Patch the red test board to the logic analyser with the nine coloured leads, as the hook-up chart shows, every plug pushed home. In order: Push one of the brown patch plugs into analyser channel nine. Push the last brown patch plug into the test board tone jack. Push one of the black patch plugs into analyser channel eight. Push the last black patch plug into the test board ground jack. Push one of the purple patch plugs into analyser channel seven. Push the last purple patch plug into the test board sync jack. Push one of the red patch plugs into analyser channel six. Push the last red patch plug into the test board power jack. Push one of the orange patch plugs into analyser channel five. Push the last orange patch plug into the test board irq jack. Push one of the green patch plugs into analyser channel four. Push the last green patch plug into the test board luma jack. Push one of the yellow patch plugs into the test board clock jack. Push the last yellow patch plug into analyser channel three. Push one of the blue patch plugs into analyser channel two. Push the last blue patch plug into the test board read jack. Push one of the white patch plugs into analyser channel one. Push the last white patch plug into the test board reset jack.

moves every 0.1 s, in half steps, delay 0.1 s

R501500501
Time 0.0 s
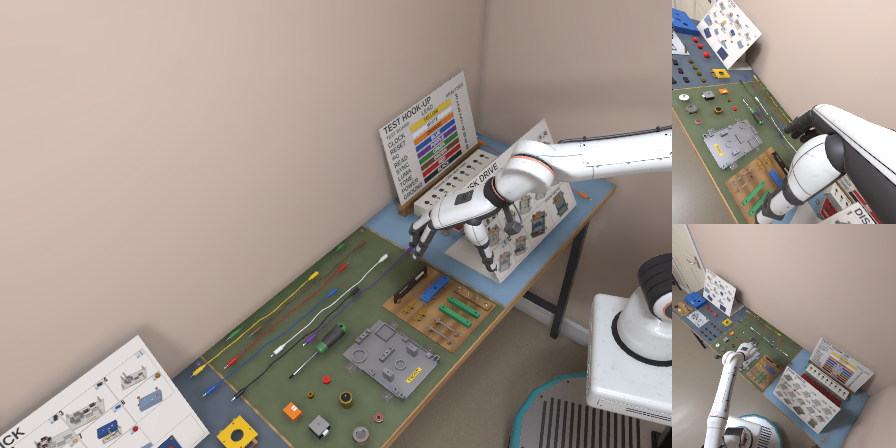C543 R540723456501600500406501535136t521485675i530648677m506649678r482650673l460647646e675655437

R501494501
R501482501e500484500
R501466501e500466500
R501454501e500456500
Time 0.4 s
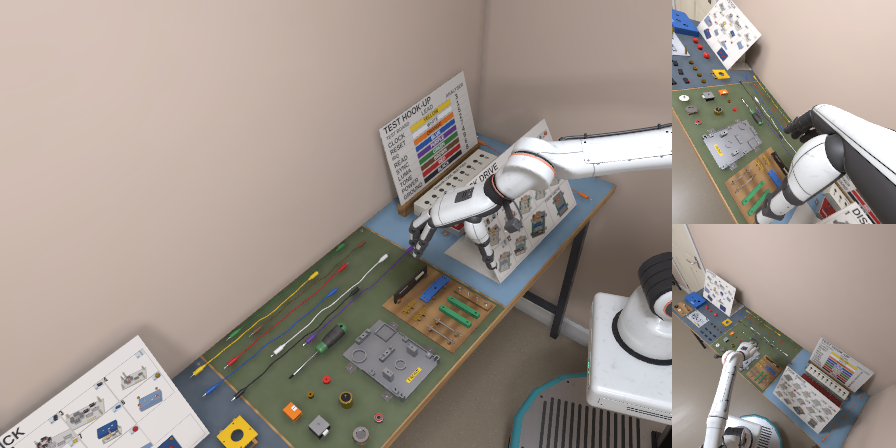C543 R540720456501600500406501535136t521485675i530648677m506649678r482650673l460647646e675654437

R501446501e500458500
R500450500e500458500
R500456500e500458500
R501462501e500460500
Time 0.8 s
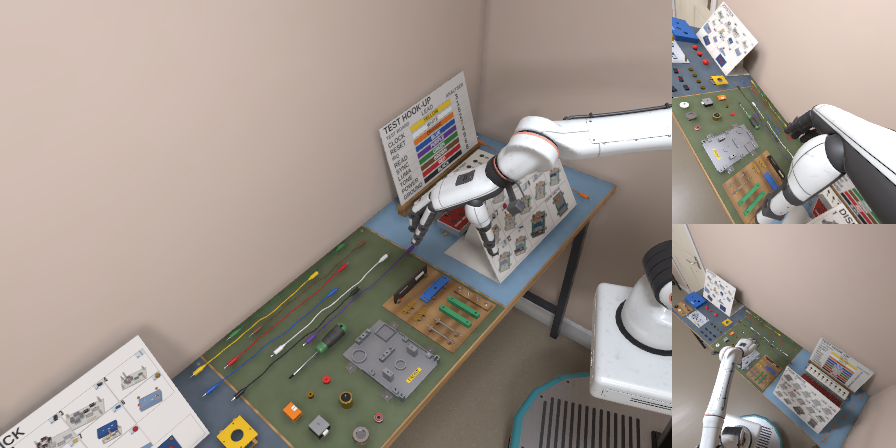C543 R540709456500600500406501535136t521485675i530648677m506649678r482650673l460647646e675645437

R501460501e500460500
R501460501e500460500
R501464501e500458500
R501478501e500464500
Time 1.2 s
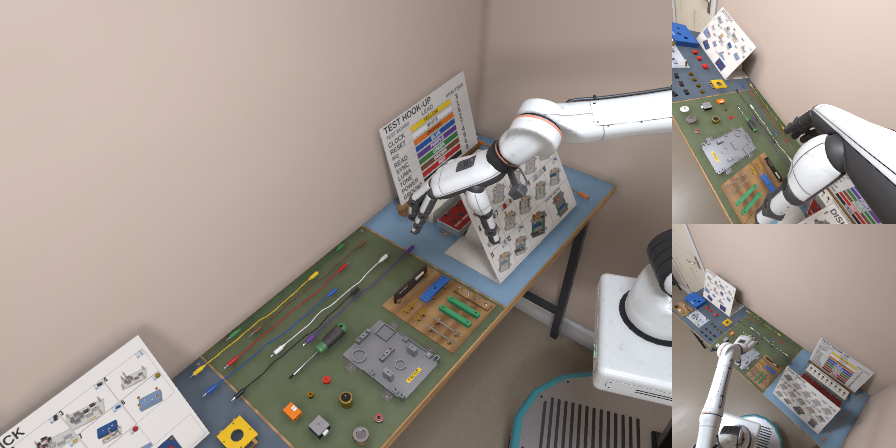C543 R540701456500600500406501535136t521485675i530648677m506649678r482650673l460647646e675636437

hold
hold
hold
hold
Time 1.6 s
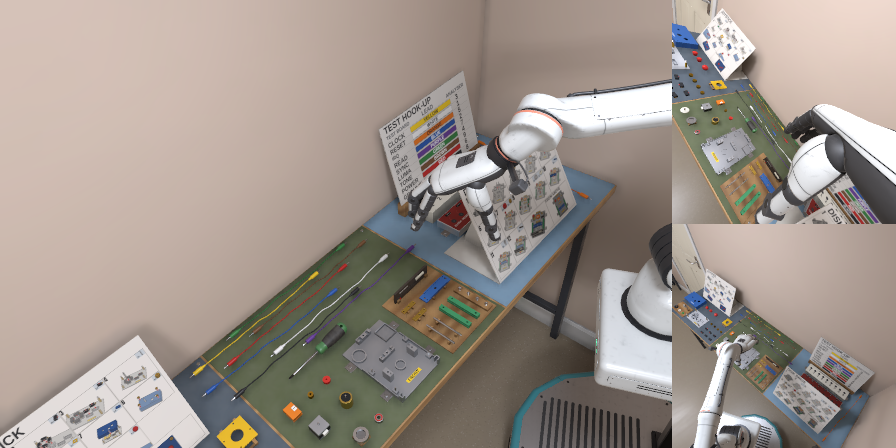C543 R540699456501600500406501535136t521484675i530648677m506649678r482650673l460647646e675631437

hold
B502501500
B512503500
B526507500
B539512500
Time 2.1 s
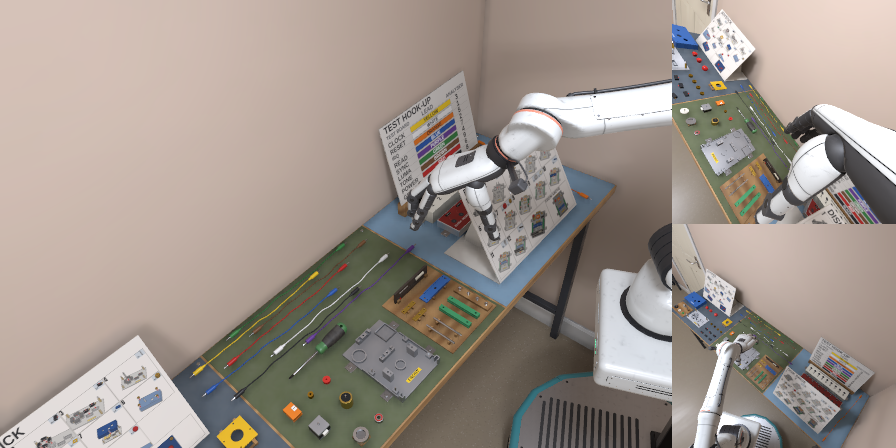C543 R537699456500600500406500535136t521484675i530648677m506649678r482650673l460647646e670631438

B548515500
B552515500
B551514501
R501498501 B544513501
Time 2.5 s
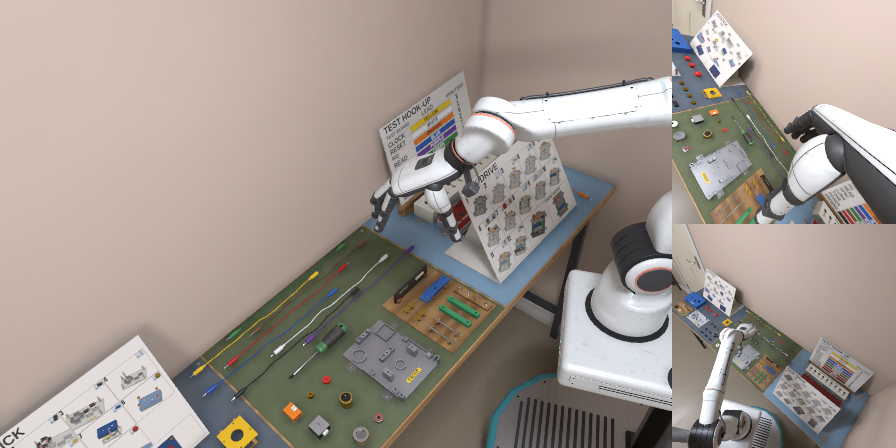C543 R514699457500600500406501535136t521484675i530648677m506649678r482650673l460647646e647631439

B533510500
B519506500
hold
hold
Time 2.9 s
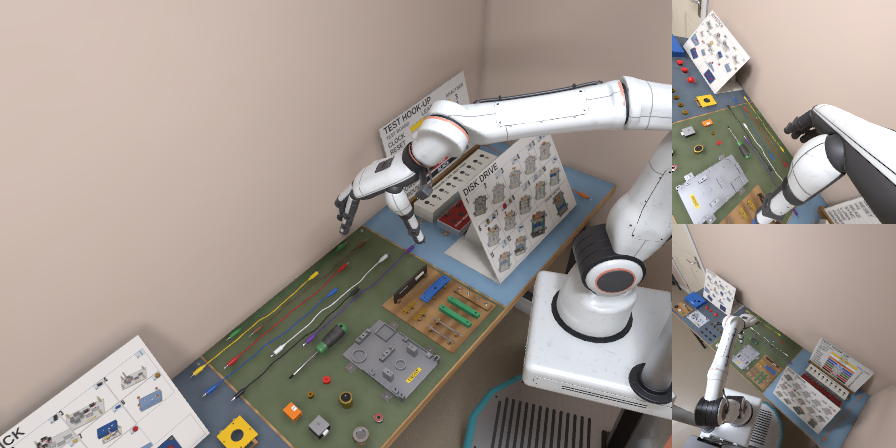C543 R501699458501600500406501534136t521484675i530648677m506649678r482650673l460647646e637631440

hold
hold
hold
hold
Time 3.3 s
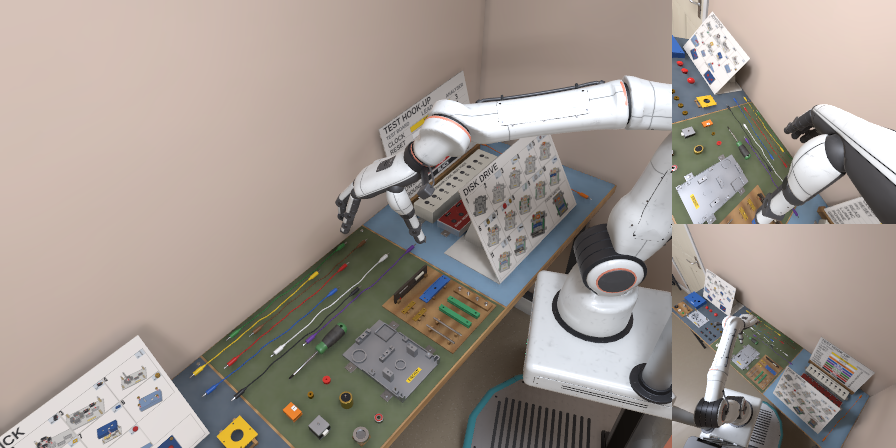C543 R502699458501600500406501535136t521484675i530648677m506649678r482650673l460647646e637631440

hold
Rm500499500
Ri498500500m500483501r500491501l500499501
Ri495500500m501438481r500454496l502475509
Ri493500499m502420447r502415462l507431500
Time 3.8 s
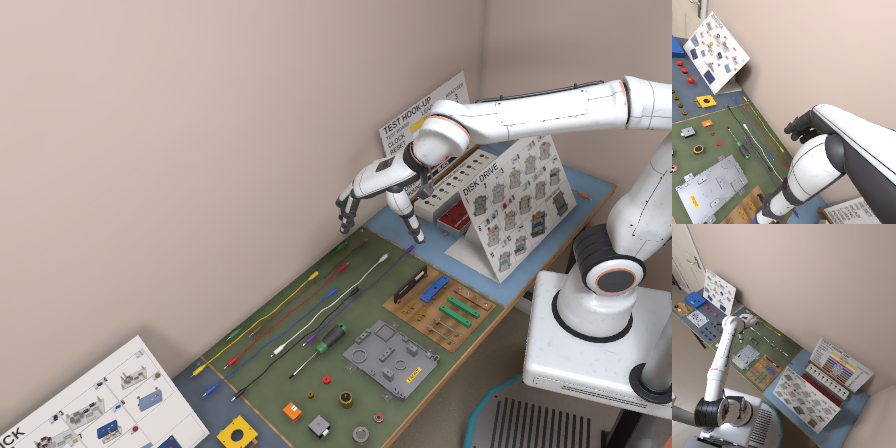C543 R502699458501600500406501535136t521485675i529649677m506636678r482642673l460645647e637631440

Ri494500499m503441437r503426433l510413463
Rm502478456r503464432l506443435
Rm501495483r501493462l502483444
Rm500499492r501499488l500501475
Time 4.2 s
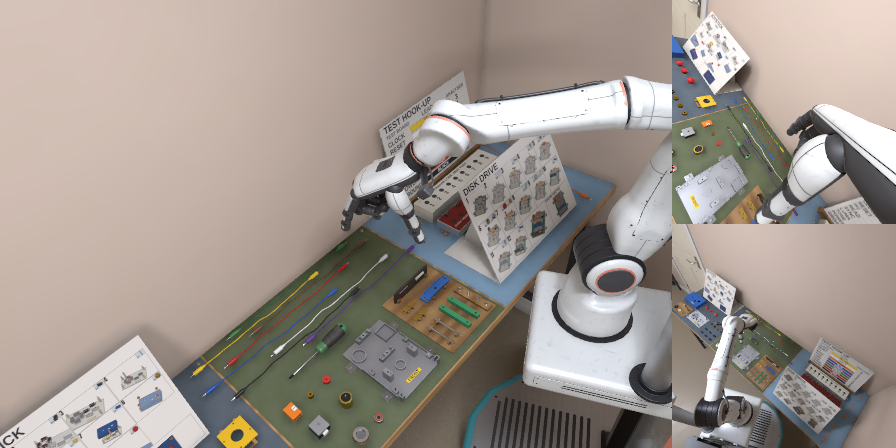C543 R502699458501600500406501535100t521484675i522648676m509562613r486558601l469553600e637631440

Rm500500494r500500497l501500497
Rr500500498l501500497
Rl501500497
hold
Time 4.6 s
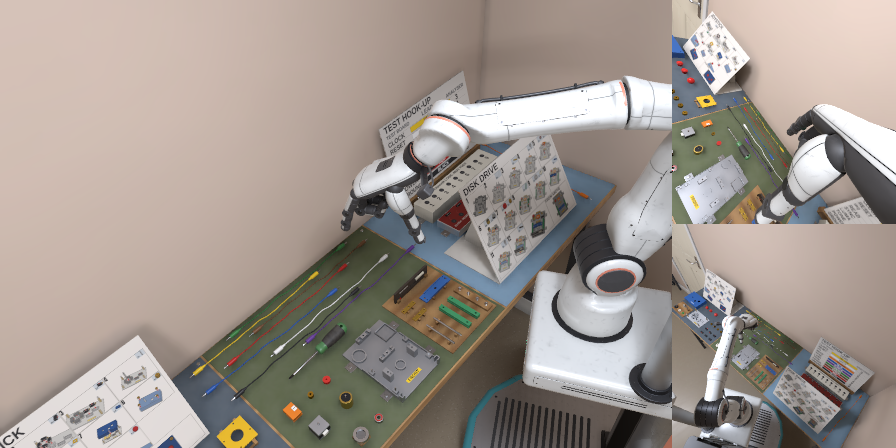C543 R502699458501600500406501535100t521484675i522648676m509562606r486557594l470555586e637631440

Rl500500499
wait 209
R486518509494502503500t500502501i500491502
R468538519490506504500t500507501i500485502
R455554529486508506500t500512501i500483501
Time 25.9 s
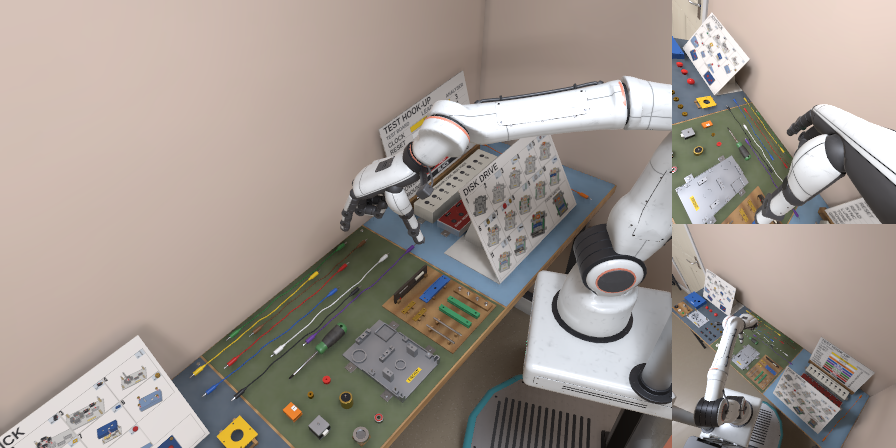C543 R499702459499600497407500536096t521485675i522642677m509562606r486557594l469555585e633630440

R448560533480510509500t500514501i500487500
R444566538476512510500i500488500
R441570541475514512500i500486500
R440570542473516513500t500503498i500487498
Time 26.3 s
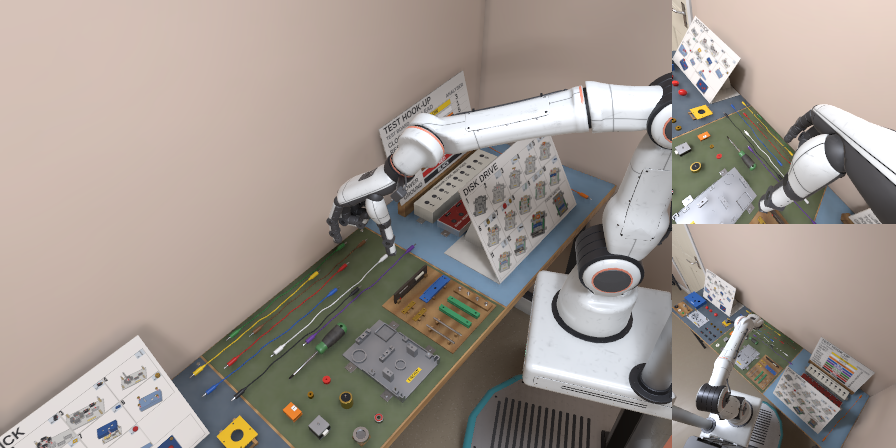C543 R487715465494598482409502542070t522501678i522623678m509562606r486557594l469555585e618629442

R440570539473518513500t500508499i500487490
R438570535479520513500t500511500i501487482
R438572529482522513500t500512500i502489482
R442574522487524513500t500512500i502490490
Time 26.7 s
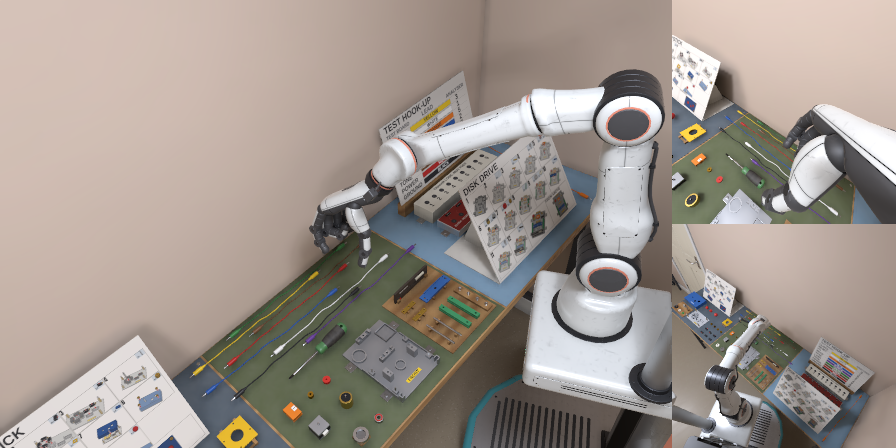C543 R472730472484592466415505553051t522510677i523603663m509562606r486557594l469555585e600630448

R447578518495524511500t500511495i502490497
R449582512499526513500t500511489i501494500
R453578508502528513500t501512480i500495499
R465562505504524510500t501511483i500496499
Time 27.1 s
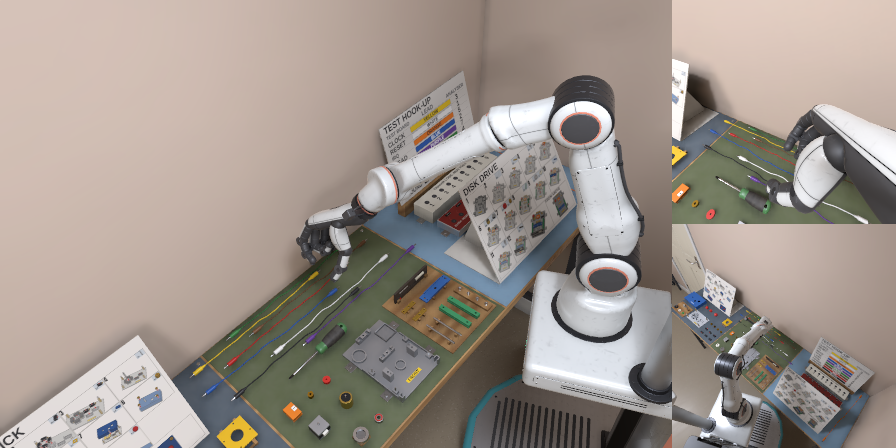C543 R461745475473589464424503565032t522524671i525593657m509562605r486557594l469555585e589634452

R473544499506518508500t501509490i500497500
R477536498504514507500t501508497
R477534498503514508500t501506499
R466546501502518510500t501505500
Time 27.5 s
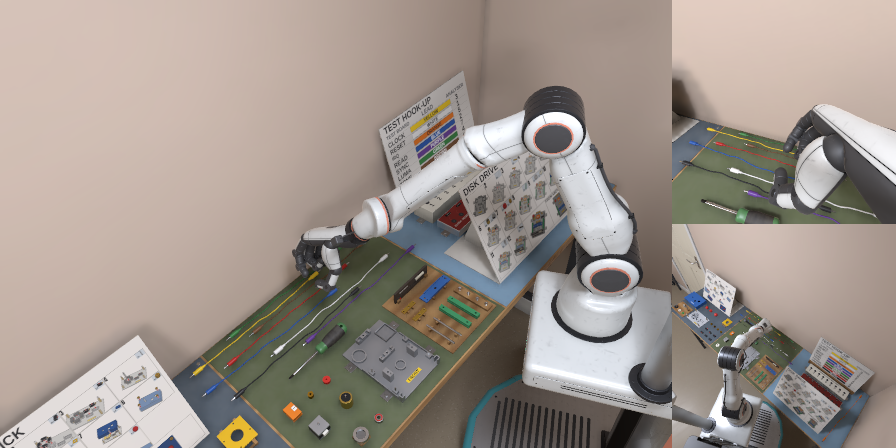C543 R453758476463588471435497576016t524539655i525590657m509561605r486557594l469555585e577639452

R452560501503526511500
R442572502502530510500t500503500
R438574504497532509500t500500499i500497499m500500499r500500499
R442568508493530504500t500504498i501493497m500500496r500501497l501501497
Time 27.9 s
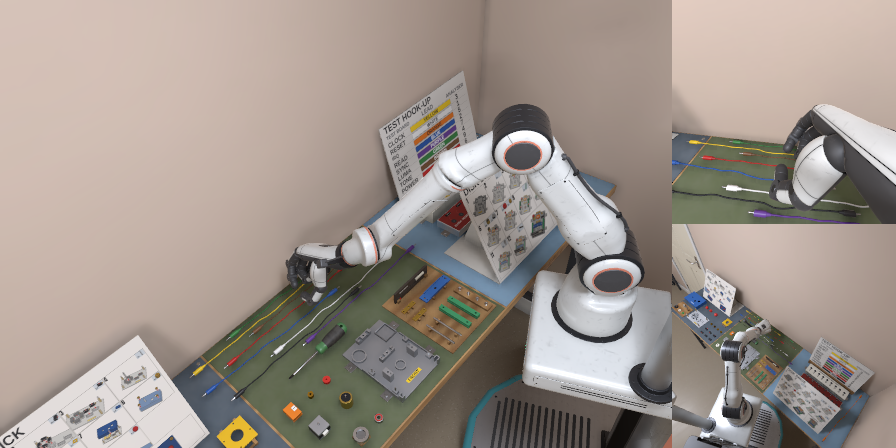C543 R441772477453586479450493586011t524543655i525590657m509561605r486557594l469555585e560649452

R451558508490526502500t501500500i500498499m500501500r500501500l501500500
R463542506492520500500t500501501i500502501m500501502r500500501
R475528503494514500500
R486516500497508500500
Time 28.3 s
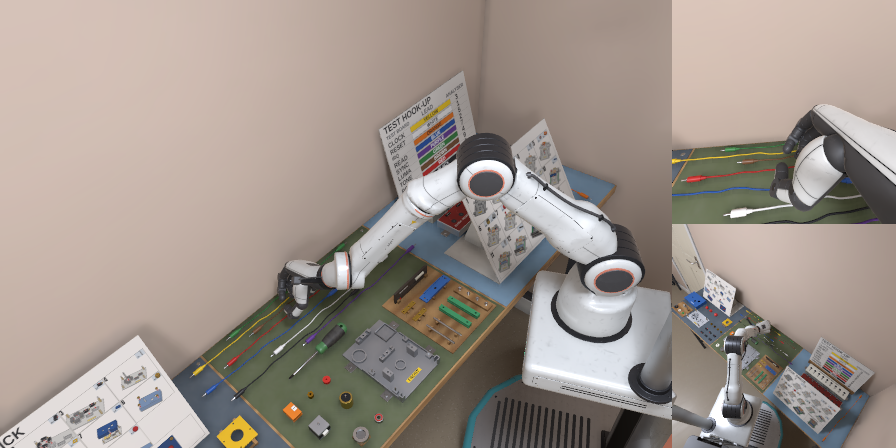C543 R430784479449584482466499594010t525544654i525589656m509562605r486557593l470555584e550659451

hold
hold
hold
hold
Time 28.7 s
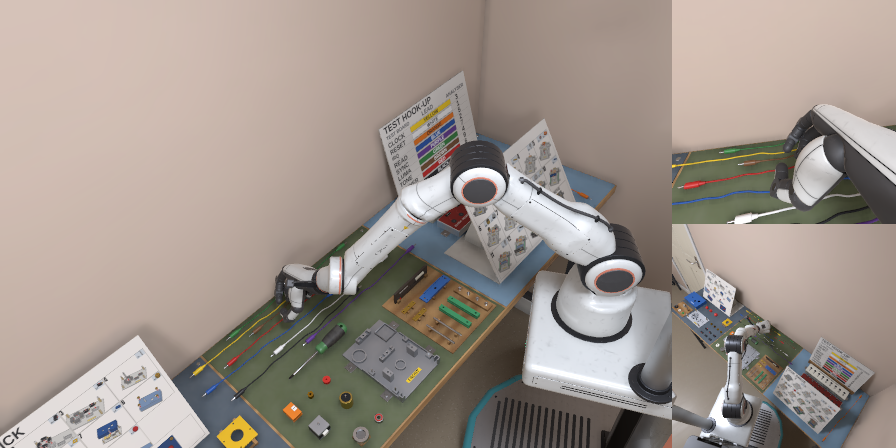C543 R429785479449584483468500595010t524544655i525589657m509562605r486557594l470555584e549660451

R501498501
R499500501
R490508499
R479516496499502501500
R469522495
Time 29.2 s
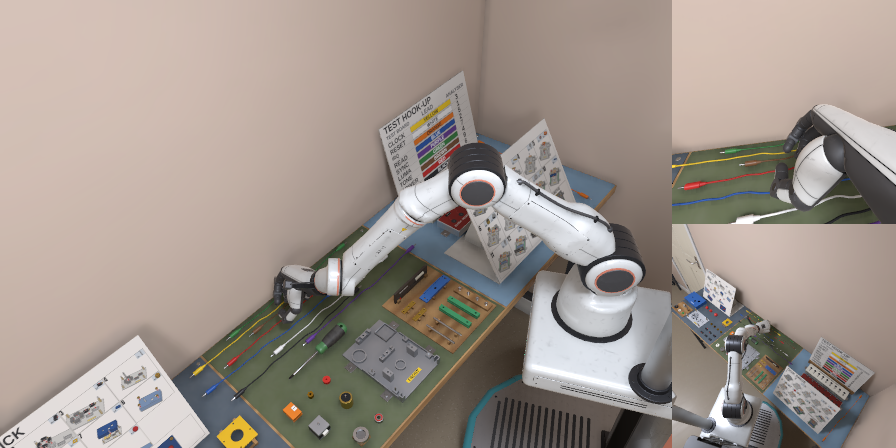C543 R426787479448584483468500595010t524544655i525589657m509562605r486557594l470555584e547663451

R463524495500502503500
R463526495499502504500
R466526495
R473524493
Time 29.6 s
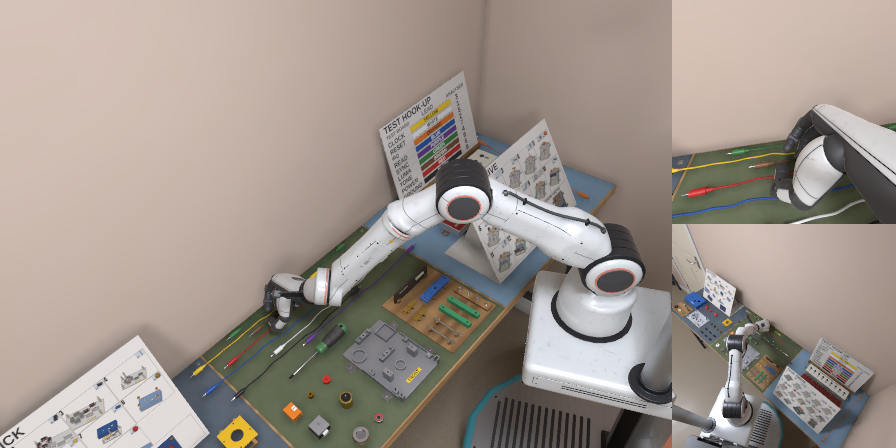C543 R418794478447583482469501595010t524545655i525589657m509562605r486557594l470555584e541672450

R480520495
R489518497
R493516499
R497510497
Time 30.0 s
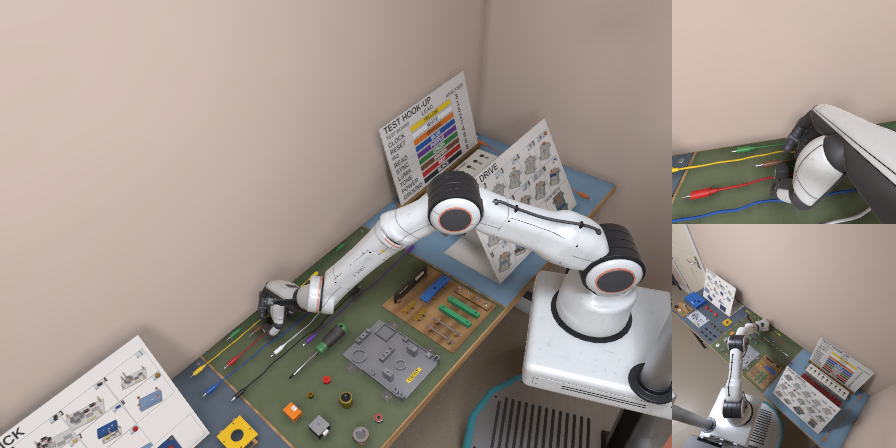C543 R414798477447583483469500595010t524545655i525589656m509562605r486557594l470555584e538677450

R500506497
hold
R501506499499500501500
Rt500503500i500497501
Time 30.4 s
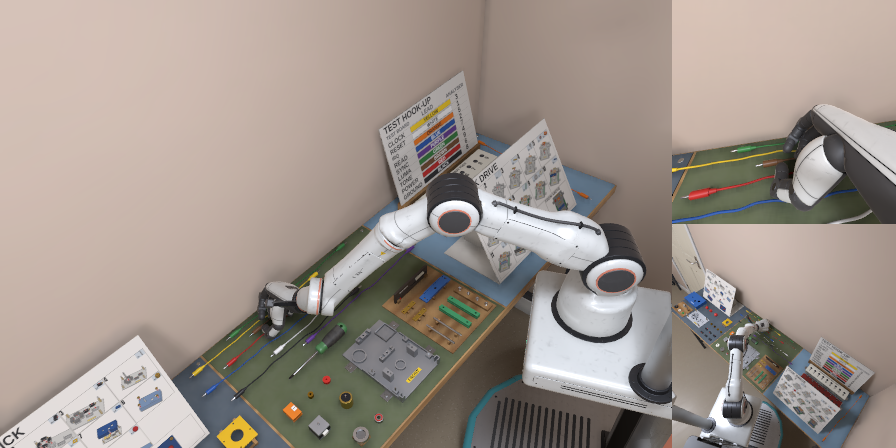C543 R414799477446583483470500595010t524545655i525589656m509562605r486557594l470555584e537678450

Rt500505500i500496501
Ri500495500
Rt500503500i499500500
Rt500502500i500501500
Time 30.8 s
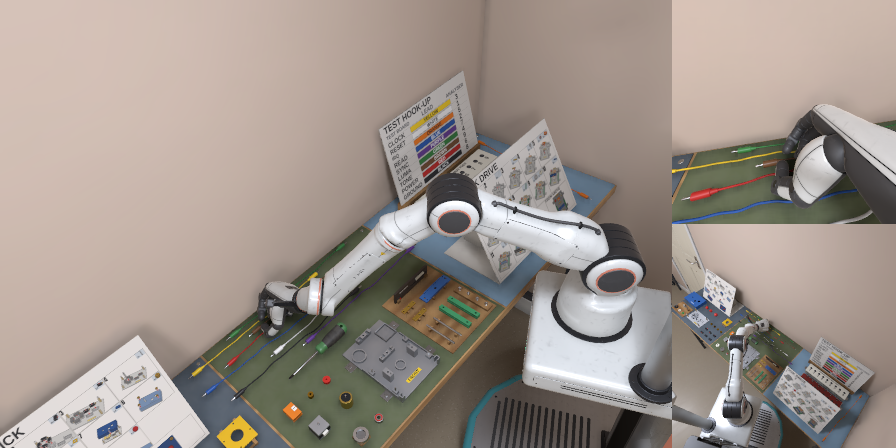C543 R414798477446582483470500595004t525549655i525586656m509562605r486557593l470555584e537678450

Rt500503500i500501500
Rt500503500
Rt500503500
Rt499503500
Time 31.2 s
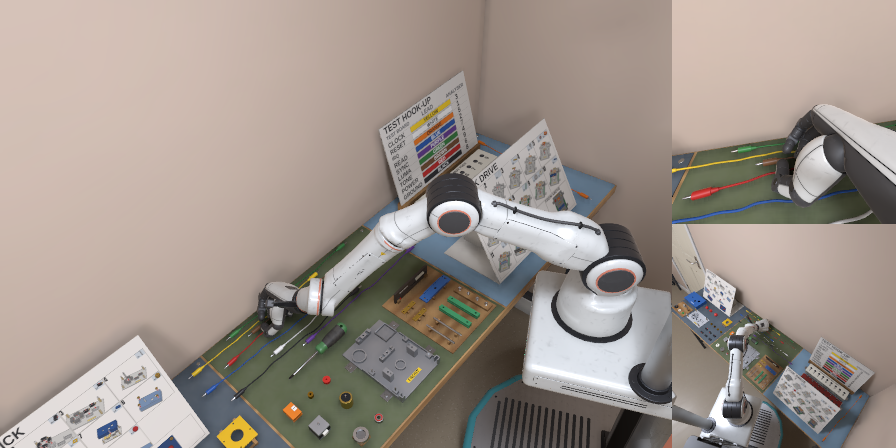C543 R414799477446583483469500595002t525552655i525587656m509562605r486557594l470555585e537678450

Rt499503500
Rt499503500
Rt499503500
Rt499503500
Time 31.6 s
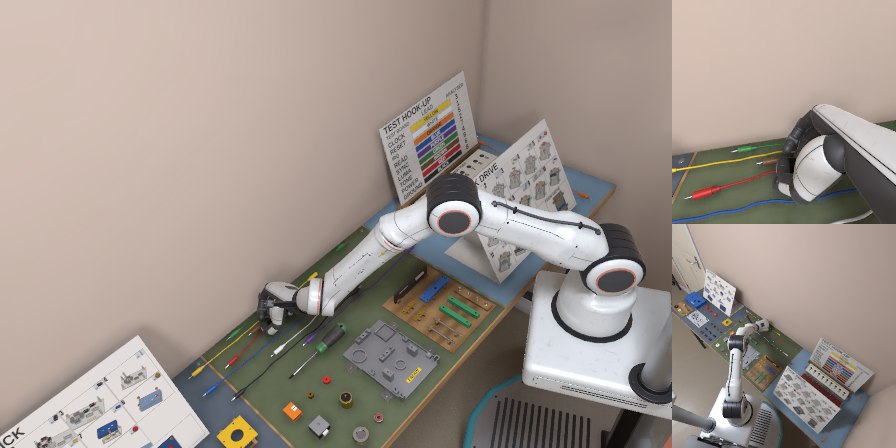C543 R414799477446583483469500595000t525555655i525587656m509562605r486557594l470555585e537678450

Rt500503500
Rt500503500
Rt500503500
Rt499503500
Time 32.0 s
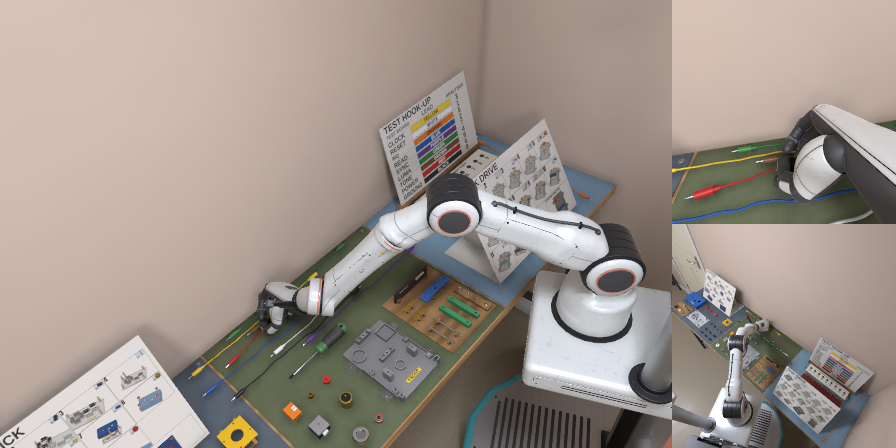C543 R414799477446583483469500595000t525557655i525587656m509562605r486557594l470555585e537678450

Rt499504500
hold
Rt499504500
Rt500501499i500498500
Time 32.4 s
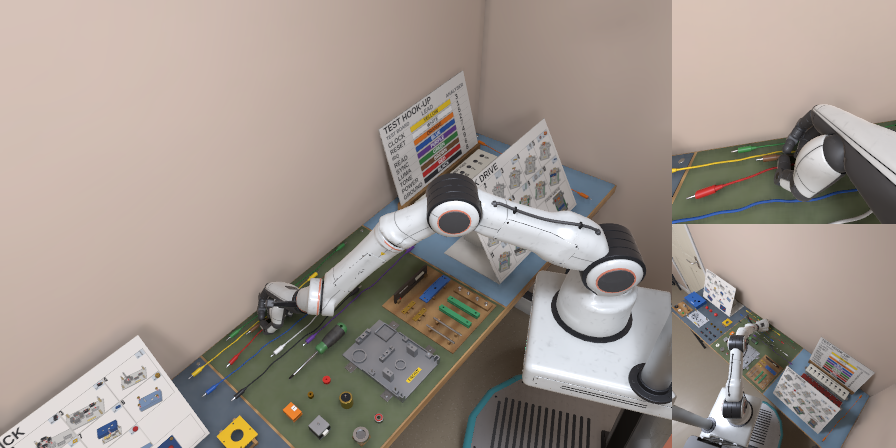C543 R414799477446583483469500595000t525561655i525587656m509562605r486557594l470555585e537678450

Rt500503497i500496499m500500496r500501497l500501497
Rt499502500i500496501m500499500r500500501l500501500
Ri500496501m500500501r500500501l500500501
Rt500498501i500501501
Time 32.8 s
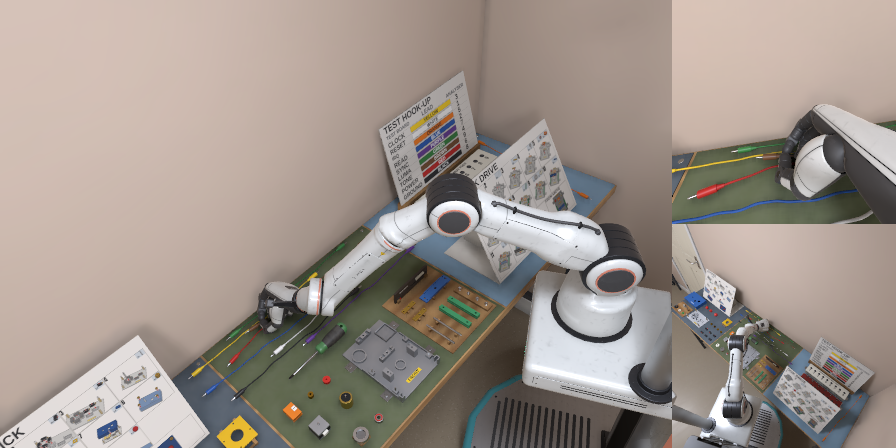C543 R414798477446583483470500595000t524564655i525584656m509561604r486557593l470556584e537678450

Rt500501499i500497499m500501500r500500499l500500499
Rt501503498i501495498m500500496r500500496l501500496
Rt500504498m500500495r500500496l501501496
Rt500503499i500497499m500500495r500500496l501501496
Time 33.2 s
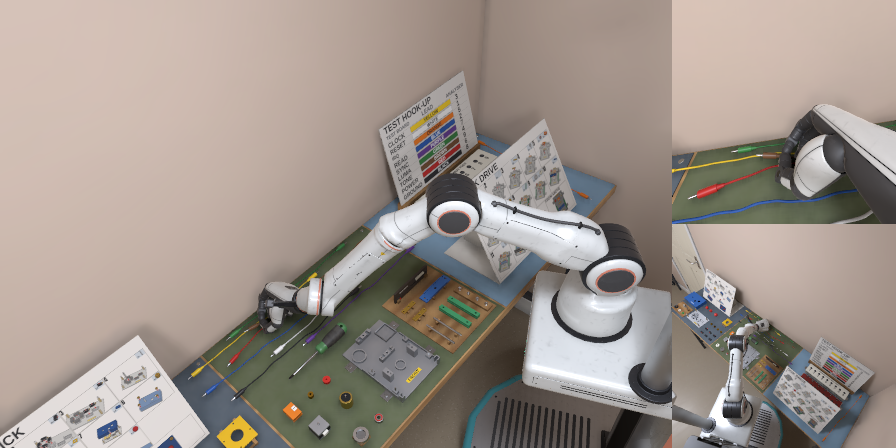C543 R414799477446583483470500595000t525564654i526582656m509562602r486557591l470556582e537678450

Ri500497499m500500496r500500496l501501497
Rt500503499m500500496r500501496l500501497
Ri500496498m500500496r500501496l500501497
R504502499t500503498m500500496r500501496l500501497
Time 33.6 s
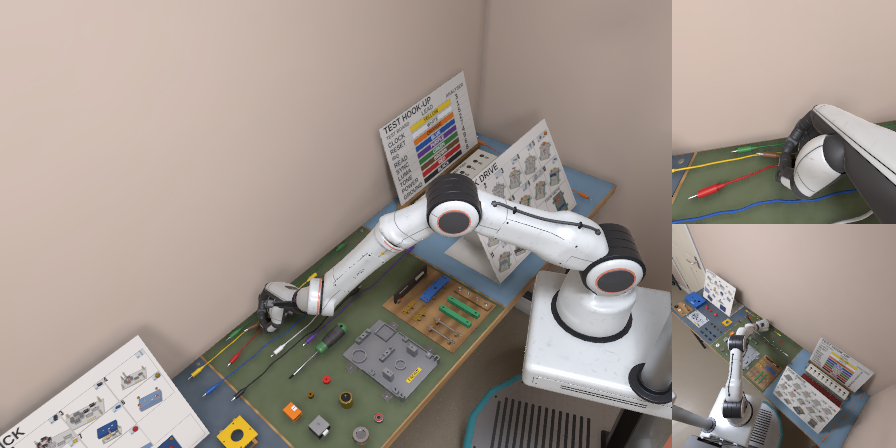C543 R414799477446582483469500595000t525565654i526582656m509562596r486558586l470558577e537678450

R504494499m500500496r500501496l500501497
R503484500m500500496r500501496l500501497
R503472500m500501497l500501497
R503468500m500502498r499502498
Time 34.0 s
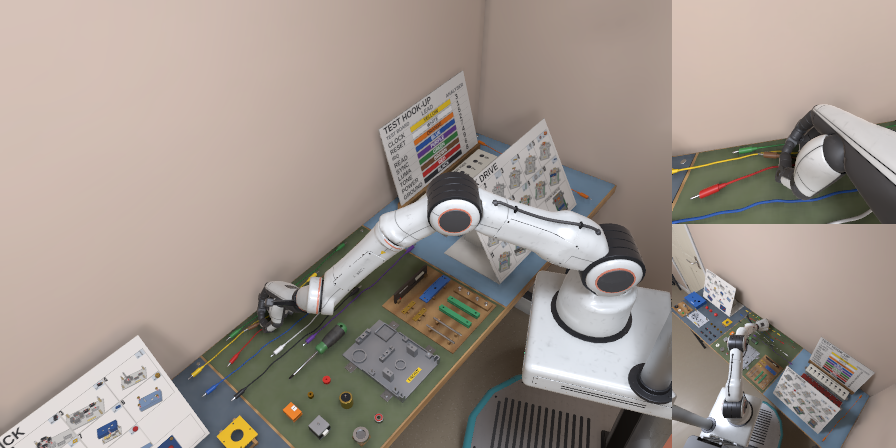C543 R414796476446582483470500595000t525565654i526582656m509562591r486559581l469559573e538676450

R501472501i501496499m500502498
R503482503r499502499
hold
R503496500t500504498
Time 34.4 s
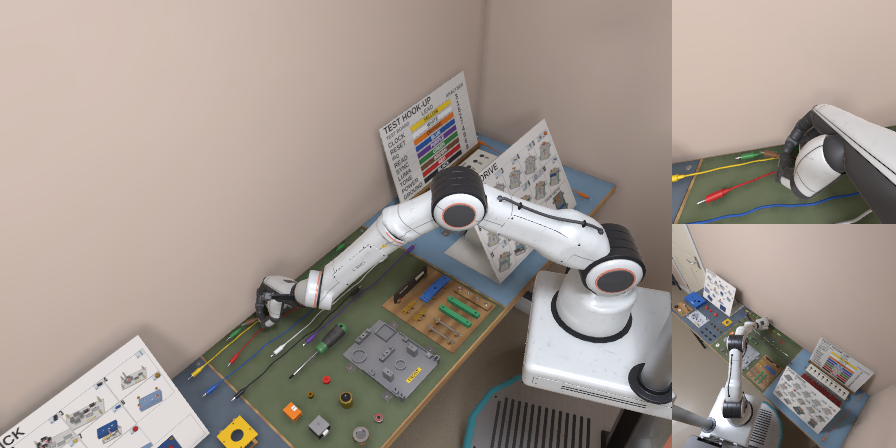C543 R414792476446582483470500595000t525564654i526582656m509564589r485560580l469559572e540673450

hold
hold
hold
hold
R504496501
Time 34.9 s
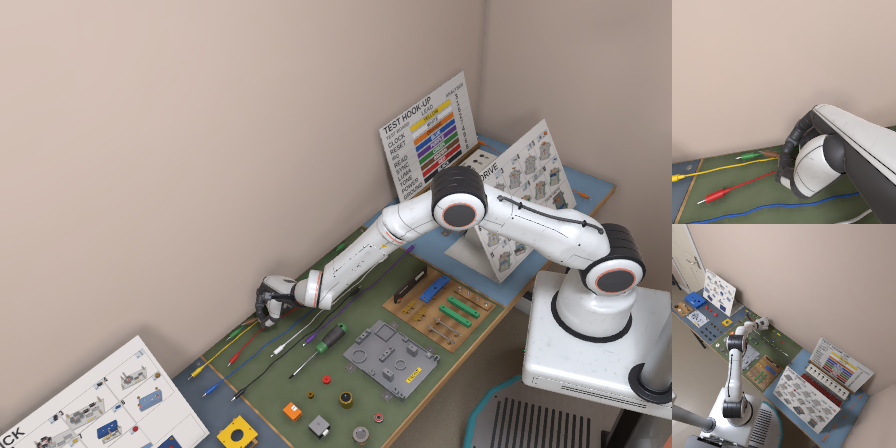C543 R414792476446582483469500595000t525564654i526582656m509564589r485561580l469559572e540673450

R506496503
hold
hold
R503494503
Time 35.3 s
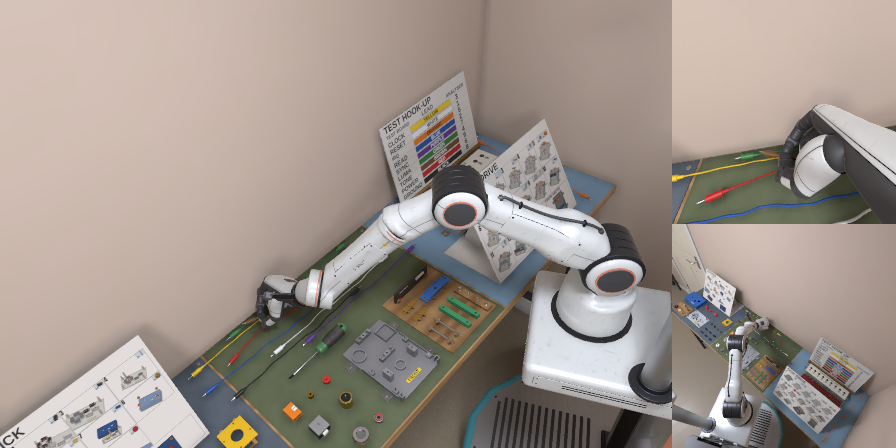C543 R414792477446582482470500595000t525564654i526582656m509564589r485561580l469559572e540673450

R511472508506504497500t501507497i501494497m500499501
R524446515511508494500t501508495i501492496
R533422521514510494500t501509495
R539412526515510490500
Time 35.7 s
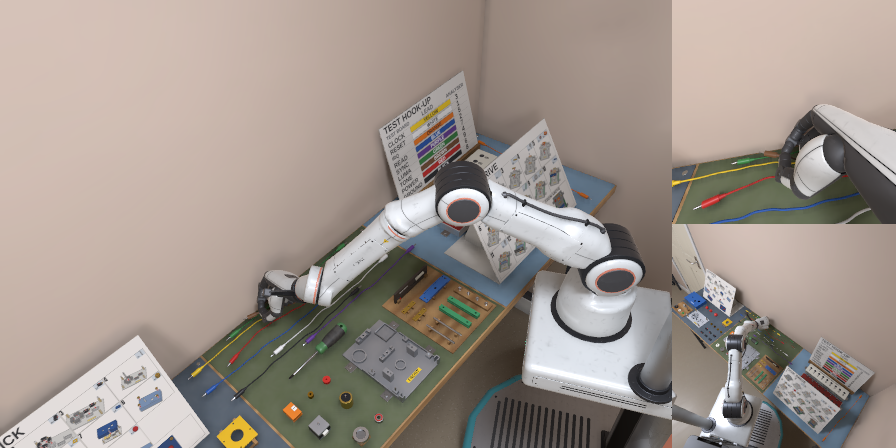C543 R417784479447584489473496596000t525565654i526582656m509563590r485561580l469559572e544666448

R540406530515510487500m500501499
R540404530514508486500
R541406529512506484500
R540406530512504484500
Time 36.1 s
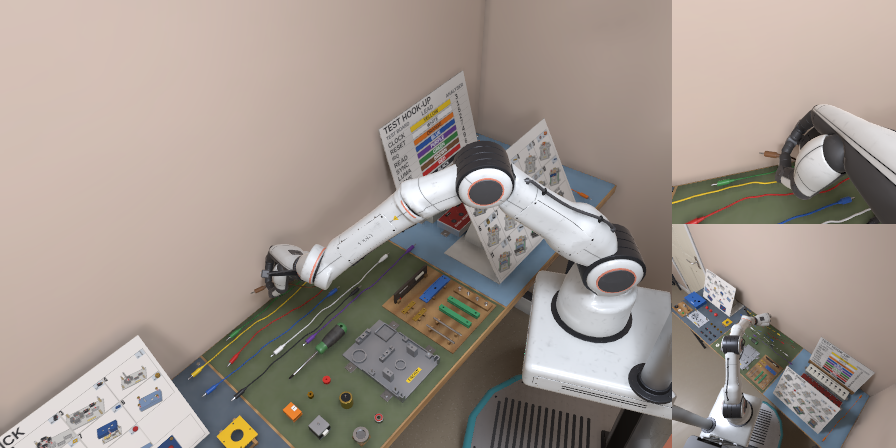C543 R426764486454589502479487597000t525565654i526582656m509564589r485561580l469559572e554655447

R543406533511502483500
R547410537510500481500
R552416539508498480500
R556416543508498480500
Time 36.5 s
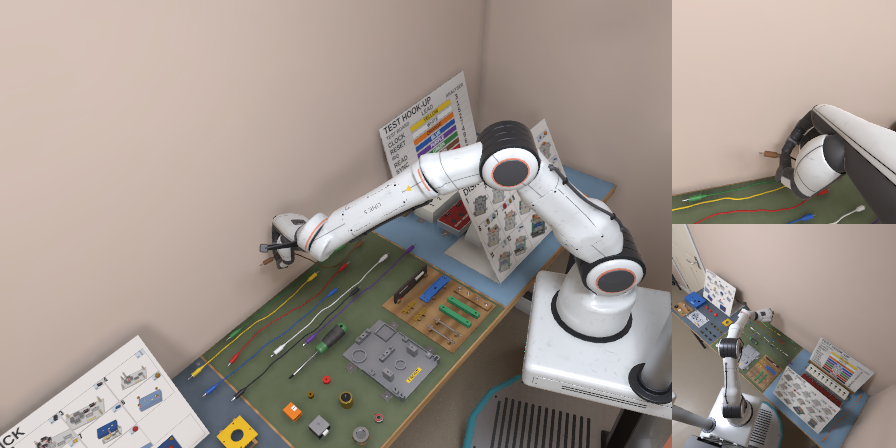C543 R434747493463593509478483596000t525565654i526582656m509564589r485561580l469559572e562648448

R559420546508496480500
R560424547508496480500
R560424547507498482500
R563424547507498482500
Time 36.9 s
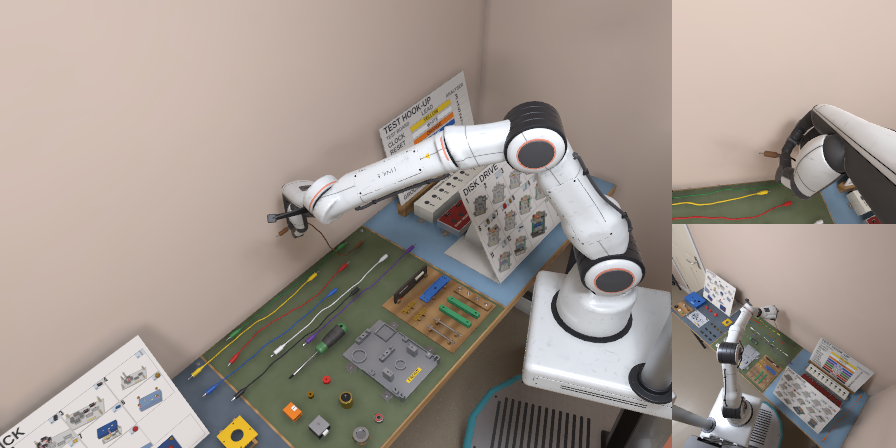C543 R448728503478596514473480594000t525565654i526582656m509564589r485561580l469559572e575639449

R564424548505500480500
R562424549505500480500
R560424547505500480500
R563426547507500479500
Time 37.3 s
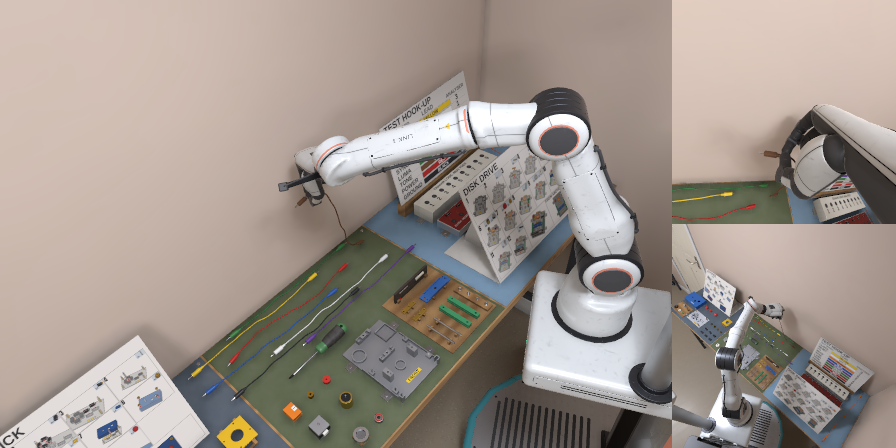C543 R461714513489598517470480593000t525565654i526582656m509564589r485561580l469559572e582636450

R563426547507498479500
R562424549507498476500
R562426546505500477500
R563432547505500480500
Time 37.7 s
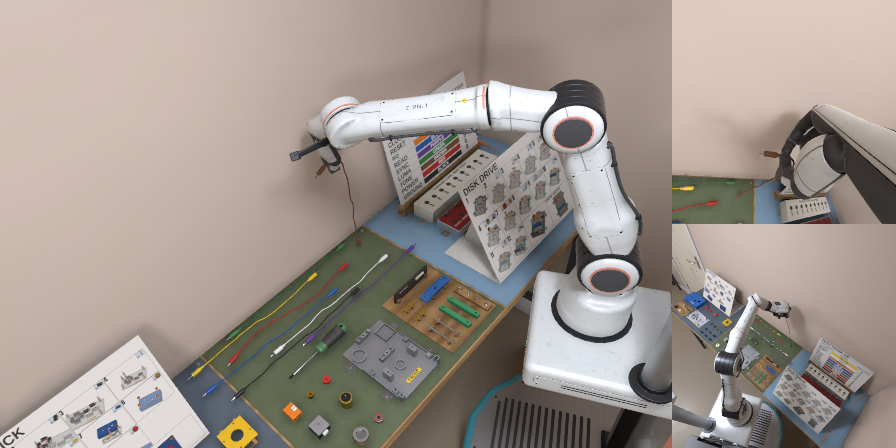C543 R476696524506597522465481592000t525565654i526582656m509564589r485561580l469559572e588634451

R566438547504502484500
R564448546504504487500
R566462544505504486500
R567476543505504483500
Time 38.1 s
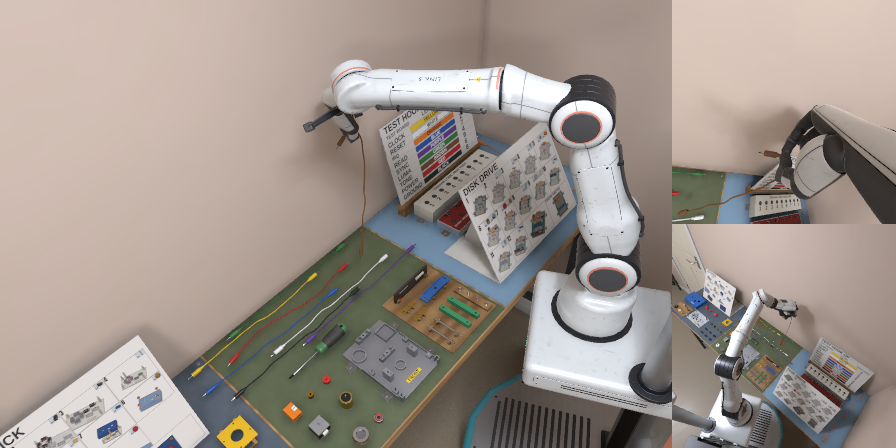C543 R490684535517595525464482592000t525565654i526582656m509564589r485561580l469559572e593632452

R567486540503502480500
R567492543502502477500
R567496543501500476500
R569498541498500476500
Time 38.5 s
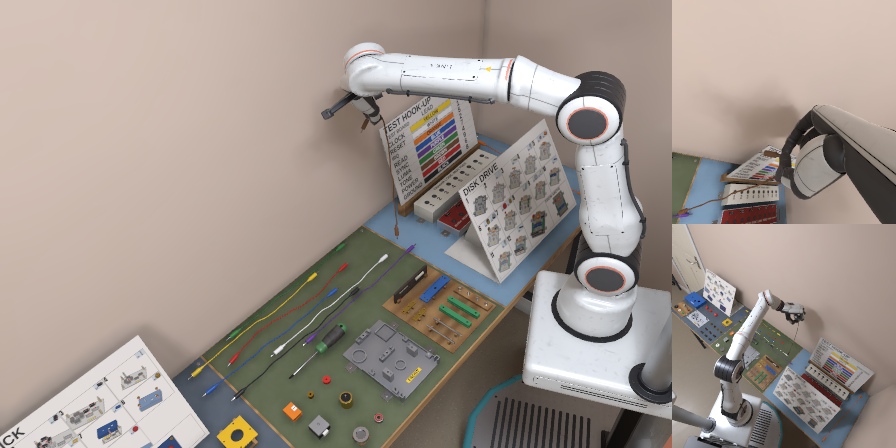C543 R505682544531591527463486592000t525565654i526582656m509564589r485561580l469559572e595632453

R569498541500502477500
R569500541500502477500
R567500540500502477500
R567498540500504480500
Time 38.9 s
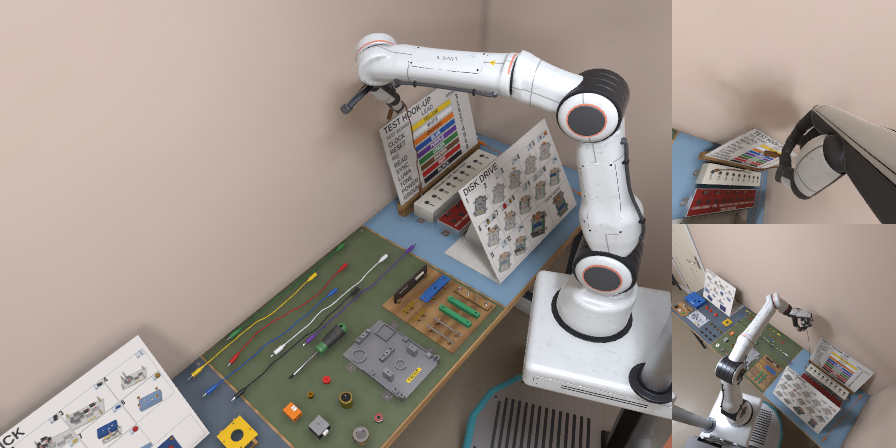C543 R521681554546585525461494592000t525565654i526582656m509564589r485561580l469559572e596632455

R566498539498504482500
R560498536500504483500
R546498528501504487500
R530500515501504493500
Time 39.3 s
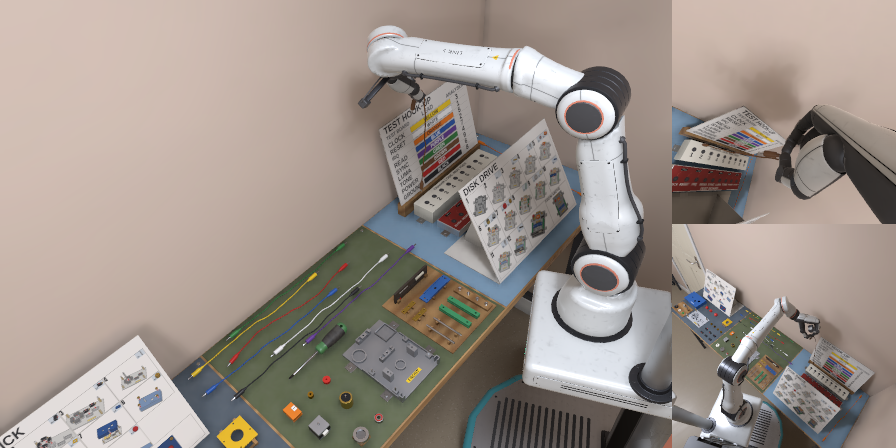C543 R535681562558578523464500593000t525565654i526582656m509564589r485561580l469559572e597632457

R514500505
R504498501
hold
hold
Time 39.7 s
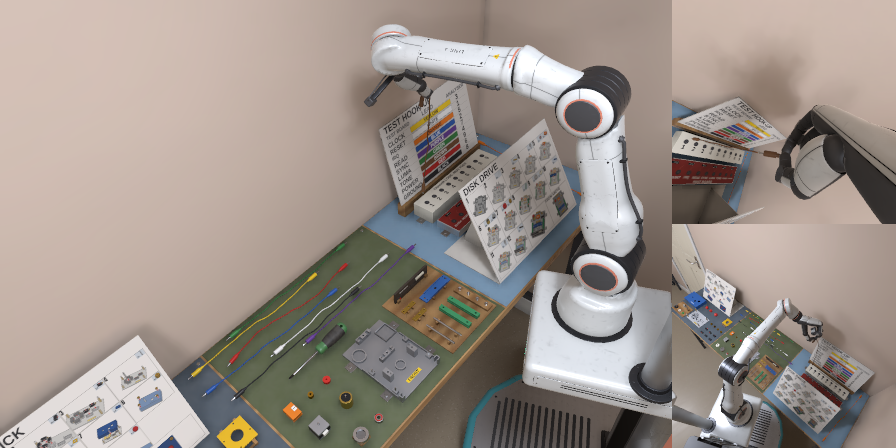C543 R538681564560577522465500594000t525565654i526582656m509564589r485561580l469559572e597632457

hold
hold
R503500497
R501500496
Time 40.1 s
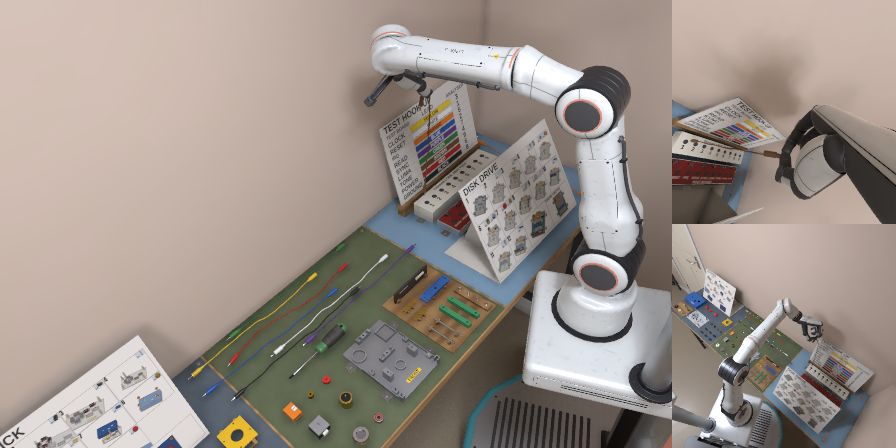C543 R538681564560577522465500594000t525565654i526582656m509564589r485561580l469559572e597632457

hold
hold
hold
hold
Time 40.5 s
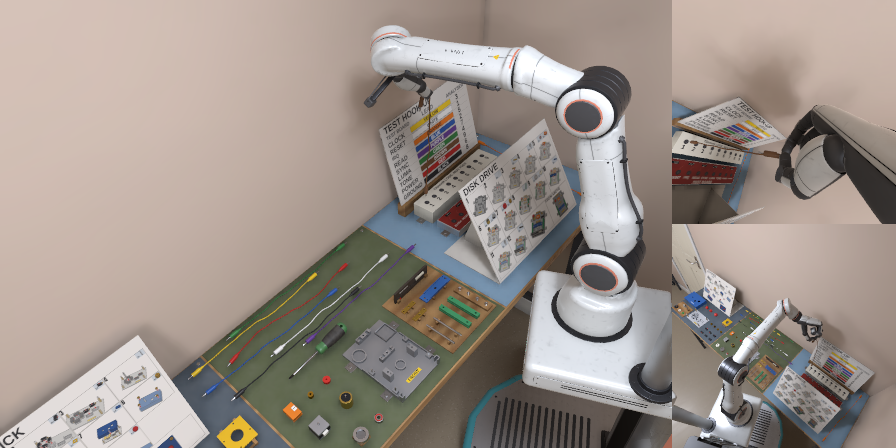C543 R538681563560577522465500594000t525565654i526582656m509564589r485561580l469559572e597632457

hold
hold
hold
hold
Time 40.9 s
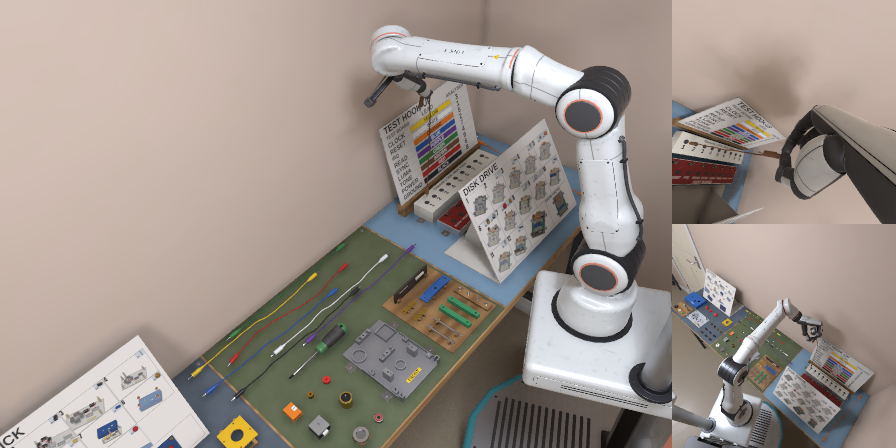C543 R538681563560577522465500594000t525565654i526582656m509564589r485561580l469559572e597632457

hold
hold
hold
hold
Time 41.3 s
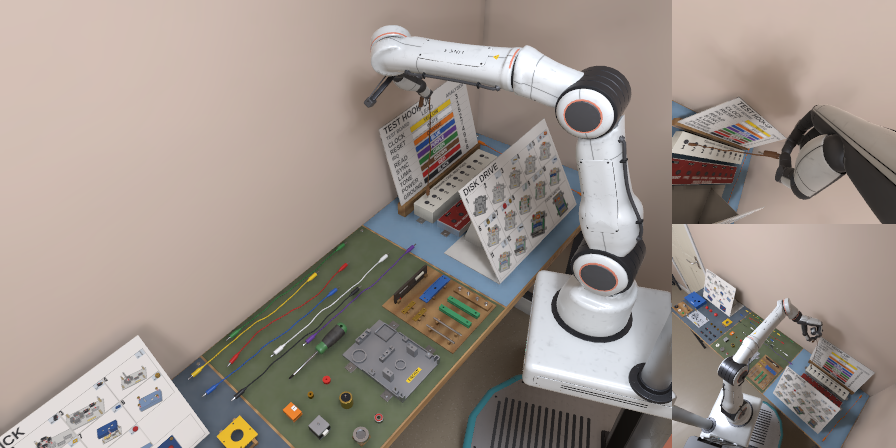C543 R537681563560577522465500594000t525565654i526582656m509564589r485561580l469559572e597632457

hold
hold
hold
hold
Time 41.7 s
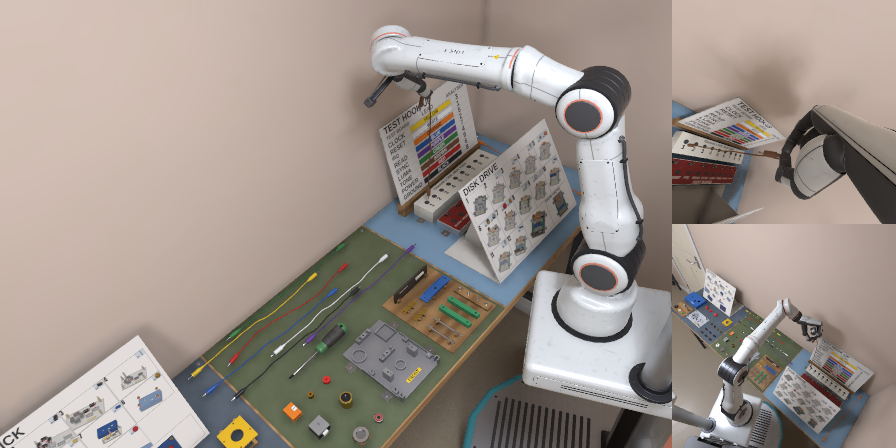C543 R537681563560577522465500594000t525565654i526582656m509564589r485561580l469559572e597632457

hold
hold
hold
hold
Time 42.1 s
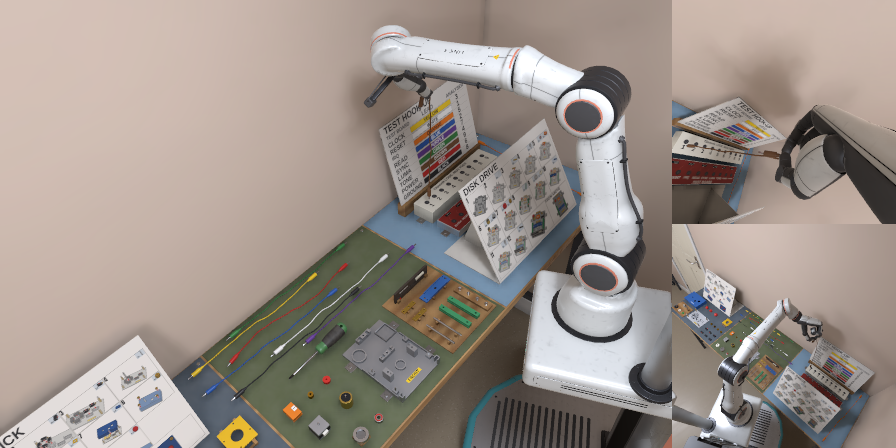C543 R537681563560577522465500594000t525565654i526582656m509564589r485561580l469559572e597632457

hold
hold
hold
hold
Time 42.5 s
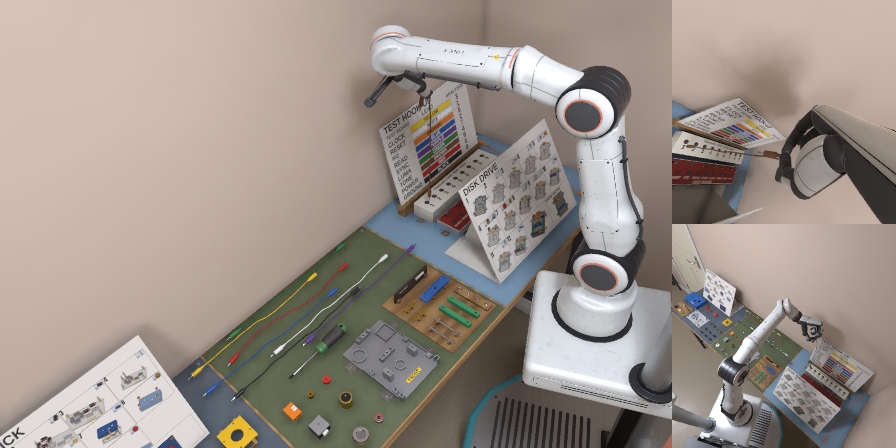C543 R537681563560577522465500594000t525565654i526582656m509564589r485561580l469559572e597632457

hold
R501504499
R501512496500502500500
R500518494500504500500
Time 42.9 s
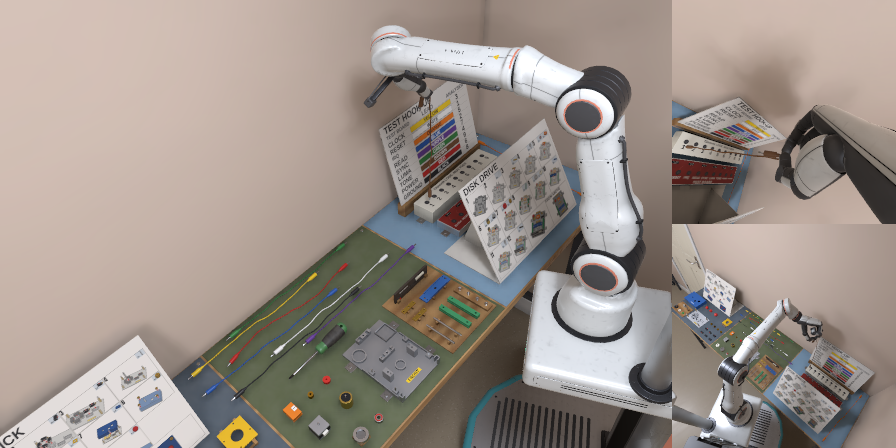C543 R537682563560577522465500594000t525565654i526582656m509564589r485561580l469559572e597632457

R499522496500506500500
R500524497500506500500
R500524497500504500500
R503520497500504500500
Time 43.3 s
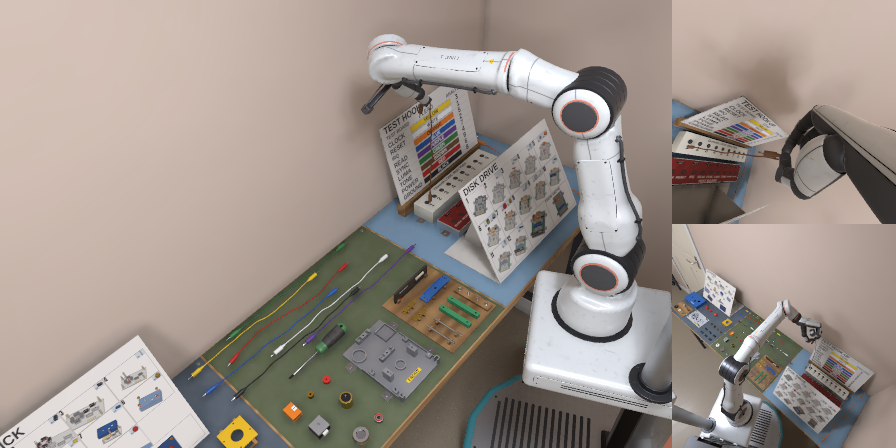C543 R537687562561577520469500595000t525565654i526582656m509564589r485561580l469559572e595633458

R506520500500504500500
R509522506500504500500
R511522511500504500500
R519522518500506500500
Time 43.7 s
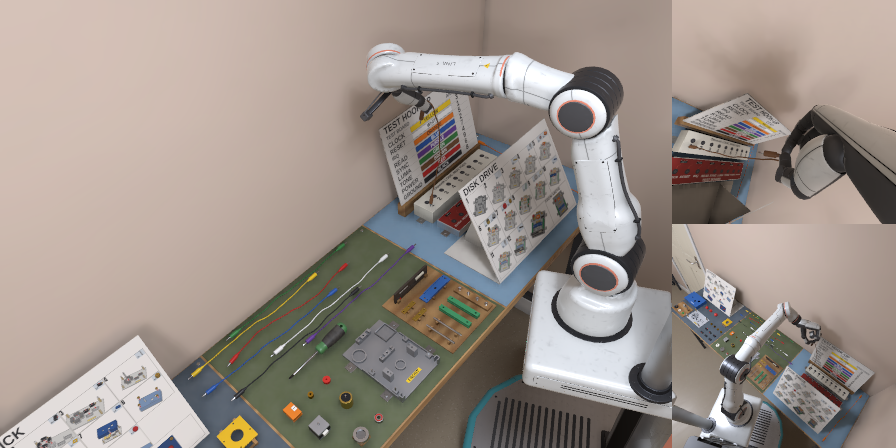C543 R538692563561577518472500596000t525565654i526582656m509564589r485561580l469559572e595633458

R526522525500506500500
R536522535500506500500
R545522543501508499500
R552528553503510500500
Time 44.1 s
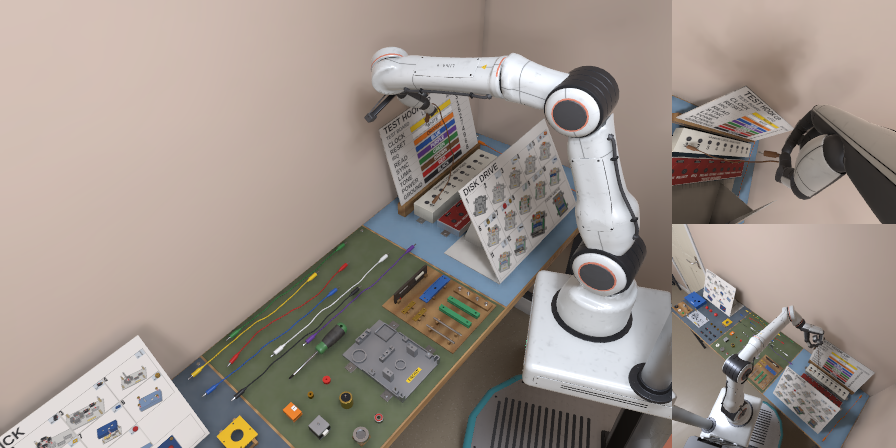C543 R544697570562577514477500597000t525565654i526582656m509564589r485561580l469559572e594634462

R556534560501512501500
R559538563501510501500
R560544564503510500500
R559550563503508497500
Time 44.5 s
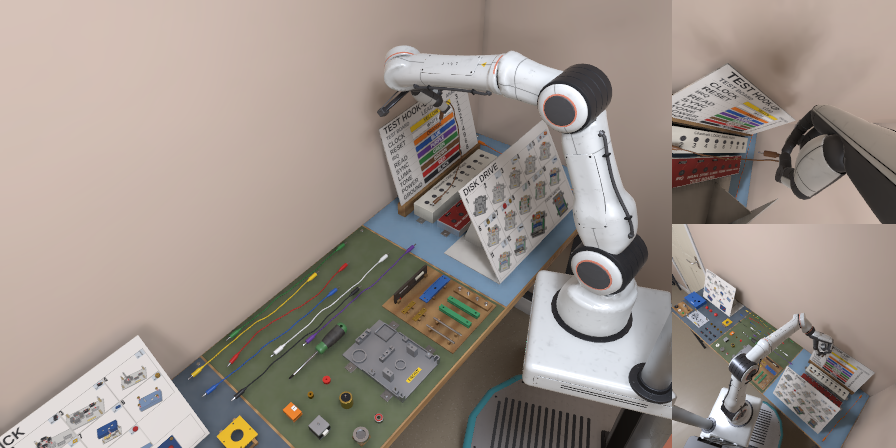C543 R556706583563577509486500599000t525565654i526582656m509564589r485561580l469559572e593637470

R555556561501508499500
R550560557501506499500
R549562556501506499500
R548566554501506499500
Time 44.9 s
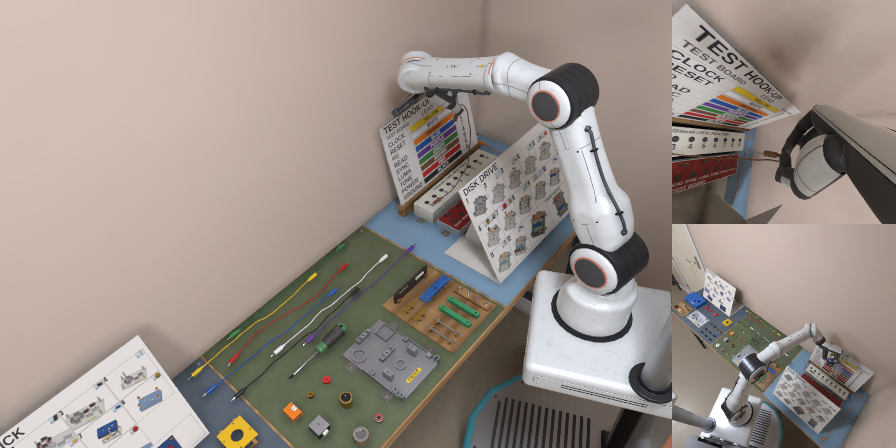C543 R568719596565576504492501600000t525565654i526582656m509564589r485561580l469559572e591641480

R545568554503504500500
R542570552503504500500
R542568552503504500500
R543568550503506500500
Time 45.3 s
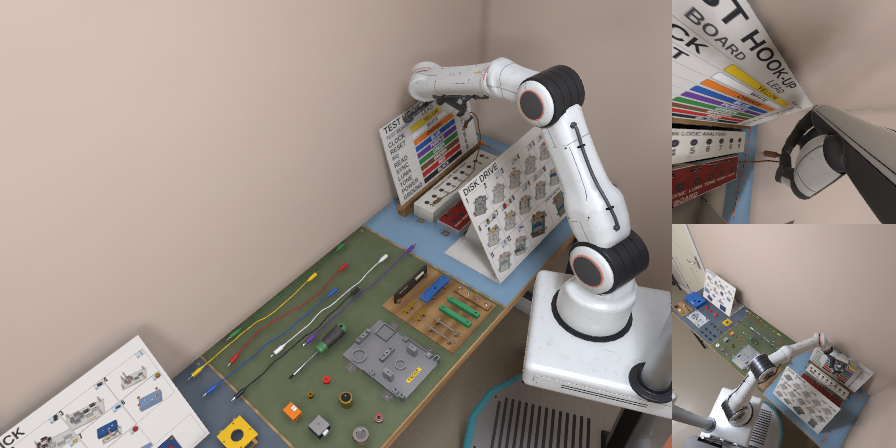C543 R578734608565576500497502600000t525565654i526582656m509564589r485561580l469559572e589649491

R542564546503506500500
R543562542504506501500
R543558539504506501500
R542556538504506501500
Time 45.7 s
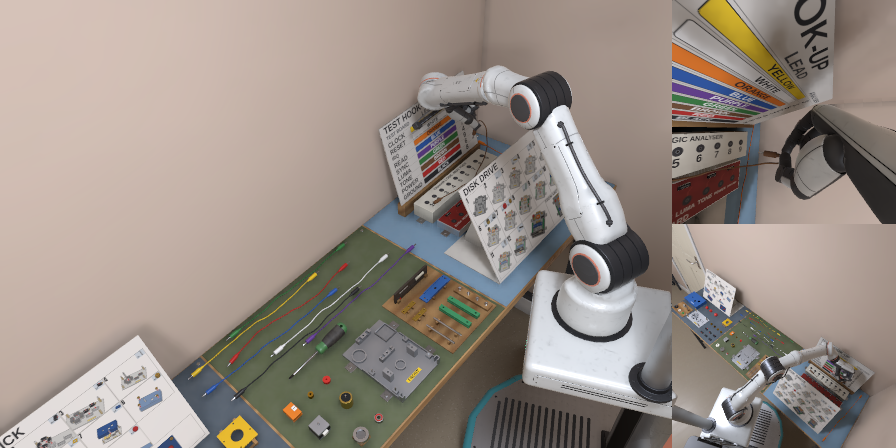C543 R587749618565576497503501600000t525565654i526582656m509564589r485561580l469559572e589658502

R539556535504506501500
R534554531504506501500
R530552526503506500500
R520548519
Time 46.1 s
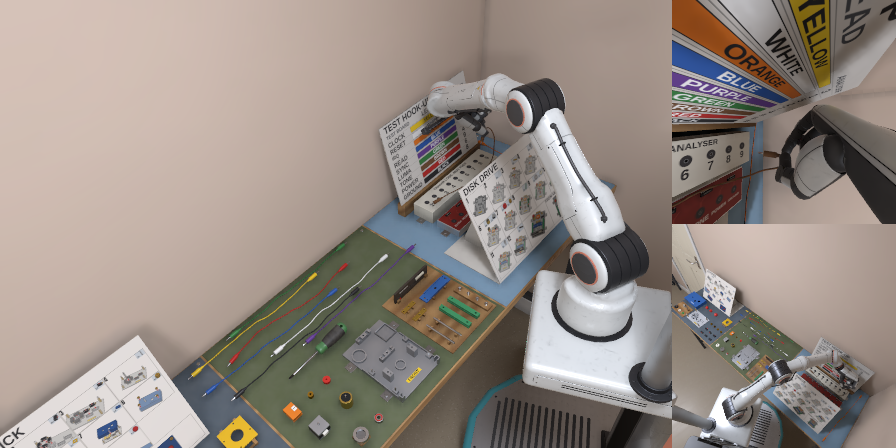C543 R596762626564576494509501600000t525565654i526582656m509564589r485561580l469559572e590667510

R513544513501502501500
R506534506
R501520501
R500506500
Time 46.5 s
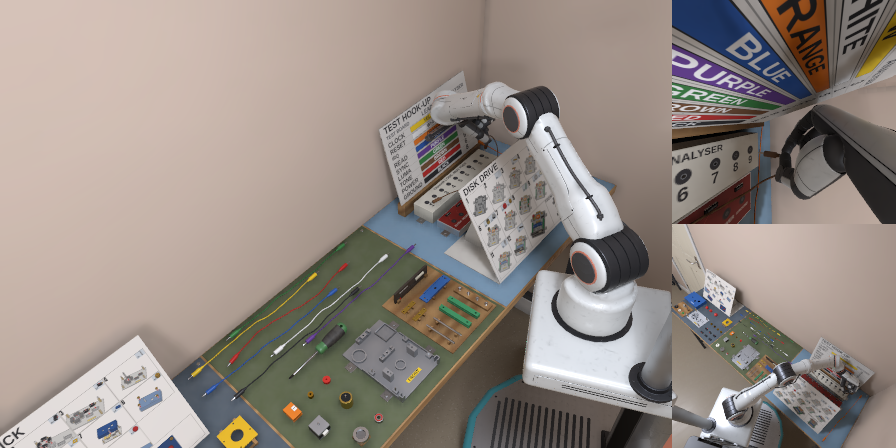C543 R598771629564576492511501599000t525565654i526582656m509564589r485561580l469559572e590672514

hold
hold
hold
hold
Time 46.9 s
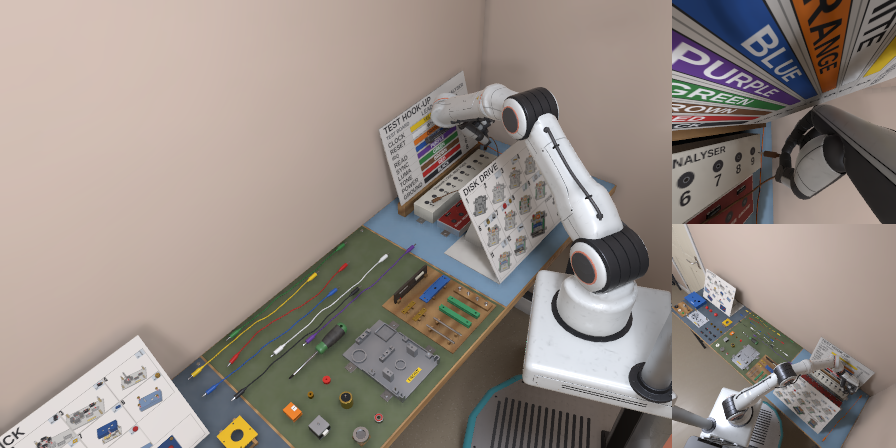C543 R598771629564576493511500599000t525565654i526582656m509564589r485561580l469559572e590672514

hold
R500496497
hold
hold
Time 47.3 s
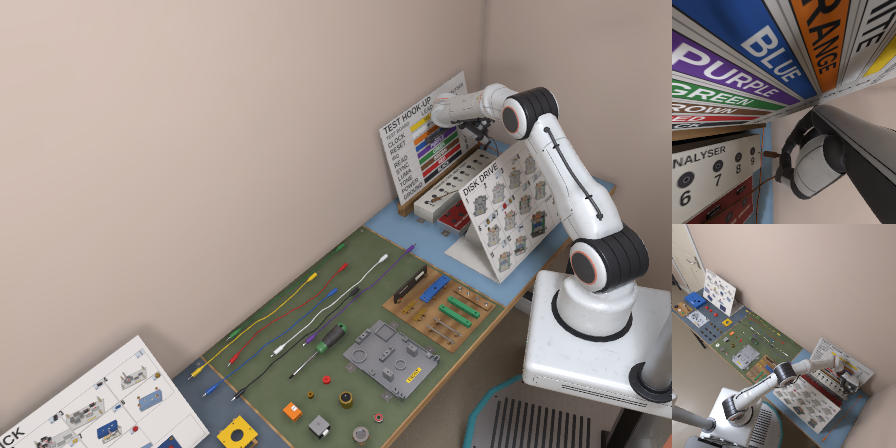C543 R598771629564577493511500599000t525565654i526582656m509564589r485561580l469559572e590672514

hold
R498504493506502500500
R497510492510500498500
R496510493508500497500
R497508494506500500500
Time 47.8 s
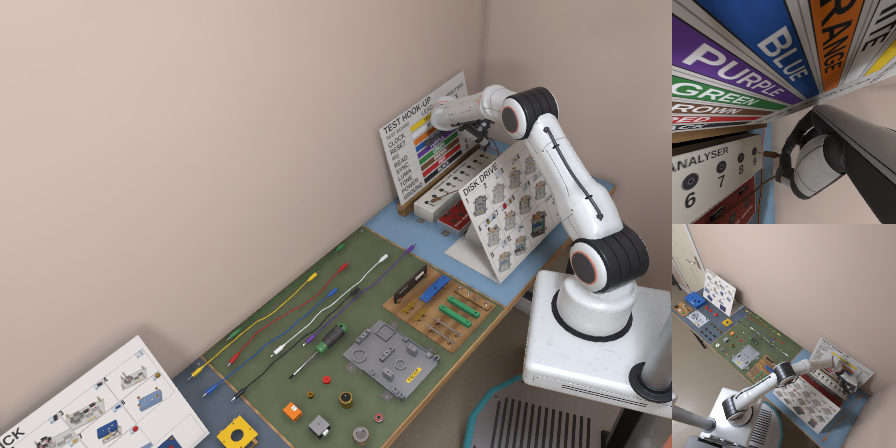C543 R597773628564576496511496599000t525565654i526582656m509564589r485561580l469559572e589672513

R499508496503500503500
R499506499500500506500t501508496
R496504499500500511500t501505497i501495497m500499501l501500501
R494504497502500518500t500502499i500497499m500499503r500499502l501499502
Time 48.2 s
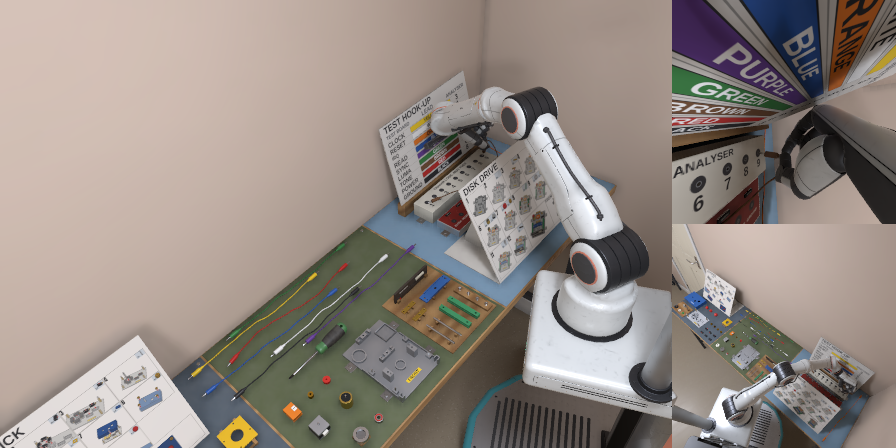C543 R596774629562578497511494599000t525565654i526582656m509564589r485561580l469559572e589671513

R496504496502500516500m500498505r500499504l501498504
R496506496500500511500m500499506r500498505l501498504
R497506497500500508500m500499505l501499504
Rr500499502
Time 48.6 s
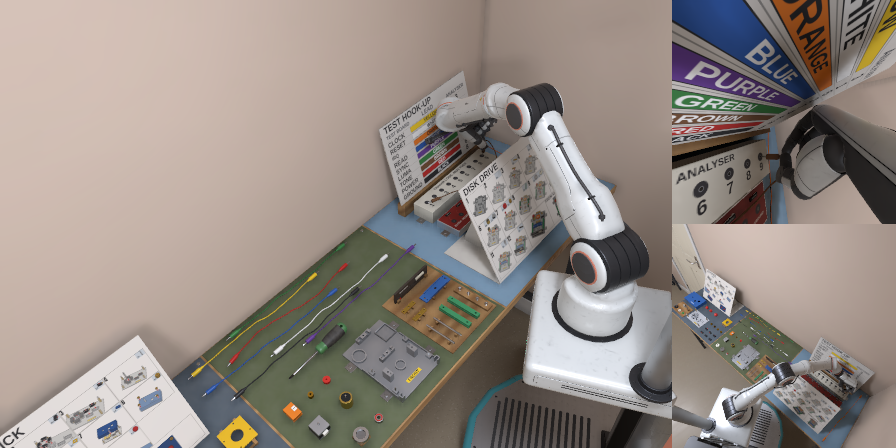C543 R595774629555584499512494599000t524565654i526582656m509562594r486559584l469557576e591668512

Rm500500502r500500501
Rr500500501
hold
R501502496
R501496496
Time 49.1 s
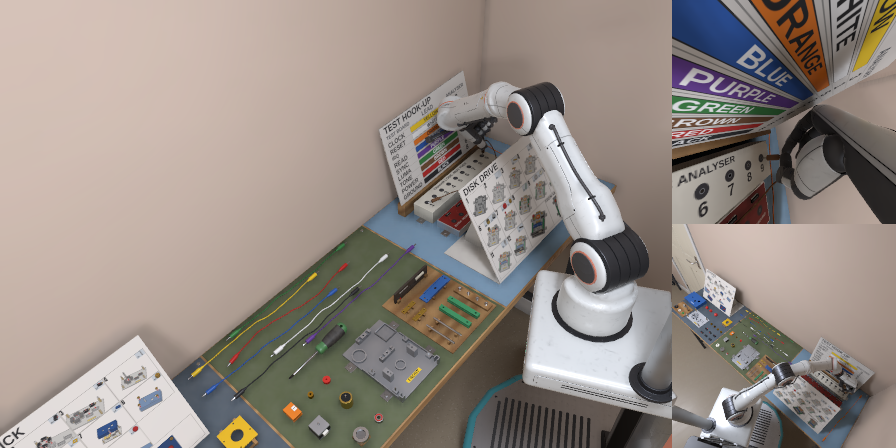C543 R594774629553585499512494599000t524565654i526582656m509562597r486558587l470557578e591668511

R501492496t501503499
R500490497i501496498
R497488497t502504498i501495498m500500499r500500499l501500499
R497488497t501505497m500500498r500501498
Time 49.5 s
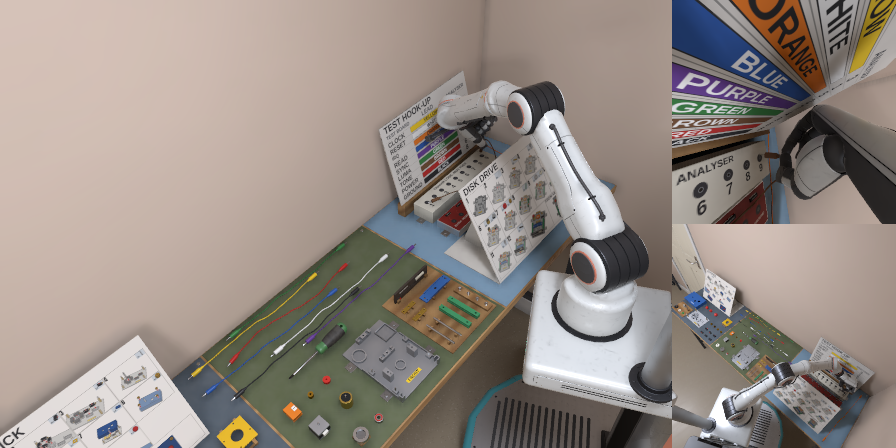C543 R594773629553585498512494599000t524565654i526582656m509562597r486558586l470557578e591667511

Ri501494497l500501498
Rt501506497m500501498r500501498l500501498
Rt502507496i501493496m500501497r500501498
Rr500501497l501500498
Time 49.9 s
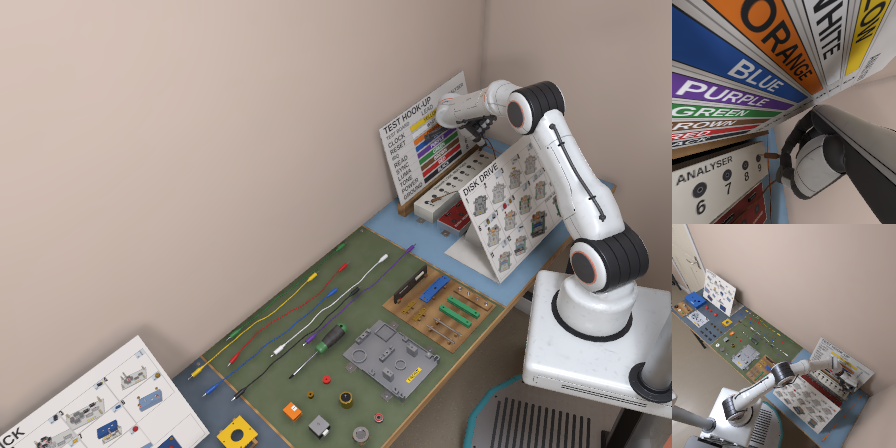C543 R594772629553585498512494599000t524565654i526582656m509563594r486560584l469558576e591667511

Rt502508496i502492496m500500497l500501498
Rr500501498l500501498
R507500496503500500500t502509495i502491495m500501498r499501498
R515504496504500499500m500501498l500500499
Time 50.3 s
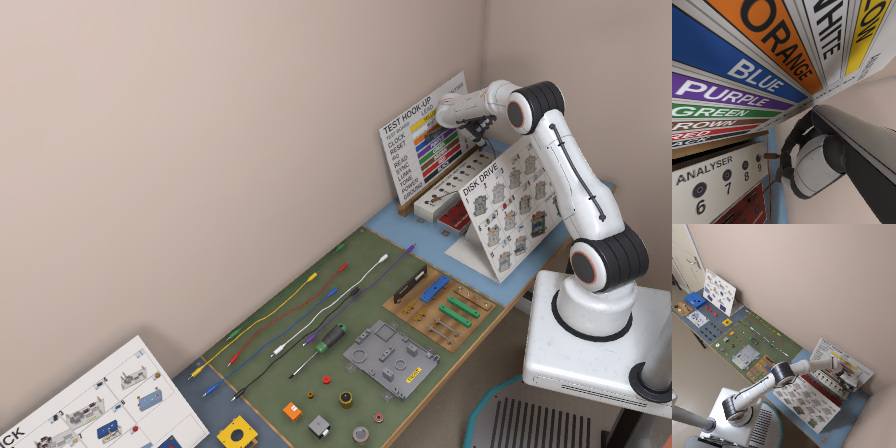C543 R594772629553585499512494599000t524565654i526582656m509563591r486561581l469559574e591667511

R517508494504500499500r500501498
R510508496
R504508496503500500500l501500499
R500508497
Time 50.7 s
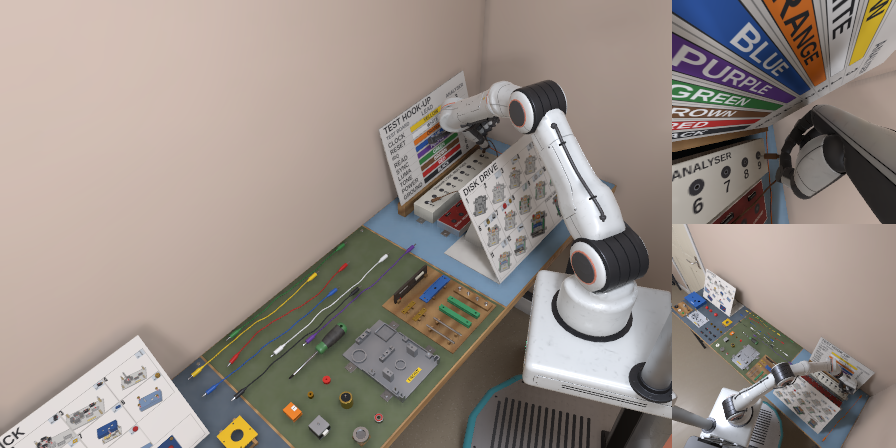C543 R597774628554584501512491599000t524565654i526582656m509564589r486561580l469559573e592666511

R493504499
R487502499
R489502497
R493502499
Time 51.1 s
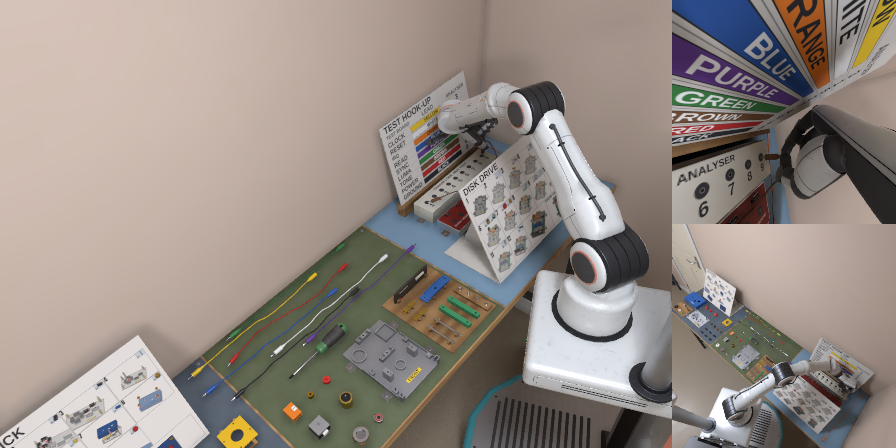C543 R595775629554584501512491599000t524565654i526582656m509564589r486561579l469559572e591667511

R497502497
hold
hold
R499502496
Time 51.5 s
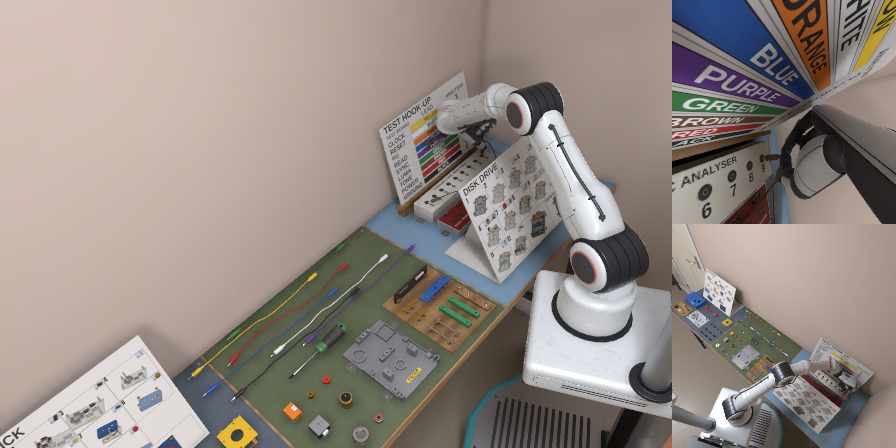C543 R594775629554584501512491599000t524565654i526582656m509564589r486561579l469559572e591667511

R498506493
R498508493
R500510494i501491496
R500514494t501505497i500494497r499500501l501500501
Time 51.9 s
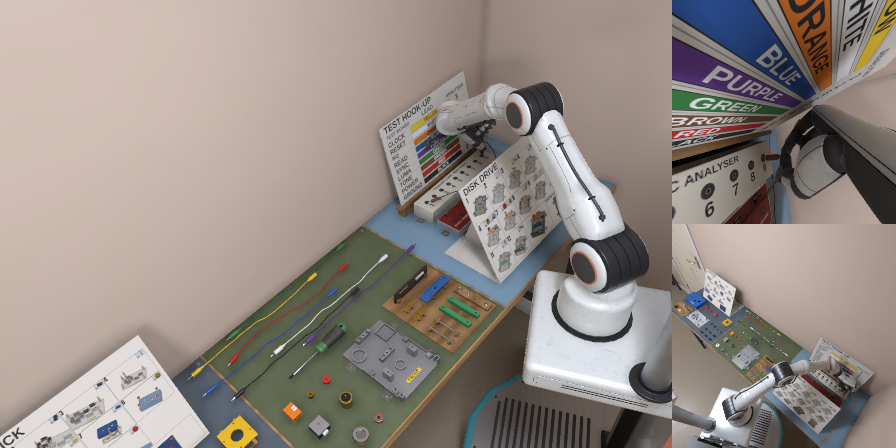C543 R594775628554584502512491599000t524565654i526582656m509564589r486561579l469559572e591667511

R501518496t501503498i500496498m500499502r499499502l501499502
R501520496t501503499i501497499m500499505r500498504l501499504
R503524494t501503499m500499506r500498504l501499504
R501526493m500499505r500499504l501499503
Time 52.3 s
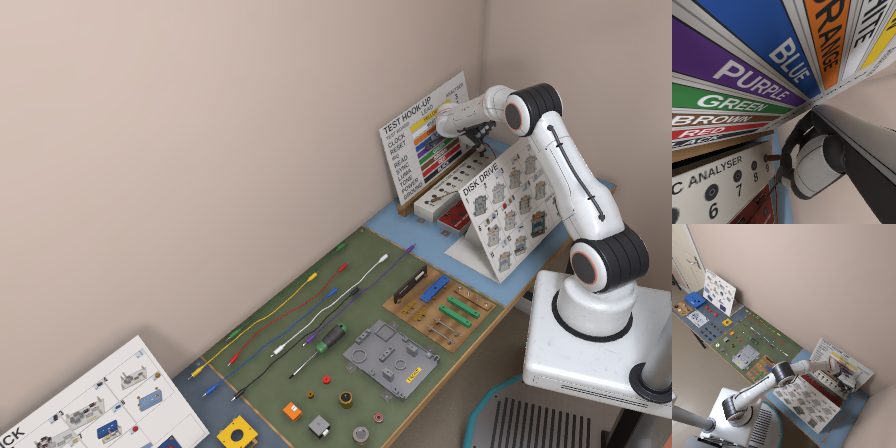C543 R594777628554584502512490599000t523566653i526583656m509563594r486559584l469558576e590669512

R503530494l501499502
R504532493i500495498
R504530493t504502501i500494498
R504528493t505502501i501493497m500501499r500500499l500501499
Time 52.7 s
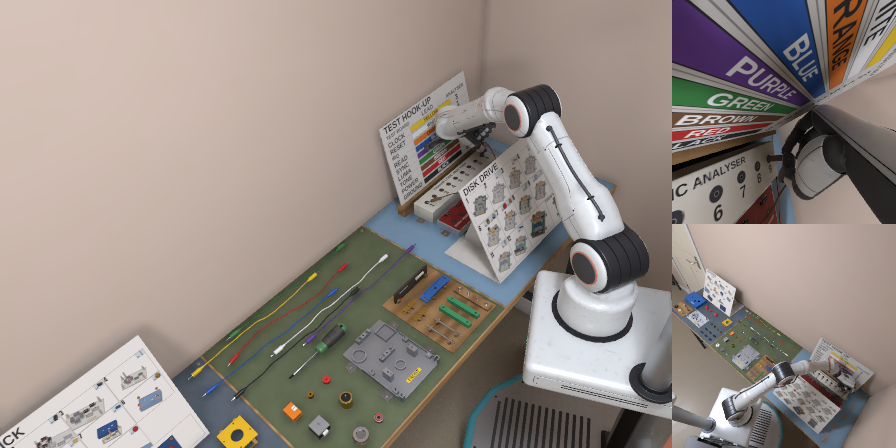C543 R593779629554584503512489599000t520567651i525584657m509562597r486559586l470557578e590669512

hold
Rt505503501i501491497m500501497r500500498l500501498
hold
R506524491t506504500m500500498r500501498l500500498
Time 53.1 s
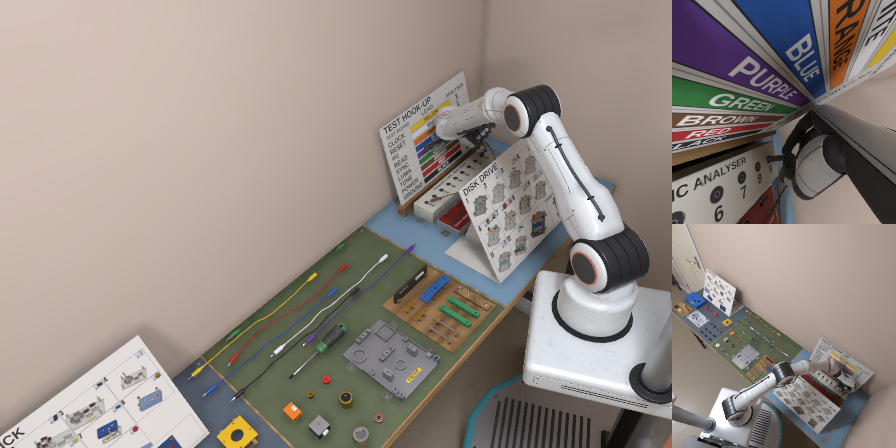C543 R593779629554584503512489599000t520567650i525584657m509563594r486559584l469558576e590670512

R504512496497500500500t505498502i501494497m500499502r500500501l501499501
R503494500500500500500t503488503i500499498m500500503r500497504l501497504
R506492500500500506500t502481503i500503499m500497507r500496506l501497505
R508494500500500511500t504481503m500497507r500497505l501498504
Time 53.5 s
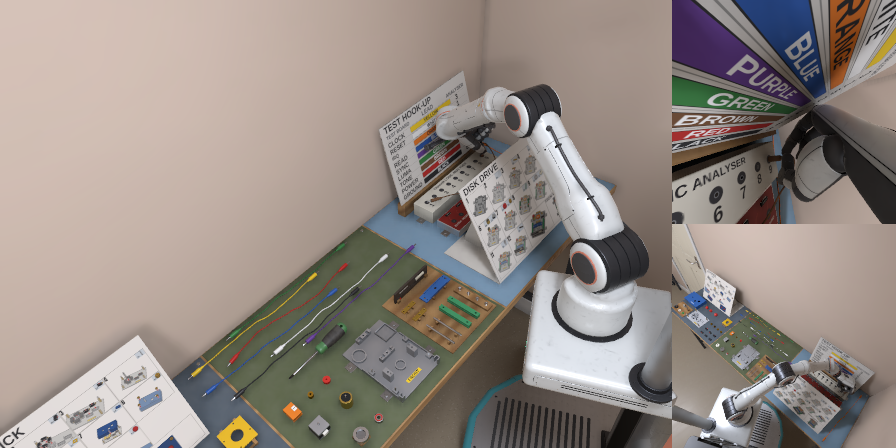C543 R593779629553585503512489599000t522561652i526582656m510562596r486557586l469555579e590669512

R513494501499500513500t502490502m499498506r500500503
R510494501500500511500t501497501m499500503r500500503l501500502
Rm500501502l501500502
R500498497500500503500m500502502r500501502l500501502
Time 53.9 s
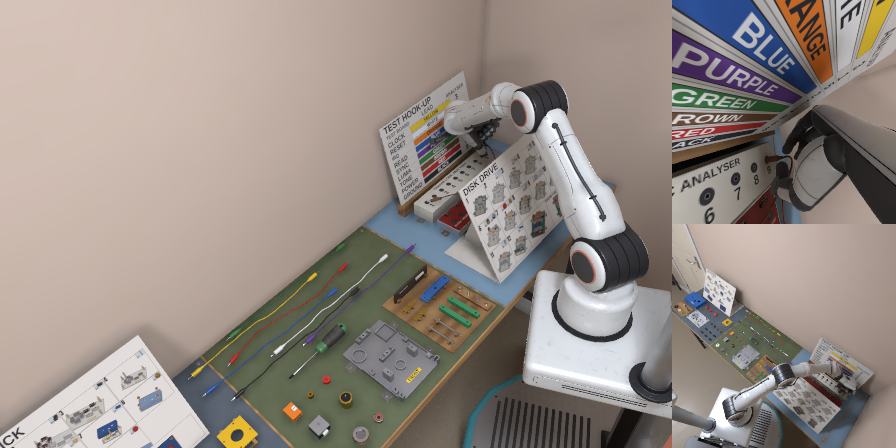C543 R595778630546589503513491599005t524547655i525586656m509560603r486556591l470554582e593667511

R500498497r500501502
Rt500506500i500496501r500501502l500501501
Rt500505500m500501501
Rt500504500i500495500
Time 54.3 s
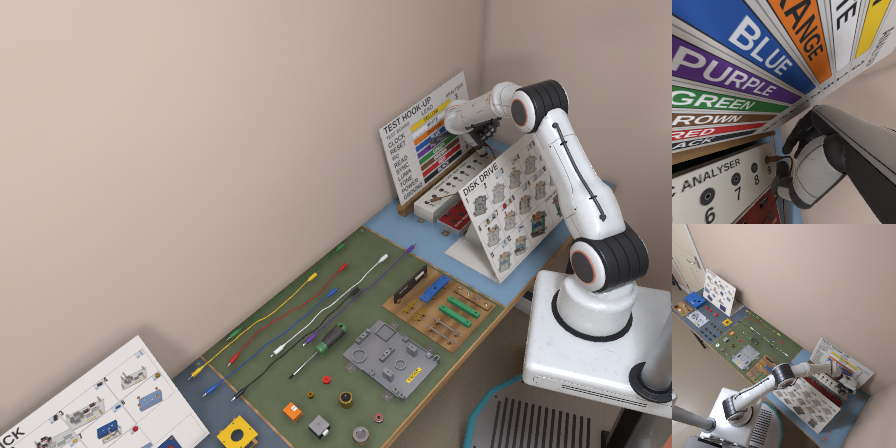C543 R595778630546589502513491599002t524550655i525584657m509561605r486557594l470555584e593667511

Rt500503500i501494500
Rt500503500i501494500
Rt500503500i501494500
Rt500504500i500494499
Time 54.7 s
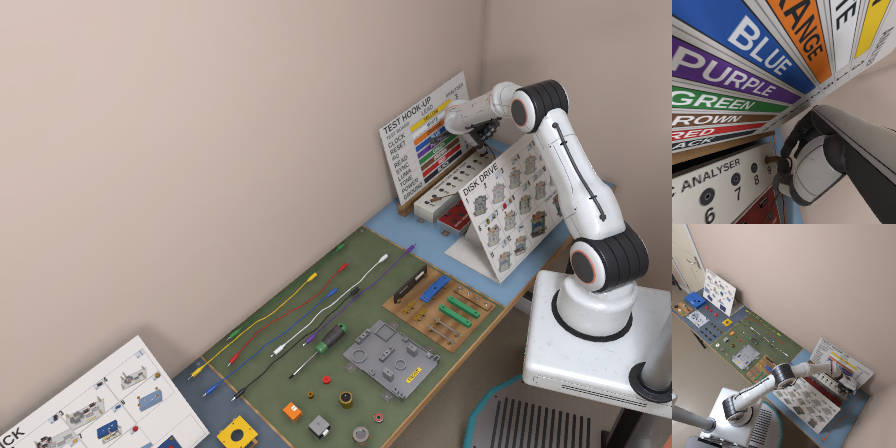C543 R595778630546589502513491599000t524554655i526577658m509562605r486557594l470555584e593667511

Rt500504500i500494499
R499500496t500505499i500499499
R494502494t501504497i501495497m500500499r500500499
R493504493t501504497i501493496m500500497r500501497l500501498
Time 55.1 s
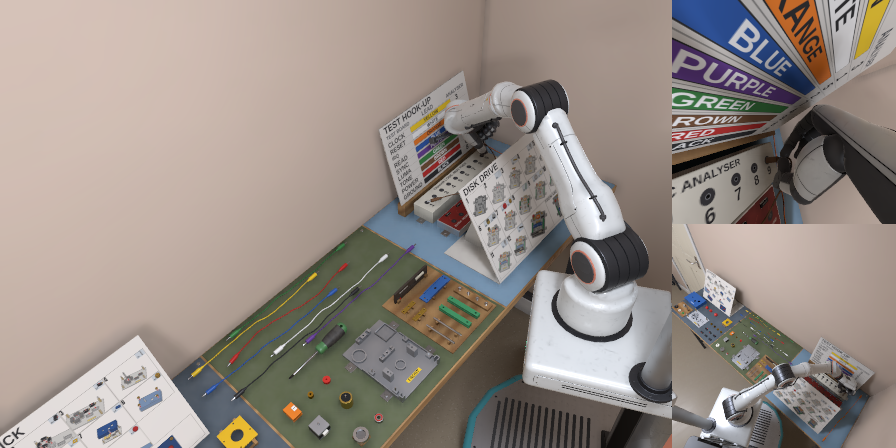C543 R594778629546589502513491599000t524556655i526577658m509562605r486557594l470555584e593667511

R496506493i501493497m500500495r500500496l501501497
R497510494r500500496l501501497
R499512496m500500497r500501497l500500497
R500514494m500500498r500501497
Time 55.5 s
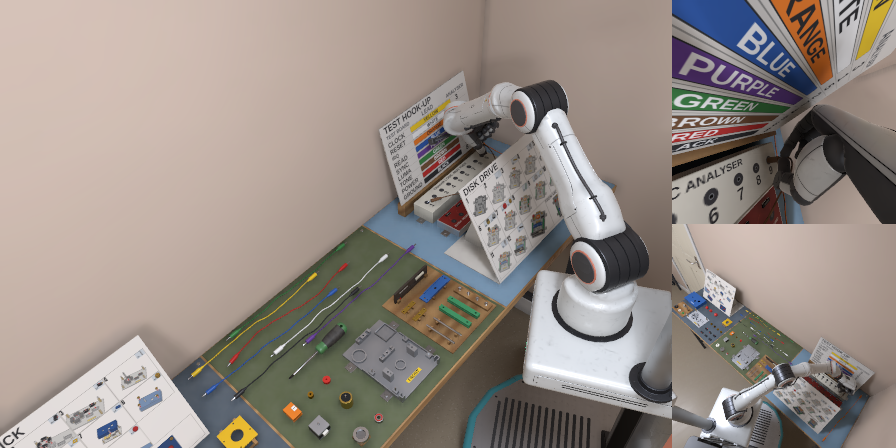C543 R594779629546589503513491599000t524556654i526576657m509562601r486557590l470556581e593667511

R501516493t501505498m500500498
R501520493i501493497m500500498r499501498l501501499
R501522493t502506498m500500497r499501498l501501498
R501522493i502491496m500500497r500501498
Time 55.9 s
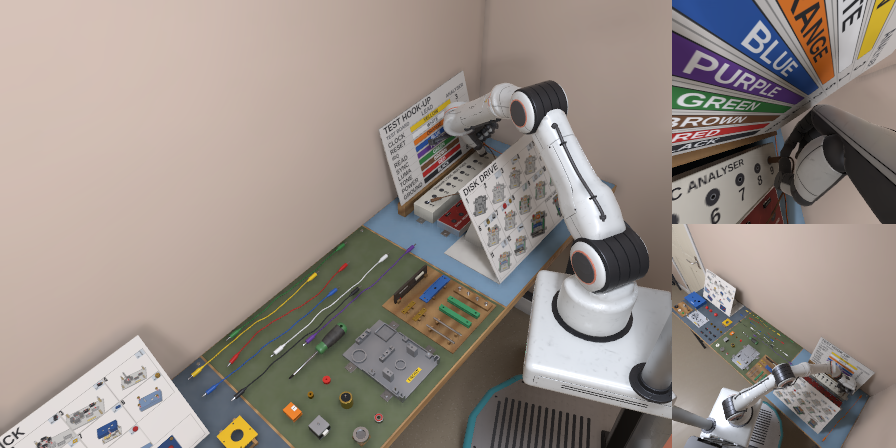C543 R594779629545589503513490599000t522556654i526577657m509562597r486559586l470557578e593667511

R501524493t503507498m500500497r500501497l500501498
R503524491
Rt503508497i501490495m500501497r500501497l500501498
hold
Rt503509497i502488495m500501497r500501498l501500498
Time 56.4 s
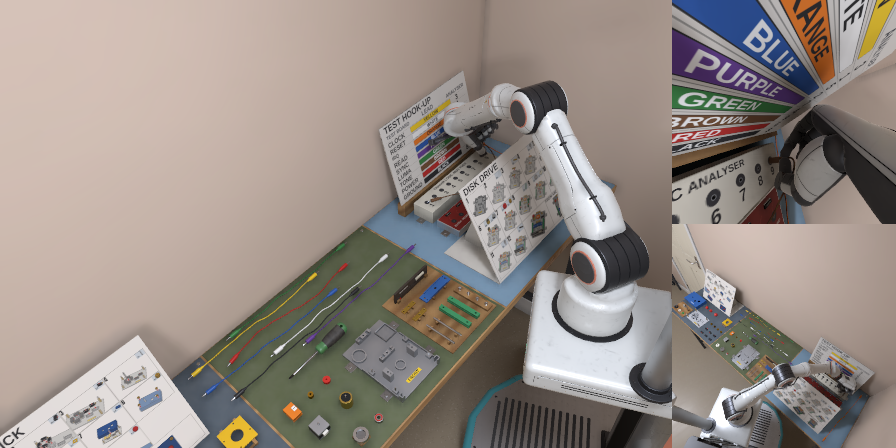C543 R594780629545589503513490599000t522556654i526577657m510563592r486560582l469558575e593667511

hold
R503516494t503508497i502490496m499500500l500500499
R501504496499500499500t503500499i501499498m499500503r500498503l501498503
R500498497t502491501i499509499m500498509r500498505l501498505
R500498497501500499500t502488502i498512499m500496509r500498510l501498509
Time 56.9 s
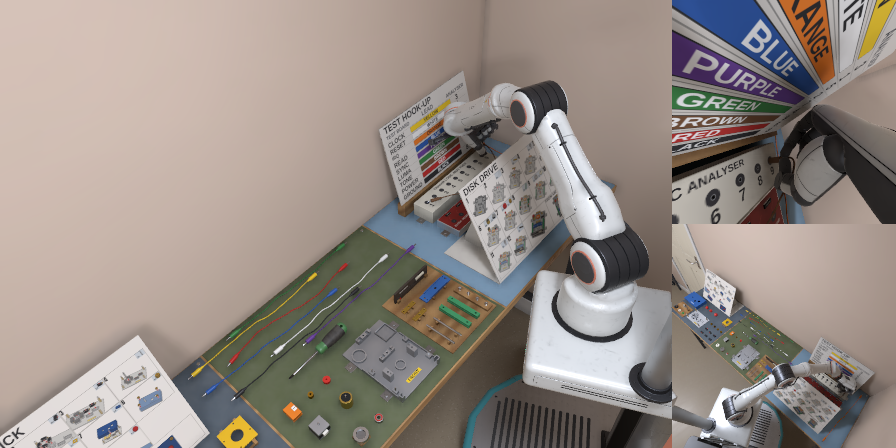C543 R594780629545589503513491599000t524554654i527579656m509563595r486558585l470557577e593667511

R497486497t501490501i498511500m500499509l500499507
R490470496i499505501m500501506r500499506
R483452497m500501503l500500502
R479440496m500501502
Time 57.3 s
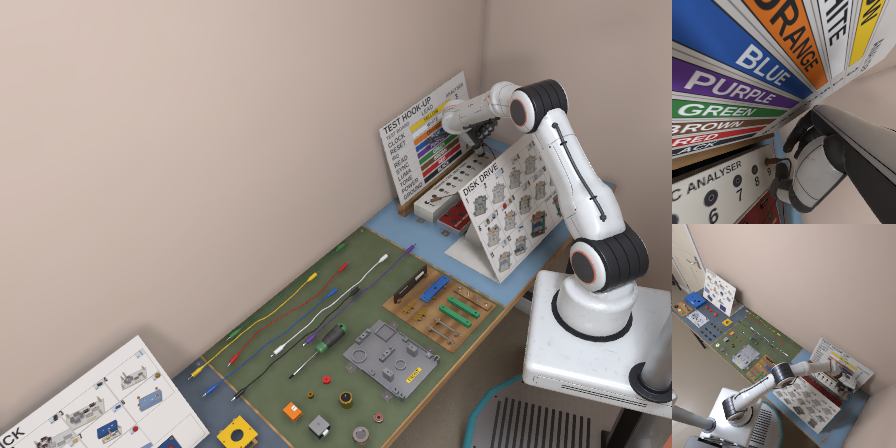C543 R592774629546589504513489599010t525544655i525590657m509561605r486557594l470555584e592665509

R477434495
R476430496
R477428500503500500500
R480428503510502498500
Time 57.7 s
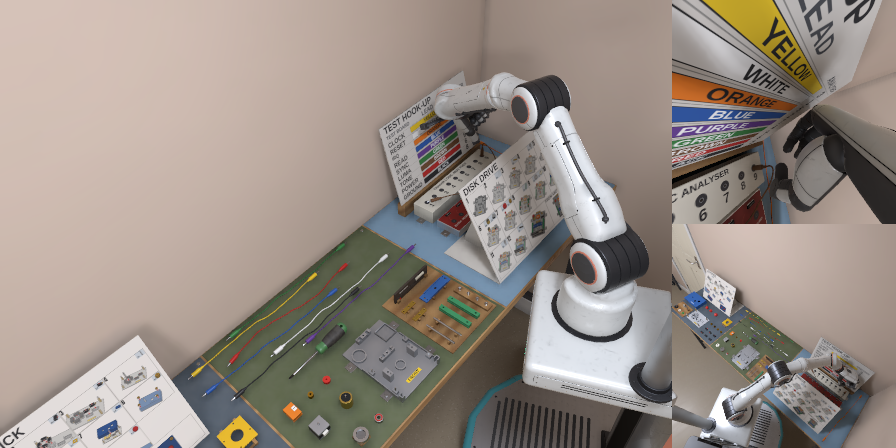C543 R587761629546589504512489599011t525544655i525590657m509562605r486557594l470556585e592661506

R487430507523504497500
R496430516535502498500
R500430525545500499500
R503432534551496502500
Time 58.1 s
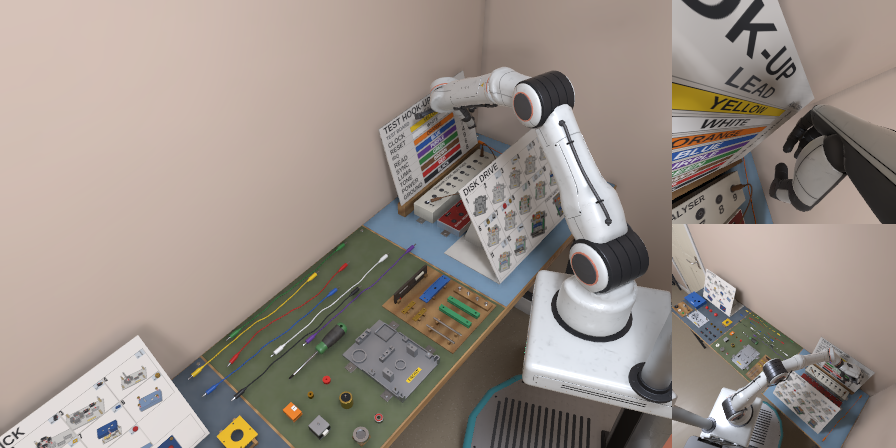C543 R585746633547586521514469594011t525544655i525590657m509562605r486557594l470556585e591656501

R505436541555490506500
R508436547554484510500
R509442548550478515500t499500500
R512446551546474516500
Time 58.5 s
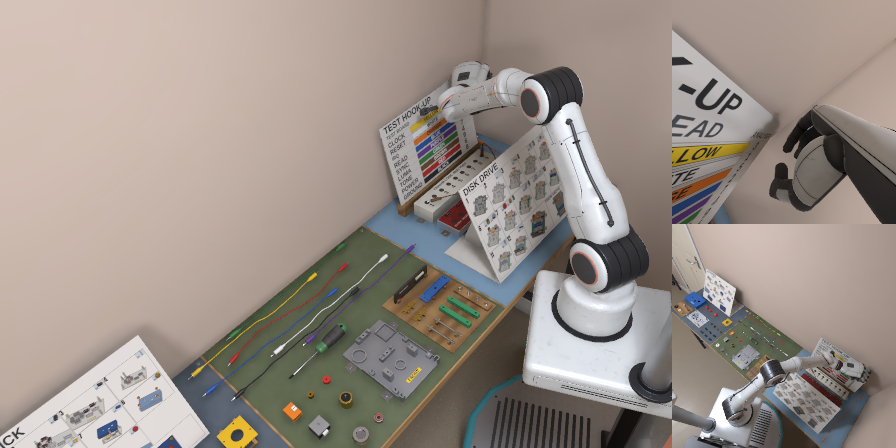C543 R585730645539573556510436576011t525544655i525590657m509562605r486557594l470556585e594652498

R516450549538470518500
R519452546536466518500
R519454538531464519500
R517458531524462518500
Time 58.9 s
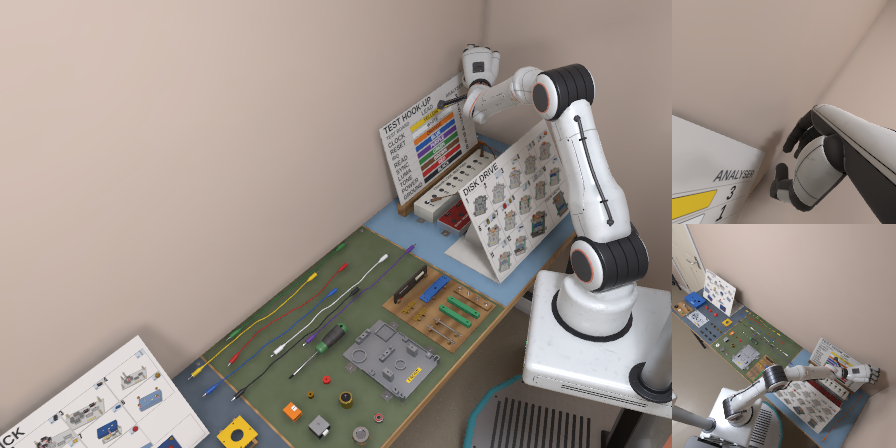C543 R587719657515557581504418557011t524544655i525590657m509562605r486557594l470556585e601653501

R516462524519458515500
R513468515514456514500
R510474504510454513500
R504482493503452508500
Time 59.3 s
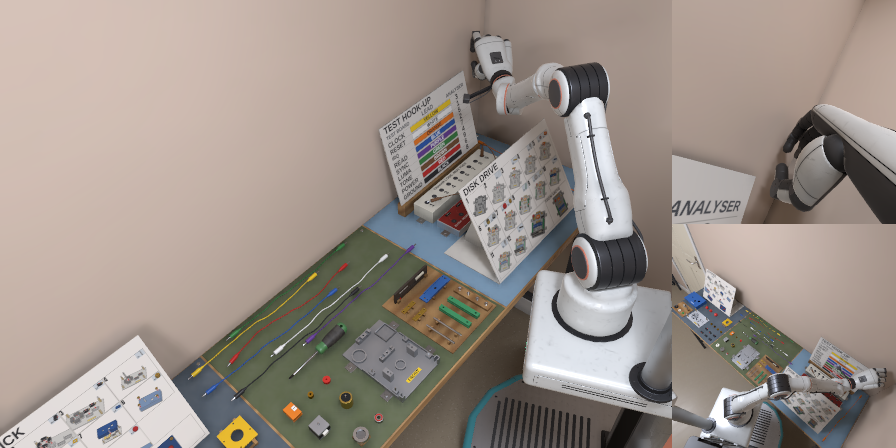C543 R588710663484547587498412547011t524544655i525590657m509562605r486557594l470556585e610654504

R500492483497450506500
R494502472489448503500
R491516461482448499500
R485530446474448495500
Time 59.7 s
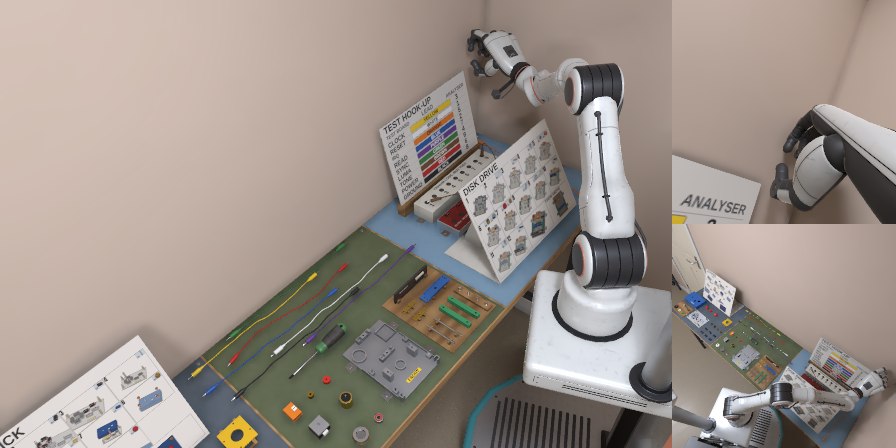C543 R585709658453549573483413547011t524544655i525590657m509562605r486557594l470556585e619657507

R481542439470450491500
R476548432467456488500
R473558427463458484500
R473560427462464482500
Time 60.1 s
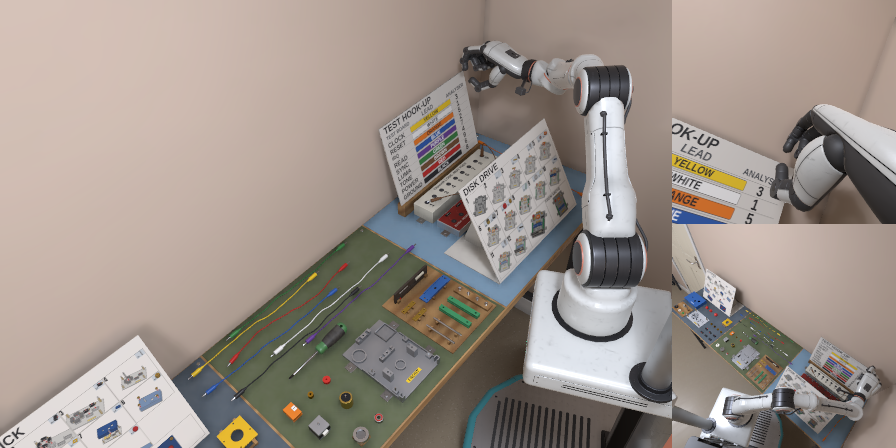C543 R578720641437569536456430555011t524544655i525590657m509562606r486557594l470556585e625660509

R472562428463468481500
R466558428464472479500
R463558426464474479500
R459556424466474478500
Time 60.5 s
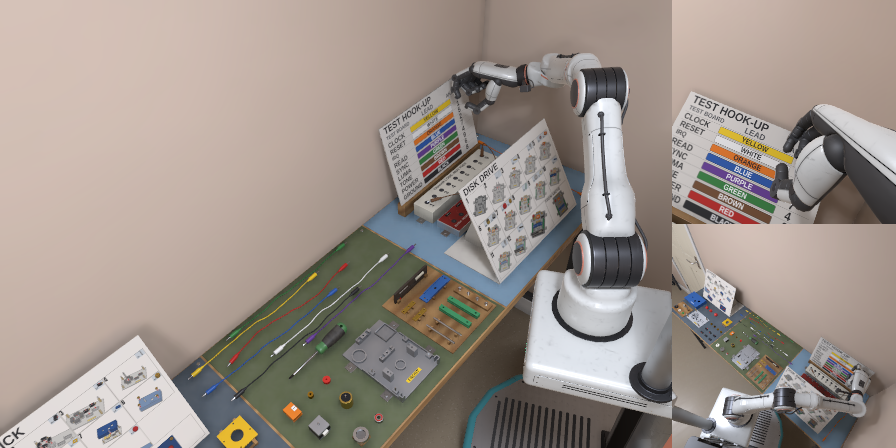C543 R571734624443582503435453559011t524544655i525590657m509562606r486557594l470556585e623661510

R456556424469476478500
R455554423470478476500
R455550423471480478500
R455548426474480478500
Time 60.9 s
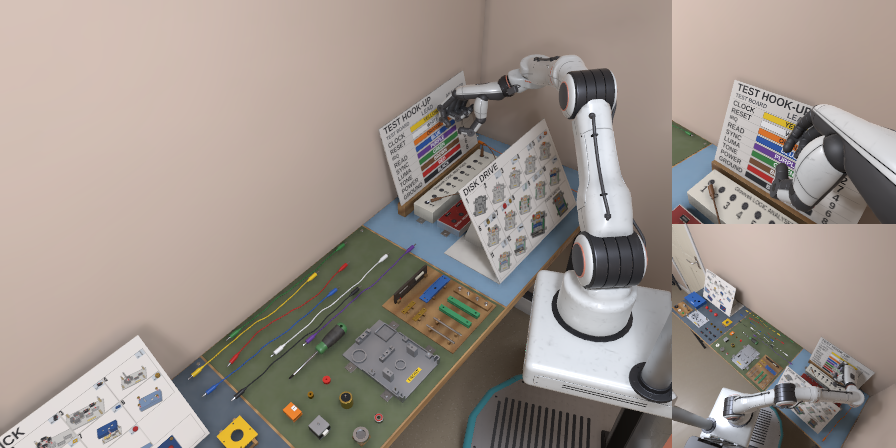C543 R563745608457588478421476556011t524544655i525590657m509562606r486557594l470556585e618662511

R458550429476482479500
R465554441481486482500
R475560454486488486500
R485560472491492492500
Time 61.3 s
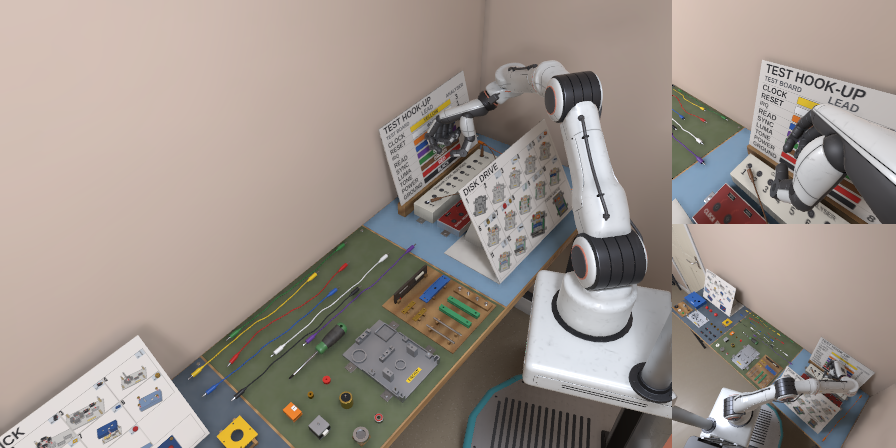C543 R555759592475587457412498547011t524544655i525590657m509562606r486557594l470556585e610665513

R493552485
R498538493
R501522496500500500500
R501510499
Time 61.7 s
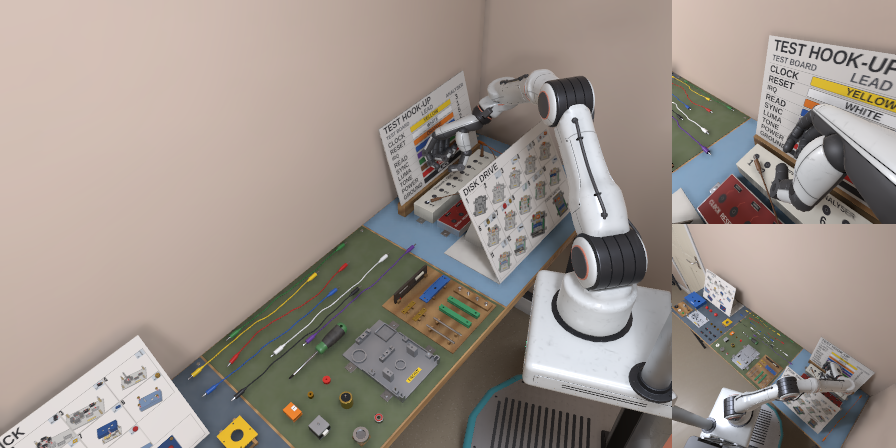C543 R554769590477586455411501546011t524544655i525590657m509562606r486557594l470556585e609668516

hold
hold
R500500494
R497514483500502497500
R492530470501504493500
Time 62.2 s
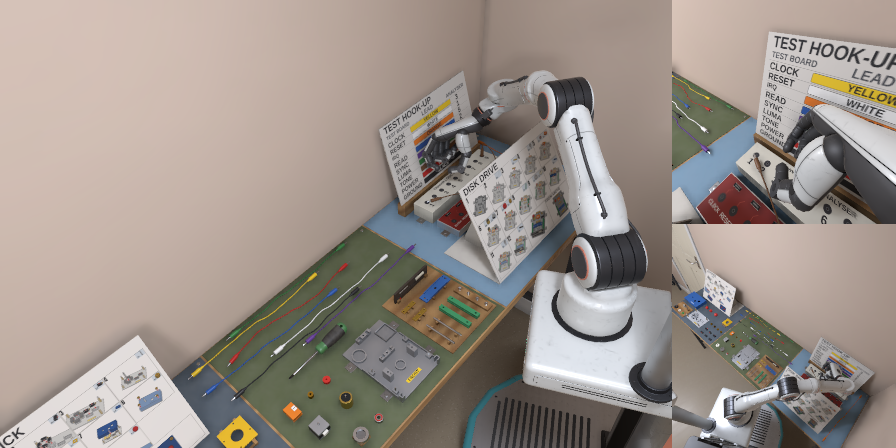C543 R554770590477587455411501546011t524544655i525590657m509562606r486557594l470556585e609668516

R490540462501506493500
R487544459501506493500
R488542463501504493500
R491538469
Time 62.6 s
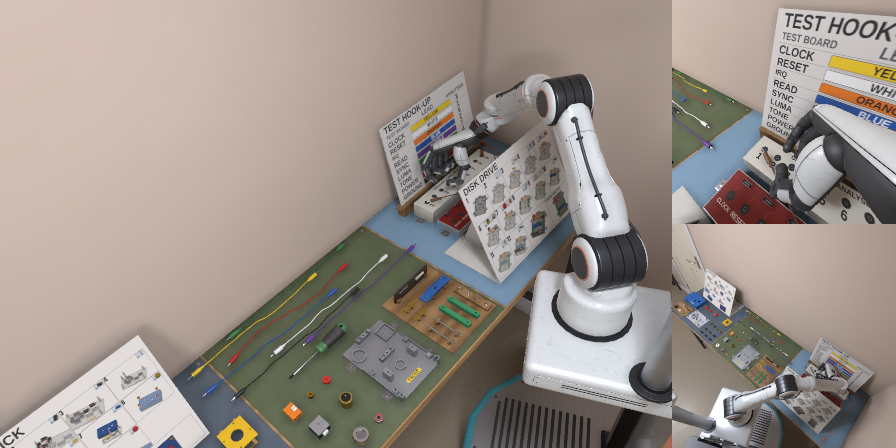C543 R551779582480588456413505550011t524544655i525590657m509562606r486557594l470556585e607665513

R495528479501502499500
R497518489
R497510497501500499500
R494506500
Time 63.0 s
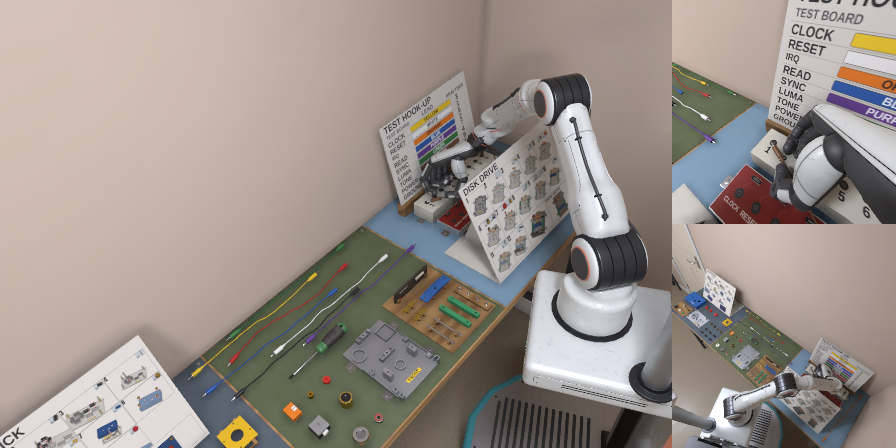C543 R550785579481588457414507551011t524544655i525590657m509562606r486557594l470556585e606665513

R493504502
R494504503
R499504501
R500504500
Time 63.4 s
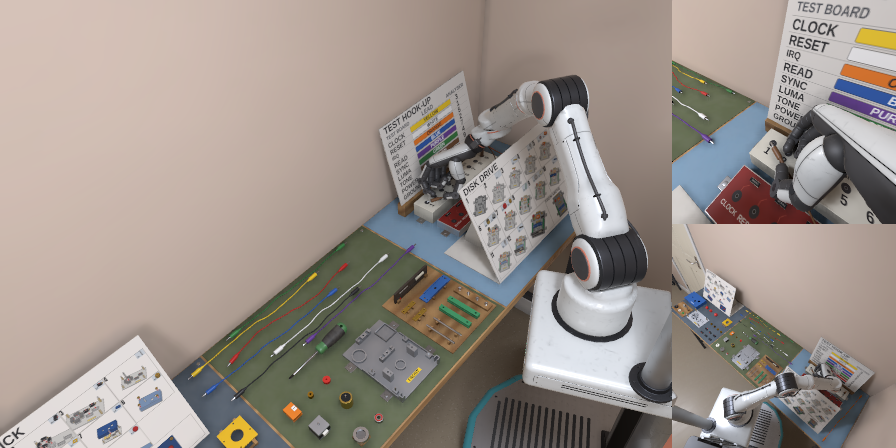C543 R549786579482588457414507551010t524544655i525589656m509562606r486557594l470556585e605666514

R500504497
hold
hold
Rt501503500i500499501
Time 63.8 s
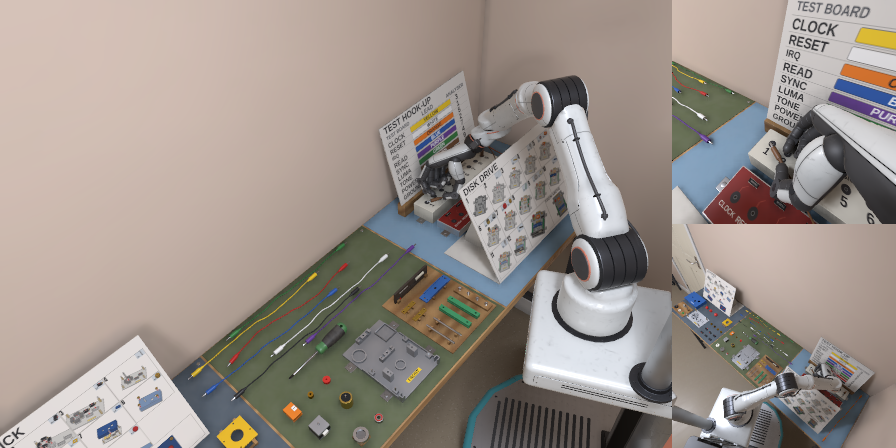C543 R549787580481588457414506551010t524544655i525588656m509562606r486557594l470556585e605666514

Rt500505500i500497501
Ri500497501
Rt500504500i500496501
Rt500503500i500496501
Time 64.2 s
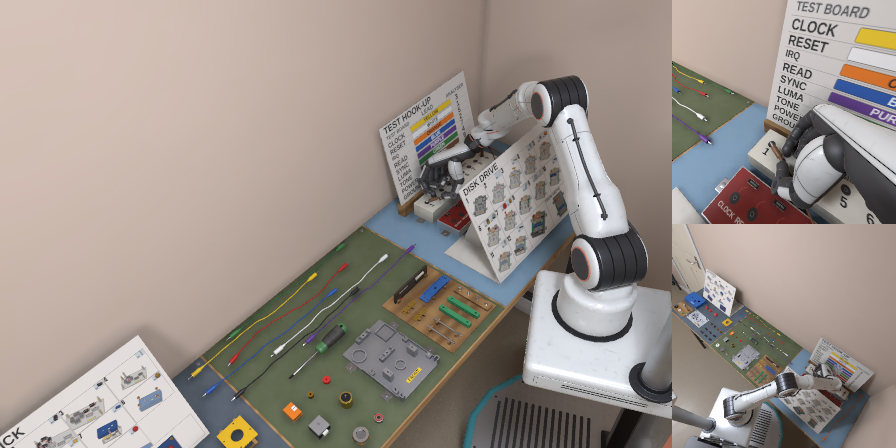C543 R549786580481588457414506551003t524549655i526585656m509562606r486557594l470556585e605666514

Rt500503500i500496501
Rt500503500i500495500
Rt500503500i500495500
Rt500504500i500495500
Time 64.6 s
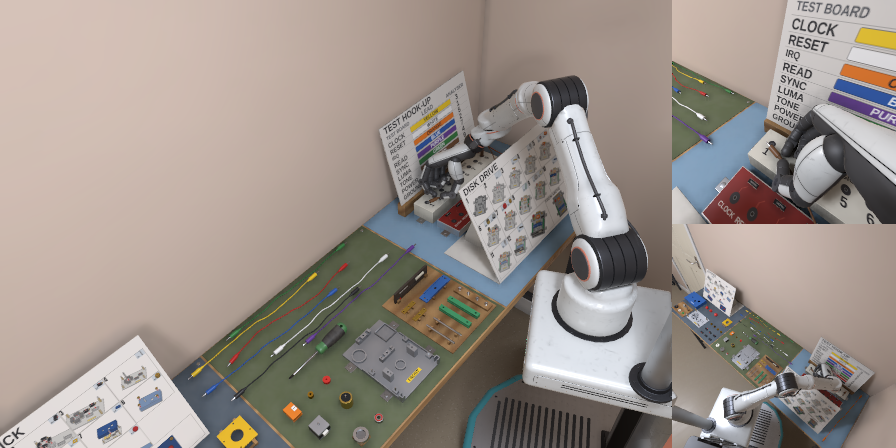C543 R549787580481588457414506551000t524552655i526580656m509562606r486557594l470556585e605666514

Rt500504500i500496501
Rt500504500i501496501
Rt500504500i501495500
Rt500504500i500499500
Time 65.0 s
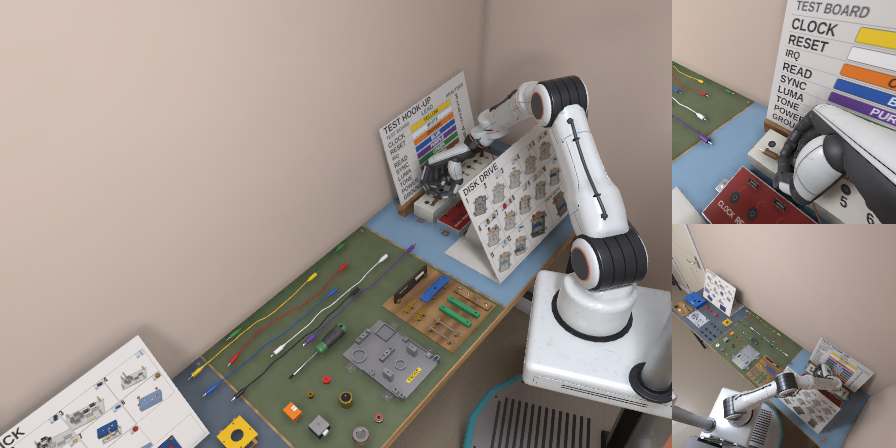C543 R549786580481588457414506551000t525556655i527575657m509562606r486557594l470556585e605666514

Rt500502499i500498499m500500499l500500499
Rt500504497i500495497m500500496r500501497l501500497
R501504496t500505497i501493497m500499495r500500496l501501496
Rm500500495r500500496l501501496
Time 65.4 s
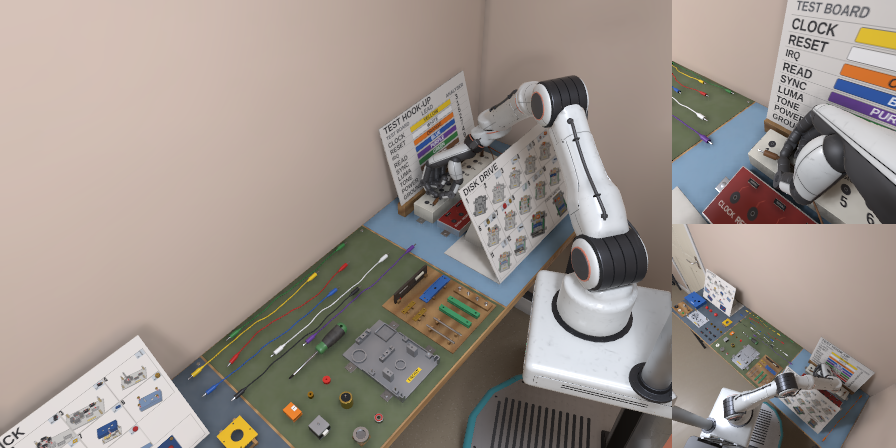C543 R549787580481588457414507551000t524556655i526575657m509562603r486557592l470556583e605666514

Rm500500495r500500496l501501496
Rm500500496r500500496l501501497
Rm500500496r499500496l500501497
Rm500500496r499501496l500500497
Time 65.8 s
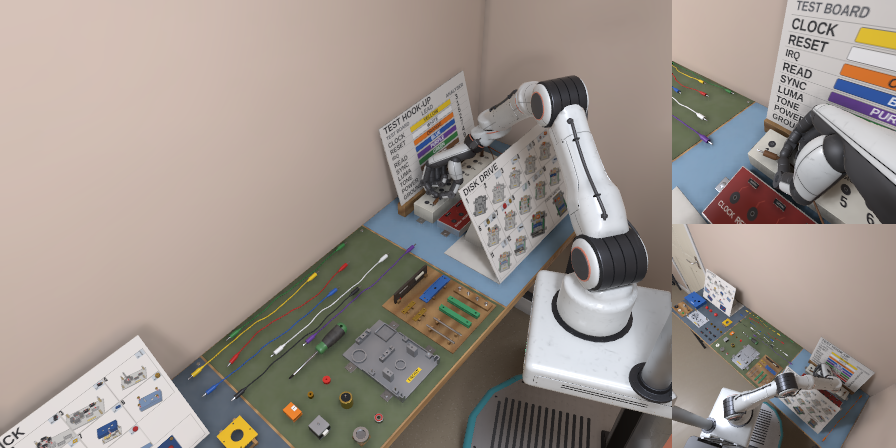C543 R549787580481588457414506551000t525556655i527575657m509562597r486557587l470557578e605666514

Rm500500496r500501496l500501497
R503496494m500500496r500501496l500501497
R503490494m500501496r500501497l500501497
R500478497i501495497r499502498l500501498
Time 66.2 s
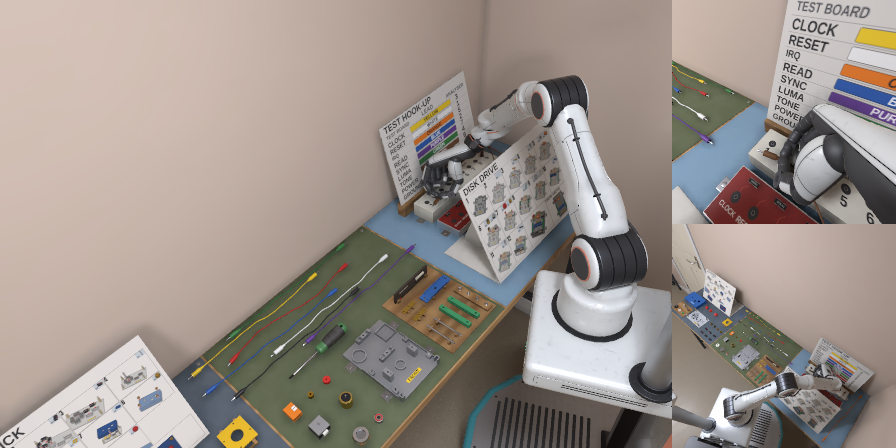C543 R549786579482588457414507551000t524556655i526575657m510562591r486558581l469559574e605666513

R501470499t501504498i501497498
R501470499t501503498m500500502r500501501l501499502
R500476497m500500504r500500503l501499503
R500484497t500503499i500497498m499500505r500500503l501499503
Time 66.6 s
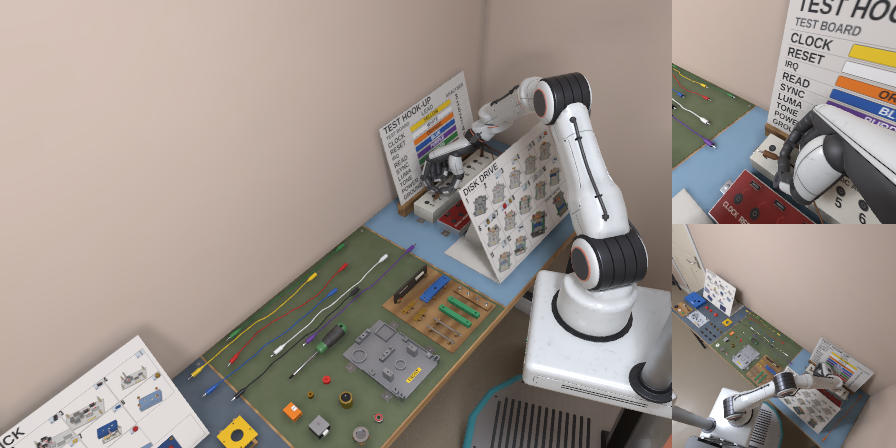C543 R549780579482588457414507551000t524556655i527575657m510563592r486559582l470558575e605663511

Rr500500502l501499502
hold
Rm500500501r500499501l500499501
R503494500t501504498i501496498l500500501
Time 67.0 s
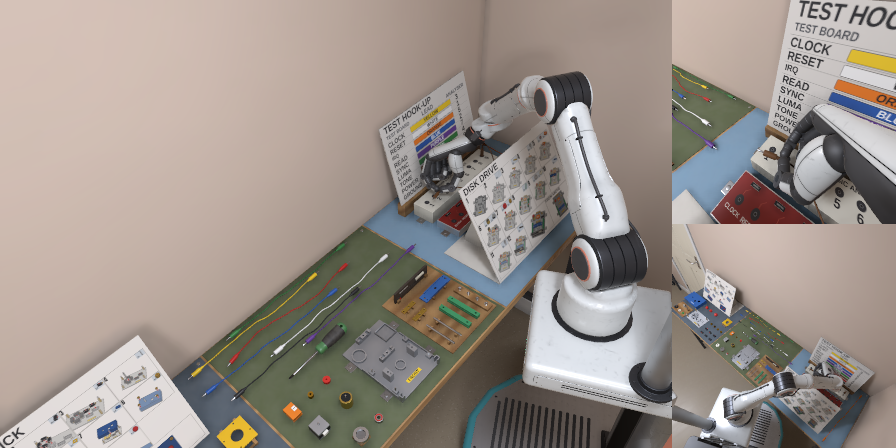C543 R549780579482588457414507551000t524556655i526575657m509563595r486559585l470557577e605663511

R517476511508508497500t501505498i501495498m500500499r500501499l500501499
R533456524520514494500i501495497m500501497r500501497l500501498
R546436533527518493500t501505497i501494497m500501496r500501496l501501497
R553426537531522491500t501506496i501493496m500501497r499501497l500501497
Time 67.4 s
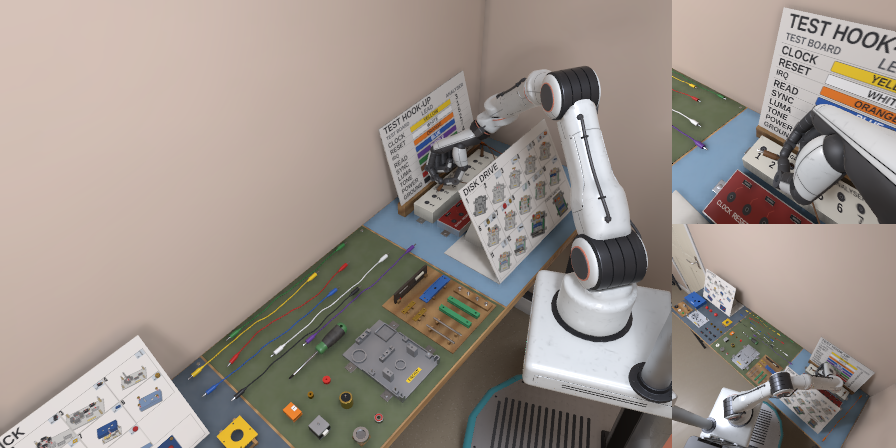C543 R554773584481592467418504557000t524556655i527575657m509563593r486559583l469558575e607658507

R557424542534524491500t501507496m500500498r499501497
R563426544534524488500t501509496i502492495m500500498r499501498
R564434546532522487500i502491495r500501499
R567442548532522487500t501510495i502490494
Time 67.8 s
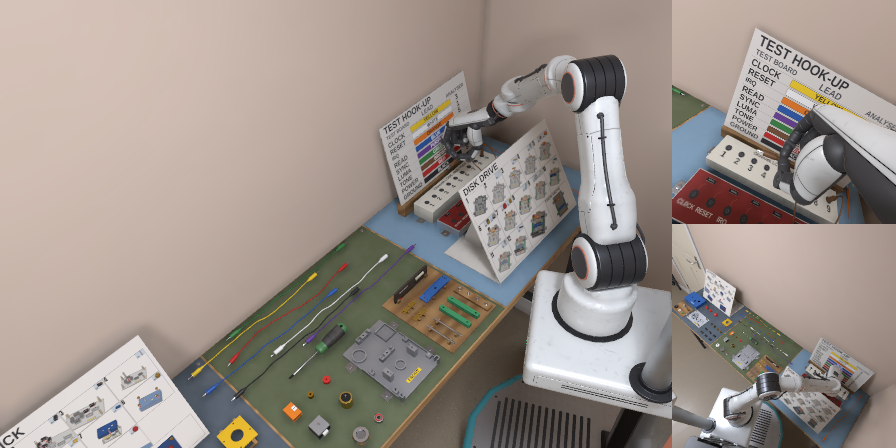C543 R569756597485599497432492572000t525556655i527575657m509564589r485560580l469559573e613643490

R571452550531524485500
R577456553531524483500
R579460554529526481500
R577462555527528481500
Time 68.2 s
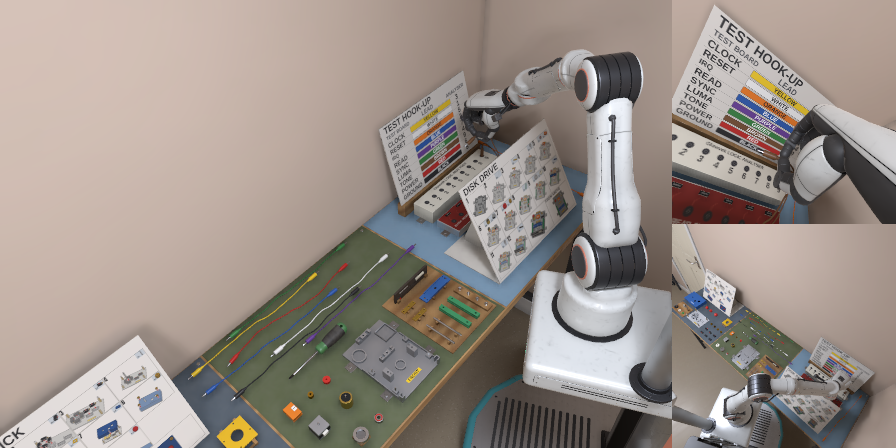C543 R587746610498598521445482581000t524556655i526575657m509564589r486561580l469559573e615639483

R573466551525528480500
R571470547524528478500
R560482533519528477500
R547496518514528477500
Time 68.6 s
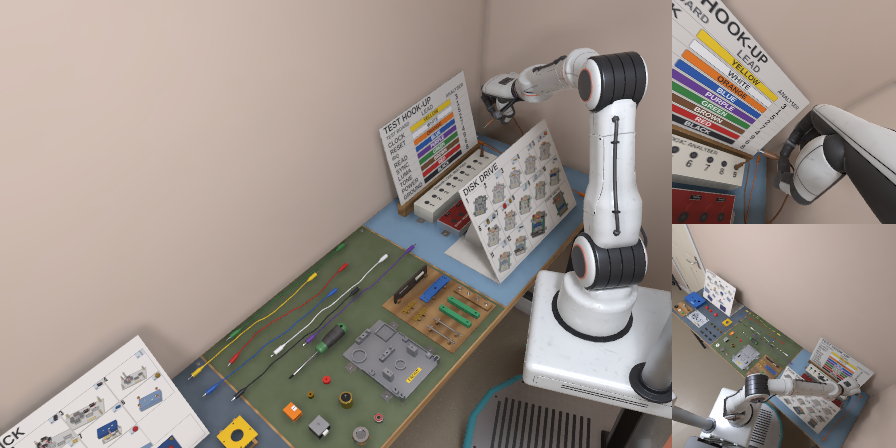C543 R603741621517592534460475588000t524556655i526575657m509564589r486561580l469559573e615638481

R530516492507528476500
R515536470498526476500
R505550452491526475500
R501560442488526475500
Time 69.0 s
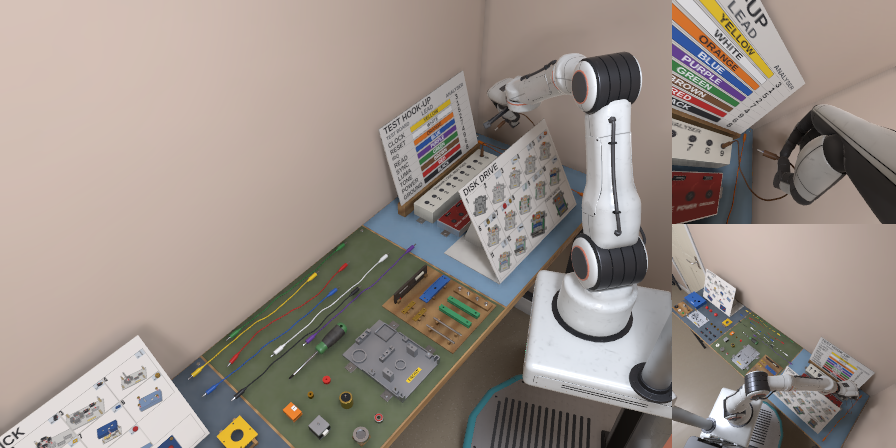C543 R610747616539588528474481595000t524556655i526575657m509564589r486561580l469559573e611638481

R498562439487526476500
R496564441486526478500
R495562451487526476500
R492560459485528475500
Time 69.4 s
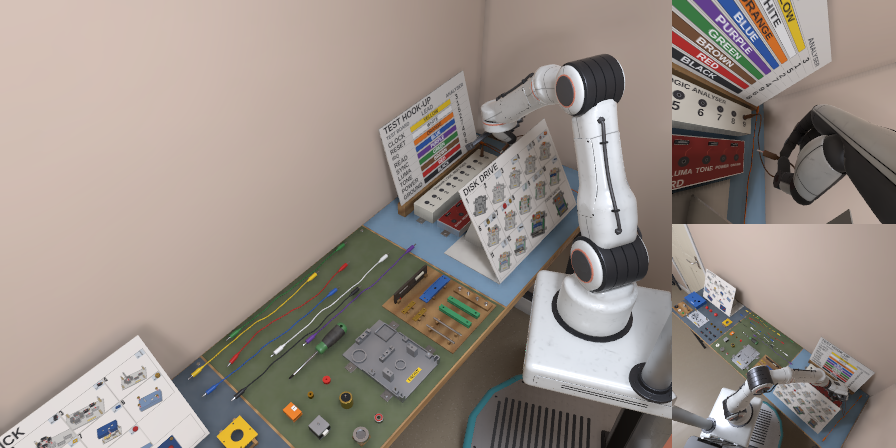C543 R611760603557582511492493599000t524556655i526575657m509564589r486561580l469559573e604641486

R487554473488526478500
R483554483491522480500
R479552490494518483500
R479546496497512486500
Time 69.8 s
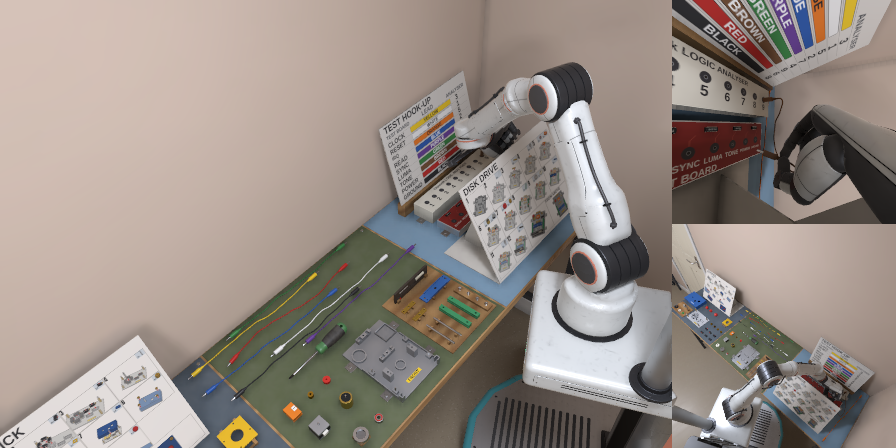C543 R608771598568573495508499600000t524556655i526575657m509564589r486561580l469559573e594651497

R484532499498506490500
R490520499
R496508499
Rt501507497i502492496r500501499l501501499
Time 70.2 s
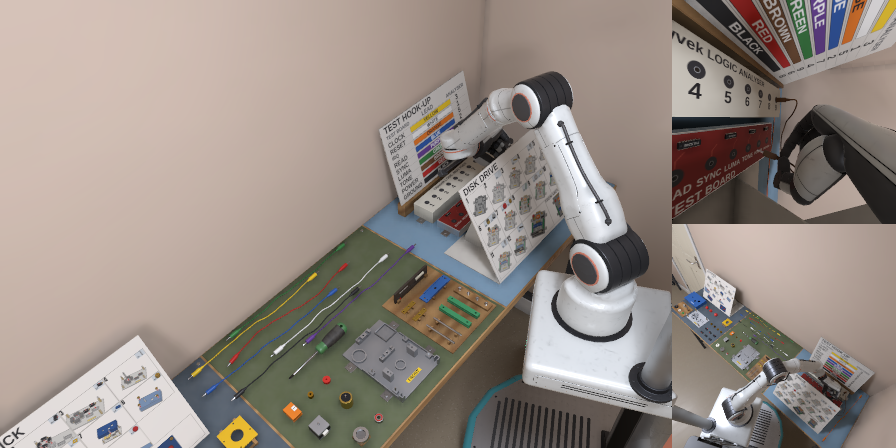C543 R606776598571569492511500599000t524556655i526575657m509564589r486561580l469559573e590656501

Rt500505498i501495497
R500498497
hold
Rt501505498
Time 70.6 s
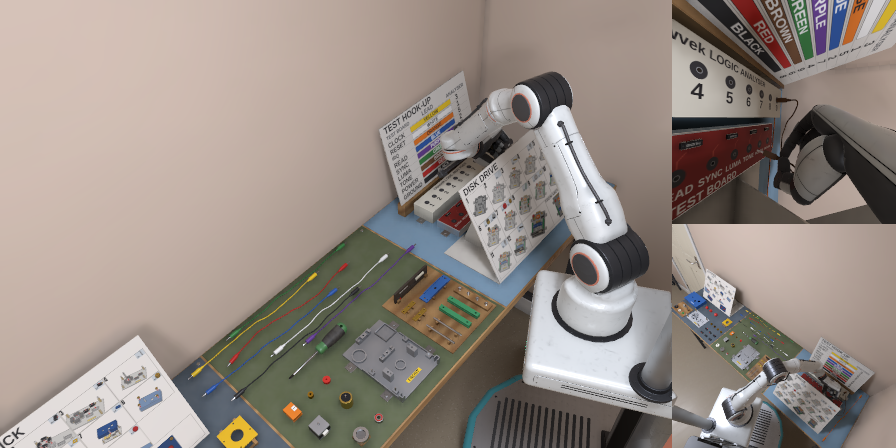C543 R606776598571570492511500599000t524556655i526575657m509564589r486561579l469560572e590656501

hold
hold
R500506497
R497514497
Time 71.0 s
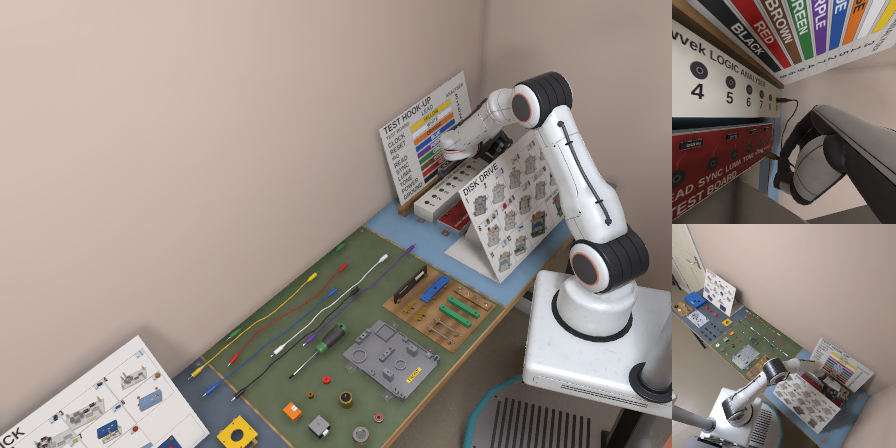C543 R606777598571570492511500599000t524556655i526574657m509564589r486561579l469560572e590657501

R494516497
R494512497
R497508497
R497504497501500501500
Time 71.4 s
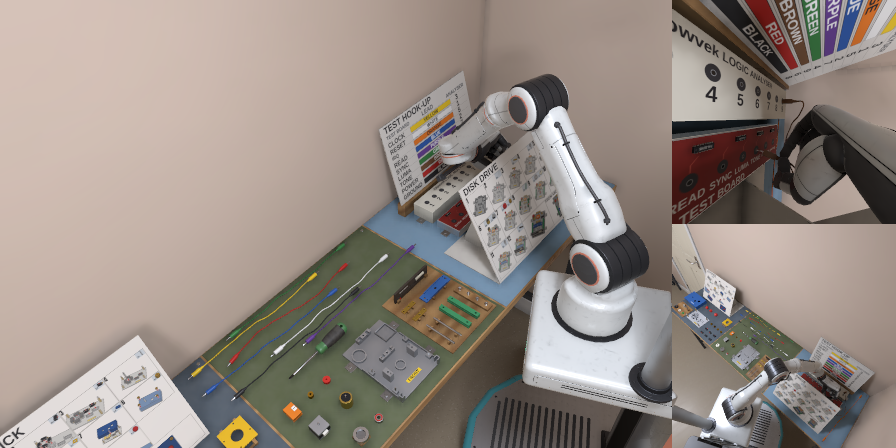C543 R605780598571570492511500599000t524556655i526574657m509564589r486561579l469560572e589659503

R494500497502500507500
R491496497502500513500t501506497i501494496l500499501
R491494497502500516500t502507497i502493496
R490494499502500518500t501505498i501494497
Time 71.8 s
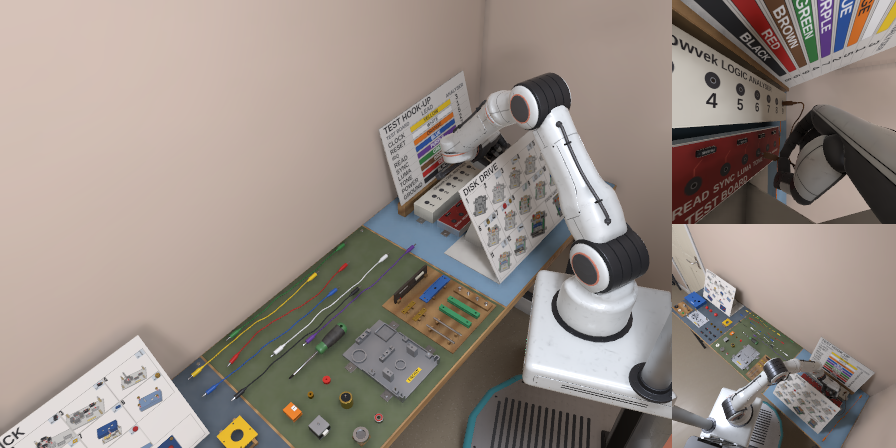C543 R603780598566575493511499599000t524556655i526575657m509564589r486561579l469559572e590656501

R490496499502500518500t501505497i501495497l501500500
R490496499502500518500
R493498499503500517500
R494498497502500513500
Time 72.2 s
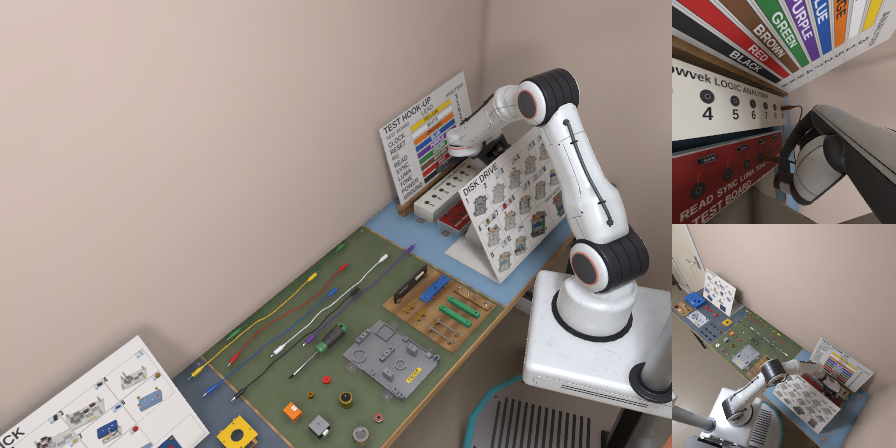C543 R600780598557582494511499599000t524556655i526575657m509564589r486561579l469559572e593654499

R497498497500500508500
hold
hold
Rt501506498i501494497
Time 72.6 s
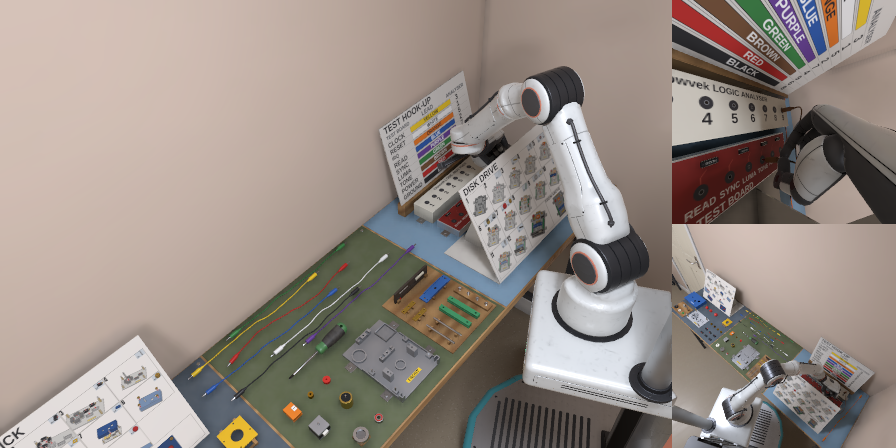C543 R599780598552585494511500599000t524556655i527575657m509564589r486561579l469559572e594652498

hold
R500500497t501505498
R500502497
R500504497t501506497
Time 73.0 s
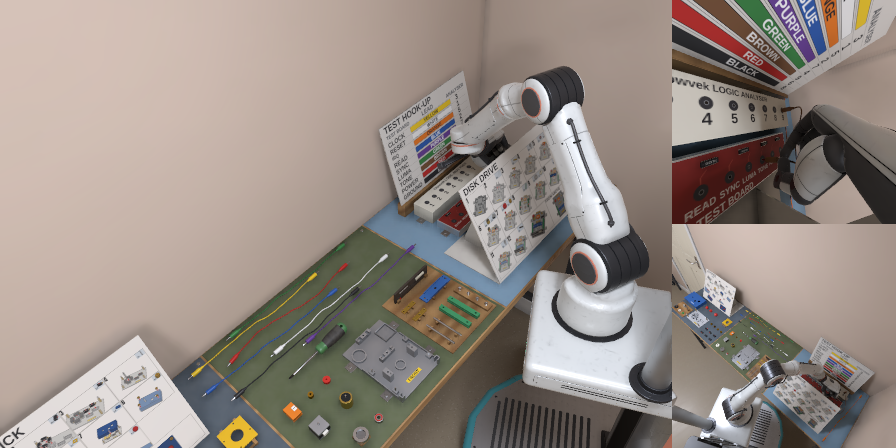C543 R599780598552585494511500599000t524556655i526575658m509564589r486561579l469559572e594652498

R500506494t501507497i501493496
R500510494t502508496i502492495
R501514496t502509496i502491495
R501516499t502510495i502490494
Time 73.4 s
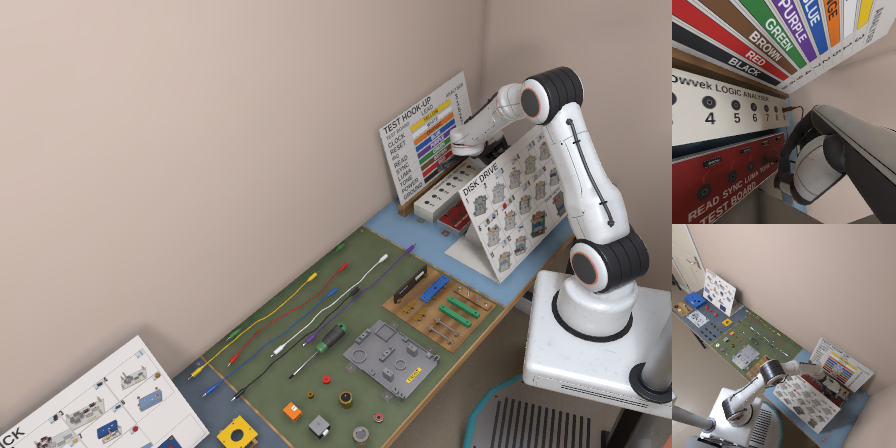C543 R599782598552585495511499599000t524556655i527575657m509564589r486561579l469559572e594653499

R503516497t502511495i502489494
R503520494
R503522494
R503526494
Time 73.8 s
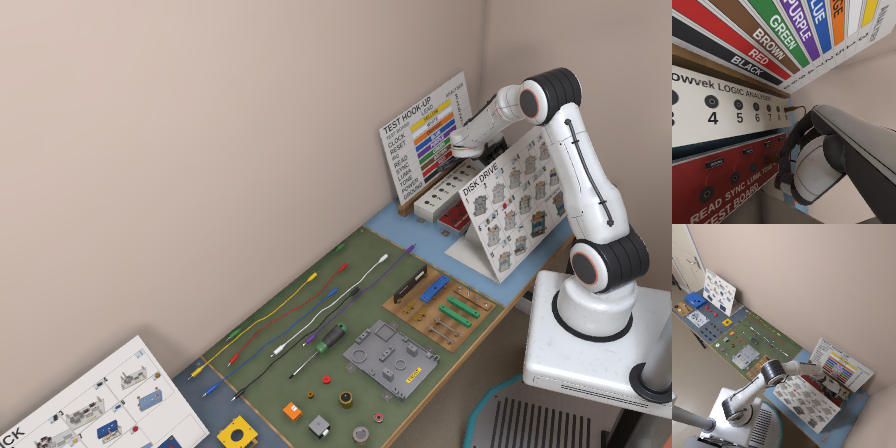C543 R599784598552585495511499599000t522556655i527576658m509564589r486561579l469559572e593654500

R503524497
R504524496
R504524496
hold
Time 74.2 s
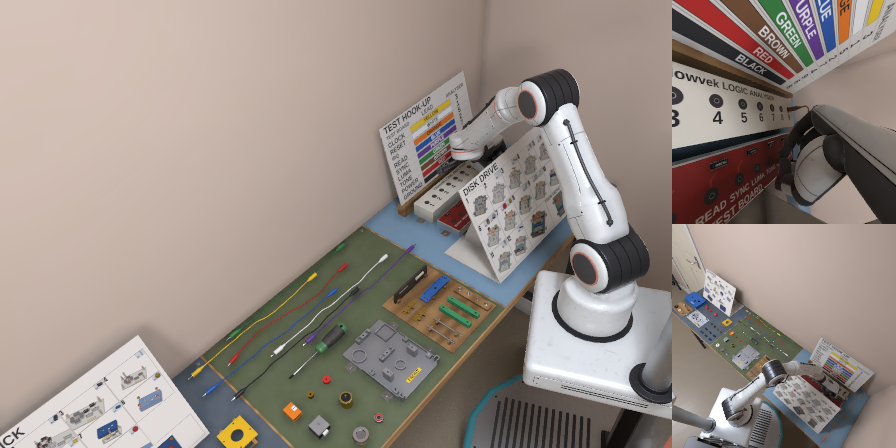C543 R599785598552585495511499599000t521555654i527576658m509564589r486561579l469559572e593655500

R506522494
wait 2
R506518494
R501510496499500499500t504509496i501491495m500500501r500499501l500500501
R500500497500502500500t504501498i500501497m500499507r500497506l500500504
R500498497t503492500i498510499m500499508r500497511l501497509
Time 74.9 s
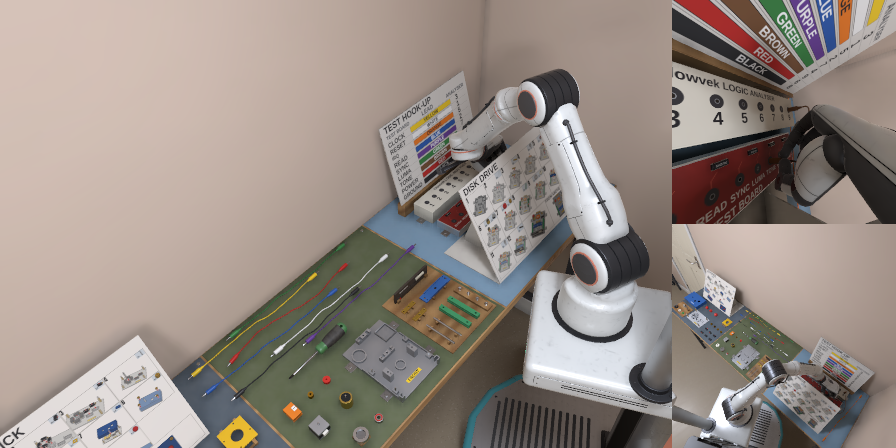C543 R599785598552585495512499599000t522555654i527576657m509563591r486560581l468559574e593655500

R499496499501500499500t502489500i498513499m500499507r500497511l501497509
R492480500t500490501i498511501m500497507l501498506
R484462499m500498506r500500503l501499504
R477446500t500499500i500501500m500499505r500500502
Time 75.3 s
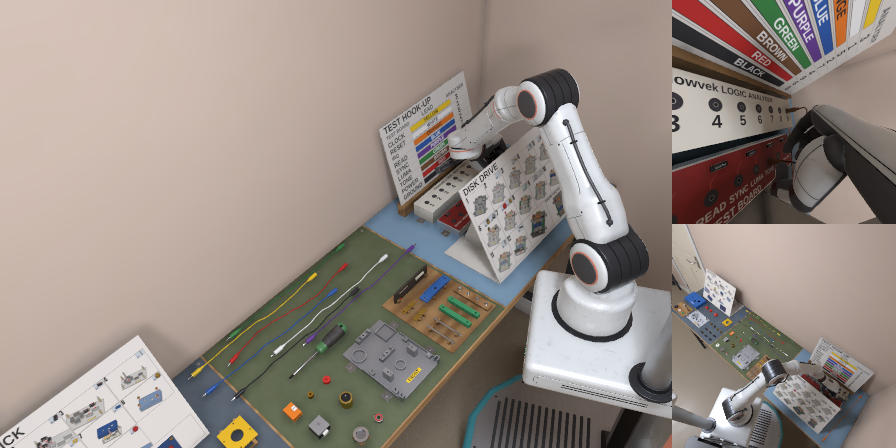C543 R597781598552585495512498599009t524544655i525589656m509560602r486557592l470556583e593653499

R472436498m500501503
R469430489500498503500
R466426481502498507500m500502502
R458422468502496510500
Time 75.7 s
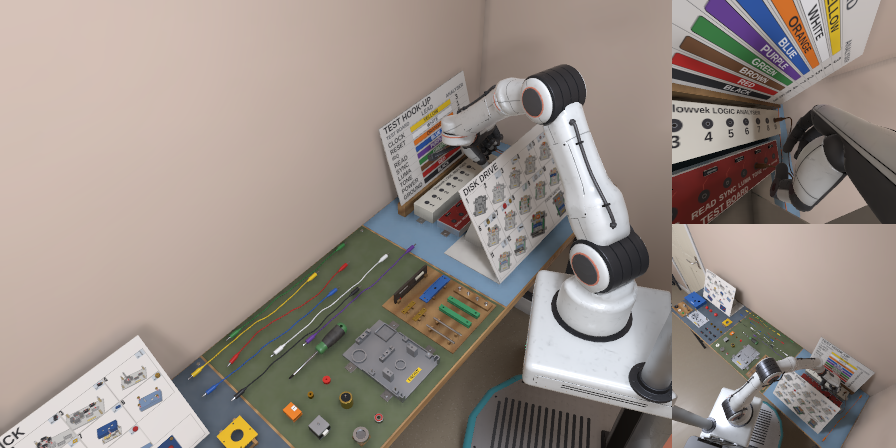C543 R590767597550586497511497599010t524544655i525590656m509561605r486557594l470555585e594647491

R454422455500496511500
R448430444500494514500
R442440439500492517500
R434452433500492517500
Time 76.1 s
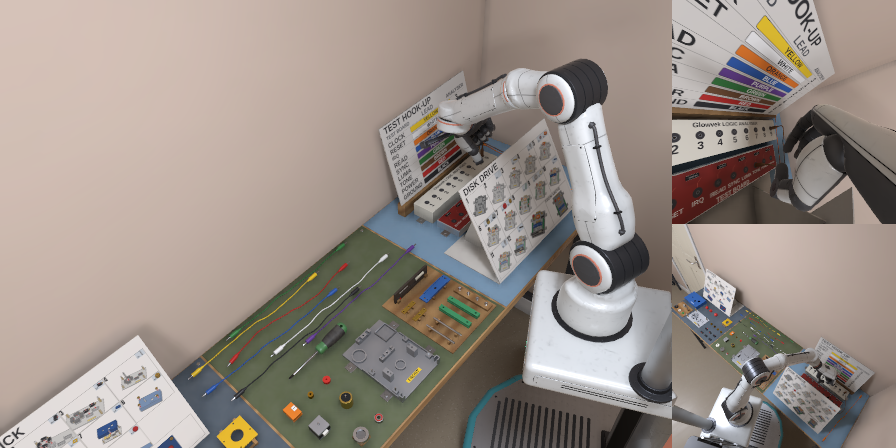C543 R578752586541591501506496600010t524544655i525590656m509562606r486557594l470555585e597637476

R430464432499494516500
R425478430496494516500
R424490432496492516500
R421500429496492516500
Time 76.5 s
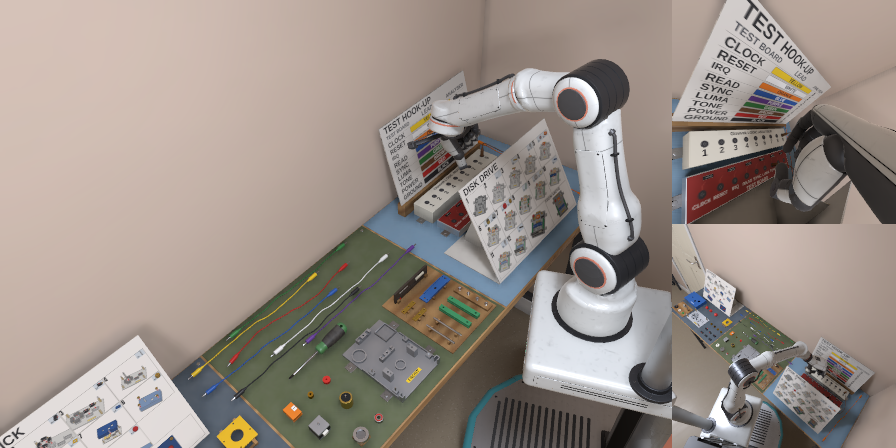C543 R561746571531595503500496600010t524544655i525590656m509562606r486557594l470555585e600633464

R421506429496492516500
R421512429495492514500
R422516428496494513500
R422522428495494514500
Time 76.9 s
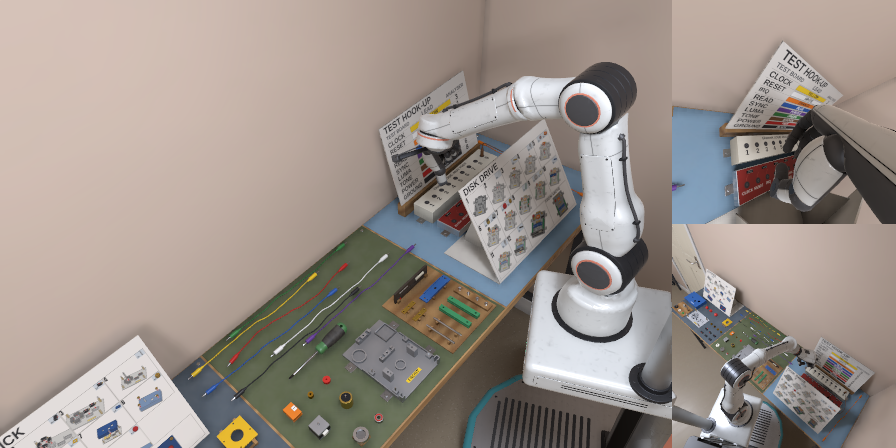C543 R543749556521598504495497600010t524544655i525590656m509562606r486557594l470555585e599632459

R424524426493492513500
R425526428495492511500
R425526428495494511500
R428528425493494513500
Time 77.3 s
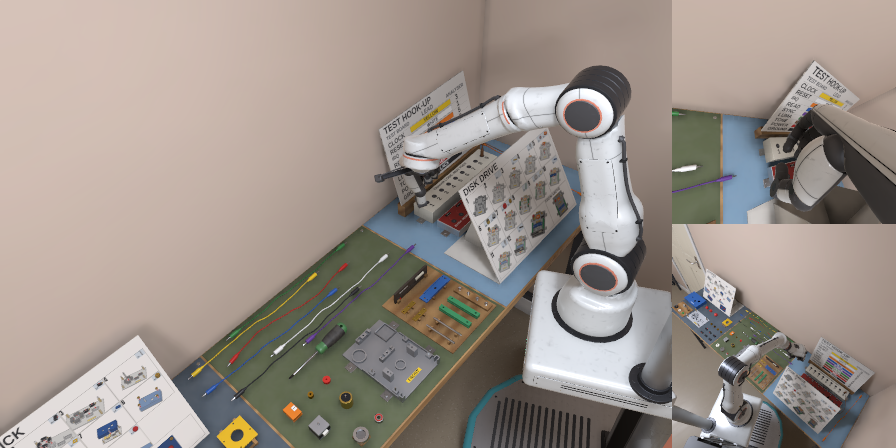C543 R526754541513599502490499599010t524544655i525590656m509562606r486557594l470555585e596632457

R429530423495492514500
R431530425496492513500
R429528423496492513500
R428528425495492514500
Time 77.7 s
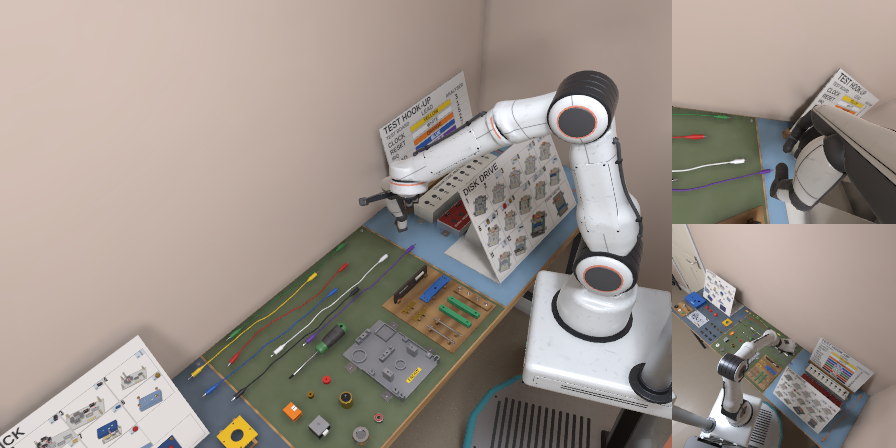C543 R510760524505600500484500599010t524544655i525590656m509562606r486557594l470555585e591633455

R431526425495490514500
R432524426495490514500
R431524428495490514500
R428522428493490516500
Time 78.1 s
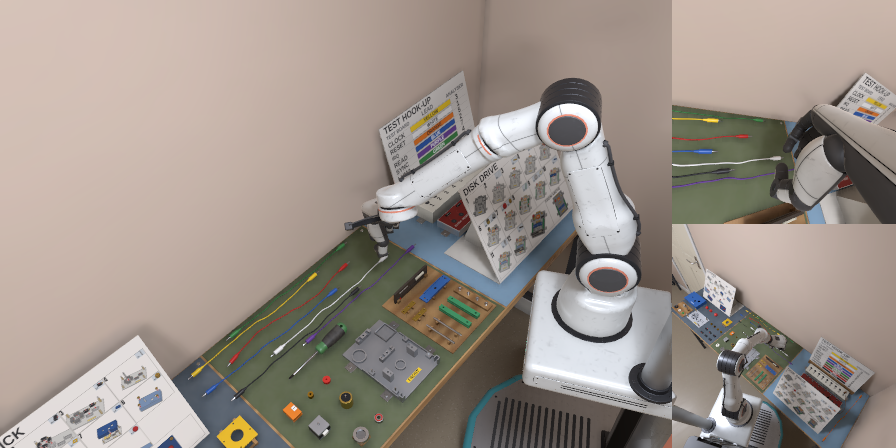C543 R493766508495600498477501597010t524544655i525590656m509562606r486557594l470555585e585635453

R427522429493490516500
R424518429495490517500
R425516430495488517500
R424512432495488517500
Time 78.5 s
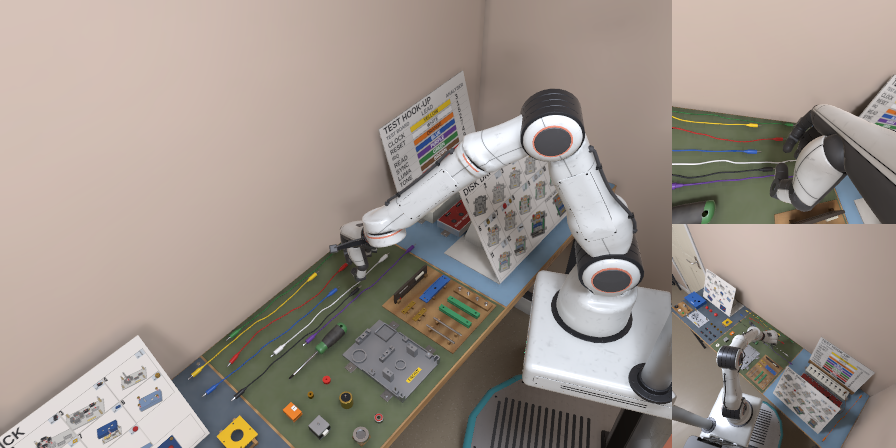C543 R476770492485599494469501595010t524544655i525590656m509562606r486557594l470555585e577638450

R423510436493490518500
R421508435493490518500
R421508435495488517500
R420506436493488516500
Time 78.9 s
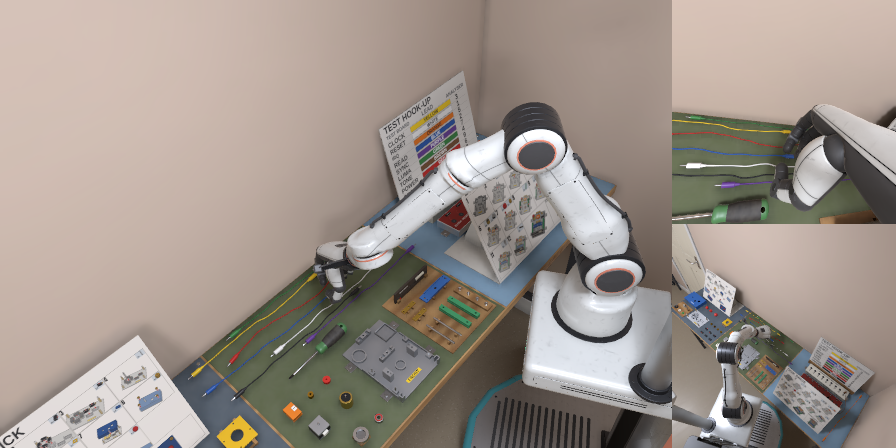C543 R460772479475596489463501593010t524544655i525590656m509562606r486557594l470555585e571642448

R420506436492488517500
R418506435492490517500
R421506435493490516500
R424506435493490516500
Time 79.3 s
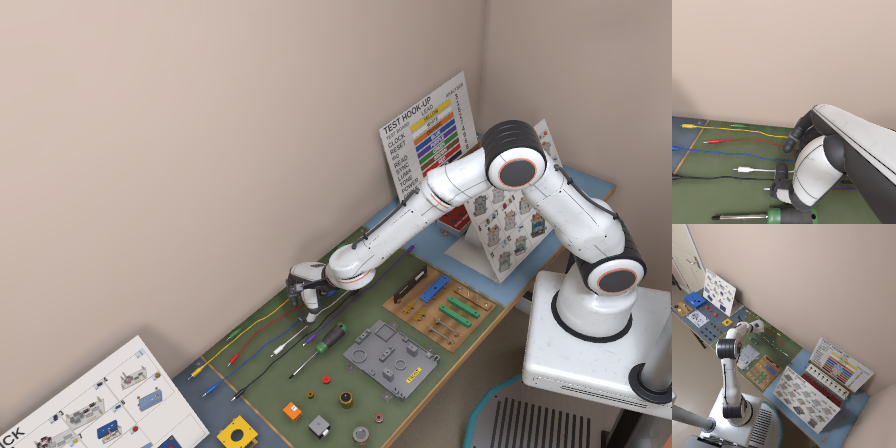C543 R439774462465592481455501589010t524544655i525590656m509562606r486557594l470555585e560649444

R424508429493490516500
R427510429495492514500
R431512428495492514500
R434516427493492513500
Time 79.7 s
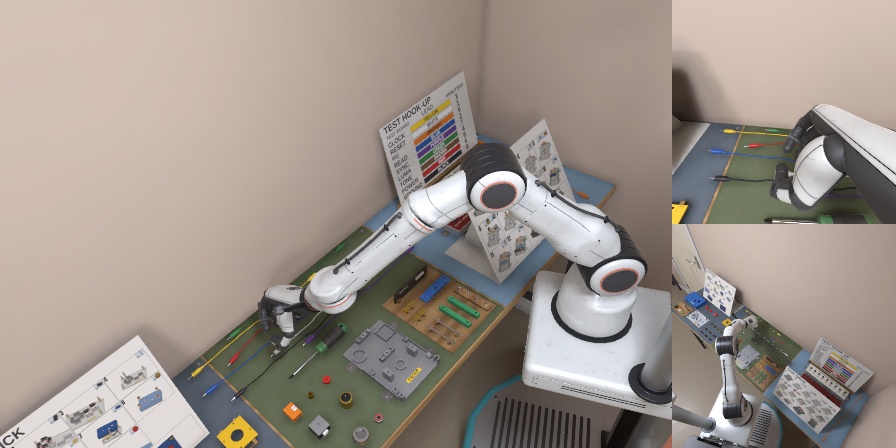C543 R423776446458587475448500586010t524544655i525590656m509562606r486557594l470555585e551658440

R439520430493492513500
R452532440495494511500
R465544455494496509500
R480550472496498507500
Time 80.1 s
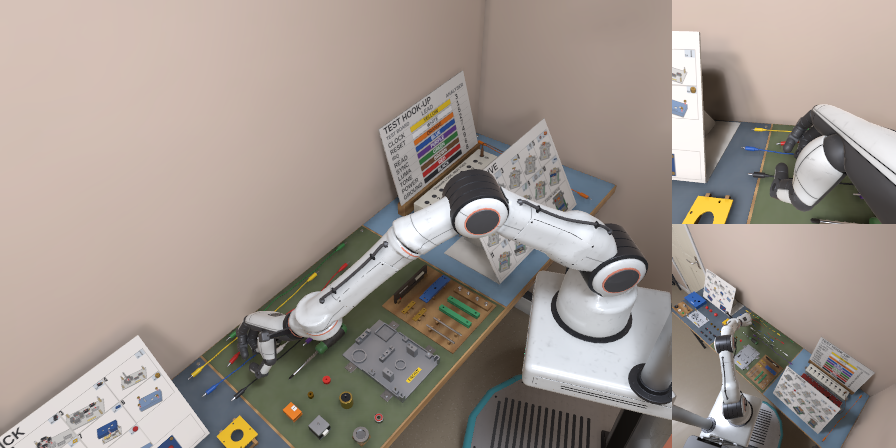C543 R412782433455584470444500583010t524544655i525590656m509562606r486557594l470555585e545665436

R491550489
R497540497
R500526500
R503512503
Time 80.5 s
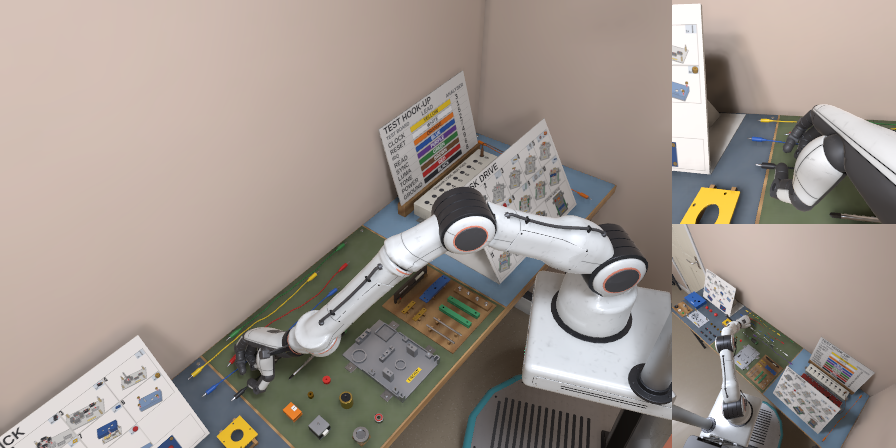C543 R410793430453582468444500583010t524544655i525590656m509562606r486557594l470555585e539674434

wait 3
R503498500
hold
R503498503
R504498504
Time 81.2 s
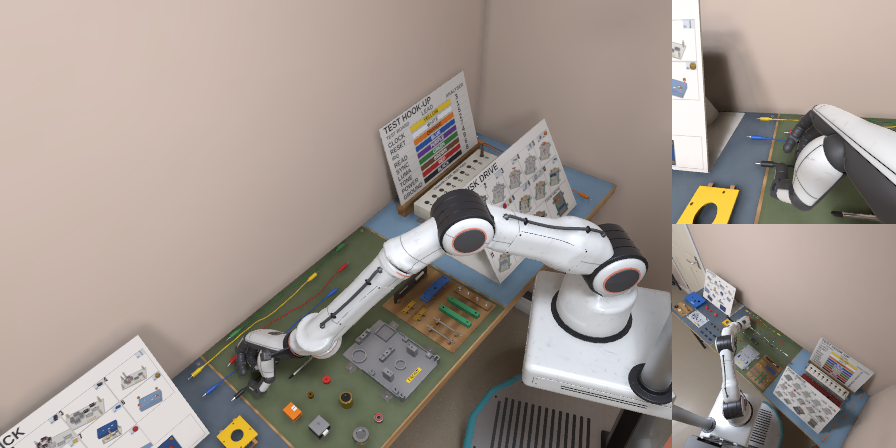C543 R410793431453582468444500583010t524544655i525590656m509562606r486557594l470555585e539674434

hold
hold
hold
R499508496
R493518490501500499500t500502499i500498499m500500498r500500499l500500499
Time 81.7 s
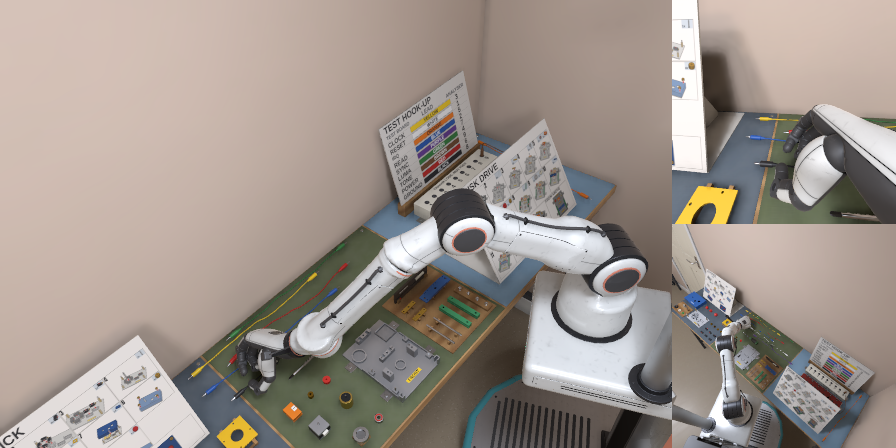C543 R410793431453582468444500583010t524544655i525590656m509562606r486557594l470555585e539674434

R493524490t500502500i500498500m499500500r499500500l500501500
R494518494t500501500i500499500l501500500
R499514499t500502499i500498499m500500498r500500498l500500498
R501508499t500499500i499500500m500500501r501500500l500499500
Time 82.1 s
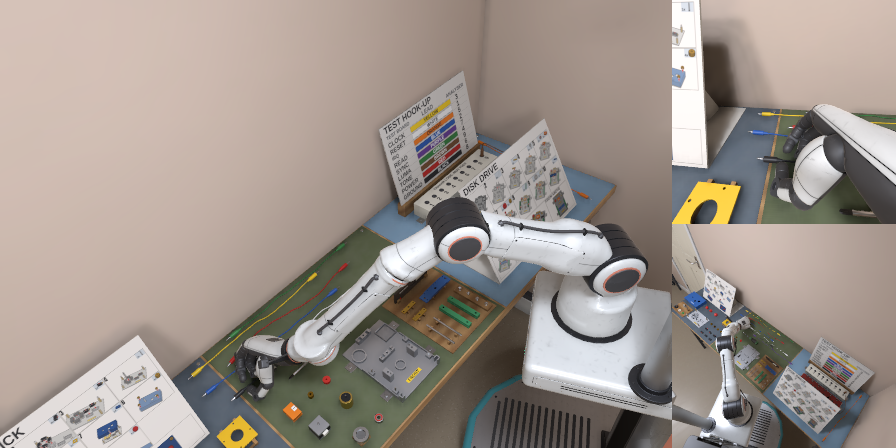C543 R408798429454583469444500583008t524546654i525588656m508562605r485557593l470556584e537679433

R501504499t500501500i500498500m500500499r500500499l500500499
Rt500503499i500496499m500500496r500501497l501501497
Rt500504499i501495498r500500496
Rm500500495r500500496l501501496
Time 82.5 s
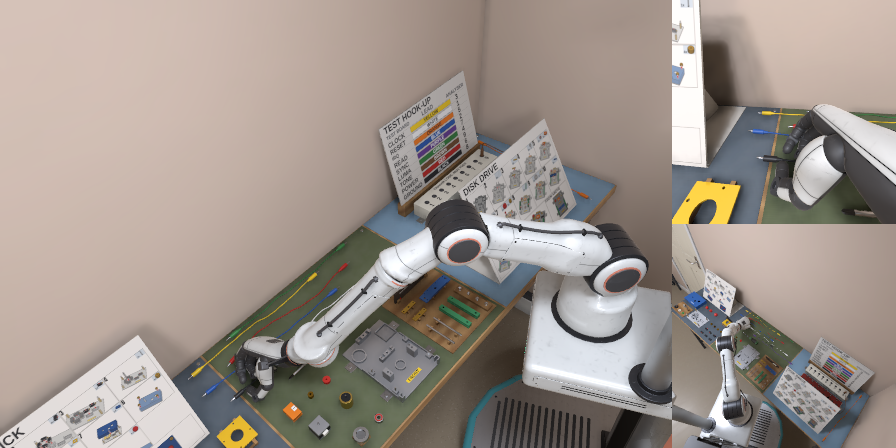C543 R408799429454583469444499583005t525547653i525586656m509562603r486557592l470556583e537680433

Rt500503500i500497500m500500496r500500496l501501497
Rm500500496r500501496l501501497
Rt500502500i500498500m500500496r500501496l500501497
Rt500503500i501498500m500500496r500501496l500501497
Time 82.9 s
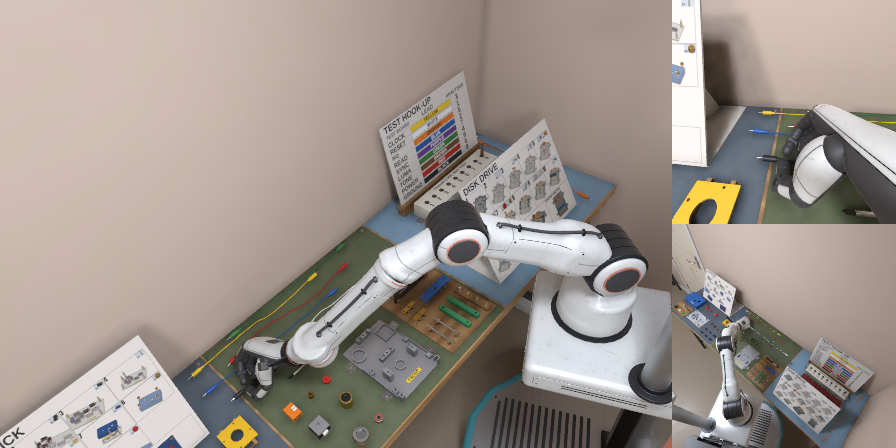C543 R408799429454583469444499583000t525552653i526582655m509562596r486558586l470557578e537680433

Ri501498500m500500496r499501496l500501497
Rt499503500i500498500m500501496r499501496l500501497
Ri500498500r499501497l500501497
Rt500502500i500498500m500502498r500502498l500501498
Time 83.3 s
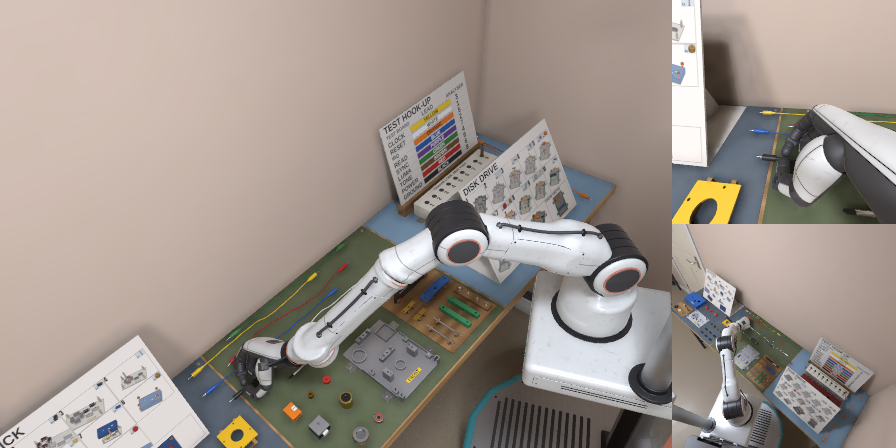C543 R408799429454583469444500583000t525555653i526579655m509563591r486559581l469559573e537680433

Rt500502500i500498500r500502499
Rt500502500i500498500m500501499r500502499
Rt499502500i500498500
Rt499502500i500498500
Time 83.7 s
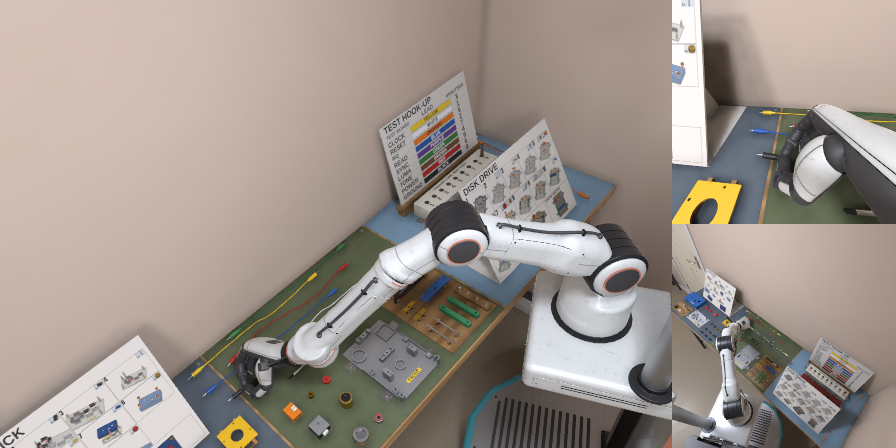C543 R408799429453583469444500583000t526556653i526577655m509564589r486561579l469560572e536680433

Rt499503500
Ri500497499
hold
Rt500503499
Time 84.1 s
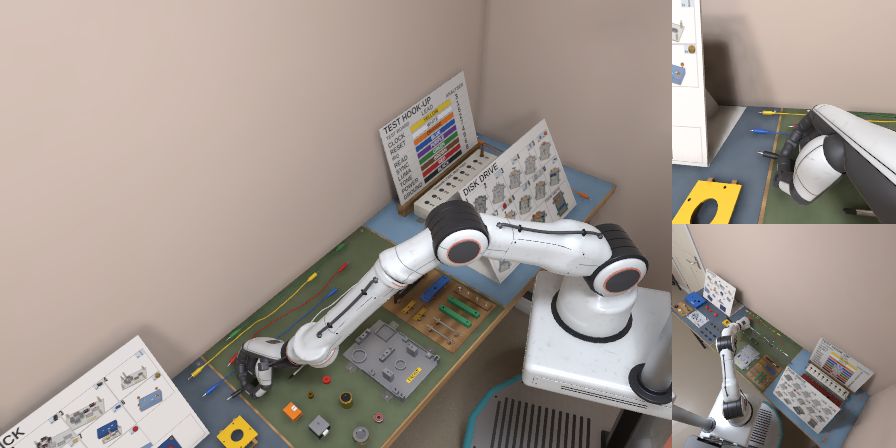C543 R408799429453583469444500583000t525557653i526577656m509564589r486561579l469560572e537680433

hold
hold
R503494503
R503486503
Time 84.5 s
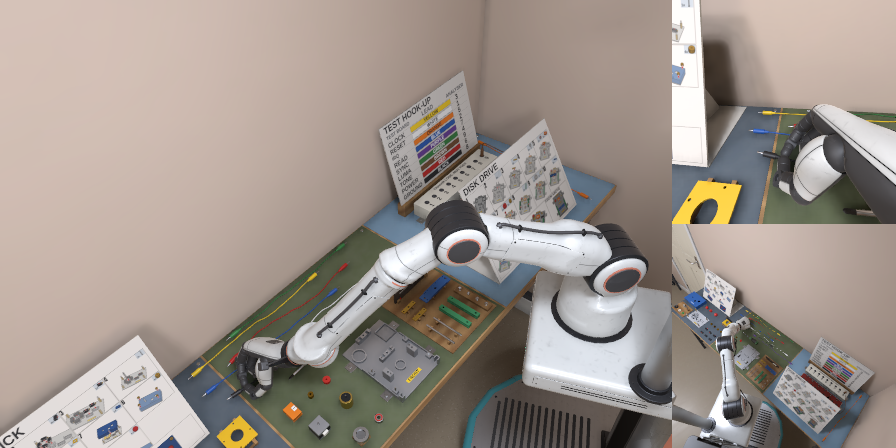C543 R408799429453583469444500583000t526557653i526577656m509564589r486561579l469560572e537680433

R503476500
R503468500t499501500i500499500m500500501r500500501l501499501
R503468500t499500500m500499504r500499503l501498503
R503474503m500499505r500499504l501498504
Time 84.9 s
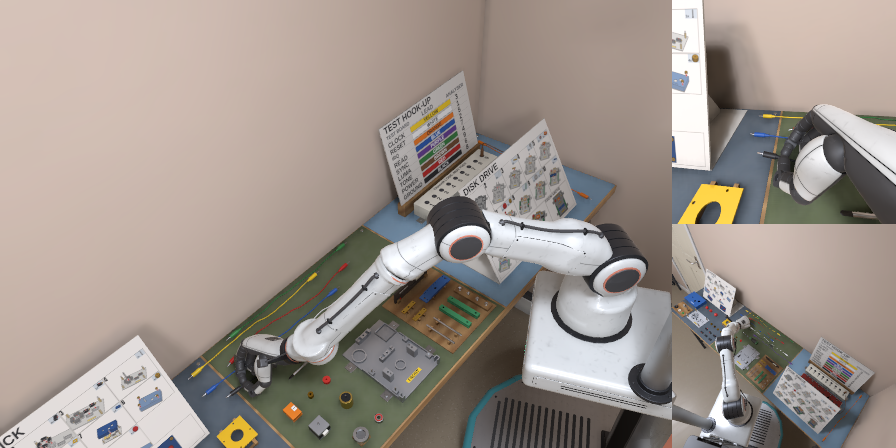C543 R408795429453583469444500583000t525557653i526577656m509564589r486561579l469560572e538677433

Rt500501500m500499505r500499504
R501494501l501499502
R503498500i500498499
Rt500502499m500501500r499500499
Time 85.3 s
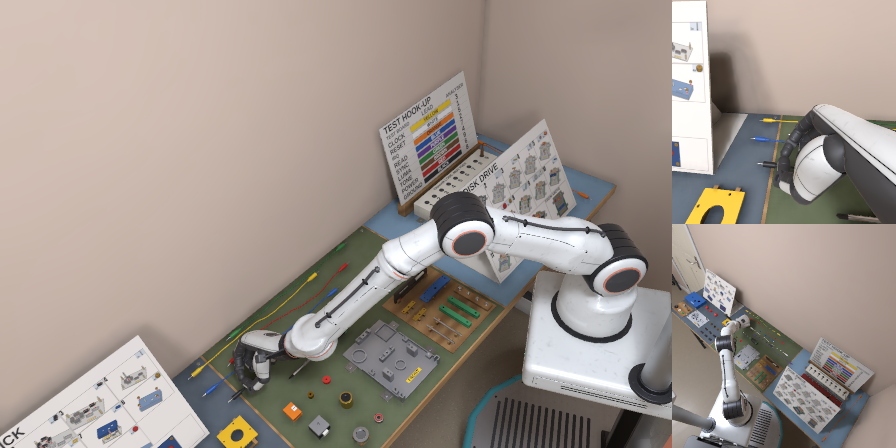C543 R408792429453583469444500583000t525558654i526577656m509562595r486559585l470557577e539675433

Rm500500499l500501499
R507498504t500498500i500501500m500500502r500500501l500500501
R511498508500498500500t500491501i499508500m500499507r500501504l500499502
R513498510500496500500t500487503i499512501m500500507r500500506l501496505
R511498508500496500500t500489501i499510501m500501505r500500505l501497505
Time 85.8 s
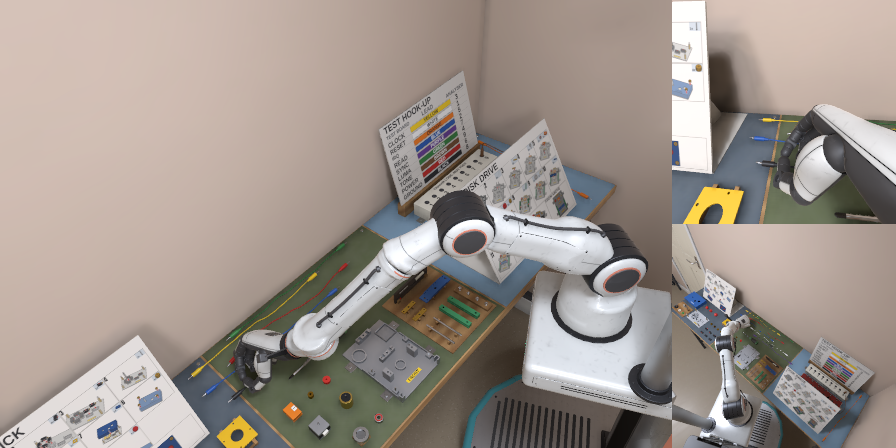C543 R409792429454583469444500583000t525555654i526579656m509562597r486559586l469557578e539674433

R510498507500496500500m500500503
R509498506t500498499m499500503r500500503l501501502
Rr500499502
Rm500500502l500501502
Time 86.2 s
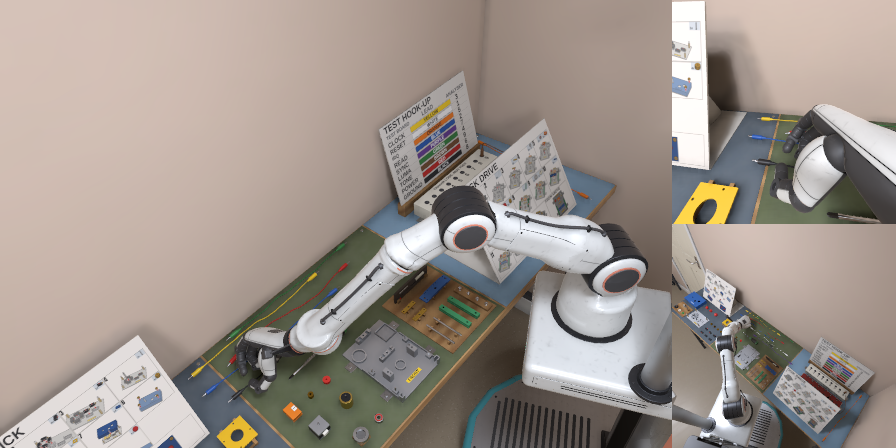C543 R411792431455583468441500581011t525544655i525589657m509562604r486559592l470554583e540673435

Rr500499501
Rr500499501
R501498501r500499501
R494504497500502500500
R489514492499504499500
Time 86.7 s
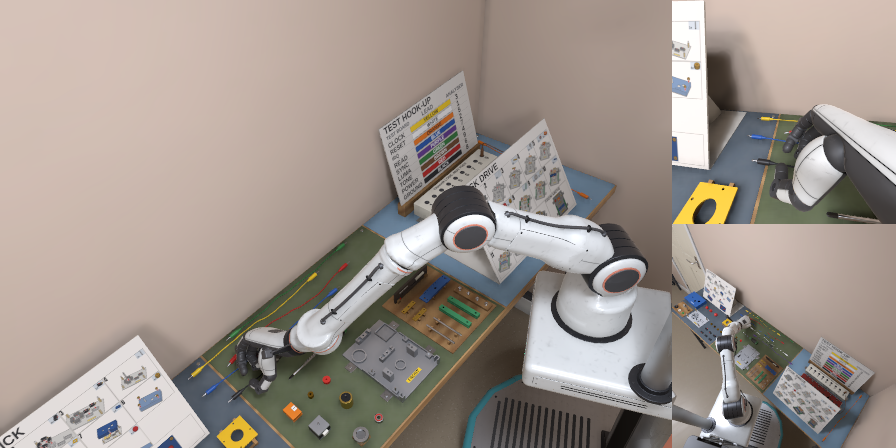C543 R410792431455583468442500581011t525544655i525589657m509562605r486557594l470555585e540673435

R486520489499504499500
R487520490500504500500
R491518494
R499516499
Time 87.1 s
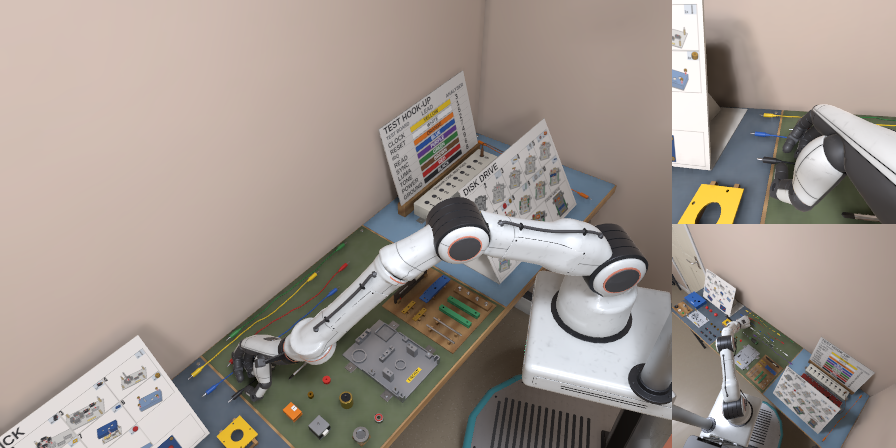C543 R407798428455583469444501583011t525544655i525589657m509562605r486557594l470555585e537680433

R500510500
R503506500
Ri499500500
hold
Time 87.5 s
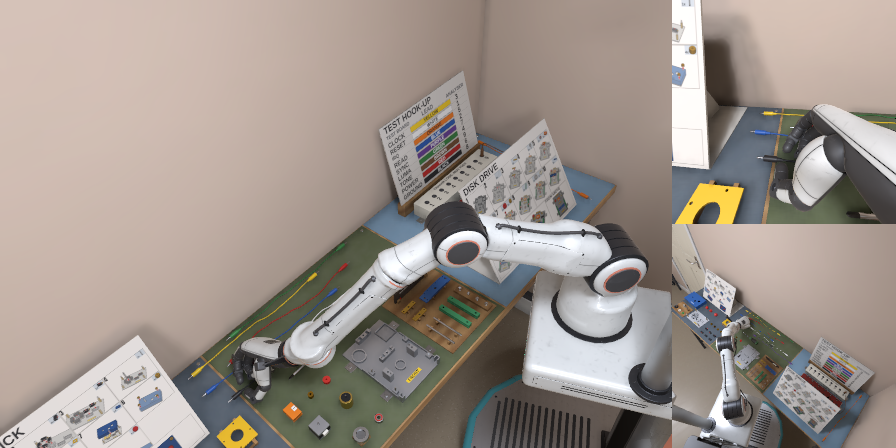C543 R407799428454583469444500583010t525544654i525589656m509562605r486557594l470555585e536681433

Rt500503500i500497500
Rt499505500i500496500
Ri500496500
Ri500496500
Rt499502500i500496500
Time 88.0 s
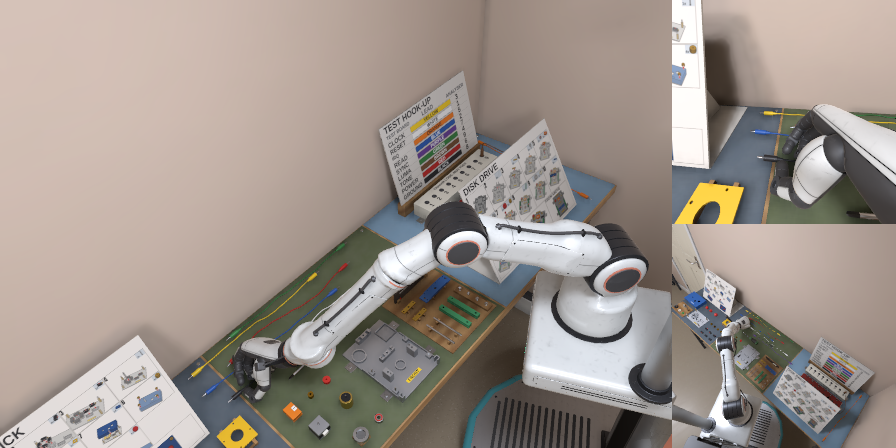C543 R407799428454583469444500583004t525548654i525585656m509562605r486557594l470555585e536681433

Rt499502500i500496500
Rt499503500i500496500
Rt499503501i500496501
Rt499504500i500496500
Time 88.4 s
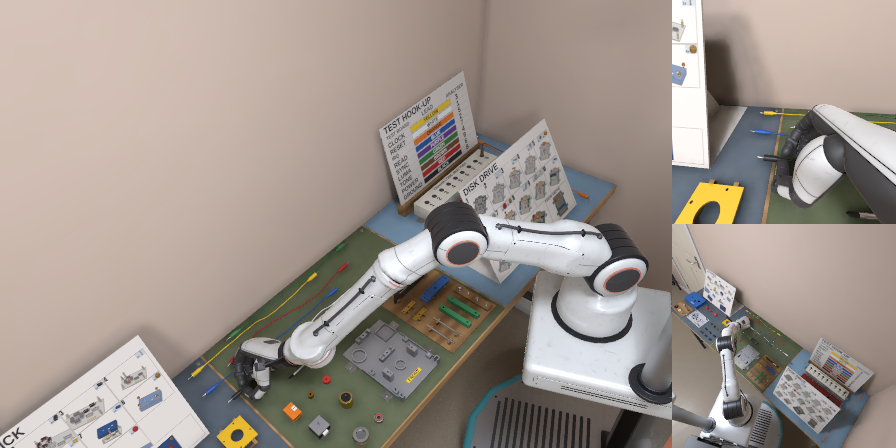C543 R407799428454583469444500583000t525551654i526580657m509562605r486557594l470555585e536681433

Rt499504500i500495500
Rt499504500i501495500
Ri501495500
Rt499499500i501495499
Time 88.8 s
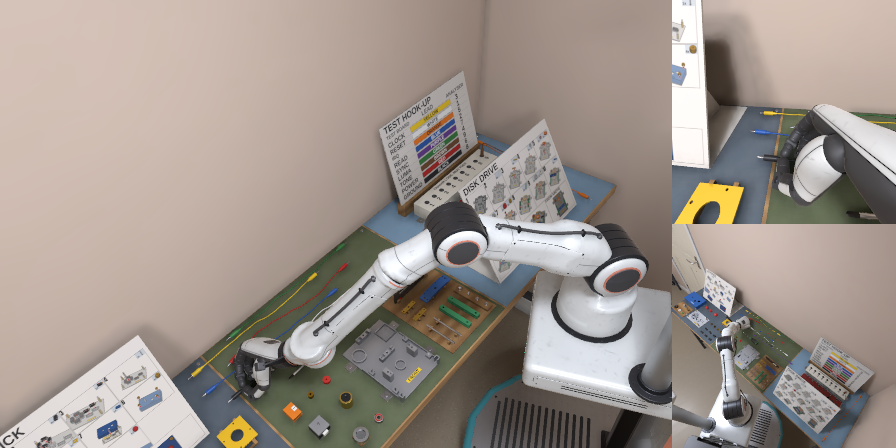C543 R407799428454583469444500583000t525554654i527575657m509562605r486557594l470555585e536681433

Rt499501500i500498499
Rt499504499i500496498m500500497r500500497l500501497
Rt500506498i501495497m500499495r500500496l501501496
Rr500500496
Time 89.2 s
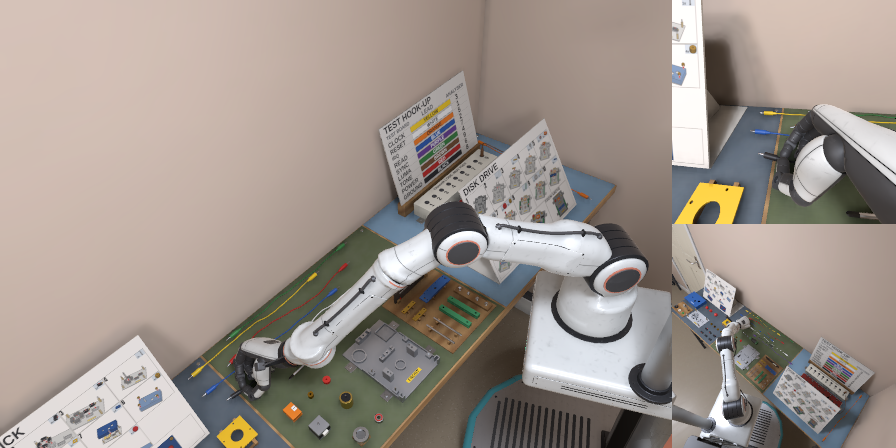C543 R407799428454583469444500583000t525554654i527574657m509562602r486557591l470556582e536681433

Rm500500495r500500496l501501496
Rm500500495r500500496
Rm500500496r500501496l501501497
Rm500500496r500501496l500501497
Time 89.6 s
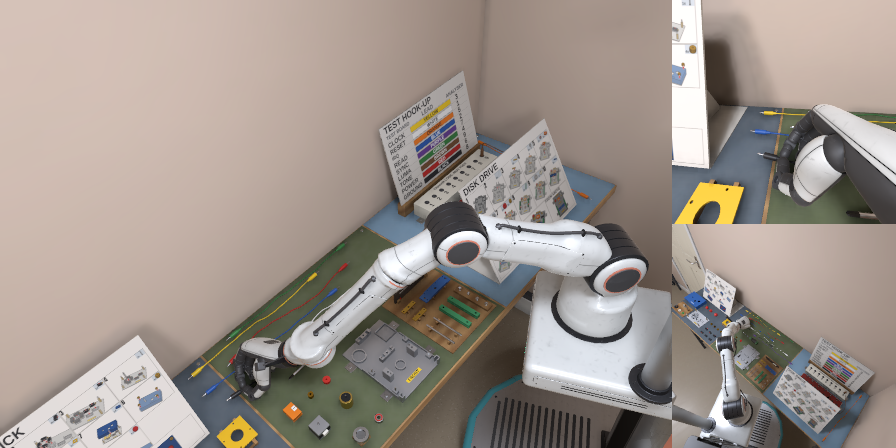C543 R407799428454583469444501583000t525555654i527574657m509562596r486558586l470557578e536681433

Rm500500496r500501496l500501497
R501498501m500500496r499501496l500501497
R501488501m500501496r499501497l500501497
R503476500
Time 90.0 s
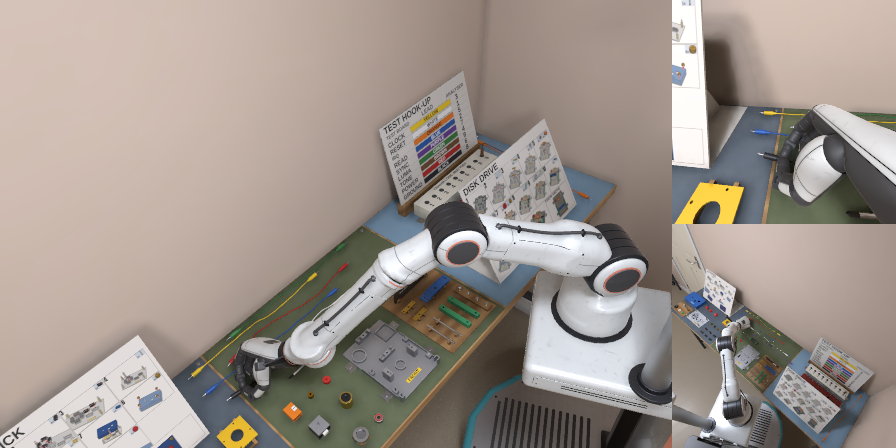C543 R407798428454583469444501583000t525555654i527574657m509562591r486559581l469559574e536680433

R503466500t500504498i500496498m500502498r500502498l500501499
R503468500t500502499i500498499m500501502r500502500l501500501
R501472501m500500504r500500502l501499503
Rm500499505r500499504
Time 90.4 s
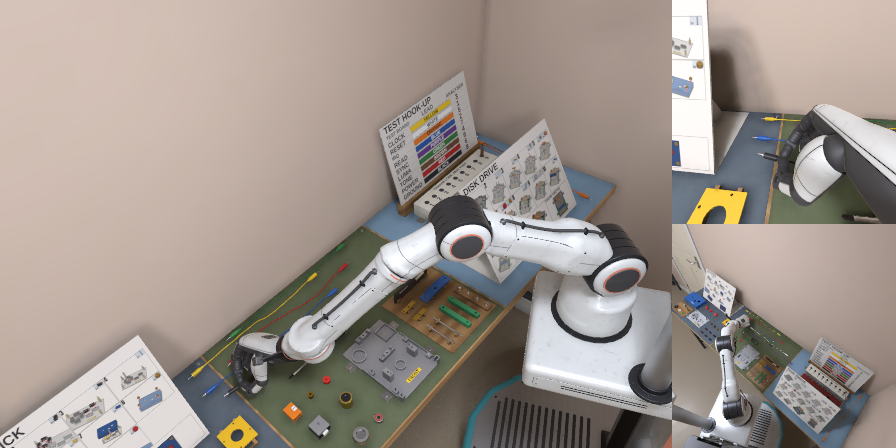C543 R407792428454583469444500583000t525555654i527574657m509563592r486560581l469559574e538676433

Rl501499503
R501496501
hold
Rm500500502r500500501
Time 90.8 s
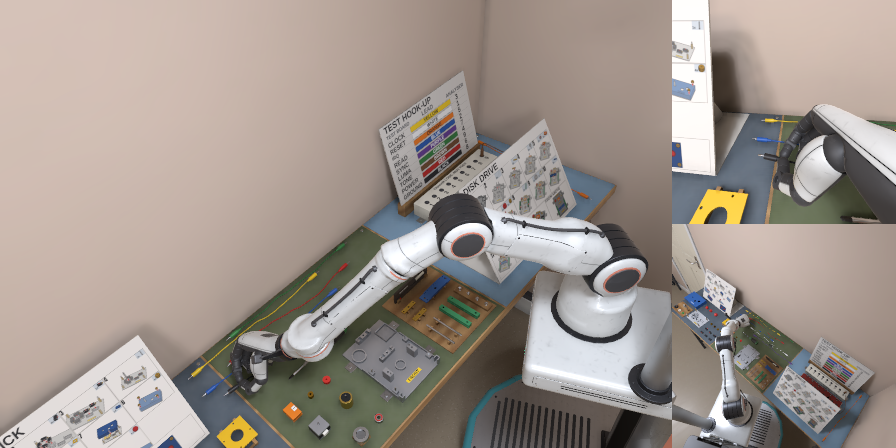C543 R406792428454583469444500583000t525555654i527574657m509562594r486559585l470558577e538676433

hold
hold
R513472510503502500500t500504498i501496498m500500499r500500499
R523444519507504498500m500501497r499501497l500500498
R532420528511506497500t500505498i501495497m500500496r499501496l500501497
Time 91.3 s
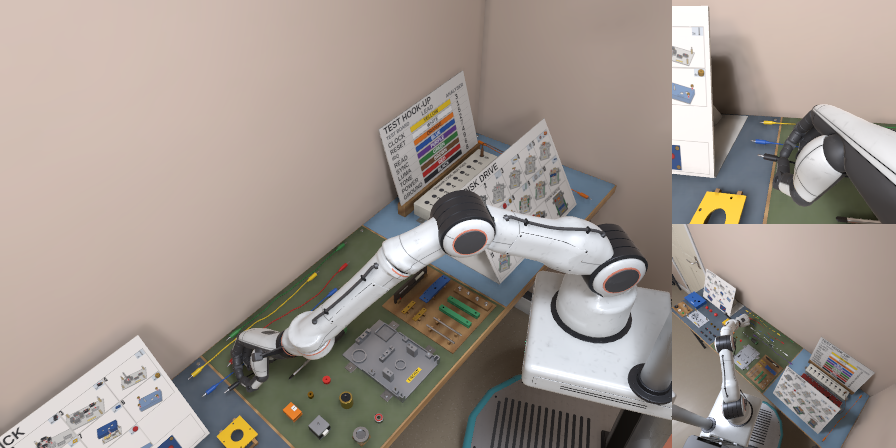C543 R408786430454584471445498584000t525555654i527574657m510563595r486559584l470558576e541671433

R536410532514506494500t501507497i501494496m500501496l500501497
R537404533513506493500i501493496m500501497r500501497l500501498
R539406535513506493500t501508496i501492495m500501498
R539404538513504493500t501509496i502491495m500500498r500501498l500500499
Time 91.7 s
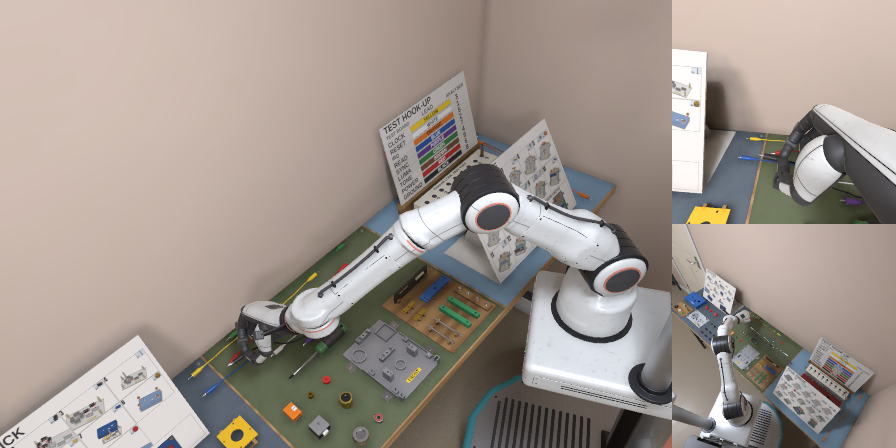C543 R416766438456588482449492586000t524555654i526574657m510564590r486560580l469559573e551658434

R539402538513504490500t501510496
R542406540511504489500
R544410540511504489500t501510495i501490494
R547414546513504487500
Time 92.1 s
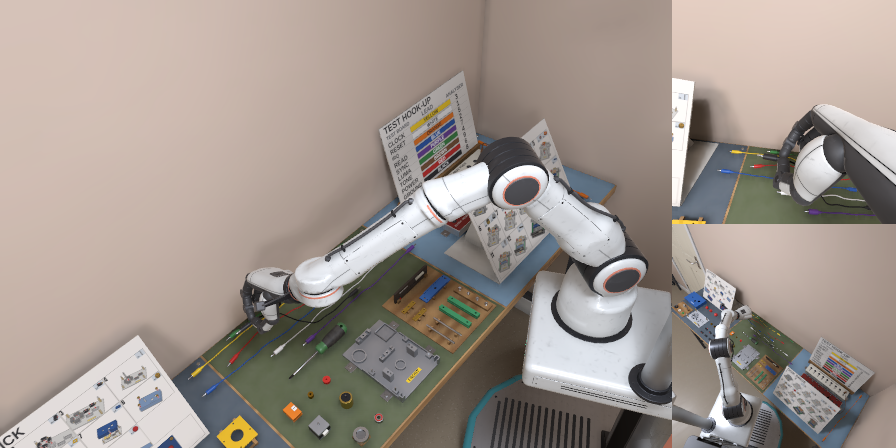C543 R425746447461592491451488586000t524556655i527575657m510564589r486561579l468559573e562647436

R552418550512504484500
R555422553510504484500
R556420554510506484500
R557424553510504484500
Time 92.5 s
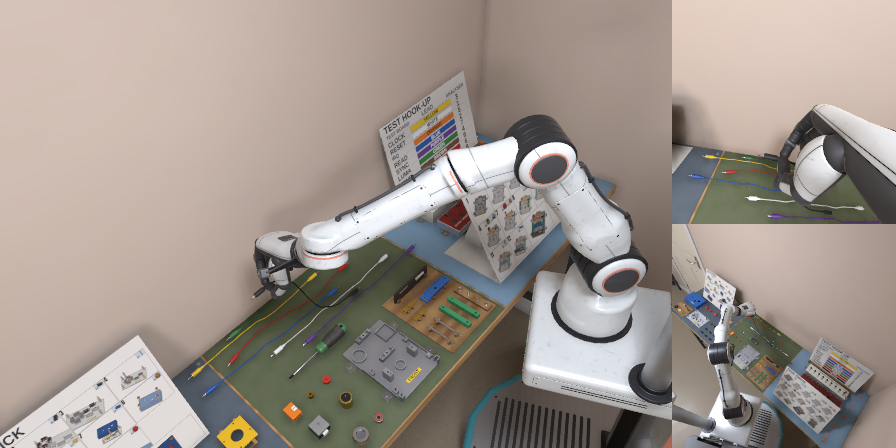C543 R436729458470596499453486587000t524556655i526575657m510564589r486561579l468559573e573640439

R557424556510504484500
R559426557508504486500
R559422557508504486500
R557424556508504486500
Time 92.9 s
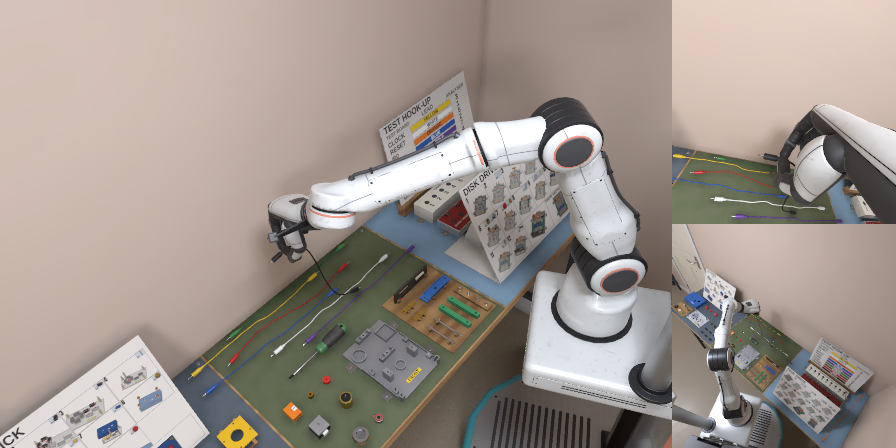C543 R449713470480598506453485587000t524556655i526575657m510564589r486561579l468559573e583635442

R557424556507506487500
R559424557505506489500
R557426556505504489500
R557430556505504489500
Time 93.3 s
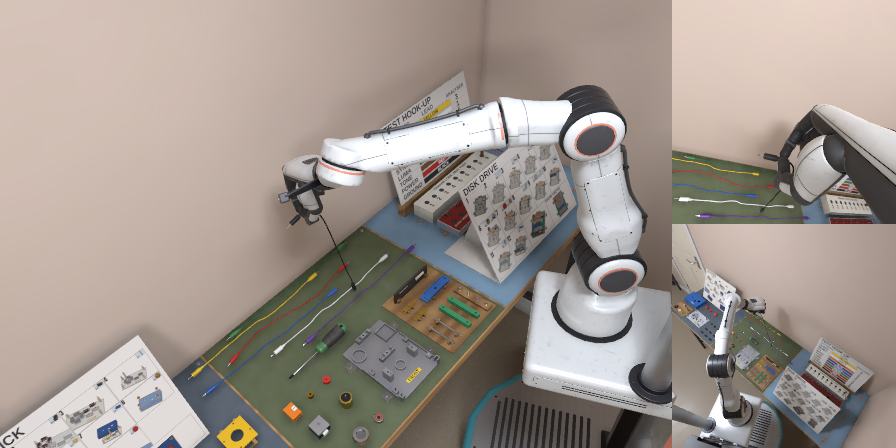C543 R460699480487599510455485588000t524556655i526575657m510564589r486561579l468559573e590633443

R559430554507504490500
R557442553505504489500
R556452554505504486500
R550468554505502483500
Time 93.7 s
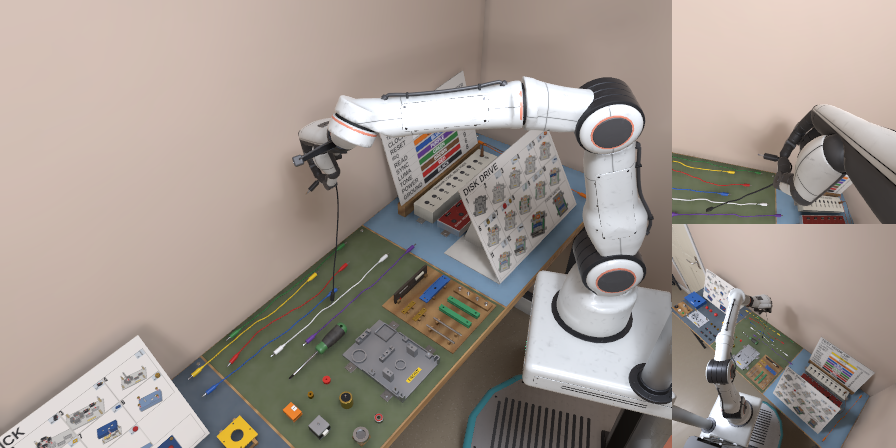C543 R472685492494599514456485589000t524556655i526575657m510564589r486561579l468559573e597631444

R549480553504502479500
R547490552504502476500
R546494553504500476500
R547498552503502480500
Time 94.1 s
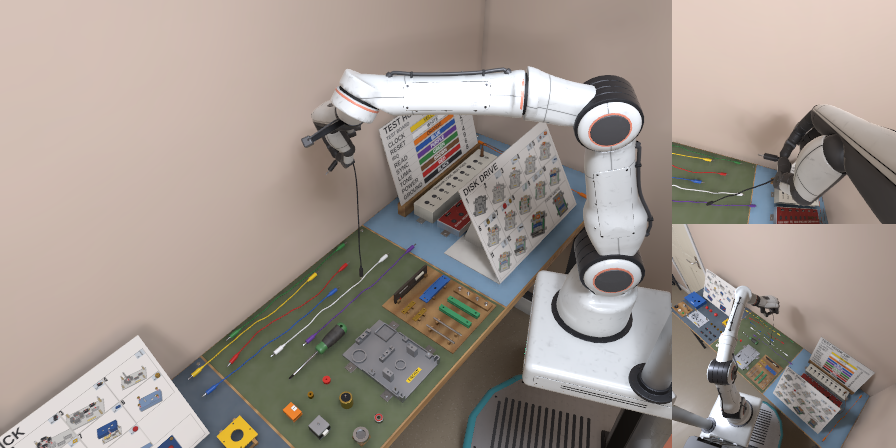C543 R484682505512598517454490588000t524556655i526575657m510564589r486561579l468559573e598631446

R547498549504504484500
R549500550504504487500
R546500550504506490500
R547498552507506490500
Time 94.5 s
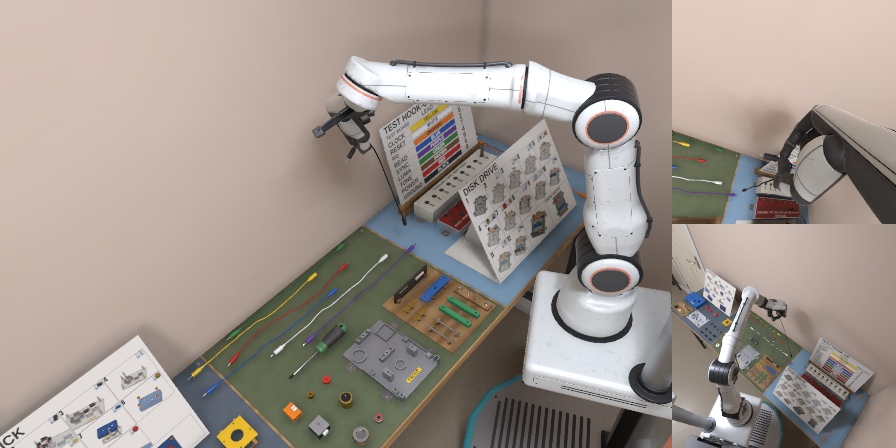C543 R495682516521596518456493590000t524556655i526575657m510564589r486561579l468559573e599631447

R547498549507506490500
R547498549505504489500
R546498550504504487500
R546498550503504486500
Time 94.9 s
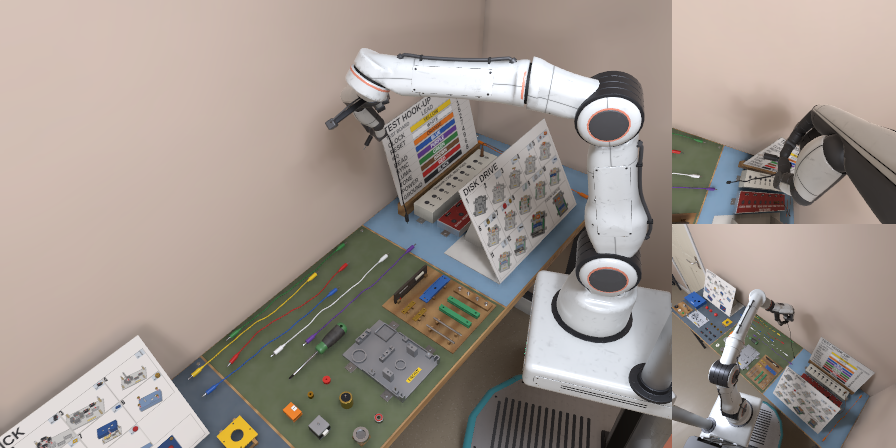C543 R505681527530593520459493591000t524556655i526575657m510564589r486561579l468559573e600630448

R547498549504502484500
R547498549504502484500
R546498547503502486500
R545500549503502486500
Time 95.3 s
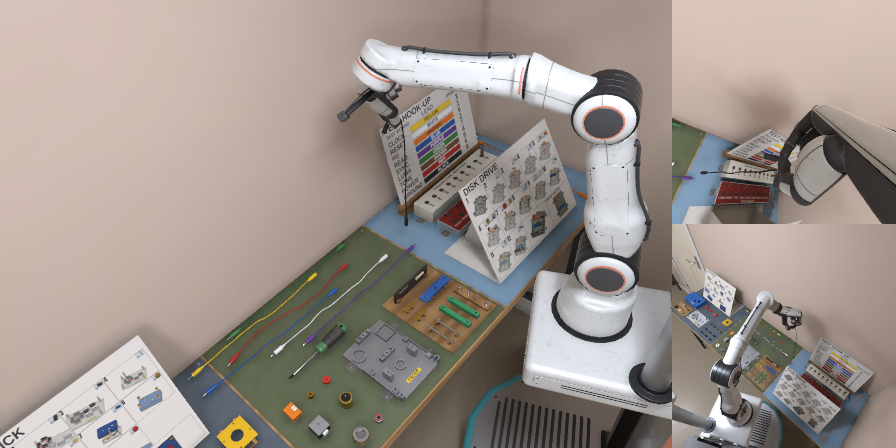C543 R516681538540589521459497591000t524556655i526575657m510564589r486561579l468559573e600631450

R546500550504502484500
R545500549504504484500
R546498547503504486500
R546498547504504487500
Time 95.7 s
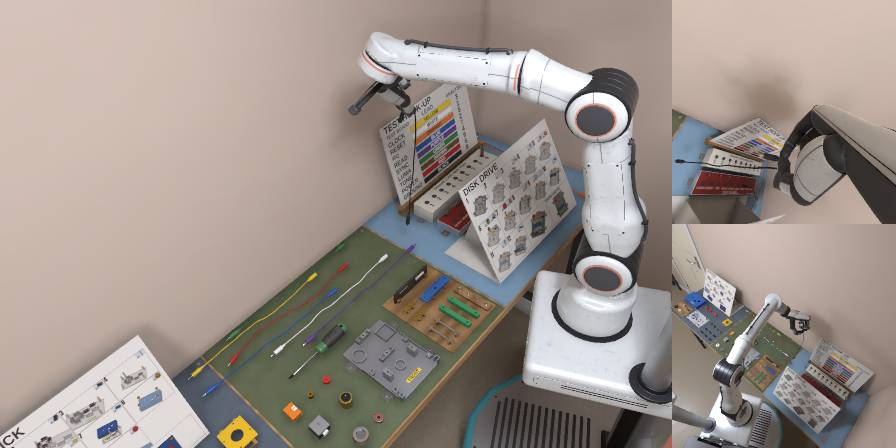C543 R524681548549584521461499592000t524556655i526575657m510564589r486561579l468559573e599631452

R546498547504504487500
R545500546504502487500
R540498542505502489500
R530498532504502493500
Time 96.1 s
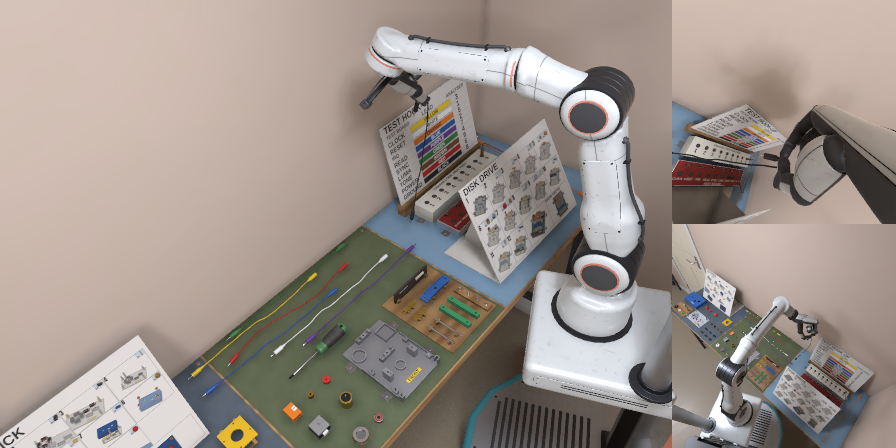C543 R535681559557579522463501593000t524556655i526575657m510564589r486561579l468559573e598632455

R520498519503502494500
R511498508
Rt502508496i502491495
Rt501505497i501494496r500501499l501501499
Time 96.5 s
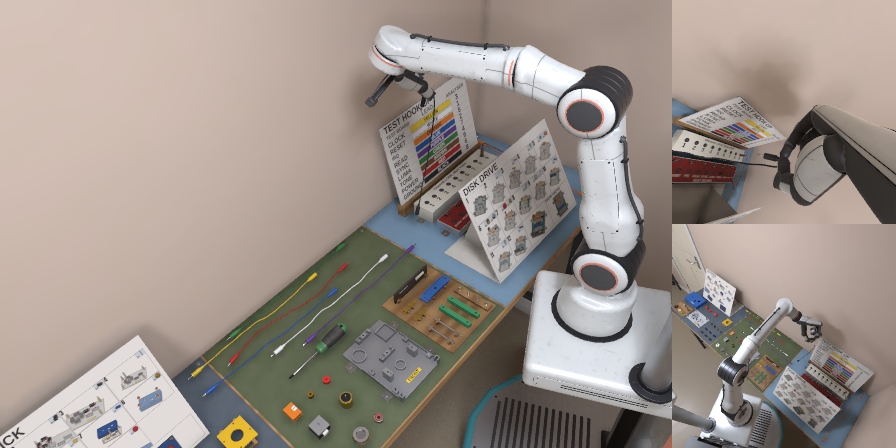C543 R538681563560577522465501594000t524556655i526575657m510564589r486561579l468559573e598632456

Rt501504498i501495497
Rr500501500l501500500
hold
hold
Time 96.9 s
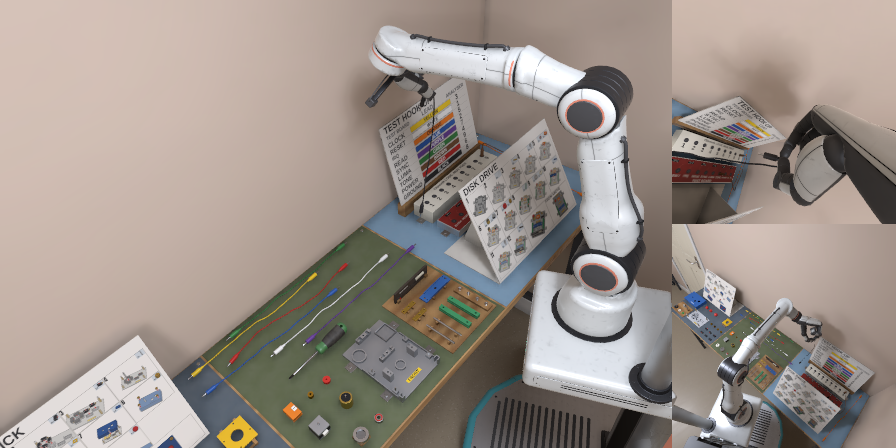C543 R538681563560577522464501593000t524555655i526574657m510564589r486561579l469560572e598632456

R501500499
hold
hold
R501498499
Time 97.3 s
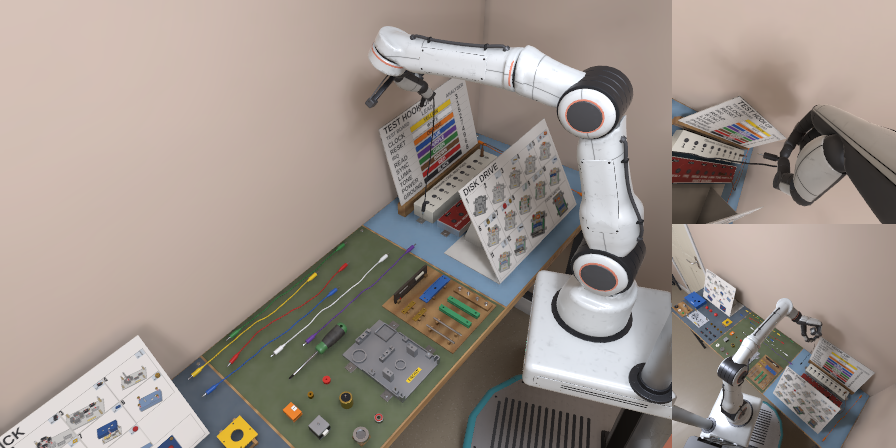C543 R538681563560577522464501593000t524555655i526574657m510564589r486562579l469559572e598632456

hold
hold
hold
hold
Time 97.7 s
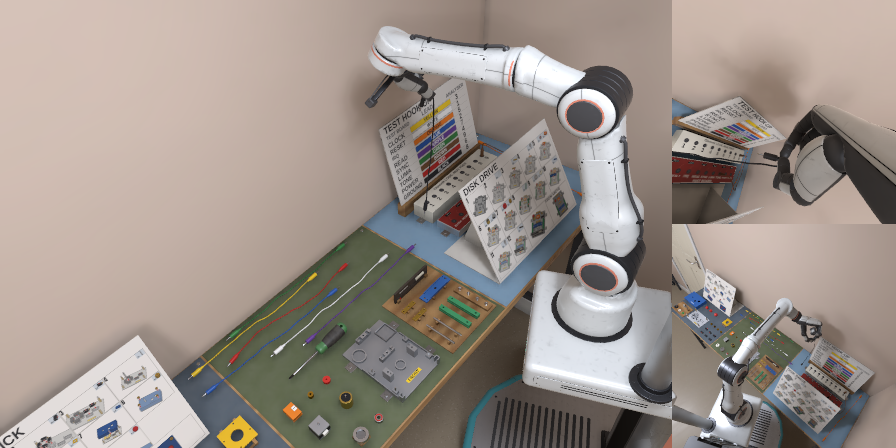C543 R538681563560577522464501593000t524555655i526574657m510564589r486562579l469559572e598632456

hold
hold
hold
hold
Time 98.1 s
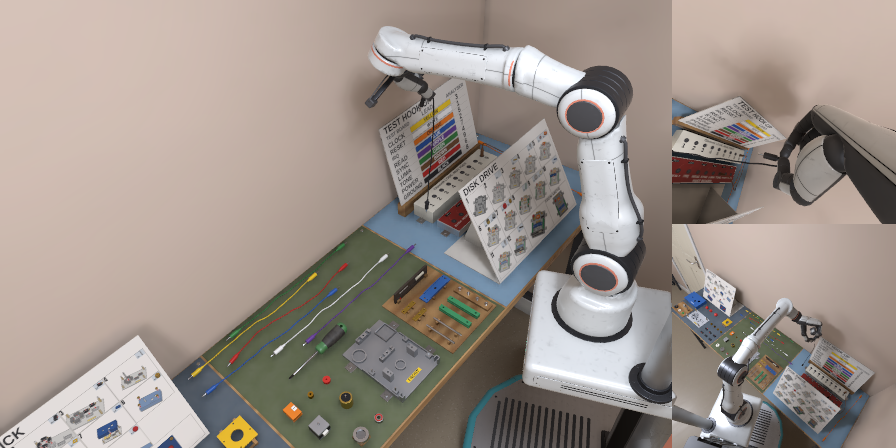C543 R538681563560577522464501593000t524555655i526574657m510564589r486562579l469559572e598632456

hold
hold
hold
hold
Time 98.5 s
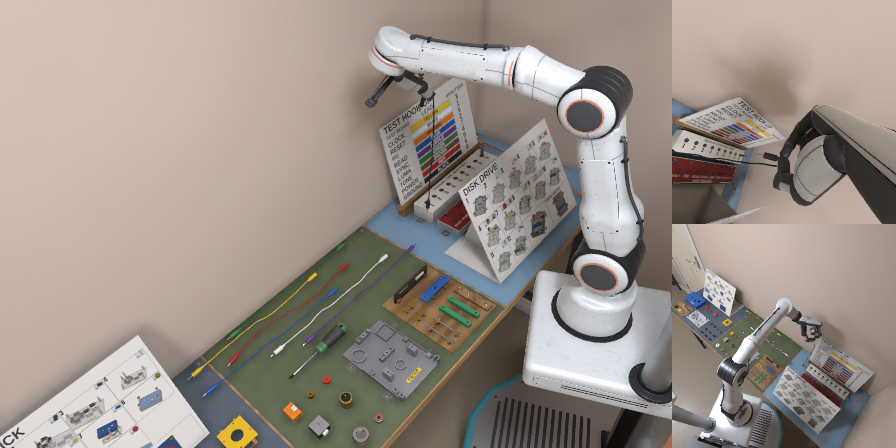C543 R538681563560577522464501593000t524555655i526574657m510564589r486562579l469559572e598632456

hold
hold
hold
hold
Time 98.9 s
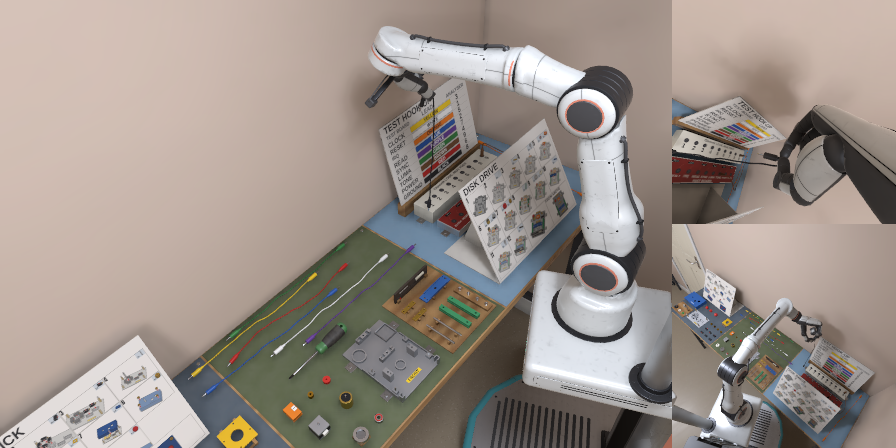C543 R538681563560577522464501593000t524555655i526574657m510564589r486562579l469559572e598632456

hold
hold
hold
hold
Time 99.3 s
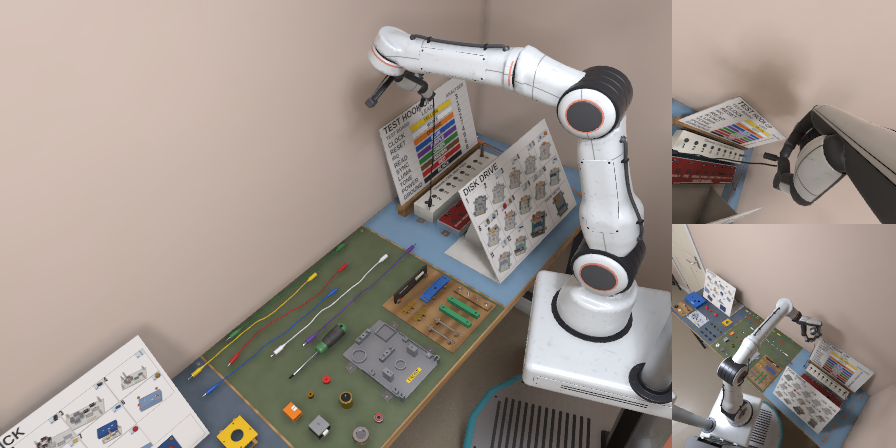C543 R538681563560577522464501593000t524555655i526574657m510564589r486562579l469559572e598632456

hold
hold
hold
hold
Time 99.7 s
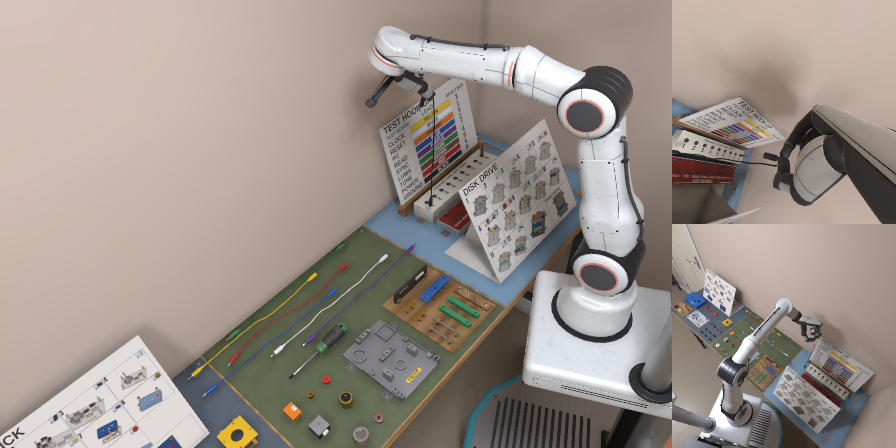C543 R538681563560577522464501593000t524555655i526574657m510564589r486562579l469559572e598632456

hold
hold
hold
hold
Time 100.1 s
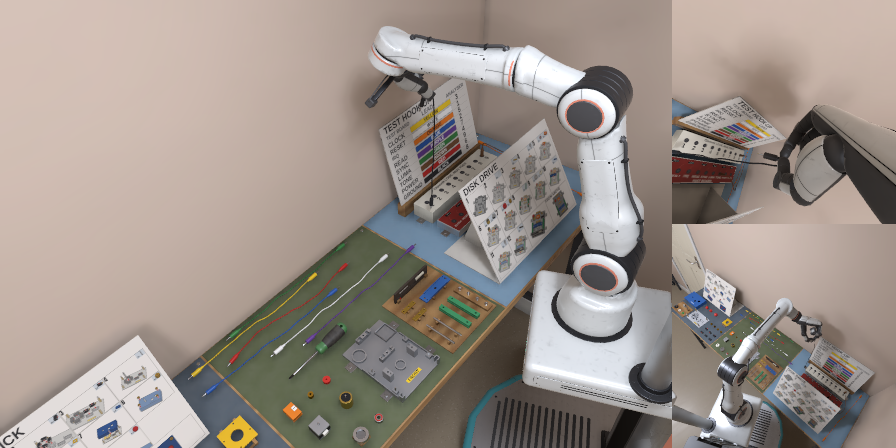C543 R538681563560577522464501593000t524555655i526574657m510564589r486562579l469559572e598632456

hold
hold
hold
hold
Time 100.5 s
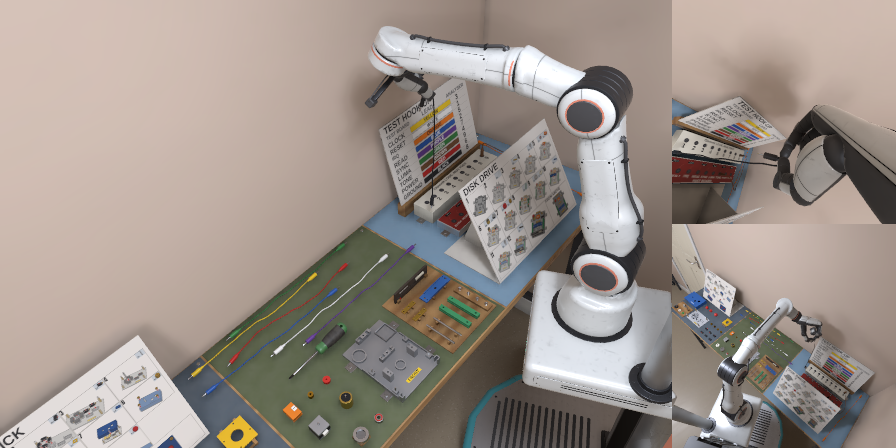C543 R538681563560577522464501593000t524555655i526574657m510564589r486562579l469559572e598632456

hold
hold
hold
hold
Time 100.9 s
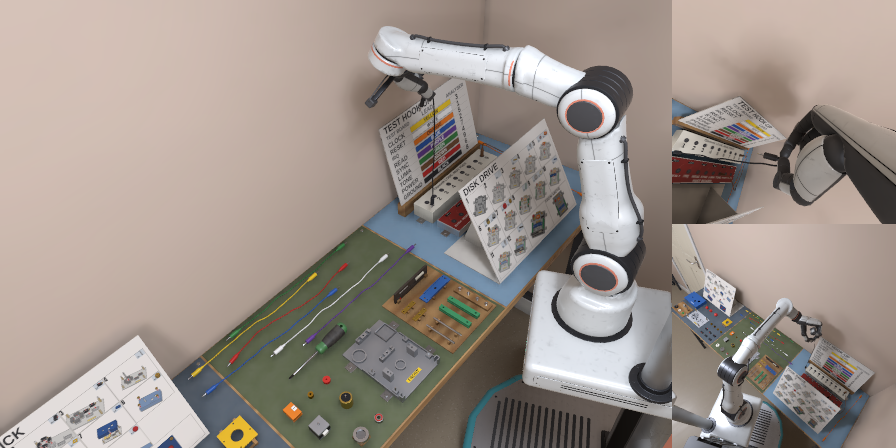C543 R538681563560577522464501593000t524555655i526574657m510564589r486562579l469559572e598632456

hold
hold
hold
hold
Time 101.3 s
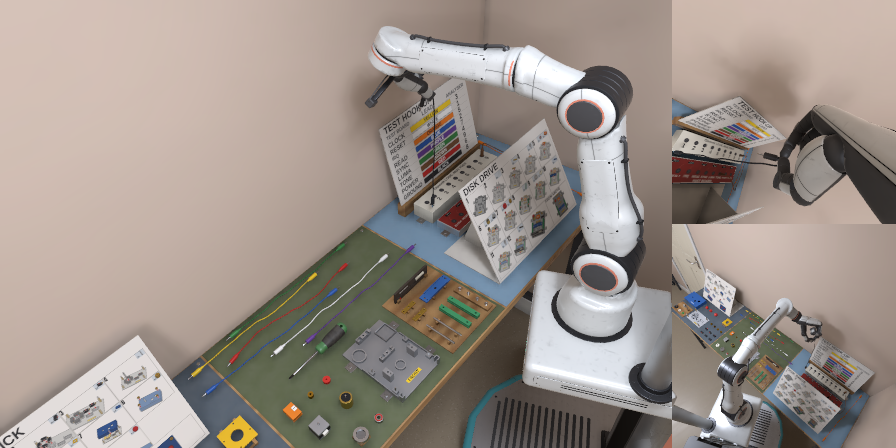C543 R538681563560577522464501593000t524555655i526574657m510564589r486562579l469559572e598632456

hold
hold
hold
R501500501501502501500
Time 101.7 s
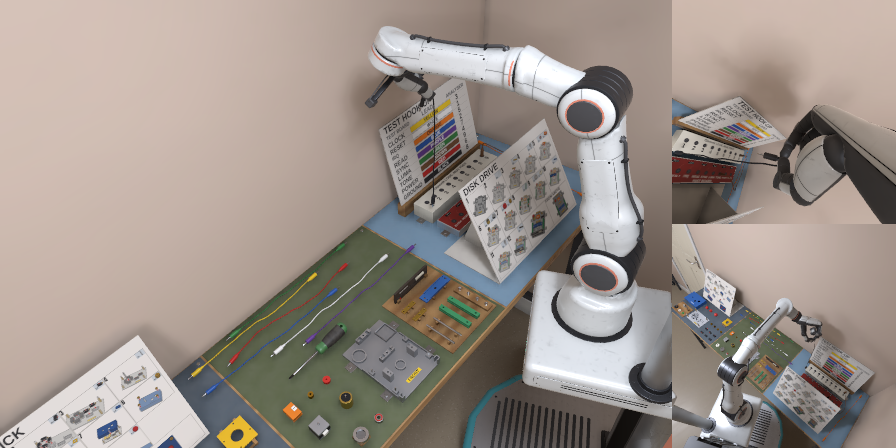C543 R538681563560577522464501593000t524555655i526574657m510564589r486562579l469559572e598632456

R501502504
R502506507501502501500
R503506508501504501500
R503506508503506503500
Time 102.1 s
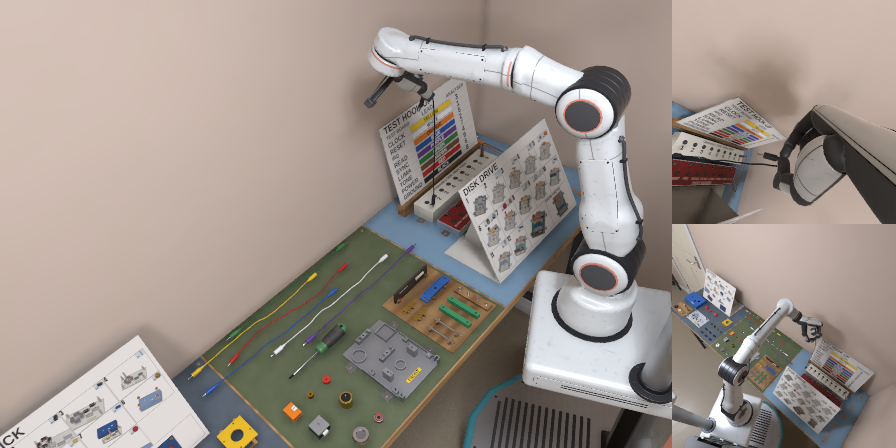C543 R538682564560577522467499594000t524555655i526574657m510564589r486562579l469559572e597632457

R502506510503506503500
R502506510501506501500
R503506508501506501500
R503506508501504501500
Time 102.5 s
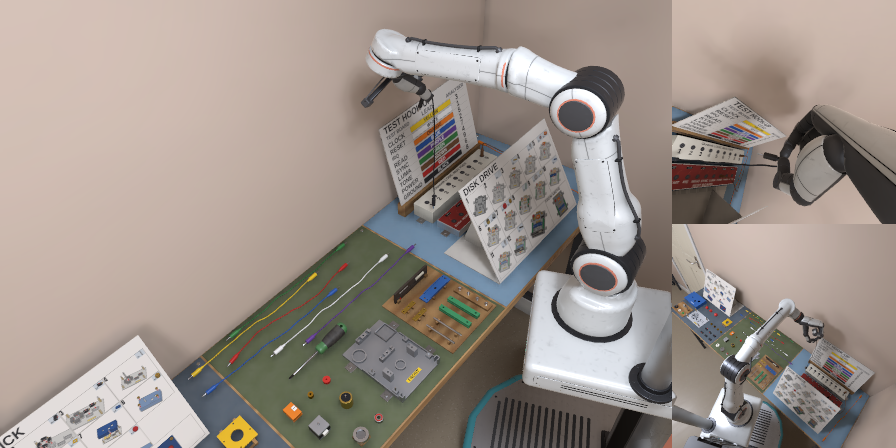C543 R538684566560578520471497596000t524555655i526574657m510564589r486562579l469559572e595633459

R503508508501504501500
R502508510503506503500
R502508510503506503500
R504510510501504501500
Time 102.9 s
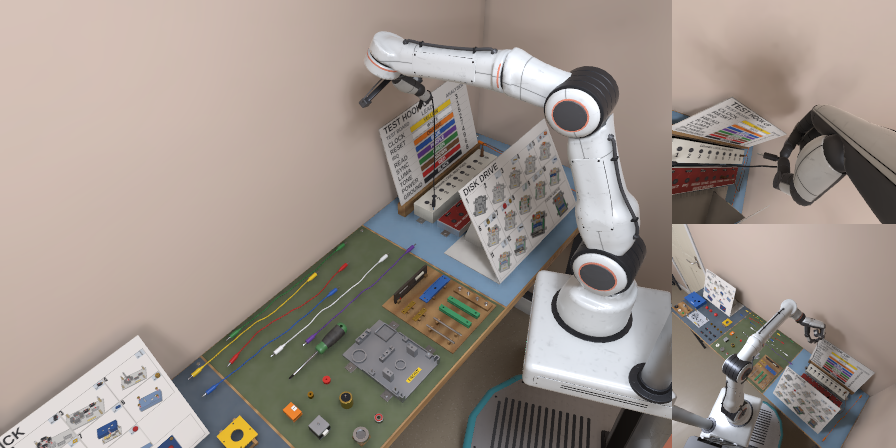C543 R538686569559578519475496597000t524555655i526574657m510564589r486562579l469559572e593634461

R506512511500504500500
R509516514501504499500
R512518517501504499500
R516520524501504501500
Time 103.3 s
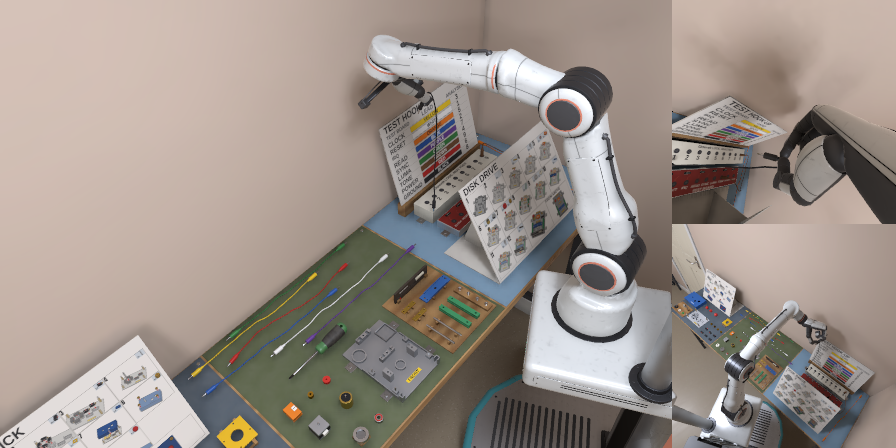C543 R539689571560578517478495597000t524555655i526574657m510564589r486562579l469559572e592635462

R522522535501506501500
R532526548501508501500
R538526559503508500500
R543532567503510500500t501505498i501494497
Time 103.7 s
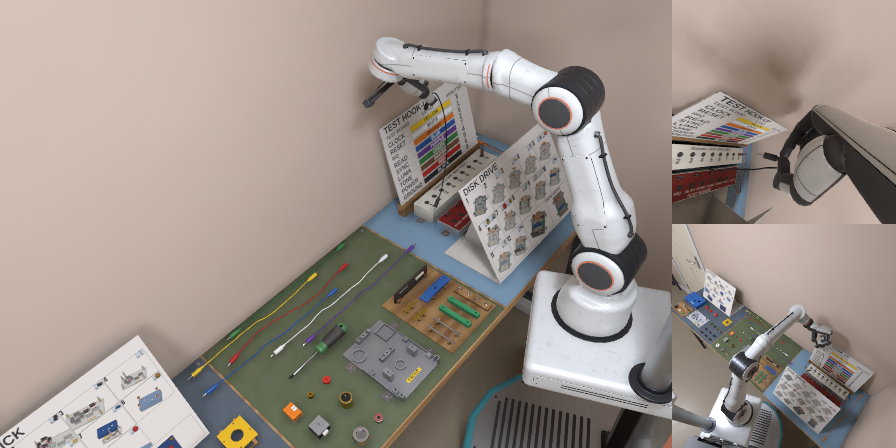C543 R546696582561578514484495599000t524555655i526574657m510564589r486562579l469559572e590637468

R548536574504510501500t501506497i501493496
R551544574503508500500t501507497
R551550571503506500500t501508496i502492495
R551558566503506500500t501509496i502491495
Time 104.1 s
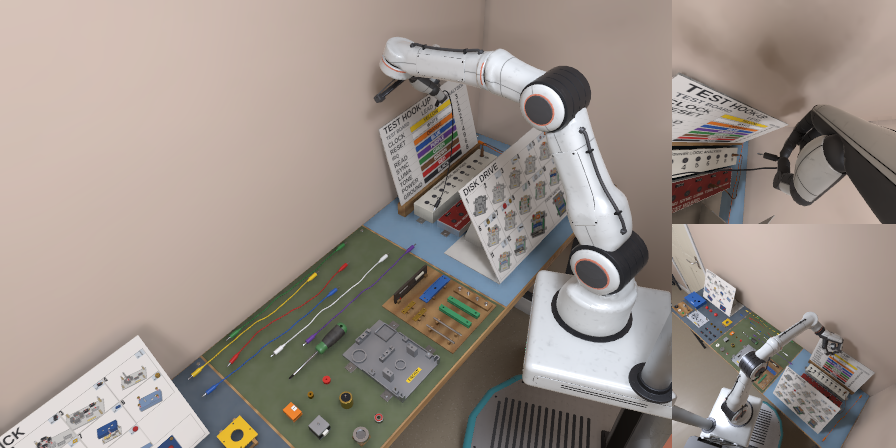C543 R556706599561578510492494599000t524555655i526574657m510564589r486562579l469559572e588642479

R550562560501506499500t501510495i502490494
R553568552500506497500
R554572544500504497500
R556574537499504499500t502510495
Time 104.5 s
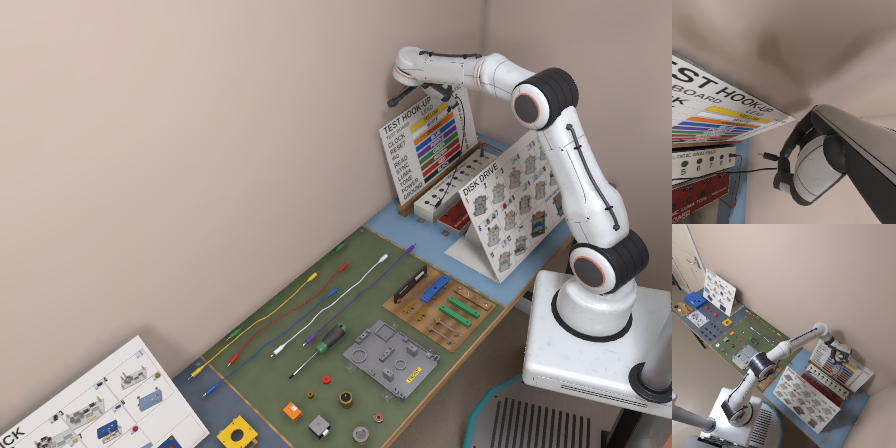C543 R568721611563577506497496600000t524555655i526574657m510564589r486562579l469559572e587648488

R556576532499504499500
R556576526500506497500
R557572522500506497500
R558568520499508499500
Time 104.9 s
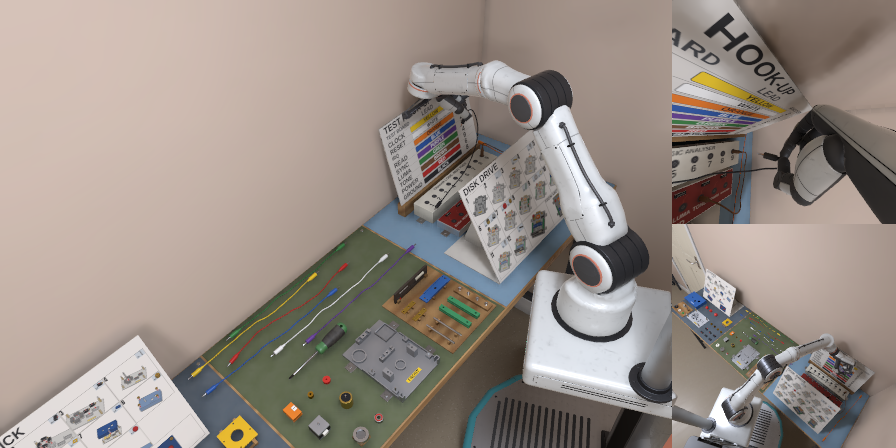C543 R578736617564576501501497600000t524555655i526574657m510564589r486562579l469559572e587652495

R558564517500508500500
R555560518501510501500
R551558513501510501500
R541556512501508501500t502508496i502491495
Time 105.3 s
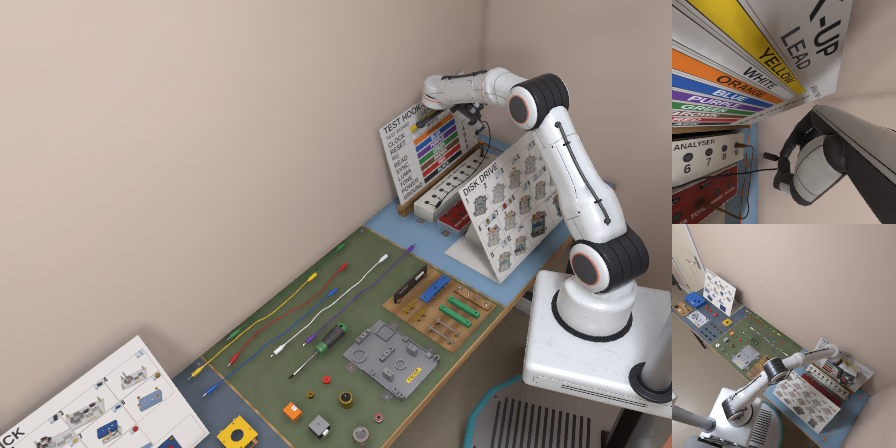C543 R592752621564577495510499600000t524555655i526574657m510564589r486562579l469559572e590659504

R528554508500506500500t502509495i502490494
R513550507500506500500t502510495
R500548503500506500500
R492546500t501507497i501492496
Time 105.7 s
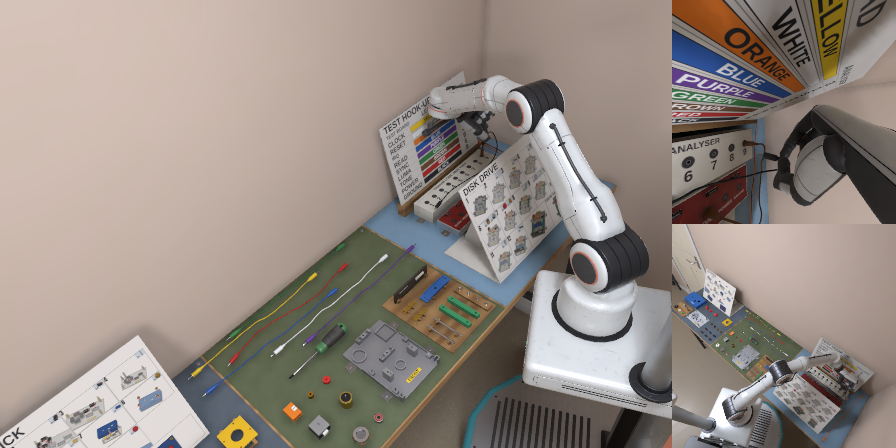C543 R596764623563577491515499599000t524555655i526574657m510564589r486562579l469559572e589666509

R487542499500502500500t501504498i501495497
R489530497
R491520497t501505498
hold
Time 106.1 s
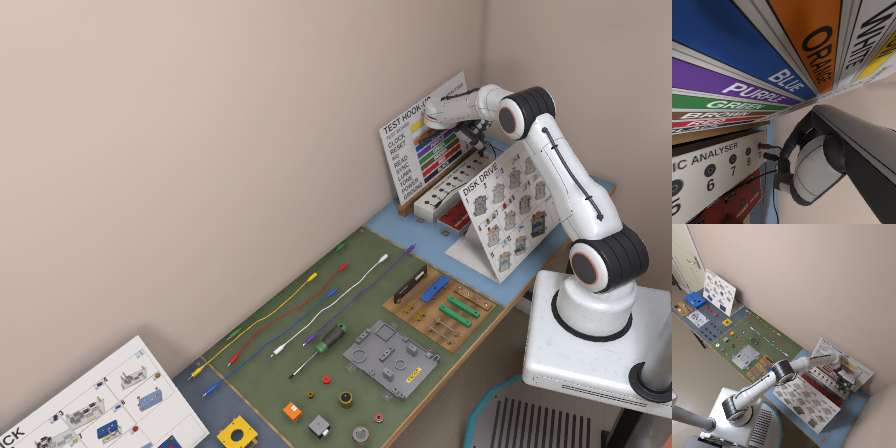C543 R593771623563577490516500599000t524555655i526574657m510563589r486562579l469559572e587671512

hold
hold
R503498497
R501500499
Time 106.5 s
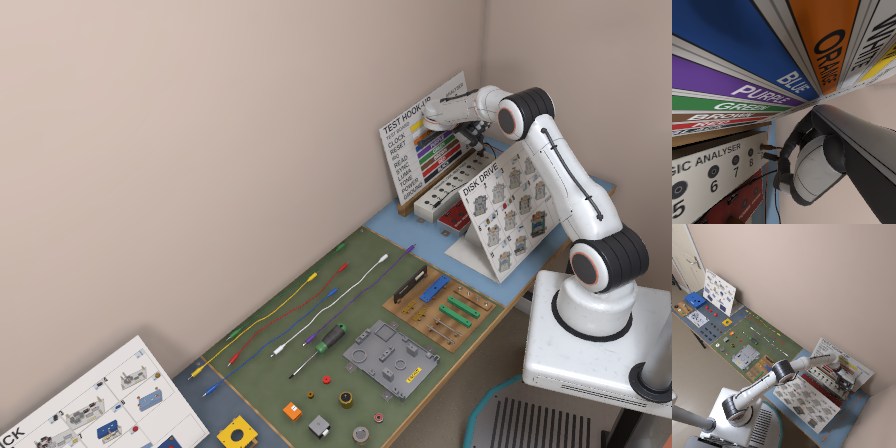C543 R593772623563577490516500599000t524555655i526574657m510563589r486562579l469559572e587671512

R500506497
R499512496
R499514496
R497510497
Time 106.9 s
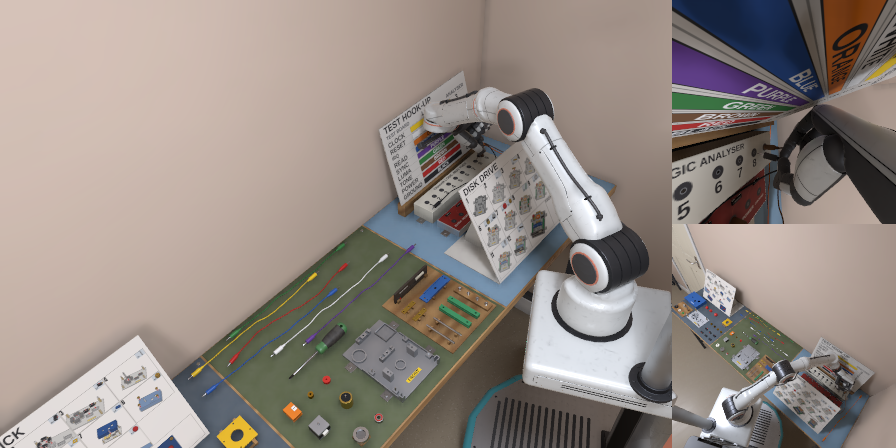C543 R593774623563577490516500599000t524555655i526574657m510563589r486562579l469559572e587672512

R499506499
R500504497499500501500
R497500497499500504500
R494498497502500507500
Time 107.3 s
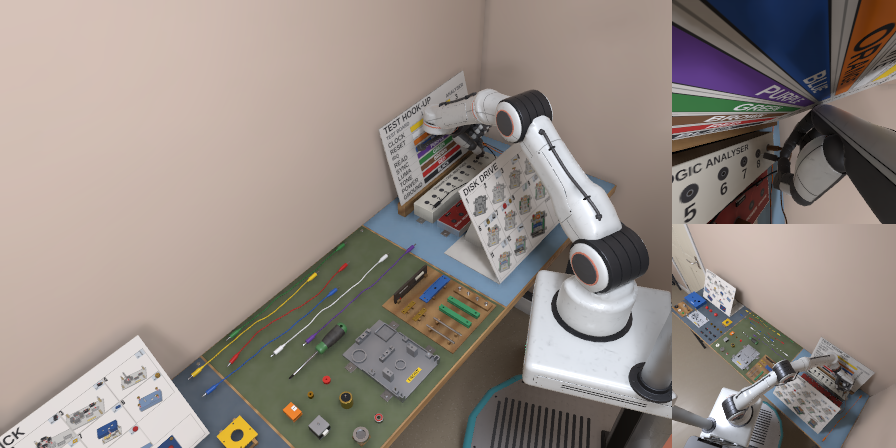C543 R592775623562577490516500599000t524555655i526574657m510564589r486562579l469559572e586673513

R491498497503500508500t501506497i501494496
R491498497503500511500t501505498i501494497
R489498497502500513500t502506497i502493496
R490498496500500511500t502507497i502492496
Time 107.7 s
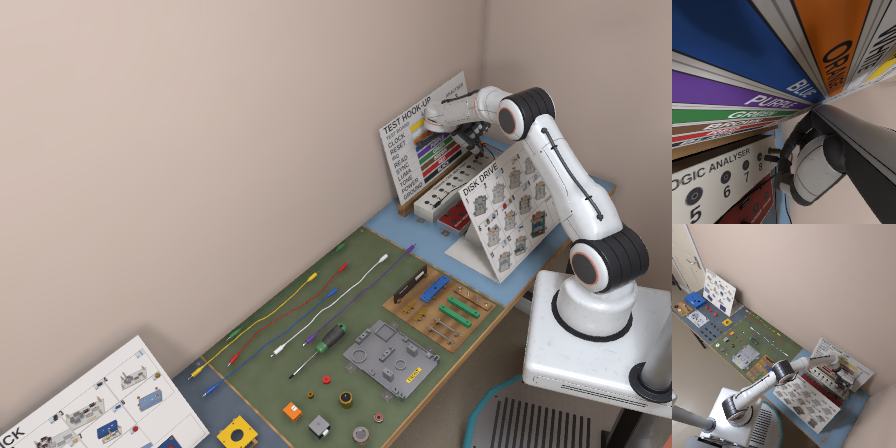C543 R589775623556582491516500599000t523555655i527575657m510564589r486562579l469559572e587670512

R491498497502500510500t502506497i501493496
Rt502507497i501492496
R500498497501500504500t501508496i501491495
R500498497t502509495i502490494
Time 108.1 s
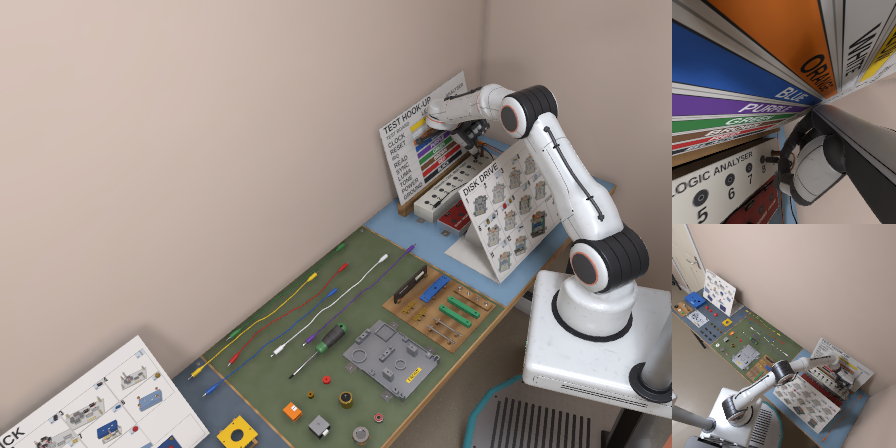C543 R588775623553585492516500599000t524555655i527575657m510564589r486562579l469559572e588669511

Rt502510495i502489494
Ri502490494
hold
R500500497t502507497i502492496
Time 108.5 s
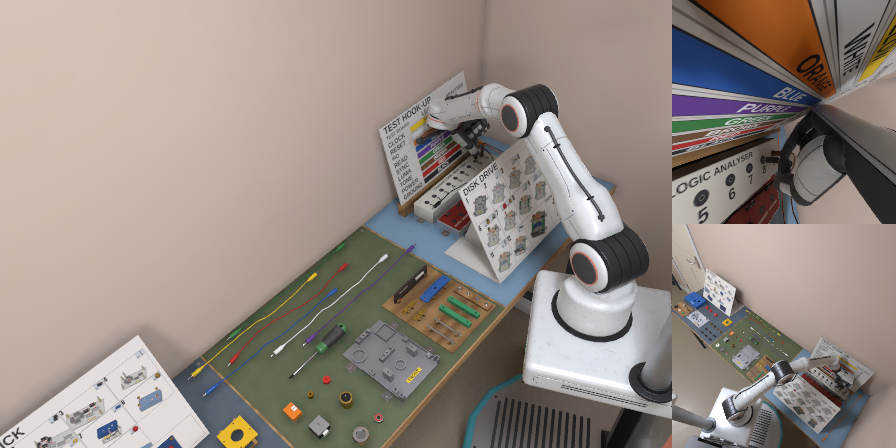C543 R588775623552585492516500599000t524555655i526575657m510563589r486562579l469559572e588669511

R499504496t501505498i501494497
R499506496
R500510494t501506497i501493496
R501514496t502507496i502492495
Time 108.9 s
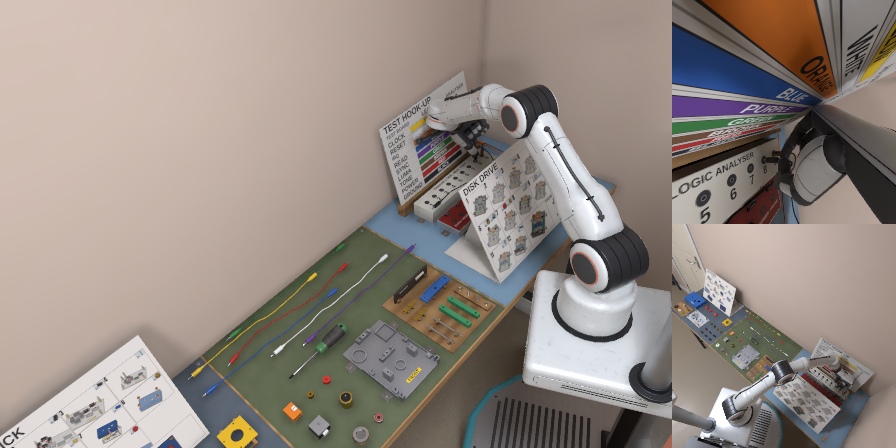C543 R587776623552585492516500599000t524555655i526575658m510564589r486562579l469559572e588669511

R501514496t502509496i502491495
R501518496i502490495
R501522496t503511495i502489494
R503524494t503511495
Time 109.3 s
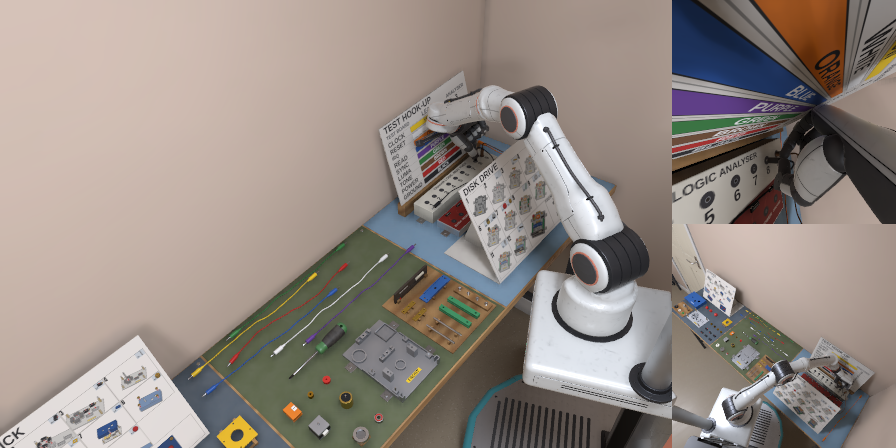C543 R587778623551585492516499599000t523555655i527575658m510564589r486562579l469559572e588670511

R503528494
R503528494
R503524494496500496500
R503524494
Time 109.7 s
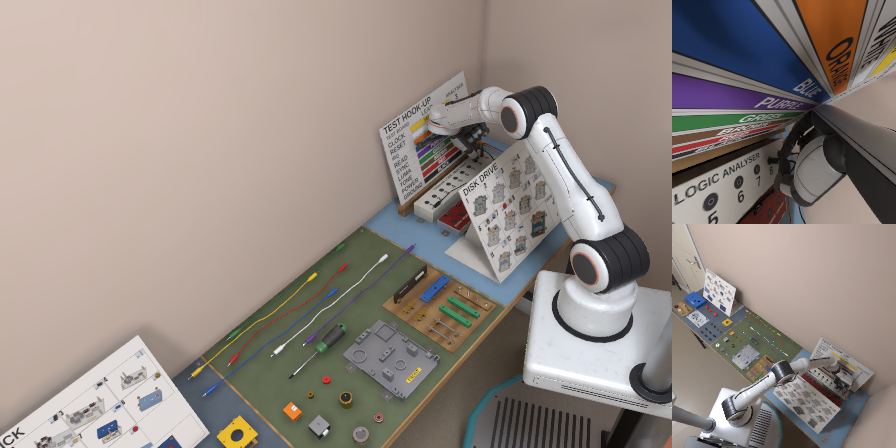C543 R587779623551586494516498599000t523554654i528575657m510564589r486562579l469559572e588670512

hold
hold
R501510496497500497500t503510496i501491495m500500501r500499501l500500501
R503500497497500500500t502502498i499500497m499499507r499500504l501499502
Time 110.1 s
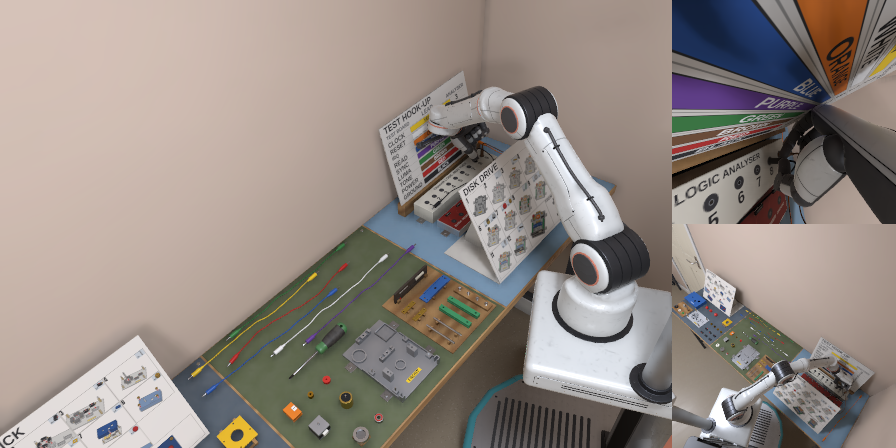C543 R587780623550586494516498599000t523554655i528575657m510564589r486561580l469559572e588670511

R503498497t502493500i499510499m499497511r500495508l501498506
R501494499t502490500i498514499m500500509r500498507l501498507
R494478500t500490501i497513501m500500505
R487460502t500495501i498508501m500501506r500500503
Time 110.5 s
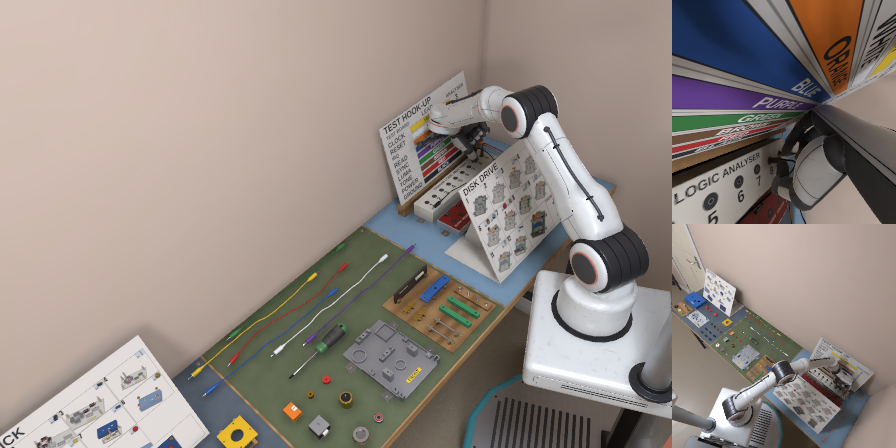C543 R587778623550586493516499599009t525545654i525588656m509562600r486558588l469557580e588669511

R489442509501500501500t500499500i498504500m500500503r500500503l500500502
R499432516501500504500i499502500m500500503r500500503l500500502
R517422525500500508500i500499500m500500502r500500503l500500502
R532418533500498511500i500497500l500500502
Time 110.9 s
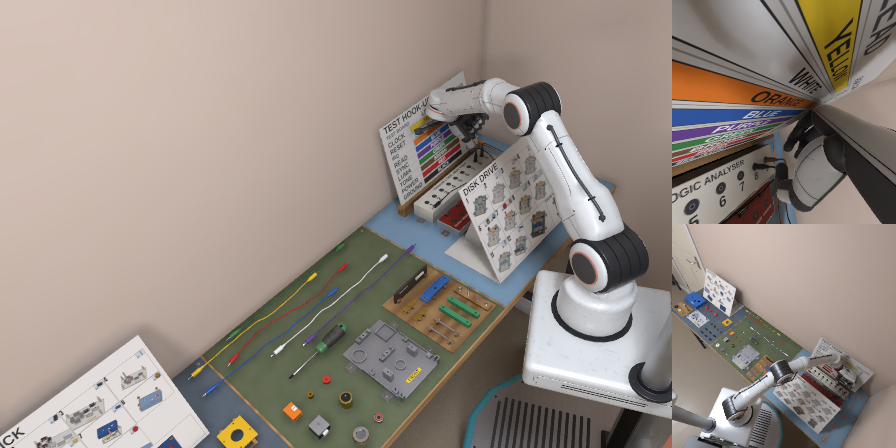C543 R586765627547588494516499599012t524544654i524592657m509562604r486558592l469557582e590665509

R545418543503494517500r500499502l501499502
R549424550507490521500
R545438554512482522500i500499500
R536456555517476525500
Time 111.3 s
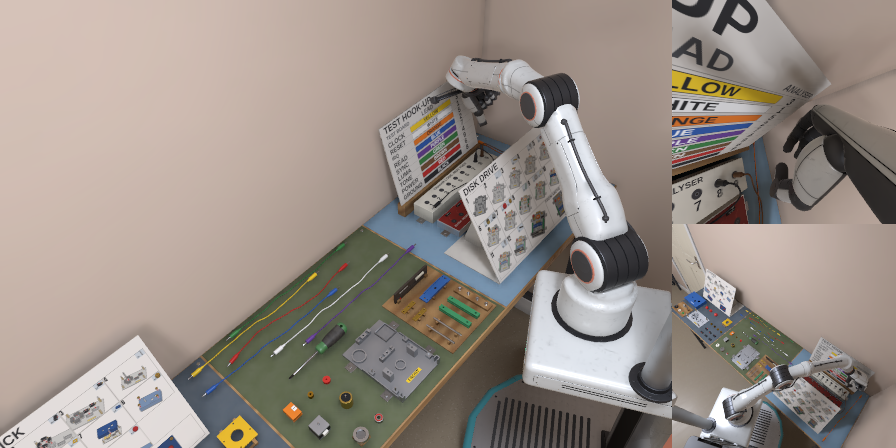C543 R595750639535594501508496600010t524544654i525590657m509562605r486557593l470556584e600661508

R528474549524474526500
R520490539529474525500
R510504518530474524500
R501510501529476522500
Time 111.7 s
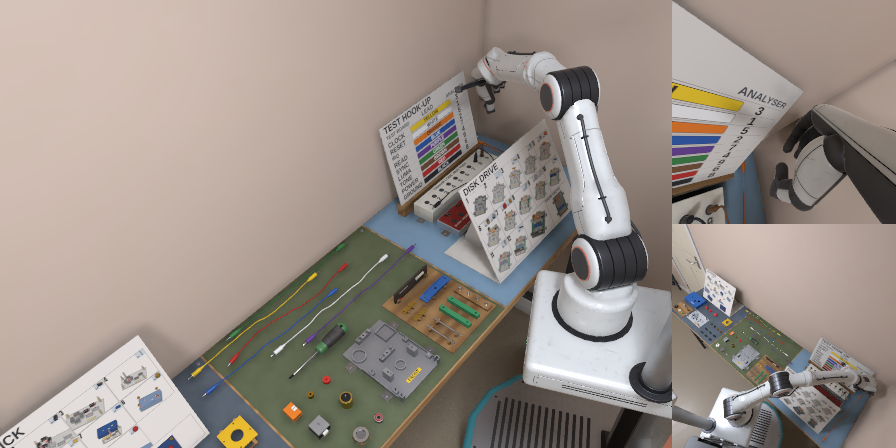C543 R598747649519596520492481598010t524545654i525590657m509562605r486557594l470556584e607657507

R494508489520484517500
R493506487511490511500
R494502486507494507500
R498500487504496504500
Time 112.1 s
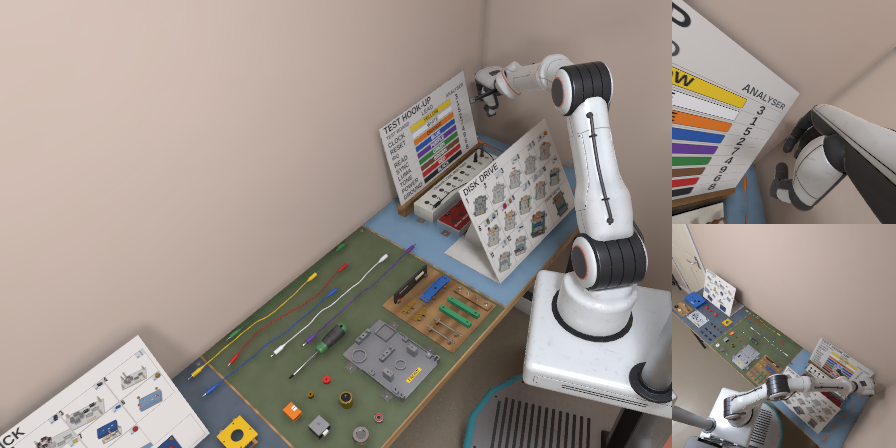C543 R597748648506594534484467593010t524545654i525590657m509562605r486557594l470556584e611653503

R497500489504496504500
R491504486503494506500
R488504483502494507500
R490504482500492506500
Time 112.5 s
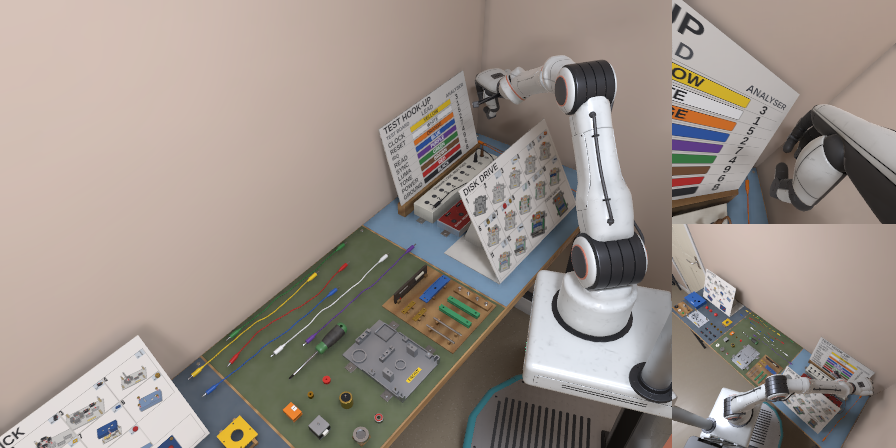C543 R596749646502593537482464591010t524545654i525590657m509562605r486557594l470556584e612652502

R493502485501492504500
R491502478503492506500
R477500449506484511500
R463500423503474517500
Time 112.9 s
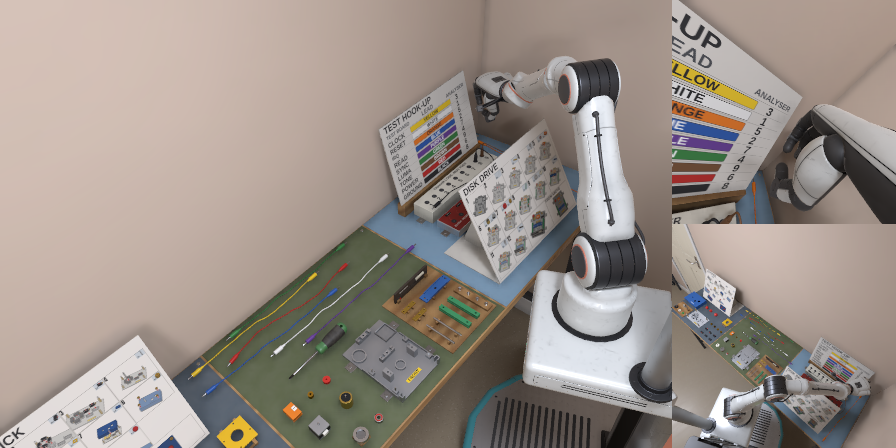C543 R593749642496592539478461589010t524545654i525590657m509562605r486557594l470556584e613650500

R455498409496470516500
R452498406490470513500
R452496406485470510500
R452498409479468507500
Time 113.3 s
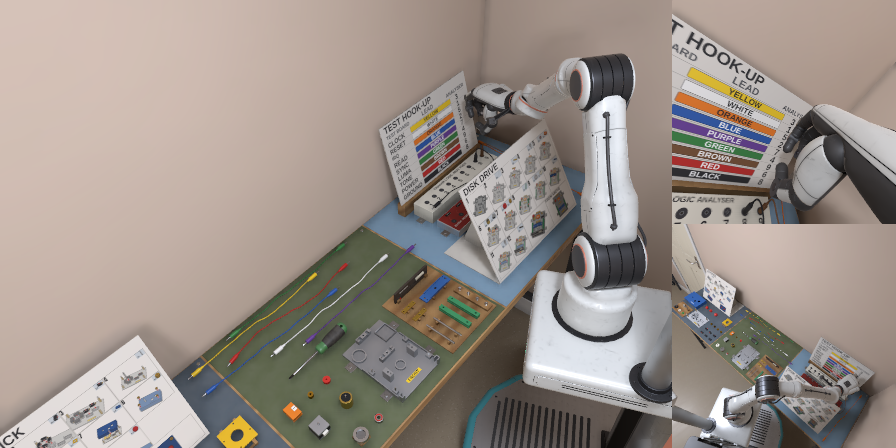C543 R581748620477592533462460583010t524545654i525590657m509562605r486557594l470556584e615643490

R448498416473466505500
R445502424467462502500
R444506437463460501500
R445516450462460499500
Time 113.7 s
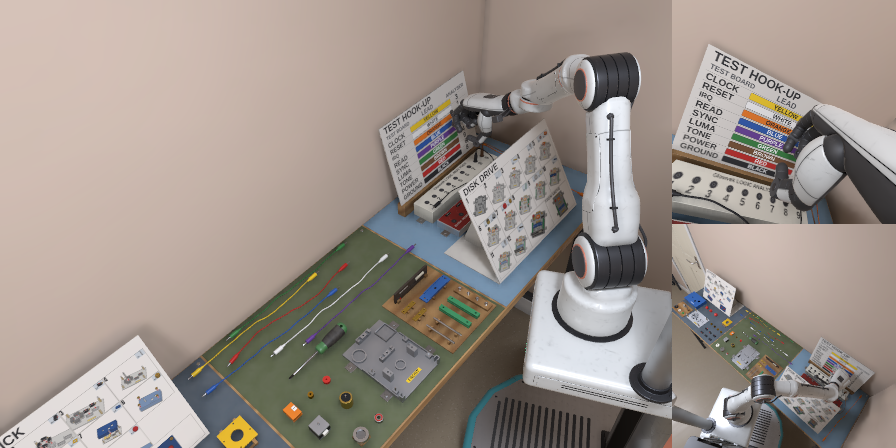C543 R569749603470595506440476577010t524544654i525590657m509562605r486557594l470556584e615642489

R449524464462462499500
R451532472462464499500
R459538479465468496500
R469546481470470496500
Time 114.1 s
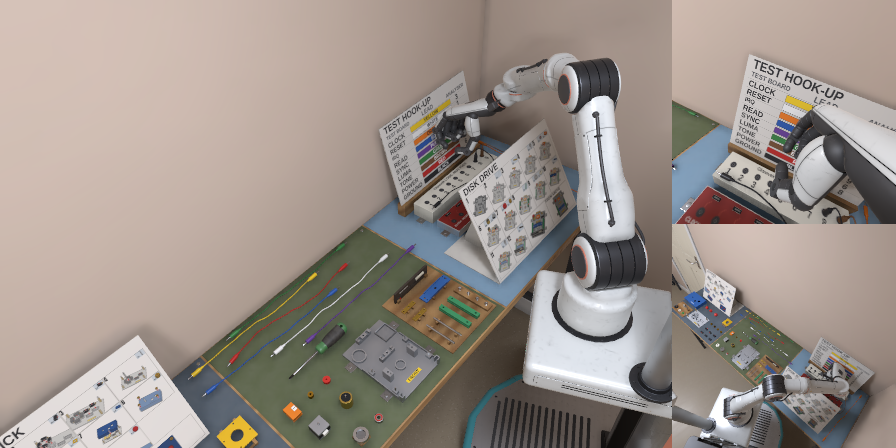C543 R559755594475593472421497562010t524544654i525590657m509562605r486557594l470556584e611653503

R476556482475476498500
R483562486482484499500
R491560492490492499500
R497552494497496500500
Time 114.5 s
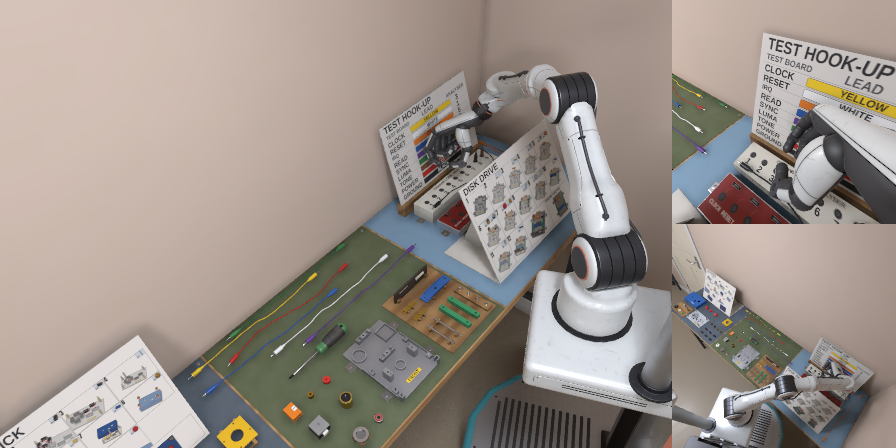C543 R555769591482588456414507550010t524544654i525590657m509562605r486557594l470556584e608666514

R499536496
R500522497
R500508497
hold
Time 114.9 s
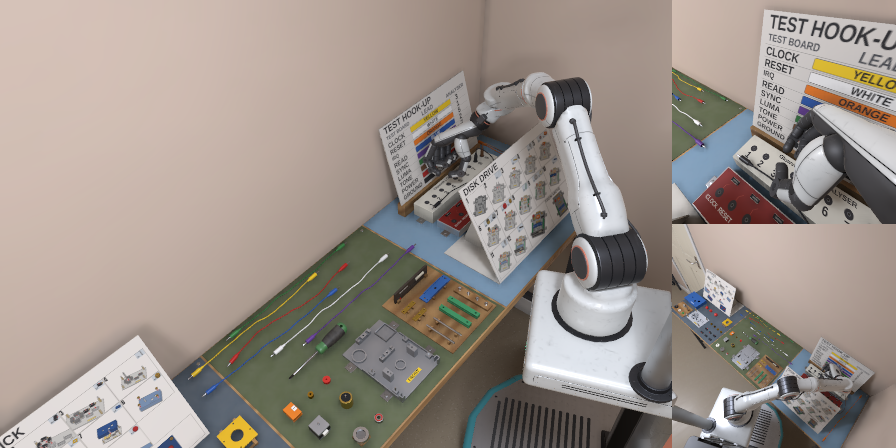C543 R555774590482588456413507549010t524544654i525590657m509562605r486557594l470556584e608669516

R501498499500500500500
R501498499
hold
hold
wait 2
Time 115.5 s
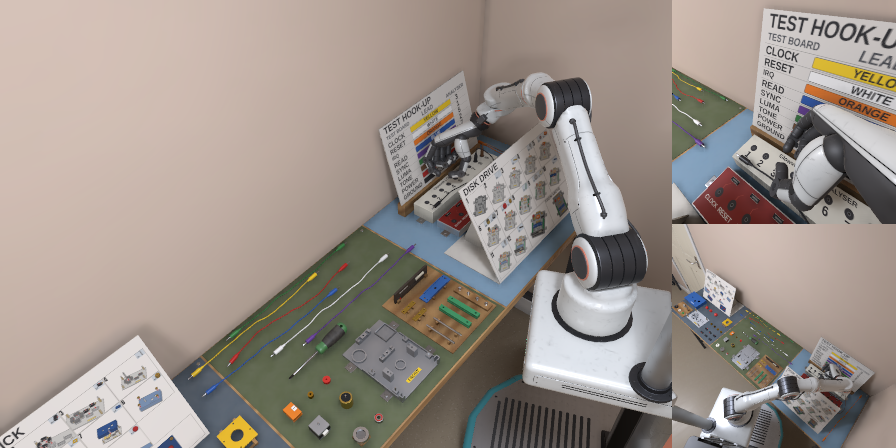C543 R555775591482588456413507549010t524544654i525590657m509562605r486557594l470556584e608669516

R500496497
hold
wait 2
R490508479
R481520459500502500500
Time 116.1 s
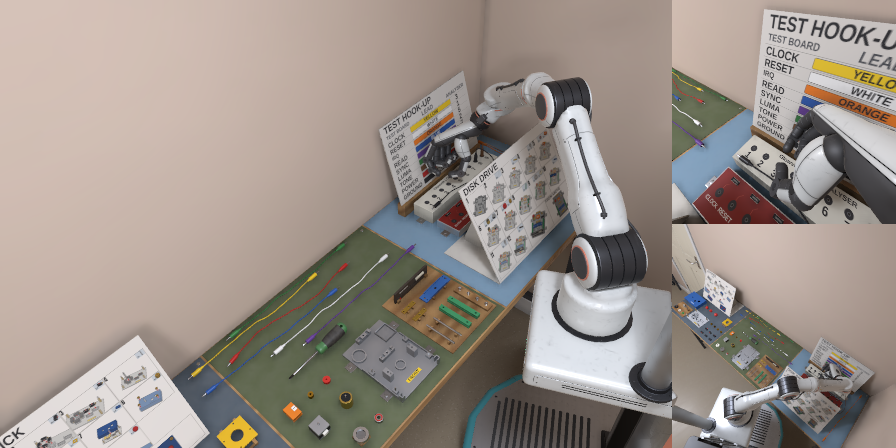C543 R555774590482588456413507549010t524544654i525590657m509562605r486557594l470556584e608668515

R478526448
R479526447499502501500
R482526455
R485528463
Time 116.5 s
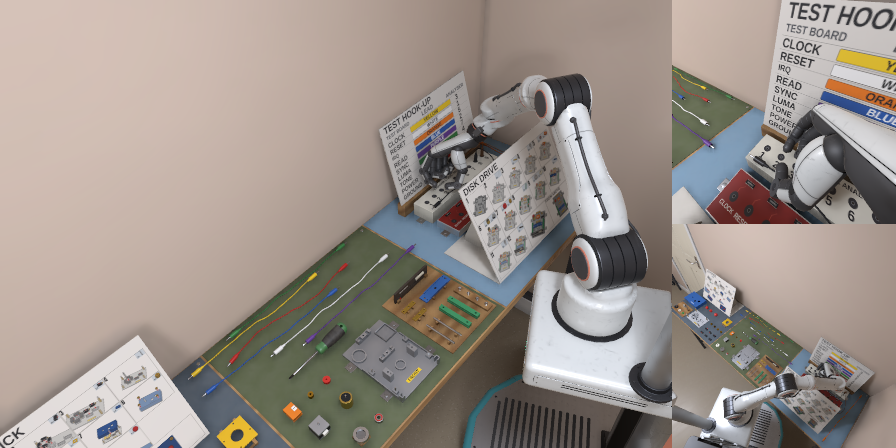C543 R550780581481587455414507550010t524544654i525590657m509562605r486557594l470556584e606664513

R493522479
R497516492
R497510500
R494504503
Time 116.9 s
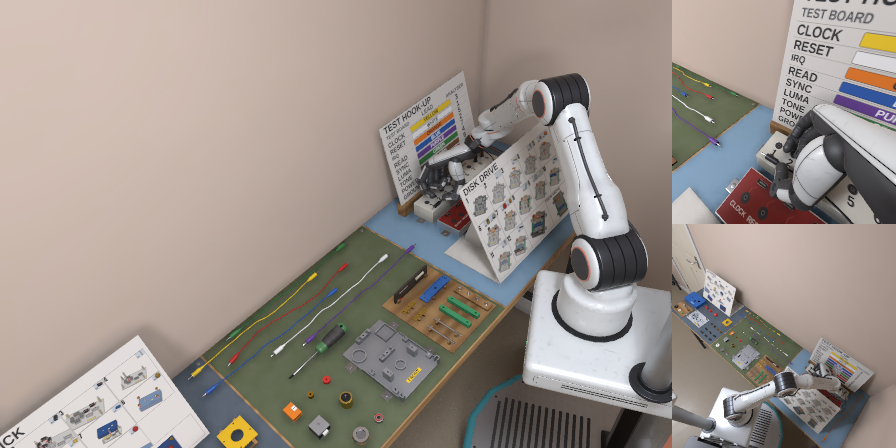C543 R548785576481587455414507550010t524544654i525590657m509562605r486557594l470556584e605665513

R493502502
R494506500
R499506499
R500508497
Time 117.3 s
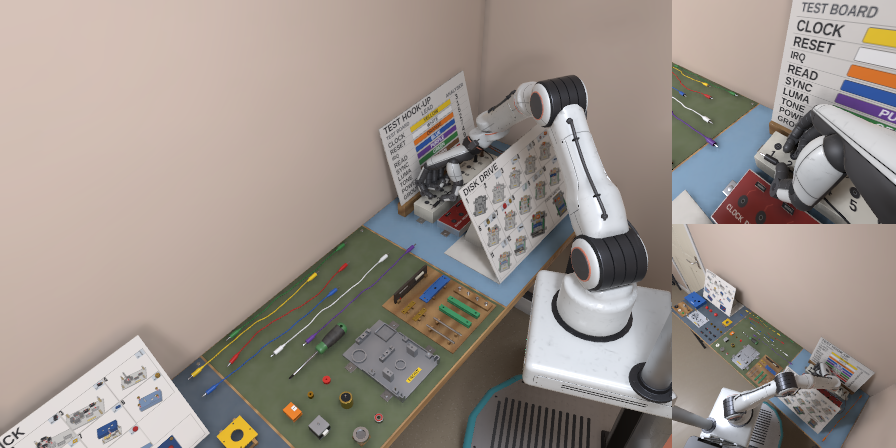C543 R547786577481587455414507550009t524544654i525589656m509562605r486557594l470556584e604666513

hold
Rt500502500i500499501
Rt500504500i500497501
hold
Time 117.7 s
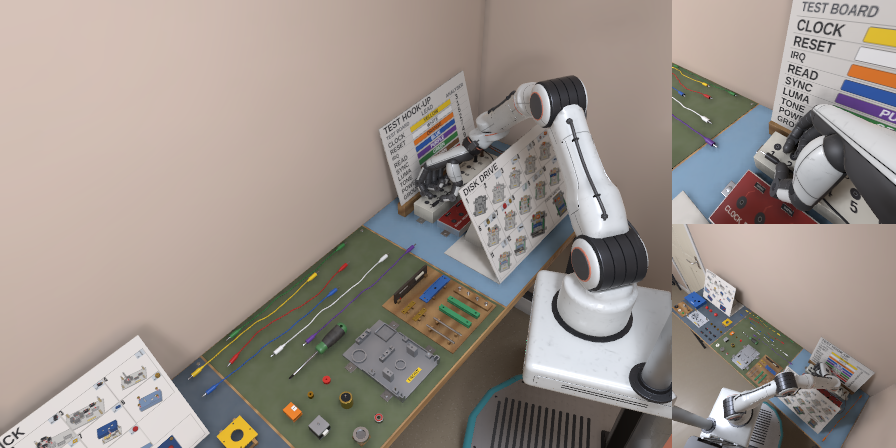C543 R547787577480587456414506550009t524545654i525587655m509562605r486557594l470556584e604666514

Rt500504500i500497501
Ri500497501
Rt500503500i500497501
Rt500503500i500497501
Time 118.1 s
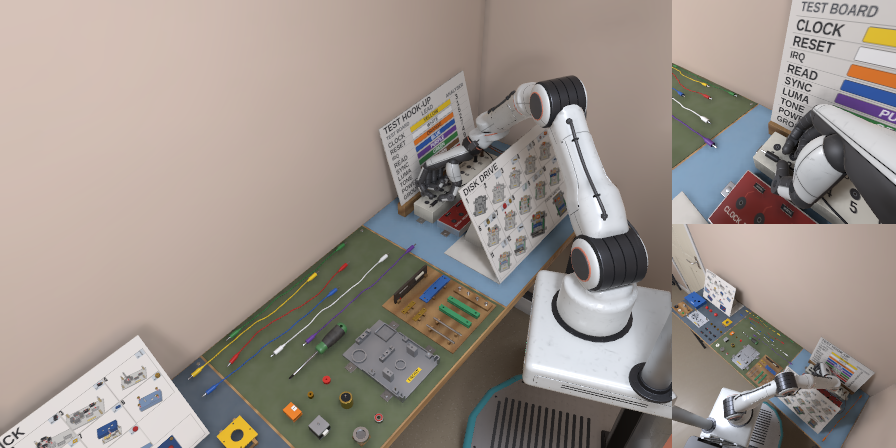C543 R546787577480587456414506550002t525550654i526583655m509562605r486557594l470556584e604666514

Rt500503500i500497501
Rt500503500i500497501
Rt500504500i500497501
Ri500497501
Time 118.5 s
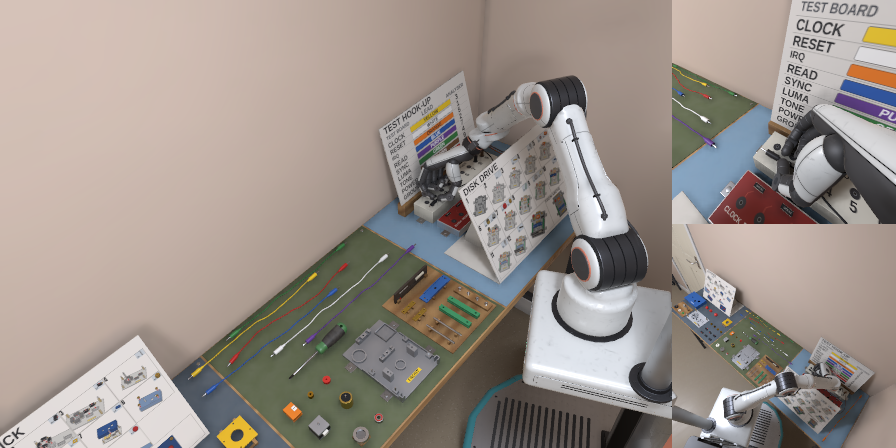C543 R547787577480587456414506551000t525553654i526580656m509562605r486557594l470556584e604666514

Rt500504500i500497501
Ri500496501
Rt500499500i500500501
Rt500500499i500499500m500500499
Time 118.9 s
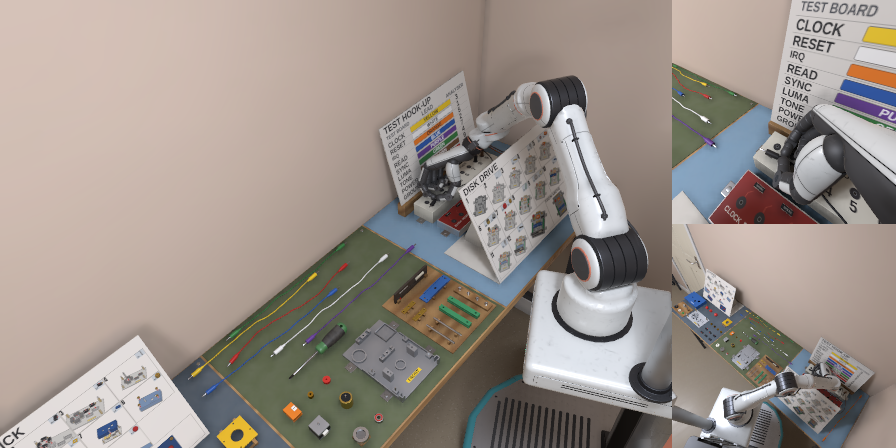C543 R547787577480587456414506551000t525556655i526577656m509562605r486557594l470556584e604666514

Rt500503498i500498498m500500496r500500496l500500497
Rt500505498i500496498m500499495l501501496
Rm500500495r500500496
Rm500500495r500500496l501501497
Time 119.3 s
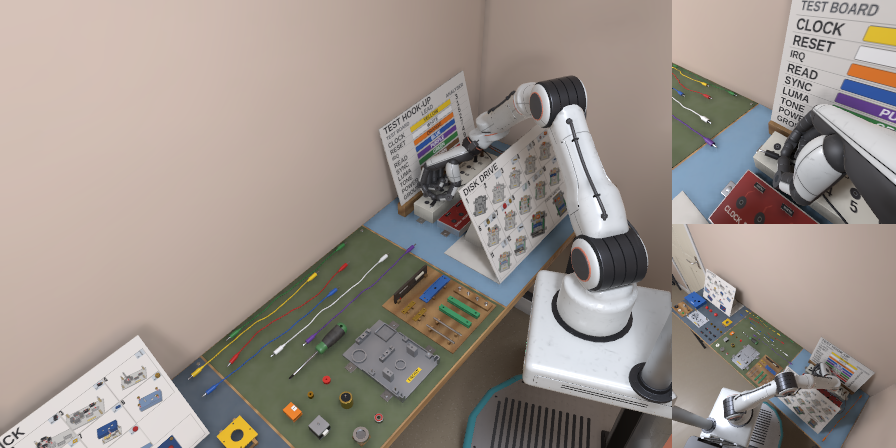C543 R547787577481587455414507550000t525556654i526577655m509562602r486557590l470556581e604666514

Rm500500496r500500496l501501497
Rm500500496r500501496l500501497
Rm500500496r500501496l500501497
R501498496m500500496r500501496l500501497
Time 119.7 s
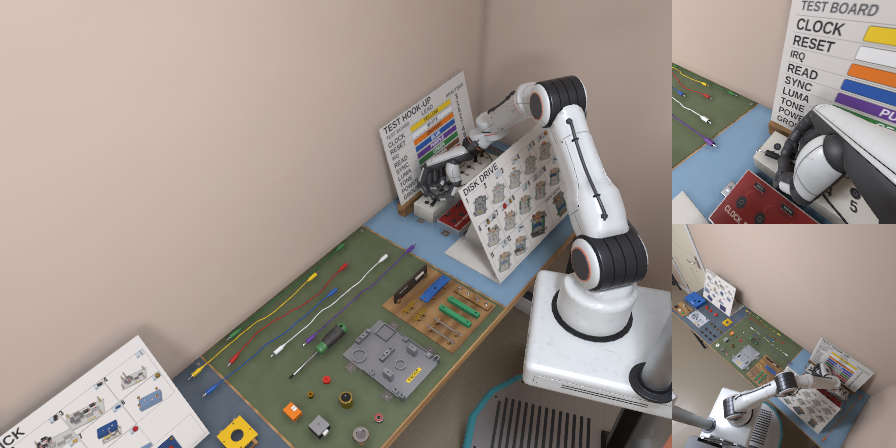C543 R547787577481587455414507550000t525556654i526577655m509562596r486557586l470558577e604666514

R501488496m500500496r500501496l500501497
R501476496
R500468497t500503499i500498499m500502498r499502498l500500498
R500470497t500501500i500499500m500501500r499502500l500499500
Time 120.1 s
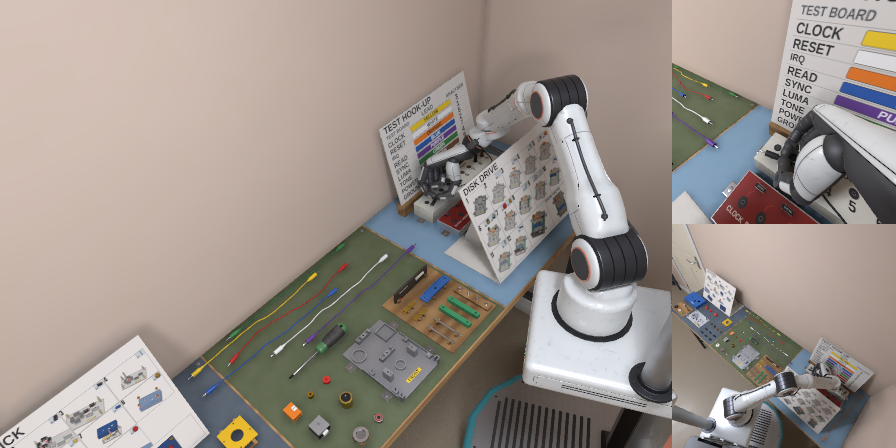C543 R547784577481587455414507550000t525557654i526577656m510562591r486559581l469559574e604664512

R501474499t500501499m500500503r499501502l501499502
R501486499t500502499m500499504r500500503l501499503
R501494499i500498499m500500504r500499503l501499503
hold
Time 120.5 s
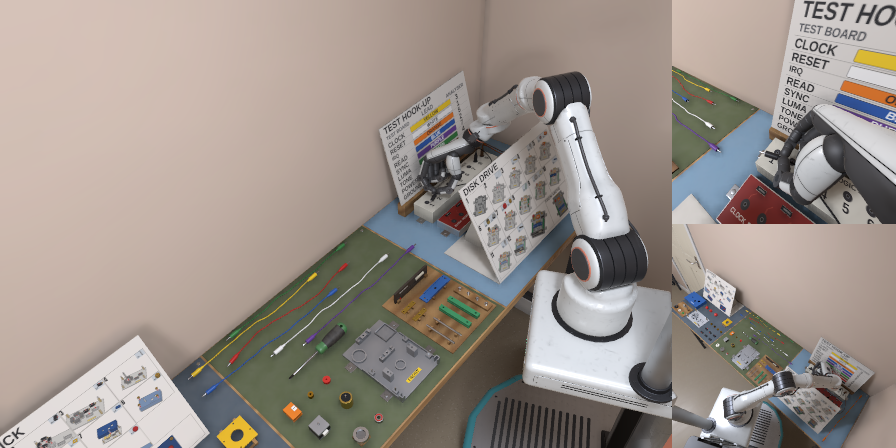C543 R547780577481587455414507550000t525557654i526577656m510562594r486560583l469558576e605662511

hold
R517478511508506497500t500503499i500497499
R534454525520514494500m500500499r500501499l500501499
R549436536527518493500t501504498i501496498m500501497r500501497l500501498
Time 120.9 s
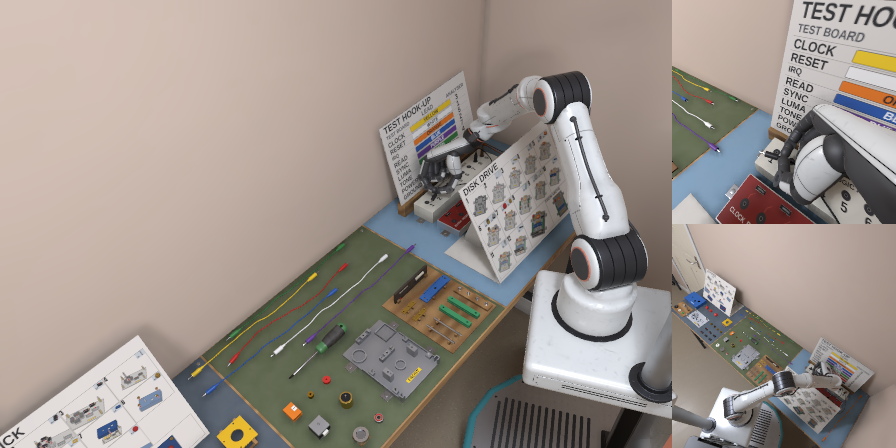C543 R548778578481588457415507552000t525557654i526577656m510563595r486559585l470557577e605661509

R557432542531520491500t501505497i501495497m500501496r500501496l500501497
R560428547532520490500t501506497i501494497m500501496r500501497l500501497
R563430547534520488500r500501498
R566436550534522488500t501507496i502493496
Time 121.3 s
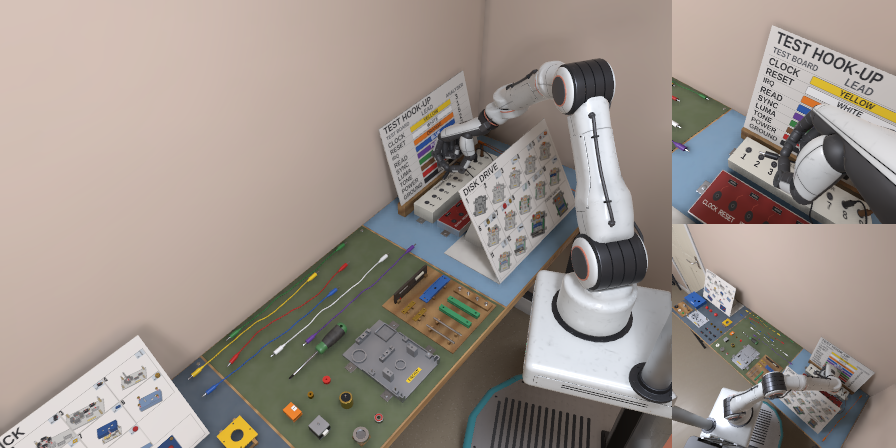C543 R560764589482596481424499565000t525557654i526577657m510564591r486560581l469559574e610648497

R569442553532522487500t501508496r499501499
R573450554529522487500i501492496
R574458555528524485500m500500499
R577464555528524483500
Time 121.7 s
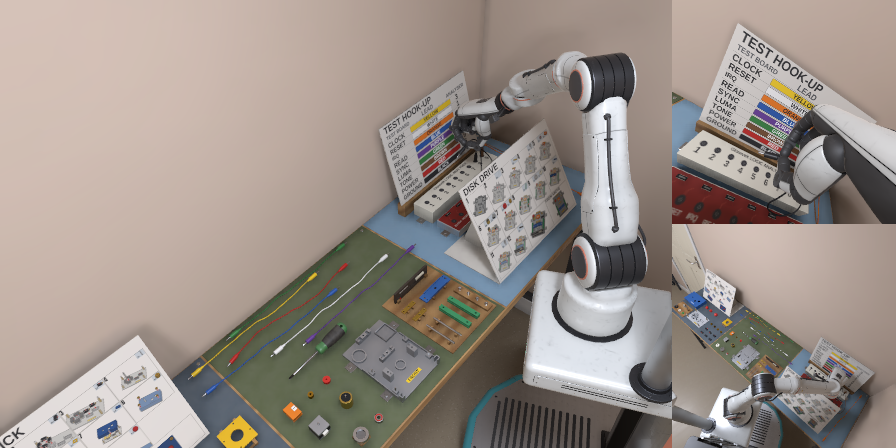C543 R578751604490599509437487576000t524557654i526577657m510564590r485561580l469559573e614640486

R577464558529524481500
R577466558528524480500
R579468557525526477500
R576472554522526477500
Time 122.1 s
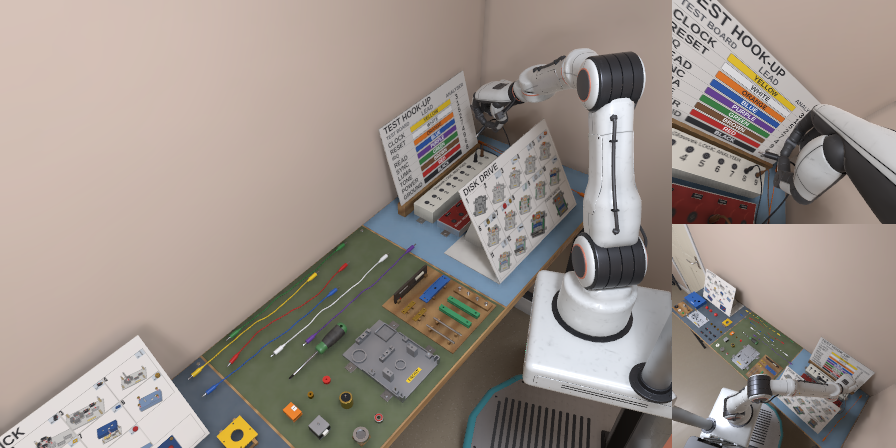C543 R594744616504596527448479583000t524557654i526577657m510564589r485561580l469559573e615639484

R566478547519526480500
R556494532515526479500
R544510512507524479500
R531530491501524479500
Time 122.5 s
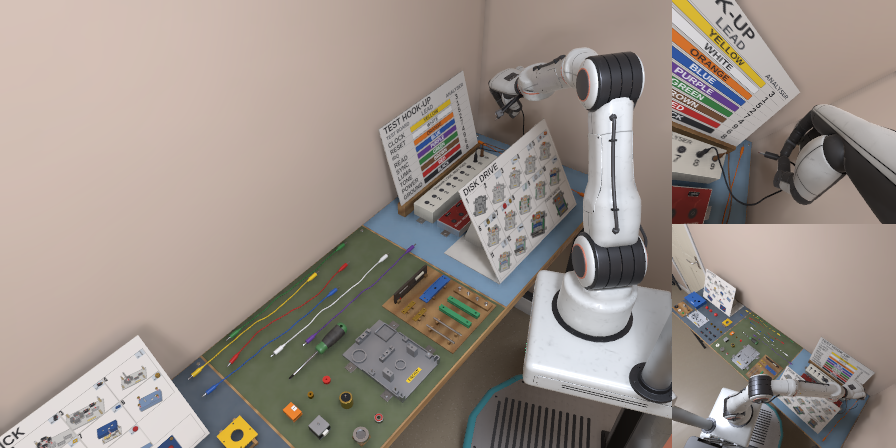C543 R610741627524590536461475589000t524557654i526577657m510564589r485561580l469559573e615640485

R522548474494524477500
R512562462490524476500
R508568455488524478500
R502570458488526478500
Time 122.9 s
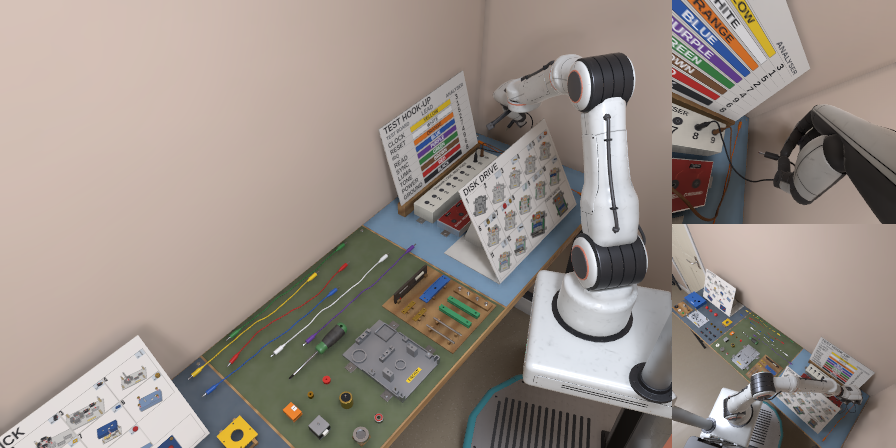C543 R617750622543586527474483595000t524557654i526577657m510564589r485561580l469559573e612641487

R499568463488528475500
R494564475488526475500
R490560482490524476500
R487556490491522478500
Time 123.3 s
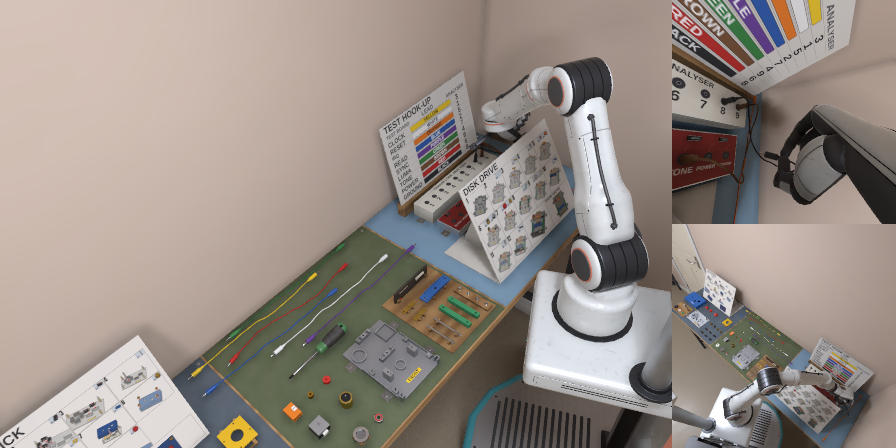C543 R619765613563577508494495600000t524557654i526577657m510564589r485561580l469559573e602650498

R486550495494518483500
R487540496496512487500
R491526497497506492500
R496514499t501507497r500500499
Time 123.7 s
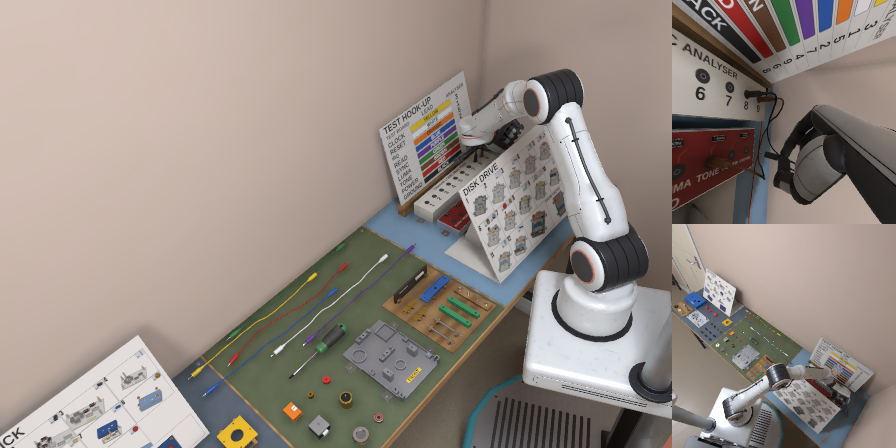C543 R617775612571570496505500600000t524557654i526577657m510564589r485561580l469559573e596659506

Rt501506497i501494496l501500499
Rt501503498i501496497
Ri501496498m499500501l501500500
Rr500500501l501500501
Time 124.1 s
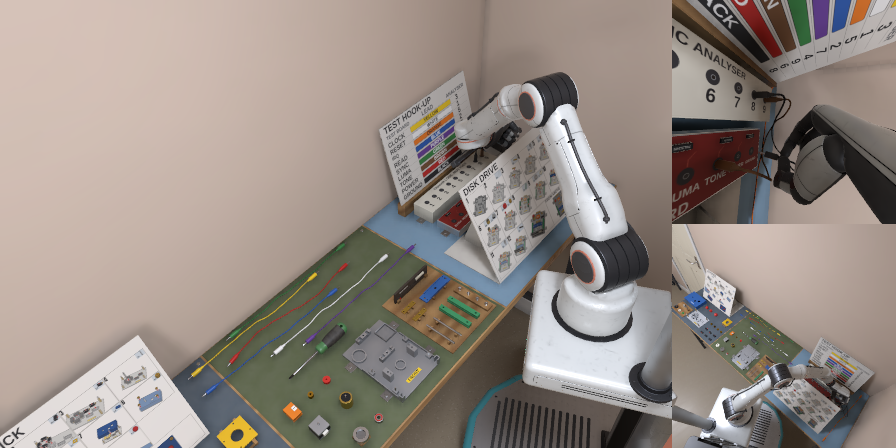C543 R616776612572569496506500600000t525557654i526576656m510564589r486561579l469559572e596660507

Rm500500502
hold
R500504497
R499512496
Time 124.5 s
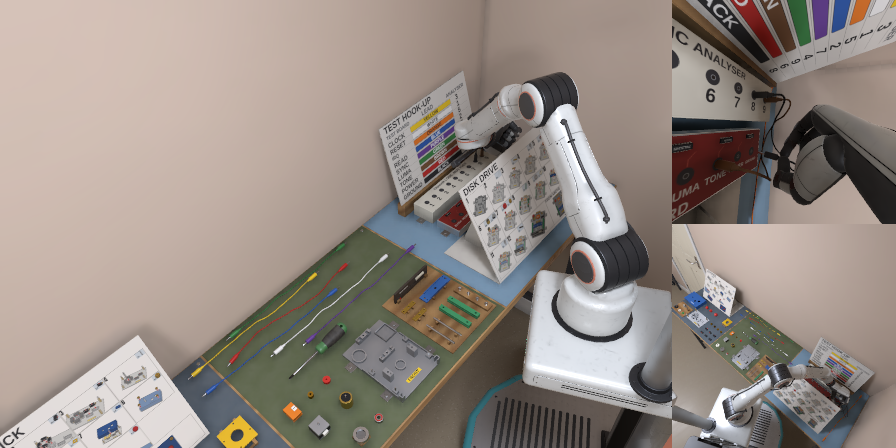C543 R616776612572569496506500600000t525557654i527576657m509564591r486561580l469559573e596660507

R499516496
R499514496
R500510497
R499506499501502501500
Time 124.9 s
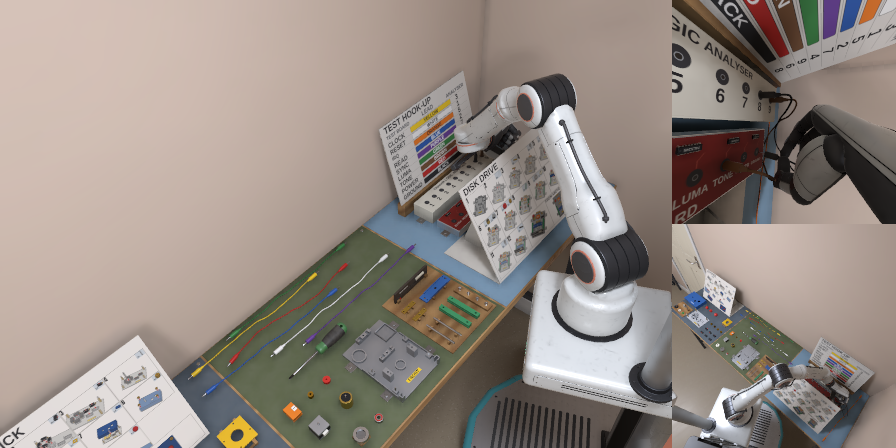C543 R616780611572569496506500600000t525557654i527576657m509564591r486561580l469559573e595662508

R497500497502502507500
R494496497502500516500
R494496497500500523500
R494498497502500527500
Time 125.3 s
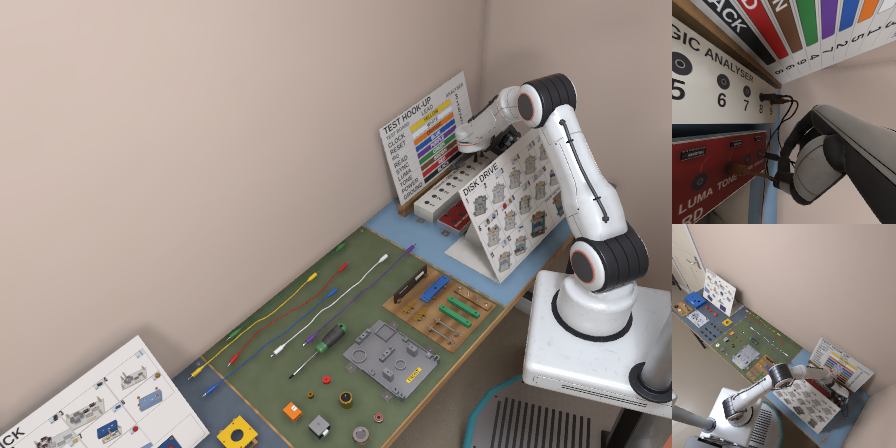C543 R615781611566575496506499600000t525557654i527576657m509564591r486561580l469559573e597659507

R494498497502500527500
R497498497500500520500t500504498
R497498497500500511500
Ri500497498
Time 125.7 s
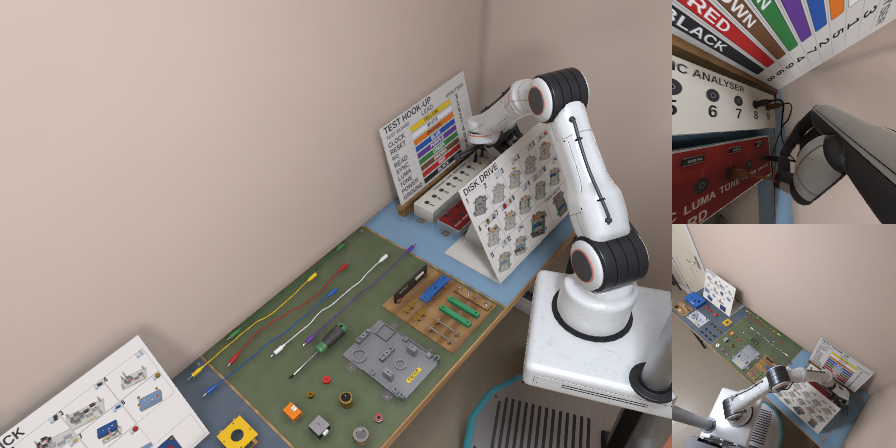C543 R613781611554584497506500600000t524557654i527576657m509564591r486561580l469559573e601656504

hold
Rt501504499
hold
Ri501496498
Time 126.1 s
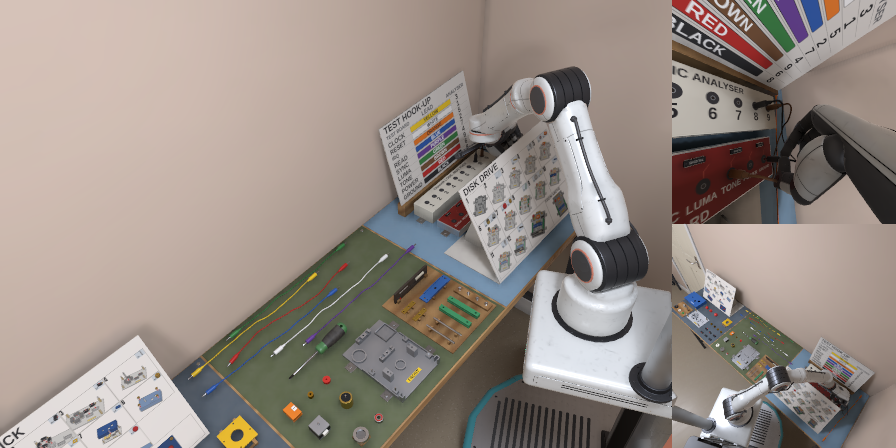C543 R613781611553585497506500600000t524557654i526577657m509564591r486561580l469559573e601656504

R500500497t501504498m500500499
R499504496
R499506496i501495498r500500499
R500510494t501506498i501494497m500500499
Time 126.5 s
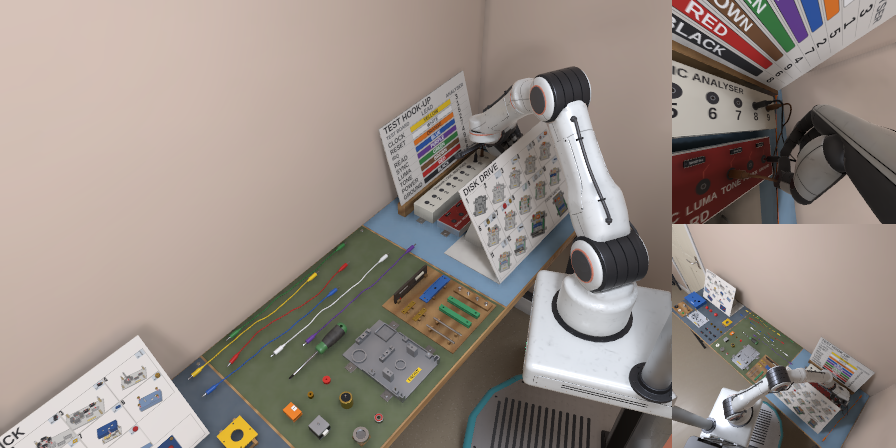C543 R612781611553585497506500600000t524557654i526577657m509564590r486561580l469559573e600656504

R500512494t501507497i501493496
R501516496t502508496i501492495
R500516497t502509496i502491495l500500499
R501520496t503510495i502490495
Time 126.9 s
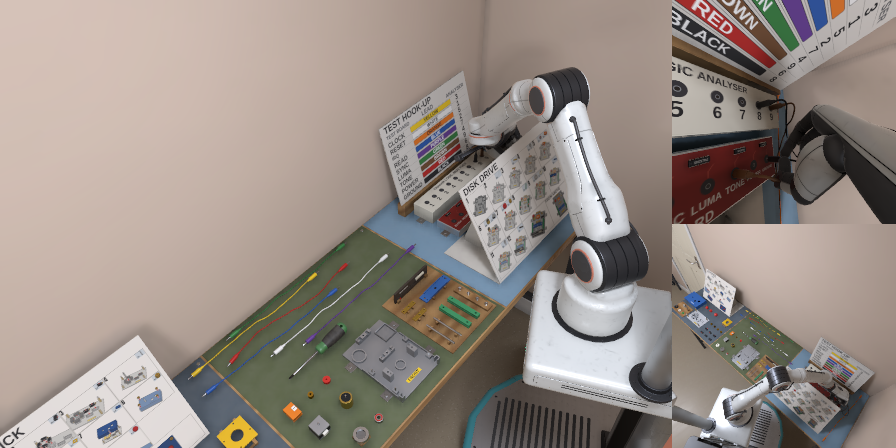C543 R612783611553585497506500600000t523557654i526577657m509564589r486561580l469559573e600657505

R503524494
R503524494
R503524494
R503518494
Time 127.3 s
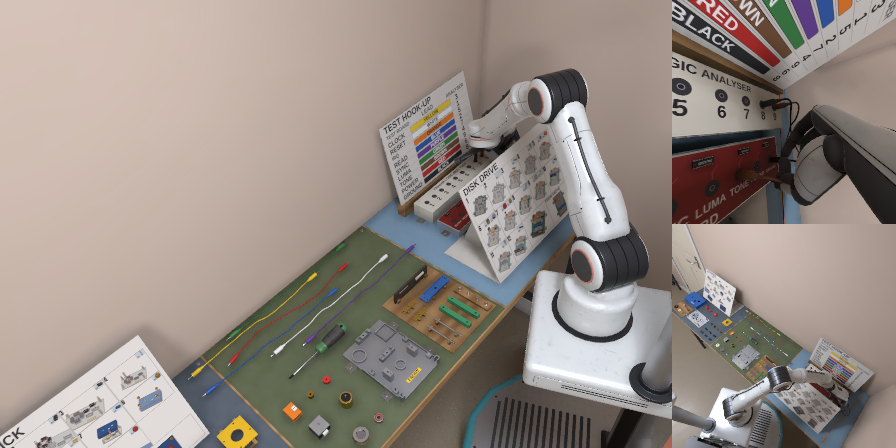C543 R612785611553585497506499600000t523556654i526578657m509564589r486561580l469559572e600658506

hold
hold
R501508496500500500500t503510496i502491496l500500501
R500500497t503504497i501497497m500500503r500499502l501498503
R500498500t502494500i499506499m499499508r500498506l501498507
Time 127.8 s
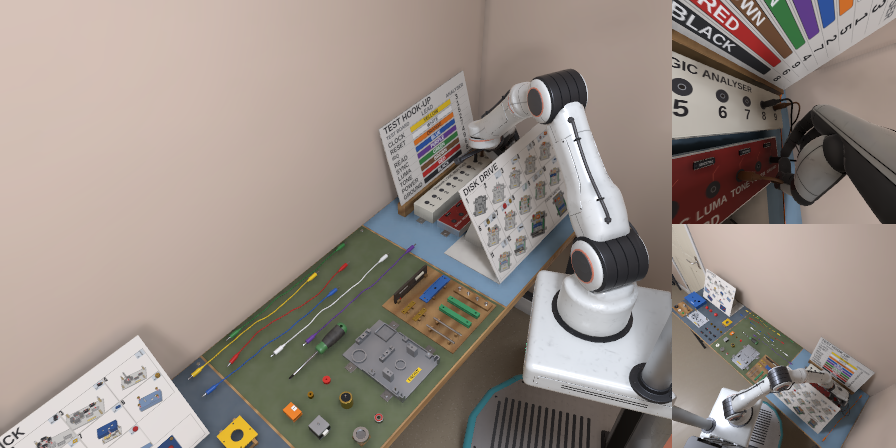C543 R612785611552585498506499600000t523556654i526578657m509564589r486561580l468559572e600658506

R499496499t501488502i498511500m499496512r500498508l502497510
R493480499t501487502i498511501m500499507
R484462499t500490500m500500503l501499506
R476446499501502501500m500500503r500500503l500500503
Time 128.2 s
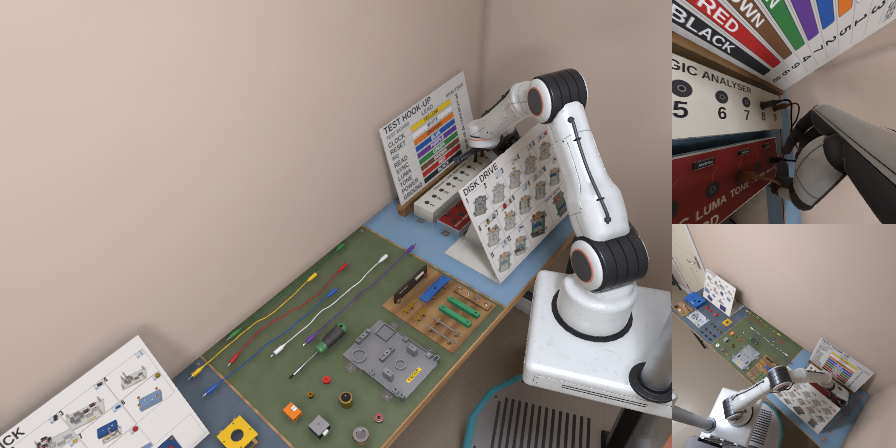C543 R611783612552585497506499600009t524544656i525588656m509561600r486558588l470555582e600656504

R472440498501504501500m500500503
R466430498504508501500m500500503r500500503
R460426495507516501500t500502500m500501503r500500503
R452422489513528504500t500503500r500499502
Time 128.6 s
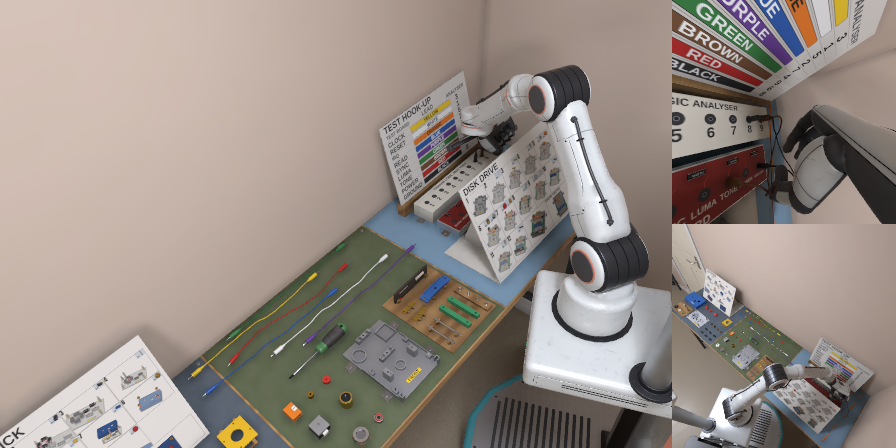C543 R604769612551586498511496599014t524541655i525590656m509561603r486558592l469555585e598652499

R446420484519538510500t500503500r500499502
R446428478520546514500
R447436474520552517500
R451452467520556519500
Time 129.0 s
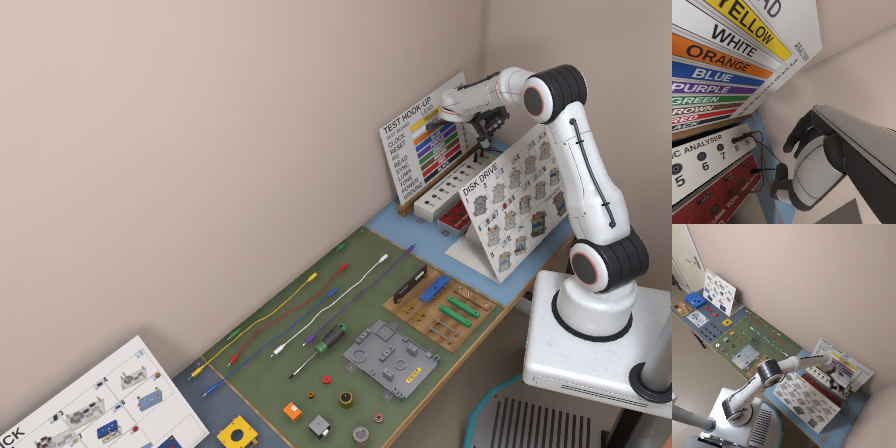C543 R592753608542591496541485590011t524544654i525590656m509562605r486557594l469555585e592650494

R457466464522558521500
R463484458520558522500
R463496455517558522500
R458502448516558521500
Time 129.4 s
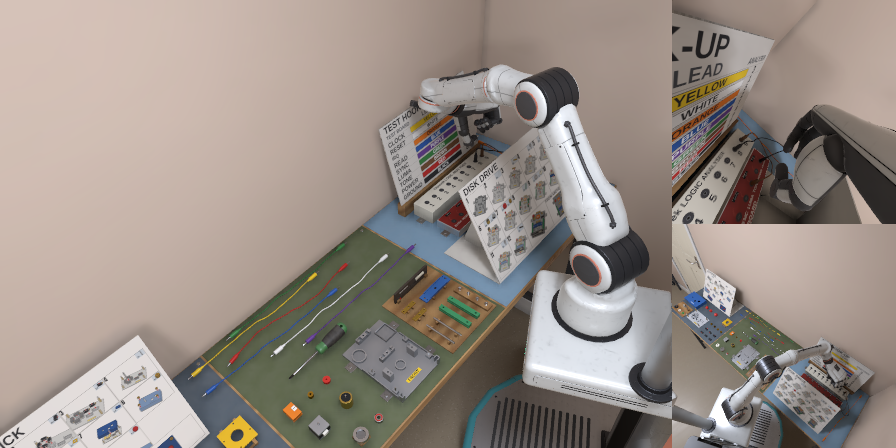C543 R582748600524597498577482561011t524544654i525590656m509562605r486557594l469555585e588650493

R451504441519556518500
R440502433520552514500
R432496426519546510500
R427494423518538507500
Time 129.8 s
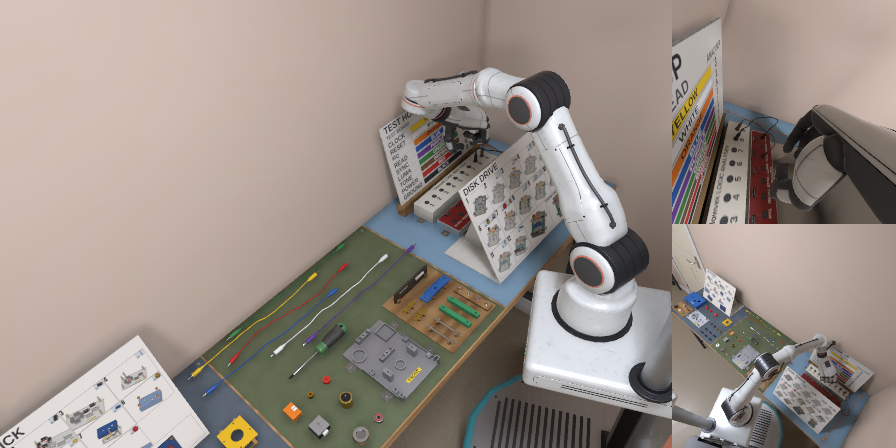C543 R569748588512599506596487523011t524544654i525590656m509562605r486557594l469555585e583651490

R425492422518534504500
R425492422518530501500
R425494419518528501500
R428500419517528503500
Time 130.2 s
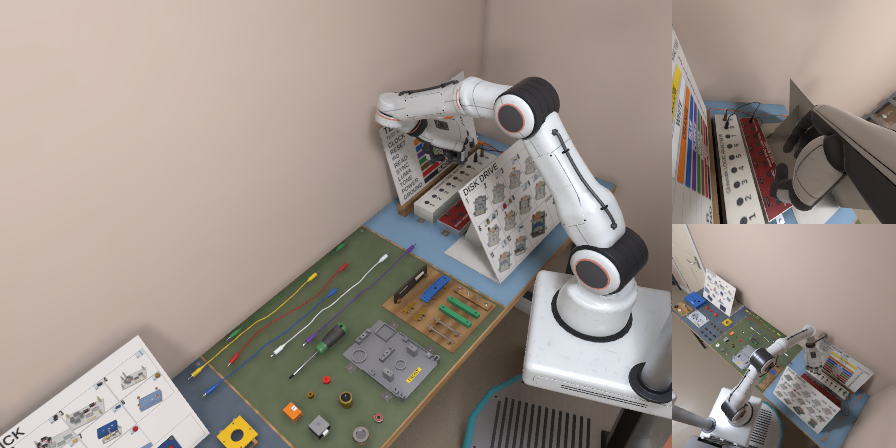C543 R552746572513597519599487497011t524544654i525590656m509562605r486557594l469555585e576651484

R428506419517528503500
R428516422517528500500
R432526423516528501500
R435540426516528504500
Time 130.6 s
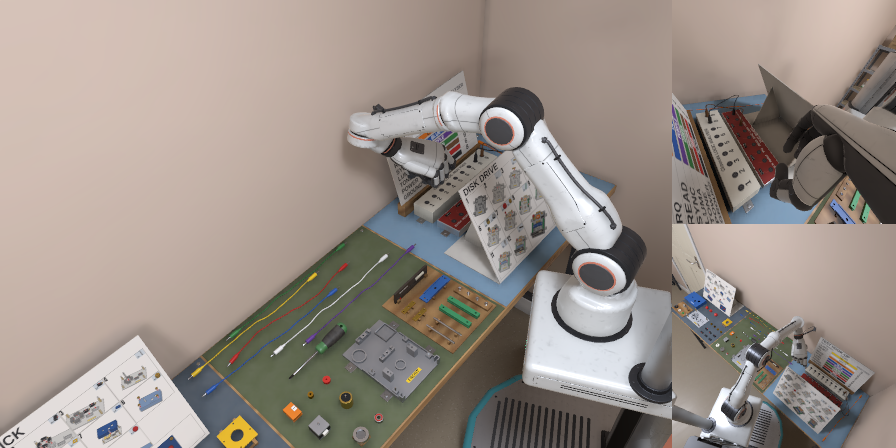C543 R536748555518594530596490474011t524544654i525590656m509562605r486557594l469555585e566655480

R439552430516528504500
R447564437514530503500
R452574443510530504500
R458582451507530504500
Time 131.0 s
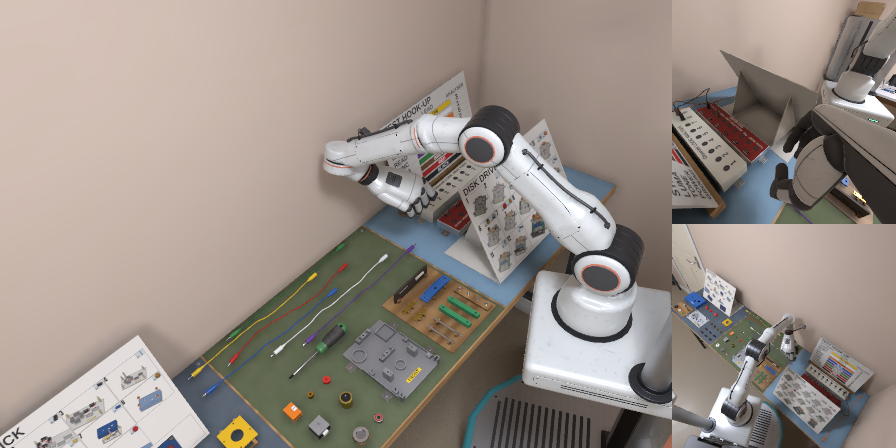C543 R524760541524590536588495453010t524544654i525590656m509562605r486557594l469555585e556665479

R465588455507528504500
R477588466506522503500
R484586476504516504500
R491578486501508504500
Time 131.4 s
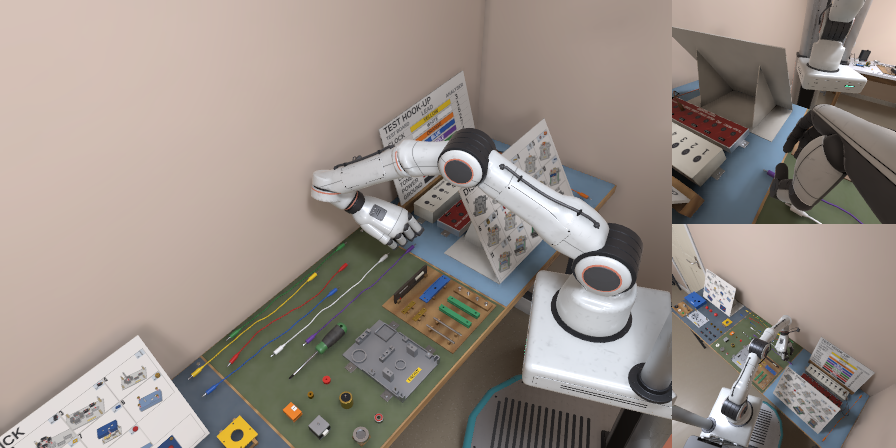C543 R517779532531588536577499436010t524544654i525590656m509562605r486557594l469555585e547678481

R498562493499504504500
R501544499
R501530501
R501514499
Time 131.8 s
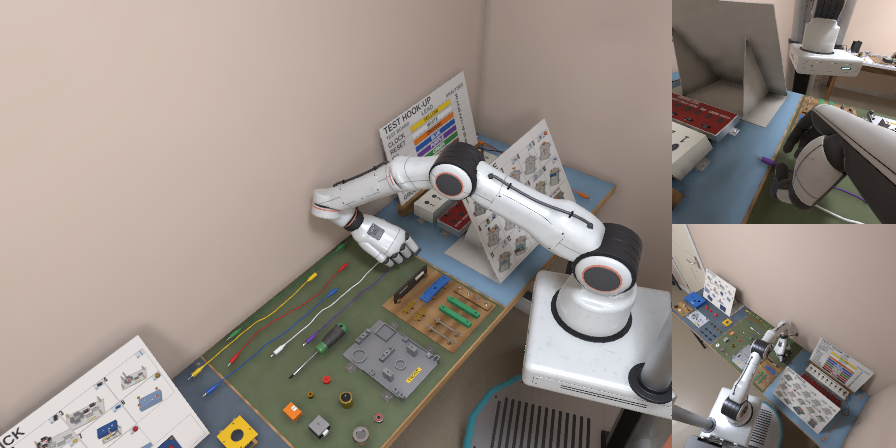C543 R516790531532588536575500434010t524544654i525590656m509562605r486557594l469555585e545683483

hold
hold
hold
hold
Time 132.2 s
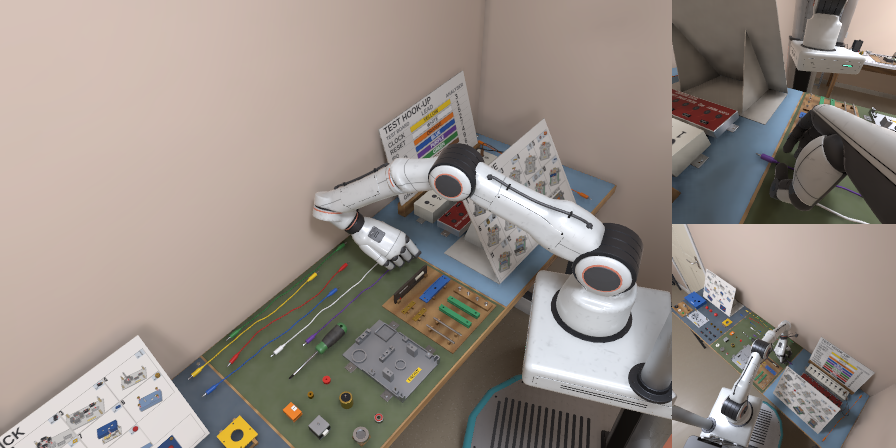C543 R516792531531588535575500434010t524544654i525590656m509562605r486557594l469555585e545684483

hold
R503500500
R504500501
hold
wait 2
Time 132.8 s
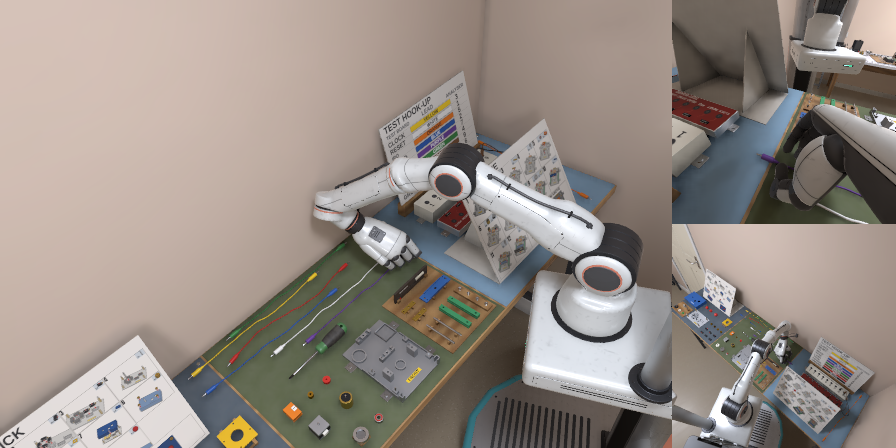C543 R516792531530588535575500434010t524544654i525590656m509562605r486557594l469555585e545684483

R506508503
R510516504
R513522504500502500500
R510520504
R507518504
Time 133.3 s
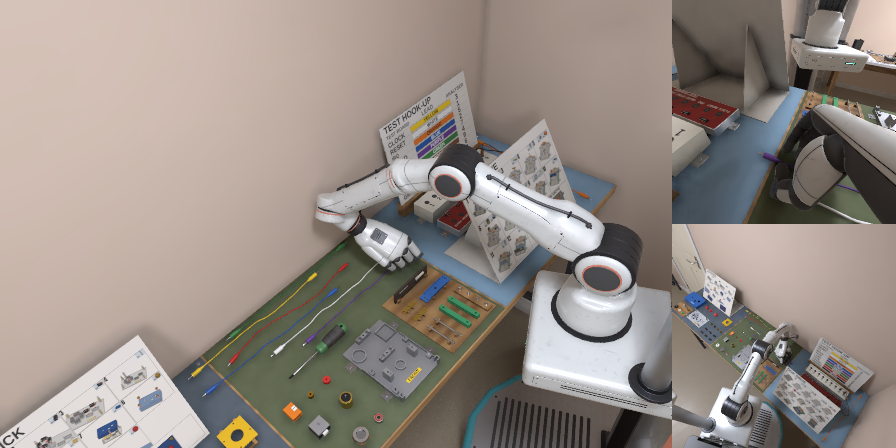C543 R518796532531588535575500433010t524544654i525590656m509562605r486557594l469555585e545686484

R504516501
R503510500
R503506500
Ri500499500r500500499l501500499
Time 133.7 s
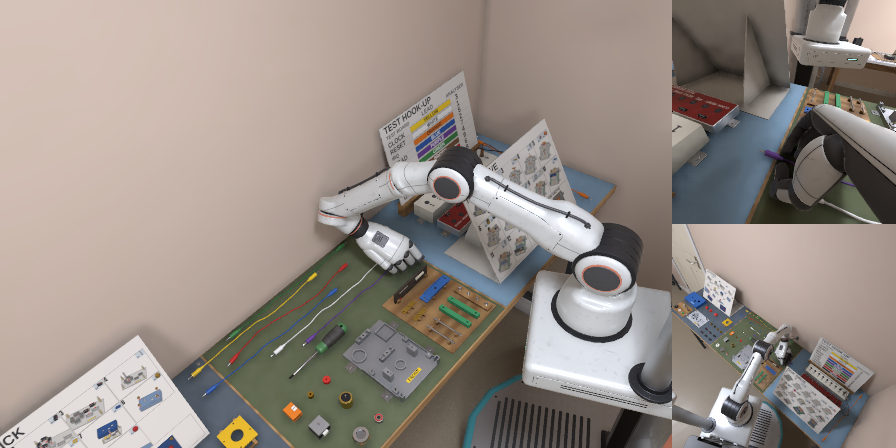C543 R518799532531588535575501433010t525544654i525589656m509562605r486557594l469555585e545687485

R503506500t500502499i500497499m500500497r500501497l501500497
Rt500504499i500496499m500499495r500500496l501501496
Rr500500496l501501496
Rt500503500i501497500m500500495r500500496l501501496
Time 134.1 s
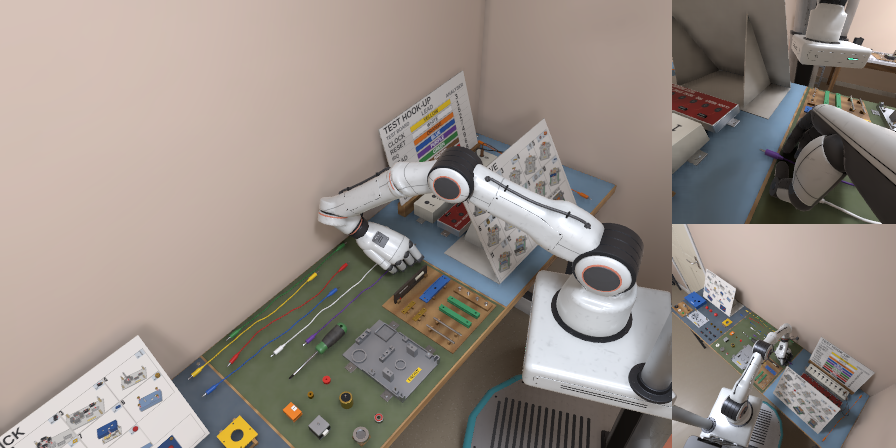C543 R518799532531588535575501433005t525547653i525586654m509561601r486557590l470556581e545687485

Rm500500495r500500496l501501497
Rt499502500i500498500m500500496r500501496l500501497
Rt500503500i500498500m500500496r500501496l500500497
Ri500498500m500500496r499501496l500501497
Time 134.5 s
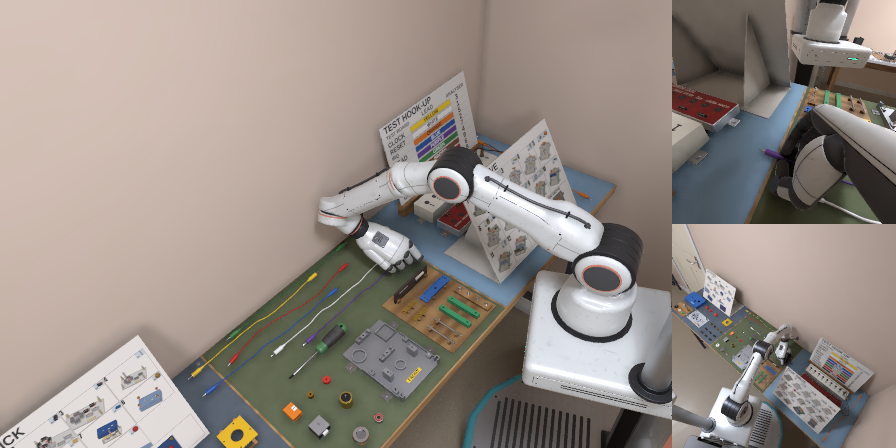C543 R518799533531588535575501433002t526549653i526583654m509561595r486558585l470557577e545687485

Rt499503500i500498500m500500496r499501496l500501497
Ri500498500m500501497l500501497
Rt499502500i500498500m500502498r500502498l500501498
Rt499502500m500502498r500502498
Rt499503500i500498500m500502498
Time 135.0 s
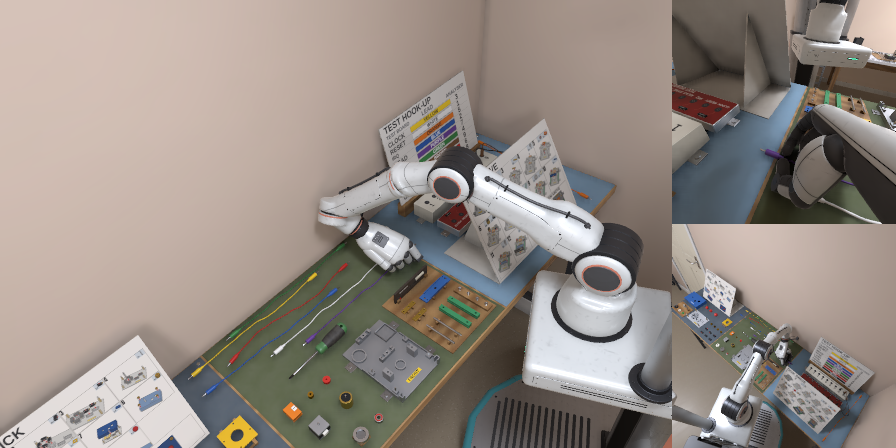C543 R518799533531588535575501433000t526552652i526580654m509563590r486560580l469559573e545687485

Rr499502499
Ri500498500
Rt499502500
Ri500498500
R503500497t499502500
hold
Rt500502500i500498500
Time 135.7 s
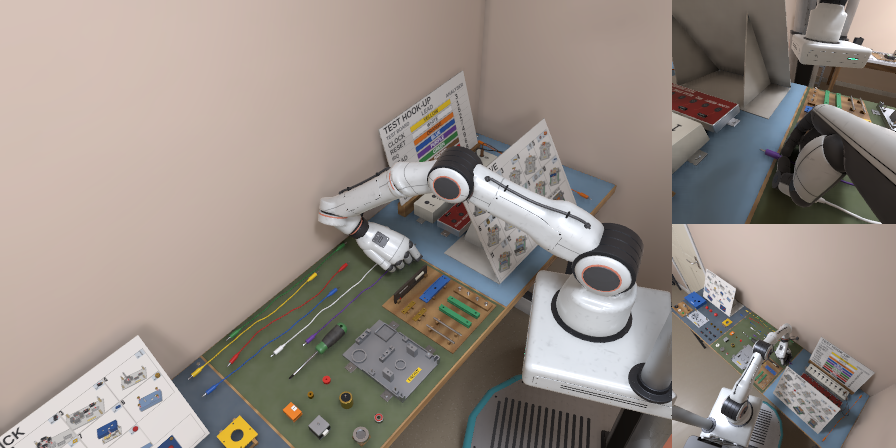C543 R518799532531588535575501433000t525555652i527577654m509564589r485561580l469559573e545687485

hold
Ri500499501m500500501
Rt499502500i500498500
hold
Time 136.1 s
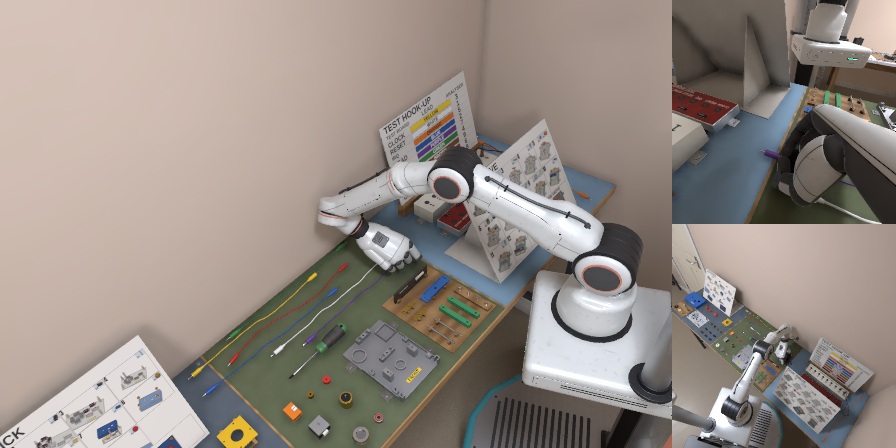C543 R518799532531588535575501433000t525556653i526577655m509564589r485561580l469559573e545687485

Rt499503500
R503500500i501497499
R503496500t500503499
R503488500t500503499
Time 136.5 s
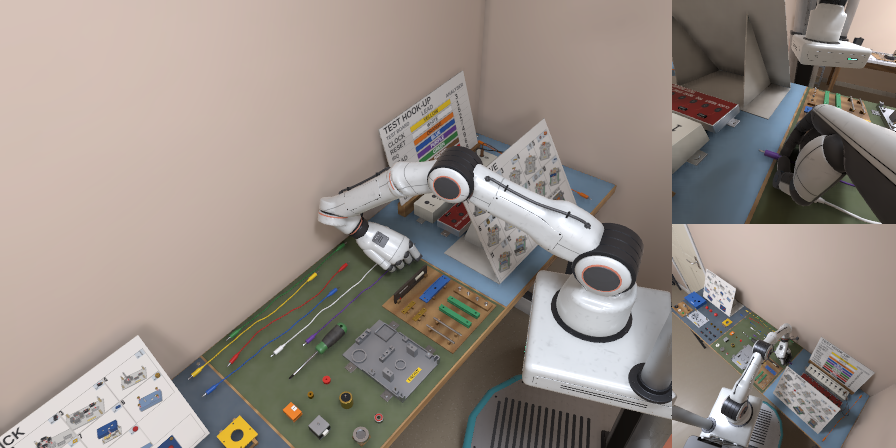C543 R518799532531588535575500433000t525556653i527576655m509564589r485561580l469559573e545687485

R503476500t500503499i500498499m500500499
R501468499t500501500i500499500m500499501r500499501
R501470499m500499503r500499503l501499502
R501478499i500499500m500499505r500498504l501498503
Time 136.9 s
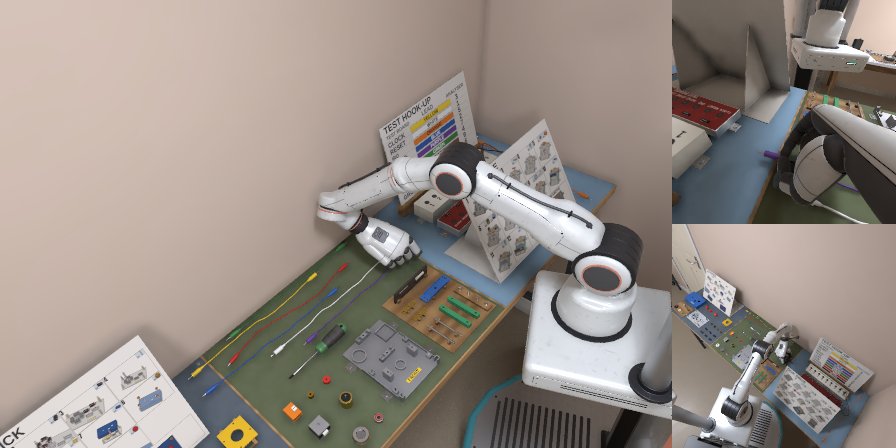C543 R518793532530589535575501434000t525556654i527576656m509563591r485560581l469559573e546683484

R501486499m500499504l501499503
Rm500499503r500499502l501499502
Rm500500502l501500502
Rr500500501
R501494499499498499500t500502499i500498499
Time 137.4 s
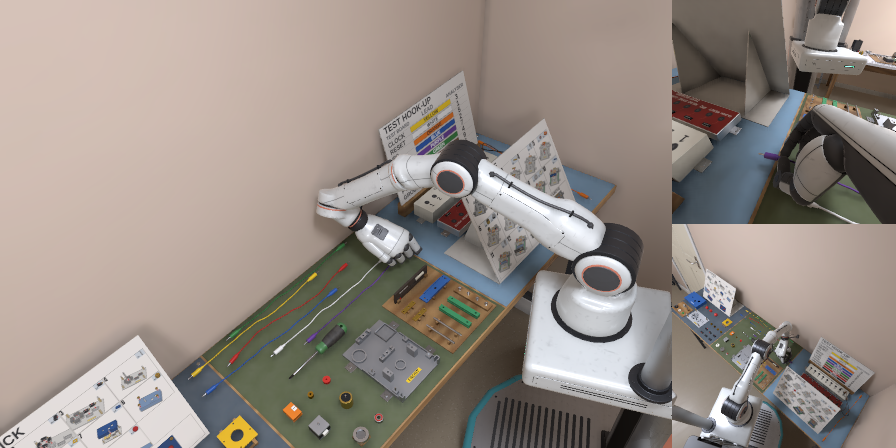C543 R518792532531588535575500433000t525556654i527577656m509562595r486559585l469557577e546682484

R493472490499490499500t500503499i500497499m500500499r500500499l500500499
R483448480497480500500m500501497r500501497l500501497
R475424471494472500500m500501496r500501496
R471410467492466500500t501505498i501496498m500501496l500501497
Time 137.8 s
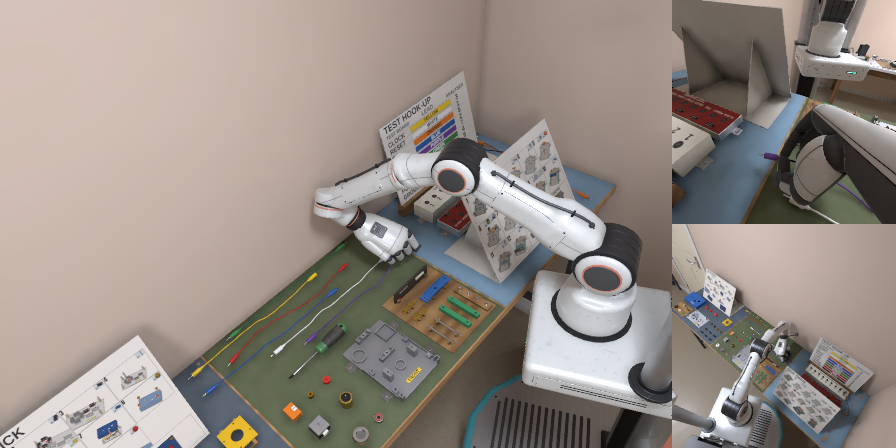C543 R515784530527589536582499442000t524556654i526576656m509563593r486560583l469558575e547675478

R468406464492464500500i501495497r500501498
R468404464491462497500t501507497i501494497m500500498r500501498
R468404464493462496500i501493496l501501499
R467404465493462499500t501509496i502492496
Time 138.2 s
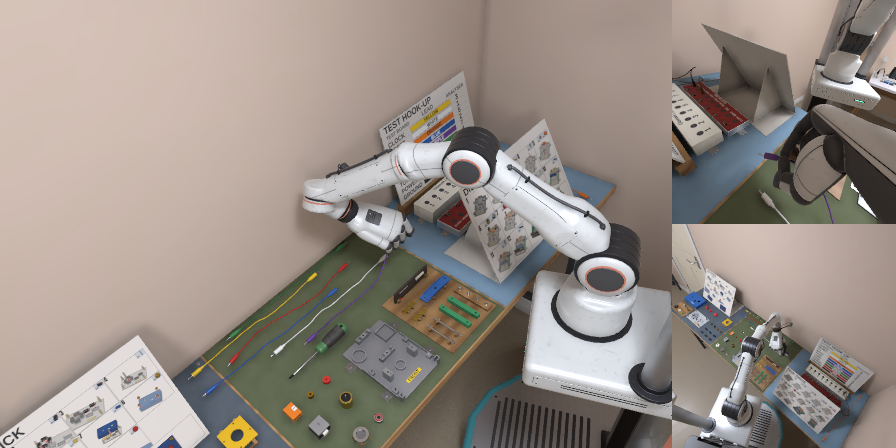C543 R509767523517592536593497464000t524557654i526576656m509564590r486561580l469559573e550665471

R468406464493462499500
R465408464493460499500
R461408462493460499500i501491495
R460410461494460497500
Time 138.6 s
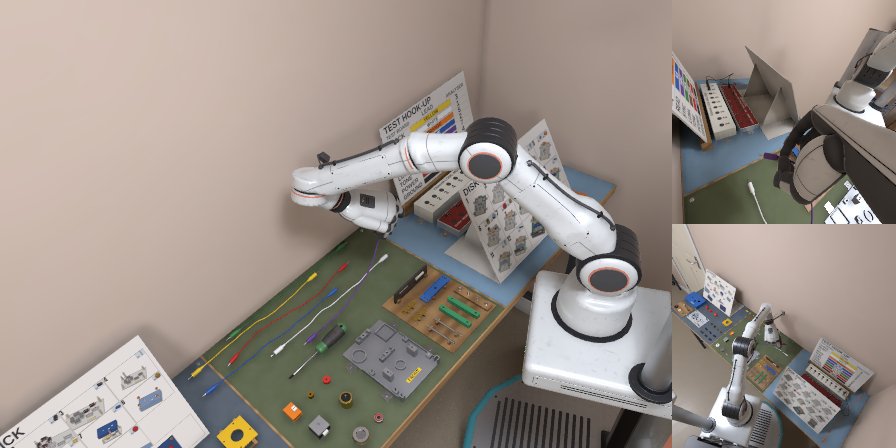C543 R499744514505594533600495498000t525557654i527577657m509564589r486561580l469560572e558653459

R460412461494460497500
R457414458493460499500
R457414458494462500500
R456414460496462501500
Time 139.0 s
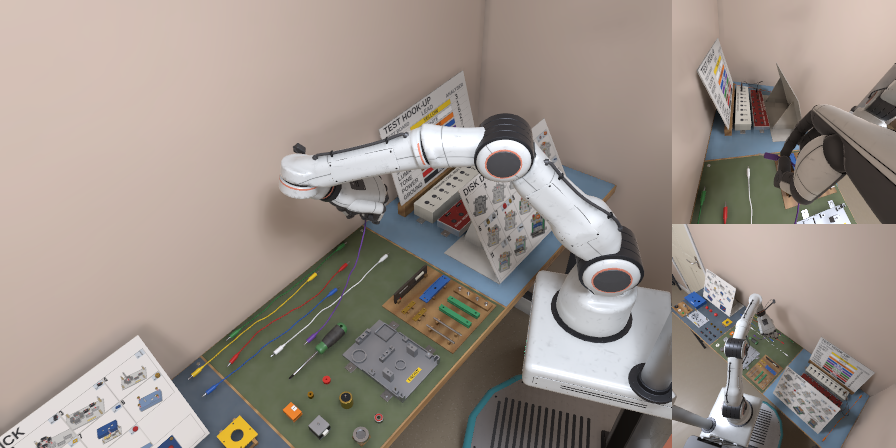C543 R489725505496596528596495529000t524557654i526577657m509564589r486561580l469560572e562648452

R457414461496464501500
R458416460497466503500
R456416460496464504500
R457414461496464504500
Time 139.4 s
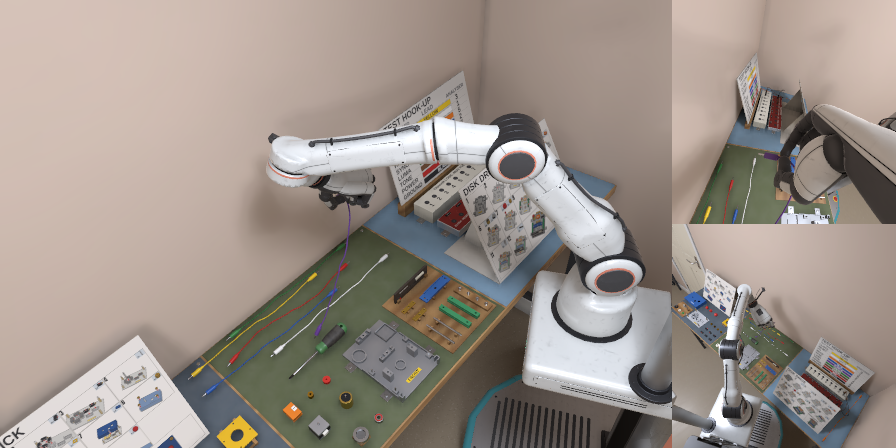C543 R479706495488597522584498554000t524557654i526577657m509564589r486561580l469560572e564646447

R460416464497466506500
R467424471497468506500
R479434485497468500500
R496446501497468494500
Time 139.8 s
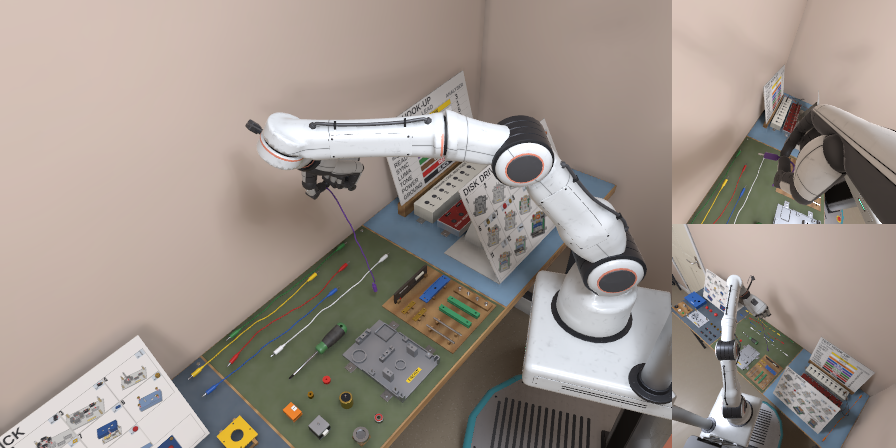C543 R470691488482597516570501572000t524557654i526577657m509564589r486561580l469560572e565645445

R513462521497470489500
R529474536497470483500
R539488549498470476500
R546492556497472472500
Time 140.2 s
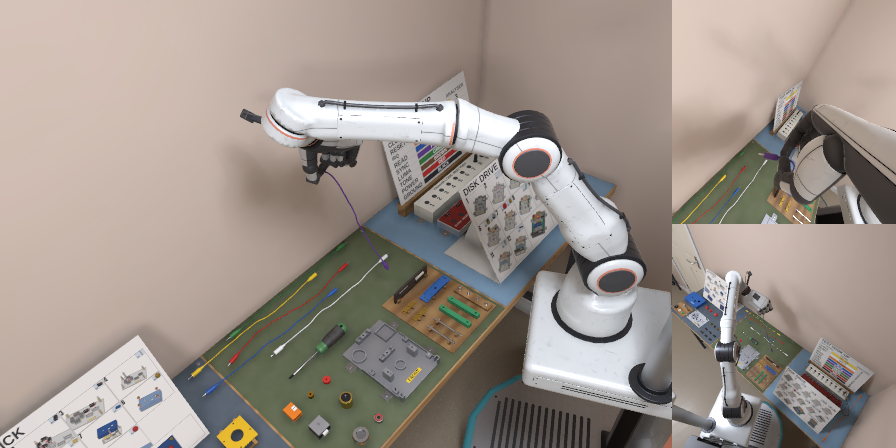C543 R474682492490599509548497588000t524557654i526577657m509564589r486561580l469560572e570642447

R550496557497474475500
R552496559498476476500
R555496559498484482500
R552498559497490486500
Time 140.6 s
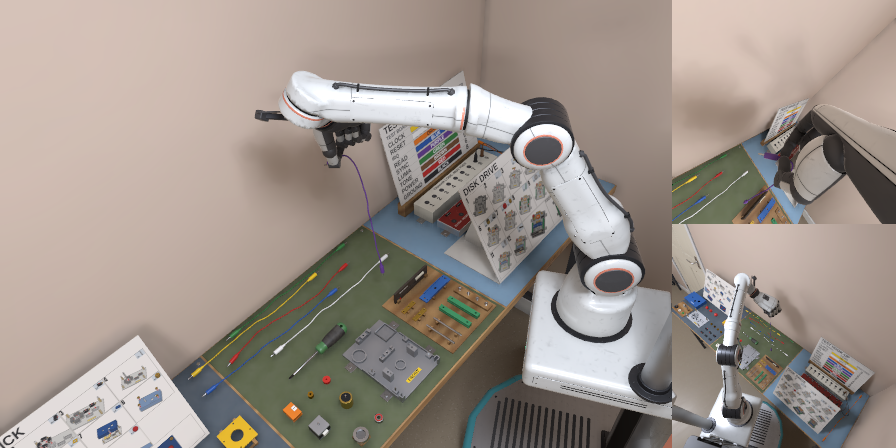C543 R485682505508599506529492595000t524557654i526577657m509564589r486561580l469560572e576639450

R553498557498490487500
R553498557498488487500
R553496557500486486500
R552496559500482483500
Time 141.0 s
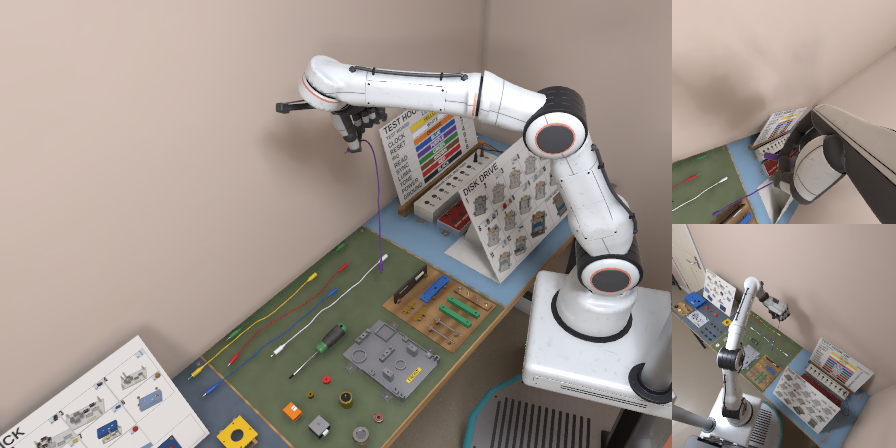C543 R497682518518598505519492598000t524557654i526577657m509564589r486561580l469560572e583636453

R550498557498480482500
R552498556500480480500
R552496556501478479500
R552496556501476479500
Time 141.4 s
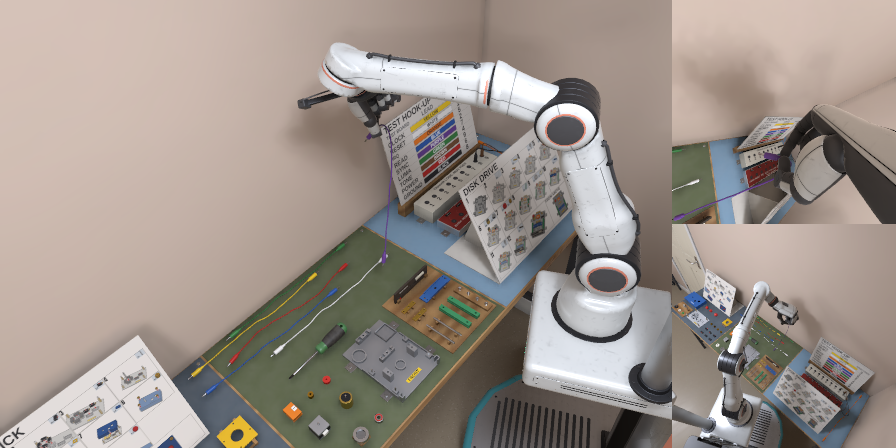C543 R508681531531595507502492600000t524557654i526577657m509564589r486561580l469560572e588634454

R550496557501478479500
R550498557501478479500
R550498554501480479500
R550496554503480480500
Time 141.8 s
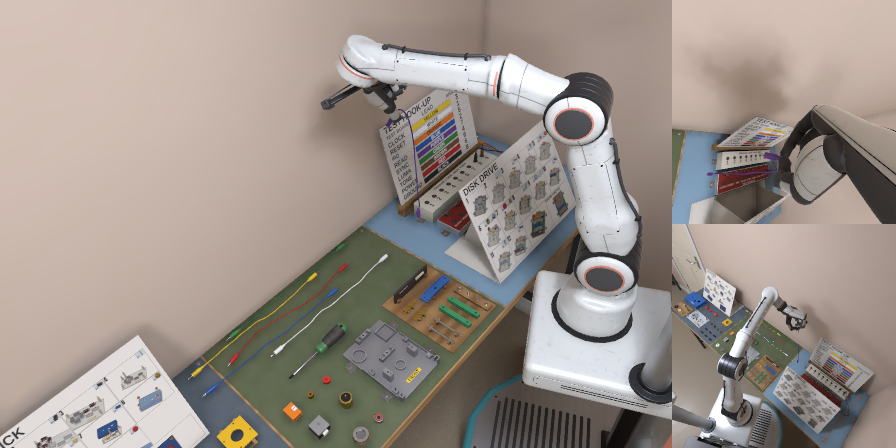C543 R518681542544589512486494599000t524557654i526577657m509564589r486561580l469560572e591633455

R550498557501482482500
R552498556501484482500
R549498553503486483500
R545498546503488486500
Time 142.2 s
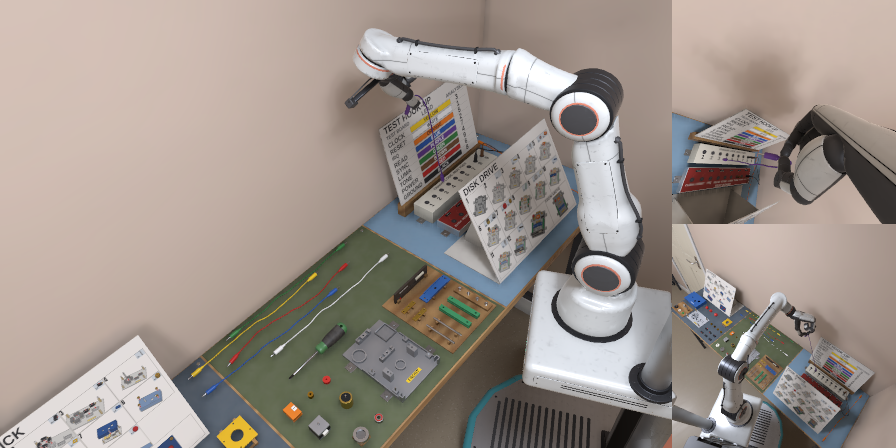C543 R531680557556581519470498595000t524557654i526577657m509564589r486561580l469560572e595633457

R535498536501492490500
R524498524501494493500
R510498510
hold
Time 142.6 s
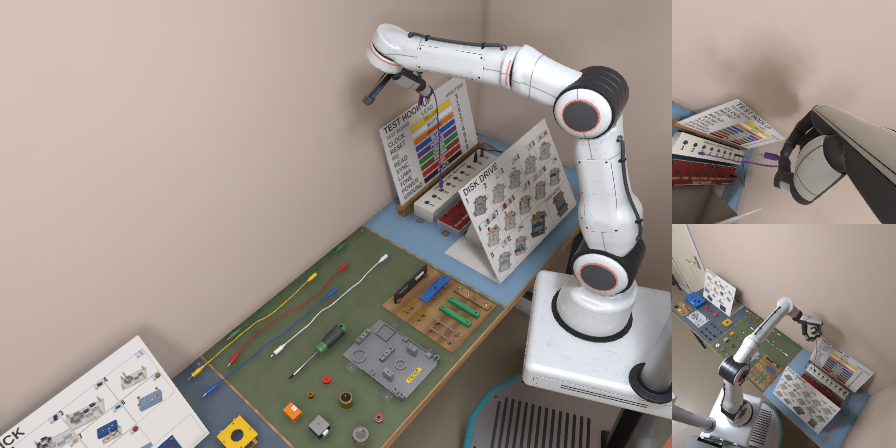C543 R538680564560577522465501594000t524557654i526577657m509564589r486561580l469560572e597632457

R501498499t501506498i501494497
Rt501503498i501496498
hold
hold
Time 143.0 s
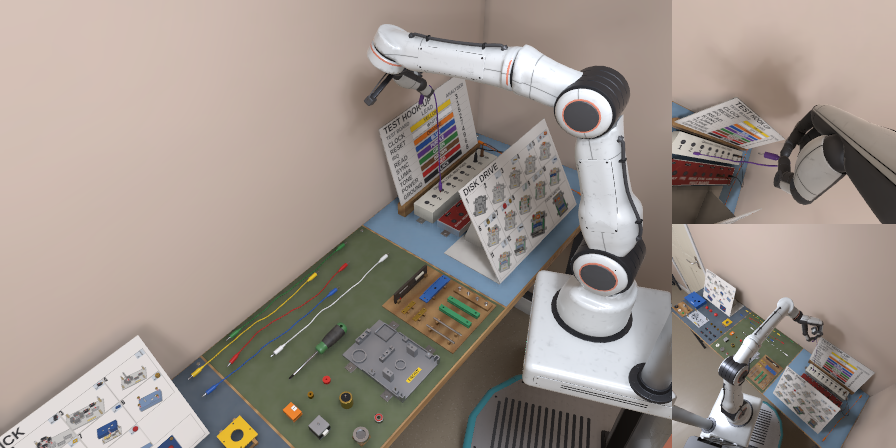C543 R538680564560576523465500593000t524557654i526577657m509564589r486561580l469560572e597632457

hold
hold
hold
hold
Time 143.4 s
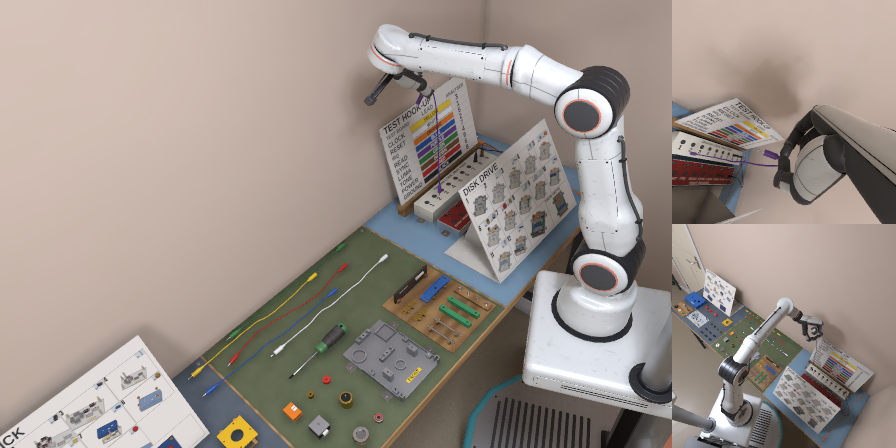C543 R538680564560576523465500593000t524557654i527576657m509564589r486561580l469560572e597632457

hold
hold
hold
hold
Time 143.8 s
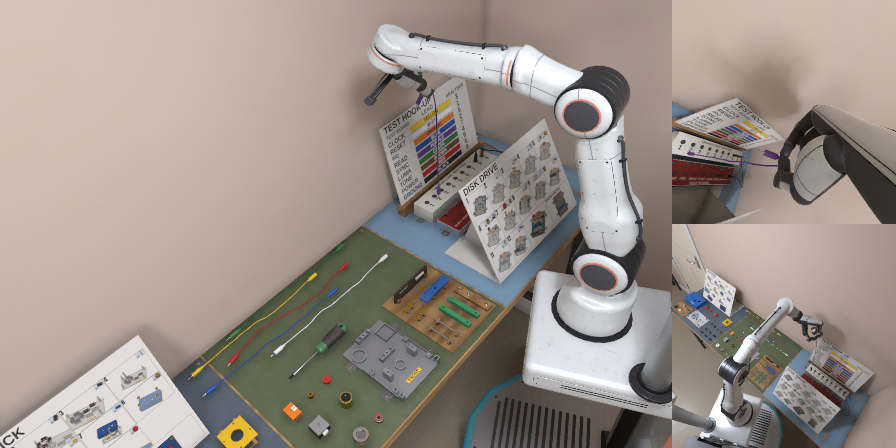C543 R538680564560576523465500594000t524557654i527576657m509564589r486561580l469560572e597632457

hold
hold
hold
hold
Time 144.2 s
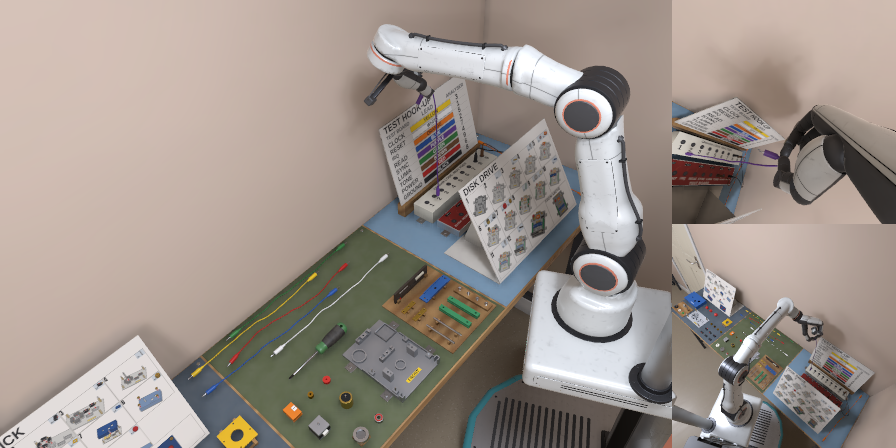C543 R538680564560576523465500594000t524557654i527576657m509564589r486561580l469560572e597632457

hold
hold
hold
hold
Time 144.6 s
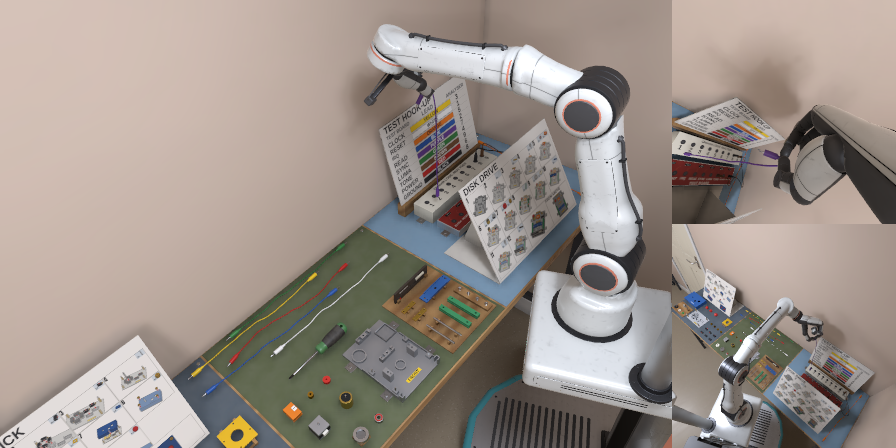C543 R538680564560576523465500594000t524557654i527576657m509564589r486561580l469560572e597632457

hold
hold
hold
hold
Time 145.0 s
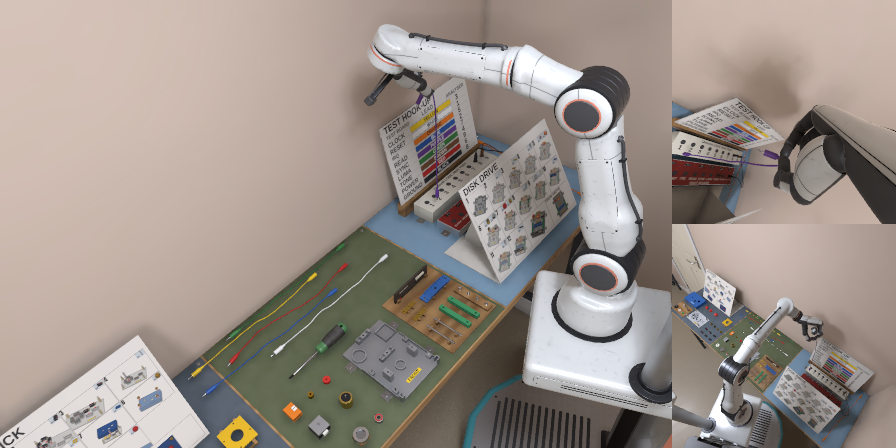C543 R538680564560576523465500594000t524557654i527576657m509564589r486561580l469560572e597632457

hold
hold
hold
hold
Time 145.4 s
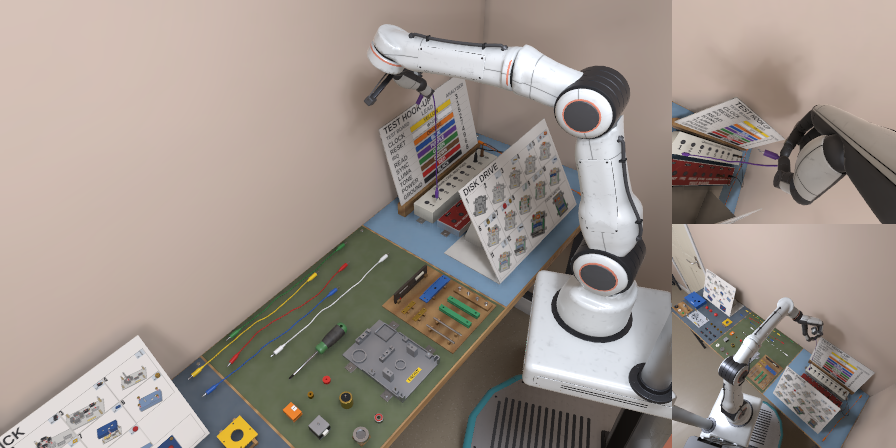C543 R538680564560576523465500594000t524557654i527576657m509564589r486561580l469560572e597632457

hold
hold
hold
hold
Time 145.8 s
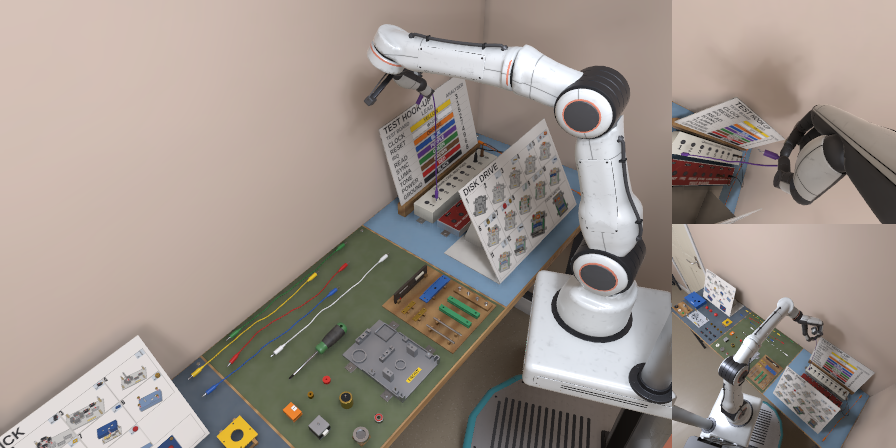C543 R538680564560576523465500594000t524557654i527576657m509564589r486561580l469560572e597632457

hold
hold
hold
hold
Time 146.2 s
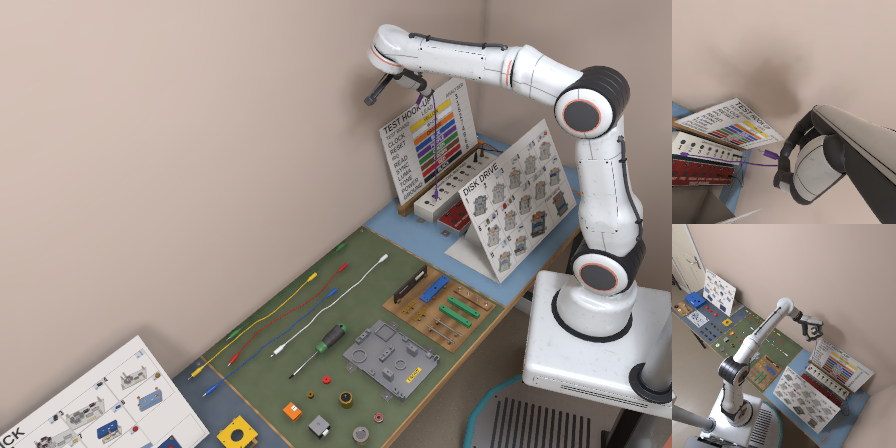C543 R538680564560576523465500594000t524557654i527576657m509564589r486561580l469560572e597632457

hold
R500504503501502501500
R496508507
R493514510501504501500
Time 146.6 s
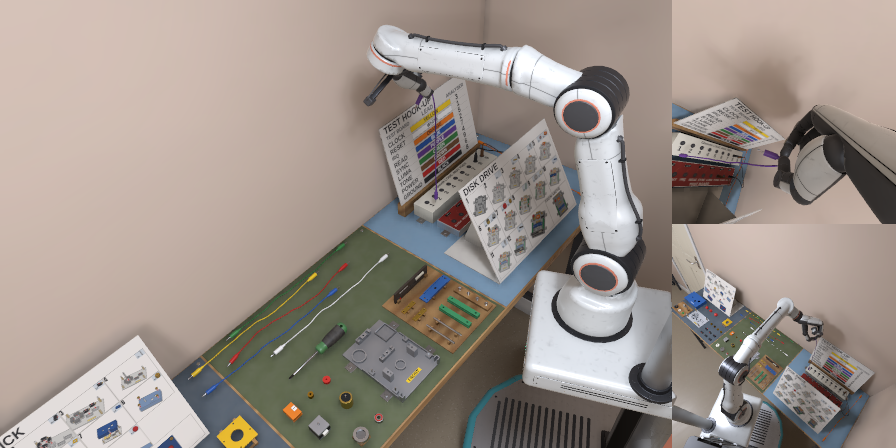C543 R537681565560577523465499594000t524557654i527576657m509564589r486561580l469560572e596633458

R492514511503506503500
R492516511503506503500
R495516511501506501500
R497518511501504501500
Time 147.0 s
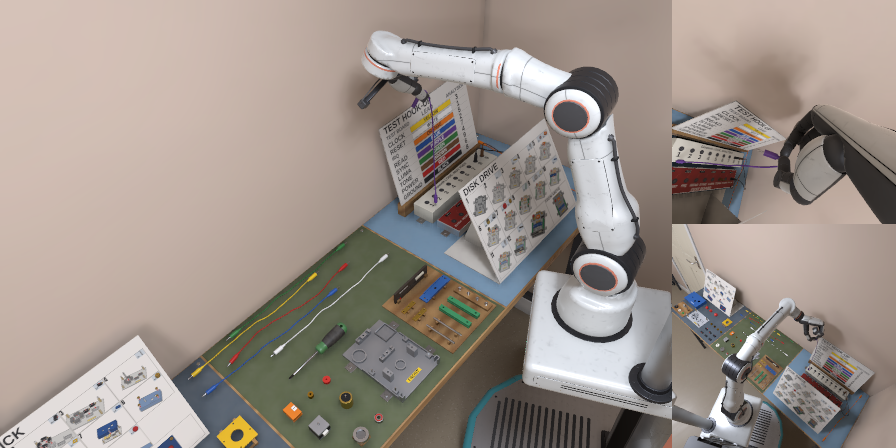C543 R535685568560577521470497595000t524557654i527576657m509564589r486561580l469560572e593634461

R499518513501504501500
R504518513503504500500
R507518515503504500500
R514520522501504501500
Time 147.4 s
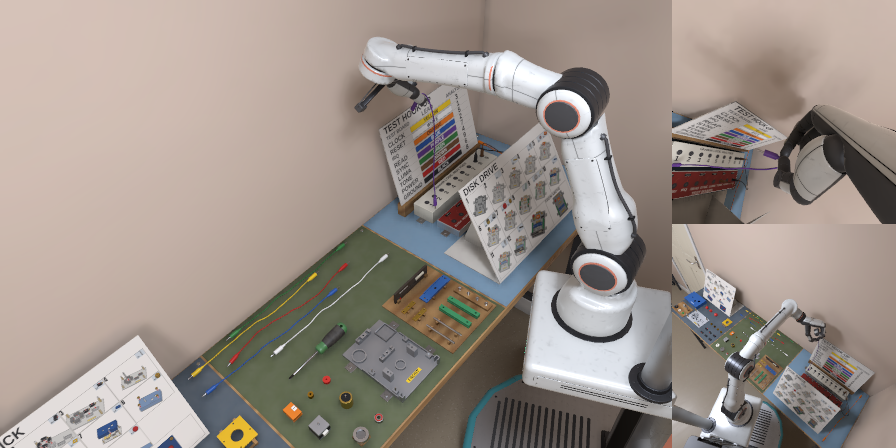C543 R535690571560577520473496596000t524557654i527576657m509564589r486561580l469560572e590635463

R520522531501504501500
R529524545503506500500
R533526557503508500500
R539530569504510501500
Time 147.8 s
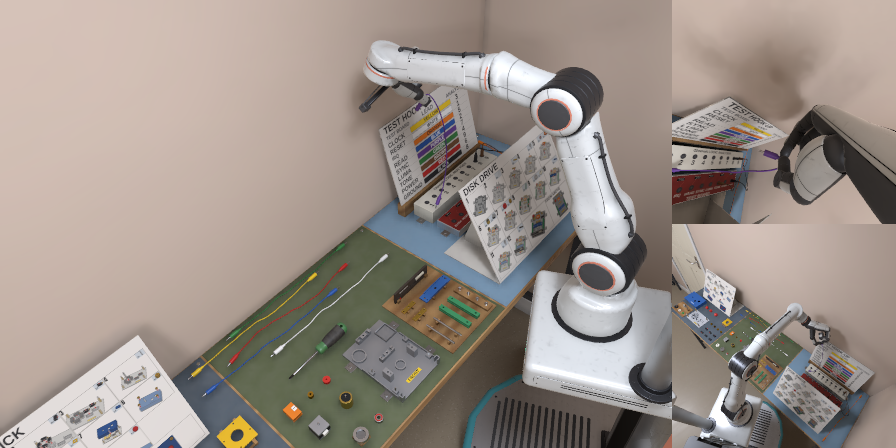C543 R540694579561577518477495597000t524557654i527576657m509564589r486561580l469560572e589636466

R545532571504510501500t501504499i501495498
R549540573504508501500t501505498i501495497
R548546571504508501500t501506497i501494496
R549554564503506500500t501507497i501493496
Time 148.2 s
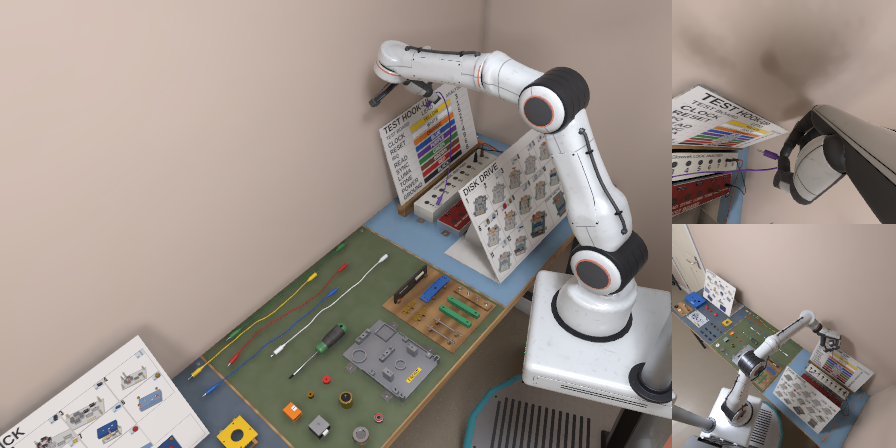C543 R551705597562577514486494599000t525557654i527576657m509564589r486561580l469560572e586642477

R549558559503506500500t501508496i501492495
R552564550501506499500t501509496
R552568542500504500500i502491495
R553574532499504499500
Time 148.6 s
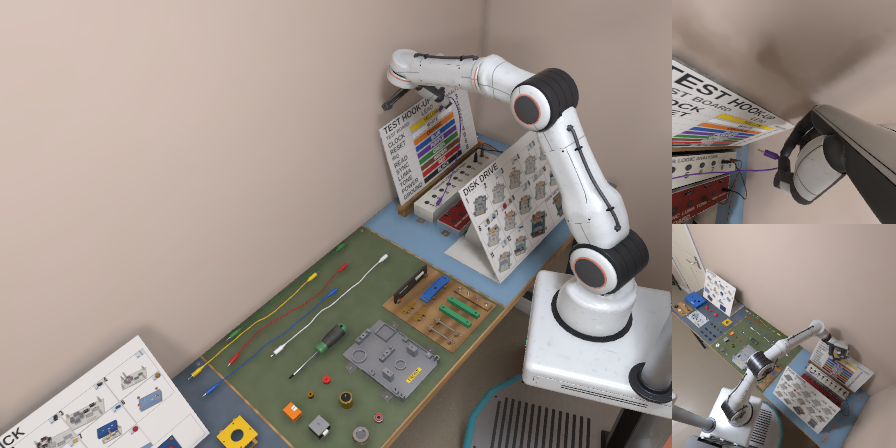C543 R562719609563577510491495599000t524557654i526576657m509564589r486561580l469560572e586647486

R554576522499506499500
R554580516497506497500
R554574513497506497500
R554570510499508499500
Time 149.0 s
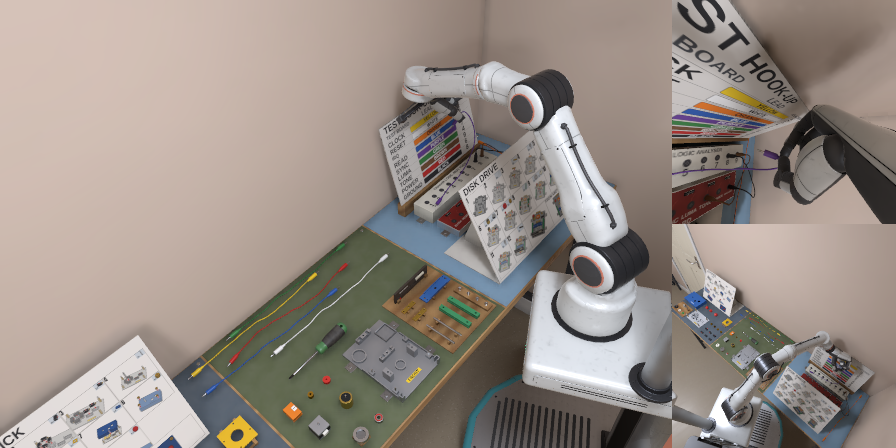C543 R574737613565576504496498600000t524557654i527576657m509564589r486561580l469560572e587651493

R554566510500508500500
R551564508501510501500
R547558509501510501500
R537556508500508500500
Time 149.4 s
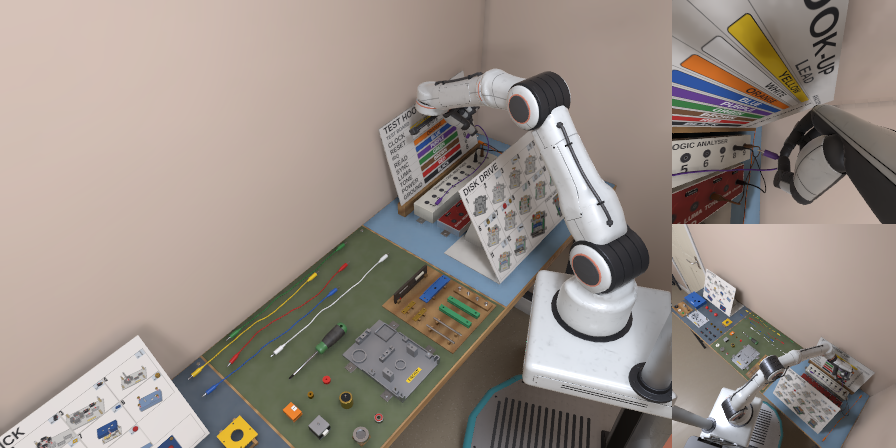C543 R585751616565576499504498600000t524557654i527576657m509564589r486561580l469560572e588655499

R528556505500508500500t501507496i501492495
R513550501500506500500t501508496
R500548500500504500500t501507496i501492496
R493546499500504500500t501506497i501493496
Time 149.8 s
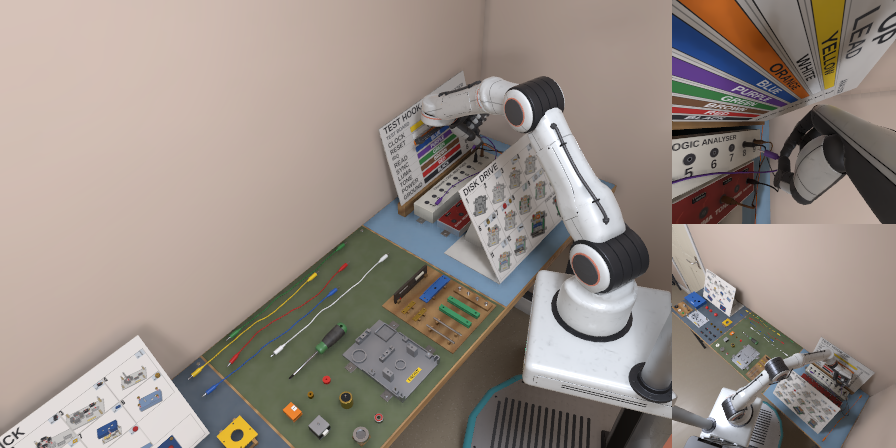C543 R588763617564576495509499600000t524557654i526576657m509564589r486561580l469560572e587661504

R490542499t501504498i501496498m500501499r499501499
R491530497501502501500
R493518496m500500501
R497508497r500500501
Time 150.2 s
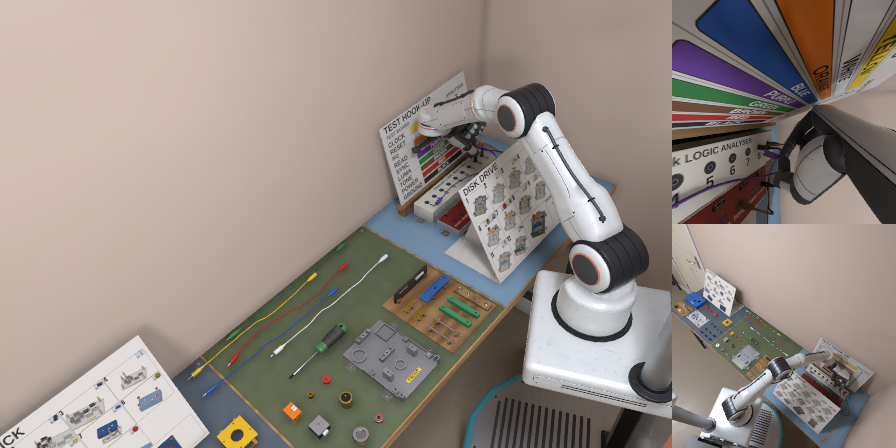C543 R586770617564576493511499599000t524557654i526576657m509564588r485561579l469560572e585665507

hold
R501496499499500501500
hold
hold
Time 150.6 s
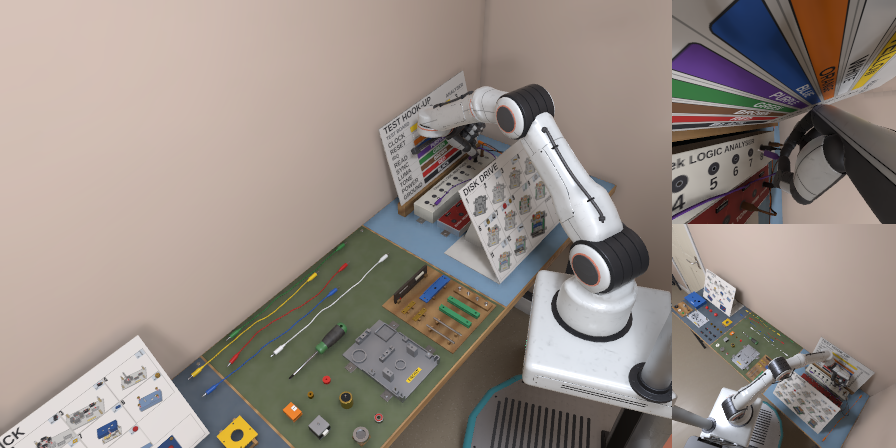C543 R586771617564577493511500599000t524557654i526576657m509564590r486561580l469560572e585666507

hold
hold
R500496494
hold
hold
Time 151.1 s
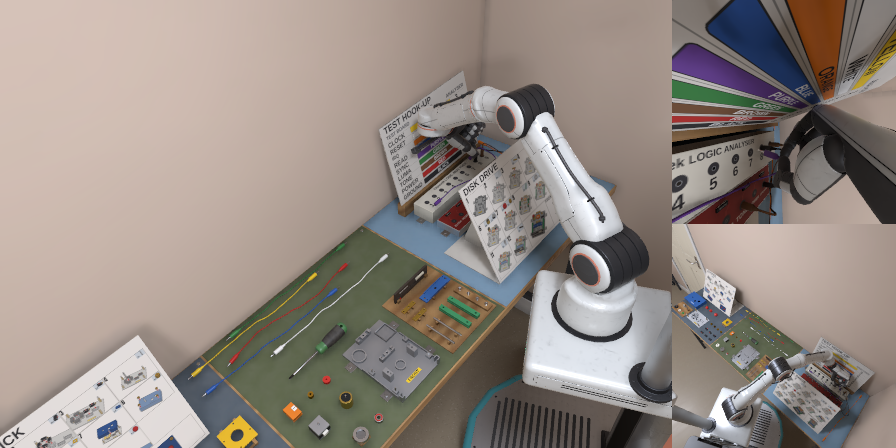C543 R586771616564577493511500599000t524557654i526576657m509564590r486561580l469560572e585666507

hold
R506506494
R510514493
R511516494
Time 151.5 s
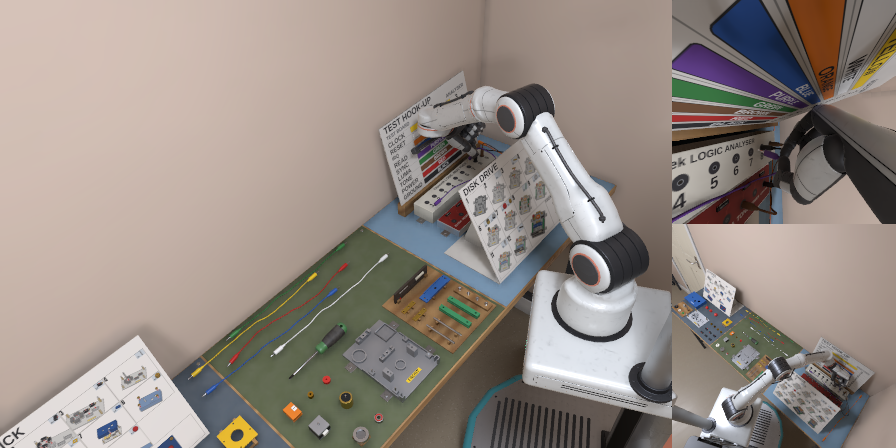C543 R586772616564577493511500599000t524557654i526576657m509564590r486561580l469560572e585666507

R508514497
R503510497
R500508497
R497504497
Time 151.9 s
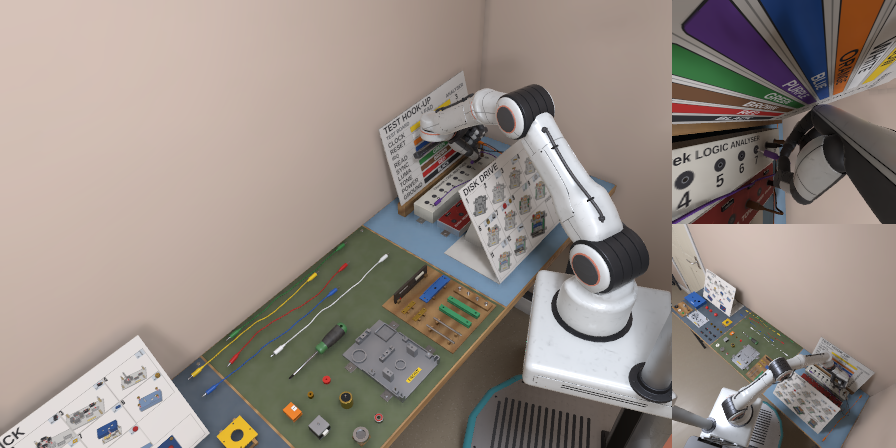C543 R588775616564577493511500599000t524557654i526576657m509564590r486561580l469560572e585667508

R497500497
R496498496501500504500
R493496496502500507500
R491492497500500508500
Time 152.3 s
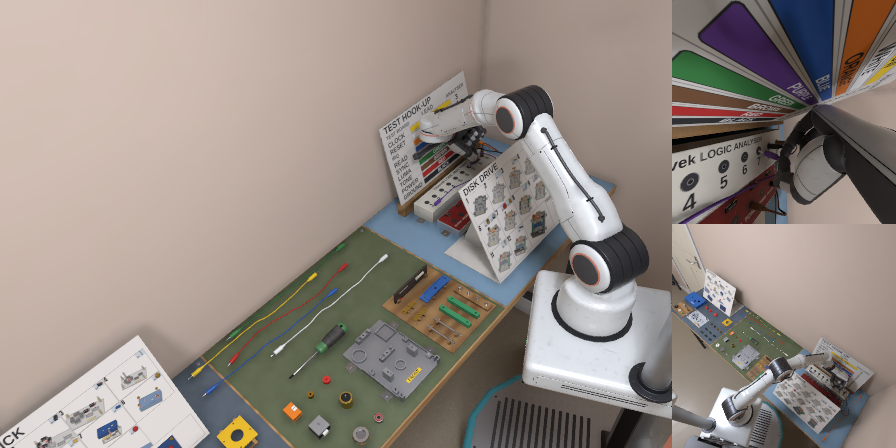C543 R586776616562578494511499599000t524557654i526577657m509564590r486561580l469560572e585667508

R490492499500500508500
R490492499502500507500
R489494497502500507500l500499501
R489496497500500508500
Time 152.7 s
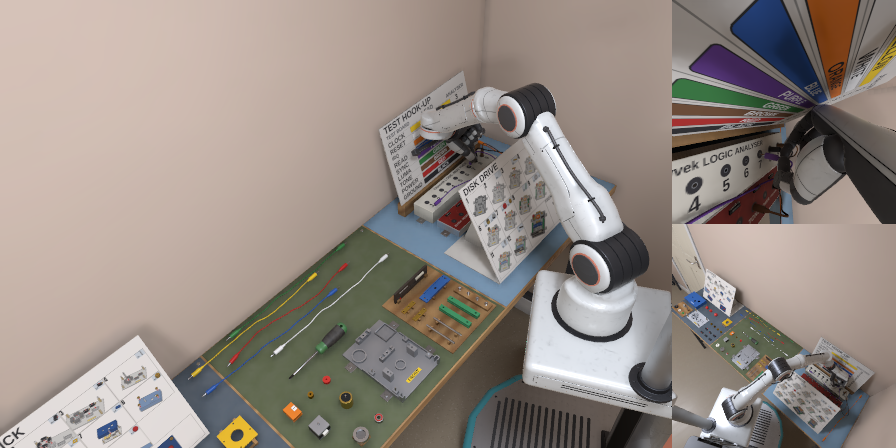C543 R584775616558581494511500599000t524557654i526577657m509564590r486561580l469560572e585665507

R491496497500500508500
R494498497502500507500
R494498497501500504500
R497498497500500503500
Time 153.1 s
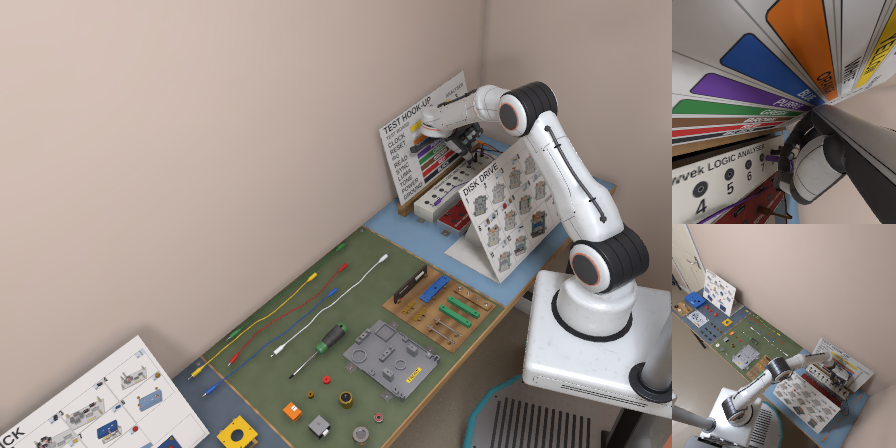C543 R581775616554584494511500599000t524557654i526577657m509564590r486561581l468559573e586664506

hold
hold
R500500497
R500502497
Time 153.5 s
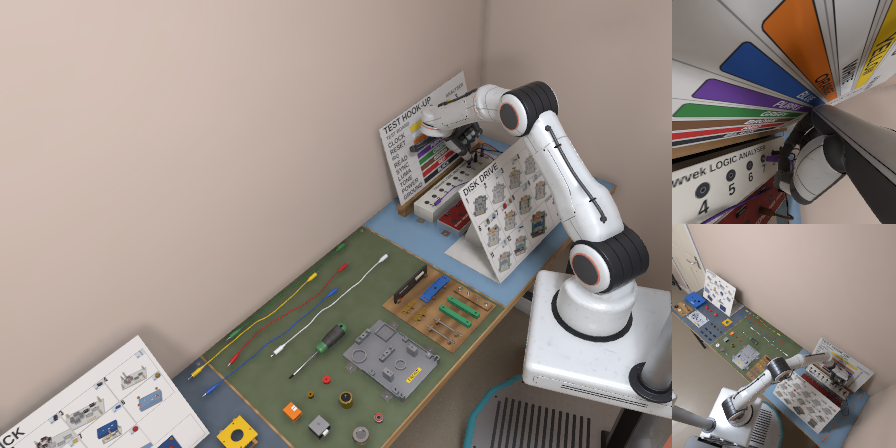C543 R581775616553585494511500599000t524557654i526577657m509564590r486561581l468559573e586664506

R499504496i501494497r500500499l501500499
R500506494t501506497m500500499
R501510496t501507497i501493496
R501512496t501508496i501492495
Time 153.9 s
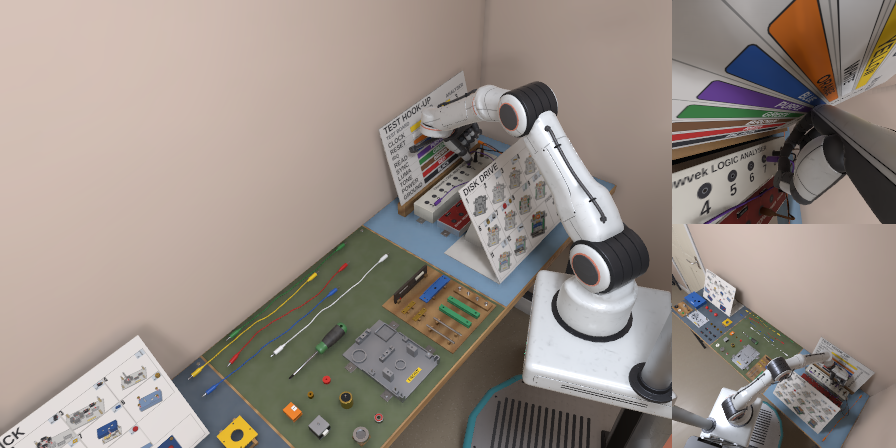C543 R580776616553585494511500599000t524557654i526577657m509564589r486561580l469559572e586665506

R503514497t502509496i502491495
R503516497t502510495i502490494
R503520497l500501500
R503522494
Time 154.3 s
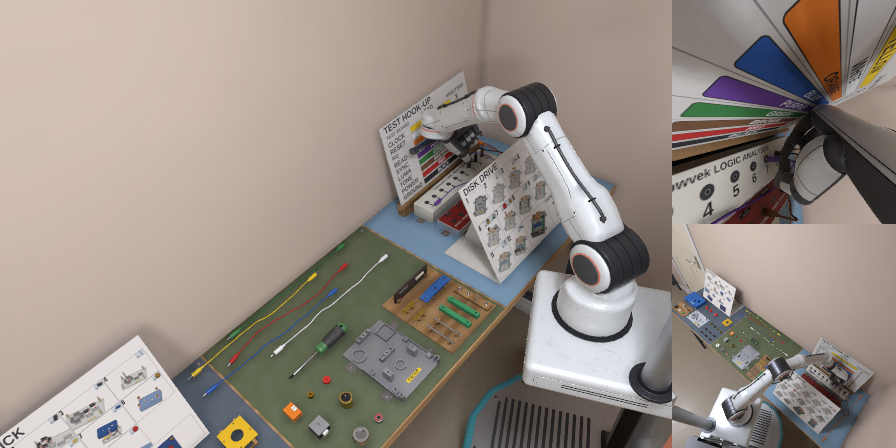C543 R580778616553585495511499599000t523557654i526577657m509564589r486561580l469559572e585666507

R503524494
R503526494
R503526494
R503522494
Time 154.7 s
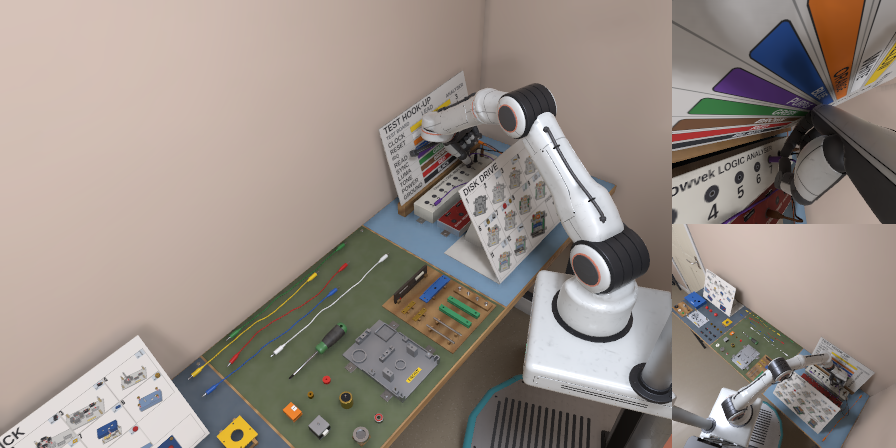C543 R581780616552585495511499599000t523557654i526578657m509564589r486561580l468560572e585666507

hold
hold
R501510496499500499500t503508497i502491496m500500501l501499501
R501500496t502500499i500499498m500500503r500498505l501498505
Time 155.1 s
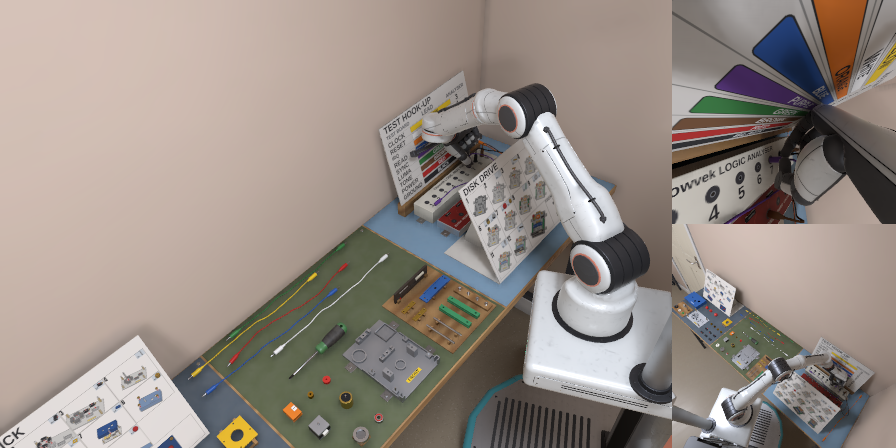C543 R580780616551586496511498599000t522556654i526578657m509564589r486561580l468559572e585666507

R503498497499500499500t502491500i499508499m500498509r500495508l501497509
R500496497t501488501i498511500m500498509r500498507l501497510
R493480499501500499500t500489501i498512501m499499512r500499504
R486460500503500500500r500500503
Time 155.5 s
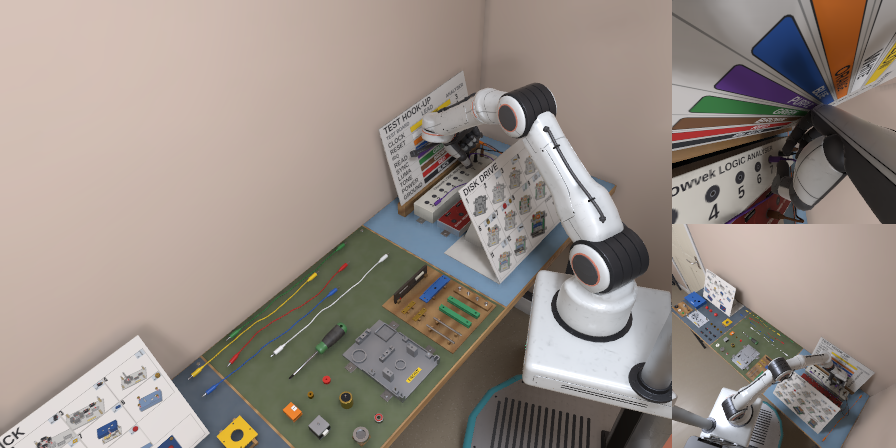C543 R580779616552585496511498599008t524546655i525588656m509561600r486558588l469555583e585665507

R485440504509502503500t500499500m500500503r500500503l501500502
R489428509517504505500m500500502r500500503
R502420518527504509500i500498500r500500503
R515418531534504514500
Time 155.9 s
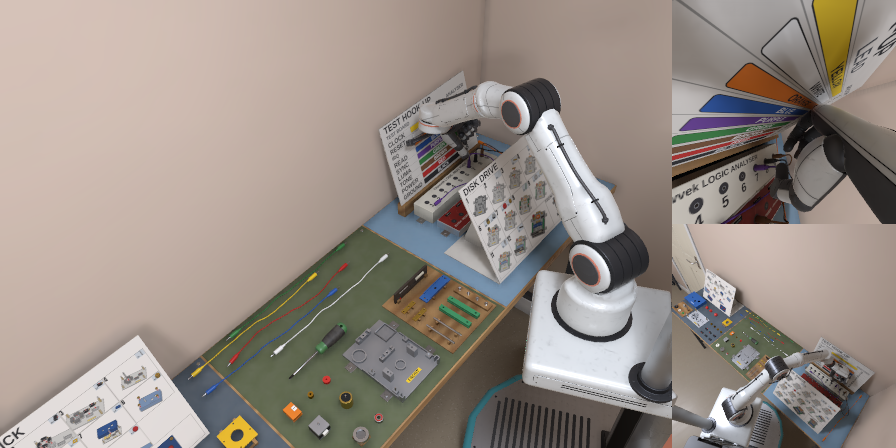C543 R578764620548587506513486598011t524544655i524591657m509561605r486557592l470555585e587658502

R529426545536502518500r500500502
R538438556533498521500r500500501
R549454564527490524500i500499500
R553470568520484525500
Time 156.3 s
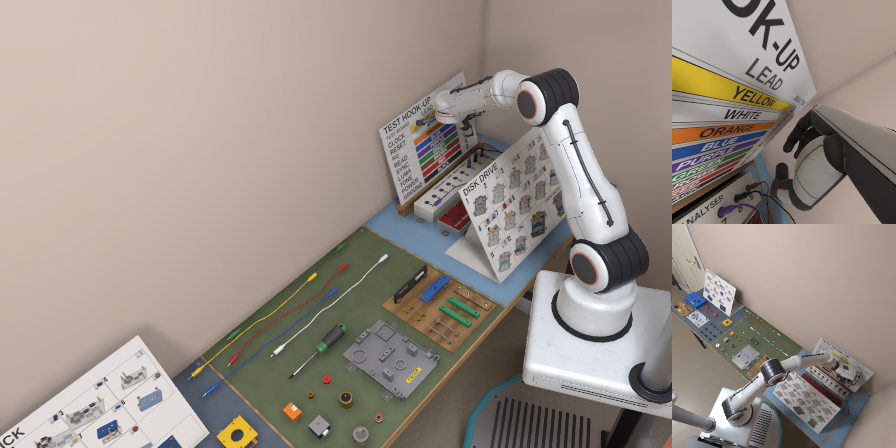C543 R583752631536590526516467593010t524545655i525590657m509561605r486557594l470555585e592653499

R555484564512478528500
R550492552505472530500
R539496532499466533500
R524496512495462531500
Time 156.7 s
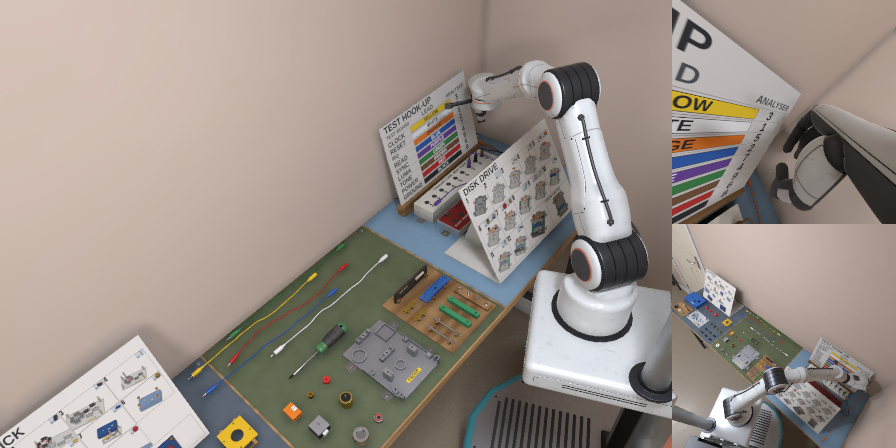C543 R593749645507593535505464593010t524545655i525590657m509561605r486557594l470555585e607652501

R505492489492460531500
R491486472491458533500
R477478458491456530500
R467478443489454528500
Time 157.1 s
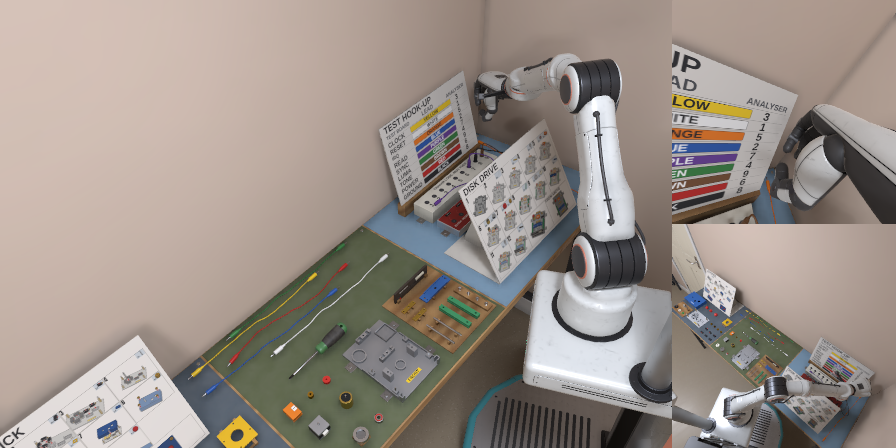C543 R590747640477594526483469594010t524545655i525590657m509561605r486557594l470555585e616651501

R458478429486452526500
R454480422486452523500
R449486417485454519500
R448494419483456514500
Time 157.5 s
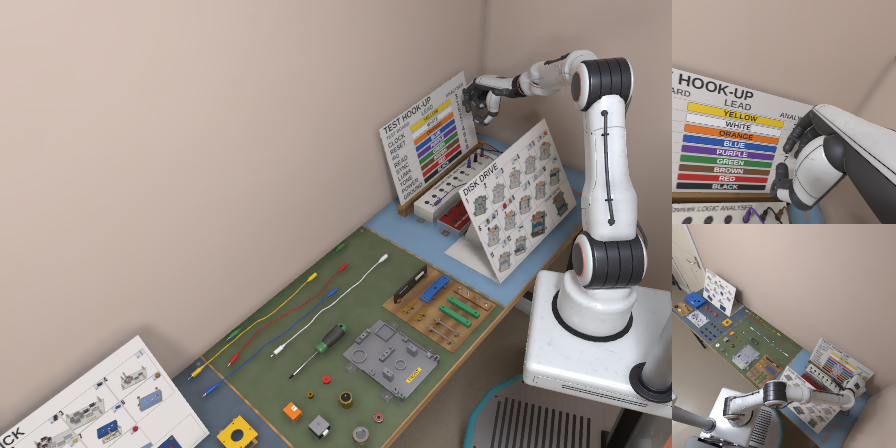C543 R580743625459591509459472587010t524545655i525590657m509561605r486557594l470555585e619650500

R445502416482456510500
R445514419480458503500
R445528422479460496500
R444540426479460490500
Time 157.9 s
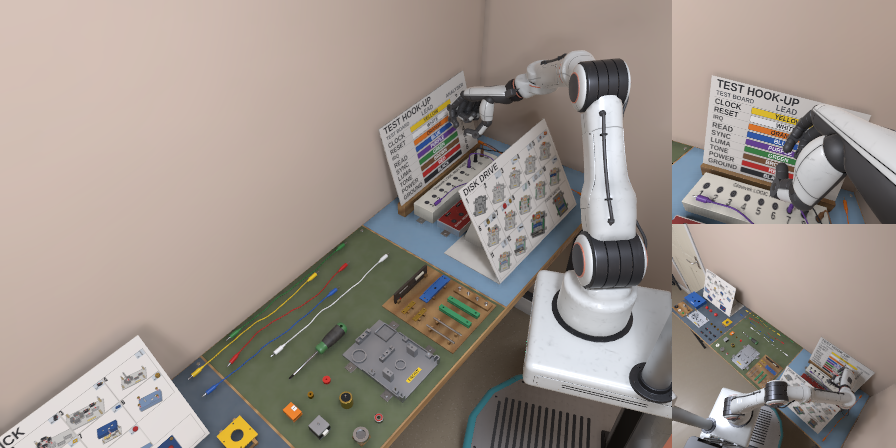C543 R566746604458589481432483571010t524545655i525590657m509561605r486557594l470555585e618652502

R448552433480464486500
R450564440480468483500
R460572453483474483500
R471574467488480486500
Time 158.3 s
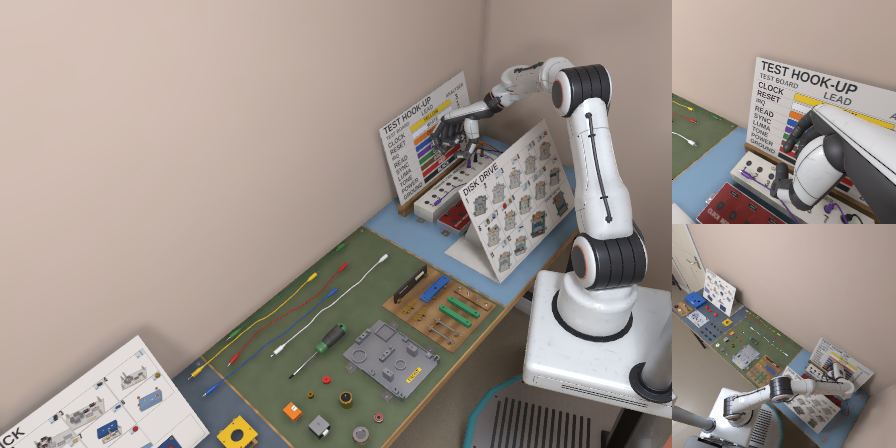C543 R557760590476588460416501554010t524545655i525590657m509561605r486557594l470555585e611659509

R483568480494488492500
R491558489499494496500
R498542493
R500526497
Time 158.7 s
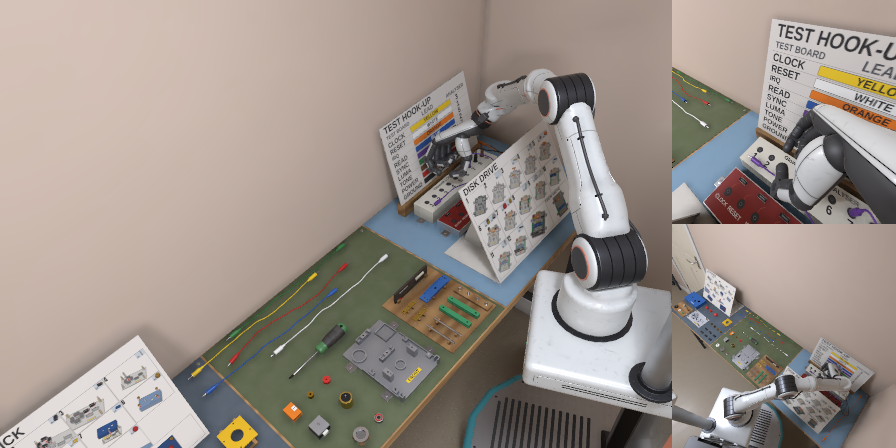C543 R555773587482588456413507549010t524545655i525590657m509561605r486557594l470555585e608665514

R501510499
hold
hold
R500498497
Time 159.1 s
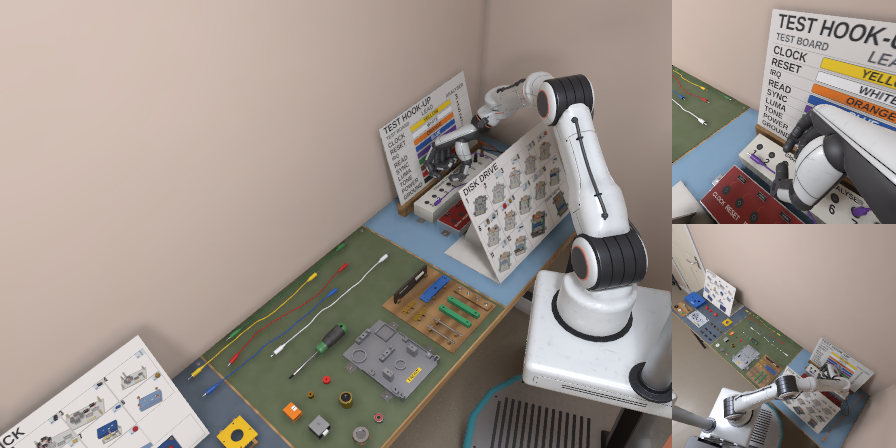C543 R555775587482588456413507549010t524545655i525590657m509561605r486557594l470555585e608666514

hold
hold
hold
R500500500
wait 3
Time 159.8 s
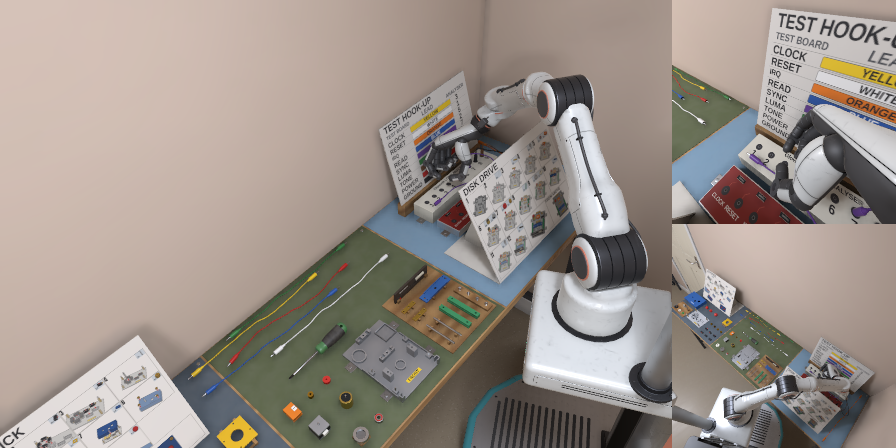C543 R555775587482588456413507549010t524545655i525590657m509561605r486557594l470555585e608666514

R491510480500502500500
R482524464
R478534456497502500500
R482532464
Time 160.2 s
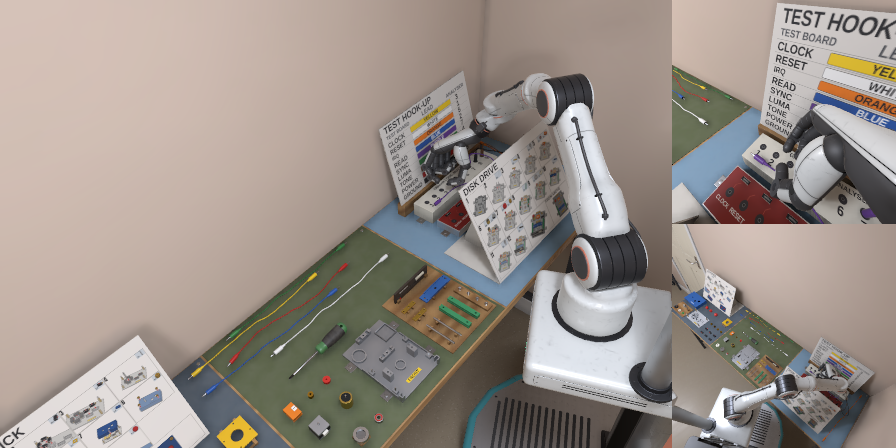C543 R552779582482588456414507550010t524545655i525590657m509561605r486557594l470555585e606665513

R488528475
R494520486
R497514494
R496508501
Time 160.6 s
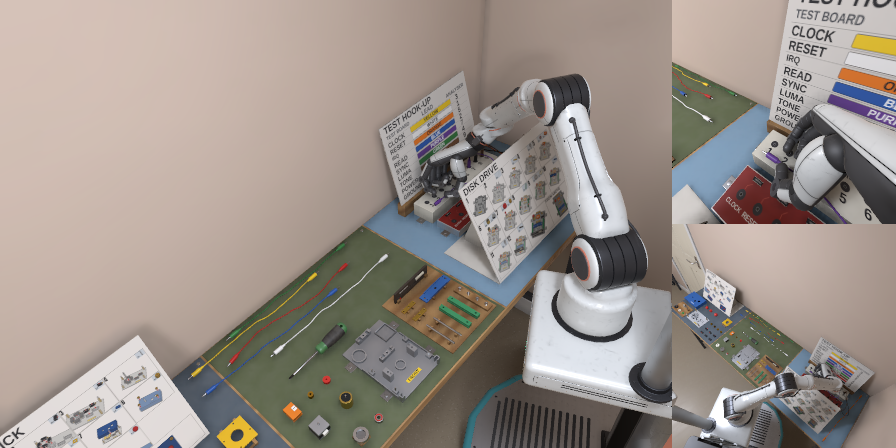C543 R550784578481587455414508550010t524545655i525590657m509561605r486557594l470555585e606665513

R494506503
R497508500
R499506499
R501508499500502500500
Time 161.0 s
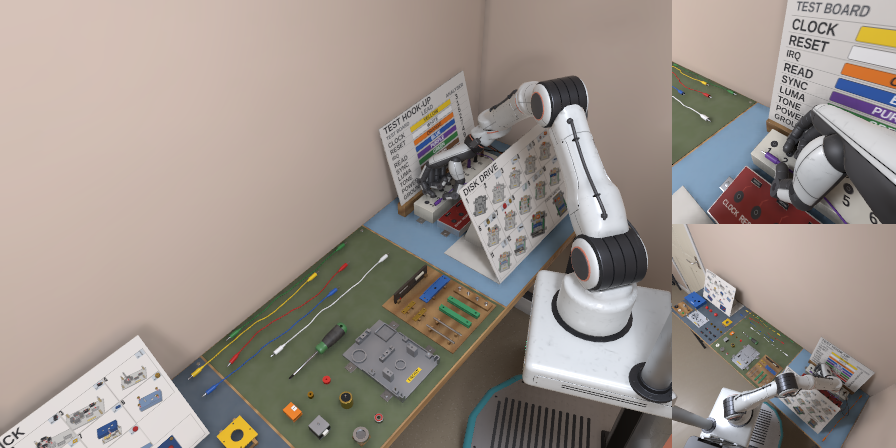C543 R549786579481587455414507550009t524545655i525589656m509561605r486557594l470555585e605667514

hold
Rt500502500i499499501
Rt500504500i500497501
Rt500504500
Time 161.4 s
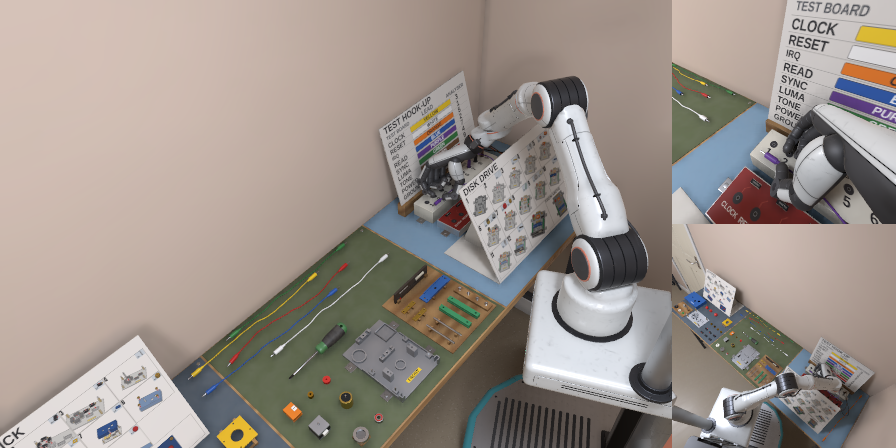C543 R548787579481587456414507551008t524545655i525588655m509561605r486557594l470555585e605667514

Rt500504500i500497501
Rt500503500i500496501
R504506493t500503500
Rt500503500i500496501
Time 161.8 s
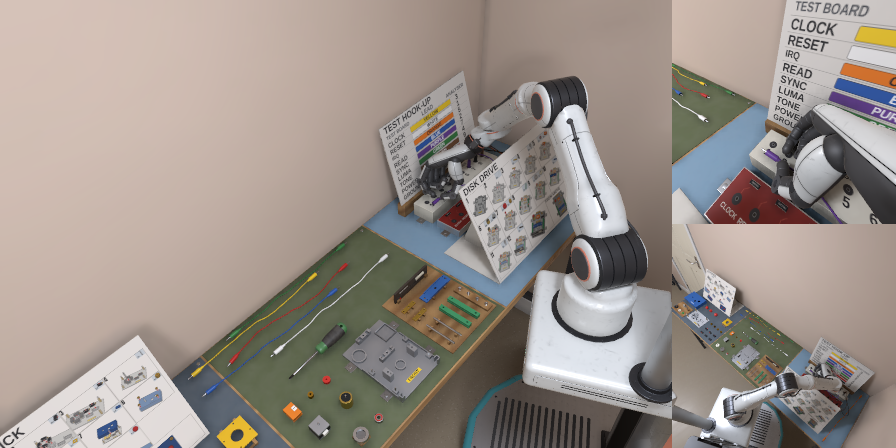C543 R548787579481588456414507551001t524550655i526583656m509561605r486557594l470555585e605667514

Rt500503500i500496501
Rt500503500
Rt500504500i500496501
Rt500504500i500496501
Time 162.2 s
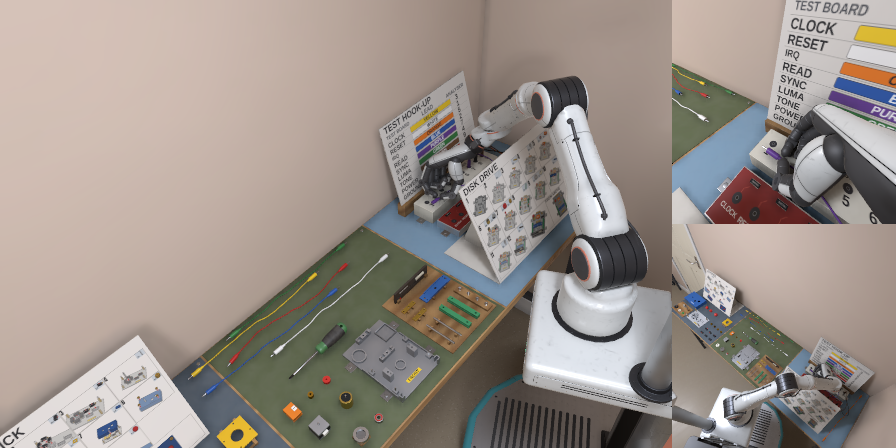C543 R549787579481588456414507551000t524553655i526579656m509561605r486557594l470555585e605667514

Rt500504500i500496501
Rt499504500i500496500
Rt500500499i500499500
Rt500503498i500497498m500501498r500500499l500500498
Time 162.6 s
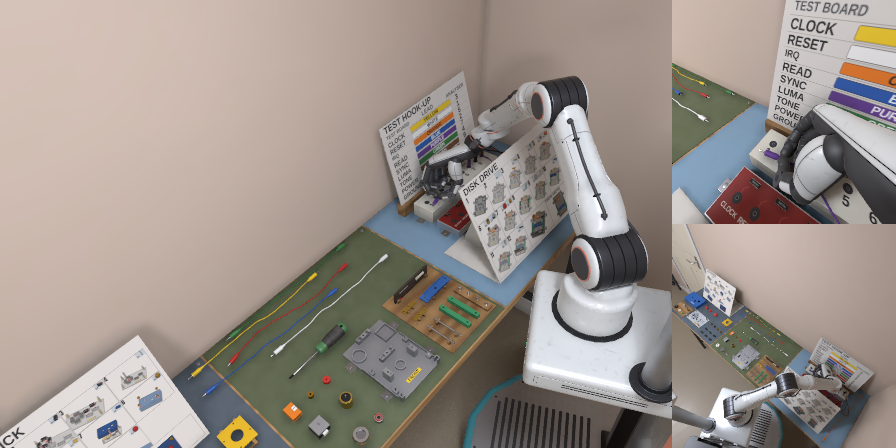C543 R549786579481587456414507551000t525557655i526576657m509561605r486557594l470555585e605667514

Rt500505497i501495497m500499495r500500496l501500496
Rm500500495r500500496
Rm500500495r500500496l501501496
Rm500500495r500500496l501501496
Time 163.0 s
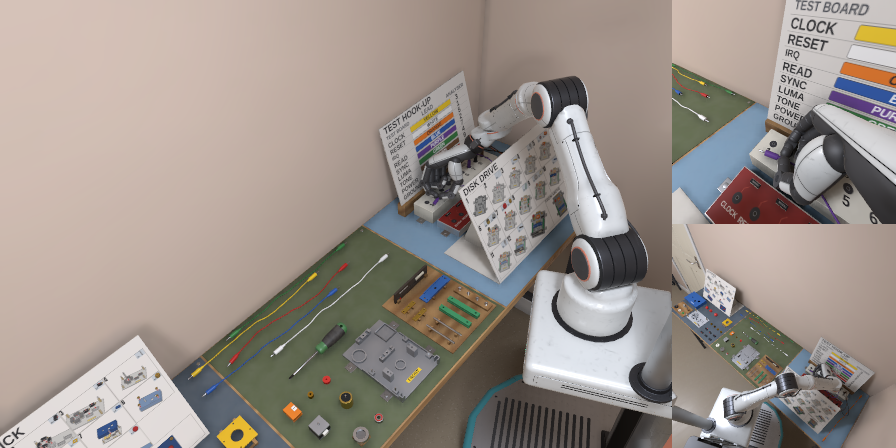C543 R549787579481587456414507551000t525556654i526576656m509561600r486557590l470556581e605667514

Rm500500496r500500496
Rm500500496r500501496l500501497
R503504494m500500496r500501496l500501497
R503498494m500500496r500501496l500501497
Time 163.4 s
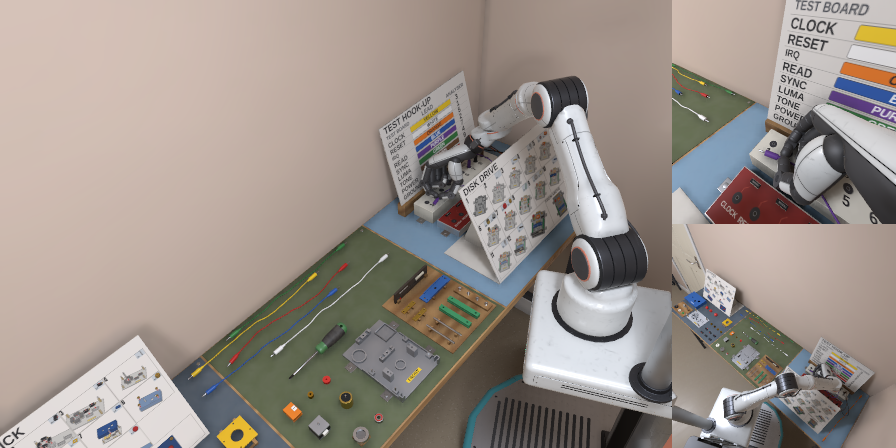C543 R549787579481587456414507551000t525556654i526576656m509562595r486557585l470557577e605667514

R503490494m500501496r499501496l500501497
R501478496i501495498
R500468497t501503499i501497499m500502499r499502499l500501499
R500468497m500501502r500502501l500500501
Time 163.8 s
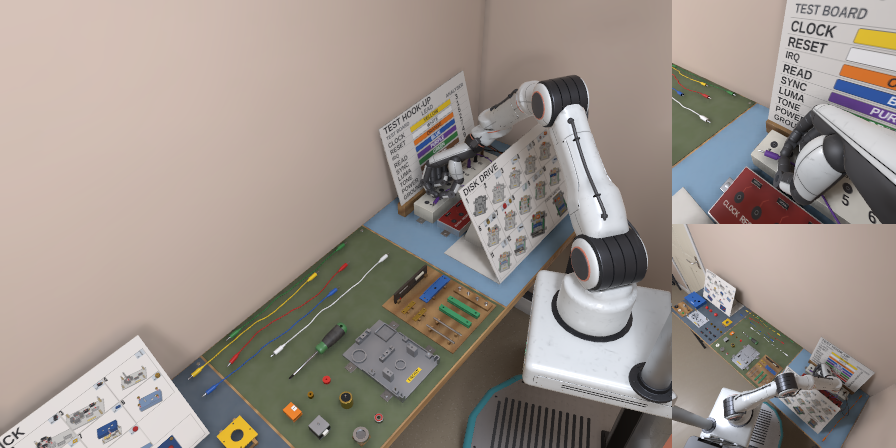C543 R549785579481587455414507551000t524557654i526576656m509562590r486558581l469558573e605665513

R500474497t500502499m500500504r500501503l501499503
R501484499m500499504r500500503
Rm500499503r500499503l501499502
hold
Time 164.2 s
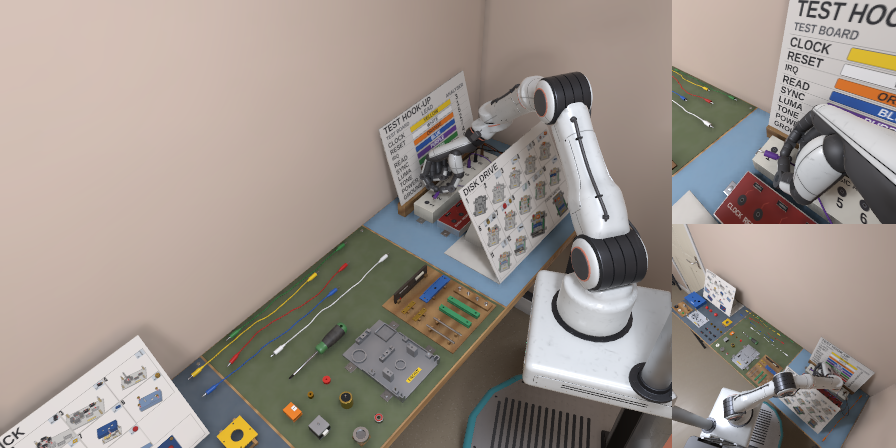C543 R549779579481587455414507551000t524556655i527576657m509563594r486559584l470558576e605663511

R500498497
R501494499503500500500t501503499l500500501
R513474507510508498500t501504498i500496498m500500499r500501499l500500499
R527450518518516495500m500501498r500501498l500501498
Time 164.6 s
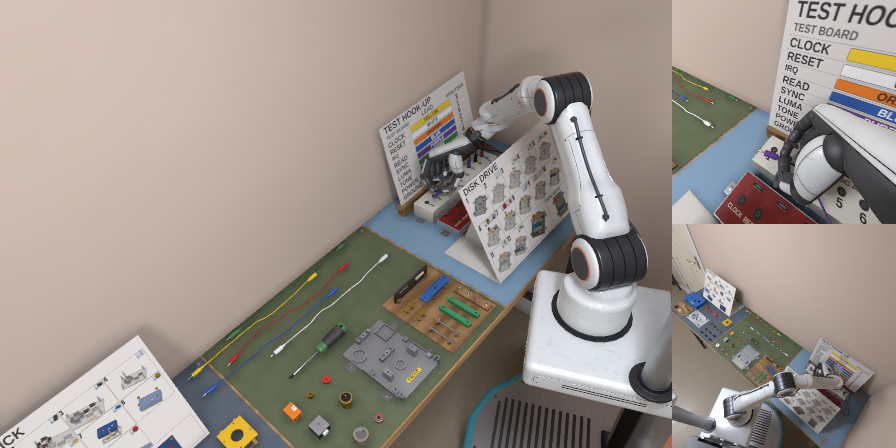C543 R549779579481588457415507552000t524556655i527576657m509562595r486559585l469557577e606660509

R541428526530522492500m500501497r500501497
R547420532535524490500t501505498i501495498m500501497r499501497l501501498
R551418533535524490500t501506497i501494497m500501497r499501497l500501498
R557422536534524488500t501507497l500501498
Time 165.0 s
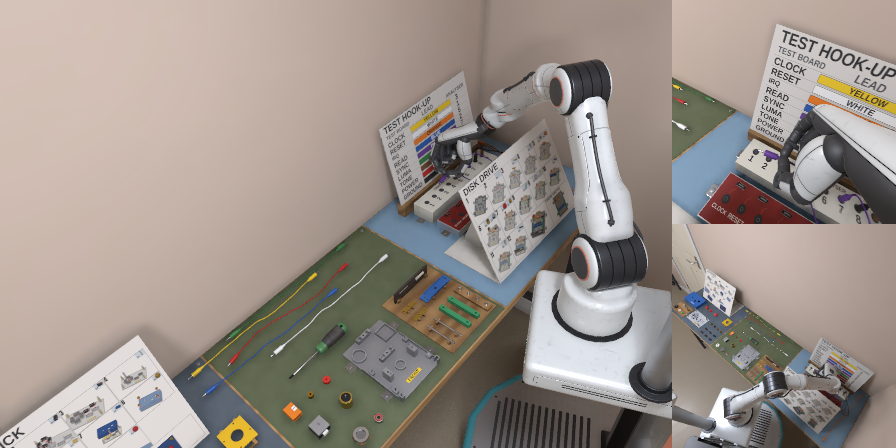C543 R558764587480596481425498566000t524556655i526576657m509563592r486560582l469558574e610645494

R561432540534524485500t501508496i501493496m500500498r500501498
R564438543534526485500t501509495i502492495
R569446544532526484500
R571452544531528483500
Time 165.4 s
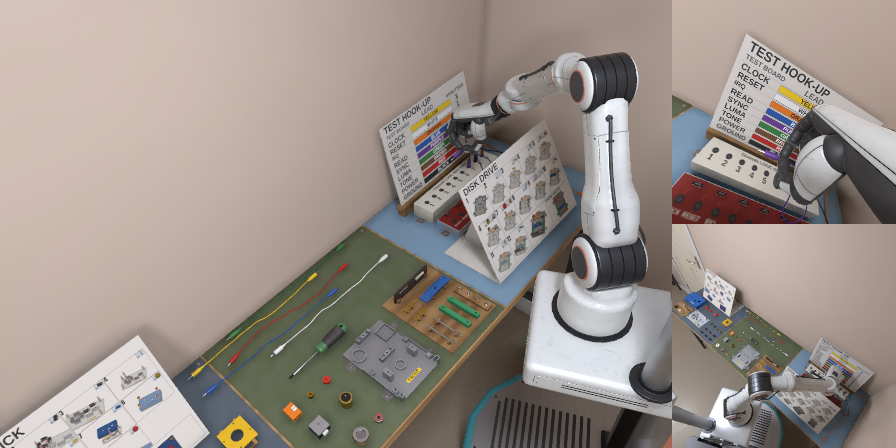C543 R573749598488599508439486578000t524557655i527576657m509564589r486561580l469559573e613637480

R573456543529530481500
R567462537528530480500
R554478525522530477500
R540494511517528477500
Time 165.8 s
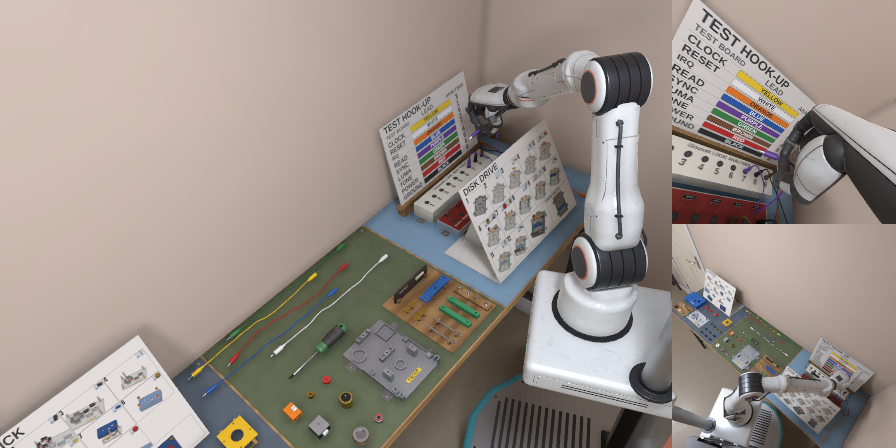C543 R589741608505595529455476586000t524557655i527576657m509564589r486561580l469559573e613635473

R524508495510524479500
R511524477501522479500
R507534467495520479500
R502546455491522478500
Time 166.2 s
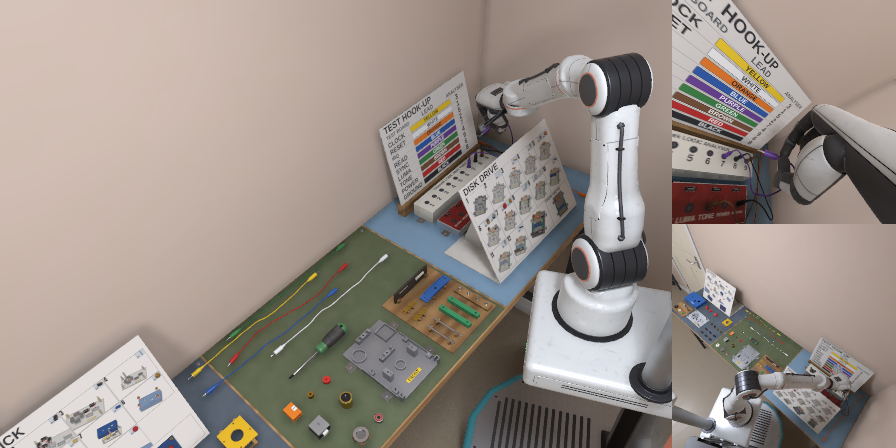C543 R595743606525592531468478592000t524557655i527576657m509564589r486561580l469559573e611634472

R496558443488524475500
R495564439485526475500
R498562442485526475500
R498560451487526473500
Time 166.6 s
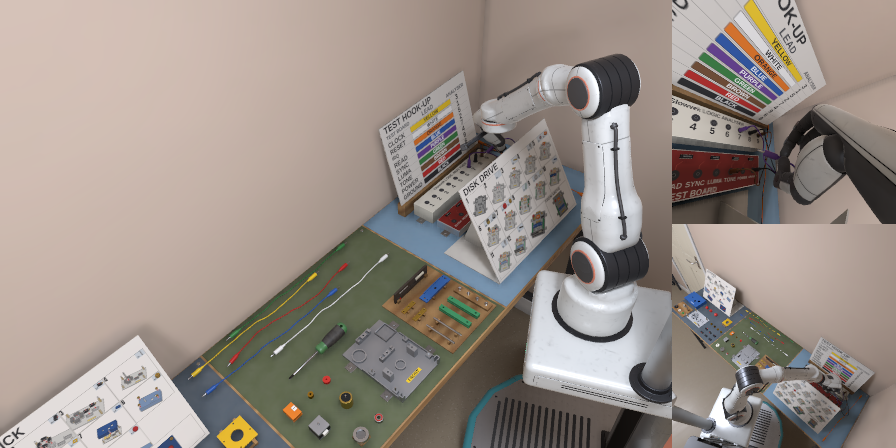C543 R596754596542589518480489597000t524557655i527576657m509564589r486561580l469559573e606635474

R494558458488528472500
R488556472490526473500
R483554483493524473500
R480550492495520476500
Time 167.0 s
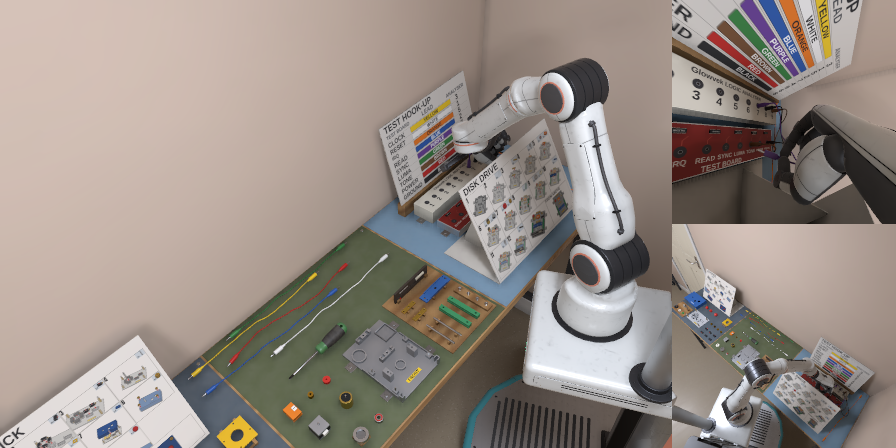C543 R596767585562579499502500600000t524557655i527576657m509564589r486561580l469559573e593644487

R479546496497514480500
R483536497500508486500
R489524497501504493500
R496510499501500496500
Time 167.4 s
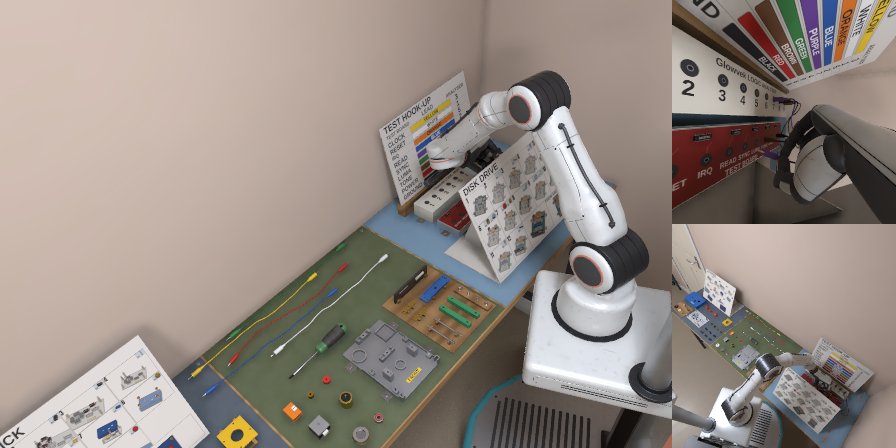C543 R593776584571570492511500599000t524557655i527576657m509564589r486561580l469559573e584653495

Rt502508497i501492496
Rt501505498i500495497r500501499l501500499
Rt501504499i500496498l501500500
Rm500500501r500500501
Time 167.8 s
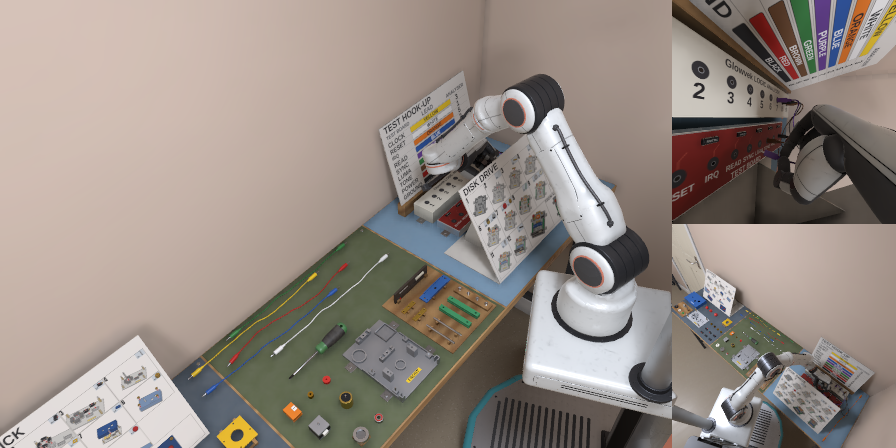C543 R592776584572569492511500599000t524557655i526576657m509564589r486561579l469559572e584654495

R500502497
R496510496t501504498l501500501
R494516494
R496516496
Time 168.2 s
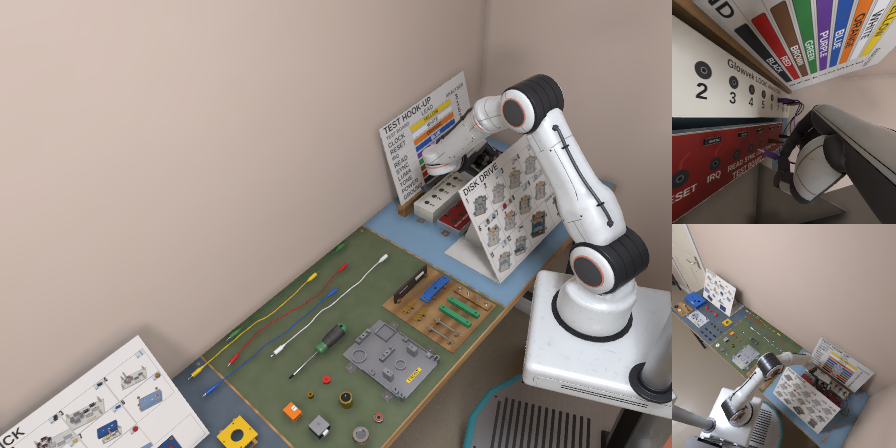C543 R592778584572569492511500599000t524557655i526576657m509564590r486561581l469559573e583654495

R497512497
R496506499500500503500
R496502499501500504500
R496498499502500510500
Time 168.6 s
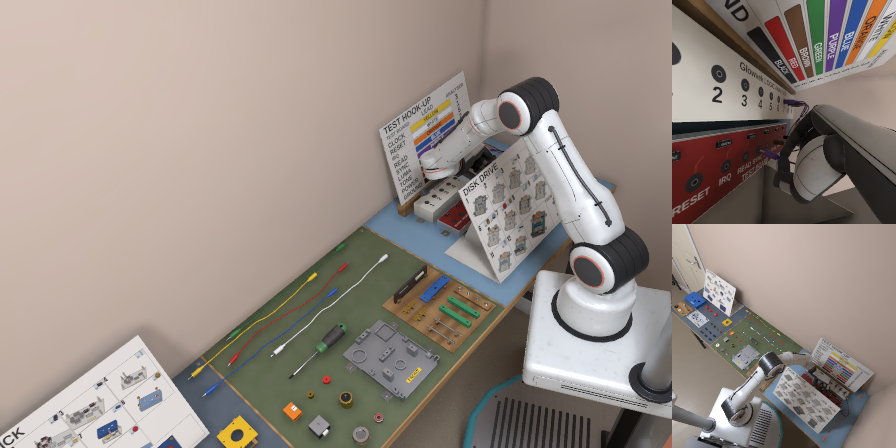C543 R591781584571570492511500599000t524557655i526576657m509564590r486561581l469559573e582656496

R494496497502500516500t501505497i501495497
R491494497502500518500t501504498
R490494496502500518500
R490496499503502520500i501496498m500500501
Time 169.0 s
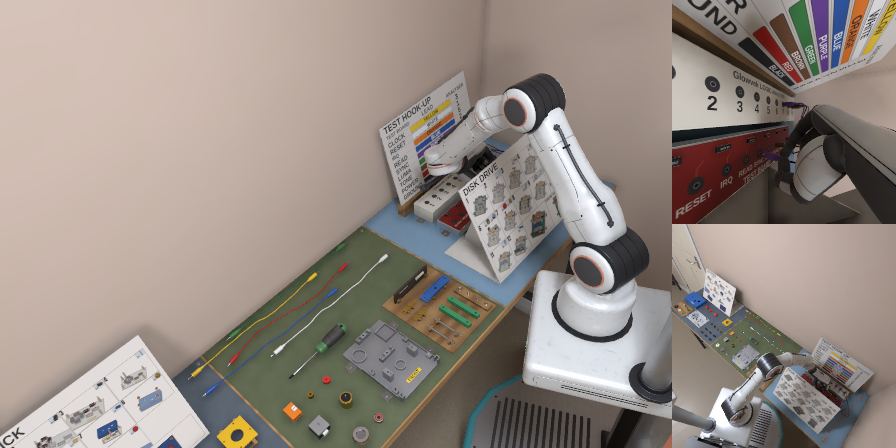C543 R589780584565576493511500599000t524557655i526576657m509564590r486561581l469559573e585653494

R492496500503500520500
R494496497502500516500
R496498496500500511500
hold
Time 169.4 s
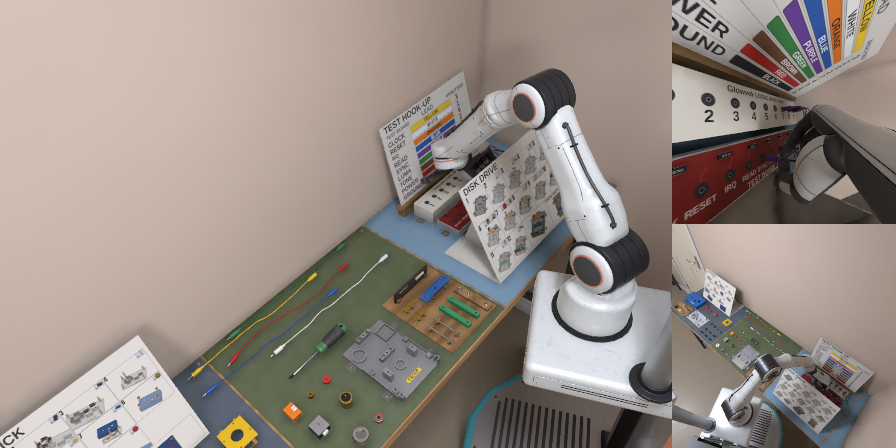C543 R586780584553584494511500599000t524556655i527576657m509564591r486561581l469559573e588649491

hold
R501500499
R501502499t501505497i501495497
R501506499m500500499
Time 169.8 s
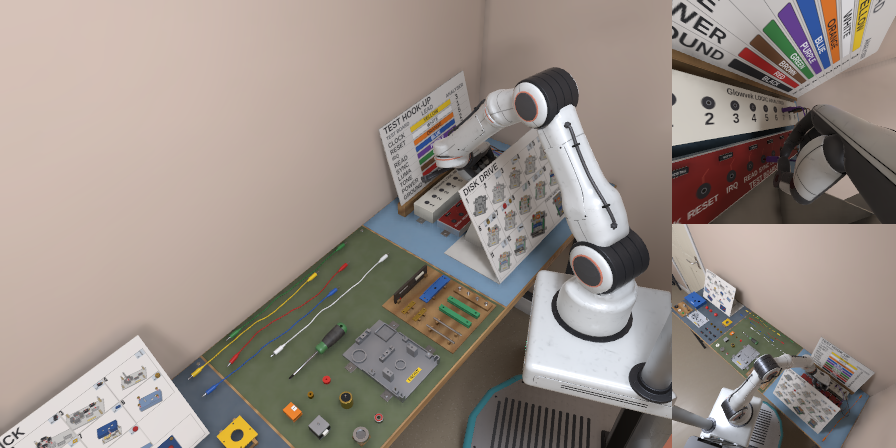C543 R586780584552585494511500599000t524556655i527576657m509564591r486561581l469559573e589649491

R500508497t501506497i501494497r500500499
R501510496t501507497i501493497l500500499
R501512496t501508496i501492496m500500499
R503514497t501509495i501491495
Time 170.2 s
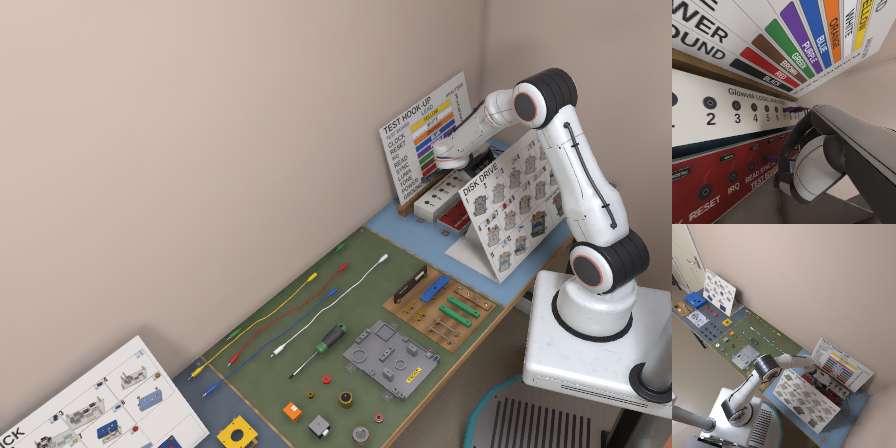C543 R586782584552585494511500599000t524556655i526576657m510564590r486561580l469559573e588650492

R501516499t502510495i502490495
R503518497t502511495i502490494r499501499
R503520497
R504522496
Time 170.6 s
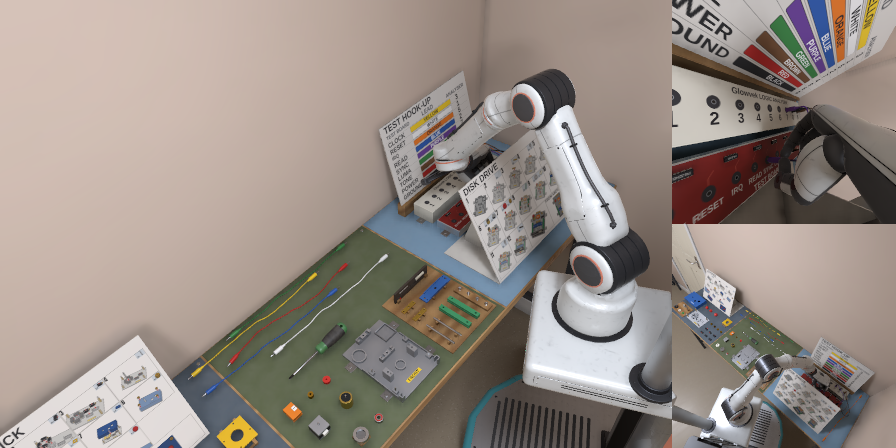C543 R585784584552585495511499599000t522556654i526577657m510564589r486561580l469559572e588651493

R504524496
R504520496
R503518494
hold
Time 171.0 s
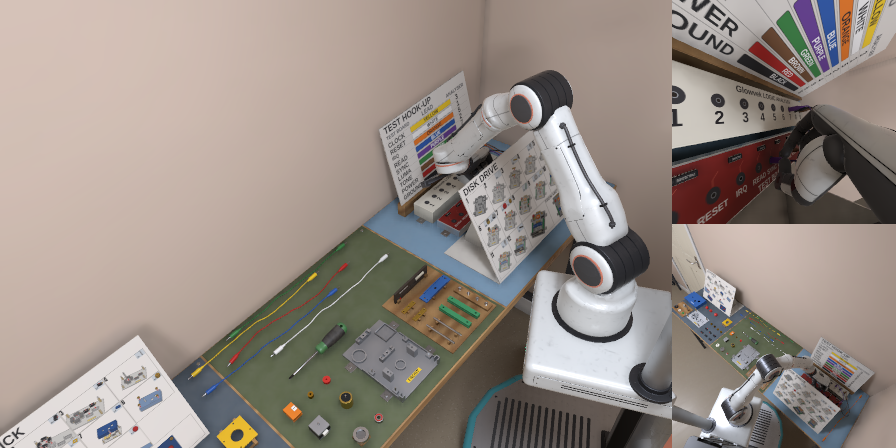C543 R585785584552585495511499599000t522556655i526577657m510564589r485561579l469559572e587652494

hold
R503508497500500500500i502489495
R501500499t504506497i501494497m500500503r500499502l501499502
R501500499500500500500t503496499i500504499m499500506r500498504l501498505
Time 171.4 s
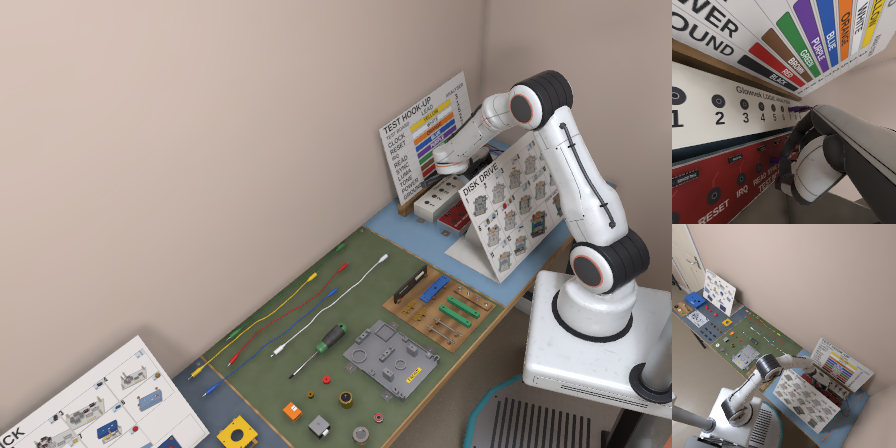C543 R585785584551586495511499599000t522556655i526577657m510563590r485561580l469559573e587651494

R500496500t503489502i499511500m499497511r500497512l502496509
R493480499t501488502i498512500m499499512r500498507l501497509
R484462499t500492500
R477446500t500498499m500500503r500500503
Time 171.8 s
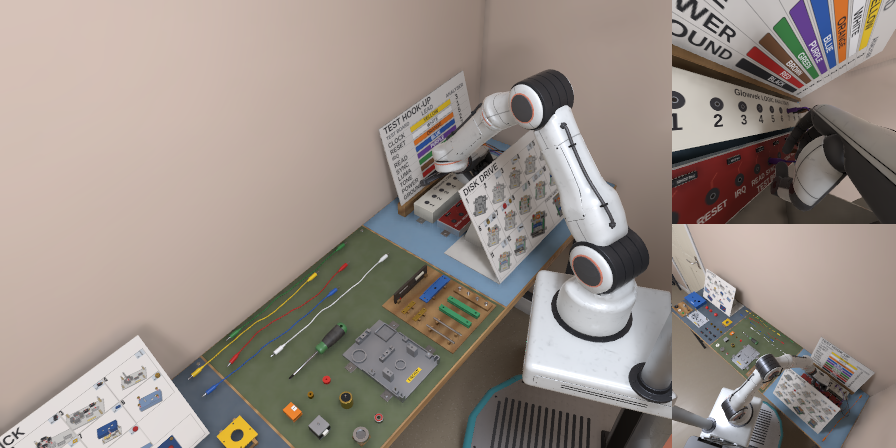C543 R584782585551586495511499599010t524544656i525589656m509562603r486558589l470555583e587650492

R473436499m500500502l501500502
R467430493500500503500i500499500r500500503
R462426485501498504500r500499502
R456422474501498504500
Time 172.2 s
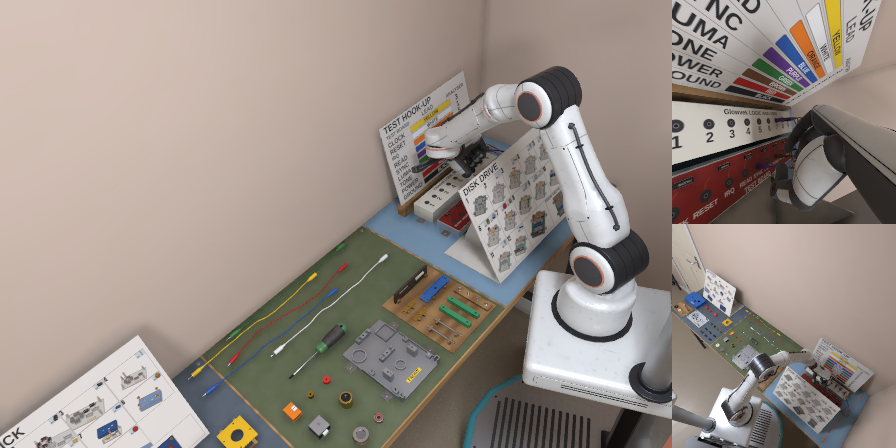C543 R576767584550587497510498599010t524544655i525590657m509561605r486558593l470555585e589644484

R451422464502496507500
R446422456502494510500
R441424449500494511500
R440432444499494510500
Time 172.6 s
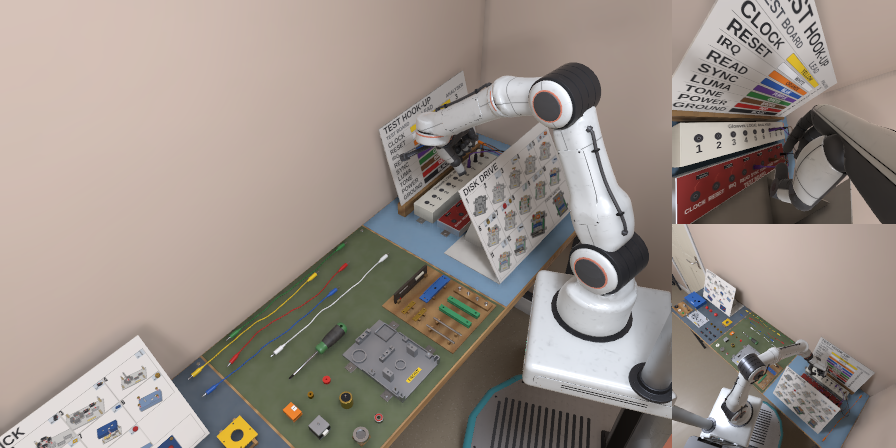C543 R564750575544590500506497600010t524544655i525590657m509561605r486557594l470555585e593637472

R437438439497494511500
R434450436497492514500
R430462435496490516500
R424474435493490516500
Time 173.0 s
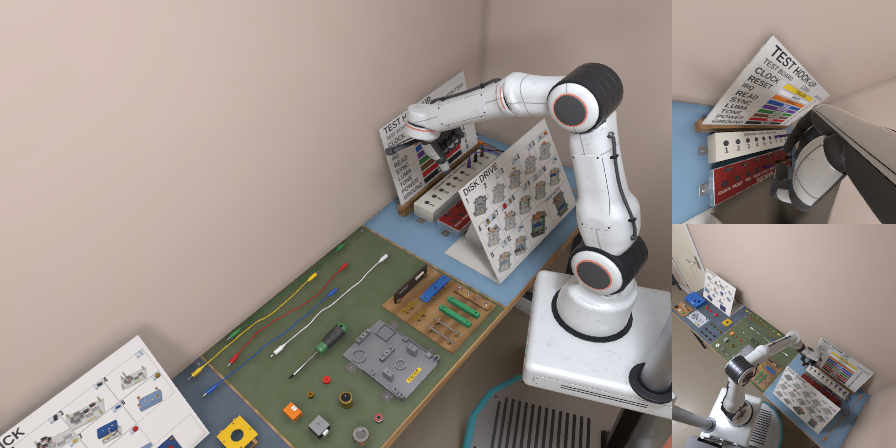C543 R548739561535594503500497600010t524544655i525590657m509561605r486557594l470555585e597633461

R421488435493490516500
R420502436493490516500
R418512438493490516500
R417522439493490516500
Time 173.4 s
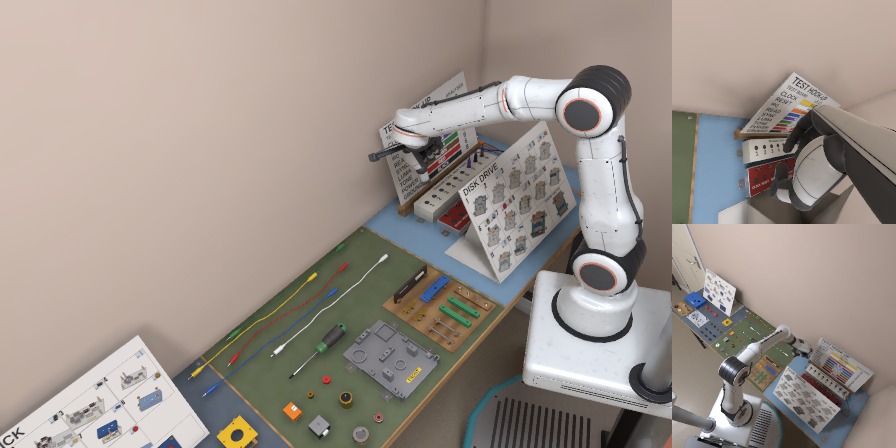C543 R530739547525597502492500600010t524544655i525590657m509561605r486557594l470555585e597632457

R417528442493490516500
R418534443492490514500
R420538442493490513500
R421540443493492513500
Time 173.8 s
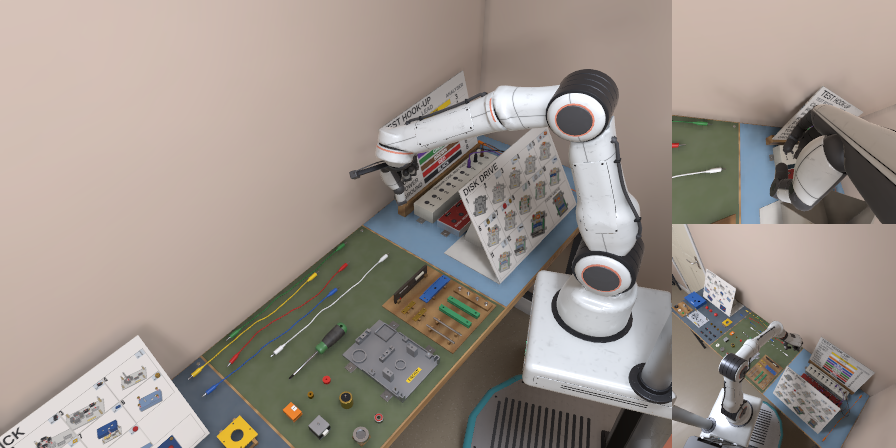C543 R513745536517599499485503599010t524544655i525590657m509561605r486557594l470555585e593633457

R423540442495492514500
R424540440495492514500
R424540438495492514500
R423538436495492514500
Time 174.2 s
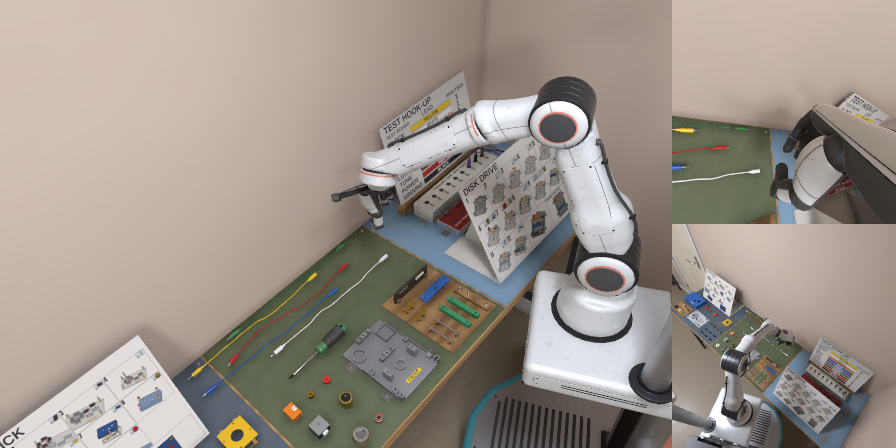C543 R495753523508600497479505598010t524544655i525590657m509561605r486557594l470555585e585636457

R423536436493490513500
R424532435495490514500
R425530433496490513500
R424524432496490513500
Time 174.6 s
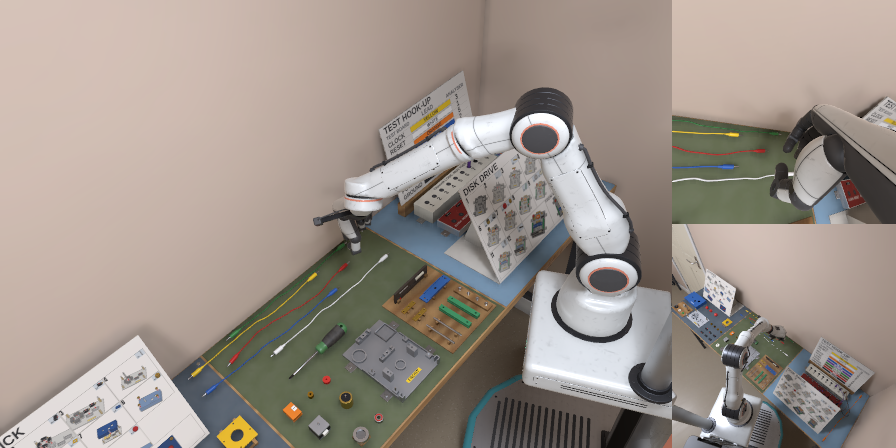C543 R476762507499600493471506595010t524544655i525590657m509561605r486557594l470555585e574641455

R423520433496490516500
R421516432496490516500
R423514433496490516500
R418512435496490516500
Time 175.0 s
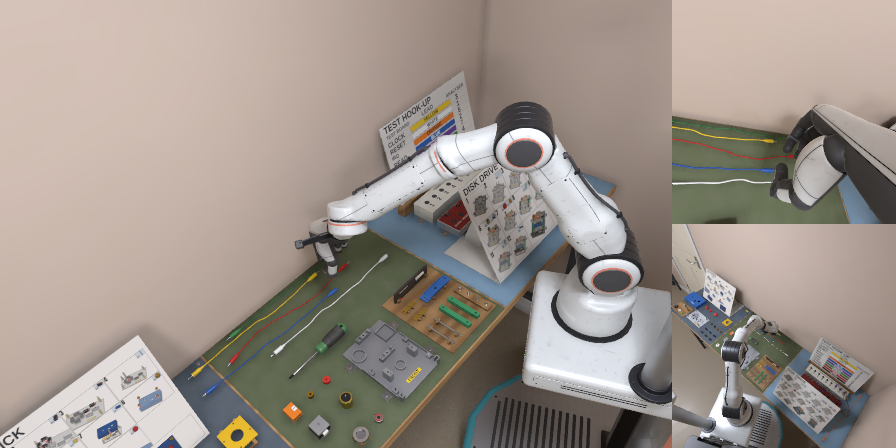C543 R460765494492599491464505593010t524544655i525590657m509561605r486557594l470555585e568644453

R418510438496488516500
R417508439495488517500
R416508441495490517500
R414510445495490517500
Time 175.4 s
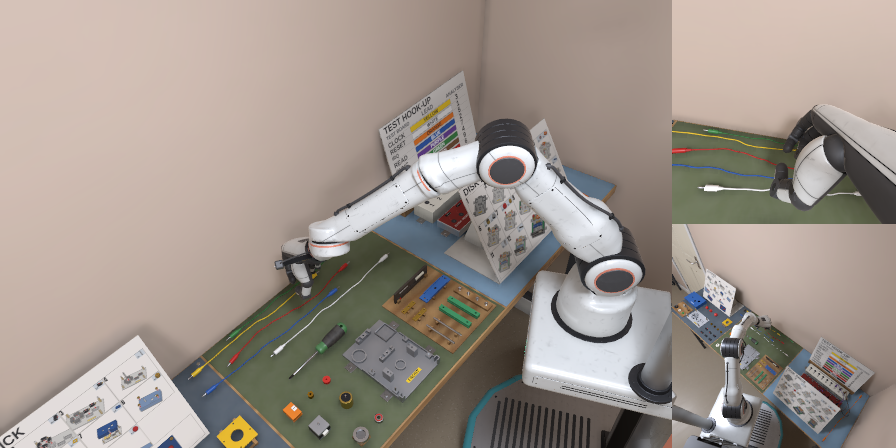C543 R438768478481597487456504590010t524544655i525590657m509561605r486557594l470555585e558651449

R413514446495488517500
R414518448493488518500
R416520452493490518500
R417528453493490518500
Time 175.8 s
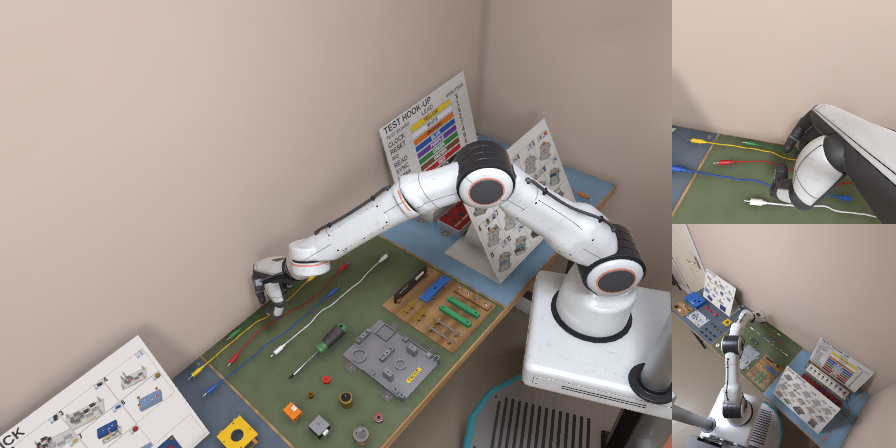C543 R421771468473594481449502586010t524544655i525590657m509561605r486557594l470555585e551658447

R422534457493490518500
R436544466493492516500
R453552477495494514500
R471558486496496510500
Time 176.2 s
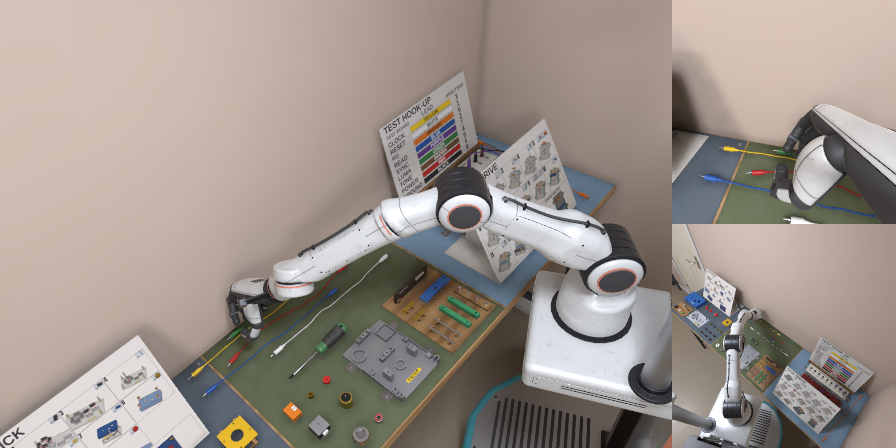C543 R403781458464590475442500582010t524544655i525590657m509561605r486557594l470555585e539674446

R487554493497498506500
R496542499
R500528503
R501512504
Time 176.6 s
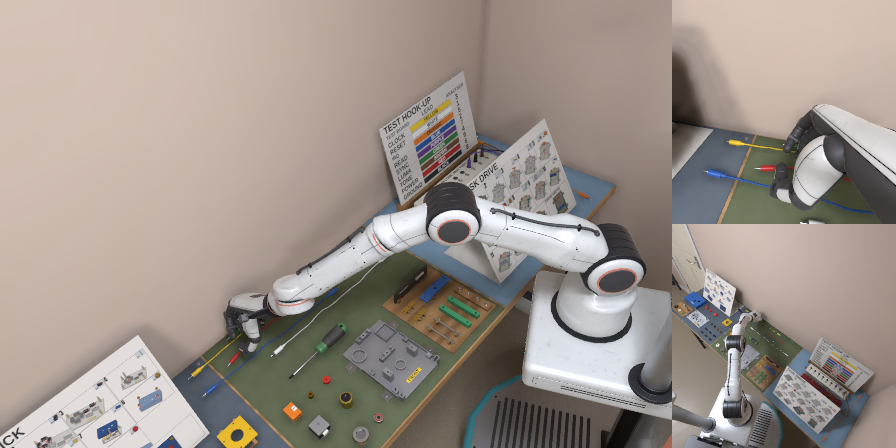C543 R401791456463589473441500581010t524544655i525590657m509561605r486557594l470555585e536680446

hold
R503498500
hold
R503500500t500503500i500497500
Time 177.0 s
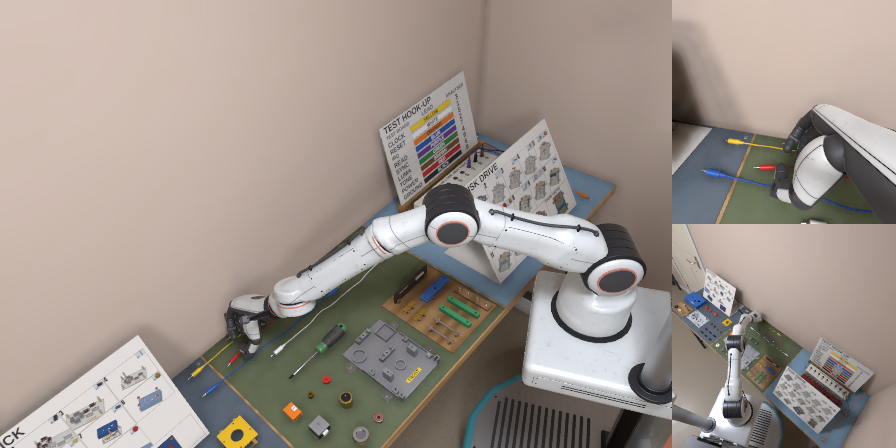C543 R401791456463589473441500581010t524544655i525590657m509561605r486557594l470555585e536681446

R500510500t500501499i500498499
R497520497t500503498i500496498m500500497r500500497l500501497
R497526494t500499500i500499500m500500501r500500501l500501500
R497526494t500501500i500498500m500501500r500500499l500500499
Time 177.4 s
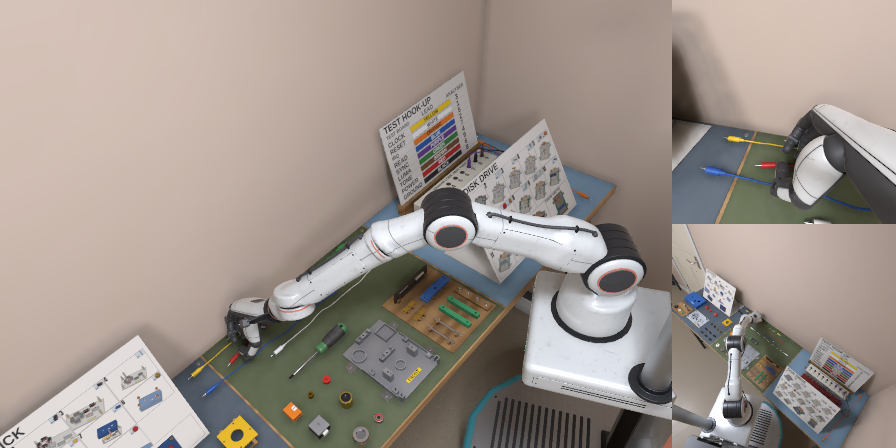C543 R400795456463589473441500581006t524547654i525587656m509561603r486557592l470556583e534684445

R499522499t500503499i500496499m500501497r500501497l501501497
R501516501t500501500i500498500m500501501r500500501l501500501
R501510501t500501500i500499500m500500502r500500502l500500502
R501506501t500499502i500501501
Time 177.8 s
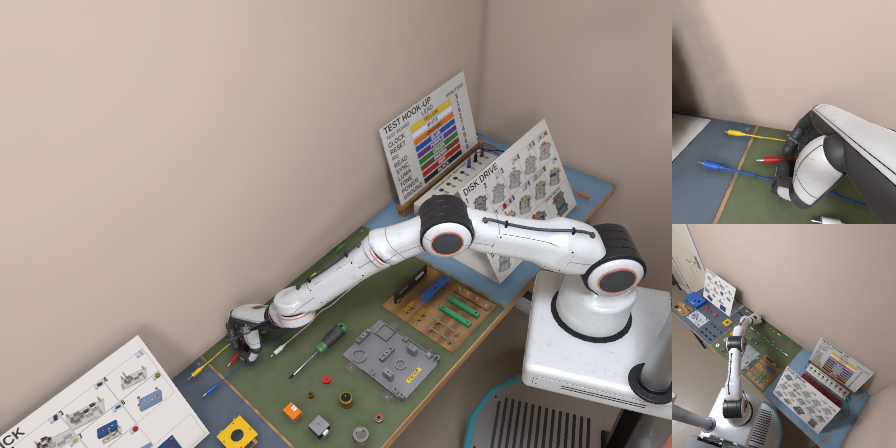C543 R400799455462589473441500581004t525548653i525585656m509562603r486557592l470556583e533687445

R503506500m500500502
hold
Rt499503501i500496500
hold
Rt499503501i500496501
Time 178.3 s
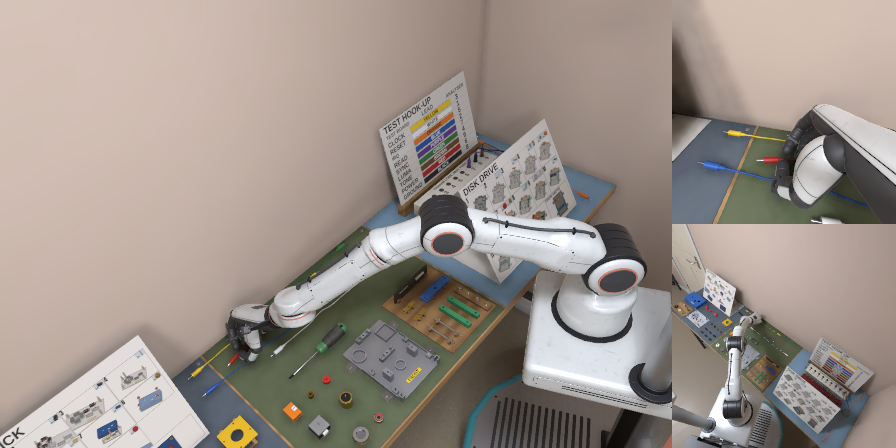C543 R400799455462589473441500581000t525550654i526583656m509561605r486557593l469556584e533687445

Rt499503501i500496501
Ri500495501
Rt500503500i501495500
Rt500503500i501495500
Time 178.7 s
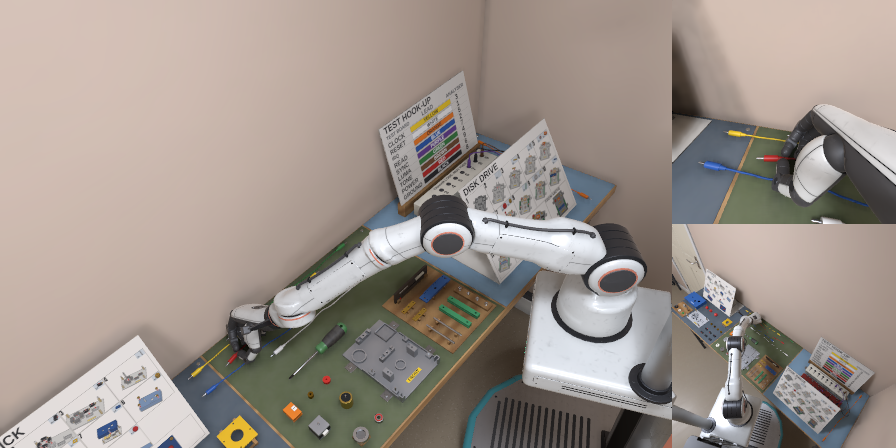C543 R400799455462589473441500581000t525553654i526579657m509561605r486557593l469556584e533687445

Rt499503500i500495499
Rt499499501i500495500
Rt499500500i500499499
Rt500503499i501497498m500500497r500500498l501500498
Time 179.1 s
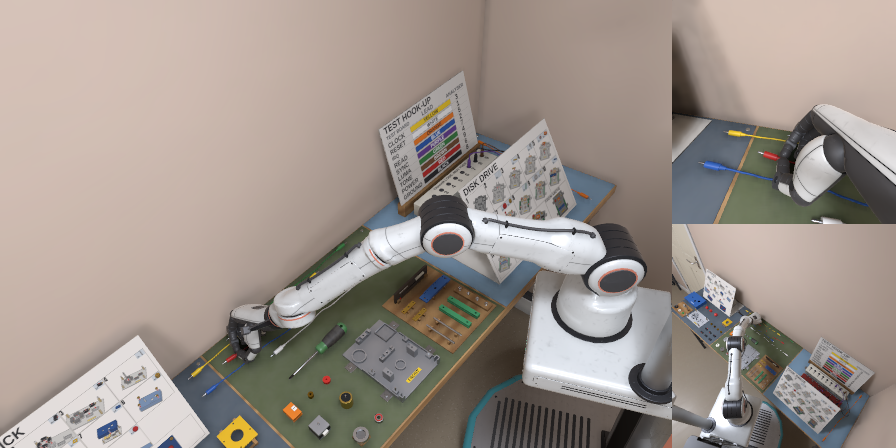C543 R400799455462589473441500581000t525554654i527574657m509561605r486557593l469556584e533687445

Ri501497498m500499495r500500496l501501496
Rr500500496
Rt499504499i500496498m500500495r500500496l501501496
Rm500500495r500500496l500501497
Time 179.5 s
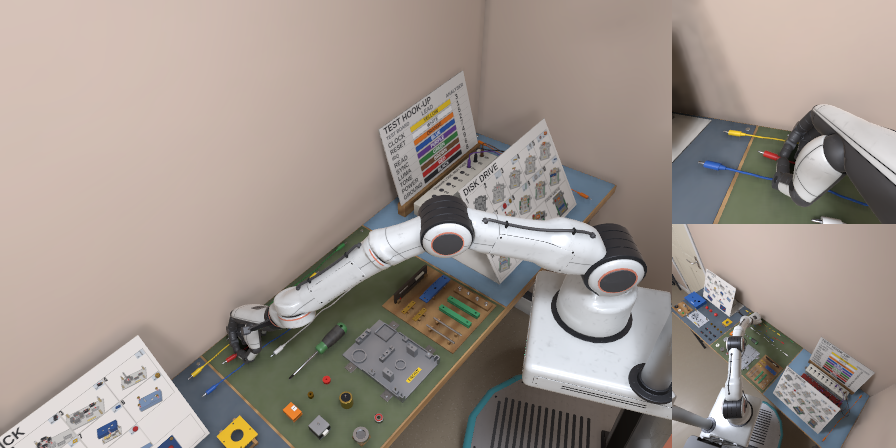C543 R400799455462589473441500581000t526554654i527574656m509561600r486557589l470557580e533687445

Rt499505499i500495498m500500496r500501496l500501497
Ri501495498m500500496r500501496l500501497
R503502503m500500496r500501496l500501497
R503496503m500500496r500501496l500501497
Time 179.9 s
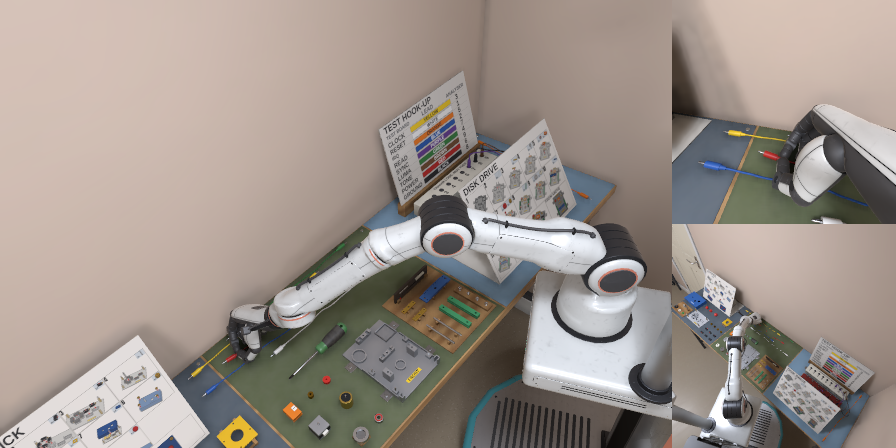C543 R400799455462589473441500581000t526554654i527574657m509561594r486558584l469558576e533687445

R503486503m500501497l500501497
R501472501m500501497r499502497
R501464501t500504498i501496498m500502498
R504470501t500502499i500497499m500501501r500501501l501499501
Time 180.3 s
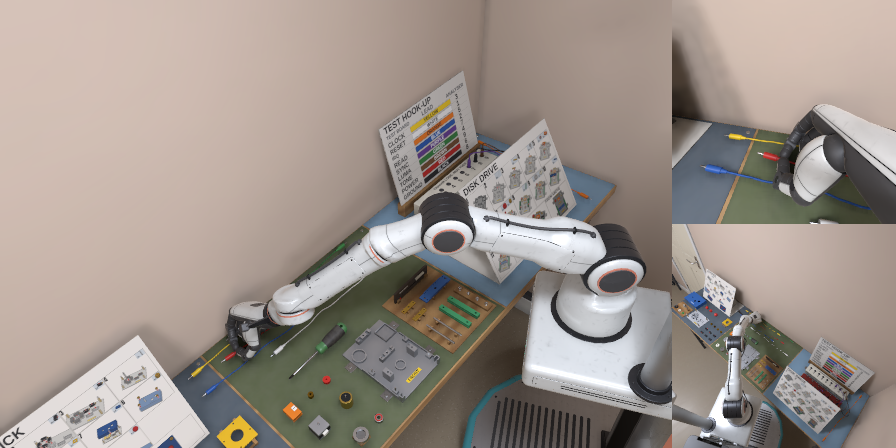C543 R399795455462589473441499581000t525555655i527574657m509562590r486560580l469559573e534685445

R506482500m500500503r500500503l501499503
R503488500m500500504r500499504l501499503
Rt500503499m500500504l501499503
hold
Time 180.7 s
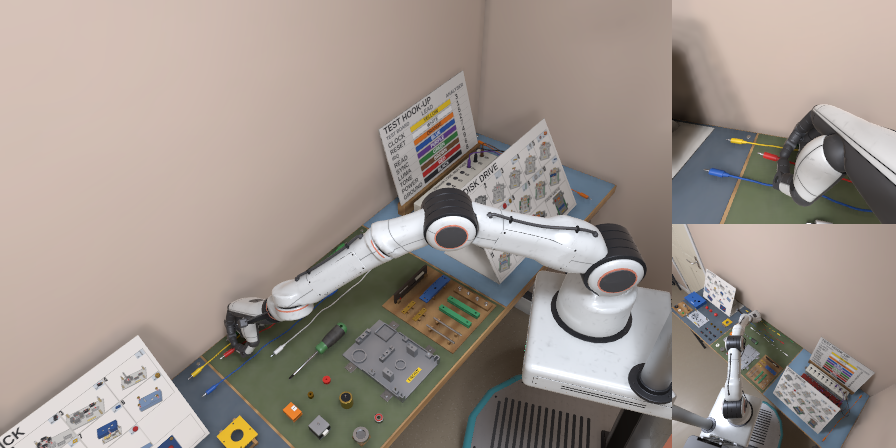C543 R400792455462589473441500581000t524555655i526574657m509563594r486559584l469558576e535682445

hold
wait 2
R504498504
hold
hold
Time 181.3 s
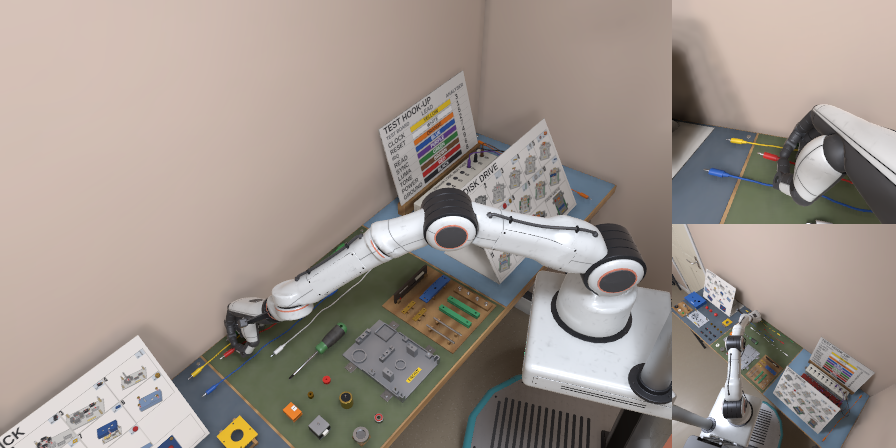C543 R400792456462589473441500581000t524555655i526574657m510563595r486559585l470557577e535682445

hold
R513470510503502497500t501504498i501496498r500500501
R524442518507504496500t501505498i501495497m500500499r500501499l500500499
R533418524511504494500t501506497i501494496m500501497r500501497l500501497
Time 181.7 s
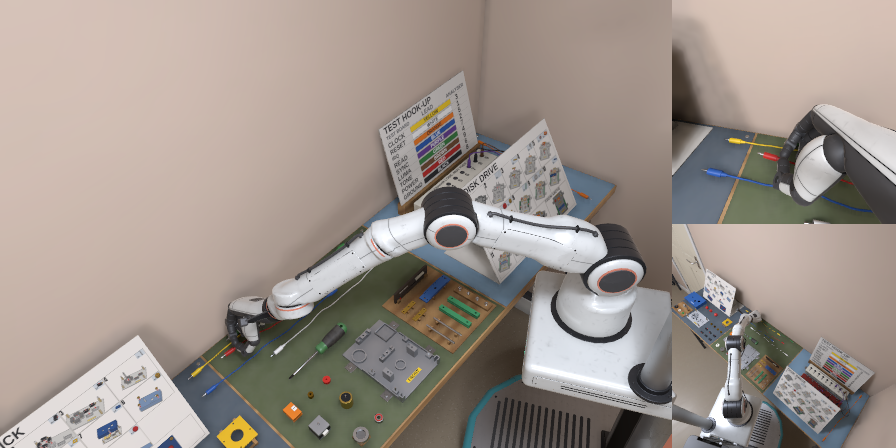C543 R401788457463590475442499582000t524555655i527574657m510563595r486559585l470557577e537677445

R539410529511506491500t500507497i501493496m500500496r500501496
R537404531511506491500t501508496i502492495m500501496r499501497l500501497
R540402530511504491500t501509496i502491495r499501497
R540404530510504490500t501510495i502490494
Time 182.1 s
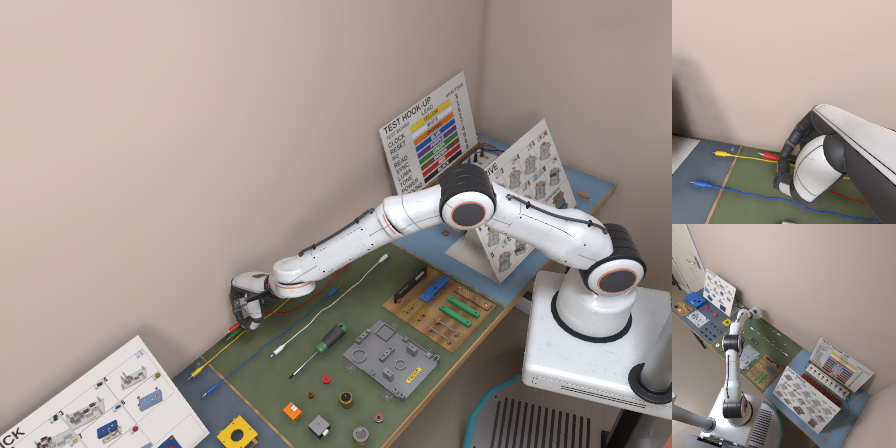C543 R409769464467593484446495584000t524555655i527574657m510564591r486560581l469559573e546664445

R542402532511504489500m500500499r500501499
R544404535511502489500
R546408536511502489500
R549412542510502487500
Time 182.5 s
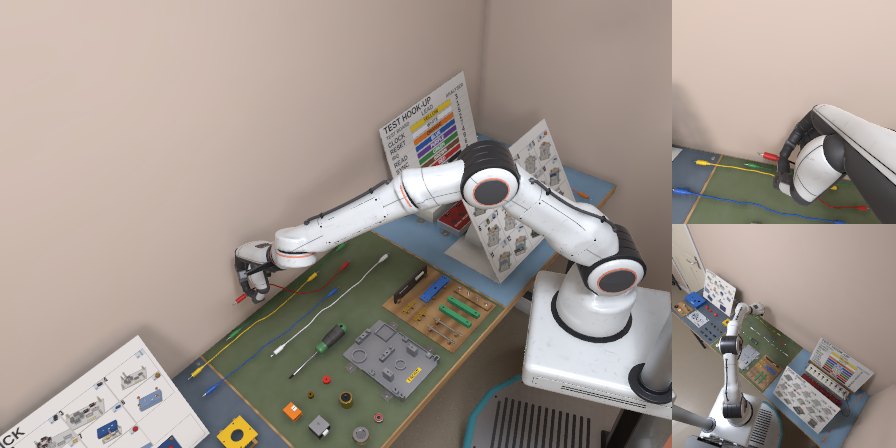C543 R417751470472596492447492584000t524555655i526574657m510564589r486561580l469559573e553655445

R552416544510502487500
R559418549510502487500
R562420549508502486500
R560422550508502486500
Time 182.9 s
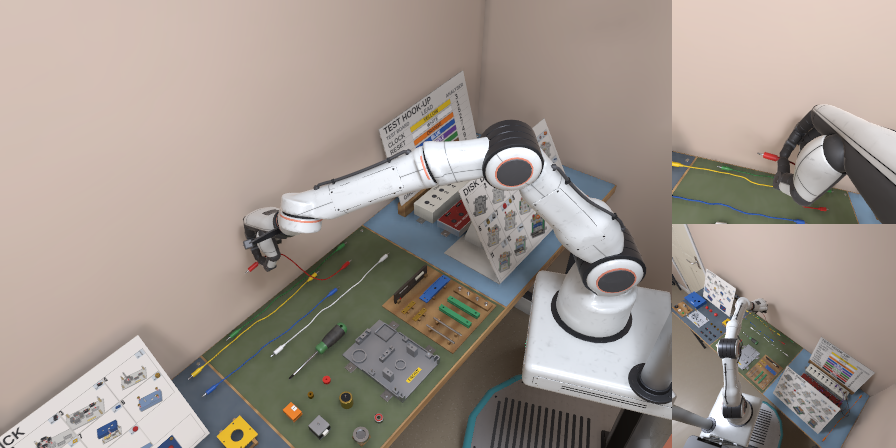C543 R428734479480598499448490585000t524555655i526574657m510564589r486561580l469559573e563647447

R559422551507502487500
R560424550507502487500
R562422551508502489500
R562422551507502490500
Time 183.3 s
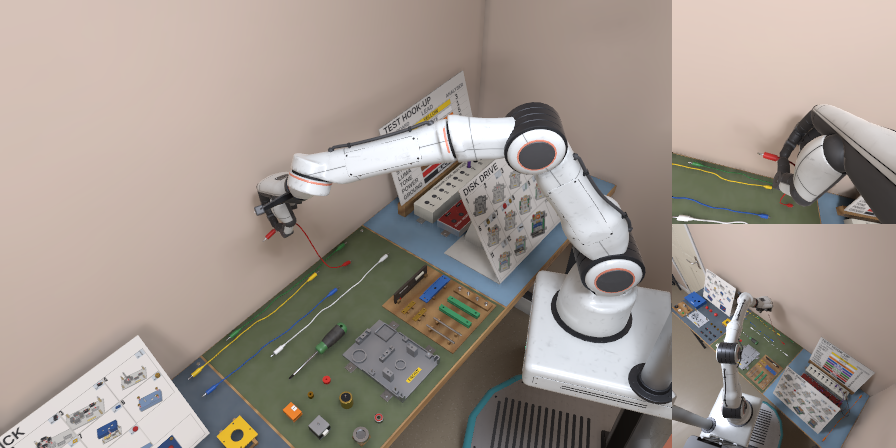C543 R443715492489599506448490585000t524555655i526574657m510564589r486561580l469559573e575640448

R562424549507502490500
R560424550507502490500
R560422550507504493500
R560426550507504493500
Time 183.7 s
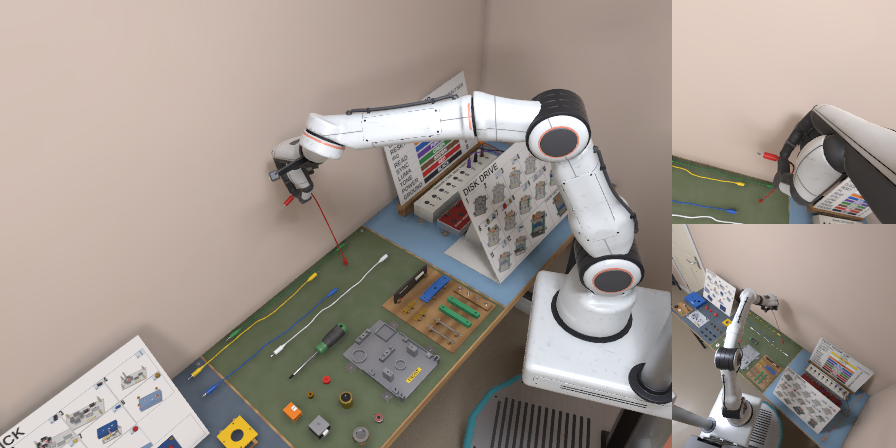C543 R456699503495599511448488585000t524555655i526574657m510564589r486561580l469559573e583635449

R562432549508502491500
R559442549507502490500
R556454546505502489500
R554468544507502484500
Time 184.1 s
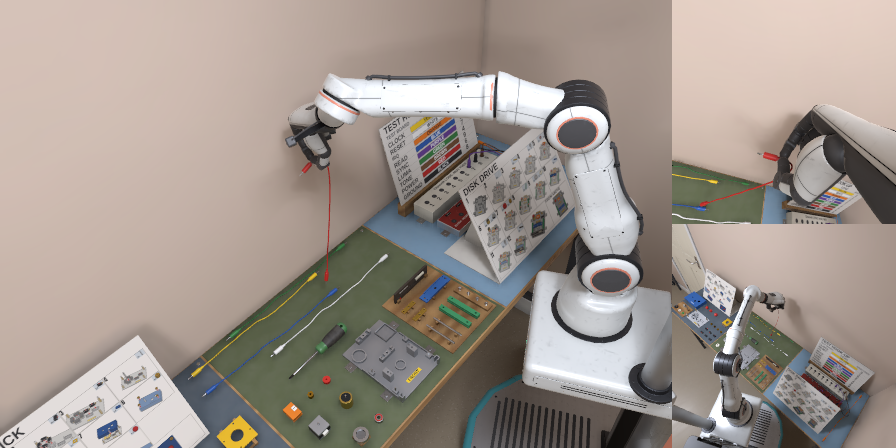C543 R469686513501599515449487585000t524555655i526574657m510564589r486561580l469559573e590633450

R553478543507502482500
R549490542504502482500
R549496542504502482500
R549498542504502484500
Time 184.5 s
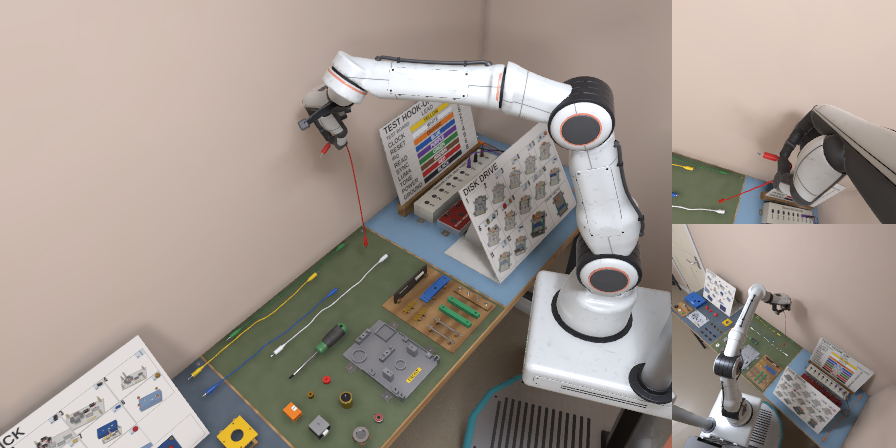C543 R480682523513597519448491585000t524555655i526574657m510564589r486561580l469559573e591633451

R550498540505502486500
R550498540505504489500i502491494l501501499
R549498539504504490500i502490494
R550498540504504490500t501509496i502491495
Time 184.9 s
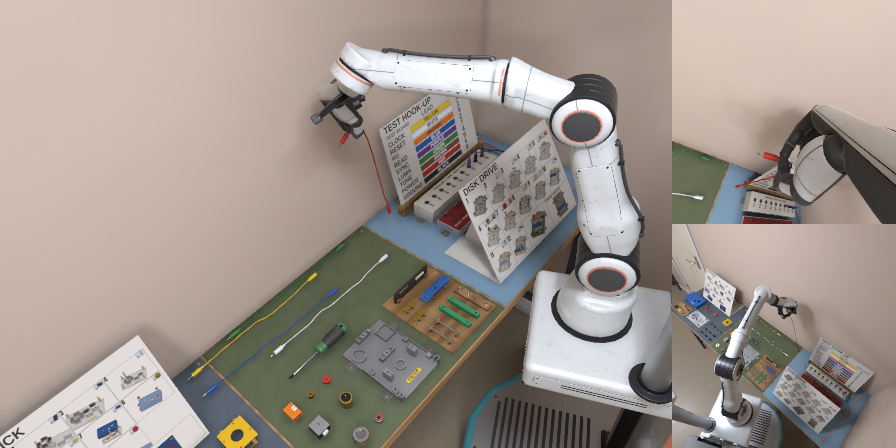C543 R491682532522595521449493586000t524555655i526574657m510564589r486561580l469560572e593633452

R550498540506504491500t501510495i502490494
R549498539504504490500
R547498537505504489500
R547498537505502489500
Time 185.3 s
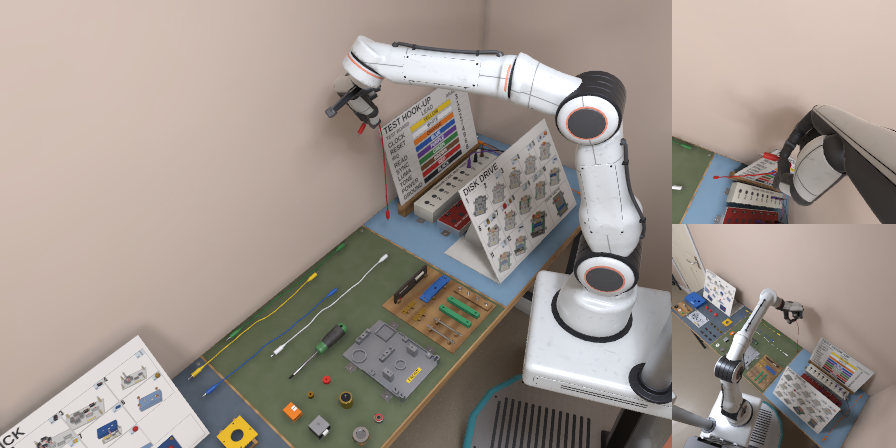C543 R502682541530593523451494587000t524555655i526574657m510564589r486561580l469560572e595632453

R549498539504502487500
R550498540503502486500
R549500539504502487500
R549498539505500486500
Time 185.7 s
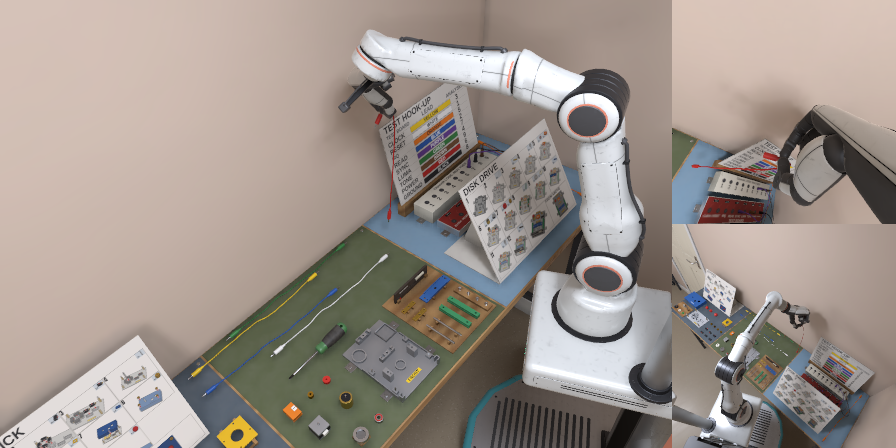C543 R511681549537589525452496587000t524555655i526574657m510564589r486561580l469560572e596632454

R547498537504500487500
R549498539504502487500
R549498539504504487500
R547500537505504489500
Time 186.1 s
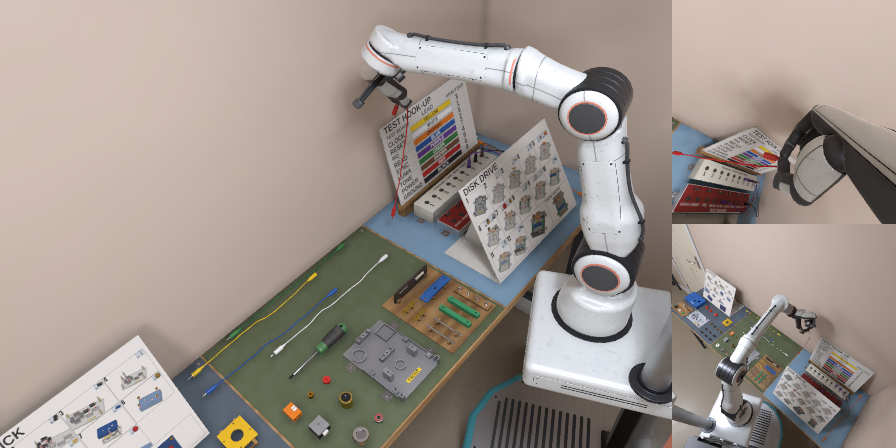C543 R523681559547584527452498588000t524555655i526574657m510564589r486561580l469560572e598632456

R547500537505502489500
R546498536504502490500
R543498533504502490500
R533498526504502493500
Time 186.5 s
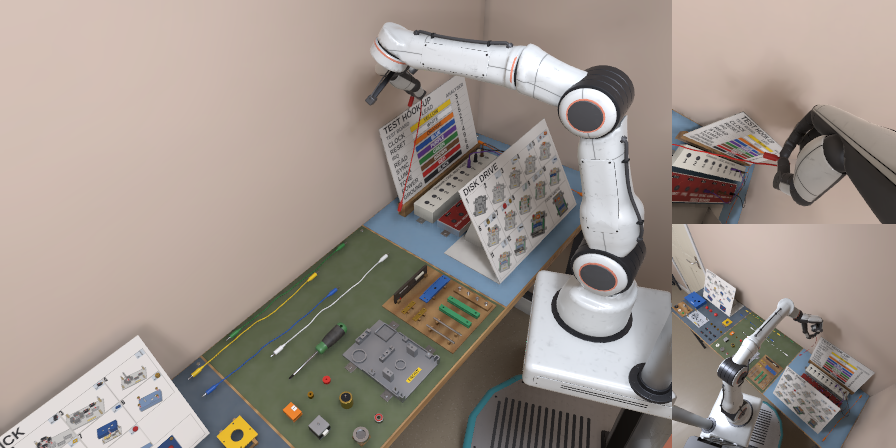C543 R534681567554579528454500589000t524555655i526574657m510564589r486561580l469560572e598632457

R523498517503502494500
Rt501507497i502492496r500500499
R503498500t501505498i501495497
hold
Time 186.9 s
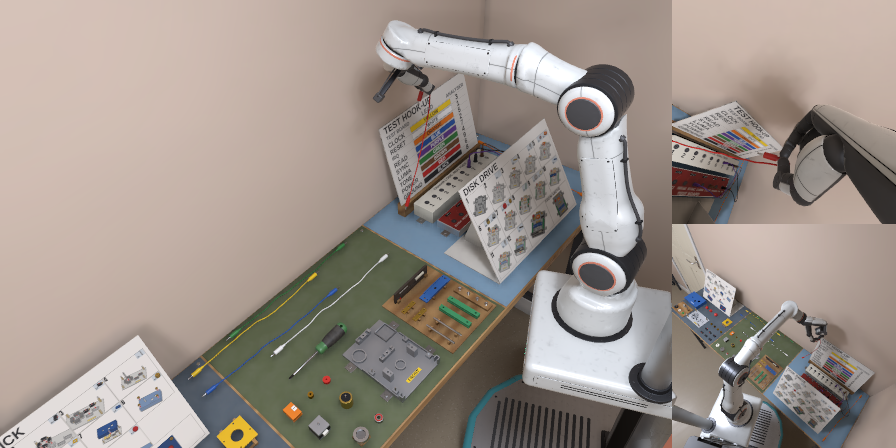C543 R538681571557577529455500589000t524555655i527574657m510564589r486561579l469560572e598632458

hold
hold
hold
R501498496
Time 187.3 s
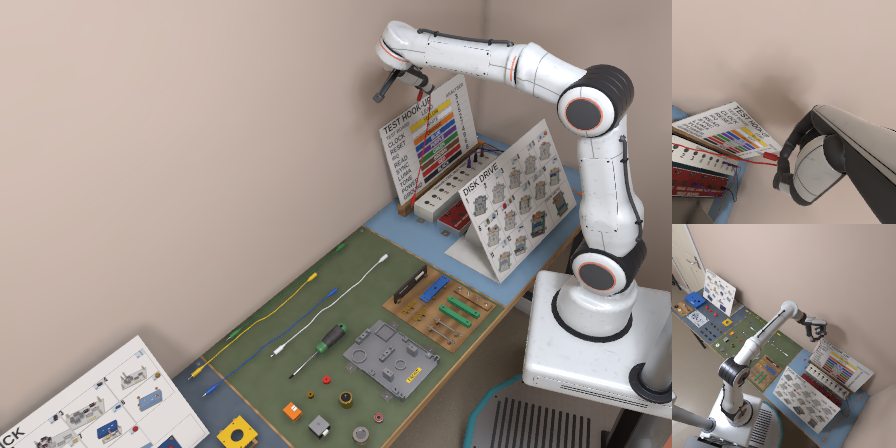C543 R538681571557577529455500589000t524555655i526574657m510564589r486561579l469560572e598632458

hold
hold
hold
hold
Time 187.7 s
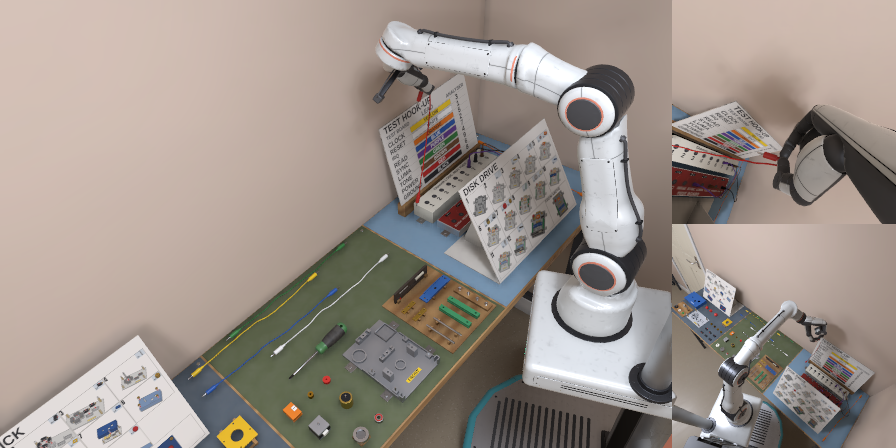C543 R537681570557577529455500589000t524555655i526574657m510564589r486561579l469560572e598632457

hold
hold
R501500499
hold
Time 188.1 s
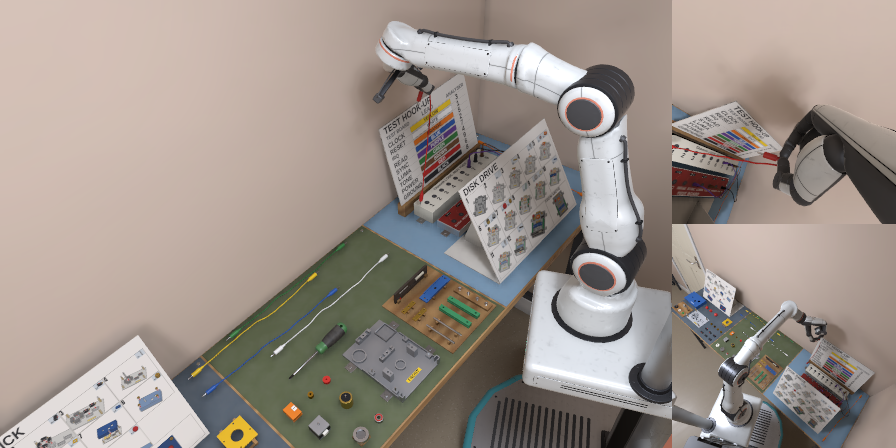C543 R537681570557577529455500589000t524555655i526574657m510564589r486561579l469560572e598632457

hold
hold
hold
hold
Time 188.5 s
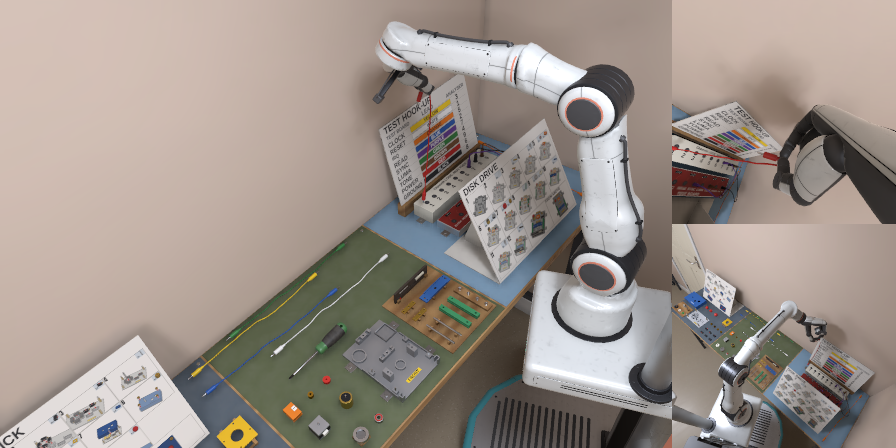C543 R537681570557577529455500589000t524555655i526574657m510564589r486561579l469560572e598632457

hold
hold
hold
hold
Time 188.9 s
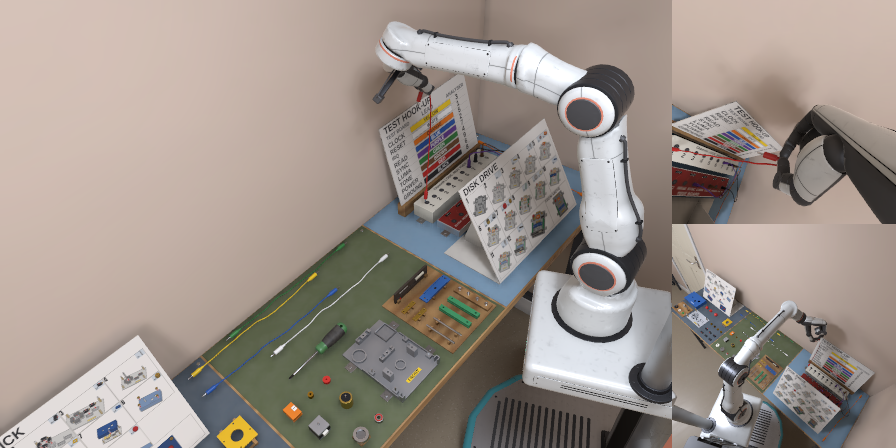C543 R537681570557577529455500589000t524555655i526574657m510564589r486561579l469560572e598632457

hold
hold
hold
hold
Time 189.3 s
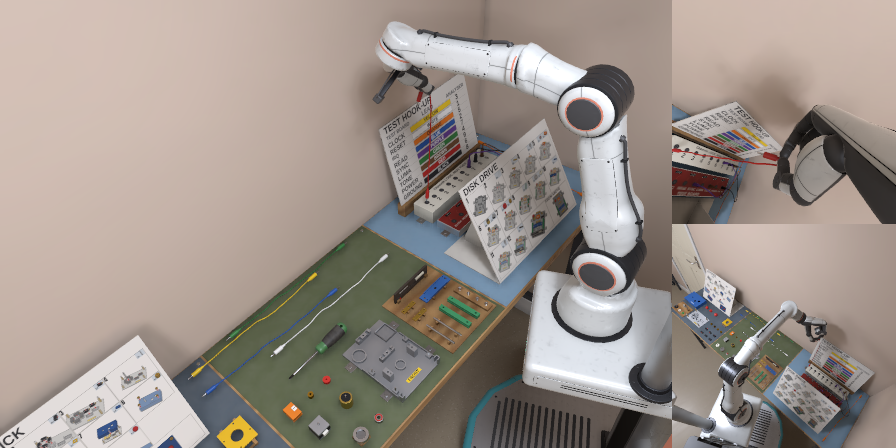C543 R537681570557577529455500589000t524555655i526574657m510564589r486561579l469560572e598632457

hold
hold
hold
hold
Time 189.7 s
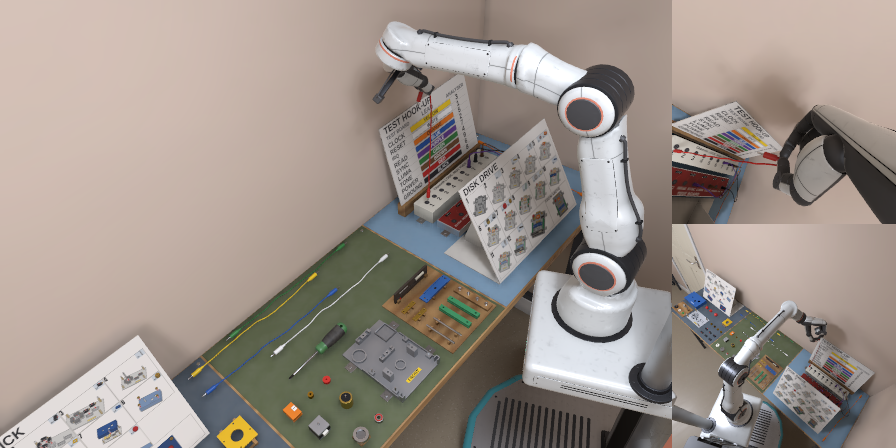C543 R537681570557577529455500589000t524555655i526574657m510564589r486561579l469560572e598632457

hold
hold
hold
hold
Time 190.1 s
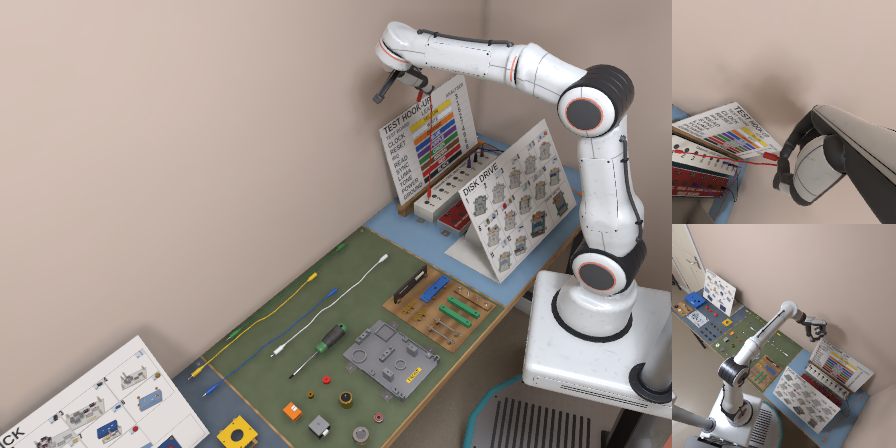C543 R537681570557577529455500589000t524555655i526574657m510564589r486561579l469560572e598632457

hold
hold
hold
hold
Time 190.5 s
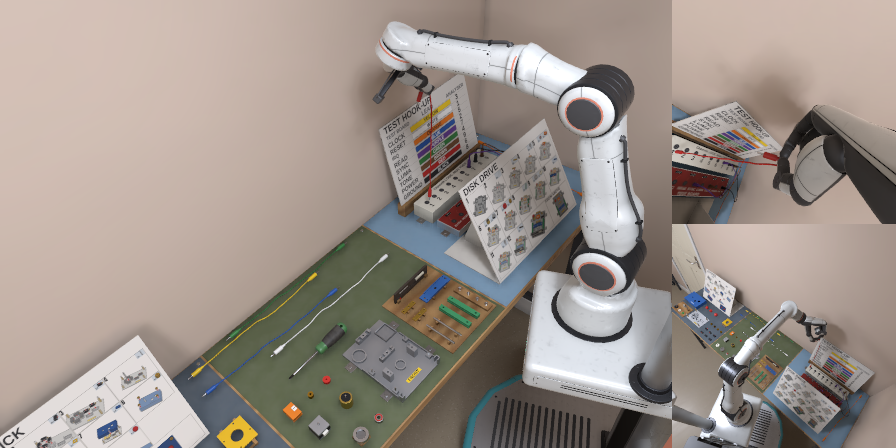C543 R537681570557577529455500589000t524555655i526574657m510564589r486561579l469560572e598632457

hold
hold
hold
hold
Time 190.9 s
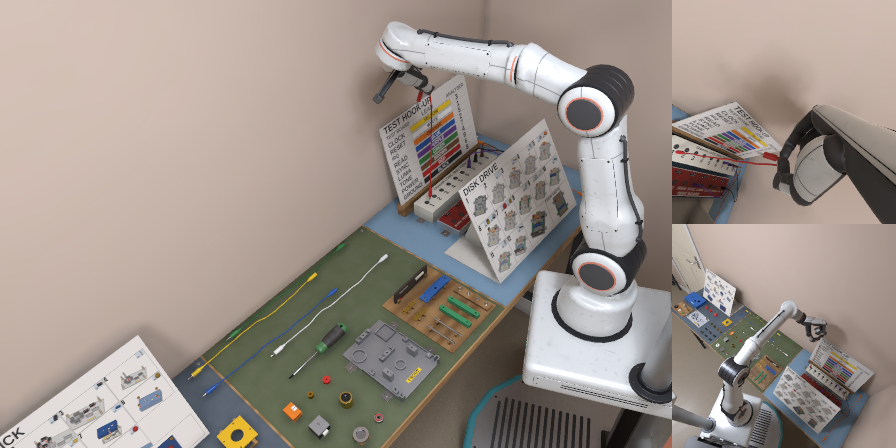C543 R537681570557577529455500589000t524555655i526574657m510564589r486561579l469560572e598632457

hold
R503502500501502501500
R503506503501506501500
R503512506503508500500
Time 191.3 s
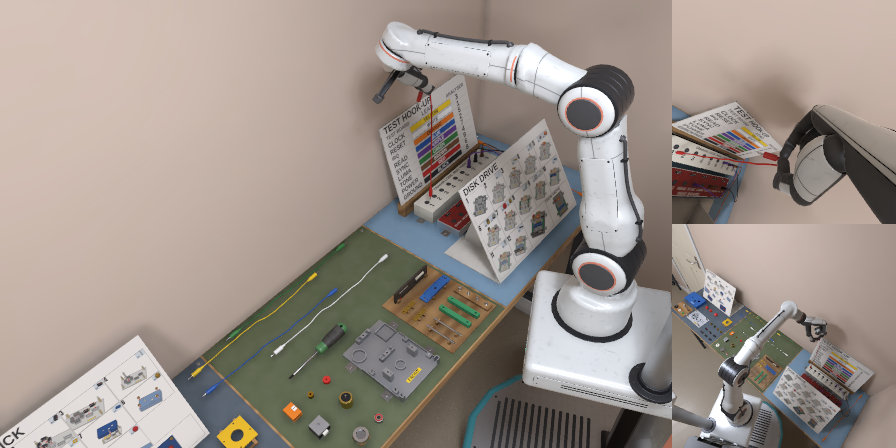C543 R537682571557577529456499590000t524555655i526574657m510564589r486561579l469560572e598632458

R504514507503506500500
R504516507501506499500
R506514508501508499500
R506516508503508500500
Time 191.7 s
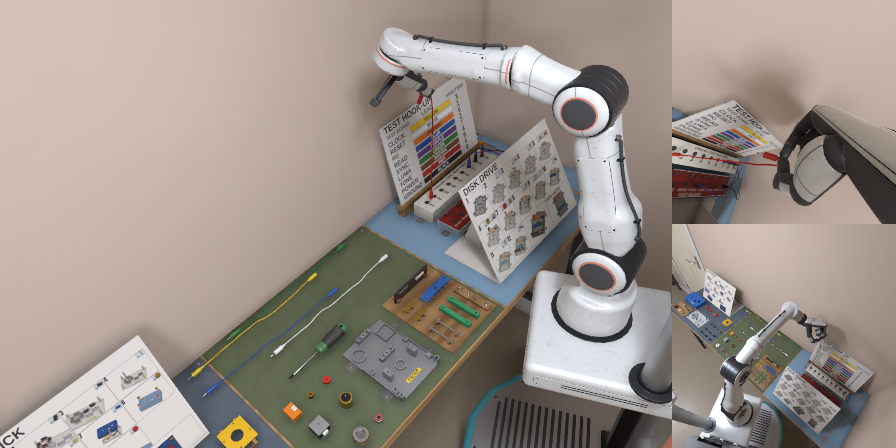C543 R538685572559576526461498592000t524555655i526574657m510564589r486561579l469560572e596633460

R506518508503506500500
R509520511501506499500
R512520517501506499500
R516522527501506499500
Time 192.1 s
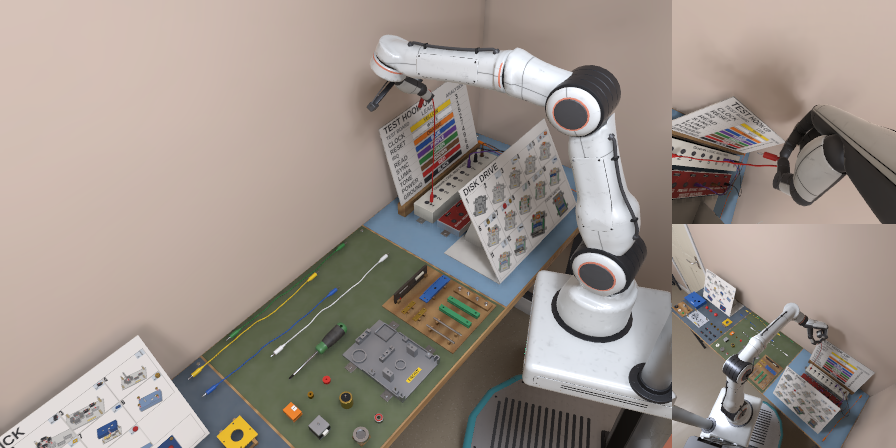C543 R539689575561576524466497594000t524555655i526574657m510564589r486561579l469560572e594634462

R522522535503506497500
R529524548504508499500
R536526560504510499500i501494497l500500501
R542532571504510499500
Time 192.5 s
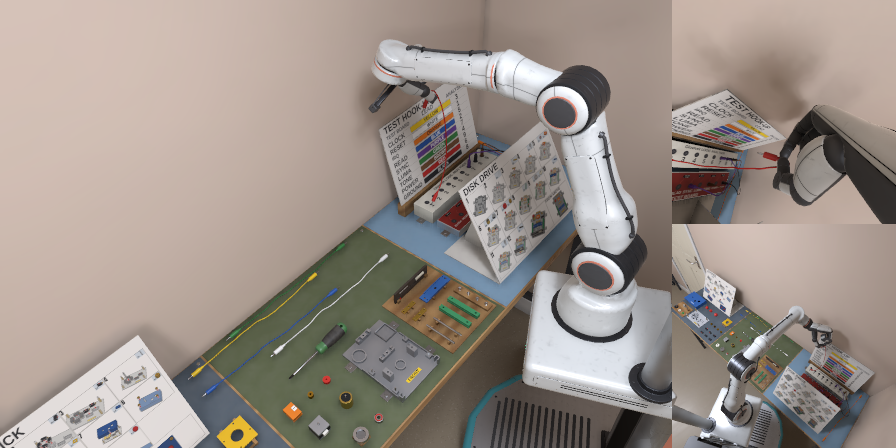C543 R544694582563575522471496596000t524555655i526574657m510564589r486561579l469560572e592636466

R546538576504510499500t501507497i502493496
R548544574504510499500t501508496
R548552571504508499500t501509496i502491495
R548558563504508499500t501510495i501490494
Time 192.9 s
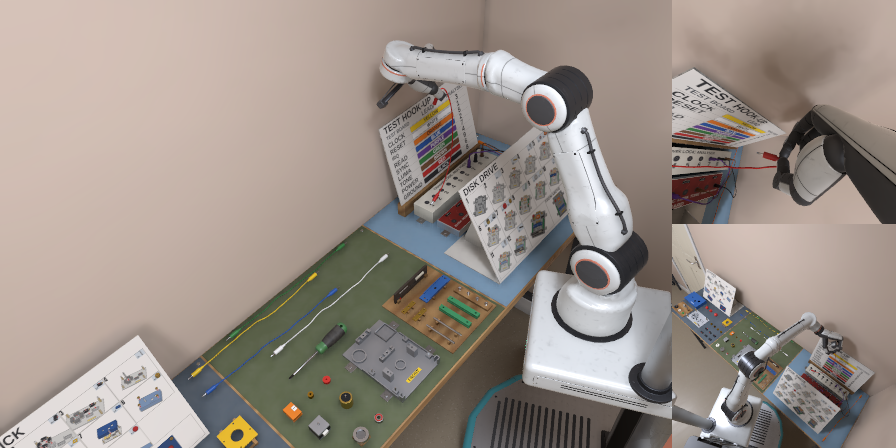C543 R554704601566573517480495598000t525555655i528574658m510564589r486561579l468560572e587642479

R546564553503508500500t501511494
R543572539501506499500i502489493
R540580525500504497500
R537586511499504496500
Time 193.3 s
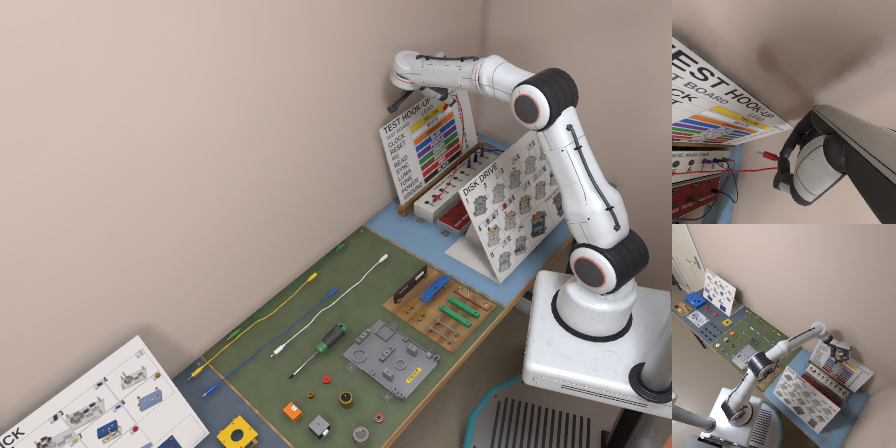C543 R563717611567573513486495599000t524555655i527574658m510564589r486561579l468560572e586647486

R537586499496506496500
R537584494497508497500
R541582492499510499500t502509496i500491494l501500500
R541578495500510497500t501506497i499493496
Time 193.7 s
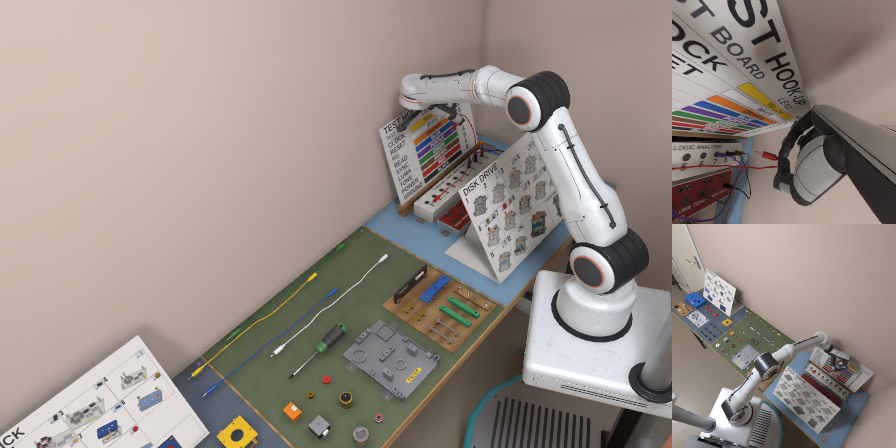C543 R571737612570571508491498600000t524555655i529574658m510564589r486561579l468560572e585651492

R538572495500510497500t502507497i500493495
R531566497500510500500t502506497i501494496
R523562497500510500500t501506498
R511558497500508500500t501505498i501495497
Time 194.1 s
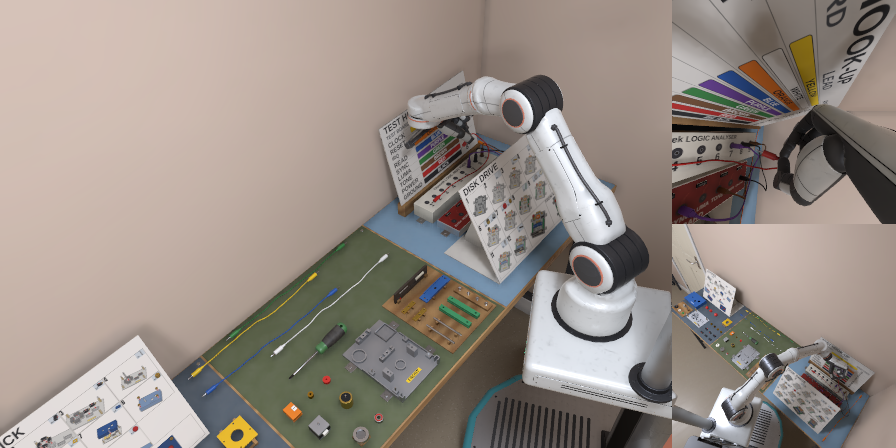C543 R580755611571570501500499600000t524555655i527573657m510564589r486561579l469560572e584658499

R500554497500506500500
R494548497499504499500t501506497
R489542497499504499500t501505498
R490532496
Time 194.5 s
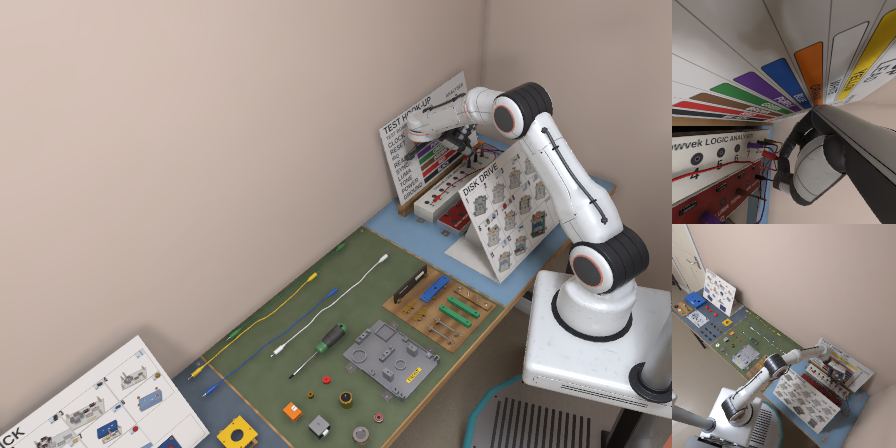C543 R580767611572570496505500600000t524555655i527574657m510564589r486561579l469560572e580665504

R494520497
hold
R500500497t501506497
R500498497t501505498
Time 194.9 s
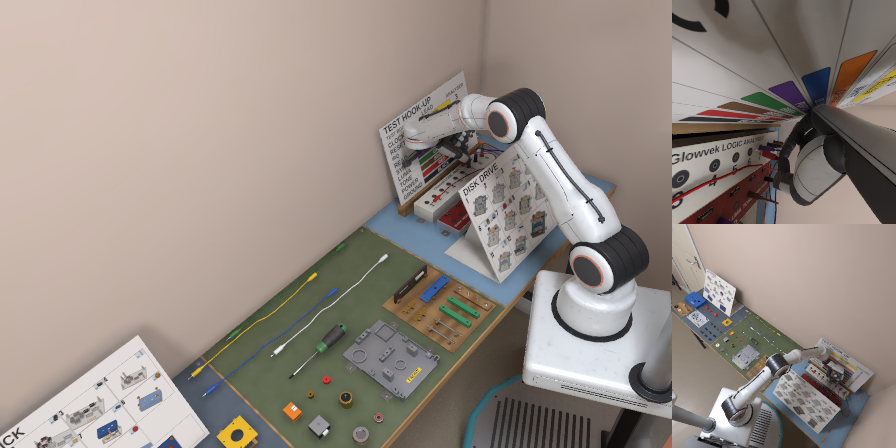C543 R579771611571570496506500600000t524555655i527574657m510564589r486561579l469560572e579667505

Rt501506497
R501498499t501507497i501493496
R506504497t501506497i501494496
R511510494
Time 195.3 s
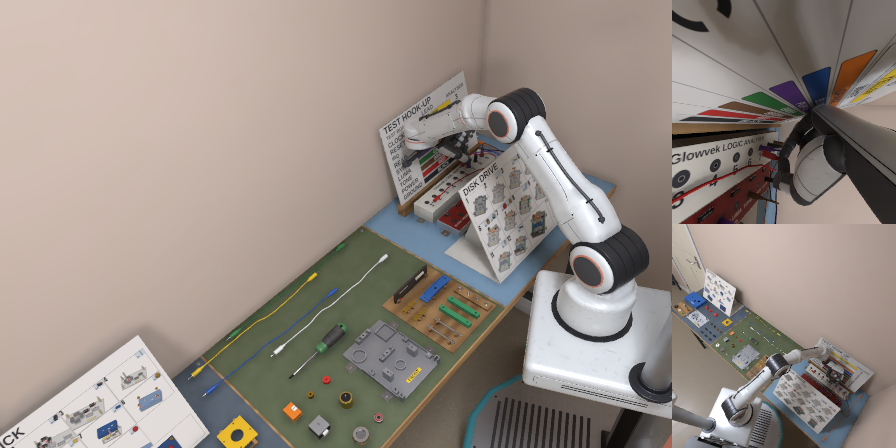C543 R579772611571570496505500600000t524555655i527573657m510564589r486561579l469560572e579667505

R511512494t501505498i501495497
R506510497
R500508497
R499504496
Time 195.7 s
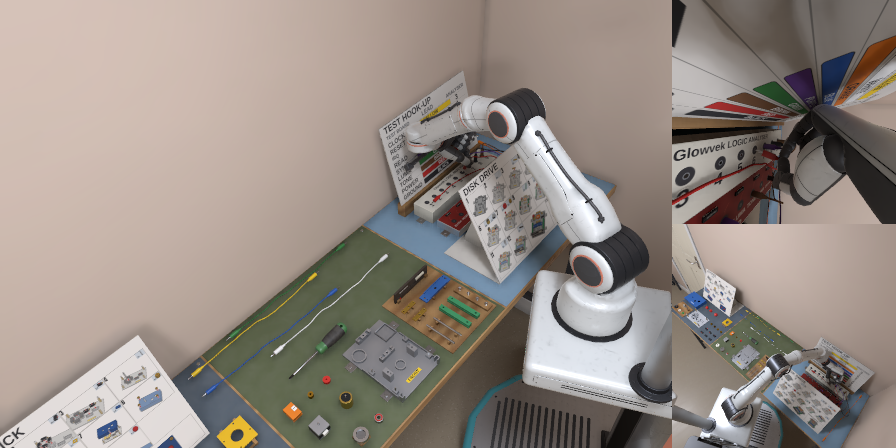C543 R580774610572570496506500600000t524555655i527574657m510564589r486561579l469560572e579667505

R497498497501500504500
R494496497500500508500
R493494496500502511500
R490494496500500514500
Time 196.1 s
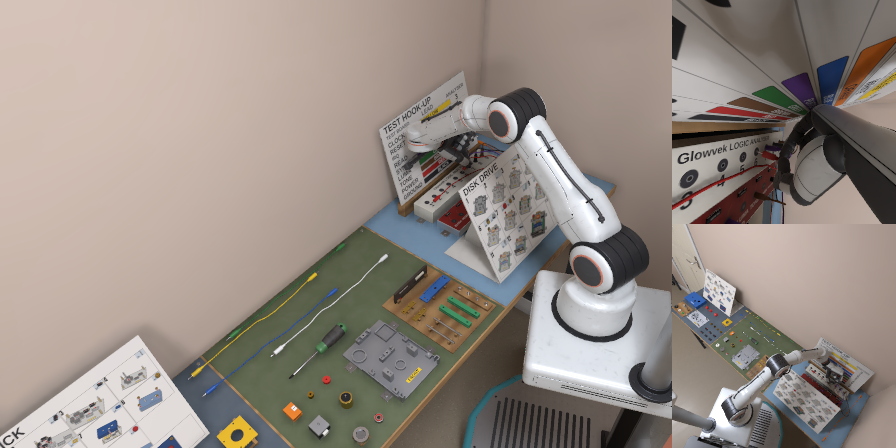C543 R579774610568573496506500600000t524555655i527574657m510564589r486561579l469560572e580666505

R490494496502500516500
R490494496502500516500
R489494497502500516500
R491496497502500516500
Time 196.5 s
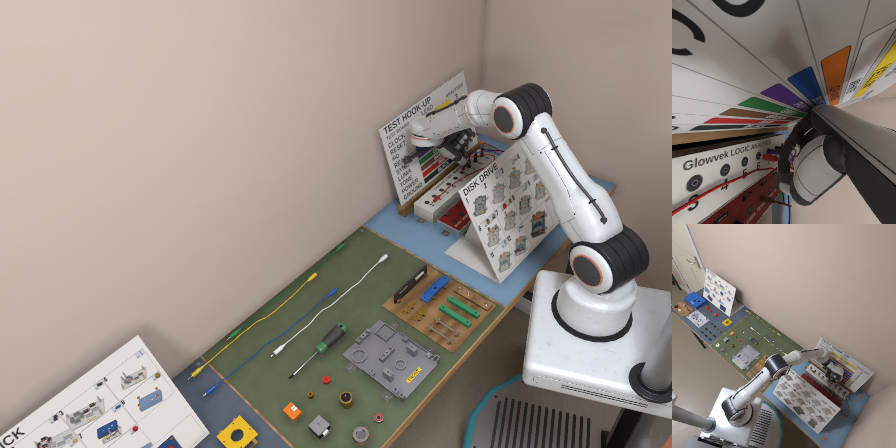C543 R576774610560580497506500600000t524556655i527573657m510564589r486561579l469560572e582663503

R494498497500500514500m500500501r500500501l501499501
R497496497499500510500m500500502r500500502l501499502
Rr500499502
R500498497501500501500
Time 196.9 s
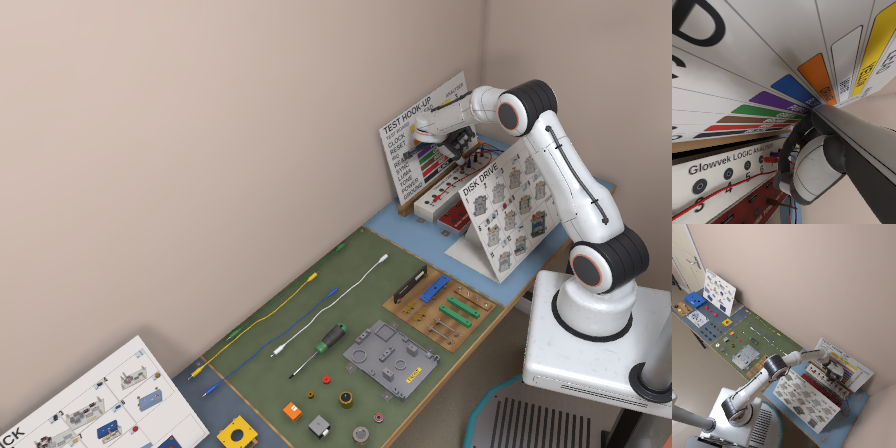C543 R574774610553585496506500600000t524556655i527573657m510564591r486560581l469559574e584661502

Rr499500499
Rm500500499l500500499
hold
Rr500501499
R500502497
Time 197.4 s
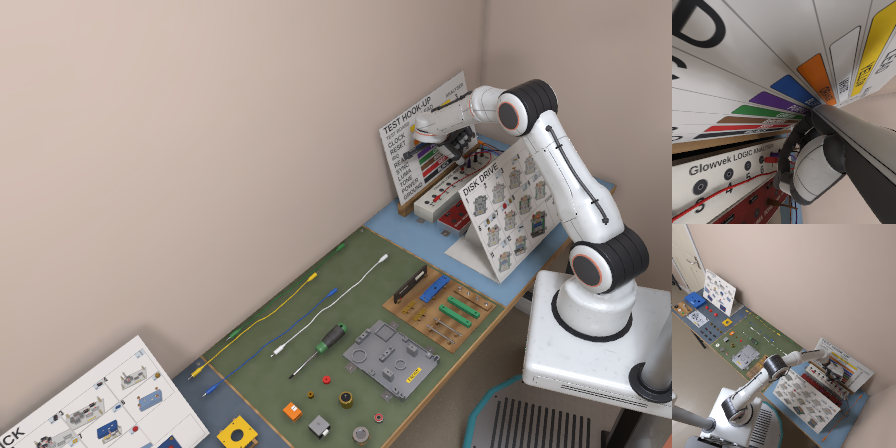C543 R574774610553585497506500600000t524556655i527573657m510564590r485560580l469559573e584661502

R500504497
R501506496t501505498i501495497m500500499
R501508496t501506497i501494496
R501512496t501507497i501493496l501501499
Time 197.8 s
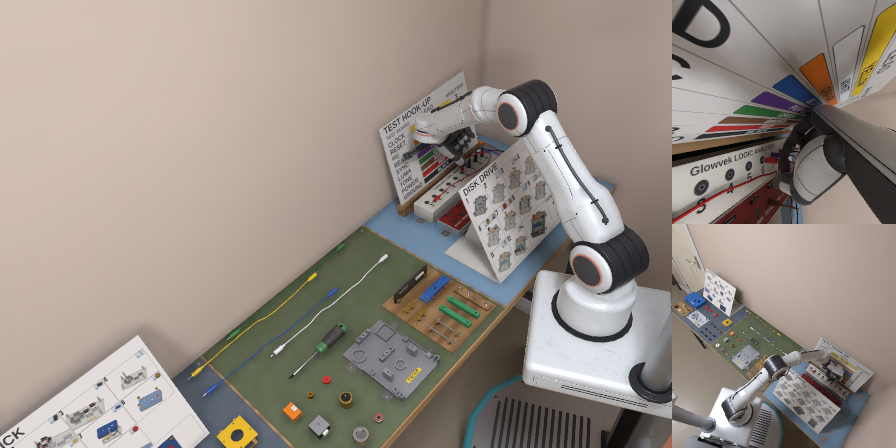C543 R574775610553585497506500600000t524556655i527573657m510564590r486561580l468559573e584661502

R501516496t501508496i501492495
R503516497t501509496i501491495r500500499
R503518497t502510495
R504522496i502490495
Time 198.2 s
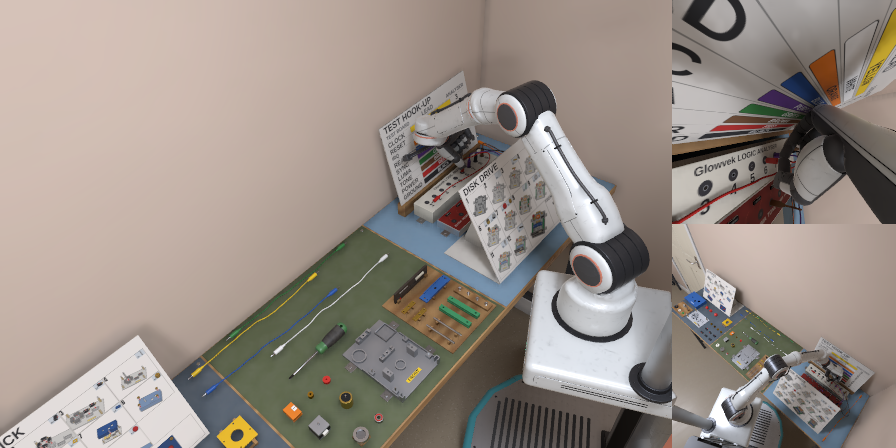C543 R574777610553585498506499600000t524556654i527573656m510564589r486561580l469560572e583662503

R504526496
R504528496
R504530496
R504532496
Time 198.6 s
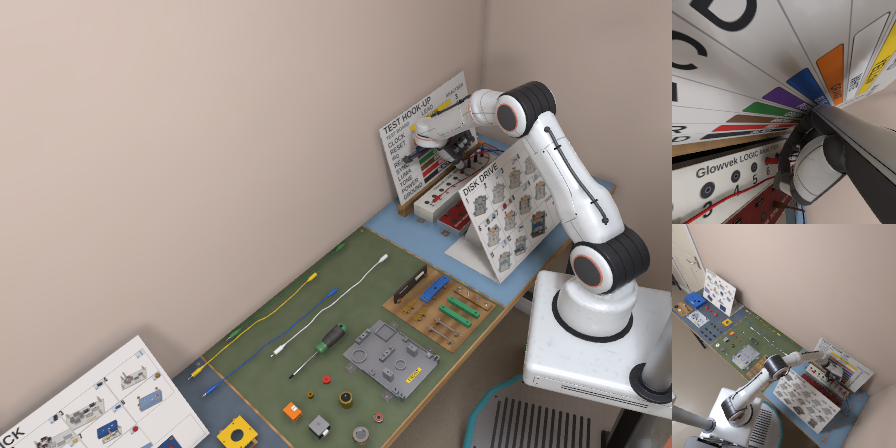C543 R574778610552585499506498600000t524556654i527573656m510564589r486561579l469560572e583662503

R506532494
hold
hold
R504514496497502497500t501508497i501493496m499500501r500500501l501499501
R501500499499500499500t501500499i500502499m500497505r500497504l502497503
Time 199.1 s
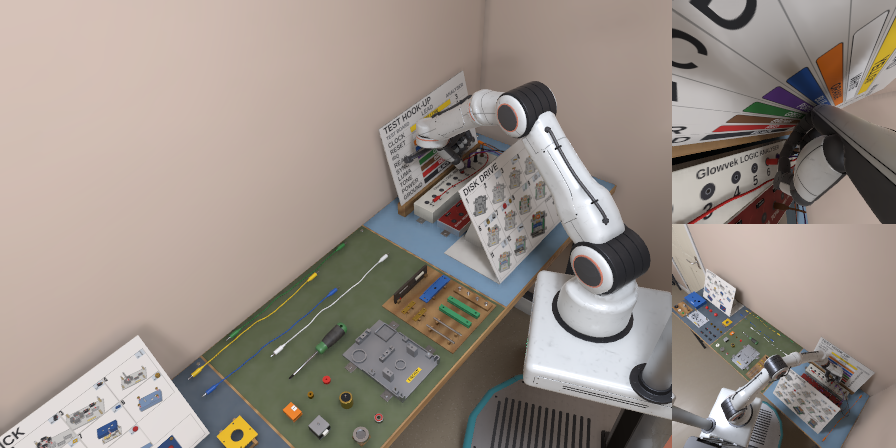C543 R573778610552586499505498600000t524556653i527573656m510564589r486561579l469560572e583662503

R501498499t500491501i498512500m499500508r500499507l501498507
R499496499500500500500t501488501i498515501m500499509r500498508l501498507
R493482499t500489502i498514502
R486464497501500499500t500495501i499508501m500500503r500500503l500499502
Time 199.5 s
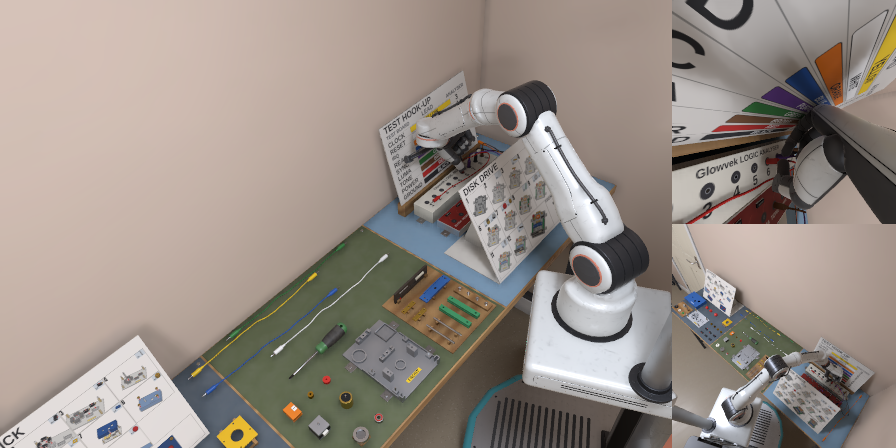C543 R573778610551586499506498600006t525547654i525586656m509562599r486558588l470556580e584661502

R484454496504498499500t500499500i499505500m500500503r500500503l500500502
R486452497510494501500m500500503r500500503l500500502
R493460496514488505500i500501500m500500503r500500503l500500503
R496470490516482510500i500498500m500500503r500499502
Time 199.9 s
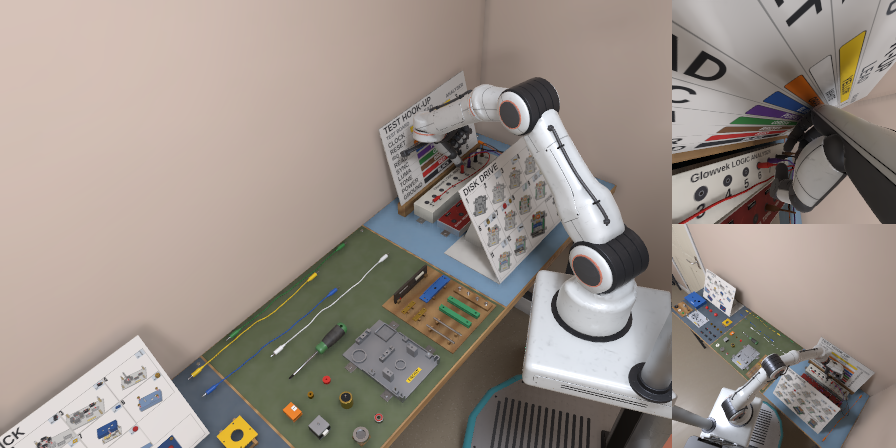C543 R570768611550586506502492600012t524544654i524593657m509562602r486558591l469556582e585655497

R498478487516476515500i500497500r500499502l501500502
R498482484516470521500i500497500
R498484484509466528500
R496484485499464533500
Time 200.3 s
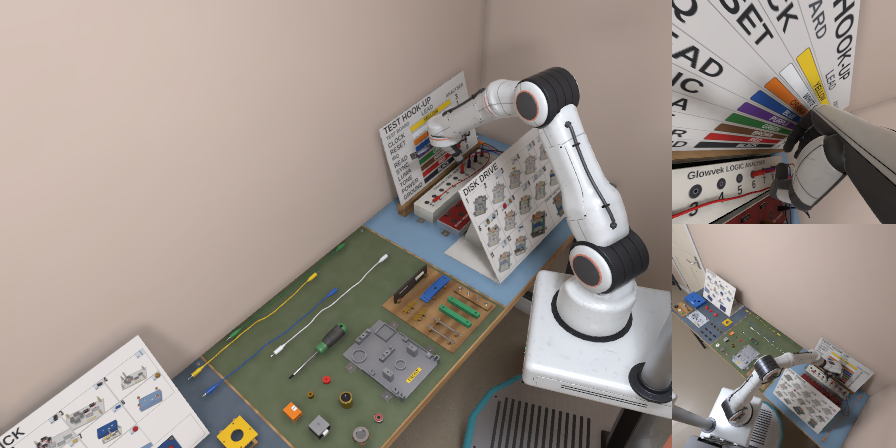C543 R568764610539589523487481597011t524544654i525590657m509562605r486557594l470556584e591648491

R498482487492466531500i500499500
R500478492488468527500
R503478491485472524500
R504478493485478519500
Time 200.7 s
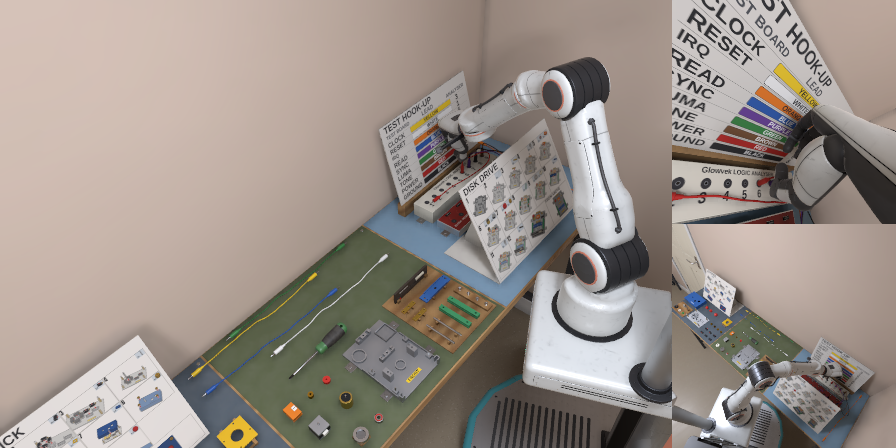C543 R566761608513596527466479592010t524544654i525589657m509562605r486557594l470556585e601641485

R504478493483480514500
R503474491479478513500
R503470483472474512500
R497470475466470512500
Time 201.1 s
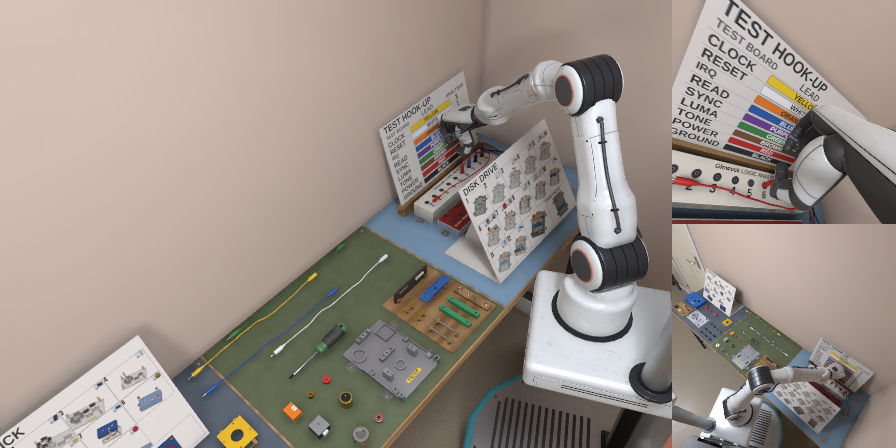C543 R565756605497599512451488586010t524544654i525589657m509562605r486557594l470556585e607641486

R491474466463466512500
R482488461462464510500
R472506457463462512500
R464528454463460515500
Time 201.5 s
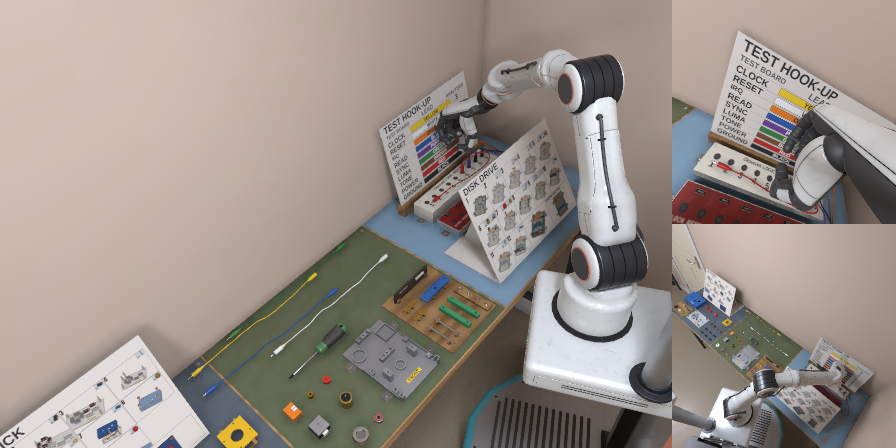C543 R562752597491599487433503574010t524544654i525589657m509562605r486557594l470556585e609644491

R460548458468462516500
R463566464475468517500
R468578472482476516500
R478578482487484513500
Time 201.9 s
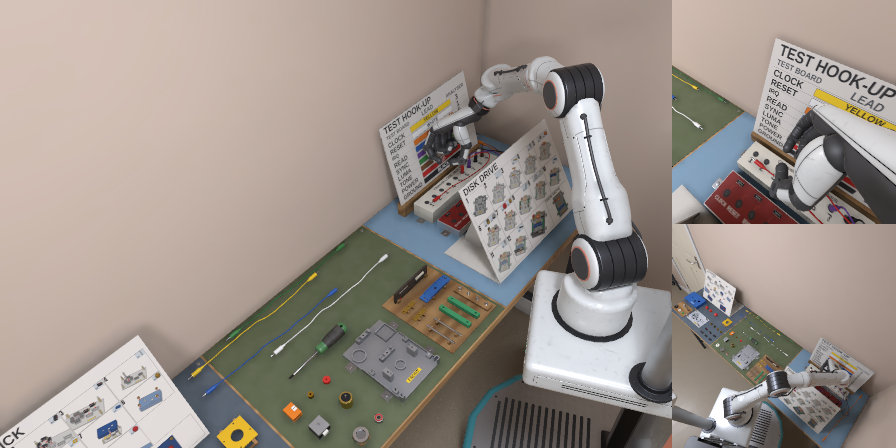C543 R553764586488591461413510549010t524544654i525589657m509562605r486557594l470556585e606659508

R489570489492492509500
R497556494
R500538497
R500520497
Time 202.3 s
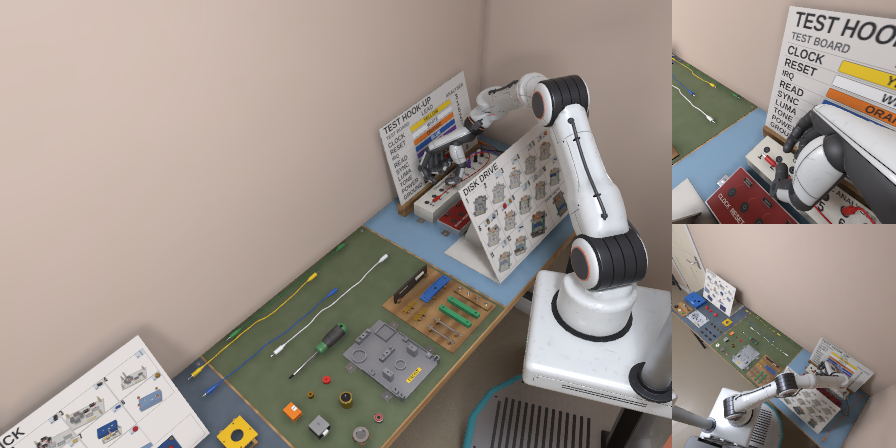C543 R551778583487588455410508543010t524544654i525589657m509562605r486557594l470556585e605667515

hold
R501500499
hold
hold
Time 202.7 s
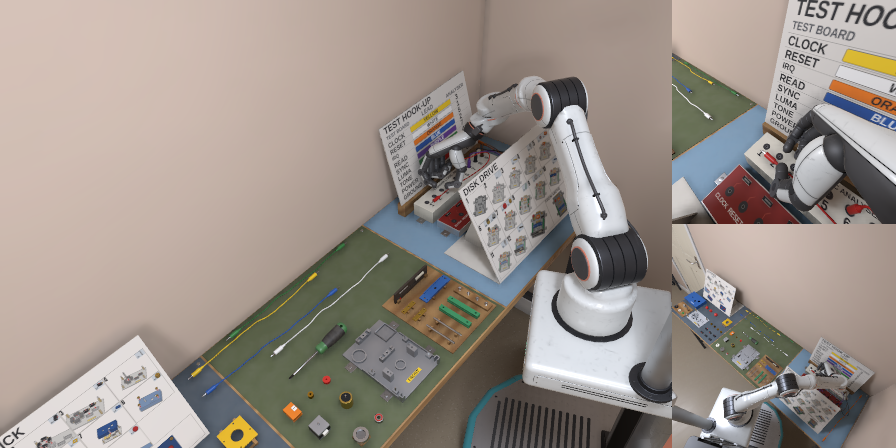C543 R551780583486589456410508543010t524544654i525589657m509562605r486557594l470556585e605668515

R501504496500506503500
R503512491500512506500
R504518487499512507500
R503522489499508504500
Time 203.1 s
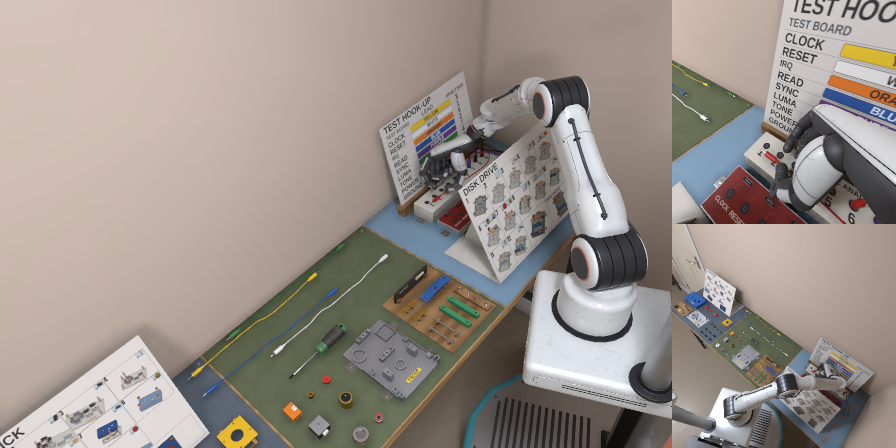C543 R551782582480588456413505549010t524544654i525589657m509562605r486557594l470556585e607667514

R500524492
R500520494
R500514497
R500508497
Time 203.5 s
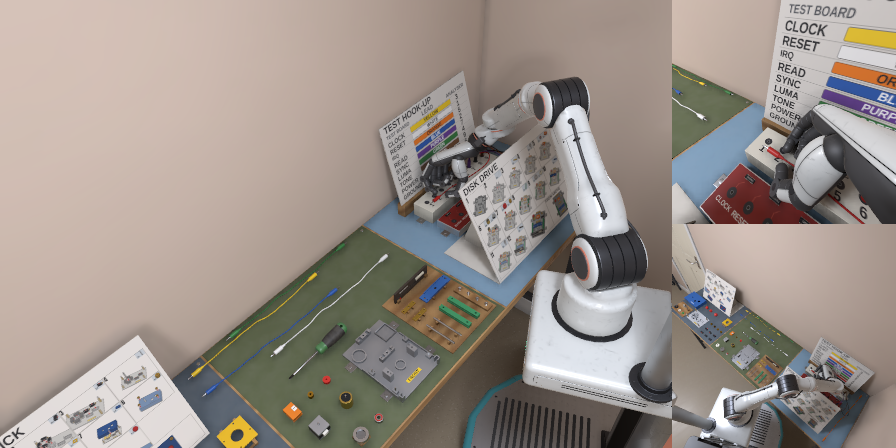C543 R551786582479587456414505550010t524544654i525588656m509562605r486557594l470556585e607668515

R501508496
hold
Rt500504500i500497501
hold
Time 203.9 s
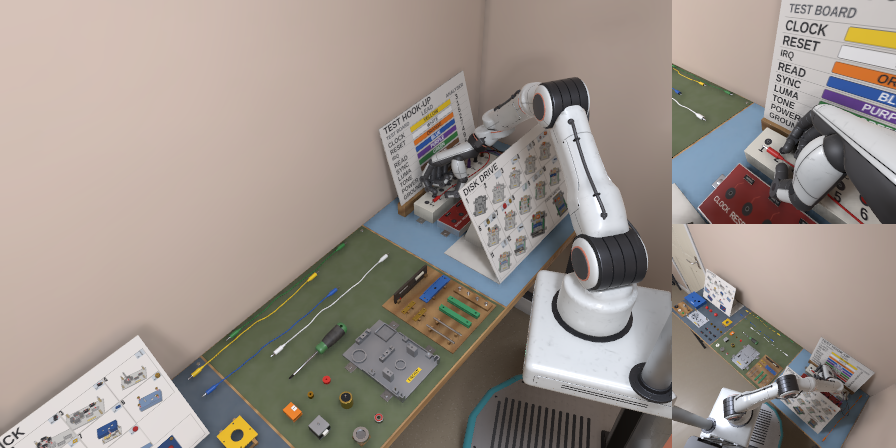C543 R551787582479588457414504550008t525545654i525587655m509562605r486557594l470556585e606668516

Rt500504500i500497501
Rt500503500i500496501
Rt500503500
Rt500503500i500496501
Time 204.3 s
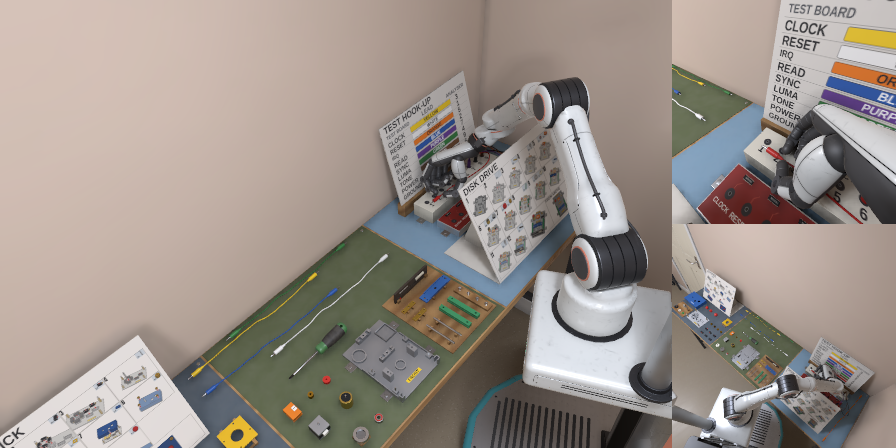C543 R551787582479588457414504551002t525550654i526583656m509562605r486557594l470556585e607668516

Rt500503500i500496501
Rt500503500i500496501
Rt499503500i500496501
Rt499503500i500496501
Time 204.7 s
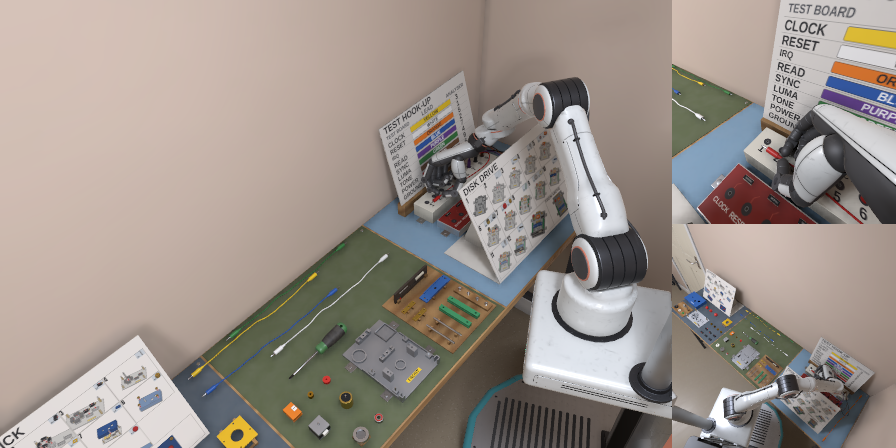C543 R551787582479588457414504551000t525553654i526579656m509562605r486557594l470556585e607668516

Rt499503500i500496501
Rt500504500i501496500
Ri500499500
Rt500499500
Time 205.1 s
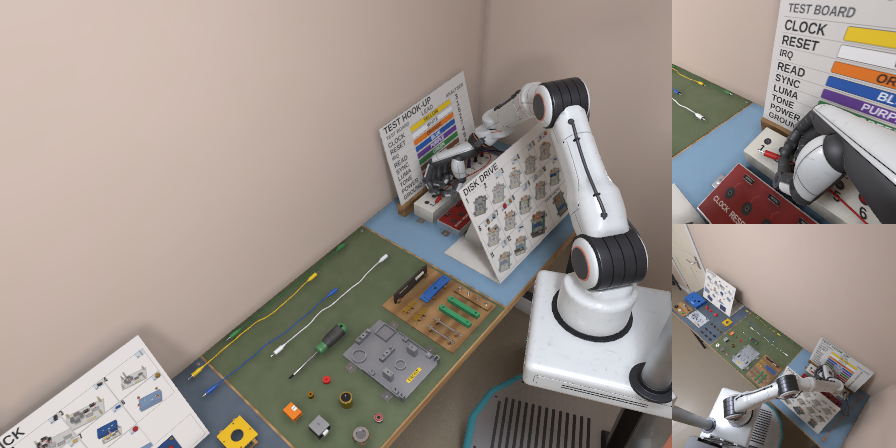C543 R551787582479588457414504551000t525556654i527576657m509562605r486557594l470556585e607668516

Rt500501499i500498499m500500499r500500499l500500499
Rt500503498i500495498m500500496r500500496l500500496
Rt501504498i501495498m500500495l501500496
Rm500500495r500500496l501501496
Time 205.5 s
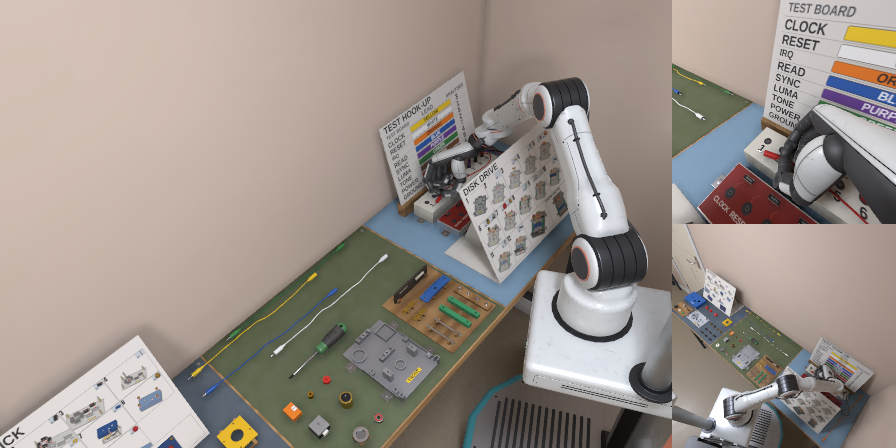C543 R551787582479588457414504551000t525555654i527575656m509562601r486557590l470556581e607668516

Rm500500495r500500496l501501496
hold
Rt500505498m500500496r500501496l500501497
R501500493m500500496r500501496l500501497
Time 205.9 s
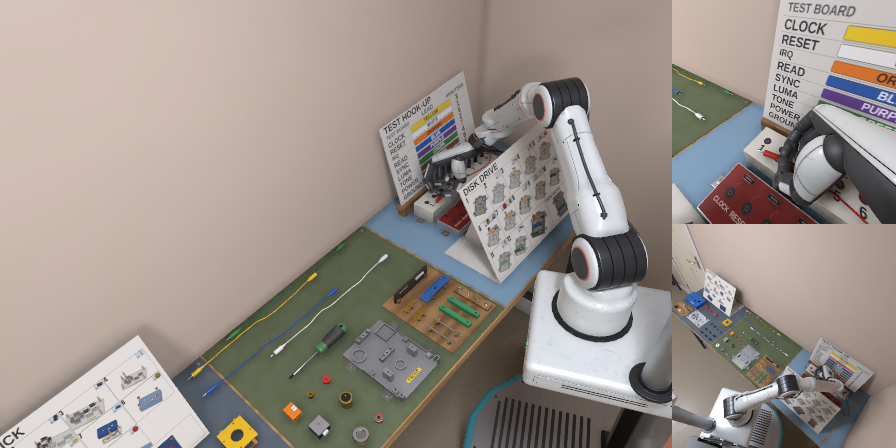C543 R551787582479588457414504551000t525555654i527575656m509562596r486557586l470557577e607668516

R501494493
R501484496m500500496r499501496l500501497
R500472497t500503499i500497499m500501497
R501468499t500502500i500498500m500501499r499502499l500500499
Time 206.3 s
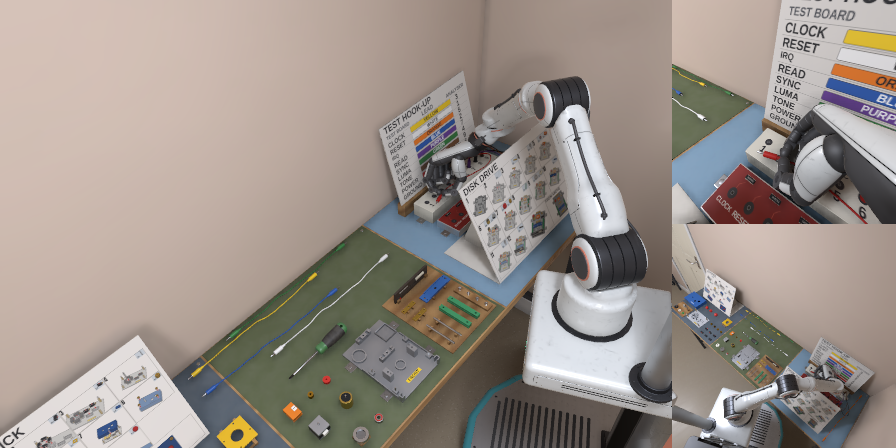C543 R551784581479588456414505550000t524556654i527575656m510562591r486558581l469559573e607667514

R501470499m500501503r500501502l501499502
R501478499m500500504r500501503l501499503
R500490497m499500504r500500503
Ri500497499l500499502
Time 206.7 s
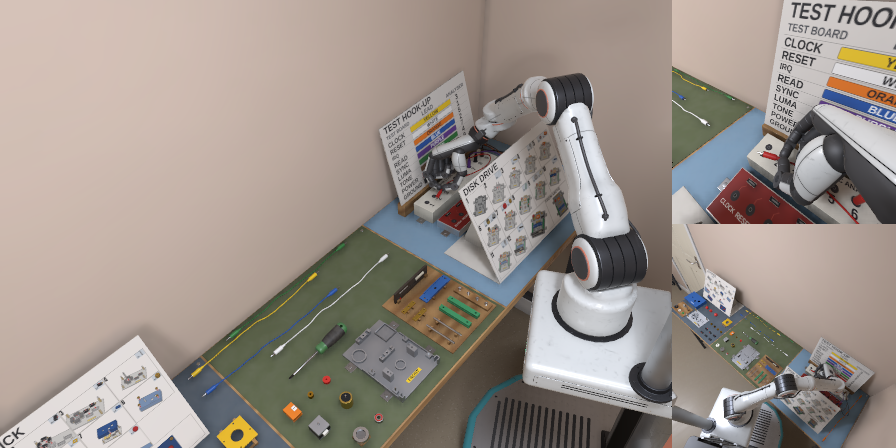C543 R551780581479588456414505550000t524556655i527575657m510563594r486559584l470558576e607665513

hold
Rt500503499m500500501r500500501
R507484504504504499500t501504498i501496498m501500500r500500499
R521462515514512497500t501505498m500500498r500501497l501501498
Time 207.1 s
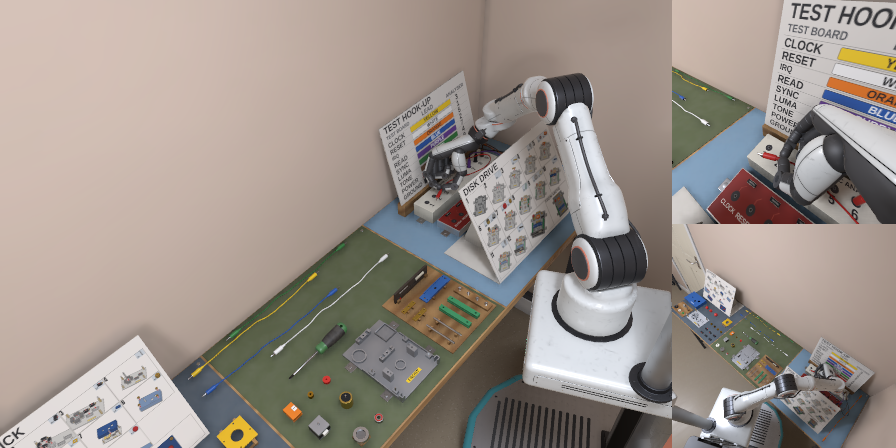C543 R552779582479588457414505551000t524556655i526575657m509562595r486559585l469557577e607663512

R536440523525518494500i501495497m500501496l501501497
R547428529531522491500r500501497
R553420535534526488500t501506497i501494497m500501497r499501497l500501498
R554422536534524488500t501507496i501493496l500501498
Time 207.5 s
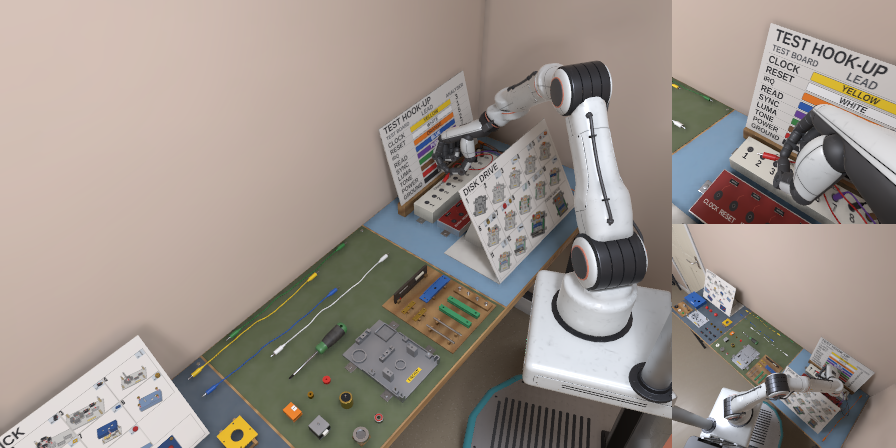C543 R561764590479596481425497566000t524556655i526575657m509564591r486560581l469558574e611649498

R556428540532524487500t501508496i502492495m500500498
R561438543532526487500t501509496i502491495m500500499r500501499
R567448546531526485500t501510495i502490494
R571454550529526484500
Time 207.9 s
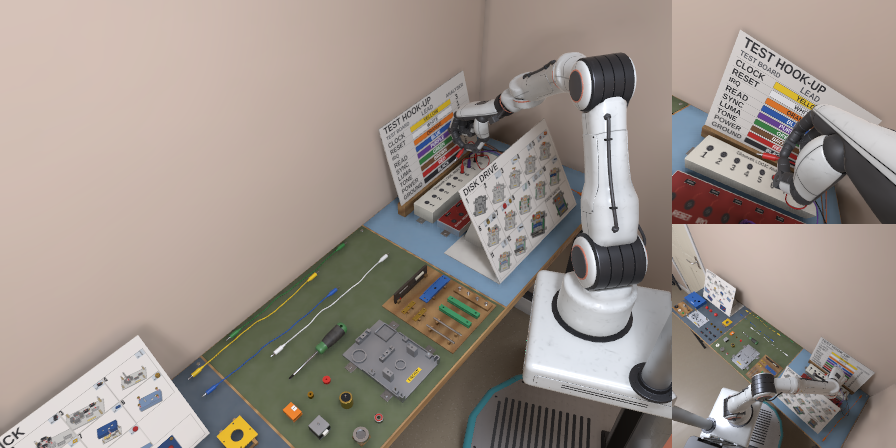C543 R575751601487599508438486577000t524556655i527575657m509564589r486561580l469559573e614640485

R574460553529528481500
R574466553528528480500
R573468551525530477500
R571470550524530476500
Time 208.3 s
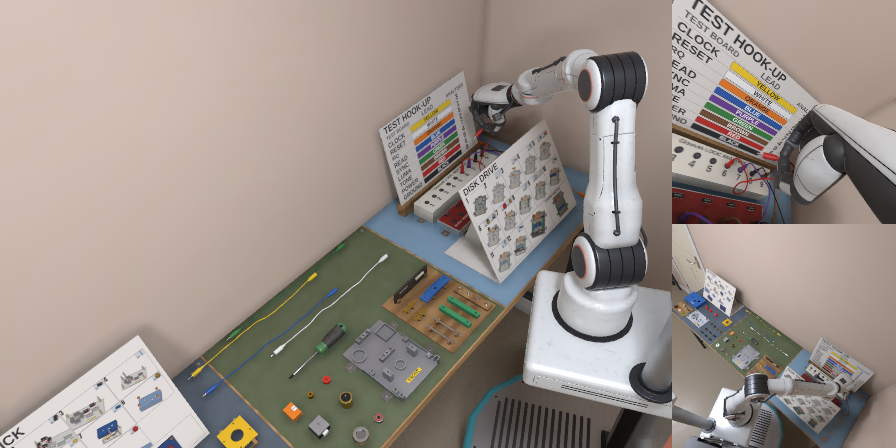C543 R593743614505596528453477585000t524556655i526575657m509564589r486561580l469559573e615637480

R561478540519528477500
R544492523512526479500
R531502511507526479500
R517522491501526479500
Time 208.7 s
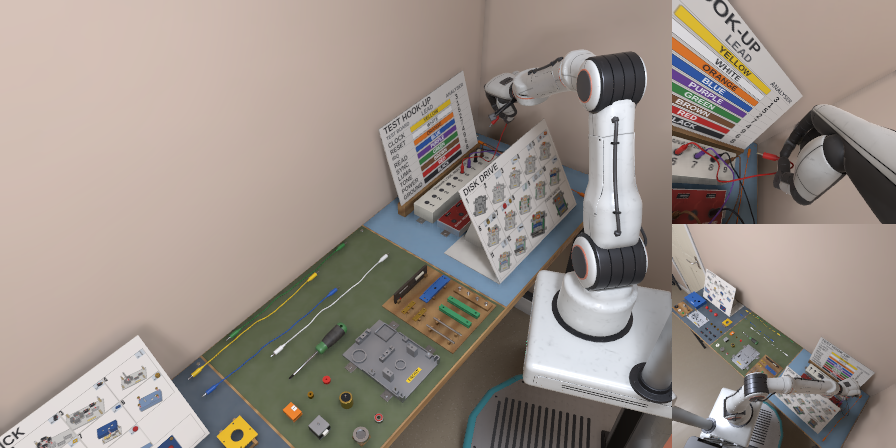C543 R605741621523591535465474590000t524556655i526575657m509564589r486561580l469559573e614637480

R504542470494524477500
R494556458491524478500
R487564454488526478500
R484572456487528473500
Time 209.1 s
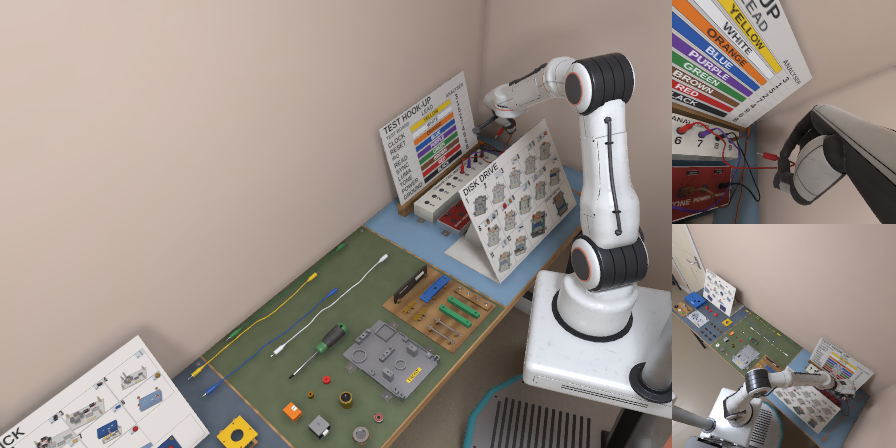C543 R607750614542588524480483596000t524556655i526575657m509564589r486561580l469559573e609639482

R485570466487530473500
R488566480487532473500
R493562490487530473500
R494560494488528475500
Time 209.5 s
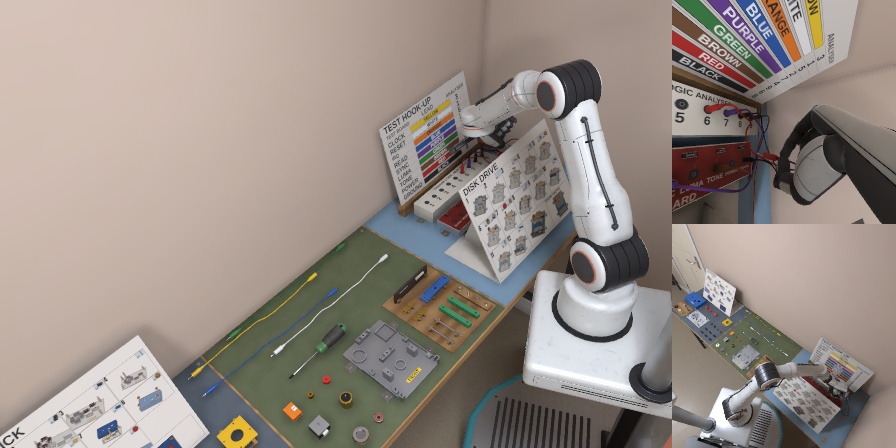C543 R606766607563578502503495600000t524556655i526575657m509564589r486561580l469559573e597649496

R494556497490524479500
R496542499494516486500
R499526499497508492500
R497512497
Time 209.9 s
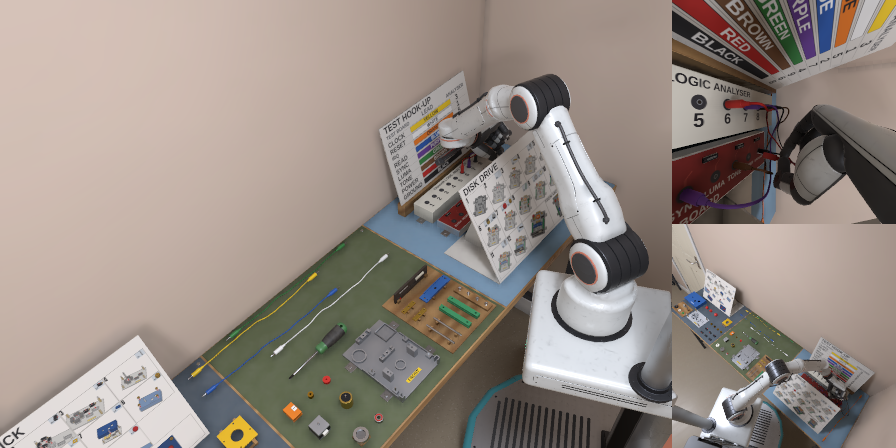C543 R606774606570570489516500599000t524556655i526575657m509564589r486561580l469559573e590661505

Rt501507497i501493496m500500499
Rt501505498i501495497l500501499
hold
R503498497500500500500
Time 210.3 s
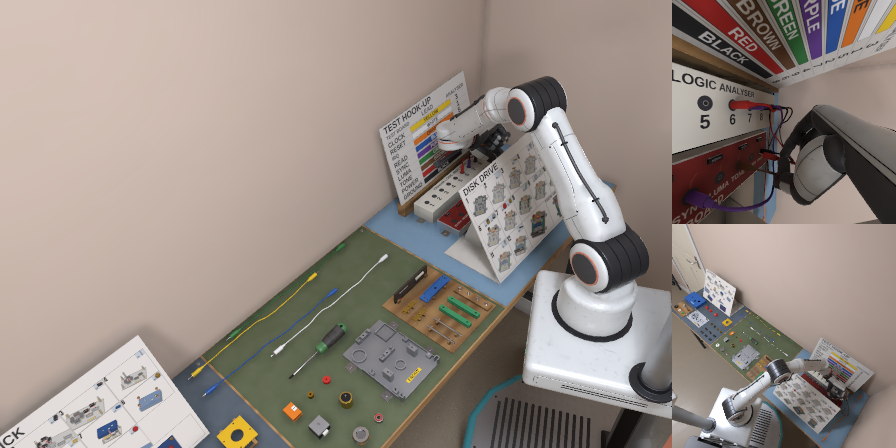C543 R605775606571570489516500599000t524556655i526575657m509564588r486561579l468560572e590661505

R507500496m500500501l501500500
R510504496
R513506496
R514506494
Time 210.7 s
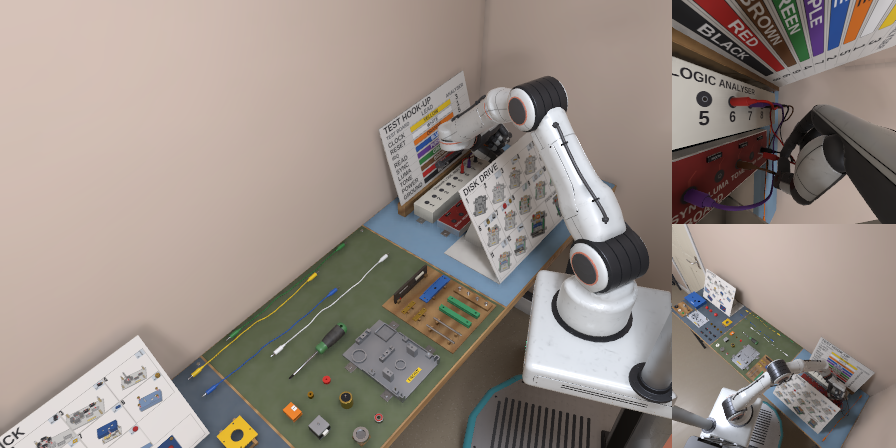C543 R607776605571570489516500599000t524556655i526575657m509564589r486561579l469560572e590661506

R511504494
R508502494
hold
R503498497
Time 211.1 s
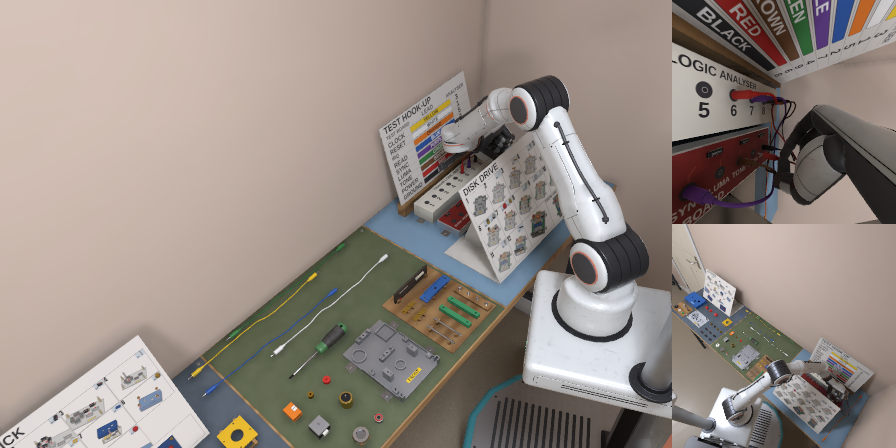C543 R609777605571570488516500599000t524556655i526575657m509564589r486561579l469560572e591661506

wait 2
R500504497
R499508496
R499508496
R500506497
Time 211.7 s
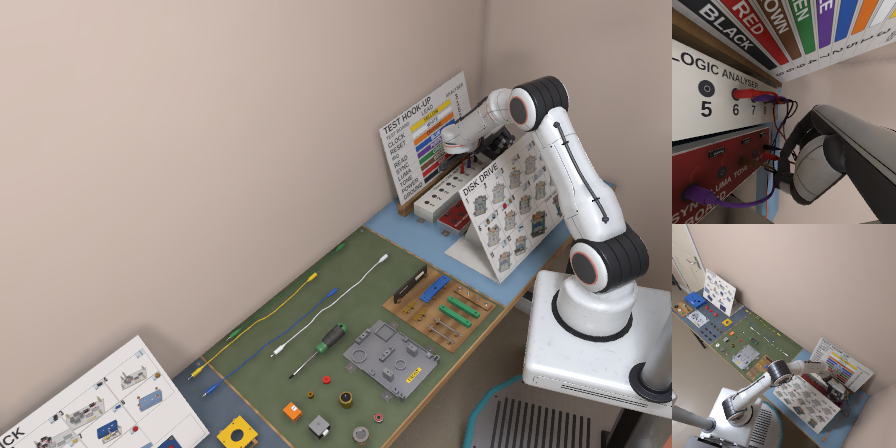C543 R609778605571570488516500599000t524556655i526575657m509564589r486561579l469560572e591662506

R500504497
R497500497501500504500
R494498497502500513500
R494496497503500520500
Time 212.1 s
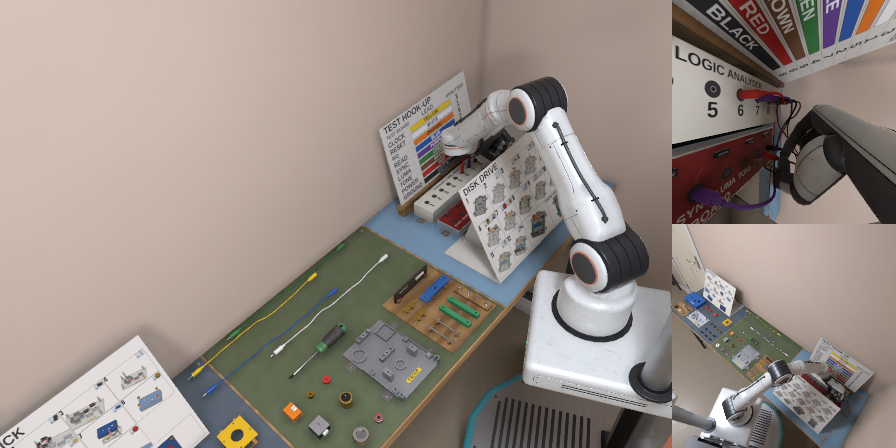C543 R608780605569572489516500599000t524556655i526575657m509564589r486561579l469560572e591661506

R494496497505500524500
R493496496505500524500
R493496496503500520500t501506497i501494497
R496496496503500514500t501507496i501493496
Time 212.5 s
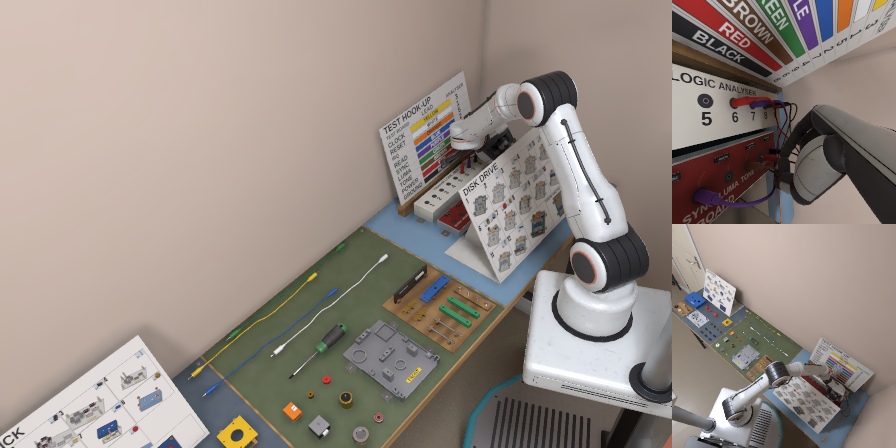C543 R606780604556582491516500599000t524556655i526575657m509564589r486561579l469560572e595656503

Rt501508496i501492495
R499498499500502503500t502508496i502492495
Rt501505498i501495497m500500499
R501498499500500500500t501503498i501496498m500500501l501499501
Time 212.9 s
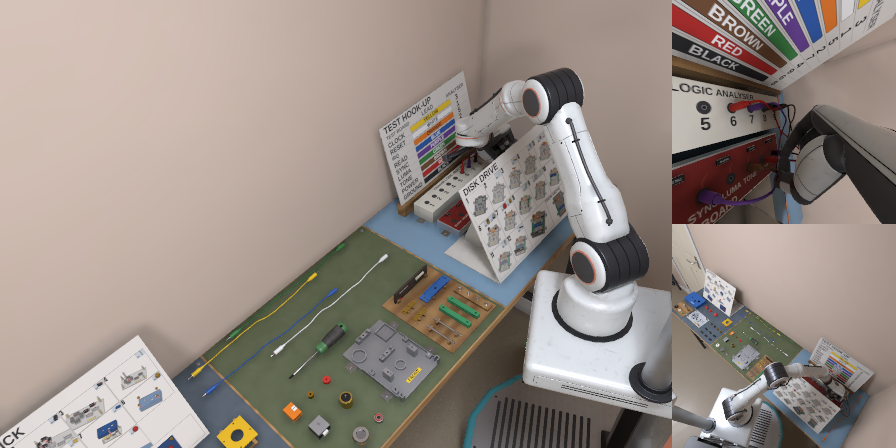C543 R605780604552585491517500599000t524557654i527574657m509564589r486561579l469560572e596655502

Rm500500502r500499501l501499502
R500500497m500500503r500499502
R500504497l501499502
R499506496m500499502r500500501
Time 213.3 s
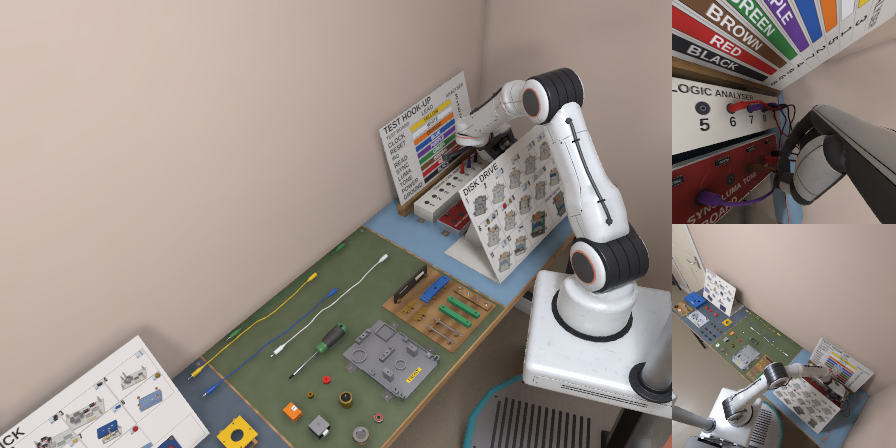C543 R605780605552585491517500599000t524556654i527574657m509564591r486560581l469559574e596655502

R499506496m500499502r500499501l501500502
R500510497m500499502r500499502l501500502
R501514496m500500503r500499502
R501516496t501504499r500499502l501499502
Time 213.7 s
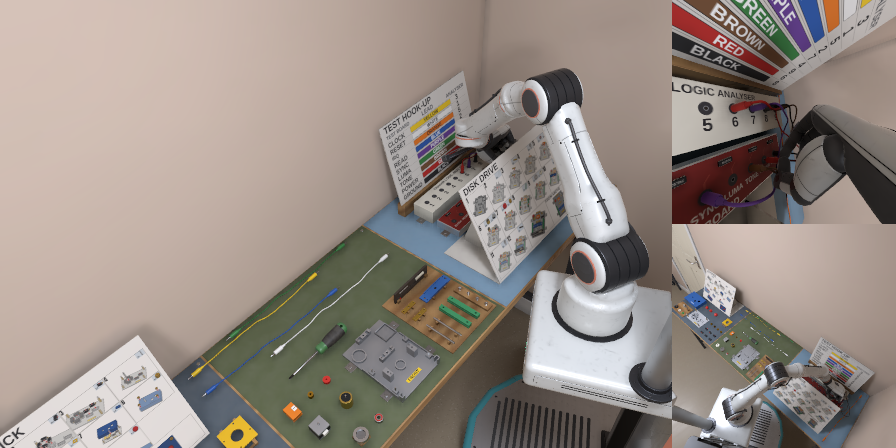C543 R605781604552585491517500599000t524556654i527574656m509562594r486559584l470558576e596656503

R501518496m500500503r500499502
R503522497l500499502
R504526496r500500501
R503528494r500500501
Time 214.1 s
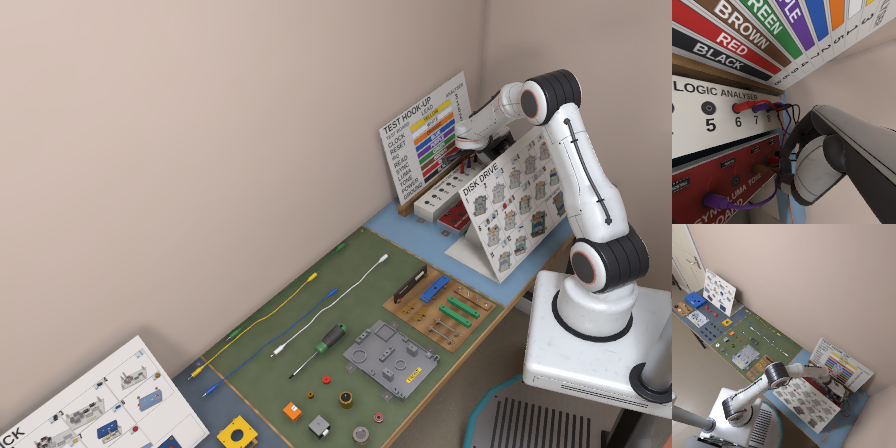C543 R605783605552585492516499599000t522557654i527574656m509562597r486558586l469557578e595657504

R503526494
R504526493
R507526493
Rt506503501i500495498m500500499r500501499l501501499
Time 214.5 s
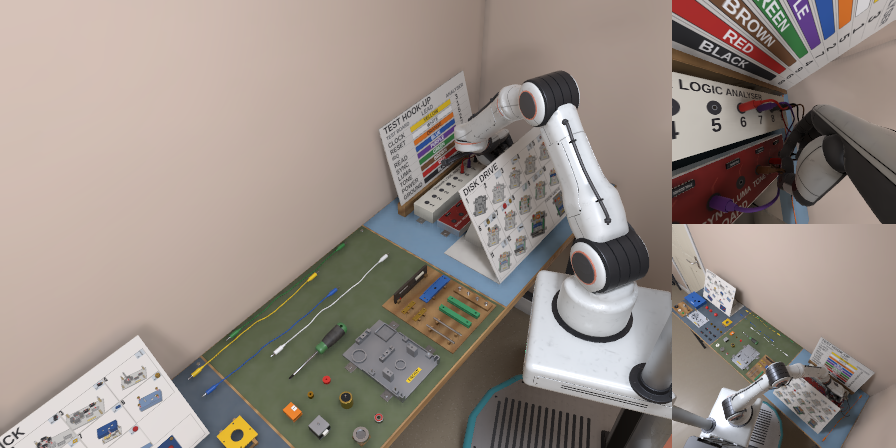C543 R605785605552585492516499599000t519558651i527573656m509562597r486558587l469557578e595658504

hold
Rt507504501i501494498m500500498r500501497l501501498
Rt507505501m500501497l500501498
R506520494i501494497
R504510496t506500502i500500499m500500501r500499501l501499501
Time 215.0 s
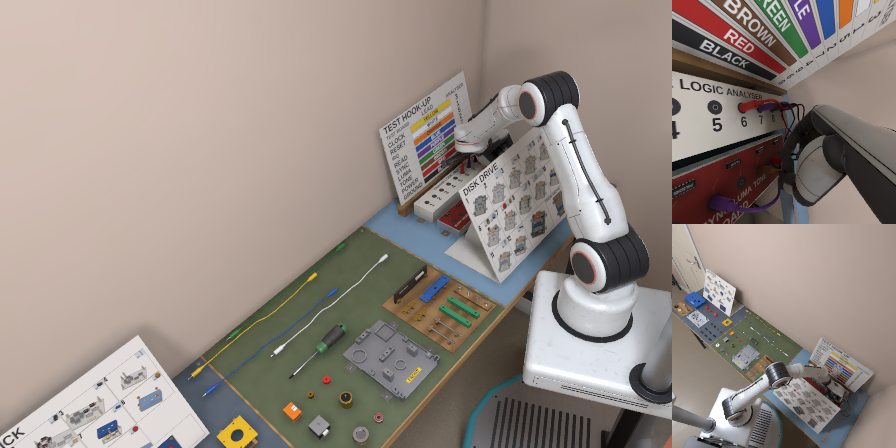C543 R605785605552585492516499599000t518559651i527573656m510563594r486559584l469558576e595658504

R501502496500500500500t504490503i498511500m500498506r499500504l501498505
R500500497t503483505i498518501m499499505r499500506l500500505
R500498497t503482505i498516501r500500505l500500505
R493482499t504487502m500500503
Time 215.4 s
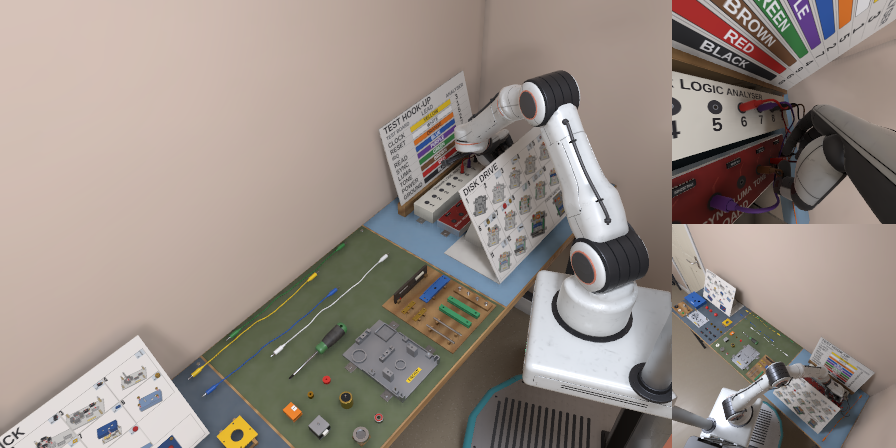C543 R605785605552585492516499599007t522547655i525587656m509562599r485559589l469557581e595658504

R484462502t504492500m500500503r500500503
R476444502m500500506r500499502l500499502
R476436502t502499499r500499502
R479424505t501501499
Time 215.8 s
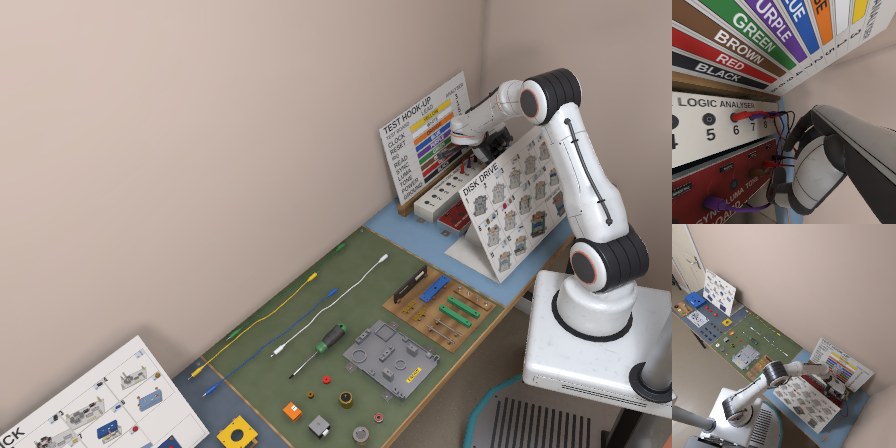C543 R601776605552585493516499599019t526536655i525592656m509561604r486558592l469556584e595655501

R483418506t499504499r500499501
R492412514500502500500t498504500l501500500
R503412525501506501500
R518420539503510503500
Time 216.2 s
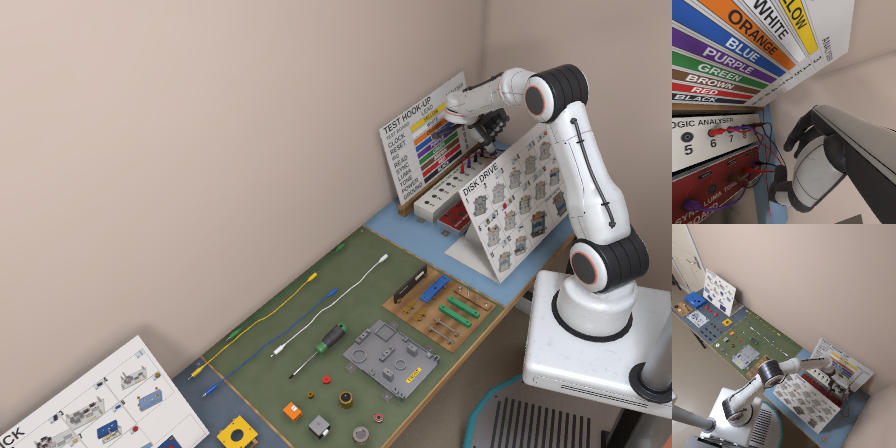C543 R598759608552585493517498599015t525540654i525592656m509562605r486557594l470556584e596650496

R531428552504512507500
R545436557507516510500
R559438557510516513500
R573440546516514515500
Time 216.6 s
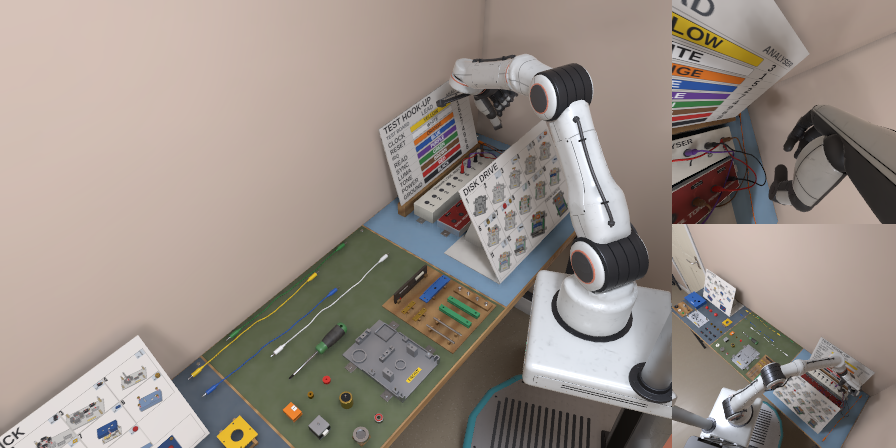C543 R605743620545589491528496596015t524541654i525592656m509562605r486557594l470556584e599651498

R581440528519510518500
R588442507522506521500
R590450490524504521500
R590466470523500519500
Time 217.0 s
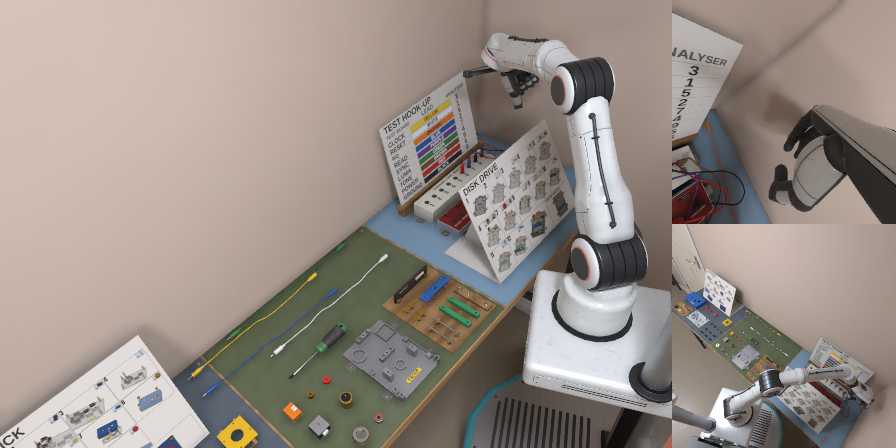C543 R622732626532595500535488593015t524541654i525592656m509562605r486557594l470556584e608647496

R587478456522498521500
R578496442522498521500
R570512434519498521500
R561528425516496521500
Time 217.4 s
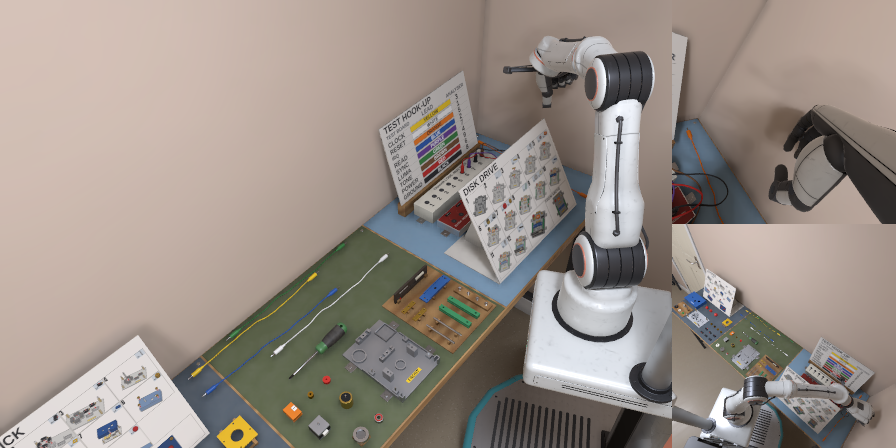C543 R642730615514597518537478590015t524541654i525592656m509562605r486557594l470556584e619635476

R555540423513496521500
R548550419512496522500
R540558419510496521500
R533568420507496524500
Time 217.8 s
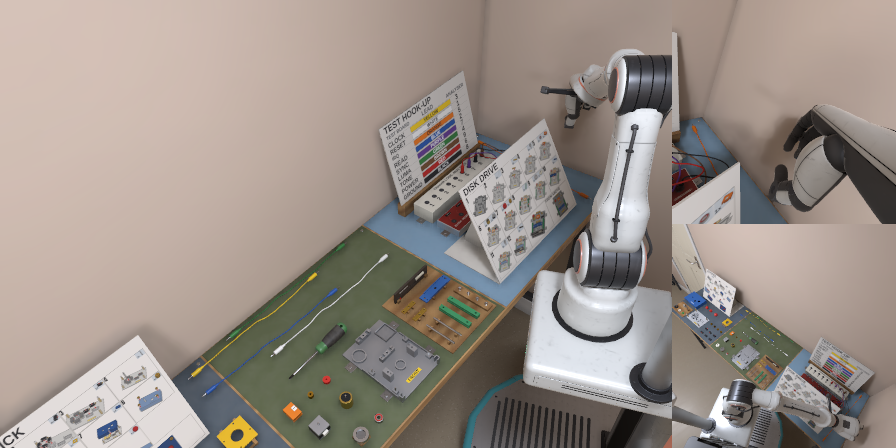C543 R652740599498596528538475589015t524541654i525592656m509562605r486557594l470556584e623632465

R527576423505498527500
R523582430502498527500
R526590439499498527500
R530594451496498527500
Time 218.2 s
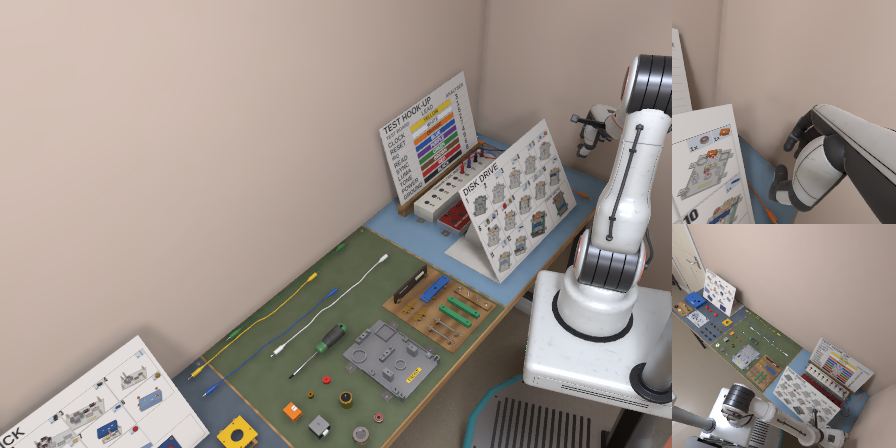C543 R657757584478593531541480589015t524541654i525592656m509562605r486557594l470556584e629633467

R535594464495500526500
R541598475492502526500
R541596484493502524500
R539586491493502518500
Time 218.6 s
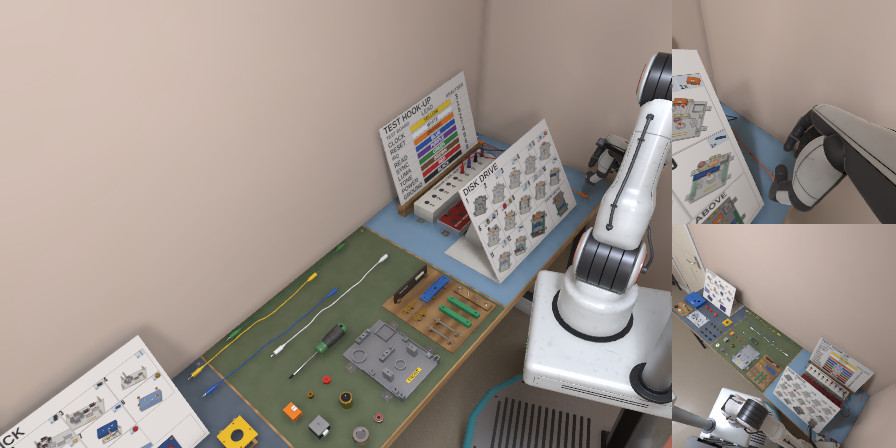C543 R665778578460588527544492590015t524541654i525592656m509562605r486557594l470556584e645643481

R534570494493502513500
R524550495494502509500
R514532497497502506500
R507514498
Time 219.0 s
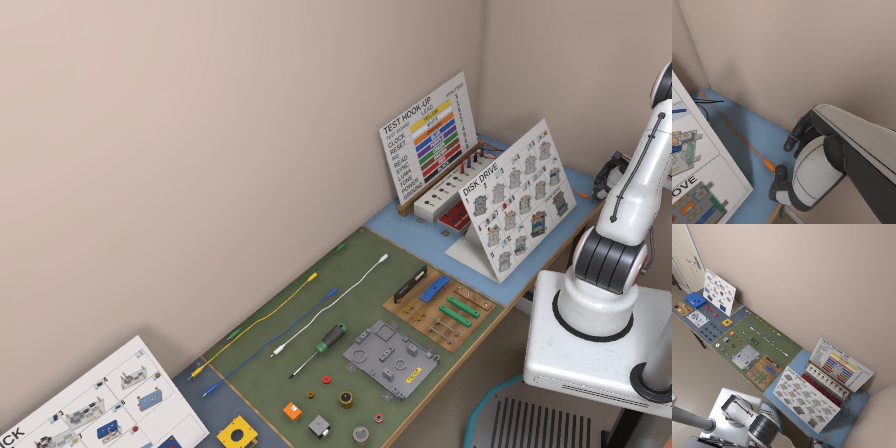C543 R670790577453585524544500590015t524541654i525592656m509562605r486557594l470556584e653650487

hold
hold
hold
hold
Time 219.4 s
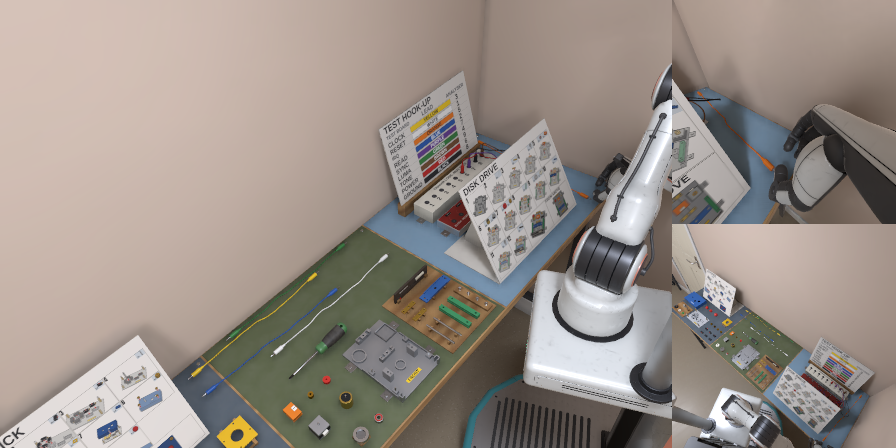C543 R670791577453585524545500589015t524541654i525592656m509562605r486557594l470556584e655652488

hold
R496498499
R494498500
hold
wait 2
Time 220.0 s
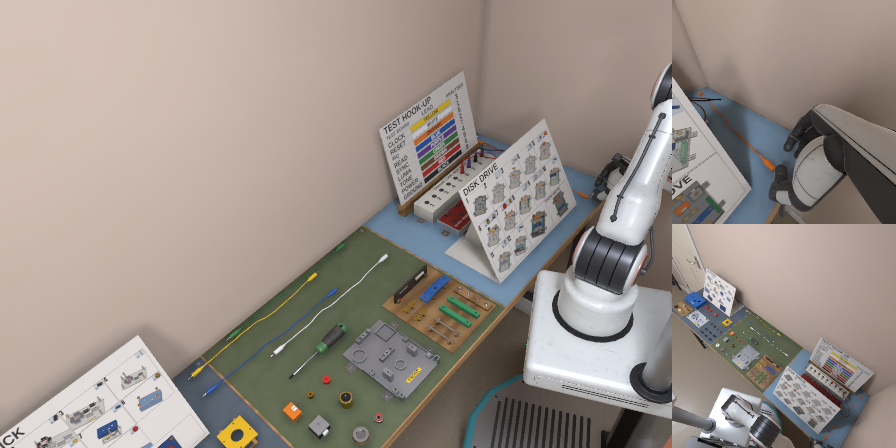C543 R670791577453585524545500589015t524541654i525592656m509562605r486557594l470556584e654651488

R486506503500504503500t500499500
R473514507503506506500t500501499i500497499m500500498r500500498l500500499
R466522509503506506500t500499500i500499500m500501500r500500501l500499500
R469524509503504506500t500502499i500497499m500500499r500500499l500500499
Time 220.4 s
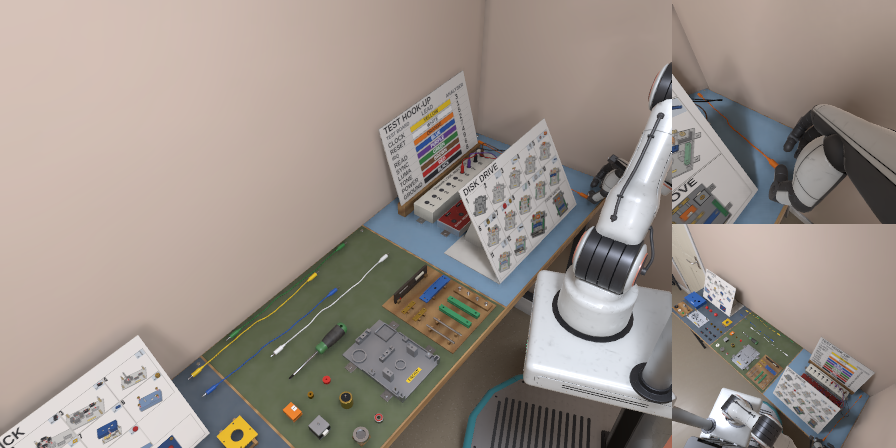C543 R667793578451583526547500588014t524541654i525591656m509562604r486557593l470556584e654652489

R477524506t500501501i500500501m500500501r500500501l500500501
R489520503501502501500t500502500i500498500r500500499l501500500
R494516500t500500501i500501501r500500501l501500501
R496510499
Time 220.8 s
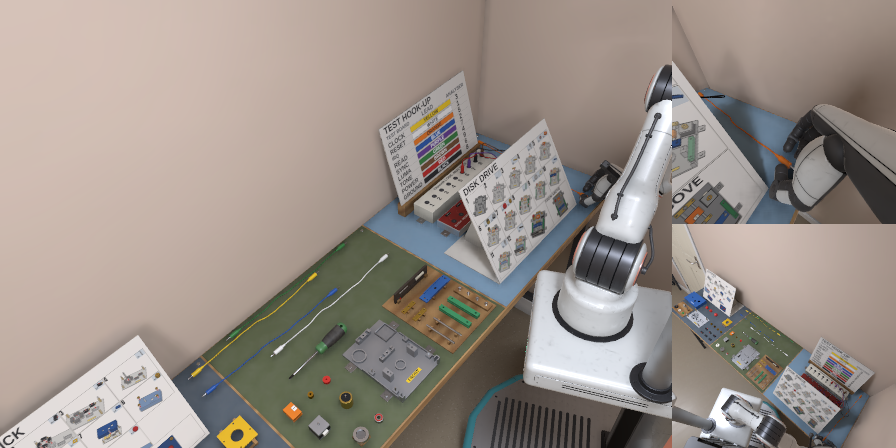C543 R663799580450582528549501587012t524542654i525590656m509561605r486557593l470555584e655656494

Ri500501500
hold
Rt500502500i500498500
Rt499504500i500496500
hold
Rt499504500i500496500
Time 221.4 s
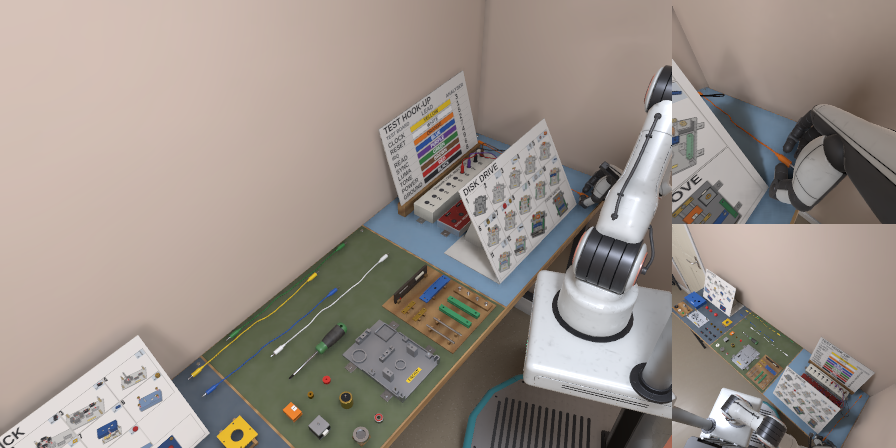C543 R663799580450582528549500587010t525544654i525589656m509562605r486557594l470555585e655656494

Ri500496501
Ri500496501
Rt499503500i500495500
Rt500503500i501495500
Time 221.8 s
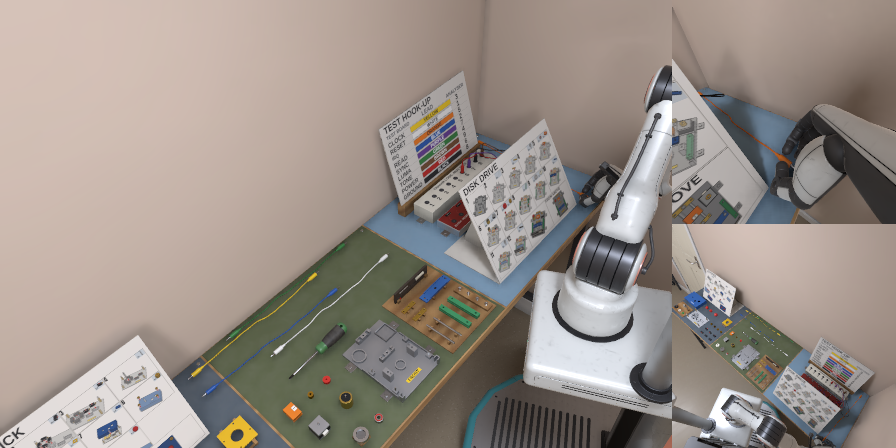C543 R663799580450582528549500587004t525547654i525584657m509562605r486557594l470555585e655656494

Rt500504500i501495500
Ri500495500
Rt499500500i500499499
Rt499502499i500498498m500500498r500500497l500500498
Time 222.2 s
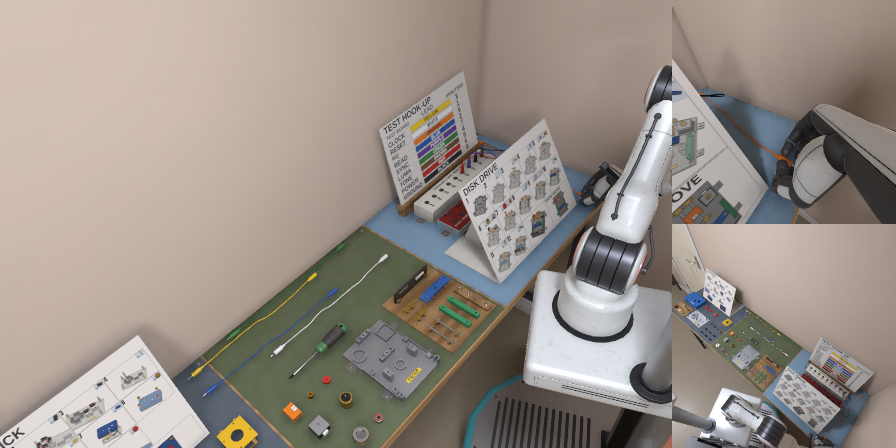C543 R663799580450582528549500587000t525550654i526579657m509562605r486557594l470555585e655656494

Rt500504498i501496497m500500495r500500496l501500496
Rr500500496
Rt500504499i501496499m500500495r500500496l501501496
Rm500500496r500500496l501501496
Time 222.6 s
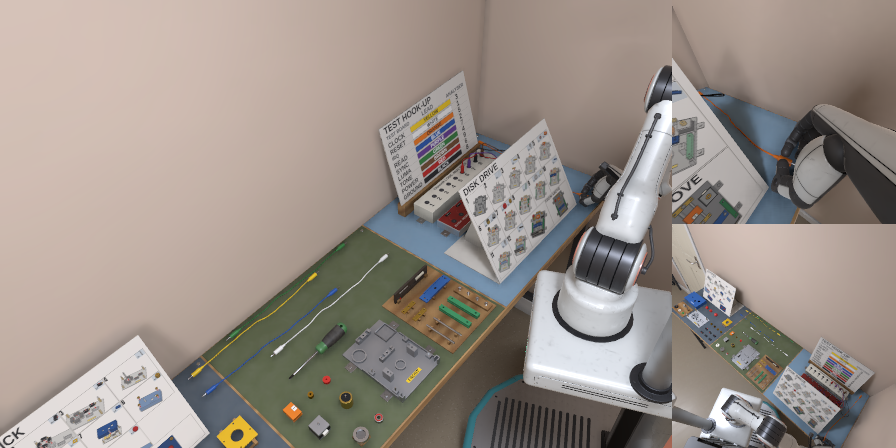C543 R663799580450582528549500587000t525551654i526578655m509562600r486557590l471556581e655657494

Rt500504499m500500496r500500496
Rt500505499i500496499m500500496r500501496l500501497
R497494497m500500496r500501496l500500497
R497486497m500500496r499501496l500501497
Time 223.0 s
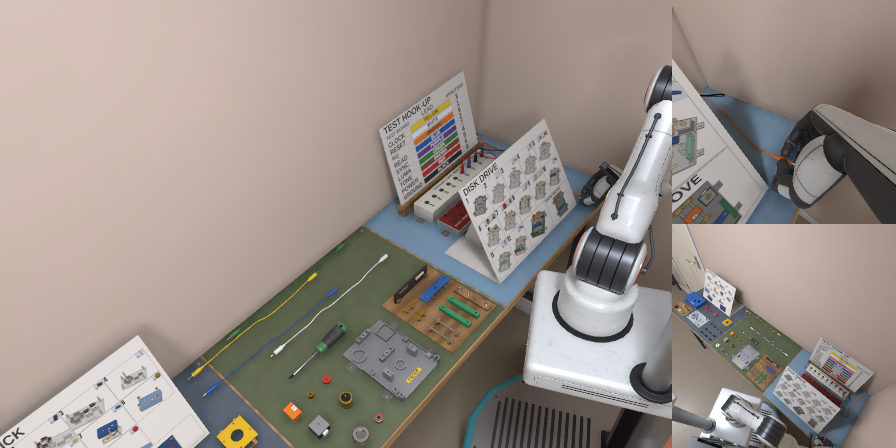C543 R663799580450582528549500587000t525551654i527578656m509562595r486557585l470557577e655657494

R499478499m500501496r499501497l500501497
R499470499t500503499i501497499m500502498r499502498
R499470499t500502499i501498499m500501501r500502501l500500501
R499474499i500498499m500500504r500501502l500500503
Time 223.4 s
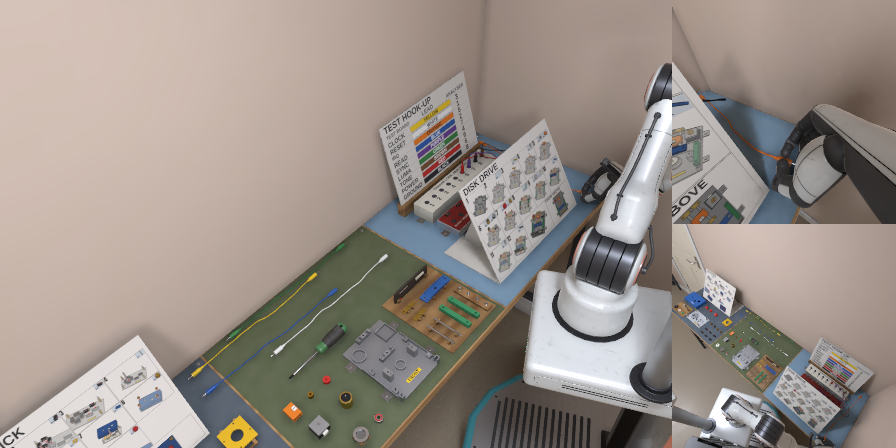C543 R663794580450582528549500587000t525552655i526578657m509563590r486559581l469558573e653653491

R499486499r500500503
Rm500499503l501499502
Rr500500502
Rm500500502
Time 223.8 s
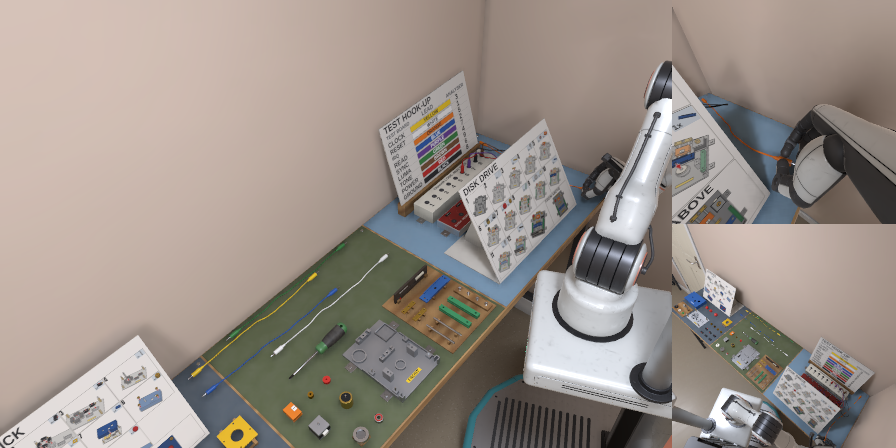C543 R663791580450582528549501587000t525552654i526578657m509562595r486559585l470557577e652652490

R499496499501500499500
R504482499503502497500t500503499i500497499m500501500r500500499
R513466498504504496500i501496498m500500498r500500498l500501499
R520454497507504493500t500504498
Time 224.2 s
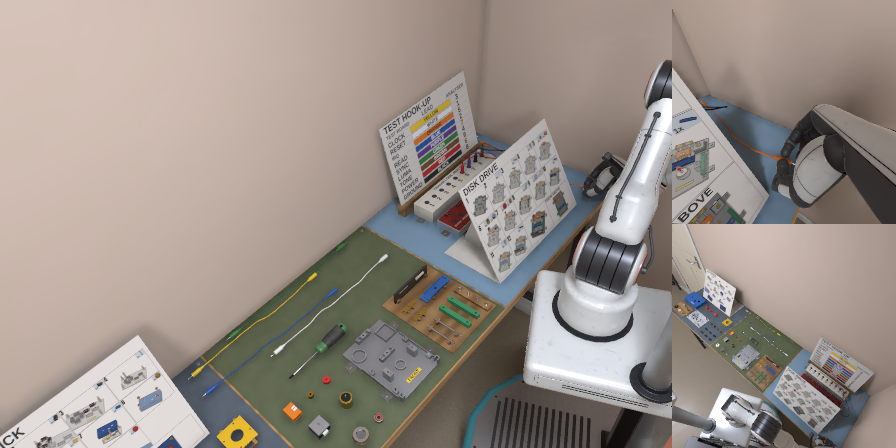C543 R664788580452582530551498586000t525552655i526578657m509563595r486559584l469557577e651649488

R524446498508504491500m500500498l500501499
R525442500507504490500
R525442497507504490500r499501499l501500499
R523442497508504491500
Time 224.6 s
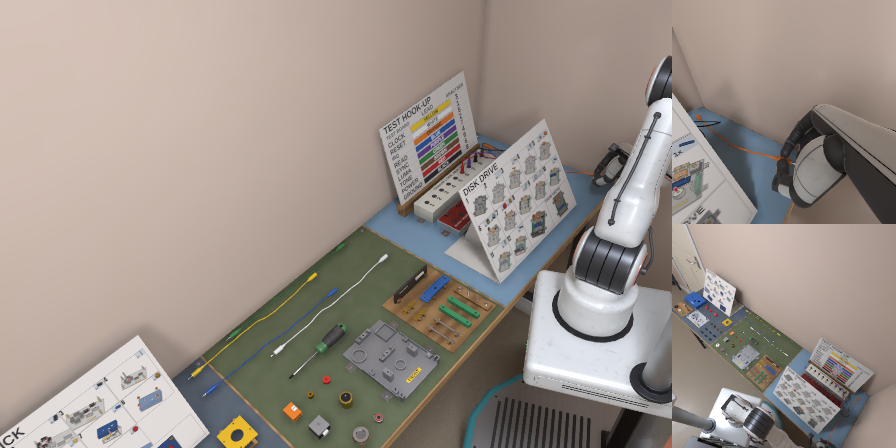C543 R670777580458584536553490585000t525552655i526578657m510563593r486559583l469558576e648645482

R521442498508504491500r500501499
R517442500507504490500t501505498i501495498m500501498r500501498l500501499
R516440501507504490500t500504498i500496498l500501498
R511438503508502491500
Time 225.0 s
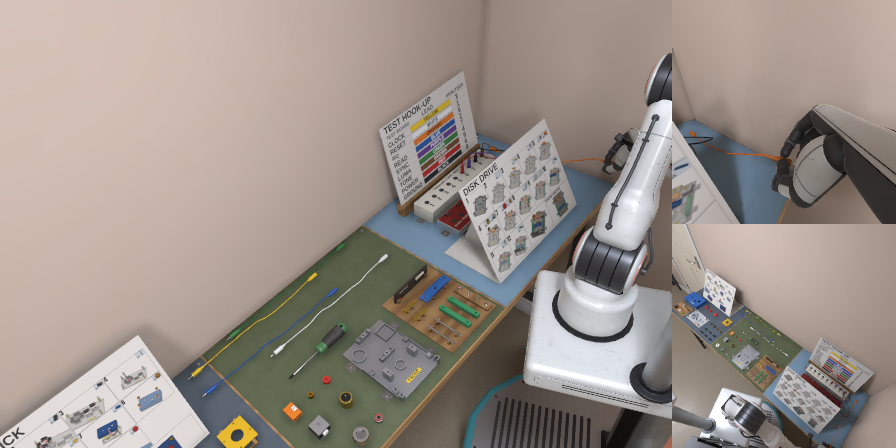C543 R676763580467584543555480581000t525552655i526578657m510563591r486561581l469559574e642638473

R509438503508502491500l501500500
R503438503510502490500m500500501
R500436503510502490500t501504498r500500501l501499501
R499434504508500491500i501496498
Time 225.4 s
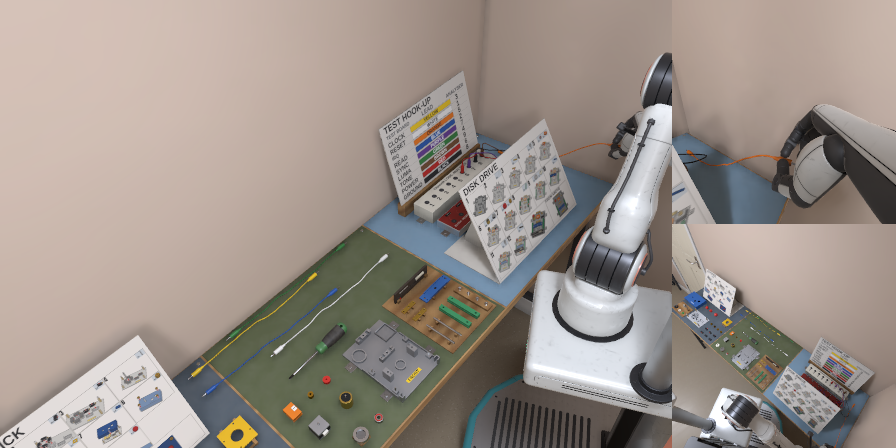C543 R678749582474583549554470579000t525552655i526578657m510564592r486561581l469559574e635634466

R497436506508500491500
R497436506508500491500
R497436506508500491500
R496436507508502491500
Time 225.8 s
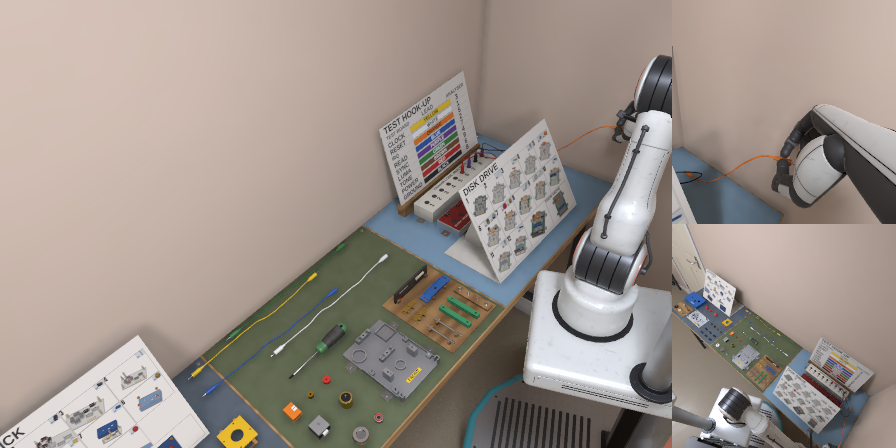C543 R678735583479581554552462576000t525552655i526578657m510564592r486560582l469558574e629631459

R493438507508502491500
R492436509508500491500
R492436509508500491500
R489438509508500494500
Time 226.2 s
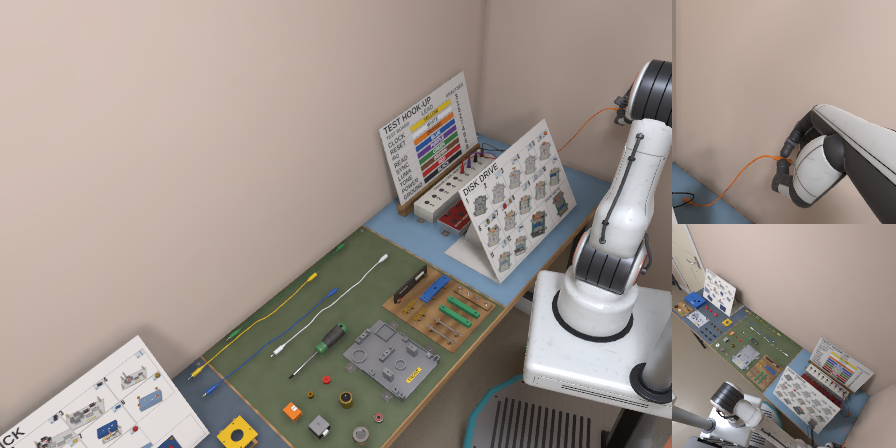C543 R677721586485579559550454574000t525552655i526578657m510564592r486560582l469558574e624630452

R486436509508500494500
R486436512508500494500
R486438512508500494500
R485438510508500494500
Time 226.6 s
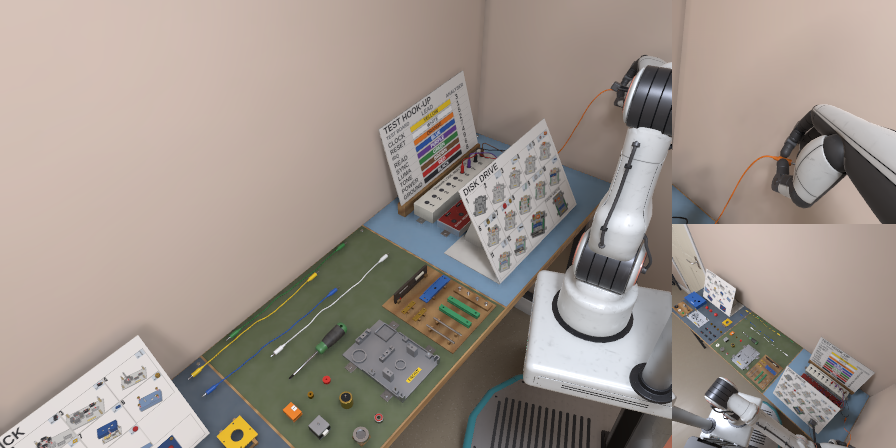C543 R675707588489576564548448570000t525552655i526578657m510564592r486560582l469558574e620629447

R485438510508500494500
R485438510508500494500
R486438512508500494500
R485436510507500496500
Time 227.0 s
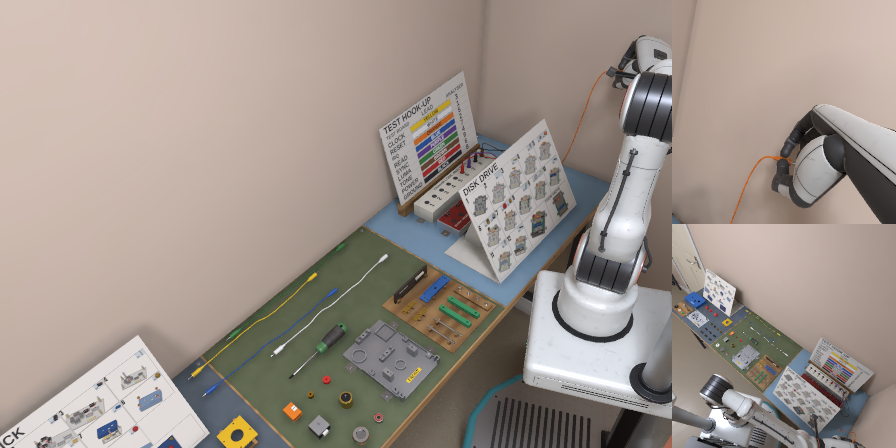C543 R672694591492572568546442567000t525552655i526578657m510564592r486560582l469558574e617629442

R485438510508500497500
R485438510508502497500
R486438509508502497500
R486436509507500496500
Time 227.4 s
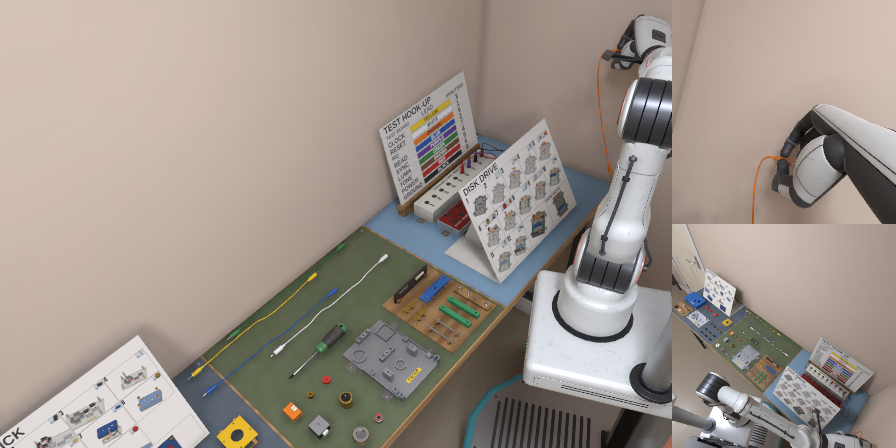C543 R670681594494569572545438564000t525552655i526578657m510564592r486560582l469558574e615629439

R486438509507502496500
R485440510508502497500
R483442512508500497500
R480444514507500498500
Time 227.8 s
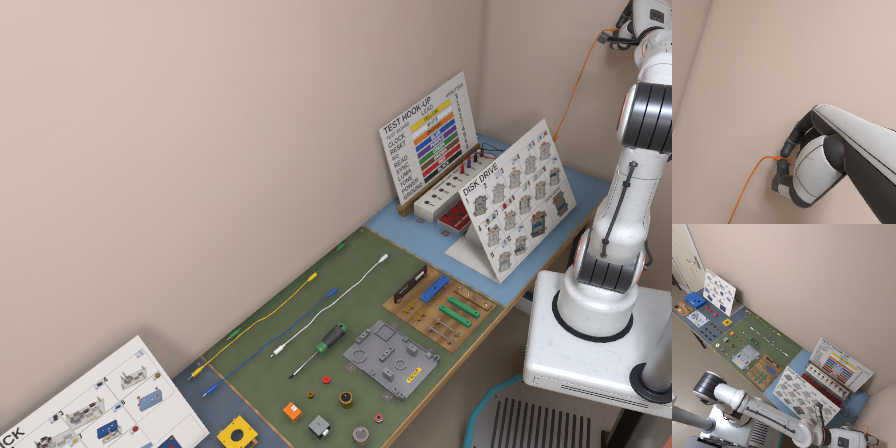C543 R667667597497565576544433559000t525552655i526578657m510564592r486560582l469558574e613629436

R476448516506500500500
R471452519506498500500
R469458520
R464462526503498500500
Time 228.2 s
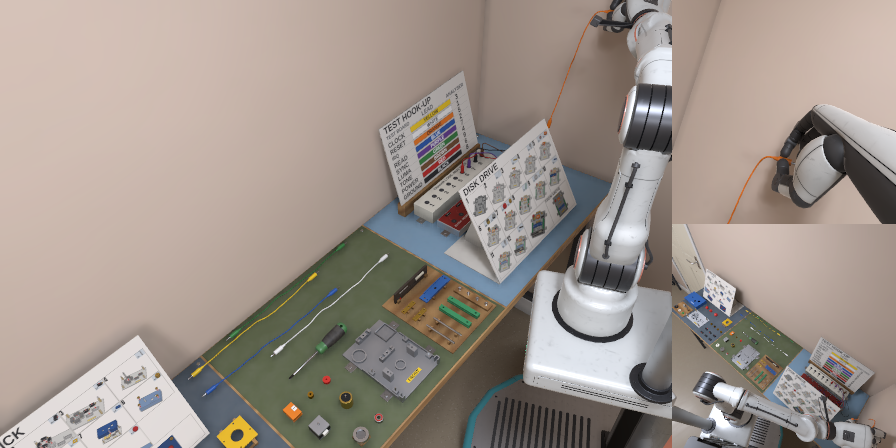C543 R661656601496563578543431558000t525552655i526578657m510564592r486560582l469558574e614629436

R459468530503496500500
R455472532
R454474530501496501500
R451474528501494501500t501505498
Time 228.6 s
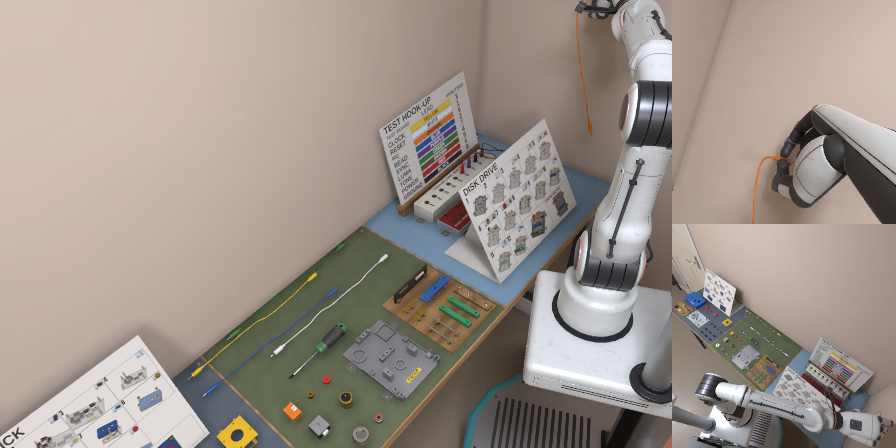C543 R651650609494562578542430558000t525552655i526578657m510564592r486560582l469558574e616629439

R451478528500494500500i501495497m500500499r500500498l500501499
R449482523500494500500m500500498
R447482518500494500500r500501498l500501499
R446484509500496503500t501506497i501494497m500500498
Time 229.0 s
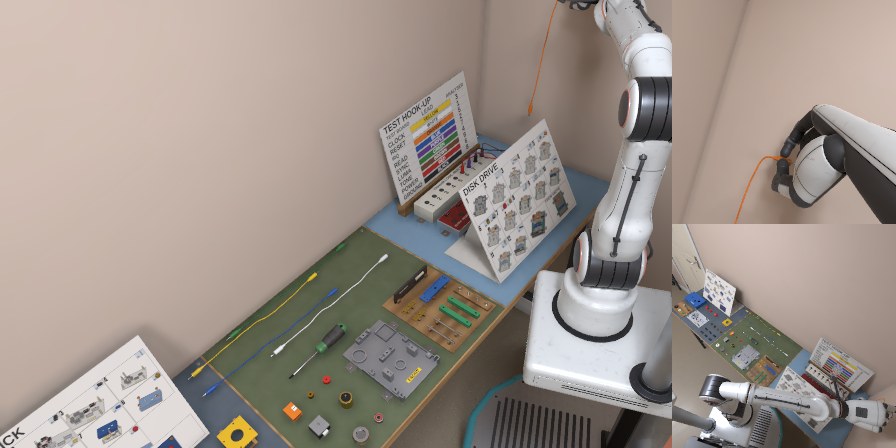C543 R640646614491562578540431560000t525552655i526578657m510564590r486561581l469559573e616629442

R443488504499496501500t501505498i500495498l500500499
R442494497497494500500t501506497i500494497
R442494491499494501500t501507497i501493496r499500499
R440496487497494500500t502508497i502492496
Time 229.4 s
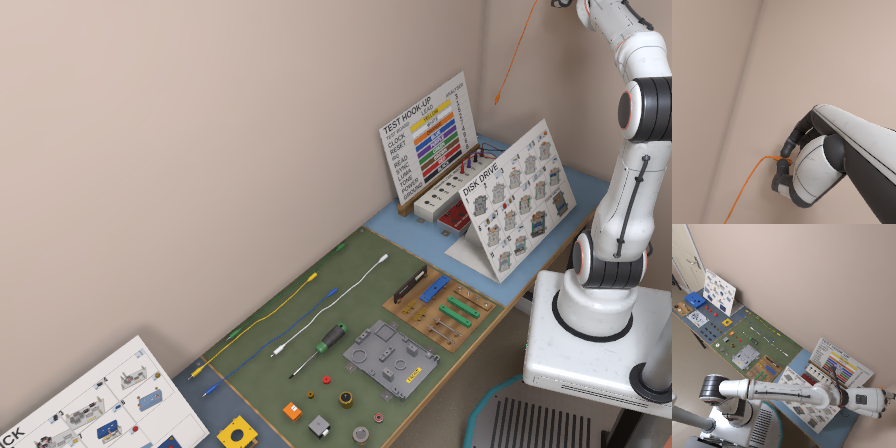C543 R628645614487564576538433563000t525552655i526578657m510564589r486561580l468559572e616629441

R439498483496494501500
R436502480496492501500
R436504477494492500500t501508496
R437502476494492500500
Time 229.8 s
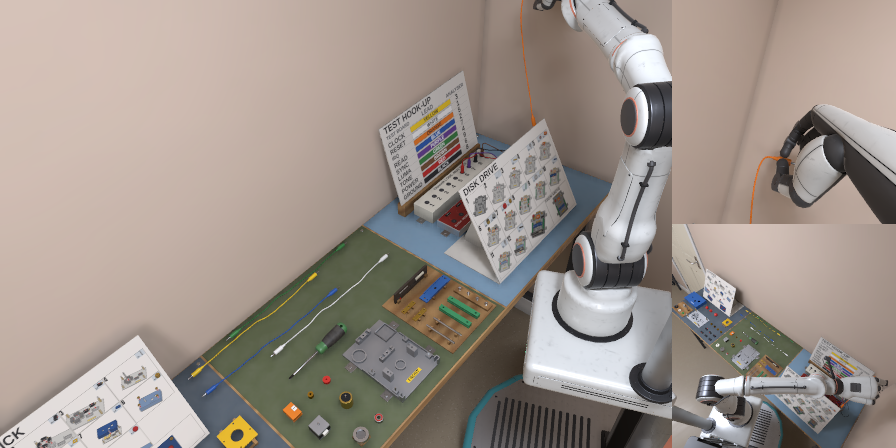C543 R615644610484566573535435567000t525552655i527577658m510564589r485561580l468559572e616629437

R440502473494494500500
R442504468494494500500
R444502466497492500500
R447502463494492500500
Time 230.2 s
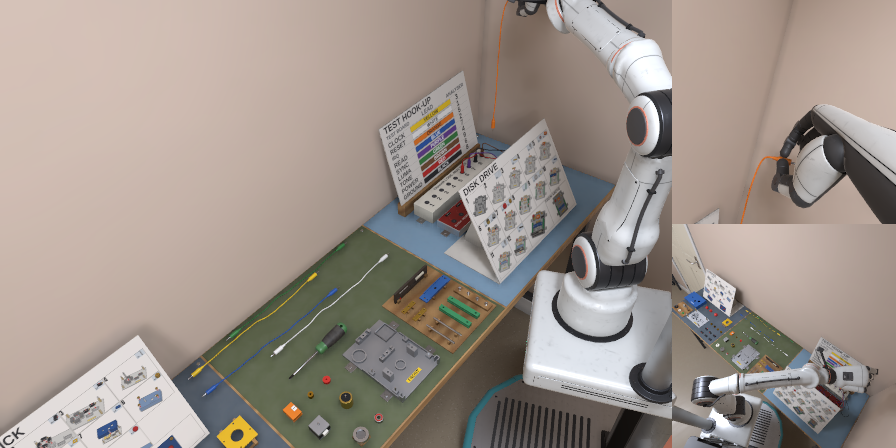C543 R604645604481568571533437570000t525552655i527577658m510564589r485561580l468559572e617629433

R447502460494492500500
R446504458494492500500
R450504460494492500500
R468500475497494500500
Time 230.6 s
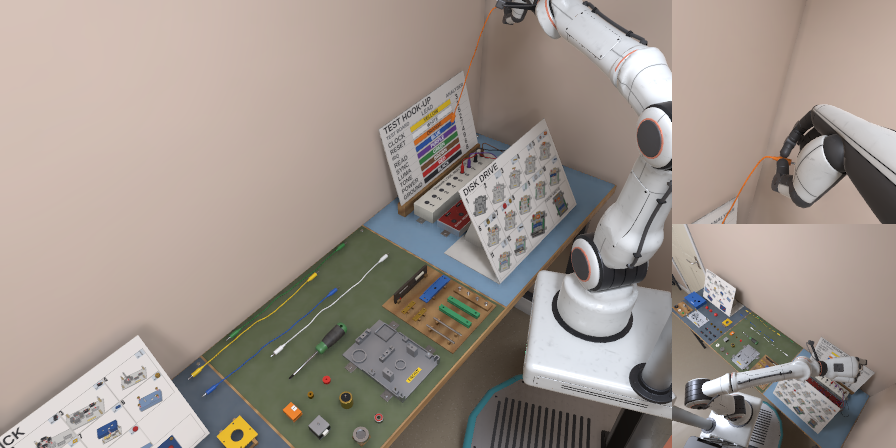C543 R592645594477571567528439574000t525552655i527577658m510564589r485561580l468559572e619630425

R487502490
Rt501507497i500493496
R499500501497498500500t501505498i500496497
Rt501504498m500500501l501500501
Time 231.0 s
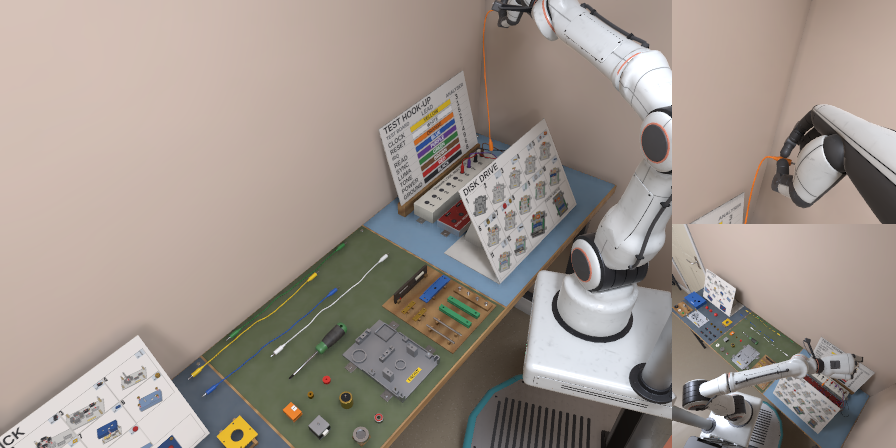C543 R590645593476571566527440575000t525552655i526577657m510564589r485561580l468559572e620631425

R499500499i501496498m500500502r500500501
R499500499r500499502l501499502
Rm500500502
R491498492500498500500
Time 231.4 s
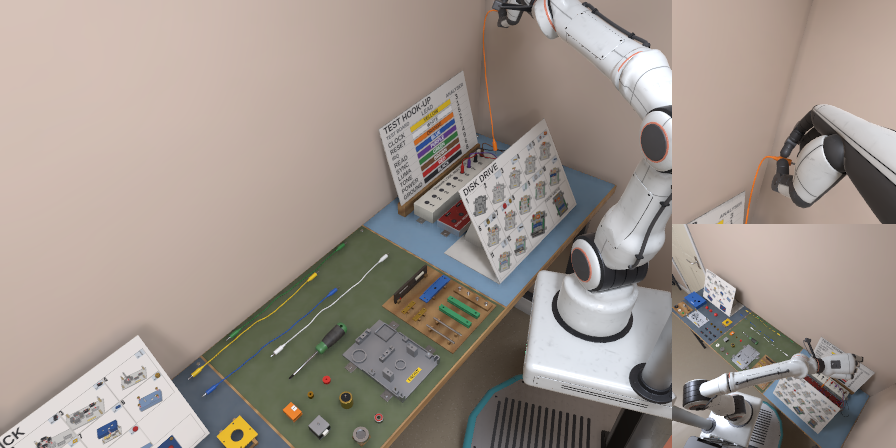C543 R590646593476572565527440575000t525552655i526578657m510564591r485560581l469558574e620631425

R471500475497496500500
R457500461497492500500
R450502457496490499500
R450502457494490500500t501505498i501495497
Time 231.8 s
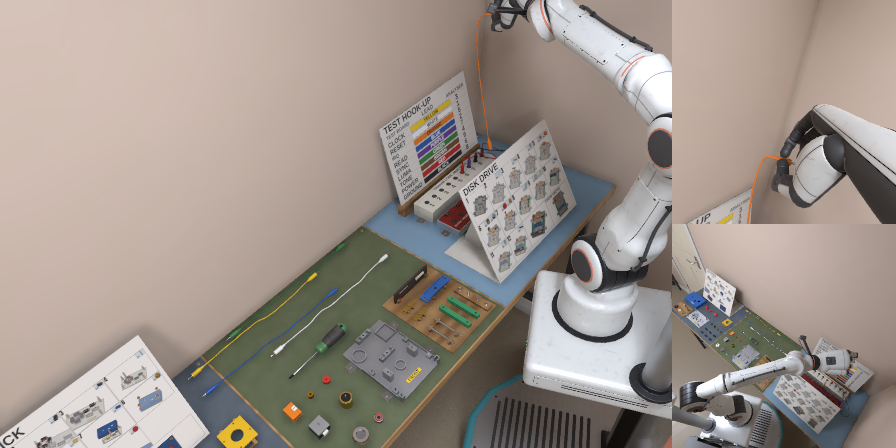C543 R582646586473573563523441578000t525552655i526578657m510563592r485560582l469558574e622632421

R451502458494490500500t501506498m500500499r500501499l501501499
R451502458494490500500t501507497i501494496m500500498r500501498
R450502460494488500500i501493496
R451502461494488500500t501508496i501492496l500501499
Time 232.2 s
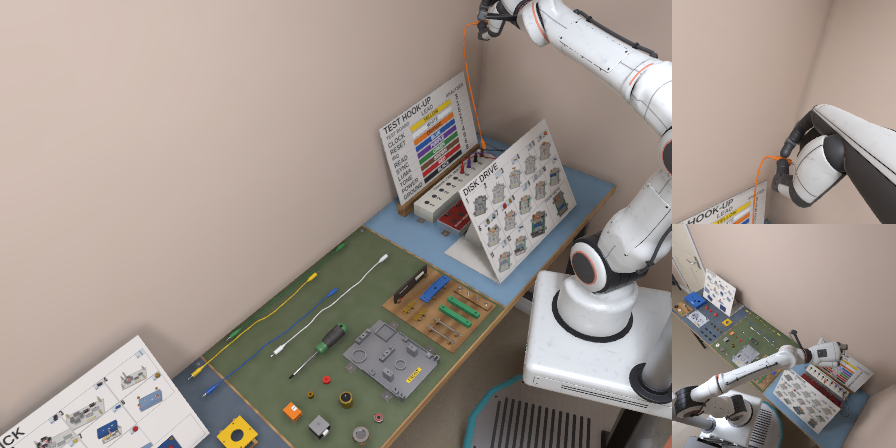C543 R571646577469575558517444581000t525552655i526578657m510563590r486561580l469559573e626633417

R467500474m500501499
R486500489t502508496
hold
R500500500t501506497i501494497r500501499
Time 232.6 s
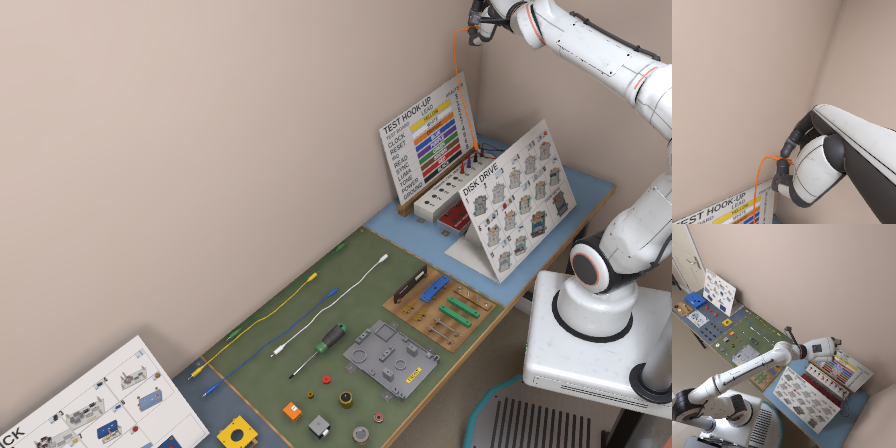C543 R567646573468576556515445582000t525552655i526578657m510564589r486561580l468560572e628633416

Rt501504498i501496498
R500500500500498500500m499499501r500500501l501499501
Rm499499502r500499502l501499502
hold
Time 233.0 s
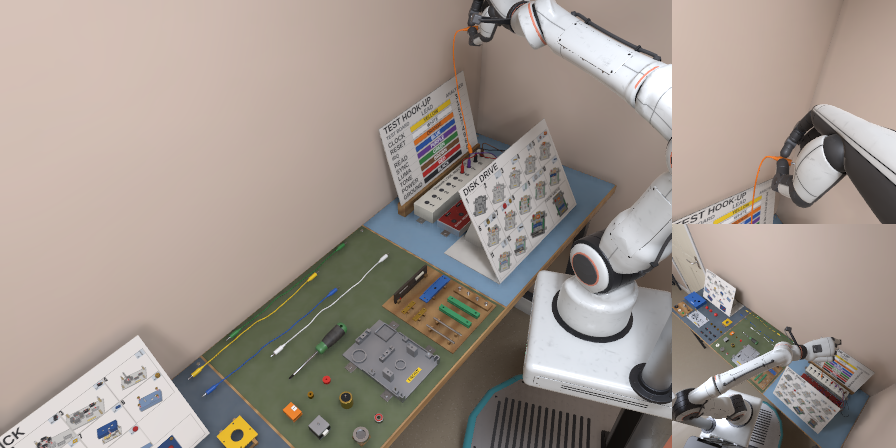C543 R567647573467576556514445582000t525552655i526578658m509564590r486561581l469559573e627633416

hold
hold
Rm500500501
hold
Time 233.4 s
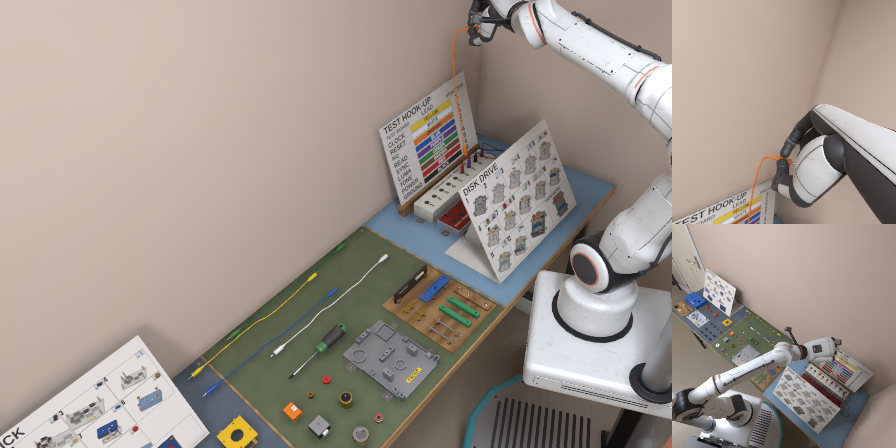C543 R567647573467576556514445582000t525552655i526578658m509563591r486561582l469559574e627633416

R501500499
hold
hold
hold
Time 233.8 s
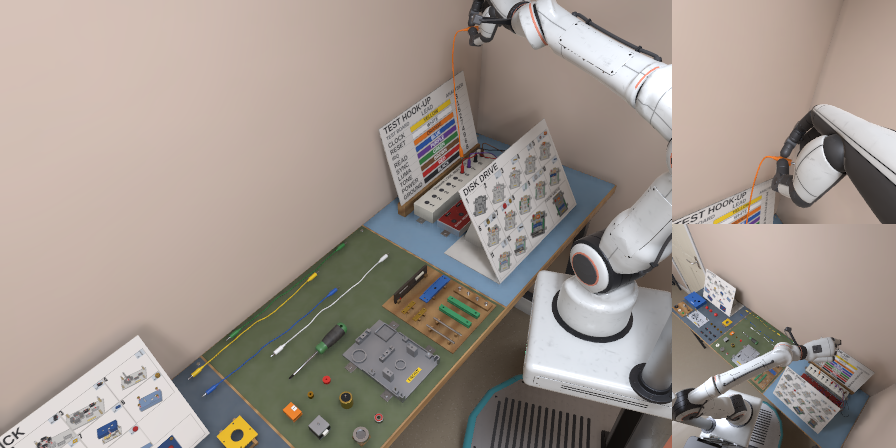C543 R567647573467576556514445582000t525552655i526578658m509563592r486561582l469559574e627633416

hold
hold
hold
hold
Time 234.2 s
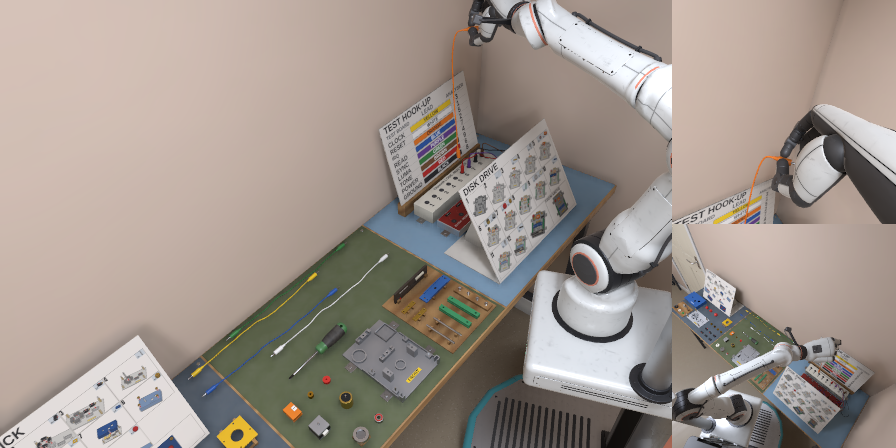C543 R567647573467576556514445582000t525552655i526578658m509563592r486561582l469559574e627633416

hold
hold
hold
hold
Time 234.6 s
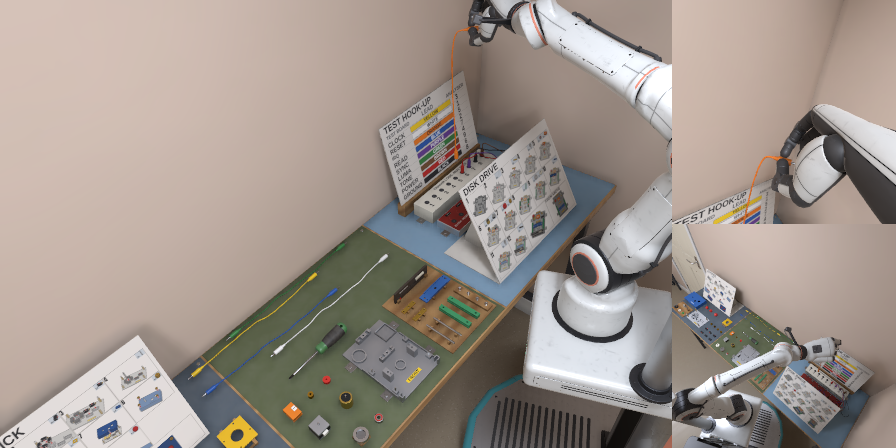C543 R567647573467576556514445582000t525552655i526578658m509563592r486561582l469559574e627633416

hold
hold
hold
hold
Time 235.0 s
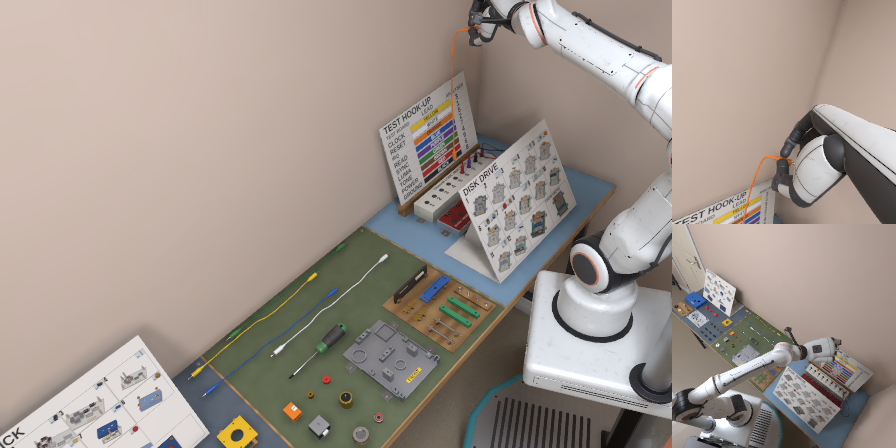C543 R567647573467576556514445582000t525552655i526578658m509563592r486561582l469559574e627633416

hold
hold
hold
hold
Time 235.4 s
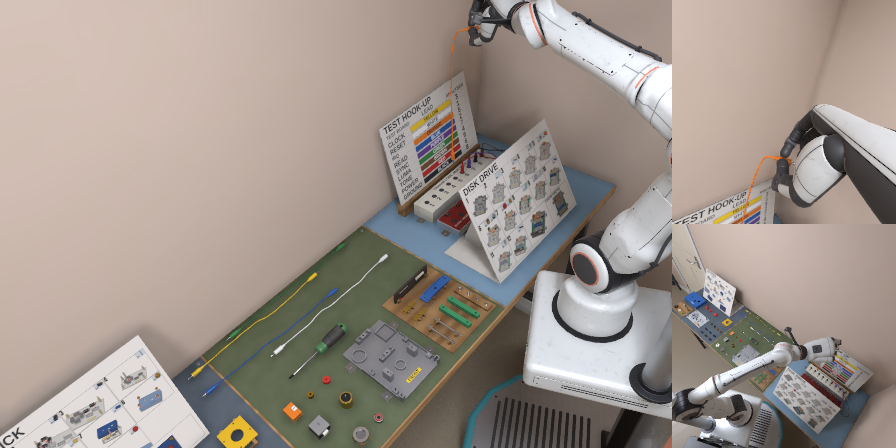C543 R567647573467576556514445582000t525552655i526578658m509563592r486561582l469559574e627633416

hold
hold
hold
hold
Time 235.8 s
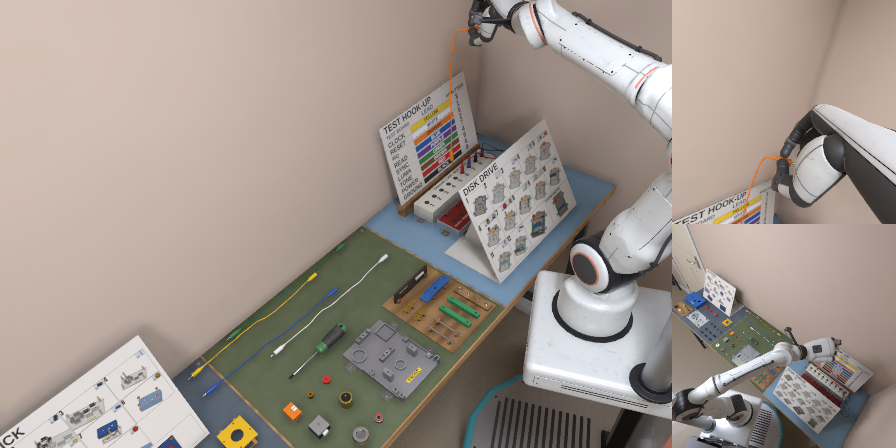C543 R567647573467576556514445582000t525552655i526578658m509563592r486561582l469559574e627633416

hold
hold
hold
hold
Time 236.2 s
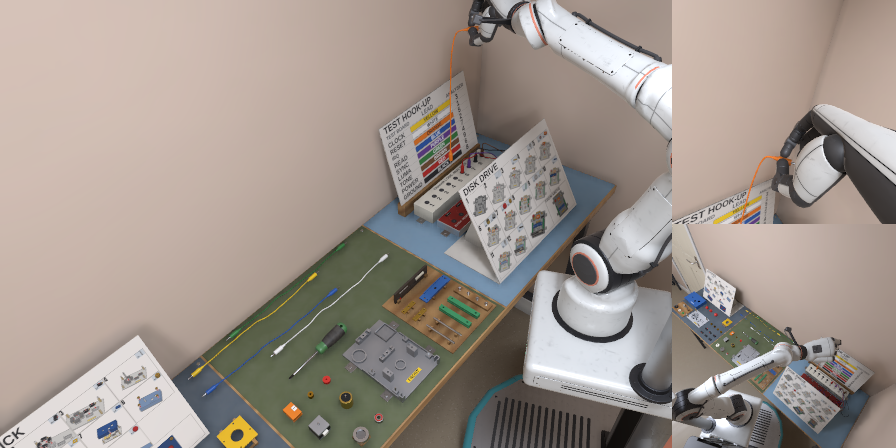C543 R567647573467576556514445582000t525552655i526578658m509563592r486561582l469559574e627633416

hold
hold
hold
hold
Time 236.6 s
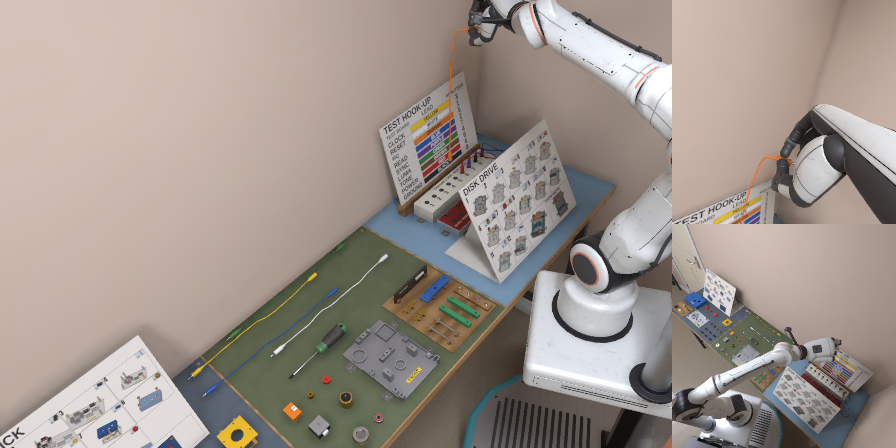C543 R567647573467576556514445582000t525552655i526578658m509563592r486561582l469559574e627633416

hold
hold
hold
R490516507497498500500
R480534512494496497500
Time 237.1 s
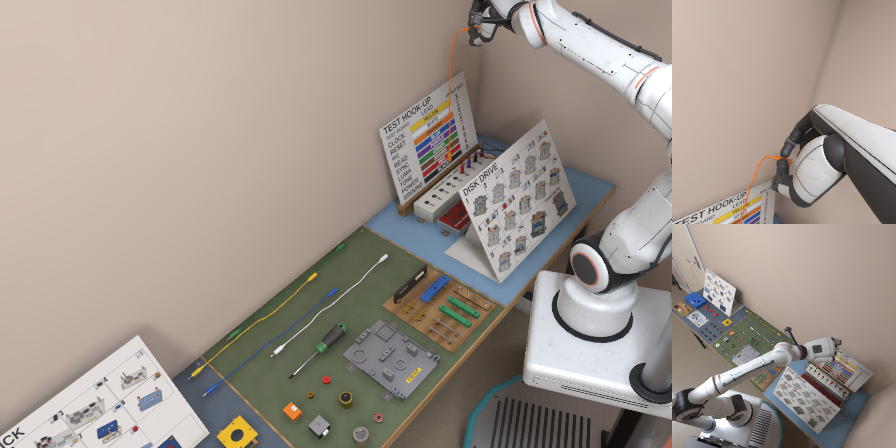C543 R567647573467576556514445583000t525552655i526578658m509563592r486561582l469559574e627633416

R471550516490496496500
R466554515490494496500
R458556509490492496500
R449552501489490497500
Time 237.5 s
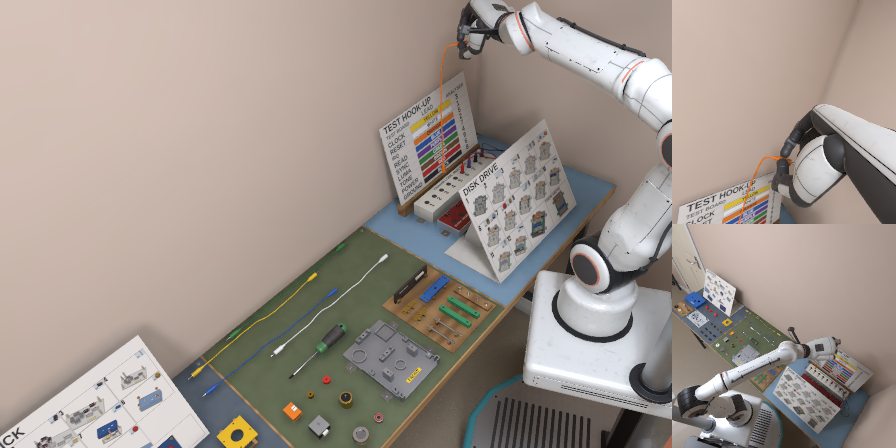C543 R559660576467581548508452587000t525552655i526578658m509563592r486561582l469559574e625631423

R438544487490488499500
R429538473490486499500i501495497
R420532462490484499500t501505498m500500499r500500499l501500499
R414528456489484500500t501506497i501494496m500500498r500500498
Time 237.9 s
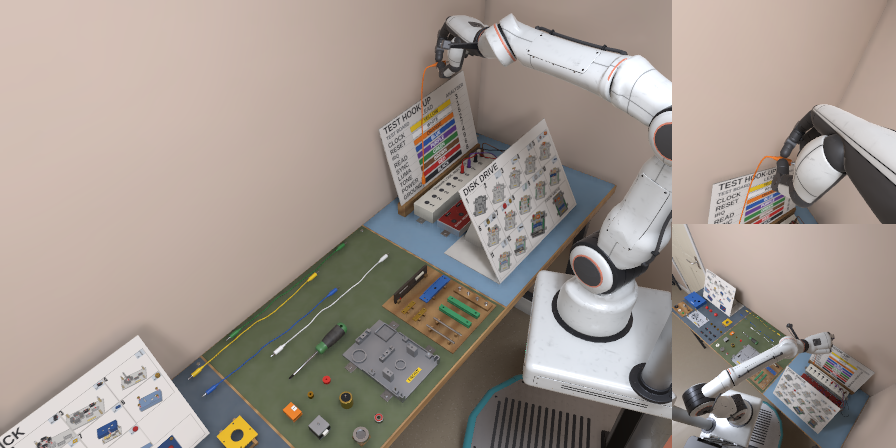C543 R543669571464585538498459591000t525552655i526578657m509563592r486561582l469559574e625630428

R412526450487484499500t501507497i501493496
R411522448487482499500l500501499
R413516443487482502500t501508496m500501499r499501499
R416512441487484502500
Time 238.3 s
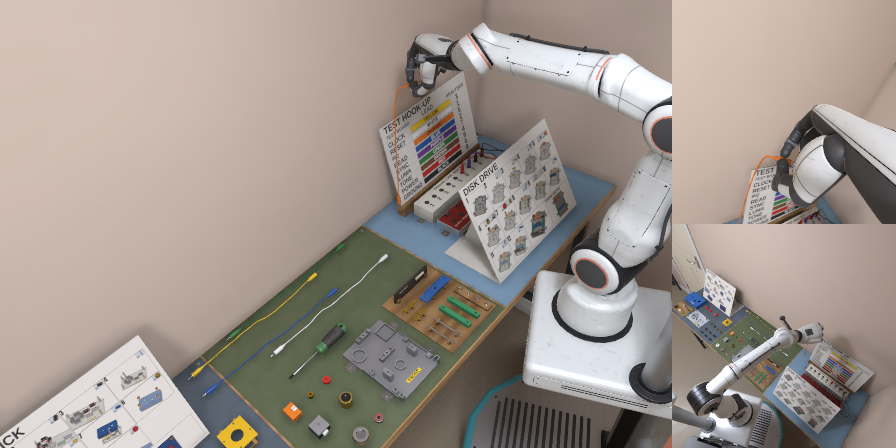C543 R524675559462589526487467594000t525552655i526578657m509564590r486561580l469559572e624630433

R416506438489484500500
R416504438489484500500
R416504435487484502500
R417504436489484503500
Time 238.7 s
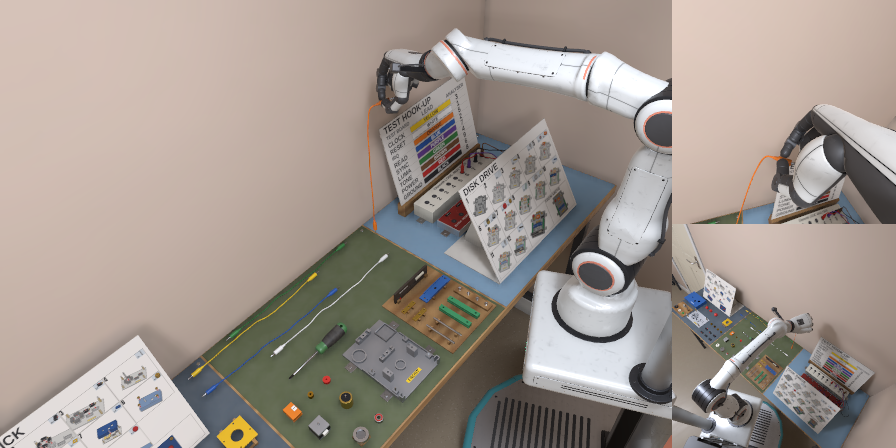C543 R505676544460591514477475594000t525552655i526578657m509564589r485561580l469560572e621629438

R418504438490484502500
R417504436489484500500
R416504435490484502500
R417504436490484502500
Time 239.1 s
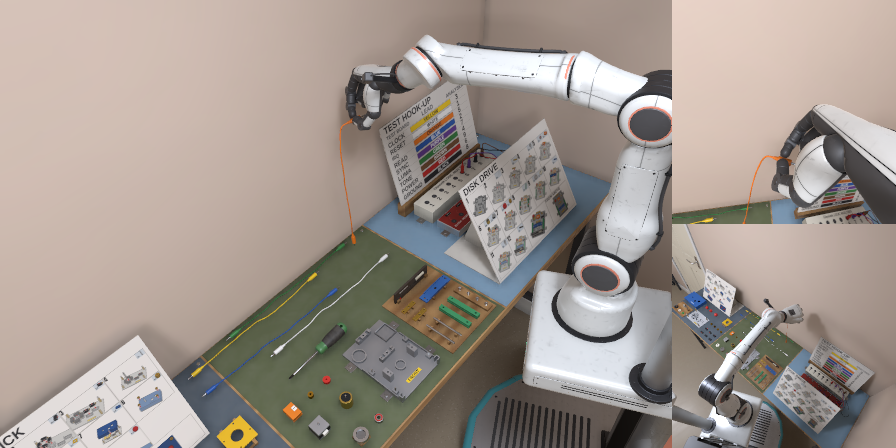C543 R486678530460591503466482592000t525552655i526578657m509564589r485561580l469560572e615629443

R420504436490484502500
R417504433489484503500
R417504433489484503500
R420502436492486503500
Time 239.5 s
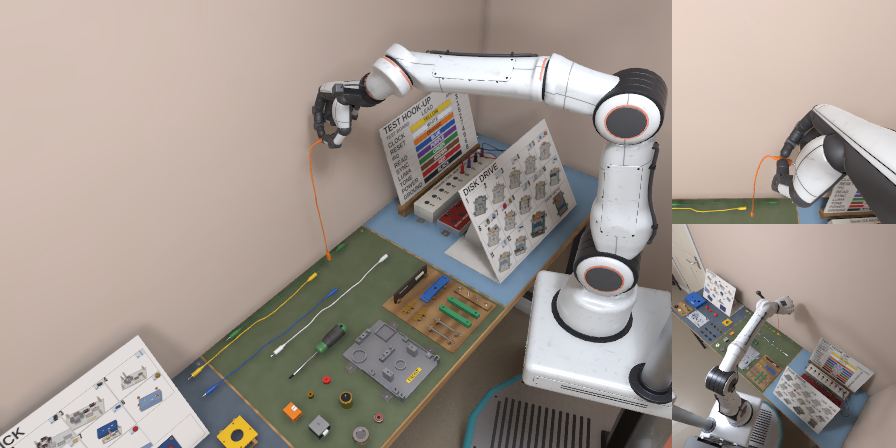C543 R468680515460591492456488589000t525552655i526578657m509564589r485561580l469560572e605630448

R421502435492486503500
R423500433492486503500
R423500433492486503500
R423500430492486503500
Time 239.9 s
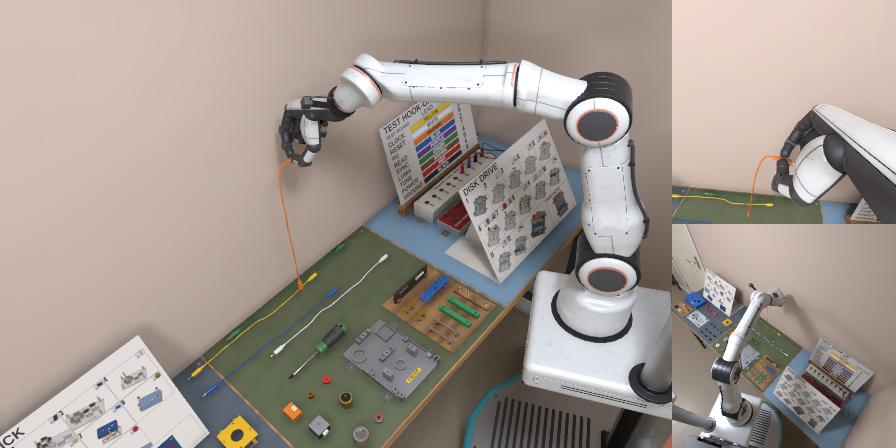C543 R452680501461591484448492585000t525552655i526578657m509564589r485561580l469560572e597631450

R423502430492488503500
R423500430492488503500
R424500432490488504500
R424500432492488506500
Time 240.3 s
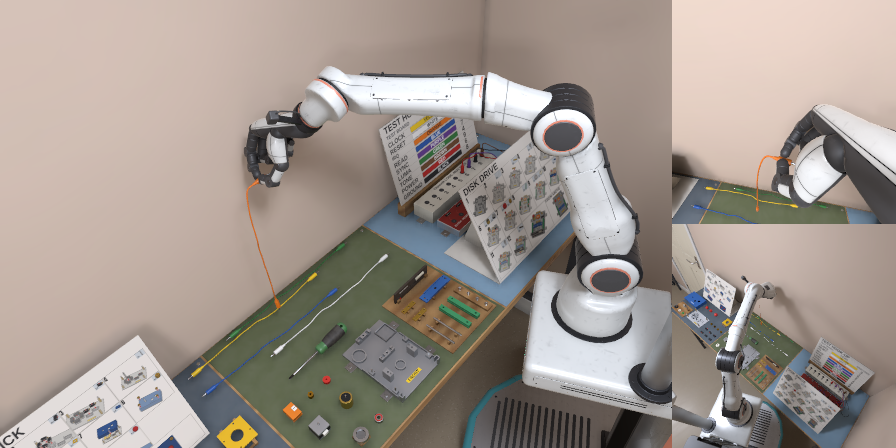C543 R432681483463589474439498579000t525552655i526578657m509564589r485561580l469560572e580637451

R424500432492488506500
R423500430492488506500
R428500436493488507500
R434498439493488507500
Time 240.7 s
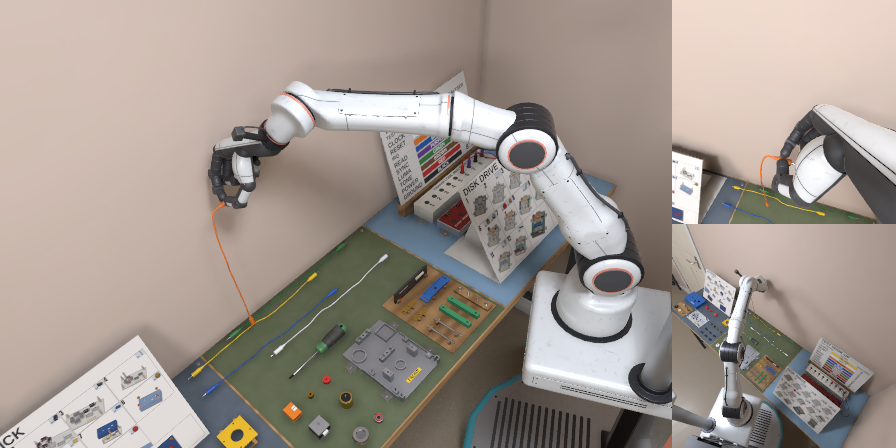C543 R415682468464587466432500573000t525552655i526578657m509564589r485561580l469560572e565646451

R451498456494492506500
R468498472496496507500
R487496490497498506500
hold
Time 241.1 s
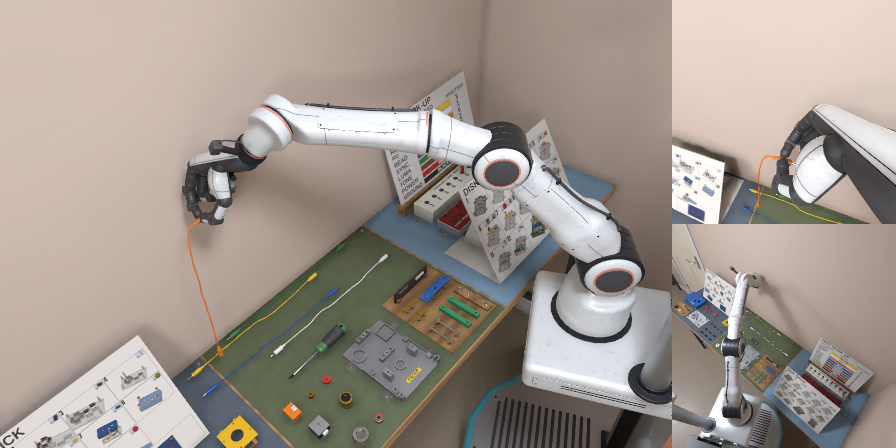C543 R407682460463585462429500570000t525552655i526578657m509564589r485561580l469560572e558651450

Rt502507497
R503496503t502505498i501496498
Rt501504498m500499501l501499501
Rm500499502r500499501
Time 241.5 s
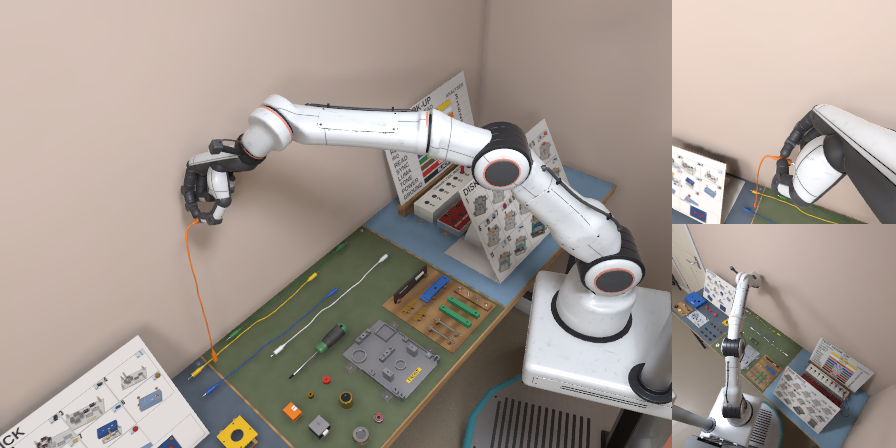C543 R407682460463585462429500570000t526552655i526578657m509564589r485561580l469559572e558651450

Rm500499502r500499502l501499502
Rm500500502
hold
hold
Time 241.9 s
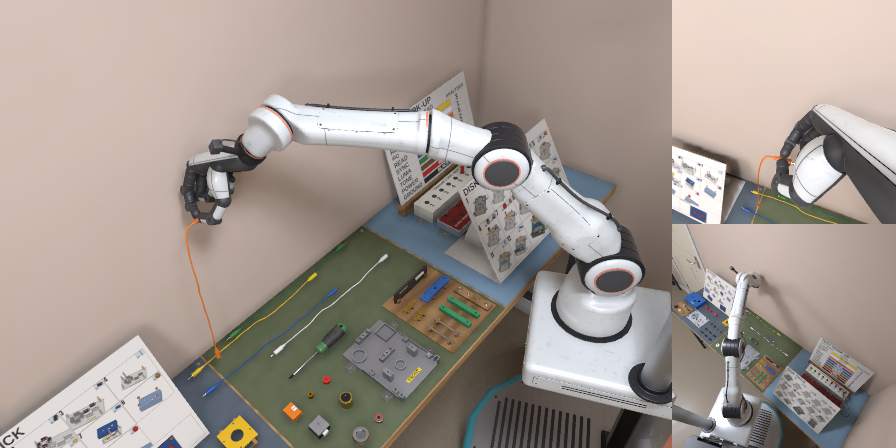C543 R407682460463585462429500570000t526552655i527578657m509563592r485560582l469558574e558651450

hold
hold
hold
hold
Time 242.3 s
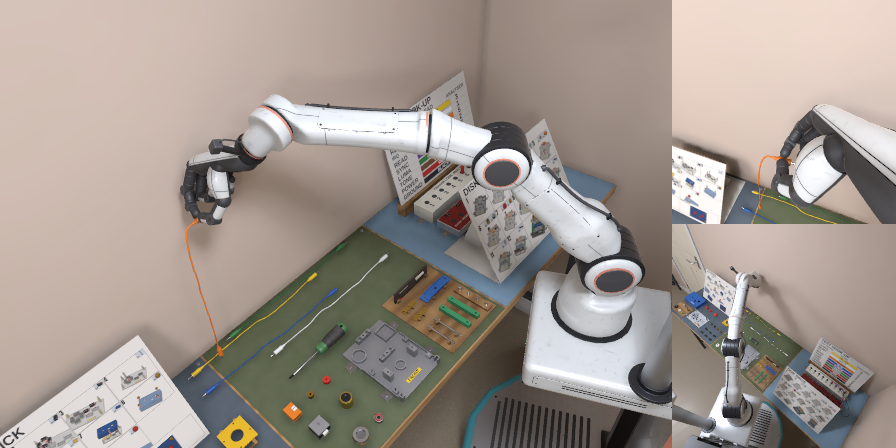C543 R407682460463585462429500570000t526552655i527578657m509563592r485560582l469558574e558651450

hold
hold
hold
hold
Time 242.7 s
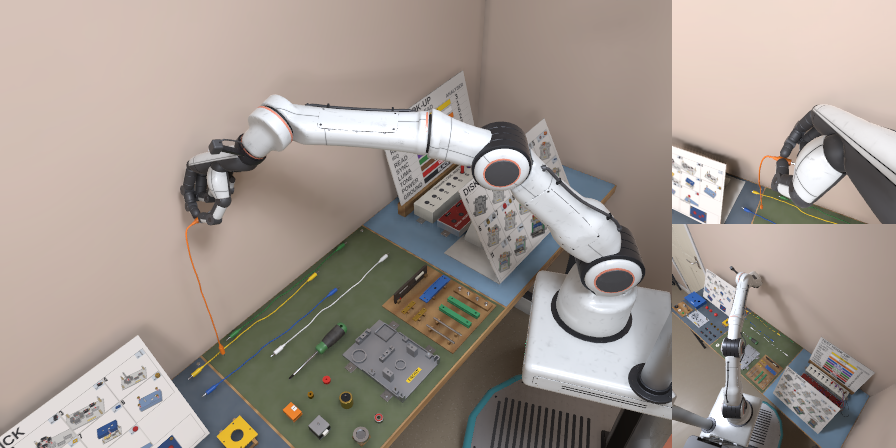C543 R407682460463585462429500570000t526552655i527578657m509563592r485560582l469558574e558651450

hold
hold
hold
hold
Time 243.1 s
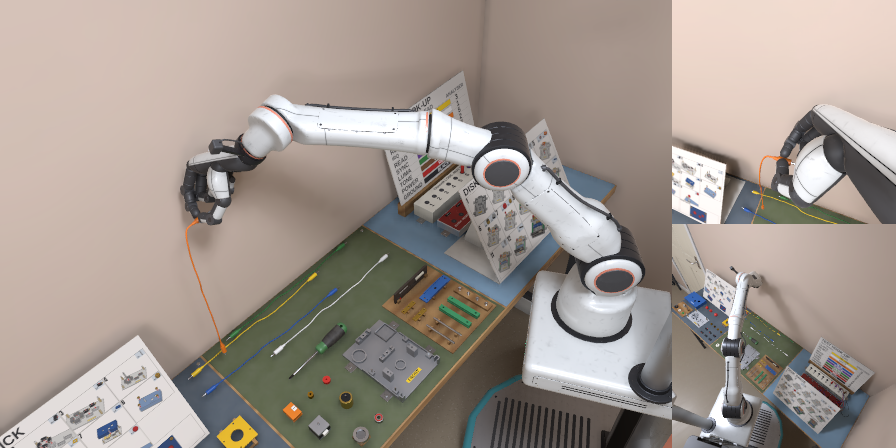C543 R407682460463585462429500570000t526552655i527578657m509563592r485560582l469558574e558651450

hold
hold
hold
hold
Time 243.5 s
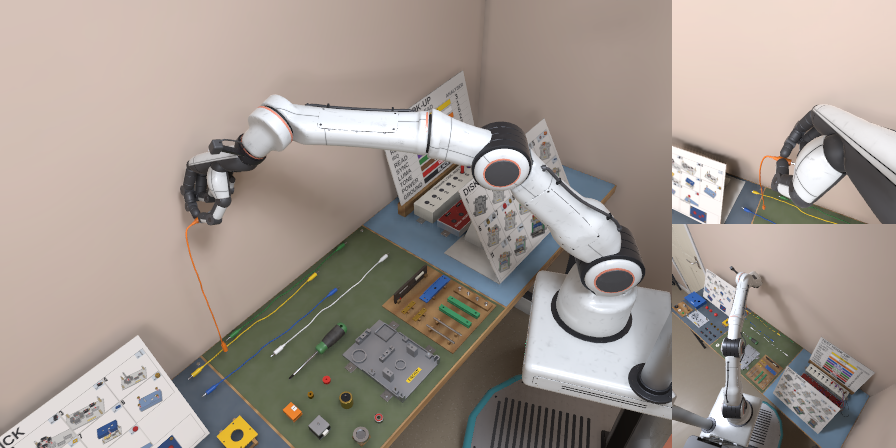C543 R407682460463585462429500570000t526552655i527578657m509563592r485560582l469558574e558651450

hold
hold
hold
hold
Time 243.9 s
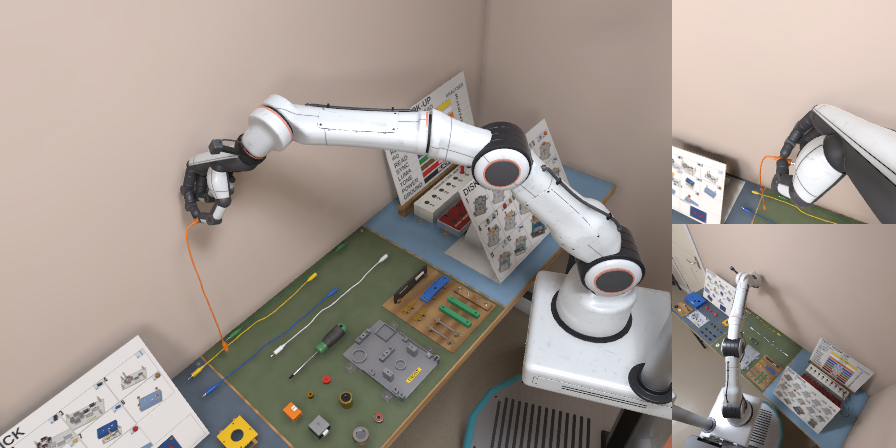C543 R407682460463585462429500570000t526552655i527578657m509563592r485560582l469558574e558651450

hold
hold
hold
hold
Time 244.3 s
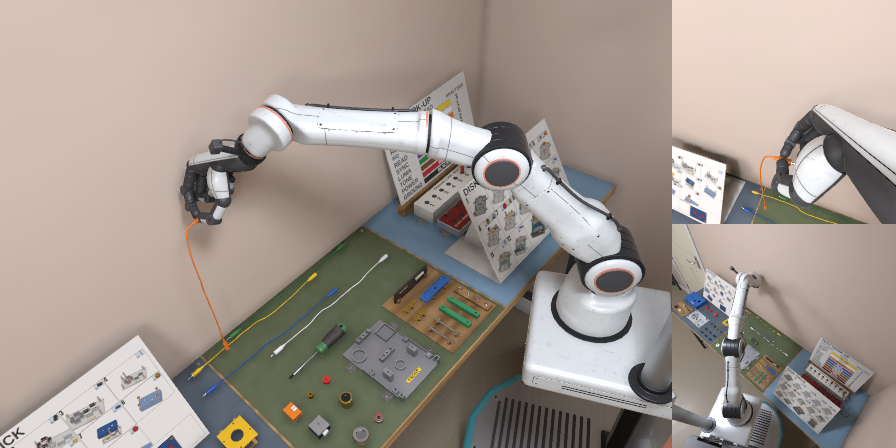C543 R407682460463585462429500570000t526552655i527578657m509563592r485560582l469558574e558651450

hold
hold
hold
hold
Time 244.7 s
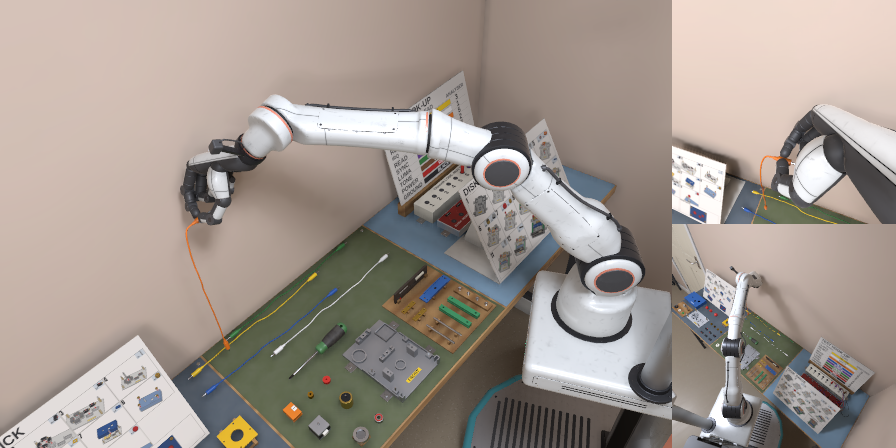C543 R407682460463585462429500570000t526552655i527578657m509563592r485560582l469558574e558651450

hold
hold
hold
hold
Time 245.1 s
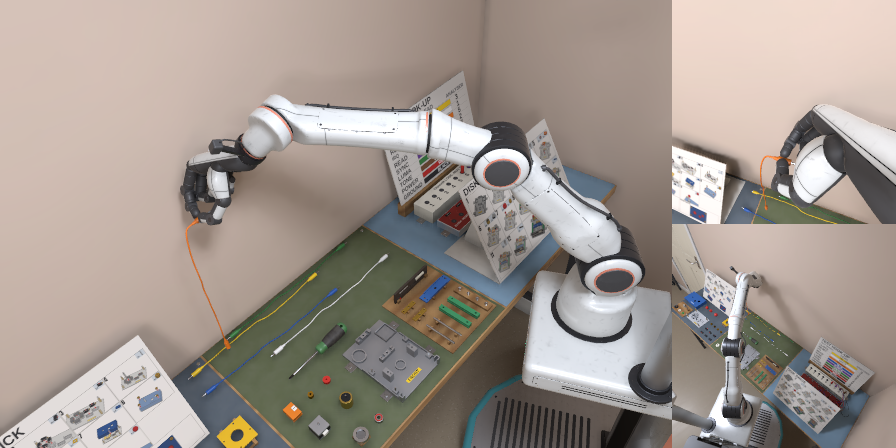C543 R407682460463585462429500570000t526552655i527578657m509563592r485560582l469558574e558651450

hold
R504502501500504500500
R503506500500508500500
R503510497500510500500
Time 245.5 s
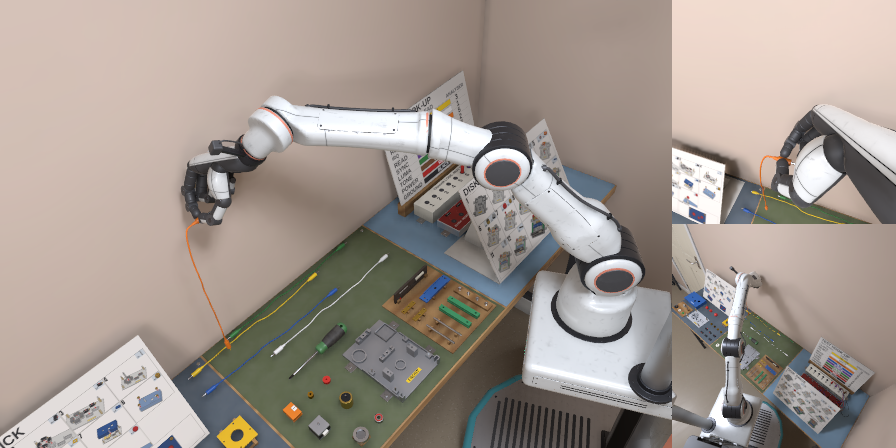C543 R407683460462585463431500572000t526552655i527578657m509563592r485560582l469558574e558651450

R504514499500512500500
R503516500500514500500i500497498m500500501r500499501l501500501
R503516500500514500500
R501514499501512501500
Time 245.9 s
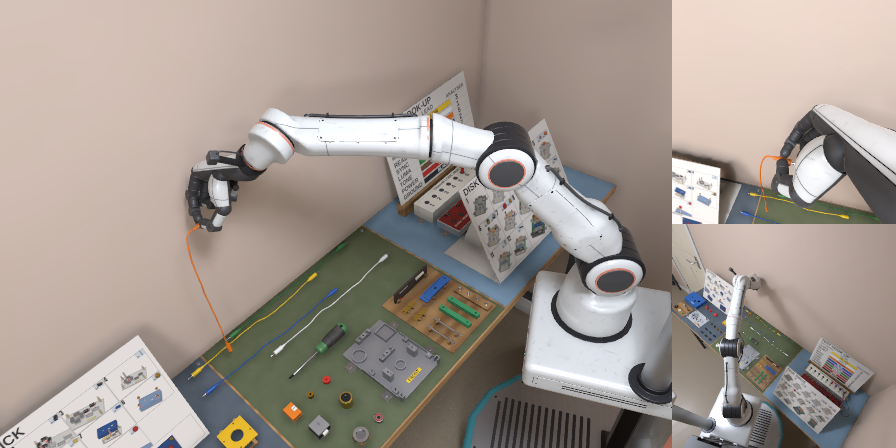C543 R406687460458585467438501579000t526552655i526578657m509563592r485560583l469558575e559650448

R504514499501512501500
R504516499500514500500
R503516500500514500500
R501516499500512500500i501496498m500500501
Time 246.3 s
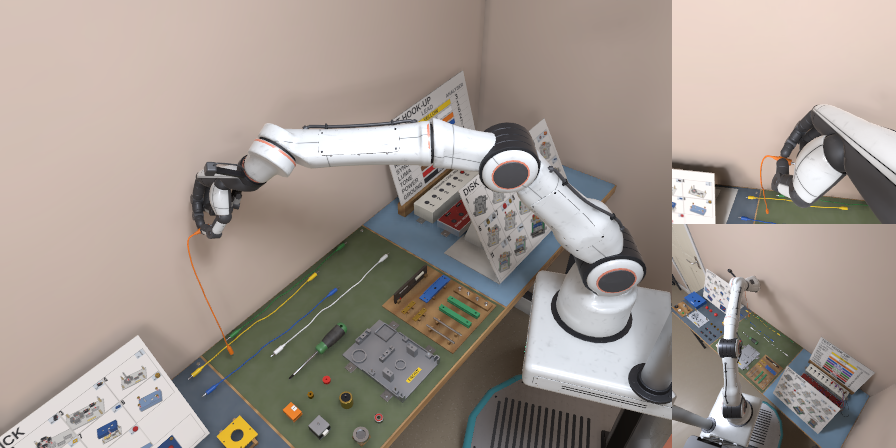C543 R406690460455585471446500584000t526552655i526578657m509563593r485559583l469558575e560649446

R503516500500512500500
R506518503500510500500
R509518503500508500500
R511518505
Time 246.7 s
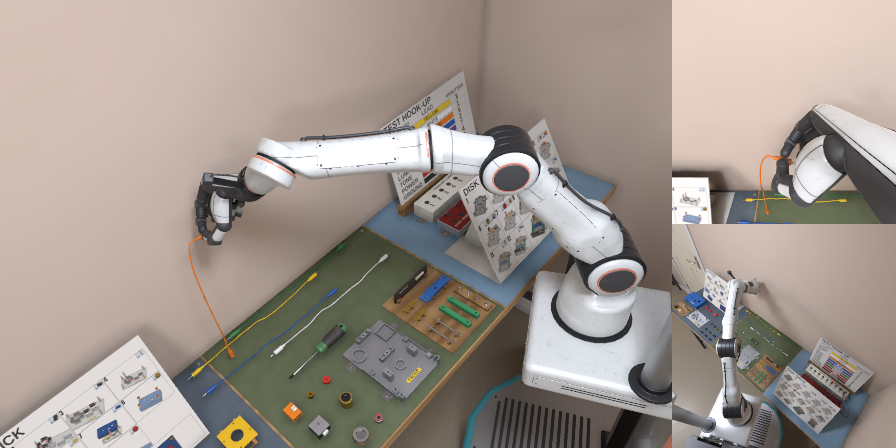C543 R406695460453584475453500588000t526552655i526578657m509563593r485559583l469558575e560649445

R514518508
R520520517
R527520524500498500500
R542522538500494500500
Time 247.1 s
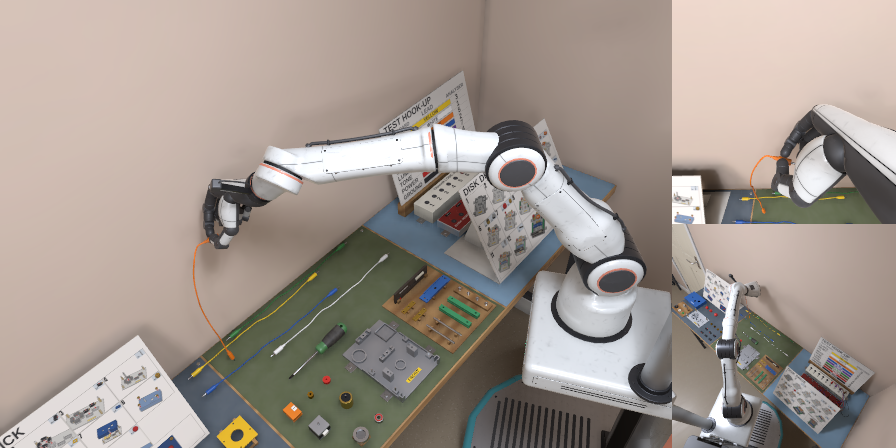C543 R410700463453584475453500588000t526552655i526578657m509563593r485559583l469558575e563646445

R556526554500490500500m500500499
R568530565500488500500t501505498i501495498m500500498r500501498l500500499
R570534568500486500500t501506497i501494497m500501497r500501497l500501498
R569544570499484499500r500501497
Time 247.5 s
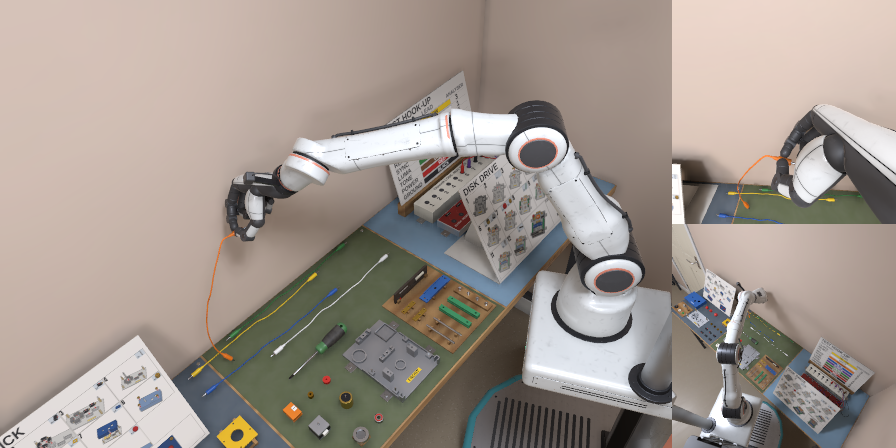C543 R423707476455584471445499584000t526552655i527578657m509563591r486560581l469558574e575640450

R565552568499486499500t501507497i501493496m500500498r500501498
R562558566500486500500m500500499l501500499
R559560560500486500500
R555560556501488499500
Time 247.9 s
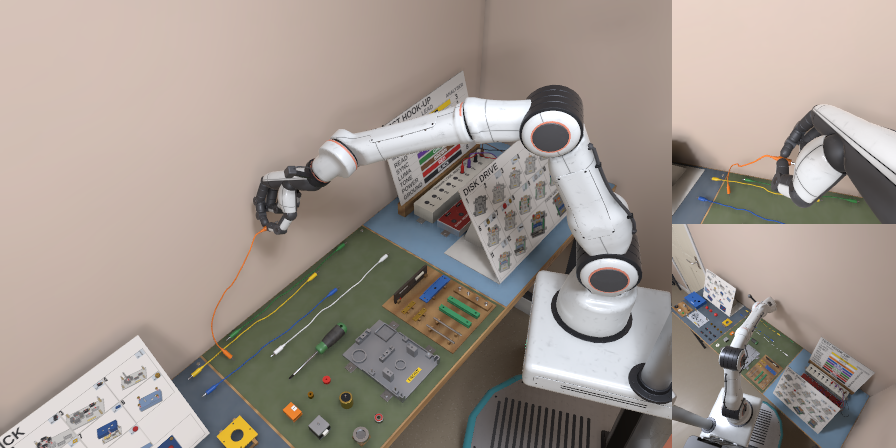C543 R437720489458584466436499577000t526552655i526578657m509564589r486561580l469559572e581637455

R550562552500488497500
R547564549499490499500
R549568550500490500500
R549572550500492500500
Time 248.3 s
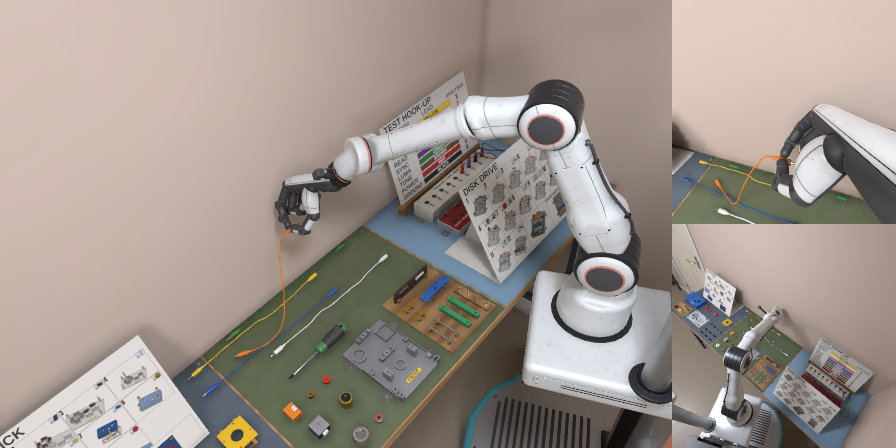C543 R447734500462585463430500571000t526552655i526578657m509564589r486561580l469559572e581638461

R549574550500492500500
R547582549500492500500
R543584545
R543590542
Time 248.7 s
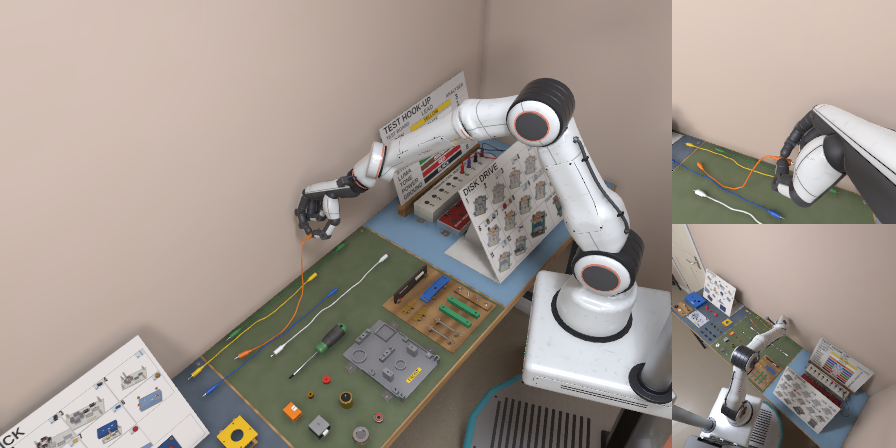C543 R457752511464584461427500568000t526552655i526578657m509564589r486561580l469559572e578642469

R542588538
R539588535
R536586532
R533582529
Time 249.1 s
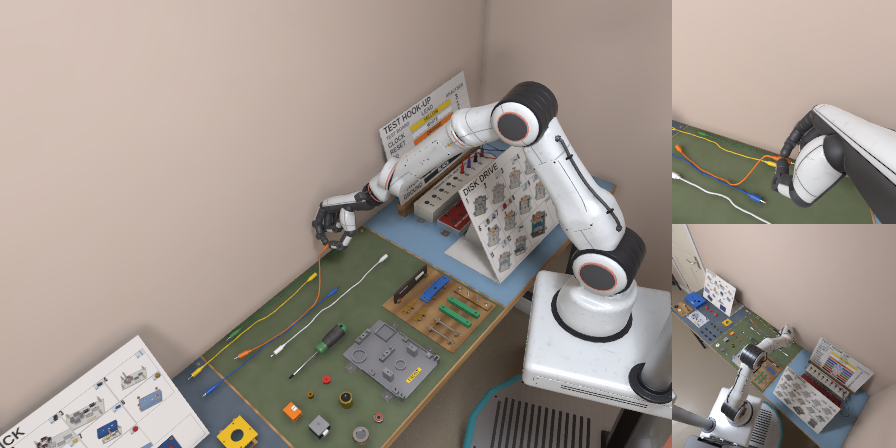C543 R464770518464584461427500568000t526552655i526578657m509564589r486561580l469559572e574647475

R529576528500500500500
R527572526
R526566525
R524554521
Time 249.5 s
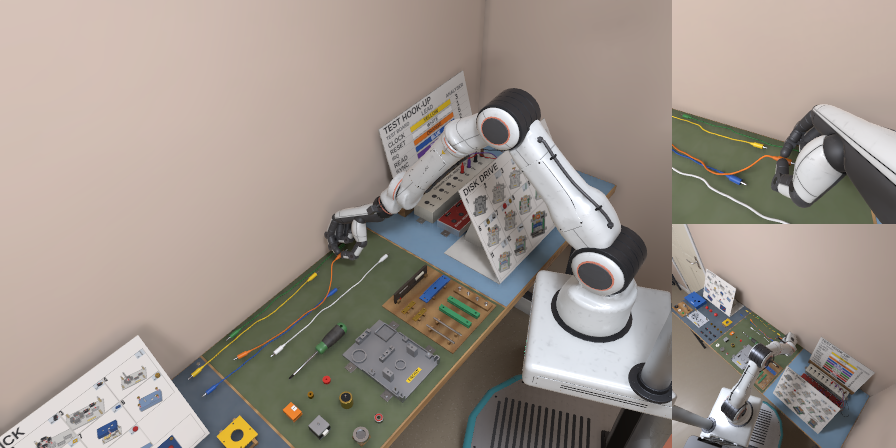C543 R470787525464584460426501567000t526552655i526578657m509564589r486561580l469559572e570655485

R523544519
R517534514
R513524510
R509516506
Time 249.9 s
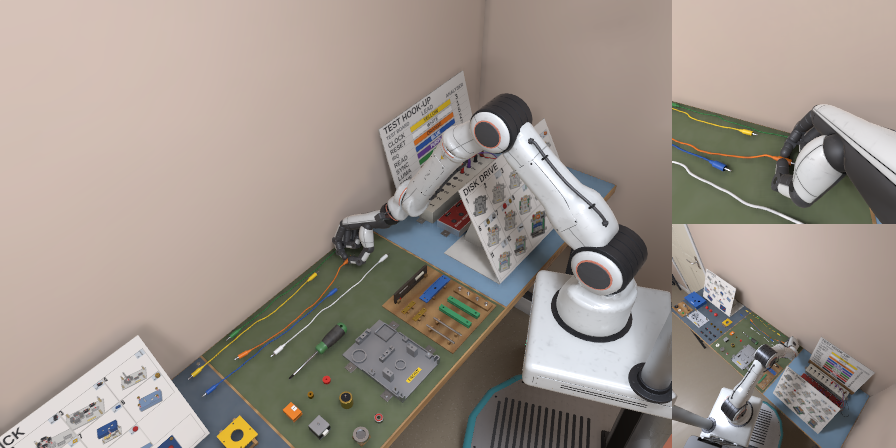C543 R474796528464584460426500568000t526552655i526578657m509564589r486561580l469559572e568661491

R506510503t501506497i501494497
R501504501t500503498i500497498
R503504500t500501500i500500501
Rt500499500i500501500
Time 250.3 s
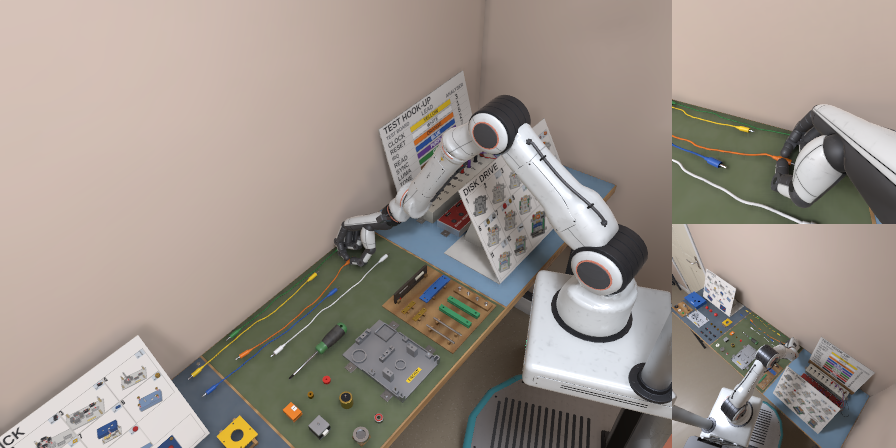C543 R475798529464584461427500568000t526552655i526577657m509564589r486561580l469559572e568663492

Rt500498500i500502500
Rt499497500i499503500
Rt499497500i499504500
Rt499492500i499511500m500500503r500498503l500499502
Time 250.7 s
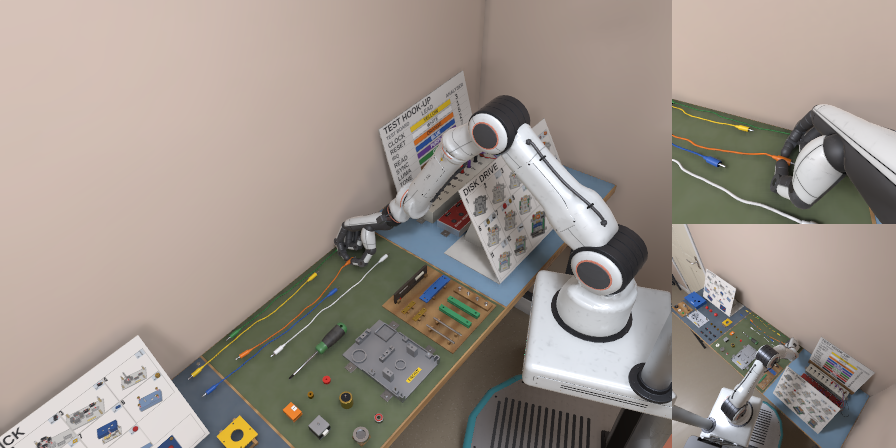C543 R475799529464584461427500568002t526549655i526580656m509564589r486561580l469559572e568663492

Rt498491500i498513500m500501506r500499505l501497508
Rt498491501i499511500m500497511r500496507l500499506
Rt498494501m500498511r500498508l500499503
Rr500499507l501500502
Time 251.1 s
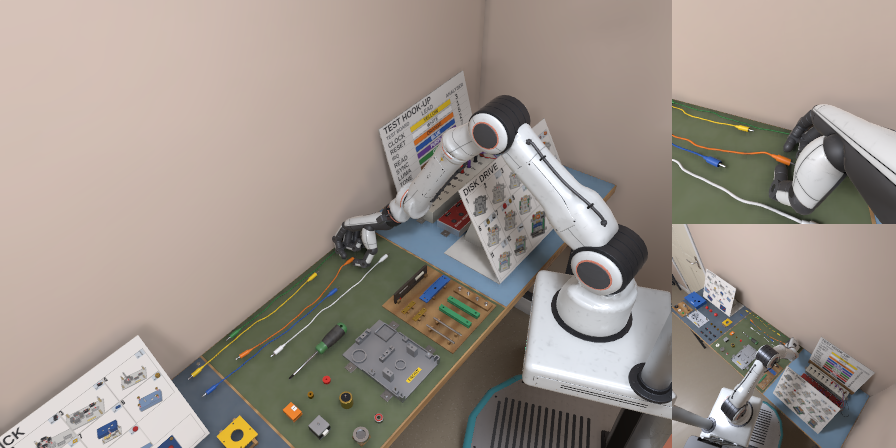C543 R475798530464584461427500568016t525540654i525593656m509561601r486557588l469557579e568663492

Rt499502501i500498501m500500505r500500506l501498506
Rt500507500i500498500m500500502r500500503l501499505
Rt500510498i500496498m500500497r500501498l501500500
Rt501509497i501495497m500500495r500500496l501501496
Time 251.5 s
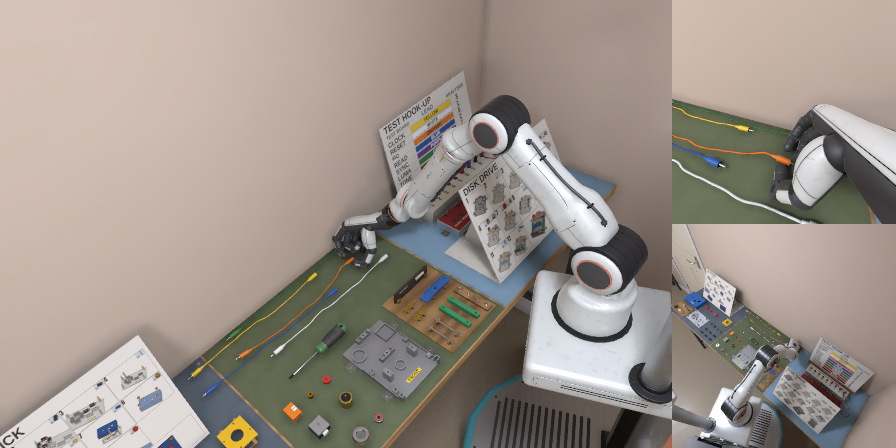C543 R475799529464584461427500568010t525546654i525591656m509562604r486557593l470555583e568663492

R501492499t500506498m500500495r500500496
R501476499i500498500m500500495r500500496l501501496
R499458496t500501500i500499500m500500496r500500496l501501497
R497446489497498497500t499493503i499502503m500500507r500500503l500499506
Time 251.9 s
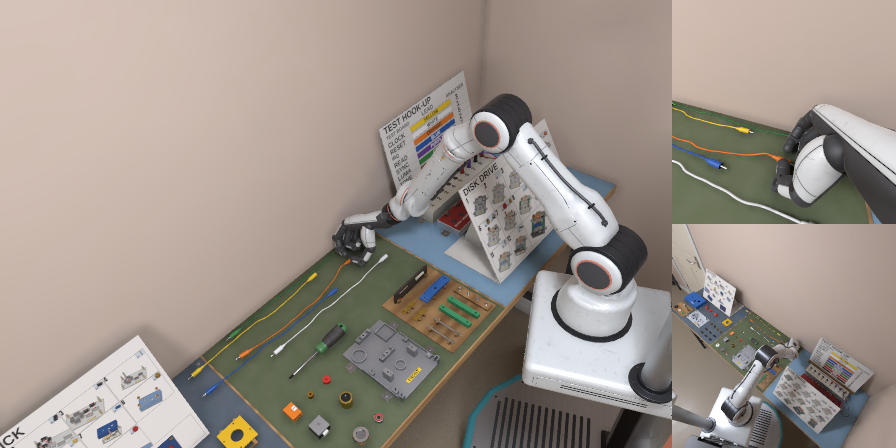C543 R475796529464584461427500568002t525552652i525587654m509562597r486557588l470557578e568662492

R494452483494498494500r500500504l500499507
R496474487494498494500r500500503
Rt500498500r500500503
hold
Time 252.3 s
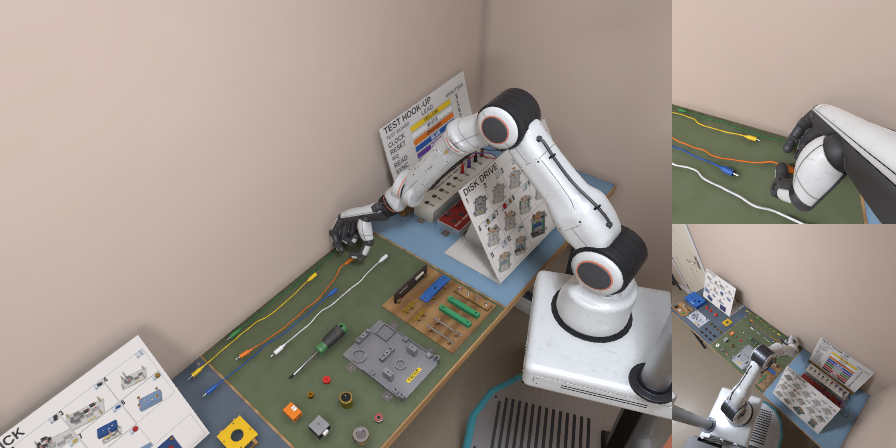C543 R474788527467584457426505567010t524545655i525589657m509561605r486557592l470556585e571656488

hold
R501498499
hold
hold
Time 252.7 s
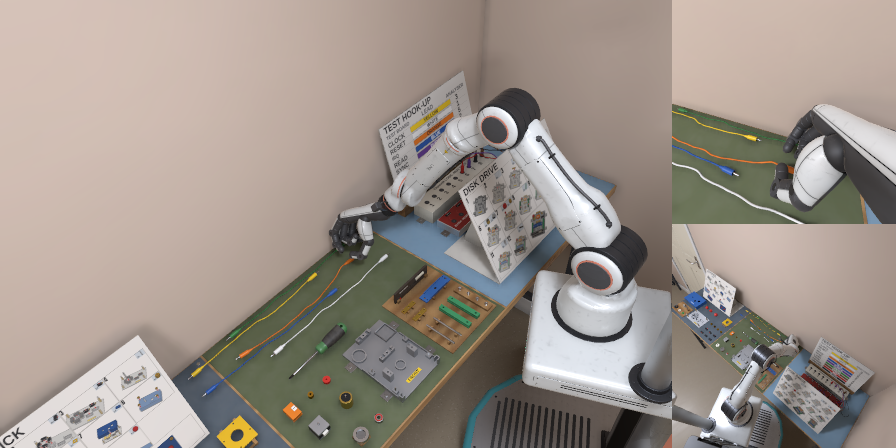C543 R474788527467584457426505567010t524544654i525589657m509561605r486557593l470556585e571657488

hold
hold
R497482486494500497500
R491468472490500493500
R487458462487500487500
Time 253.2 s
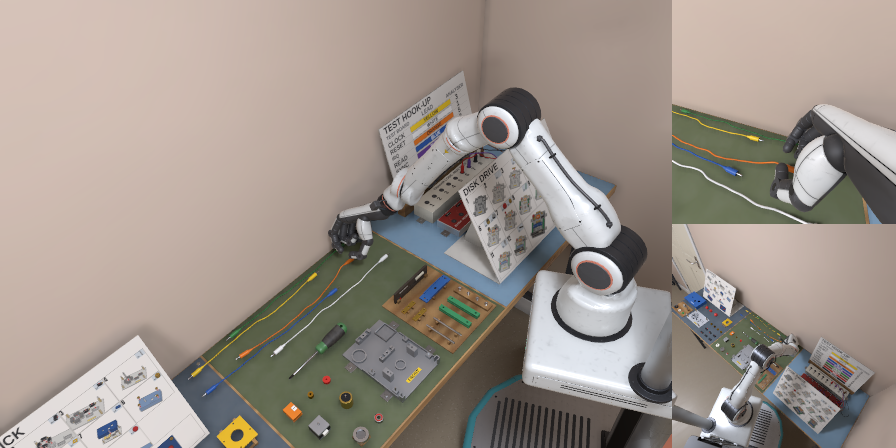C543 R473785524469583454426509567010t524544654i525590657m509561605r486557593l470556585e571655486

R481460456484500485500
R471466452486502483500
R460480447487504482500
R445494441490506482500
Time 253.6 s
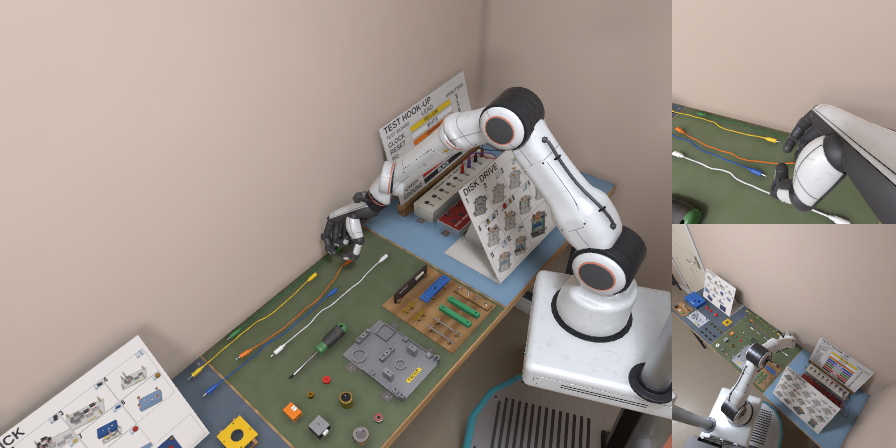C543 R467778513478581445430526566010t524544654i525590657m509561605r486557593l470556585e569653480

R437506436494508483500
R430514432498508487500
R425514430501508493500
R427512429504508496500
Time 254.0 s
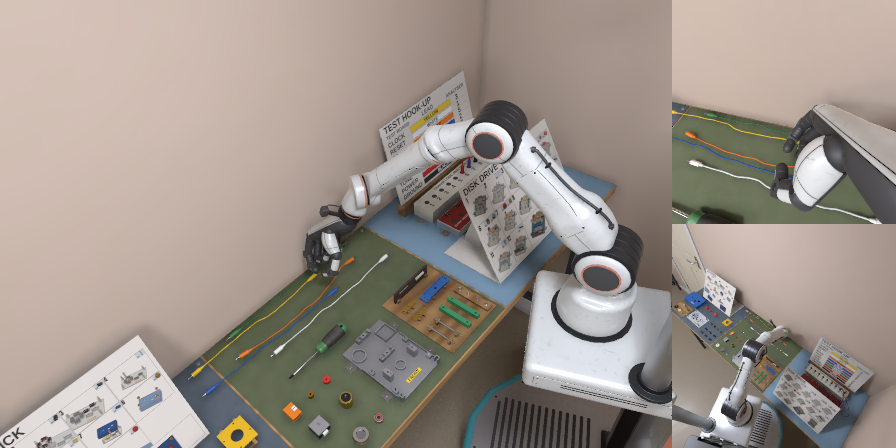C543 R452781498483581444437535569010t524544654i525590657m509561605r486557593l470556585e560657474

R428506428507510498500
R430496429510510501500
R434488433511512503500
R441482440511512505500
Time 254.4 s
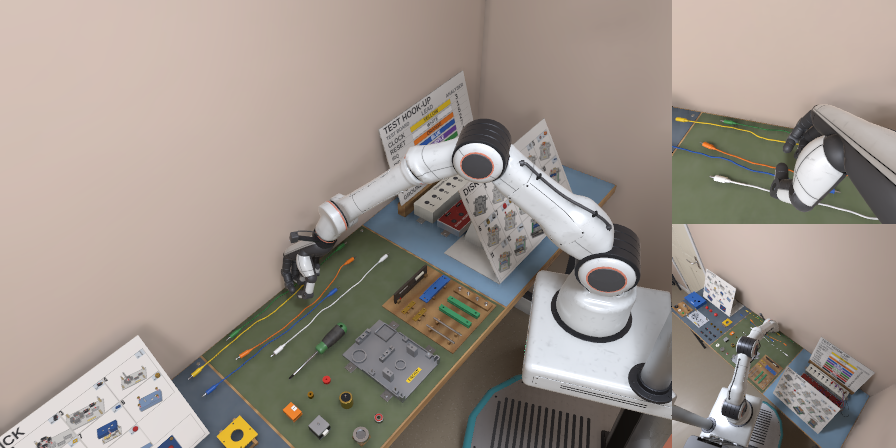C543 R436782484480585451443531576010t524544654i525590657m509561605r486557593l470556585e553660464

R448478447514512508500
R454478453514510508500
R458480457513510510500
R464492462511510511500
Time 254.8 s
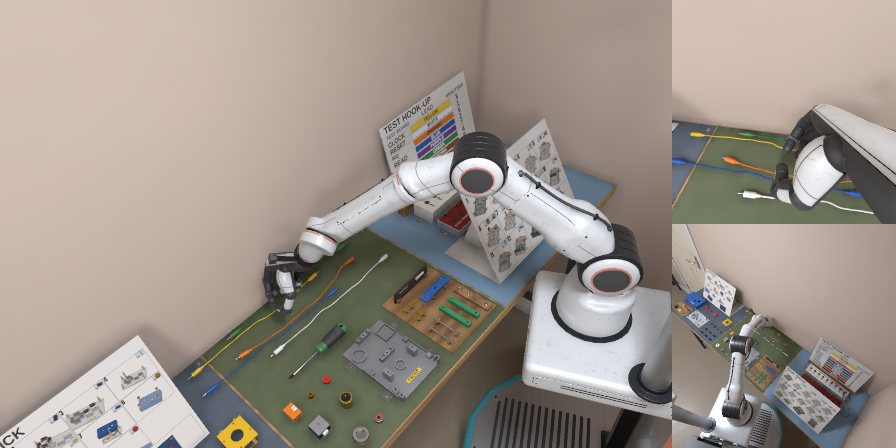C543 R425778473472588461447519583010t524544654i525590657m509561605r486557593l470556585e550661456

R468502461511510511500
R470512462511510511500
R470520462510508513500
R470530462507508513500
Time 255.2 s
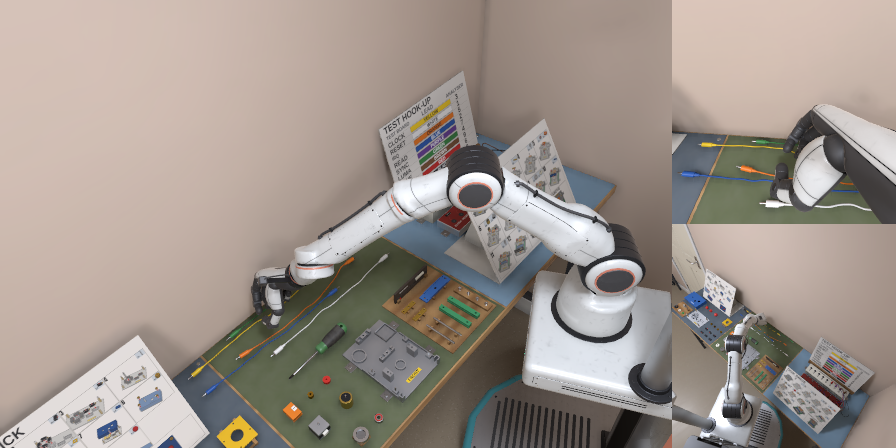C543 R417780465463588471451508587010t524544654i525590657m509561605r486557593l470556585e546664449

R474538464507506513500
R480542472506504511500
R486540478504504510500
R491530489
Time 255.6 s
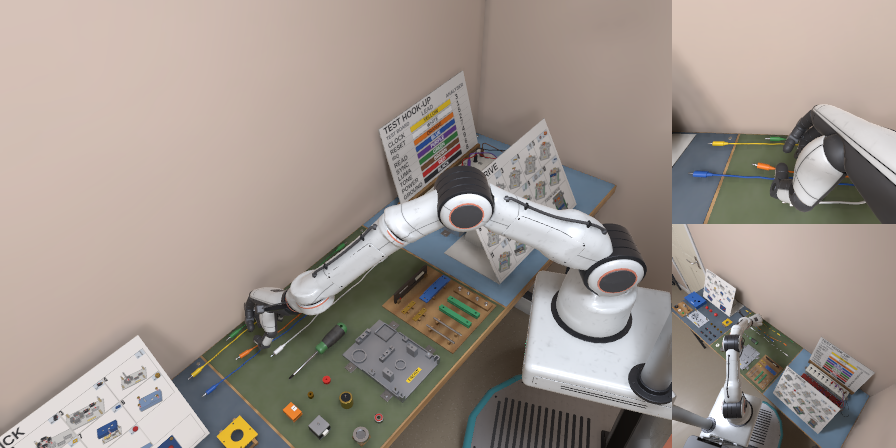C543 R411789458456586476453501588010t524544654i525590657m509561605r486557593l470556585e540672444

R499520496500502503500
R503510503
hold
R503498503
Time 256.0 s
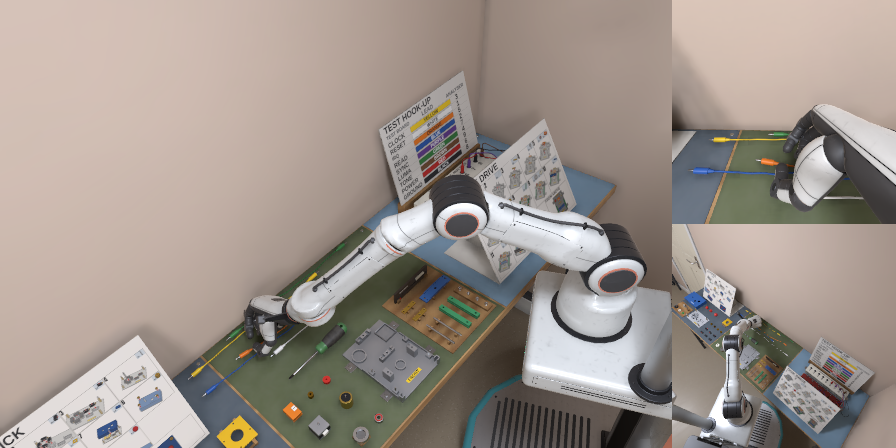C543 R411792458454586476454500589010t524544654i525590657m509561605r486557593l470556585e539674444

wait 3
R503496503
R506496503
hold
hold
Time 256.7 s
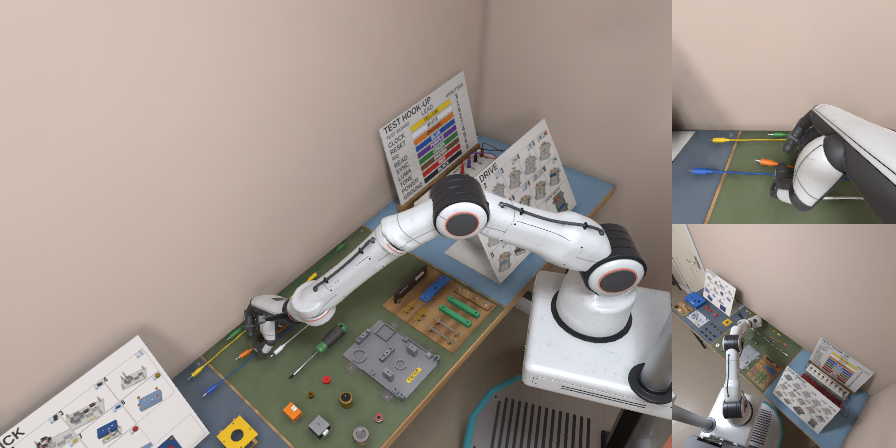C543 R411792458454586476454500589010t524544654i525590657m509561605r486557593l470556585e539674444

hold
R490508504
R480520506
R483524506
R493518504500500503500
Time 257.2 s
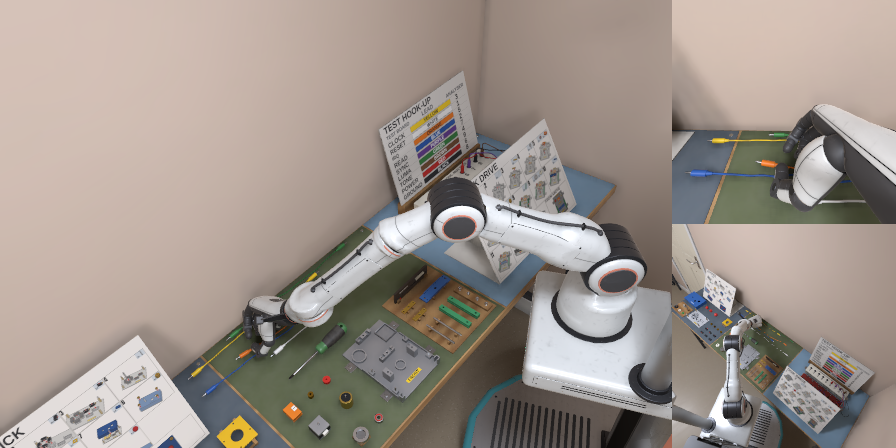C543 R408795459455586476454500589010t524544654i525590657m509561605r486557593l470556585e537678444

R500510500
R503506497
R506502494500500500500
R508502491
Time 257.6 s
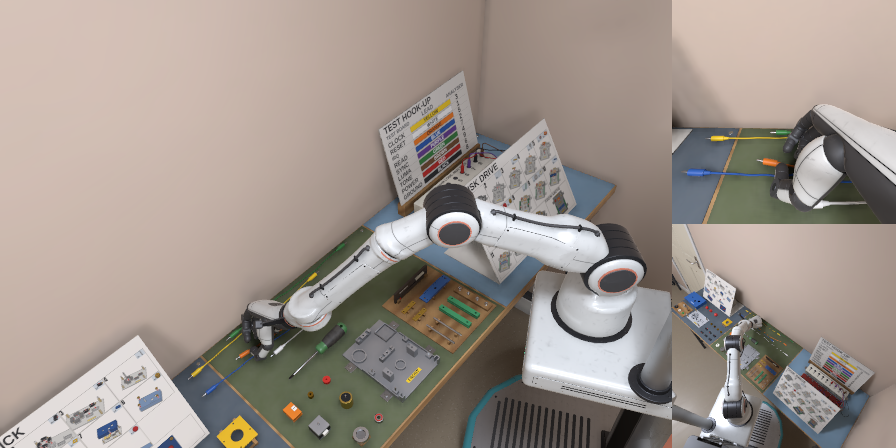C543 R407798458454586476454500589010t524544654i525590657m509561605r486557593l470556585e536680444

R507502493
R506504494
R504508499
R503508500
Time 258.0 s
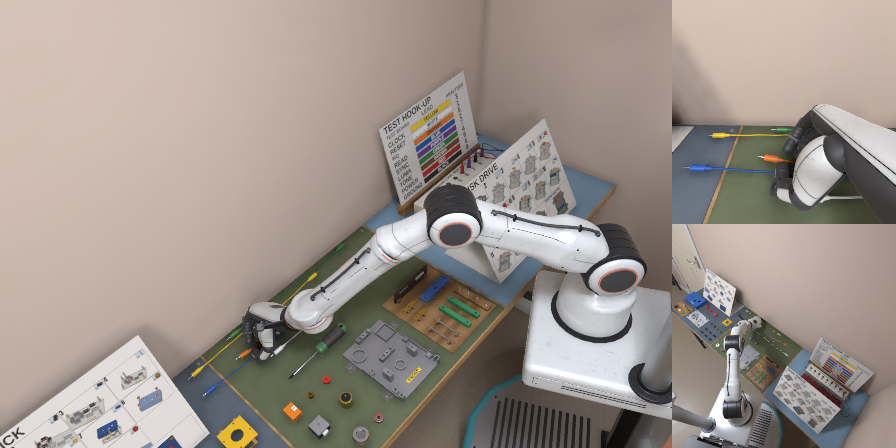C543 R408798457454586476454500589008t525546654i525590657m509561605r486557593l470556585e536679444

R503508500t499497502
hold
R503508500t499500502i500497500
Rt500503501i501495500
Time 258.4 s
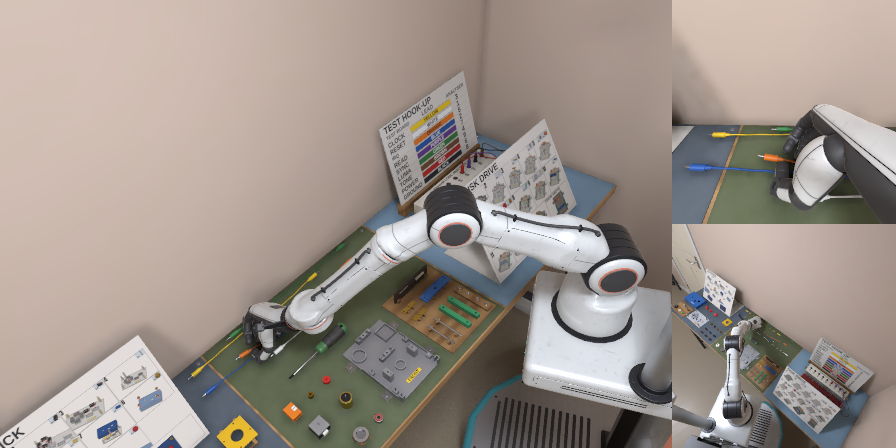C543 R408799457454585476454500589008t525546653i525589657m509561605r486557593l470556585e536680444

Ri501495500
Rt499498501i500495500
Ri500495500
Ri500495500
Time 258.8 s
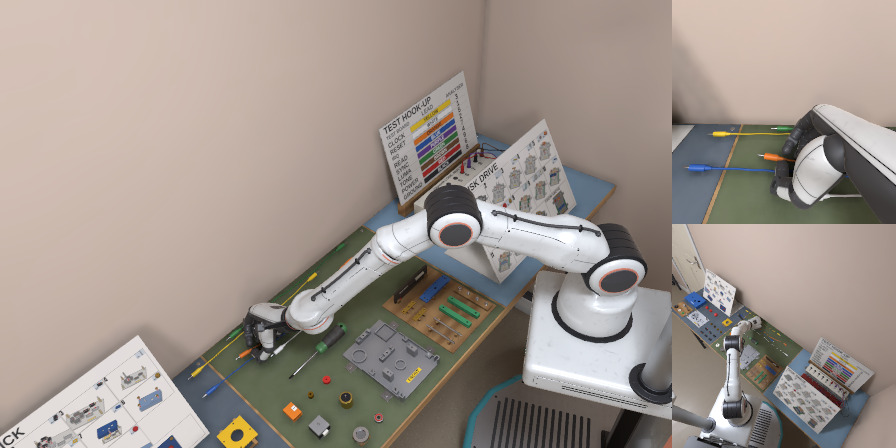C543 R408799457454586476454500589004t525547653i525583657m509562605r486557593l470556585e536680444

Ri501495500
Ri501495500
Ri500495500
Ri500495500
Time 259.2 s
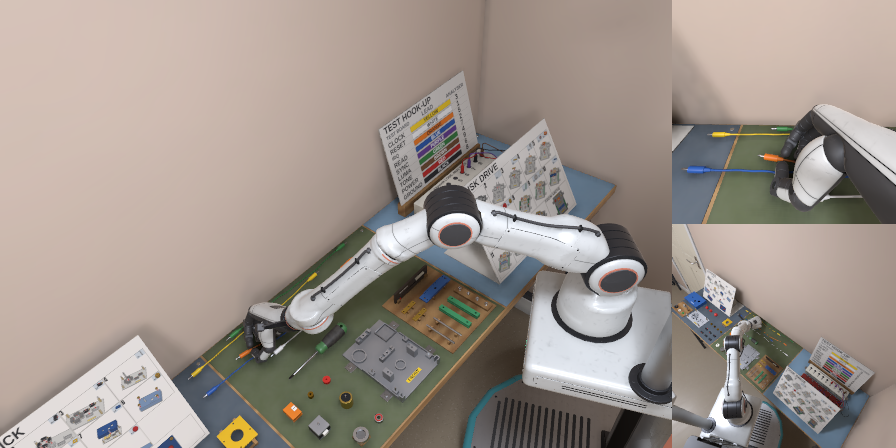C543 R408799457454586476454500589002t525546653i527577657m509562605r486557593l470556585e536680444

Ri501495499
Ri501495499
Rt499503501i500498499l500500499
Rt499506500i500497498m500500496r500501497l500500497
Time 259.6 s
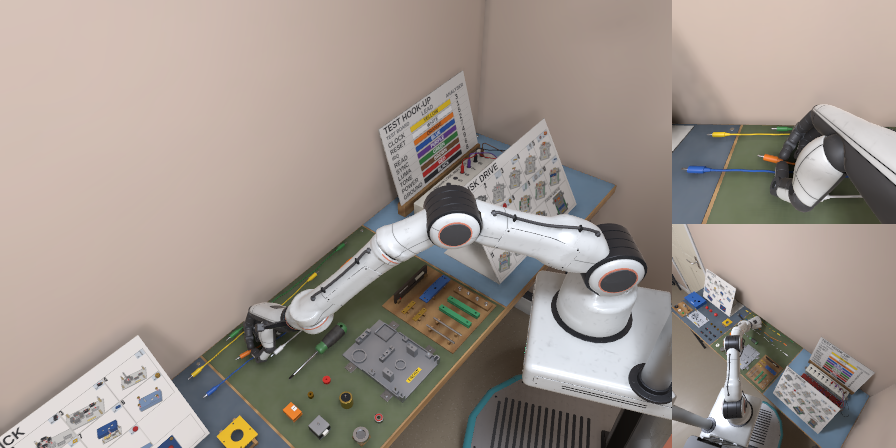C543 R408799457454586476454500589000t525547653i527572656m509562605r486557593l470556585e536680444

Rt499506502i500499500m499500500r500500501l500499500
Rt499502501i500498500m500500501r500500501l500500501
Rt500504499i501496498m500500498r499500498l501500498
Rm500500495r500500496
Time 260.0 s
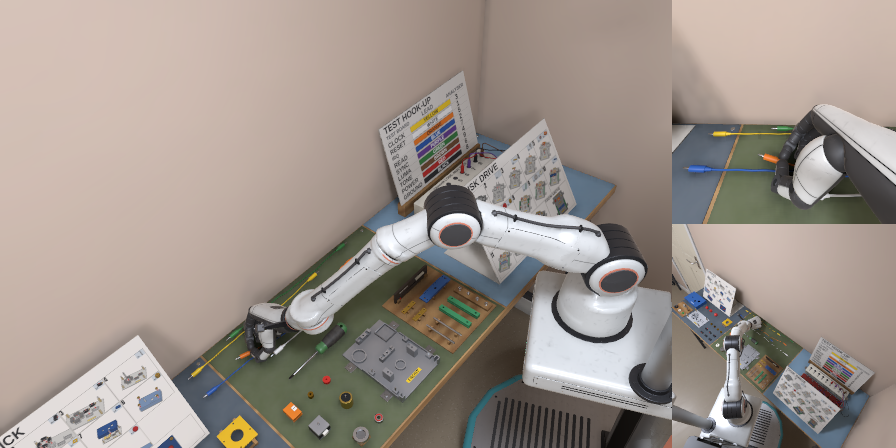C543 R408799457454586476454500589000t525550654i527570656m509561604r486557593l470556584e536680444

Rr500500496l501501496
Rt499505499i500495497m500500495r500500496l501501496
R500502503t499506499m500500496r500500496
R500496503i501495497m500500496r500501496l500501497
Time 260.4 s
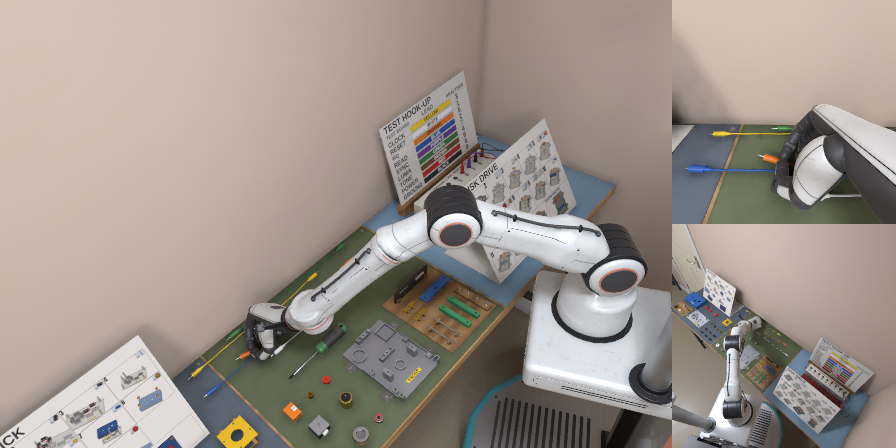C543 R408799457454586476454500589000t526549654i527570656m509562598r486557587l470557579e536680444

R501486504m500500496r500501496l500501497
R501474504
R500468503t500506498m500500496r499501496l500501497
R501468501
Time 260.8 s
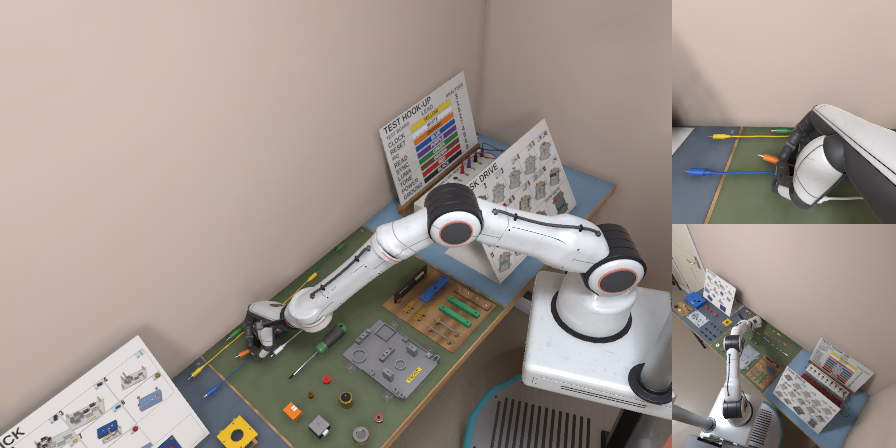C543 R408795458454586476454500589000t525550655i527570656m509562593r486558583l470558575e537677444

R504480501m500501497r499502498l500501498
R503490500
Rm500502498r500502499l500501499
hold
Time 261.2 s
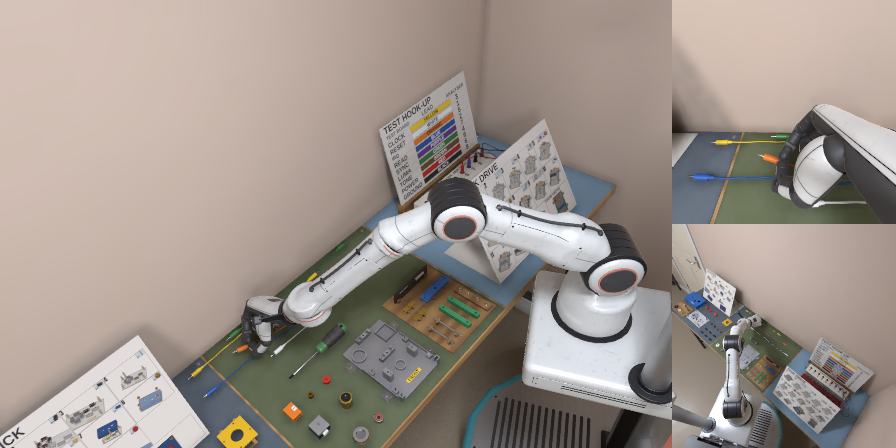C543 R408792457454586476454500589000t525550655i527570656m509563590r486560580l469559573e538676444

hold
R513470510504500499500t501508497i502493496
R523442519508502497500t501509496i502493495
R530416526510504496500i501492495
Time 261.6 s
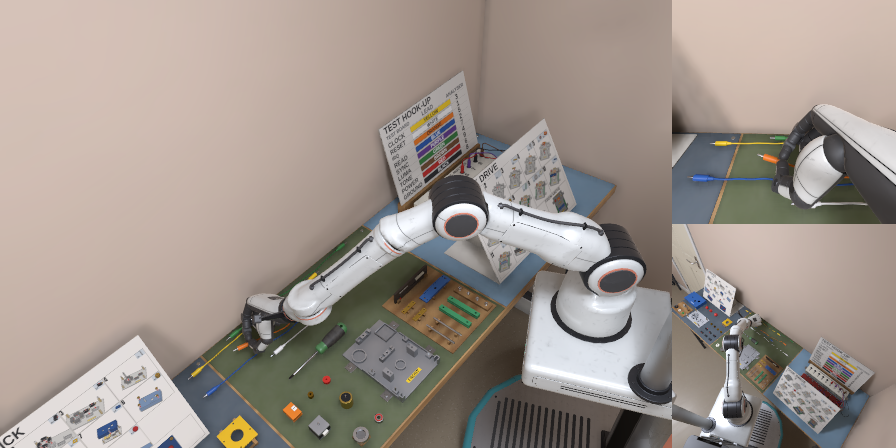C543 R409788459455586478454498589000t525550655i528570656m509564589r486561580l469560572e539674444

R534412531511504494500r500501499
R534404533513504493500
R537404533511504491500
R539404535511504491500
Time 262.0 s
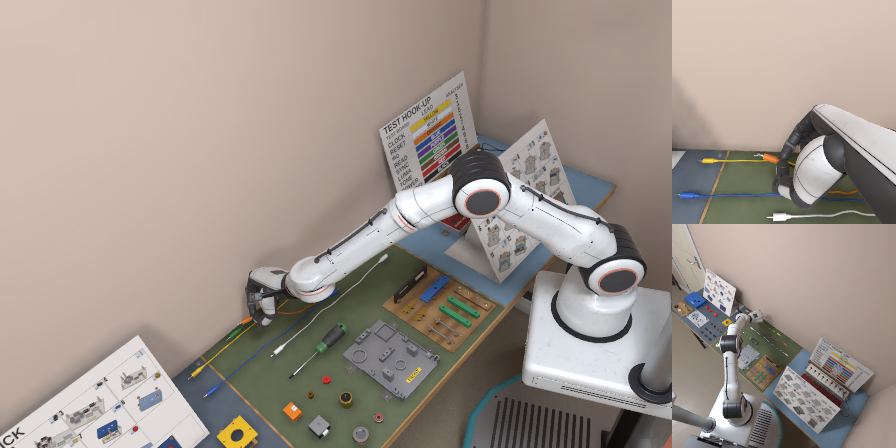C543 R417766466458590488457492590000t524551655i527570656m509564589r486561579l469560572e550658444

R539404535513502490500
R542404538511502489500
R543408539511502489500
R547414543513502487500
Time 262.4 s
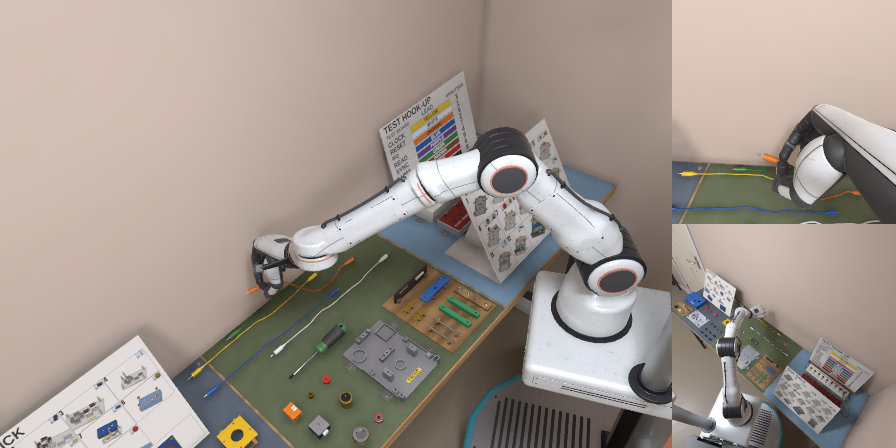C543 R426746475464593497458487590000t524551655i527570656m509564589r486561579l469560572e561648445

R550418546511502486500
R553420549508502486500
R556422551508502486500
R557422553510502484500
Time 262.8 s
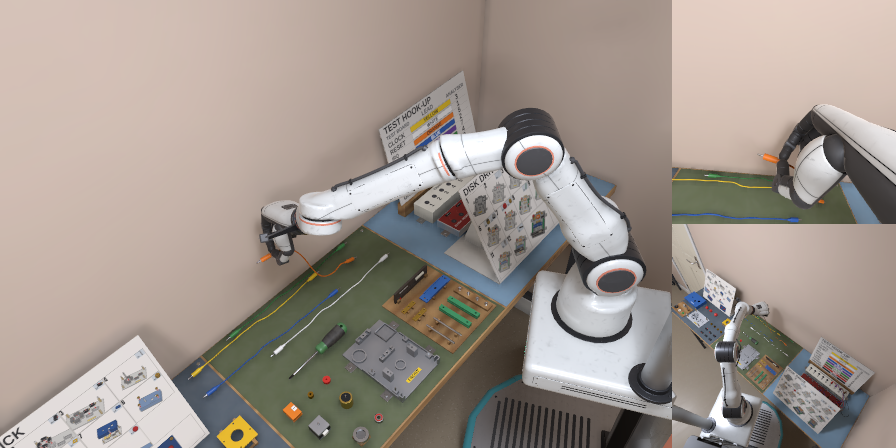C543 R438729485473596504458484589000t524551655i527570656m509564589r486561579l469560572e571641446

R556422554510502484500
R556422554508504486500
R557422553507504487500
R557422553507502487500
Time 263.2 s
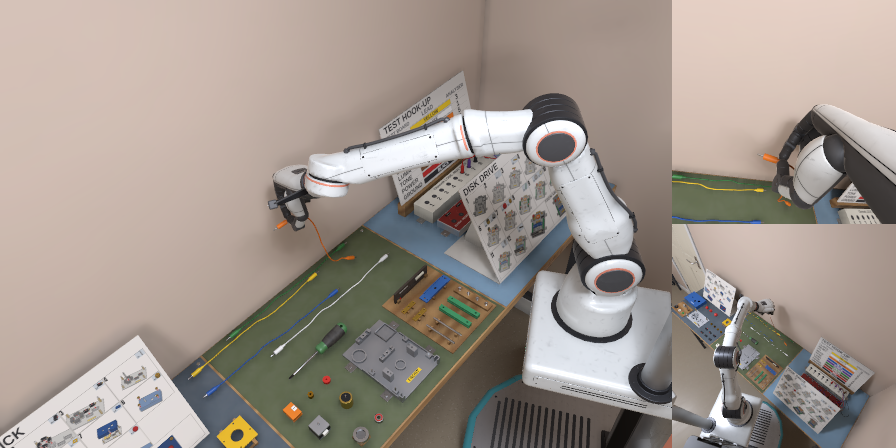C543 R450713497483598511458483589000t524551655i527570656m509564589r486561579l469560572e580637448

R557424553507502487500
R557424553507504490500
R557422553506504491500
R557428550507502490500
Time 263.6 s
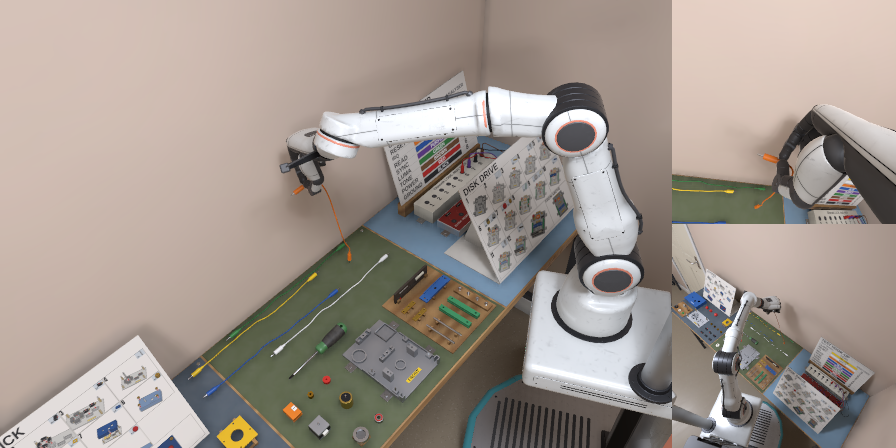C543 R462696508490598515458482589000t524551655i527570656m509564589r486561579l469560572e588634449

R557432550507502490500
R556442549505502489500
R553454546505502486500
R547470543505502483500
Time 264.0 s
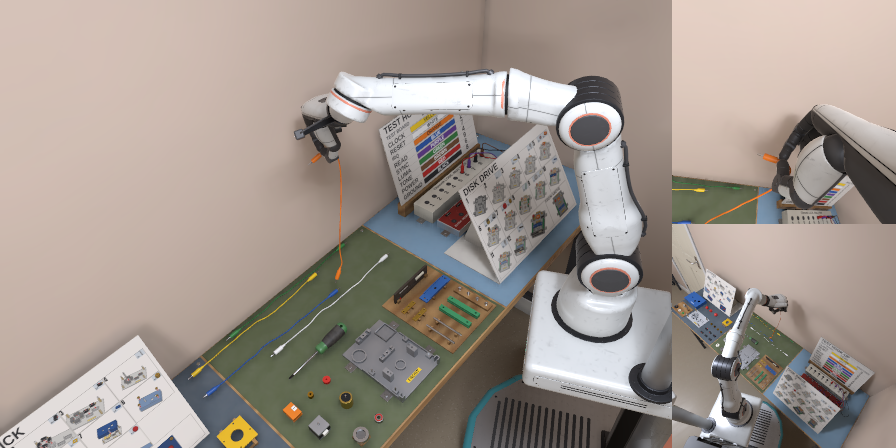C543 R474684519498598519457482588000t524551655i527570656m509564589r486561579l469560572e593632449

R546482539505500480500
R544490537504498479500
R543496536501498479500
R543498536501500482500
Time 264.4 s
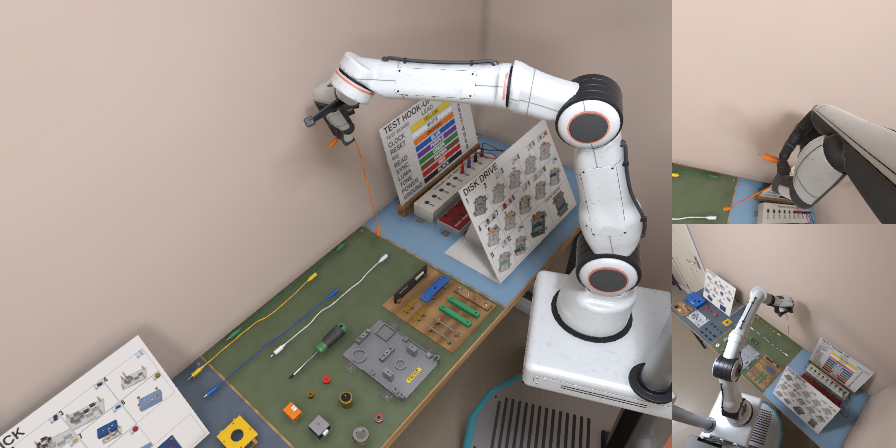C543 R484681528512597522453486587000t524551655i527570656m509564589r486561579l469560572e593632451

R543498536503502486500
R544498535504502490500
R546498533504504490500
R544498535504504490500
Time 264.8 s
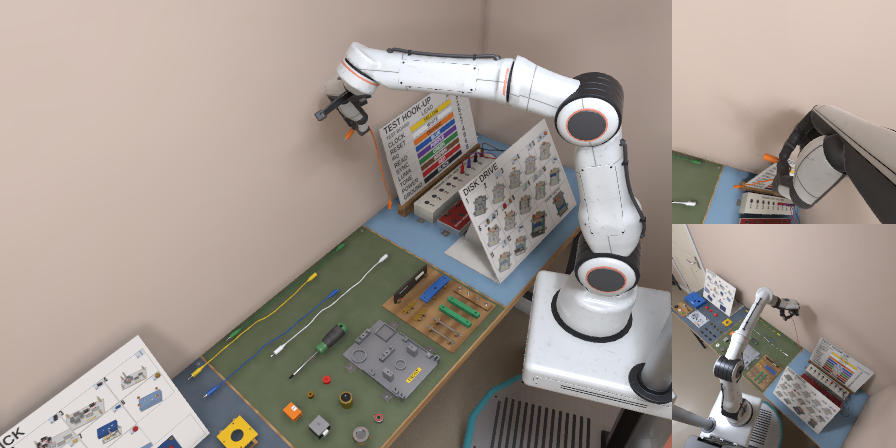C543 R494681535521595523454489588000t524551655i527570656m509564589r486561579l469560572e595632452

R544498535504504490500
R544498535504502487500
R544498535504502487500
R543498533504500487500
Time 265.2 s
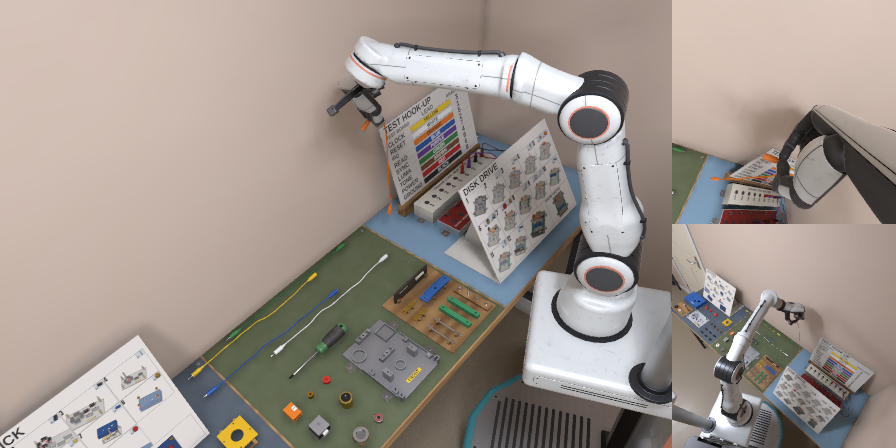C543 R502681543528593525454490588000t524551655i527570656m509564589r486561579l469560572e596632452

R543498533503500486500
R543498533503500486500
R543500536503500486500
R542498535503500486500
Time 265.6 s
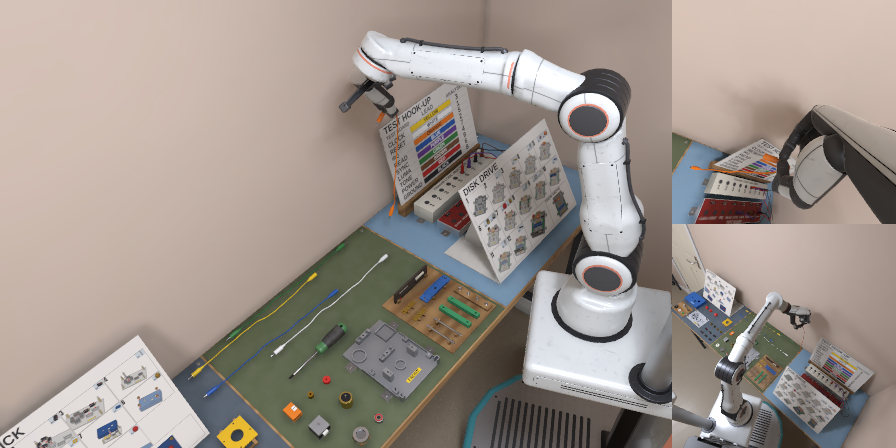C543 R513681551539588527453494588000t524551655i527570656m509564589r486561579l469560572e597632454

R543498533503502486500
R543498533503502486500
R544498535503500486500
R544498535504500487500
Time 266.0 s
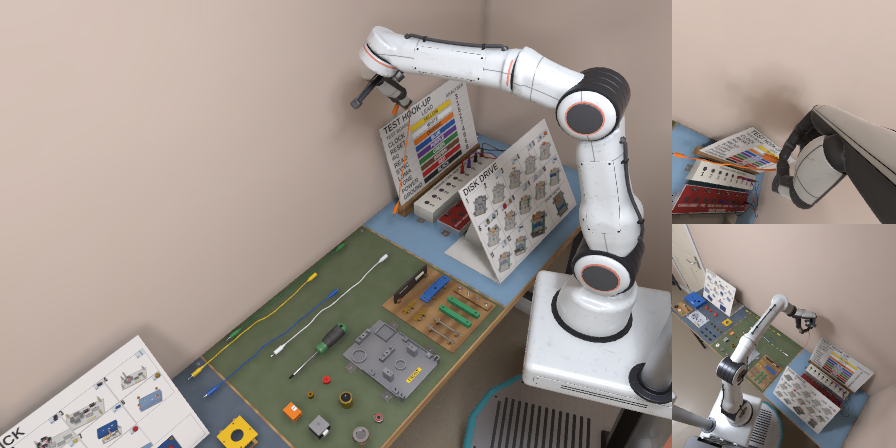C543 R523681559548583528453498588000t524551655i527570656m509564589r486561579l469560572e597632456

R544498535504502487500
R540498530503502489500
R537498531504502490500
R529500522503502491500
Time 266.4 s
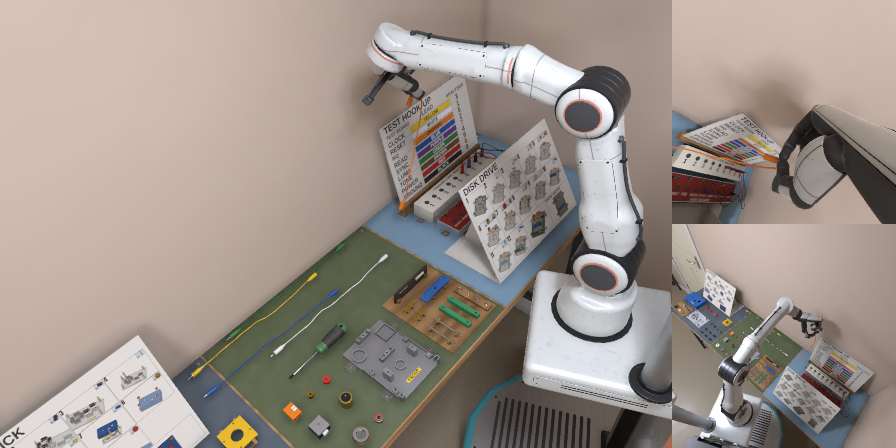C543 R531681566554579528454500589000t524551655i527570656m509564589r486561579l469560572e597632457

R519500512503500494500
R510498504
R506498500
hold
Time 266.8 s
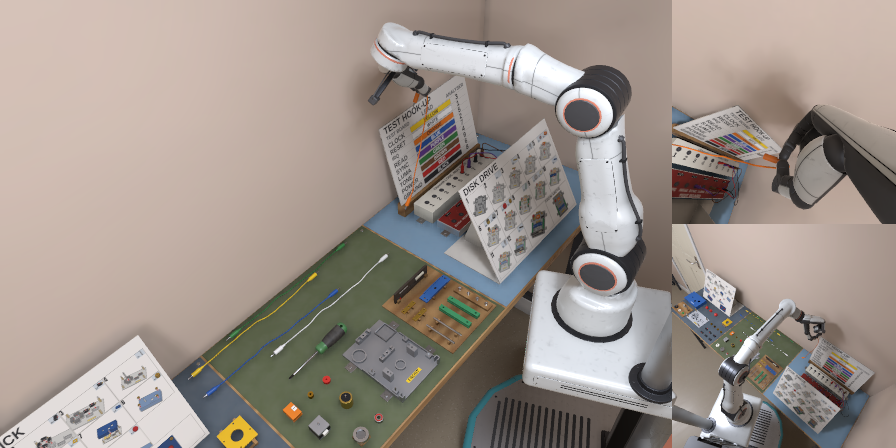C543 R534681569557577530454500589000t524551655i527570656m509564589r486561579l469560572e597632457

hold
R501498499
hold
R501498496
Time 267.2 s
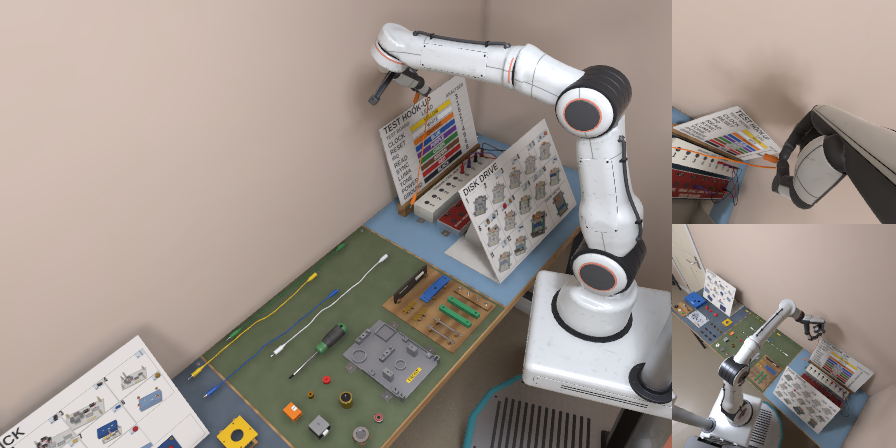C543 R535681569557577530454500589000t524551655i527570656m509564589r486561579l469560572e597632457

hold
hold
hold
hold
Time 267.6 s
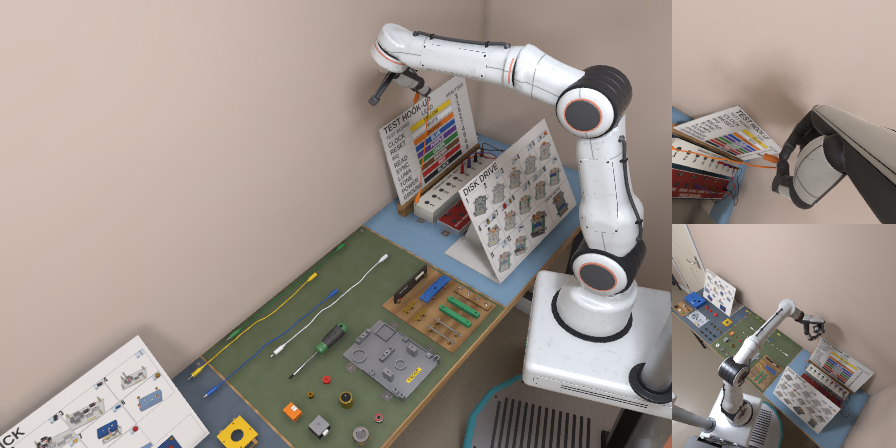C543 R534681569557577530454500589000t524551655i527570656m509564589r486561579l469560572e598632457

hold
hold
hold
hold
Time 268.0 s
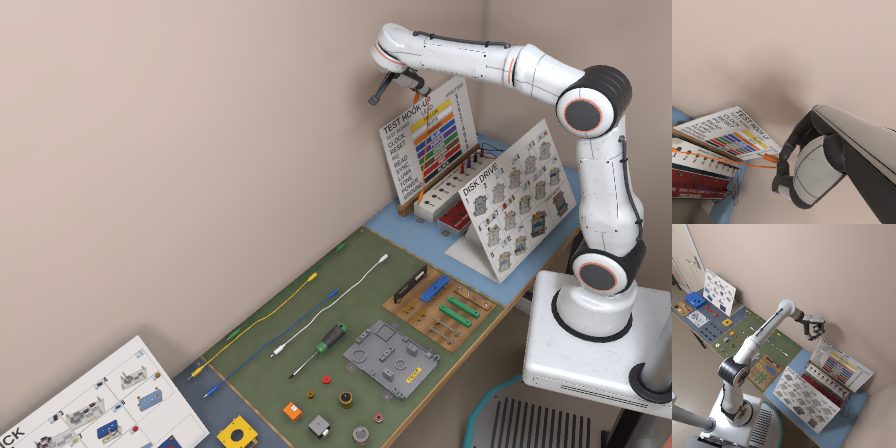C543 R534681569557577530454500589000t524551655i527570656m509564589r486561579l469560572e598632457

hold
hold
hold
hold
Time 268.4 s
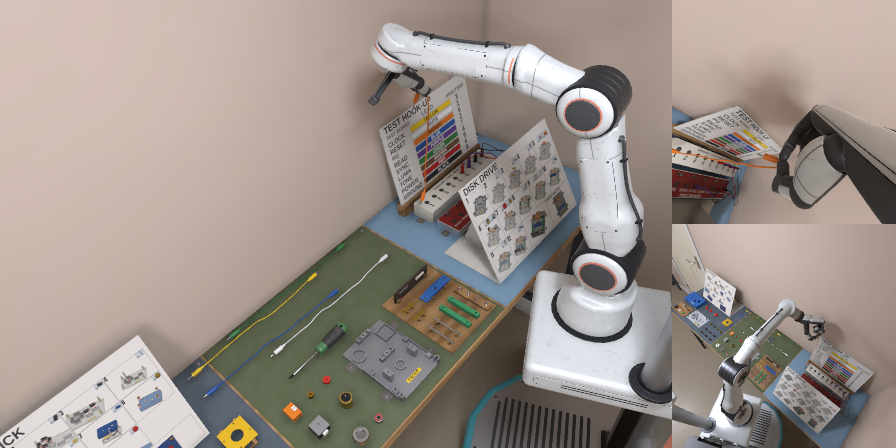C543 R534681569557577530454500589000t524551655i527570656m509564589r486561579l469560572e598632457

hold
hold
hold
hold
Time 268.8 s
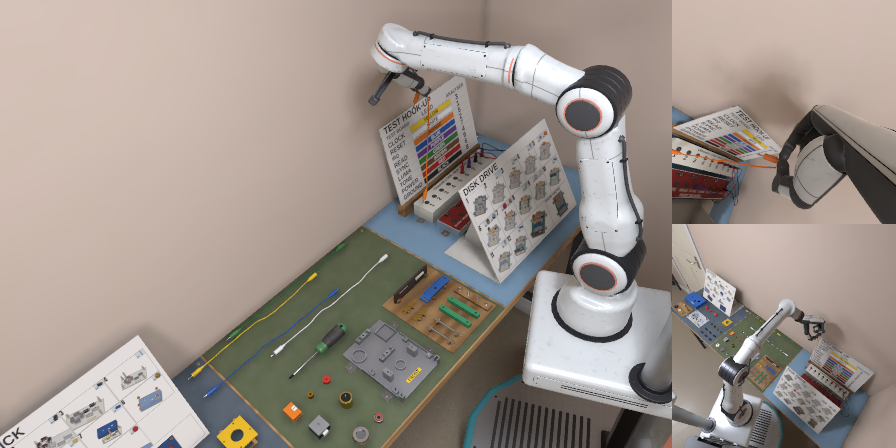C543 R534681569557577530454500589000t524551655i527570656m509564589r486561579l469560572e598632457

hold
hold
hold
hold
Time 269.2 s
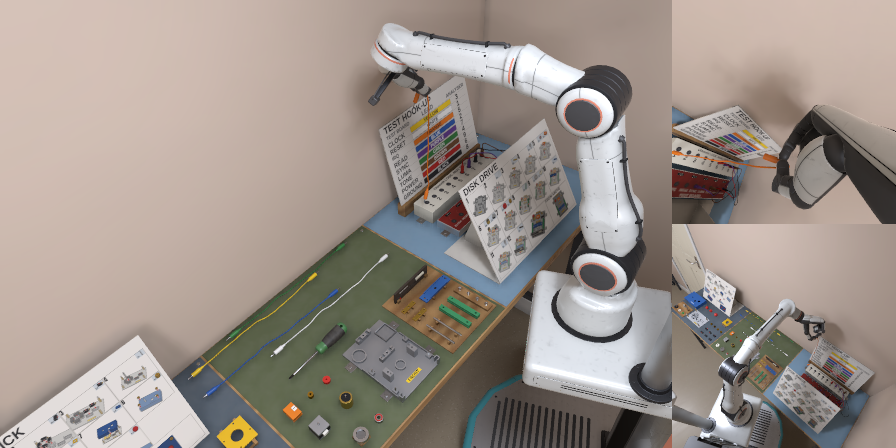C543 R534681569557577530454500589000t524551655i527570656m509564589r486561579l469560572e598632457

hold
hold
hold
hold
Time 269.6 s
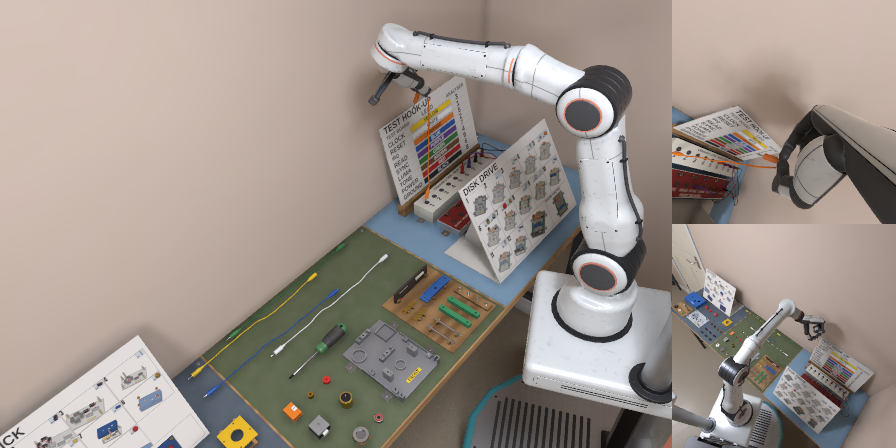C543 R534681569557577530454500589000t524551655i527570656m509564589r486561579l469560572e598632457

hold
hold
hold
hold
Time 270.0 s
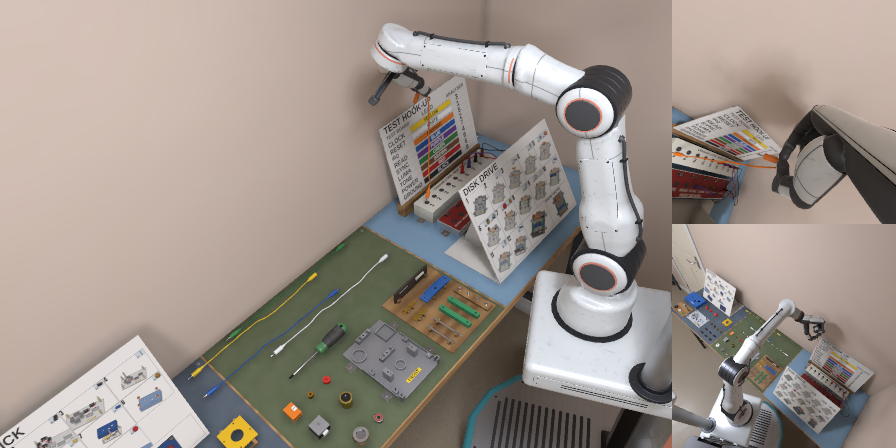C543 R534681569557577530454500589000t524551655i527570656m509564589r486561579l469560572e598632457

hold
hold
hold
hold
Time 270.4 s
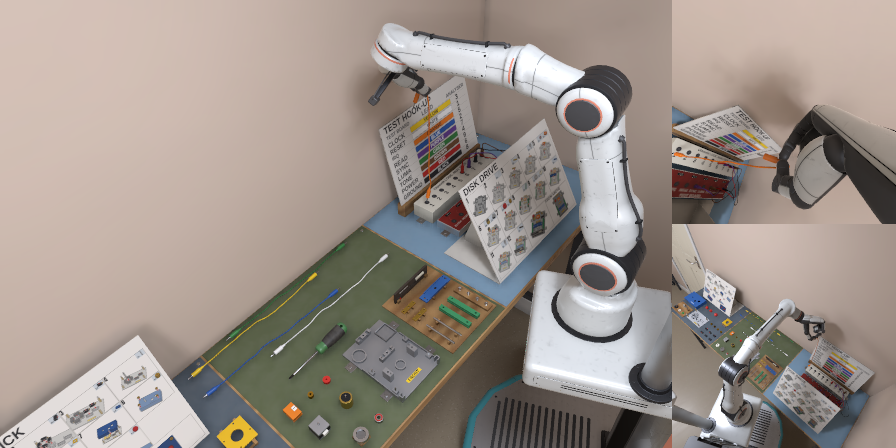C543 R534681569557577530454500589000t524551655i527570656m509564589r486561579l469560572e598632457

hold
R501500499500502500500
R501504499500504500500
R501508501500504500500
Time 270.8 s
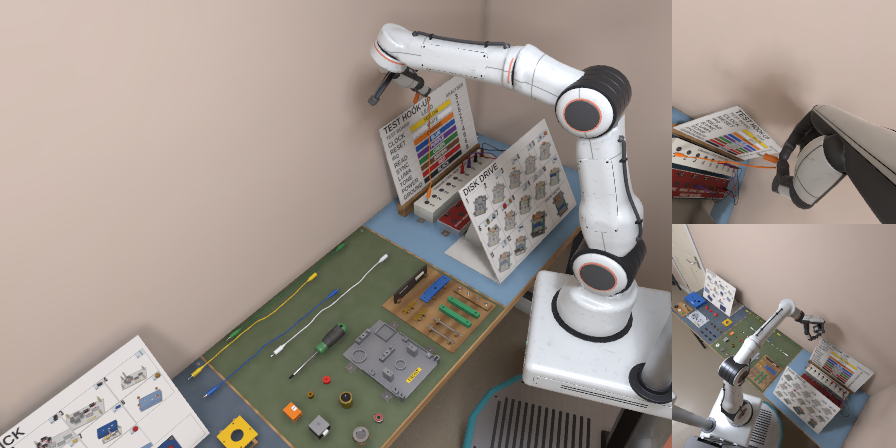C543 R534681568557577529455500590000t524551655i527570656m509564589r486561579l469560572e597632458

R503510503501506501500
R501514504503508500500
R503516506503508500500
R503516506503506500500
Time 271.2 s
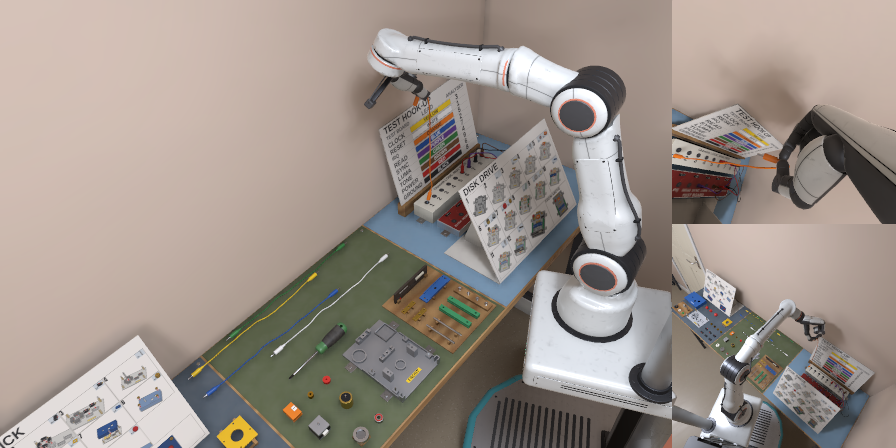C543 R534684570558577527460498592000t524551655i527570656m509564589r486561579l469560572e595633459

R506516506501506499500
R506518508501506499500
R507518513501506499500
R512520517501506499500
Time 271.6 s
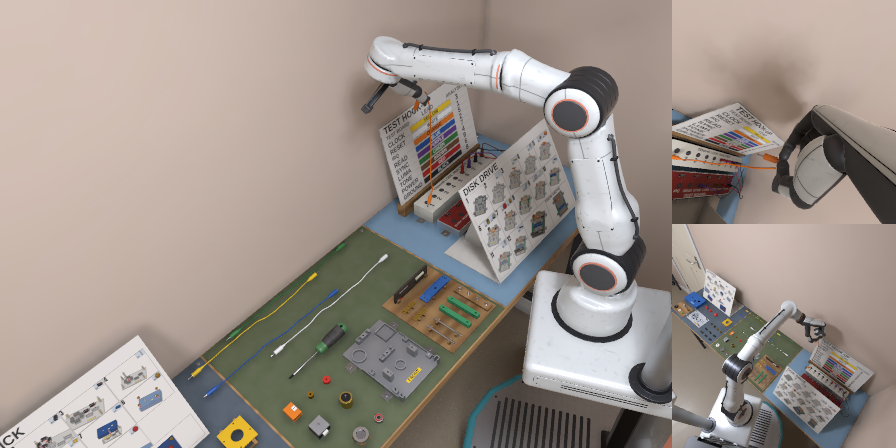C543 R536688572560576525465498593000t524551655i527570656m509564589r486561579l469560572e593634461

R517522525504506499500
R523524536504508499500
R530524549503510500500
R536528563503510500500
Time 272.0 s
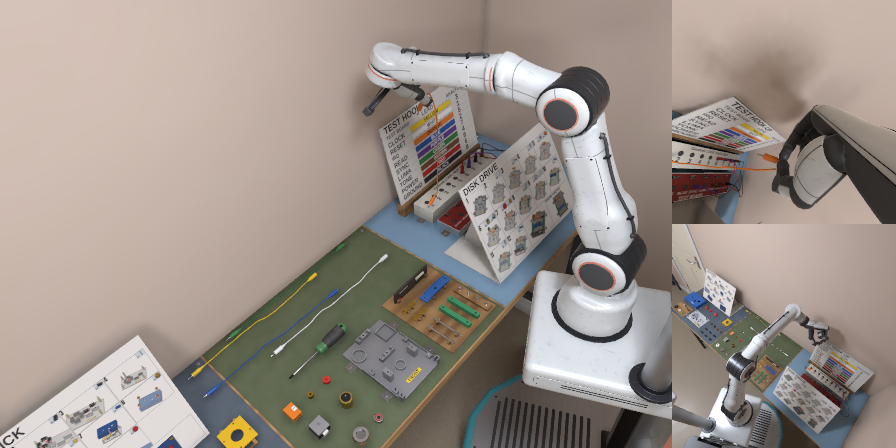C543 R540694579563575522471496596000t524551655i527570656m509564589r486561579l469560572e590636466

R544532573504510499500
R546538576504510499500
R548546574504510499500
R549552570504508499500
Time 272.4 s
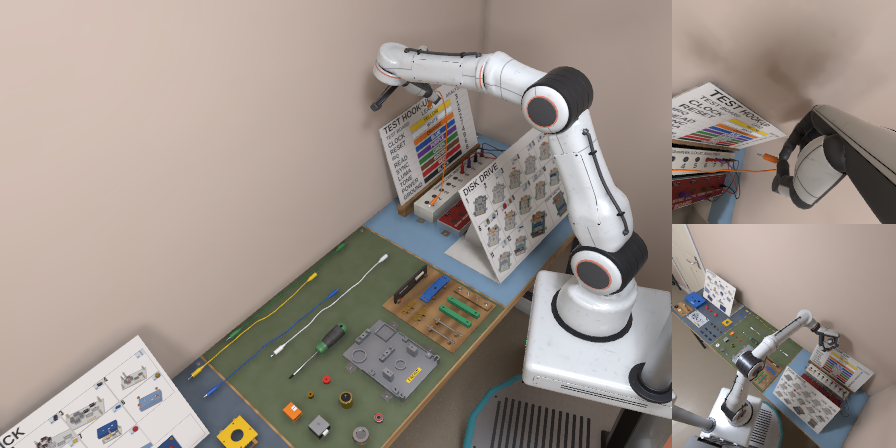C543 R550703596565574518479495598000t524551655i527570656m509564589r486561579l469560572e587641476

R546560562503508497500
R545566549503508497500
R540574533501506499500
R537580516500504497500
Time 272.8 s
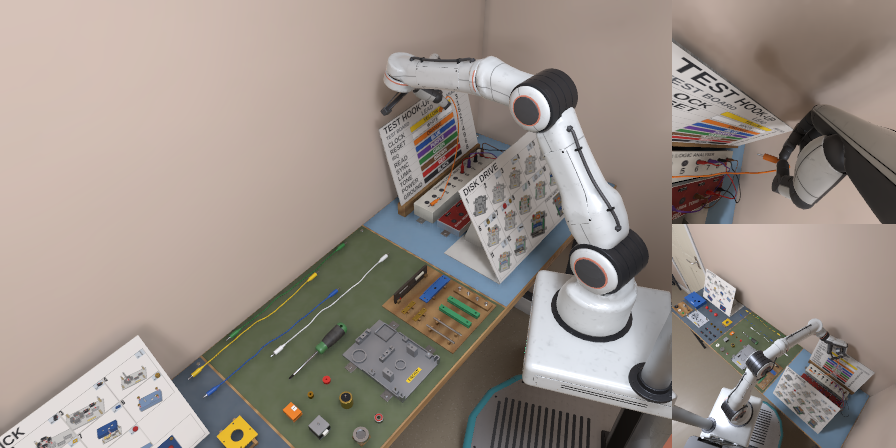C543 R559718607567573513486495599000t524551655i527570656m509564589r486561579l469560572e585646485

R535586501499504496500
R534588491496506496500
R534586485496508496500
R535582484497510497500
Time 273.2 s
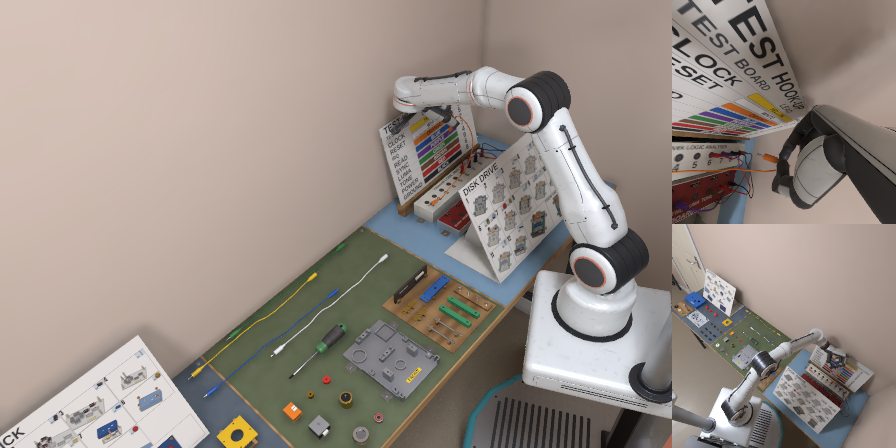C543 R567737606570571508491499600000t524551655i527570656m509564589r486561579l469560572e584650490

R537578485499512499500
R537572488501512499500
R531566491501510499500
R521562493499510499500
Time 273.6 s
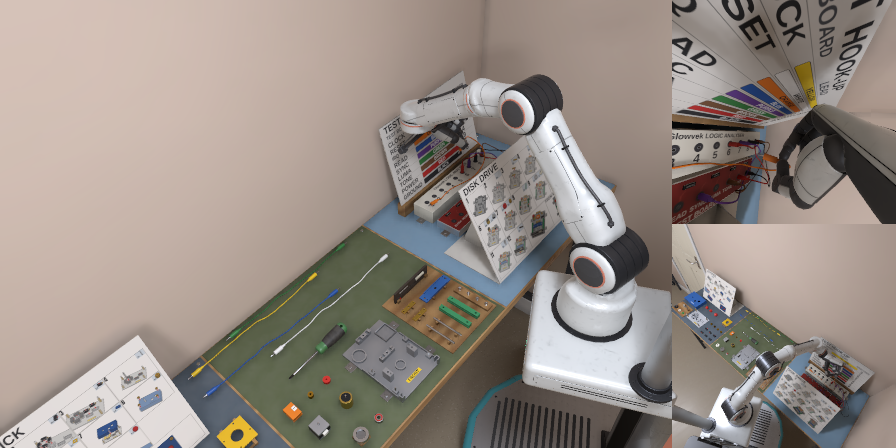C543 R575754604571570501499499600000t524551655i527570656m509564589r486561579l469560572e582654494

R510558493499508499500
R500556494500506500500
R491548497500504500500
R489542497500504500500
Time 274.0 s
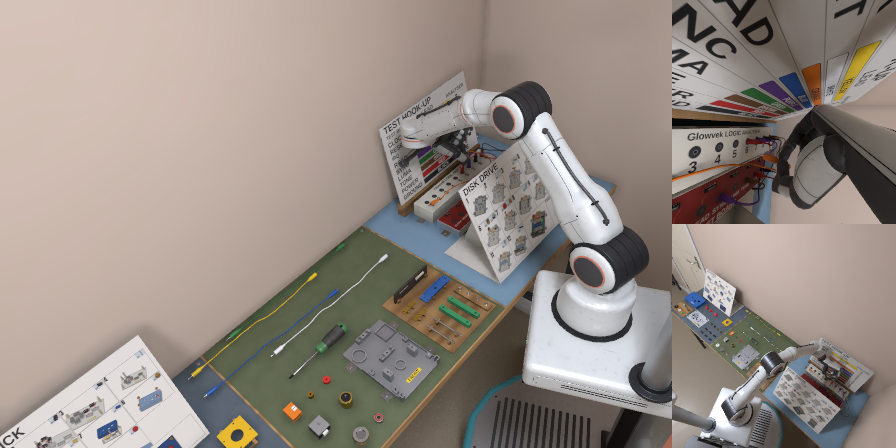C543 R575765603572570497505500600000t524551655i527570656m509564589r486561579l469560572e580659498

R491532497
R494518497500500500500
R497508497
hold
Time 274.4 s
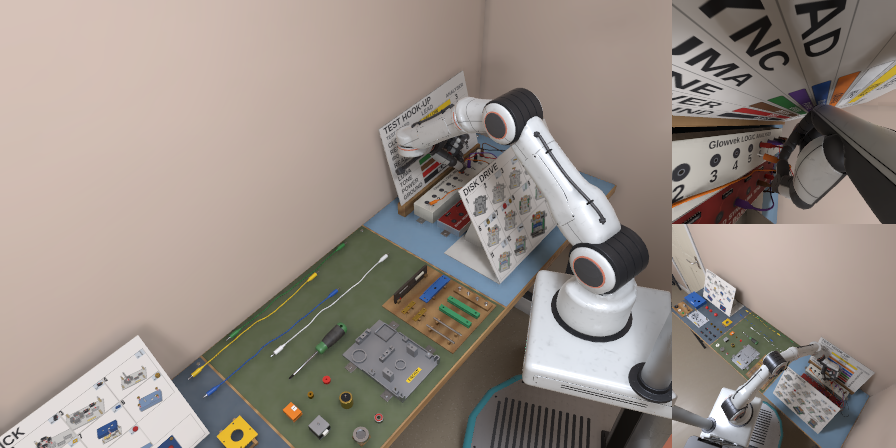C543 R573772603572569496506500600000t524551655i527570656m509564589r486561579l469560572e576665501

hold
hold
R499504501
R496510504
R494512503
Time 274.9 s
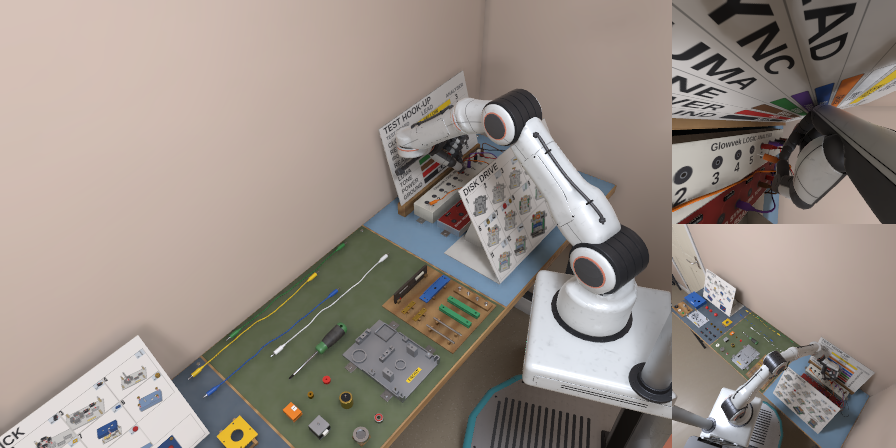C543 R573773604572569496506500600000t524551655i527570656m509564589r486561579l469560572e576666502

R494510503500500500500
R494510503
R494510503496500496500
R493506502494500500500
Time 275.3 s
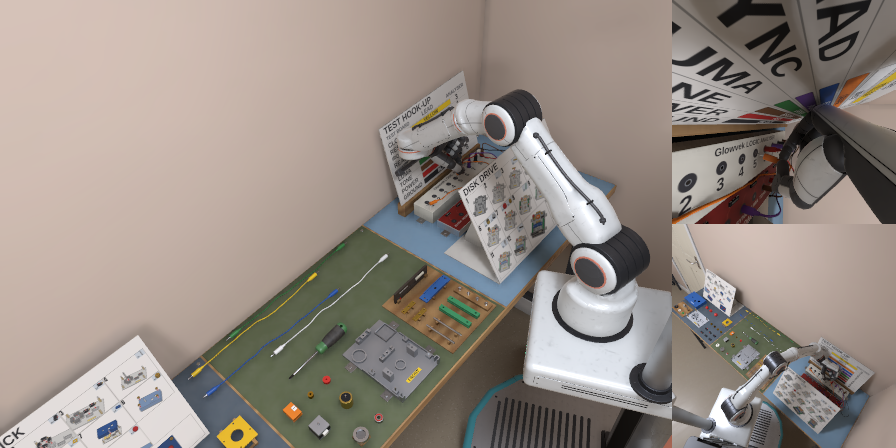C543 R572775604569572498506498600000t524551655i527570656m509564589r486561579l469560572e576666502

R492504500494500506500
R492500500496502513500
R489496500497502520500
R490496499498500525500
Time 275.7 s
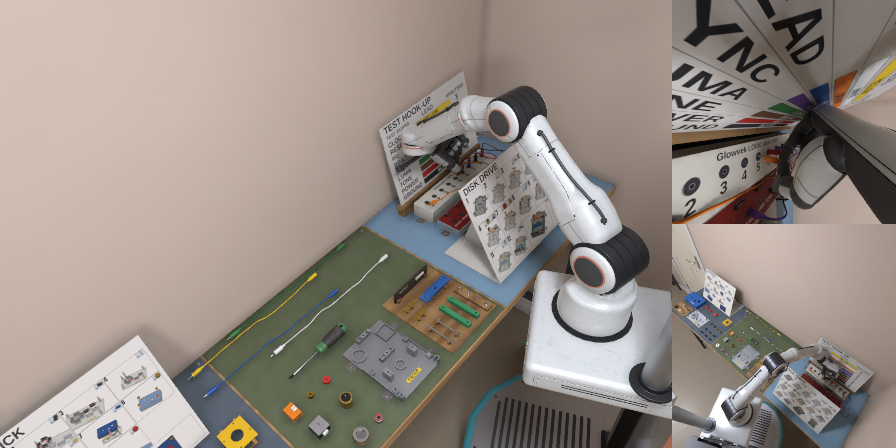C543 R570775604560580497506499600000t523551655i527570656m509564589r486561579l469560572e579662501

R494498497499500527500
R497500497500502523500
R497498497500502517500
R500498497500500508500
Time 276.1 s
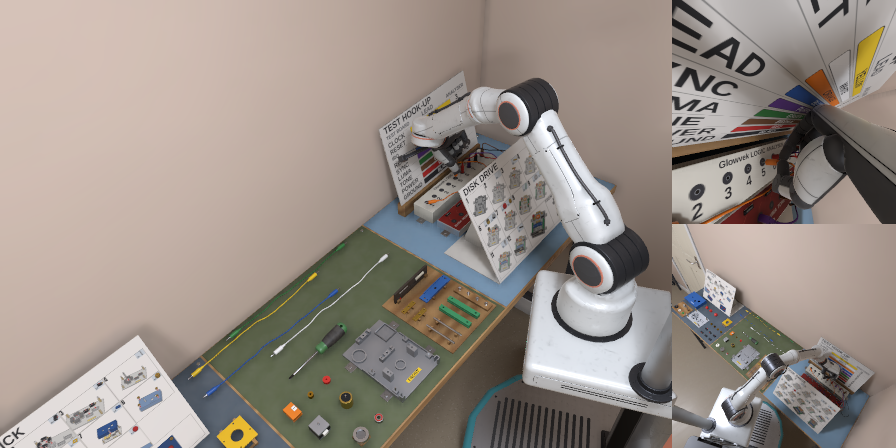C543 R568776604547588497507500600000t524551655i527570656m509564589r486561579l469560572e583658499

hold
hold
hold
hold
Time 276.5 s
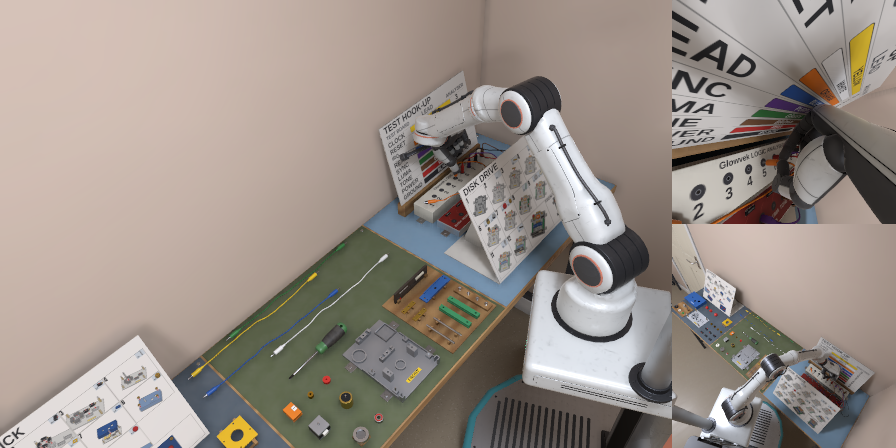C543 R568776604545589497506500600000t524551655i527570656m509564589r486561579l469560572e584657499

R500500497
R500504497t501510496i502491494
R501506496
R501508496
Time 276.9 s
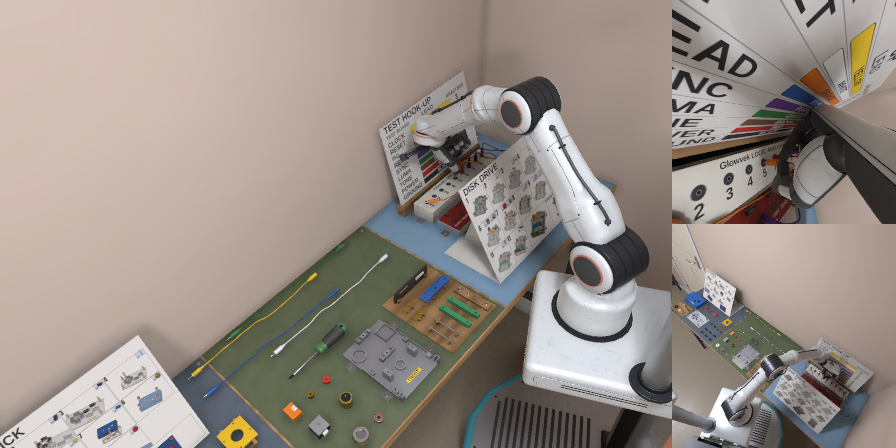C543 R568776604545589497506500600000t524551655i528570656m509564589r486561579l469560572e584657499

R501512496
R500514497
R501518496
R504522496
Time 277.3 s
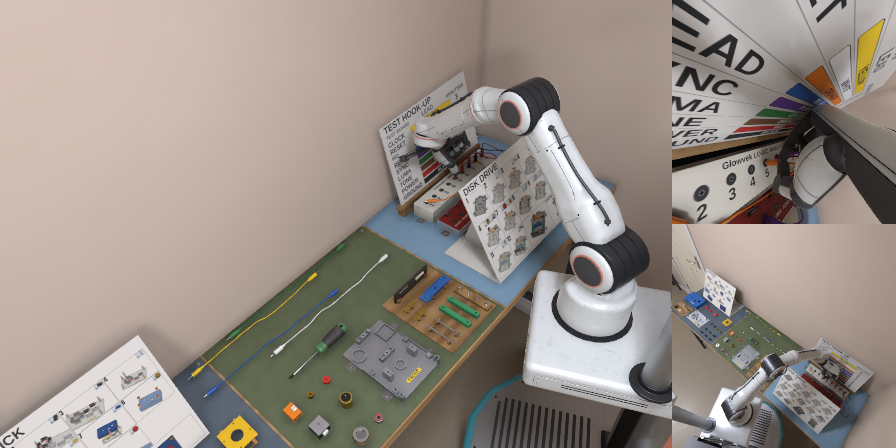C543 R567778604545589497506500600000t522551654i528571656m509564589r486561579l469560572e583658499

R504524496
R504526496
R504524496
R506522494
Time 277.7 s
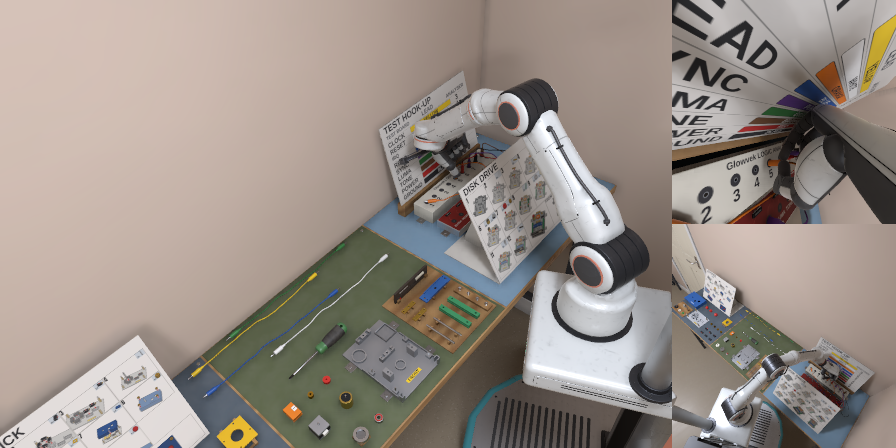C543 R567780604545590497506500600000t522550654i528571656m509564589r486561579l469560572e583659500

hold
hold
R504508496
R503498497499502501500t503507497i500496496m500499504r500499502l501499502
Rt502499499i498509499m500497510r500498505l501497507
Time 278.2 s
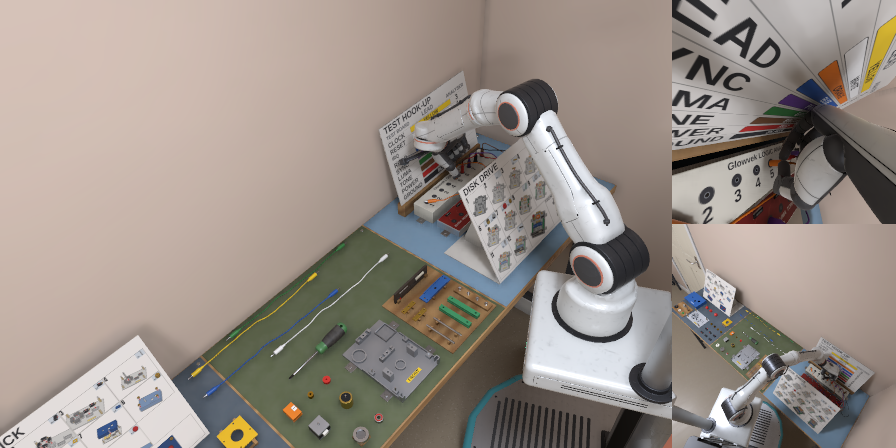C543 R567780604544590497507500600000t522550655i528571656m509564589r486561579l469560572e583659500

R501494499t502493501i497518500m499501511r500495510l501498507
R496480499t501491502i497518502m499500512r500497511l500498505
R487462499501500501500t500494501
R483448495502500507500i499503500r500500503l500500502
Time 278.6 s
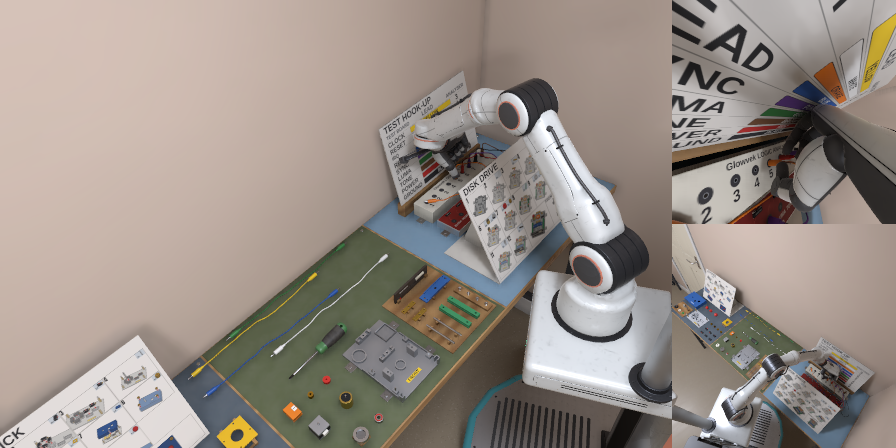C543 R566778604544590496507500600012t524543655i525590656m509563603r486556591l469557580e583658499

R480436489503502514500r500500502l501500502
R477430481503504523500l501500502
R471428475505506530500l500500502
R465434464505510532500l500500502
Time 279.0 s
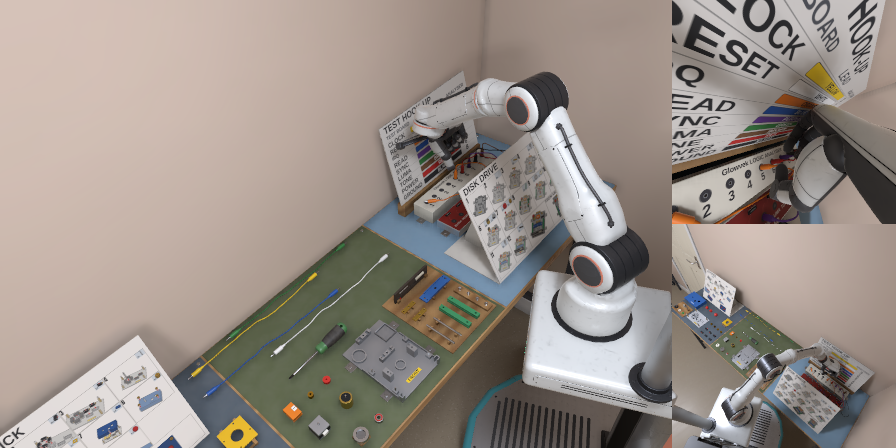C543 R560764602532595498509499600013t524542655i525591656m509562605r486557594l470556582e588649490

R462452453505510532500
R461480443503510528500l501499501
R465510438502510521500l501499501
R471542438500508517500
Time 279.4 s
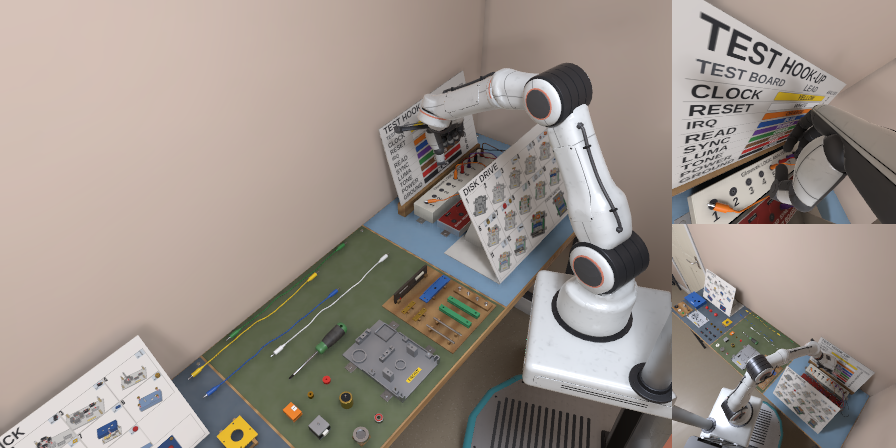C543 R551757591510599501517497598013t524542655i525591656m509562605r486557594l470556584e592641481

R481562439497504514500
R491566444495502511500
R498556453494502509500
R502540466
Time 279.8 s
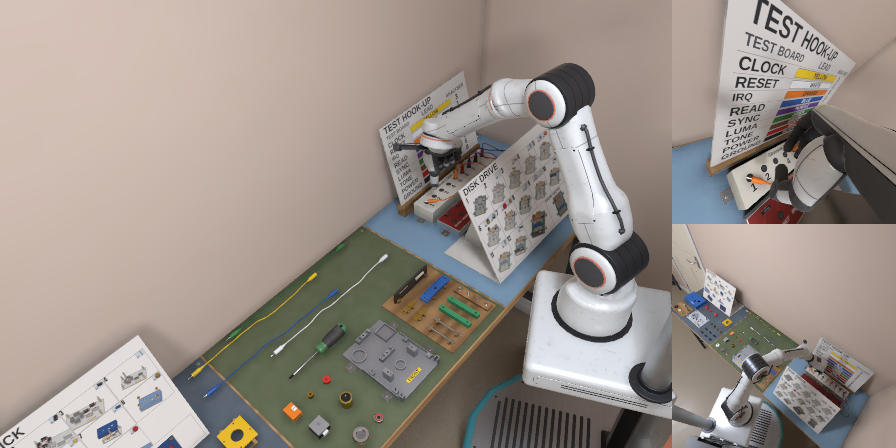C543 R547768580501600500520500598013t524542655i525591656m509562605r486557594l470555585e591641479

R502526477497502503500
R501512487
hold
hold
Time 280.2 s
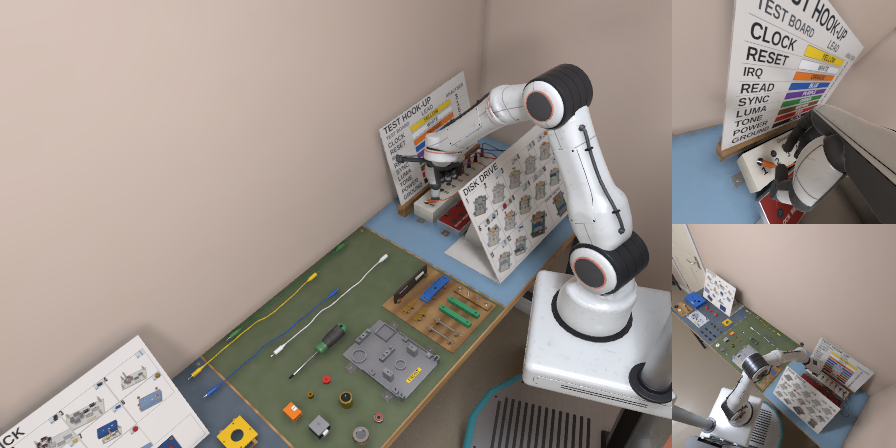C543 R547775575499600498522502598013t524542655i525591656m509562605r486557594l470555585e590641479

hold
R497514500
R492530500
R492538500501500499500
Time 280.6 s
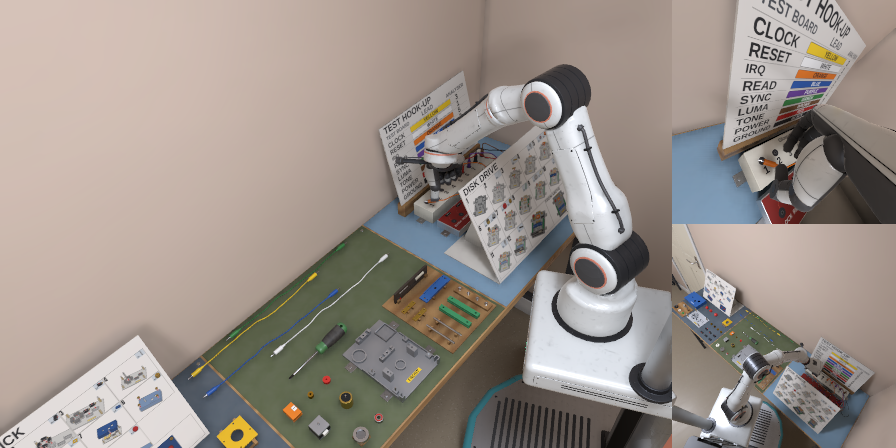C543 R546777575499600498522502598013t524542655i525591656m509562605r486557594l470555585e589642480

R493538499501500499500
R496534499
R499526499
R500516500
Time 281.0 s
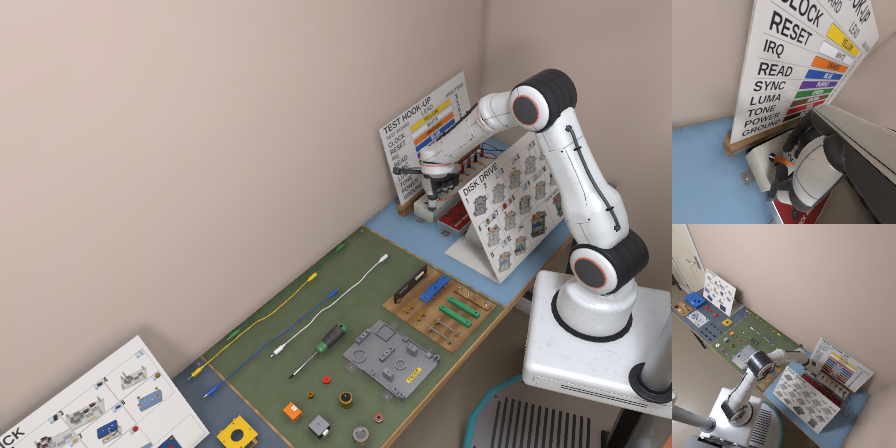C543 R544786575500600498522502598013t524542655i525591656m509562605r486557594l470555585e585647485

R500508500
R501504499i500500501
hold
hold
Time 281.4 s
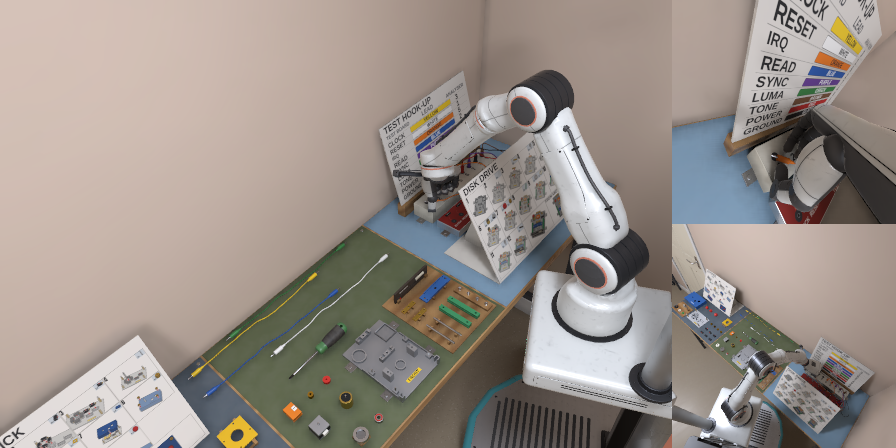C543 R544787576500600499522502598012t524542655i525590656m509562605r486557594l470555585e584647486

Rt501503500i500499501
Rt500505500i500496501
hold
Rt500504500i500496501
Ri500496501
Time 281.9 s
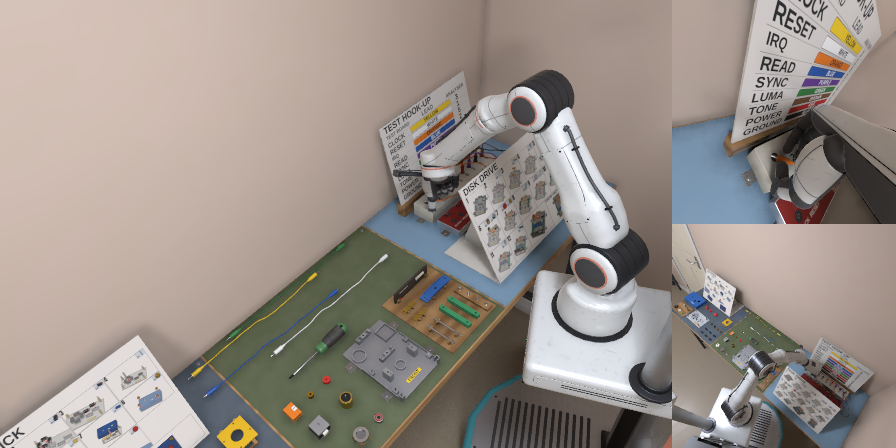C543 R544787576499600499522501598006t524547655i525587656m509562605r486557594l470555585e584647486

Rt500502500i500496501
Rt500503500i500496501
Rt500503500i500496501
Rt500504499i500495500
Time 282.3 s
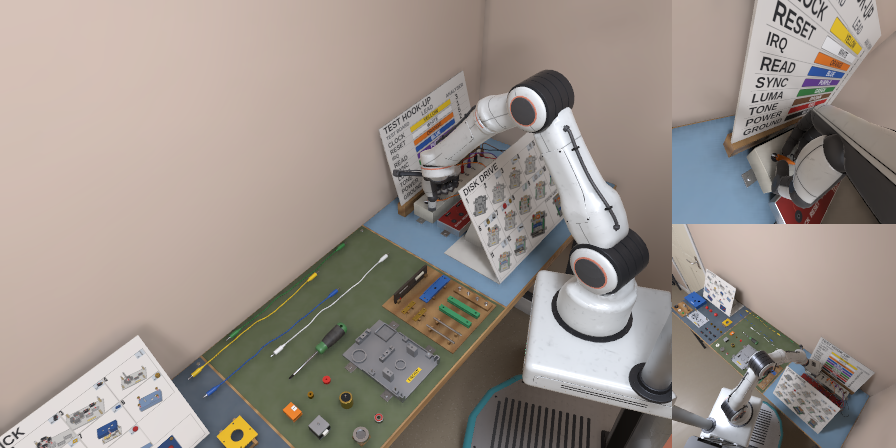C543 R544787576499600499522501598000t524551655i526582656m509562605r486557594l470555585e584647486

Rt500504499i500495500
Rt500499499i500500501
Rt500501499i500499500m500500499r500501499l500500499
Rt501503498i501497498m500500496r500500496l500500497
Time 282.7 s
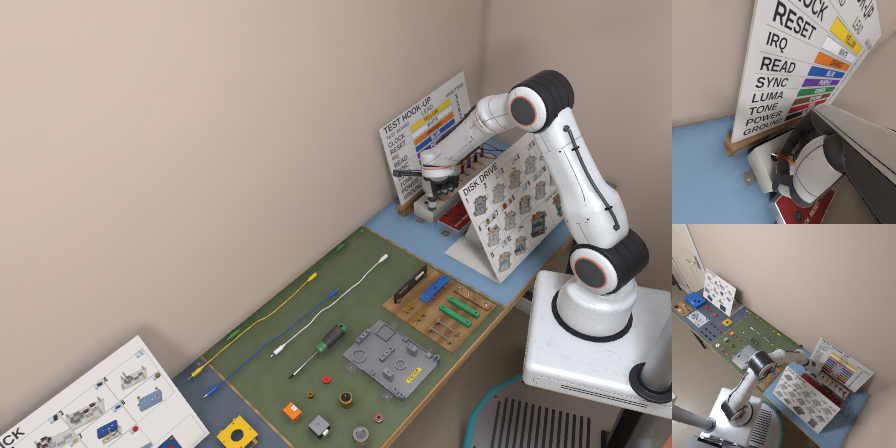C543 R544787576499600499522501598000t524551654i526580656m509562605r486557594l470555585e584647486

Rt501505498i501496498m500500495r500500496l501501496
Rm500500495r500500496l501501496
Rm500500496r500500496l501501496
Rm500500496r500500496l501501497
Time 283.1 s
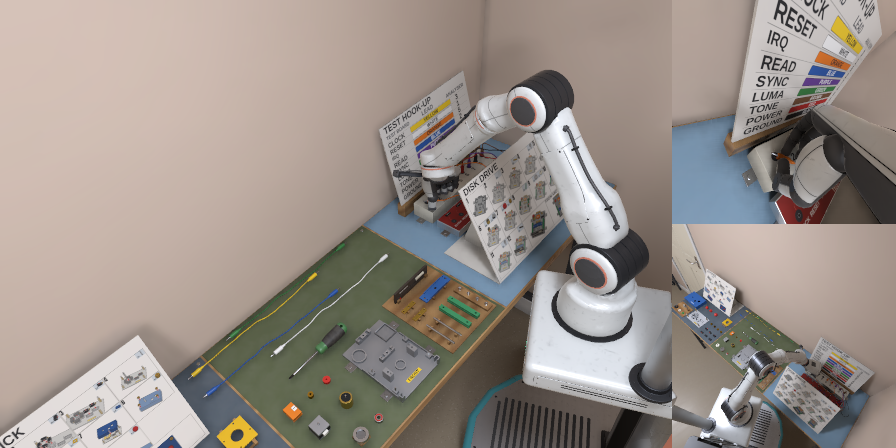C543 R544787576500600498522502598000t524553654i527579655m509562598r486557589l470557579e584647486

Rm500500496r500501496l500501497
Rm500500496r499501496l500501497
R501500499m500500496r499501496l500501497
R501494499m500500496r499501496l500501497
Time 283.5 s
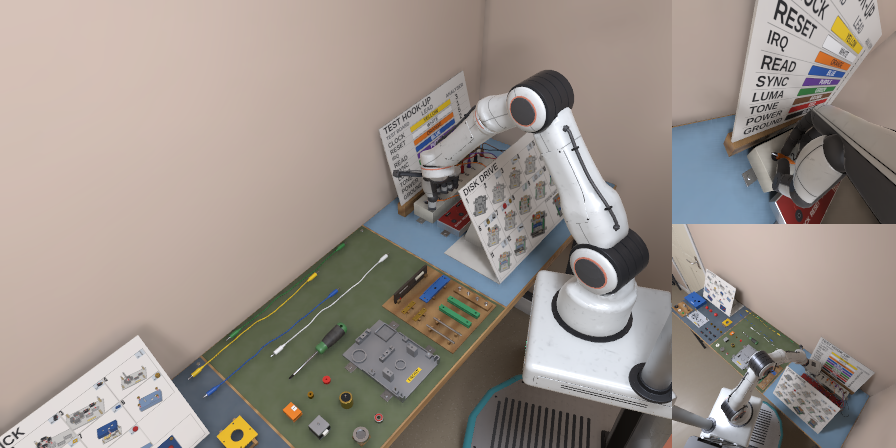C543 R544787576500600498522502598000t525553654i527579655m509562593r486557583l470558575e584647486

R500486497
R500476497i500496499m500501497r500502498l500501498
R501468499m500502498
R503470500r500502499
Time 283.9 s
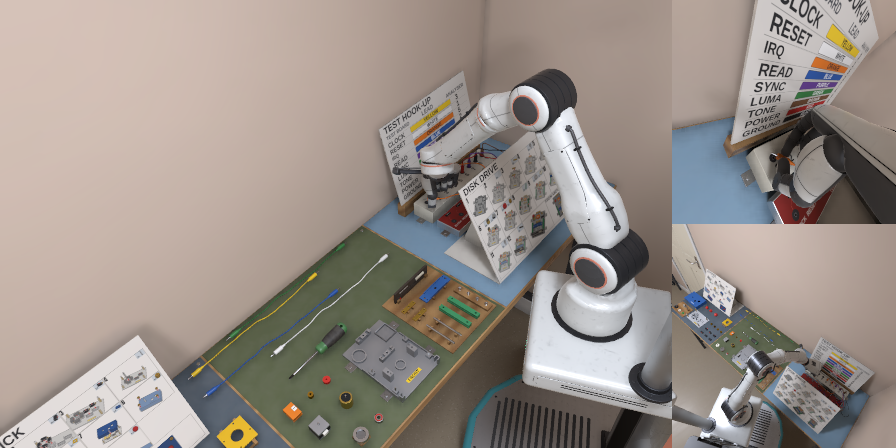C543 R544784575500600498522502598000t525553654i526579656m509563589r486559581l469559573e585646484

R501474499t501504499i501496498r499502499
R501484499
hold
hold
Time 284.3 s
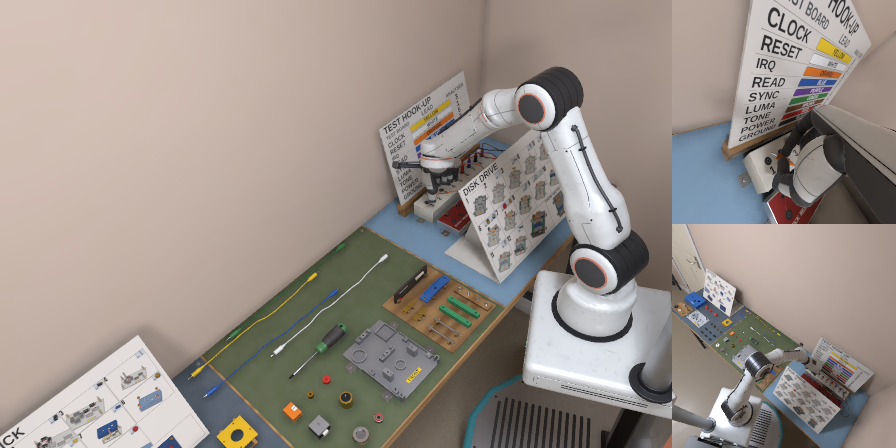C543 R544780575500600498522502598000t525554654i526579656m509564589r485561580l469560572e587644482

hold
R480496481t501505498i501494497
R457494461
R438496449t501506498
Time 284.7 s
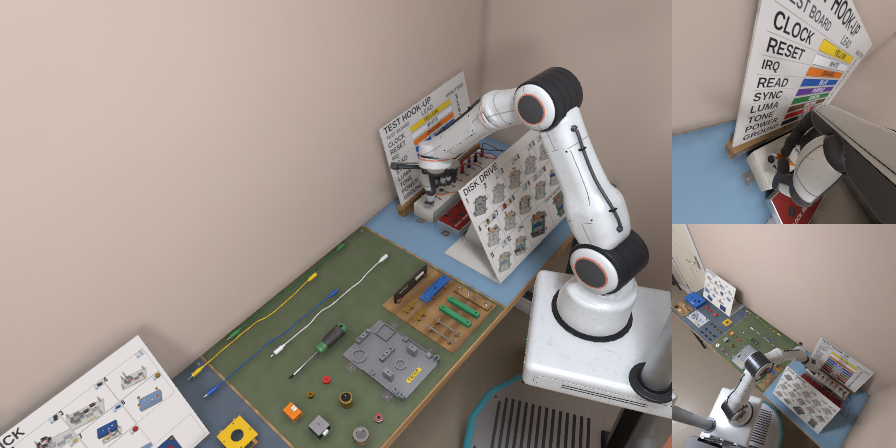C543 R540779572499600498522502598000t525553654i526579656m509564589r485561580l469560572e585644480

R430502446
R424512446
R423522450500500500500
R423530453
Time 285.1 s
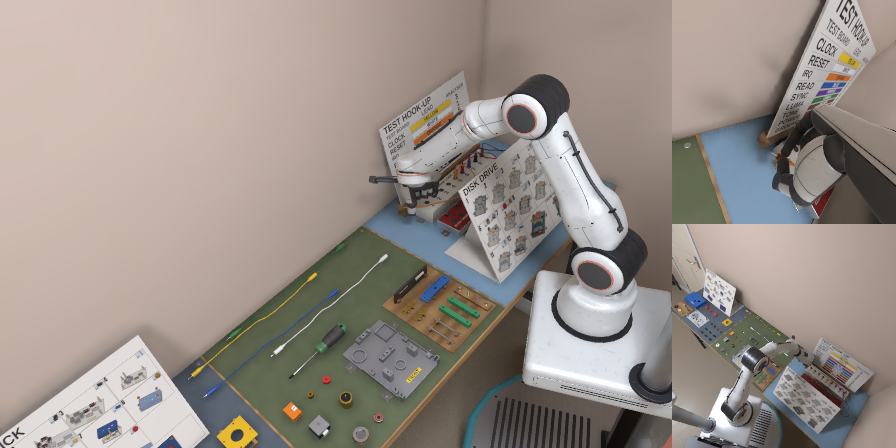C543 R523782560500600499522501598000t525554654i526579656m509564589r485561580l469560572e577646477

R427534460500498500500
R440538470
R450540477501498501500
R466538484501500501500
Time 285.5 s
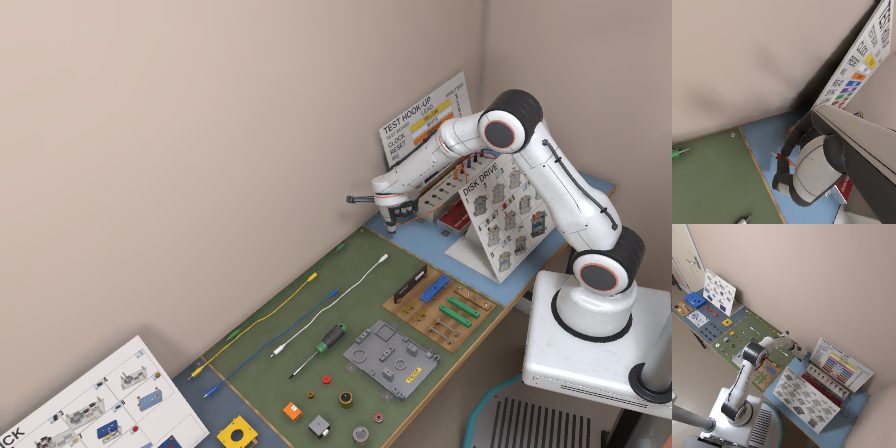C543 R510789554501600499521500598000t525554655i526579656m509564589r485561580l469560572e569651477

R477536489
R487530493
R494522497
R500514497
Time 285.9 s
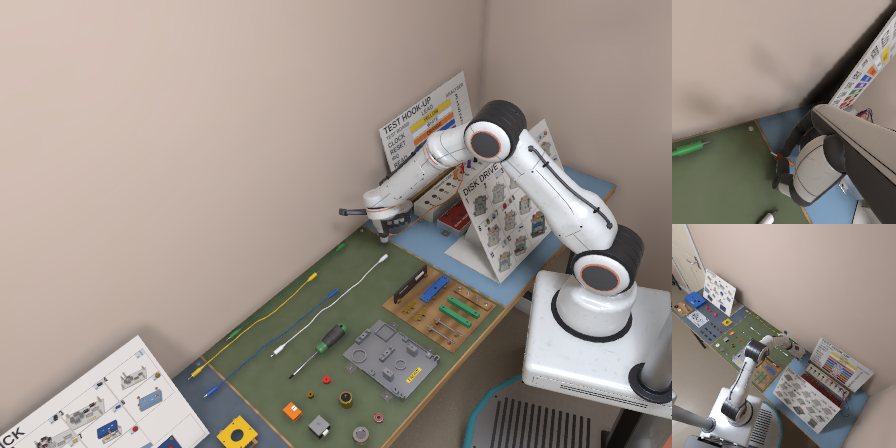C543 R505797552501600500522500598000t525554655i526579656m509564589r485561580l469560572e562658479

R500508497t500504498i501495497
Rt500501499i500498499
Rt500499500i500501500
Rt500499500i500502500
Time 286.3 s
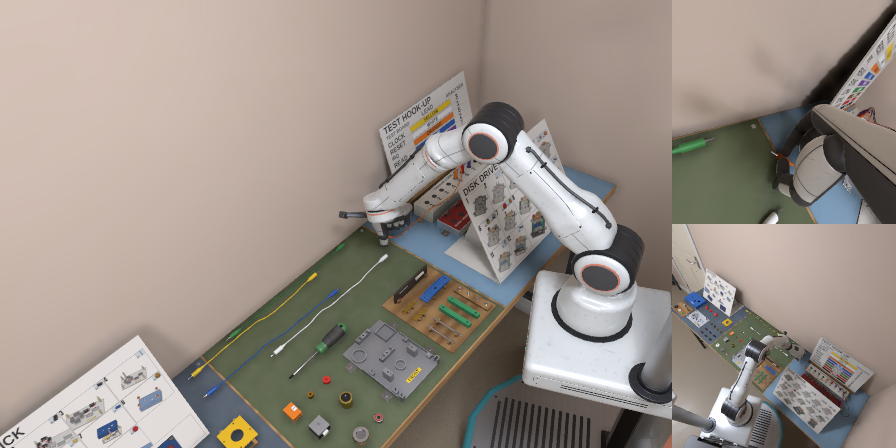C543 R505798552500600500521500598000t525553654i526579656m509564589r485561580l469560572e561658479

Rt500498500i500502500
Rt500497500i499503500
Rt500494500i499506500m500499503r500499502l500499502
Rt500493500i499507500m500499508r500498506
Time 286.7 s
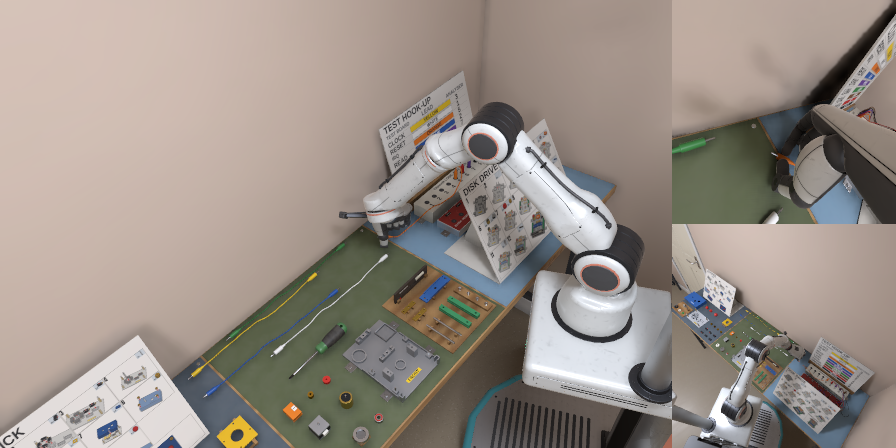C543 R505799552500600500521500598003t525549654i525583656m509564590r485560580l469559573e561658479

Rm500499508r500498505l501497507
Rm500500509r500498509l501499504
Ri500501500m500500503l501498507
Rm500500503r500499506l501499506
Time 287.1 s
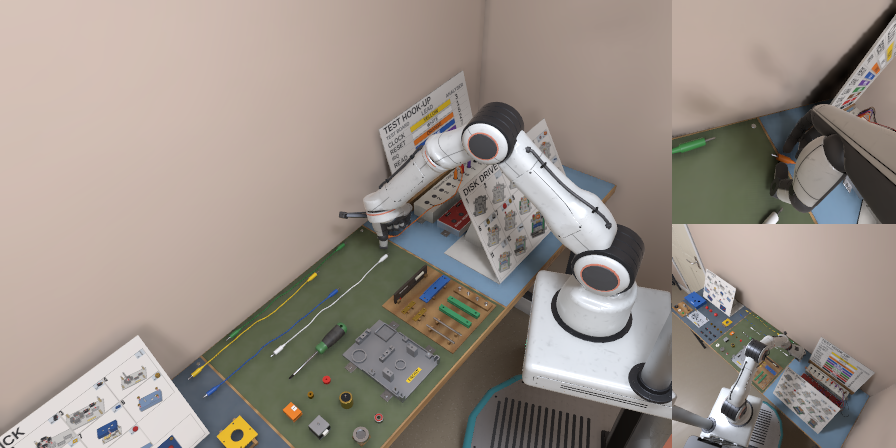C543 R505799552500600500521500598010t525544654i525589656m509563600r486557590l469557579e561658479

R503496500m500500503l501498504
R503484500r500500502l501500502
R501470499m500500503
R500460500m500500503
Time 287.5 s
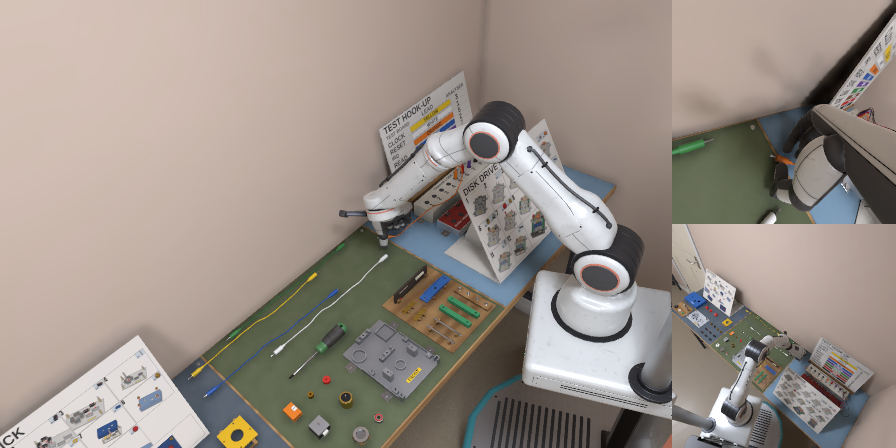C543 R505795552500600500521500598010t525544654i525589656m509562603r486557593l470555584e563657478

R501458499l500500501
R501464499m500500502
R501472499
hold
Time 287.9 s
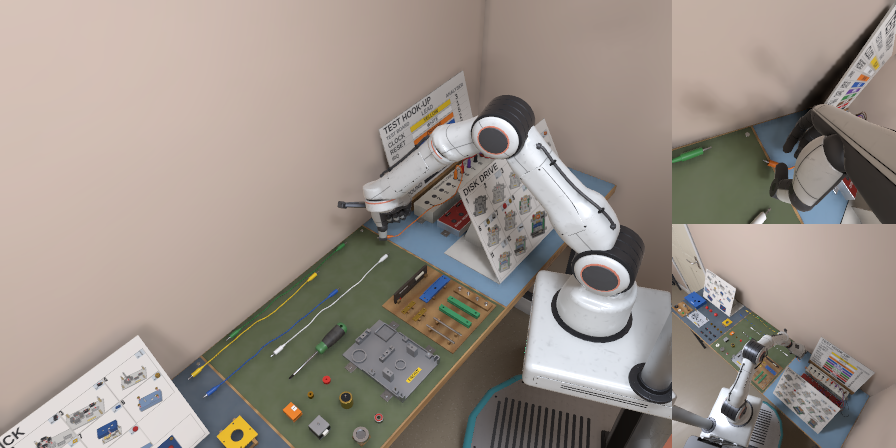C543 R505788552500600500521500598010t525544654i525589656m509562605r486557594l469555585e566653476

hold
hold
hold
R493486499490498510500
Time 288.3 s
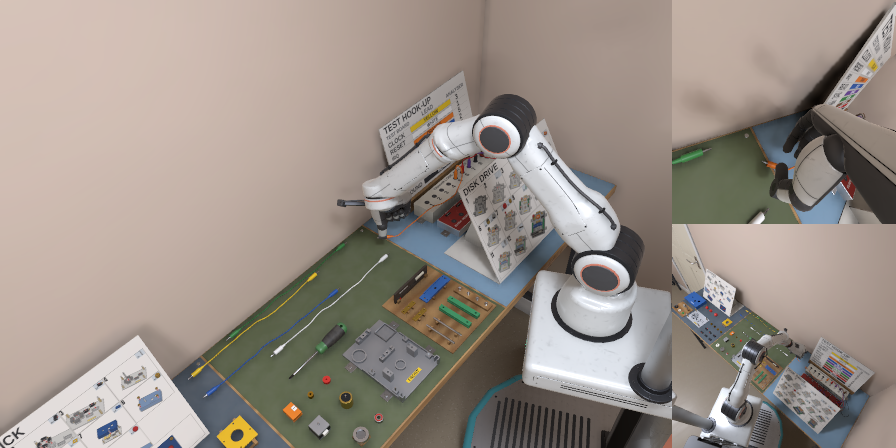C543 R505788552500600500521500598010t525544654i525589656m509562606r486557594l469555585e566653476

R483474497481496520500
R477470498475494526500
R473474493471492530500
R469480492471492530500
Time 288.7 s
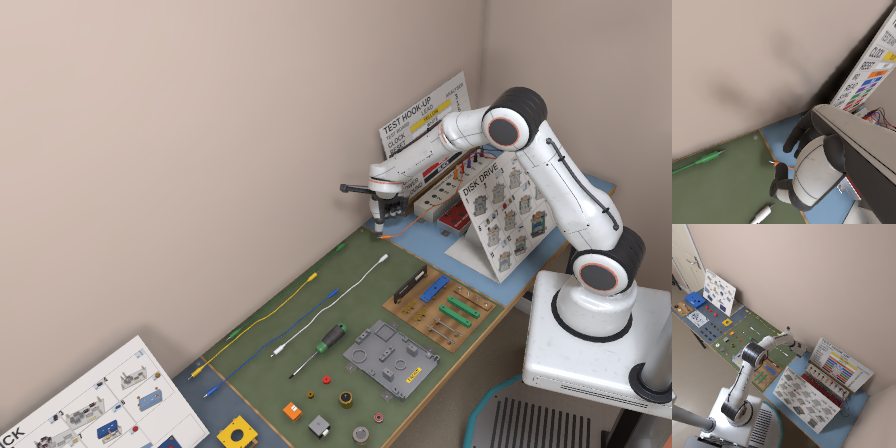C543 R500784550486598485517517597010t525544654i525589656m509562606r486557594l469555585e570650477

R466488489474492530500
R463500484481492531500
R464504482489494534500
R473504485499498533500
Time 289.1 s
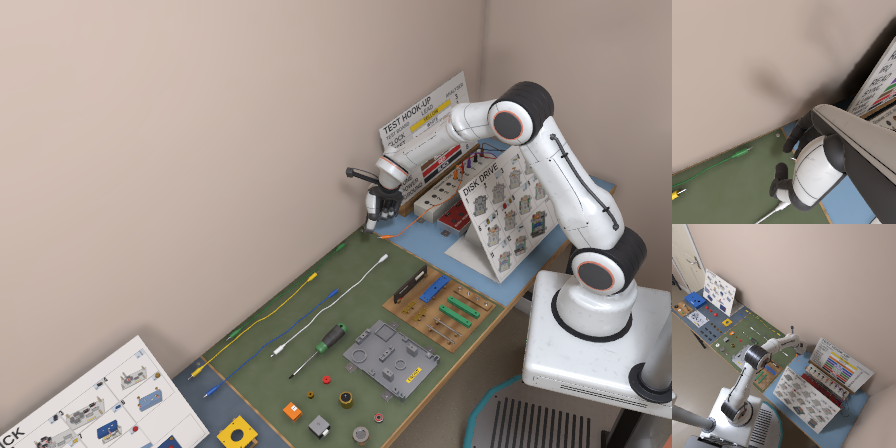C543 R489782545464587467504536593010t525544654i525589656m509562606r486557594l469555585e575649481

R484500490509500528500
R493498493513502524500
R501496496513504518500
R506494497512504514500
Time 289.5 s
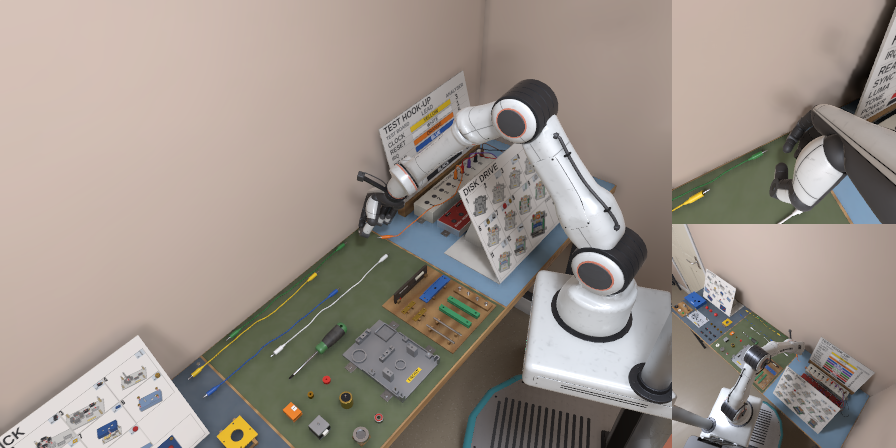C543 R486782545449582474499529596010t525544654i525589656m509562606r486557594l469555585e576648480

R507494496511504511500
R511496497511504508500
R511496500513504507500
R521496501518508507500
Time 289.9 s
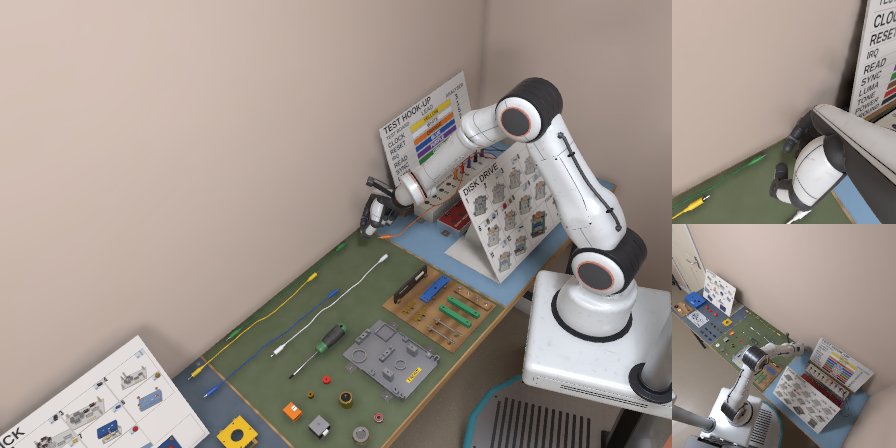C543 R488781545443581483500520598010t525544654i525589656m509562606r486557594l469555585e577646478

R544496504524514507500
R568506507525520502500
R579520513523522497500
R574534516514520491500
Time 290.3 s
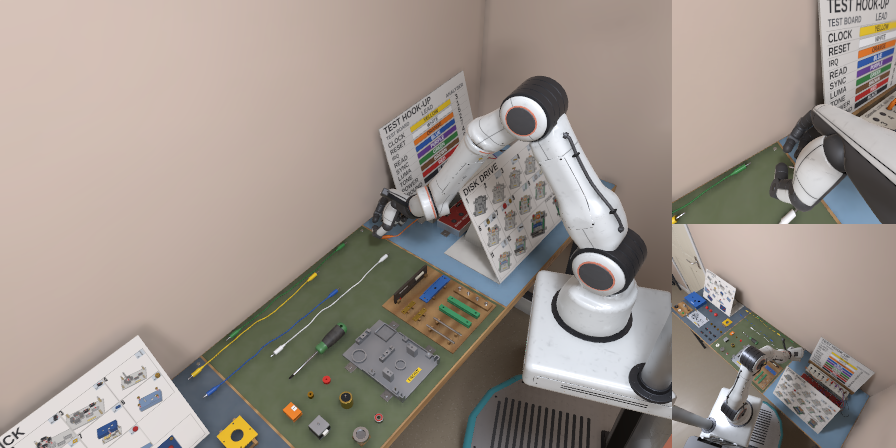C543 R501783548441581505512502599010t525544654i525589656m509562606r486557594l469555585e578645476

R562542516505518489500
R548540513500516489500
R534532508497512492500
R518518504497506494500
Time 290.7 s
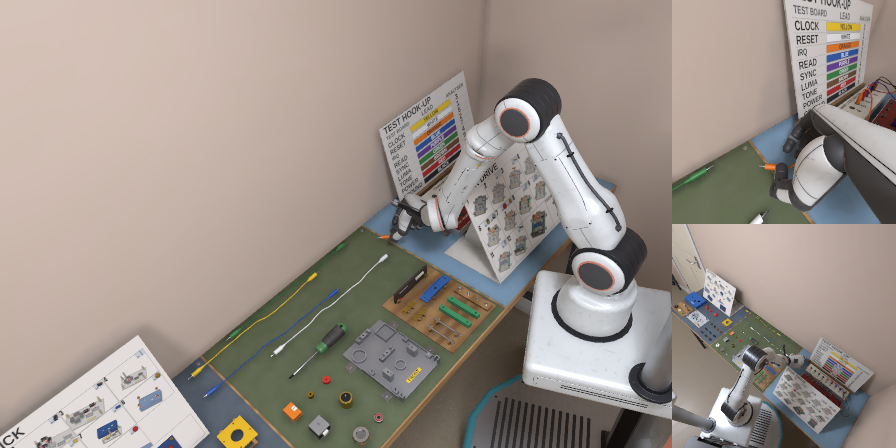C543 R512791552448585513523500597010t525544654i525589656m509562606r486557594l469555585e576647479

R507508501499502496500
hold
hold
hold
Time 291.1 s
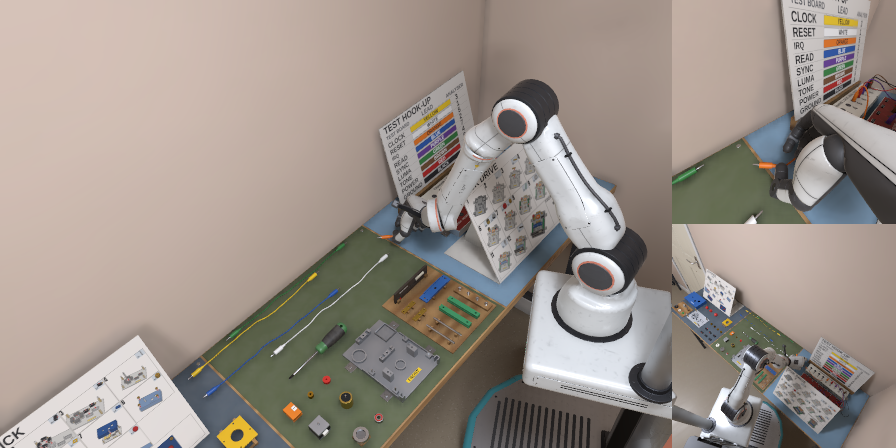C543 R513792552450586512524500597010t525544654i525589656m509562606r486557594l469555585e576648479

R496508499500502500500
R490518499500504500500
R489522500500504497500
R492522500
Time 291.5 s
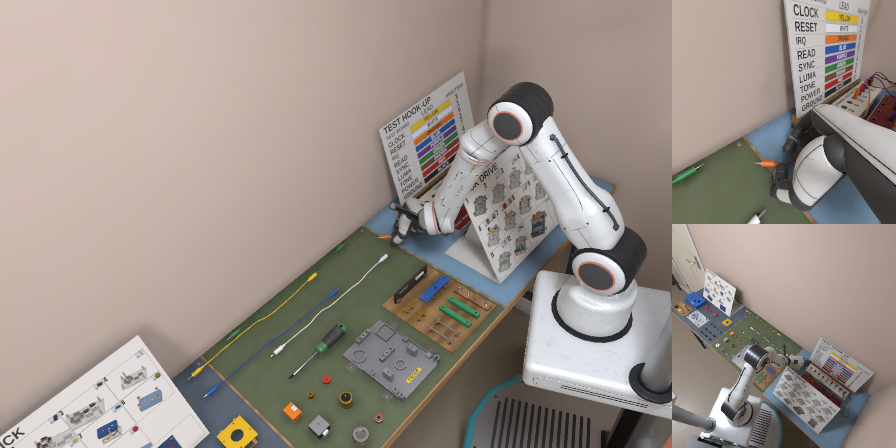C543 R511795552450586513526500597010t525544654i525589656m509562606r486557594l469555585e574649480

R494518500
R499516499
R500510500
R501508499
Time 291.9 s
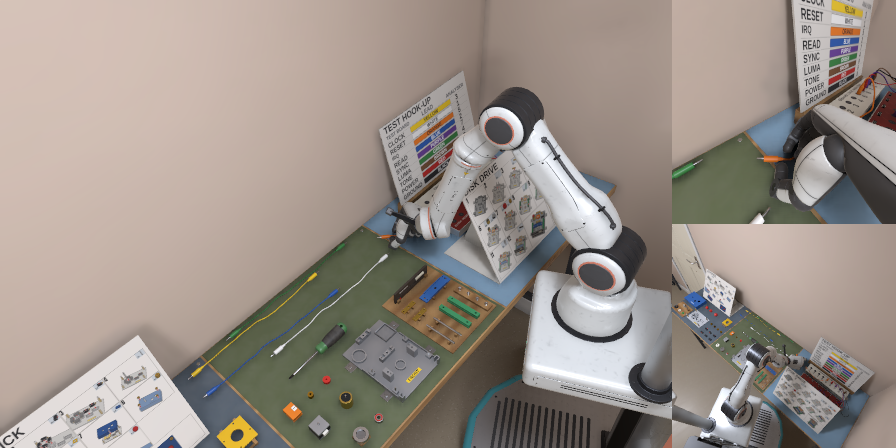C543 R510799553451586514526500596010t525544654i525589656m509562606r486557594l469555585e570653482

Rt499500501
R501506499t499502501i500498501
Rt499504501i500496501
hold
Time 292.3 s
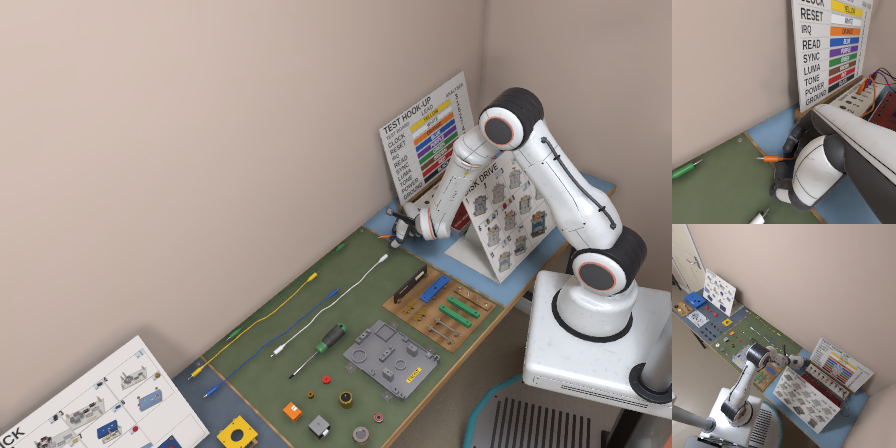C543 R510799553451586514526500596008t525546654i525587656m509562606r486557594l469555585e570653482

Rt499503500i500496500
Rt499503500i500496500
Ri501496500
Rt498503501i500496501
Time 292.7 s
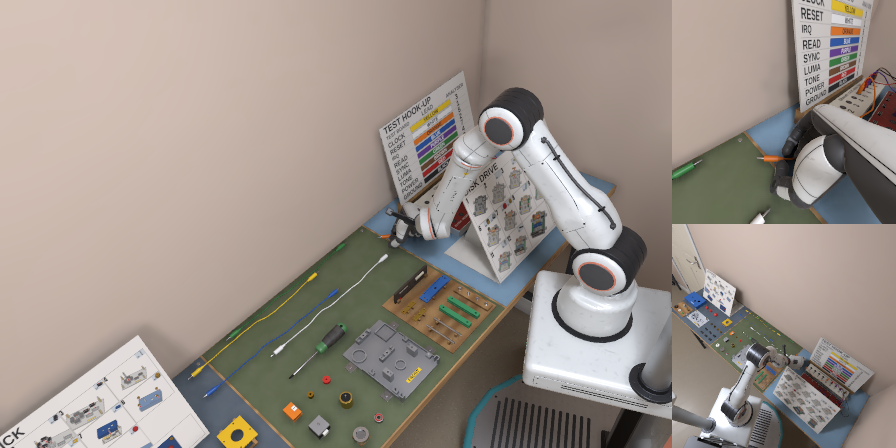C543 R510799553451586514526500596003t526548654i526583656m509562606r486557594l469555585e570653482

Rt498503501i500496501
Rt498503501i500496501
Rt499504500i501495500
Rt499504500i501495500
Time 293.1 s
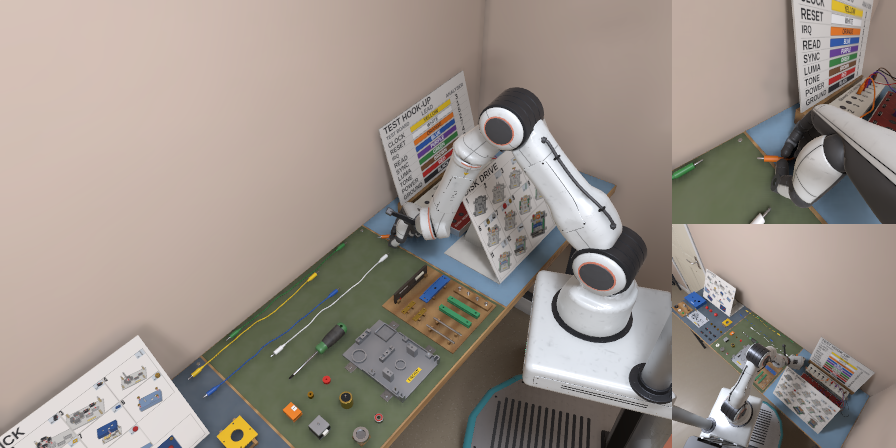C543 R510799553451586514526500596000t526551655i526578657m509562606r486557594l469555585e570653482

Rt499504500i501495500
Rt499501499i500498499m500500499l501500499
Rt499503499i500496498m500500496r500500497l501501497
Rt499504499m500499495r500500496l501500496
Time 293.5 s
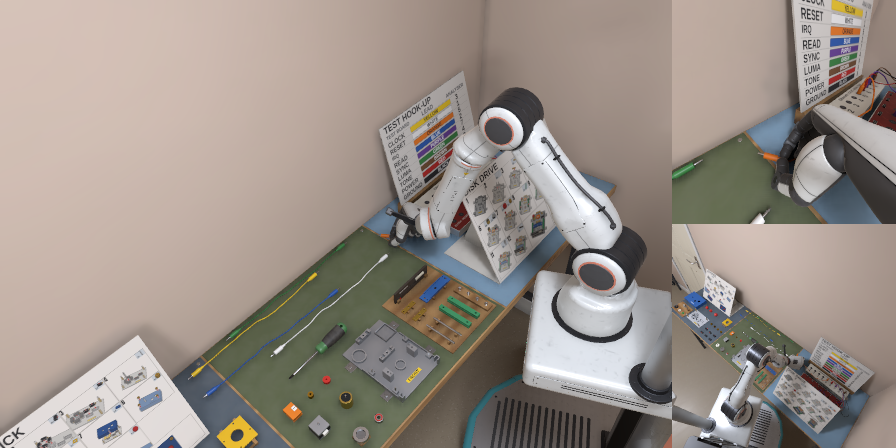C543 R510799553451586514526500596000t526553654i527574656m509562604r486557593l470556584e570653482

Rm500500495r500500496l501500496
Rt499504499m500500495r500500496l501501496
Rt499505498i501496498m500500496r500501496
Rm500500496r500501496l500501497
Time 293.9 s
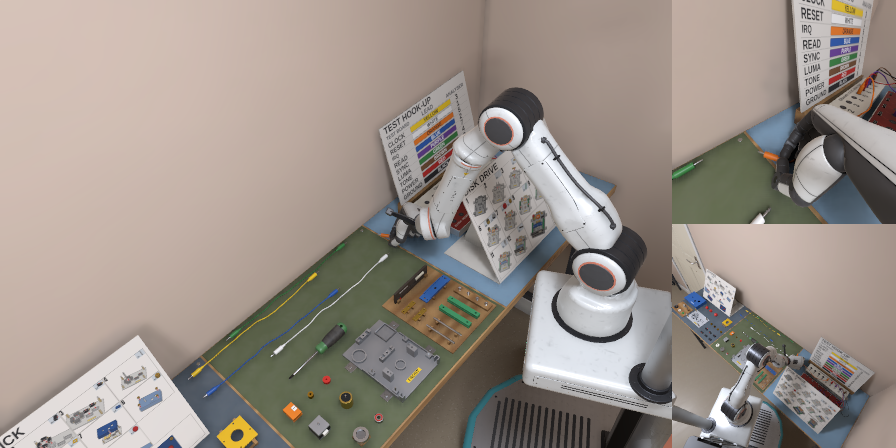C543 R510799553451586514526500596000t526554654i527574656m509562598r486557588l470557579e570653482

Rm500500496r500501496l500501497
R501500499m500500496r500501496l500501497
R501492499m500500496r500501496l500501497
R501480499
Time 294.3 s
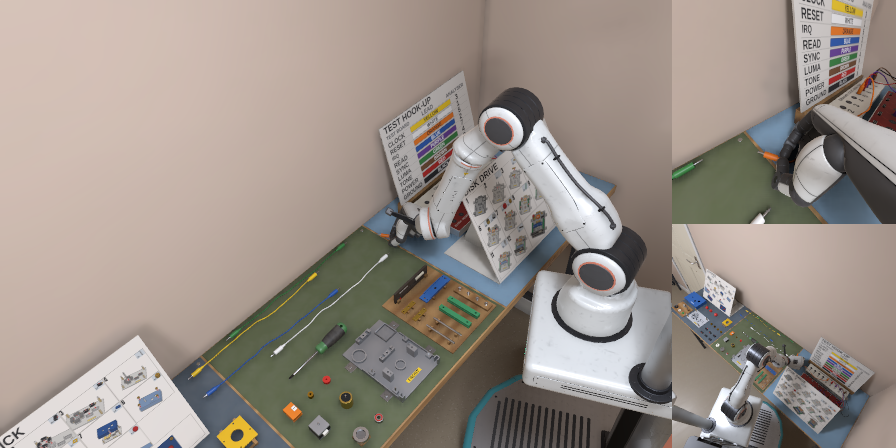C543 R510799552451586513526500596000t525554654i527574657m510562592r486558582l469558574e570653482

R503468500t499504499i500497498m500501497r499502498l500501498
R503468500t500502500i500498499m500501500r499502500l501500500
R501474499m500500503r500501502l501499502
Rt500502499m500500504r500499503l501499503
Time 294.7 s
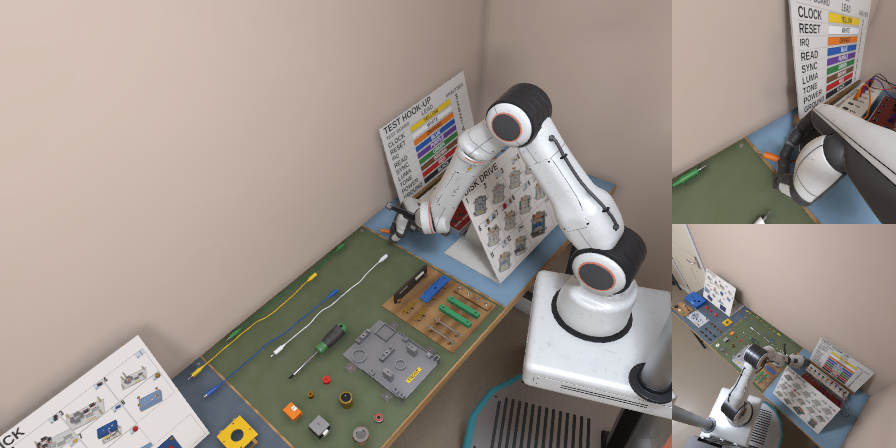C543 R510793553451586514526500596000t524554655i527574657m510563592r486560582l469558574e574649479

R501496499m499500504r500499503l501499503
hold
hold
hold
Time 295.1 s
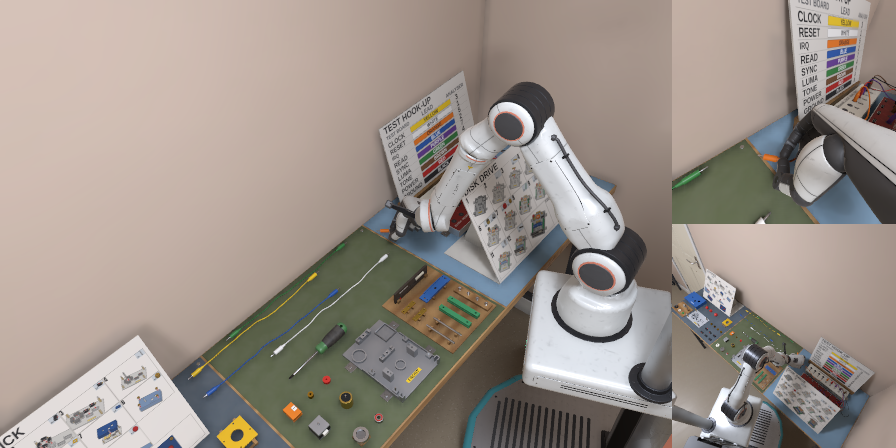C543 R510792552451586513526500596000t524554655i527574657m509563595r486559585l470557577e574649479

R514474508506502494500t500503498i500496498m500500501
R527450521511504489500t501504498i501496498m500500499r500501499l500500499
R539430529514506483500t501505498i501495498m500501497r500501497l500501498
R544422535515506481500t501506498i501494497m500501496r500501496l500501497
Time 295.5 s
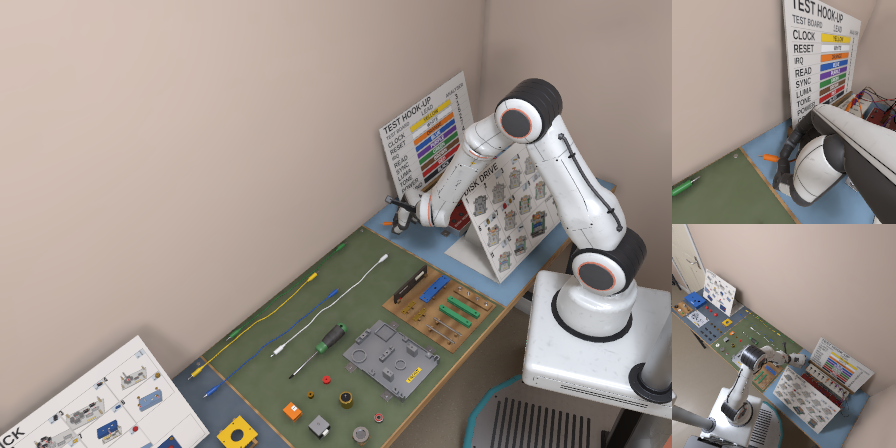C543 R515783557458589521528491595000t525554654i527574657m509563594r486560584l469558576e579644475

R546416536514508480500t501507497i501493496m500501496
R549414536514508480500t501508496i502492495r500501497l500501498
R549420536510508481500t501509496i502491495
R553424540508508483500t501510495i502490494m500500499
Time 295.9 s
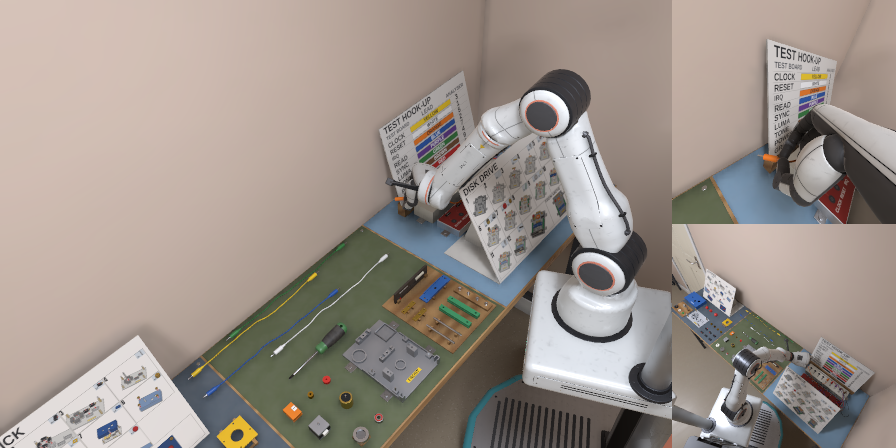C543 R526766565472591531531478593000t525554655i527574657m509564590r486561580l469559573e588638468

R559428543507508482500
R566438544505508480500r499501499
R571448544502506477500
R577456547501506476500
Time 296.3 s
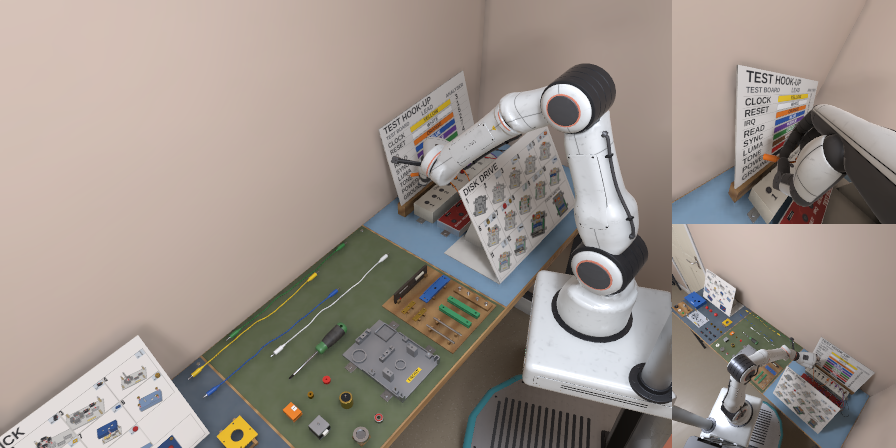C543 R539754574485593535532472590000t524554655i527574657m509564589r486561580l469559572e594635465

R581462548500506475500
R583468547498504473500
R584466548498504473500
R584466548497506472500
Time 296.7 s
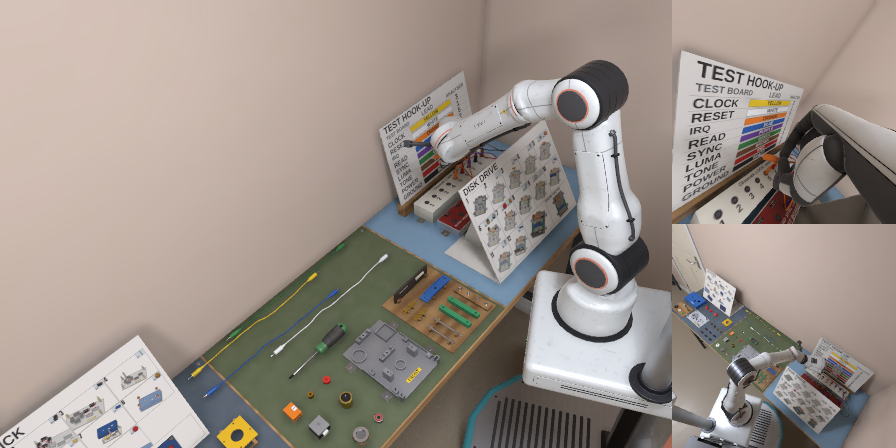C543 R560745586506594533528467590000t524554655i527574657m509564589r485561579l469559572e600634466

R580470544495508473500
R577476538495508476500
R564488526494508477500
R554502510491508478500
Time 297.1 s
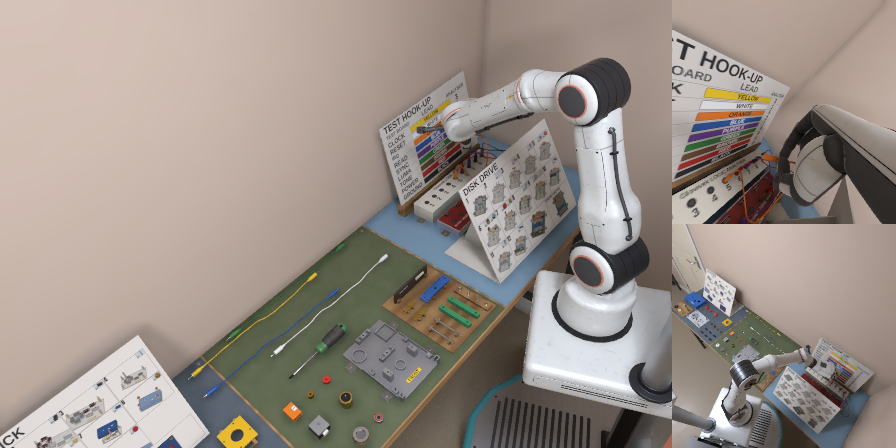C543 R575740594522593528526466590000t524554655i527574657m509564589r485561579l469559572e601634468

R532520490488504478500
R514536469486502480500
R498548453484500479500
R486556445481500479500t501509496i501491495
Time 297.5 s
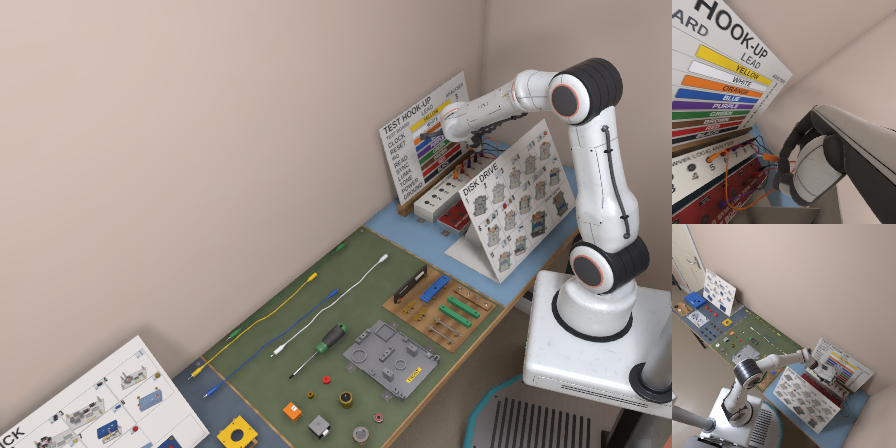C543 R582746590537591518524472593000t524554655i527574657m509564589r485561579l469559572e599636472

R482558444480500478500t502510495i502490494
R479556447480500478500
R478556454478500479500
R480556464477500478500
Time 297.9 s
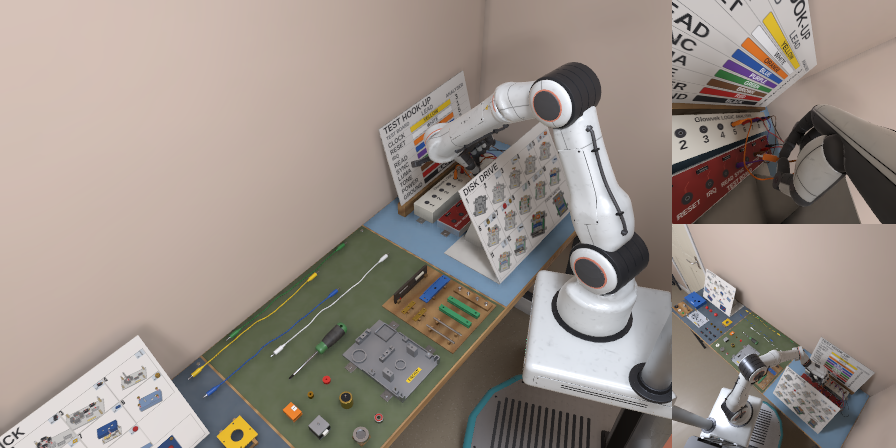C543 R579760576553584504519483597000t525554655i528574657m509564589r485561579l469559572e590641478

R484552476477500478500
R487552485478500479500
R490550493483500480500
R491544497486498483500t501509496i501491495
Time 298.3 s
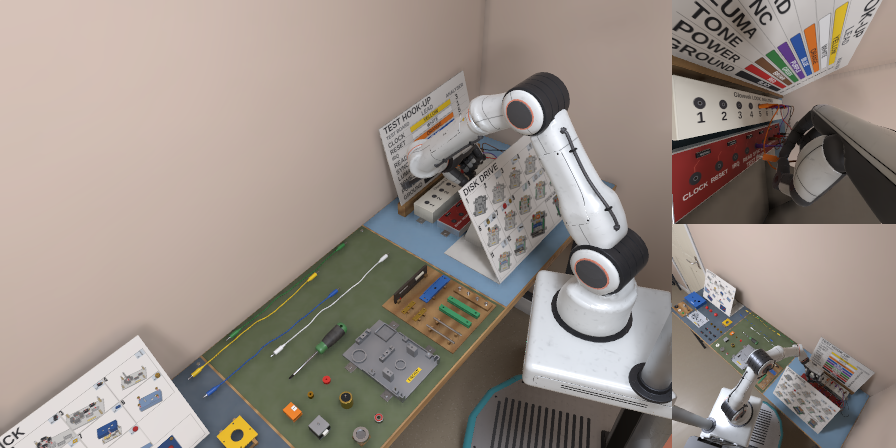C543 R576769572565575493517494598000t525554655i528574657m509564589r485561579l469559572e582647484

R494532497490498490500t501508496i501492495
R497520497494500494500t500507497i500493496
R501510499t500506497i500494496l500500499
Rt501505498i501495497
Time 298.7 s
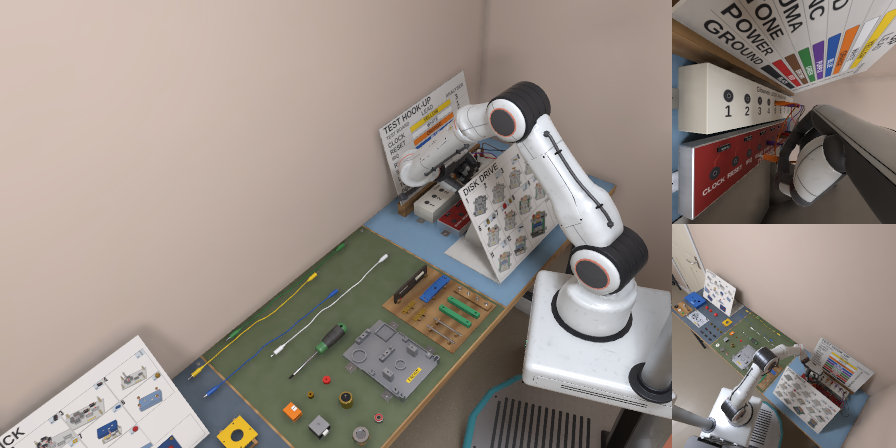C543 R575776572571569488517500599000t524554655i526574657m509564589r485561579l469559572e576655490

R501498499t501505498l501500500
hold
hold
R500506497
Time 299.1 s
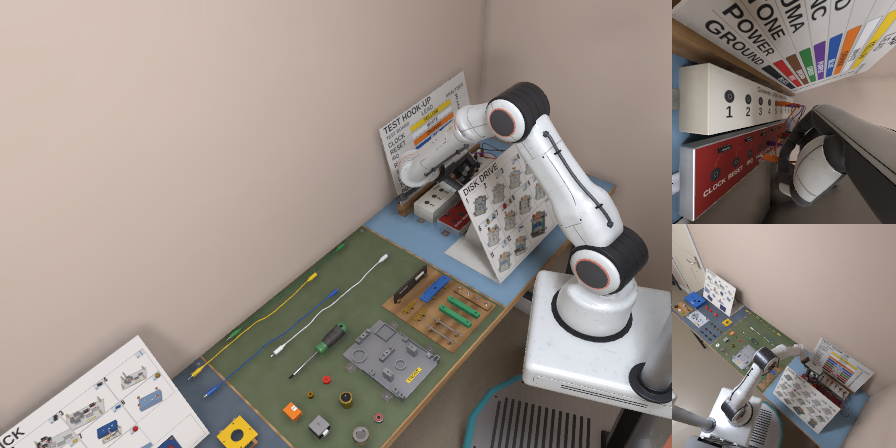C543 R575776572571569488517500599000t524554655i527574657m509564589r485561579l469559572e576655490

R497514497
R497516497
R499512499
R500508497502500507500
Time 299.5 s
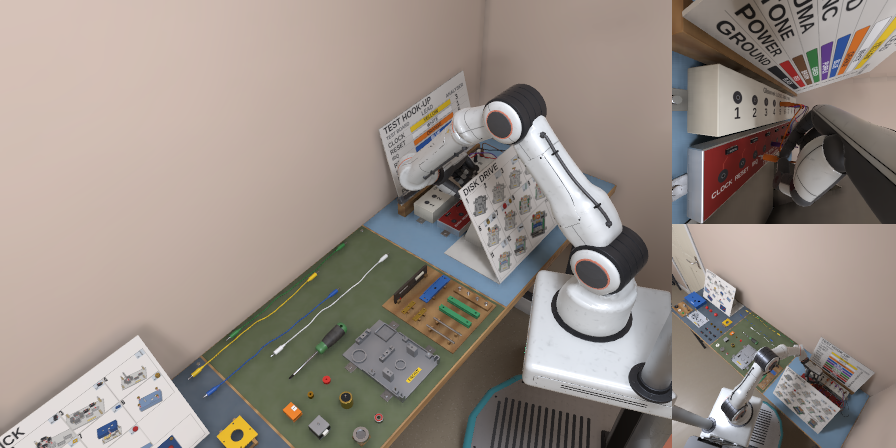C543 R575779572571569488517500599000t524554655i527574657m509564589r485561579l469559572e574657491

R497504497503500514500
R497500497503500523500
R497498497505500530500
R499498496505500527500
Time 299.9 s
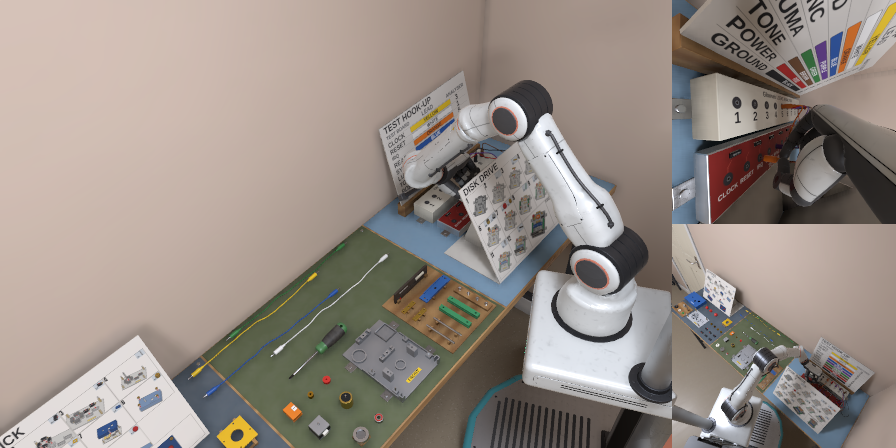C543 R573780572560580490517500599000t524554655i527574657m509564589r485561579l469559572e579652489

R499498496503500520500t501507497i501493496
R500498497503500511500t501506498i501494497
R501500499501500504500t501505498i501495497
hold
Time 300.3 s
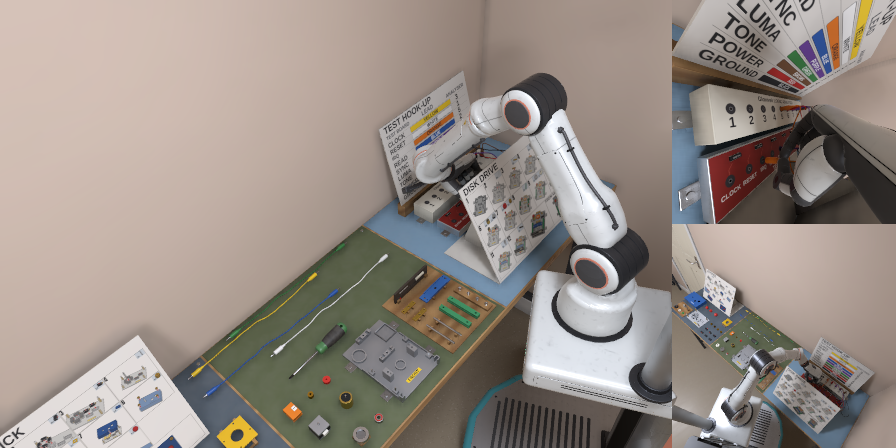C543 R572781571552585492517500599000t524555655i527574657m509564589r485561579l469559572e582649487

R501500499t501506497i501494496
Rt501508496i501492495
R503502497t501509496i501491495
R503504497t501506498i501494497
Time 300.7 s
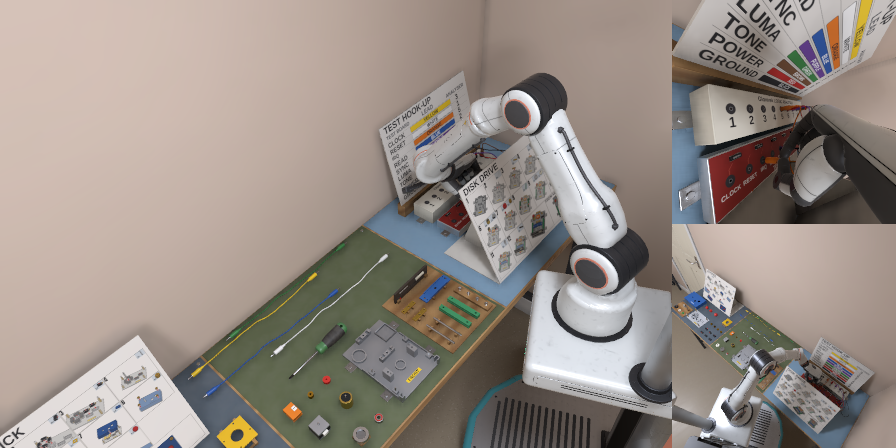C543 R572781571552585492517500599000t524555655i526574657m509564589r485561579l469559572e582649487

R503508497
R501510496t501507497i501493496
R501514496i502492495
R501514499t502509496i502491495
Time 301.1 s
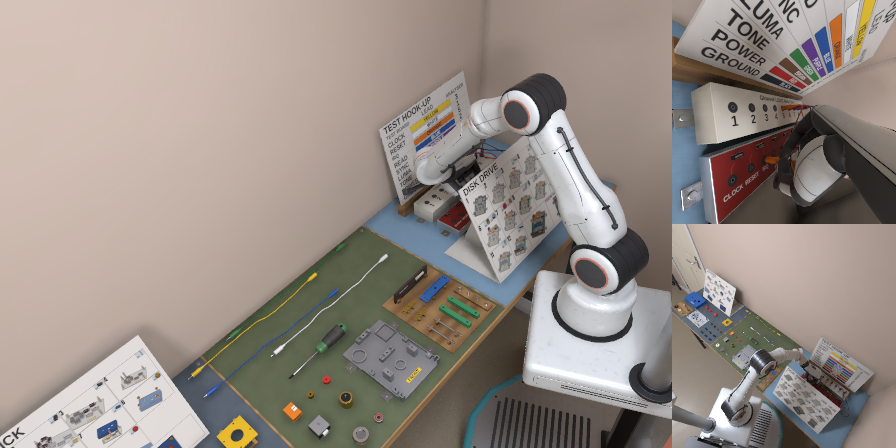C543 R572782571552585492517500599000t523554655i526574657m509564589r485561579l469559572e581649487

R501518499t502510495i502490494
R503520497t503511495i502489494
R504522496
R504524496
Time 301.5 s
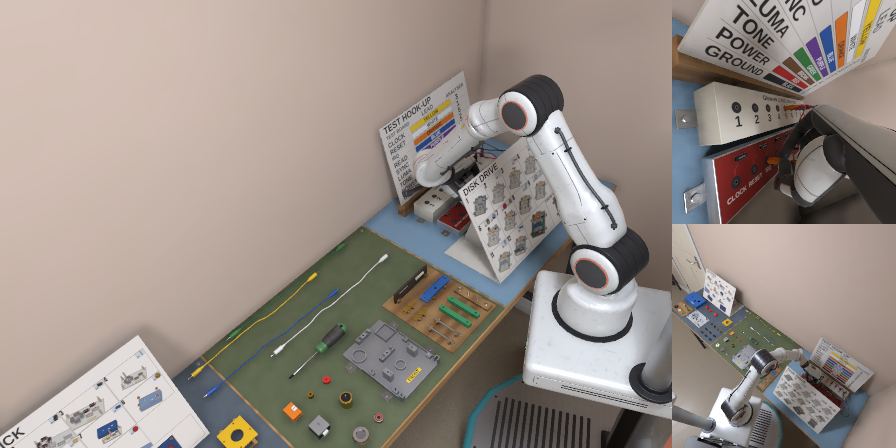C543 R572784571552585492517499599000t523554655i527574658m509564589r485561579l469559572e581650488

R504522496
R504522496
hold
hold
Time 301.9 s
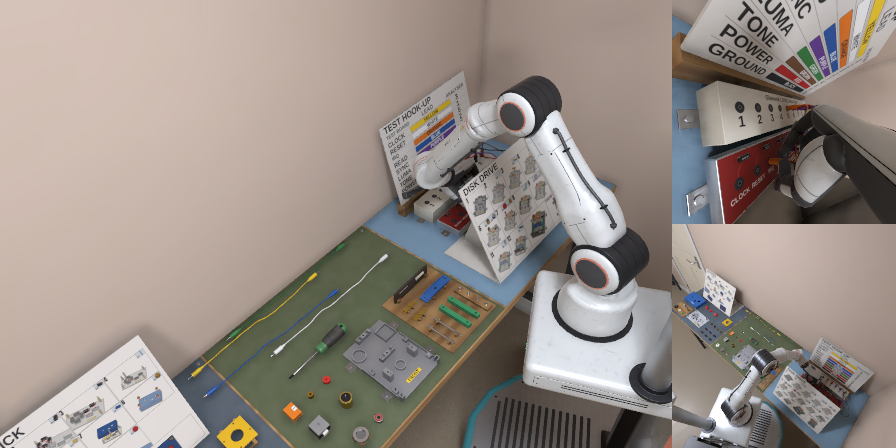C543 R572785572552585492517499599000t522553655i528574657m509564589r485561579l469559572e580651489

hold
R504508496500500500500t504510496i501491495m500500501r500500501l500500501
R501500496t503503498i499500497m500499507r500499502l501500504
R501498496t502494499i498510499m500498512r500498507l501498507
R500494497t502491500i498514500m500501511r500497508l501497506
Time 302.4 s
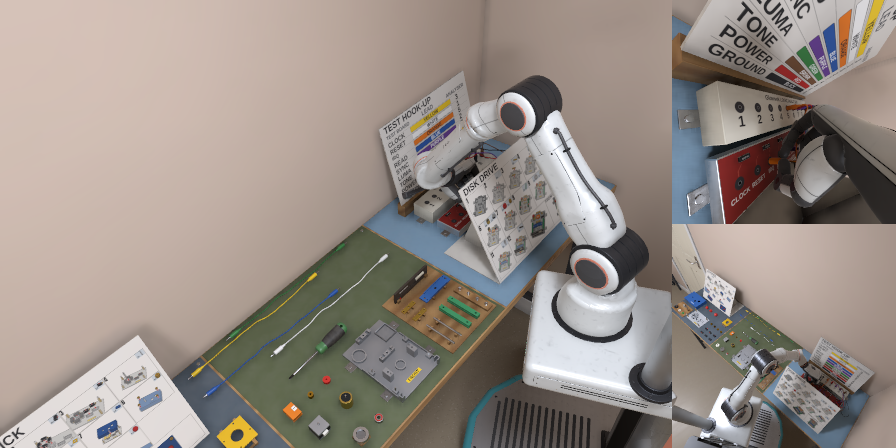C543 R572785571552585492517499599000t523554654i528576656m509563594r485561581l469559575e580651488

R493480502t500490501i497513501m500500509l500498504
R486462503t500495501r500500503l500500502
R479448502501498501500i499501500r500500503l501500502
R472438500r500500503l501500502
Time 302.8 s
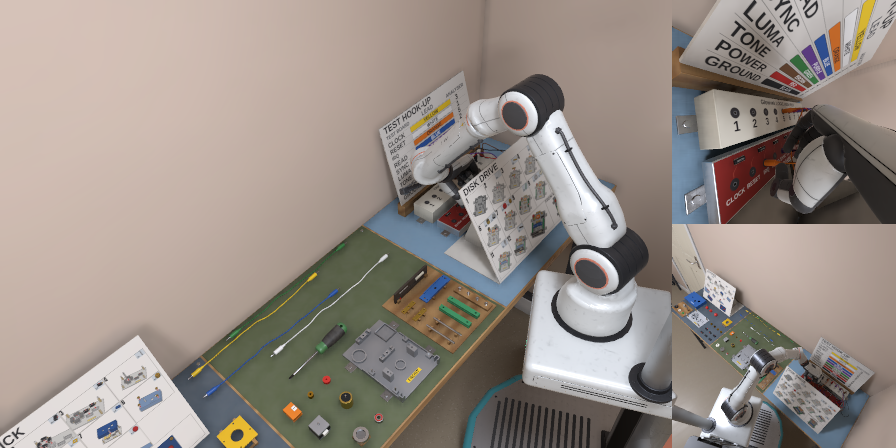C543 R570780572552585492516499599011t524544655i525590656m509562605r486558589l469557580e581650487

R466430498506492500500r500500503l501500502
R459424494508484500500r500500503l501500502
R452422484514474500500r500499502
R443424478518464501500l500499501
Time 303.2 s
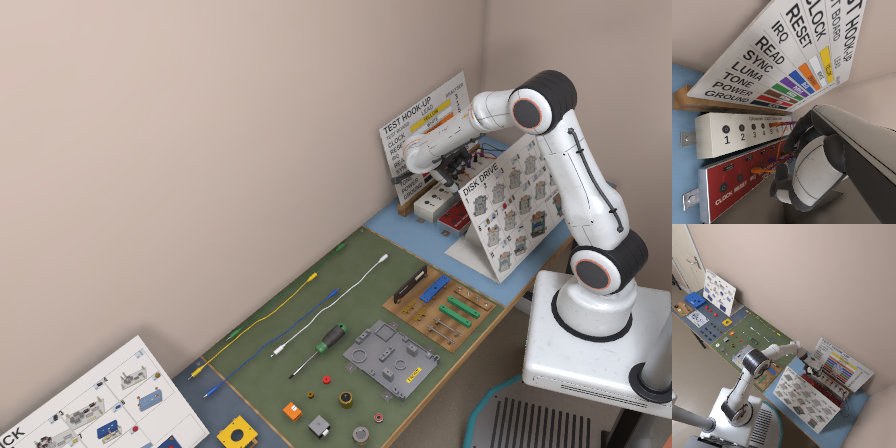C543 R560762572551586505504492600011t524544655i525589657m509562605r486558593l470556583e585642476

R433432469520456503500r500499501l500499501
R426442464520452503500
R419456457520452503500
R414474456517452503500
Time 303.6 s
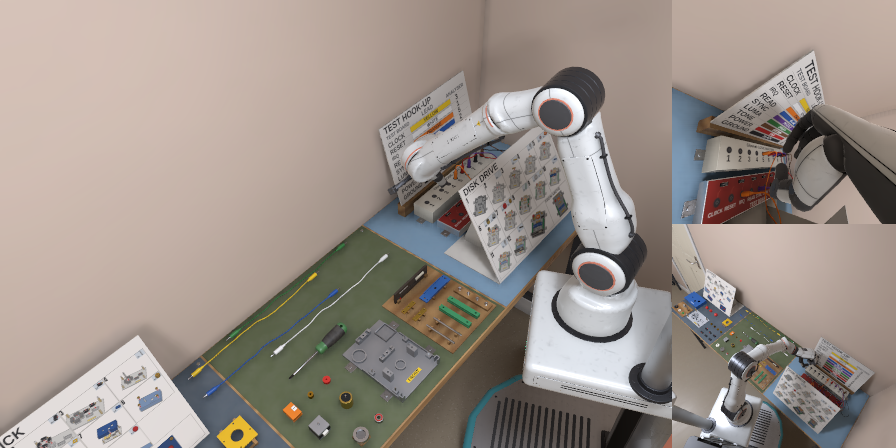C543 R543749566543583535470476592011t524544655i525589657m509562605r486557594l469555584e591635463

R412492456513454501500
R409506456508456500500t500503500i500497500
R409520456506460500500t500505500i500495500
R410528458504462501500t500505500i500495500
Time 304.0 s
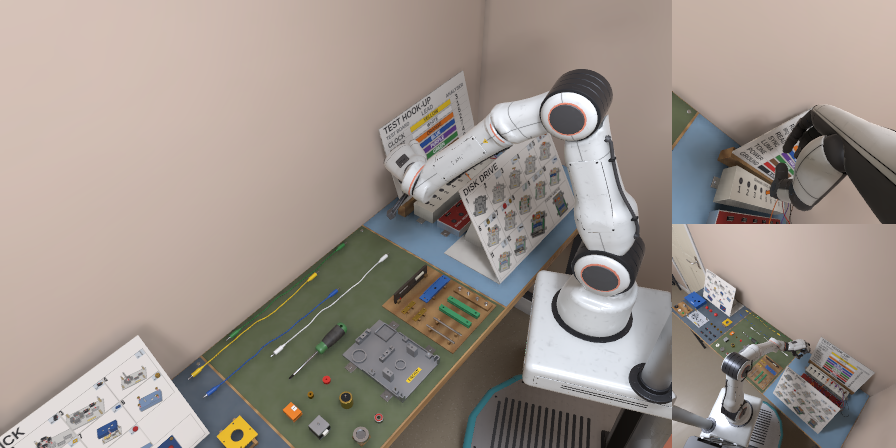C543 R525748558531579553444470578008t524545655i525587657m509562605r486557594l469555584e591634459

R413536458503464500500i500495500
R416542457500466500500t500503500i501495500
R417546456500466500500t500503500i501495500
R420548456499468501500t500504500i501495500
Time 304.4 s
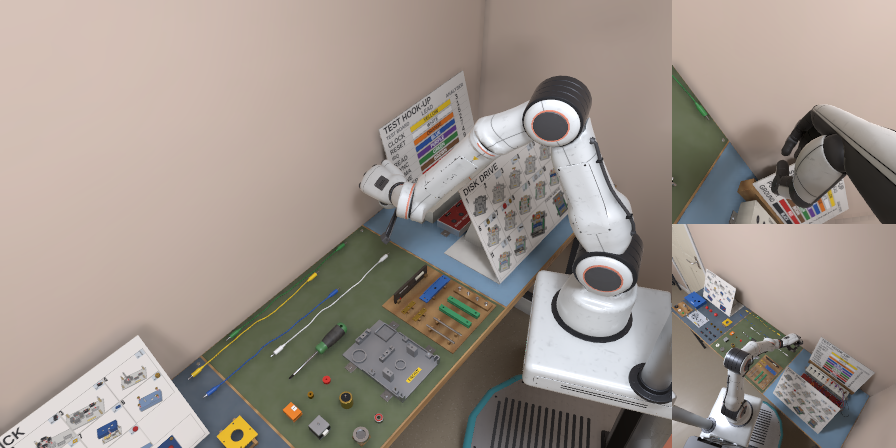C543 R502758549516577562424470558000t524551655i526581657m509562605r486557594l469555584e581638461

R421548455497470500500t500504500i500495500
R423548453497470500500t500504500i500495500
R421548449497468500500t500504500
R424548446496470501500t500505499
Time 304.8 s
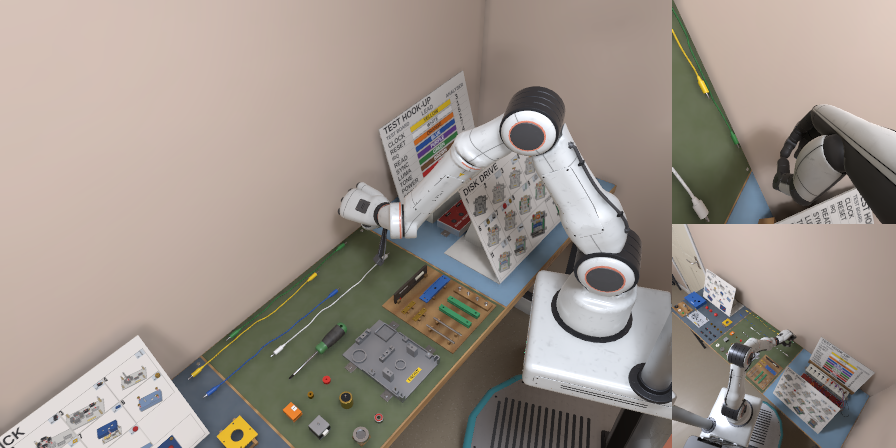C543 R486767540506577563414472542000t524555655i526576657m509562605r486557594l469555584e574642462

R426546445496470501500t500500499i500498499
R427542443496470499500t501502498i501495498m500500498r500500498l501500499
R425536439497468500500i501496498m500500496r500500496l501501497
R427530438496468501500t501504499i501496498m500500495r500500496l501501496
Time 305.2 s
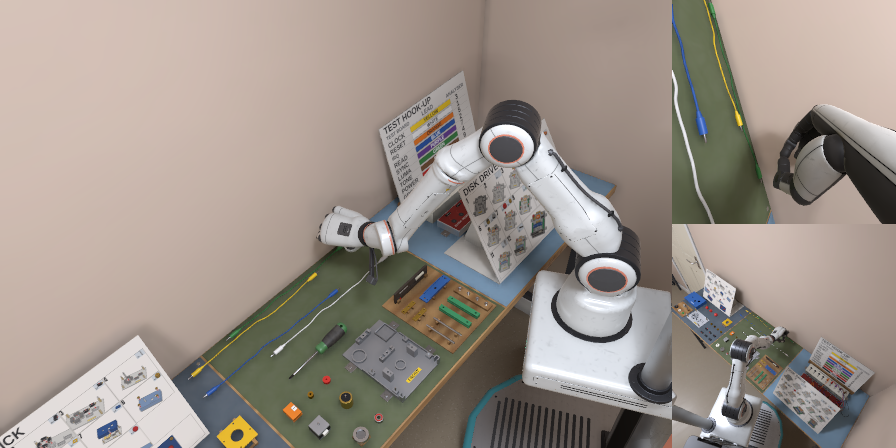C543 R466777526492578562405474520000t525556654i527574657m509562603r486557592l470556583e563649462

R427524435496468501500t500502499i500498499m500500495r500500496l501501496
R425518433497466500500m500500496r500501496l500501497
R427512432497466500500m500500497
R427504432499466501500r500501498l500500499
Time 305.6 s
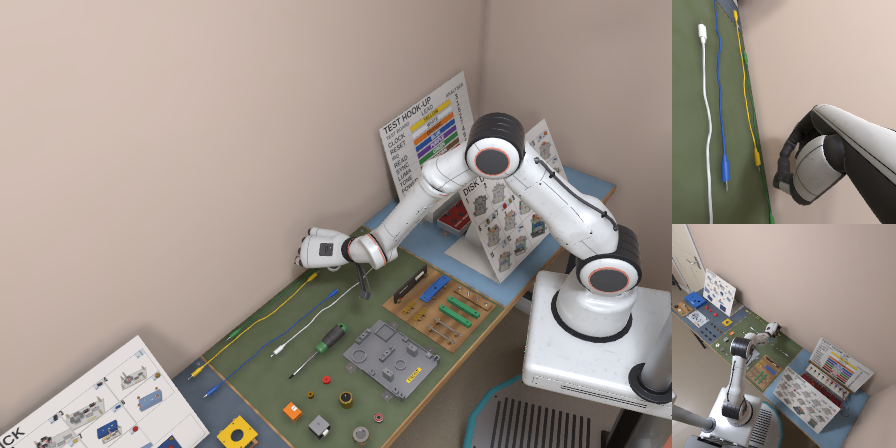C543 R451781513480579558403476500000t525556654i527574657m509562598r486557587l470557579e558653461

R428496430500466503500r500501499
R430492429500466503500i500499499
R428486430501466501500t500501499
R428482430501466501500
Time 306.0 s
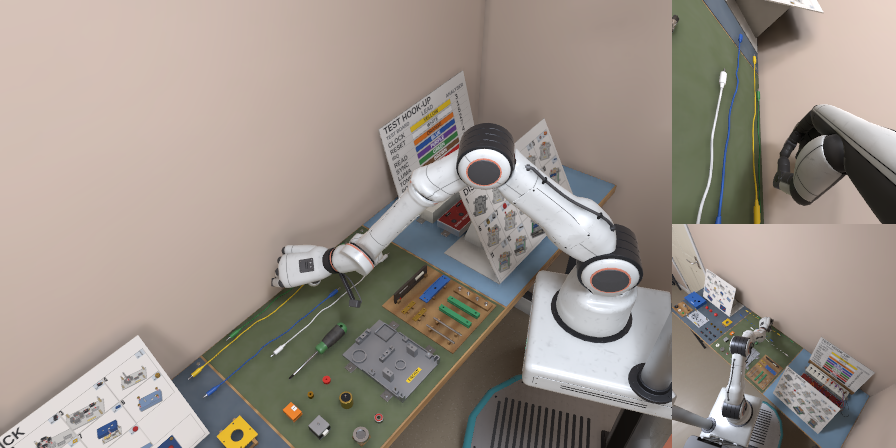C543 R432779495465578552407476473000t525556654i527574657m509562597r486558586l469557578e553658458

R430478432503468503500
R428478433506468503500
R427482432507468501500
R427488435508468500500
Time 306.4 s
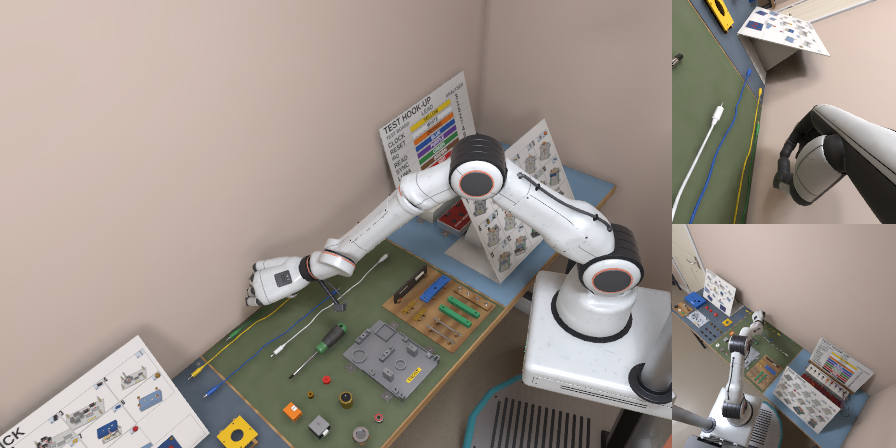C543 R417775482455575547414478453000t524556654i527574657m509562597r486558586l469557578e550661456

R427496438510468498500
R428504442511470500500
R434514447511474500500
R440524453511478500500
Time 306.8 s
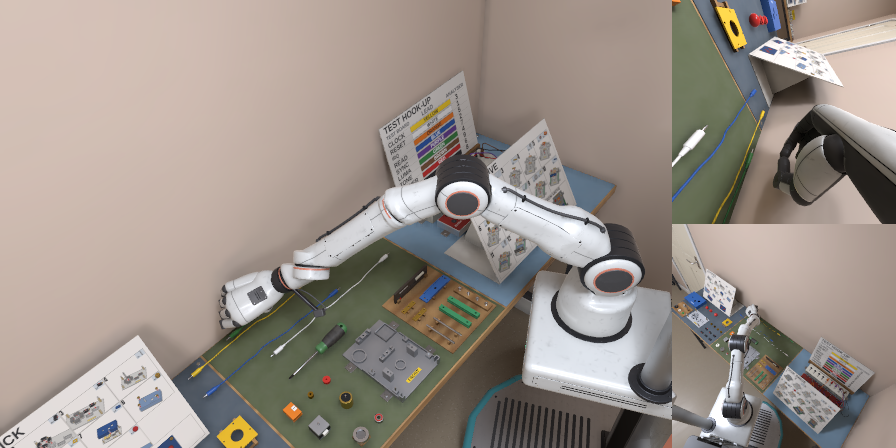C543 R398775466446572543428487432000t524556654i527574657m509562597r486558586l469557578e540673453

R444534460513480498500
R446542464513482498500
R454544472511486500500
R461542477511488500500
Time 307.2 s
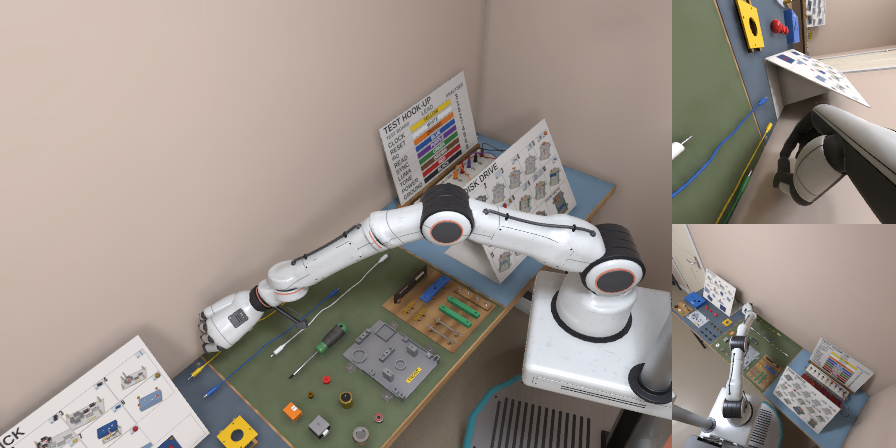C543 R387783459442569543436495423000t524556654i527574657m509562597r486558586l469557578e534684451

R471532483508492500500
R483522492506496500500
R490510499
R497504500500498503500
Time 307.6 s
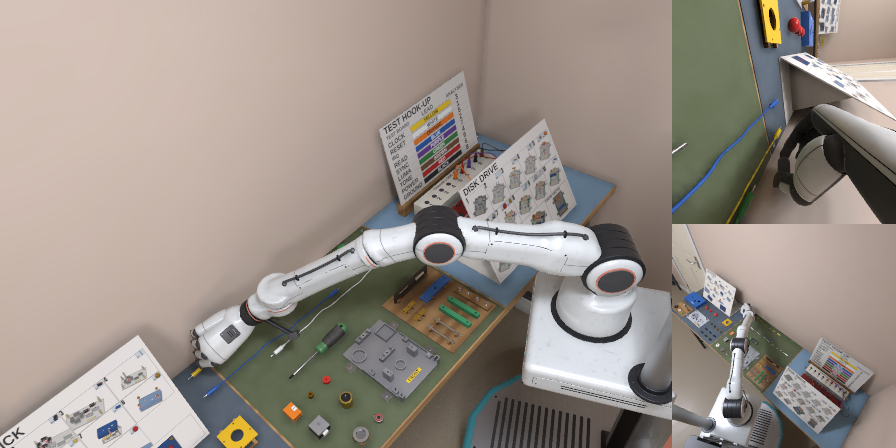C543 R382789455441567545440501420000t524556654i527574657m509562597r486558586l469557578e530698449

hold
R501498501
R501498501500500500500t500502499
Ri500498499
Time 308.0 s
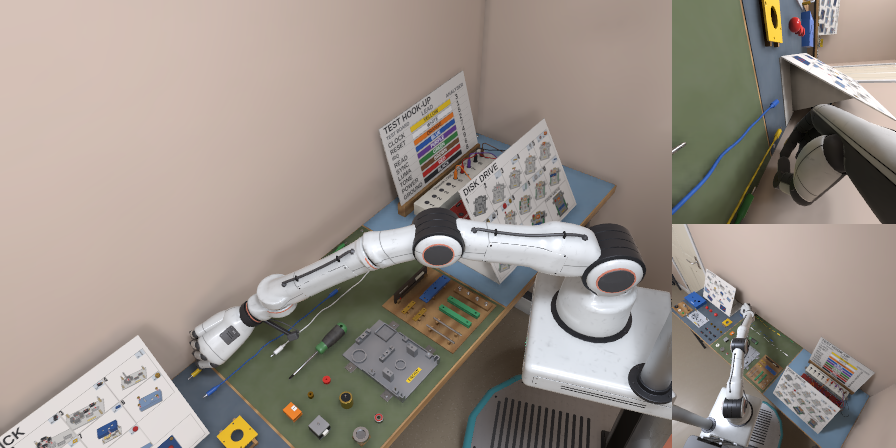C543 R381790455440567544441500420000t524556654i527574657m509562597r486558586l469557578e530698449

hold
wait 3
R504496504
hold
hold
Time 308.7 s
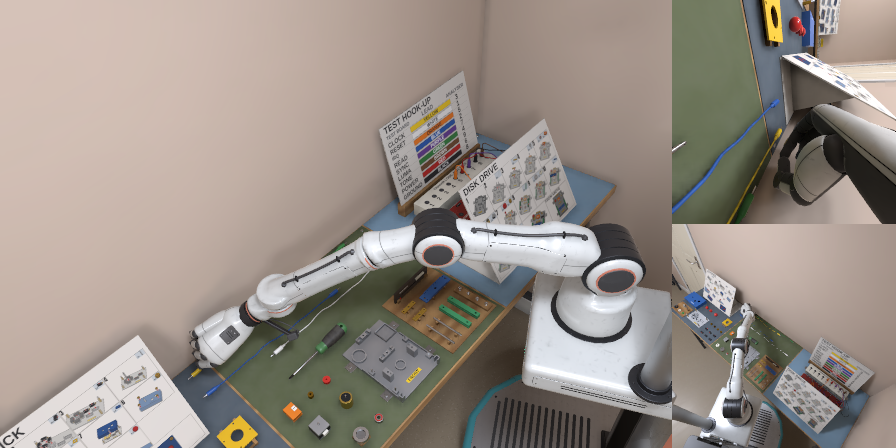C543 R381789456440567544441500420000t524556654i527574656m509562597r486558586l469557578e530698449

hold
R503514506
R502528510
R500534508
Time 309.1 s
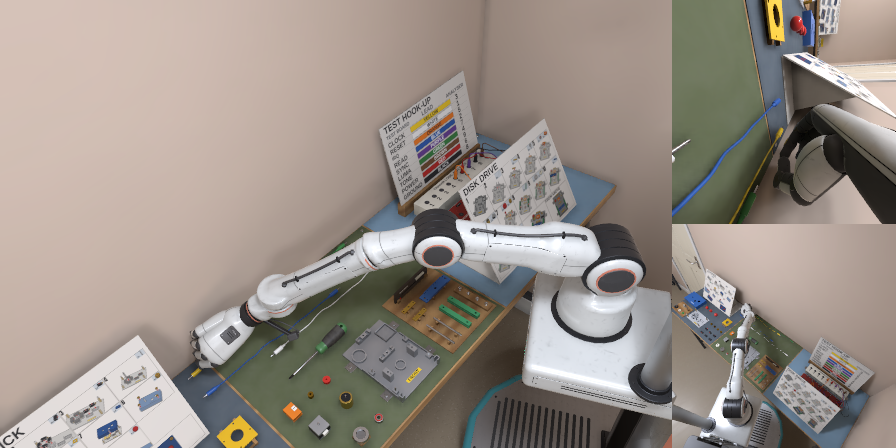C543 R381793457440567544441500420000t524556654i527574656m509562597r486558586l469557578e529701449

R499524504
R501516501
R504506501t500503499
R511502497499500499500i501497499m500501498r500501498l501501498
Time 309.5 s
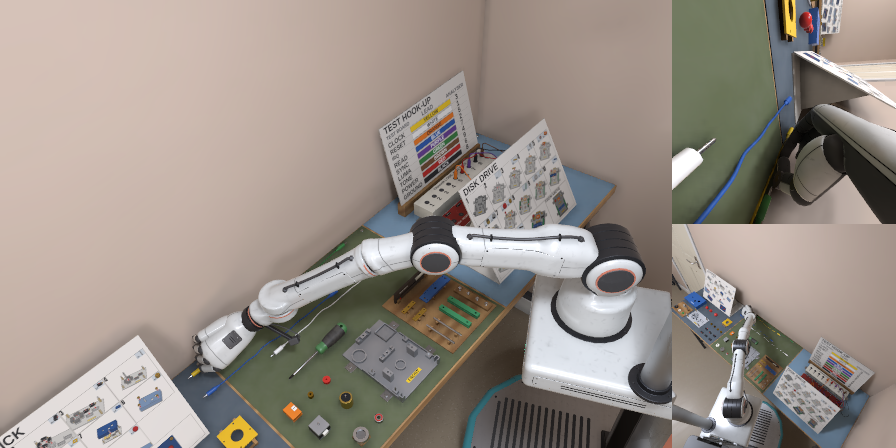C543 R381797457440567544441500420000t524556654i527573656m509562597r486558586l469557578e529704450

R520502494t501504499m500501497r500501497l500501497
R532502490497500497500i501496498m500501496r500501497
R542504488497500494500r499501497l500500498
R548504485496500493500t500503499
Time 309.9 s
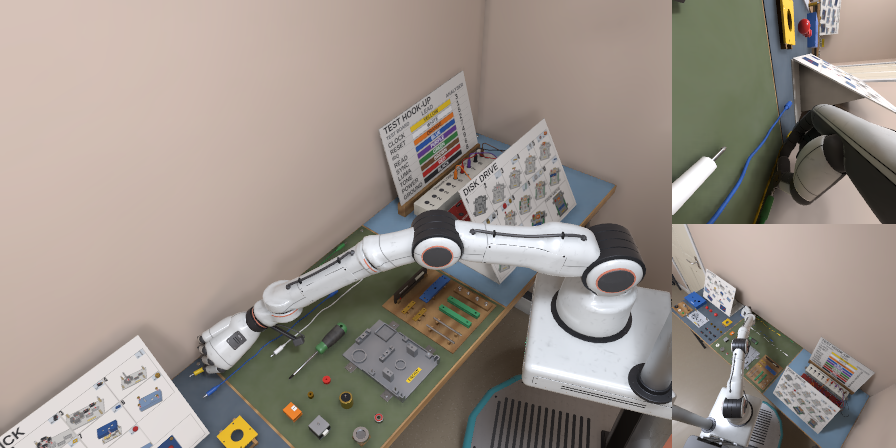C543 R386797455441569543441500420000t525557654i527574656m509563593r486560583l469558575e530697449

R549504484494500492500m500500499
R549504484494500492500l501501500
R548502485496500493500
R537500488497500494500
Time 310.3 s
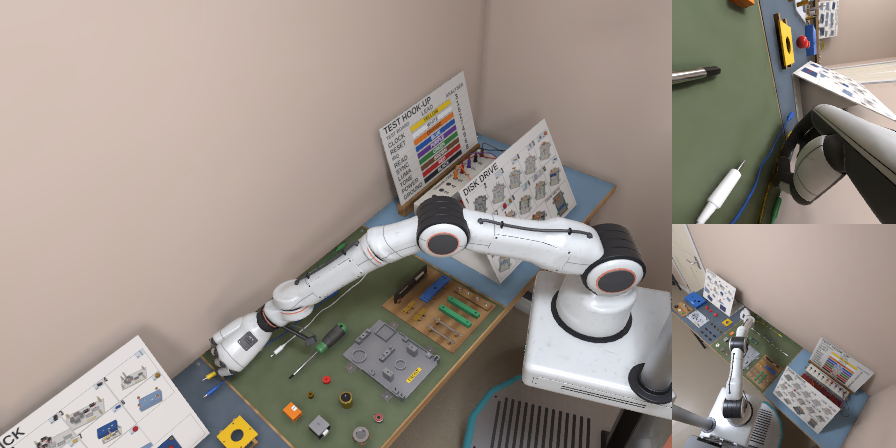C543 R395797452444573540441499420000t524557654i527574656m510563592r485560582l469559574e533688448

R523496494499500496500
R514480508
R512466522501500501500
R512470539504500504500
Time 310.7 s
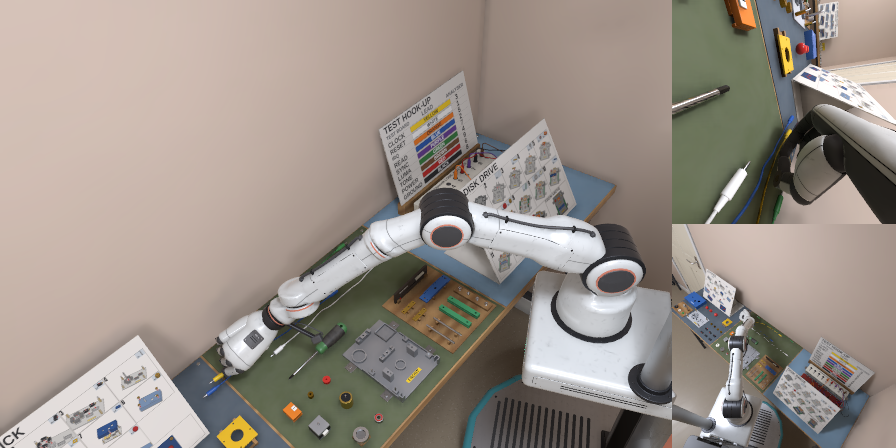C543 R398794452445573540441500419000t524557654i527574656m510563592r485560582l469559574e534685449

R516488552504500504500
R515494559503500506500
R515494559503500506500t500502499i500498499
R515494559504502504500m500499502r500500501l501499501
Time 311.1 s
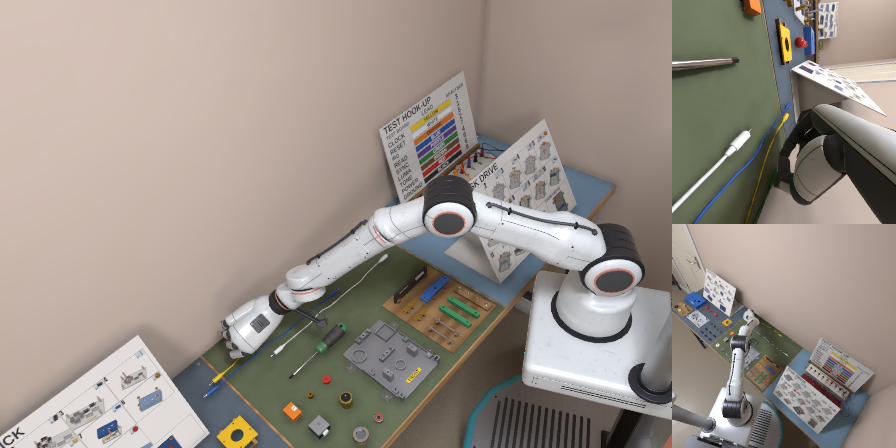C543 R400791463442570542441500419000t524557654i527574656m510563592r485560582l469559574e536681453

R514498558504502504500t500501499i500499499m500499503r500499502l501499502
R514500561503502506500m500499503r501499503l500499503
R514500561503504506500m499500503l500499502
R512502559504502504500
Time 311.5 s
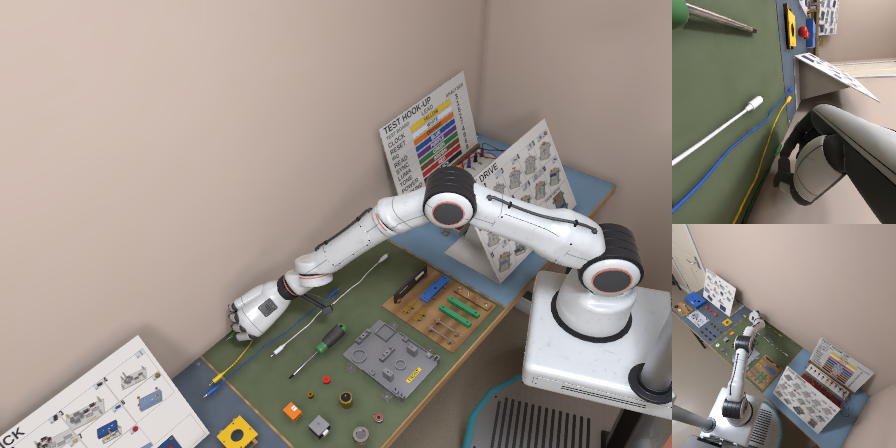C543 R403791477440567544440500420000t524556654i527574656m510562595r486559585l469558577e538680459

R509504554504500504500r499500501l501500501
R506504534503500503500m500500501
hold
hold
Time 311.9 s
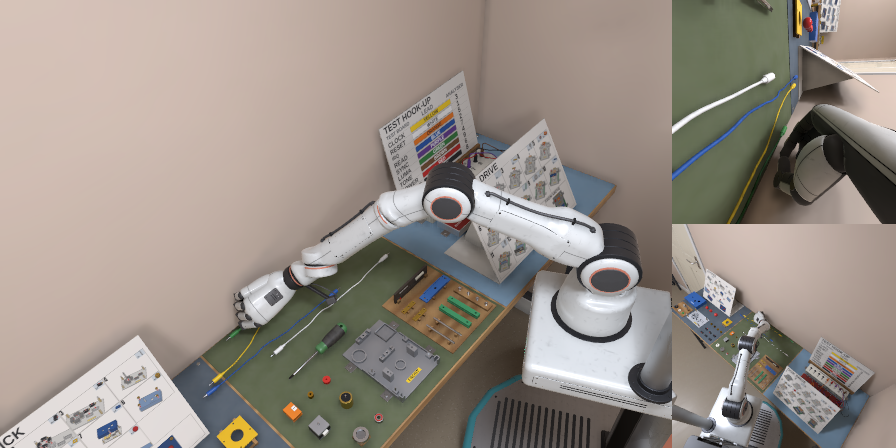C543 R404792486439564546440500420000t524556654i527574656m509562596r486559586l469557578e538681464

R501496499
hold
hold
R508500491497500497500
R517506483496500496500
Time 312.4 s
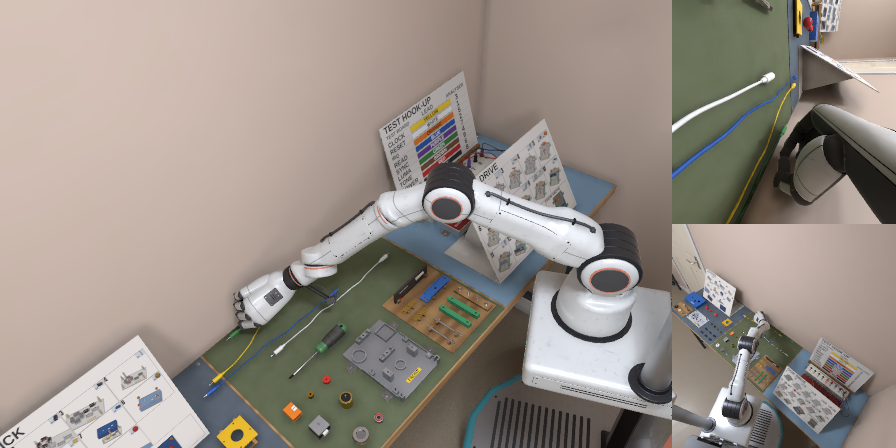C543 R404792486439565546439500420000t524556654i527574656m509562596r486559586l469557578e538681463

R518512484496500496500
R514516488496500496500
R508516494
R506512497
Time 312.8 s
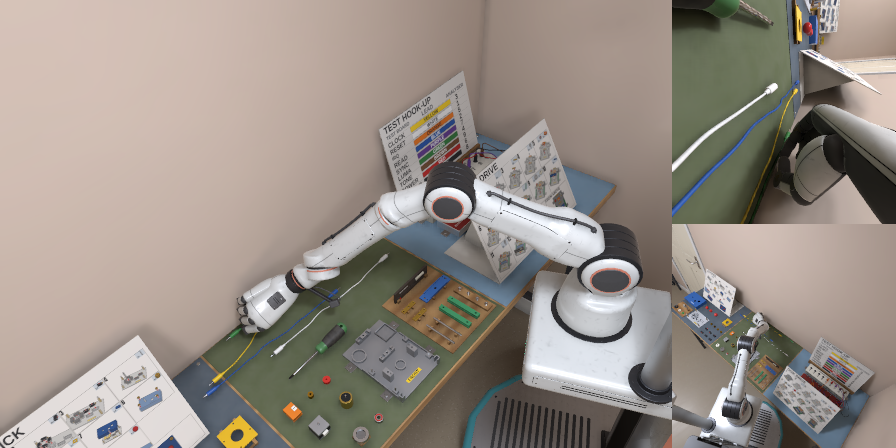C543 R407795483441568544439500420000t524556654i527574656m509562596r486559586l469557578e538680463

R504506499
R504500499
R510500493499500499500
R515500484499500496500
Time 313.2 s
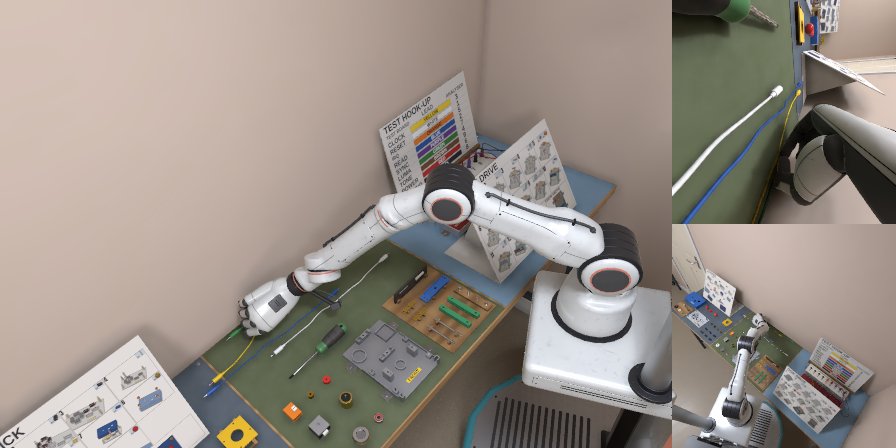C543 R408797482442568544439499421000t524556654i527574656m509562596r486559586l469557578e538681463

R524500476497500494500
R528500471496500493500t501502499i501497499
R529500473494502492500t501503499i501496499m500501498r500500498l501500498
R526502476494502492500m500501497r500501497
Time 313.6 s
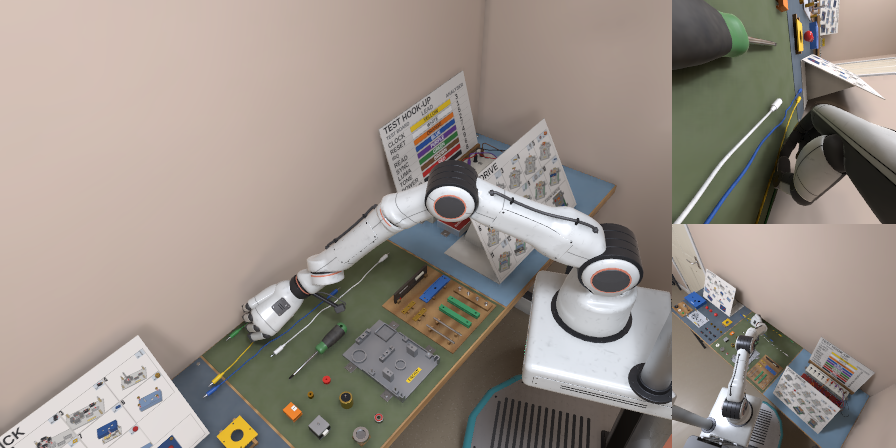C543 R413797476445572542439500420000t524556654i527574656m509562596r486559586l469557578e540676460

R521502478494500494500m500501497r500501497l500501497
R517500483496500496500m500500498r500501498
R510490493m500500498r500501498
R500478503500500500500i500497498
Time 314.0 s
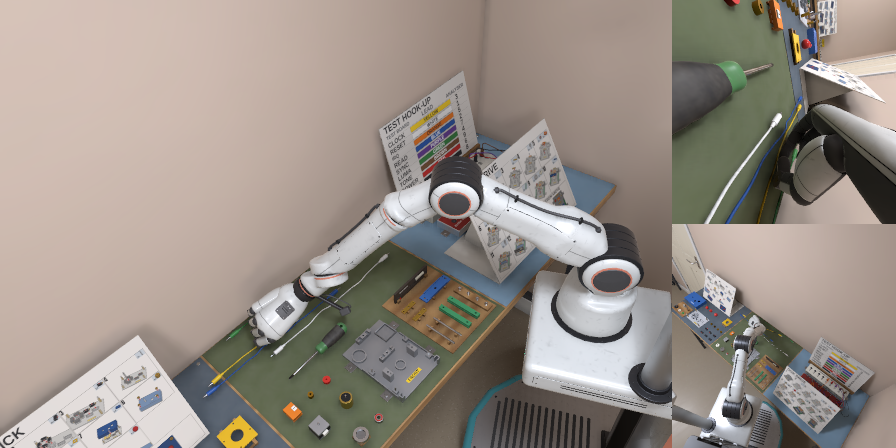C543 R416797472448575540439500421000t525556654i527573657m509563593r486560582l469558575e541674459

R481472526504500507500l501500499
R464478546509500511500
R456490557512500514500
R456496554512500514500
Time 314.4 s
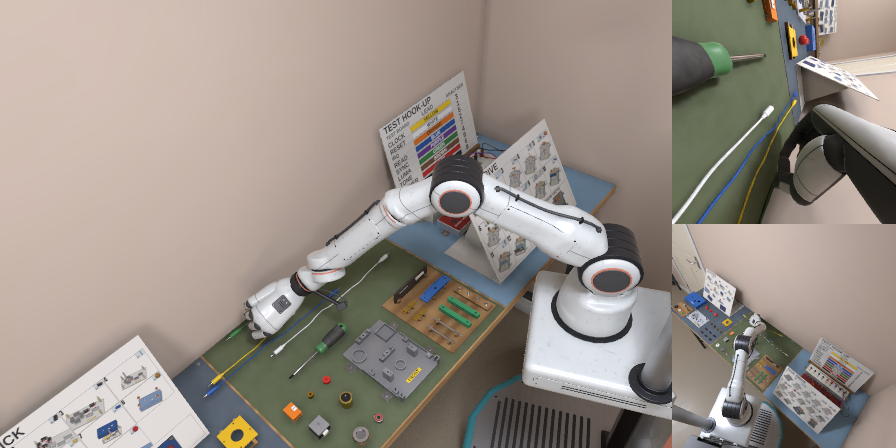C543 R412793477445572543439500421000t525556654i527573656m509563592r486560582l469558574e541675460

R468502542509500511500t500502499i500499499m500500501r500500501l500500501
R483508526504500507500t500501499m500500503r500499502l500499502
R495514511m500499503r500499503l500499503
R496514504m500499503l501499502
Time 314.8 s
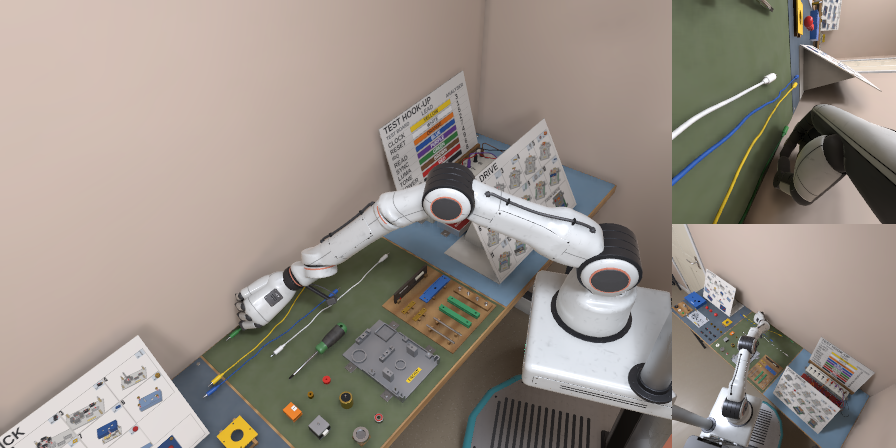C543 R404794487440565547439500421000t524556654i527574656m509563594r486559583l469558575e538683464

R499514501500498503500m500500502r500500502
R501510501l501500501
hold
R504500499t501503499i501497499r500500499
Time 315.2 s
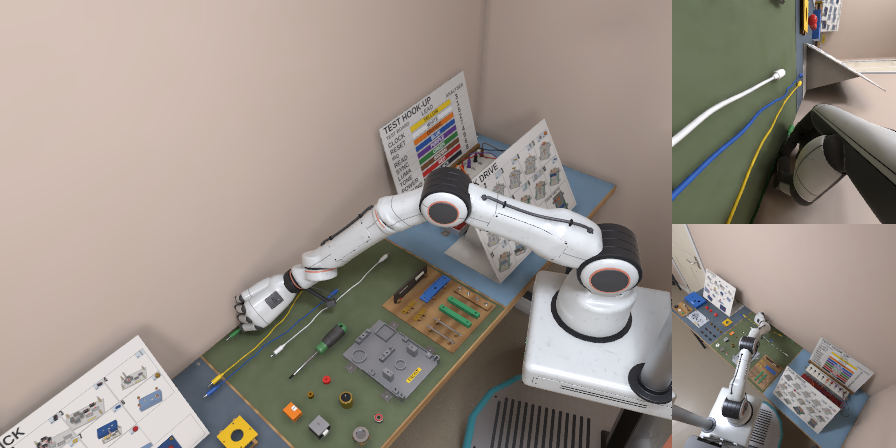C543 R404797487439564546439500420000t524556654i527574656m509562596r486559585l470557577e537685465

R510500496499500499500t501504499i501496498m500501498r499500498l500501498
R517500491499500496500m500501497r499501497l500501497
R525500488497500494500
R532500487496500493500i500496499m500500498r500501498
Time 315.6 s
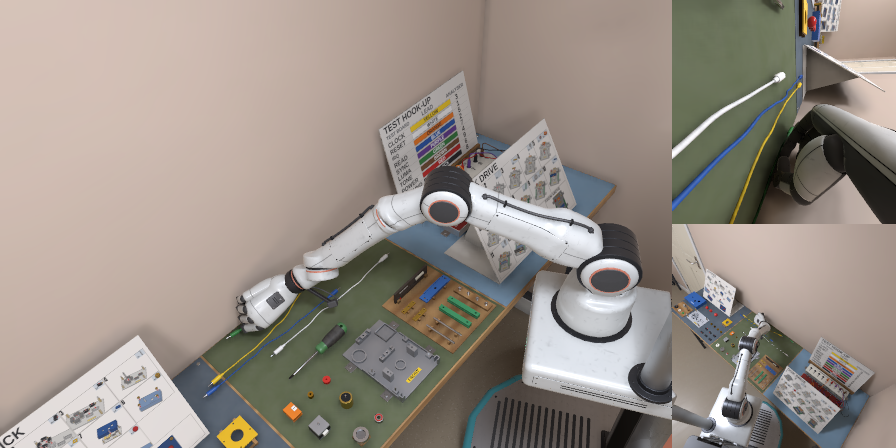C543 R406797486440566546439500420000t525557654i527574656m509563593r485560583l469558575e538682464

R535500484494500494500t500503499
R536500482494500494500
R534502485496500493500l501500499
R528500488496500493500
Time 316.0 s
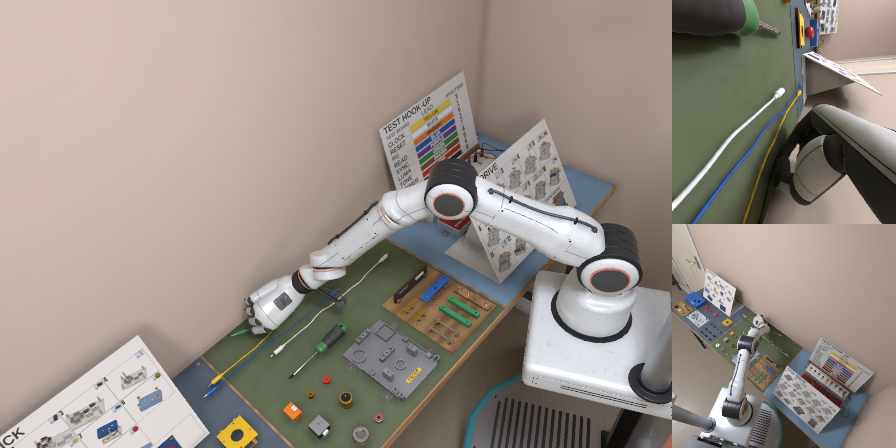C543 R413797482443570543439499420000t524556654i527573657m509563592r486560582l469558575e540677463

R515492493
R506478497
R497460500
R493454502
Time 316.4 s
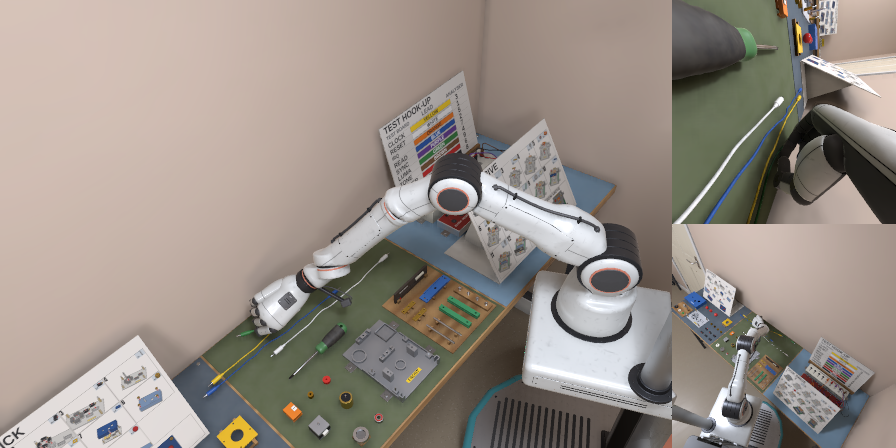C543 R415794481444571542439500420000t524556654i527573657m509563592r486560582l469558574e542673463

R494468500
hold
Rt500502500i500498499m500500501r500500501l500500501
Ri500499499m500500502r500499502l500500502
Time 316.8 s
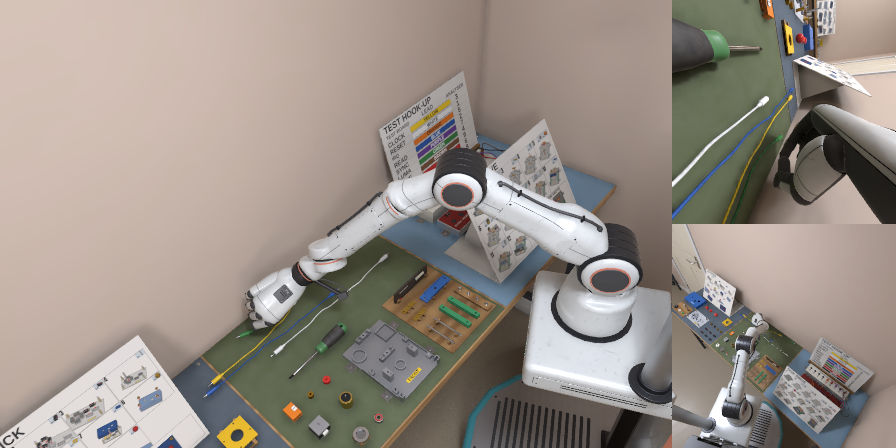C543 R414789481444572542439500420000t524556654i527573657m509563592r486560582l469558574e543672462

R503496500499502499500t500501499m500500503r500499502l500499502
R503488494487508496500t500498499i500503499m500500503r500499503l501499503
R503478486474516495500t500491500i499510499m499502505r500498507l501498505
R503470480465526493500t500488501i498515500m499499509r500499506l500499505
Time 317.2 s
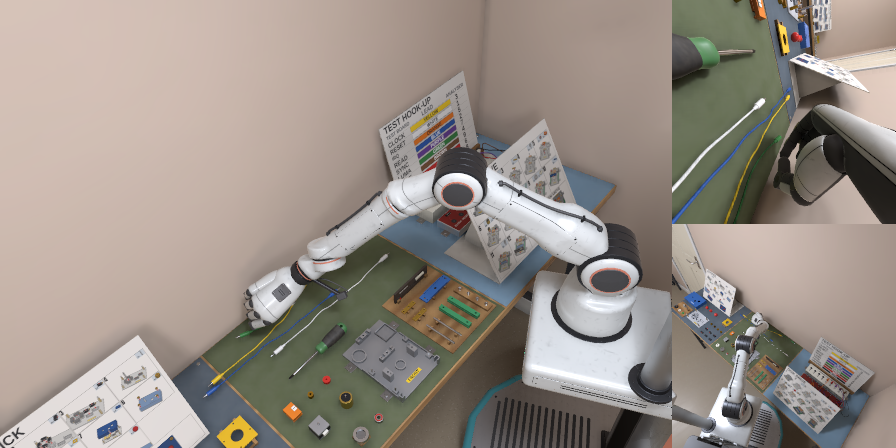C543 R414787479449577538434494425000t524553654i526578656m509563596r486558587l469557578e544671462

R501466476459532491500t500490500m500499508r500501505l500500504
R502466475457538489500m500498506r500500503l501500502
R501468476457546489500r500500503l501500502
R500470475460552489500m500500501r500499502l501500502
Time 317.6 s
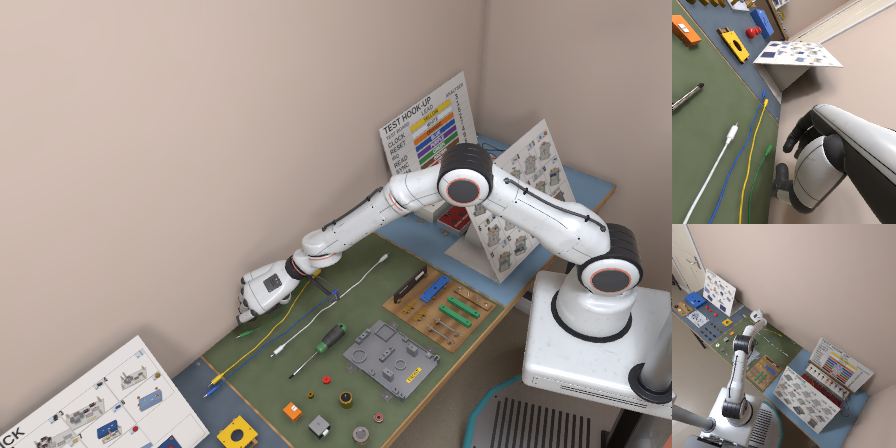C543 R415781473465590524415479452011t524543654i525590657m509562605r486558592l470556583e546667459

R498476476464554491500t501501501l500500502
R497482480470558493500
R497490483474558495500t500501500l500499501
R498494487483546497500
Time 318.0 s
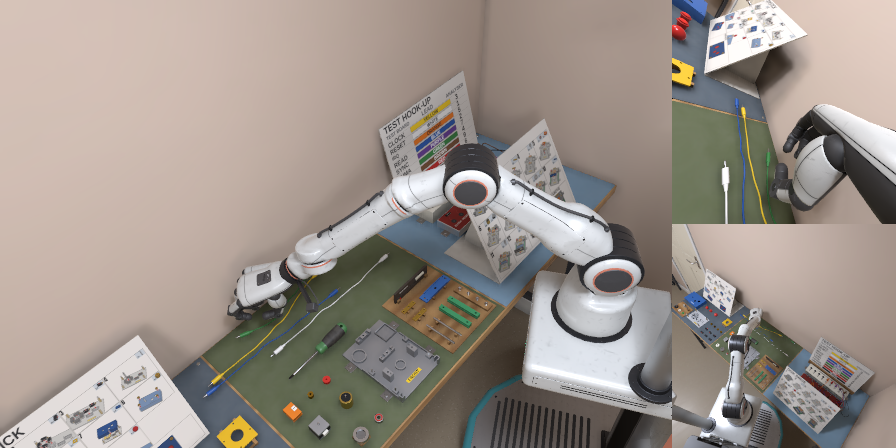C543 R415778468478597513402478498011t525544655i525590657m509562605r486557594l469556585e546664453

R498494493489536500500
R499496496492530503500
R500496497493530504500
R501500496490540504500
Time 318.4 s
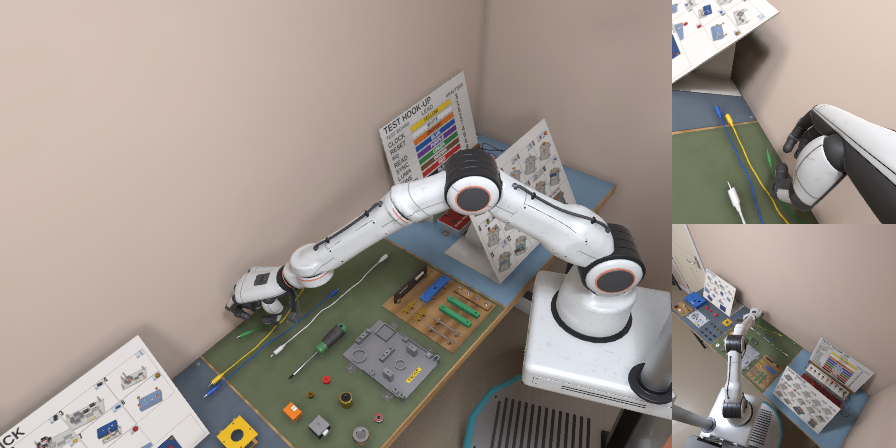C543 R415778466480597510405478521010t524544654i525590657m509562605r486557594l469555585e546664450

R500504494485554507500
R501510499482560510500
R501512501480562514500
R502518507480560517500
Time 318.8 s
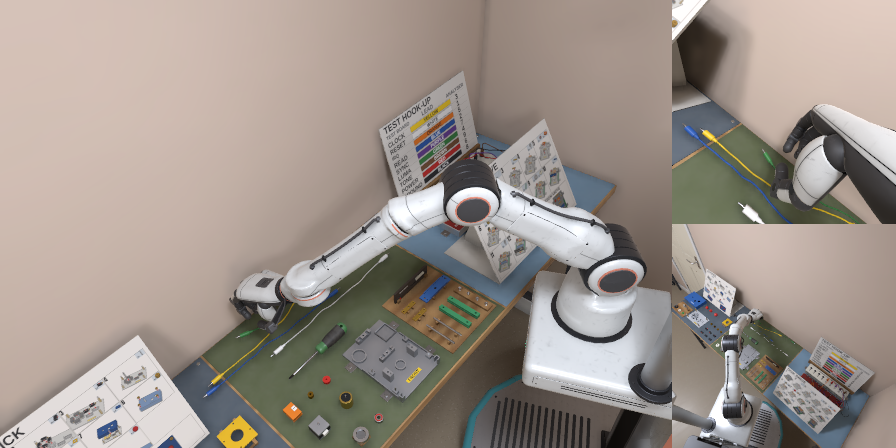C543 R414779466476597506423478560010t524544654i525590657m509562605r486557594l469555585e544666445

R500522511478558520500
R499528516473556522500
R497532520471554525500
R496534521471548525500
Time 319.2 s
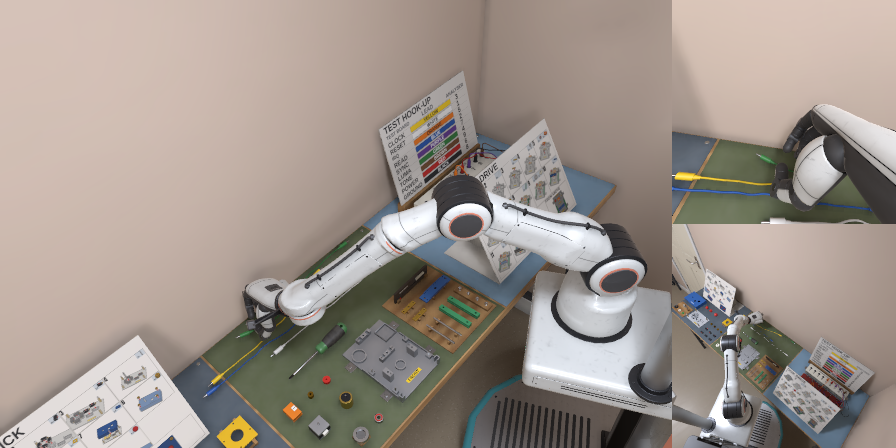C543 R412786468460592499465486593010t524544654i525590657m509562605r486557594l469555585e539674441

R495532523473538522500
R497524520479528516500
R499516516485518510500
R500506508492508506500
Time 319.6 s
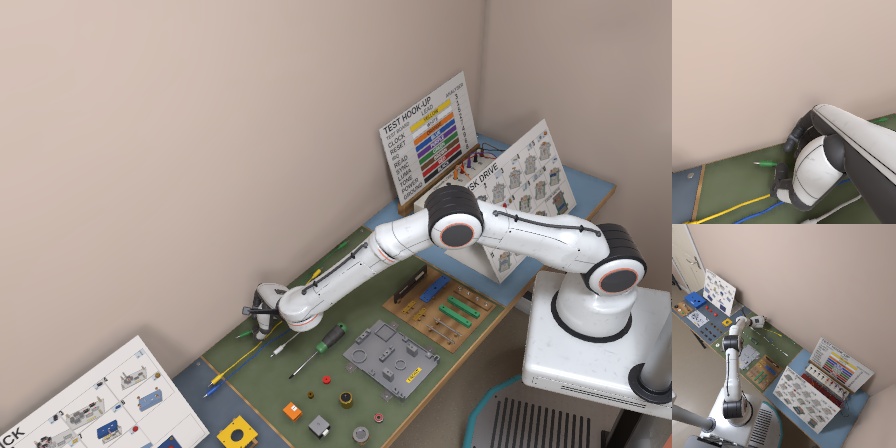C543 R411791472449586495488498599010t524544654i525590657m509562605r486557594l469555585e537679442

hold
hold
R497508500501500499500
R492518500500500497500
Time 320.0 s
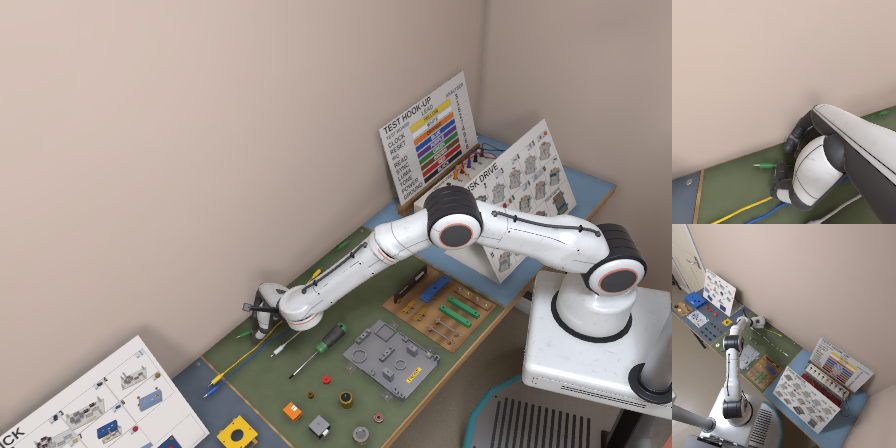C543 R410792472447585495490500599010t524544654i525590657m509562605r486557594l469555585e536680443

R489526500500500497500
R490522502501500499500
R496520501
R499514501
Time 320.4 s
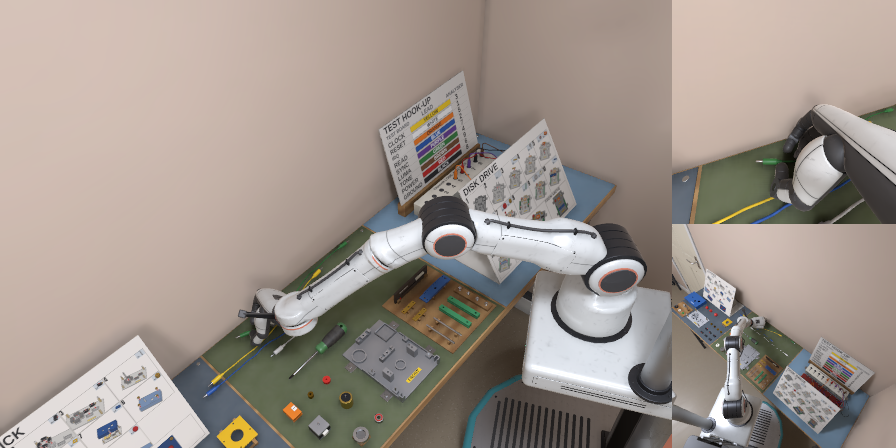C543 R408798472449586495490500599010t524544654i525590657m509562605r486557594l469555585e534685443

R500510500
R501506501
R503508500
Rt500501500i500498500
Rt500503501i500496501
hold
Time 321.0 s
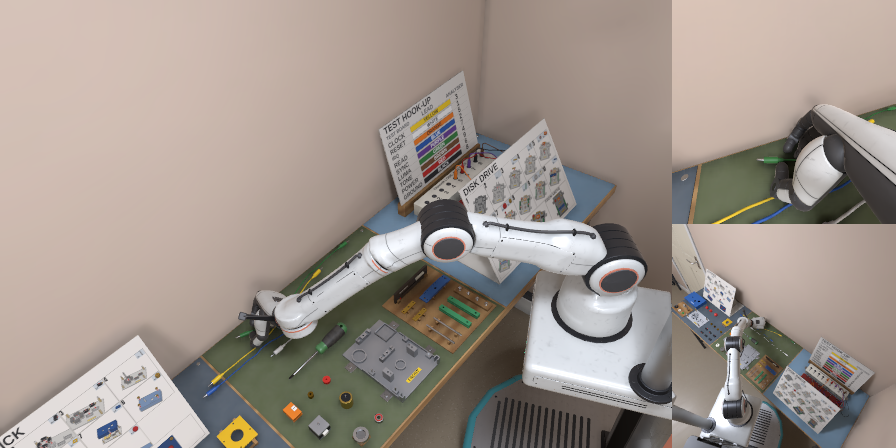C543 R407799472449586495490500599009t524545654i525589656m509562605r486557594l469555585e533687443

Rt500503501i501495501
Rt500503500i501495500
Ri500495500
Rt499503500i500495500
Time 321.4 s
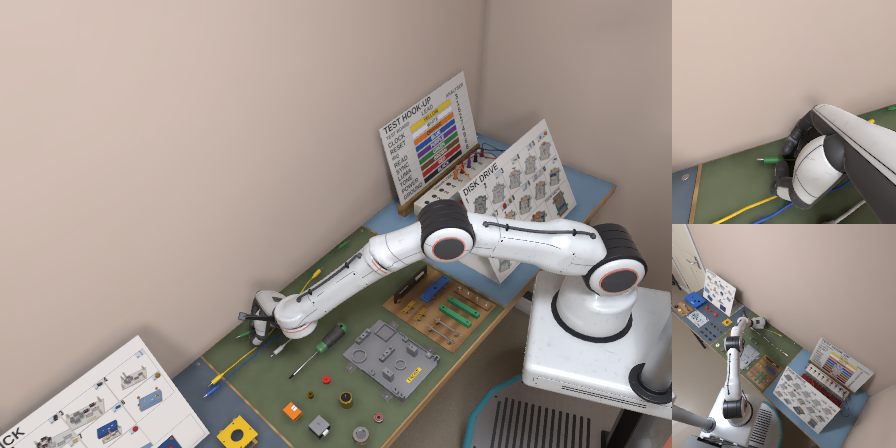C543 R407799472449586495490500599003t525548654i526582657m509562605r486557594l469555585e533688443

Ri500495500
Rt499503500i501495500
Rt499504500i501495500
hold
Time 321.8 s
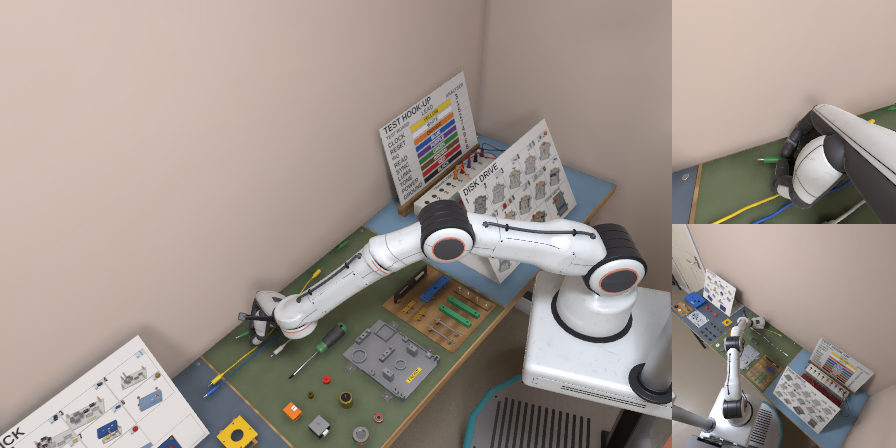C543 R407799472449586495490500599000t525550654i526578657m509562605r486557594l469555585e533688442

Rt499499501i500499500
Rt499501500i500499499l501500499
Rt499503499i500496498m500500496r500500496l501501496
Rt499504499i500495498
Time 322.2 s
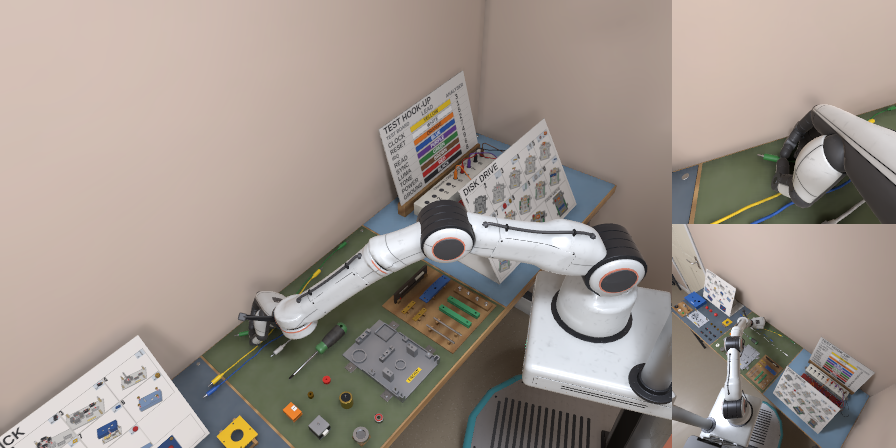C543 R407799472449586495490500599000t526552654i527575656m509562605r486557594l470555585e533688442

Rt499504499m500500495r500500496l501501496
Ri501496498m500500495r500500496l501501496
Rt499505499r500500496
Rm500500496r500501496l500501497
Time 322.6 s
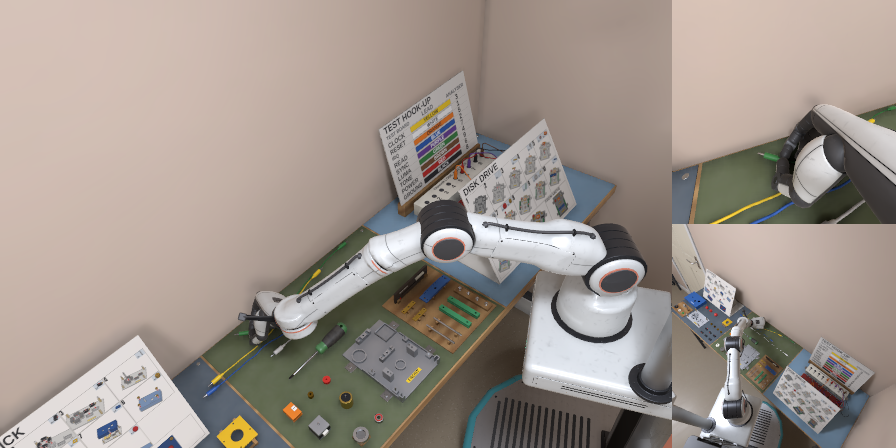C543 R407799472449586495490500599000t526553654i527573656m509562598r486557587l470557579e533688442

R504504504m500500496r500501496l500501497
R504498504
R504490504m500500496r499501496l500501497
R503480503
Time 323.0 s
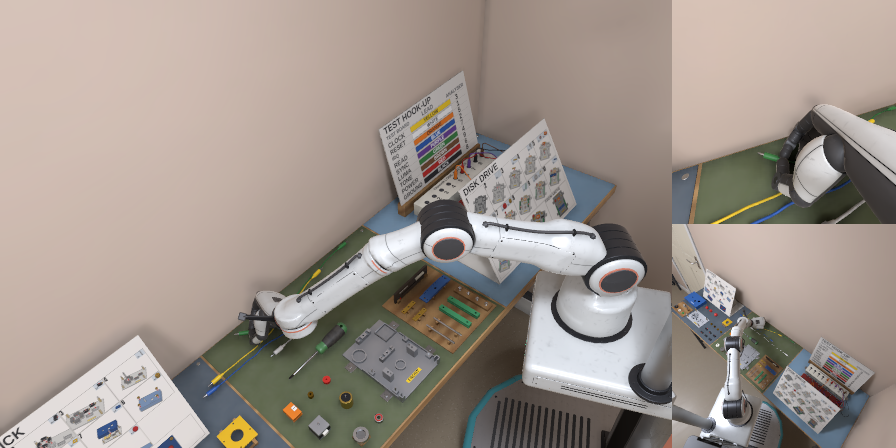C543 R407799472449586495490500599000t526553654i527573656m509562594r486558583l470558575e533687443

R503468500t500503499i500497499m500501497r499502498l500501498
R503468500t500502499i500498499m500501500r500502500l500500501
R503474500m500500502r500501502l501499502
R501486501m500500504r500499503l501499503
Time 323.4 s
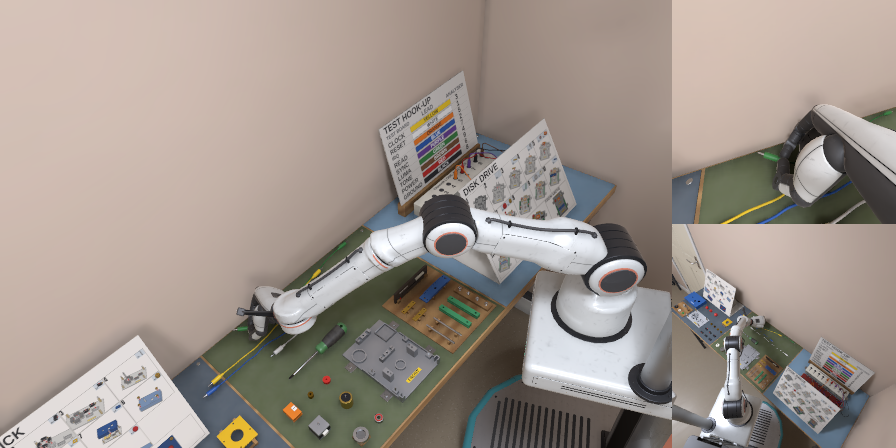C543 R407793472449586495490500599000t525554654i527573656m509563591r486560581l469559574e534683443

R501492501r500499503
hold
Rm499500502r500500501l501499501
R504494501t500503499i500497499
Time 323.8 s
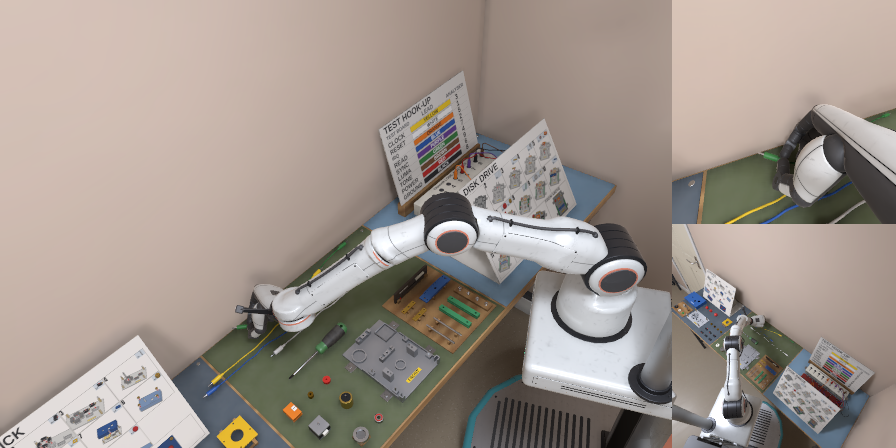C543 R407792472449586495490500599000t525554654i527574656m509563595r486559585l470558577e535683443

R513472507500504500500m500500499r500500499
R520444514501508499500i501496498r500501498l500501498
R527422518503510497500t501504498m500501497r500501497
R533410521501512496500t501505498i501495497m500501497r499501497l500501497
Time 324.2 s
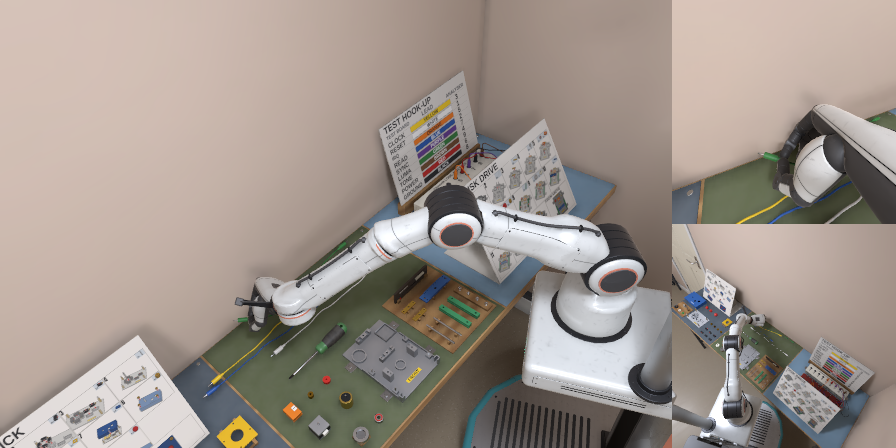C543 R410784474449586498494499600000t524554655i527573657m509563594r486559583l469558576e537679443

R536404523501512496500t501506497i501494496m500501497r499501497l500501498
R537400525501510496500t501507497i501493496m500500498l500501498
R537404525499506496500t501508497i502492496m500500498r500501498
R537404528499504496500t501509496i502492495
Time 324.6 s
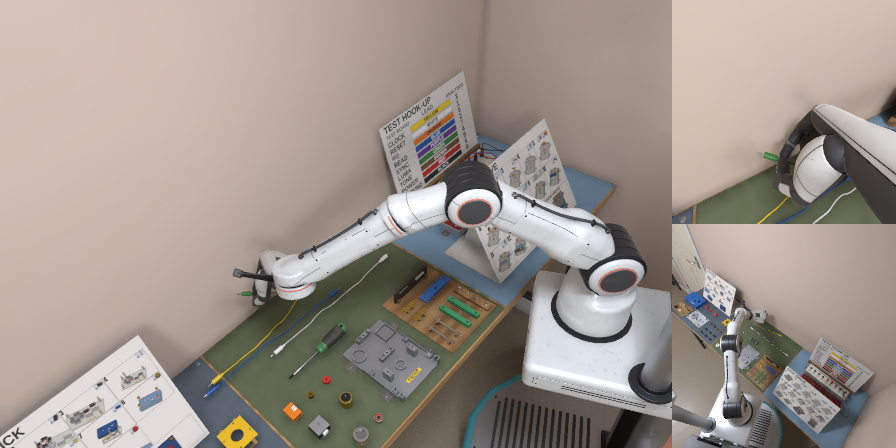C543 R417764479451587502501498600000t525554655i527573657m509564590r485560580l469559573e544666443

R540408530500502494500
R542408535498500493500
R544414540498500493500
R547418549498498493500
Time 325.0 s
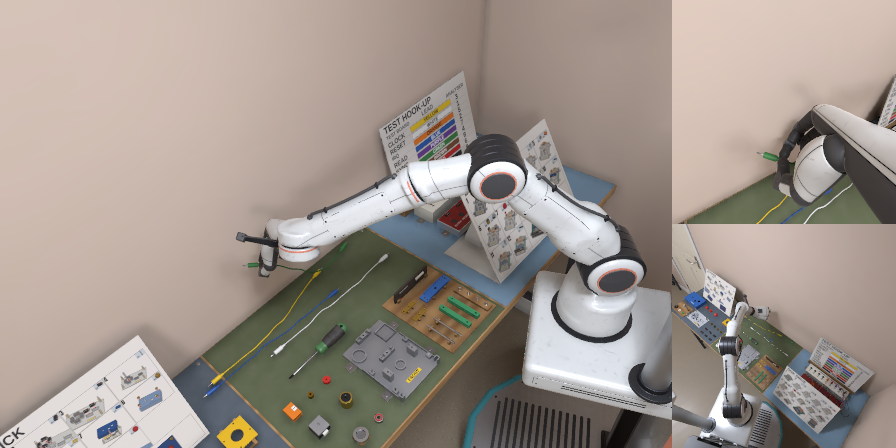C543 R427742487454589502502499600000t524554655i527573657m509564589r486561580l469559573e557651446

R550424552498498493500
R552424556498498493500
R553426557500500494500
R553426557501500496500
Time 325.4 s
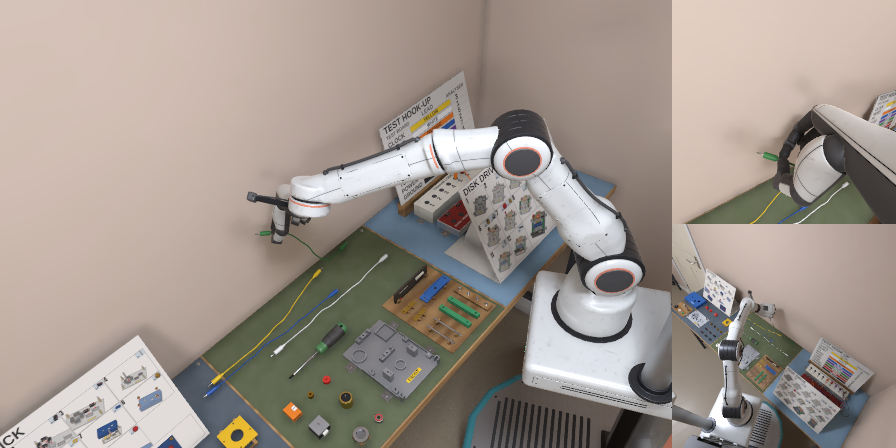C543 R437728497458591500501500600000t524554655i527573657m509564589r486561580l469559573e566645449

R553428554501500496500
R553426557501500496500
R552428556501502496500
R552428556
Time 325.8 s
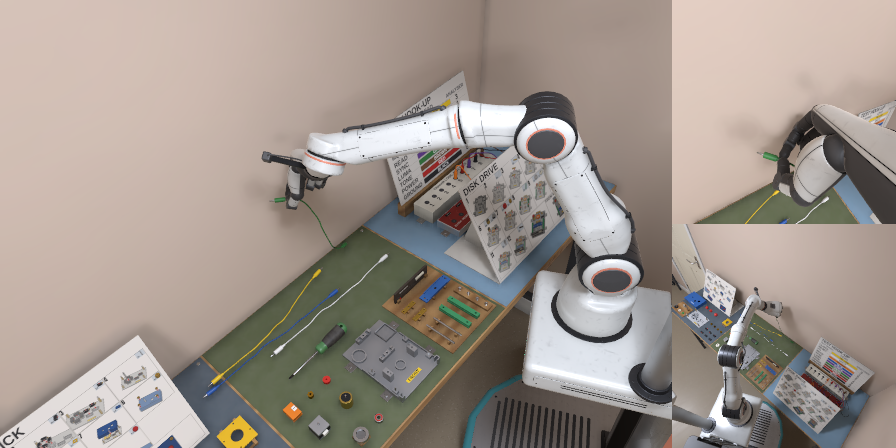C543 R449710511460592501501499600000t524554655i527573657m509564589r486561580l469559573e579638452

R552430553501504499500
R552432553t501507497i501493496
R547442549500502497500t501508496i501492495
R543450545499500496500t501509496
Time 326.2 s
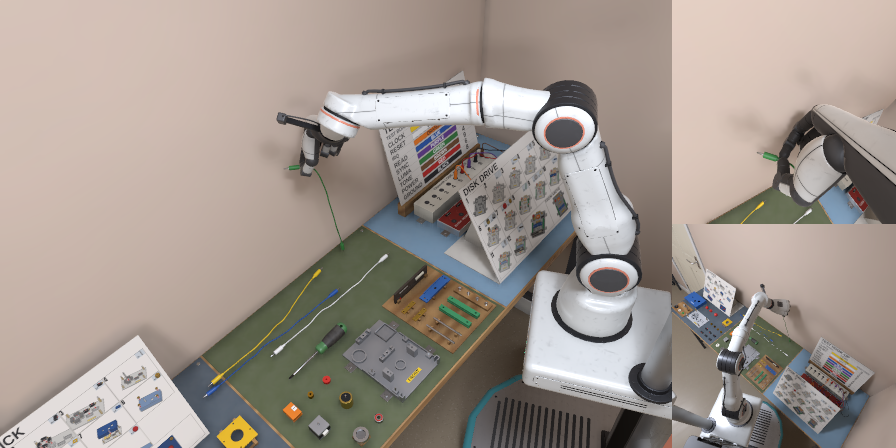C543 R460696523461592502502499600000t524554655i527573657m509564589r486561580l469559573e586635453

R536464538500498494500
R533474532500498494500t501508496
R530484529
R526490525500500497500t501506497i501494497
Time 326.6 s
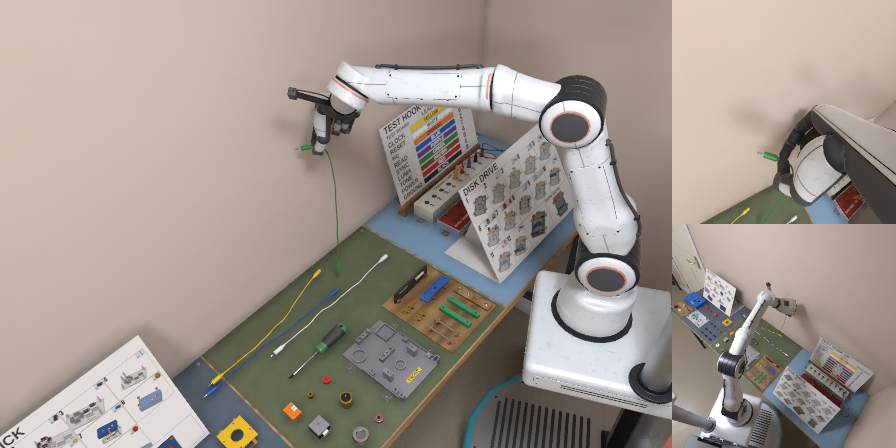C543 R467690530464593501501500600000t524554655i527573657m509564589r486561580l469559573e589634454

R526492522503500497500t501504498i501496498
R524492524503502497500
R524494524m500500501r500500501
R524494524500500497500
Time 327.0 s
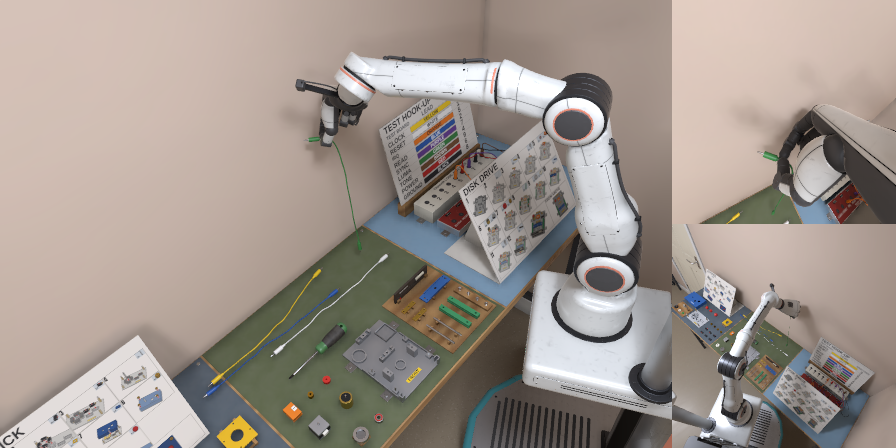C543 R471689535466594502501499600000t524554655i527573657m509564589r486561580l469559573e590634455

R526492522l501500501
R526492522500500497500m500500501
R523494519500500497500t501505498i500495497
R520496519500500497500t501504498
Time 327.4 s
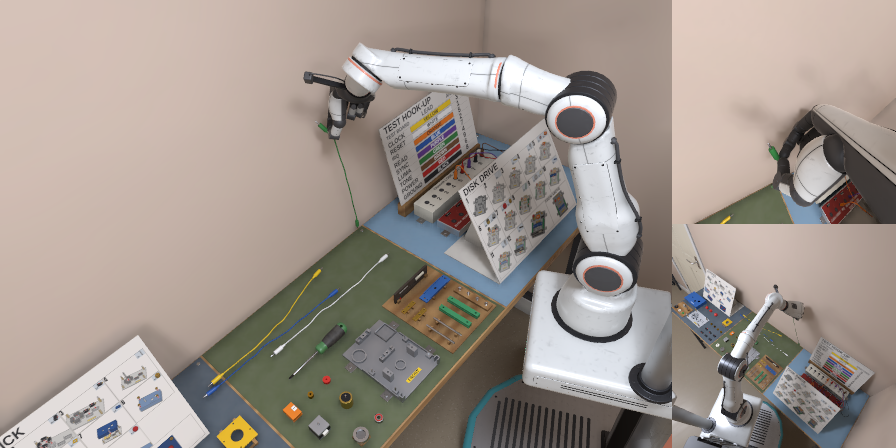C543 R477688541468595501501499600000t524554655i527573657m509564591r486561581l469559573e592633456

R519496515500500497500
R513496510
R507496504
hold
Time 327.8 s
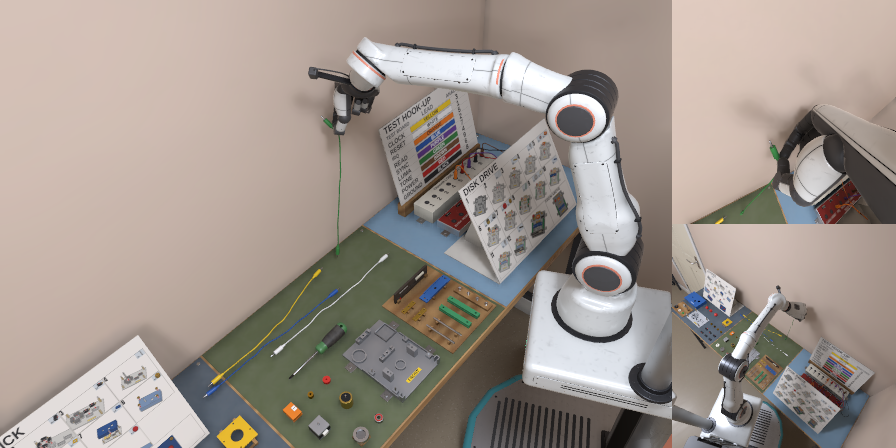C543 R479688543469595501501499600000t525554655i527573657m509564591r486561581l469559573e593633456

hold
hold
hold
R503498497
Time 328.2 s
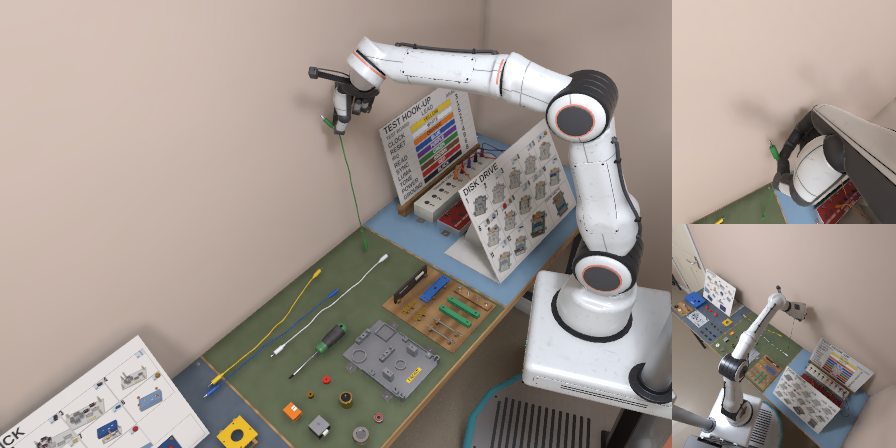C543 R479688543469595501501499600000t525554655i527573657m509564591r486561581l469559573e593633456

hold
hold
hold
hold
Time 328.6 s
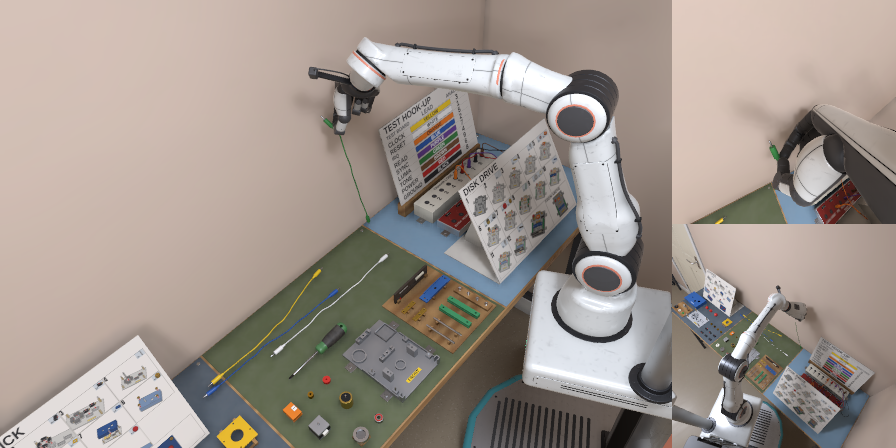C543 R479688543469595501501499600000t525554655i527573657m509564591r486561581l469559573e593633456

hold
hold
hold
hold
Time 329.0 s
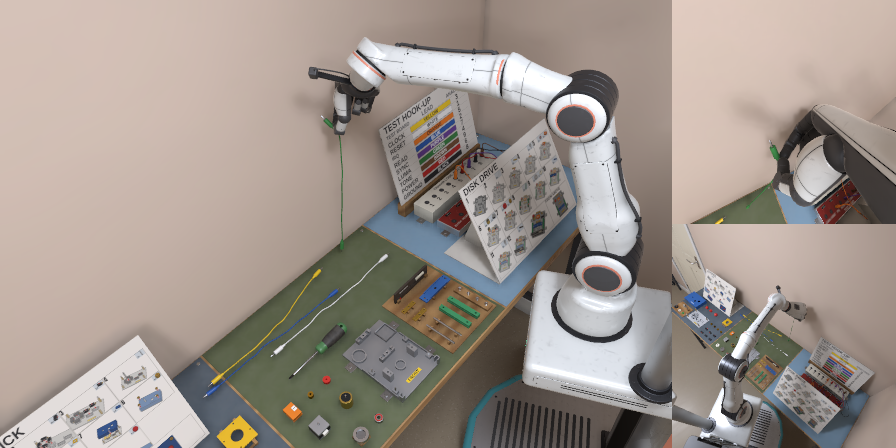C543 R479688543469595501501499600000t525554655i527573657m509564591r486561581l469559573e593633456

hold
hold
hold
hold
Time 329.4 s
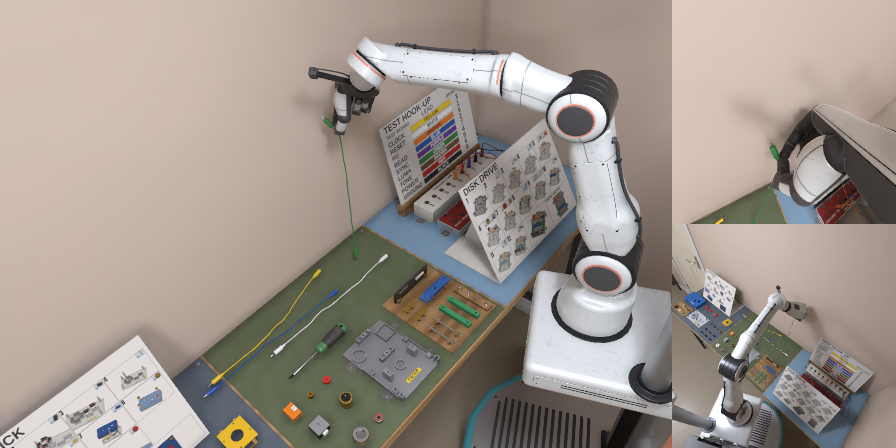C543 R479688543469595501501499600000t525554655i527573657m509564591r486561581l469559573e593633456

hold
hold
hold
hold
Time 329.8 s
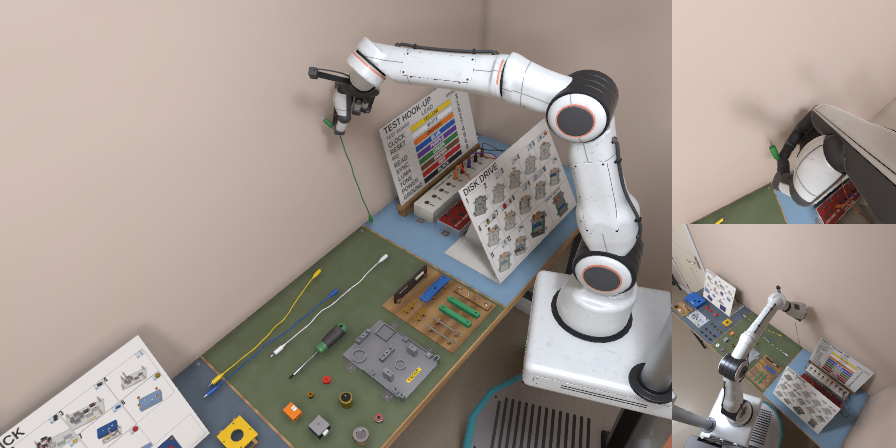C543 R479688543469595501501499600000t525554655i527573657m509564591r486561581l469559573e593633456

Rt499504498
hold
hold
hold
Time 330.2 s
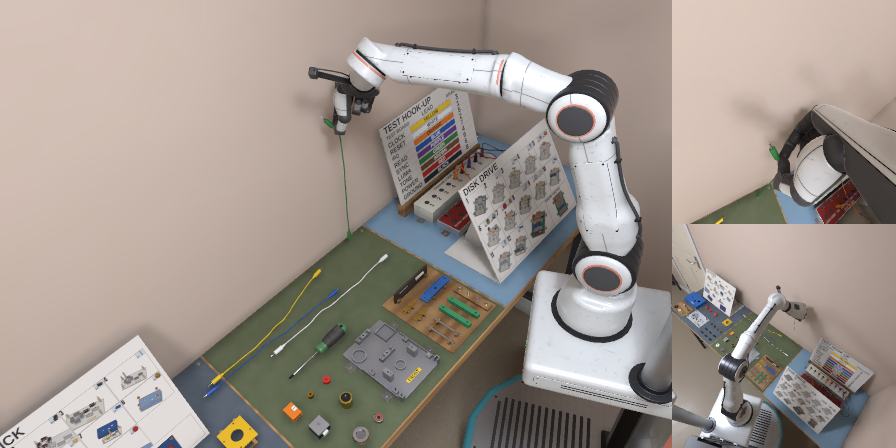C543 R479688543469595501501499600000t523554655i527573657m509564591r486561581l469559573e593633456

hold
hold
hold
hold
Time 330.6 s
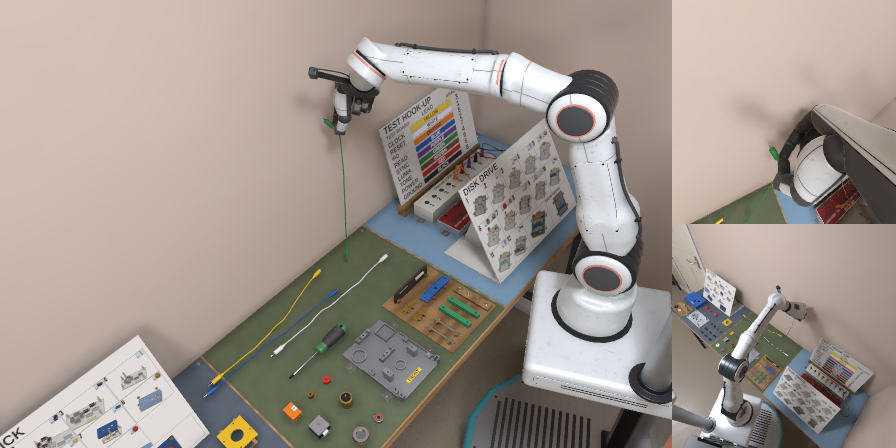C543 R479688543469595501501499600000t523554655i527573657m509564591r486561581l469559573e593633456

hold
hold
hold
hold
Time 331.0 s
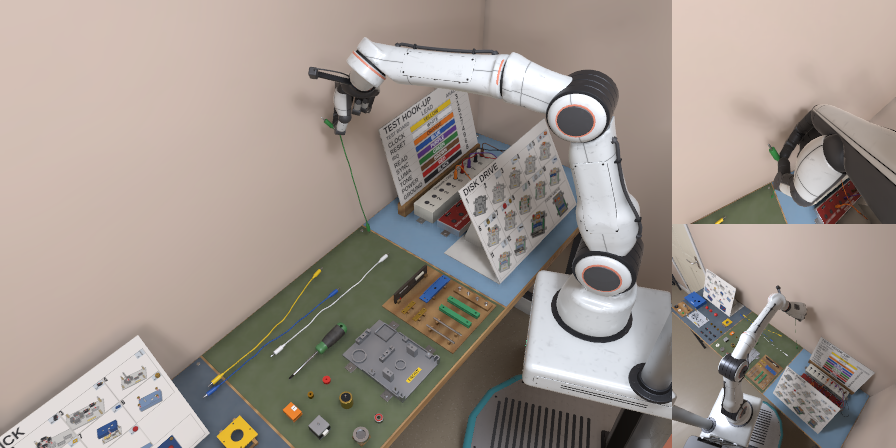C543 R479688543469595501501499600000t523554655i527573657m509564591r486561581l469559573e593633456

hold
hold
hold
hold
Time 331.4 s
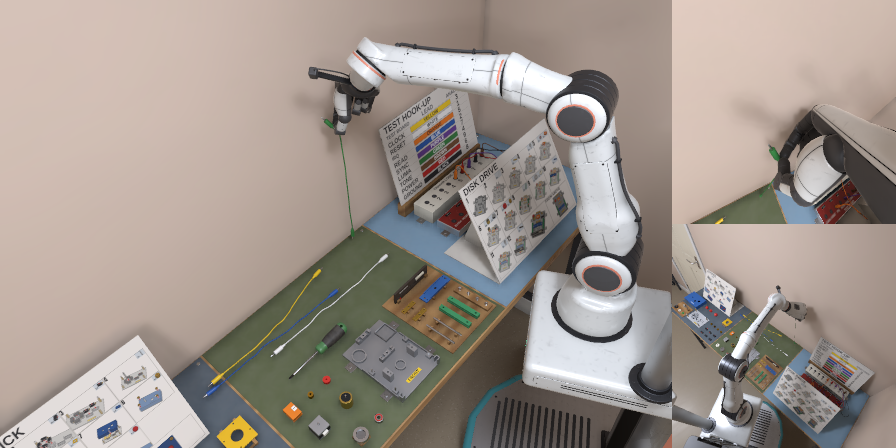C543 R479688543469595501501499600000t523554655i527573657m509564591r486561581l469559573e593633456

hold
hold
hold
hold
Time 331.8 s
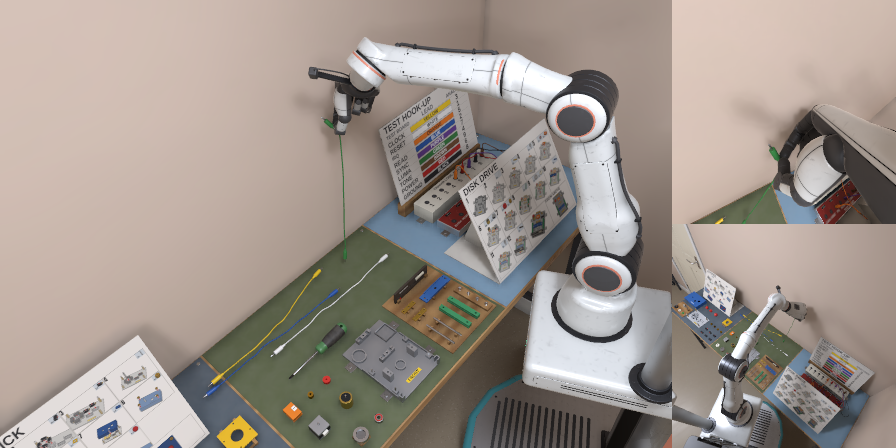C543 R479688543469595501501499600000t523554655i527573657m509564591r486561581l469559573e593633456

hold
hold
hold
hold
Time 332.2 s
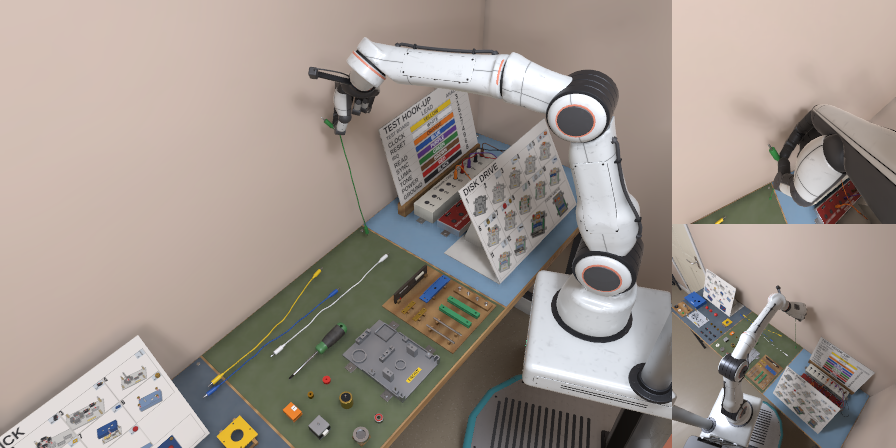C543 R479688543469595501501499600000t523554655i527573657m509564591r486561581l469559573e593633456

hold
hold
hold
hold
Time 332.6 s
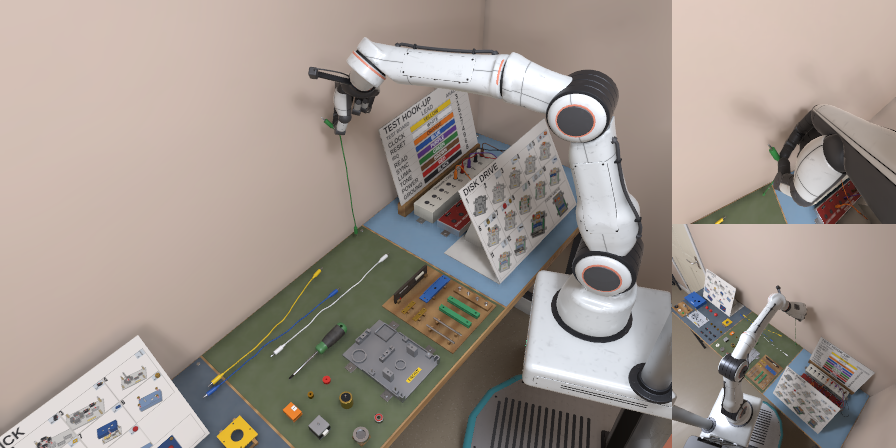C543 R479688543469595501501499600000t523554655i527573657m509564591r486561581l469559573e593633456

hold
hold
hold
hold
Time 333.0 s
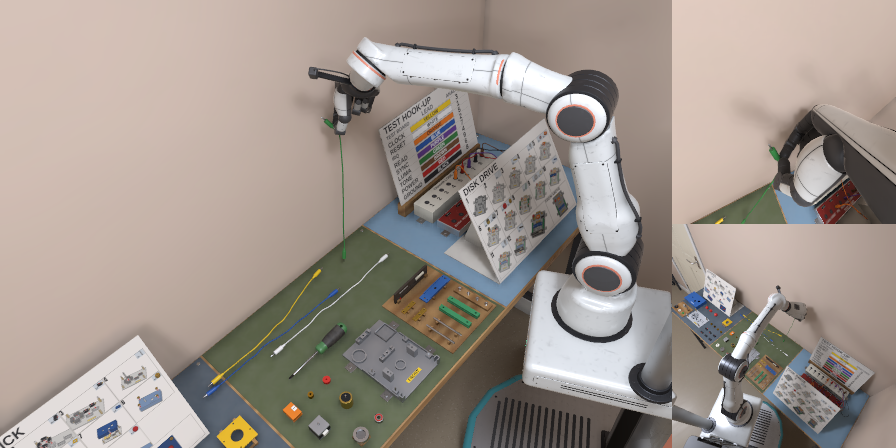C543 R479688543469595501501499600000t523554655i527573657m509564591r486561581l469559573e593633456

hold
hold
hold
hold
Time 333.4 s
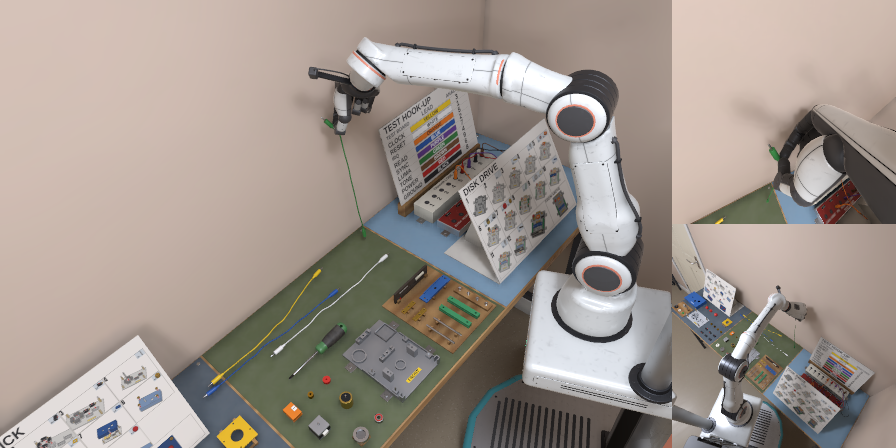C543 R479688543469595501501499600000t523554655i527573657m509564591r486561581l469559573e593633456

hold
hold
hold
hold
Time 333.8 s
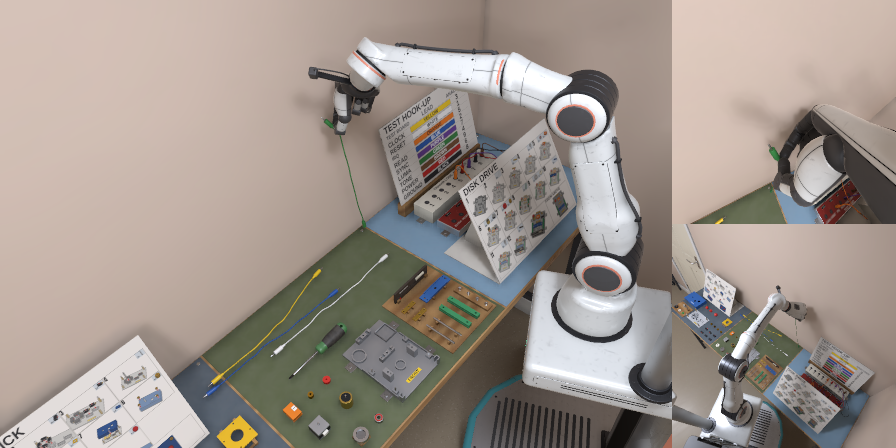C543 R479688543469595501501499600000t523554655i527573657m509564591r486561581l469559573e593633456

Rt502504498
hold
hold
hold
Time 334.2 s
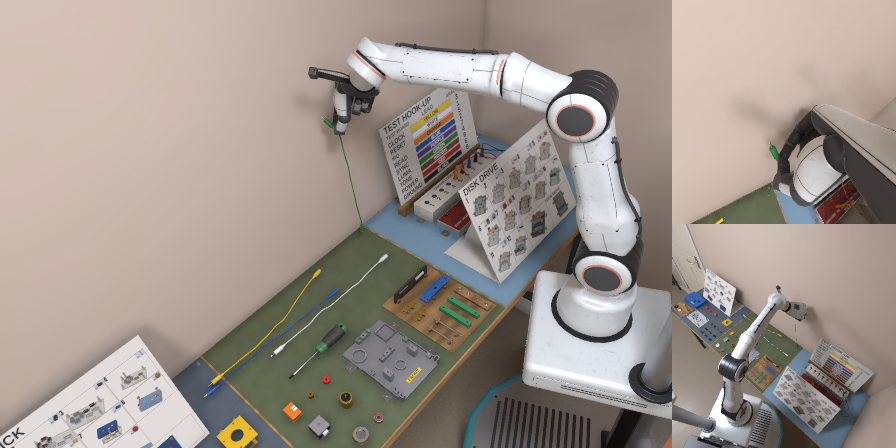C543 R479688543469595501501499600000t524554655i527573657m509564591r486561581l469559573e593633456

hold
hold
hold
hold
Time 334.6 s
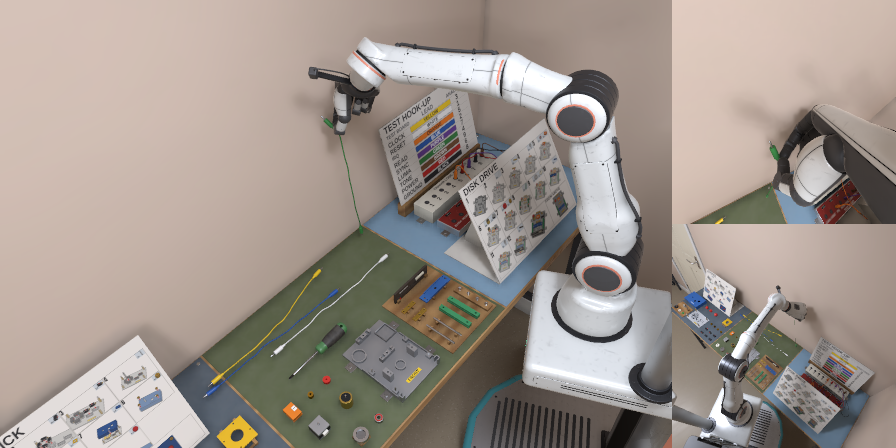C543 R479688543469595501501499600000t524554655i527573657m509564591r486561581l469559573e593633456

hold
hold
hold
hold
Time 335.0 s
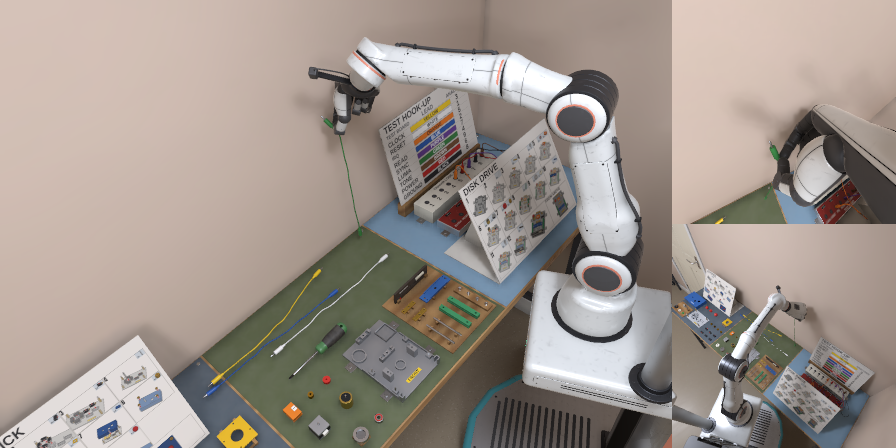C543 R479688543469595501501499600000t524554655i527573657m509564591r486561581l469559573e593633456

hold
hold
hold
hold
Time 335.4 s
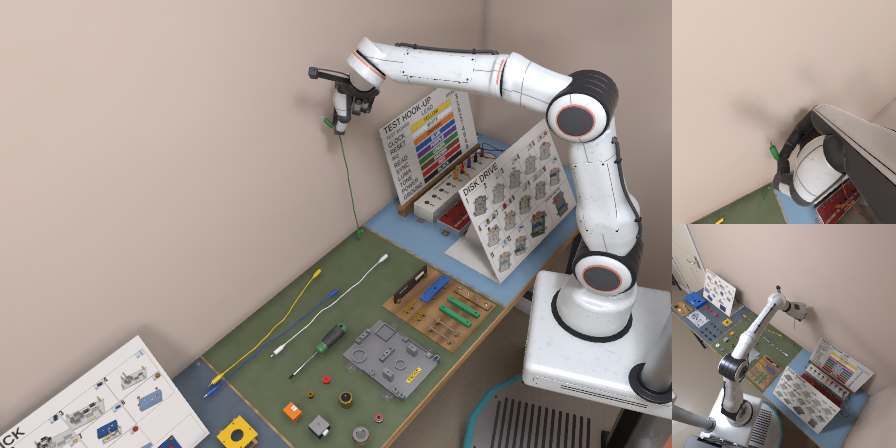C543 R479688543469595501501499600000t524554655i527573657m509564591r486561581l469559573e593633456

hold
hold
hold
Rt500504499
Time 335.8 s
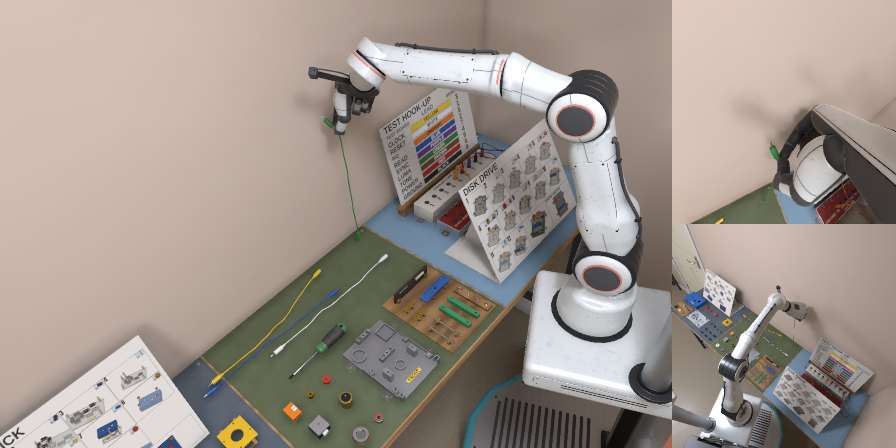C543 R479688543469595501501499600000t524554655i527573657m509564591r486561581l469559573e593633456

hold
hold
hold
hold
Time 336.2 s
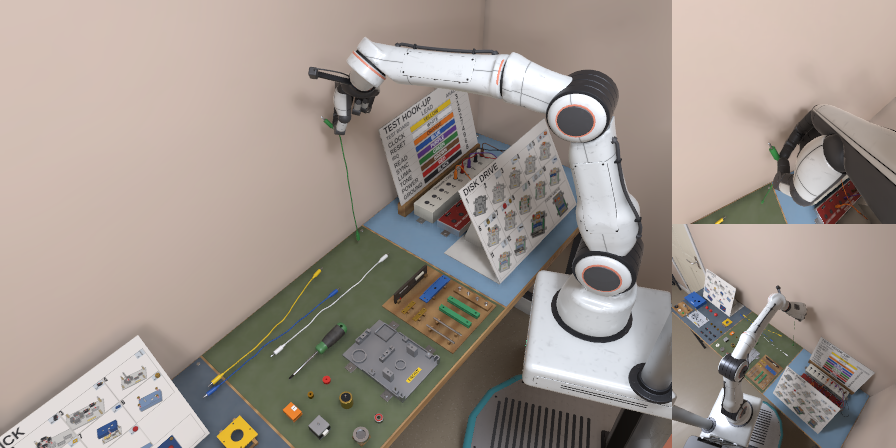C543 R479688543469595501501499600000t524554655i527573657m509564591r486561581l469559573e593633456

hold
hold
hold
hold
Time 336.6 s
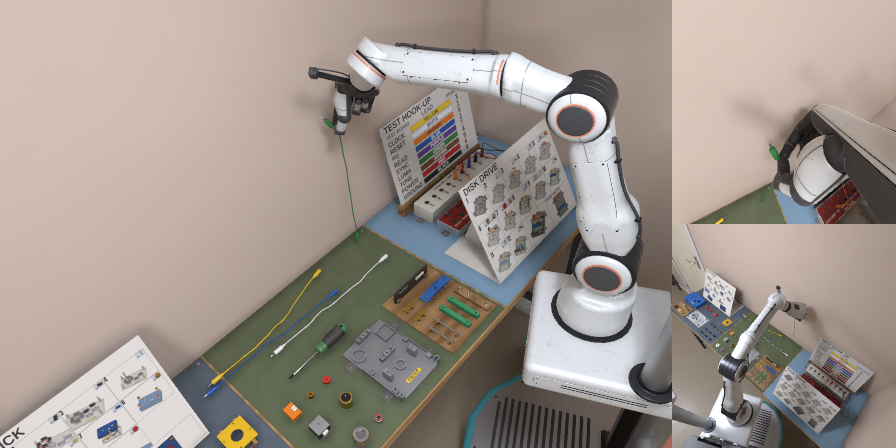C543 R479688543469595501501499600000t524554655i527573657m509564591r486561581l469559573e593633456

hold
hold
hold
hold
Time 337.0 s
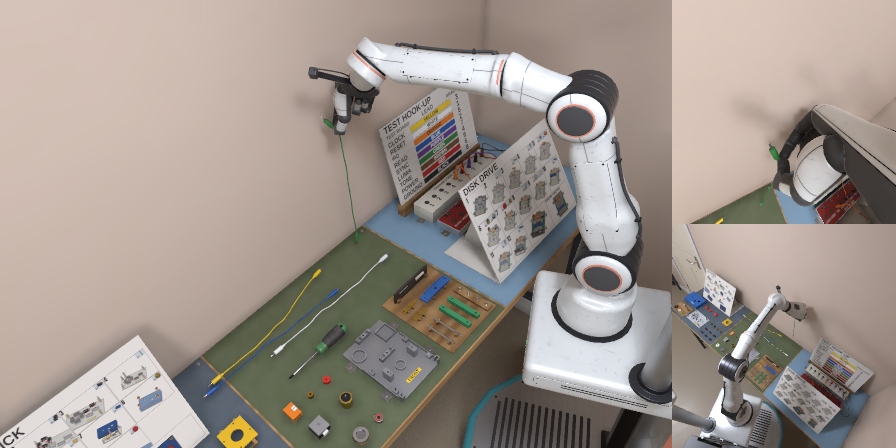C543 R479688543469595501501499600000t524554655i527573657m509564591r486561581l469559573e593633456

hold
hold
hold
hold
hold
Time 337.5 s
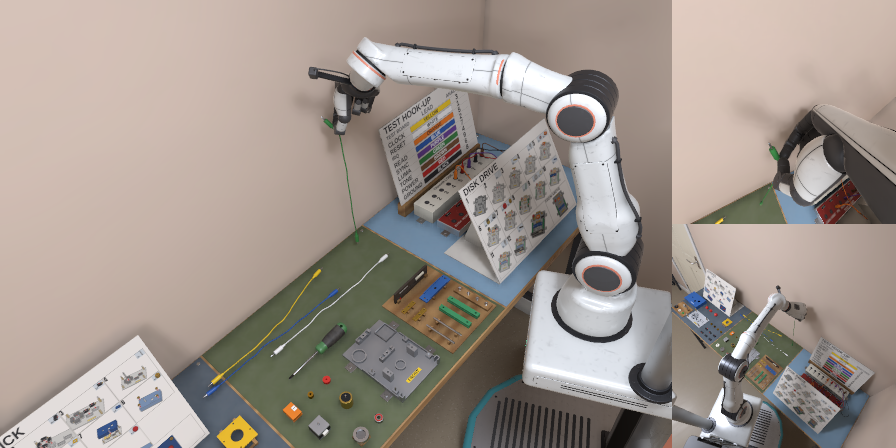C543 R479688543469595501501499600000t524554655i527573657m509564591r486561581l469559573e593633456

R504500501
R506500503
R507502504
R510502504
R511502505497500500500
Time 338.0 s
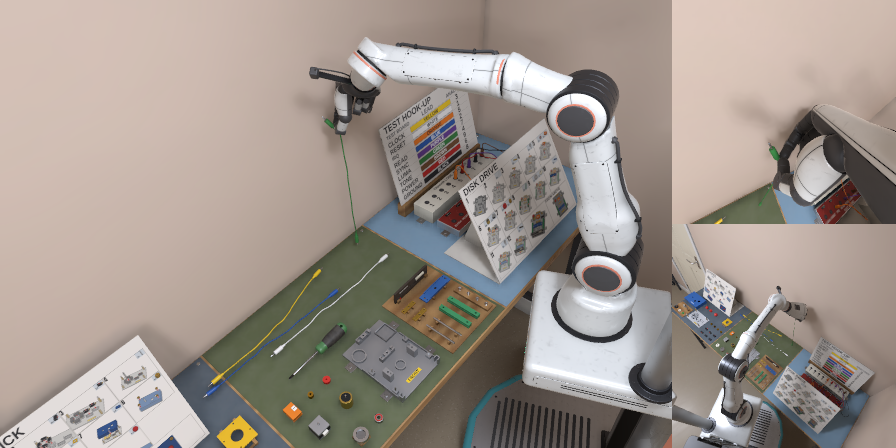C543 R480688544469595501501499600000t524554655i527573657m509564591r486561581l469559573e593633456

R510500507
R510502507
R509502506
R509502506
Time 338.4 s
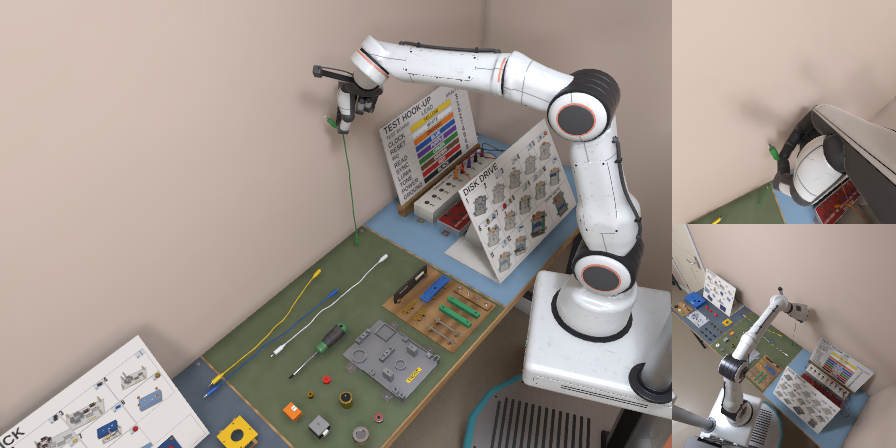C543 R482689545469595500501501600000t524554655i527573657m509564591r486561581l469559573e594633457

R511502505
R513504504
R513508501
R514514500
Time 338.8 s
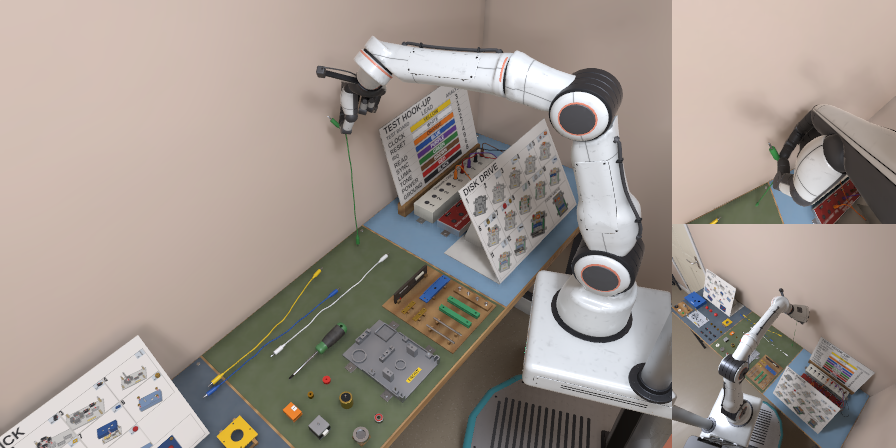C543 R484690546469595500501501600000t524554655i527573657m509564591r486561581l469559573e595633456

R516516498
R523516497501500499500
R532520495500500497500
R551522494500500492500
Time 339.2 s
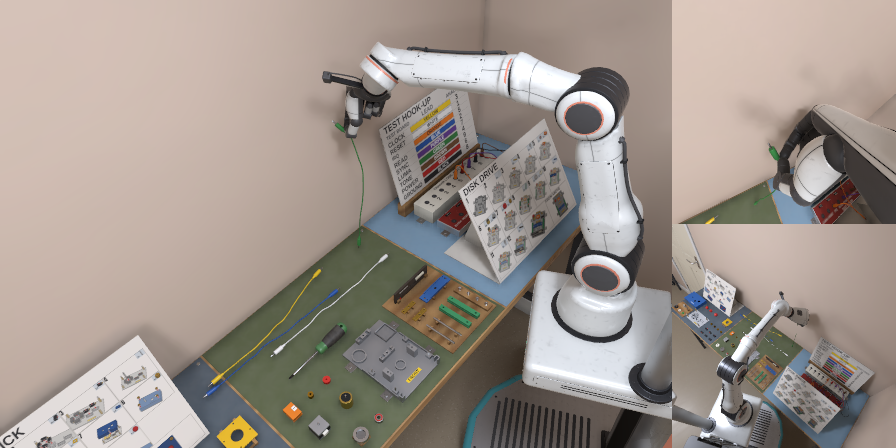C543 R488695546470595500501500600000t524554655i527573657m509564591r486561581l469559573e598632455

R571524490500500486500
R583528486500500483500t500505498i501495497
R586534483500500480500t500506497i501494496m500500499
R580548483500500475500i501493496r500500499l500500499
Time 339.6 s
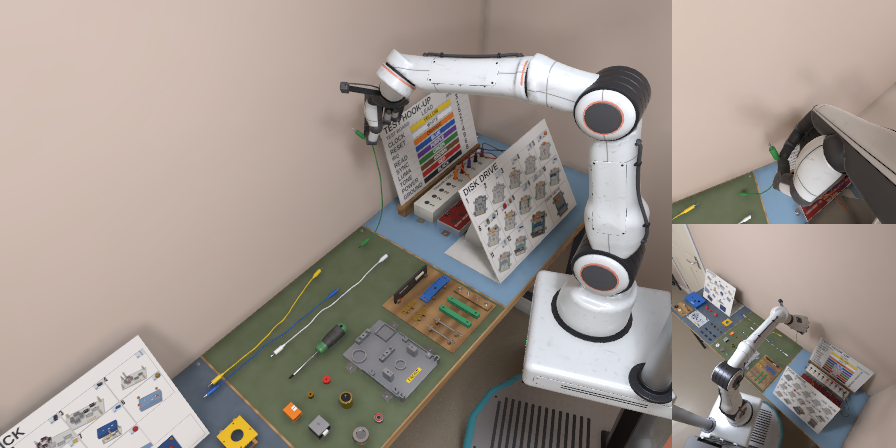C543 R504701544480598500500500600000t524554655i527573657m509564591r486561581l469559573e606630450

R570562482500500469500t501507496i502492495
R558574478499500466500t501508496r500501499
R548582471498502465500t501509496i502491495
R531586463498502467500m500500499
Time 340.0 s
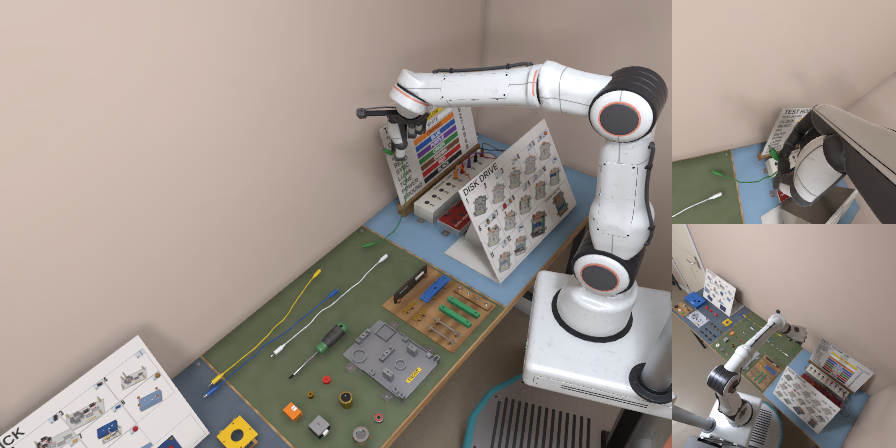C543 R519715539501600500501500600000t523554655i527573657m509564590r486561580l469559572e606630449

R512590456500500469500t502508496i501494496
R495590451500498472500r499500499
R485588452500500475500
R490554470498500484500
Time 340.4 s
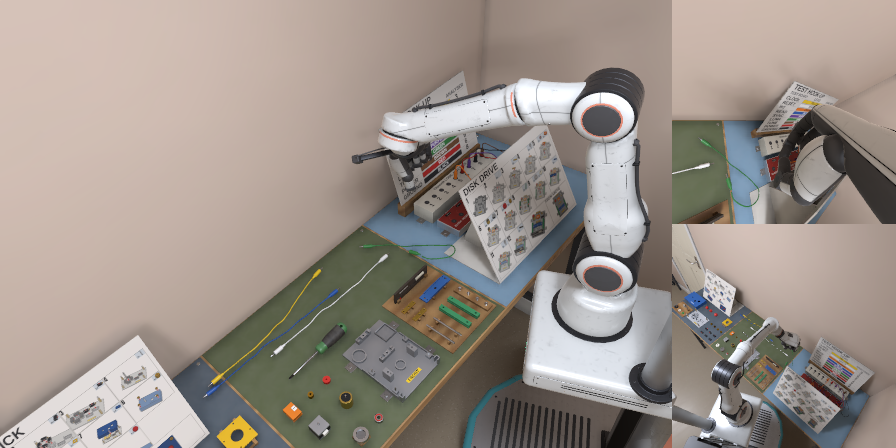C543 R522735530523597500501500600000t524556654i528572656m509564589r486561579l469559572e595632453

R497518489
hold
R503498500500500500500t501507497i500495497m500501499r500501499l501501499
Rt501501499i500500499m500501497r500502497l500501498
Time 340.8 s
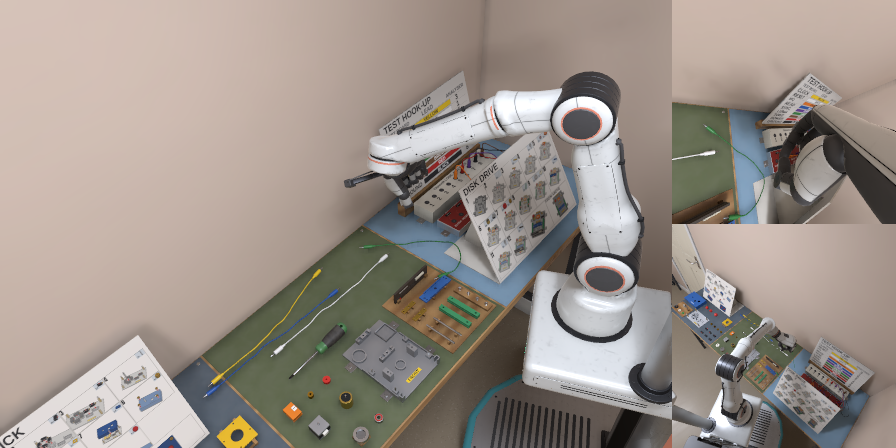C543 R521739527528596499501500600000t524556654i528572656m509564589r485561579l468559572e593633453

R493508502497498506500t501500500i500502500m500500499r500501499l500500499
R482522505489496517500t500494500i499508500m500498507r501497505l501498505
R470536508482494527500t500489502i498514501m500496512r501496512l502495510
R461544509477494536500t500488501i498515501m499499515r500496513l501496512
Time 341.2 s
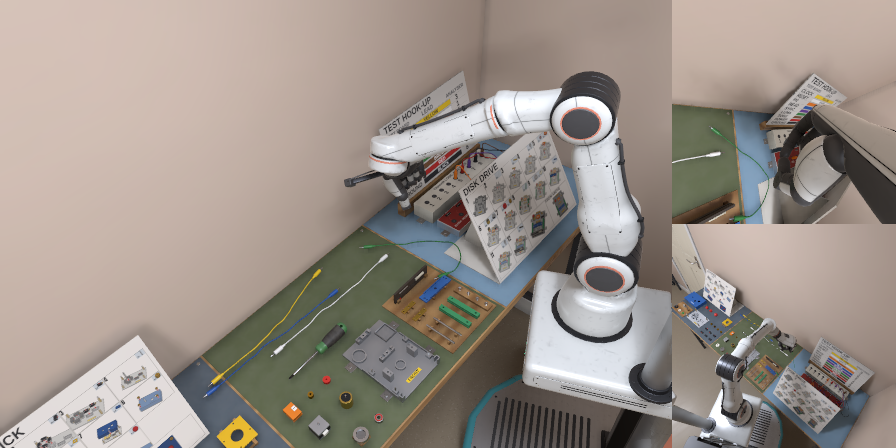C543 R518743528520598495498506600000t524553654i527578656m509562592r486560581l469558574e593633455

R456544508472496540500m499500511
R456540508471498541500t500497499i499503500m500500503l500501504
R456540511474498541500m500500502r500500502l501500501
R461540515479500541500
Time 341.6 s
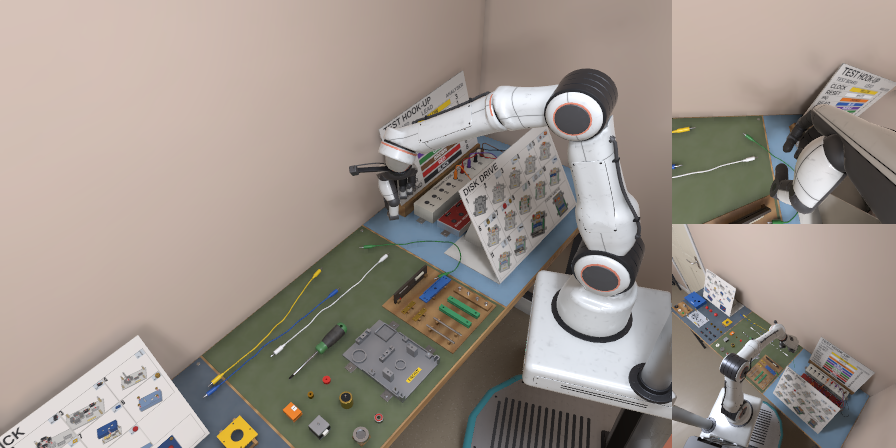C543 R506753528494597474491525596012t524543655i525590657m509561603r486557592l469556584e592634460

R466546517488504541500t500501500m500501502
R472550520498506540500
R482554519508508535500
R490556519516512532500
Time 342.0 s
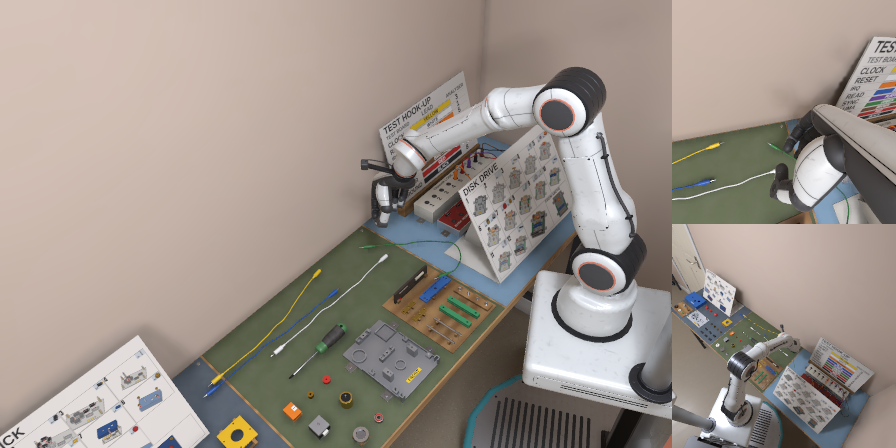C543 R498762531471590467485530594011t524543654i525590657m509562605r486557593l470555584e590636465

R494546509515512528500
R494528500510508518500
R501516504510508510500
R510516510510508507500
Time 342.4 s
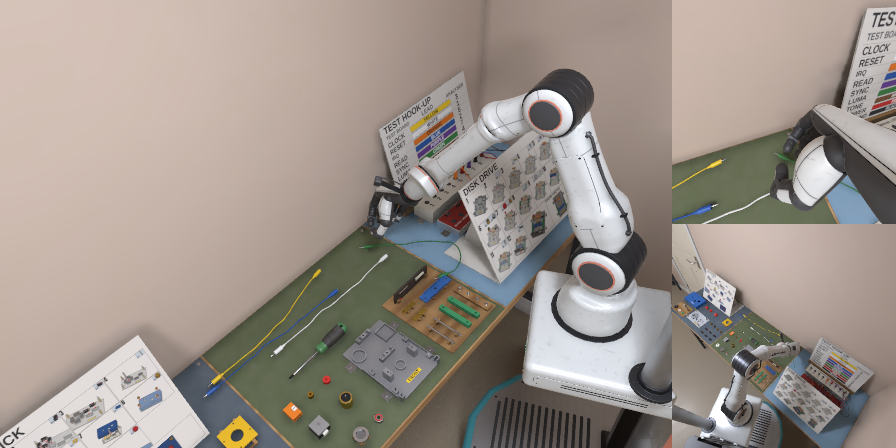C543 R494772534452585478487518598011t524544654i525590657m509562605r486557593l470555584e586639469

R510518507510510504500
R506516503509508506500
R503520506510512507500
R506532511514520508500
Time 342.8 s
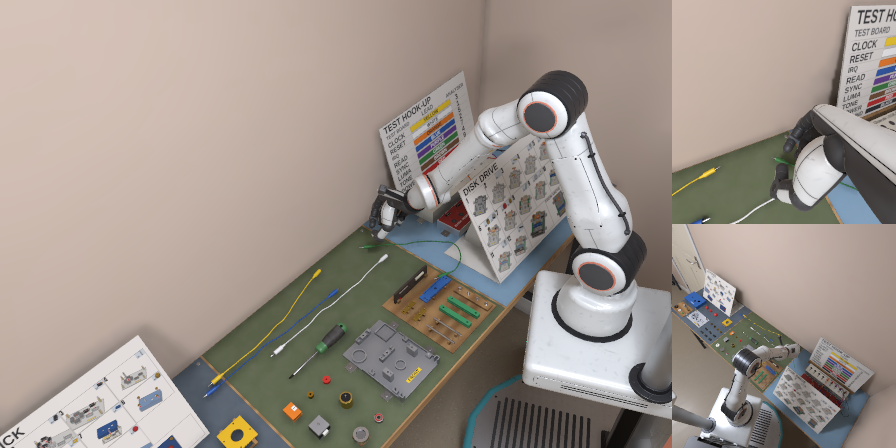C543 R495776536447584487493511599011t524544654i525590657m509562605r486557593l470555584e583640470

R510540518514526505500
R513544521513528501500
R513544518508524497500
R512542514504518496500
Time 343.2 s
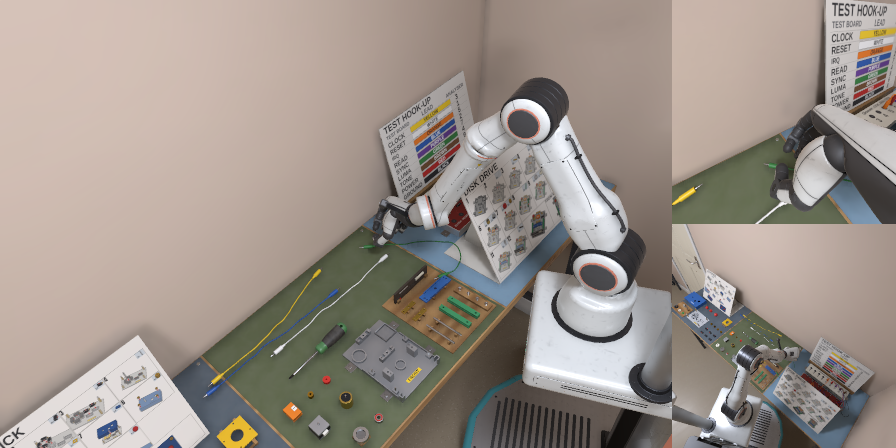C543 R497784540444583503509502600011t524544654i525590657m509562605r486557593l470555584e577644472

R507534510503512497500
R504526504
R503514500500502500500
R501504499
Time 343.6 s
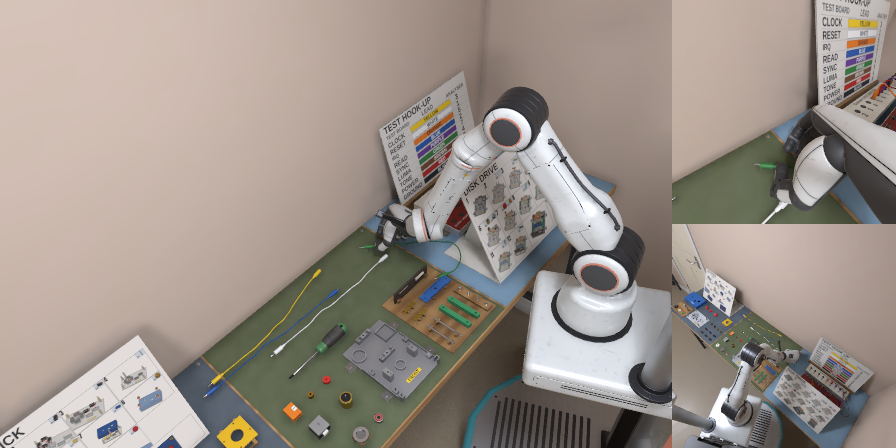C543 R498792543446584510518500598011t524544654i525590657m509562605r486557593l470555584e570650476

hold
hold
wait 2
R496508501
R490518502
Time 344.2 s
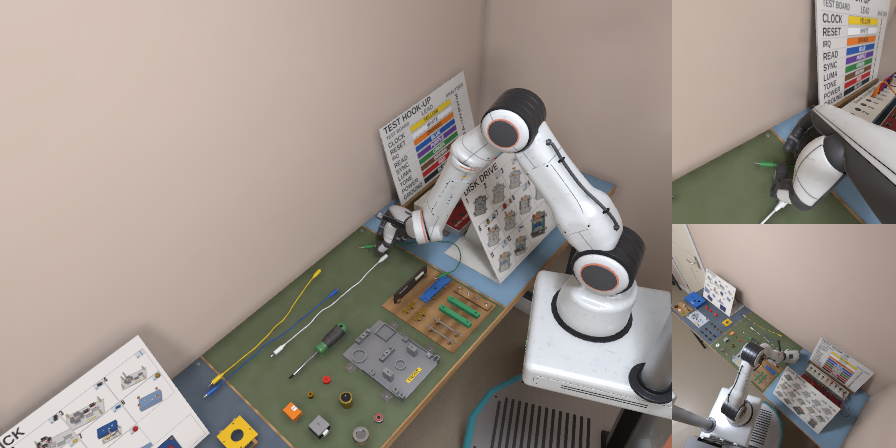C543 R498793543446584510518500598011t524544654i525590657m509562605r486557593l470555584e569650476

R490522502
R493522502501498501500
R494520500
R497516500
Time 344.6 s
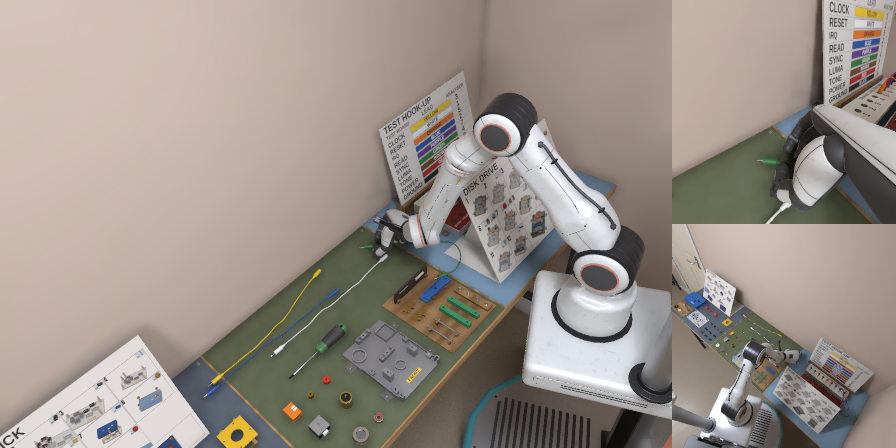C543 R496797544446584510518500598011t524544654i525590657m509562605r486557593l470555584e566654478

R500508500
R501510499
Rt500502500i500498499m500500499r500500499l501501499
Rt500504499i501495498m500499495r500500496l501501496
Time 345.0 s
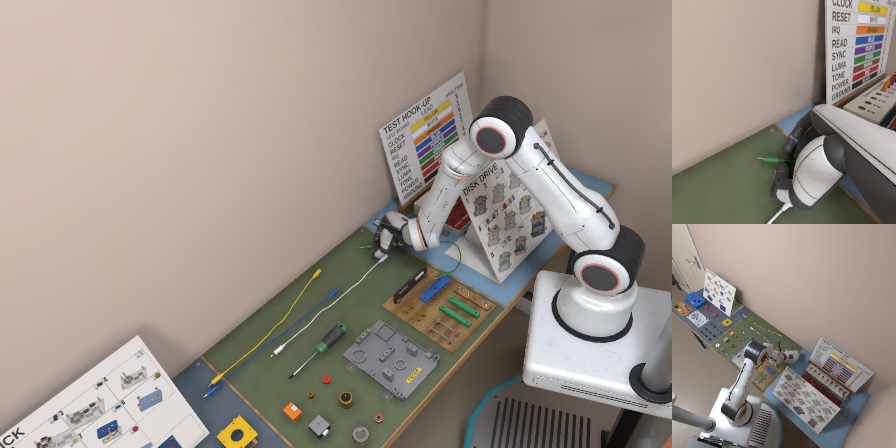C543 R495799544446583510517499598010t525544654i525589656m509562605r486557593l470555584e565655479

hold
Rm500500495r500500496l501501496
Rt499503500i500498500m500500495r500500496l501501496
Rr500500496
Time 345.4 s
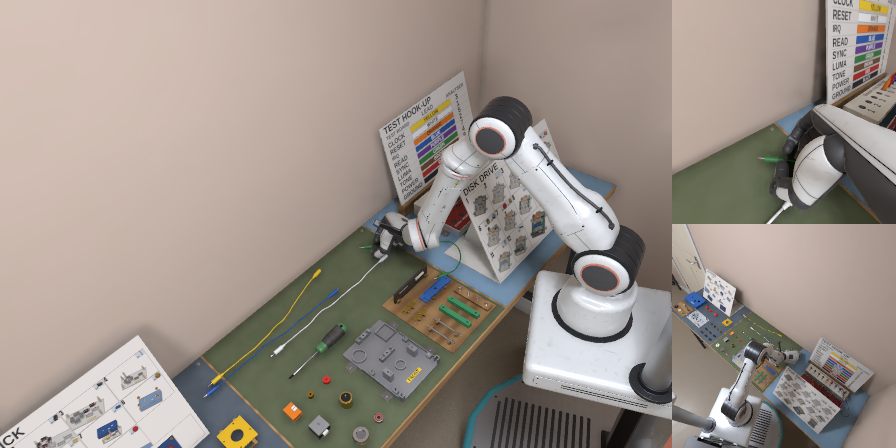C543 R495799544446583510517500598005t526547652i526585654m509561599r486557588l470557580e565655479

Ri500498500m500500496r500501496l500500497
Rt499503500m500500496r500501496l500500497
Ri500498500m500500496r499501496l500501497
R504504499m500501496r499501497l500501497
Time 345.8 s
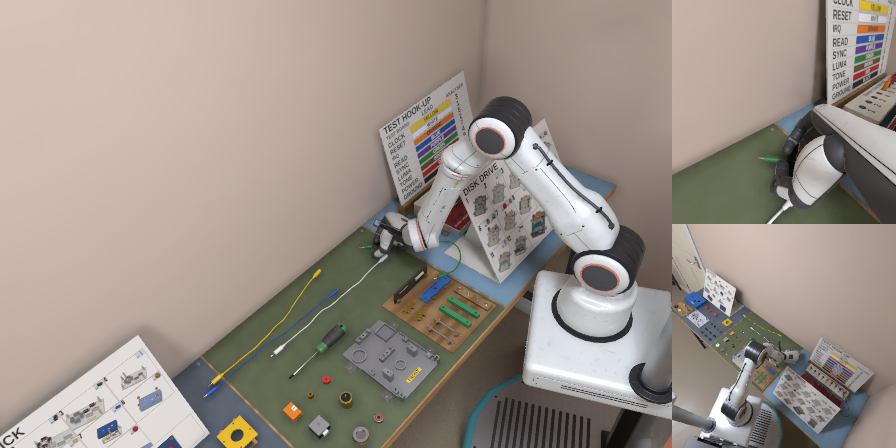C543 R495799544446583510517500598001t526550652i526583654m509561593r486558583l470557575e564656479

R504502499t499502501i500498501r499502498l500501498
Rt499502501m500502498r500502498l500501498
Rt499503500i500498500m500502498l500501499
Rt499503500i501498500r500502499
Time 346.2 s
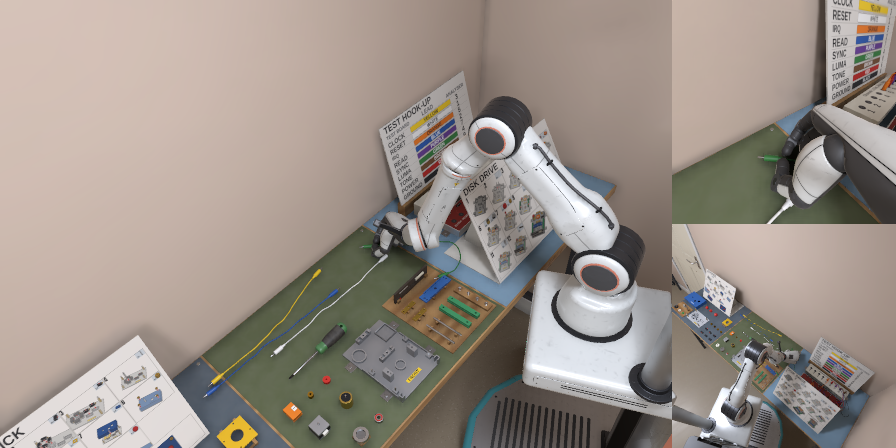C543 R495799544446583510517499598000t526552653i526581655m509563590r486559580l469559572e565655479

hold
Rt499502500i500498500
Rt499502500i500498500
Ri500498500
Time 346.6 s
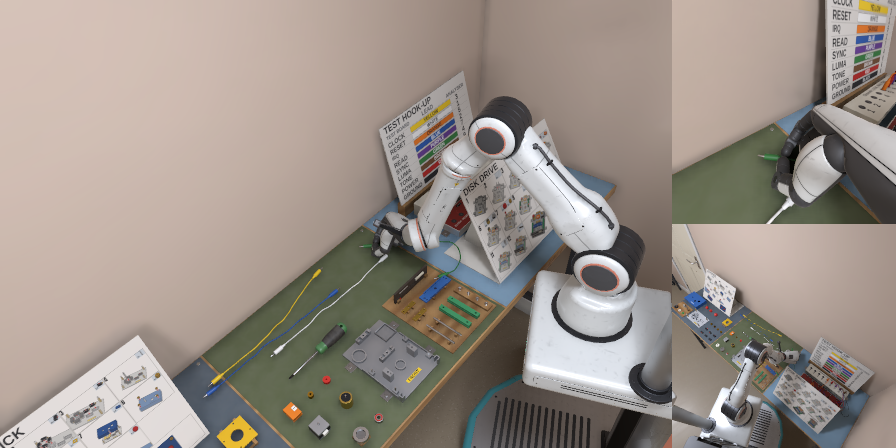C543 R495799544446583510517500598000t526555652i527578654m509564589r486561580l469559572e565655479

Rt499502500i500498500
Rt499502500
Rt499503500i500498500
hold
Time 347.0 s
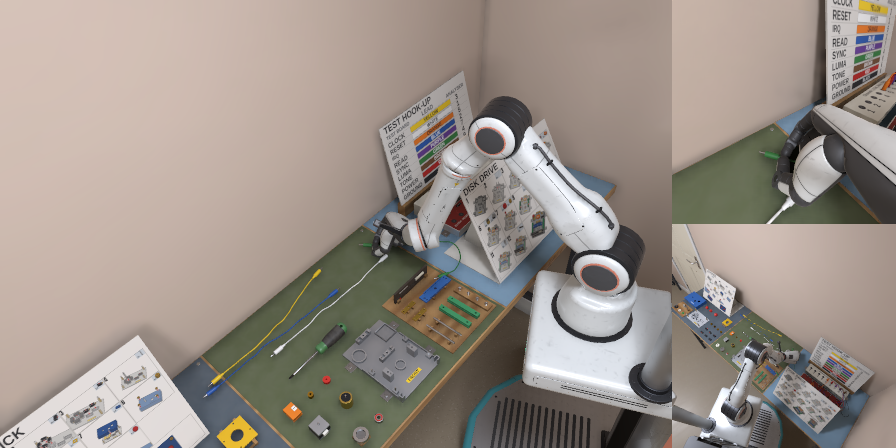C543 R495799544446583510517499598000t526556652i527577655m509564589r486561580l469559572e565655479

R501502499
Ri501498499
hold
Ri500497499
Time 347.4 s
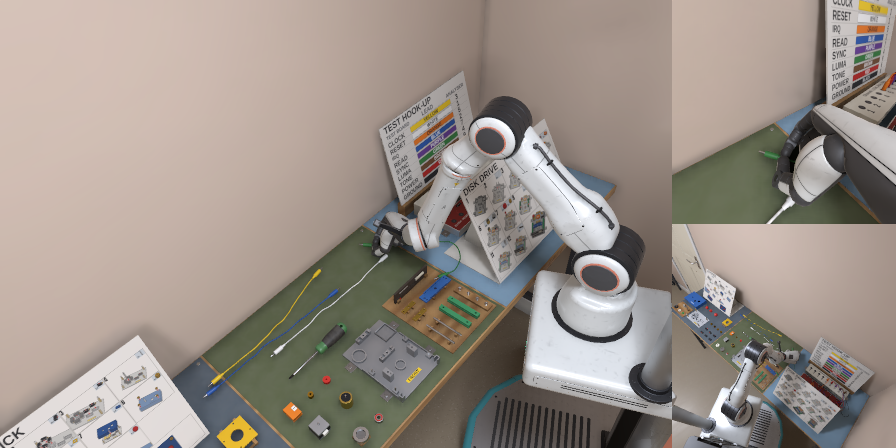C543 R495799544446583510517500598000t526556653i527577655m509564589r486561580l469559572e565655479

Rt499503500
R503498500
R503494500
R501484499t499504499
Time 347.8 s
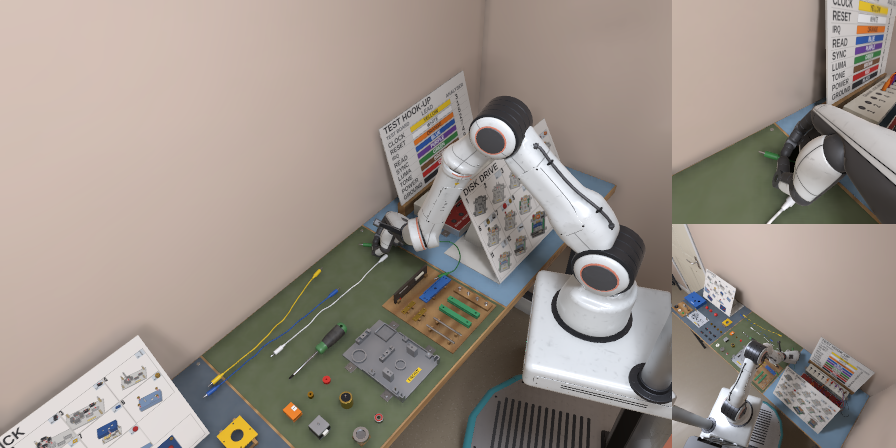C543 R495799544446583510517500598000t526556654i526577655m509564589r486561580l469559572e565655479

R501472499t499502499i500498499m500500501
R501470499t500501500i500499500m500499503r500500502l501499502
R501472499m500499505r500499503l501499503
R501480499m500499505r500499504l501499503
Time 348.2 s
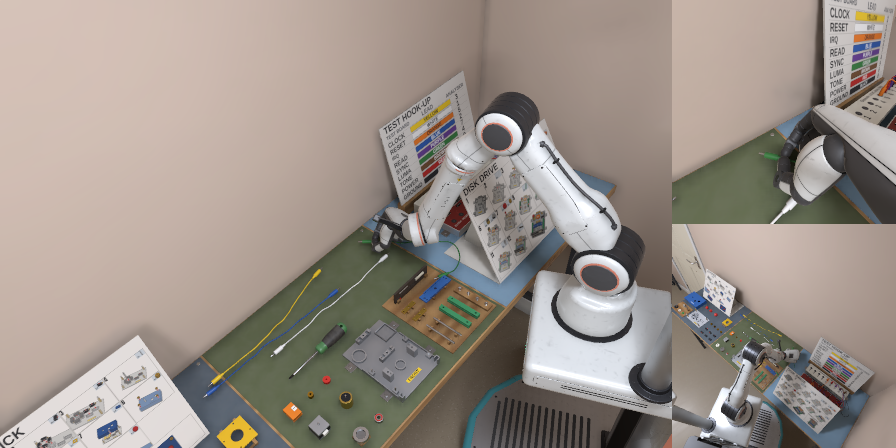C543 R495793544446583510517500598000t525557654i526577656m509563591r486560582l469558574e568651476

Rr500499503l501499503
Rm500500502
Rm500500502
hold
R510484501501498496500t500503499i500497499m499500500
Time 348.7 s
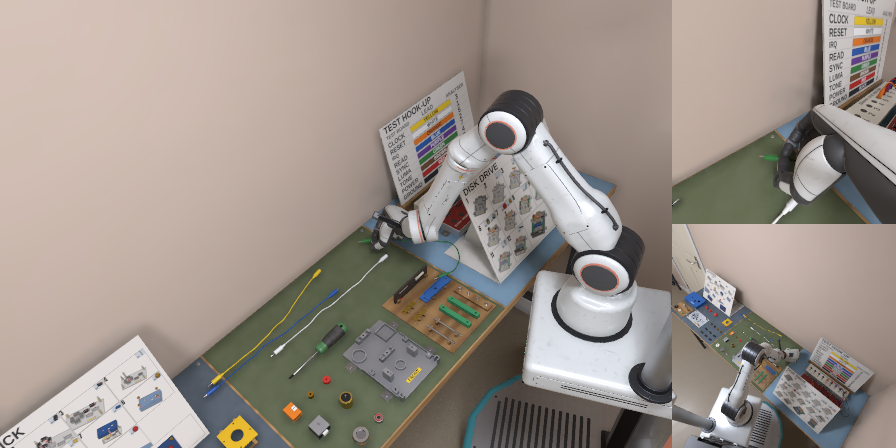C543 R495792544446583510517500598000t525557654i526577656m509562595r486559585l470557577e569651476

R521460507505496489500m500501497r499500498l500501498
R534434514510494481500t500504498i501496498m500501496r499501496l500501497
R543416516511492474500m500501496
R546406516511492474500t501505498i501495498r500501497l500501498
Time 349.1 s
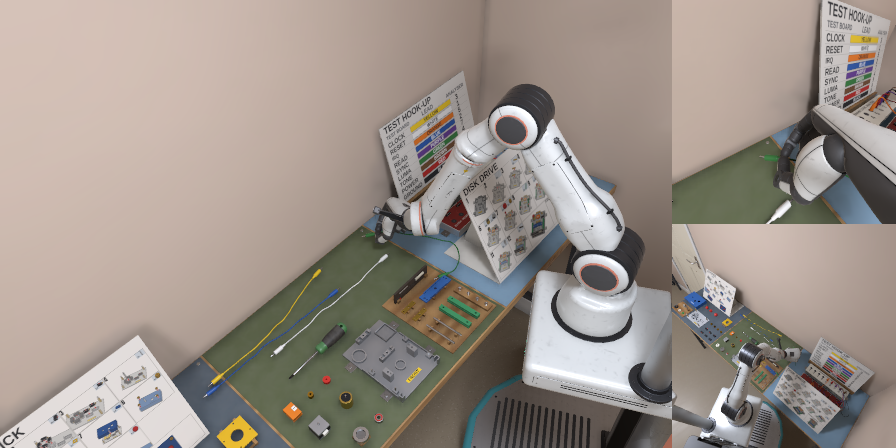C543 R500785545452587512514494599000t525557654i526577656m509563593r486560583l469558575e574646473

R547404515508492477500t501506497i501494497m500500498r500501498
R545404513507492479500t501507497i501493497l500501499
R541402509508492480500t501508496i501492496
R538398506508492483500t501509496i502491495
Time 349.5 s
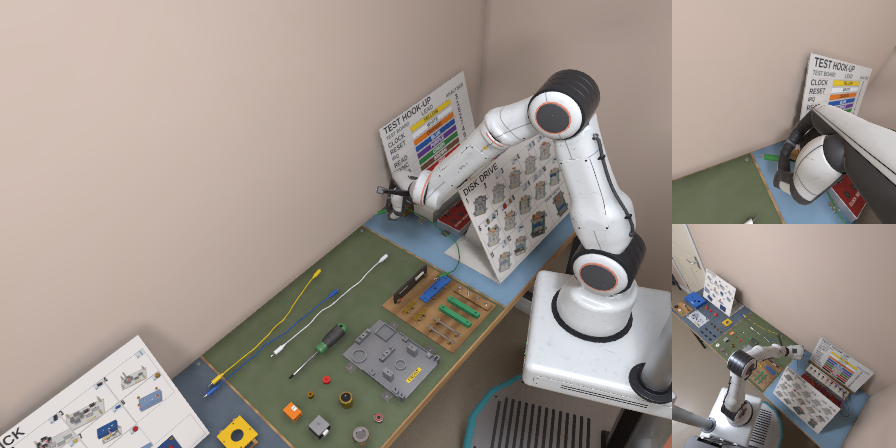C543 R511762549468593516505485599000t524557654i526576657m509563590r486561580l468559573e593634460

R537398505508492483500m500501499
R533400504507490482500
R531400502507488479500
R528404502507486476500
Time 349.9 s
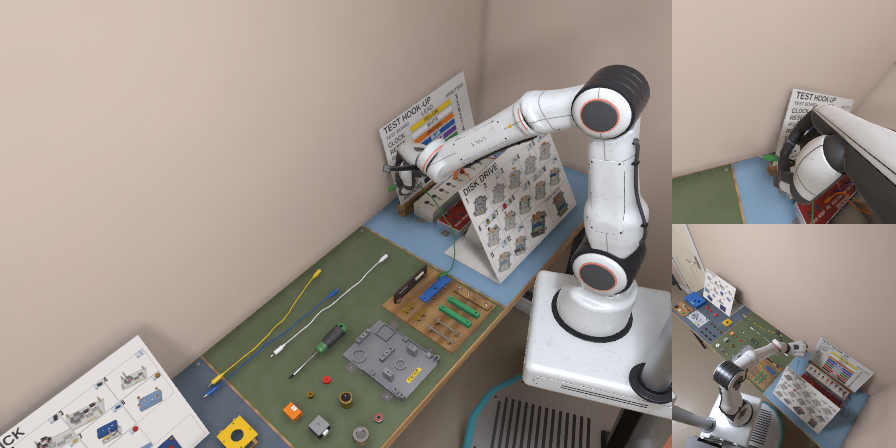C543 R519740551479596521496478597000t525557655i527576657m509564589r486561580l468560573e607630450

R524408501505484472500
R518416498502482472500
R513424498502482475500
R508434497503484480500
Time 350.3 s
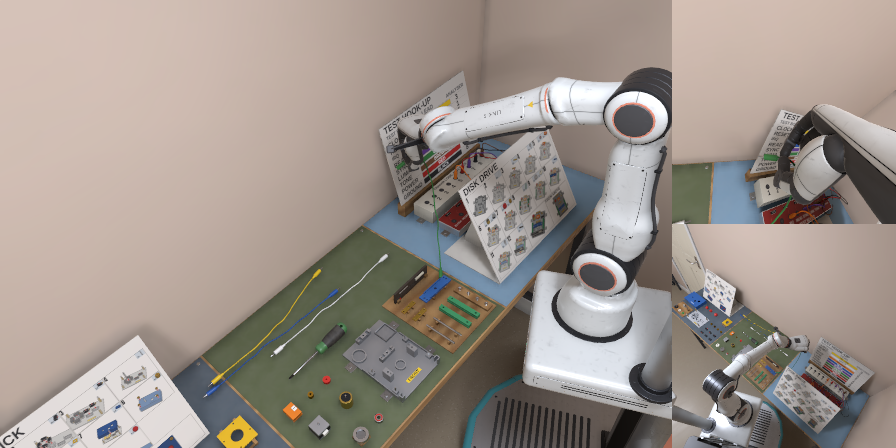C543 R525721551495597523479477595000t525557655i527576657m509564589r486561580l468560573e615629444

R504440496504488484500
R503444494504490487500t501508496i501492495r500501499
R501448493504490487500t500505497i500494497l501500499
R500448494504488484500t500504498i500495498
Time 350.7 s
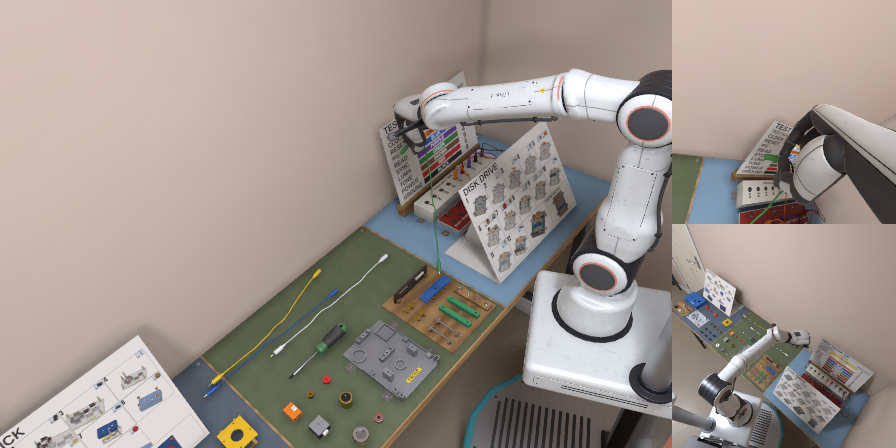C543 R526708550504596526468477592000t524557655i527576657m509564589r486561580l468560573e618629441

R499448496504486482500
R496454496504484482500
R490460496504484482500
R480466497503482480500l500500501
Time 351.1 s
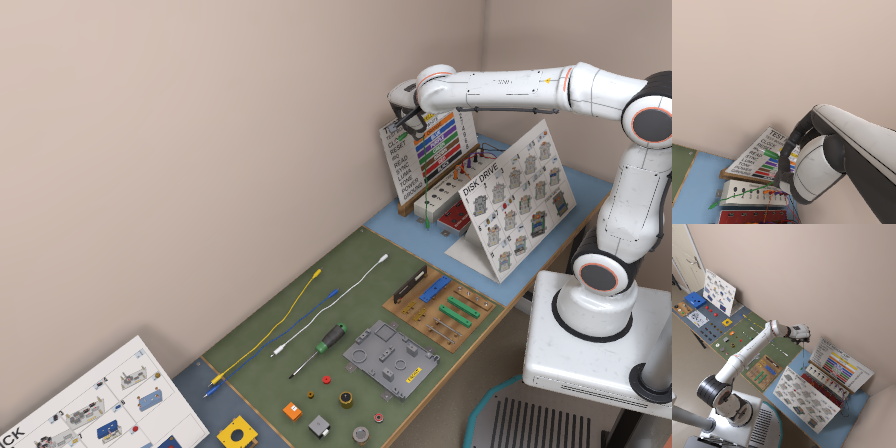C543 R526697549514594531454479586000t524557655i526576657m509564589r486561579l469560572e618629441

R472474500501482482500
R465484502503484483500t501505498i501495497
R458490501503484483500t501506497i501494496l501500500
R455494501503486483500t501507497i501493496
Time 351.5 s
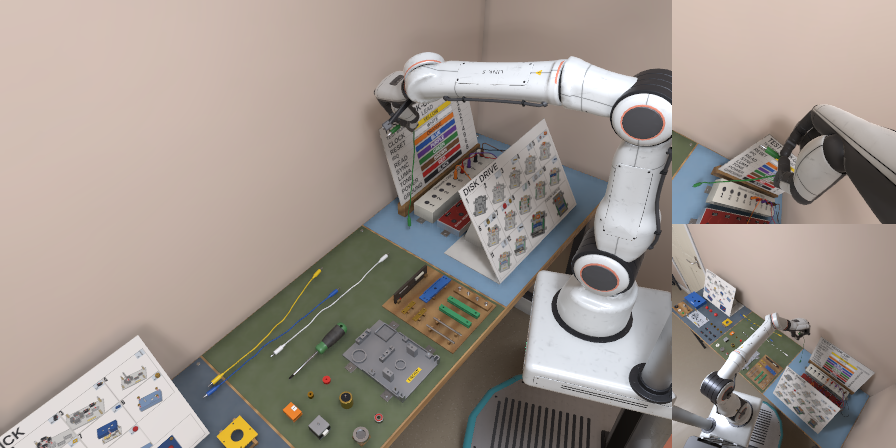C543 R519692549523591535441485579000t524557655i526576657m509564589r486562579l468560572e612629445

R453494502504486487500t501508496i501492495
R453496502504486487500t502509496i502491495
R453496502504486487500t502510495i502490494
R453496502504486487500
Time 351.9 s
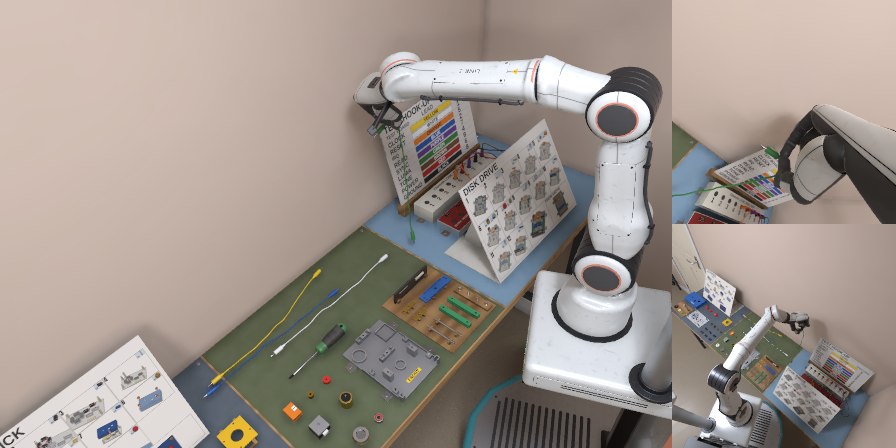C543 R509691550530587540431491572000t524557655i526576657m509564589r486562579l469560572e603630450

R453494502504486487500
R455496501505486486500
R458496501507486487500
R465496499505488489500
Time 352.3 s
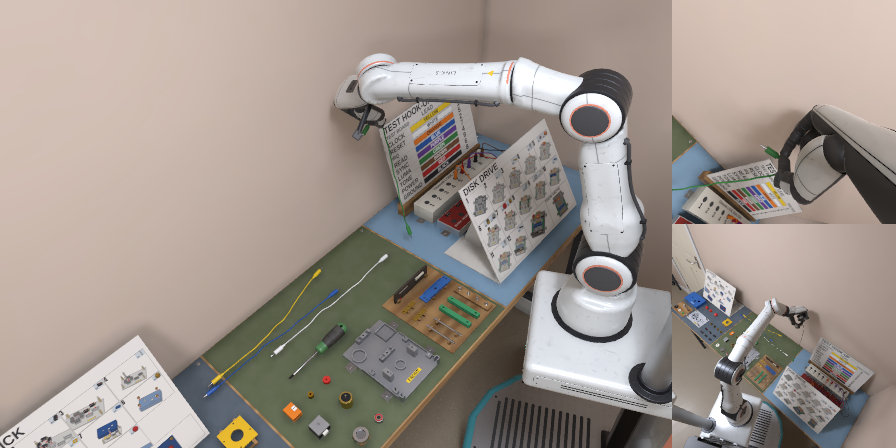C543 R500690551535582545424496565000t524557654i526576657m509564589r486562579l469560572e596632454

R477496500503490491500
R489496500
R497498500t501509496i502491495
Rt501508496i501492495
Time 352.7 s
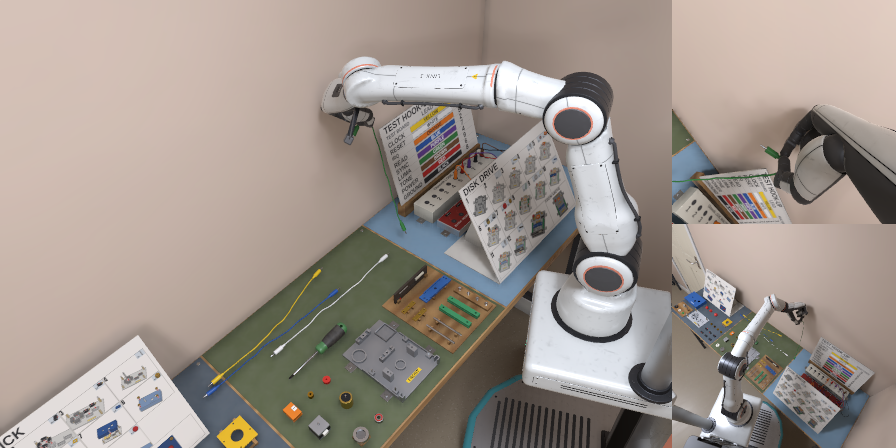C543 R494690551537579549420501560000t524557654i526576657m509564589r486562579l469560572e591634455

Rt501505498i501495497
Rt501504498
hold
hold
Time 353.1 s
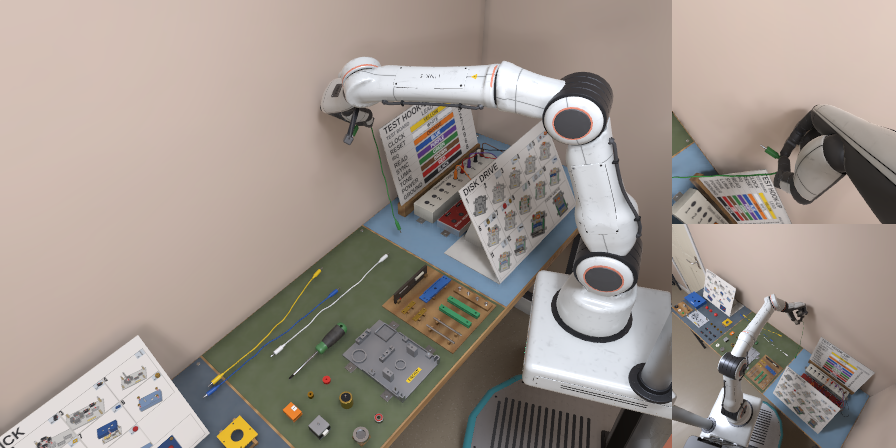C543 R493690551537579549420500560000t524557655i526576657m509564589r486562579l469560572e591634456

hold
hold
hold
hold
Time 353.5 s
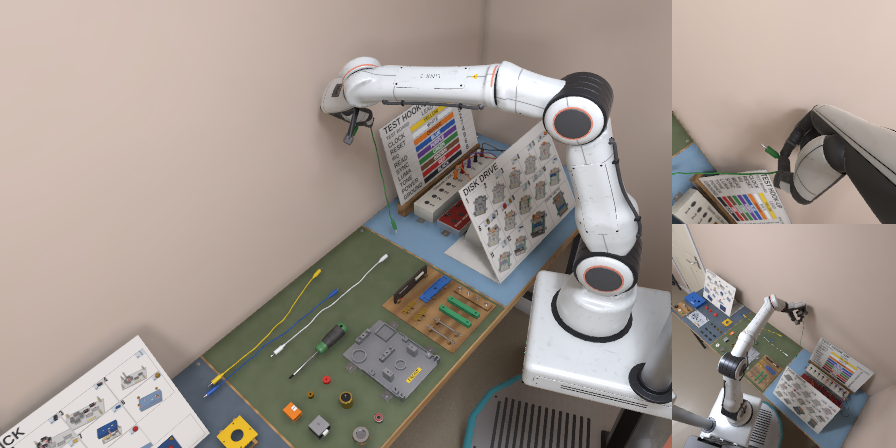C543 R493690551537579549420500560000t524557655i526576657m509564589r486562579l469560572e591634455

hold
hold
hold
hold
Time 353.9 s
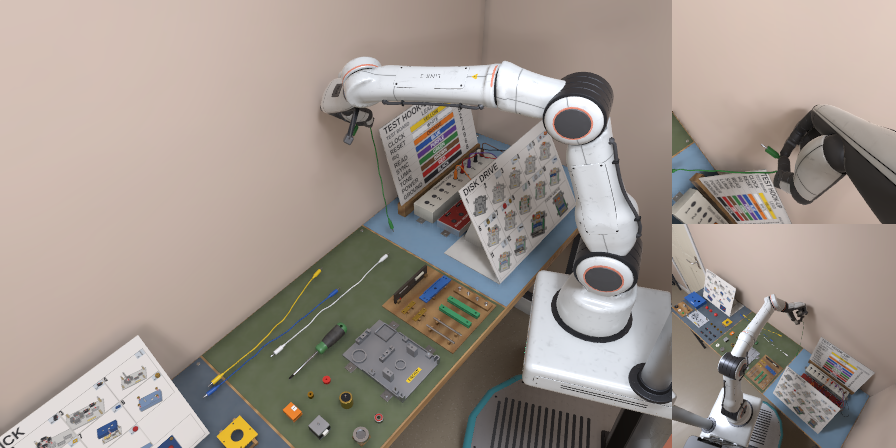C543 R493690551537579549420500560000t524557655i526576657m509564589r486562579l469560572e591634455

hold
hold
hold
hold
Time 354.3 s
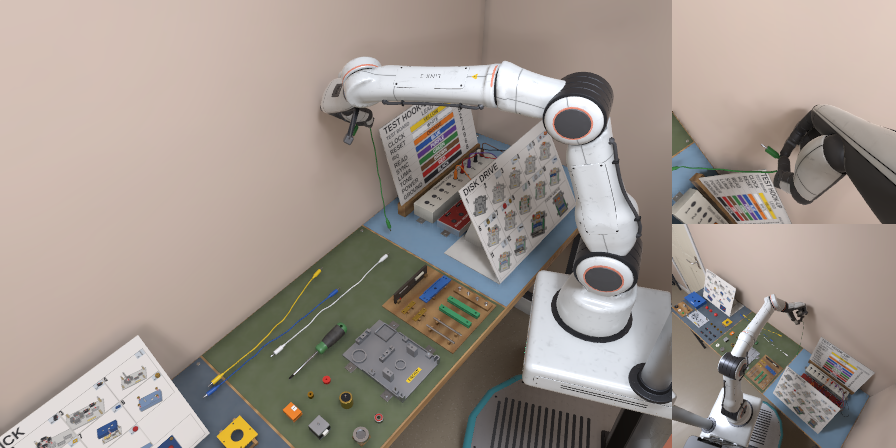C543 R493690551537579549420500560000t524557655i526576657m509564589r486562579l469560572e591634455

hold
hold
hold
hold
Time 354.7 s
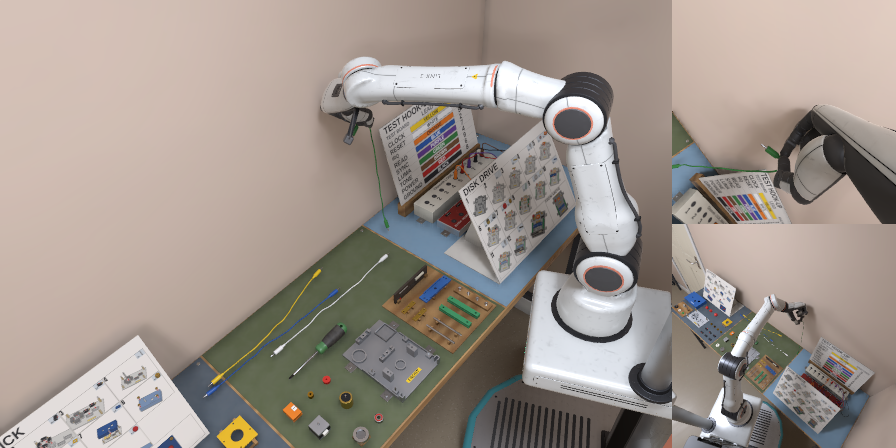C543 R493690551537579549420500560000t524557655i526576657m509564589r486562579l469560572e591634455

hold
hold
hold
hold
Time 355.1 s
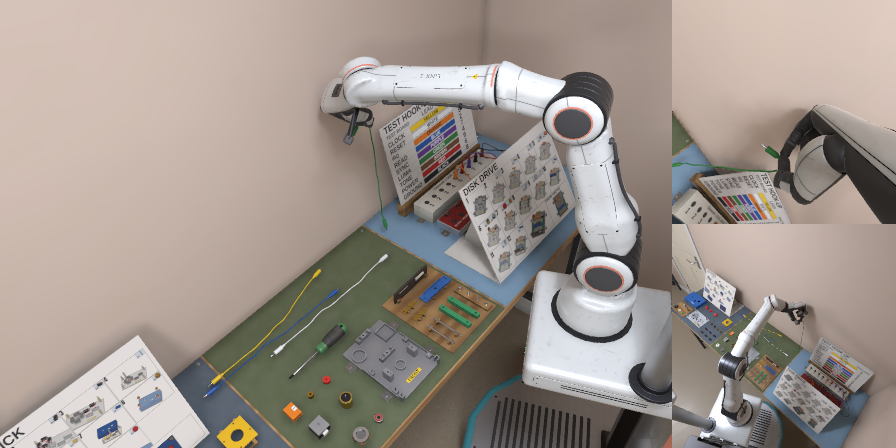C543 R493690551537579549420500560000t524557655i526576657m509564589r486562579l469560572e591634455

hold
hold
hold
hold
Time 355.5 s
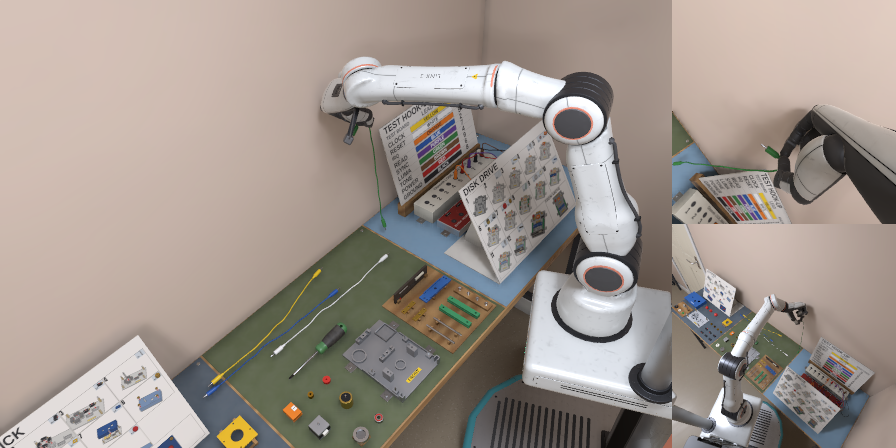C543 R493690551537579549420500560000t524557655i526576657m509564589r486562579l469560572e591634455

hold
hold
hold
hold
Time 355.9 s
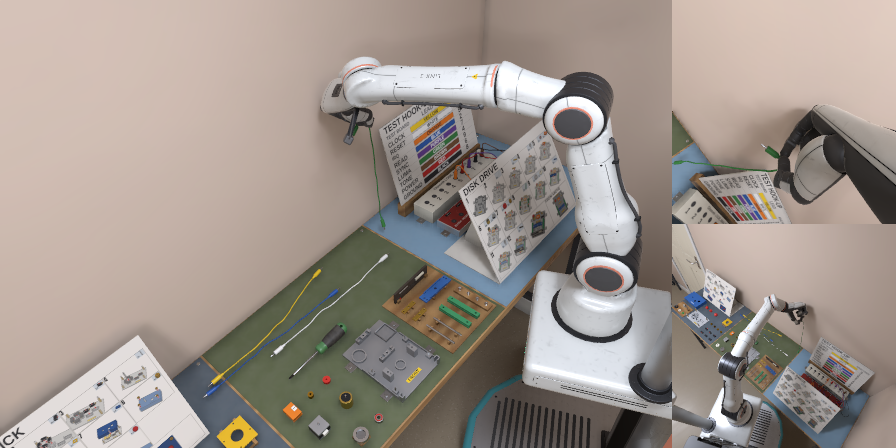C543 R493690551537579549420500560000t524557655i526576657m509564589r486562579l469560572e591634455

hold
hold
hold
hold
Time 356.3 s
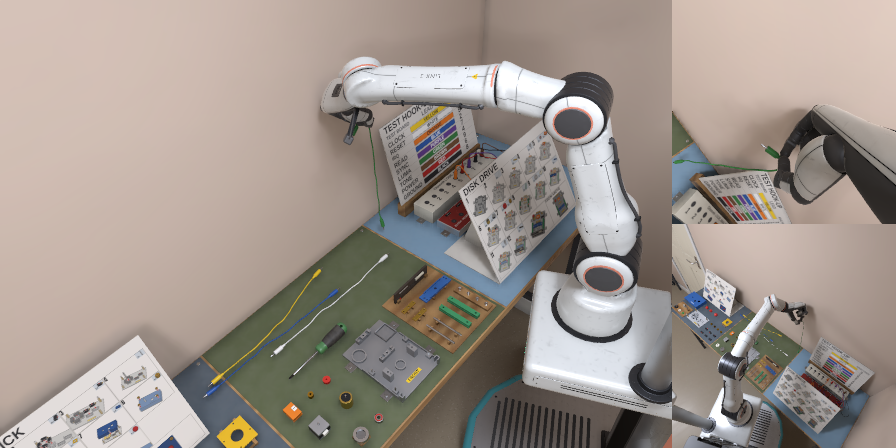C543 R493690551537579549420500560000t524557655i526576657m509564589r486562579l469560572e591634455

hold
hold
hold
hold
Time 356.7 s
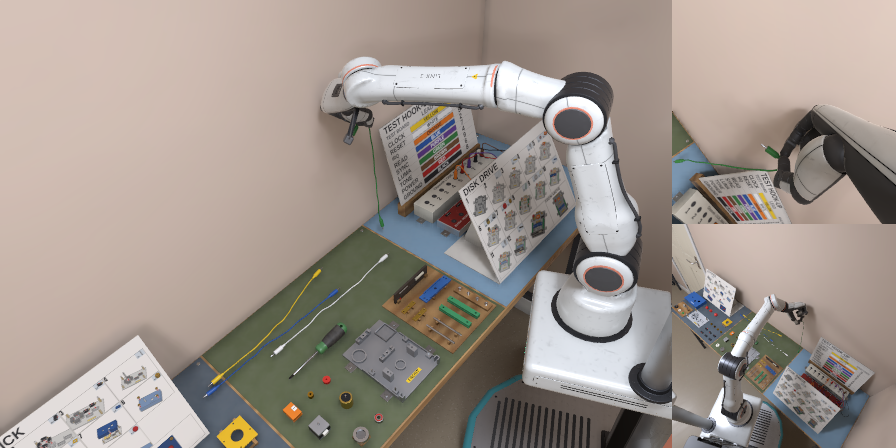C543 R493690551537579549420500560000t524557655i526576657m509564589r486562579l469560572e591634455

hold
hold
R501498499i501496498
R500500497m500500501
R497502494t500504498r500499501
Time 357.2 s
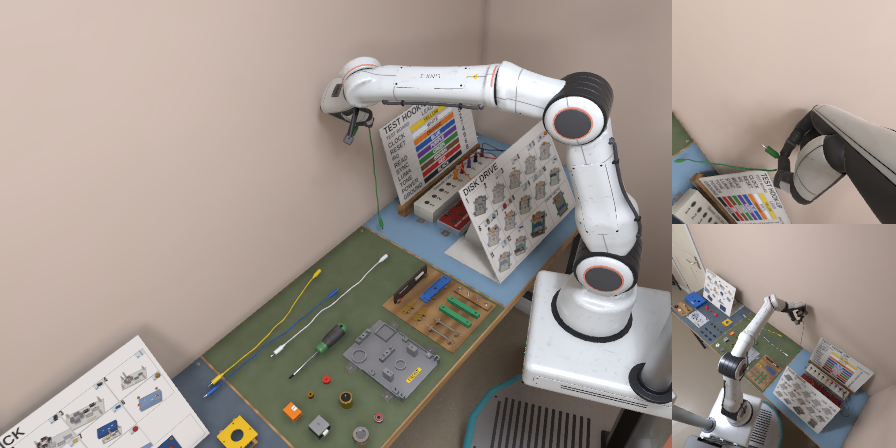C543 R493690551537579549420500560000t524557655i526576657m509564589r486562579l469560572e591634455

R498502493m500499501l501499501
R498502493500498500500
R499504496m500499501
R499506496m500500501
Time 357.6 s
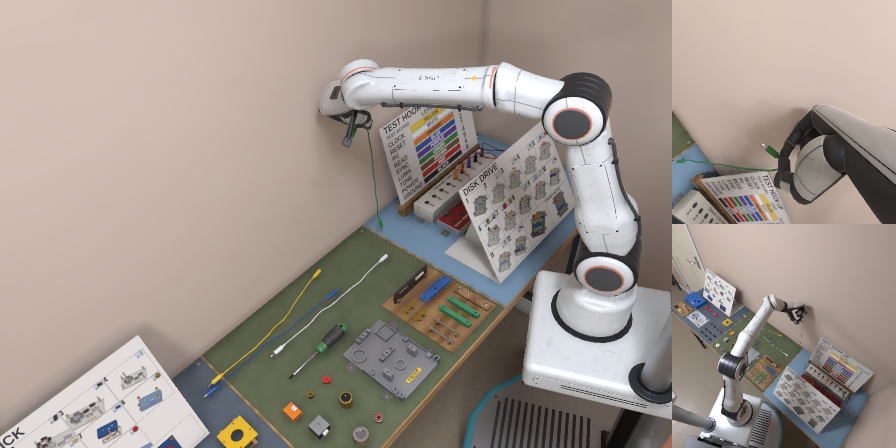C543 R492691550536579550419500559000t524557655i527576657m509563590r486561580l469559573e590634455

R499510496
R500514497
R503518497
R507520496500502500500
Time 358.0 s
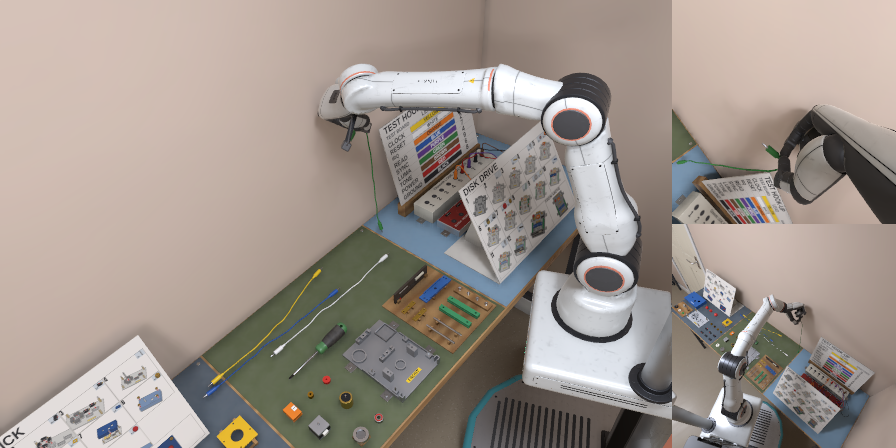C543 R491694550536579550419500559000t524557655i527576657m509563591r486561580l469559573e590634455

R513518496500504500500
R521518495500506500500
R531520494500508500500
R551522491500514500500r500500501
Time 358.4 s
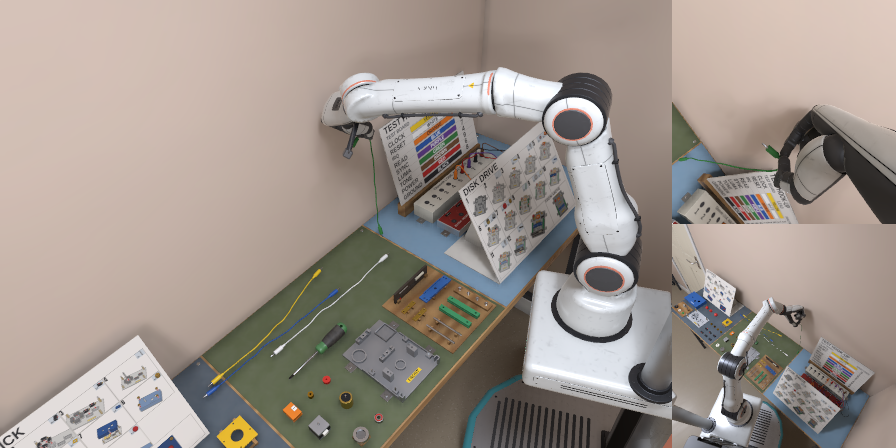C543 R494699549538579548421500562000t524557655i527576657m509563591r486561580l469559573e592633454

R568526488500520500500t501505497i501495497r499500500
R576538482500524500500t501506497i501494497m500500499r499501499
R577550478500528500500t501507497l500501499
R565566474499532499500t501508496i501493496
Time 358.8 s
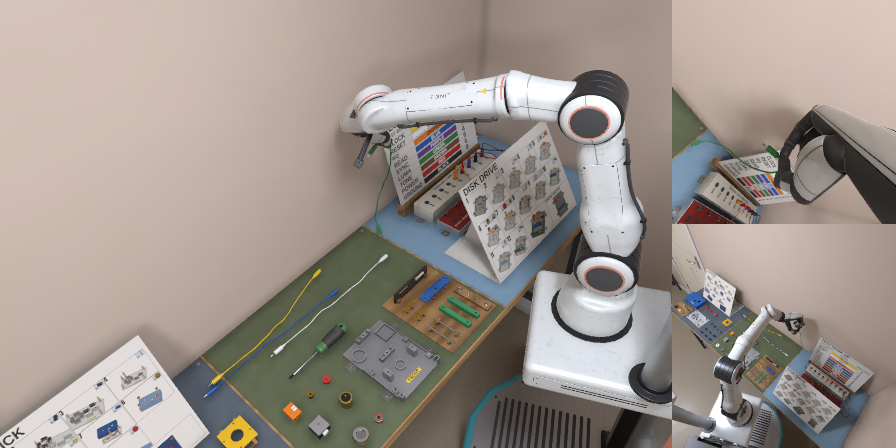C543 R509706545544579542432499573000t524557654i527576657m509563590r485561580l469559573e598631451

R545580471500534497500i501492495r500500499
R522592469500532497500m500501499
R505596466499530499500
R485594466497528500500
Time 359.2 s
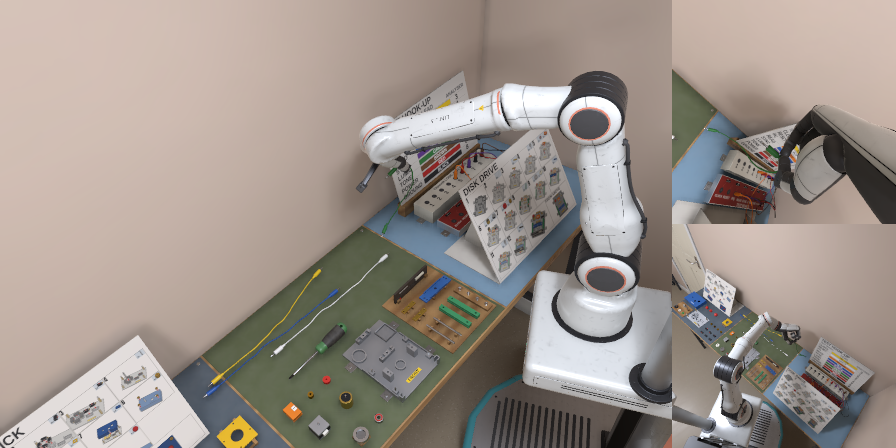C543 R518724538553579530451499587000t524558654i526576657m509564589r485561580l468560572e591633453

R470594465497524503500
R460592467497522503500
R457590470497522503500
R449588473497520506500
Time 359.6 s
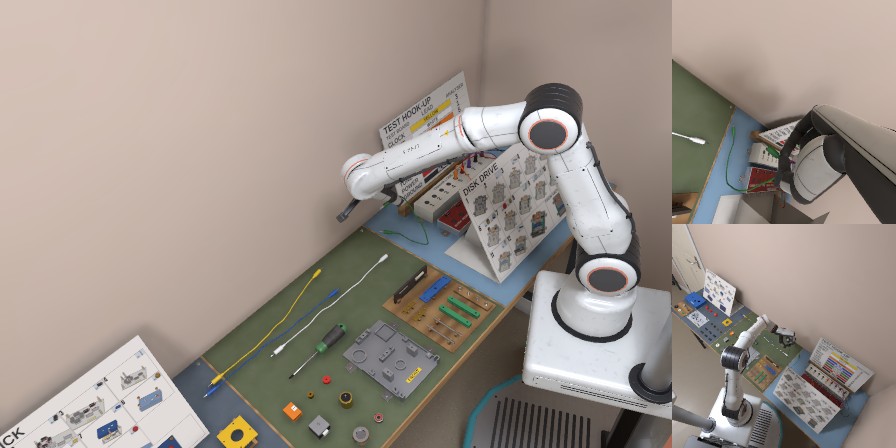C543 R511745530556581519468500595000t524558654i526576657m509564589r485561580l468560572e573642458

R444584477499516507500
R440580478499514507500
R440580481497514509500
R438580487497514511500
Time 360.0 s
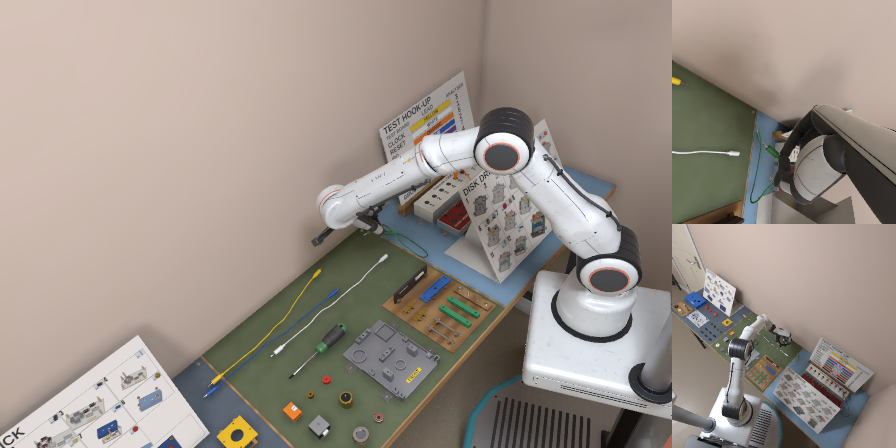C543 R500762525555583511480500598000t524558654i526576657m509564589r485561580l468560572e560652460

R438580492497512511500
R435580495499512513500
R436574500499510516500
R446564504500508514500
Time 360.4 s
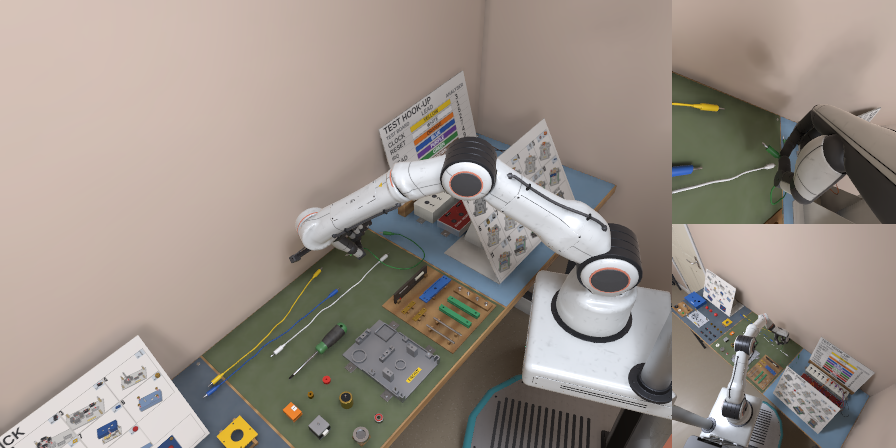C543 R485780522550586504491500600000t524558654i526576657m509564589r485561580l468560572e545668462

R458552503499506513500
R469540503500502511500
R482526505500502508500
R489514503499500507500
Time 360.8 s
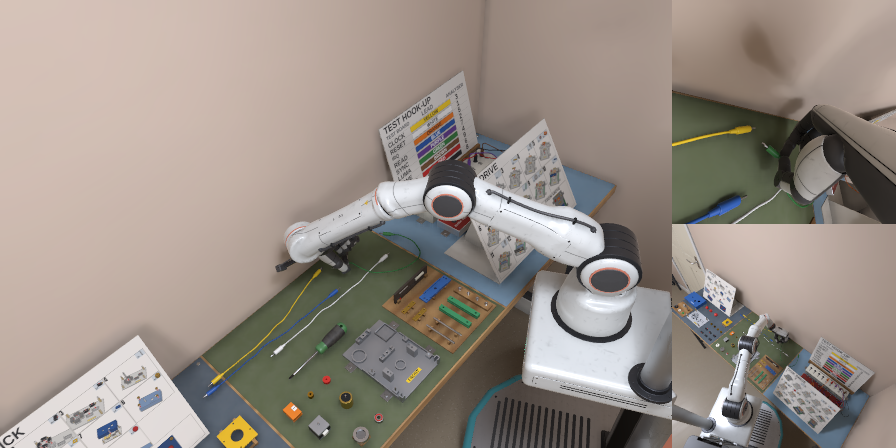C543 R474794522544590501496500600000t524558654i526576657m509564589r485561580l468560572e538682464

R494506503500500506500t501506497i501493496
R499504501t500502499i500498499
Rt500499500i500501500
Rt500498500i500502500
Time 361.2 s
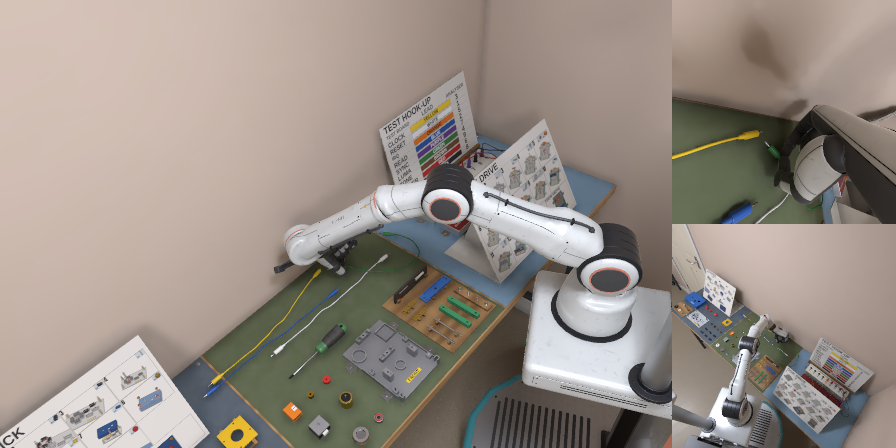C543 R472796523541591501497500600000t524558654i526576657m509564589r485561580l468560572e538683465

Rt500495500i499505500m500500503r500499502l500499502
Rt500490500i499509499m500498509r500500505l501497507
Rt501488500i499511499m500499506r500498505l501498505
Rm500499509r500497509l502497505
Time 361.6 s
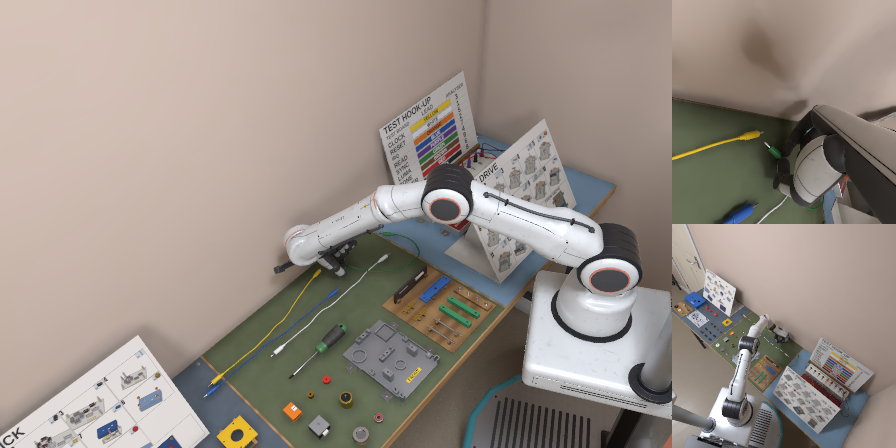C543 R472796523541591501497500600000t524552654i526582657m509563593r486560582l468558575e538683465

Rt500497500m500499507l501498504
Rm499499507r500499507l501498504
R503496500m499500503r500500503
R503484500m500500503r500500502l501500502
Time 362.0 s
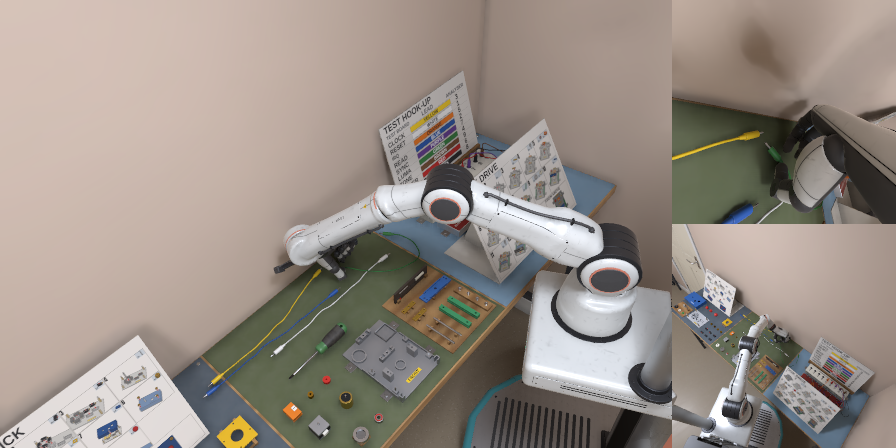C543 R472796523541591501497500600010t524544654i525590656m509562603r486557591l469555582e538683465

R503470500i500499500r500500501
R503462500l500501502
R501458501
R501464501
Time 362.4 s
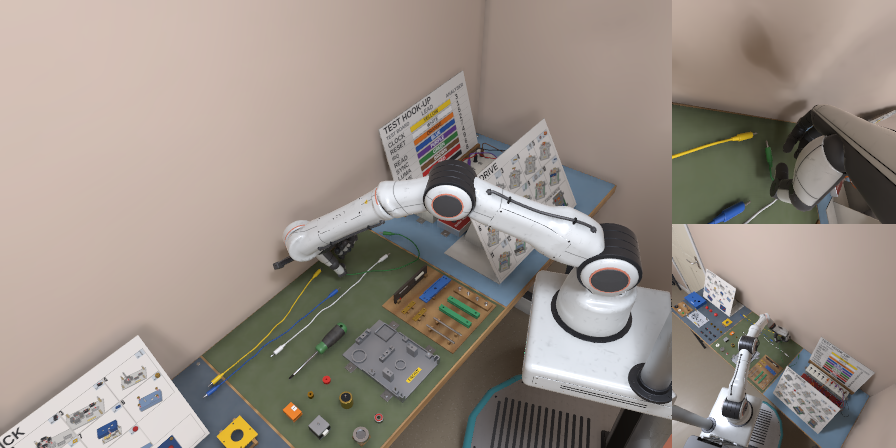C543 R472790523541591501497500600010t524544655i525589656m509561606r486557594l470555584e540678464

R503474500
hold
R501496499
hold
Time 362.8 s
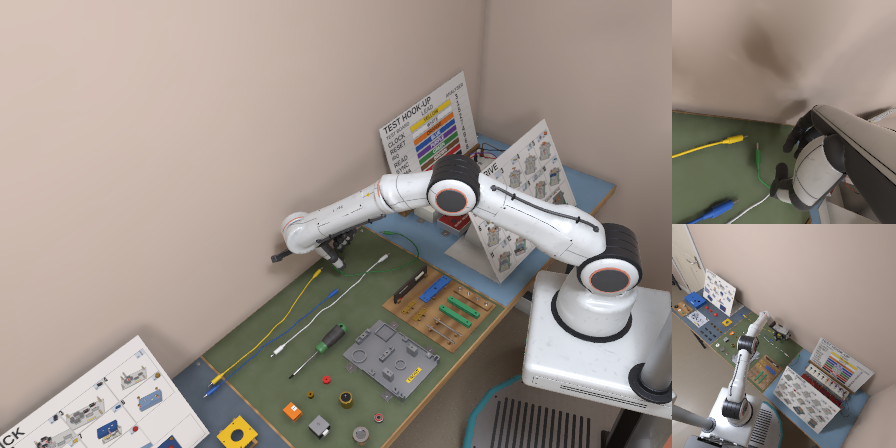C543 R472786523541591501497500600010t524544654i525589656m509561606r486557594l469555585e540677464

hold
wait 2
R501498501
R501498504
R503498503
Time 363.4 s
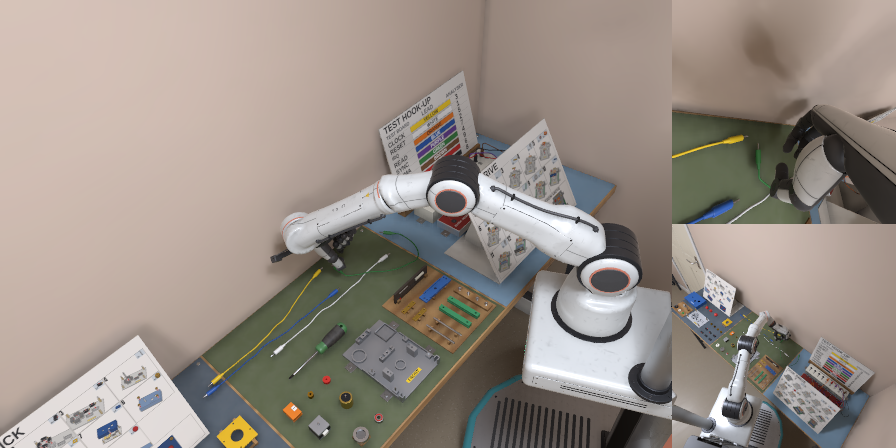C543 R472786523541591501497500600010t524544654i525589656m509561606r486557594l469555585e540677464

hold
hold
hold
R504496496506510511500
R507494490514520522500
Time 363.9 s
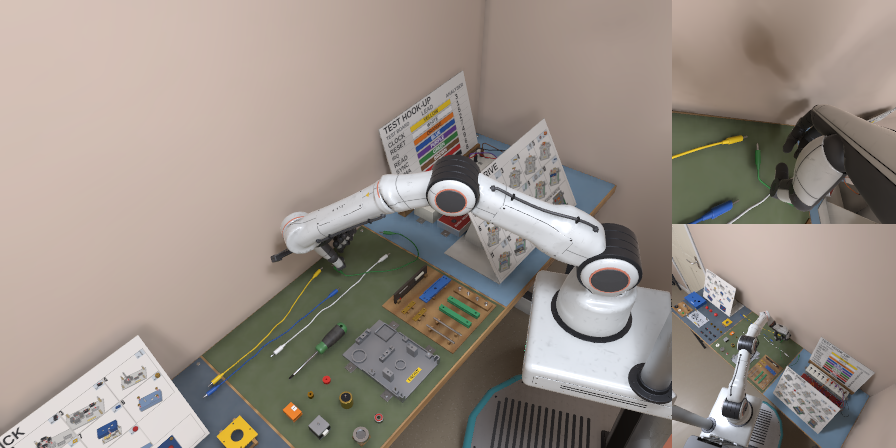C543 R472786523538592502500498600010t524544654i525589656m509561606r486557594l469555585e541676464

R510496484517528531500
R510502481520532536500
R511512480520534539500
R511518480520534542500
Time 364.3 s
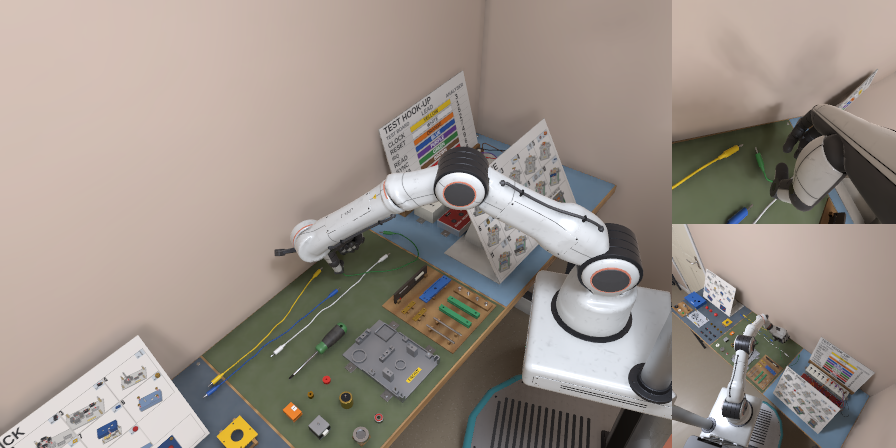C543 R472787520513599510525487596010t524544654i525589656m509561606r486557594l469555585e544669460

R511520480521534545500
R508518483518534545500
R508514489515534548500
R507510490515532548500
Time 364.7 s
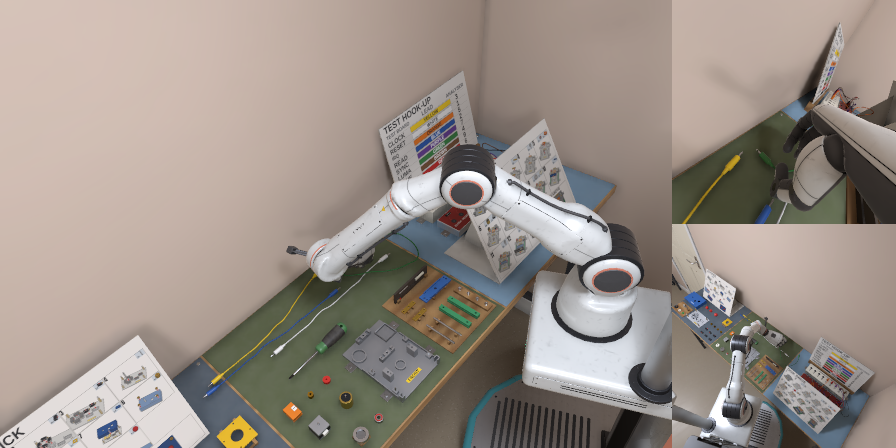C543 R472791517483595524554489584010t524544654i525589656m509561606r486557594l469555585e546666456

R506508491512528542500
R504508493510526535500
R504504496509520525500
R501502496504512515500
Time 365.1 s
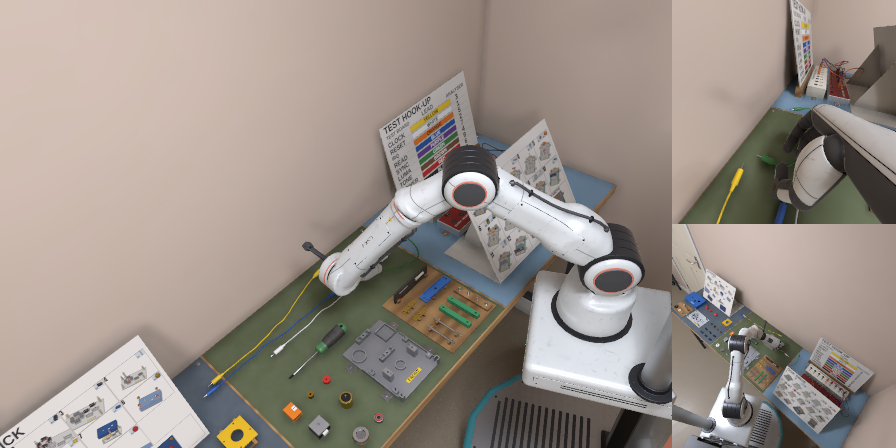C543 R472792516463585538570499571010t524544654i525589656m509561606r486557594l469555585e545665454

R501500499502506507500
hold
hold
R500508506500498500500
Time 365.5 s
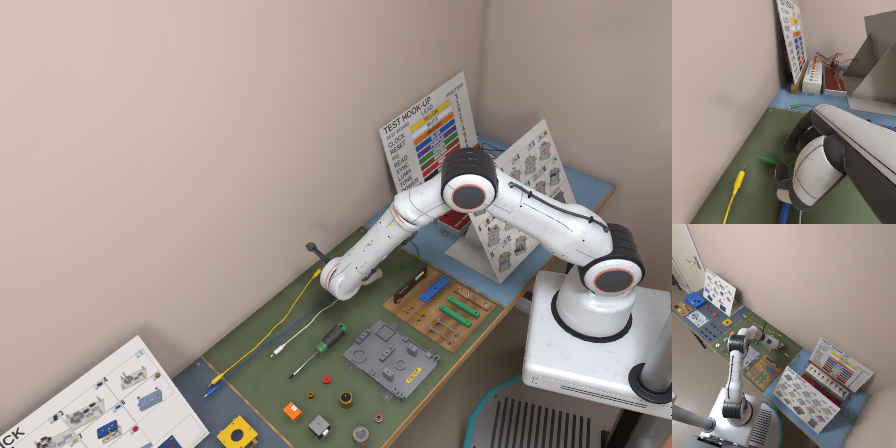C543 R472792516462584539572500569010t524544654i525589656m509561606r486557594l469555585e545666453

R497518511
R496522513501498501500
R497520511
R500518506
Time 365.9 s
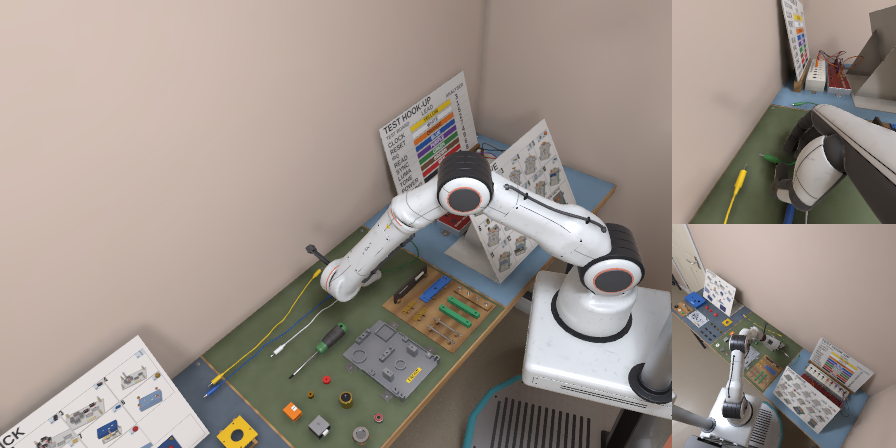C543 R471797518461583539571500570010t524544654i525589656m509561606r486557594l469555585e543669455

R500514503
R501510501
R503508500
Rt500502500i500498500
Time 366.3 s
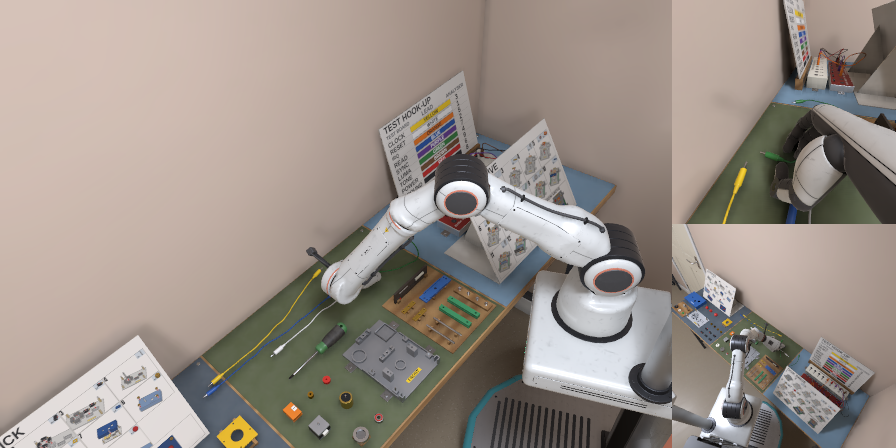C543 R470799518461583539571500570009t525545654i525589656m509561606r486557594l469555585e542671455

Rt500504501i500496501
hold
Ri500496501
Rt499503500i500495500
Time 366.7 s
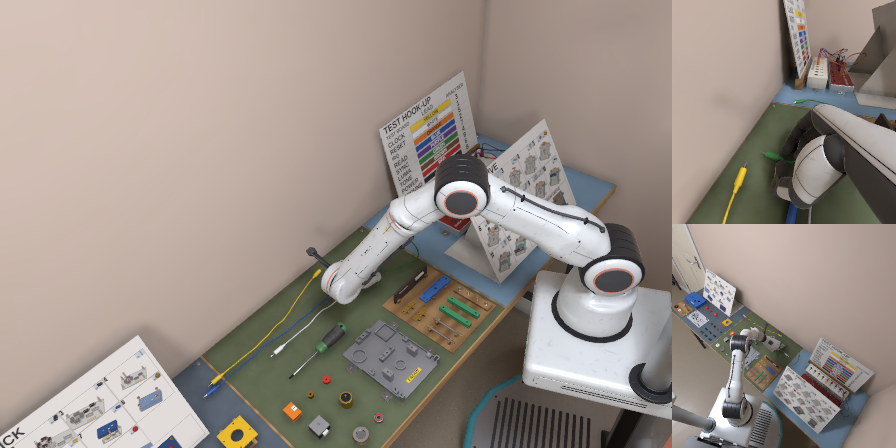C543 R470799518461583539571500570004t525548655i525585657m509561606r486557594l469555585e542671455

Ri500495500
Rt499503500i501495500
Rt499503500i501496500
Rt499503500i501495500
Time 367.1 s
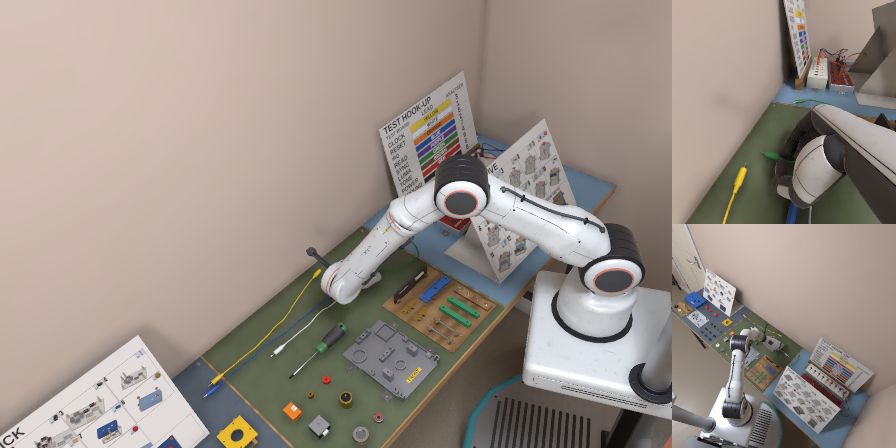C543 R470799518461583539571500570000t526551654i526579656m509561606r486557594l469555585e542671455

Rt498504500i500495500
Ri500496500
Rt498504501i500496500
Rt499499500i500499500
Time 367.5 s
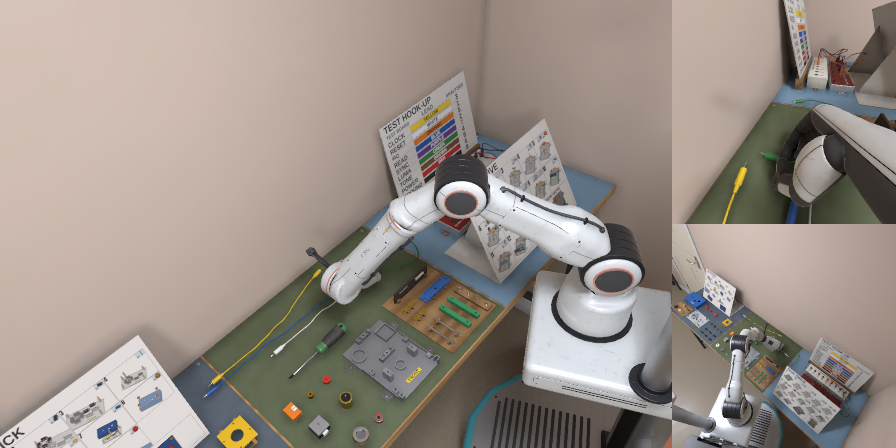C543 R470799518461583539571500570000t526554654i527575657m509561606r486557594l469555585e542671455

Rt499501499i500498499m500500499r500500499l501500499
Rt499503499i501496498m500500496r500500496l501501497
R503506500t499504499m500499495r500500496l501501496
Ri501496498m500500495r500500496l501501496
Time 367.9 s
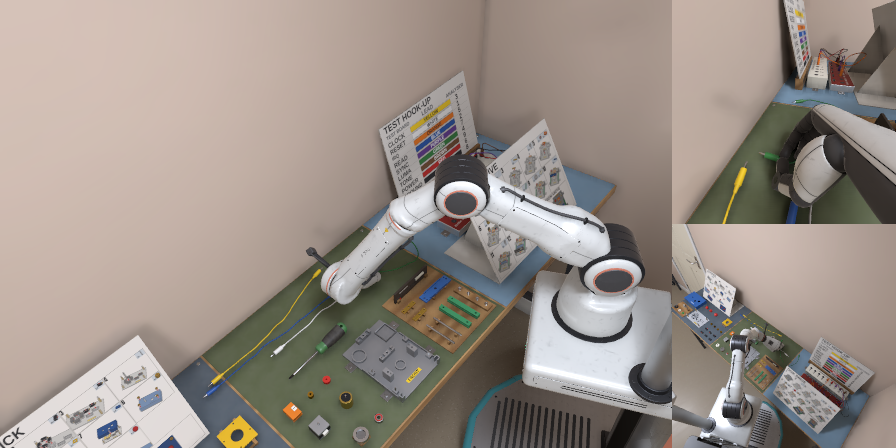C543 R470799518461583539571500570000t526553654i527574657m509561602r486557591l470556582e542671455

Rt499505498i500495497m500500495r500500496l501501496
hold
Rm500500496r500501496l500501497
R504502501i501495498m500500496r500501496l500501497
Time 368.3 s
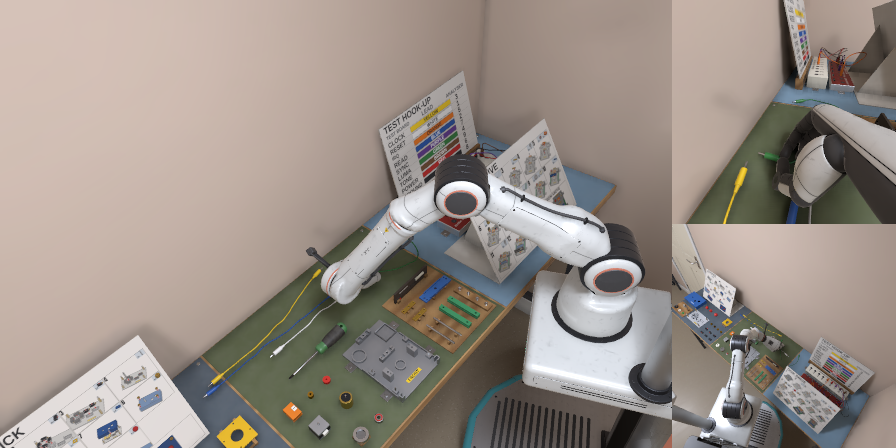C543 R470799518461583539571500570000t525554654i527574656m509561597r486558586l470557578e542671455

R504496501
R503486500501500499500m500500496r500501496l500501497
R503474500i501496498m500501496l500501497
R503470500t500503499i500498498m500502498r499502498l500501498
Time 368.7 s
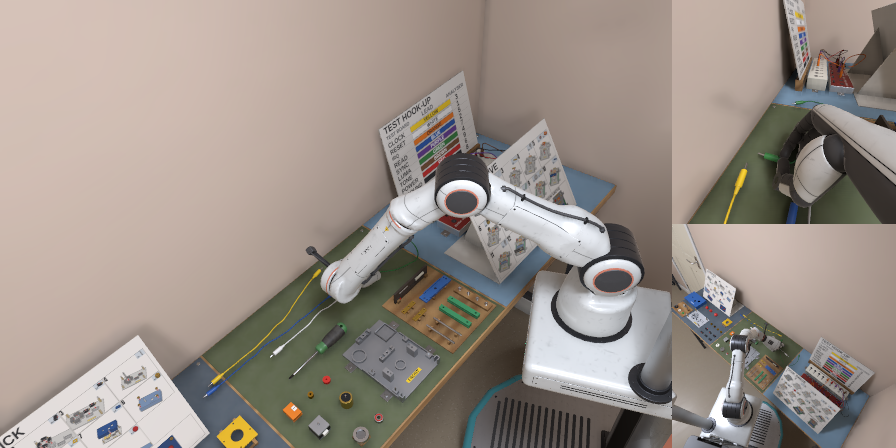C543 R470796519461583540571500570000t525554654i527574657m510562591r486559581l469559574e543669455

R503472500t500502500i500498499m500501501r499501501l501499501
R501480501m500500504r500500503l501499503
R501490501t500502499l501499503
Rm499500503r500500502l501499502
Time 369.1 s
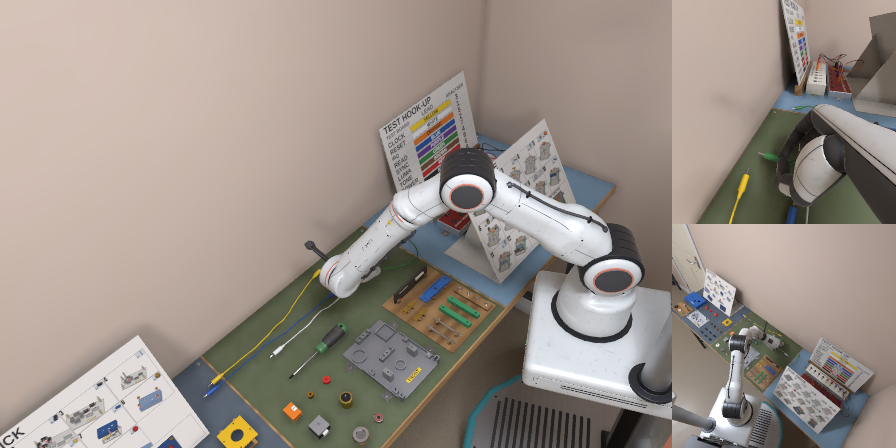C543 R470792519461583540571500570000t524554655i527574657m510563594r486559584l469558576e545667455

hold
hold
R518476507497498494500t501503499i501496498
R534452516496494487500m500500499r500500499
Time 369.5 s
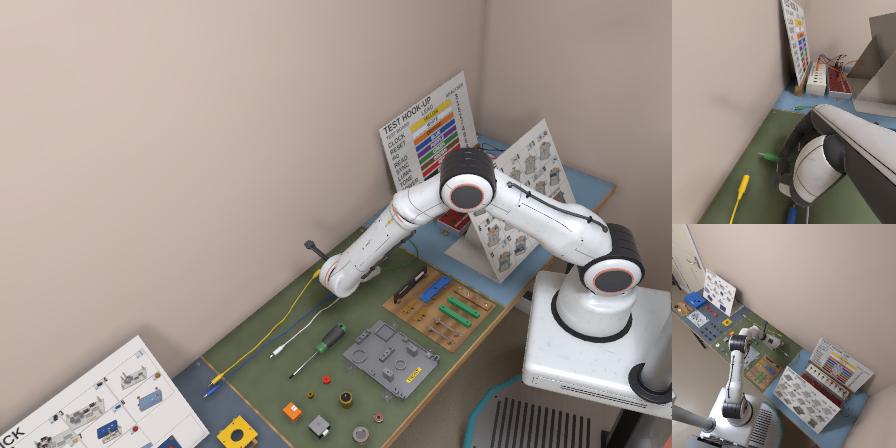C543 R472791519462584539571499571000t524554654i527574657m509562595r486559585l470557576e546665455

R547432523493494482500t501504499r500501498l500501499
R554424527493494479500t500505498i501495497m500501497r500501497l500501498
R558420532493492479500t500506497i501494497m500501497r499501497l500501497
R561426534493492479500m500501497r499501497
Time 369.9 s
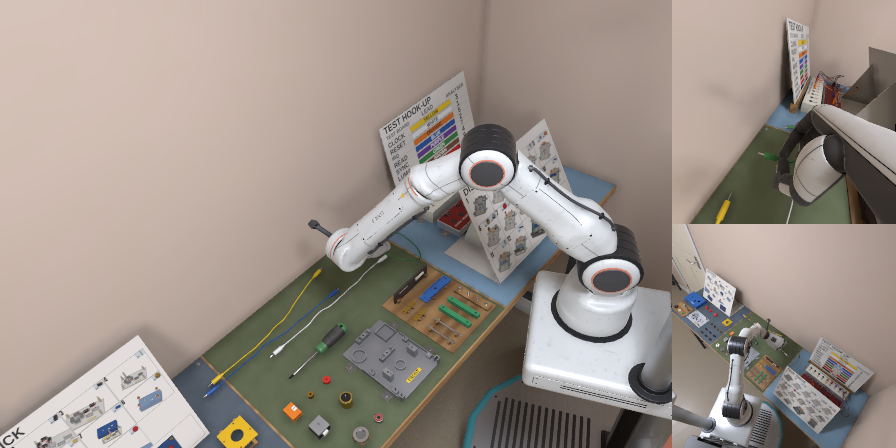C543 R483775524473591532565493575000t525554655i527574657m509563592r486560582l469558574e558653457

R563430539494494477500t500507496i501493496m500500498l500501498
R566438541494494477500t501508496i501492495m500500498r500501498
R571450547491494478500
R576458551491496478500
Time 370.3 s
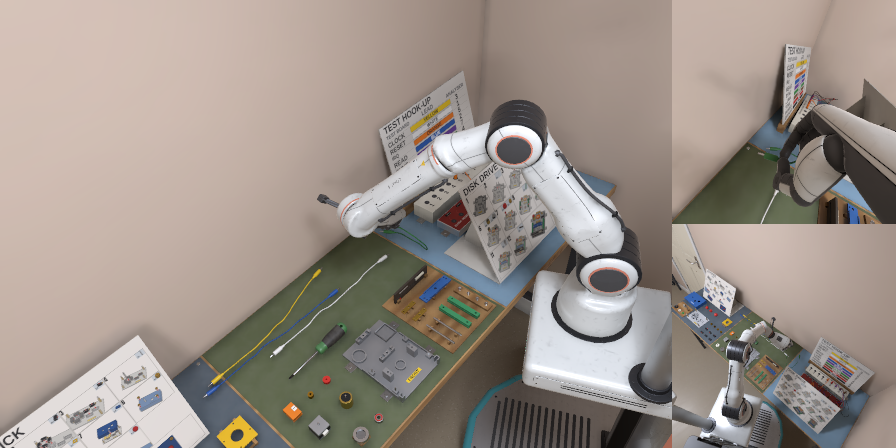C543 R496763531484595526560488579000t524554655i526574657m509564590r486561580l469559572e567646458

R577462555493496476500
R579466557493494476500
R579470560491494478500
R580472561493494476500
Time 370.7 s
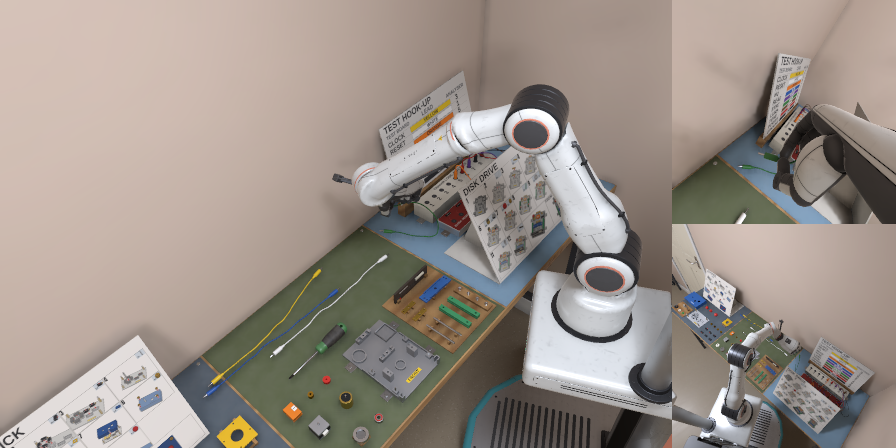C543 R516755545501598518553484583000t524554655i526574657m509564589r486561580l469559572e578640463

R579476560493492476500
R576482560490492476500
R577488564490494476500
R576494565491494475500
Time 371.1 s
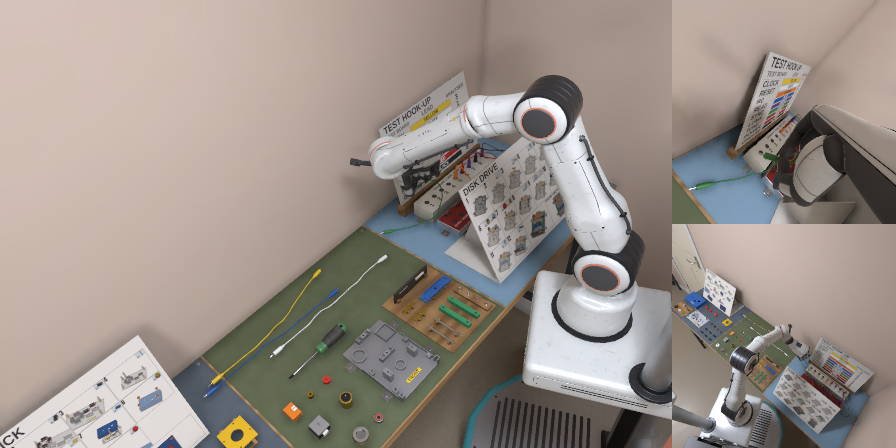C543 R531752557516598511545483587000t524554655i526574657m509564589r486561580l469559572e582639466

R573498565491492478500
R572502567493494479500
R570504568493494479500
R565508565491494480500
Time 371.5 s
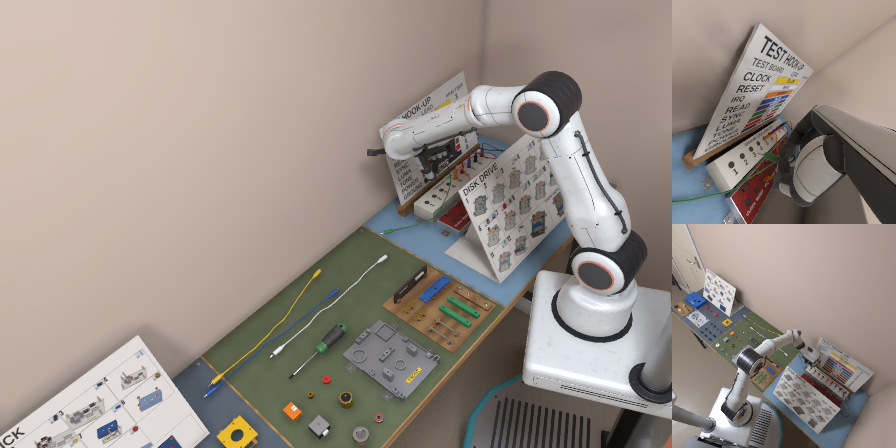C543 R550752573534594503537484592000t524554655i526574657m509564589r486561580l469559572e583642475

R559510566493494482500
R553514566494494480500
R543520562493492482500
R535526556491490480500
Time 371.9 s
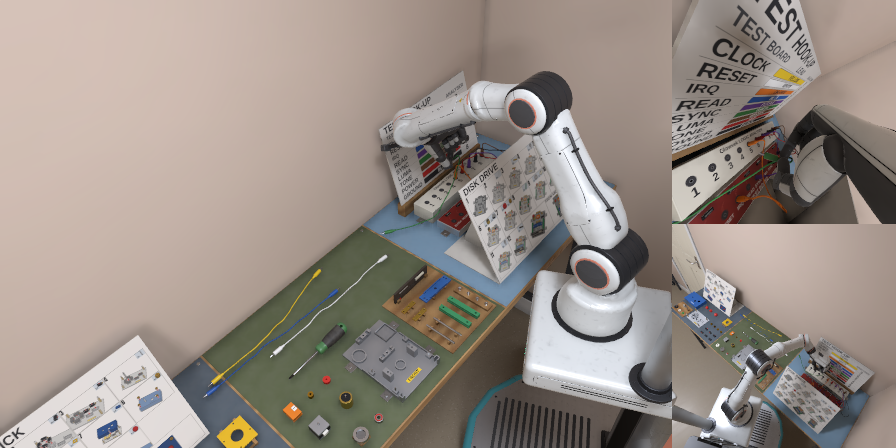C543 R562754586546589498531486594000t524554655i526574657m509564589r486561580l469559572e583646483

R526528548488488478500
R516534538488486478500
R503540525487484479500
R495544514487486479500
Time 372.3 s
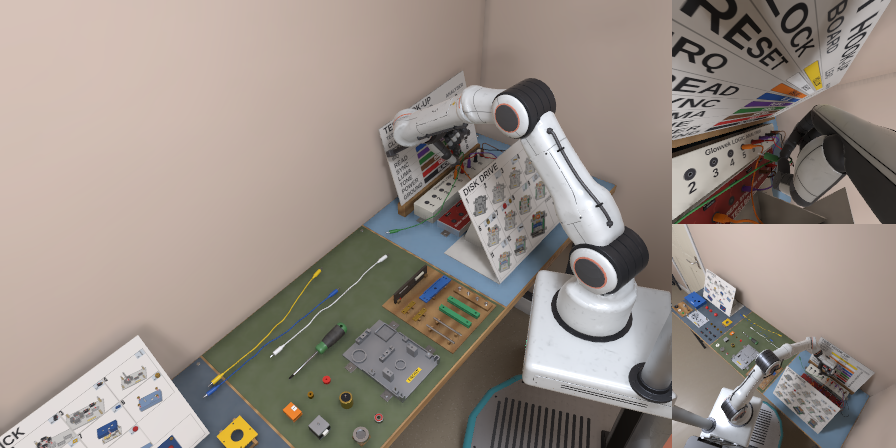C543 R567760595560580494521492598000t524554655i526574657m509564589r486561580l469559572e579655493

R489544506490488482500
R487542502491490486500
R490530499494492492500t501506497i501495497
R494520497497496494500t501504498i501496498
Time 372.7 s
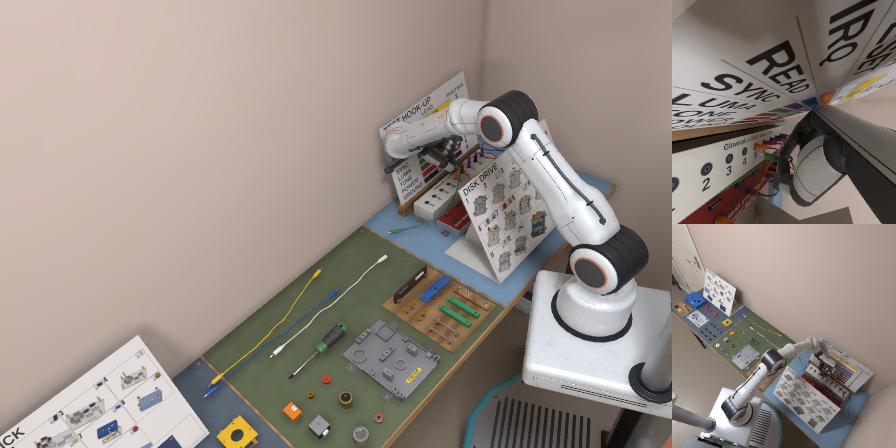C543 R566770597571570492512500599000t524554655i526574657m509564589r486561580l469559572e573666499

R497508497m500500501
Rr500500501l501499501
Rt501505497i501495497
Rt501506497l501500500
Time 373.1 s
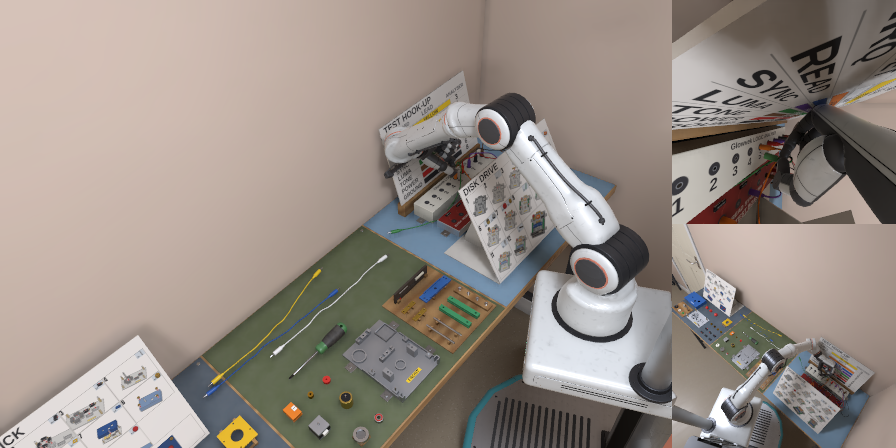C543 R566771597571570492511500599000t524554655i527574657m509564590r486561580l469559573e572666500

R497500497t501507497i501493496m500500499r500501499
R494506497
R491512494t501508496
R490516496i502492495
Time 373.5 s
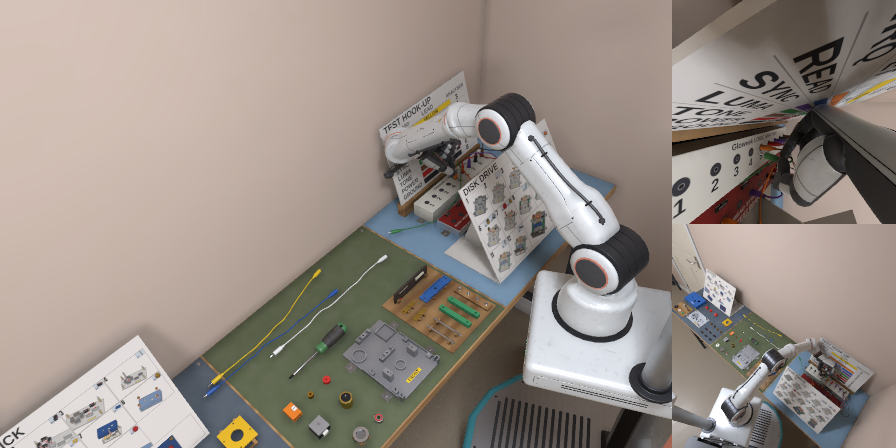C543 R565772597571571493511499599000t524554655i526574657m509563589r486561580l469559573e572666500

R490516499
R490514499
R490512499
R489508500494500497500
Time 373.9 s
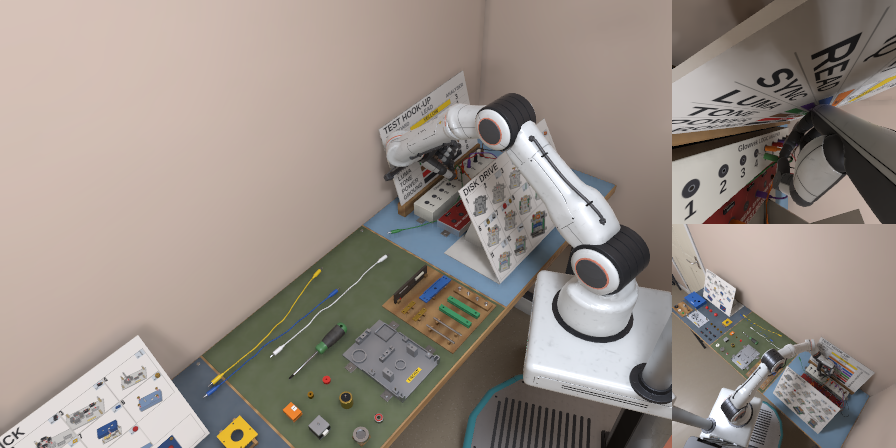C543 R565774596569572494511497599000t525554655i527574657m509563589r486561580l469559572e572666500

R489506500496500501500
R489500500496498507500
R486496500497498517500
R486494500499500524500
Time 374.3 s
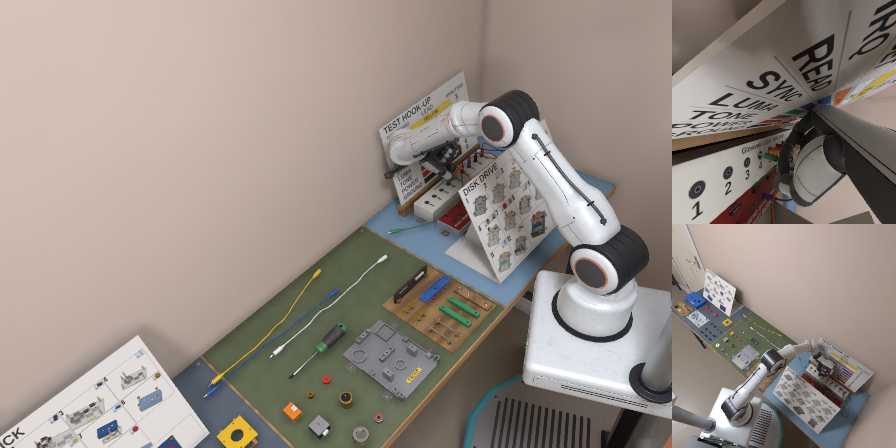C543 R562776596560580495510498599000t524554654i527574657m509563589r486561580l469559572e575662498

R492494500499500524500
R496496499499500521500
R499498496500502517500
Rt501505498i501494497m500501500
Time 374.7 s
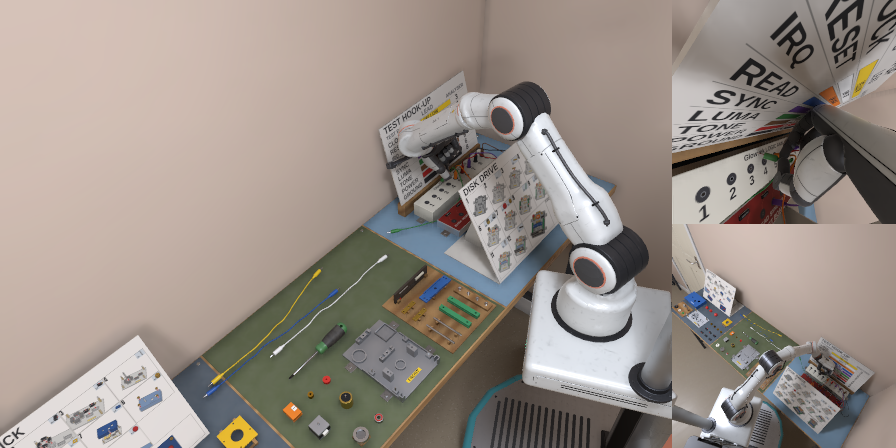C543 R560776597548588495511500599000t524554654i527574657m509563589r486561580l469559572e578659497

Rt500503499i500496498
Rm500500502r500499501l500500501
hold
Rm500499502l501499502
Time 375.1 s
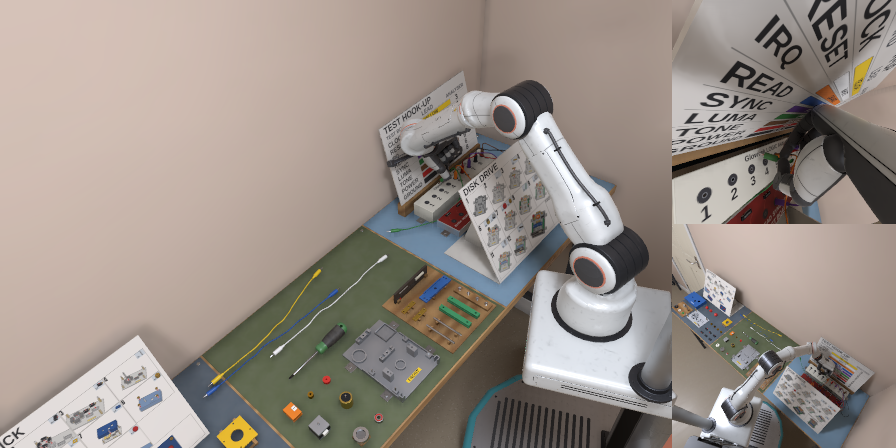C543 R560776597546589495511500599000t524554655i527574657m509564590r486561580l469559573e579658496

hold
hold
R501498496
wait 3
R503492497500500497500
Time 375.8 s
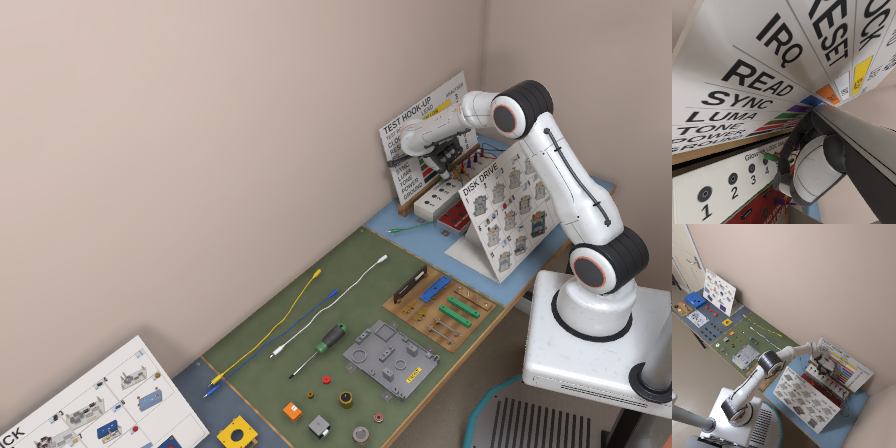C543 R560776596546589495511500599000t524554655i527574657m509563591r486560581l469558574e579657496

R504486499498500493500
R507488498498500484500
R511492500497500475500
R513494498497498469500t501505498i501495497m500500501r499500501
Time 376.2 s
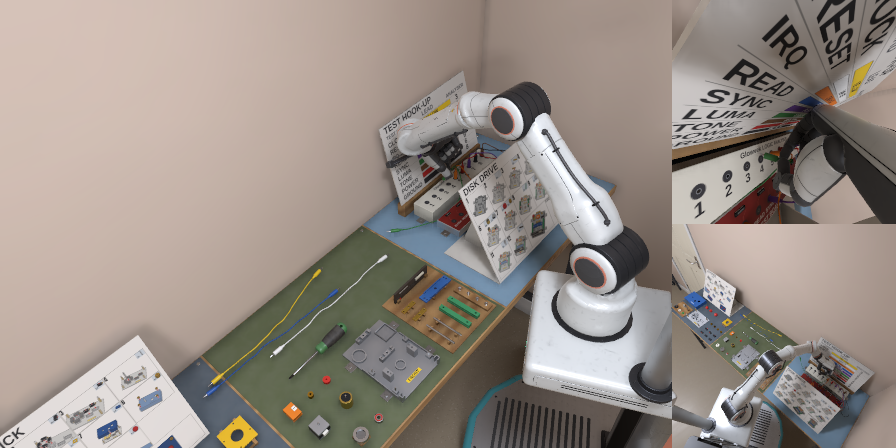C543 R562774596556583493511500599000t524554655i527574657m509563591r486560581l469558574e577660497

R513496498497498469500m500501500r499500500
R511498497498500473500t501506497i501494496m500501499r500501499l500501499
R507498498497500480500t501505498i501495497m500501498r500501498l500501498
R504498499497500489500t501506497i501494496r500501498
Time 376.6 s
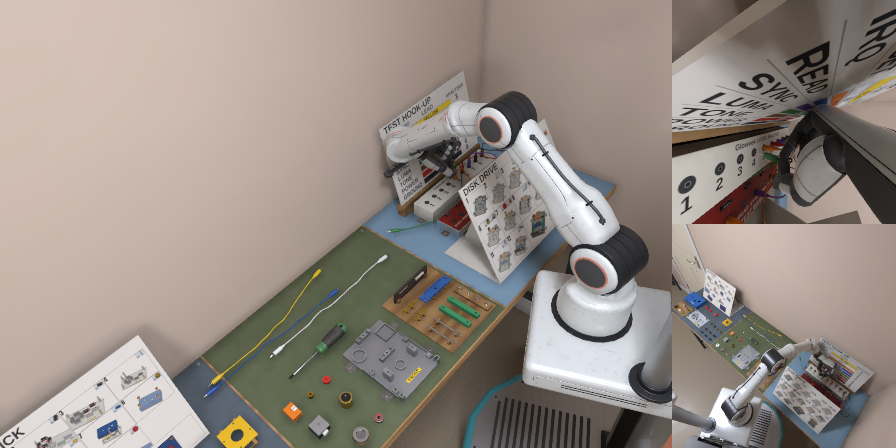C543 R565773596569572492511500599000t524554655i526574657m509564591r486561581l469559574e573665499

R501500499t501507497i501493496
Rt501508497
Ri502492495
hold
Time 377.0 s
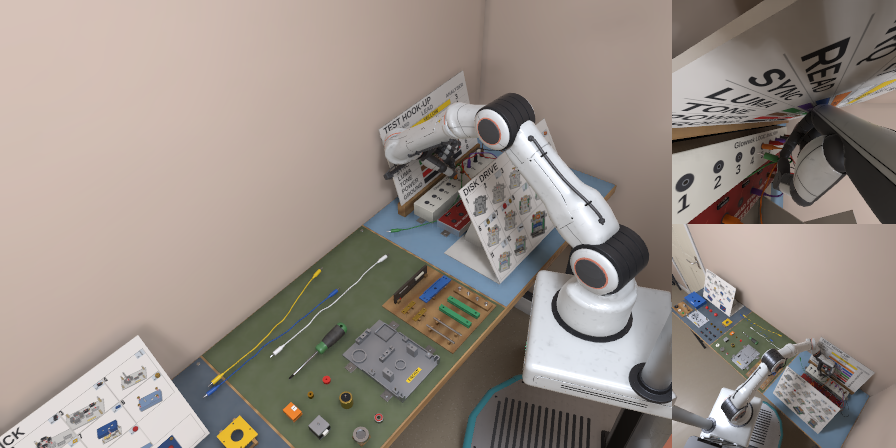C543 R565772596571570492511500599000t524555655i526574657m509564590r486561580l469559573e572666500

R499506501t502508496
R499514501t501508496
R496518501
R493516502
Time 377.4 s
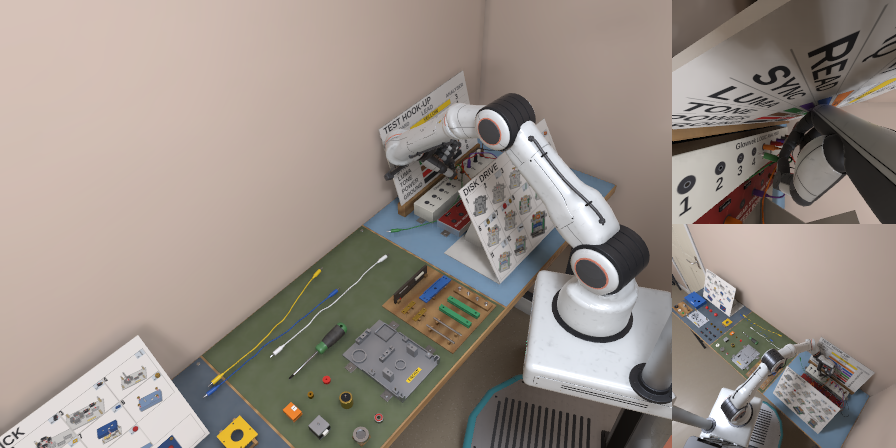C543 R565774596570571493511499599000t524555655i527574658m509564590r486561580l469559573e572666500

R493512502
R493512502
hold
hold
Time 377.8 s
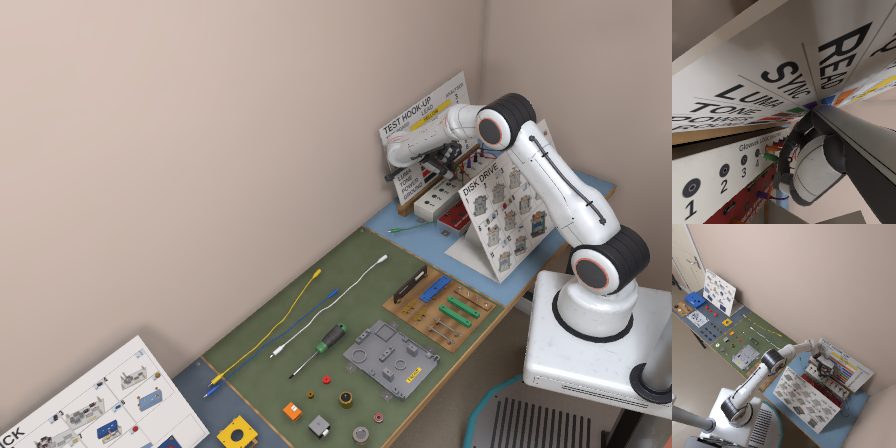C543 R565775596568573494511498599000t524555655i527574658m509564590r486561580l469559573e572666500

hold
R500504500493500499500
R506502500494500509500
R510504498496502510500
R508504497497502511500
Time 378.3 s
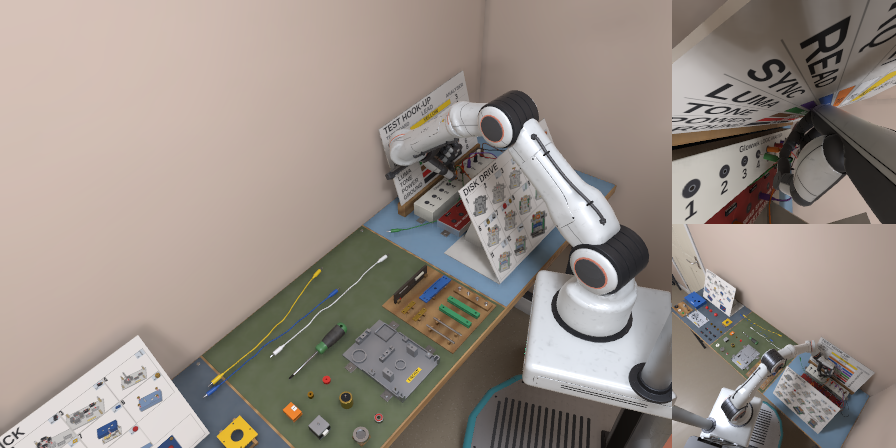C543 R565776597564577494510499599000t524555655i527574658m509564590r486561580l469559573e575663499

R506504497499500507500
R503504497500500503500
hold
hold
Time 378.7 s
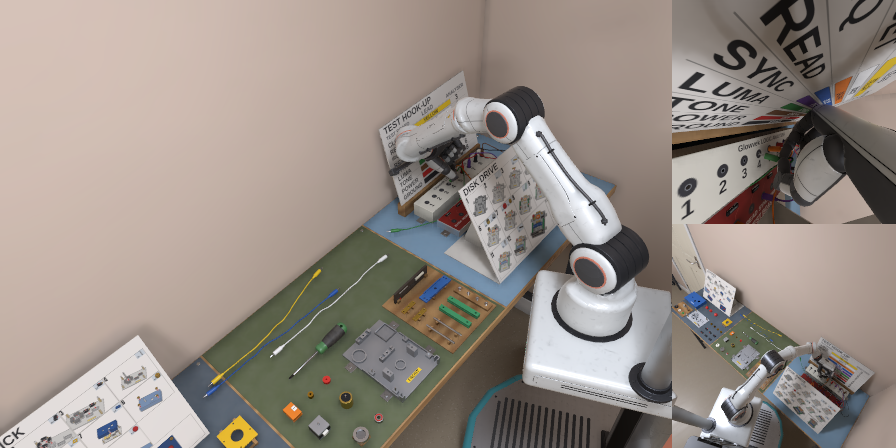C543 R566776597561579493511500599000t524555655i527574658m509564590r486561580l469559573e576662499

R496500496500500506500
R491498497500502508500
R491498497500502511500
R490500499502502513500
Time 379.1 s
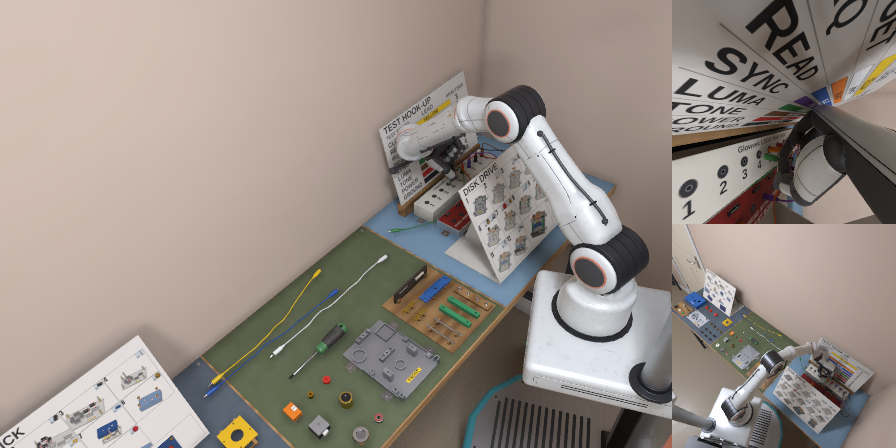C543 R565776597558581493512501599000t523555655i527574658m509564590r486561580l469559573e577661498

R490500496503504514500
R490500496502504516500
R491500494502502516500
R493500496502502516500
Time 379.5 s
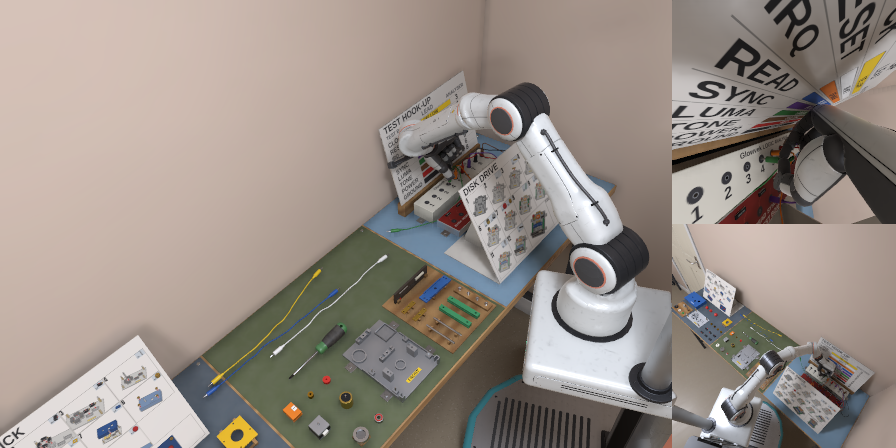C543 R562776597549587493514501599000t523555655i527574658m509564590r486561580l469559573e579658497

R493502496502502513500
R496502496502502510500
hold
hold
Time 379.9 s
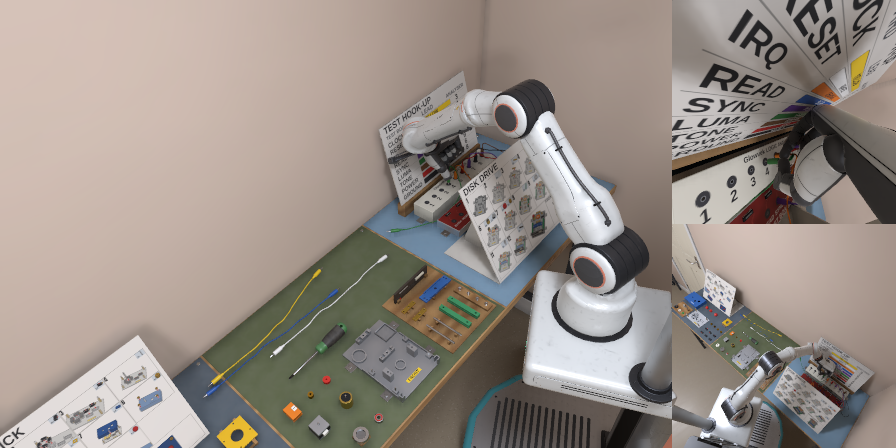C543 R560776597542591493515500599000t524555655i527574658m509564590r486561580l469559573e580657496

R501504496t502509496i501490494
R501506496t502510495i501489493
R501508496
R503510494
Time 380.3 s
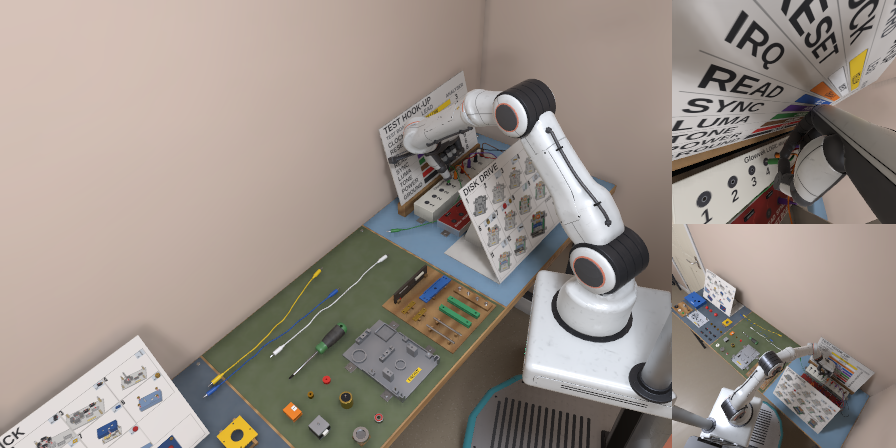C543 R560776597542591493515500599000t523554655i526574658m509564589r486561580l469559573e580657496

R501510496
R501514496
R501520496
R504524496
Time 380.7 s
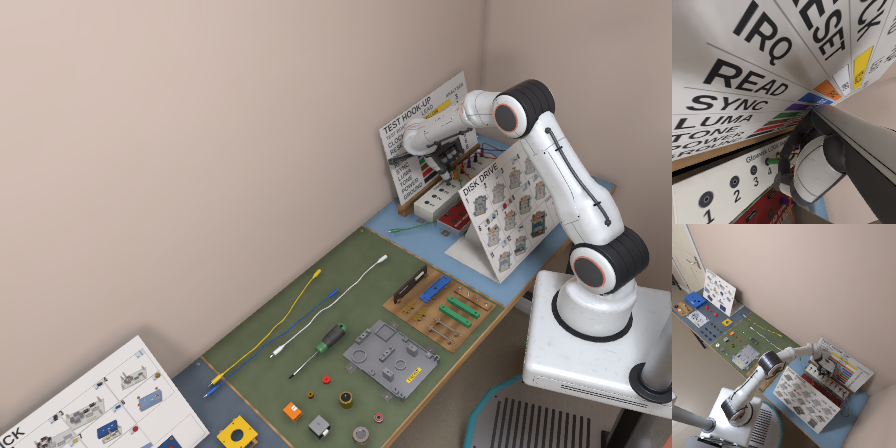C543 R560778597541591494515500599000t523554654i526574657m509564589r486561580l469559573e580658497

R504526496
R503524494
R503524494
R504526493
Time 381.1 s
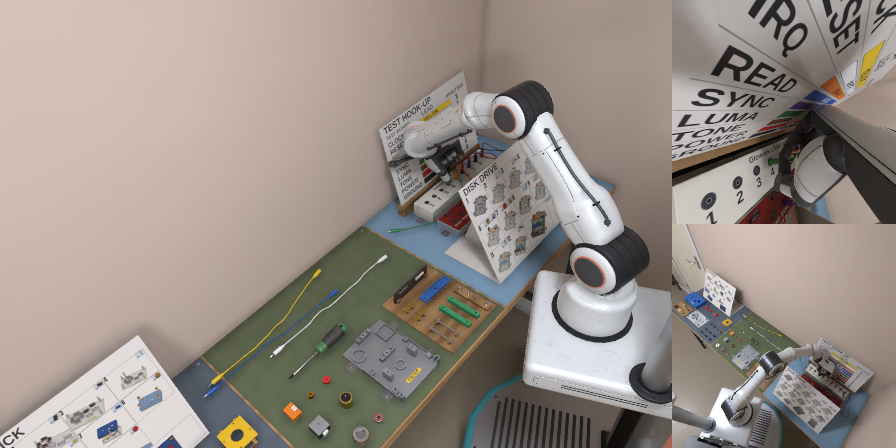C543 R560780597541591494515500599000t522554654i526575657m509564589r486561580l469559573e580658497

hold
hold
R501512496499500499500i502489495
R501502499t503507498i501495497m500500503r500499502l501499502
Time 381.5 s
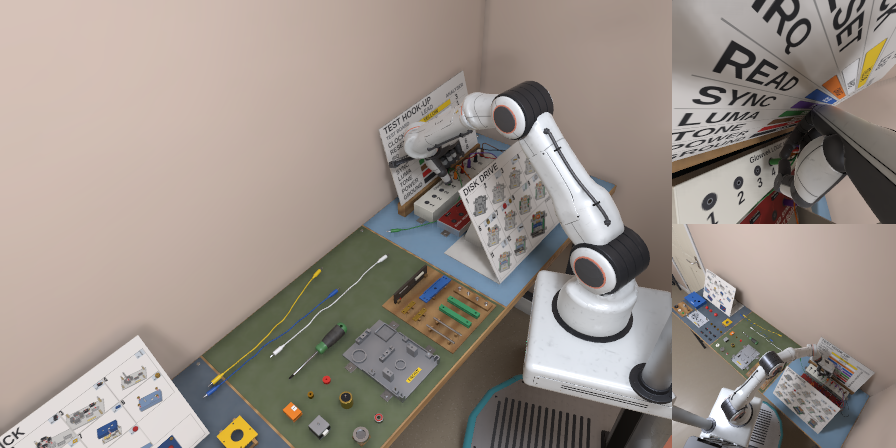C543 R560780597541591494515500599000t522553654i526575656m509564589r486561580l469559573e580659498

R501502499500500497500t502498499i499506499m500499505r500495505l502496505
R500498497t502491501i498513500m500498513r500497512l501497510
R494482500t501490502i498514501
R489462500501502501500t500493501r500500506l500500505
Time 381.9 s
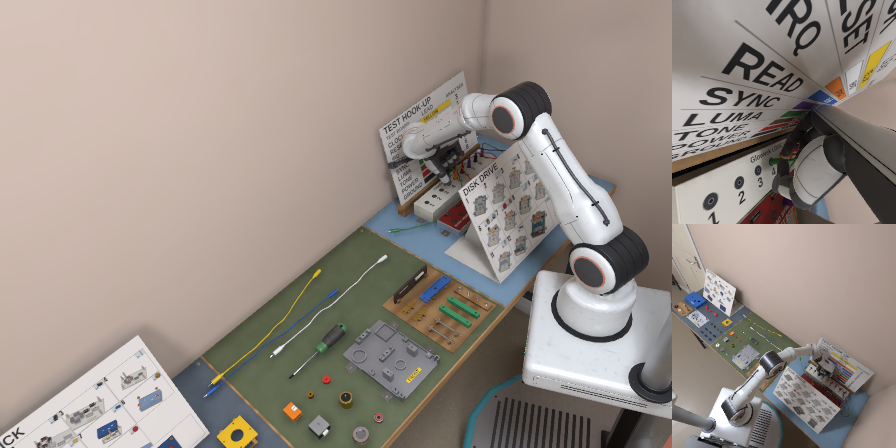C543 R560780597543590494515500599004t524548655i525584656m509562599r486557589l470555581e579659498

R480446495506506506500i500503500m500500503r500500503l500500503
R477438489511508511500m500500503
R470430482519512518500
R461426477524514524500l501500500
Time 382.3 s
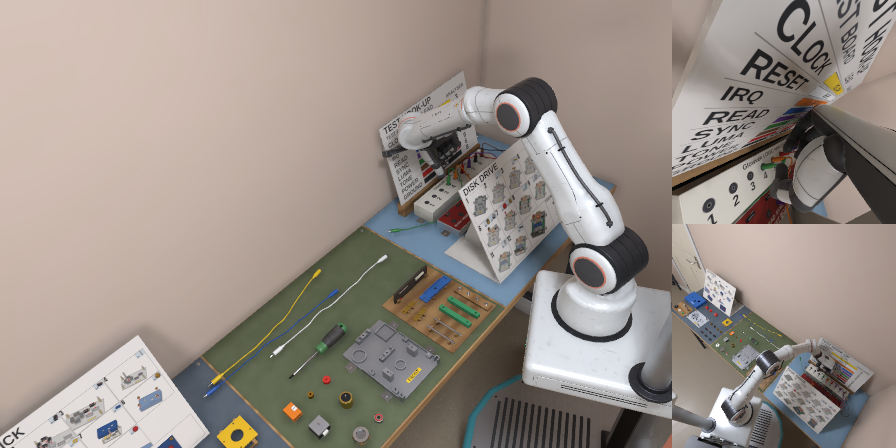C543 R555768596537593498520494598011t524544655i525590657m509562605r486557594l469556585e580655493

R454430470527516529500
R447436463530516535500
R443458456527512535500
R441484449523508534500
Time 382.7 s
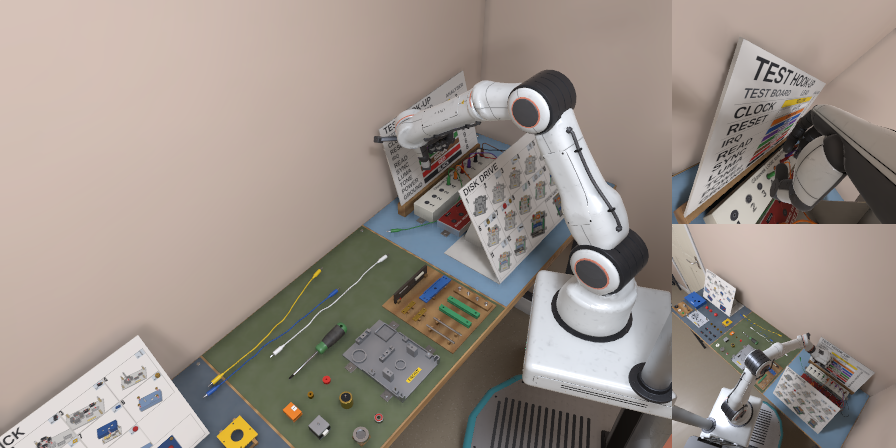C543 R541753589511598519536478591011t524544655i525590657m509562605r486557594l470556585e584643479

R445518444517506531500
R451542441513504529500
R459560438509500528500
R467570440505500527500
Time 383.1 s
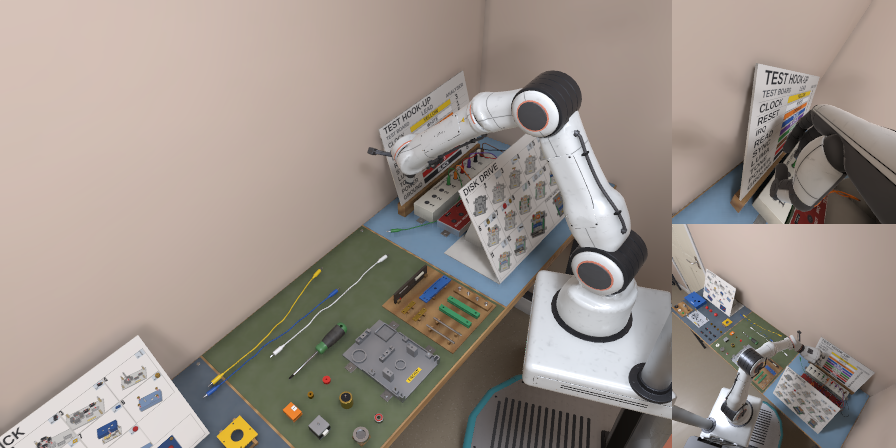C543 R528761577490595530543477587011t524544655i525590657m509562605r486557594l470556585e583642473

R475578442500500528500
R478582442496498530500
R485580446493498530500
R488578452492498528500
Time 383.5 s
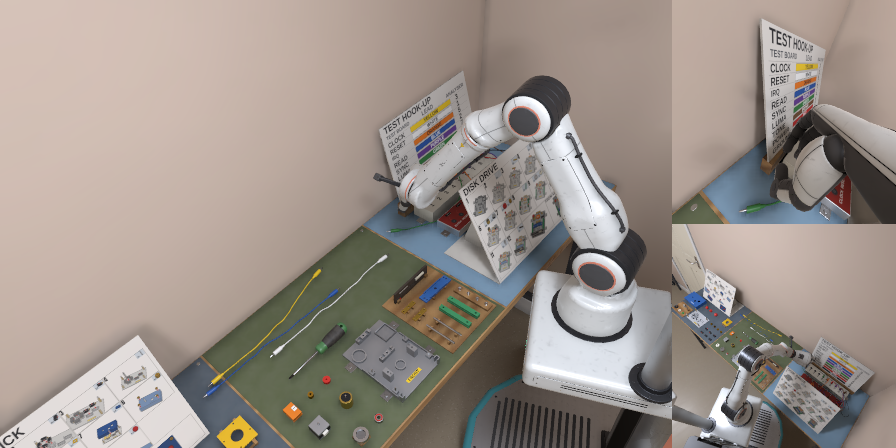C543 R522776566473592529546486587011t524544655i525590657m509562605r486557594l470556585e579643474

R492572462490498524500
R495560473490498519500
R500542486495498511500
R501526493497498506500
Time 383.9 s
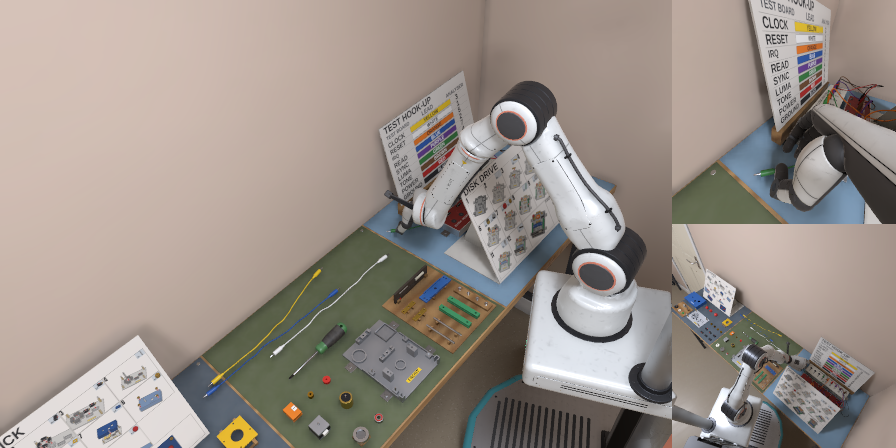C543 R519792558458587524547499588011t524544655i525590657m509562605r486557594l470556585e574649478

R503510497
hold
hold
hold
hold
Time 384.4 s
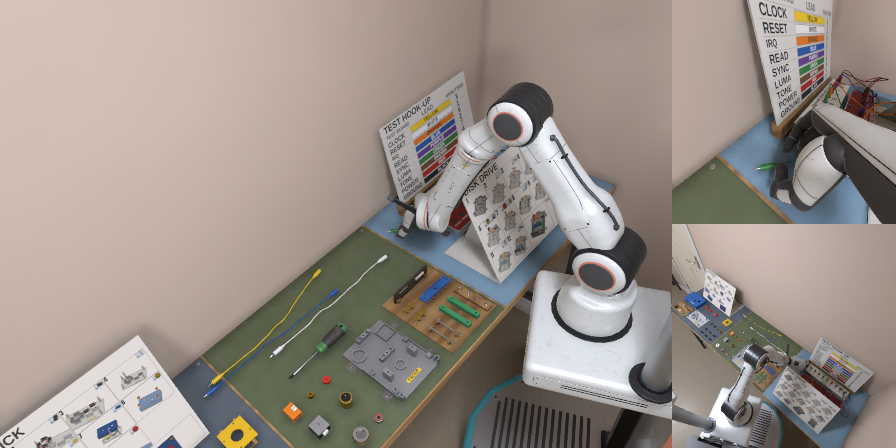C543 R520793558457587523546500589011t524544655i525590657m509562605r486557594l470556585e574649479

hold
R500498500
R500498503
hold
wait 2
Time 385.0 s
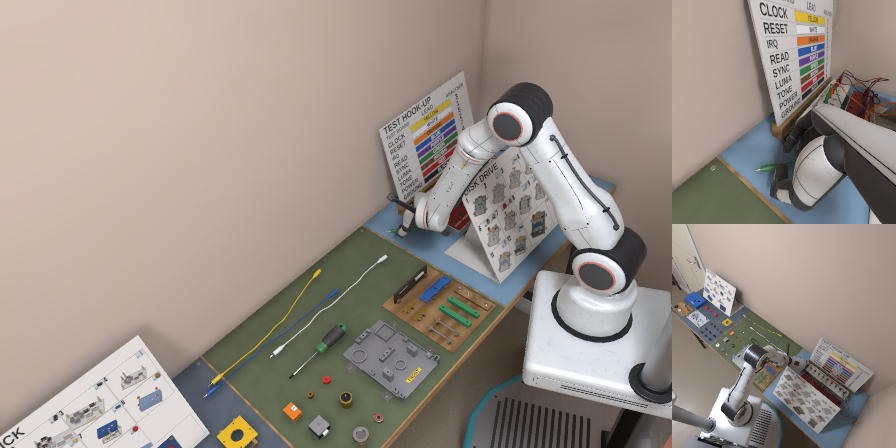C543 R519793558457587523546500589011t524544655i525590657m509562605r486557594l470556585e574649479

R499508496500500503500t501501499i500499499
R493516496501500504500t500504499i500496499m500500498r500500498l500500498
R491520497501500504500t500501500i500499500m499500500r500499500l500499500
R494518500t500502499i500498499m500500499r500500499l500500499
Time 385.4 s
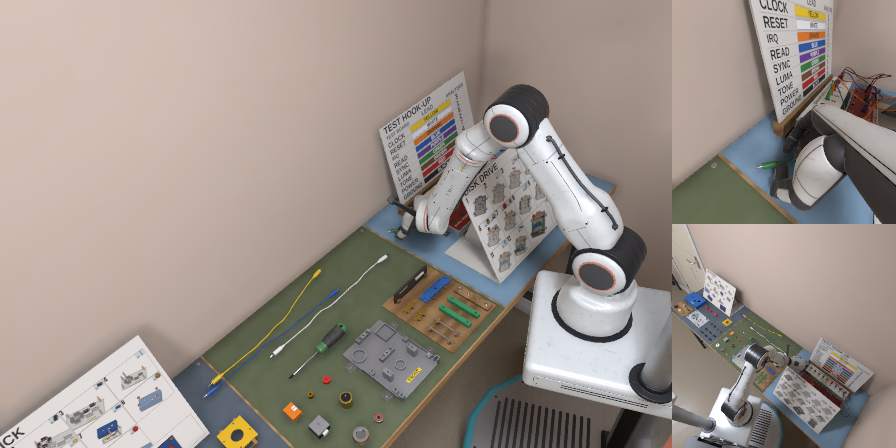C543 R518795558455586523546500589008t524546654i525588656m509562604r486557593l470556584e572651480

R497518500501500501500t500500501i500500501m500500501r500500501l500500501
R500514500t500501500i500498500
R501512499t500502499i500496499m500500497r500501497l501501498
R501508499t500502500i500498500m500500501r500500501l501500500
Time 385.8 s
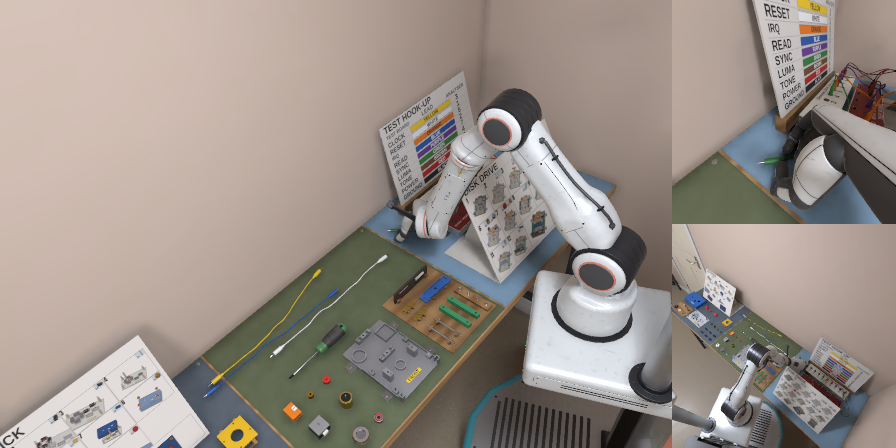C543 R517799558454586524546500589006t525547654i525586656m509561604r486557593l470556584e569654482

R501508499t499503501i500496501
Rr500500502
Rt499503501i501496501
Rt499503501i501496501
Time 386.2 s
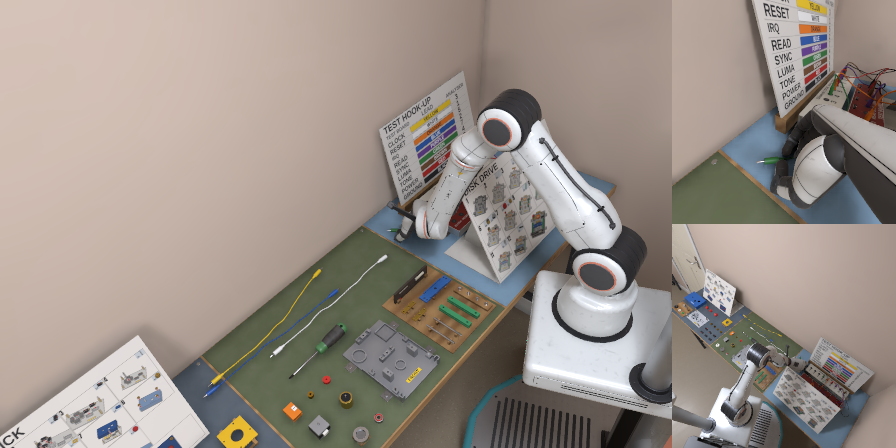C543 R517799558454586524546500589002t526549654i526583656m509561605r486557594l470555584e569654482

Ri500496500
Rt498503500i500495500
Rt498503500i500495500
Rt498504500
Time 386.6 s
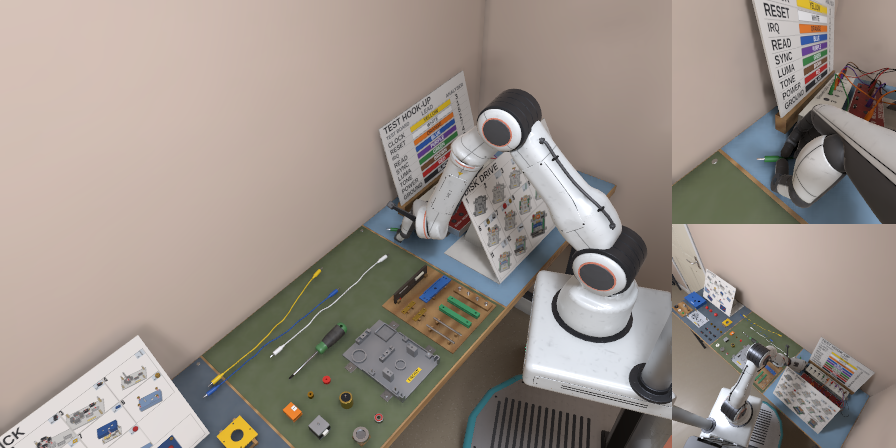C543 R517799558454586524546500589000t526552654i526577656m509561606r486557594l470555584e569654482

Rt499500500i499500500
Rt499502499i501498499m500500498r500500499l500500499
Rt499503499i501497499m500500496r500500496l500500497
Rm500499495r500500496l501500496
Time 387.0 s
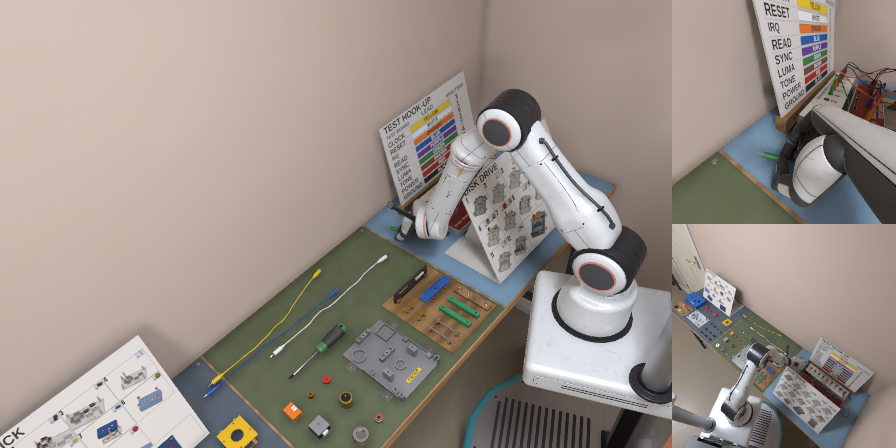C543 R517799558454586524546500589000t526553653i527575656m509561603r486557592l470555583e569654482

Rm500500495r500500496l501501496
Rt499503500i500497499m500500495r500500496l501501496
Rt499504499m500500495r500500496
Ri500496498m500500496r500501496l500501497
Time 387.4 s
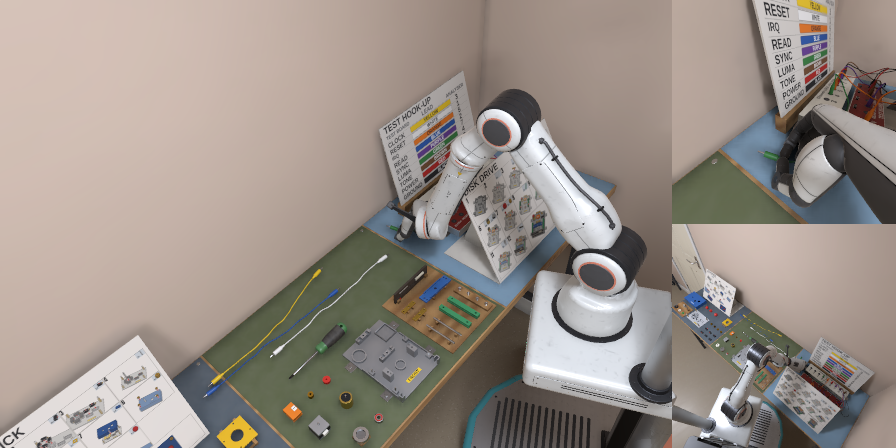C543 R517799558454586524546500589000t526554653i527574656m509561598r486557587l470556578e569654482

Rm500500496r500501496l500501497
R501500499m500500496r499501496l500501497
R501492499
R503480500m500501497r499501497l500501498
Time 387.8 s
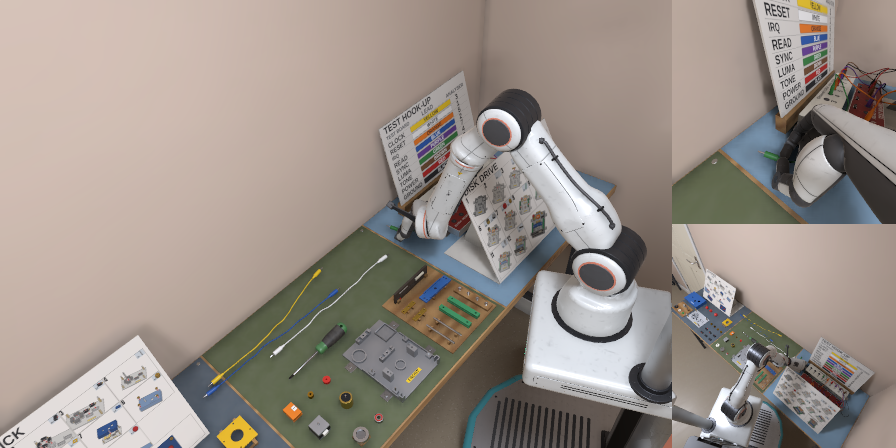C543 R517799558454586524546500589000t526554654i527574656m510561592r486558582l470558575e569654482

R503470500t499503499i500497499m500502498r500502498l500501498
R501470499t499501500i500499500m500502500r500502500l500501500
R501474499t500501500m500500503r500501502l501499502
R501486499t500502500i500498499m500500504r500500503l501499503
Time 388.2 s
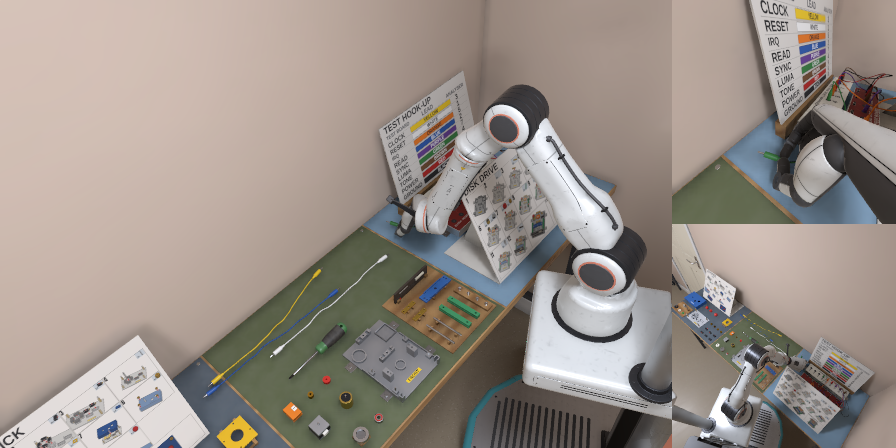C543 R517793558454586524546500589000t524554654i527574656m510563591r486560582l469559574e573650479

Rm499500504r500499503l501499503
hold
Rm500500502
R504494501t500503499i500497499
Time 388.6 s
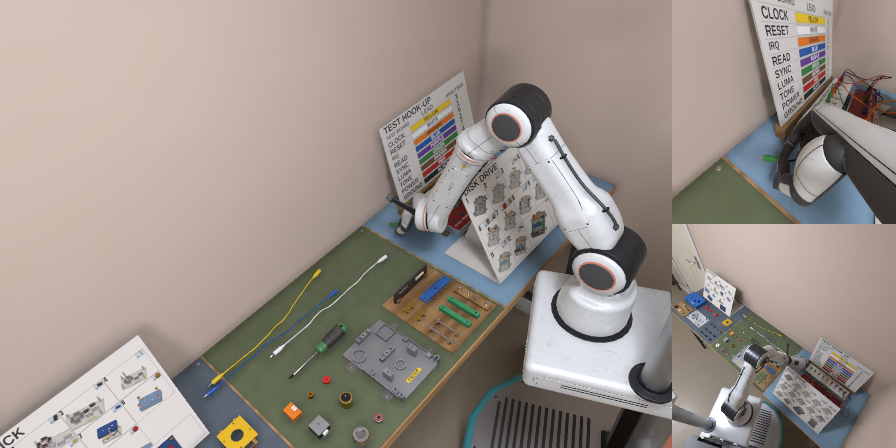C543 R517793558454586524546500589000t524555654i527574657m509563595r486559585l470557577e573650479

R516476510503500491500i501496498m500500499r500501499l500500499
R527454521507502484500t501504498m500501497r500501497l500501498
R537434531508504480500i501495497m500501496l500501497
R546426536507506476500t501506498i501494497m500501496r499501497
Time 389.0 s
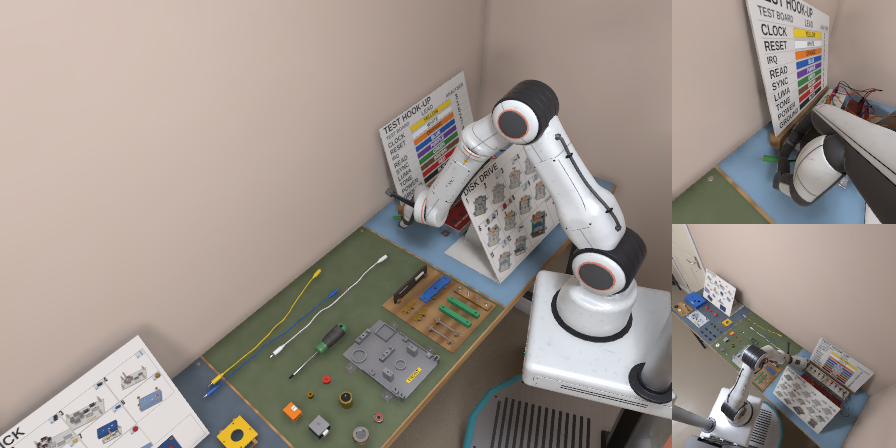C543 R523784563463589528547492588000t525555654i527574657m509563592r486560582l469558575e577646476

R550418540507506473500t500507497i501493496r499501497l500501498
R552420542507506476500i502492496
R550422543504504479500t501509496i502491495m500500499r500501499
R553424543503504480500r500501499
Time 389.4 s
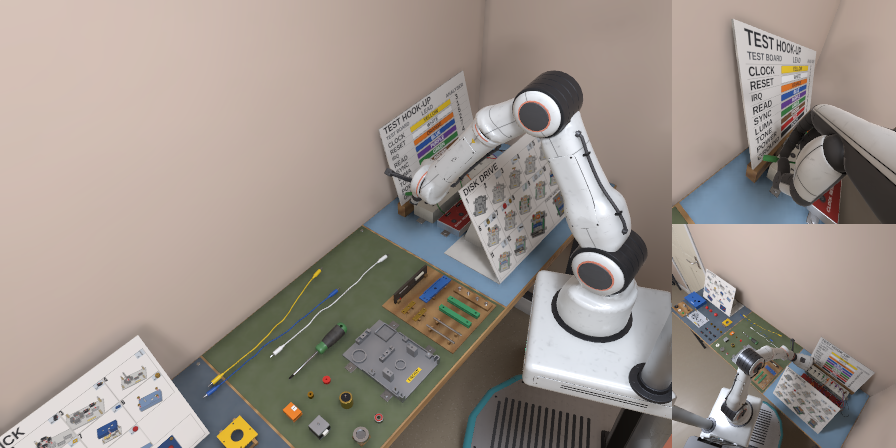C543 R534767572480592532548481586000t524555655i527574657m509564590r485560580l469559573e586640472

R559430543503504480500t501510495i501491494
R564438546503502480500i502490494
R570448548500502480500t502510495i502490494
R573458548498502479500
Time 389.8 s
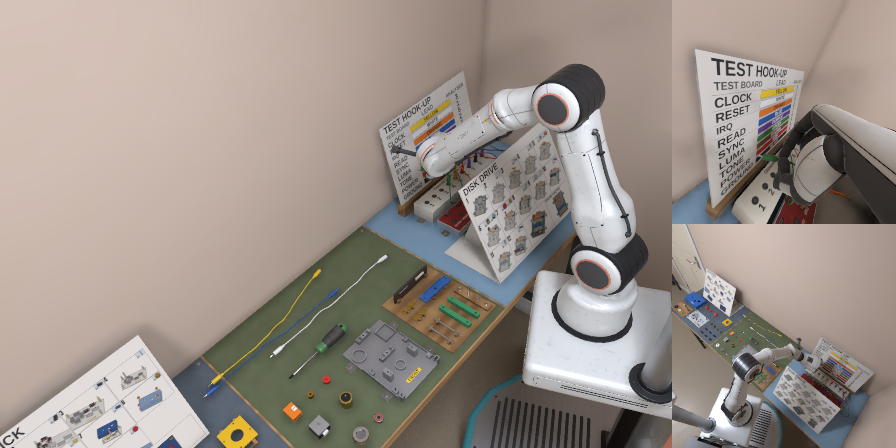C543 R547755581492594533546474585000t524555655i528574657m509564589r486561580l469559573e591637470

R576464551498500476500
R579466551497498475500
R581468551494498475500
R581470551494498475500
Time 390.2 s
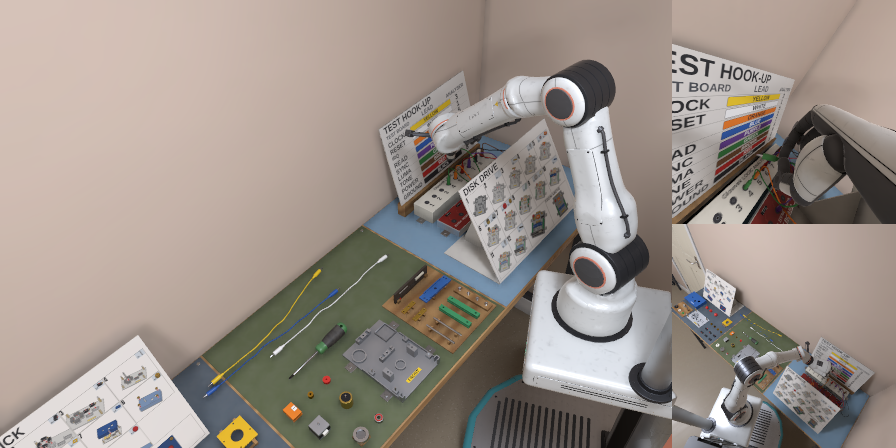C543 R564748592508595530540470587000t524555655i528574657m509564589r486561580l469559573e596636472

R581472551494500475500
R580474550494502477500
R577478544493502479500
R571484536493502482500
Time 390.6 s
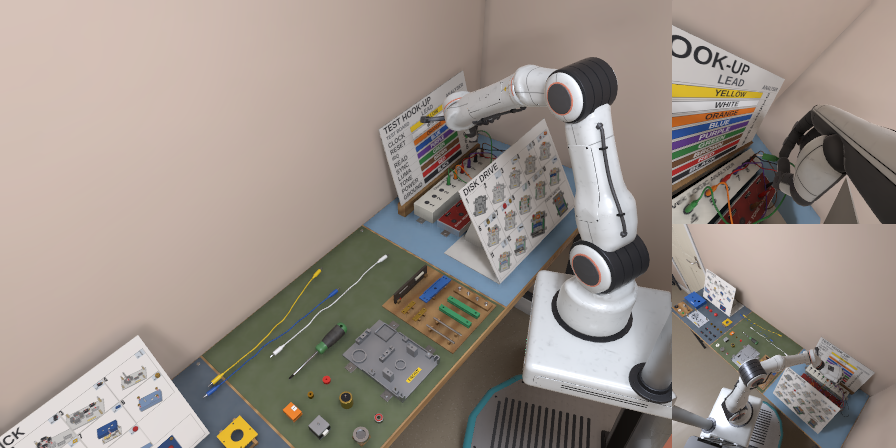C543 R585742604527594522534469589000t524555655i528574657m509564589r486561580l469559573e600638478

R558498520493502482500
R544516504490502482500
R525534483487500482500
R507548467484498482500
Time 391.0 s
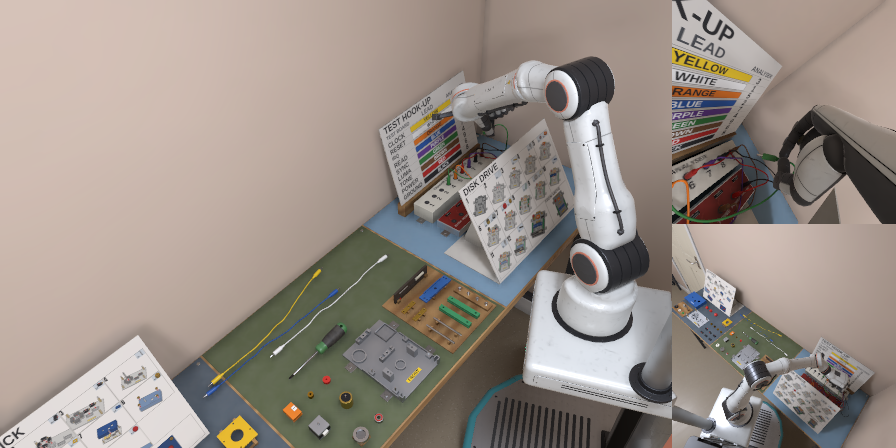C543 R596745605539591514530473591000t524555655i528574657m509564589r486561580l469559573e600640482

R492560456480496481500
R482560458478494479500t502507497i500493496l501500499
R480562464478492479500t502506497
R481560471478492479500t502507497
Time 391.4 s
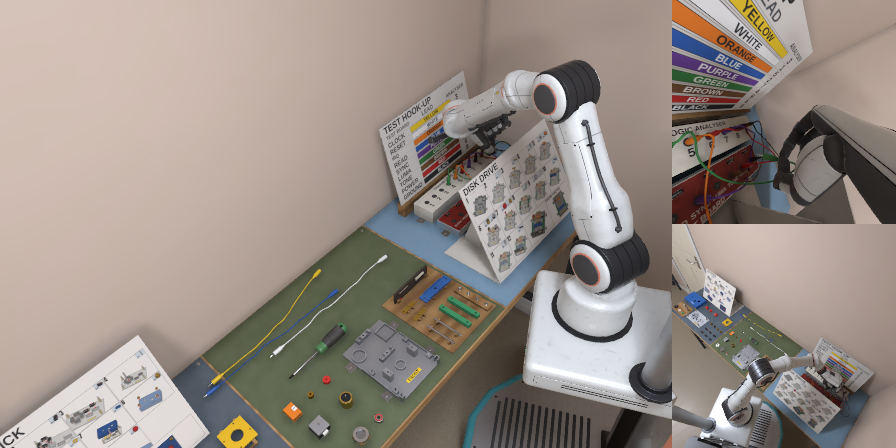C543 R594756597551586503524482595000t524555655i527574657m509564589r486561579l469559572e596643486

R487558482478494479500t502508496i502492495
R491556492480496481500t502507497i502493496
R496556496481498485500t501506497i501494496
R497550497484498488500t501505498i500495497
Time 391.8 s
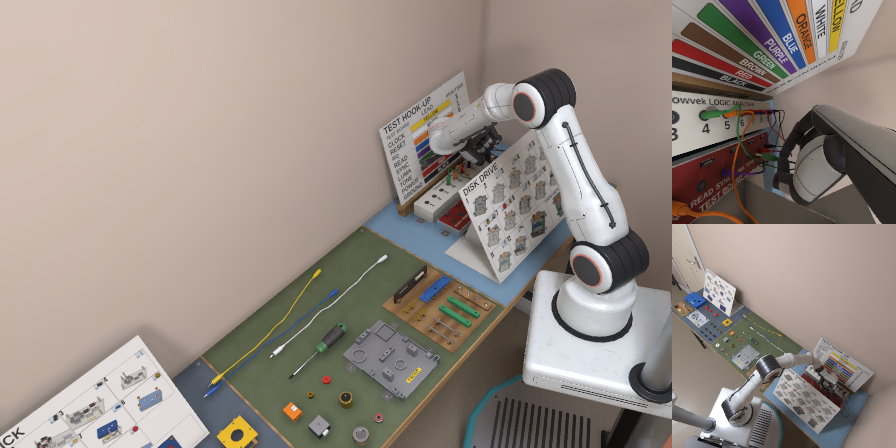C543 R592769594563577493518495598000t525555655i527574657m509564589r486561579l469559572e589651494

R501536499491498492500
R501522499496498496500
R501508499l500500501
R500500497500500500500
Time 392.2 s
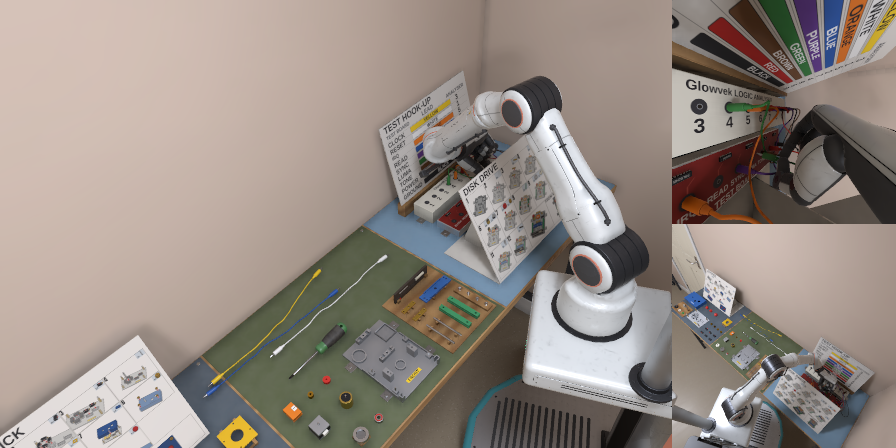C543 R592776593568572488517501599000t525555655i527574657m509564589r486561579l469559572e585658500

hold
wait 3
R501498496
hold
hold
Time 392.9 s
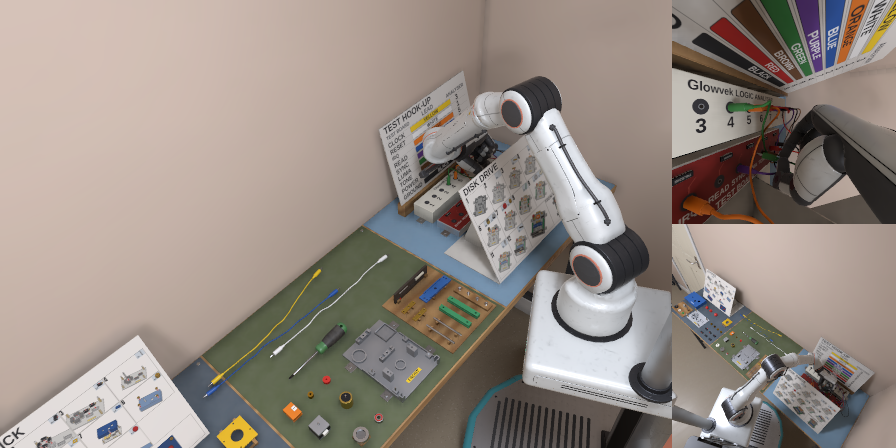C543 R592776593568572488517500599000t525555655i527574657m509564589r486561579l468559572e585658499

hold
R506500494
R510502493
R514502491
R515502493
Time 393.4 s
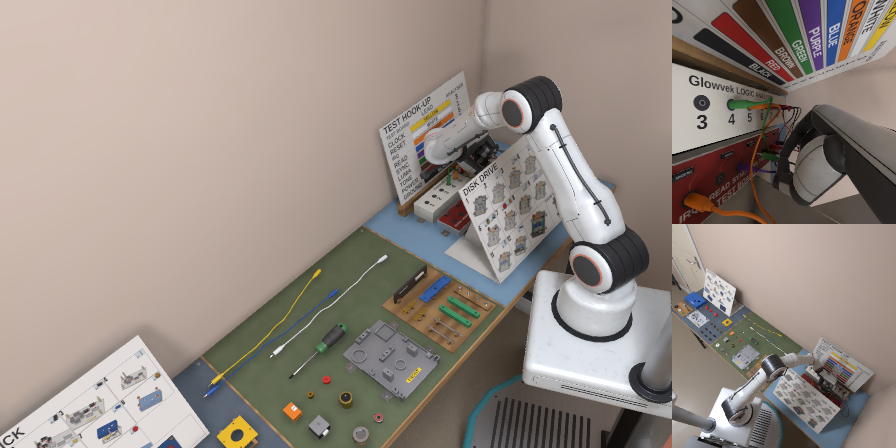C543 R593777592568572488517500599000t525555655i527574657m509564589r486561579l468559572e585657499

R513502493
R510502493
hold
hold
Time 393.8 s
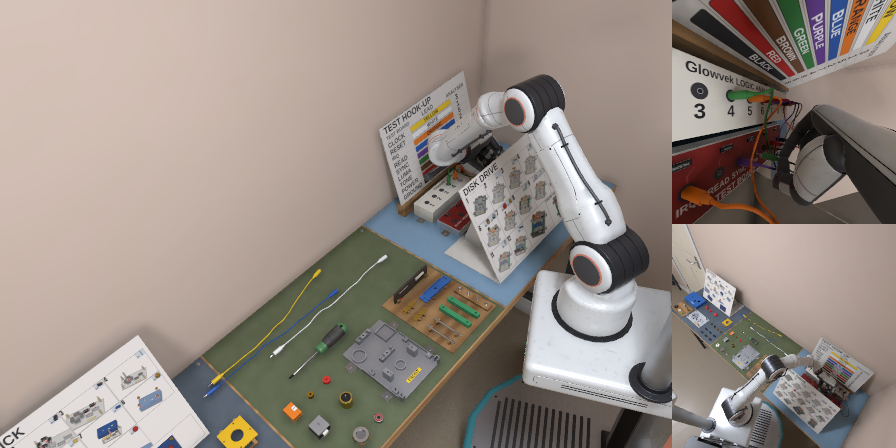C543 R596778591568572488517500599000t525555655i527574657m509564589r486561579l468559572e586656499

hold
R499500496504500499500
R496504493507500498500
R494508494507500498500
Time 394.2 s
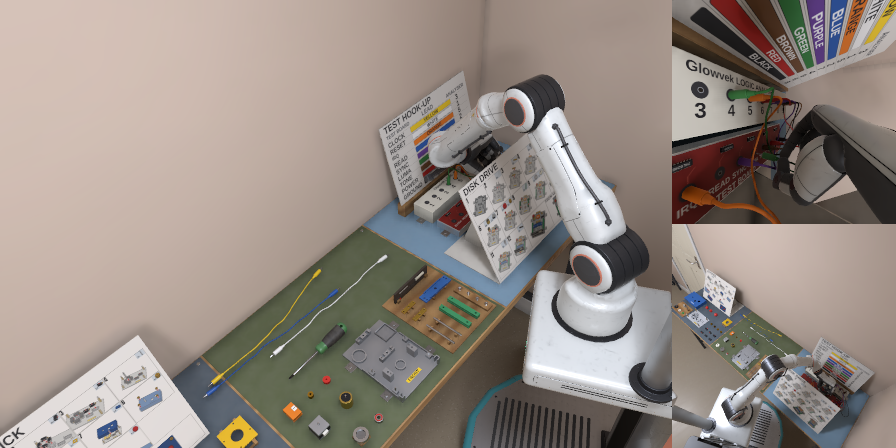C543 R596778591568572489517498599000t525555655i527574657m509564589r486561579l468559572e586656499

R497508497
R500506497500500500500
R500502497500500503500
R499500499502500510500t500505498
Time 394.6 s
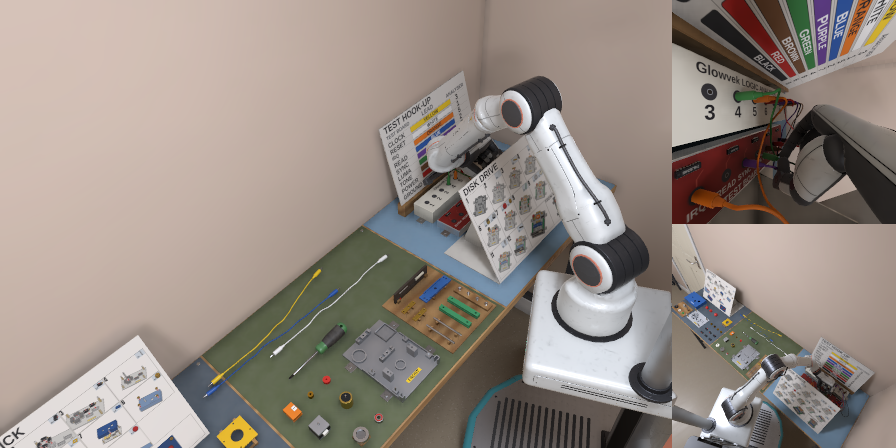C543 R595779591569572491517496598000t525555655i527574657m509564589r486561579l468559572e585657499

R496498499502500516500t500506497i501494496l501500500
R493496499503500520500t501505498i501494497
R493496499505500521500i501495497
R494498497503500517500i501494497
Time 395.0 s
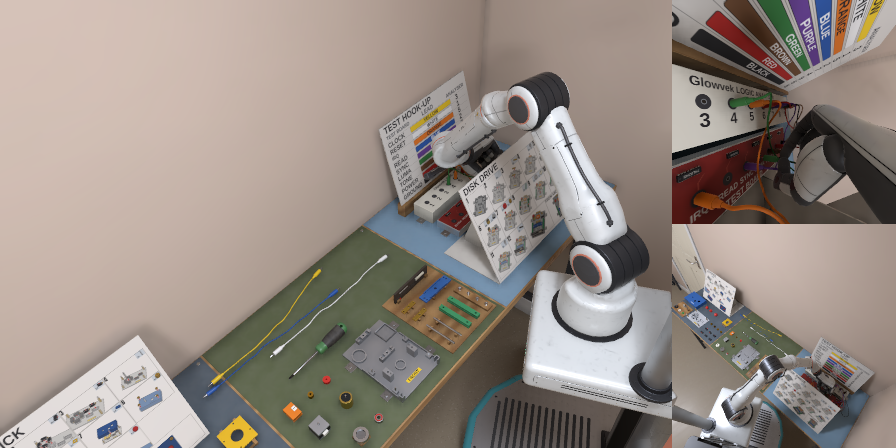C543 R593780591558581493517496598000t524555655i526574657m509564589r486561579l469559572e588653497

R496498499502500513500t501506497
R499498499502500507500t501507497i501492496
Rt501504498i501495497
Rt501505498
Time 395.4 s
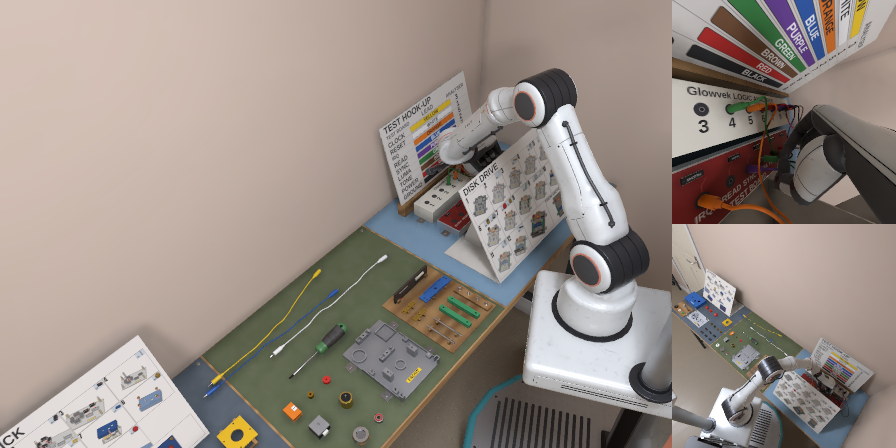C543 R592780591553585493517497598000t524555655i526574657m509564589r486561579l469559572e590652495

hold
hold
R501492499
R501488499
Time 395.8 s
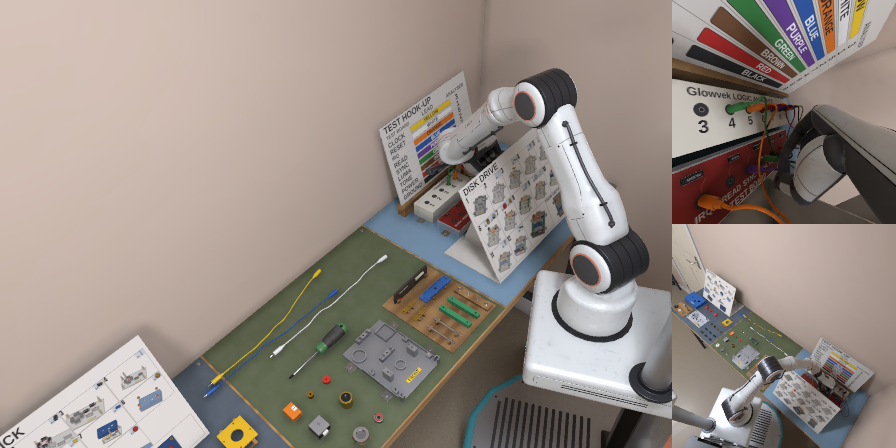C543 R592779591553585494517497598000t524555655i526574657m509564589r486561579l469559572e590651495

R506488497
R513490496
R517492494
R520496494
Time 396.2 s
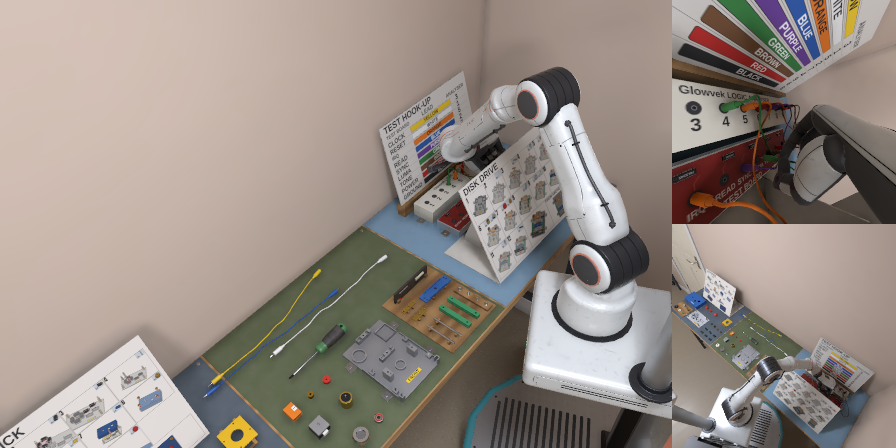C543 R594778591553585494517496598000t524555655i526574657m509564589r486561579l469559572e591650494

R520496494
R518496495
R515498496
R513498496
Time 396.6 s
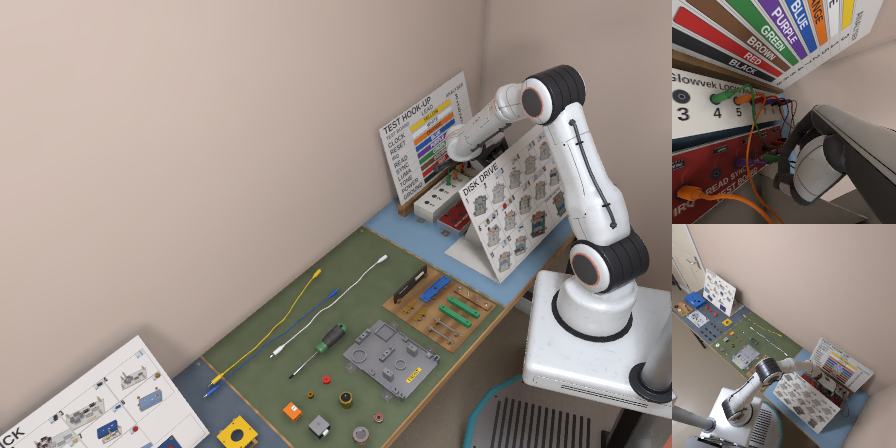C543 R598777590553585494518496598000t524555655i526574657m509564589r486561579l469559572e593649493

hold
hold
hold
R492500500
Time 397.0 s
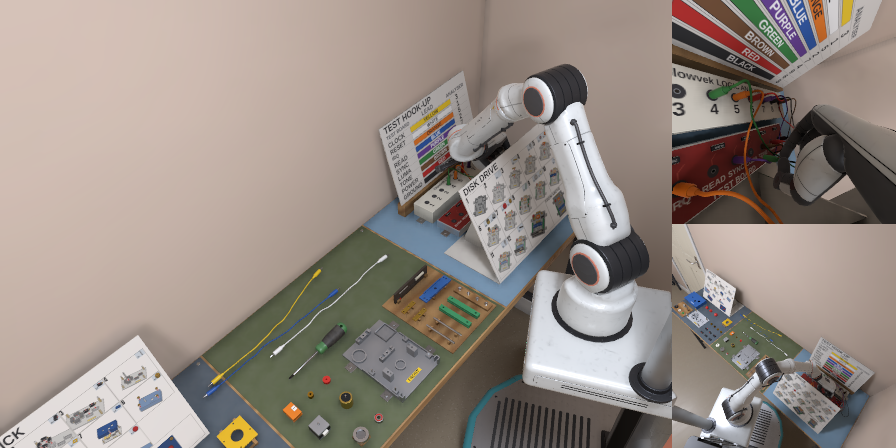C543 R599777590553585494518497598000t524555655i526574657m509564589r486561579l469559572e594649493

R483504500
R483506500
R487508499
R493506499
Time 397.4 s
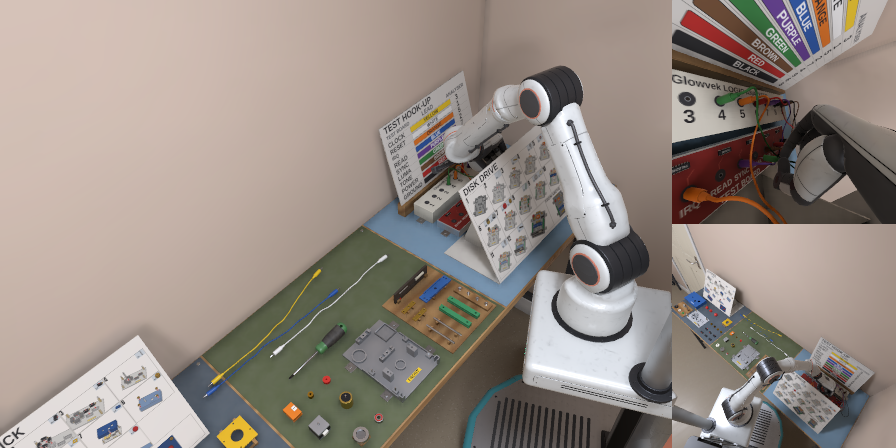C543 R595779591553585493518497598000t524555655i526574657m509564589r486561579l469559572e592650494

R496506499
R499504499
R499504499
R496500499
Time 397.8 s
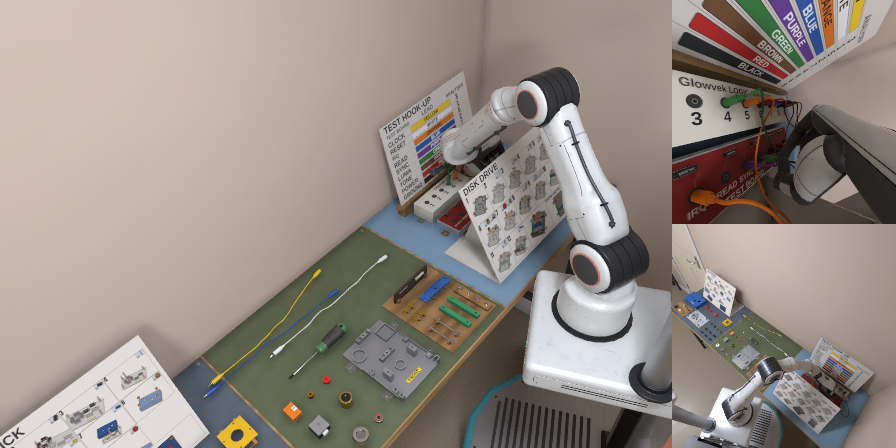C543 R595780591553585494518496598000t524555655i526574657m509564589r486561579l469559572e591651495

R493500499i501494497
R490500499t501506497i501493496
R489500500t502507497i502492496
R490500499t502508496i502491495
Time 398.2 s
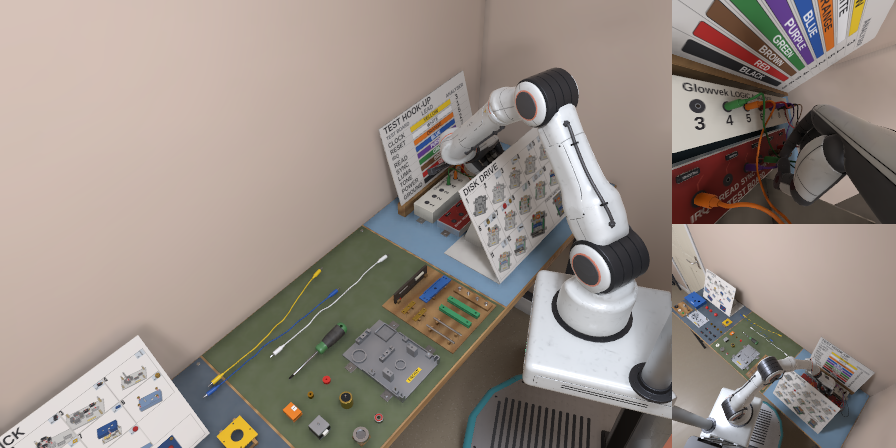C543 R593780591553585494518496598000t524555655i527574657m509564589r486561579l469559572e590651495

R494502497t502509495i502490494
R497502497t502510495
R499502499501500501500i502489494
R500500497
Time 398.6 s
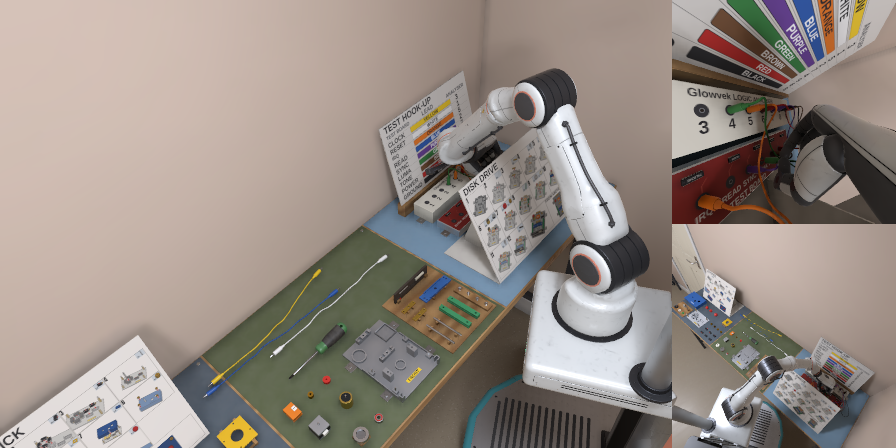C543 R592780591553585494518496598000t523555655i526574657m509564589r486561579l469559572e590652495

hold
hold
R500496497
R500490497
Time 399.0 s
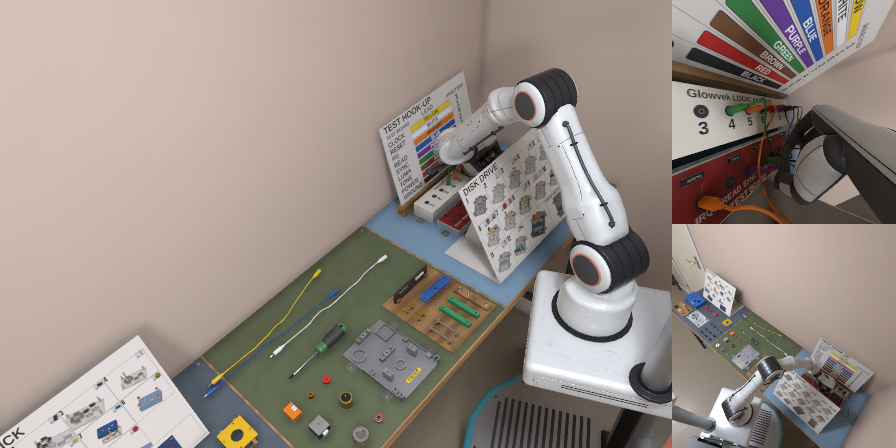C543 R592779591552585494518496598000t524555655i527574658m509564589r486561579l469559572e590651495

R504486499t502509496i501491494
R508486497t501506497i500493496
R514488494t501505498i501494497
R517490494
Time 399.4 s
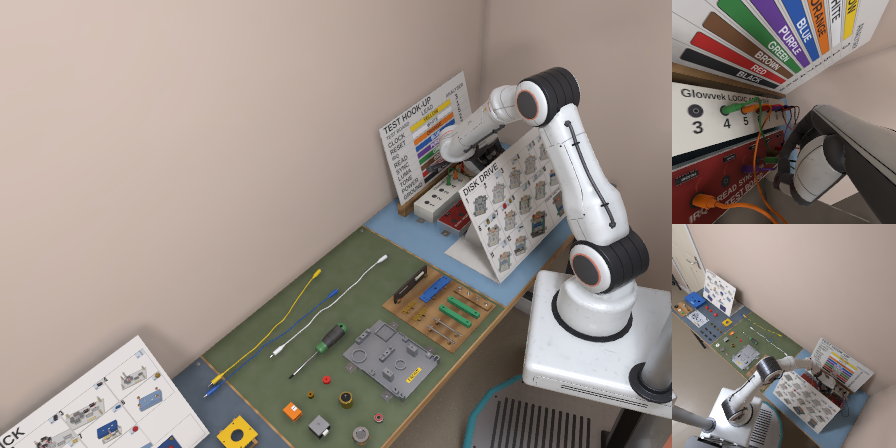C543 R593777591552585494518496598000t524555655i526574658m509564589r486561579l469559572e591650494

R515494496
R511496497i501494496
hold
hold
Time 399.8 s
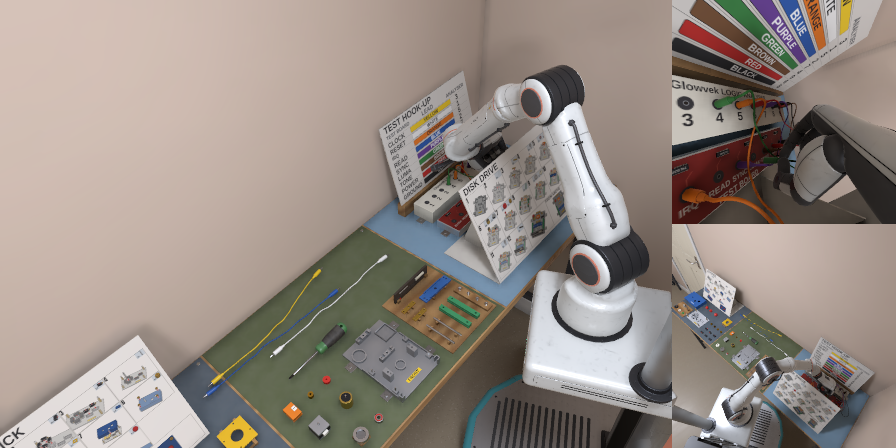C543 R595776591552585494517496598000t524555655i527574658m509564589r486561579l469559572e592649493

hold
hold
R497504497504500499500
R494510497507500498500
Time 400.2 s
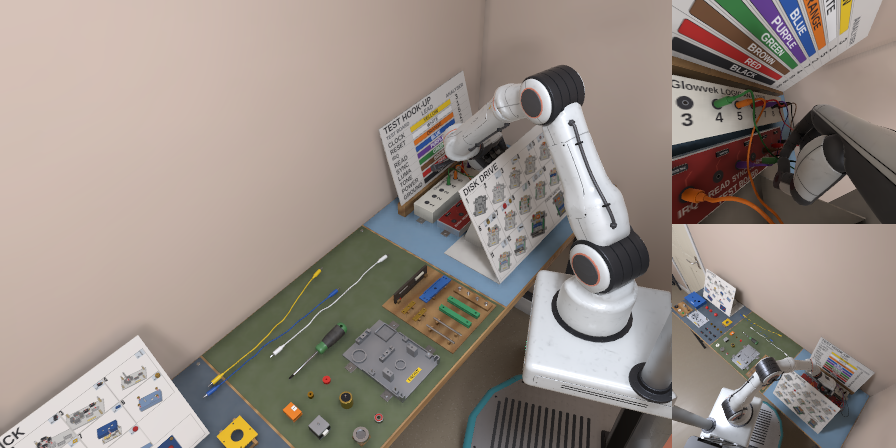C543 R595777591553585495518495598000t524556655i527572657m509564589r486561579l469559572e592649493

R496512496507500498500t501505498
R499510499
R499508499
R499506499
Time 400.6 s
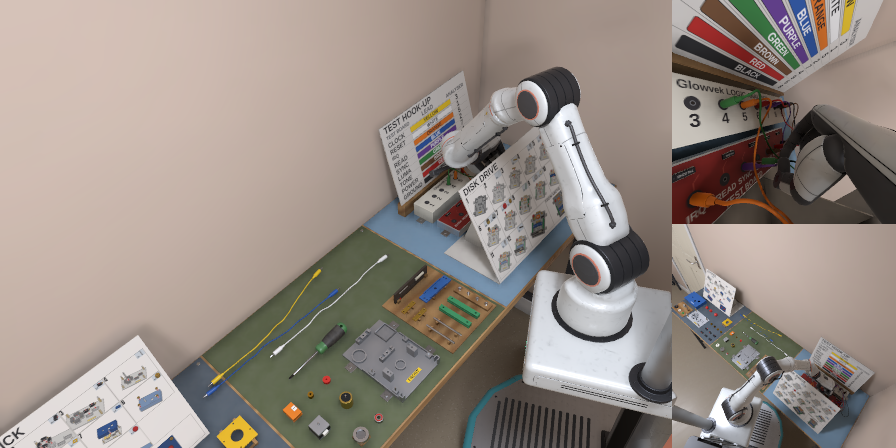C543 R594779591553585497518492598000t524556655i527573657m509564589r486561579l469559572e591651494

R497502497
R496502499t501504498i501496497m500500501r500500501l501499501
R492500500m500499503r500499502l501499502
R490500499m500499504r500499503l501499503
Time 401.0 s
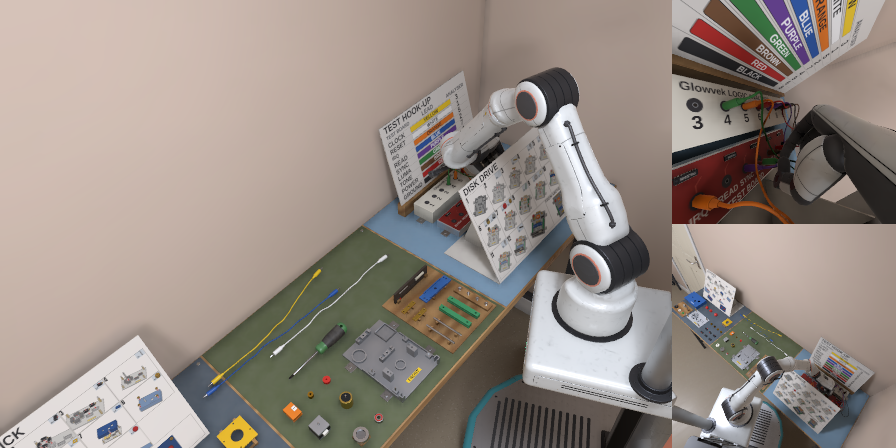C543 R593779591553585498518492598000t524556654i527573657m509563590r486560581l469559573e590651495

R490502499t501504498m500499504r500499503l501499503
R493502499t501505498i501494497
hold
hold
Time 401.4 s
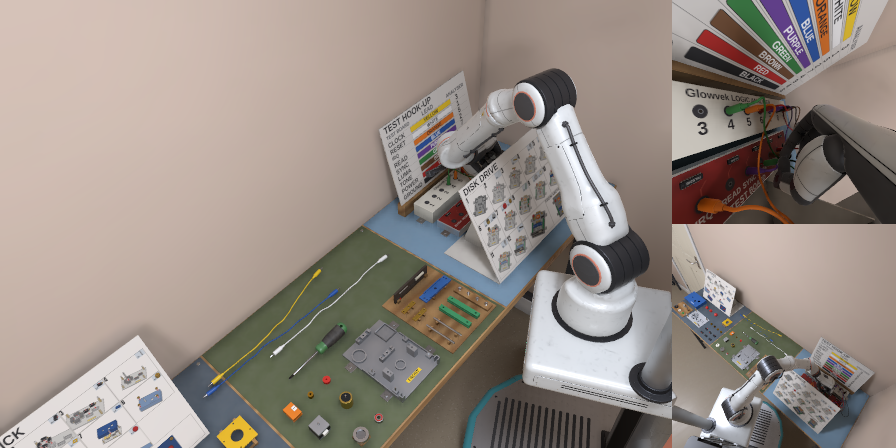C543 R592779591553585498517492598000t524556654i527573657m509562594r486560584l469558576e589651495

hold
R500498497t501506497i501493496
R501494499t501507497
R506492500i501492496m500501499r500500499l500500499
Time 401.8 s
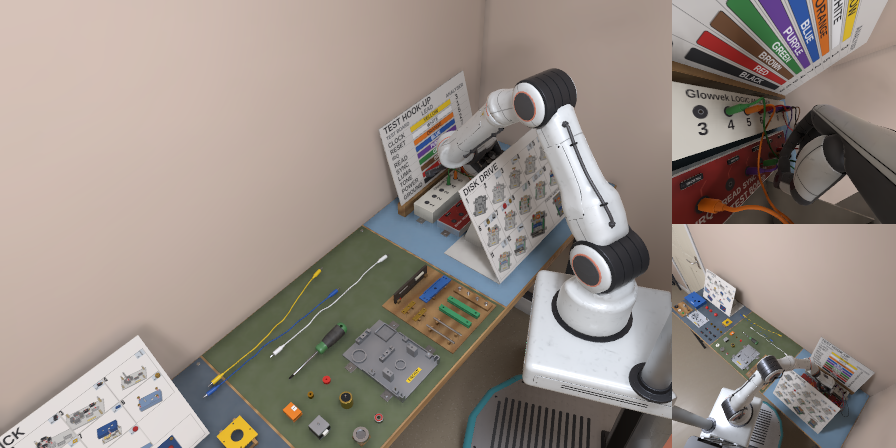C543 R592779591553585498518492598000t524556654i527573657m509562594r486560584l469558576e589651495

R510494501m500501498r500501498l500501498
R510496501t501504498i501495497m500501497r500501497l500501497
R507496501m500501497r499501497
R504496501
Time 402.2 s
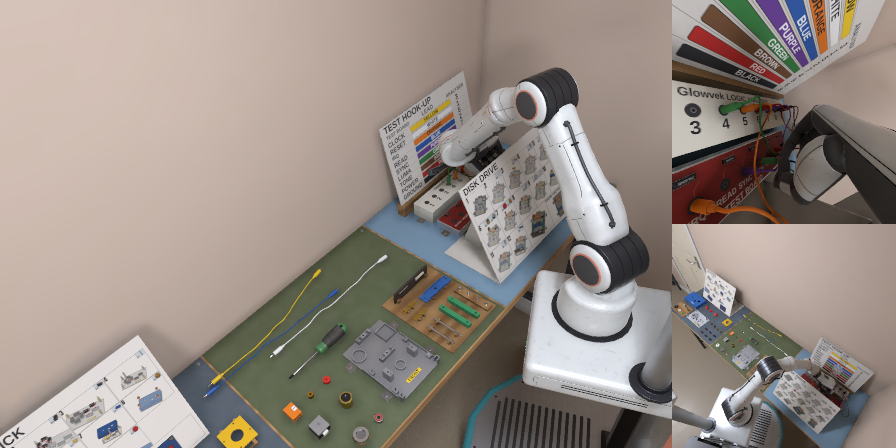C543 R593778592553585497518492598000t524556655i527573657m510563591r486560581l469559574e590651495

Rl501501499
hold
hold
R504500496
hold
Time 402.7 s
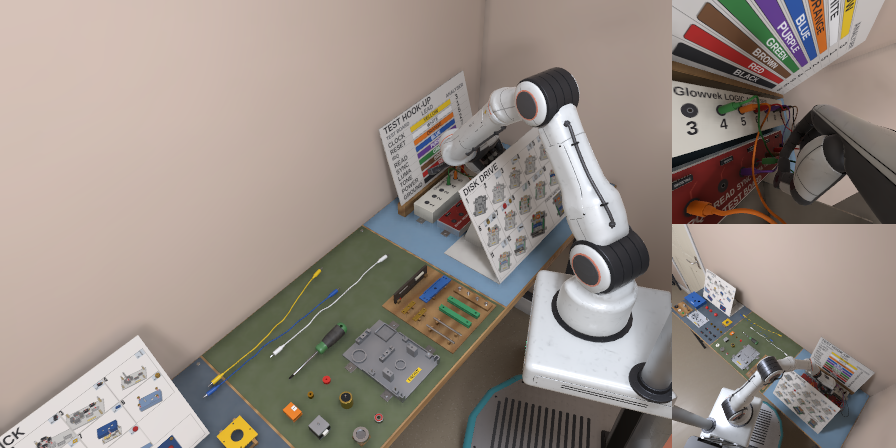C543 R594778592553585498518492598000t524556655i527573657m510564590r485561580l469559572e590651495

R506500497
R506502500
R506504500
R506502500
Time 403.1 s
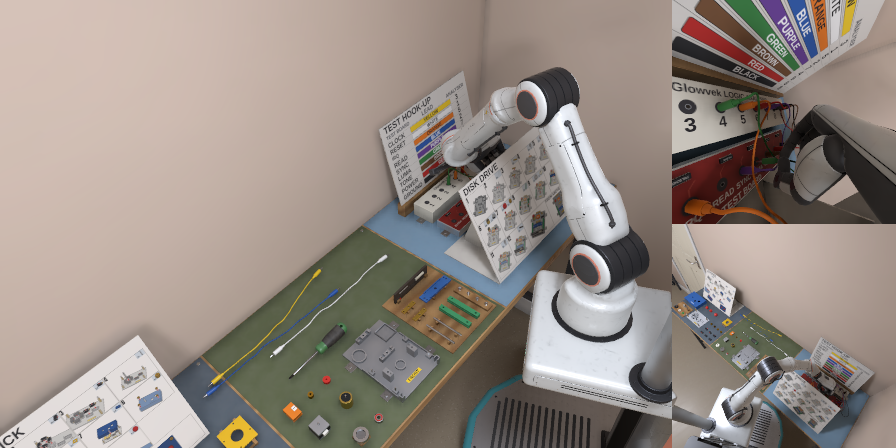C543 R595779592553585497518492598000t524556655i527573657m510564590r485561580l469559572e591651495

R506502500
Rr500501499
hold
R501498499
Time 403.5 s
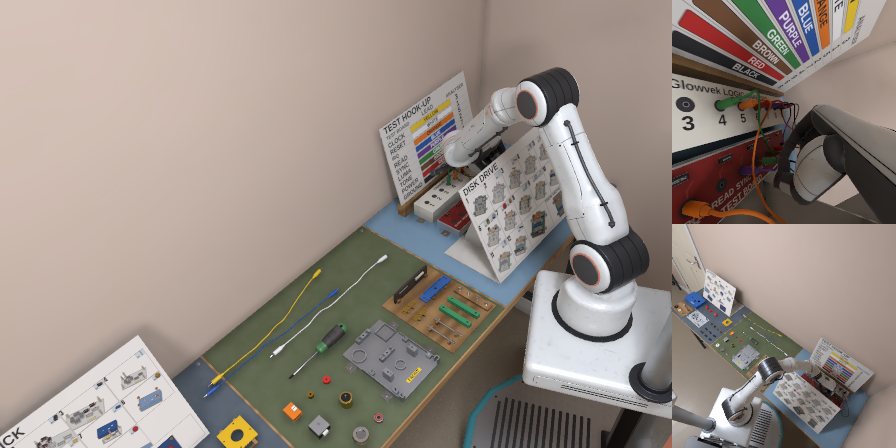C543 R595780593553585497518492598000t524556655i527573657m510564590r485561580l469559572e591651496

hold
hold
hold
R500498497
R499500496
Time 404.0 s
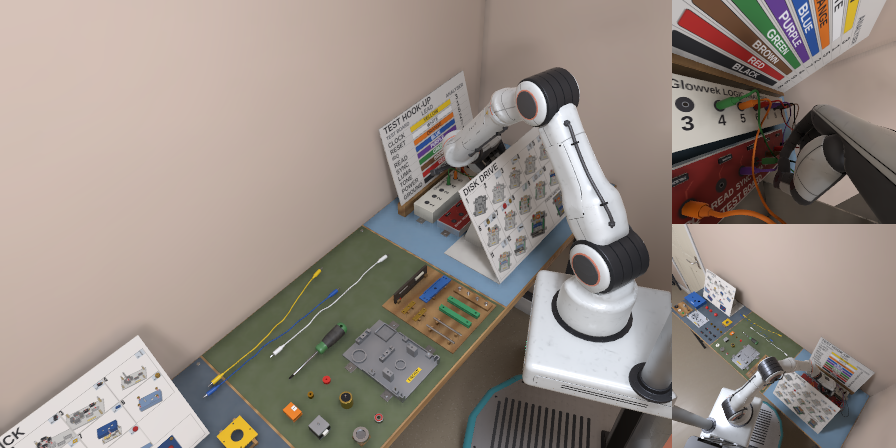C543 R596780593553585497518492598000t524556655i527573657m510564590r485561580l469560572e591651496

R496500496
R494500494
R491500494t501505498
R491500494t501506497i501494496m500500499
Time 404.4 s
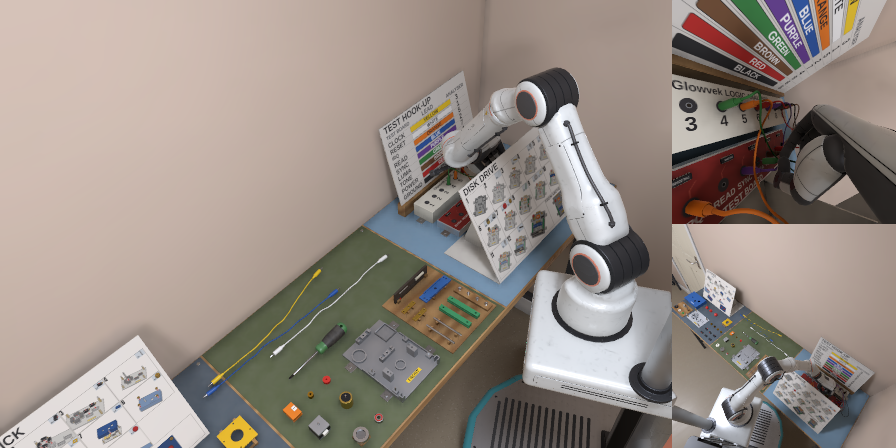C543 R595780592553585498518492598000t524556655i527573657m510564590r485561580l469560572e590651495

R491500494t501507497i501493496
R493500493t502508496i502492495
R493502493t502509496i502491495
R494502494t502510495i502490494
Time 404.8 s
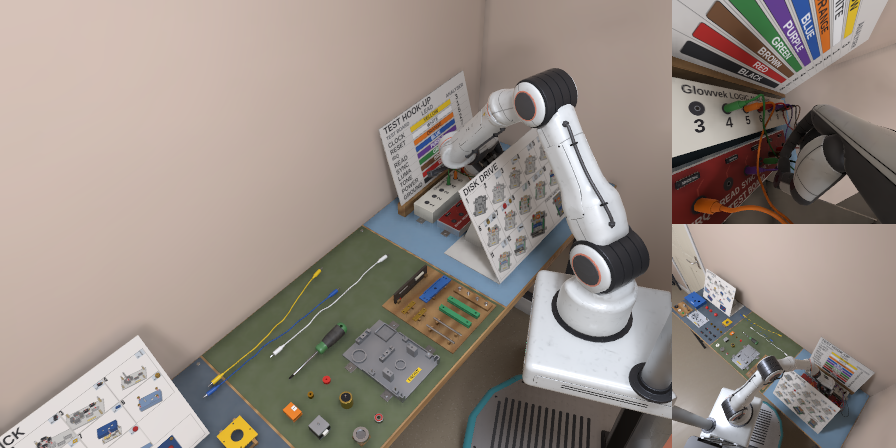C543 R593780592553585498517492598000t524556654i527573657m510564589r485561580l469560572e590651495

Rt501509496i501491495
hold
Rt502510495i502490494
R500500497
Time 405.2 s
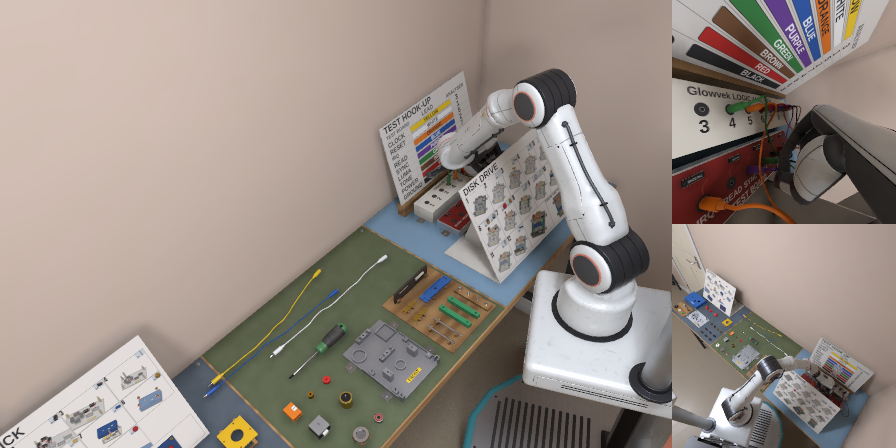C543 R592780591553585498517492598000t524556655i527573657m510564589r485561580l469560572e589651495

hold
R500502497
R501504499
R500506497
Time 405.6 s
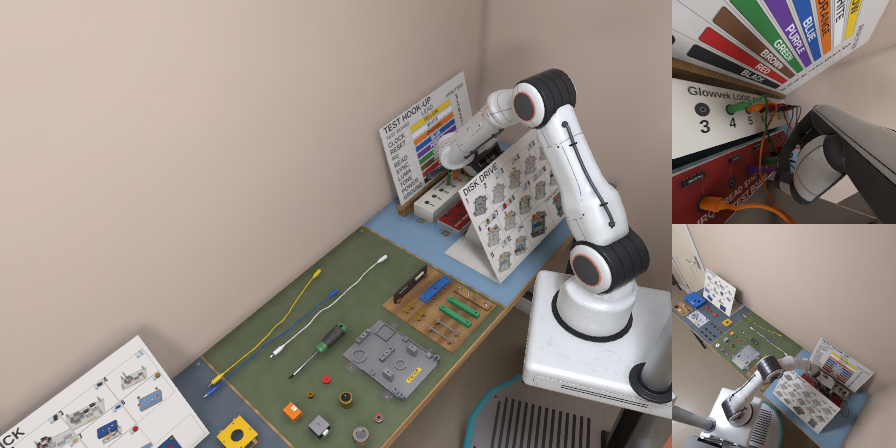C543 R592780591553585498517492598000t524556654i527573657m510564589r485561580l469560572e589652495

R500508497
R500510497
R500512497
R501514496
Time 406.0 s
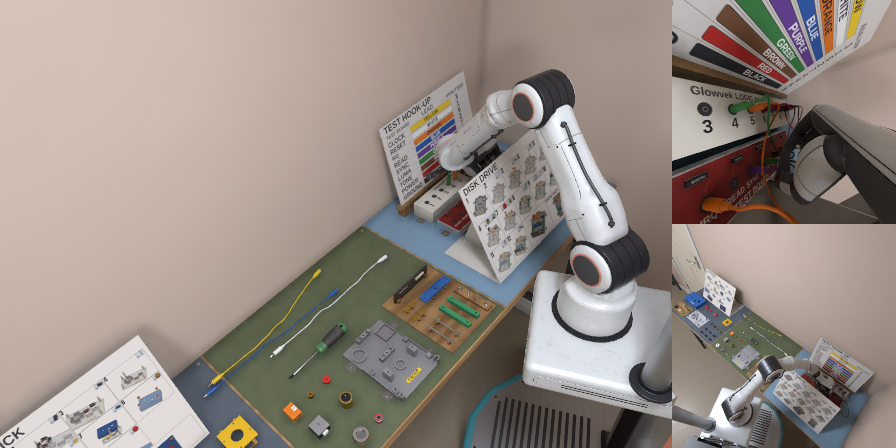C543 R592781591553585498517492598000t524556654i527573656m510564589r485561580l469560572e589652496

R501518496
R503522497500500500500
R504526496
R503528494
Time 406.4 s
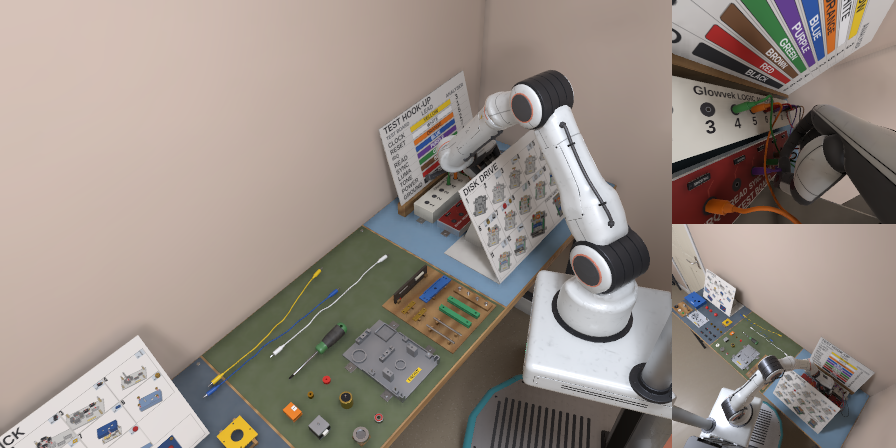C543 R592783591553585498517491598000t524557654i527573656m510564589r485561580l469560572e588653497

R503526494
R504528493
R506528494t503509497
hold
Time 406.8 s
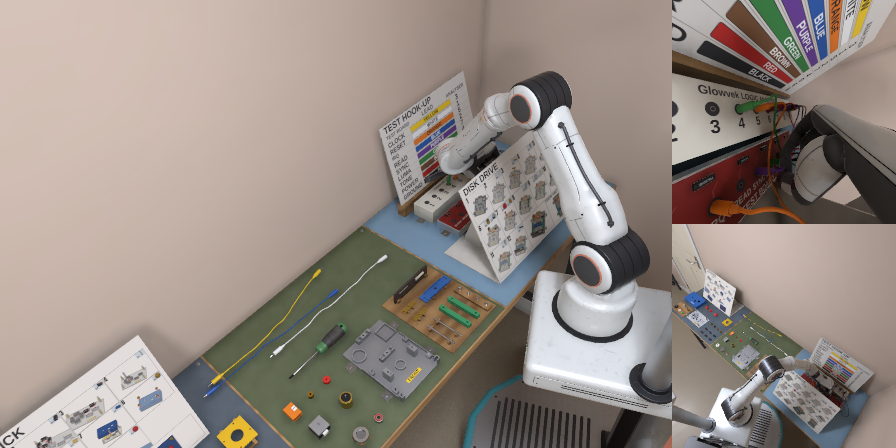C543 R591786591553585498517491598000t522558652i527572655m510564589r485561580l469560572e588654498

Ri502491496l500500499
R508506494
hold
R507506496l501500501
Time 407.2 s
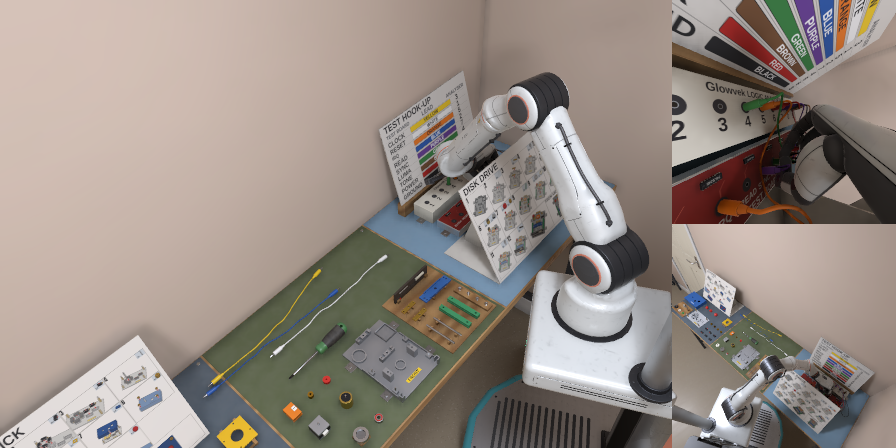C543 R591787591553585498517491598000t523558653i528572656m510564589r485561579l468560572e587655498

hold
hold
R504500496
R503492497t502504499i500495497m500499503r500499502l501499502
R503484497t502496500i499504499m499499508r500497508l502496504
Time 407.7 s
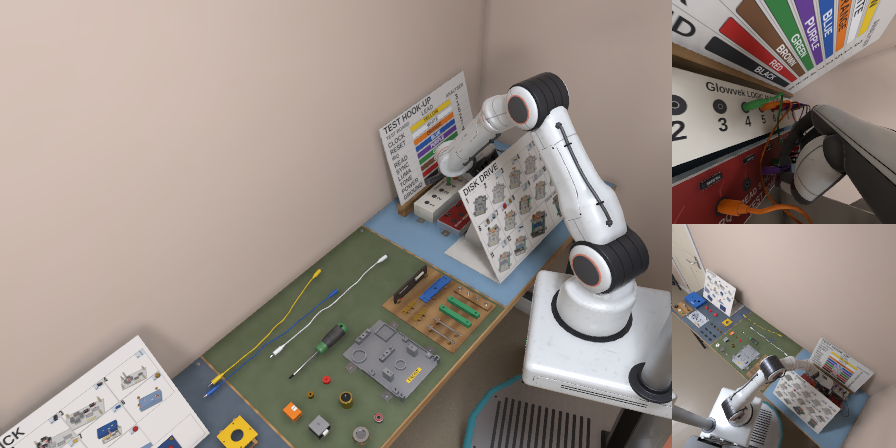C543 R591786591553585498517492598000t523558653i528572656m510564589r485561580l469559572e587655498

R503478497t501490501i498513500m499498514r500498508l501497510
R501480499t501490502i498513501m499499512r500499505l501498506
R501484499t501491501i498510501m500498506r500500503l500500503
R500490497t501495501i499503501m500500503r500500503l500500503
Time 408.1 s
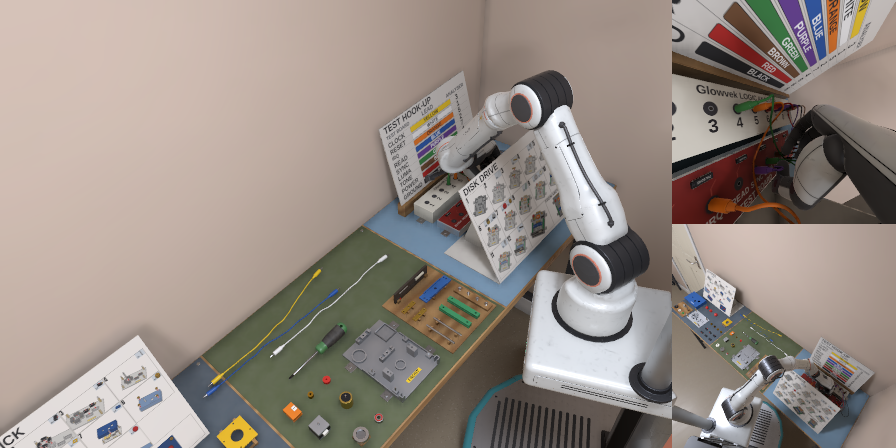C543 R591783591553585498517492598004t524548655i526585656m509562604r486559588l470556581e588653496

hold
Rr500500503
Rr500499502l501500502
Rt500500499i500499499
Rt500501499r500499501
Rr500499501
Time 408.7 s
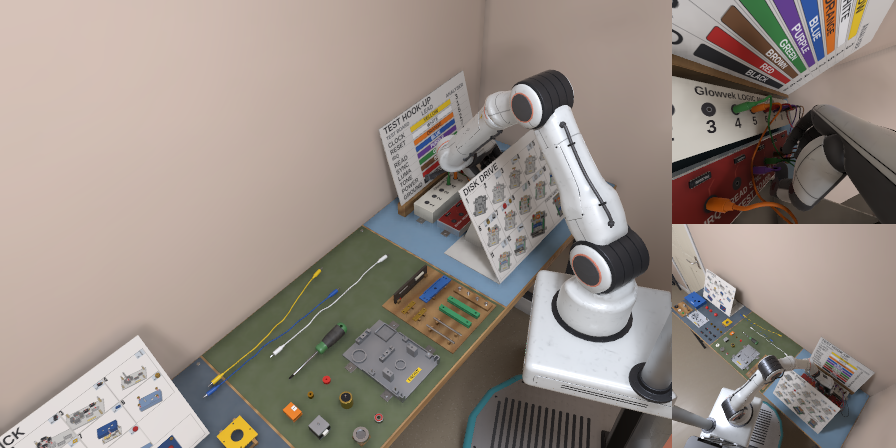C543 R591782591553585498517492598007t525546654i526586656m509561605r486557593l470555585e588653496

Rt500501500r500499501
R503500497t500501500
R506504494t500501500
R506508494
R504508493t500501500
R503504494
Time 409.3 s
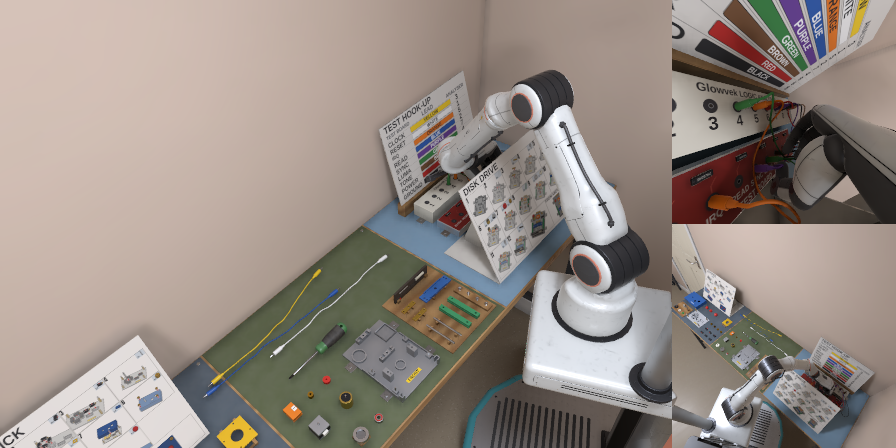C543 R592784590553585498517492598006t525547654i526586656m509561605r486557594l470555585e588653496

hold
hold
Rt500504500i500495500
hold
Rt500504500i500495500
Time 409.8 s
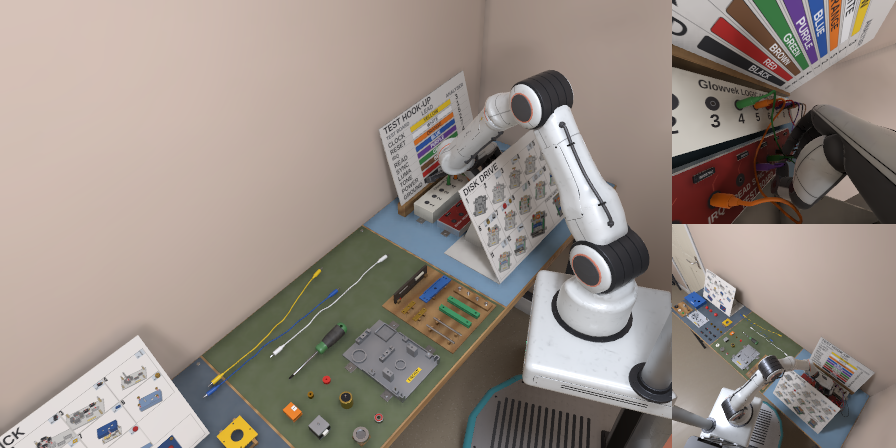C543 R592784590553585498517492598001t525550654i526583657m509561605r486557594l470555585e588653496

Rt500503500i501495500
Rt500503500i501495500
Rt500503500i500498500
Rt500504500i500501500
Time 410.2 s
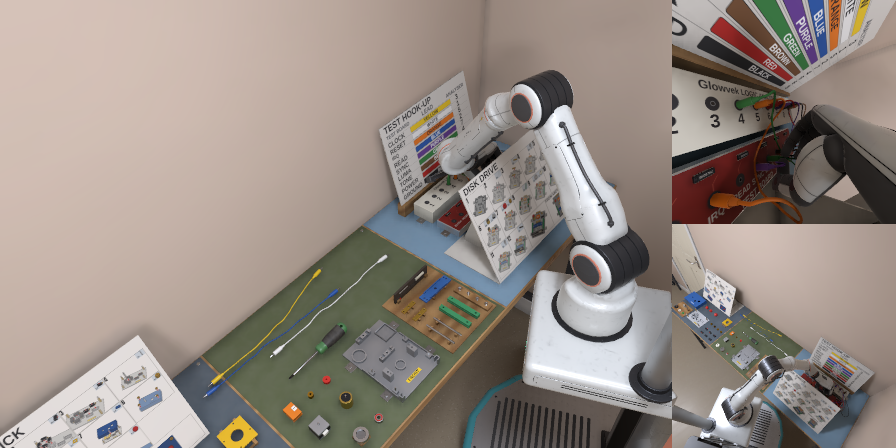C543 R592784590553585498517492598000t524554655i526579657m509561605r486557594l470555585e588653496

Rt500504500
R501500499t500504500
R501502499t500504500i499500500
R500504497t500504500
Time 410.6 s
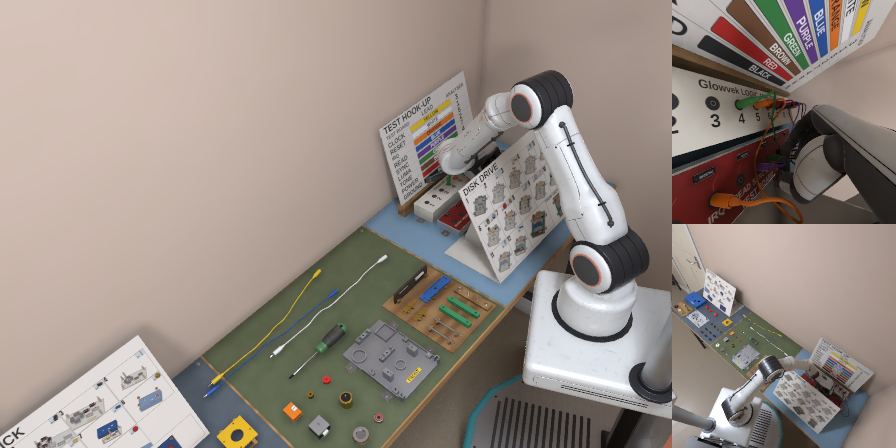C543 R592784590553585498517492598000t524558655i526580657m509562605r486557594l470555585e588653496

R500504497t500504500
R500504497t501502498i501496498m500500499r500500499l500500499
R501506499t501506496i501491496m500500496r500500496l501500496
R503508497t502509494i502488494m500499495
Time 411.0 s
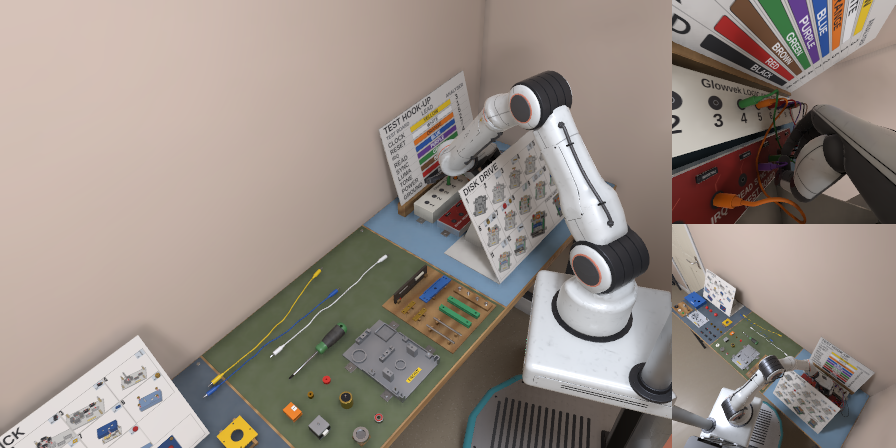C543 R592785590553584498517491598000t524559655i526580657m509562604r486557592l470556583e588654497

R504510496t502510495m500500495r500500496l501501496
R503512494m500500495r500500496l501501496
R503514494m500500496r500501496
R504516496m500500496r500501496l500501497
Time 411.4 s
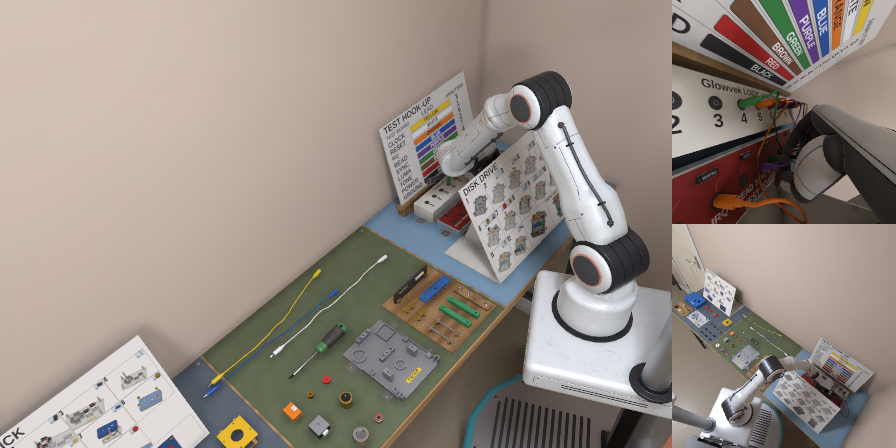C543 R592785590553585498517491598000t523559654i526580657m509562598r486557587l470556579e588654497

R504518496m500500496r500501496l500501497
Ri502489495m500500496r500501496l500501497
Rm500500496r500501496l500501497
hold
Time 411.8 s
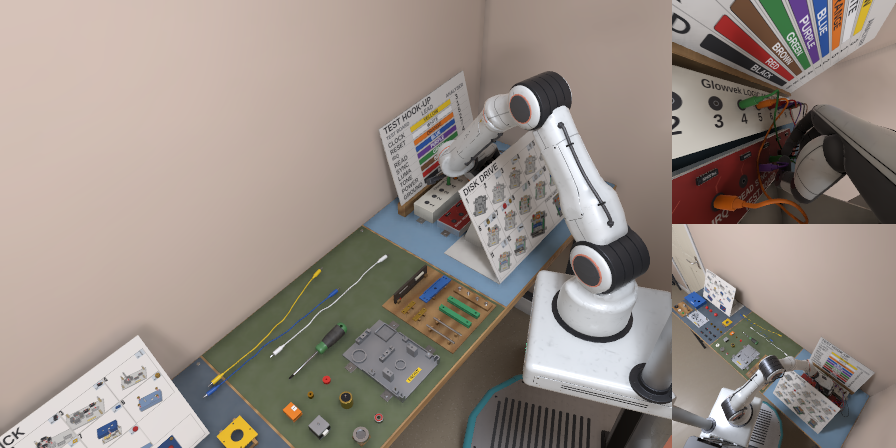C543 R592785590553585499517491598000t523559654i526580657m509562592r486558582l470558574e588654497

Rm500501497r499502498l500501498
hold
R503512494t503508496i502491496m500501500r499501500l500501500
R501504496500500500500t502499499i501498498m500500507r500498504l500500503
R503498497t501489500i499506499m500497511r500498507l502496507
Rt501486501i499509500m500497512r500498512l501496510
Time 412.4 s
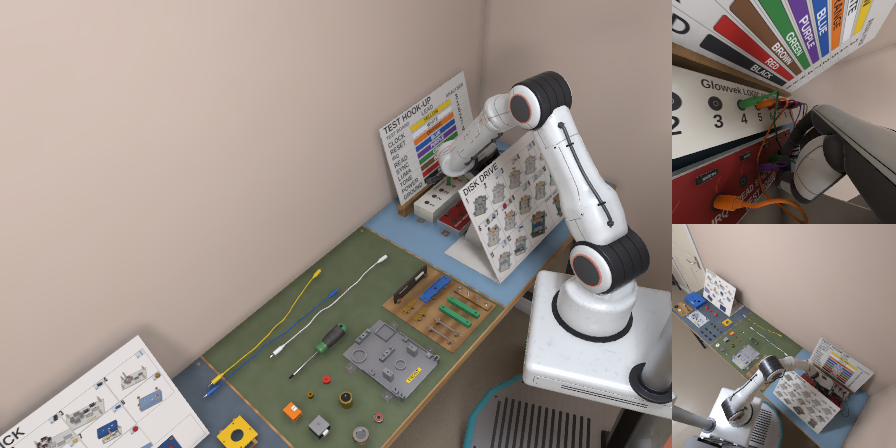C543 R592785590553585499517490598000t524558654i526580656m509562594r486558583l469559575e588654497

R496488499t500486501i498509501m500498506
R487472499t500490501i499504501m500500503r500500506l500500505
R479452499m500502502
R473440496
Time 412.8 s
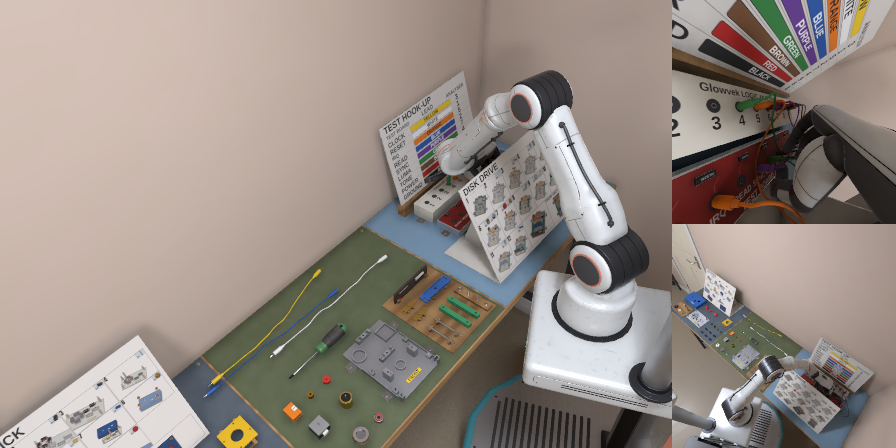C543 R591782590553585499517491598012t524541655i525590657m509560603r486557593l469555584e588651494

R466432492501500501500
R463428486501498501500t500502500m499501501
R456422479501496504500t500504500
R450422468500496506500
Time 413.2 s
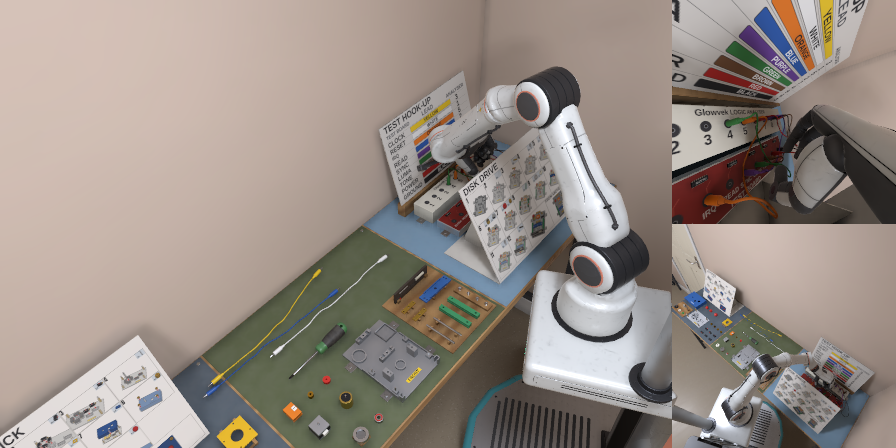C543 R584769589552585500516489598014t524540655i525590657m509561605r486557594l469555585e589647488

R446422458500496508500
R443424450499494510500
R438430446497494511500
R434440442497492511500
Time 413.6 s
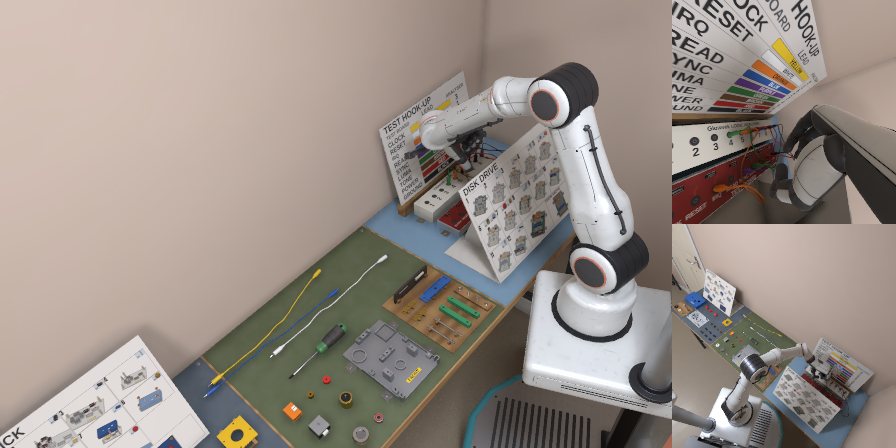C543 R571752581547588504513489599011t524544655i525590657m509561605r486557594l469556585e592639476

R431450436496490513500
R428460433496490516500
R424472435495490517500
R421486435493490516500
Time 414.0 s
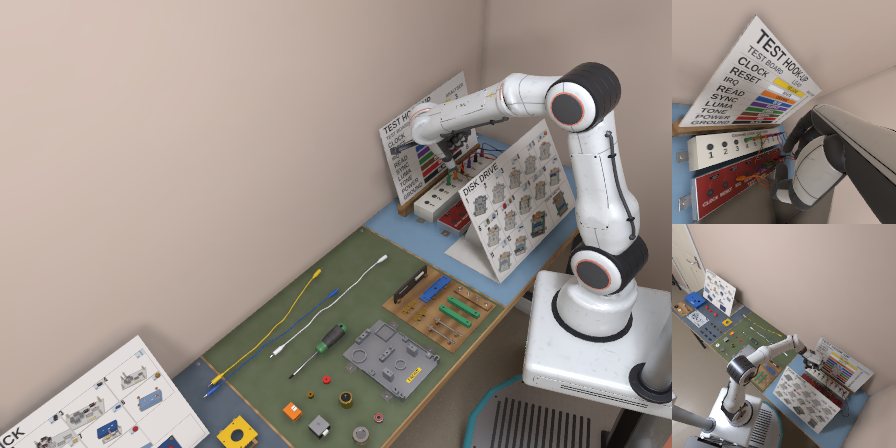C543 R556741568538592506506491599011t524544655i525590657m509561605r486557594l469556585e596634464

R418498435493490516500
R416508435493490516500
R418516438493490516500
R418526440492490514500
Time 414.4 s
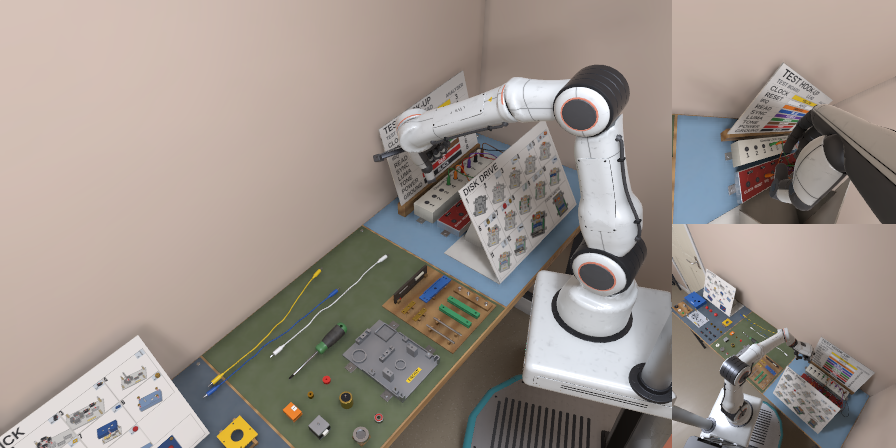C543 R537740554527596506499494600011t524544655i525590657m509561605r486557594l469556585e597633458

R418532440492490514500
R418534440493490516500
R420538439493490516500
R423540442493490513500
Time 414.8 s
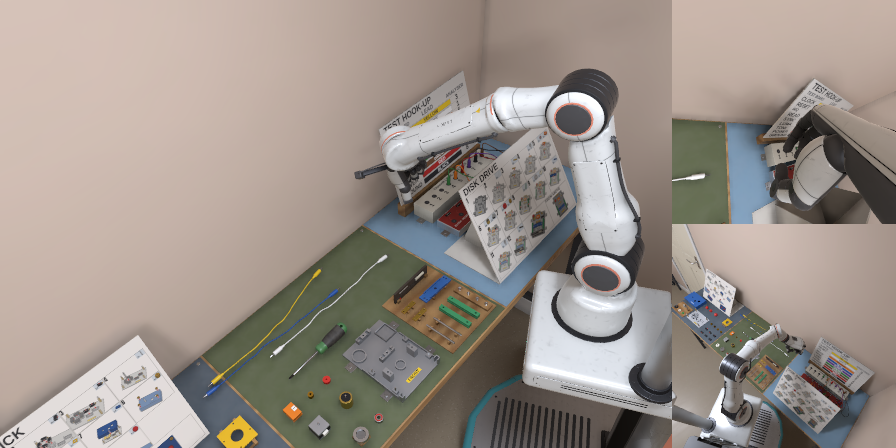C543 R518747541517599503492498600011t524544655i525590657m509561605r486557594l469556585e592634457

R423540442493492513500
R423540439495492514500
R423542436495490514500
R425540439493490513500
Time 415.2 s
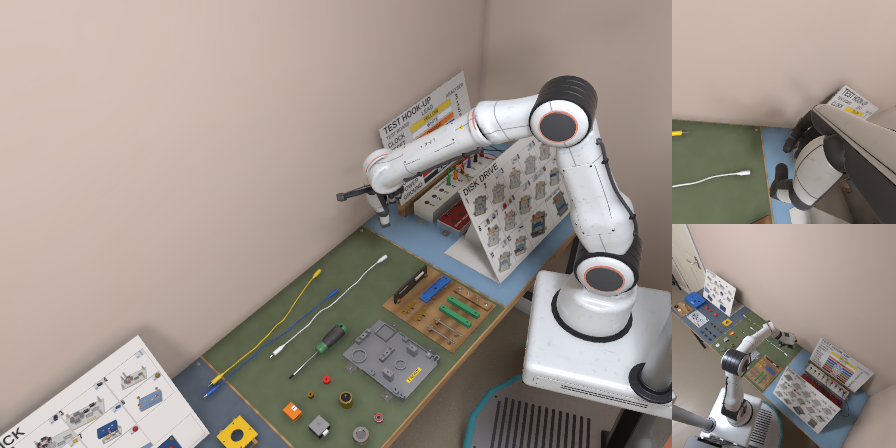C543 R498756526508600500485501599011t524544655i525590657m509561605r486557594l469556585e583637457

R424540438493492513500
R425536436495492514500
R424534435495490514500
R423532436495490514500
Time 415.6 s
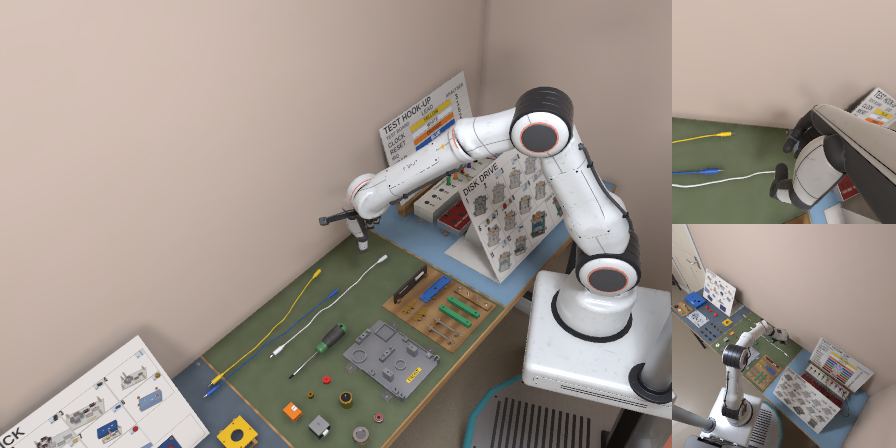C543 R481765512499600496478504597011t524544655i525590657m509561605r486557594l469556585e573641456

R423528436496490516500
R421524435496490516500
R421520435496490516500
R420518436496490516500
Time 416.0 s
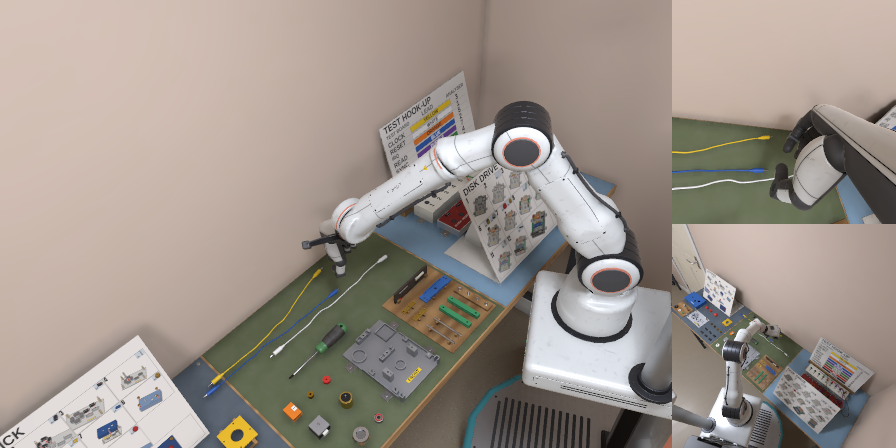C543 R463771497490599493470504595011t524544655i525590657m509561605r486557594l469556585e565646453

R418514435496490516500
R417512436496490516500
R416512438495490517500
R416512438495490517500
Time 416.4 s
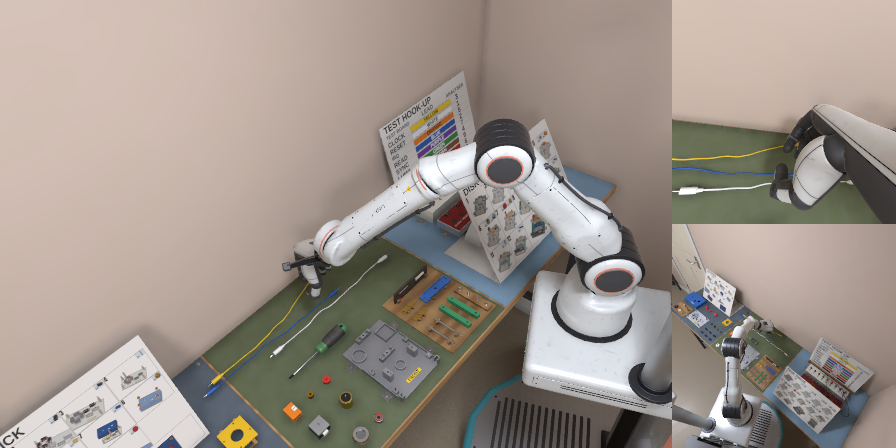C543 R447774485483598490464503593011t524544655i525590657m509561605r486557594l469556585e558651450

R418510438495490517500
R417512436496490518500
R417514439496490518500
R418518438495488517500
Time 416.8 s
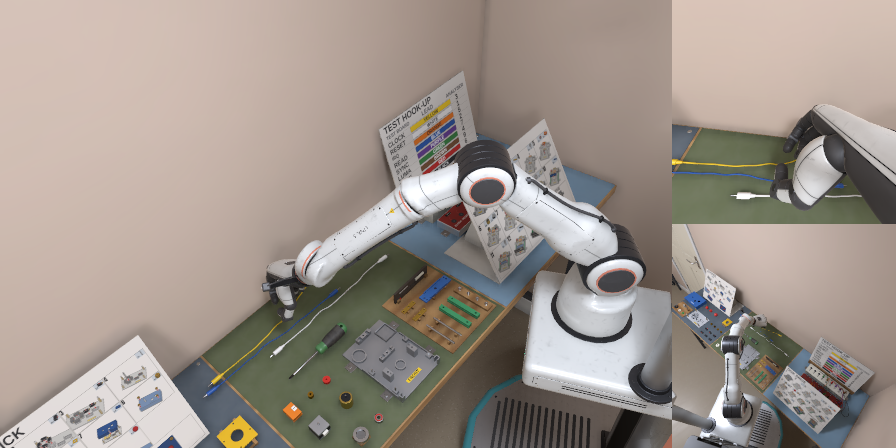C543 R425777469472595484456502590011t524544655i525590657m509561605r486557594l469556585e547662446

R421520438493490516500
R423522433492490517500
R427526435493490518500
R433534435492490517500
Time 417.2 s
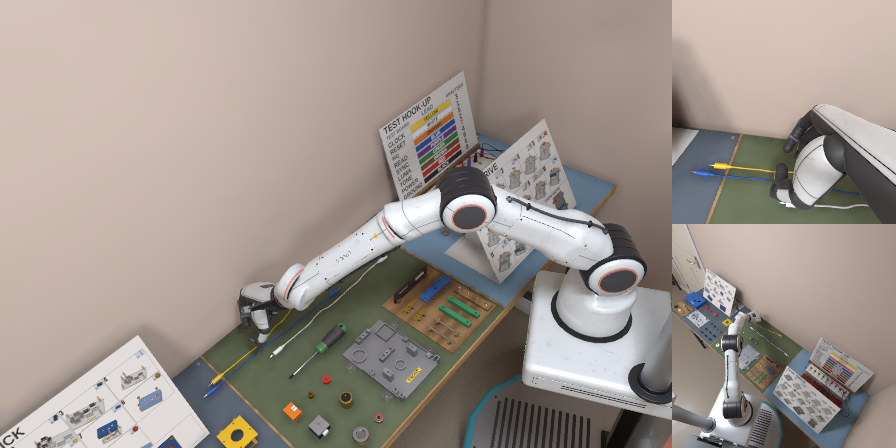C543 R407782454464590477448501585011t524544655i525590657m509561605r486557594l469556585e539674442

R445538444493492516500
R458536457495492511500
R471532469496494510500
R484526488
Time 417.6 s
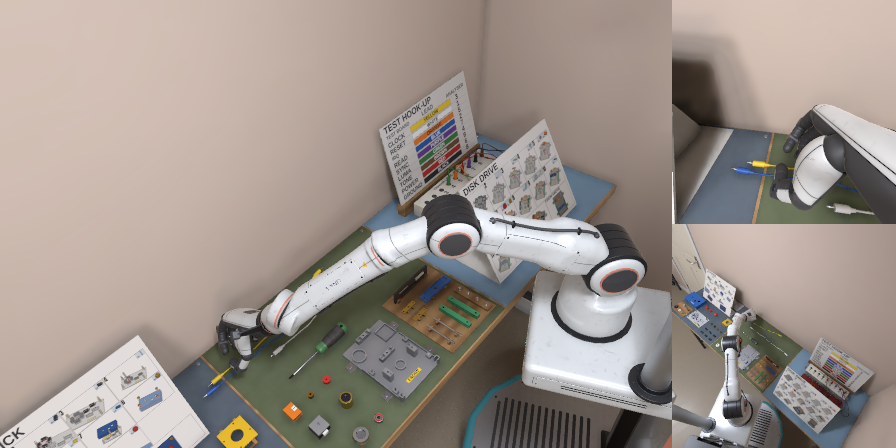C543 R395790442459586471442500582011t524544655i525590657m509561605r486557594l469556585e534685439

R494518497
hold
R501500501499500501500
hold
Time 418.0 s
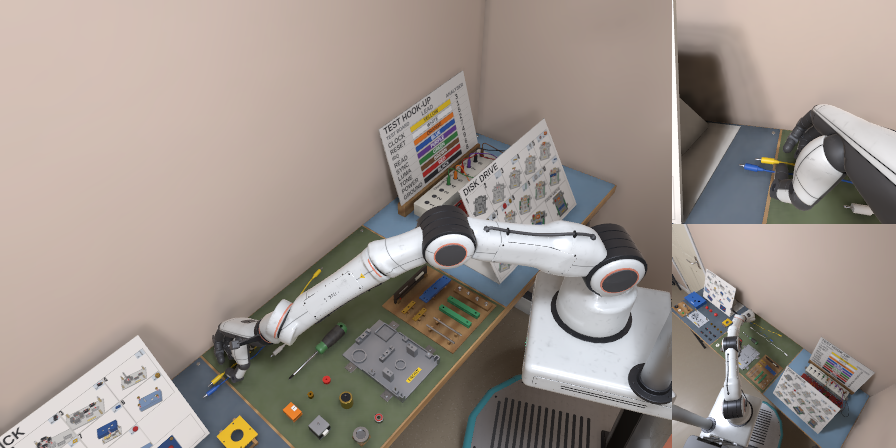C543 R394793440457585470442500582011t524544655i525590657m509561605r486557594l469556585e533688439

hold
R492506506499500501500
R482516507
R483520506
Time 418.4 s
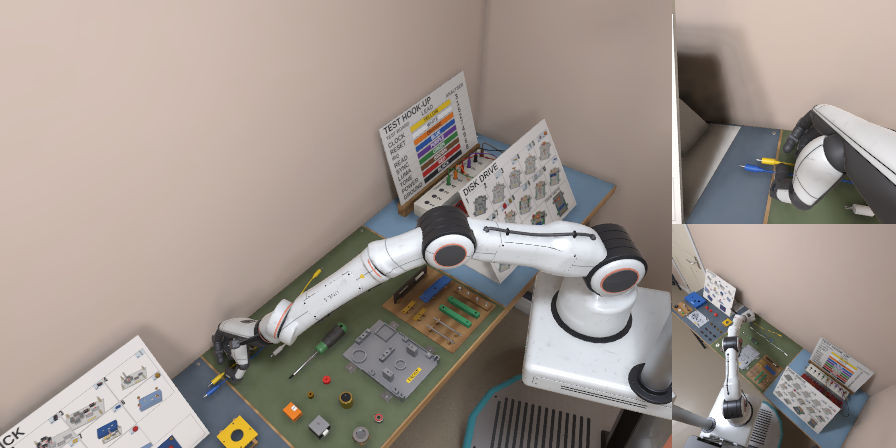C543 R393794441457585469442500581011t524544655i525590657m509561605r486557594l469556585e532689439

R492514503
R500508500
R504504499
R507502496
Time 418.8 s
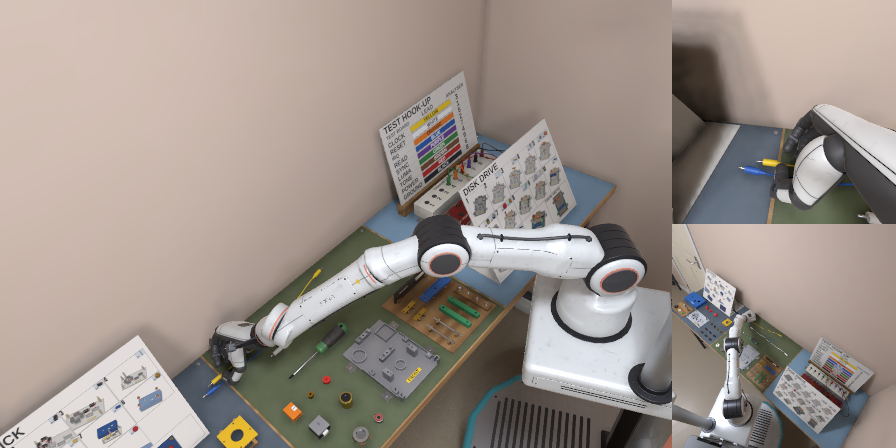C543 R390798441457585469442500581010t524544655i525590657m509561605r486557594l469556585e531694439

R507502493
R507502493t500499500
R506504494
R506508497
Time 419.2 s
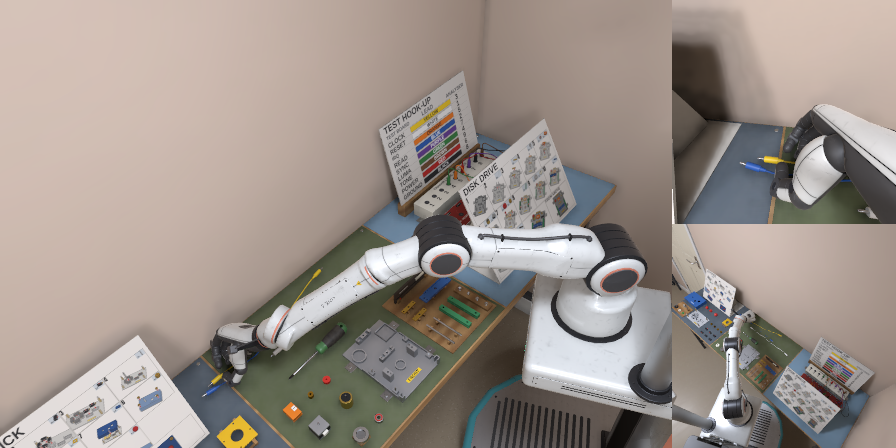C543 R391798440457585469442500582009t525546654i525590657m509561605r486557594l469556585e531694439

R504510499i500499500
Rt499497502i500499500
Rt499499502i500497500
Rt499502501i500495500
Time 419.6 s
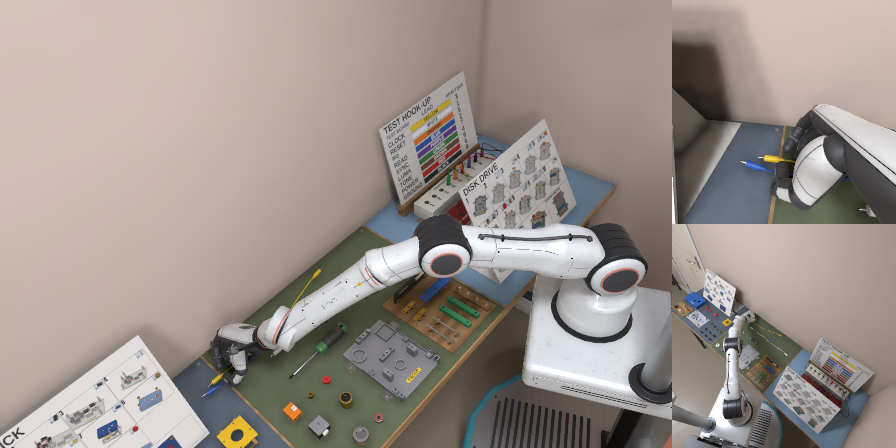C543 R391799440457585469442500581008t525546653i525589656m508561605r486557594l469556585e531694439

Rt499503501
R503508500i501495500
Rt499502501i500496501
Rt499502501i500495501
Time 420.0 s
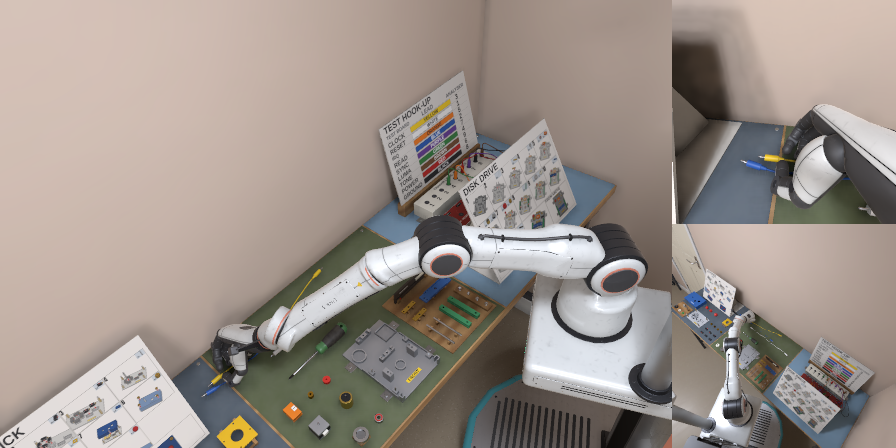C543 R391799440457585469442500581003t525549654i526584657m508561605r486557594l469556585e531694439

Rt499503501i500495500
Ri501495500
Rt500504500i501495500
Rt499504500i500495500
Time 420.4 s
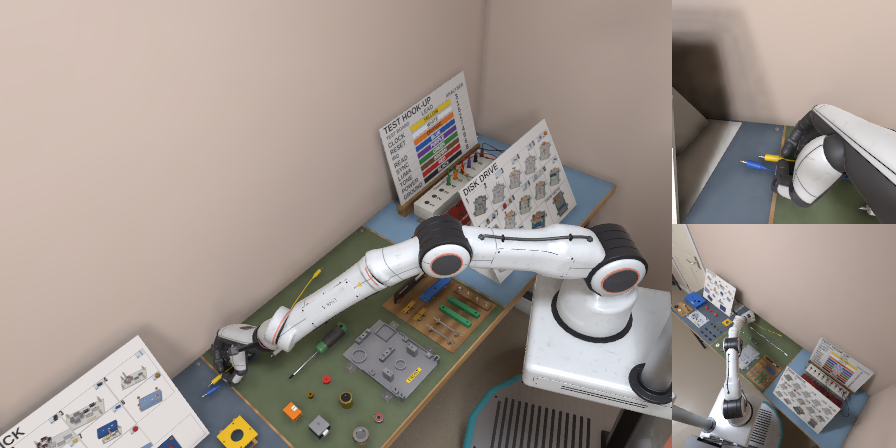C543 R391799439457585469442500581000t525551654i526579657m509561605r486557594l469556585e531694439

Ri500495499
Rt499504500i501495499
Rt499500500i500499500
Rt499502499i500497499m500500499r500500498l501500498
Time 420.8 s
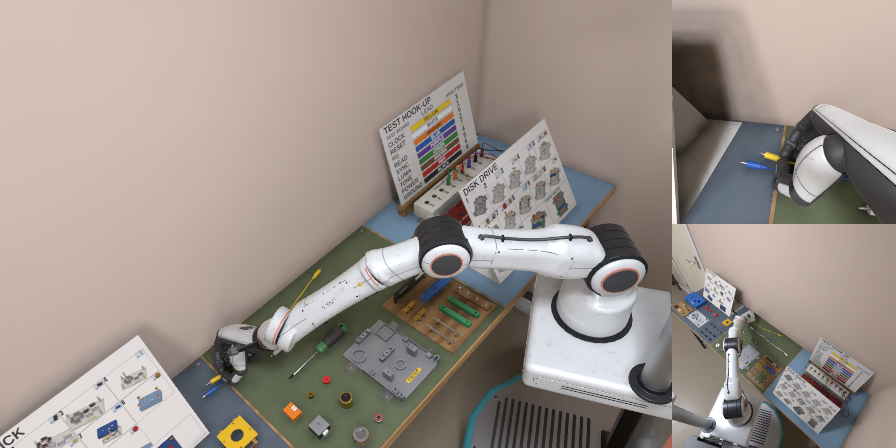C543 R391799439457585469442500581000t526553654i527575657m508561605r486557594l469556585e531694439

Rt499503499i500496498m500500496r500500496l501500496
Rm500500495r500500496
Rt499504499m500500495r500500496l501501496
Ri501496498m500500496r500500496l501501496
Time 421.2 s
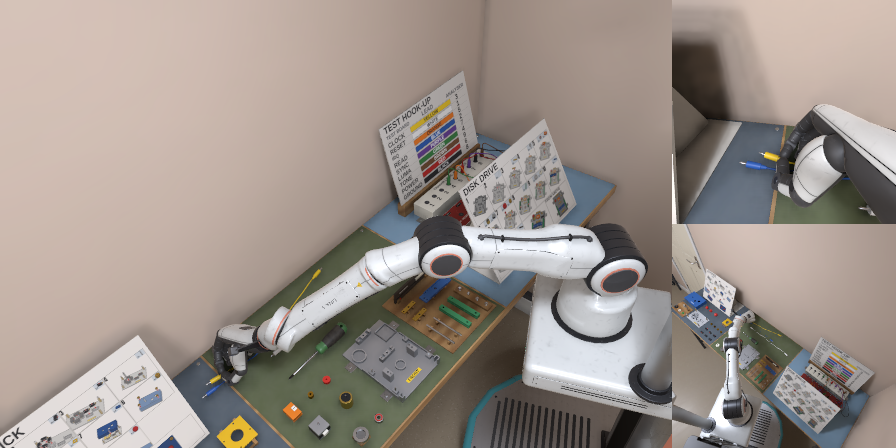C543 R391799439457585469442500581000t526553654i527574656m509562600r486557589l470556580e531694439

Rt499505498m500500496r500501496
Rm500500496r500501496l500501497
R503500503m500500496r500501496l500501497
R503492503m500500496r500501496l500501497
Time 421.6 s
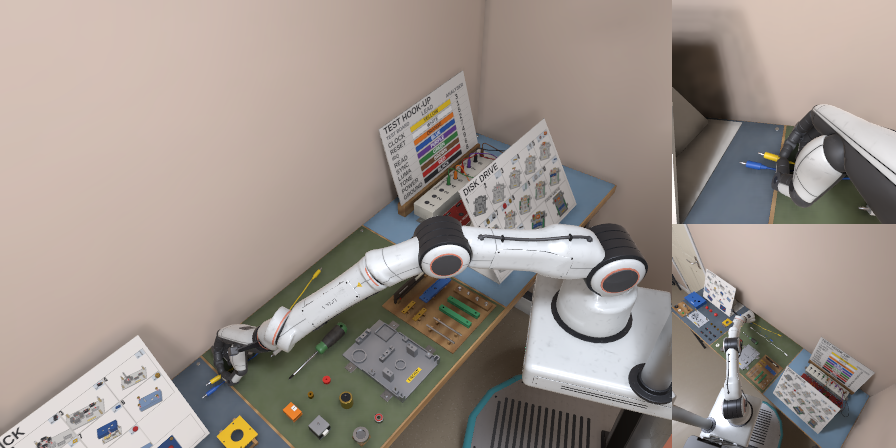C543 R391799439457585469442500582000t526553654i527574657m509562594r486558584l470558576e531694439

R501480504m500501496r500501497l500501497
R501470504m500501497r499501497
R503468503t500503500i500497499m500502499r499502499l500501499
R504474501t500502500i500498499m500500502r499501501l500500501
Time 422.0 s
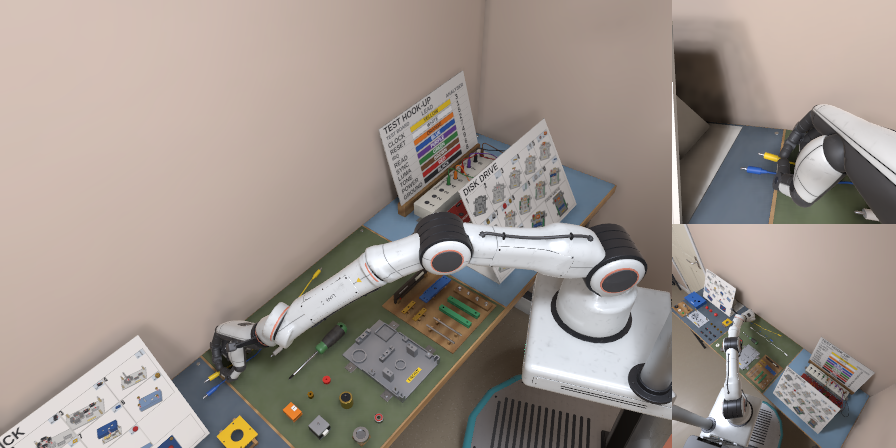C543 R391794440457585469442500582000t524554654i527574657m509563590r486559581l469559573e532691439

R503482500m500500504r500500503l501499503
Rt500503499i500497499m500499504r500500503
Rm500500503l501499502
R501498501499500501500
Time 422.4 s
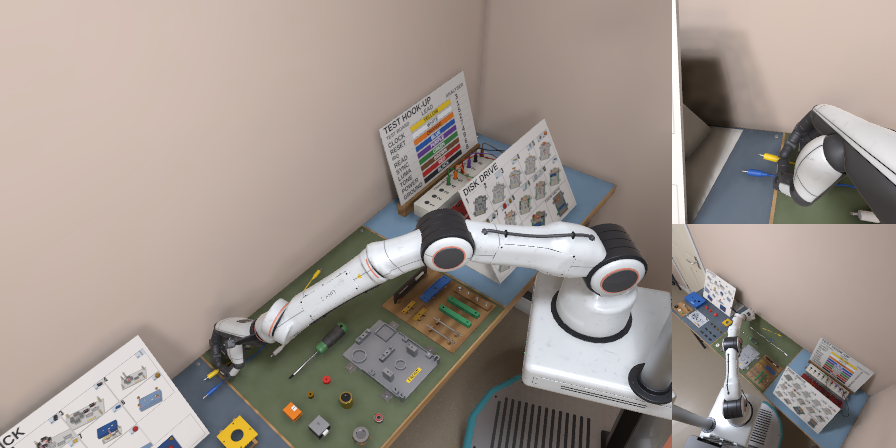C543 R391792440457585469442500582000t524554655i526574657m509562594r486559584l470558576e532690439

hold
Ri501497498m500500501r500500501l501500501
hold
hold
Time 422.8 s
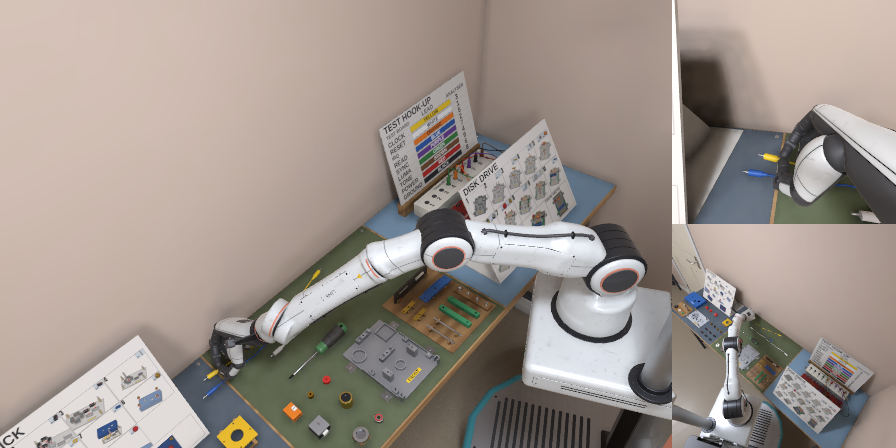C543 R391792440456584469442500582000t524554655i527574657m509562595r486559585l470557577e532690439

hold
R504498504
hold
hold
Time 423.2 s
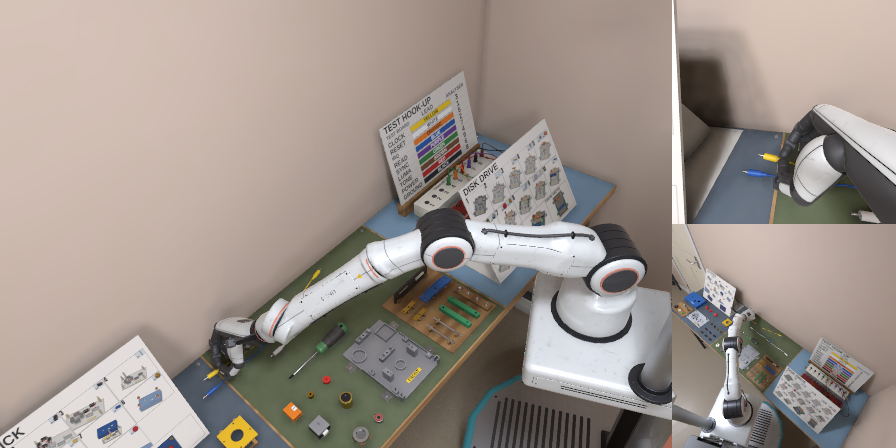C543 R391793440456584469442500582000t524554655i527574657m509562596r486559585l470557577e532690439

hold
R516474512503502497500t501504498i501495497r500500499
R529450528508506494500t501505498m500501498r500500498l500501498
R539428540511508491500m500501496r500501496l500501497
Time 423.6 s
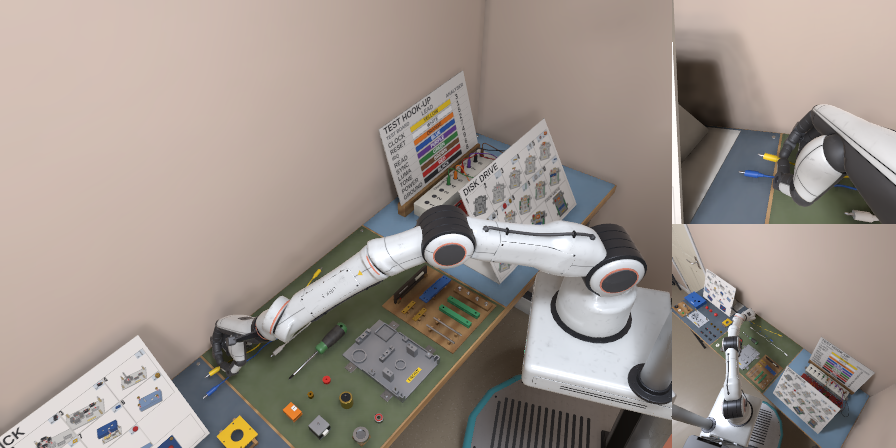C543 R394788443457586472444499583000t524554655i527574657m509563595r486559585l470558577e534684439

R546426545511508489500t501506497i501494496m500500496l500501497
R549420547511508489500t501507497i501493496m500501496r500501497l500501498
R550422549511508489500t501508496i501492495l500501498
R552424553510508487500t501509496i501491495r499501498
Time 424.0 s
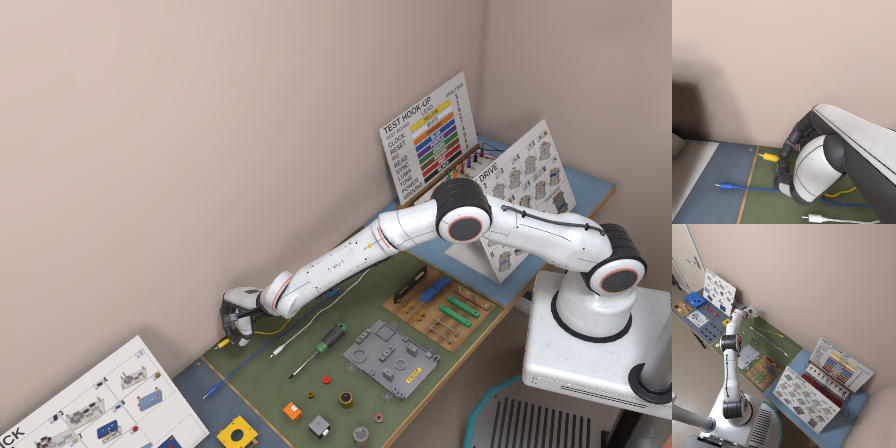C543 R402774452461590481449496586000t524554655i527574657m509564590r486560581l469559573e539673440

R556428557510508487500t502510495i502490494
R558434561508508489500
R558440564507510487500
R559444566507510487500t501510495m500500499
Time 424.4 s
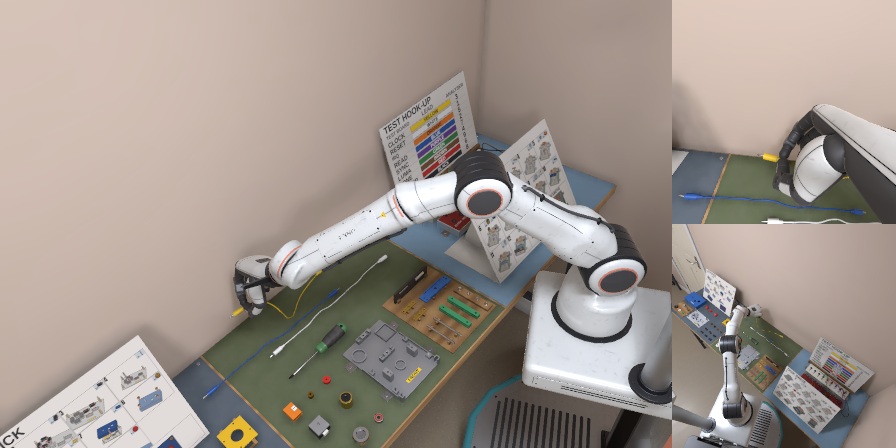C543 R416758467468594490455494589000t525554655i528574657m509564590r485561580l469560572e550658444

R562446566507510487500
R562448568508510489500
R563448570507508490500
R563452570505508489500
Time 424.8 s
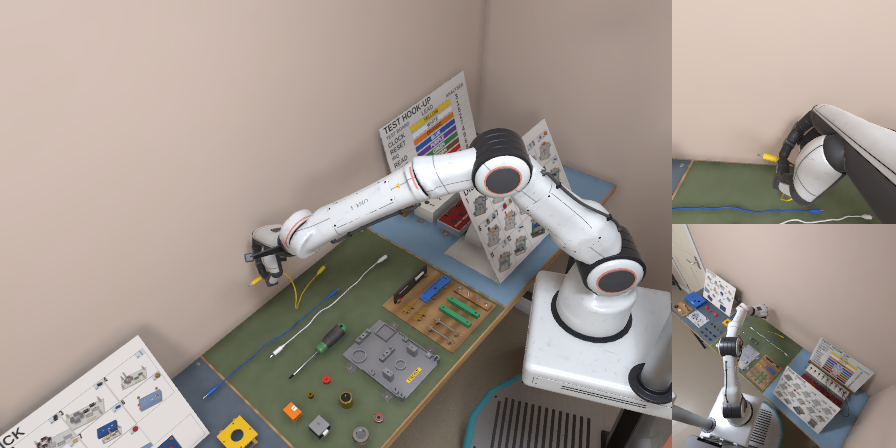C543 R429747482474597497461492592000t525554655i528574657m509564589r485561580l469560572e559650447

R565454571507510487500
R566460573508510486500
R566466573508508483500
R566472573510508481500
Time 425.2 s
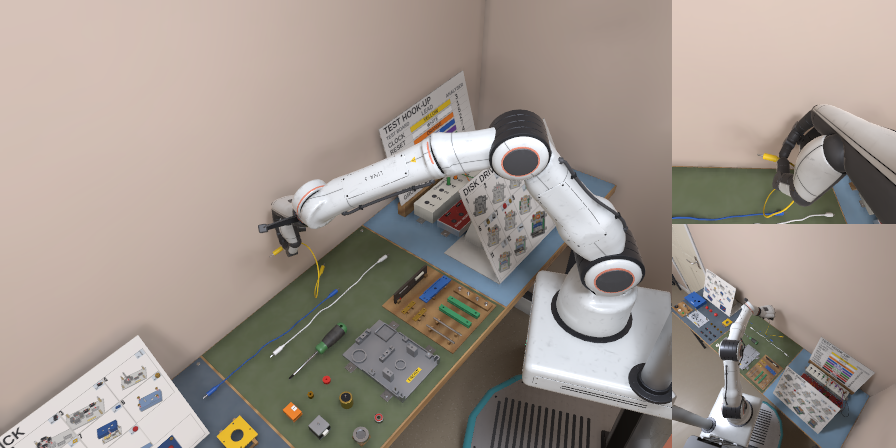C543 R443739498483599504466491594000t525554655i528574657m509564589r485561580l469560572e567644450

R570476574510508481500
R570480574508508480500
R569480575510508479500
R571484577508508480500
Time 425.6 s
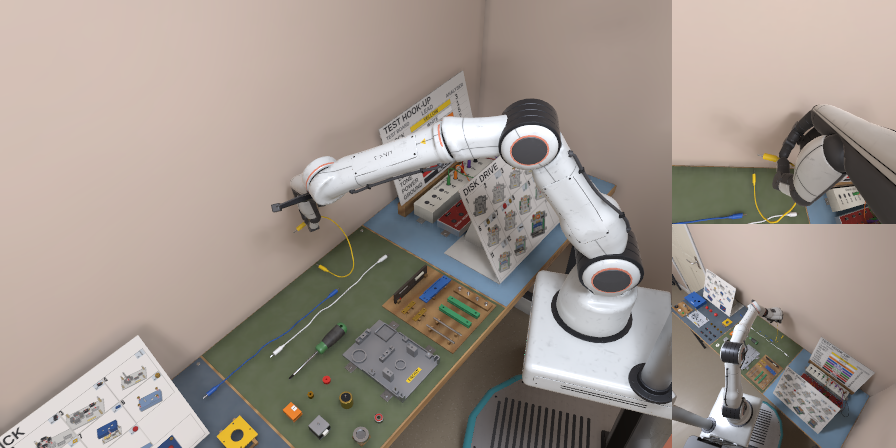C543 R457735512495599510469489595000t525554655i528574657m509564589r485561580l469560572e570642453

R572486575507508482500
R575488572504508484500
R575492572504510487500
R576494571503512489500
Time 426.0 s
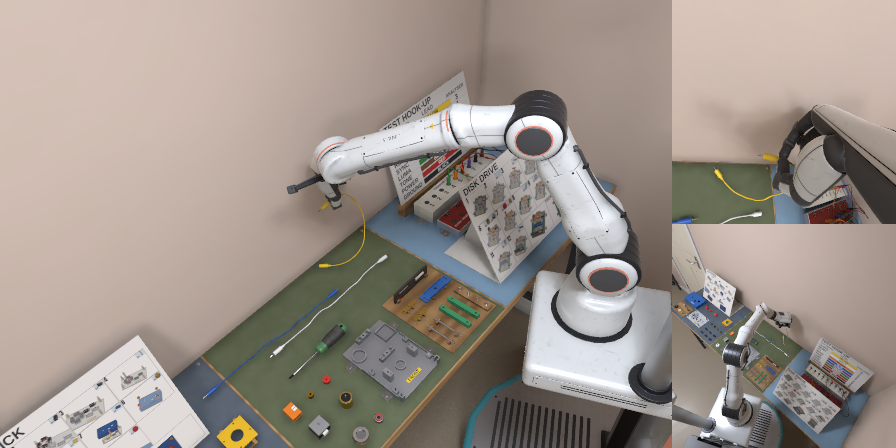C543 R475732531509599513475489596000t525554655i528574657m509564589r485561580l469560572e575640457

R578496572503510489500
R577502567504510487500t501509496i501491495
R577506564505510486500t501510495i501490494
R580510558505510486500
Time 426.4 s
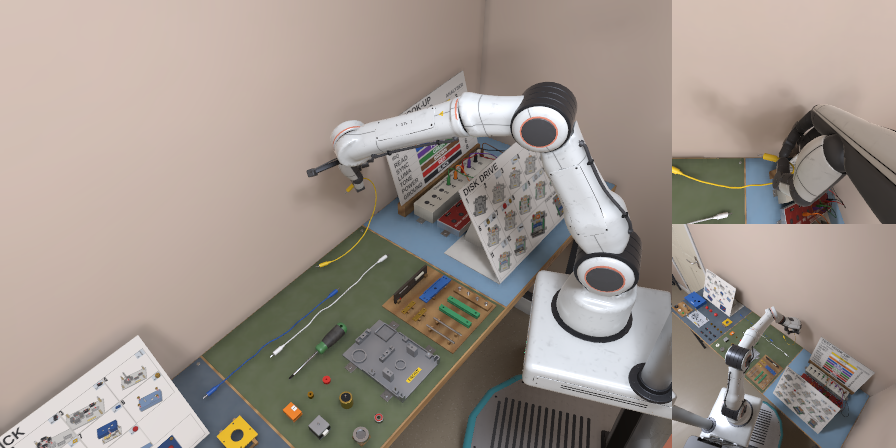C543 R490732544517598514480489597000t525554655i528574657m509564589r485561580l469560572e578639460

R583514552503508486500t501509496i501491495
R583520544503508483500t501510495i501490494
R585526535503508483500
R588534527501508482500i502490494
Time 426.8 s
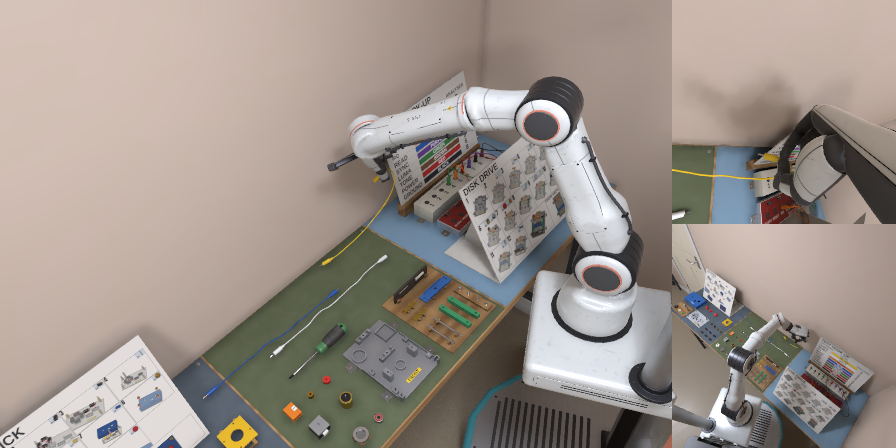C543 R511737556530594514486490599000t524555655i526574657m509564589r485561580l469560572e582639464

R591538518500506480500t502509496i502491495
R589542509500506480500t502510495i502490494
R589544503500506480500
R586544500498506482500
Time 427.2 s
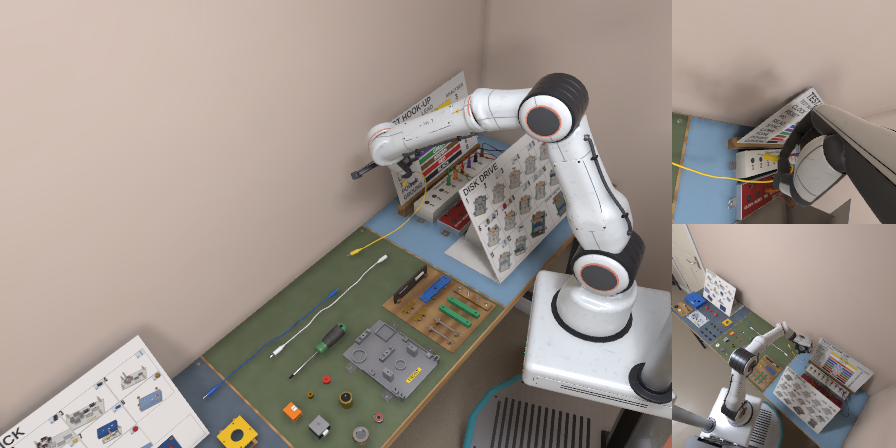C543 R531746559544589512489493599000t524555655i526574657m509564589r485561580l469560572e584638466

R583544500497506483500
R582544499497508483500t501508496i502491495
R578540500497510483500i502492495
R571538502498508484500i502491495
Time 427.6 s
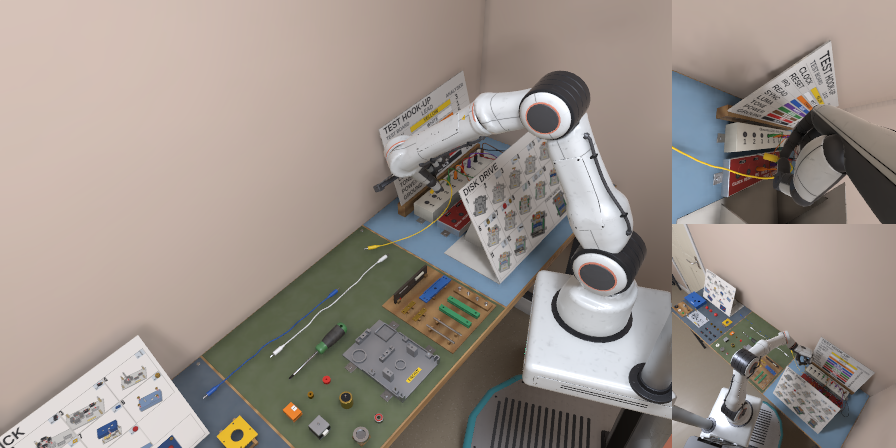C543 R548755559554584507493496600000t524555655i527574657m509564589r485561580l469560572e585639468

R567538503498508484500i501492495
R554538502497508486500i501491495
R540540502498508487500i501492495
R524544501498504487500t501506497i501493496r500501499
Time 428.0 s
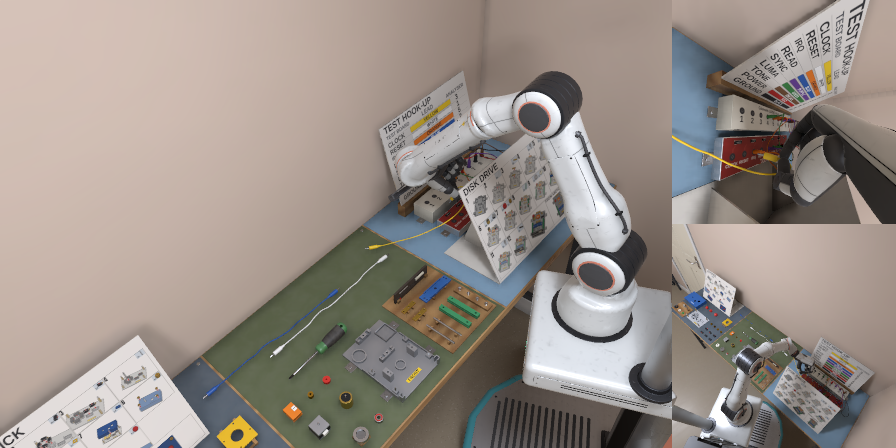C543 R562764559563577501500498600000t524555655i526574657m509564589r485561580l469560572e582642474

R510546498498502487500i501494496
R500544497498502487500t501504498i501495497
R493542496498500490500
R491532497498498493500m500500501
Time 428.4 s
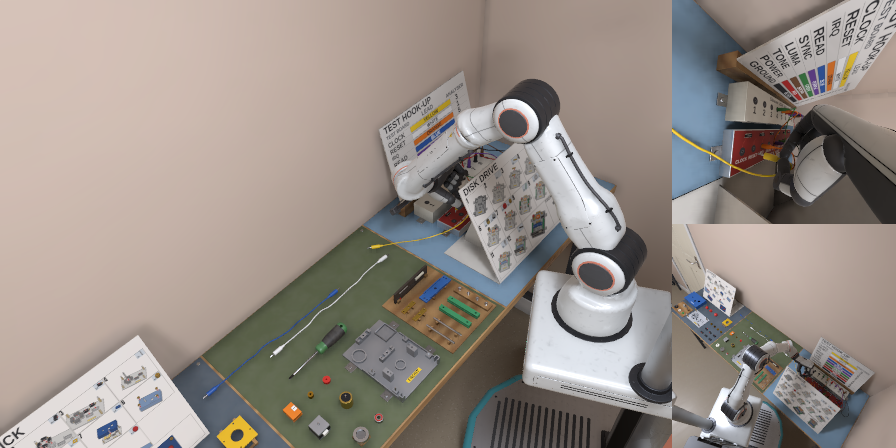C543 R563774559570571499502500600000t524554655i527574657m509564589r486561579l469560572e574649480

R496520499r500500501
R501508499501500499500
R503502497
hold
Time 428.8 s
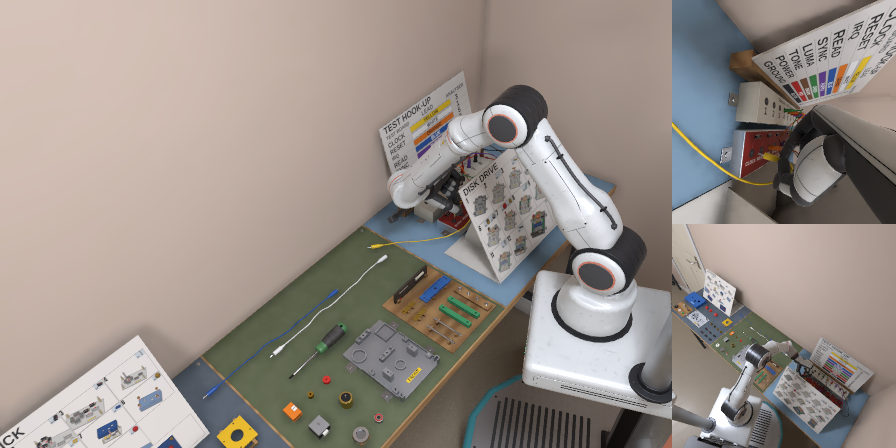C543 R563777559572570499501500600000t524554655i527574657m509564589r486561580l469560572e572651481

hold
hold
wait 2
R501498496
hold
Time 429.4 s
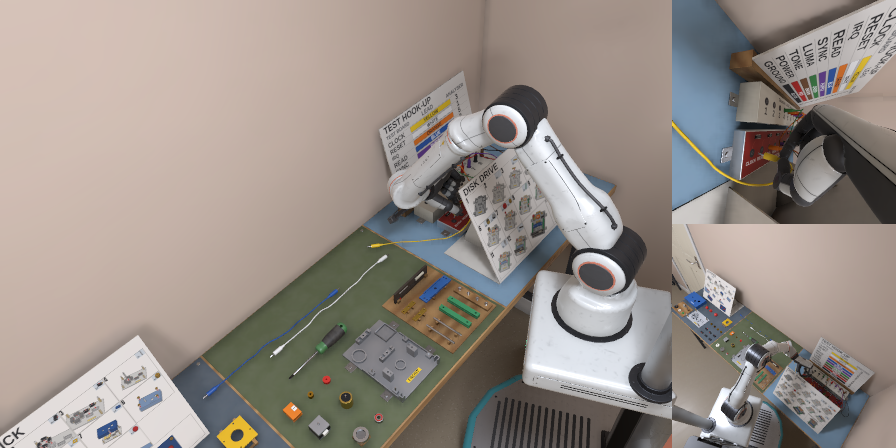C543 R563777559572570499501500600000t524554655i527574657m509564589r486561580l469560572e572651481

hold
hold
R503506500
R503514500
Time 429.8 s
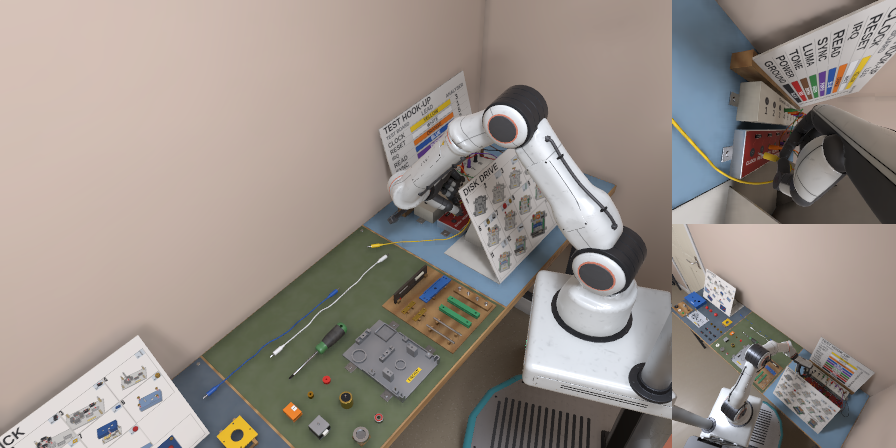C543 R562777558572570499501500600000t524554655i527574657m509564589r486561580l469560572e572651481

R501514499
R500510500
R500506500
R500504497499500504500
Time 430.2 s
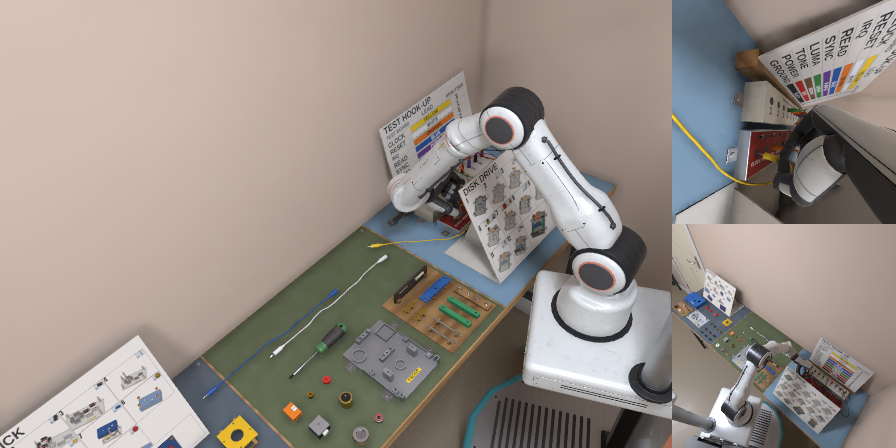C543 R562780559572570499501500600000t524554655i527574657m509564589r486561580l469560572e570653482

R497500497500500511500
R496498499500500520500t500506497i501494496r500500499
R494498497500500523500t501507497i501493496
R494498497500500525500t501506497i501494496
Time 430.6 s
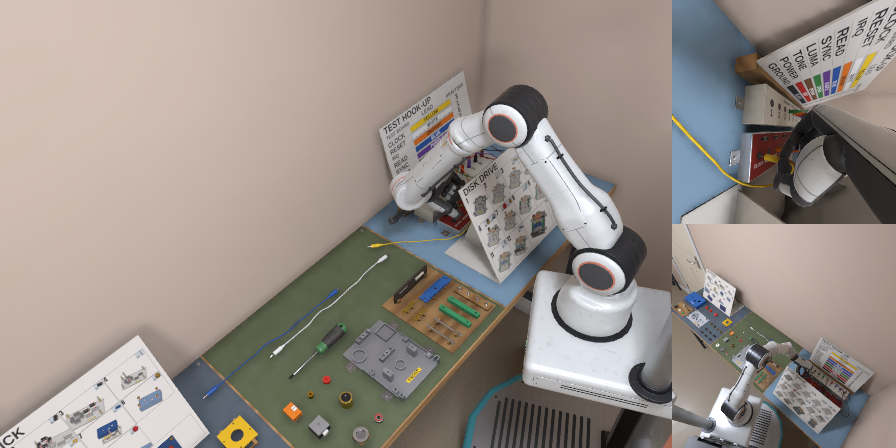C543 R561781559564577499501500600000t523554655i526574657m509564589r486561580l469560572e574649480

R494498497500500523500t502507497i502493496
R497498497500500514500t502506497i501494496
R499498499500500508500t501507497i501493496
R501500499500500503500t501508496i501492495
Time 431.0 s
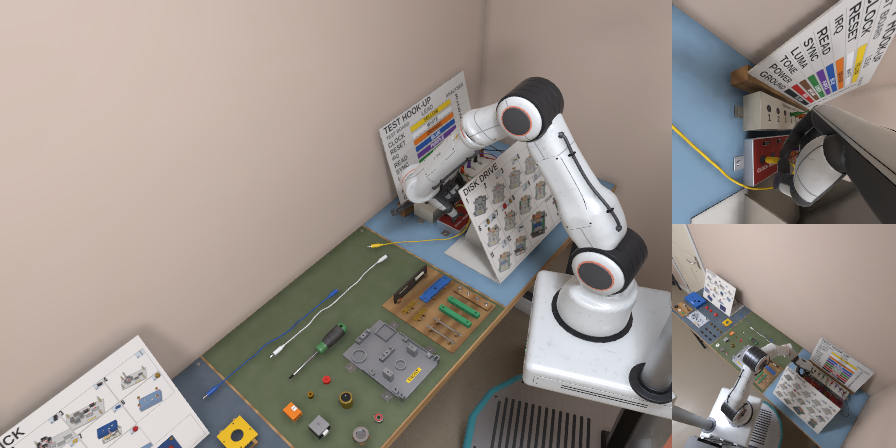C543 R559781558554584499501500600000t524554655i527574657m509564589r486561580l469560572e578646478

Rt501505498i501495497m500500499
hold
Rt501507497i501493496
R500502497t502508496i502492495
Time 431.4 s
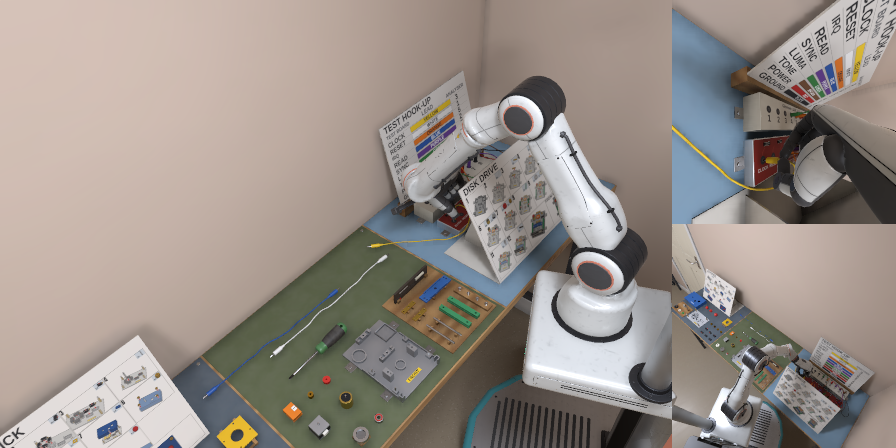C543 R559781558553585499501500600000t524554655i526574657m509564589r486561580l469560572e578646478

R500504497t502509496i502491495
R500506497t502510495i502490494
R500510497t502511495
R503514497
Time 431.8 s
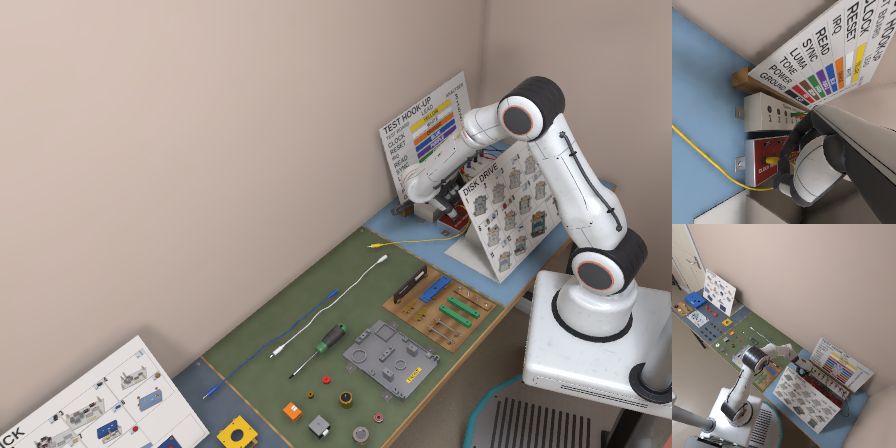C543 R559782558553585499501500600000t524554655i526574657m509564588r486561580l469560572e578646479

R501514499
R503518497
R503522497
R506524497
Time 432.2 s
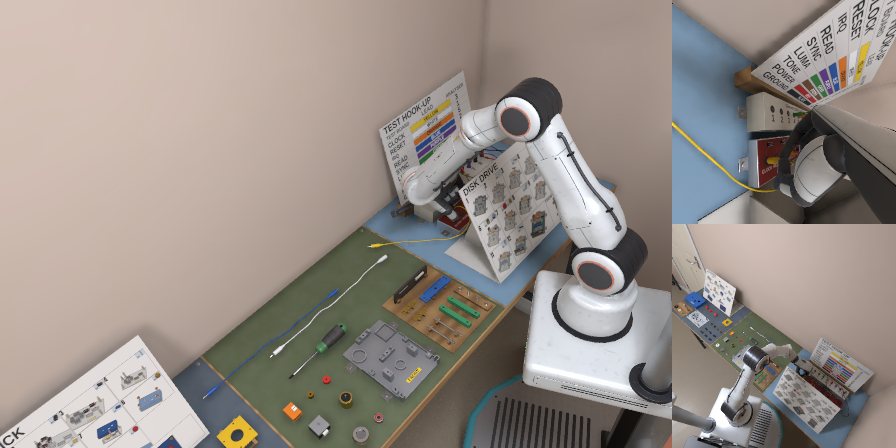C543 R559784558553585499501500600000t523554654i526575657m509564588r486561580l469560572e577647479

R506524497
R504520496
R504522496
hold
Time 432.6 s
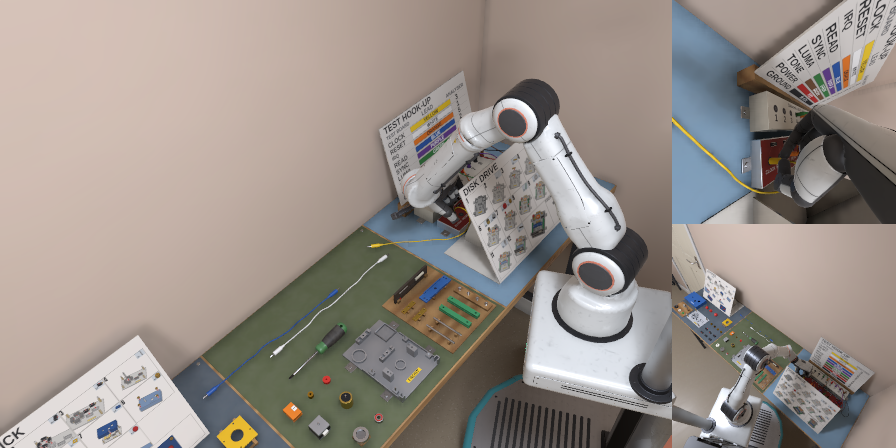C543 R558785558553585500501500600000t522553655i526575657m509564588r486561580l469560572e576648480

hold
hold
R504510499t503510496i502491496m500500502r500500501l501499501
R501502499t503503498i500500498m500498507r500498506l501499502
R501500499500500500500t502494499i498511499m500498512r500496512l501498506
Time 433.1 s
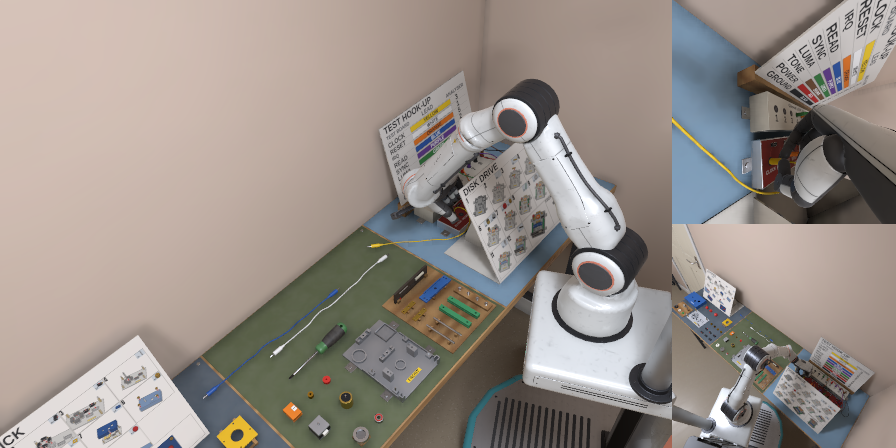C543 R558785558553585499501500600000t522553655i527575657m509564590r486561580l469559573e576648480

R500496500t502491500i498514500m499499512r500498507l501498507
R494480500t500491501i498512501m499500508
R484464499i499505501m500499504r500500503l500499502
R479450499t500499500m500500503r500500503l500500502
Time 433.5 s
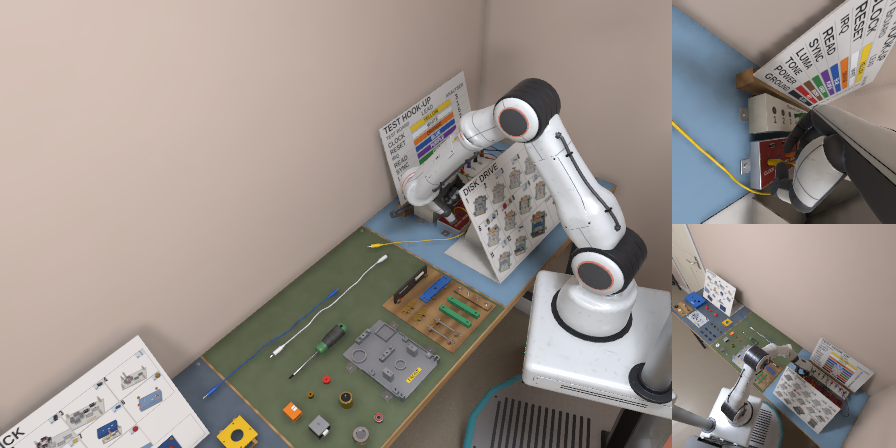C543 R557782558553585500501500600010t524544655i525589656m509562604r486558590l469556580e577647479

R475442500501500501500r500500503l500500502
R470434505503500506500r500500502l500500502
R466428512506500511500l500500502
R464426518512500520500l501500502
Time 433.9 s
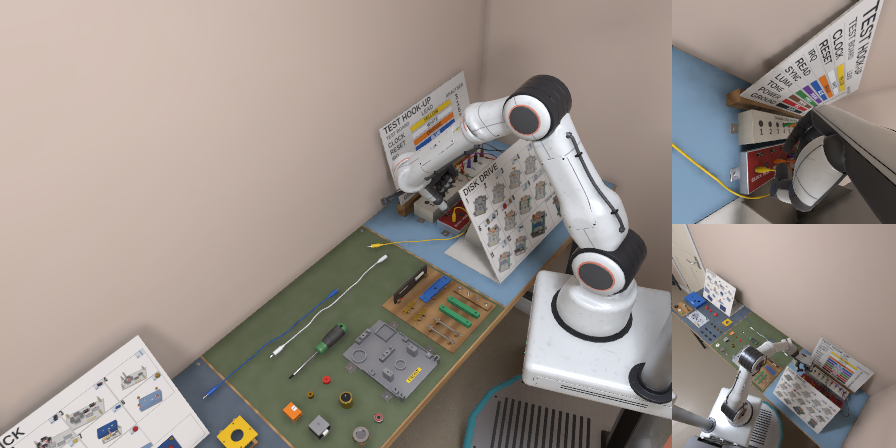C543 R550768560549587502501497600010t524544655i525590657m509562605r486558593l469556583e581642473

R456424522517502528500
R449430521522502535500l501499501
R445444516523504542500
R439468505522504546500
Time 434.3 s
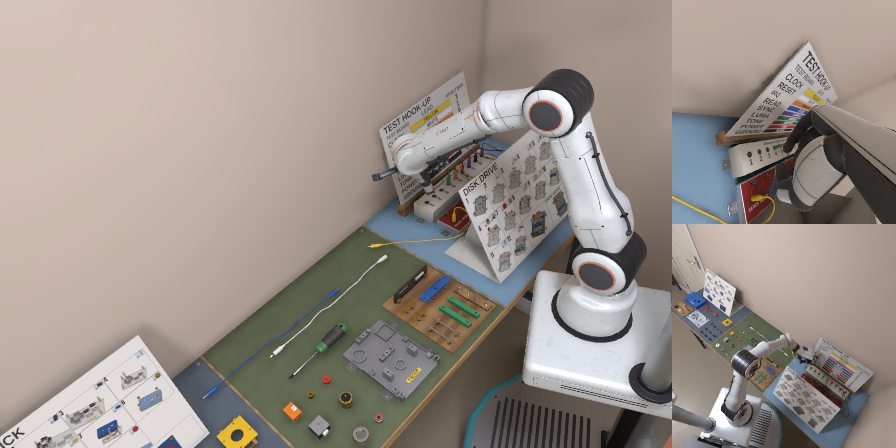C543 R537754565525596516505482598010t524544655i525590657m509562605r486557594l470556584e588637467

R435496493521504548500
R435528481515506548500
R440554470506506545500
R451570461499504544500
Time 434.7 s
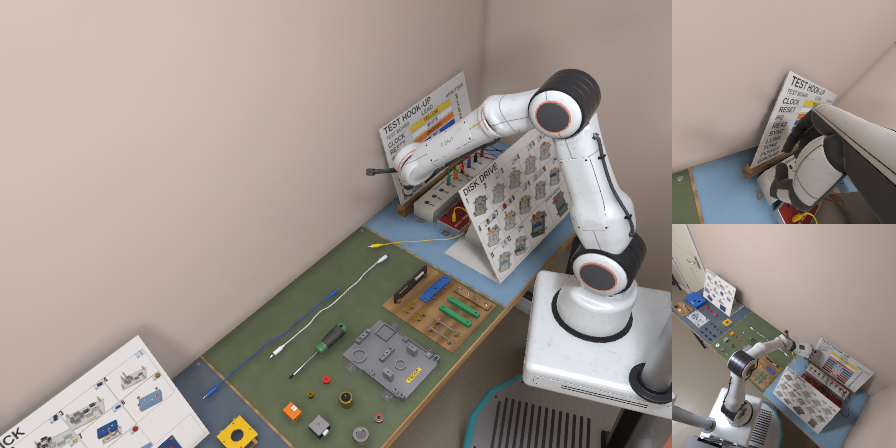C543 R523756564496597525516476596010t524544655i525590657m509562605r486557594l470555584e588637465

R458578454495502543500
R465578452489504540500
R468578452485504538500
R472574454484504537500
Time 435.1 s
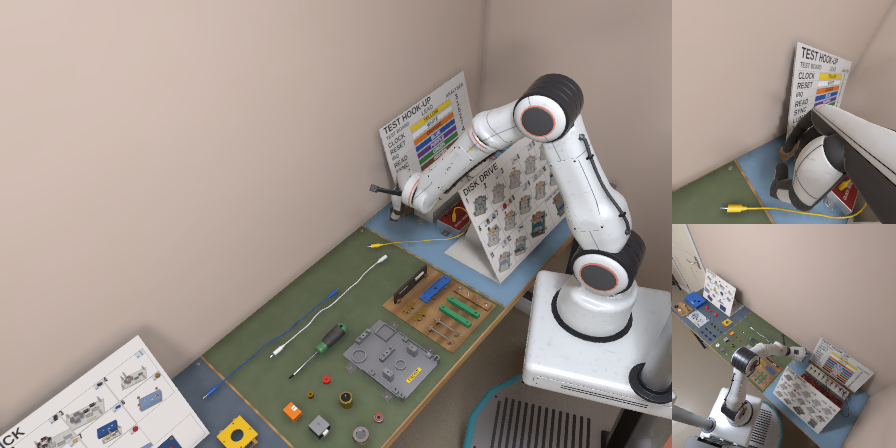C543 R510774553465591520526489596010t524544655i525590657m509562605r486557594l470555584e581641469

R475576454482504536500
R480566464485504527500
R487558473488504519500
R493542485492502511500
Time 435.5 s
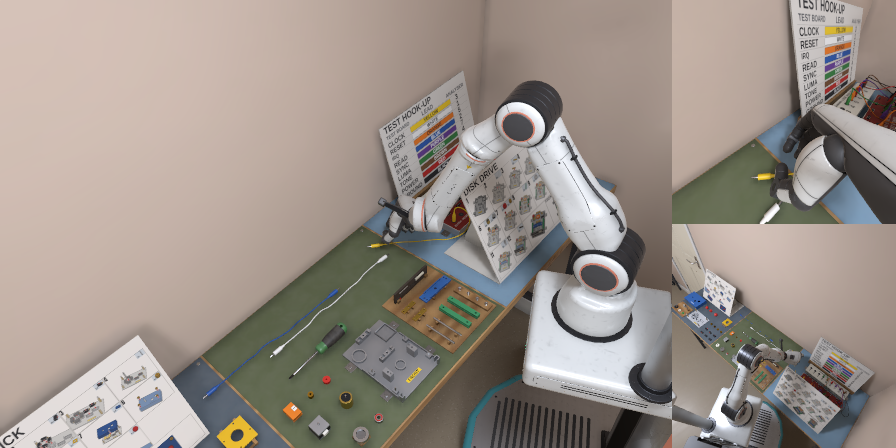C543 R504788545447584512530505595010t524544655i525590657m509562605r486557594l470555584e574646473

R498530490496500507500
R501514496
hold
hold
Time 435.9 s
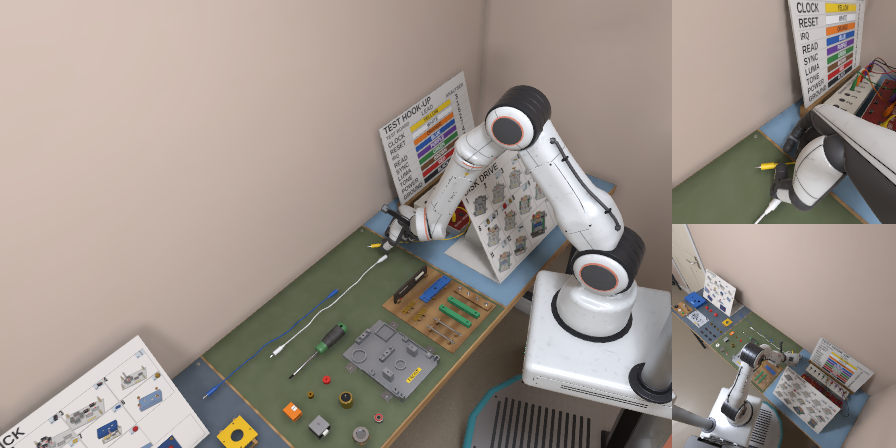C543 R504793544445583511530507595010t524544655i525590657m509562605r486557594l470555584e572648475

R496510501
R489522503500502497500
R489528503
R493526502
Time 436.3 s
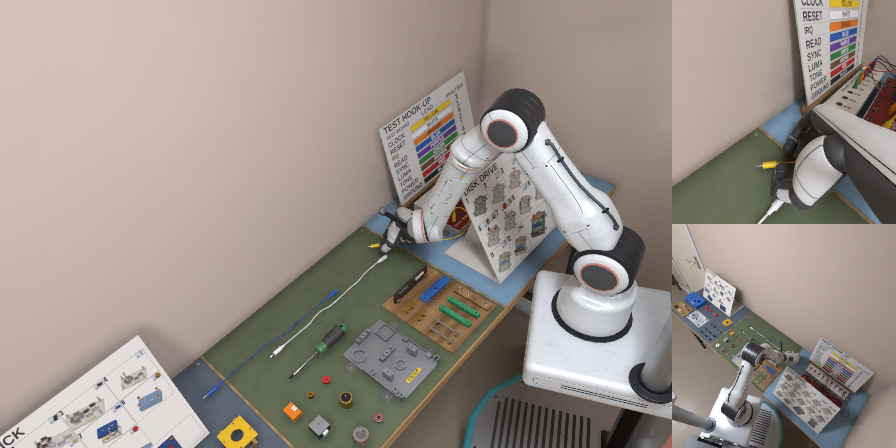C543 R502796544446583511531507595010t524544655i525590657m509562605r486557594l470555584e569650476

R497520500
R499510499
R500510497
Rt500505500i501496501
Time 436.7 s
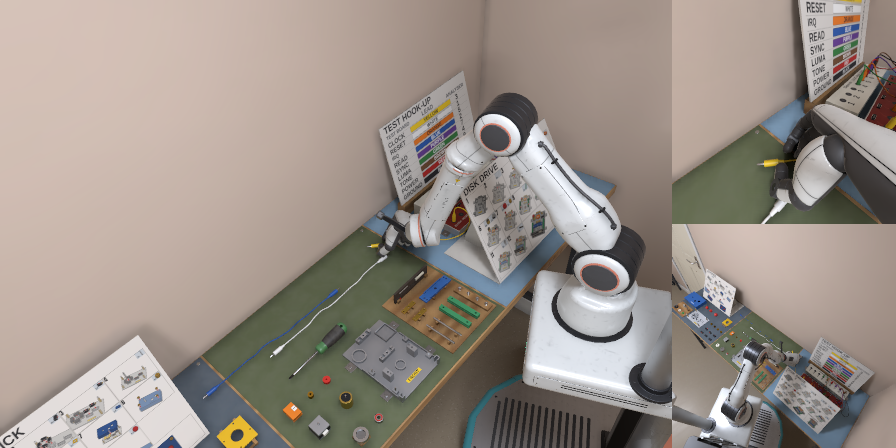C543 R501799545446583512531507595010t525544655i525589655m509562605r486557594l470555584e567653478

Ri500497501
Ri500497501
Rt500503500i500496501
hold
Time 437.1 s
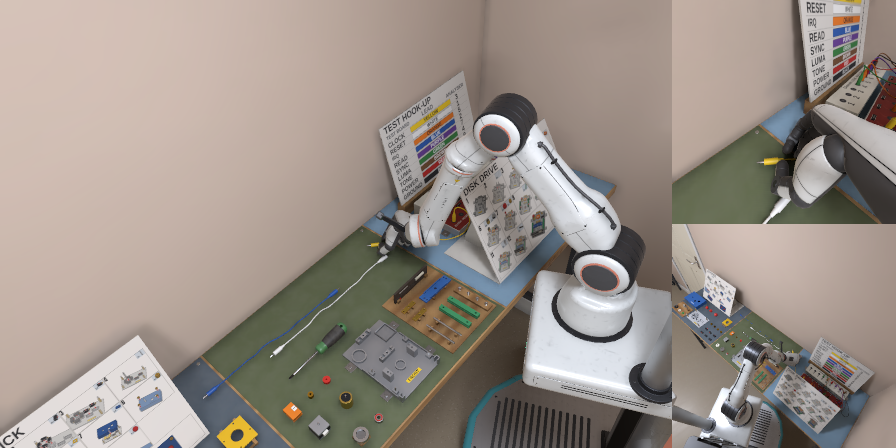C543 R501799545446583512531506595003t525549655i526585656m509562605r486557594l470555584e566653478

Rt500503500i500497501
Rt500503500i500496501
Rt500503500
Rt500503500i500496501
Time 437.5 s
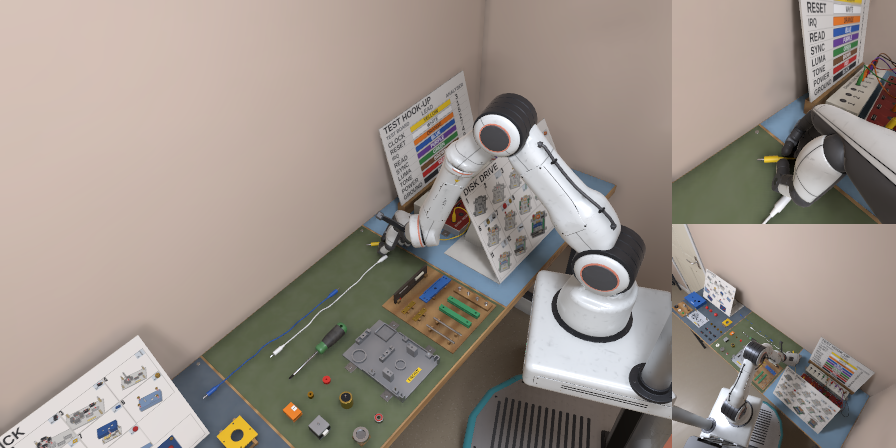C543 R501799545446584512531506595000t525553655i526580656m509562605r486557594l470555584e566653478

Rt500504500i500496501
Ri500496501
Rt500504500i500499501
Rt499504500i499502501
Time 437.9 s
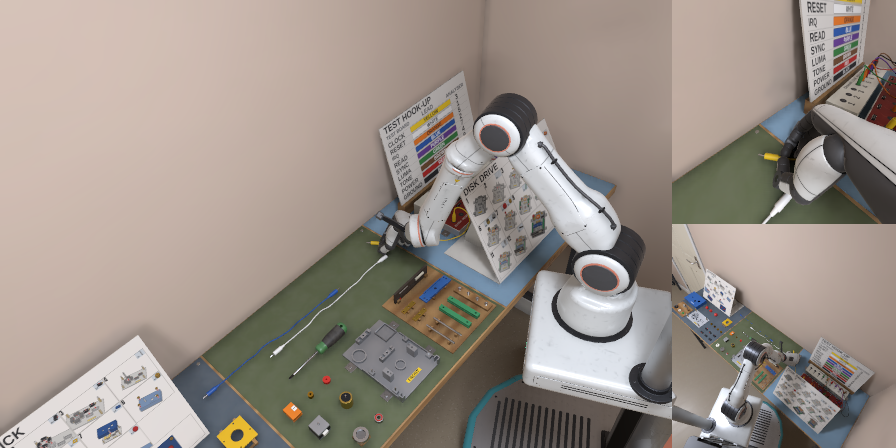C543 R501799545446583512531506595000t525556655i527577656m509562605r486557594l470555584e566653478

Rt500501499i500498499m500500499
Rt500502498i501496499m500500496r500500497l500501497
Rt500502498m500499495r500500496l501500496
Rt500504498i500495498m500500495r500500496l501501496
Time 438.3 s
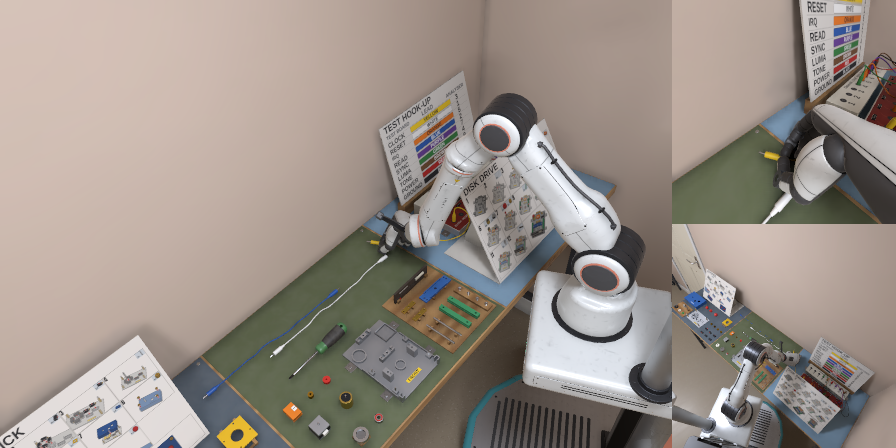C543 R501799545446584512531506595000t525556654i527577656m509562602r486557591l470556582e566653478

Ri500495498m500500495r500500496l501501496
Rm500500496r500500496
Rm500500496r500501496l500501497
Rm500500496r500501496l500501497
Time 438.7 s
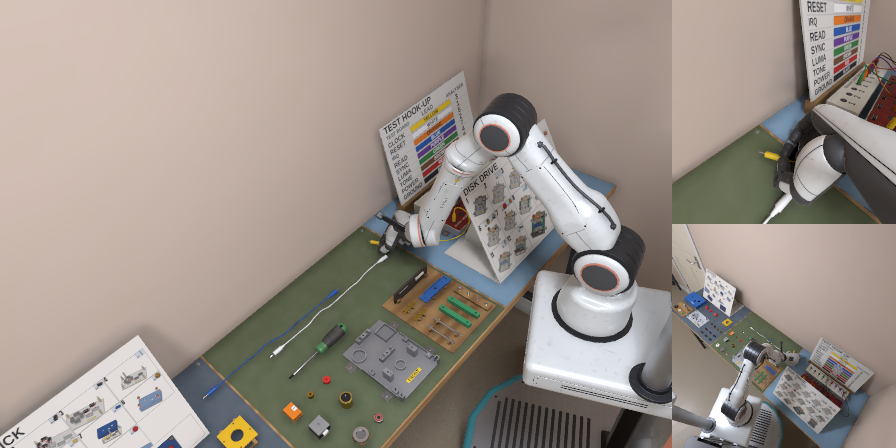C543 R501799545446583512531506595000t525556654i526576656m509562596r486557586l470557577e566653478

R501504496m500500496r499501496l500501497
R501496496m500500496r499501496l500501497
R501486496
R501474499i501496498m500501497r500502498l500501498
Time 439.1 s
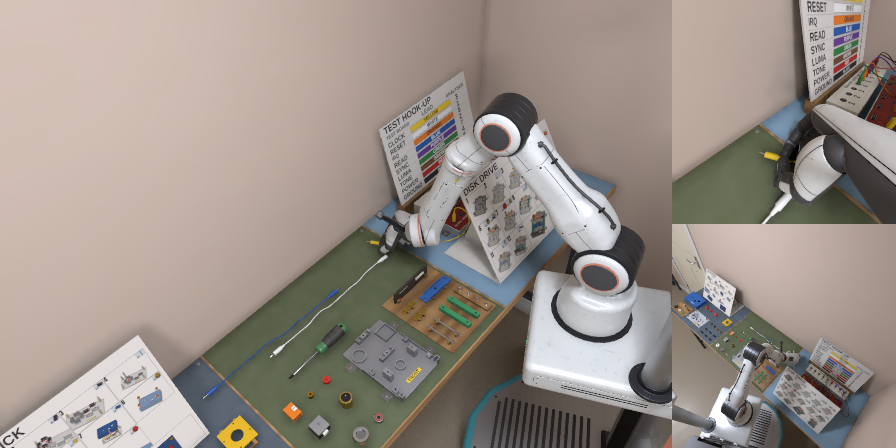C543 R501798545446583512531507595000t525556655i526576656m509562592r486559582l469559574e567653478

R503470500t500503499i500498499m500502499
R503472500t500502499m500501502r500501501l501499502
R501480499m500500504r500500503l501498503
R501490499m500499504r500499503l501499503
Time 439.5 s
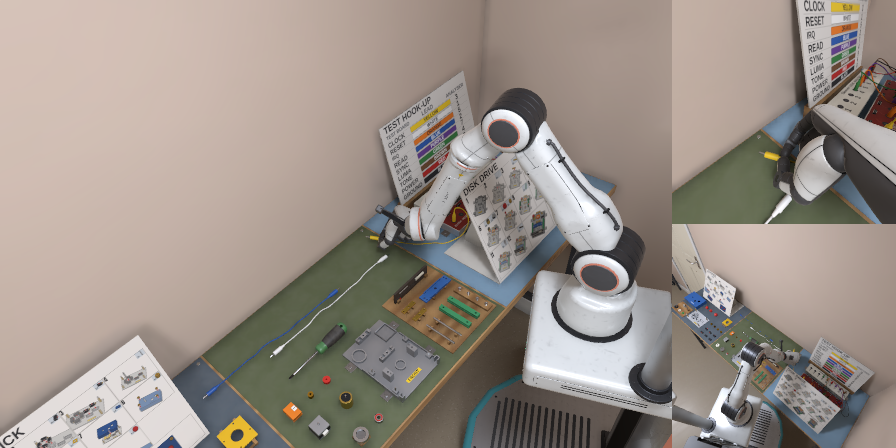C543 R501793545446583512531507595000t525556655i526576656m509563591r486560582l469558574e570650475

Rm500500503r500499502l500499502
hold
hold
R514474505504500493500t500503499i500497499
R529448514507500487500t500503498m500500499r500501499l501501499
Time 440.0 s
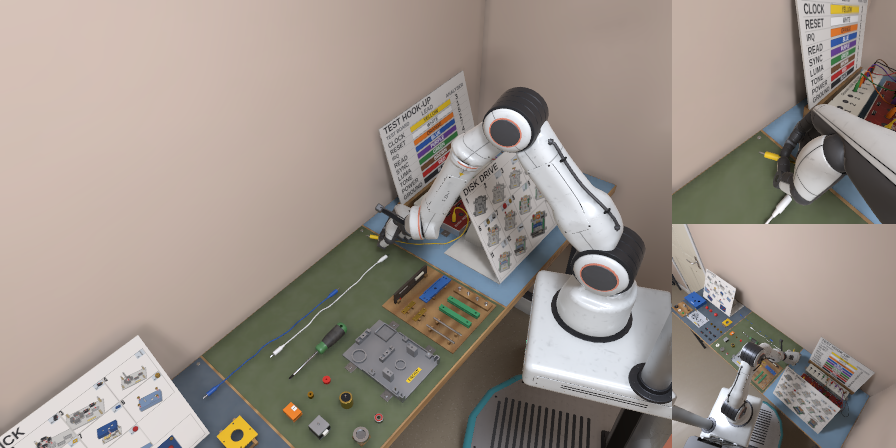C543 R501792544446583511531507595000t525556655i526576656m509563595r486559584l469557576e570649475

R539428521510500481500t501504498i501496498m500500498r499501498
R546426528510502479500m500501497r499501497l500501498
R551424533508502474500t501505497i501495497m500501497r500501497l500501498
R559428537505502472500t501506497i501494497m500501497r500501497l500501498
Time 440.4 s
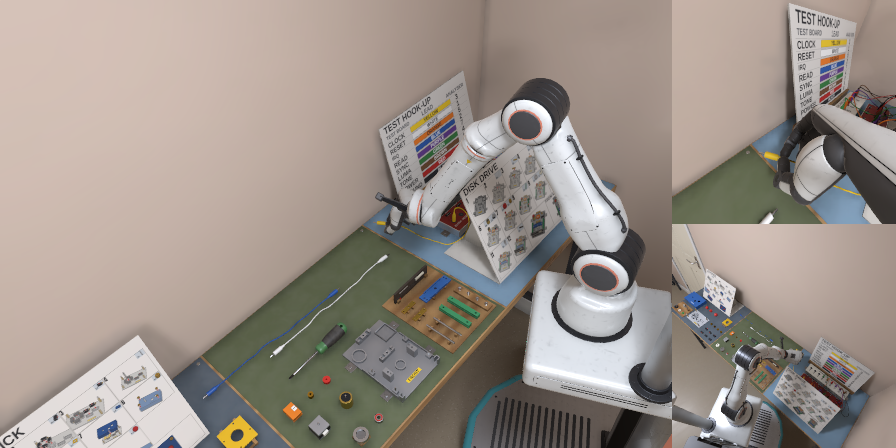C543 R509779549457588517532497595000t525556655i526576657m509563593r485560583l469558575e579642470

R563436541504502470500t501507497r500501498
R567444546502504469500t501508496i501493496
R567450548501504467500m500500499l500500499
R567458548499504466500i502492496r500501499
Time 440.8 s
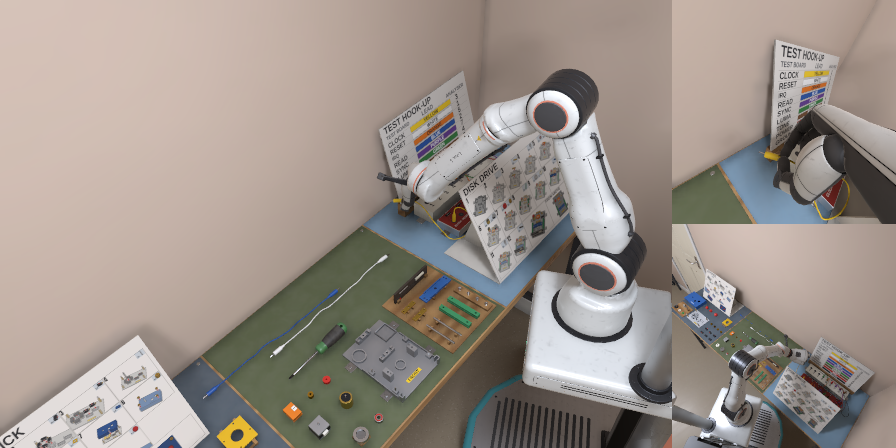C543 R523765558477595520531487594000t524557655i526576657m509564590r486561580l469559573e588637466

R567468551495504465500
R566480553492504465500
R564494551490502465500
R562502551488502466500
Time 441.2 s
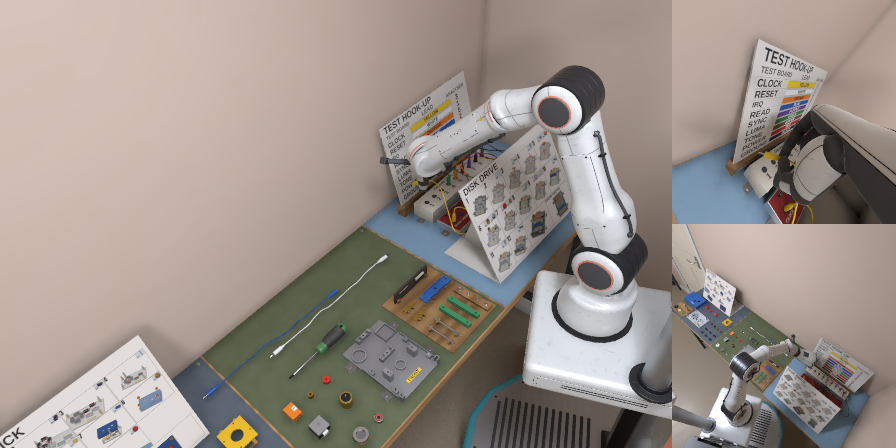C543 R539759569501599517530483594000t525557655i527576657m509564589r486561580l468559572e590637468

R560508550485502466500
R559512549485502466500
R553514546485502466500
R543518542484500468500
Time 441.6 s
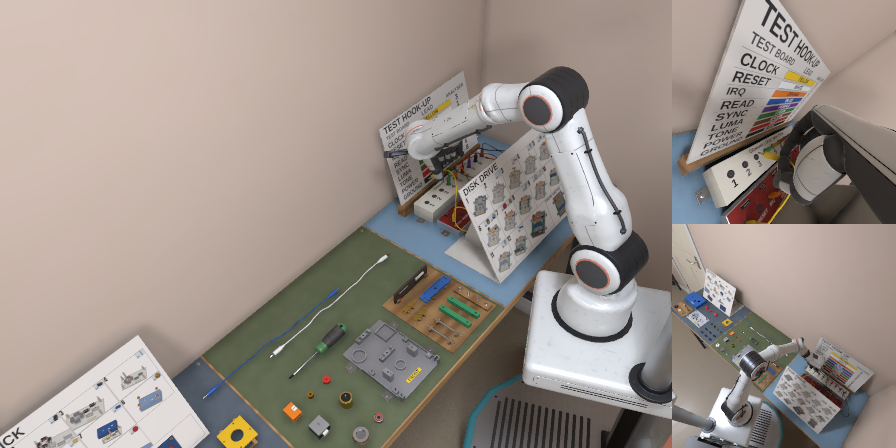C543 R555761581529596504526488596000t525557655i527576657m509564589r486561580l468559572e585644481

R529524533484498471500
R516530524485498472500
R502536516485498472500
R492536509487496473500
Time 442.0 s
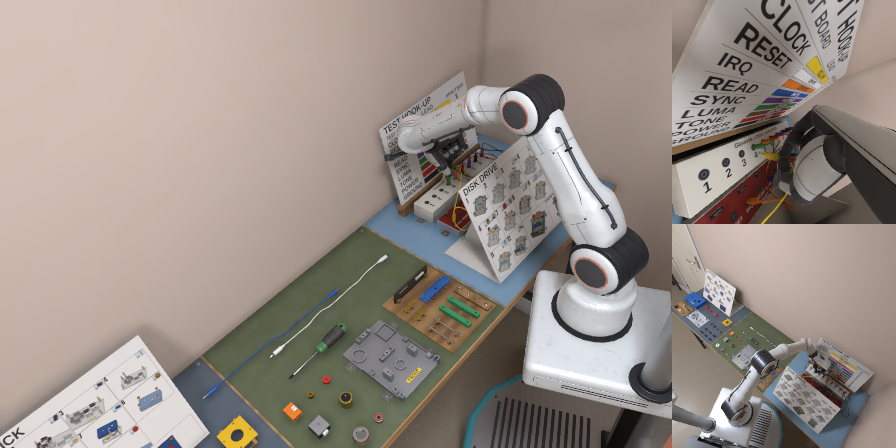C543 R561767587549587492524495597000t525557655i527576657m509564589r486561580l468559572e578655492

R492528503490496482500t501507497i501493496
R493518499493498487500t500504498i500496497
R497508497i500496498m500500501l501500501
Rr500499501
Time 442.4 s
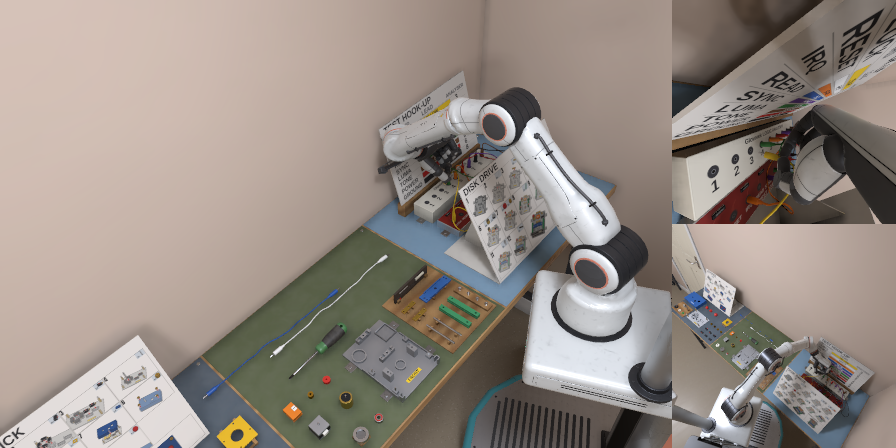C543 R560772588560579487522500598000t525557655i527576657m509564589r486561580l468559572e573661496

Rm500499502
Rr500499501l501499501
hold
R500504500
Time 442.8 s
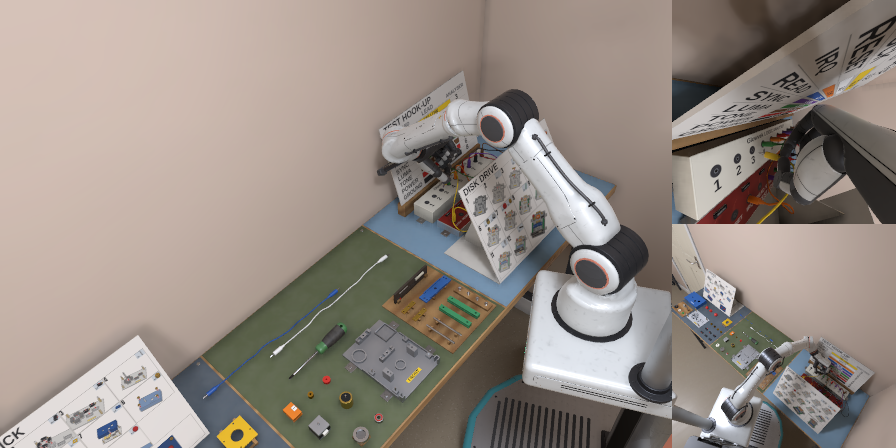C543 R560772588561579487521500598000t524557655i526576657m509563591r486560581l469558573e573662496

R496512501
R496514501
R497512500
R499508499
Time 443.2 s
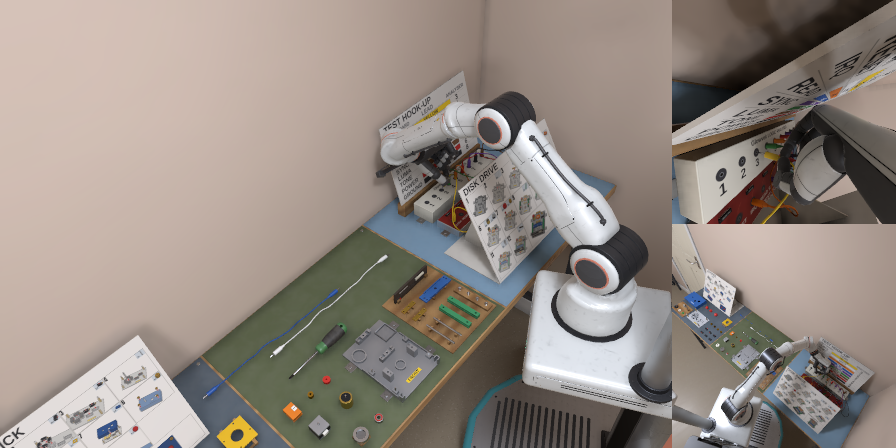C543 R559775589561578487522500598000t524557655i526576657m509563591r486560581l469558573e571664497

R497504497500500503500
R497500497502500507500t501505498i501495497l500501500
R494498497502500510500t501506497i501494497m500501499r499501499
R493496499502500513500l500501499
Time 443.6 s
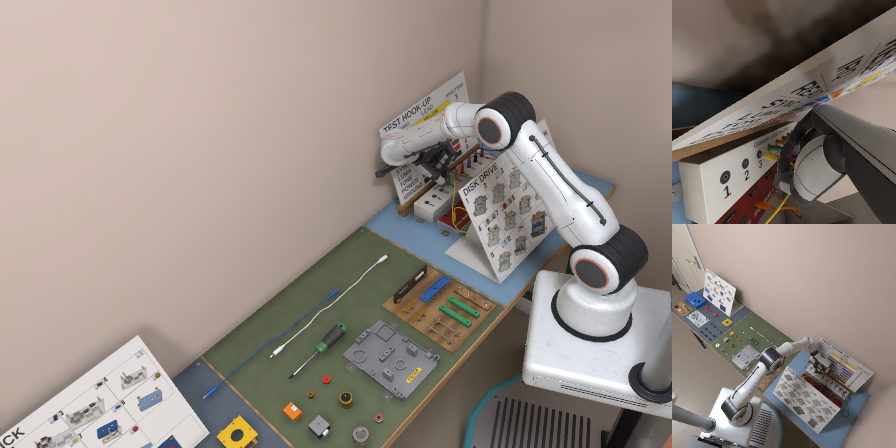C543 R557776589557581488522500598000t524557655i526576657m509563591r486560581l469559573e572663497

R491496497504500515500t501504498i501496498m500501498r500501498
R491496497504500515500m500500499r500500499
R490496499502500516500m500500501l501500501
R492498500502500513500r500500501
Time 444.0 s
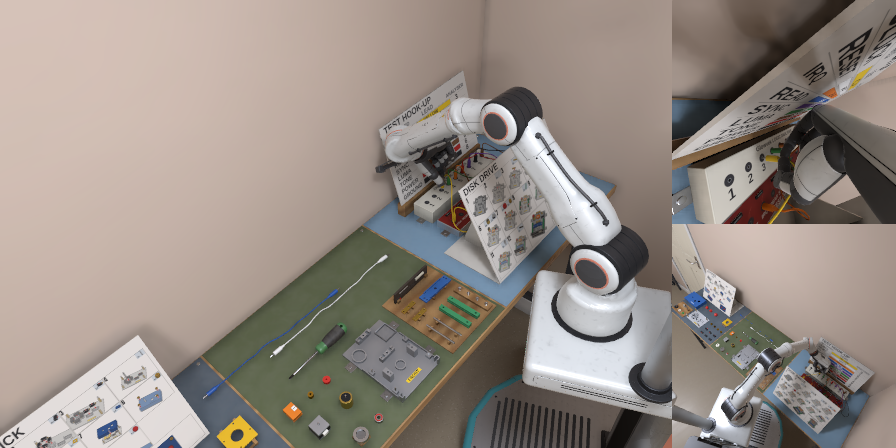C543 R554775589548587489522500598000t524557655i527576657m510564590r486561580l469559573e575659495

R497498500503500508500m500499502l501499501
R500498497501500504500r500499501
hold
hold
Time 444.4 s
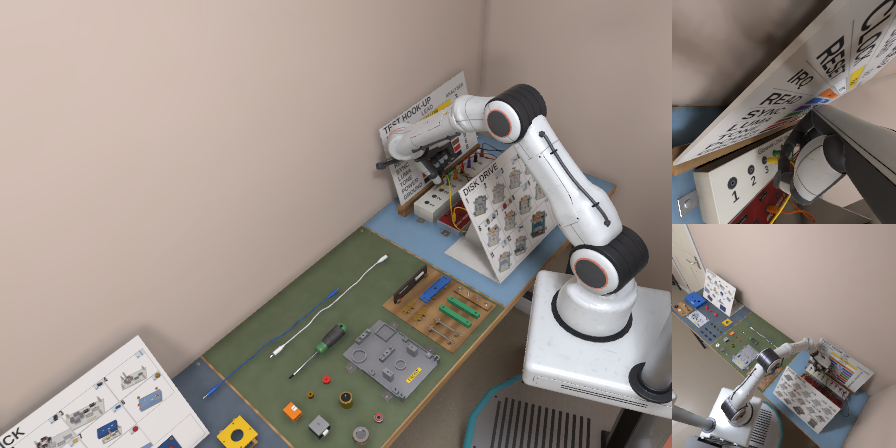C543 R554775589544589490522500598000t524557655i527576657m510563591r486560581l469558574e576658494

hold
R503500500
R503504500i501495497m500501499r500501499
R503506497t501505498l500501499
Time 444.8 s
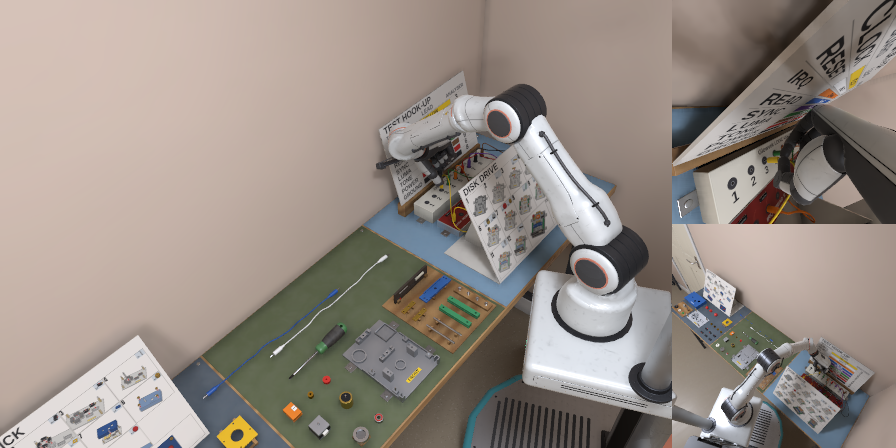C543 R554776589544589490522500598000t524557654i527576657m510563591r486560581l469558574e576658494

R501508496t501506497i501494496m500501498r500501498
R501512496t501507497i501493496
R503516497t501508497i501492496
R503516497t502509496i502491495
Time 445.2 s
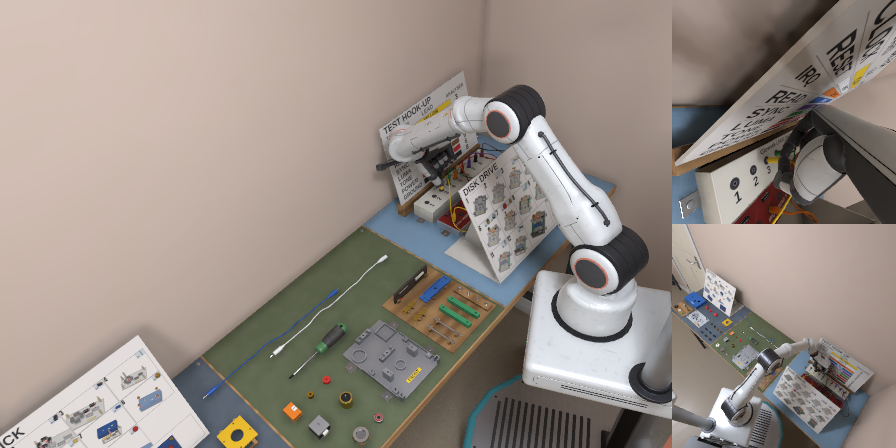C543 R553777589544589491521500598000t524557654i526577657m510564589r486561580l469559573e575659495

R504522496t502510496i502490495
R504524496
R504526496
R503526494t503510495
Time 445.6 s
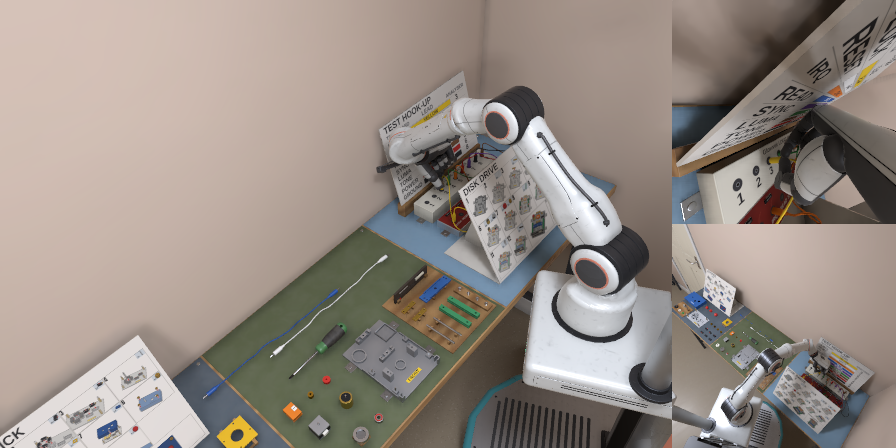C543 R554779589544589491521499598000t523556655i526578657m510564589r486561580l469559572e575660495

R504520496
hold
hold
R503508497
R501500499500500500500t503506497i501495497m500500503r500499502l501499502
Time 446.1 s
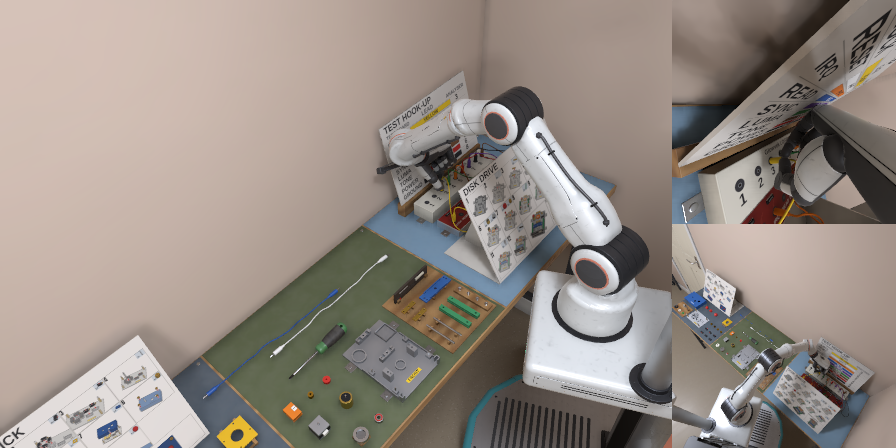C543 R554780589544589491521499598000t523556654i526577657m510564589r486561580l469559572e575660496

R501498499t502496500i499504499m500499505r500497509l502497505
R500494500t502489500i499511500m499498513r500498507l501497509
R494480500t501488501i498512501m499499508r500498510l500498506
R487462499r500499507
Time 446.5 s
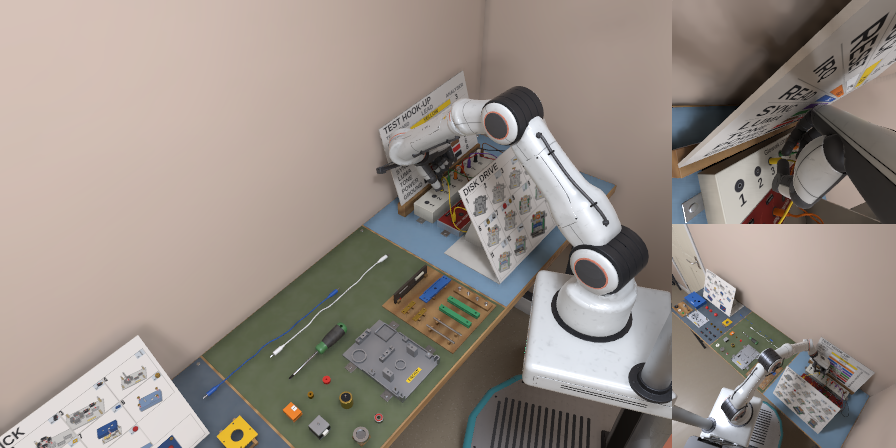C543 R553779590544589491521499598003t525549654i525585656m509562599r486558588l470556580e575660495

R480444492501500501500t500498500m500500503r500499504l501500502
R474432483504500501500m500500503r500500502l501500502
R466424472507500504500m500500503l501500503
R461424462509500506500i500499499m500500503
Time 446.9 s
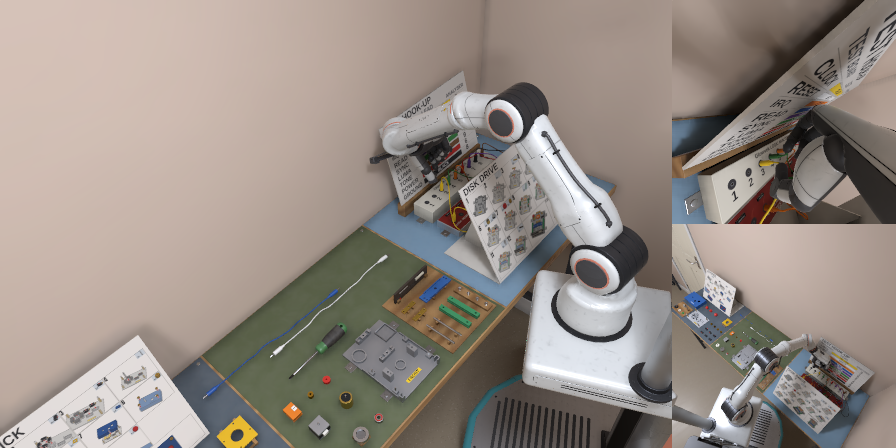C543 R548767588543590494521497598011t524544654i524590657m509562603r486557594l470556583e575656491

R454426450511498505500
R448434441511498505500
R440444436510498507500
R433458435509498508500
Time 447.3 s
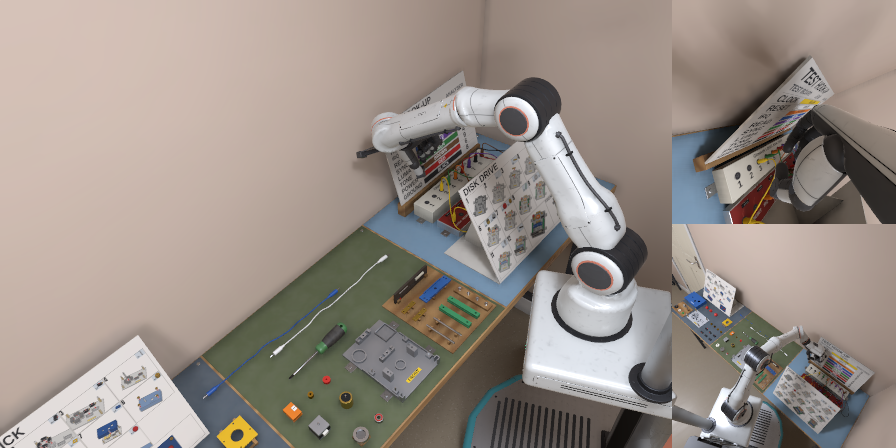C543 R537752577538592503520489597010t524544654i525590657m509562605r486557594l470556584e577648480

R428474433506496508500
R424488435503496508500
R421498435503496508500
R420508436503494508500
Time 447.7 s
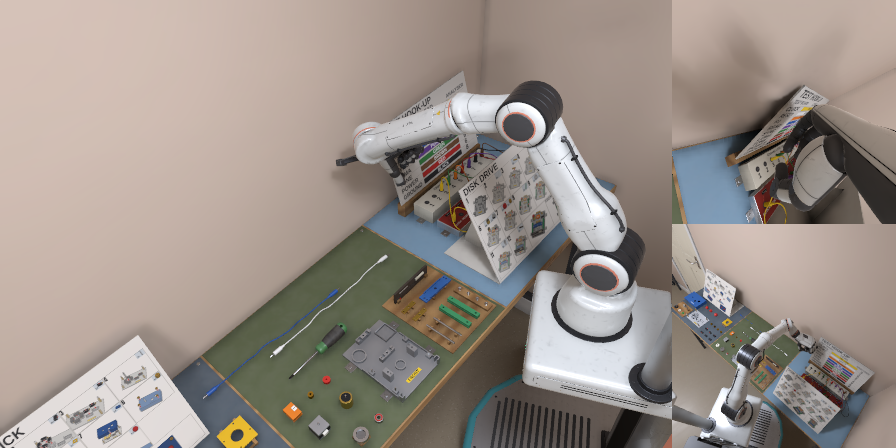C543 R520747563532594509518485597010t524544654i525589657m509562605r486557594l470556584e575645472

R420516436500494508500
R421522435500494508500
R423528436500494508500
R424528435500492508500
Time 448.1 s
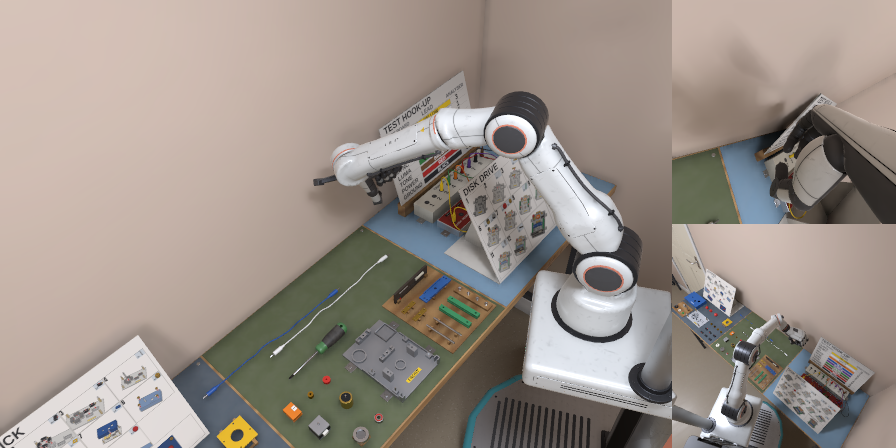C543 R499752548525596512514484598010t524544654i525589657m509562605r486557594l470556584e567648466

R427530435499492510500
R430532435499492510500
R430536432499492510500
R431536430499490510500
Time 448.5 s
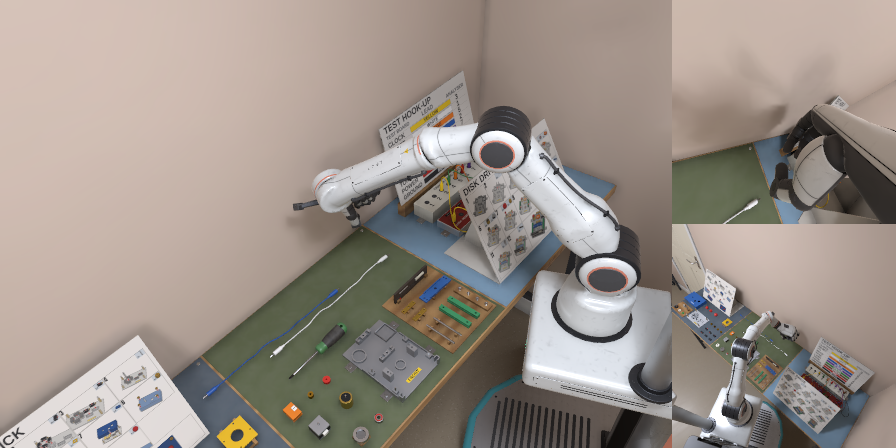C543 R485758535520597514510484598010t524544654i525589657m509562605r486557594l470556584e561651463

R435534432497490511500
R434534430497490511500
R435532432497490511500
R437532427496488513500
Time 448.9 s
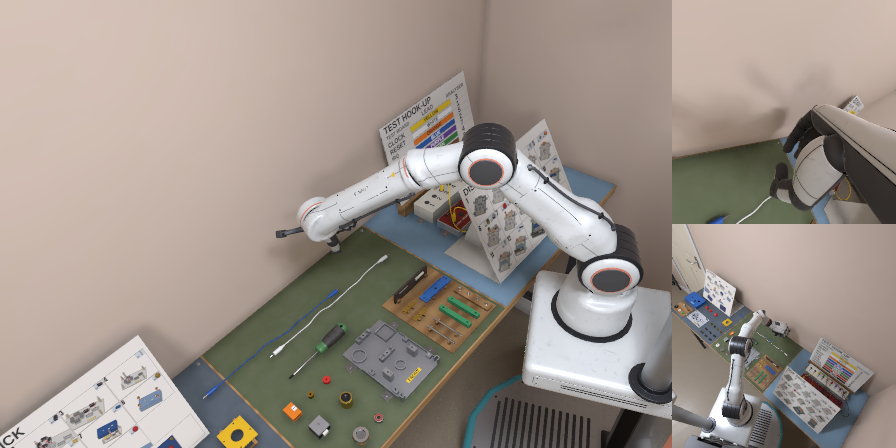C543 R467767518511598514503486599010t525544654i525589657m509562605r486557594l470556584e553657456

R437530427497488514500
R437526427497486514500
R437524427496484516500
R437518427495484517500
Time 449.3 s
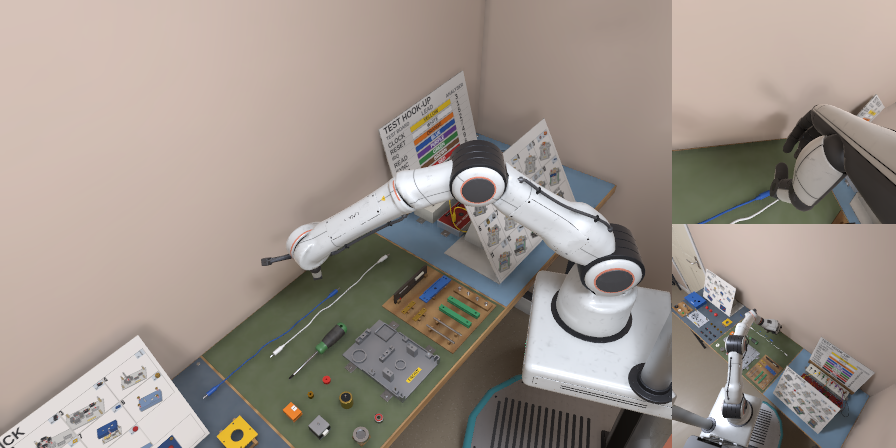C543 R454773503502599513496487599010t525544654i525589657m509562605r486557594l470556584e549661452

R437514427493484518500
R434510427492482520500
R432506429492480520500
R432502432492480520500
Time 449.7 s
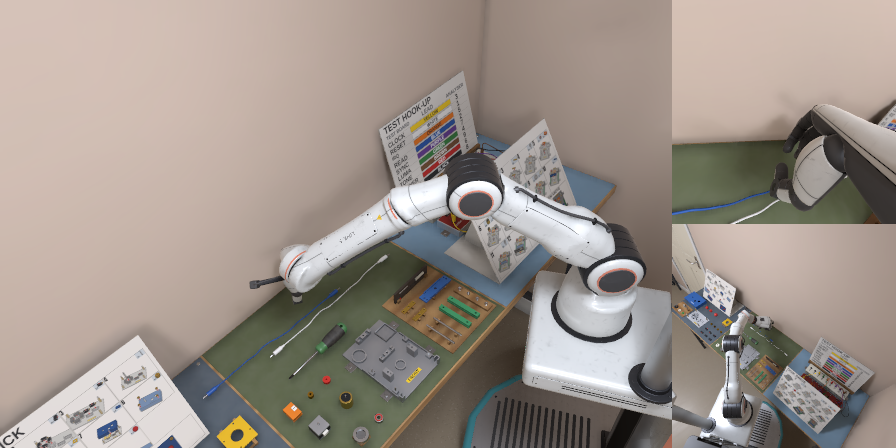C543 R436777485487599507483491598010t525544654i525589657m509562605r486557594l470556584e545665445

R430500432490478521500
R430500432490478521500
R431502430489478520500
R431502430489478520500
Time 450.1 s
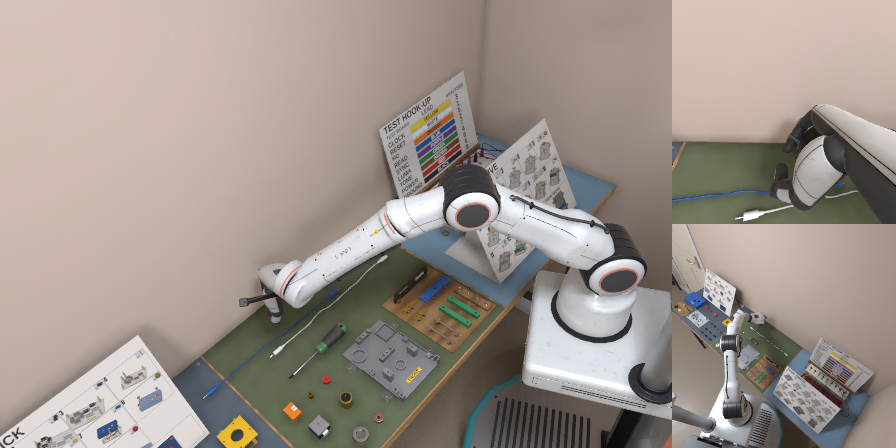C543 R419777469473596497468494595010t525544654i525589657m509562605r486557594l470556584e543668442

R434508430488478519500
R437512430488478519500
R438516429488480519500
R441520429486480517500
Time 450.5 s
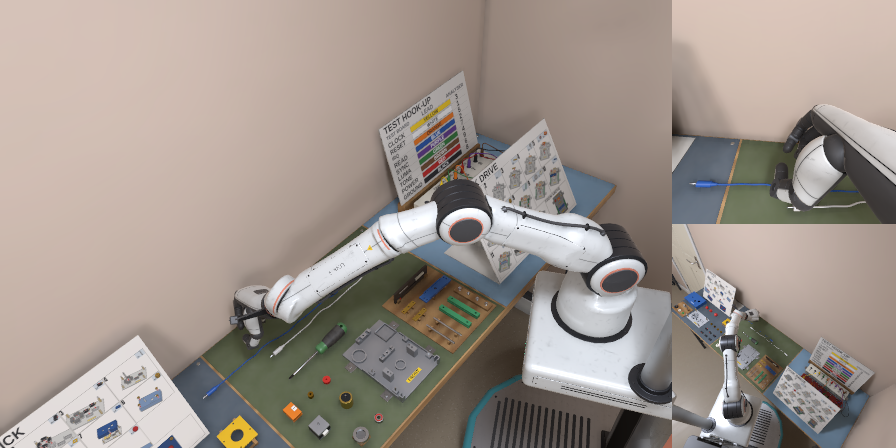C543 R404781452464592484454497589010t525544654i525589657m509562605r486557594l470556584e538675439

R447526429488480516500
R454532433489484514500
R464534445490486513500
R473532462493490510500
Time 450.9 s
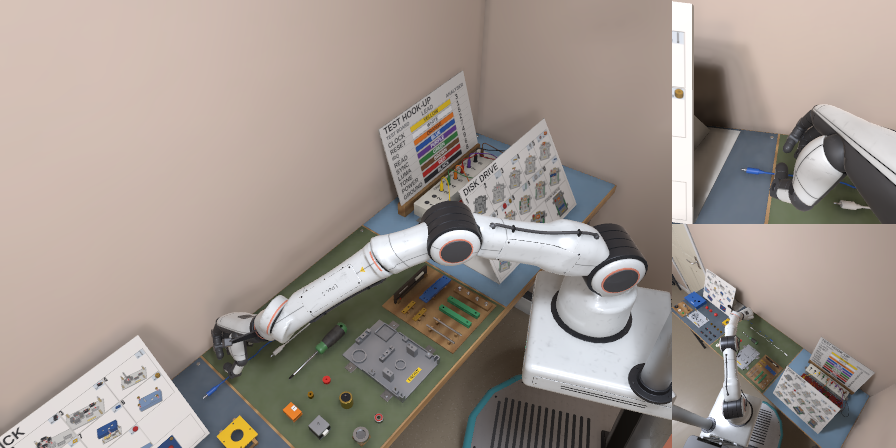C543 R394787437459587473444500583010t525544654i525589657m509562605r486557594l470556584e535683437

R486524480496494507500
R494518492
hold
R503500503499500501500
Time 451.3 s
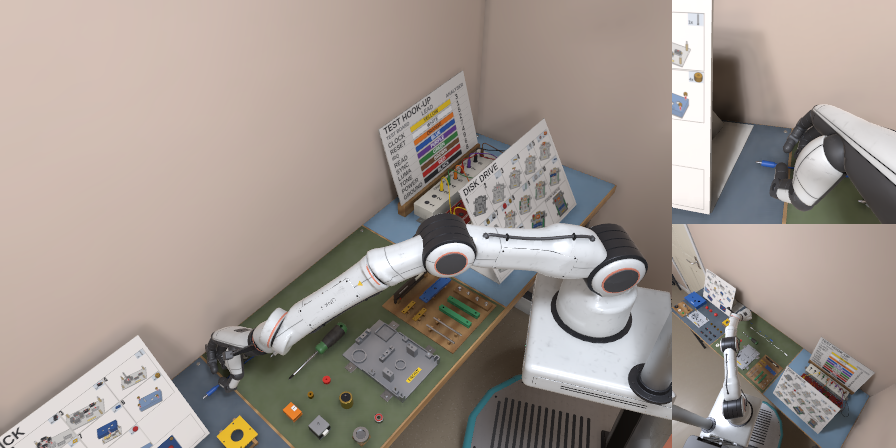C543 R391792433457585469441499581010t525544654i525589657m509562605r486557594l470556584e532690435

hold
R503498503
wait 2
R503496503
R501496504
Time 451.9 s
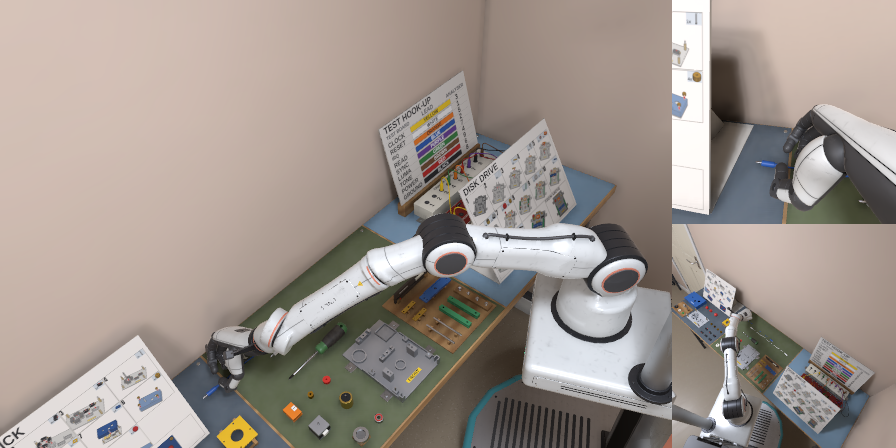C543 R391792433457585469441500581010t525544654i525589657m509562605r486557594l470556584e532690436

hold
R503498503
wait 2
R500506497499500501500
R497516494
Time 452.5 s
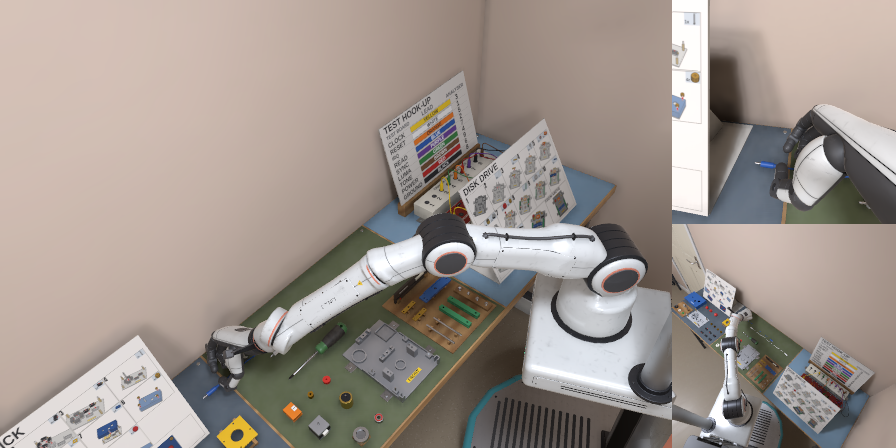C543 R391792433457585469441500581010t525544654i525589657m509562605r486557594l470556584e532691436

R497524492
R496522493499500501500
R499518496
R500514500
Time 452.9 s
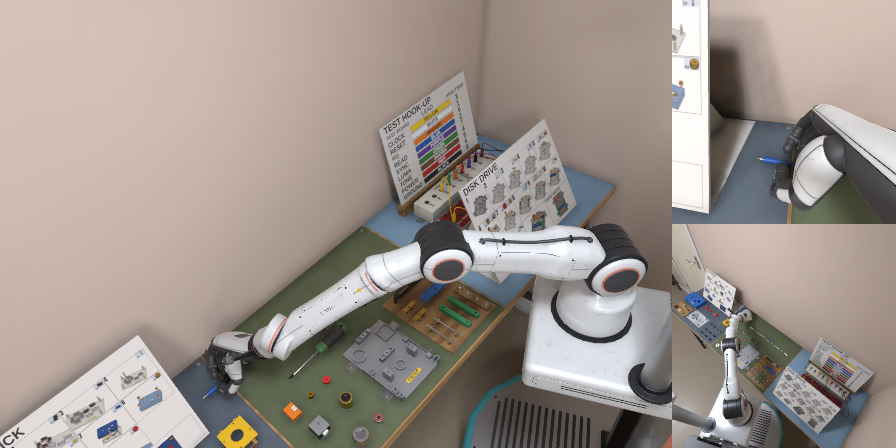C543 R389798432457584468441500581010t525544654i525589657m509562605r486557594l470556584e530696435

R500508500
R503508500
R503508500
Ri500500501
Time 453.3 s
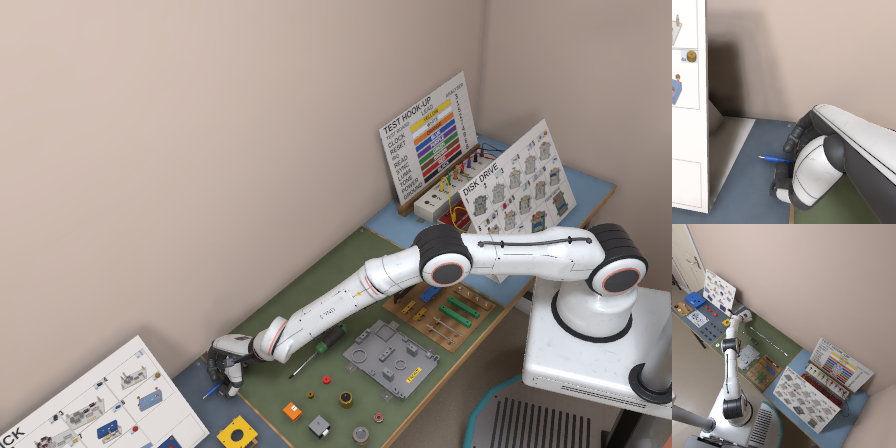C543 R389799431456584468441500581009t525545654i525589656m509562605r486557594l470556584e530697435

Rt499504501i500496501
hold
Ri500496500
Rt499503500i500495500
hold
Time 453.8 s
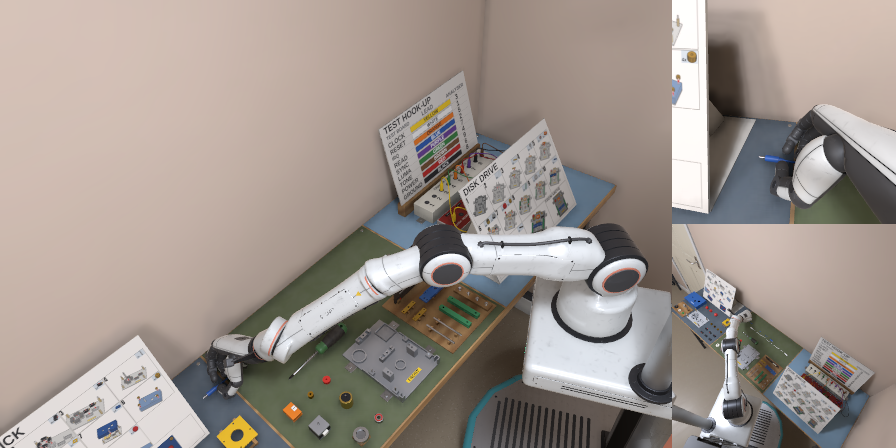C543 R389799431456584468441500581005t525548654i525586656m509562605r486557594l470556584e530697435

Rt499503500i501496500
Ri501496500
Rt499503500i501496500
Rt499503501i500496501
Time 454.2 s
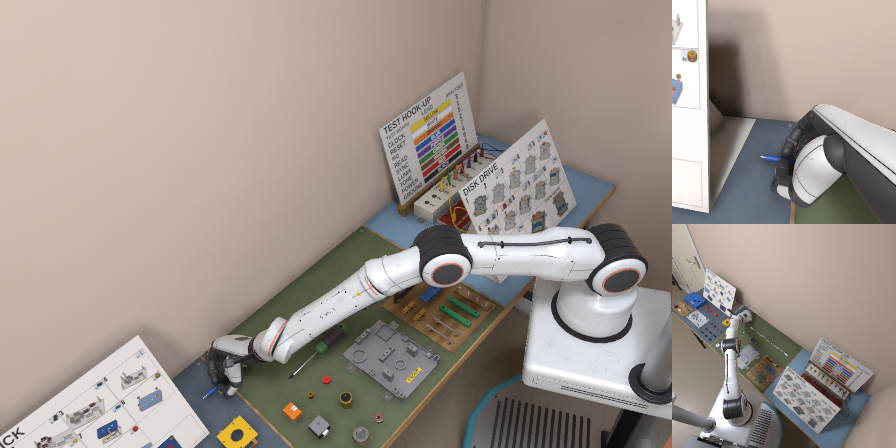C543 R389799431456584468441500581000t526550654i526580656m509562605r486557594l470556584e530697435

Rt499503501i500496501
Rt498503500i500496500
Rt498504500i500495499
Rt499501499i500499499
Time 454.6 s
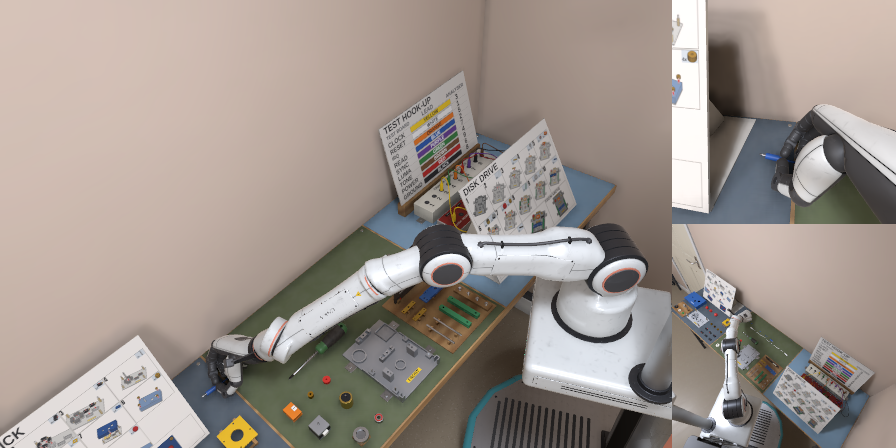C543 R389799431456584468441500581000t526553655i526576657m509562605r486557594l470556584e530697435

Rt499503498i501497498m500500498r500500497l500500498
Rt499505498i501495497m500499495r500500496l501500496
Rr500500496l501501496
Rm500500495r500500496l501501496
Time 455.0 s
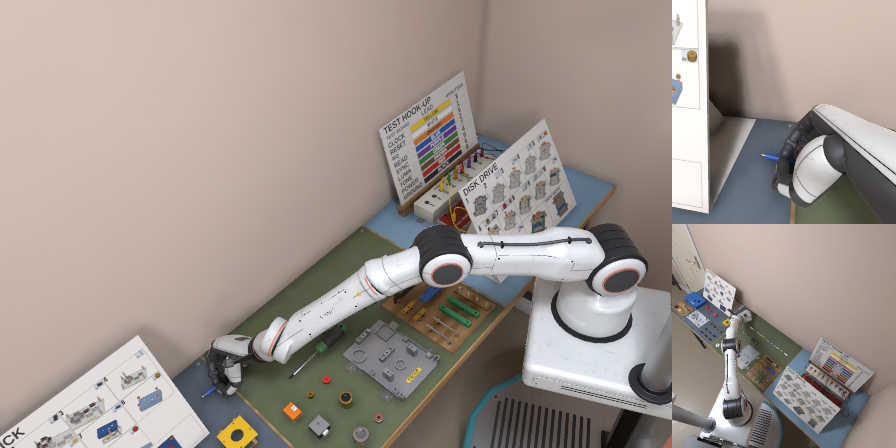C543 R389799431456584468441500581000t526553654i527576657m509561602r486557591l470556581e530697435

Rm500500495r500500496l501501497
Rt499505498r500500496l500501497
Rm500500496r499501496l500501497
Rm500500496r499501496l500501497
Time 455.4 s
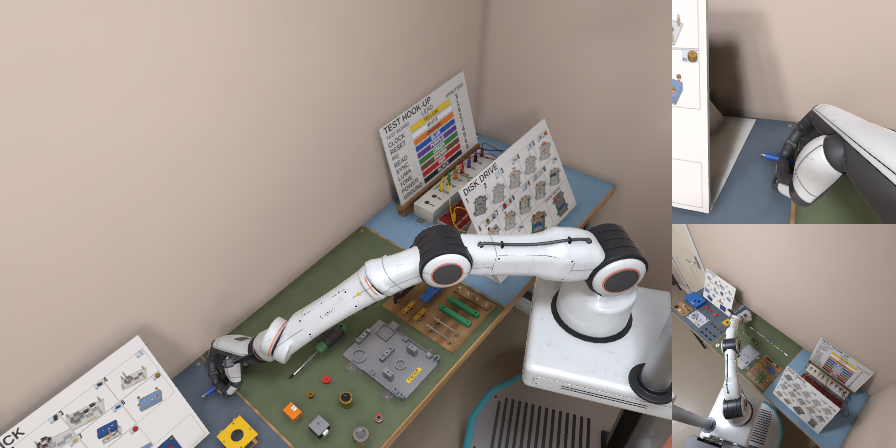C543 R389799431456584468441500581000t526553654i526576657m509561596r486557586l470557577e530697435

R506504503
R506498503m500501496r500501496l500501497
R504488501
R504474501
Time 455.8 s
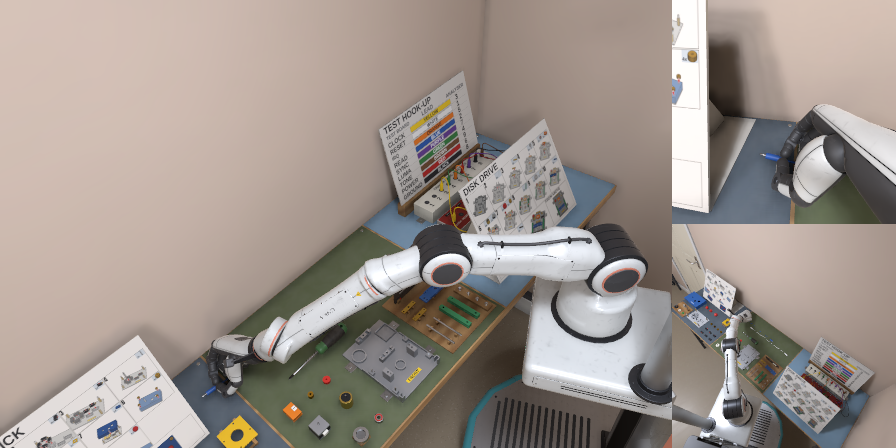C543 R389799431457584468441500581000t525553654i526576657m509562591r486558581l469559573e530696435

R501466501t500503499i501496498m500502499r500502499
R503470503t500502499i501497499m500501501r499502501l501500501
R504480501m500500503r500501503l501499503
Rm500499505l501499503
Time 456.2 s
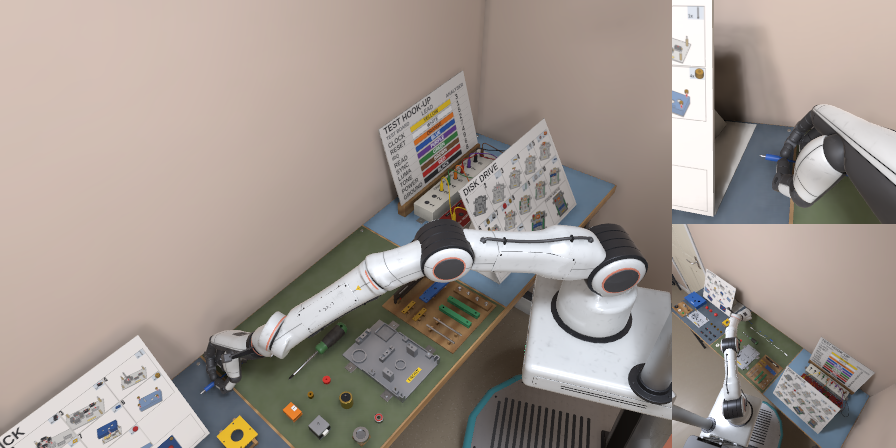C543 R389793432456584468441500581000t525553655i527576657m509563591r486560581l469559573e531692435

R503496500r500499503l500499503
hold
hold
hold
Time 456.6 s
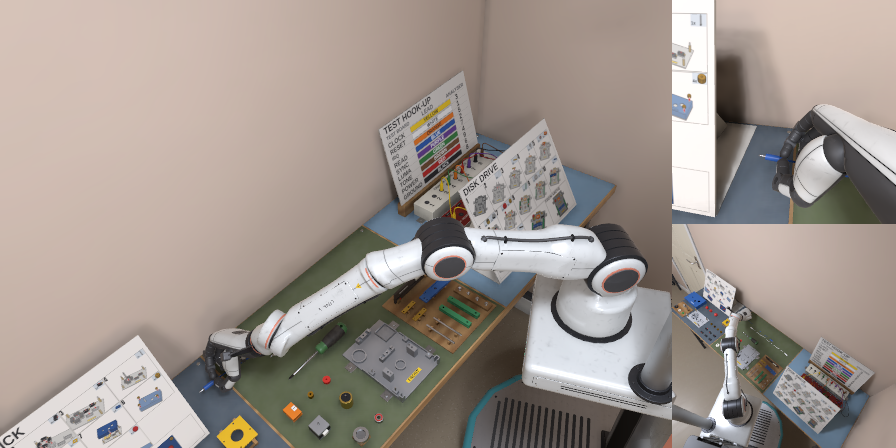C543 R389792431457584468441500581000t525553655i527576657m509563595r486559585l469558577e531692435

R503506500
R503514500m500500501r500500501l501500501
R504520501
R503520503
R501516501
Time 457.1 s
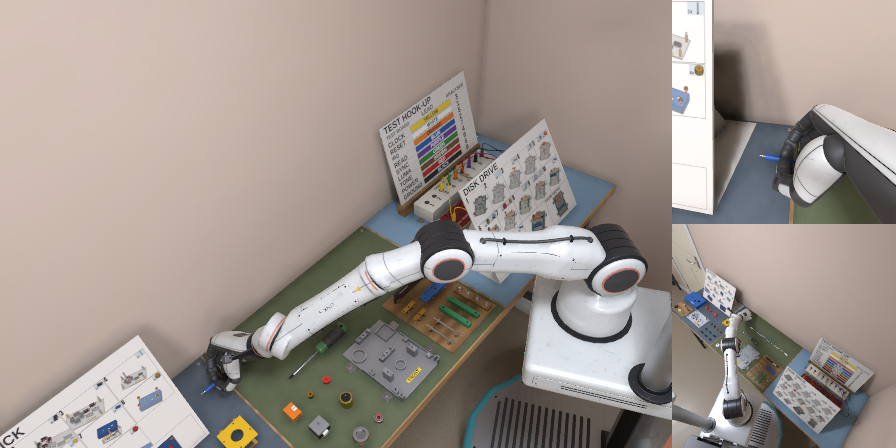C543 R389796431457584468441500581000t525553655i527576657m509563596r486559586l470557578e531695435

R501510501t500502499i500498499
R503504500t500501500i500499500
Rt500499500i500501500
Rt500498500i500502500
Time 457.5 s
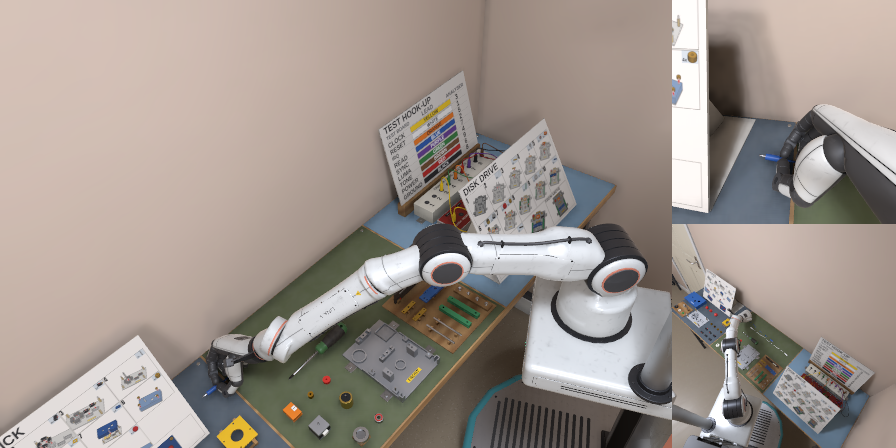C543 R389799431457584468441500581000t525553655i527576657m509563596r486559586l470557578e530696435

Rt500497500i500502500
Rt500497500i500503500
Rt500494500i499507499m500500501r500500501l500500501
Rt500494500m500499505r500500503l500498503
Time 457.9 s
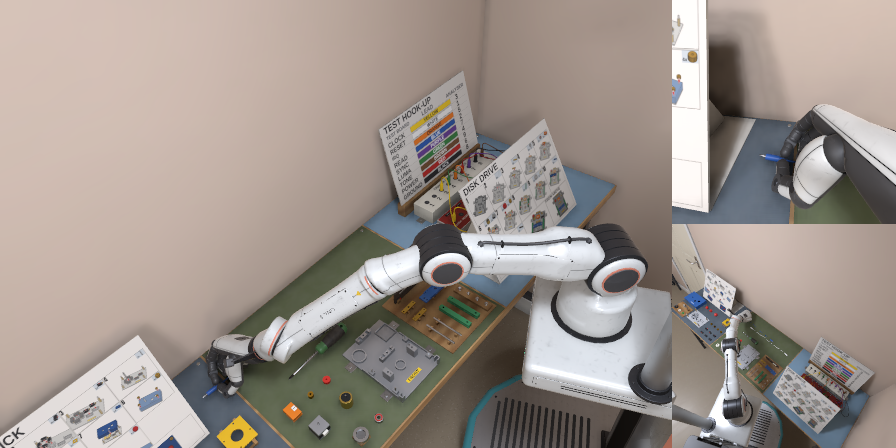C543 R389799431457584468441500581000t525550654i527579657m509563596r486559586l470557578e530696435

Ri499504500m500499507l501498504
Rm500500503r500500503l501498504
R503496503t499500500m499500503r500500503l501500503
R504496504t500501500m499500503r500500503l500500502
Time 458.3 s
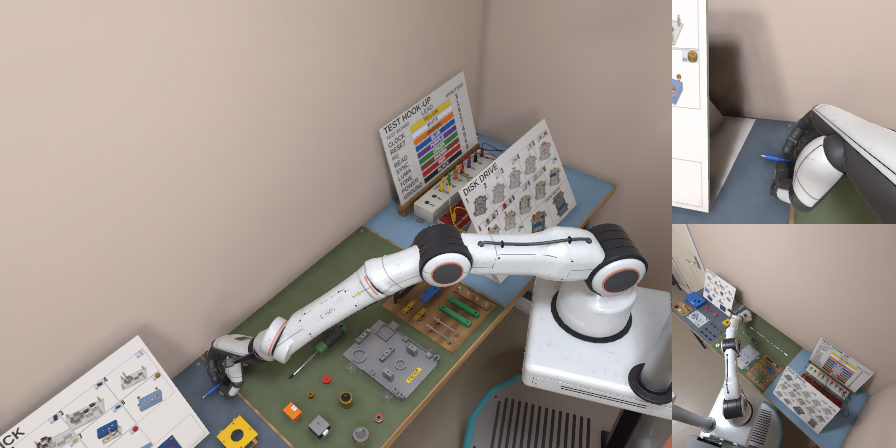C543 R389799431457584468441500581008t525544654i526585657m509562601r486559590l470555582e530696435

R509496506t500502500r500499502l500500502
R507498504t500503501m500500502r500499502
hold
Rt500502500r500499501
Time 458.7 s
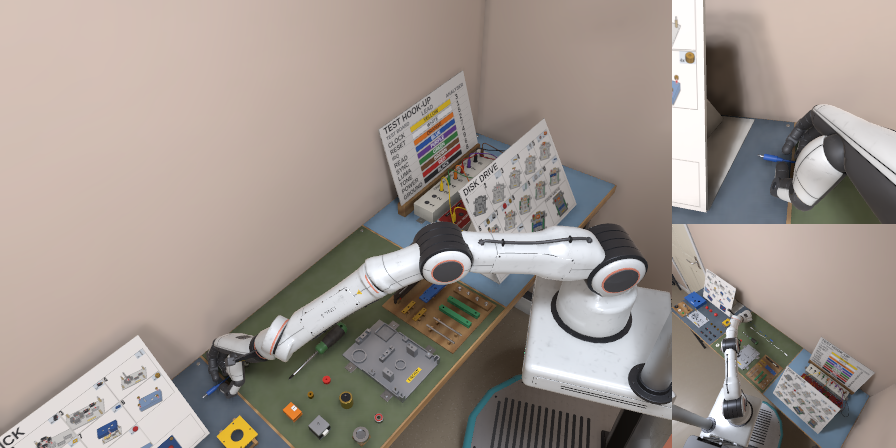C543 R390798432457584468441500581006t525546655i526585657m509561604r486558593l470555584e531695435

Rm500501501
hold
R503504500
R503508500t500502500i500497500
R504508501t499504500i500495500
Ri500495500
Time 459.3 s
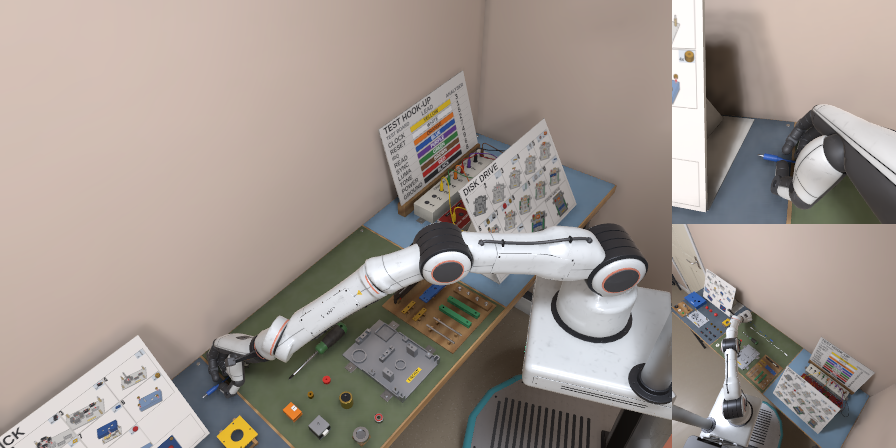C543 R390799432456584468441500581002t525549654i526583657m509562605r486557594l470555585e530696435

R503508503t499503500i500495500
Rt499503500i500495500
Ri500495500
Rt499503500i501495500
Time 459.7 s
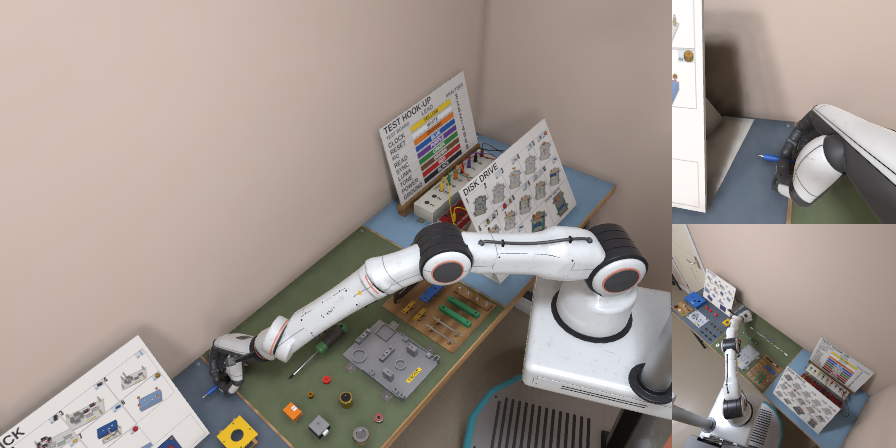C543 R390799432456584468441500581000t525553654i526578657m509562605r486557594l470555585e530696436

Rt499503501i501495500
Rt499503501i501496500
Rt499500500i500499499
Rt499503498i500496497m500500497r500500497l501501498
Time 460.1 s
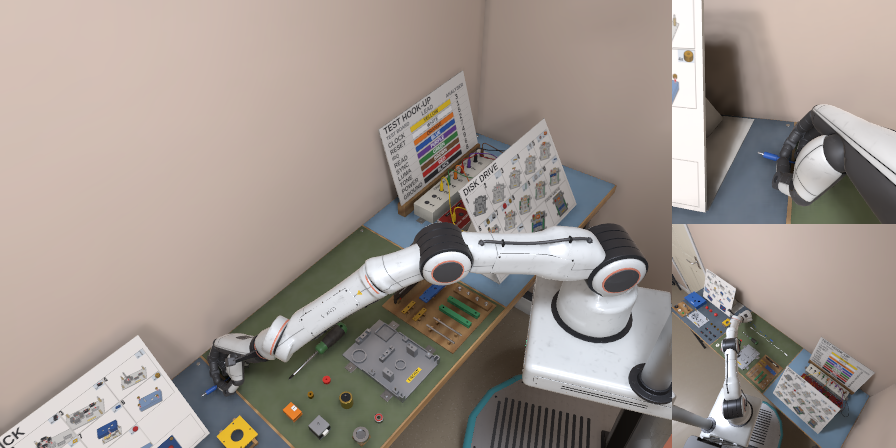C543 R390799432456584468441500581000t526555655i527574657m509562605r486557594l470555585e530696436

R503508500t499504498i500495497m500499495r500500496l501501496
Rm500500495r500500496
Rt499505499i501495498m500500495r500500496l501501496
Rm500500496r500500496l501501496
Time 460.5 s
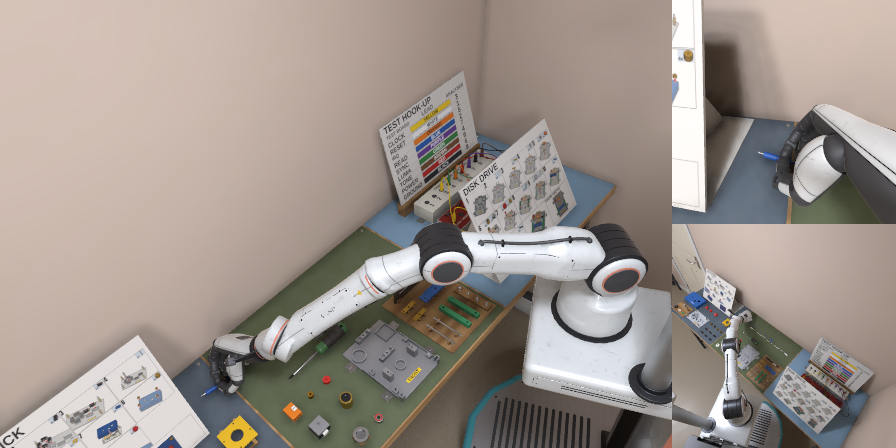C543 R390799432456584468441500581000t526554654i527574656m509562600r486557589l470556581e530696435

Rm500500496r500501496
Rm500500496r500501496l500501497
Rm500500496r499501496l500501497
R503500500m500500496r499501496l500501497
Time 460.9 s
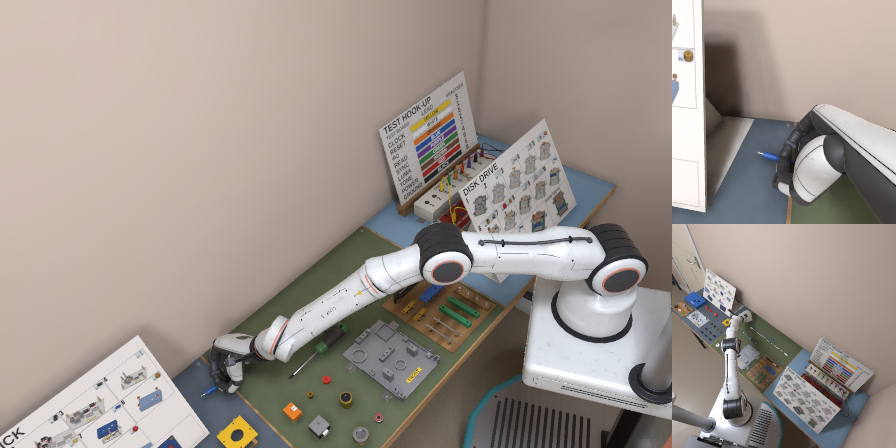C543 R390799432456584468441500581000t526555654i527574657m509562595r486558585l470557577e530696435

R503494500m500500496l500501497
R503482500m500501497r500502498l500501498
R503470503m500502498r500502498
R503466503r500502499
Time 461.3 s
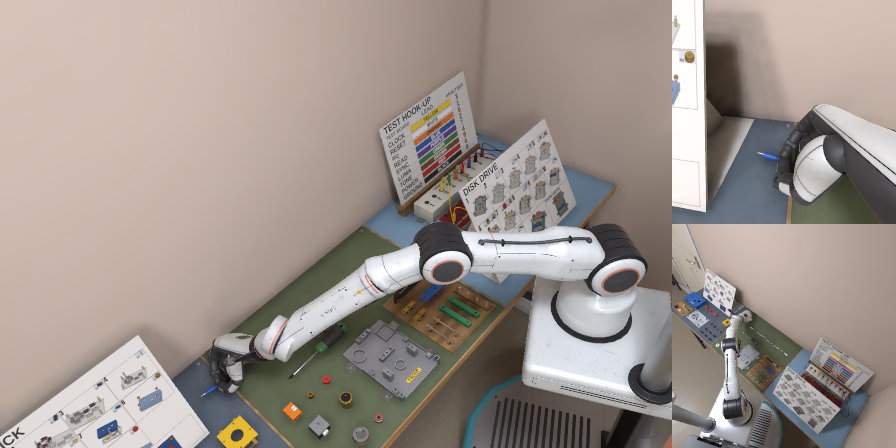C543 R390798432457584468441500581000t525555655i527574657m509562590r486559581l469559573e531695435

R504472501t500502499i500497499m500500502r500501501l501499501
R503484500m500499504r500500503l501499503
Rm500499504r500499504l501499503
Rt500503499m500499504l501499503
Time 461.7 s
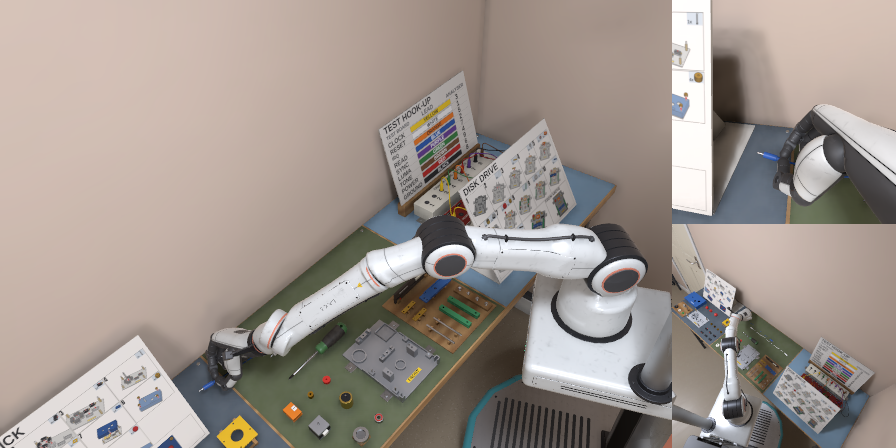C543 R390793432457584468441500581000t524555655i526574657m509563592r486560582l469558574e532691436

hold
R504492504i501496498
R516474515503502497500t501504498i501495497m500501499r499500499l500500499
R527452529507506493500m500501497r499501498l500501498
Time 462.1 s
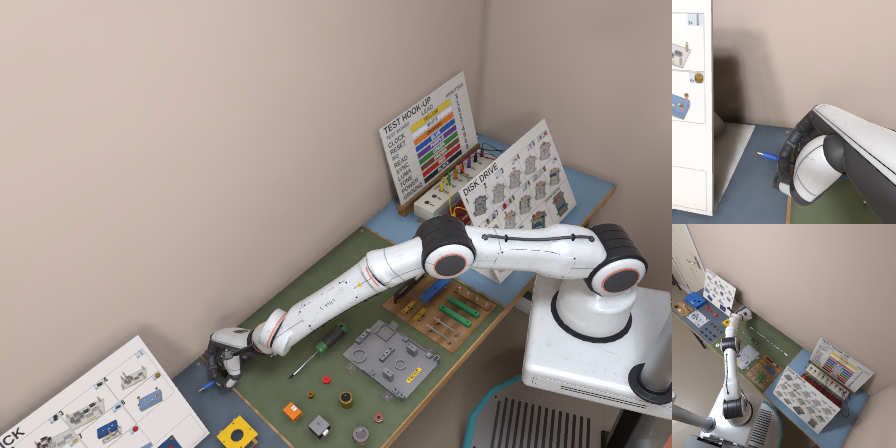C543 R390792432457584468441500581000t524555655i526574657m509562595r486559584l470557577e532691436

R537432542510510490500t501505498r499501497
R545424549511512489500t500506497i501494496m500501497r500501497l500501498
R547422552511512489500t501507497i502493496m500501497r500501497l500501498
R549420556510512487500t501508496
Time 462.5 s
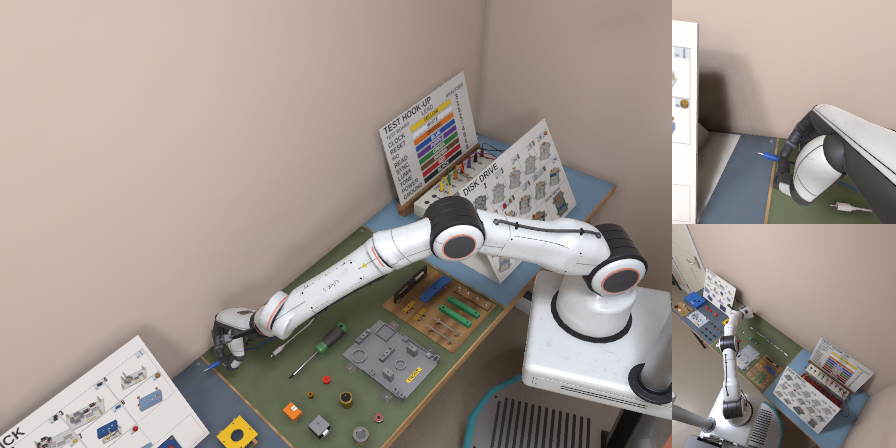C543 R397780441460588476446498584000t524555655i527574657m510563592r485560582l469558574e537679437

R550424560507510487500t501509496i502491495
R552428561507510487500t501510495r500501499l501500499
R555434567507512487500m500500499
R556436568507514487500i501490494
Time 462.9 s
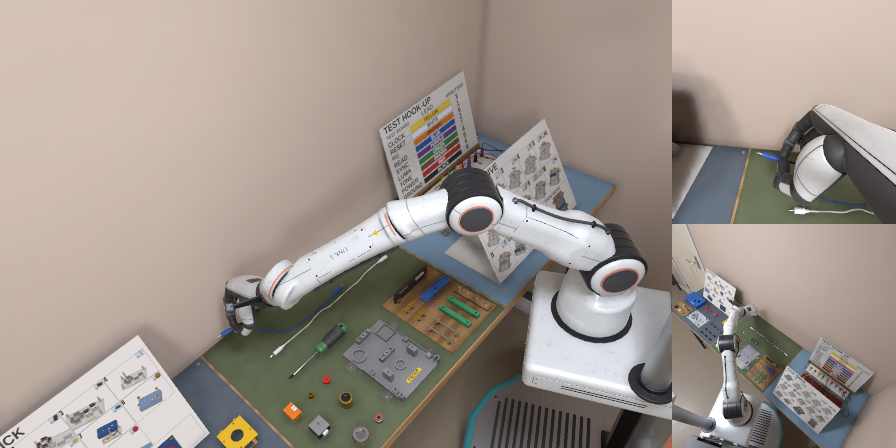C543 R408764453465592485453497588000t524555655i528574657m510564590r486561580l469559573e545665440

R558440573505514489500
R559442571505512489500
R558446573505512489500
R558446573505512489500
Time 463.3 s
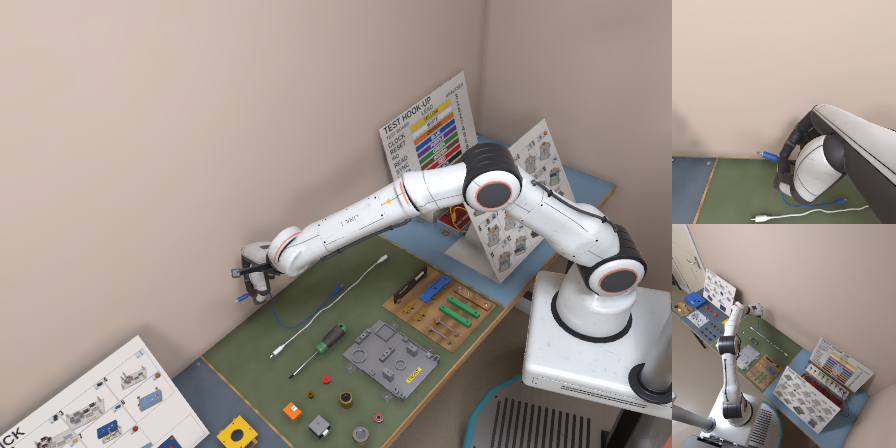C543 R421750471471595493463496593000t524555655i527574657m510564589r486561580l469559572e555654444

R561448575505512489500
R563452575505512489500
R565460577505512489500
R565466577505512486500
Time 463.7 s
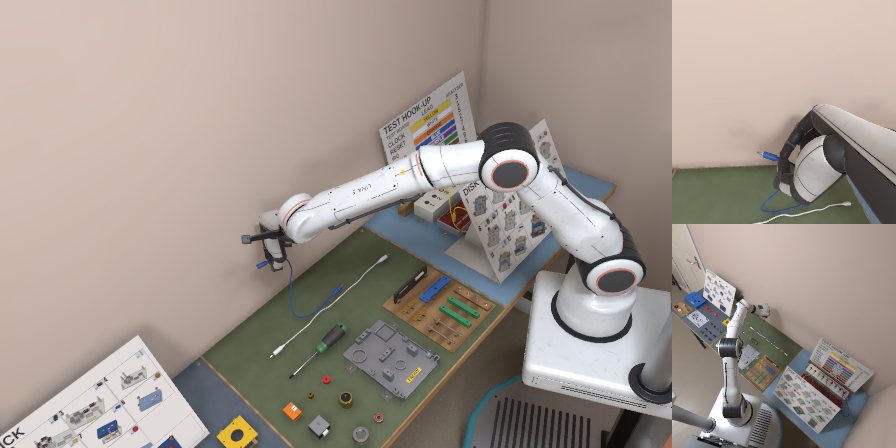C543 R434739487477597499471495596000t524555655i527574657m510564589r486561580l469559572e563647448

R568472580505512483500
R566474581507510482500
R569476581507510482500
R568476580507510479500
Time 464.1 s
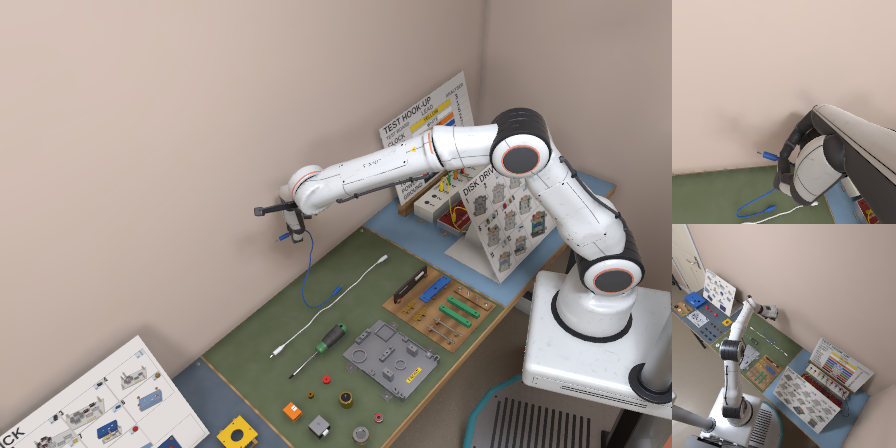C543 R447734502487599503477494597000t524555655i527574657m510564589r486561580l469559572e566645451

R568478580507512479500
R569480581505512480500
R572482578504512484500
R573484577503510486500
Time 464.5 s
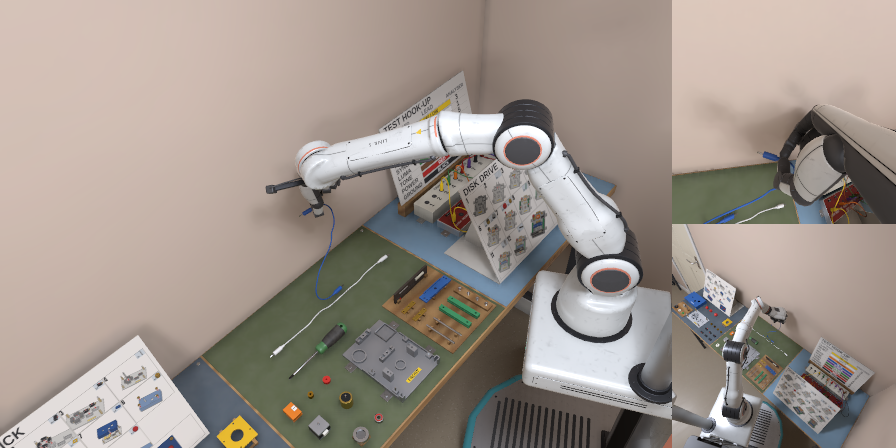C543 R462730520501600508484492598000t524555655i527574657m510564589r486561580l469559572e569644455

R575486578503510489500
R575488578503512489500
R573490577503512489500
R573490574501512490500
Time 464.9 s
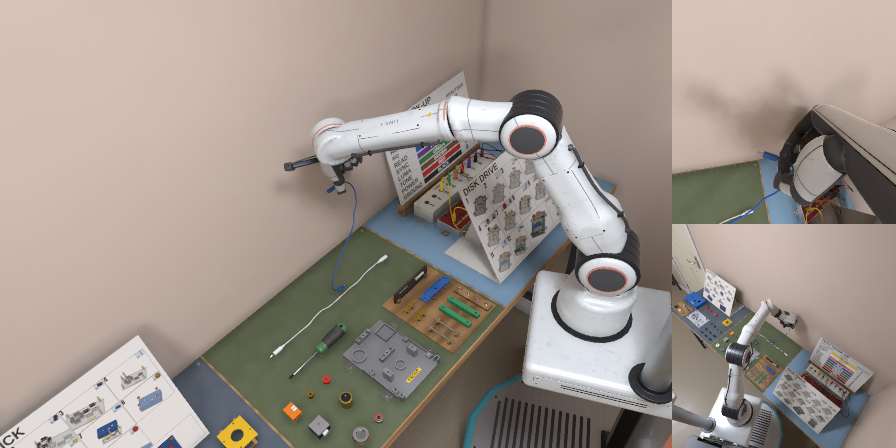C543 R480727539511599509493492599000t524555655i527574657m510564589r486561580l469559572e574642461

R576488574501512490500
R576490571503512489500
R577494570503512489500
R577498564503510489500
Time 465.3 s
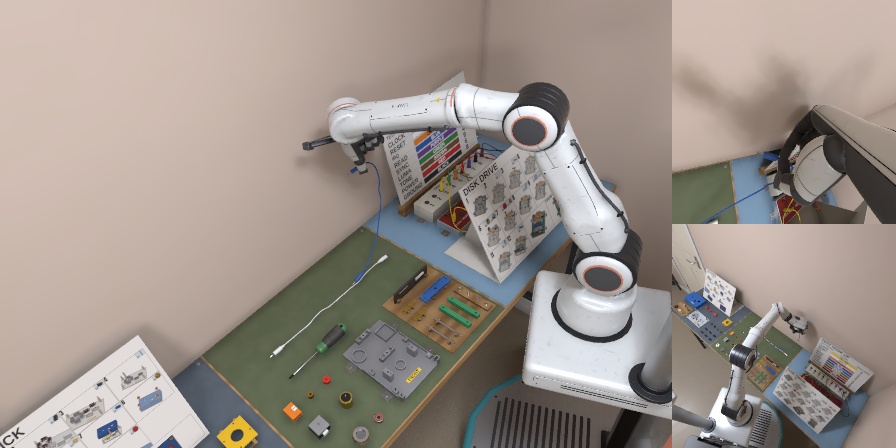C543 R497725555519598508501492600000t524555655i527574657m510564589r486561580l469559572e577641466

R580504555501508487500
R581514543500508486500
R581530528498508484500
R579540519495508482500
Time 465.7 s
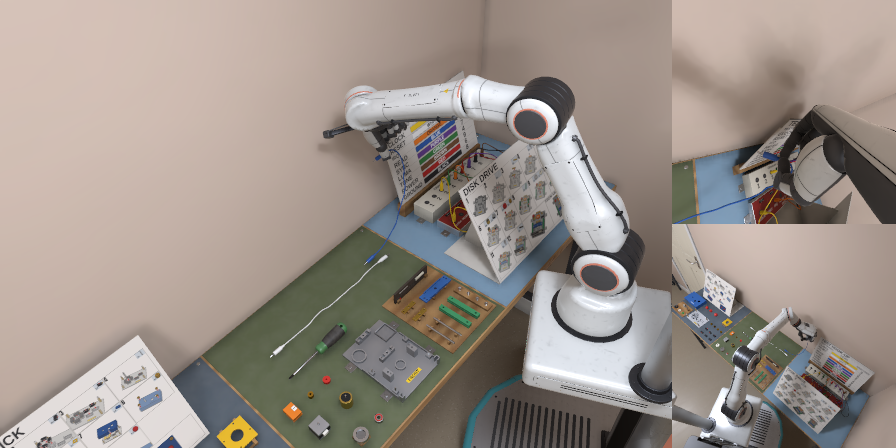C543 R515727566528596506507492599000t524555655i527574657m510564589r486561580l469559572e580641469

R579548513494506480500
R579552513494506480500
R572552514496506485500
R567552520494508486500
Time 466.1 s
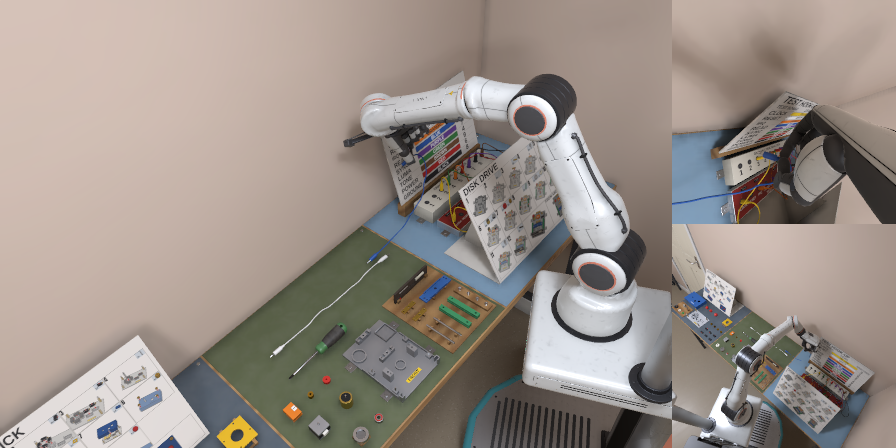C543 R533738569541591499511496599000t524555655i527574657m510564589r486561580l469559572e581642473

R563552524494510486500
R560552527496510487500t502508496i502492495
R558550529497510489500t502509496i502491495
R557550527497510489500t502510495i502490494
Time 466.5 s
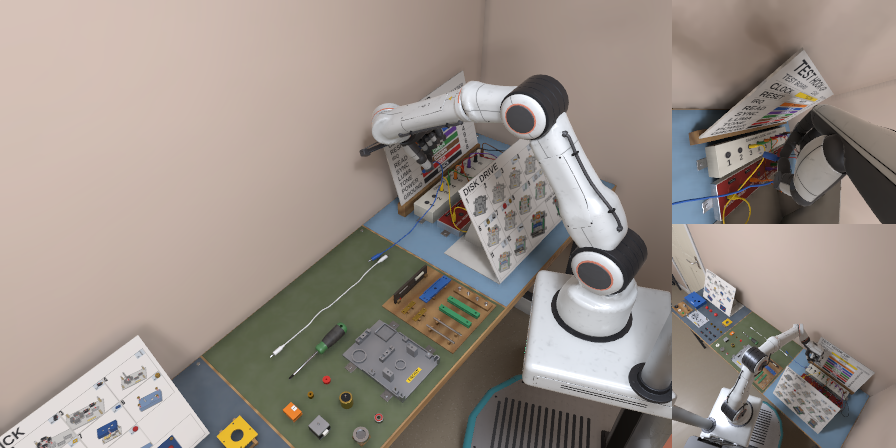C543 R546750575549587492518499598000t524555655i527574657m510564589r486561580l469559572e579647481

R546550525497508489500t501508496i501492495
R533548521498508490500t501509495i501491494
R519548515498506490500i502490494
R509548511498502490500t502508496i502492495
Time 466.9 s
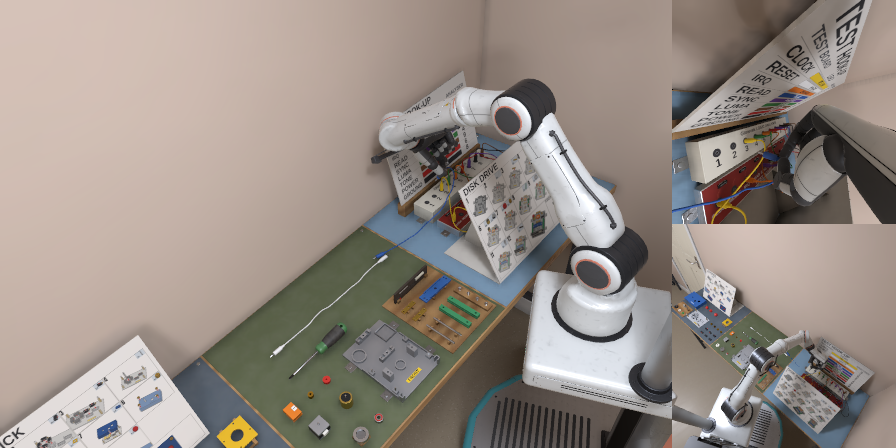C543 R556761580555582486525500597000t524555655i526574657m510564589r486561580l469559572e575655489

R496546507498500493500t502507497
R489542503498500493500t501506497i501493496
R489530500t501505498i500495497
R492518500500498497500m500500501
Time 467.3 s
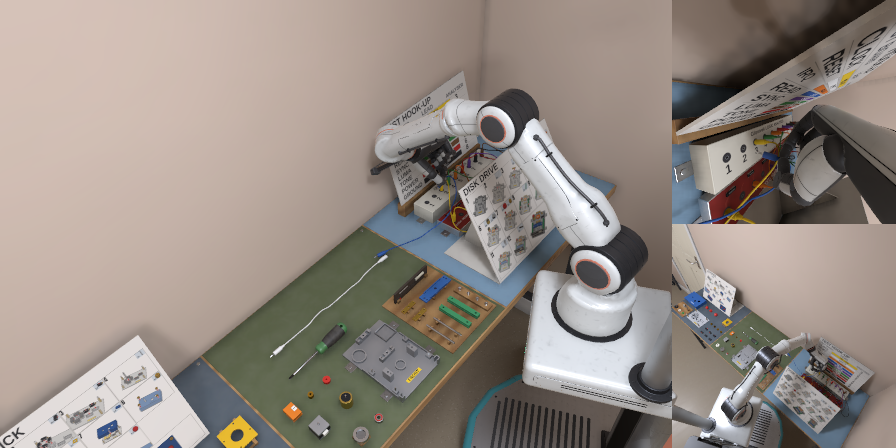C543 R555771582560578484525501597000t524555655i527574657m510564589r486561580l469559572e570662494

R497506497
Rl500500501
R501498499501500501500r500500501
hold
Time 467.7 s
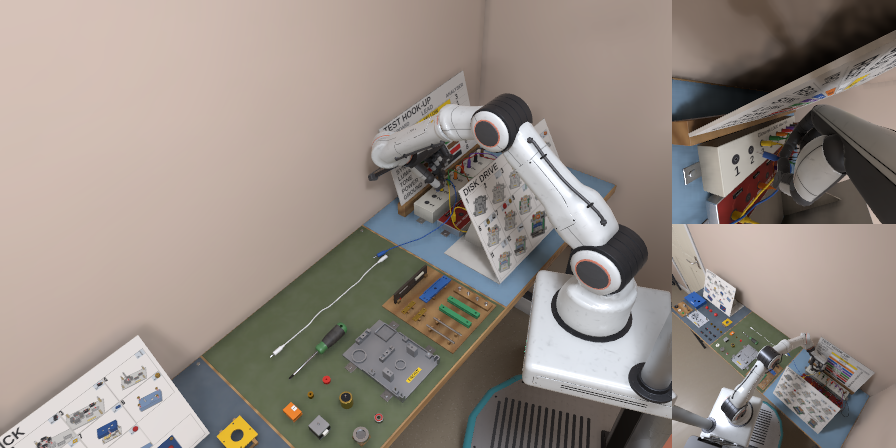C543 R554772582561578484525501597000t524555655i526574657m510564590r486561580l469559573e569663494

R501500499
R499506499
R499512499
R497512500
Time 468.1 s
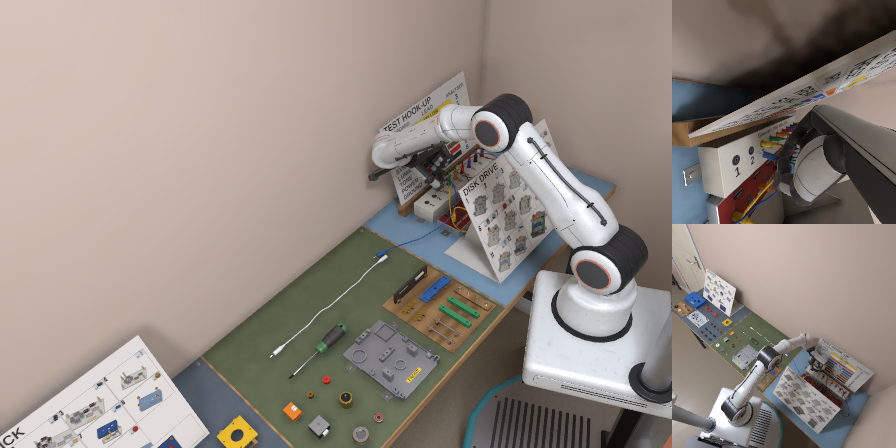C543 R554773582561578484525500597000t524555655i526574657m510564590r486561581l468559573e569663494

R497510500
R497506500
R499504499
R497500497501500504500
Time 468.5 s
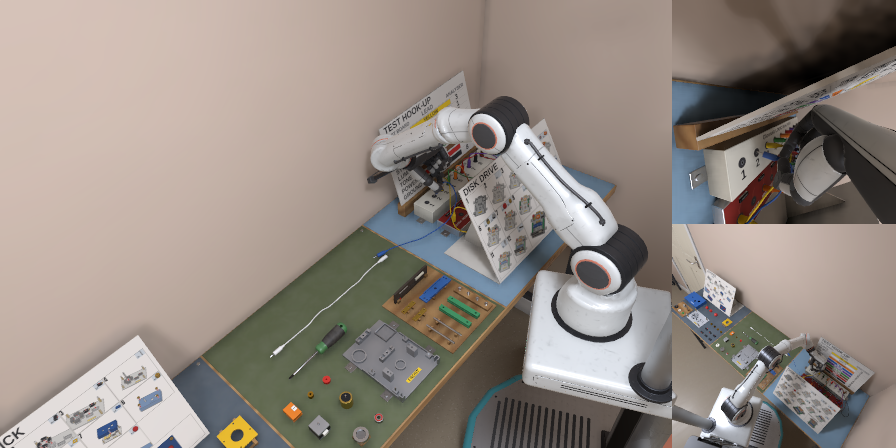C543 R553775582561578484525500597000t524555655i526574657m510564590r486561581l468559573e568665495

R494498497503500508500l501500500
R493496499503500511500t501506497i501494496r499500499
R492494500503500514500t502507497i502493496l501500499
R492494500503500514500t502508496i502492495
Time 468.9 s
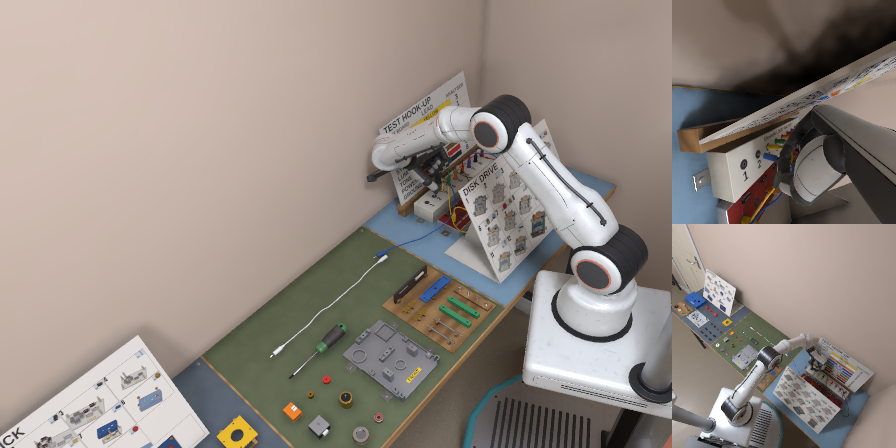C543 R551775582556582486525500597000t524555655i526574657m510564590r486561580l469559573e570662494

R492496500503500511500t501505498i501494497m500500499
R490496499504500513500
R490498499504500513500m499500500
R496498499502500510500i501495497l500500501
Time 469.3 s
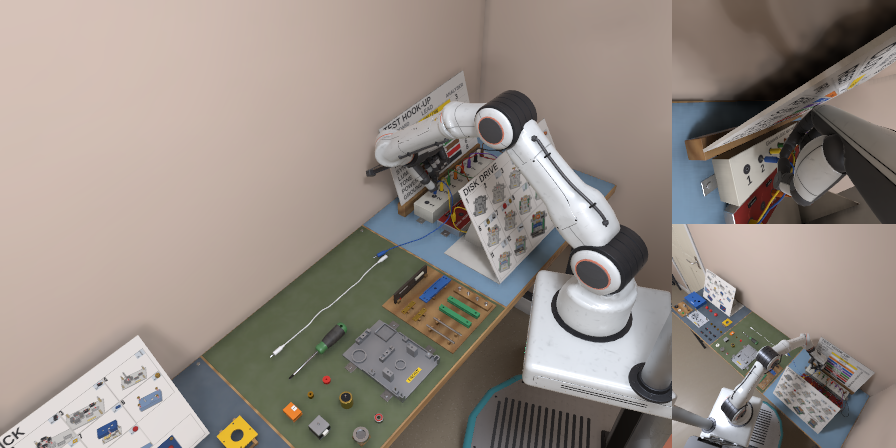C543 R548775583548587488525500597000t524555655i526574658m510564589r485561580l469559572e572660492

R497498500502500507500i501494497m500500501
Ri501495497
Rl501500500
hold
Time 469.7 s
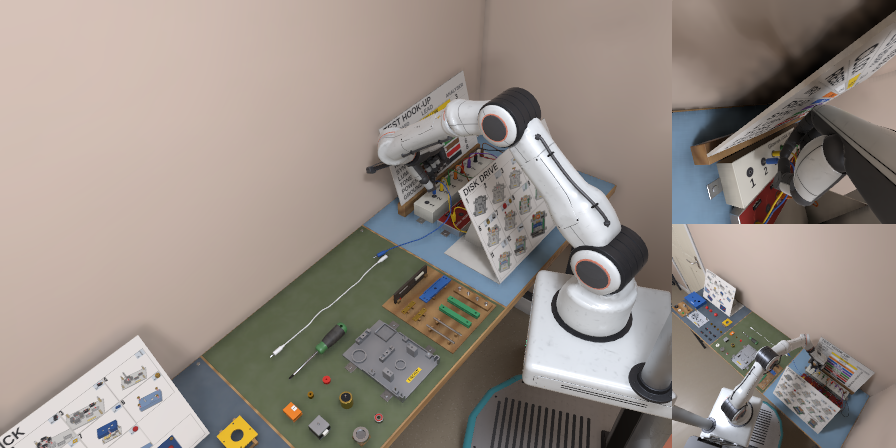C543 R547775583544589489525500597000t524555655i526574658m509564590r485561580l468559573e572659492

hold
R503500497
R503502497
R501506496i501494496
R503508494t501506497i501493496
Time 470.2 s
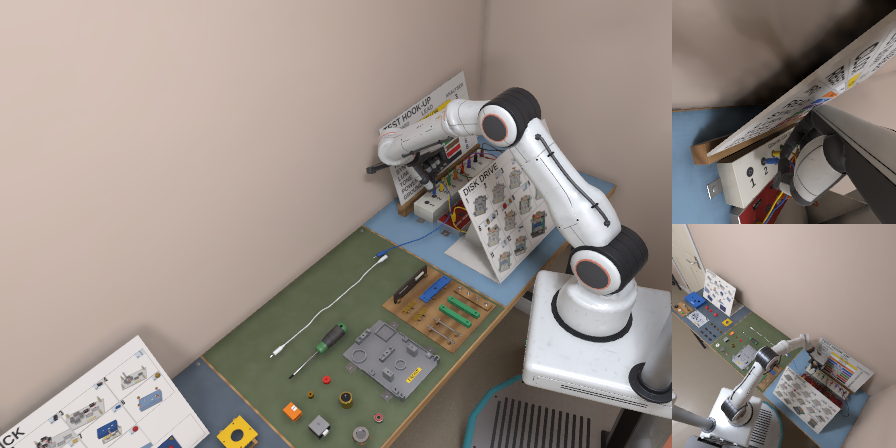C543 R547775583544589489525500597000t524555655i526574657m509564590r485561580l468559573e572659492

R501510496t502507496i502492495
R503514497t502508496i502491495m500500499l501500499
R501514499t502509496i502490495
R503518497t502511495i502489494
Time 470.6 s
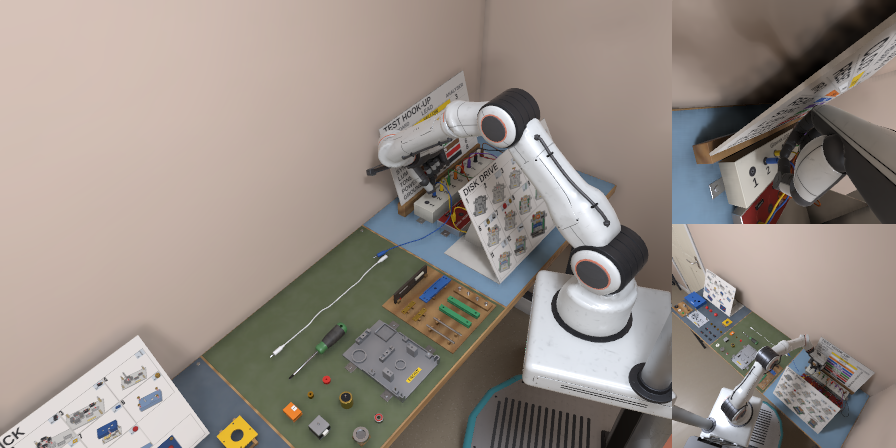C543 R547777583544589489525500597000t524555654i527574657m509564589r485561580l469559572e572659492

R504522496499500501500
R504524496
R504526496
R504522496
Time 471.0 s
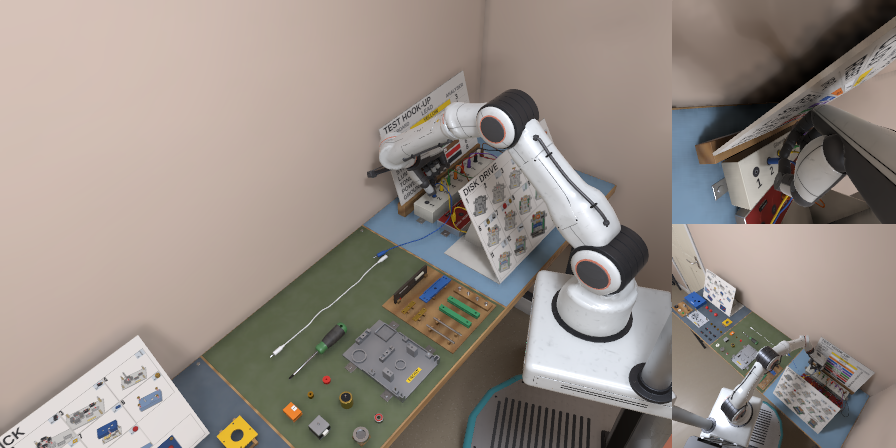C543 R547779583544589489524500597000t522554654i527575658m509564589r485561580l469559572e571660493

R504526496
R504526496
hold
R506522494
hold
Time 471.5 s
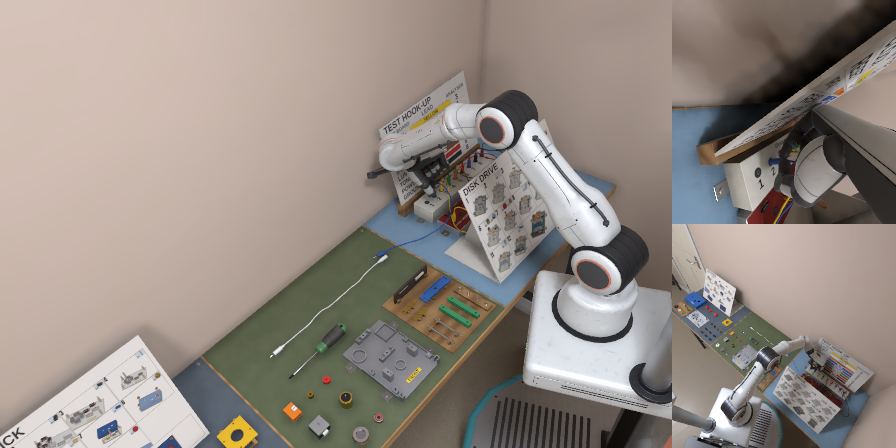C543 R547780583543589489524500597000t522554654i528575657m509564589r485561580l469559572e571661493

hold
R503510497500502500500t503510496i501491495m500500501l500500501
R501502499t503502498i500500497m500499507r500500504l501500504
R501500499500500500500t502494500i498511499m500497511r501495508l501497509
R500496500t502490502i498514500m499500509r501498507l501497510
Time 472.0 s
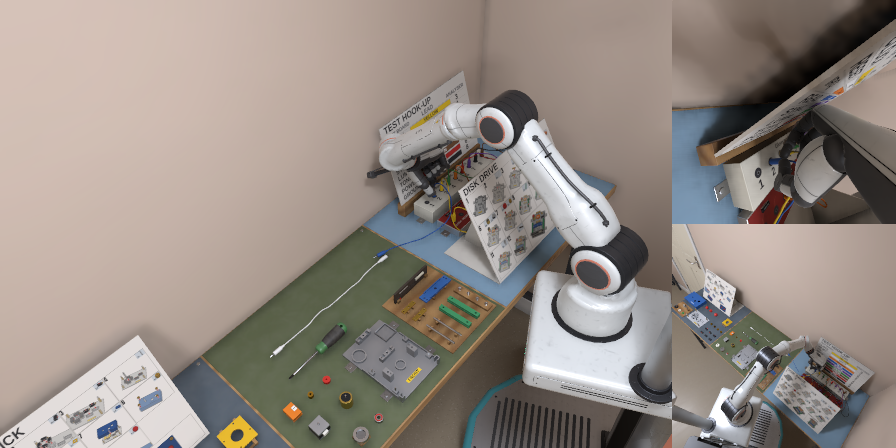C543 R547780583543590489525500597000t524553653i527577655m509562596r486559584l469558577e571661493

R494478500t501490501i498512501m499500509r500499504
R487460499501500501500t500495500m500500503r500500503l501499504
R482442493503502503500i499501500m500500503r500500503
R474432486506506506500m500500502r500500503
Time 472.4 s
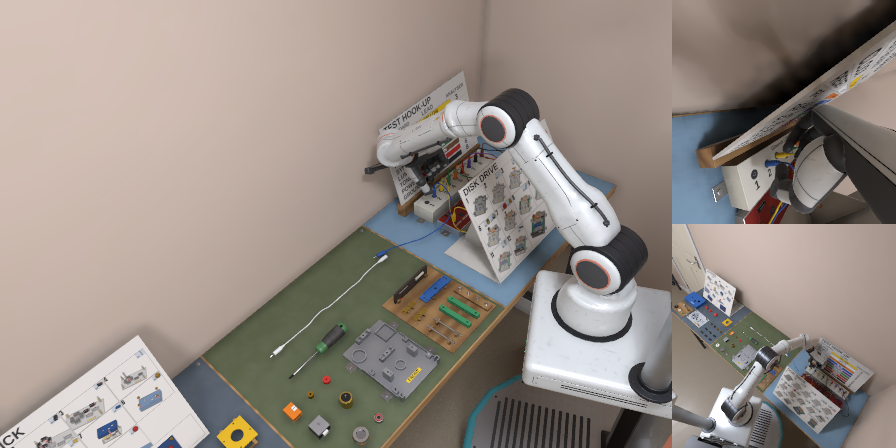C543 R545775583542590490525499597011t524544654i525589656m509562603r486557590l469556584e572659492

R467426474509510511500t500501500r500500503
R463422464513514515500m500500502
R455422451517518520500r500500502
R450436443519522521500
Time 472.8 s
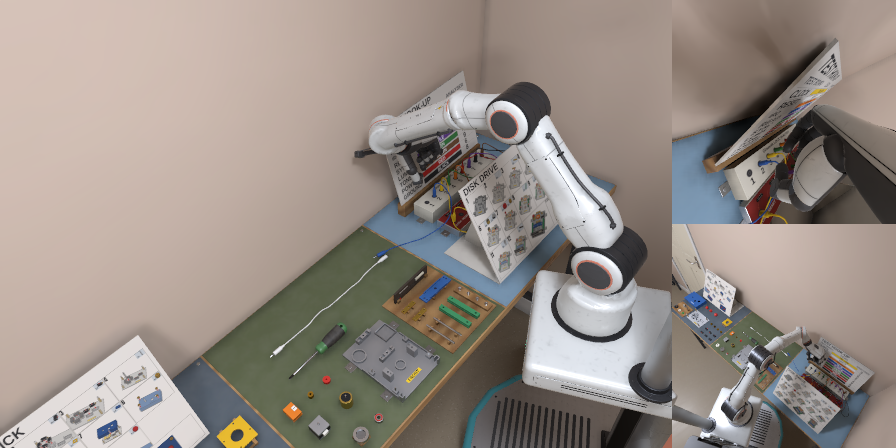C543 R535756576530595496536492593010t524544654i525590657m509561605r486557593l470555585e575650482

R441456437519524524500
R437480436519526524500t500502500i500497500
R438508434517526522500t500504500i501495500
R442534433517526522500t500504500i501495500
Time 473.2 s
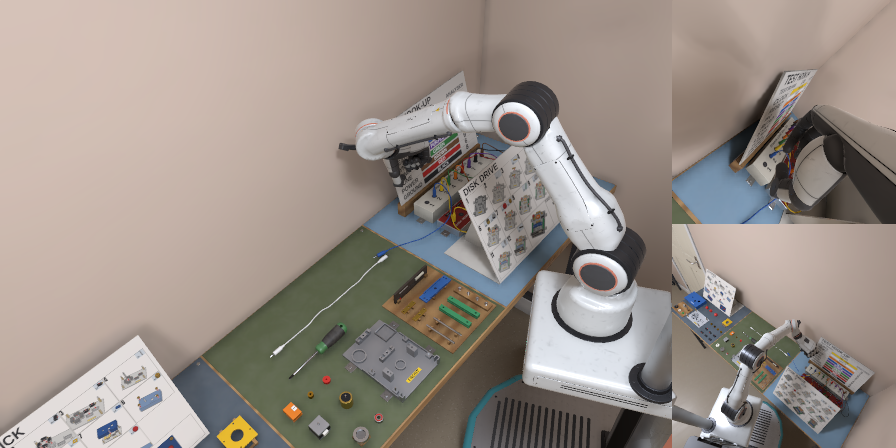C543 R522751565515599506552487584008t524545654i525588657m509561605r486557594l470555585e575646475

R452556434514524522500t500503500i501495500
R461570434512522522500t500502500i500495500
R468578438510520521500t500503500i500495500
R471584438510518521500t500503500i500495500
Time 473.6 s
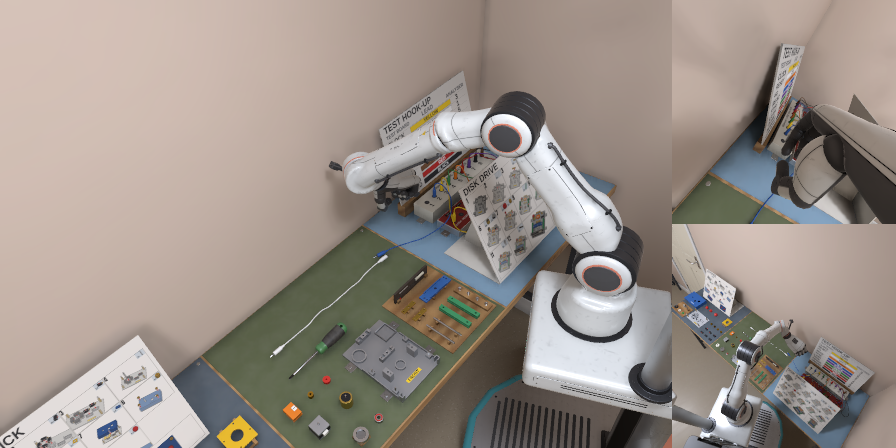C543 R510766549498598518570488570000t524550655i526581657m509562605r486557594l470555585e566650470

R472584440507518521500t500504500i501495500
R474580441507518521500t500504500i501494500
R475572448506516520500t500504500
R478562454506514517500t500504500
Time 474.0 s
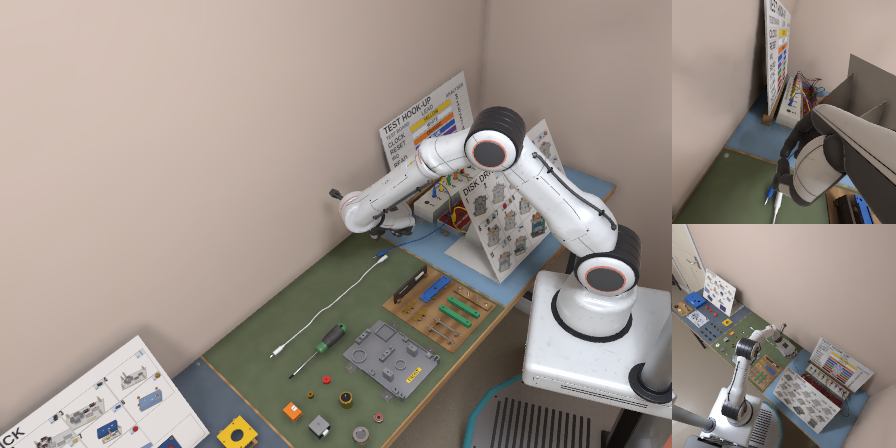C543 R503784537487596526581495559000t524554655i527575657m509562605r486557594l470555585e558656467

R484542468503512514500t500504500
R490526479502508510500t500504500
R497510492t500501499i500497498m500500499r500500499l500500499
R500502497t500501498i500496498m500500496r500500496l500501497
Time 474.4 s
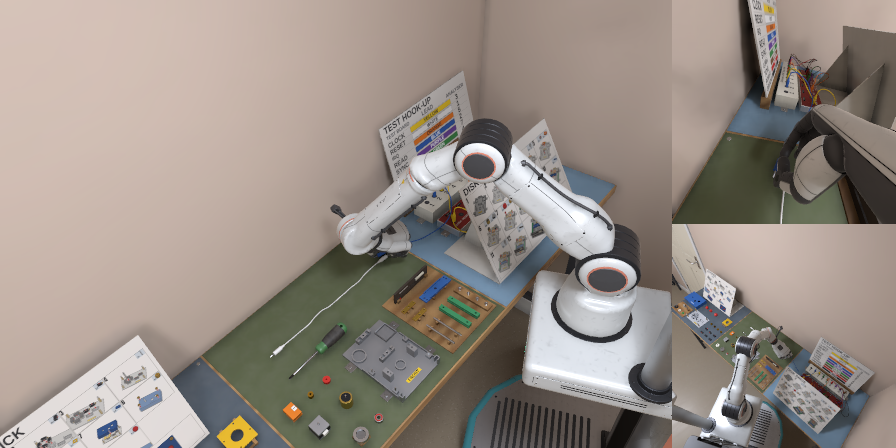C543 R500791532482594530585499553000t524557655i527575658m509562605r486557594l470555585e554659466

Rm500499495l501500496
Rm500500495r500500496l501501496
Rm500500496r500501497l500501497
Rm500501497r499501497l500501498
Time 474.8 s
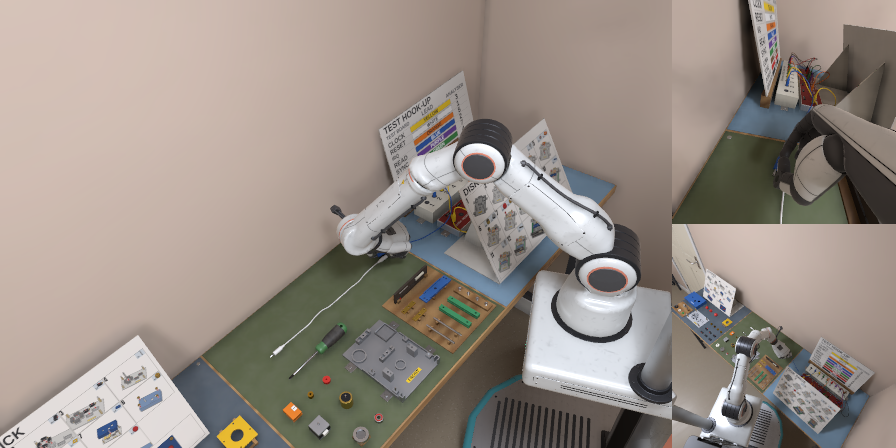C543 R500791532482594529585500553000t524556654i527573657m509562599r486558588l470557580e554659466

hold
R501500499l501500499
Ri501499499
Rm500500499
Ri500499499
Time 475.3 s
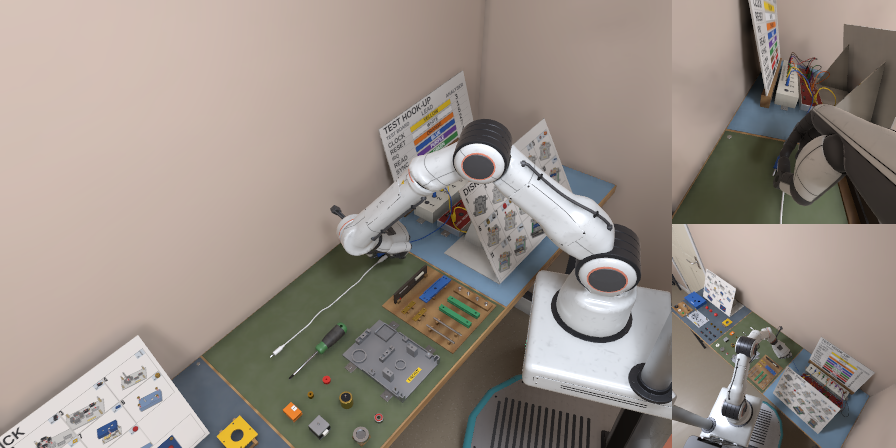C543 R500791532482594529585500553000t524556654i527574657m509562598r486558587l470557578e554659466

hold
R504506499
R507520498
R506528500
R503524503500498500500r500501499
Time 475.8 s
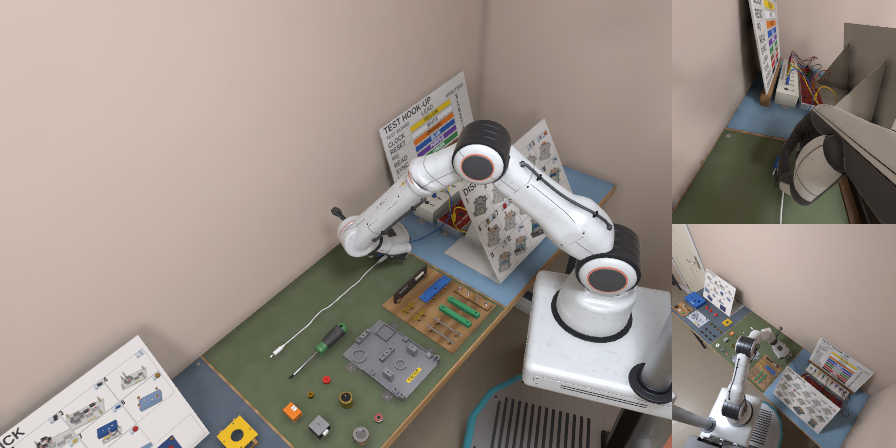C543 R500794532482594529585500553000t524556654i527574657m509562597r486558587l470557578e552661466

R501516504
R500510506
R496508507
R494512509
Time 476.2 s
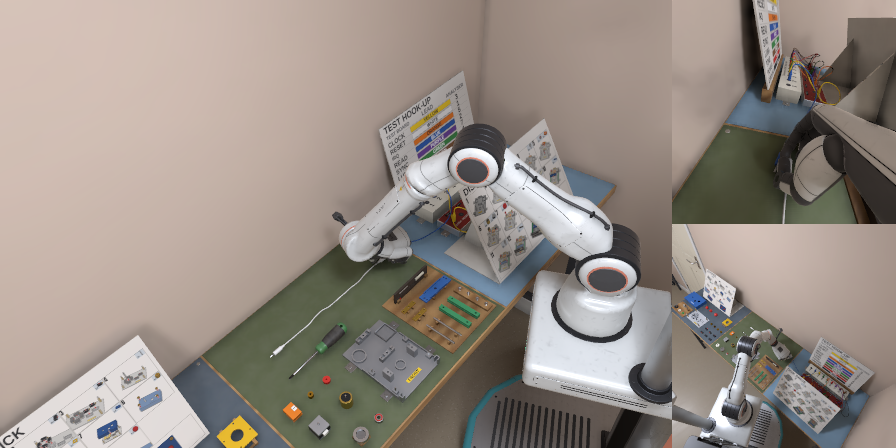C543 R500797533482594529584499554000t524556654i527574656m509562597r486559586l470557578e551662467

R495512514499502501500t500501500
R495512520499506501500t501503500i501498500m500500499r500500499l500500499
R491514527501508501500t501503500m500501497r500501497l500501498
R492514528503508500500i500497500m500501496r500501497l500501497
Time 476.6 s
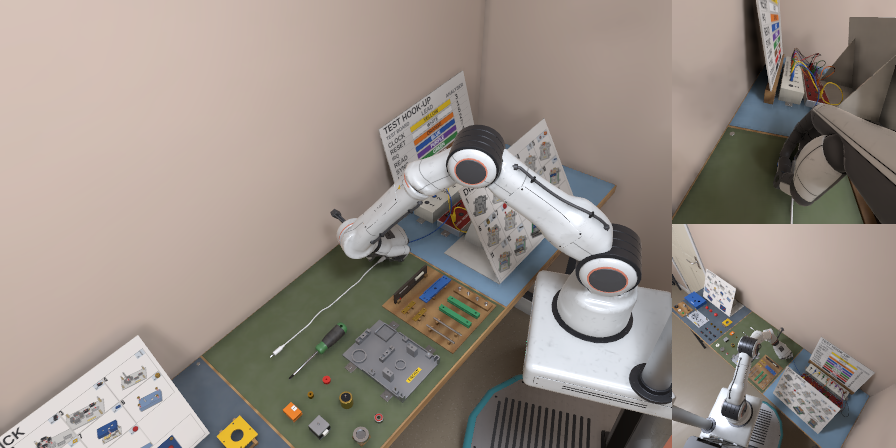C543 R498797536482594530585500552000t524557653i527573655m509562596r486559585l469557578e550665469

R492514531501506501500r500501497
R493514530501506501500t500503501m500500498
R496506524l501501499
R497480511501498501500
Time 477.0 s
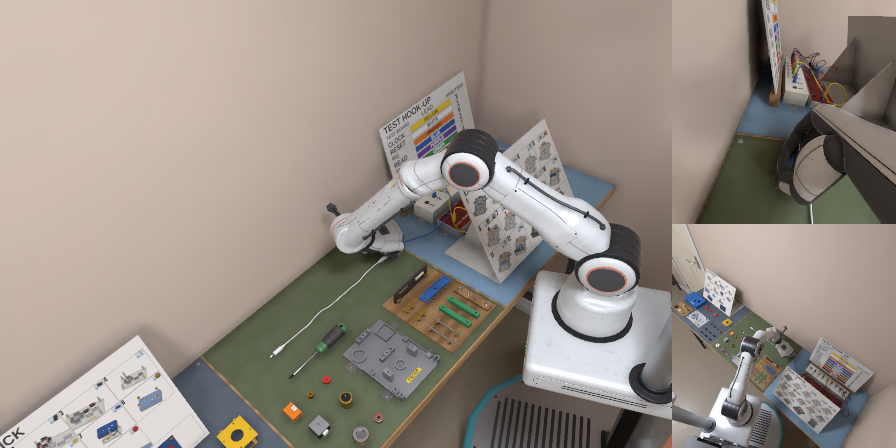C543 R496799543483593532588500548000t524557654i527574657m510563592r486560582l469558575e548669472

R501462501501492501500
R504462496501492501500
R507474498501486501500t501502499i501498499m500500501
R510488504503476503500t500496499i499505499m499500503r500499503l501498503
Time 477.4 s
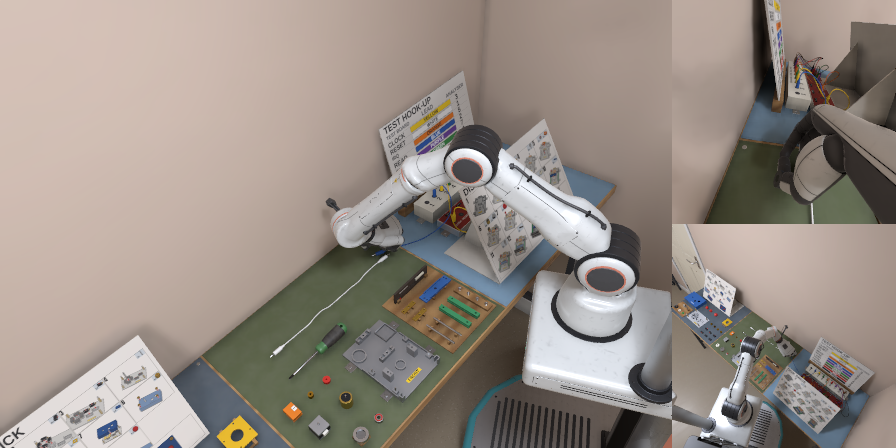C543 R496792543480593532585500552000t524557654i527574657m510563592r486560582l470559574e552663471

R516496510503466506500t500489502i498513500m499499511r500499505l501498504
R517498511504458507500t500488502i498514500m500499507r500496507l501498508
R519498512506454508500t500492500r500496506l500499507
R519498512504454507500m500500503r500498504l500499505
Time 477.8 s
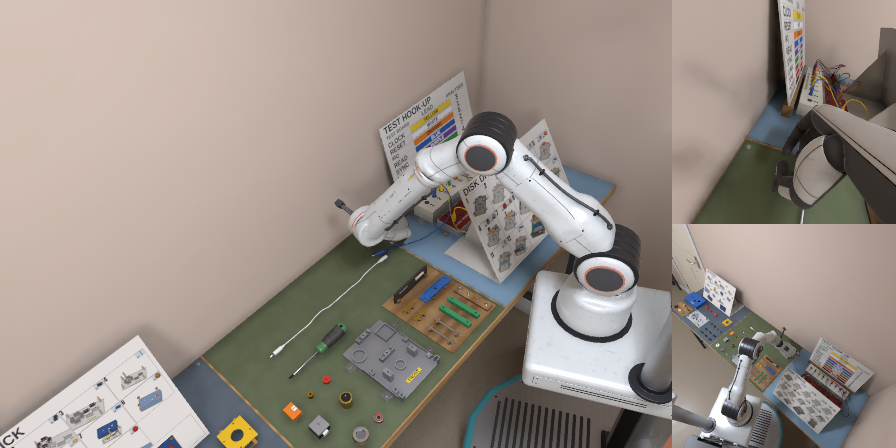C543 R498791545469591527567501574007t524546656i525587657m509562601r486556589l470556581e560655471

R520498511504456507500t500499499r500500502
R516498510504462507500m500500503r500501502
R514498508504466507500m500500503r500501502
R513498510502468507500
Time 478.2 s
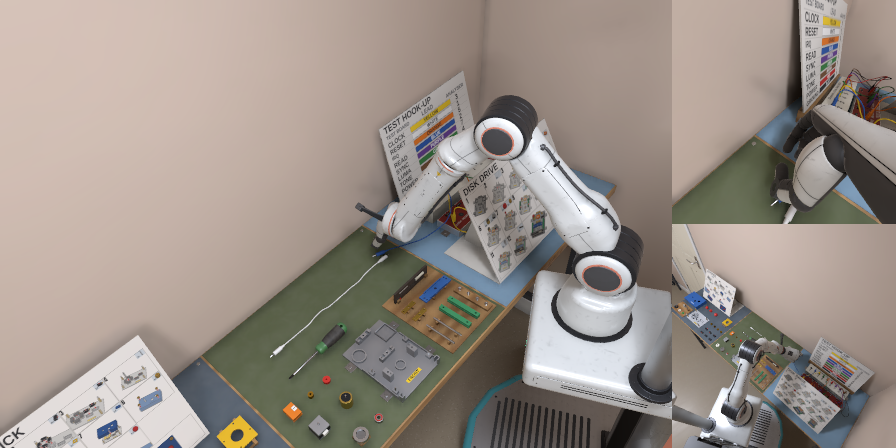C543 R500791547458589518541501591010t524544654i525589657m509562604r486556592l470556584e568650474

R514498508502470507500r500501501
R513496510503472506500
R511498508503474506500
R510498507503476506500
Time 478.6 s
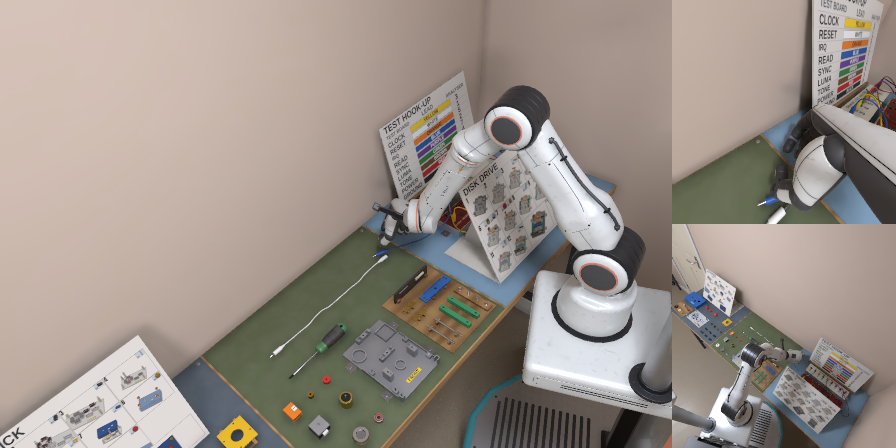C543 R502791549452587509519501598010t524544655i525589657m509562606r486557594l470556584e573649478

R509498506501482504500
R506496503500490503500
R501496501
hold
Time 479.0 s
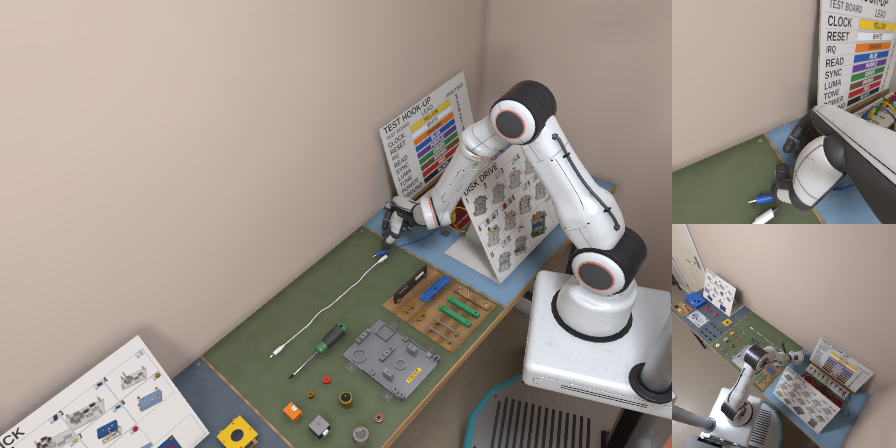C543 R503791549449586503507500600010t524544655i525589657m509562606r486557594l470556584e575648480

hold
R496498490500510497500t500503500i500497500
R490498479500518494500t500505500i500495500
R487498471500522492500
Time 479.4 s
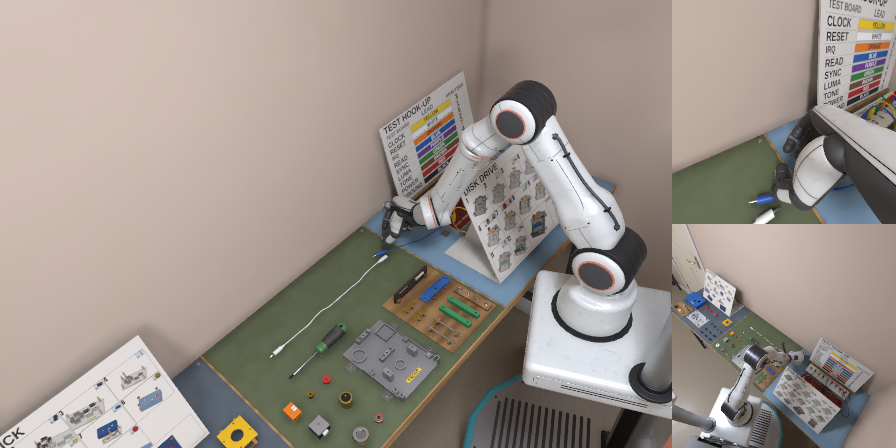C543 R503791548450587506512501599008t524546654i525588657m509562606r486557594l470556584e573648477

R487498471498522490500t500503500i501495500
R487500471496524490500t500502500i501495500
R487500471497524489500t500502500i501495500
R485500469497524489500t500503500i500495500
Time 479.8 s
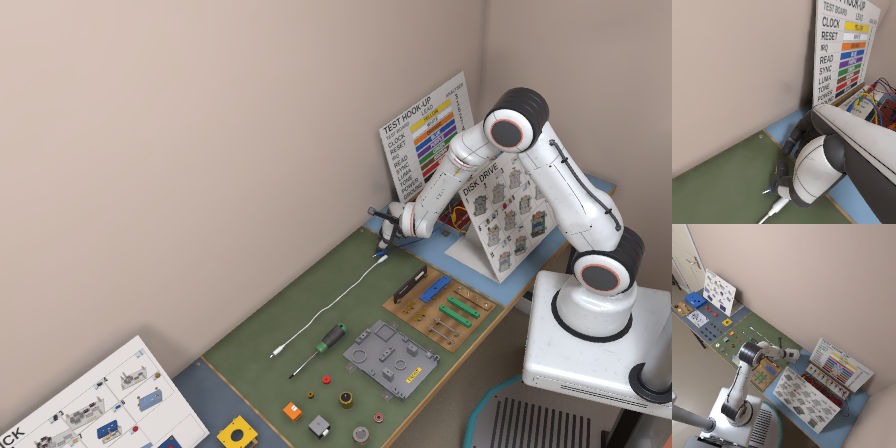C543 R500791543457590512529501596000t524550655i526582657m509562606r486557594l470556584e568649471

R484500468497526489500t500504500i500495500
R482502464496530487500t500504500i500495500
R481502459497534486500t500504500i500496500
R479502455496534485500t500504500
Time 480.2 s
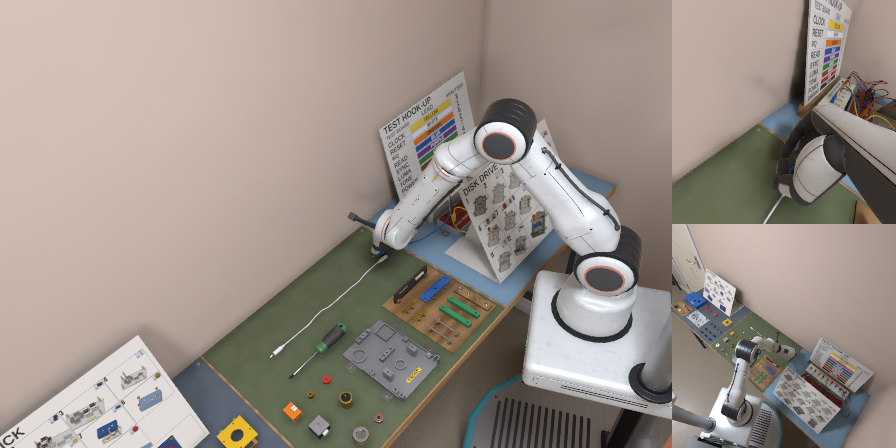C543 R496791536468593518549500587000t524554655i526576657m509562606r486557594l470556584e561652466

R475504451494540483500t500504500i500498499
R477508452494538483500t500500499
R484520468494524489500t501502499i501496498m500500497r500501498l500500498
R494526486496510493500m500500496r500500496l500500497
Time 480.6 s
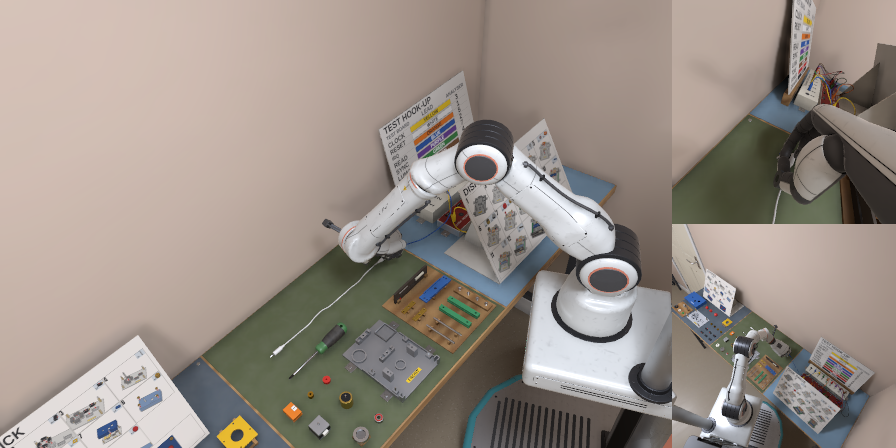C543 R492793526484596522571495571000t524556655i526575657m509562605r486557594l470556584e551661463

R501528496t501503499i501496498m500500495r500500496l501500496
R504522496t500502499i500498499m500500496r499500496l501501497
R508512494m500500496r499501497l500501497
R513502490499498499500i500498499r500501497l500501498
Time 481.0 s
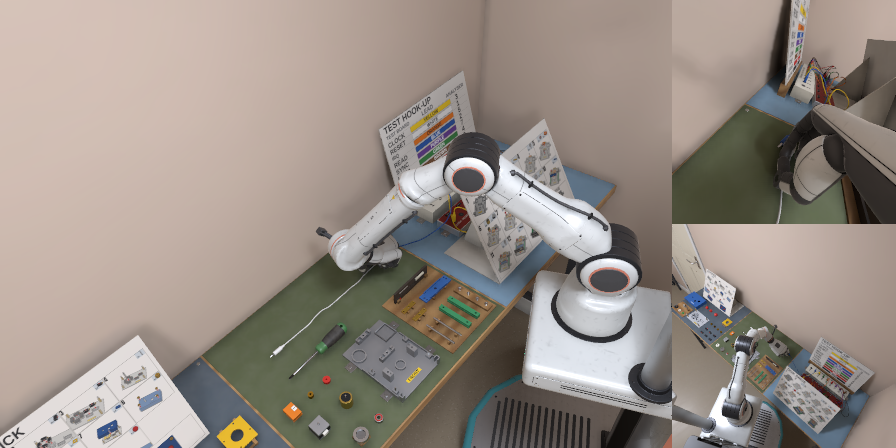C543 R492799525487597521572494569000t525556655i527574657m509562599r486557588l470556580e548664463

R518498484496496496500t501503498i501496498m500500498r500501498
R521500481494496494500m500501497r500501497l500501498
R522500480494496494500m500500496r500501497l500501497
R522500480493496496500t500503499m500500496r500501497
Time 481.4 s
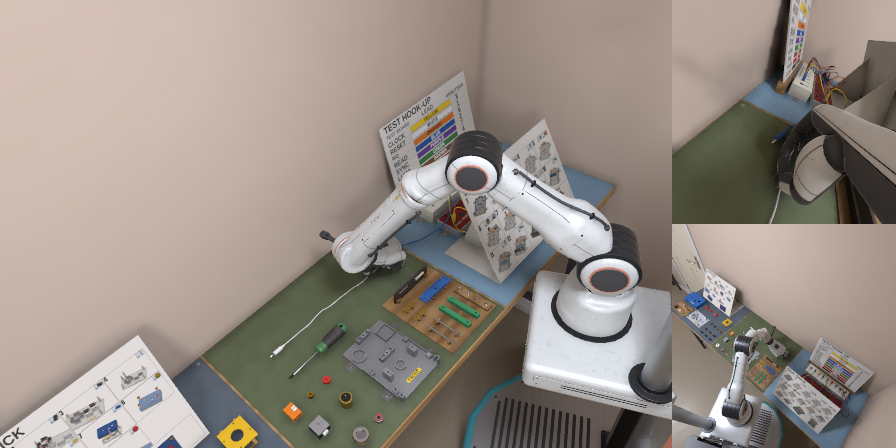C543 R496799521490598518570494571000t525556654i527573657m509563596r486558585l469558577e550662462

R522500480493496496500m500501497r500501497l501501498
R521496484496496496500r499502498
R513484493500496500500
R506470500501494504500m500500499
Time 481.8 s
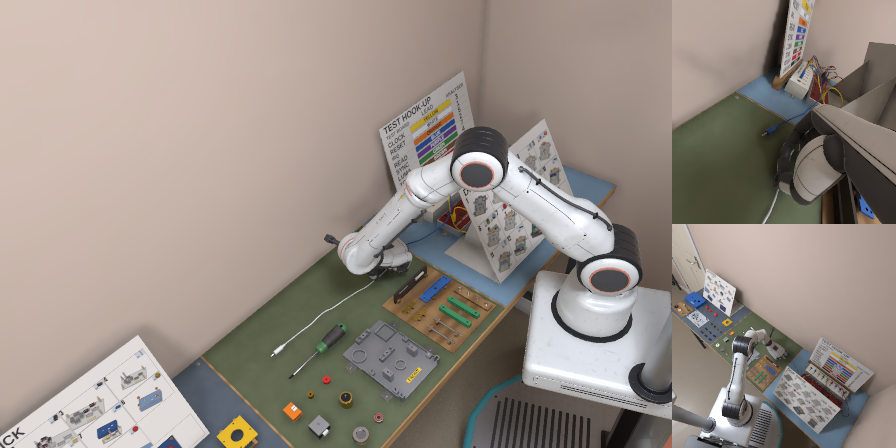C543 R500798517492599515568495573000t525556654i527573657m510563592r486560582l470559575e552660461

R503466506500494506500
R503472511502494507500i500497498
R507484521504484510500t500498499i499503499m500500503r500499502l501499502
R513496527506476514500t500492500i499511500m499501506r500497505l501497507
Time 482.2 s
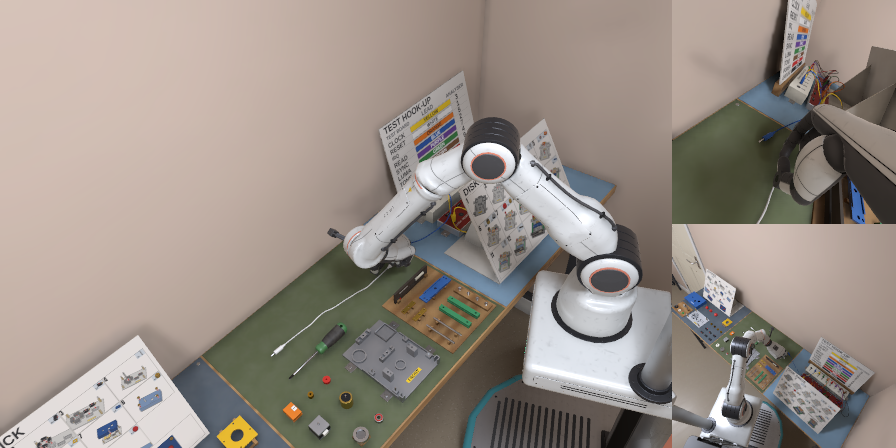C543 R500792519486598515563497577000t524556654i527573657m510563591r486560582l469559575e558653460

R516500532506470517500t500488501i498515500m499499507r500497510l501498505
R518500534505468518500l500499503
R517500531505470518500m500500503r500500506l500500502
R516500529506472517500m500500503l500500502
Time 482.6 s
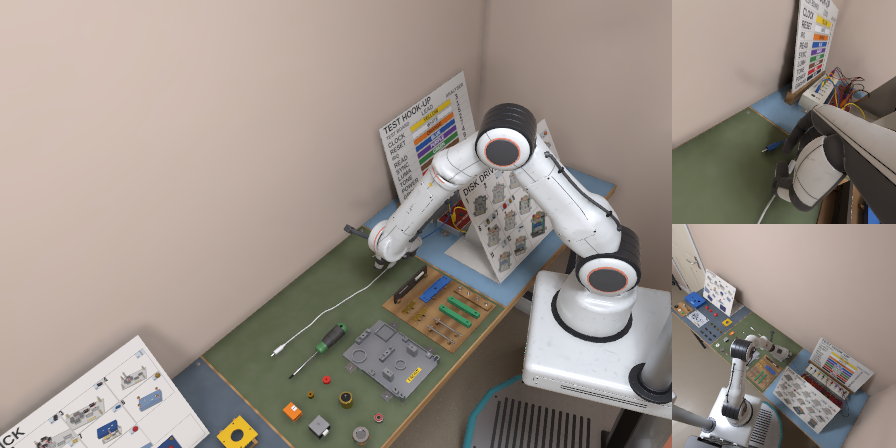C543 R502792526471595514544501590009t524545655i525588656m509562599r486557592l469556580e566648464

R515498525506474514500m500500503l500500502
R515498525506476514500m500500503l501500502
R513500524504478515500m500500503
R513502524503478514500m500500503l501499502
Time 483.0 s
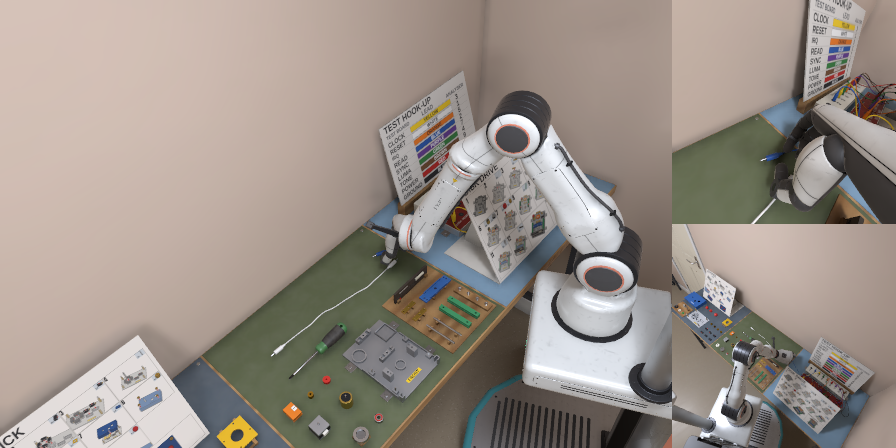C543 R504792531460591511527501596011t524544655i525590657m509562602r486557594l469556583e570646467

R513500524504480513500
R510500521504482513500m500500502
R509500517503484511500
R506500508502490507500
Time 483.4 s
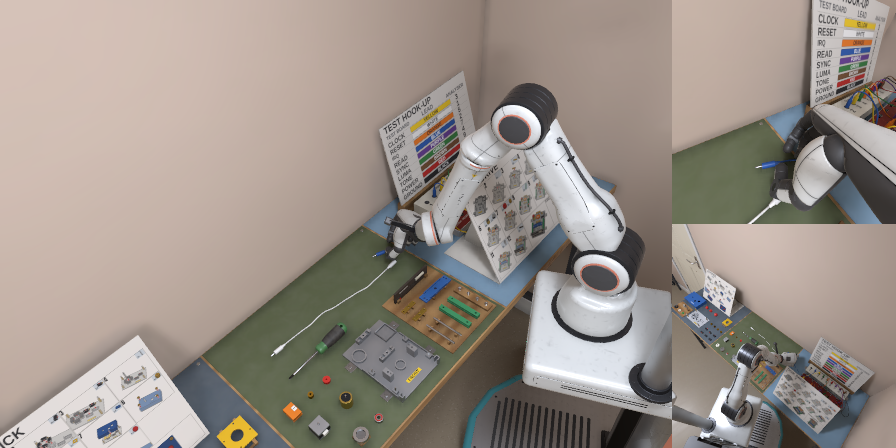C543 R506793537450587505510500599011t524544655i525590657m509562605r486557594l470555585e574646474

R503498503
hold
hold
R494510500494500500500
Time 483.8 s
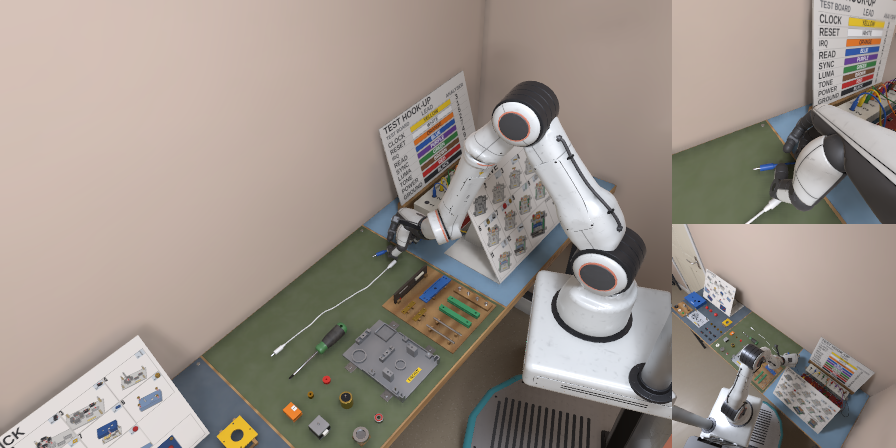C543 R506793537448586504507500600011t524544655i525590657m509562605r486557594l470555585e575646475

R490522502489498503500
R490528502489496503500
R494526500493498502500
R497518500
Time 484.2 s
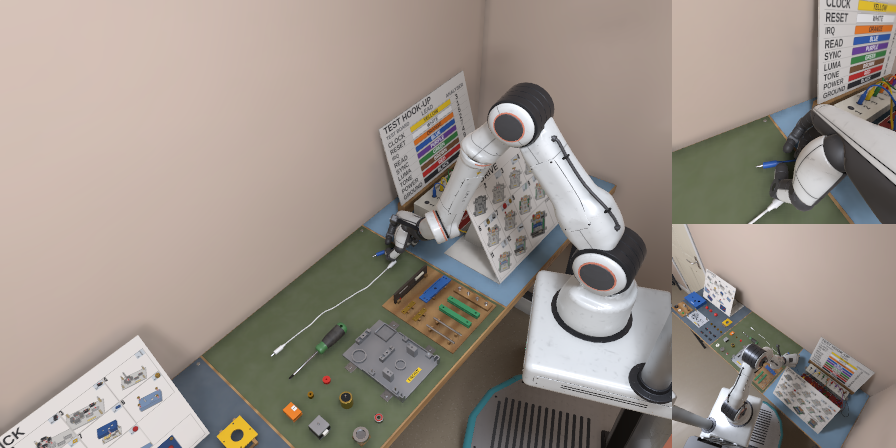C543 R504798537447585498506507600011t524544655i525590657m509562605r486557594l470555585e572650479

R499512499
Rt499503499i500499501
Rt499505500i500497502
R501508496t499505500
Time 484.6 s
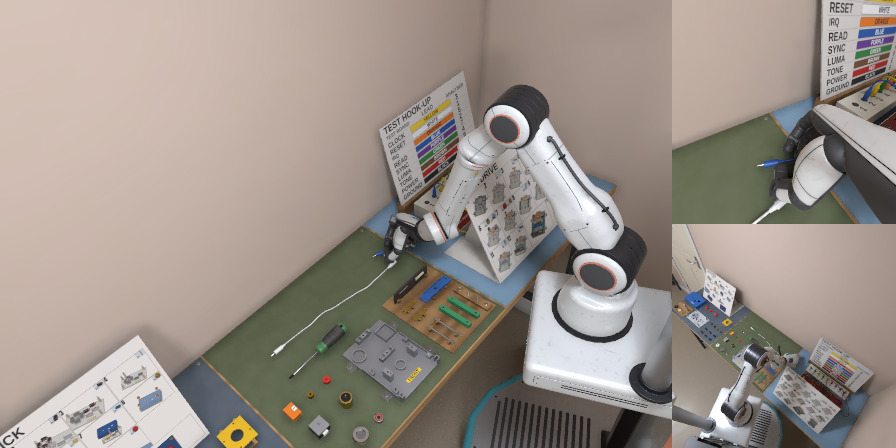C543 R504799538447585498506506600008t525545655i525588655m509562605r486557594l470555585e572650479

Ri500497501
Rt500503500i500496501
Rt500503500
Rt500503500i500497501
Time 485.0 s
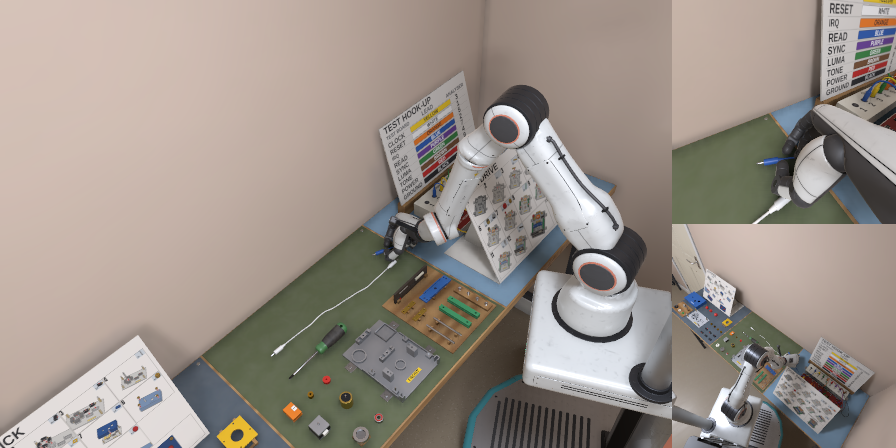C543 R504799538447585498506506600001t524550655i526583656m509562605r486557594l470555585e572650479

Rt500503500i500496501
Rt500504500
Ri500496501
Rt499504500i500496501
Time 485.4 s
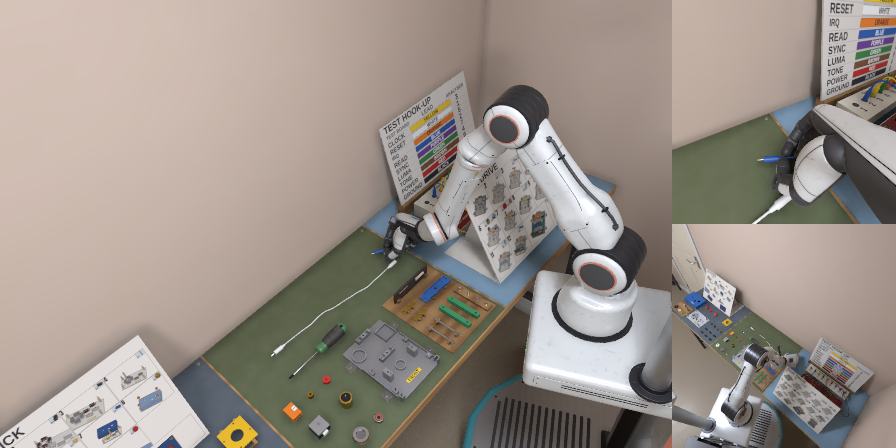C543 R504799538447585498506506600000t525554655i526580656m509562605r486557594l470555585e572650479

Rt499504500i500496501
Rt499499500i500496501
Rt500500499i500499500
Rt500503498i500497498m500500498r500500498l500501498
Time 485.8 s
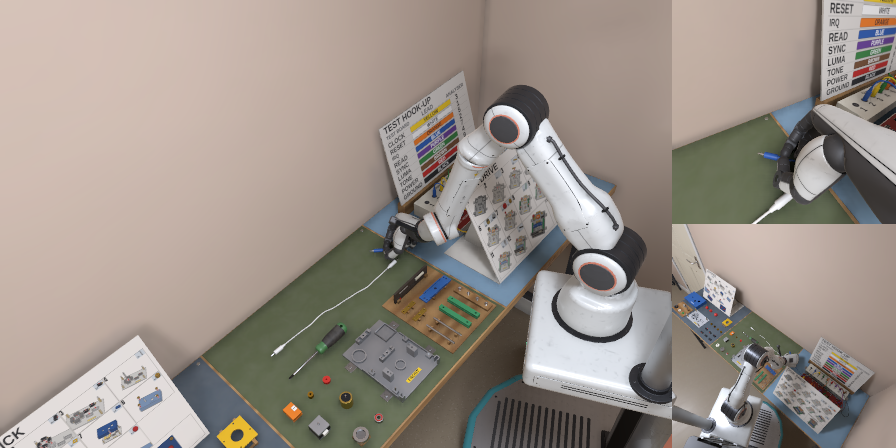C543 R504799538447585498506506600000t525556655i526576657m509562605r486557594l470555585e572650479

Rt500504498m500499495r500500496l501500496
Rt500504499r500500496l501501496
Rt500505498i500497499m500500495r500500496l501501496
Ri500496499m500500495r500500496l501501496
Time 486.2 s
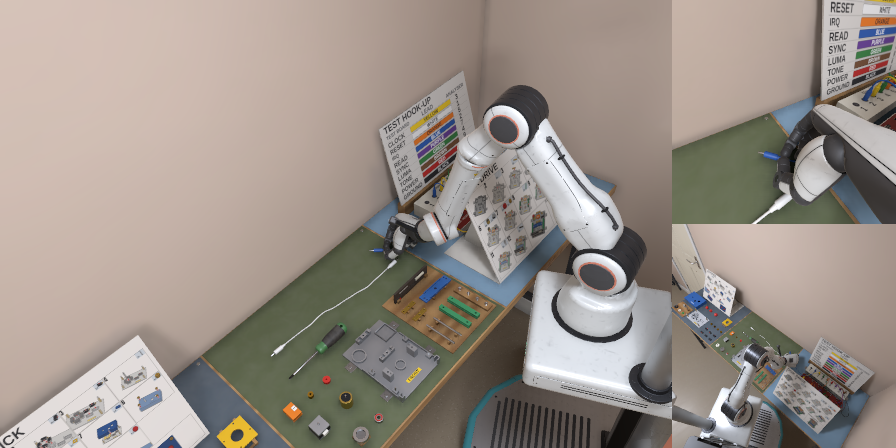C543 R503799538447585498506506600000t525556654i526576656m509561601r486557590l470556581e572651479

Rt500505498i501496499r500501496
Rm500500496r500501496l500501497
Rm500500496r500501496l500501497
R501504496
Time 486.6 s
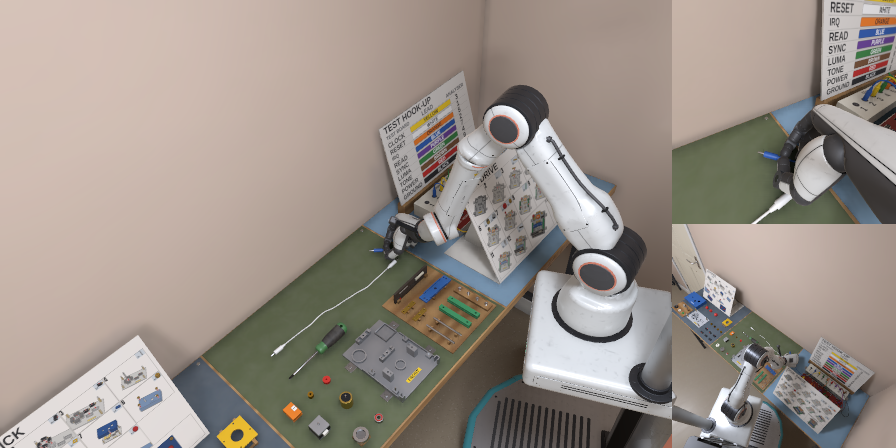C543 R504799538447585498506506600000t525556654i527576656m509561595r486558585l470558576e572650479

R501496496m500501496r500501496l500501497
R501486496
R501474499m500501497r499502498l500501498
R503470500t500502499i500498499m500501500r499502499l500501500
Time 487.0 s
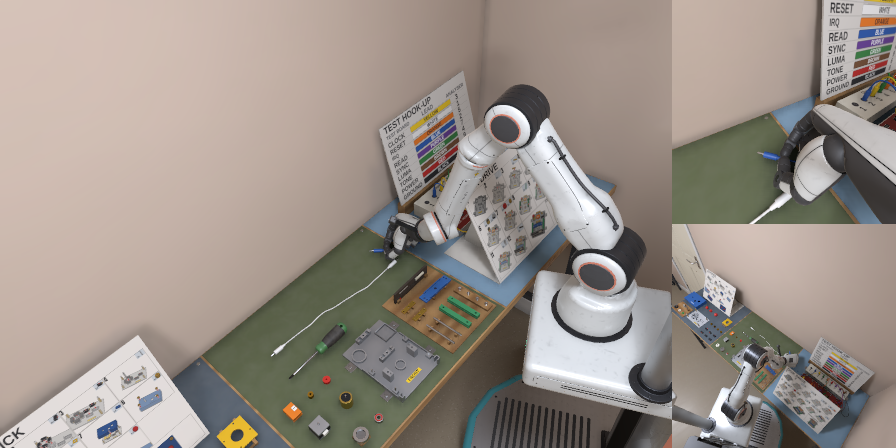C543 R503797537447585497506507600000t524557654i527576656m509562590r486558581l469559573e573649478

R503472500m500500502r499501502l501499502
R501480499m500500504r500500503l501499503
Rm500500504r500499503l501498503
Rm500500503r500500502l501499502
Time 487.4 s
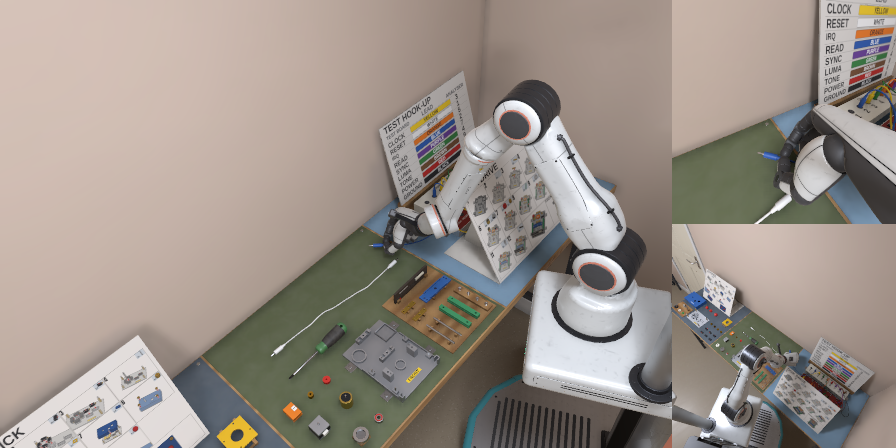C543 R504792537447585497506507600000t524557654i527576656m509563592r486559582l469558575e576646476

hold
hold
R513474513506498494500t501503499
R529448525511498486500i501497499m500500499r500500499l500501499
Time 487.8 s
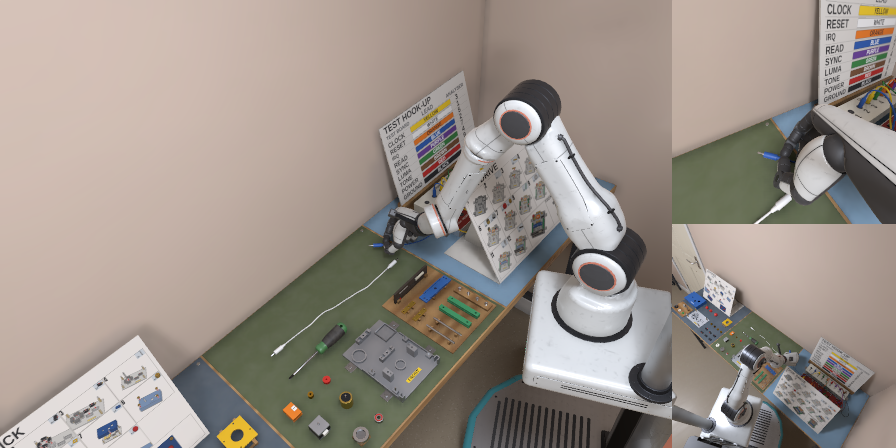C543 R504792537448585497506506600000t524557654i527576656m509562595r486559585l470557576e576646476

R539428535515498481500t501504498i501496498m500501497r500501497l500501498
R543422536518500478500t501505497i501495497m500501496l500501497
R546418539518500478500t501506497i501494497r500501497
R547418540517502480500t501507497m500500498r499501497l500501498
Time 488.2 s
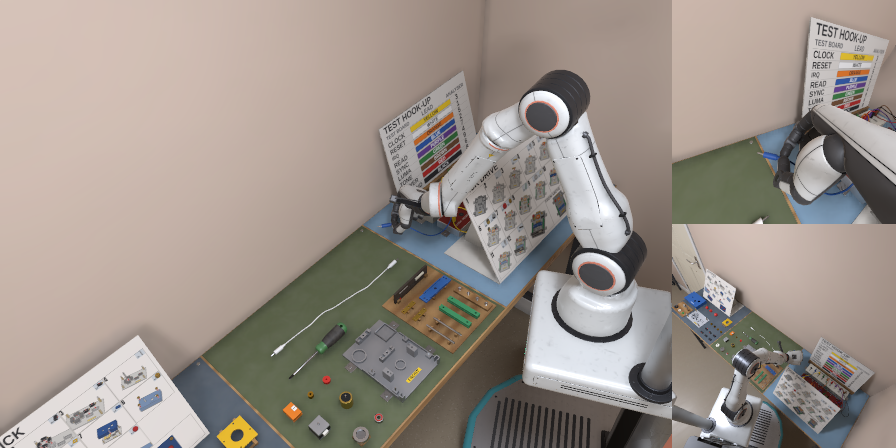C543 R514774547461592509505492600000t525557654i527576657m509563591r486560581l469559574e588637467

R550418543515504481500t501508496i501492496
R552424544514506483500m500501499
R557430547514508483500t501509496r500501499
R562436549512508481500m500500499
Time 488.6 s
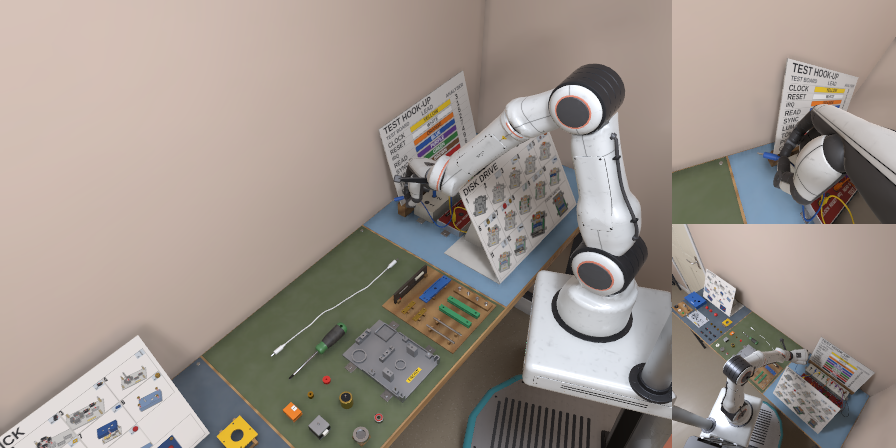C543 R526758558474594521507481598000t524557654i526576657m509564590r485561580l469559572e598633460

R564444551511510480500
R569452555511510477500
R573456560510510476500
R574460558508510474500
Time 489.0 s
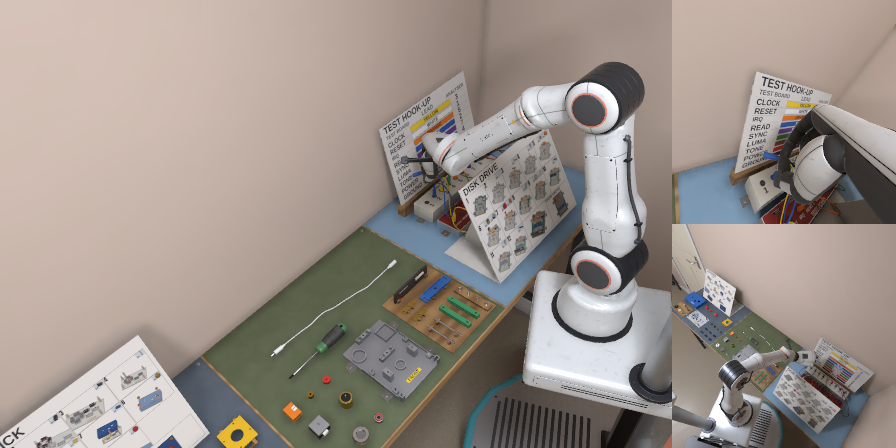C543 R540748568488595528509473596000t524557655i526576657m510564589r486561579l469559572e602631458

R577462558507510473500
R579468560504510473500
R580476558501510473500
R580482558500512475500
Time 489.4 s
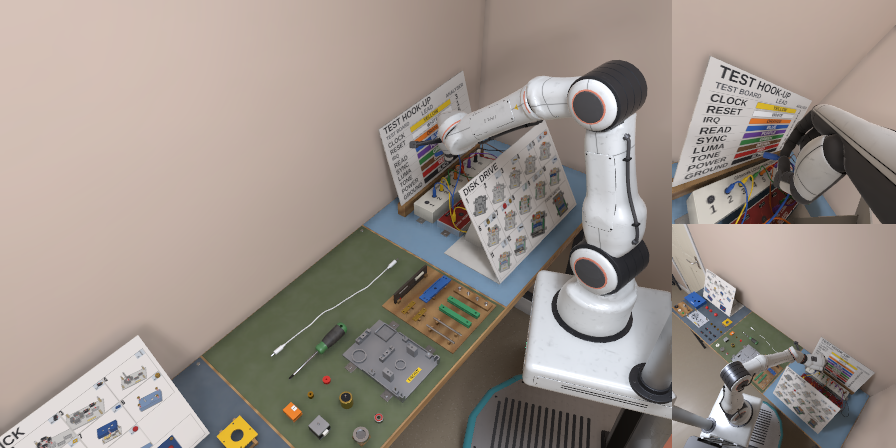C543 R560740583510595530510469594000t524557655i526576657m510564589r486561579l469559572e603632461

R579490554498512476500
R577498547497512477500
R568510533494514477500
R554522516493512479500
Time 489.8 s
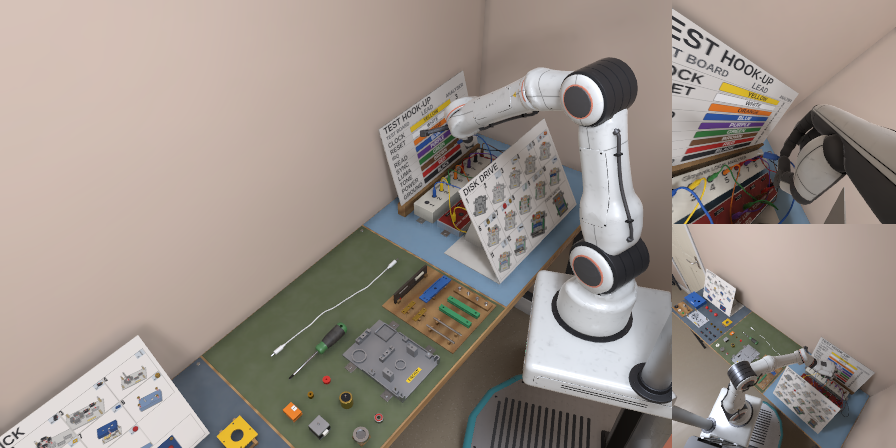C543 R575740593526593526513470594000t524557655i526576657m510564589r486561579l469559572e603633466

R532538492491508478500
R517550471487506476500
R501560456483504475500
R491564452480504475500
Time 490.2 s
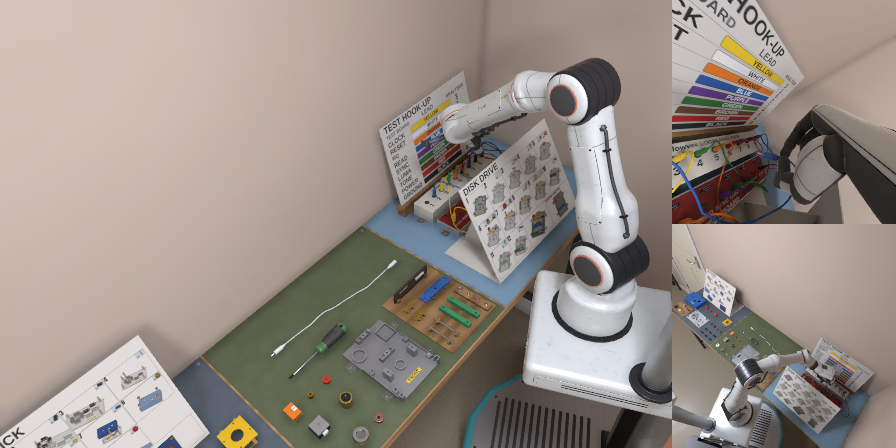C543 R582750588544589514513478597000t524557655i526576657m510564589r486561579l469559572e597637474

R487564456480504475500
R487562465478504473500
R491560478477504475500
R496560487478506476500
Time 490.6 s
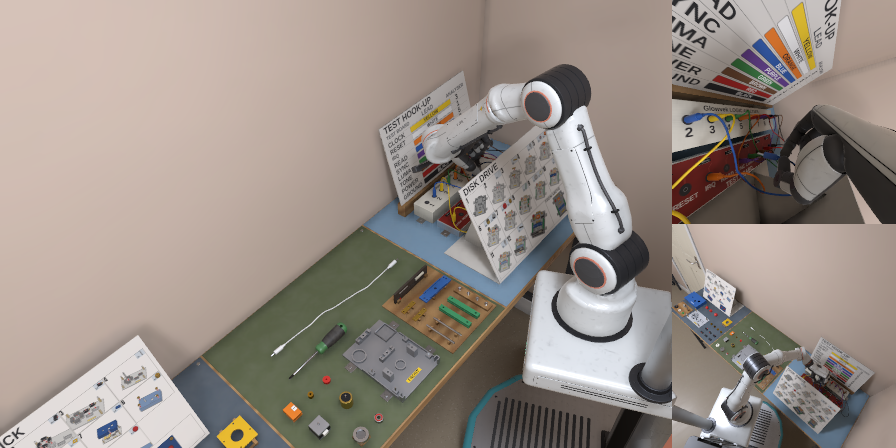C543 R581764580561580499513491599000t524557655i526576657m510564589r486561579l469559572e587645483

R497556494483506480500
R497552497487504485500t501508496
R500538500491502489500i502491495
R501524499496502493500t501506497i501494496
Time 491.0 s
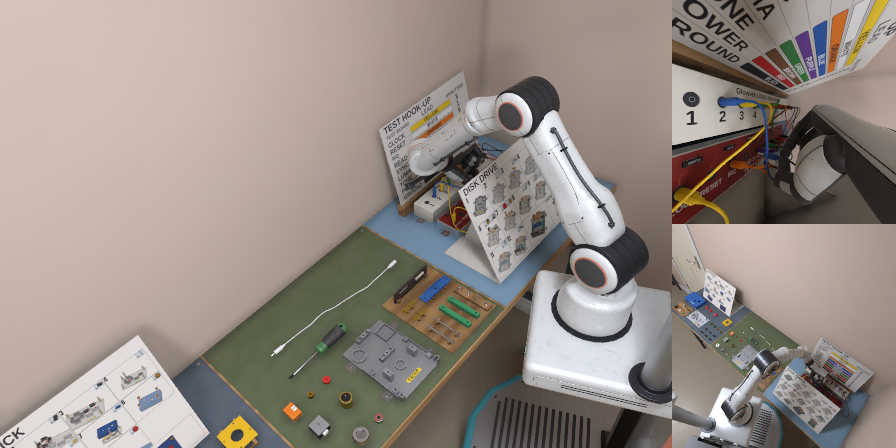C543 R580774579569571489516499599000t524557655i526576657m510564589r486561579l469559572e580653491

R500510497t501505498i501494497
Rt501504498i501496497
Ri501496498m500500501r500500501
Rl501499501
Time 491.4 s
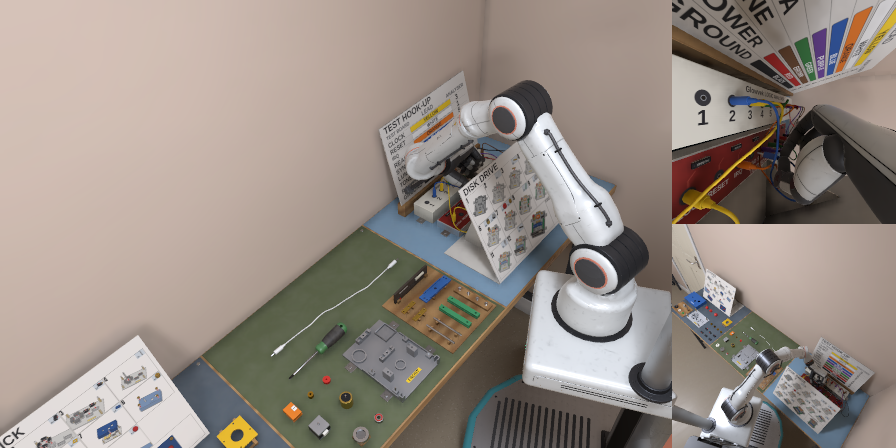C543 R580776579571570488517500599000t524557655i527576657m510564589r486561579l469559572e578656493

hold
hold
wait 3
R507502496
R513506493
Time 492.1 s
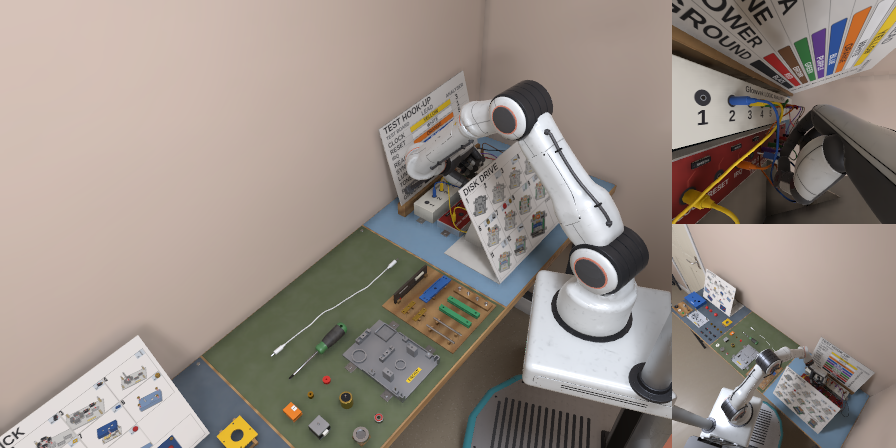C543 R580776579571570488517500599000t524557655i527576657m510564590r486561581l469559573e578656493

R513508493
R510506496
hold
R503500497
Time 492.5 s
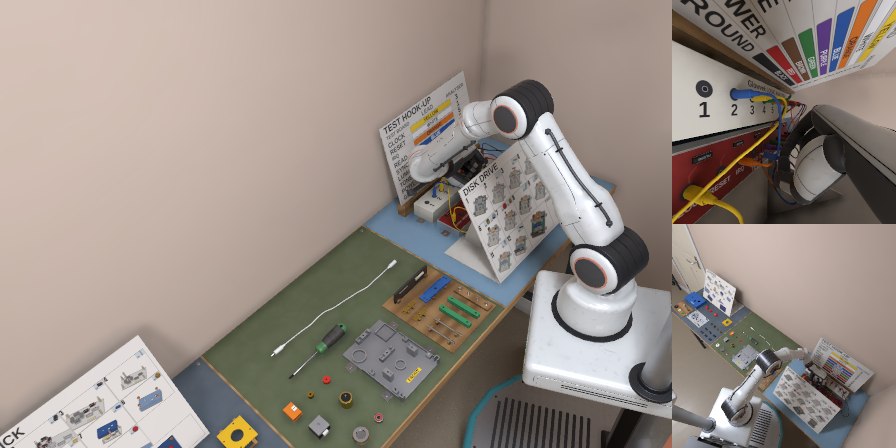C543 R583778578571570488517500599000t524557655i527576657m510564590r486561581l469559573e579656493

hold
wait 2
R501502499501500499500
R501506499504500499500
R500508497
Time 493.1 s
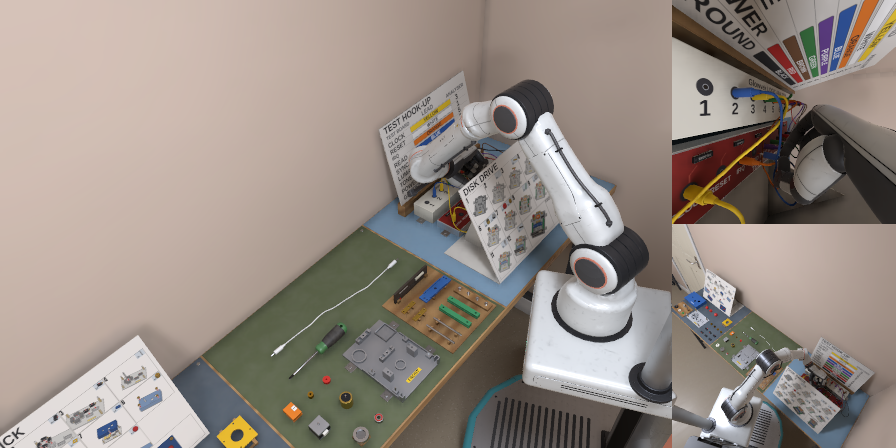C543 R583778578571569488517500599000t524557655i527576657m510564590r486561581l469559573e578656494

R499508496
R499504499500500503500
R499500499500500506500
R497498497503500511500
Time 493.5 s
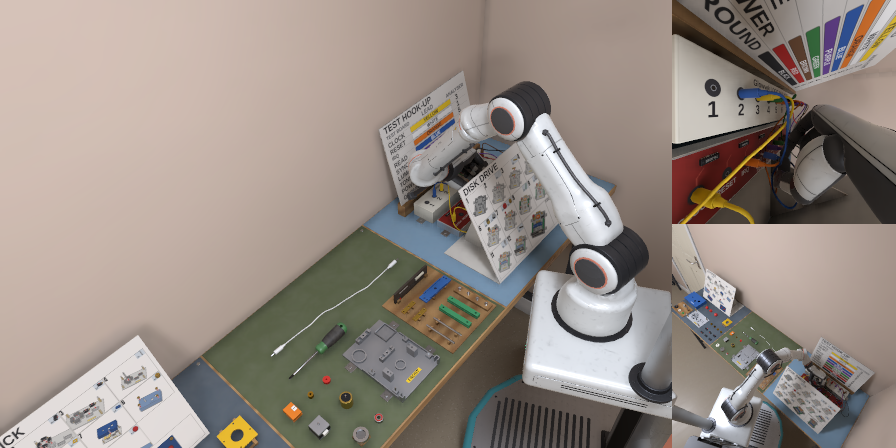C543 R582780578571570489517498599000t524557655i527576657m510564590r486561581l469559573e578657494

R496498496505500518500
R494496497505500524500
R494498497505500524500
R494498497503500520500
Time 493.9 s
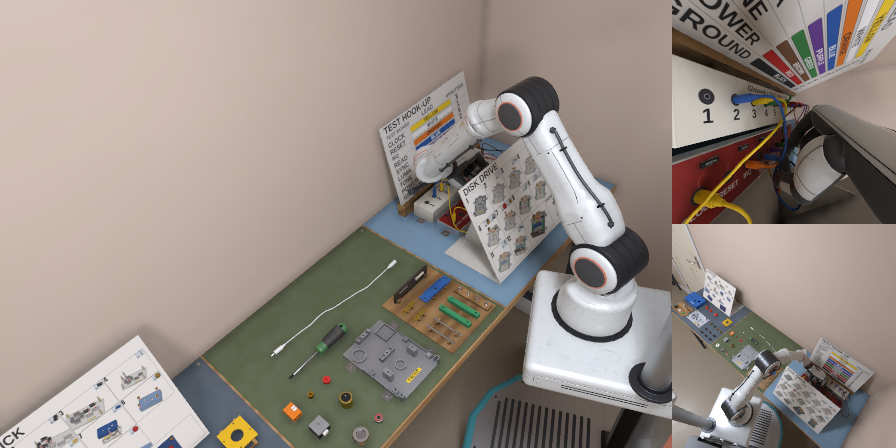C543 R580780578560580491517498598000t524557655i527576657m510564590r486561581l469559573e582651491

R494498497503500514500t501505498i501495497
R499498499502500507500t501504498
hold
hold
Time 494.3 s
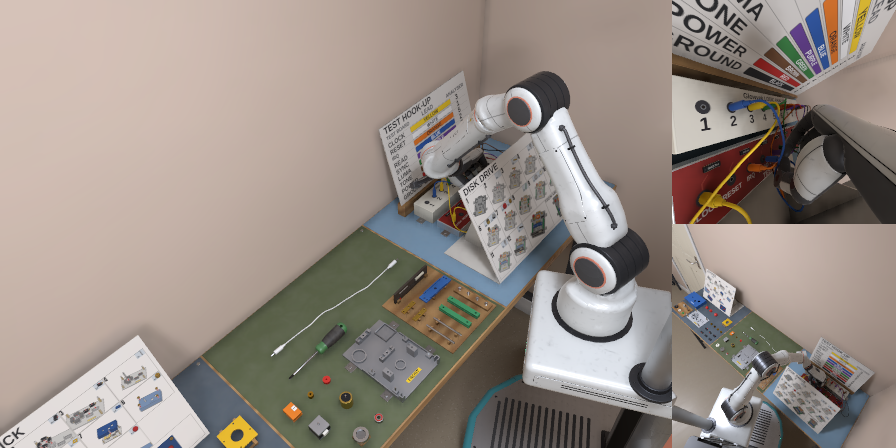C543 R579780577553585492517498598000t524557655i527576657m510564590r486561581l469559573e584650489

hold
R500502497
R501504496r500500499
R501506496t501505498l500501500
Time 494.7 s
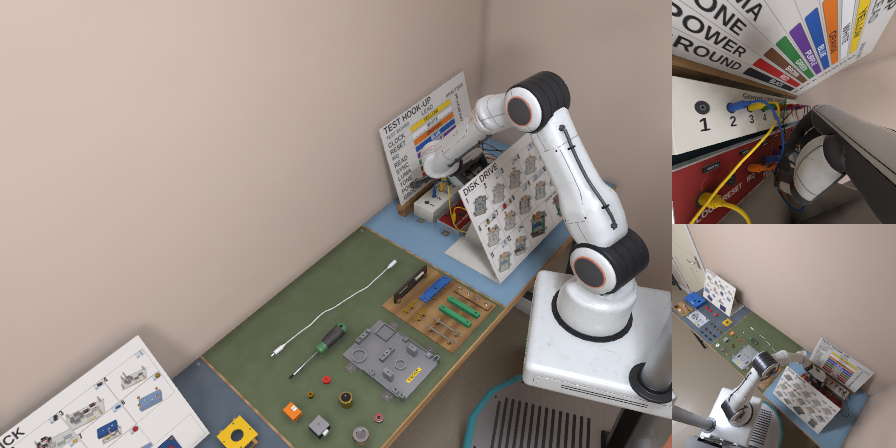C543 R579781577553585492517498598000t524557654i527576657m510564590r486561581l469559573e584650489

R501510496t501506498i501494497l500501499
R500514497t502507497i501493496m500500499
R500516497t502508496i501491495
R503518497t502509496
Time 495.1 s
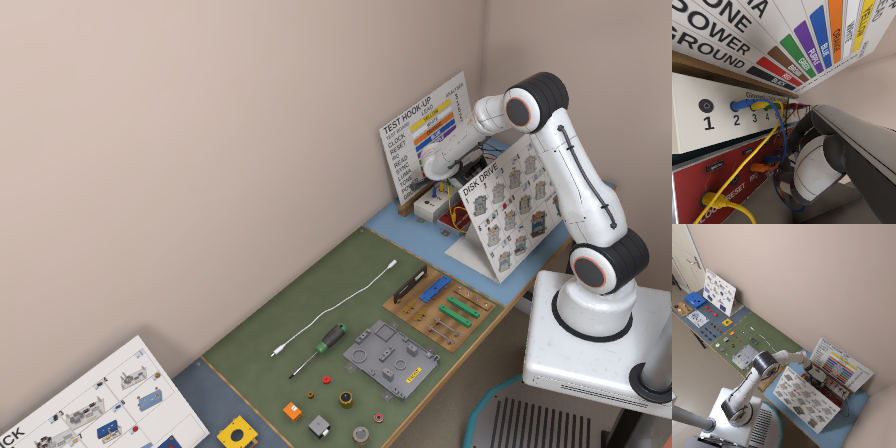C543 R579782577553585493517498598000t523557654i526577657m510564589r486561580l468560572e584651490

R504522496t503510495i502489494
R504524496
R504524496
R504524496
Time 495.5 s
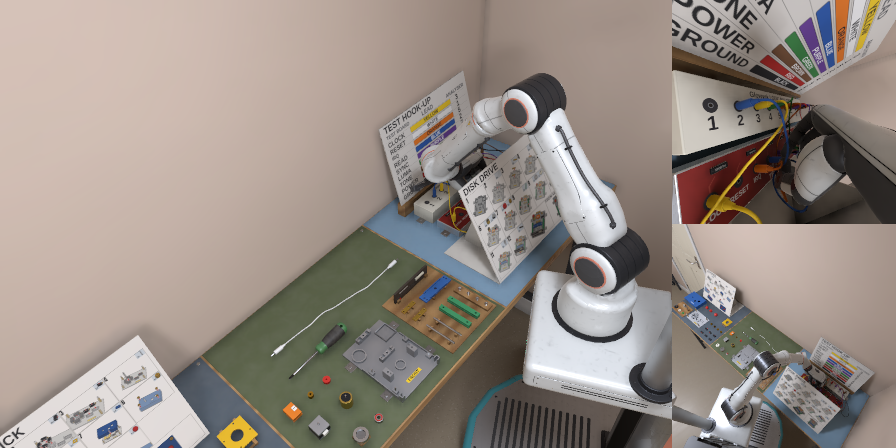C543 R579785577552585493517498598000t522556654i526578657m510564589r486561580l468560572e583651491

R504520496
hold
hold
R504508496i502489495
R503500497500500500500t503506497i501495497m500500503r500499502l501499502
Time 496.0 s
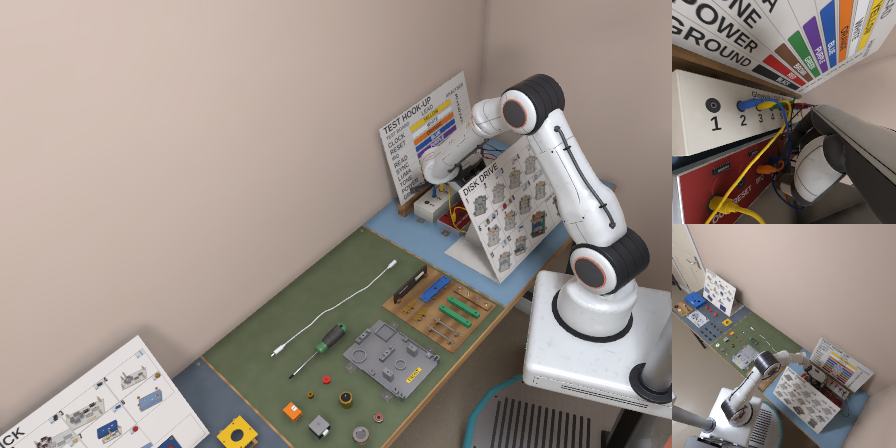C543 R579785578552585493517497598000t522556654i526577657m510564589r486561580l468560572e583652492

R501498499t503496500i500504499m499498510r500496505l502497507
R501496499t502489502i499511500m499500510r500497512l501497510
R494480500t501487502i498512500m499499512l501498508
R486462500t500489500r500500506l500499505
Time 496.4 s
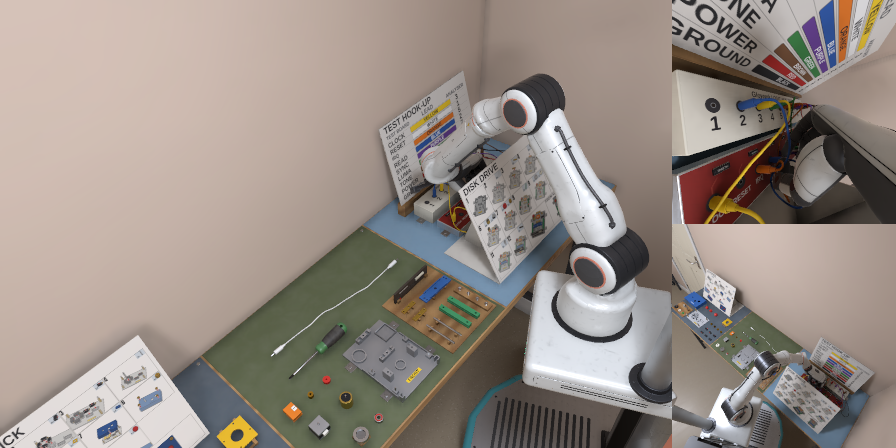C543 R579785578552585493517498599000t524552655i526582656m509562598r486557586l470556579e583652491

R476446502t500493499m500499505r500500503
R470438502503498500500l500500502
R469432500511496505500t500501499
R466428498520494514500t500503500i500499500
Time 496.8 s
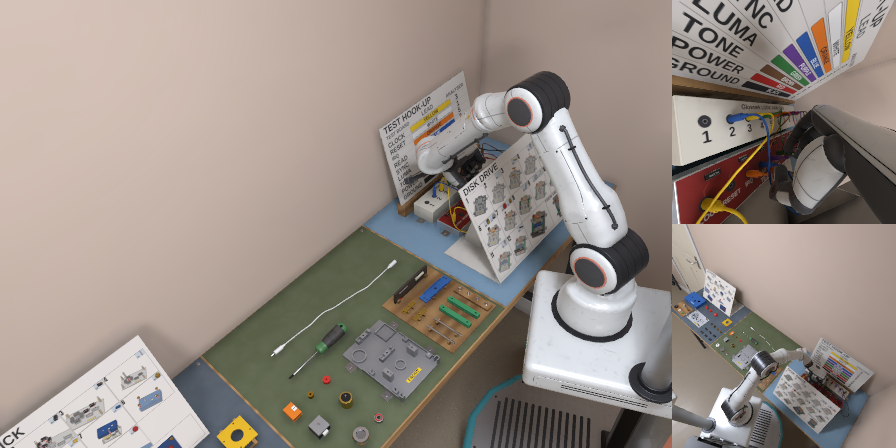C543 R573773579552585496516495599014t524540655i525590656m509561605r486557593l469556585e585646485

R459426494529490522500
R452430489536486532500t500502500l501500500
R445438480537482539500
R434446470533480546500
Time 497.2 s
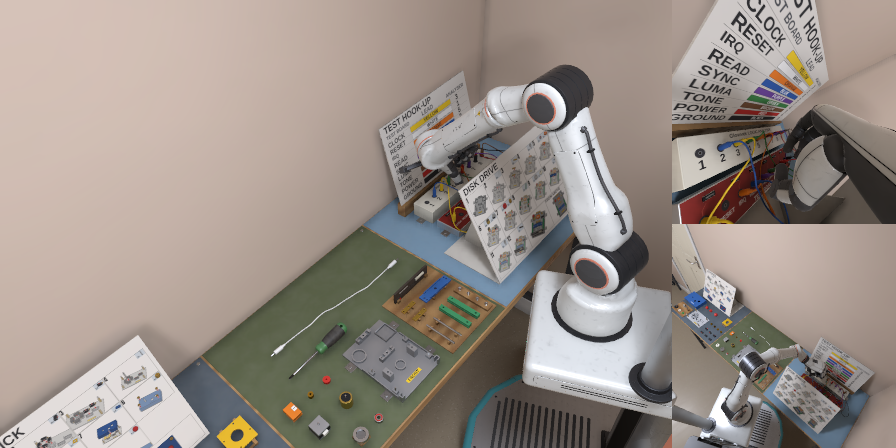C543 R562758579533592521510475596010t524544654i525589656m509561605r486557594l470556585e593637470

R429460462523478548500
R423472453514476549500
R421484449504478551500
R420492448494478550500
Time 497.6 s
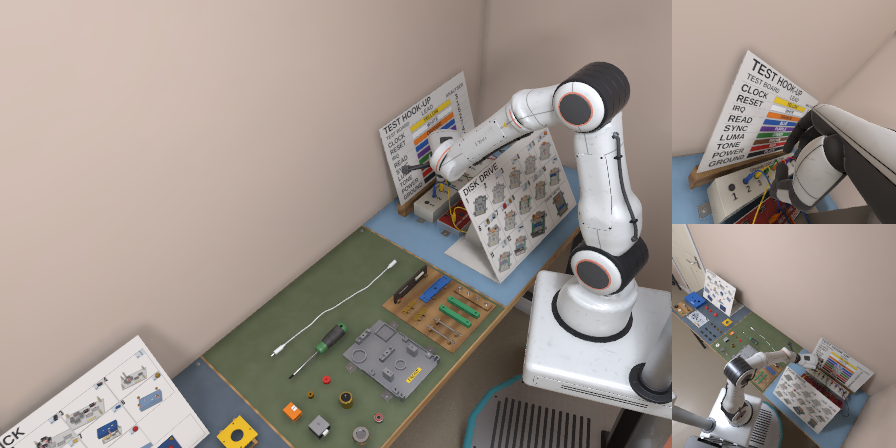C543 R546750573501593538506462592010t524544654i525589656m509561605r486557594l470556585e599633461

R417502448484480546500
R420510450478482543500
R423516456471486539500
R427520463464488535500
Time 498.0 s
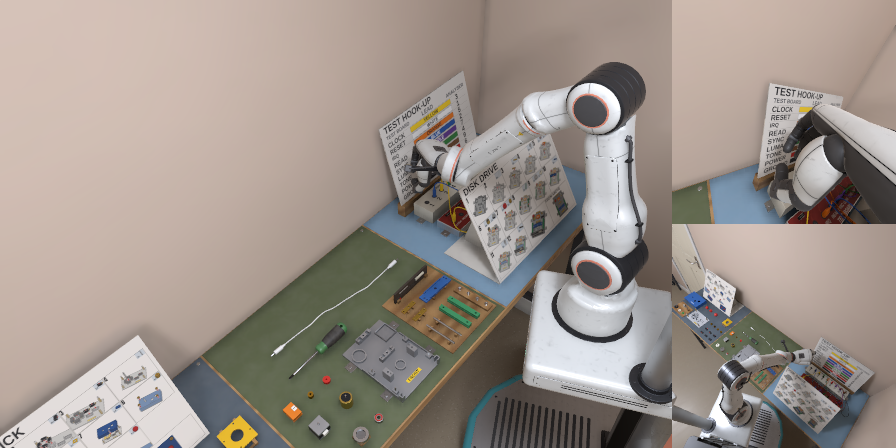C543 R524751559461589524504476597010t524544654i525589656m509561605r486557594l470556585e602632458

R440522473466494526500
R459522482472498517500
R466518489475500512500
R466518492475502512500
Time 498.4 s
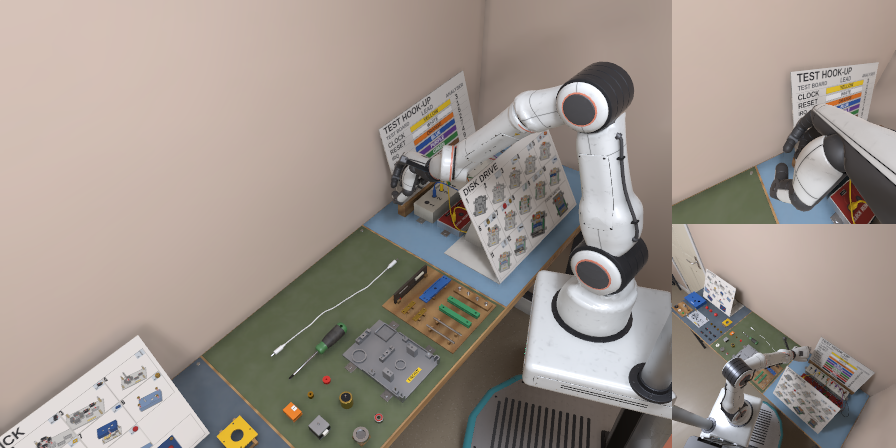C543 R511755553446584502503499600010t524544654i525589656m509561605r486557594l470556585e598633463

R466520492475502512500
R470524493473504507500
R474526495473508505500
R476528496473510502500
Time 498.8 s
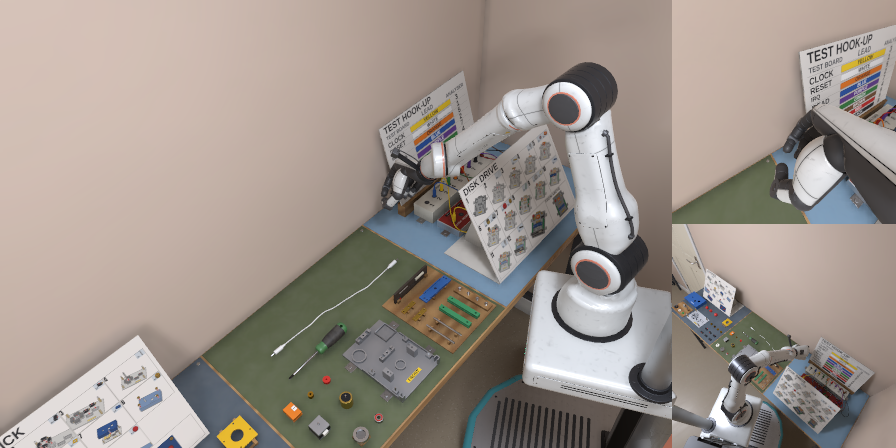C543 R503760551441580488506519598010t524544654i525589656m509561605r486557594l470556585e593636469

R476530496473512496500
R477536498472518492500
R480540497469522489500
R479548490467528485500
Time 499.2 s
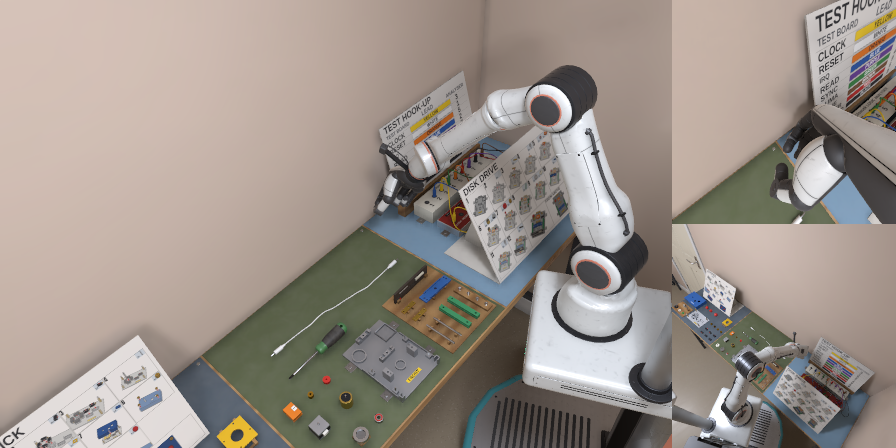C543 R498768549441578477518540590010t524544654i525589656m509561605r486557594l470556585e586641475

R479552482464538479500
R481548471468546475500
R482540461477552469500
R485528452487554468500
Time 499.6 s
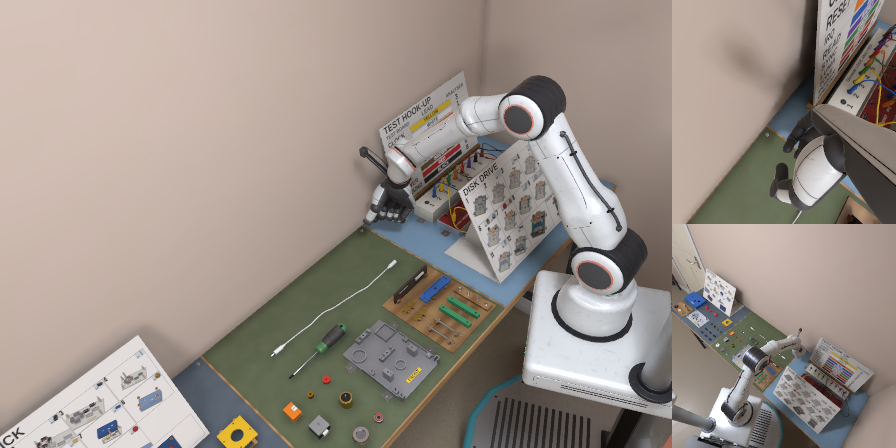C543 R494779544446581475550554567010t524544654i525589656m509561605r486557594l470556585e574649479

R491516446497556469500
R496504441505558469500
R499494441512558470500
R502490443517558471500
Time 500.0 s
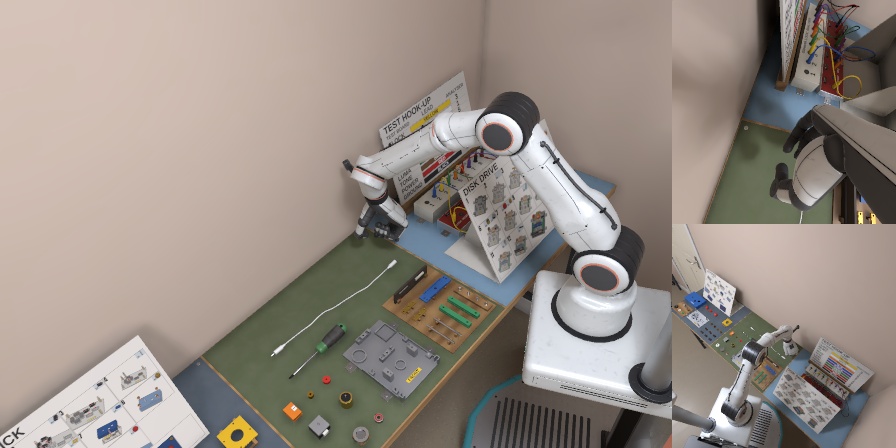C543 R493783536458590492581542540010t524544654i525589656m509561605r486557594l470556585e566652476

R505490449519556471500
R509494456521558473500
R512498462522558477500
R514506466521558478500
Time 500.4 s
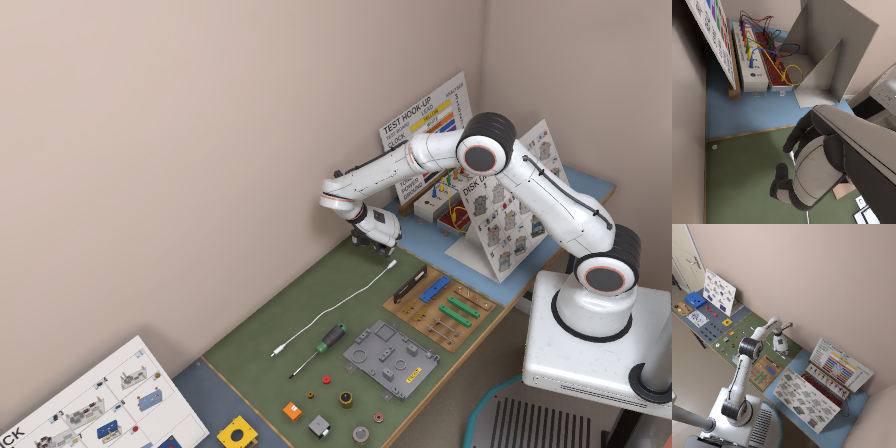C543 R496780526485596524599516498010t524544654i525589656m509561605r486557594l470556585e552662470

R512512467519558477500
R512524470517558477500
R511534472515556481500
R511540477512546484500
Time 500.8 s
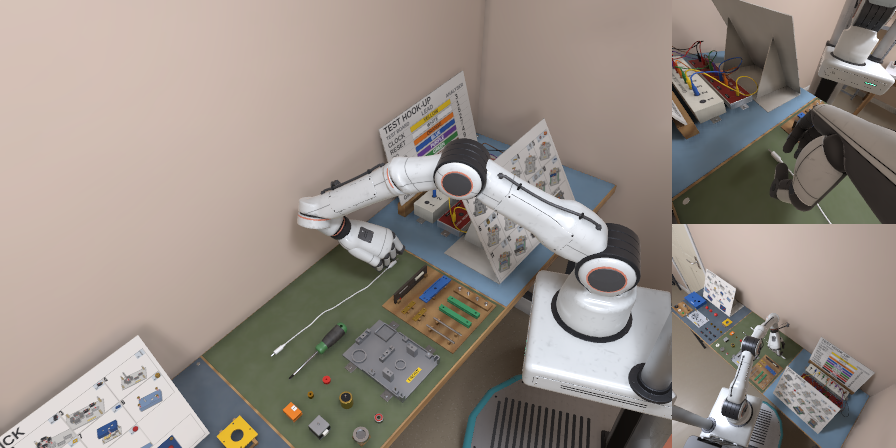C543 R499782520511592538592504461010t524544654i525589656m509561605r486557594l470556585e544675471

R510542481508536489500
R507536487504524493500
R504526493
R503514497499502501500
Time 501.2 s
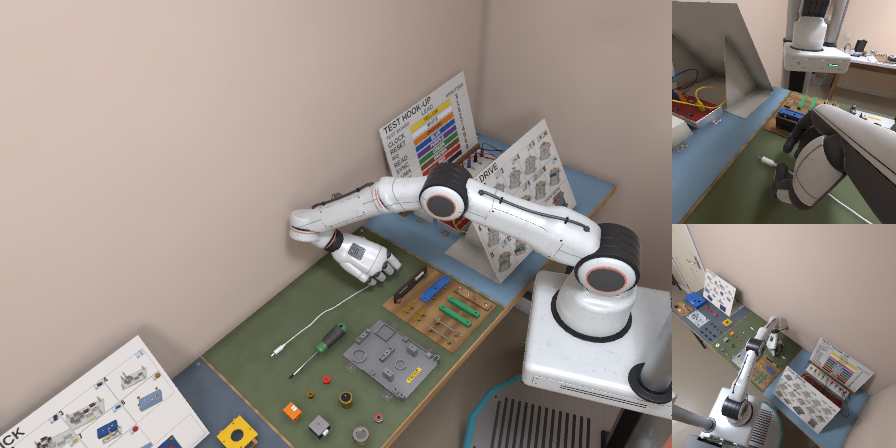C543 R502790516532586539578500437010t524544654i525589656m509561605r486557594l470556585e538690474

hold
hold
R506508506
R511516511500502500500
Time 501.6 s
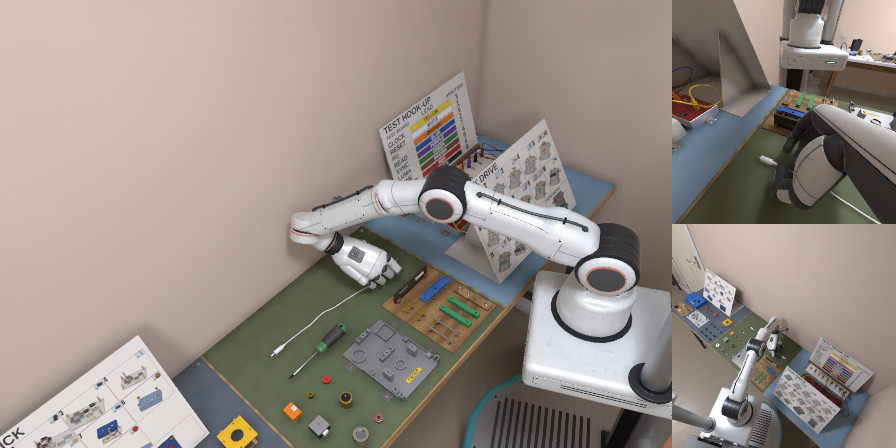C543 R502793516532587538577500436010t524544654i525589656m509561605r486557594l470556585e538692475

R511522511
R507522510
R506520506500500503500
R506516503
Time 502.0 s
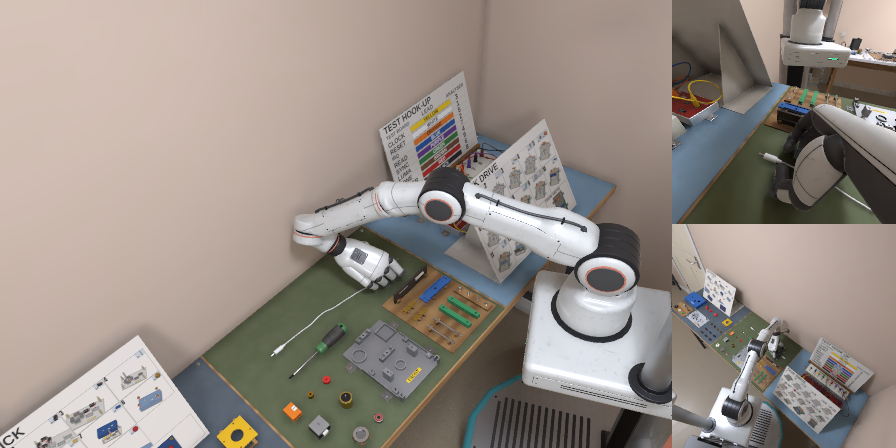C543 R504798518533586538576500435010t524544654i525589656m509561605r486557594l470556585e538694476

R503510500
R503508500t500499500
Rt500502500i500498500m500500499r500500499l500500498
R503508500t500504499i500496499m500499495r500500496l500500496
Rr500500496l501500496
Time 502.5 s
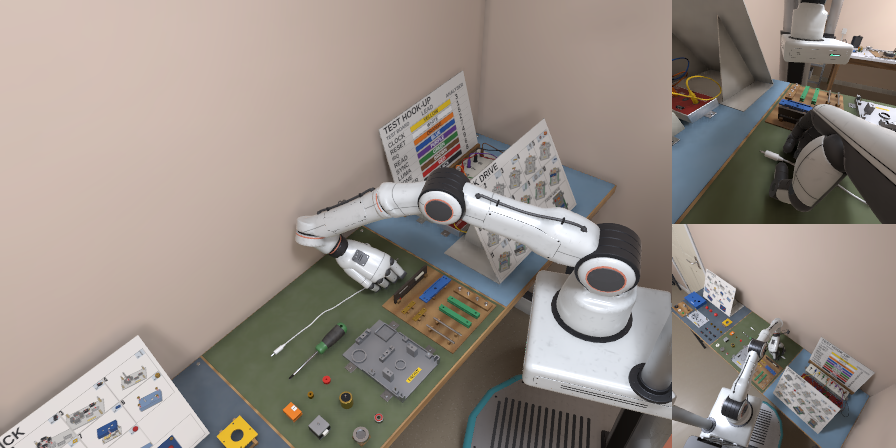C543 R504799518532587538576501435009t525544654i525588655m509561605r486557593l470556584e538694476

Rt499504499m500500495r500500496l501501496
Rt499503500i500498500m500500495r500500496l501501496
Rr500500496
Rt499502500m500500496r500501496l500501497
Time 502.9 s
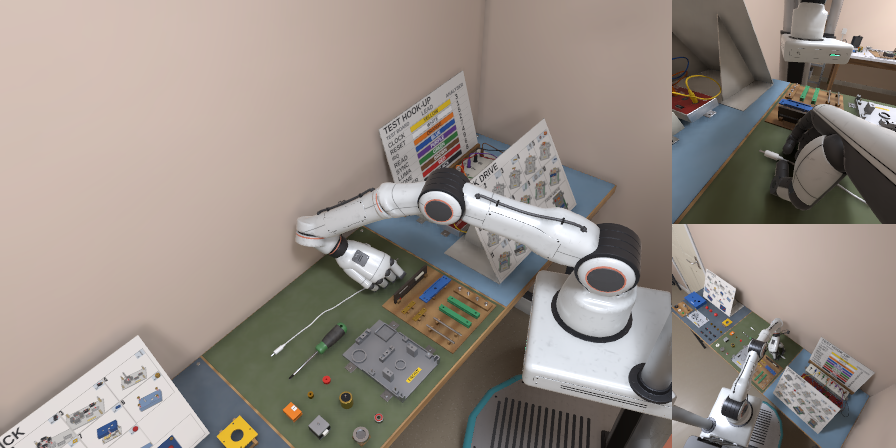C543 R504799518532587538576501435003t526548653i526585654m509561598r486557588l470557579e538694476

Rt499502500i500498501m500500496r500501496l500501497
R503504500t499502500m500500496r500501496l500501497
R503502500t499502500i500498501m500501496r499501497l500501497
Rt499502500i500498500r499501497
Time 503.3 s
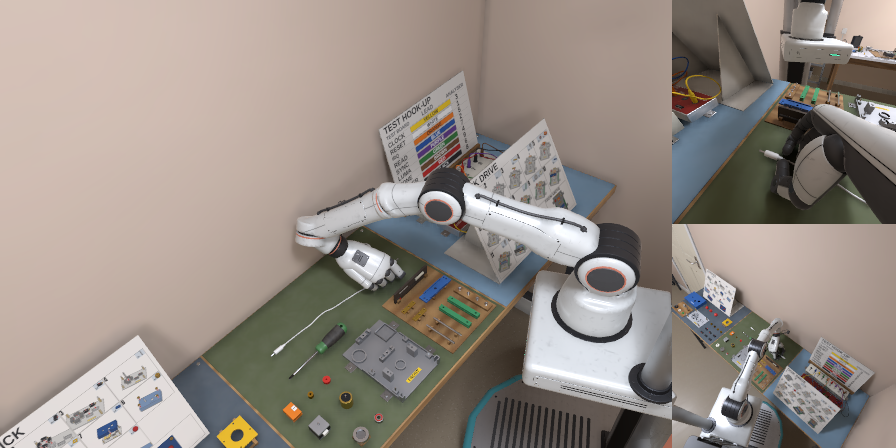C543 R504799518532587538576501435000t526550652i526583654m509561593r486558583l470558575e538694476

Rt499502500i500498500m500502498r499502498l500501498
Rt499502500i500498500m500502498
Rt499502500r500502499
Rt499502500i500498500r500502499
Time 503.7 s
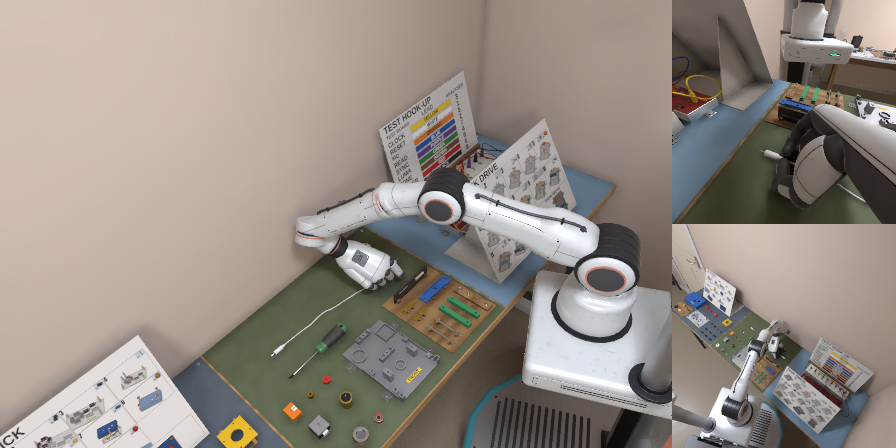C543 R504799518532587538576501435000t525553652i526579654m509564589r486561579l469559572e538694476

Rt500502500
hold
Rt500502501i500499501
Ri500499501
Rt499502500i500498500
Rt499502500i500498500
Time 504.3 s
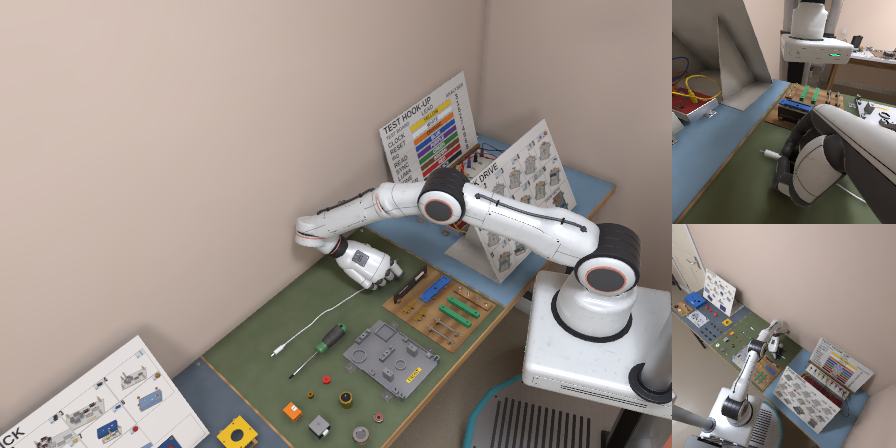C543 R504799518532587538576501435000t526555653i526578654m509564589r486561579l469559572e538694476

Rt499502500i500498500
hold
Rm500500501r500500501l500500501
Rt499502500i500498500
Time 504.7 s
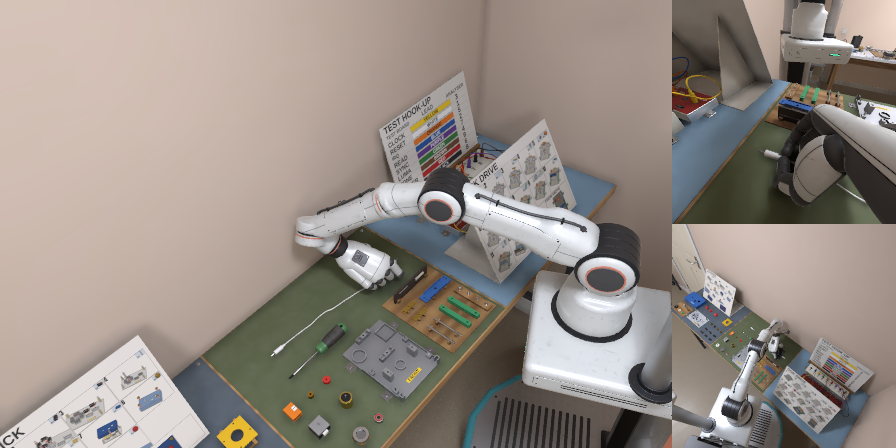C543 R504799518532587538576501435000t526556653i527577655m509564589r486561580l469559572e538694476

R503498500
R503494500t499503500r499500499l501500500
R503484500i501497499
R501474501t500502500i500498500
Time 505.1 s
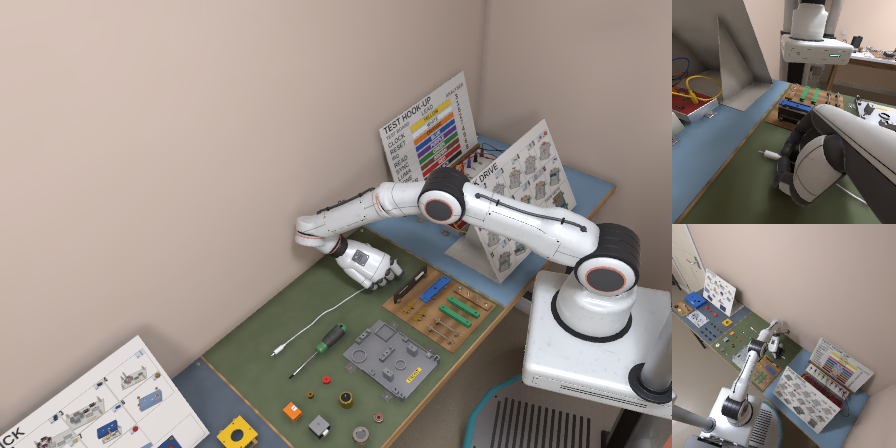C543 R504798518532587538576500435000t525556653i526577655m509564589r485561580l469559573e538694476

R501470501t500501500i500499500m500500502r500500501l501499501
R503474500m500499504r500499503l501499503
R503482500m500499505r500499504l501499503
Rr500499503l501499503
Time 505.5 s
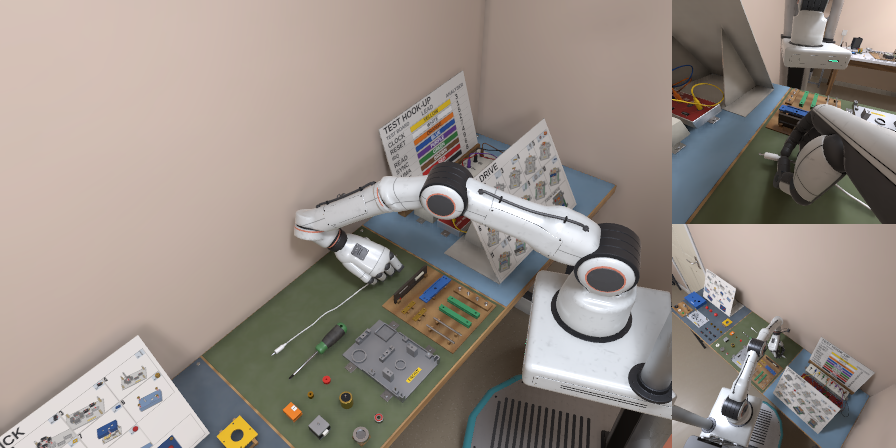C543 R504792519531587538576501435000t525557654i526577656m509562593r485560583l469558575e539690476

R503498500m500500503r500499502
hold
Rr500500501l501500501
hold
hold
R503500500
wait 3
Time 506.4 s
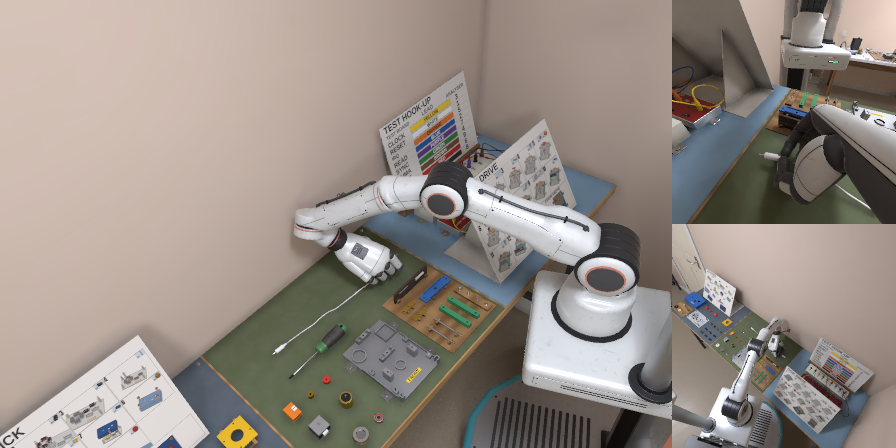C543 R504793519532587538576501435000t525557654i526577656m509562596r486559585l470557577e539690476

R502480510496486499500t500502499i500497499r500500499l500500499
R502460521490472499500m500501498r500500498l500501498
R500446531486460497500t500503499m500501497r500501497l500501497
R503440540484452496500t501504498i501496498m500501496r500501497
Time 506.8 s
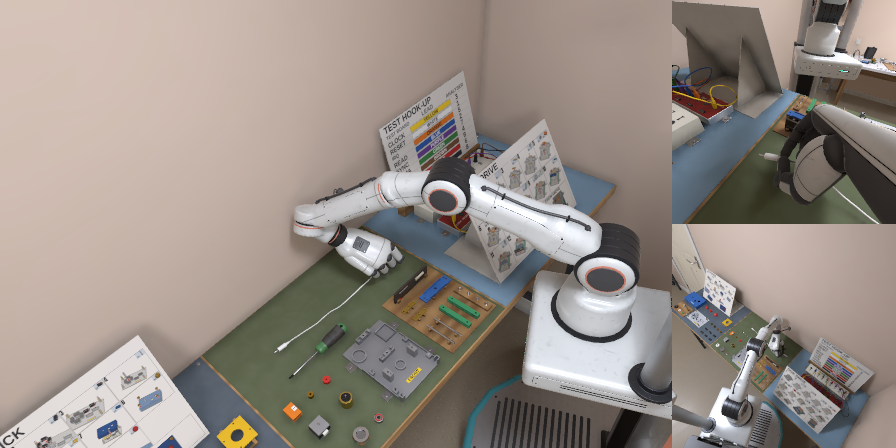C543 R504786523525589537587496451000t525556654i526576656m509563594r486559583l469558575e541684475

R505442547486450495500t501505498i501495498m500501496r500501497l500501498
R508446549487450493500t501506497i501494497r500501497l500501498
R512450556490448493500t501507497i501493497
R518454562491448492500t501508496i502492496m500500499
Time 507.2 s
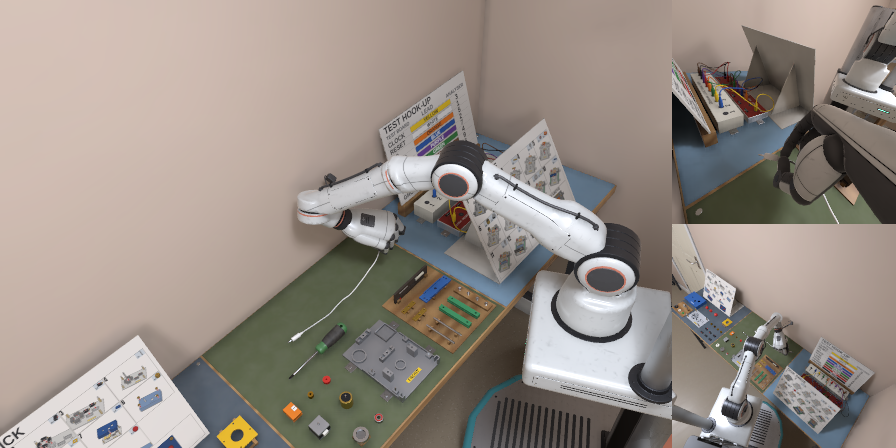C543 R504776532515592535598490484000t525556654i526576656m509564590r486561580l468559573e545676473

R524460565490448490500
R527464567490448490500t501509496
R534468569487450490500
R541470564486454489500
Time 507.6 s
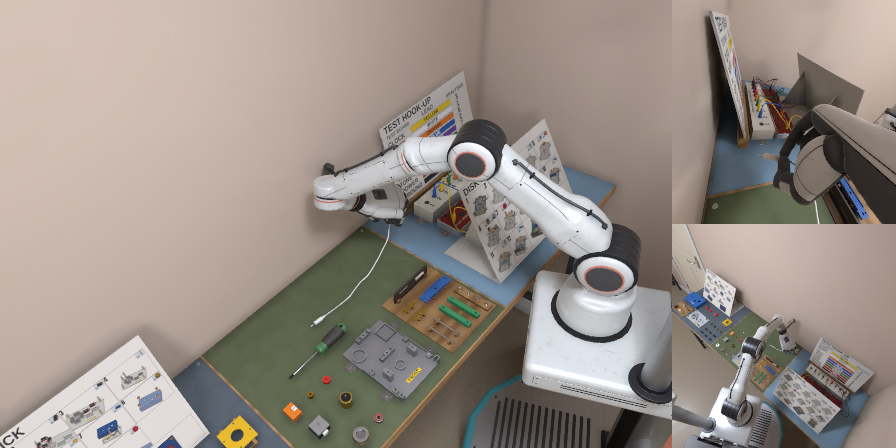C543 R509768547507595531596485525000t525557654i527576657m509564589r486561580l468559573e553664473

R548472563484458485500
R553474560481460482500
R559478551479466482500
R564480548478470479500
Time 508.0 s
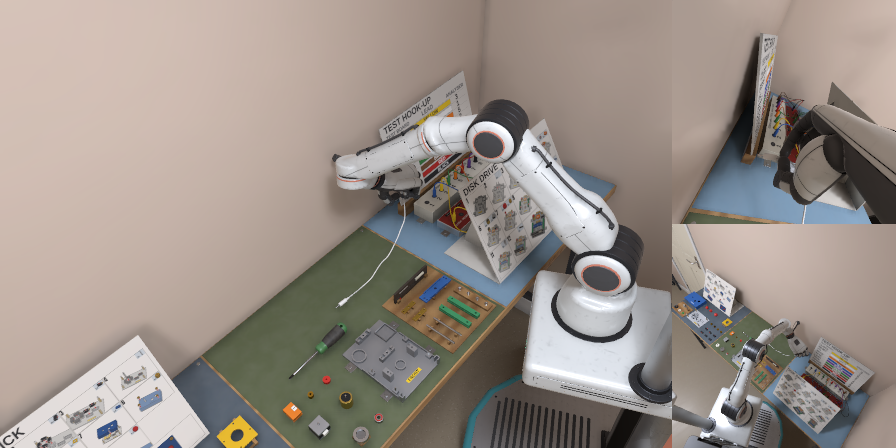C543 R521762560511598516579481559000t525557654i527576657m509564589r486561580l468559573e565654477

R567486543477472478500
R568494539476474476500
R567500534474474475500
R560504533474474475500
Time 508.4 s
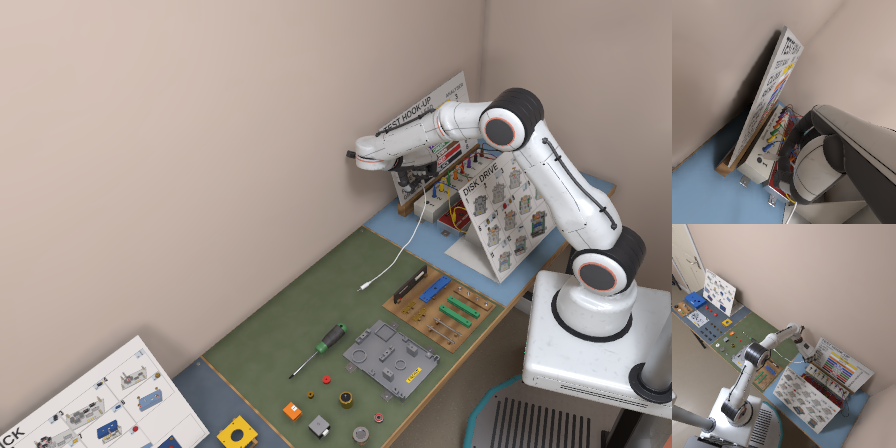C543 R536761568527596501561483577000t525557654i527576657m509564589r486561580l468559573e571652481

R550510529474474478500
R539518523476476479500
R526526517479478482500
R511530511483480483500
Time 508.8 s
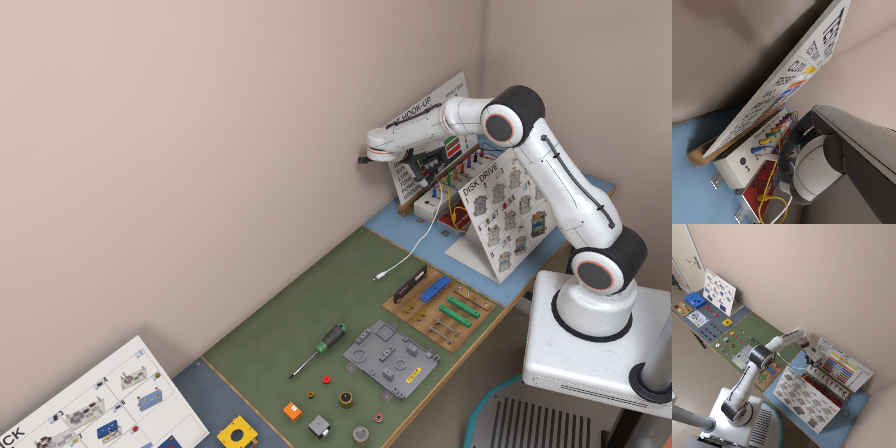C543 R545765573542590488543491590000t525557654i527576657m509564589r486561580l468559573e571655486

R502530507483478483500
R496532504484478485500
R493524502489482489500
R496516499491486492500
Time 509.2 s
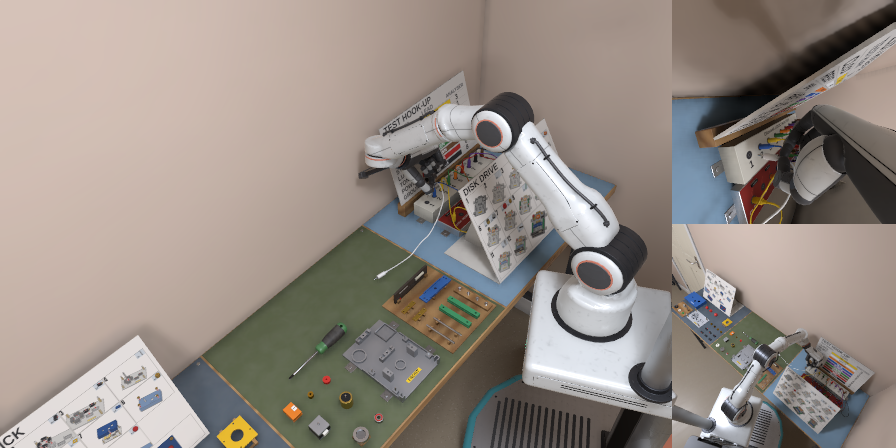C543 R545771575555582485528499596000t525557654i527576657m509564589r486561580l468559573e568661490

hold
R501500499500498500500t500506497i500494496
Rt500504499i499496498
Ri500496498l501500500
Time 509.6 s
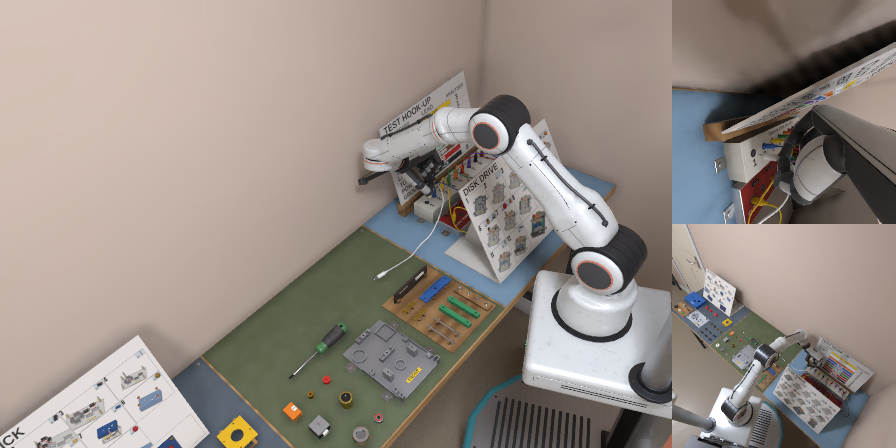C543 R545772575557581485525500597000t524557655i526576657m509564589r486561580l468559573e567661490

Rt501504498m500500501
Rr500500501l501500501
R500498497
hold
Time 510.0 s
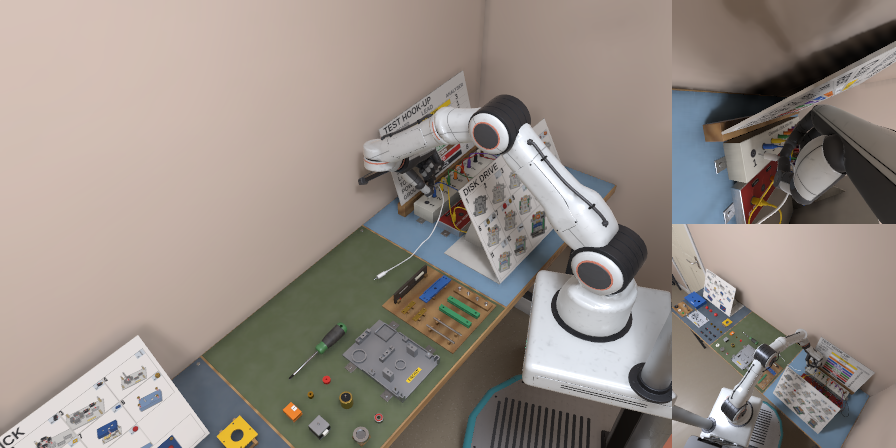C543 R545772575557581485525500597000t524557655i526576657m509564590r486561581l469559573e567661490

R500498497
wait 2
R501504499
R503510500
R500512500
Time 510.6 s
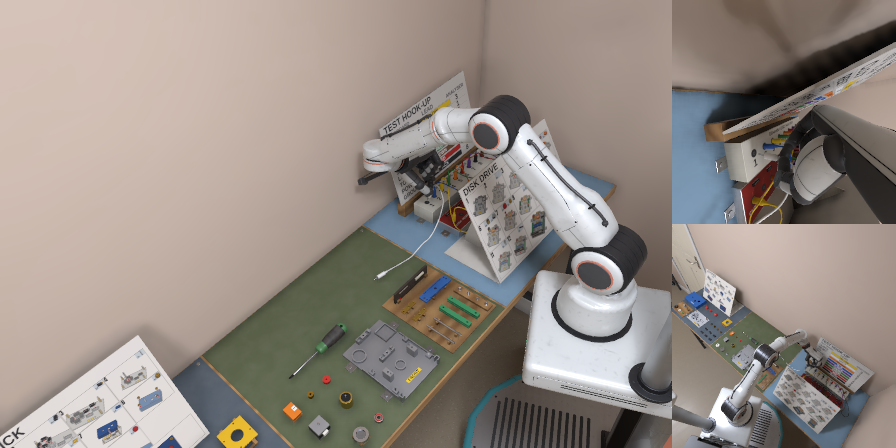C543 R545773575557581485525500597000t524557655i526576657m509564590r486561581l469559573e567661490

R499508499
R499506499
R500502497500500503500
R499500499500500506500
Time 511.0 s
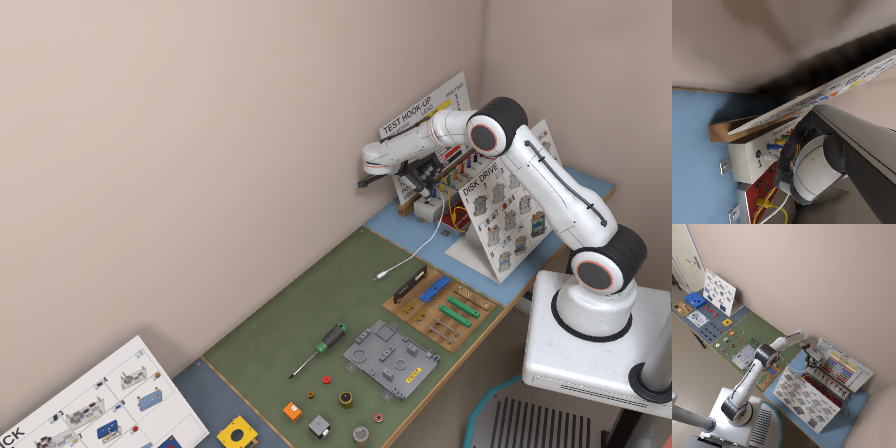C543 R545775575557581485525500597000t524557655i526576657m509564590r486561581l469559573e566663491

R496498499502500507500
R493496499504500510500
R492496500503500511500t501505498i501495497
R492496500502500513500t501504498r499500499l500500499
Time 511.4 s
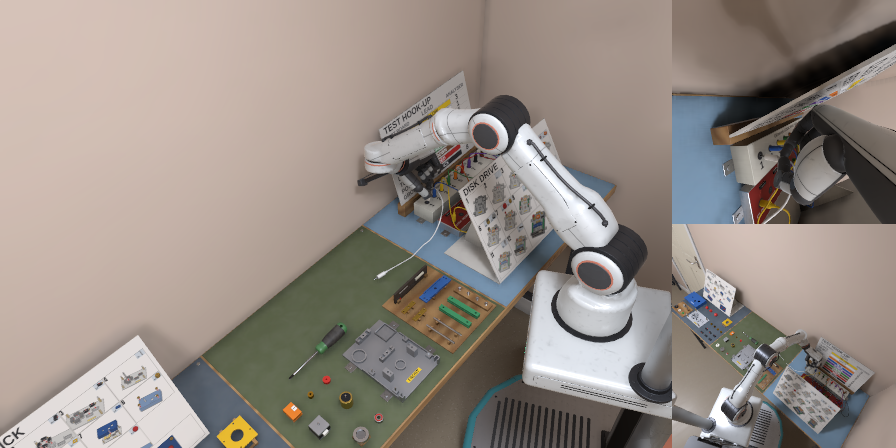C543 R543775575552585487525500597000t524557655i526576657m509564590r486561581l469559573e568660490

R493498499502500513500l501500500
R494498497503500511500i501495498
R496498499503500508500
hold
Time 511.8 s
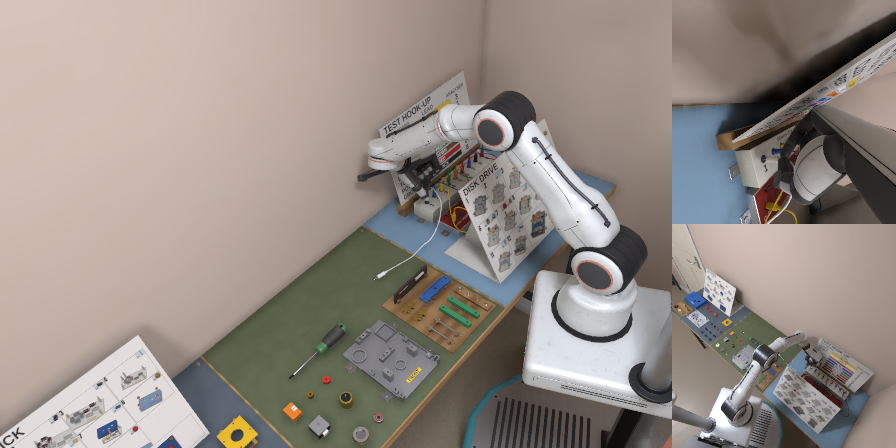C543 R541775575544589488525500597000t524557655i526576657m509564590r485560580l469559573e570658489

hold
Rt501505498i501495497
Ri501494497
Rt501507497i501493496
Rt501506497i501494496m500500499r500501499l500500499
R503500500t501505498i501495497
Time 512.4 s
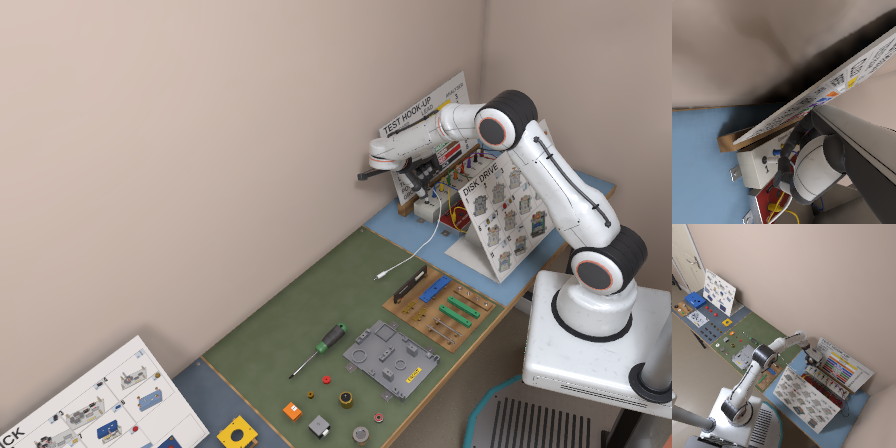C543 R540775575544589488525500597000t524557655i526576657m509564590r485560580l469559573e570658489

R503502500
R503504497
R501506496t501506497i501494496
R503508497t501507497i501493496
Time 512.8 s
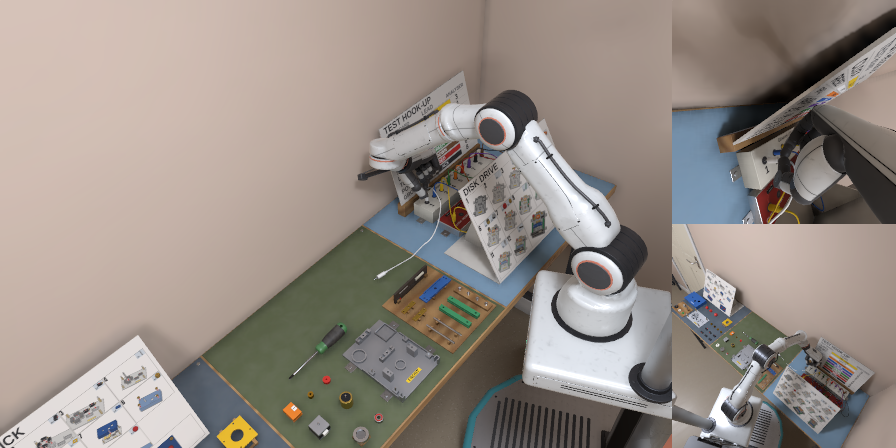C543 R540776575543589488525500597000t524557655i526576657m509564589r485561580l468559572e570658489

R503512497t502508496i502492496
R503516497t502509496i502491495
R503516497t502510495i502490494
R506518497
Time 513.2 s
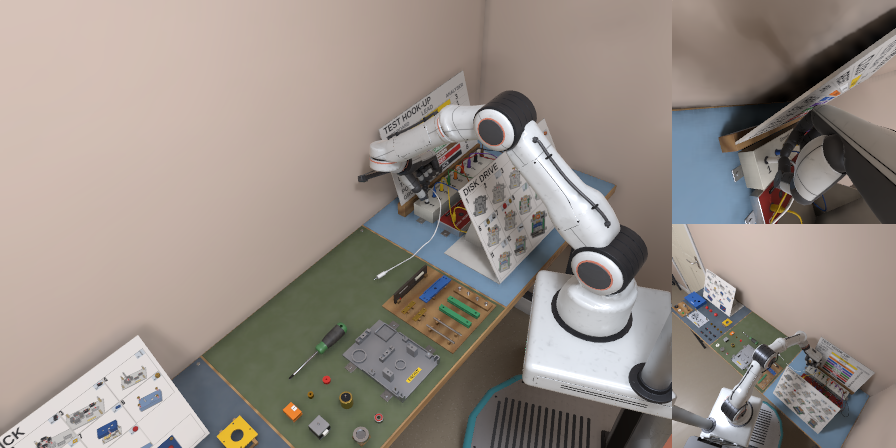C543 R540777575543589489525500597000t524557654i527577657m509564589r485561580l468559572e569659489

R506520497
R504524496i502489495
R504524496
R504522496
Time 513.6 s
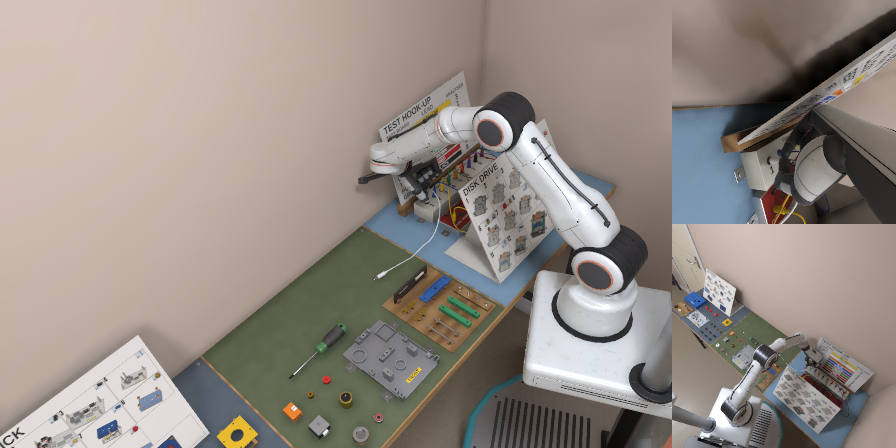C543 R540779576543590489525500597000t523556654i526577657m509564589r485561580l468559572e569660490

R504520496
hold
hold
R503508497t503510496i502490495m500500501l500500501
R503500497499500501500t503502498i501498497m500499506r500499502l501498505
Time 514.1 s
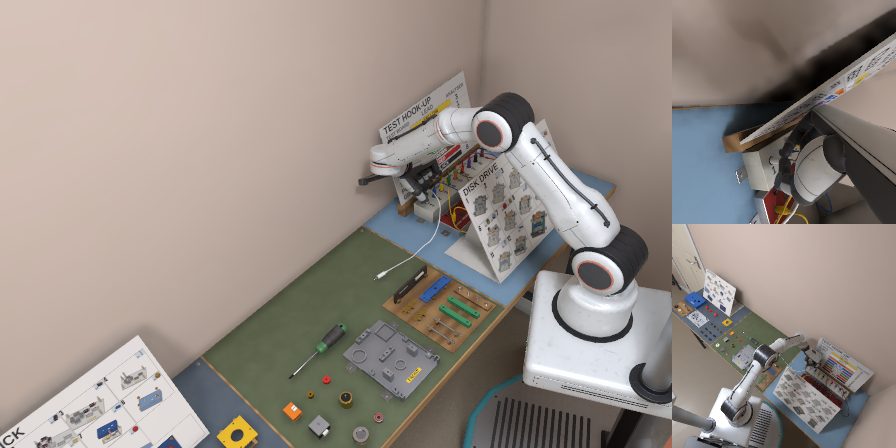C543 R540780576543590489525500597000t522556654i526577657m509564589r485561580l468559572e569660490

R503498497t502493500i499507499m500496509r500497509l502496507
R501494499t502489501i499511500m499498513r500497512l502497510
R494480500t500489501
R489464500t500495501m500502505r500498504
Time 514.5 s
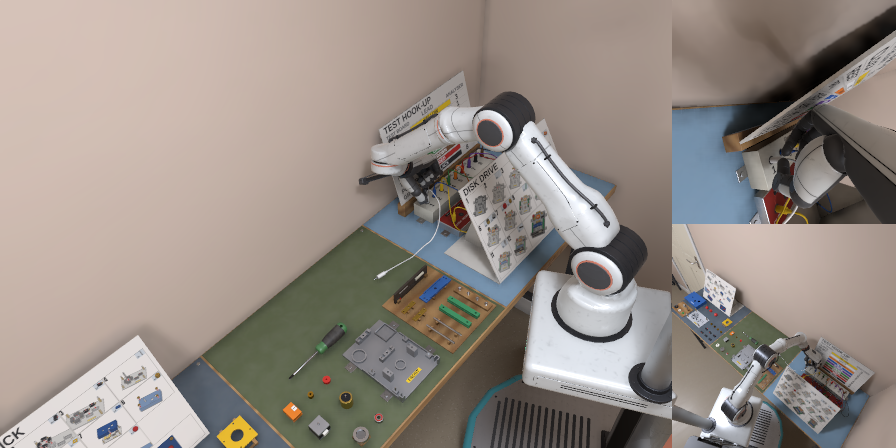C543 R540779576542590489525500597004t525548655i525586656m509561601r486558590l470555582e569659489

R483448495500498503500m500501503r500499502l500500502
R479436488499498504500
R474426478497496509500
R471426467496494513500
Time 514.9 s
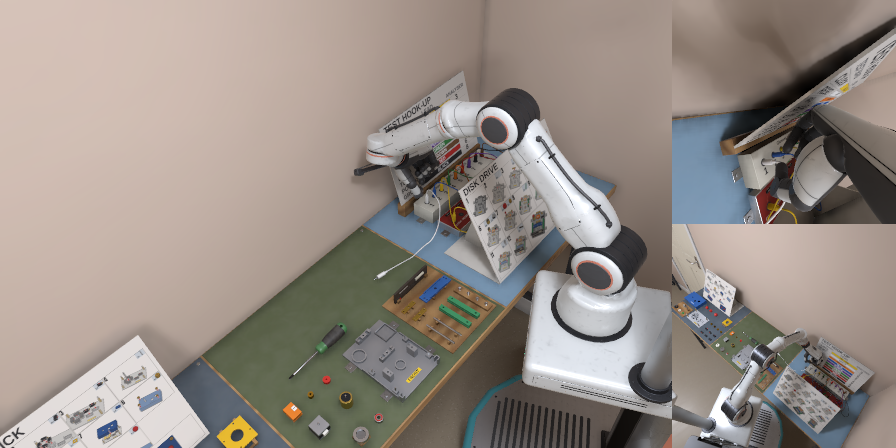C543 R536769575541591489524501597009t524545655i525589657m509562605r486557593l469555585e571655486

R468428452493492518500
R467434445492492523500
R462452438486490529500
R458474437482486533500
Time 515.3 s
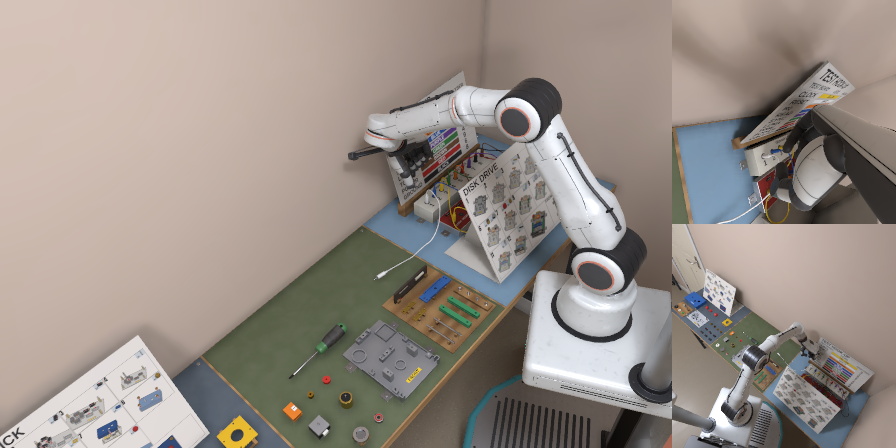C543 R527753564527595487516509598009t524545655i525589657m509562605r486557593l469555585e580643475

R457502438479486536500
R458526440479486539500
R462548441482486541500
R467558443487486543500
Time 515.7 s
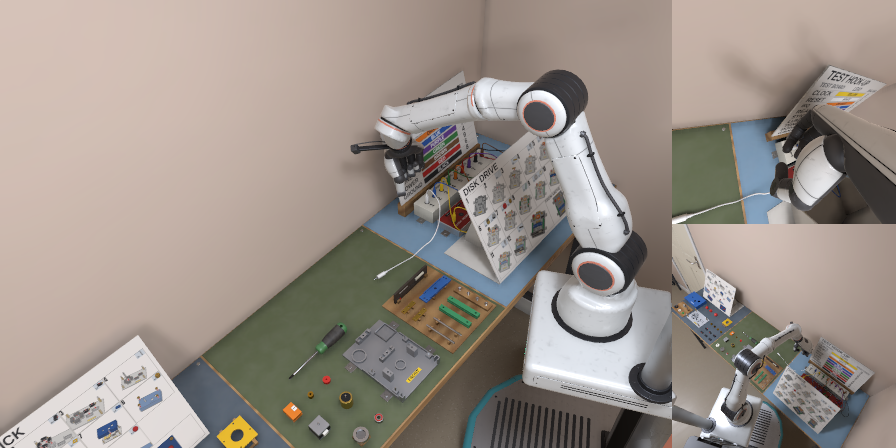C543 R516755549504597475500525597009t525545655i525589657m509562605r486557593l469555585e587638470

R475558442494488541500
R481558437501490540500
R486552437506490537500
R490550435509492534500
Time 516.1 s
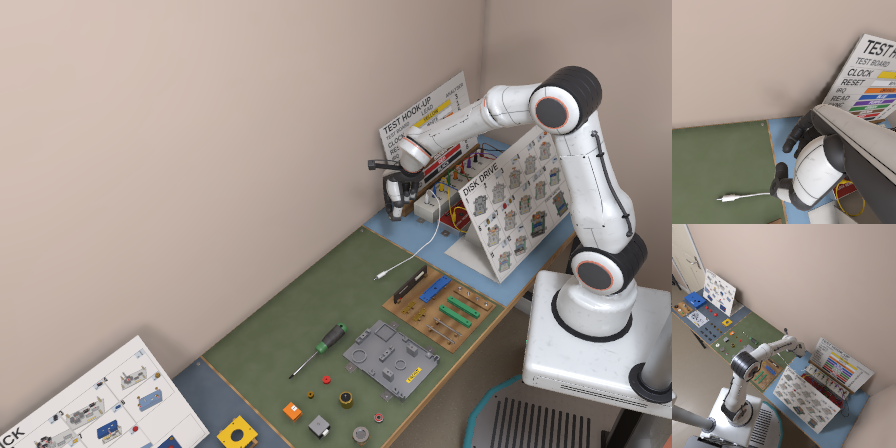C543 R508768536480594471483525595009t525545655i525589657m509562605r486557593l469555585e591636467

R493548438512494531500
R495552439515496528500
R492554448515496525500
R492558453513498521500
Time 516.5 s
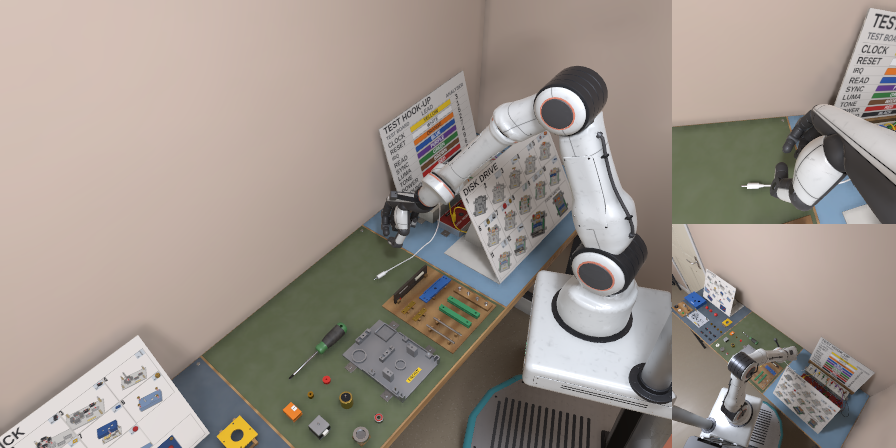C543 R506779524461590480474511596009t525545655i525589657m509562605r486557593l469555585e588637466

R497554466509498517500
R501548476507498513500
R501536487
R501526493
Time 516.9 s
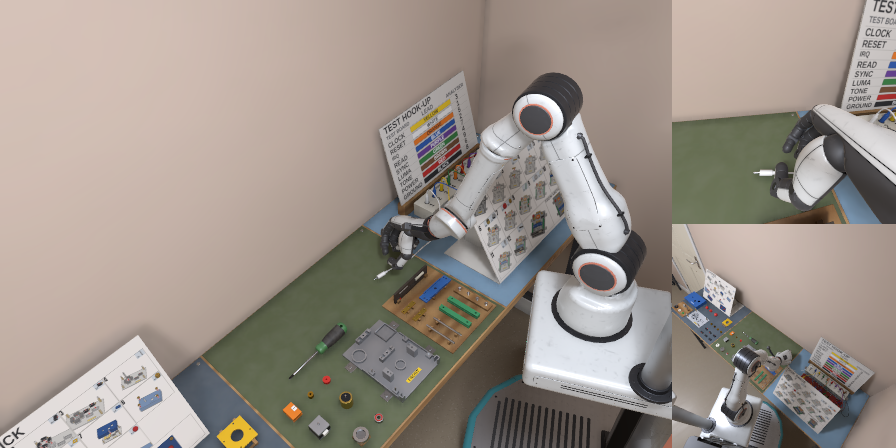C543 R504788518453587485472501596009t525545655i525589657m509562605r486557593l469555585e582641470

R501512496501500501500
hold
hold
hold
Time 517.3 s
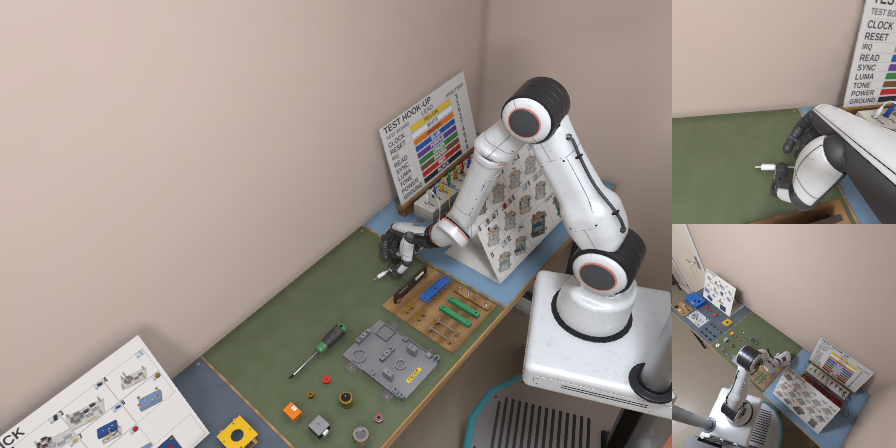C543 R504792517452586486472500596009t525545655i525589657m509562605r486557593l469555585e578643472

R499510499499500499500t500499499
R497520497
R496524496t500499500
R496522496501500499500
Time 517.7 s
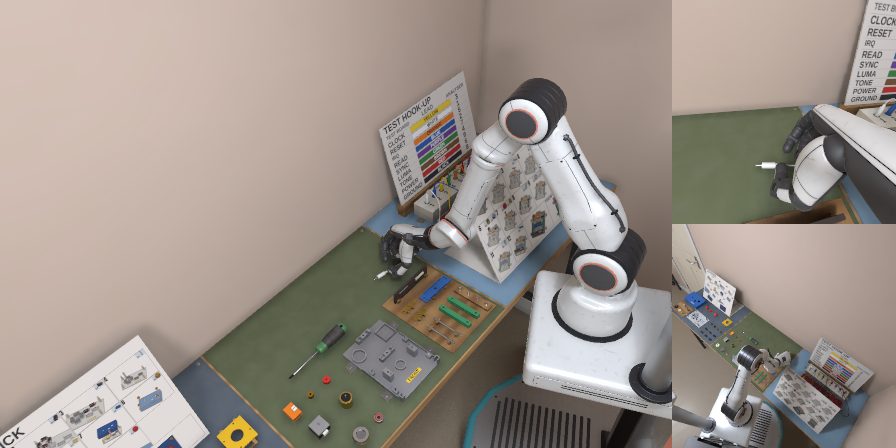C543 R504794517452587485472501596010t524545654i525589657m509562605r486557593l469555585e577645473

R497520497
R499516499
R500512500
R501510499i499501500
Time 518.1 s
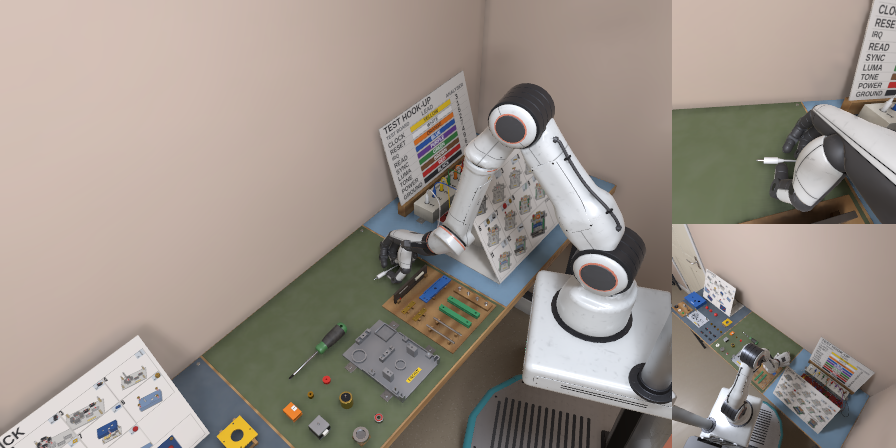C543 R502799517453587486472500596010t525544654i525588657m509562605r486557593l469555585e573648475

Rt499503500i499498500
Rt499505501i500496501
hold
Ri501496501
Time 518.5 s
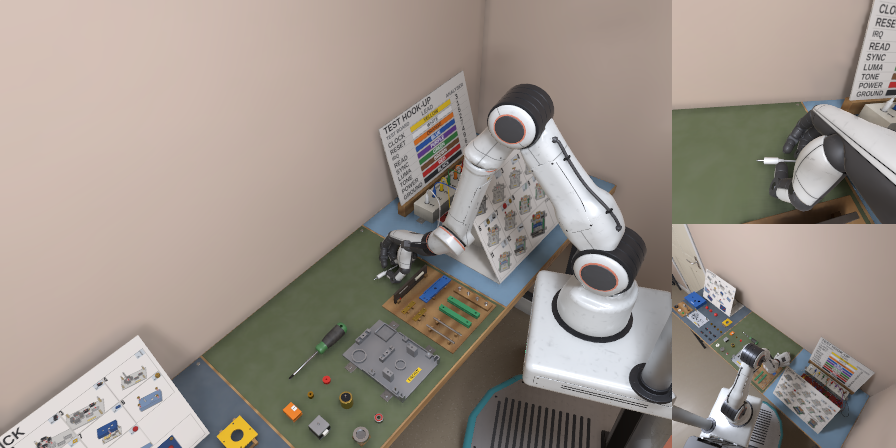C543 R502799517453587486472500596007t526546654i525587656m509562605r486557593l469555585e573648476

Rt498503500i500495500
hold
Rt498503500i500496500
Rt498503501i500496501
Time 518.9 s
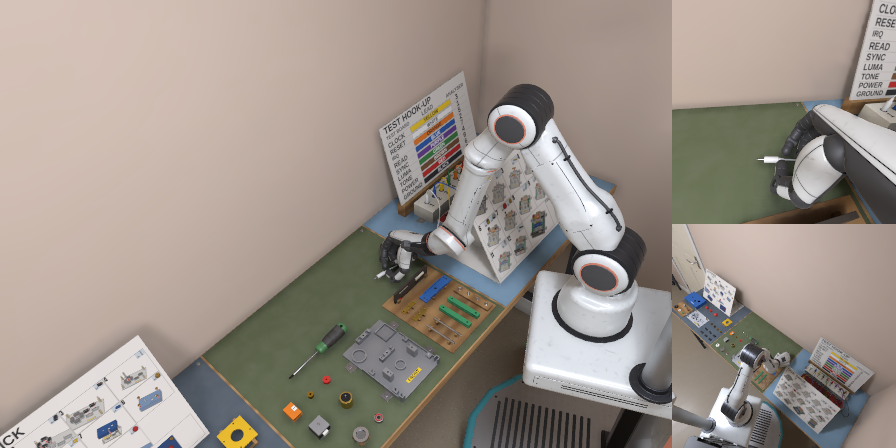C543 R502799517453587486472500596001t526549654i526581656m509562605r486557593l469555585e573648476

Ri500496501
Rt498504500i500496500
Ri501495500
Rt499504500
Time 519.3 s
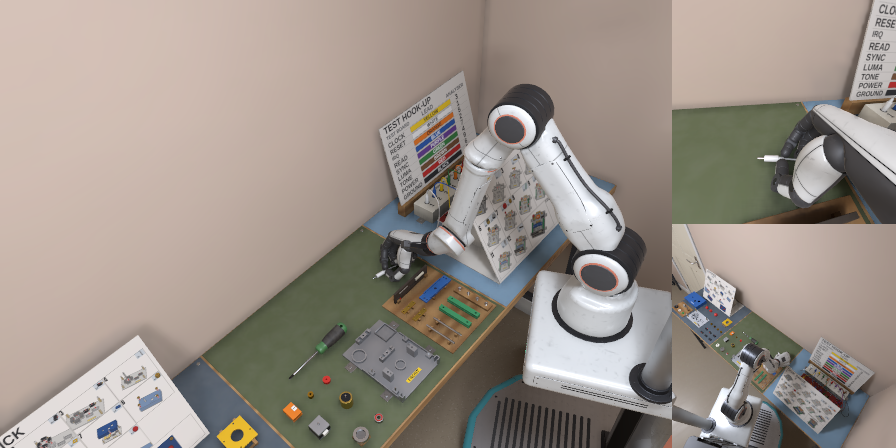C543 R502799517453587486472500596000t526552654i526577657m509562605r486557593l469555585e573648476

Rt498503501i500496500
Rt499499501i499500500
Rt499502499i500497498m500500498r500500499l501500498
Rt499503499i501496498m500499495r500500496l501501496
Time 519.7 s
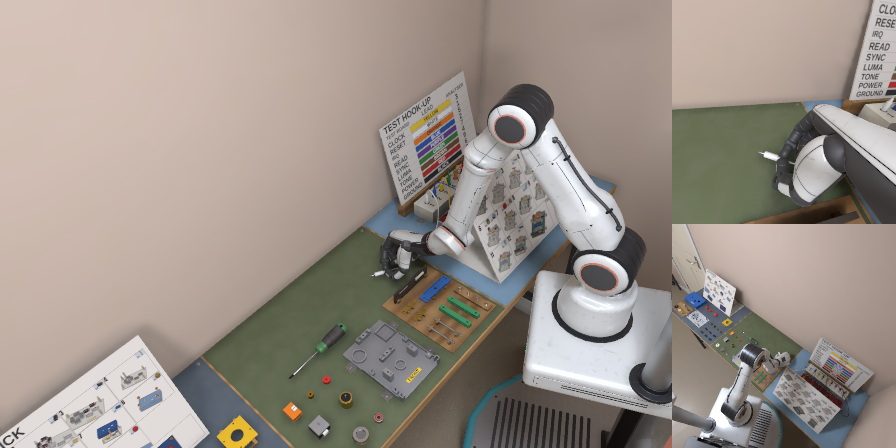C543 R502799517453587486472500596000t526554654i527575656m509562605r486557593l469555585e573648476

hold
Rm500500495r500500496l501501496
Rt499504499i501496498m500500495r500500496l501501497
Rr500501496l501501497
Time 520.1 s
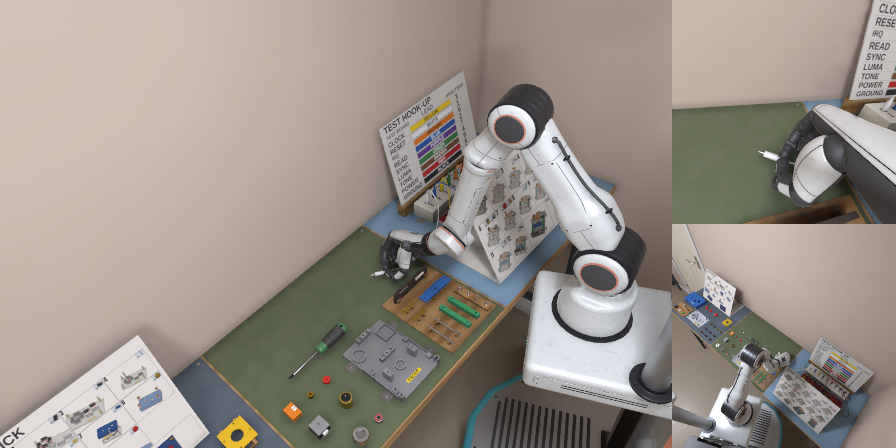C543 R502799517453587486472500596000t526554654i527574656m509561599r486557588l470556580e573648476

Rm500500496r500501496l500501497
R501506499m500500496r500501496l500501497
R501500499
R501492499m500501496r500501497l500501497
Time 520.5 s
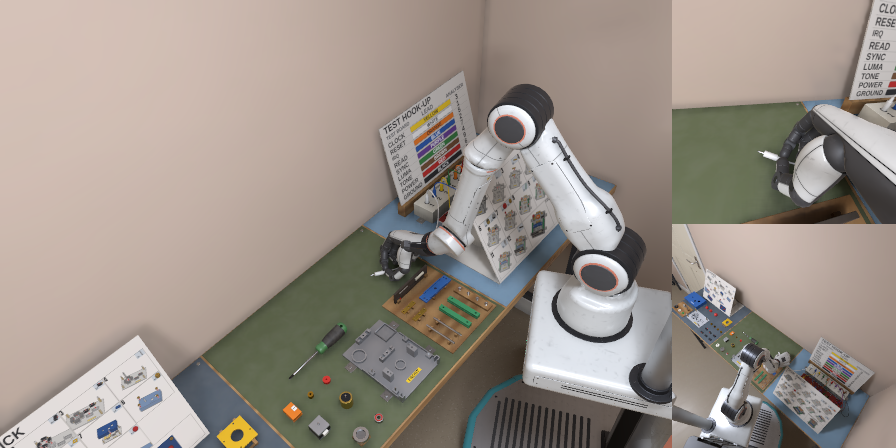C543 R502799517453587486472500596000t526554654i527574656m509561594r486558583l470558576e573648475

R501480499
R503472500t500503499i500497499m500502498r499502498l500501498
R503470500t500502499i500498499m500501501r499502500l501500500
R501476499m500500503r500501502l501499502
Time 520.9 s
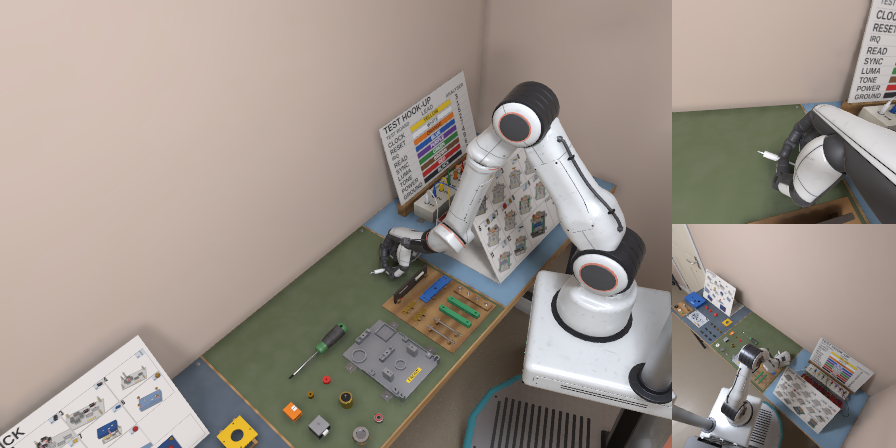C543 R503795517453587486472500596000t525554654i527574657m509563590r486559581l469559573e576644473

R500484500m500499504r500500503l501498503
Rm500499504r500499503
hold
hold
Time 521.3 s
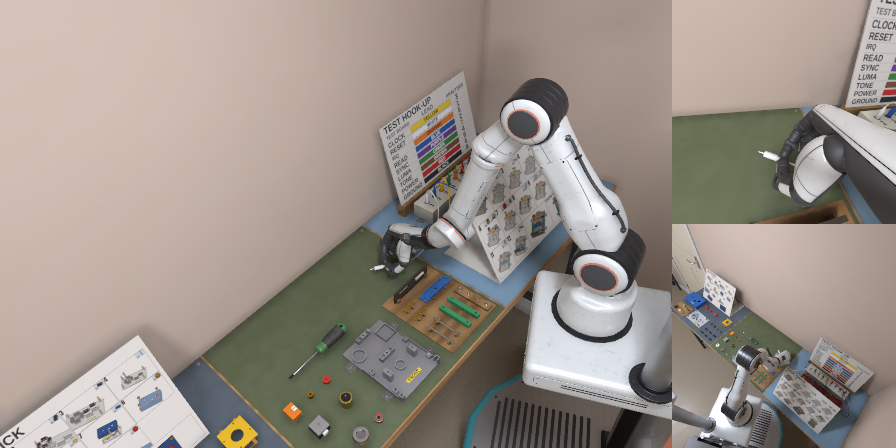C543 R503792517453587486472500596000t525554654i527574656m509562595r486559584l469557576e578643472

hold
hold
Rr500500501l501500501
R501498501
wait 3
R504474513508504497500t500503499i500496499r500500499
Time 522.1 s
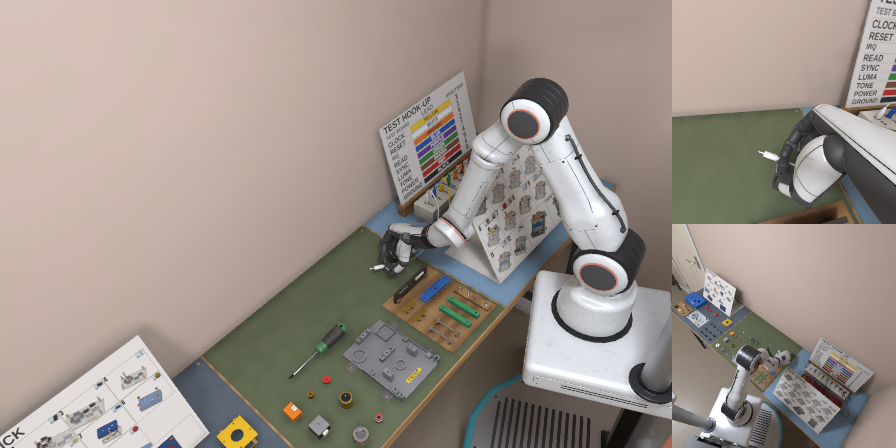C543 R503792517453587486472500596000t525554654i527574656m509562595r486559585l470557577e578643472

R507446527517508494500m500501498r500501498l500501498
R515428537521512493500t500505498i501495498m500501497r500501497l500501497
R521422545524514490500t500506497i501494496m500501496r499501496l500501497
R531424552522516486500t500508497i501493496m500501497l500501498
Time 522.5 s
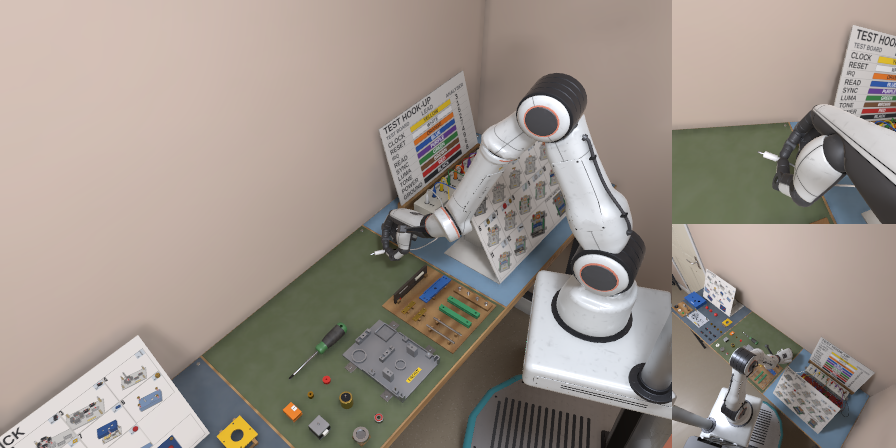C543 R505778526457590503479487597000t525554655i527573657m509563592r486560582l469558574e586637464

R539430557522516483500i502492495m500501497r499501497l500501498
R548436563519518480500t501509496
R555442564518518476500t501510495i502491494
R562450563517518474500r500501499
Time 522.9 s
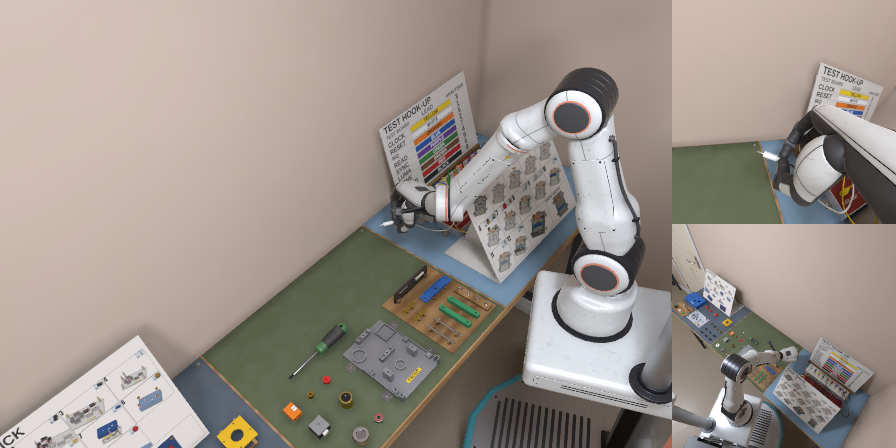C543 R514766538469593518488477597000t524554655i527573657m509564589r485560580l469559572e593634459

R567452563515520470500
R573460560511520466500
R576466557507520465500
R583476552504520465500
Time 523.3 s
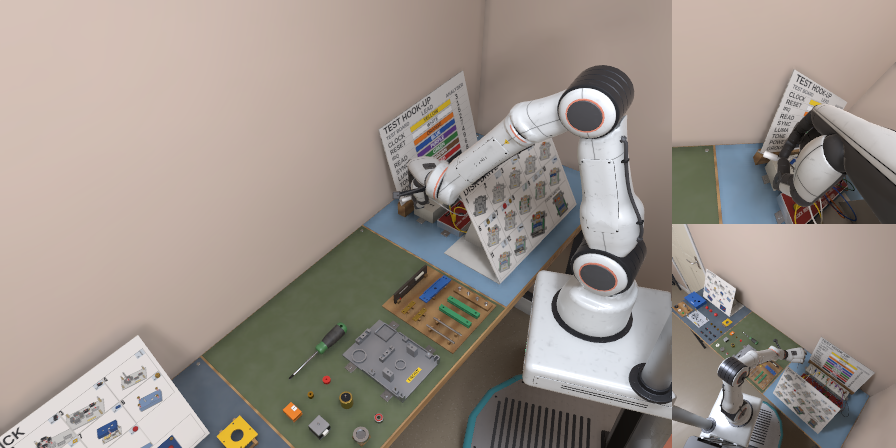C543 R533756554496595530496470595000t524554655i527573657m509564589r485561579l469559572e598632457

R587484545499520466500
R593494540495520465500
R592506534492518465500
R588518527490518465500
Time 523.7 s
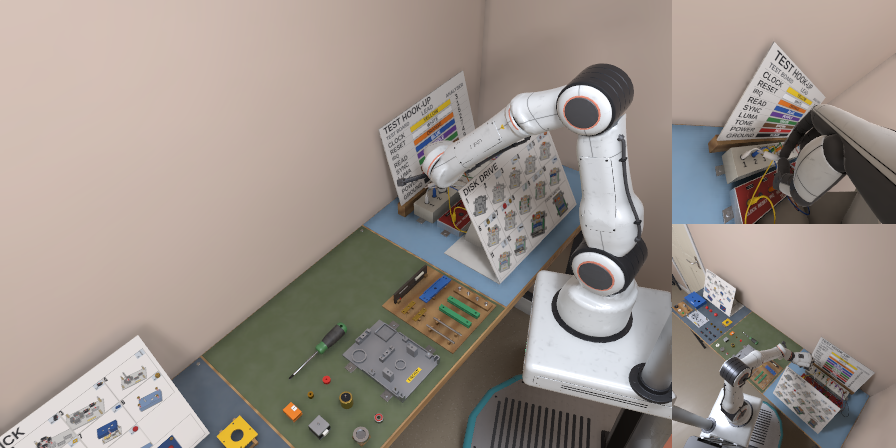C543 R550754562520594526501473596000t524554655i527573657m509564589r485561579l469559572e598632459

R579528519488518466500
R564538512484516465500
R545546508481514462500
R527554507478514462500
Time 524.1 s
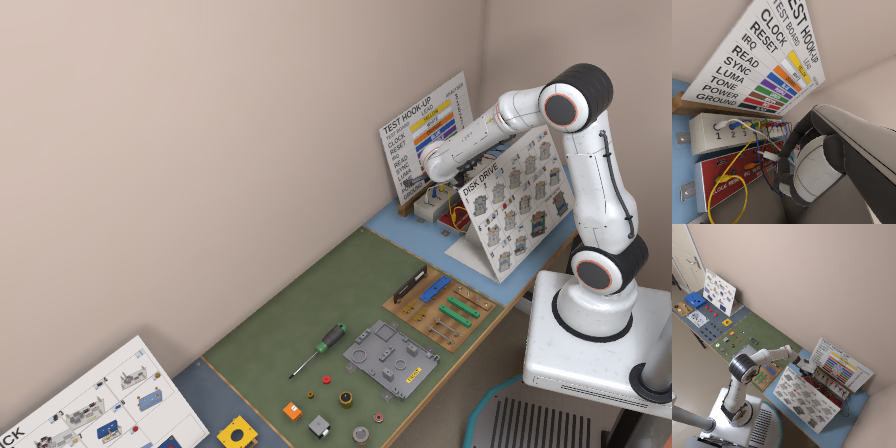C543 R567761565545588512507483598000t524554655i527573657m509564589r485561579l469559572e593635467

R513556504475514465500
R504556501478512468500
R500552500484508473500
R501540499488506480500t501507497i501493496m500500499
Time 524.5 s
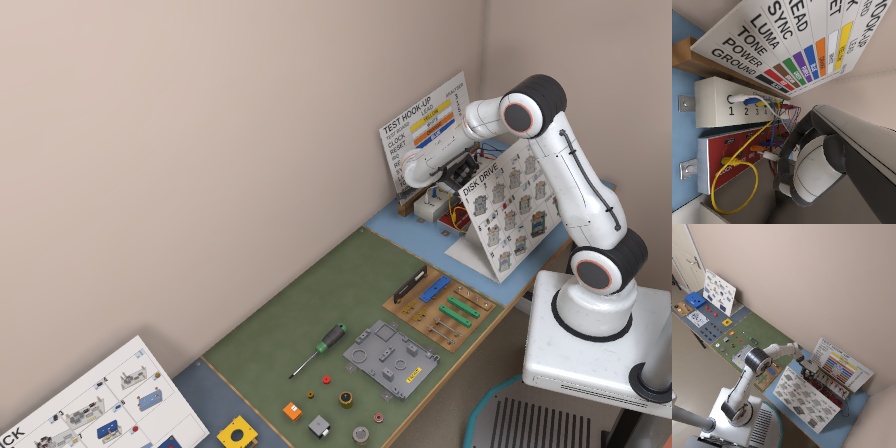C543 R571772565566575493514497599000t524554655i527573657m509564589r485561579l469559572e580647481

R501526499494504489500t501508496i501492495
hold
R501502499t501506497i501494496
R501498499500500500500t501505498i501495497m500500501
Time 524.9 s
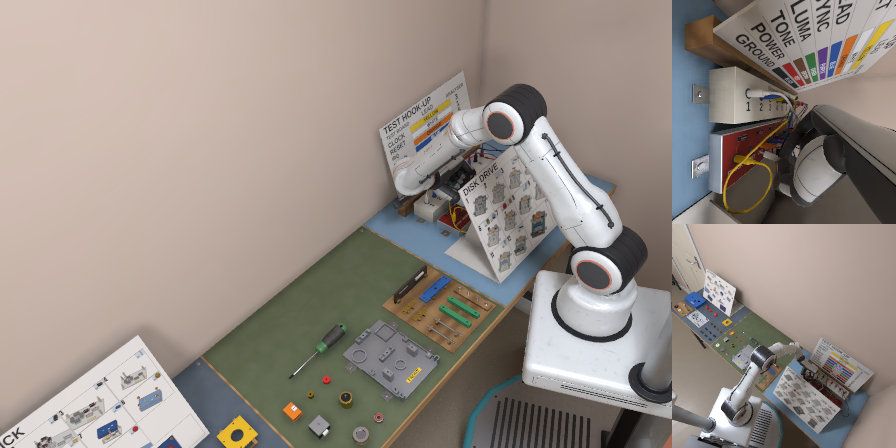C543 R571777565571569488517500599000t524554655i527573657m509564588r485561579l469559572e573654487

hold
Rr500500501
Rm500500501l501500501
R500506497
R501514496
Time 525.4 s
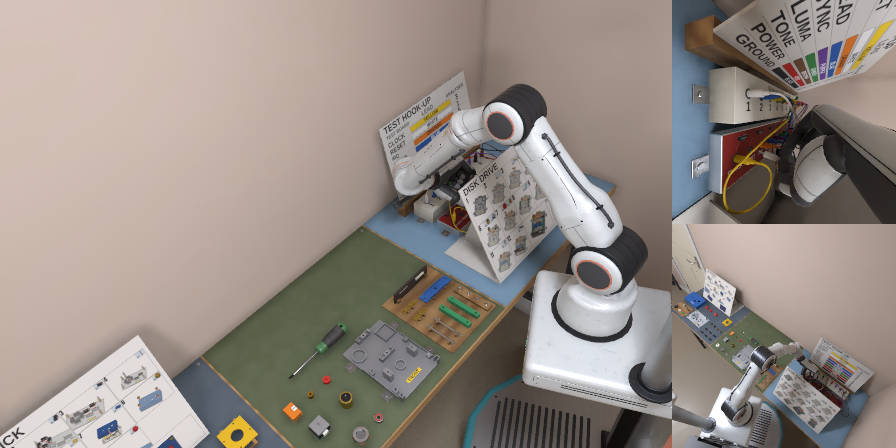C543 R571777564571569488517500599000t524554655i527573657m509564590r486561580l469559573e573655487

R500516497
R499512499
R499508499
R499504499500500503500
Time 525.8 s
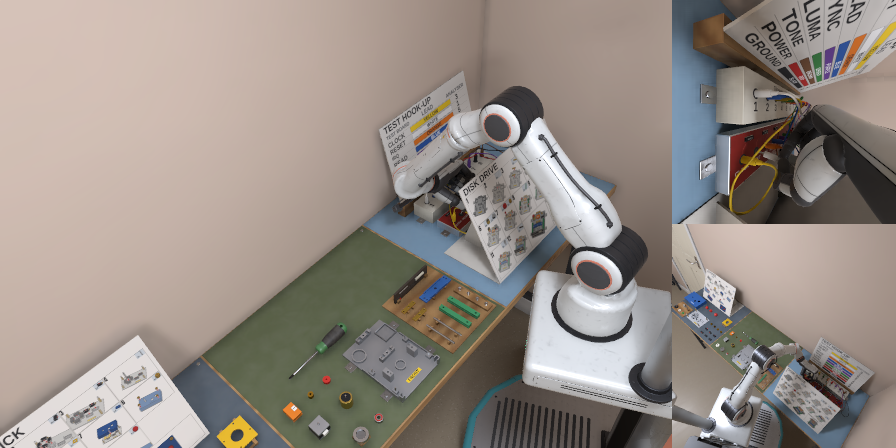C543 R571780564571569488517500599000t524554655i527573657m509564590r486561581l469559573e572656488

R497500497502500507500
R496498499503500511500
R493498499503500517500t501506497i501494496r500500499
R492496500503500520500t502507497i502493496l500500499
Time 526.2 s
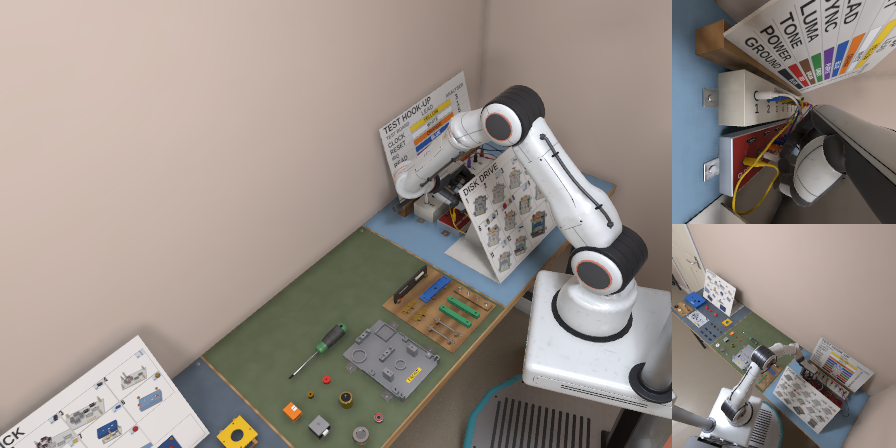C543 R569781564567573489517500599000t523554655i527574657m509564590r486561581l469559573e574654487

R492498500503500520500t502508496i502492495m500500499
R492498500503500520500t502509496i502491495
R493498499503500517500i501490494
R496498499502500513500
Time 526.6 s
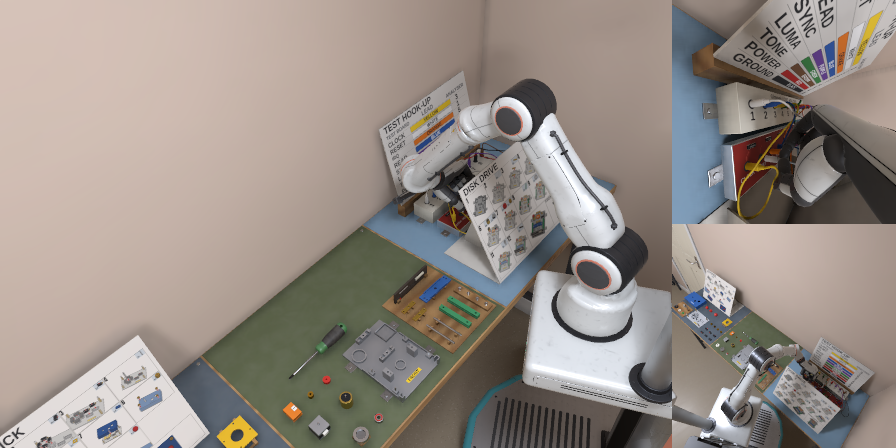C543 R567781565555583490517500599000t523554655i527574657m509564589r486561580l468559572e578649484

R499498499502500507500
Rt502510495r500501499
hold
hold
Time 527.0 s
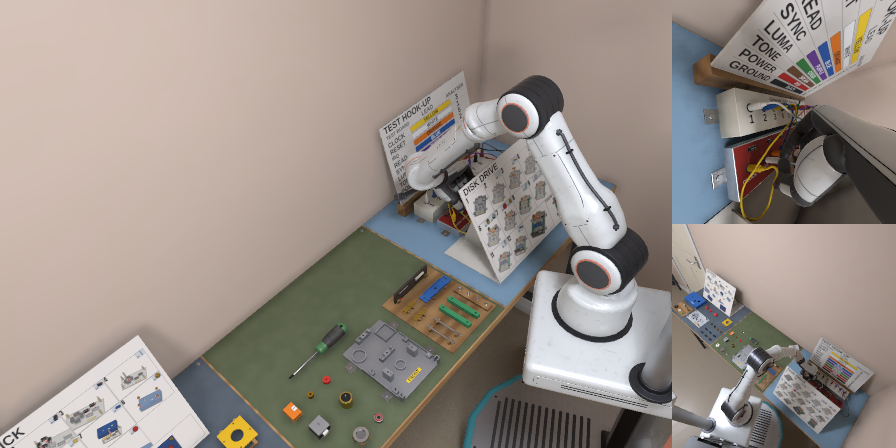C543 R566781565552585491516500599000t523554655i526574657m509564589r486561579l468559572e579648484

hold
Rt502507497i501493496
Rt502505498i501495497
Rm500500501r499500500
Rl501500501
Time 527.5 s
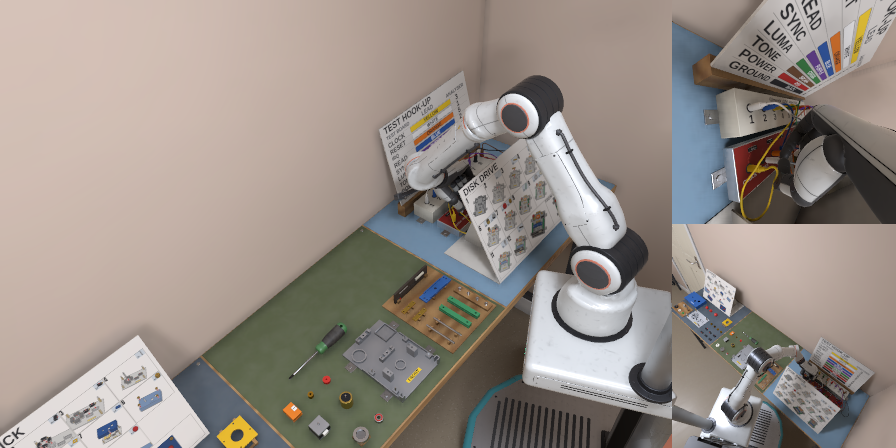C543 R566781565552585491516500599000t523554655i527574657m509564589r486561579l468559572e579648484

Rr500500501
R501500499
R499502499
R499504499r500500499
R500508497t502506497i502493496
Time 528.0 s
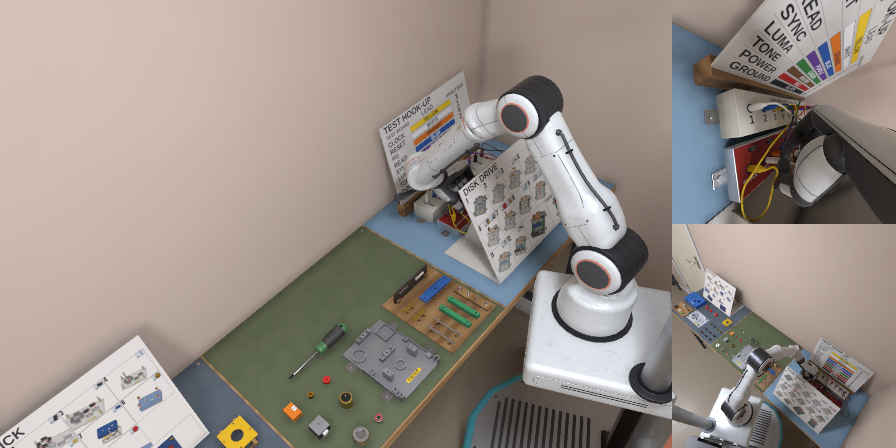C543 R566781565552585491516500599000t523554655i526574657m509564590r486561580l469559573e579649484

R501510496t502507497l500500499
R501514496t502508496i501491495m500500499
R501514499t502510496i501491495
R503518497t503511495i502490494
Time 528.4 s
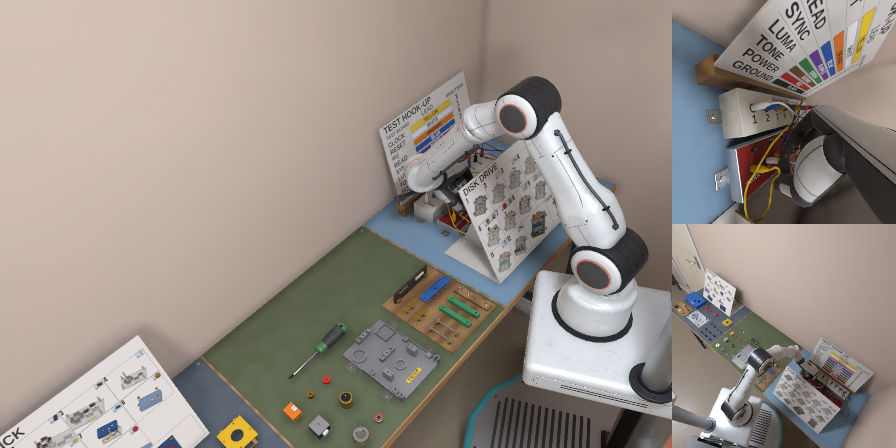C543 R566783565552585491516500599000t523554655i527574657m509564589r486561580l468559572e578649485

R504522496t503511495
R504524496i502489494
R504524496
R504522496
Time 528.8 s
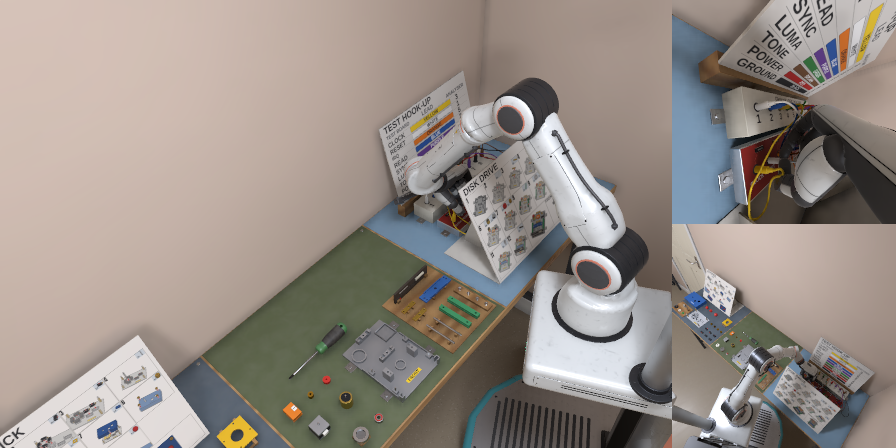C543 R565785565552585491516500599000t522554654i528575657m509564589r486561580l468559572e578650485

R504522496
hold
hold
R503508497500500500500
R501500499t504509497i501493496m500500502r500500501l501499502
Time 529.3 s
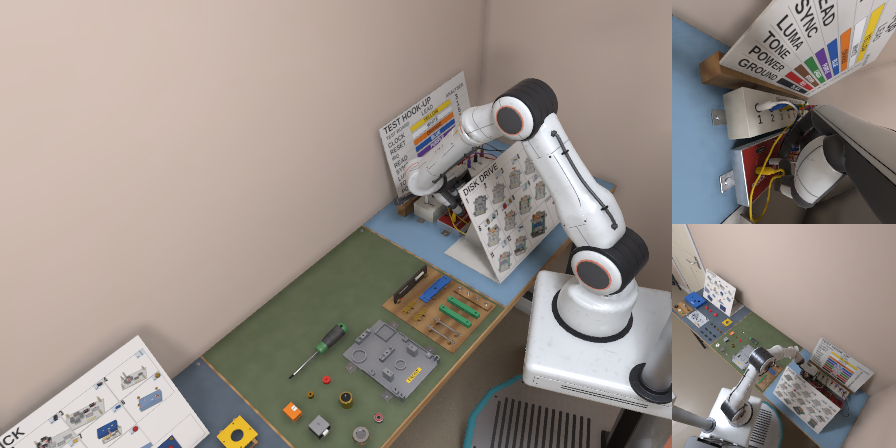C543 R565785565551585492516500599000t521553654i528574657m509564589r486561580l468559572e577651486

R501498499500500500500t503501499i499503498m500499508r500496504l501499504
R500496497t503493500i498512499m500498511r500495509l501499507
R494484500t502491500i498515500m499500509r500498508l501497509
R490468502t501490501i498511501m499500504r500500505l501498507
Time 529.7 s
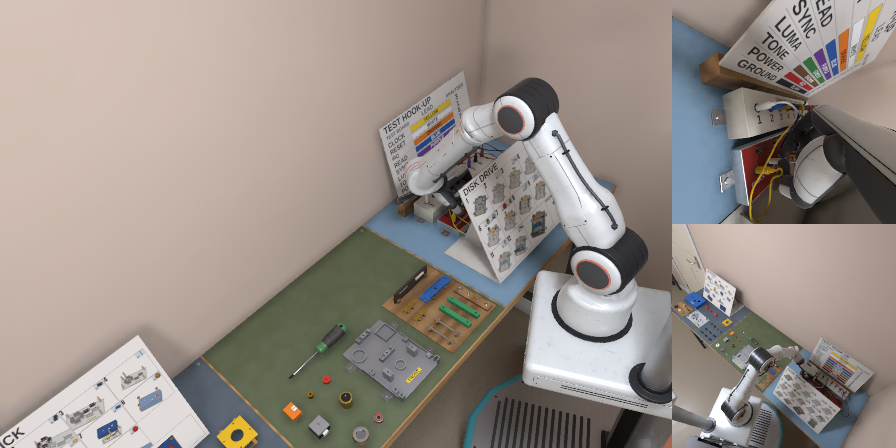C543 R565785565551586492516500599001t524550654i526582656m509562598r486556586l469558578e578650485

R484452502t501493500m500500506r500500503l501498504
R482446502m500500503r500500503l501500502
R480442500m500500503r500500503
R482442502t500502500m500500502r500500503l500500501
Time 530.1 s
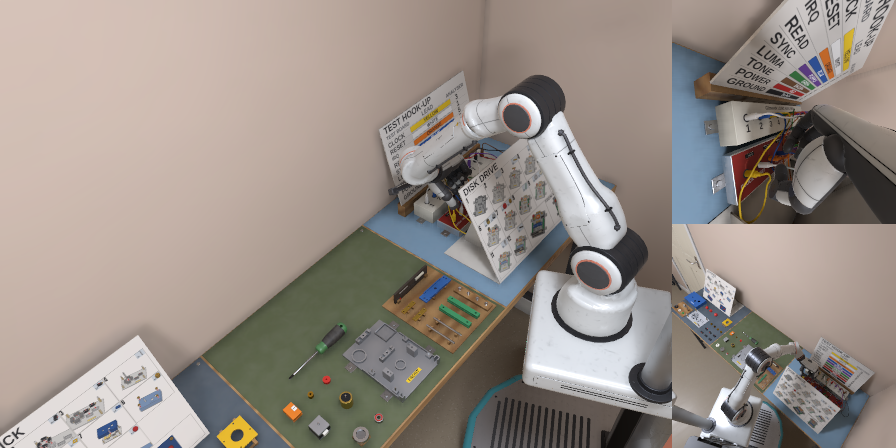C543 R561774566551586492516499599013t525541654i525590657m509562604r486557592l470555584e579647482

R483444503r500500502
R484450502
R487460502t500502500
R493474499
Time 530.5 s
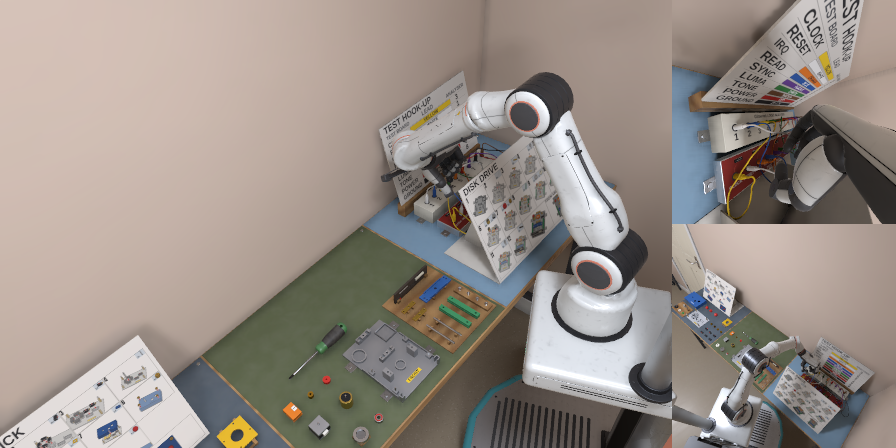C543 R557762566551586492516499599011t525544654i525590657m509562605r486557594l470555585e582644478

R497488497
hold
hold
hold
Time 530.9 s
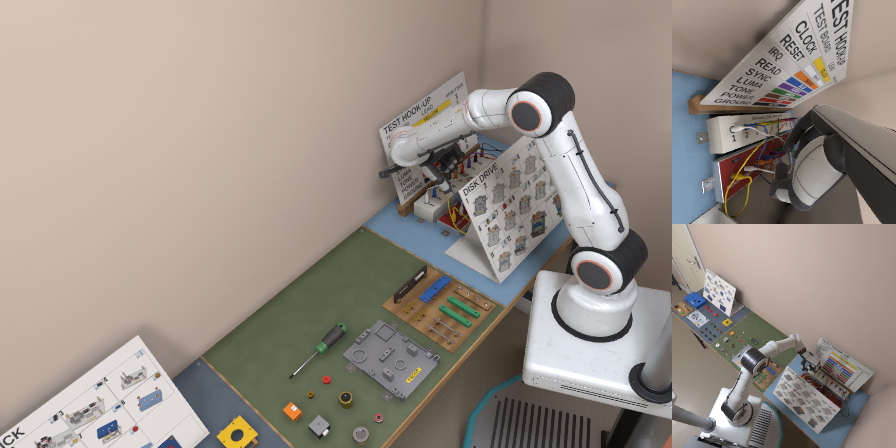C543 R556761566551586492516500599010t525544655i525590657m509562605r486557594l470555585e582644477

hold
hold
hold
hold
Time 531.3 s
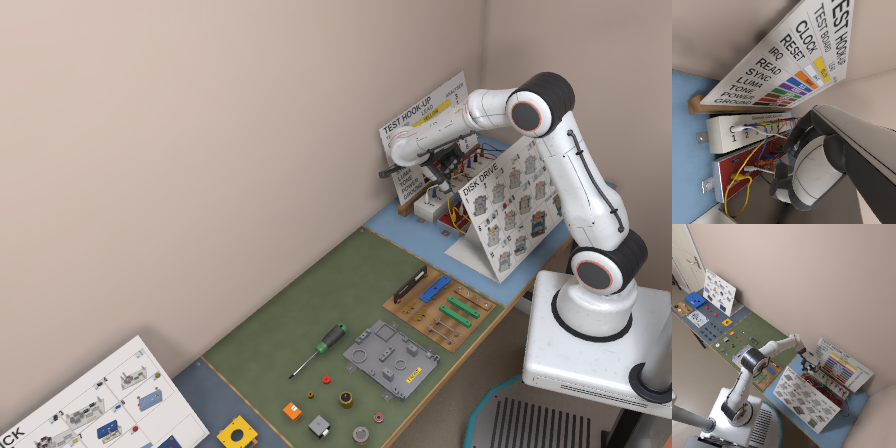C543 R556761566551586492516500599010t525544655i525590657m509562605r486557594l470555585e582644477

hold
hold
R501472499t499496500i499503500
R501444501t499491500i499508500
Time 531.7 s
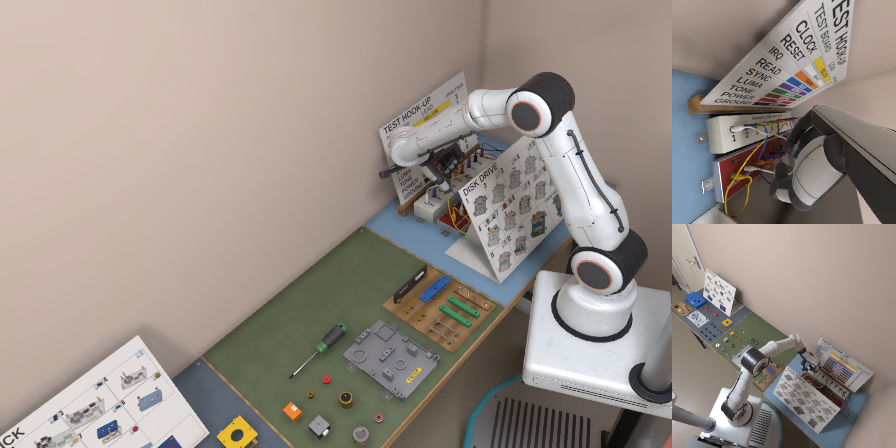C543 R556760566551585492516500599010t525544655i525590657m509562606r486557594l470555585e582644477

R503428508500500500500t498486504i498513504
R507428518500498497500t494488507i497513508
R510434538498496493500t496493506i498508507
R514446555497496492500t497497504
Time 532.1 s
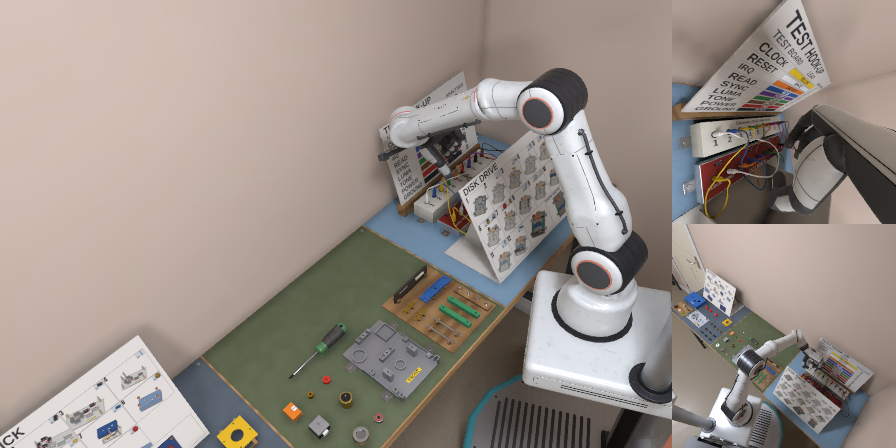C543 R557744571553584493514499599034t520529661i522606664m509562606r486557594l470555585e586641475

R517460575497496489500
R518472585498494487500
R520482580501492487500t501499501
R517484569501492490500t502499501
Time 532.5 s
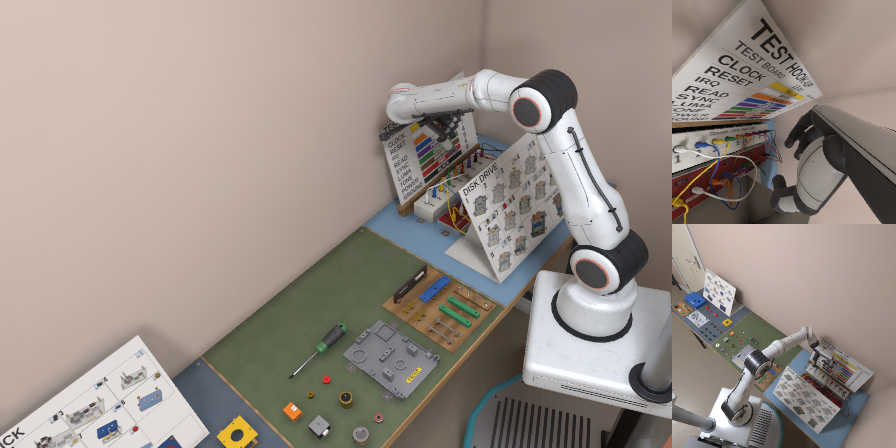C543 R561737589561579493510501599035t520528663i522606665m509562606r486557594l470555585e584646484

R512488548501496493500
R509490531503496494500
R504494513
hold
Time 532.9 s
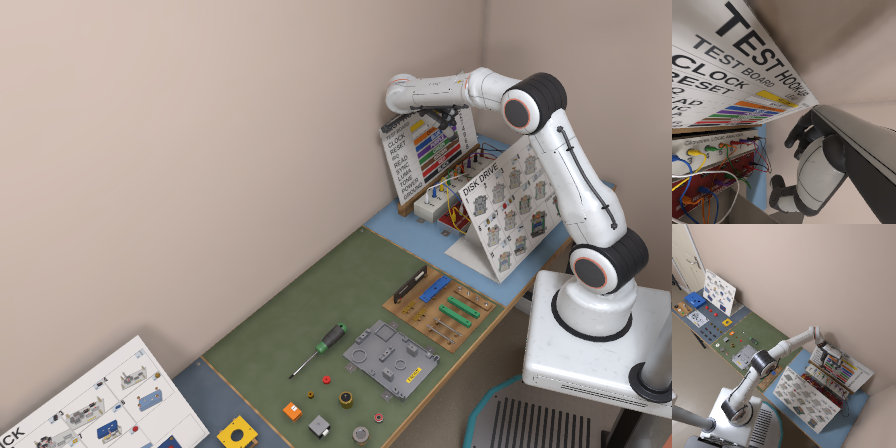C543 R563735597564577494508501600036t521527664i522606665m509562606r486557594l470555585e582649488

hold
hold
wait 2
R501498496
hold
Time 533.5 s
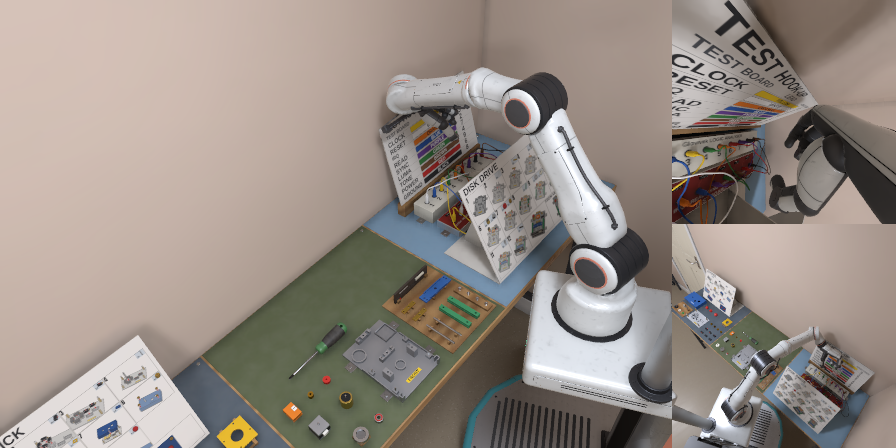C543 R563735597564577495507500600036t521527664i522606665m509562606r486557594l470555585e582649488

hold
hold
hold
hold
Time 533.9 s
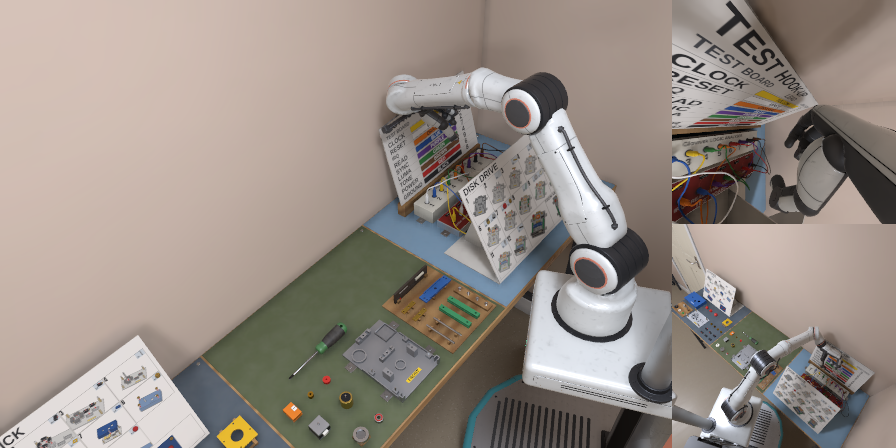C543 R563735596564577495507500600036t521527664i522606665m509562606r486557594l470555585e583649487

hold
hold
hold
hold
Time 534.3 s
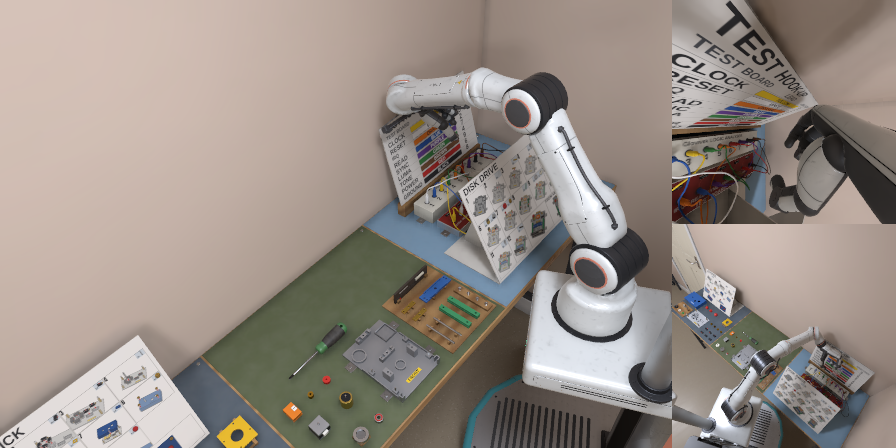C543 R563735596564577495507500600036t521527664i522606665m509562606r486557594l470555585e583649487

done
